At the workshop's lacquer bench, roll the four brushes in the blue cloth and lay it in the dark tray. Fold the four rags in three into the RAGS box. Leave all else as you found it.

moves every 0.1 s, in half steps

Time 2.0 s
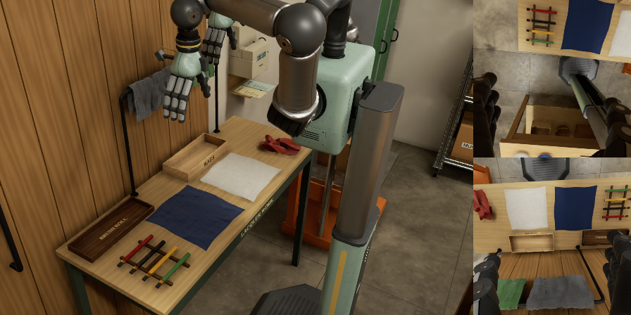C534 R493629596501600500451500413126t500425645i523574647m500574647r477574647e564560629 L476629507499600500549500587126t500576645i523426647m500426647r477426647e536566462

R504498500 L504498500
hold
L503500501500498500500
L499500498500494500500
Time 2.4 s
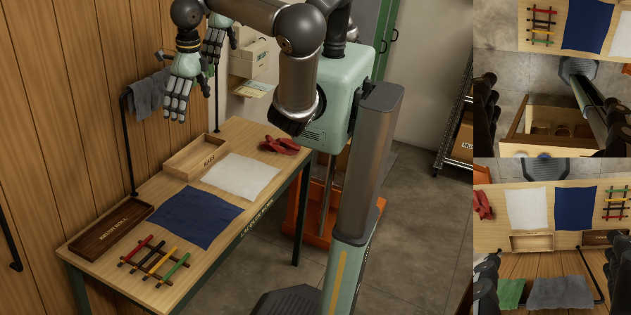C534 R493629596501600500451501413126t500425645i523574647m500574647r477574647e564560628 L475630507499600500548500588126t500576645i523426647m500426647r477426647e536566462

R503500503 L498502496501490502500
L495506494501484502500
L494508492503480501500
R504498500 L490508489503478501500
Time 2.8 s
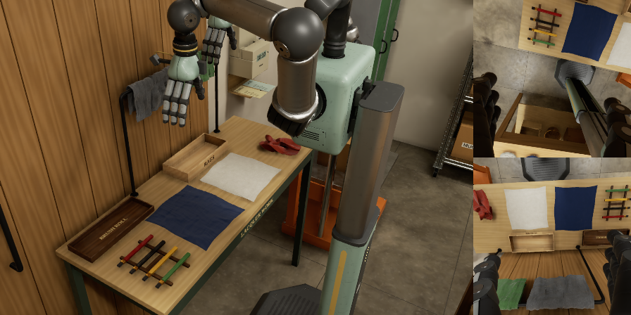C534 R493629596501600500451501413126t500425645i523574647m500574647r477574647e564560629 L473631505499600502536499593126t500576645i523426647m500426647r477426647e535568460

L488510488503474501500
L487514486503468501500
L485516487503464501500e490512487
L483518486503462501500e490512487
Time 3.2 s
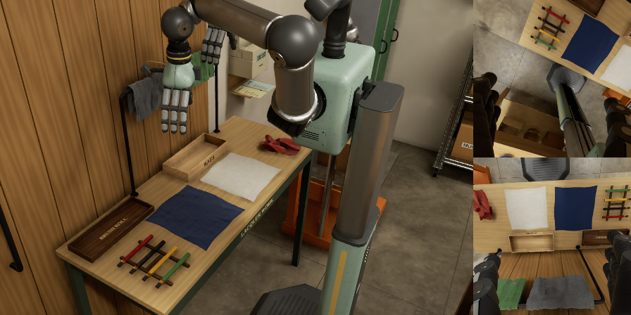C534 R493629596501600500451501413126t500425645i523574647m500574647r477574647e564560629 L469635502498600504512497599126t500576645i523426647m500426647r477426647e532571457

L481522482503458501500
L480524481504456500500
L479528479504450500500
L479532479504448500500
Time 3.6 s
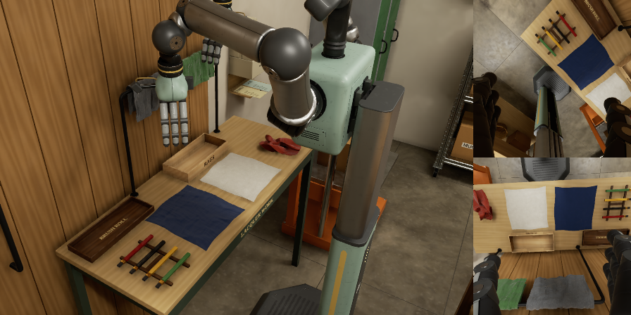C534 R493629596501600500451500413126t500425645i523574647m500574647r477574647e564560629 L464641497496600506477493597126t500576645i523426647m500426647r477426647e529575452

L477534480504446498500e482524480
L477538480504442498500e481524482
L478540481505440497500e479530479
L478542481505438497500e477534478
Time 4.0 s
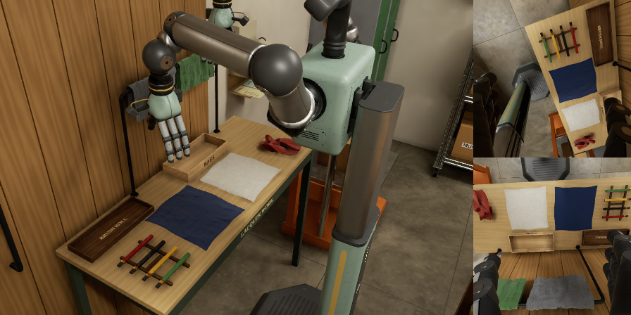C534 R493629596501600500451500413126t500425645i523574647m500574647r477574647e564560629 L458649493496600509441491580126t500576645i523426647m500426647r477426647e525582447

L477546480505436496500e476534480
L478552481505432496500
L479554483505432496500
L482556484504430494500
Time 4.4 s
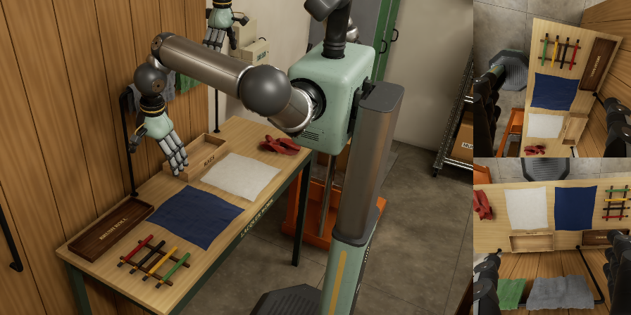C534 R493629596501600500451501413126t500425645i523574647m500574647r477574647e565560629 L453660489495599510410491542126t500576645i523426647m500426647r477426647e520590443

L483560486503428492500
L483562488503430492500
L485564491504430494500
L488564492502428495500
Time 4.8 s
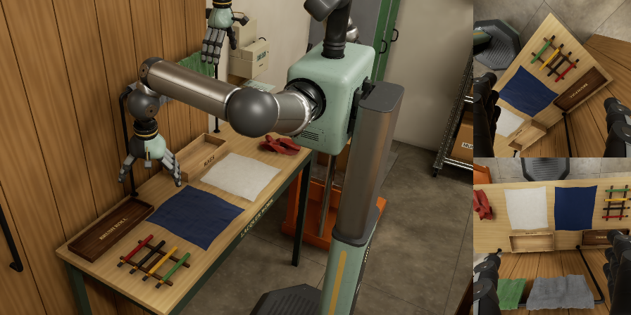C534 R493629596501600500451500413126t500425645i523574647m500574647r477574647e565560629 L447676486495599511402497482126t500576645i523426647m500426647r477426647e514600439

L490566493501428493500
L492568497502428490500
L496568500502428490500
L496568502501430493500
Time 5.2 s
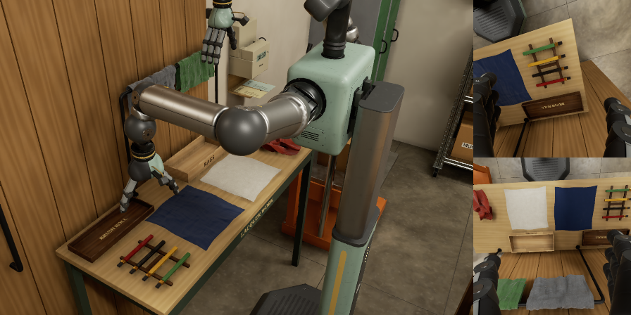C534 R493629596501600500451501413126t500425645i523574647m500574647r477574647e565560629 L445692485497599510425504434126t500576645i523426647m500426647r477426647e508609437

L497568503499432494500e475550494
L501568506498432492500e473554495
L504566509498434492500e475550498
L505566511499436494500e477548502
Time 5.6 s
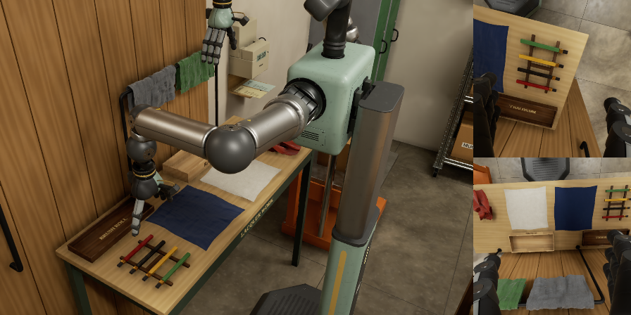C534 R493629596501600500451501413126t500425645i523574647m500574647r477574647e565560629 L444707486498600509468507406126t500576645i523426647m500426647r477426647e503619436

L506562513497440495500e478546501
L509560514497440495500e479544503
L510558513497442495500e480544505
L511556515497444495500
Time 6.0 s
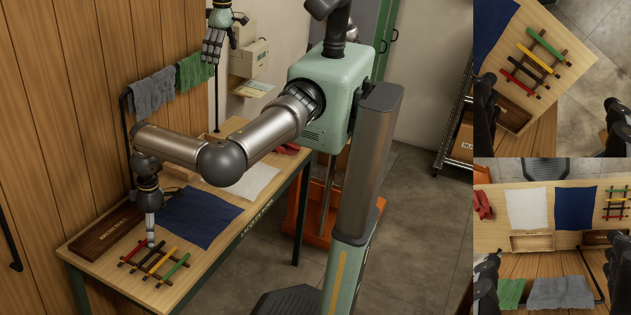C534 R493629596501600500451501413126t500425645i523574647m500574647r477574647e565560629 L445721489499600506512506401126t500576645i523426647m500426647r477426647e499629437

L511552515497446497500
L511550515497450497500
L512546516497454497500
L514542516497456497500
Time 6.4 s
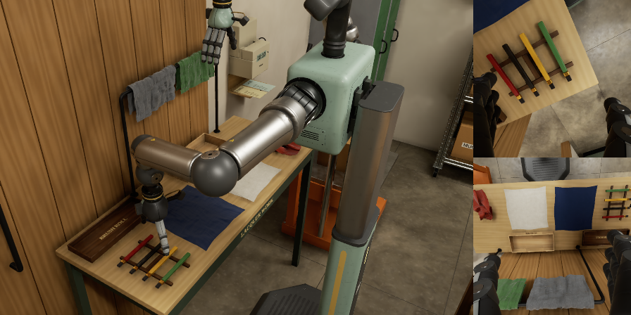C534 R493629596501600500451501413126t500425645i523574647m500574647r477574647e565560629 L447732492500600504548503412126t500576645i523426647m500426647r477426647e495637439

L514540516497458499500
L514536516497462499500
L514532516497466499500
L511528515497470499500
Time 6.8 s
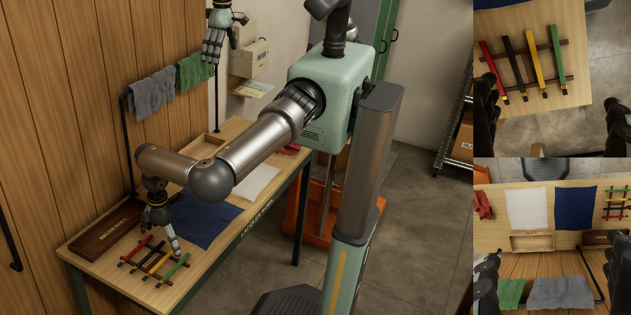C534 R493629596501600500451501413126t500425645i523574647m500574647r477574647e565560629 L449740495500600502570501429126t500576645i523426647m500426647r477426647e493643441

L512526512498472501500
L512522512498476501500
L509518509498480501500e491514509
L509514509498482501500
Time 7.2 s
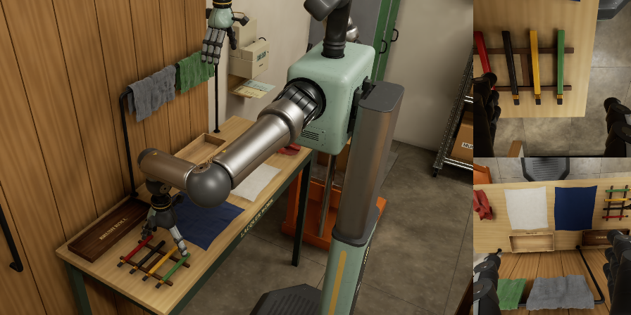C534 R493629596501600500451501413126t500425645i523574647m500574647r477574647e565560629 L451746497500600501582500442126t500576645i523426647m500426647r477426647e491647442

L506510508498486501500
L507508506500490500500
L506504504500494500500
hold
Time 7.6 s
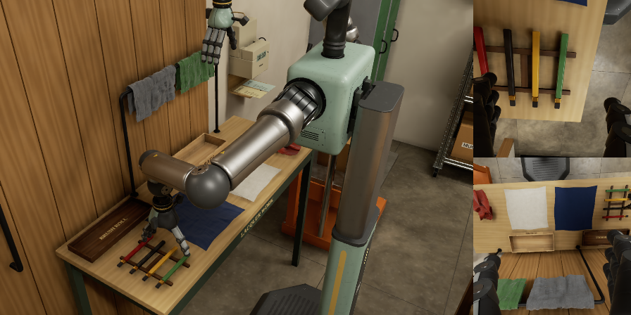C534 R493629596501600500451501413126t500425645i523574647m500574647r477574647e565560629 L452747498500600500585500448126t500576645i523426647m500426647r477426647e491649443

L503500501500498500500
L503498501
hold
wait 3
L504496500
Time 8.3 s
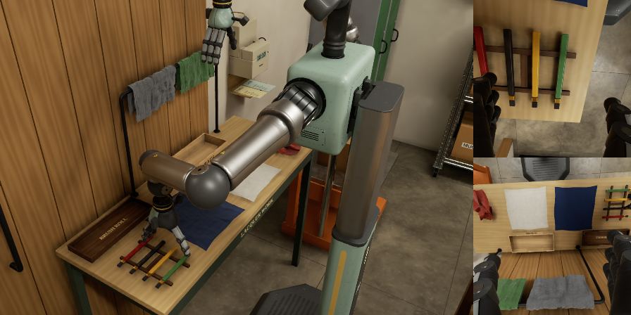C534 R493629596501600500451501413126t500425645i523574647m500574647r477574647e565560629 L452747499500600500586500449126t500576645i523426647m500426647r477426647e491649443

hold
hold
L503500503t500499500i500501500m500501500r500501500
L503504501t500495500i500505500m500505500r500505500
L503510501t500492500i500508500m500508500r500508500
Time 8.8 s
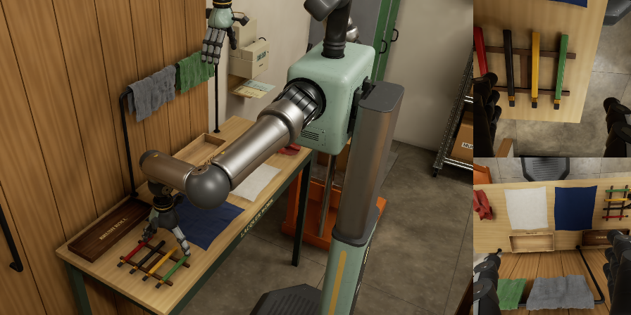C534 R493629596501600500451501413126t500425645i523574647m500574647r477574647e565560629 L452748499500600500586500449126t500574645i523428647m500428647r477428647e491649443

L501514502t500490500i500510500m500510500r500510500
L500516500t500490500i500510500m500510500r500510500
L500520500t500491500i500510500m500510500r500510500
L501520502t500493500i500511500m500511500r500511500
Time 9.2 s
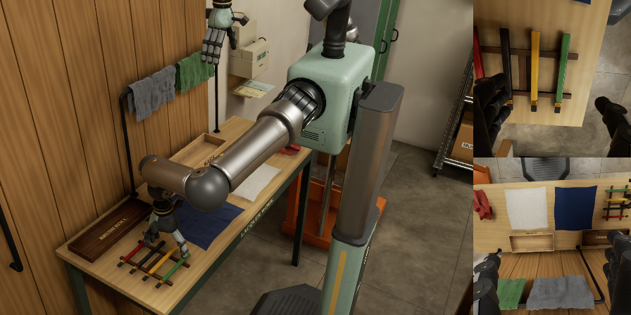C534 R493629596501600500451501413126t500425645i523574647m500574647r477574647e565560629 L451752499500600500586500449105t500563645i523440647m500440647r477440647e490651444

L499520503t500494500i500511500m500511500r500511500
L499520503t500494500i500504500m500504500r500504500
L499520503t500493500i500504500m500504500r500504500
L500518500t500496500i500500499m500500499r500500499
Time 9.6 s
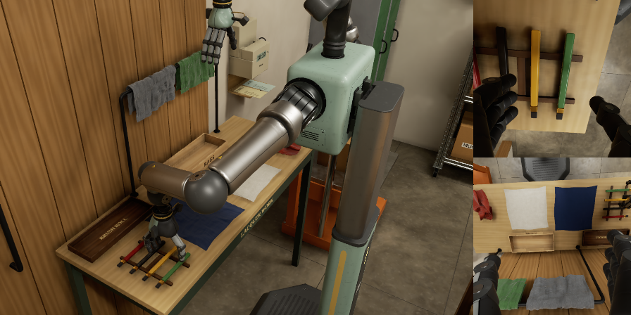C534 R493629596501600500451501413126t500425645i523574647m500574647r477574647e565560629 L451757499500600500586500449090t500556646i523449647m500449647r477449647e489655445

L500520500t500497500i500505500m500505500r500505500
L501520502t500501499i500501500m500501500r500501500
L501520502t500498499i500501500m500501500r500501500
L498516501t500497500i500501500m500501500r500501500
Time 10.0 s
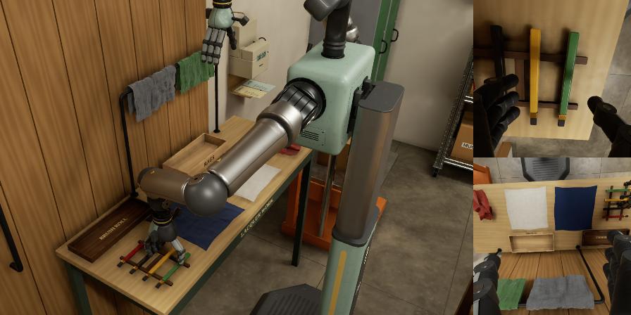C534 R493629596501600500451501413126t500425645i523574647m500574647r477574647e565560629 L450762499500600500586500449085t500554645i523451647m500451647r477451647e489657446

L499514503t500487500i500506500m500506500r500506500
L501510502t500497500i500499500m500499500r500499500
L503506501i500498500m500498500r500498500
Li500497500m500497500r500497500
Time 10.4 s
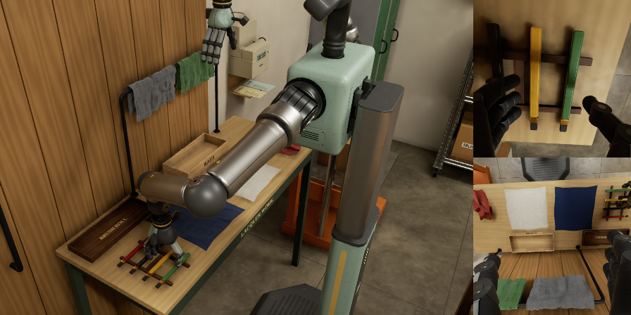C534 R493629596501600500451501413126t500425645i523574647m500574647r477574647e565560629 L449765499500600500586500449078t500548645i523452647m500452647r477452647e489659447

hold
L502498499
hold
hold
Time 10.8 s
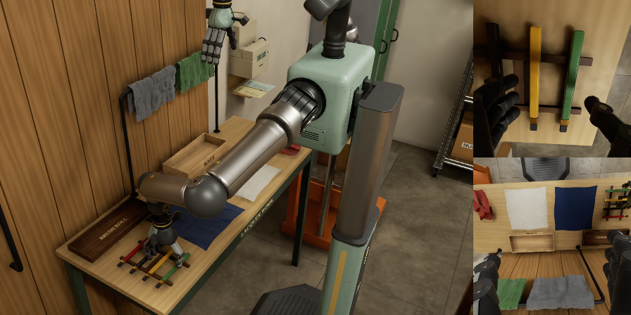C534 R493629596501600500451501413126t500425645i523574647m500574647r477574647e565560629 L449765499500600500586500449081t500550645i523451647m500451647r477451647e489659447

L503504501
L503510501
L503516501
L502520499
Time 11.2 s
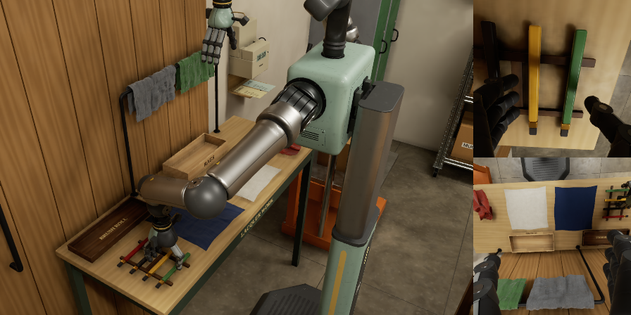C534 R493629596501600500451501413126t500425645i523574647m500574647r477574647e565560629 L449768499500600500586500449081t500550645i523451647m500451647r477451647e489661448

L502522499
L503520501
L503518501
L502514499
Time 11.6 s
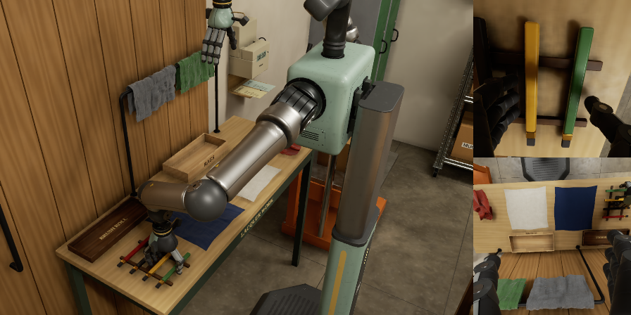C534 R493629596501600500451501413126t500425645i523574647m500574647r477574647e565560629 L449772499500600500586500449081t500550645i523451647m500451647r477451647e489663449

hold
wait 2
Lt500495500i500503500m500504500r500504500
Lt500492500i500507500m500507500r500507500
Lt500489500i500510500m500510500r500511500
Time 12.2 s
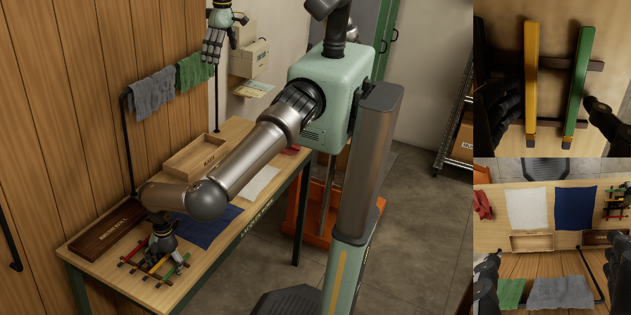C534 R493629596501600500451501413126t500425645i523574647m500574647r477574647e565560629 L449773499500600500586500449075t500547645i523454647m500454647r477454646e489664449

Lt500490500i500512500m500511500r500512500
Li500512500m500512500r500512500
Lt500493500i500512500m500512500r500512500
Lt500491500i500512500m500512500r500512500
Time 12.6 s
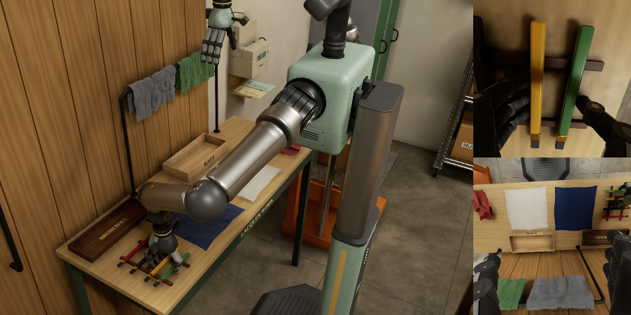C534 R493629596501600500451501413126t500425645i523574647m500574647r477574647e565560629 L449773499500600500586500449053t500538645i523467647m500467647r477467647e489664449

Lt500489500i500512500m500512500r500512500
Lt500488500i500512500m500512500r500512500
L503498501t500487500i500505500m500507500r500507500
Lt500488500i500505500m500505500r500505500
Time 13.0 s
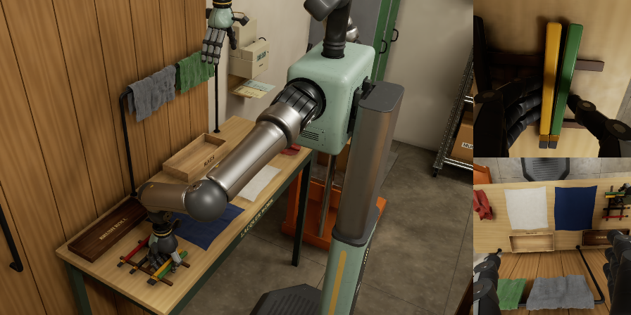C534 R493629596501600500451501413126t500425645i523574647m500574647r477574647e565560629 L449773499500600500586500449028t500526645i523480647m500480647r477480647e489664449

Lt500494500i500504500m500504500r500504500
Lt500498498i500502499m500503499r500502499
Lt500495497i500504498m500505498r500505498
Lt500491496i500505498m500506498r500506498
Lt500489496
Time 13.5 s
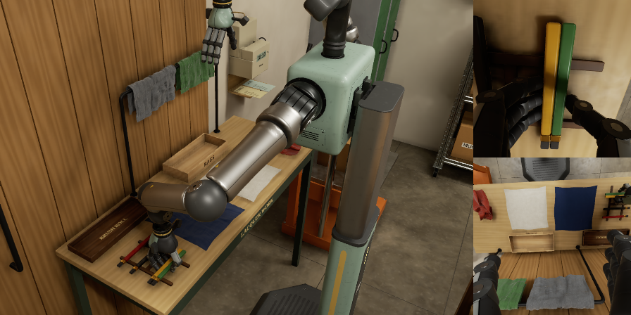C534 R493629596501600500451501413126t500425645i523574647m500574647r477574647e565560629 L449773499500600500586500449024t500524645i523481646m500482646r477482646e489664449

Li500505499
Lm500506498r500506498
hold
hold
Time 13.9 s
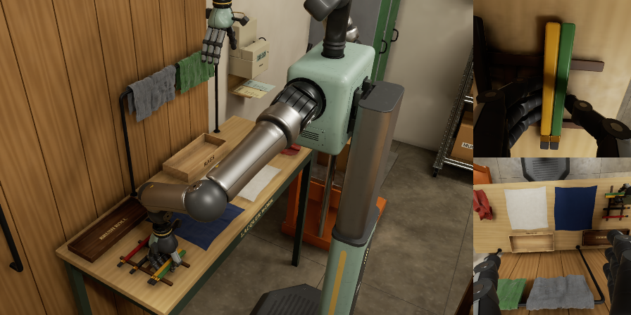C534 R493629596501600500451501413126t500425645i523574647m500574647r477574647e565560629 L449773499500600500586500449024t500523645i523481647m500482646r477482646e489664449

hold
hold
hold
hold
hold
hold
hold
Lt500490497
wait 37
Li500506498
hold
hold
Li500505498
hold
hold
hold
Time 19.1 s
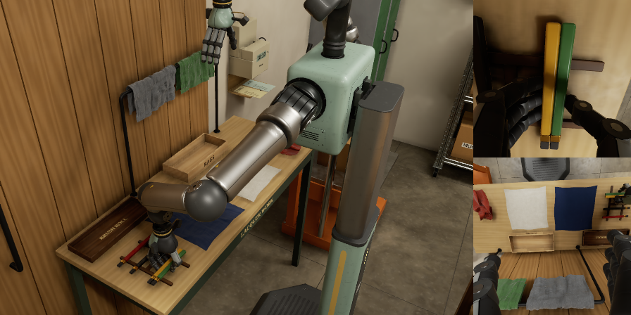C534 R493629596501600500451501413126t500425645i523574647m500574647r477574647e565560629 L449773499500600500586500449024t500523645i523482646m500482646r477482646e489664449

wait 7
L503494501
L503492501
L503488501
L503486501
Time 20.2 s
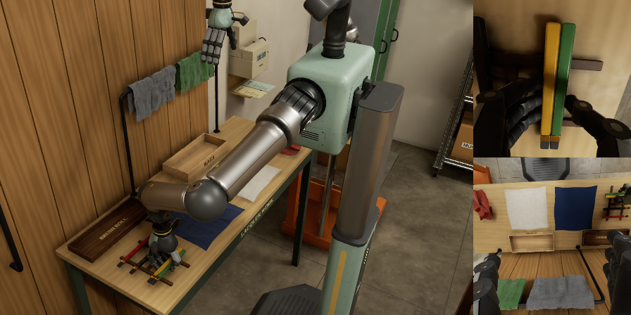C534 R493629596501600500451501413126t500425645i523574647m500574647r477574647e565560629 L449772499500600500586500449024t500523645i523482646m500482646r477482646e489663449

L503482503
L503480503
L503478505
L503474512
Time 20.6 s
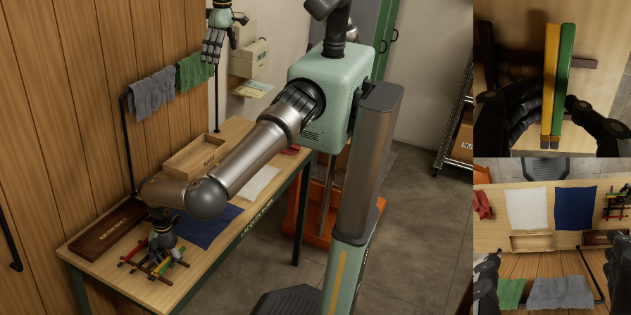C534 R493629596501600500451501413126t500425645i523574647m500574647r477574647e565560629 L449768499500600500586500449024t500523645i523482646m500482646r477482646e489661448

L507472525t500491498
L510472540
L511478552
L508484556t500490497m500506498e478522530
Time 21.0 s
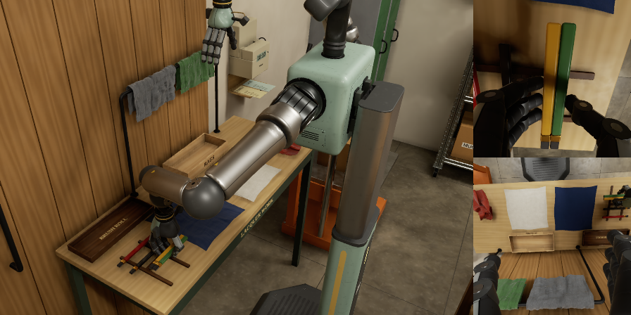C534 R493629596501600500451501413126t500425645i523574647m500574647r477574647e565560629 L451763507500600500586500449024t500524645i523482646m500482646r477482646e487663450

L508492556
L506496557
L507500558e475524540
L506498561e466512546
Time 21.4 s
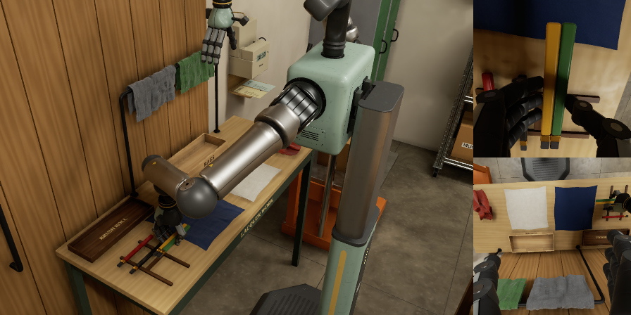C534 R493629596501600500451501413126t500425645i523574647m500574647r477574647e565560629 L452762520500600500586500449024t500524645i523482646m500482646r477482646e482668458

L505498564500502500500e465506547
L504498566e463504553
L504500566e463500554
L504500566e465498558
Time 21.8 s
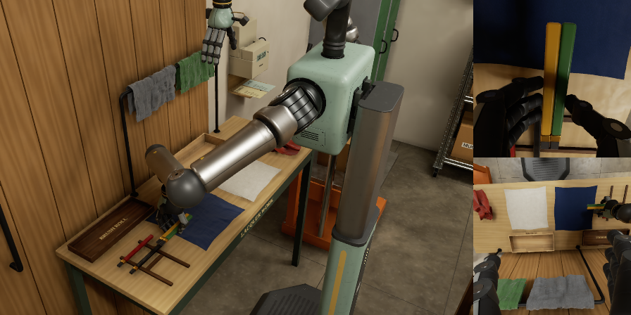C534 R493629596501600500451501413126t500425645i523574647m500574647r477574647e565560629 L452763534500600500585500448024t500524645i523482646m500482646r477482646e474669469

L504500566i500504499e464494561
L503500565e465492562
L503500565e468488563
L505500564e474492563
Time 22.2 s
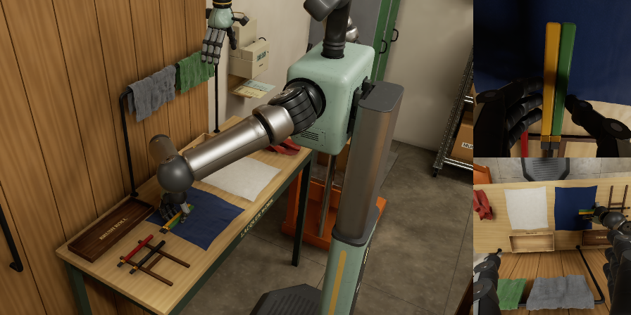C534 R493629596501600500451501413126t500425645i523574647m500574647r477574647e565560629 L452763546501600500586500448024t500523645i523482646m500482646r477482646e467667482

L504502562i500505499e476492562
L504504557498502501500e481496559
L505502555e487502557
L506502552
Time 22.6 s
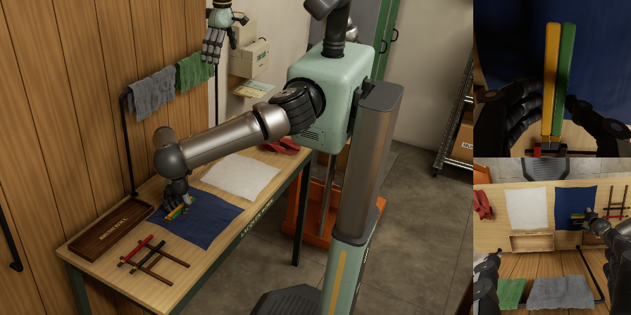C534 R493629596501600500451501413126t500425645i523574647m500574647r477574647e565560629 L453764561500600500585499447024t500523645i523482646m500482646r477482646e463666495

L507506549
L507510549
L508514545
L509518538
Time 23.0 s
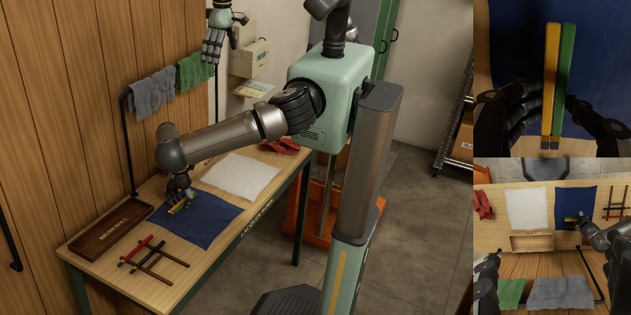C534 R493629596501600500451501413126t500425645i523574647m500574647r477574647e565560629 L454767572500600499585499448024t500523645i523482646m500482646r477482646e462669505

L507518525
L503516512
L502514504
L503514501
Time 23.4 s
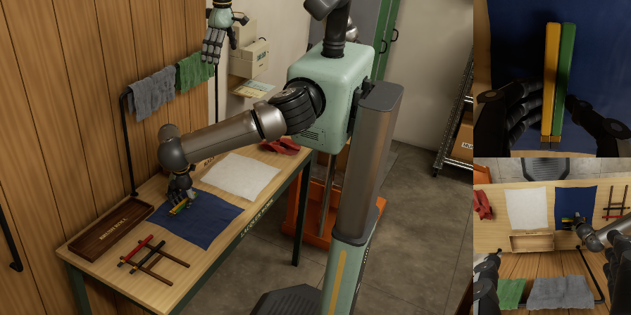C534 R493629596501600500451501413126t500425645i523574647m500574647r477574647e565560629 L454771575500600499585499448024t500523645i523482646m500482646r477482646e463672509

L504512500
L504508500
L503506501
hold
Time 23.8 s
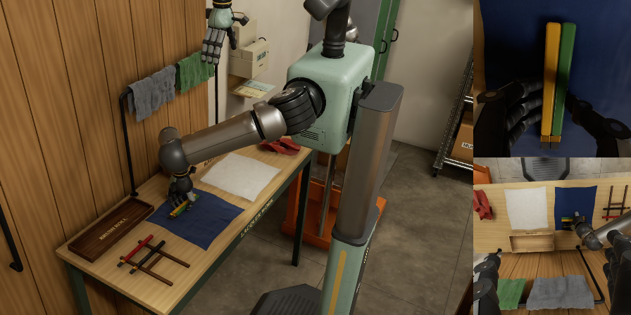C534 R493629596501600500451501413126t500425645i523574647m500574647r477574647e565560629 L454774575500600500585499447024t500523645i523482646m500482646r477482646e464673509

L502500499
Lt500489496
hold
hold
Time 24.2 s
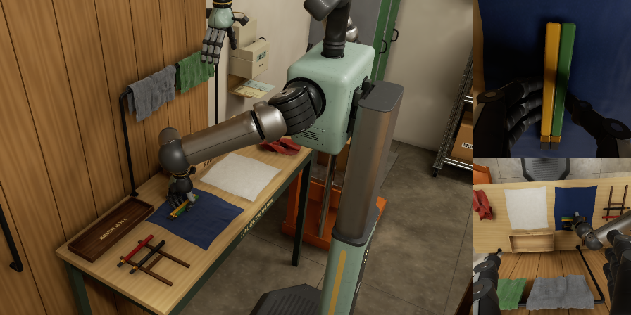C534 R493629596501600500451501413126t500425645i523574647m500574647r477574647e565560629 L454774575500600500585499447023t500523645i523482646m500482646r477482646e464673509

Lt500490497i500504499m500504499r500504499
Lt500496499i500499500m500499500r500499500
Lt500502500i500494500m500494500r500494500
Lt500505500i500493500m500493500r500493500
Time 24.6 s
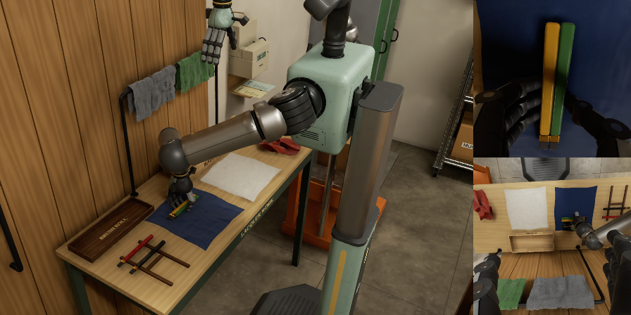C534 R493629596501600500451501413126t500425645i523574647m500574647r477574647e565560629 L454774575500600500585499447027t500524645i523479647m500479646r477478646e464673509

Li500493500m500493500r500493500
Lm500496500r500496500
Li500498500
Li500499500
L503496501i500499500
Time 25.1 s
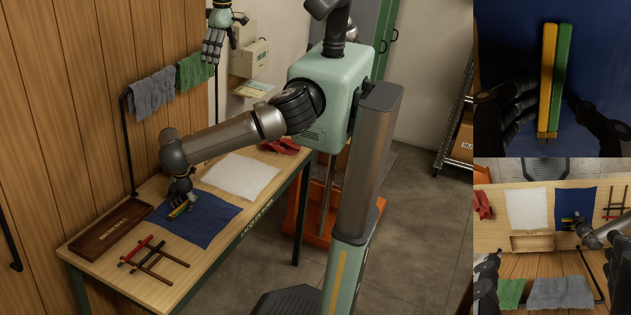C534 R493629596501600500451501413126t500425645i523574647m500574647r477574647e565560629 L454774575500600500585499447036t500528645i523474646m500474646r477474646e464673509

L503492501
L503486501t500501500
L502482499
L502480499i500499500m500499500r500499500
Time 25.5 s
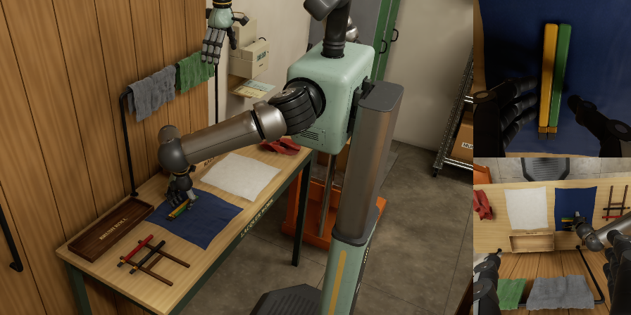C534 R493629596501600500451501413126t500425645i523574647m500574647r477574647e565560629 L454771575500600500585500448037t500529645i523473647m500474646r477473646e463672509

L503480501t500501500
L503484501
L503486501m500499500r500499500
L503490501
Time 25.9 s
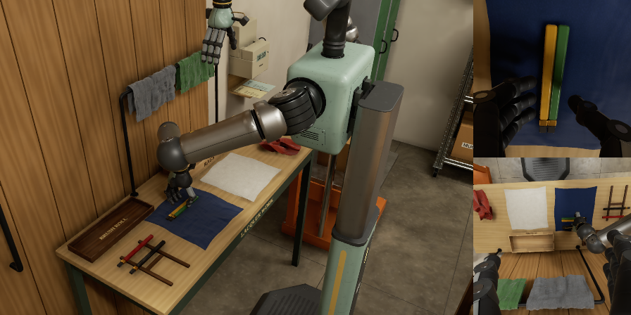C534 R493629596501600500451501413126t500425645i523574647m500574647r477574647e565560629 L454768575500600500585500448039t500529645i523473647m500473647r477472646e463671508

hold
hold
L502492495t500502500i500498500m500498500r500498500
L497486488t500506500i500495500m500495500r500495500e495486489
L493480479t500509500i500491500m500491500r500492500e492474482
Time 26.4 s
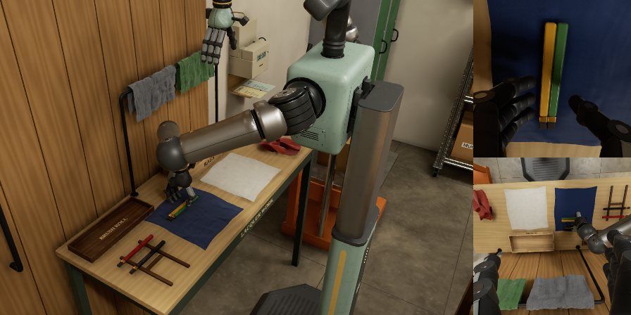C534 R493629596501600500451500413126t500425645i523574647m500574647r477574647e565560629 L454767574500600500585500447042t500531645i523471647m500471647r477471647e462669507

L488476470t500511500i500489500m500489500r500489500e489464476
L485480463t500512500i500488500m500488500r500488500
L481490454t500513500i500488500m500488500r500488500
L477496447t500510500i500490500m500491500r500490500
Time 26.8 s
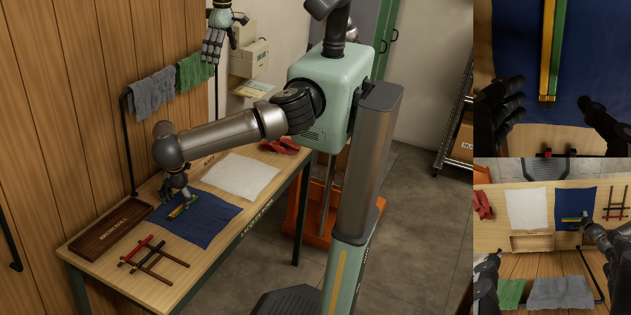C534 R493629596501600500451501413126t500425645i523574647m500574647r477574647e565560629 L450763566500600500585500448067t500543645i523458647m500458647r477458647e461664500

L477498445t500507500i500494500m500494500r500494500
L478498442
L477498440
L475498437
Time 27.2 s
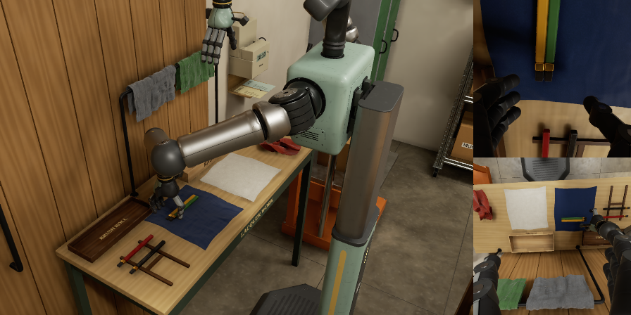C534 R493629596501600500451501413126t500425645i523574647m500574647r477574647e565560629 L444763553500600500585500447079t500549645i523452647m500452647r477452647e463662489

L475498437501498502500e509482456
L475498437
L473496437
L475498437
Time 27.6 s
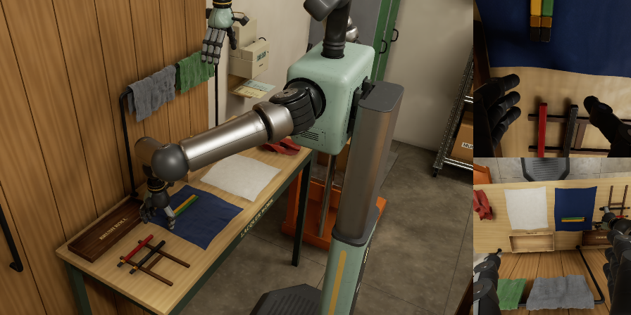C534 R493629596501600500451501413126t500425645i523574647m500574647r477574647e565560629 L438763539500600500586500448079t500549645i523452647m500452647r477452647e465658479

L476498438
L476498438
L475498441
L477498445
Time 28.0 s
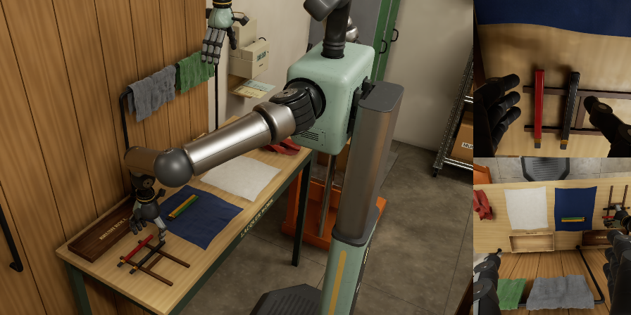C534 R493629596501600500451501413126t500425645i523574647m500574647r477574647e565560629 L432763525500600500586500448079t500549645i523452647m500452647r477452647e468657471

L477500449
L481506458
L486512465
L491510476
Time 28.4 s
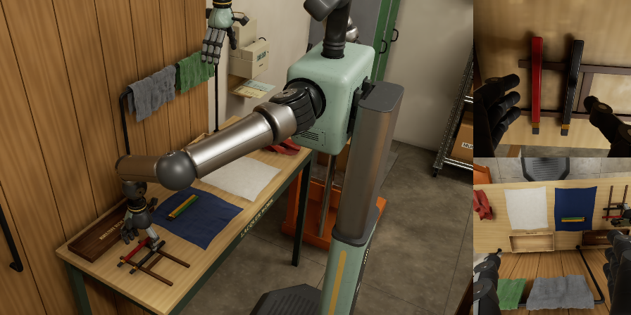C534 R493629596501600500451501413126t500425645i523574647m500574647r477574647e565560629 L427765515500600500586500448079t500549645i523452647m500452647r477452647e470656468

L494506483
L498502492
hold
hold
hold
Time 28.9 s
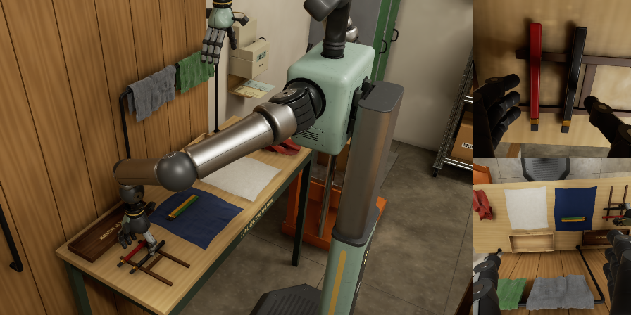C534 R493629596501600500451501413126t500425645i523574647m500574647r477574647e565560629 L426766513500600500586500448079t500549645i523452647m500452647r477452647e470656467

L503502503
L503508503
L503514501
L503516501
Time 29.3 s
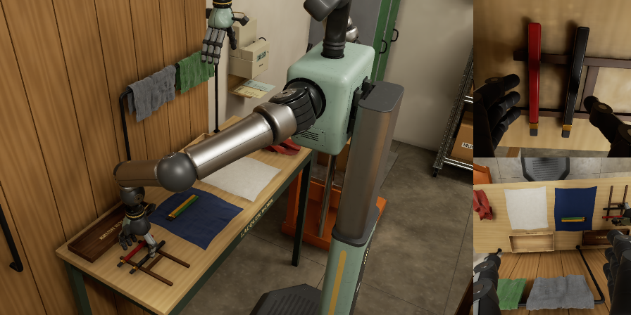C534 R493629596501600500451501413126t500425645i523574647m500574647r477574647e565560629 L426769513500600500586500448079t500549645i523452647m500452647r477452647e470657468

L503518503
L505518502
L504514500
L503510501
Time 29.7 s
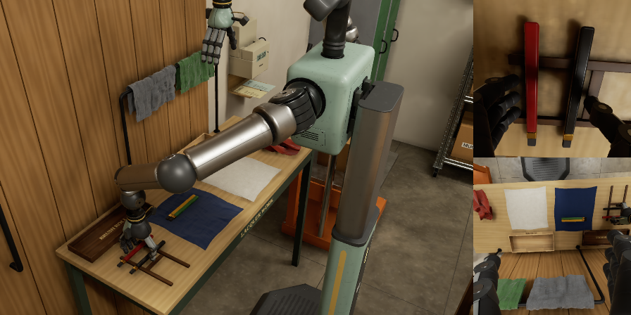C534 R493629596501600500451501413126t500425645i523574647m500574647r477574647e565560629 L426773513500600500586500448079t500549645i523452647m500452647r477452647e470659469

hold
hold
Lt500497500i500502500m500502500r500502500
Lt500494500i500505500m500505500r500505500
Lt500490500i500508500m500508500r500509500
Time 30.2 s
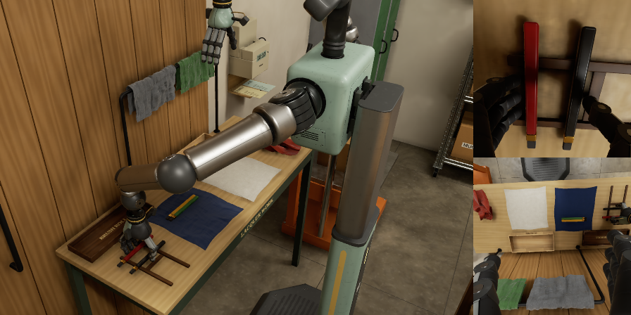C534 R493629596501600500451501413126t500425645i523574647m500574647r477574647e565560629 L426773513500600500586500448074t500546645i523455647m500455647r477455647e470660470

Lt500489500i500511500m500511500r500511500
Li500512500m500512500r500512500
L503498501t500491500i500512500m500512500r500512500
Lt500490500i500512500m500512500r500512500
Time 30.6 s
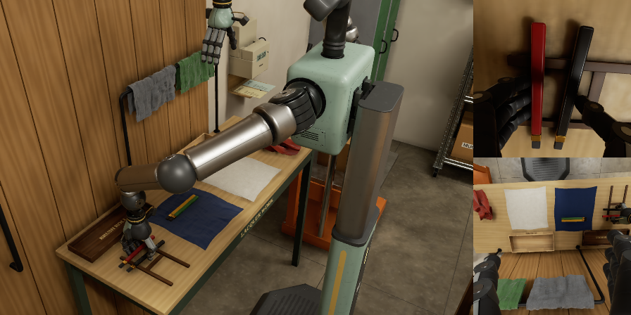C534 R493629596501600500451501413126t500425645i523574647m500574647r477574647e565560629 L426773513500600500586500448053t500537645i523466647m500466647r477467647e470660470

Lt500488500i500512500m500512500r500512500
Lt500488500i500512500m500512500r500512500
Lt500488500i500511500m500511500r500510500
Lt500492500i500506500m500505500r500506500
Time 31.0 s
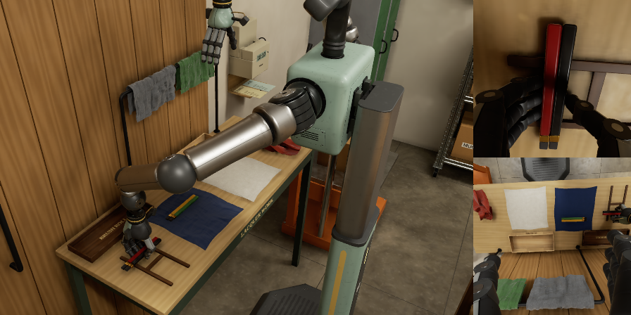C534 R493629596501600500451501413126t500425645i523574647m500574647r477574647e565560629 L426773513500600500586500448026t500524645i523481647m500481647r477481647e470660470

Lt500497500i500504500m500504500r500504500
Lt500497498i500501499m500502499r500502499
Lt500493497i500503498m500504498r500504498
Lt500488496i500505498m500505498r500506498
hold
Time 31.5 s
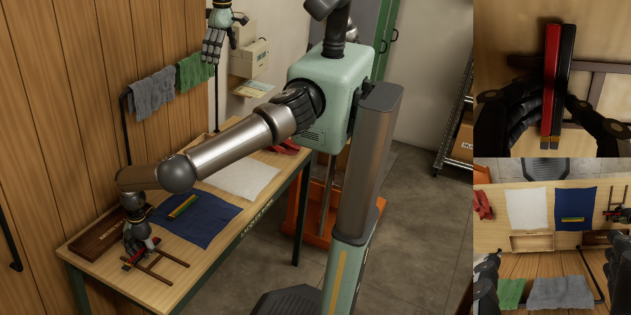C534 R493629596501600500451501413126t500425645i523574647m500574647r477574647e565560629 L426773513500600500586500448024t500524645i523482646m500482647r477481647e470660470

Li500506498m500505498
Lm500506498r500506498
hold
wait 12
Li500505499
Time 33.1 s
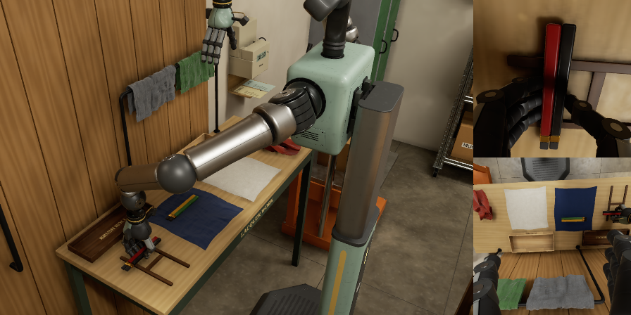C534 R493629596501600500451501413126t500425645i523574647m500574647r477574647e565560629 L426773513500600500586500448024t500523645i523482646m500482646r477481647e470660470

hold
hold
Li500506498
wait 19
Lm500505499
hold
hold
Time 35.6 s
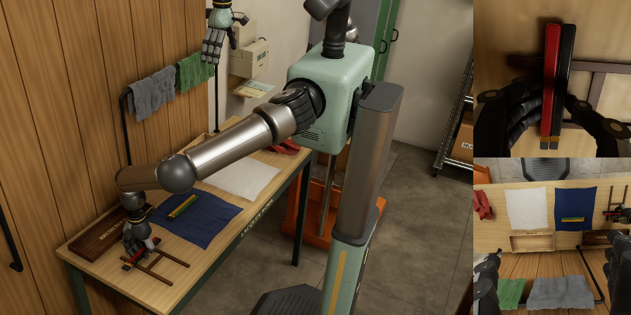C534 R493629596501600500451501413126t500425645i523574647m500574647r477574647e565560629 L426773513500600500586500448024t500523645i523482646m500481647r477482647e470660470

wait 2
L503494501
L503490501
L503488501
L503484501m500506498
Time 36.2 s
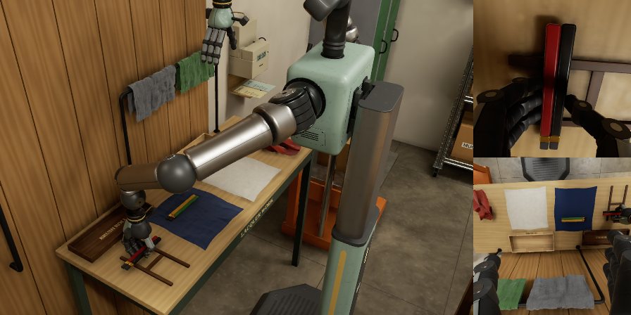C534 R493629596501600500451501413126t500425645i523574647m500574647r477574647e565560629 L426772513500600500586500448024t500523645i523482646m500481647r477482647e470659469

L503480501
L503478503
L505476506i500505499
L508474512
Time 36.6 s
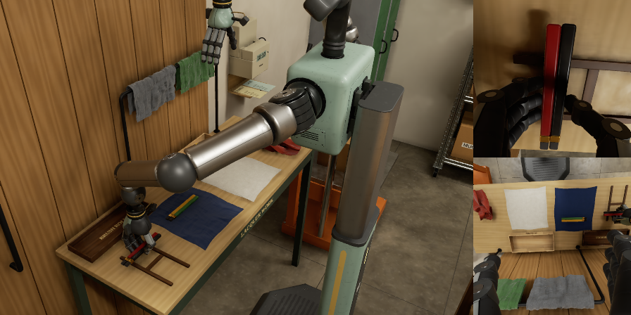C534 R493629596501600500451501413126t500425645i523574647m500574647r477574647e565560629 L426768514500600500586500448024t500523645i523482647m500482647r477482647e470658468

L514472525
L517474536
L518480544
L521486545
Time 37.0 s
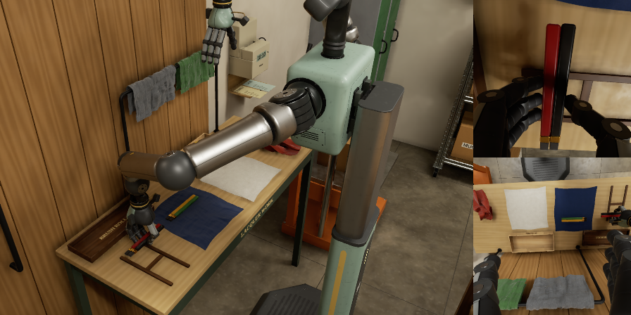C534 R493629596501600500451501413126t500425645i523574647m500574647r477574647e565560629 L429763521500600500586500448024t500523645i523482647m500482647r477482647e469657469

L523492549
L524496553
L527498554
L527498558e483504539
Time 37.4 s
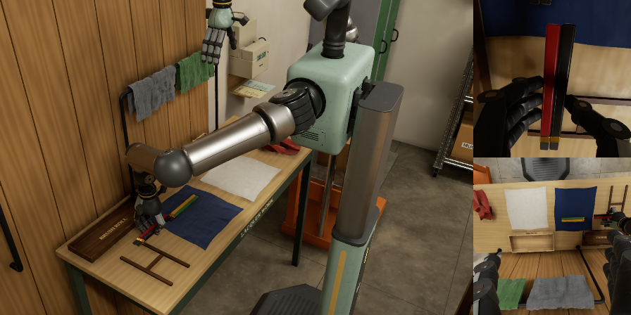C534 R493629596501600500451501413126t500425645i523574647m500574647r477574647e565560629 L434762532500600500586500448024t500523645i523482647m500482647r477482647e467659475

L528498560i500506498e483506543
L529498564
L529498564
L529498564500502500500
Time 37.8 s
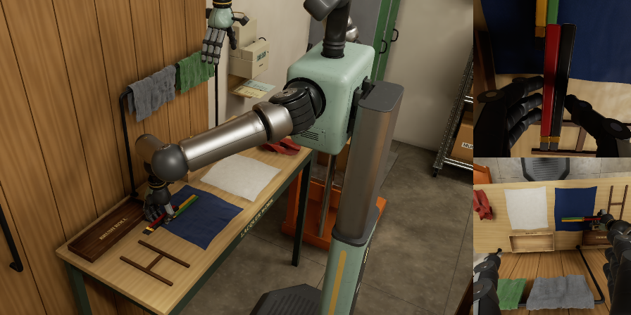C534 R493629596501600500451501413126t500425645i523574647m500574647r477574647e565560629 L439762546500600500586500448024t500523645i523482647m500482647r477482647e464661484

L530500561
L529500559
L527498558
L529498557
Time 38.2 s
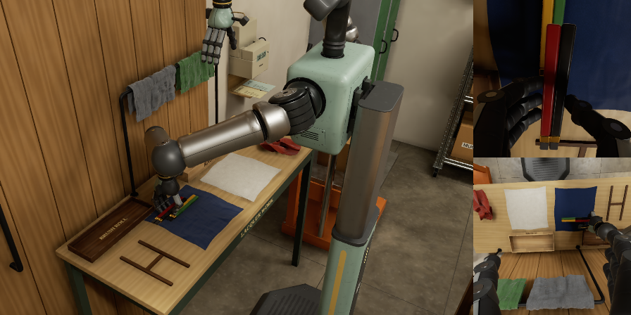C534 R493629596501600500451501413126t500425645i523574647m500574647r477574647e565560629 L445763557500600500585500447024t500523645i523482647m500482647r477482647e462664494

L526500552e493506547
L524500546
L523502545
L525508544
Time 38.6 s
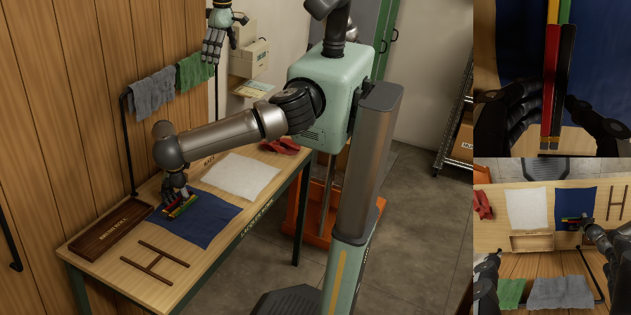C534 R493629596501600500451501413126t500425645i523574647m500574647r477574647e565560629 L450763569500600500585500448024t500523645i523482647m500482647r477482647e461666503

L522512538
L515514528
L511516515
L506514504
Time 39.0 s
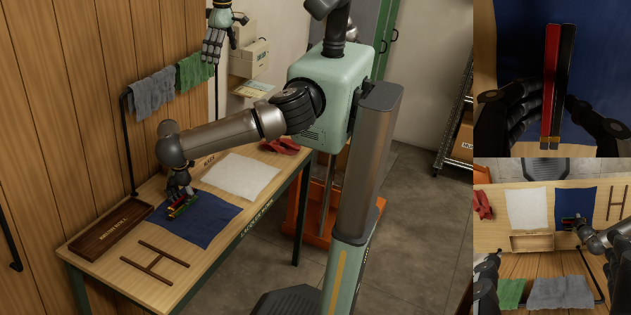C534 R493629596501600500451501413126t500425645i523574647m500574647r477574647e565560629 L453767576500600500585500448024t500523645i523482647m500482647r477482647e462668509

L503512501
L503510501
L503510501
L503508501
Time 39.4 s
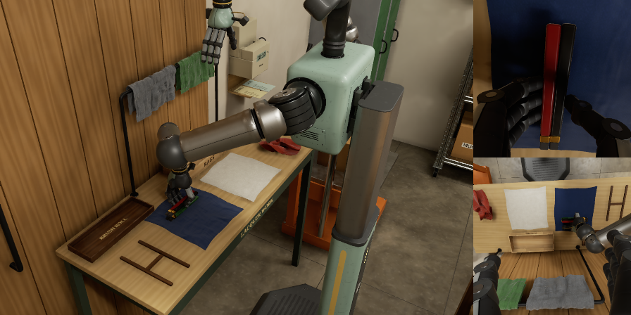C534 R493629596501600500451501413126t500425645i523574647m500574647r477574647e565560629 L453770576500600500585500447024t500523645i523482647m500482647r477482647e462670509

L503504501
L503502501
hold
hold
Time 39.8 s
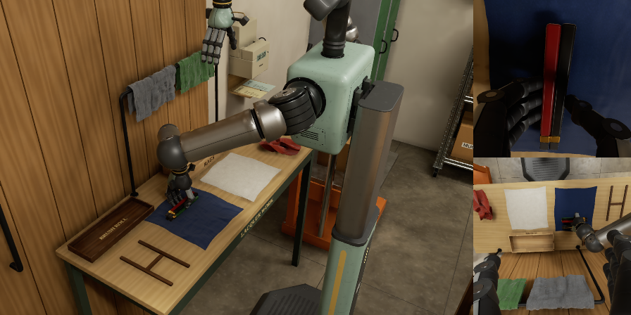C534 R493629596501600500451501413126t500425645i523574647m500574647r477574647e565560629 L453771576500600500585500447024t500523645i523482647m500482647r477482647e463670510

L502498499
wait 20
Lm500505498
hold
hold
hold
hold
hold
hold
hold
hold
hold
L504500500m500505499
L504502500
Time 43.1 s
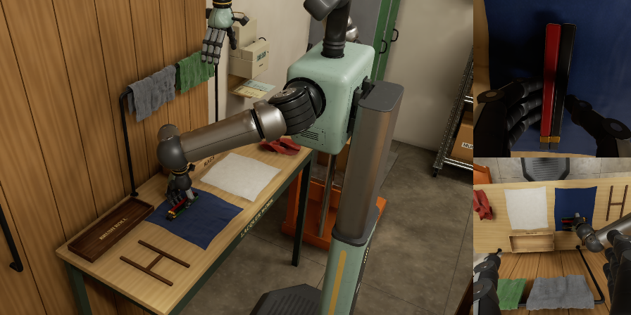C534 R493629596501600500451501413126t500425645i523574647m500574647r477574647e565560629 L453771576500600500585500448024t500523645i523482647m500482646r477482647e463671509

L507502501
L507502501t500492498i500504499m500504499r500505499
Lt500497499i500501499m500501499r500502499
Lt500501500i500499500m500499500r500499500
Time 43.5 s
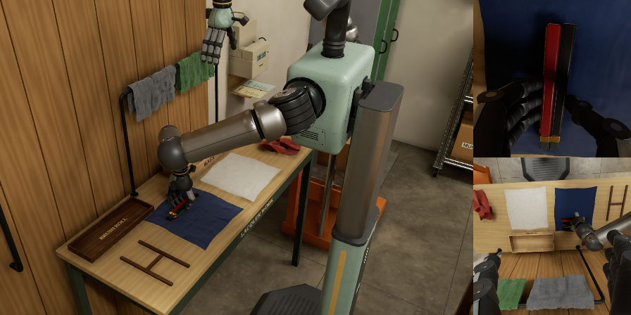C534 R493629596501600500451501413126t500425645i523574647m500574647r477574647e565560629 L454772576500600500585500447024t500523645i523481647m500481647r477481647e463671510

hold
Lt500501500i500499500m500499500r500499500
Lt500501500i500499500m500499500r500499500
Lt500503500i500497500m500497500r500497500
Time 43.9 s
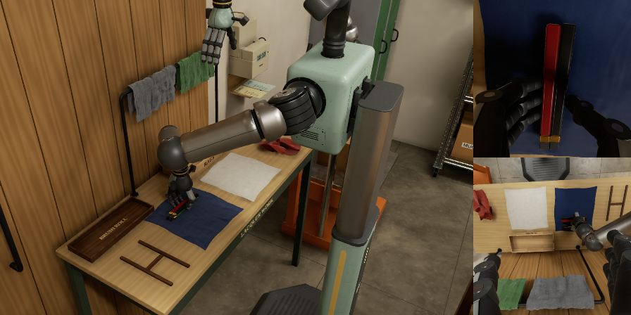C534 R493629596501600500451501413126t500425645i523574647m500574647r477574647e565560629 L454772576500600500585500447027t500525645i523480647m500480647r477480647e463671510

Lt500505500i500494500m500494500r500494500
Lt500504500
Lt500501500
hold
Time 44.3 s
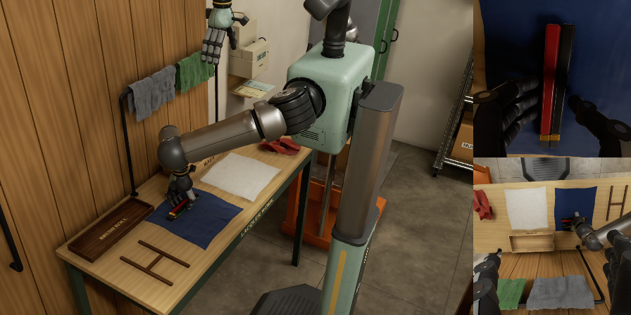C534 R493629596501600500451501413126t500425645i523574647m500574647r477574647e565560629 L454772576500600500585500447037t500529645i523475647m500474647r477474647e463671510

L502494499
L502488499
L503480501
L503478501
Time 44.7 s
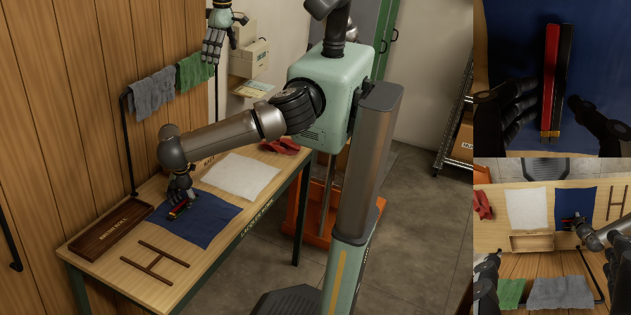C534 R493629596501600500451501413126t500425645i523574647m500574647r477574647e565560629 L454770576500600500585500447037t500528645i523474647m500474647r477474647e462670509

L503478501
L503478501
L503480501
L503484501
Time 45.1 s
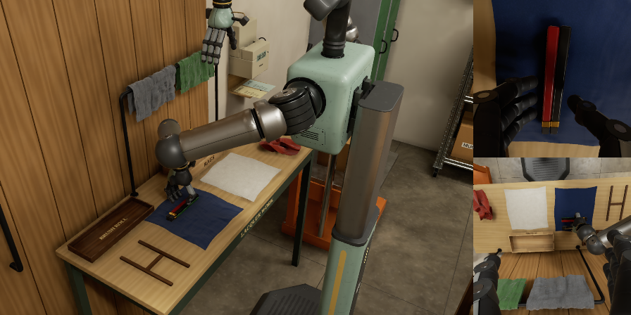C534 R493629596501600500451501413126t500425645i523574647m500574647r477574647e565560629 L454766576500600500585500447036t500528645i523474647m500474647r477474647e462668508

hold
hold
hold
L507496497
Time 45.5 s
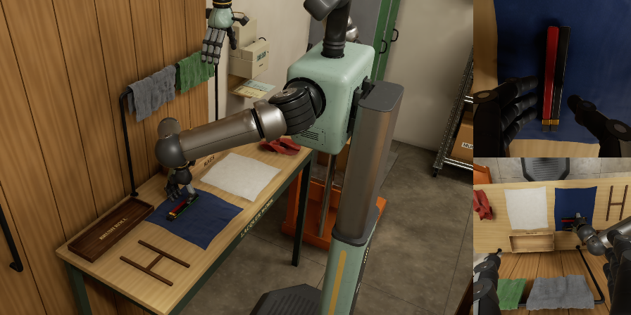C534 R493629596501600500451501413126t500425645i523574647m500574647r477574647e565560629 L454765576500600500585500448036t500528645i523474647m500474647r477474647e462668508

L513492494e497490497
L522490490e493482494
L528490485e493480490
L535494480e497488484
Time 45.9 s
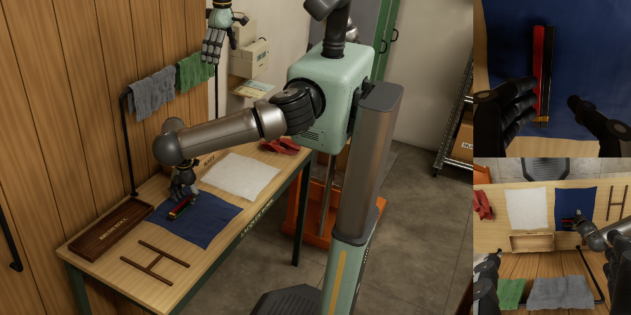C534 R493629596501600500451501413126t500425645i523574647m500574647r477574647e565560628 L458763573500600500585500447037t500528645i523474647m500474647r477474647e461665506

L541500479
L544506475
L546512475
L541518479
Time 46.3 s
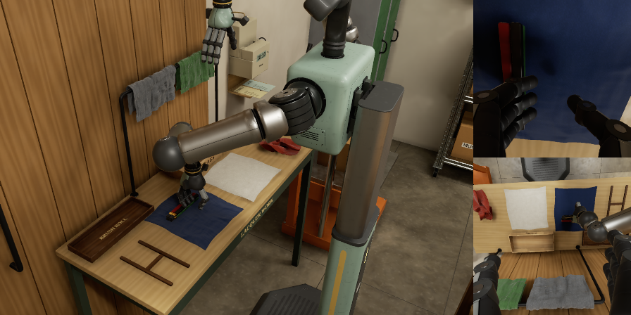C534 R493629596501600500451501413126t500425645i523574647m500574647r477574647e565560628 L467765567500600500585500448037t500528645i523474647m500474647r477474647e461666501

L534520482
L525520488
L518522492
L513524494
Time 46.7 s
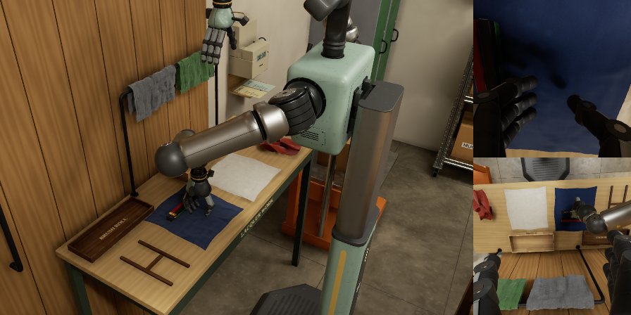C534 R493629596501600500451501413126t500425645i523574647m500574647r477574647e565560628 L472771565500600500585500447037t500528645i523474647m500474647r477474647e463669499

L507522497
L504516500
L504510500
L506504499
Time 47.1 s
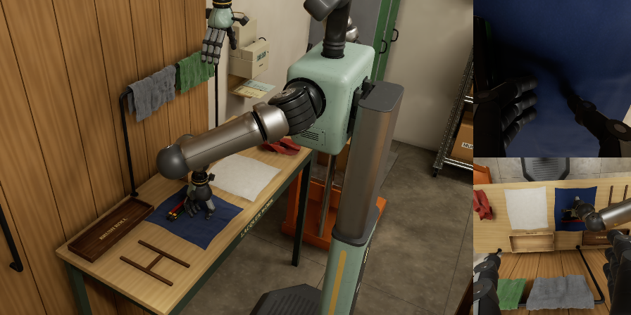C534 R493629596501600500451501413126t500425645i523574647m500574647r477574647e565560628 L473774564500600500585500447036t500528645i523474647m500474647r477474647e464671499

L510500498
L513500494
L516500492
L517500490
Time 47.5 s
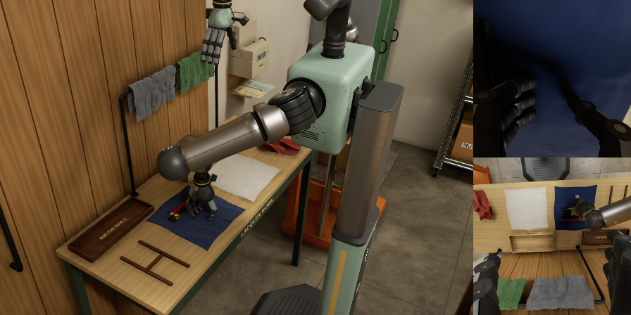C534 R493629596501600500451501413126t500425645i523574647m500574647r477574647e565560628 L475774564499600500585500447037t500528645i523474647m500474647r477474647e464672498

L517500490r500501500
L517500490e498496496
L520500491
L518500492m500501500
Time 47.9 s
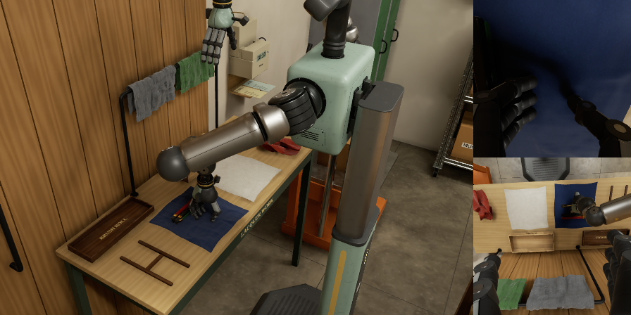C534 R493629596501600500451501413126t500425645i523574647m500574647r477574647e565560628 L478774561499600500585501447037t500528645i523474647m500474647r477474647e464671497

L517500490
L514500491
L511498495
L507494497
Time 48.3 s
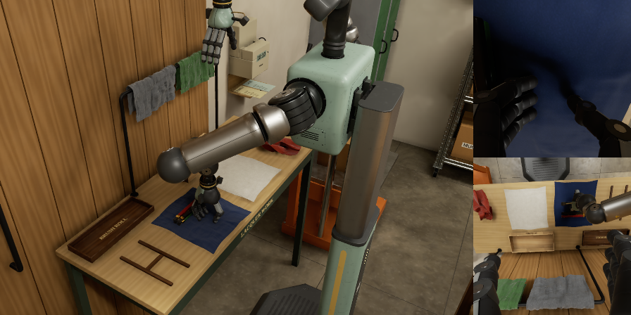C534 R493629596501600500451501413126t500425645i523574647m500574647r477574647e565560628 L480774560500600500585500447036t500528645i523474647m500474647r477474647e465672496

L504486500
L501480502
L501476502
L503478501
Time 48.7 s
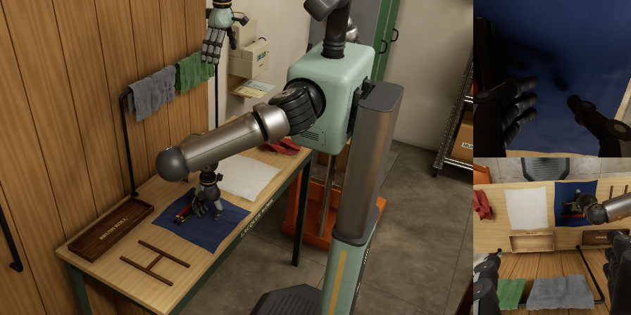C534 R493629596501600500451501413126t500425645i523574647m500574647r477574647e565560628 L480770560500600500585500447036t500528645i523474647m500474647r477474647e464670495

L503482501m500499500
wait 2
L503498501
hold
Rt500501500i500499500m500499500r500499500 L503498501500502500500t500498500i500502500m500502500r500502500
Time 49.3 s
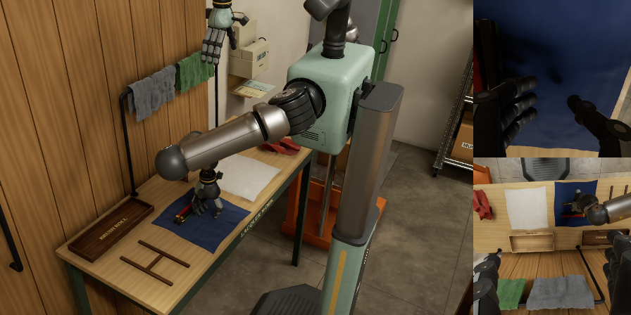C534 R493629596501600500451501413126t500425645i523574647m500574647r477574647e565560628 L480768560500600500585500447037t500528645i523474647m500474647r477474647e464669495

R503504503t500505500i500495500m500495500r500495500 L502496499500506500500i500501500m500501500r500501500
R503510503500498500500t500508500i500492500m500492500r500492500 L498492501500510500500t500495498i500503499m500503499r500503499
R503516503500494500500t500510500i500490500m500490500r500490500 L496486500500516500500t500498500i500502500m500501500r500502500
R504522505500492500500t500510500i500490500m500490500r500490500 L493482499500524500500t500498500i500501500r500501500
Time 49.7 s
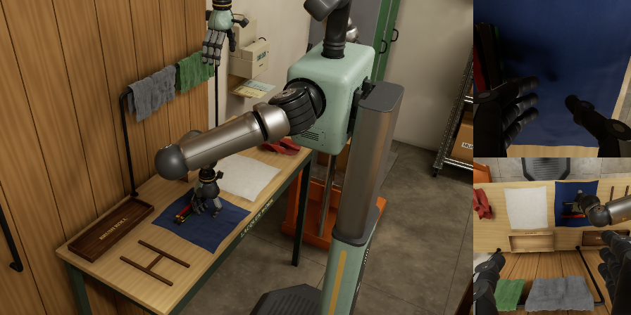C534 R493631596501600500453501412116t500432645i523565647m500565647r477565647e564561630 L479767560500600500581500441031t500525644i523476646m500476646r477477646e463668495

R504528505501492502500t500508500i500489500m500489500r500489500 L489480501500530500500t500495499i500502500m500502500r500502500
R503532505499490503500t500507499i500489499m500489499r500489499 L487478500500534500500t500499500r500501500
R502538508498488501500t500506499i500489499m500489499r500489499 L487478500500536500500t500497500r500502500
R502544508500488500500t500506500i500490500m500490500r500490500 L487480500500536500500t500501501i500501500m500501500r500501500e493476499
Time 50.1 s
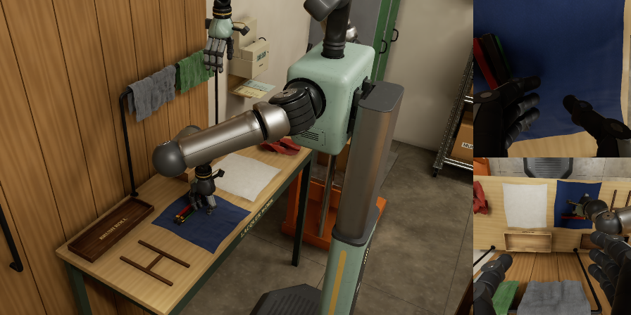C534 R493638597501600500460500408093t500441645i523552646m500552646r477552646e561563636 L476763559500600500563500423028t500523644i523477646m500477646r477478646e462665494

R499550507500486500500t500507499i500489500m500489500r500489500 L486482498500538500500m500501500
R499554507501484502500t500508499i500489500m500489500r500489500 L484486499500538500500
R499556507501482502500t500510500i500488500m500488500r500488500 L484490499500536500500
R499556507498482501500t500510500i500488500m500488500r500488500e482520517 L484492499500536500500
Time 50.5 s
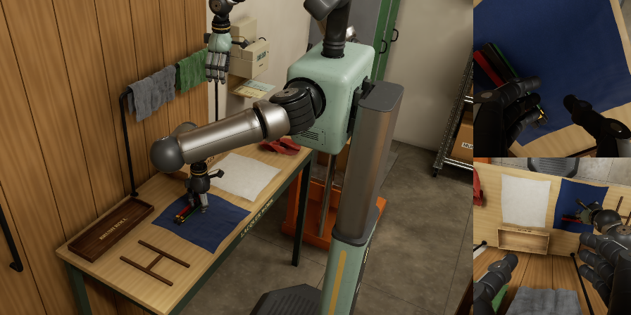C534 R492650599500600501471501404073t500449645i523540646m500540646r477540646e557567641 L472760559500600500539500408028t500523645i523478646m500478646r477478646e461661493

R497558508498482501500t500510500i500488500m500488500r500488500 L483496497500538500500
R497558508501482502500t500510500i500488500m500488500r500488500 L483496497500538500500
R497560508501482502500t500510500i500489500m500489500r500489500 L481496498500538500500
R494558507500482500500t500510500i500495500m500495500r500495500 L480498496500536500500
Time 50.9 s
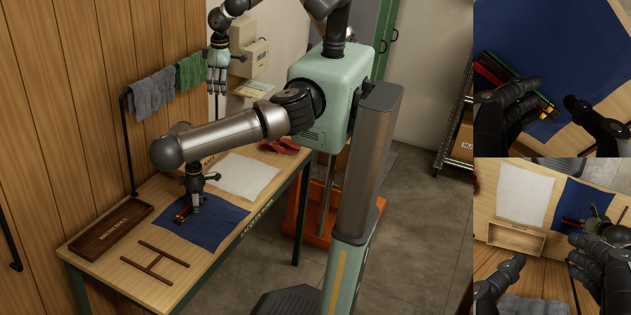C534 R490664600500600500485500401049t500459645i523526647m500526647r477526647e552572644 L468759558500600500511500401028t500523645i523478646m500478646r477478646e461659492

R494558507500480500500t500511500i500496500m500496500r500496500 L480498496501536502500
R494560507500480500500t500512500 L479496497501538502500
R494558507498482501500t500509500i500499500m500499500r500499500e475522503 L479496497500536500500
R494556505499482503500t500506498i500496499m500496499r500496499 L479496497500536500500
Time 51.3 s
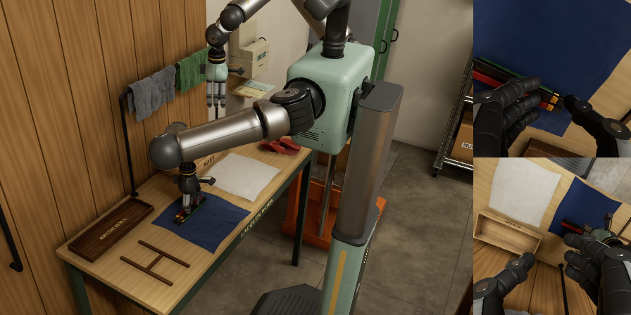C534 R488677602501600500499500400034t500471645i523523646m500523646r477523646e547577645 L463759557500600500483500401028t500523645i523478646m500478646r477478646e461657491

R492558506501480502500t500501500i500499500m500499500r500499500 L479496497500538500500
R492556506500480500500t500503500 L479498497500536500500e495486504
R489558505500480500500t500505500i500499500m500499500r500499500 L479498497500538500500
R487558506501480502500t500512497i500494499m500494499r500494499 L477498497501538502500
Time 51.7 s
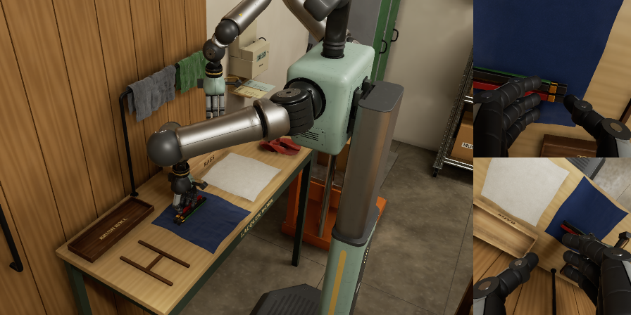C534 R486690603501600500514500401029t500475645i523521646m500521646r477521646e541583645 L457759556500600500456500410028t500523645i523478646m500478646r477478646e460655491

R486556504501480502500t500501500i500501500m500501500r500501500 L479498497500536500500
R486556502500478500500t500499501 L479496497500536500500
R486556502498478501500e470530487 L479496497500538500500
R484556503499480503500 L479498497500538500500
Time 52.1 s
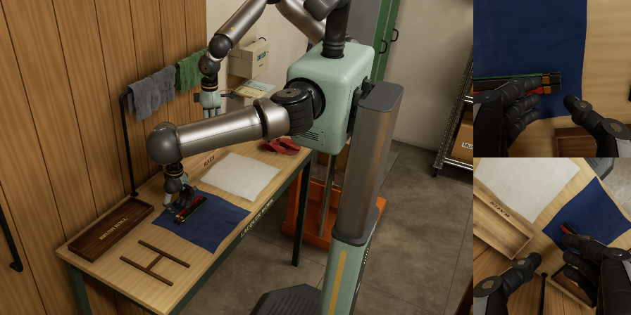C534 R482703603501600500531500405026t500477645i523521646m500521646r477521646e534589643 L452759556501600500432501426028t500523645i523478646m500478646r477478646e460653491

R484556503501480502500 L481498498501538502500
R483558501500478500500 L481498498501536502500
R483556501500478500500 L481496498500536500500
R483556501501478502500e472552497 L482498499500538500500
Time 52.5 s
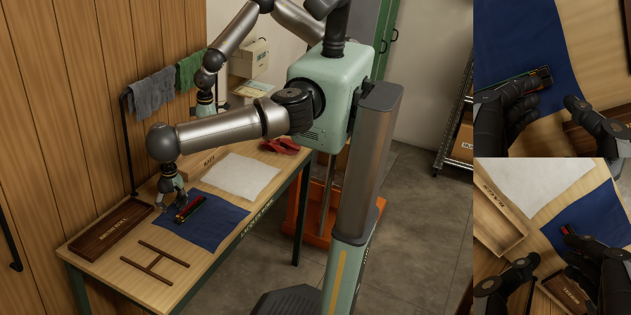C534 R478715604501600500544500410028t500476645i523522646m500522646r477522646e528597639 L448758555500600500416500445028t500523645i523478646m500478646r477478646e460651492

R484556503499478503500e473560504 L484498499498538501500
R483556501498478501500e472568506 L487498500498538501500
R484556503501480502500e474572505 L486498502500536500500
R483558501501480502500e478568499 L485502500500536500500
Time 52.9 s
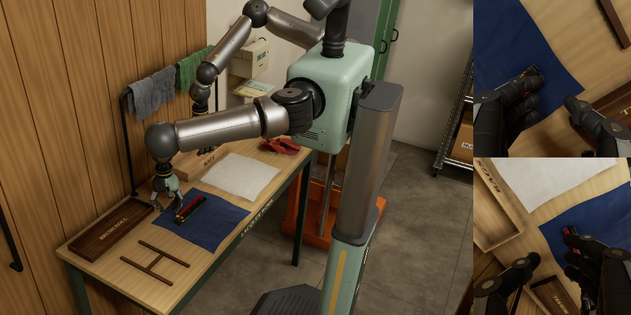C534 R473727604500600500558499419028t500476645i523522646m500522646r477522646e522611641 L444758555500600500404500471028t500523645i523478646m500478646r477478646e459650493

R483558501501478502500e480566496 L486504498501538502500
R485554500500478500500e483566497 L488504499501538502500
R487552500500480500500e486570498 L489506501500536500500
R487552501501480502500e489564494 L487510501500536500500
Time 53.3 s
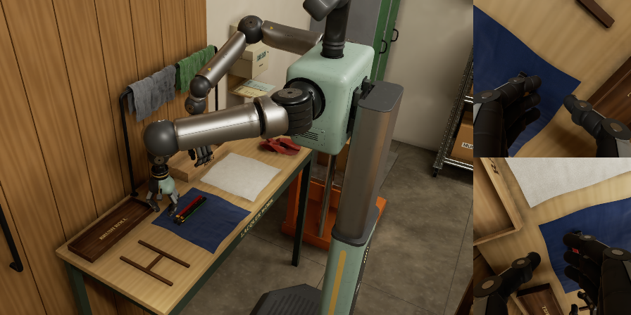C534 R469742604501600500572499431028t500476645i523522646m500522646r477522646e519625641 L440760554500600500400500503028t500523645i523478646m500478646r477478646e458649495

R489550501501482502500e490560489 L488510503500536500500
R491544500501484502500e493556490 L489510501500538500500
R491538500501484502500e495550489 L491512500500536500500
R493534499500486500500e495544485 L491512500500534500500
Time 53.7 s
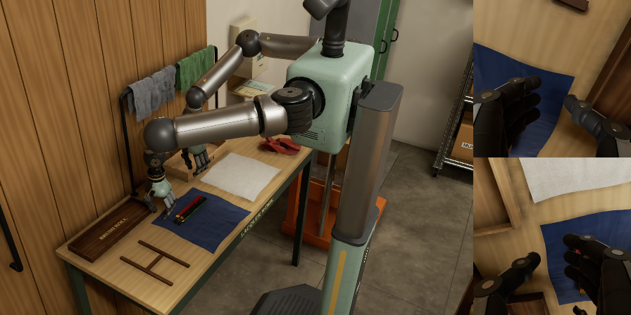C534 R466752604500600500581500441028t500476645i523522646m500522646r477522646e517637639 L437763555500600500405500530028t500523645i523478646m500478646r477478646e458649498

R495530498500490500500e498538486 L494512501500532500500
R496522500501492502500e498530490 L493508503501528502500e499498516
R498516501500492500500e500526491 L498508501500520500500
R501508502e502520495 L499500503500514500500
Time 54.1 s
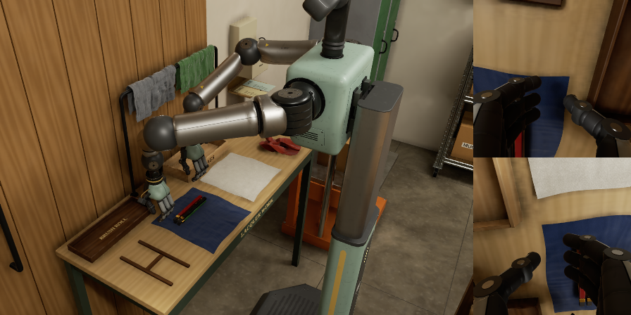C534 R464758603500600500585500447028t500476645i523522646m500522646r477522646e517643637 L435766555500600500413500550028t500523645i523478646m500478646r477478646e458649500

R503506501 L502502499
hold
hold
hold
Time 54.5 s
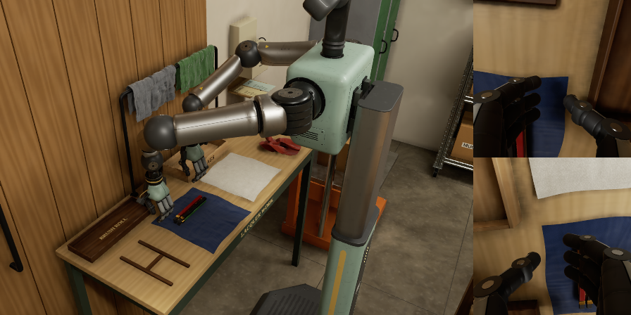C534 R464759603501600500585500448028t500476645i523522646m500522646r477522646e517645637 L434766555500600500415500552028t500523645i523478646m500478646r477478646e457649501

hold
hold
R505496502
hold
hold
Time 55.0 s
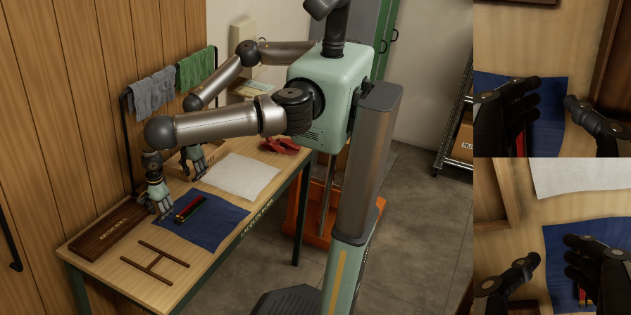C534 R464758603500600500585500447028t500476645i523522646m500522646r477522646e517644637 L435766555500600500415500552028t500523645i523478646m500478646r477478646e457649501

hold
R507504501 L503500501
R509510500 L503504501
R512520501 L503508501
R512526501 L503510501
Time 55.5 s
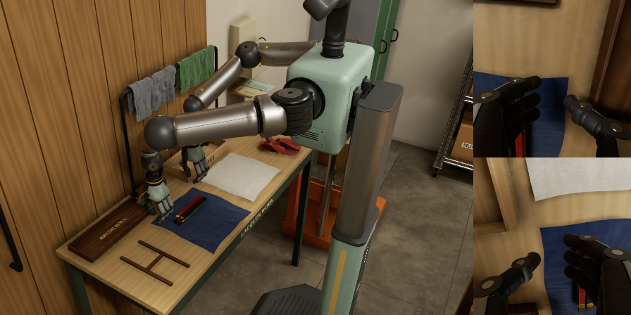C534 R466761603501600500585499447028t500476645i523522646m500522646r477522646e517646637 L434767555500600500415500552028t500523645i523478646m500478646r477478646e458650501

R512528501 L503512501
R510530502 L503514501
R507532501 L503514501
R507532501 L503514501
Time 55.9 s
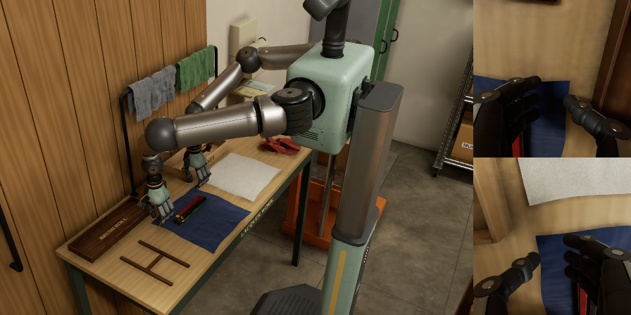C534 R467768603501600500585500448028t500476645i523522646m500522646r477522646e518651636 L434771555500600500415501552028t500523645i523478646m500478646r477478646e458652502

R505530502e506538493 L503514501
R505528502 L503512501
R505522502 L503508503
R504514500 L503504501
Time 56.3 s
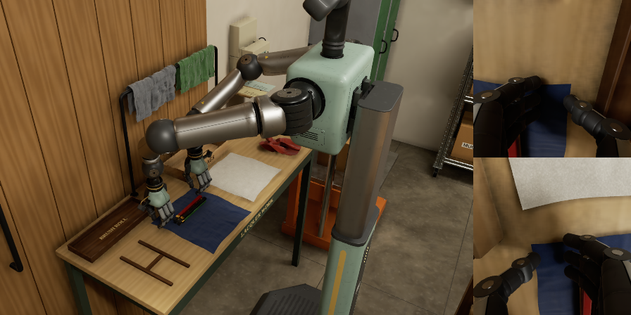C534 R467774604501600500585499448028t500476645i523522646m500522646r477522646e519657635 L434774555500600500415501552028t500523645i523478646m500478646r477478646e458654504

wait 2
R503498501 Lt500501500
L504500500500500500500
hold
R503498501
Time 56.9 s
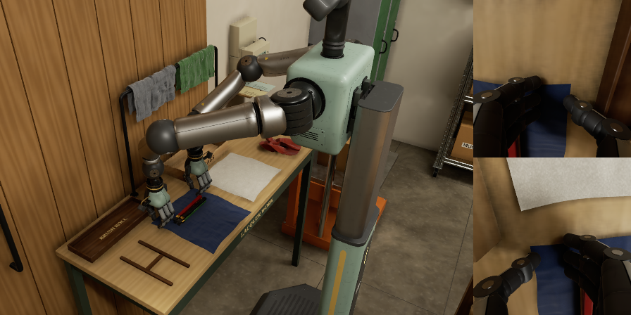C534 R468775604500600500585500448028t500476645i523522646m500522646r477522646e519658635 L434774555500600500415500552027t500523645i523478646m500478646r477479646e458654503

R503500501 Lt500501500r500499500
R503500501497500499500 L503502501499500498500
R503500501497500497500 L503502501498500496500
L503502501498500496500
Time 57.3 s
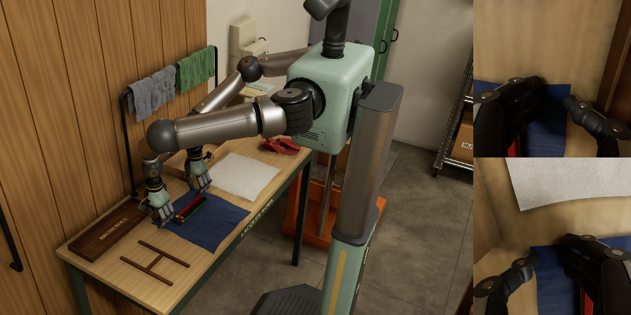C534 R467776604502600499585498448028t500476645i523522646m500522646r477522646e519658635 L434774555501600500415501552027t500523644i523478646m500478646r477478646e458654504

hold
Lt500502501
Rt500502500i500499500m500499500r500499500 Lt500501501i500501500m500501500r500501500
Rt500502499i500500501m500500501r500500501 Lt500499500
Rt500507498i500497500m500497500r500497500 Lt500492498i500505499m500505499r500505499
Rt500502500i500498500m500498500r500498500 Lt500485495i500508498m500508498r500508498
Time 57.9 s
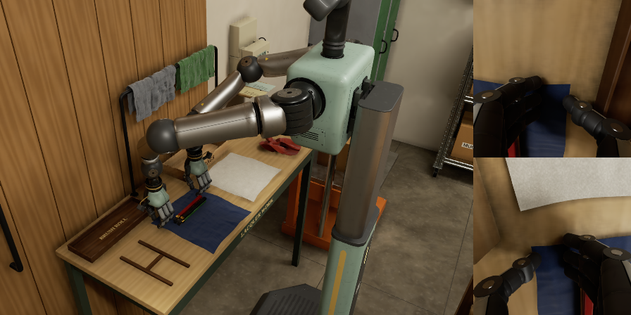C534 R467776604502600499585498448025t500478644i523521647m500521647r477521647e519659634 L434774556502600500415502552025t500522644i523479646m500479646r477479646e458654504

Rt500504499i500498499m500498499r500498499 Lt500482493i500509497m500509497r500510497
Rt500499501i500499500m500499500r500499500 Lt500484493i500509497m500509497r500509497
Rt500501500 Lt500490497i500507499m500507499r500507499
Rt500507498i500496499m500496499r500496499 Lt500497500i500503500m500503500r500503500
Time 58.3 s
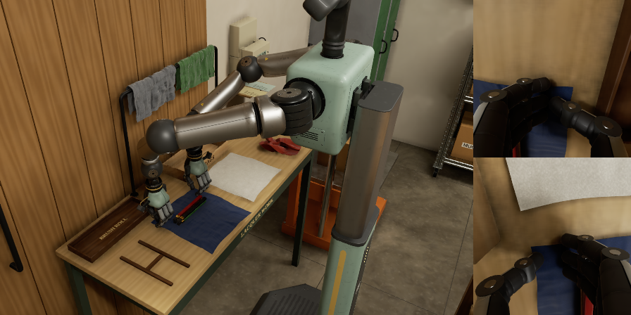C534 R467776604502600499585498448022t500480644i523520646m500520646r477520646e519658635 L434775555502600499415502552000t500504638i523489643m500489643r477489643e458655505

Rt500500501i500499500m500499500r500499500 Lt500514507i500494503m500494503r500494503
Rt500501500
Rt500505499i500497500m500497500r500497500 Lt500510505i500496502m500497502r500496502
Rt500501501i500498501m500498501r500498501 Li500498501m500497501r500497501
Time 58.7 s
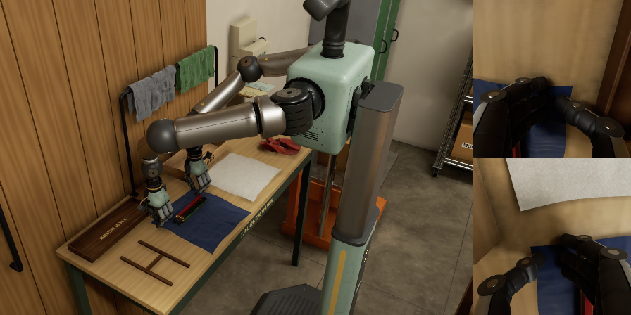C534 R467776604502600499585498448017t500483644i523518646m500518646r477518646e519658635 L434774556502600499415502552010t500513643i523485646m500486646r477486646e458654505

Rt500501500i500499500m500499500r500499500 Lt500500501i500501500m500500501r500501500
Rt500507498i500496499m500496499r500496499 Lt500496499i500503499m500502499r500503499
Rt500501501i500497500m500497500r500497500 Lt500492497i500505498m500504498r500505498
Rt500500501i500499500m500499500r500499500 Lt500486494i500508497m500508497r500508497
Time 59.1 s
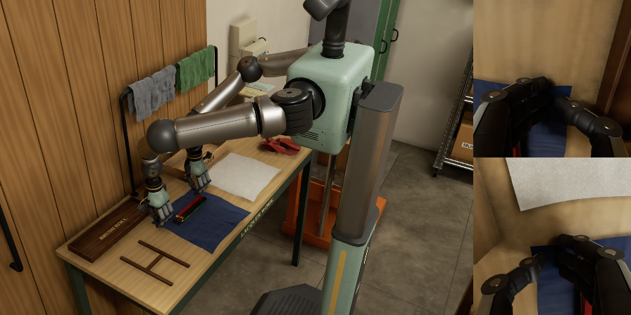C534 R467776604502600499585498448011t500487644i523515646m500515646r477515646e519659634 L434774556502600499415502552008t500512643i523486646m500486646r477487645e458654505

Rt500504498i500497499m500497499r500497499 Li500507498r500507498
Rt500500501i500498500m500498500r500498500
Rt500503499 Lt500496499m500504500
Rt500507497i500497499m500497499r500497499 Lt500493498i500503500m500507499r500503500
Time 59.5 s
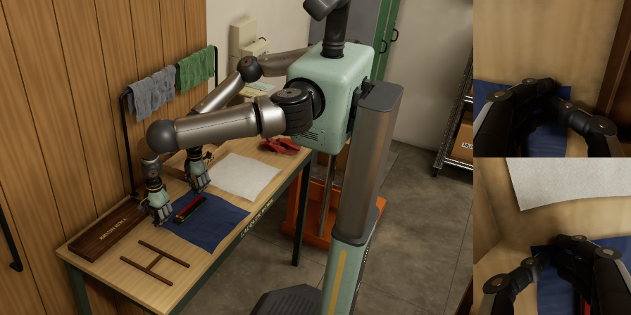C534 R467776604502600499585498448007t500488644i523512646m500512646r477512646e519658635 L434774556502600499415502552000t500503640i523494643m500490644r477494643e458655505

Rt500501501i500499501m500499501r500499501 Lt500493497
Rt500500501i500499500m500499500r500499500 Lt500493497i500503500r500503500
Rt500504498i500497499m500497499r500497499 Lt500495498
Rt500498501i500498500m500498500r500498500 Lt500497500i500500501m500506499r500500501
Rt500503499i500498500m500498500r500498500 Lt500499500i500499501m500505499r500498501
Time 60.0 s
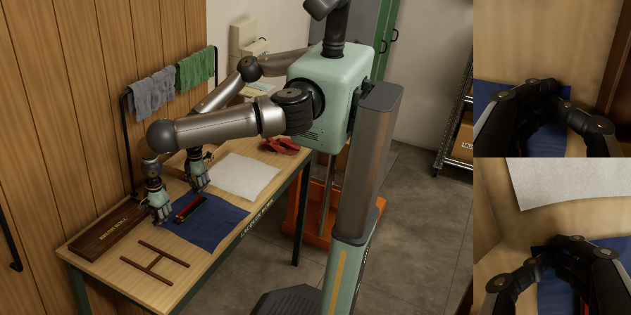C534 R467776604502600499585498448000t500491643i523509646m500509646r477509646e519658635 L434774556502600499415502552000t500503641i523496644m500490646r477497644e458654505

Rt500497502i500501501m500501501r500501501 Lt500493497i500502500m500508498r500502500
Rt500501502i500498501m500498501r500498501 Lt500488493i500505498m500511496r500505498
Rt500502501i500496500m500496500r500496500
Rt500504501i500495500m500495500r500495500 Lt500488494m500512496
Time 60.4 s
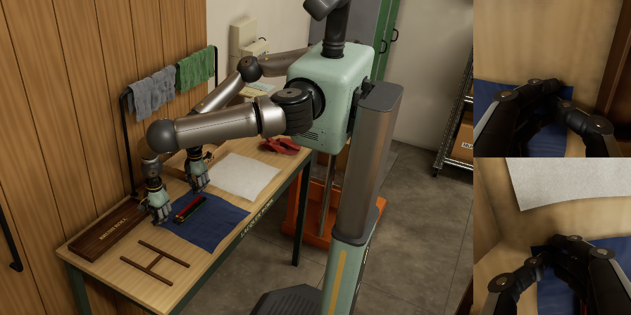C534 R467776604502600499585498448000t500492645i523507647m500508647r477507647e519659635 L434774556502600499415502552000t500501640i523500643m500490646r477500642e458654505

Rt500505500i500495500m500495500r500495500 Li500502499
Rt500505500i500495500m500494500r500495500 Lr500501500
Rt500506499i500495500m500493499r500495500 Lr500501500
Rt500506498i500497499m500495498r500497499 Li500501500m500513495r500501500
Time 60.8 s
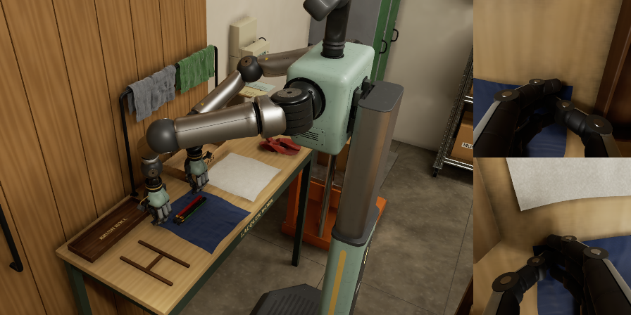C534 R467776604502600499585498448000t500494646i523503647m500507648r477503647e519658635 L434774556502600499415502552000t500500641i523501642m500489646r477501642e458654505

Rt500515493i500494497m500490496r500494497 Lt500489494m500514495r500501500
Rt500519490i500492496m500487494r500492496
R504498500t500509494i500501499m500494496r500501499 L504498498t500498498i500494502m500507497r500494502
R507494501t500488499i500519502m500509499r500519502 L505496496t500516503i500482504m500493500r500482504
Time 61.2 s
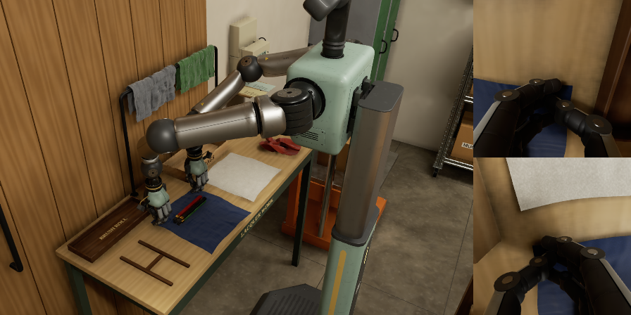C534 R468775604502600499585498448000t500497644i523498644m500510648r477498644e519658635 L434774555502600499415502552000t500501641i523499643m500489647r477500643e458654505

R509490500t500473501i500526503m500523500r500526503 L505492496t500525504i500476504m500482500r500476504
R509488500t500474501i500529502m500520499r500529502 L504488498t500529504i500473503r500473503
R509490500t500478501i500520501m500516499r500520501 L504488498t500523502m500485500
R507490501 L501488497498500501500r500488500
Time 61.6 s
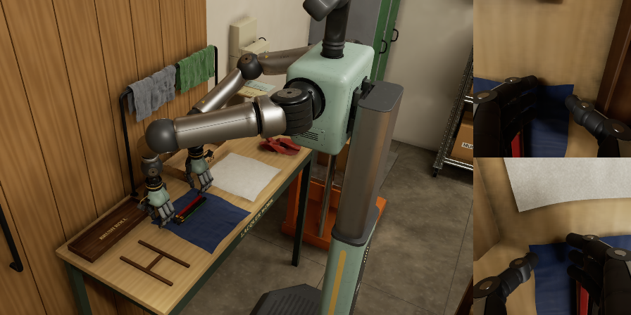C534 R469774603502600499585498448040t500472645i523528647m500529647r477528647e519657637 L435772555502600499415502552039t500528645i523472647m500471647r477472647e458653503

L501492497i500495500
hold
hold
R504498500
R505498502 L504498500
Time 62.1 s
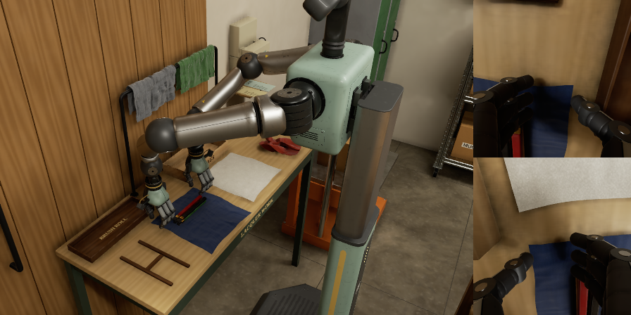C534 R469773603502600499585498448046t500467645i523530647m500531647r477530647e519656637 L434772554502600499415503552046t500533645i523469647m500469646r477469646e458653503

hold
hold
R504498500 L504498498
hold
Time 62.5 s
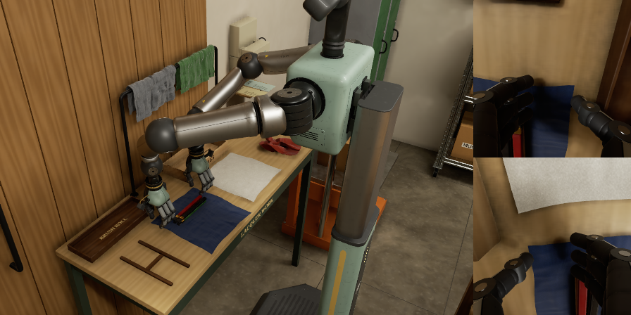C534 R469773604502600499585498448046t500467645i523530647m500531647r477530647e519656637 L435772554502600499415503552046t500533645i523469647m500469646r477469646e458653503

hold
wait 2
R504502500 L503500501
R504506500 L503504501
R504510500 L504510500
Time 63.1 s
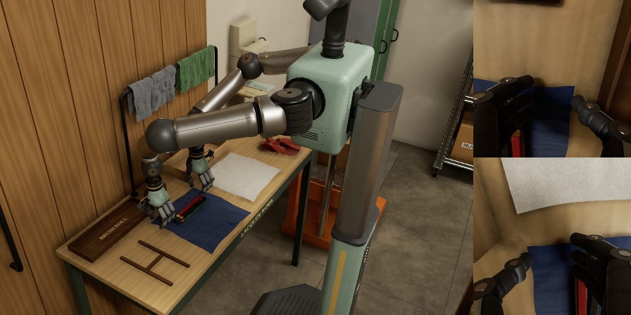C534 R469774603502600499585498448046t500467645i523530647m500531647r477530647e519657637 L435772554502600499415503552046t500533645i523469647m500469646r477469646e458653503

R503512501 L504512498
R503512501 L502510499500500500500
R504508500 L502510499
R504506500
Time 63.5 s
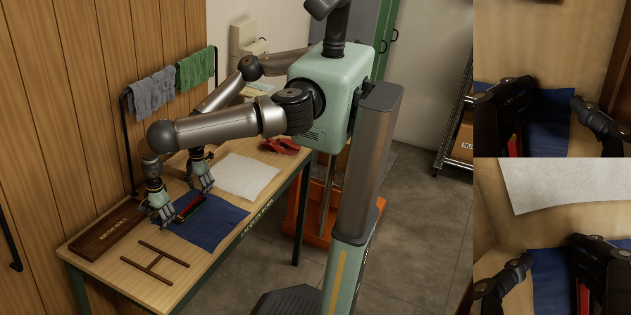C534 R469776603501600499585498448046t500467645i523530647m500531647r477530647e519658636 L435774554501600499415502552044t500531644i523469647m500469646r477469646e458654503

hold
Lt500502501
Rt500501500
Rt500502500i500498500m500498500r500498500 Lt500501501i500502500m500501500r500501500
Rm500499500 Li500501500m500500501r500500501
Rt500510498i500495499m500495499r500495499 Lt500494499i500504499m500503499r500503499
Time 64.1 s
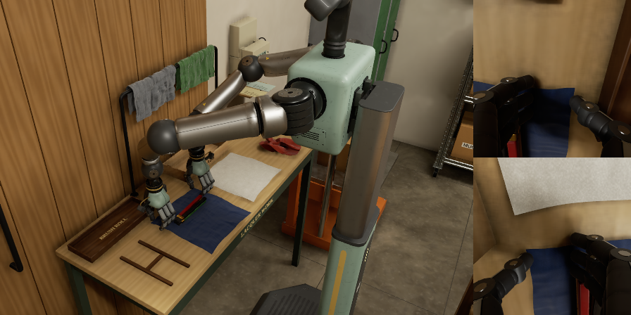C534 R469776603501600499585498448046t500467645i523530647m500531647r477529647e519659636 L434774554501600499415501552044t500531644i523470647m500469647r477469647e458654503

R503506503499500498500t500517496i500491498m500492498r500492498 Lt500486497i500508498m500508499r500508499
Rt500519495i500490498m500491498r500491498 Lt500481495i500510498m500511498r500510498
Rt500513497m500493499 Lt500486497i500507499m500507499
R504502500t500505499i500496500 Lt500493499i500504500m500505500r500505500
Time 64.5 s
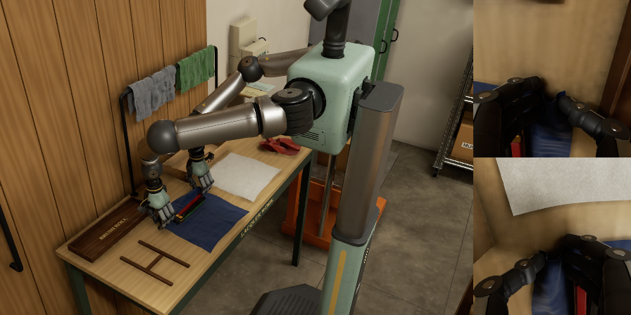C534 R470777603502600499585497448022t500483641i523522645m500523645r477522645e519659636 L435774554502600499415503552022t500517641i523478645m500477645r477477645e458655504

Rt500499502m500497501r500497501 Lt500500502
Rt500497502i500499501m500499501r500499501 Lt500503502i500501501
Rt500496502i500500501 Lm500501501r500501501
Rt500496502i500501501m500501501r500501501 Lt500504502i500500501m500500501r500500501
R502502504t500494502i500503501m500502501r500503501 Lt500507502i500498501m500499501r500499501
Rt500493502i500504501m500503501r500504501 Lt500508502i500497501m500498501r500498501
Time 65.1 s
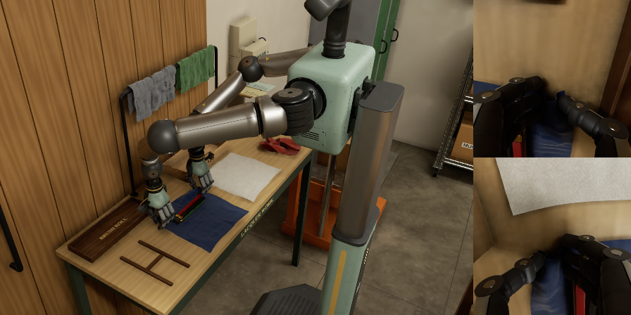C534 R470776603502600499585497448022t500481643i523520646m500521646r477520646e519659635 L435774554503600499415503552021t500517643i523479646m500478645r477478646e458655504

Rt500493502 Lt500509502i500497501m500498501r500498501
Rt500492502i500504501m500503501r500503501 Lt500509503i500496501m500498501r500498501
Rt500492502r500503501 Lt500509503m500498501r500498501
Rt500492502m500503501 Lt500510503i500496501m500497501r500498501
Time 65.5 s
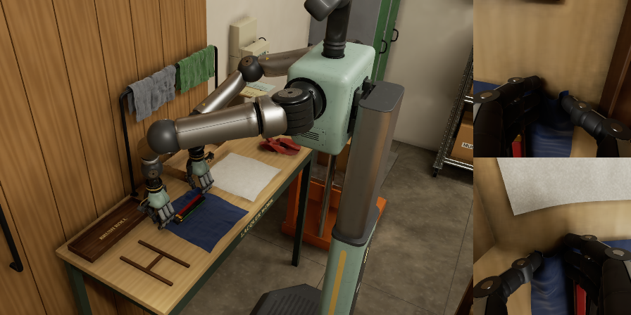C534 R469776603502600499585498448028t500477644i523523647m500523646r477523647e519659636 L435774554502600499415503552026t500521643i523477646m500477646r477477646e458654504

Rt500493502r500503500 Lt500510503r500498501
Ri500502500 Lt500511503r500498501
Rt500494502 Lt500511503i500498500m500498501r500498501
Ri500501500r500499500 Lt500512503
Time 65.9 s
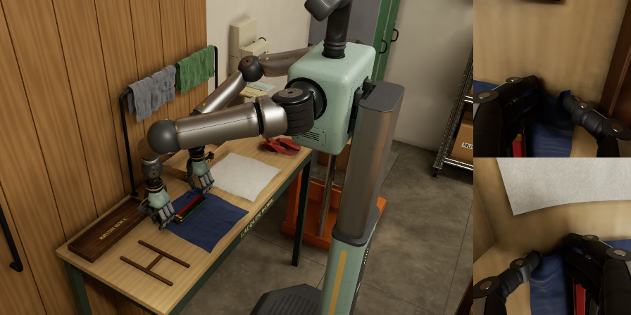C534 R470776603502600499585498448032t500475645i523526647m500524647r477526647e519659636 L435774554502600499415502552029t500523644i523475647m500476647r477476647e458654504

Rt500500501i500497500m500498500r500497500 Lt500503502i500503500m500502500r500502500
Rt500501500i500499500m500499500r500499500 Lt500499500i500503499
Rt500509498i500495499m500494499r500495499 Lt500493498i500506499m500505499r500505499
Rt500516495i500492498m500491498r500492498 Lt500487496i500507498m500507498r500508498
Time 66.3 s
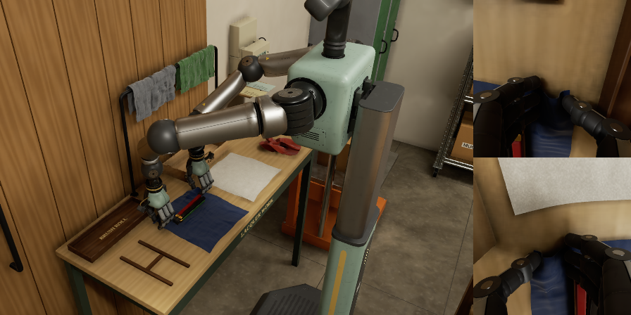C534 R469776603502600499585498447026t500478644i523523646m500522646r477522646e519659636 L434774554502600499415502552025t500521643i523478646m500478646r477478646e458654504

Rt500520493i500489497m500489497r500489497 Lt500484495i500508498m500509498r500510498
Rt500517493i500490497m500490497r500490497 Lt500484494i500509498m500509498r500510498
Rt500511496i500492498m500492498r500493498 Lt500489496i500508498m500507499r500508498
Rt500503500i500496500m500496500r500496500 Lt500495499i500505499r500505499
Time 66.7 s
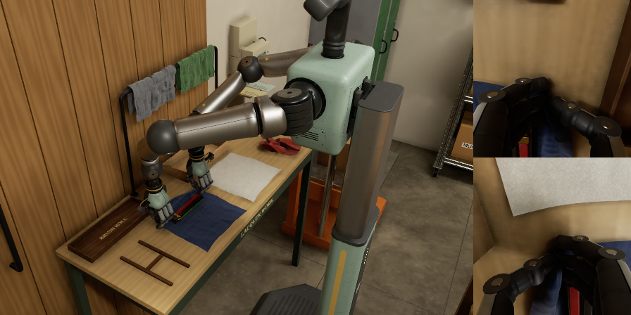C534 R469777603502600499585497448000t500495638i523512644m500512644r477512644e519659636 L435775554503600499415503552001t500506639i523487644m500487644r477488644e458655504

Rt500500502m500497501 L503502501t500499501i500503500m500503500r500503500
Lt500500502m500502501
Rt500504499i500496499m500494499r500496499 Lt500496499i500503500m500505500r500503500
Rt500507498i500495499m500493498r500495499 Lt500493497i500505499m500506499r500505499
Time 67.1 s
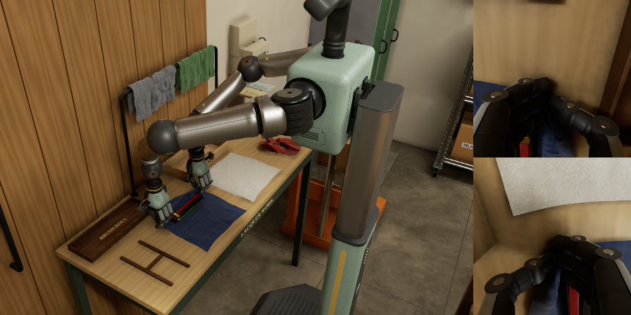C534 R470776603502600499585497448000t500495640i523509644m500512645r477509644e519659636 L435775554502600499415503552000t500505640i523490644m500488644r477491644e458655504

R501500502t500508497i500494499m500492498r500495499 L503502501t500492497i500505499m500508499r500506499
Rt500509496m500491497r500496499 Lt500491496i500505499m500508498
R503500501t500510495i500496499m500490497r500496499 Lt500491496m500509498r500503499
Rm500489496r500496499 Li500503499m500510497r500503499
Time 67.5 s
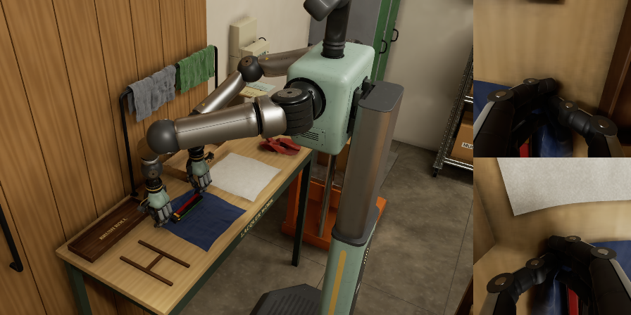C534 R469776603502600499585497448000t500496640i523504643m500512646r477506643e519659636 L435774554502600499415503552000t500504640i523496643m500487645r477496643e458655504

Lt500490496
Rm500488497 Lm500511497r500502500
Ri500499500 Lt500490495i500501500
Li500501500m500512497r500502500
Rt500510495m500488496 Lt500490495m500513497
Ri500499500r500497499 Li500501500
Li500501500
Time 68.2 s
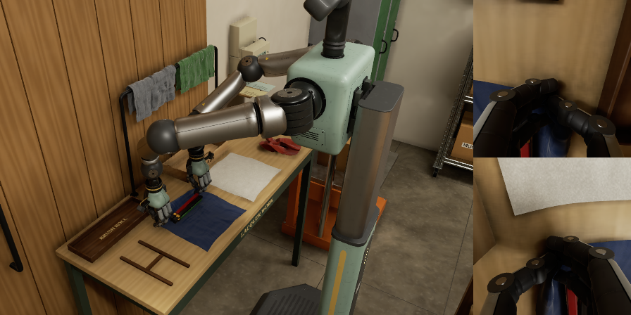C534 R469776603502600499585497448000t500497640i523502642m500512646r477504643e519659636 L434774554502600499415503552000t500503641i523498642m500487646r477499643e458654504

Rm500487496 Lt500489494m500513496
Rt500511495 Li500501500r500502500
Li500501500
R504500500i500499500 L506502499
R504496500502500504500m500486495r500497499 L506498499502500504500t500488494i500501500m500514496
R504490500503500507500t500511494 L505492497503500507500
R506482499504500509500i500499500 L507484497506500508500
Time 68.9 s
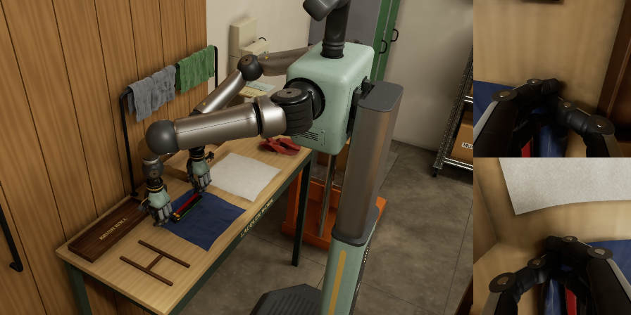C534 R469775603500600500585500448000t500498641i523501642m500513647r477503643e519658637 L435774554500600500415500552000t500501641i523499642m500486647r477500643e458654502

R508478498507500510500t500511494i500499500r500497499 L506480499507500510500t500489494i500501500m500516494r500502499
R508478498508500512500m500484494 L508478498506500513500i500502500
R506482499506500513500i500499500 L507482497506500513500m500517494r500503499
R508486498506500513500r500497499 L507486497508500512500
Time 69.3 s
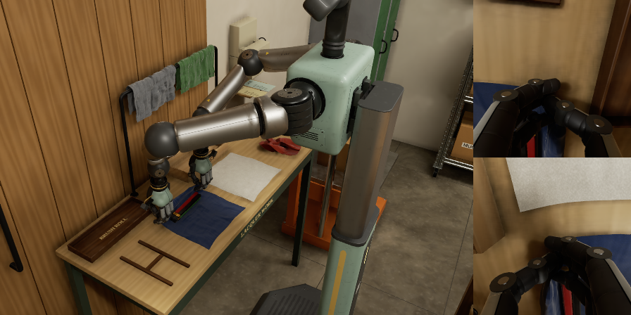C534 R470771603492600505585510448000t500498641i523500642m500514647r477503643e520654641 L436770554491600504415490552000t500499640i523501642m500485648r477500643e459651495

R510488498508500512500 L509488496508500512500
R510488498508500512500 L509488496508500512500
R509490496508500512500t500511494 L511488495508500512500t500490495m500517493
R511490495506500513500 L511490495506500513500
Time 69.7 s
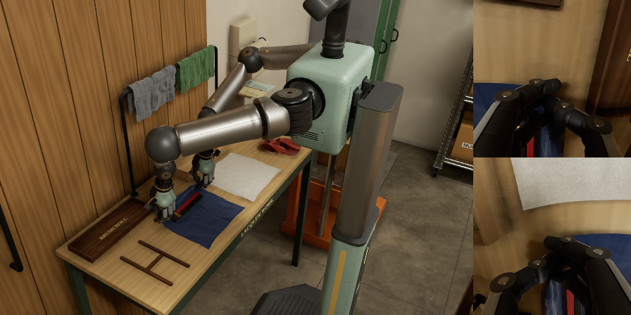C534 R471769602483598510584520449000t500498641i523500642m500514647r477502643e520652642 L437767553483598510416480551000t500499640i523501642m500485648r477500643e460650488

R513492494506500513500 L511494495506500513500e506498480
R512494497506500513500i500499500r500497499 L513494494508500512500i500501500m500518493r500503499e507498481
R512496497504500509500 L511496495506500508500
R510498498503500505500 L507496497503500505500
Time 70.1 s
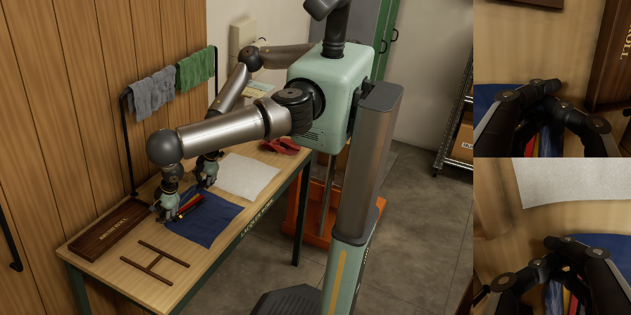C534 R473768601475596514582529450000t500498641i523499642m500514648r477502643e520652642 L439767552475596515418471550000t500499640i523502642m500485648r477500644e462650483

R504500500502500504500m500483494 L504498500502500504500r500504498
R503500501 Lm500519493
Rt500511494
hold
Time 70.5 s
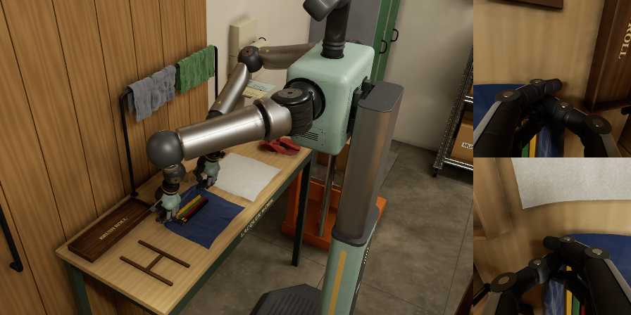C534 R473768601473595515581531450000t500499641i523499642m500514648r477502643e520652642 L439767552473595515419469550000t500499640i523502642m500485649r477501643e462650482

Rr500497499 L504498498i500501500
R504498500 Lt500490495
R506498499501500502500 L504498498501500502500
R506498499503500503500 L506498499502500504500
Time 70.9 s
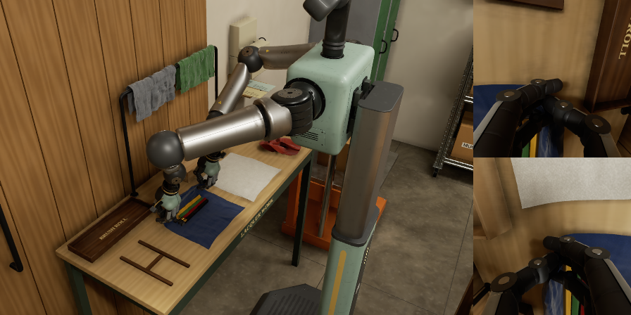C534 R474768601472595515581531450000t500499641i523499642m500514648r477502643e520652642 L439766551473595516419468550000t500498640i523503642m500485649r477501643e462650481

R508498498504500505500 L510498498503500505500t500490494
R512498497504500509500 L513498494504500509500
R514498496505500511500 L515498493504500509500m500520492r500504499
R513498494505500511500e502516495 L514496491507500510500t500490494
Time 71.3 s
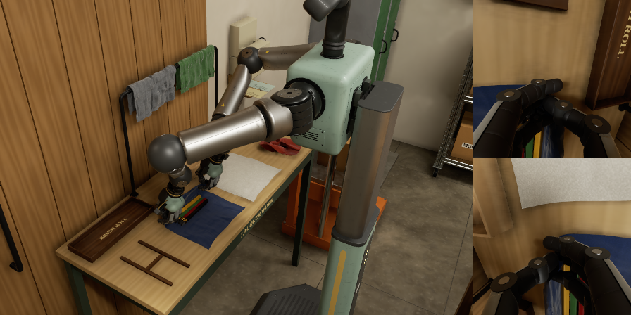C534 R475768600467592519579538452000t500499641i523499642m500514648r477502643e519652641 L441766550467593519421462549000t500498640i523503642m500485649r477501644e464651478

R513498494507500510500e503520497 L515496493507500510500
R515500493507500510500e503522497 L516498491505500511500r500504498
R515500495505502511500 L516500492505500511500i500501500
R515500495505502511500t500511494 L516500492507498510500e517516475
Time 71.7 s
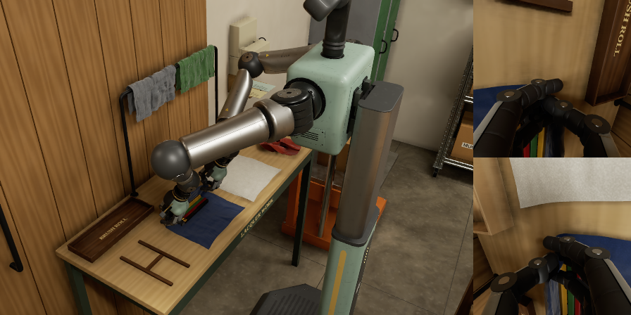C534 R478768599460589523575546453000t500499641i523499642m500514648r477502643e520656640 L444766549460589523424454547000t500498640i523503642m500485649r477501644e466652473

R515500493505500511500e501516488 L516500492507500510500e520518471
R516502492507500510500e503524492 L516502491505500511500e519518474
R515504495506500508500i500499500e506528493 L516502492505500511500t500489494e517518479
R514502496504500509500e505524496 L513500494506500508500e517514479
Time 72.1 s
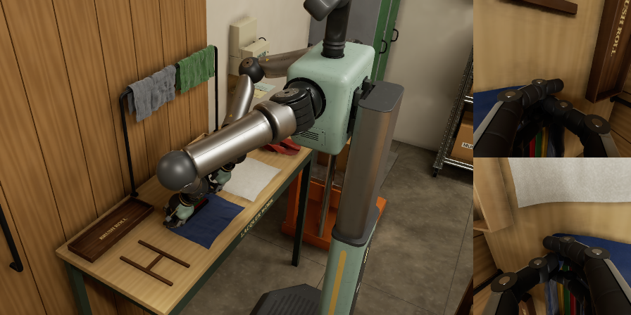C534 R480769597454585526572553455000t500499641i523499642m500514648r477502643e520661638 L447767547454585526428447545000t500498640i523504642m500485649r477501644e470656467

R512502497503500507500e504518494 L511500495505500506500e512512483
R508500498t500512494 L507500497e510510489
R506500499501500502500r500496499
Rm500482494 L504500498501500502500
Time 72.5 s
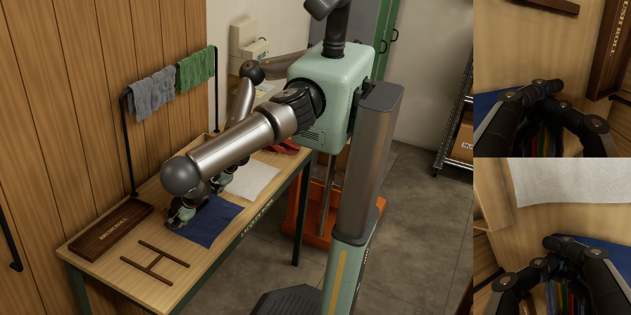C534 R481769596451583527571556456000t500499641i523498642m500514648r477502644e521663637 L448767546452583527429445544000t500498640i523504642m500485649r477501644e473658464

R503498501m500481493r500496498
Rt500512493i500499500r500495498
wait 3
Rt500513493
R504500500
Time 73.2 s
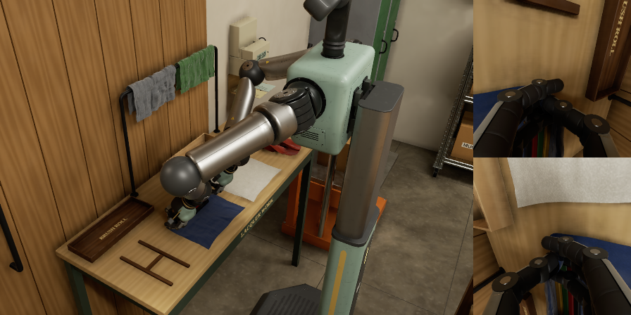C534 R481769596451583527571556456000t500499642i523497642m500514649r477501644e521663637 L448767546451583528430444544000t500498640i523504642m500485649r477501644e473658464

R506500499501500502500 L505500497501500502500
R510502498502500504500i500499500 L509502496502500504500
R514502496503500505500m500480493 L513502494503500505500
R514504498503500507500m500480492 L515504493503500507500
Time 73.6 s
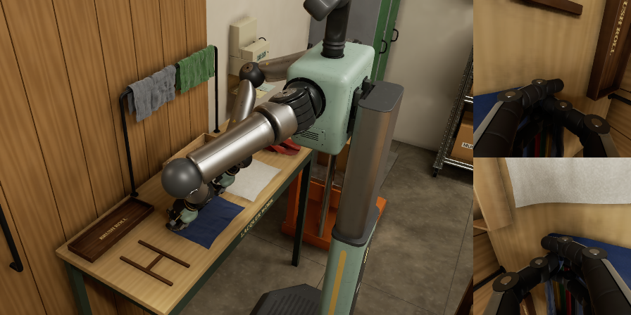C534 R483770596449581528569559457000t500499642i523497642m500514649r477501644e521665635 L449768545449581529431441543000t500498640i523504642m500485649r477501644e474659463

R514506498503500507500e507524492 L515504493503500507500
R514506498504502505500r500495498e511530495 L515504493503500505500e509516491
R514504498503502505500e512530497 L513504494503498507500e513518490
R513504499503500507500e509524496 L512504492e512516492
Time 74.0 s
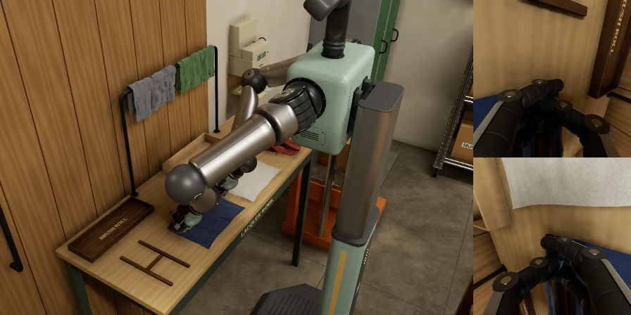C534 R485771595445578531566562459000t500499642i523496642m500514649r477501644e523670634 L452770544445578531434438541000t500498640i523504642m500485649r477501644e476662462

R511502499 L508502494503500505500e507512497
R507500501502500504500t500511494i500501500m500481493r500496498 Lt500492495i500499500m500519492r500503498e502504499
R502498504t500502498i500506502m500487495r500501500 L500496500t500501500i500494502m500513495r500497501
R500494504t500494502i500511504m500493497r500506502 L498494501t500509504i500489504m500508497r500492503
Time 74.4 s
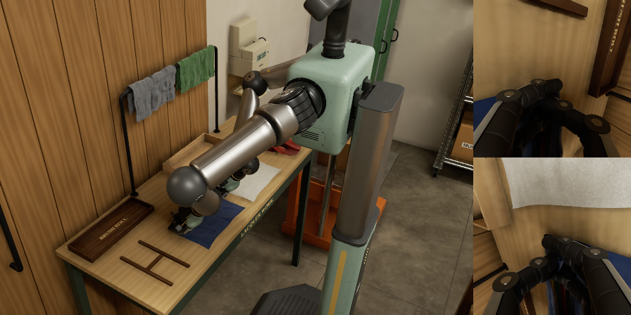C534 R485771594444576531565564460000t500498642i523499643m500514649r477502645e523673633 L452769543444577532435436541000t500499640i523501643m500485649r477500644e477663461

R499494507t500487503i500515504m500499497r500511502 L496494502t500516505i500485504m500503498r500487503
R498494505t500490503i500509503m500495497r500507502 L497494503t500514505i500491503m500506497r500491502
R499494503t500488502i500508501m500500498r500508501 L498494505t500515503i500492501m500502497r500492501
R499494503t500495501i500503500r500503500 L500494504t500505501i500498500m500501499r500498500
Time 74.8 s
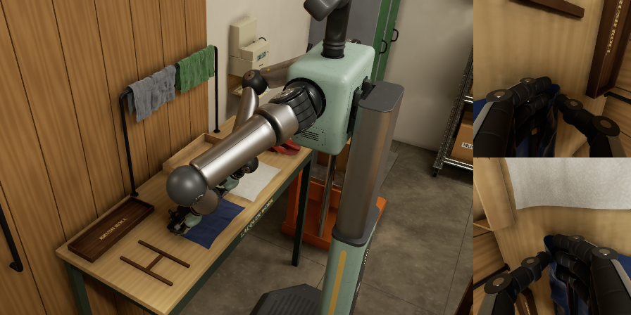C534 R485770595444577531565564460006t500487645i523511647m500511646r477512647e523672634 L451769544444577531435436541006t500514645i523489646m500490646r477489647e477663461

R499494503t500495500i500505500m500505500r500505500 L499494503t500505500i500495500m500496500r500496500
R499494503t500498500i500503500m500503501r500502500 L499494503t500501499i500497500r500498500
R499494503t500495500i500505500m500506501r500505500 L500494504t500504499i500494500m500493500r500494500
R499494503t500497500i500503500m500503500r500502500 L500494504t500502500i500498500m500497500r500497500
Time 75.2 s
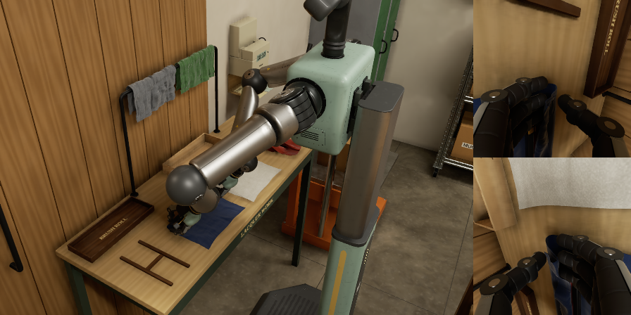C534 R484769596444577531565564459015t500483645i523515646m500515647r477515647e523671635 L450768544444577531435436541014t500517645i523485646m500485646r477485647e476662461

R499494503t500495500i500505500m500506500r500505500 Lt500505500i500495500m500495500r500495500
Rt500493500i500507500m500507500r500507500 L502496499t500507500i500493500m500493500r500493500
hold
L503498501
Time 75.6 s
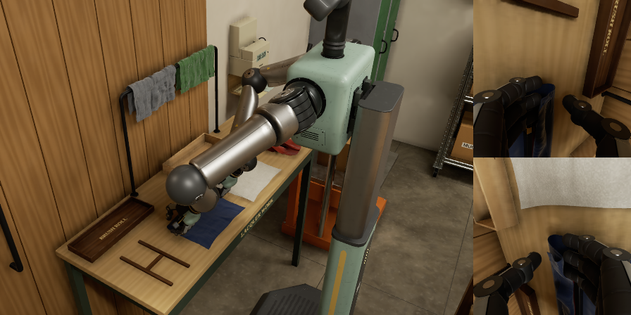C534 R483769596444576531565564459027t500477645i523522646m500522647r477522647e523670635 L450767544444577531435436541026t500523645i523478646m500479646r477478647e476662461

hold
hold
R505498497498500496500t500499500i500501500m500501500r500501500 L504498500499500498500t500502500i500499500m500498500r500498500
R507496497497500495500t500496500i500504500m500504500r500504500 L508496498497500495500t500505500i500495500m500495500r500495500
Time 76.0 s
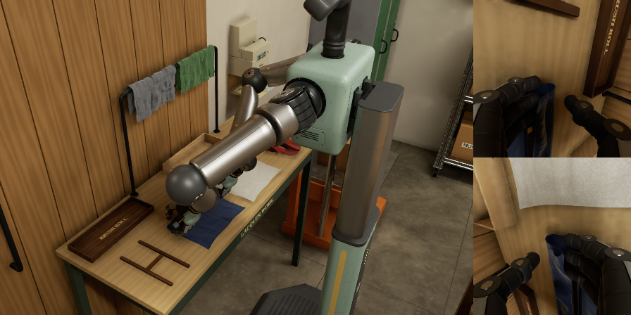C534 R484769596445578531566563459030t500475645i523523646m500523647r477523647e523670635 L450768544445578531434437541030t500525645i523477646m500477646r477477647e476662461

R509496496496500491500t500492500i500508500m500508500r500508500 L511496499496500491500t500508500i500492500m500492500r500492500
R513494494492500488500t500491500i500509500m500509500r500509500 L513496499492500488500t500509500i500491500m500491500r500491500
R510494493491500484500 L513494500491500484500
R506494495490500483500 L512494503490500483500
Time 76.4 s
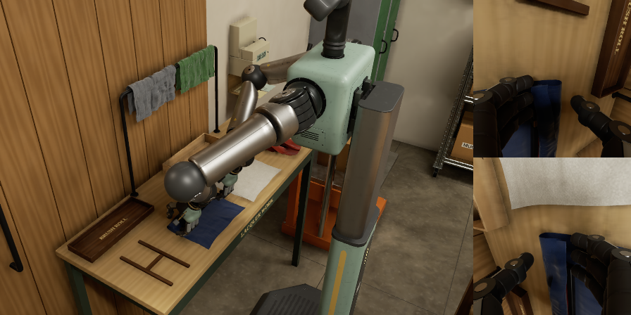C534 R486768594453584526572554456047t500467645i523532647m500532647r477532647e523668638 L453767544453584527428446544047t500533645i523468647m500468646r477468647e476659461

R501494493490500483500 L508494507489500481500
R497496493490500483500 L507496510489500481500
R492496488489500481500t500499500 L507496515490500483500
R489496485490500483500 L508496518490500483500
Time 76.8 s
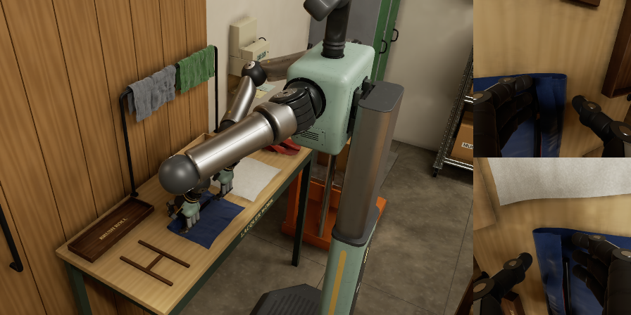C534 R484768592466592520578540452049t500466645i523533647m500533647r477533647e523666641 L454767547465591520422460548049t500534645i523467646m500467646r477467647e472658466

R486496480490500483500 L510496522489500481500
R483496477490500483500 L512498525487500482500
R480496476491500484500 L509498529488502484500
R481498478491500486500 L508498527491502486500
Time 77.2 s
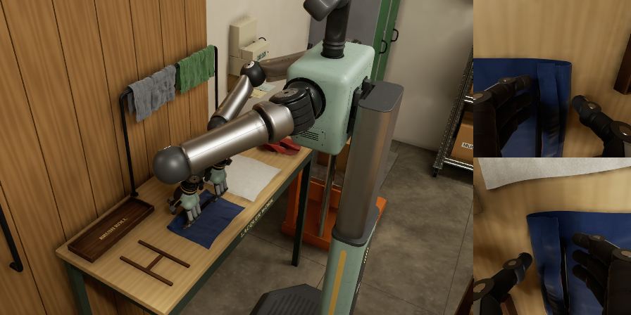C534 R480768586477597513582526449049t500466645i523533647m500533647r477533647e522665639 L456766552478597513418474551049t500534645i523467646m500467646r477467647e466658477

R486498484493500490500 L508496523493500490500
R490498489495500494500 L507496515495498494500
R497498495 L506496508498500496500
R502498499
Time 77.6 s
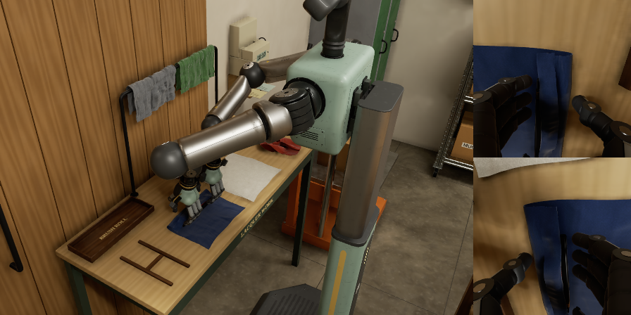C534 R478768584482598510583521449049t500466645i523533647m500533647r477533647e521665636 L457766555482598510417479551049t500534645i523467646m500467646r477467647e464659482

R503498501500500500500
R503498501
hold
R503502501 L503502501
R503504501 L503506501
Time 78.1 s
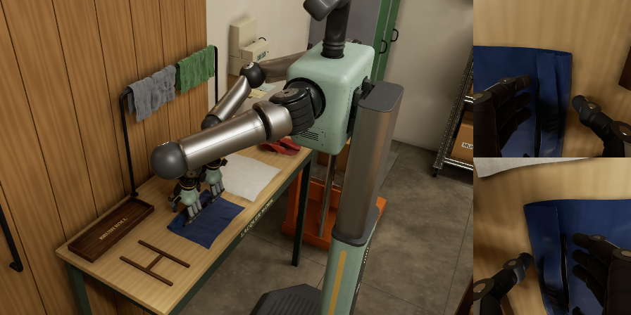C534 R478768584482598510583521449049t500466645i523533647m500533647r477533647e521665636 L457766555482598511417479551049t500534645i523467646m500467646r477467647e464659482

R504508500 L504510500
R504512500 L504510500e497500508
R506514499 L506510499
R506512499 L508510498
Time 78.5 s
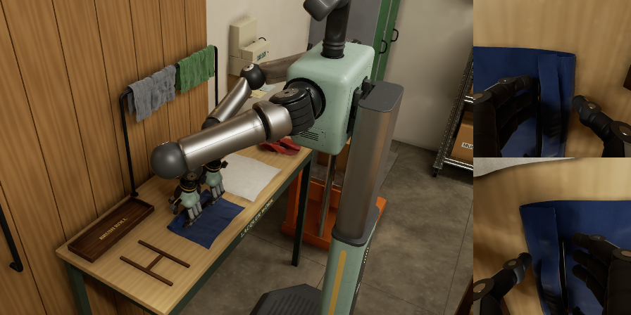C534 R478770584482598510583521449049t500466645i523533647m500533647r477533647e522667636 L457769554482598511417479551049t500534645i523467646m500467646r477467647e464659483

R509508496 L511508495
R511504495 L511504495
R515502493 L515502493
R516500492 L518502492
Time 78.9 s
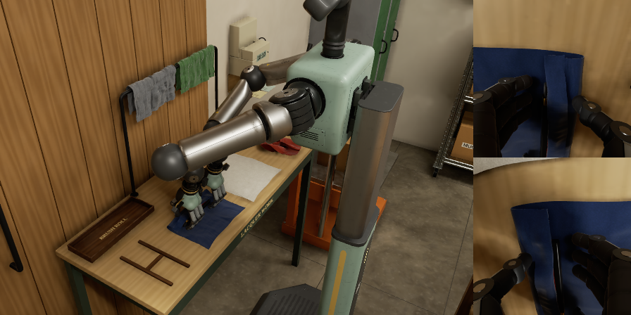C534 R480772583482598510583521449049t500466645i523533647m500533647r477533647e522668635 L459771553482598511417479551049t500534645i523467646m500467646r477467647e464660482

R518500492 L518500492
R516498492 L516498492
R516498492 L516498492
R516498492 L516498492
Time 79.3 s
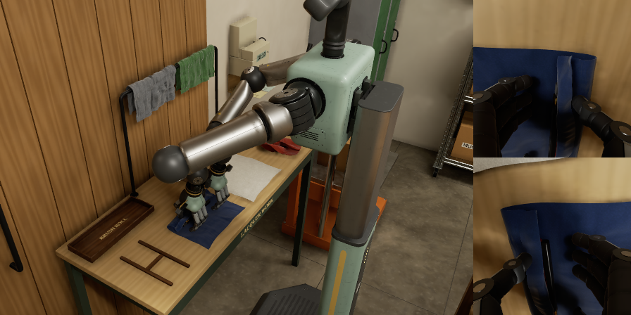C534 R483772581482598510583521449049t500466645i523533647m500533647r477533647e522669635 L462771551482598511417479551049t500534645i523467646m500467646r477467647e465661481

R515500493 L515498493
R513500494 L513498494
R511498495 L509498496
R508498498 L508498498
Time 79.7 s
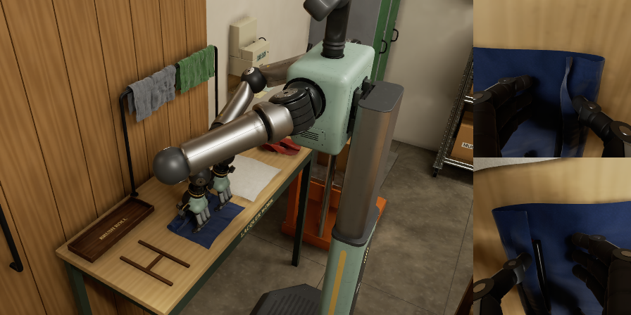C534 R486773580482598510583521449049t500466645i523533647m500533647r477533647e522670634 L464771550482598511417479551049t500534645i523467646m500467646r477467647e466661479

R504498500
hold
hold
R499496503 L504498498499500498500
R497492503 L507498497498500496500
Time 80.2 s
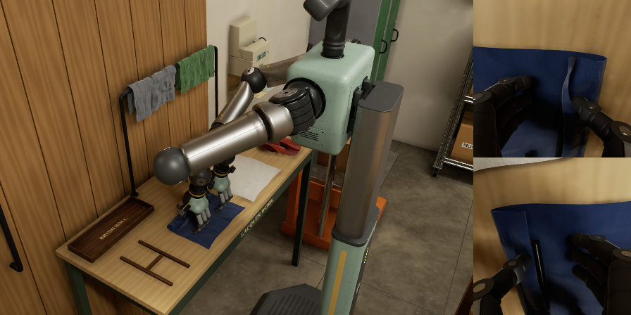C534 R486772580482598510583521449049t500466645i523533647m500533647r477533647e522670634 L465771550482598510417480551049t500534645i523467646m500467646r477467647e466661479

R493490508 L509498496497500497500
R489490510 L511498495496500495500
R487494510 L514498496497500493500
R485496511 L513498494497500493500
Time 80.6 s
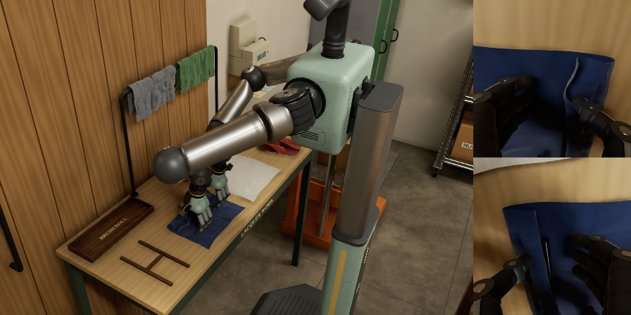C534 R483771581482598510583521449049t500466645i523533647m500533647r477533647e522668635 L467771548486599508416484552049t500534645i523467646m500467646r477467647e465661480

R484500512e497492497 L513498494495500494500
R484502512e497492497 L511498495495500494500
R489504510 L511498495497500495500
R494506507 L511498495497500495500
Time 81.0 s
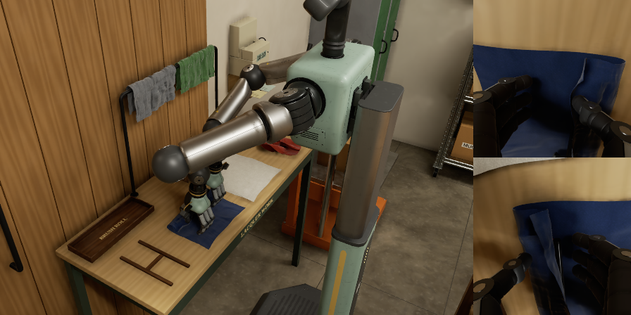C534 R479771583482598510583521449049t500466645i523533647m500533647r477533647e522667635 L469771547491599505415489552049t500534645i523467646m500467646r477467647e465660481

R499508503 L509498496496500495500
R502508499
R504504500 L504498500499500498500
R506500499
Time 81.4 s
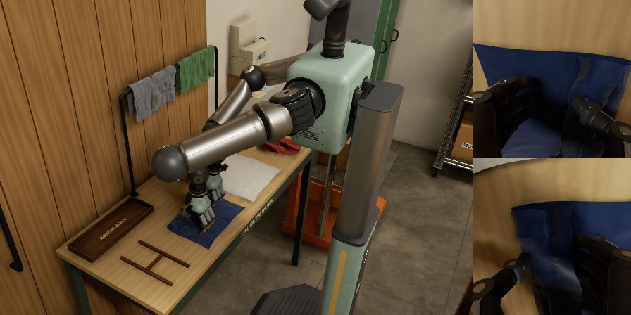C534 R479773584482598510583521449049t500466645i523533647m500533647r477533647e522668635 L470771546494600503415493552049t500534645i523467646m500467646r477467647e465660482

R510498498
R513498494
R515500493
R515500493
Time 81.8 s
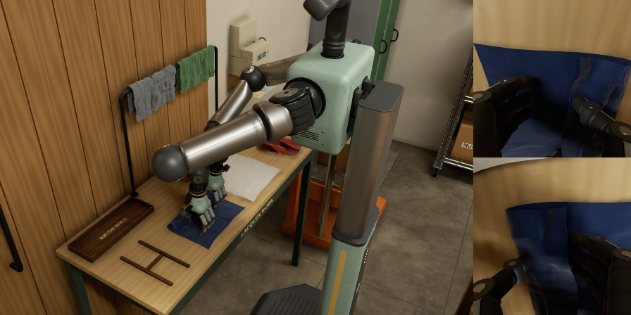C534 R481773583482598510583521449049t500466645i523533647m500533647r477533647e522668635 L470771546494600503415493552049t500534645i523467646m500467646r477467647e465660481

R515498493
R515498493
R515498493
R513498494
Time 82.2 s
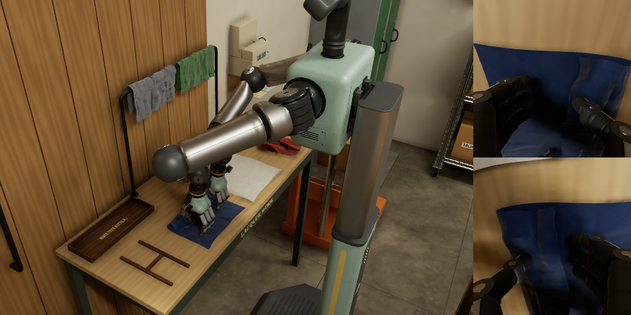C534 R483773581482598510583521449049t500466645i523533647m500533647r477533647e522669634 L470771546494600503415493552049t500534645i523467646m500467646r477467647e465660481

R513498494
R514498496
R510498498
R508498498
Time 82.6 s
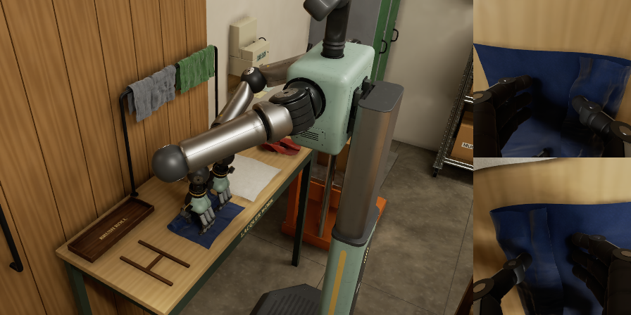C534 R485773580482598510583521449049t500466645i523533647m500533647r477533647e522669634 L470771546494600503415493552049t500534645i523467646m500467646r477467647e465660481

hold
hold
hold
R504494500 L500496504501500502500t500504500i500496500m500496500r500497500
R508492498501500502500 L499492507502500504500t500506500i500495500m500495500r500495500
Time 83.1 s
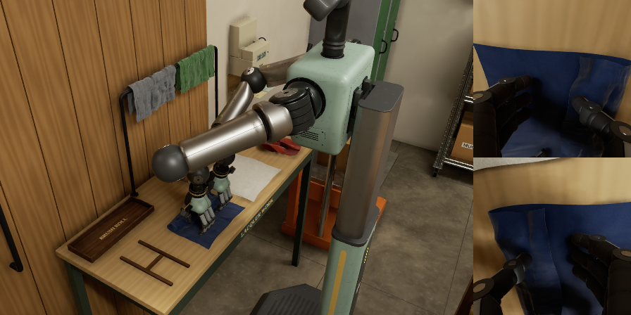C534 R486773580482598510583521449049t500466645i523533647m500533647r477533647e522669634 L470771547494600504415493552050t500535645i523467646m500467646r477467647e465660482

R513490499502500504500 L499488512503500505500t500505500i500495500
R517488499502500504500 L498486514503500507500
R521488497503500505500 L497486517504500509500
R522490494503500505500 L496488520507500510500
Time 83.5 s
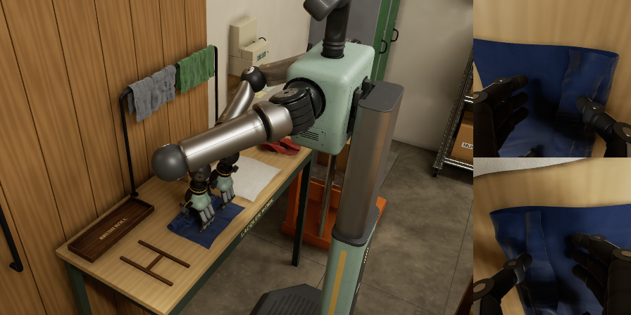C534 R489771579479597511583524449049t500466645i523533647m500533647r477533647e522669635 L469768549489599506415487552058t500539645i523462646m500463646r477462647e464660482

R523494494505500506500 L499492522507500510500
R525498493506500508500 L503496521505500511500
R528500489504500509500 L504498522506500513500
R528500489504500509500 L505500524509500514500
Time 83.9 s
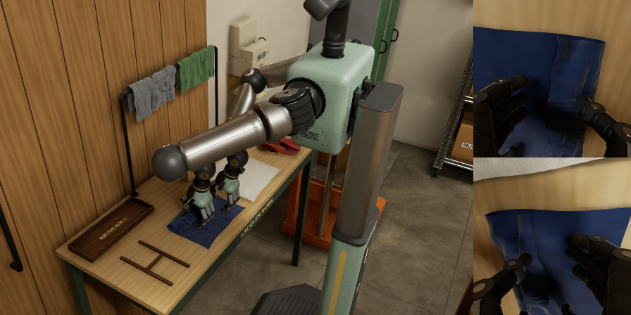C534 R494770577473595515581530450049t500466645i523533647m500533647r477533647e522670633 L468768554480597511417477551059t500539645i523462646m500463646r477462647e464661483

R526500490506500508500 L506500523508500512500
R526500490506500508500 L508500523508500512500
R522500490 L506500522505500511500
R520502491502500504500 L506502522503500507500
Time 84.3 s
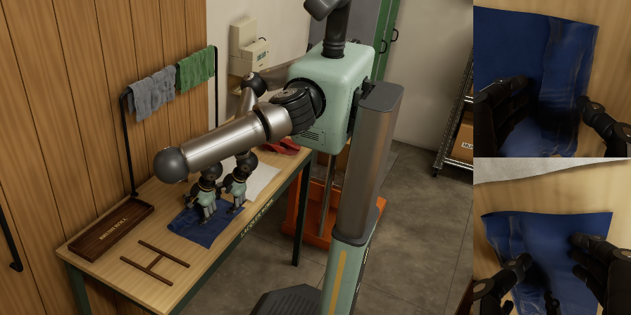C534 R498771575468593518579536451049t500466645i523533647m500533647r477533647e522672628 L469768559472595516419468550059t500539645i523462646m500463646r477462647e465664485

R514506496 L503506521
R510510498 L500508515501500502500e495502518
R508512498 L501508511
R506508499 L499506507
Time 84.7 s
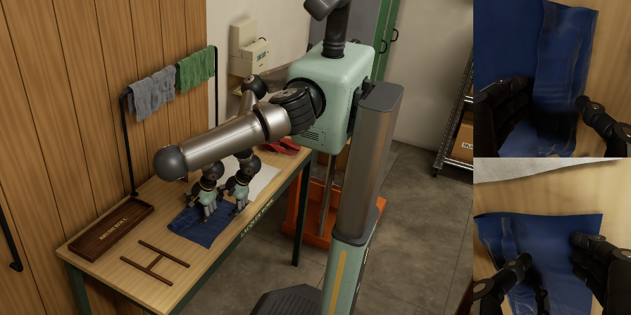C534 R500773574467593518579537452049t500466645i523533647m500533647r477533647e523674627 L468770563470594517420466549059t500539645i523462646m500463646r477462647e464665489

R504504500 L501504502
L503500501
Ri500502501m500501500
Rm500502500
Ri500503501
L501498502
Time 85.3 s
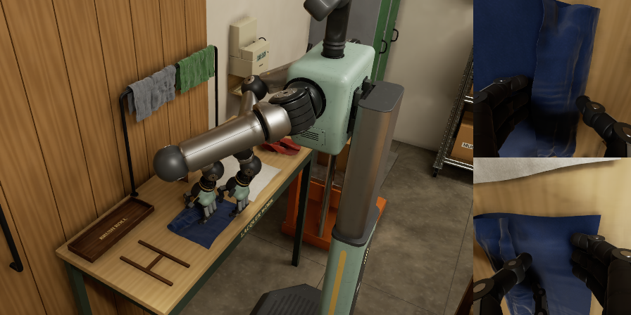C534 R500773574468593518579537452049t500466645i523531646m500532646r477533647e523674627 L468771563470594517420466549059t500539645i523462646m500463646r477462647e464666489

Rm500502500 L499498503
Ri500504501 L497498503
Rm500502500 L496498506
Ri500505501 L493498508
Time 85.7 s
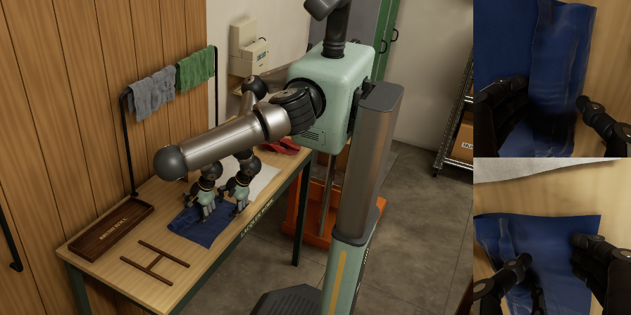C534 R500773574468593518579537452049t500466645i523531646m500533646r477533647e523674627 L467771564470594517420466549059t500539645i523462646m500463646r477462647e464665489

L492498506
L492498506
Ri500505501m500502501 L493498508
Ri500506501 L493498508
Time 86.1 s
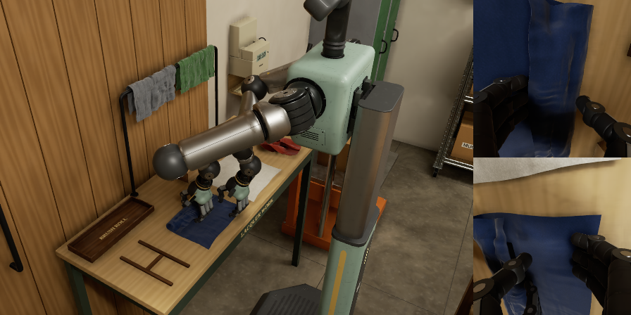C534 R500773574468593518579537452049t500466645i523532646m500533646r477533647e523674627 L465771565470594517420466549059t500539645i523462646m500463646r477462647e463665490

L492498506
L492498506
Ri500506501 L492500506
L494500505
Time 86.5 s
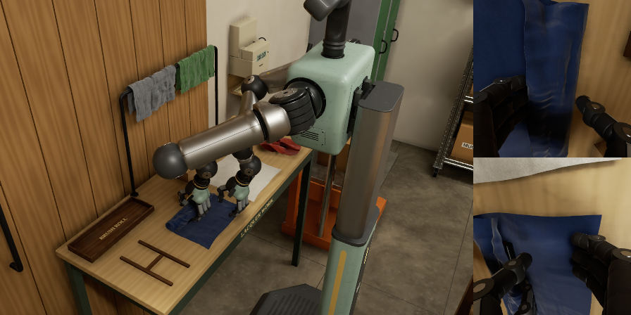C534 R500773574468593518579537452049t500466645i523532646m500533647r477533647e523674627 L462771567470594517420466549059t500539645i523462646m500463646r477462647e463665491

L494498505
Rm500502500 L495498504
Ri500507501 L499498503
L502498504
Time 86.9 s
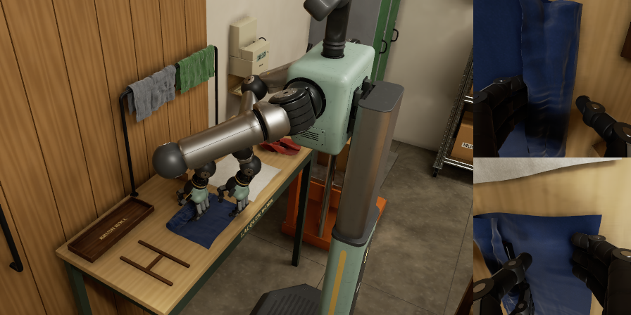C534 R500773574468593518579537452050t500466645i523532646m500533647r477533647e523674627 L461771567470594517420466549059t500539645i523462646m500463646r477462647e463665492

hold
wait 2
Ri500507501 L501498502
L499498503
L495498504
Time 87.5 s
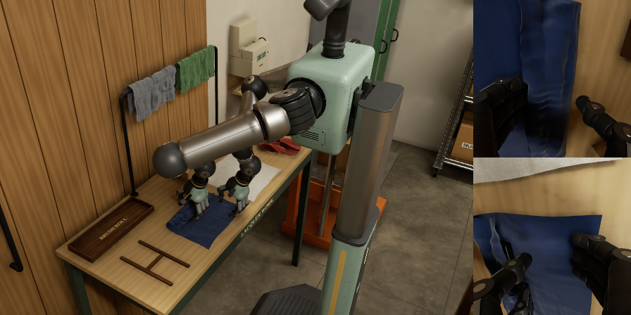C534 R500773574468593518579537452050t500466645i523532646m500533647r477533647e523674627 L461771568470594517420466549059t500539645i523462646m500462646r477462647e463665492

Ri500508501 L494498507
L494498507
L494498507
L492498506
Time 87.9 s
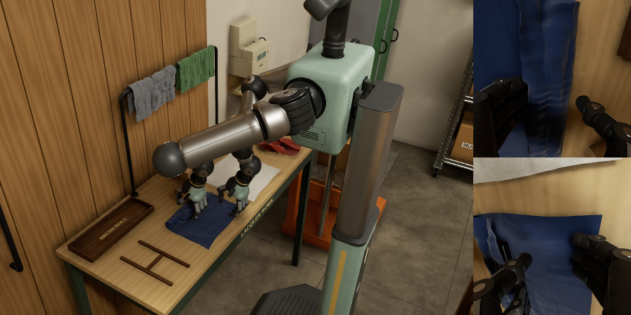C534 R500773574468593518579537452050t500466645i523533646m500533647r477533647e523674627 L459771569470594517420466549059t500539645i523462646m500462646r477462647e463665493

L492498506
L494498507
L496498506
Ri500508501m500501500 L495498504
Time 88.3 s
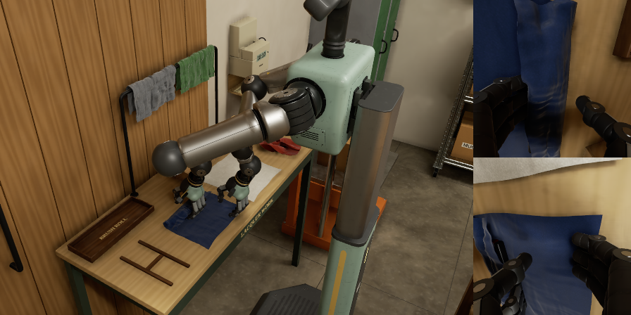C534 R500773574468593518579537452050t500466645i523533646m500533647r477533647e523674627 L457771570470594517420466549059t500539645i523462646m500462646r477462647e462665494

L497498503
hold
hold
hold
R503500501t500501500i500502501m500500501r500499500 L506498499t500497500i500503500m500503500r500504500
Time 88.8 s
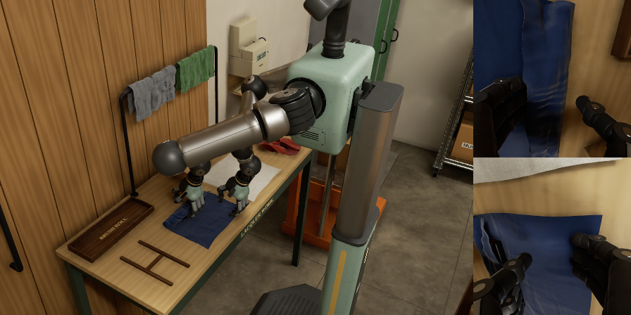C534 R500773574468593518579537452050t500466645i523533646m500533647r477533647e523674627 L457771570470594517420466549059t500539645i523462646m500462646r477462647e462665494

R503498501t500504499i500499500m500498500r500498500 L509498496t500495500i500505500m500505500r500505500
R503494501497500499500t500502500m500499500 L513498494r500505500
R503492501t500502500m500498500 L516496491t500495500i500505500m500505500r500505500
R503490501498500496500t500500501i500499500 L521496488t500495500i500502500m500502500
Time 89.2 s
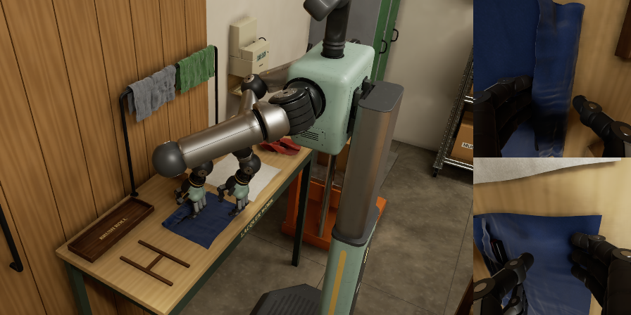C534 R500772574469593517580536451047t500468645i523532647m500532647r477531647e523674628 L459770569470594517420466549049t500534645i523467647m500467646r477468647e463665493

R503492501497500495500t500499500i500499500 L524496485t500499500r500501500
R503494501495500494500 L523494478499500498500t500498500i500501500m500501500r500502500
R503498503494500492500 L521492475497500495500t500499500r500501500
R506500504495500489500 L520492471494500492500t500499500
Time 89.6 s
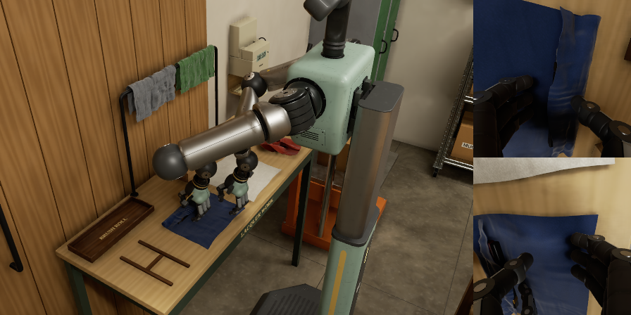C534 R501772574475596514582529450047t500467645i523531647m500531647r477531647e523673630 L464770564473595516419469550046t500532645i523468647m500468646r477469647e463665489

R507500506494500487500 L518490467493500490500i500501500
R509498505491500486500 L515490465492500488500
R509498505491500486500 L516490464491500486500
R508500503492500488500 L518492463492500488500e500482485
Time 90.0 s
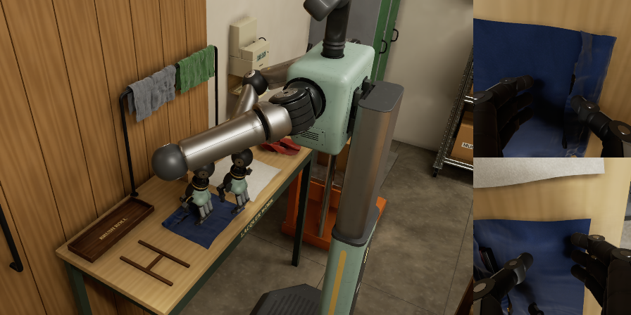C534 R502772575485598509584518449047t500467645i523531647m500531647r477531647e524673635 L467768555482598510417479551046t500532645i523469647m500468646r477469647e464662485

R509500505492500488500 L520496462492500488500
R508500503492500488500 L523498459493500485500
R505498502492500488500 L527500454491500484500
R506500504494500487500 L529502453491500484500
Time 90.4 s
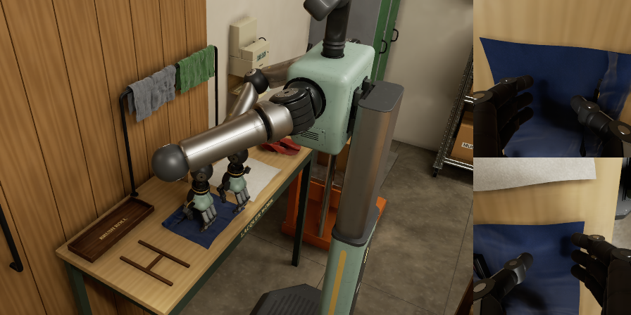C534 R504772575494600503585507448047t500467645i523531647m500531647r477531647e525673638 L472768546492600504415491552046t500532645i523469647m500468646r477469647e465659480

R506502504494500487500 L529504453491500484500
R505502502493500490500 L525506460491500486500
R505502502494500492500 L520506467493500490500
R506504504497500495500 L514508478497500493500
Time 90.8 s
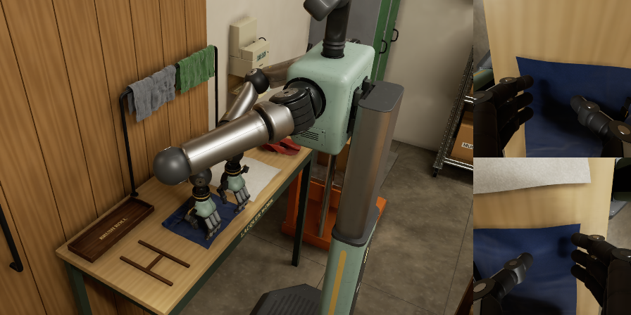C534 R504773575501600499585499448047t500467645i523531647m500531647r477531647e526673640 L476769538501600499415501552046t500532645i523469647m500468646r477469647e466659476

R503506503498500496500 L510510489
R503510501 L506512495
R503512501 L505514496
R503510501 L504514498
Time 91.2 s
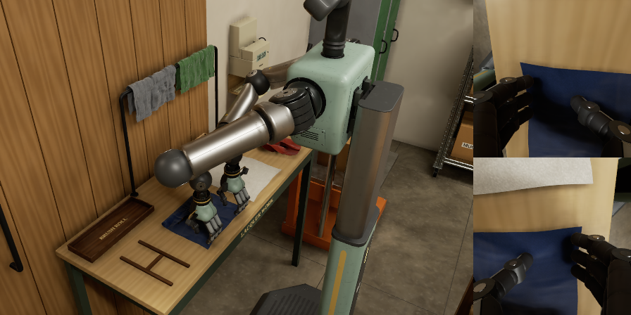C534 R505775576503600499585497448047t500467645i523531647m500531647r477531647e526674640 L478773536503600499415503552046t500532645i523469647m500468646r477469647e467660476

R503508501 L503512501
R503506501 L503510501
R503504501 L503506501
L504506498t500501500
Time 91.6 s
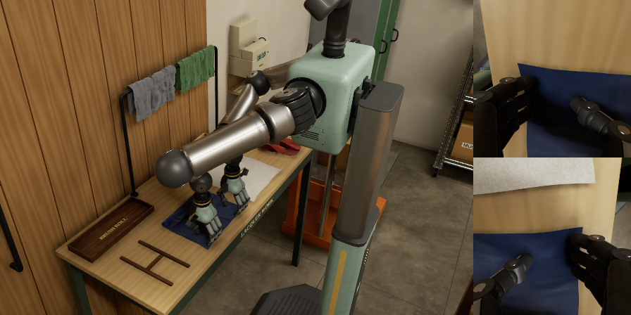C534 R505776576502600499585497448047t500467645i523531647m500531647r477531647e527675640 L477774536502600499415502552045t500531644i523469647m500468646r477469647e467661476

R503504501t500501500
Lt500502501
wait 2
Rt500501501i500499500 Lt500502501
R503506501i500498500m500498500r500498500 L504508498t500500501i500502500m500501500r500502500
Rt500501500i500499500m500499500r500499500 Li500501500r500501500
Rt500508498i500496499m500495499r500495499 Lt500493499i500504499m500504499r500504499
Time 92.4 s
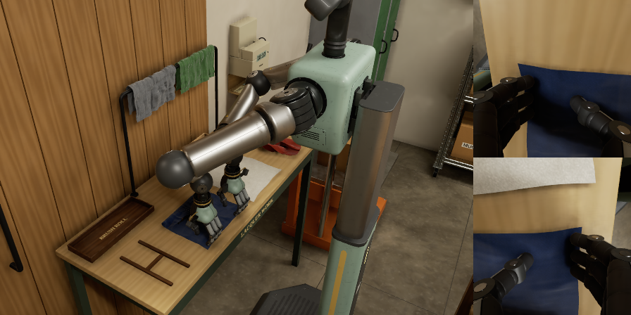C534 R504776576502600499585498448046t500467645i523531647m500531647r477530647e527675640 L478774536501600500415501552045t500532645i523470646m500469646r477470647e467661475

Rt500516496i500492498m500491498r500492498 Lt500486497i500507499m500507499r500508498
Rt500521494i500489498m500489497r500489497 Lt500480494i500510498m500510498r500511497
Rt500519494i500490498m500489498r500490498 L505506497t500480494i500510498m500510498r500510498
Rt500512497i500492499m500492499r500492499 Lt500487497i500509499m500508499r500508499
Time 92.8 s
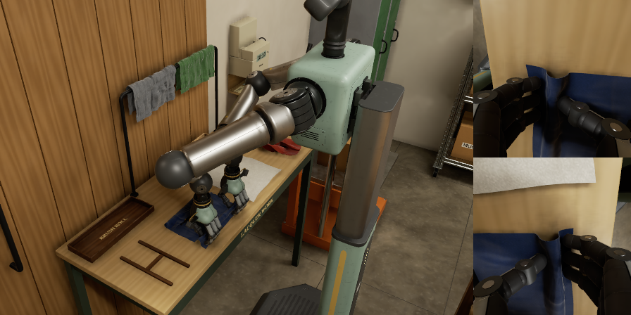C534 R505777576503600499585497448016t500486639i523520644m500520644r477519644e527675639 L478775536502600499415503552017t500514640i523479644m500479644r477481644e467661476

Rt500503501i500496501m500495501 Lt500496500i500505500r500504500
Rt500497503m500498501r500499501 Lt500502503i500502501m500502501r500502501
Rt500495504 Lt500505504i500500502
Rm500501501r500501501 Lt500505503m500499502r500499502
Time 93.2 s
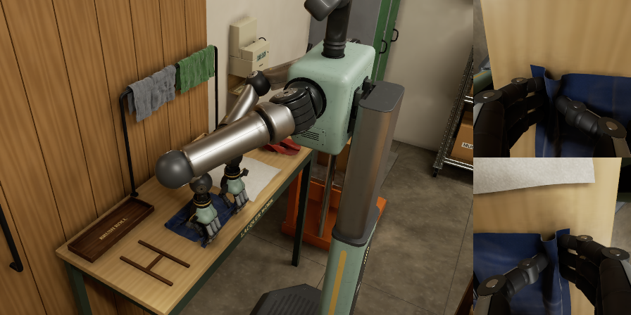C534 R505776575503600498585497448013t500486642i523517645m500517645r477517645e527675639 L478775536503600499415503552014t500513642i523482645m500482645r477483645e467661476

Rt500494502i500503501m500503501r500503501 Lt500507503i500497502m500498502r500497502
Rt500491503i500505502m500505502r500505502 Lt500510503i500495502m500496502r500495502
Rt500490503i500505502m500506502r500506502 Lt500510502m500495501r500494501
Rt500490503i500506502m500506502 Lt500510502i500495501m500495501r500494501
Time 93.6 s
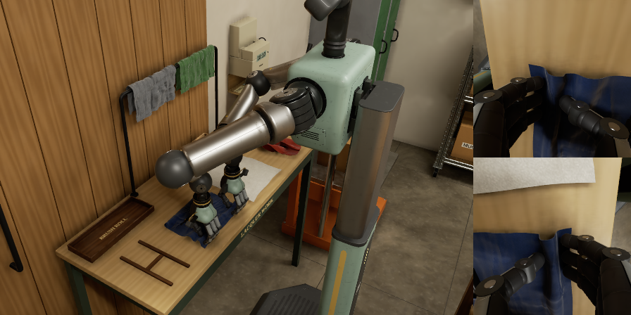C534 R505776576503600498585497448021t500481644i523520646m500520646r477520646e527675640 L478774536502600499415503552022t500519643i523480646m500479646r477480646e467661476

Rt500491502m500505501r500505501 Lt500510502i500495501m500495501r500494501
Rt500491502i500505501m500505501 Lt500510503i500495501
Rt500491502r500504500 Lt500509503i500495501m500497501r500496501
Ri500504501 Lt500509503
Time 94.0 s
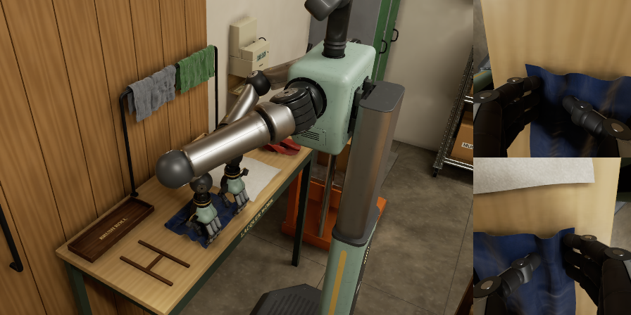C534 R505776575502600498585497448029t500476644i523523646m500524647r477524647e527675640 L478774536502600499415502552028t500522644i523476646m500476647r477476647e467661476

Rr500502500 Lt500509503i500497501
Rt500493502r500499500
Rr500498500 Lt500509503i500499501r500499500
Rt500500501i500499500m500499500 Lt500509502
Rt500507498i500496499m500495499r500496499 Lt500501501i500503500m500504500r500504500
Rt500515495i500492498m500491498r500493498 Lt500498499m500503499r500503499
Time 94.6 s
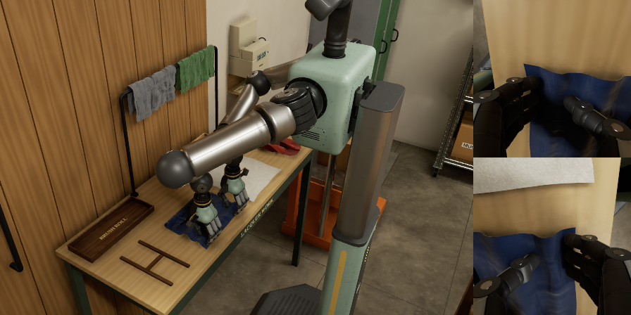C534 R505776575502600499585498448029t500476645i523523646m500523647r477523647e527675639 L478774536502600499415502552030t500524644i523476647m500476647r477475647e467661476

Rt500520493i500489497m500489497r500490497 Lt500490497i500506498m500506498r500507498
R503504501i500491498m500491498 Lt500484494i500510497m500509497r500509497
Rt500508498r500495499 Lt500485495
Rt500501501i500497500m500497500 Lt500487495i500507498m500507498r500507498
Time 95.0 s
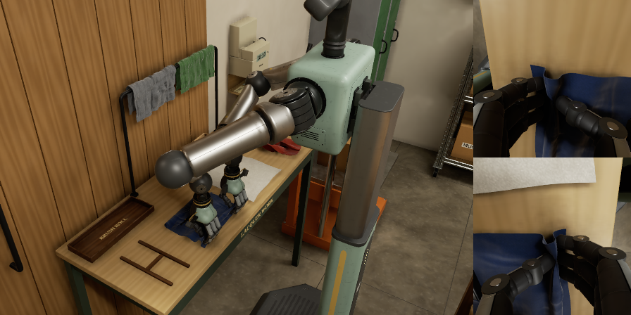C534 R505777576503600498585497448003t500493639i523513644m500513644r477515644e527675639 L478775536502600499415503552013t500514641i523482645m500483645r477483645e467661476

Rt500498502i500499501r500499501 Lt500491497i500506499m500506499r500506499
Rt500500502i500498501m500498501r500498501 L503500501t500493498i500505499m500506499r500505499
Rt500504499i500496500m500496500r500496500 Lt500494499i500505500m500505500r500505500
Rt500508497i500495499m500494499r500495499 Lt500494499i500504500m500505500r500504500
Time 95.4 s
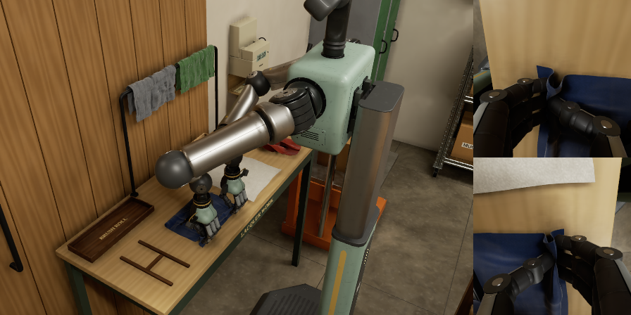C534 R505777575503600498585497448000t500493641i523510644m500511644r477512645e527675639 L478775536503600499415503552000t500504638i523490643m500488644r477490643e467661476

Rt500510495i500494498m500493498r500493498 Lt500494498i500504500m500506499r500504500
Rt500510496i500494499m500492498 L503500501t500493497i500504499m500508498r500504499
Rt500510495r500496499 Lt500492497i500504500m500509498r500504499
R503500501t500510495m500491497r500497499 L503500501
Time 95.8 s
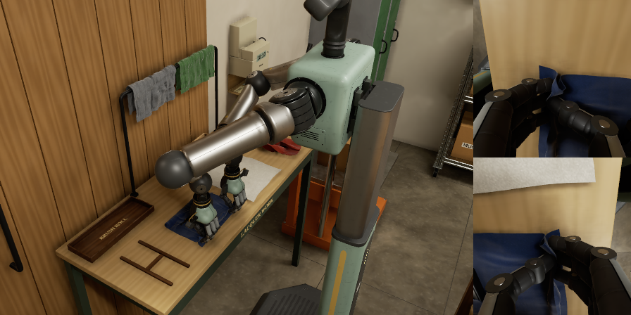C534 R505776575503600498585497448000t500495641i523504643m500512645r477506643e527675640 L478775536503600499415503552000t500504639i523494643m500488645r477494643e467661476

R503500501t500511495i500498500m500490498
Rr500497500 Lt500491496i500503499m500511497r500503500
Ri500498499m500489497 Lt500490495
Rt500512494
Rm500488497r500497499 Li500502500m500512497r500503499
Ri500498500 Lt500490495
Rm500488496
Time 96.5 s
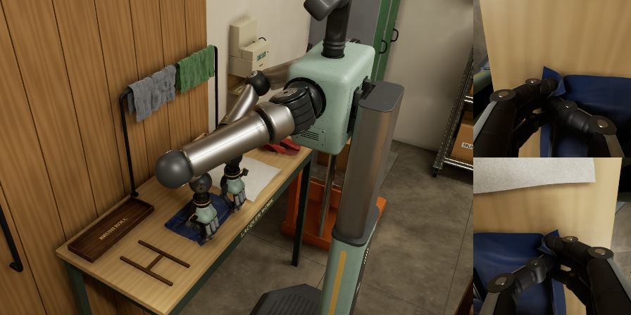C534 R505776575503600498585497448000t500495642i523501642m500511646r477504643e527675640 L478775536503600499415503552000t500503641i523498643m500488646r477497643e467661476

Rt500513493m500488496r500497499 Lt500489494
Li500502499m500513496r500503499
R503498503m500487496 L503498501
R502494504501500502500r500497499 L503494501
R499490503t500513493i500499500 L500490500501500502500
R499484503501500502500 L498486501t500489494
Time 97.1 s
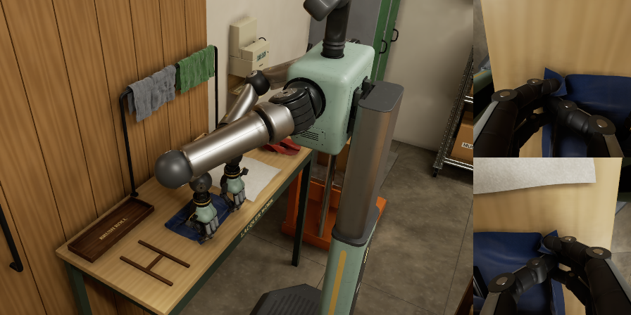C534 R504775576502600499585498448000t500496641i523500642m500512647r477503644e526675640 L477774536502600499415502552000t500503641i523499642m500488647r477497643e467661476

R500480504502500504500r500497499 L497480503500500504500
R498478505m500485495e492482502 L495476504
R496474506501500502500t500512494e485466500 L492474506501500502500m500514495r500503499
R494470505r500496498e482458499 L492472506
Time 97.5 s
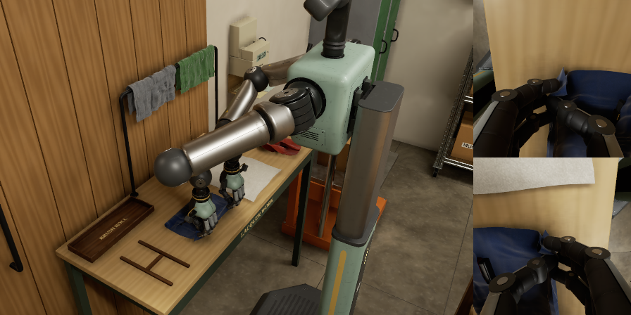C534 R503771577500600500585500448000t500497641i523499642m500513648r477504644e525670641 L476769537500600500415500552000t500502640i523499642m500487647r477497644e467659475

R492468506t500513493e486462502 L490468507
R491468509i500499500m500484494e487462501 L489466510
R490468511499500498500e487458501 L487468510499500498500t500489494
R486466513498500496500e492464506 L485468511
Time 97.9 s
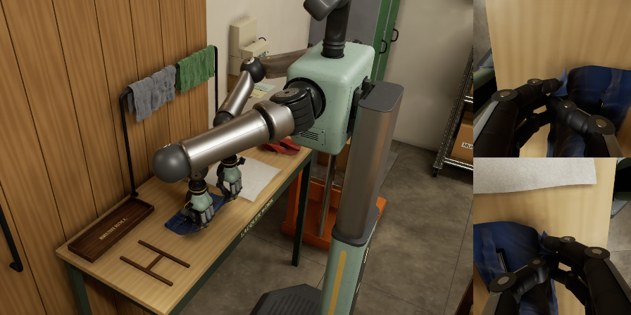C534 R500764578501600500585499448000t500497641i523499643m500513648r477503644e522661641 L473762539501600500415501552000t500502641i523499642m500487647r477497644e466655475

R482466513e495472509 L482468513497500497500i500501500
R479468516499500498500e498478510 L478468515
R479474516498500496500e500482509 L476472515
R477476517e499482507 L476476515499500498500t500489494r500504498
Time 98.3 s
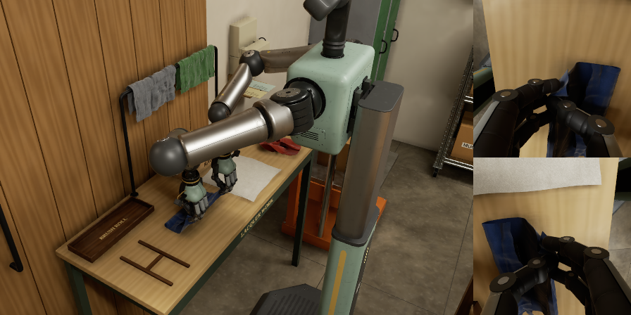C534 R495757581503600498585497448000t500497641i523498642m500513648r477503644e521656643 L468756542502600499415503552000t500502641i523500642m500487647r477497644e464652478

R475478518499500498500 L474480516498500496500
R474480521 L472480520
R471484522497500499500 L470484521497500499500m500515494
R471488522497500499500 L470488521497500499500e486488533
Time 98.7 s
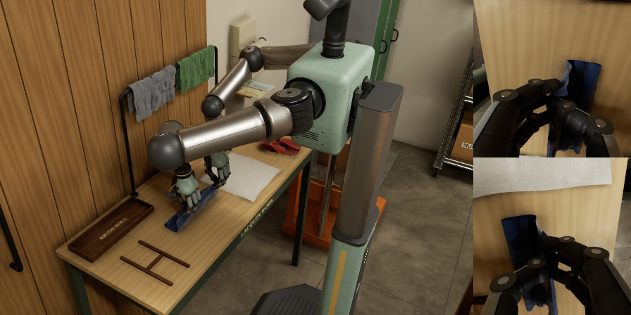C534 R489753585504600497585495448000t500497641i523498642m500513648r477503644e521652645 L462752546504600498415505552000t500502641i523500642m500487647r477497644e462650482

R471492522499500498500 L470492521499500498500
R470496521499500498500 L469496519499500498500
R468500521499500498500 L467500520499500498500
R470502521499500498500e498508490 L467502520499500498500
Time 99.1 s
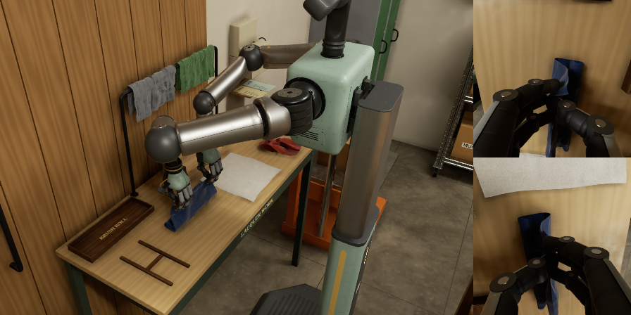C534 R481753590506600496585493448000t500497641i523498642m500513648r477503644e520651644 L454751550506600497415507552000t500502641i523500642m500487647r477497644e460649488

R471504522499500498500 L469504519497500499500
R472508522499500498500 L471508518497500499500
R472514522499500498500 L473514519499500498500
R476520520499500498500 L473520517499500498500
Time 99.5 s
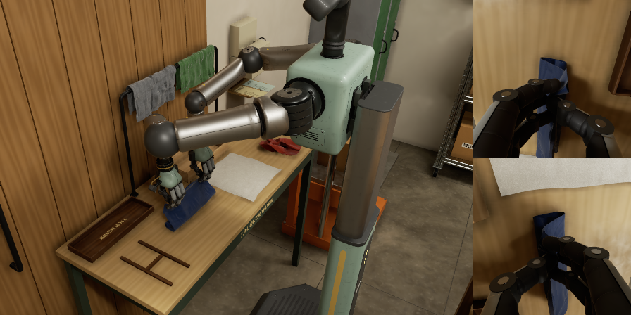C534 R475754594508600496585491448000t500497641i523498642m500513648r477503644e519652641 L448752554508600496415509552000t500502641i523500642m500487647r477497644e459650494

R477524517499500498500 L474524514
R479528516499500498500 L478526515499500498500
R483530515499500498500 L482528513
R486530513 L484530509497500499500
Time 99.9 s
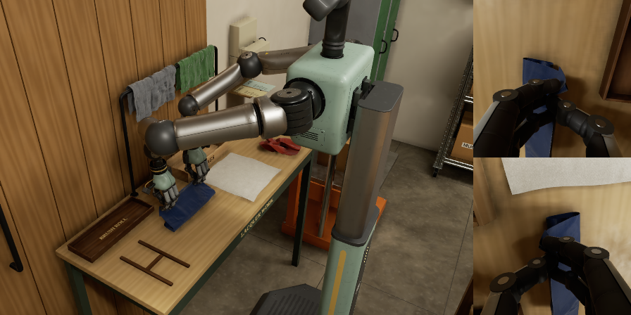C534 R469760597510599495585489448000t500497641i523498642m500513648r477503644e518656636 L442759558510599495415511552000t500502641i523500642m500487647r477497644e458653501

R490530511499500498500 L488530508
R493528510 L492526506
R496526506499500498500 L495524503499500498500
R500524504 L496522502
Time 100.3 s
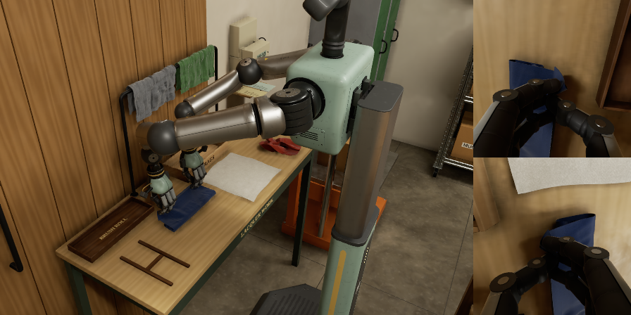C534 R466766599512599494585487449000t500497641i523498642m500513648r477503644e518660629 L439765560512599494416513552000t500502641i523500642m500487647r477497644e458657507

R500520504 L498520501
R502514504 L501516502
R503512503500500500500 L500512500
R505508502 L502506499
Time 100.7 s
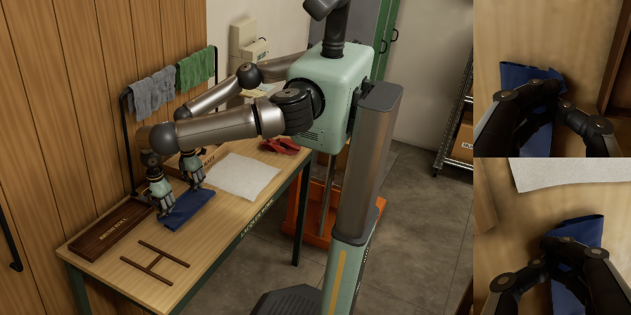C534 R465770599512599494585486449000t500497641i523498642m500513648r477503644e518662626 L438769560512599494416513552000t500502641i523500642m500487647r477497644e459659509

R505504502 L502502499
hold
R505498502
R505498502500502500500
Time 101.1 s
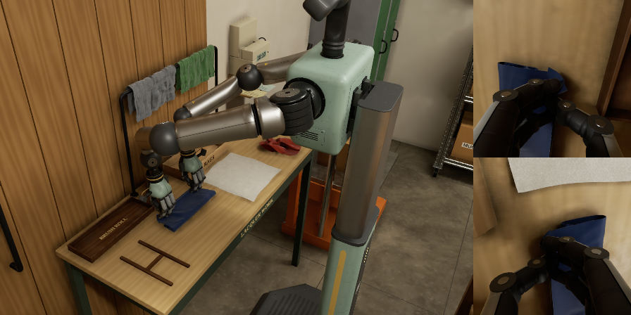C534 R465771599512599493585486449000t500497641i523498642m500513648r477503644e518663625 L438769560512599494416513552000t500502641i523500642m500487647r477497644e459659509

hold
hold
R503498503 L500498500
R500498504t500508496i500502501m500487495r500499500 L496498502t500494497i500498501m500512496r500501500
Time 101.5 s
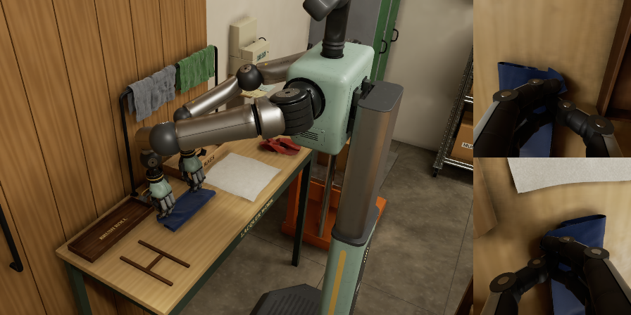C534 R465771600512599493584486448000t500497641i523498642m500513648r477503644e518663625 L438769560512599494416513552000t500502641i523500642m500487647r477497644e459659509

R500500504t500496501i500510503m500495498r500506502 L497498503t500505502i500491503m500504498r500494502
R501500506t500492503i500511504m500496499r500507503 L497498503t500510504i500490504m500503499r500493503
R503500505t500487503i500513503m500501498r500510502 L497500503499500498500t500515504i500488503m500499499r500489502
R502498504t500490504i500506502m500499499r500505502 L498500505t500511503i500495502m500501499r500495501
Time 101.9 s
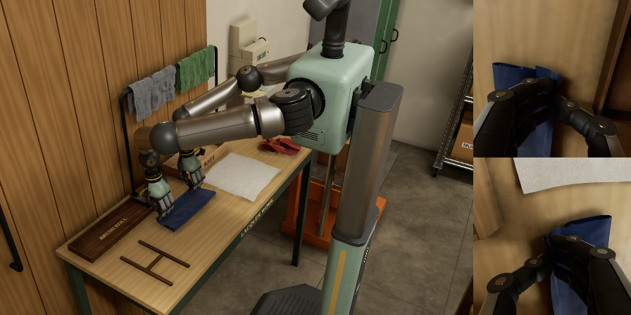C534 R464771601512599493584486448002t500491643i523508646m500511647r477510646e518663623 L437770561512599493416514552003t500509644i523491646m500489647r477491646e459659511

R501498502t500491502i500506501m500504500r500505501 L500498504t500509501i500494501m500497500r500495500
R501498502t500492500i500507500m500506500r500506500 L497498503t500507500i500493500m500494500r500494500
R499498503501500502500t500494500i500507500m500507500r500506500 L495496504t500506500i500493500m500493500r500493500
R496498506502500504500 L492496506r500495500
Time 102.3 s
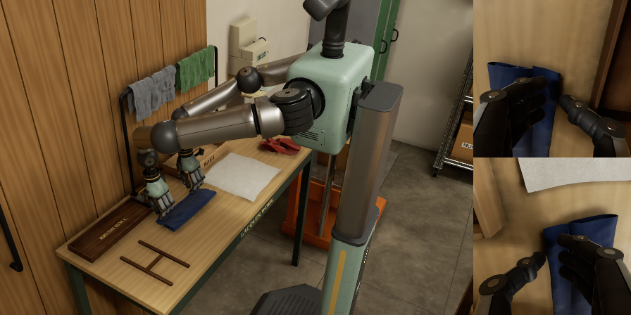C534 R462771601512599494584487448017t500482645i523516646m500516646r477516647e518664621 L436770561513599493416514552017t500518645i523484646m500484646r477484646e459659513

R495496509503500505500i500503500r500503500 L491494509
R493492510503500507500 L489492510
R493488508504500509500 L490488507
R494482505504500509500 L494484505
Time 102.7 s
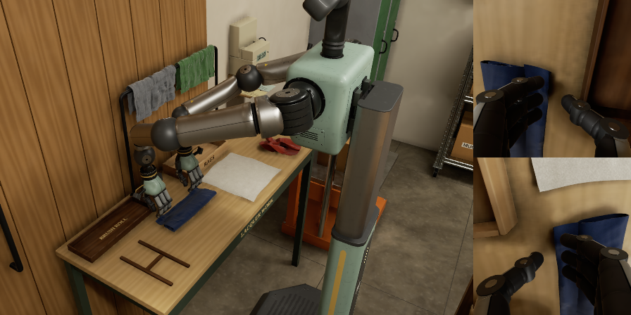C534 R460770603507600496585492448021t500480645i523519646m500519646r477519647e518662624 L433768563513599493416514552022t500521645i523481646m500481646r477481646e459659516

R498480505503500507500 L497484503
R502482504503500505500 L499484503
R503488501
R503494501
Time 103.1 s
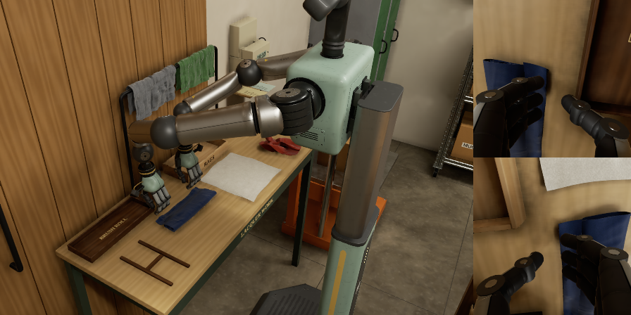C534 R459767603503600498585496448021t500480645i523519646m500519646r477519647e518660629 L432766564513599493416514552022t500521645i523481646m500481646r477481646e458658516

hold
hold
R508494503t500498500i500501500m500501500r500501500 L506496504501500502500t500502500i500497500m500498500r500498500
R511490504t500495500i500505500m500505500r500505500 L510494507t500506500i500494500m500494500r500494500
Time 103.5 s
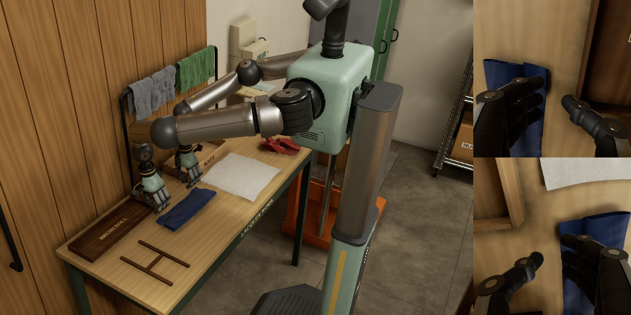C534 R459767603503600498585496448022t500480645i523519646m500519646r477519647e518659629 L432766564512599493416514552022t500521645i523481646m500481646r477481646e458658516

R512488508501500502500t500491500i500508500m500508500r500508500 L514492511502500504500t500509500i500491500m500491500r500491500
R515486509t500489500i500511500m500511500r500510500 L517492514t500510500i500490500m500490500r500490500
R518480511r500508500 L524492518502500504500
R522476514501500502500 L526492519503500505500
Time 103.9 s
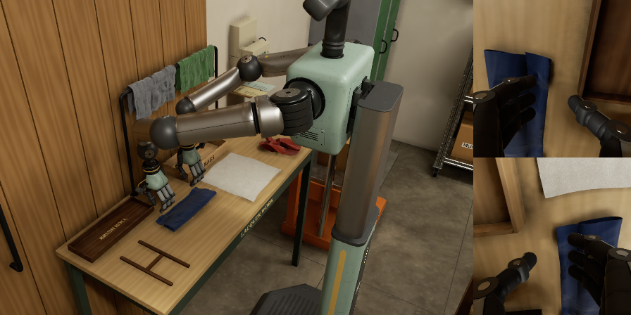C534 R461764605503600499585497448041t500470645i523529647m500529647r477528647e519657635 L435764567510599495415511552041t500530645i523471646m500471646r477471646e458657515

R525472515 L527494521
R529470515501500502500 L529496520502500504500
R531472519501500502500 L530498522
R533472520501500502500 L532500521502500504500
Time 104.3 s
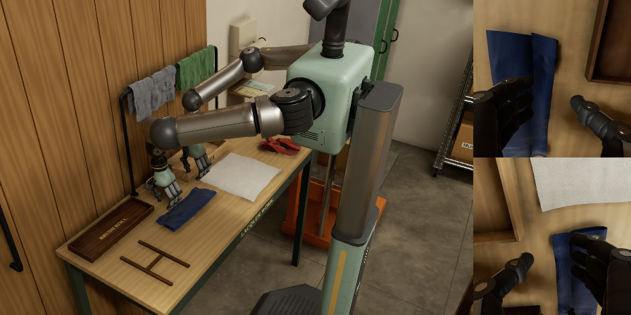C534 R467758609501600500585499448045t500468645i523531647m500531647r477531647e521653646 L440764571507600496415508552045t500532645i523469646m500469646r477470646e458658514

R538478520501500502500 L534500522
R539482522 L535502519501500502500e501502513
R541488523 L533504518501500502500e501502517
R543492522 L530504517501500502500
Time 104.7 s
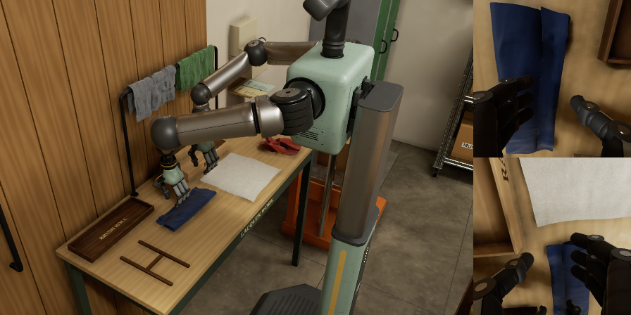C534 R475755613500600500585500448045t500468645i523531647m500531647r477531647e526650656 L447765576505600497415506552045t500532645i523469646m500469646r477470646e459658516

R546494523 L525504515
R547496525 L518506511501500502500
R547496525 L510508507
R548496522 L505508502
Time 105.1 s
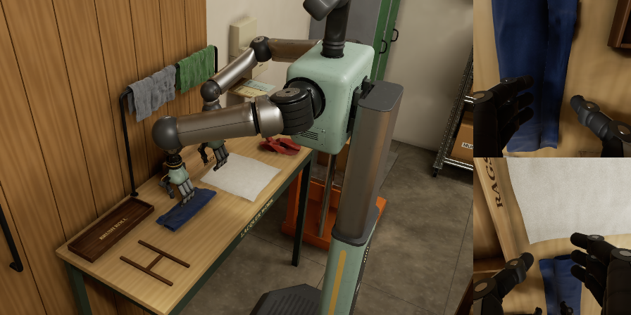C534 R485754618500600500585500448045t500468645i523531647m500531647r477531647e531650665 L451767578504600497415505552045t500532645i523469646m500469646r477470646e459660517

R548494522 L503508501
R548496522e527490534 L503508501
R550496523501500502500 L502506499
R550496523 L502504499
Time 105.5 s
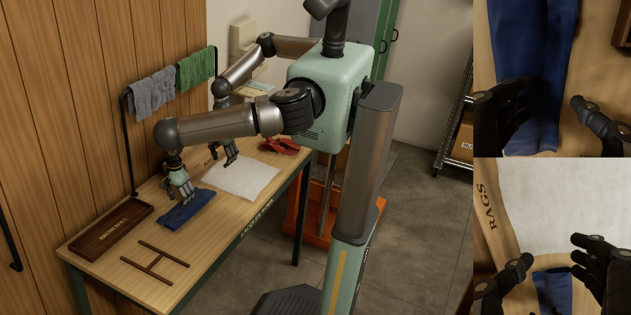C534 R495753623500600500585500448045t500468645i523531647m500531647r477531647e538648673 L450769579504600497415505552045t500532645i523469646m500469646r477470646e459661518

R552496522 L501502502
R551498520 L499502503
R552498522 L497502503
R552498522 L495502504
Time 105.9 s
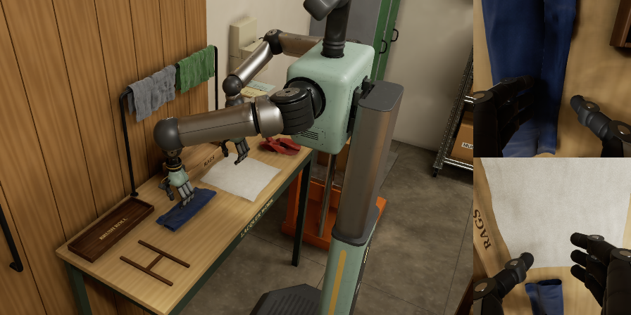C534 R506753628499600500585500447045t500468645i523531647m500531647r477531647e546648681 L450770579504600497415505552045t500532645i523469646m500469646r477470646e460661519

R551498520 L493504503
R549498519 L493506503
R550498519 L494508505
R551498520 L492508506
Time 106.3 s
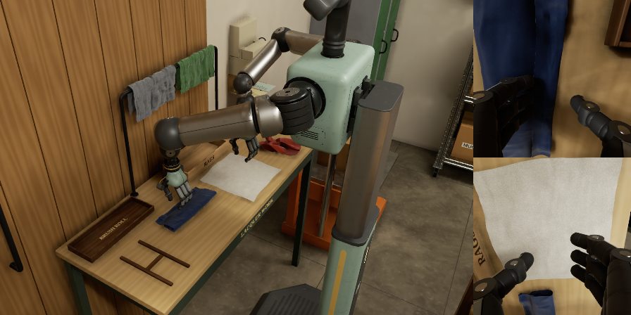C534 R517752633500600500585500447045t500468645i523531647m500531647r477531647e554648687 L448771580505600497415505552045t500532645i523469646m500469646r477470646e460662521

R551500520 L492508506
R550500519 L491508504
R550500517e535494519 L491508504
R547500516 L489506505
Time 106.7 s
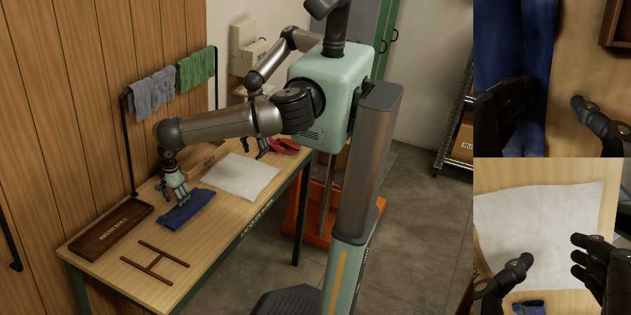C534 R526753636500600500585500448045t500468645i523531647m500531647r477531647e563647692 L446773582505600497415506552045t500532645i523469646m500469646r477470646e461663524

R544504515 L489504505
R542508514 L487502506
R539512513 L487502506t500503501
R535512510 L488502508t500504501
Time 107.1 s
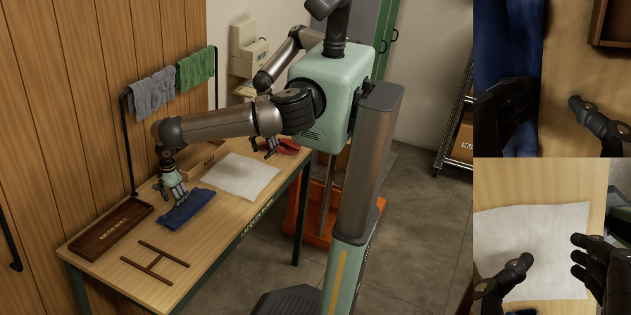C534 R537754640500600499585500447045t500468645i523531647m500531647r477531647e571648696 L443774583504600497415505552042t500529644i523469646m500469646r477470646e461664526

R533510509 L486502509t500505501
R528510509 L487502506
R522508505 L489502505t500506502
R518506505 L491502504t500507502
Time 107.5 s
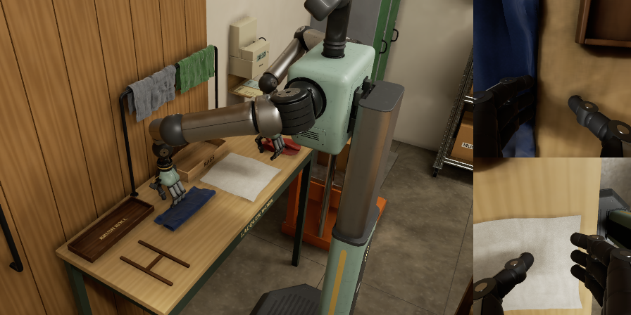C534 R543757642500600499585500448045t500468645i523531647m500531647r477531647e578649697 L440774585504600497415505552042t500529644i523469646m500469646r477469646e462664529

R514504502 L493502503t500507502
R510502502
R504500500 L497504499t500507501
Lt500507501
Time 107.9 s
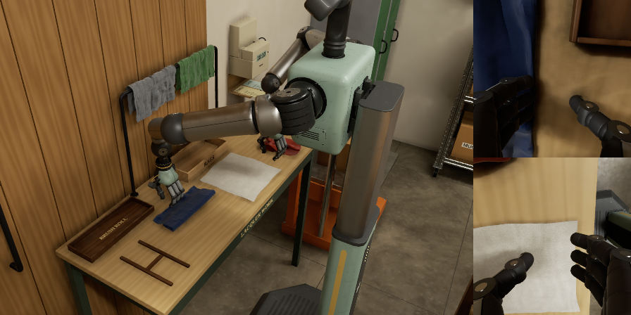C534 R545757643500600499585500447045t500468645i523531647m500531647r477531647e580650698 L439774586504600497415505552044t500531645i523469646m500469646r477469646e462664530

hold
Lt500507501
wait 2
R498498496
R497500497 Li500501500
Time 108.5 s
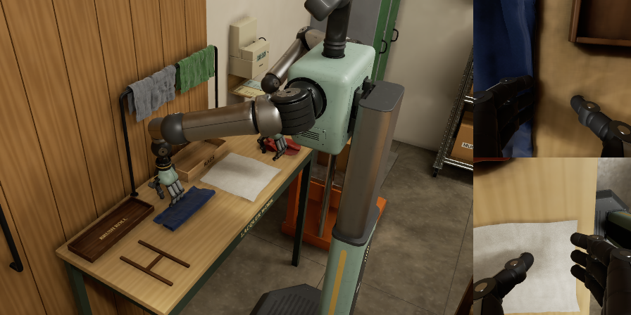C534 R545757643500600499585500447045t500468645i523531647m500531647r477531647e580650698 L439774586504600497415505552045t500532645i523469646m500469646r477469646e462664530

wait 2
R501498497
Lm500501500
L501502497t500511501i500496500m500496501r500496500
L501498497t500515501i500492500m500491501r500493500
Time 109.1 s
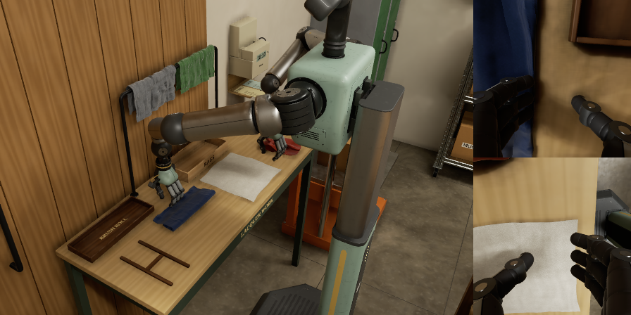C534 R545758643500600499585500447045t500468645i523531647m500531647r477531647e579650698 L439773586504600497415505552050t500535645i523468646m500468647r477468646e462664530

L501492497t500519500i500489500m500486500r500490500
L503486497500500500500t500518499i500490500r500490500
L505480496501500502500t500505499m500494499
L506478495t500497500m500499500
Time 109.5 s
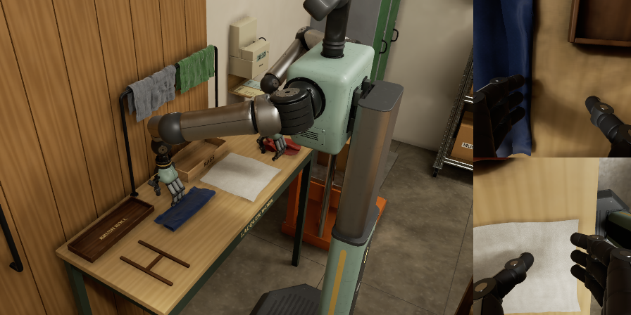C534 R544758643500600499585500447045t500468645i523531647m500531647r477531647e579650698 L439771586503600498415504552077t500551645i523458646m500456647r477458646e461662529

L510478493503500501500t500494500
L516480491503500503500t500495500
L522482485
L531484481501500502500t500498500
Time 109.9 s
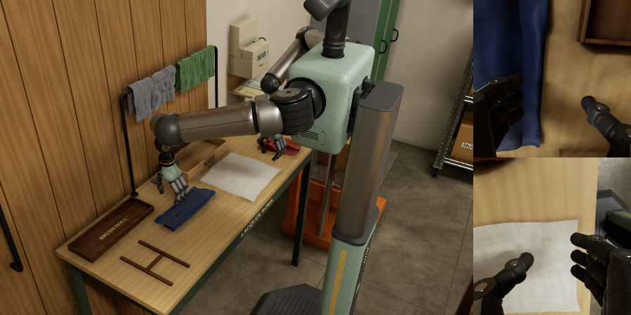C534 R545757643500600499585500447045t500468645i523531647m500531647r477531647e579650698 L443767584502600499415502552071t500546645i523457646m500457647r477457646e460660523

L537486481501500502500
L541488479501500502500
L540492477501500502500
L538496478501500502500
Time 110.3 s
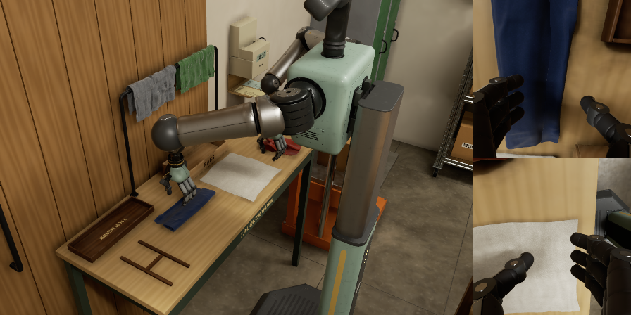C534 R545757642500600499585500447045t500468645i523531647m500531647r477531647e579650698 L451765579500600500415500552070t500545645i523457646m500457647r477457646e459659515

L536500479502500504500
L536502479503500503500
L537504481
L532506483501500502500e501502488
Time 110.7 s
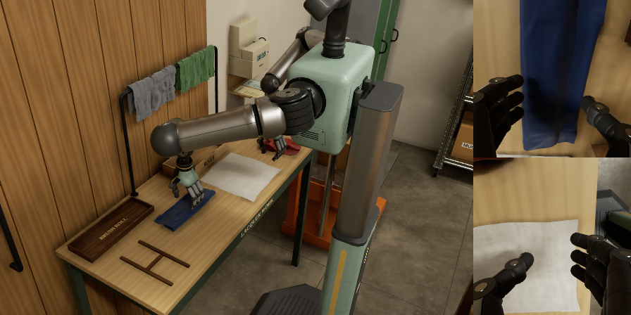C534 R545757642500600499585500447045t500468645i523531647m500531647r477531647e579650698 L459766575498600501415498552070t500545645i523457646m500457647r477457646e459660509

L523508487e500500496
L512510492501502502500
L506514495
L505516496500500500500
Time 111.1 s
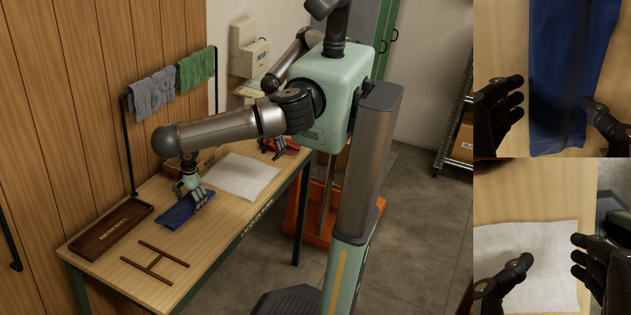C534 R545758642500600499585500447045t500468645i523531647m500531647r477531647e579650698 L461768574497600502415496553070t500545645i523457646m500457647r477457646e459661508

L505516497
L504518498
L504516498
L504514498
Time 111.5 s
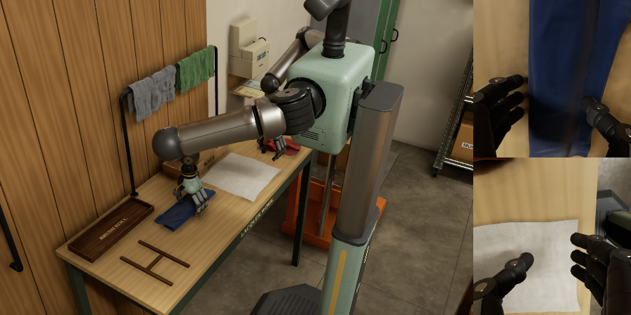C534 R545757642500600499585500447045t500468645i523531647m500531647r477531647e579650698 L462772574497600501415497553070t500545645i523457646m500457647r477457646e460663509

L502512499
L502508499
L502504499
hold
hold
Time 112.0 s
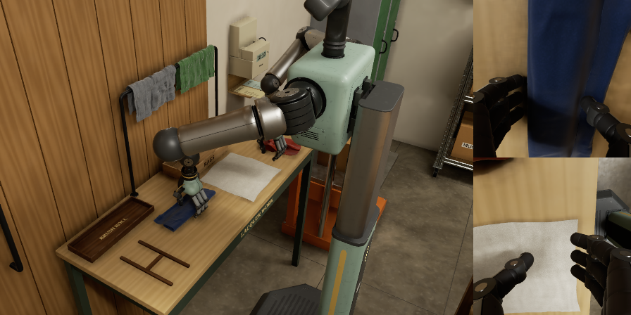C534 R545757642500600499585500447045t500468645i523531647m500531647r477531647e579650698 L462774574497600501415497553070t500545645i523457646m500457647r477457646e460664510

L501498497
L501494497
L502490499
L502488499t500499500i500502500m500502500r500502500
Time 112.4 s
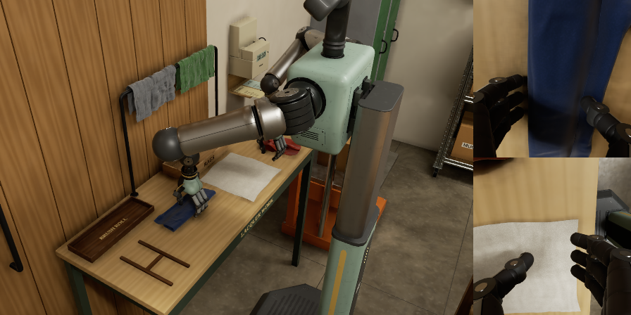C534 R545758642500600499585500447045t500468645i523531647m500531647r477531647e579650698 L462773574497600501415497553070t500545645i523457646m500457647r477457646e460664509

L504492498i500501500m500501500r500501500
Lt500495500i500503500m500502500r500503500
Lt500497500i500503500m500502500r500503500
L503500497t500495500i500505500m500505500r500505500
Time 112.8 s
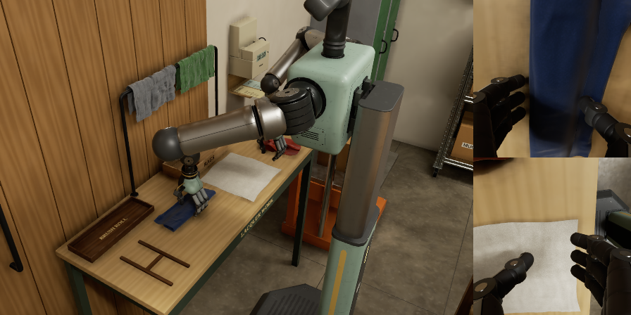C534 R545757642500600499585500447045t500468645i523531647m500531647r477531647e579650698 L462772574497600502415497553065t500542645i523460646m500459647r477460646e460664509

L503504497t500499500i500501500m500501500r500501500
L503506497t500496500i500502500m500502500r500502500
L502506499t500499500m500501500
L502504499
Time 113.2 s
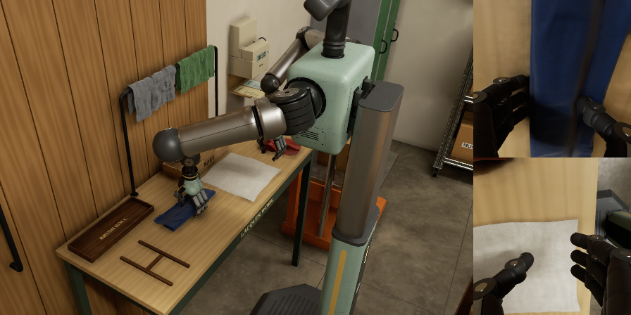C534 R545757642500600499585500447045t500468645i523531647m500531647r477531647e579650698 L462774573497600502415497553061t500540645i523462646m500461647r477462646e460664509

L502504499t500496500i500502500m500503500r500502500
Lt500493499i500504500m500504500r500504500
Lt500491499i500505500m500506500r500505500
Lt500491499i500506500m500507500r500506500
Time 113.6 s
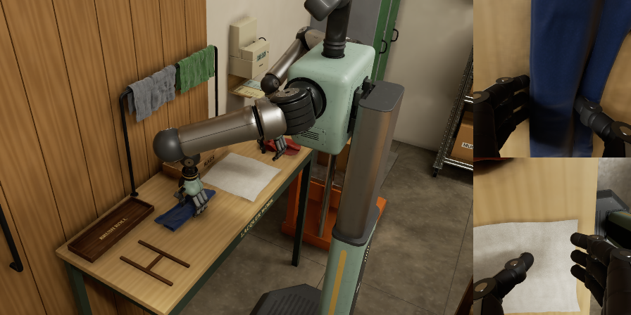C534 R545757642500600499585500447045t500468645i523531647m500531647r477531647e579650698 L462774573497600501415497553053t500534645i523466647m500463647r477465646e460664509

Lt500502500i500499500m500503500r500500501
Lt500505500i500498500r500499500
Lt500506501i500497500r500498500
L501502497t500503500r500498500
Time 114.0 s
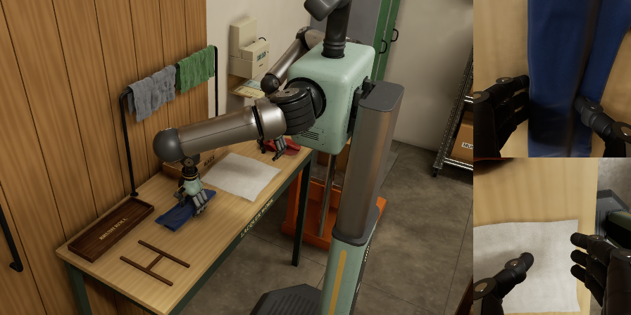C534 R545758642500600499585500447045t500468645i523531647m500531647r477531647e579650698 L462774573497600501415497553055t500537645i523465646m500464647r477465646e460664509

Lr500498500
hold
Lt500496500i500503500m500504500r500503500
L501500497t500497500i500501500m500501500r500501500
L500498500t500494500i500503500m500503500r500503500
Lt500491498i500505499m500505499r500505499
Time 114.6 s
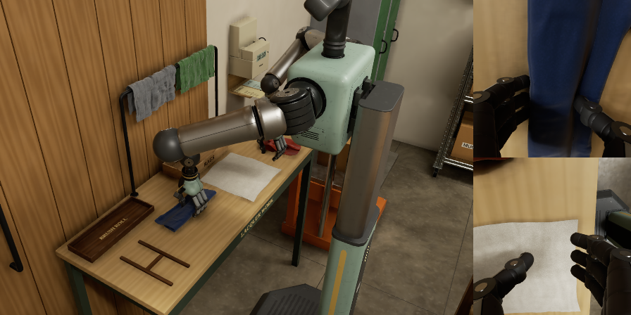C534 R545758642500600499585500447045t500468645i523531647m500531647r477531647e579650698 L462774573497600501415497553052t500535645i523466647m500465647r477466647e460664509

L498500501m500506499r500506499
Lt500492498i500505499m500506499r500506499
Lm500505500
L500498500i500505500
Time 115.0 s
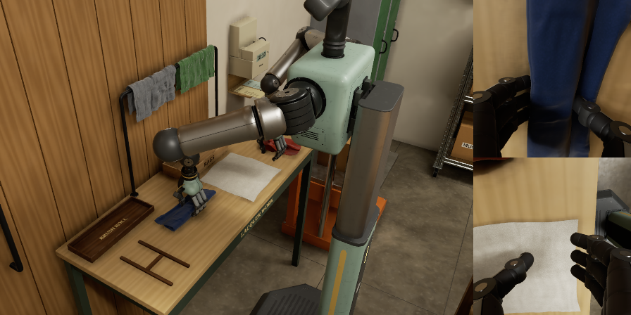C534 R545757642500600499585500447045t500468645i523531647m500531647r477531647e579650698 L462774574497600502415497553047t500532644i523468646m500468646r477468646e460664509

hold
L497500499
Lt500492499
hold
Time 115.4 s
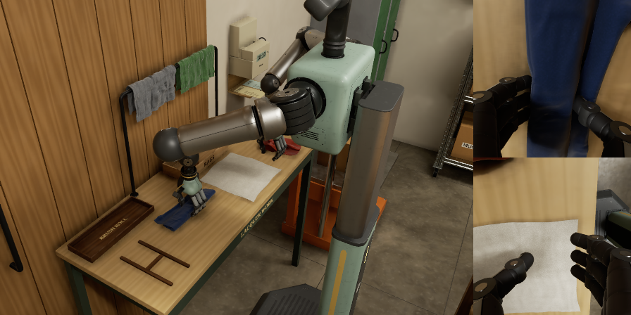C534 R545757642500600499585500447045t500468645i523531647m500531647r477531647e579650698 L461774574497600502415497553046t500532644i523469646m500468646r477468646e460664509

L502500499
Lm500504500r500506500
hold
Li500505499
Lm500505499
hold
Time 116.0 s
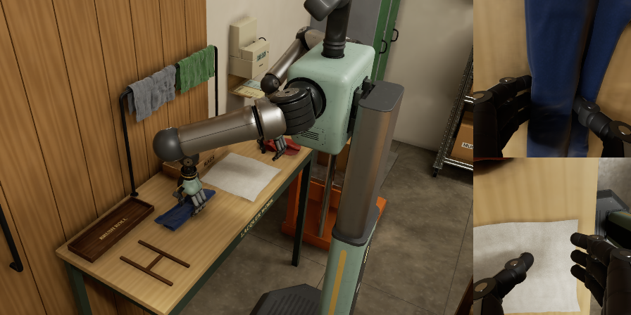C534 R545758642500600499585500447045t500468645i523531647m500531647r477531647e579650698 L461774574497600502415497553046t500533645i523469646m500469647r477468647e460664510

L501496497
L501492497
L500488500
L500482500t500491498r500505499
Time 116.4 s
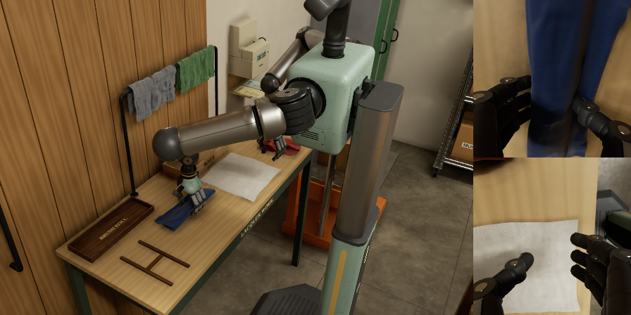C534 R545758642500600499585500447045t500468645i523531647m500531647r477531647e579650698 L461772574497600502415497553043t500531644i523470646m500470646r477470647e460664509

L499478498i500505500r500505499
L501476497t500495499
L500474496t500497500i500503500m500503500r500503500
L498474496t500496500i500504500m500504500r500503500
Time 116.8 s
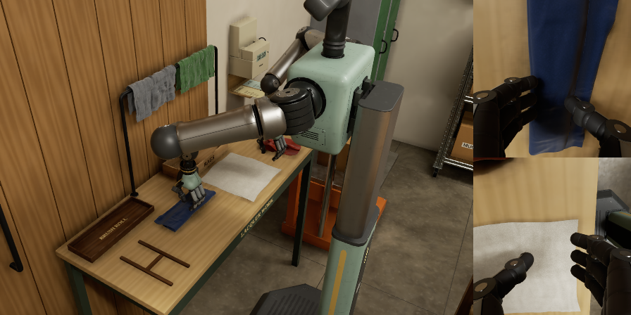C534 R545757642500600499585500447045t500468645i523531647m500531647r477531647e579650698 L461767574497600502415496553033t500524643i523474646m500474646r477475646e459661508

L497474497t500495500m500504500r500504500
L499478498t500502502i500501501m500500501r500501501
Lt500502502
Lt500504502m500500501
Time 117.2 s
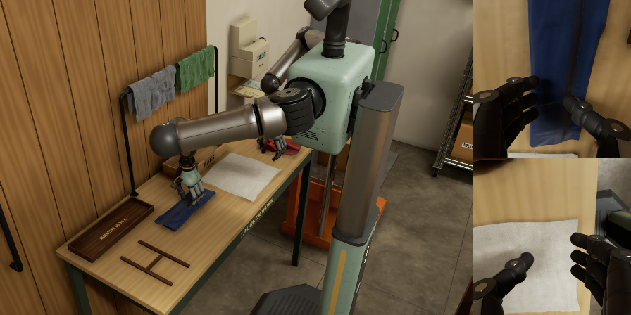C534 R545757642500600499585500447045t500468645i523531647m500531647r477531647e579650698 L460763574497600502415497553031t500524645i523476647m500475647r477476647e459659507

hold
Lt500505500i500497500m500498500r500496500
Lt500508500i500493500m500494500r500493500
L504502498t500511500i500490500m500490500r500490500
L504504498t500512500i500489500m500488500r500489500
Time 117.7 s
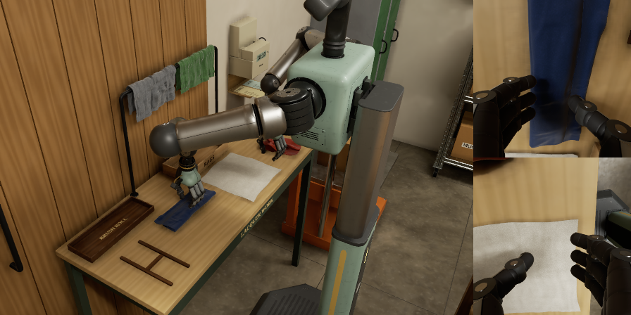C534 R545757642500600499585500447045t500468645i523531647m500531647r477531647e579650698 L460763574497600502415497553039t500529645i523472647m500472647r477472647e459659507

L504506498t500510500i500491500m500490500r500491500
L504506498
L504504498
L504504498
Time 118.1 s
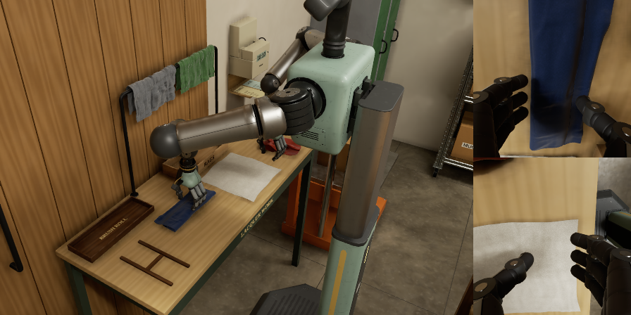C534 R545757642500600499585500447045t500468645i523531647m500531647r477531647e579650698 L461765573497600502415497553060t500540645i523462647m500461647r477462647e459660507

L504506498
L504506498
hold
L502502499
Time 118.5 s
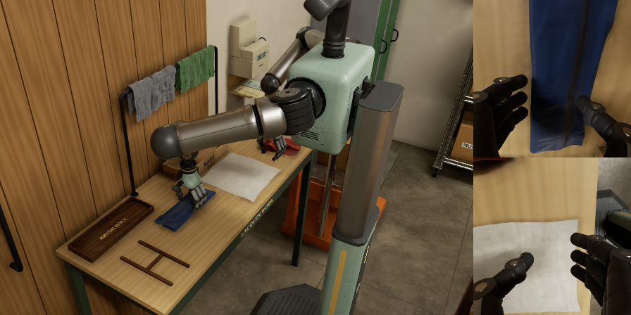C534 R545757642500600499585500447045t500468645i523531647m500531647r477531647e579650698 L461766573497600502415497553061t500540645i523462647m500461647r477462647e459661507

L502504499
L504508498
L504512498
L502516499
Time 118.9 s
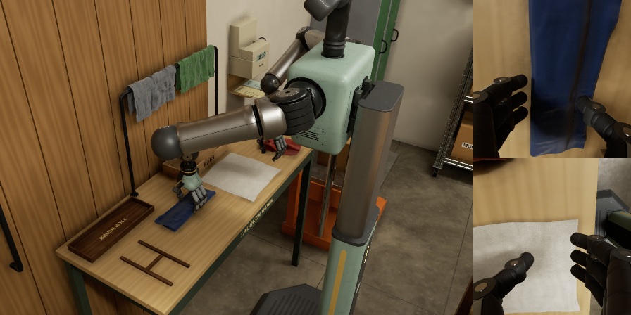C534 R545757642500600499585500447045t500468645i523531647m500531647r477531647e579650698 L461768573497600501415497553061t500540645i523462647m500461647r477462647e460662508

L501520497
L503520497
L504518498
L502514499t500499500i500501500m500501500r500501500
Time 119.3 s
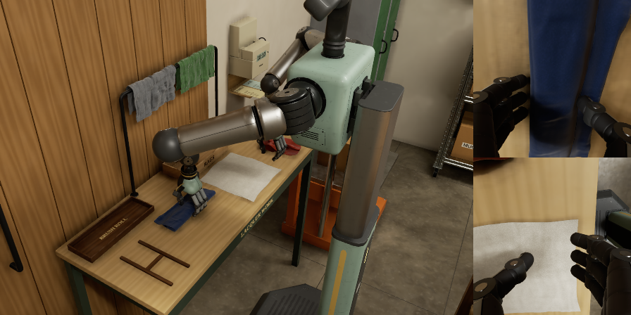C534 R545757642500600499585500447045t500468645i523531647m500531647r477531647e579650698 L461773573497600501415497553061t500540645i523462647m500461647r477462647e460664509

L502508499t500496500i500504500m500504500r500504500
L500502500t500493500i500507500m500507500r500505500
Li500505500m500510500r500505500
Li500505500m500505500r500505500
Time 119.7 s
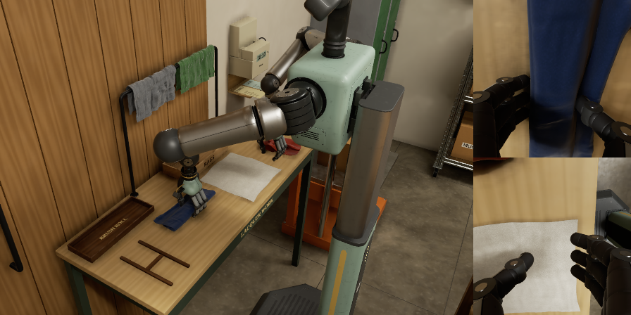C534 R545757642500600499585500447045t500468645i523531647m500531647r477531647e579650698 L461774574497600501415497553054t500537645i523465647m500465647r477464647e460665509

Lt500495500i500505500m500505500r500505500
Lt500495500i500506500r500505500
Lr500506500
Lt500498499i500501499m500502499r500501499
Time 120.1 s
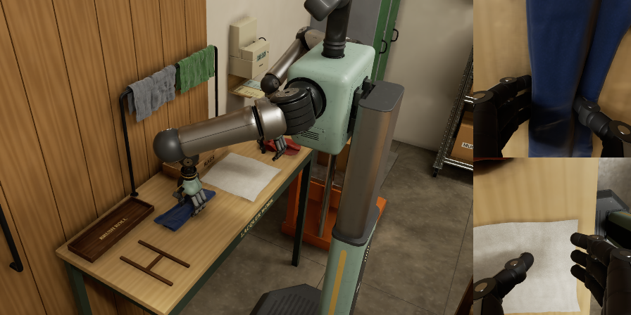C534 R545758642500600499585500447045t500468645i523531647m500531647r477531647e579650698 L461774574497600501415497553047t500534645i523468647m500469647r477468647e460665509

Lt500494498i500503499m500504499r500502499
Lt500490498i500505499m500506499r500503499
L505500496500496500500t500489498i500506499m500507499r500504499
L507500492500492500500
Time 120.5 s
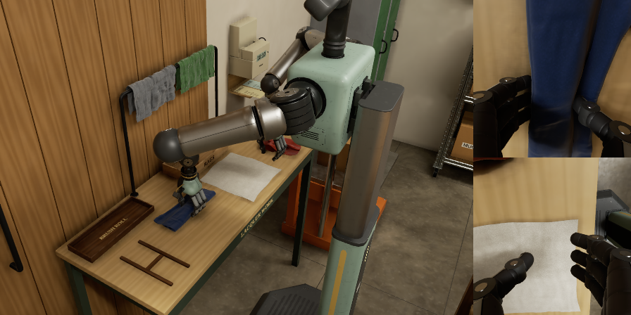C534 R545758642500600499585500447045t500468645i523531647m500531647r477531647e579650698 L461774574497600501415497552046t500533645i523469647m500469647r477469646e460665509

L512500488500486500500
L515500484502480499500
L518500481502476499500
L519500478499472498500
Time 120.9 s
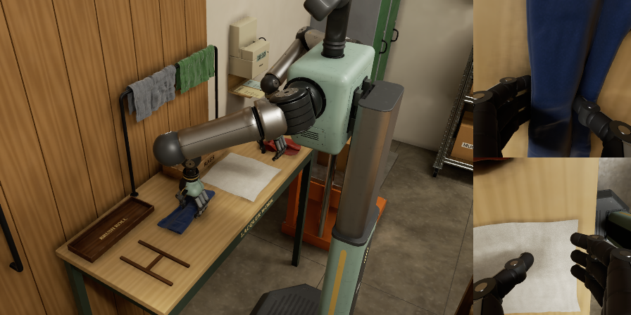C534 R545758643500600499585500447045t500468645i523531647m500531647r477531647e579650698 L464774571497600502408497540046t500533645i523469646m500469647r477469646e461666506

L519500480499468498500
L519500480499466498500
L518500481499468498500
L515500484500468500500
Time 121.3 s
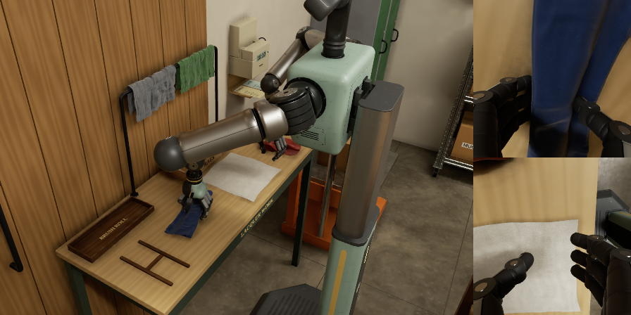C534 R545758643500600499585500447045t500468645i523531647m500531647r477531647e579650698 L467774568498600501402498520046t500533645i523469647m500469647r477469646e462668502

L514500487500466500500r500504500
L512500488501464497500
L510500489501464497500
L510500489499464498500e502502495
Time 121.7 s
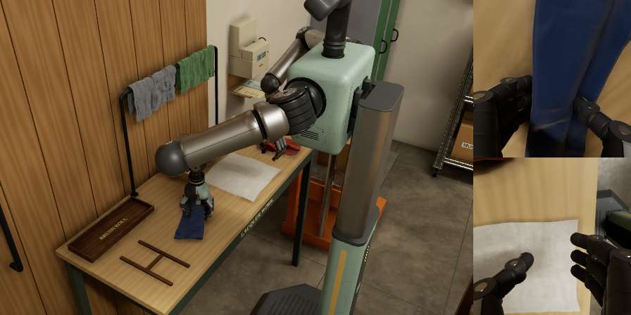C534 R545757642500600499585500447045t500468645i523531647m500531647r477531647e579650698 L470774565499600501400499491046t500533645i523470647m500469647r477469647e463669499

L510500489497464499500e501502497
L508500490500462500500e503506497
L507500492500462500500
L507500492499464498500
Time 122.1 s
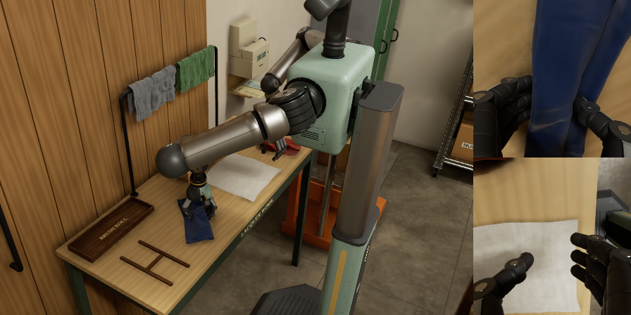C534 R545758642500600499585500447045t500468645i523531647m500531647r477531647e579650698 L471774563499600500407499463046t500533645i523470646m500469647r477468647e463670497

L507500492499464498500
L506500493499464498500
L505500496500464500500
L503500497500462500500
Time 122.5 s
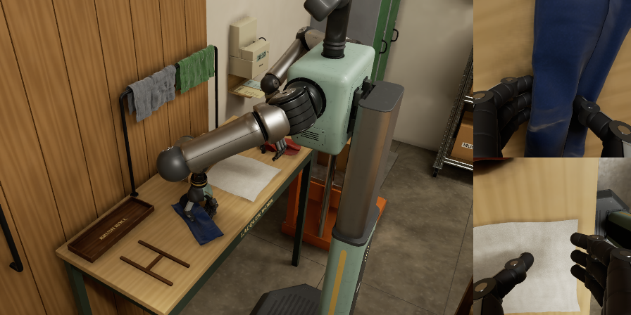C534 R545757642500600499585500447045t500468645i523531647m500531647r477531647e579650698 L472774562500600500418500442046t500533645i523470646m500469647r477468647e464672496

L503502497500462500500
L503502497500464500500
L503500497500464500500
L501500497500464500500
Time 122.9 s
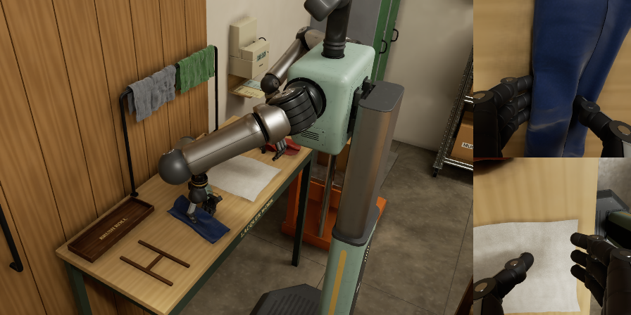C534 R545757642500600499585500447045t500468645i523531647m500531647r477531647e579650698 L473774561500600500440500420046t500533645i523470646m500469647r477468647e465673495

L501500497500464500500
L502502499500464500500
L504502498500464500500
L502500499500464500500
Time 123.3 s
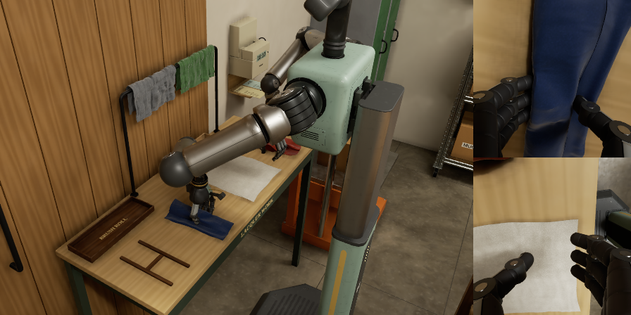C534 R545757642500600499585500447045t500468645i523531647m500531647r477531647e579650698 L473774561500600500464500407046t500533645i523470646m500469647r477468647e466675494

L501500497500464500500e500500500
L503502497500464500500
L503502497500462500500
L503500497500464500500
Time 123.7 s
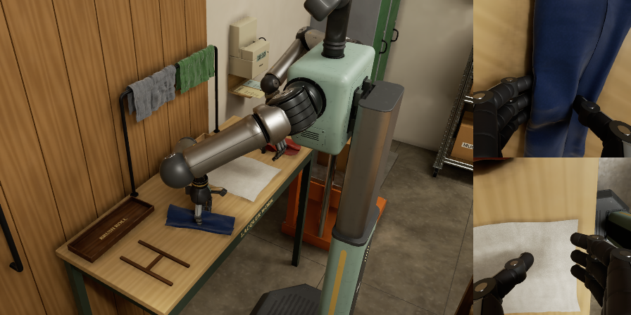C534 R545757642500600499585500447045t500468645i523531647m500531647r477531647e579650698 L473774561500600500491500400046t500533645i523470646m500469647r477468647e467675493

L503500497500464500500
L504500498500464500500
L504502498500466500500
L504502498499466498500
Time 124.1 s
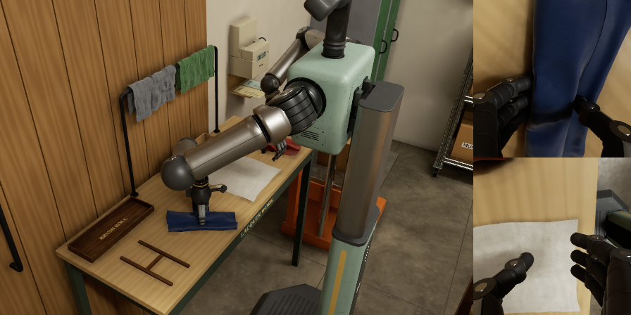C534 R545757642500600499585500447045t500468645i523531647m500531647r477531647e579650698 L473774560500600500517500401046t500533645i523470646m500469647r477468647e467677493

L505500496499464498500
L505500496500464500500
L505500496500466500500
L507500497500466500500
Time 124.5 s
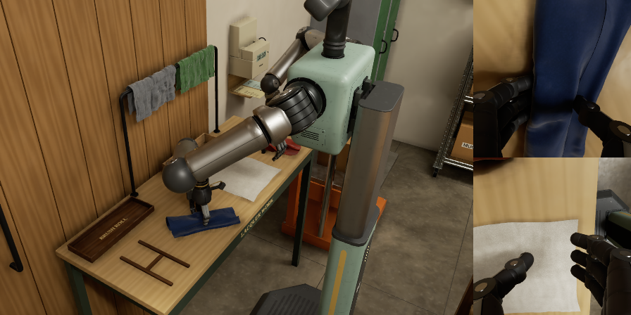C534 R545758642500600499585500447045t500468645i523531647m500531647r477531647e579650698 L474774560501600499542499409046t500533645i523470646m500469647r477468647e468678492

L507500497500464500500e499498503
L505502497499466498500e495492504
L505502497499470498500e493490508
L505500496500474500500
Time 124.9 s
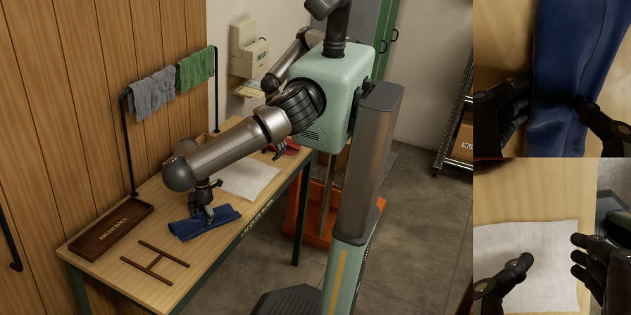C534 R545758642500600499585500447045t500468645i523531647m500531647r477531647e579650698 L475774559501600499564499423046t500533645i523470646m500469647r477468647e468677492

L505500496500482500500
L505502497500488500500
L504500498
L502500499500498500500
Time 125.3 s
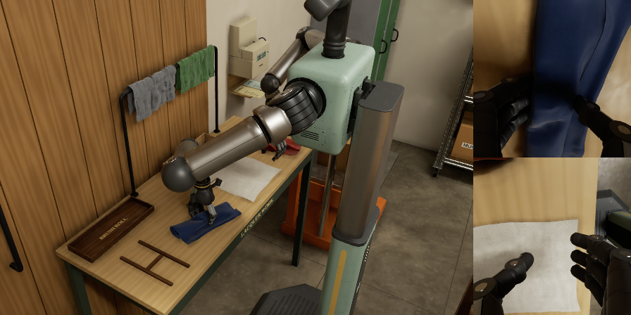C534 R545757642500600499585500447045t500468645i523531647m500531647r477531647e579650698 L476774559501600499571499430046t500533645i523470646m500469647r477468647e468677491

hold
hold
hold
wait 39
L504500498500498500500
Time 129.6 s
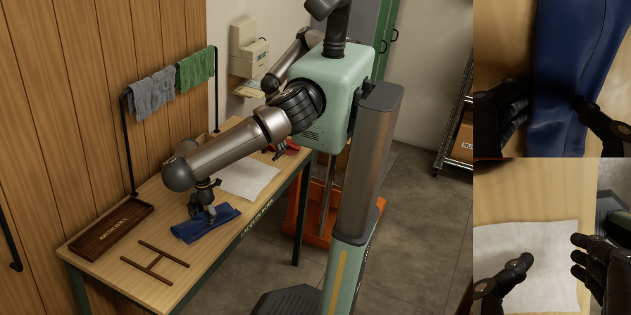C534 R545757642500600499585500447045t500468645i523531647m500531647r477531647e579650698 L476774559501600499572498430046t500533645i523470646m500469647r477468647e468677491

L505500496500496500500
L506502495500492500500
L510502493500490500500
L514500491500488500500
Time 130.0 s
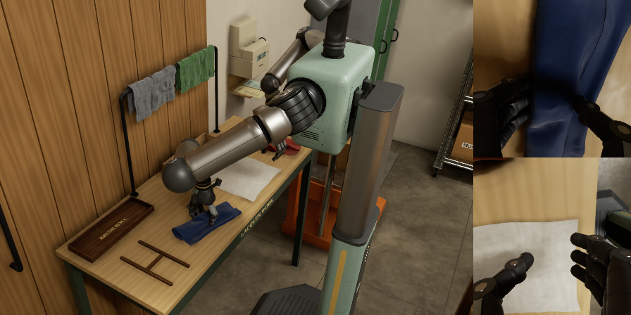C534 R545757642500600499585500447045t500468645i523531647m500531647r477531647e579650698 L476774558501600499575498434046t500533645i523470646m500469647r477468647e468677491

L517500490500486500500
L520500486500486500500
L520500486500488500500
L523500487500488500500
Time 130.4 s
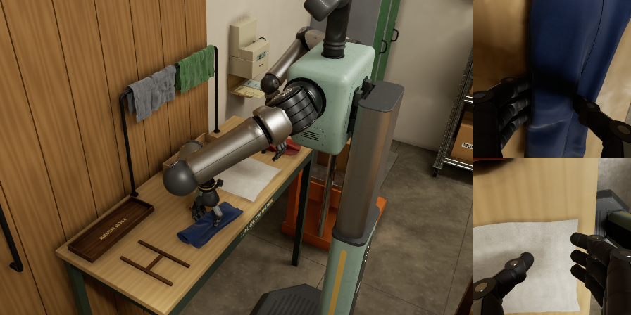C534 R545757642500600499585500447045t500468645i523531647m500531647r477531647e579650698 L480774555501600499582498442046t500533645i523470646m500469647r477468647e469678488

L525502486500490500500
L524502485500492500500
L526500484500494500500
L526500484500496500500
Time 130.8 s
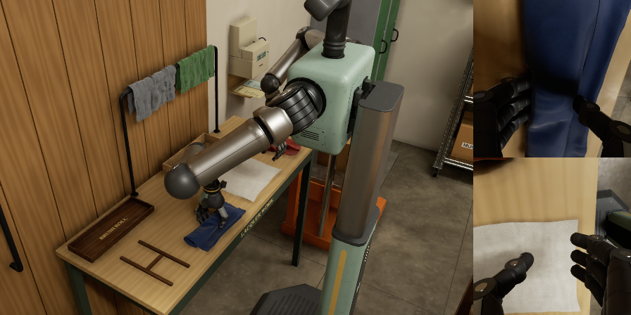C534 R545757642500600499585500447045t500468645i523531647m500531647r477531647e579650698 L485774553501600499586499448046t500533645i523470646m500469647r477468647e471679486

L527502483499498498500
L529500482499498498500
L531500481500498500500e503498488
L530500479500498500500e503496488
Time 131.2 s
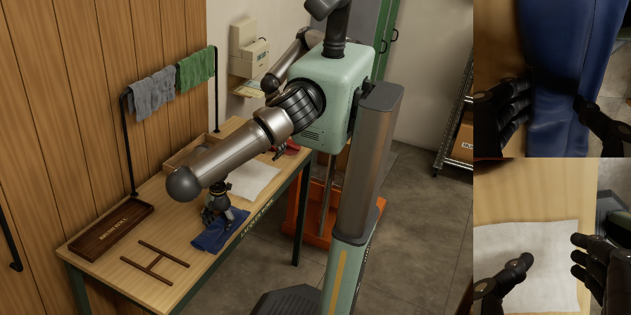C534 R545757642500600499585500447045t500468645i523531647m500531647r477531647e579650698 L490774550502600499587498450046t500533645i523469646m500469647r477468647e472679483

L529500482
L527500483
L524500485500500500500
L519500489
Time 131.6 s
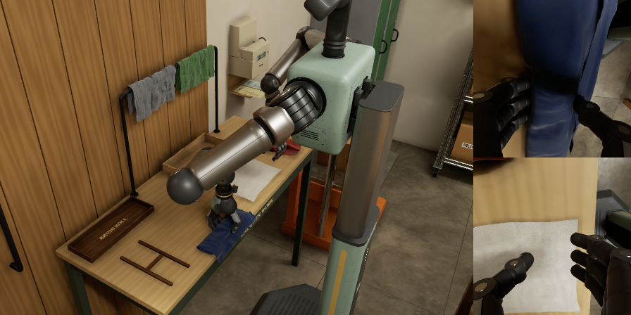C534 R545757642500600499585500448045t500468645i523531647m500531647r477531647e579650698 L495774546501600499587498451046t500533645i523469646m500469647r477469647e473679481

L512500492
hold
L504500498
hold
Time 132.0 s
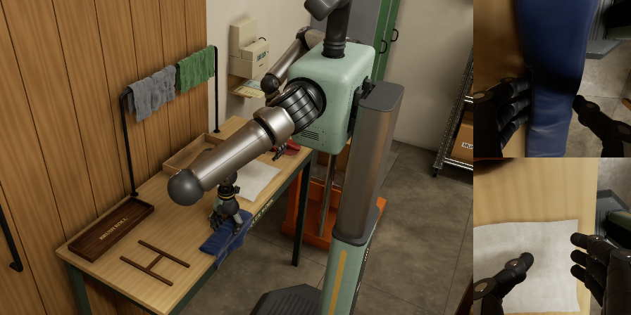C534 R545757642500600499585500447045t500468645i523531647m500531647r477531647e579650698 L497774545502600499587498451046t500533645i523469646m500469647r477469647e473679480

hold
hold
hold
hold
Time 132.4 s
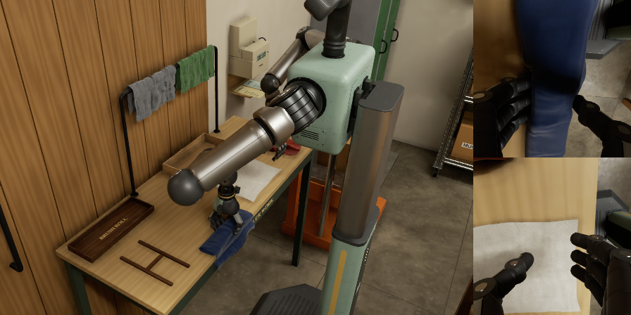C534 R545757642500600499585500447045t500468645i523531647m500531647r477531647e579650698 L498774545502600499587498451046t500533645i523469646m500469647r477469647e473679480

hold
hold
hold
hold
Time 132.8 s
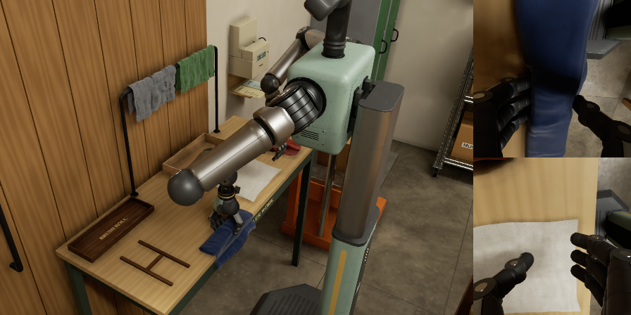C534 R545757642500600499585500447045t500468645i523531647m500531647r477531647e579650698 L498774545502600499587498451046t500533645i523469646m500469647r477469647e473679480

hold
hold
hold
L502502499503500501500t500493498i500503499m500505499r500503499
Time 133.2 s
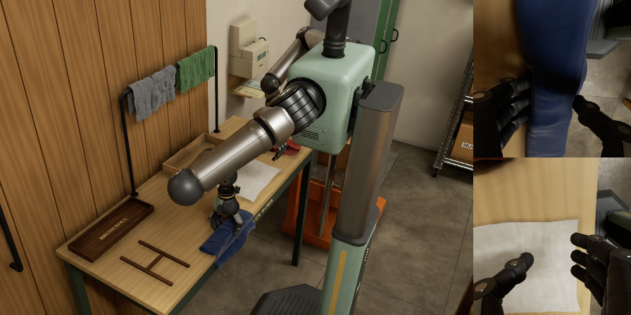C534 R545757642500600499585500447045t500468645i523531647m500531647r477531647e579650698 L498774545502600499587498451046t500533645i523469646m500469647r477469647e473679480

L502502499503500503500t500499500i500498500m500499500r500499500
L502502499503500505500t500504500i500495500m500496500r500496500
L504504498503500505500t500505500i500495500m500495500r500495500
Lt500506500
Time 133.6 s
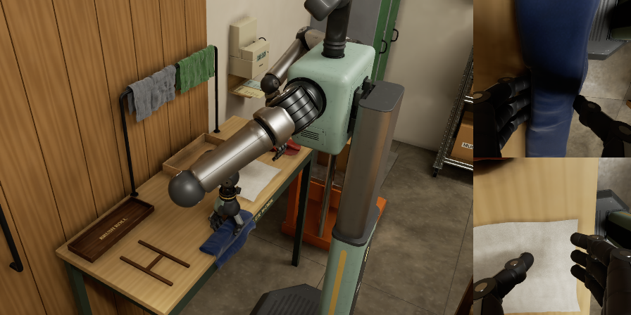C534 R545757642500600499585500447045t500468645i523531647m500531647r477531647e579650698 L498775545498600501587502451050t500535645i523466646m500467647r477466646e474680479

L503502497501500502500t500503500
L501504497m500497500r500498500
hold
hold
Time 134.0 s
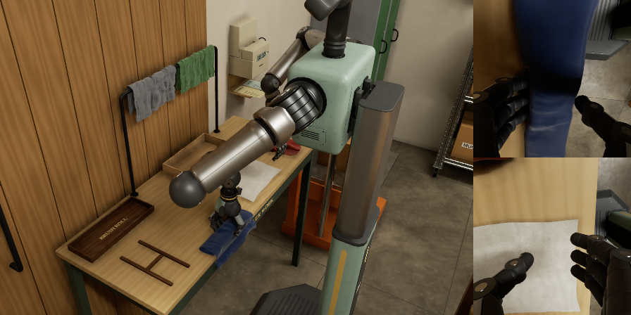C534 R545757642500600499585500447045t500468645i523531647m500531647r477531647e579650698 L498775545497600501587503450055t500537645i523464646m500465646r477464646e474680478

hold
Lt500497500i500502500m500502500r500502500
L499500498t500494500i500506500m500506500r500506500
Lt500490500i500509500m500509500r500509500
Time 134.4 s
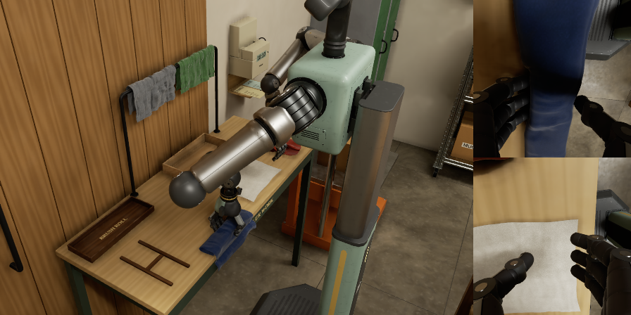C534 R545758642500600499585500447045t500468645i523531647m500531647r477531647e579650698 L498775545497600501587503450052t500536645i523466646m500466646r477466646e474680478

L502500499t500488500i500512500m500512500r500512500
Lt500489500i500511500m500511500r500511500
Lt500493498i500502499m500503499r500503499
Lt500485496i500506498m500506498r500506498
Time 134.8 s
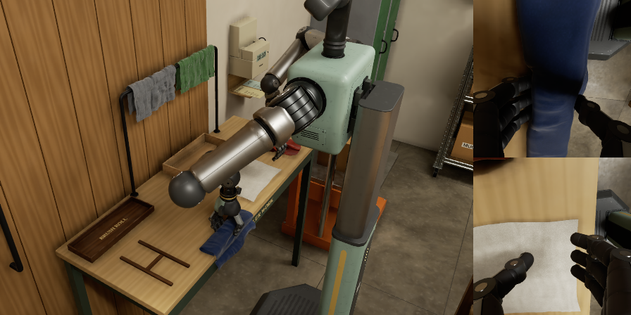C534 R545757642500600499585500447045t500468645i523531647m500531647r477531647e579650698 L498774545497600501587503451046t500534646i523470647m500470647r477470647e474679479

Lt500480494i500509497m500509497r500509497
Li500510498m500510498r500510498
hold
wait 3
L500500500
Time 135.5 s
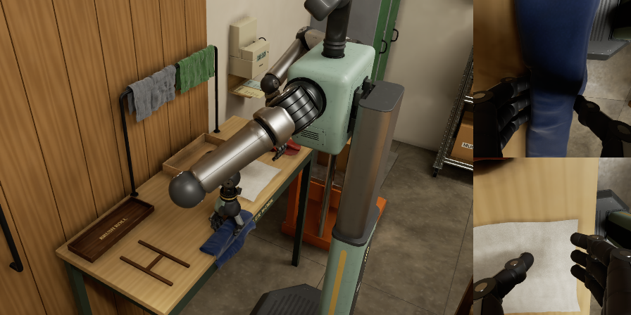C534 R545757642500600499585500447045t500468645i523531647m500531647r477531647e579650698 L498775545497600501587503451046t500533645i523470646m500469646r477469646e474680479

L496498502
L493496503
L489494505
L486490509
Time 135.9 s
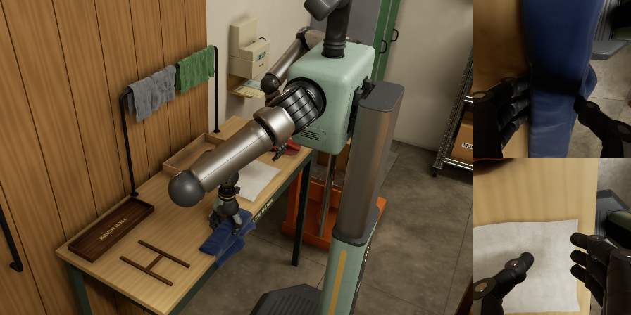C534 R545757642500600499585500447045t500468645i523531647m500531647r477531647e579650698 L496774545498600501587502451046t500533645i523469647m500469646r477469646e474679479

L483490510
L481488511
L481488511
L478490510
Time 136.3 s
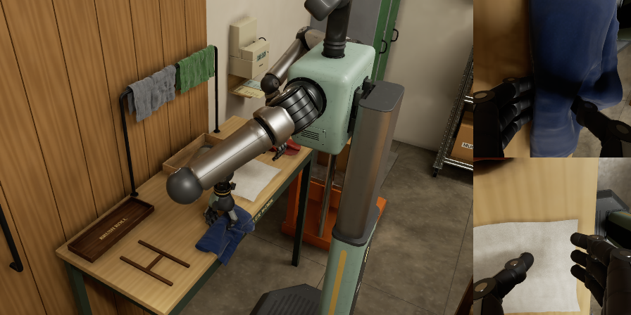C534 R545757642500600499585500447045t500468645i523531647m500531647r477531647e579650698 L492771548498600501587502451032t500525643i523475646m500475646r477475646e472678481

L479494507t500490498m500505499r500505499
L482488508t500493499i500505500m500505500r500505500
L484484508t500494499i500505500m500505500r500505500
L485482507500502500500t500494499i500505500m500505500r500505500e487484506
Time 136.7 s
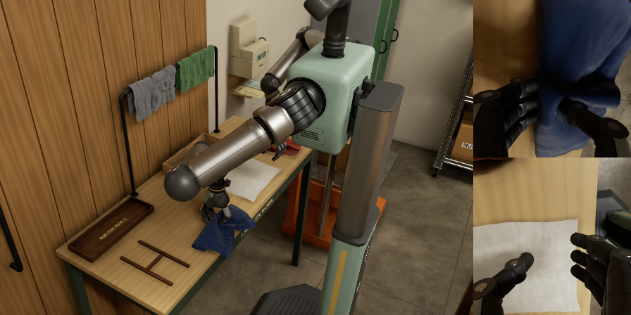C534 R544757642500600499585500447045t500468645i523531647m500531647r477531647e579650698 L487769550498600501587502451014t500514641i523481645m500481645r477481645e471676482

L486482504i500504500m500505500r500504500e484478509
L486480504500502500500t500499501m500502500e484476509
L489480505500502500500t500502503i500501501r500501501e486478509
L489478505501504502500t500504503i500500501m500499501r500500501e486478509
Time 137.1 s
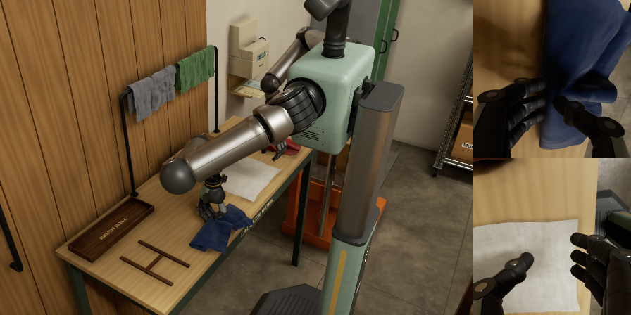C534 R545757642500600499585500447045t500468645i523531647m500531647r477531647e579650698 L484765551498600501586502449008t500511641i523485645m500485645r477485645e468671483

L492478502t500504502i500499501e488478508
L494478501500502500500t500510503i500495501m500495502r500495501e490480507
L496482502t500509502e491480509
L498490501500502500500
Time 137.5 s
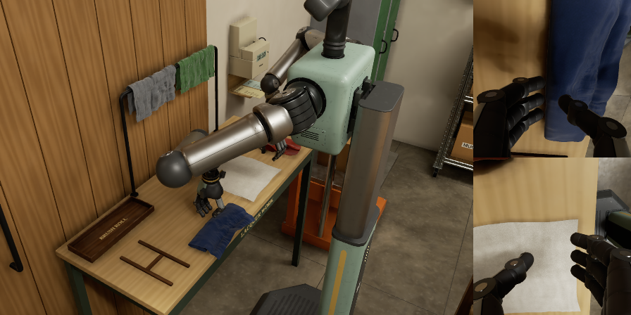C534 R545757642500600499585500447045t500468645i523531647m500531647r477531647e579650698 L482761552498600501585503448019t500518644i523482646m500482647r477482646e466667484

Lm500498500
hold
L502498499 B499501500
B497509500
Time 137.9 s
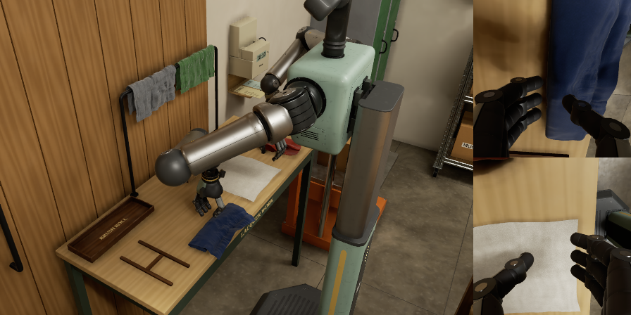C534 R545758642500600499585500447045t500468645i523531647m500531647r477531647e579650698 L482761552498600501585503447024t500522645i523480647m500480647r477480646e465666484

B492521500
B487533500
B483543500
B481551500
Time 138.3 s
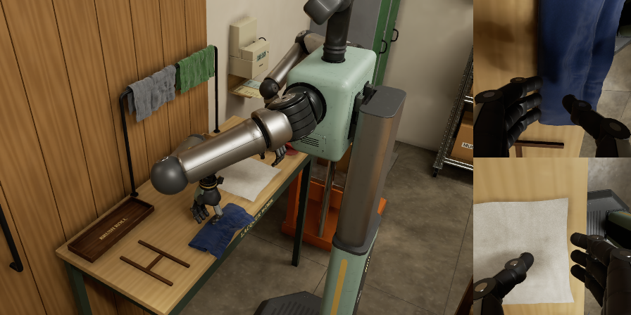C534 R543758629500600499585500447045t500468645i523531647m500531647r477531647e577650683 L480760538498600501585503447024t500522645i523480647m500480647r477480646e464666470

B479556500
B478558500
B479556500
B481549500
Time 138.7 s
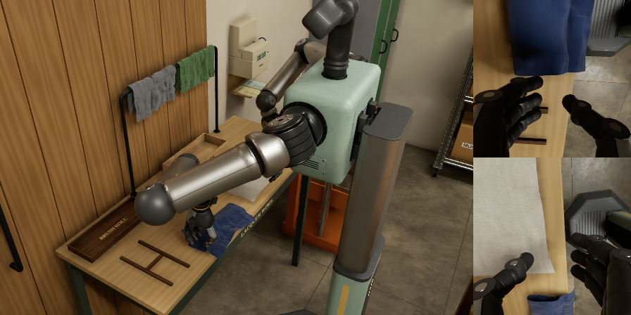C534 R538757602500600500585500447045t500468645i523531647m500531647r477531647e573650658 L476760511498600502585503447024t500522645i523480647m500480647r477480646e459666444

B484541500
B488532500
B493519500
hold
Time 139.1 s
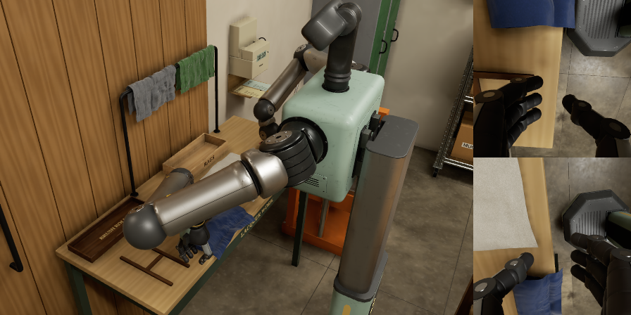C534 R536757586500600500585500448045t500468645i523531647m500531647r477531647e571650642 L474761495498600502585503447024t500522645i523480647m500480647r477480646e457666429

hold
hold
hold
hold
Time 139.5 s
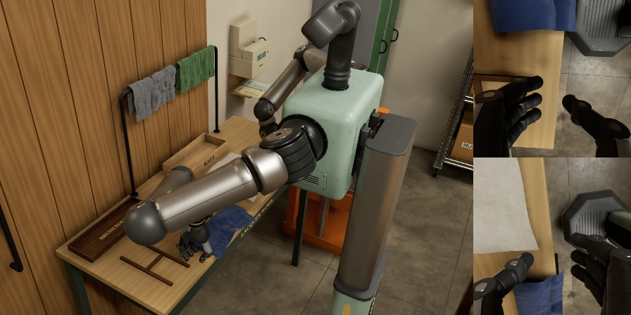C534 R536758588500600499585499447045t500468645i523531647m500531647r477531647e571650642 L474760498498600501585503447024t500522645i523480647m500480647r477480646e457666430

hold
hold
hold
hold
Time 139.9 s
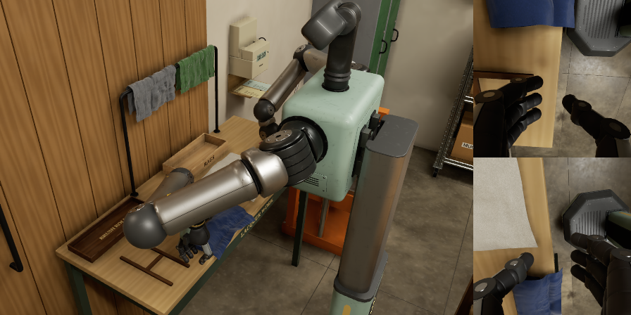C534 R536757587500600499585500447045t500468645i523531647m500531647r477531647e571650642 L474760496498600502585503447024t500522645i523480647m500480647r477480646e457666429

hold
R501500497t500498500i500502500m500502500r500502500 L503496501500508500500t500502500i500497500m500498500r500498500
R499500494501500502500t500495500i500505500m500505500r500505500 L504496500500516500500t500506500i500494500m500494500r500494500e492486506
R497500488t500493500i500507500m500507500r500507500 L505494502501528502500t500509500i500491500m500491500r500491500e488478512
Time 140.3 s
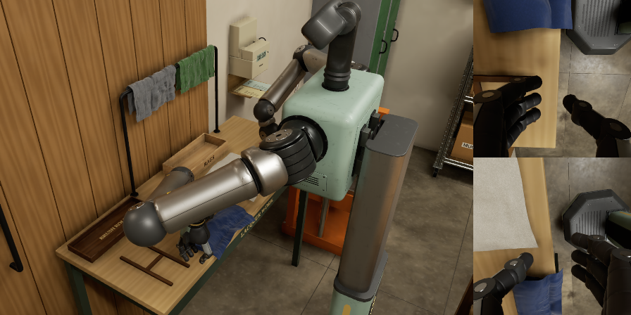C534 R536758587499600500585500447048t500466645i523532647m500532647r477532647e571650642 L474760497498600502581503442028t500523645i523478647m500478647r477478647e456665430

R496502486501500502500 L504490505501538502500t500511500i500489500m500489500r500489500
R494504483502500504500 L505490506500548500500t500512500i500488500m500488500r500488500
R493506481503500505500 L509490509498558501500t500511500i500490500m500490500r500490500
R493506479503500505500 L511490510499566503500e490490522
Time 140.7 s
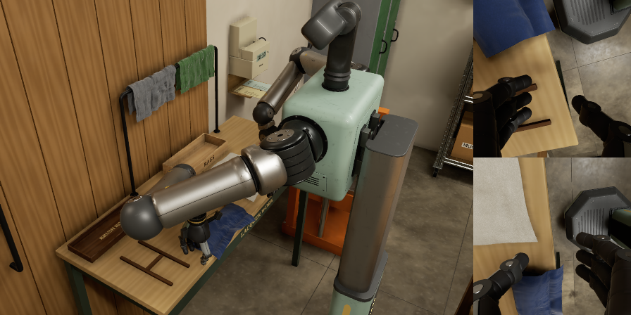C534 R534759583497600501585503448059t500461645i523538647m500538646r477537647e567652641 L475758498498600502555503417052t500535645i523465647m500465647r477465647e455663432

R492506477502500504500 L512490512499570503500e485474529
R491506476502500504500 L512494512499570503500t500502500e486474531
R491506476503500505500 L511494515499572503500
R492506477504500505500 L514496516497574503500
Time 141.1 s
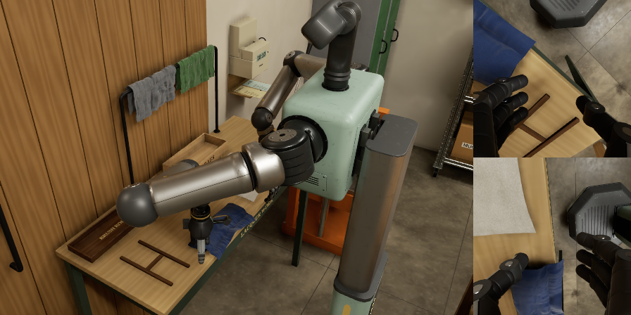C534 R532760578494600503585507448059t500461645i523538647m500538646r477538647e561655638 L478757502497600503505503400059t500539645i523462647m500462647r477462647e452659438

R491506476504500505500 L516496515497574503500
R491506476503500505500 L516498515497574503500
R491506476503500505500 L514500516498572505500
R491506476503500505500 L516502517498572505500e494496536
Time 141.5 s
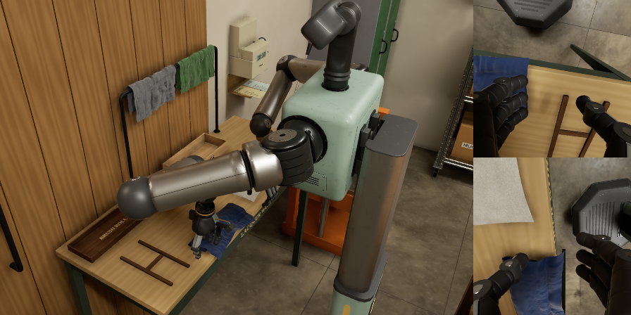C534 R530762574490599505585511448059t500461645i523538647m500538646r477538647e554658634 L480757505495600503451500413059t500539645i523462647m500462647r477462647e451659444

R491506476503500505500 L519504518496574506500e493494543
R490508478503500505500 L520506519495574509500
R492508477503500505500 L521510521496574511500
R492506477504500505500 L523514520496574511500
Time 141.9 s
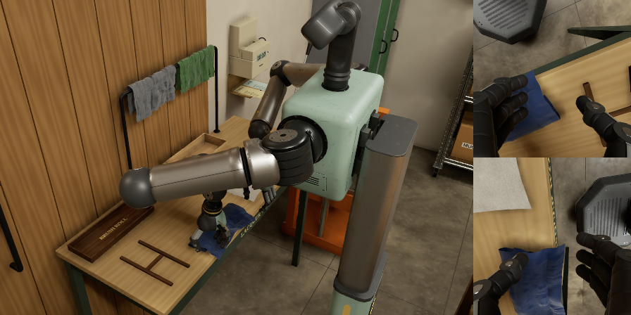C534 R527764569486599507584515448059t500461645i523538647m500538646r477538647e549661630 L484759510490599503412493453059t500539645i523462647m500462647r477462647e450659454

R492506477 L522514519497570512500
R492506477502500504500 L519514518497566512500
R493504479503500505500 L519514518498562510500e505506535
R494504483 L518514516497554508500e503504530
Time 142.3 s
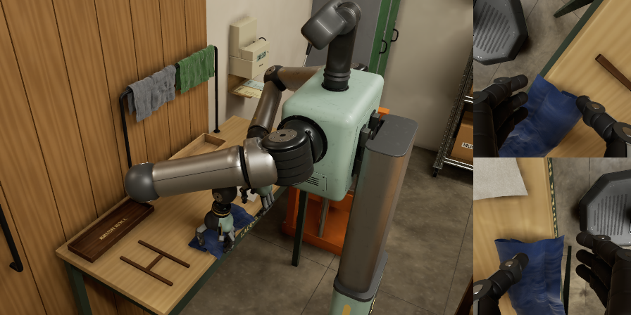C534 R525765564484598509584519449059t500461645i523538647m500538646r477538647e543664625 L488762514484599507401484502059t500539645i523462647m500462647r477462647e451661463

R496504486502500504500 L515512513497544508500e504504527
R498502490 L510508508498530505500
R498500492 L508504507500520504500
L505502502501510502500
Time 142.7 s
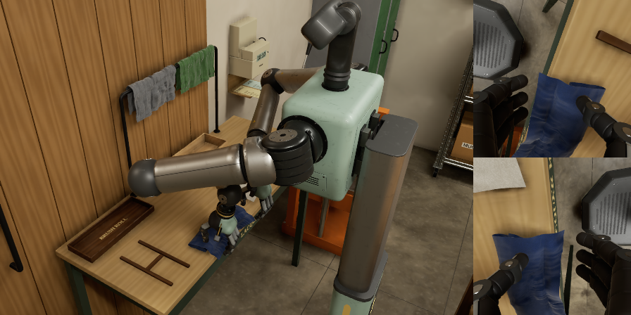C534 R524766562482598510583521449059t500461645i523538647m500538646r477538647e540666623 L490764517482598510406480527059t500539645i523462647m500462647r477462647e452662467

hold
L502498499500500500500
hold
hold
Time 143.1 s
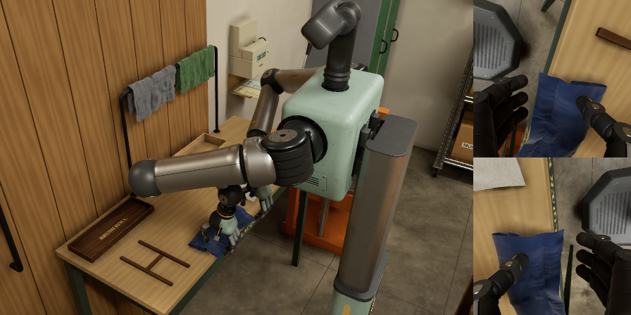C534 R523766562482598510583521449059t500461645i523538647m500538646r477538647e540666622 L490764517482598510406480529059t500539645i523462647m500462647r477462647e452662467

hold
L501500497
R504500498
hold
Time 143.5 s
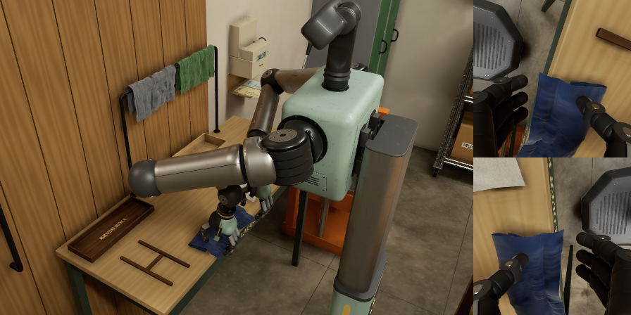C534 R524766562482598510583521449059t500461645i523538647m500538646r477538647e540666622 L490765516482598510406480529059t500539645i523462647m500462647r477462647e452663467

R504498498
hold
hold
R501502497502500504500 L504500500501504502500
R500504496503500505500 L506502504500508504500
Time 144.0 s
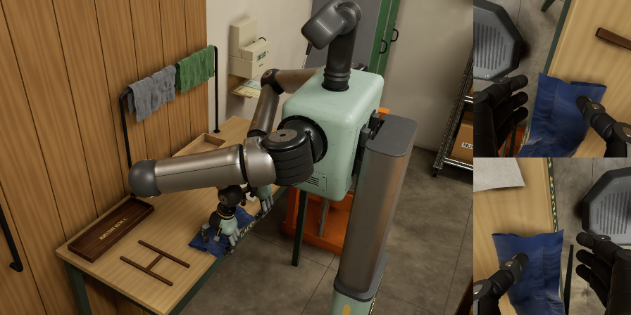C534 R524766562481598511583522449059t500461645i523538647m500538646r477538647e540666622 L490765517482598510407479530059t500539645i523462647m500462647r477462647e452663467

R500508491506500508500 L508506507502512508500
R498512490508500512500 L511508510501514513500
R498514490509500514500 L512510512502516514500
R498514490509500514500 L512514512502518514500
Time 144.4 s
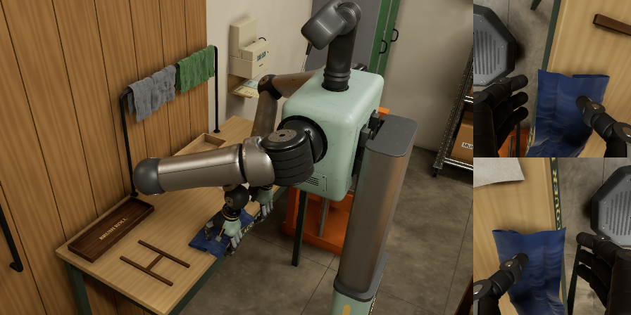C534 R523769560473595515581531450059t500461645i523538647m500538646r477538647e537670617 L492767519475596513412472539059t500539645i523462647m500462647r477462647e454665474

R500516491509500514500 L509516509503516516500
R498516492508500516500 L508516507506512517500
R499518494509500516500 L509516505508508516500
R504518494509500516500e483528457 L508516503506506517500
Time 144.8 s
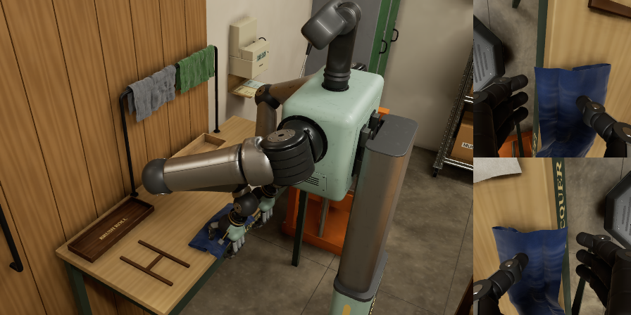C534 R522773559463590521577543453059t500461645i523538647m500538646r477538647e535678610 L493771521465592520421460546059t500539645i523462647m500462647r477462647e458671480

R507518490507500515500e451504432 L505516502506504517500
R504518494507500515500e425482405 L504518500508502518500
R501518497508500512500e422476388 L499520498510500517500e527544505
R499514498507500510500e440478393 L502518499509500516500e524546489
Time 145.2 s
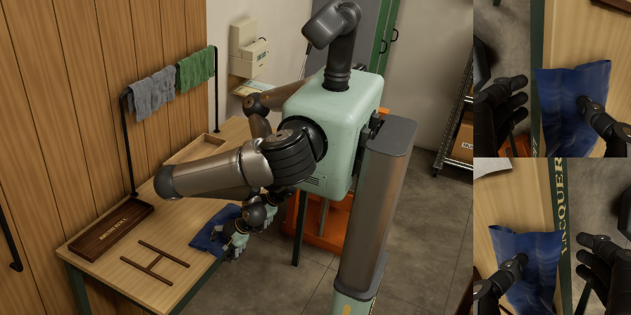C534 R522777559453585526572553456059t500461645i523538647m500538646r477538647e522676592 L493775522454585525427448545059t500539645i523462647m500462647r477462647e464680484

R501510502505500506500e470490435 L504512500508500512500e521546473
R503506503e494500483 L504506500506500508500e514540463
L502504499
hold
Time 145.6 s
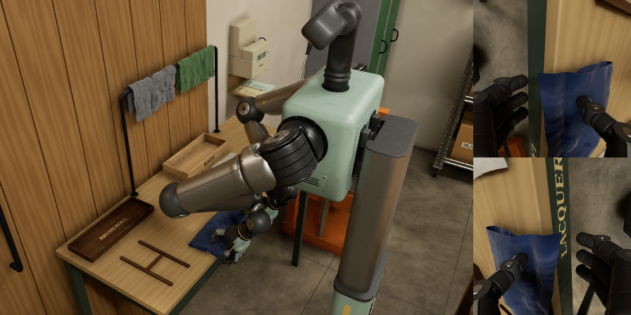C534 R521779559451582528570557457059t500461645i523538647m500538646r477538647e518675583 L493777521449581529431442542059t500539645i523462647m500462647r477462647e467688478

hold
hold
hold
hold
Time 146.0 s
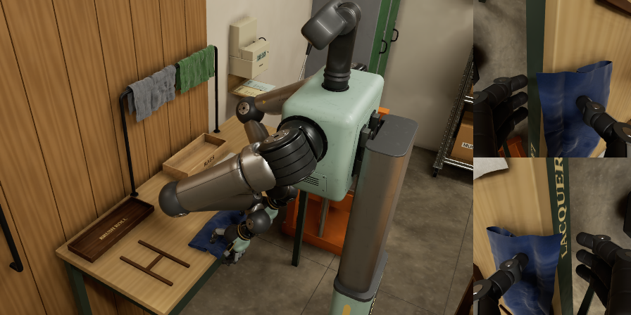C534 R521779559451583527570556457059t500461645i523538647m500538646r477538647e518675583 L493777522449581529431441542059t500539645i523462647m500462647r477462647e467688479

L504496500e504506485
L506496499e503514474
R502498499501500502500 Le502506486
R502498499
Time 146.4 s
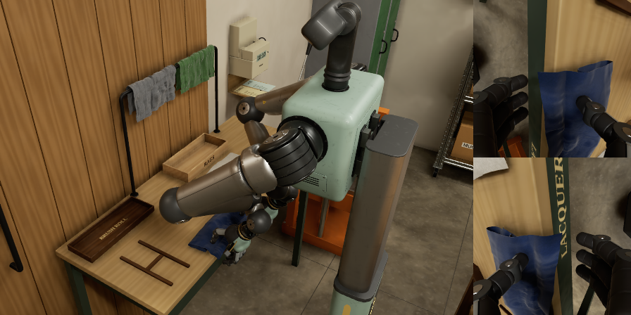C534 R521779559450582528570557457059t500461645i523538647m500538646r477538647e518676583 L493777521449581529431441542059t500539645i523462647m500462647r477462647e468690475

hold
hold
R498498501 L499496503
R495498503501500502500 L495496503
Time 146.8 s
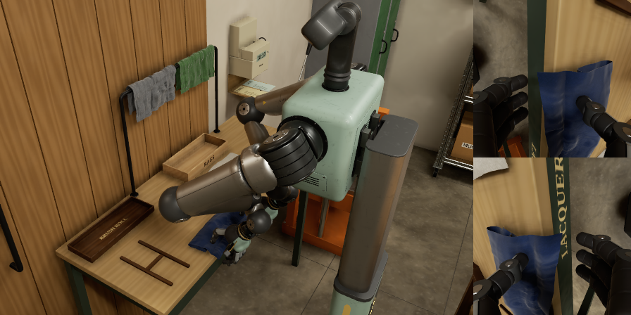C534 R521779560450582528570557457059t500461645i523538647m500538646r477538647e518676583 L493777522449581529431441542059t500539645i523462647m500462647r477462647e467689476

R491496504502502504500 L493496503e491480504
R489494505 L492494506e490482498
R486494504501500502500 L490494507e489478501
R487494506 L490492507e490478502
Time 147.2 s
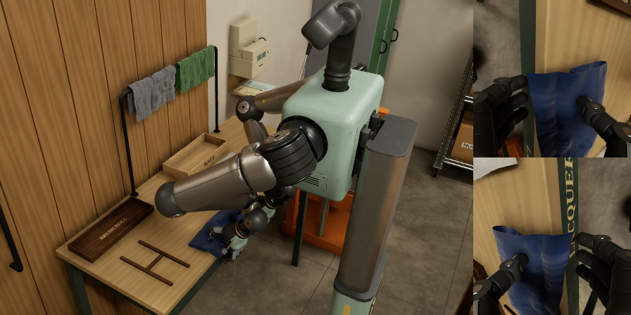C534 R518778561449581529569559457059t500461645i523538647m500538646r477538647e518674584 L491776523449581529431441542059t500539645i523462647m500462647r477462647e465686476

R490490507 L492488506e492486497
R490488507 L494486507e493492490
R494486505 L497484503e495498480
R495482503 L498482501497500499500e495506476
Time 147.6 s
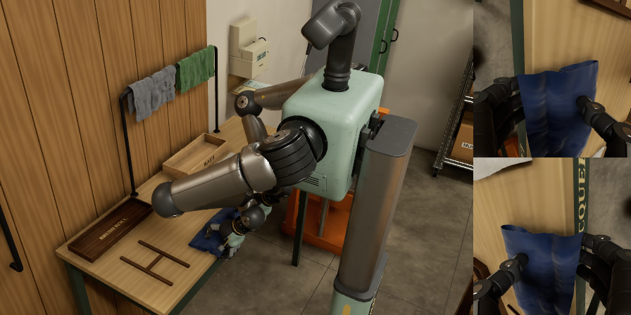C534 R515776563449581529569559457059t500461645i523538647m500538646r477538647e517670586 L489774524449581529431442542059t500539645i523462647m500462647r477462647e463685473

R498480501498500496500 L499482503497500497500e495506476
R498480501497500495500t500501500i500498500m500498500r500498500 L499482503497500495500t500498500i500502500m500502500r500502500e497500475
R497482503497500495500t500503500 L499484503497500495500t500497500i500502500r500502500
R496484502496500495500t500502500i500499500m500499500 L497486503498500496500t500494500i500503500m500503500r500503500
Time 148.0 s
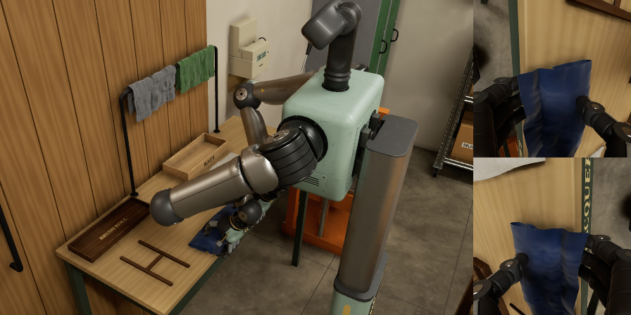C534 R514772563452583528571556457058t500461645i523537647m500537647r477537647e515664589 L488771524452584527429445544058t500538645i523463647m500463647r477463647e463686468

R496488502496500495500t500502500i500499500m500499500e504472527 L495488504498500496500t500493499i500503499m500504499r500504499
R498492501t500506499i500496500m500496500r500496500e505486524 L497492503i500504499
R502496499499500498500t500503500i500497500m500497500r500497500e505496515 L504496500t500494499i500504500m500504500r500504500
R505500497t500503500i500499500m500499500r500498500 L507500497t500494499i500505500m500504500r500504500
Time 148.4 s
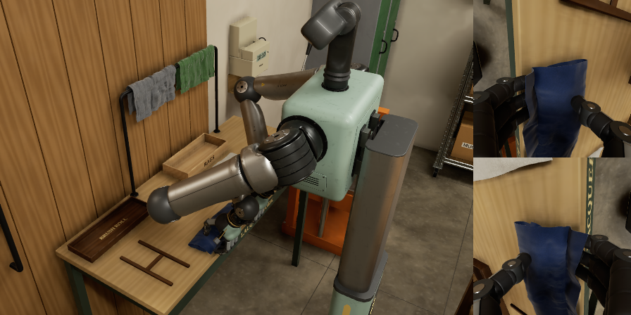C534 R513771563454585526572553455051t500465645i523534647m500534647r477534647e516661593 L487769525454585526428447544048t500532644i523467646m500467646r477467646e462684467

R507502497t500509498i500495499m500495499r500495499 L507500497t500499501i500502501m500502501r500502501
R507502497t500503500i500497500m500497500r500497500 L507500497t500498501i500504500m500504500r500504500
R507502497t500505500i500495500m500495500r500495500 L507500497t500498501i500504500m500505500r500504500
Rt500504500i500496500m500496500r500495500 L506500499t500496500i500505500m500505500r500505500
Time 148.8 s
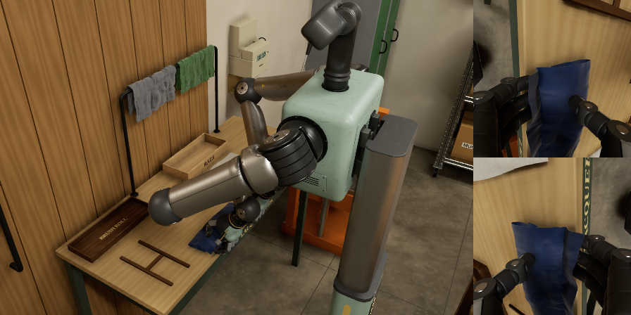C534 R514772563454585526572553455043t500470645i523531646m500531646r477530647e516662593 L488770524454585526428447544041t500529645i523471646m500471646r477470646e462685467

R507500497t500504500i500495500m500496500r500495500 L506500499t500495500i500505500m500505500r500504500
R507500497t500504500i500495500m500494500r500495500 L505500497t500495500i500504500m500505500r500504500
R506502495t500504500i500496500m500496500r500495500 L507500497t500495500i500505500m500505500r500504500
Rt500504500i500495500m500495500r500495500 L507500497t500495500i500504500m500505500r500504500
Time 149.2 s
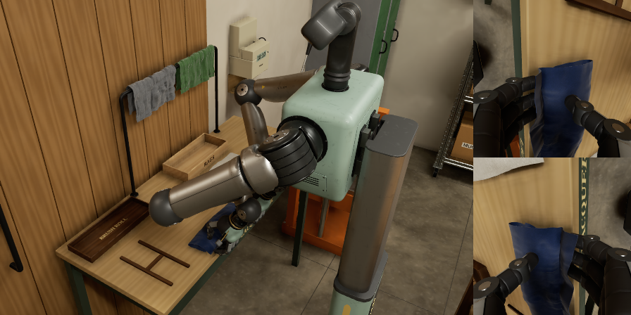C534 R515772562454585526572553455033t500474645i523525646m500525646r477525647e516664592 L488771524454585526428447544030t500524645i523476646m500476646r477475646e463686467

R505500497t500504500i500496500m500496500r500495500 L507500497t500495500i500504500m500505500r500504500
R507502497t500504500i500494500m500494500r500495500 L507500497t500495500i500504500m500505500r500505500
R509502496t500504500r500495500 L508502498t500496500i500504500m500505500
R507502497t500505500i500495500m500495500r500495500 L508502498t500496500i500506500m500505500r500505500
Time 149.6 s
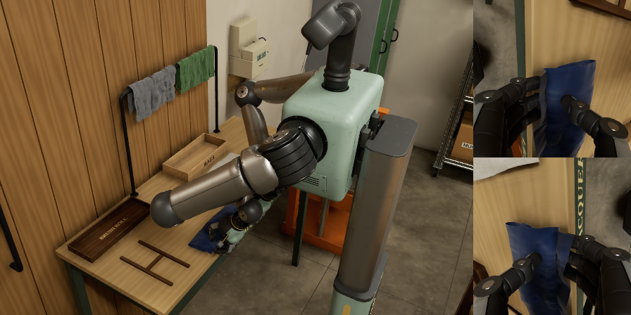C534 R516773562454585526572553455024t500479644i523520646m500520646r477519647e517665591 L489771523454585526428447544019t500519645i523481646m500482646r477480646e464687467

R507502497t500505500i500496500m500496500r500495500 L509500496t500496500m500505500r500504500
R509502496i500496500m500496500r500495500 L509500496t500496500i500504500m500505500r500504500
R509502496t500504500i500496500m500496500r500495500 L507502497t500496500i500504500m500505500r500504500
R507502497t500504500i500496500m500496500r500495500 L507502497t500496500i500504500m500505500r500504500
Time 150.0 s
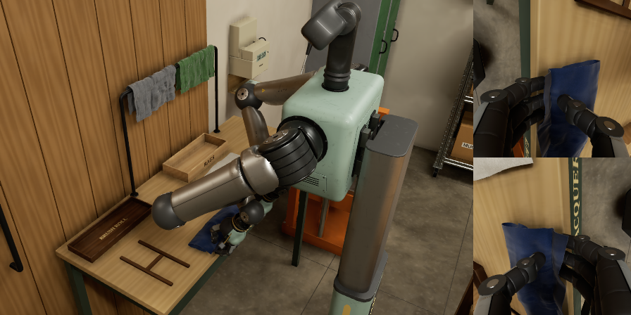C534 R517774561454585526572553455015t500483644i523515646m500515646r477513647e517667591 L491772523454585526428447544010t500515645i523486646m500488647r477485646e464688467

Ri500496500m500496500r500495500 Lt500496500i500504500m500505500r500504500
R504500498t500504500i500496500m500496500r500495500 Lt500496500i500505500m500505500r500504500
Rt500504500i500496500m500496500r500495500 Lt500496500i500505500m500505500r500504500
Ri500495500m500496500r500495500 Lt500496500i500505500m500505500r500504500
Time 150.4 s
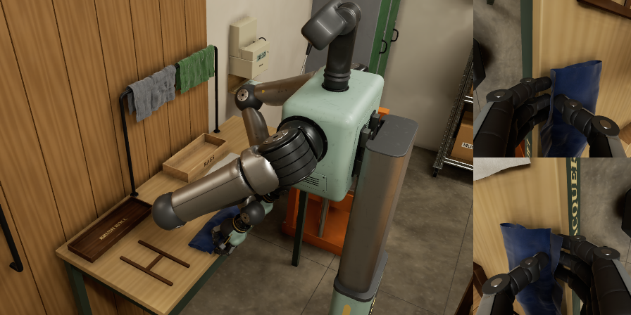C534 R518774561454585526572553455006t500487644i523511646m500511646r477508647e517667590 L491772522454585526428447544000t500511645i523491647m500493647r477489646e464688467

Rt500504500i500495500m500496500r500495499 Lt500496500i500505500m500505500r500504500
Rt500504500i500495500m500495500r500494499 Lt500495500i500505500m500506499r500505500
Ri500495500m500495500r500495500 Lt500494499i500505500m500506499r500505500
Rt500504500i500495500m500495500 Lt500498499i500505500m500503499r500505500
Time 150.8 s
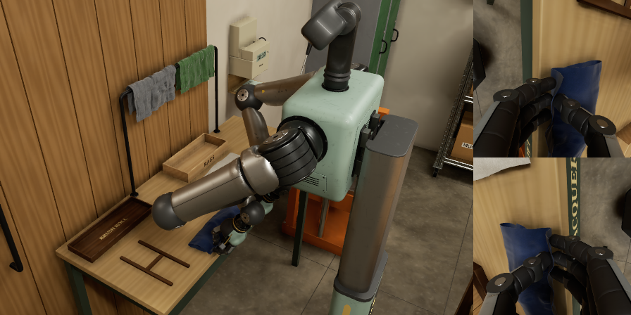C534 R518774561454585526572553455000t500490645i523506647m500507647r477502646e517667590 L491772522454585526428447544000t500510646i523496647m500494648r477494647e464688467

Rt500505500i500495500m500494500 Lr500505500
Ri500496500m500493499 Lt500496498i500501500m500505498r500501500
Rt500505498i500498499m500495498r500498499 Lt500488495i500504498m500509496r500503498
Rt500514493i500494497m500490495r500494497 Lt500480490i500507496m500513494r500506496
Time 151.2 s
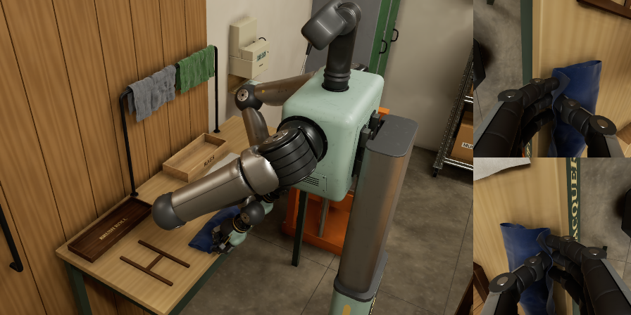C534 R518774561454585526572553455000t500490647i523501647m500507649r477500647e517667590 L491772522454585526428447544000t500510646i523500646m500494648r477498646e464688467

Rt500522488i500491495m500486493r500490495 L503498501t500476487i500509495m500516493r500508495
Rt500524487i500490495m500484493r500490495
Lr500504498
Rt500521488i500497499 Lt500481489
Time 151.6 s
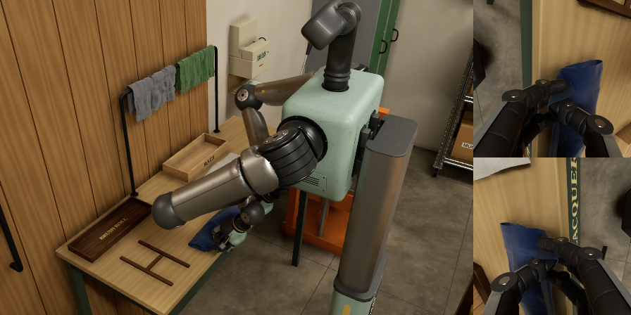C534 R517774561454585526572553455000t500496644i523492642m500510649r477494644e517667590 L491772523454585526428447544000t500506644i523508642m500492649r477503643e464688467

Rr500496498
hold
R503496501 L503494501499500498500
R502492499499500498500 L503492501497500497500
R502488499497500495500 L501486502496500495500e495490503
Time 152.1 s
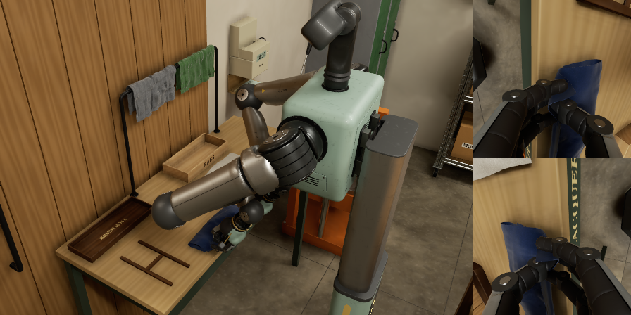C534 R517773561454585526573552455000t500496644i523491642m500510649r477494644e517666591 L491772523455585526427448545000t500506644i523508642m500492649r477503643e465688467

R501482502497500493500 L501482502497500493500e486476509
R497476503494500492500 L497476503496500491500e480466514
R493472503492500488500e515460557 L495472504492500488500e474454516
R491468504494500487500e531468572 L492468506492500488500e471444518
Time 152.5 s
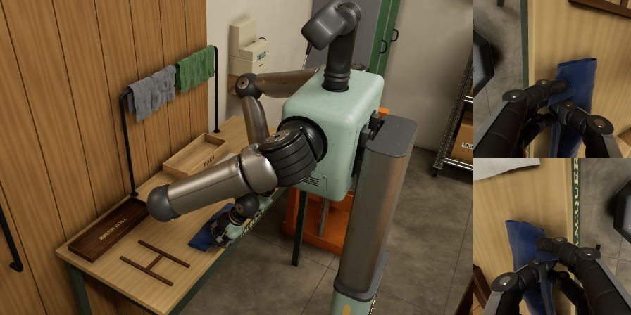C534 R517769561461589522576545453000t500496644i523491642m500510649r477493643e518659598 L490767523461589522424455547000t500506644i523508642m500492649r477503643e461682469

R490466507492500488500e535474572 L493466508492500488500e472438515
R488466508492500488500e533468562 L489468510491500486500e472436511
R484464509492500488500e528458551 L484464509491500486500e472434506
R481462511492500488500e522454543 L480464509492500488500e474432501
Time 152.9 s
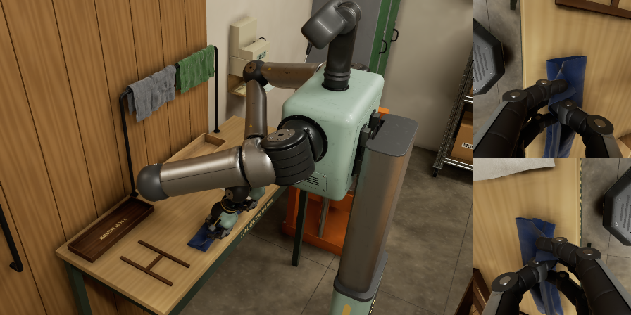C534 R514762563469594517580535451000t500496644i523491642m500510649r477493643e524652611 L487760526470594517420465549000t500505644i523508642m500491649r477503643e455668473

R475462514494500487500 L475464512494500487500e480430500
R472466515494500487500 L472468515494500487500e481430498
R471470518493500490500 L470470516494500487500e489444494
R471474518493500490500 L468474517493500490500
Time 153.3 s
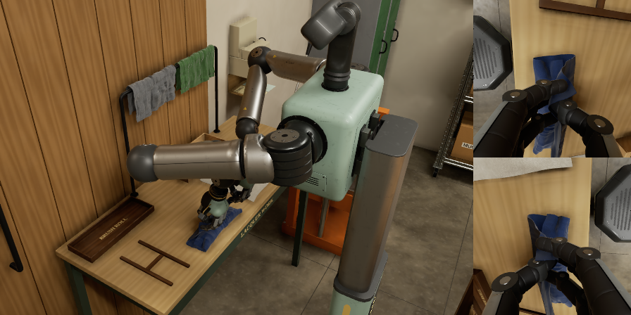C534 R507755566478597512582525449000t500496644i523491642m500510649r477493643e529642618 L481753529478597513418475551000t500505644i523508642m500491649r477503643e451653473

R471480518496500491500 L469480519494500492500
R469484519497500493500 L468484517497498493500
R467488520497500493500 L466488518497498495500
R466488518497500495500 L466490518497500495500
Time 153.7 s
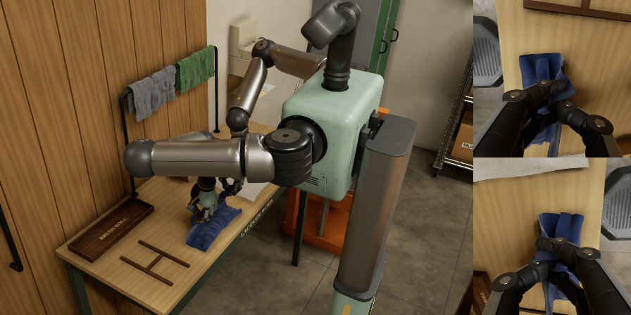C534 R500752570484598509584518449000t500496644i523491642m500510649r477493643e532638621 L474750533484598509416482551000t500505644i523508642m500491649r477503643e450650471

R467490520498500496500 L466490518497500495500
R471492518498500496500 L470492516498500496500
R474494516498500496500 L474496514499500498500
R481496511 L481498511499500498500
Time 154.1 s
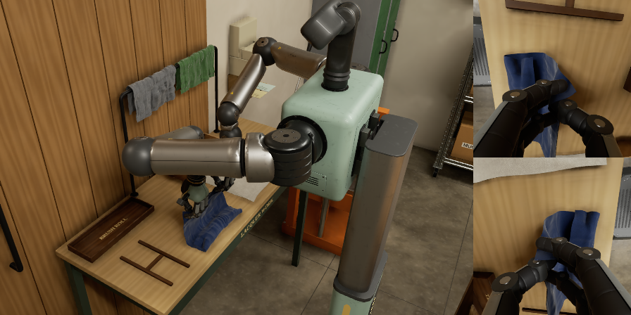C534 R493750574487599507585515449000t500496644i523491642m500510649r477493643e532636621 L467749537487599507415485551000t500505644i523508642m500491649r477503643e450648471

R488498508 L487498506
R495498504 L493498503
hold
R502500499 L502498499
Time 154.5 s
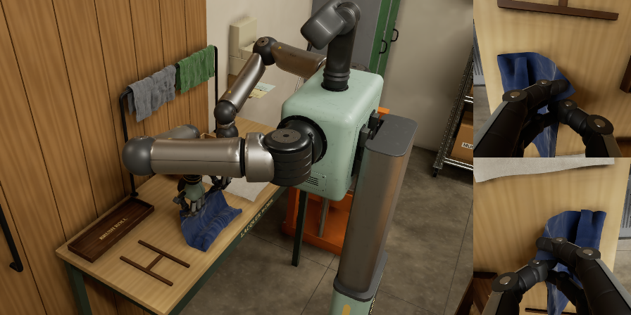C534 R491750575488599507585514449000t500496644i523491642m500510649r477493643e532636622 L465749538488599507415486552000t500505644i523508642m500491649r477503643e450648471

hold
hold
R502498499
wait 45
R505498497 L505496496
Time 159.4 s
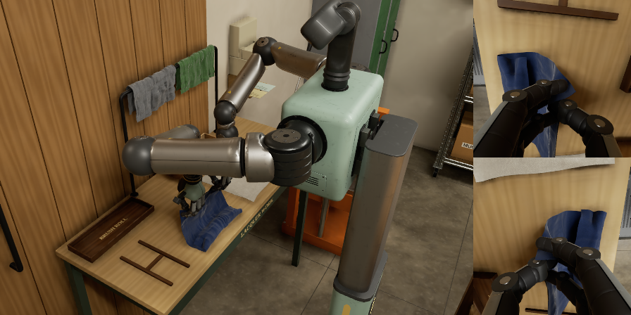C534 R491750575488599507585515449000t500496644i523491642m500510649r477493643e532636621 L465749538488599507415486551000t500505644i523508642m500491649r477503643e450648471

R509496496 L508494494
R516494492e499492498 L514494491
R522492490 L519494489e501496502
R523492487 L525492486
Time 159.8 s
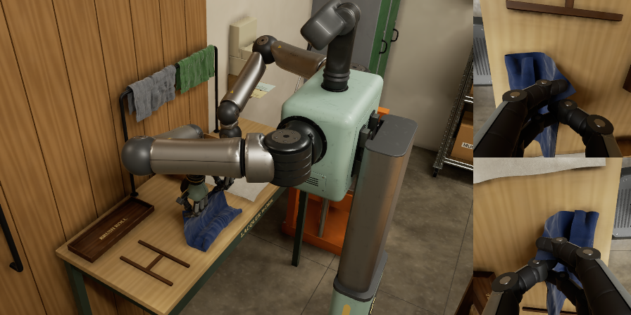C534 R494749573487599507585515449000t500496644i523491642m500510649r477493643e532635621 L468747536488599507415486551000t500505644i523508642m500491649r477503643e449648471

R526494486 L528492485501500502500
R532498483501500502500 L533498480
R535496481 L533496480501500502500
R537500481501500502500 L535500480501500502500e499488507
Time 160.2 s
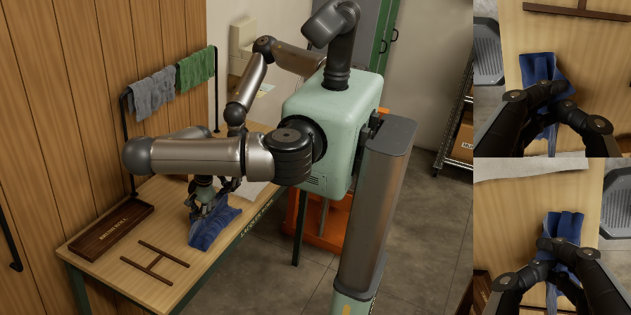C534 R501749570486599508585516449000t500496644i523491642m500510649r477493643e532635621 L475747533487599508416484551000t500505644i523508642m500491649r477503643e449648470

R536504479502500504500 L536504479501500502500e501480517
R535508481502500504500 L535508480502500504500e501494513
R535514481502500504500 L536512479502500504500
R535518480502500504500 L535516480502500504500
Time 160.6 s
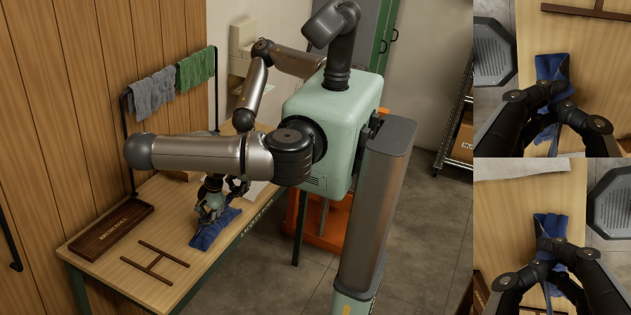C534 R509751566484598509584519449000t500496644i523491642m500510649r477493643e530638620 L482749528484598509416482551000t500505644i523508642m500491649r477503643e450646473

R533520480502500504500 L533520480502500504500
R530522484503502505500 L529520482503500505500
R530524484503502505500 L530522484503500505500
R530526484503500505500 L528526485503500505500
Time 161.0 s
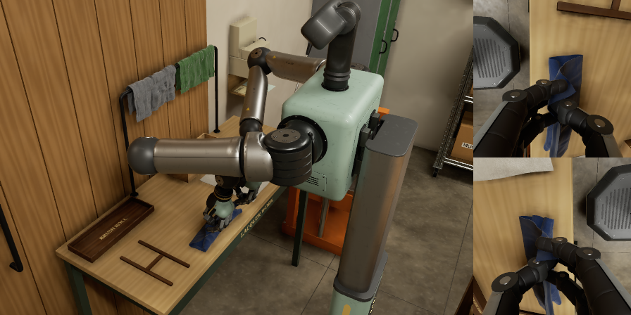C534 R515756562480597511583523449000t500496644i523491642m500510649r477493643e528644616 L488754525481597511417478551000t500505644i523508642m500491649r477503643e451651476

R526528486504500505500 L526530486503500505500
R523532487504500505500 L523532487503500505500
R519534489503500505500 L520534486503500505500
R516536492503500507500e505548491 L517534490505500506500
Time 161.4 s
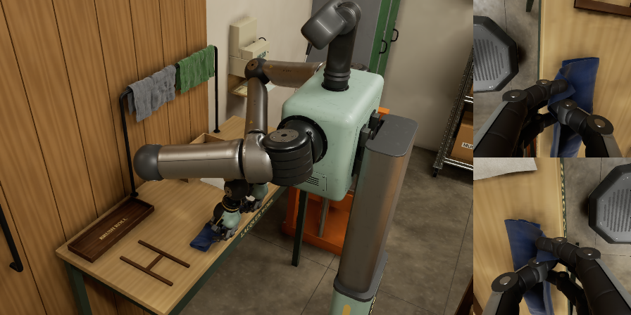C534 R519764560476596513582527450000t500496644i523491642m500510649r477493643e525652612 L493762522477596513418473551000t500505644i523508642m500491649r477503643e453659479

R513534494503500507500e514556498 L515532493505500506500
R513532494503502505500e512548497 L512532492503500505500e512536497
R511530495503502505500e507538492 L510530493503500505500
R505524497504500505500e509532496 L506524495503500505500
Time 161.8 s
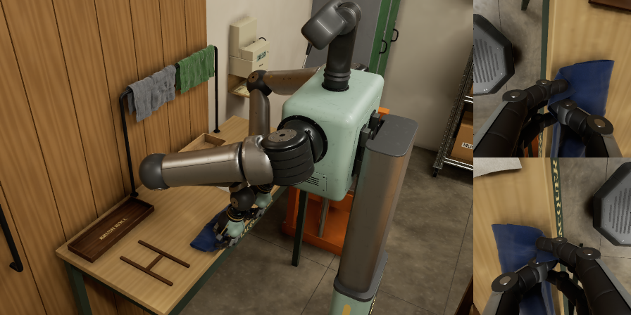C534 R521771559472595516581532450000t500496644i523491642m500510649r477493643e527662610 L495769521472595515419468550000t500505644i523508642m500491649r477503643e456666480

R505520497504500505500e512532501 L505520496503500505500
R504516498502500504500e516526506 L504516498
R504510500e516516510 L504510498
R503504501501500502500e510508508 L502502499503500501500
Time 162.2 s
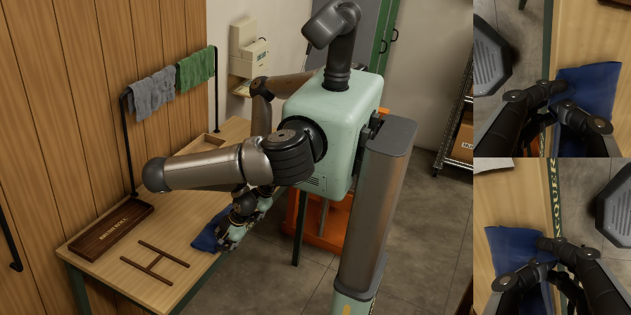C534 R521774558471594517580534451000t500496644i523491642m500510649r477493643e530668611 L495772521471594516420466550000t500505644i523508642m500491649r477503643e457669480

R502500499
hold
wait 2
Rt500516491i500501501m500483493r500498499 Lt500483490i500499500m500517492r500502499
Rt500507496i500509503m500490495r500506501 Lt500492495i500491503m500509495r500495501
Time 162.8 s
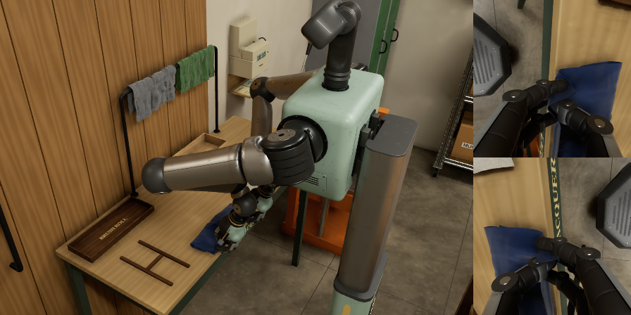C534 R521774558470594517580534451000t500496644i523491642m500510649r477493643e530669611 L495772521470594517420466549000t500505644i523508642m500491649r477503643e457669480

Rt500495500i500516504m500499497r500515503 Lt500504499i500483504m500500497r500487503
Rt500490501i500519504m500503497r500515502 Lt500510501i500483504m500496498r500485503
Rt500488502i500515503r500516503 Lt500511501i500486503m500496498r500487503
Rt500489502m500503499 Lt500509501r500493501
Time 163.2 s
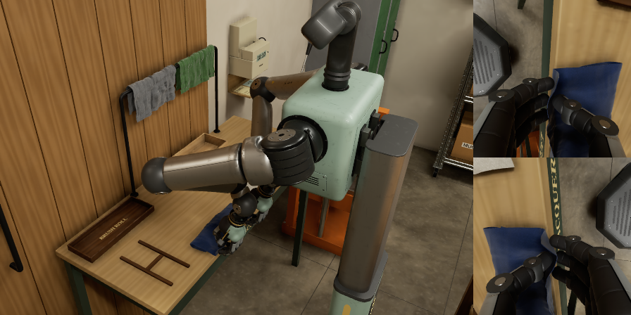C534 R521774558470594517580534451005t500489644i523508646m500511646r477507646e530669611 L495772521470594517420466549005t500511644i523492646m500489647r477489646e457669479

Rt500495501m500502500r500506501 Lt500504501m500498500
Rt500499500i500502500r500502500 Lt500501500
Rt500499500i500503500m500502501r500503500 Lt500503500i500496500m500497500r500497500
R504498498t500498500i500504500m500503501r500503500 L504498498t500502500
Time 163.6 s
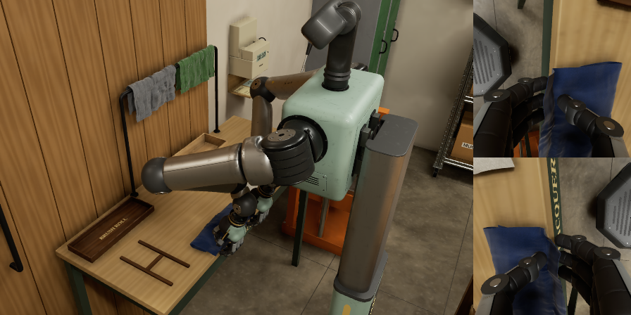C534 R521774558470594517580534451011t500484645i523512647m500513646r477513647e530669611 L495772521470594517420466549011t500515645i523488647m500487646r477487646e457669479

R505498497m500503500 L505498497t500503500i500496500m500497500r500497500
R506498495t500495500i500505500m500505500r500504500 L507498497t500504500i500495500m500496500r500496500
R506496495t500498500i500502500m500502500r500502500 L507498497t500503500i500497500
R507496497t500496500i500504500m500504500r500504500 L507498497t500506500i500494500m500495500r500495500
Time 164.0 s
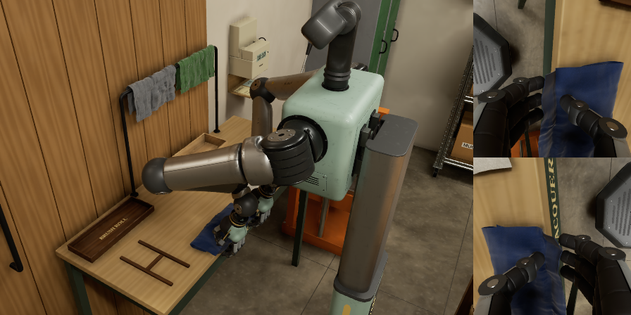C534 R522774558470594517580534451019t500481645i523517647m500518647r477517647e530669610 L496772521470594517420466549019t500519645i523482647m500482646r477482646e457670480

R505498497t500499500i500501500m500501500r500502500 L505496497t500503500i500498500m500498500r500498500
R505498497t500495500i500504500m500504500r500505500 L505496497t500505500i500495500m500495500r500495500
R505498496t500498500i500501500m500501500r500501500 L505498497t500502500i500498500m500498500r500498500
R506498495t500495500i500505500m500504500r500504500 L507498497t500505500i500495500m500495500r500495500
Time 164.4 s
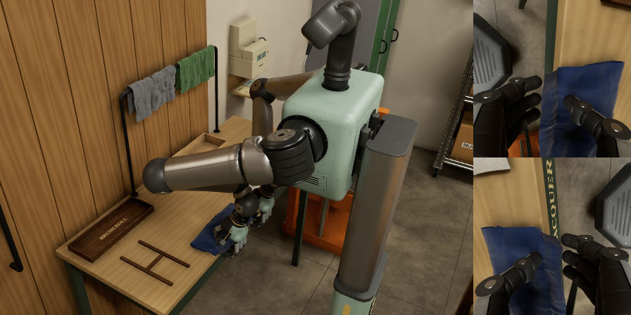C534 R523774558470594517580534451024t500479645i523520647m500520647r477520647e530670610 L496772520470594517420466549027t500523645i523479647m500479646r477479646e458670480

R507496497t500499500i500501500m500501500r500501500 L507498497t500502500i500498500m500498500r500498500
R511494495499500498500t500496500i500505500m500505500r500504500 L509496496499498498500t500505500i500495500m500495500r500495500
R512494492498500496500t500493500i500507500m500507500r500507500 L510494493497500497500t500508500i500493500m500493500r500493500
R516492491497500495500t500491500i500509500m500509500r500509500 L514492491497500497500t500511500i500490500m500490500r500490500
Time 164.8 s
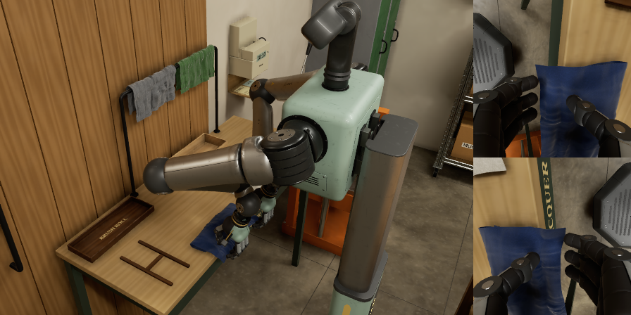C534 R525773557471594516581533451032t500474645i523525647m500524647r477524647e530670610 L498771519471594516420467550037t500528645i523473647m500473647r477473646e458670481

R515486493497500493500 L513490494497500495500t500512500i500488500m500488500r500488500
R510482502494500492500 L509486496497500493500t500512500i500488500m500488500r500488500
R505478511493500490500 L503480501496500491500t500513500i500488500m500488500r500488500
R506472522495500489500 L500474509493500490500i500491500m500491500r500491500
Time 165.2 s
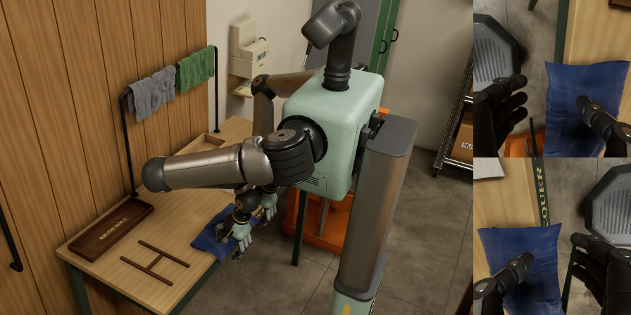C534 R527769557478597513582526450045t500468646i523531647m500531647r477531647e532666614 L500768518476596514418473550063t500541645i523460647m500460647r477460647e457668480

R508470532495500489500 L494470516493500490500
R510474537493500490500 L491472519493500490500
R510476537494500492500 L490476522495500489500
R510480535497500493500 L490484522496500491500
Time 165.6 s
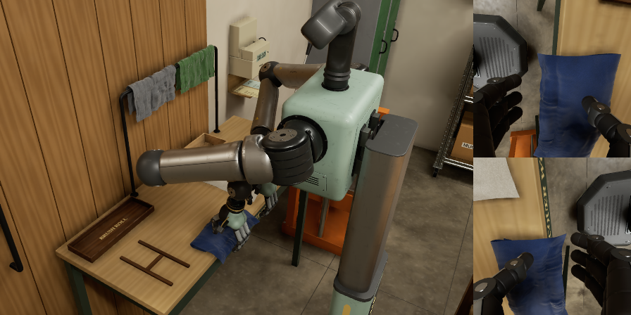C534 R529764564485599508584517449046t500467646i523531647m500531647r477531647e540658625 L498763523484598509416482551074t500547645i523455647m500455647r477455647e454662479

R511482533497500493500e534466535 L490490520495500494500
R510482531497500493500 L490494522497500493500
R511484534497500493500 L490494522497500493500
R511486534497500493500 L489494523497500495500
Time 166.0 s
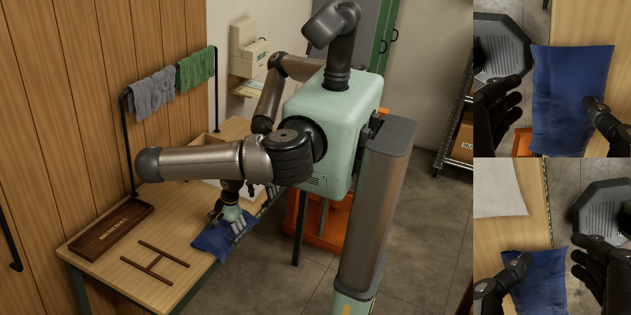C534 R531760572491599505585511448046t500467646i523531647m500531647r477531647e548652632 L496761528490599506415488552075t500547645i523455647m500455647r477455647e454660479

R512486536497500493500 L490494527497500495500
R512486536497500493500 L490494527497500495500
R512486536497500495500 L488494527497500495500
R513488538497500495500 L487496528497500495500
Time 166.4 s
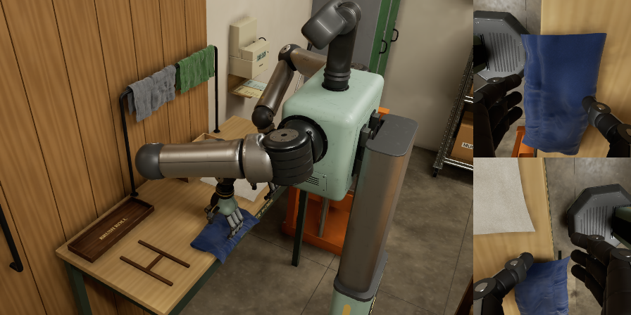C534 R533757580495600503585505448046t500467646i523531647m500531647r477531647e558647638 L493760534494600503415493552075t500547645i523455647m500455647r477455647e454659481

R513490538 L487498528498500496500
R513490538498500496500 L489498529498500496500
R514492535498500496500 L488498527498500496500
R513494534498500496500e548500513 L488498527
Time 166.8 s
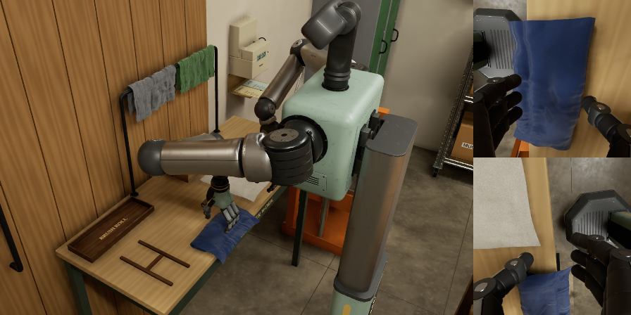C534 R536756588498600501585502448046t500467646i523531647m500531647r477531647e569644642 L490760540497600502415497552075t500547645i523455647m500455647r477455647e455658484

R512496530e548506513 L489498525499500498500
R512496525 L491498519
R508498518 L493498514
R508498512 L495498509500500500500
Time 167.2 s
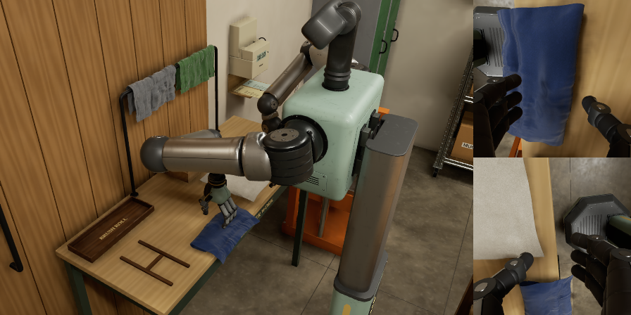C534 R538755594499600500585501448046t500467646i523531647m500531647r477531647e578645644 L488760546498600501415498552075t500547645i523455647m500455647r477455647e456658488

R505498506 L495498504
hold
hold
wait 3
R500498496 L500500496
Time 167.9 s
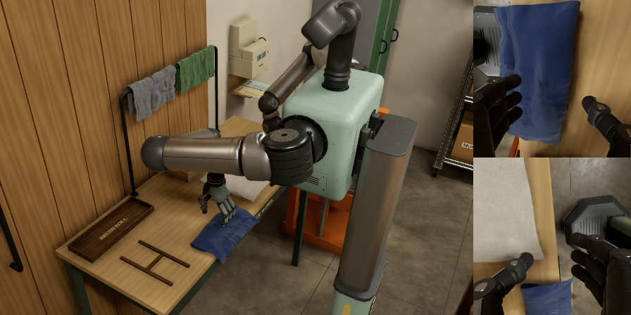C534 R539755595499600500585501448046t500467646i523531647m500531647r477531647e579645645 L487760546498600501415498552075t500547645i523455647m500455647r477455647e456658488

L499500494
hold
hold
hold
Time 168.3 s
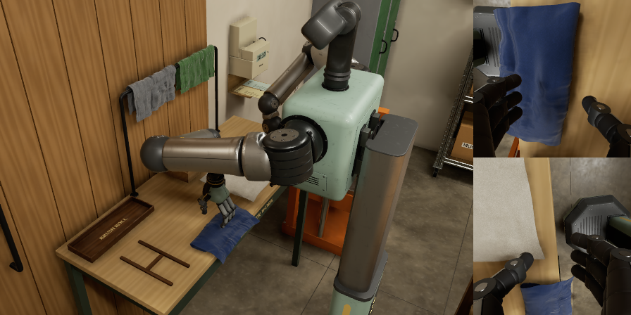C534 R539755595499600500585501448046t500467646i523531647m500531647r477531647e579645644 L487760546498600501415498552075t500547645i523455647m500455647r477455647e456658488

L503502501
L502504504499500498500
L503508505
L503512507498500496500
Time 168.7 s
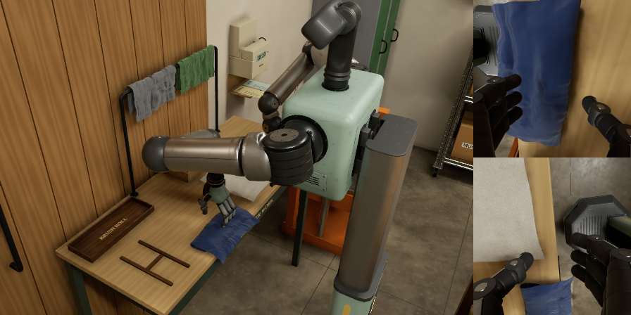C534 R539755595499600500585501448046t500467646i523531647m500531647r477531647e579645645 L488761547500600500415500552075t500547645i523455647m500455647r477455647e457659489

L506518508498500496500
L506518508498500496500
L503518507498500496500
L503518505
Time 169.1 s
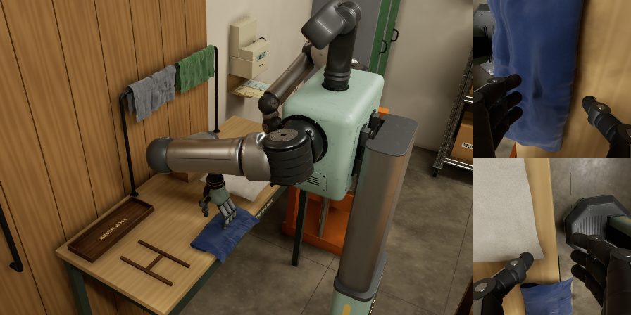C534 R539755595499600500585501448046t500467646i523531647m500531647r477531647e579645644 L488765549502600498414503552075t500547645i523455647m500455647r477455647e459661491

L503520501499500498500
L502520499
L500520500499500498500
L499520498
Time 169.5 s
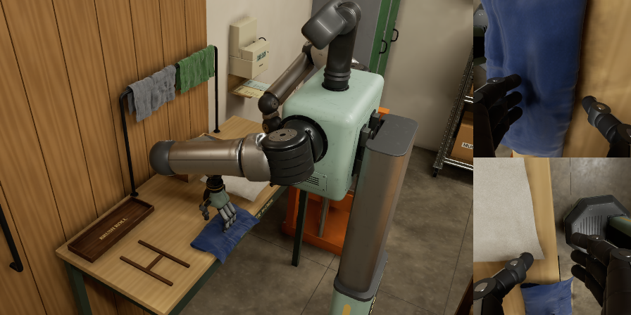C534 R539755595499600500585501448046t500467646i523531647m500531647r477531647e579645644 L488770550504600497415505552075t500547645i523455647m500455647r477455647e460664493

L501520497
L501518497e505506506
L501512497e504500509
L501508497e503504501
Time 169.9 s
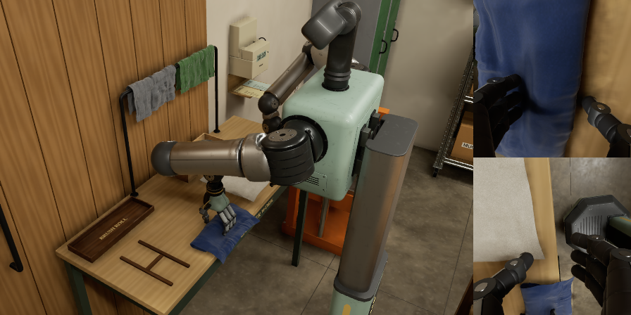C534 R539755595499600500585501448046t500467646i523531647m500531647r477531647e579645644 L488774550504600497415504552074t500547645i523455647m500455647r477455647e461665494

L502506499501500497500e503506501
hold
hold
R499498498
R499498498
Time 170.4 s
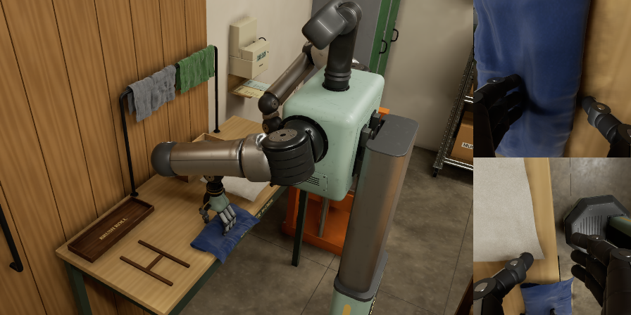C534 R539755595499600500585501448046t500467646i523531647m500531647r477531647e579645644 L488774550504600498414504551074t500546645i523455647m500455647r477455647e461666493

L503504497499502498500t500497500i500503500m500503500r500503500
L503504497500502500500i500501500m500501500r500501500
Lt500492500i500503500m500504500r500504500
L504502498t500484499i500507500m500507500r500507500
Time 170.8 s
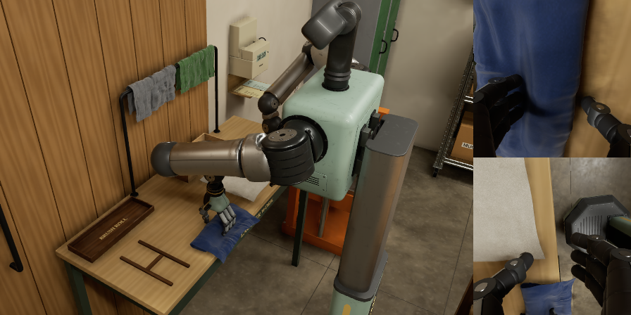C534 R539755595499600500585501448046t500467646i523531647m500531647r477531647e579645644 L488774550502600499415503552070t500545644i523456647m500457647r477457647e461666493

L504502498499500498500t500476497i500512499m500512499r500512499
Lt500477496i500512499m500512499r500512499
Lt500505501i500499500m500499500r500499500
L502500495t500515503
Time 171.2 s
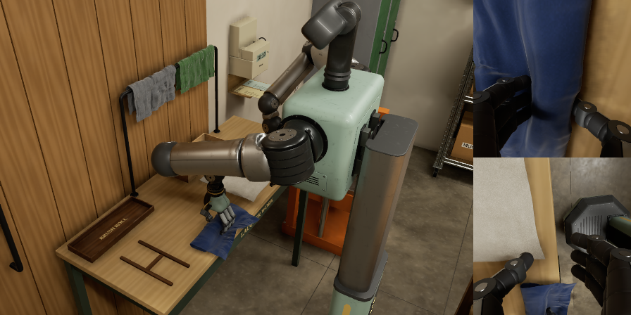C534 R539755595499600500585501448046t500467646i523531647m500531647r477531647e579645644 L489774550503600498415503552045t500528643i523465646m500465646r477465646e461666494

L500498496t500519503i500493501
Lt500517502i500497500
Lt500510501i500502500m500502500r500502500
Lt500507501
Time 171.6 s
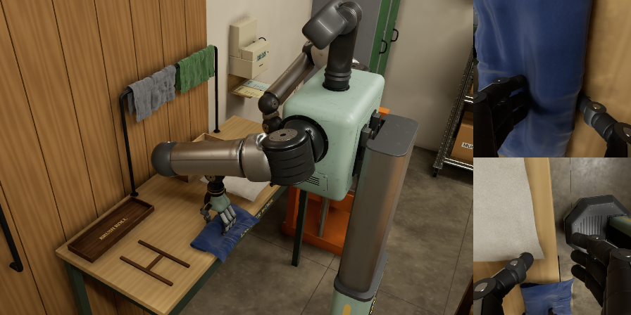C534 R539755595499600500585501448046t500467646i523531647m500531647r477531647e579644644 L489774550503600499415503552061t500541645i523461647m500462646r477462646e461666493

Li500503500
Lt500504501
hold
Lt500503500
Lt500499500i500503500m500503500r500503500
Lt500496500
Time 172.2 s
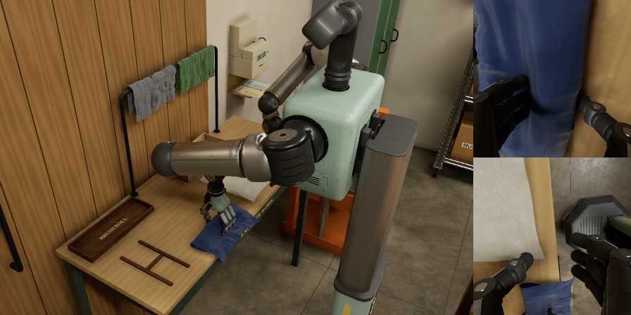C534 R539755595499600500585501448046t500467646i523531647m500531647r477531647e579645644 L489774550503600499415503552059t500540645i523464647m500464646r477464646e461666493

Lt500495500i500503500
Lt500498500i500501500m500501500r500501500
Lt500493499i500504499m500503500r500503500
Lt500488498i500506499m500506499r500506499
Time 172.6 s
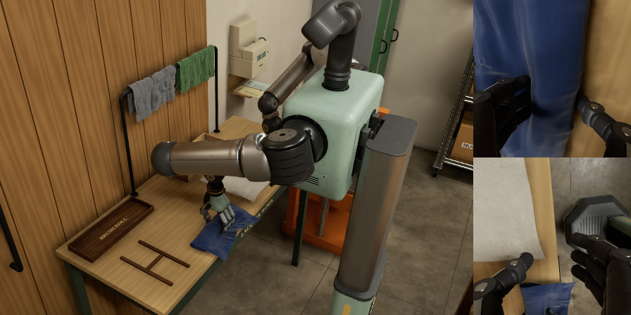C534 R539755595499600500585501448046t500467646i523531647m500531647r477531647e579645644 L488774551502600499415503552054t500538645i523466647m500466647r477466646e461665493

Lt500485497i500508499m500508499r500508499
Lt500480495i500511498m500511498r500511498
Lt500488498i500508499m500508499r500508499
Lt500497500i500504500m500504500r500504500
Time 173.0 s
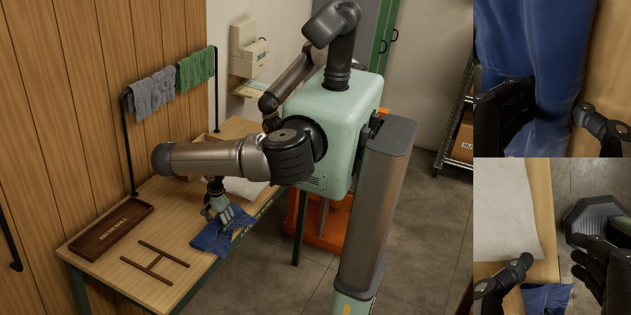C534 R539755595499600500585501448046t500467646i523531647m500531647r477531647e579645644 L488774550503600498415504552033t500525642i523474645m500474645r477474645e461666493

Lt500501502m500502501
Lt500501501i500502500r500502500
Lt500501501i500501500m500501500r500501500
Lt500502502i500500501r500499501
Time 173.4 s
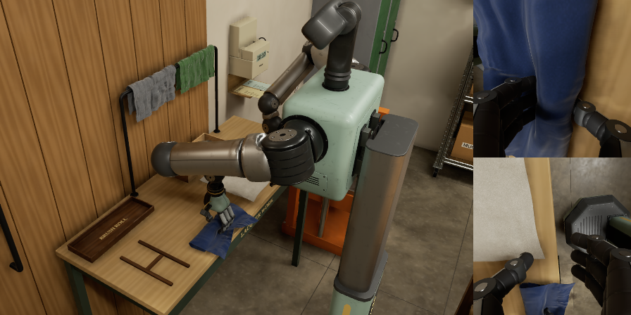C534 R539755595499600500585501448046t500467646i523531647m500531647r477531647e579644644 L489774550503600498415504552033t500526644i523475646m500475646r477475646e461666493

Lt500501501
Lt500497500i500502500m500503500r500502500
Lt500493498i500505499m500505499r500505499
Lt500492498m500506499
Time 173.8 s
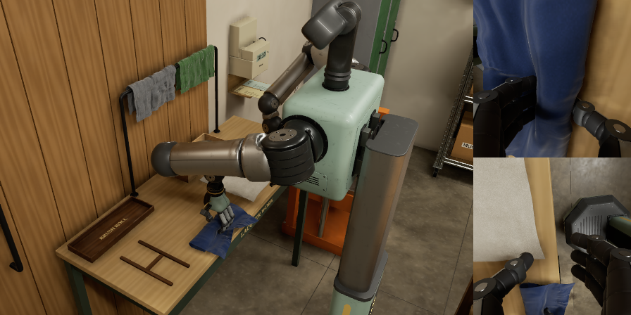C534 R539755595499600500585501448046t500467646i523531647m500531647r477531647e579645644 L489774550503600498415503552033t500525644i523475647m500475646r477474646e461666493

Lt500487496i500508498m500509498r500508498
Lt500482494i500511497m500512497r500511497
Lt500481493i500511497
Lt500480493i500511497m500512497r500511497
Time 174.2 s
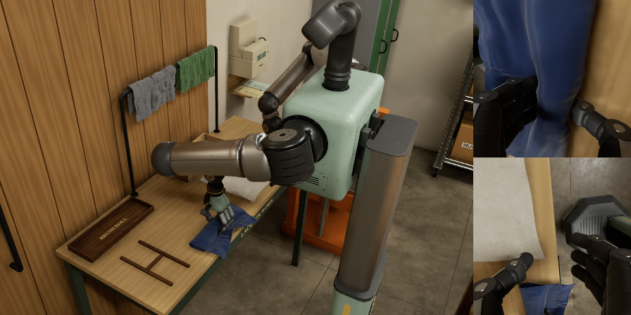C534 R539755595499600500585501448046t500467646i523531647m500531647r477531647e579645644 L489774550503600498415504552031t500525644i523476646m500476646r477476646e461666493

hold
hold
hold
Lm500512497
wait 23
L501500497
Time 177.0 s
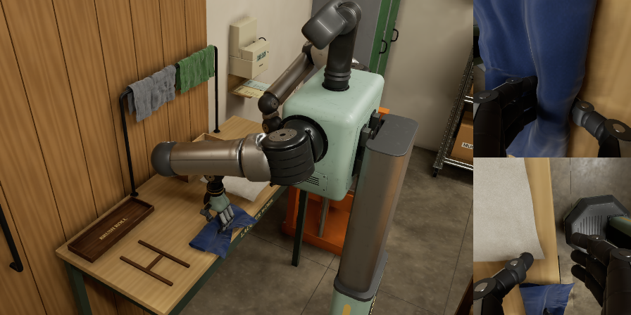C534 R539755595499600500585501448046t500467646i523531647m500531647r477531647e579645644 L489774550503600498415504552031t500525644i523476646m500476646r477476646e461666493

L501498497
L499494498
L499492498501500502500i500511497
L499490498
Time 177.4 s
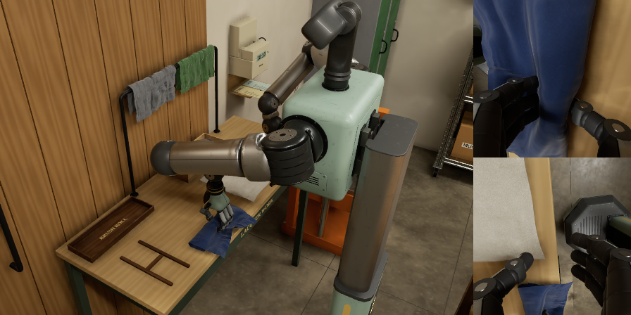C534 R539755595499600500585501448046t500467646i523531647m500531647r477531647e579645644 L488773550503600498415503552027t500523644i523477646m500478646r477477646e461665493

L499488498501500502500t500481493i500510497m500511497r500510497
L497488499t500483494r500508498
L497490499501500502500i500509498r500509498
L496486500t500485494m500510497
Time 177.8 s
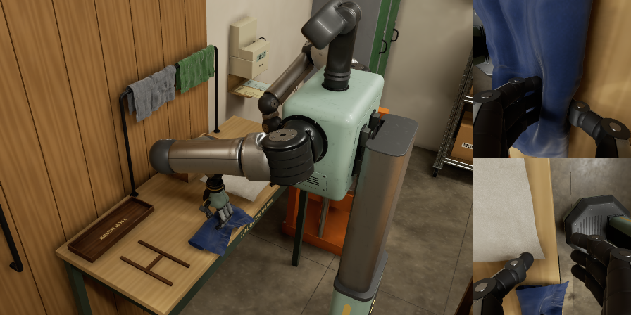C534 R539755595499600500585501448046t500467646i523531647m500531647r477531647e579645644 L488770551502600499415502552020t500518642i523479646m500480646r477483645e460663493

L496486500501500502500t500484494i500511497m500512496r500508498
L496486500t500488496m500509498r500506499
L495486498503500501500t500492498i500506499m500507499r500504500
L495488498t500496499i500504499m500504499r500502500
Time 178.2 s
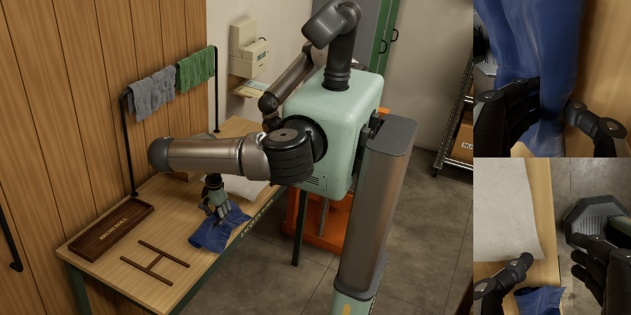C534 R539755595499600500585501448046t500467646i523531647m500531647r477531647e579644644 L486767551501600500415501552014t500515642i523483646m500483646r477484645e459662492

L493490499501500502500t500499500i500502500m500503499r500501500
L496492500
L497494499i500502500m500503500r500501500
L499496498t500497500i500503500
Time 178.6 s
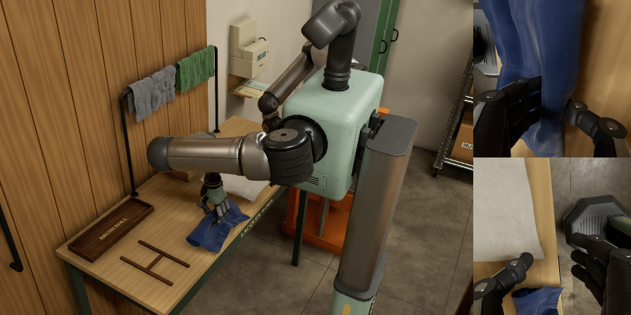C534 R539755595499600500585501448046t500467646i523531647m500531647r477531647e579644644 L485766552500600500415500552015t500516643i523483646m500483646r477483646e459661492

Lt500496499m500504499r500502500
Lt500494499i500504499m500505499r500503500
Lt500493498i500504499r500504499
Lt500492497i500505498m500506498r500504499
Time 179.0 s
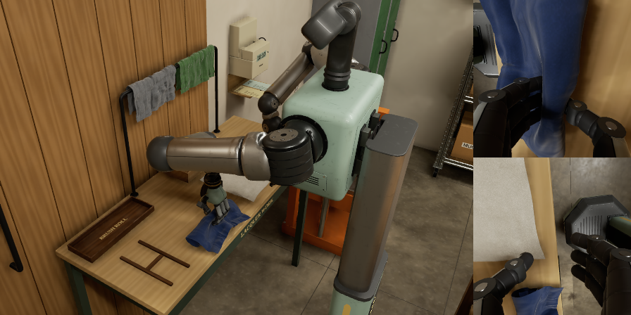C534 R539755595499600500585501448046t500467646i523531647m500531647r477531647e579644644 L485766552500600500415500552014t500516644i523484646m500484647r477484646e459661492

Lt500491497i500506499m500507498r500505499
Lt500490496i500506498r500506498
Lt500489496i500507498m500508497
Lt500488495r500506498
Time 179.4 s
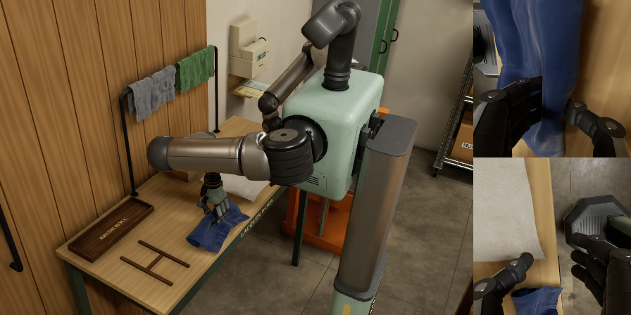C534 R539755595499600500585501448046t500467646i523531647m500531647r477531647e579644644 L485766552500600500415500552014t500516644i523484646m500484647r477485646e459661492

Lt500487495i500508497m500509497r500507498
Lt500486494
L499496498t500485494i500509497
L497492499m500510496r500508497
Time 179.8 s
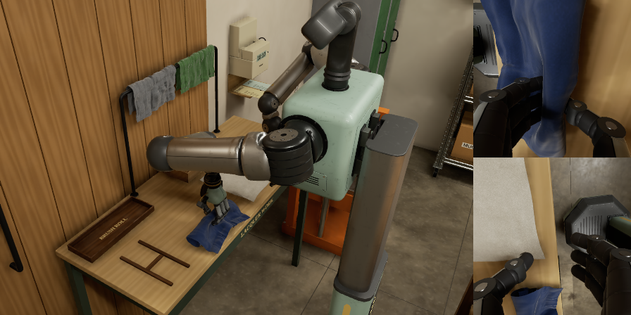C534 R539755595499600500585501448046t500467646i523531647m500531647r477531647e579645644 L485766552500600500415500552014t500516644i523484646m500485647r477485646e459661492

L496484500t500484493
L492480502t500483493i500510497r500509497
L488476503t500482492m500511496
L486472504i500511496r500509497
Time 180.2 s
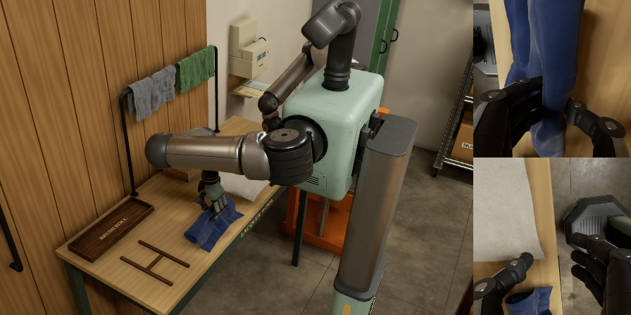C534 R539755595499600500585501448046t500467646i523531647m500531647r477531647e579645644 L483762553500600500415500552014t500516644i523484646m500485646r477485646e458658492

L486472504t500481492
L485474505
L483474506
L481474507t500481491m500512496r500510497
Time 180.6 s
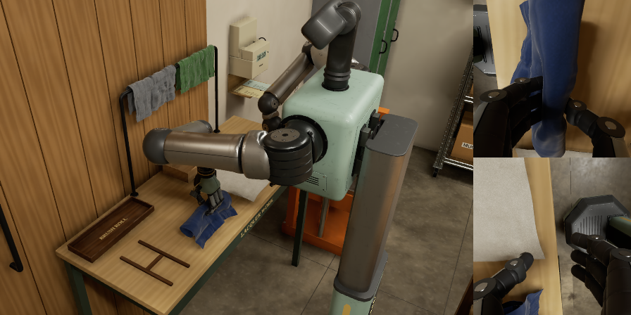C534 R539755595499600500585501448046t500467646i523531647m500531647r477531647e579645644 L479756554500600500415500552013t500516644i523484646m500485646r477485646e457655492

L477476508
L477478506
L477480506
L477480506
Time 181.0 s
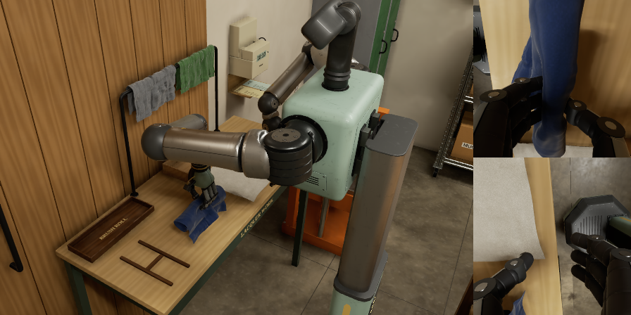C534 R539755595499600500585501448046t500467646i523531647m500531647r477531647e579645644 L474752557500600500415501552013t500516644i523484646m500485647r477485646e457651492

L475480507
L475482507
L477486506
L478486506
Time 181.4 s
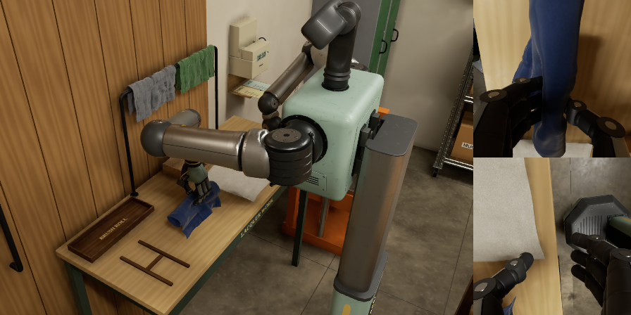C534 R539755595499600500585501448046t500467646i523531647m500531647r477531647e579645644 L469749558501600500415501552013t500516644i523484646m500485647r477485646e456649492

L484490503
L490492502
hold
L499498498
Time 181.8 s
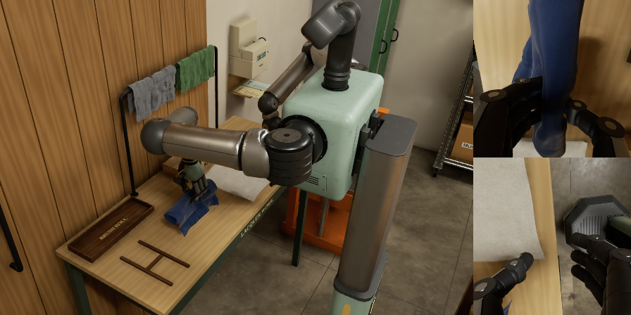C534 R539755595499600500585501448046t500467646i523531647m500531647r477531647e579644644 L466747560500600500415500552013t500516644i523484646m500485647r477485646e456648493

hold
hold
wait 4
B502500500
B504500500
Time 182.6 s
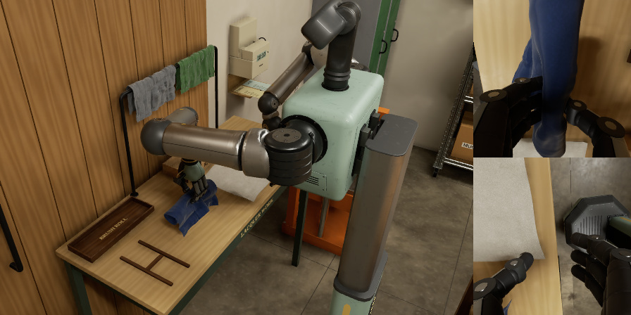C534 R539755595499600500585501448046t500467646i523531647m500531647r477531647e579645645 L466747560500600500415500552013t500516644i523484646m500485647r477485646e456648493

B505500500
B506500500
Lr500510496 B507500500
B508500500
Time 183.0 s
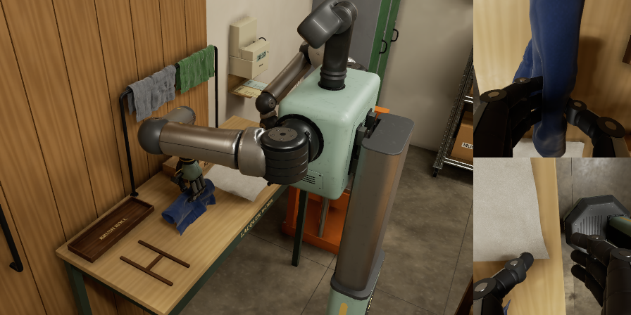C534 R536755597499600500585501448046t500467646i523531647m500531647r477531647e576645646 L463748561500600500415500552013t500516644i523484646m500485647r477485646e454648494

B509500500
B510500500
B510500500
B510500500
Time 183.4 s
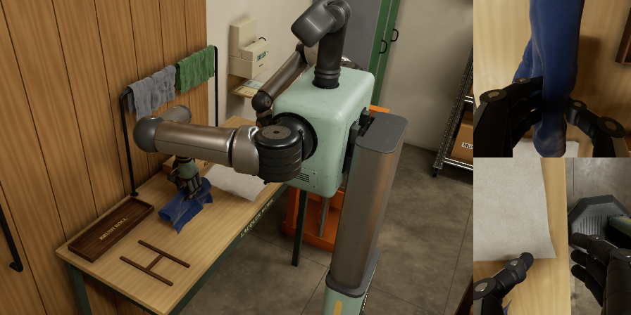C534 R533755599499600500585501448046t500467646i523531647m500531647r477531647e573645648 L460748563500600500415500552013t500516644i523484646m500485647r477485646e450648496

B510500500
B510500500
B510500500
B510500500
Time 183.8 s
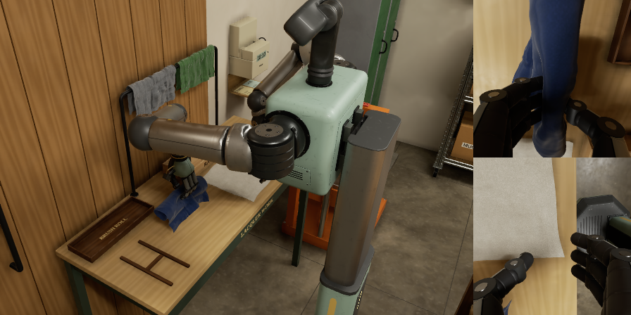C534 R529755601499600500585501448046t500467646i523531647m500531647r477531647e569645650 L456747565500600500415500552013t500516644i523484646m500485647r477485646e447648498

B509500500
B508500500
B508500501
B507500501
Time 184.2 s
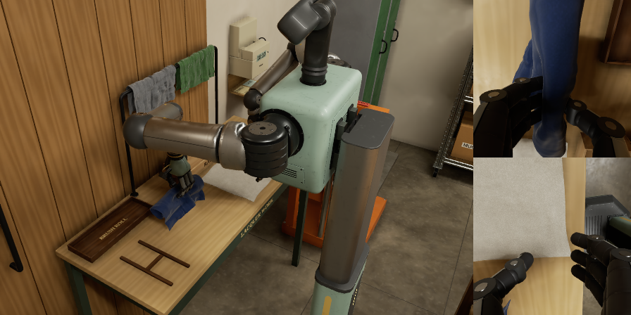C534 R525755603499600500585501448046t500467646i523531647m500531647r477531647e565645652 L453748567500600500415500552013t500516644i523484646m500485647r477485646e443648500

B506500500
B505500499
B504500500
hold
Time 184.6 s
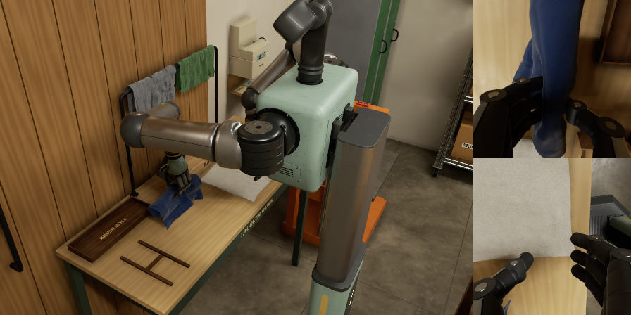C534 R523755604499600500585501448046t500467646i523531647m500531647r477531647e563644653 L451748568500600500415500552013t500516644i523484646m500485647r477485646e441648501

hold
B502500500
B504500500
L499498498 B507500500
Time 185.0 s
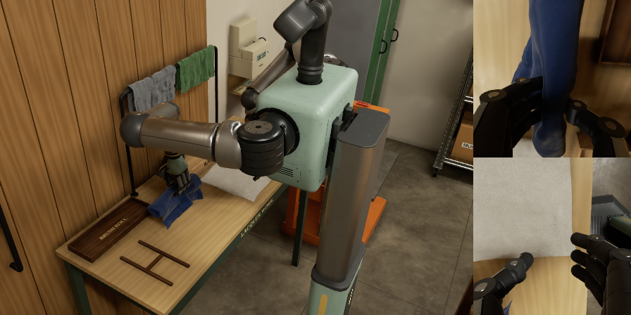C534 R523755604499600500585501448046t500467646i523531647m500531647r477531647e563644654 L450747568500600500414500552013t500516644i523484646m500485647r477485646e440648502

B508500500
B508500500
B507500500
B505500500
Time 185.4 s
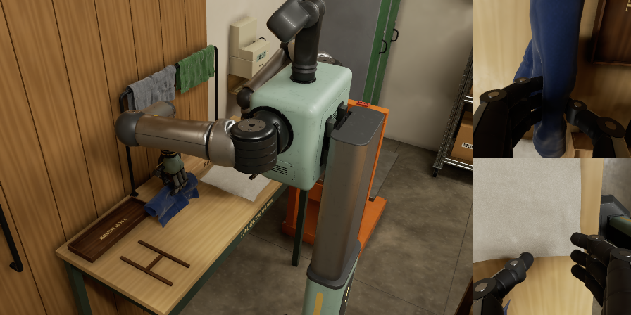C534 R519755606499600500585500448046t500467646i523531647m500531647r477531647e560645655 L447748570501600500414501552013t500516644i523484646m500485647r477485646e438648503

hold
hold
hold
hold
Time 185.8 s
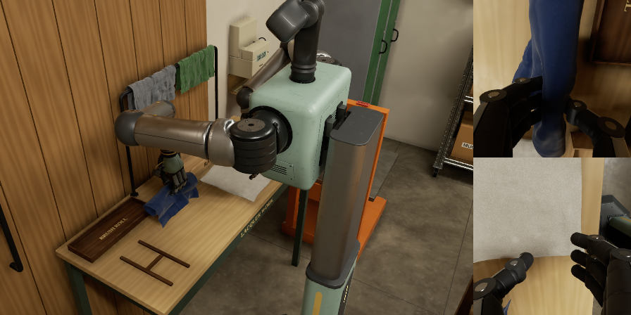C534 R519755606499600500585501448046t500467646i523531647m500531647r477531647e559644655 L447747570500600500414500552013t500516644i523484646m500485647r477485646e437648503

hold
hold
hold
L502496495500496500500
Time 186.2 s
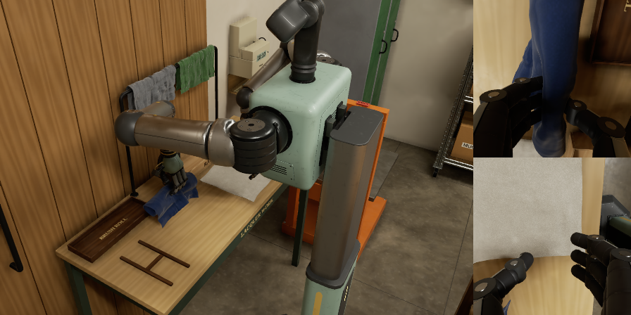C534 R519755606499600500585501448046t500467646i523531647m500531647r477531647e559645655 L446747570500600500414500552013t500516644i523484646m500485647r477485646e437648504

L503494492500492500500
L503492488500488500500
L502490486500484500500e496488491
R501498497 L501488482500478500500e495478494
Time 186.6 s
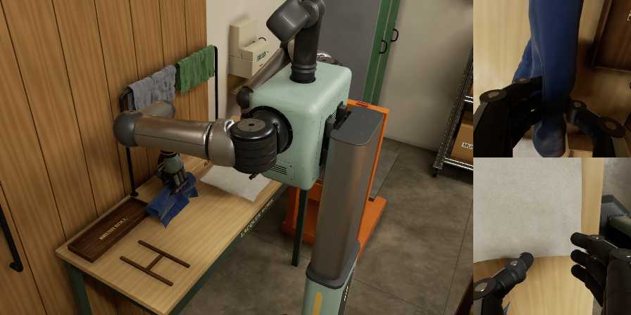C534 R519755606499600500585501448046t500467646i523531647m500531647r477531647e559644655 L447746569501600500410501544013t500516644i523484646m500485647r477485646e436647502

L502486479500472500500e493484490
L503484479500468500500e492496484
L503484474500466500500e492488482
L501484473500462500500e492476484
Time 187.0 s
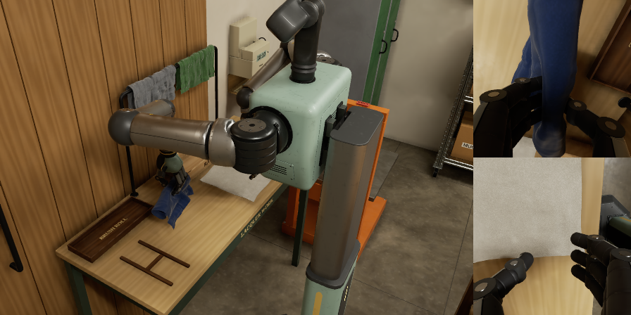C534 R519755606499600500585501448046t500467646i523531647m500531647r477531647e559644655 L447743564500600500402500522013t500516644i523484646m500485647r477485646e434644498

L501486473500460500500
L500488471500458500500
L500492471500458500500e493494479
L496494471500456500500e492484484
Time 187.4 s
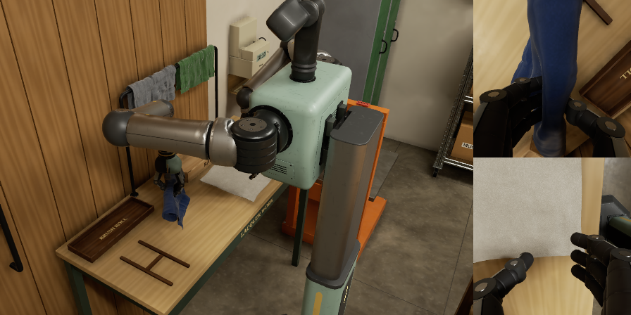C534 R519755606499600500585501448046t500467646i523531647m500531647r477531647e559644655 L447741559500600500400500494013t500516644i523484646m500485647r477485646e432641493

L496494471500458500500e492490484
L496494471500458500500
L497494470500456500500
L497498469500456500500
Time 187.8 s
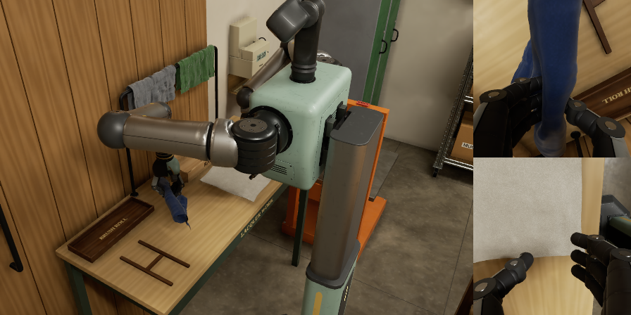C534 R519755606499600500585501448046t500467646i523531647m500531647r477531647e559644655 L446741553500600500409500458013t500516644i523484646m500485647r477486646e431641487

L494496472500456500500e494496478
L493496470500456500500i500511496e494482483
L494496472500458500500e495488480
L496496471500458500500
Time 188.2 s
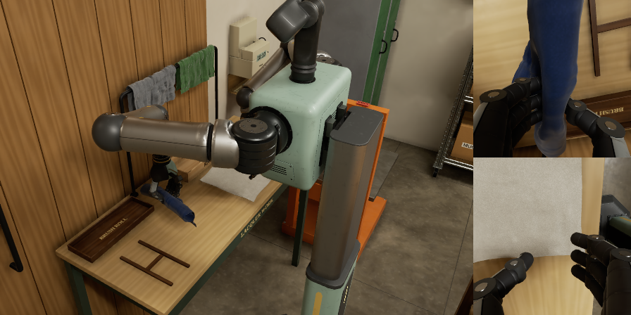C534 R519755606499600500585501448046t500467646i523531647m500531647r477531647e559644655 L444740548500600500425500434013t500516644i523485646m500485647r477485646e430639482

L495498469500456500500
L491496471500456500500
L492498473498456501500
L493498475500458500500
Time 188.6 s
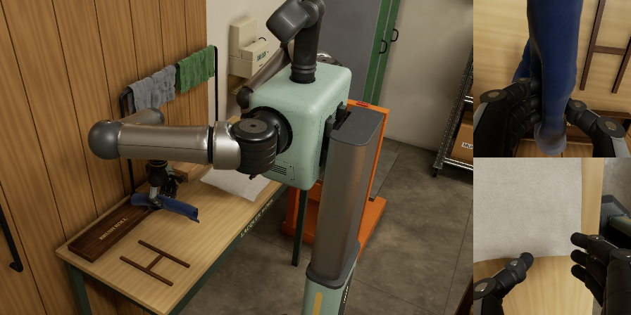C534 R519755606499600500585501448046t500467646i523531647m500531647r477531647e559645655 L442740542500600500451500413013t500516644i523485646m500485647r477485646e429640476

L493498475500458500500e498500477
L491498476500458500500e498484486
L489498476500458500500e497484488
L490498478500456500500e499494483
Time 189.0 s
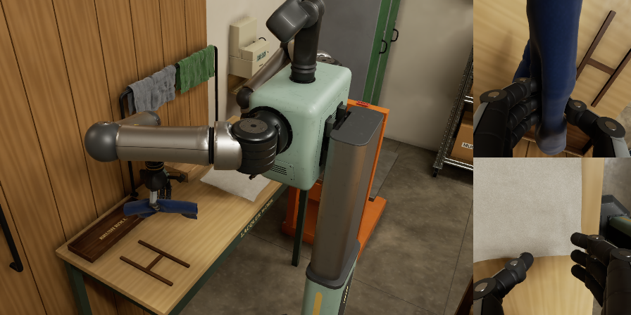C534 R519755606499600500585501448046t500467646i523531647m500531647r477531647e559644655 L440740536500600500485500401013t500516644i523485646m500485647r477486646e428639471

L490498478498456501500
L488500479497458499500
L488500479499458498500
L488502479499456498500
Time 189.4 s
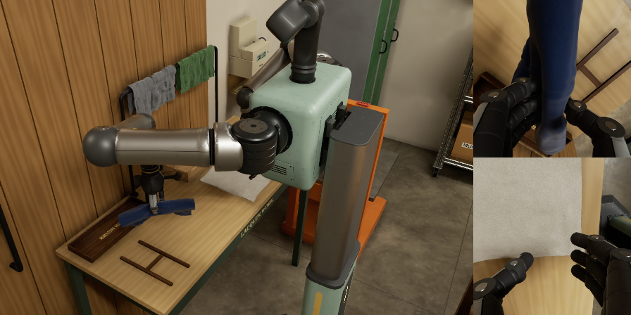C534 R519755606499600500585501448046t500467646i523531647m500531647r477531647e559645655 L437740532501600499518499402013t500516644i523485646m500485647r477486646e428640466

L489502481497456499500
L489502481497458499500
L488502484498460501500
L489502485497462499500e500502496
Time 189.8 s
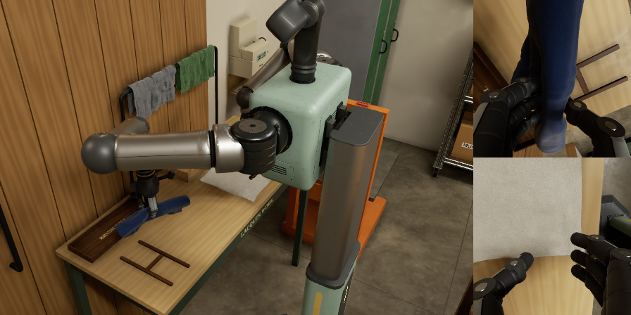C534 R519755606499600500585501448046t500467646i523531647m500531647r477531647e559645655 L434741528502600498549497413013t500516644i523485646m500485647r477486646e429642463

L489502485497464499500e500500496
L490502487497468499500
L492502488499470498500
L494500492500476500500
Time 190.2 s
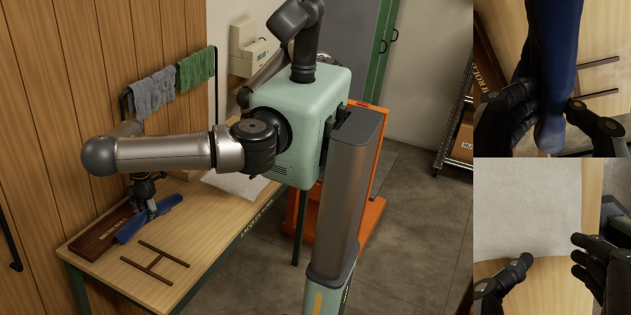C534 R519755606499600500585501448046t500467646i523531647m500531647r477531647e559645655 L432742526504600497567495426013t500516644i523485646m500485647r477486646e429642461

L494502492500482500500
L497500493500486500500
L498498496500490500500
L499498498
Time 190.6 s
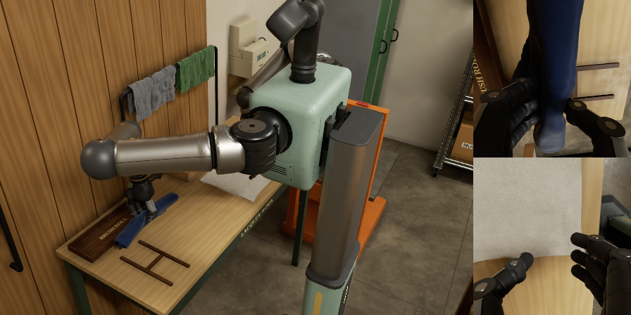C534 R519755606499600500585501448046t500467646i523531647m500531647r477531647e559645655 L431742525504600498576495436013t500516644i523485646m500485647r477486646e429643459

hold
hold
hold
hold
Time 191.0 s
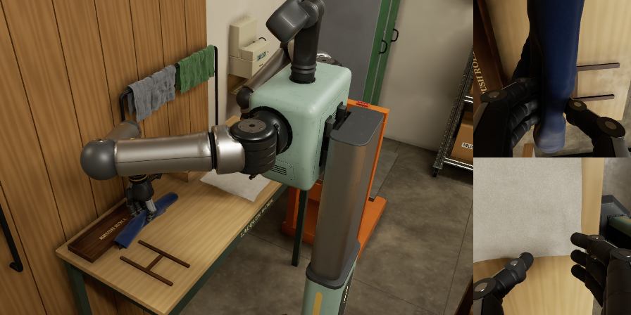C534 R519755606499600500585501448046t500467646i523531647m500531647r477531647e559645655 L430742525505600497577495436013t500516644i523485646m500485647r477486646e429643459

L504498500
hold
L502498499
hold
hold
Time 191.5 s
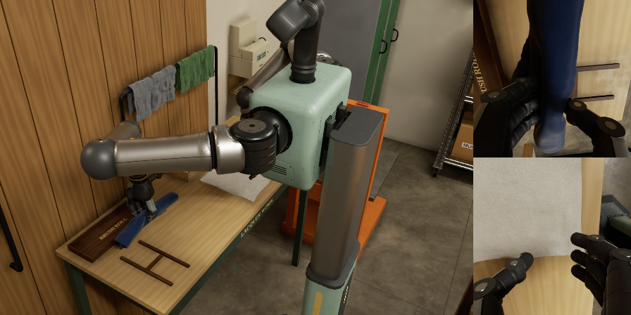C534 R519755606499600500585501448046t500467646i523531647m500531647r477531647e559645655 L431742525504600497577495436013t500516644i523485646m500485647r477486646e429643460

hold
L500502500499496498500
L497508499497492497500
L494516501496490495500
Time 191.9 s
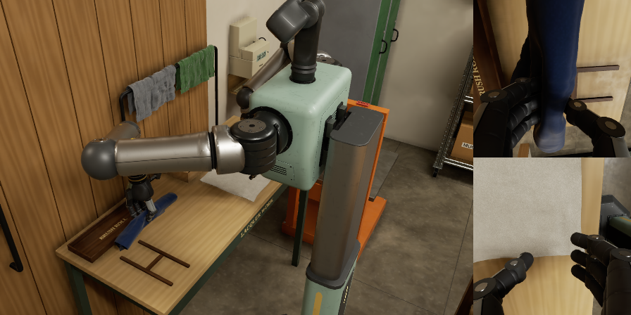C534 R519755606499600500585501448046t500467646i523531647m500531647r477531647e559645655 L430744525506600496579493439013t500516644i523485646m500485647r477486646e429644461

L490522502495488494500
L489524505495488494500e499502531
L485524507496488495500e499492536
L484522508497492497500e501500530
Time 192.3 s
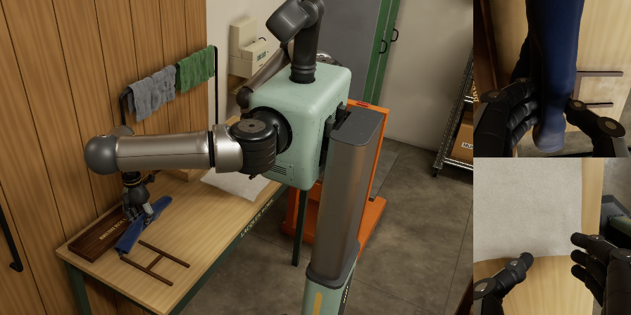C534 R519755606499600500585501448046t500467646i523531647m500531647r477531647e559645655 L427749527511599493584487447013t500516644i523485646m500485647r477486646e429645467

L484522508499496498500e501512526
L482522508500498500500e502516523
L478520510e502512528
L476518511
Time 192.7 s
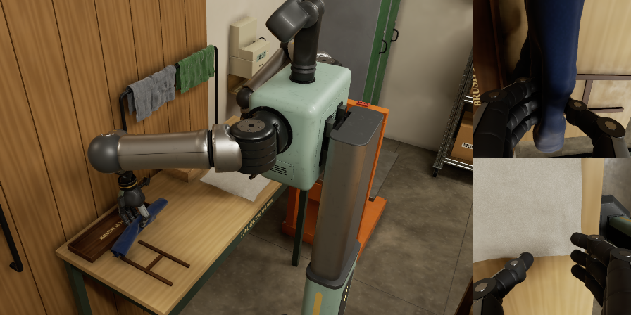C534 R519755606499600500585501448046t500467646i523531647m500531647r477531647e559645655 L423754529512599493584486448013t500516644i523485646m500485647r477486646e429647471

L477514513
L483510510
L487506506
hold
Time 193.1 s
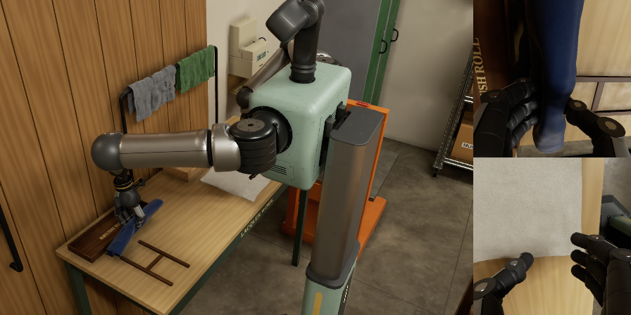C534 R519755606499600500585501448046t500467646i523531647m500531647r477531647e559644655 L418757531512599493584486448013t500516644i523485646m500485647r477486646e430649476

hold
hold
L500498500
L496498502
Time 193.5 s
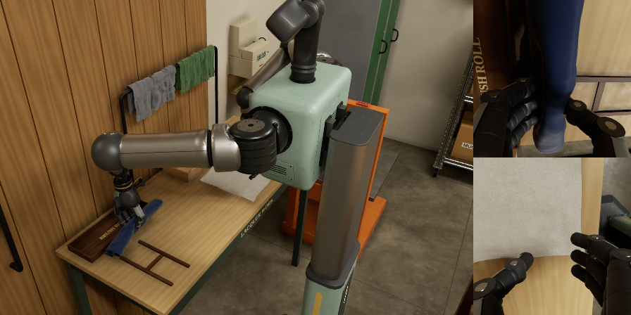C534 R519755606499600500585501448046t500467646i523531647m500531647r477531647e559644655 L418757532512599493584486448013t500516644i523485646m500485647r477486646e430649476

L493498503
L491498504
L487500506
L485500507
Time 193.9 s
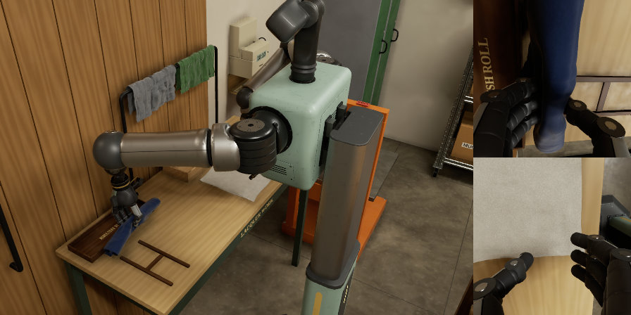C534 R519755606499600500585501448046t500467646i523531647m500531647r477531647e559644655 L415757533512599493584486448013t500516644i523485646m500485647r477486646e430649478

L484498508
L482498508
L481500511
L483500510
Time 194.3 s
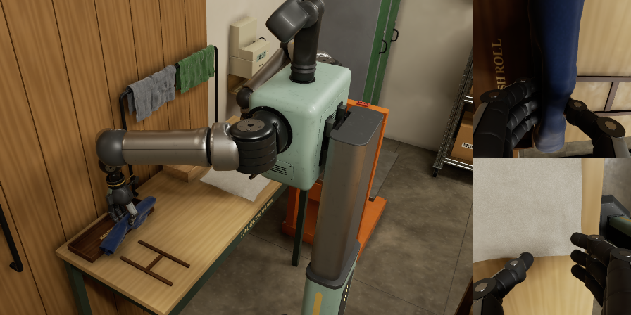C534 R519755606499600500585501448046t500467646i523531647m500531647r477531647e559644655 L411757536512599493584486448013t500516644i523485646m500485647r477486646e431650482

L482498508
L482498508501500502500
L482498508
L484498508502500504500
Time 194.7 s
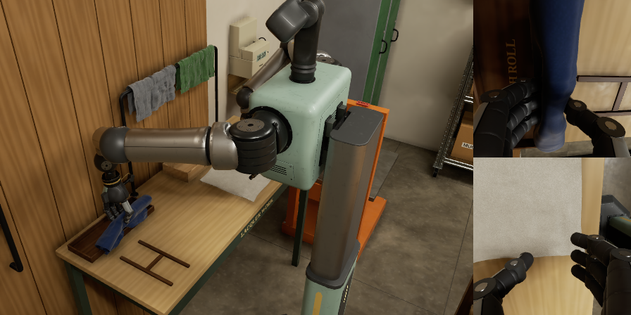C534 R519755606499600500585501448046t500467646i523531647m500531647r477531647e559644655 L407757538511599493585487448013t500516644i523485646m500485647r477486646e432650486

L484498508503500505500
L482498508
L483498510503500505500
L483500510503500505500
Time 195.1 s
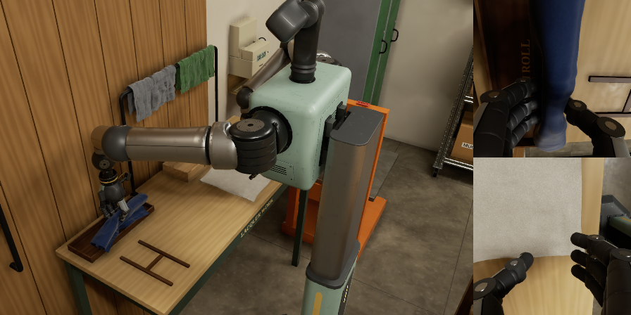C534 R519755606499600500585501448046t500467646i523531647m500531647r477531647e559644655 L402757540508600495585491448013t500516644i523485646m500485647r477486646e432651489

L484498508504500505500
L485498507504500505500
L486498504503500505500
L491498504503500505500
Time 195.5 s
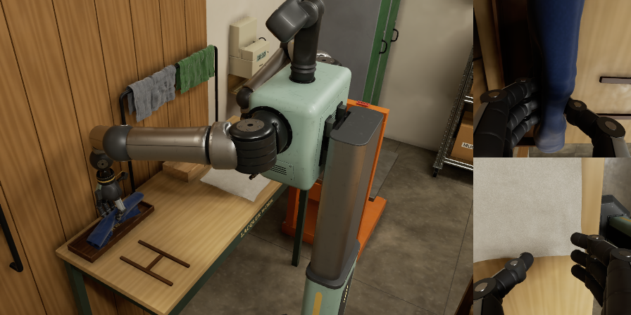C534 R519755606499600500585501448046t500467646i523531647m500531647r477531647e559644655 L399758542504600497585495448013t500516644i523485646m500485647r477486646e433651490

L495498503
L496498502
L499498498501500502500
hold
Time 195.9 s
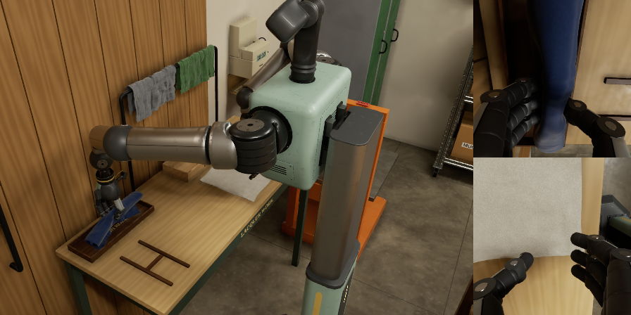C534 R519755606499600500585501448046t500467646i523531647m500531647r477531647e559644655 L398758543503600498585497448013t500516644i523485646m500485647r477485646e433651490

L501496497
hold
hold
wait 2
L502500499
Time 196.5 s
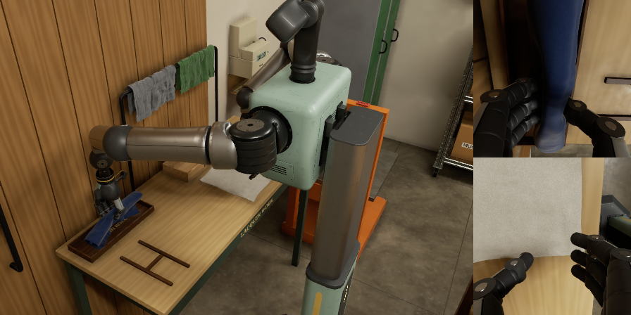C534 R519755606499600500585501448046t500467646i523531647m500531647r477531647e559644655 L398758543503600498585497448013t500516644i523485646m500485647r477485646e433651490

L500500500
L498502501501500502500
L495504503502500504500
L493508503502500504500e507502515
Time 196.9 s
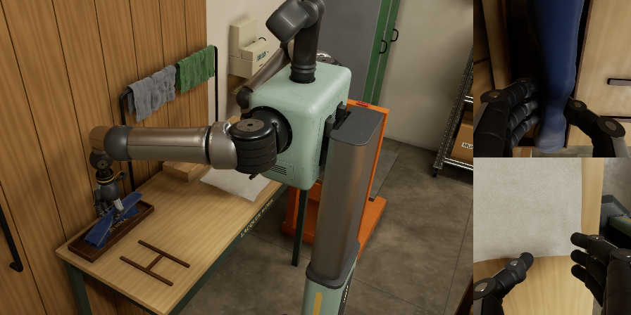C534 R519755606499600500585501448046t500467646i523531647m500531647r477531647e559644655 L397758544502600498585497448013t500516644i523486646m500485647r477485646e433652491

L493508503503500503500
L493508503503500503500
L494510501502500504500
L492510502503500505500
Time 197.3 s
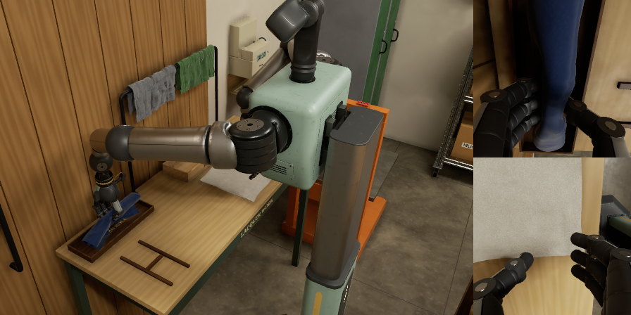C534 R519755606499600500585501448046t500467646i523531647m500531647r477531647e559644655 L395761545499600500585501448013t500516644i523486646m500485647r477485646e434653492

L493510503
L495512503502500504500
L496512502503500505500
L497512499
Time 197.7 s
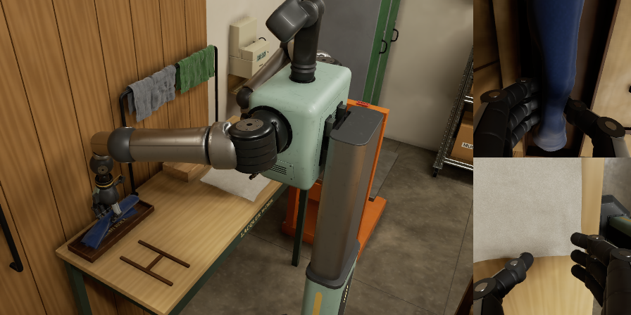C534 R519755606499600500585501448046t500467646i523531647m500531647r477531647e559644655 L393764546496600501585504448013t500516644i523486646m500485647r477485646e434655493

L501512497503500503500
L505512496504500505500
L506510495503500505500
L505506496
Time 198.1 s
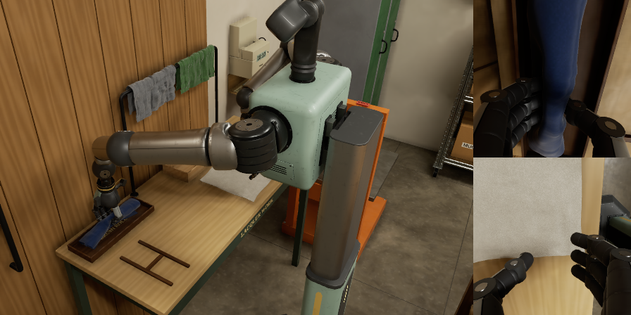C534 R519755606499600500585501448046t500467646i523531647m500531647r477531647e559644655 L393767546493600503585508448012t500515644i523485646m500485647r477485646e434656491

L505504496503500501500
hold
hold
hold
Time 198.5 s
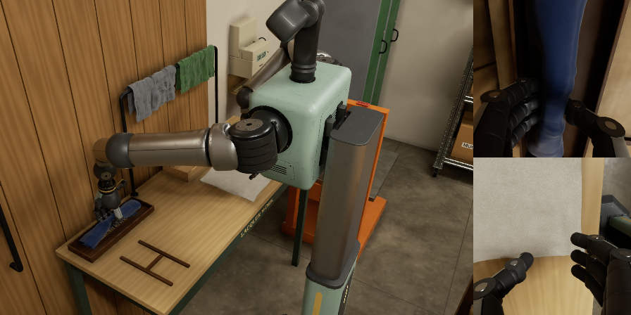C534 R519755606499600500585501448046t500467646i523531647m500531647r477531647e559644655 L393768546492600504585509448012t500515644i523485646m500485647r477485646e434657489

hold
hold
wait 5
L503500497
L505502496
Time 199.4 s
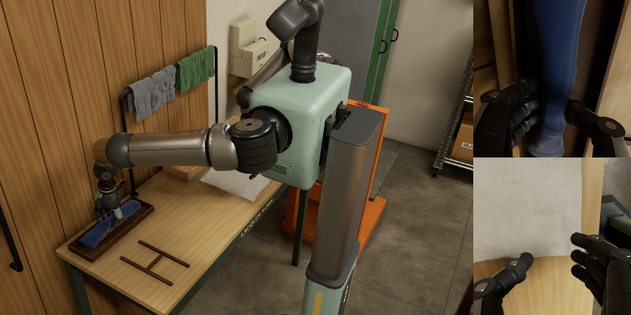C534 R519755606499600500585501448046t500467646i523531647m500531647r477531647e559644655 L393768546492600504585509448012t500515644i523485646m500485647r477485646e433657489

L506502495501500502500
L508504494
L508506494
L508506494500500500500
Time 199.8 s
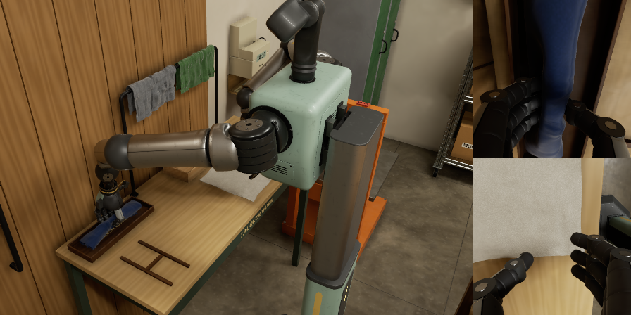C534 R519755606499600500585501448046t500467646i523531647m500531647r477531647e559644655 L394768545491599505585510448012t500515644i523485646m500485647r477485646e433657488

L508508494500500500500
L508508494t500482492
Lt500487495i500507498m500508497r500507498
Lt500497499i500501499m500502499r500501499
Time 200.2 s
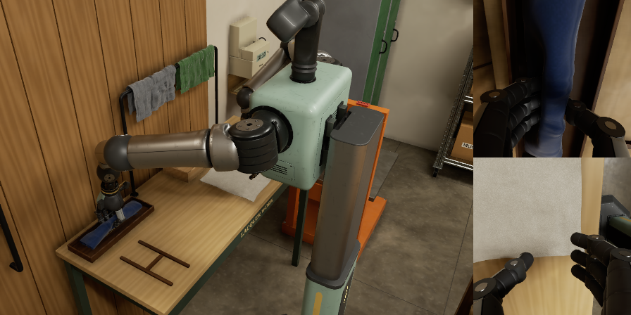C534 R519755606499600500585501448046t500467646i523531647m500531647r477531647e559644655 L395768545490599505585511448012t500515644i523485646m500485647r477485646e433657487

Lt500504501i500497500m500498500r500497500
Lt500505501i500497500m500497500r500496501
Li500497501m500497501
Lt500504501i500496501m500495501r500497501
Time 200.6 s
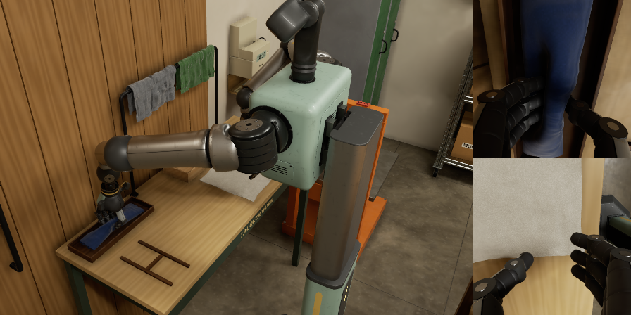C534 R519755606499600500585501448046t500467646i523531647m500531647r477531647e559644655 L395769545491599505585510448018t500520645i523483646m500484646r477483646e433657487

Lt500504501i500494501m500493501r500495501
L501500497t500502500
Lt500504499i500492500m500492500r500493500
L501498497t500501499i500495500m500495500r500496500
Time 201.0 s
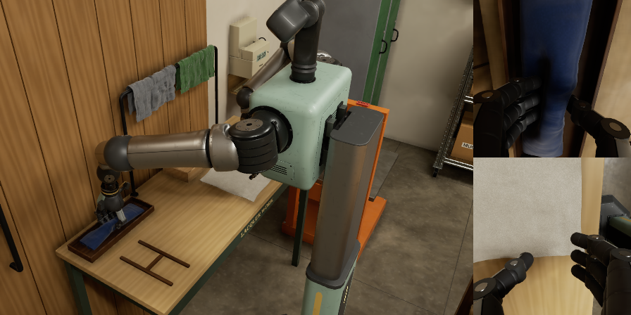C534 R519755606499600500585501448046t500467646i523531647m500531647r477531647e559644655 L395769545491599505585510448028t500523645i523477646m500477647r477478647e433657487

Lt500504500i500493500m500493500r500493500
L501496497i500497500m500497500
Lt500506500i500497500m500497500r500495500
L501494497t500504500i500501500m500501500r500499500
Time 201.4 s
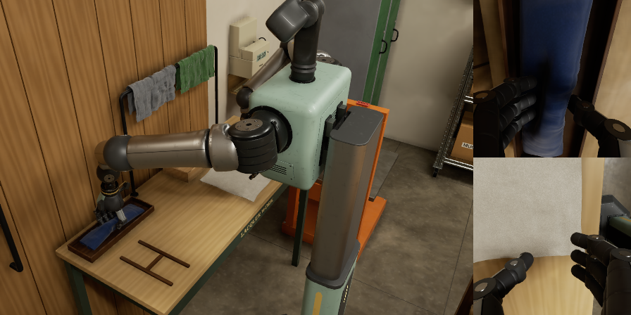C534 R519755606499600500585501448046t500467646i523531647m500531647r477531647e559644655 L395769545491599505585510448037t500527645i523473647m500472647r477472647e433657487

Lt500506500i500497500m500498500r500497500
L501494497t500503500i500499500m500499500r500499500
L501492497t500505500i500495500m500496500r500496500
L502488499t500502500i500499500m500498500r500499500
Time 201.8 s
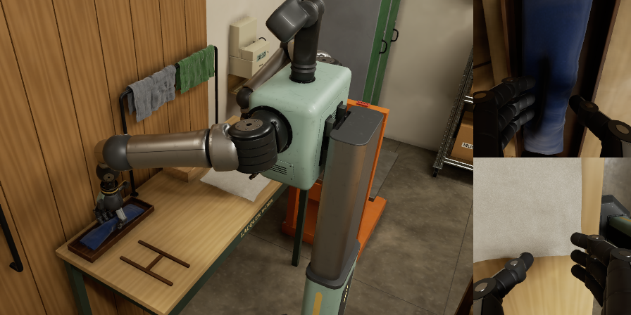C534 R519755606499600500585501448046t500467646i523531647m500531647r477531647e559644655 L395768545491599505585510448043t500531645i523470647m500470647r477470647e433656486

L504480498t500505500i500496500m500496500r500496500
L503472497t500502500i500499500m500498500r500499500
L502468495499500498500t500505500i500495500m500495500r500496500
L503466497t500502500i500498500m500499500r500499500
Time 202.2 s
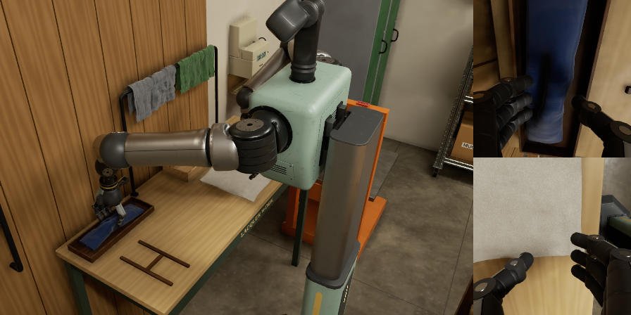C534 R519755606499600500585501448046t500467646i523531647m500531647r477531647e559644655 L395762545492600505585509448050t500534645i523467647m500467647r477467647e432653484

L505466497499500498500t500503500i500496500m500497500r500497500e496476502
L509466496498502496500i500499500m500499500
L512466497499504498500i500499500
L516468497497508499500t500500501r500499500
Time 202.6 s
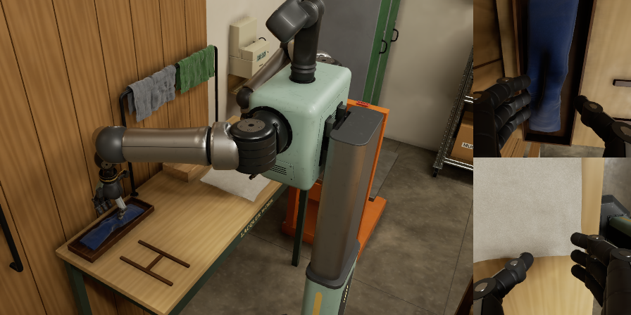C534 R519755606499600500585501448046t500467646i523531647m500531647r477531647e559645655 L397755544493600504584508446053t500536645i523466647m500466647r477465647e430648483

L522470494497510499500t500500501
L524470495499512498500t500499500
L527472496499514498500i500501500m500501500r500501500
L530474497499514498500
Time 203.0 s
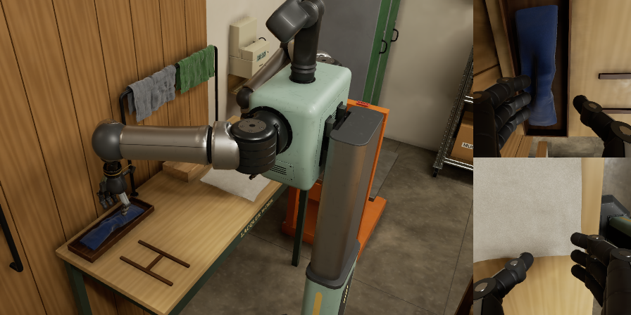C534 R519755606499600500585501448046t500467646i523531647m500531647r477531647e559645655 L403749544494600503578507438052t500535645i523466647m500466647r477466647e430644480

L530476497497514499500t500499500
L529480496497514499500r500501500
L522486496499512498500
L514490496499508498500
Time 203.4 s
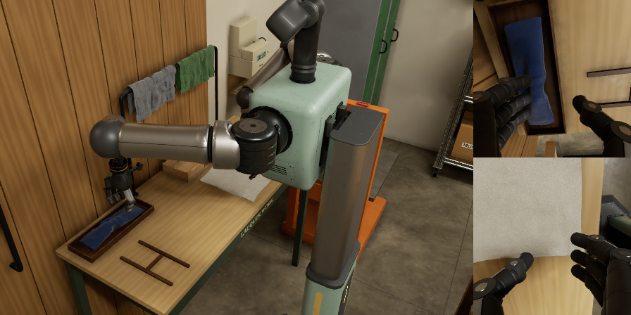C534 R519755606499600500585501448046t500467646i523531647m500531647r477531647e559645655 L407745544495600503573505431051t500535645i523466647m500466647r477466647e429641478

L507494497
hold
hold
hold
B498495500
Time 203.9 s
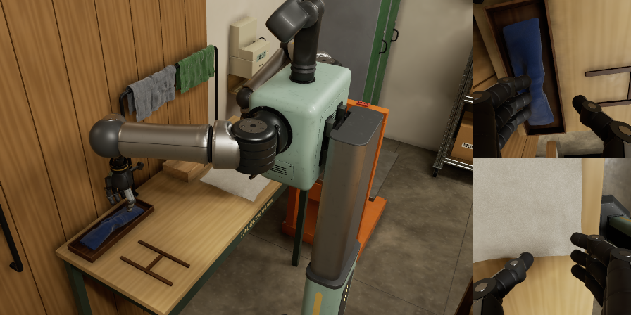C534 R519755606499600500585501448046t500467646i523531647m500531647r477531647e559645655 L408745544496600502571505430051t500535645i523466647m500466647r477466647e429640478

B496485500
B493474500
B490465500
B487457500
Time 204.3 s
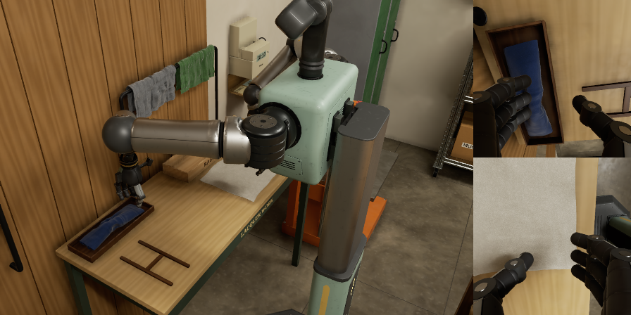C534 R528755615500600500585500448046t500467646i523531647m500531647r477531647e567645663 L417745552496600502571505430050t500535645i523466647m500466647r477466647e437640485

B485450500
B484444500
B483440500
L502500499 B482438500
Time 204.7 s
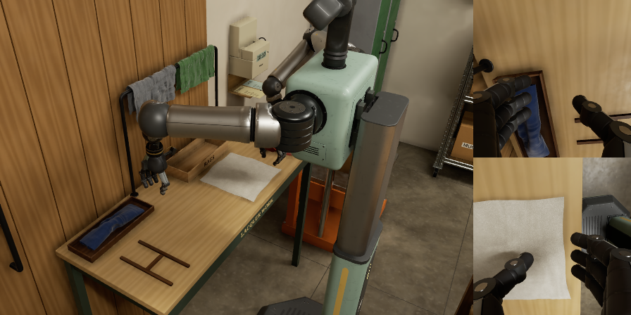C534 R547755633499600500585501448046t500467646i523531647m500531647r477531647e585645680 L436745570496600502572505430050t500535645i523466647m500466647r477466647e454640503

B482438500
B482437500
B483441500
B484445500
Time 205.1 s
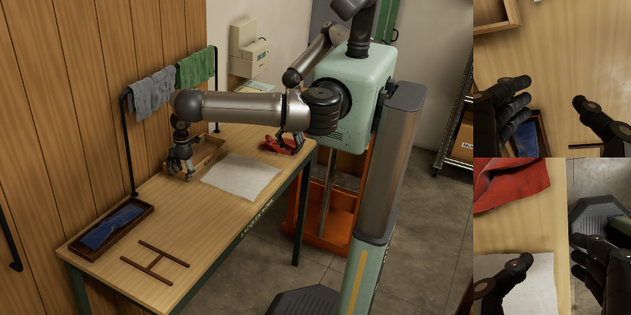C534 R567755653499600500585501448046t500467646i523531647m500531647r477531647e605645700 L456745591495600502571505430050t500535645i523466647m500466647r477466647e474641523

B486452500
B488459500
B491469500
B494477500
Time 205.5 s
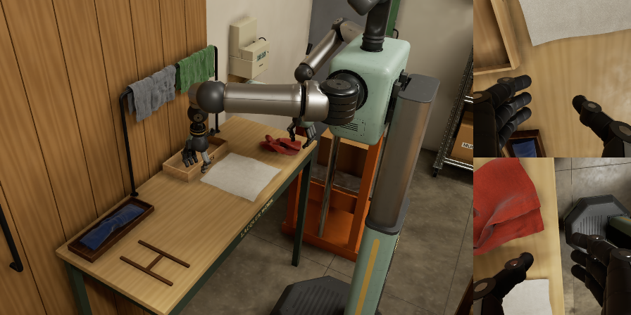C534 R579755665499600500585501448046t500467646i523531647m500531647r477531647e618645713 L468745603495600502571505430050t500535645i523466647m500466647r477466647e488641536

B496488500
hold
hold
hold
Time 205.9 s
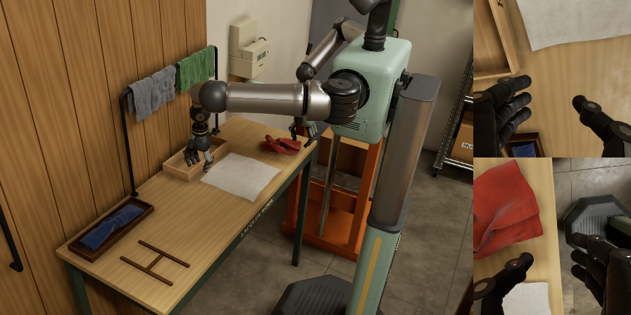C534 R580755666499600500585501448046t500467646i523531647m500531647r477531647e620645715 L469745603496600502572505430050t500535645i523466647m500466647r477466647e490641538

hold
hold
R501500497 L509498500500506500500
R495498494t500498500i500502500m500502500r500502500 L512498497500514500500
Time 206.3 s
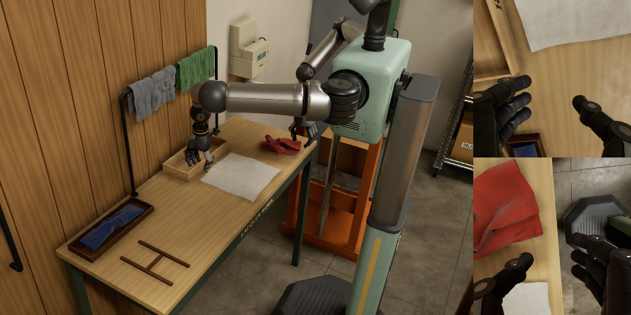C534 R580755666499600500585501448046t500467646i523531647m500531647r477531647e620645715 L470745604496600502569504428050t500535645i523466647m500466647r477466647e490640538

R489498490 L516500492501524502500
R486498484501500502500 L522500490501534502500
R483500482 L529500491501544502500
R480500481501500502500 L536500492501552502500
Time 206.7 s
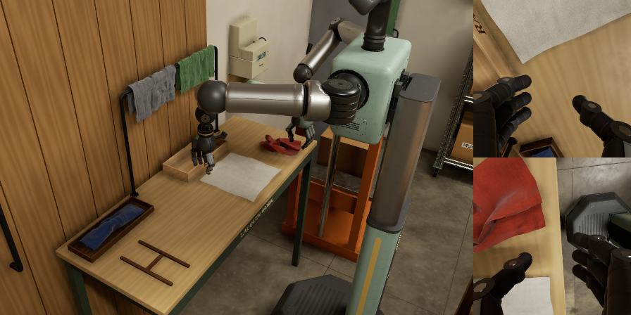C534 R576755663499600500585501448049t500466645i523533647m500533647r477533647e616645715 L475745602495600504546506411050t500535645i523466647m500466647r477466647e490639536

R478502477 L541502492499560503500e499486498
R476504476502500504500 L545504492497564503500e500484504
R475506474 L547506492497568503500e500484504
R477506473502500504500 L549506491497570503500
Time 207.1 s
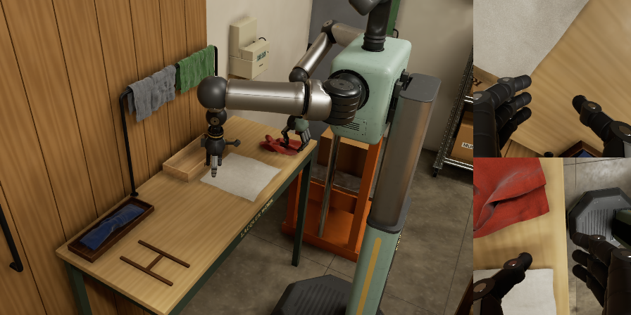C534 R571757658497600501585504448049t500466645i523533647m500533647r477533647e608647712 L485747601494600505497504400050t500535645i523466647m500466647r477466647e490636535

R477504473503500505500 L549506491495570504500
R478506475503500505500 L549510491495568504500
R479508474503500505500 L549510493496568506500
R478508472 L549510493495568504500
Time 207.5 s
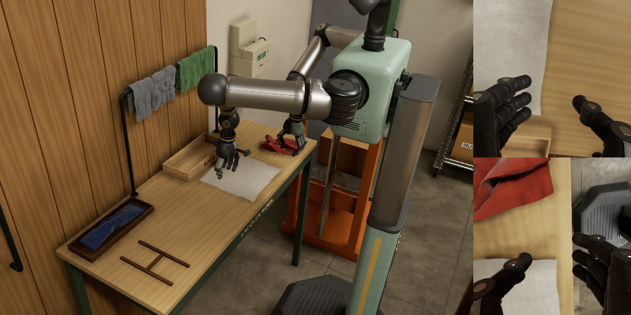C534 R566759653493600503585508448049t500466645i523533647m500533647r477533647e600650709 L495749599492600505448500415050t500535645i523466647m500466647r477466647e490634537

R480508472502500504500 L548510493495568504500e501514511
R483508473503500505500 L549514493494570507500e501512513
R483510473503500507500 L551518492494568507500e503508525
R483510473503500507500 L552520494495568509500
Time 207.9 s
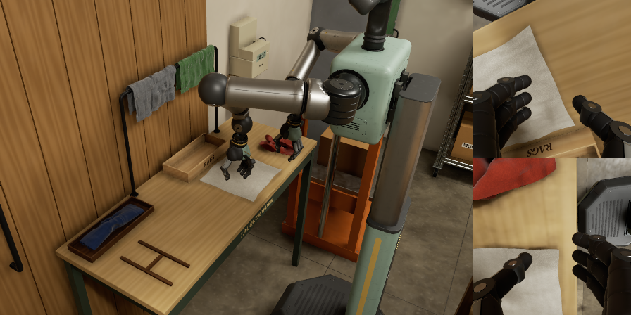C534 R562760648490599505585511448049t500466645i523533647m500533647r477533647e593653705 L504752598490599504416494447050t500535645i523466647m500466647r477466647e491636540

R485512472504500505500 L552524494493568510500e501528522
R485514472504500505500 L549526493494568511500
R485516472503500507500 L549528493494566511500e504534522
R486516474503500507500 L550530494494566511500e507544521
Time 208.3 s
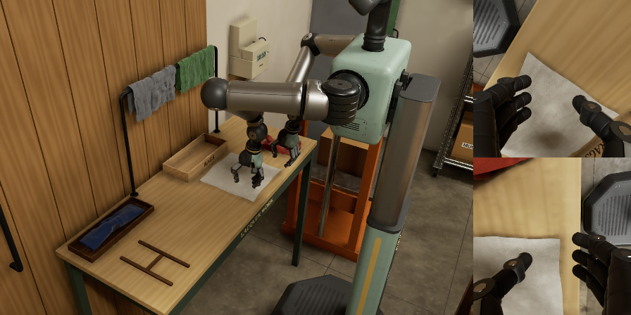C534 R557764641485599508584517449049t500466645i523533647m500533647r477533647e585657699 L516759597484599506401484502050t500535645i523466647m500466647r477466647e492642545

R489516476503500507500 L547530496496560511500e507538519
R490516478503500507500 L544528495496556511500e507544510
R493514481503500505500 L536522497495546509500e507538510
R492510484503500505500 L529518496497536508500
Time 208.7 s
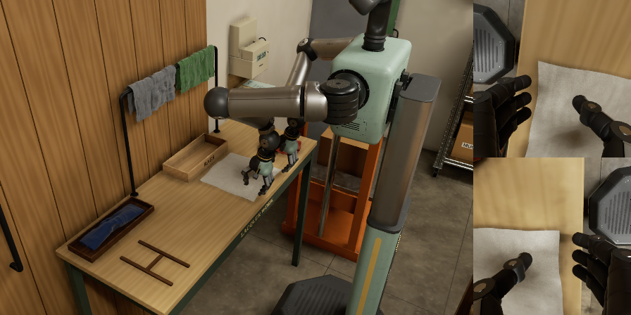C534 R555768637480597511583522450049t500466645i523533647m500533647r477533647e581661695 L524765597480597510411478540050t500535645i523466647m500466647r477466647e494651549

R496506486 L521514497498528505500
R498504492502500504500 L514510498499518503500e503518497
L510504498e500516491
L504500498501502502500
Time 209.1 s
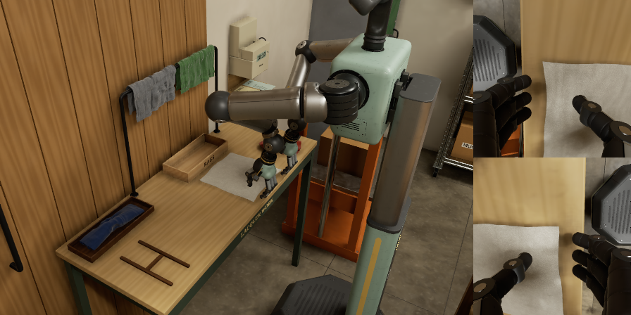C534 R554769636478597512583525450049t500466645i523533647m500533647r477533647e580663693 L527767596479597512417476550050t500535645i523466647m500466647r477466647e494654549

hold
hold
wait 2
R502502499t500497500i500503500m500503500r500503500 L503502497t500504500i500497500m500497500r500497500
R503506497t500494500i500506500m500506500r500506500 L503506497t500507500i500494500m500493500r500493500
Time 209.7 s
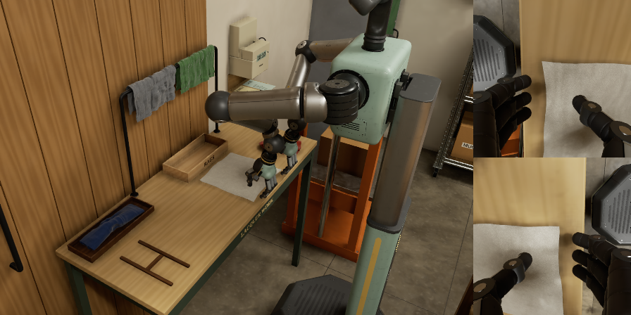C534 R554769636478597512583525450050t500465645i523533647m500533647r477533647e580663693 L527767596479597512417476550051t500535645i523466647m500466647r477466647e494655550

R505510496t500492500i500508500m500508500r500508500 L503510497t500508500i500493500m500493500r500493500
R505514496 L505514496
R505516496 L505516496t500503500
R506518495e497506493 L505516497e501522488
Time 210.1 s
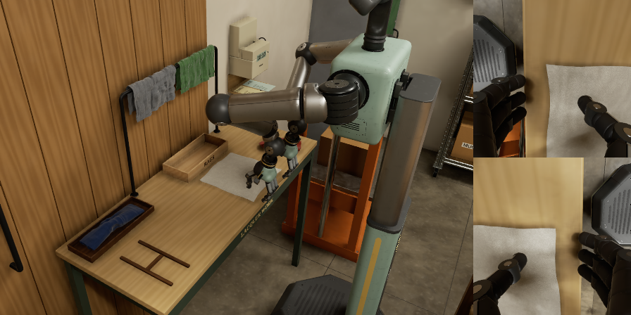C534 R555772635478597512583525450064t500458645i523540647m500540647r477541647e580665692 L527770596479597512417476550064t500542645i523460647m500460647r477460647e495657549

R506518493e497506493 L505516496e502528481
R504516494 L504518494e502526481
R506516495 L505516496e503522488
R506514495 L505514496e502514495
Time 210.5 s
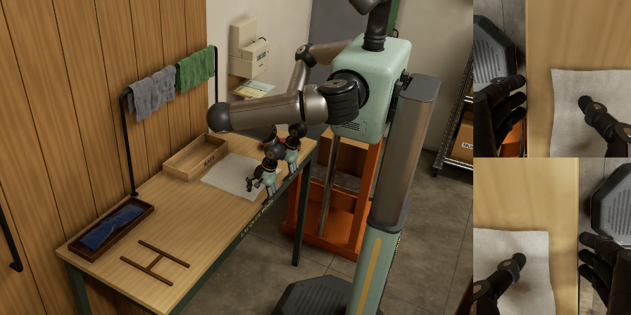C534 R555776634478597512583525450065t500458645i523541647m500541647r477541647e580667691 L528774595479597512417476550065t500542645i523459647m500460647r477460647e496663546

R505512496 L505512496
R503508497 L504508498
hold
hold
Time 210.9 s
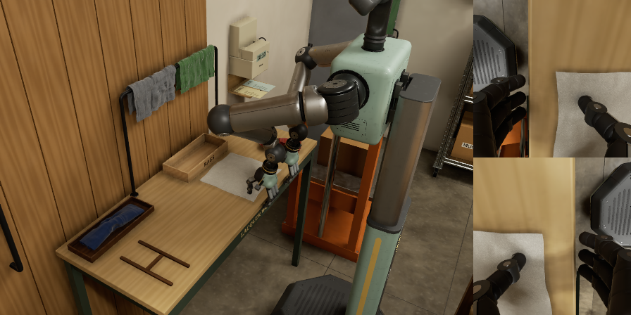C534 R556778634478597512583525450065t500458645i523541647m500541647r477541647e580669690 L528776594479597512417476550065t500542645i523459647m500460647r477460647e496664546

R502498499
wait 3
R502502499 L502502499
R502504499 L502504499
R504502498 L504502498
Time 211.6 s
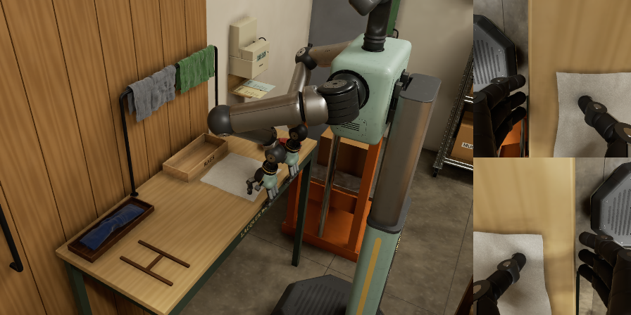C534 R556779634478597512583525450065t500458645i523541647m500541647r477541647e580669690 L528777595479597512417476550065t500542645i523459647m500460647r477460647e496665546

R507500497 L506500495
R510500493 L510500493
R512500492t500500499 L512498492
R516500491 L516498492
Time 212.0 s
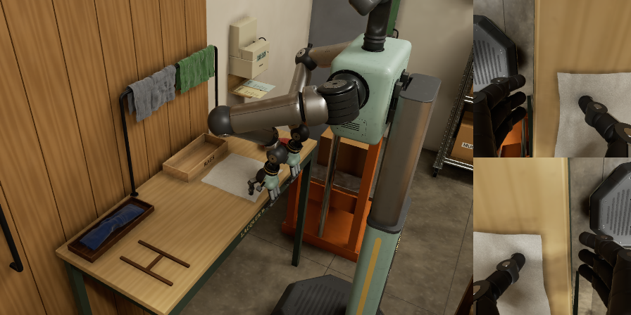C534 R558779633478597512583525450066t500457645i523541647m500541647r477541647e580670690 L530777593479597512417476550065t500543645i523459647m500460647r477460647e496665546

R517500490 L518500492
R517500490501500502500 L518500492501500502500
R517500490 L517498490
R518500492t500501500 L517498490501500502500
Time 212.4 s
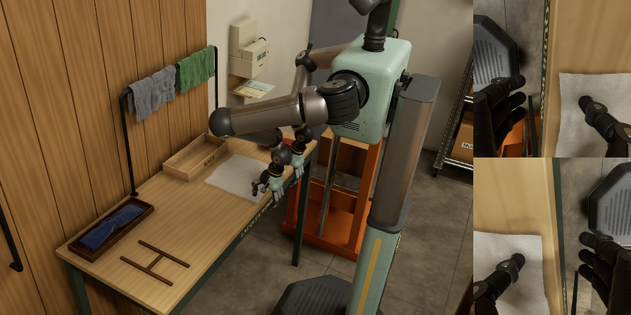C534 R561779631477597512583526450066t500457645i523541647m500541647r477541647e580672689 L534777591478597512417475550065t500543645i523459647m500460647r477460647e497667547

R518500492501500502500 L516500491
R517500490 L517500490
R517500490 L518498492501500502500
R517500490 L518500492
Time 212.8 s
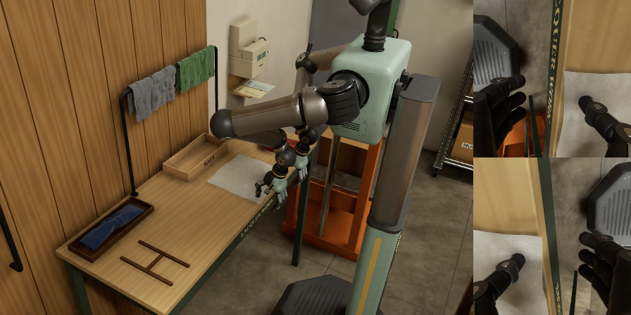C534 R565779629476596512583526450066t500457645i523541647m500541647r477541647e580674688 L537777590477596513418474550065t500543645i523459647m500460647r477460647e498669547

R517500490503500501500 L516500491
R516500491 L514498491
R514500491t500502501 L514500491
R511500495 L510500493501500502500
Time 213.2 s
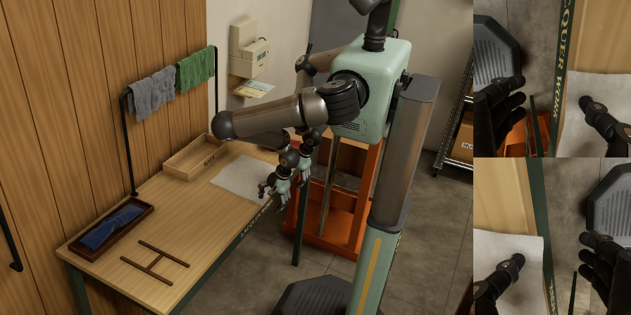C534 R568779627476596513583528451066t500457645i523541647m500541647r477541647e580676686 L540777588477596513418473550065t500543645i523459647m500460647r477460647e499670548

R509500496 L507500497
Rt500502500 L505500497
hold
hold
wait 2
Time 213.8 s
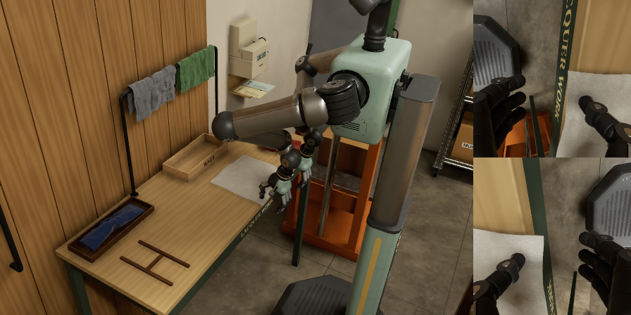C534 R568779627476596513582528451066t500457645i523541647m500541647r477541647e580676685 L540777588476596513418473550065t500543645i523459647m500460647r477460647e499671548

L502500499e500506487
R502500499500500500500t500503500 L504502498e502514479
L507502497e503516483
R504500498501502502500 L509500496501500502500
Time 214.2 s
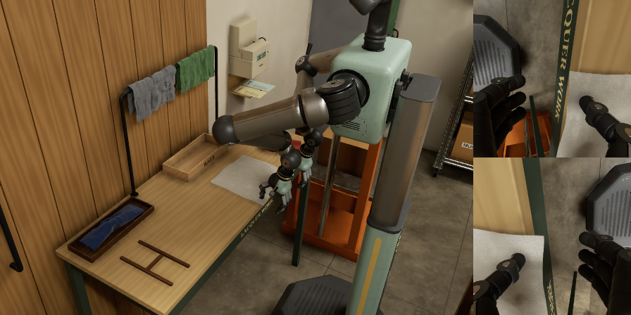C534 R568779627476596513582528451066t500457645i523541647m500541647r477541647e580676685 L541778587476596514418472550066t500544645i523459647m500460647r477460647e500674546

R504500498 L511500495
R504500498501500502500 L509500496
R504500498 L507500497501500502500t500498500
R505500497501500502500 L505498497
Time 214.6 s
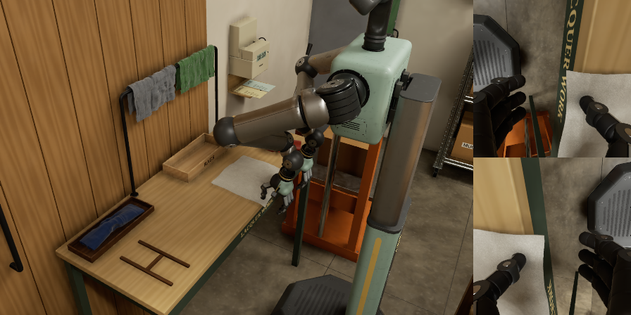C534 R569779627474596514582530450065t500458645i523541647m500541647r477541647e580677685 L542778587475596514418471550066t500544645i523459647m500460647r477460647e501675546

R507498497501500502500 L505496497502500504500i500501500r500501500
R509494496503500505500i500499500m500499500r500499500 L503494501503500505500t500497500i500502500m500502500r500502500
R510492498503500507500i500498500r500498500 L503492503505500506500t500494500i500504500m500504500r500504500
R508492498506500508500t500503500m500498500 L503492501506500508500t500499500i500501500m500501500r500501500
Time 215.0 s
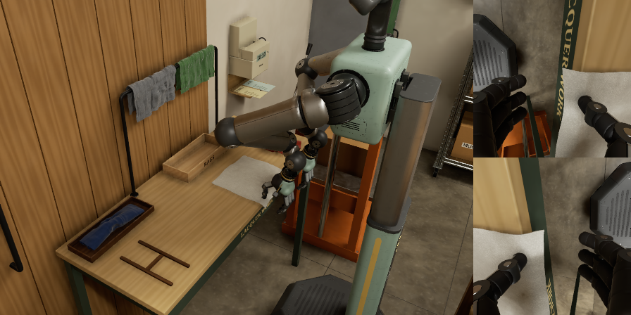C534 R570779627471594516581533451064t500459645i523540647m500540647r477540647e580679684 L543777587471594516419467549063t500541645i523461647m500461647r477461647e502676547

R504494500507500510500t500501500 L503492501505500511500t500495500i500502500m500502500r500502500
R502496499505500511500t500503500e495514480 L499496503505500511500t500500499i500500501m500499500r500499500
R498498501505500511500t500501500i500498500m500498500r500498500 L497498503505500511500t500499500i500501500m500501500r500501500
R493498503507500510500t500502500 L491498504505500511500
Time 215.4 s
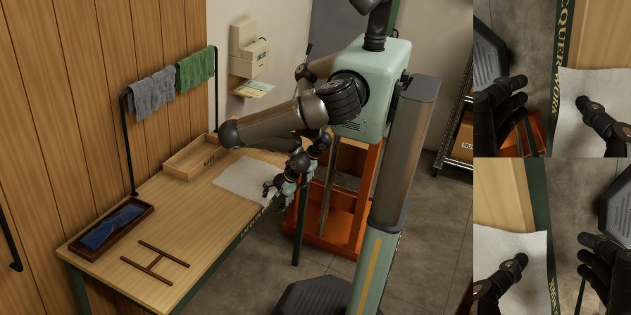C534 R570778627464591520578541453060t500461645i523539647m500539647r477539647e579683680 L542776588464591520422459548059t500539645i523462647m500462647r477462647e504680550

R489500505507500510500t500506499i500497499m500497499r500497499 L488500508508500512500t500499500i500502500m500502500r500502500
R484500508506500513500t500501500i500498500m500498500r500498500 L484500509508500512500t500497500
R481498511505500511500t500503500i500498500m500498500r500498500 L483498510505500511500t500493500i500503500m500503500r500503500
R481498511506500508500t500499500i500498500m500498500r500498500 L481498511504500509500t500499500i500501500m500501500r500501500
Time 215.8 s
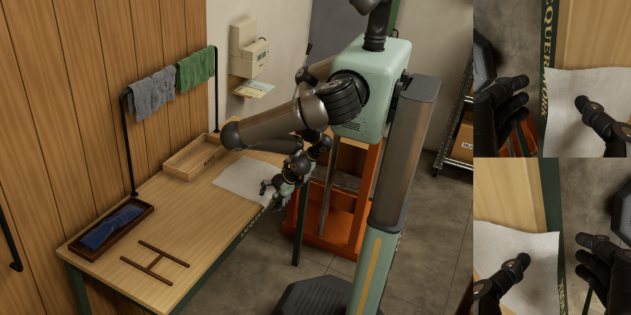C534 R566778629456587523574549455055t500464645i523537647m500537647r477537647e580685678 L538776590457587524426451546055t500537645i523464647m500464647r477464647e506682551

R481498511505500506500t500501500 L481498511503500507500t500497500i500503500m500503500r500503500
R482498508503502505500t500503500e496488506 L481498511503500505500t500501500i500501500m500502500r500501500
R480496509503500505500t500501500i500499500m500499500r500499500e496484511 L483498510503500503500r500501500
R486496509r500499500e498482510 L486498509503500503500
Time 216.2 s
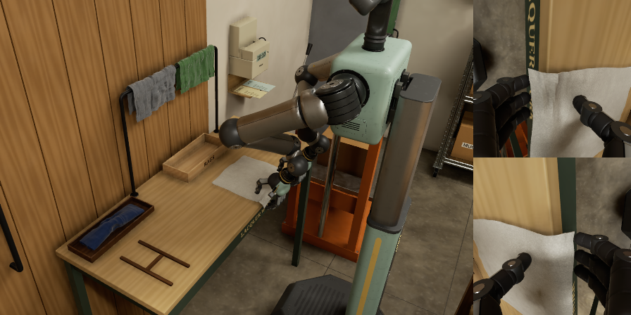C534 R561778632453584526572554456052t500465645i523535647m500535646r477535647e579684679 L533776592454585526428447544052t500535645i523465647m500466647r477465647e504679552

R493496503501500502500t500499500 L491496504501500502500
R498496501
L502498499
hold
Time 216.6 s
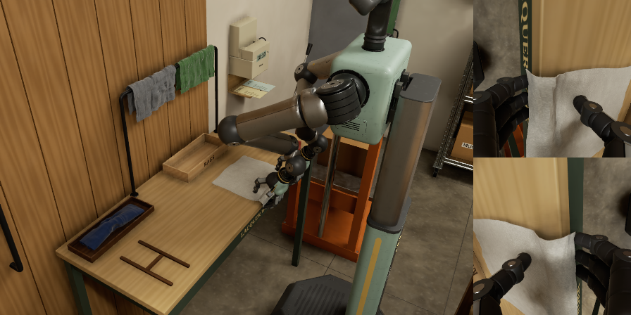C534 R560778633452584526571555456052t500465645i523535647m500535647r477535647e579682680 L532776593453584527428446544052t500536645i523465647m500466647r477465647e504677553

hold
hold
R505500496t500496500i500503500m500503500r500503500e511506504 L506498499501500502500t500503500i500497500m500497500r500497500
R508500494501500502500e520518506 L509500496t500504500m500496500e505518487
R511500495502500504500r500503500e525522506 L511502495501500502500i500497500e508524479
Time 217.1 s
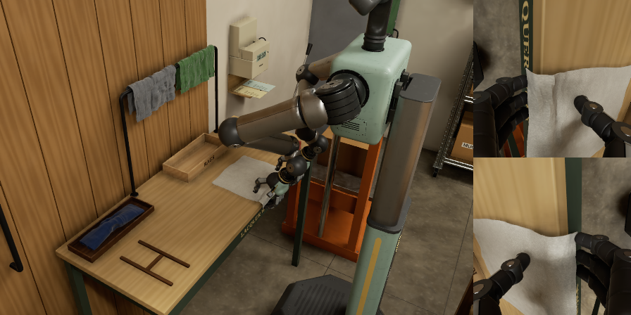C534 R561778632452584526571555456056t500462645i523536647m500536647r477536647e582685681 L533776593453584527429445544055t500537645i523464647m500464647r477464647e504680551

R511500495502500504500e523520503 L511502495502500504500e510524478
R511504495e518516501 L513502494r500499500e510522480
R510504493502500504500e511510499 L513504494502500504500e509520481
R508504494e506504499 L508504494e506514484
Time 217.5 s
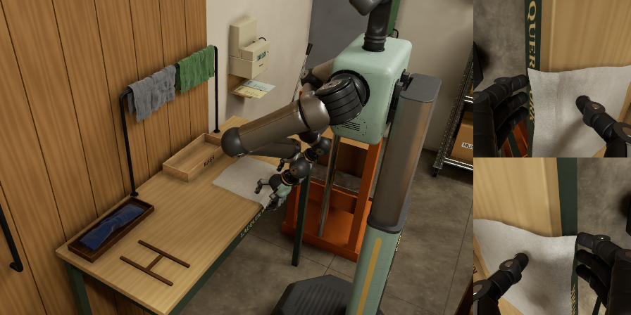C534 R562779631450582527570557457059t500461645i523537647m500537646r477538647e587689681 L534777592451583528430444543059t500539645i523463647m500462647r477463647e507686546

R507504497 L506504495e502508490
Le499502498
L504498500
R501498497
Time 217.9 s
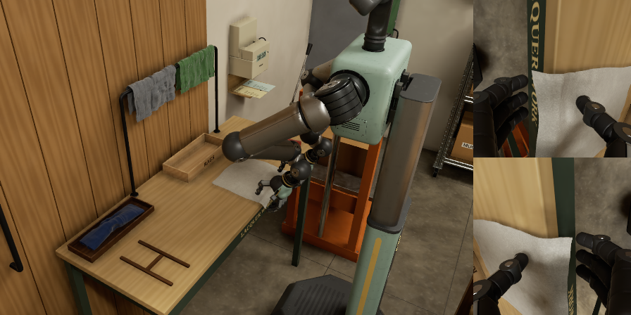C534 R563780631450582527570557457059t500461645i523537647m500537646r477538647e586689681 L535778592450582528430443543059t500539645i523463647m500462647r477462647e507688544

L504498498
hold
R498498501 L498498501
R495498503t500499500i500501500m500501500r500501500 L493498503t500501500i500499500r500499500
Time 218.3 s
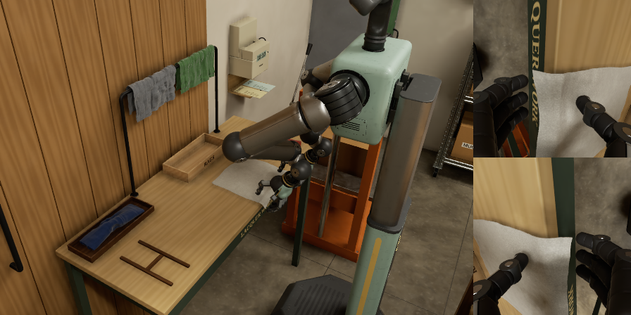C534 R563780631450582527570557457059t500461645i523537647m500537646r477538647e586689681 L535778592450582528430443543059t500539645i523463647m500462647r477462647e507687545

R491498504 L490496507e487476510
R487496506 L490496507m500499500
R489494505t500499500i500501500m500501500r500501500 L491496504i500499500
R493494503 L493494503
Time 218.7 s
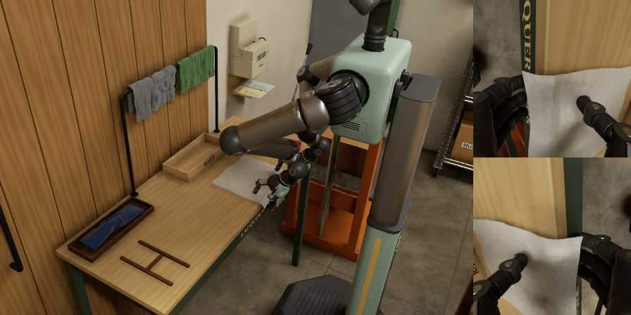C534 R560779633450582528570557457060t500460645i523538646m500538646r477538646e581684681 L532778593450582528430443543060t500540645i523462647m500462647r477462647e505683547

R497492499 L497490503
R498488501t500501500i500499500m500499500r500499500 L499488503t500499500i500501500m500501500r500501500
R500486500 L503486501
R502484499t500502500i500498500m500498500r500498500e535516519 L502484499t500498500i500502500m500502500r500502500e501512473
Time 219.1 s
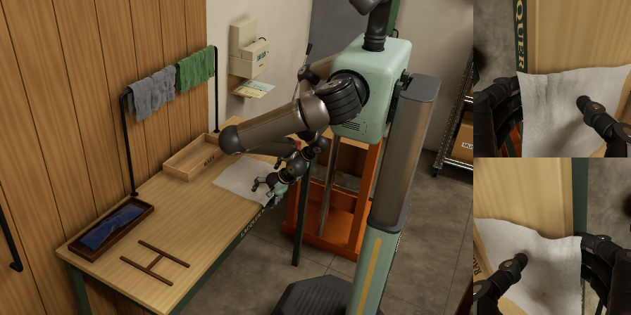C534 R559777633450582527570557457060t500460645i523538646m500538646r477538646e583685682 L531775594450582528430443543060t500540645i523462647m500462647r477462647e505683545

R504484498t500501500i500499500m500499500r500499500e545522521 L504484498t500499500i500501500m500501500r500501500e503516463
R504484498500500500500t500505500i500498500m500498500r500498500e539516517 L505484497500500500500t500495500i500502500m500502500r500502500e506518464
R504486498499500498500t500501500 L505486497499500498500t500499500e505516469
R505490497t500504500i500495500m500495500r500495500 L504490498t500496500i500505500m500505500r500505500e506512475
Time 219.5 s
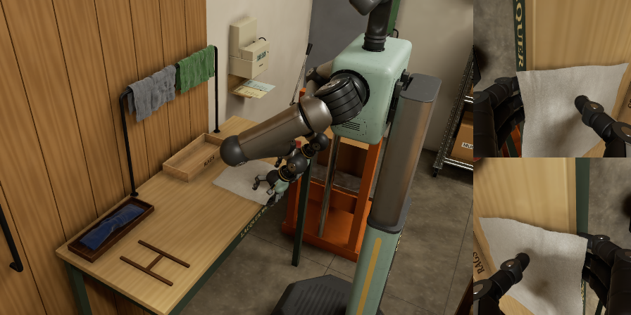C534 R560775633451583527570556456056t500463645i523536647m500536646r477537647e593689686 L532773593451583527429444544056t500537645i523463647m500463647r477464647e506687537

R505494496499500498500t500505500i500495500m500495500r500495500 L505496497499500498500t500495500i500505500m500505500r500505500e503506483
R505498496498500496500i500495500m500495500r500495500e506496508 L505500497498500496500i500505500m500505500r500505500e499500489
R505500496t500505500i500495500m500495500r500495500e502492510 L507500497t500495500i500505500m500505500r500505500e500500491
R505500497t500505500i500495500m500495500r500495500e503496505 L507500497t500495500i500506500m500505500r500505500e502504490
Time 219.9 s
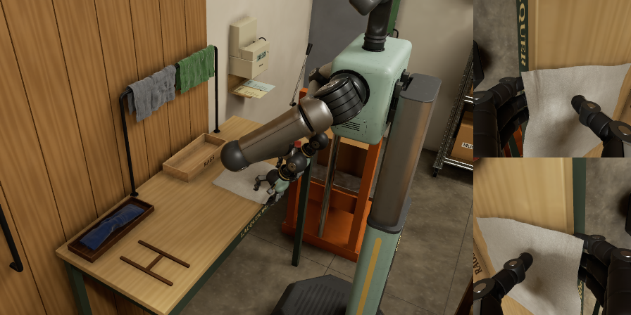C534 R560774632452584526571554456046t500467645i523531647m500531647r477531647e596690688 L532773593453584526428446544047t500533645i523469647m500469647r477469647e507689533

R507500497t500505500i500495500m500495500r500495500e500498500 Lt500495500i500506500m500505500r500505500e502504490
R506500495t500505500i500495500m500495500r500495500e497498499 L507498497t500495500i500506500m500505500r500506500
R506500495t500505500i500495500m500495500r500495500e497498499 L507500497t500495500i500506500m500505500r500506500e503504488
R505500496t500505500i500495500m500495500r500495500 L507500497t500495500i500506500m500505500r500505500e503506483
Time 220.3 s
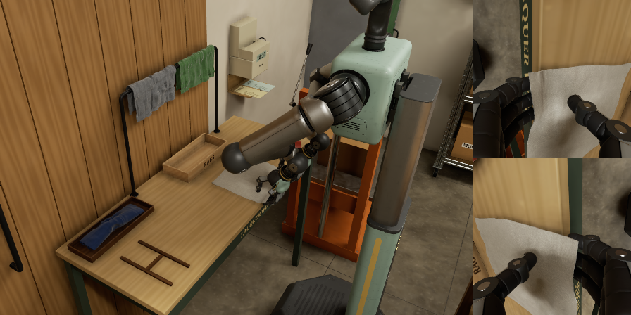C534 R561775632452584526571554456035t500472645i523525647m500525647r477526647e597691688 L533773592453584527428446544036t500528645i523476647m500474647r477475647e507690531

R505500496t500505500i500495500m500495500r500495500 L506500495t500495500i500506500m500505500r500506500e502504490
R507500497t500506500i500495500m500495500r500495500 L507500497t500494500i500506500m500505500r500506500e500500496
R507502497t500505500i500495500m500495500r500495500 L507502497t500495500i500506500m500505500r500506500e499498498
R506502495t500506500i500494500m500494500r500494500 L507502497t500494500i500506500m500505500r500506500e499496503
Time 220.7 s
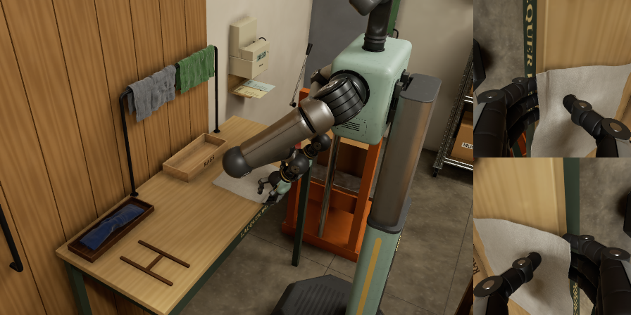C534 R562775631452584526571554456024t500478645i523520647m500520647r477520647e597692688 L534774592453584527428446544024t500522645i523482647m500480647r477482647e508691529

R506502495t500505500i500495500r500495500 L507500497t500495500i500506500m500505500r500506500e498496505
R506502495t500505500i500495500m500495500r500495500 L507502497t500495500i500506500m500505500r500506500e501498506
R505502497t500505500i500495500m500495500r500495500 L507502497t500495500i500506500m500505500r500506500e501498506
R507502497t500505500i500495500m500495500r500495500 L507502497t500495500i500506500m500506500r500506500e500498504
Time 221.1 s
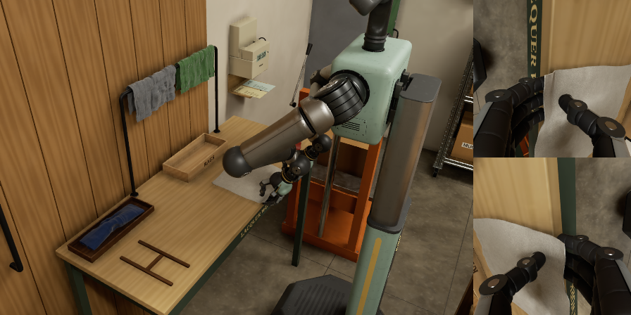C534 R563776630452584526571554456013t500483645i523514647m500514647r477514647e597692687 L535774591453584527428446544013t500517645i523489647m500486647r477488647e508691530

Rt500505500i500495500m500495500r500495500 Lt500495500i500506500m500506500r500506500e499498503
Rt500505500i500495500m500495500r500495500 Lt500495500i500506500m500506500r500506500
Rt500505500i500495500m500495500r500495500 Lt500495500i500506500m500506500r500506500
Rt500505500i500495500m500495500r500495500 Lt500495500i500506500m500506500r500506500
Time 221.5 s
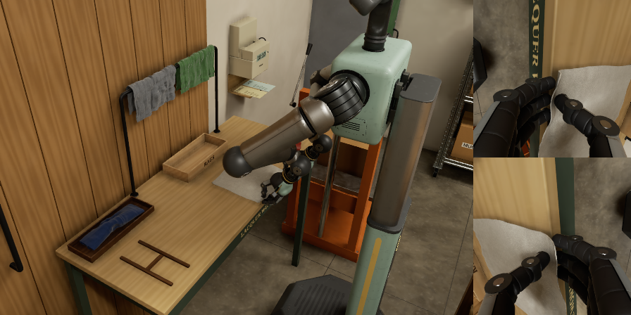C534 R564776630452584526571554456002t500489645i523508647m500508647r477509647e597692687 L536775591453584527428446544001t500511645i523495648m500492647r477495647e508692530

Rt500505500i500495500m500495500r500495500 Lt500495500i500501499m500506500
Rt500506500i500494500m500494500r500494500 Lt500494500m500507499r500501499
Ri500494500m500493500r500494500 Lt500495499m500505499
Rm500493499 Lt500494497i500505499m500506497r500505498
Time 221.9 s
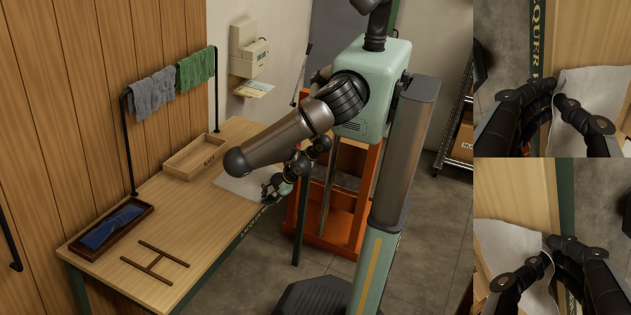C534 R564776630452584526571554456000t500491647i523503647m500507649r477503647e597692687 L536775591453584527428446544000t500511647i523496647m500493649r477496648e508691530

Rt500507497i500497499m500494497r500498499 Lt500492496i500506499m500508497r500507498
Rt500511495i500495498m500492496r500497498
Lt500492496m500508497
Rt500510496
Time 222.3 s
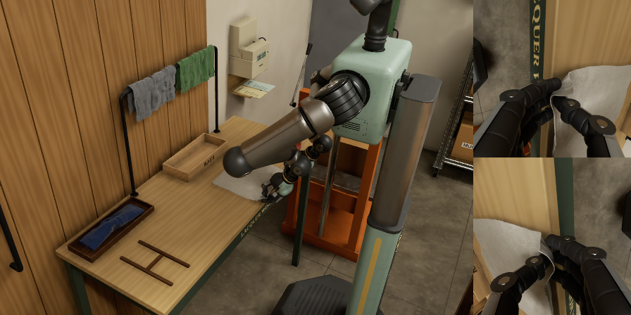C534 R564776630452584526571554456000t500492646i523502647m500507649r477500646e597692687 L536775591453584527428446544000t500510646i523502646m500492649r477497648e508691530

Rm500491497
hold
L498498501500498500500
R500498500498500496500 L498498501499498498500
R498496501497500495500 L498496501497500495500
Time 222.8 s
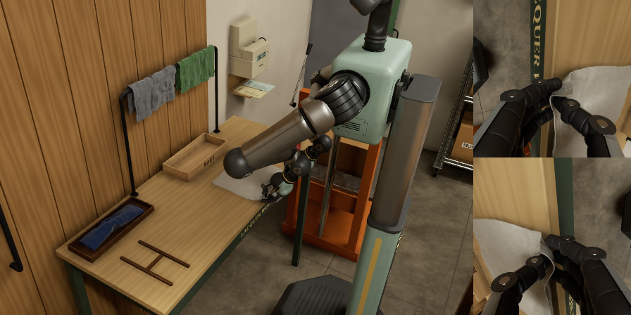C534 R564776630454585526572553455000t500492646i523501647m500508649r477500646e598692687 L536775591454585526428447544000t500510646i523502646m500492649r477497648e509692529

R497494503497498493500 L496494502497500493500
R497492503496498491500 L495492503496500491500
R494490505493500490500e510492508 L495490503492500488500t500492496i500501499r500504498
R492484506491500486500e507492510 L493484503491500486500t500491496m500509496
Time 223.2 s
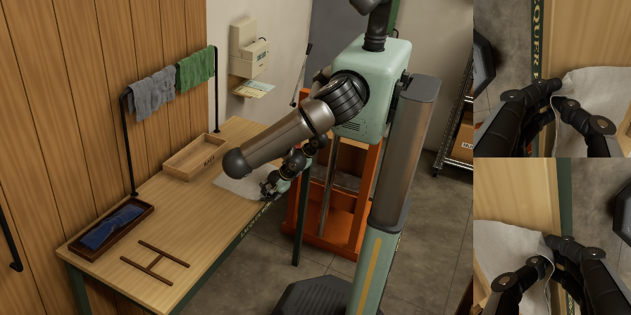C534 R563775631459589522576546454000t500492646i523499646m500508649r477500646e600692689 L535773591460589523424454547000t500510646i523502646m500492649r477500647e508692527

R492480506491500484500t500510495m500490496r500497499e493484508 L491482504491498484500t500490496i500502499r500504498e491486504
R490474507490500483500t500511495i500499499e475468512 L487476506490500483500m500510496r500504498e475466518
R484468509488500479500i500499499e461450516 L484470508489500481500e464448523
R479458512487500477500t500512495i500499499m500489496r500496499e453430522 L476458511487500477500e457430526
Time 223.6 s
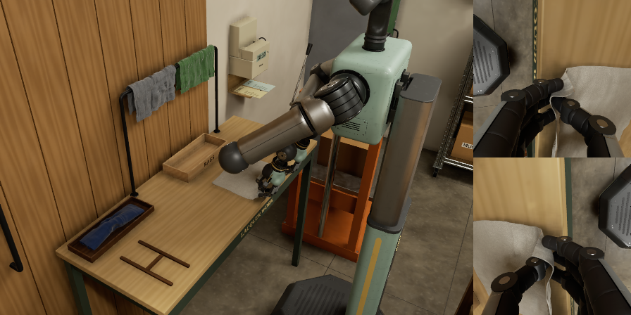C534 R561771632470594516580534451000t500492646i523497645m500508649r477500646e596685692 L533769592471594517420466549000t500509645i523504645m500492649r477500646e504685529

R472444515486500475500r500496498e450412525 L469446514485500476500e453412528
R470438516490500478500e455404523 L466438518488500479500e455406527
R468436517492498484500e460404518 L466436518491500484500e464404521
R470438516495498489500t500512494e467406515 L467438515493500490500e470408521
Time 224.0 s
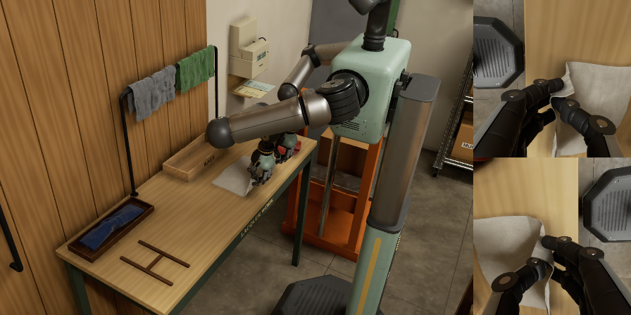C534 R554758636486599507585515449000t500493646i523497645m500508649r477500646e586666696 L526756597487599508416485551000t500509645i523504645m500492649r477500646e495666535

R468438517495500494500e473404513 L466438518497500493500e478406519
R469440519497500495500e479406507 L466442518497500495500e483412516
R467440520497500495500e481406502 L465442519498500496500e490408516
R466444518e488418499 L465444519497500497500e492412517
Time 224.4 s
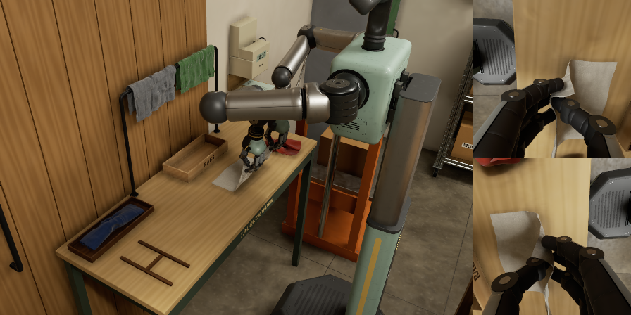C534 R546745640491599505585510449000t500493646i523497645m500508649r477500646e580645698 L518743601491599506415490552000t500509645i523504645m500492649r477500646e491646539

R465444519499500498500 L462444518
R465446520499500498500e497430497 L463446519499500498500e502434504
R465446520e499434498 L461448520e503440501
R464448521e504454500 L461448520
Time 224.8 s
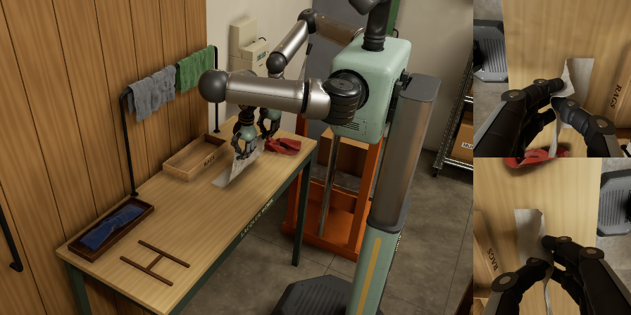C534 R538733645492600504585509448000t500493646i523497645m500508649r477500646e580631697 L510732605493600505415492552000t500509645i523504645m500492649r477500646e491632540

R464448521501500502500 L461448520501500502500e505460506
R462448522502500504500 L459450521502500504500e509446509
R460448523503500505500 L457450522503500505500e509448505
R461452525504500505500e499458489 L459450521503500505500
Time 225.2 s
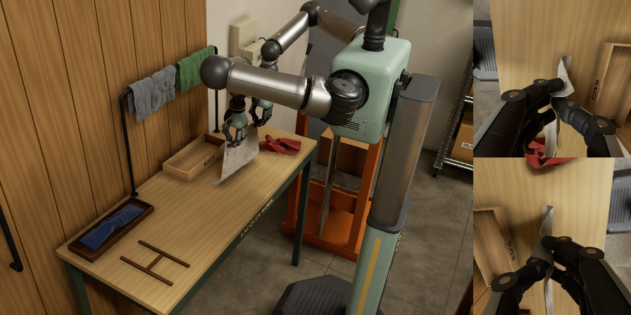C534 R529723650490599505585511449000t500493646i523497645m500508649r477500646e581623697 L501721610491599506415489552000t500509645i523504645m500492649r477500646e492622541

R460450523504500505500e497448484 L457450522503500507500
R460454523503500507500e501460488 L455456523503500507500
R456456525503500507500e501476493 L454458524503500507500
R455458527505500506500 L453460526504500509500
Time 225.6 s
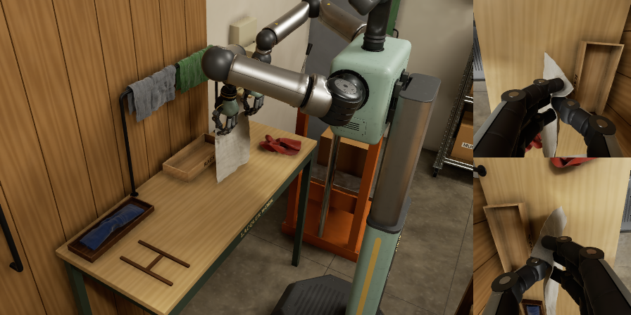C534 R519713655486599508584516449000t500493646i523497645m500508649r477500646e581614695 L491711616487599508416484551000t500509645i523504645m500492649r477500646e494616542

R455460527506500508500 L453460526504500509500
R453460526505500511500 L450460525504500509500
R453464526504500509500 L452466524505500511500
R453474526506500508500 L452474524505500511500
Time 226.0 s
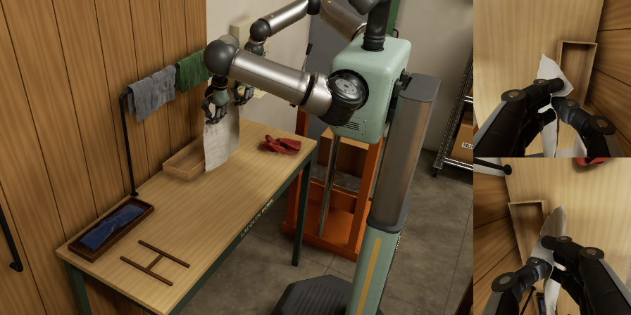C534 R508705661480597511583523450000t500493646i523497645m500508649r477500646e581611693 L481703622481597511417478551000t500509645i523504645m500492649r477500646e495612543

R453480528507500510500 L452480524507500510500
R457488526505500511500 L454490524507500510500
R460494523505500511500 L457496522505500511500
R464498521506500508500 L463498519504500509500
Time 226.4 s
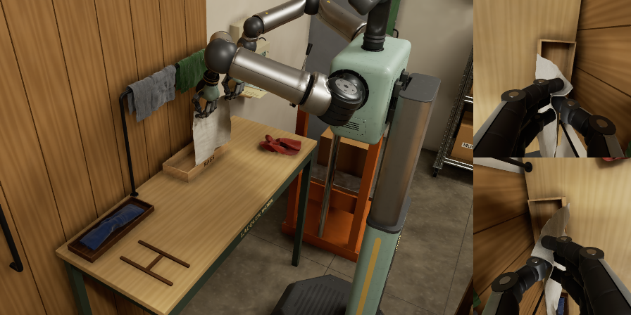C534 R498702667473595514582530451000t500493646i523497645m500508649r477500646e579611691 L470700627474595515419470550000t500509645i523504645m500492649r477500646e496612546

R467498520506500508500 L466496518504500509500
R474498514504500509500 L471498513504500509500
R479498512503500507500 L476500511503498507500
R485498511503502505500 L484500508503500505500
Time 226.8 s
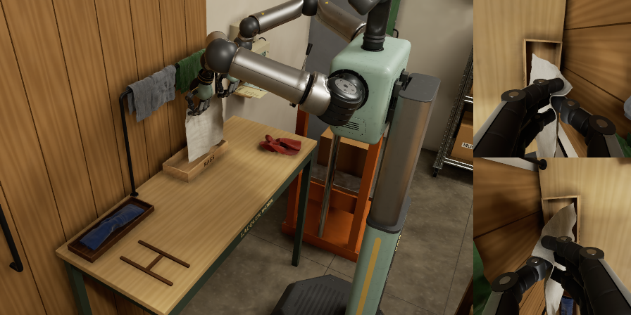C534 R492701670469594517580535452000t500493646i523497645m500508649r477500646e577612690 L464700631470594517420465549000t500509645i523504645m500492649r477501646e496613548

R490500507 L489498505502500504500t500490495
hold
L499500498
R503500501
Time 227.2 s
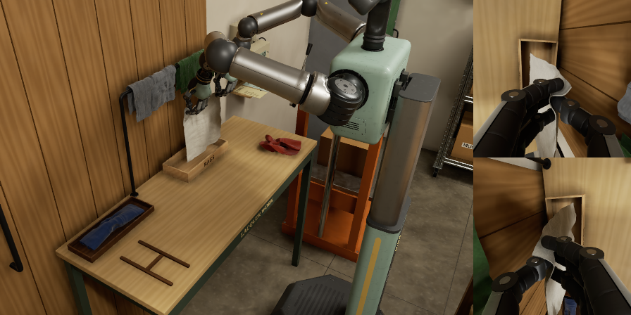C534 R490701671467593518579537451000t500493646i523497645m500508649r477500646e577612690 L462699632468593518421463548000t500509645i523504645m500492649r477501646e496613549

R503500501
hold
hold
hold
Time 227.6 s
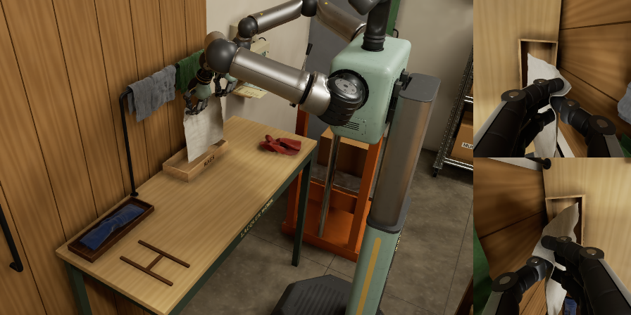C534 R490702671467593518579537452000t500493646i523497645m500508649r477500646e577612690 L462700632468593518421463548000t500509645i523504645m500492649r477501646e496614549

hold
hold
hold
hold
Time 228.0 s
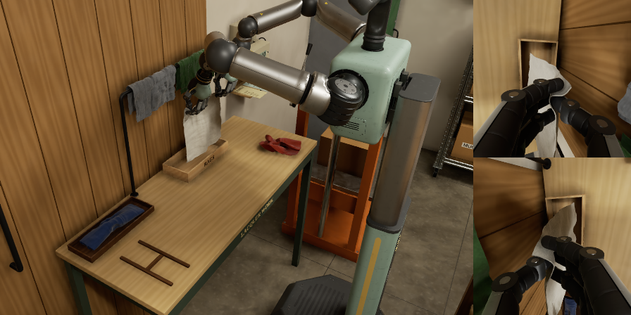C534 R490702671467593518579537452000t500493646i523497645m500508649r477500646e577612690 L462700632468593518421463548000t500509645i523504645m500492649r477501646e496614549

hold
hold
hold
hold
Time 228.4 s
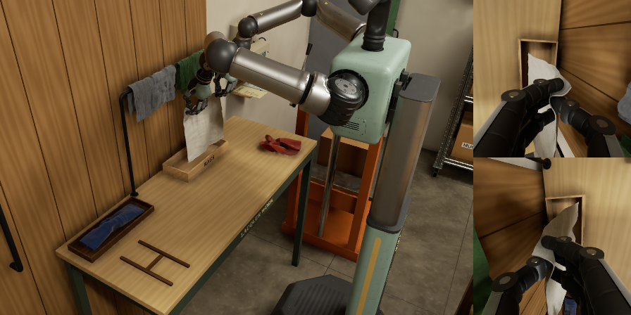C534 R490702671467593518579537452000t500493646i523497645m500508649r477500646e577612690 L462700632468593518421463548000t500509645i523504645m500492649r477501646e496614549

hold
hold
hold
hold
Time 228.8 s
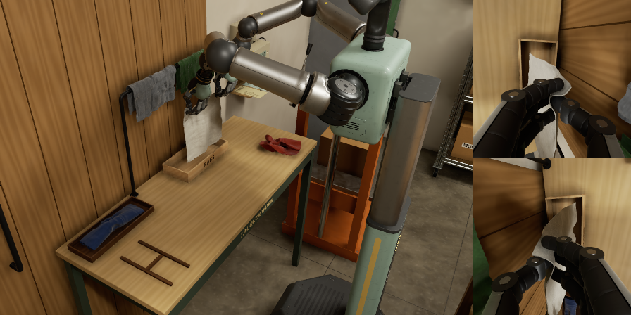C534 R490702671467593518579537452000t500493646i523497645m500508649r477500646e577612690 L462700632468593518421463548000t500509645i523504645m500492649r477501646e496614549

hold
R503504497 L503504492
R500512491 L503512488
R499520487 L503520483
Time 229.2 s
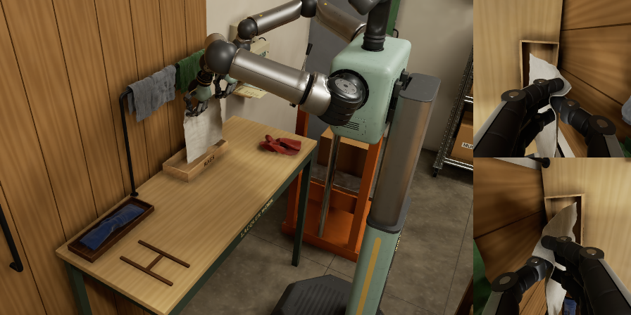C534 R489703670467593518579537452000t500493646i523497645m500508649r477500646e576613690 L462701631468593518421463548000t500509645i523504645m500492649r477501646e496614548

R499524487 L505524482
R500528491 L507526486
R504530494 L505528491
R505530497 L504530494
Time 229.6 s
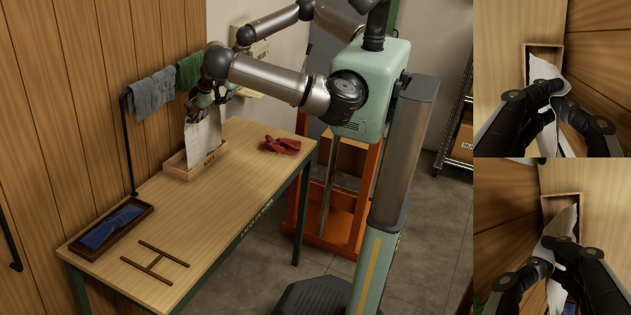C534 R489710669467593518579537452000t500493646i523497645m500508649r477500646e574616689 L463708628468593518421463548000t500509645i523504645m500492649r477501646e494617546

R505528497 L505530496
R504524498 L504524498
R502516499 L503516497
R503510501 L501508497
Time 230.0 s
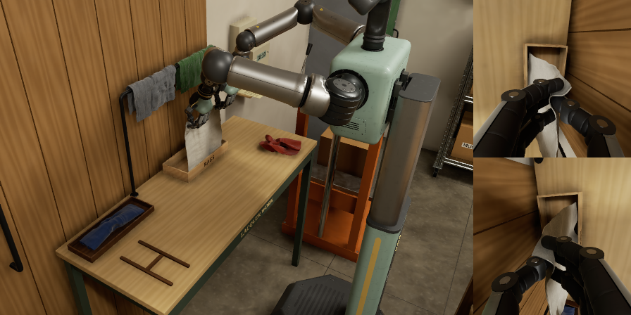C534 R489715668467593518579537452000t500493646i523497645m500508649r477500646e573620689 L463713628468593518421463548000t500509645i523504645m500492649r477501646e494620546

R501504502 L498504501
R495502504 L495504503
R492504506 L493504503
R490508507 L489506505
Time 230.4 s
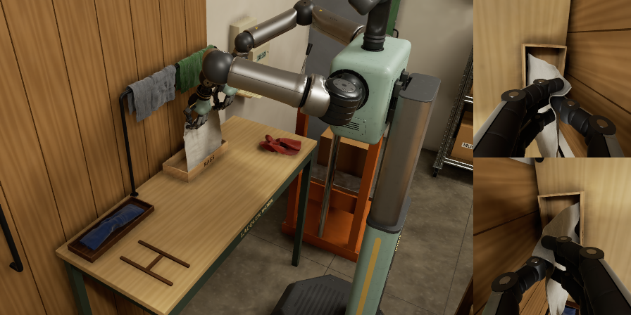C534 R488716669467593518579537452000t500493646i523497645m500508649r477500646e573621689 L461714629468593518421463548000t500509645i523504645m500492649r477501646e494621547

R488510508 L485510507
R487512510 L486512509
R487512510 L486512509
R488514508501500502500 L485514507501500502500
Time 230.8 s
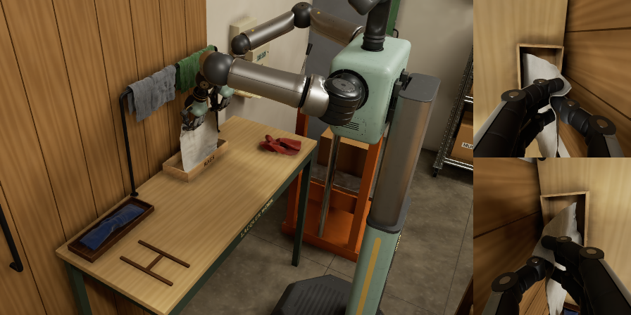C534 R484719671467593518579537452000t500493646i523497645m500508649r477500646e571623687 L458717631468593518421463548000t500509645i523504645m500492649r477501646e494624550

R488514508 L487514506
R488516508 L487516506
R486516509501500502500 L487518506501500502500
R488516508 L487518506
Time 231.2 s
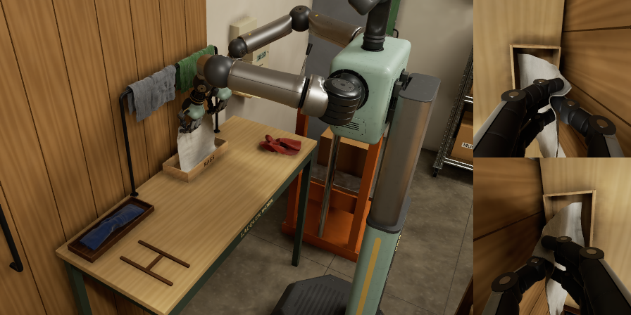C534 R481723673466592518579538452000t500493646i523497645m500508649r477500646e569626686 L454721633467593518421462548000t500509645i523504645m500492649r477501646e494627552

R488516508503500501500 L488516508
R489516510 L488516508501500502500
R489518510501500502500 L487516506
R488516508 L487516506
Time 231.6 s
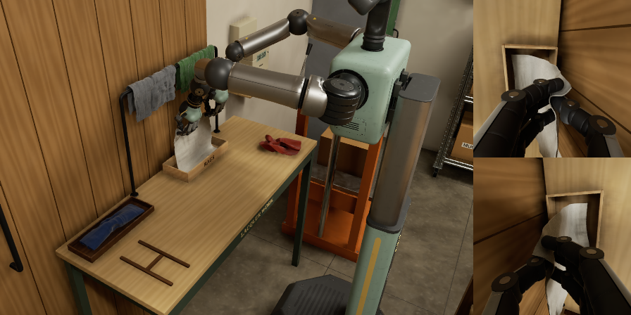C534 R478727675466592519579539452000t500493646i523497645m500508649r477500646e567629684 L451725635466592519421461548000t500509645i523504645m500492649r477501646e495630555

R488516508501500502500 L487516506501500502500
R488516508 L487516506
R488516508501500502500 L487516506503500501500
R490514507 L489516505
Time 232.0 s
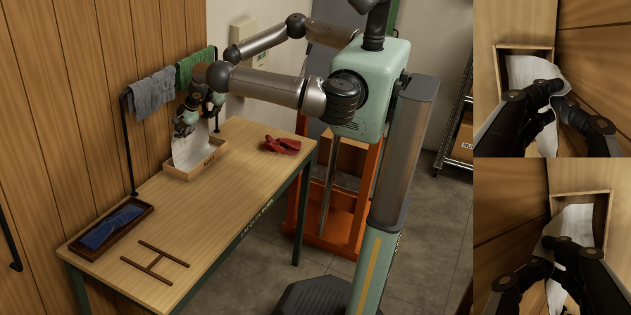C534 R474731677465592519579540453000t500493646i523497645m500508649r477500646e565632682 L448729637466592520422461548000t500509645i523504645m500492649r477501646e495633557

R492514506 L491514504501500502500
R492512506501502502500 L493510503
R494508505 L495508503
R497504503 L496506502
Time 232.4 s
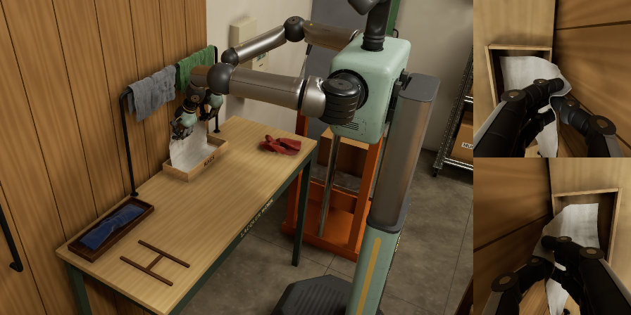C534 R472734678465591520578541452000t500493646i523497645m500508649r477500646e564635681 L446732638465592520422460548000t500509645i523504645m500492649r477501646e496636559

R501504502 L498504501
R502502499
hold
hold
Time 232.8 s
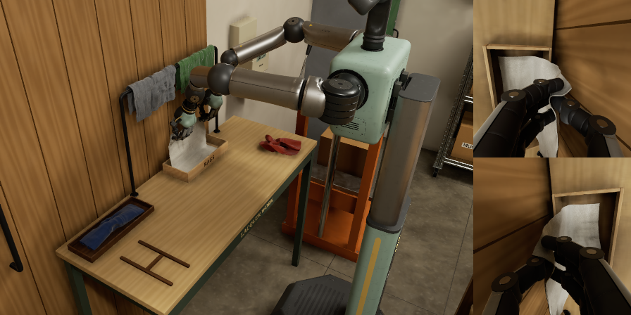C534 R472735678465591520578541452000t500493646i523497645m500508649r477500646e564635680 L445732638465592520422460548000t500509645i523504645m500492649r477501646e496636560

hold
hold
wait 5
R505498497 L505500496
R507500497 L506502495
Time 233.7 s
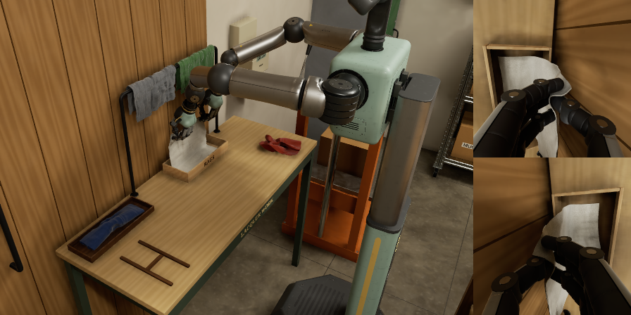C534 R472735678465591520578541452000t500493646i523497645m500508649r477500646e564635680 L445733638465592520422460548000t500509645i523504645m500492649r477501646e496636560

R509504496 L508504494
R512508497 L512506492
R515510495 L516510491
R518510492 L516512491
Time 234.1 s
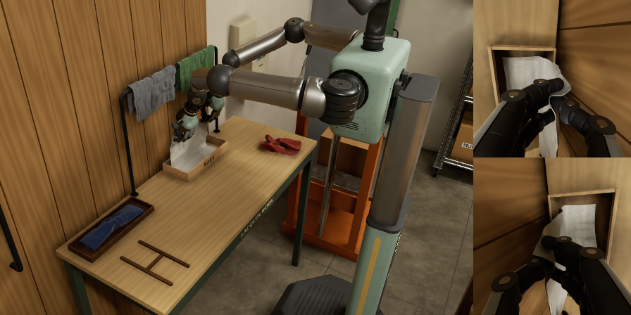C534 R474736677464591520578541452000t500493646i523497645m500508649r477500646e564636681 L447734637465592520422460548000t500509645i523504645m500492649r477501646e496637558

R518512492 L517512490
R518514492 L519514489
R518516492 L519516489
R517516490 L516516488
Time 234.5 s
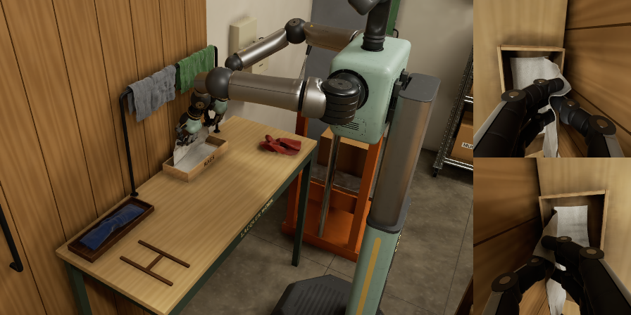C534 R477740675464591520578541452000t500493646i523497645m500508649r477500646e566638683 L451738635465592520422460548000t500509645i523504645m500492649r477501646e495638556

R517516490 L517518490
R518516492 L517518490
R518518492 L517516490
R518518492 L517516490
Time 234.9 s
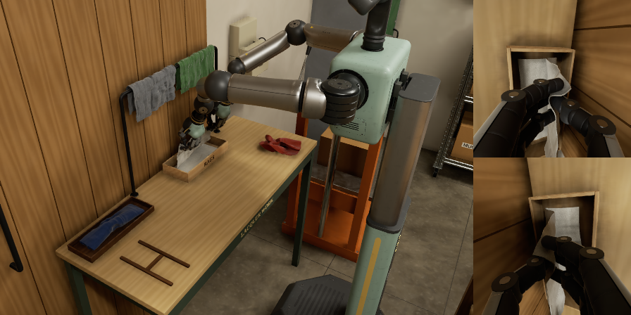C534 R481744673465591520578541452000t500493646i523497645m500508649r477500646e566640684 L454742633465592520422460548000t500509645i523504645m500492649r477501646e494640555

R518516492 L517518490
R516516492499500498500 L517518490499500498500
R516518492e495506494 L515518489
R516520492e495506494 L515518489
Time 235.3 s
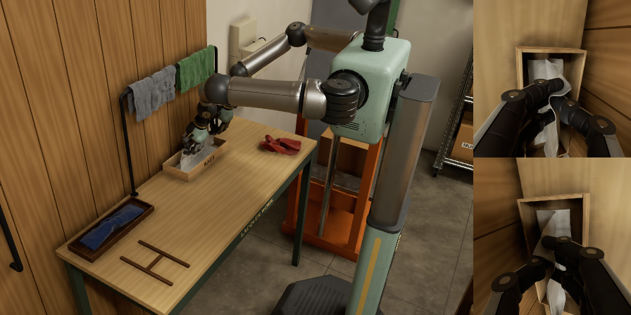C534 R484748672465592519578540452000t500493646i523497645m500508649r477500646e567641684 L457746631466592519422461548000t500509645i523504645m500492649r477501646e494642554

R516518492499500498500e499514498 L516518491499500498500e503512505
R515518493e499516498 L514518491e504508509
R515518495 L515516493
R513516494499500498500 L514518491499500498500
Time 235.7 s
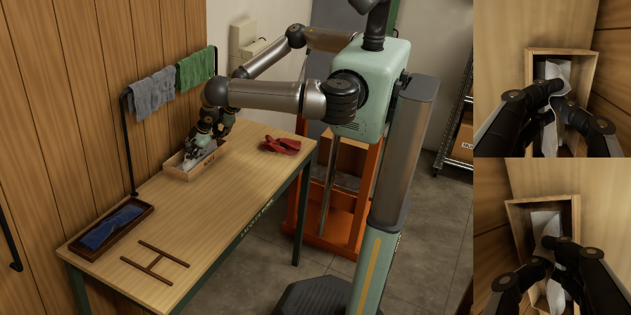C534 R487753670466592519579539452000t500493646i523497645m500508649r477500646e567643684 L460751630467592519421462548000t500509645i523504645m500492649r477501646e494644554

R511514495 L510514493
R509512496 L508510494
R507508497 L506506495
R505504497 L505504496
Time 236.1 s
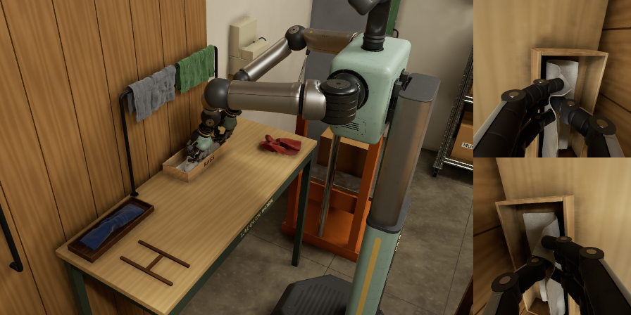C534 R488756669467593518579538452000t500493646i523497645m500508649r477500646e567645684 L462754629467593519421462548000t500509645i523504645m500492649r477501646e494646553

L504502498
L504500498
hold
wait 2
R503500501499500498500 L502500499499498498500
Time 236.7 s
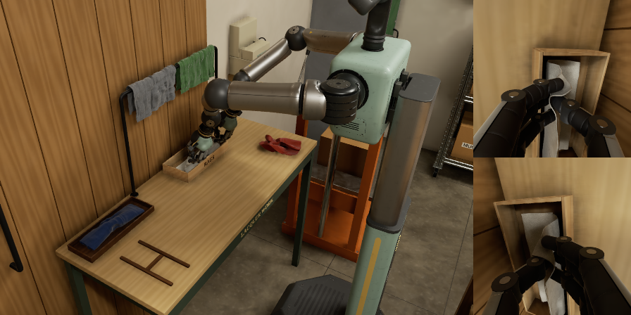C534 R488756669467593518579538452000t500493646i523497645m500508649r477500646e567645684 L462754629467593519421462548000t500509645i523504645m500492649r477501646e494646553

R503504501 L500504500
R501506502499500498500 L498506501499500498500
R496508502499500498500 L496506500
R493506503497500497500 L492506502497500497500
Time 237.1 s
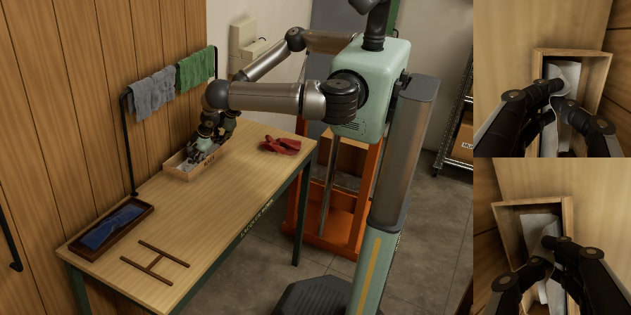C534 R488758670468593518580536452000t500493646i523497645m500508649r477500646e566646683 L461756629469593518420464548000t500509645i523504645m500492649r477501646e495647555

R490504507497500497500 L489504505
R487502510498500496500 L484500509498500496500
R484500509498500496500 L482500508498500496500
R484502509 L482502508
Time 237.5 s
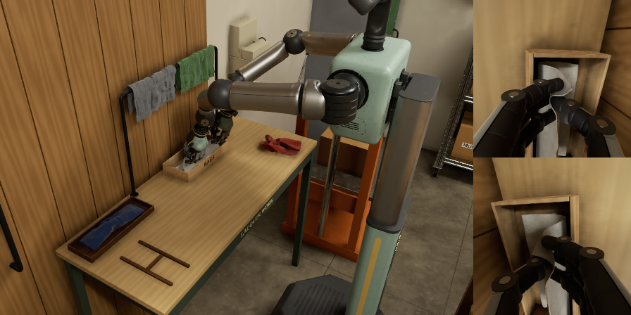C534 R484759671471594516581533451000t500493646i523497645m500508649r477500646e564648681 L458757631472595516419467549000t500509645i523504645m500492649r477501646e496648559

R484504509499500498500 L484504508499500498500
R486504509 L485504507
R487504510 L486504509
R487506510499500498500 L485506507500500500500
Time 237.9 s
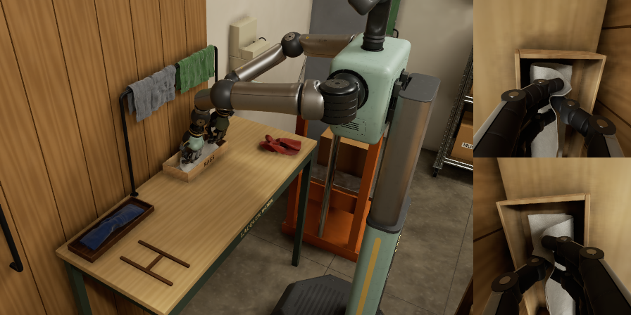C534 R480760674472595515581532451000t500493646i523497645m500508649r477500646e562650677 L454758633473595516419469549000t500509645i523504645m500492649r477501646e498651563

R488508508 L485506507499500498500
R488508508 L485508507
R488508508499502498500 L487508506
R491510509 L489508505499500498500
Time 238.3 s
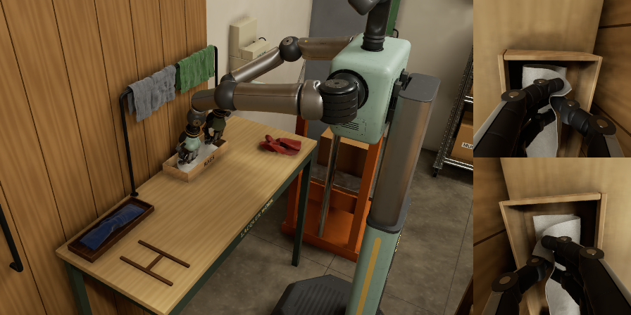C534 R477762675473595514581530450000t500493646i523497645m500508649r477500646e560653672 L450760635474595515419470550000t500509645i523504645m500492649r477501646e501654567

R492510506 L491508504
R494508505500500500500 L493510503
R495508504 L495508503
R499506503 L497504499
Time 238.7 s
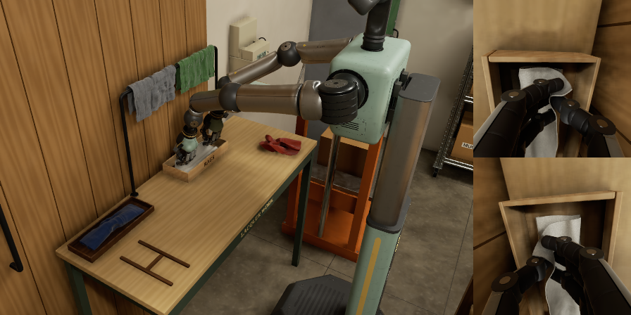C534 R474765677474596514582530450000t500493646i523497645m500508649r477500646e559656668 L448763637475596515418471550000t500509645i523504645m500492649r477501646e505657572

R501502502500500500500 L501502497
L501500497
hold
hold
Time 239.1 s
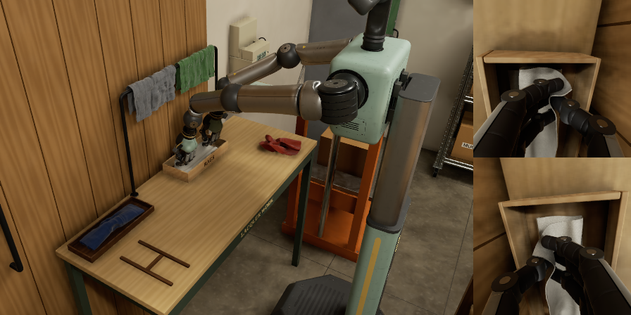C534 R474765677474596514582529450000t500493646i523497645m500508649r477500646e558657667 L447764637475596515418471550000t500509645i523504645m500492649r477501646e505658573

R506492499 L505492496
R507488497 L506486495
R511480495 L510480493
R515474493 L515476489
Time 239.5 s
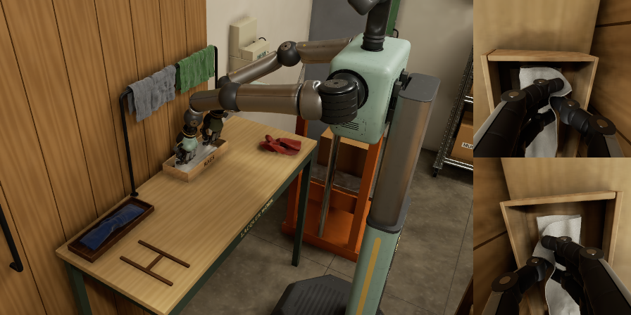C534 R475763676474596514582529450000t500493646i523497645m500508649r477500646e559655669 L448762637475596515418471550000t500509645i523504645m500492649r477501646e504656571

R516472492 L516472488
R519472489 L519472489
R522478490 L520478486
R524482489 L524484485
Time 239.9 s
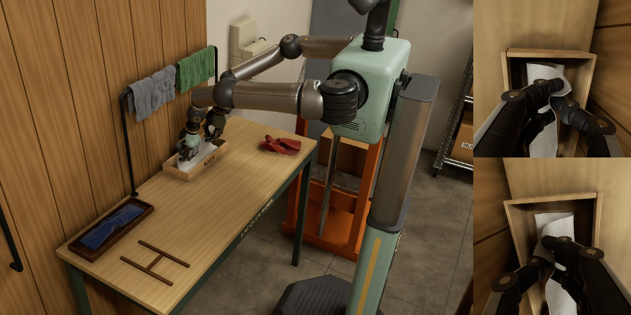C534 R478758675474596514582530450000t500493646i523497645m500508649r477500646e561650675 L452756634474595515418470550000t500509645i523504645m500492649r477501646e499651565

R527486487 L526488486499500498500
R528490485 L527490483
R530492484499500498500 L529492482499500498500
R530494484 L531494481
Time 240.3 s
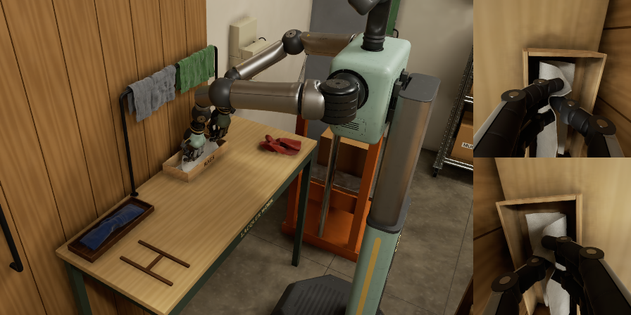C534 R484756671474596514582529450000t500493646i523497645m500508649r477500646e564647680 L457754631475596514418471550000t500509645i523504645m500492649r477501646e497648560

R529498487499500498500 L529498482497500497500
R526502486498500496500 L524502485
R522510490 L519508489499500498500
R518516492499500498500 L517514490499500498500
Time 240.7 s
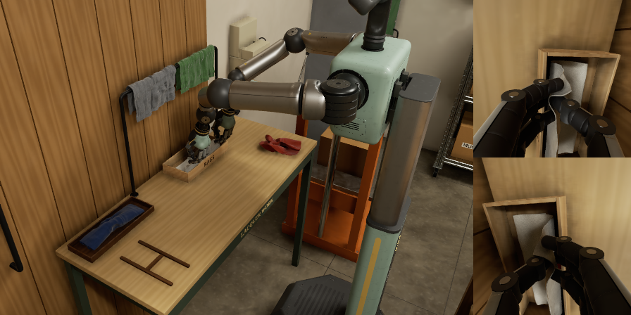C534 R489757669476596513582527450000t500493646i523497645m500508649r477500646e565647682 L462755629477596513418473550000t500509645i523504645m500492649r477501646e496648557

R515514493499500498500 L514514491
R509508496 L508510494499500498500
R502504499 L503506497
R497502503499500498500 L498502501
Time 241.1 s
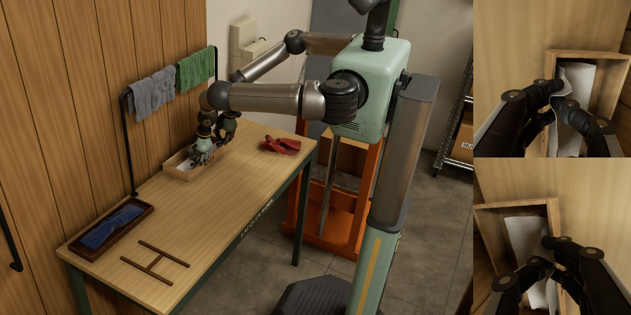C534 R490760668477597513583526450000t500493646i523497645m500508649r477500646e565648682 L464758628478597513418475550000t500509645i523504645m500492649r477501646e496649557

R494502505 L491502504499500498500
R490502507499500498500 L487502506
R486504509 L485504507
R483506510 L482504508
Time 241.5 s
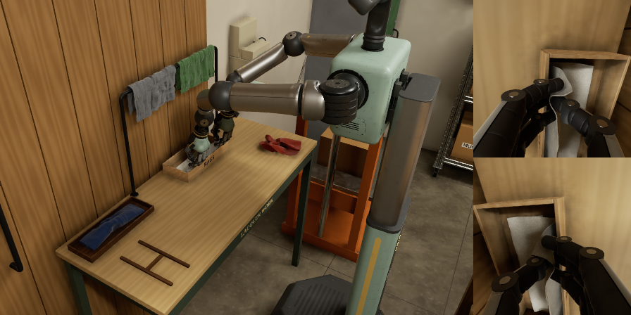C534 R488761669478597512583525450000t500493646i523497645m500508649r477500646e564650679 L462759629479597512417476551000t500509645i523504645m500492649r477501646e497650560

R484506512 L481504511
R484504512 L481504511
R483504510 L482504508
R484504512 L482504508
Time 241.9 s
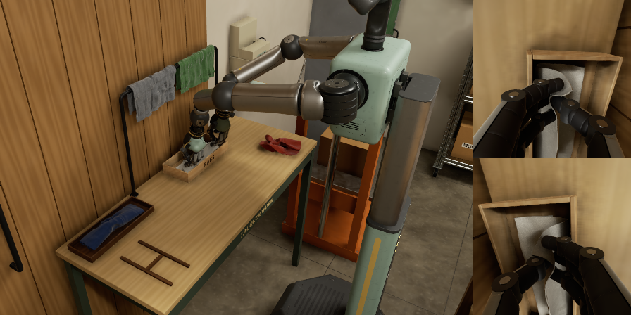C534 R483762672478597512583525450000t500493646i523497645m500508649r477500646e562652675 L457761632479597512417476551000t500509645i523504645m500492649r477501646e500653564

R484506509501500502500 L482506508501498502500
R484506509 L484506508
R485508511502500504500 L484508508502500504500
R485510511 L484508509
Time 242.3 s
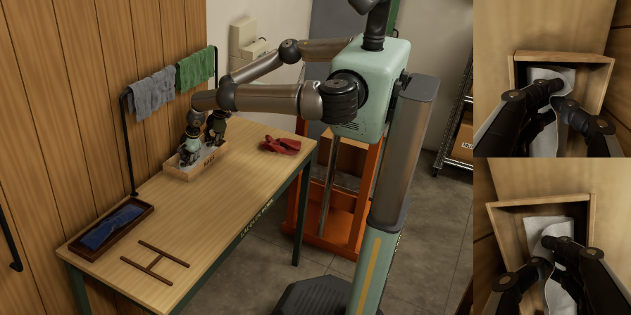C534 R479764674477597512583526450000t500493646i523497645m500508649r477500646e560655671 L452762634478597513417474550000t500509645i523504645m500492649r477501646e503656569

R489510510 L487508506
R492508506501500502500 L489506505501500502500
R494504505 L494506501
R499504503 L497502499
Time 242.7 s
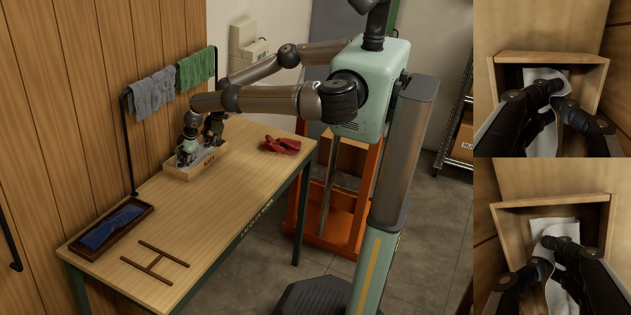C534 R476767676476596513583527451000t500493646i523497645m500508649r477500646e558658667 L449765636477596513418474550000t500509645i523504645m500492649r477501646e506659573

L499498498501500502500
R504498500
hold
hold
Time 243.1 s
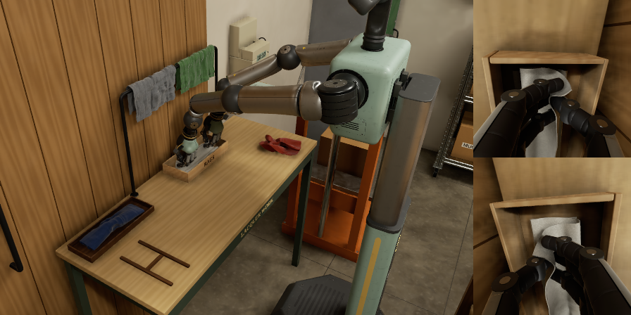C534 R475767676476596513583527451000t500493646i523497645m500508649r477500646e558658666 L449765636476596514418473550000t500509645i523504645m500492649r477501646e506660573

R508496498 L506496495
R509496496 L510496493
R513494494499502498500 L511496490499500498500
R515494493 L513494490
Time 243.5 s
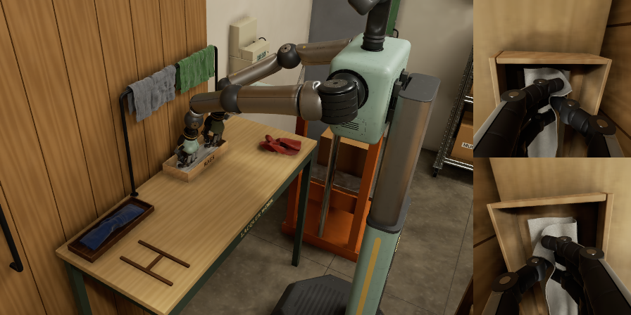C534 R477766675477596513582527450000t500493646i523497645m500508649r477500646e559658668 L450765635477596513418474550000t500509645i523504645m500492649r477501646e505659572

R513494494 L514494491
R511496495 L510494493499498498500
R504496500t500507496i500503501m500492496r500500499 L503496497t500494497i500496501m500507496r500499499
R499496503t500505498i500505501m500493497r500502500 L498496501t500496498i500493501m500505497r500496500
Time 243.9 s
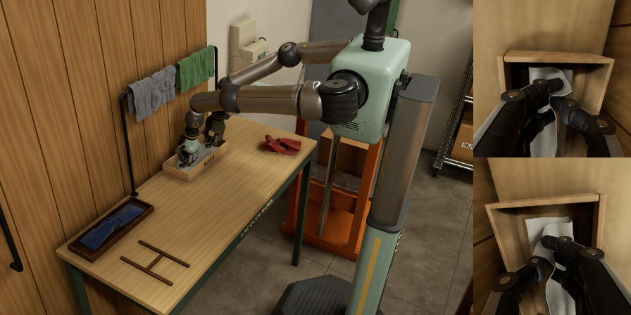C534 R477766675477596513582526450000t500493646i523498645m500508649r477500646e559657669 L451764635478597513417475550000t500509645i523503645m500491649r477500646e504658571

R497496503t500499499i500510502m500499498r500507501 L497496499t500501500i500488502m500500498r500490501
R499496503t500501499i500506501m500496498r500504501 L498494501t500499500i500492502m500503498r500494501
R498496501t500498499i500507501m500499497r500507500 L498494501t500503500i500492501m500500498r500491501
R498496501t500500499i500502500m500497497r500502500 L499496503t500502500i500497500m500501498r500497500
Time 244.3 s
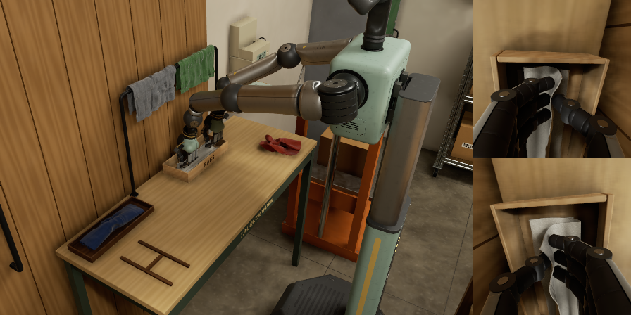C534 R476766676477596513582526450000t500491645i523506646m500509648r477506646e559657668 L449764636478597513417475550001t500510645i523493647m500491647r477492647e506659573

R498496501t500496499i500505500m500500497r500505500 L498496501t500505500i500495500m500498498r500495500
R500496500t500498499i500502500m500499498r500501500 L500494500t500502500i500498500m500499500r500499500
R501496502t500494499i500505500m500503498r500504500 L500494500t500504500i500495500m500495501r500496500
R501496502t500492500i500507500m500507500r500507500 L500496500t500506500i500493500m500493501r500494500
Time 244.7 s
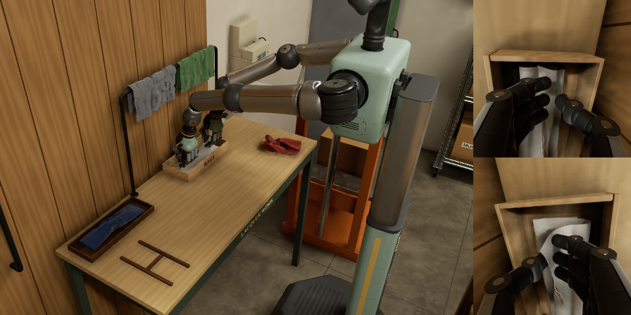C534 R475765677477596513582526450003t500488644i523510646m500509645r477510647e558658666 L448763637478597513417475550007t500513645i523489646m500489646r477488647e507659575

R500494500t500490500i500510500m500510501r500510500 L499494498501500502500t500509500i500490500m500490500r500491500
R498490501502500504500t500489501i500512500m500512502r500512500 L499490498503500505500t500511500i500489500m500490500r500490500
R496484502503500507500m500509501 L497486499503500507500t500508500
R496480502504500509500t500499500i500502500m500502501r500502500 L497482497504500509500t500501500i500500501m500500501r500499500
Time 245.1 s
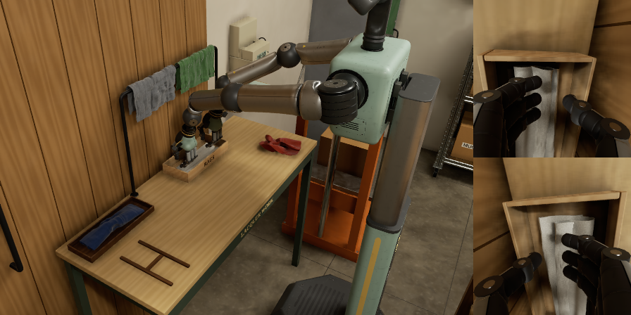C534 R474763677474595514581530450026t500477645i523521646m500521646r477521647e558657667 L447761637474596514418471550027t500523645i523478646m500479647r477479647e506658573

R498474501506500508500t500498500i500502500m500502500r500502500 L499474498504500509500t500501500i500499500m500499500r500499500
R504468498506500508500t500498500i500502500m500502500r500502500 L505470496506500508500t500502500i500499500m500498500r500498500
R509464496504500509500t500496500i500504500m500504500r500504500e508468527 L508464494506500508500t500504500i500497500m500496500r500496500
R511460495504500509500t500498500i500501500m500502500r500501500e513466529 L512462492504500509500t500501500i500499500m500499500r500499500
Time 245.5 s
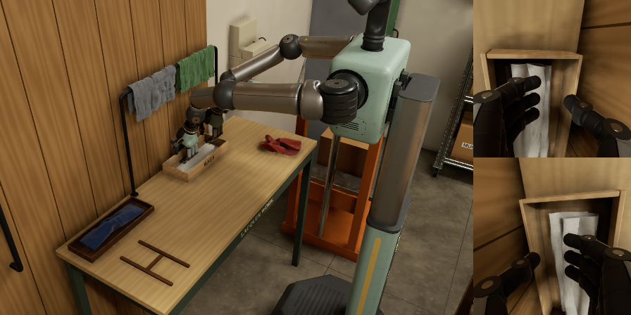C534 R474757677468593518579537452030t500475645i523523646m500523647r477523647e561651674 L447755637468593518420463548030t500525645i523477647m500477647r477477647e500652565

R512460492503500507500t500497500i500502500m500503500r500502500 L513460494503500507500t500503500i500497500m500497500r500498500e486468480
R515464493503500507500 L514464491504500505500t500501500i500498500m500499500r500499500
R516468492503500507500t500497500i500503500m500502500r500503500 L516468491504500505500t500503500i500497500m500497500r500497500
R519470489503500505500t500498500i500502500r500502500 L519472489503500505500t500501500i500499500m500499500r500499500
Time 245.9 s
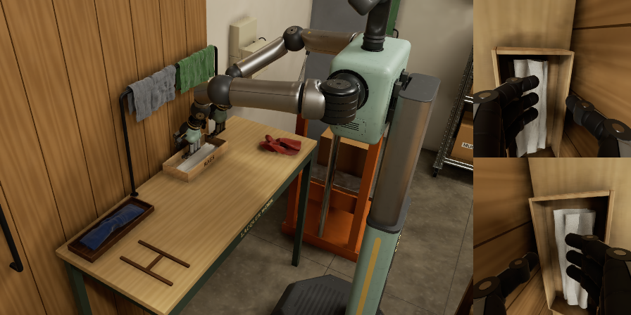C534 R477750676463590520577543452034t500473645i523525646m500525647r477525647e564644681 L450748635464591521422458547034t500526645i523475647m500475647r477475647e496645559

R521470488504498505500t500498500i500502500m500502500r500502500 L523472487503500505500t500503500i500498500m500497500r500498500
R523472487504500505500 L525472486503500505500t500501500i500499500m500499500r500499500
R525476486502500504500t500498500i500502500m500502500r500502500 L525478486503500505500t500502500i500498500m500498500r500498500
R523482487502500504500 L521482488
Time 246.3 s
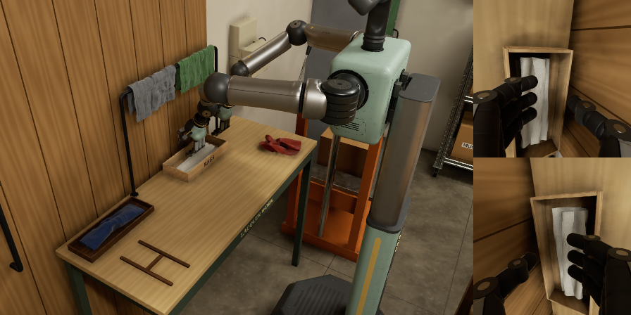C534 R481744673460589522576546454038t500471645i523527646m500527647r477527647e567640685 L455742633460589522424454546037t500528645i523473647m500473647r477473647e494641553

R517486490 L517488490501500502500
R513490494 L512490492
hold
R504498498 L504496498
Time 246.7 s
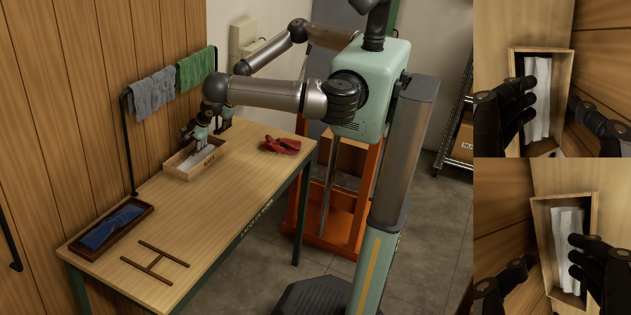C534 R483743672459588523575547454039t500471645i523528646m500528647r477528647e569638687 L456741632459588523424453546038t500529645i523473647m500473647r477473647e493639551

hold
hold
R505500497t500498500i500502500m500502500r500502500 L506498499t500501500i500499500m500499500r500499500
R506500495499500498500t500495500i500505500m500505500r500505500 L508500498499500498500t500505500i500496500m500496500r500496500
R508500494498500496500t500492500i500508500m500509500r500508500 L511500499497500495500t500508500i500492500m500492500r500492500
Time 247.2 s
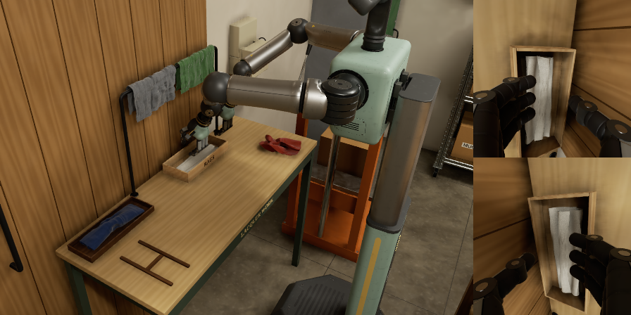C534 R484743672460589522576546454044t500468645i523530646m500530647r477530647e569639687 L457741632460589522424455546042t500531645i523471647m500471647r477471647e493639551

R509500491496500495500t500489500i500511500m500511500r500510500 L513502500497500493500t500511500i500490500m500490500r500489500
R512502488494500492500t500488500i500512500m500512500r500512500 L516502501497500493500t500512500i500488500m500488500r500488500
R514506487495500489500t500487500i500512500m500512500r500512500 L518504501496500491500t500513500i500488500m500488500r500488500
R515508484495500489500t500487500i500512500m500512500r500512500 L520506500493500490500t500513500i500488500m500488500r500488500
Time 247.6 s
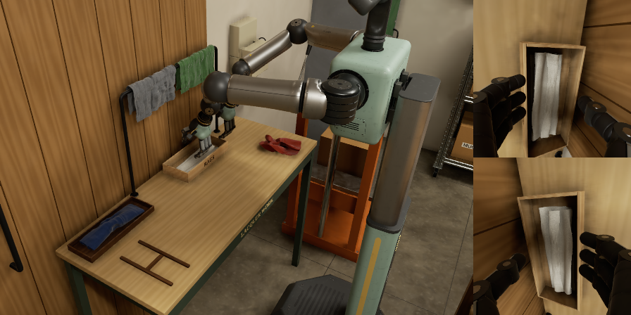C534 R486744669466592519579539452070t500456645i523544647m500544647r477543647e568639686 L461742632466592519421461548068t500543645i523458647m500458647r477457647e494640553

R515508484493500490500t500487500i500512500m500512500r500512500 L524510500493500490500t500513500i500488500m500488500r500488500
R517510484493500490500t500487500i500512500m500512500r500512500 L525510502493500490500t500513499i500488499m500488499r500488499
R516512486495500489500t500487500i500512500m500512500r500512500 L522512501495500489500t500513499i500488499m500488499r500488499
R514514487495500489500t500487500i500512500m500512500r500512500 L520514500495500489500t500514500i500488500m500488500r500488500
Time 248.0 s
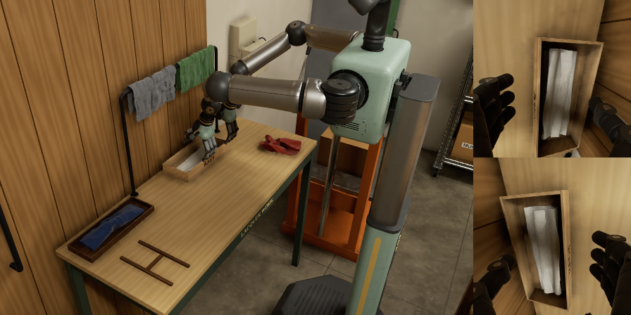C534 R489747666474595515581530450099t500441646i523558647m500558647r477558647e567640684 L465745632474595515418470549096t500558645i523444646m500443647r477443647e495641556

R514516487495500489500t500488500i500511500m500511500r500511500 L520516500493500490500t500511500i500488500m500488500r500488500
R514518487496500491500 L518516501493500490500t500509500
R512518488494500492500 L517518499496500491500t500507500
R513520490494500492500 L515518500497500493500t500504500i500498500
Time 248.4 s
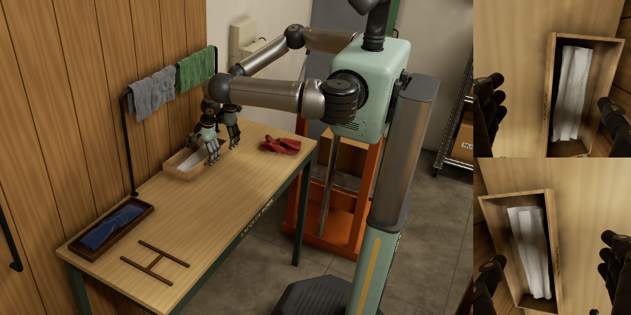C534 R491752663480597510583522449118t500432645i523567647m500567647r477567647e565643682 L469750632481598511416478550117t500568645i523434647m500434647r477434647e496644560

R510518493497500493500 L513518499497500493500t500501500
R510520493497500493500 L510520498497500493500
R508522494497500493500 L507522497495500494500
R506524495497500493500 L507524497495500494500
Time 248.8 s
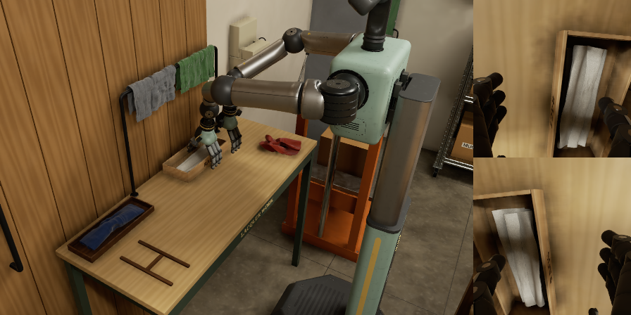C534 R493757662486599508584516449118t500431645i523567647m500567647r477567647e564646680 L471755632486599508415484551117t500568645i523433647m500434647r477434647e498647563

R505524497497500495500 L505524497497500495500
R505528497497500495500 L503526497498500496500
R505532497496500495500 L505532497497500495500
R505534497497500497500 L504532498
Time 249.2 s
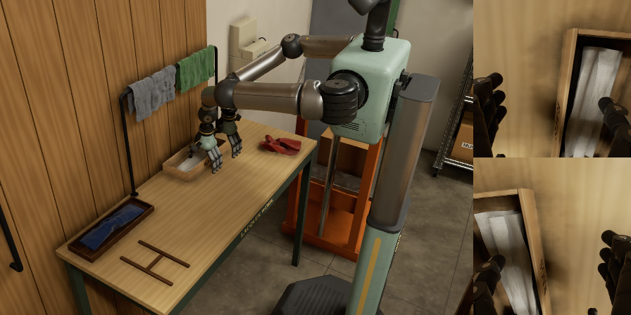C534 R494762662490599505585512449119t500431645i523567647m500567647r477567647e562651676 L471760632490599506415488551117t500568645i523433647m500434647r477434647e501652567

R504534500498500496500 L504532498498500496500
R504530498 L504530498
R503526497 L504526498
R502520499 L503520497
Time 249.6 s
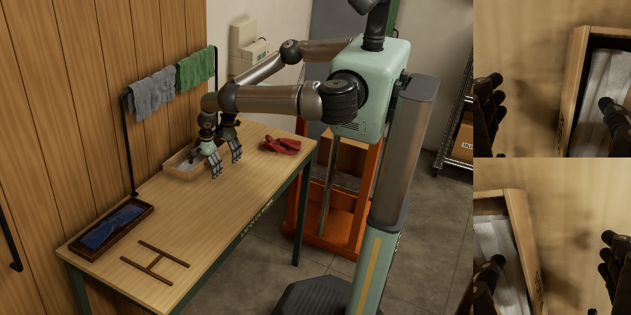C534 R494770662491600504585510448119t500431645i523567647m500567647r477567647e561656673 L471768632492600505415490551117t500568645i523433647m500434647r477434647e503657570

R504516498 L504516498
R503512501 L504512498
R503510501 L502508499500500500500
R504506498 L504504498
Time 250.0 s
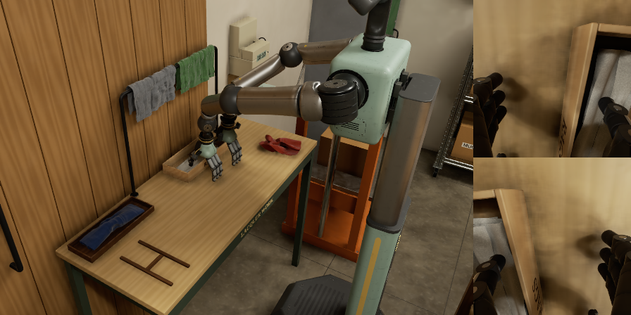C534 R494773662491600505585510449119t500431645i523567647m500567647r477567647e561658672 L471771632492600505415491552117t500568645i523433647m500434647r477434647e505660571

L503502497
hold
R502498499
hold
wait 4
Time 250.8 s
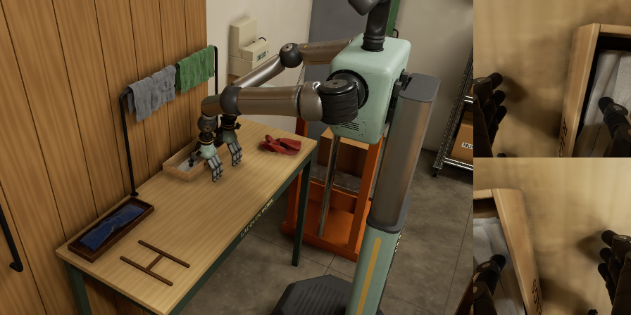C534 R494774662491600505585510449119t500431645i523567647m500567647r477567647e561659672 L471771632492600505415491551117t500568645i523433647m500434647r477434647e505660571

R504496500 L503498497
hold
hold
hold
hold
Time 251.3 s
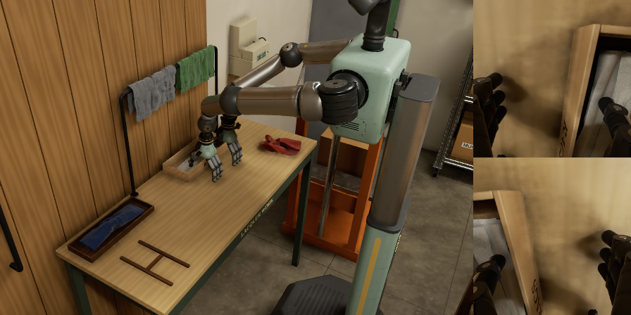C534 R494773662491600505585510449119t500431645i523567647m500567647r477567647e561658672 L471771632492600505415491551117t500568645i523433647m500434647r477434647e505660571

Le507518506
L504496498e508530498
Le509534496
L503498497e511534499
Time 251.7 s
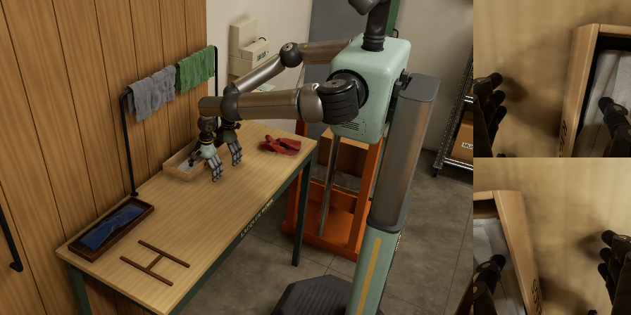C534 R494773662491600505585510449119t500431645i523567647m500567647r477567647e561658672 L471771632492600505415491551117t500568645i523433647m500434647r477434647e505664569

Le512532503
R502498499 Le512530503
Le512528503
L504498498e514526502
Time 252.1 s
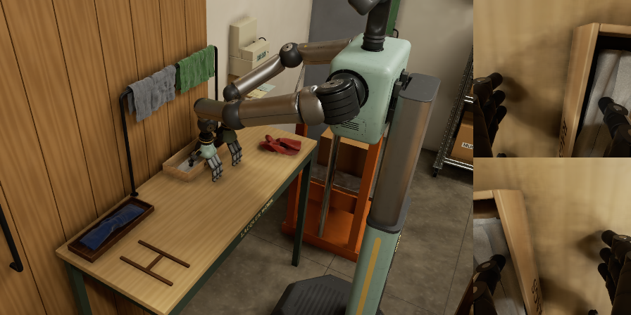C534 R494773662491600505585510449119t500431645i523567647m500567647r477567647e561658672 L471771632492600505415491552117t500568645i523433647m500434647r477434647e507671567

Le514524502
Le514524502
Le512524503
Le514524502
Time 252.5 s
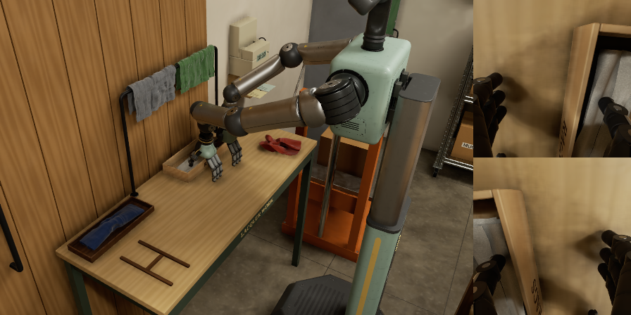C534 R494773662491600505585510449119t500431645i523567647m500567647r477567647e561658672 L471772632492600505415491552117t500568645i523433647m500434647r477434647e509676566

Le514524502
Le514522502
Le515524500
L502496499e515524500
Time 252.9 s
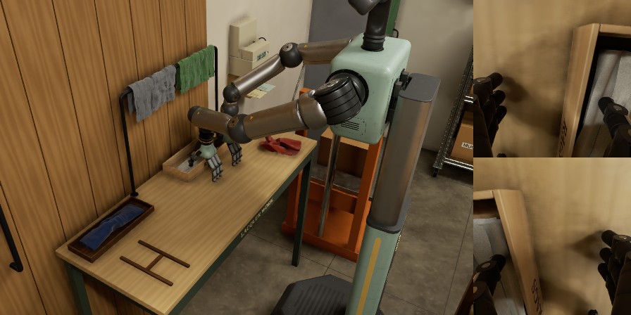C534 R494773662491600505585510449119t500431645i523567647m500567647r477567647e561658672 L471772632492600505415491552117t500568645i523433647m500434647r477434647e512682564

Le518524501
Le518524501
Le520526500
Le522528499
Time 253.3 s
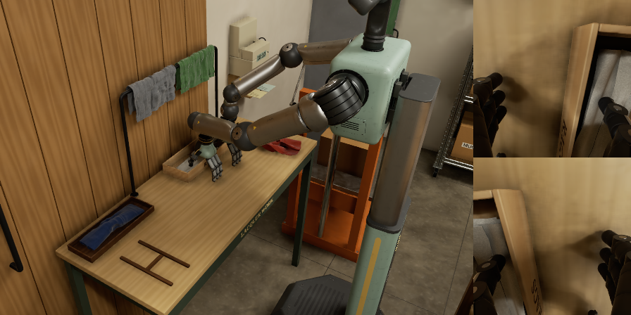C534 R494773662491600505585510449119t500431645i523567647m500567647r477567647e561658672 L471772632492600505415491552117t500568645i523433647m500434647r477434647e516688563

R502498499
R502500499 L502500499
R500502500 L498500501
R497502503 L496500502
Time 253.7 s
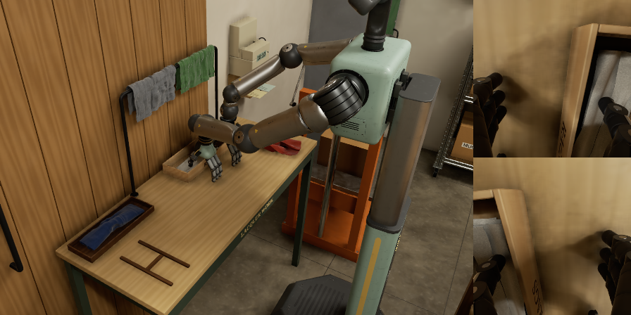C534 R494774662491600505585510449119t500431645i523567647m500567647r477567647e561659671 L471772632492600505415491552117t500568645i523433647m500434647r477434647e517690562

R494500505 L495500504
R492498506 L494498505
R491498504 L491498504
R489498505 L487496506
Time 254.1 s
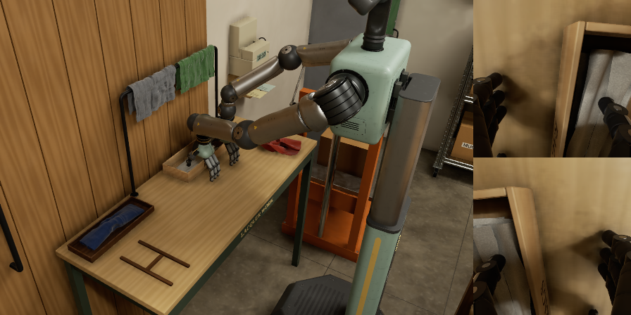C534 R491774663491600505585510449119t500431645i523567647m500567647r477567647e560660669 L468772633492600505415491552117t500568645i523433647m500434647r477434647e516688565

R488498508 L487496506
R488498508 L487496506
R490498507 L488496508501500502500
R491498509 L487496506e501482522
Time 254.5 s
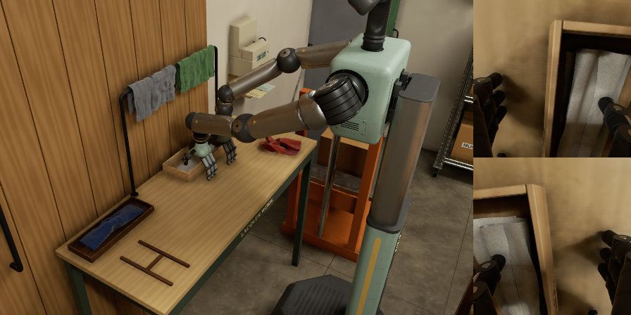C534 R487774665491600505585510449119t500431645i523567647m500567647r477567647e558661664 L465772636492600505415490552117t500568645i523433647m500434647r477434647e516684569

R490496507501500502500 L487496506
R488496508 L489496505
R490496507 L489494505501500502500
R490496507 L489494505
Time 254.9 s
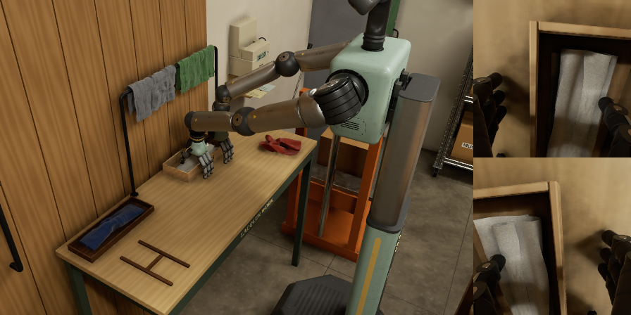C534 R484774667490599505585511449119t500431645i523567647m500567647r477567647e557663659 L461772637491599505415490552117t500568645i523433647m500434647r477434647e516680573

R492496506 L491494504501500502500
R494496507501500502500 L489492505
R496496506e496512471 L493494503501498502500e502490514
R498496505e497516469 L497494503e505500506
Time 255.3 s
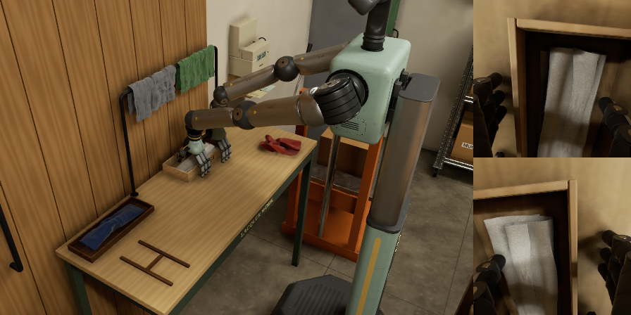C534 R481774669490599505585511449119t500431645i523567647m500567647r477567647e555665653 L458772639491599506415489551117t500568645i523433647m500434647r477434647e516676577

R498494501501500502500 L499496498499500503500e503502503
R502494499 L499494498e503500503
R504494500 L501490497501500502500
R506488499501500502500 L504486498
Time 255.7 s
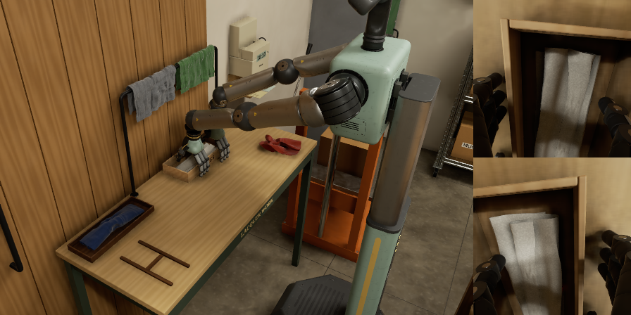C534 R480773669489599505585512449119t500431645i523567647m500567647r477567647e555667650 L457771640490599506415488551117t500568645i523433647m500434647r477434647e516677576

R509478500503500503500 L505478496502500504500
R509468500504500505500 L508470494503500505500
R506464499503500507500 L509466496505500506500
R505460497503500507500 L509464496505500506500
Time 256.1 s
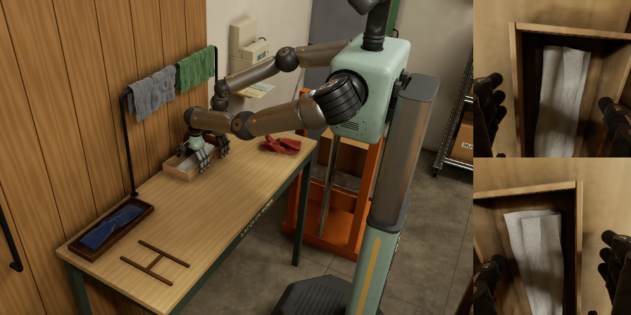C534 R480768670486599508585516449119t500431645i523567647m500567647r477567647e556659662 L457766640486599508416484551117t500568645i523433647m500434647r477434647e515682570

R507460497504500509500 L508464494505500506500
R509462496504500509500 L510464493506500508500
R514464496504500509500 L511464490504500509500
R515464495505500511500 L513464490505500511500
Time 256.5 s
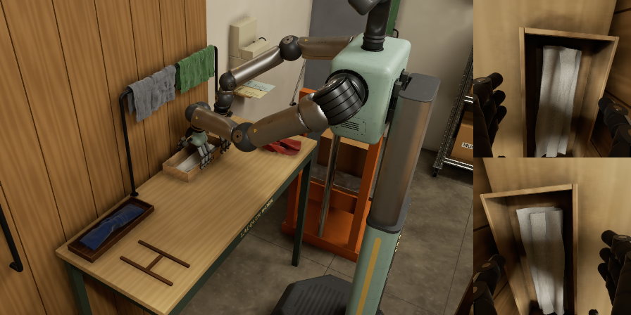C534 R482759669478597512583525450119t500431645i523567647m500567647r477567647e560652673 L459757638479597512417475550117t500568645i523433647m500434647r477434647e516689562

R516464497506500513500 L515466489507500510500
R518466496507500510500 L516470488507500510500
R517474494506500508500 L515474489504500509500
R511482495503500507500 L511482490503500507500
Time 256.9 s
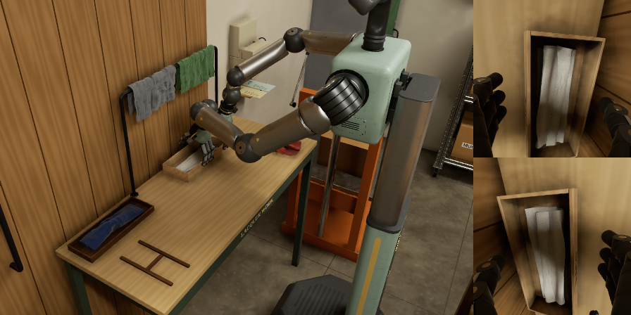C534 R485753668471594516581533451119t500431645i523567647m500567647r477567647e565646681 L461751636471594516419467549117t500568645i523433647m500434647r477434647e518695556

R507490497 L506488495
R504494500501500502500
R502498499
hold
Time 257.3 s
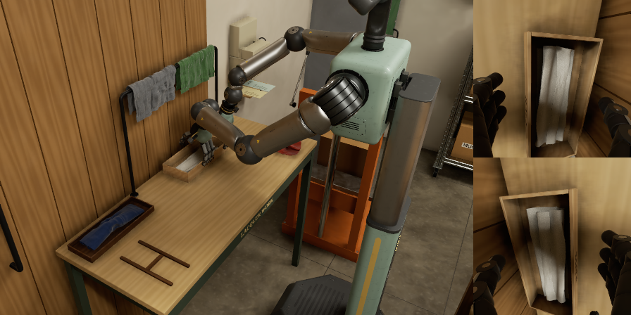C534 R485753668470594517580534451119t500431645i523567647m500567647r477567647e566645683 L462751636471594516420466549117t500568645i523433647m500434647r477434647e518696554

hold
hold
R505498496499500498500 L505498497499500498500
R508500494497500495500 L509500496497500495500
R512500492496500491500 L513500494496500491500
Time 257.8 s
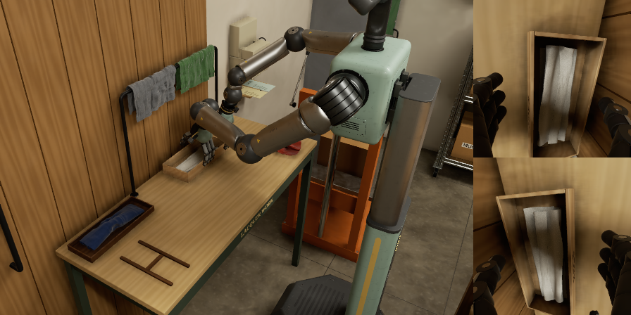C534 R486753668473595515581531451119t500431645i523567647m500567647r477567647e565645682 L463751635473595515419469549117t500568645i523433647m500434647r477434647e519696556

R516500491492500488500 L515498493493500490500
R516500488492500488500 L516498492492500488500
R519502489493500485500 L518500492491500486500e507488534
R518502487493500485500 L520500491491500486500e511490533
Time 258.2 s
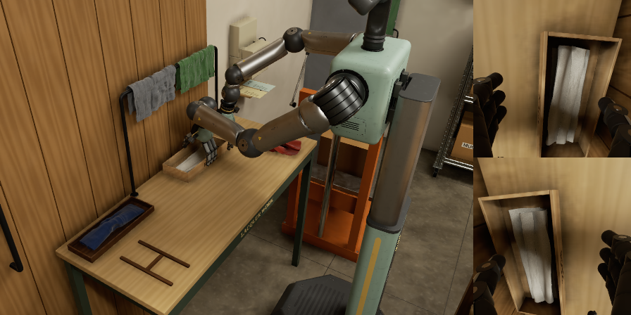C534 R490753665482598510584520449119t500431645i523567647m500567647r477567647e564646680 L466752634483598510416480551117t500568645i523433647m500434647r477434647e520694561

R518502487491500486500 L522502490491500486500e507488530
R518502487492500488500 L518498492494498487500e502484528
R517502490494500487500 L519500493494500487500e500484524
R514500491495500489500 L515500495493500490500e502486519
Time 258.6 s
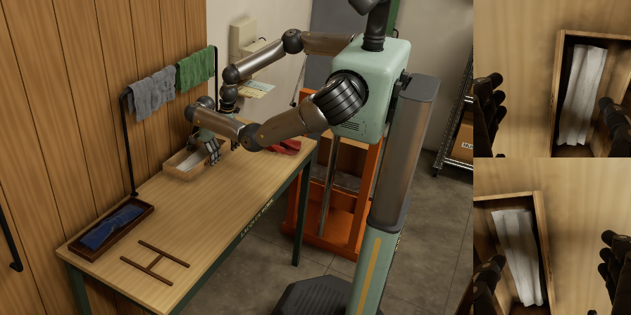C534 R493754663492600505585510448119t500431645i523567647m500567647r477567647e563646678 L470752633492600505415491552117t500568645i523433647m500434647r477434647e522692567

R510498493497500493500 L511498495495500494500e501490513
R506498495
L505496496
hold
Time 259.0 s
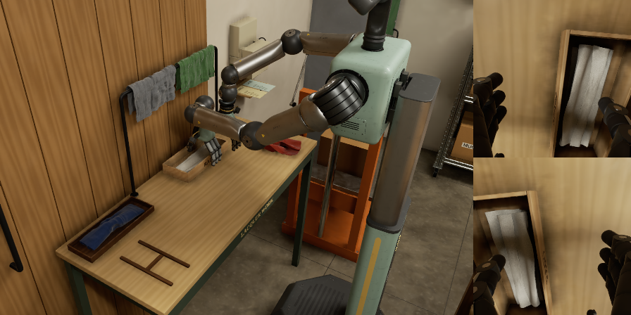C534 R494754662494600503585507448119t500431645i523567647m500567647r477567647e562646677 L471752632494600504415493552117t500568645i523433647m500434647r477434647e523692569

hold
L504498498
R504508498e498518496 L504506498e496506500
R504524498e498536496 L503522497e496522500
R504540498e497546495 L503538497e495534498
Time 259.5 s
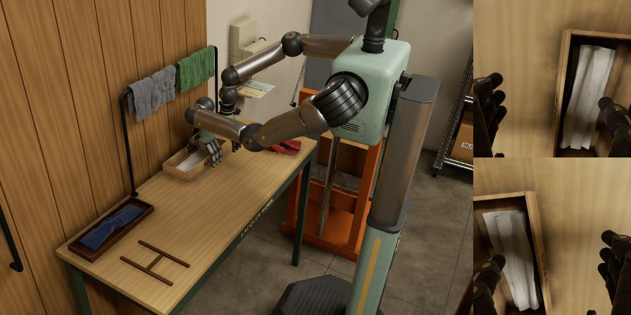C534 R494756662494600504585507448119t500431645i523567647m500567647r477567647e562650677 L471754632494600504415493552117t500568645i523433647m500434647r477434647e523694569

R500546500e496548491 L502546499e493538494
R502548499e496550491 L502548499e493538494
R502540499e497546493 L503540497e495536498
R502532499e497540495 L505530497e496534502
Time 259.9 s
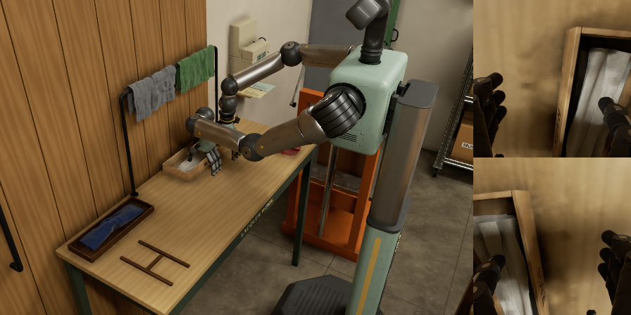C534 R494767662494600504585507448119t500431645i523567647m500567647r477567647e562660677 L470766632494600503415493552117t500568645i523433647m500434647r477434647e523704568

R504522498e497532499 L505520497e497530508
L504506498e496514506
hold
hold
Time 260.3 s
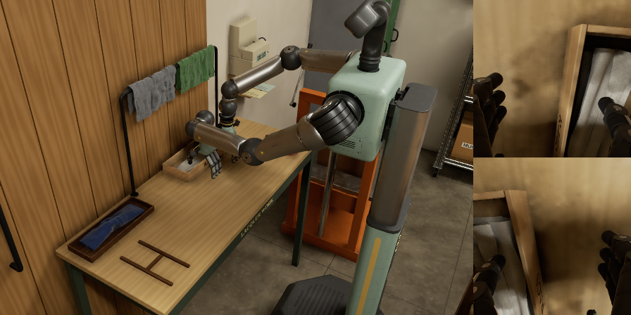C534 R494770662494600504585507448119t500431645i523567647m500567647r477567647e562663677 L470768632494600504415493552117t500568645i523433647m500434647r477434647e523708570

hold
hold
R502504499 L503502497
R501508497 L503508497e499504494
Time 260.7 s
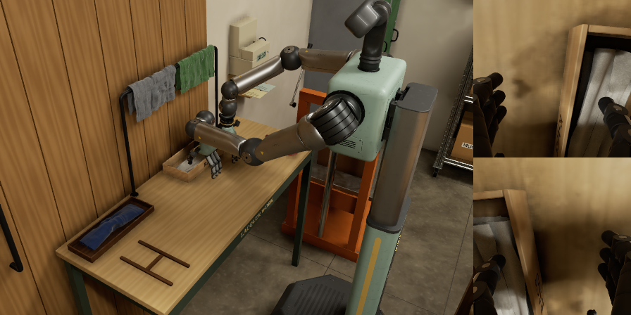C534 R494771662494600504585507448119t500431645i523567647m500567647r477567647e562664677 L471769632494600504415493552117t500568645i523433647m500434647r477434647e523708569

R500510496 L502512495e503508492
R500512496 L502512495e500506491
R501512497500498500500 L503510497e497502493
R501510497 L501508497
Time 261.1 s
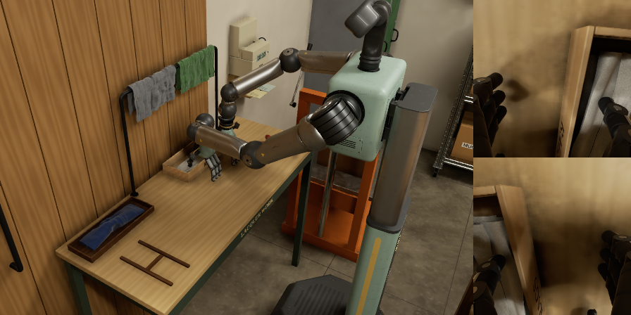C534 R493774661494600503586507449119t500431645i523567647m500567647r477567647e561665676 L470772632494600503415493551117t500568645i523433647m500434647r477434647e524710568

R500504500 L500504500
R498502501 L498500501
R495500503 L496498502
R493500503 L495498503
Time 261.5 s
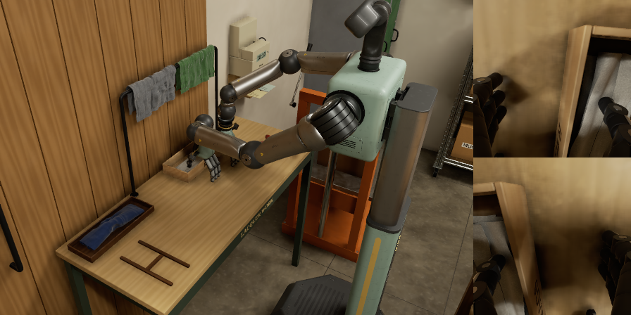C534 R492775662494600503586507449119t500431645i523567647m500567647r477567647e561666674 L469773632494600503415493552117t500568645i523433647m500434647r477434647e523709567

R494498505 L493498503
R494498505 L493498503
R492498506 L491498504
R493498503 L493496503
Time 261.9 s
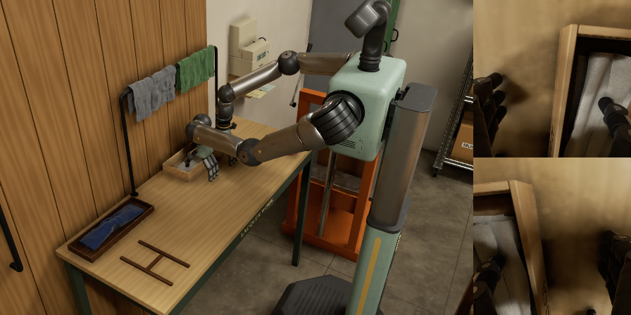C534 R490775663494600503586507449119t500431645i523567647m500567647r477567647e559667672 L467773633494600503415493552117t500568645i523433647m500434647r477434647e520707568

R495498503 L495496503
R496498502 L498496501
L500498500
hold
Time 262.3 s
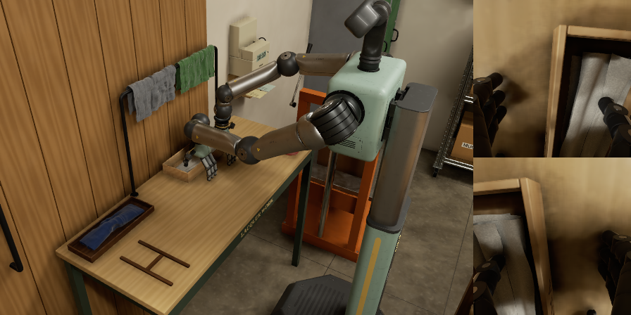C534 R488775664494600503586507449119t500431645i523567647m500567647r477567647e559667671 L466773634494600503415493552117t500568645i523433647m500434647r477434647e519705568

hold
hold
R504494500499500498500 L505494497
R506492499 L505492497499500498500
R507490497499500498500 L507490497
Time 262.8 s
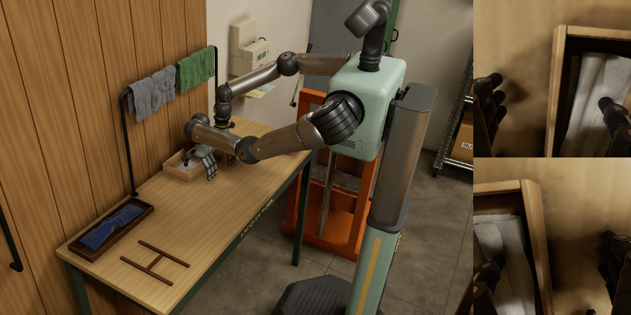C534 R489774664494600503586506449119t500431645i523567647m500567647r477567647e559667671 L466772634495600503415494552117t500568645i523433647m500434647r477434647e519705568

R507490497 L509488496499500498500
R511492495499500498500 L512492492
R515496493 L514494491499500498500
R515496493 L516496491
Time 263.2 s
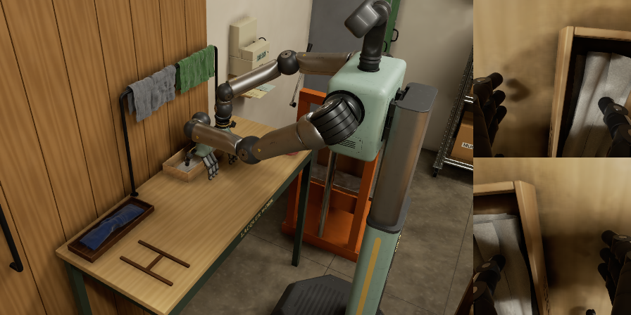C534 R490773663496600502586505449119t500431645i523567647m500567647r477567647e559666672 L468771633496600503414495552117t500568645i523433647m500434647r477434647e520706569

R515496493 L516496492
R515500493499500498500 L515498493
R512502492 L511500495499500498500
R506506495 L507504497
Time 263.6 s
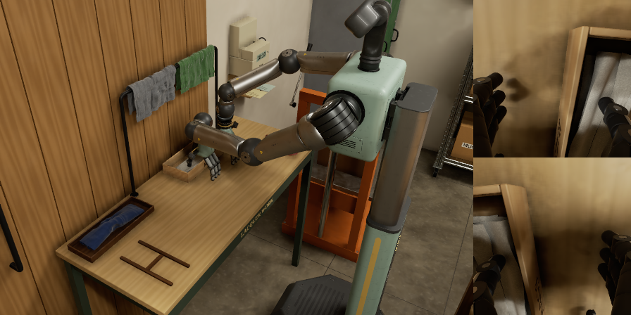C534 R493773662497600502586504449119t500431645i523567647m500567647r477567647e560666673 L470771632497600502414496552117t500568645i523433647m500434647r477434647e522707569

R505510497 L506508495
R504508498 L506510495
R504504498 L504504498499500498500
R504502498 L504500498
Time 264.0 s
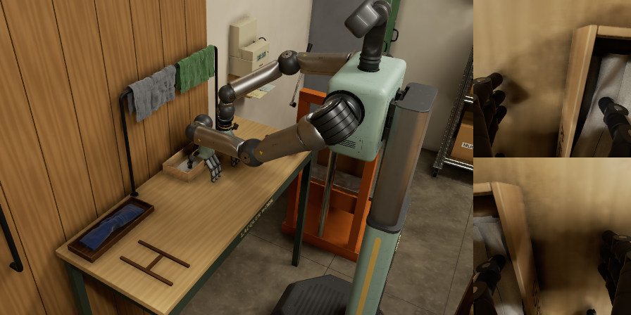C534 R493775661497600502586504449119t500431645i523567647m500567647r477567647e560667673 L470773632497600502414496552117t500568645i523433647m500434647r477434647e522708568

R502500499497500499500
hold
R504500498500500500500
Rt500500499
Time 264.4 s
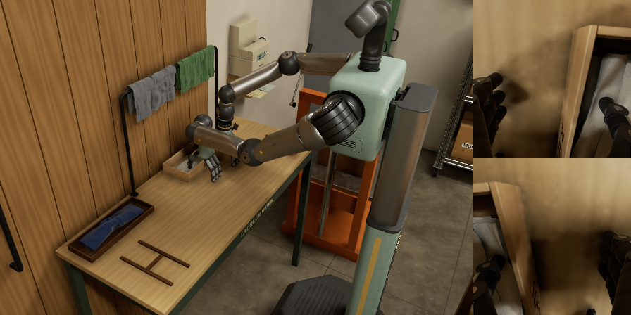C534 R493775661497600501586503449119t500431645i523567647m500567647r477567647e560667673 L470773632497600502414496552117t500569645i523433647m500434647r477434647e522708568

hold
R502498499
Rt500501500
L503500497
R502498499 L501500497
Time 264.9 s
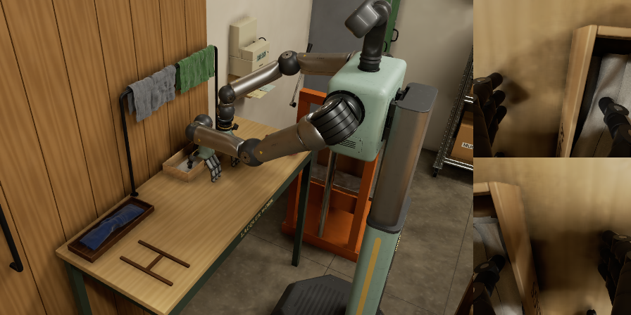C534 R493775661497600501586503449119t500431644i523567647m500567647r477567647e560667673 L470773632497600502414496552117t500569645i523433647m500434647r477434647e522708568

R498498501 L500498500
R495498504 L496498502
R494498505 L493498503
R492498506 L491498504
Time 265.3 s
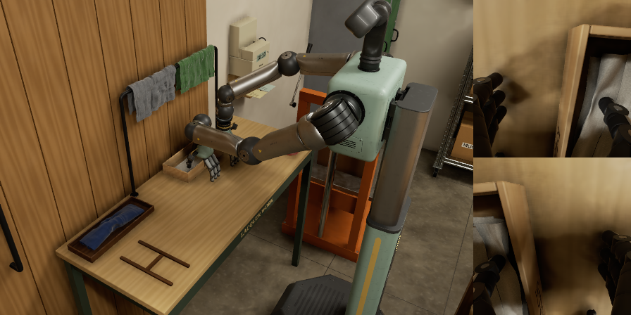C534 R492775662497600501586503449118t500431645i523567647m500567647r477567647e559667672 L469773633497600502414497552117t500569645i523433647m500434647r477434647e521706569

R492498506 L490498502
R493498503 L490498502500500500500
R493500503 L493498503
R492500506 L493500503
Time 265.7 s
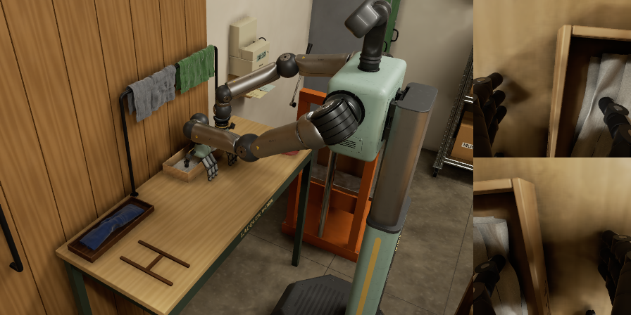C534 R489775663497600501586503449118t500431645i523567647m500567647r477567647e558668669 L466773634497600502414497552117t500569645i523433647m500434647r477434647e519703569

R494498505 L493500503501500502500
R495500504 L495500503
R497500503 L498498501
Rt500500501 L500498500t500500499
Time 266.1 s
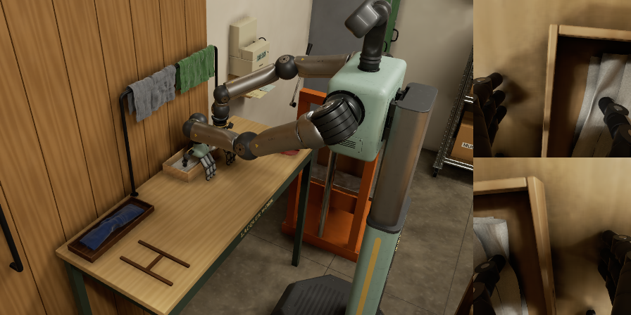C534 R487775665497600501586504449118t500432645i523567647m500567647r477567647e557669666 L464773635496600502414495552117t500569645i523433647m500434647r477434647e518702569

hold
hold
hold
L505498497i500501500
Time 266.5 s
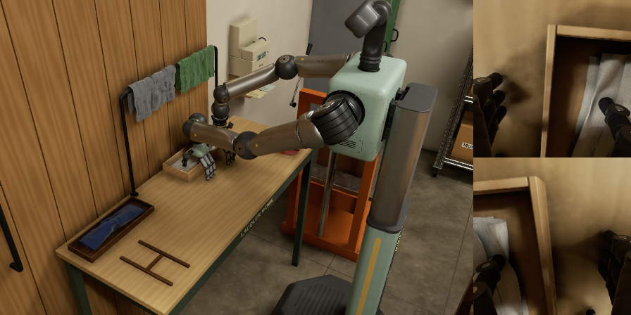C534 R487775665496600502586504449118t500431645i523567647m500567647r477567647e557669666 L464773635496600502414496552117t500568644i523433647m500434647r477434647e517702570

R505500497t500502500i500499500 Lt500498501i500502500m500501500r500501500
R507498497t500505501i500497500m500498500r500498500 L507498497t500497501i500501500
R509498496t500503500 L509496496t500493503i500502501m500503501r500503501
R512498497t500504500i500496500m500496500r500496500 L511496495499500498500t500496501i500502500m500502500r500502500
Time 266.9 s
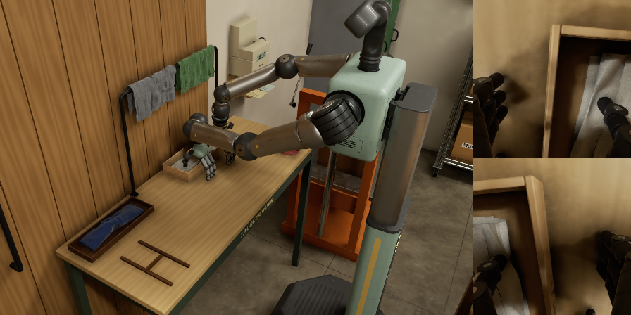C534 R488775664496600501586504449114t500433645i523564647m500565647r477565647e557669667 L465773635496600502414496552113t500566645i523435647m500435647r477435647e518702569

R512498497i500496500m500496500r500496500 L511498495t500499501i500501500m500500499r500501500
R511498495t500503500i500496500 L511498495t500496501i500502500m500501500r500501500
R510498493t500503500i500496500m500497500r500497500 L510498493t500499500m500501500r500501500
R511498495t500503500i500497500m500497500r500497500 L510498493t500496500i500504500m500505500r500504500
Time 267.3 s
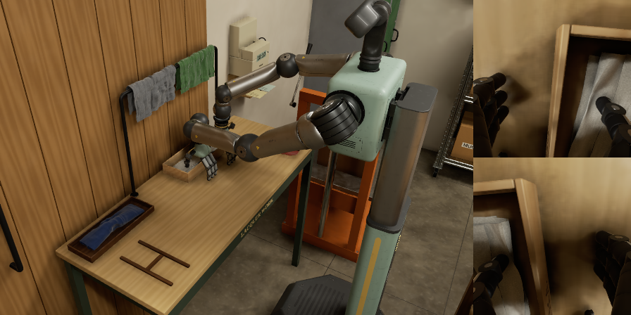C534 R489775663497600501586504449108t500436645i523560647m500562647r477561647e558668669 L466773634497600502414496552111t500565646i523436647m500436647r477436647e519704569

R509498496t500503500i500496500m500497500r500497500 L511498495499500498500
R509498496499500498500t500504500i500496500m500497500r500497500 L511498495t500496500i500504500m500504500r500504500
R509498496t500504500i500496500m500496500r500496500 L509498496t500495500i500504500m500504500r500504500
R509498496t500504500i500497500 L508498494t500496500i500504500m500505500r500504500
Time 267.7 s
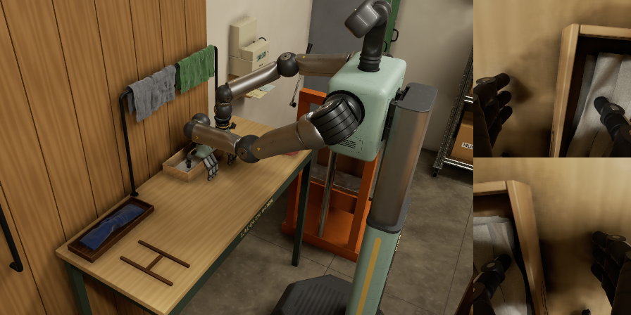C534 R491775663497600501586503449100t500439645i523555647m500557647r477557647e559668670 L468773633497600502414497552102t500562645i523442647m500442647r477442647e519705569

R509498496t500504500i500497500m500496500r500496500 L508498494497500499500i500504500r500504500
R507498497t500504500m500496500r500496500 L509498496t500497500i500504500m500504500r500504500
R505498497t500504500 L507498497499500498500t500496500i500504500r500504500
Rt500504500 Lt500496500
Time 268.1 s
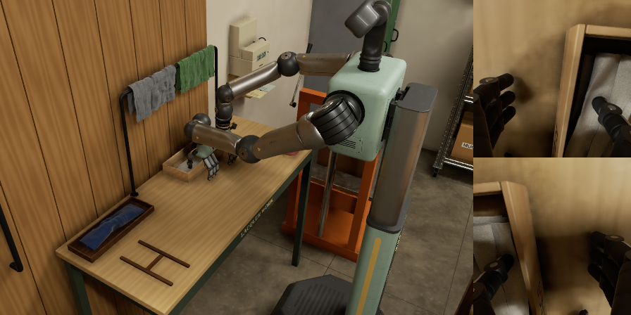C534 R492775662497600501586503449093t500443645i523553647m500554647r477553647e559668671 L469773633498600501414497551095t500560645i523446647m500446647r477446647e520705569

Rt500503500i500498500 Lt500495500
Rt500501500i500499500 Lt500498500m500501500
Rm500501500r500501500 Lt500495501i500502500m500503500r500502500
Rt500504500i500498500m500498500r500498500 Lt500497500i500500499m500501500r500500499
Rt500502500i500499500m500501500r500501500 L504496498t500496500i500501500m500501500r500501500
R504496498i500501500m500500499r500500499 Lt500498500i500499500m500499500r500499500
R503496501 L502496499t500498500
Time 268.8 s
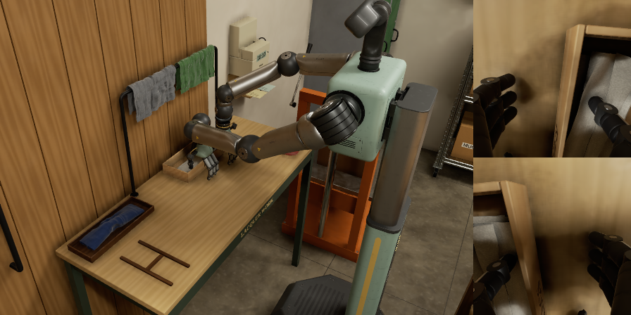C534 R492775662497600501586503449090t500445645i523552647m500553647r477553647e559667671 L469773633498600501414498552090t500555645i523447647m500448647r477447647e520705569

R501496502 L500496500
R498498501 L498498501
R496498502 L496498502
R496498502 L496496502
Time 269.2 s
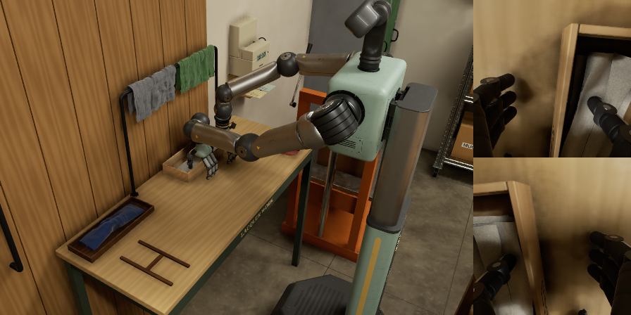C534 R490774663498600501586503449090t500445645i523553647m500553646r477553646e559668670 L468773633498600501414498552089t500554645i523447647m500448647r477447647e519704570

R497498503 L498496501
R497498503 L498498501
R499498503 L497498499
L499496498t500501500
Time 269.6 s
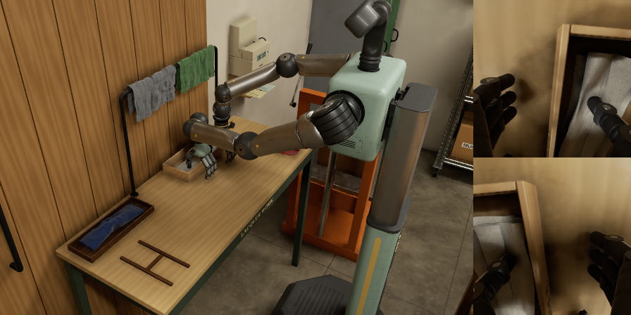C534 R489774664498600501586503449090t500445645i523553647m500553646r477553646e558668669 L466773634498600501414498552089t500554645i523447647m500448647r477447647e518702570

R502498499
hold
L504498498
hold
R502498499 L502498499
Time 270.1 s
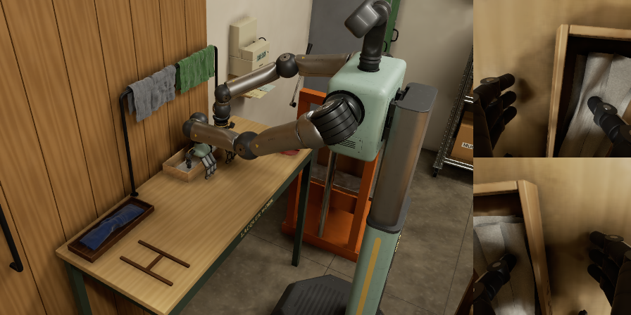C534 R489774664497600501586503449090t500445645i523553647m500553646r477553646e558668668 L466773634498600501414498552089t500554645i523447647m500448647r477447647e518702570

R498498501 L498498501
R496500502 L496498502
R498500501 L496498502
R499498503 L498498501
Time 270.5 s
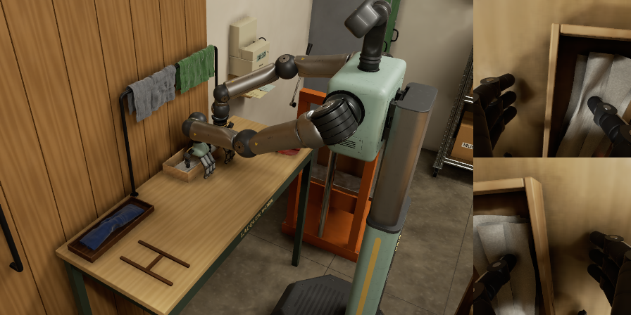C534 R488775664497600501586503449090t500446645i523553647m500553646r477553646e557669667 L465773635498600501414498552089t500554645i523447647m500448647r477447647e517700571

R499496503 L498496501
R497496503 L498494501
R497494503 L498494501
R498492501 L498492501
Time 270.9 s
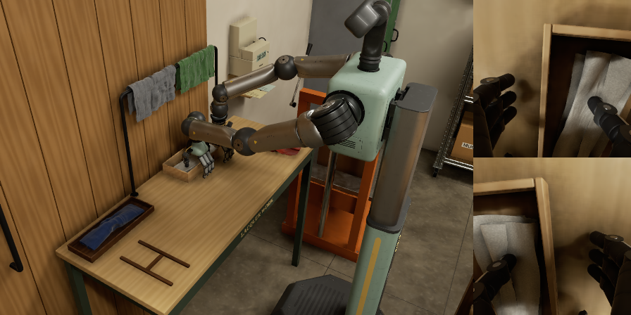C534 R486774665497600501586503449090t500446645i523553647m500553646r477553646e556669665 L464772635498600501414498552089t500554645i523447647m500448647r477447647e516699571

R498492501 L498490501
R503494501
R504496500 L504496498
hold
hold
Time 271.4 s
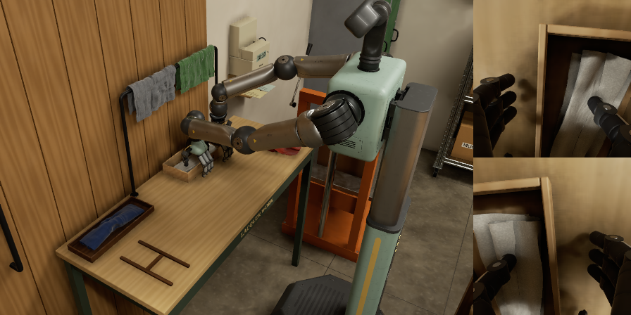C534 R486773666497600501586503449090t500446645i523553647m500553646r477553646e556668664 L463771636498600501414498552089t500554645i523447647m500448647r477447647e516697572

hold
hold
R506498499
R508498498
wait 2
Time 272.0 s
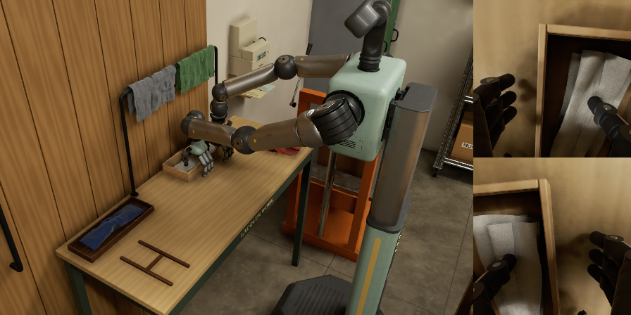C534 R486773666497600501586503449090t500446645i523553647m500553646r477553646e556668665 L463771636498600501414498552089t500554645i523447647m500448647r477447647e516697572

hold
R504492498500502500500i500499500m500499501r500499501 L503490497501500502500t500499500i500501500r500501500
R504486500t500501500m500498501r500498501 L503482497502500504500m500501500
R504480500500502500500t500502500 L503474497503500505500t500497500
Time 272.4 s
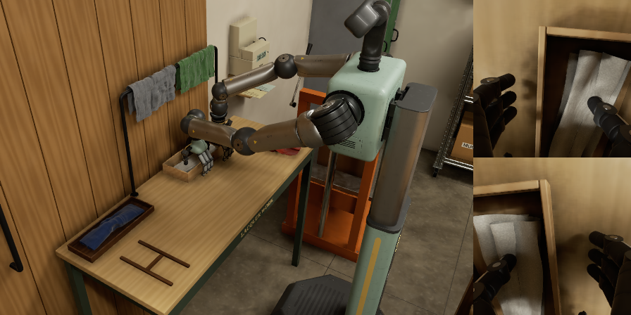C534 R486772666497600501585503448089t500446645i523552647m500552647r477552647e556668665 L463769636496600502414496552089t500554645i523447647m500448647r477447647e516698571

R505474502500502500500t500506500i500498500m500496500r500496500 L504468498504500505500t500494500i500503500m500503500r500503500e507512497
R505466502500504500500t500502500i500497500m500498500r500498500 L504462498505500506500t500498500
R503462503500504500500i500499500m500500499r500500499 L505458497504500509500t500498500i500501500m500501500r500501500
R504464505501506502500t500504500i500497500m500498500r500498500 L503460497504500509500t500502500i500501500m500501500r500501500
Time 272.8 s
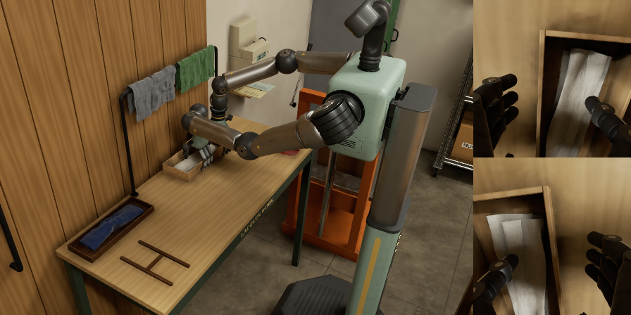C534 R486765666497600501584503446084t500448645i523551647m500550647r477550647e557663668 L462761636490599506415489551083t500551645i523449647m500450647r477449647e519703570

R503468503501508502500t500501500m500497500r500497500 L502466495506500508500t500498500i500503500m500503500r500503500e513514499
R503478501500510500500t500503500i500495500m500495500r500495500 L502476495506498508500t500499500i500502500m500502500r500502500e515522495
R500486500500512500500t500503500i500495500m500495500r500495500 L503482492506494508500t500499500i500501500m500501500r500501500e516526492
R500490500500512500500i500495500m500496500r500496500 L501486488506488508500e519528489
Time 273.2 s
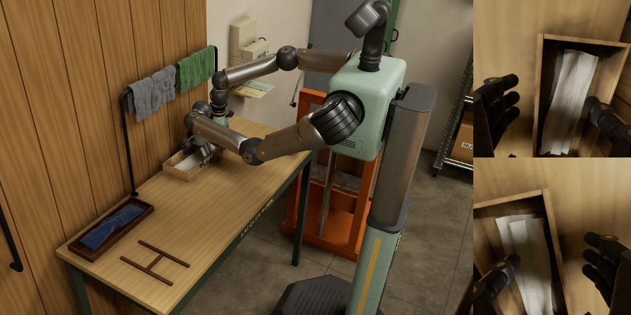C534 R486761667497600502579504439076t500451645i523546647m500546647r477545647e557661670 L462757634484598510414481548081t500551645i523451647m500452647r477451647e523708570

R501490502498514501500t500503500i500496500m500496500r500496500 L501486488508482507500t500497500i500502500m500502500r500502500e522530485
R501490502498518501500t500503500i500497500 L503488488510478507500t500499500i500501500m500501500r500501500e518528483
R501492502500520500500t500503500i500497500m500497500r500497500 L503490488510474507500t500497500i500503500m500503500r500503500e513526481
R498494501500520500500t500503500 L500492487511472506500i500502500m500502500r500502500
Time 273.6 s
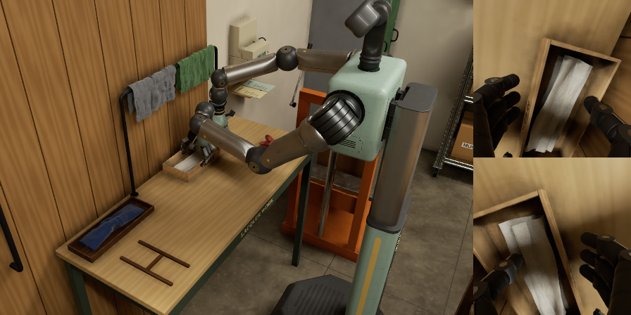C534 R485759668497600502570503429070t500454645i523542647m500542647r477542647e557661669 L462755632477596513408474530078t500549645i523453647m500453647r477453647e529715567

R498494501498522501500t500504500i500497500m500497500r500497500 L500492485513468505500t500500499i500501500m500501500r500501500
R498494501498524501500t500501500i500499500m500499500r500499500 L500492485513466505500t500501500
R499494503500526500500t500504500i500497500m500497500r500497500 L501492484514464502500t500498500i500502500m500502500r500502500
R500494500500526500500t500501500i500499500m500499500r500499500 L503494483514466502500t500499500i500501500m500501500
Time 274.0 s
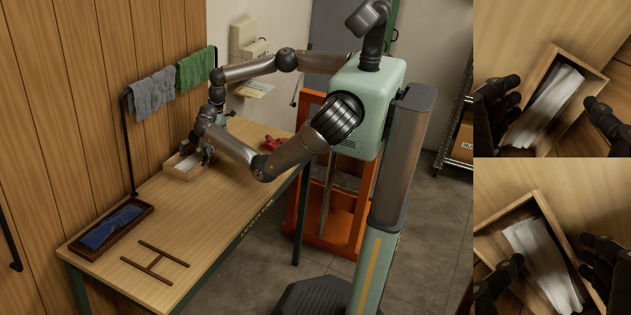C534 R483758668497600501556503417066t500457645i523540647m500540647r477540647e556662667 L461753629471594516405470502076t500548645i523454647m500454647r477454647e533720562

R500494500500524500500t500504500i500496500m500496500r500497500 L501494484514468502500t500499500r500501500
R501496502498524501500t500502500i500499500m500499500r500499500 L501492484514468502500t500496500i500502500m500502500r500502500
R501496502498526501500t500506500i500497500m500497500r500497500 L503490483514470502500t500499500m500501500
R499496503500526500500t500502500 L504488485514474502500t500501500i500501500r500501500
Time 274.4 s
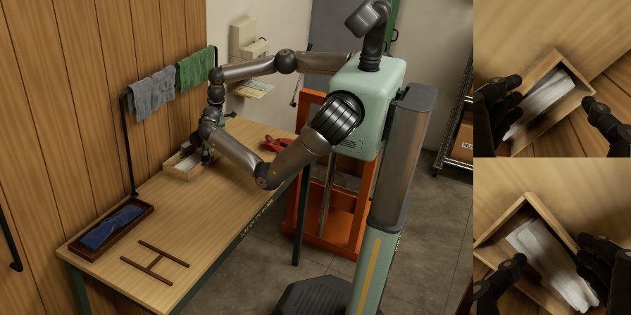C534 R483758669497600501541502409061t500459645i523538647m500538647r477538647e556663666 L461752626466592518407469480073t500546645i523455647m500455647r477455647e535725557

R498496501500526500500t500505500i500496500m500496500r500496500 L505488487516478501500t500497500i500502500m500503500r500503500
R500496500498526501500i500498500m500498500r500498500 L505484482518480501500t500499500m500501500r500501500
R501496502498526501500t500501500 L509480481521482502500t500499500i500501500
R503498501500524500500 L515476480525484502500t500496500i500502500m500502500r500502500
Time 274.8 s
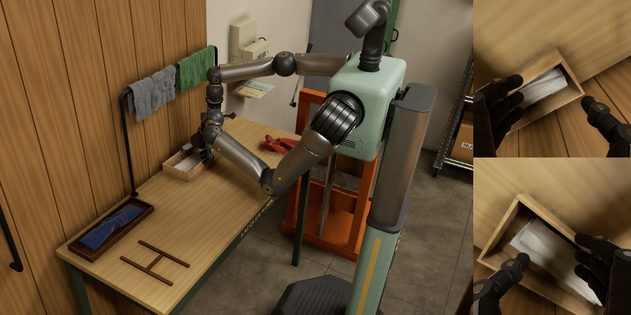C534 R481757670497600501520502402055t500463645i523536647m500536647r477536647e554664662 L462748622461588527412474459071t500546645i523457647m500457647r477457647e540729553

R503498501500524500500t500504500i500498500m500498500r500498500e492500477 L518474476528484503500t500499500m500501500r500501500
R503498501500524500500t500502500 L521474475529484502500i500501500
R501496502498522501500i500499500m500499500r500499500e493500481 L521474475529486502500t500496500i500502500m500502500r500502500
R504498498498514501500t500505499i500497500m500497500r500497500 L514484483518492501500t500499500m500501500
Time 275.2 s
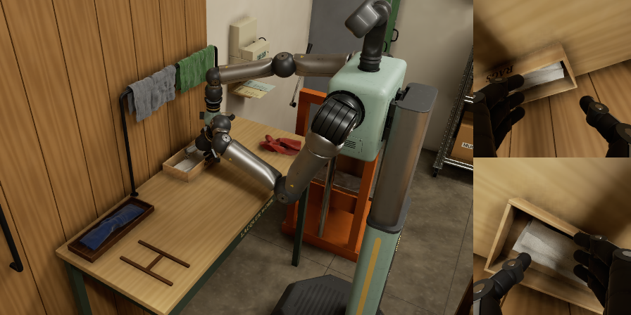C534 R480757670497600501503501400052t500465645i523534647m500534647r477534647e553664659 L466743617456581540418483445067t500543645i523458647m500458647r477458647e552734550

Rt500501500i500499500m500499500r500499500 L505494496t500498500i500501500r500501500e495498498
R504500500t500505499i500497499m500498499r500497499 L503498501502500499500m500501500e480494496
R503500501500508500500t500499500i500499500m500499500r500499500 L509492491511496499500t500499500i500501500r500501500e505502497
R502498499500516500500 L519482480521494502500t500495500i500503500m500503500r500503500e538512502
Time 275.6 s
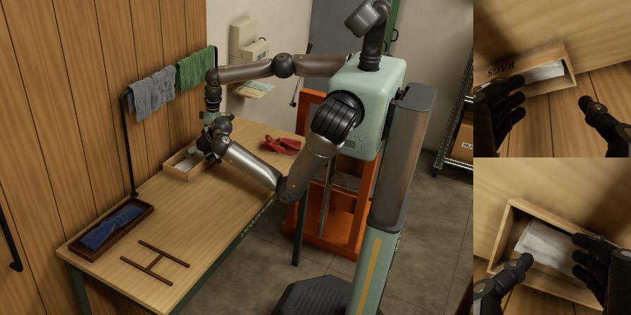C534 R479758670497600501498501400047t500467645i523532646m500532646r477532646e553664658 L467742616456578544419486443066t500542645i523459647m500459647r477459647e553735550

R504496498501514502500 L520482482518496501500t500492500i500505500m500504500r500505500e523510498
Rt500499500e498502496 L512490492509498500500t500499500i500501500m500501500r500501500e485500487
L502496499e461496474
Li500499500r500499500e454496468
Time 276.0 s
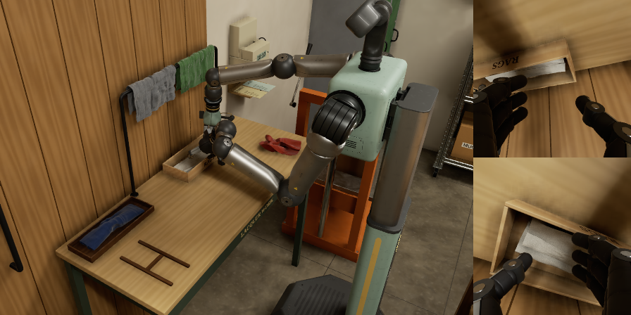C534 R479757670496600502494502400049t500466645i523532647m500532647r477532647e552664657 L469740615454575548420490441061t500539645i523461647m500461647r477461647e554735548

Le449494462
L502498499e446492454
R508496498 Le445488448
Le442482441
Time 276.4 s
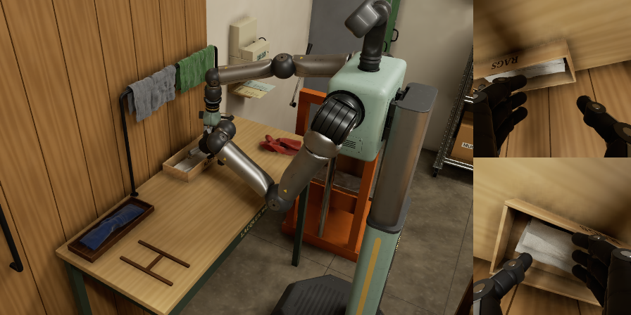C534 R479757670497600502494502400049t500466645i523532647m500532647r477532647e552664657 L469741615454575548420490441062t500540645i523461647m500461647r477461647e544734538

Le441478439
Le442474441
Le440468442
L504498500e444462445
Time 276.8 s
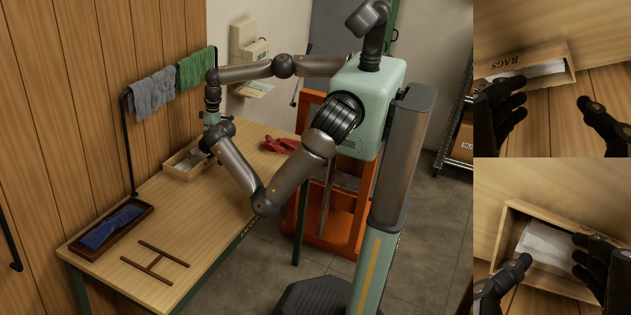C534 R479758670497600502494502400049t500466645i523532647m500532647r477532647e552664657 L469741615454575548420490441062t500540645i523461647m500461647r477461647e531728525

Le443458447
R506498499500504500500 L509494496504500500500t500499500i500501500m500501500r500501500e457462445
R505500502500514500500e494506478 L520490486513500500500e490482436
R503500501498520501500e495506480 L531484481518502501500i500501500m500501500r500501500e520500434
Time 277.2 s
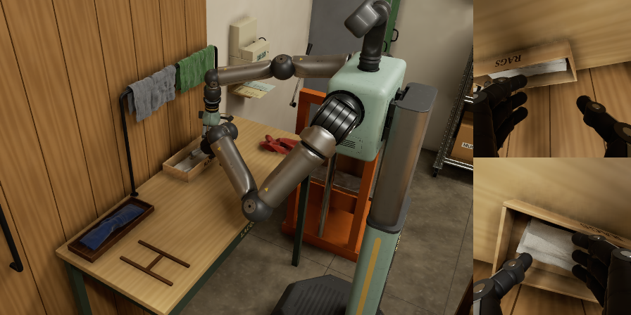C534 R479758671497600502487501401049t500466645i523532647m500532647r477532647e552664655 L471740613454572552420493440061t500540645i523462647m500461647r477462647e524721512

R503498501498522501500e495506480 L537482481518504501500t500496500i500502500m500502500r500502500
R503498501498522501500t500501500i500499500m500499500r500499500 L541484483516510501500t500499500i500501500m500501500r500501500
R503502503500522500500t500504500i500497500m500497500r500497500 L542486485514516502500t500499500
R504504500500522500500t500501500i500499500m500499500r500499500e499508489 L542488487512520503500t500496500i500503500m500503500r500503500
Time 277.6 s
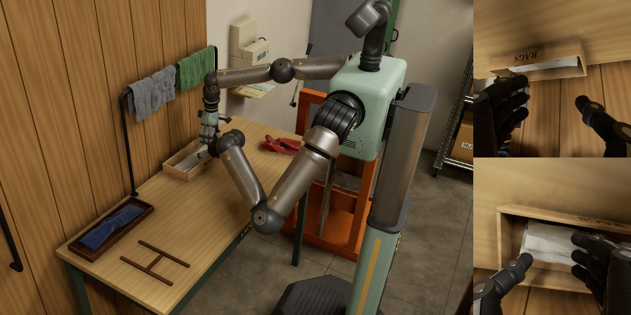C534 R477758671497600502471501404046t500467645i523531647m500531647r477531647e551666651 L480736609459565564415499447058t500538645i523462647m500462647r477463647e531722499

R504502500500520500500e503496505 L543488489512522501500t500498500r500502500
R506502504498518501500 L545490492509524500500t500498500i500501500m500501500r500501500
R507502501499518503500 L543492493507526501500t500494500i500503500m500503500r500503500
R506506499501516502500 L539494493505524502500t500499500i500502500r500502500
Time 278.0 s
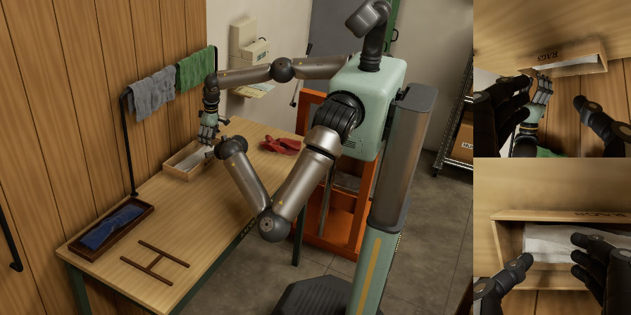C534 R477759671496600502457500410046t500467645i523531647m500531647r477531647e551666652 L489735608471560574407501463052t500535645i523465647m500465647r477465647e535721490

R507514501500512500500 L537494494505522502500t500497500
R508520498500510500500 L533494496503520503500t500501500r500501500
R506516499500510500500 L527496496503518501500
R507514501498508501500 L522498499503516501500
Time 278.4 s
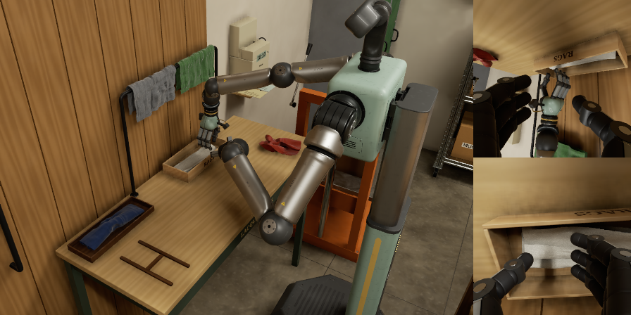C534 R477763671497600502450500413046t500467645i523531647m500531647r477531647e551670649 L495734607482558579403501477050t500534645i523466647m500466647r477466647e536719486

R506512499e503504505 L518498501503512501500
R507506501501504502500e502498510 L512498501
Re499500503 L506498499500502500500
hold
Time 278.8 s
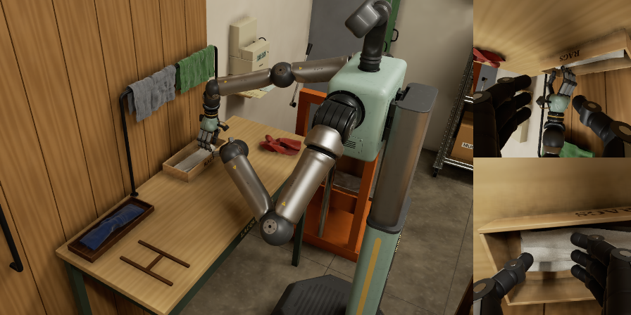C534 R477765671497600502448500414046t500467645i523531647m500531647r477531647e551670650 L497734607485557581402500481051t500535645i523466647m500466647r477466647e536718484

hold
R506498499
hold
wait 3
R509496500 L504498505
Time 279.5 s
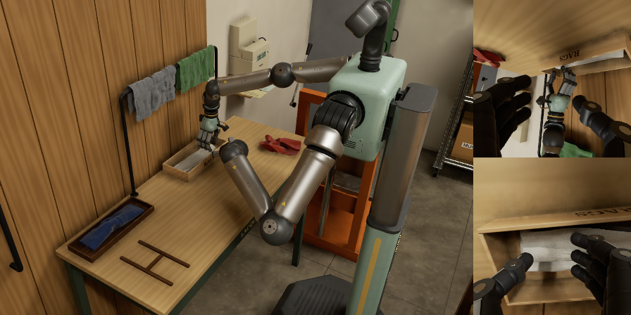C534 R477765671497600502449500414046t500467645i523531647m500531647r477531647e551670650 L497734607485557581402500481051t500535645i523466647m500466647r477466647e536718484

hold
L503500503
hold
hold
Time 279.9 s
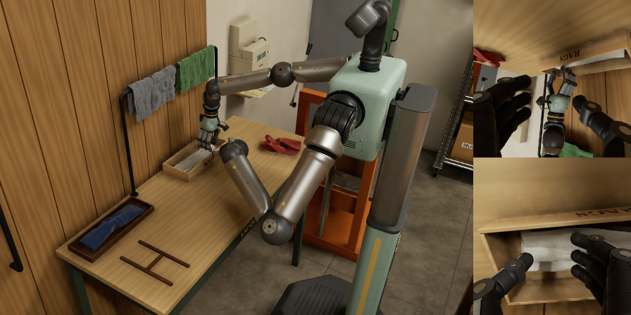C534 R478765672496600502449500414046t500467645i523531647m500531647r477531647e551670650 L497734607485557580402500481051t500535645i523466647m500466647r477466647e536719485

R507500501
R507504501
R508510498
R506514499
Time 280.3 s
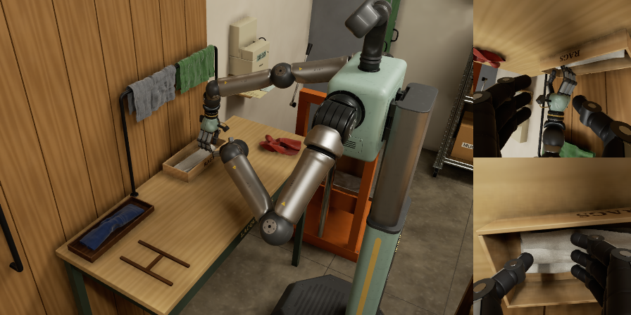C534 R478766671497600502449500414046t500467645i523531647m500531647r477531647e551671650 L497734607485557581402500481051t500535645i523466647m500466647r477466647e536719485

R506516499
R506518499501500502500e502508504
R506518499e503506505
R507516501e505510502
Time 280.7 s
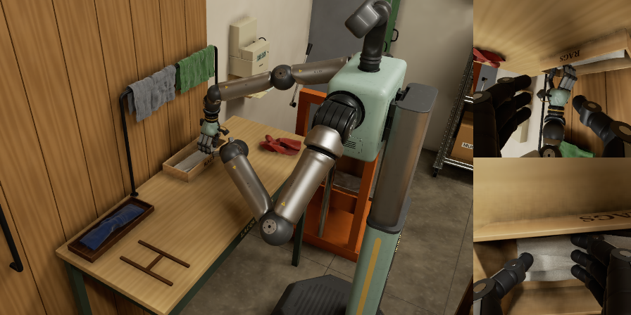C534 R478771672496600502448500414046t500467645i523531647m500531647r477531647e552673650 L497734607485557581402501481051t500535645i523466647m500466647r477466647e536719485

R506518499
R506516499501500502500
R506510499
R506508499
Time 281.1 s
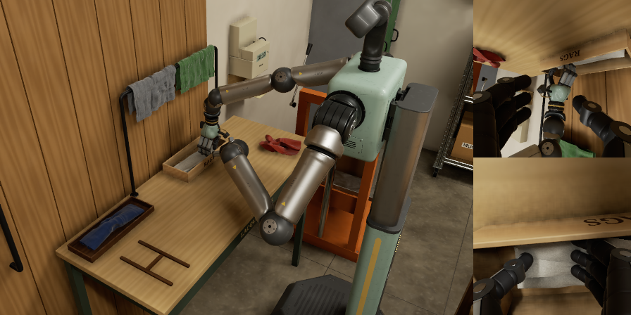C534 R478774672496600503448500414046t500467645i523531647m500531647r477531647e552675649 L497734607485557581402500481051t500535645i523466647m500466647r477466647e536719485

hold
R506508499
Rt500503500i500498500m500498500r500498500
Rt500507499i500496499m500496499r500496499
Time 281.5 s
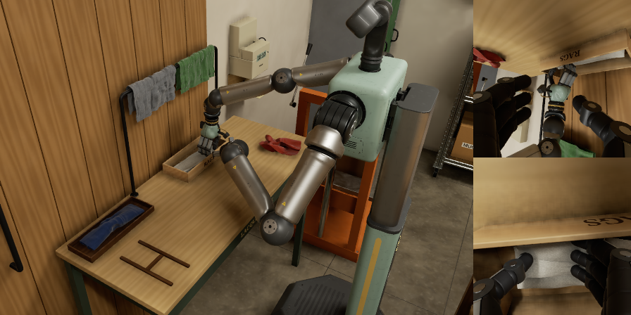C534 R478774672496600503448500414045t500467644i523530646m500530646r477530647e552676649 L497734607485557581402500481051t500535645i523466647m500466647r477466647e536719485

Rt500509498i500495499m500495499r500495499
hold
Rt500507499i500496500m500496500r500496500
Rt500505500
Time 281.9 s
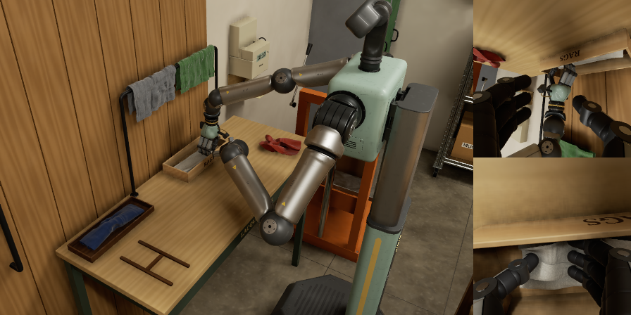C534 R477774671495600503449500414033t500475643i523526645m500526646r477526646e552676649 L497734607485557581402500481051t500535645i523466647m500466647r477466647e536719485

Rt500505500i500496500m500496500r500496500
hold
Rt500504500i500496500m500496500r500496500
hold
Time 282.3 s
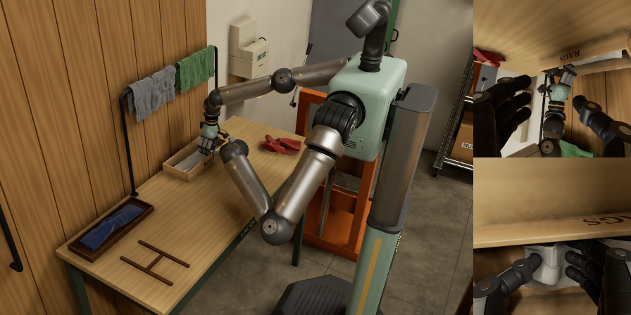C534 R477774672495600503449500414026t500479643i523523645m500523645r477523646e552676649 L497734607485557581402500481051t500535645i523466647m500466647r477466647e536719485

Rt500503500i500497500m500497500r500497500
Rt500503500i500497500m500497500r500497500
Rt500503500i500497500m500497500r500497500
Rt500503500i500497500m500497500r500497500
Rt500503500m500497500
Ri500498500r500497499
Rt500503500i500498500m500497500
Ri500498500r500497500
Ri500498500
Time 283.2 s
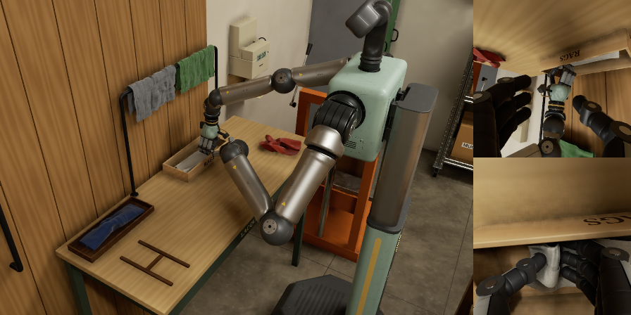C534 R477774672495600503449500414015t500484642i523517645m500517645r477517645e552676649 L497734607485557581402500481051t500535645i523466647m500466647r477466647e536719485

Rt500502500i500498500m500498500r500498500
Rt500502500m500497500r500498500
R508504498i500498500
Rt500503500r500498500
hold
Ri500498501m500497500r500498500
Rt500503500
Ri500498500r500498500
Rt500504499m500497499r500497499
Ri500498500m500496500
Ri500498500
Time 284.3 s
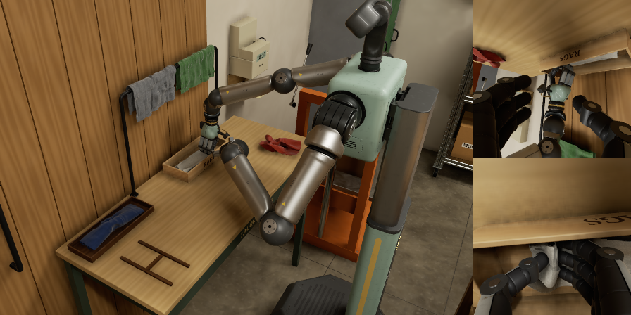C534 R477774672495600503448500414010t500487643i523513645m500514645r477513645e552676649 L497734607485557581402500481051t500535645i523466647m500466647r477466647e536719485

Rm500497500
Ri500498500m500497499r500498500
Rt500503499
hold
Ri500499500m500498500
Rr500499500
Rt500502500
R509502500i500499500
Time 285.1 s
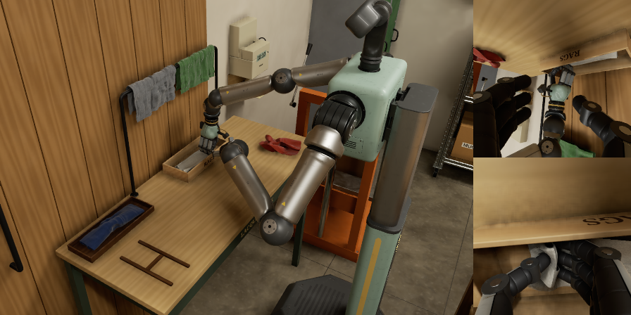C534 R477774671495600503449500414005t500489642i523511645m500512645r477511645e552676649 L497734607485557581402500481051t500535645i523466647m500466647r477466647e536719485

R509498500m500497500r500499500
R509494500501500502500t500503500
R511486499502500504500i500498500r500498500
R510478498502500504500t500503499m500497499
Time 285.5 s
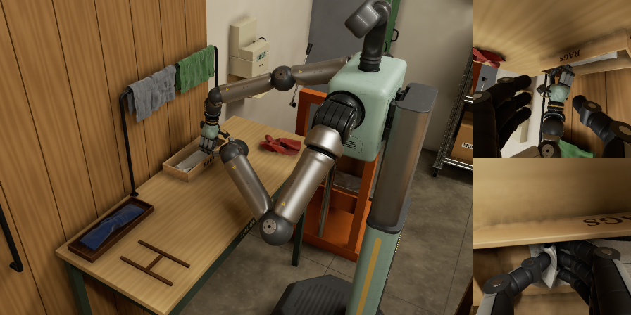C534 R478773671494600503448500414003t500490643i523510645m500511646r477510645e552673652 L497734607485557581402501481051t500535645i523466647m500466647r477466647e536719485

R508468498503500505500t500503499i500498500m500497499r500498500
R507462497503500505500t500503499i500498500m500497499r500498500
R505456497503500507500
R504454494504500509500t500503499
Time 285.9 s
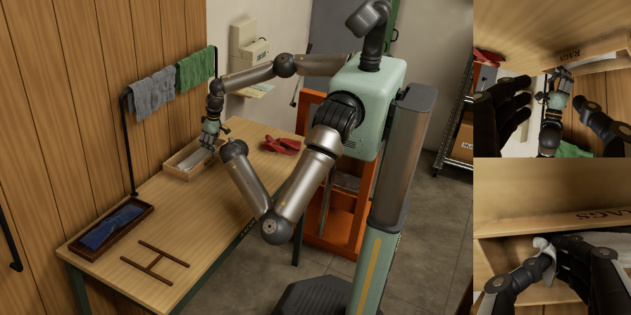C534 R478766671490599506448500414002t500491643i523508645m500511646r477508645e555664663 L497734607485557581402500481051t500535645i523466647m500466647r477466647e536719485

R506450493505500511500i500499500m500496500r500498500
R505448491506500513500
R504446489507502515500t500503499i500499500m500496499
R503444488508502516500t500504499i500499500
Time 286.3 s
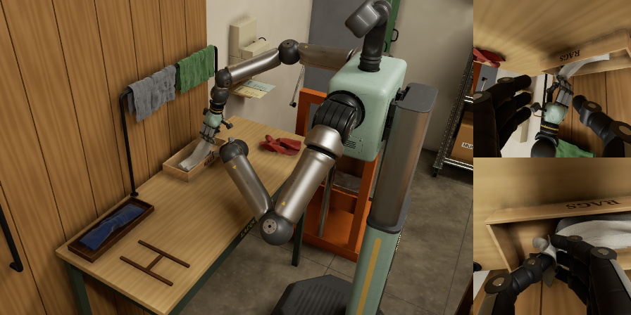C534 R478757669482598510448499414001t500491643i523507645m500510647r477507646e560655674 L497734607485557581402501481051t500535645i523466647m500466647r477466647e536719485

R502444486508502518500
R501446484508504518500i500499500m500496499
R503444483508504518500m500495498r500498499
R504444485508504516500i500498499
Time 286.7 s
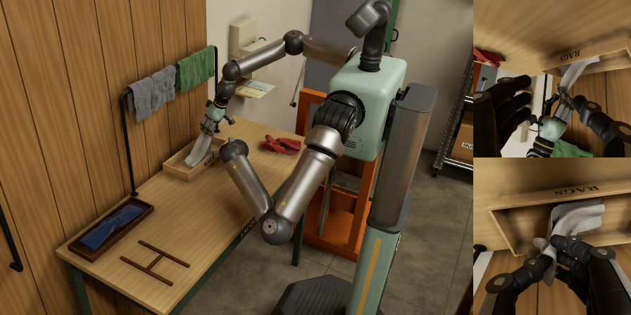C534 R478743666468593517446497416001t500492643i523507645m500511647r477507646e564647681 L497734607485557581402501481051t500535645i523466647m500466647r477466647e536719485

R505444487508504516500t500504498
R506444489508504516500i500499500e510466507
R508444488505504515500
R508444488505504515500
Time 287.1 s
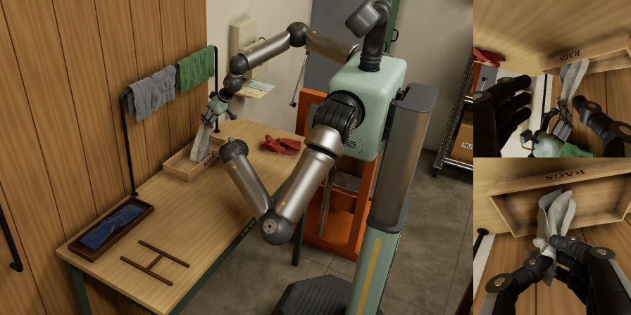C534 R478731663457587523444495417001t500492643i523506645m500511647r477506645e567640683 L497734607485557581402500481051t500535645i523466647m500466647r477466647e536718485

R508446488505506515500
R509444487504506514500
R512446488503504512500
R514446487504504514500
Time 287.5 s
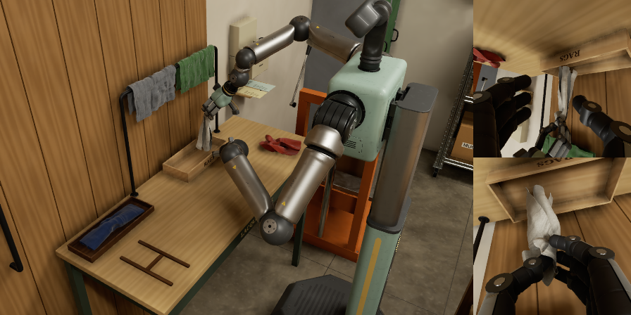C534 R479719660450582528442491419001t500492643i523506645m500511647r477506645e570635685 L497734607485557581402501481051t500535645i523466647m500466647r477466647e536719485

R514448487503506512500
R516448486501506511500e506470495
R522446485500504509500
R526448484499504507500
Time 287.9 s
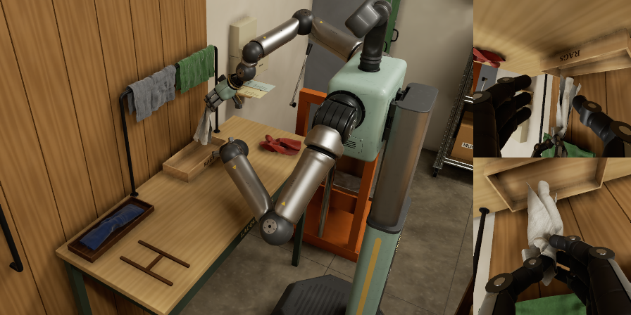C534 R482708657444577531440487421001t500492643i523506645m500511647r477506645e572628685 L497734607485557581402501481051t500535645i523466647m500466647r477466647e536719485

R529450482499506507500e509454487
R533454480499506507500e511444482
R534462478498504505500e511450482
R534470478497506503500e513452481
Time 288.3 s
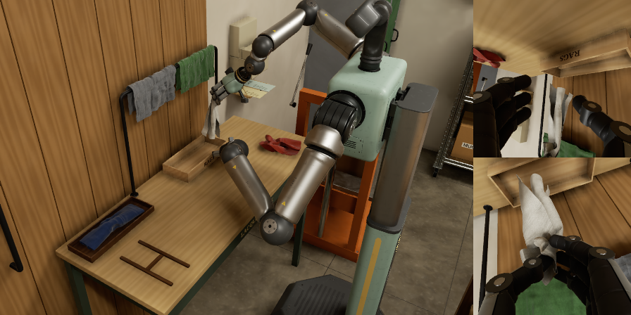C534 R488698653441574532437484424001t500492643i523506645m500511647r477506645e575618682 L497734607485557581402500481051t500535645i523466647m500466647r477466647e536718485

R535476480496506502500e511454477
R533482480495506503500e512458479
R533486480495506503500e509468482
R531490481496504502500e507472481
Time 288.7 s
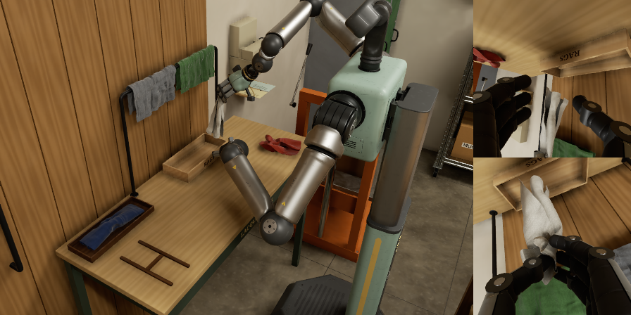C534 R495694649441574532434480428001t500492643i523506645m500511647r477506645e578608677 L497734607485557581402500481051t500535645i523466647m500466647r477466647e536719485

R527492483496504502500e507474481
R523494487e506480484
R517496490498502501500e502490490
R513496494498502501500
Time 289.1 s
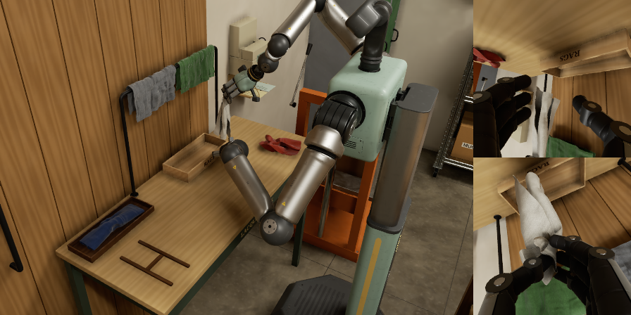C534 R499693645441574533433478429001t500492643i523506645m500511647r477506645e579603674 L497734607485557581402501481051t500535645i523466647m500466647r477466647e536719485

R509498496
L503498501
hold
hold
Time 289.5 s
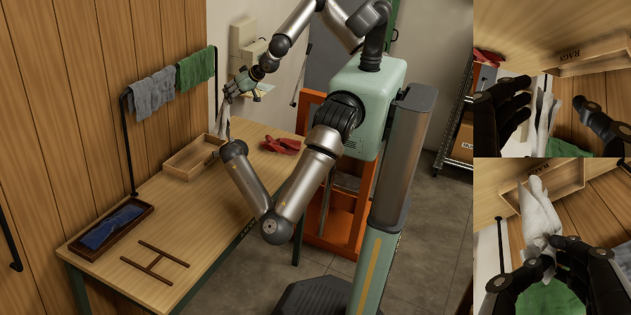C534 R500693645442574533432477430001t500492643i523506645m500511647r477506645e579603674 L497734607485557581402501481051t500535645i523466647m500466647r477466647e536719485

hold
hold
hold
R501500502
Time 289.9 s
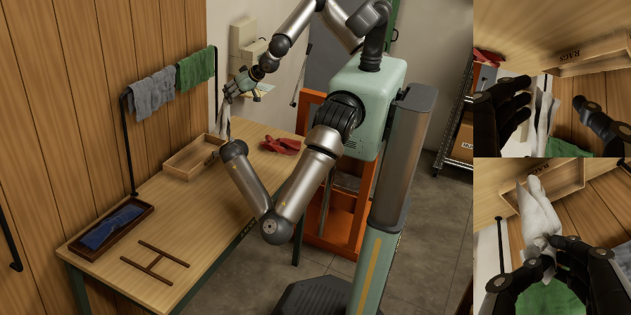C534 R500693645442574533432478430001t500492643i523506645m500511647r477506645e579603674 L497734607485557581402500481051t500535645i523466647m500466647r477466647e536719485

hold
R501500502
hold
hold
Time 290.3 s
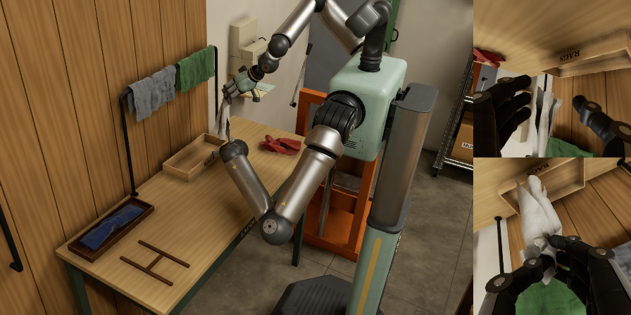C534 R499693645442574533432478430001t500492643i523506645m500511647r477506645e579603674 L497734607485557581402500481051t500535645i523466647m500466647r477466647e536719485

hold
hold
hold
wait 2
L503498503501500502500i500501500m500501500r500501500
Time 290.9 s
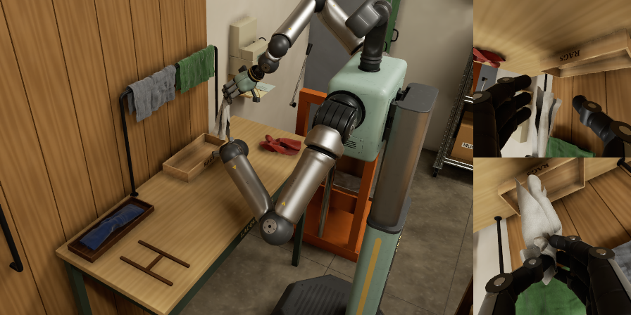C534 R499693645442574533432478430001t500492643i523506645m500511647r477506645e579603674 L497734607485557581402500481051t500535645i523466647m500466647r477466647e536719485

L507500506503498503500t500499500i500502500
L510502511505496502500
L511502515508494503500t500498500m500502500r500502500
L513502518511492506500t500497500i500502500
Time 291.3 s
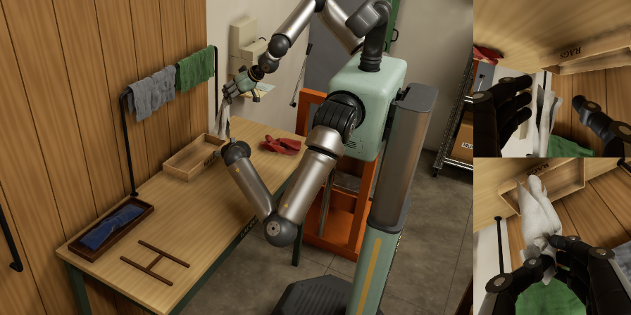C534 R499693645442574533432478430001t500492643i523506645m500511647r477506645e579603674 L498734609482554582402500478049t500534645i523468647m500467647r477467647e540721485

L516504521513492505500t500499500
L518506525514490507500t500497500m500502500r500502500
L517504527514490507500t500499500i500502500
L518504529514490507500t500496499
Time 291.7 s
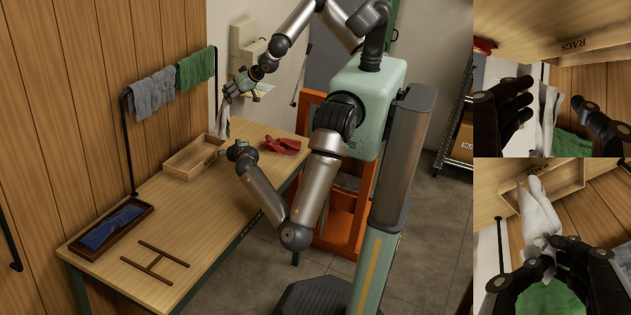C534 R499693645442574533432477430001t500492643i523506645m500511647r477506645e579603674 L501736614474544586404498472045t500532645i523469647m500469647r477469647e553728488

L516506530513490509500t500498500m500502500r500502500
L518506529513490509500t500497500i500501500
L519506531513490509500t500499500i500502500m500502500r500502500e572528537
R504498500 L519506531513488509500t500497500
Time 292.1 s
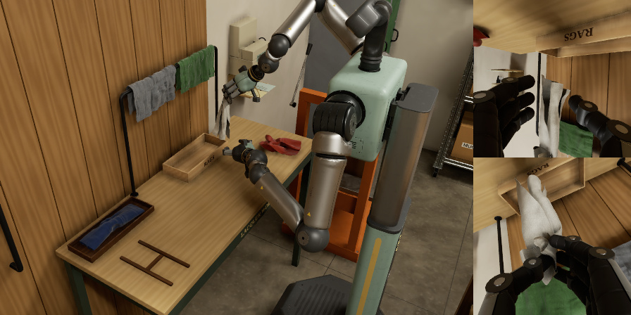C534 R499693645442574533432478430001t500492643i523506645m500511647r477506645e579604674 L504737621465533588407495465041t500530645i523471647m500471647r477471647e567734494

L517506532511488510500t500499500i500502500m500502500r500502500
L516506534511490510500
L511506539511490510500i500501500
L509506542510490511500
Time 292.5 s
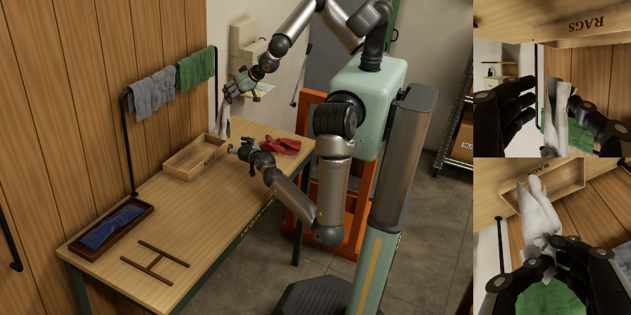C534 R500693645442574533432477430001t500492643i523506645m500511647r477506645e579603674 L507739629456523587410492457038t500529645i523472647m500472647r477472647e580738503

L506506546510490511500t500499500
L501504546510490511500i500501500m500501500r500501500
L500504544510490511500
L500504538509492509500i500501500
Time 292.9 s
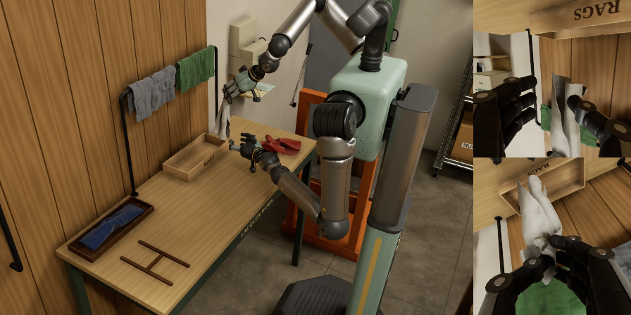C534 R500693645442574533432477430001t500492643i523506645m500511647r477506645e579604674 L507740639448513585414488450037t500528645i523473647m500473647r477473647e586740514

L499504531506494508500
L499502522505494506500
L500500515
hold
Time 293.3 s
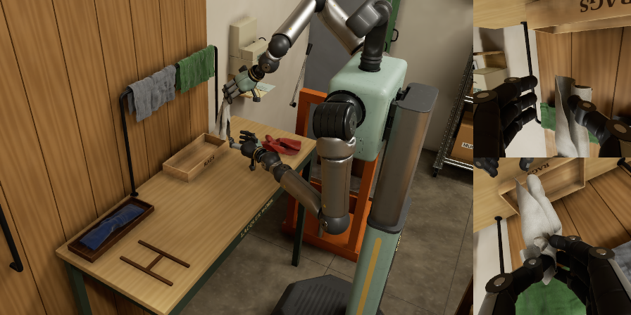C534 R500693645442574532432477430001t500492643i523506645m500511647r477506645e579604674 L506741645445507583417486446037t500528645i523473647m500473647r477473647e587740520

L503498501
hold
L502498499
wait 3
L499498498
hold
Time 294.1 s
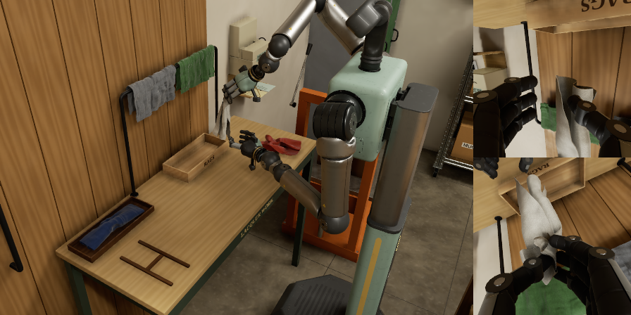C534 R500693645442574532432477430001t500492643i523506645m500511647r477506645e579603674 L506740645445507583417486446037t500528645i523473647m500473647r477473647e587740520

L501500497
hold
hold
L501498502i500501500m500501500r500501500
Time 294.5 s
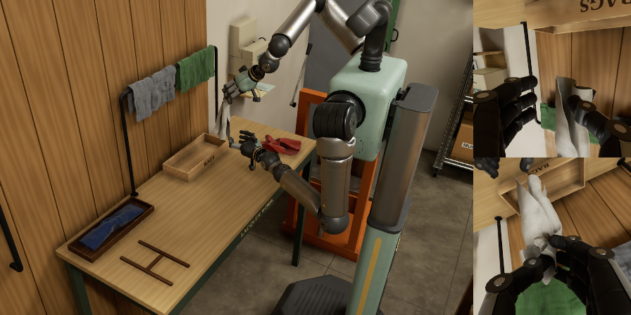C534 R500693645442574532432477430001t500492643i523506645m500511647r477506645e579604674 L506741645445507583417486446037t500528645i523473647m500473647r477473647e587740520

L497498503t500499500i500502500m500502500r500502500
L494498507t500497499
L493500510t500499500
L492500512t500498500i500501500m500501500r500501500
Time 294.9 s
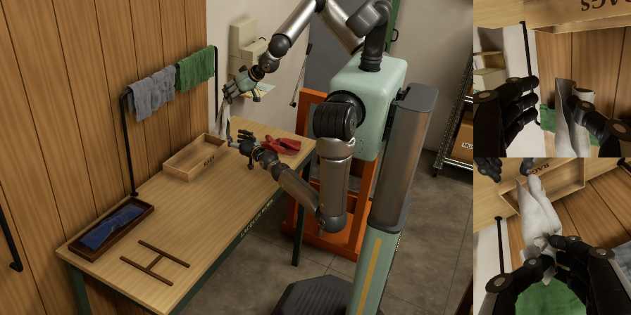C534 R500693645442574532432477430001t500492643i523506645m500511647r477506645e579604674 L504741647445507583417486446033t500526645i523475647m500475647r477475647e586741522

L491500513t500495499i500503499m500503499r500503499
L491500513t500501500i500501500m500501500r500501500
L491500513t500497500i500502500m500502500r500502500
L491498513t500500501
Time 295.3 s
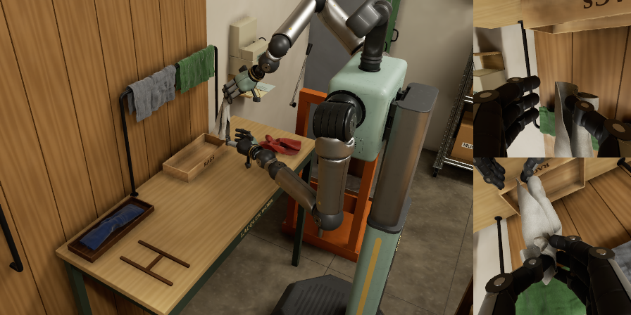C534 R500693645442574532432477430001t500492643i523506645m500511647r477506645e579603674 L502741650445507583417486446030t500524644i523477647m500477646r477477647e583741525

L491498513t500499500
L491500513t500495499i500503499m500503499r500503499
L492500510t500499500i500501500m500501500r500501500
L494500507t500497500i500502500m500502500r500502500
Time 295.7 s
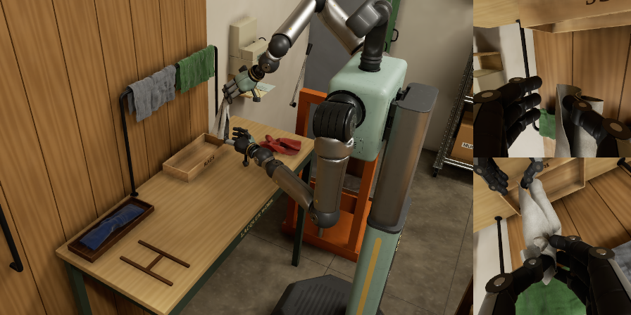C534 R500693645442574532432477430001t500492643i523506645m500511647r477506645e579603674 L499741653445507583417486446026t500522644i523479646m500479646r477479646e581741528

L497500503t500500501i500500501m500500501r500500501
L498498501
L497496499t500497500i500502500m500502500r500502500
L498498496t500499500i500502500m500502500
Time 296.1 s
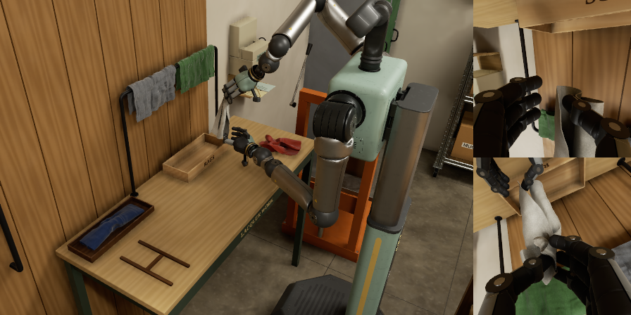C534 R500693645442574532432477430001t500492643i523506645m500511647r477506645e579603674 L498741653445507583417486446024t500521645i523480647m500479647r477480647e580741529

L498498496t500495500i500505500m500505500r500505500
L498498496t500495500i500505500m500505500r500505500
L498496496t500495500i500506500m500506500r500505500
L498498496t500499500i500501500m500501500r500501500
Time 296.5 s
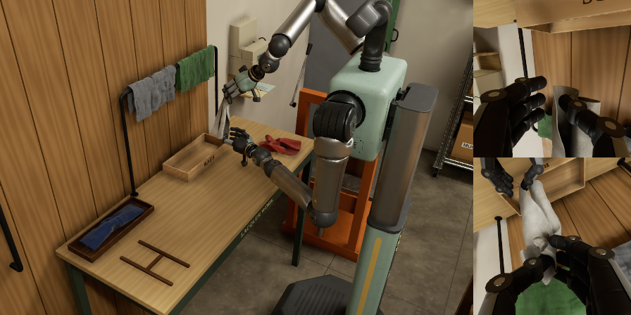C534 R500693645442574532432477430001t500492643i523506645m500511647r477506645e579603674 L498741653445507583417486446014t500516645i523485647m500485647r477485647e580741528

L498498496t500496499i500503499m500503499r500503499
L498498496t500499500i500502500m500502500r500502500
L498498496t500495500i500505500m500505500r500505500e503500505
L498498496i500505500m500505500
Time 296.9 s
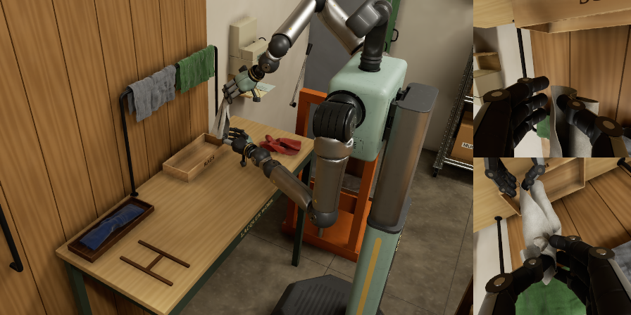C534 R500693645442574532432477430001t500492643i523506645m500511647r477506645e579603674 L497741652445507583417486446008t500514645i523488647m500488647r477488647e580741528

Lt500496500i500505500m500505500r500505500
L499498498t500495500i500505500m500505500r500505500
Lt500495500i500505500m500505500r500505500
L501498497t500495500i500505500m500505500r500505500
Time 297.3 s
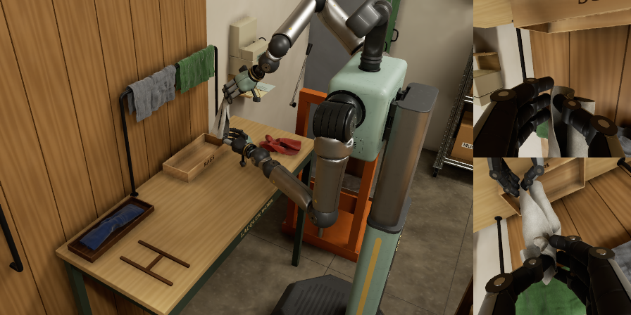C534 R500693645442574532432477430001t500492643i523506645m500511647r477506645e579603674 L496741652445507583417486446000t500510645i523494647m500492647r477493647e580741528

Lt500495500i500506500m500506500r500505500
Lt500494499i500506500m500507499r500505500
Lt500497499i500502500m500504499r500503500
Lt500493497i500502499m500506497r500502499
Lt500489495i500503498m500508496r500503498
Lt500487494i500504498m500510496r500504498
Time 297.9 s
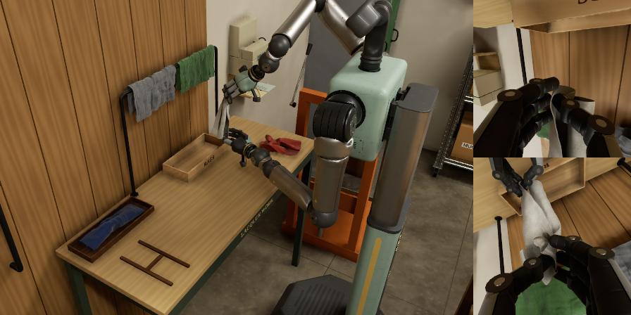C534 R500693645442574532432477430001t500492643i523506645m500511647r477506645e579603674 L497741652445507583417486446000t500509646i523499646m500492648r477499646e580741528

hold
hold
hold
hold
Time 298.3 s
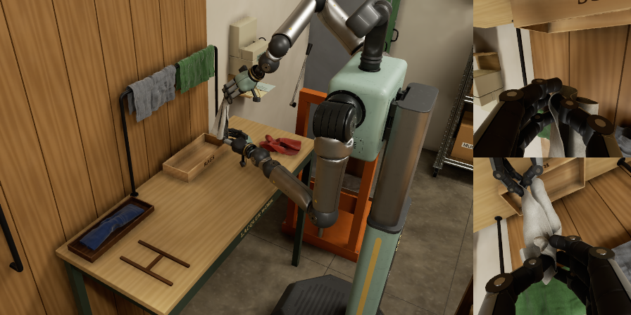C534 R500693645442574532432477430001t500492643i523506645m500511647r477506645e579603674 L497741652445507583417486446000t500508646i523502645m500492648r477501645e580741528

hold
hold
hold
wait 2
L500496496498500501500
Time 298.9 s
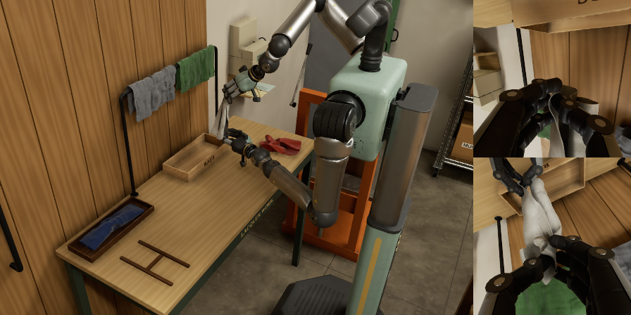C534 R500693645442574532432477430001t500492643i523506645m500511647r477506645e579603674 L497741652445507583417486446000t500508646i523502645m500492648r477501645e580741528

R503498501501500502500 L498494490
R505498502503498501500 L496490482496498502500
R506498504 L494488478494498501500
R507498506503498501500 L492486473492498502500
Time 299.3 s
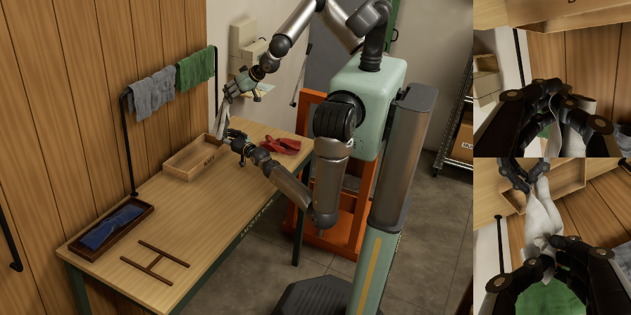C534 R500693646441574533433478429001t500492643i523506645m500511647r477506645e579603674 L495739649444510582418484446000t500507646i523502645m500492648r477502645e579741526

R509500505503498501500 L490484469489498501500
R510502507504496500500 L488482464487496501500
R510502507504496500500 L486478460487496501500
R510502508505496502500 L486476460486496502500
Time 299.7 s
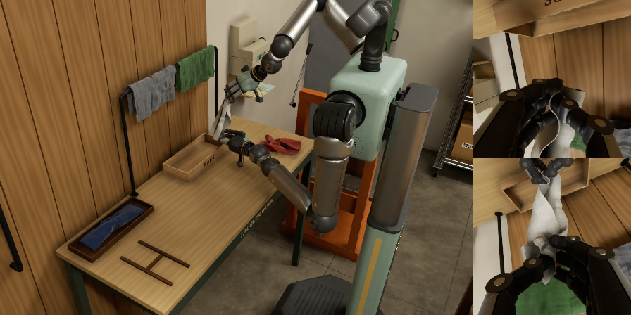C534 R502694648440573533435480427001t500492643i523506645m500511647r477506645e580603676 L492736641442516580419479445000t500507646i523502645m500492648r477502645e578741521

R510502508507496501500 L483474459484498503500
R510504508507494501500 L484474461484498503500
R507504506507494501500 L485472463483498506500
R506506504506496499500 L485470467481500507500
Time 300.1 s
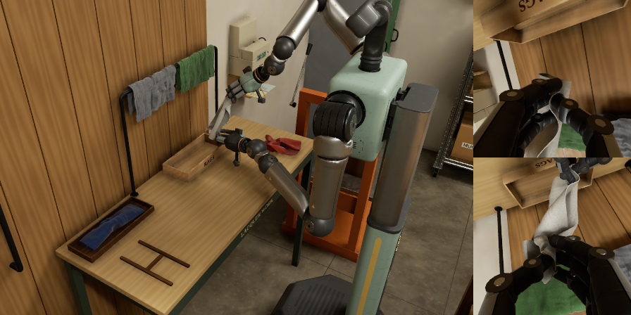C534 R503695650438570534438483423001t500492643i523506645m500511647r477506645e581604677 L489731632440524576421469447000t500507645i523502645m500491648r477502645e574741517

R507506501507496501500 L487468471481500507500e475498494
R506506499507494501500 L487470473482500508500e477498497
R506508499507494501500 L487470473480500509500e472496496
R504508500507496501500 L488470475480500509500e465496496
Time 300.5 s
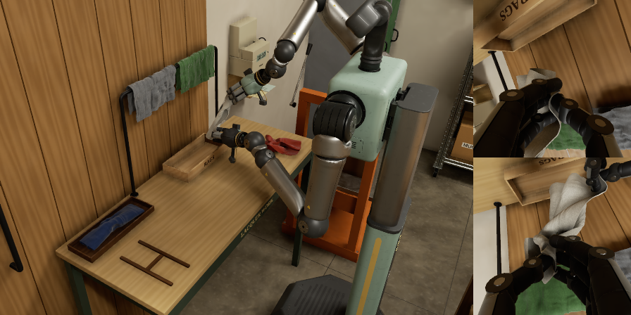C534 R504696650436568535441487420001t500492643i523506645m500511646r477506645e580604676 L485724626438532572423457453000t500507645i523502645m500491649r477502645e569740515

R504510498506496499500 L489470476480502509500e464496499
R505512496506494499500 L489470476478502510500
R505514497507494501500 L490470478477500508500
R506514499507494501500 L492470482477500508500
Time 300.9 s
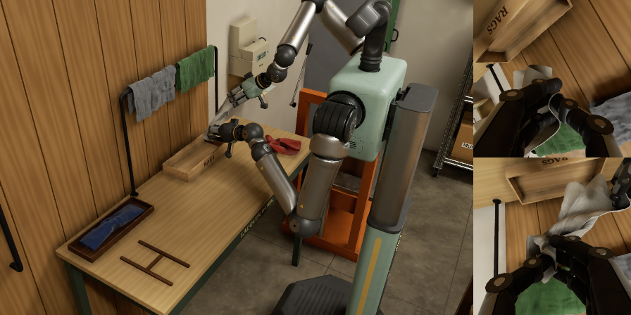C534 R504699650435567536445491417001t500492643i523506645m500511646r477506645e578605674 L482718621436539566426445461000t500507645i523502645m500491649r477502645e561739514

R504514500507496501500 L492468484478502510500
R504516498505496502500e486506489 L494468487478502510500
R503518497507494501500 L495468489478502510500
R504518498507494501500 L498468492480502509500
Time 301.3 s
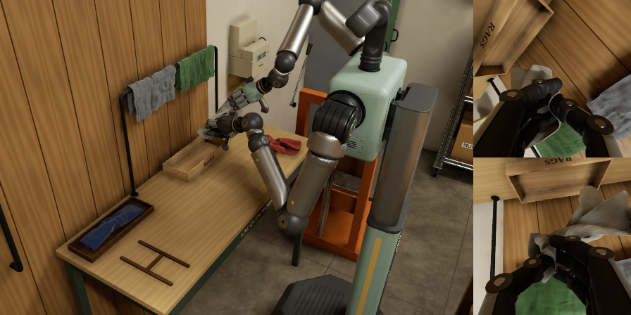C534 R505703650433564537448495415001t500492643i523506645m500511646r477506645e575606672 L480712618434545560430434472000t500507645i523502645m500491649r477501645e551736515

R505518497507496501500 L499466494480500509500
R504516500507496501500 L502464499481502511500
R504518498507496501500 L502464499483504510500
R504518498507496501500 L504464500482506508500
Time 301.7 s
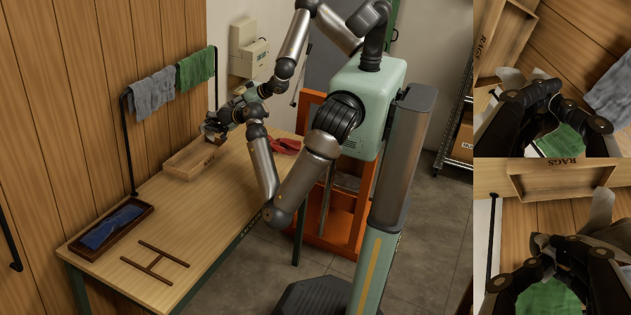C534 R505707649431562538451499413001t500492643i523506645m500511646r477506645e571609670 L479704617431548555435426483000t500507645i523502645m500491649r477501645e540732517

R504518498507496501500t500504499 L505462502482506508500
R504518498507496501500t500497500i500506500m500501499r500506501 L503462503482508508500e501504559
R503518497507496501500t500485502i500516501m500512500r500517502 L501460502482510508500
R500518496507496501500t500477502i500520501m500517500r500521502 L503460501484512508500
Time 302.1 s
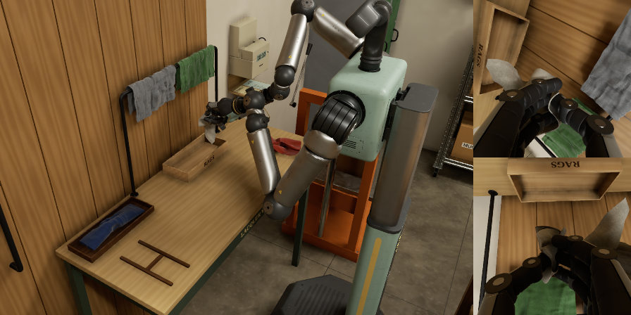C534 R505711649430559539454504411006t500489643i523511646m500513646r477511646e568612667 L480696617431551552439421498000t500507645i523502645m500491649r477501645e541734530

R499520494507496501500t500479502i500518501m500518501r500518501 L502458499484514508500
R501520493505496502500i500513500r500512500 L502460499484514508500
R501518493506496504500t500493500i500507500m500506500 L502464499485512507500
R499516494506498504500 L502464499487512506500
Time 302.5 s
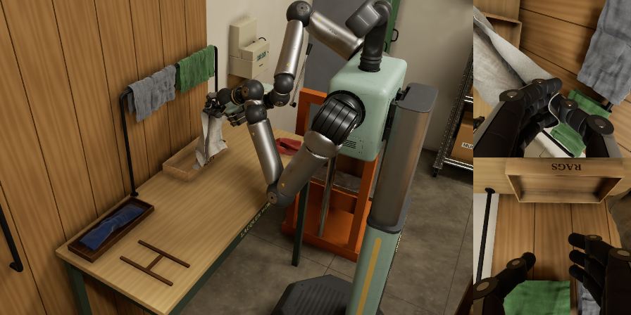C534 R504715648428557540456507410041t500470645i523528646m500529647r477528647e563616663 L480689617434554553444418512000t500507645i523502645m500491649r477501645e545733546

R499516494505498502500e483512477 L502466499487512506500
R501514493504498500500e486508475 L502470499490512507500
R501512493504498500500e489502472 L502474499492510506500
R502510495504498500500e491498471 L502478499493508503500
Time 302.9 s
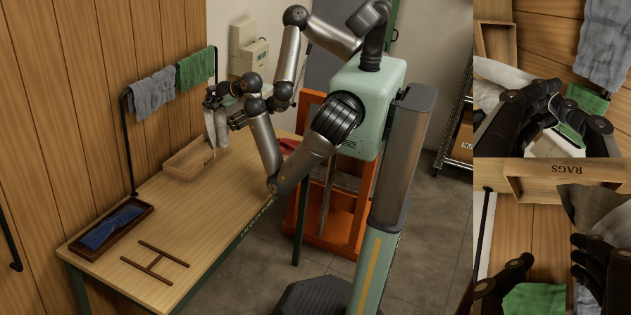C534 R503719647426554541458510410045t500468645i523530646m500531647r477530647e560618656 L480682617437555554449417525000t500507645i523502645m500491649r477501645e546730556

R501506497e494500477 L502482499493506503500
R503506497503500501500e493502485 L502486499495504503500
R503504497e495506494 L503488501
Re498502501 L504494500500502500500
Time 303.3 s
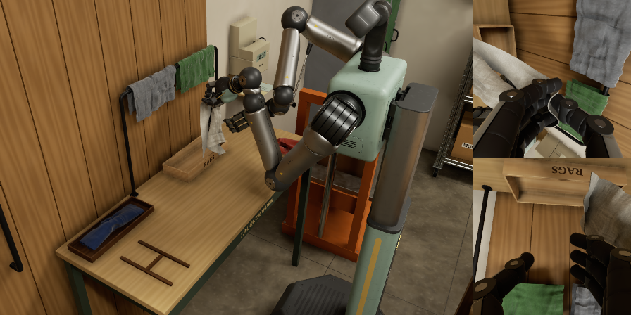C534 R503721646426553541458512410045t500468645i523530646m500531647r477530647e558618652 L480679617438557554452418530000t500507645i523502645m500491649r477501645e544728560

hold
hold
L502498499
L502498499
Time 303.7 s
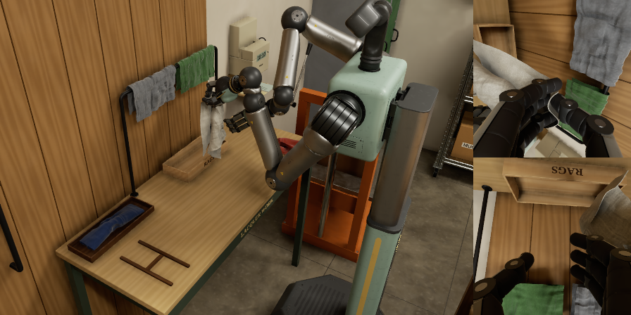C534 R503721646426553541458512410045t500468645i523530646m500531647r477530647e558618652 L480679617438557555452418530000t500507645i523502645m500491649r477501645e545728560

hold
hold
hold
hold
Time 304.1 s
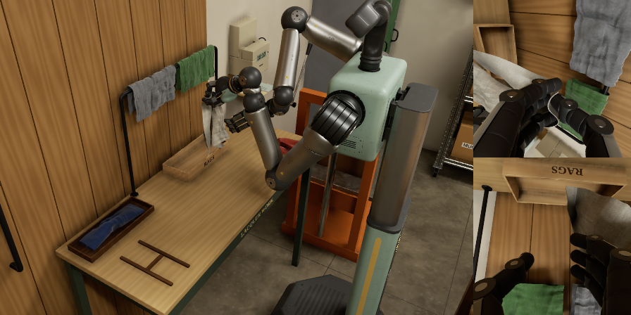C534 R503721646426553541458512410045t500468645i523530646m500531647r477530647e558618652 L480679617438557555452418530000t500507645i523502645m500491649r477501645e545728560

hold
hold
hold
hold
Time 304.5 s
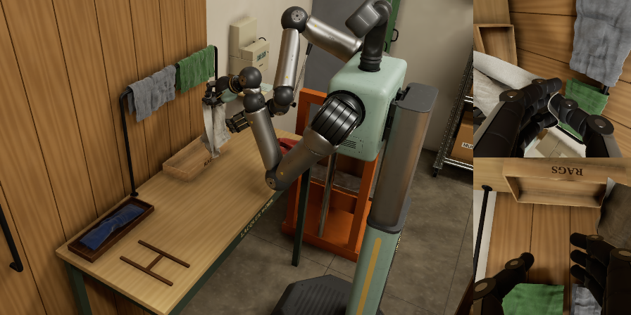C534 R503721646426553541458512410045t500468645i523530646m500531647r477530647e558618652 L480679617438557555452418530000t500507645i523502645m500491649r477501645e545728560

hold
hold
hold
hold
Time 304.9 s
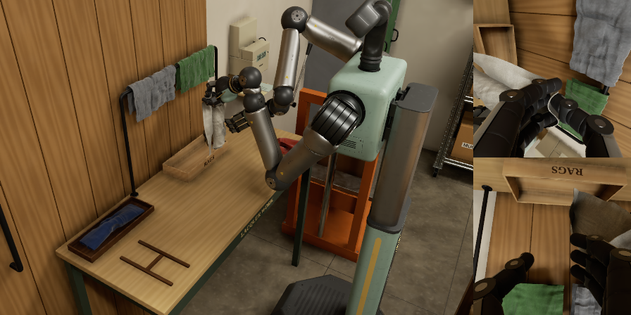C534 R503721646426553541458512410045t500468645i523530646m500531647r477530647e558618652 L480679617438557554452418530000t500507645i523502645m500491649r477501645e545728560

hold
hold
hold
hold
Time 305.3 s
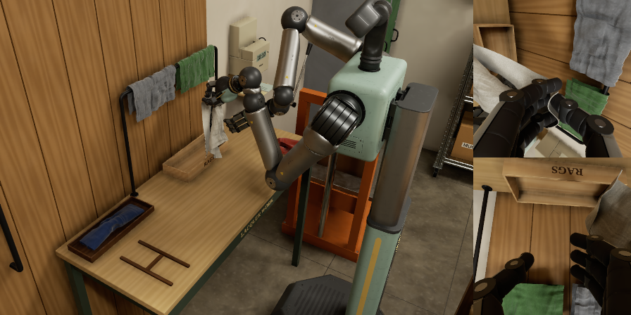C534 R503721646426553541458512410045t500468645i523530646m500531647r477530647e558618652 L480679617438557554452418530000t500507645i523502645m500491649r477501645e545728560

hold
hold
hold
hold
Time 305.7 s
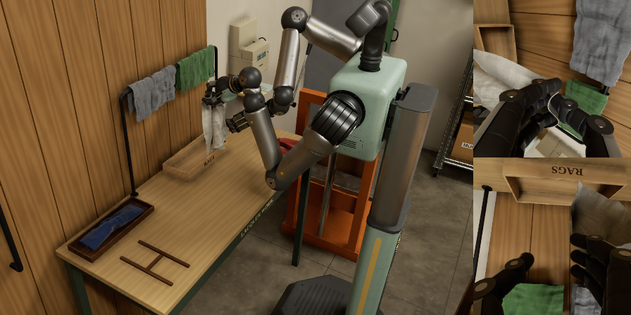C534 R503721646426553541458512410045t500468645i523530646m500531647r477530647e558618652 L480679617438557554452418530000t500507645i523502645m500491649r477501645e545728560

hold
hold
hold
hold
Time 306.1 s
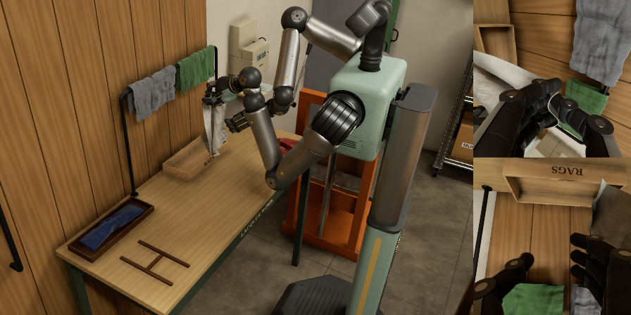C534 R503721646426553541458512410045t500468645i523530646m500531647r477530647e558618652 L480679617438557554452418530000t500507645i523502645m500491649r477501645e545728560

hold
hold
hold
hold
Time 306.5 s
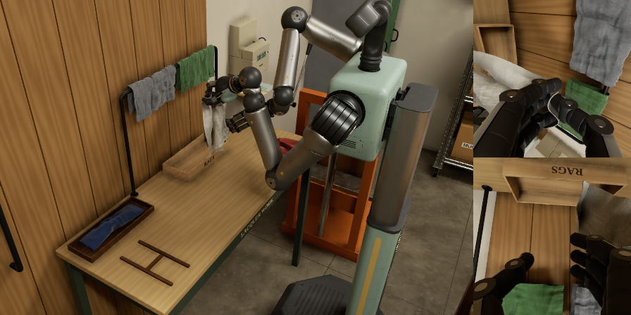C534 R503721646426553541458512410045t500468645i523530646m500531647r477530647e558618652 L480679617438557554452418530000t500507645i523502645m500491649r477501645e545728560

hold
hold
hold
hold
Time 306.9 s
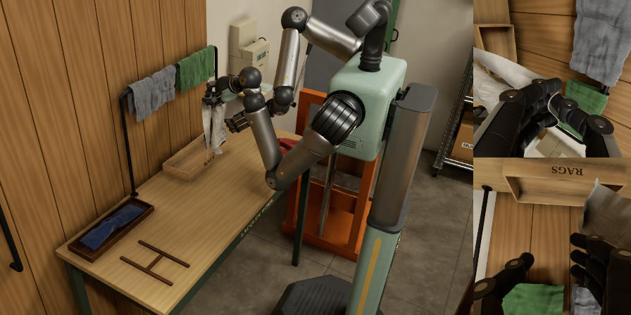C534 R503721646426553541458512410045t500468645i523530646m500531647r477530647e558618652 L480679617438557554452418530000t500507645i523502645m500491649r477501645e545728560

hold
hold
hold
hold
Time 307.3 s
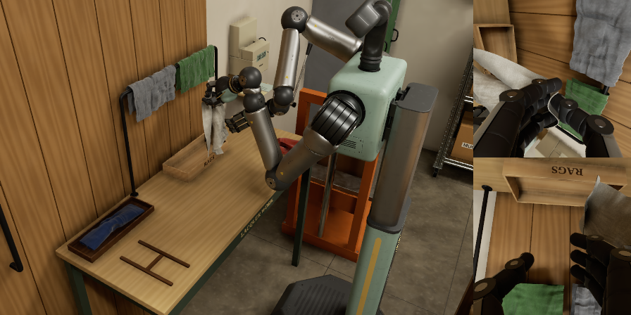C534 R503721646426553541458512410045t500468645i523530646m500531647r477530647e558618652 L480679617438557554452418530000t500507645i523502645m500491649r477501645e545728560

hold
hold
hold
hold
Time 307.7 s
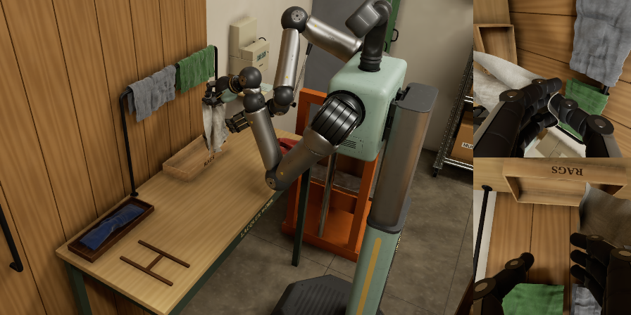C534 R503721646426553541458512410045t500468645i523530646m500531647r477530647e558618652 L480679617438557554452418530000t500507645i523502645m500491649r477501645e545728560

hold
hold
hold
hold
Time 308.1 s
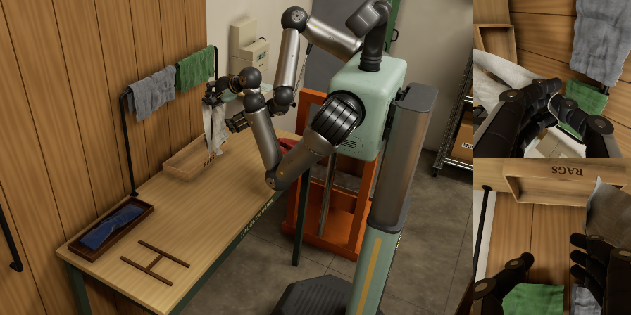C534 R503721646426553541458512410045t500468645i523530646m500531647r477530647e558618652 L480679617438557554452418530000t500507645i523502645m500491649r477501645e545728560

hold
hold
hold
hold
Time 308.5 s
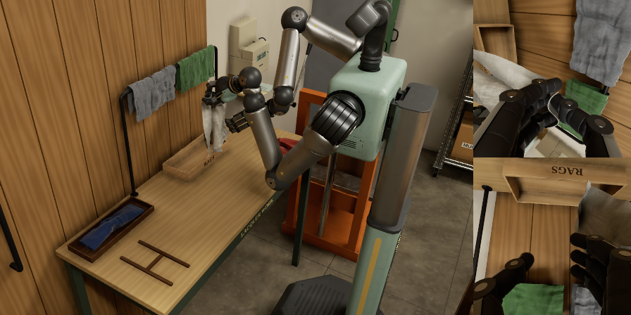C534 R503721646426553541458512410045t500468645i523530646m500531647r477530647e558618652 L480679617438557554452418530000t500507645i523502645m500491649r477501645e545728560

hold
hold
hold
hold
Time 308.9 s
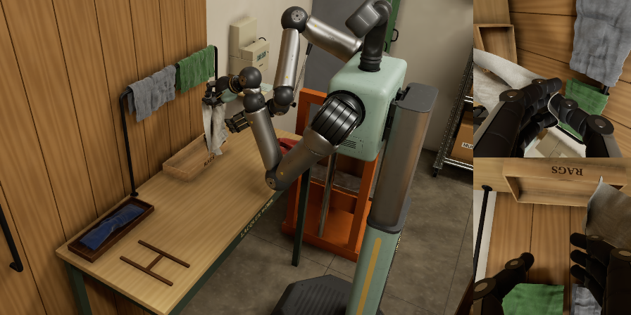C534 R503721646426553541458512410045t500468645i523530646m500531647r477530647e558618652 L480679617438557554452418530000t500507645i523502645m500491649r477501645e545728560

hold
hold
hold
hold
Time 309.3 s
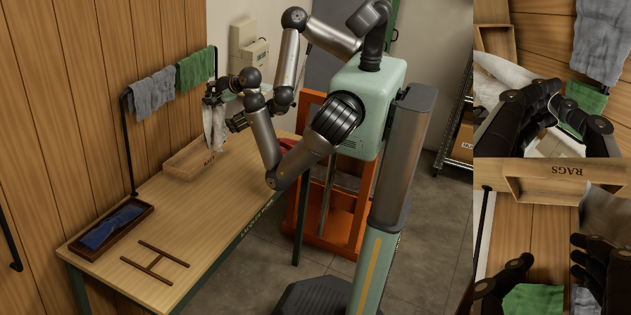C534 R503721646426553541458512410045t500468645i523530646m500531647r477530647e558618652 L480679617438557554452418530000t500507645i523502645m500491649r477501645e545728560

hold
hold
hold
hold
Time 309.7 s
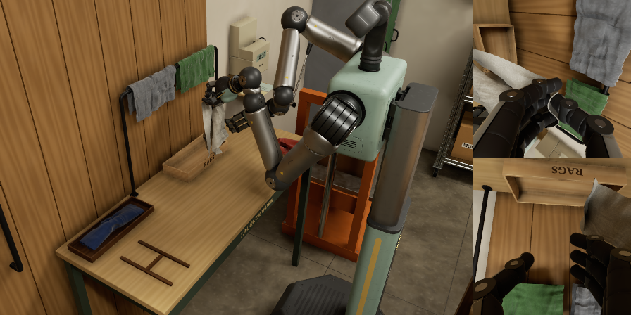C534 R503721646426553541458512410045t500468645i523530646m500531647r477530647e558618652 L480679617438557554452418530000t500507645i523502645m500491649r477501645e545728560

hold
hold
hold
hold
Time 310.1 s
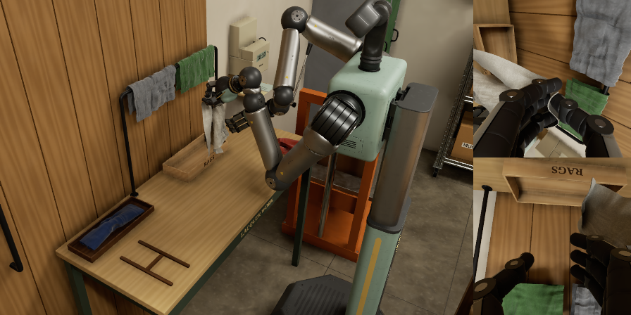C534 R503721646426553541458512410045t500468645i523530646m500531647r477530647e558618652 L480679617438557554452418530000t500507645i523502645m500491649r477501645e545728560

hold
hold
hold
hold
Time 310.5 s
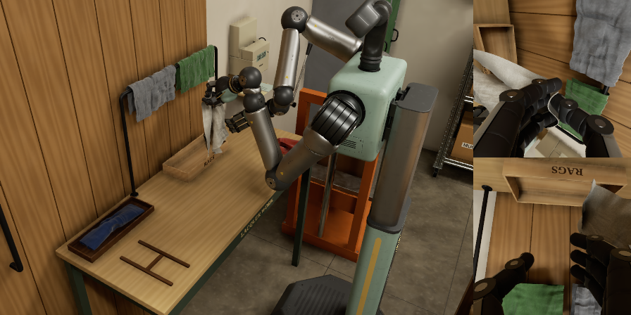C534 R503721646426553541458512410045t500468645i523530646m500531647r477530647e558618652 L480679617438557554452418530000t500507645i523502645m500491649r477501645e545728560

hold
hold
hold
hold
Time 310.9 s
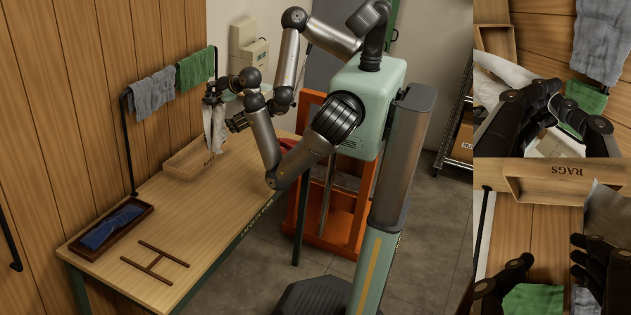C534 R503721646426553541458512410045t500468645i523530646m500531647r477530647e558618652 L480679617438557554452418530000t500507645i523502645m500491649r477501645e545728560

hold
hold
hold
hold
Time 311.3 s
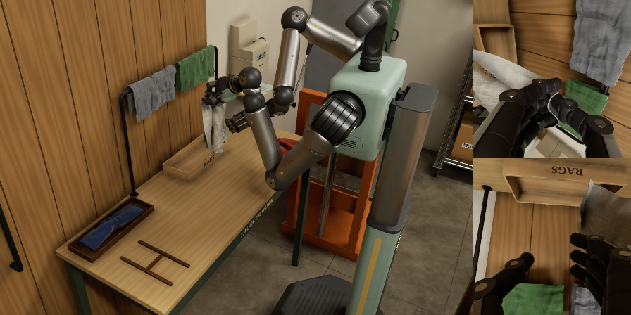C534 R503721646426553541458512410045t500468645i523530646m500531647r477530647e558618652 L480679617438557554452418530000t500507645i523502645m500491649r477501645e545728560

hold
hold
hold
hold
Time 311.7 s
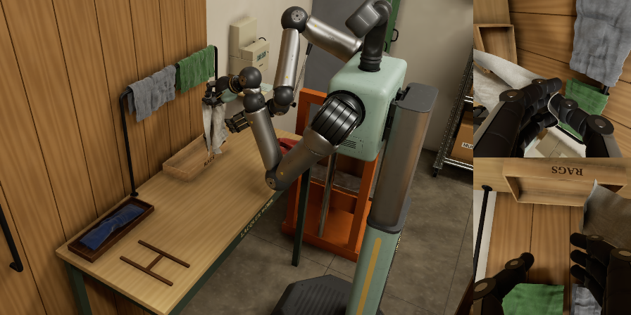C534 R503721646426553541458512410045t500468645i523530646m500531647r477530647e558618652 L480679617438557554452418530000t500507645i523502645m500491649r477501645e545728560

hold
hold
hold
hold
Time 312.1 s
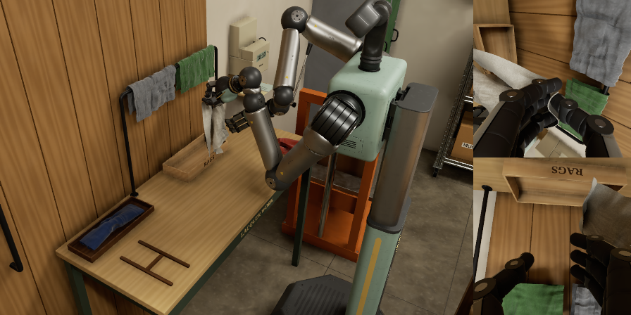C534 R503721646426553541458512410045t500468645i523530646m500531647r477530647e558618652 L480679617438557554452418530000t500507645i523502645m500491649r477501645e545728560

hold
hold
hold
hold
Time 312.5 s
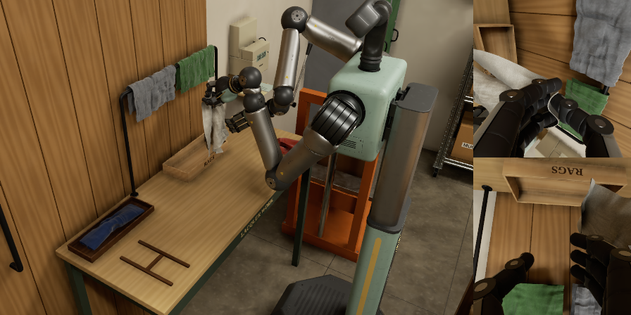C534 R503721646426553541458512410045t500468645i523530646m500531647r477530647e558618652 L480679617438557554452418530000t500507645i523502645m500491649r477501645e545728560

hold
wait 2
R502498499500498500500
R504500498502496499500
R506500499502496499500t500499500i500501500m500501500r500501500
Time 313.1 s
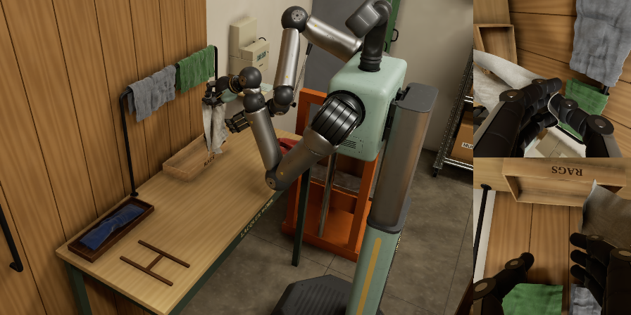C534 R503721646426553541460513409045t500468645i523530646m500531647r477530647e559618652 L480679617438557554452418530000t500507645i523502645m500491649r477501645e545728560

R508502498506492499500
R508502498508488498500i500502500r500502500
R509504496509484496500t500498500m500501500
R510502498512482497500m500501500
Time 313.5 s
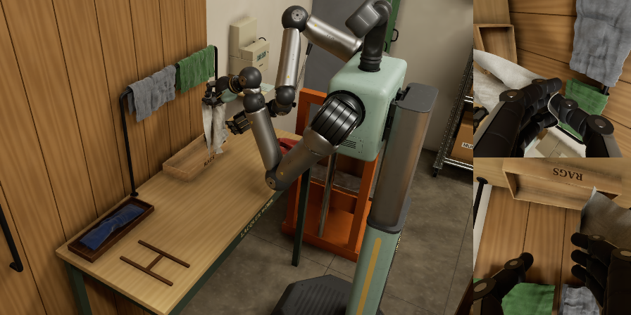C534 R504722646423552537468518407046t500467645i523531646m500531647r477532647e559618654 L480679617438557555452418530000t500507645i523502645m500491649r477501645e545728560

R513504499514478496500t500498500i500502500m500502500r500502500e509504529
R514506498515476495500e513512551
R514506498517476494500t500497500i500503500m500503500r500503500e516518563
R514506498516474492500t500498500i500501500m500501500r500501500e527510567
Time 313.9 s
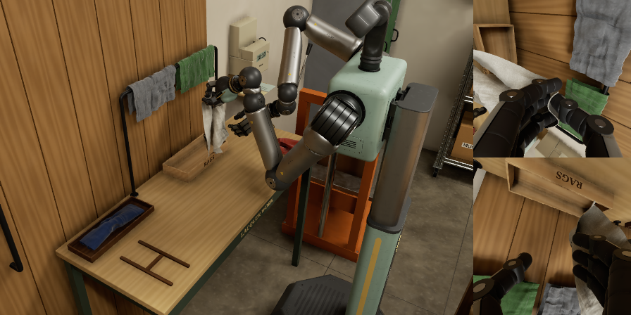C534 R507723645419552528488532406051t500465645i523534646m500534647r477534647e561620662 L480679617438557555452418530000t500507645i523502645m500491649r477501645e545728560

R514506498516474492500t500497500i500503500m500503500r500503500e532506569
R514504496517474494500t500498500i500501500m500501500r500501500e536500563
R515504495517474494500t500497500i500503500m500503500r500503500e537496556
R515504495517474494500t500498500i500501500m500501500r500501500e539488546
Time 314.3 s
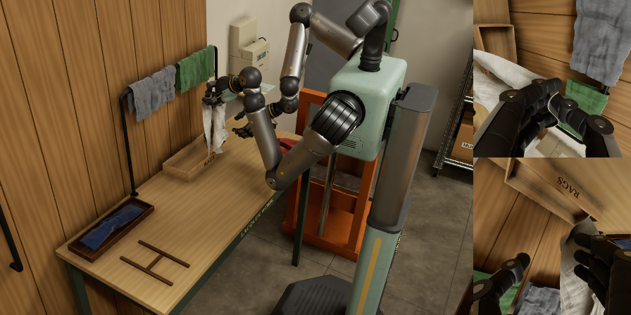C534 R509725645418554519508543410055t500463645i523535646m500535647r477536647e568620675 L480679617438557555452418530000t500507645i523502645m500491649r477501645e545728560

R513504494517474494500t500496500i500504500m500504500r500504500e536482534
R513506494517472494500t500498500i500502500m500502500r500501500e534484531
R513504494516472492500t500496500i500504500m500504500r500504500e538500544
R513502494516474492500t500499500i500501500m500501500r500501500e544522561
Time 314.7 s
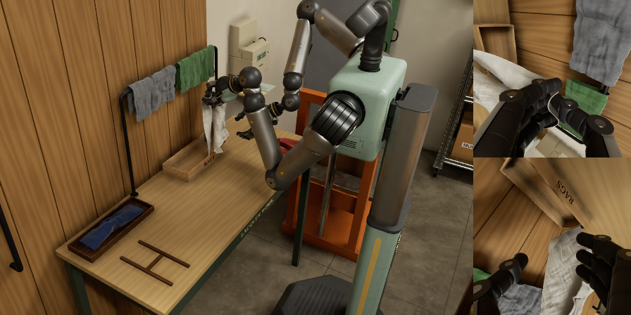C534 R512727644418556509527553419061t500460645i523538646m500538647r477538647e576618684 L480679617438557555452418530000t500507645i523502645m500491649r477501645e545728561

R513504494517472494500t500497500i500503500m500503500r500504500e547532564
R513504494517472494500t500498500i500501500m500502500r500502500e541530551
R511504495517472494500t500496500i500504500m500504500r500504500e536524541
R511504495517474494500t500498500i500501500m500501500r500501500e532518531
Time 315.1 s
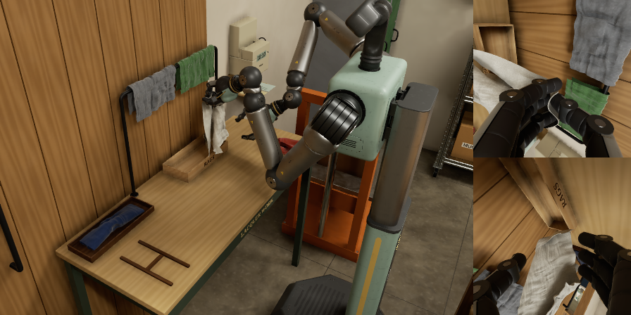C534 R514728643420559500545560434066t500458645i523541646m500541647r477541647e585624695 L480679617438557554452418531000t500507645i523502645m500491649r477501645e545728560

R511506495517474494500t500496500i500504500m500503500r500503500e530514526
R511506495517474494500t500498500i500502500m500501500r500501500e526514523
R510504498515478495500t500497500i500503500m500503500r500503500e526516523
R509504496513480494500t500499500m500502500r500502500e526520523
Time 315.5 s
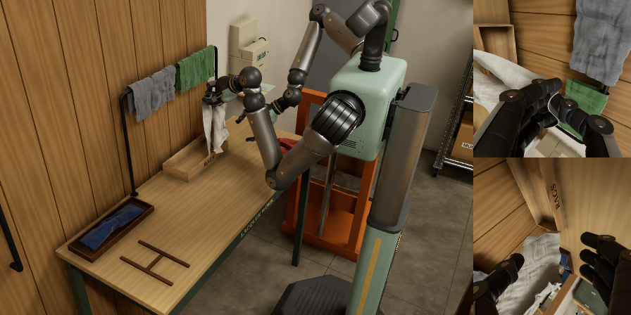C534 R516730642423563493558565450070t500455645i523543646m500543647r477543647e591627700 L480679617438557554452418531000t500507645i523502645m500491649r477501645e545728560

R509504496511484495500t500498500i500502500m500503500r500503500e523516520
R505502497509486496500t500498500e514510511
R505500496507490497500e510510508
R503500497504494498500
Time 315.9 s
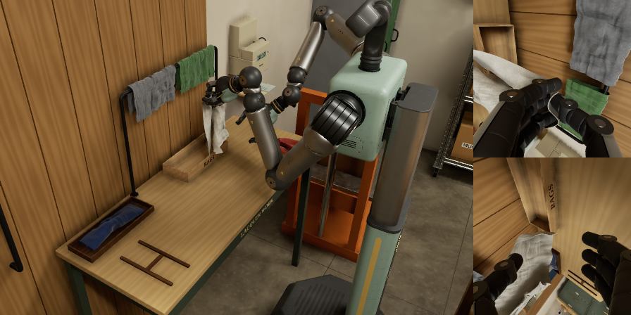C534 R517730642426566489564565460073t500454645i523544646m500545647r477545647e595630704 L480679617438557554452418531000t500507645i523502645m500491649r477501645e545728560

hold
hold
hold
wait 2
R500498496
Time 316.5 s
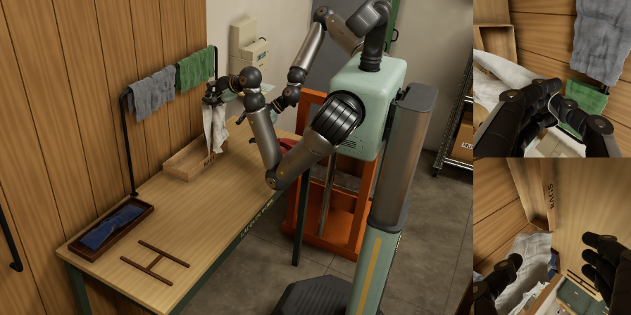C534 R517731642426566489564565460074t500454645i523544646m500545647r477545647e596630704 L480679617438557554452418531000t500507645i523502645m500491649r477501645e545728560

hold
hold
hold
hold
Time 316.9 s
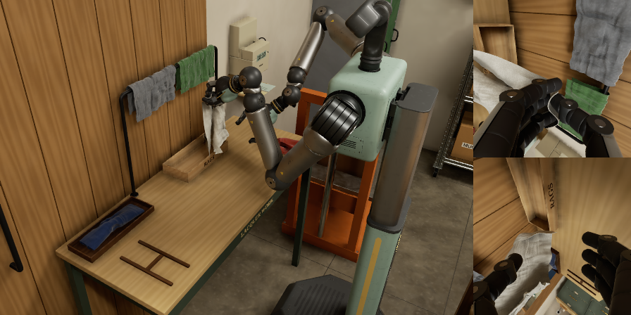C534 R517731641426566489564565460074t500454645i523544646m500545647r477545647e595630704 L480679617438557554452418531000t500507645i523502645m500491649r477501645e545728560

R500496496497500499500e504510505
R499494494493500499500t500501500i500499500m500499500r500499500e515518513
R497492493486500498500t500504500i500498500m500498500r500498500e524526520
R494488492480502496500t500501500r500499500e530532522
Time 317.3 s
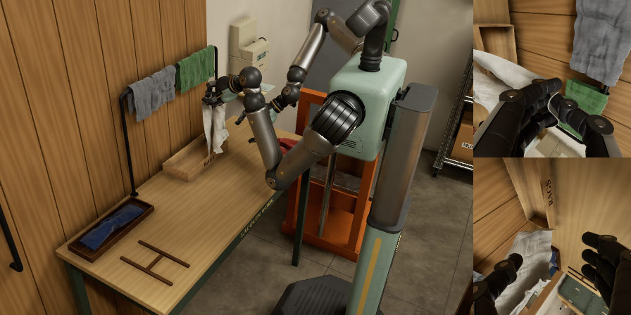C534 R517730640427566485565562456072t500454645i523544646m500544647r477545647e599634707 L480679617438557554452418530000t500507645i523502645m500491649r477501645e545728560

R491486491476504496500t500501500i500499500m500499500e532534522
R490486489472504496500t500504500i500497500m500497500r500497500e534536522
R490484487471504494500t500503500e531538519
R489484485468504493500t500502500i500499500m500499500r500499500e527538516
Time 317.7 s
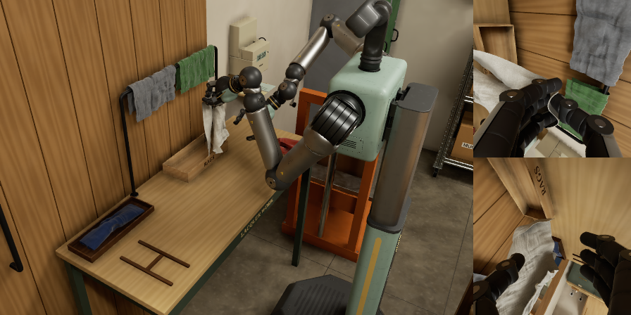C534 R515727638429565474566549443067t500457645i523542646m500542647r477542647e606641711 L480679617438557554452418531000t500507645i523502645m500491649r477501645e545728560

R487484486468502493500t500505500i500497500m500497500r500497500
R489484485469502495500t500503500m500497500
R489484485469504495500t500504500i500495500m500495500r500495500
R489484485469504495500t500504500i500495500m500495500r500495500
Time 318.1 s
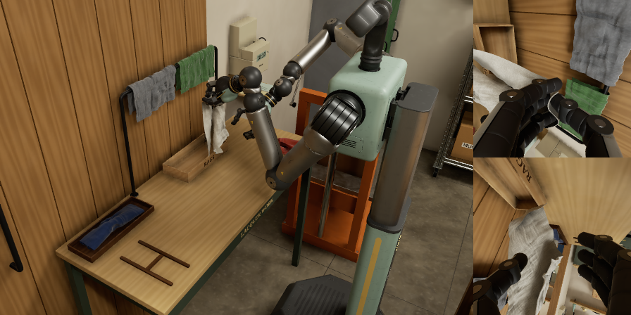C534 R512724635431561461566530431061t500460645i523539646m500539647r477540647e609646713 L480679617438557554452418531000t500507645i523502645m500491649r477501645e545728560

R490486487469504495500t500504500i500495500m500495500r500495500
R491486484466504494500i500499500m500499500r500499500
R491486484469502495500t500506499i500497500m500497500r500497500
R491486486471502494500t500503500r500497500
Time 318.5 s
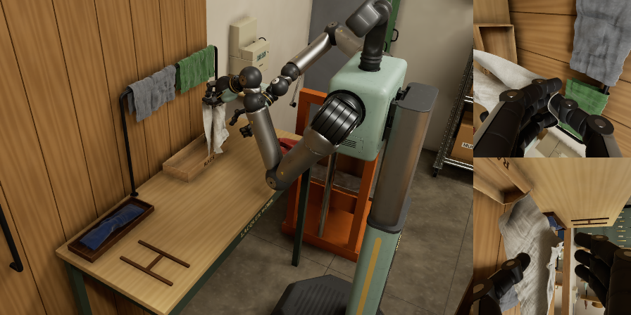C534 R509721632432553449565509424054t500464645i523535646m500536647r477536647e611650714 L480679617438557554452418531000t500507645i523502645m500491649r477501645e545728560

R490486487473504495500t500501500i500499500m500499500r500499500
R492490488479502497500t500504500i500498500m500497500r500497500
R496492491483502497500t500501500i500499500m500499500r500498500
R497494495488502499500r500499500
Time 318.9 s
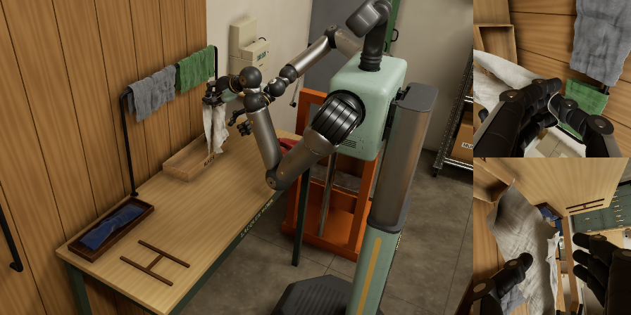C534 R507719630433547442563495423049t500467645i523533646m500533647r477534647e611653714 L480679617438557554452418531000t500507645i523502645m500491649r477501645e545728560

Rt500504500i500497500m500498500r500497500
Rt500501500i500499500r500498500
R501498497500500500500t500502500m500499500r500499500
Rt500499500i500499500m500498500r500499500
Rr500499500
R500500496i500498500
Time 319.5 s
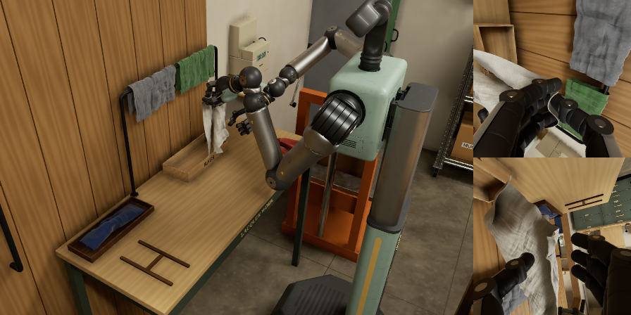C534 R507718629433545441563492423045t500468645i523531646m500531647r477531647e611654714 L480679617438557554452418531000t500507645i523502645m500491649r477501645e545728560

R497502495t500501500m500498500r500498500
R494502492t500502500i500499500m500499500
R491504491t500506499i500498500m500497499r500497499
R489504490t500502500i500497500m500498500r500498500
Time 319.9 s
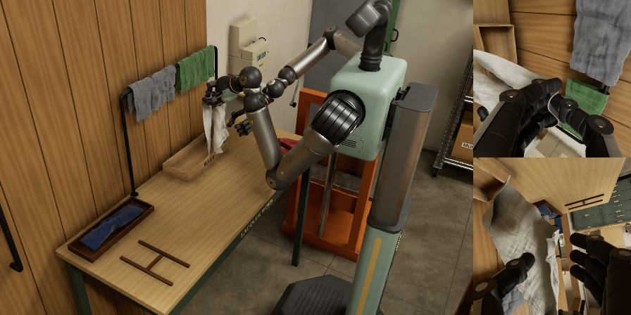C534 R506719628433545441563492423042t500470645i523530646m500529647r477529647e609654713 L480679617438557554452418531000t500507645i523502645m500491649r477501645e545728560

R488504488t500503500i500498500m500498500r500498500e477498493
R490506487t500501500
R490506489t500502500i500497500m500497500r500497500
R490504489t500503500i500498500m500498500r500498500
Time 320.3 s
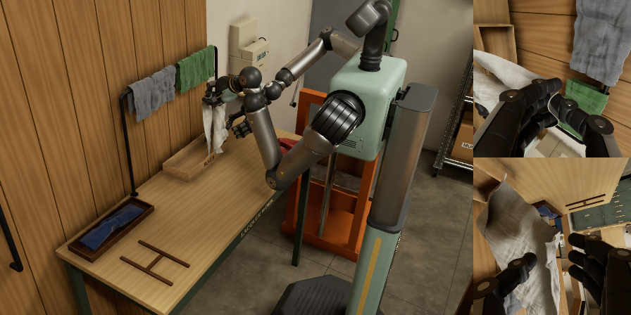C534 R503721626433545441563492423037t500472645i523528646m500527647r477527647e605655712 L480679617438557554452418531000t500507645i523502645m500491649r477501645e545728560

R489504490t500501500i500499500m500499500
R488506488t500502500i500497500m500497500r500497500
R490506487t500502500i500498500m500498500r500498500
R490506489t500501500i500499500m500499500r500499500
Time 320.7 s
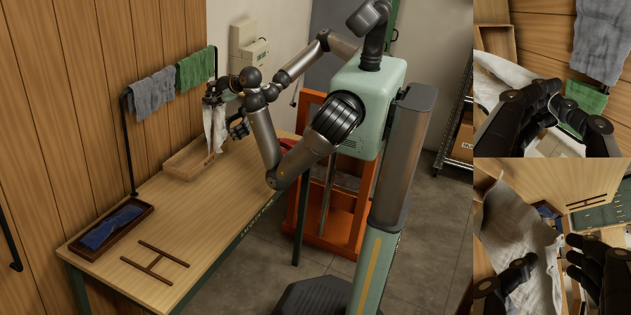C534 R501722625433545441563492423033t500474645i523525646m500525646r477525647e602656711 L480679617438557554452418531000t500507645i523502645m500491649r477501645e545728560

R491504491t500502500i500497500m500497500r500498500
R494502492t500502500i500499500m500499500
R496500495t500501500r500499500
R499500498
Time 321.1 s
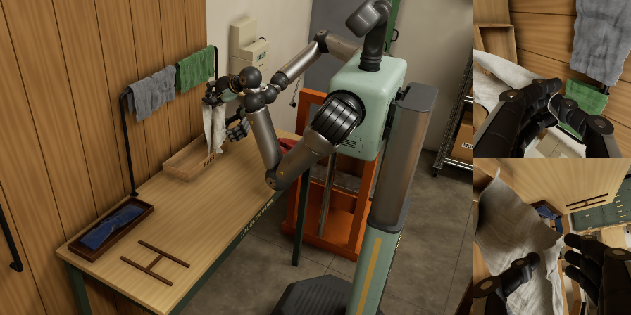C534 R499723623433545441563492423029t500476645i523523646m500523646r477523647e600657710 L480679617438557554452418531000t500507645i523502645m500491649r477501645e545728560

Rt500504500i500498500m500498500r500498500
Rt500502500i500497500m500497500r500497500
Rt500501500i500499500m500499500r500499500
Rt500503499i500498499m500498499r500498499
Rt500501500i500498500m500498500r500498500
Rt500501500i500499500m500499500r500499500
Rt500504499i500498500m500498500r500498500
Rt500500501i500500501m500500501r500499500
Rt500501500i500500501m500500501
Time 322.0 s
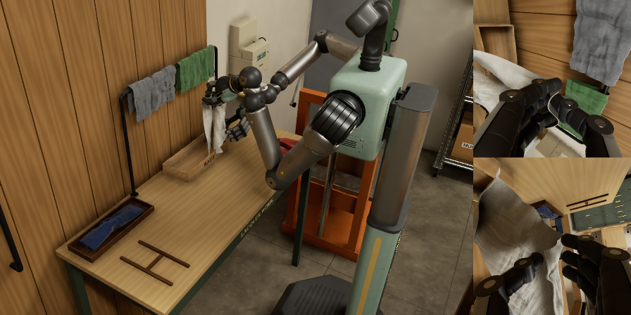C534 R498723623433545441563492423021t500480644i523520647m500520647r477519646e600657710 L480679617438557554452418531000t500507645i523502645m500491649r477501645e545728560

Rt500503500i500498500m500498500r500498500
Rt500502501i500497500m500497500
Rt500501500i500498499m500498499r500500501
Rt500504499i500497499m500497499r500498500
Rt500502500i500497500m500497500r500498500
Rt500501500i500501500m500501500r500499500
Rt500503499i500499500m500499500r500498499
Rt500500501i500499500m500499500r500499500
Rt500499500i500501500m500501500r500499500
Rt500502500i500499500m500499500r500499500
Rt500506498i500497499m500497499r500497499
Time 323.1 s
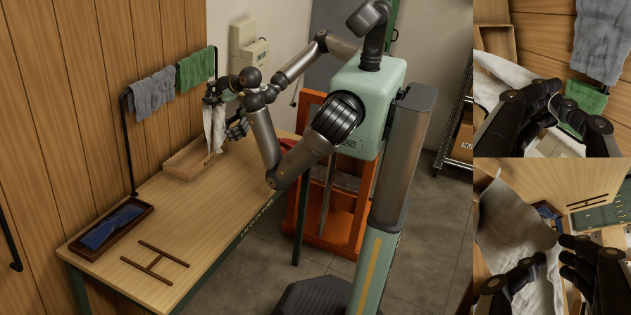C534 R498723623433545441563492423015t500484645i523516646m500516646r477516646e600657710 L480679617438557554452418531000t500507645i523502645m500491649r477501645e545728560

Rt500508497i500496499m500496499r500496499
Rt500499501i500500501m500500501r500500501
Rt500497501i500502501m500502501r500502501
Rt500500501i500500501m500500501r500500501
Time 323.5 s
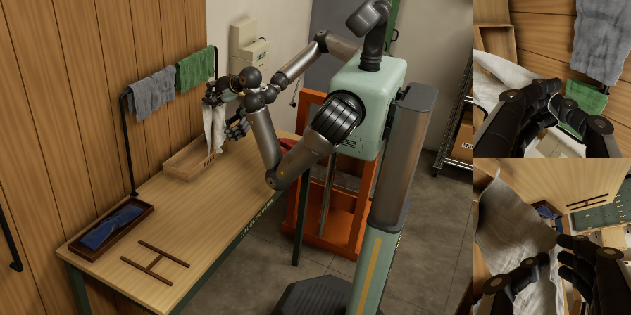C534 R498723623433545441563492423010t500487644i523515646m500515646r477514647e600657710 L480679617438557554452418531000t500507645i523502645m500491649r477501645e545728560

Rt500499501
Rt500501501i500496500m500496500r500496500
Rt500501499i500498499m500498499r500498499
Rt500501500i500499500m500499500r500498500
Rm500499500
Rt500503500i500498500m500498500r500498500
Rt500501501
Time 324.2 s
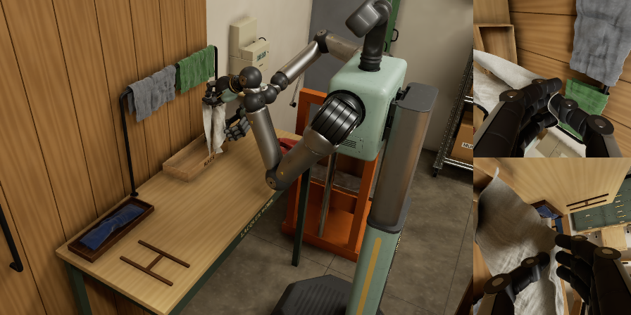C534 R498723623433545441563492423005t500489644i523512646m500511646r477511647e600657710 L480679617438557554452418531000t500507645i523502645m500491649r477501645e545728560

Rt500504501i500495500m500495500r500495500
Rt500504500r500495500
Rt500505500i500496500m500496500r500495500
Rt500506500i500495500m500495500r500495500
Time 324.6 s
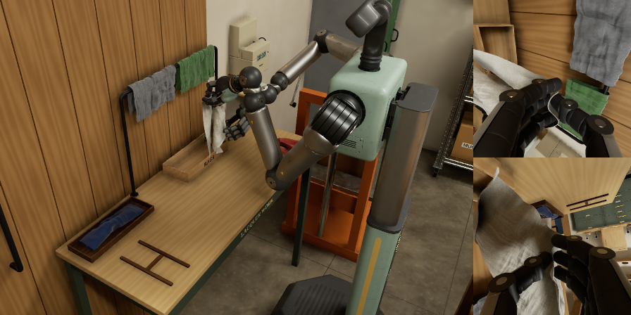C534 R498723623433545441563492423001t500491646i523508646m500509647r477506647e600657710 L480679617438557554452418531000t500507645i523502645m500491649r477501645e545728560

Ri500495500m500494500r500495500
Rt500507499i500495500m500493499r500495500
Rt500502499i500495500m500497499
Rt500507497i500499499m500494497r500498499
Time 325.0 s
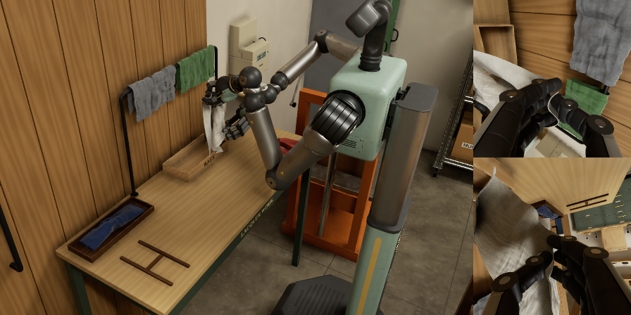C534 R498723623433545441563492423000t500491647i523502647m500509649r477501647e600657710 L480679617438557554452418531000t500507645i523502645m500491649r477501645e545728560

Rt500511495i500498498m500491496r500497498
Rt500514494i500497498m500490496r500496498
hold
Rm500489496
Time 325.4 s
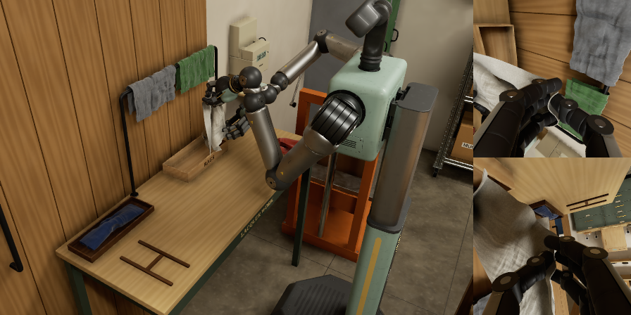C534 R498723623433545441563492423000t500493646i523500645m500510648r477498645e600657710 L480679617438557554452418531000t500507645i523502645m500491649r477501645e545728560

hold
hold
hold
hold
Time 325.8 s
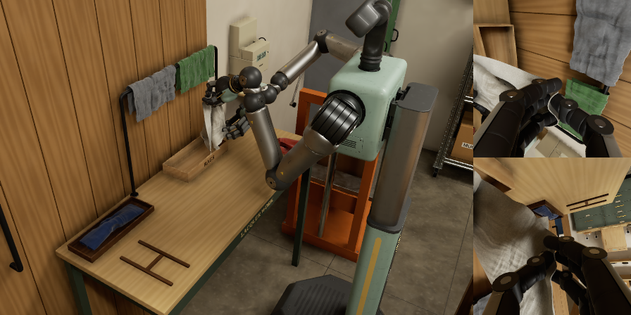C534 R498723623433545441563492423000t500493646i523499645m500511649r477497645e600657710 L480679617438557554452418531000t500507645i523502645m500491649r477501645e545728560

hold
hold
hold
hold
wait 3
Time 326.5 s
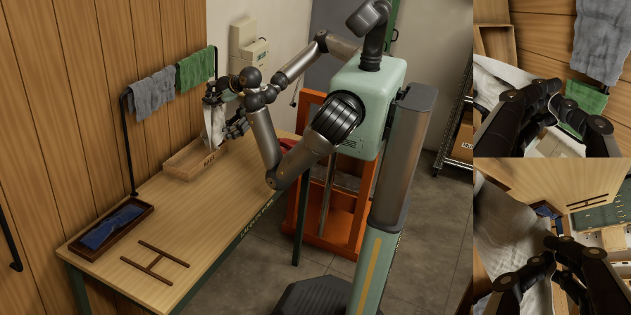C534 R498723623433545441563492423000t500493646i523499645m500511649r477497645e600657710 L480679617438557554452418531000t500507645i523502645m500491649r477501645e545728560

hold
hold
hold
R502498499502500499500
R503496503504500500500 L501500497
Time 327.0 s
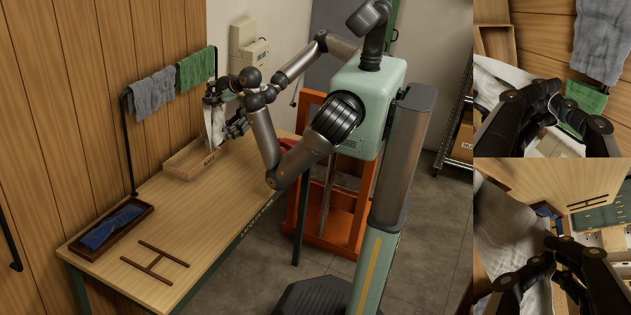C534 R499723624433545441563492423000t500493646i523499645m500511649r477497645e600656710 L480679617438557554452418531000t500507645i523502645m500491649r477501645e545728560

R503494507507500501500 L499500498498498501500
R503494512509502500500 L500502500497498499500
R504492514513502499500 L498502501
R505492515515500500500 L498504501497498499500
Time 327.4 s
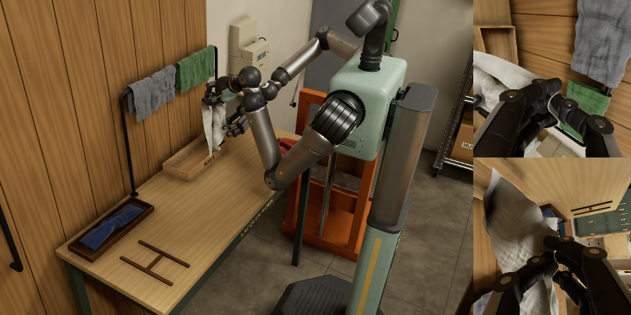C534 R499722627433550445562499422000t500493646i523499645m500511649r477497645e601654710 L479680618438558553451419531000t500507645i523502645m500491649r477501645e544728559

R505490520518502501500 L497504499
R506490522520502500500 L496506500497498499500
R506486523522502499500e498462496 L496506502497498499500
R506486523524502500500 L496506502497496499500
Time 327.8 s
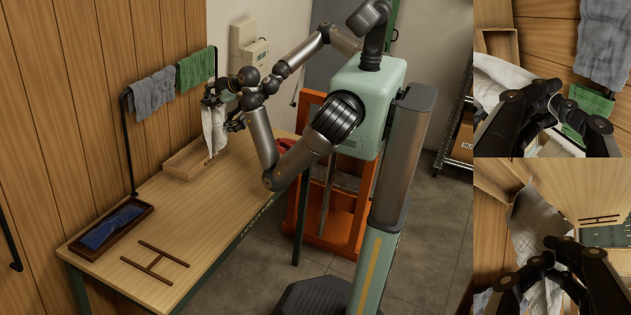C534 R500720633432558455561510422000t500493646i523499645m500511649r477497645e602647710 L478681618437559550450420532000t500507645i523502645m500491649r477501645e542727558

R505484524524502500500 L498506501497496499500
R505484524523502498500 L498506501497498499500
R505484526524502500500 L496508502497498499500
R505484524524502500500 L496508502497498499500
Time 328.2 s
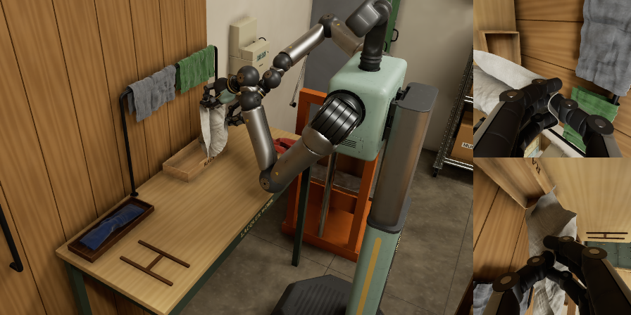C534 R501717639432565466560524424000t500493646i523499645m500511649r477497645e603640710 L477683619436561547448421533000t500507645i523502645m500491649r477501645e539727556

R505482524524502500500 L496506502
R504482522524502500500 L496506502499498498500
R504482522523502498500 L498508501497498497500
R502482523524502500500e488462484 L498508501
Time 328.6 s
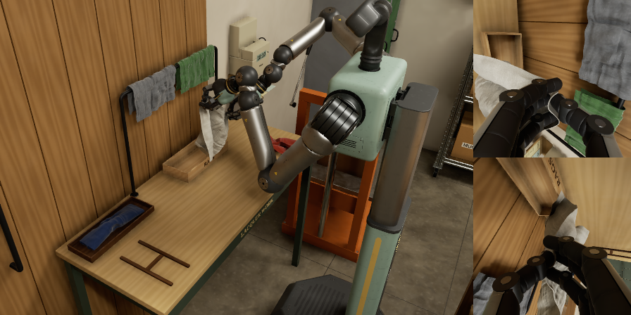C534 R501714645432570479560537429000t500493646i523499645m500511649r477497645e602633708 L476685620437563545447422534000t500507645i523502645m500491649r477501645e538727555

R501482522524502500500 L496508502
R502480519524502500500 L496508502499498498500
R502480519524502500500 L498508501
R501478522524504500500 L498508501497498499500
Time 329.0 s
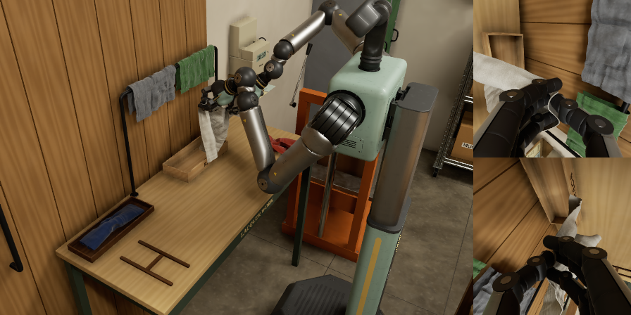C534 R501710651431572493559550436000t500494646i523499645m500511649r477497645e600625704 L475688621437564544446423534000t500507645i523502645m500491649r477501645e537727554

R501478522523504498500 L498508501
R500478520524502500500 L498508501497498499500
R500478520522502501500 L498508501
R500476520522502501500 L498508501499500498500
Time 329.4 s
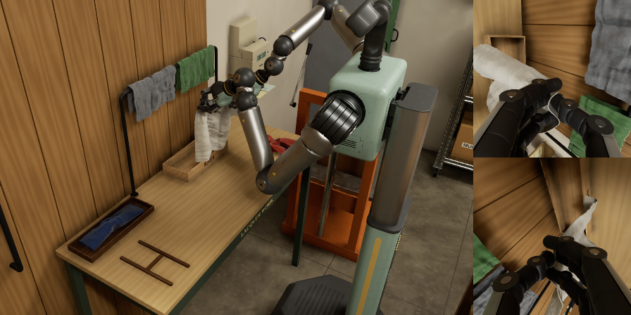C534 R501705656432573507558560444000t500494646i523499645m500511649r477497645e598618700 L474690622437565542445424535000t500507645i523502645m500491649r477501645e536726553

R499476518524502500500 L498510501499500498500
R501476517523502498500e480466467 L498508501
R500476515522502499500 L498508501497500499500
R498476514520502500500 L498506501
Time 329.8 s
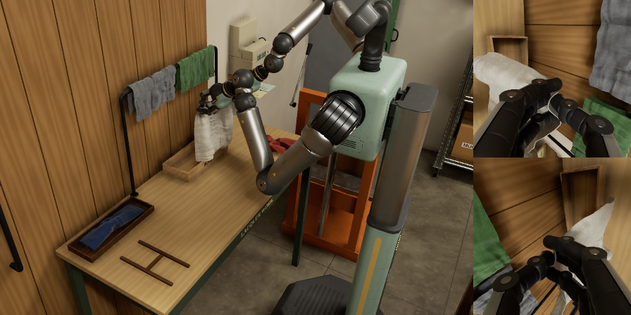C534 R501700661432571520558568455000t500494646i523499645m500511649r477497645e595611694 L473692622438566541444425536000t500507645i523502645m500491649r477501645e536727553

R498480514518502501500 L498504501
R499484512518502501500 L500506500500498500500
R500484509513502500500 L500506500
R501486506511502499500 L500502500499500498500
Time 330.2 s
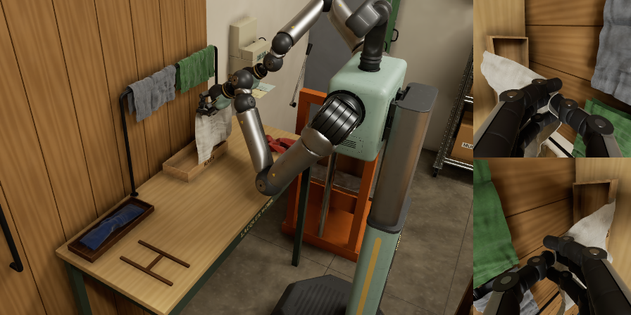C534 R500697664432568528557572462000t500494646i523499645m500511649r477497645e592607690 L473693623437566541444425535000t500507645i523502645m500491649r477501645e536727552

R502490504509502500500 L502502499
R503494503
R502496499502500499500
L502498499
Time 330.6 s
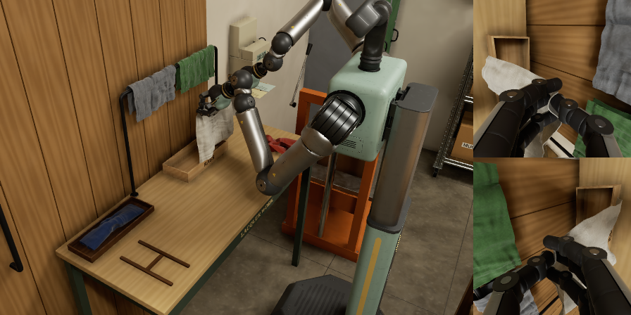C534 R500696665433567531557574464000t500494646i523499645m500511649r477497645e591606688 L473694623438567541443426536000t500507645i523502645m500491649r477501645e536727552

hold
hold
hold
hold
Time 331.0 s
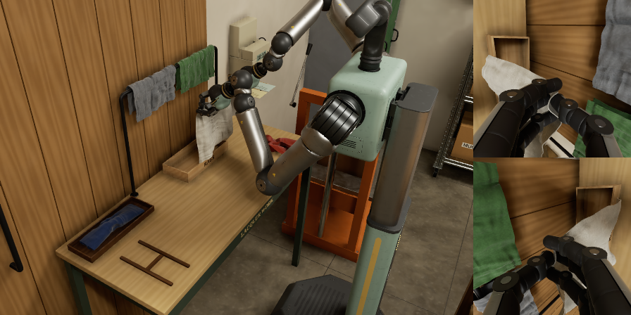C534 R500696665433567531557574464000t500494646i523499645m500511649r477497645e591606688 L473694623438567541443426536000t500507645i523502645m500491649r477501645e536727552

hold
hold
hold
hold
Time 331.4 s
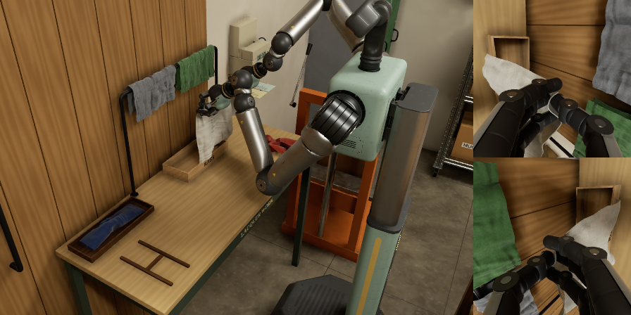C534 R500696665433567531557574464000t500494646i523499645m500511649r477497645e591606688 L473694623438567541443426536000t500507645i523502645m500491649r477501645e536727552

hold
hold
hold
hold
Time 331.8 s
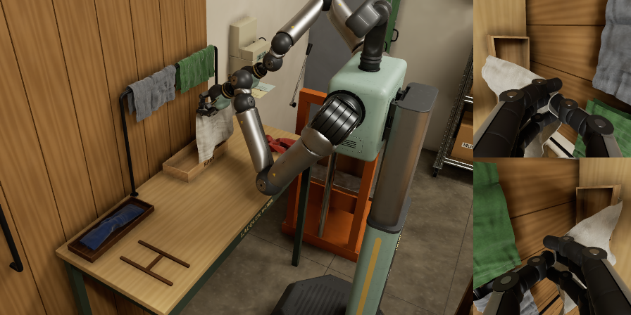C534 R500696665433567531557574464000t500494646i523499645m500511649r477497645e591606688 L473694623438567541443426536000t500507645i523502645m500491649r477501645e536727552

hold
hold
hold
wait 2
R501498502501500502500 L499498498501500502500
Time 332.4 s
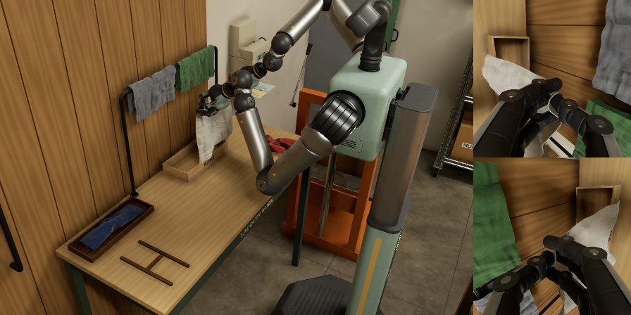C534 R500696665433567531557574464000t500494646i523499645m500511649r477497645e591606688 L473694623438567541443426536000t500507645i523502645m500491649r477501645e536727552

R497498503503500501500 L496498500
R494500507503502503500 L490500502500498504500
R489500510503504503500 L484500503500496504500
R484500514504504505500 L479500503501496506500
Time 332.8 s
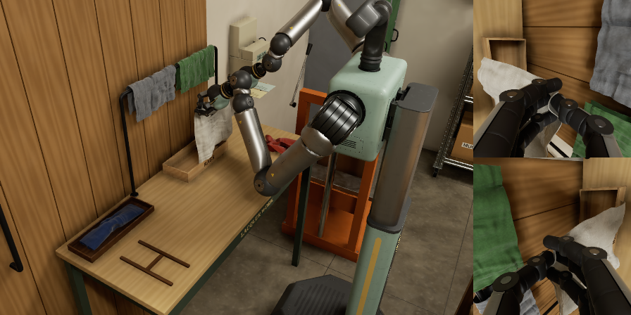C534 R498696667432565533556575465000t500494646i523499645m500511649r477497645e590607688 L470694624436566540445424535000t500507645i523502645m500491649r477501645e534726550

R483500515506502504500 L478502506501498506500
R484502514506502504500 L479502507502498508500
R483500515505502506500e486506493 L480502509503498507500
R483502515505502506500 L477502508503498507500
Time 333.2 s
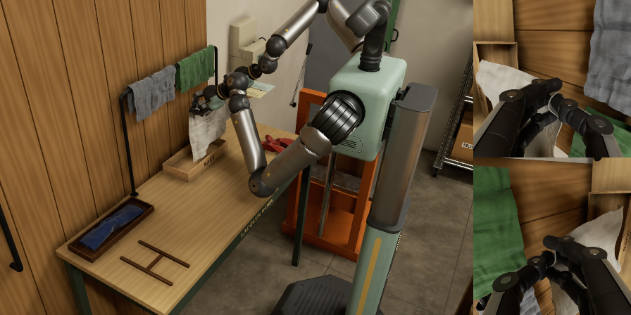C534 R494696671431562537553579467000t500494646i523499645m500511649r477497645e588608687 L465695625432562539448421533000t500507645i523502645m500491649r477501645e529725546

R482502513505502506500 L479504507503498505500
R481504511504502505500 L480504509503500505500
R481504511503500505500 L481504511503500507500
R481506511503500507500 L481506511503500507500
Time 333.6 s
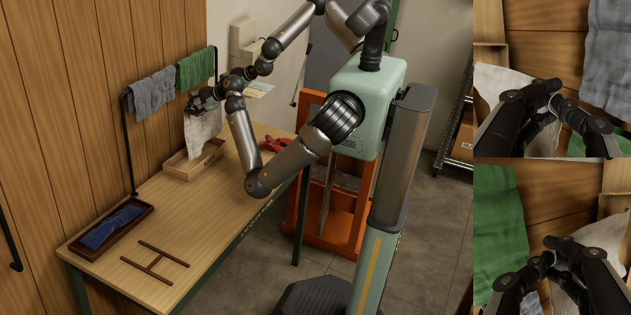C534 R489697674429558539549582469000t500494646i523499645m500511649r477497645e585610687 L460696628429558540451418531000t500507645i523502645m500491649r477501645e525722542

R481508511503500507500e490528511 L481508511503500507500
R482508508503500507500e492534517 L481510511505500506500
R483508510503500507500e491532513 L483508510505500506500
R484508509503500505500e491526509 L486508509503502505500
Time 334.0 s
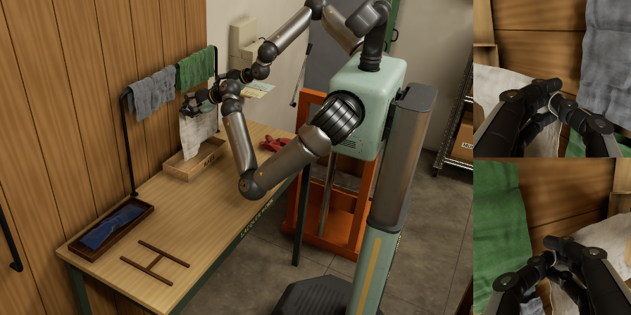C534 R484700676426553541545585471000t500494646i523499645m500511649r477497645e583616689 L455698631426553541455415528000t500507645i523502645m500491649r477501645e520720537

R488506508503500505500 L487508506502502504500
R491504504 L493506503502500504500
R496502502 L496502502
R500500500501500502500 L497500499501500502500
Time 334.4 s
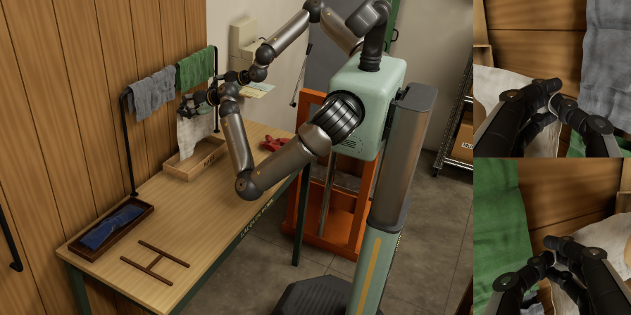C534 R482701678425551542543586472000t500494646i523499645m500511649r477497645e582618690 L453699632424551542458414528000t500507645i523502645m500491649r477501645e518718534

hold
hold
hold
hold
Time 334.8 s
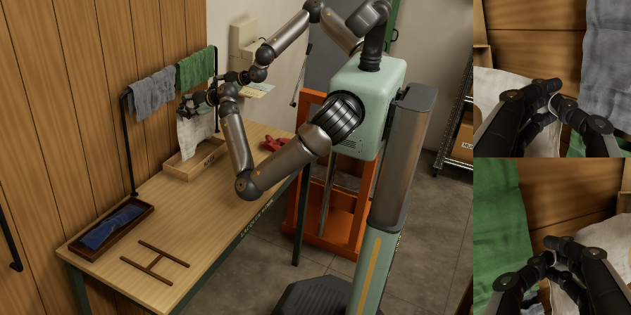C534 R482701678424550542542586473000t500494646i523499645m500511649r477497645e582619690 L453700632424550542458414528000t500507645i523502645m500491649r477501645e518718534

hold
L504498500
hold
hold
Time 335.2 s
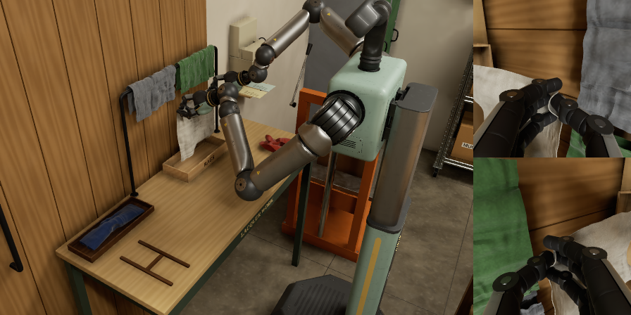C534 R482701678424550542542586473000t500494646i523499645m500511649r477497645e582619690 L453700632424550542458414528000t500507645i523502645m500491649r477501645e518718534

hold
hold
hold
hold
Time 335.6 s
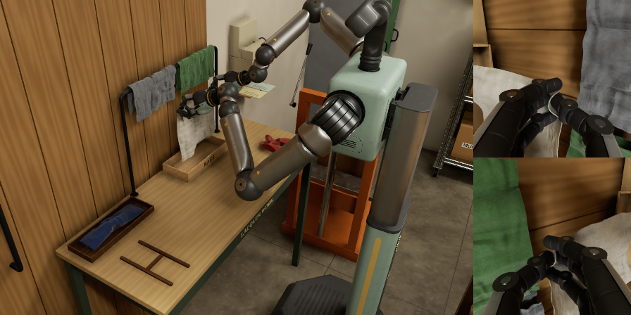C534 R482701678424550542542586473000t500494646i523499645m500511649r477497645e582619690 L453700632424550542458414528000t500507645i523502645m500491649r477501645e518718534

hold
hold
hold
hold
hold
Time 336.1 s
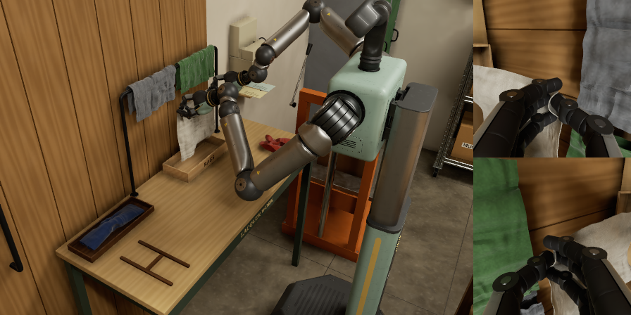C534 R482701678424550542542586473000t500494646i523499645m500511649r477497645e582619690 L453700632424550542458414528000t500507645i523502645m500491649r477501645e518718534

hold
hold
R502500499 L499498498
R498500501 L497500499
R495502503 L496502502
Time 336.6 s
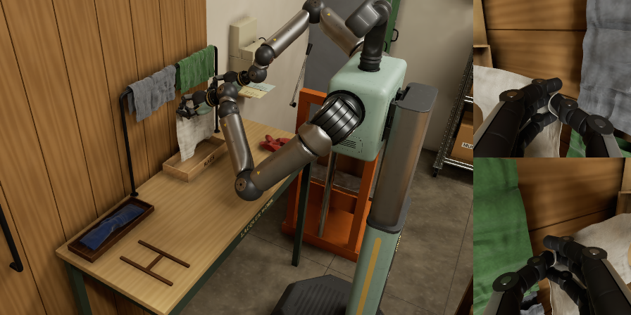C534 R481701678424550542542586472000t500494646i523499645m500511649r477497645e582619690 L452700632425550542458414528000t500507645i523502645m500491649r477501645e518718534

R492504502 L495504503
R490506502 L490506502
R490508502 L488508503
R488510503 L486510504
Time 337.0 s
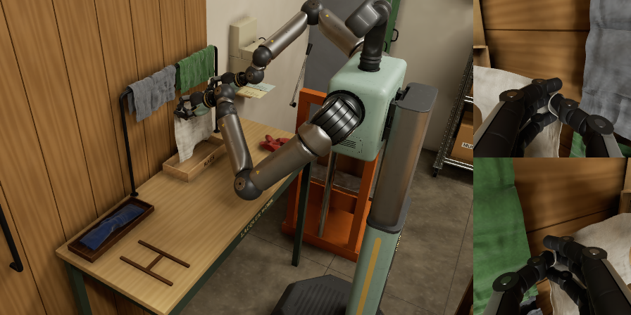C534 R479703679424550542542586473000t500494646i523499645m500511649r477497645e581620690 L450702633425550542458414528000t500507645i523502645m500491649r477501645e517717534

R486510504e491524504 L486512504
R485512505e493530508 L485514505
R485514507e493530508 L485514505
R487514506 L487514506
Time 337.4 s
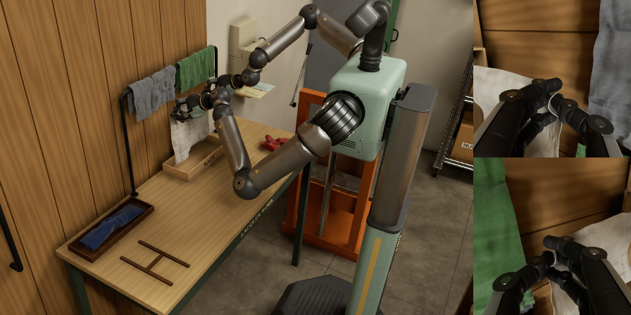C534 R475706680424550542542586473000t500494646i523499645m500511649r477497645e579625691 L446705634425550542458414528000t500507645i523502645m500491649r477501645e517717534

R490516507 L489514505
R489516505 L489516505
R491516504 L491514504
R493514503 L493514503
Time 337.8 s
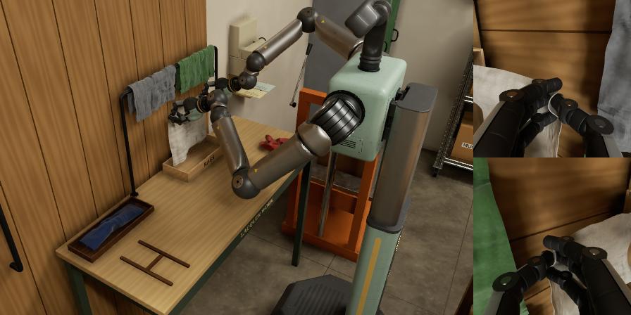C534 R472710682424550542542586473000t500494646i523499645m500511649r477497645e578629691 L443708636424550542458414528000t500507645i523502645m500491649r477501645e516716533

R494512505 L494514505
R495510504 L495512504
R498510501 L498510501
R498506501 L500506500
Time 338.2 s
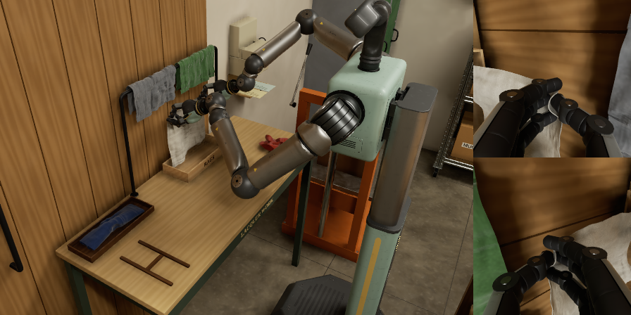C534 R471714683424550541542586473000t500494646i523499645m500511649r477497645e577630690 L442712637424550542458414528000t500507645i523502645m500491649r477501645e515715533

R500502500e498516505 L500502500
R502500499e501516506 L500500500e504502509
hold
hold
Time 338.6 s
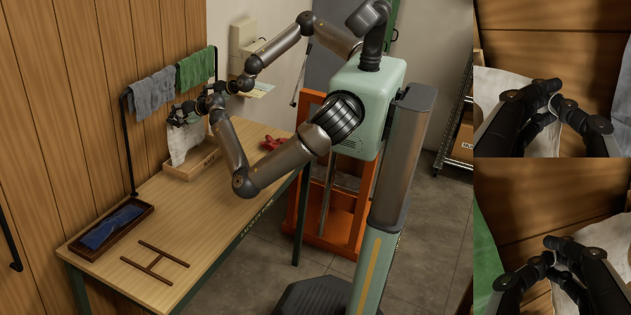C534 R470714683424550542542586473000t500494646i523499645m500511649r477497645e577632691 L441712637425550542458414528000t500507645i523502645m500491649r477501645e516716533

hold
hold
R502498499
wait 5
R505500497 L504500498
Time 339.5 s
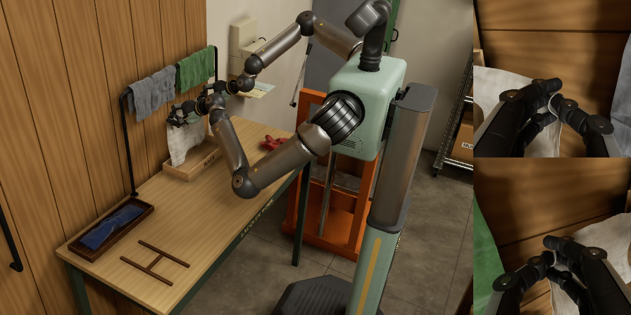C534 R470714683424550541542586473000t500494646i523499645m500511649r477497645e577632692 L441712637425550542458414528000t500507645i523502645m500491649r477501645e516716533

R505502497499500498500 L505502497499500498500
R507504497498500496500 L509504496498500496500
R508506494497500495500 L511506495497500495500
R512510492497500495500 L510508493497500495500
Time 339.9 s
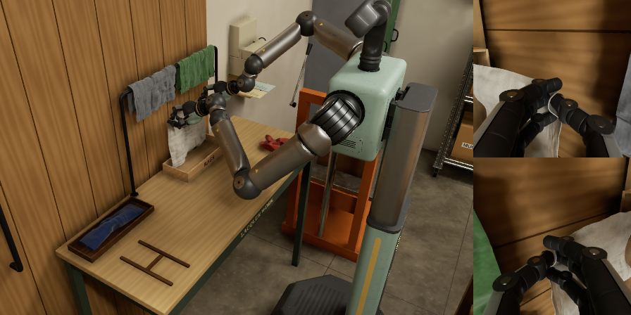C534 R471715682425553541544585472000t500494646i523499645m500511649r477497645e577633692 L443714636426553541456415529000t500507645i523502645m500491649r477501645e517717534

R515512493497500495500 L512510492497500495500
R516512492497500493500 L516512491497500493500
R516514491497500493500 L516514492495500494500
R516516491497500495500 L516514492496500495500
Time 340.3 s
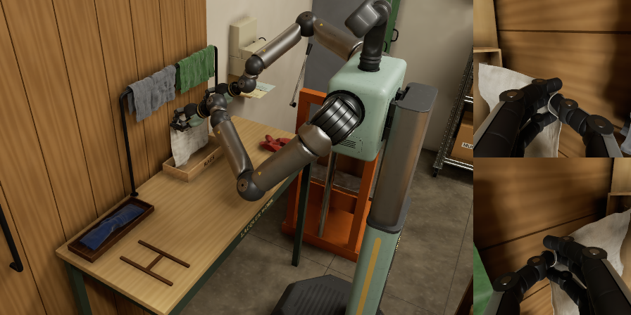C534 R474719681428557540549582470000t500494646i523499645m500511649r477497645e577633692 L445717635429557540452418531000t500507645i523502645m500491649r477501645e520719535

R514516491496500495500 L516516492497500495500
R514516491496500495500 L516518491497500495500
R516516492497500495500 L516516491497500495500
R516516492497500495500 L516516491497498495500
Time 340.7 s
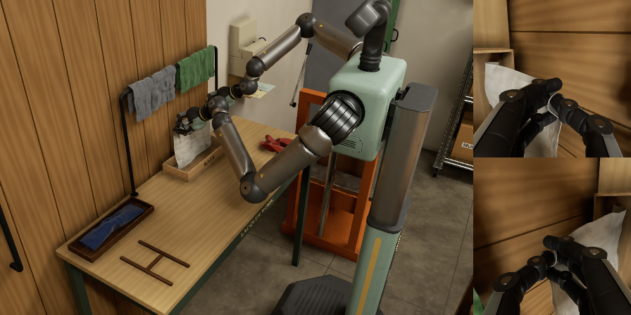C534 R477723679430561538552579468000t500494646i523499645m500511649r477497645e577635692 L448721633431561539448421533000t500507645i523502645m500491649r477501645e523722535

R516516491497500495500 L516516492497500495500
R516516491497500495500 L514516491496500495500
R516516491497500493500 L516516491495500494500
R516516492497500493500 L516514491497500493500
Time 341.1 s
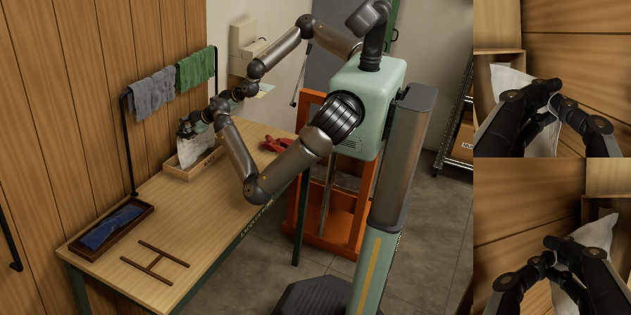C534 R480727677433565537555576466000t500494646i523499645m500511649r477497645e577636693 L451725631434565537445424535000t500507645i523502645m500491649r477501645e526724535

R516516492497500493500 L516514492497500493500
R516514492497500493500 L516516491497500493500
R516514491495500494500 L516516492497500493500
R514514491495500494500 L515514493495500494500
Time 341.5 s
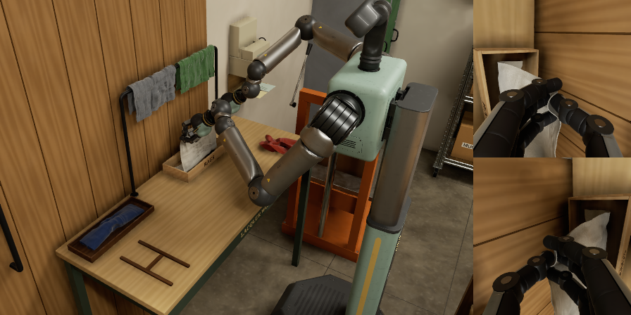C534 R484731676437570534559572464000t500494646i523499645m500511649r477497645e577637693 L454729630438570535441428537000t500507645i523502645m500491649r477501645e530727537

R512514492497500493500e492500493 L512512492495500494500
R510512493497500493500 L512510492497500493500
R510508493497500495500 L510508493497500495500
R509504496498500496500 L507504497498500496500
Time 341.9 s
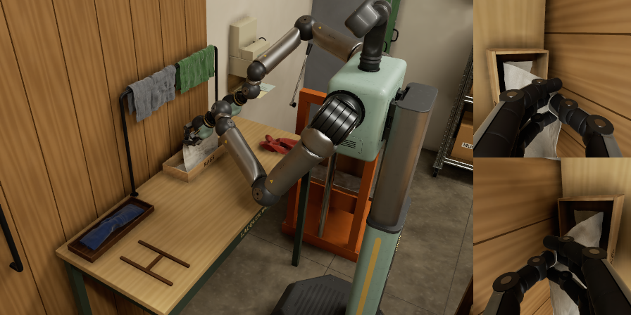C534 R486734674440573533563568462000t500494646i523499645m500511649r477497645e576637692 L457732628441574533438432539000t500507645i523502645m500491649r477501645e533728539

R507502497498500496500 L505502497
hold
L503500497
hold
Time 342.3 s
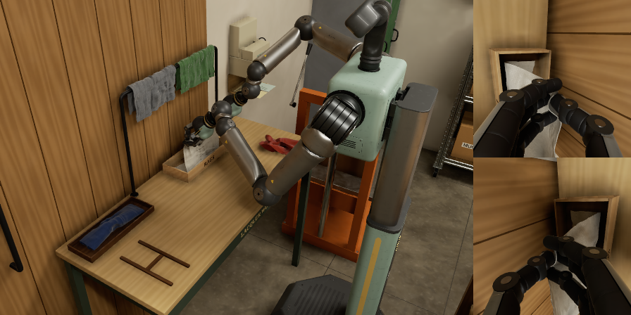C534 R486734674442575532564567461000t500494646i523499645m500511649r477497645e576637692 L457732628442574533437433539000t500507645i523502645m500491649r477501645e534729540

hold
L502498499
hold
R500500500 L500498500
R498502501 L498500501499500498500
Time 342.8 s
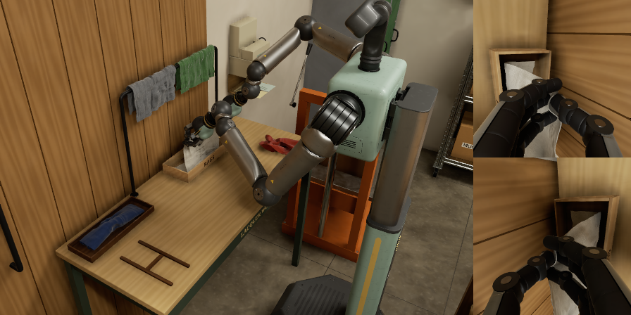C534 R486734674442575532564567461000t500494646i523499645m500511649r477497645e576637692 L457733628442574533437433539000t500507645i523502645m500491649r477501645e533729540

R496502502 L496502502
R493504503499500498500 L494504505
R487506506 L488506508499500498500
R484508508499500498500 L484508508
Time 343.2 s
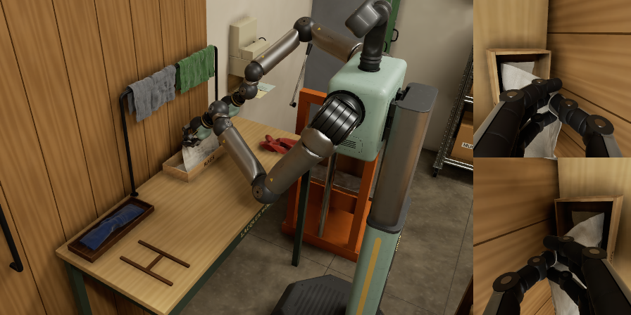C534 R484736675442575532564566461000t500494646i523499645m500511649r477497645e575638692 L454734630443576532436435540000t500507645i523502645m500491649r477501645e533728542

R483510510498500496500 L483510510498500496500
R483512510 L483514510
R481514511498500496500 L481514511498500496500
R483516510 L480514509
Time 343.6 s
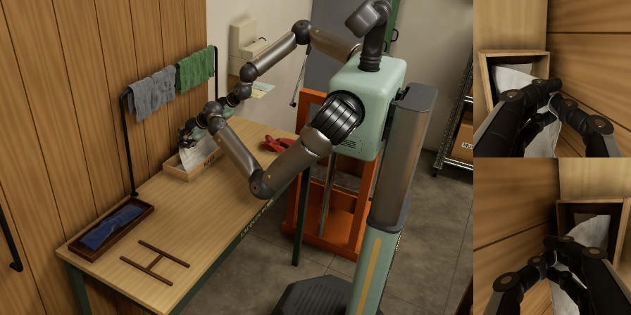C534 R479739678445577531566563460000t500494646i523499645m500511649r477497645e573641690 L450738632445578531434437541000t500507645i523502645m500491649r477501645e531726545

R480514509497500499500 L481514511499500498500
R483516510497500497500 L482514508497500497500
R483514510498500496500 L482516508
R483514510499500498500 L483516510499500498500
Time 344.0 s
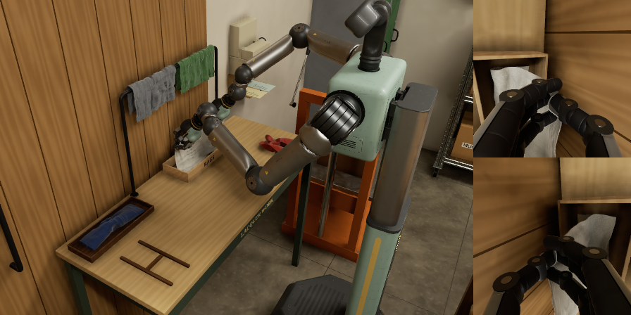C534 R475743681446579529568561459000t500494646i523499645m500511649r477497645e571644689 L445742635446579530433439542000t500507645i523502645m500491649r477501645e528723548

R484516508498500496500 L484516508498500496500
R484518509 L484516509
R484518509499500498500 L484516509499500498500e491488519
R484520509499500498500 L484518509498500496500
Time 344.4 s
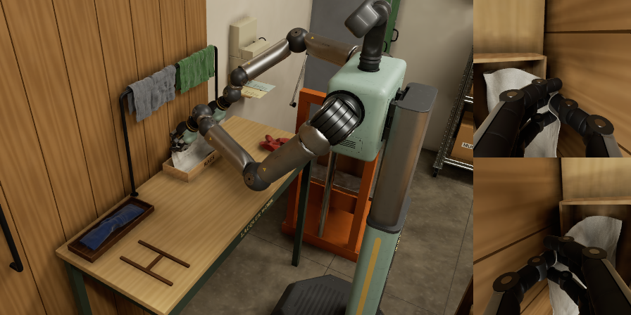C534 R470748683448581528569559458000t500494646i523499645m500511649r477497645e568648686 L441746637449581529431441542000t500507645i523502645m500491649r477501645e526721550

R484520509498500496500 L484518509
R484518509 L484518508499500498500
R487518506497500499500 L487520506
R487518506497500499500 L487518506499500498500
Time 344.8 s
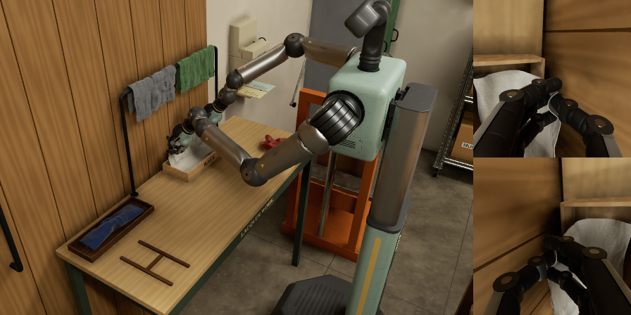C534 R467752685450582527570557457000t500494646i523499645m500511649r477497645e566652683 L438751639450582528430443543000t500507645i523502645m500491649r477501645e524718553

R489516505499500498500 L489516505
R493514503 L492512506499500498500
R495510504499500498500 L495510503
R497506503 L496506502
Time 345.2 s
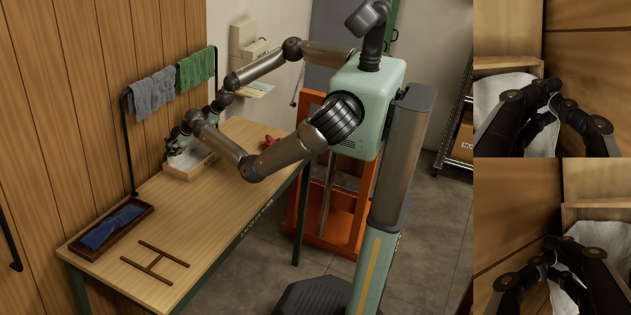C534 R465755686451583527571556457000t500494646i523499645m500511649r477497645e564655681 L436754640451583528429444543000t500507645i523502645m500491649r477501645e522716555

R498504501 L500504500
hold
L502498499
L502498499499500498500
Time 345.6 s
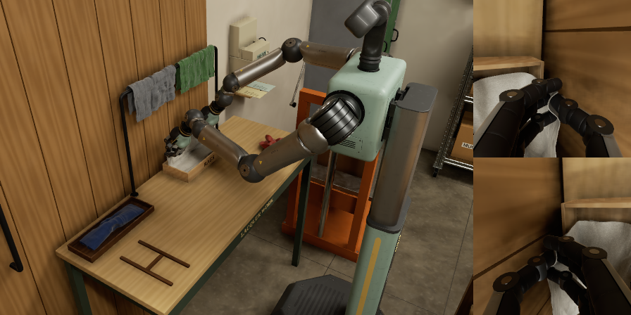C534 R464756686451583527571556457000t500494646i523499645m500511649r477497645e564656680 L435754640451583527429444543000t500507645i523502645m500491649r477501645e522716555

hold
hold
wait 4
R505498497 L503498497
R507500497499500498500 L506500495
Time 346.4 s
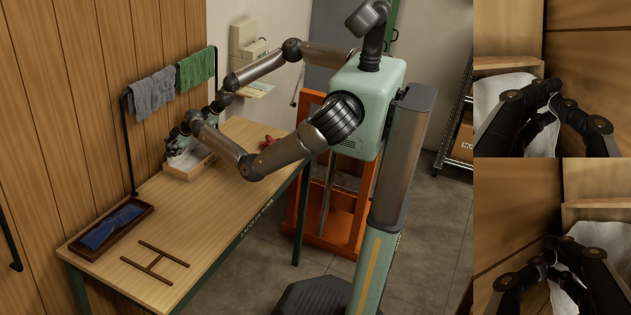C534 R464756686451583527571556457000t500494646i523499645m500511649r477497645e564656680 L435754640452583527429445543000t500507645i523502645m500491649r477501645e522715556

R511502495498500496500 L511502495499500498500
R514504491498500496500 L513502494498500496500
R516504491498500496500 L516504492497500495500
R517504490497500495500 L518506492496500495500
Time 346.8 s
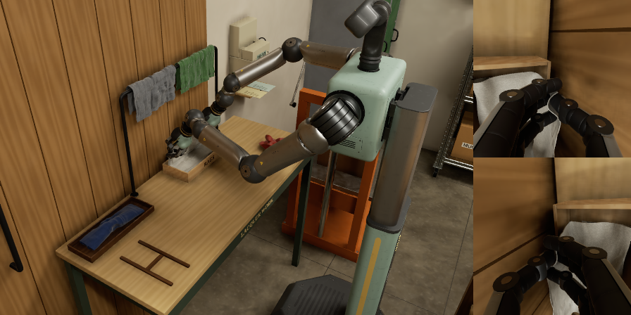C534 R467757685453585526573553456000t500494646i523499645m500511649r477497645e564656681 L438755639454585526428447544000t500507645i523502645m500491649r477501645e523717555

R520506491497500493500 L519508489495500494500
R520508491497500493500e503516503 L519508489497500493500
R521510488495500494500 L521508488497500493500
R522510490495500494500 L522508490497500493500
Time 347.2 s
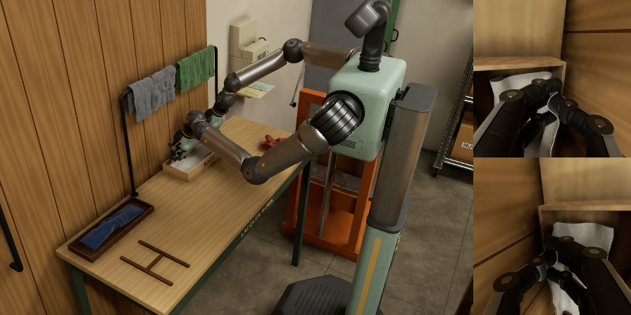C534 R470759683457587523575549455000t500494646i523499645m500512649r477497645e565658682 L441757637457587524425451545000t500507645i523502645m500491649r477501645e525718556

R521508488497500493500 L522508490494500492500
R521510488497500493500 L520510491494500492500
R521510488496500491500 L517510490497500493500
R519510489496500491500 L518510487497500493500
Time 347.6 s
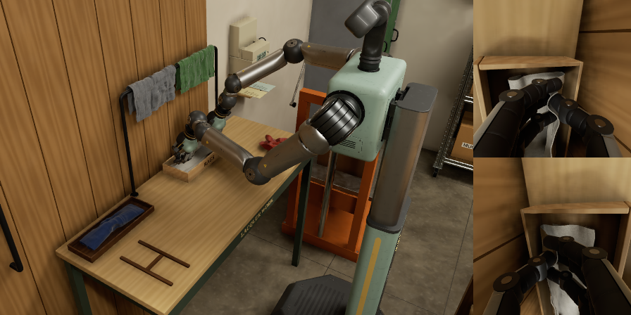C534 R475762680463591520578542453000t500494646i523499645m500512649r477497645e565658682 L446760635463591520422458547000t500507645i523502645m500491649r477501645e527719557

R519510489494500492500 L519508489496500491500
R519510489494500492500 L519510489496500491500
R518508492497500493500 L518510492495500494500
R516508491497500493500 L518508492495500494500
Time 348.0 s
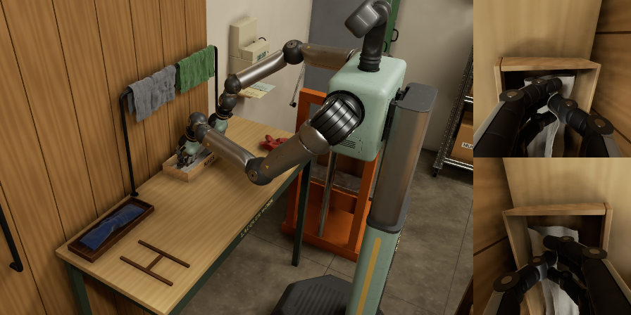C534 R479765678469593517580536452000t500495646i523499645m500512649r477497645e565659682 L449763633469593517420464548000t500507645i523502645m500491649r477501645e529720558

R514508491497500493500 L514506491497500493500
R513506494497500495500 L510506493497500495500
R511504495 L508504494498500496500
R507502497499500498500 L507500497499500498500
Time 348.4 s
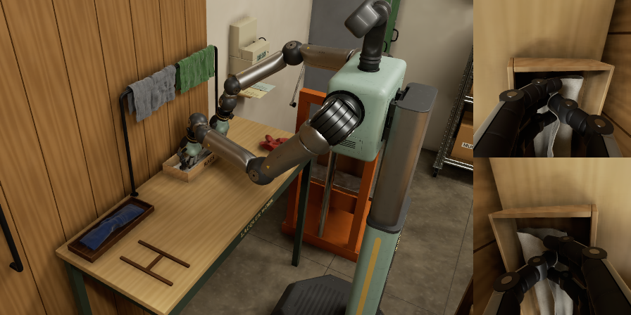C534 R481766677472595515581532451000t500495646i523499645m500512649r477497645e565660681 L451765632473595515419469549000t500507645i523502645m500491649r477501645e530720558

L505498497
R504498498
hold
hold
R500496500 L498498501t500490496
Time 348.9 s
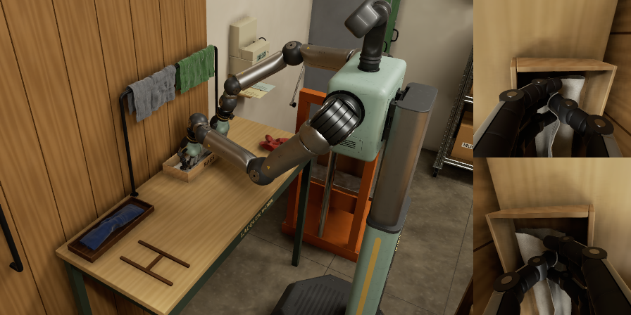C534 R481767677473595515582531451000t500495646i523499645m500512649r477497645e565660681 L452765631473595515419469549000t500507645i523502645m500491649r477501645e530721558

R497496503t500508496i500501501m500488496r500502501 L496496502t500493497i500498500m500510496r500499500
R497496503t500501498i500506502m500493497r500507502 L496494502t500499498i500493501m500504497r500493501
R496496502t500500499i500505502m500492497 L496494502t500500499i500493502m500505498r500494502
R496496502t500496499i500507501m500496497r500509501 L497496503t500503500i500491502m500501498r500491502
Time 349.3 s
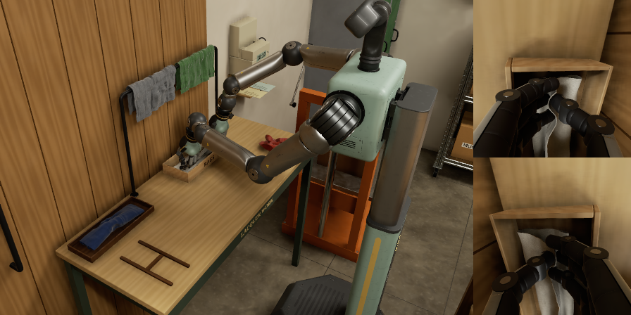C534 R480766678473595515582531451000t500493646i523503646m500511649r477502646e564660681 L451764632473595515419469549000t500507645i523498646m500490648r477497646e529719559

R498496501t500499499i500503500m500493497r500503500 L497496503t500502500i500495501m500504498r500496501
R498496501t500496499i500505500m500496497r500505500 L496496502t500505500i500494500m500500497r500494500
R496496502t500493499i500507500m500501497r500507500 L496496502t500509500i500493500m500496498r500493500
Rt500489499i500510500m500506497r500510500 Lt500513499i500490500m500490498r500490500
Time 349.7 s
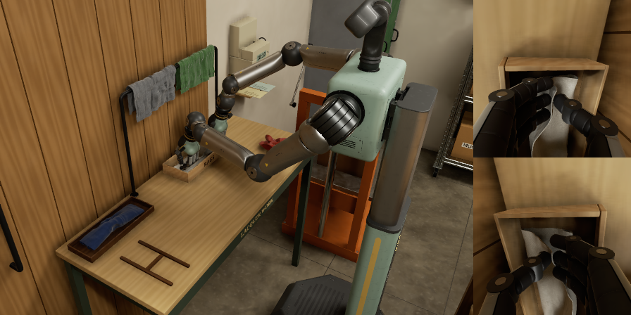C534 R479766678473595515582531451001t500489645i523508646m500508646r477508646e563660680 L450764633473595515419469549003t500512645i523491646m500491646r477491646e528718560

Rt500486499i500511500m500511499r500511500 Lt500511500i500489500m500489500r500489500
Rt500491500i500509500m500511501r500509500 Lt500506500m500492501
Rt500495501m500507502
Rt500499501
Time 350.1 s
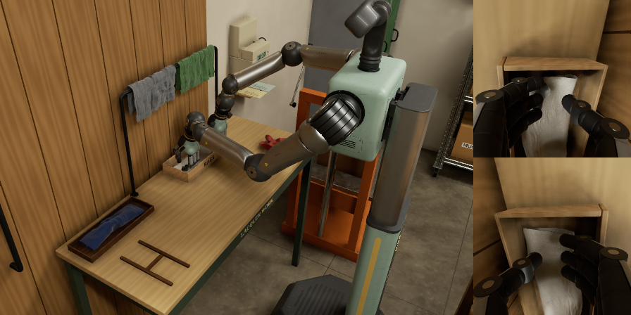C534 R479766678473595515582531451023t500478644i523519646m500519646r477518646e563660680 L450764633473595515419469549023t500521645i523481646m500481646r477481646e528718560

hold
hold
R505496497 L505496496
R507492497502500504500 L506494495502500504500
R511490495503500505500 L511490495503500505500
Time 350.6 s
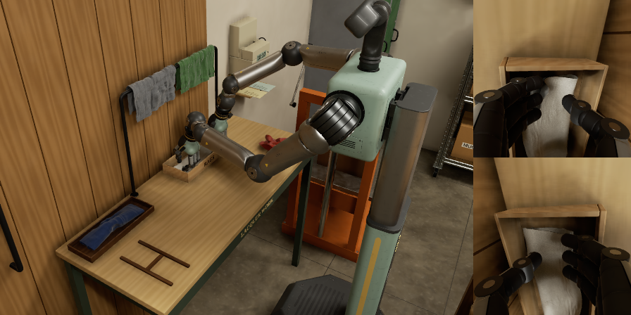C534 R479765678472595515581532451024t500478645i523520646m500520647r477520646e564660681 L450764632472595516419468549023t500522645i523480646m500480646r477480647e528719559

R513488494503500507500 L515488493503500507500
R515484493506500508500 L516486491506500508500
R517482490507500510500i500501500r500501500 L517484490507500510500t500501500m500499500
R521478488506500513500 L519480489506500513500
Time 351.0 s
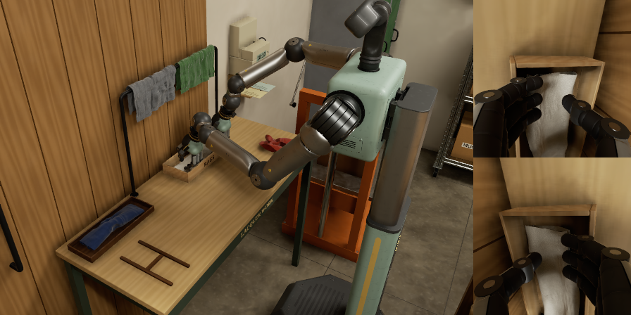C534 R482763677466592519579539453024t500478645i523520646m500520647r477520646e567657685 L453761631466592519421461548024t500522645i523480646m500480646r477480647e532724554

R524476489507500515500t500499500m500501500 L523476492507500515500i500499500r500499500
R523472494509500516500 L523474492509500514500
R522472494509500516500i500501500r500501500 L523472494509500516500t500501500m500499500
R518470496508500516500e516480517 L520470495509500516500
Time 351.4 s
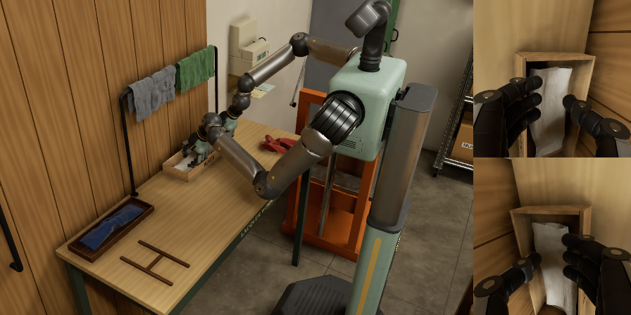C534 R487757675456587524574550456026t500477645i523521646m500521647r477521646e573654691 L457755630456586524426450545025t500522645i523479646m500479646r477479647e535728546

R516470497508500518500t500499500m500501500r500501500e516482515 L517470499509500516500t500501500i500499500m500499500r500499500e501508464
R515470500509502516500r500501500 L513470500509500516500m500499500
R514470502509500516500t500499500i500501500m500501500r500501500 L514472502509500516500t500501500i500499500m500499500r500499500
R511470504509500516500 L512472503509500516500
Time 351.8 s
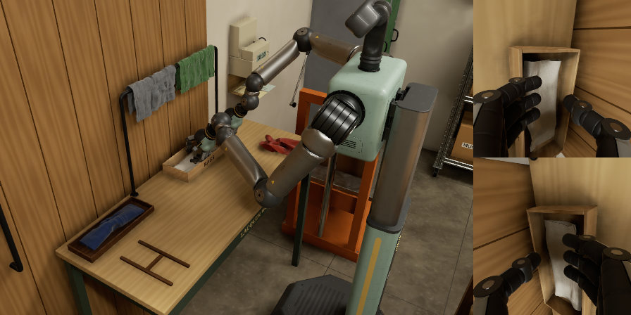C534 R489750675446579530567562459027t500477645i523521646m500522647r477522646e577650695 L460749630446579530433438541027t500523645i523478647m500478647r477478647e534729537

R511476504509500514500t500499500m500501500r500501500 L513474505509500516500t500501500i500499500m500499500r500499500
R510476502506500513500 L511476506507500515500
R508478503506500513500 L509480505505500511500
R506482504507500510500 L507482506506500508500
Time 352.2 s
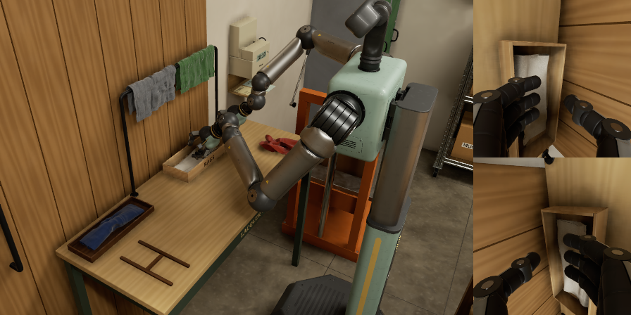C534 R491745676438571534560570463029t500476645i523522646m500523647r477522646e580648697 L462744631438571534440430538029t500524645i523478647m500478647r477477647e528726530

R506486504505500506500i500501500 L506484504505500506500
R505488502503500505500 L505488502503500505500
R504492500503500505500 L504494500502502504500
L503496501
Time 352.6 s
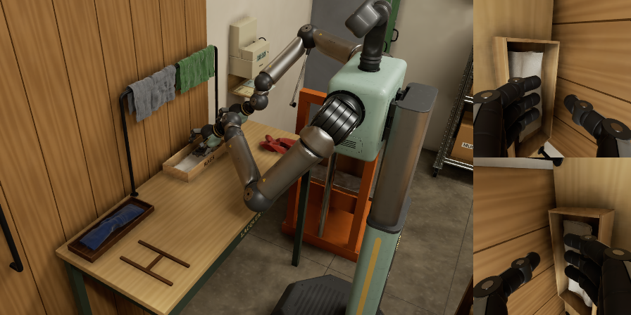C534 R492743677435568535558574464029t500476645i523523646m500523647r477522646e581648698 L463742632436568535442427536029t500524645i523478647m500477647r477477647e525724527

L502498499501500502500
R501498497
hold
hold
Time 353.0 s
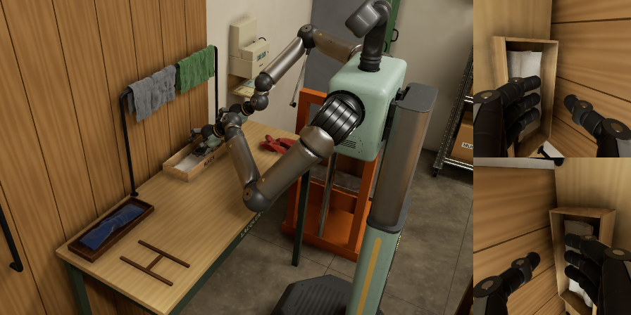C534 R491743677435567536557574465029t500476645i523523646m500523647r477522646e581648698 L463741632435567536443426536029t500524645i523478647m500477647r477477647e525724527

hold
R504496500501500502500 L504496500501500502500
R505492502503500505500t500499500m500501500r500501500 L505492502503500505500t500501500i500499500m500499500r500499500
R504490505504500509500 L504488505506500508500
R505488506508500512500 L506484508508500512500
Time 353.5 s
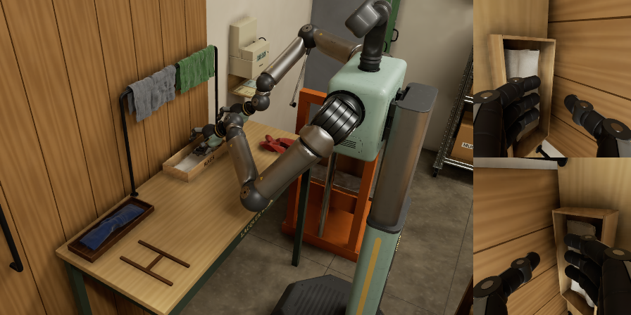C534 R492742678432564537554577466030t500475645i523523646m500523647r477523646e582648699 L463740633433564537446423534030t500525645i523477647m500477647r477477647e522722525

R510484511509500516500 L509482509507500515500
R510480513510500517500t500499500i500501500m500501500r500501500e514500511 L507480510510500517500t500501500i500499500m500499500r500499500
R509478514512500521500e517506514 L509476514512500521500e448442497
R510478511513500523500e513502509 L509474516512500521500t500501500e448436511
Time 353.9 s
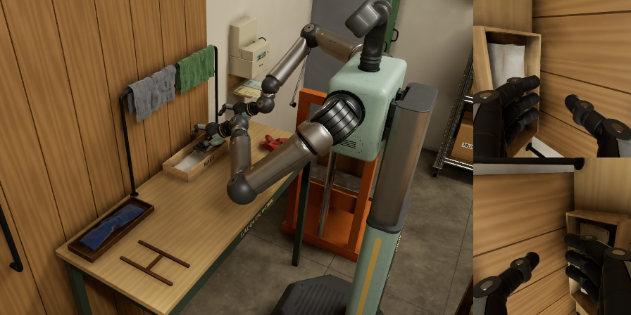C534 R493738680425552541544586473032t500475645i523523646m500524647r477524647e585648701 L464736636425552542457414528031t500525645i523476647m500476647r477476647e511710522

R511478515511502524500i500501500 L511474515513500523500e447432524
R510478513511500524500t500499500i500501500m500501500r500501500 L508476512513500523500t500501500i500499500m500499500r500499500
R506480508511498519500e482482484 L507480510511500519500
R503484505509500514500e506522508 L505484506507500515500
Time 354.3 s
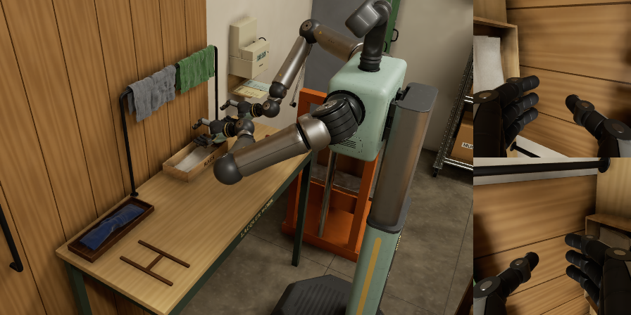C534 R494733684418535545530594481033t500474645i523524646m500525647r477525647e583643699 L465730639418535546471406520033t500526645i523475647m500475647r477475647e501696529

R504490505506500513500e516554519 L505486506505500511500
R506486508506500513500t500499500i500501500e519566518 L507486510505500511500t500501500
R506482513507500515500e515574513 L506484508509500514500
R505480515508500518500e504572500 L505480511510500517500
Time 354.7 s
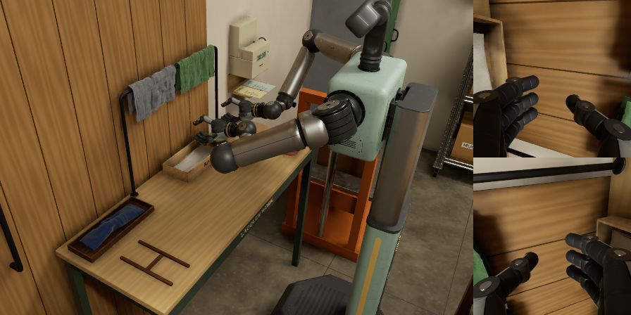C534 R495730685415526546521596485034t500473645i523525647m500525647r477525647e588656703 L466726641416525548480403515034t500527645i523475647m500475647r477475647e498691536

R507480515511500519500i500501500m500501500r500501500e489566490 L503478512510498517500i500499500m500499500r500499500
R503478512513500523500e491570484 L504474514511498519500
R501474513512500525500t500499500e525594497 L505470515513500523500t500501500e515510546
R501470517513500527500r500501500e558610506 L502466519514500525500i500499500m500499500e526540528
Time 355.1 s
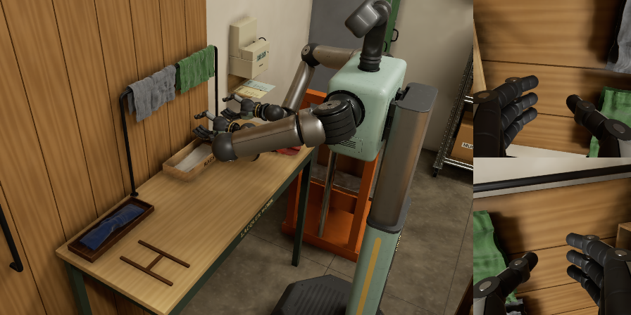C534 R495726688413512547509599492035t500473645i523526647m500526647r477526647e589672702 L466722644413511549492401508035t500527645i523474647m500474647r477474647e500690547

R502470523514502526500i500501500m500501500r500501500e561598503 L502468519514500525500i500499500r500499500e535564510
R500468524516502526500t500499500e546576494 L499468518514498525500t500501500e536558507
R495468522516500526500t500499500i500501500r500501500e533558489 L496468520514498525500t500501500i500499500m500499500r500499500e531542514
R491470519514500526500e521546488 L492468521514500525500e526530519
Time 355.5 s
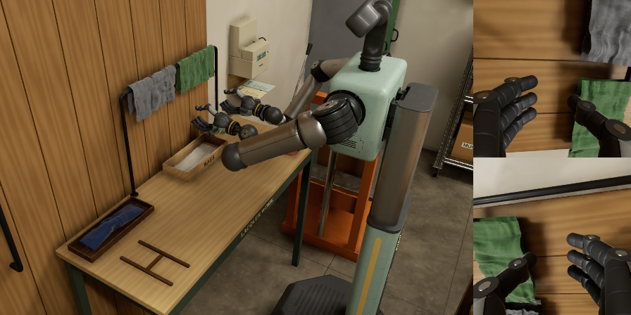C534 R495719694413488548488599503037t500472645i523527647m500526647r477526647e600689702 L466713650413487548513401497037t500528645i523474647m500474647r477474647e507701550

R490472520514500525500t500499500i500501500m500501500r500501500e513540485 L492468521513500523500t500501500i500499500m500499500r500499500e523522522
R491474519513500523500e507532486 L491468519512500521500e523520522
R492476517511500519500e502526486 L493470519511500519500e523518520
R492478512509500516500e499520487 L494476516509500516500e520516519
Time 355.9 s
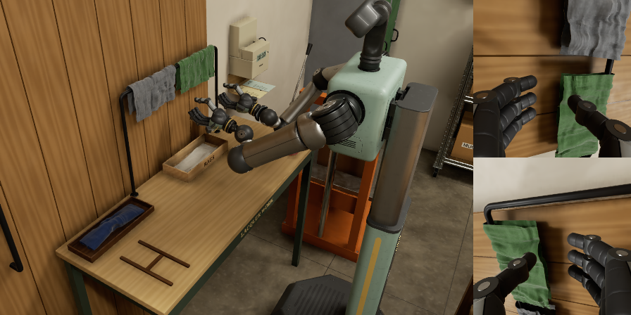C534 R492713698417470546472595512038t500471645i523527647m500527647r477527647e602696699 L463707655417470546528405489038t500529645i523473647m500473647r477473647e512706554

R493480510506500513500t500499500r500501500e497516488 L496480511508502512500t500501500i500499500m500499500r500499500e517510518
R496486506504500509500e499514489 L496486506507502510500e514508511
R499490503505500506500e500512491 L499488503503500507500e511508510
R500496500 L500494500
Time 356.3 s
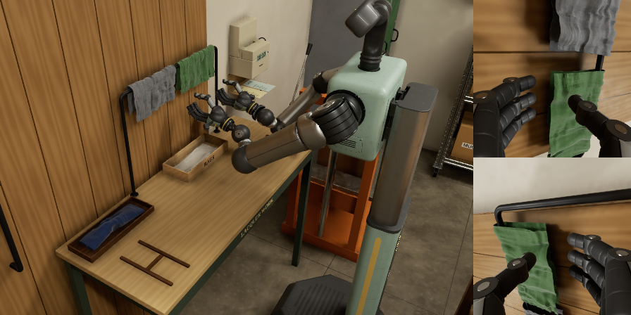C534 R491710700419462545465592516039t500471645i523527647m500527647r477528647e602699697 L462704657419461545535408485039t500529645i523472647m500472647r477472647e515708557

hold
hold
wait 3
R500496496 L500498496
L499498494
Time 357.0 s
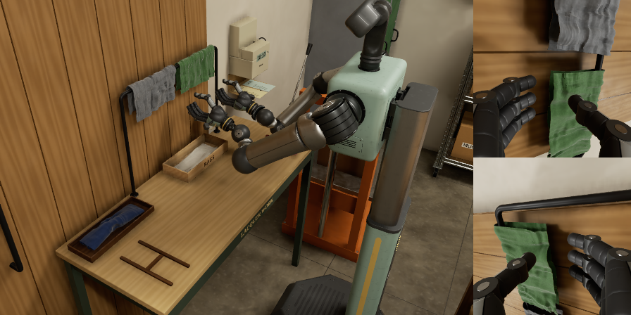C534 R491710701419461545465592516039t500471645i523527647m500527647r477528647e602699697 L462704657419461545536408485040t500529645i523472647m500472647r477472647e515708557

hold
hold
hold
R501494497 L502494499
R501492497501500502500e503508497 L500492500501500502500e507508501
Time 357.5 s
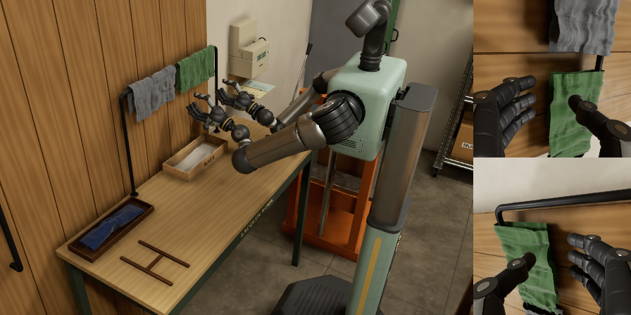C534 R491710700419461545465592516039t500471645i523527647m500527647r477528647e602699697 L462703657419461545536408485040t500529645i523472647m500472647r477472647e515708557

R498486496e505510496 L498490501e510510502
R497484497501500502500e504508498 L496488502503500501500e509506505
R493480499e501504497 L494482505503500503500e506502508
R494482501501500502500e499504498 L493484508e506504508
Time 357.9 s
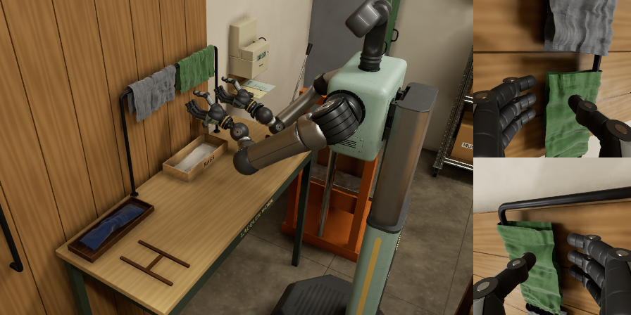C534 R490707700420460544463592517039t500471645i523527647m500527647r477528647e604700697 L461701658420460544537409483040t500529645i523472647m500472647r477472647e517709557

R492480502502500504500e499504498 L493484508501500502500e505502506
R492480502e498504496 L492486506501500502500e505502506
R490482502e498502496 L489486505
R490484502e498504496 L489486505501500502500
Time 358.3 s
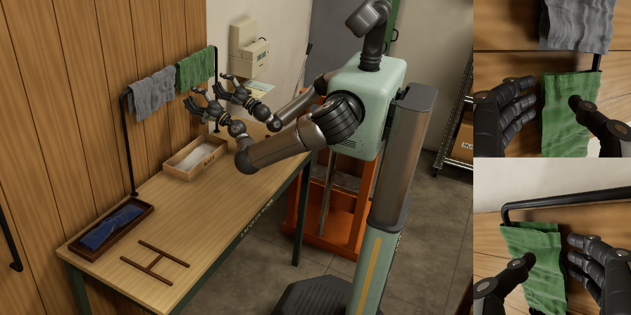C534 R487703701420458544462591517039t500471645i523527647m500527647r477528647e604701697 L459698661420459544538409483040t500529645i523472647m500472647r477472647e517709559

R490486502e497506495 L487486506
R488488503e496506495 L485488505
R485488507e493504494 L485488505
R484488508e492504493 L485490507
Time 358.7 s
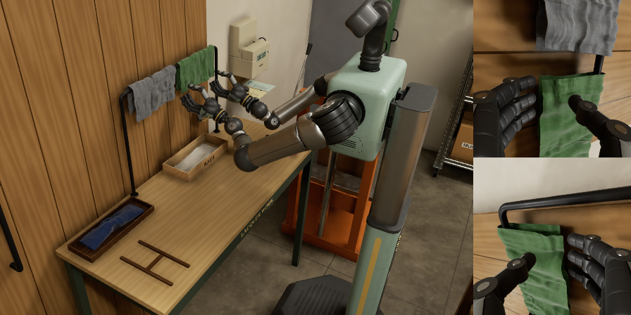C534 R484701703421458544462591517039t500471645i523527647m500527647r477528647e604702696 L455696662421458544539409483040t500529645i523472647m500472647r477472647e517708560

R485488507 L487490506
R488490503t500502500i500499500m500499500r500498500 L490488502t500498500i500502500m500502500r500502500
R492486502t500504499m500497499 L492486502t500496499i500502499m500502499r500502499
R494482501t500502500m500498500 L494482501t500498500i500502500m500502500r500502500
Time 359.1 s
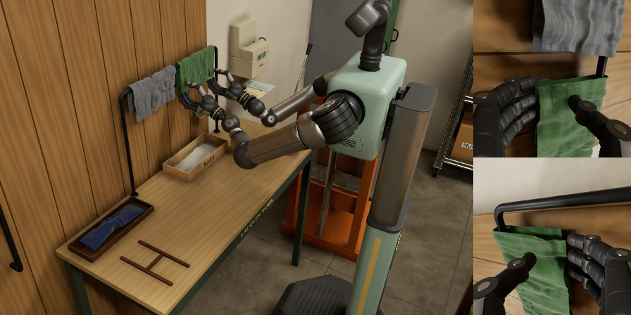C534 R481699705420458544462591517037t500472645i523527647m500527647r477527647e603701696 L453694664421458544539409483037t500528645i523473647m500473647r477473647e516706562

R496480500t500502500 L497482499t500498500
R499480498t500505499i500497500m500497500r500498500 L498482496t500495499i500503500m500503500r500503500
R501484497t500501500m500499500r500498500 L498486496t500499500i500502500m500502500r500502500
R501488497t500503499m500498499 L501488497t500496499
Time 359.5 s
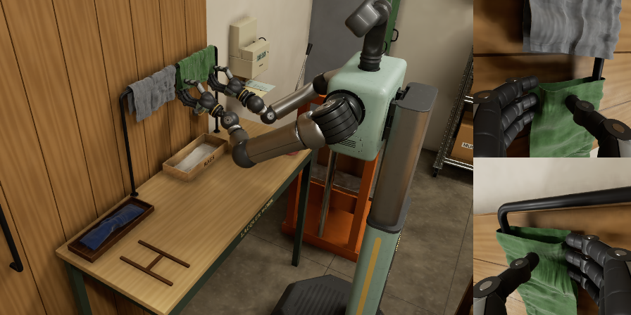C534 R480695705420458544462591517031t500475645i523525647m500524647r477525647e603700697 L452691664421458544539409483032t500525645i523475647m500475647r477475647e515705561

Rt500499500m500500499 Lt500494498i500503499m500503499r500504499
Rm500500499 Lr500503499
Rm500501500 L501498497t500497500
Li500501500m500501500
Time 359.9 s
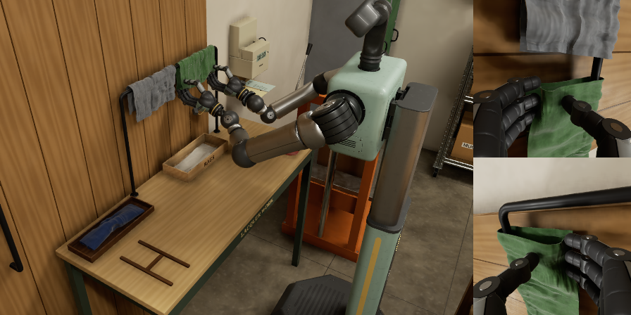C534 R480695705420458544462591517032t500475645i523524647m500524646r477524647e603699697 L452690664421458544539409483025t500520644i523478646m500478646r477478646e515705561

Rm500500501 Lt500501501
Lr500500501
Lt500501501
R502500495503500501500i500501500m500501500 L503500497
R502502495 L505502496501500502500t500503500i500499500m500499500r500499500
R504506494502500504500t500498500i500502500m500502500r500502500 L505506496502500504500t500504500i500498501m500498501r500498500
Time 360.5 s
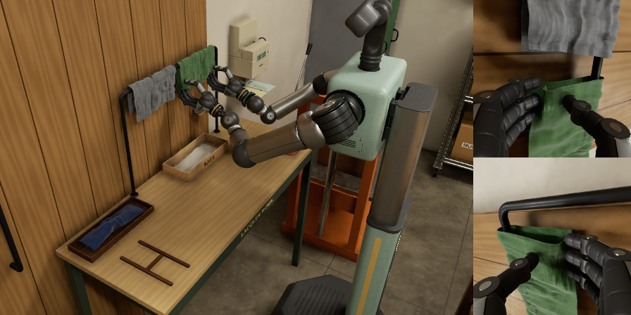C534 R480695705421457544461590518033t500474645i523525647m500525647r477524647e602700696 L452691664421457544539410483027t500522645i523478646m500478646r477478647e515705562

R506512493503500505500 L506510495503500505500t500506500i500496501m500496501r500496500
R506516493503500507500t500497500i500503500m500502500r500503500 L508516494504500505500t500503500i500498500m500498500r500498500
R506516493503500507500t500497500i500503500m500503500r500503500 L508516494505500506500t500505500i500495500m500495500r500496500
R506516495504500509500t500497500e491526476 L506516495504500509500t500502500i500498500m500498500r500498500
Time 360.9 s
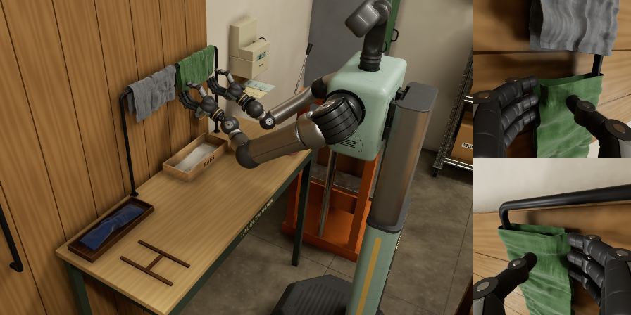C534 R481699704423452542457588520038t500472645i523527647m500527647r477528647e601703693 L453694664423452543543412480035t500527645i523474646m500474646r477474647e518707564

R505514496506500508500t500496500i500503500m500503500r500503500e492528473 L505512496504500509500t500505500i500495500m500495500r500495500
R503510497506500508500t500497500e489526472 L503508497506500508500
R501506497504500509500e485522472 L503504497506500508500
R500504500504502509500e482520471 L501504497504500509500
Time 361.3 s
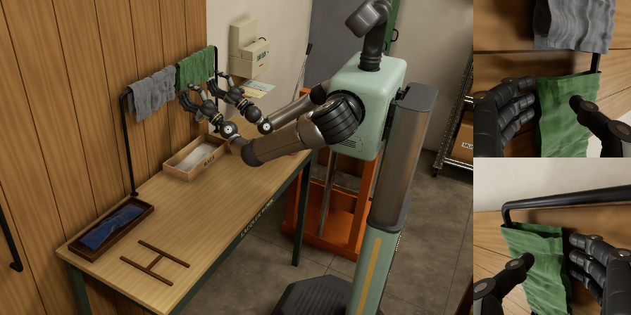C534 R482701704427445540451584523043t500469645i523530647m500529647r477530647e600708688 L454696664427446541549416477043t500531645i523470647m500470647r477470647e523708568

R497502499506502508500 L499502498504500509500
R496500500506500508500e482518471 L497502499506500508500
R496500502503500507500 L497500499505500506500
R497502499503500505500 L499498498503500505500
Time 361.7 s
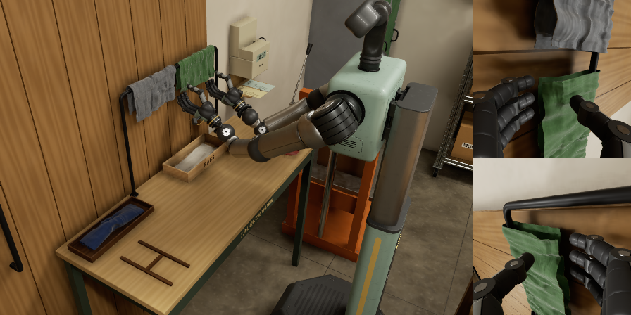C534 R481702704430441539447580526043t500468645i523530647m500530647r477530647e596712683 L453697665430441539553420474044t500531645i523470647m500470647r477470647e529708576

R499498498e489510481 L498496496503500505500
R499498498501500502500e496512482
R502496499501500502500
hold
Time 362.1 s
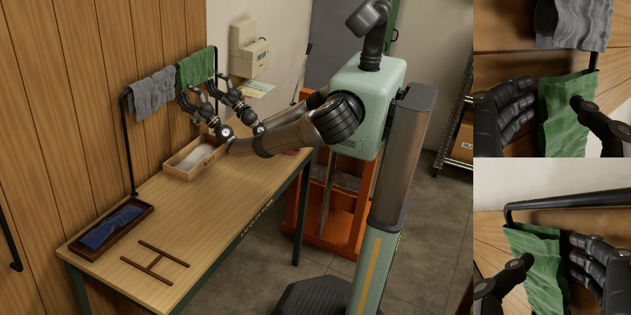C534 R480702705431439538445579527043t500468645i523530647m500530647r477530647e596714680 L453697665431439539555421473044t500531645i523470647m500470647r477470647e533707580

R500496496
hold
hold
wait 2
R501496497 L502494495
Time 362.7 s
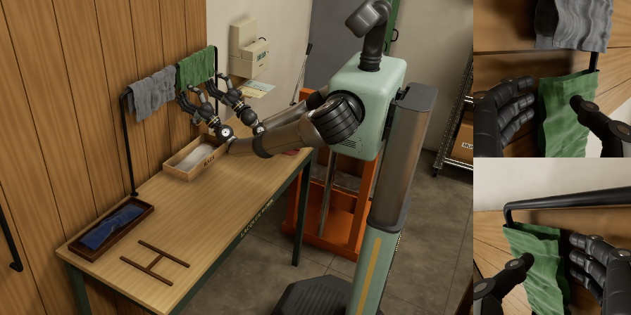C534 R480702705431439538445579527043t500468645i523530647m500530647r477530647e596714680 L453697665431439539555421473044t500531645i523470647m500470647r477470647e533707580

R501494497 L501496497499500498500
R499492498e501506493 L497496499498500496500
R500492500e502508490 L496494500497500495500
R499490498e501506493 L497492499497500495500
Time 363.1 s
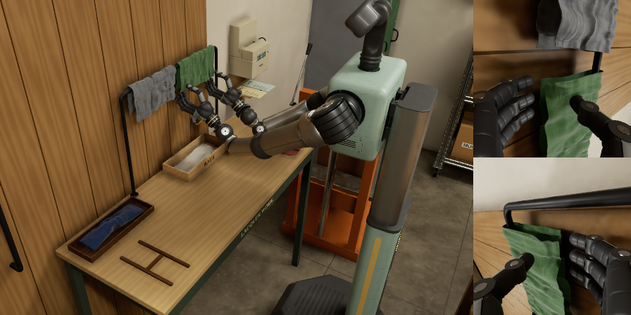C534 R480701705431439538445579527043t500468645i523530647m500530647r477530647e596715679 L452697666430440539554420474044t500531645i523470647m500470647r477470647e531707578

R501488497e501504497 L497494497
R501490497e501504497 L499494498499500498500
R501488497e501502497 L500492500
R504486498 L501488497
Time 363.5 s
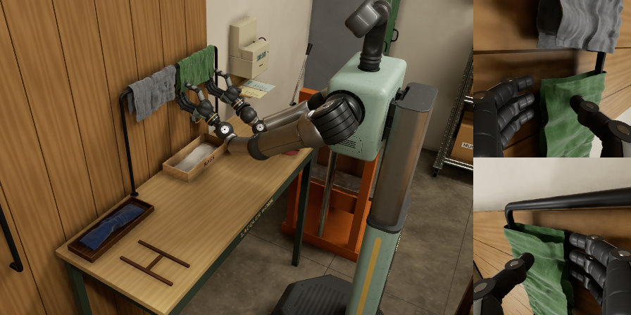C534 R480699705431439538445579527043t500468645i523530647m500530647r477530647e598715680 L451696666428443540552418475044t500531645i523470647m500470647r477470647e529707577

R503488497 L502486495
R501488497 L501484493501500502500
R500488496m500499500 L500482496i500501500r500501500
R503488497t500501500i500499500r500499500 L503482497501500502500
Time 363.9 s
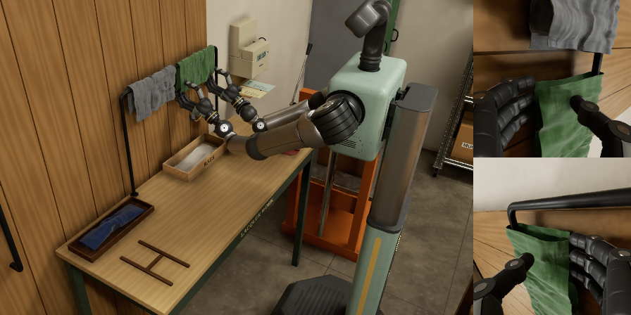C534 R480697705431439538445579527043t500468645i523530647m500529647r477530647e598715681 L450694666429442540552419475044t500531645i523470647m500470647r477470647e527706576

R505488496 L505484496501500502500t500499500i500502500m500502500r500502500
R505490496t500502500i500498500m500498500r500498500 L506488493501500502500t500497500i500501500
R506492493t500506499i500497499m500497499r500497499 L506488493503500503500t500499500i500501500m500501500
R506492493t500501500i500499500m500499500r500499500 L506490493t500498500i500501500m500501500r500502500
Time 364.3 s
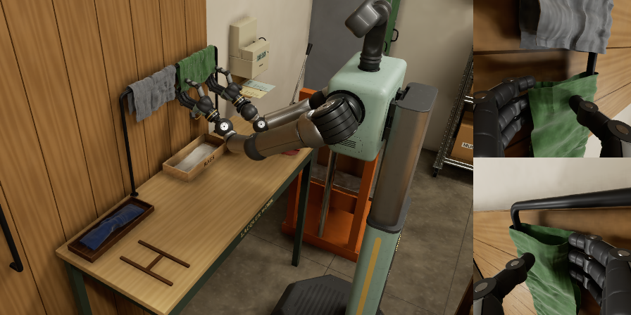C534 R480696705431439538445579527040t500470645i523528647m500528647r477528647e599714682 L451691666430440539554420474041t500530645i523471647m500471647r477472647e526706575

R505494496 L506494495t500499500r500501500
Rm500501500 L504496494t500499500
Lt500501500
Lt500501500
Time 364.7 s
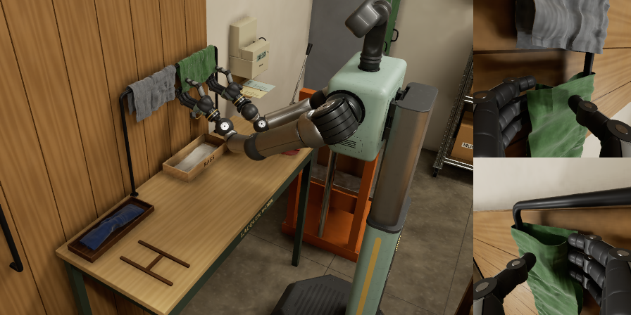C534 R481695705431439538445579527039t500471645i523528647m500528646r477528647e600714682 L452691666430440539554420474040t500529645i523472646m500472647r477472647e526706575

hold
hold
hold
hold
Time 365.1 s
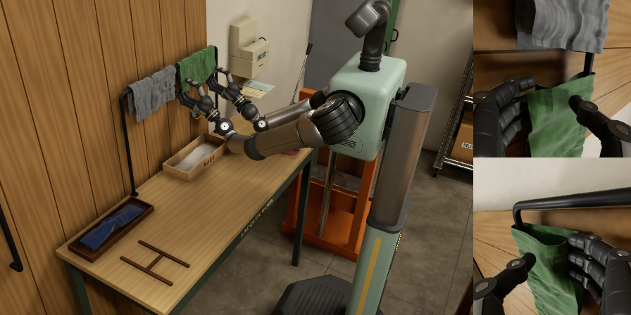C534 R481695705431439538445579527040t500471645i523528647m500528646r477528647e600714682 L452691666430440539554420474040t500530645i523472646m500472647r477472647e526706575

hold
R501500497
R501502497t500499500i500501500m500501500r500501500
R501504497 L502498495
R501506497t500498500m500502500 L504498494
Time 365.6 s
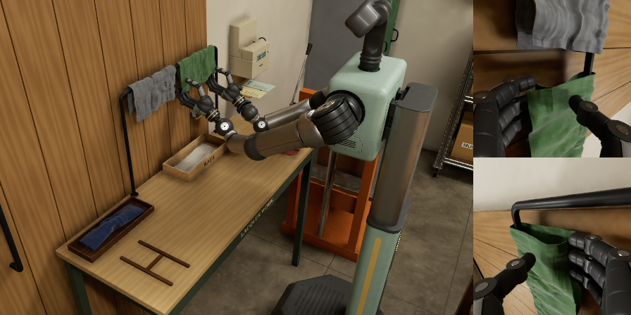C534 R481696705431439538445579527041t500470645i523529647m500529646r477529647e599715682 L452691666430440539554420474040t500530645i523472646m500472647r477472647e526706575

R499508498i500501500r500501500 L504500494
R497506499i500501500r500501500 L505500496
R496506500 L505498496
R496506500 L504498494
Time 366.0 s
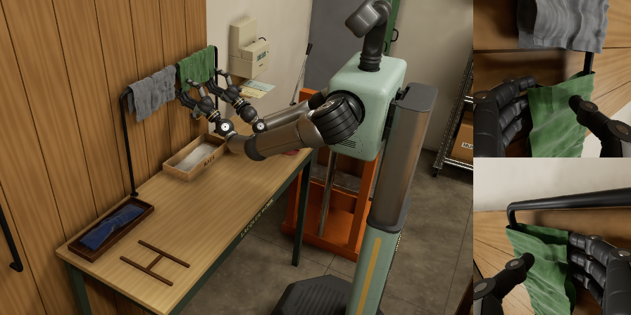C534 R480698705431439538445579527043t500469645i523529647m500530646r477530647e598715680 L452691666430440539554420474040t500530645i523472646m500472647r477472647e526706574

R496504500 L504498494
R494504501 L506496493
R494502501
R495498503 L504496494
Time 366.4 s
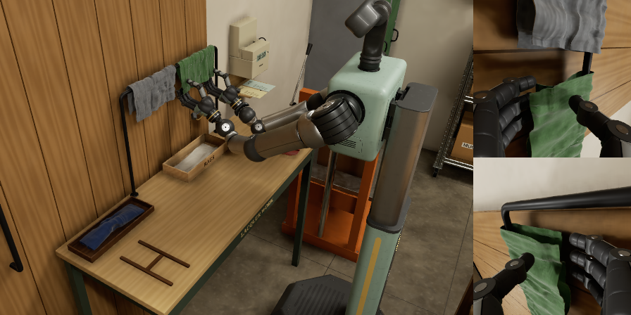C534 R478700706431439538445579527043t500469645i523530647m500530646r477530647e596715678 L453692665430440539554420474040t500530645i523472646m500472647r477472647e525707574

R496494502 L504498494t500499500
R497490499 L506498495
R499486498 L506496495
R499484498
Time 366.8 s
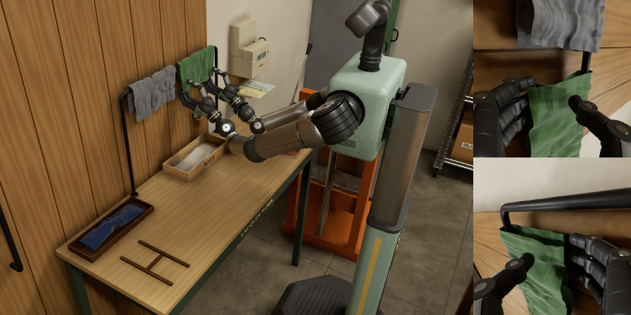C534 R477698707431439538445579527043t500469645i523530647m500530646r477530647e596715679 L453692665430440539554420474040t500529645i523472646m500472647r477472647e525707573

R501486497 L504496494
R503486497 L504496494
R505486496 L506496493i500501500m500501500
R505488496
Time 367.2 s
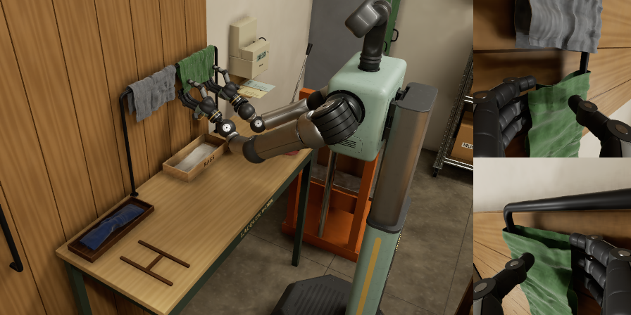C534 R477696707431439538445579527043t500469645i523530647m500530646r477530647e596714680 L454691664430440539554420474040t500529645i523472646m500472647r477472647e524707572

R506492493m500499500r500499500 L505496496
R506496493t500501500i500499500 L505496496
R510498493t500503500i500498500r500498500
R512498492t500501500m500499500 L504498494
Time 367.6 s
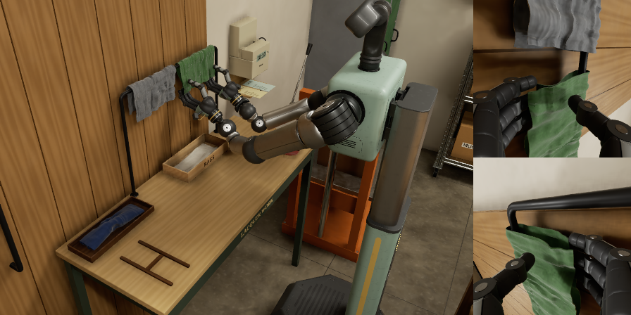C534 R479695706431439538445579527041t500470645i523529647m500529646r477529647e598714681 L454691664430440539554420474039t500529645i523473646m500473646r477472647e524707572

R510498493t500502500
R506498495t500500501m500499500 L505496496
R504498494
hold
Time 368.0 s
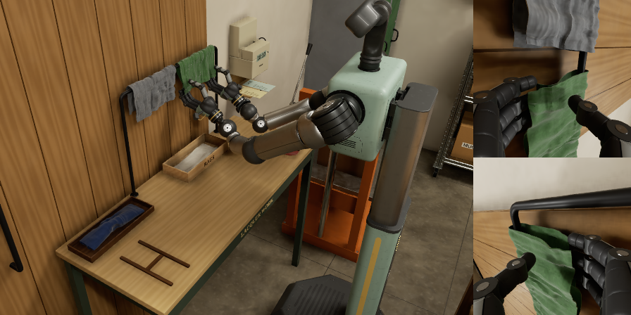C534 R480695705431439538445579527040t500470645i523528647m500528646r477528647e599714682 L455691664430440539554420474039t500529645i523473646m500473646r477472647e524707571

hold
Rt500500499
hold
R503496497 Lt500499500r500501500
R505496496t500501500m500499500 L504498494
R506498495 L507498492
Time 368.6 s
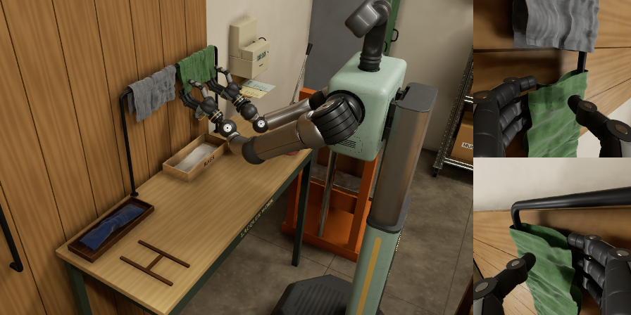C534 R480695705431439538445579527040t500471645i523528647m500528646r477528647e599714682 L455691664430440539554420474038t500529645i523473646m500473646r477473647e524707571

R508498494i500499500r500499500 L509498491i500501500m500501500
R510498493499500498500t500502500i500498500m500499500r500498500 L509498491
R512498492t500501500i500499500r500499500 L509498491499500498500t500499500r500501500e502508490
R512498492t500503500i500498500m500499500r500498500 L509498491t500497500i500501500m500501500r500502500e503512488
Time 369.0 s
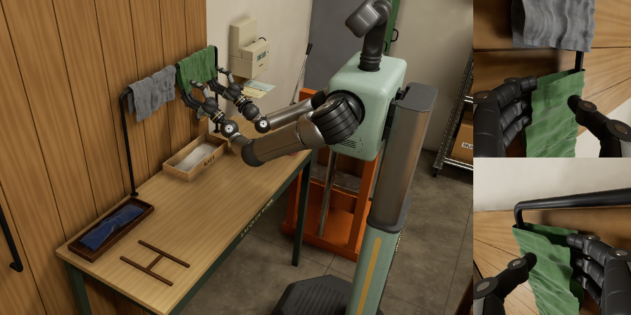C534 R482696704430440539446580526037t500472645i523527647m500527646r477527647e601714683 L457691663429441539553419474037t500528645i523474646m500473646r477474647e523709569

R512498492t500501500i500499500m500499500r500499500 L509498491t500499500r500501500e503510492
R510498493499500498500 L508498490e503508492
R510498493m500499500 L508496490m500501500e503508492
R512498492 L511498490e507510490
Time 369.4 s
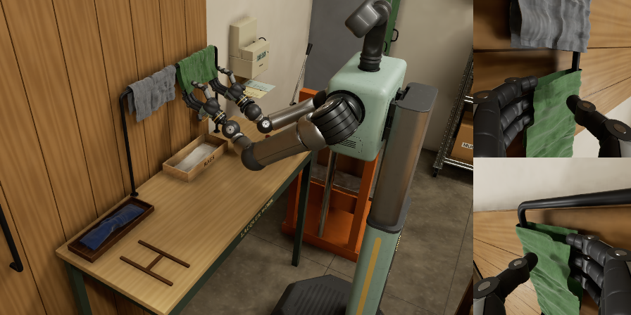C534 R484696703430440539446580526036t500473645i523526647m500526646r477526647e603715684 L458691662429441539553419474035t500527645i523474646m500474646r477475647e523711566

R512498492501500497500m500499500 L511498490500500500500e506508493
R509498491 L509496491e502504495
R508498494500500500500 L507498492500500500500
R506498495 L506500493i500501500
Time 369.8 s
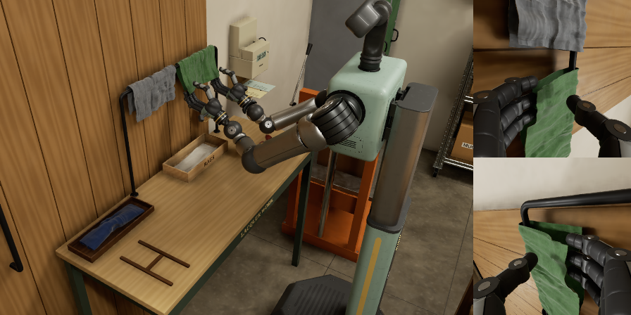C534 R486696702429441539447581526035t500473645i523526647m500526646r477526647e606715685 L460691660429441539553419475035t500527645i523474646m500475646r477475647e523712564

R505496496500500500500
L503498497e507506501
hold
hold
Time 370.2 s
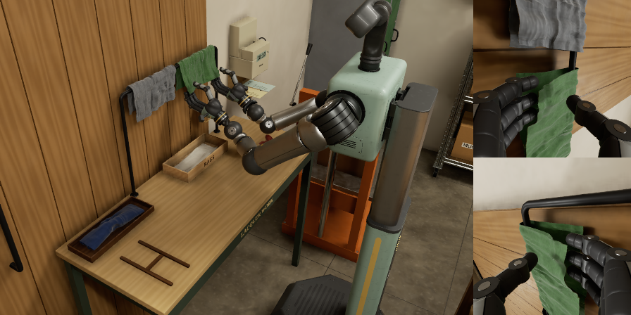C534 R486696702429441539447581526035t500473645i523526647m500525646r477526647e606715686 L460692660429441539553419475035t500527645i523475646m500475646r477475647e524713563

hold
R501498497
hold
hold
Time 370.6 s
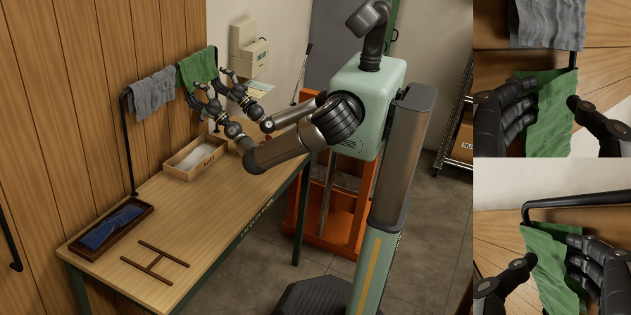C534 R486696702429441539447581526035t500473645i523526647m500525646r477526647e606715686 L460692660429441539553419475035t500527645i523475646m500475646r477475647e524713563

hold
hold
hold
hold
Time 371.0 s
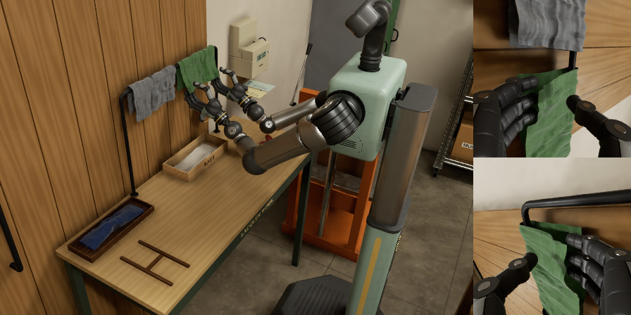C534 R486696702429441539447581526035t500473645i523526647m500525646r477526647e606715686 L460692660429441539553419475035t500527645i523475646m500475646r477475647e524713563

hold
hold
hold
hold
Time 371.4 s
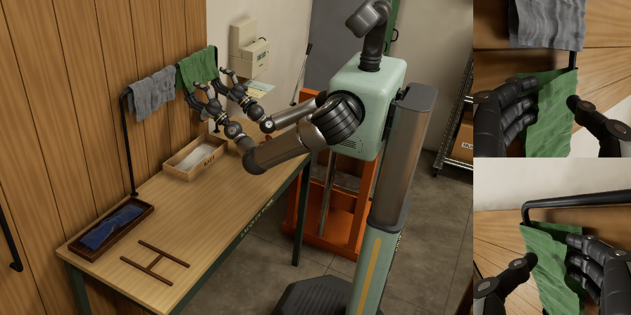C534 R486696702429441539447581526035t500473645i523526647m500525646r477526647e606715686 L460692660429441539553419475035t500527645i523475646m500475646r477475647e524713563

hold
hold
hold
hold
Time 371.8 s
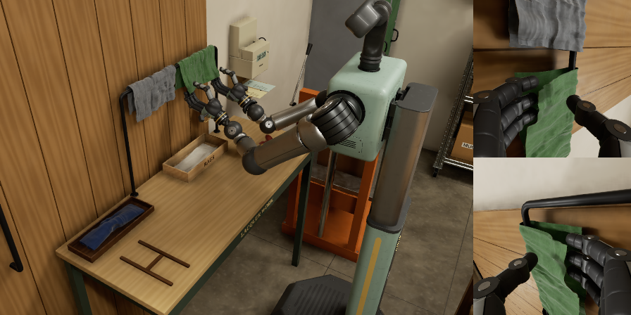C534 R486696702429441539447581526035t500473645i523526647m500525646r477526647e606715686 L460692660429441539553419475035t500527645i523475646m500475646r477475647e524713563

hold
hold
hold
R501498497t500501500i500498500m500499500r500498500 L501498497t500499500i500501500m500501500r500502500
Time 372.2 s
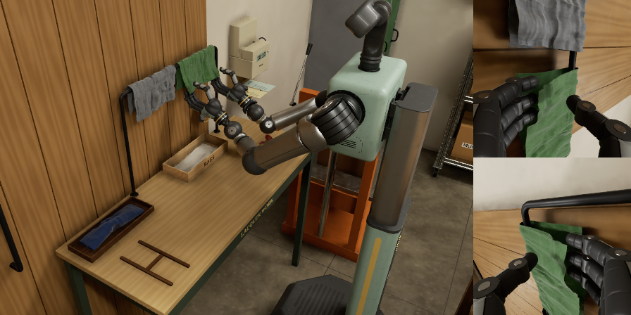C534 R486696702429441539447581526035t500473645i523526647m500525646r477526647e606715686 L460692660429441539553419475035t500527645i523475646m500475646r477475647e524713563

R499500498t500505500i500495500m500496500r500495500 L499500498r500501500
R497502499 L497500499t500495499i500502500m500502500r500503499
R497502499i500495500m500496500r500495500 L497502497t500498500i500502500m500502500r500503500
R497500499t500505500i500495500m500496500r500495500 L497502497t500496500i500504500m500504500r500505500
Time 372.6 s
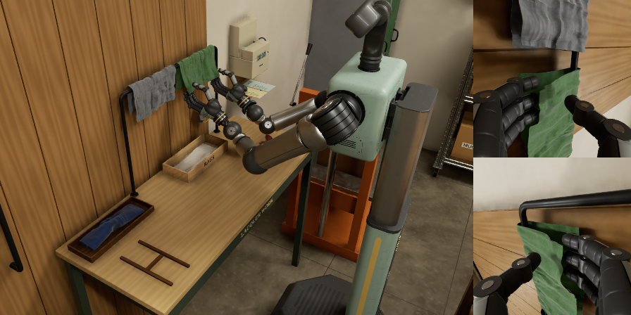C534 R485697703429441539447581526026t500477645i523520647m500521646r477521647e605715685 L459692661429441539553419475030t500524644i523477646m500476646r477477646e524713564

R497500499i500495500m500496500r500495500 L497500499t500496500i500504500m500504500
R497500499t500504500i500495500m500496500r500495500 L497500499i500504500m500504500r500505500
R497500499t500504500i500495500m500496500r500495500 L499500498t500496500i500504500m500504500r500505500
R497500499t500504500i500496500m500496500r500496500 L499502498t500496500i500504500m500504500r500505500
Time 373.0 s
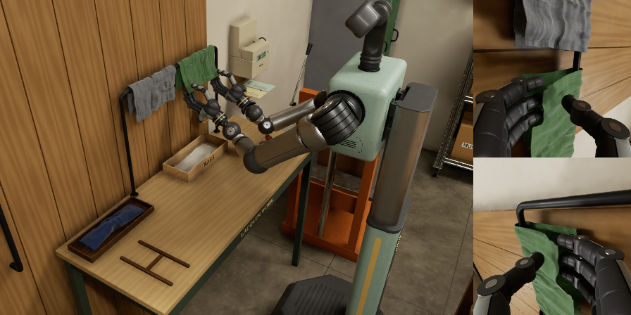C534 R484697703429441539447581526017t500482645i523515647m500517646r477515647e604715684 L459693661429441539553419475022t500521644i523482646m500481646r477483647e525713565

R498502496t500504500i500496500m500496500r500496500 L497502499t500495500i500504500m500504500r500505500
R498502496t500504500i500496500m500496500r500496500 Li500504500m500504500r500505500
R497502499t500504500i500495500m500496500r500495500 L498500496t500496500i500504500m500504500r500505500
R498500501t500504500i500495500m500496500r500495500 L497500497t500496500i500504500m500504500r500505500
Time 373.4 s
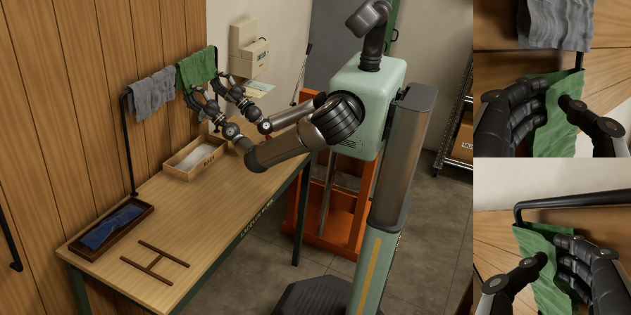C534 R484698703429441539447581526009t500486645i523510647m500513646r477510647e604715683 L458694661429441539553419475013t500516644i523486646m500486646r477488647e526713566

R497500499t500504500i500495500m500496500r500495500 L497500499i500504500m500504500r500505500
Rt500504500i500495500m500496500r500495500 L499500498t500496500i500504500m500505500r500505500
R501498497t500504500i500495500m500495500r500495500 Lt500496500i500504500m500505500r500505500
Rt500504500i500495500m500495500r500495500 Li500505500m500505500r500505500
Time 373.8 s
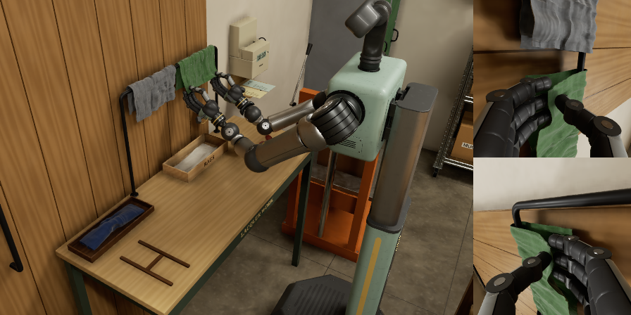C534 R483699704429441539447581526000t500490645i523505647m500508647r477505647e603716683 L457694662429441539553419475004t500512644i523490646m500491647r477494647e526713567

Rt500504500i500495500m500495500r500495500 Lt500496501i500505500m500505500r500505500
Rt500505500m500495500 Lt500496501i500505500m500505500r500505500
Rt500506500m500494500 Lt500496500i500505500m500505500r500504500
Rm500493499 Lt500494499i500505500m500506499
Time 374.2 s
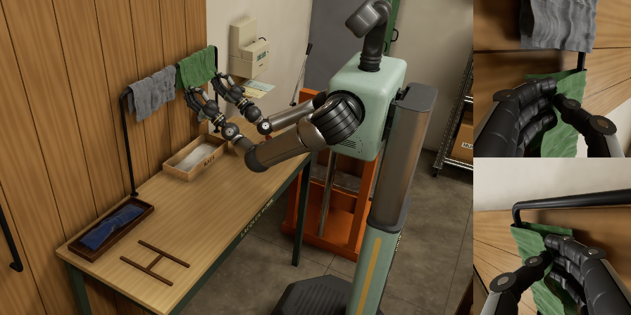C534 R483699704429441539447581526000t500491646i523501647m500508649r477501647e603716683 L457694662429441539553419475000t500510646i523496647m500493648r477499647e526713567

Rt500504498i500498499m500495498r500498499 Lt500493499i500505500m500508499
Rt500508496i500497499m500492497r500497499 Lt500496498i500501499m500504498r500502499
Rt500512494i500495498m500491496r500495498 Lt500492497i500502499m500507497r500503499
Rm500490496 Lt500489495i500503498m500509496r500504498
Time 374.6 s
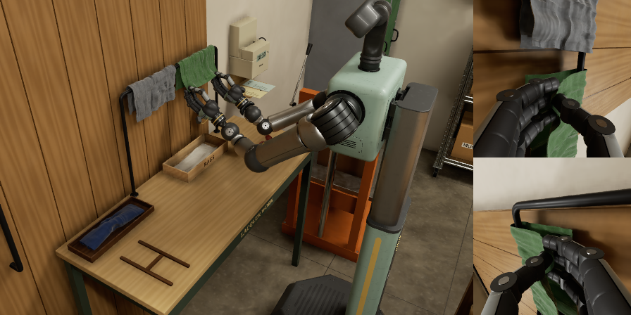C534 R483699704429441539447581526000t500492646i523497646m500508649r477498646e603716683 L457694662429441539553419475000t500509646i523499646m500492648r477501646e526713567

Lt500488495i500504499m500510496r500504498
Li500503499
hold
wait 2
R505496496499500498500 L505496496499500498500
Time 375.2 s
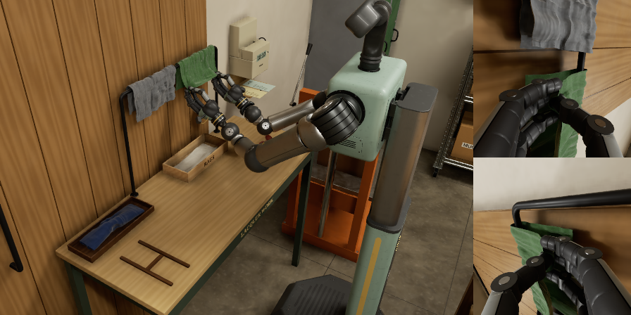C534 R483699704429441539447581526000t500493646i523496645m500508649r477496645e603716683 L457694662429441539553419475000t500508646i523502645m500491649r477504645e526713567

R506494495498500496500 L506496493497502497500
R510492493497500495500 L507494492497504497500
R513492490497500495500 L509492491496504495500
R515492489497500493500 L512492488493504494500
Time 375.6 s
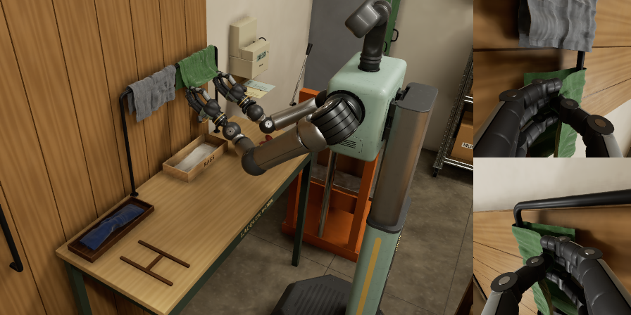C534 R485698703427445540450583524000t500493646i523496645m500508649r477496645e606715686 L459694661429444542550417476000t500508646i523502645m500491649r477504645e523713561

R516490488493500490500 L514492487492506493500
R520486486493500490500 L516492488491506491500
R522486485494500487500 L518492487490506492500
R524488485493498485500 L519492484489508490500
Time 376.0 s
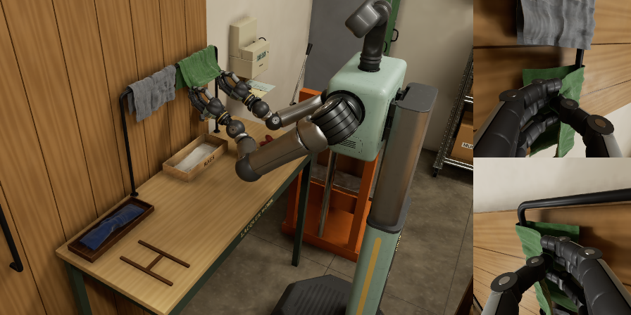C534 R489696701423453543457588520000t500493646i523496645m500508649r477496645e613713690 L462692659427452549544412480000t500508646i523502645m500491649r477504645e518713552

R524488485493498485500 L521490484490508489500
R524490485491500486500e523482520 L521490484490508487500
R524490485491500486500 L522494485490506487500
R522492485493500485500 L520494486490506487500
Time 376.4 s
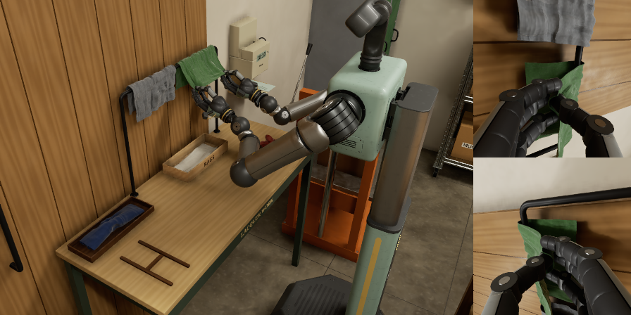C534 R494694698418465545467593514000t500493646i523496645m500508649r477496645e619709695 L466691656426463556535407485000t500507646i523502645m500491649r477504645e514712543

R522496485492500484500 L520496486491506486500
R522496485491500486500 L519496484491504486500
R520496486491500486500 L519496484491504486500
R520496486492500484500 L520496486491504486500
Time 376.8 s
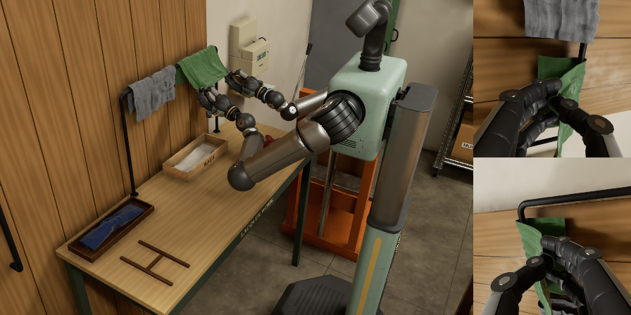C534 R498694696415477547478597508000t500493646i523496645m500508649r477496645e624707698 L470691654425475561524403491000t500507646i523502645m500491649r477504645e512711537

R520496486492500484500 L520496486491504484500
R519496489491500486500 L520498486492504484500
R518496487491500486500 L518498487492504484500
R518498487491500484500 L517498485491502484500
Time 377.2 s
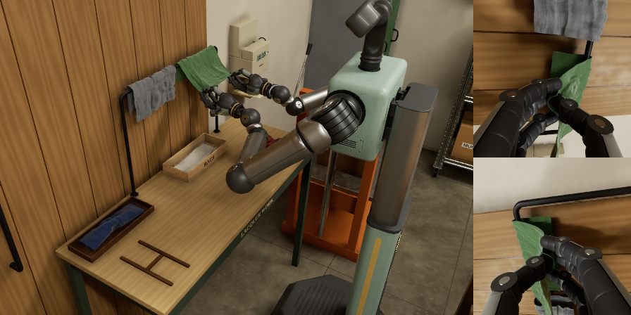C534 R502694693413490548490599502000t500493646i523496645m500508649r477496645e627705700 L474691651425489565512401496000t500507645i523502645m500491649r477504645e511710533

R518498487491500484500 L518496487491502484500e489490490
R520496486493500485500 L520498486491502484500
R520496486493500485500 L519498484491502486500
R520498486491500486500 L522500485491502484500
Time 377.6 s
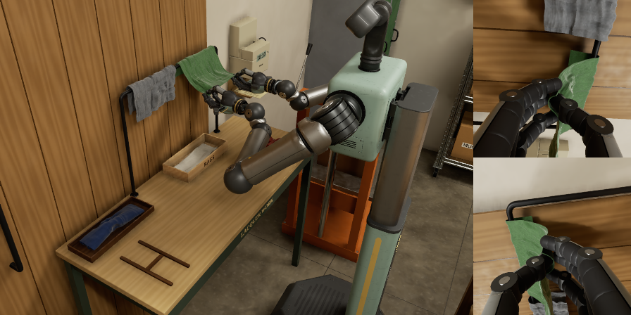C534 R506695691413504548502600496000t500493646i523496645m500508649r477496645e629703702 L478691649425502566501400503000t500507645i523502645m500490649r477504645e509709531

R520498486491500486500 L522500485491502484500
R522498485491500484500 L522498485492502484500e491488495
R524498485492500484500 L523498483492502484500e487482495
R524500485492500484500 L525500482491500484500e483476497
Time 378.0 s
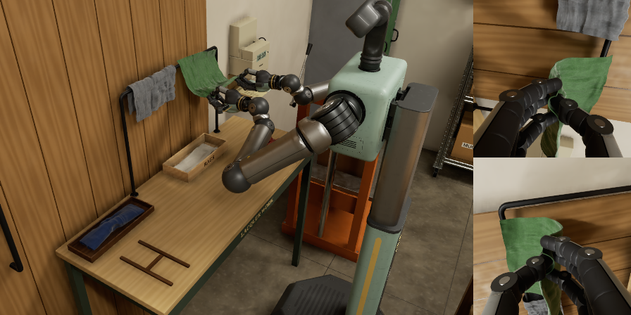C534 R511695689414517548513599489000t500493646i523496645m500508649r477496645e631701703 L483692646427515567488401510000t500507645i523502645m500490649r477504645e507706529

R525500482491500486500 L527502481491500486500e479472498
R525502482491500486500e511484510 L528502480491500486500e480472494
R524504480493500485500e520494504 L528502478491500484500e487480491
R525502478493500485500e527528483 L528502478491500484500e498492486
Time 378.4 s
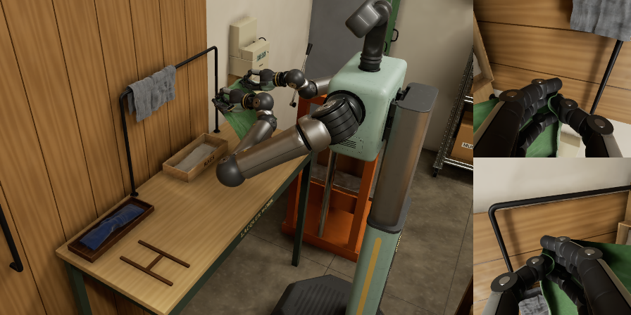C534 R515696686416529546524596483000t500493646i523496645m500508649r477496645e634698705 L488693642430528565477404517000t500507645i523502645m500490649r477503645e503700529

R525506478491500486500e525574449 L526504479491500486500e508514488
R524506480492500488500e513596428 L527504481494500487500e517526494
R523508483495500489500e502590424 L525506482494500487500e519532498
R519506489496500491500e496562443 L521504484495500489500
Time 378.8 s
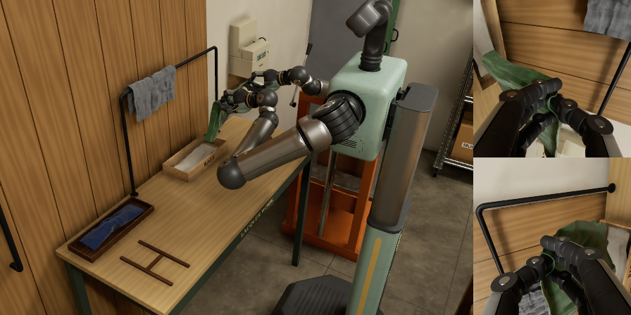C534 R520697682419538544532592478000t500493646i523496645m500508649r477497645e638714693 L492694639432537564469407521000t500506645i523502645m500490649r477503645e504702527

R514504491497502493500e493538461 L516502488497500493500
R510500493497502495500e494520477 L512502492497500495500
R507500497e495510485 L508500494498500496500
R505500496499500498500e494508492
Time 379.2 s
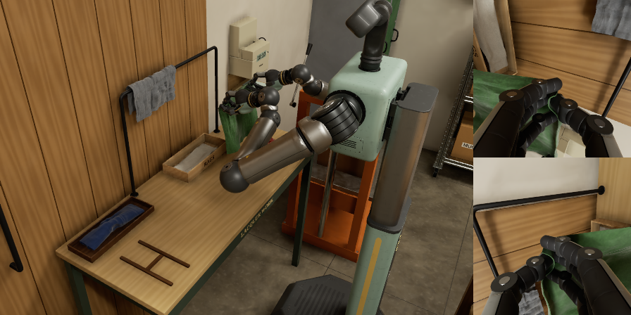C534 R522698681421544544537590476000t500493646i523496645m500508649r477497646e637720687 L495695637435543562464410524000t500506645i523502645m500490649r477503645e506705527

Re494504496 L505498496
Re497502497
Re497502497
Re497502497
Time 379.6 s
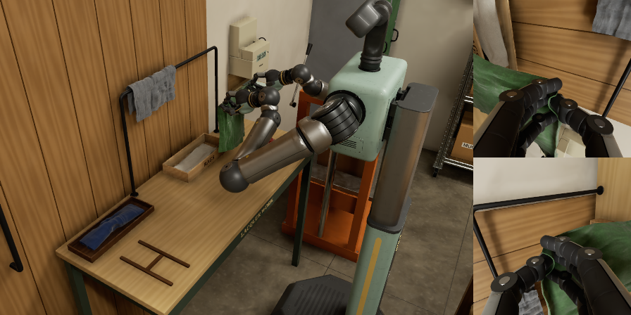C534 R523698680422544543537590476000t500493646i523496645m500508649r477497646e637720687 L495695637435543562464410524000t500506645i523502645m500490649r477503645e506704527

Re498502496
Re498502496
Re498504496
Re497504497
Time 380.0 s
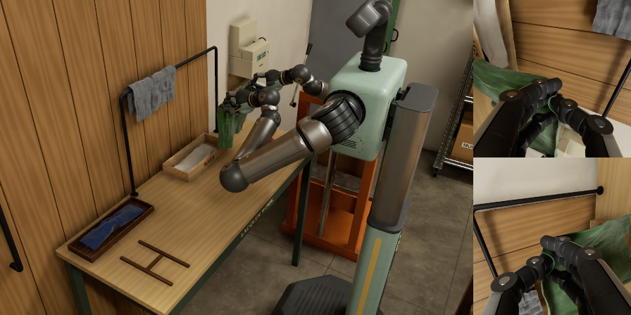C534 R523698680422544544537590476000t500493646i523496645m500508649r477497646e637720687 L495695637435543562464410524000t500506645i523502645m500490649r477503645e506704527

Re497504497
Re498504496
Re498502496
Re498502496
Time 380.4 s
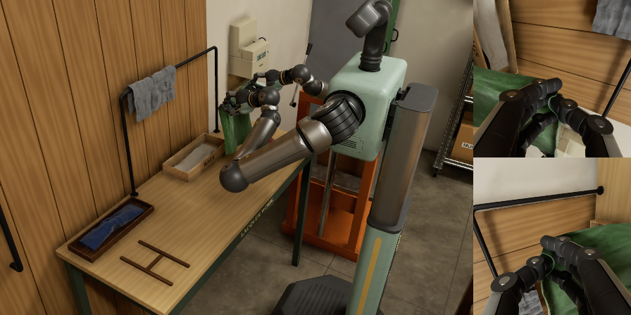C534 R523698680422544544537590476000t500493646i523496645m500508649r477497646e637720687 L495695637435543562464410524000t500506645i523502645m500490649r477503645e506704527

Re497504497
hold
hold
hold
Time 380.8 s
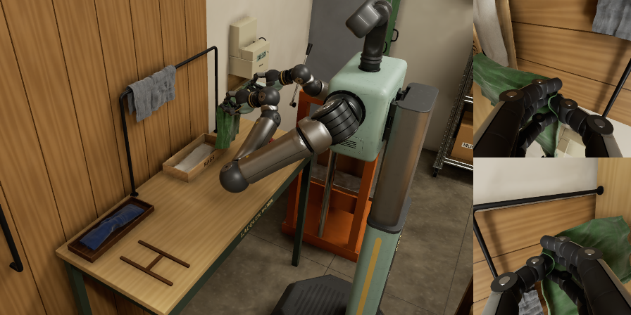C534 R523698680422544544537590476000t500493646i523496645m500508649r477497646e637720687 L495695637435543562464410524000t500506645i523502645m500490649r477503645e506704527

hold
hold
hold
hold
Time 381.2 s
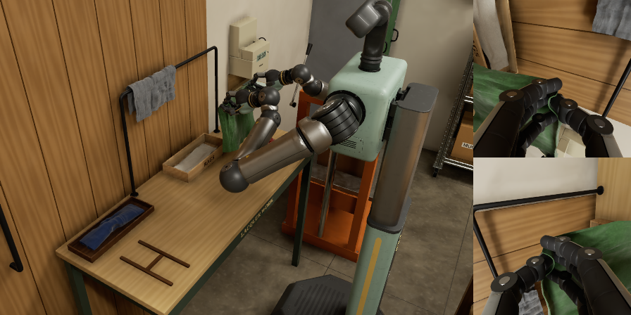C534 R523698680422544544537590476000t500493646i523496645m500508649r477497646e637720687 L495695637435543562464410524000t500506645i523502645m500490649r477503645e506704527

R498498496 L500498496
R496498495 L497498495500498500500
R492498493 L495498494
R491496491 L491496491497498499500
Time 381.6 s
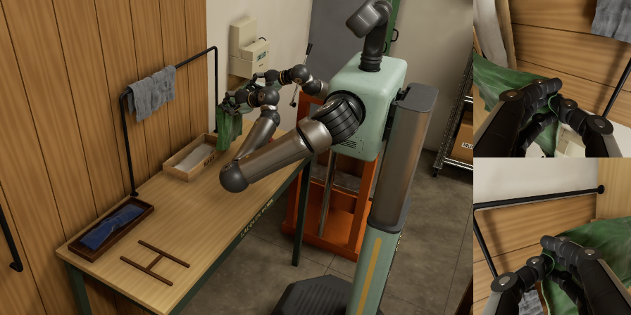C534 R521698680422544544537590476000t500493646i523496645m500508649r477497646e635719688 L494695636434543562464410524000t500506645i523502645m500490649r477503645e506705527

R490496492499500498500 L489496490497496499500
R485496491 L484496490498496501500
R481496487 L482496489498496501500e519522498
R478496486499500498500 L481496487497496499500e522528499
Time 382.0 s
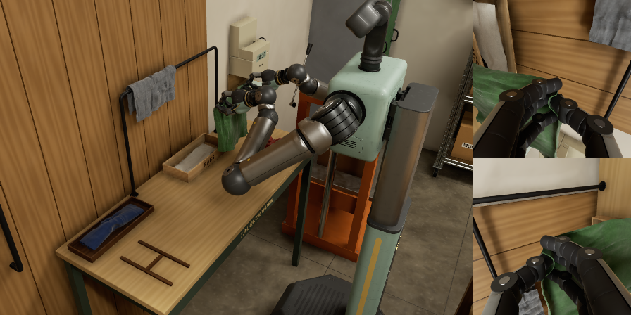C534 R518698678422545543538589475000t500493646i523496645m500508649r477497646e630718689 L491695634433545559463411525000t500506645i523502645m500490649r477503645e508708526

R475496489 L476496487497496499500e522526501
R473496488497500499500 L474496488497494499500e525528502
R473496488497500499500 L473496488497494499500e525528502
R470496487499500498500 L470496487496494500500e525528506
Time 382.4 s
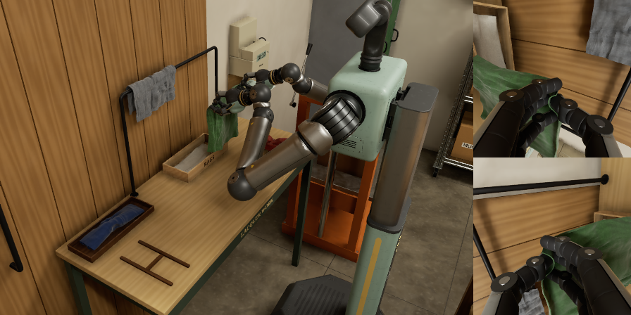C534 R512697676423547543539588474000t500493646i523496645m500508649r477497646e623718688 L485694632431547555461412526000t500506645i523502645m500490649r477503645e513713526

R469496490499500498500 L468496488496494502500e526526508
R468498493499500498500 L469498490498494501500
R467498491499500498500 L467498491497494499500
R468498493499500498500 L468496493497496499500e523520516
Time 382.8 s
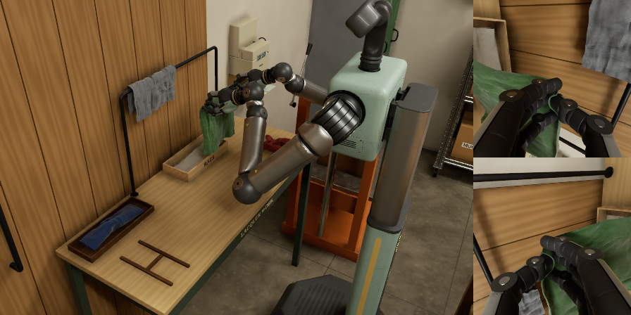C534 R504697674423548543541588474000t500493646i523496645m500508649r477498646e614718686 L477694630429548551459413526000t500506645i523502645m500490649r477502645e516717528

R468500497 L469498495498496501500e524520513
R468500497 L467500495498496501500e517516512
R468500497499500498500 L468500497498496501500e513512514
R469500499 L468500497498494501500e510508513
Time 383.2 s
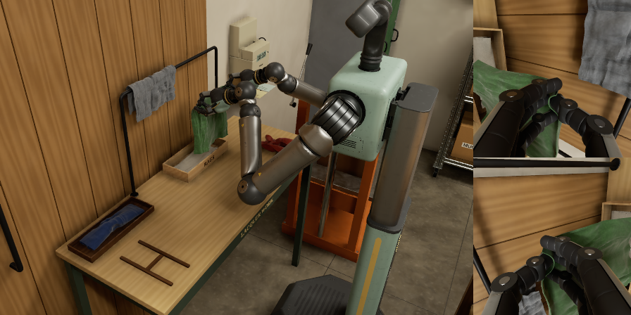C534 R496697674424549542542587473000t500493646i523496645m500508649r477498646e608717683 L469694629427549548459413527000t500506645i523502645m500490649r477502645e520720531

R467500500 L466500498498496501500
R470502501 L467502500498496501500
R470504503 L470504503498496501500
R473504504498500501500 L472502502
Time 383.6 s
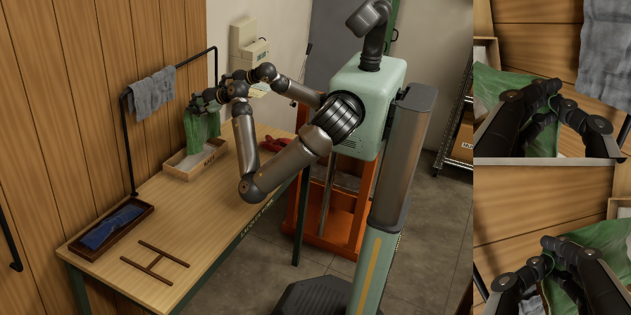C534 R489698674424550542542587473000t500493646i523496645m500508649r477498646e602717681 L462695630426550545458413527000t500506645i523502645m500490649r477502645e521720533

R476504505 L476502500498498501500
R478504504 L478502501
R480502505500500500500 L479500503500498500500
R484502503 L482502504500498500500
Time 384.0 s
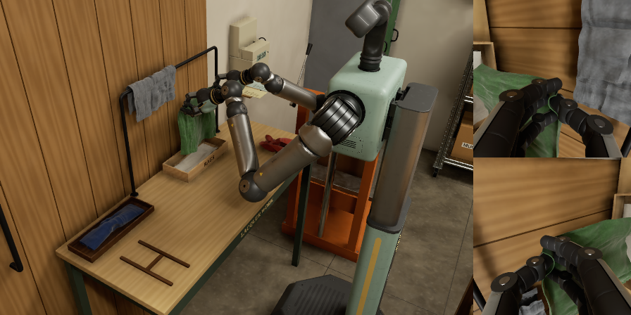C534 R483699675424550542542586473000t500493646i523496645m500508649r477498646e599717678 L456696630425551543458414528000t500506645i523502645m500490649r477502645e522721536

R488502503 L486500502
R491500504 L489500501501498502500
R493500503 L494500501
R496498502 L495498498
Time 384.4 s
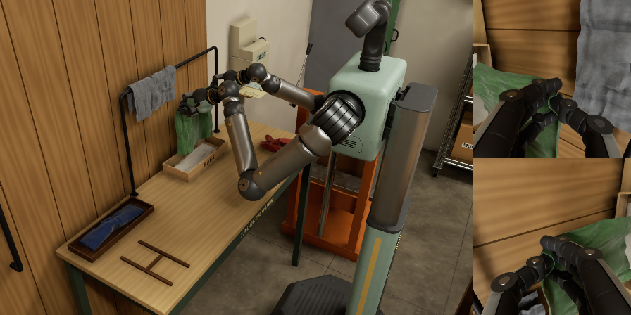C534 R480700676424550542542586473000t500493646i523496645m500508649r477498646e597717677 L453697631425550542458413527000t500506645i523502645m500490649r477502645e521720536

R500498500
hold
hold
hold
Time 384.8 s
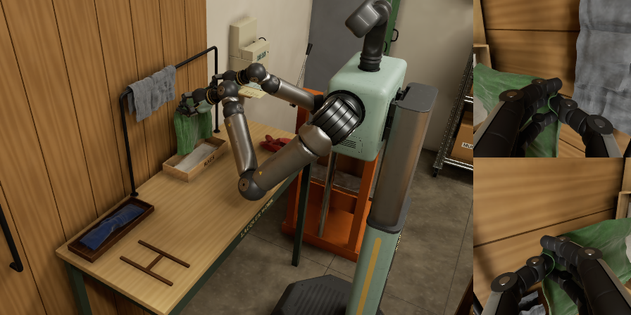C534 R480700675424550542542587473000t500493646i523496645m500508649r477498646e597717677 L453697631425550543458413527000t500506645i523502645m500490649r477502645e521720537

hold
hold
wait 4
R501500502 L500500500
R499502503 L498502501
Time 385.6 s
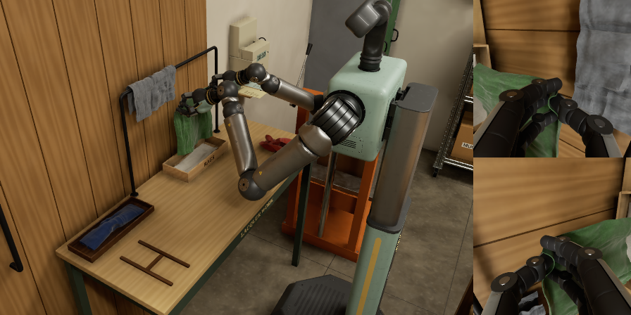C534 R480700676424550542542587473000t500493646i523496645m500508649r477498646e597717677 L452697631425550542458413527000t500506645i523502645m500490649r477502645e521720537

R497504503499500498500 L498504501497500499500
R495504504 L497506503
R494506505 L495508504
R492508506 L495510504e496498502
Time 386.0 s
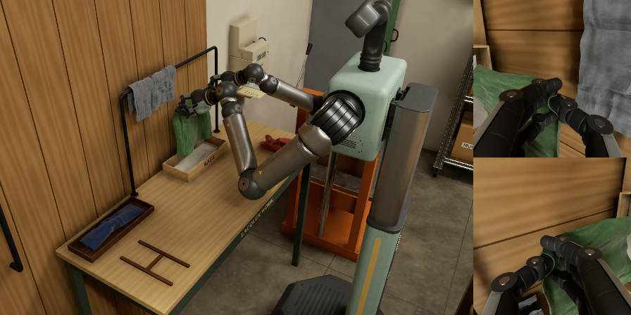C534 R478702677425551541543586473000t500493646i523496645m500508649r477498646e596718675 L451699632425551542457414528000t500506645i523502645m500490649r477502645e521720537

R491510509499500498500 L494512505499500498500e497498503
R490512507498500496500 L492514506498500496500
R488514508 L490516507
R488516508499500498500 L491520509498500496500
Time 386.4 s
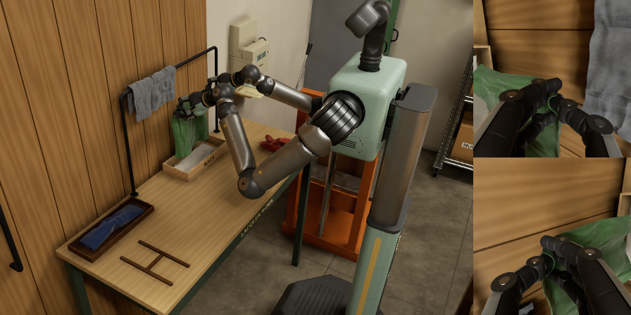C534 R475705679426553541545585472000t500493646i523496645m500508649r477498646e595718673 L449703634426553541456415529000t500506645i523502645m500490649r477502645e521720538

R488516508498500496500 L493518508
R490516507497500497500 L492518506499500498500
R489516505497500497500 L491520504498500496500
R489516505498500496500 L491520504498500496500
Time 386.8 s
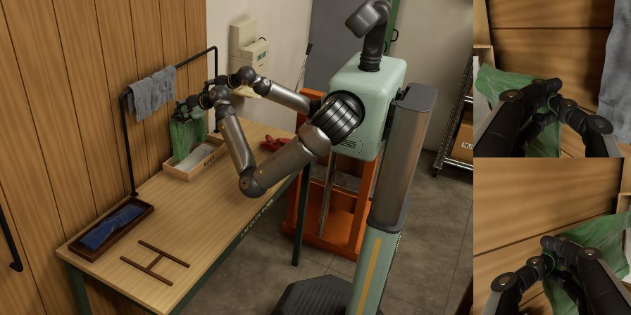C534 R472709680427555540547583470000t500493646i523496645m500508649r477498646e593719670 L446708636427556541453417530000t500506645i523502645m500490649r477502645e521720540

R492516506 L493518503498500496500
R494516505499500498500 L494518505
R494516505498500496500 L495516504499500498500
R495512503498500496500 L496514502498500496500
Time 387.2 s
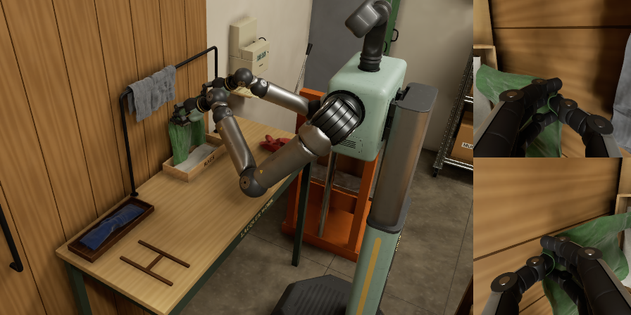C534 R470713682428558539549582470000t500493646i523496645m500508649r477498646e592719669 L445712637429558540452418531000t500506645i523502645m500490649r477502645e522720541

R496510502 L498510501
R498508501499500498500 L498508501499500498500
R500506500 L499506498
R500502500 L500502500
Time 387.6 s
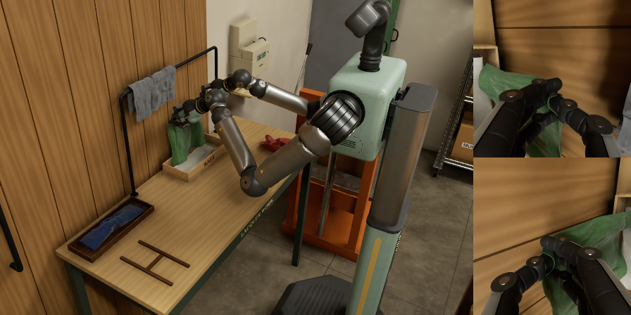C534 R469715682429559539550581469000t500493646i523496645m500508649r477498646e591720668 L444714637429559540450419532000t500506645i523502645m500490649r477502645e523721542

hold
R502498499 L502498499
hold
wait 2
R503498501
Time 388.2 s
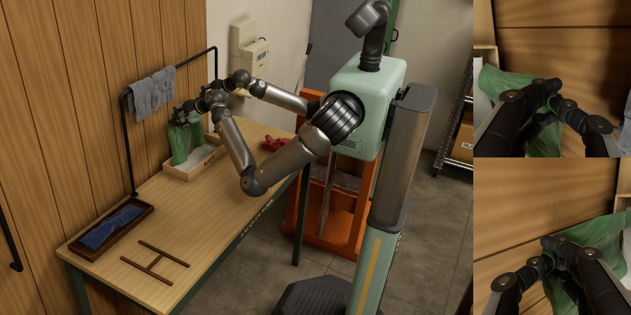C534 R469715682429559539550581469000t500493646i523496645m500508649r477498646e591720668 L444714637429559540450419532000t500506645i523502645m500490649r477503645e523721542

R505500502 L504498500
R505500502
L502498499
hold
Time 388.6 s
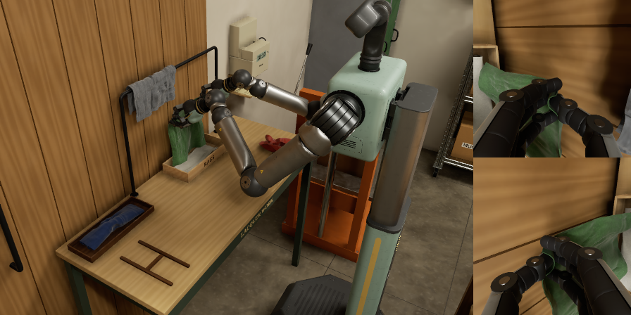C534 R469715682429559539550581469000t500493646i523496645m500508649r477498646e592720668 L444714638429559540450419532000t500506645i523502645m500490649r477503645e523721542

hold
hold
hold
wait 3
R504500498497500499500 L505500497499500498500
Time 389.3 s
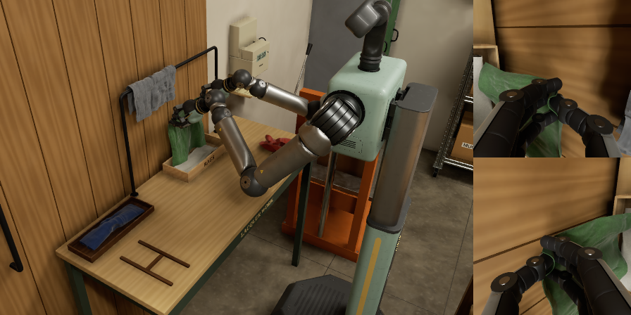C534 R469715682429559539550581469000t500493646i523496645m500508649r477498646e592720668 L444715638429559540450419532000t500506645i523502645m500490649r477503645e523721542

R507504497 L507504497
R513510494499500498500 L510508493499500498500
R515512493498500496500 L516512491498500496500
R517516490498500496500 L519516489497500495500
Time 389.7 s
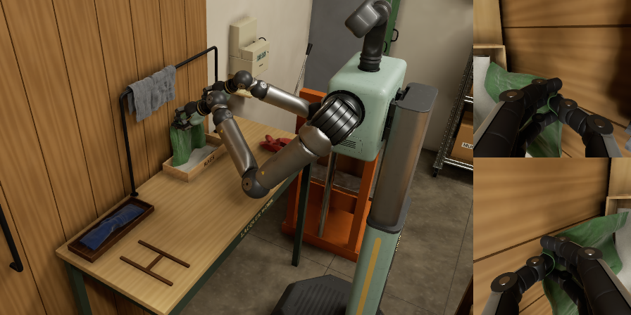C534 R471718681430561538552579468000t500493646i523496645m500508649r477498646e593721667 L446717636431561539448421533000t500506645i523502645m500490649r477503645e524722542

R519518489498500496500 L519518489497498495500
R520522491497500495500 L519520489497500497500
R520522491497500495500 L519522489497500497500
R519522489498500496500 L519522489497500495500
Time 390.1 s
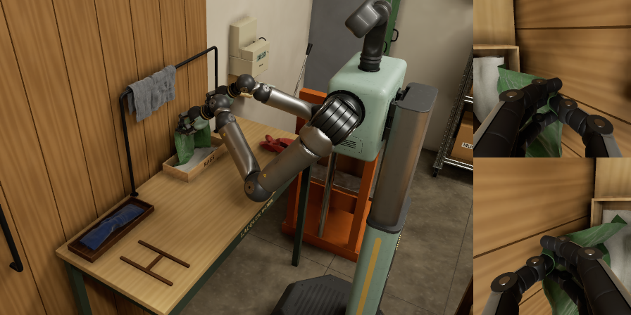C534 R475723679433564537555577466000t500493646i523496645m500508649r477498646e596723666 L450722634433564537446423534000t500506645i523502645m500490649r477503645e526724539

R519522489498500496500 L519522489497500495500
R521522488497500495500 L519522489497500495500
R522524490497500495500 L519520489497500495500
R520522491495502494500 L519520489497500495500
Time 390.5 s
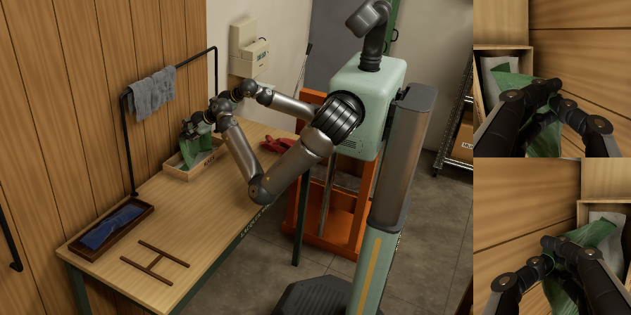C534 R479729677435567536557574465000t500493646i523496645m500508649r477498646e599726665 L454727632436568536443426536000t500506645i523502645m500490649r477502645e529726538

R519520489495502494500 L519522489497500495500
R519522489497500493500 L519522489497500493500
R520522491497500493500 L519520489494500492500
R518518492497500493500 L517516490495500494500
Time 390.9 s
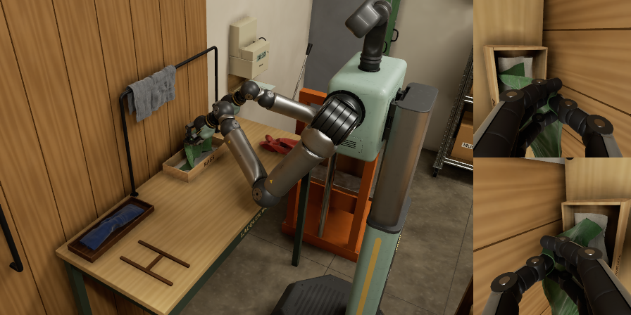C534 R483734675439572534561570462000t500493646i523496645m500508649r477498646e601728663 L458732630439572534439431538000t500506645i523502645m500490649r477502645e533728538

R515516493497500493500 L514514491497500495500
R510510493496500495500 L510510493497498495500
R509506496 L506506495
R505502497499500498500 L505502497499500498500
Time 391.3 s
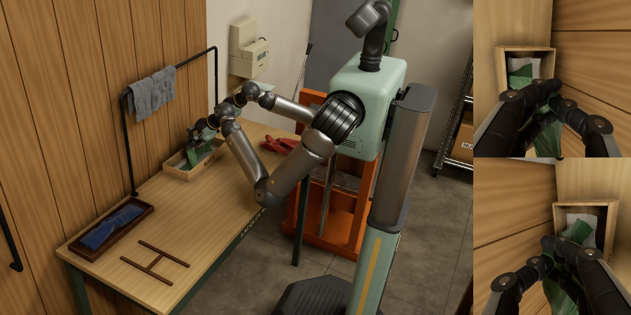C534 R485736674441574532563567461000t500493646i523496645m500508649r477498646e602729660 L460735629441574532437433539000t500506645i523502645m500490649r477502645e534729538

hold
hold
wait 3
R500494500 L500492500
R499488503499500498500 L498486501499500498500
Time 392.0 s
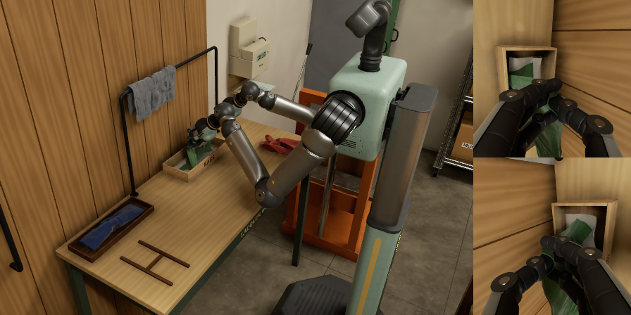C534 R485736674441575532564567461000t500493646i523496645m500508649r477498646e602729660 L460734629442575532436434539000t500506645i523502645m500490649r477503645e535729539

R497480503498500496500 L496480500498500496500
R495474504497500495500 L495474503497500495500
R492468506497500495500 L493468503497500495500
R490464507495500494500 L491466504495500494500
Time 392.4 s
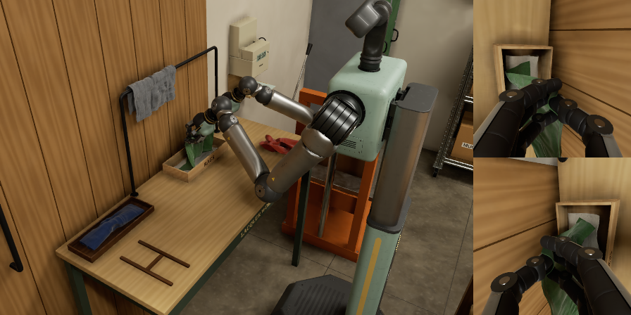C534 R484732675444577531566564460000t500493646i523496645m500508649r477498646e596727657 L459730630444577531434436540000t500506645i523502645m500490649r477502645e535728546

R488466508495500494500 L487466506495500494500
R486466509497500493500 L485466507497500493500
R483468510497502493500 L484468508497500493500
R483472510497500493500 L484472508495500494500
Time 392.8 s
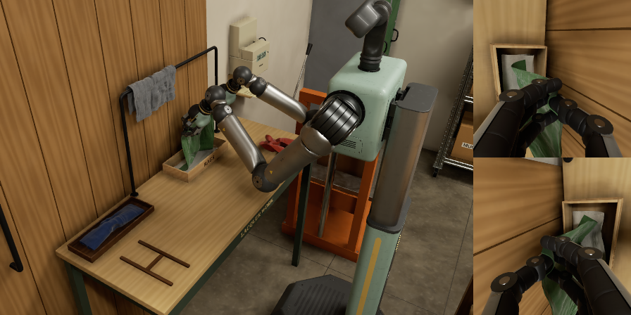C534 R480724677448581528569559458000t500493646i523496645m500508649r477498646e587723655 L455723631449581529431442543000t500506645i523502645m500490650r477502645e533724555

R483474510497500493500 L482474508495500494500
R481476511495500494500 L480478509497500493500
R478478515495500494500 L478478510497498493500
R475478514497500493500 L475480514495498494500
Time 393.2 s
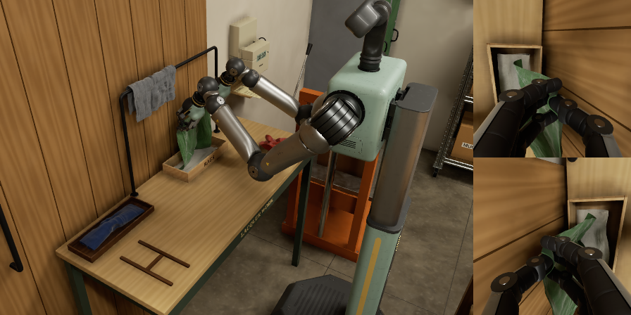C534 R475719679453585525572553456000t500493645i523496645m500508649r477498646e579717653 L450718634454585526428447544000t500506645i523502645m500490650r477502645e529718562

R475480514497502493500 L474482514497500495500
R474484514497500495500 L473484513497500495500
R475486514497500495500 L475486512497500495500
R479488512 L478490510498500496500
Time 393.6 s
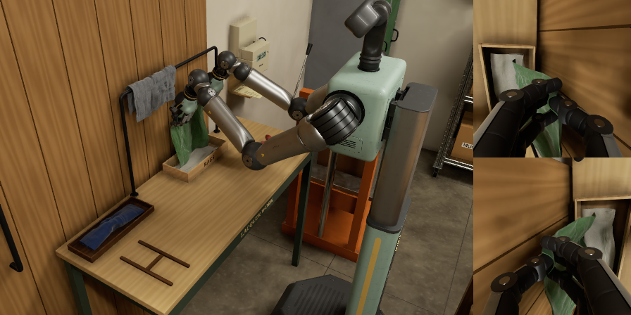C534 R469716683458588523575548455000t500493645i523496645m500508649r477498646e571709654 L444715637458588524425452545000t500506645i523502645m500490650r477502645e524710568

R486492509499500498500 L485492507499500498500
R492494506499500498500 L493494503497500499500
L498496501
hold
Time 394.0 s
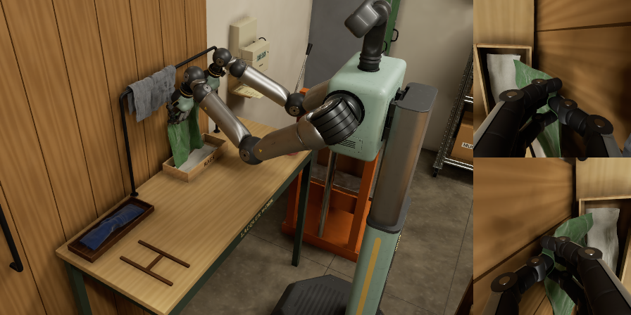C534 R466715684459588523576547455000t500493645i523496645m500508649r477498646e569705655 L442714639459589522425453546000t500506645i523502645m500490650r477502645e522707569

hold
hold
hold
hold
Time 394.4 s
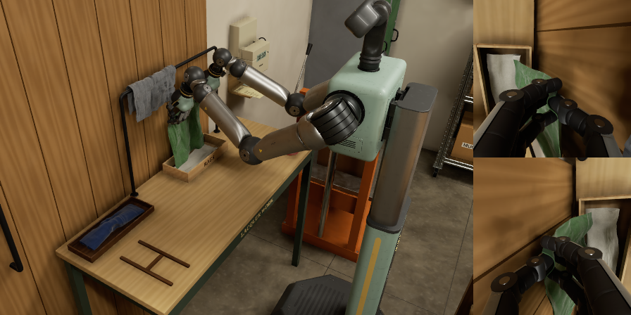C534 R466715684459588523576547455000t500493645i523496645m500508649r477498646e569705655 L442714639459588522425453546000t500506645i523502645m500490650r477502645e522707569

L502498499
hold
hold
hold
hold
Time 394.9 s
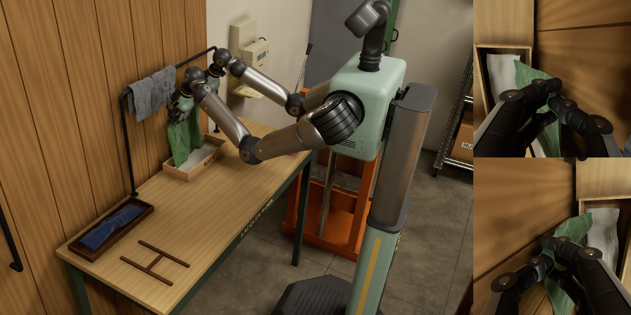C534 R466715684459588523576547455000t500493645i523496645m500508649r477498646e569705655 L442714639459588522425453546000t500506645i523502645m500490650r477502645e522707569

R516502491495500494500 L514502491497500495500
R530508484492500488500 L524504485494500487500
R541510479491500484500 L533508480492500484500
R546512476490500483500 L538510478490500483500
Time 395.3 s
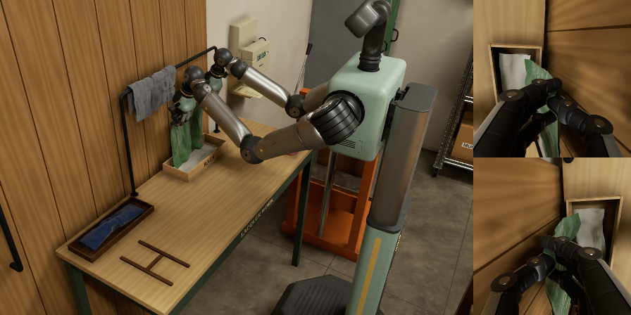C534 R470717682464591519578541453000t500493645i523496645m500508649r477498646e569706653 L445715637465591520422459547000t500506645i523502645m500490650r477502645e523707571

R547514474490500483500 L544512475490500483500
R546516475492500482500 L544512475490500483500
R540514477493500485500 L540514477491500486500
R534512482495500489500 L535512480495500489500
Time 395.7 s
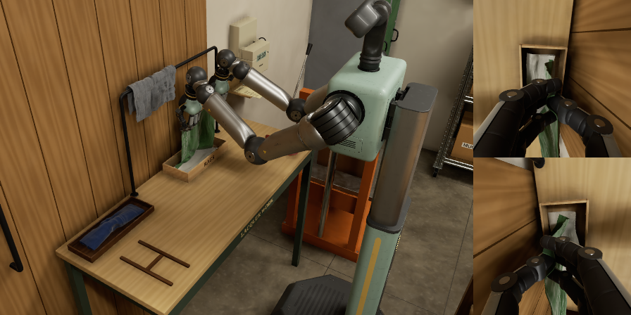C534 R481720676477597512583526450000t500493645i523496645m500508649r477498646e570709649 L455719631477597513418474550000t500506645i523502645m500490650r477502645e527709572

R521508488497500493500 L523508487497498493500
hold
R502498499 L501498497
hold
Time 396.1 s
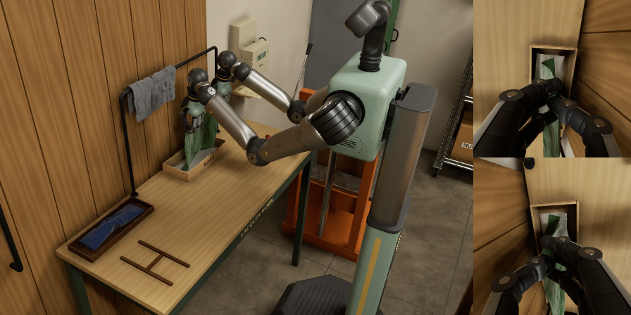C534 R483722675480597511584523450000t500493645i523496645m500508649r477498646e570710649 L458720630480597511416477550000t500506645i523502645m500490650r477502645e528710572

hold
hold
hold
hold
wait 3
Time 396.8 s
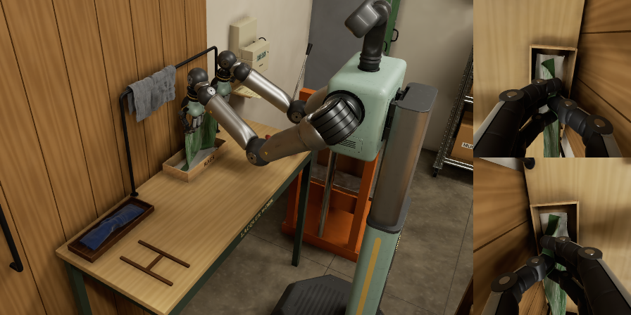C534 R483722675480597511584523450000t500493645i523496645m500508649r477498646e570710649 L458720630480597511416478550000t500506645i523502645m500490650r477502645e528710572

R506502499501500502500 L504502498501500502500
R507508497502500504500 L505508497502500504500
R509516496503500507500 L506516495503500507500
R512522497504500509500 L506520495505500511500
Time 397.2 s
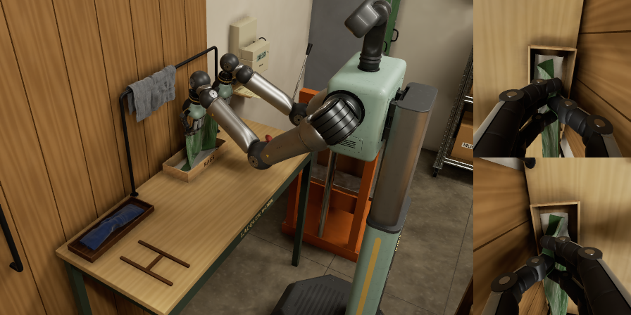C534 R484724674476596513583527451000t500493645i523496645m500508649r477498646e573713648 L458723629476596513417473550000t500506645i523502645m500490650r477502645e529713571

R510524498507502510500 L506522495507500510500
R506524499507502510500 L505522497507500510500
R504524500508500512500 L505524497505500511500
R504524498506500513500 L503524497506500513500
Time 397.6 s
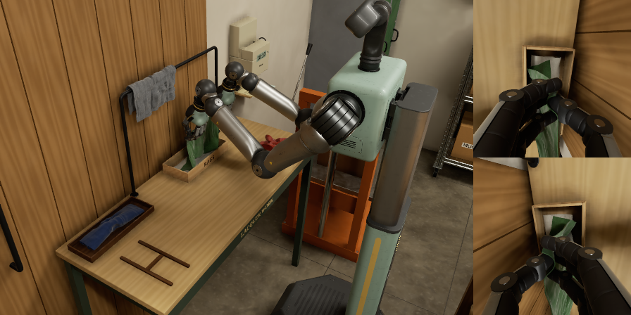C534 R485729674470594517580535452000t500493645i523496645m500508649r477498646e579719648 L459728629470594516420466549000t500506645i523502645m500490650r477502645e533719565

R503522501505500511500 L501522497508500512500
R503520501507500510500 L501522497507500510500
R502516499506500508500 L502516499505500506500
R503512501503500505500 L502510499503500505500
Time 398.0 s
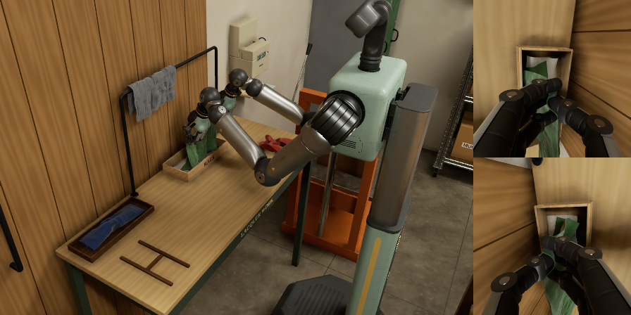C534 R485734674462590521577543454000t500493645i523496645m500508649r477498646e585723649 L459733629463591521423458547000t500506645i523502645m500490650r477502645e535723560

L502504499502500504500
hold
hold
hold
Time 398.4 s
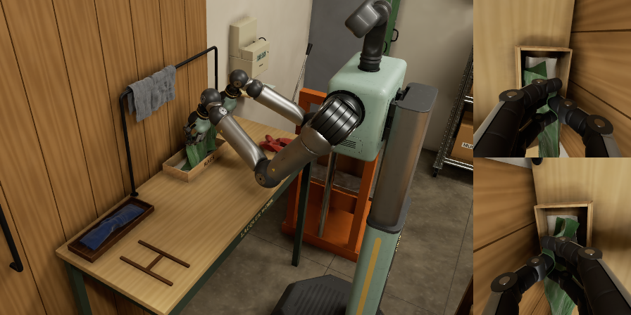C534 R485735674462590521577543453000t500493645i523496645m500508649r477498646e586724649 L459733629462590521423456547000t500506645i523502645m500490650r477502645e535724559

hold
hold
R498500501501500502500 L497498499
R495502503 L492502502501500502500
R490504507502500504500 L487504506502500504500
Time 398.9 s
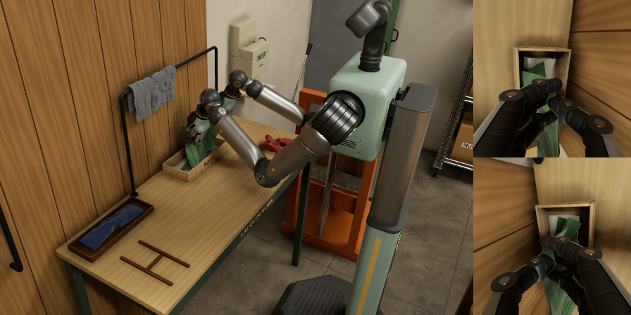C534 R484735674461590521577544454000t500493645i523496645m500508649r477498646e586724649 L457734630461590521423456547000t500506645i523502645m500490650r477502645e535724559

R485506511 L484508508502500504500
R480510514504500505500 L479510512502500504500
R478512515 L477512513504500505500
R478514515503500505500 L476516511504500505500
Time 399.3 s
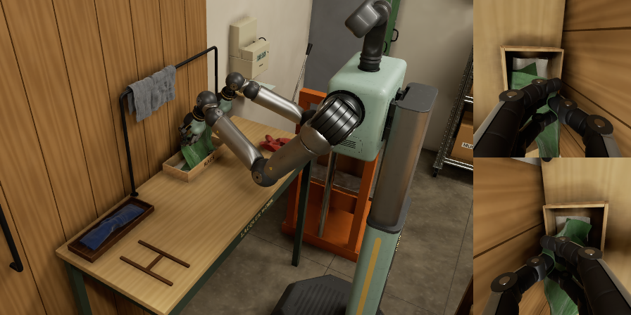C534 R479738678459588523576547455000t500493645i523496645m500508649r477498646e585722652 L453736633459588523425453546000t500506645i523502645m500490650r477502645e533722558

R477514513 L475518512503500505500
R479516512502500504500 L476516511
R479518512502502504500 L478518510502500504500
R481520511502502504500 L478520510
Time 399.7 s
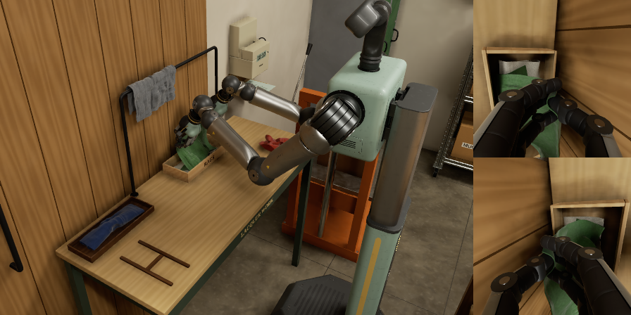C534 R473742680456587524574550455000t500493645i523496645m500508649r477498646e584721654 L447741636457587524426450546000t500506645i523502645m500490650r477502645e530720558

R482520513502500504500 L478520510502498504500
R482522513502500504500 L481522511
R483522510502500504500 L482526508503500503500
R484524509 L482524508
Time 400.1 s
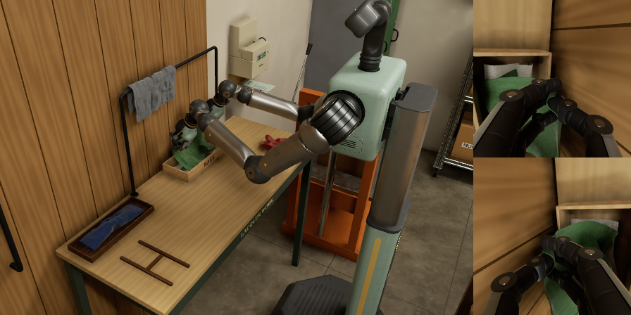C534 R469747683454585525573552456000t500493645i523496645m500508649r477498646e582719656 L442746638455586525427448545000t500506645i523502645m500490650r477502645e527719558

R484524509 L484524508501500502500
R486522509501500502500 L485522507501500502500
R490520507 L489522505501500502500
R495514504 L493514503
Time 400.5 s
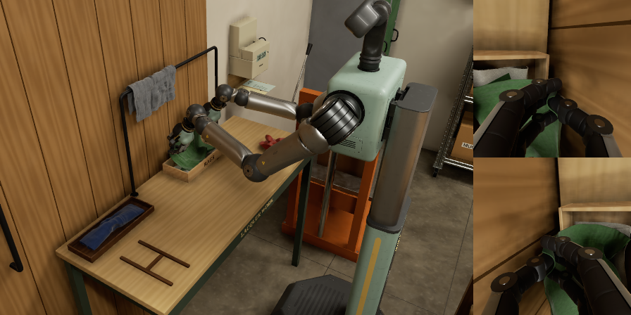C534 R466752685454585525573552456000t500493645i523496645m500508649r477498646e581717657 L439751640454585525427448545000t500506645i523502645m500490650r477502645e525717558

R498506501 L496508502
R500502500
L501500497
hold
hold
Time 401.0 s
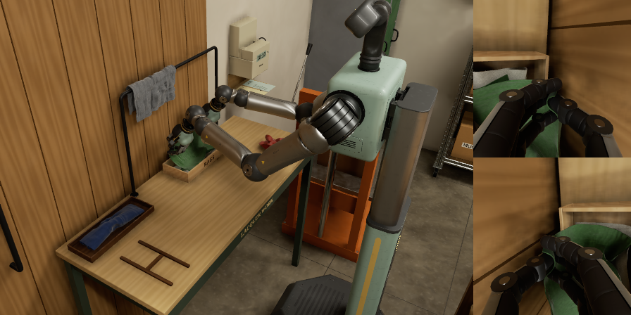C534 R465753685454585525573553456000t500493645i523496645m500508649r477498646e581717657 L438752640454585526427447544000t500506645i523502645m500490650r477502645e525716558

R505500497 L505500497
R509502496499500498500 L508502494499500498500
R513506494498500496500 L512504492498500496500
R515510493497500495500 L516506491497500495500
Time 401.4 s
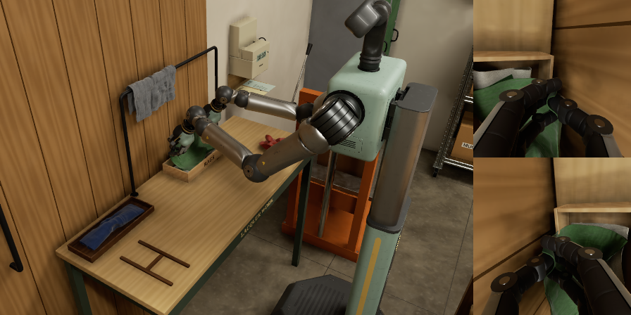C534 R467754684456586525574551455000t500493645i523496645m500508649r477498646e581718657 L440753639456586525426449545000t500506645i523502645m500490650r477502645e525717558

R518514492497500495500 L519510489497500495500
R519514489495500494500 L519512489497500493500
R522514490495500494500 L521514488495500494500
R520514491497500493500 L521512488495500494500
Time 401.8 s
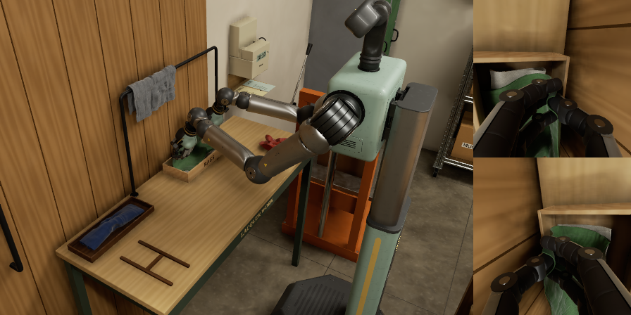C534 R471758682460589522576546454000t500493645i523496645m500508649r477498646e582719655 L444756637460589522424454547000t500506645i523502645m500490650r477502645e527719558

R520516491496500491500 L523514487496500491500
R519516489496500491500 L521514488496500491500
R519516489496500491500 L519516489494500492500
R522516490494500492500 L519514489494500492500
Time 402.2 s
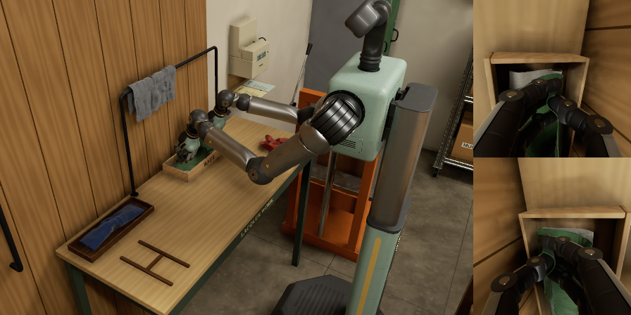C534 R475762680466592519579539453000t500493645i523496645m500508649r477498646e583720653 L448760635466592519421461548000t500506645i523502645m500490650r477502645e529720558

R520514491494500492500 L519514489496500491500
R519514489496500491500 L519514489496500491500
R517512490496500491500 L517514490496500491500
R516512492496500491500 L516512491496498491500
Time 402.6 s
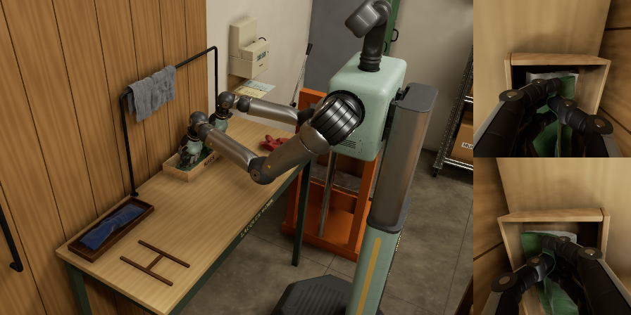C534 R478765678472595515581532451000t500493645i523496645m500508649r477498646e583721652 L452764633473595516419468549000t500506645i523502645m500490650r477502645e531721559

R511508495 L510508493496498495500
R507504497498500496500 L506504495497500497500
L505500496
hold
hold
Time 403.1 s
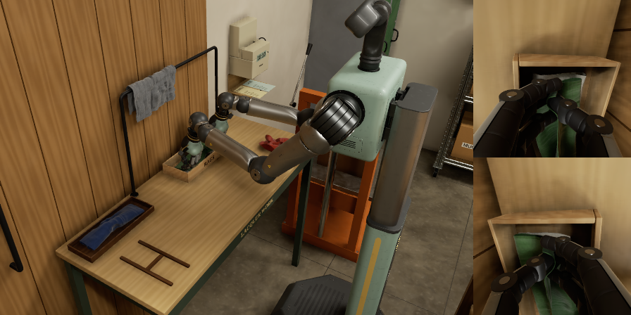C534 R479767677475596514582529451000t500493645i523496645m500508649r477498646e582720651 L453765632475596514418471550000t500506645i523502645m500490650r477502645e531721560

R500496500 L500498500
R498496501t500508496i500502500m500491496r500500499 L498498501t500494497i500498500m500511495r500500499
R497496503t500502498i500508501m500496497r500506500 L496496502t500500499i500493501m500506496r500494500
R497496503t500501500i500508502r500506501 L495494503t500501500i500493502m500506497r500493501
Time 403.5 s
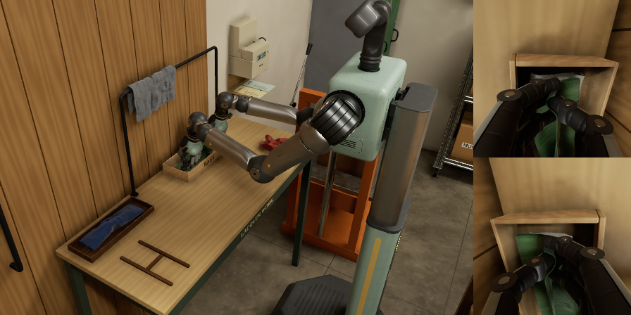C534 R479766678475596514582529451000t500493645i523499645m500509649r477501646e582720651 L452765633475596514418471550000t500506644i523499645m500489649r477500645e530720560

R496496502t500497500i500510502m500499498r500509501 L495494503t500504500i500491501m500503497r500490501
R496496502t500499500i500505501m500496498r500505501 L497496503i500496501m500505497r500494501
R496496502t500495499i500506500m500500497r500506500 L499496503t500506501i500494501m500501497r500494501
R496496502t500492499i500508500m500504498r500507500 L498496501t500509500i500493500m500496497r500493500
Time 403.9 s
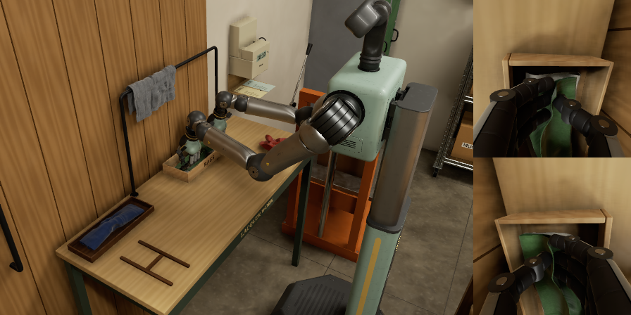C534 R477766678475596514582529451000t500490645i523507646m500508646r477508647e580719652 L451764633475596514418471549001t500511645i523492647m500492646r477492647e529719561

Rt500487499i500510500m500509498r500509500 L498496501t500513500i500490500m500490498r500491500
Rt500487500i500512500m500512500r500511500 Li500489500m500488501r500489500
Rt500492500m500509501 Lt500507500
Lt500502500m500496502
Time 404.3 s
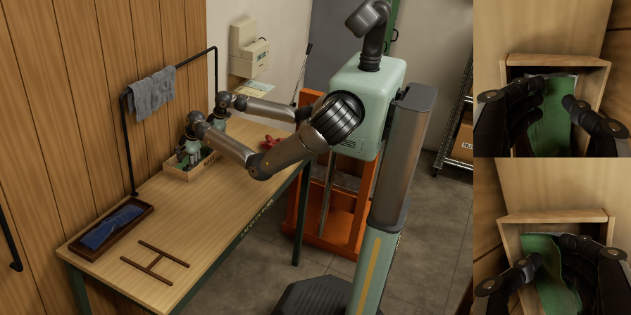C534 R477766678475596514582529451023t500478645i523519646m500519646r477518647e580718652 L451764634475596514418471549023t500522645i523481647m500481646r477481647e529718562

Rt500499500 Lr500498500
hold
hold
R505494497502500504500 L505496497501500502500
R509492496503500505500 L510492493503500505500
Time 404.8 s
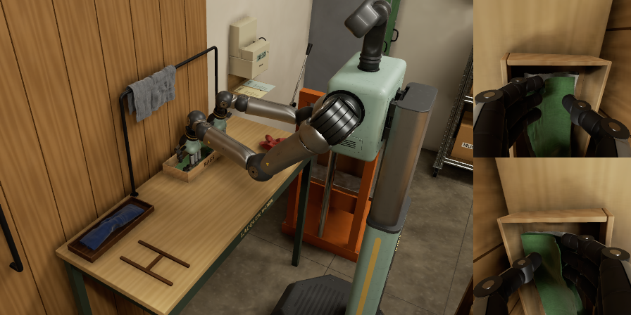C534 R477765678473595515582531451024t500478645i523520646m500520646r477520647e581719652 L451764633474595514418470549024t500522645i523480647m500480647r477480647e529719561

R516488492505502511500 L515488489507500510500
R522482490509502514500i500501500m500501500r500501500 L520484486509500514500t500501500i500499500m500499500r500499500
R525476488509500516500 L526476486510500517500
R526470486511500519500t500498500i500502500m500502500r500502500 L529470487511500519500
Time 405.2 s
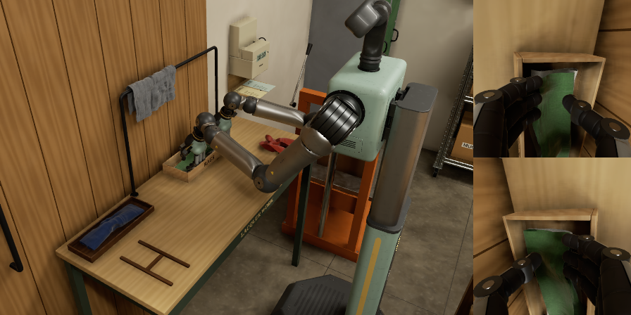C534 R481761676463591520578542453025t500478645i523521646m500521646r477520647e589725652 L455760631463591521422458547025t500522645i523479647m500480647r477479647e534725554

R527466487511500519500 L525466486511500519500t500502500i500498500m500498500r500499500
R525464488511500519500i500502500m500502500r500502500 L523464487511500519500t500501500i500499500r500499500
R519464489511500519500 L521466488511500519500t500502500i500498500r500498500
R517466490511500519500t500498500r500502500 L519468489511500519500t500501500i500499500
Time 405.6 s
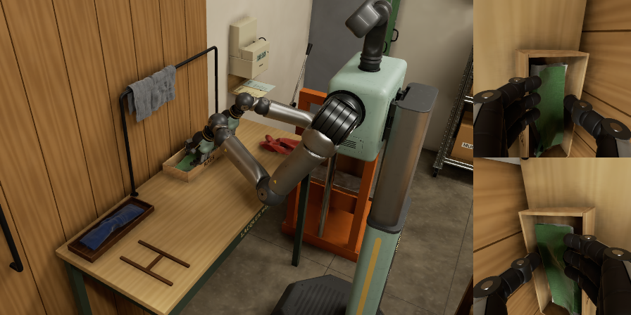C534 R486753673450582528570557457029t500476645i523523646m500523646r477522647e600730656 L460752628450582528430443543028t500524645i523478647m500478647r477478647e537730542

R516466491512500521500i500501500m500501500 L517466490511500519500t500502500i500498500m500498500r500498500
R516464491512500521500i500502500m500502500r500502500e539498541 L517466490511500519500t500501500i500499500m500499500r500499500
R516464491511500519500e534492546 L516464491511500519500t500502500i500498500m500498500r500498500e478490442
R514464491511498519500t500499500 L514466491511500519500t500501500i500499500r500499500e470484445
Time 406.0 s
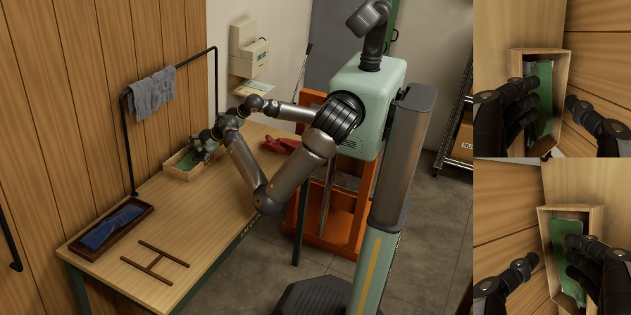C534 R489747672440573533562569462032t500475645i523524647m500524646r477524647e609729666 L463745627440573533438432538030t500525645i523477647m500477647r477477647e533729529

R509466496510498517500r500501500 L509470496510500517500t500502500i500499500r500499500e465476452
R506474495508500516500 L507474497508500516500r500499500e464474459
R505480496506500513500 L505480497506500513500e471478471
R505486497503500507500 L505488497505500506500e482486484
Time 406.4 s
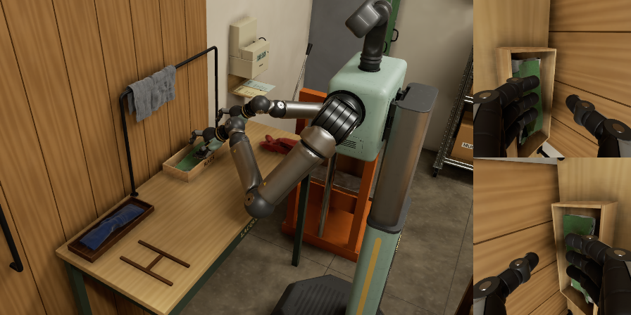C534 R490741671432562538553578467033t500474645i523525647m500525646r477525647e613724677 L464739626432562538447422533033t500527645i523476647m500476647r477475647e526724519

R504490498502500504500 L504492498
hold
hold
hold
R498496492501500502500t500499500 L498496492501500502500i500499500m500499500
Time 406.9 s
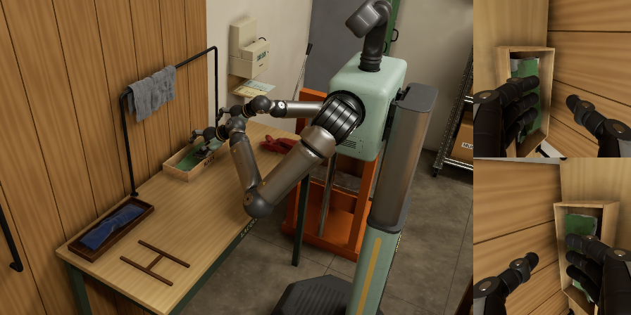C534 R490740671431562538552579467033t500474645i523525647m500525646r477525647e614723679 L464739626431562538447422533033t500527645i523476647m500476647r477475647e525723518

R493494485502500504500 L496494486502500504500
R489490476503498505500 L491490480503500507500
R485486467503498507500t500499500i500501500m500501500r500501500 L487486473504500509500t500501500i500499500r500499500
R478482457503496512500 L483482464505500511500
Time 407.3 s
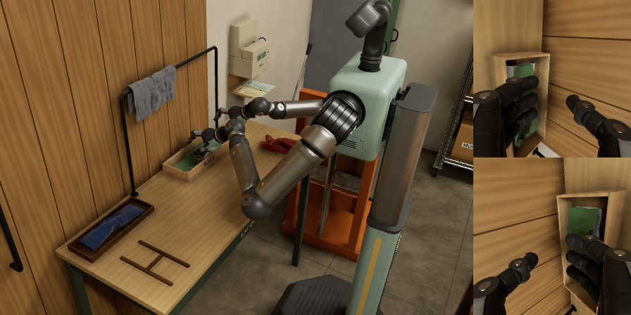C534 R488739667428558538549581469034t500473645i523525647m500525646r477525647e610719682 L462737622429558539451418531034t500527645i523475647m500475647r477475647e523721513

R475480450504496514500t500499500i500502500m500502500 L481482458508500512500
R471478443504496514500i500501500m500501500r500501500 L475478454509500514500i500499500m500499500r500499500e495478447
R467474438505496515500t500499500i500501500m500501500r500501500e436464501 L473474451509500516500e497476446
R464474437507494519500t500499500i500501500m500501500e432462492 L469472448508500518500t500501500i500499500m500498500r500499500e496472443
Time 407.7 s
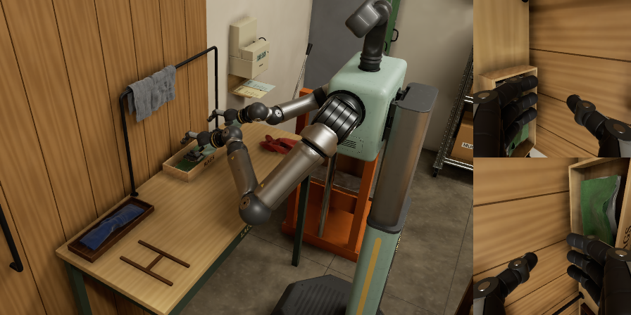C534 R482735657422550538543586472036t500473645i523526647m500526647r477526647e598710685 L457733614424550542458413527035t500527645i523474647m500475647r477474647e521715501

R465474439508494518500t500498500r500502500 L469472448509500520500
R466474441508494518500i500501500m500501500 L470472450511500519500t500502500i500499500r500499500
R466472441507494521500i500502500m500502500 L471472452511500519500t500501500
R469472446507494521500i500501500m500501500 L472472458511500519500t500502500i500498500m500499500r500498500
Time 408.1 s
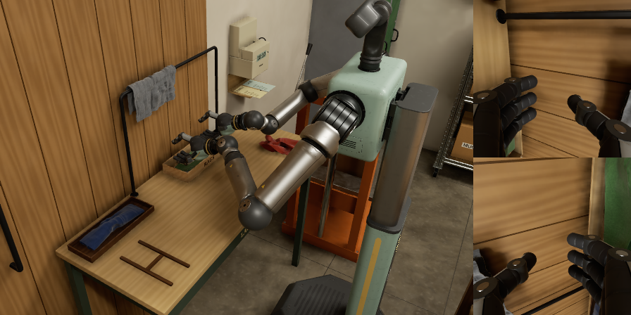C534 R472728642414534537529594480039t500471645i523527647m500527647r477528647e583701681 L449726602418533546473406519038t500529645i523473647m500473647r477473647e521709489

R471474452508494518500t500499500i500502500m500502500r500501500 L473472462512500521500t500501500i500499500r500499500
R474476459508494518500t500499500i500501500m500501500 L476472467510500522500t500502500i500498500m500498500r500498500
R478476466509496520500t500498500i500501500m500501500r500501500 L481474473509500520500t500501500i500499500m500499500r500499500
R481474473509496520500i500501500m500501500r500501500 L483474482511498519500t500502500i500498500m500498500r500498500
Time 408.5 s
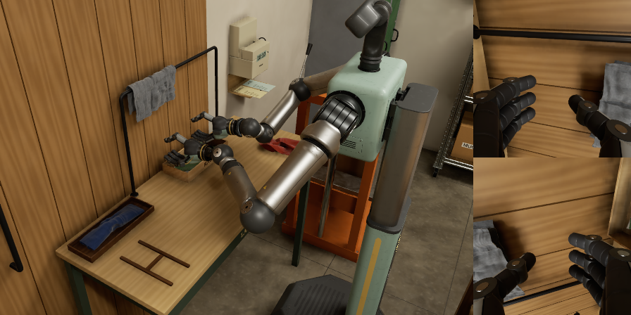C534 R466723633408519535515598488041t500470645i523529647m500529647r477528647e573697674 L443720594414517548487401512041t500530645i523472647m500472647r477472647e522706483

R484476479509494520500r500502500 L485474487512498521500t500501500i500499500m500499500r500499500
R488476488511494519500t500499500i500501500m500501500 L489474494512500521500r500499500
R491476495511494519500 L493474499511500519500
R493478499512494521500 L493474503511500519500
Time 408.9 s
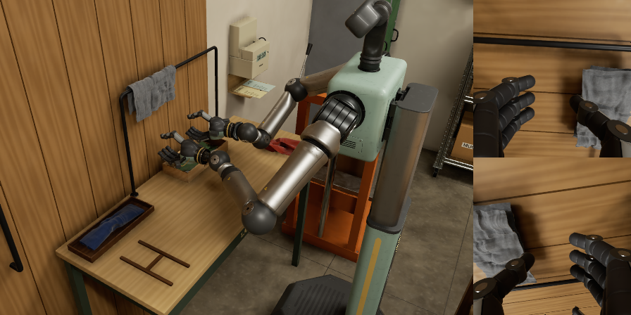C534 R462717630405503531501600496043t500469645i523529647m500529647r477530647e569695670 L439714592413500549502400503042t500531645i523471647m500471647r477471647e523708484

R495478504512494521500 L494476505512500521500
R494478507511496519500 L493476508512500521500
R491480509511496519500 L491476509509498520500
R490480507512494521500 L489476510509500520500
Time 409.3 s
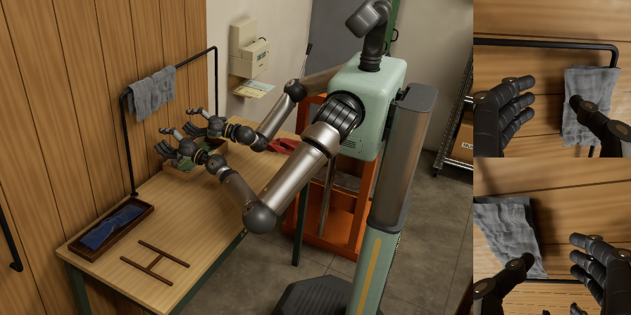C534 R459712631405485527486599505043t500469645i523530647m500530647r477530647e568695668 L437709594414483548517402495042t500531645i523471647m500471647r477471647e524711489

R491480509512494521500e505516491 L489478510511500519500
R490480511511496519500e508522490 L489478510511500519500
R490482511511496519500e505518487 L489480510511500519500
R490482511513496518500e502516486 L488480508511500519500
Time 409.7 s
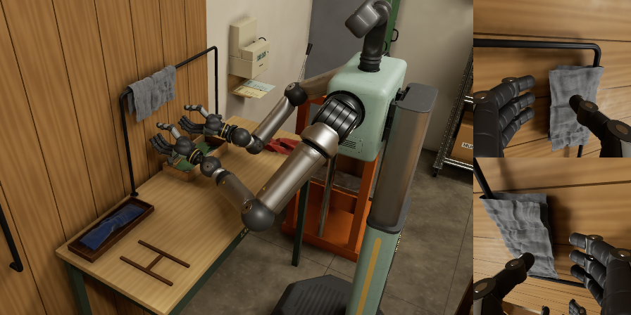C534 R456708632407469521471595512043t500469645i523530647m500530647r477530647e569698665 L434704595418466546531406487042t500531645i523471647m500471647r477471647e523715495

R490484511512496516500e503518483 L489482510508500518500
R489486510509496516500e500514480 L491482509507500515500
R491488509509496514500e497508479 L492484506508500512500
R494488507508498512500e498508481 L494488505507500510500
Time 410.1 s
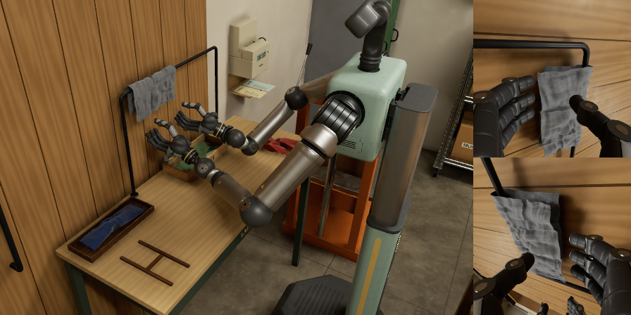C534 R453705634411457515460590519043t500469645i523530647m500530647r477530647e569701662 L431701597422454543541411481042t500531645i523471647m500471647r477470647e522717502

R496488506507498510500e500508485 L494490507504500509500
R497494503505498506500e503510488 L498492505503500507500
R500496504504498505500 L499492503503500505500
R503496503
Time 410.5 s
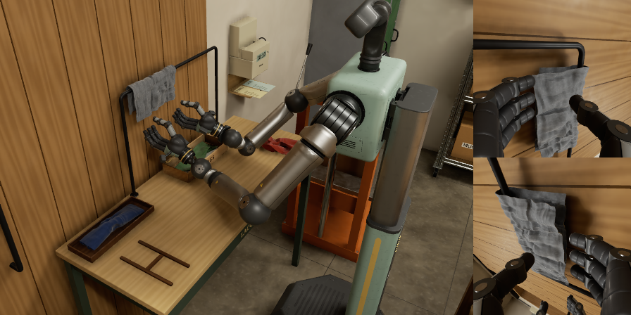C534 R452704635413452512455586522043t500469645i523530647m500530647r477530647e569703660 L430699598425449542546414478042t500531645i523471647m500471647r477470647e522718505

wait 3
L503498501
hold
R503498503 L503496503
L503496503
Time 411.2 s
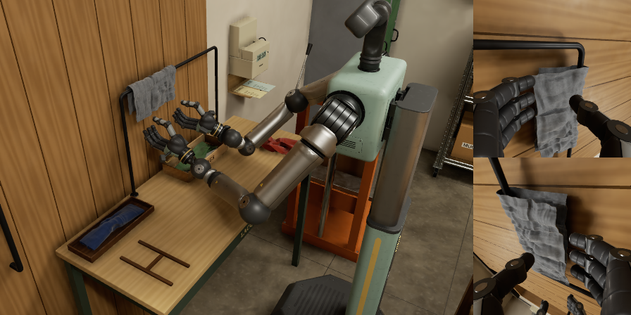C534 R452704635413451512454586522043t500469645i523530647m500530647r477530647e569703660 L430699598425449542546414478042t500531645i523471647m500471647r477470647e522718506

hold
hold
R504496505 L501498502
R505494506499502503500 L500498504501500502500
R504492509 L499498507502500504500
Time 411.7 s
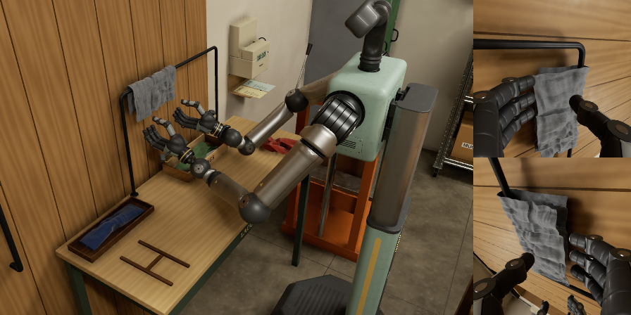C534 R452703636414451513454586522043t500469645i523530647m500530647r477530647e569703660 L429699598425448542547414478042t500531645i523471647m500471647r477470647e521718507

R503492512500502504500 L497498508502498504500
R503490516500504504500 L493498508502498504500
R502490514500504504500e503510488 L492498510502500504500
R500490515500504504500e504512485 L490498511502500504500
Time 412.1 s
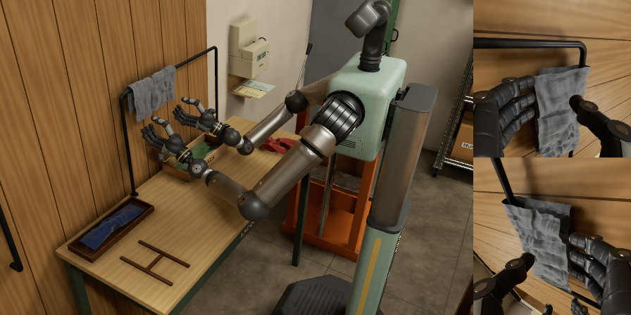C534 R452702639416448515452585523043t500469645i523530647m500530647r477530647e569704659 L427699600426446541549416477042t500531645i523471647m500471647r477470647e521719511

R499492516500504504500e501510484 L492498510502500504500
R498492514500504504500 L491498509502500504500
R496492511500502504500 L489496510502500504500
R493492510500502504500 L489496510502500504500
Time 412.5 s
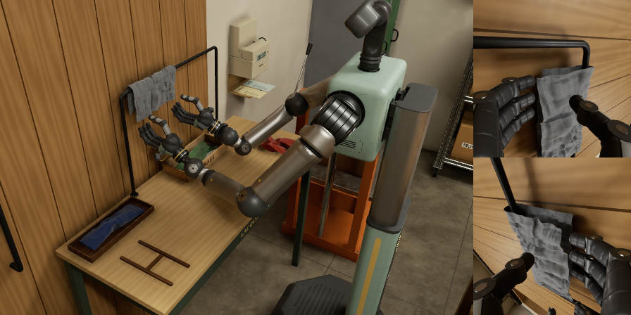C534 R450700642418446516450583524043t500469645i523530647m500530647r477530647e569705656 L424699602428443540551418476042t500531645i523471647m500471647r477470647e520719516

R493492510500502504500 L489498510502500504500
R491494509500504504500 L489498510
R487496510 L487496510501500502500
R486494509499502503500 L487494510502500504500
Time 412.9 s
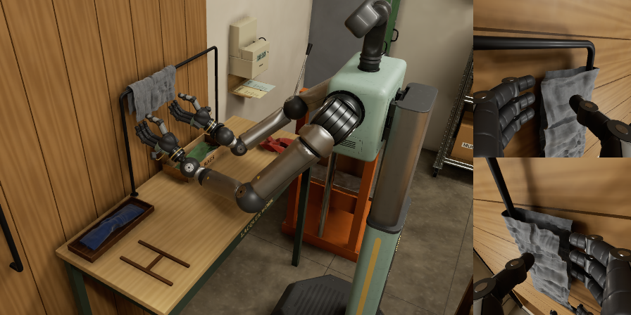C534 R447699644420443518448582526043t500469645i523530647m500530647r477530647e567705649 L421699604429441539553419475042t500531645i523471647m500471647r477470647e519719521

R490494511500502504500 L489494510
R491496509499502503500 L492494506
R494494507 L494492505
R500490504500502500500 L497490503501500502500
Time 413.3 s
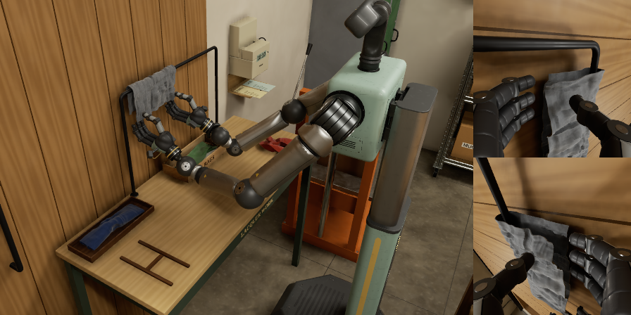C534 R444699645421442519447581526043t500469645i523530647m500530647r477530647e564705639 L418699606430440539554420474042t500531645i523471647m500471647r477470647e518718525

R504486505 L501486502
R504480500 L503484501500500500500
R504476500r500499500 L503480501
R505476502 L504480500
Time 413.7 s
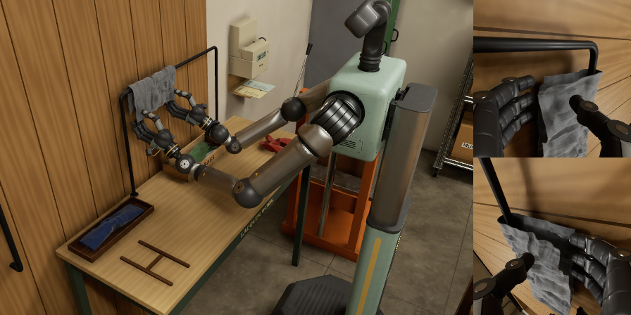C534 R443696646421442520447581526043t500469645i523530647m500530647r477530647e564704643 L417696606430440539554420474042t500531645i523471647m500471647r477470647e517718524

R507478501 L504480500
R507480501 L504484500
R508484498 L506486499
R508488498 L506488499
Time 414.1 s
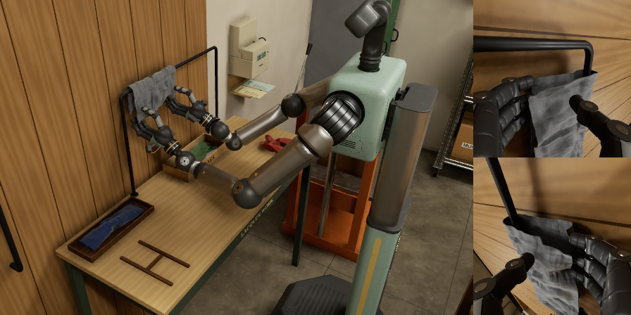C534 R444692646421442520447581526043t500469645i523530647m500530647r477529647e564702649 L418693606430440539554420474042t500531645i523471647m500471647r477470647e516717523

R506490499
L504494500
hold
hold
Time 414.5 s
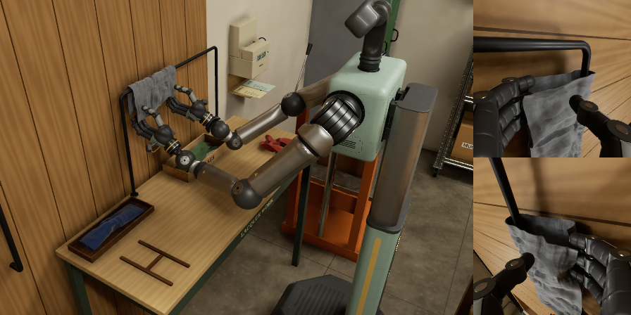C534 R444692645421442520447581526043t500469645i523530647m500530647r477529647e564702650 L418692606430440539554420474042t500531645i523471647m500471647r477470647e516717522

hold
hold
hold
R506494499
hold
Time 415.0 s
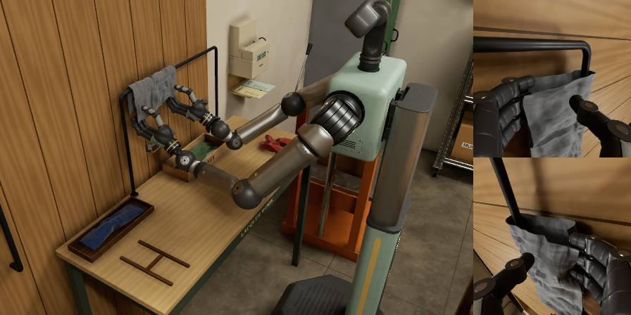C534 R444691645421442520447581526043t500469645i523530647m500530647r477529647e565702650 L418692606430440539554420474042t500531645i523471647m500471647r477470647e516717522

hold
hold
R505500502501500502500
R507502501r500501500
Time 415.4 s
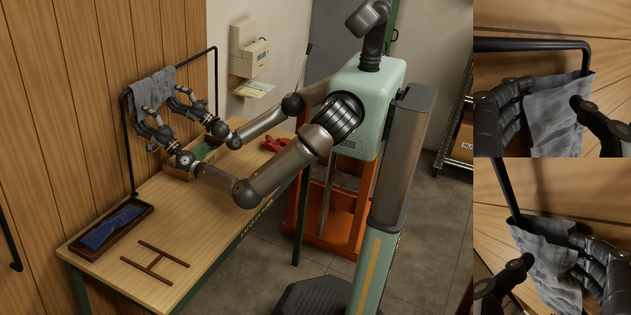C534 R444692645422441519446580527043t500469645i523530647m500530647r477529647e564702649 L418692606430440539554420474042t500531645i523471647m500471647r477470647e516717522

R508506498
R509510500499500503500t500499500i500501500m500501500
R509512500
R508510498501502502500t500498500i500502500m500502500r500501500
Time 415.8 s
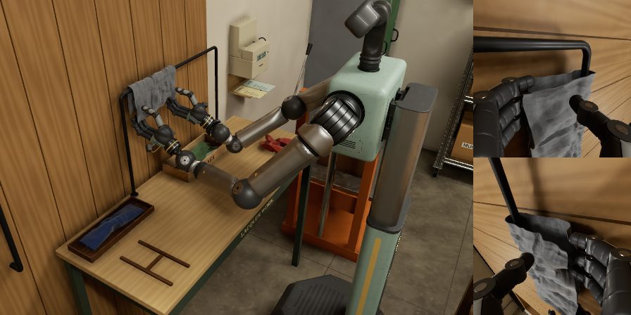C534 R445694645422440520445580526044t500468645i523530647m500530647r477530647e565704646 L418692606430440539554420474042t500531645i523471647m500471647r477470647e516717522

R508510503
R507510501498502501500r500501500
R505504502
R505498502e502506486
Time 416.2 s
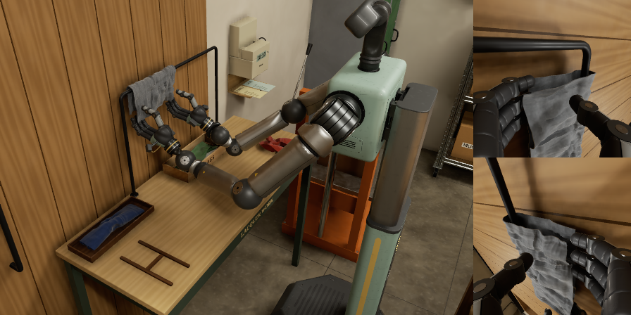C534 R445696645423440521445579527046t500467645i523531647m500531647r477531647e564705640 L418692605430440539554420474042t500531645i523471647m500471647r477470647e516717522

Re507512497
hold
Re510512498
Re513516499
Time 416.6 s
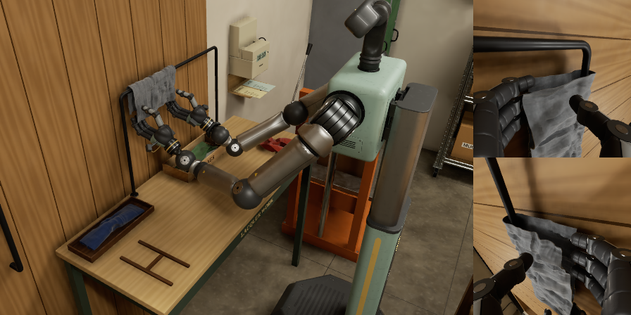C534 R445696645423440521445579527047t500467645i523531647m500531647r477531647e566707641 L418692606430440539554420474042t500531645i523471647m500471647r477470647e516717522

Re512516497
Re511516495
R505498502t500499500i500501500m500501500r500501500
R506506504e501506482
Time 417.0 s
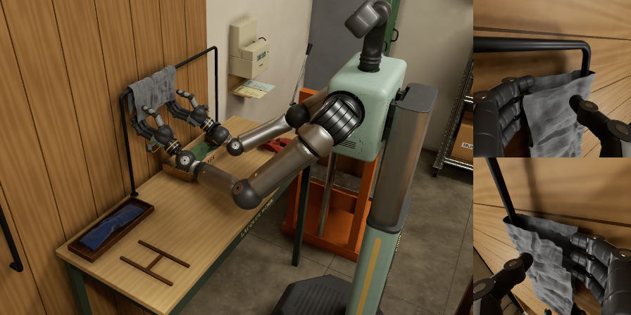C534 R445697645423440521445579527047t500467645i523532647m500532647r477531647e569711641 L418692606430440539554420474042t500531645i523471647m500471647r477470647e516717522

R504510505500502500500t500498500i500502500m500502500r500502500e496498471
R505510502498502501500e491494471
R503504503t500498500r500502500
R499498507
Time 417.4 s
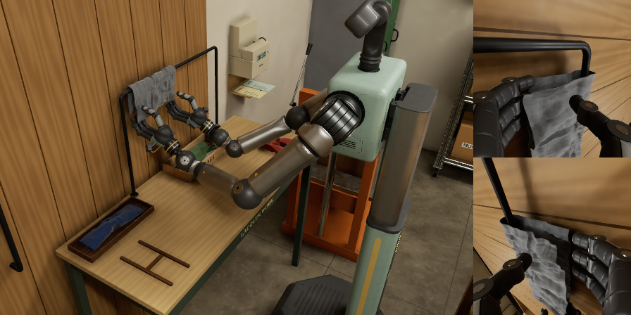C534 R445699646423440522445579527050t500465645i523533647m500533647r477533647e569711637 L418692605430440539554420474042t500531645i523471647m500471647r477470647e516717522

R497494508
R498496505
R500496504
hold
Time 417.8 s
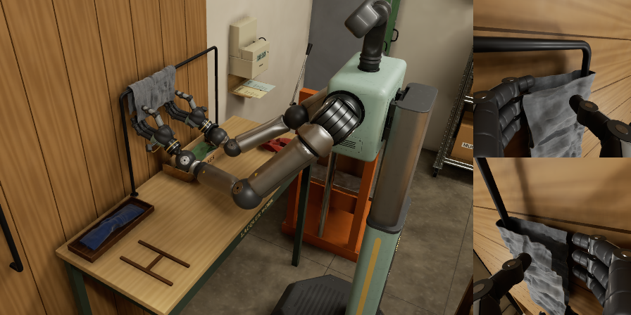C534 R443699647423440522445579527051t500465645i523533647m500533647r477533647e567709634 L418692606430440539554420474042t500531645i523471647m500471647r477470647e516717522

hold
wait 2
R505496502
hold
R505492502
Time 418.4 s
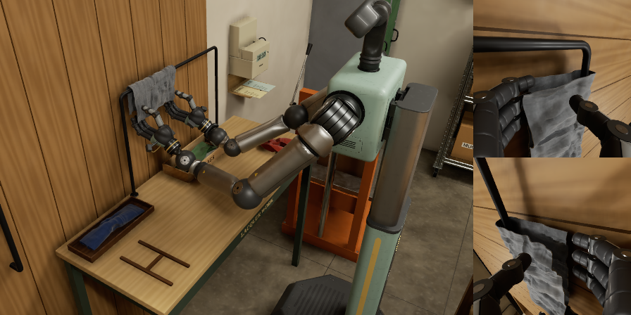C534 R443699647423440522445579527051t500465645i523533647m500533647r477533647e566708634 L418692606430440539554420474042t500531645i523471647m500471647r477470647e516717522

R505490502
R505488502
R505486502
R505484502
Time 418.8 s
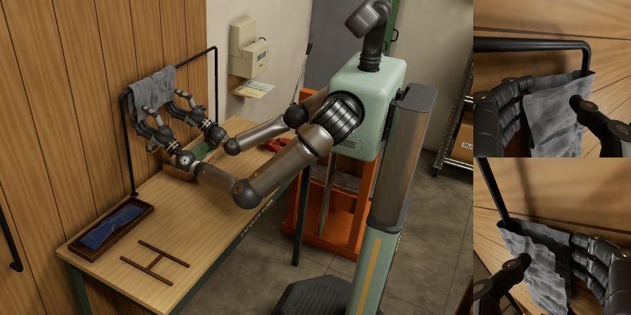C534 R443697647423440522445579527051t500465645i523533647m500533647r477533647e567709636 L418692606430440539554420474042t500531645i523471647m500471647r477470647e516717522

R504484500
R505484502
R507482501
R507482501
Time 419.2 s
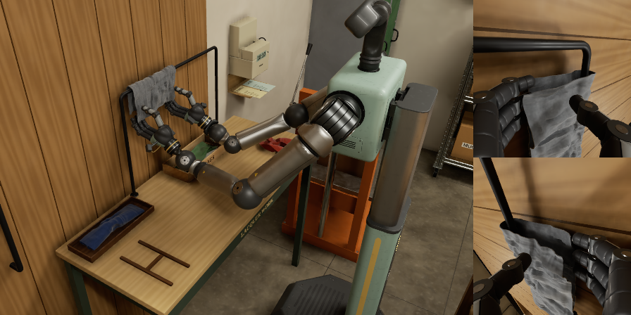C534 R443694647423440522445579527051t500465645i523533647m500533647r477533647e568709639 L418692605430440539554420474042t500531645i523471647m500471647r477470647e516717522

R507482501 Lr500501500
R506482499 L504498500
R505482497t500501500r500499500 L506496499t500499500i500501500m500501500
R507486497i500499500m500499500 L510496498
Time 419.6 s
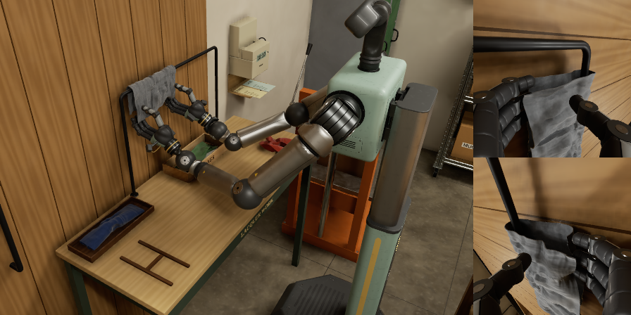C534 R443691647423440522445579527051t500465645i523533647m500533647r477533647e569710643 L418692605430440539554420474042t500531645i523471647m500471647r477471647e516717522

R510490498t500502500i500498500m500498500r500498500 L512496497r500501500
R512494497t500502500m500499500 L512498497
R513496494t500506499i500497499m500497499r500497499 L512498497t500498499i500501499m500502499
R515498493499500498500t500503500i500497500m500497500r500497500 L511498495i500501500r500501500
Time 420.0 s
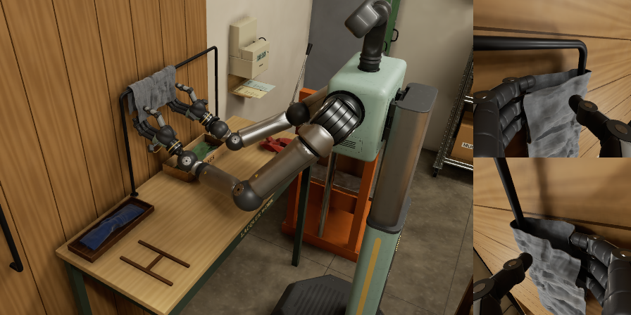C534 R445690646423440522445579527047t500467645i523531647m500532646r477532647e570711645 L420692605430440539554420474040t500530645i523472647m500472647r477472647e517717520

R515496493i500499500m500499500r500498500 L509496496
R515496493499500498500t500504500i500497500m500497500r500497500 L510496498500500500500t500496500i500502500m500502500r500502500
R515498493t500502500m500498500 L512498497t500499500r500502500
R515498493499500498500t500501500i500499500m500499500r500499500 L512500497499500498500t500498500m500501500
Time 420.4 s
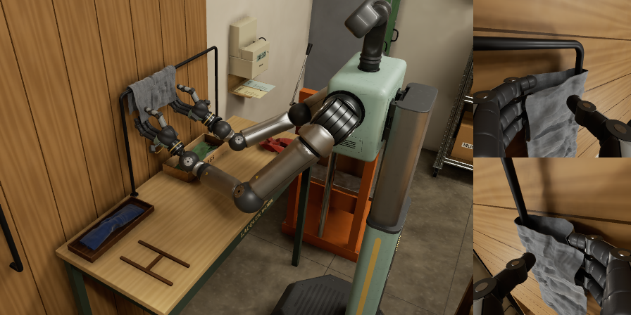C534 R447690644422441523447581526041t500471645i523529646m500529646r477529647e572713648 L422692604430440539554420474035t500527645i523473647m500474646r477473647e517717518

R513500494t500504500i500498500m500498500r500497500 L510498498t500495499i500504499m500503499r500504499
R510500498t500502500i500498500m500497500r500498500 L508498498t500500501i500501500m500501500r500501500
Rt500502500i500499500m500499500 L508498498
R504496500t500505499i500497500m500497500r500497500 L506498499499500498500t500502500
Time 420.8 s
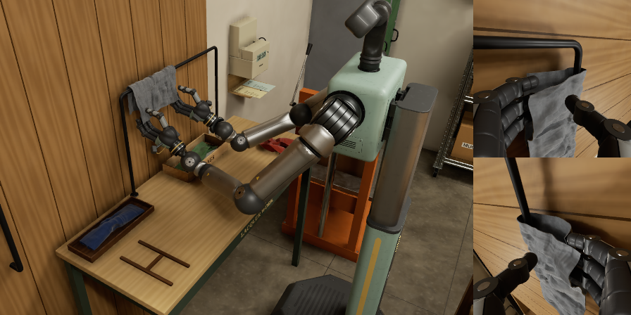C534 R448691643422442523448581526036t500473645i523527646m500527646r477527647e574713649 L423692603429441539553419474033t500526645i523475646m500475646r477475647e518717516

Rt500500501i500500501m500501500r500499500 Lt500501500
Ri500499500m500499500
Rr500501500 L503498501
Rt500499500
hold
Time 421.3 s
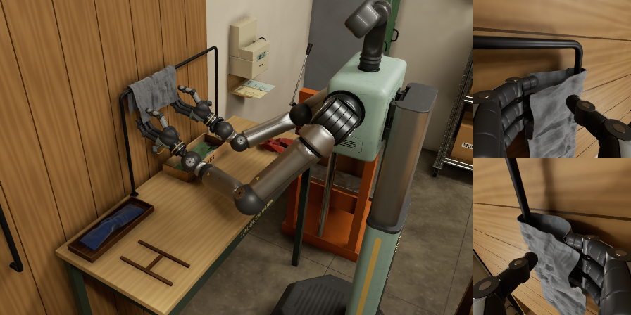C534 R448691643422442523447581526035t500473645i523526646m500526646r477526647e574713649 L423692603429442539552419475034t500527645i523475647m500475646r477475647e518717516

R505498502 Lt500499500r500501500
R506498499 L504498500t500496499i500502500m500502500r500502500
R510498498499500498500 L504500500t500499500i500501500m500501500
R512496497 Lt500496500i500505500m500504500r500504500
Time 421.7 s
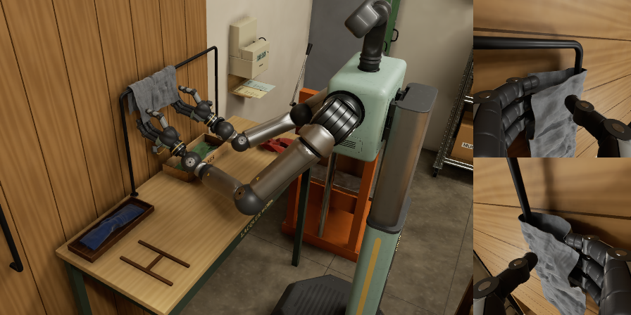C534 R449691643421443523448581526035t500473645i523526646m500526646r477526647e574714649 L423692603429442539552419475031t500525645i523476647m500476646r477476647e518717516

R512496497m500499500r500499500 L504500500t500496500i500505500m500505500r500505500
R512496497497500499500 L504500500t500496500i500505500r500505500
R512496497t500501500m500500501 L504500500t500495500i500505500m500505500r500505500
R512494497i500499500m500499500 L504500500t500496500i500505500m500505500r500504500
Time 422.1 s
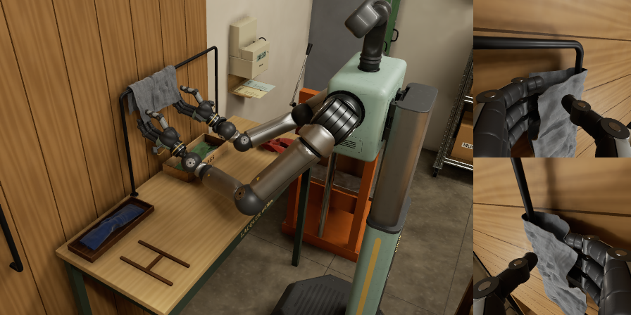C534 R451690642421444524449582525035t500473645i523526646m500526647r477525646e576715651 L423693603429442539552419475021t500520645i523482647m500482646r477482647e518718516

R512494497499500498500i500499500m500500501 Lt500496500i500505500r500505500
R514496496m500499500r500499500 L504500500t500496500i500505500m500505500r500504500
R514496496499500498500t500501500 L504500500t500496500i500505500m500505500r500505500
R512496497498500496500 Lt500496500i500504500m500505500r500504500
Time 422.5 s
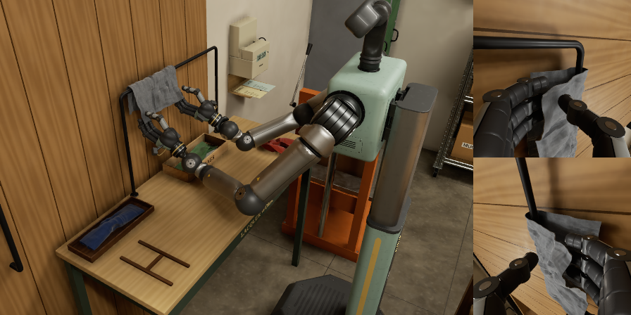C534 R453690641420445524450583524034t500474645i523525646m500525647r477525646e577716653 L423694603429442539552419475011t500516645i523487647m500487647r477487647e518718516

R509494496 L503500501t500496500i500505500m500505500r500505500
R508496498m500499500 Lt500496500i500505500m500505500r500505500
R506498499 L504500500t500496500i500505500m500505500r500505500
L504498498t500496500i500505500m500505500r500506500
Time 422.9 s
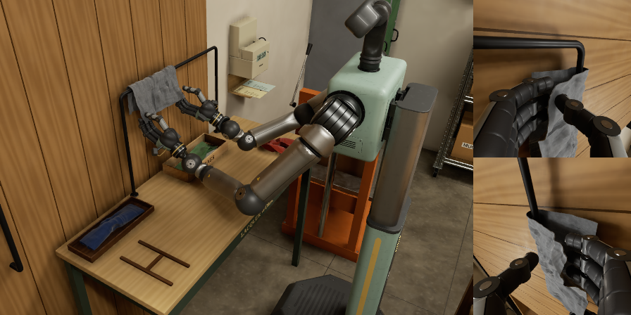C534 R454690640419446524451584524033t500474645i523525646m500524647r477524646e578716654 L423694603429442539552419475003t500512645i523492647m500492647r477492647e519718516

R504496500500500500500 Lt500496500i500505500m500505500r500506500
Lt500496500i500505500m500505500r500506500
Lt500495500i500505500m500506500r500505500
Lt500494500m500506499
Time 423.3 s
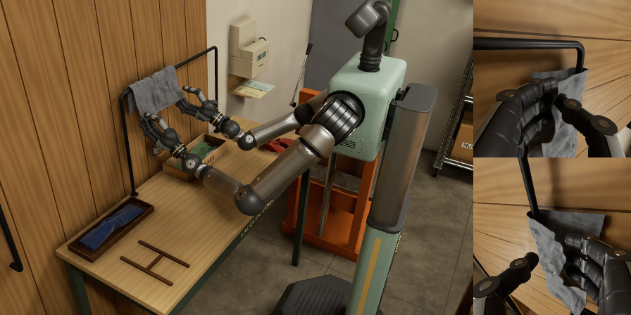C534 R454690640419446524451584524032t500474645i523525646m500524647r477524646e578716654 L423694602429442539552419475000t500511646i523498647m500494648r477499647e519718516

Lt500497498i500501499m500504498r500502499
Lt500492497i500503499m500507497r500503499
Lt500489495i500505498m500509496r500504498
Lt500487495m500510496r500504498
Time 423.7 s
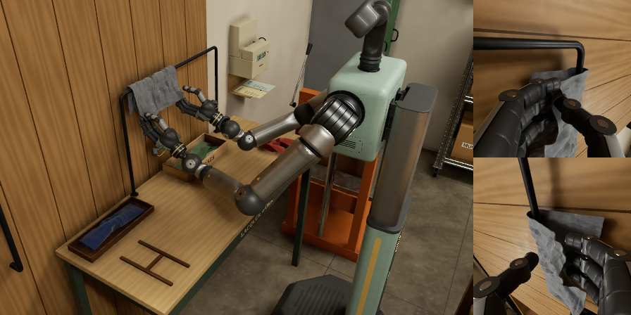C534 R454690640419446524451584524032t500474645i523525646m500524647r477524646e578716654 L423694602429442539552419475000t500511646i523502646m500493648r477502646e519718516

hold
Lt500488495
hold
hold
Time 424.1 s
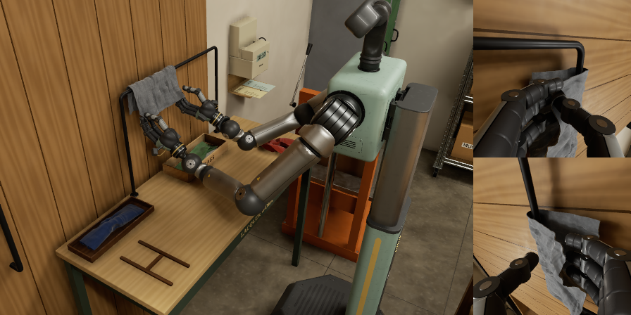C534 R454690640419446524451584524032t500474645i523525646m500524647r477524646e578716654 L423694603429442539552419475000t500510646i523504645m500493648r477504645e519718516

hold
R503498501
hold
R503498501
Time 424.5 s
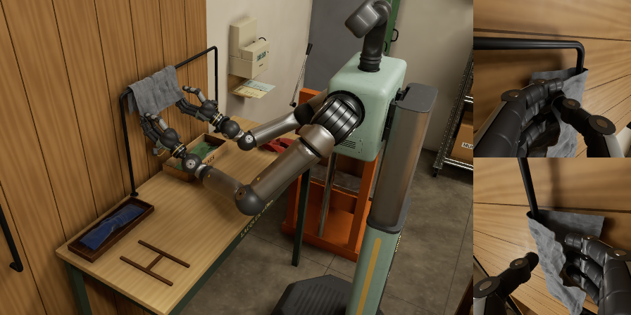C534 R454690640419446524451584524032t500474645i523525646m500524647r477524646e578716654 L423694603429442539552419475000t500510646i523504645m500493648r477504645e519718516

hold
hold
hold
hold
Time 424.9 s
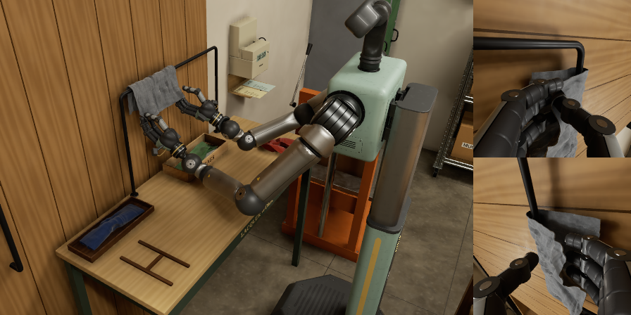C534 R453690640419446524451584524032t500474645i523525646m500524647r477524646e578716654 L423694603429442539552419475000t500510646i523504645m500493648r477504645e519718516

hold
hold
hold
Rm500499500
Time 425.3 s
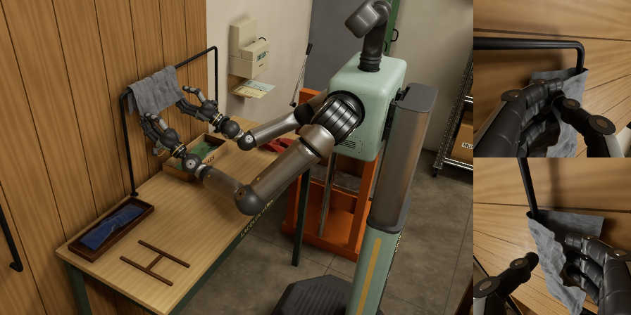C534 R453690640419446524451584524032t500474645i523525646m500524647r477524646e578716654 L423694603429442539552419475000t500510646i523504645m500493648r477504645e519718516

R503500501t500502500i500497500m500498500r500497500
R501502502t500503499i500499500r500499500
R501502502t500501500
R501502502t500504500i500497500m500496500r500497500
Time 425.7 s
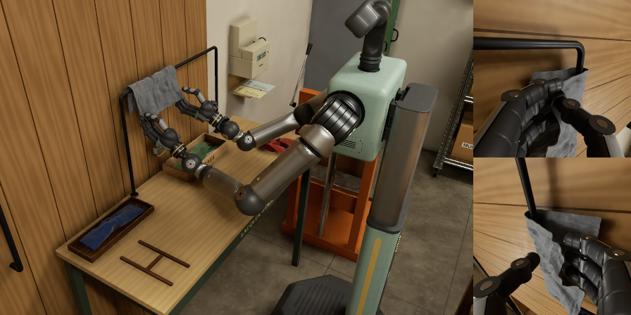C534 R453691640419446524451584524029t500476645i523523646m500522647r477523646e578716653 L423694602429442539552419475000t500510646i523504645m500493648r477504645e519718516

R499502503t500504500i500496500m500495500r500495500
Rt500504500i500496500m500495500
R501500502t500504500i500496500m500495500r500495500
R501502502t500504500i500496500m500495500r500495500
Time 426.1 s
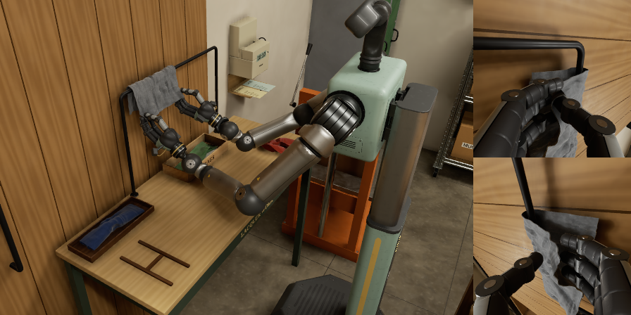C534 R452691641419446524451584524019t500480645i523519646m500517647r477518646e577716652 L423694603429442539552419475000t500510646i523504645m500493648r477504645e519718516

R499502503t500504500i500496500m500495500r500495500
R499502503t500504500i500496500m500495500r500495500
R501500502t500504500i500496500m500496500r500495500
R501500502t500504500i500496500m500496500r500495500
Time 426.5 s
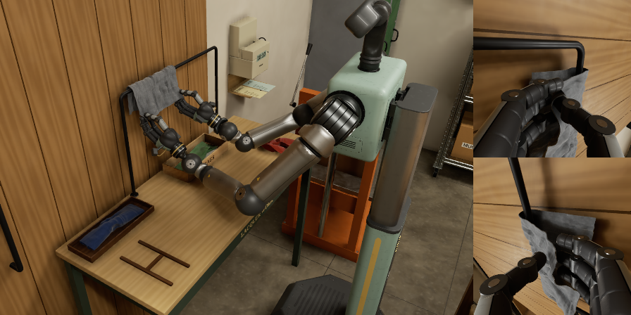C534 R451692641419446524451584524009t500484645i523514646m500511647r477512647e577716652 L423694602429442539552419475000t500510646i523504645m500493648r477504645e519718516

R499502503t500504500i500496500m500494500r500495500
Rt500504500i500496500r500495500
R503500501t500504500i500496500m500494500r500495500
Rt500504500i500496500m500494500r500495500
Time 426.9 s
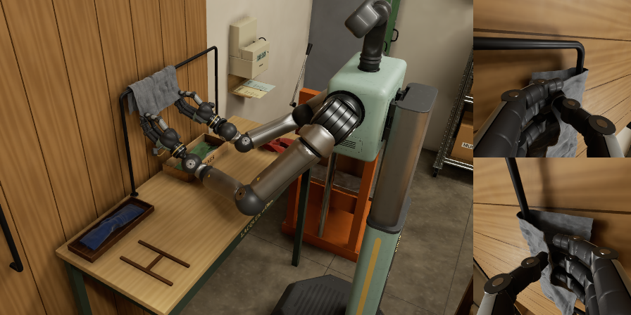C534 R451693641419446524451584524001t500488645i523510646m500506647r477506647e576716651 L423694602429442539552419475000t500510646i523504645m500493648r477504645e519718516

Rt500504500i500496500m500494500r500495500
Rt500505500i500495500m500494499r500495500
Rt500506499i500495500
Rt500502499i500495500m500496498r500497500
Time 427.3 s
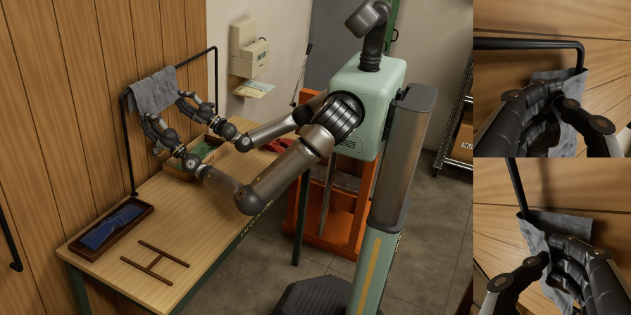C534 R451693641419446524451584524000t500488646i523505647m500506649r477502647e577716651 L423694603429442539552419475000t500510646i523504645m500493648r477504645e519718516

Ri500495500
Rt500505498i500500499m500494498
Rt500509497i500499499m500492497r500498499
Rt500512495i500499498m500491496r500496497
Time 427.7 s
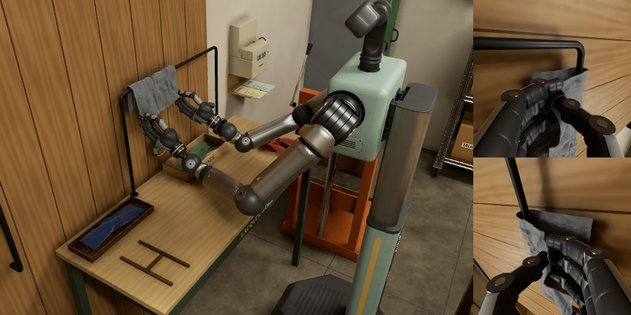C534 R451693641419446524451584524000t500489646i523502646m500505648r477500647e577716651 L423694602429442539552419475000t500510646i523504645m500493648r477504645e519718516

Rt500512495i500498499r500496498
hold
Rm500490496
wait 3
R506496499499500498500 L506496499
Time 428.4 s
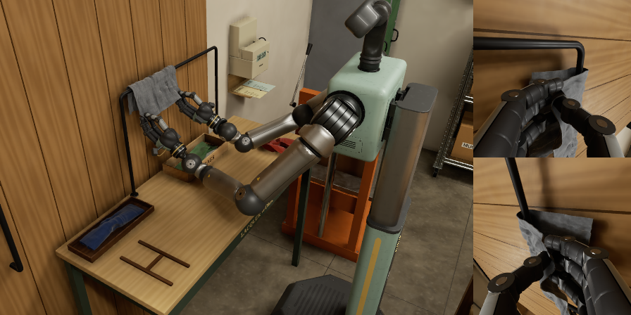C534 R451693641419446524451584524000t500490646i523501645m500506649r477496645e577716651 L423694603429442539552419475000t500510646i523504645m500493648r477504645e519718516

R510496498498500496500 L510496498497500497500
R514496496497500495500 L514494496496500495500
R515496495497498493500 L518492492497500493500
R519496493495498489500 L522490490495500489500
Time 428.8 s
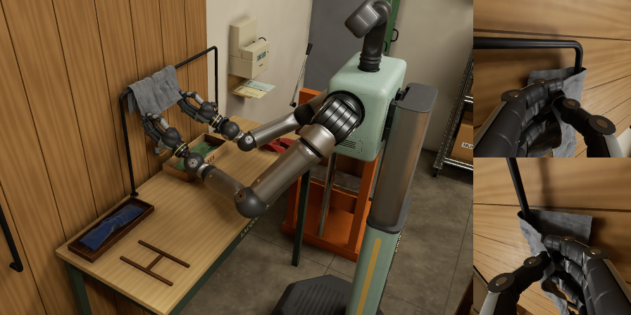C534 R453693640417450525455587522000t500490646i523501645m500507649r477496645e579717654 L425693601427445540550416476000t500510646i523504645m500493648r477504645e519717511

R523496494494498487500 L524490489492500488500
R527496492492498488500 L525488488491500486500
R528496489493498485500 L529490487491500484500
R528496489492498484500 L531490486492500484500
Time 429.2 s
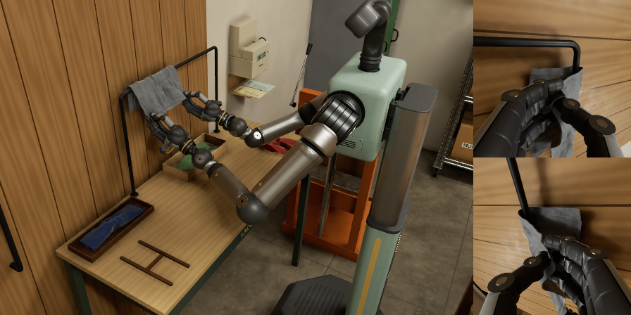C534 R457693638412461526464592517000t500490646i523501645m500507649r477496645e584718659 L430692599421456544540410482000t500510646i523504645m500493649r477504645e520714501

R529494491492498484500 L528490485492500484500
R527494492491498484500 L529492487490500483500
R526496490491498484500 L529494487490500483500
R526498490491498484500 L527496487490502483500
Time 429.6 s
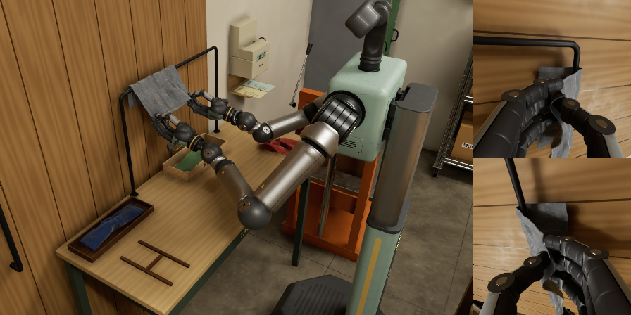C534 R463692636407474527476597510000t500490646i523501645m500507649r477496645e587720662 L436691596416470546528405488000t500510646i523504645m500492649r477504645e521710492

R525498493491498484500 L525496488490502483500
R523496494491498484500 L526496490490500483500
R523498494491498484500 L524496491491500484500
R523500494491498484500e502496510 L524496491491500484500
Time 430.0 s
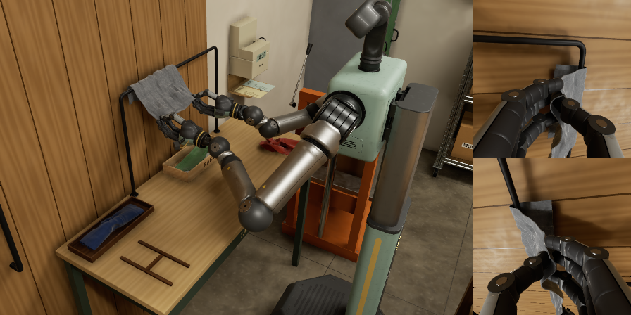C534 R467693634405487527488599503000t500490646i523501645m500507649r477496645e590721664 L441691593414484548515401496000t500509646i523504645m500492649r477504645e521706485

R523498494492498484500e495488518 L524498491490500483500
R523498492492498482500e489480523 L525498493490500483500
R524498491490498483500e486476522 L525496493490500483500
R525500493491500484500e484474523 L524498491490500483500
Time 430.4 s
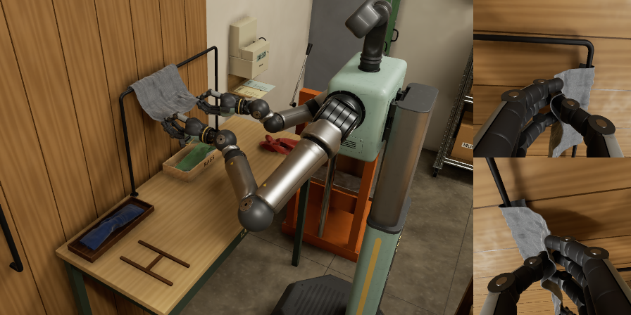C534 R472693632403502526501600496000t500490645i523501645m500507649r477496645e588717668 L445691591413500549502400503000t500509646i523504645m500492649r477504645e520700480

R525500493491500484500e483474521 L525500493492500482500
R527498492490498483500e481472520 L528498494492500482500
R527498492492500482500e480470518 L527496492491500484500
R528500494492502484500e476466515 L530498493490502483500
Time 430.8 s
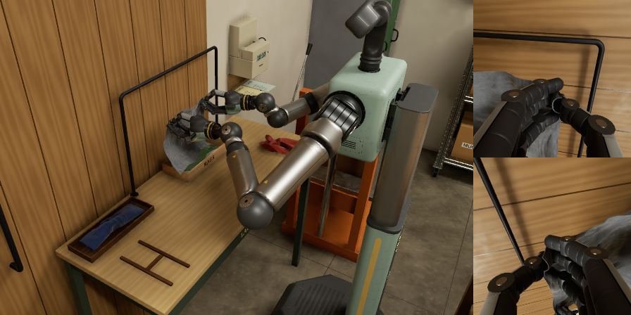C534 R477694631405516525514598489000t500490645i523501645m500507649r477496645e584711673 L451692589413514548489401510000t500509646i523504645m500492649r477504645e519694475

R530500493491502484500e474464514 L532500494490502483500
R531502495491502484500e468450521 L533502496491500484500
R531502495492502484500e458426528 L533502500491500484500e482472499
R528500494493500485500e455402536 L532504503491502486500e478472510
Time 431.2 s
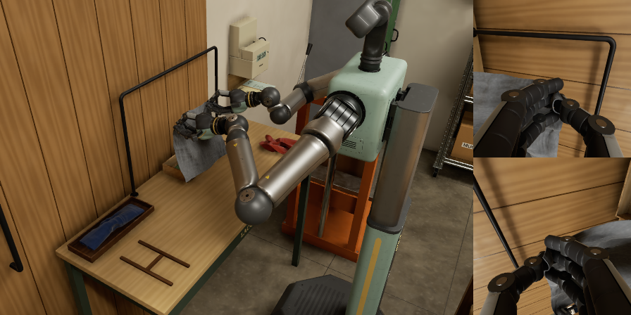C534 R483695630407528525525595483000t500491645i523501645m500507649r477496645e577699677 L457693588416528547477404517000t500509646i523504645m500492649r477504645e517686472

R527502496494502487500e465398538 L529506500493502485500e472486524
R527502501494504487500e479420527 L528508498493500485500e466498540
R528500498494504487500e491454515 L528506498491500486500e456496553
R530500497494502487500e498476510 L528506498491500486500e452488562
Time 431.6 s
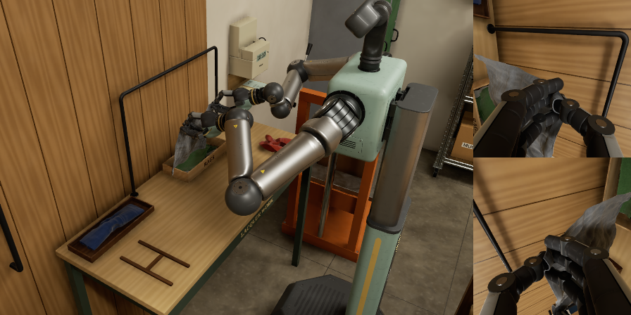C534 R488696630411538525533592478000t500491645i523501645m500507649r477496645e572680684 L463694588420538546469407521000t500508646i523504645m500492649r477504645e511684479

R530502497495502489500e502490508 L527506501492500488500e451466556
R525502497496502491500e505502506 L524506500493500490500e459440541
R519502498497502493500e506510504 L518504496494498492500e467438524
R513500500e507516501 L512502497495498494500e481452516
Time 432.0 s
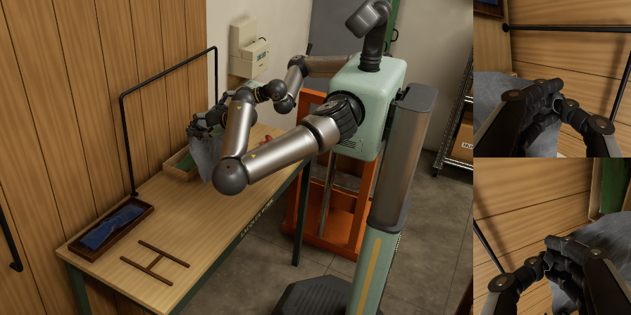C534 R492697630414545525539589475000t500491645i523501645m500508649r477496645e572677686 L467695587422545544462411525000t500508646i523504645m500492649r477504645e502673487

R508498498499500498500 L508502498e489474510
R506498499
hold
hold
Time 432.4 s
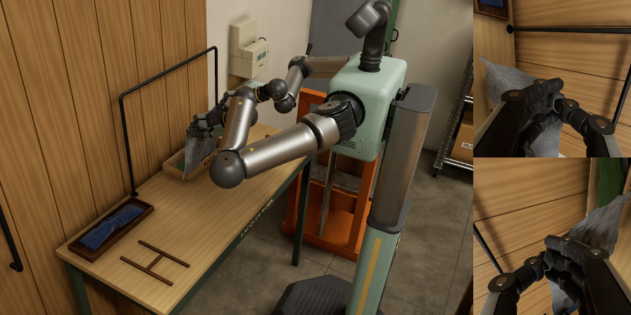C534 R493698630415546525540588475000t500491645i523501645m500508649r477496645e573678687 L468695587423547543461412526000t500508646i523504645m500492649r477504645e501670488

hold
hold
hold
L505498502e500492504
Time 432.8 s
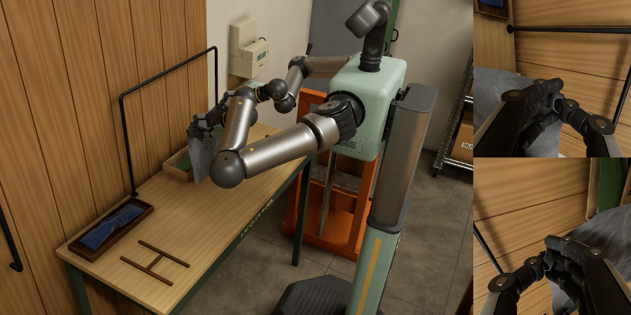C534 R493698630415546525540588475000t500491645i523501645m500508649r477496645e573678687 L468695587423547543461412526000t500508646i523504645m500492649r477504645e501670488

hold
L505496502
hold
hold
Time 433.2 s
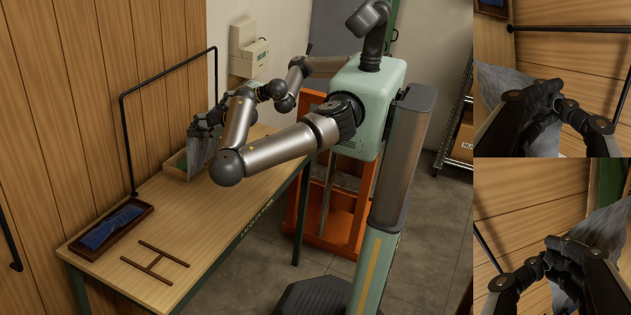C534 R493698630415546525540588475000t500491645i523501645m500508649r477496645e573678687 L468695587423547543461412526000t500508646i523504645m500492649r477504645e500668488

hold
hold
hold
hold
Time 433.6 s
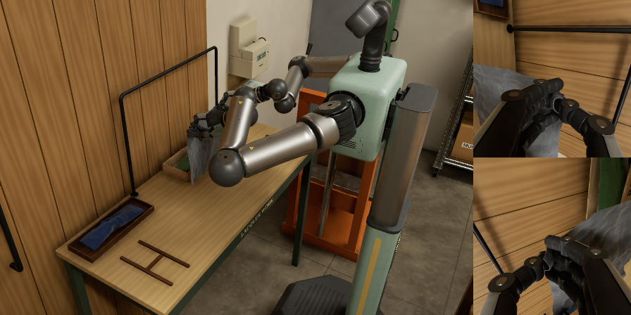C534 R493698630415546525540588475000t500491645i523501645m500508649r477496645e573678687 L468695587423547543461412526000t500508646i523504645m500492649r477504645e500668488

hold
hold
hold
hold
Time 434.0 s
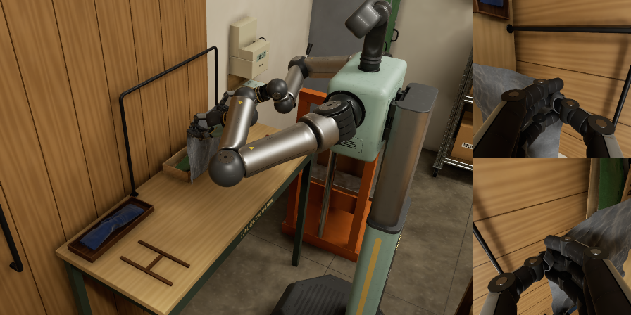C534 R493698630415546525540588475000t500491645i523501645m500508649r477496645e573678687 L468695587423547543461412526000t500508646i523504645m500492649r477504645e500668488

hold
hold
hold
hold
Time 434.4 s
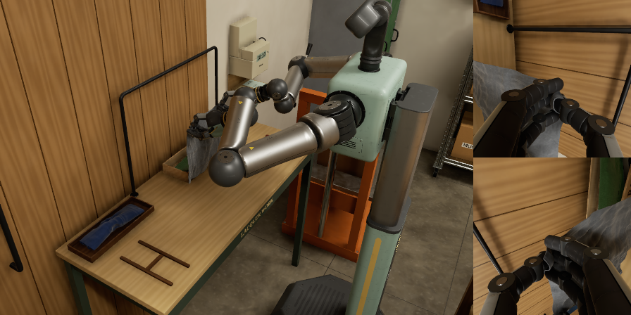C534 R493698630415546525540588475000t500491645i523501645m500508649r477496645e573678687 L468695587423547543461412526000t500508646i523504645m500492649r477504645e500668488

hold
hold
hold
hold
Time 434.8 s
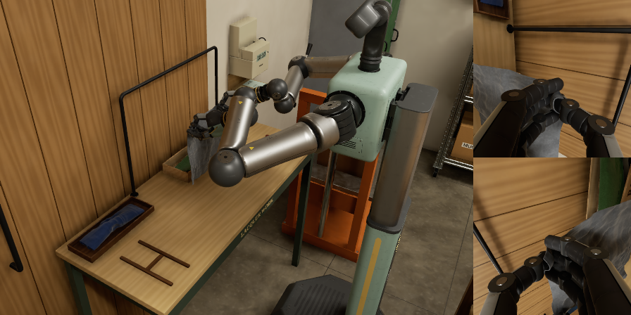C534 R493698630415546525540588475000t500491645i523501645m500508649r477496645e573678687 L468695587423547543461412526000t500508646i523504645m500492649r477504645e500668488

hold
hold
hold
hold
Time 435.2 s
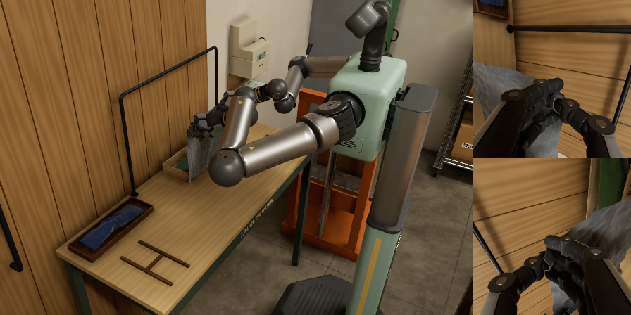C534 R493698630415546525540588475000t500491645i523501645m500508649r477496645e573678687 L468695587423547543461412526000t500508646i523504645m500492649r477504645e500668488

hold
hold
hold
hold
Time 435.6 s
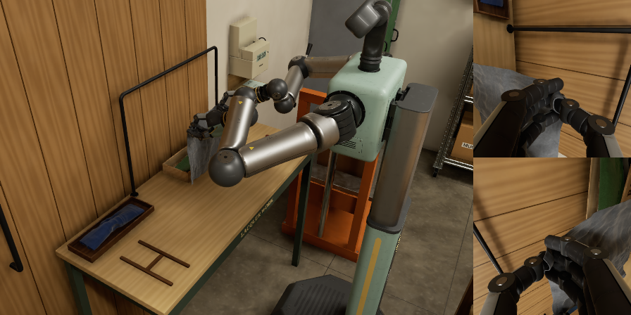C534 R493698630415546525540588475000t500491645i523501645m500508649r477496645e573678687 L468695587423547543461412526000t500508646i523504645m500492649r477504645e500668488

hold
hold
hold
hold
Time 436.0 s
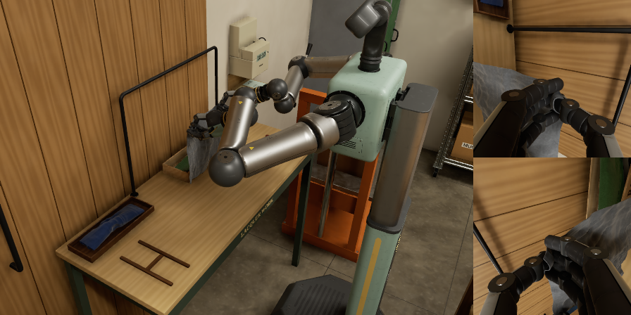C534 R493698630415546525540588475000t500491645i523501645m500508649r477496645e573678687 L468695587423547543461412526000t500508646i523504645m500492649r477504645e500668488

hold
R505498502 L504498505
R505498506499502498500e511524499 L506498508499500498500e493486510
R505498511e516534501 L506496513e489474514
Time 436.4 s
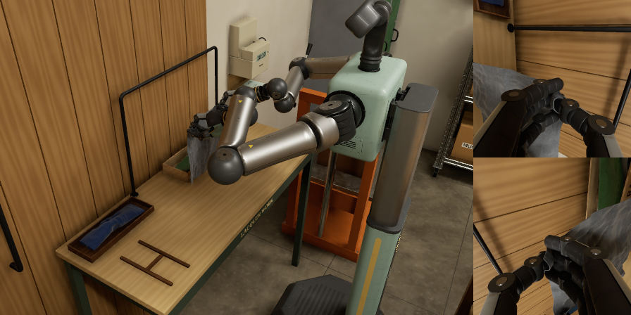C534 R493697630416547526541588474000t500491645i523501645m500508649r477496645e574679687 L468695588423548543460412526000t500508646i523504645m500492649r477504645e500667489

R506498517499502498500 L504496518e487470519
R504498522499502498500 L503498521499500498500e486468522
R502500523499502498500e521540502 L504496522497500497500e485464529
R503500525501502497500e527548501 L503496525497500497500e484464536
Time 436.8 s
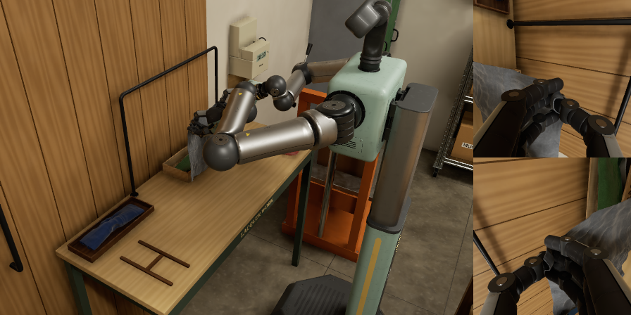C534 R493698635417549527542587473000t500491645i523501645m500508649r477496645e577685688 L468695592424549542459413527000t500508646i523504645m500492649r477504645e496660494

R503498530500504496500e528550498 L501498530498500496500e485466538
R503498534500504496500e528552494 L503498534498500496500e485470540
R502498537500504496500e530554488 L501498535497500495500e485472544
R500500538499504494500e526554484 L499500536496500495500e489472543
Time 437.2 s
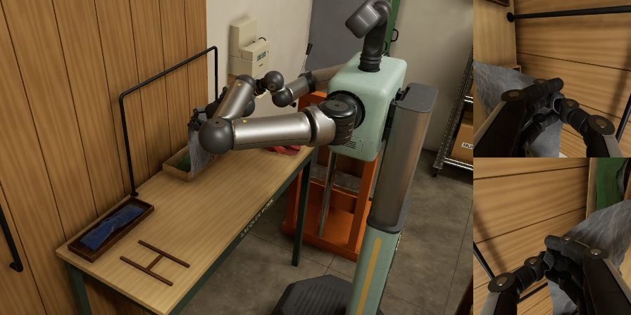C534 R492698643420552529545585472000t500491645i523501645m500508649r477496645e583695688 L467696600426553541456415528000t500508646i523504645m500492649r477504645e493653503

R498500538499504494500e523552478 L498498538496500495500e491468542
R497500537499504494500e520550476 L498498538497500495500e492468541
R495500537499504494500e516546473 L495498537497500493500e495468537
R494500536499504494500e513542470 L494498536497500493500e498468534
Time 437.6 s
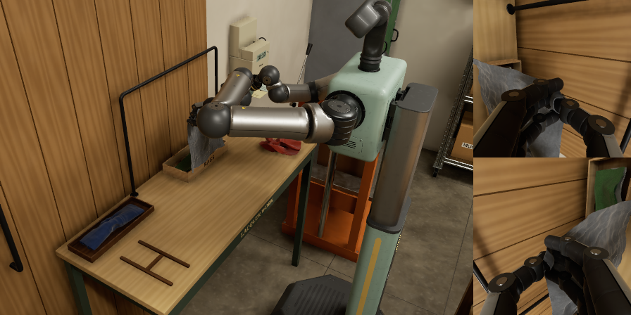C534 R491698650423556530548582470000t500491645i523501645m500508649r477496645e588705683 L466696607428556540452417530000t500508646i523504645m500492649r477504645e492645512

R494498536499504494500e510538469 L493498536497500495500e498466534
R494500536499504494500e506536466 L492500535496500495500e499468536
R493500536499504494500e502530466 L492500535495500494500e501470535
R491500537498504492500e496524467 L491500537497500493500e503470536
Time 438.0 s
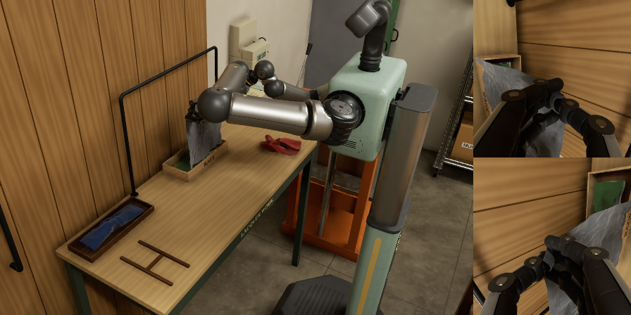C534 R488699659428561532553579468000t500491645i523501645m500508649r477496645e590712677 L463696616431562538448421533000t500508645i523504645m500492649r477504645e492638520

R489500538498504492500e493520466 L489500538497500493500e503470536
R488502536498504492500e493520466 L488502536497500493500e503482536
R487502539498504492500e489516467 L486502537497500493500
R486504537498504492500e486510469 L486502537494500492500
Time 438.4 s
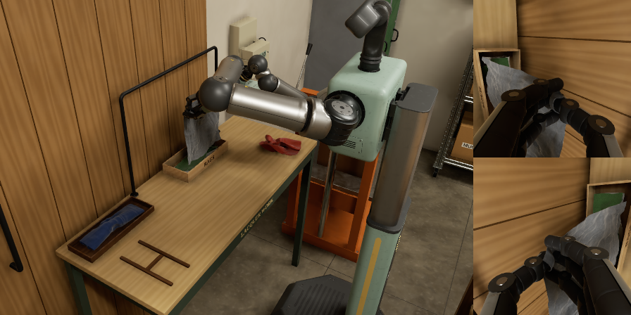C534 R485699667433567533557574465000t500491645i523501645m500508649r477496645e588716671 L460697624435567536443425535000t500508645i523504645m500491649r477504645e492633528

R485504535498504490500e484504470 L485502535494500492500
R484504532498504490500e480500472 L484504532496500491500
R482504528498502490500e478496475 L482506528496500491500
R480504524496502491500e473492475 L480504524496500491500
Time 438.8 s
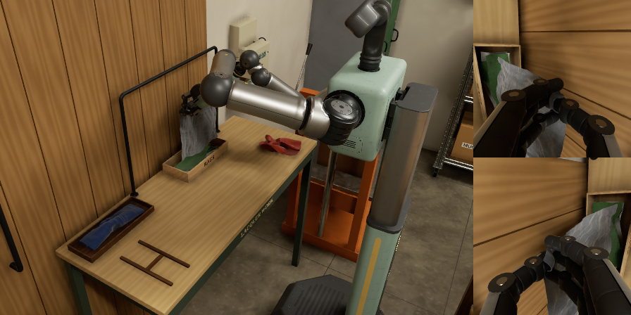C534 R481701674439572533562569462000t500491645i523501645m500508649r477496645e584716665 L456699632440573533438431538000t500508645i523504645m500491649r477504645e493633535

R480506523496502491500e471490476 L478504523496502491500
R479508521495502489500e471488476 L476508520495502489500
R477510517495500489500e469486477 L477510517493500490500
R476512515495500489500e470482478 L477512517493500490500
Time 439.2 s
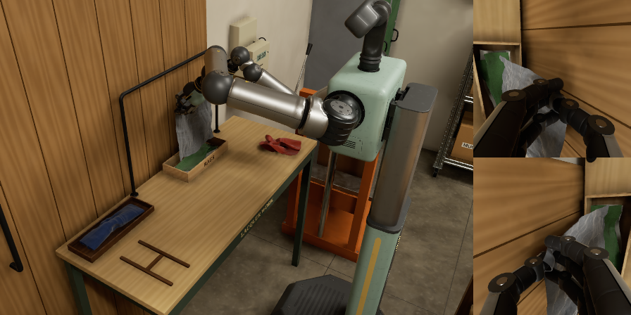C534 R475704679446579530567562459000t500491645i523501645m500508649r477496645e578713660 L450701636446579530433438541000t500508645i523504645m500491649r477504645e493634541

R479512516495500489500e471480480 L478514515495500489500
R481512516493500490500e473480484 L480514514495500489500
R484514512493500490500e474480486 L482514513493500490500
R484512509494500492500 L484514512494500492500
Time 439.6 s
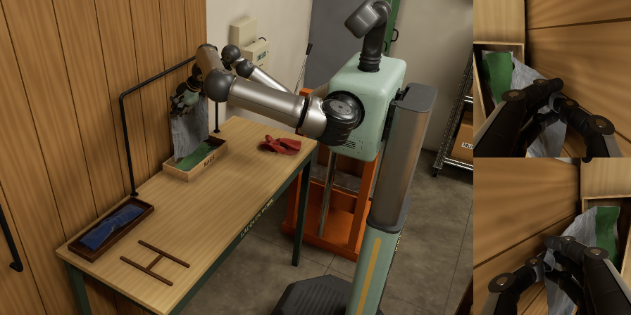C534 R471707682453584526572554456000t500492645i523501645m500508649r477496645e573709657 L445705639453584526428446544000t500508645i523504645m500491649r477504645e494636548

R486510509497500493500 L486512509497500493500
R488508508497500493500 L490510507497500493500
R492506506496500495500 L492506506497500495500
R495504504497500497500 L495504503498500496500
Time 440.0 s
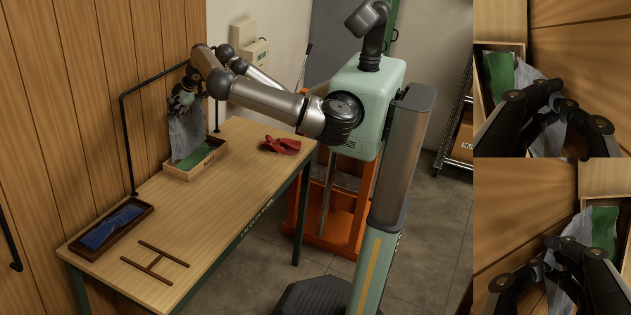C534 R468709684457587524574549455000t500492645i523501645m500508650r477496645e569706656 L442708641457587524426451545000t500508645i523504645m500491649r477504645e496637553

R499504503 L497502503
R500500500
L502498499500498500500
hold
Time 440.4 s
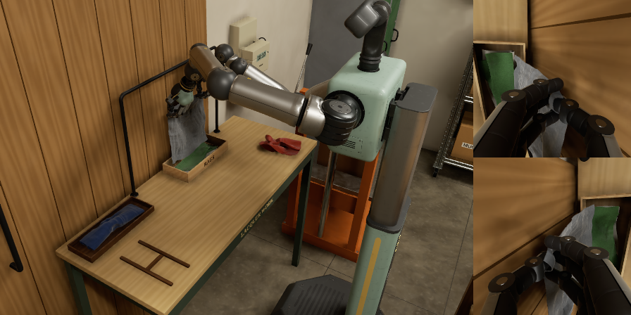C534 R467710684457587523575549455000t500492645i523501645m500508650r477496645e569705656 L442708641458587524425452545000t500508645i523504645m500491649r477504645e496638555

hold
hold
R504498500499500498500
L503498497
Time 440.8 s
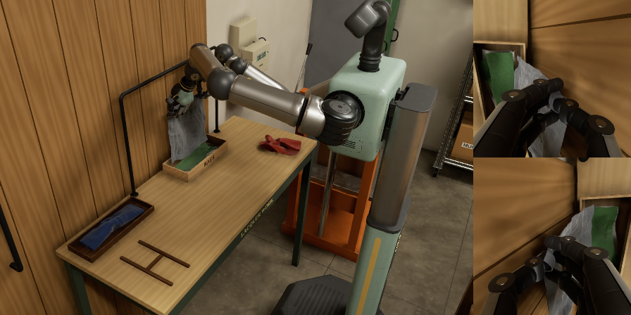C534 R467710684458588523575548454000t500492645i523501645m500508650r477496645e568705656 L442708641458587524425452545000t500508645i523504645m500491649r477504645e496638555

R502498499 L502498495
hold
hold
L502498499
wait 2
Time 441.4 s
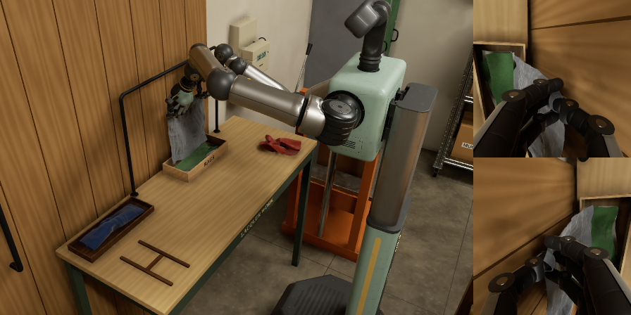C534 R467710684458588523575548455000t500492645i523501645m500508650r477496645e568705656 L441708641458587524425451545000t500508645i523504645m500491649r477504645e496638555

hold
hold
hold
R500500500 L501500497
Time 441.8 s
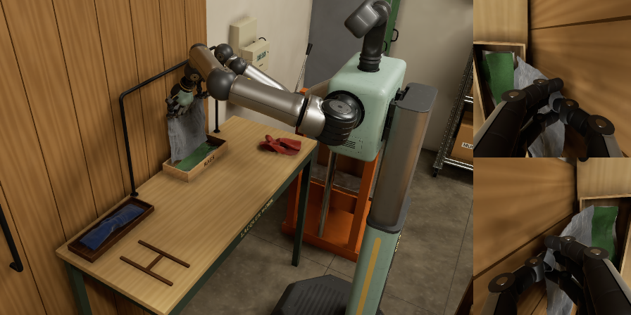C534 R467710684458588523575548455000t500492645i523501645m500508650r477496645e568705656 L441708641458587524425452545000t500508645i523504645m500491649r477504645e496638555

R497502499 L499502498
R494502501 L497504497
R491504500 L495506498
R491506500 L493506499
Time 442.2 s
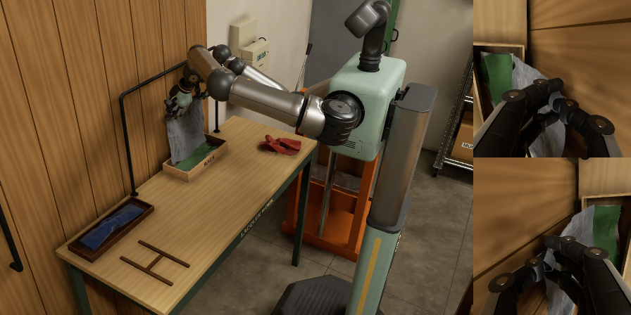C534 R465711684458588523575548454000t500492645i523501645m500508650r477496645e567704655 L440709641458587524425451545000t500508645i523504645m500491649r477504645e496639555

R491506500 L495506498
R494506501 L497506499
R497504499 L499504498
R500500500
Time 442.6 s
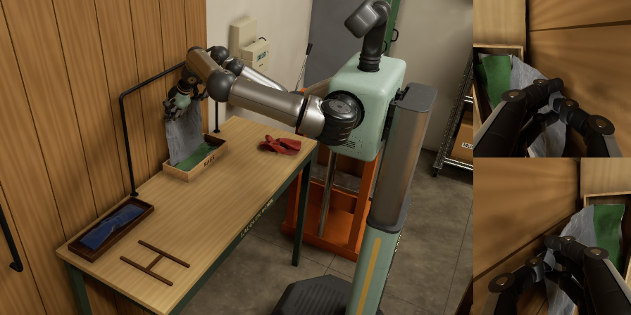C534 R463713684458588523575548455000t500492645i523501645m500508650r477496645e567703655 L438711641458587524425452545000t500508645i523504645m500491649r477504645e496640555

R504498498 L504498498
R513502494499500498500 L513502494497500497500
R522508490497500493500 L523506487495500494500
R531510486495500489500 L530510484495500489500
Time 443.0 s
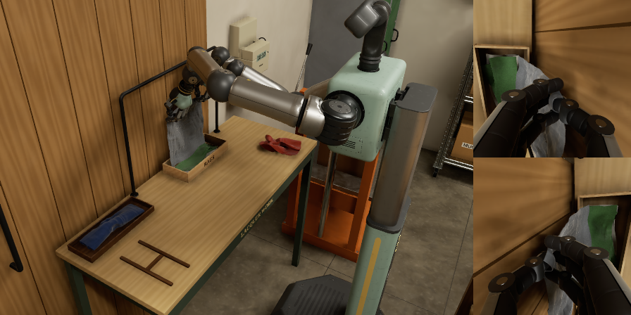C534 R466714683461590522577544454000t500492645i523501645m500508650r477496645e567704655 L441712639461589522423455546000t500508645i523504645m500491649r477504645e496639555

R535512481493500490500e500506487 L534512482494500487500
R536514479493500490500 L536514479492500488500
R541516479492500488500 L537514481493500490500
R539516480494500487500 L537514481495500489500
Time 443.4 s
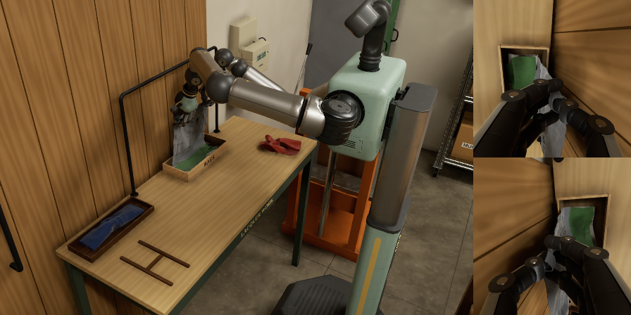C534 R474717678469593517580536452000t500492645i523501645m500508650r477496645e569707651 L449716635468593517420464548000t500507645i523504645m500491649r477504645e495640554

R537516481495500489500 L535514480495500489500
R532514483496500491500 L532514483496500491500
R525510486497500493500 L525510486495500494500e503496501
R516506491 L516504491
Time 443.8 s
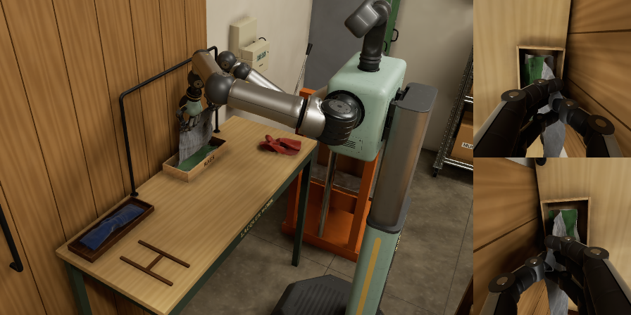C534 R479720675474595515582530451000t500492645i523501645m500508650r477496645e570710648 L454719632474595515418470549000t500507645i523504645m500491649r477504645e495640552

R507500497
hold
hold
hold
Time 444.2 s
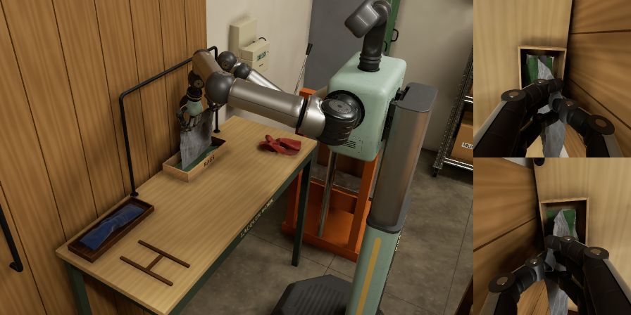C534 R480721675475596514582529451000t500492645i523501645m500508650r477496645e570710648 L455719632474596514418471549000t500507645i523504645m500491649r477504645e495640553

hold
hold
R502498499
hold
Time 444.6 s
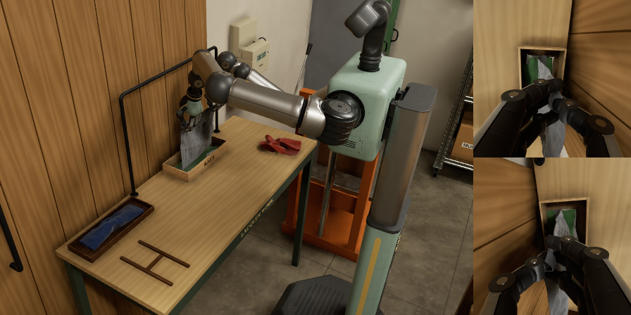C534 R480721675475596514582529451000t500492645i523501645m500508650r477496645e570710648 L455719632474596514418471549000t500507645i523504645m500491649r477504645e495640553

hold
hold
hold
hold
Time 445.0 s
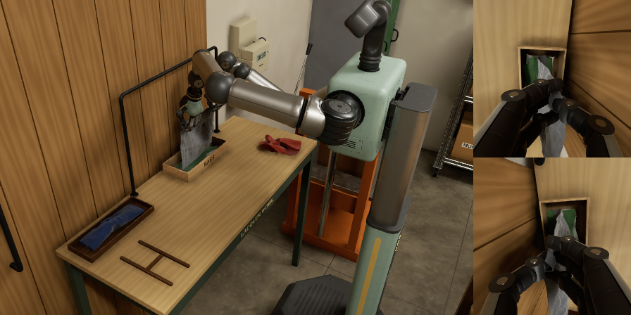C534 R480721675475596514582529451000t500492645i523501645m500508650r477496645e570710648 L455719632474596514418471549000t500507645i523504645m500491649r477504645e495640553

hold
hold
R507502497 L505504497
R511508495502500504500 L511510495503500503500
R515516493503500505500 L515516493504500505500
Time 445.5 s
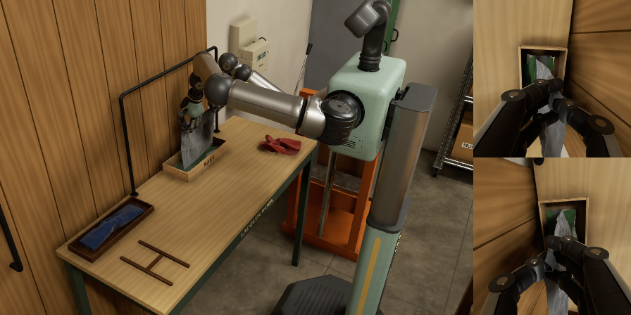C534 R481722674473595515582531451000t500492645i523501645m500508650r477496645e572712648 L456720631473595515418469549000t500507645i523504645m500491649r477504645e494641551

R518520492503500507500 L516518492503500507500
R518522492504500509500 L518522492504500509500
R516524492504500509500 L516524491504500509500
R515524493506500508500 L515524493506500508500
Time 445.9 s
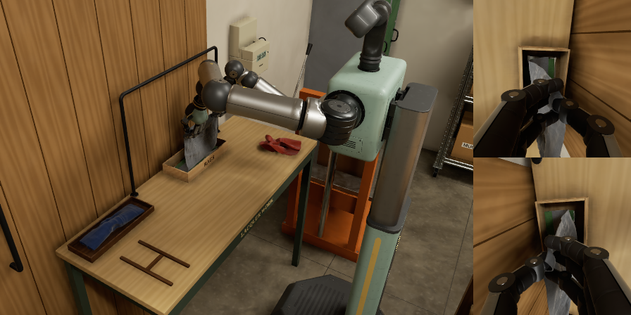C534 R484726672468593517580537452000t500492645i523501645m500508650r477496645e578718647 L458725630468593517420463548000t500507645i523504645m500491649r477504645e493643547

R514522496507500510500 L513522494506500508500
R512520497505500511500 L513520494505500511500
R510520498504500509500 L511520495505500511500
R507516497503500507500 L509514496505500506500
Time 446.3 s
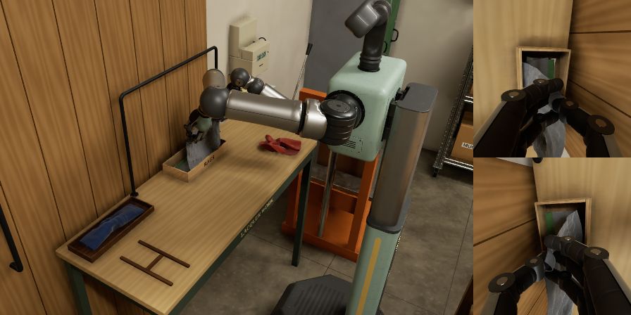C534 R486732671461589521577545454000t500492645i523501645m500508650r477496645e585724648 L460730629460589522424455546000t500507645i523504645m500491649r477504645e492647543

R505510497503500505500 L505508497504500505500
hold
hold
hold
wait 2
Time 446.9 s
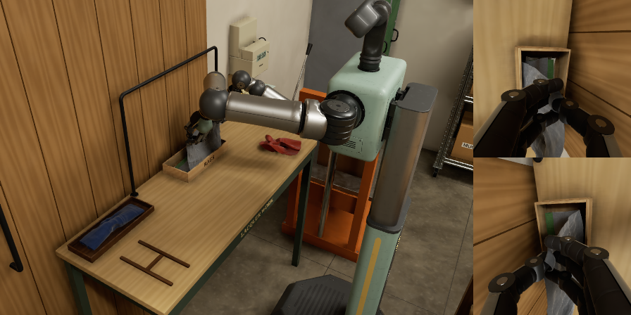C534 R486733671459589522576546454000t500492645i523501645m500508650r477496645e588725648 L460731628459588523424453546000t500507645i523504645m500491649r477504645e491648541

R498500501 L500500500
R495502504501500502500 L495504504
R490506507 L490508507501500502500
R484510509501500502500 L484508509
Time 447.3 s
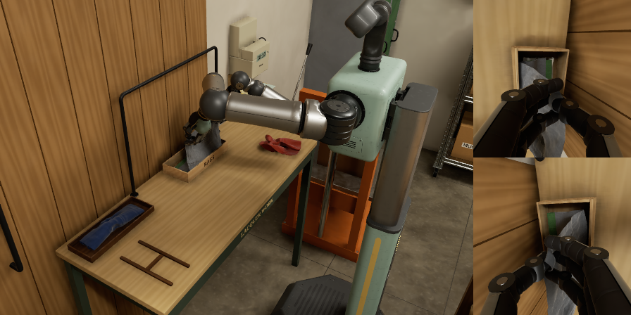C534 R484734672459588522576547454000t500492645i523501645m500508650r477496645e587725649 L459732629459588523425453546000t500507645i523504645m500491649r477504645e491648542

R479512512 L481512511501500502500
R478514515501500502500 L478514515
R476514515502500504500 L477516513502500504500
R476516515 L477516513
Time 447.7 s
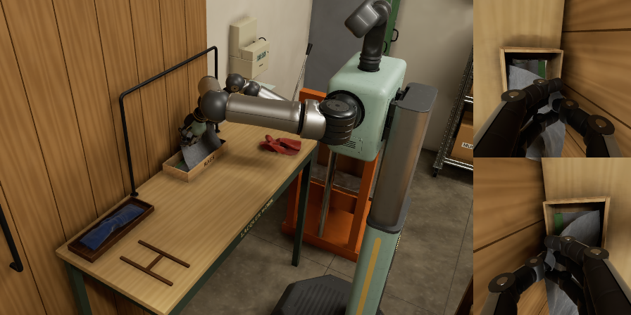C534 R478738676457587523575549455000t500492645i523501645m500508650r477496645e585723652 L453736633457587524425451545000t500507645i523504645m500491649r477504645e492651545

R477518513502500504500 L479518512
R479518512 L480518514502500504500
R479520512 L479520512
R479520512501500502500 L479520512
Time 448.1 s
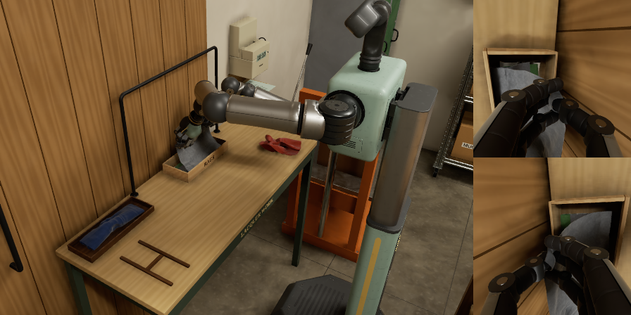C534 R473743678456587524574550455000t500492645i523501645m500508650r477496645e584720654 L447741635456587524426450545000t500507645i523504645m500491649r477504645e492654549

R479520512502500504500 L479522512501500502500
R482522513502500504500 L481522511502500504500
R481524511 L483522510502500504500
R483522510501500502500 L484522509
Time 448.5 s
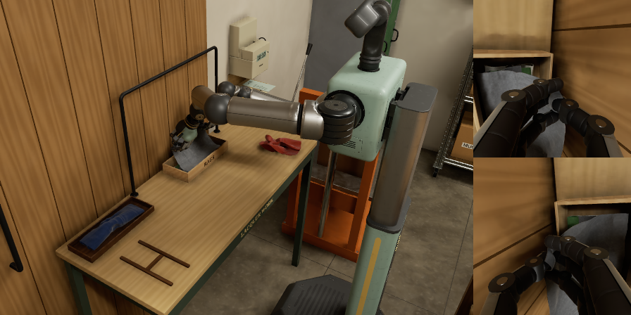C534 R468748681455586525573551456000t500492645i523501645m500508650r477496645e582718657 L443746638455586525427449545000t500507645i523504645m500491649r477504645e494658552

R486520509 L486520509503500501500
R488518508501500502500 L490518507501500502500
R491510504 L494512505501500502500
R496506502501500502500 L496506502
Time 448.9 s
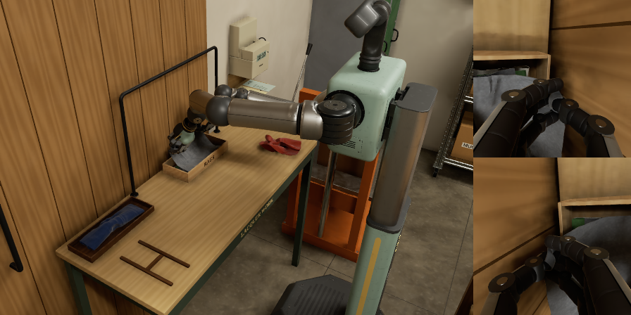C534 R465752683454585525573552456000t500492645i523501645m500508650r477496645e580716658 L440750640454585525427448544000t500507645i523504645m500491649r477504645e495661555

L500502500
hold
L502498499
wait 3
R502498499
R504500498 L504498498
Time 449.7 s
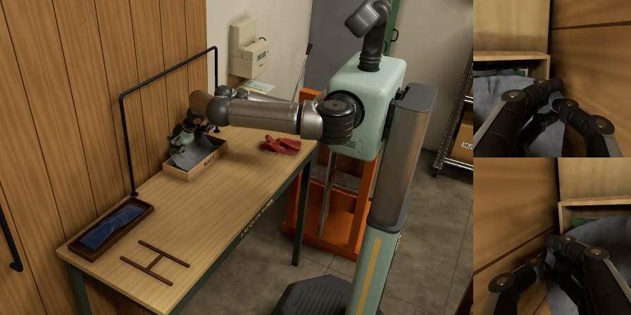C534 R465752683454585525573553456000t500492645i523501645m500508650r477496645e580716658 L440751640454585525427448544000t500507645i523504645m500491649r477504645e495661556

R505500497 L507500497
R509504496499500498500 L510504493499500498500
R515508493498500496500 L512508492498500496500
R517512490497500495500 L516512491497500495500
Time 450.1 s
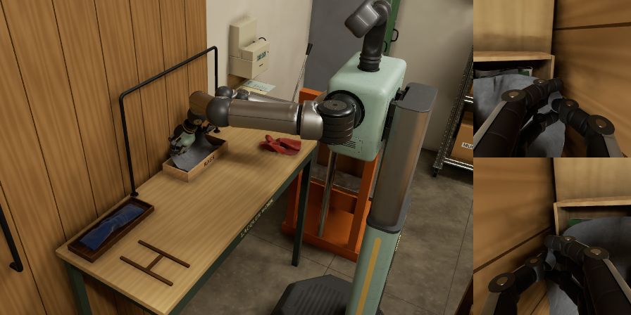C534 R466754682455586525573551456000t500492645i523501645m500508650r477496645e581717658 L441752639455586525426449545000t500507645i523504645m500491649r477504645e495662555

R517512490497500493500 L520514491495500494500
R520514491495500494500 L519514489495500494500
R522516490495500494500 L519514489497500493500
R521516488496500491500 L521514488496500491500
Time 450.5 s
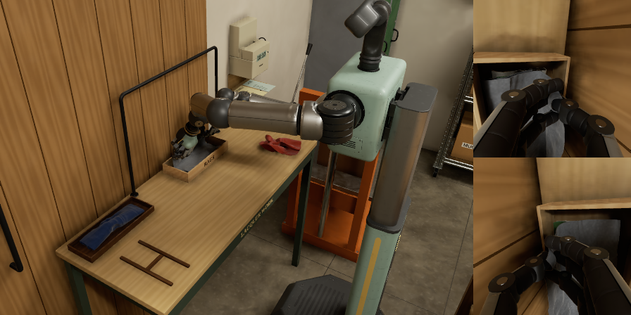C534 R470757680460589522576546454000t500492645i523501645m500508650r477496645e582719656 L445756637460589522424454546000t500507645i523504645m500491649r477504645e495663555

R521514488496500491500 L521514488496500491500
R521514488494500492500 L521514488496500491500
R521516488494500492500 L521516488494500492500
R521514488496500491500 L521514488494500492500
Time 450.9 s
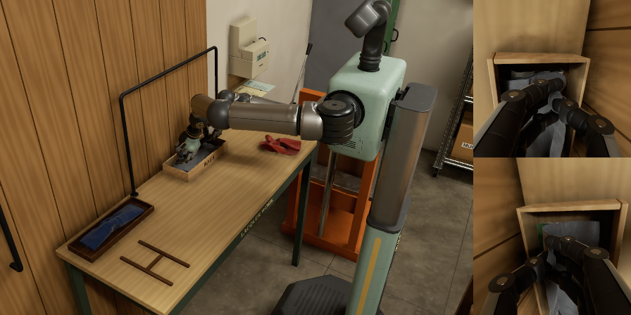C534 R474760678465592519578540452000t500492645i523501645m500508650r477496645e583720653 L449759635466592519421460547000t500507645i523504645m500491649r477504645e495664556

R522514490496500491500 L522514490496500491500
R519514489496500491500 L520512491496500491500
R517512490496500491500 L517510490495500494500
R515510493497500493500 L515508493495500494500
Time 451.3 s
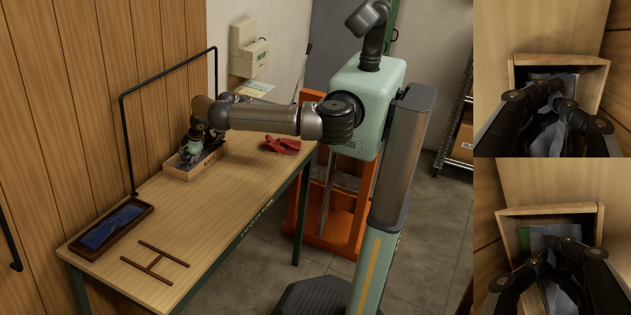C534 R478764675472595515581532451000t500492645i523501645m500508650r477496645e583721651 L453763633472595515419468549000t500507645i523504645m500491649r477504645e496666557

R511506495496500495500 L511506495497500495500
R509504496 L508504494
L505500496499500498500
hold
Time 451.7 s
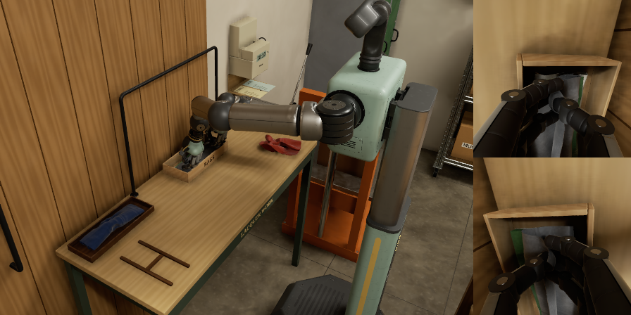C534 R480766674474596514582529451000t500492645i523501645m500508650r477496645e583721651 L454764632475596514418471549000t500507645i523504645m500491649r477504645e496666557

hold
hold
hold
L504498498501500502500
R504496500 L505498497
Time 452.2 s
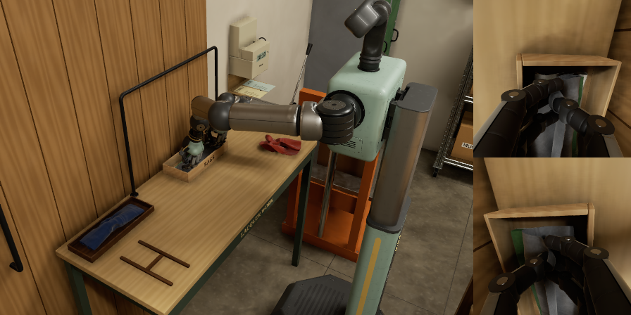C534 R480766675474596514582529451000t500492645i523501645m500508650r477496645e583721651 L454764632474596514418471549000t500507645i523504645m500491649r477504645e496666557

R506496499503500501500 L505496496501500502500
R508496498503500503500 L506496493502500504500
R508496498502500504500 L506496493e498494492
R508494498 L506496493501500502500
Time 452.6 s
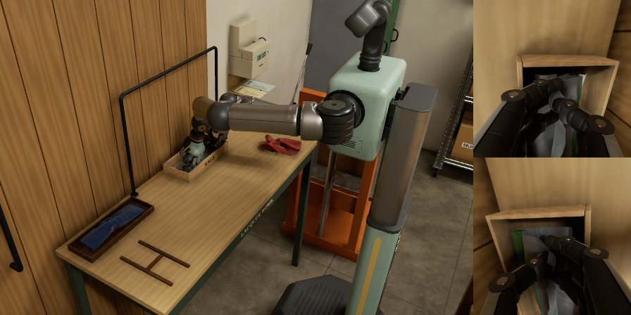C534 R481765674472595515581531451000t500492645i523501645m500508650r477496645e585722651 L455763631473595515419469549000t500507645i523504645m500491649r477504645e495665555

R507496501501500502500 L505496496501500502500
L503496497501500502500
R504498500
hold
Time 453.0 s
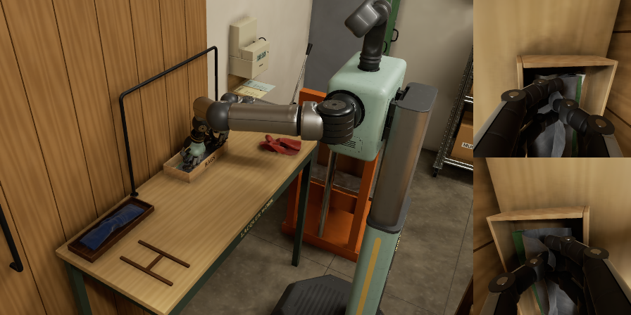C534 R482765674472595515581532451000t500492645i523501645m500508650r477496645e586723651 L455763631472595516419468549000t500507645i523504645m500491649r477504645e495665554

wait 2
R503498501
R503498503
R505496506 L503496497
R508496507 L503494497
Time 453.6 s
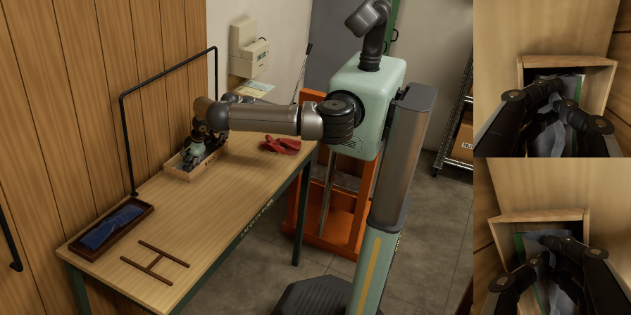C534 R482765675472595515581532451000t500492645i523501645m500508650r477496645e586723651 L455763630472595516419468549000t500507645i523504645m500491650r477504645e495665554

R508498507 L501494497
R507498506
R505496506 L501496497
R505496506
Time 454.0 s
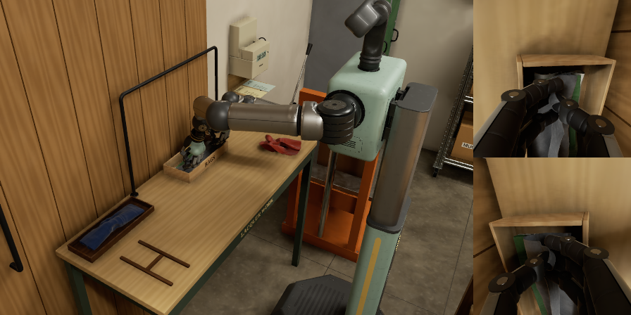C534 R483765676472595515581532451000t500492645i523501645m500508650r477496645e586723651 L455762631472595516419468549000t500507645i523504645m500491650r477503645e495664554

Re499502498
hold
hold
hold
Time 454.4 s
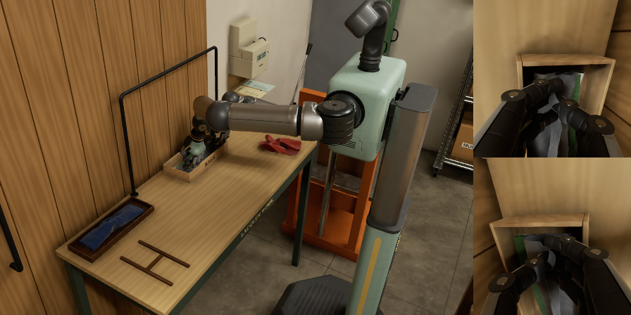C534 R483764676472595515581532451000t500492645i523501645m500508650r477497645e586724650 L455762631472595516419468549000t500507645i523504645m500491650r477502645e495664554

R503498503500494500500 L500498496500506500500
R503498503500486500500 L499498494500514500500
R503498503502478499500 L499498494498522501500
R503496503502472499500 L499498494497528499500
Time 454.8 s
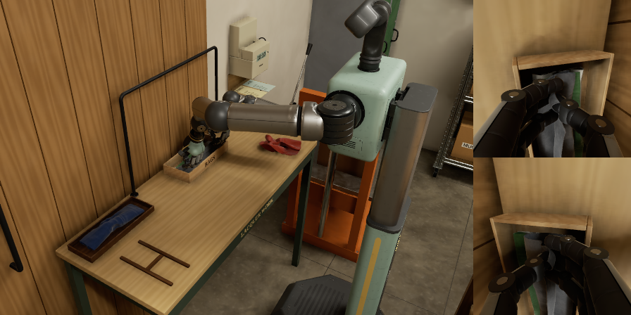C534 R483765677470595512587532462000t500492645i523501645m500509650r477496645e586724650 L455762631474595519426468559000t500507645i523504645m500491650r477503645e494664552

R503496503500470500500e487488506 L499498494499530498500
R502496504500470500500 L499498494500530500500
R503496505500468500500e482482513 L500498496500532500500
R503496503499470498500 L500496496497530499500
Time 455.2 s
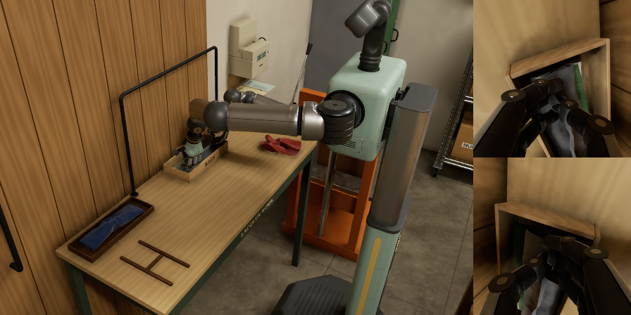C534 R483764677469595505593532481000t500492645i523501645m500508650r477496645e584722650 L455762630479595524439469573000t500507645i523504645m500491650r477503645e493662550

R503496503499476498500 L498496496497524499500
R503496501500482500500e485484516 L500498496500518500500
R504498500500490500500
R504496500500496500500 L502498495500504500500
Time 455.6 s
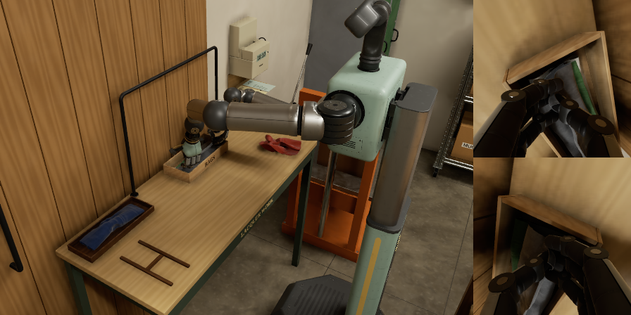C534 R483764677469595501595531493000t500492645i523501645m500508650r477496645e582720652 L455762630483595526450469581000t500507645i523504645m500491650r477503645e493661549

L501498497
R503496501
hold
hold
R501496502m500488495r500501500 L502498499t500492496m500512495
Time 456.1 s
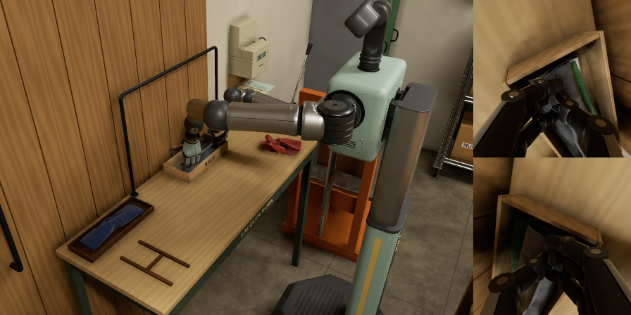C534 R483764677469595500595531493000t500492645i523501645m500508650r477496645e582720652 L455762630483595526450469581000t500507645i523504645m500491650r477503645e493661549

R496496502t500506498i500502501m500491496r500504501 L501498502t500494498i500497501m500510496r500498501
R496494502t500499500i500507502m500498497r500511502e491484518 L499496503t500500499i500491501m500503497r500491501
R496494500t500501500i500505502r500510502e490484520 L499496503t500499500i500492502m500504497r500492502
R496494500t500496500i500507501m500501497r500512502 L498496505t500503500i500490501m500501497r500490501
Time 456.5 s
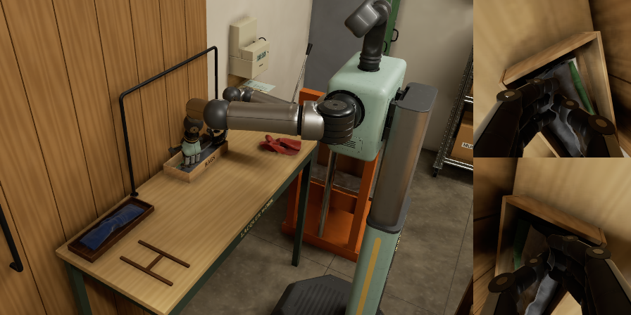C534 R482764678469595501595531493000t500492645i523504646m500509649r477501645e581718654 L454761631483595526450469581000t500508645i523500646m500491649r477499646e493661550

R496496500t500499500i500503500m500498497r500506501 L500496504t500501500i500496501m500503497r500496501
R495494498t500495500i500505500m500501497r500506500 L500494504t500504500i500494500m500500497r500494500
R497496497t500493500i500507500m500506499r500506500 L500496504t500508499i500493500m500496498r500493500
Rt500490500i500510500m500510500r500509500 Lt500512499i500490500m500491498r500490500
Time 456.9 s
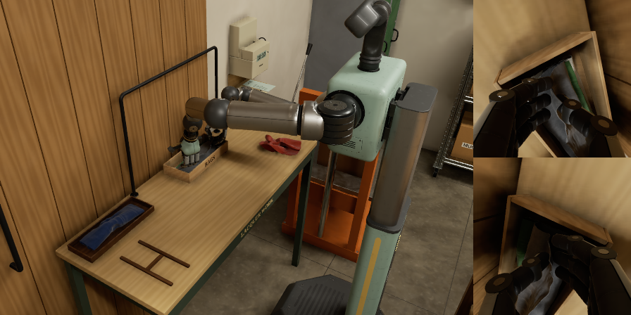C534 R480763678469595501595531493004t500488645i523510646m500510645r477511646e579717655 L453761632483595526450469581003t500511645i523491646m500491646r477491646e494661551

Rt500490500i500510500m500510501r500509500 L503498501t500511499i500489500m500489500r500489500
R502496499t500493500m500507501 Lt500507500m500491501
hold
Lm500498501
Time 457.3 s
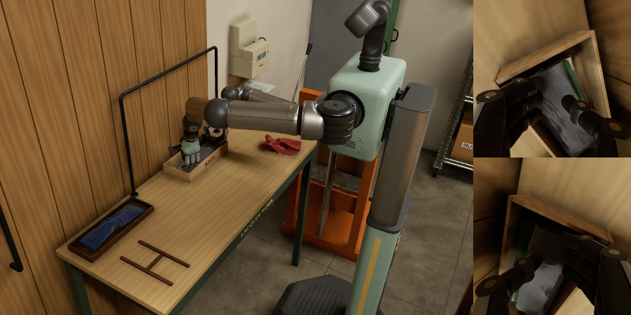C534 R480763678469595501595531493022t500479645i523519646m500519646r477519646e579717655 L453761633483595526450469581022t500521644i523482646m500481646r477481646e494661552

hold
hold
R507494497501502502500 L506496495501498502500
R514492496502504504500 L509492491503496503500
R522488494500506504500 L515486489503496503500
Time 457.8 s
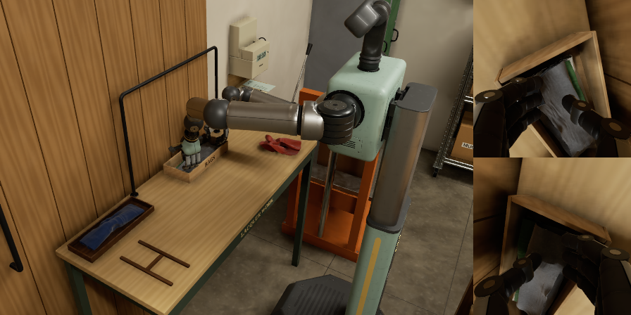C534 R481762678468595502594532492024t500478645i523520646m500520646r477520646e581718654 L454760632482595526449468580024t500521645i523480646m500480646r477480646e493661549

R525482493500508504500t500499500i500501500m500501500r500502500 L517482485503494503500t500501500i500499500m500499500r500499500
R527476492500512504500 L521478484505490502500
R530472493502514504500t500498500i500502500m500502500r500502500 L522476481503486503500t500502500i500498500r500498500
R531472495501516502500 L523474483503486503500m500499500
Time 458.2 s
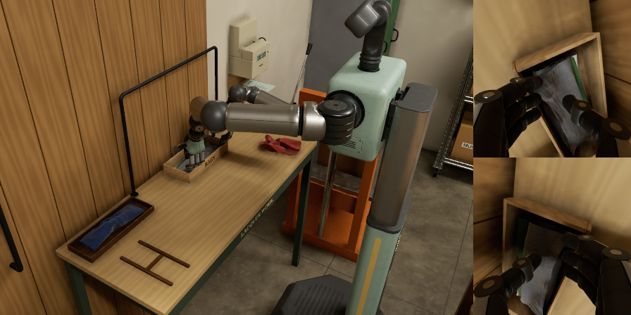C534 R486757676465593505592536484026t500477645i523521646m500521646r477521646e584723648 L458756628478594528444465575025t500522645i523479646m500479646r477479646e491659542

R533472496500516500500i500502500m500502500r500501500 L524474485503486503500t500502500i500498500m500498500r500498500
R533470496500514500500t500498500i500502500m500502500r500502500 L523472483503486503500
R533472496500512500500 L524472485501486502500
R522484499500508500500 L514482491
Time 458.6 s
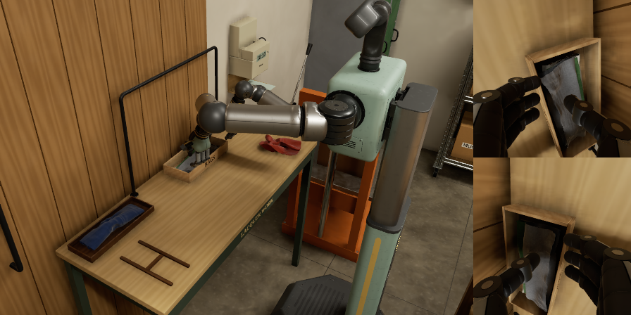C534 R493751675465593508590536475030t500476645i523523647m500523646r477523647e586726640 L462750625473592527437462568029t500524645i523478647m500477646r477477647e490656537

R509494500e507504501 L505494497500498500500
Rm500501500e510504507 Lt500501500i500499500m500499500r500499500
R511490499499504498500t500499500i500501500r500501500 L509490496501496502500
R526478499500510500500m500501500 L519478489501490502500
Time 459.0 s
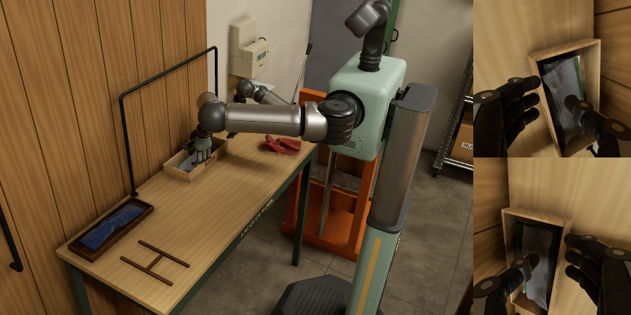C534 R494750675466594509589535472031t500475645i523523647m500524647r477524647e587727639 L463749624472592527436461566030t500524645i523477647m500477646r477477647e490656536

R525478497500508500500t500499500e509508491 L518478487501492502500
Re509506505 L510488493e501490502
hold
R506494504500502500500t500498500i500502500m500502500r500502500 L504494500500496500500t500501500i500499500m500499500r500499500
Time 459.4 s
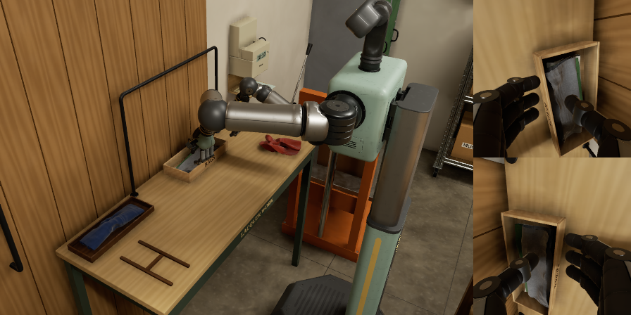C534 R497748675466594510588535469032t500474645i523524647m500524647r477524647e589728637 L465746623470592526434460564031t500525645i523477647m500476646r477476647e490653535

R521482502500508500500 L515482493501492502500
R526478499500508500500r500501500e512508497 L519476489501492502500
R519484498e512508508 L513484490
Re508504512
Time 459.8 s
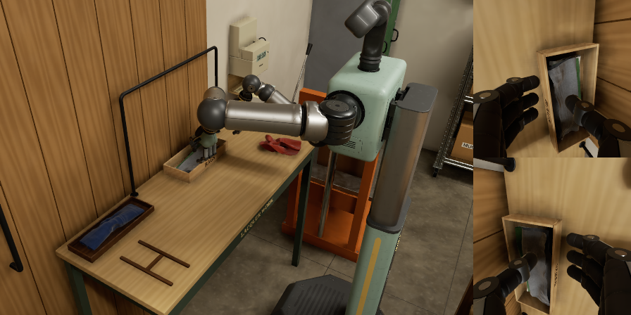C534 R501744675467594511587535465036t500472645i523526647m500526647r477526647e592730636 L468743621468591525431460560032t500526645i523476647m500475646r477476647e490652534

R505496502500502500500t500499500i500501500m500501500r500501500 L503496501500498500500t500501500i500499500r500499500
R515488504500506500500 L511486495501494502500
R528478503500508500500t500498500i500502500m500502500r500502500 L519474489503492501500t500502500i500499500m500499500r500499500
R534474502499508498500i500501500m500501500 L521468488503490501500i500499500
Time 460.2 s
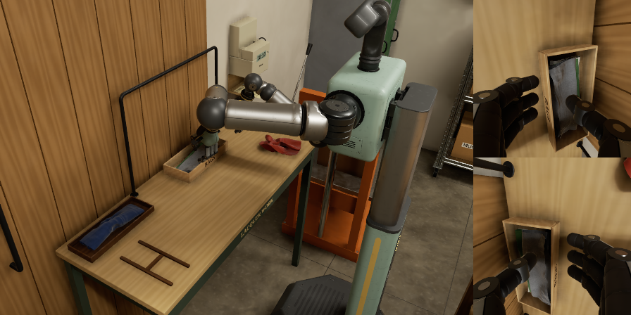C534 R504742676467594513586535462037t500472645i523527647m500527647r477527647e593730636 L469741620467591525429459558033t500526645i523475647m500475646r477475647e490651533

R529478502499506498500i500501500m500501500 L519474489501492502500
R521484502499504498500 L515482493501494502500
R512490501 L510488498500496500500
R505494502502502499500e503500512
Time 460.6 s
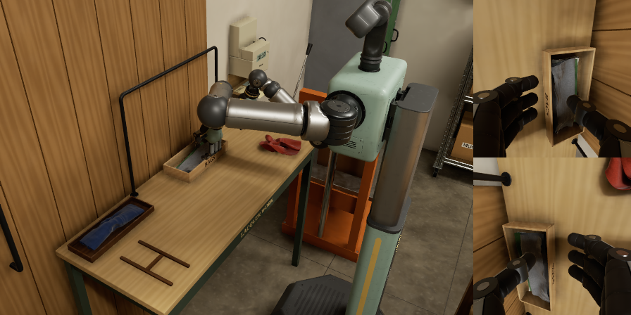C534 R508738676469594513585534459039t500471645i523528647m500528647r477528647e593730634 L472736618465591524427458554035t500528645i523475647m500475647r477475647e490649532

Re506502513
R504500500500500500500
hold
hold
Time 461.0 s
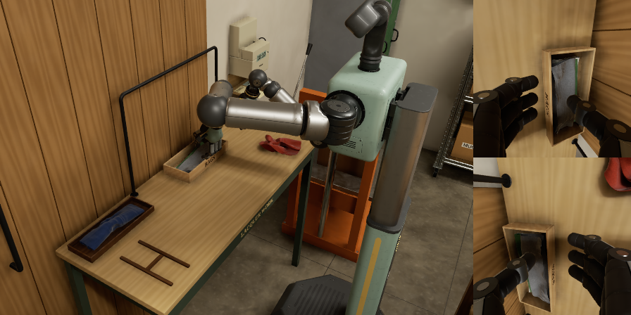C534 R508739677469594514585534459039t500470645i523528647m500528647r477528647e594731635 L472736618465591524427458554035t500528645i523474647m500475647r477475647e490648532

R503498501502500504500 L502498499
R503498503503502507500t500499500i500501500m500501500r500501500
R509498505505504511500
R511498506507504515500
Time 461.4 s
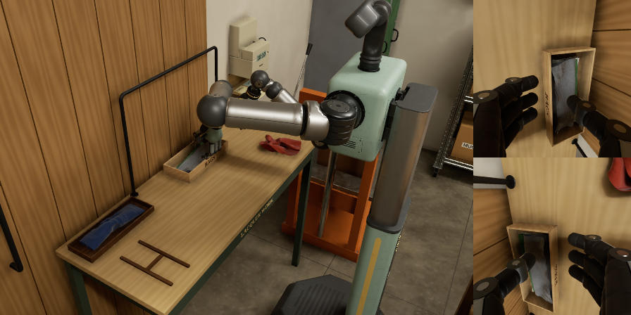C534 R509738677466593516583538459040t500470645i523528647m500528647r477528647e597732635 L472736618465591524427458554035t500528645i523474647m500475647r477475647e490648532

R515500509509504516500t500499500i500502500m500502500r500502500
R518500509511504519500i500501500m500501500r500501500
R522500514510506522500t500498500i500502500m500502500r500502500
R527500516511506524500i500501500m500501500r500501500
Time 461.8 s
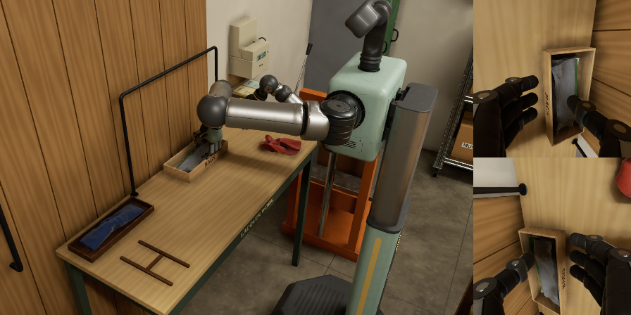C534 R512739679453585524574553459042t500469645i523529647m500529647r477529647e608737637 L472736618465591524427458554035t500528645i523474647m500475647r477475647e490648532

R531498514513504523500t500497500i500502500m500502500r500502500
R535498515512504521500t500499500i500501500m500501500r500501500
R536500516508502518500t500497500i500503500m500503500r500503500
R537500518508502516500t500499500i500501500m500501500r500501500
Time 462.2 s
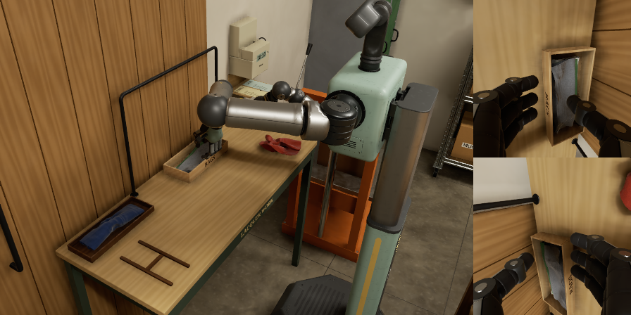C534 R519739683441575532564567462046t500467645i523531647m500531647r477531647e626740644 L472736618465591524427458554035t500528645i523474647m500475647r477475647e490648532

R542500520507502515500t500496500i500503500m500503500r500503500
R546502523508500512500t500499500i500501500m500501500r500501500
R553504524507498510500t500496500i500504500m500504500r500504500e571498491
R562508524507500510500t500499500i500501500m500501500r500501500e571496472
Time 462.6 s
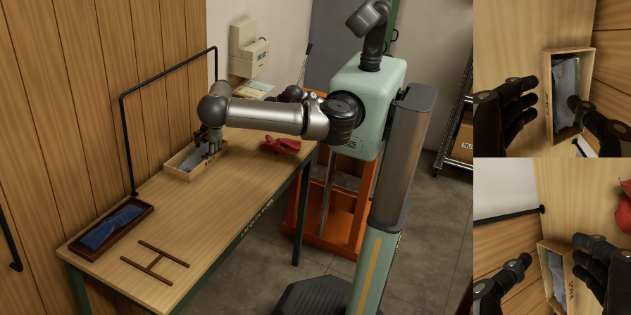C534 R528739688435567536557574465050t500465645i523533647m500533647r477533647e643739647 L472736619465591524427458554035t500528645i523474647m500475647r477475647e490648532

R568510524504500509500t500495500i500504500m500504500r500504500e572494471
R569510525506500508500t500499500i500501500m500501500r500501500e570490479
R570512523505500506500t500495500i500504500m500504500r500504500e571486478
R567514515t500499500i500501500m500501500r500501500e569484482
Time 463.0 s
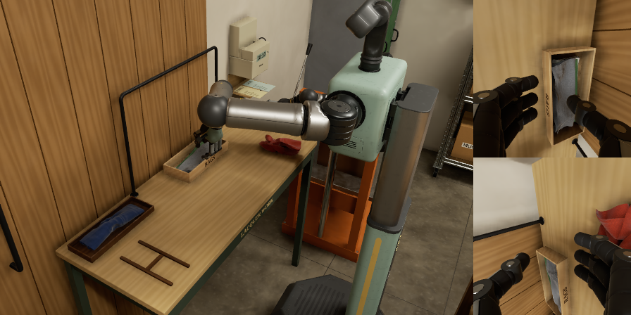C534 R543742693431561538552579467055t500463645i523536647m500536647r477536647e660737640 L472736618465591524427458554035t500528645i523474647m500475647r477475647e490649532

R563512508501500502500t500496500i500505500m500505500r500505500e561478485
R561514503500500500500t500499500i500502500m500502500r500502500e557478485
R560514496498500496500t500495500i500505500m500505500r500505500e553478495
R559512495496500491500t500498500i500501500m500501500r500501500e547476511
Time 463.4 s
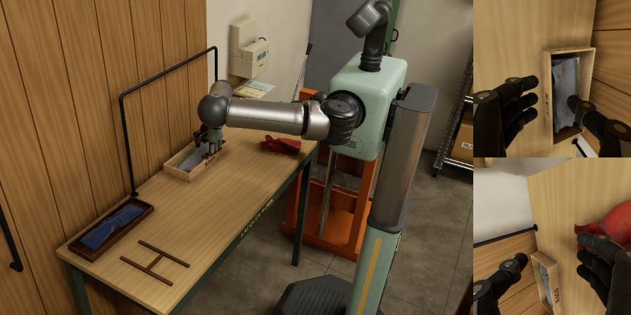C534 R556745694431562538552579467061t500460645i523539647m500539647r477539647e673732638 L472736619465591524427458554035t500528645i523474647m500475647r477475647e490649532

R561512494494500487500t500495500i500504500m500504500r500504500e545472530
R559514490491500486500t500498500i500501500m500501500r500501500
R558516487490500483500t500495500i500505500m500505500r500505500
R557516485488500479500t500498500i500501500m500501500r500501500
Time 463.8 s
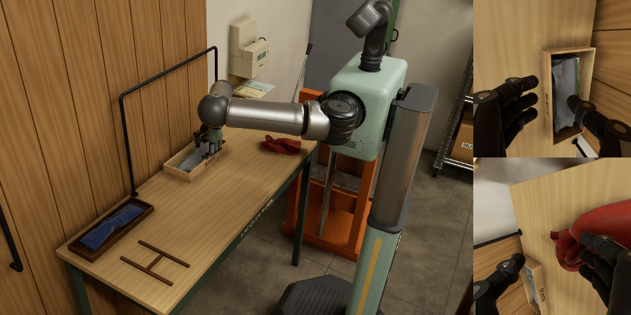C534 R570749692438571534560570463068t500456645i523542647m500542647r477542647e683725645 L472736619465591524427458554035t500528645i523474647m500475647r477475647e490649532

R552514485488500479500t500496500i500505500m500505500r500505500
R548514484488500479500t500498500i500502500m500502500r500502500
R541512483489500481500t500495500i500505500m500505500r500505500e508436604
R533508485490500483500t500498500i500501500m500501500r500501500e506430603
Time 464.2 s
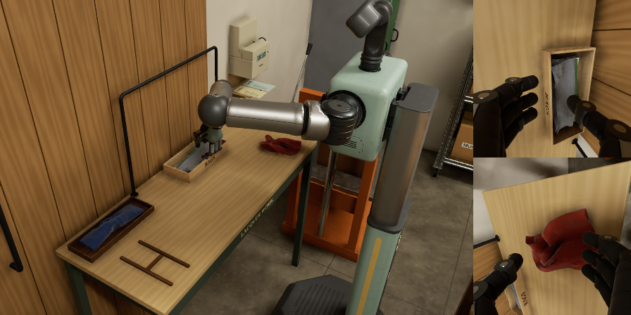C534 R581752689450582527570557457074t500453645i523545647m500545647r477545647e688713665 L472736619465591524427458554035t500528645i523474647m500475647r477475647e490649532

R523506487494500487500t500495500i500504500m500504500r500504500e500440581
R516504491496500491500t500496500i500504500m500504500r500504500e496456557
R510502493e495476533
Re497492512
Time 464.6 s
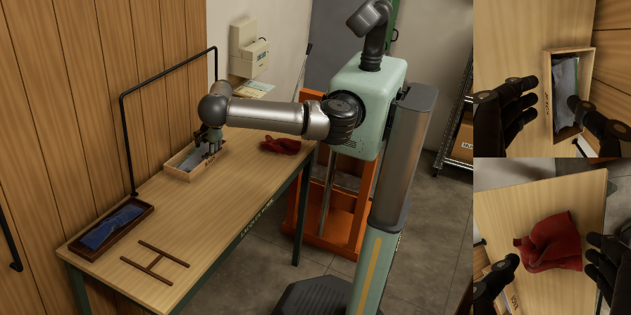C534 R585753687456586524574550455083t500449645i523550647m500550647r477550647e689704677 L472736619465591524427458554035t500528645i523474647m500475647r477475647e490649532

hold
hold
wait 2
R501500497
R500500496
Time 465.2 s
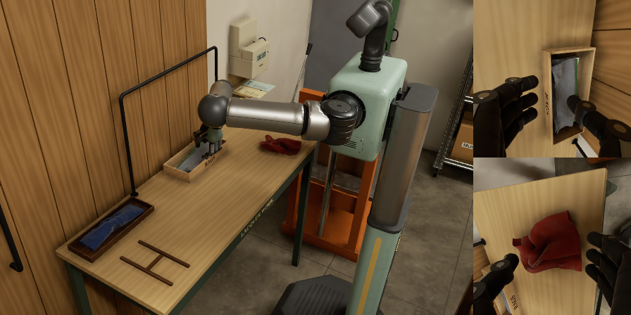C534 R585754687456587524574550455084t500448645i523550647m500550647r477550647e689704677 L472736619465591524427458554035t500528645i523474647m500475647r477475647e490649532

hold
hold
hold
R501498497496506502500e499484516
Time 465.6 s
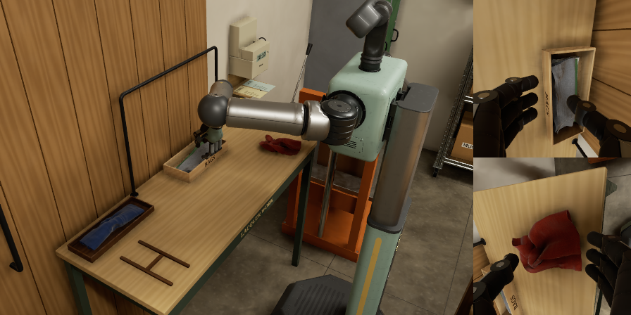C534 R584754687456587524574550455084t500448645i523550647m500550647r477550647e689704677 L472736619465591524427458554035t500528645i523474647m500475647r477475647e490649532

R499500494491514504500t500502500i500499500m500499500r500499500e502474523
R498502492488524508500i500498500m500498500r500498500
R498502490484534512500t500503500i500499500m500499500r500499500
R499504487478544515500t500500499i500501500r500501500
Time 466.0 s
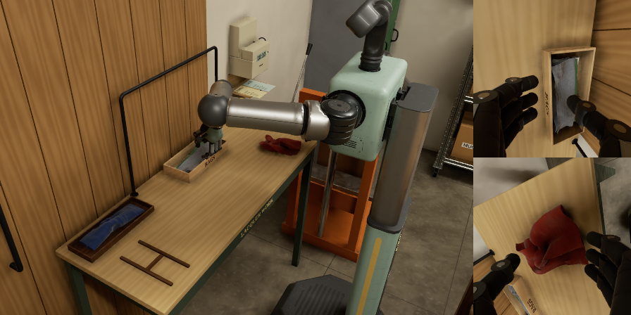C534 R584754686456586524559548435081t500450645i523549647m500549647r477549647e689702678 L472736619465591524427458554035t500528645i523474647m500475647r477475647e490649532

R500506487474552516500t500503500i500499500m500499500r500499500
R498506486472556520500t500499500
R497508484470558521500t500503500i500496500m500495500r500496500
R499508483469560519500t500503500i500495500r500495500
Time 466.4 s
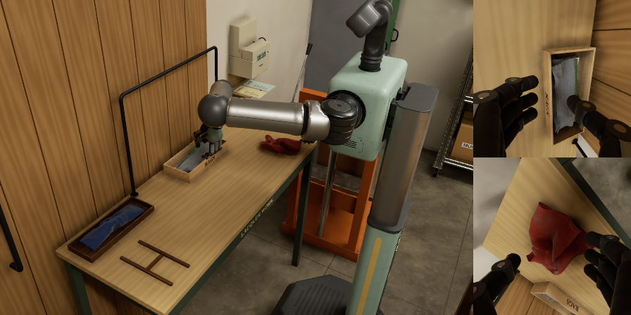C534 R583756683455586525518536408077t500452645i523547647m500547647r477547647e690706672 L472736619465591524427458554035t500528645i523474647m500475647r477475647e490649532

R499508483467560520500t500505500m500495500
R498510486468560521500t500503500i500495500m500495500r500495500
R500512485470560521500t500503500i500495500m500495500r500495500
R501512484470560521500t500506500i500495500m500495500r500495500
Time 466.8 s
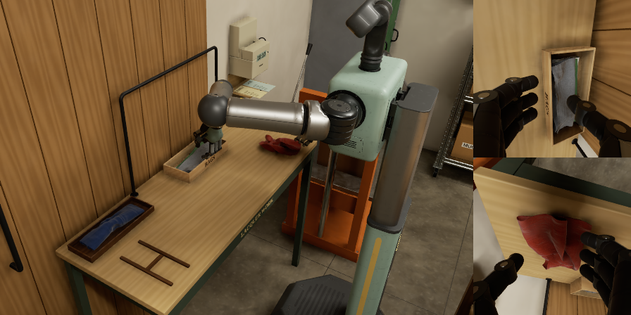C534 R582759680454585525470512405068t500455645i523542647m500541647r477542647e691712663 L472736619465591524427458554035t500528645i523474647m500475647r477475647e490649532

R500512485467558520500t500509500i500495500m500495500r500495500
R500512485467560520500t500505500i500495500m500495500r500495500
R500512485470558521500t500505500i500495500m500495500r500495500
R500514485470558521500t500505500i500495500m500495500r500495500
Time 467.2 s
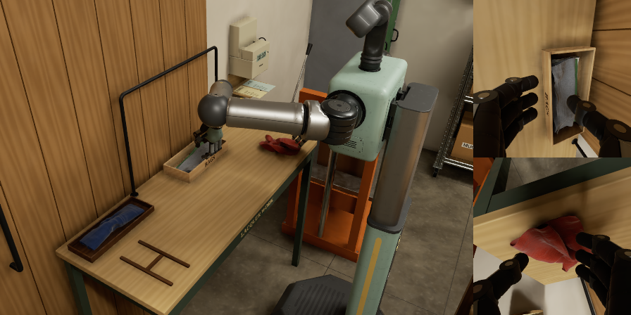C534 R582762677453584526432483429056t500462645i523536647m500536647r477536647e691717649 L472736619465591524427458554035t500528645i523474647m500475647r477475647e490649532

R501514484468560521500i500495500m500495500r500495500
R501514482468558521500t500505500i500495500m500495500r500495500
R501516484467558520500t500505500i500495500m500495500r500495500
R500516485467558520500t500505500i500495500m500495500r500495500
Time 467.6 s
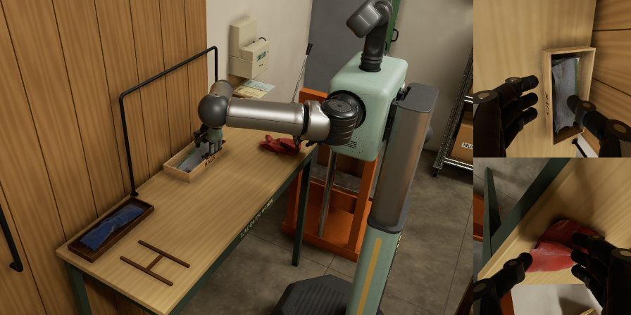C534 R581765674452584526413459472046t500467645i523531647m500530647r477531647e690722630 L472736618465591524427458554035t500528645i523474647m500475647r477475647e490649532

R500516485470558521500t500505500i500495500m500495500r500495500
R500516487470556521500t500505500i500494500m500495500r500494500
R502516486471552518500t500505500i500494500m500495500r500494500e469506418
R501514488474546516500t500505500m500496500
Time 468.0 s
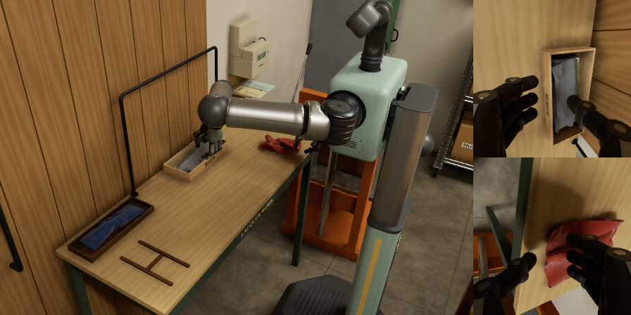C534 R581769671452583527418446520035t500472645i523525647m500525647r477525647e684723611 L472736618465591524427458554035t500528645i523474647m500475647r477475647e490649532

R500512491480538514500t500503499i500498499m500498499r500498499
R501508493485526511500t500507498i500497499m500496499r500497499
R502506495490518507500t500503500i500499500m500498500r500499500
Rt500502500i500499500m500499500r500499500
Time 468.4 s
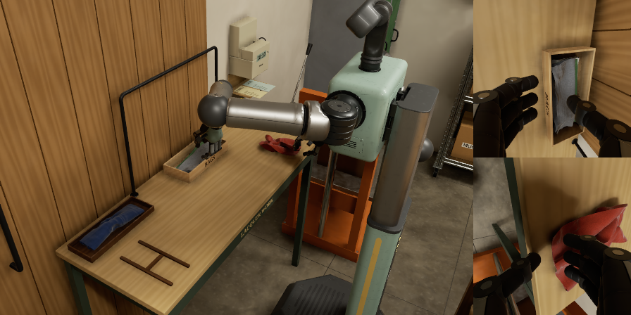C534 R581771669451583527427444540027t500477644i523522646m500522646r477522646e680723601 L472736618465591524427458554035t500528645i523474647m500475647r477475647e490649532

Rt500504499i500497500m500498500r500497500
R502498499500500500500t500499500i500499500m500501500r500499500
hold
Rt500498501i500501500m500501500r500501500
hold
R499500498
R499502498
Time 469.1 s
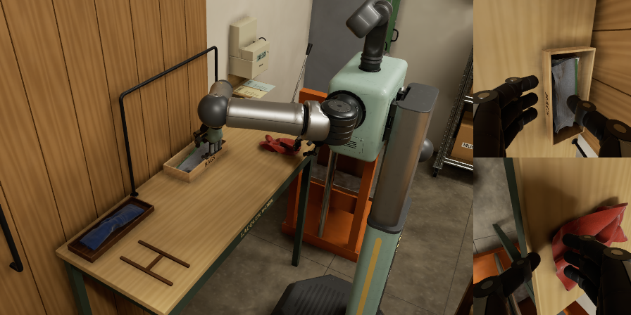C534 R580771669451583527427444540028t500476645i523522646m500522646r477522646e680723601 L472736618465591524427458554035t500528645i523474647m500475647r477475647e490649532

R496506495501500502500
R493506494
R493508494501500502500
R493508494
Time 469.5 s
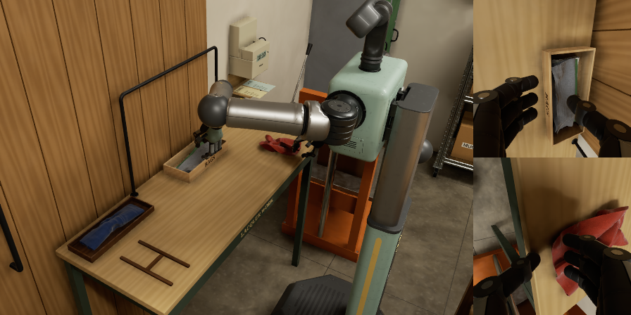C534 R579772669450582528428443540028t500476645i523522646m500522646r477522646e678723598 L472736618465591524427458554035t500528645i523474647m500475647r477475647e490649532

R491508495501500502500
R490508498
R491508500501500502500
R490510502t500497501m500499500
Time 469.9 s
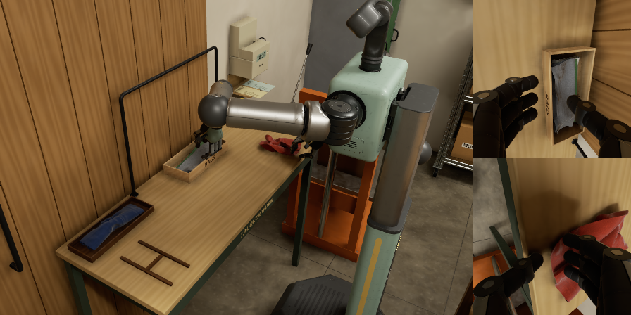C534 R577773668450582528428442539024t500480643i523522646m500522646r477522646e677723597 L472736618465591524427458554035t500528645i523474647m500475647r477475647e490649532

R491510504501500502500t500496502
R491510504502500504500t500497502i500499500r500499500
R492510506
R491510509t500499501i500498500m500498500r500498500
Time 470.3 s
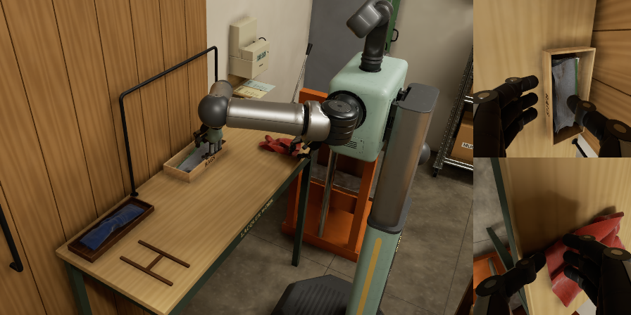C534 R575774668449581529429441539020t500483642i523521646m500521646r477521646e675724597 L472736618465591524427458554035t500528645i523474647m500475647r477475647e490649532

R490508511501500502500t500502500i500496499m500496499r500496499
R490508511t500500501m500497500
R492506510501500502500t500501500i500496499m500496499r500496499
R493502510502500504500t500498502i500498500m500498500r500498500
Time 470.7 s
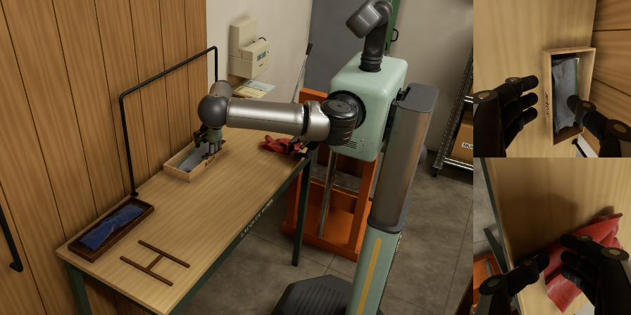C534 R572775670448580529430440538012t500488641i523518645m500518646r477518645e674726599 L472736618465591524427458554035t500528645i523474647m500475647r477475647e490649532

R496502511t500500501i500498500m500497500r500497500
R499502512t500500501i500498500
R500502509501500502500t500501501i500497500m500497500r500497500
R501500506i500497500
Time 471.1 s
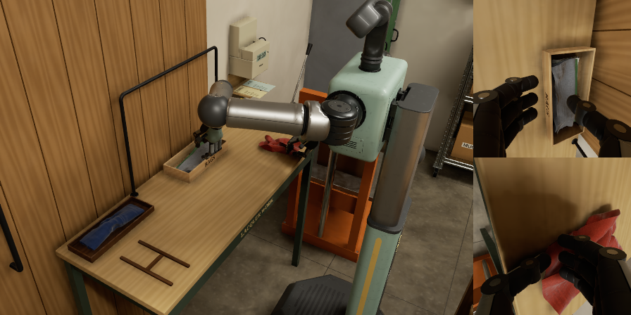C534 R571775672446579530431439538008t500490641i523515645m500515646r477515645e673727601 L472736618465591524427458554035t500528645i523474647m500475647r477475647e490649532

R502500504t500501501m500498500r500498500
R501500502i500498500m500498500r500498500
Rt500500501
Rt500498501
hold
Rt500496502i500500501r500500501
Ri500501501m500501501r500501501
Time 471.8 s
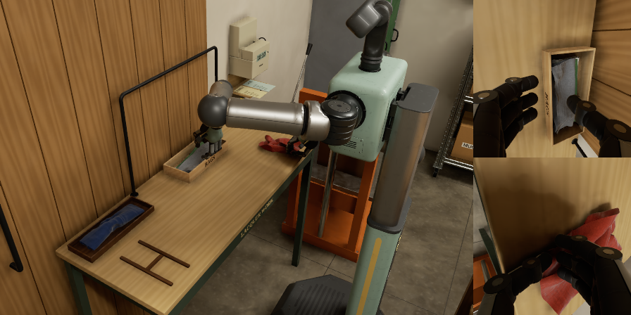C534 R571775673446579530431439538004t500491642i523513646m500513646r477513646e673727601 L472736618465591524427458554035t500528645i523474647m500475647r477475647e490649532

R503500501
Rt500496502
R503502501
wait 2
R503498501498500496500
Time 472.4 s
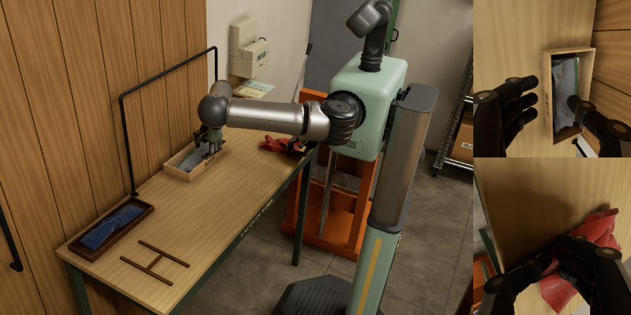C534 R571775673446579530431438538005t500490643i523513646m500514647r477513646e673727601 L472736618465591524427458554035t500528645i523474647m500475647r477475647e490649532

R501492502496500491500
R501486502491502486500e465522514
R503484501490502483500e448528511
R503488501495500489500t500496501i500501500m500501500r500502500e476520529
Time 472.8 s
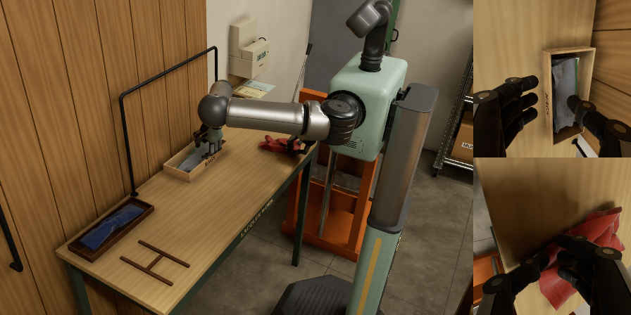C534 R571773673454585526426447541009t500487644i523513646m500514647r477513646e667731604 L472736619465591524427458554035t500528645i523474647m500475647r477475647e490649532

Rt500496501i500502500e515510552
Re535500566
R502498499m500501500e537496571
R500498500e535492572
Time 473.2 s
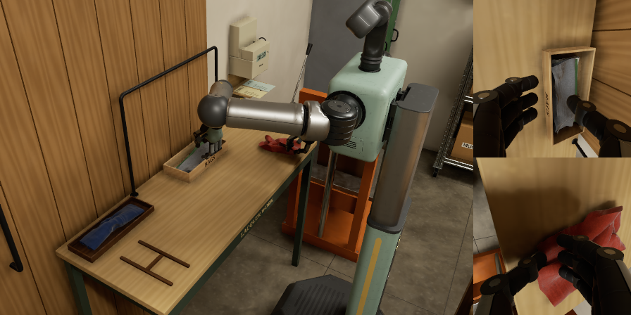C534 R572772674456586525425449541013t500484645i523515646m500515647r477515646e673731617 L472736618465591524427458554035t500528645i523474647m500475647r477475647e490649532

Re533490575
R499500498e529488577
R499498498e526484576
R499498498e523480579
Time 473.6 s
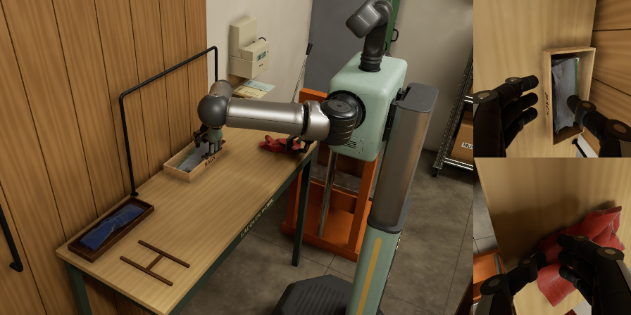C534 R572772674456586525424449542013t500484645i523515646m500515647r477515646e681728634 L472736619465591524427458554035t500528645i523474647m500475647r477475647e490649532

R499498498e520478581
Re515476581
R499500498e511472581
R499500498e507470583
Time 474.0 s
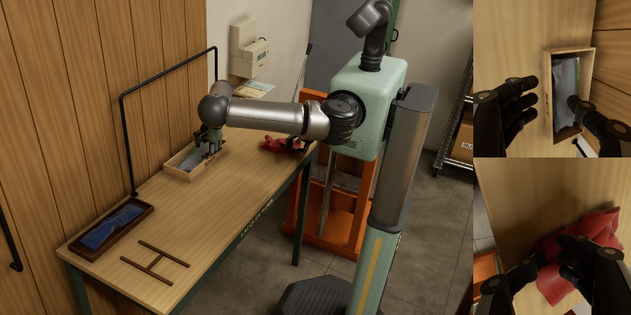C534 R572772674456586525424449542013t500484645i523515646m500515647r477515646e685722651 L472736619465591524427458554035t500528645i523474647m500475647r477475647e490648532

R499498498501500502500e502466581
Re497464579
R500498496e491464575
R500498496497498499500t500498500i500501500m500501500r500502500e481474564
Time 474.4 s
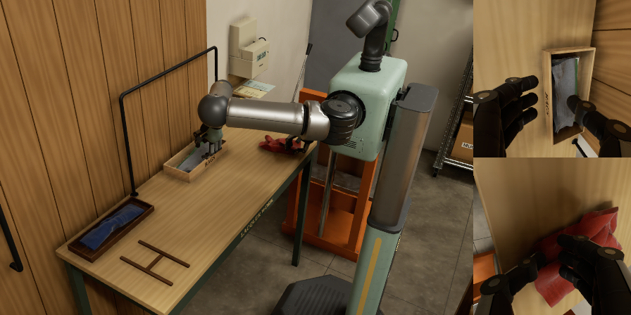C534 R572772674456586525425449542014t500484645i523515646m500515647r477515646e685714669 L472736619465591524427458554035t500528645i523474647m500475647r477475647e490649532

R501498497495500494500e462500542
R502498499493500490500t500499500r500501500e441522525
R503498497491500486500t500496500i500504500m500504500r500503500e426532525
R505500497491500484500t500499500i500501500m500501500r500501500
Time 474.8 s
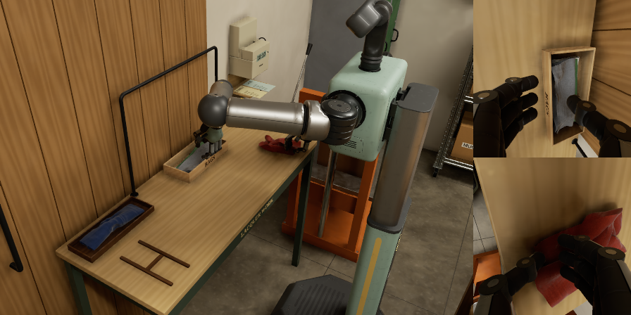C534 R572772673462590521421456544017t500482645i523516646m500516647r477517646e674716677 L472736619465591524427458554035t500528645i523474647m500475647r477475647e490648532

R499496494491498486500t500496500i500504500m500504500r500504500e417494565
R505498496491498486500t500499500i500501500m500501500r500501500e424446603
R514502502493500485500t500496500i500504500m500504500r500504500e443436592
R516502501494502487500t500499500i500501500m500501500r500501500e461452558
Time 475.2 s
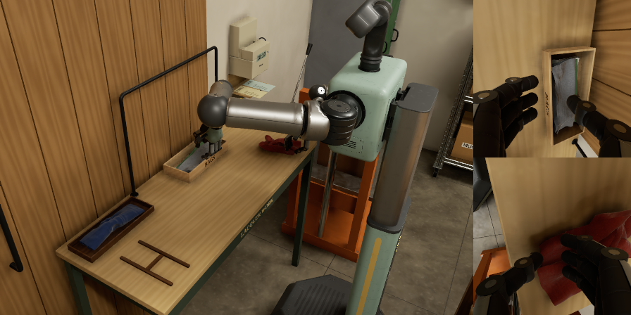C534 R573772673471594516417467545022t500479645i523519646m500519647r477519646e660708693 L472736619465591524427458554035t500528645i523474647m500475647r477475647e490649532

R512498497t500496500i500504500m500504500r500504500e477474526
R508498494498500496500t500499500i500501500m500501500r500501500e488484517
R507502492t500496500i500504500m500504500r500504500e492488512
R506502495t500499500i500501500m500501500r500501500e495488509
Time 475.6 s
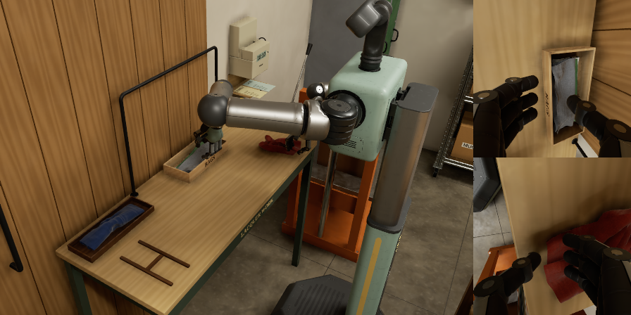C534 R575772673475596515416471546027t500477645i523522646m500522647r477522646e657703698 L472736619465591524427458554035t500528645i523474647m500475647r477475647e490648532

R506504495t500496500i500504500m500504500r500504500e499490507
R505504496t500499500i500501500m500501500r500501500e499490507
R506506495499500498500t500496500i500504500m500504500r500503500e499492507
R506508495t500499500i500501500m500500499r500501500e501490506
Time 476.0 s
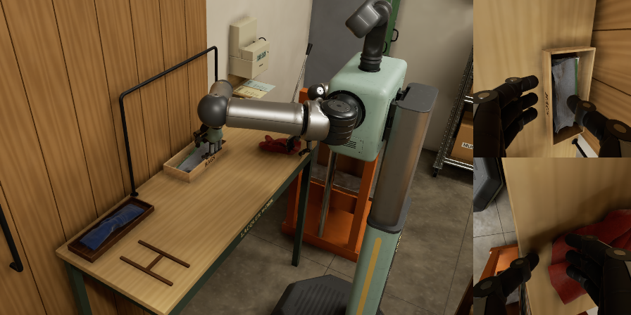C534 R577774672475596514416471546033t500474645i523525647m500525647r477525647e658701700 L472736619465591524427458554035t500528645i523474647m500475647r477475647e490649532

R506506495t500496500i500503500m500503500r500503500e502490508
R505506496t500491500i500506500m500506500r500506500e501494506
Rt500485500i500509500m500510500r500509500e502496504
Rt500478500i500511500m500512500r500511500
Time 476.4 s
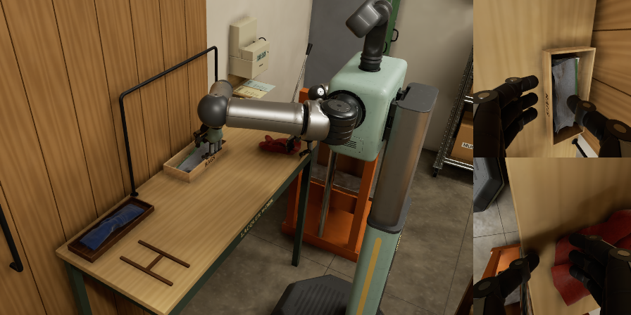C534 R577775672475596514416472547038t500474644i523530647m500530647r477530647e658699701 L472736619465591524427458554035t500528645i523474647m500475647r477475647e490648532

Rt500476500i500509500m500510500r500510500
Rt500475501m500506500
Rt500476501r500503500
Rt500477501
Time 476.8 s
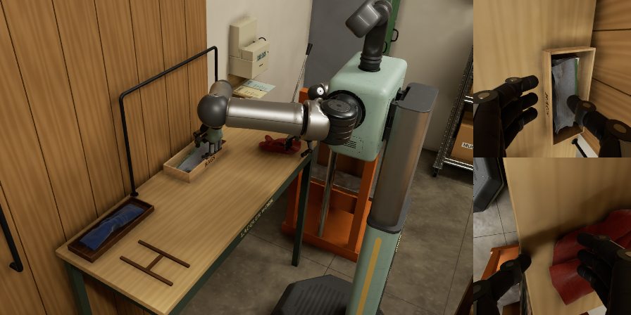C534 R577774672475596514416472547057t500464643i523539647m500539647r477539647e657699701 L472736618465591524427458554035t500528645i523474647m500475647r477475647e490648532

Rt500478501
R505506496499498498500t500478501e495498503
R503504497498498496500t500491502i500498500m500498500r500498500e487498506
R493490503498500496500t500511500e476498509
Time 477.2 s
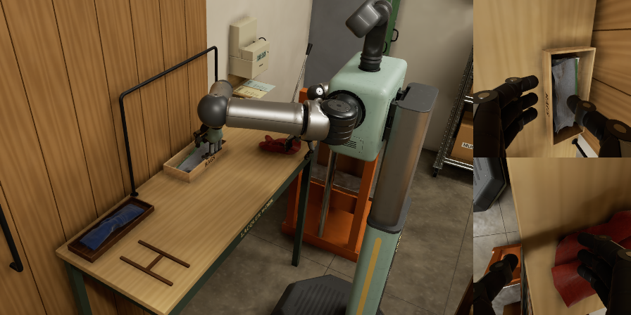C534 R577775672477596513415473546074t500447645i523539647m500539647r477539647e656698702 L472736619465591524427458554035t500528645i523474647m500475647r477475647e490649532

R490486502496500495500t500508501i500499500m500499500r500499500e468494512
R487486506495500494500t500503500i500497500m500497500r500497500e463488515
R486488509496500491500t500502500i500496500m500495500r500495500e457484517
R485490507496500491500t500505500i500496500e456480518
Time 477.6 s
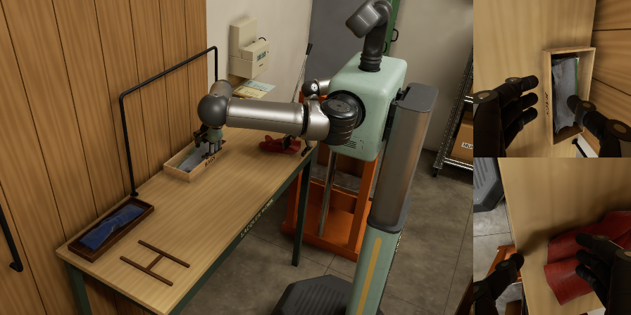C534 R575773673481598510414478547064t500455645i523537647m500537647r477537647e649696705 L472736619465591524427458554035t500528645i523474647m500475647r477475647e490648532

R484494508496500491500t500507500i500495500m500495500r500495500e456478518
R482498508496500491500t500510500i500497500r500497500e457480516
R480500509496500491500t500505500i500496500m500496500r500496500e458482513
R478500510494500492500t500505500e460486510
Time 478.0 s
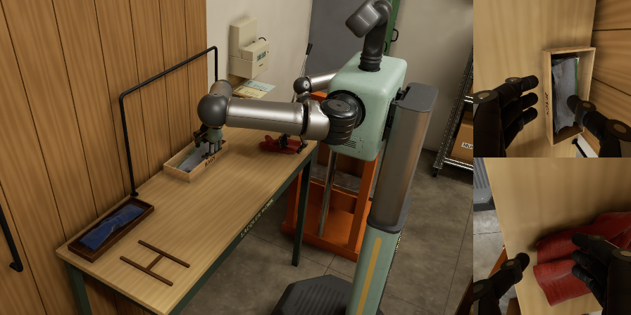C534 R571772676489599507413487548051t500463645i523532647m500532647r477532647e640691708 L472736619465591524427458554035t500528645i523474647m500475647r477475647e490648532

R478502510494500492500t500505500i500497500m500497500r500497500e463490506
R484504508497500493500t500505500e469494503
R489508505497500495500t500505500i500498500m500498500r500498500e474496501
R494514501497500495500t500503499i500497499m500497499r500497499e478498501
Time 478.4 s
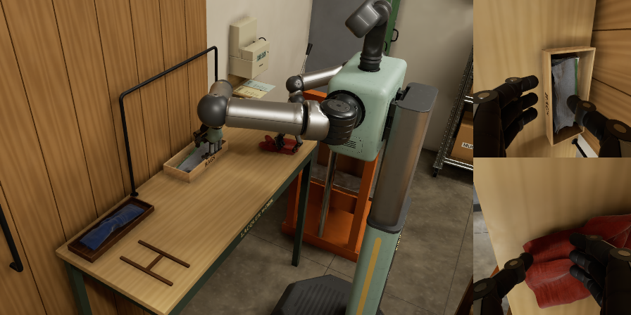C534 R567773678494600503413493548044t500468645i523529647m500529647r477529647e633689710 L472736619465591524427458554035t500528645i523474647m500475647r477475647e490648532

R497518499497500495500t500501500i500499500m500499500r500499500e482500499
R499514498t500501500e489498501
R501510497t500501500e494498501
Rt500502500i500498500m500498500r500498500
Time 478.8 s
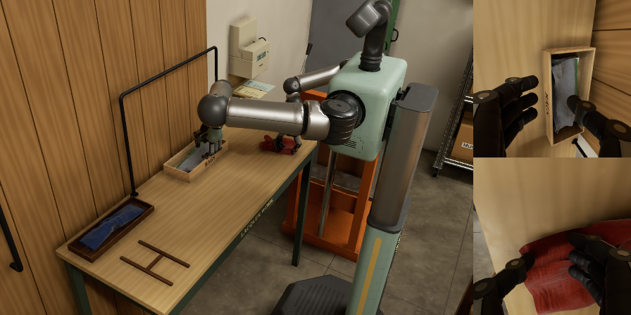C534 R567776678497600502412497548041t500470644i523528647m500528647r477528647e631688710 L472736618465591524427458554035t500528645i523474647m500475647r477475647e490648532

Rt500501500i500499500m500499500r500499500
Rt500504499i500497499m500497499r500497499
Rt500508499i500496499m500496499r500496499
Ri500496499
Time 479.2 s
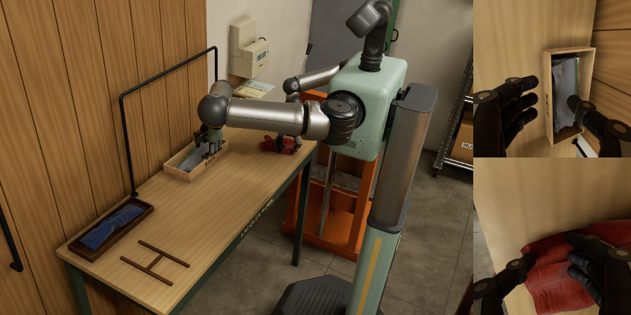C534 R567776678498600502412497548036t500472643i523526646m500525646r477525646e631688710 L472736619465591524427458554035t500528645i523474647m500475647r477475647e490649532

Rm500497500r500497500
R502506499t500506500i500497500m500497500r500497500
Ri500497500m500497500r500496500
Rt500504500i500497500m500497500
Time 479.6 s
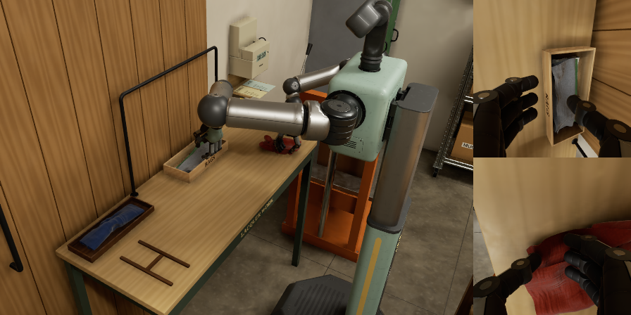C534 R566776678497600502412497548026t500479643i523522646m500522646r477522646e631688710 L472736618465591524427458554035t500528645i523474647m500475647r477475647e490649532

Rt500504500i500496500m500497500r500496500
R502504499500500500500m500497500
Rt500503500i500497500m500497500r500496500
Rt500503500i500497500m500497500
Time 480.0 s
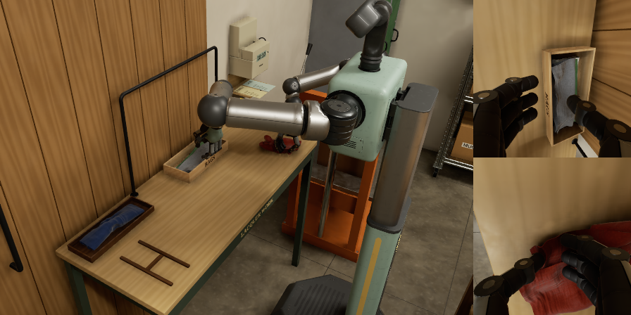C534 R566776679497600502412497548019t500482642i523519646m500519646r477519646e630688710 L472736619465591524427458554035t500528645i523474647m500475647r477475647e490649532

Rt500503500m500497500r500497500
R505504496t500503500i500497500r500497500
Rt500503500m500497500r500496500
Ri500497500
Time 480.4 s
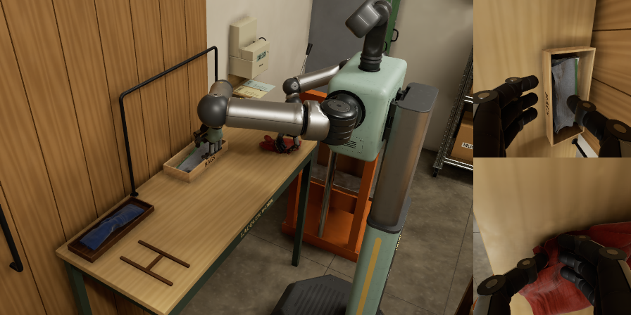C534 R566776678497600502412496548012t500485642i523516646m500516646r477516645e631688710 L472736619465591524427458554035t500528645i523474647m500475647r477475647e490648532

Rt500502500m500497500r500497500
Rt500502500i500497500r500497500
Rt500502500m500498499
Rt500502500m500498499r500497500
Rt500502500i500498500
Rt500502500m500498500
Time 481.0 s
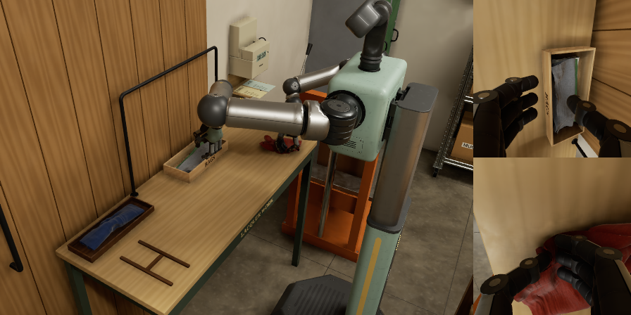C534 R566776678497600502412496548006t500488642i523512645m500512645r477512645e631688710 L472736619465591524427458554035t500528645i523474647m500475647r477475647e490648532

Rr500498500
Ri500498500m500498500
Rt500502500r500498500
Rm500498500
hold
Rt500502500i500498500m500498500r500498501
hold
Rr500498500
Rt500503499m500497499
Ri500498499r500498499
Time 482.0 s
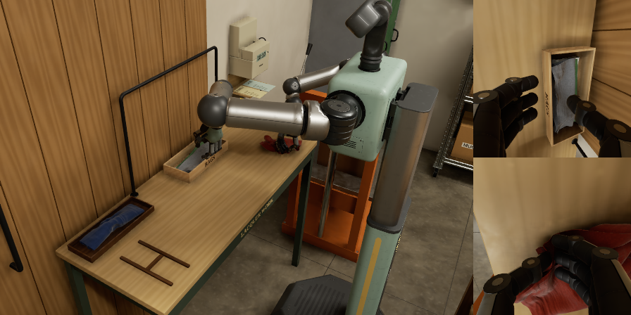C534 R566776678497600502412496548001t500491642i523509645m500510645r477509645e631688710 L472736619465591524427458554035t500528645i523474647m500475647r477475647e490648532

Rr500498500
R504504498
Ri500499500
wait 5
R503502497e497492503
Re494488505
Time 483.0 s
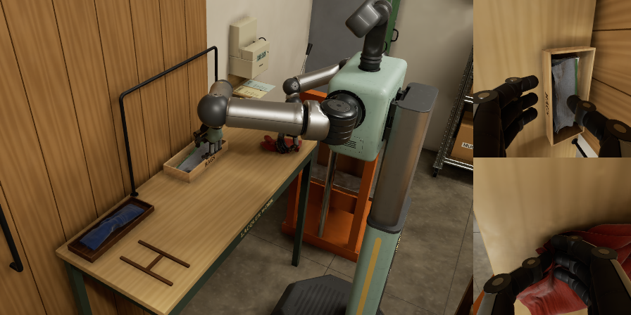C534 R566776678497600502412496548001t500491642i523508645m500510645r477508645e630688710 L472736619465591524427458554035t500528645i523474647m500475647r477475647e490648532

R504500498
Re497492503
R503498497r500499500
Re495490504
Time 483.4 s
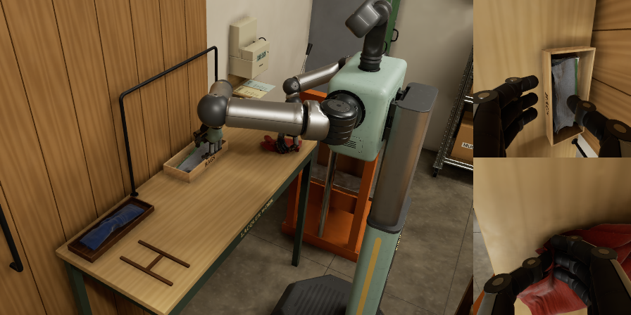C534 R566776678497600502412497548001t500491642i523508645m500510645r477507645e630686711 L472736619465591524427458554035t500528645i523474647m500475647r477475647e490648532

hold
Re495488504
R502498499
hold
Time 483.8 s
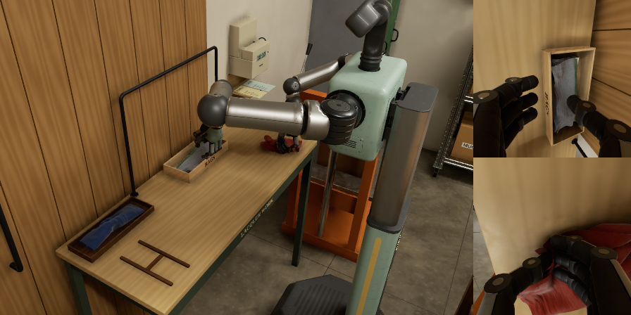C534 R567776678497600502412497548001t500491642i523508645m500510645r477507645e629683712 L472736619465591524427458554035t500528645i523474647m500475647r477475647e490648532

R501498497i500499500m500497500
R501496497e495494503
R501494497t500503499r500499500e494486505
R501490497m500497499e494486505
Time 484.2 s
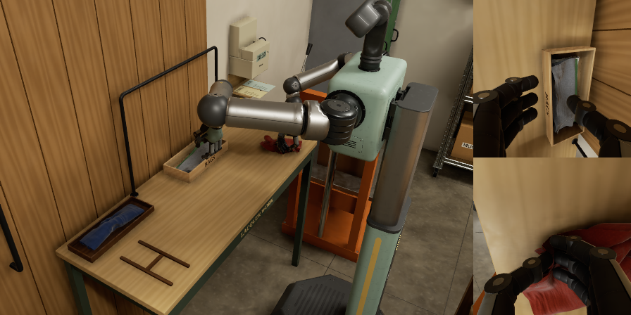C534 R567775678497600502412497548000t500492642i523507645m500509646r477507645e628682712 L472736619465591524427458554035t500528645i523474647m500475647r477475647e490648532

R501486497e494484505
R501482497m500496499r500499500e494484505
R501476497i500499500e494482505
R501474497e494482505
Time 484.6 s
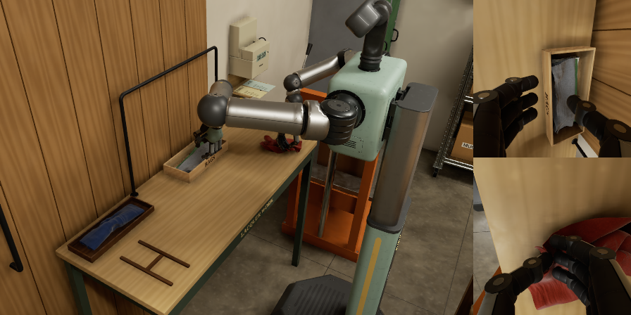C534 R567771678497600502412496548000t500492642i523506645m500509646r477506645e628678713 L472736619465591524427458554035t500528645i523474647m500475647r477475647e490648532

R502472499t500503499e494478505
R502472499e494478505
R501470497e494478505
R501474497e494478505
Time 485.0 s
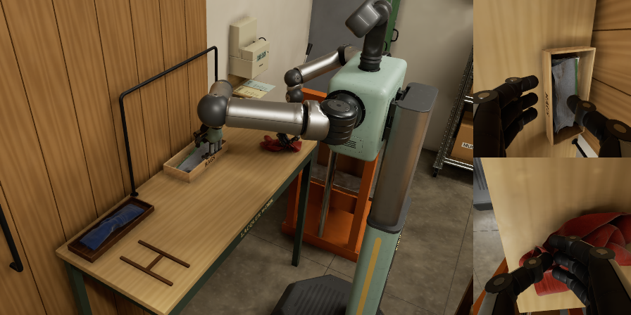C534 R567765678497600502412496548000t500492642i523506645m500509647r477506645e627673715 L472736619465591524427458554035t500528645i523474647m500475647r477475647e490648532

R501478497r500499500e495482504
R501486497
hold
Rt500503499
hold
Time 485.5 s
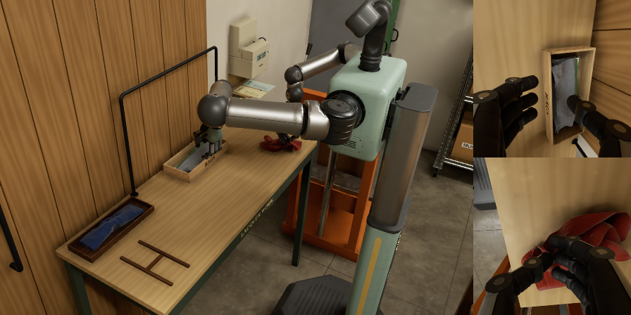C534 R567763678497600502412497548000t500492642i523506645m500509647r477505645e626671715 L472736619465591524427458554035t500528645i523474647m500475647r477475647e490648532

hold
Ri500499500m500495498
hold
R500498496
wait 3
R501494497501498502500 L503498497
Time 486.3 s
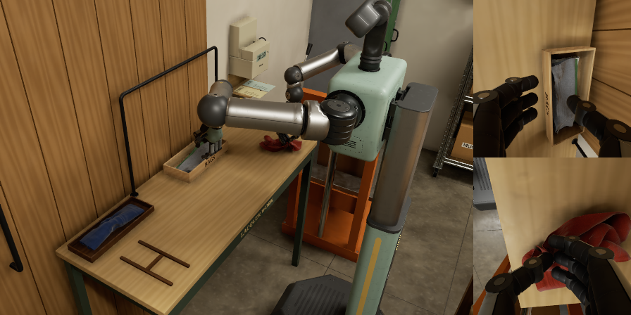C534 R566763678497600502412497548000t500492642i523505645m500509647r477505645e626671715 L472736619465591524427458554035t500528645i523474647m500475647r477475647e490648532

R499488498502494504500e499486503 L505498496504498498500m500499500r500499500
R498480501502492504500e497476503 L508498494507496497500
R497474499502488504500e499478503 L509498491509496496500
R495468498505484506500e499476503 L511496490509496496500
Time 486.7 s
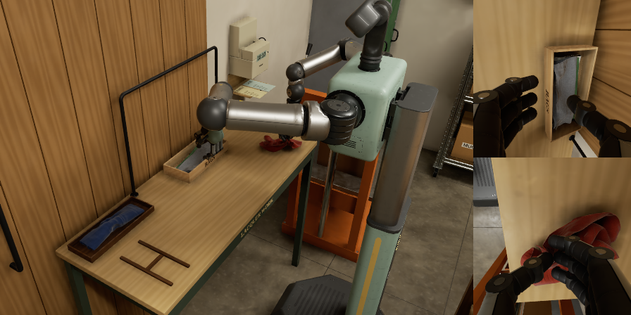C534 R566759678494600503409493541000t500492642i523505645m500509647r477505645e627667716 L474736618467590527424457550036t500528645i523474647m500474647r477474647e490649529

R490462498506482508500e497466503 L514496491513494494500
R488456499506480508500e497460503 L516498491515492493500
R488452497508478507500e495462503 L515498489516492492500i500499500
R486450493509476509500e497462503 L516498488518492492500
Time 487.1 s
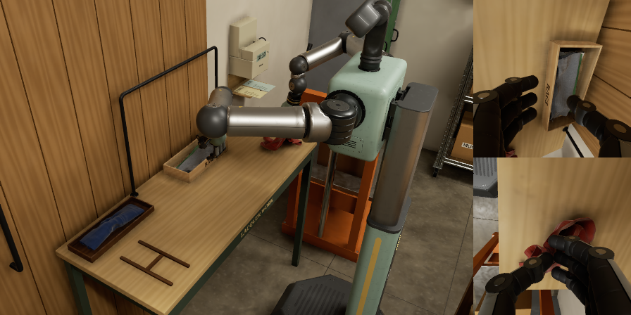C534 R562749678487599507404485526000t500492642i523505645m500509647r477505645e627659716 L477736616470589535420456540036t500528645i523474647m500474647r477474647e490651521

R483448492509474509500e495460503 L518498487518492492500
R481448491509472509500 L520496486518492492500
R480450490509472509500t500503499e497458499 L521496488520492491500
R481450491509474509500e495462498 L519500489520492491500
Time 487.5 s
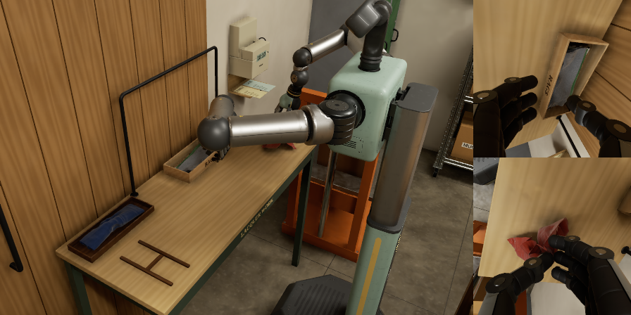C534 R558740677479597509403478507000t500493642i523505645m500509647r477505645e627650717 L480736614473585545415457530036t500528645i523474647m500474647r477474647e491655511

R480450490511474510500e497472499 L518498487518490492500
R479454488511474510500e495480498 L518498487517490490500
R478454486510474508500e492474497 L519498489517492490500t500501500r500499500
R476454487511474510500t500503499e491472495 L519496489520492491500
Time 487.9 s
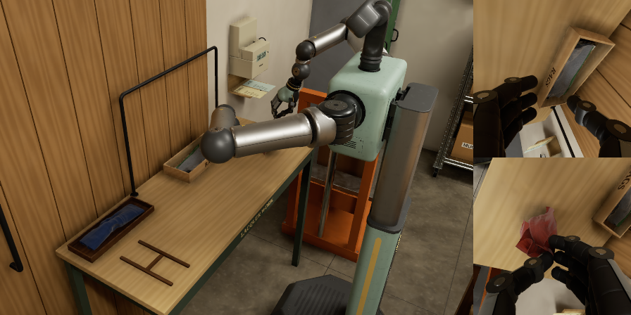C534 R552728675468594511406470483000t500493642i523505645m500509647r477505645e626644716 L485735612475580555410460517036t500528645i523474647m500474647r477473647e494659501

R478458486511476510500 L518498487520492491500
R477456484511476510500 L520498486518492492500
R475456485511474510500r500499500 L521498488518490492500
R475462485511474510500 L519498489520490491500
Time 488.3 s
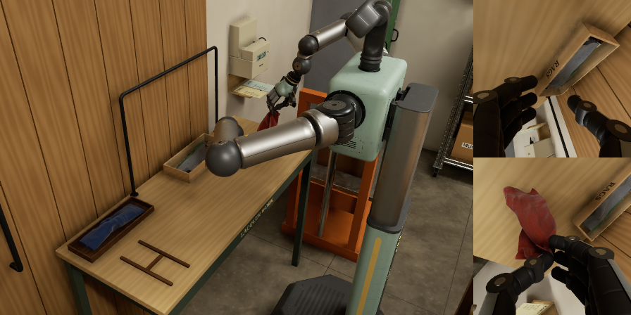C534 R546719672459590512414466463000t500493642i523505645m500509647r477504645e625640715 L489735610476573564407465505037t500528645i523474647m500474647r477473647e498662491

R475462483513476509500 L519498489520492491500i500499500m500499500
R473462479513476509500t500503499 L519498489518492492500
R471462476513476509500 L519500489518492492500
R469462475514476511500 L521500488520490491500
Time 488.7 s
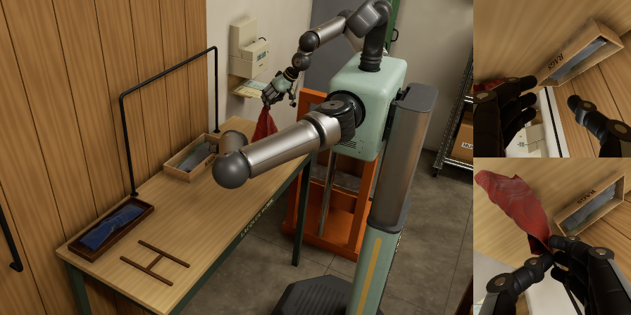C534 R539711668450586512425465444000t500493642i523505645m500509647r477504645e621637714 L492735608476565573404471495038t500528645i523473647m500473647r477473647e503666483

R468464473512476512500i500499500 L521498488520492491500
R466464469512476512500e475480489 L519498489518492492500
R465466468514478511500 L520498491518490492500t500501500
R462466465516478510500t500504499m500494498 L520498491520490491500
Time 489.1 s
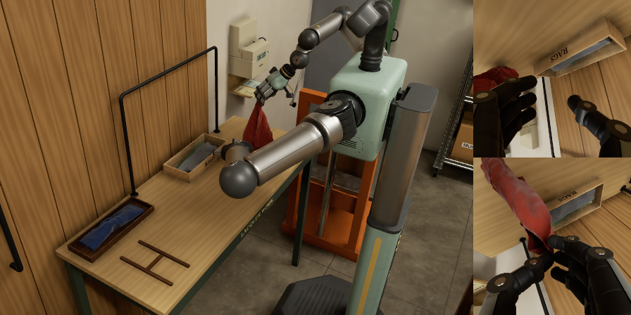C534 R531704661441580511440466428000t500493642i523504645m500509647r477504645e616632712 L496735606475556579403480484038t500529645i523473647m500473647r477473647e508669476

R460468461514476511500 L519498489520492491500
R460468461514476511500 L519498489518492492500
R460470461514478511500r500499500 L522498490518492492500
R460470461514480511500 L522498490518490492500
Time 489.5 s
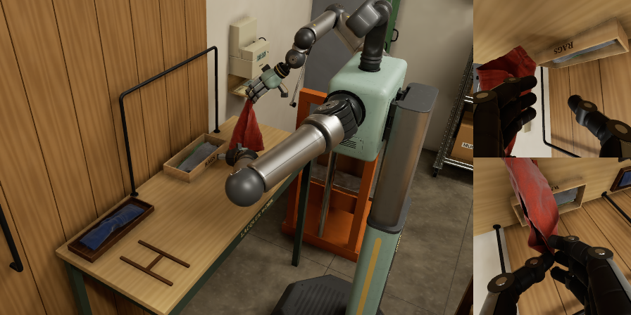C534 R521697653433574508456470415000t500494643i523504645m500510647r477504645e607629709 L500734604474546585404489476038t500529645i523473647m500473647r477473647e512672472

R465474461513482509500i500499500e462484480 L517498490517490494500i500499500m500499500r500499500
R466476465513484509500e467484480 L516498492515494495500
R470480468510484508500m500493498 L515500493513494494500e502506499
R475484474508488507500 L514500496511494495500
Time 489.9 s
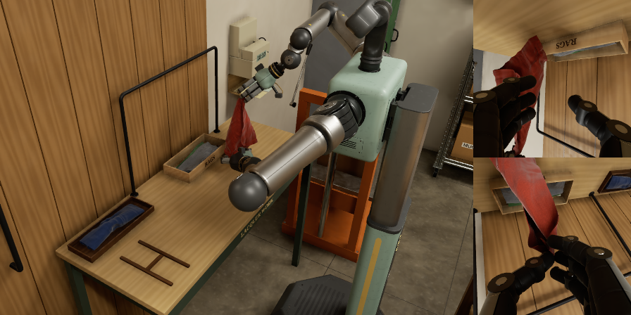C534 R513692645428569506469476408000t500494643i523503645m500510647r477503645e599626704 L503734602471538588405497470039t500529645i523472647m500472647r477472647e514674470

R480488481507490506500 L512498497509496496500
R486490484507492506500t500504498 L510500498507498497500
R492492488504496505500m500493497 L508498498505498497500
R499494494501498502500
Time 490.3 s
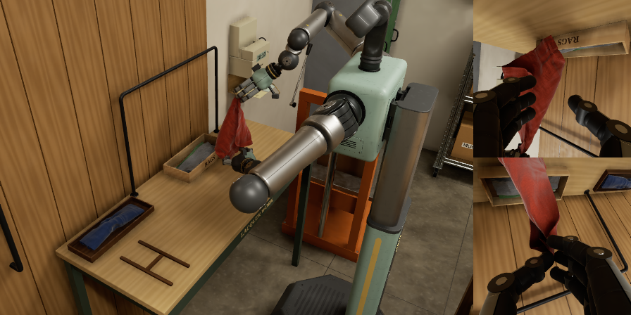C534 R510691642426567505474478406000t500494643i523503645m500509647r477503645e595625702 L504734601470534589405500468039t500529645i523472647m500472647r477472647e515676470

hold
hold
hold
hold
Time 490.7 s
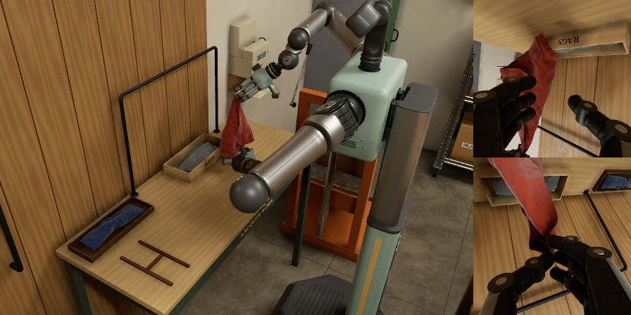C534 R510691642426567505474478406000t500494643i523503645m500509647r477503645e596626702 L504734601470534589405500468039t500529645i523472647m500472647r477472647e515676470

hold
R504500500
R505500502
hold
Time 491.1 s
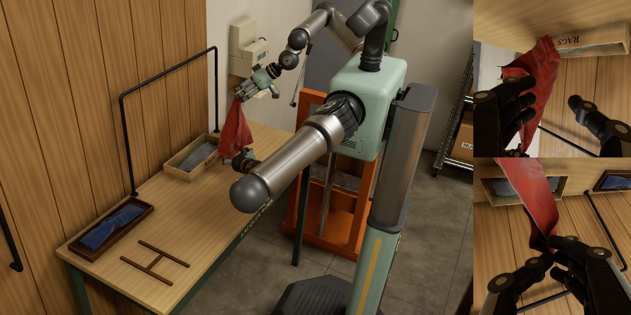C534 R510691642426567505474478406000t500494643i523503645m500509647r477503645e596626703 L504734601470534589405500468039t500529645i523472647m500472647r477472647e515676470

hold
hold
hold
hold
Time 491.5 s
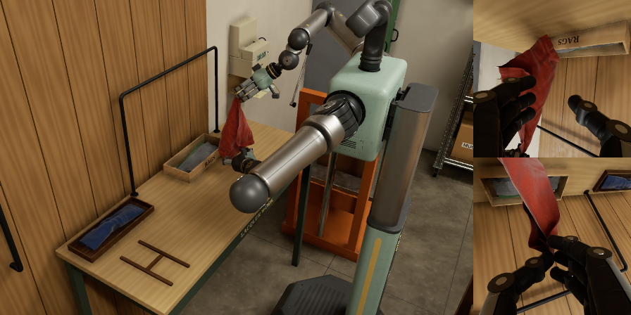C534 R510691642426567505474478406000t500494643i523503645m500509647r477503645e596626703 L504734601470534589405500468039t500529645i523472647m500472647r477472647e515676470

hold
hold
hold
hold
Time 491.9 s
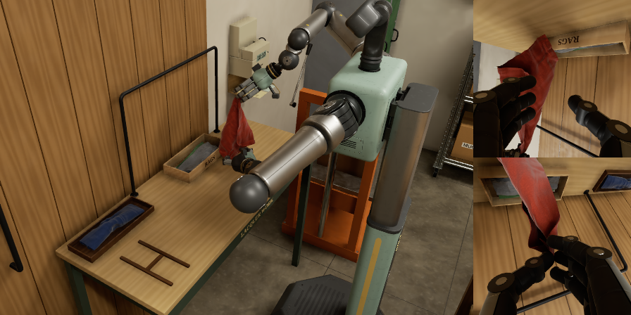C534 R510691642426567505474478406000t500494643i523503645m500509647r477503645e596626703 L504734601470534589405500468039t500529645i523472647m500472647r477472647e515676470

hold
hold
hold
hold
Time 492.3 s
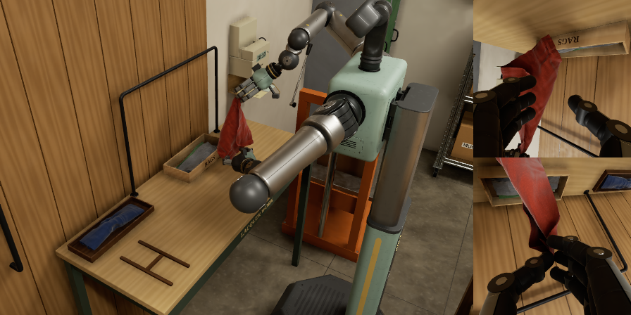C534 R510691642426567505474478406000t500494643i523503645m500509647r477503645e596626703 L504734601470534589405500468039t500529645i523472647m500472647r477472647e515676470

hold
hold
hold
hold
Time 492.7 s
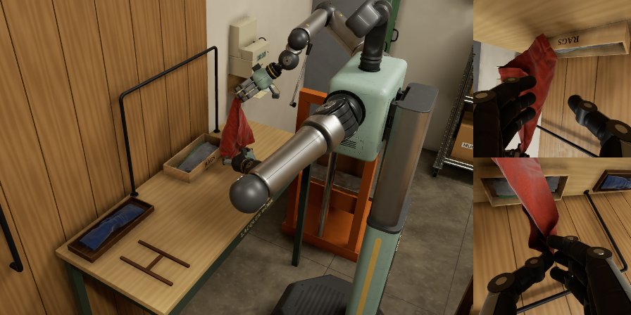C534 R510691642426567505474478406000t500494643i523503645m500509647r477503645e596626703 L504734601470534589405500468039t500529645i523472647m500472647r477472647e515676470

hold
hold
hold
hold
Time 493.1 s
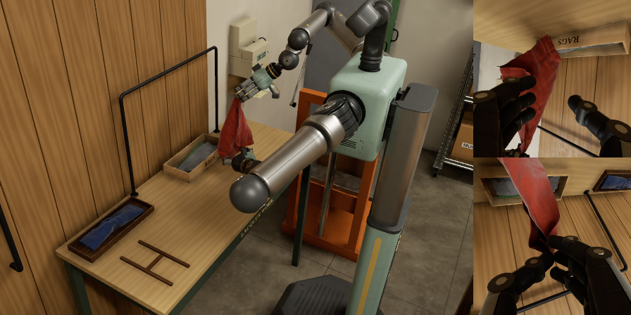C534 R510691642426567505474478406000t500494643i523503645m500509647r477503645e596626703 L504734601470534589405500468039t500529645i523472647m500472647r477472647e515676470

hold
hold
hold
hold
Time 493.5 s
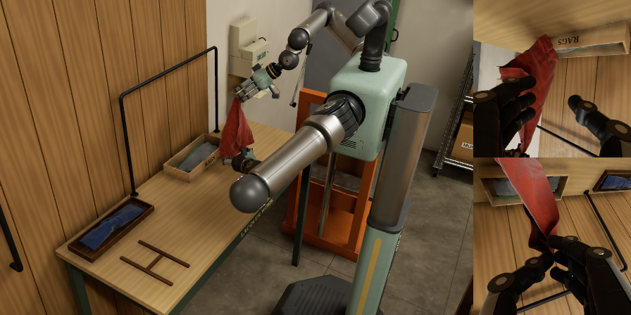C534 R510691642426567505474478406000t500494643i523503645m500509647r477503645e596626703 L504734601470534589405500468039t500529645i523472647m500472647r477472647e515676470

hold
hold
hold
hold
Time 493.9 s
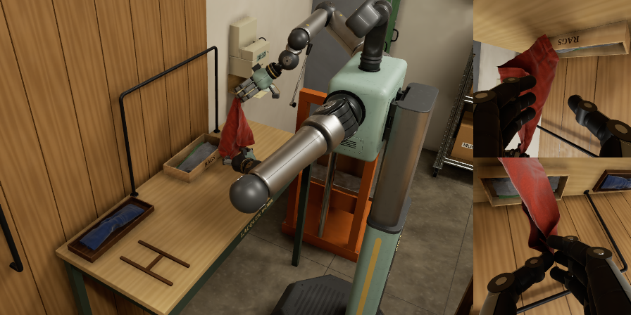C534 R510691642426567505474478406000t500494643i523503645m500509647r477503645e596626703 L504734601470534589405500468039t500529645i523472647m500472647r477472647e515676470

hold
hold
hold
hold
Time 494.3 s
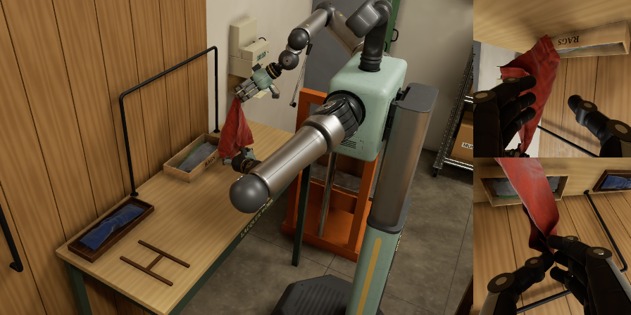C534 R510691642426567505474478406000t500494643i523503645m500509647r477503645e596626703 L504734601470534589405500468039t500529645i523472647m500472647r477472647e515676470

hold
hold
hold
hold
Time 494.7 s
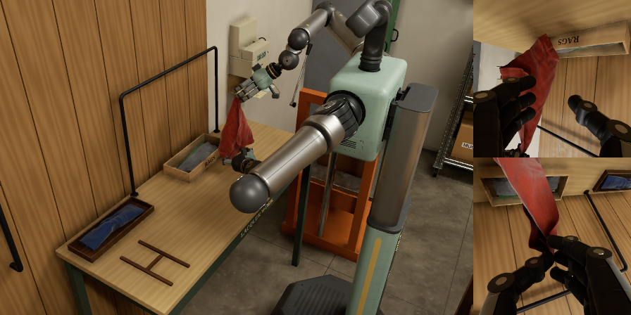C534 R510691642426567505474478406000t500494643i523503645m500509647r477503645e596626703 L504734601470534589405500468039t500529645i523472647m500472647r477472647e515676470

hold
hold
hold
hold
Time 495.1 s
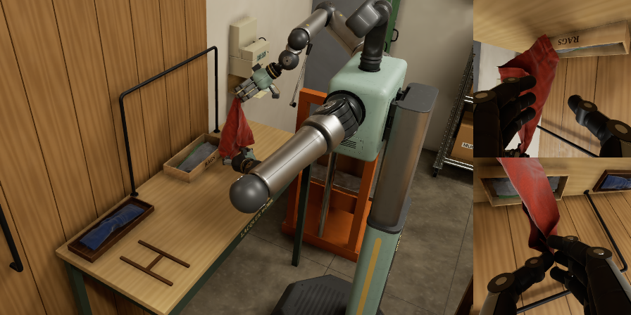C534 R510691642426567505474478406000t500494643i523503645m500509647r477503645e596626703 L504734601470534589405500468039t500529645i523472647m500472647r477472647e515676470

hold
hold
hold
hold
hold
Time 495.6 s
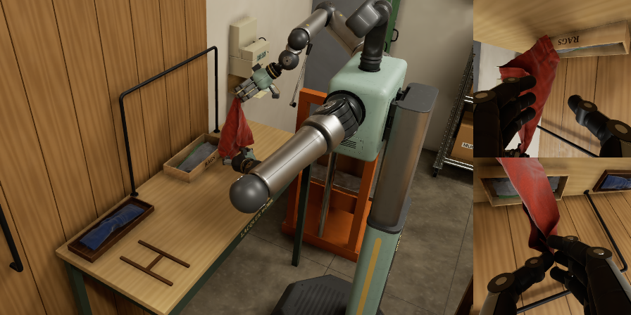C534 R510691642426567505474478406000t500494643i523503645m500509647r477503645e596626703 L504734601470534589405500468039t500529645i523472647m500472647r477472647e515676470

hold
hold
hold
hold
R503498501500496500500
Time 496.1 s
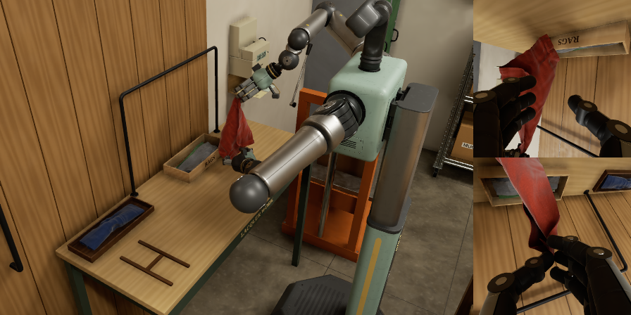C534 R510691642426567505474478406000t500494643i523503645m500509647r477503645e596626703 L504734601470534589405500468039t500529645i523472647m500472647r477472647e515676470

R500498500500494500500
R500498500500490500500
R500498500500486500500
R497498499500482500500
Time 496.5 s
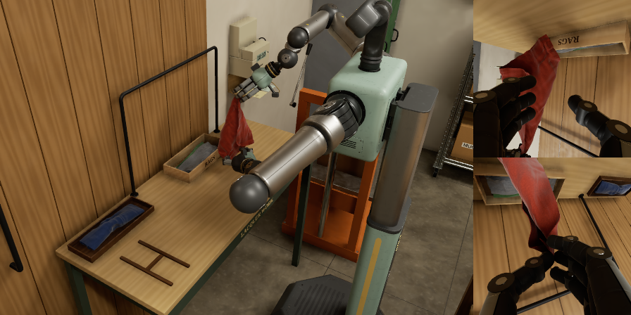C534 R509691642426567498483478404000t500494643i523503645m500509647r477503645e599629705 L504734601470534589405500468039t500529645i523472647m500472647r477472647e515676470

R496498500501478502500
R493498499501474502500
R493498499500474500500
R493498499500472500500
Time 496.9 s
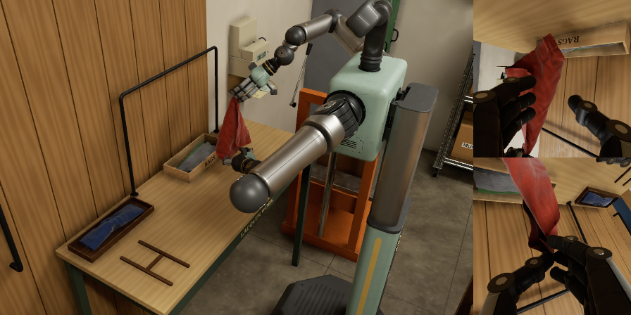C534 R507691641427567486499478402000t500494643i523503645m500509647r477503645e606635710 L504734601470534589405500468039t500529645i523472647m500472647r477472647e515676470

R490498498500470500500
R490498498500470500500e517514508
R492498497501472502500
R492498497501472502500
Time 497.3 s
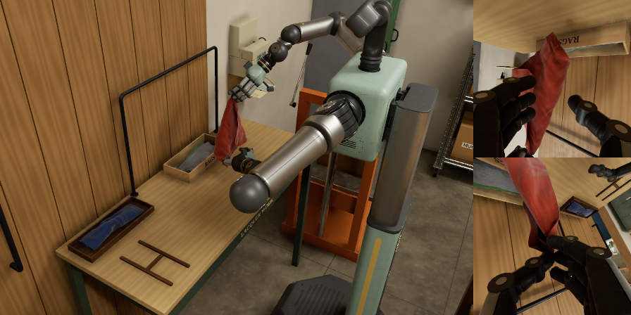C534 R504691640432567469523479405000t500494643i523503645m500509647r477503645e610638712 L504734601470534589405500468039t500529645i523472647m500472647r477472647e515676470

R490498498500470500500
R490498498500470500500
R490500498500470500500
R491500495500472500500
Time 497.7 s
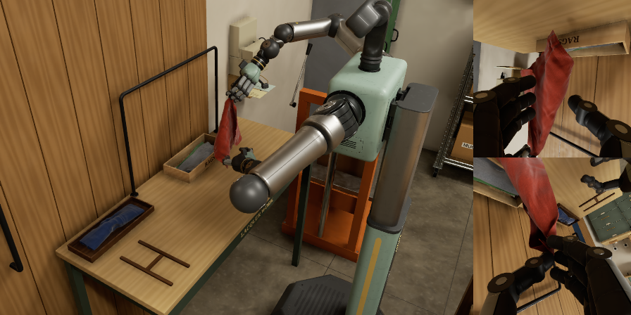C534 R502691640441566454544478413000t500494643i523503645m500509647r477503645e610640712 L504734601470534589405500468039t500529645i523472647m500472647r477472647e515676470

R491498495500472500500
R491498495500472500500
R489498496500472500500
R489498496500472500500
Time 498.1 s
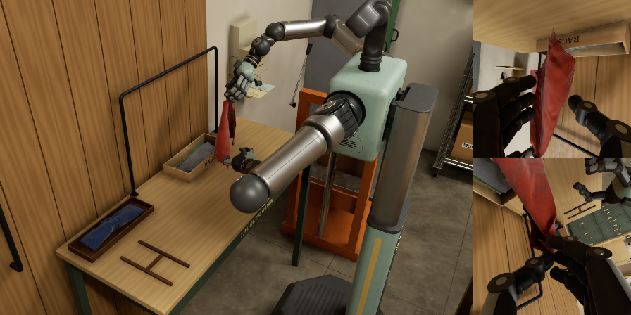C534 R499691639452566442562478424000t500494643i523503645m500509647r477503645e605641711 L504734601470534589405500468039t500529645i523472647m500472647r477472647e515676470

R490498498500472500500e469488486
R492500497502474499500
R494498496502476499500
R494498496500480500500
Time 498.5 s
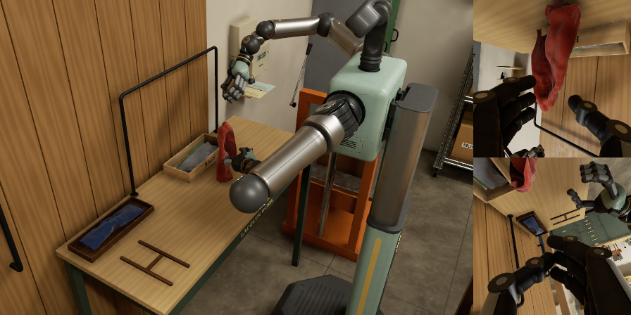C534 R497691638465567434575478438000t500495642i523503645m500508647r477503645e599638708 L504734601470534589405500468039t500529645i523472647m500472647r477472647e515676470

R497498497501486502500
R499498498500490500500
R500498500500492500500
hold
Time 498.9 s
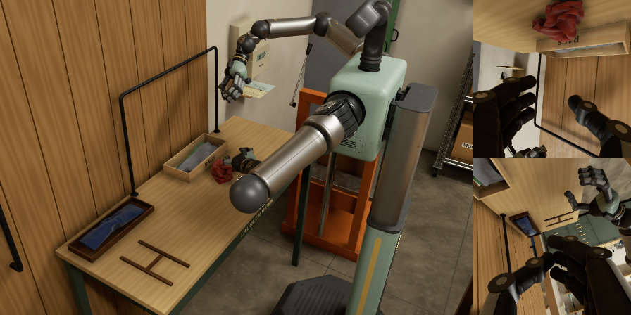C534 R496691638470567432580478443000t500495642i523503645m500508647r477503645e595637706 L504734601470534589405500468039t500529645i523472647m500472647r477472647e515676470

hold
Rt500498501i500502501m500497499r500502501
hold
Ri500502501
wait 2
R503502503499502498500m500498499
R505506506498504496500
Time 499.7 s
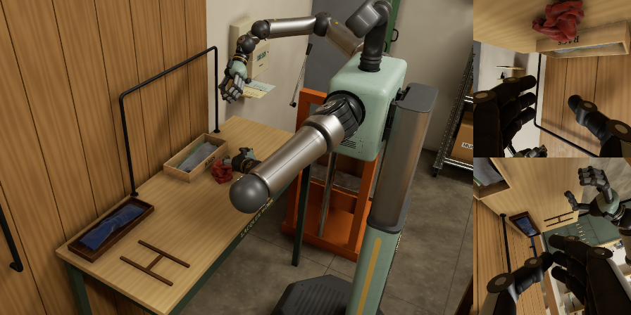C534 R496691638470567432579478443000t500493643i523505646m500508647r477505646e595637706 L504734601470534589405500468039t500529645i523472647m500472647r477472647e515676470

R510512511497508495500t500499501i500501500m500499499r500502500
R511516515498510490500t500497502i500503501m500501500r500504501
R512522521497514488500t500495502i500506501m500503500r500506501
R514528525494516487500t500497501i500504501m500502500r500504501
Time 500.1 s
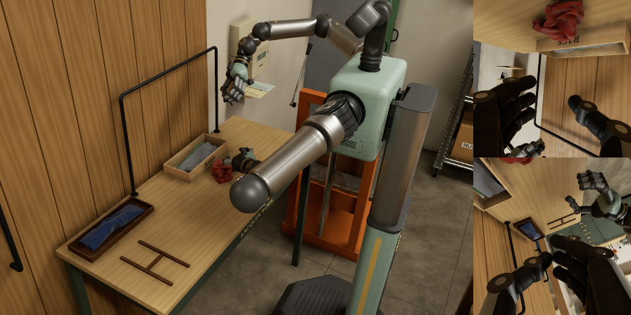C534 R498694640469567433574473439000t500491644i523507646m500508647r477507646e597639707 L504734601470534589405500468039t500529645i523472647m500472647r477472647e515676470

R514536526492518484500t500494500i500506500m500505500r500506500
R514540526493520481500t500498500i500501500m500501500r500501500
R514544526493522481500t500496500i500504500m500504500r500504500
R512546525493524481500t500498500i500502500m500501500r500501500
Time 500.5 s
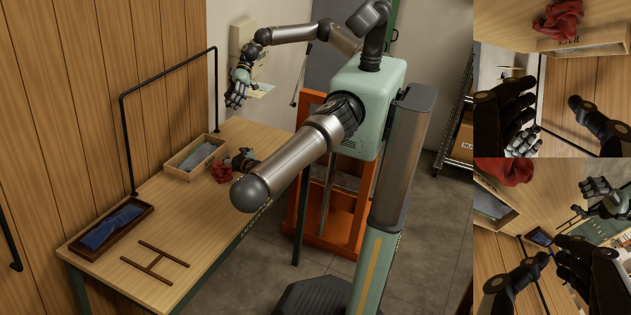C534 R501704647468568434558459429007t500487645i523512647m500512647r477512647e600645709 L504734601470534589405500468039t500529645i523472647m500472647r477472647e515676470

R511548524493524479500t500495500i500505500m500505500r500505500
R508550523491522480500t500498500i500501500m500501500r500501500
R507552521492522482500t500496500i500504500m500504500r500504500
R505552520493522481500t500498500i500501500m500501500r500502500e497520499
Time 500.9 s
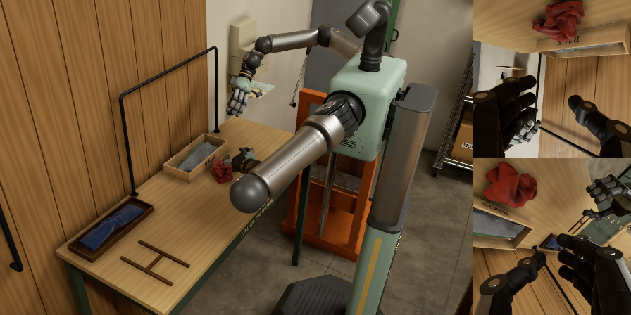C534 R502714651467569435541448425013t500484645i523515647m500515647r477515647e602651711 L504734601470534589405500468039t500529645i523472647m500472647r477472647e515676470

R504554518493524481500t500495500i500505500m500505500r500505500e497522499
R502556514492524482500t500499500i500501500m500501500r500501500e496528500
R502558510492522482500t500496500i500504500m500504500r500504500
R500558509492522482500t500499500i500501500m500502500r500501500
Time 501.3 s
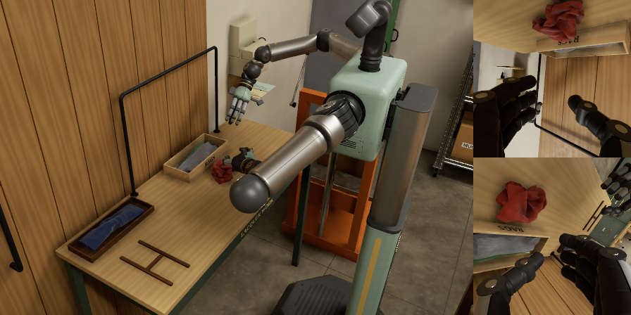C534 R502728655466570437516439423020t500480645i523518647m500518647r477518647e601656710 L504734601470534589405500468039t500529645i523472647m500472647r477472647e515676470

R496558506490524483500t500495500i500505500m500505500r500505500
R495560504490524483500t500499500i500501500m500501500r500501500
R497562503492522482500t500496500i500504500m500504500r500504500
R495566504492524482500t500499500i500501500m500501500r500501500
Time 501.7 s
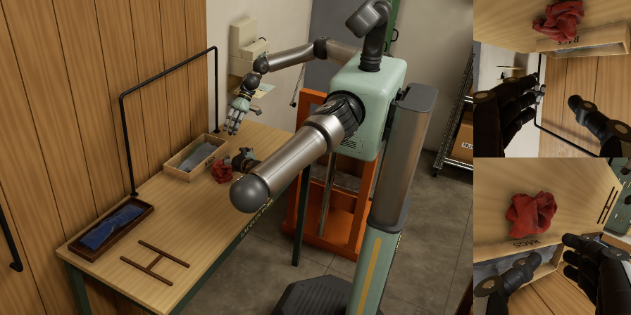C534 R501741656465571438493433426026t500478645i523521647m500521647r477521647e599665709 L504734601470534589405500468039t500529645i523472647m500472647r477472647e515676470

R493566503492522482500t500495500i500505500m500504500r500504500
R492568502492522482500t500499500i500501500m500501500r500501500
R492562502491520486500t500496500i500504500m500504500r500504500
R492556502492518488500t500499500i500501500m500501500r500501500
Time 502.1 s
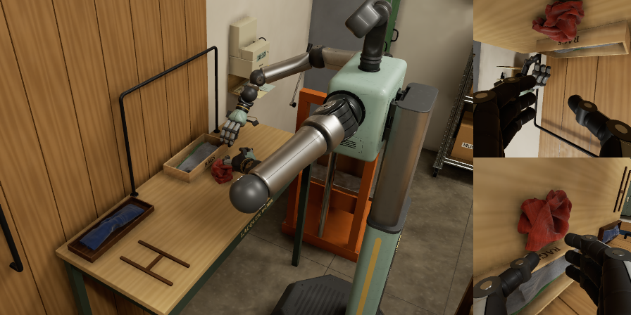C534 R499756657465571439473430434032t500475645i523524647m500524647r477524647e596673705 L504734601470534589405500468039t500529645i523472647m500472647r477472647e515676470

R493548499495516489500t500495500i500504500m500504500r500504500
R495540498496514491500t500499500i500501500m500501500r500501500e480518485
R497528499497510493500t500496500i500504500m500504500r500504500e483512488
R498518501498506496500t500493500i500506500m500506500r500507500
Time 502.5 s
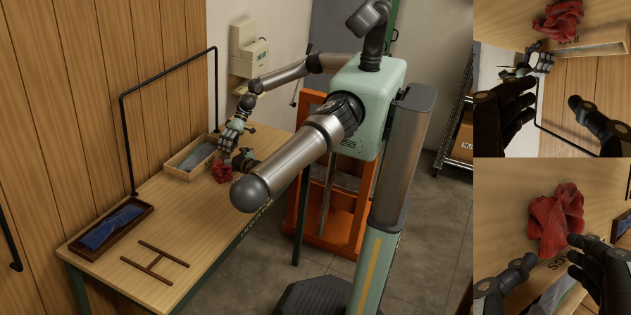C534 R498765657464572440461430439037t500472645i523527647m500527647r477527647e593678702 L504734601470534589405500468039t500529645i523472647m500472647r477472647e515676470

R500508500m500506500
hold
R502498499500500500500
Rt500499500
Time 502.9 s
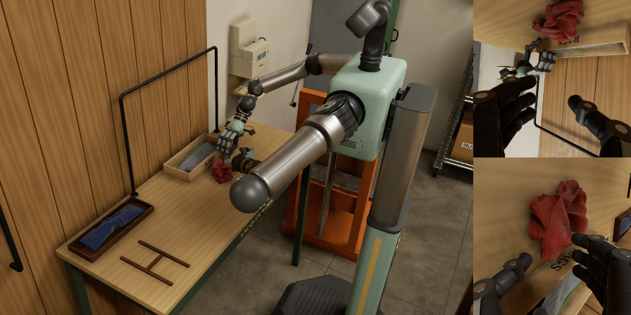C534 R497767657464572440460430440049t500466645i523532647m500532647r477533647e593679702 L504734601470534589405500468039t500529645i523472647m500472647r477472647e515676470

hold
hold
R501500497t500499500i500501500m500501500
R500504496500498500500i500502500r500501500
R498510490500496500500t500498500m500502500
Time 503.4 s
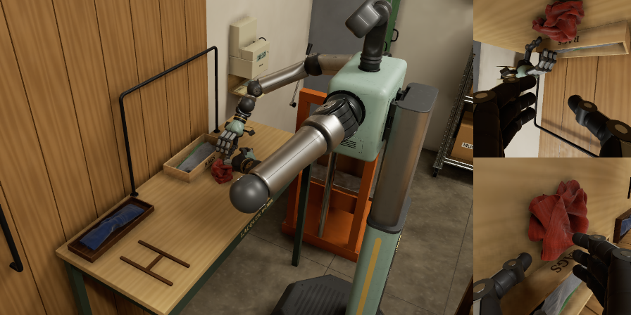C534 R497768656465572440461430440050t500465645i523533647m500533647r477533647e592679701 L504734601470534589405500468039t500529645i523472647m500472647r477472647e515676470

R494512487500494500500
R491512486t500498500i500502500m500502500r500502500
R491510484500496500500
R492510482500496500500t500498500m500502500r500502500
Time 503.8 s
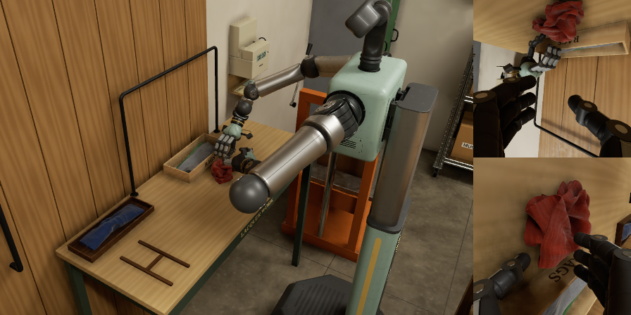C534 R494770653467572439463430438053t500464645i523535647m500535647r477535647e588681698 L504734601470534589405500468039t500529645i523472647m500472647r477472647e515676470

R491506480500496500500
R491502480500496500500
R493502479500496500500
R493502479t500498500
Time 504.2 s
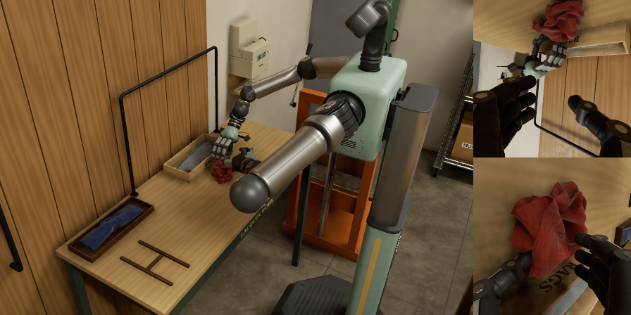C534 R492771649469572438464431437054t500464645i523535647m500536647r477536647e584681695 L504734601470534589405500468039t500529645i523472647m500472647r477472647e515676470

R493502479500498500500t500497500
R495502485
R498500490500498500500t500496501
hold
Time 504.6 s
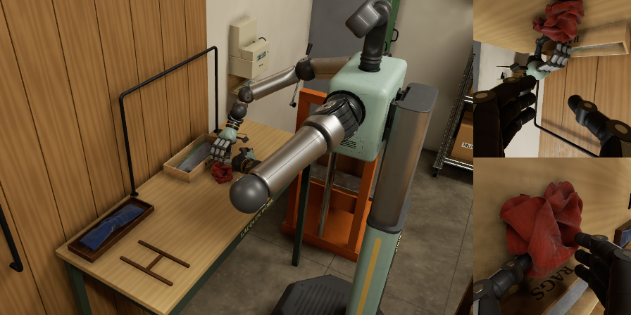C534 R490771646469572438465431437054t500464645i523535647m500536647r477536647e581682693 L504734601470534589405500468039t500529645i523472647m500472647r477472647e515676470

Rt500496501
R504502498t500496501
Rt500495501
hold
R504506498
R504508498t500496501m500499500r500499500
R503508497498500501500
R502508495t500499501i500498500m500498500r500498500
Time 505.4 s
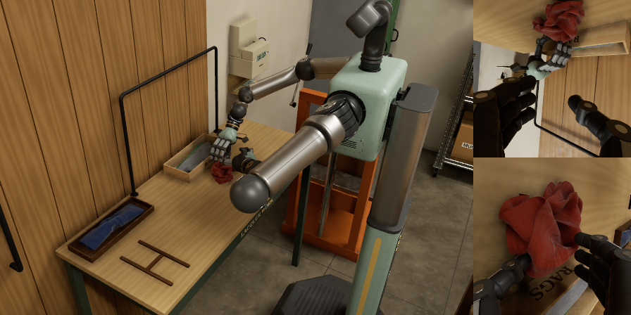C534 R490771646469572438465431436054t500464645i523535647m500536647r477535647e581682693 L505734601470534589405500468039t500529645i523472647m500472647r477472647e515676470

R501510493t500501500
R501510493t500505499i500496499m500497499r500497499
R503510497t500508499i500494499m500494499r500495499
R504508500t500504499m500496499
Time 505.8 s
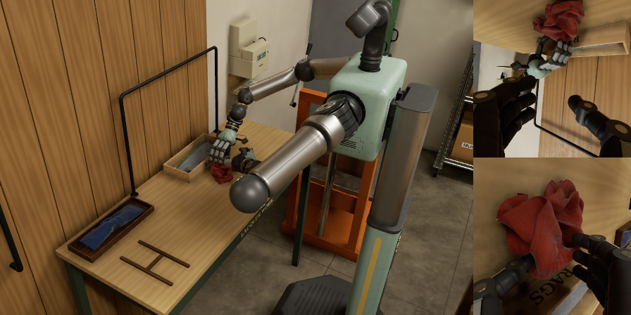C534 R490773645469572438465431437044t500471644i523532646m500532646r477532646e581682692 L504734601470534589405500468039t500529645i523472647m500472647r477472647e515676470

R505506502t500505500i500495500m500495500r500495500
R506504504t500505500i500495500m500495500r500495500
R506504504m500495500r500495500
R506502504t500504500i500495500m500495500r500495500
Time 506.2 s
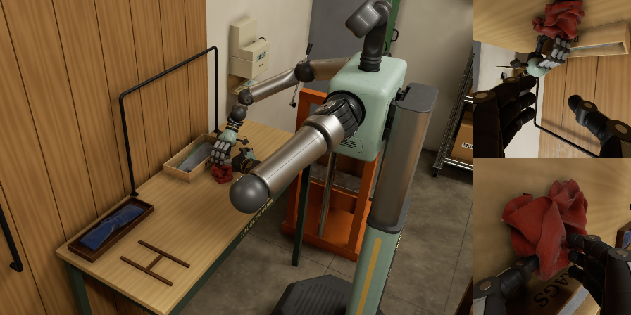C534 R491774646469572438466430437032t500477643i523526646m500527646r477527646e581683692 L504734601470534589405500468039t500529645i523472647m500472647r477472647e515676470

R504502505t500504500i500495500m500495500r500495500
R504502505t500504500m500496500r500496500
R503502503t500504499i500496499m500496499r500496499
R503502503t500504499i500496499m500496499r500496499
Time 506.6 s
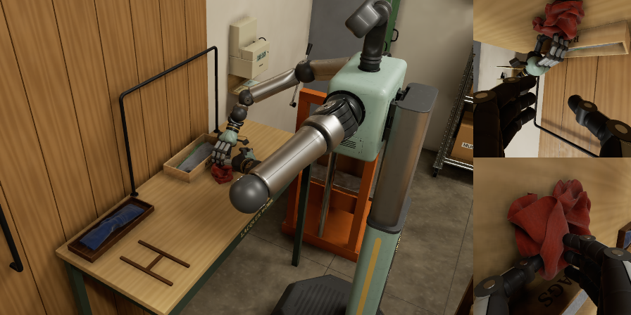C534 R491775646469572438465430437022t500482643i523521646m500522646r477522646e581684692 L504734601470534589405500468039t500529645i523472647m500472647r477472647e515676470

R505500502m500496500r500496500
R506500504t500503500i500497500
R504500505m500498500r500498500
R504502505t500503500i500497500m500498500r500498500
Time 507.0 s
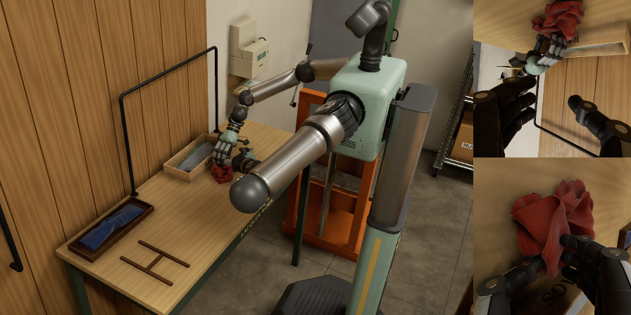C534 R491775647469572438465430437016t500485642i523518645m500518646r477518646e582684692 L504734601470534589405500468039t500529645i523472647m500472647r477472647e515676470

Ri500497500m500497500r500497500
R503500503t500502500
R504500505t500502500i500498500m500497500r500497500
R506500504t500502500i500498500
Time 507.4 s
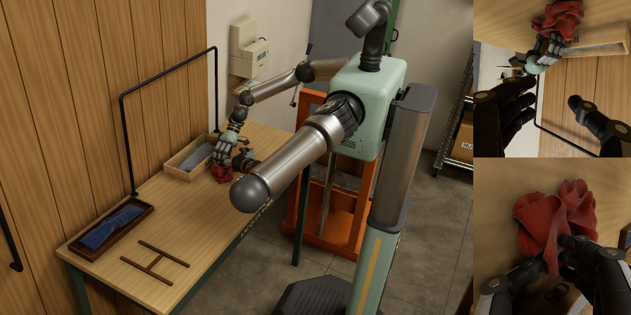C534 R492776648469572438466430437010t500488642i523515645m500516646r477515646e582684692 L504734601470534589405500468039t500529645i523472647m500472647r477472647e515676470

Rt500502500i500497500m500498500r500498500
R503500501t500502500m500498500r500498500
Rt500502500m500498500r500498500
Rt500502500i500498500m500497500r500498500
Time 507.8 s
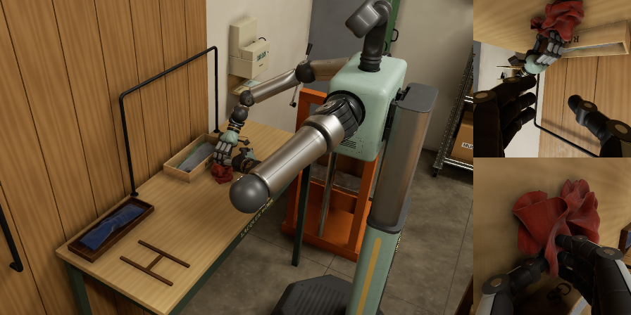C534 R492776648469572437466430437005t500490642i523512645m500513646r477513646e582684692 L504734601470534589405500468039t500529645i523472647m500472647r477472647e515676470

Rt500502500i500498500r500498500
Rt500502500i500497500r500498500
Rt500502500m500498500r500498500
Rt500503499m500498499r500498499
Ri500498499m500497499r500498499
hold
Rt500502500
Rr500499500
Ri500499500
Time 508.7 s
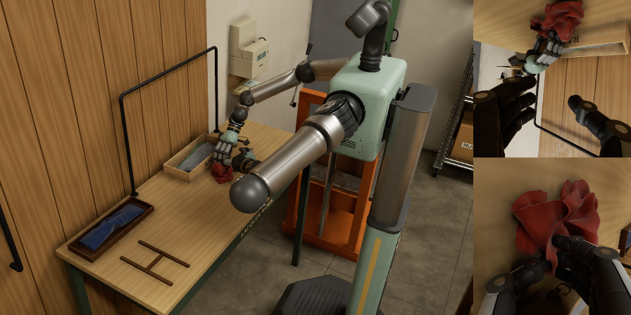C534 R492776648469572438466430437000t500493642i523509645m500511646r477509645e582684692 L504734601470534589405500468039t500529645i523472647m500472647r477472647e515676470

R503494501
R504488500t500502499i500498500r500499500
R506480499500502500500m500497499
R505470497r500499500
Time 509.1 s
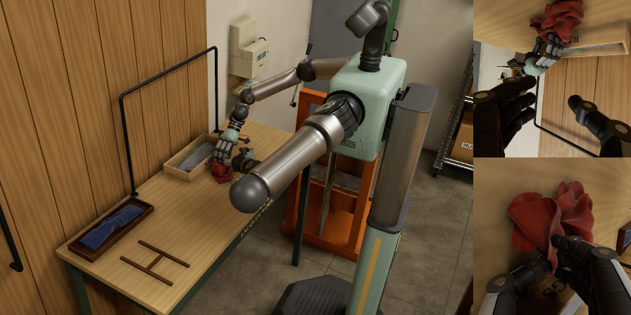C534 R492773648469572438465430437000t500493642i523507645m500511646r477508645e583683694 L504734601470534589405500468039t500529645i523472647m500472647r477472647e515676470

R508460498500504500500
R510454498500506500500
R510448498500506500500t500503499
R509446496500506500500e521472521
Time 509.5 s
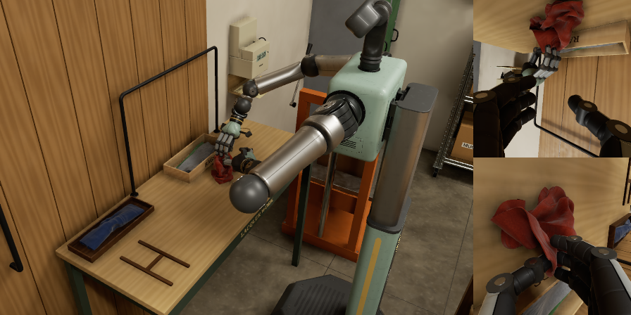C534 R494763648466572439462431439000t500493642i523507645m500511646r477508645e588680699 L504734601470534589405500468039t500529645i523472647m500472647r477472647e515676470

R509446496500508500500
R509448496500510500500m500496499r500499500
R508448494498512501500
R510448493498512501500
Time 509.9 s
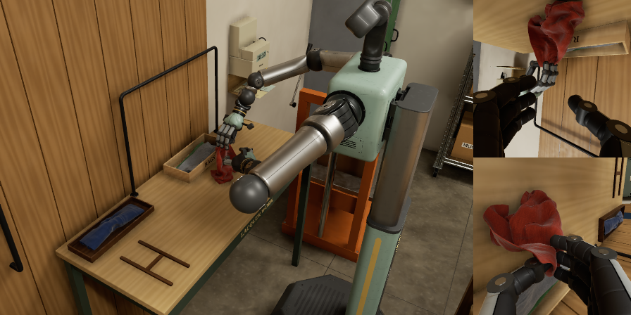C534 R495752646461572442457430442000t500493642i523507645m500511646r477507645e593675704 L504734601470534589405500468039t500529645i523472647m500472647r477472647e515676470

R511448495500514500500
R508446494500516500500i500499500
R508450494500516500500
R508456494500514500500
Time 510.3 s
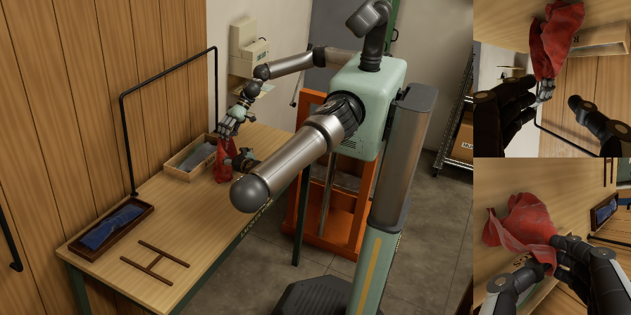C534 R496741645455572447451431448000t500493642i523506645m500511646r477507645e598672707 L504734601470534589405500468039t500529645i523472647m500472647r477472647e515676470

R507464492500512500500
R506474495498508501500
R504482498498506501500e502488504
Re498490501
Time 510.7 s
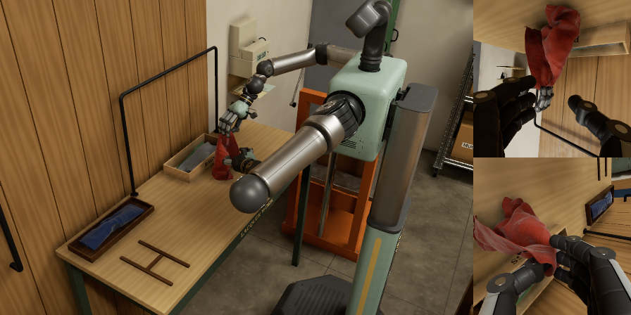C534 R497736645452572450448430451000t500493642i523506645m500511646r477507645e601670709 L504734601470534589405500468039t500529645i523472647m500472647r477472647e515676470

R502496499
hold
hold
hold
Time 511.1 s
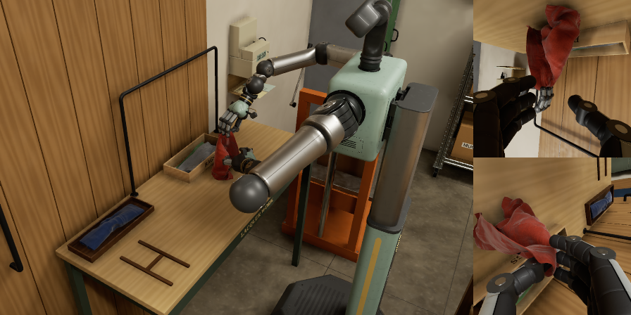C534 R497736644452572450448430451000t500493642i523506645m500511646r477507645e601669709 L504734601470534589405500468039t500529645i523472647m500472647r477472647e515676470

hold
hold
hold
hold
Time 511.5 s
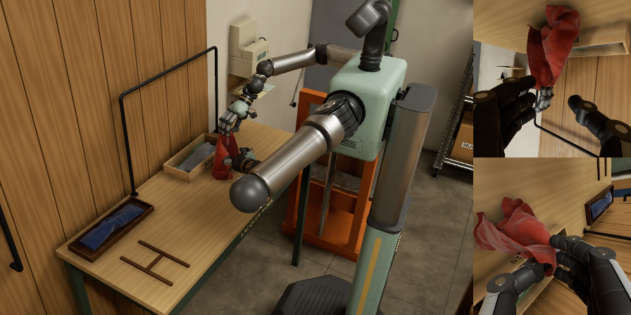C534 R497736644452572450448430451000t500493642i523506645m500511646r477507645e601669709 L504734601470534589405500468039t500529645i523472647m500472647r477472647e515676470

hold
hold
R504492500
R504484498503502501500
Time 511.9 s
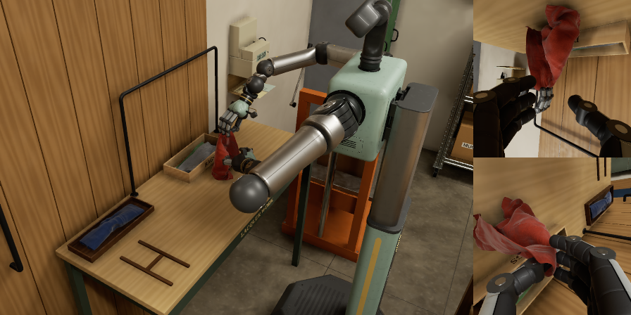C534 R497735644451572450448430451000t500493642i523506645m500511646r477507645e601669709 L504734601470534589405500468039t500529645i523472647m500472647r477472647e515676470

R504472498503506501500
R505464497500506500500
R505456497498508501500
R504448498500510500500
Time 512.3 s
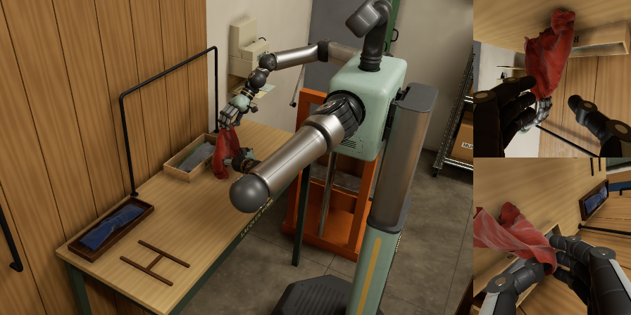C534 R497727644448572453445430454000t500493642i523506645m500511646r477507645e602667710 L504734601470534589405500468039t500529645i523472647m500472647r477472647e515676470

R505446496500508500500
R505446496500508500500
R507446497500510500500
R506444495500510500500
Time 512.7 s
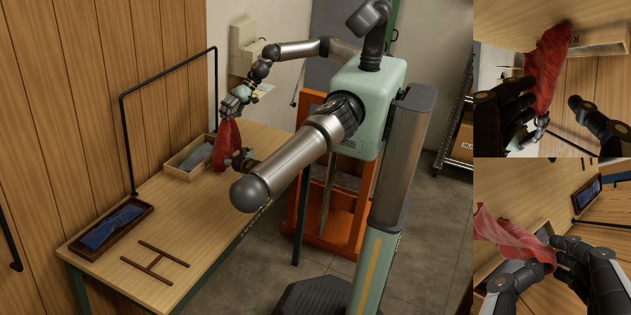C534 R498716643445572457442431458000t500493642i523506645m500511646r477507645e603662710 L504734601470534589405500468039t500529645i523472647m500472647r477472647e515676470

R505444497500510500500
R505444496500510500500e496472500
R505444496500510500500e496468500
R505446496500510500500e494468501
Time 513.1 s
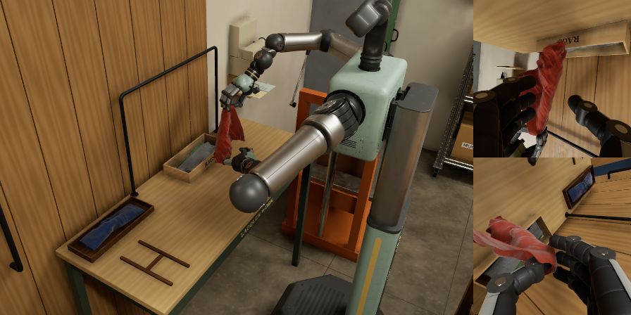C534 R498704643442572462439431462000t500493642i523506645m500511646r477507645e602656711 L504734601470534589405500468039t500529645i523472647m500472647r477472647e515675470

R506448495500510500500
R505446496500508500500
R505452497498508501500
R505462497498506501500
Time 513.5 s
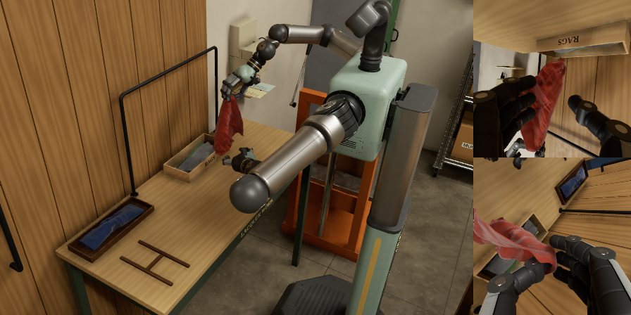C534 R498693642440572465436430467000t500493642i523506645m500511646r477507645e602650710 L504734601470534589405500468039t500529645i523472647m500472647r477472647e515676470

R504472498500504500500
R504480498500504500500
R504488498
hold
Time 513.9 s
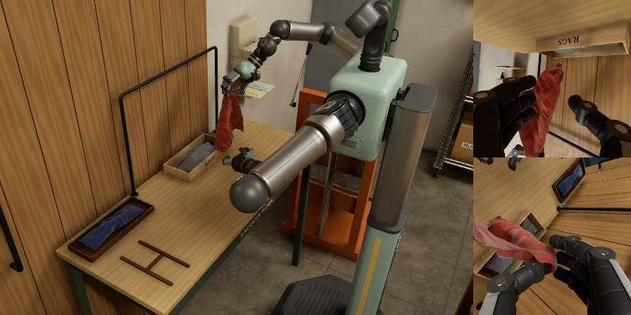C534 R498690642439572467436430468000t500493642i523506645m500511646r477507645e601648710 L504734601470534589405500468039t500529645i523472647m500472647r477472647e515676470

hold
hold
hold
hold
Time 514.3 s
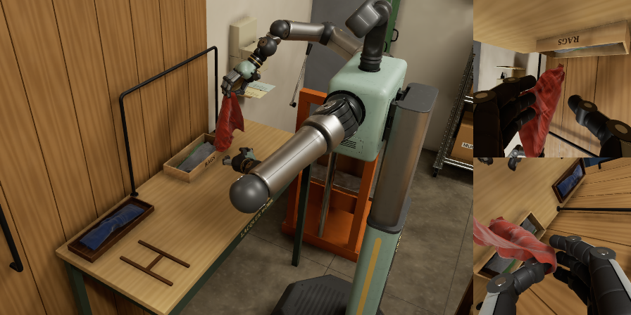C534 R498690642439572466436430468000t500493642i523506645m500511646r477507645e601648710 L504734601470534589405500468039t500529645i523472647m500472647r477472647e515676470

hold
hold
hold
hold
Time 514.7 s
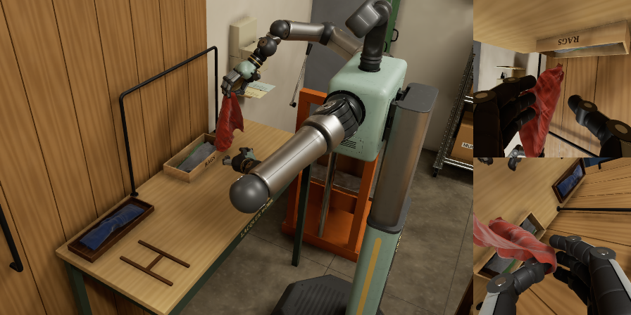C534 R498690642439572466436430468000t500493642i523506645m500511646r477507645e601648710 L504734601470534589405500468039t500529645i523472647m500472647r477472647e515676470

hold
hold
hold
hold
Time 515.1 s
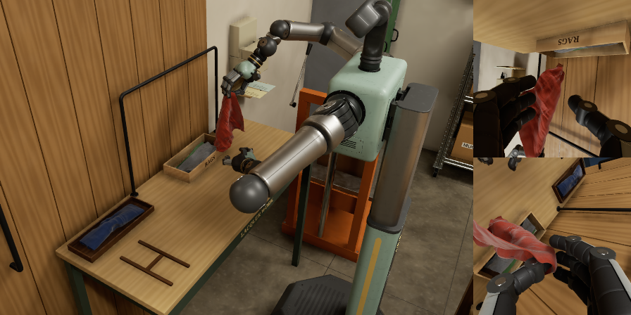C534 R498690642439572466436430468000t500493642i523506645m500511646r477507645e601648710 L504734601470534589405500468039t500529645i523472647m500472647r477472647e515676470

hold
hold
hold
hold
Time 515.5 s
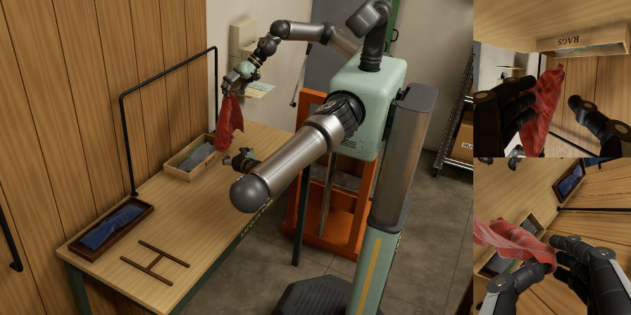C534 R498690642439572466436430468000t500493642i523506645m500511646r477507645e601648710 L504734601470534589405500468039t500529645i523472647m500472647r477472647e515676470

hold
hold
hold
hold
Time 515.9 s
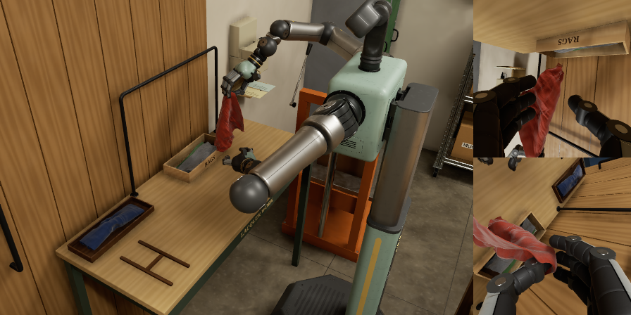C534 R498690642439572466436430468000t500493642i523506645m500511646r477507645e601648710 L504734601470534589405500468039t500529645i523472647m500472647r477472647e515676470

hold
hold
hold
hold
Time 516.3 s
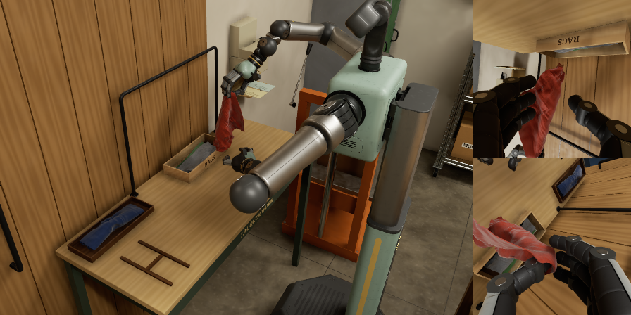C534 R498690642439572466436430468000t500493642i523506645m500511646r477507645e601648710 L504734601470534589405500468039t500529645i523472647m500472647r477472647e515676470

hold
hold
hold
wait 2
L506494504
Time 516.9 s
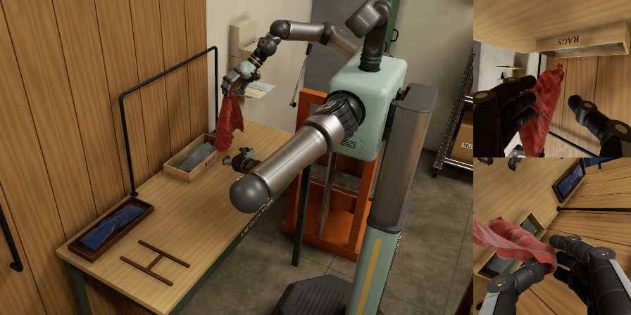C534 R498690642439572466436430468000t500493642i523506645m500511646r477507645e601648710 L504734601470534589405500468039t500529645i523472647m500472647r477472647e515676470

L510488508501500502500
L515480513
L518476520503500501500
L521472526
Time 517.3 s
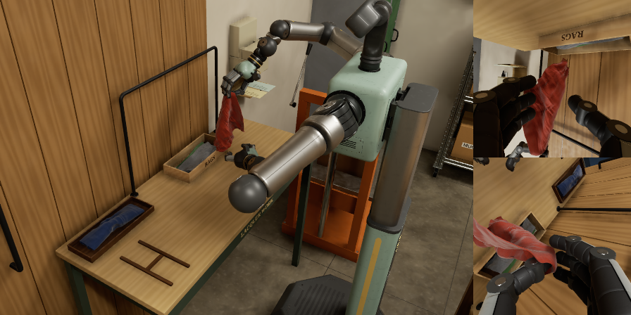C534 R498690642439572466436430468000t500493642i523506645m500511646r477507645e601648710 L507731604470533589405500468039t500529645i523472647m500472647r477472647e514677472

L522472528503500501500
L522472529505500502500
L523474531
L521478530503500501500
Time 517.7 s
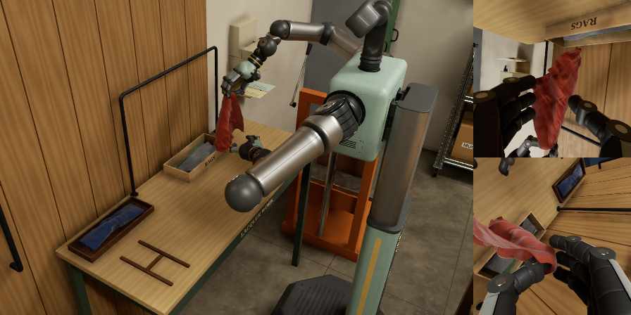C534 R498690642439572466436430468000t500493642i523506645m500511646r477507645e601648710 L511725611469531590405500468039t500529645i523472647m500472647r477472647e511680476

L517480532503500503500i500501500r500501500
L514480535505500502500m500501500
L511482539t500499500i500502500m500502500
L507486539503500501500t500497500r500502500e479512541
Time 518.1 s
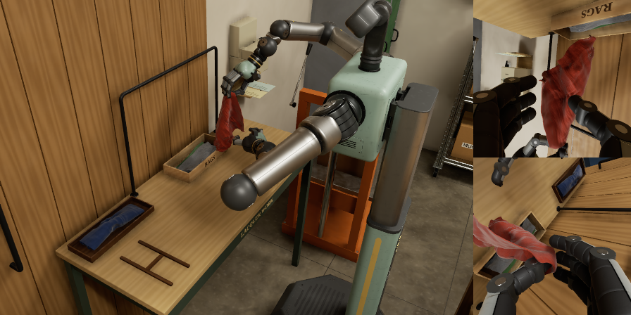C534 R498690642439572467436430468000t500493642i523506645m500511646r477507645e601648710 L514721619469528591405500468039t500529645i523473647m500473647r477473647e508685483

L503488536503500501500t500499500m500501500r500501500e481510540
L503492525503500501500e487508530
L504494518
L502496508
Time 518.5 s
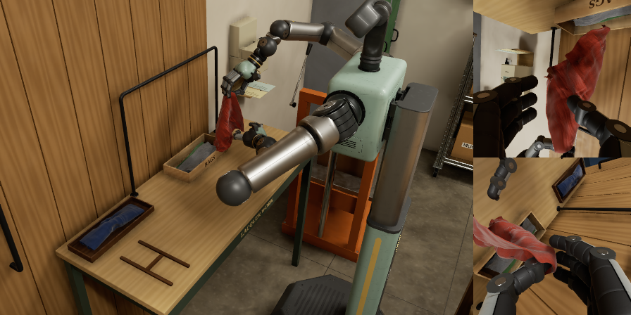C534 R498690642439572466436430468000t500493642i523506645m500511646r477507645e601648710 L514719625469526591405500468036t500528645i523474647m500474647r477474647e505686490

hold
hold
hold
hold
L502500504t500499500i500501500m500501500r500501500
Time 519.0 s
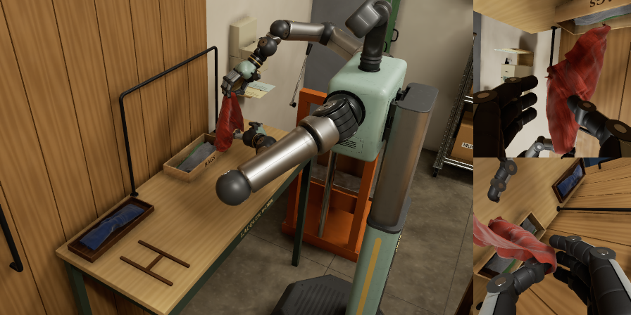C534 R498690642439572466436430468000t500493642i523506645m500511646r477507645e601648710 L514719625469526591405500468036t500528645i523474647m500474647r477474647e505686490

L500502509i500502500m500502500r500502500
L499504516t500498500m500501500
L498506521t500494498i500503499m500503499r500503499
L498506521t500497500i500502500m500503500r500503500
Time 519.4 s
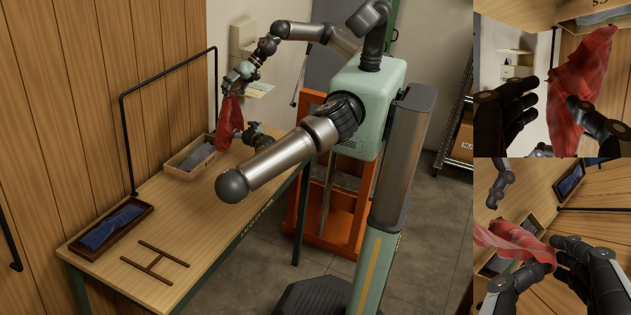C534 R498690642439572466436430468000t500493642i523506645m500511646r477507645e601648710 L513720629469526591405500468033t500526645i523476647m500475646r477476647e504688494

L498506521t500498500m500501500r500501500
L498504521t500496500i500503500m500502500r500503500
L496506520t500499500i500502500m500502500r500502500
L499504516i500501500m500501500r500501500
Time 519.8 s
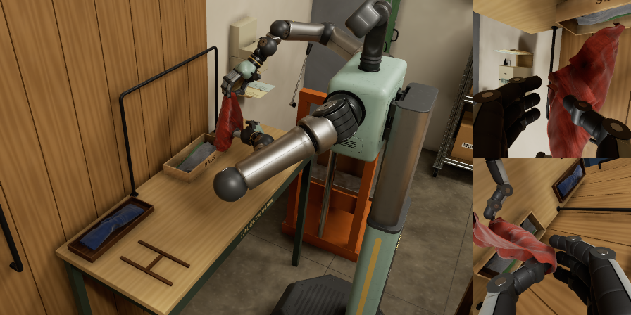C534 R498690642439572466436430468000t500493642i523506645m500511646r477507645e601648710 L512722634469526591405500468027t500522644i523479646m500478646r477479646e503689498

L501502511t500497500i500502500m500502500r500502500
L500500504t500499500r500501500
Lt500498500i500501500m500501500
Lt500500501
Lt500499500i500501500r500501500
Lt500496499i500503500m500502500r500503500
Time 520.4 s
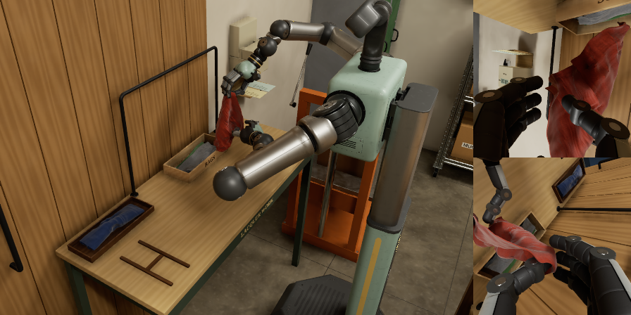C534 R498690642439572466436430468000t500493642i523506645m500511646r477507645e601648710 L512722635469526591405500468024t500521645i523480646m500479646r477480646e502690500

Lt500498500
Lt500499500i500501500m500499500r500500501
Lt500497500i500501500m500501500r500501500
Lt500500501m500502500r500501500
Lt500499500i500501500m500501500
Lt500496499i500503499m500502500r500504499
Lt500498500i500502500r500503500
Lt500498500i500503500m500504500r500503500
Lt500501500i500499500m500499500r500499500
Lt500497500i500501500m500501500r500501500
Lt500500501r500501500
Lt500496500i500504500m500504500r500504500
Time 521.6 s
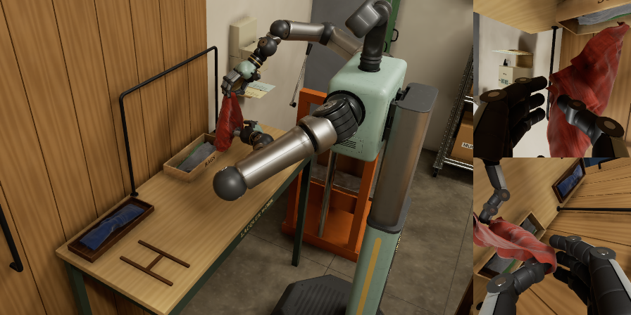C534 R498690642439572466436430468000t500493642i523506645m500511646r477507645e601648710 L512722635469526591405500468014t500515645i523485646m500483646r477485646e502690499

Lr500504500
Lt500497500m500504500
Lt500499500i500499500m500499500r500501500
Lt500497499i500501500m500501500r500502500
Lt500493497i500503499m500503499r500503499
Lt500492497i500504499m500504499r500504499
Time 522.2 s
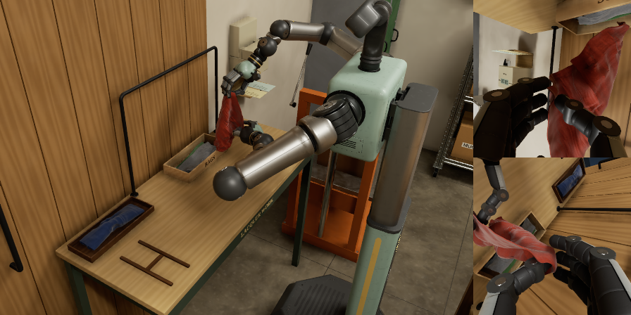C534 R498690642439572466436430468000t500493642i523506645m500511646r477507645e601648710 L512722635469526591405500468006t500511644i523488646m500487646r477490646e502690499

Li500504499
Lm500502499
Lt500497499m500503499r500502499
Li500501500
Lt500497499i500501500
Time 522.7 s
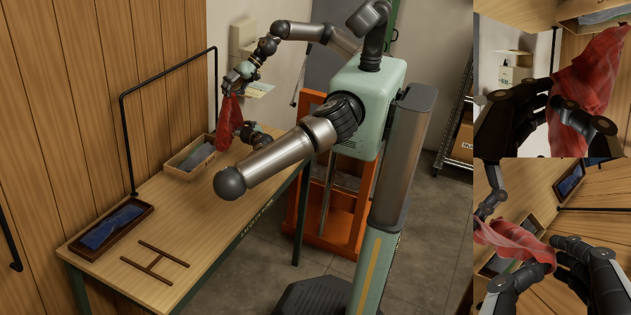C534 R498690642439572466436430468000t500493642i523506645m500511646r477507645e601648710 L512722635469526591405500468001t500507643i523493645m500488646r477493645e502690499

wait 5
L501498497499500503500r500501500
L499498494496502506500
L495498489494502507500
L491496486493504508500i500501500
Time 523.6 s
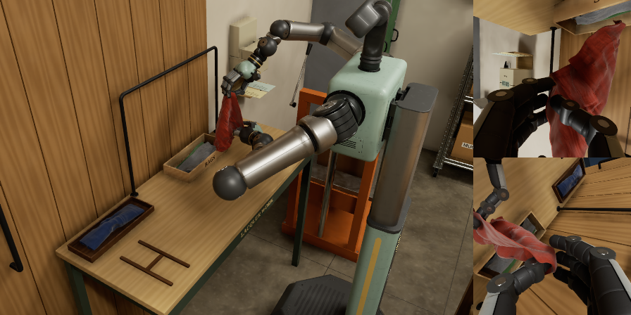C534 R498690642439572466436430468000t500493642i523506645m500511646r477507645e601648710 L511722634469527591405496469001t500507643i523493645m500488646r477494645e502689498

L488494484490504511500
R502500499499500503500 L487490482487506515500
L484488479485506516500t500496499
L481488478484506518500
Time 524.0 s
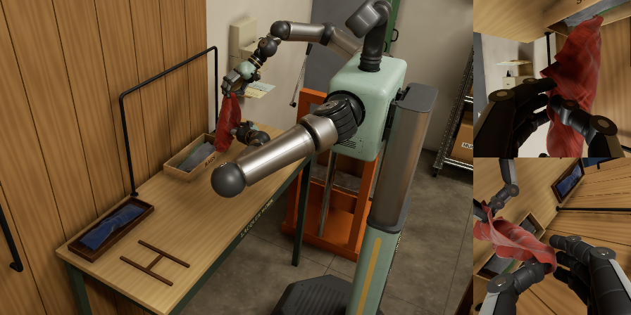C534 R498690642438571466436430469000t500493642i523506645m500511646r477507645e602649710 L507721630469533590405484473001t500507643i523494645m500488646r477494645e501682494

R504498498499500503500 L481486478482508519500m500504499
R504500498 L481484478481508520500r500501500
L479480479481508522500i500501500m500505499e492450488
R504500500499500503500 L480482481481508520500e491450491
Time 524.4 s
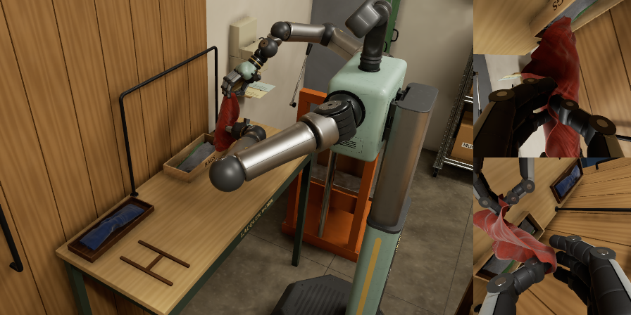C534 R498690642438570466437429469000t500493642i523506645m500511646r477507645e603649711 L503717625469540586408467482001t500506643i523494645m500488646r477495645e500673490

R504502500 L478480481481508520500t500496498e496460491
R504504500 L478480481481508520500e497464493
R504504498499500503500 L479476483481510522500
R504506498 L479476483481508522500
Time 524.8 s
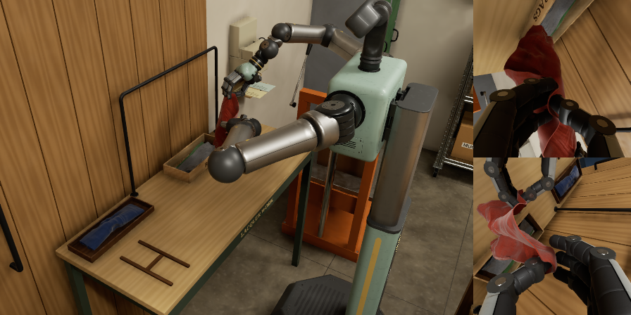C534 R499691642436569465438428470000t500493642i523506645m500511646r477507645e604651711 L497713621467547582413450494001t500506643i523495645m500488646r477495645e500664488

R504504498 L480472485481508520500
R504504498499500503500 L478470486479508521500
R504506498 L477468489481508522500
R506508499498500501500 L477466489481508522500
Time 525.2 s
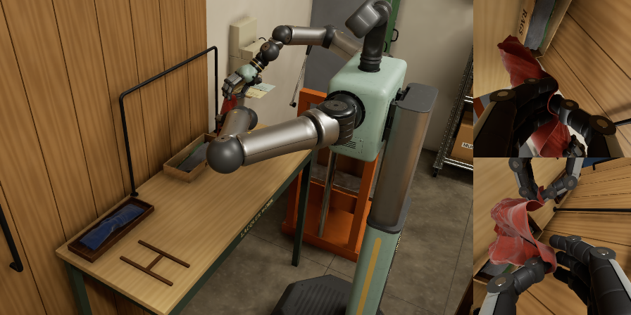C534 R499693642435568465439426470000t500493642i523506645m500511646r477507645e605652712 L492707618464553577423437507000t500506643i523495645m500488647r477495645e499657488

R506510499499500503500 L478464490481508520500
R504510498499500503500 L481462493481508520500
R504510498 L484460494480508523500m500506498
R504512500499500503500 L488460497481508522500
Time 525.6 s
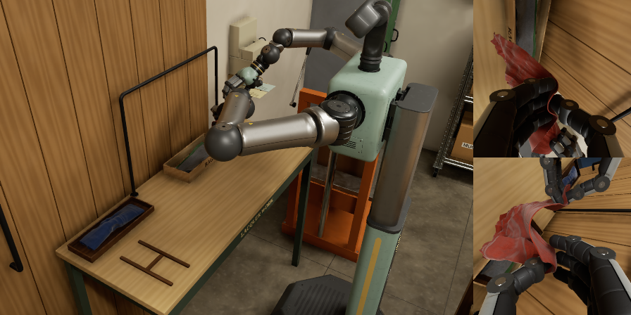C534 R499695641435567464440426471000t500493642i523506645m500511646r477507645e606654712 L487699616460558571434428522000t500506643i523495645m500488647r477495645e498649491

R506512499 L488460499481506520500e492454530
R505512497 L490458498481506520500e493452532
R505514497499500503500 L491456500481508520500e496454528
R505514497 L494460501482508519500
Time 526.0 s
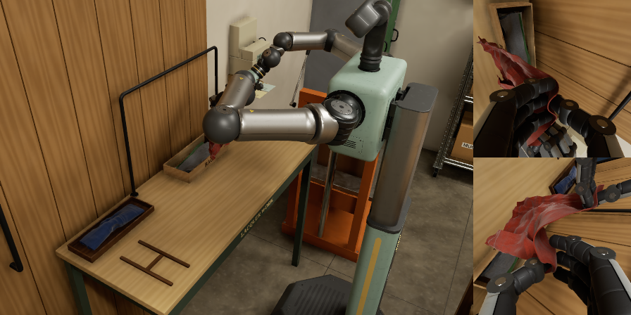C534 R500699641434565464441424471000t500493642i523506645m500511646r477507645e607657713 L484690615455561565448423535000t500506643i523495645m500488647r477495645e496639497

R504512498 L496462502486506517500
R504510498 L496464502487504515500
R504510498498500501500 L498470501488504512500
R504508498 L500474500492504510500
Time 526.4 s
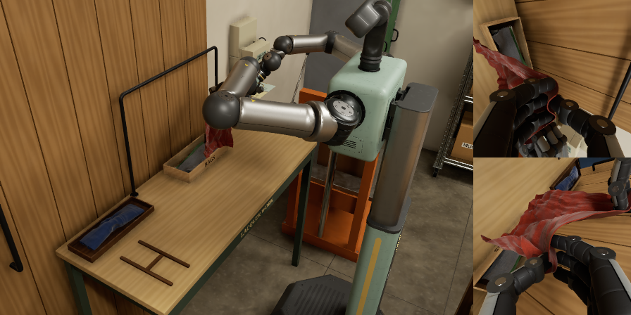C534 R500701641433565463442424472000t500493642i523506645m500511646r477507645e608659713 L483683616450562561458421546000t500506643i523495645m500488647r477495645e496632502

R504504498 L500482500494502507500
R504502498501500502500 L500488500495502504500
L502492499
hold
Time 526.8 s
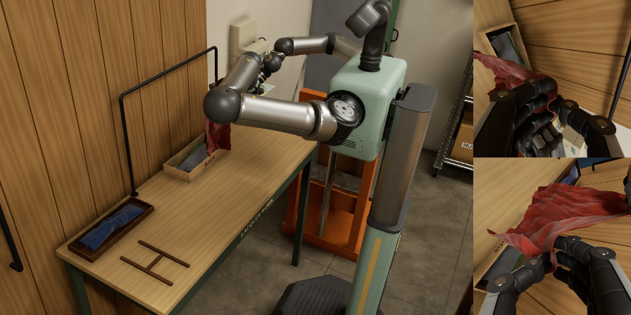C534 R501702641433564463442423472000t500493642i523506645m500511646r477507645e609660713 L482680616449562560462422549000t500506643i523495645m500488647r477495645e497630504

hold
hold
hold
hold
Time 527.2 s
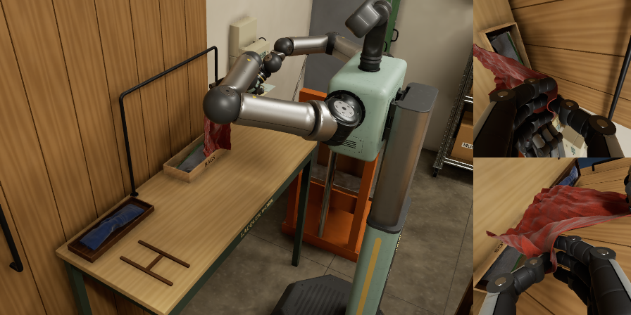C534 R501702641433564463442423472000t500493642i523506645m500511646r477507645e609660713 L483680616449562560462421549000t500506643i523495645m500488647r477495645e497630504

hold
hold
hold
hold
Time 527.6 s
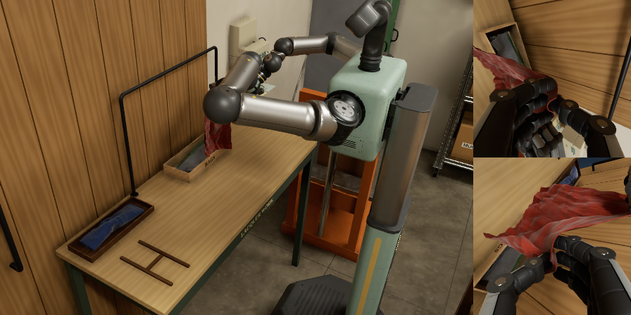C534 R501702641433564463442423472000t500493642i523506645m500511646r477507645e609660713 L483680616449562560462421549000t500506643i523495645m500488647r477495645e497630504

hold
hold
hold
hold
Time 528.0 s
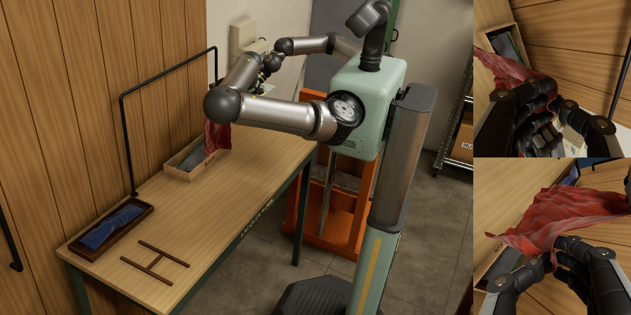C534 R501702641433564463442423472000t500493642i523506645m500511646r477507645e609660713 L483680616449562560462421549000t500506643i523495645m500488647r477495645e497630504

hold
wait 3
Rm500496499
Rt500499501i500502501m500498500r500502501
Rt500494502i500506502m500501501r500505502
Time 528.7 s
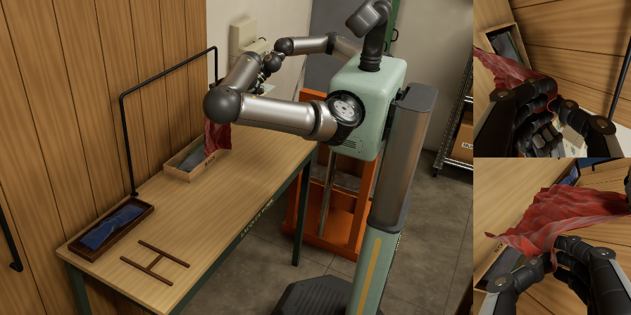C534 R501702641433564463442423472000t500493643i523506645m500511646r477507645e609660713 L483680616449562560462421549000t500506643i523495645m500488647r477495645e497630504

Rt500490503i500509502m500504501r500508502
Ri500507501m500505500
Rt500494501m500504500
Rm500502500
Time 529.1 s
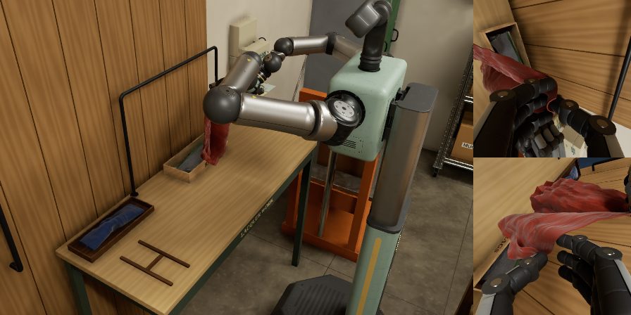C534 R501702641433564463442423472012t500485645i523514647m500515647r477515647e609660713 L483680616449562560462421549000t500506643i523495645m500488647r477495645e497630504

hold
Rt500498500i500502500m500502500r500502500
Rt500497500i500503500m500503500r500503500
Rt500497500i500503500
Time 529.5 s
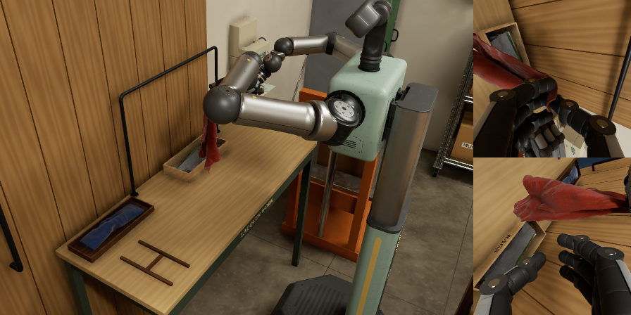C534 R501702641433564463442423472016t500483645i523516647m500516647r477516647e609660713 L483680616449562560462421549000t500506643i523495645m500488647r477495645e497630504

hold
hold
hold
Rt500499500
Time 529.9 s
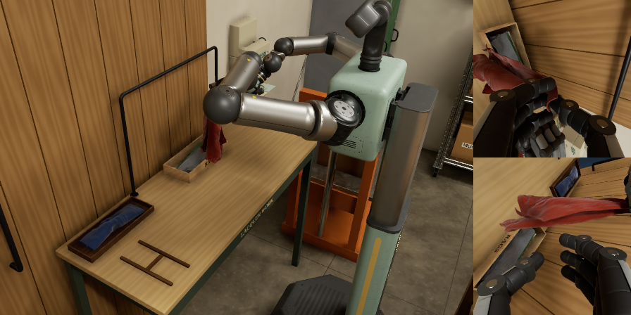C534 R501702641433564463442423472019t500481645i523518647m500518647r477518647e609660713 L483680616449562560462421549000t500506643i523495645m500488647r477495645e497630504

hold
R504498500501498502500t500499500i500501500m500501500r500501500
R508498503503498503500
R509498505503498503500t500498500i500502500m500502500r500502500
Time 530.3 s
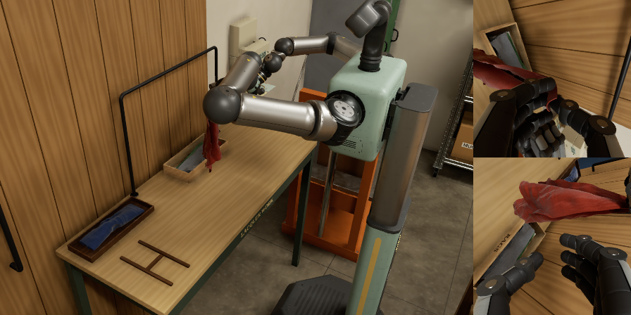C534 R501702641432564463443423470021t500480645i523518647m500518647r477518647e610660713 L482680616449562560462421549000t500506643i523495645m500488647r477495645e497630504

R511496504503498503500
R511496506506496504500t500498500i500502500m500502500r500502500
R512496508508496507500t500498500i500502500m500502500r500502500
R514498507508496507500i500502500m500502500e518498505
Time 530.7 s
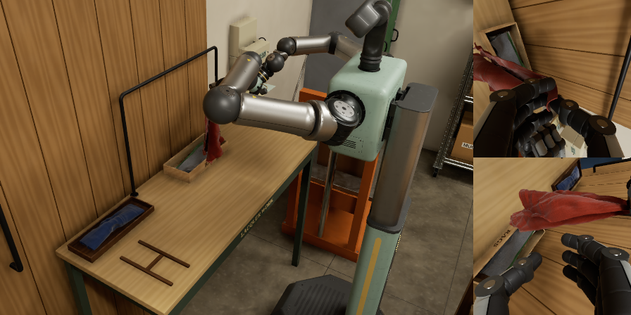C534 R503702643431563464447422466025t500478645i523520647m500520647r477520647e613660714 L483680616449562560462421549000t500506643i523495645m500488647r477495645e497630504

R516498506510494508500t500497500i500503500m500503500r500503500e518494505
R515498504510494508500t500498500i500502500m500502500r500502500
R514498502511492510500t500496500i500504500m500503500r500504500
R512498501514492511500t500498500i500501500m500501500r500501500
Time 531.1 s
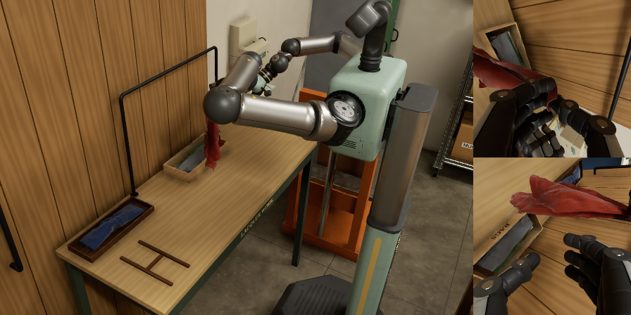C534 R506702644429561465454422457030t500476645i523523647m500523647r477523647e617659715 L483680616449562560462421549000t500506643i523495645m500488647r477495645e497630504

R510500498514492511500t500497500i500503500m500503500r500503500
R511502495514492511500m500502500
R511504495515490513500
R511506495516490515500
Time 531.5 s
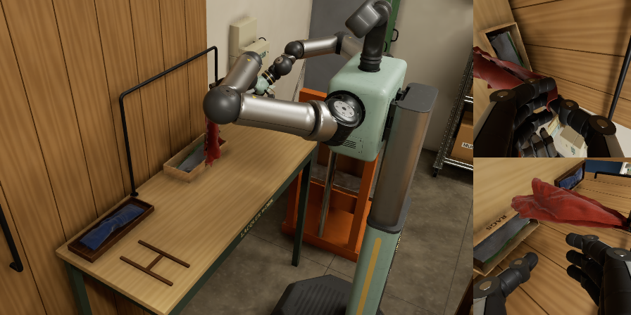C534 R508702644426558467464424446035t500473645i523526647m500525647r477526647e620660715 L482680616449562560462421549000t500506643i523495645m500488647r477495645e497630504

R511508495517490514500
R511510495518490516500
R511512495519488518500
R511512495519488518500
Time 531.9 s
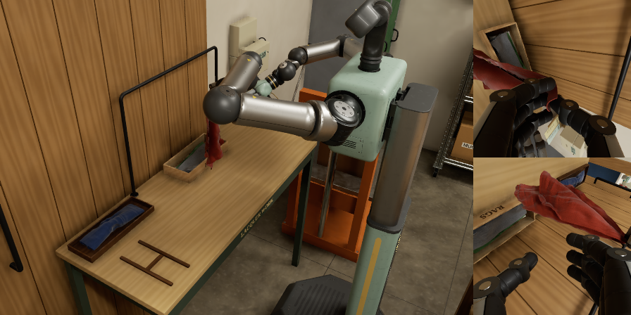C534 R510705643422553468478428434035t500473645i523526647m500526647r477526647e624664716 L483680616449562560462421549000t500506643i523495645m500488647r477495645e497630504

R511514495521488517500
R511518495522486519500
R511520495522486519500
R511522495523486520500t500499500m500501500
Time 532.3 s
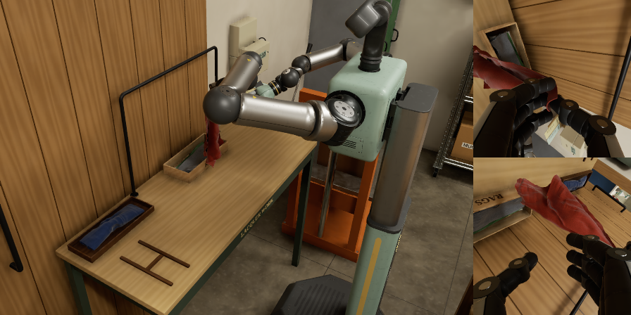C534 R511709642418548468495438422035t500473645i523526647m500526647r477526647e628668716 L483680616449562560462421549000t500506643i523495645m500488647r477495645e497630504

R511524495525486521500
R511526495525484521500e518520496
R511526495525484521500e516516497
R511528495528484522500
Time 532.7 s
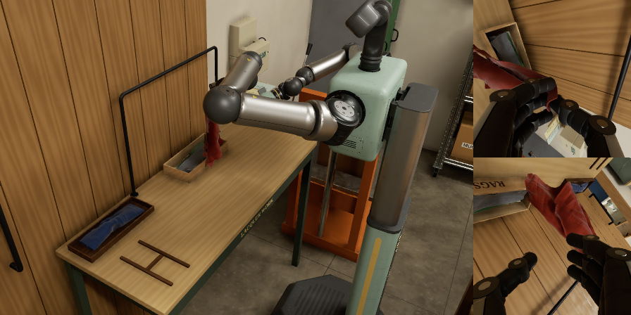C534 R513714641415540466514454412037t500472645i523526647m500526647r477526647e633672715 L483680616449562560462421549000t500506643i523495645m500488647r477495645e497630504

R511528495528484522500
R511528495526482523500i500501500r500501500
R509528496525484521500
R508526494524486520500
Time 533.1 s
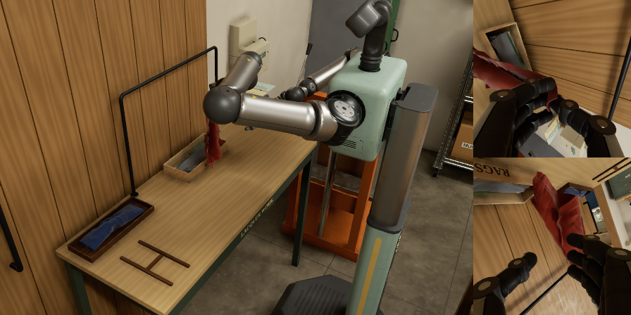C534 R515720640413533463531476408037t500472645i523527647m500526647r477527647e636677714 L483680616449562560462421549000t500506643i523495645m500488647r477495645e497630504

R508522494522486519500
R506520495518488516500
R505518497516490515500
R506514495512492512500
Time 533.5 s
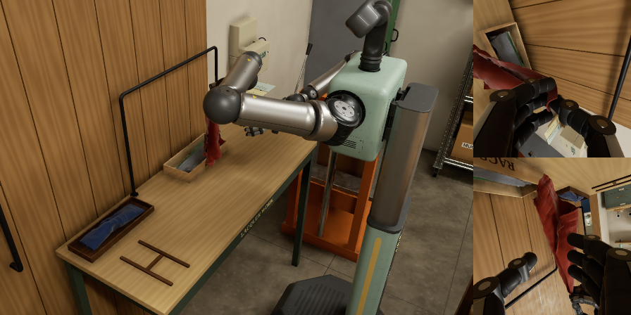C534 R517725639413527459541494409037t500472645i523527647m500526647r477527647e637680713 L483680616449562560462421549000t500506643i523495645m500488647r477495645e497630504

R505508497508494507500
R504504498506496504500
hold
R501500497
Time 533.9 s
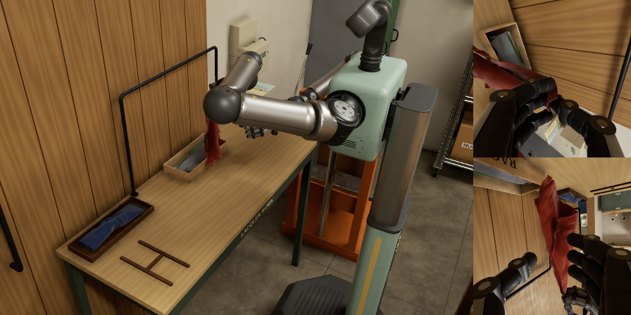C534 R517726639413526457544500410037t500472645i523527647m500526647r477527647e637681713 L483680616449562560462421549000t500506643i523495645m500488647r477495645e497630504

hold
hold
hold
hold
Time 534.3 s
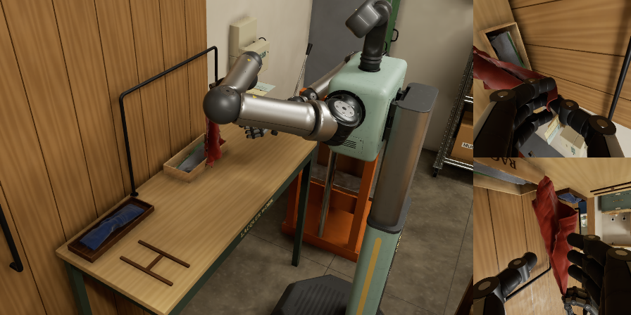C534 R517727639413526457544500410037t500472645i523527647m500526647r477527647e637681713 L483680616449562560462421549000t500506643i523495645m500488647r477495645e497630504

R501496497
hold
hold
hold
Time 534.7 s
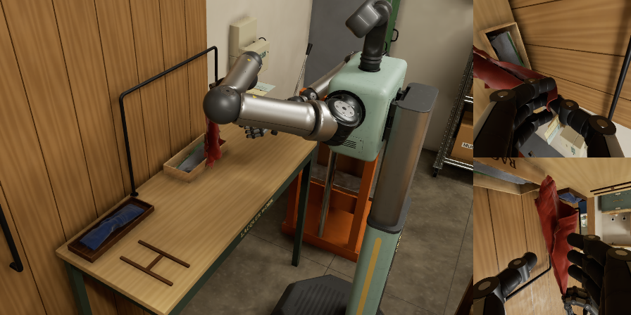C534 R517726639413526457544500410037t500472645i523527647m500526647r477527647e637681713 L483680616449562560462421549000t500506643i523495645m500488647r477495645e497630504

hold
hold
hold
hold
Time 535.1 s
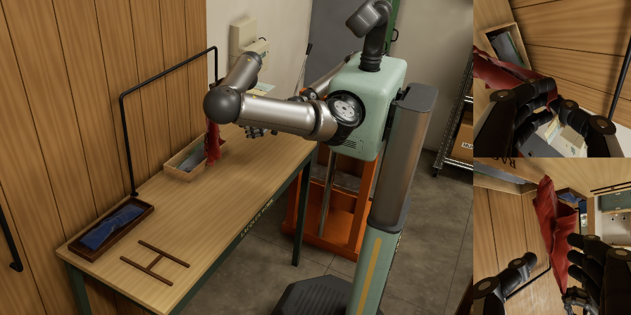C534 R517726639413526457544500410037t500472645i523527647m500526647r477527647e637681713 L483680616449562560462421549000t500506643i523495645m500488647r477495645e497630504

hold
hold
hold
hold
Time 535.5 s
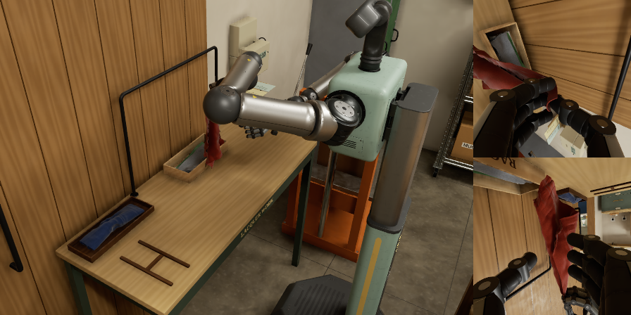C534 R517726639413526457544500410037t500472645i523527647m500526647r477527647e637681713 L483680616449562560462421549000t500506643i523495645m500488647r477495645e497630504

hold
hold
hold
hold
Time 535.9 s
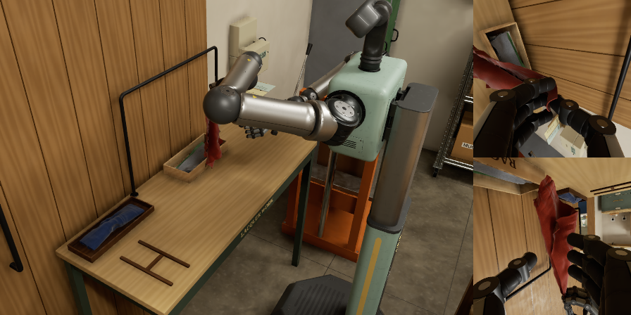C534 R517726639413526457544500410037t500472645i523527647m500526647r477527647e637681713 L483680616449562560462421549000t500506643i523495645m500488647r477495645e497630504

hold
hold
hold
hold
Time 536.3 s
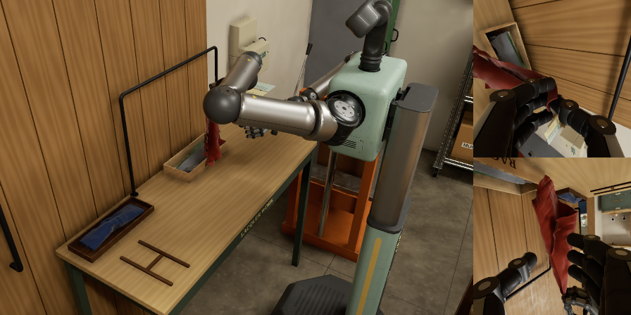C534 R517726639413526457544500410037t500472645i523527647m500526647r477527647e637681713 L483680616449562560462421549000t500506643i523495645m500488647r477495645e497630504

hold
hold
hold
hold
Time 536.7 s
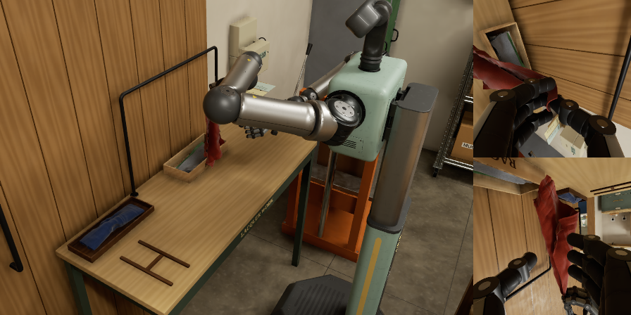C534 R517726639413526457544500410037t500472645i523527647m500526647r477527647e637681713 L483680616449562560462421549000t500506643i523495645m500488647r477495645e497630504

hold
hold
hold
hold
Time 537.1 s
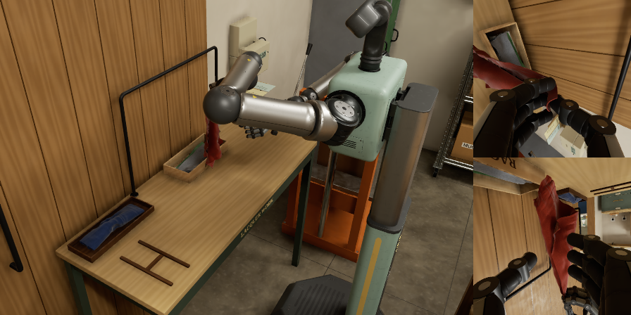C534 R517726639413526457544500410037t500472645i523527647m500526647r477527647e637681713 L483680616449562560462421549000t500506643i523495645m500488647r477495645e497630504

hold
hold
hold
hold
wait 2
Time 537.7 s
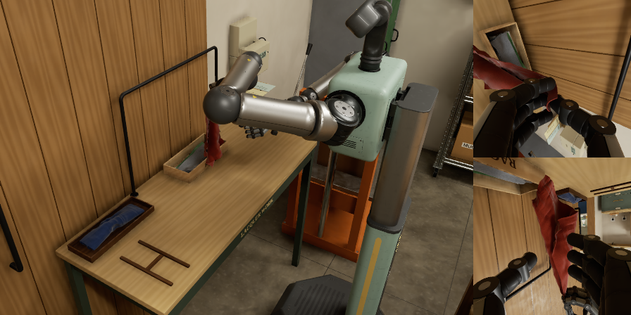C534 R517726639413526457544500410037t500472645i523527647m500526647r477527647e637681713 L483680616449562560462421549000t500506643i523495645m500488647r477495645e497630504

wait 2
R496500495
R492502493501496502500
R485502487501494502500
R477502484500492500500t500501500i500499500m500499500r500499500
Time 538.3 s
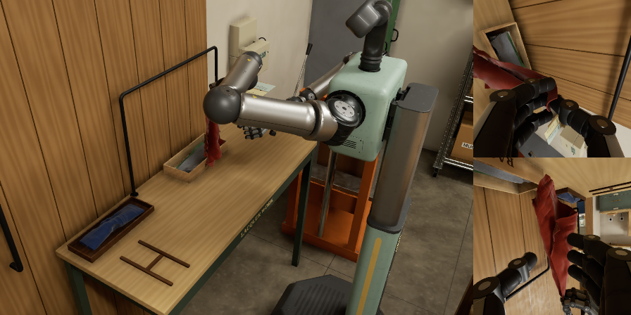C534 R515727638414525455546500411037t500472645i523527647m500526647r477527647e635682712 L483680616449562560462421549000t500506643i523495645m500488647r477495645e497630504

R476504480500490500500
R474504481500490500500i500498500
R475504479500488500500i500499500
R473504479500488500500t500501500i500499500m500499500r500499500e458502495
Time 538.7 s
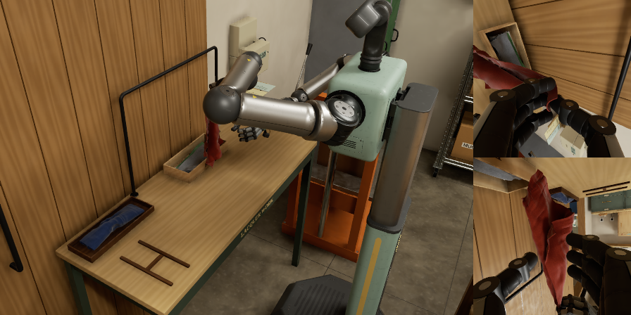C534 R509728633418525448553500415035t500473645i523525647m500526647r477526647e627684711 L483680616449562560462421549000t500506643i523495645m500488647r477495645e497630504

R476506480500490500500e458498495
R474504481500490500500t500502500i500499500e460500494
R476504480500490500500t500501500m500499500r500499500e464504493
R478502481502490499500e467506491
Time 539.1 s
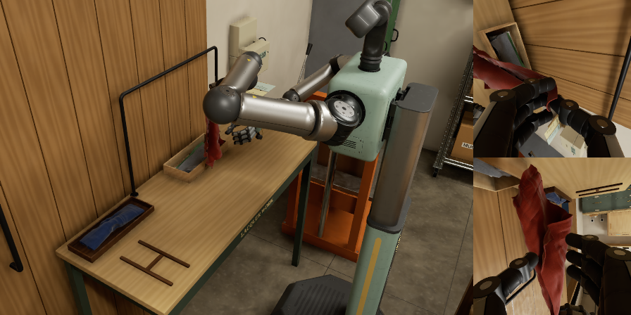C534 R503730629422525442560500420033t500474645i523525647m500525647r477525647e619684710 L483680616449562560462421549000t500506643i523495645m500488647r477495645e497630504

R483502488502492499500e474504492
R490502492500496500500e480502496
R496500495
hold
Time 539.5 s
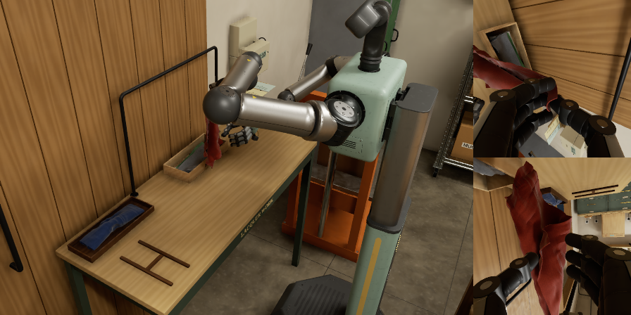C534 R500730627425526439563500422033t500474645i523525647m500524647r477525647e615685709 L483680616449562560462421549000t500506643i523495645m500488647r477495645e497630504

hold
hold
hold
R499498498500496500500
R494500496500494500500
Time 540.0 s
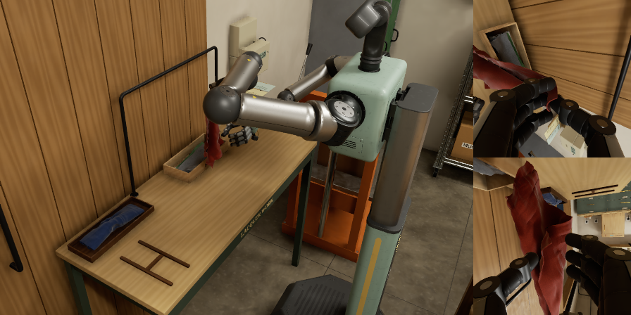C534 R500730627425526439563500422033t500474645i523525647m500524647r477525647e615684709 L483680616449562560462421549000t500506643i523495645m500488647r477495645e497630504

R487500495500492500500
R483500492500490500500
R482502489500488500500
R484502485500488500500
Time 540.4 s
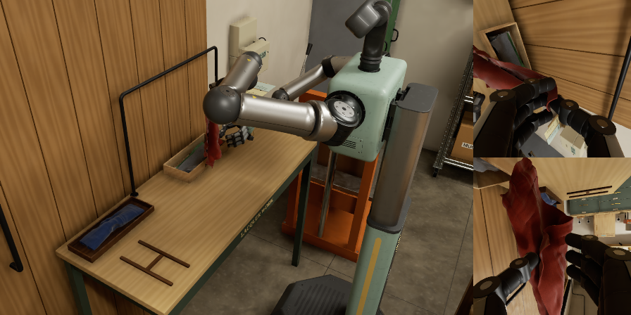C534 R496731626430525433569500428033t500474645i523525647m500524647r477525647e610684708 L482680616449562560462421549000t500506643i523495645m500488647r477495645e497630504

R485502483500490500500
R484502479500492500500
R486502480500494500500
R491502486t500503500i500498500m500498500r500497500
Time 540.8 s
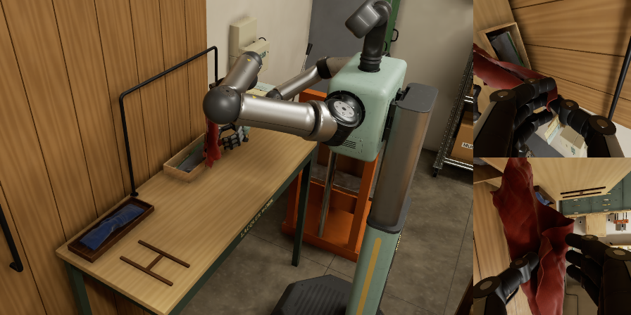C534 R492732622435525429574500433033t500474645i523525647m500524647r477525647e604685706 L482680616449562560462421549000t500506643i523495645m500488647r477495645e497630504

R497500493500498500500t500503499r500498499
R500500500t500506498i500497499m500497499r500496499
R499498503t500503500i500497500m500497500r500497500
R497498503t500504500i500495500m500495500r500496500
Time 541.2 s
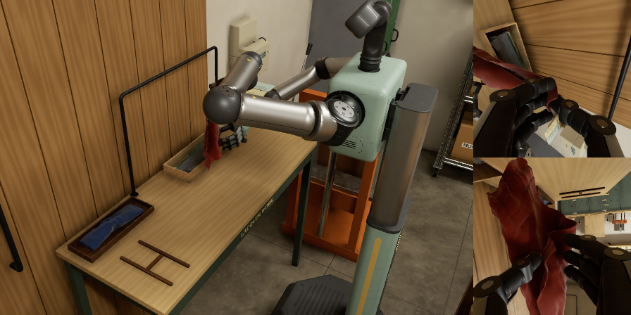C534 R491732621435525428574500433026t500478644i523522646m500522646r477521646e603685705 L483680616449562560462421549000t500506643i523495645m500488647r477495645e497630504

R497498503t500503501r500496500
R497498503t500504500i500495500m500495500r500495500
R497498503t500504500i500495500m500495500r500495500
R497498503t500505500i500495500m500495500r500495500
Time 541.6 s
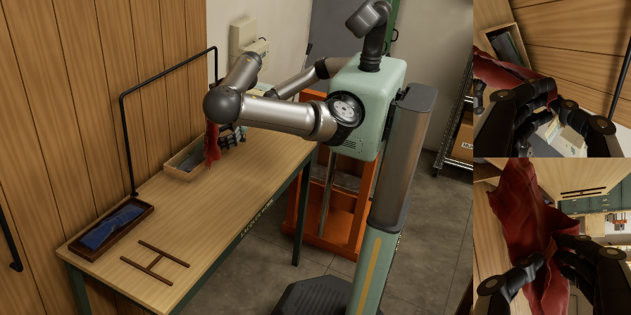C534 R490732622435525428574500433017t500482645i523517647m500516647r477516647e603685705 L482680616449562560462421549000t500506643i523495645m500488647r477495645e497630504

R499498503i500495500m500495500r500495500
R499498503t500505500i500495500m500495500r500495500
R499498503t500505500i500495500m500495500r500495500
R499498503t500505500i500495500m500495500r500495500
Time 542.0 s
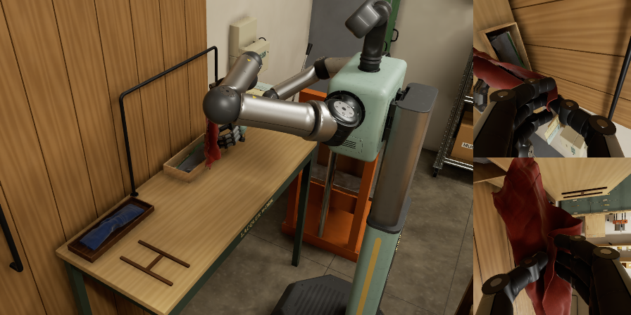C534 R490732623435525428574500433007t500486645i523511647m500511647r477511647e602685705 L483680616449562560462421549000t500506643i523495645m500488647r477495645e497630504

Rt500505500i500495500m500495500r500495500
R500498500t500505500i500495500m500494500r500495500
Rt500505500i500495500m500494500r500495500
Rt500505500i500494500m500493499r500495500
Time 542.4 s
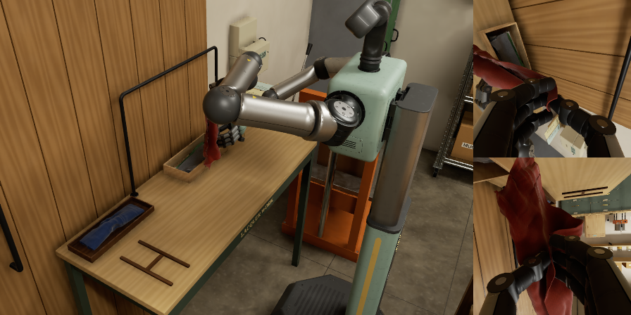C534 R489732623435525428574500433000t500490646i523506647m500507648r477505647e602685705 L482680616449562560462421549000t500506643i523495645m500488647r477495645e497630504

Rt500507500i500494500m500493499r500495500
Rt500505498i500498499m500494498r500498499
Rt500509496i500497498m500491496r500497498
Rt500513494i500496498m500488495r500495498
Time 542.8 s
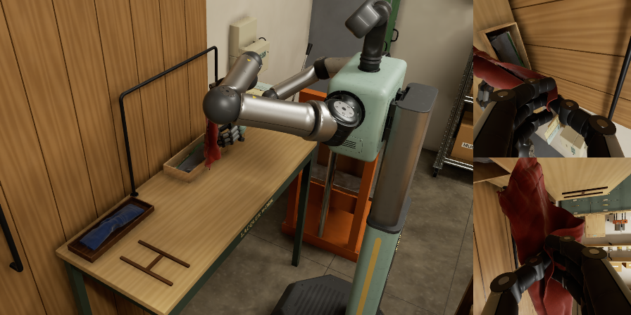C534 R489732623435525428574500433000t500491647i523501646m500508649r477501646e602685705 L482680616449562560462421549000t500506643i523495645m500488647r477495645e497630504

hold
Ri500497499
hold
hold
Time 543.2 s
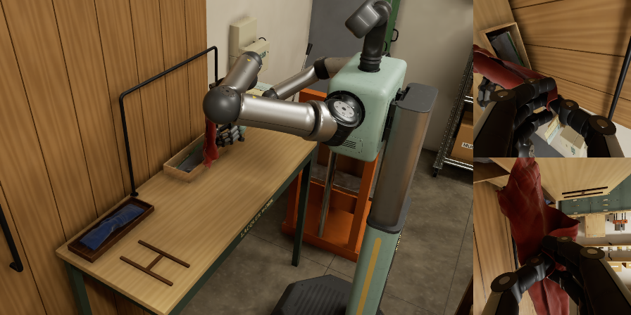C534 R489732623435525428574500433000t500492646i523497645m500508649r477498645e602685705 L482680616449562560462421549000t500506643i523495645m500488647r477495645e497630504

hold
hold
hold
hold
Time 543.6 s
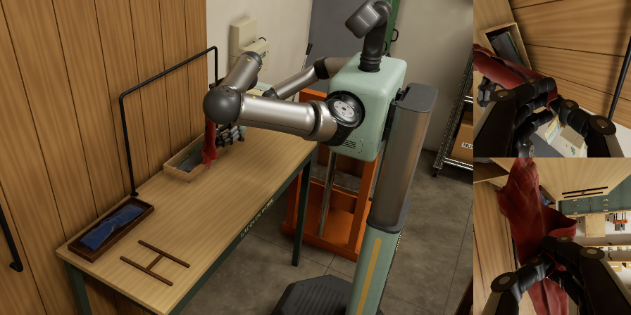C534 R489732623435525428574500433000t500492646i523497645m500508649r477497645e602685705 L482680616449562560462421549000t500506643i523495645m500488647r477495645e497630504

hold
hold
hold
R503498503503500501500
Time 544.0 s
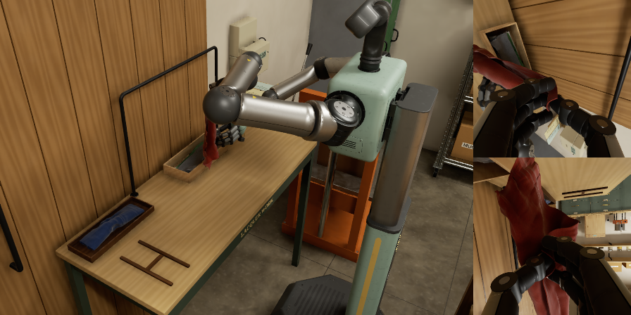C534 R489732623435526428574500433000t500492646i523497645m500508649r477497645e602685705 L482680616449562560462421549000t500506643i523495645m500488647r477495645e497630504

R504496505504500500500
R508494507506502499500 L503500501498498501500
R510492511509502500500
R510490517511502499500 L501500502500498500500
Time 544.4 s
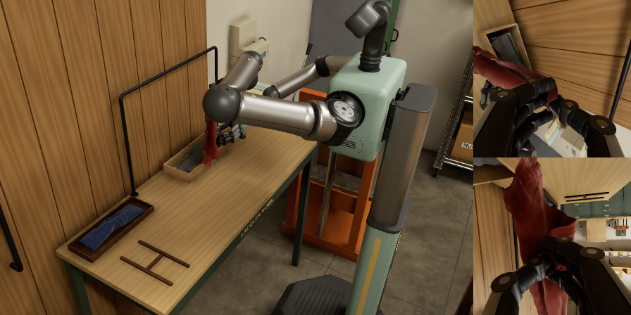C534 R490731626435530430574504432000t500493646i523497645m500509649r477497645e603683706 L482681616448562559462422549000t500506643i523495645m500488647r477495645e496629505

R512488521511502499500 L500502500500496500500
R510486522513502500500 L500502500499496498500
R511486524515502500500 L501502502
R513484523518502501500 L501502502499496498500
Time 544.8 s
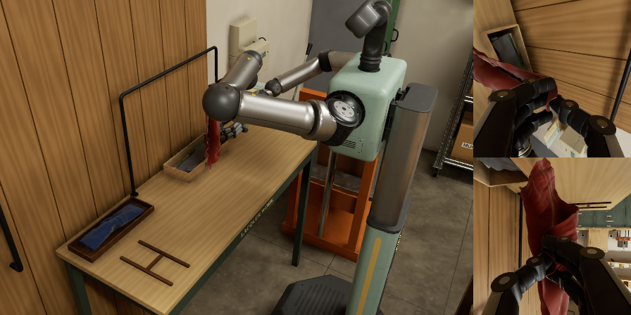C534 R492729631434537435573511432000t500493646i523497645m500509649r477497645e606678709 L482681617448563557460422548000t500506643i523495645m500488647r477495645e496629506

R514482525520504500500 L499502503
R514480526520504500500 L499502503498496501500
R514482526519502498500e507464510 L501504502497496499500
R514484526519502498500e506466508 L501502502499496498500
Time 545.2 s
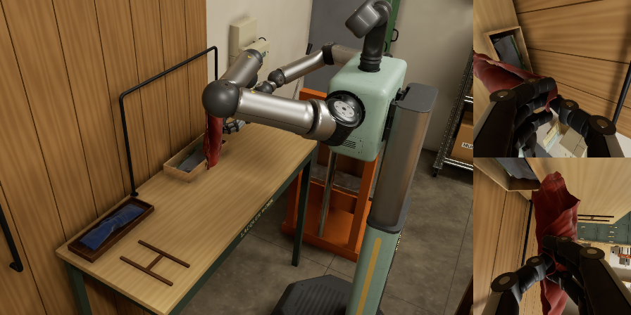C534 R495725637433546443571520433000t500493646i523497645m500509649r477497645e609671712 L481682617446564555457423548000t500506643i523495645m500488647r477495645e496628509

R513484527520504500500e508470507 L500502500499496498500
R511484524520504500500 L500504500499496498500
R511480524520504500500 L499502503499496498500
R514480525520504500500 L499502503497496499500
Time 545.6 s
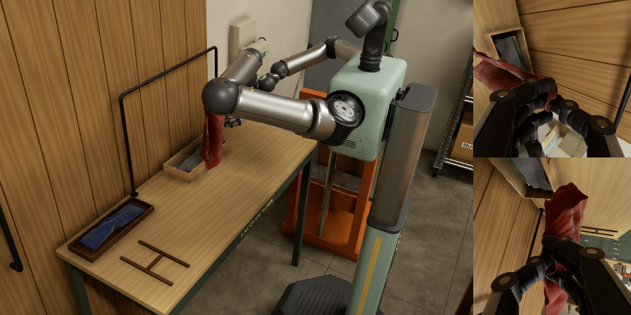C534 R497722644431554452569530434000t500493646i523497645m500509649r477497645e612664713 L480683618446565553455424547000t500506643i523495645m500488647r477495645e495628512

R513480523520502500500 L501502502498496501500
R510478522520502500500 L501502502500496500500
R509478520519504498500 L500504500499496498500
R509476520519504498500 L498504501499496498500
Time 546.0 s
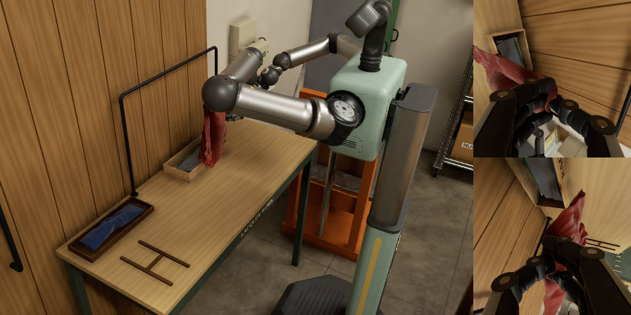C534 R499718648431560461568538437000t500493646i523497645m500509649r477497645e613659714 L480684619445566551453425547000t500506643i523495645m500488647r477495645e495627515

R510474517520504500500 L498502501499496498500
R508476518520504500500 L498502501499496498500e502488510
R508476518520502500500 L501502502497496499500e504482514
R509474516520502500500 L501502502498496501500e504484518
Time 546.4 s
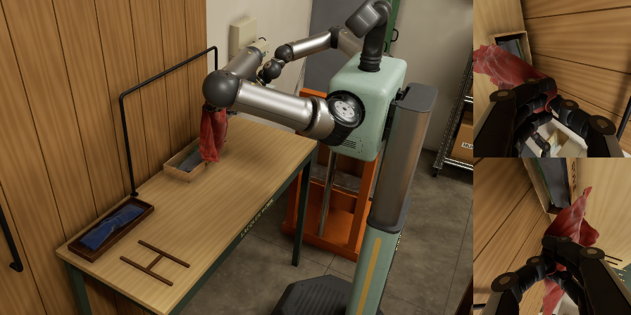C534 R501713654430566473567548443000t500493646i523497645m500509649r477497645e614653714 L479685619444568548451426546000t500506643i523495645m500488647r477495645e496624517

R509472514518504501500 L501502502500496500500e504486514
R506470513520504500500 L498502501499496498500e502492514
R506472513519504498500 L498502501499496498500e500498513
R505470511519504498500 L498504501499496498500
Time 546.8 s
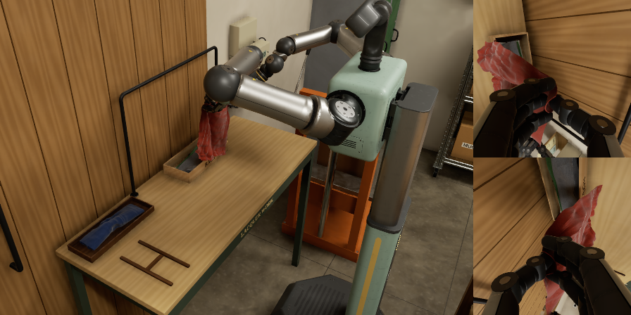C534 R502707657430569485566555448000t500493646i523497645m500509649r477497645e612647714 L479686620443568546448427545000t500506643i523495645m500488647r477495645e496622520

R504470509520504500500 L500504500499496498500
R504470509520504500500 L500502500499496498500e502494514
R504470509520504500500 L500502500497496499500e505486515
R503470507520504500500 L499502503e507484515
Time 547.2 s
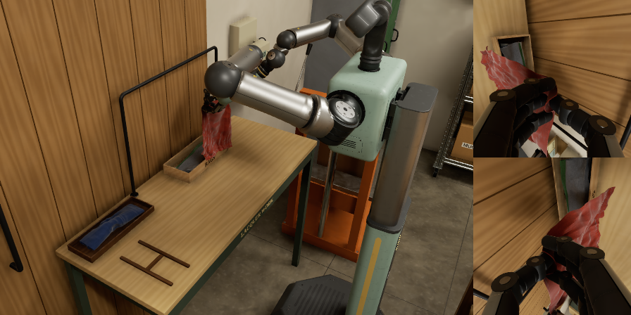C534 R502701660430571497564562456000t500493646i523497645m500509650r477497645e609641712 L478687620443570543446428544000t500506643i523495645m500488647r477495645e497620522

R503470505520502500500 L499504503500496500500e506486513
R503472505517502499500 L500502500499496498500
R503472505517504499500 L500502500499496498500
R502474504515504500500 L500502500
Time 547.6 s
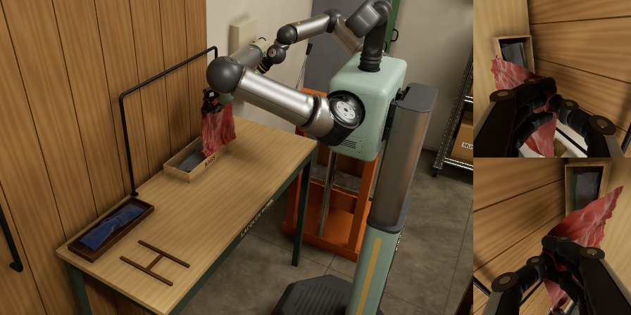C534 R502695662430571508564567463000t500493646i523497645m500509650r477497645e605634709 L478688621442570541445429543000t500506643i523495645m500488647r477495645e498618525

R501478502513502500500e482470484 L500502500500498500500
R500482500511502499500e483476486 L500500500499498498500
R502484499509502500500 L502500499497498499500
R503488501507502501500 L502500499498498501500
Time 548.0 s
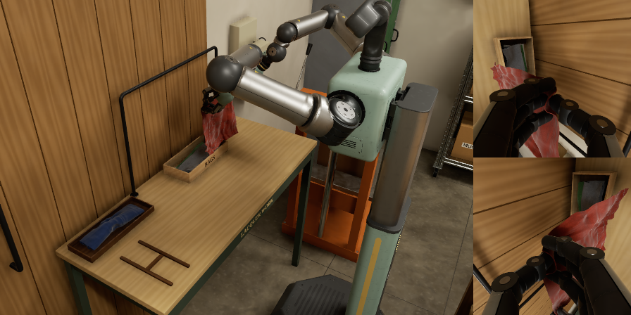C534 R502691663430570514564570467000t500493646i523497645m500509650r477497645e602629707 L477689621442571540444430543000t500506643i523495645m500488647r477495645e498618526

R503490501504500500500
R502496499502500499500 L502500499
hold
hold
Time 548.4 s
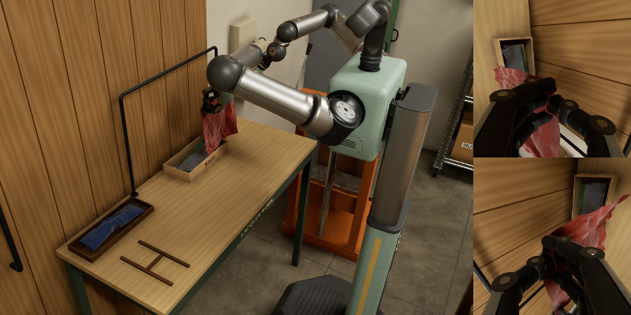C534 R502691663430570515564570468000t500493646i523497645m500509650r477497645e601628706 L477689622441571539444429543000t500506643i523495645m500488647r477495645e498618527

hold
hold
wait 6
R500498500502502499500 L500498500502500499500
R496498502 L495498503
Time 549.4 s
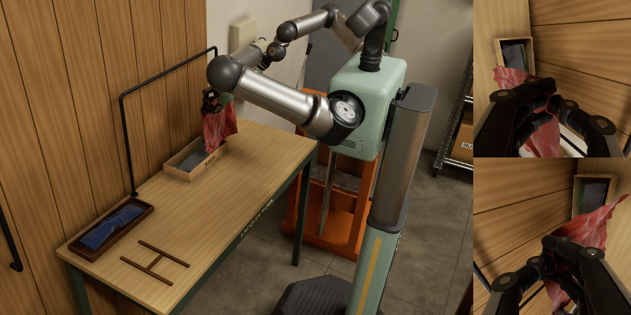C534 R502691663431570516564570468000t500493646i523497645m500509650r477497645e601628706 L477689622442571540443429543000t500506643i523495645m500488647r477495645e498618527

R490498502502502499500 L488500503
R486500504504504498500 L484500503502500499500
R482502508504506498500 L480502505502502499500
R478502510504506498500 L477502508502502499500
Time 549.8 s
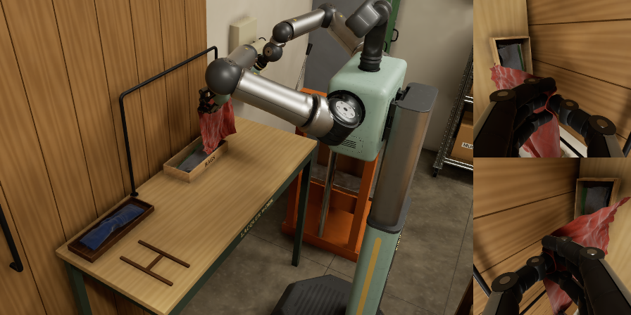C534 R499691665432571519564570468000t500493646i523497645m500509650r477497645e597628704 L474689623442571540443429542000t500506643i523495645m500488647r477495645e497620525

R474504510504506498500 L474504510503502497500
R473504513503506497500 L473506513
R471506513503504497500 L471506513501500497500
R472506515 L471504513
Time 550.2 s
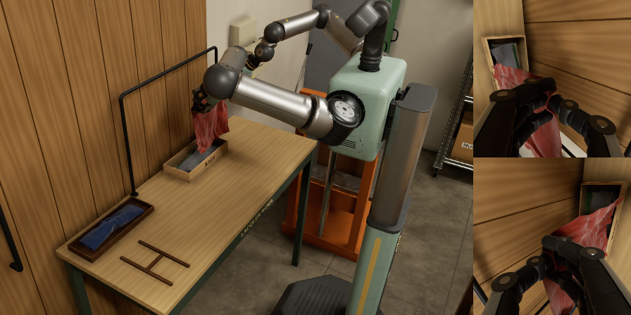C534 R492693668435572523564569467000t500493646i523497645m500509650r477497645e592628701 L467691626444572542442430542000t500506643i523495645m500488647r477495645e496623525

R474506516501502497500 L474506514499500498500
R474506516 L474506516
R472508515499502498500 L472508515499500498500
R472510515498502496500 L472510515498498496500
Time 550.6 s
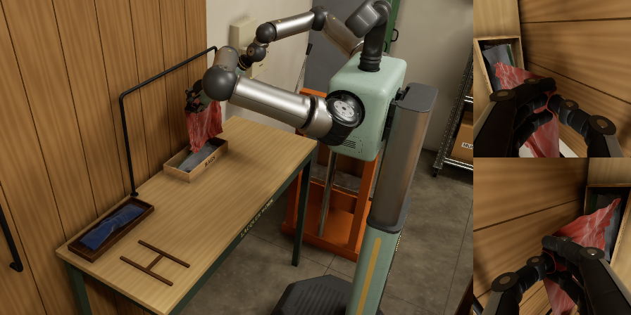C534 R486695672436573524565568466000t500493646i523497645m500509650r477497645e589630700 L460693629446573541441432543000t500506643i523495645m500488647r477495645e495625528

R472510515497502495500e482504489 L472510515497498495500
R474510514497502495500e481502487 L474510514
R474510514497500495500 L476512515497500497500
R475512514496500495500 L476512515495500494500e502502532
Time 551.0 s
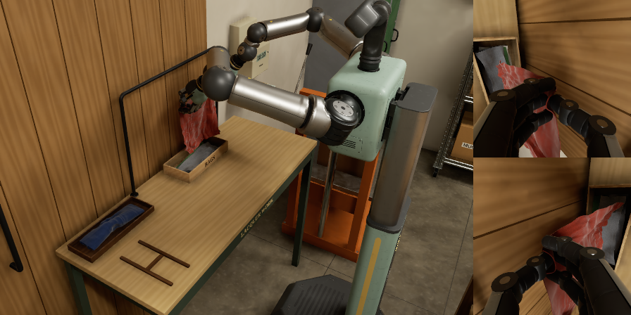C534 R479698676440576524568564464000t500493646i523497645m500509650r477497645e585630697 L454696633448576539438435544000t500506643i523495645m500488647r477495645e494627532

R475514514495500494500 L474512516497498493500
R474514516497500493500 L474512514497498493500
R474514514496500491500 L475516514494500492500
R475516512495500489500 L475514512493500490500
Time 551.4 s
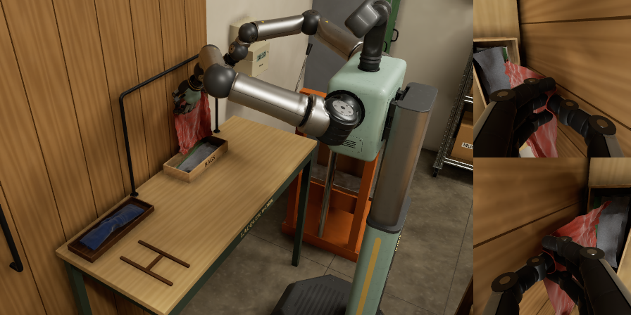C534 R473701679445581521571559462000t500493646i523497645m500509650r477497645e580632694 L447699637453580536434441545000t500506643i523495645m500488647r477495645e495628539

R478516510495500489500 L479514512493500490500
R483514510495500489500 L481514511493500490500
R486510509496500491500 L484512509494500492500
R489508505497500493500 L488508508497500493500
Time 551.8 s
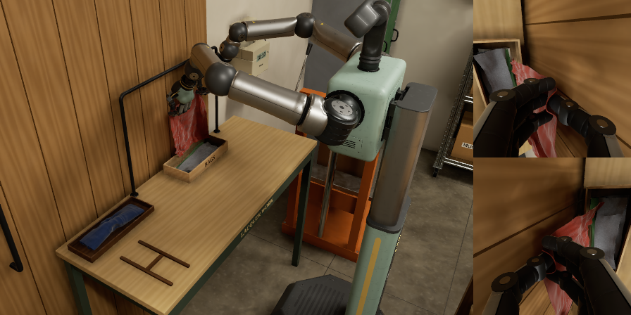C534 R468705681451586518576551460000t500493646i523497645m500509650r477497645e574634689 L443703639459586531429449548000t500506643i523495645m500488647r477495645e495630547

R493506503497500495500 L493506503497500495500
R496504502498500496500 L496504502498500496500
hold
R502500499 L502498499
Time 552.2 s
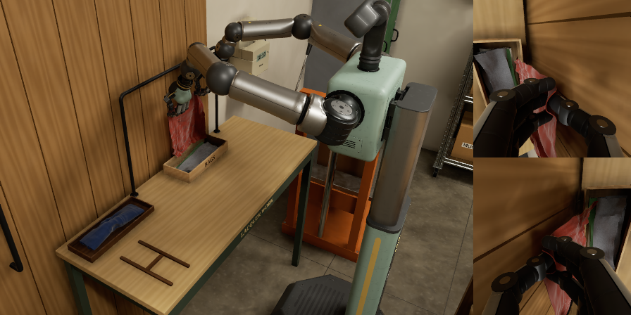C534 R467706682454587516577548459000t500493646i523497645m500509650r477497645e572634687 L441704640462587530428452549000t500506643i523495645m500488647r477495645e496631550

R502498499500500500500
hold
hold
hold
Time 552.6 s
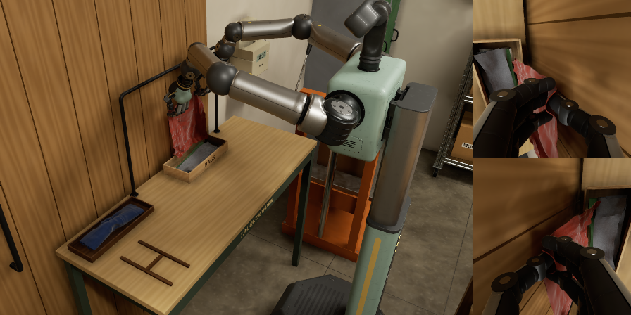C534 R466706682454587516577548459000t500493646i523497645m500509650r477497645e572634687 L441704640462587530428451549000t500506643i523495645m500488647r477495645e496631550

hold
hold
hold
hold
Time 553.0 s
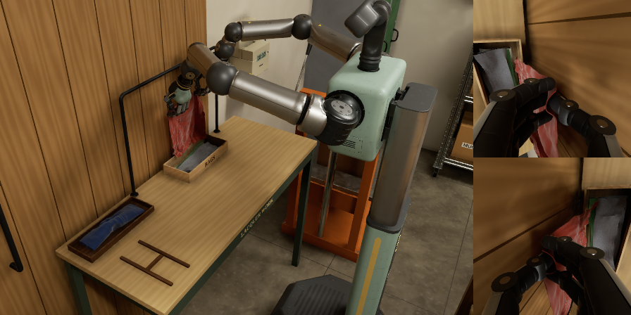C534 R466706682454587516577548459000t500493646i523497645m500509650r477497645e572634687 L441704640462587530428451549000t500506643i523495645m500488647r477495645e496631550

hold
R502506499 L501506497
R497514499 L497514499
R496522500 L495522498
R496524500 L495524498
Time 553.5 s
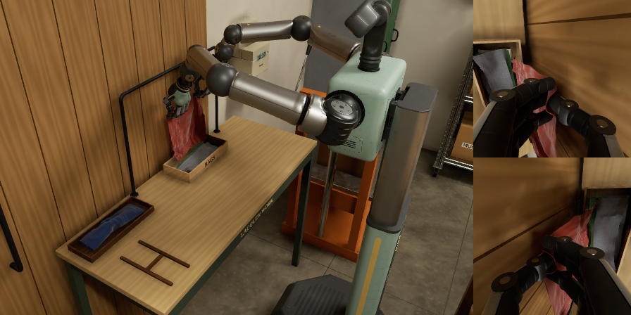C534 R466709682454587516577548459000t500493646i523497645m500509650r477497645e571636687 L440707640462587530428451549000t500506643i523495645m500488647r477495645e496633550

R496522500 L495522498
R497516499 L497516499
R505508496499500498500 L506510495497500499500
R514506491497500495500 L514506491496500495500
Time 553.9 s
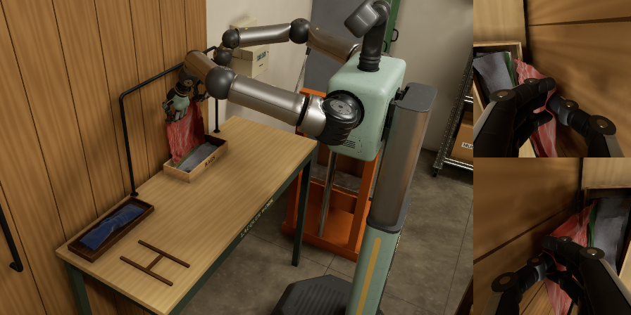C534 R465713682455588516578548459000t500493646i523497645m500509650r477497645e570638686 L439712640462588529427452550000t500506643i523495645m500488647r477495645e495635551

R523506487496500491500 L524504489496500491500
R528508485495500489500 L528506485495500489500
R529510482495500489500 L529510482493500490500
R530510484495500489500 L531510481493500490500
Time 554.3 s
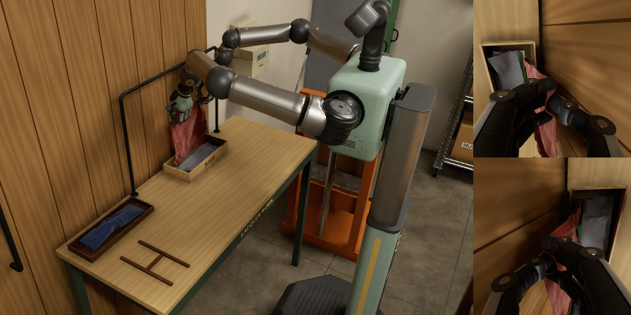C534 R470715679461591513581540457000t500493646i523497645m500509650r477497645e570638686 L444714637469591526424459551000t500506643i523495645m500488647r477495645e495635551

R532512483495500489500 L532512483493500490500
R532512483495500489500 L532512483493500490500
R532512483496500491500 L532512483494500492500
R528512485495500494500 L527512483495500494500
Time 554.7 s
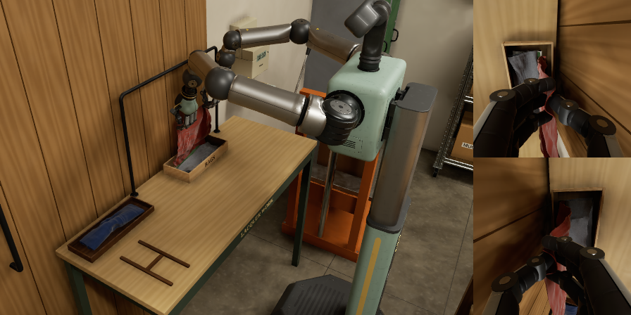C534 R476718676468594510584533456000t500493646i523497645m500509650r477497645e570639687 L451717633475594522422467553000t500505643i523495645m500488647r477495645e495635550

R523510487496500495500 L523510487497500495500
R518506492497500495500 L516504492498500496500
L511502495
hold
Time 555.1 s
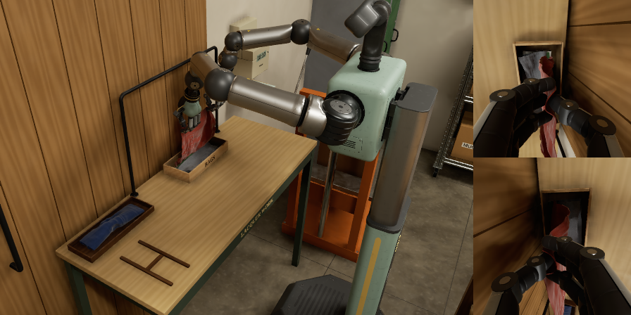C534 R480720674472596508585529455000t500493646i523497645m500509650r477497645e571640687 L454718632478595520421470554000t500505643i523495645m500488647r477495645e495636549

L501498497
hold
hold
hold
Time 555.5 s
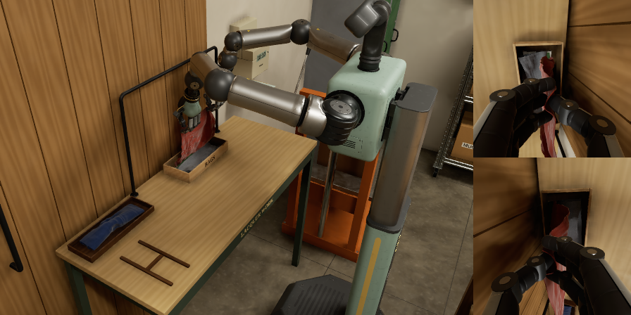C534 R480720674472596508585529455000t500493646i523497645m500509650r477497645e571640687 L454719632478595520421470554000t500505643i523495645m500488647r477495645e495636549

hold
L504498498
hold
R505504497501500502500 L505502497
R510510493502500504500 L510508493502500504500
R516516491503500507500 L516518491505500506500
R519520489505500511500 L520524491506500508500
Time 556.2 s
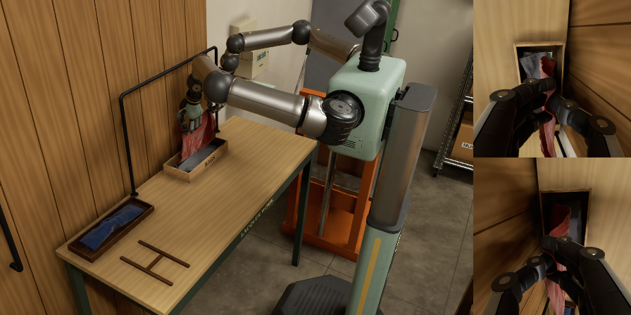C534 R481722673470595509584531455000t500493646i523497645m500509650r477497645e573641690 L455720631476595521422469553000t500505643i523495645m500488647r477495645e494637546

R520524491505500511500e518512520 L519526489507500510500
R516526492505500511500 L518526492507500510500
R513526494506500513500 L514526491507500510500
R511526495506500513500 L513524494507500510500e496512486
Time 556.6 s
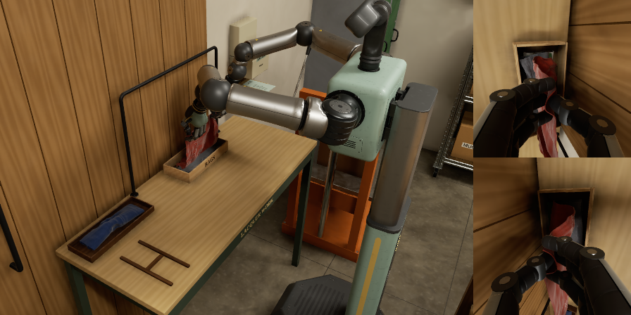C534 R484729671461591513581541457000t500493646i523497645m500509650r477497645e577644694 L459727629468591526424459551000t500506643i523495645m500488647r477495645e492640540

R509518496505500511500 L509520496507500510500
R507512497503500507500 L507514497506500508500
R505508497502500504500 L505506496
R503502497501500502500 L503500497
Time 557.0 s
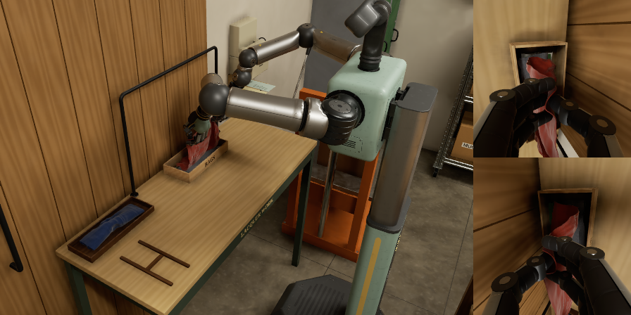C534 R485732671456588515578546458000t500493646i523497645m500509650r477497645e578646696 L460730629463588529427453550000t500506643i523495645m500488647r477495645e491642538

hold
hold
hold
hold
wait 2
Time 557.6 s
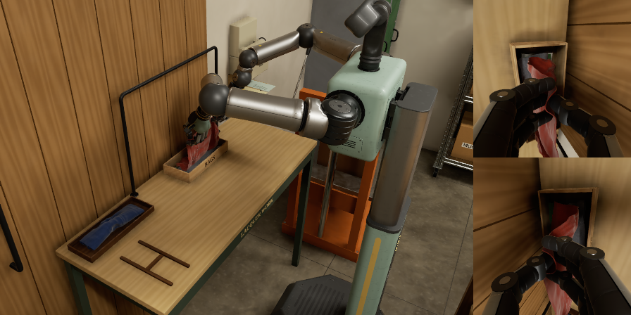C534 R485732671456588515578547458000t500493646i523497645m500509650r477497645e578646696 L460730629464588529427453550000t500506643i523495645m500488647r477495645e491642538

R499500503 L498500501
R494504505 L494504505501500502500
R486508509501500502500 L486508509
R481512511 L480512509501500502500
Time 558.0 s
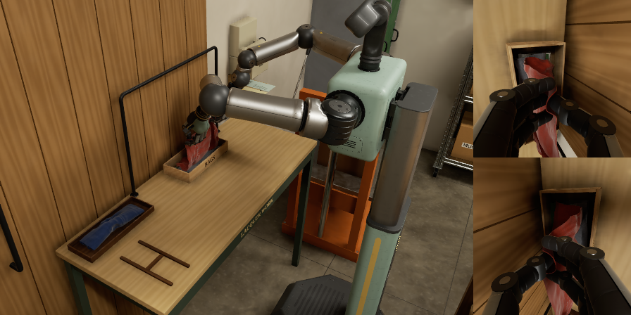C534 R483733672455588516578547459000t500493646i523497645m500509650r477497645e578647695 L458731630463588530427453550000t500506643i523495645m500488647r477495645e491643539

R477514513501500502500 L476516511501500502500
R475518514502500504500 L475518514502500504500
R475518514 L474518514
R474518514502500504500 L474518514502500504500
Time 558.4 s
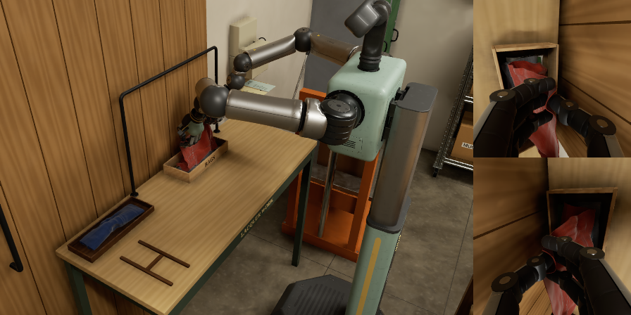C534 R478737675454587516577548459000t500493646i523497645m500509650r477497645e575650693 L452735632462587530428451549000t500506643i523495645m500488647r477495645e491646542

R475520514 L475520514
R477522513 L477522513502500504500
R477522513502500504500 L477522513
R478524515 L479524512
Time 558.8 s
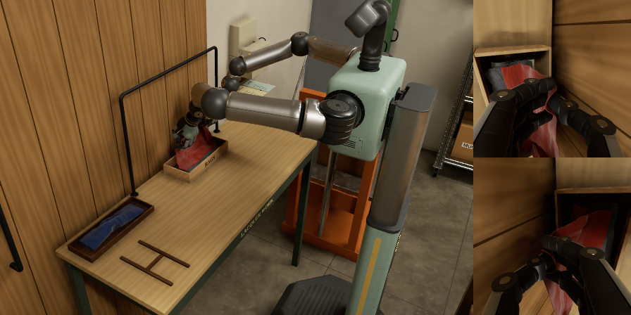C534 R471742679452586517576550459000t500493646i523497645m500509650r477497645e572654691 L446741636460586531429450549000t500506643i523495645m500488647r477495645e492650547

R479526512 L479524512502500504500
R481524511502500504500 L481526511
R483524510 L483522510
R486520509 L486518509503500501500
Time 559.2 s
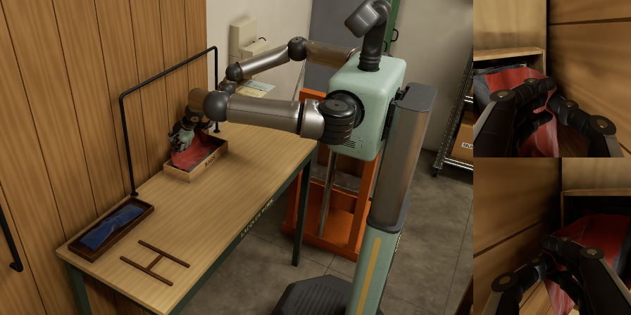C534 R466748681451585518575552460000t500493646i523497645m500509650r477497645e570658688 L441746639459586531429448548000t500506643i523495645m500488647r477495645e493655551

R489514505 L490514507
R495510503501500502500 L495508503501500502500
R500504500 L500504500
hold
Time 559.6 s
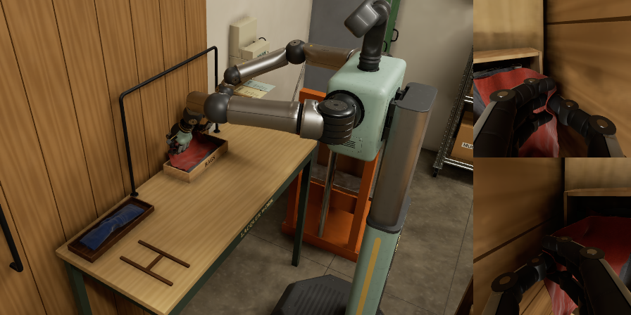C534 R464751682450585518575552460000t500493646i523497645m500509650r477497645e568660686 L439749640458585532430447548000t500506643i523495645m500488647r477495645e494657552

hold
hold
hold
R504500498499498498500 L503500497500502500500
R507504497499496498500 L506504495499504498500
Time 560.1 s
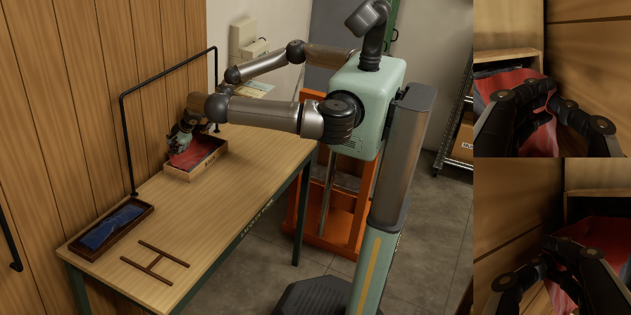C534 R464751682450585518576552460000t500493646i523497645m500509650r477497645e568660686 L439749640458585532430447549000t500506643i523495645m500488647r477495645e494657552

R511508495498492496500 L510508493498508496500
R515512495499490494500 L514510491496510495500
R517516494499488494500 L516512491496512495500
R518518492498486492500 L517514490496514495500
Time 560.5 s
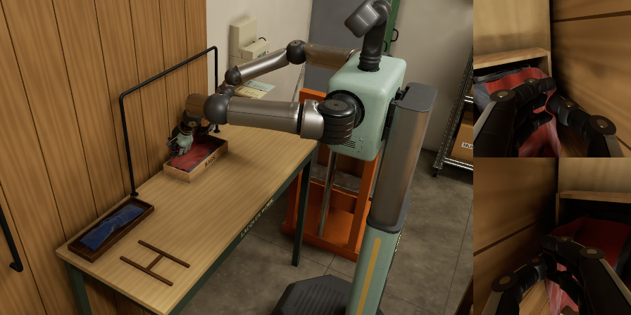C534 R467754681453587513580549466000t500493646i523497645m500509650r477497645e569661687 L441752639464587533432451555000t500506643i523495645m500488647r477495645e493658551

R520516491498486492500 L518516487493516494500
R522514490498486492500 L518514487493516494500
R523514492498484492500 L519512489493514494500
R522514490500484491500 L521512488493514494500
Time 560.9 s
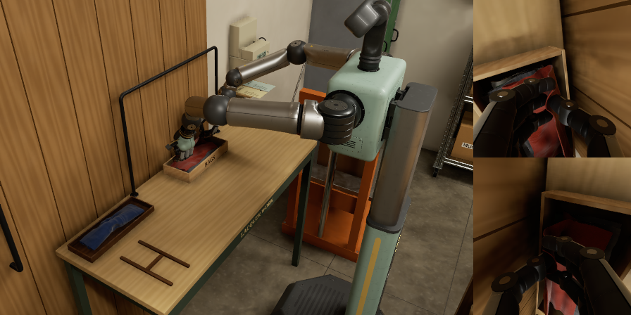C534 R471758679457590507587543474000t500493646i523497645m500509650r477497645e570661688 L445756636471590532437457565000t500506643i523495645m500488647r477495645e493658551

R522514490500486491500 L521512488493514494500
R521512488500486491500 L520512486491514495500
R522512490500486491500 L522510485491514495500
R524510489500486491500 L523508487491514495500
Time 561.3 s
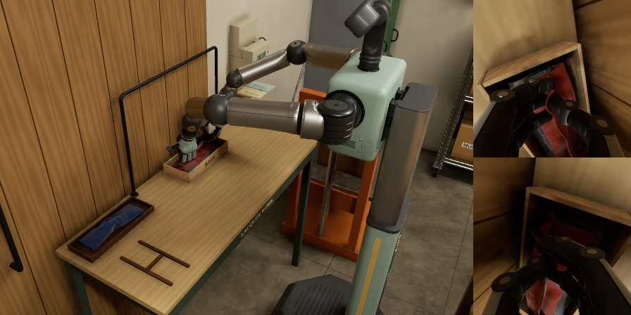C534 R475761677462593503591538483000t500493646i523497645m500509650r477497645e570661687 L449759634477593530442462573000t500505643i523495645m500488647r477495645e493658551

R522508490502488490500 L519508489492514497500
R517506490503490492500 L517506490492512497500e506496517
R514504491502492495500e488496488 L514504491495508498500
R511502495500494496500 L511502495497504499500
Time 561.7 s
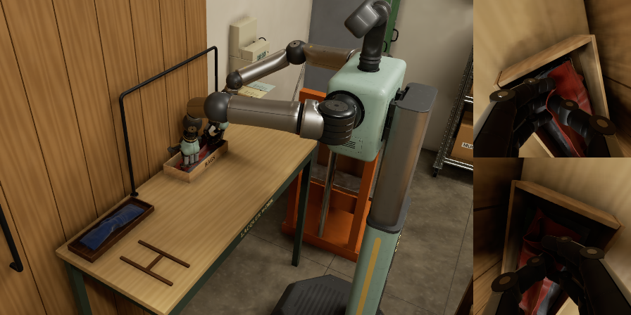C534 R479764675468595501595532492000t500493646i523497645m500509650r477497645e569660686 L453761632482595526449469580000t500505643i523495645m500488647r477495645e494656552

R505498497
hold
hold
hold
R506498499 L504498500
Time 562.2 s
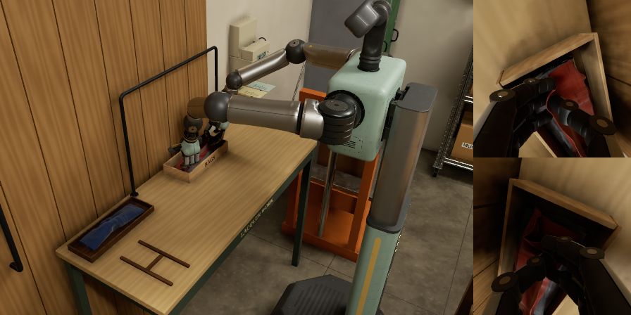C534 R480764675469595501595531493000t500493646i523497645m500509650r477497645e568660686 L453761632483595526450469581000t500505643i523495645m500488647r477495645e494656553

R507498501500504500500 L507498501
R511498504500506500500 L508498503
R511498506500506500500 L509498505
R511498506500508500500 L510498507
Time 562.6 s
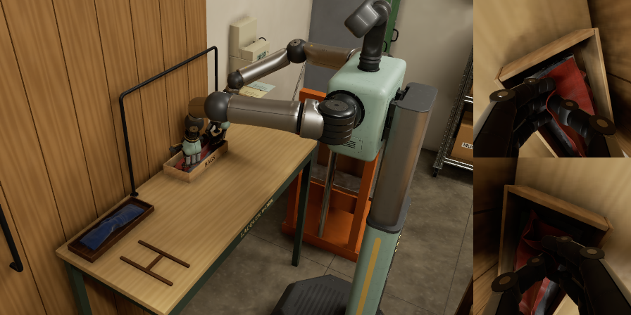C534 R481764676470595502595531489000t500493646i523497645m500509650r477497645e569660687 L455761633483595526450469581000t500505643i523495645m500488647r477495645e494656553

R512498503500508500500 L510498507
R512498503500506500500 L507498506
R508498503500504500500 L505498502
R504498500 L504498500
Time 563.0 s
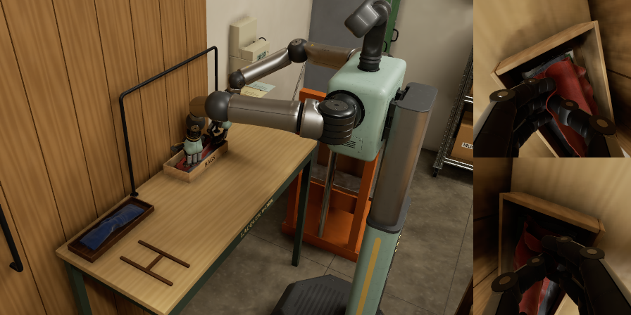C534 R483764677470595503594530485000t500493646i523497645m500509650r477497645e571660689 L456761634483595526450469581000t500505643i523495645m500488647r477495645e494657554

R504498498
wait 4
L501500497
R499498498 L498500496
R498500496 L495500498
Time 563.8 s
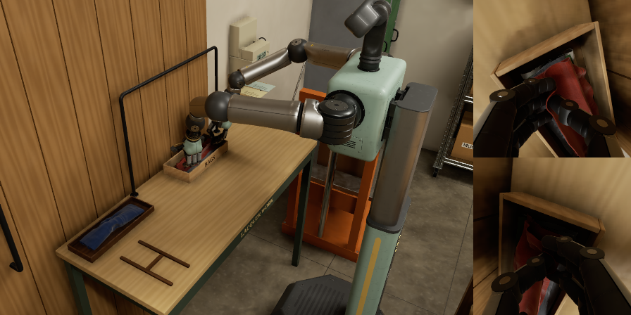C534 R483764677470595503594530485000t500493646i523497645m500509650r477497645e571660689 L455761634483595526450469581000t500505643i523495645m500488647r477495645e494657554

R498500496 L493500499
R498500496 L494502496
R498500496 L496502495
R499500498 L497500497
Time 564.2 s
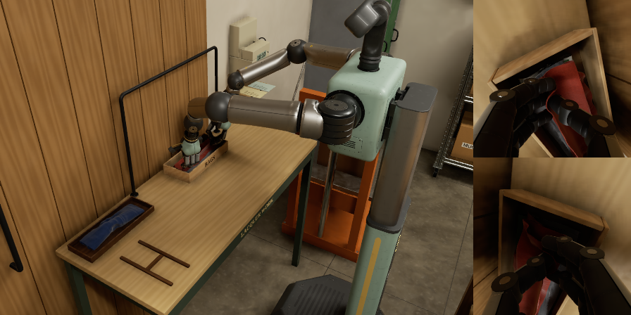C534 R482764676470595503594530485000t500493646i523497645m500509650r477497645e570660688 L453762633483595526450469581000t500505643i523495645m500488647r477495645e494657555

R499498498 L497498499
hold
hold
hold
R504498498 L506498495
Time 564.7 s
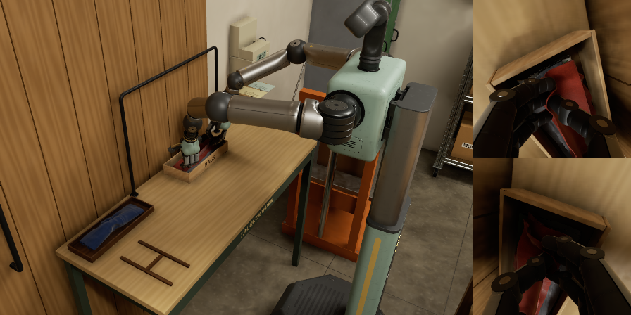C534 R482764676470595503594530485000t500493646i523497645m500509650r477497645e569660687 L453762634483595526450469581000t500505643i523495645m500488647r477495645e494658555

R505496497 L511498490
R504496498t500506497i500503501m500490496r500503501 L506496495t500499500i500499501m500505499r500499501
R497496499t500504498i500504501m500492496r500505501 L501496502t500504501i500496501m500503499r500496501
R496496500t500498499i500510502m500498497r500510502 L498496505t500510502i500492501m500499499r500491501
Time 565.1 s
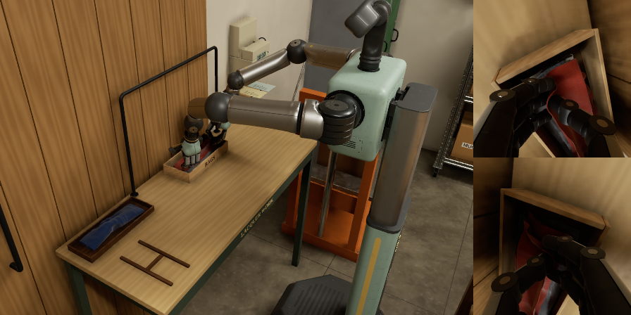C534 R481764676470595503594530485000t500493646i523499645m500509650r477499645e569660687 L454762633483595526450469581001t500506643i523494646m500488647r477494645e494657554

R496496500t500501499i500505501m500495497r500505501 L500498504t500507502i500496501m500502500r500495501
R496496500t500497500i500507501m500497497r500506501 L500496504t500508502i500494501m500497501r500494501
R497496499t500499499i500503500m500496497r500502500 L499496503t500504501i500497501m500498501r500498501
R497496499t500495499i500505500m500500497r500505500 L499494503t500506500i500495500m500495500r500495500
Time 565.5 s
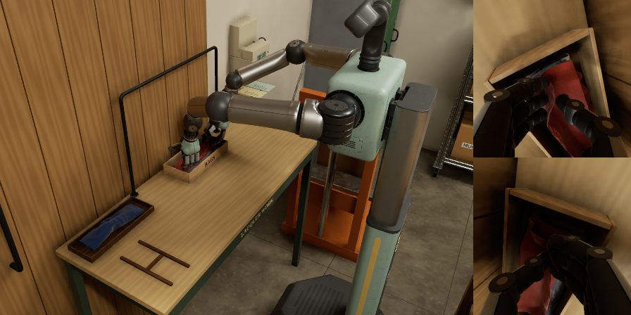C534 R480764676470595503594530485000t500491645i523506646m500508647r477506647e568660686 L453762634483595526450469581009t500514645i523487647m500487647r477487647e495657555

R497496499t500492499i500507500m500505497r500508500 L500496504t500507500i500493500m500493500r500493500
R499496498t500487499i500510500m500510498r500511500
Rt500488500i500511500m500512500r500511500
Rt500493501m500509502r500508500
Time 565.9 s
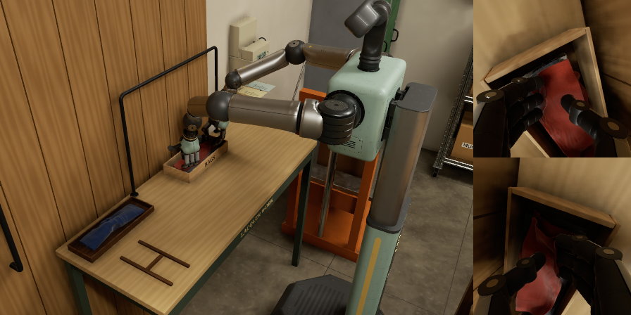C534 R479763676470595503594530485016t500481644i523515646m500515645r477515646e568660686 L453761635483595526450469581022t500520645i523481647m500481647r477481647e495658556

Lr500499500
R506496499501500502500 L504496494
R511494499i500502500r500502500 L507492490t500501500i500499500m500499500r500499500
R517490499500500504500r500501500 L511488486503500501500
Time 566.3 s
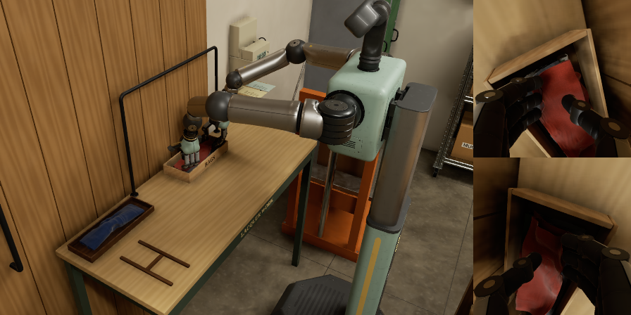C534 R480763676469595504594531485025t500478645i523520646m500520646r477520646e569660687 L453761634483595526450469581023t500521645i523480647m500480647r477480647e494657555

R520486495t500498500i500502500m500502500r500502500 L516486482503500503500t500501500r500499500
R525480493500500504500 L518482481504500505500t500502500i500498500m500498500r500498500
R527476492503500505500 L520478482505500502500t500501500i500499500m500499500r500499500
R527474492503500505500t500497500i500503500m500503500r500503500 L524476480505500502500t500504500i500497500m500496500r500497500
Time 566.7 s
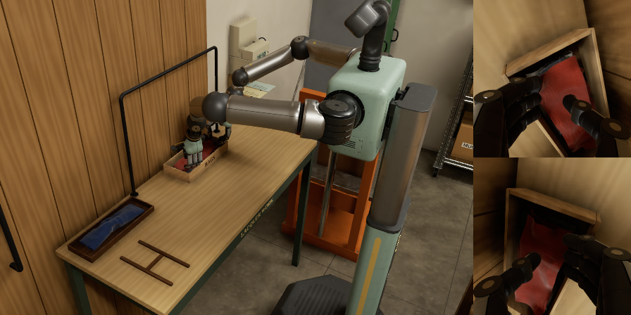C534 R484760676466594504593534485027t500477645i523522646m500522646r477522647e574657692 L456758631481594528450466580026t500522645i523479647m500479647r477479647e492654547

R526472490500500504500t500499500i500502500m500501500r500502500 L524474480t500501500i500499500m500499500r500499500
R526472490500500504500t500496500i500504500m500504500r500504500 L525472482503500503500t500504500i500496500m500496500r500496500
R524470491t500499500i500501500m500501500r500501500 L525472482t500501500i500499500m500499500r500499500
R524470489499500503500t500496500i500504500m500504500r500504500 L523472483503500501500t500504500i500496500m500496500r500496500
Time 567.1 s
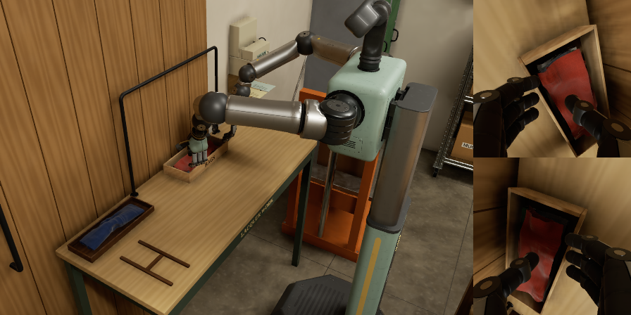C534 R490753673463593504592538486033t500474645i523525646m500525646r477525647e579654697 L461752627479593531451462579032t500525645i523476647m500476647r477476647e491650539

R524472489500500504500t500499500i500501500m500501500r500501500 L521472484503500501500t500501500i500499500m500499500r500499500
R526472490t500496500i500504500m500504500r500504500 L522472481503498501500t500504500i500496500m500496500r500496500
R525470493501502502500t500499500i500501500m500501500r500501500 L523470483t500501500i500499500m500500499r500499500
R524472491501502502500t500495500i500504500m500504500r500504500 L524470485501498502500t500504500i500496500m500496500r500496500
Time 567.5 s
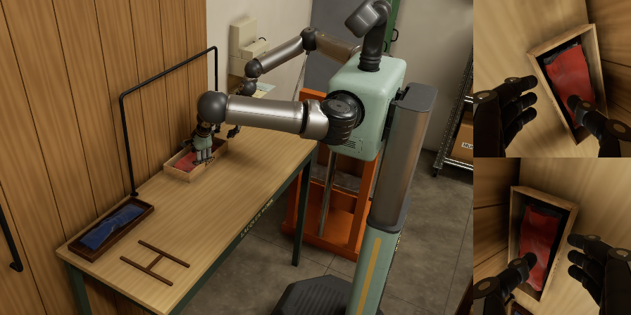C534 R495747671461592505591540485038t500471645i523528647m500527647r477528647e584651701 L466746623478592533451460577037t500528645i523473647m500473647r477473647e490646533

R524472489502502504500t500499500i500501500m500501500r500501500 L521470484501498502500t500501500i500500499m500499500r500499500
R524472491t500496500i500504500m500504500r500504500 L521470484503496501500t500504500i500496500m500496500r500496500e501480484
R523472492499502503500t500499500i500501500m500501500r500501500 L520472486503496501500t500501500i500499500m500499500r500499500
R518476492t500496500i500503500m500504500r500503500 L516476488t500504500i500496500m500496500r500496500
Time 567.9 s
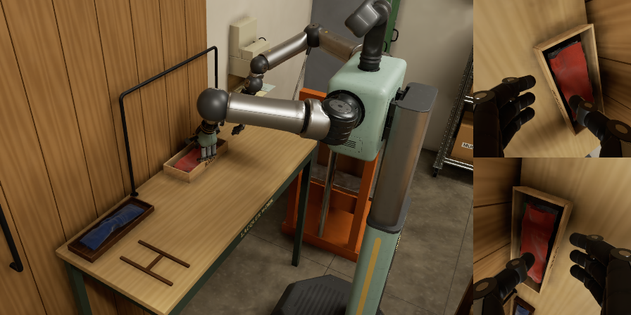C534 R500741670459591506589542484044t500469645i523530647m500530647r477530647e588648703 L470740620476591534449458576042t500531645i523471647m500471647r477470647e491642528

R517480494500502500500t500499500i500501500m500501500r500501500 L516480491500498500500t500501500i500499500m500499500r500499500
R512484497500502500500t500497500i500503500m500503500r500503500 L510484493t500504500i500497500m500497500r500497500
R507490497i500502500r500502500e499490498 L506490495500498500500
R505494497 L505494497m500498500
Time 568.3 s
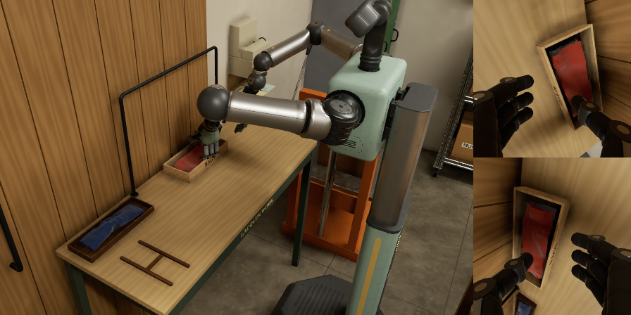C534 R502738669458591506589542483048t500467645i523532647m500532647r477532647e590645704 L472736618475591533448458575047t500533645i523468647m500468647r477468647e491640527

hold
Li500499500
hold
Rt500498500i500501500m500501500r500501500 Lt500501500i500498500m500499500r500499500
R505498497t500495500i500505500m500504500r500505500 L505496496t500505500i500495500m500495500r500495500
R509494496t500492500i500508500m500508500r500508500 L507494492t500508500i500492500m500492500r500492500
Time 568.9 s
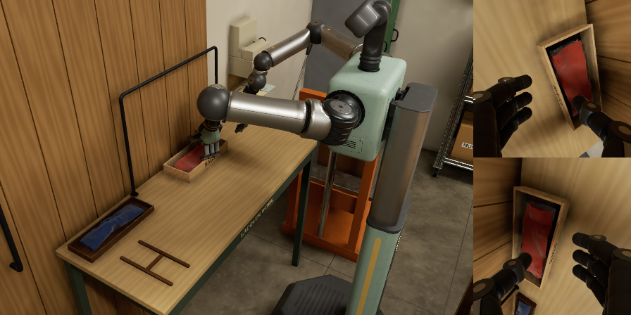C534 R502738669458591506589542483051t500465645i523534646m500534647r477534647e590645704 L472736618475591533448458575051t500535645i523466647m500467647r477467647e491640526

R514490496t500489500i500511500m500511500r500511500 L508492490t500511500i500490500m500489500r500489500
R518488496t500488500i500512500m500512500r500512500 L511488486t500512500i500489500m500488500r500488500
R523488498t500487500i500512500m500512500r500512500 L516486482501498502500t500513500i500488500m500488500r500488500
R527484496t500487500i500512500m500512500r500512500 L518484481t500513500i500488500m500488500r500488500
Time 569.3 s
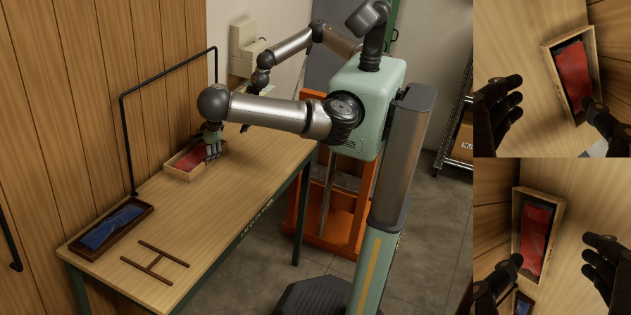C534 R505736668458591506589542483073t500455645i523545647m500545647r477545647e592644705 L474734616475591533448458575072t500545645i523456647m500455647r477455647e491639523

R529482496t500487500i500512500m500512500r500512500 L521482479500498500500t500513500i500488500m500488500r500488500
R531482495t500487500i500512500m500512500r500512500 L522480477t500514500i500488500m500488500r500488500
R532482494t500488500i500512500m500512500r500512500 L521482475500498500500t500513499i500488499m500488499r500488499
R532480494t500488500i500511500m500511500r500512500 L522480477t500511499i500488499m500488499r500488499
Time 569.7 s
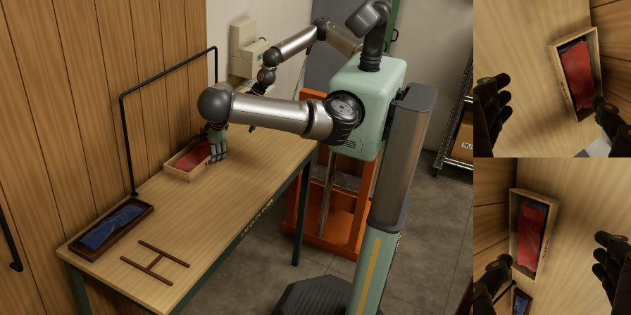C534 R512732667458591506589542483105t500439646i523561647m500561647r477561647e596642707 L479730611474591533447458574105t500562646i523440647m500439647r477439647e492637518

R531480495t500489500i500509500m500511500r500509500 L521480475500498500500t500512499i500491500m500491500r500489499
R532480494t500491500i500507500m500509500r500508500 L521480475t500511500i500491500m500494501r500494501
R533482496t500495500i500506500r500505500 L520480476500498500500i500494500m500494500r500494500
R533482496t500495499m500502500 L522482477i500496500e506484484
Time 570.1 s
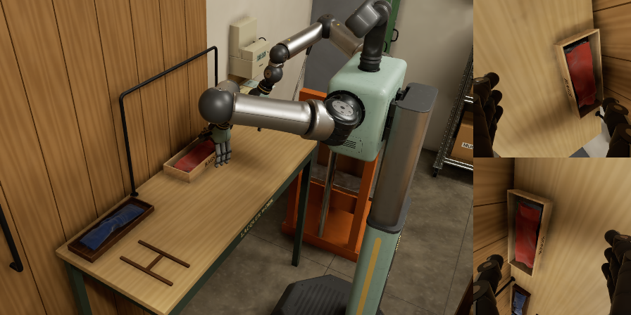C534 R519728666458591506589542483126t500427646i523572647m500574647r477573647e601640709 L483726605473591533446458573126t500575645i523427646m500429647r477428647e493635513

R532480494 L522482477499498498500
R532480494 L522480477
R531482495 L522480477500498500500
R531482495 L521480475
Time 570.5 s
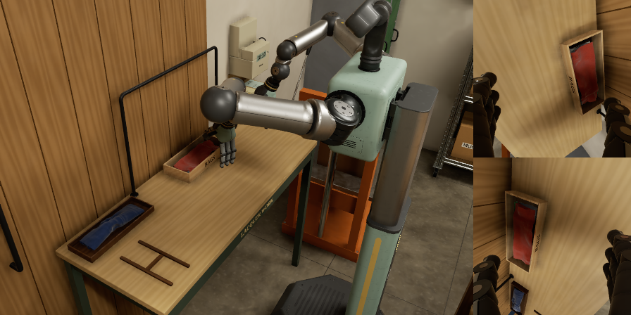C534 R525724665458591506589542483126t500424645i523574647m500574647r477574647e606638710 L487723600473591533445458572126t500576645i523426647m500426647r477426646e495632509

R532482494 L521482475500498500500
R532482494e516486501 L521482475
R531482495 L520482477500498500500
R529484496 L519484480
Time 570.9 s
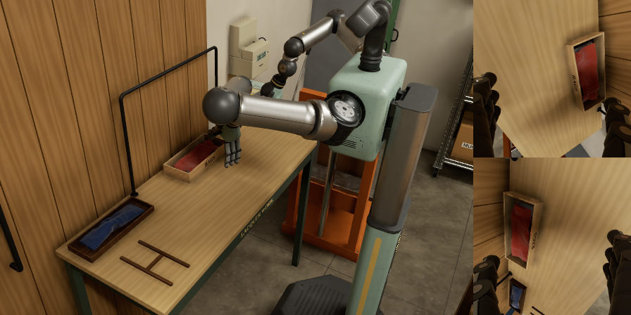C534 R532721664458591506589542483126t500424645i523574647m500574647r477574647e610635711 L492719595473591533444458571126t500576645i523426647m500426647r477426646e496630504

R522486496 L516486482
R518488496 L513488485500498500500
R514492498 L508490490
R510494498 L507494492
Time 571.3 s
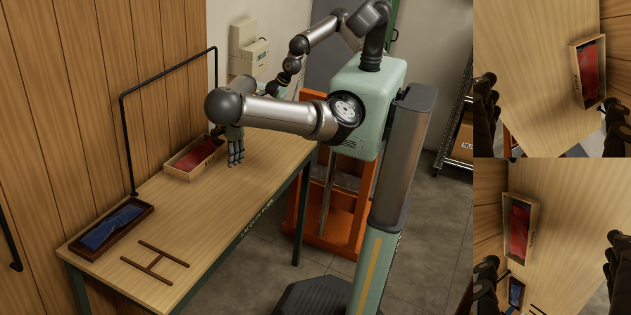C534 R536718663459591506589542483126t500424645i523574647m500574647r477574647e613634712 L494717592472591532443458571126t500576645i523426647m500426647r477426646e497629501

R506496499
R504498498
hold
hold
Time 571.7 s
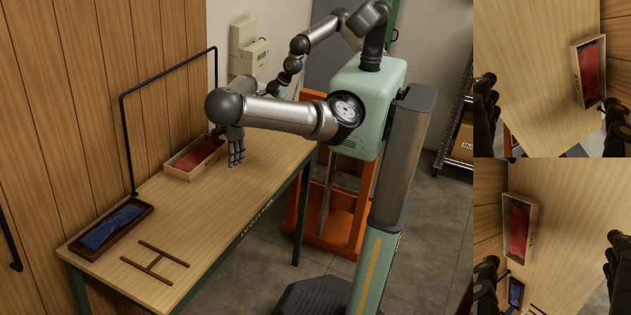C534 R536718663459591506589542482126t500424645i523574647m500574647r477574647e613634712 L494716592472591532443458571126t500576645i523426647m500426647r477426646e498629501

hold
hold
hold
hold
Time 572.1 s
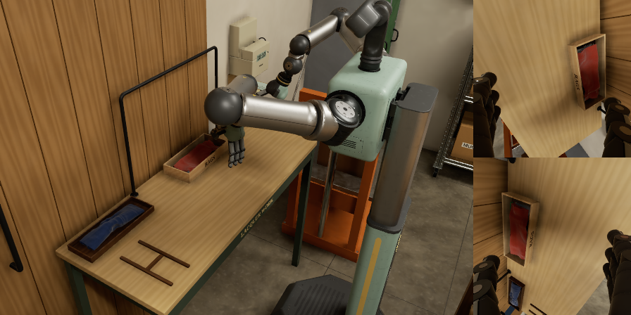C534 R536718663459591506589542482126t500424645i523574647m500574647r477574647e613634712 L494716592472591532443458571126t500576645i523426647m500426647r477426646e498629501

done
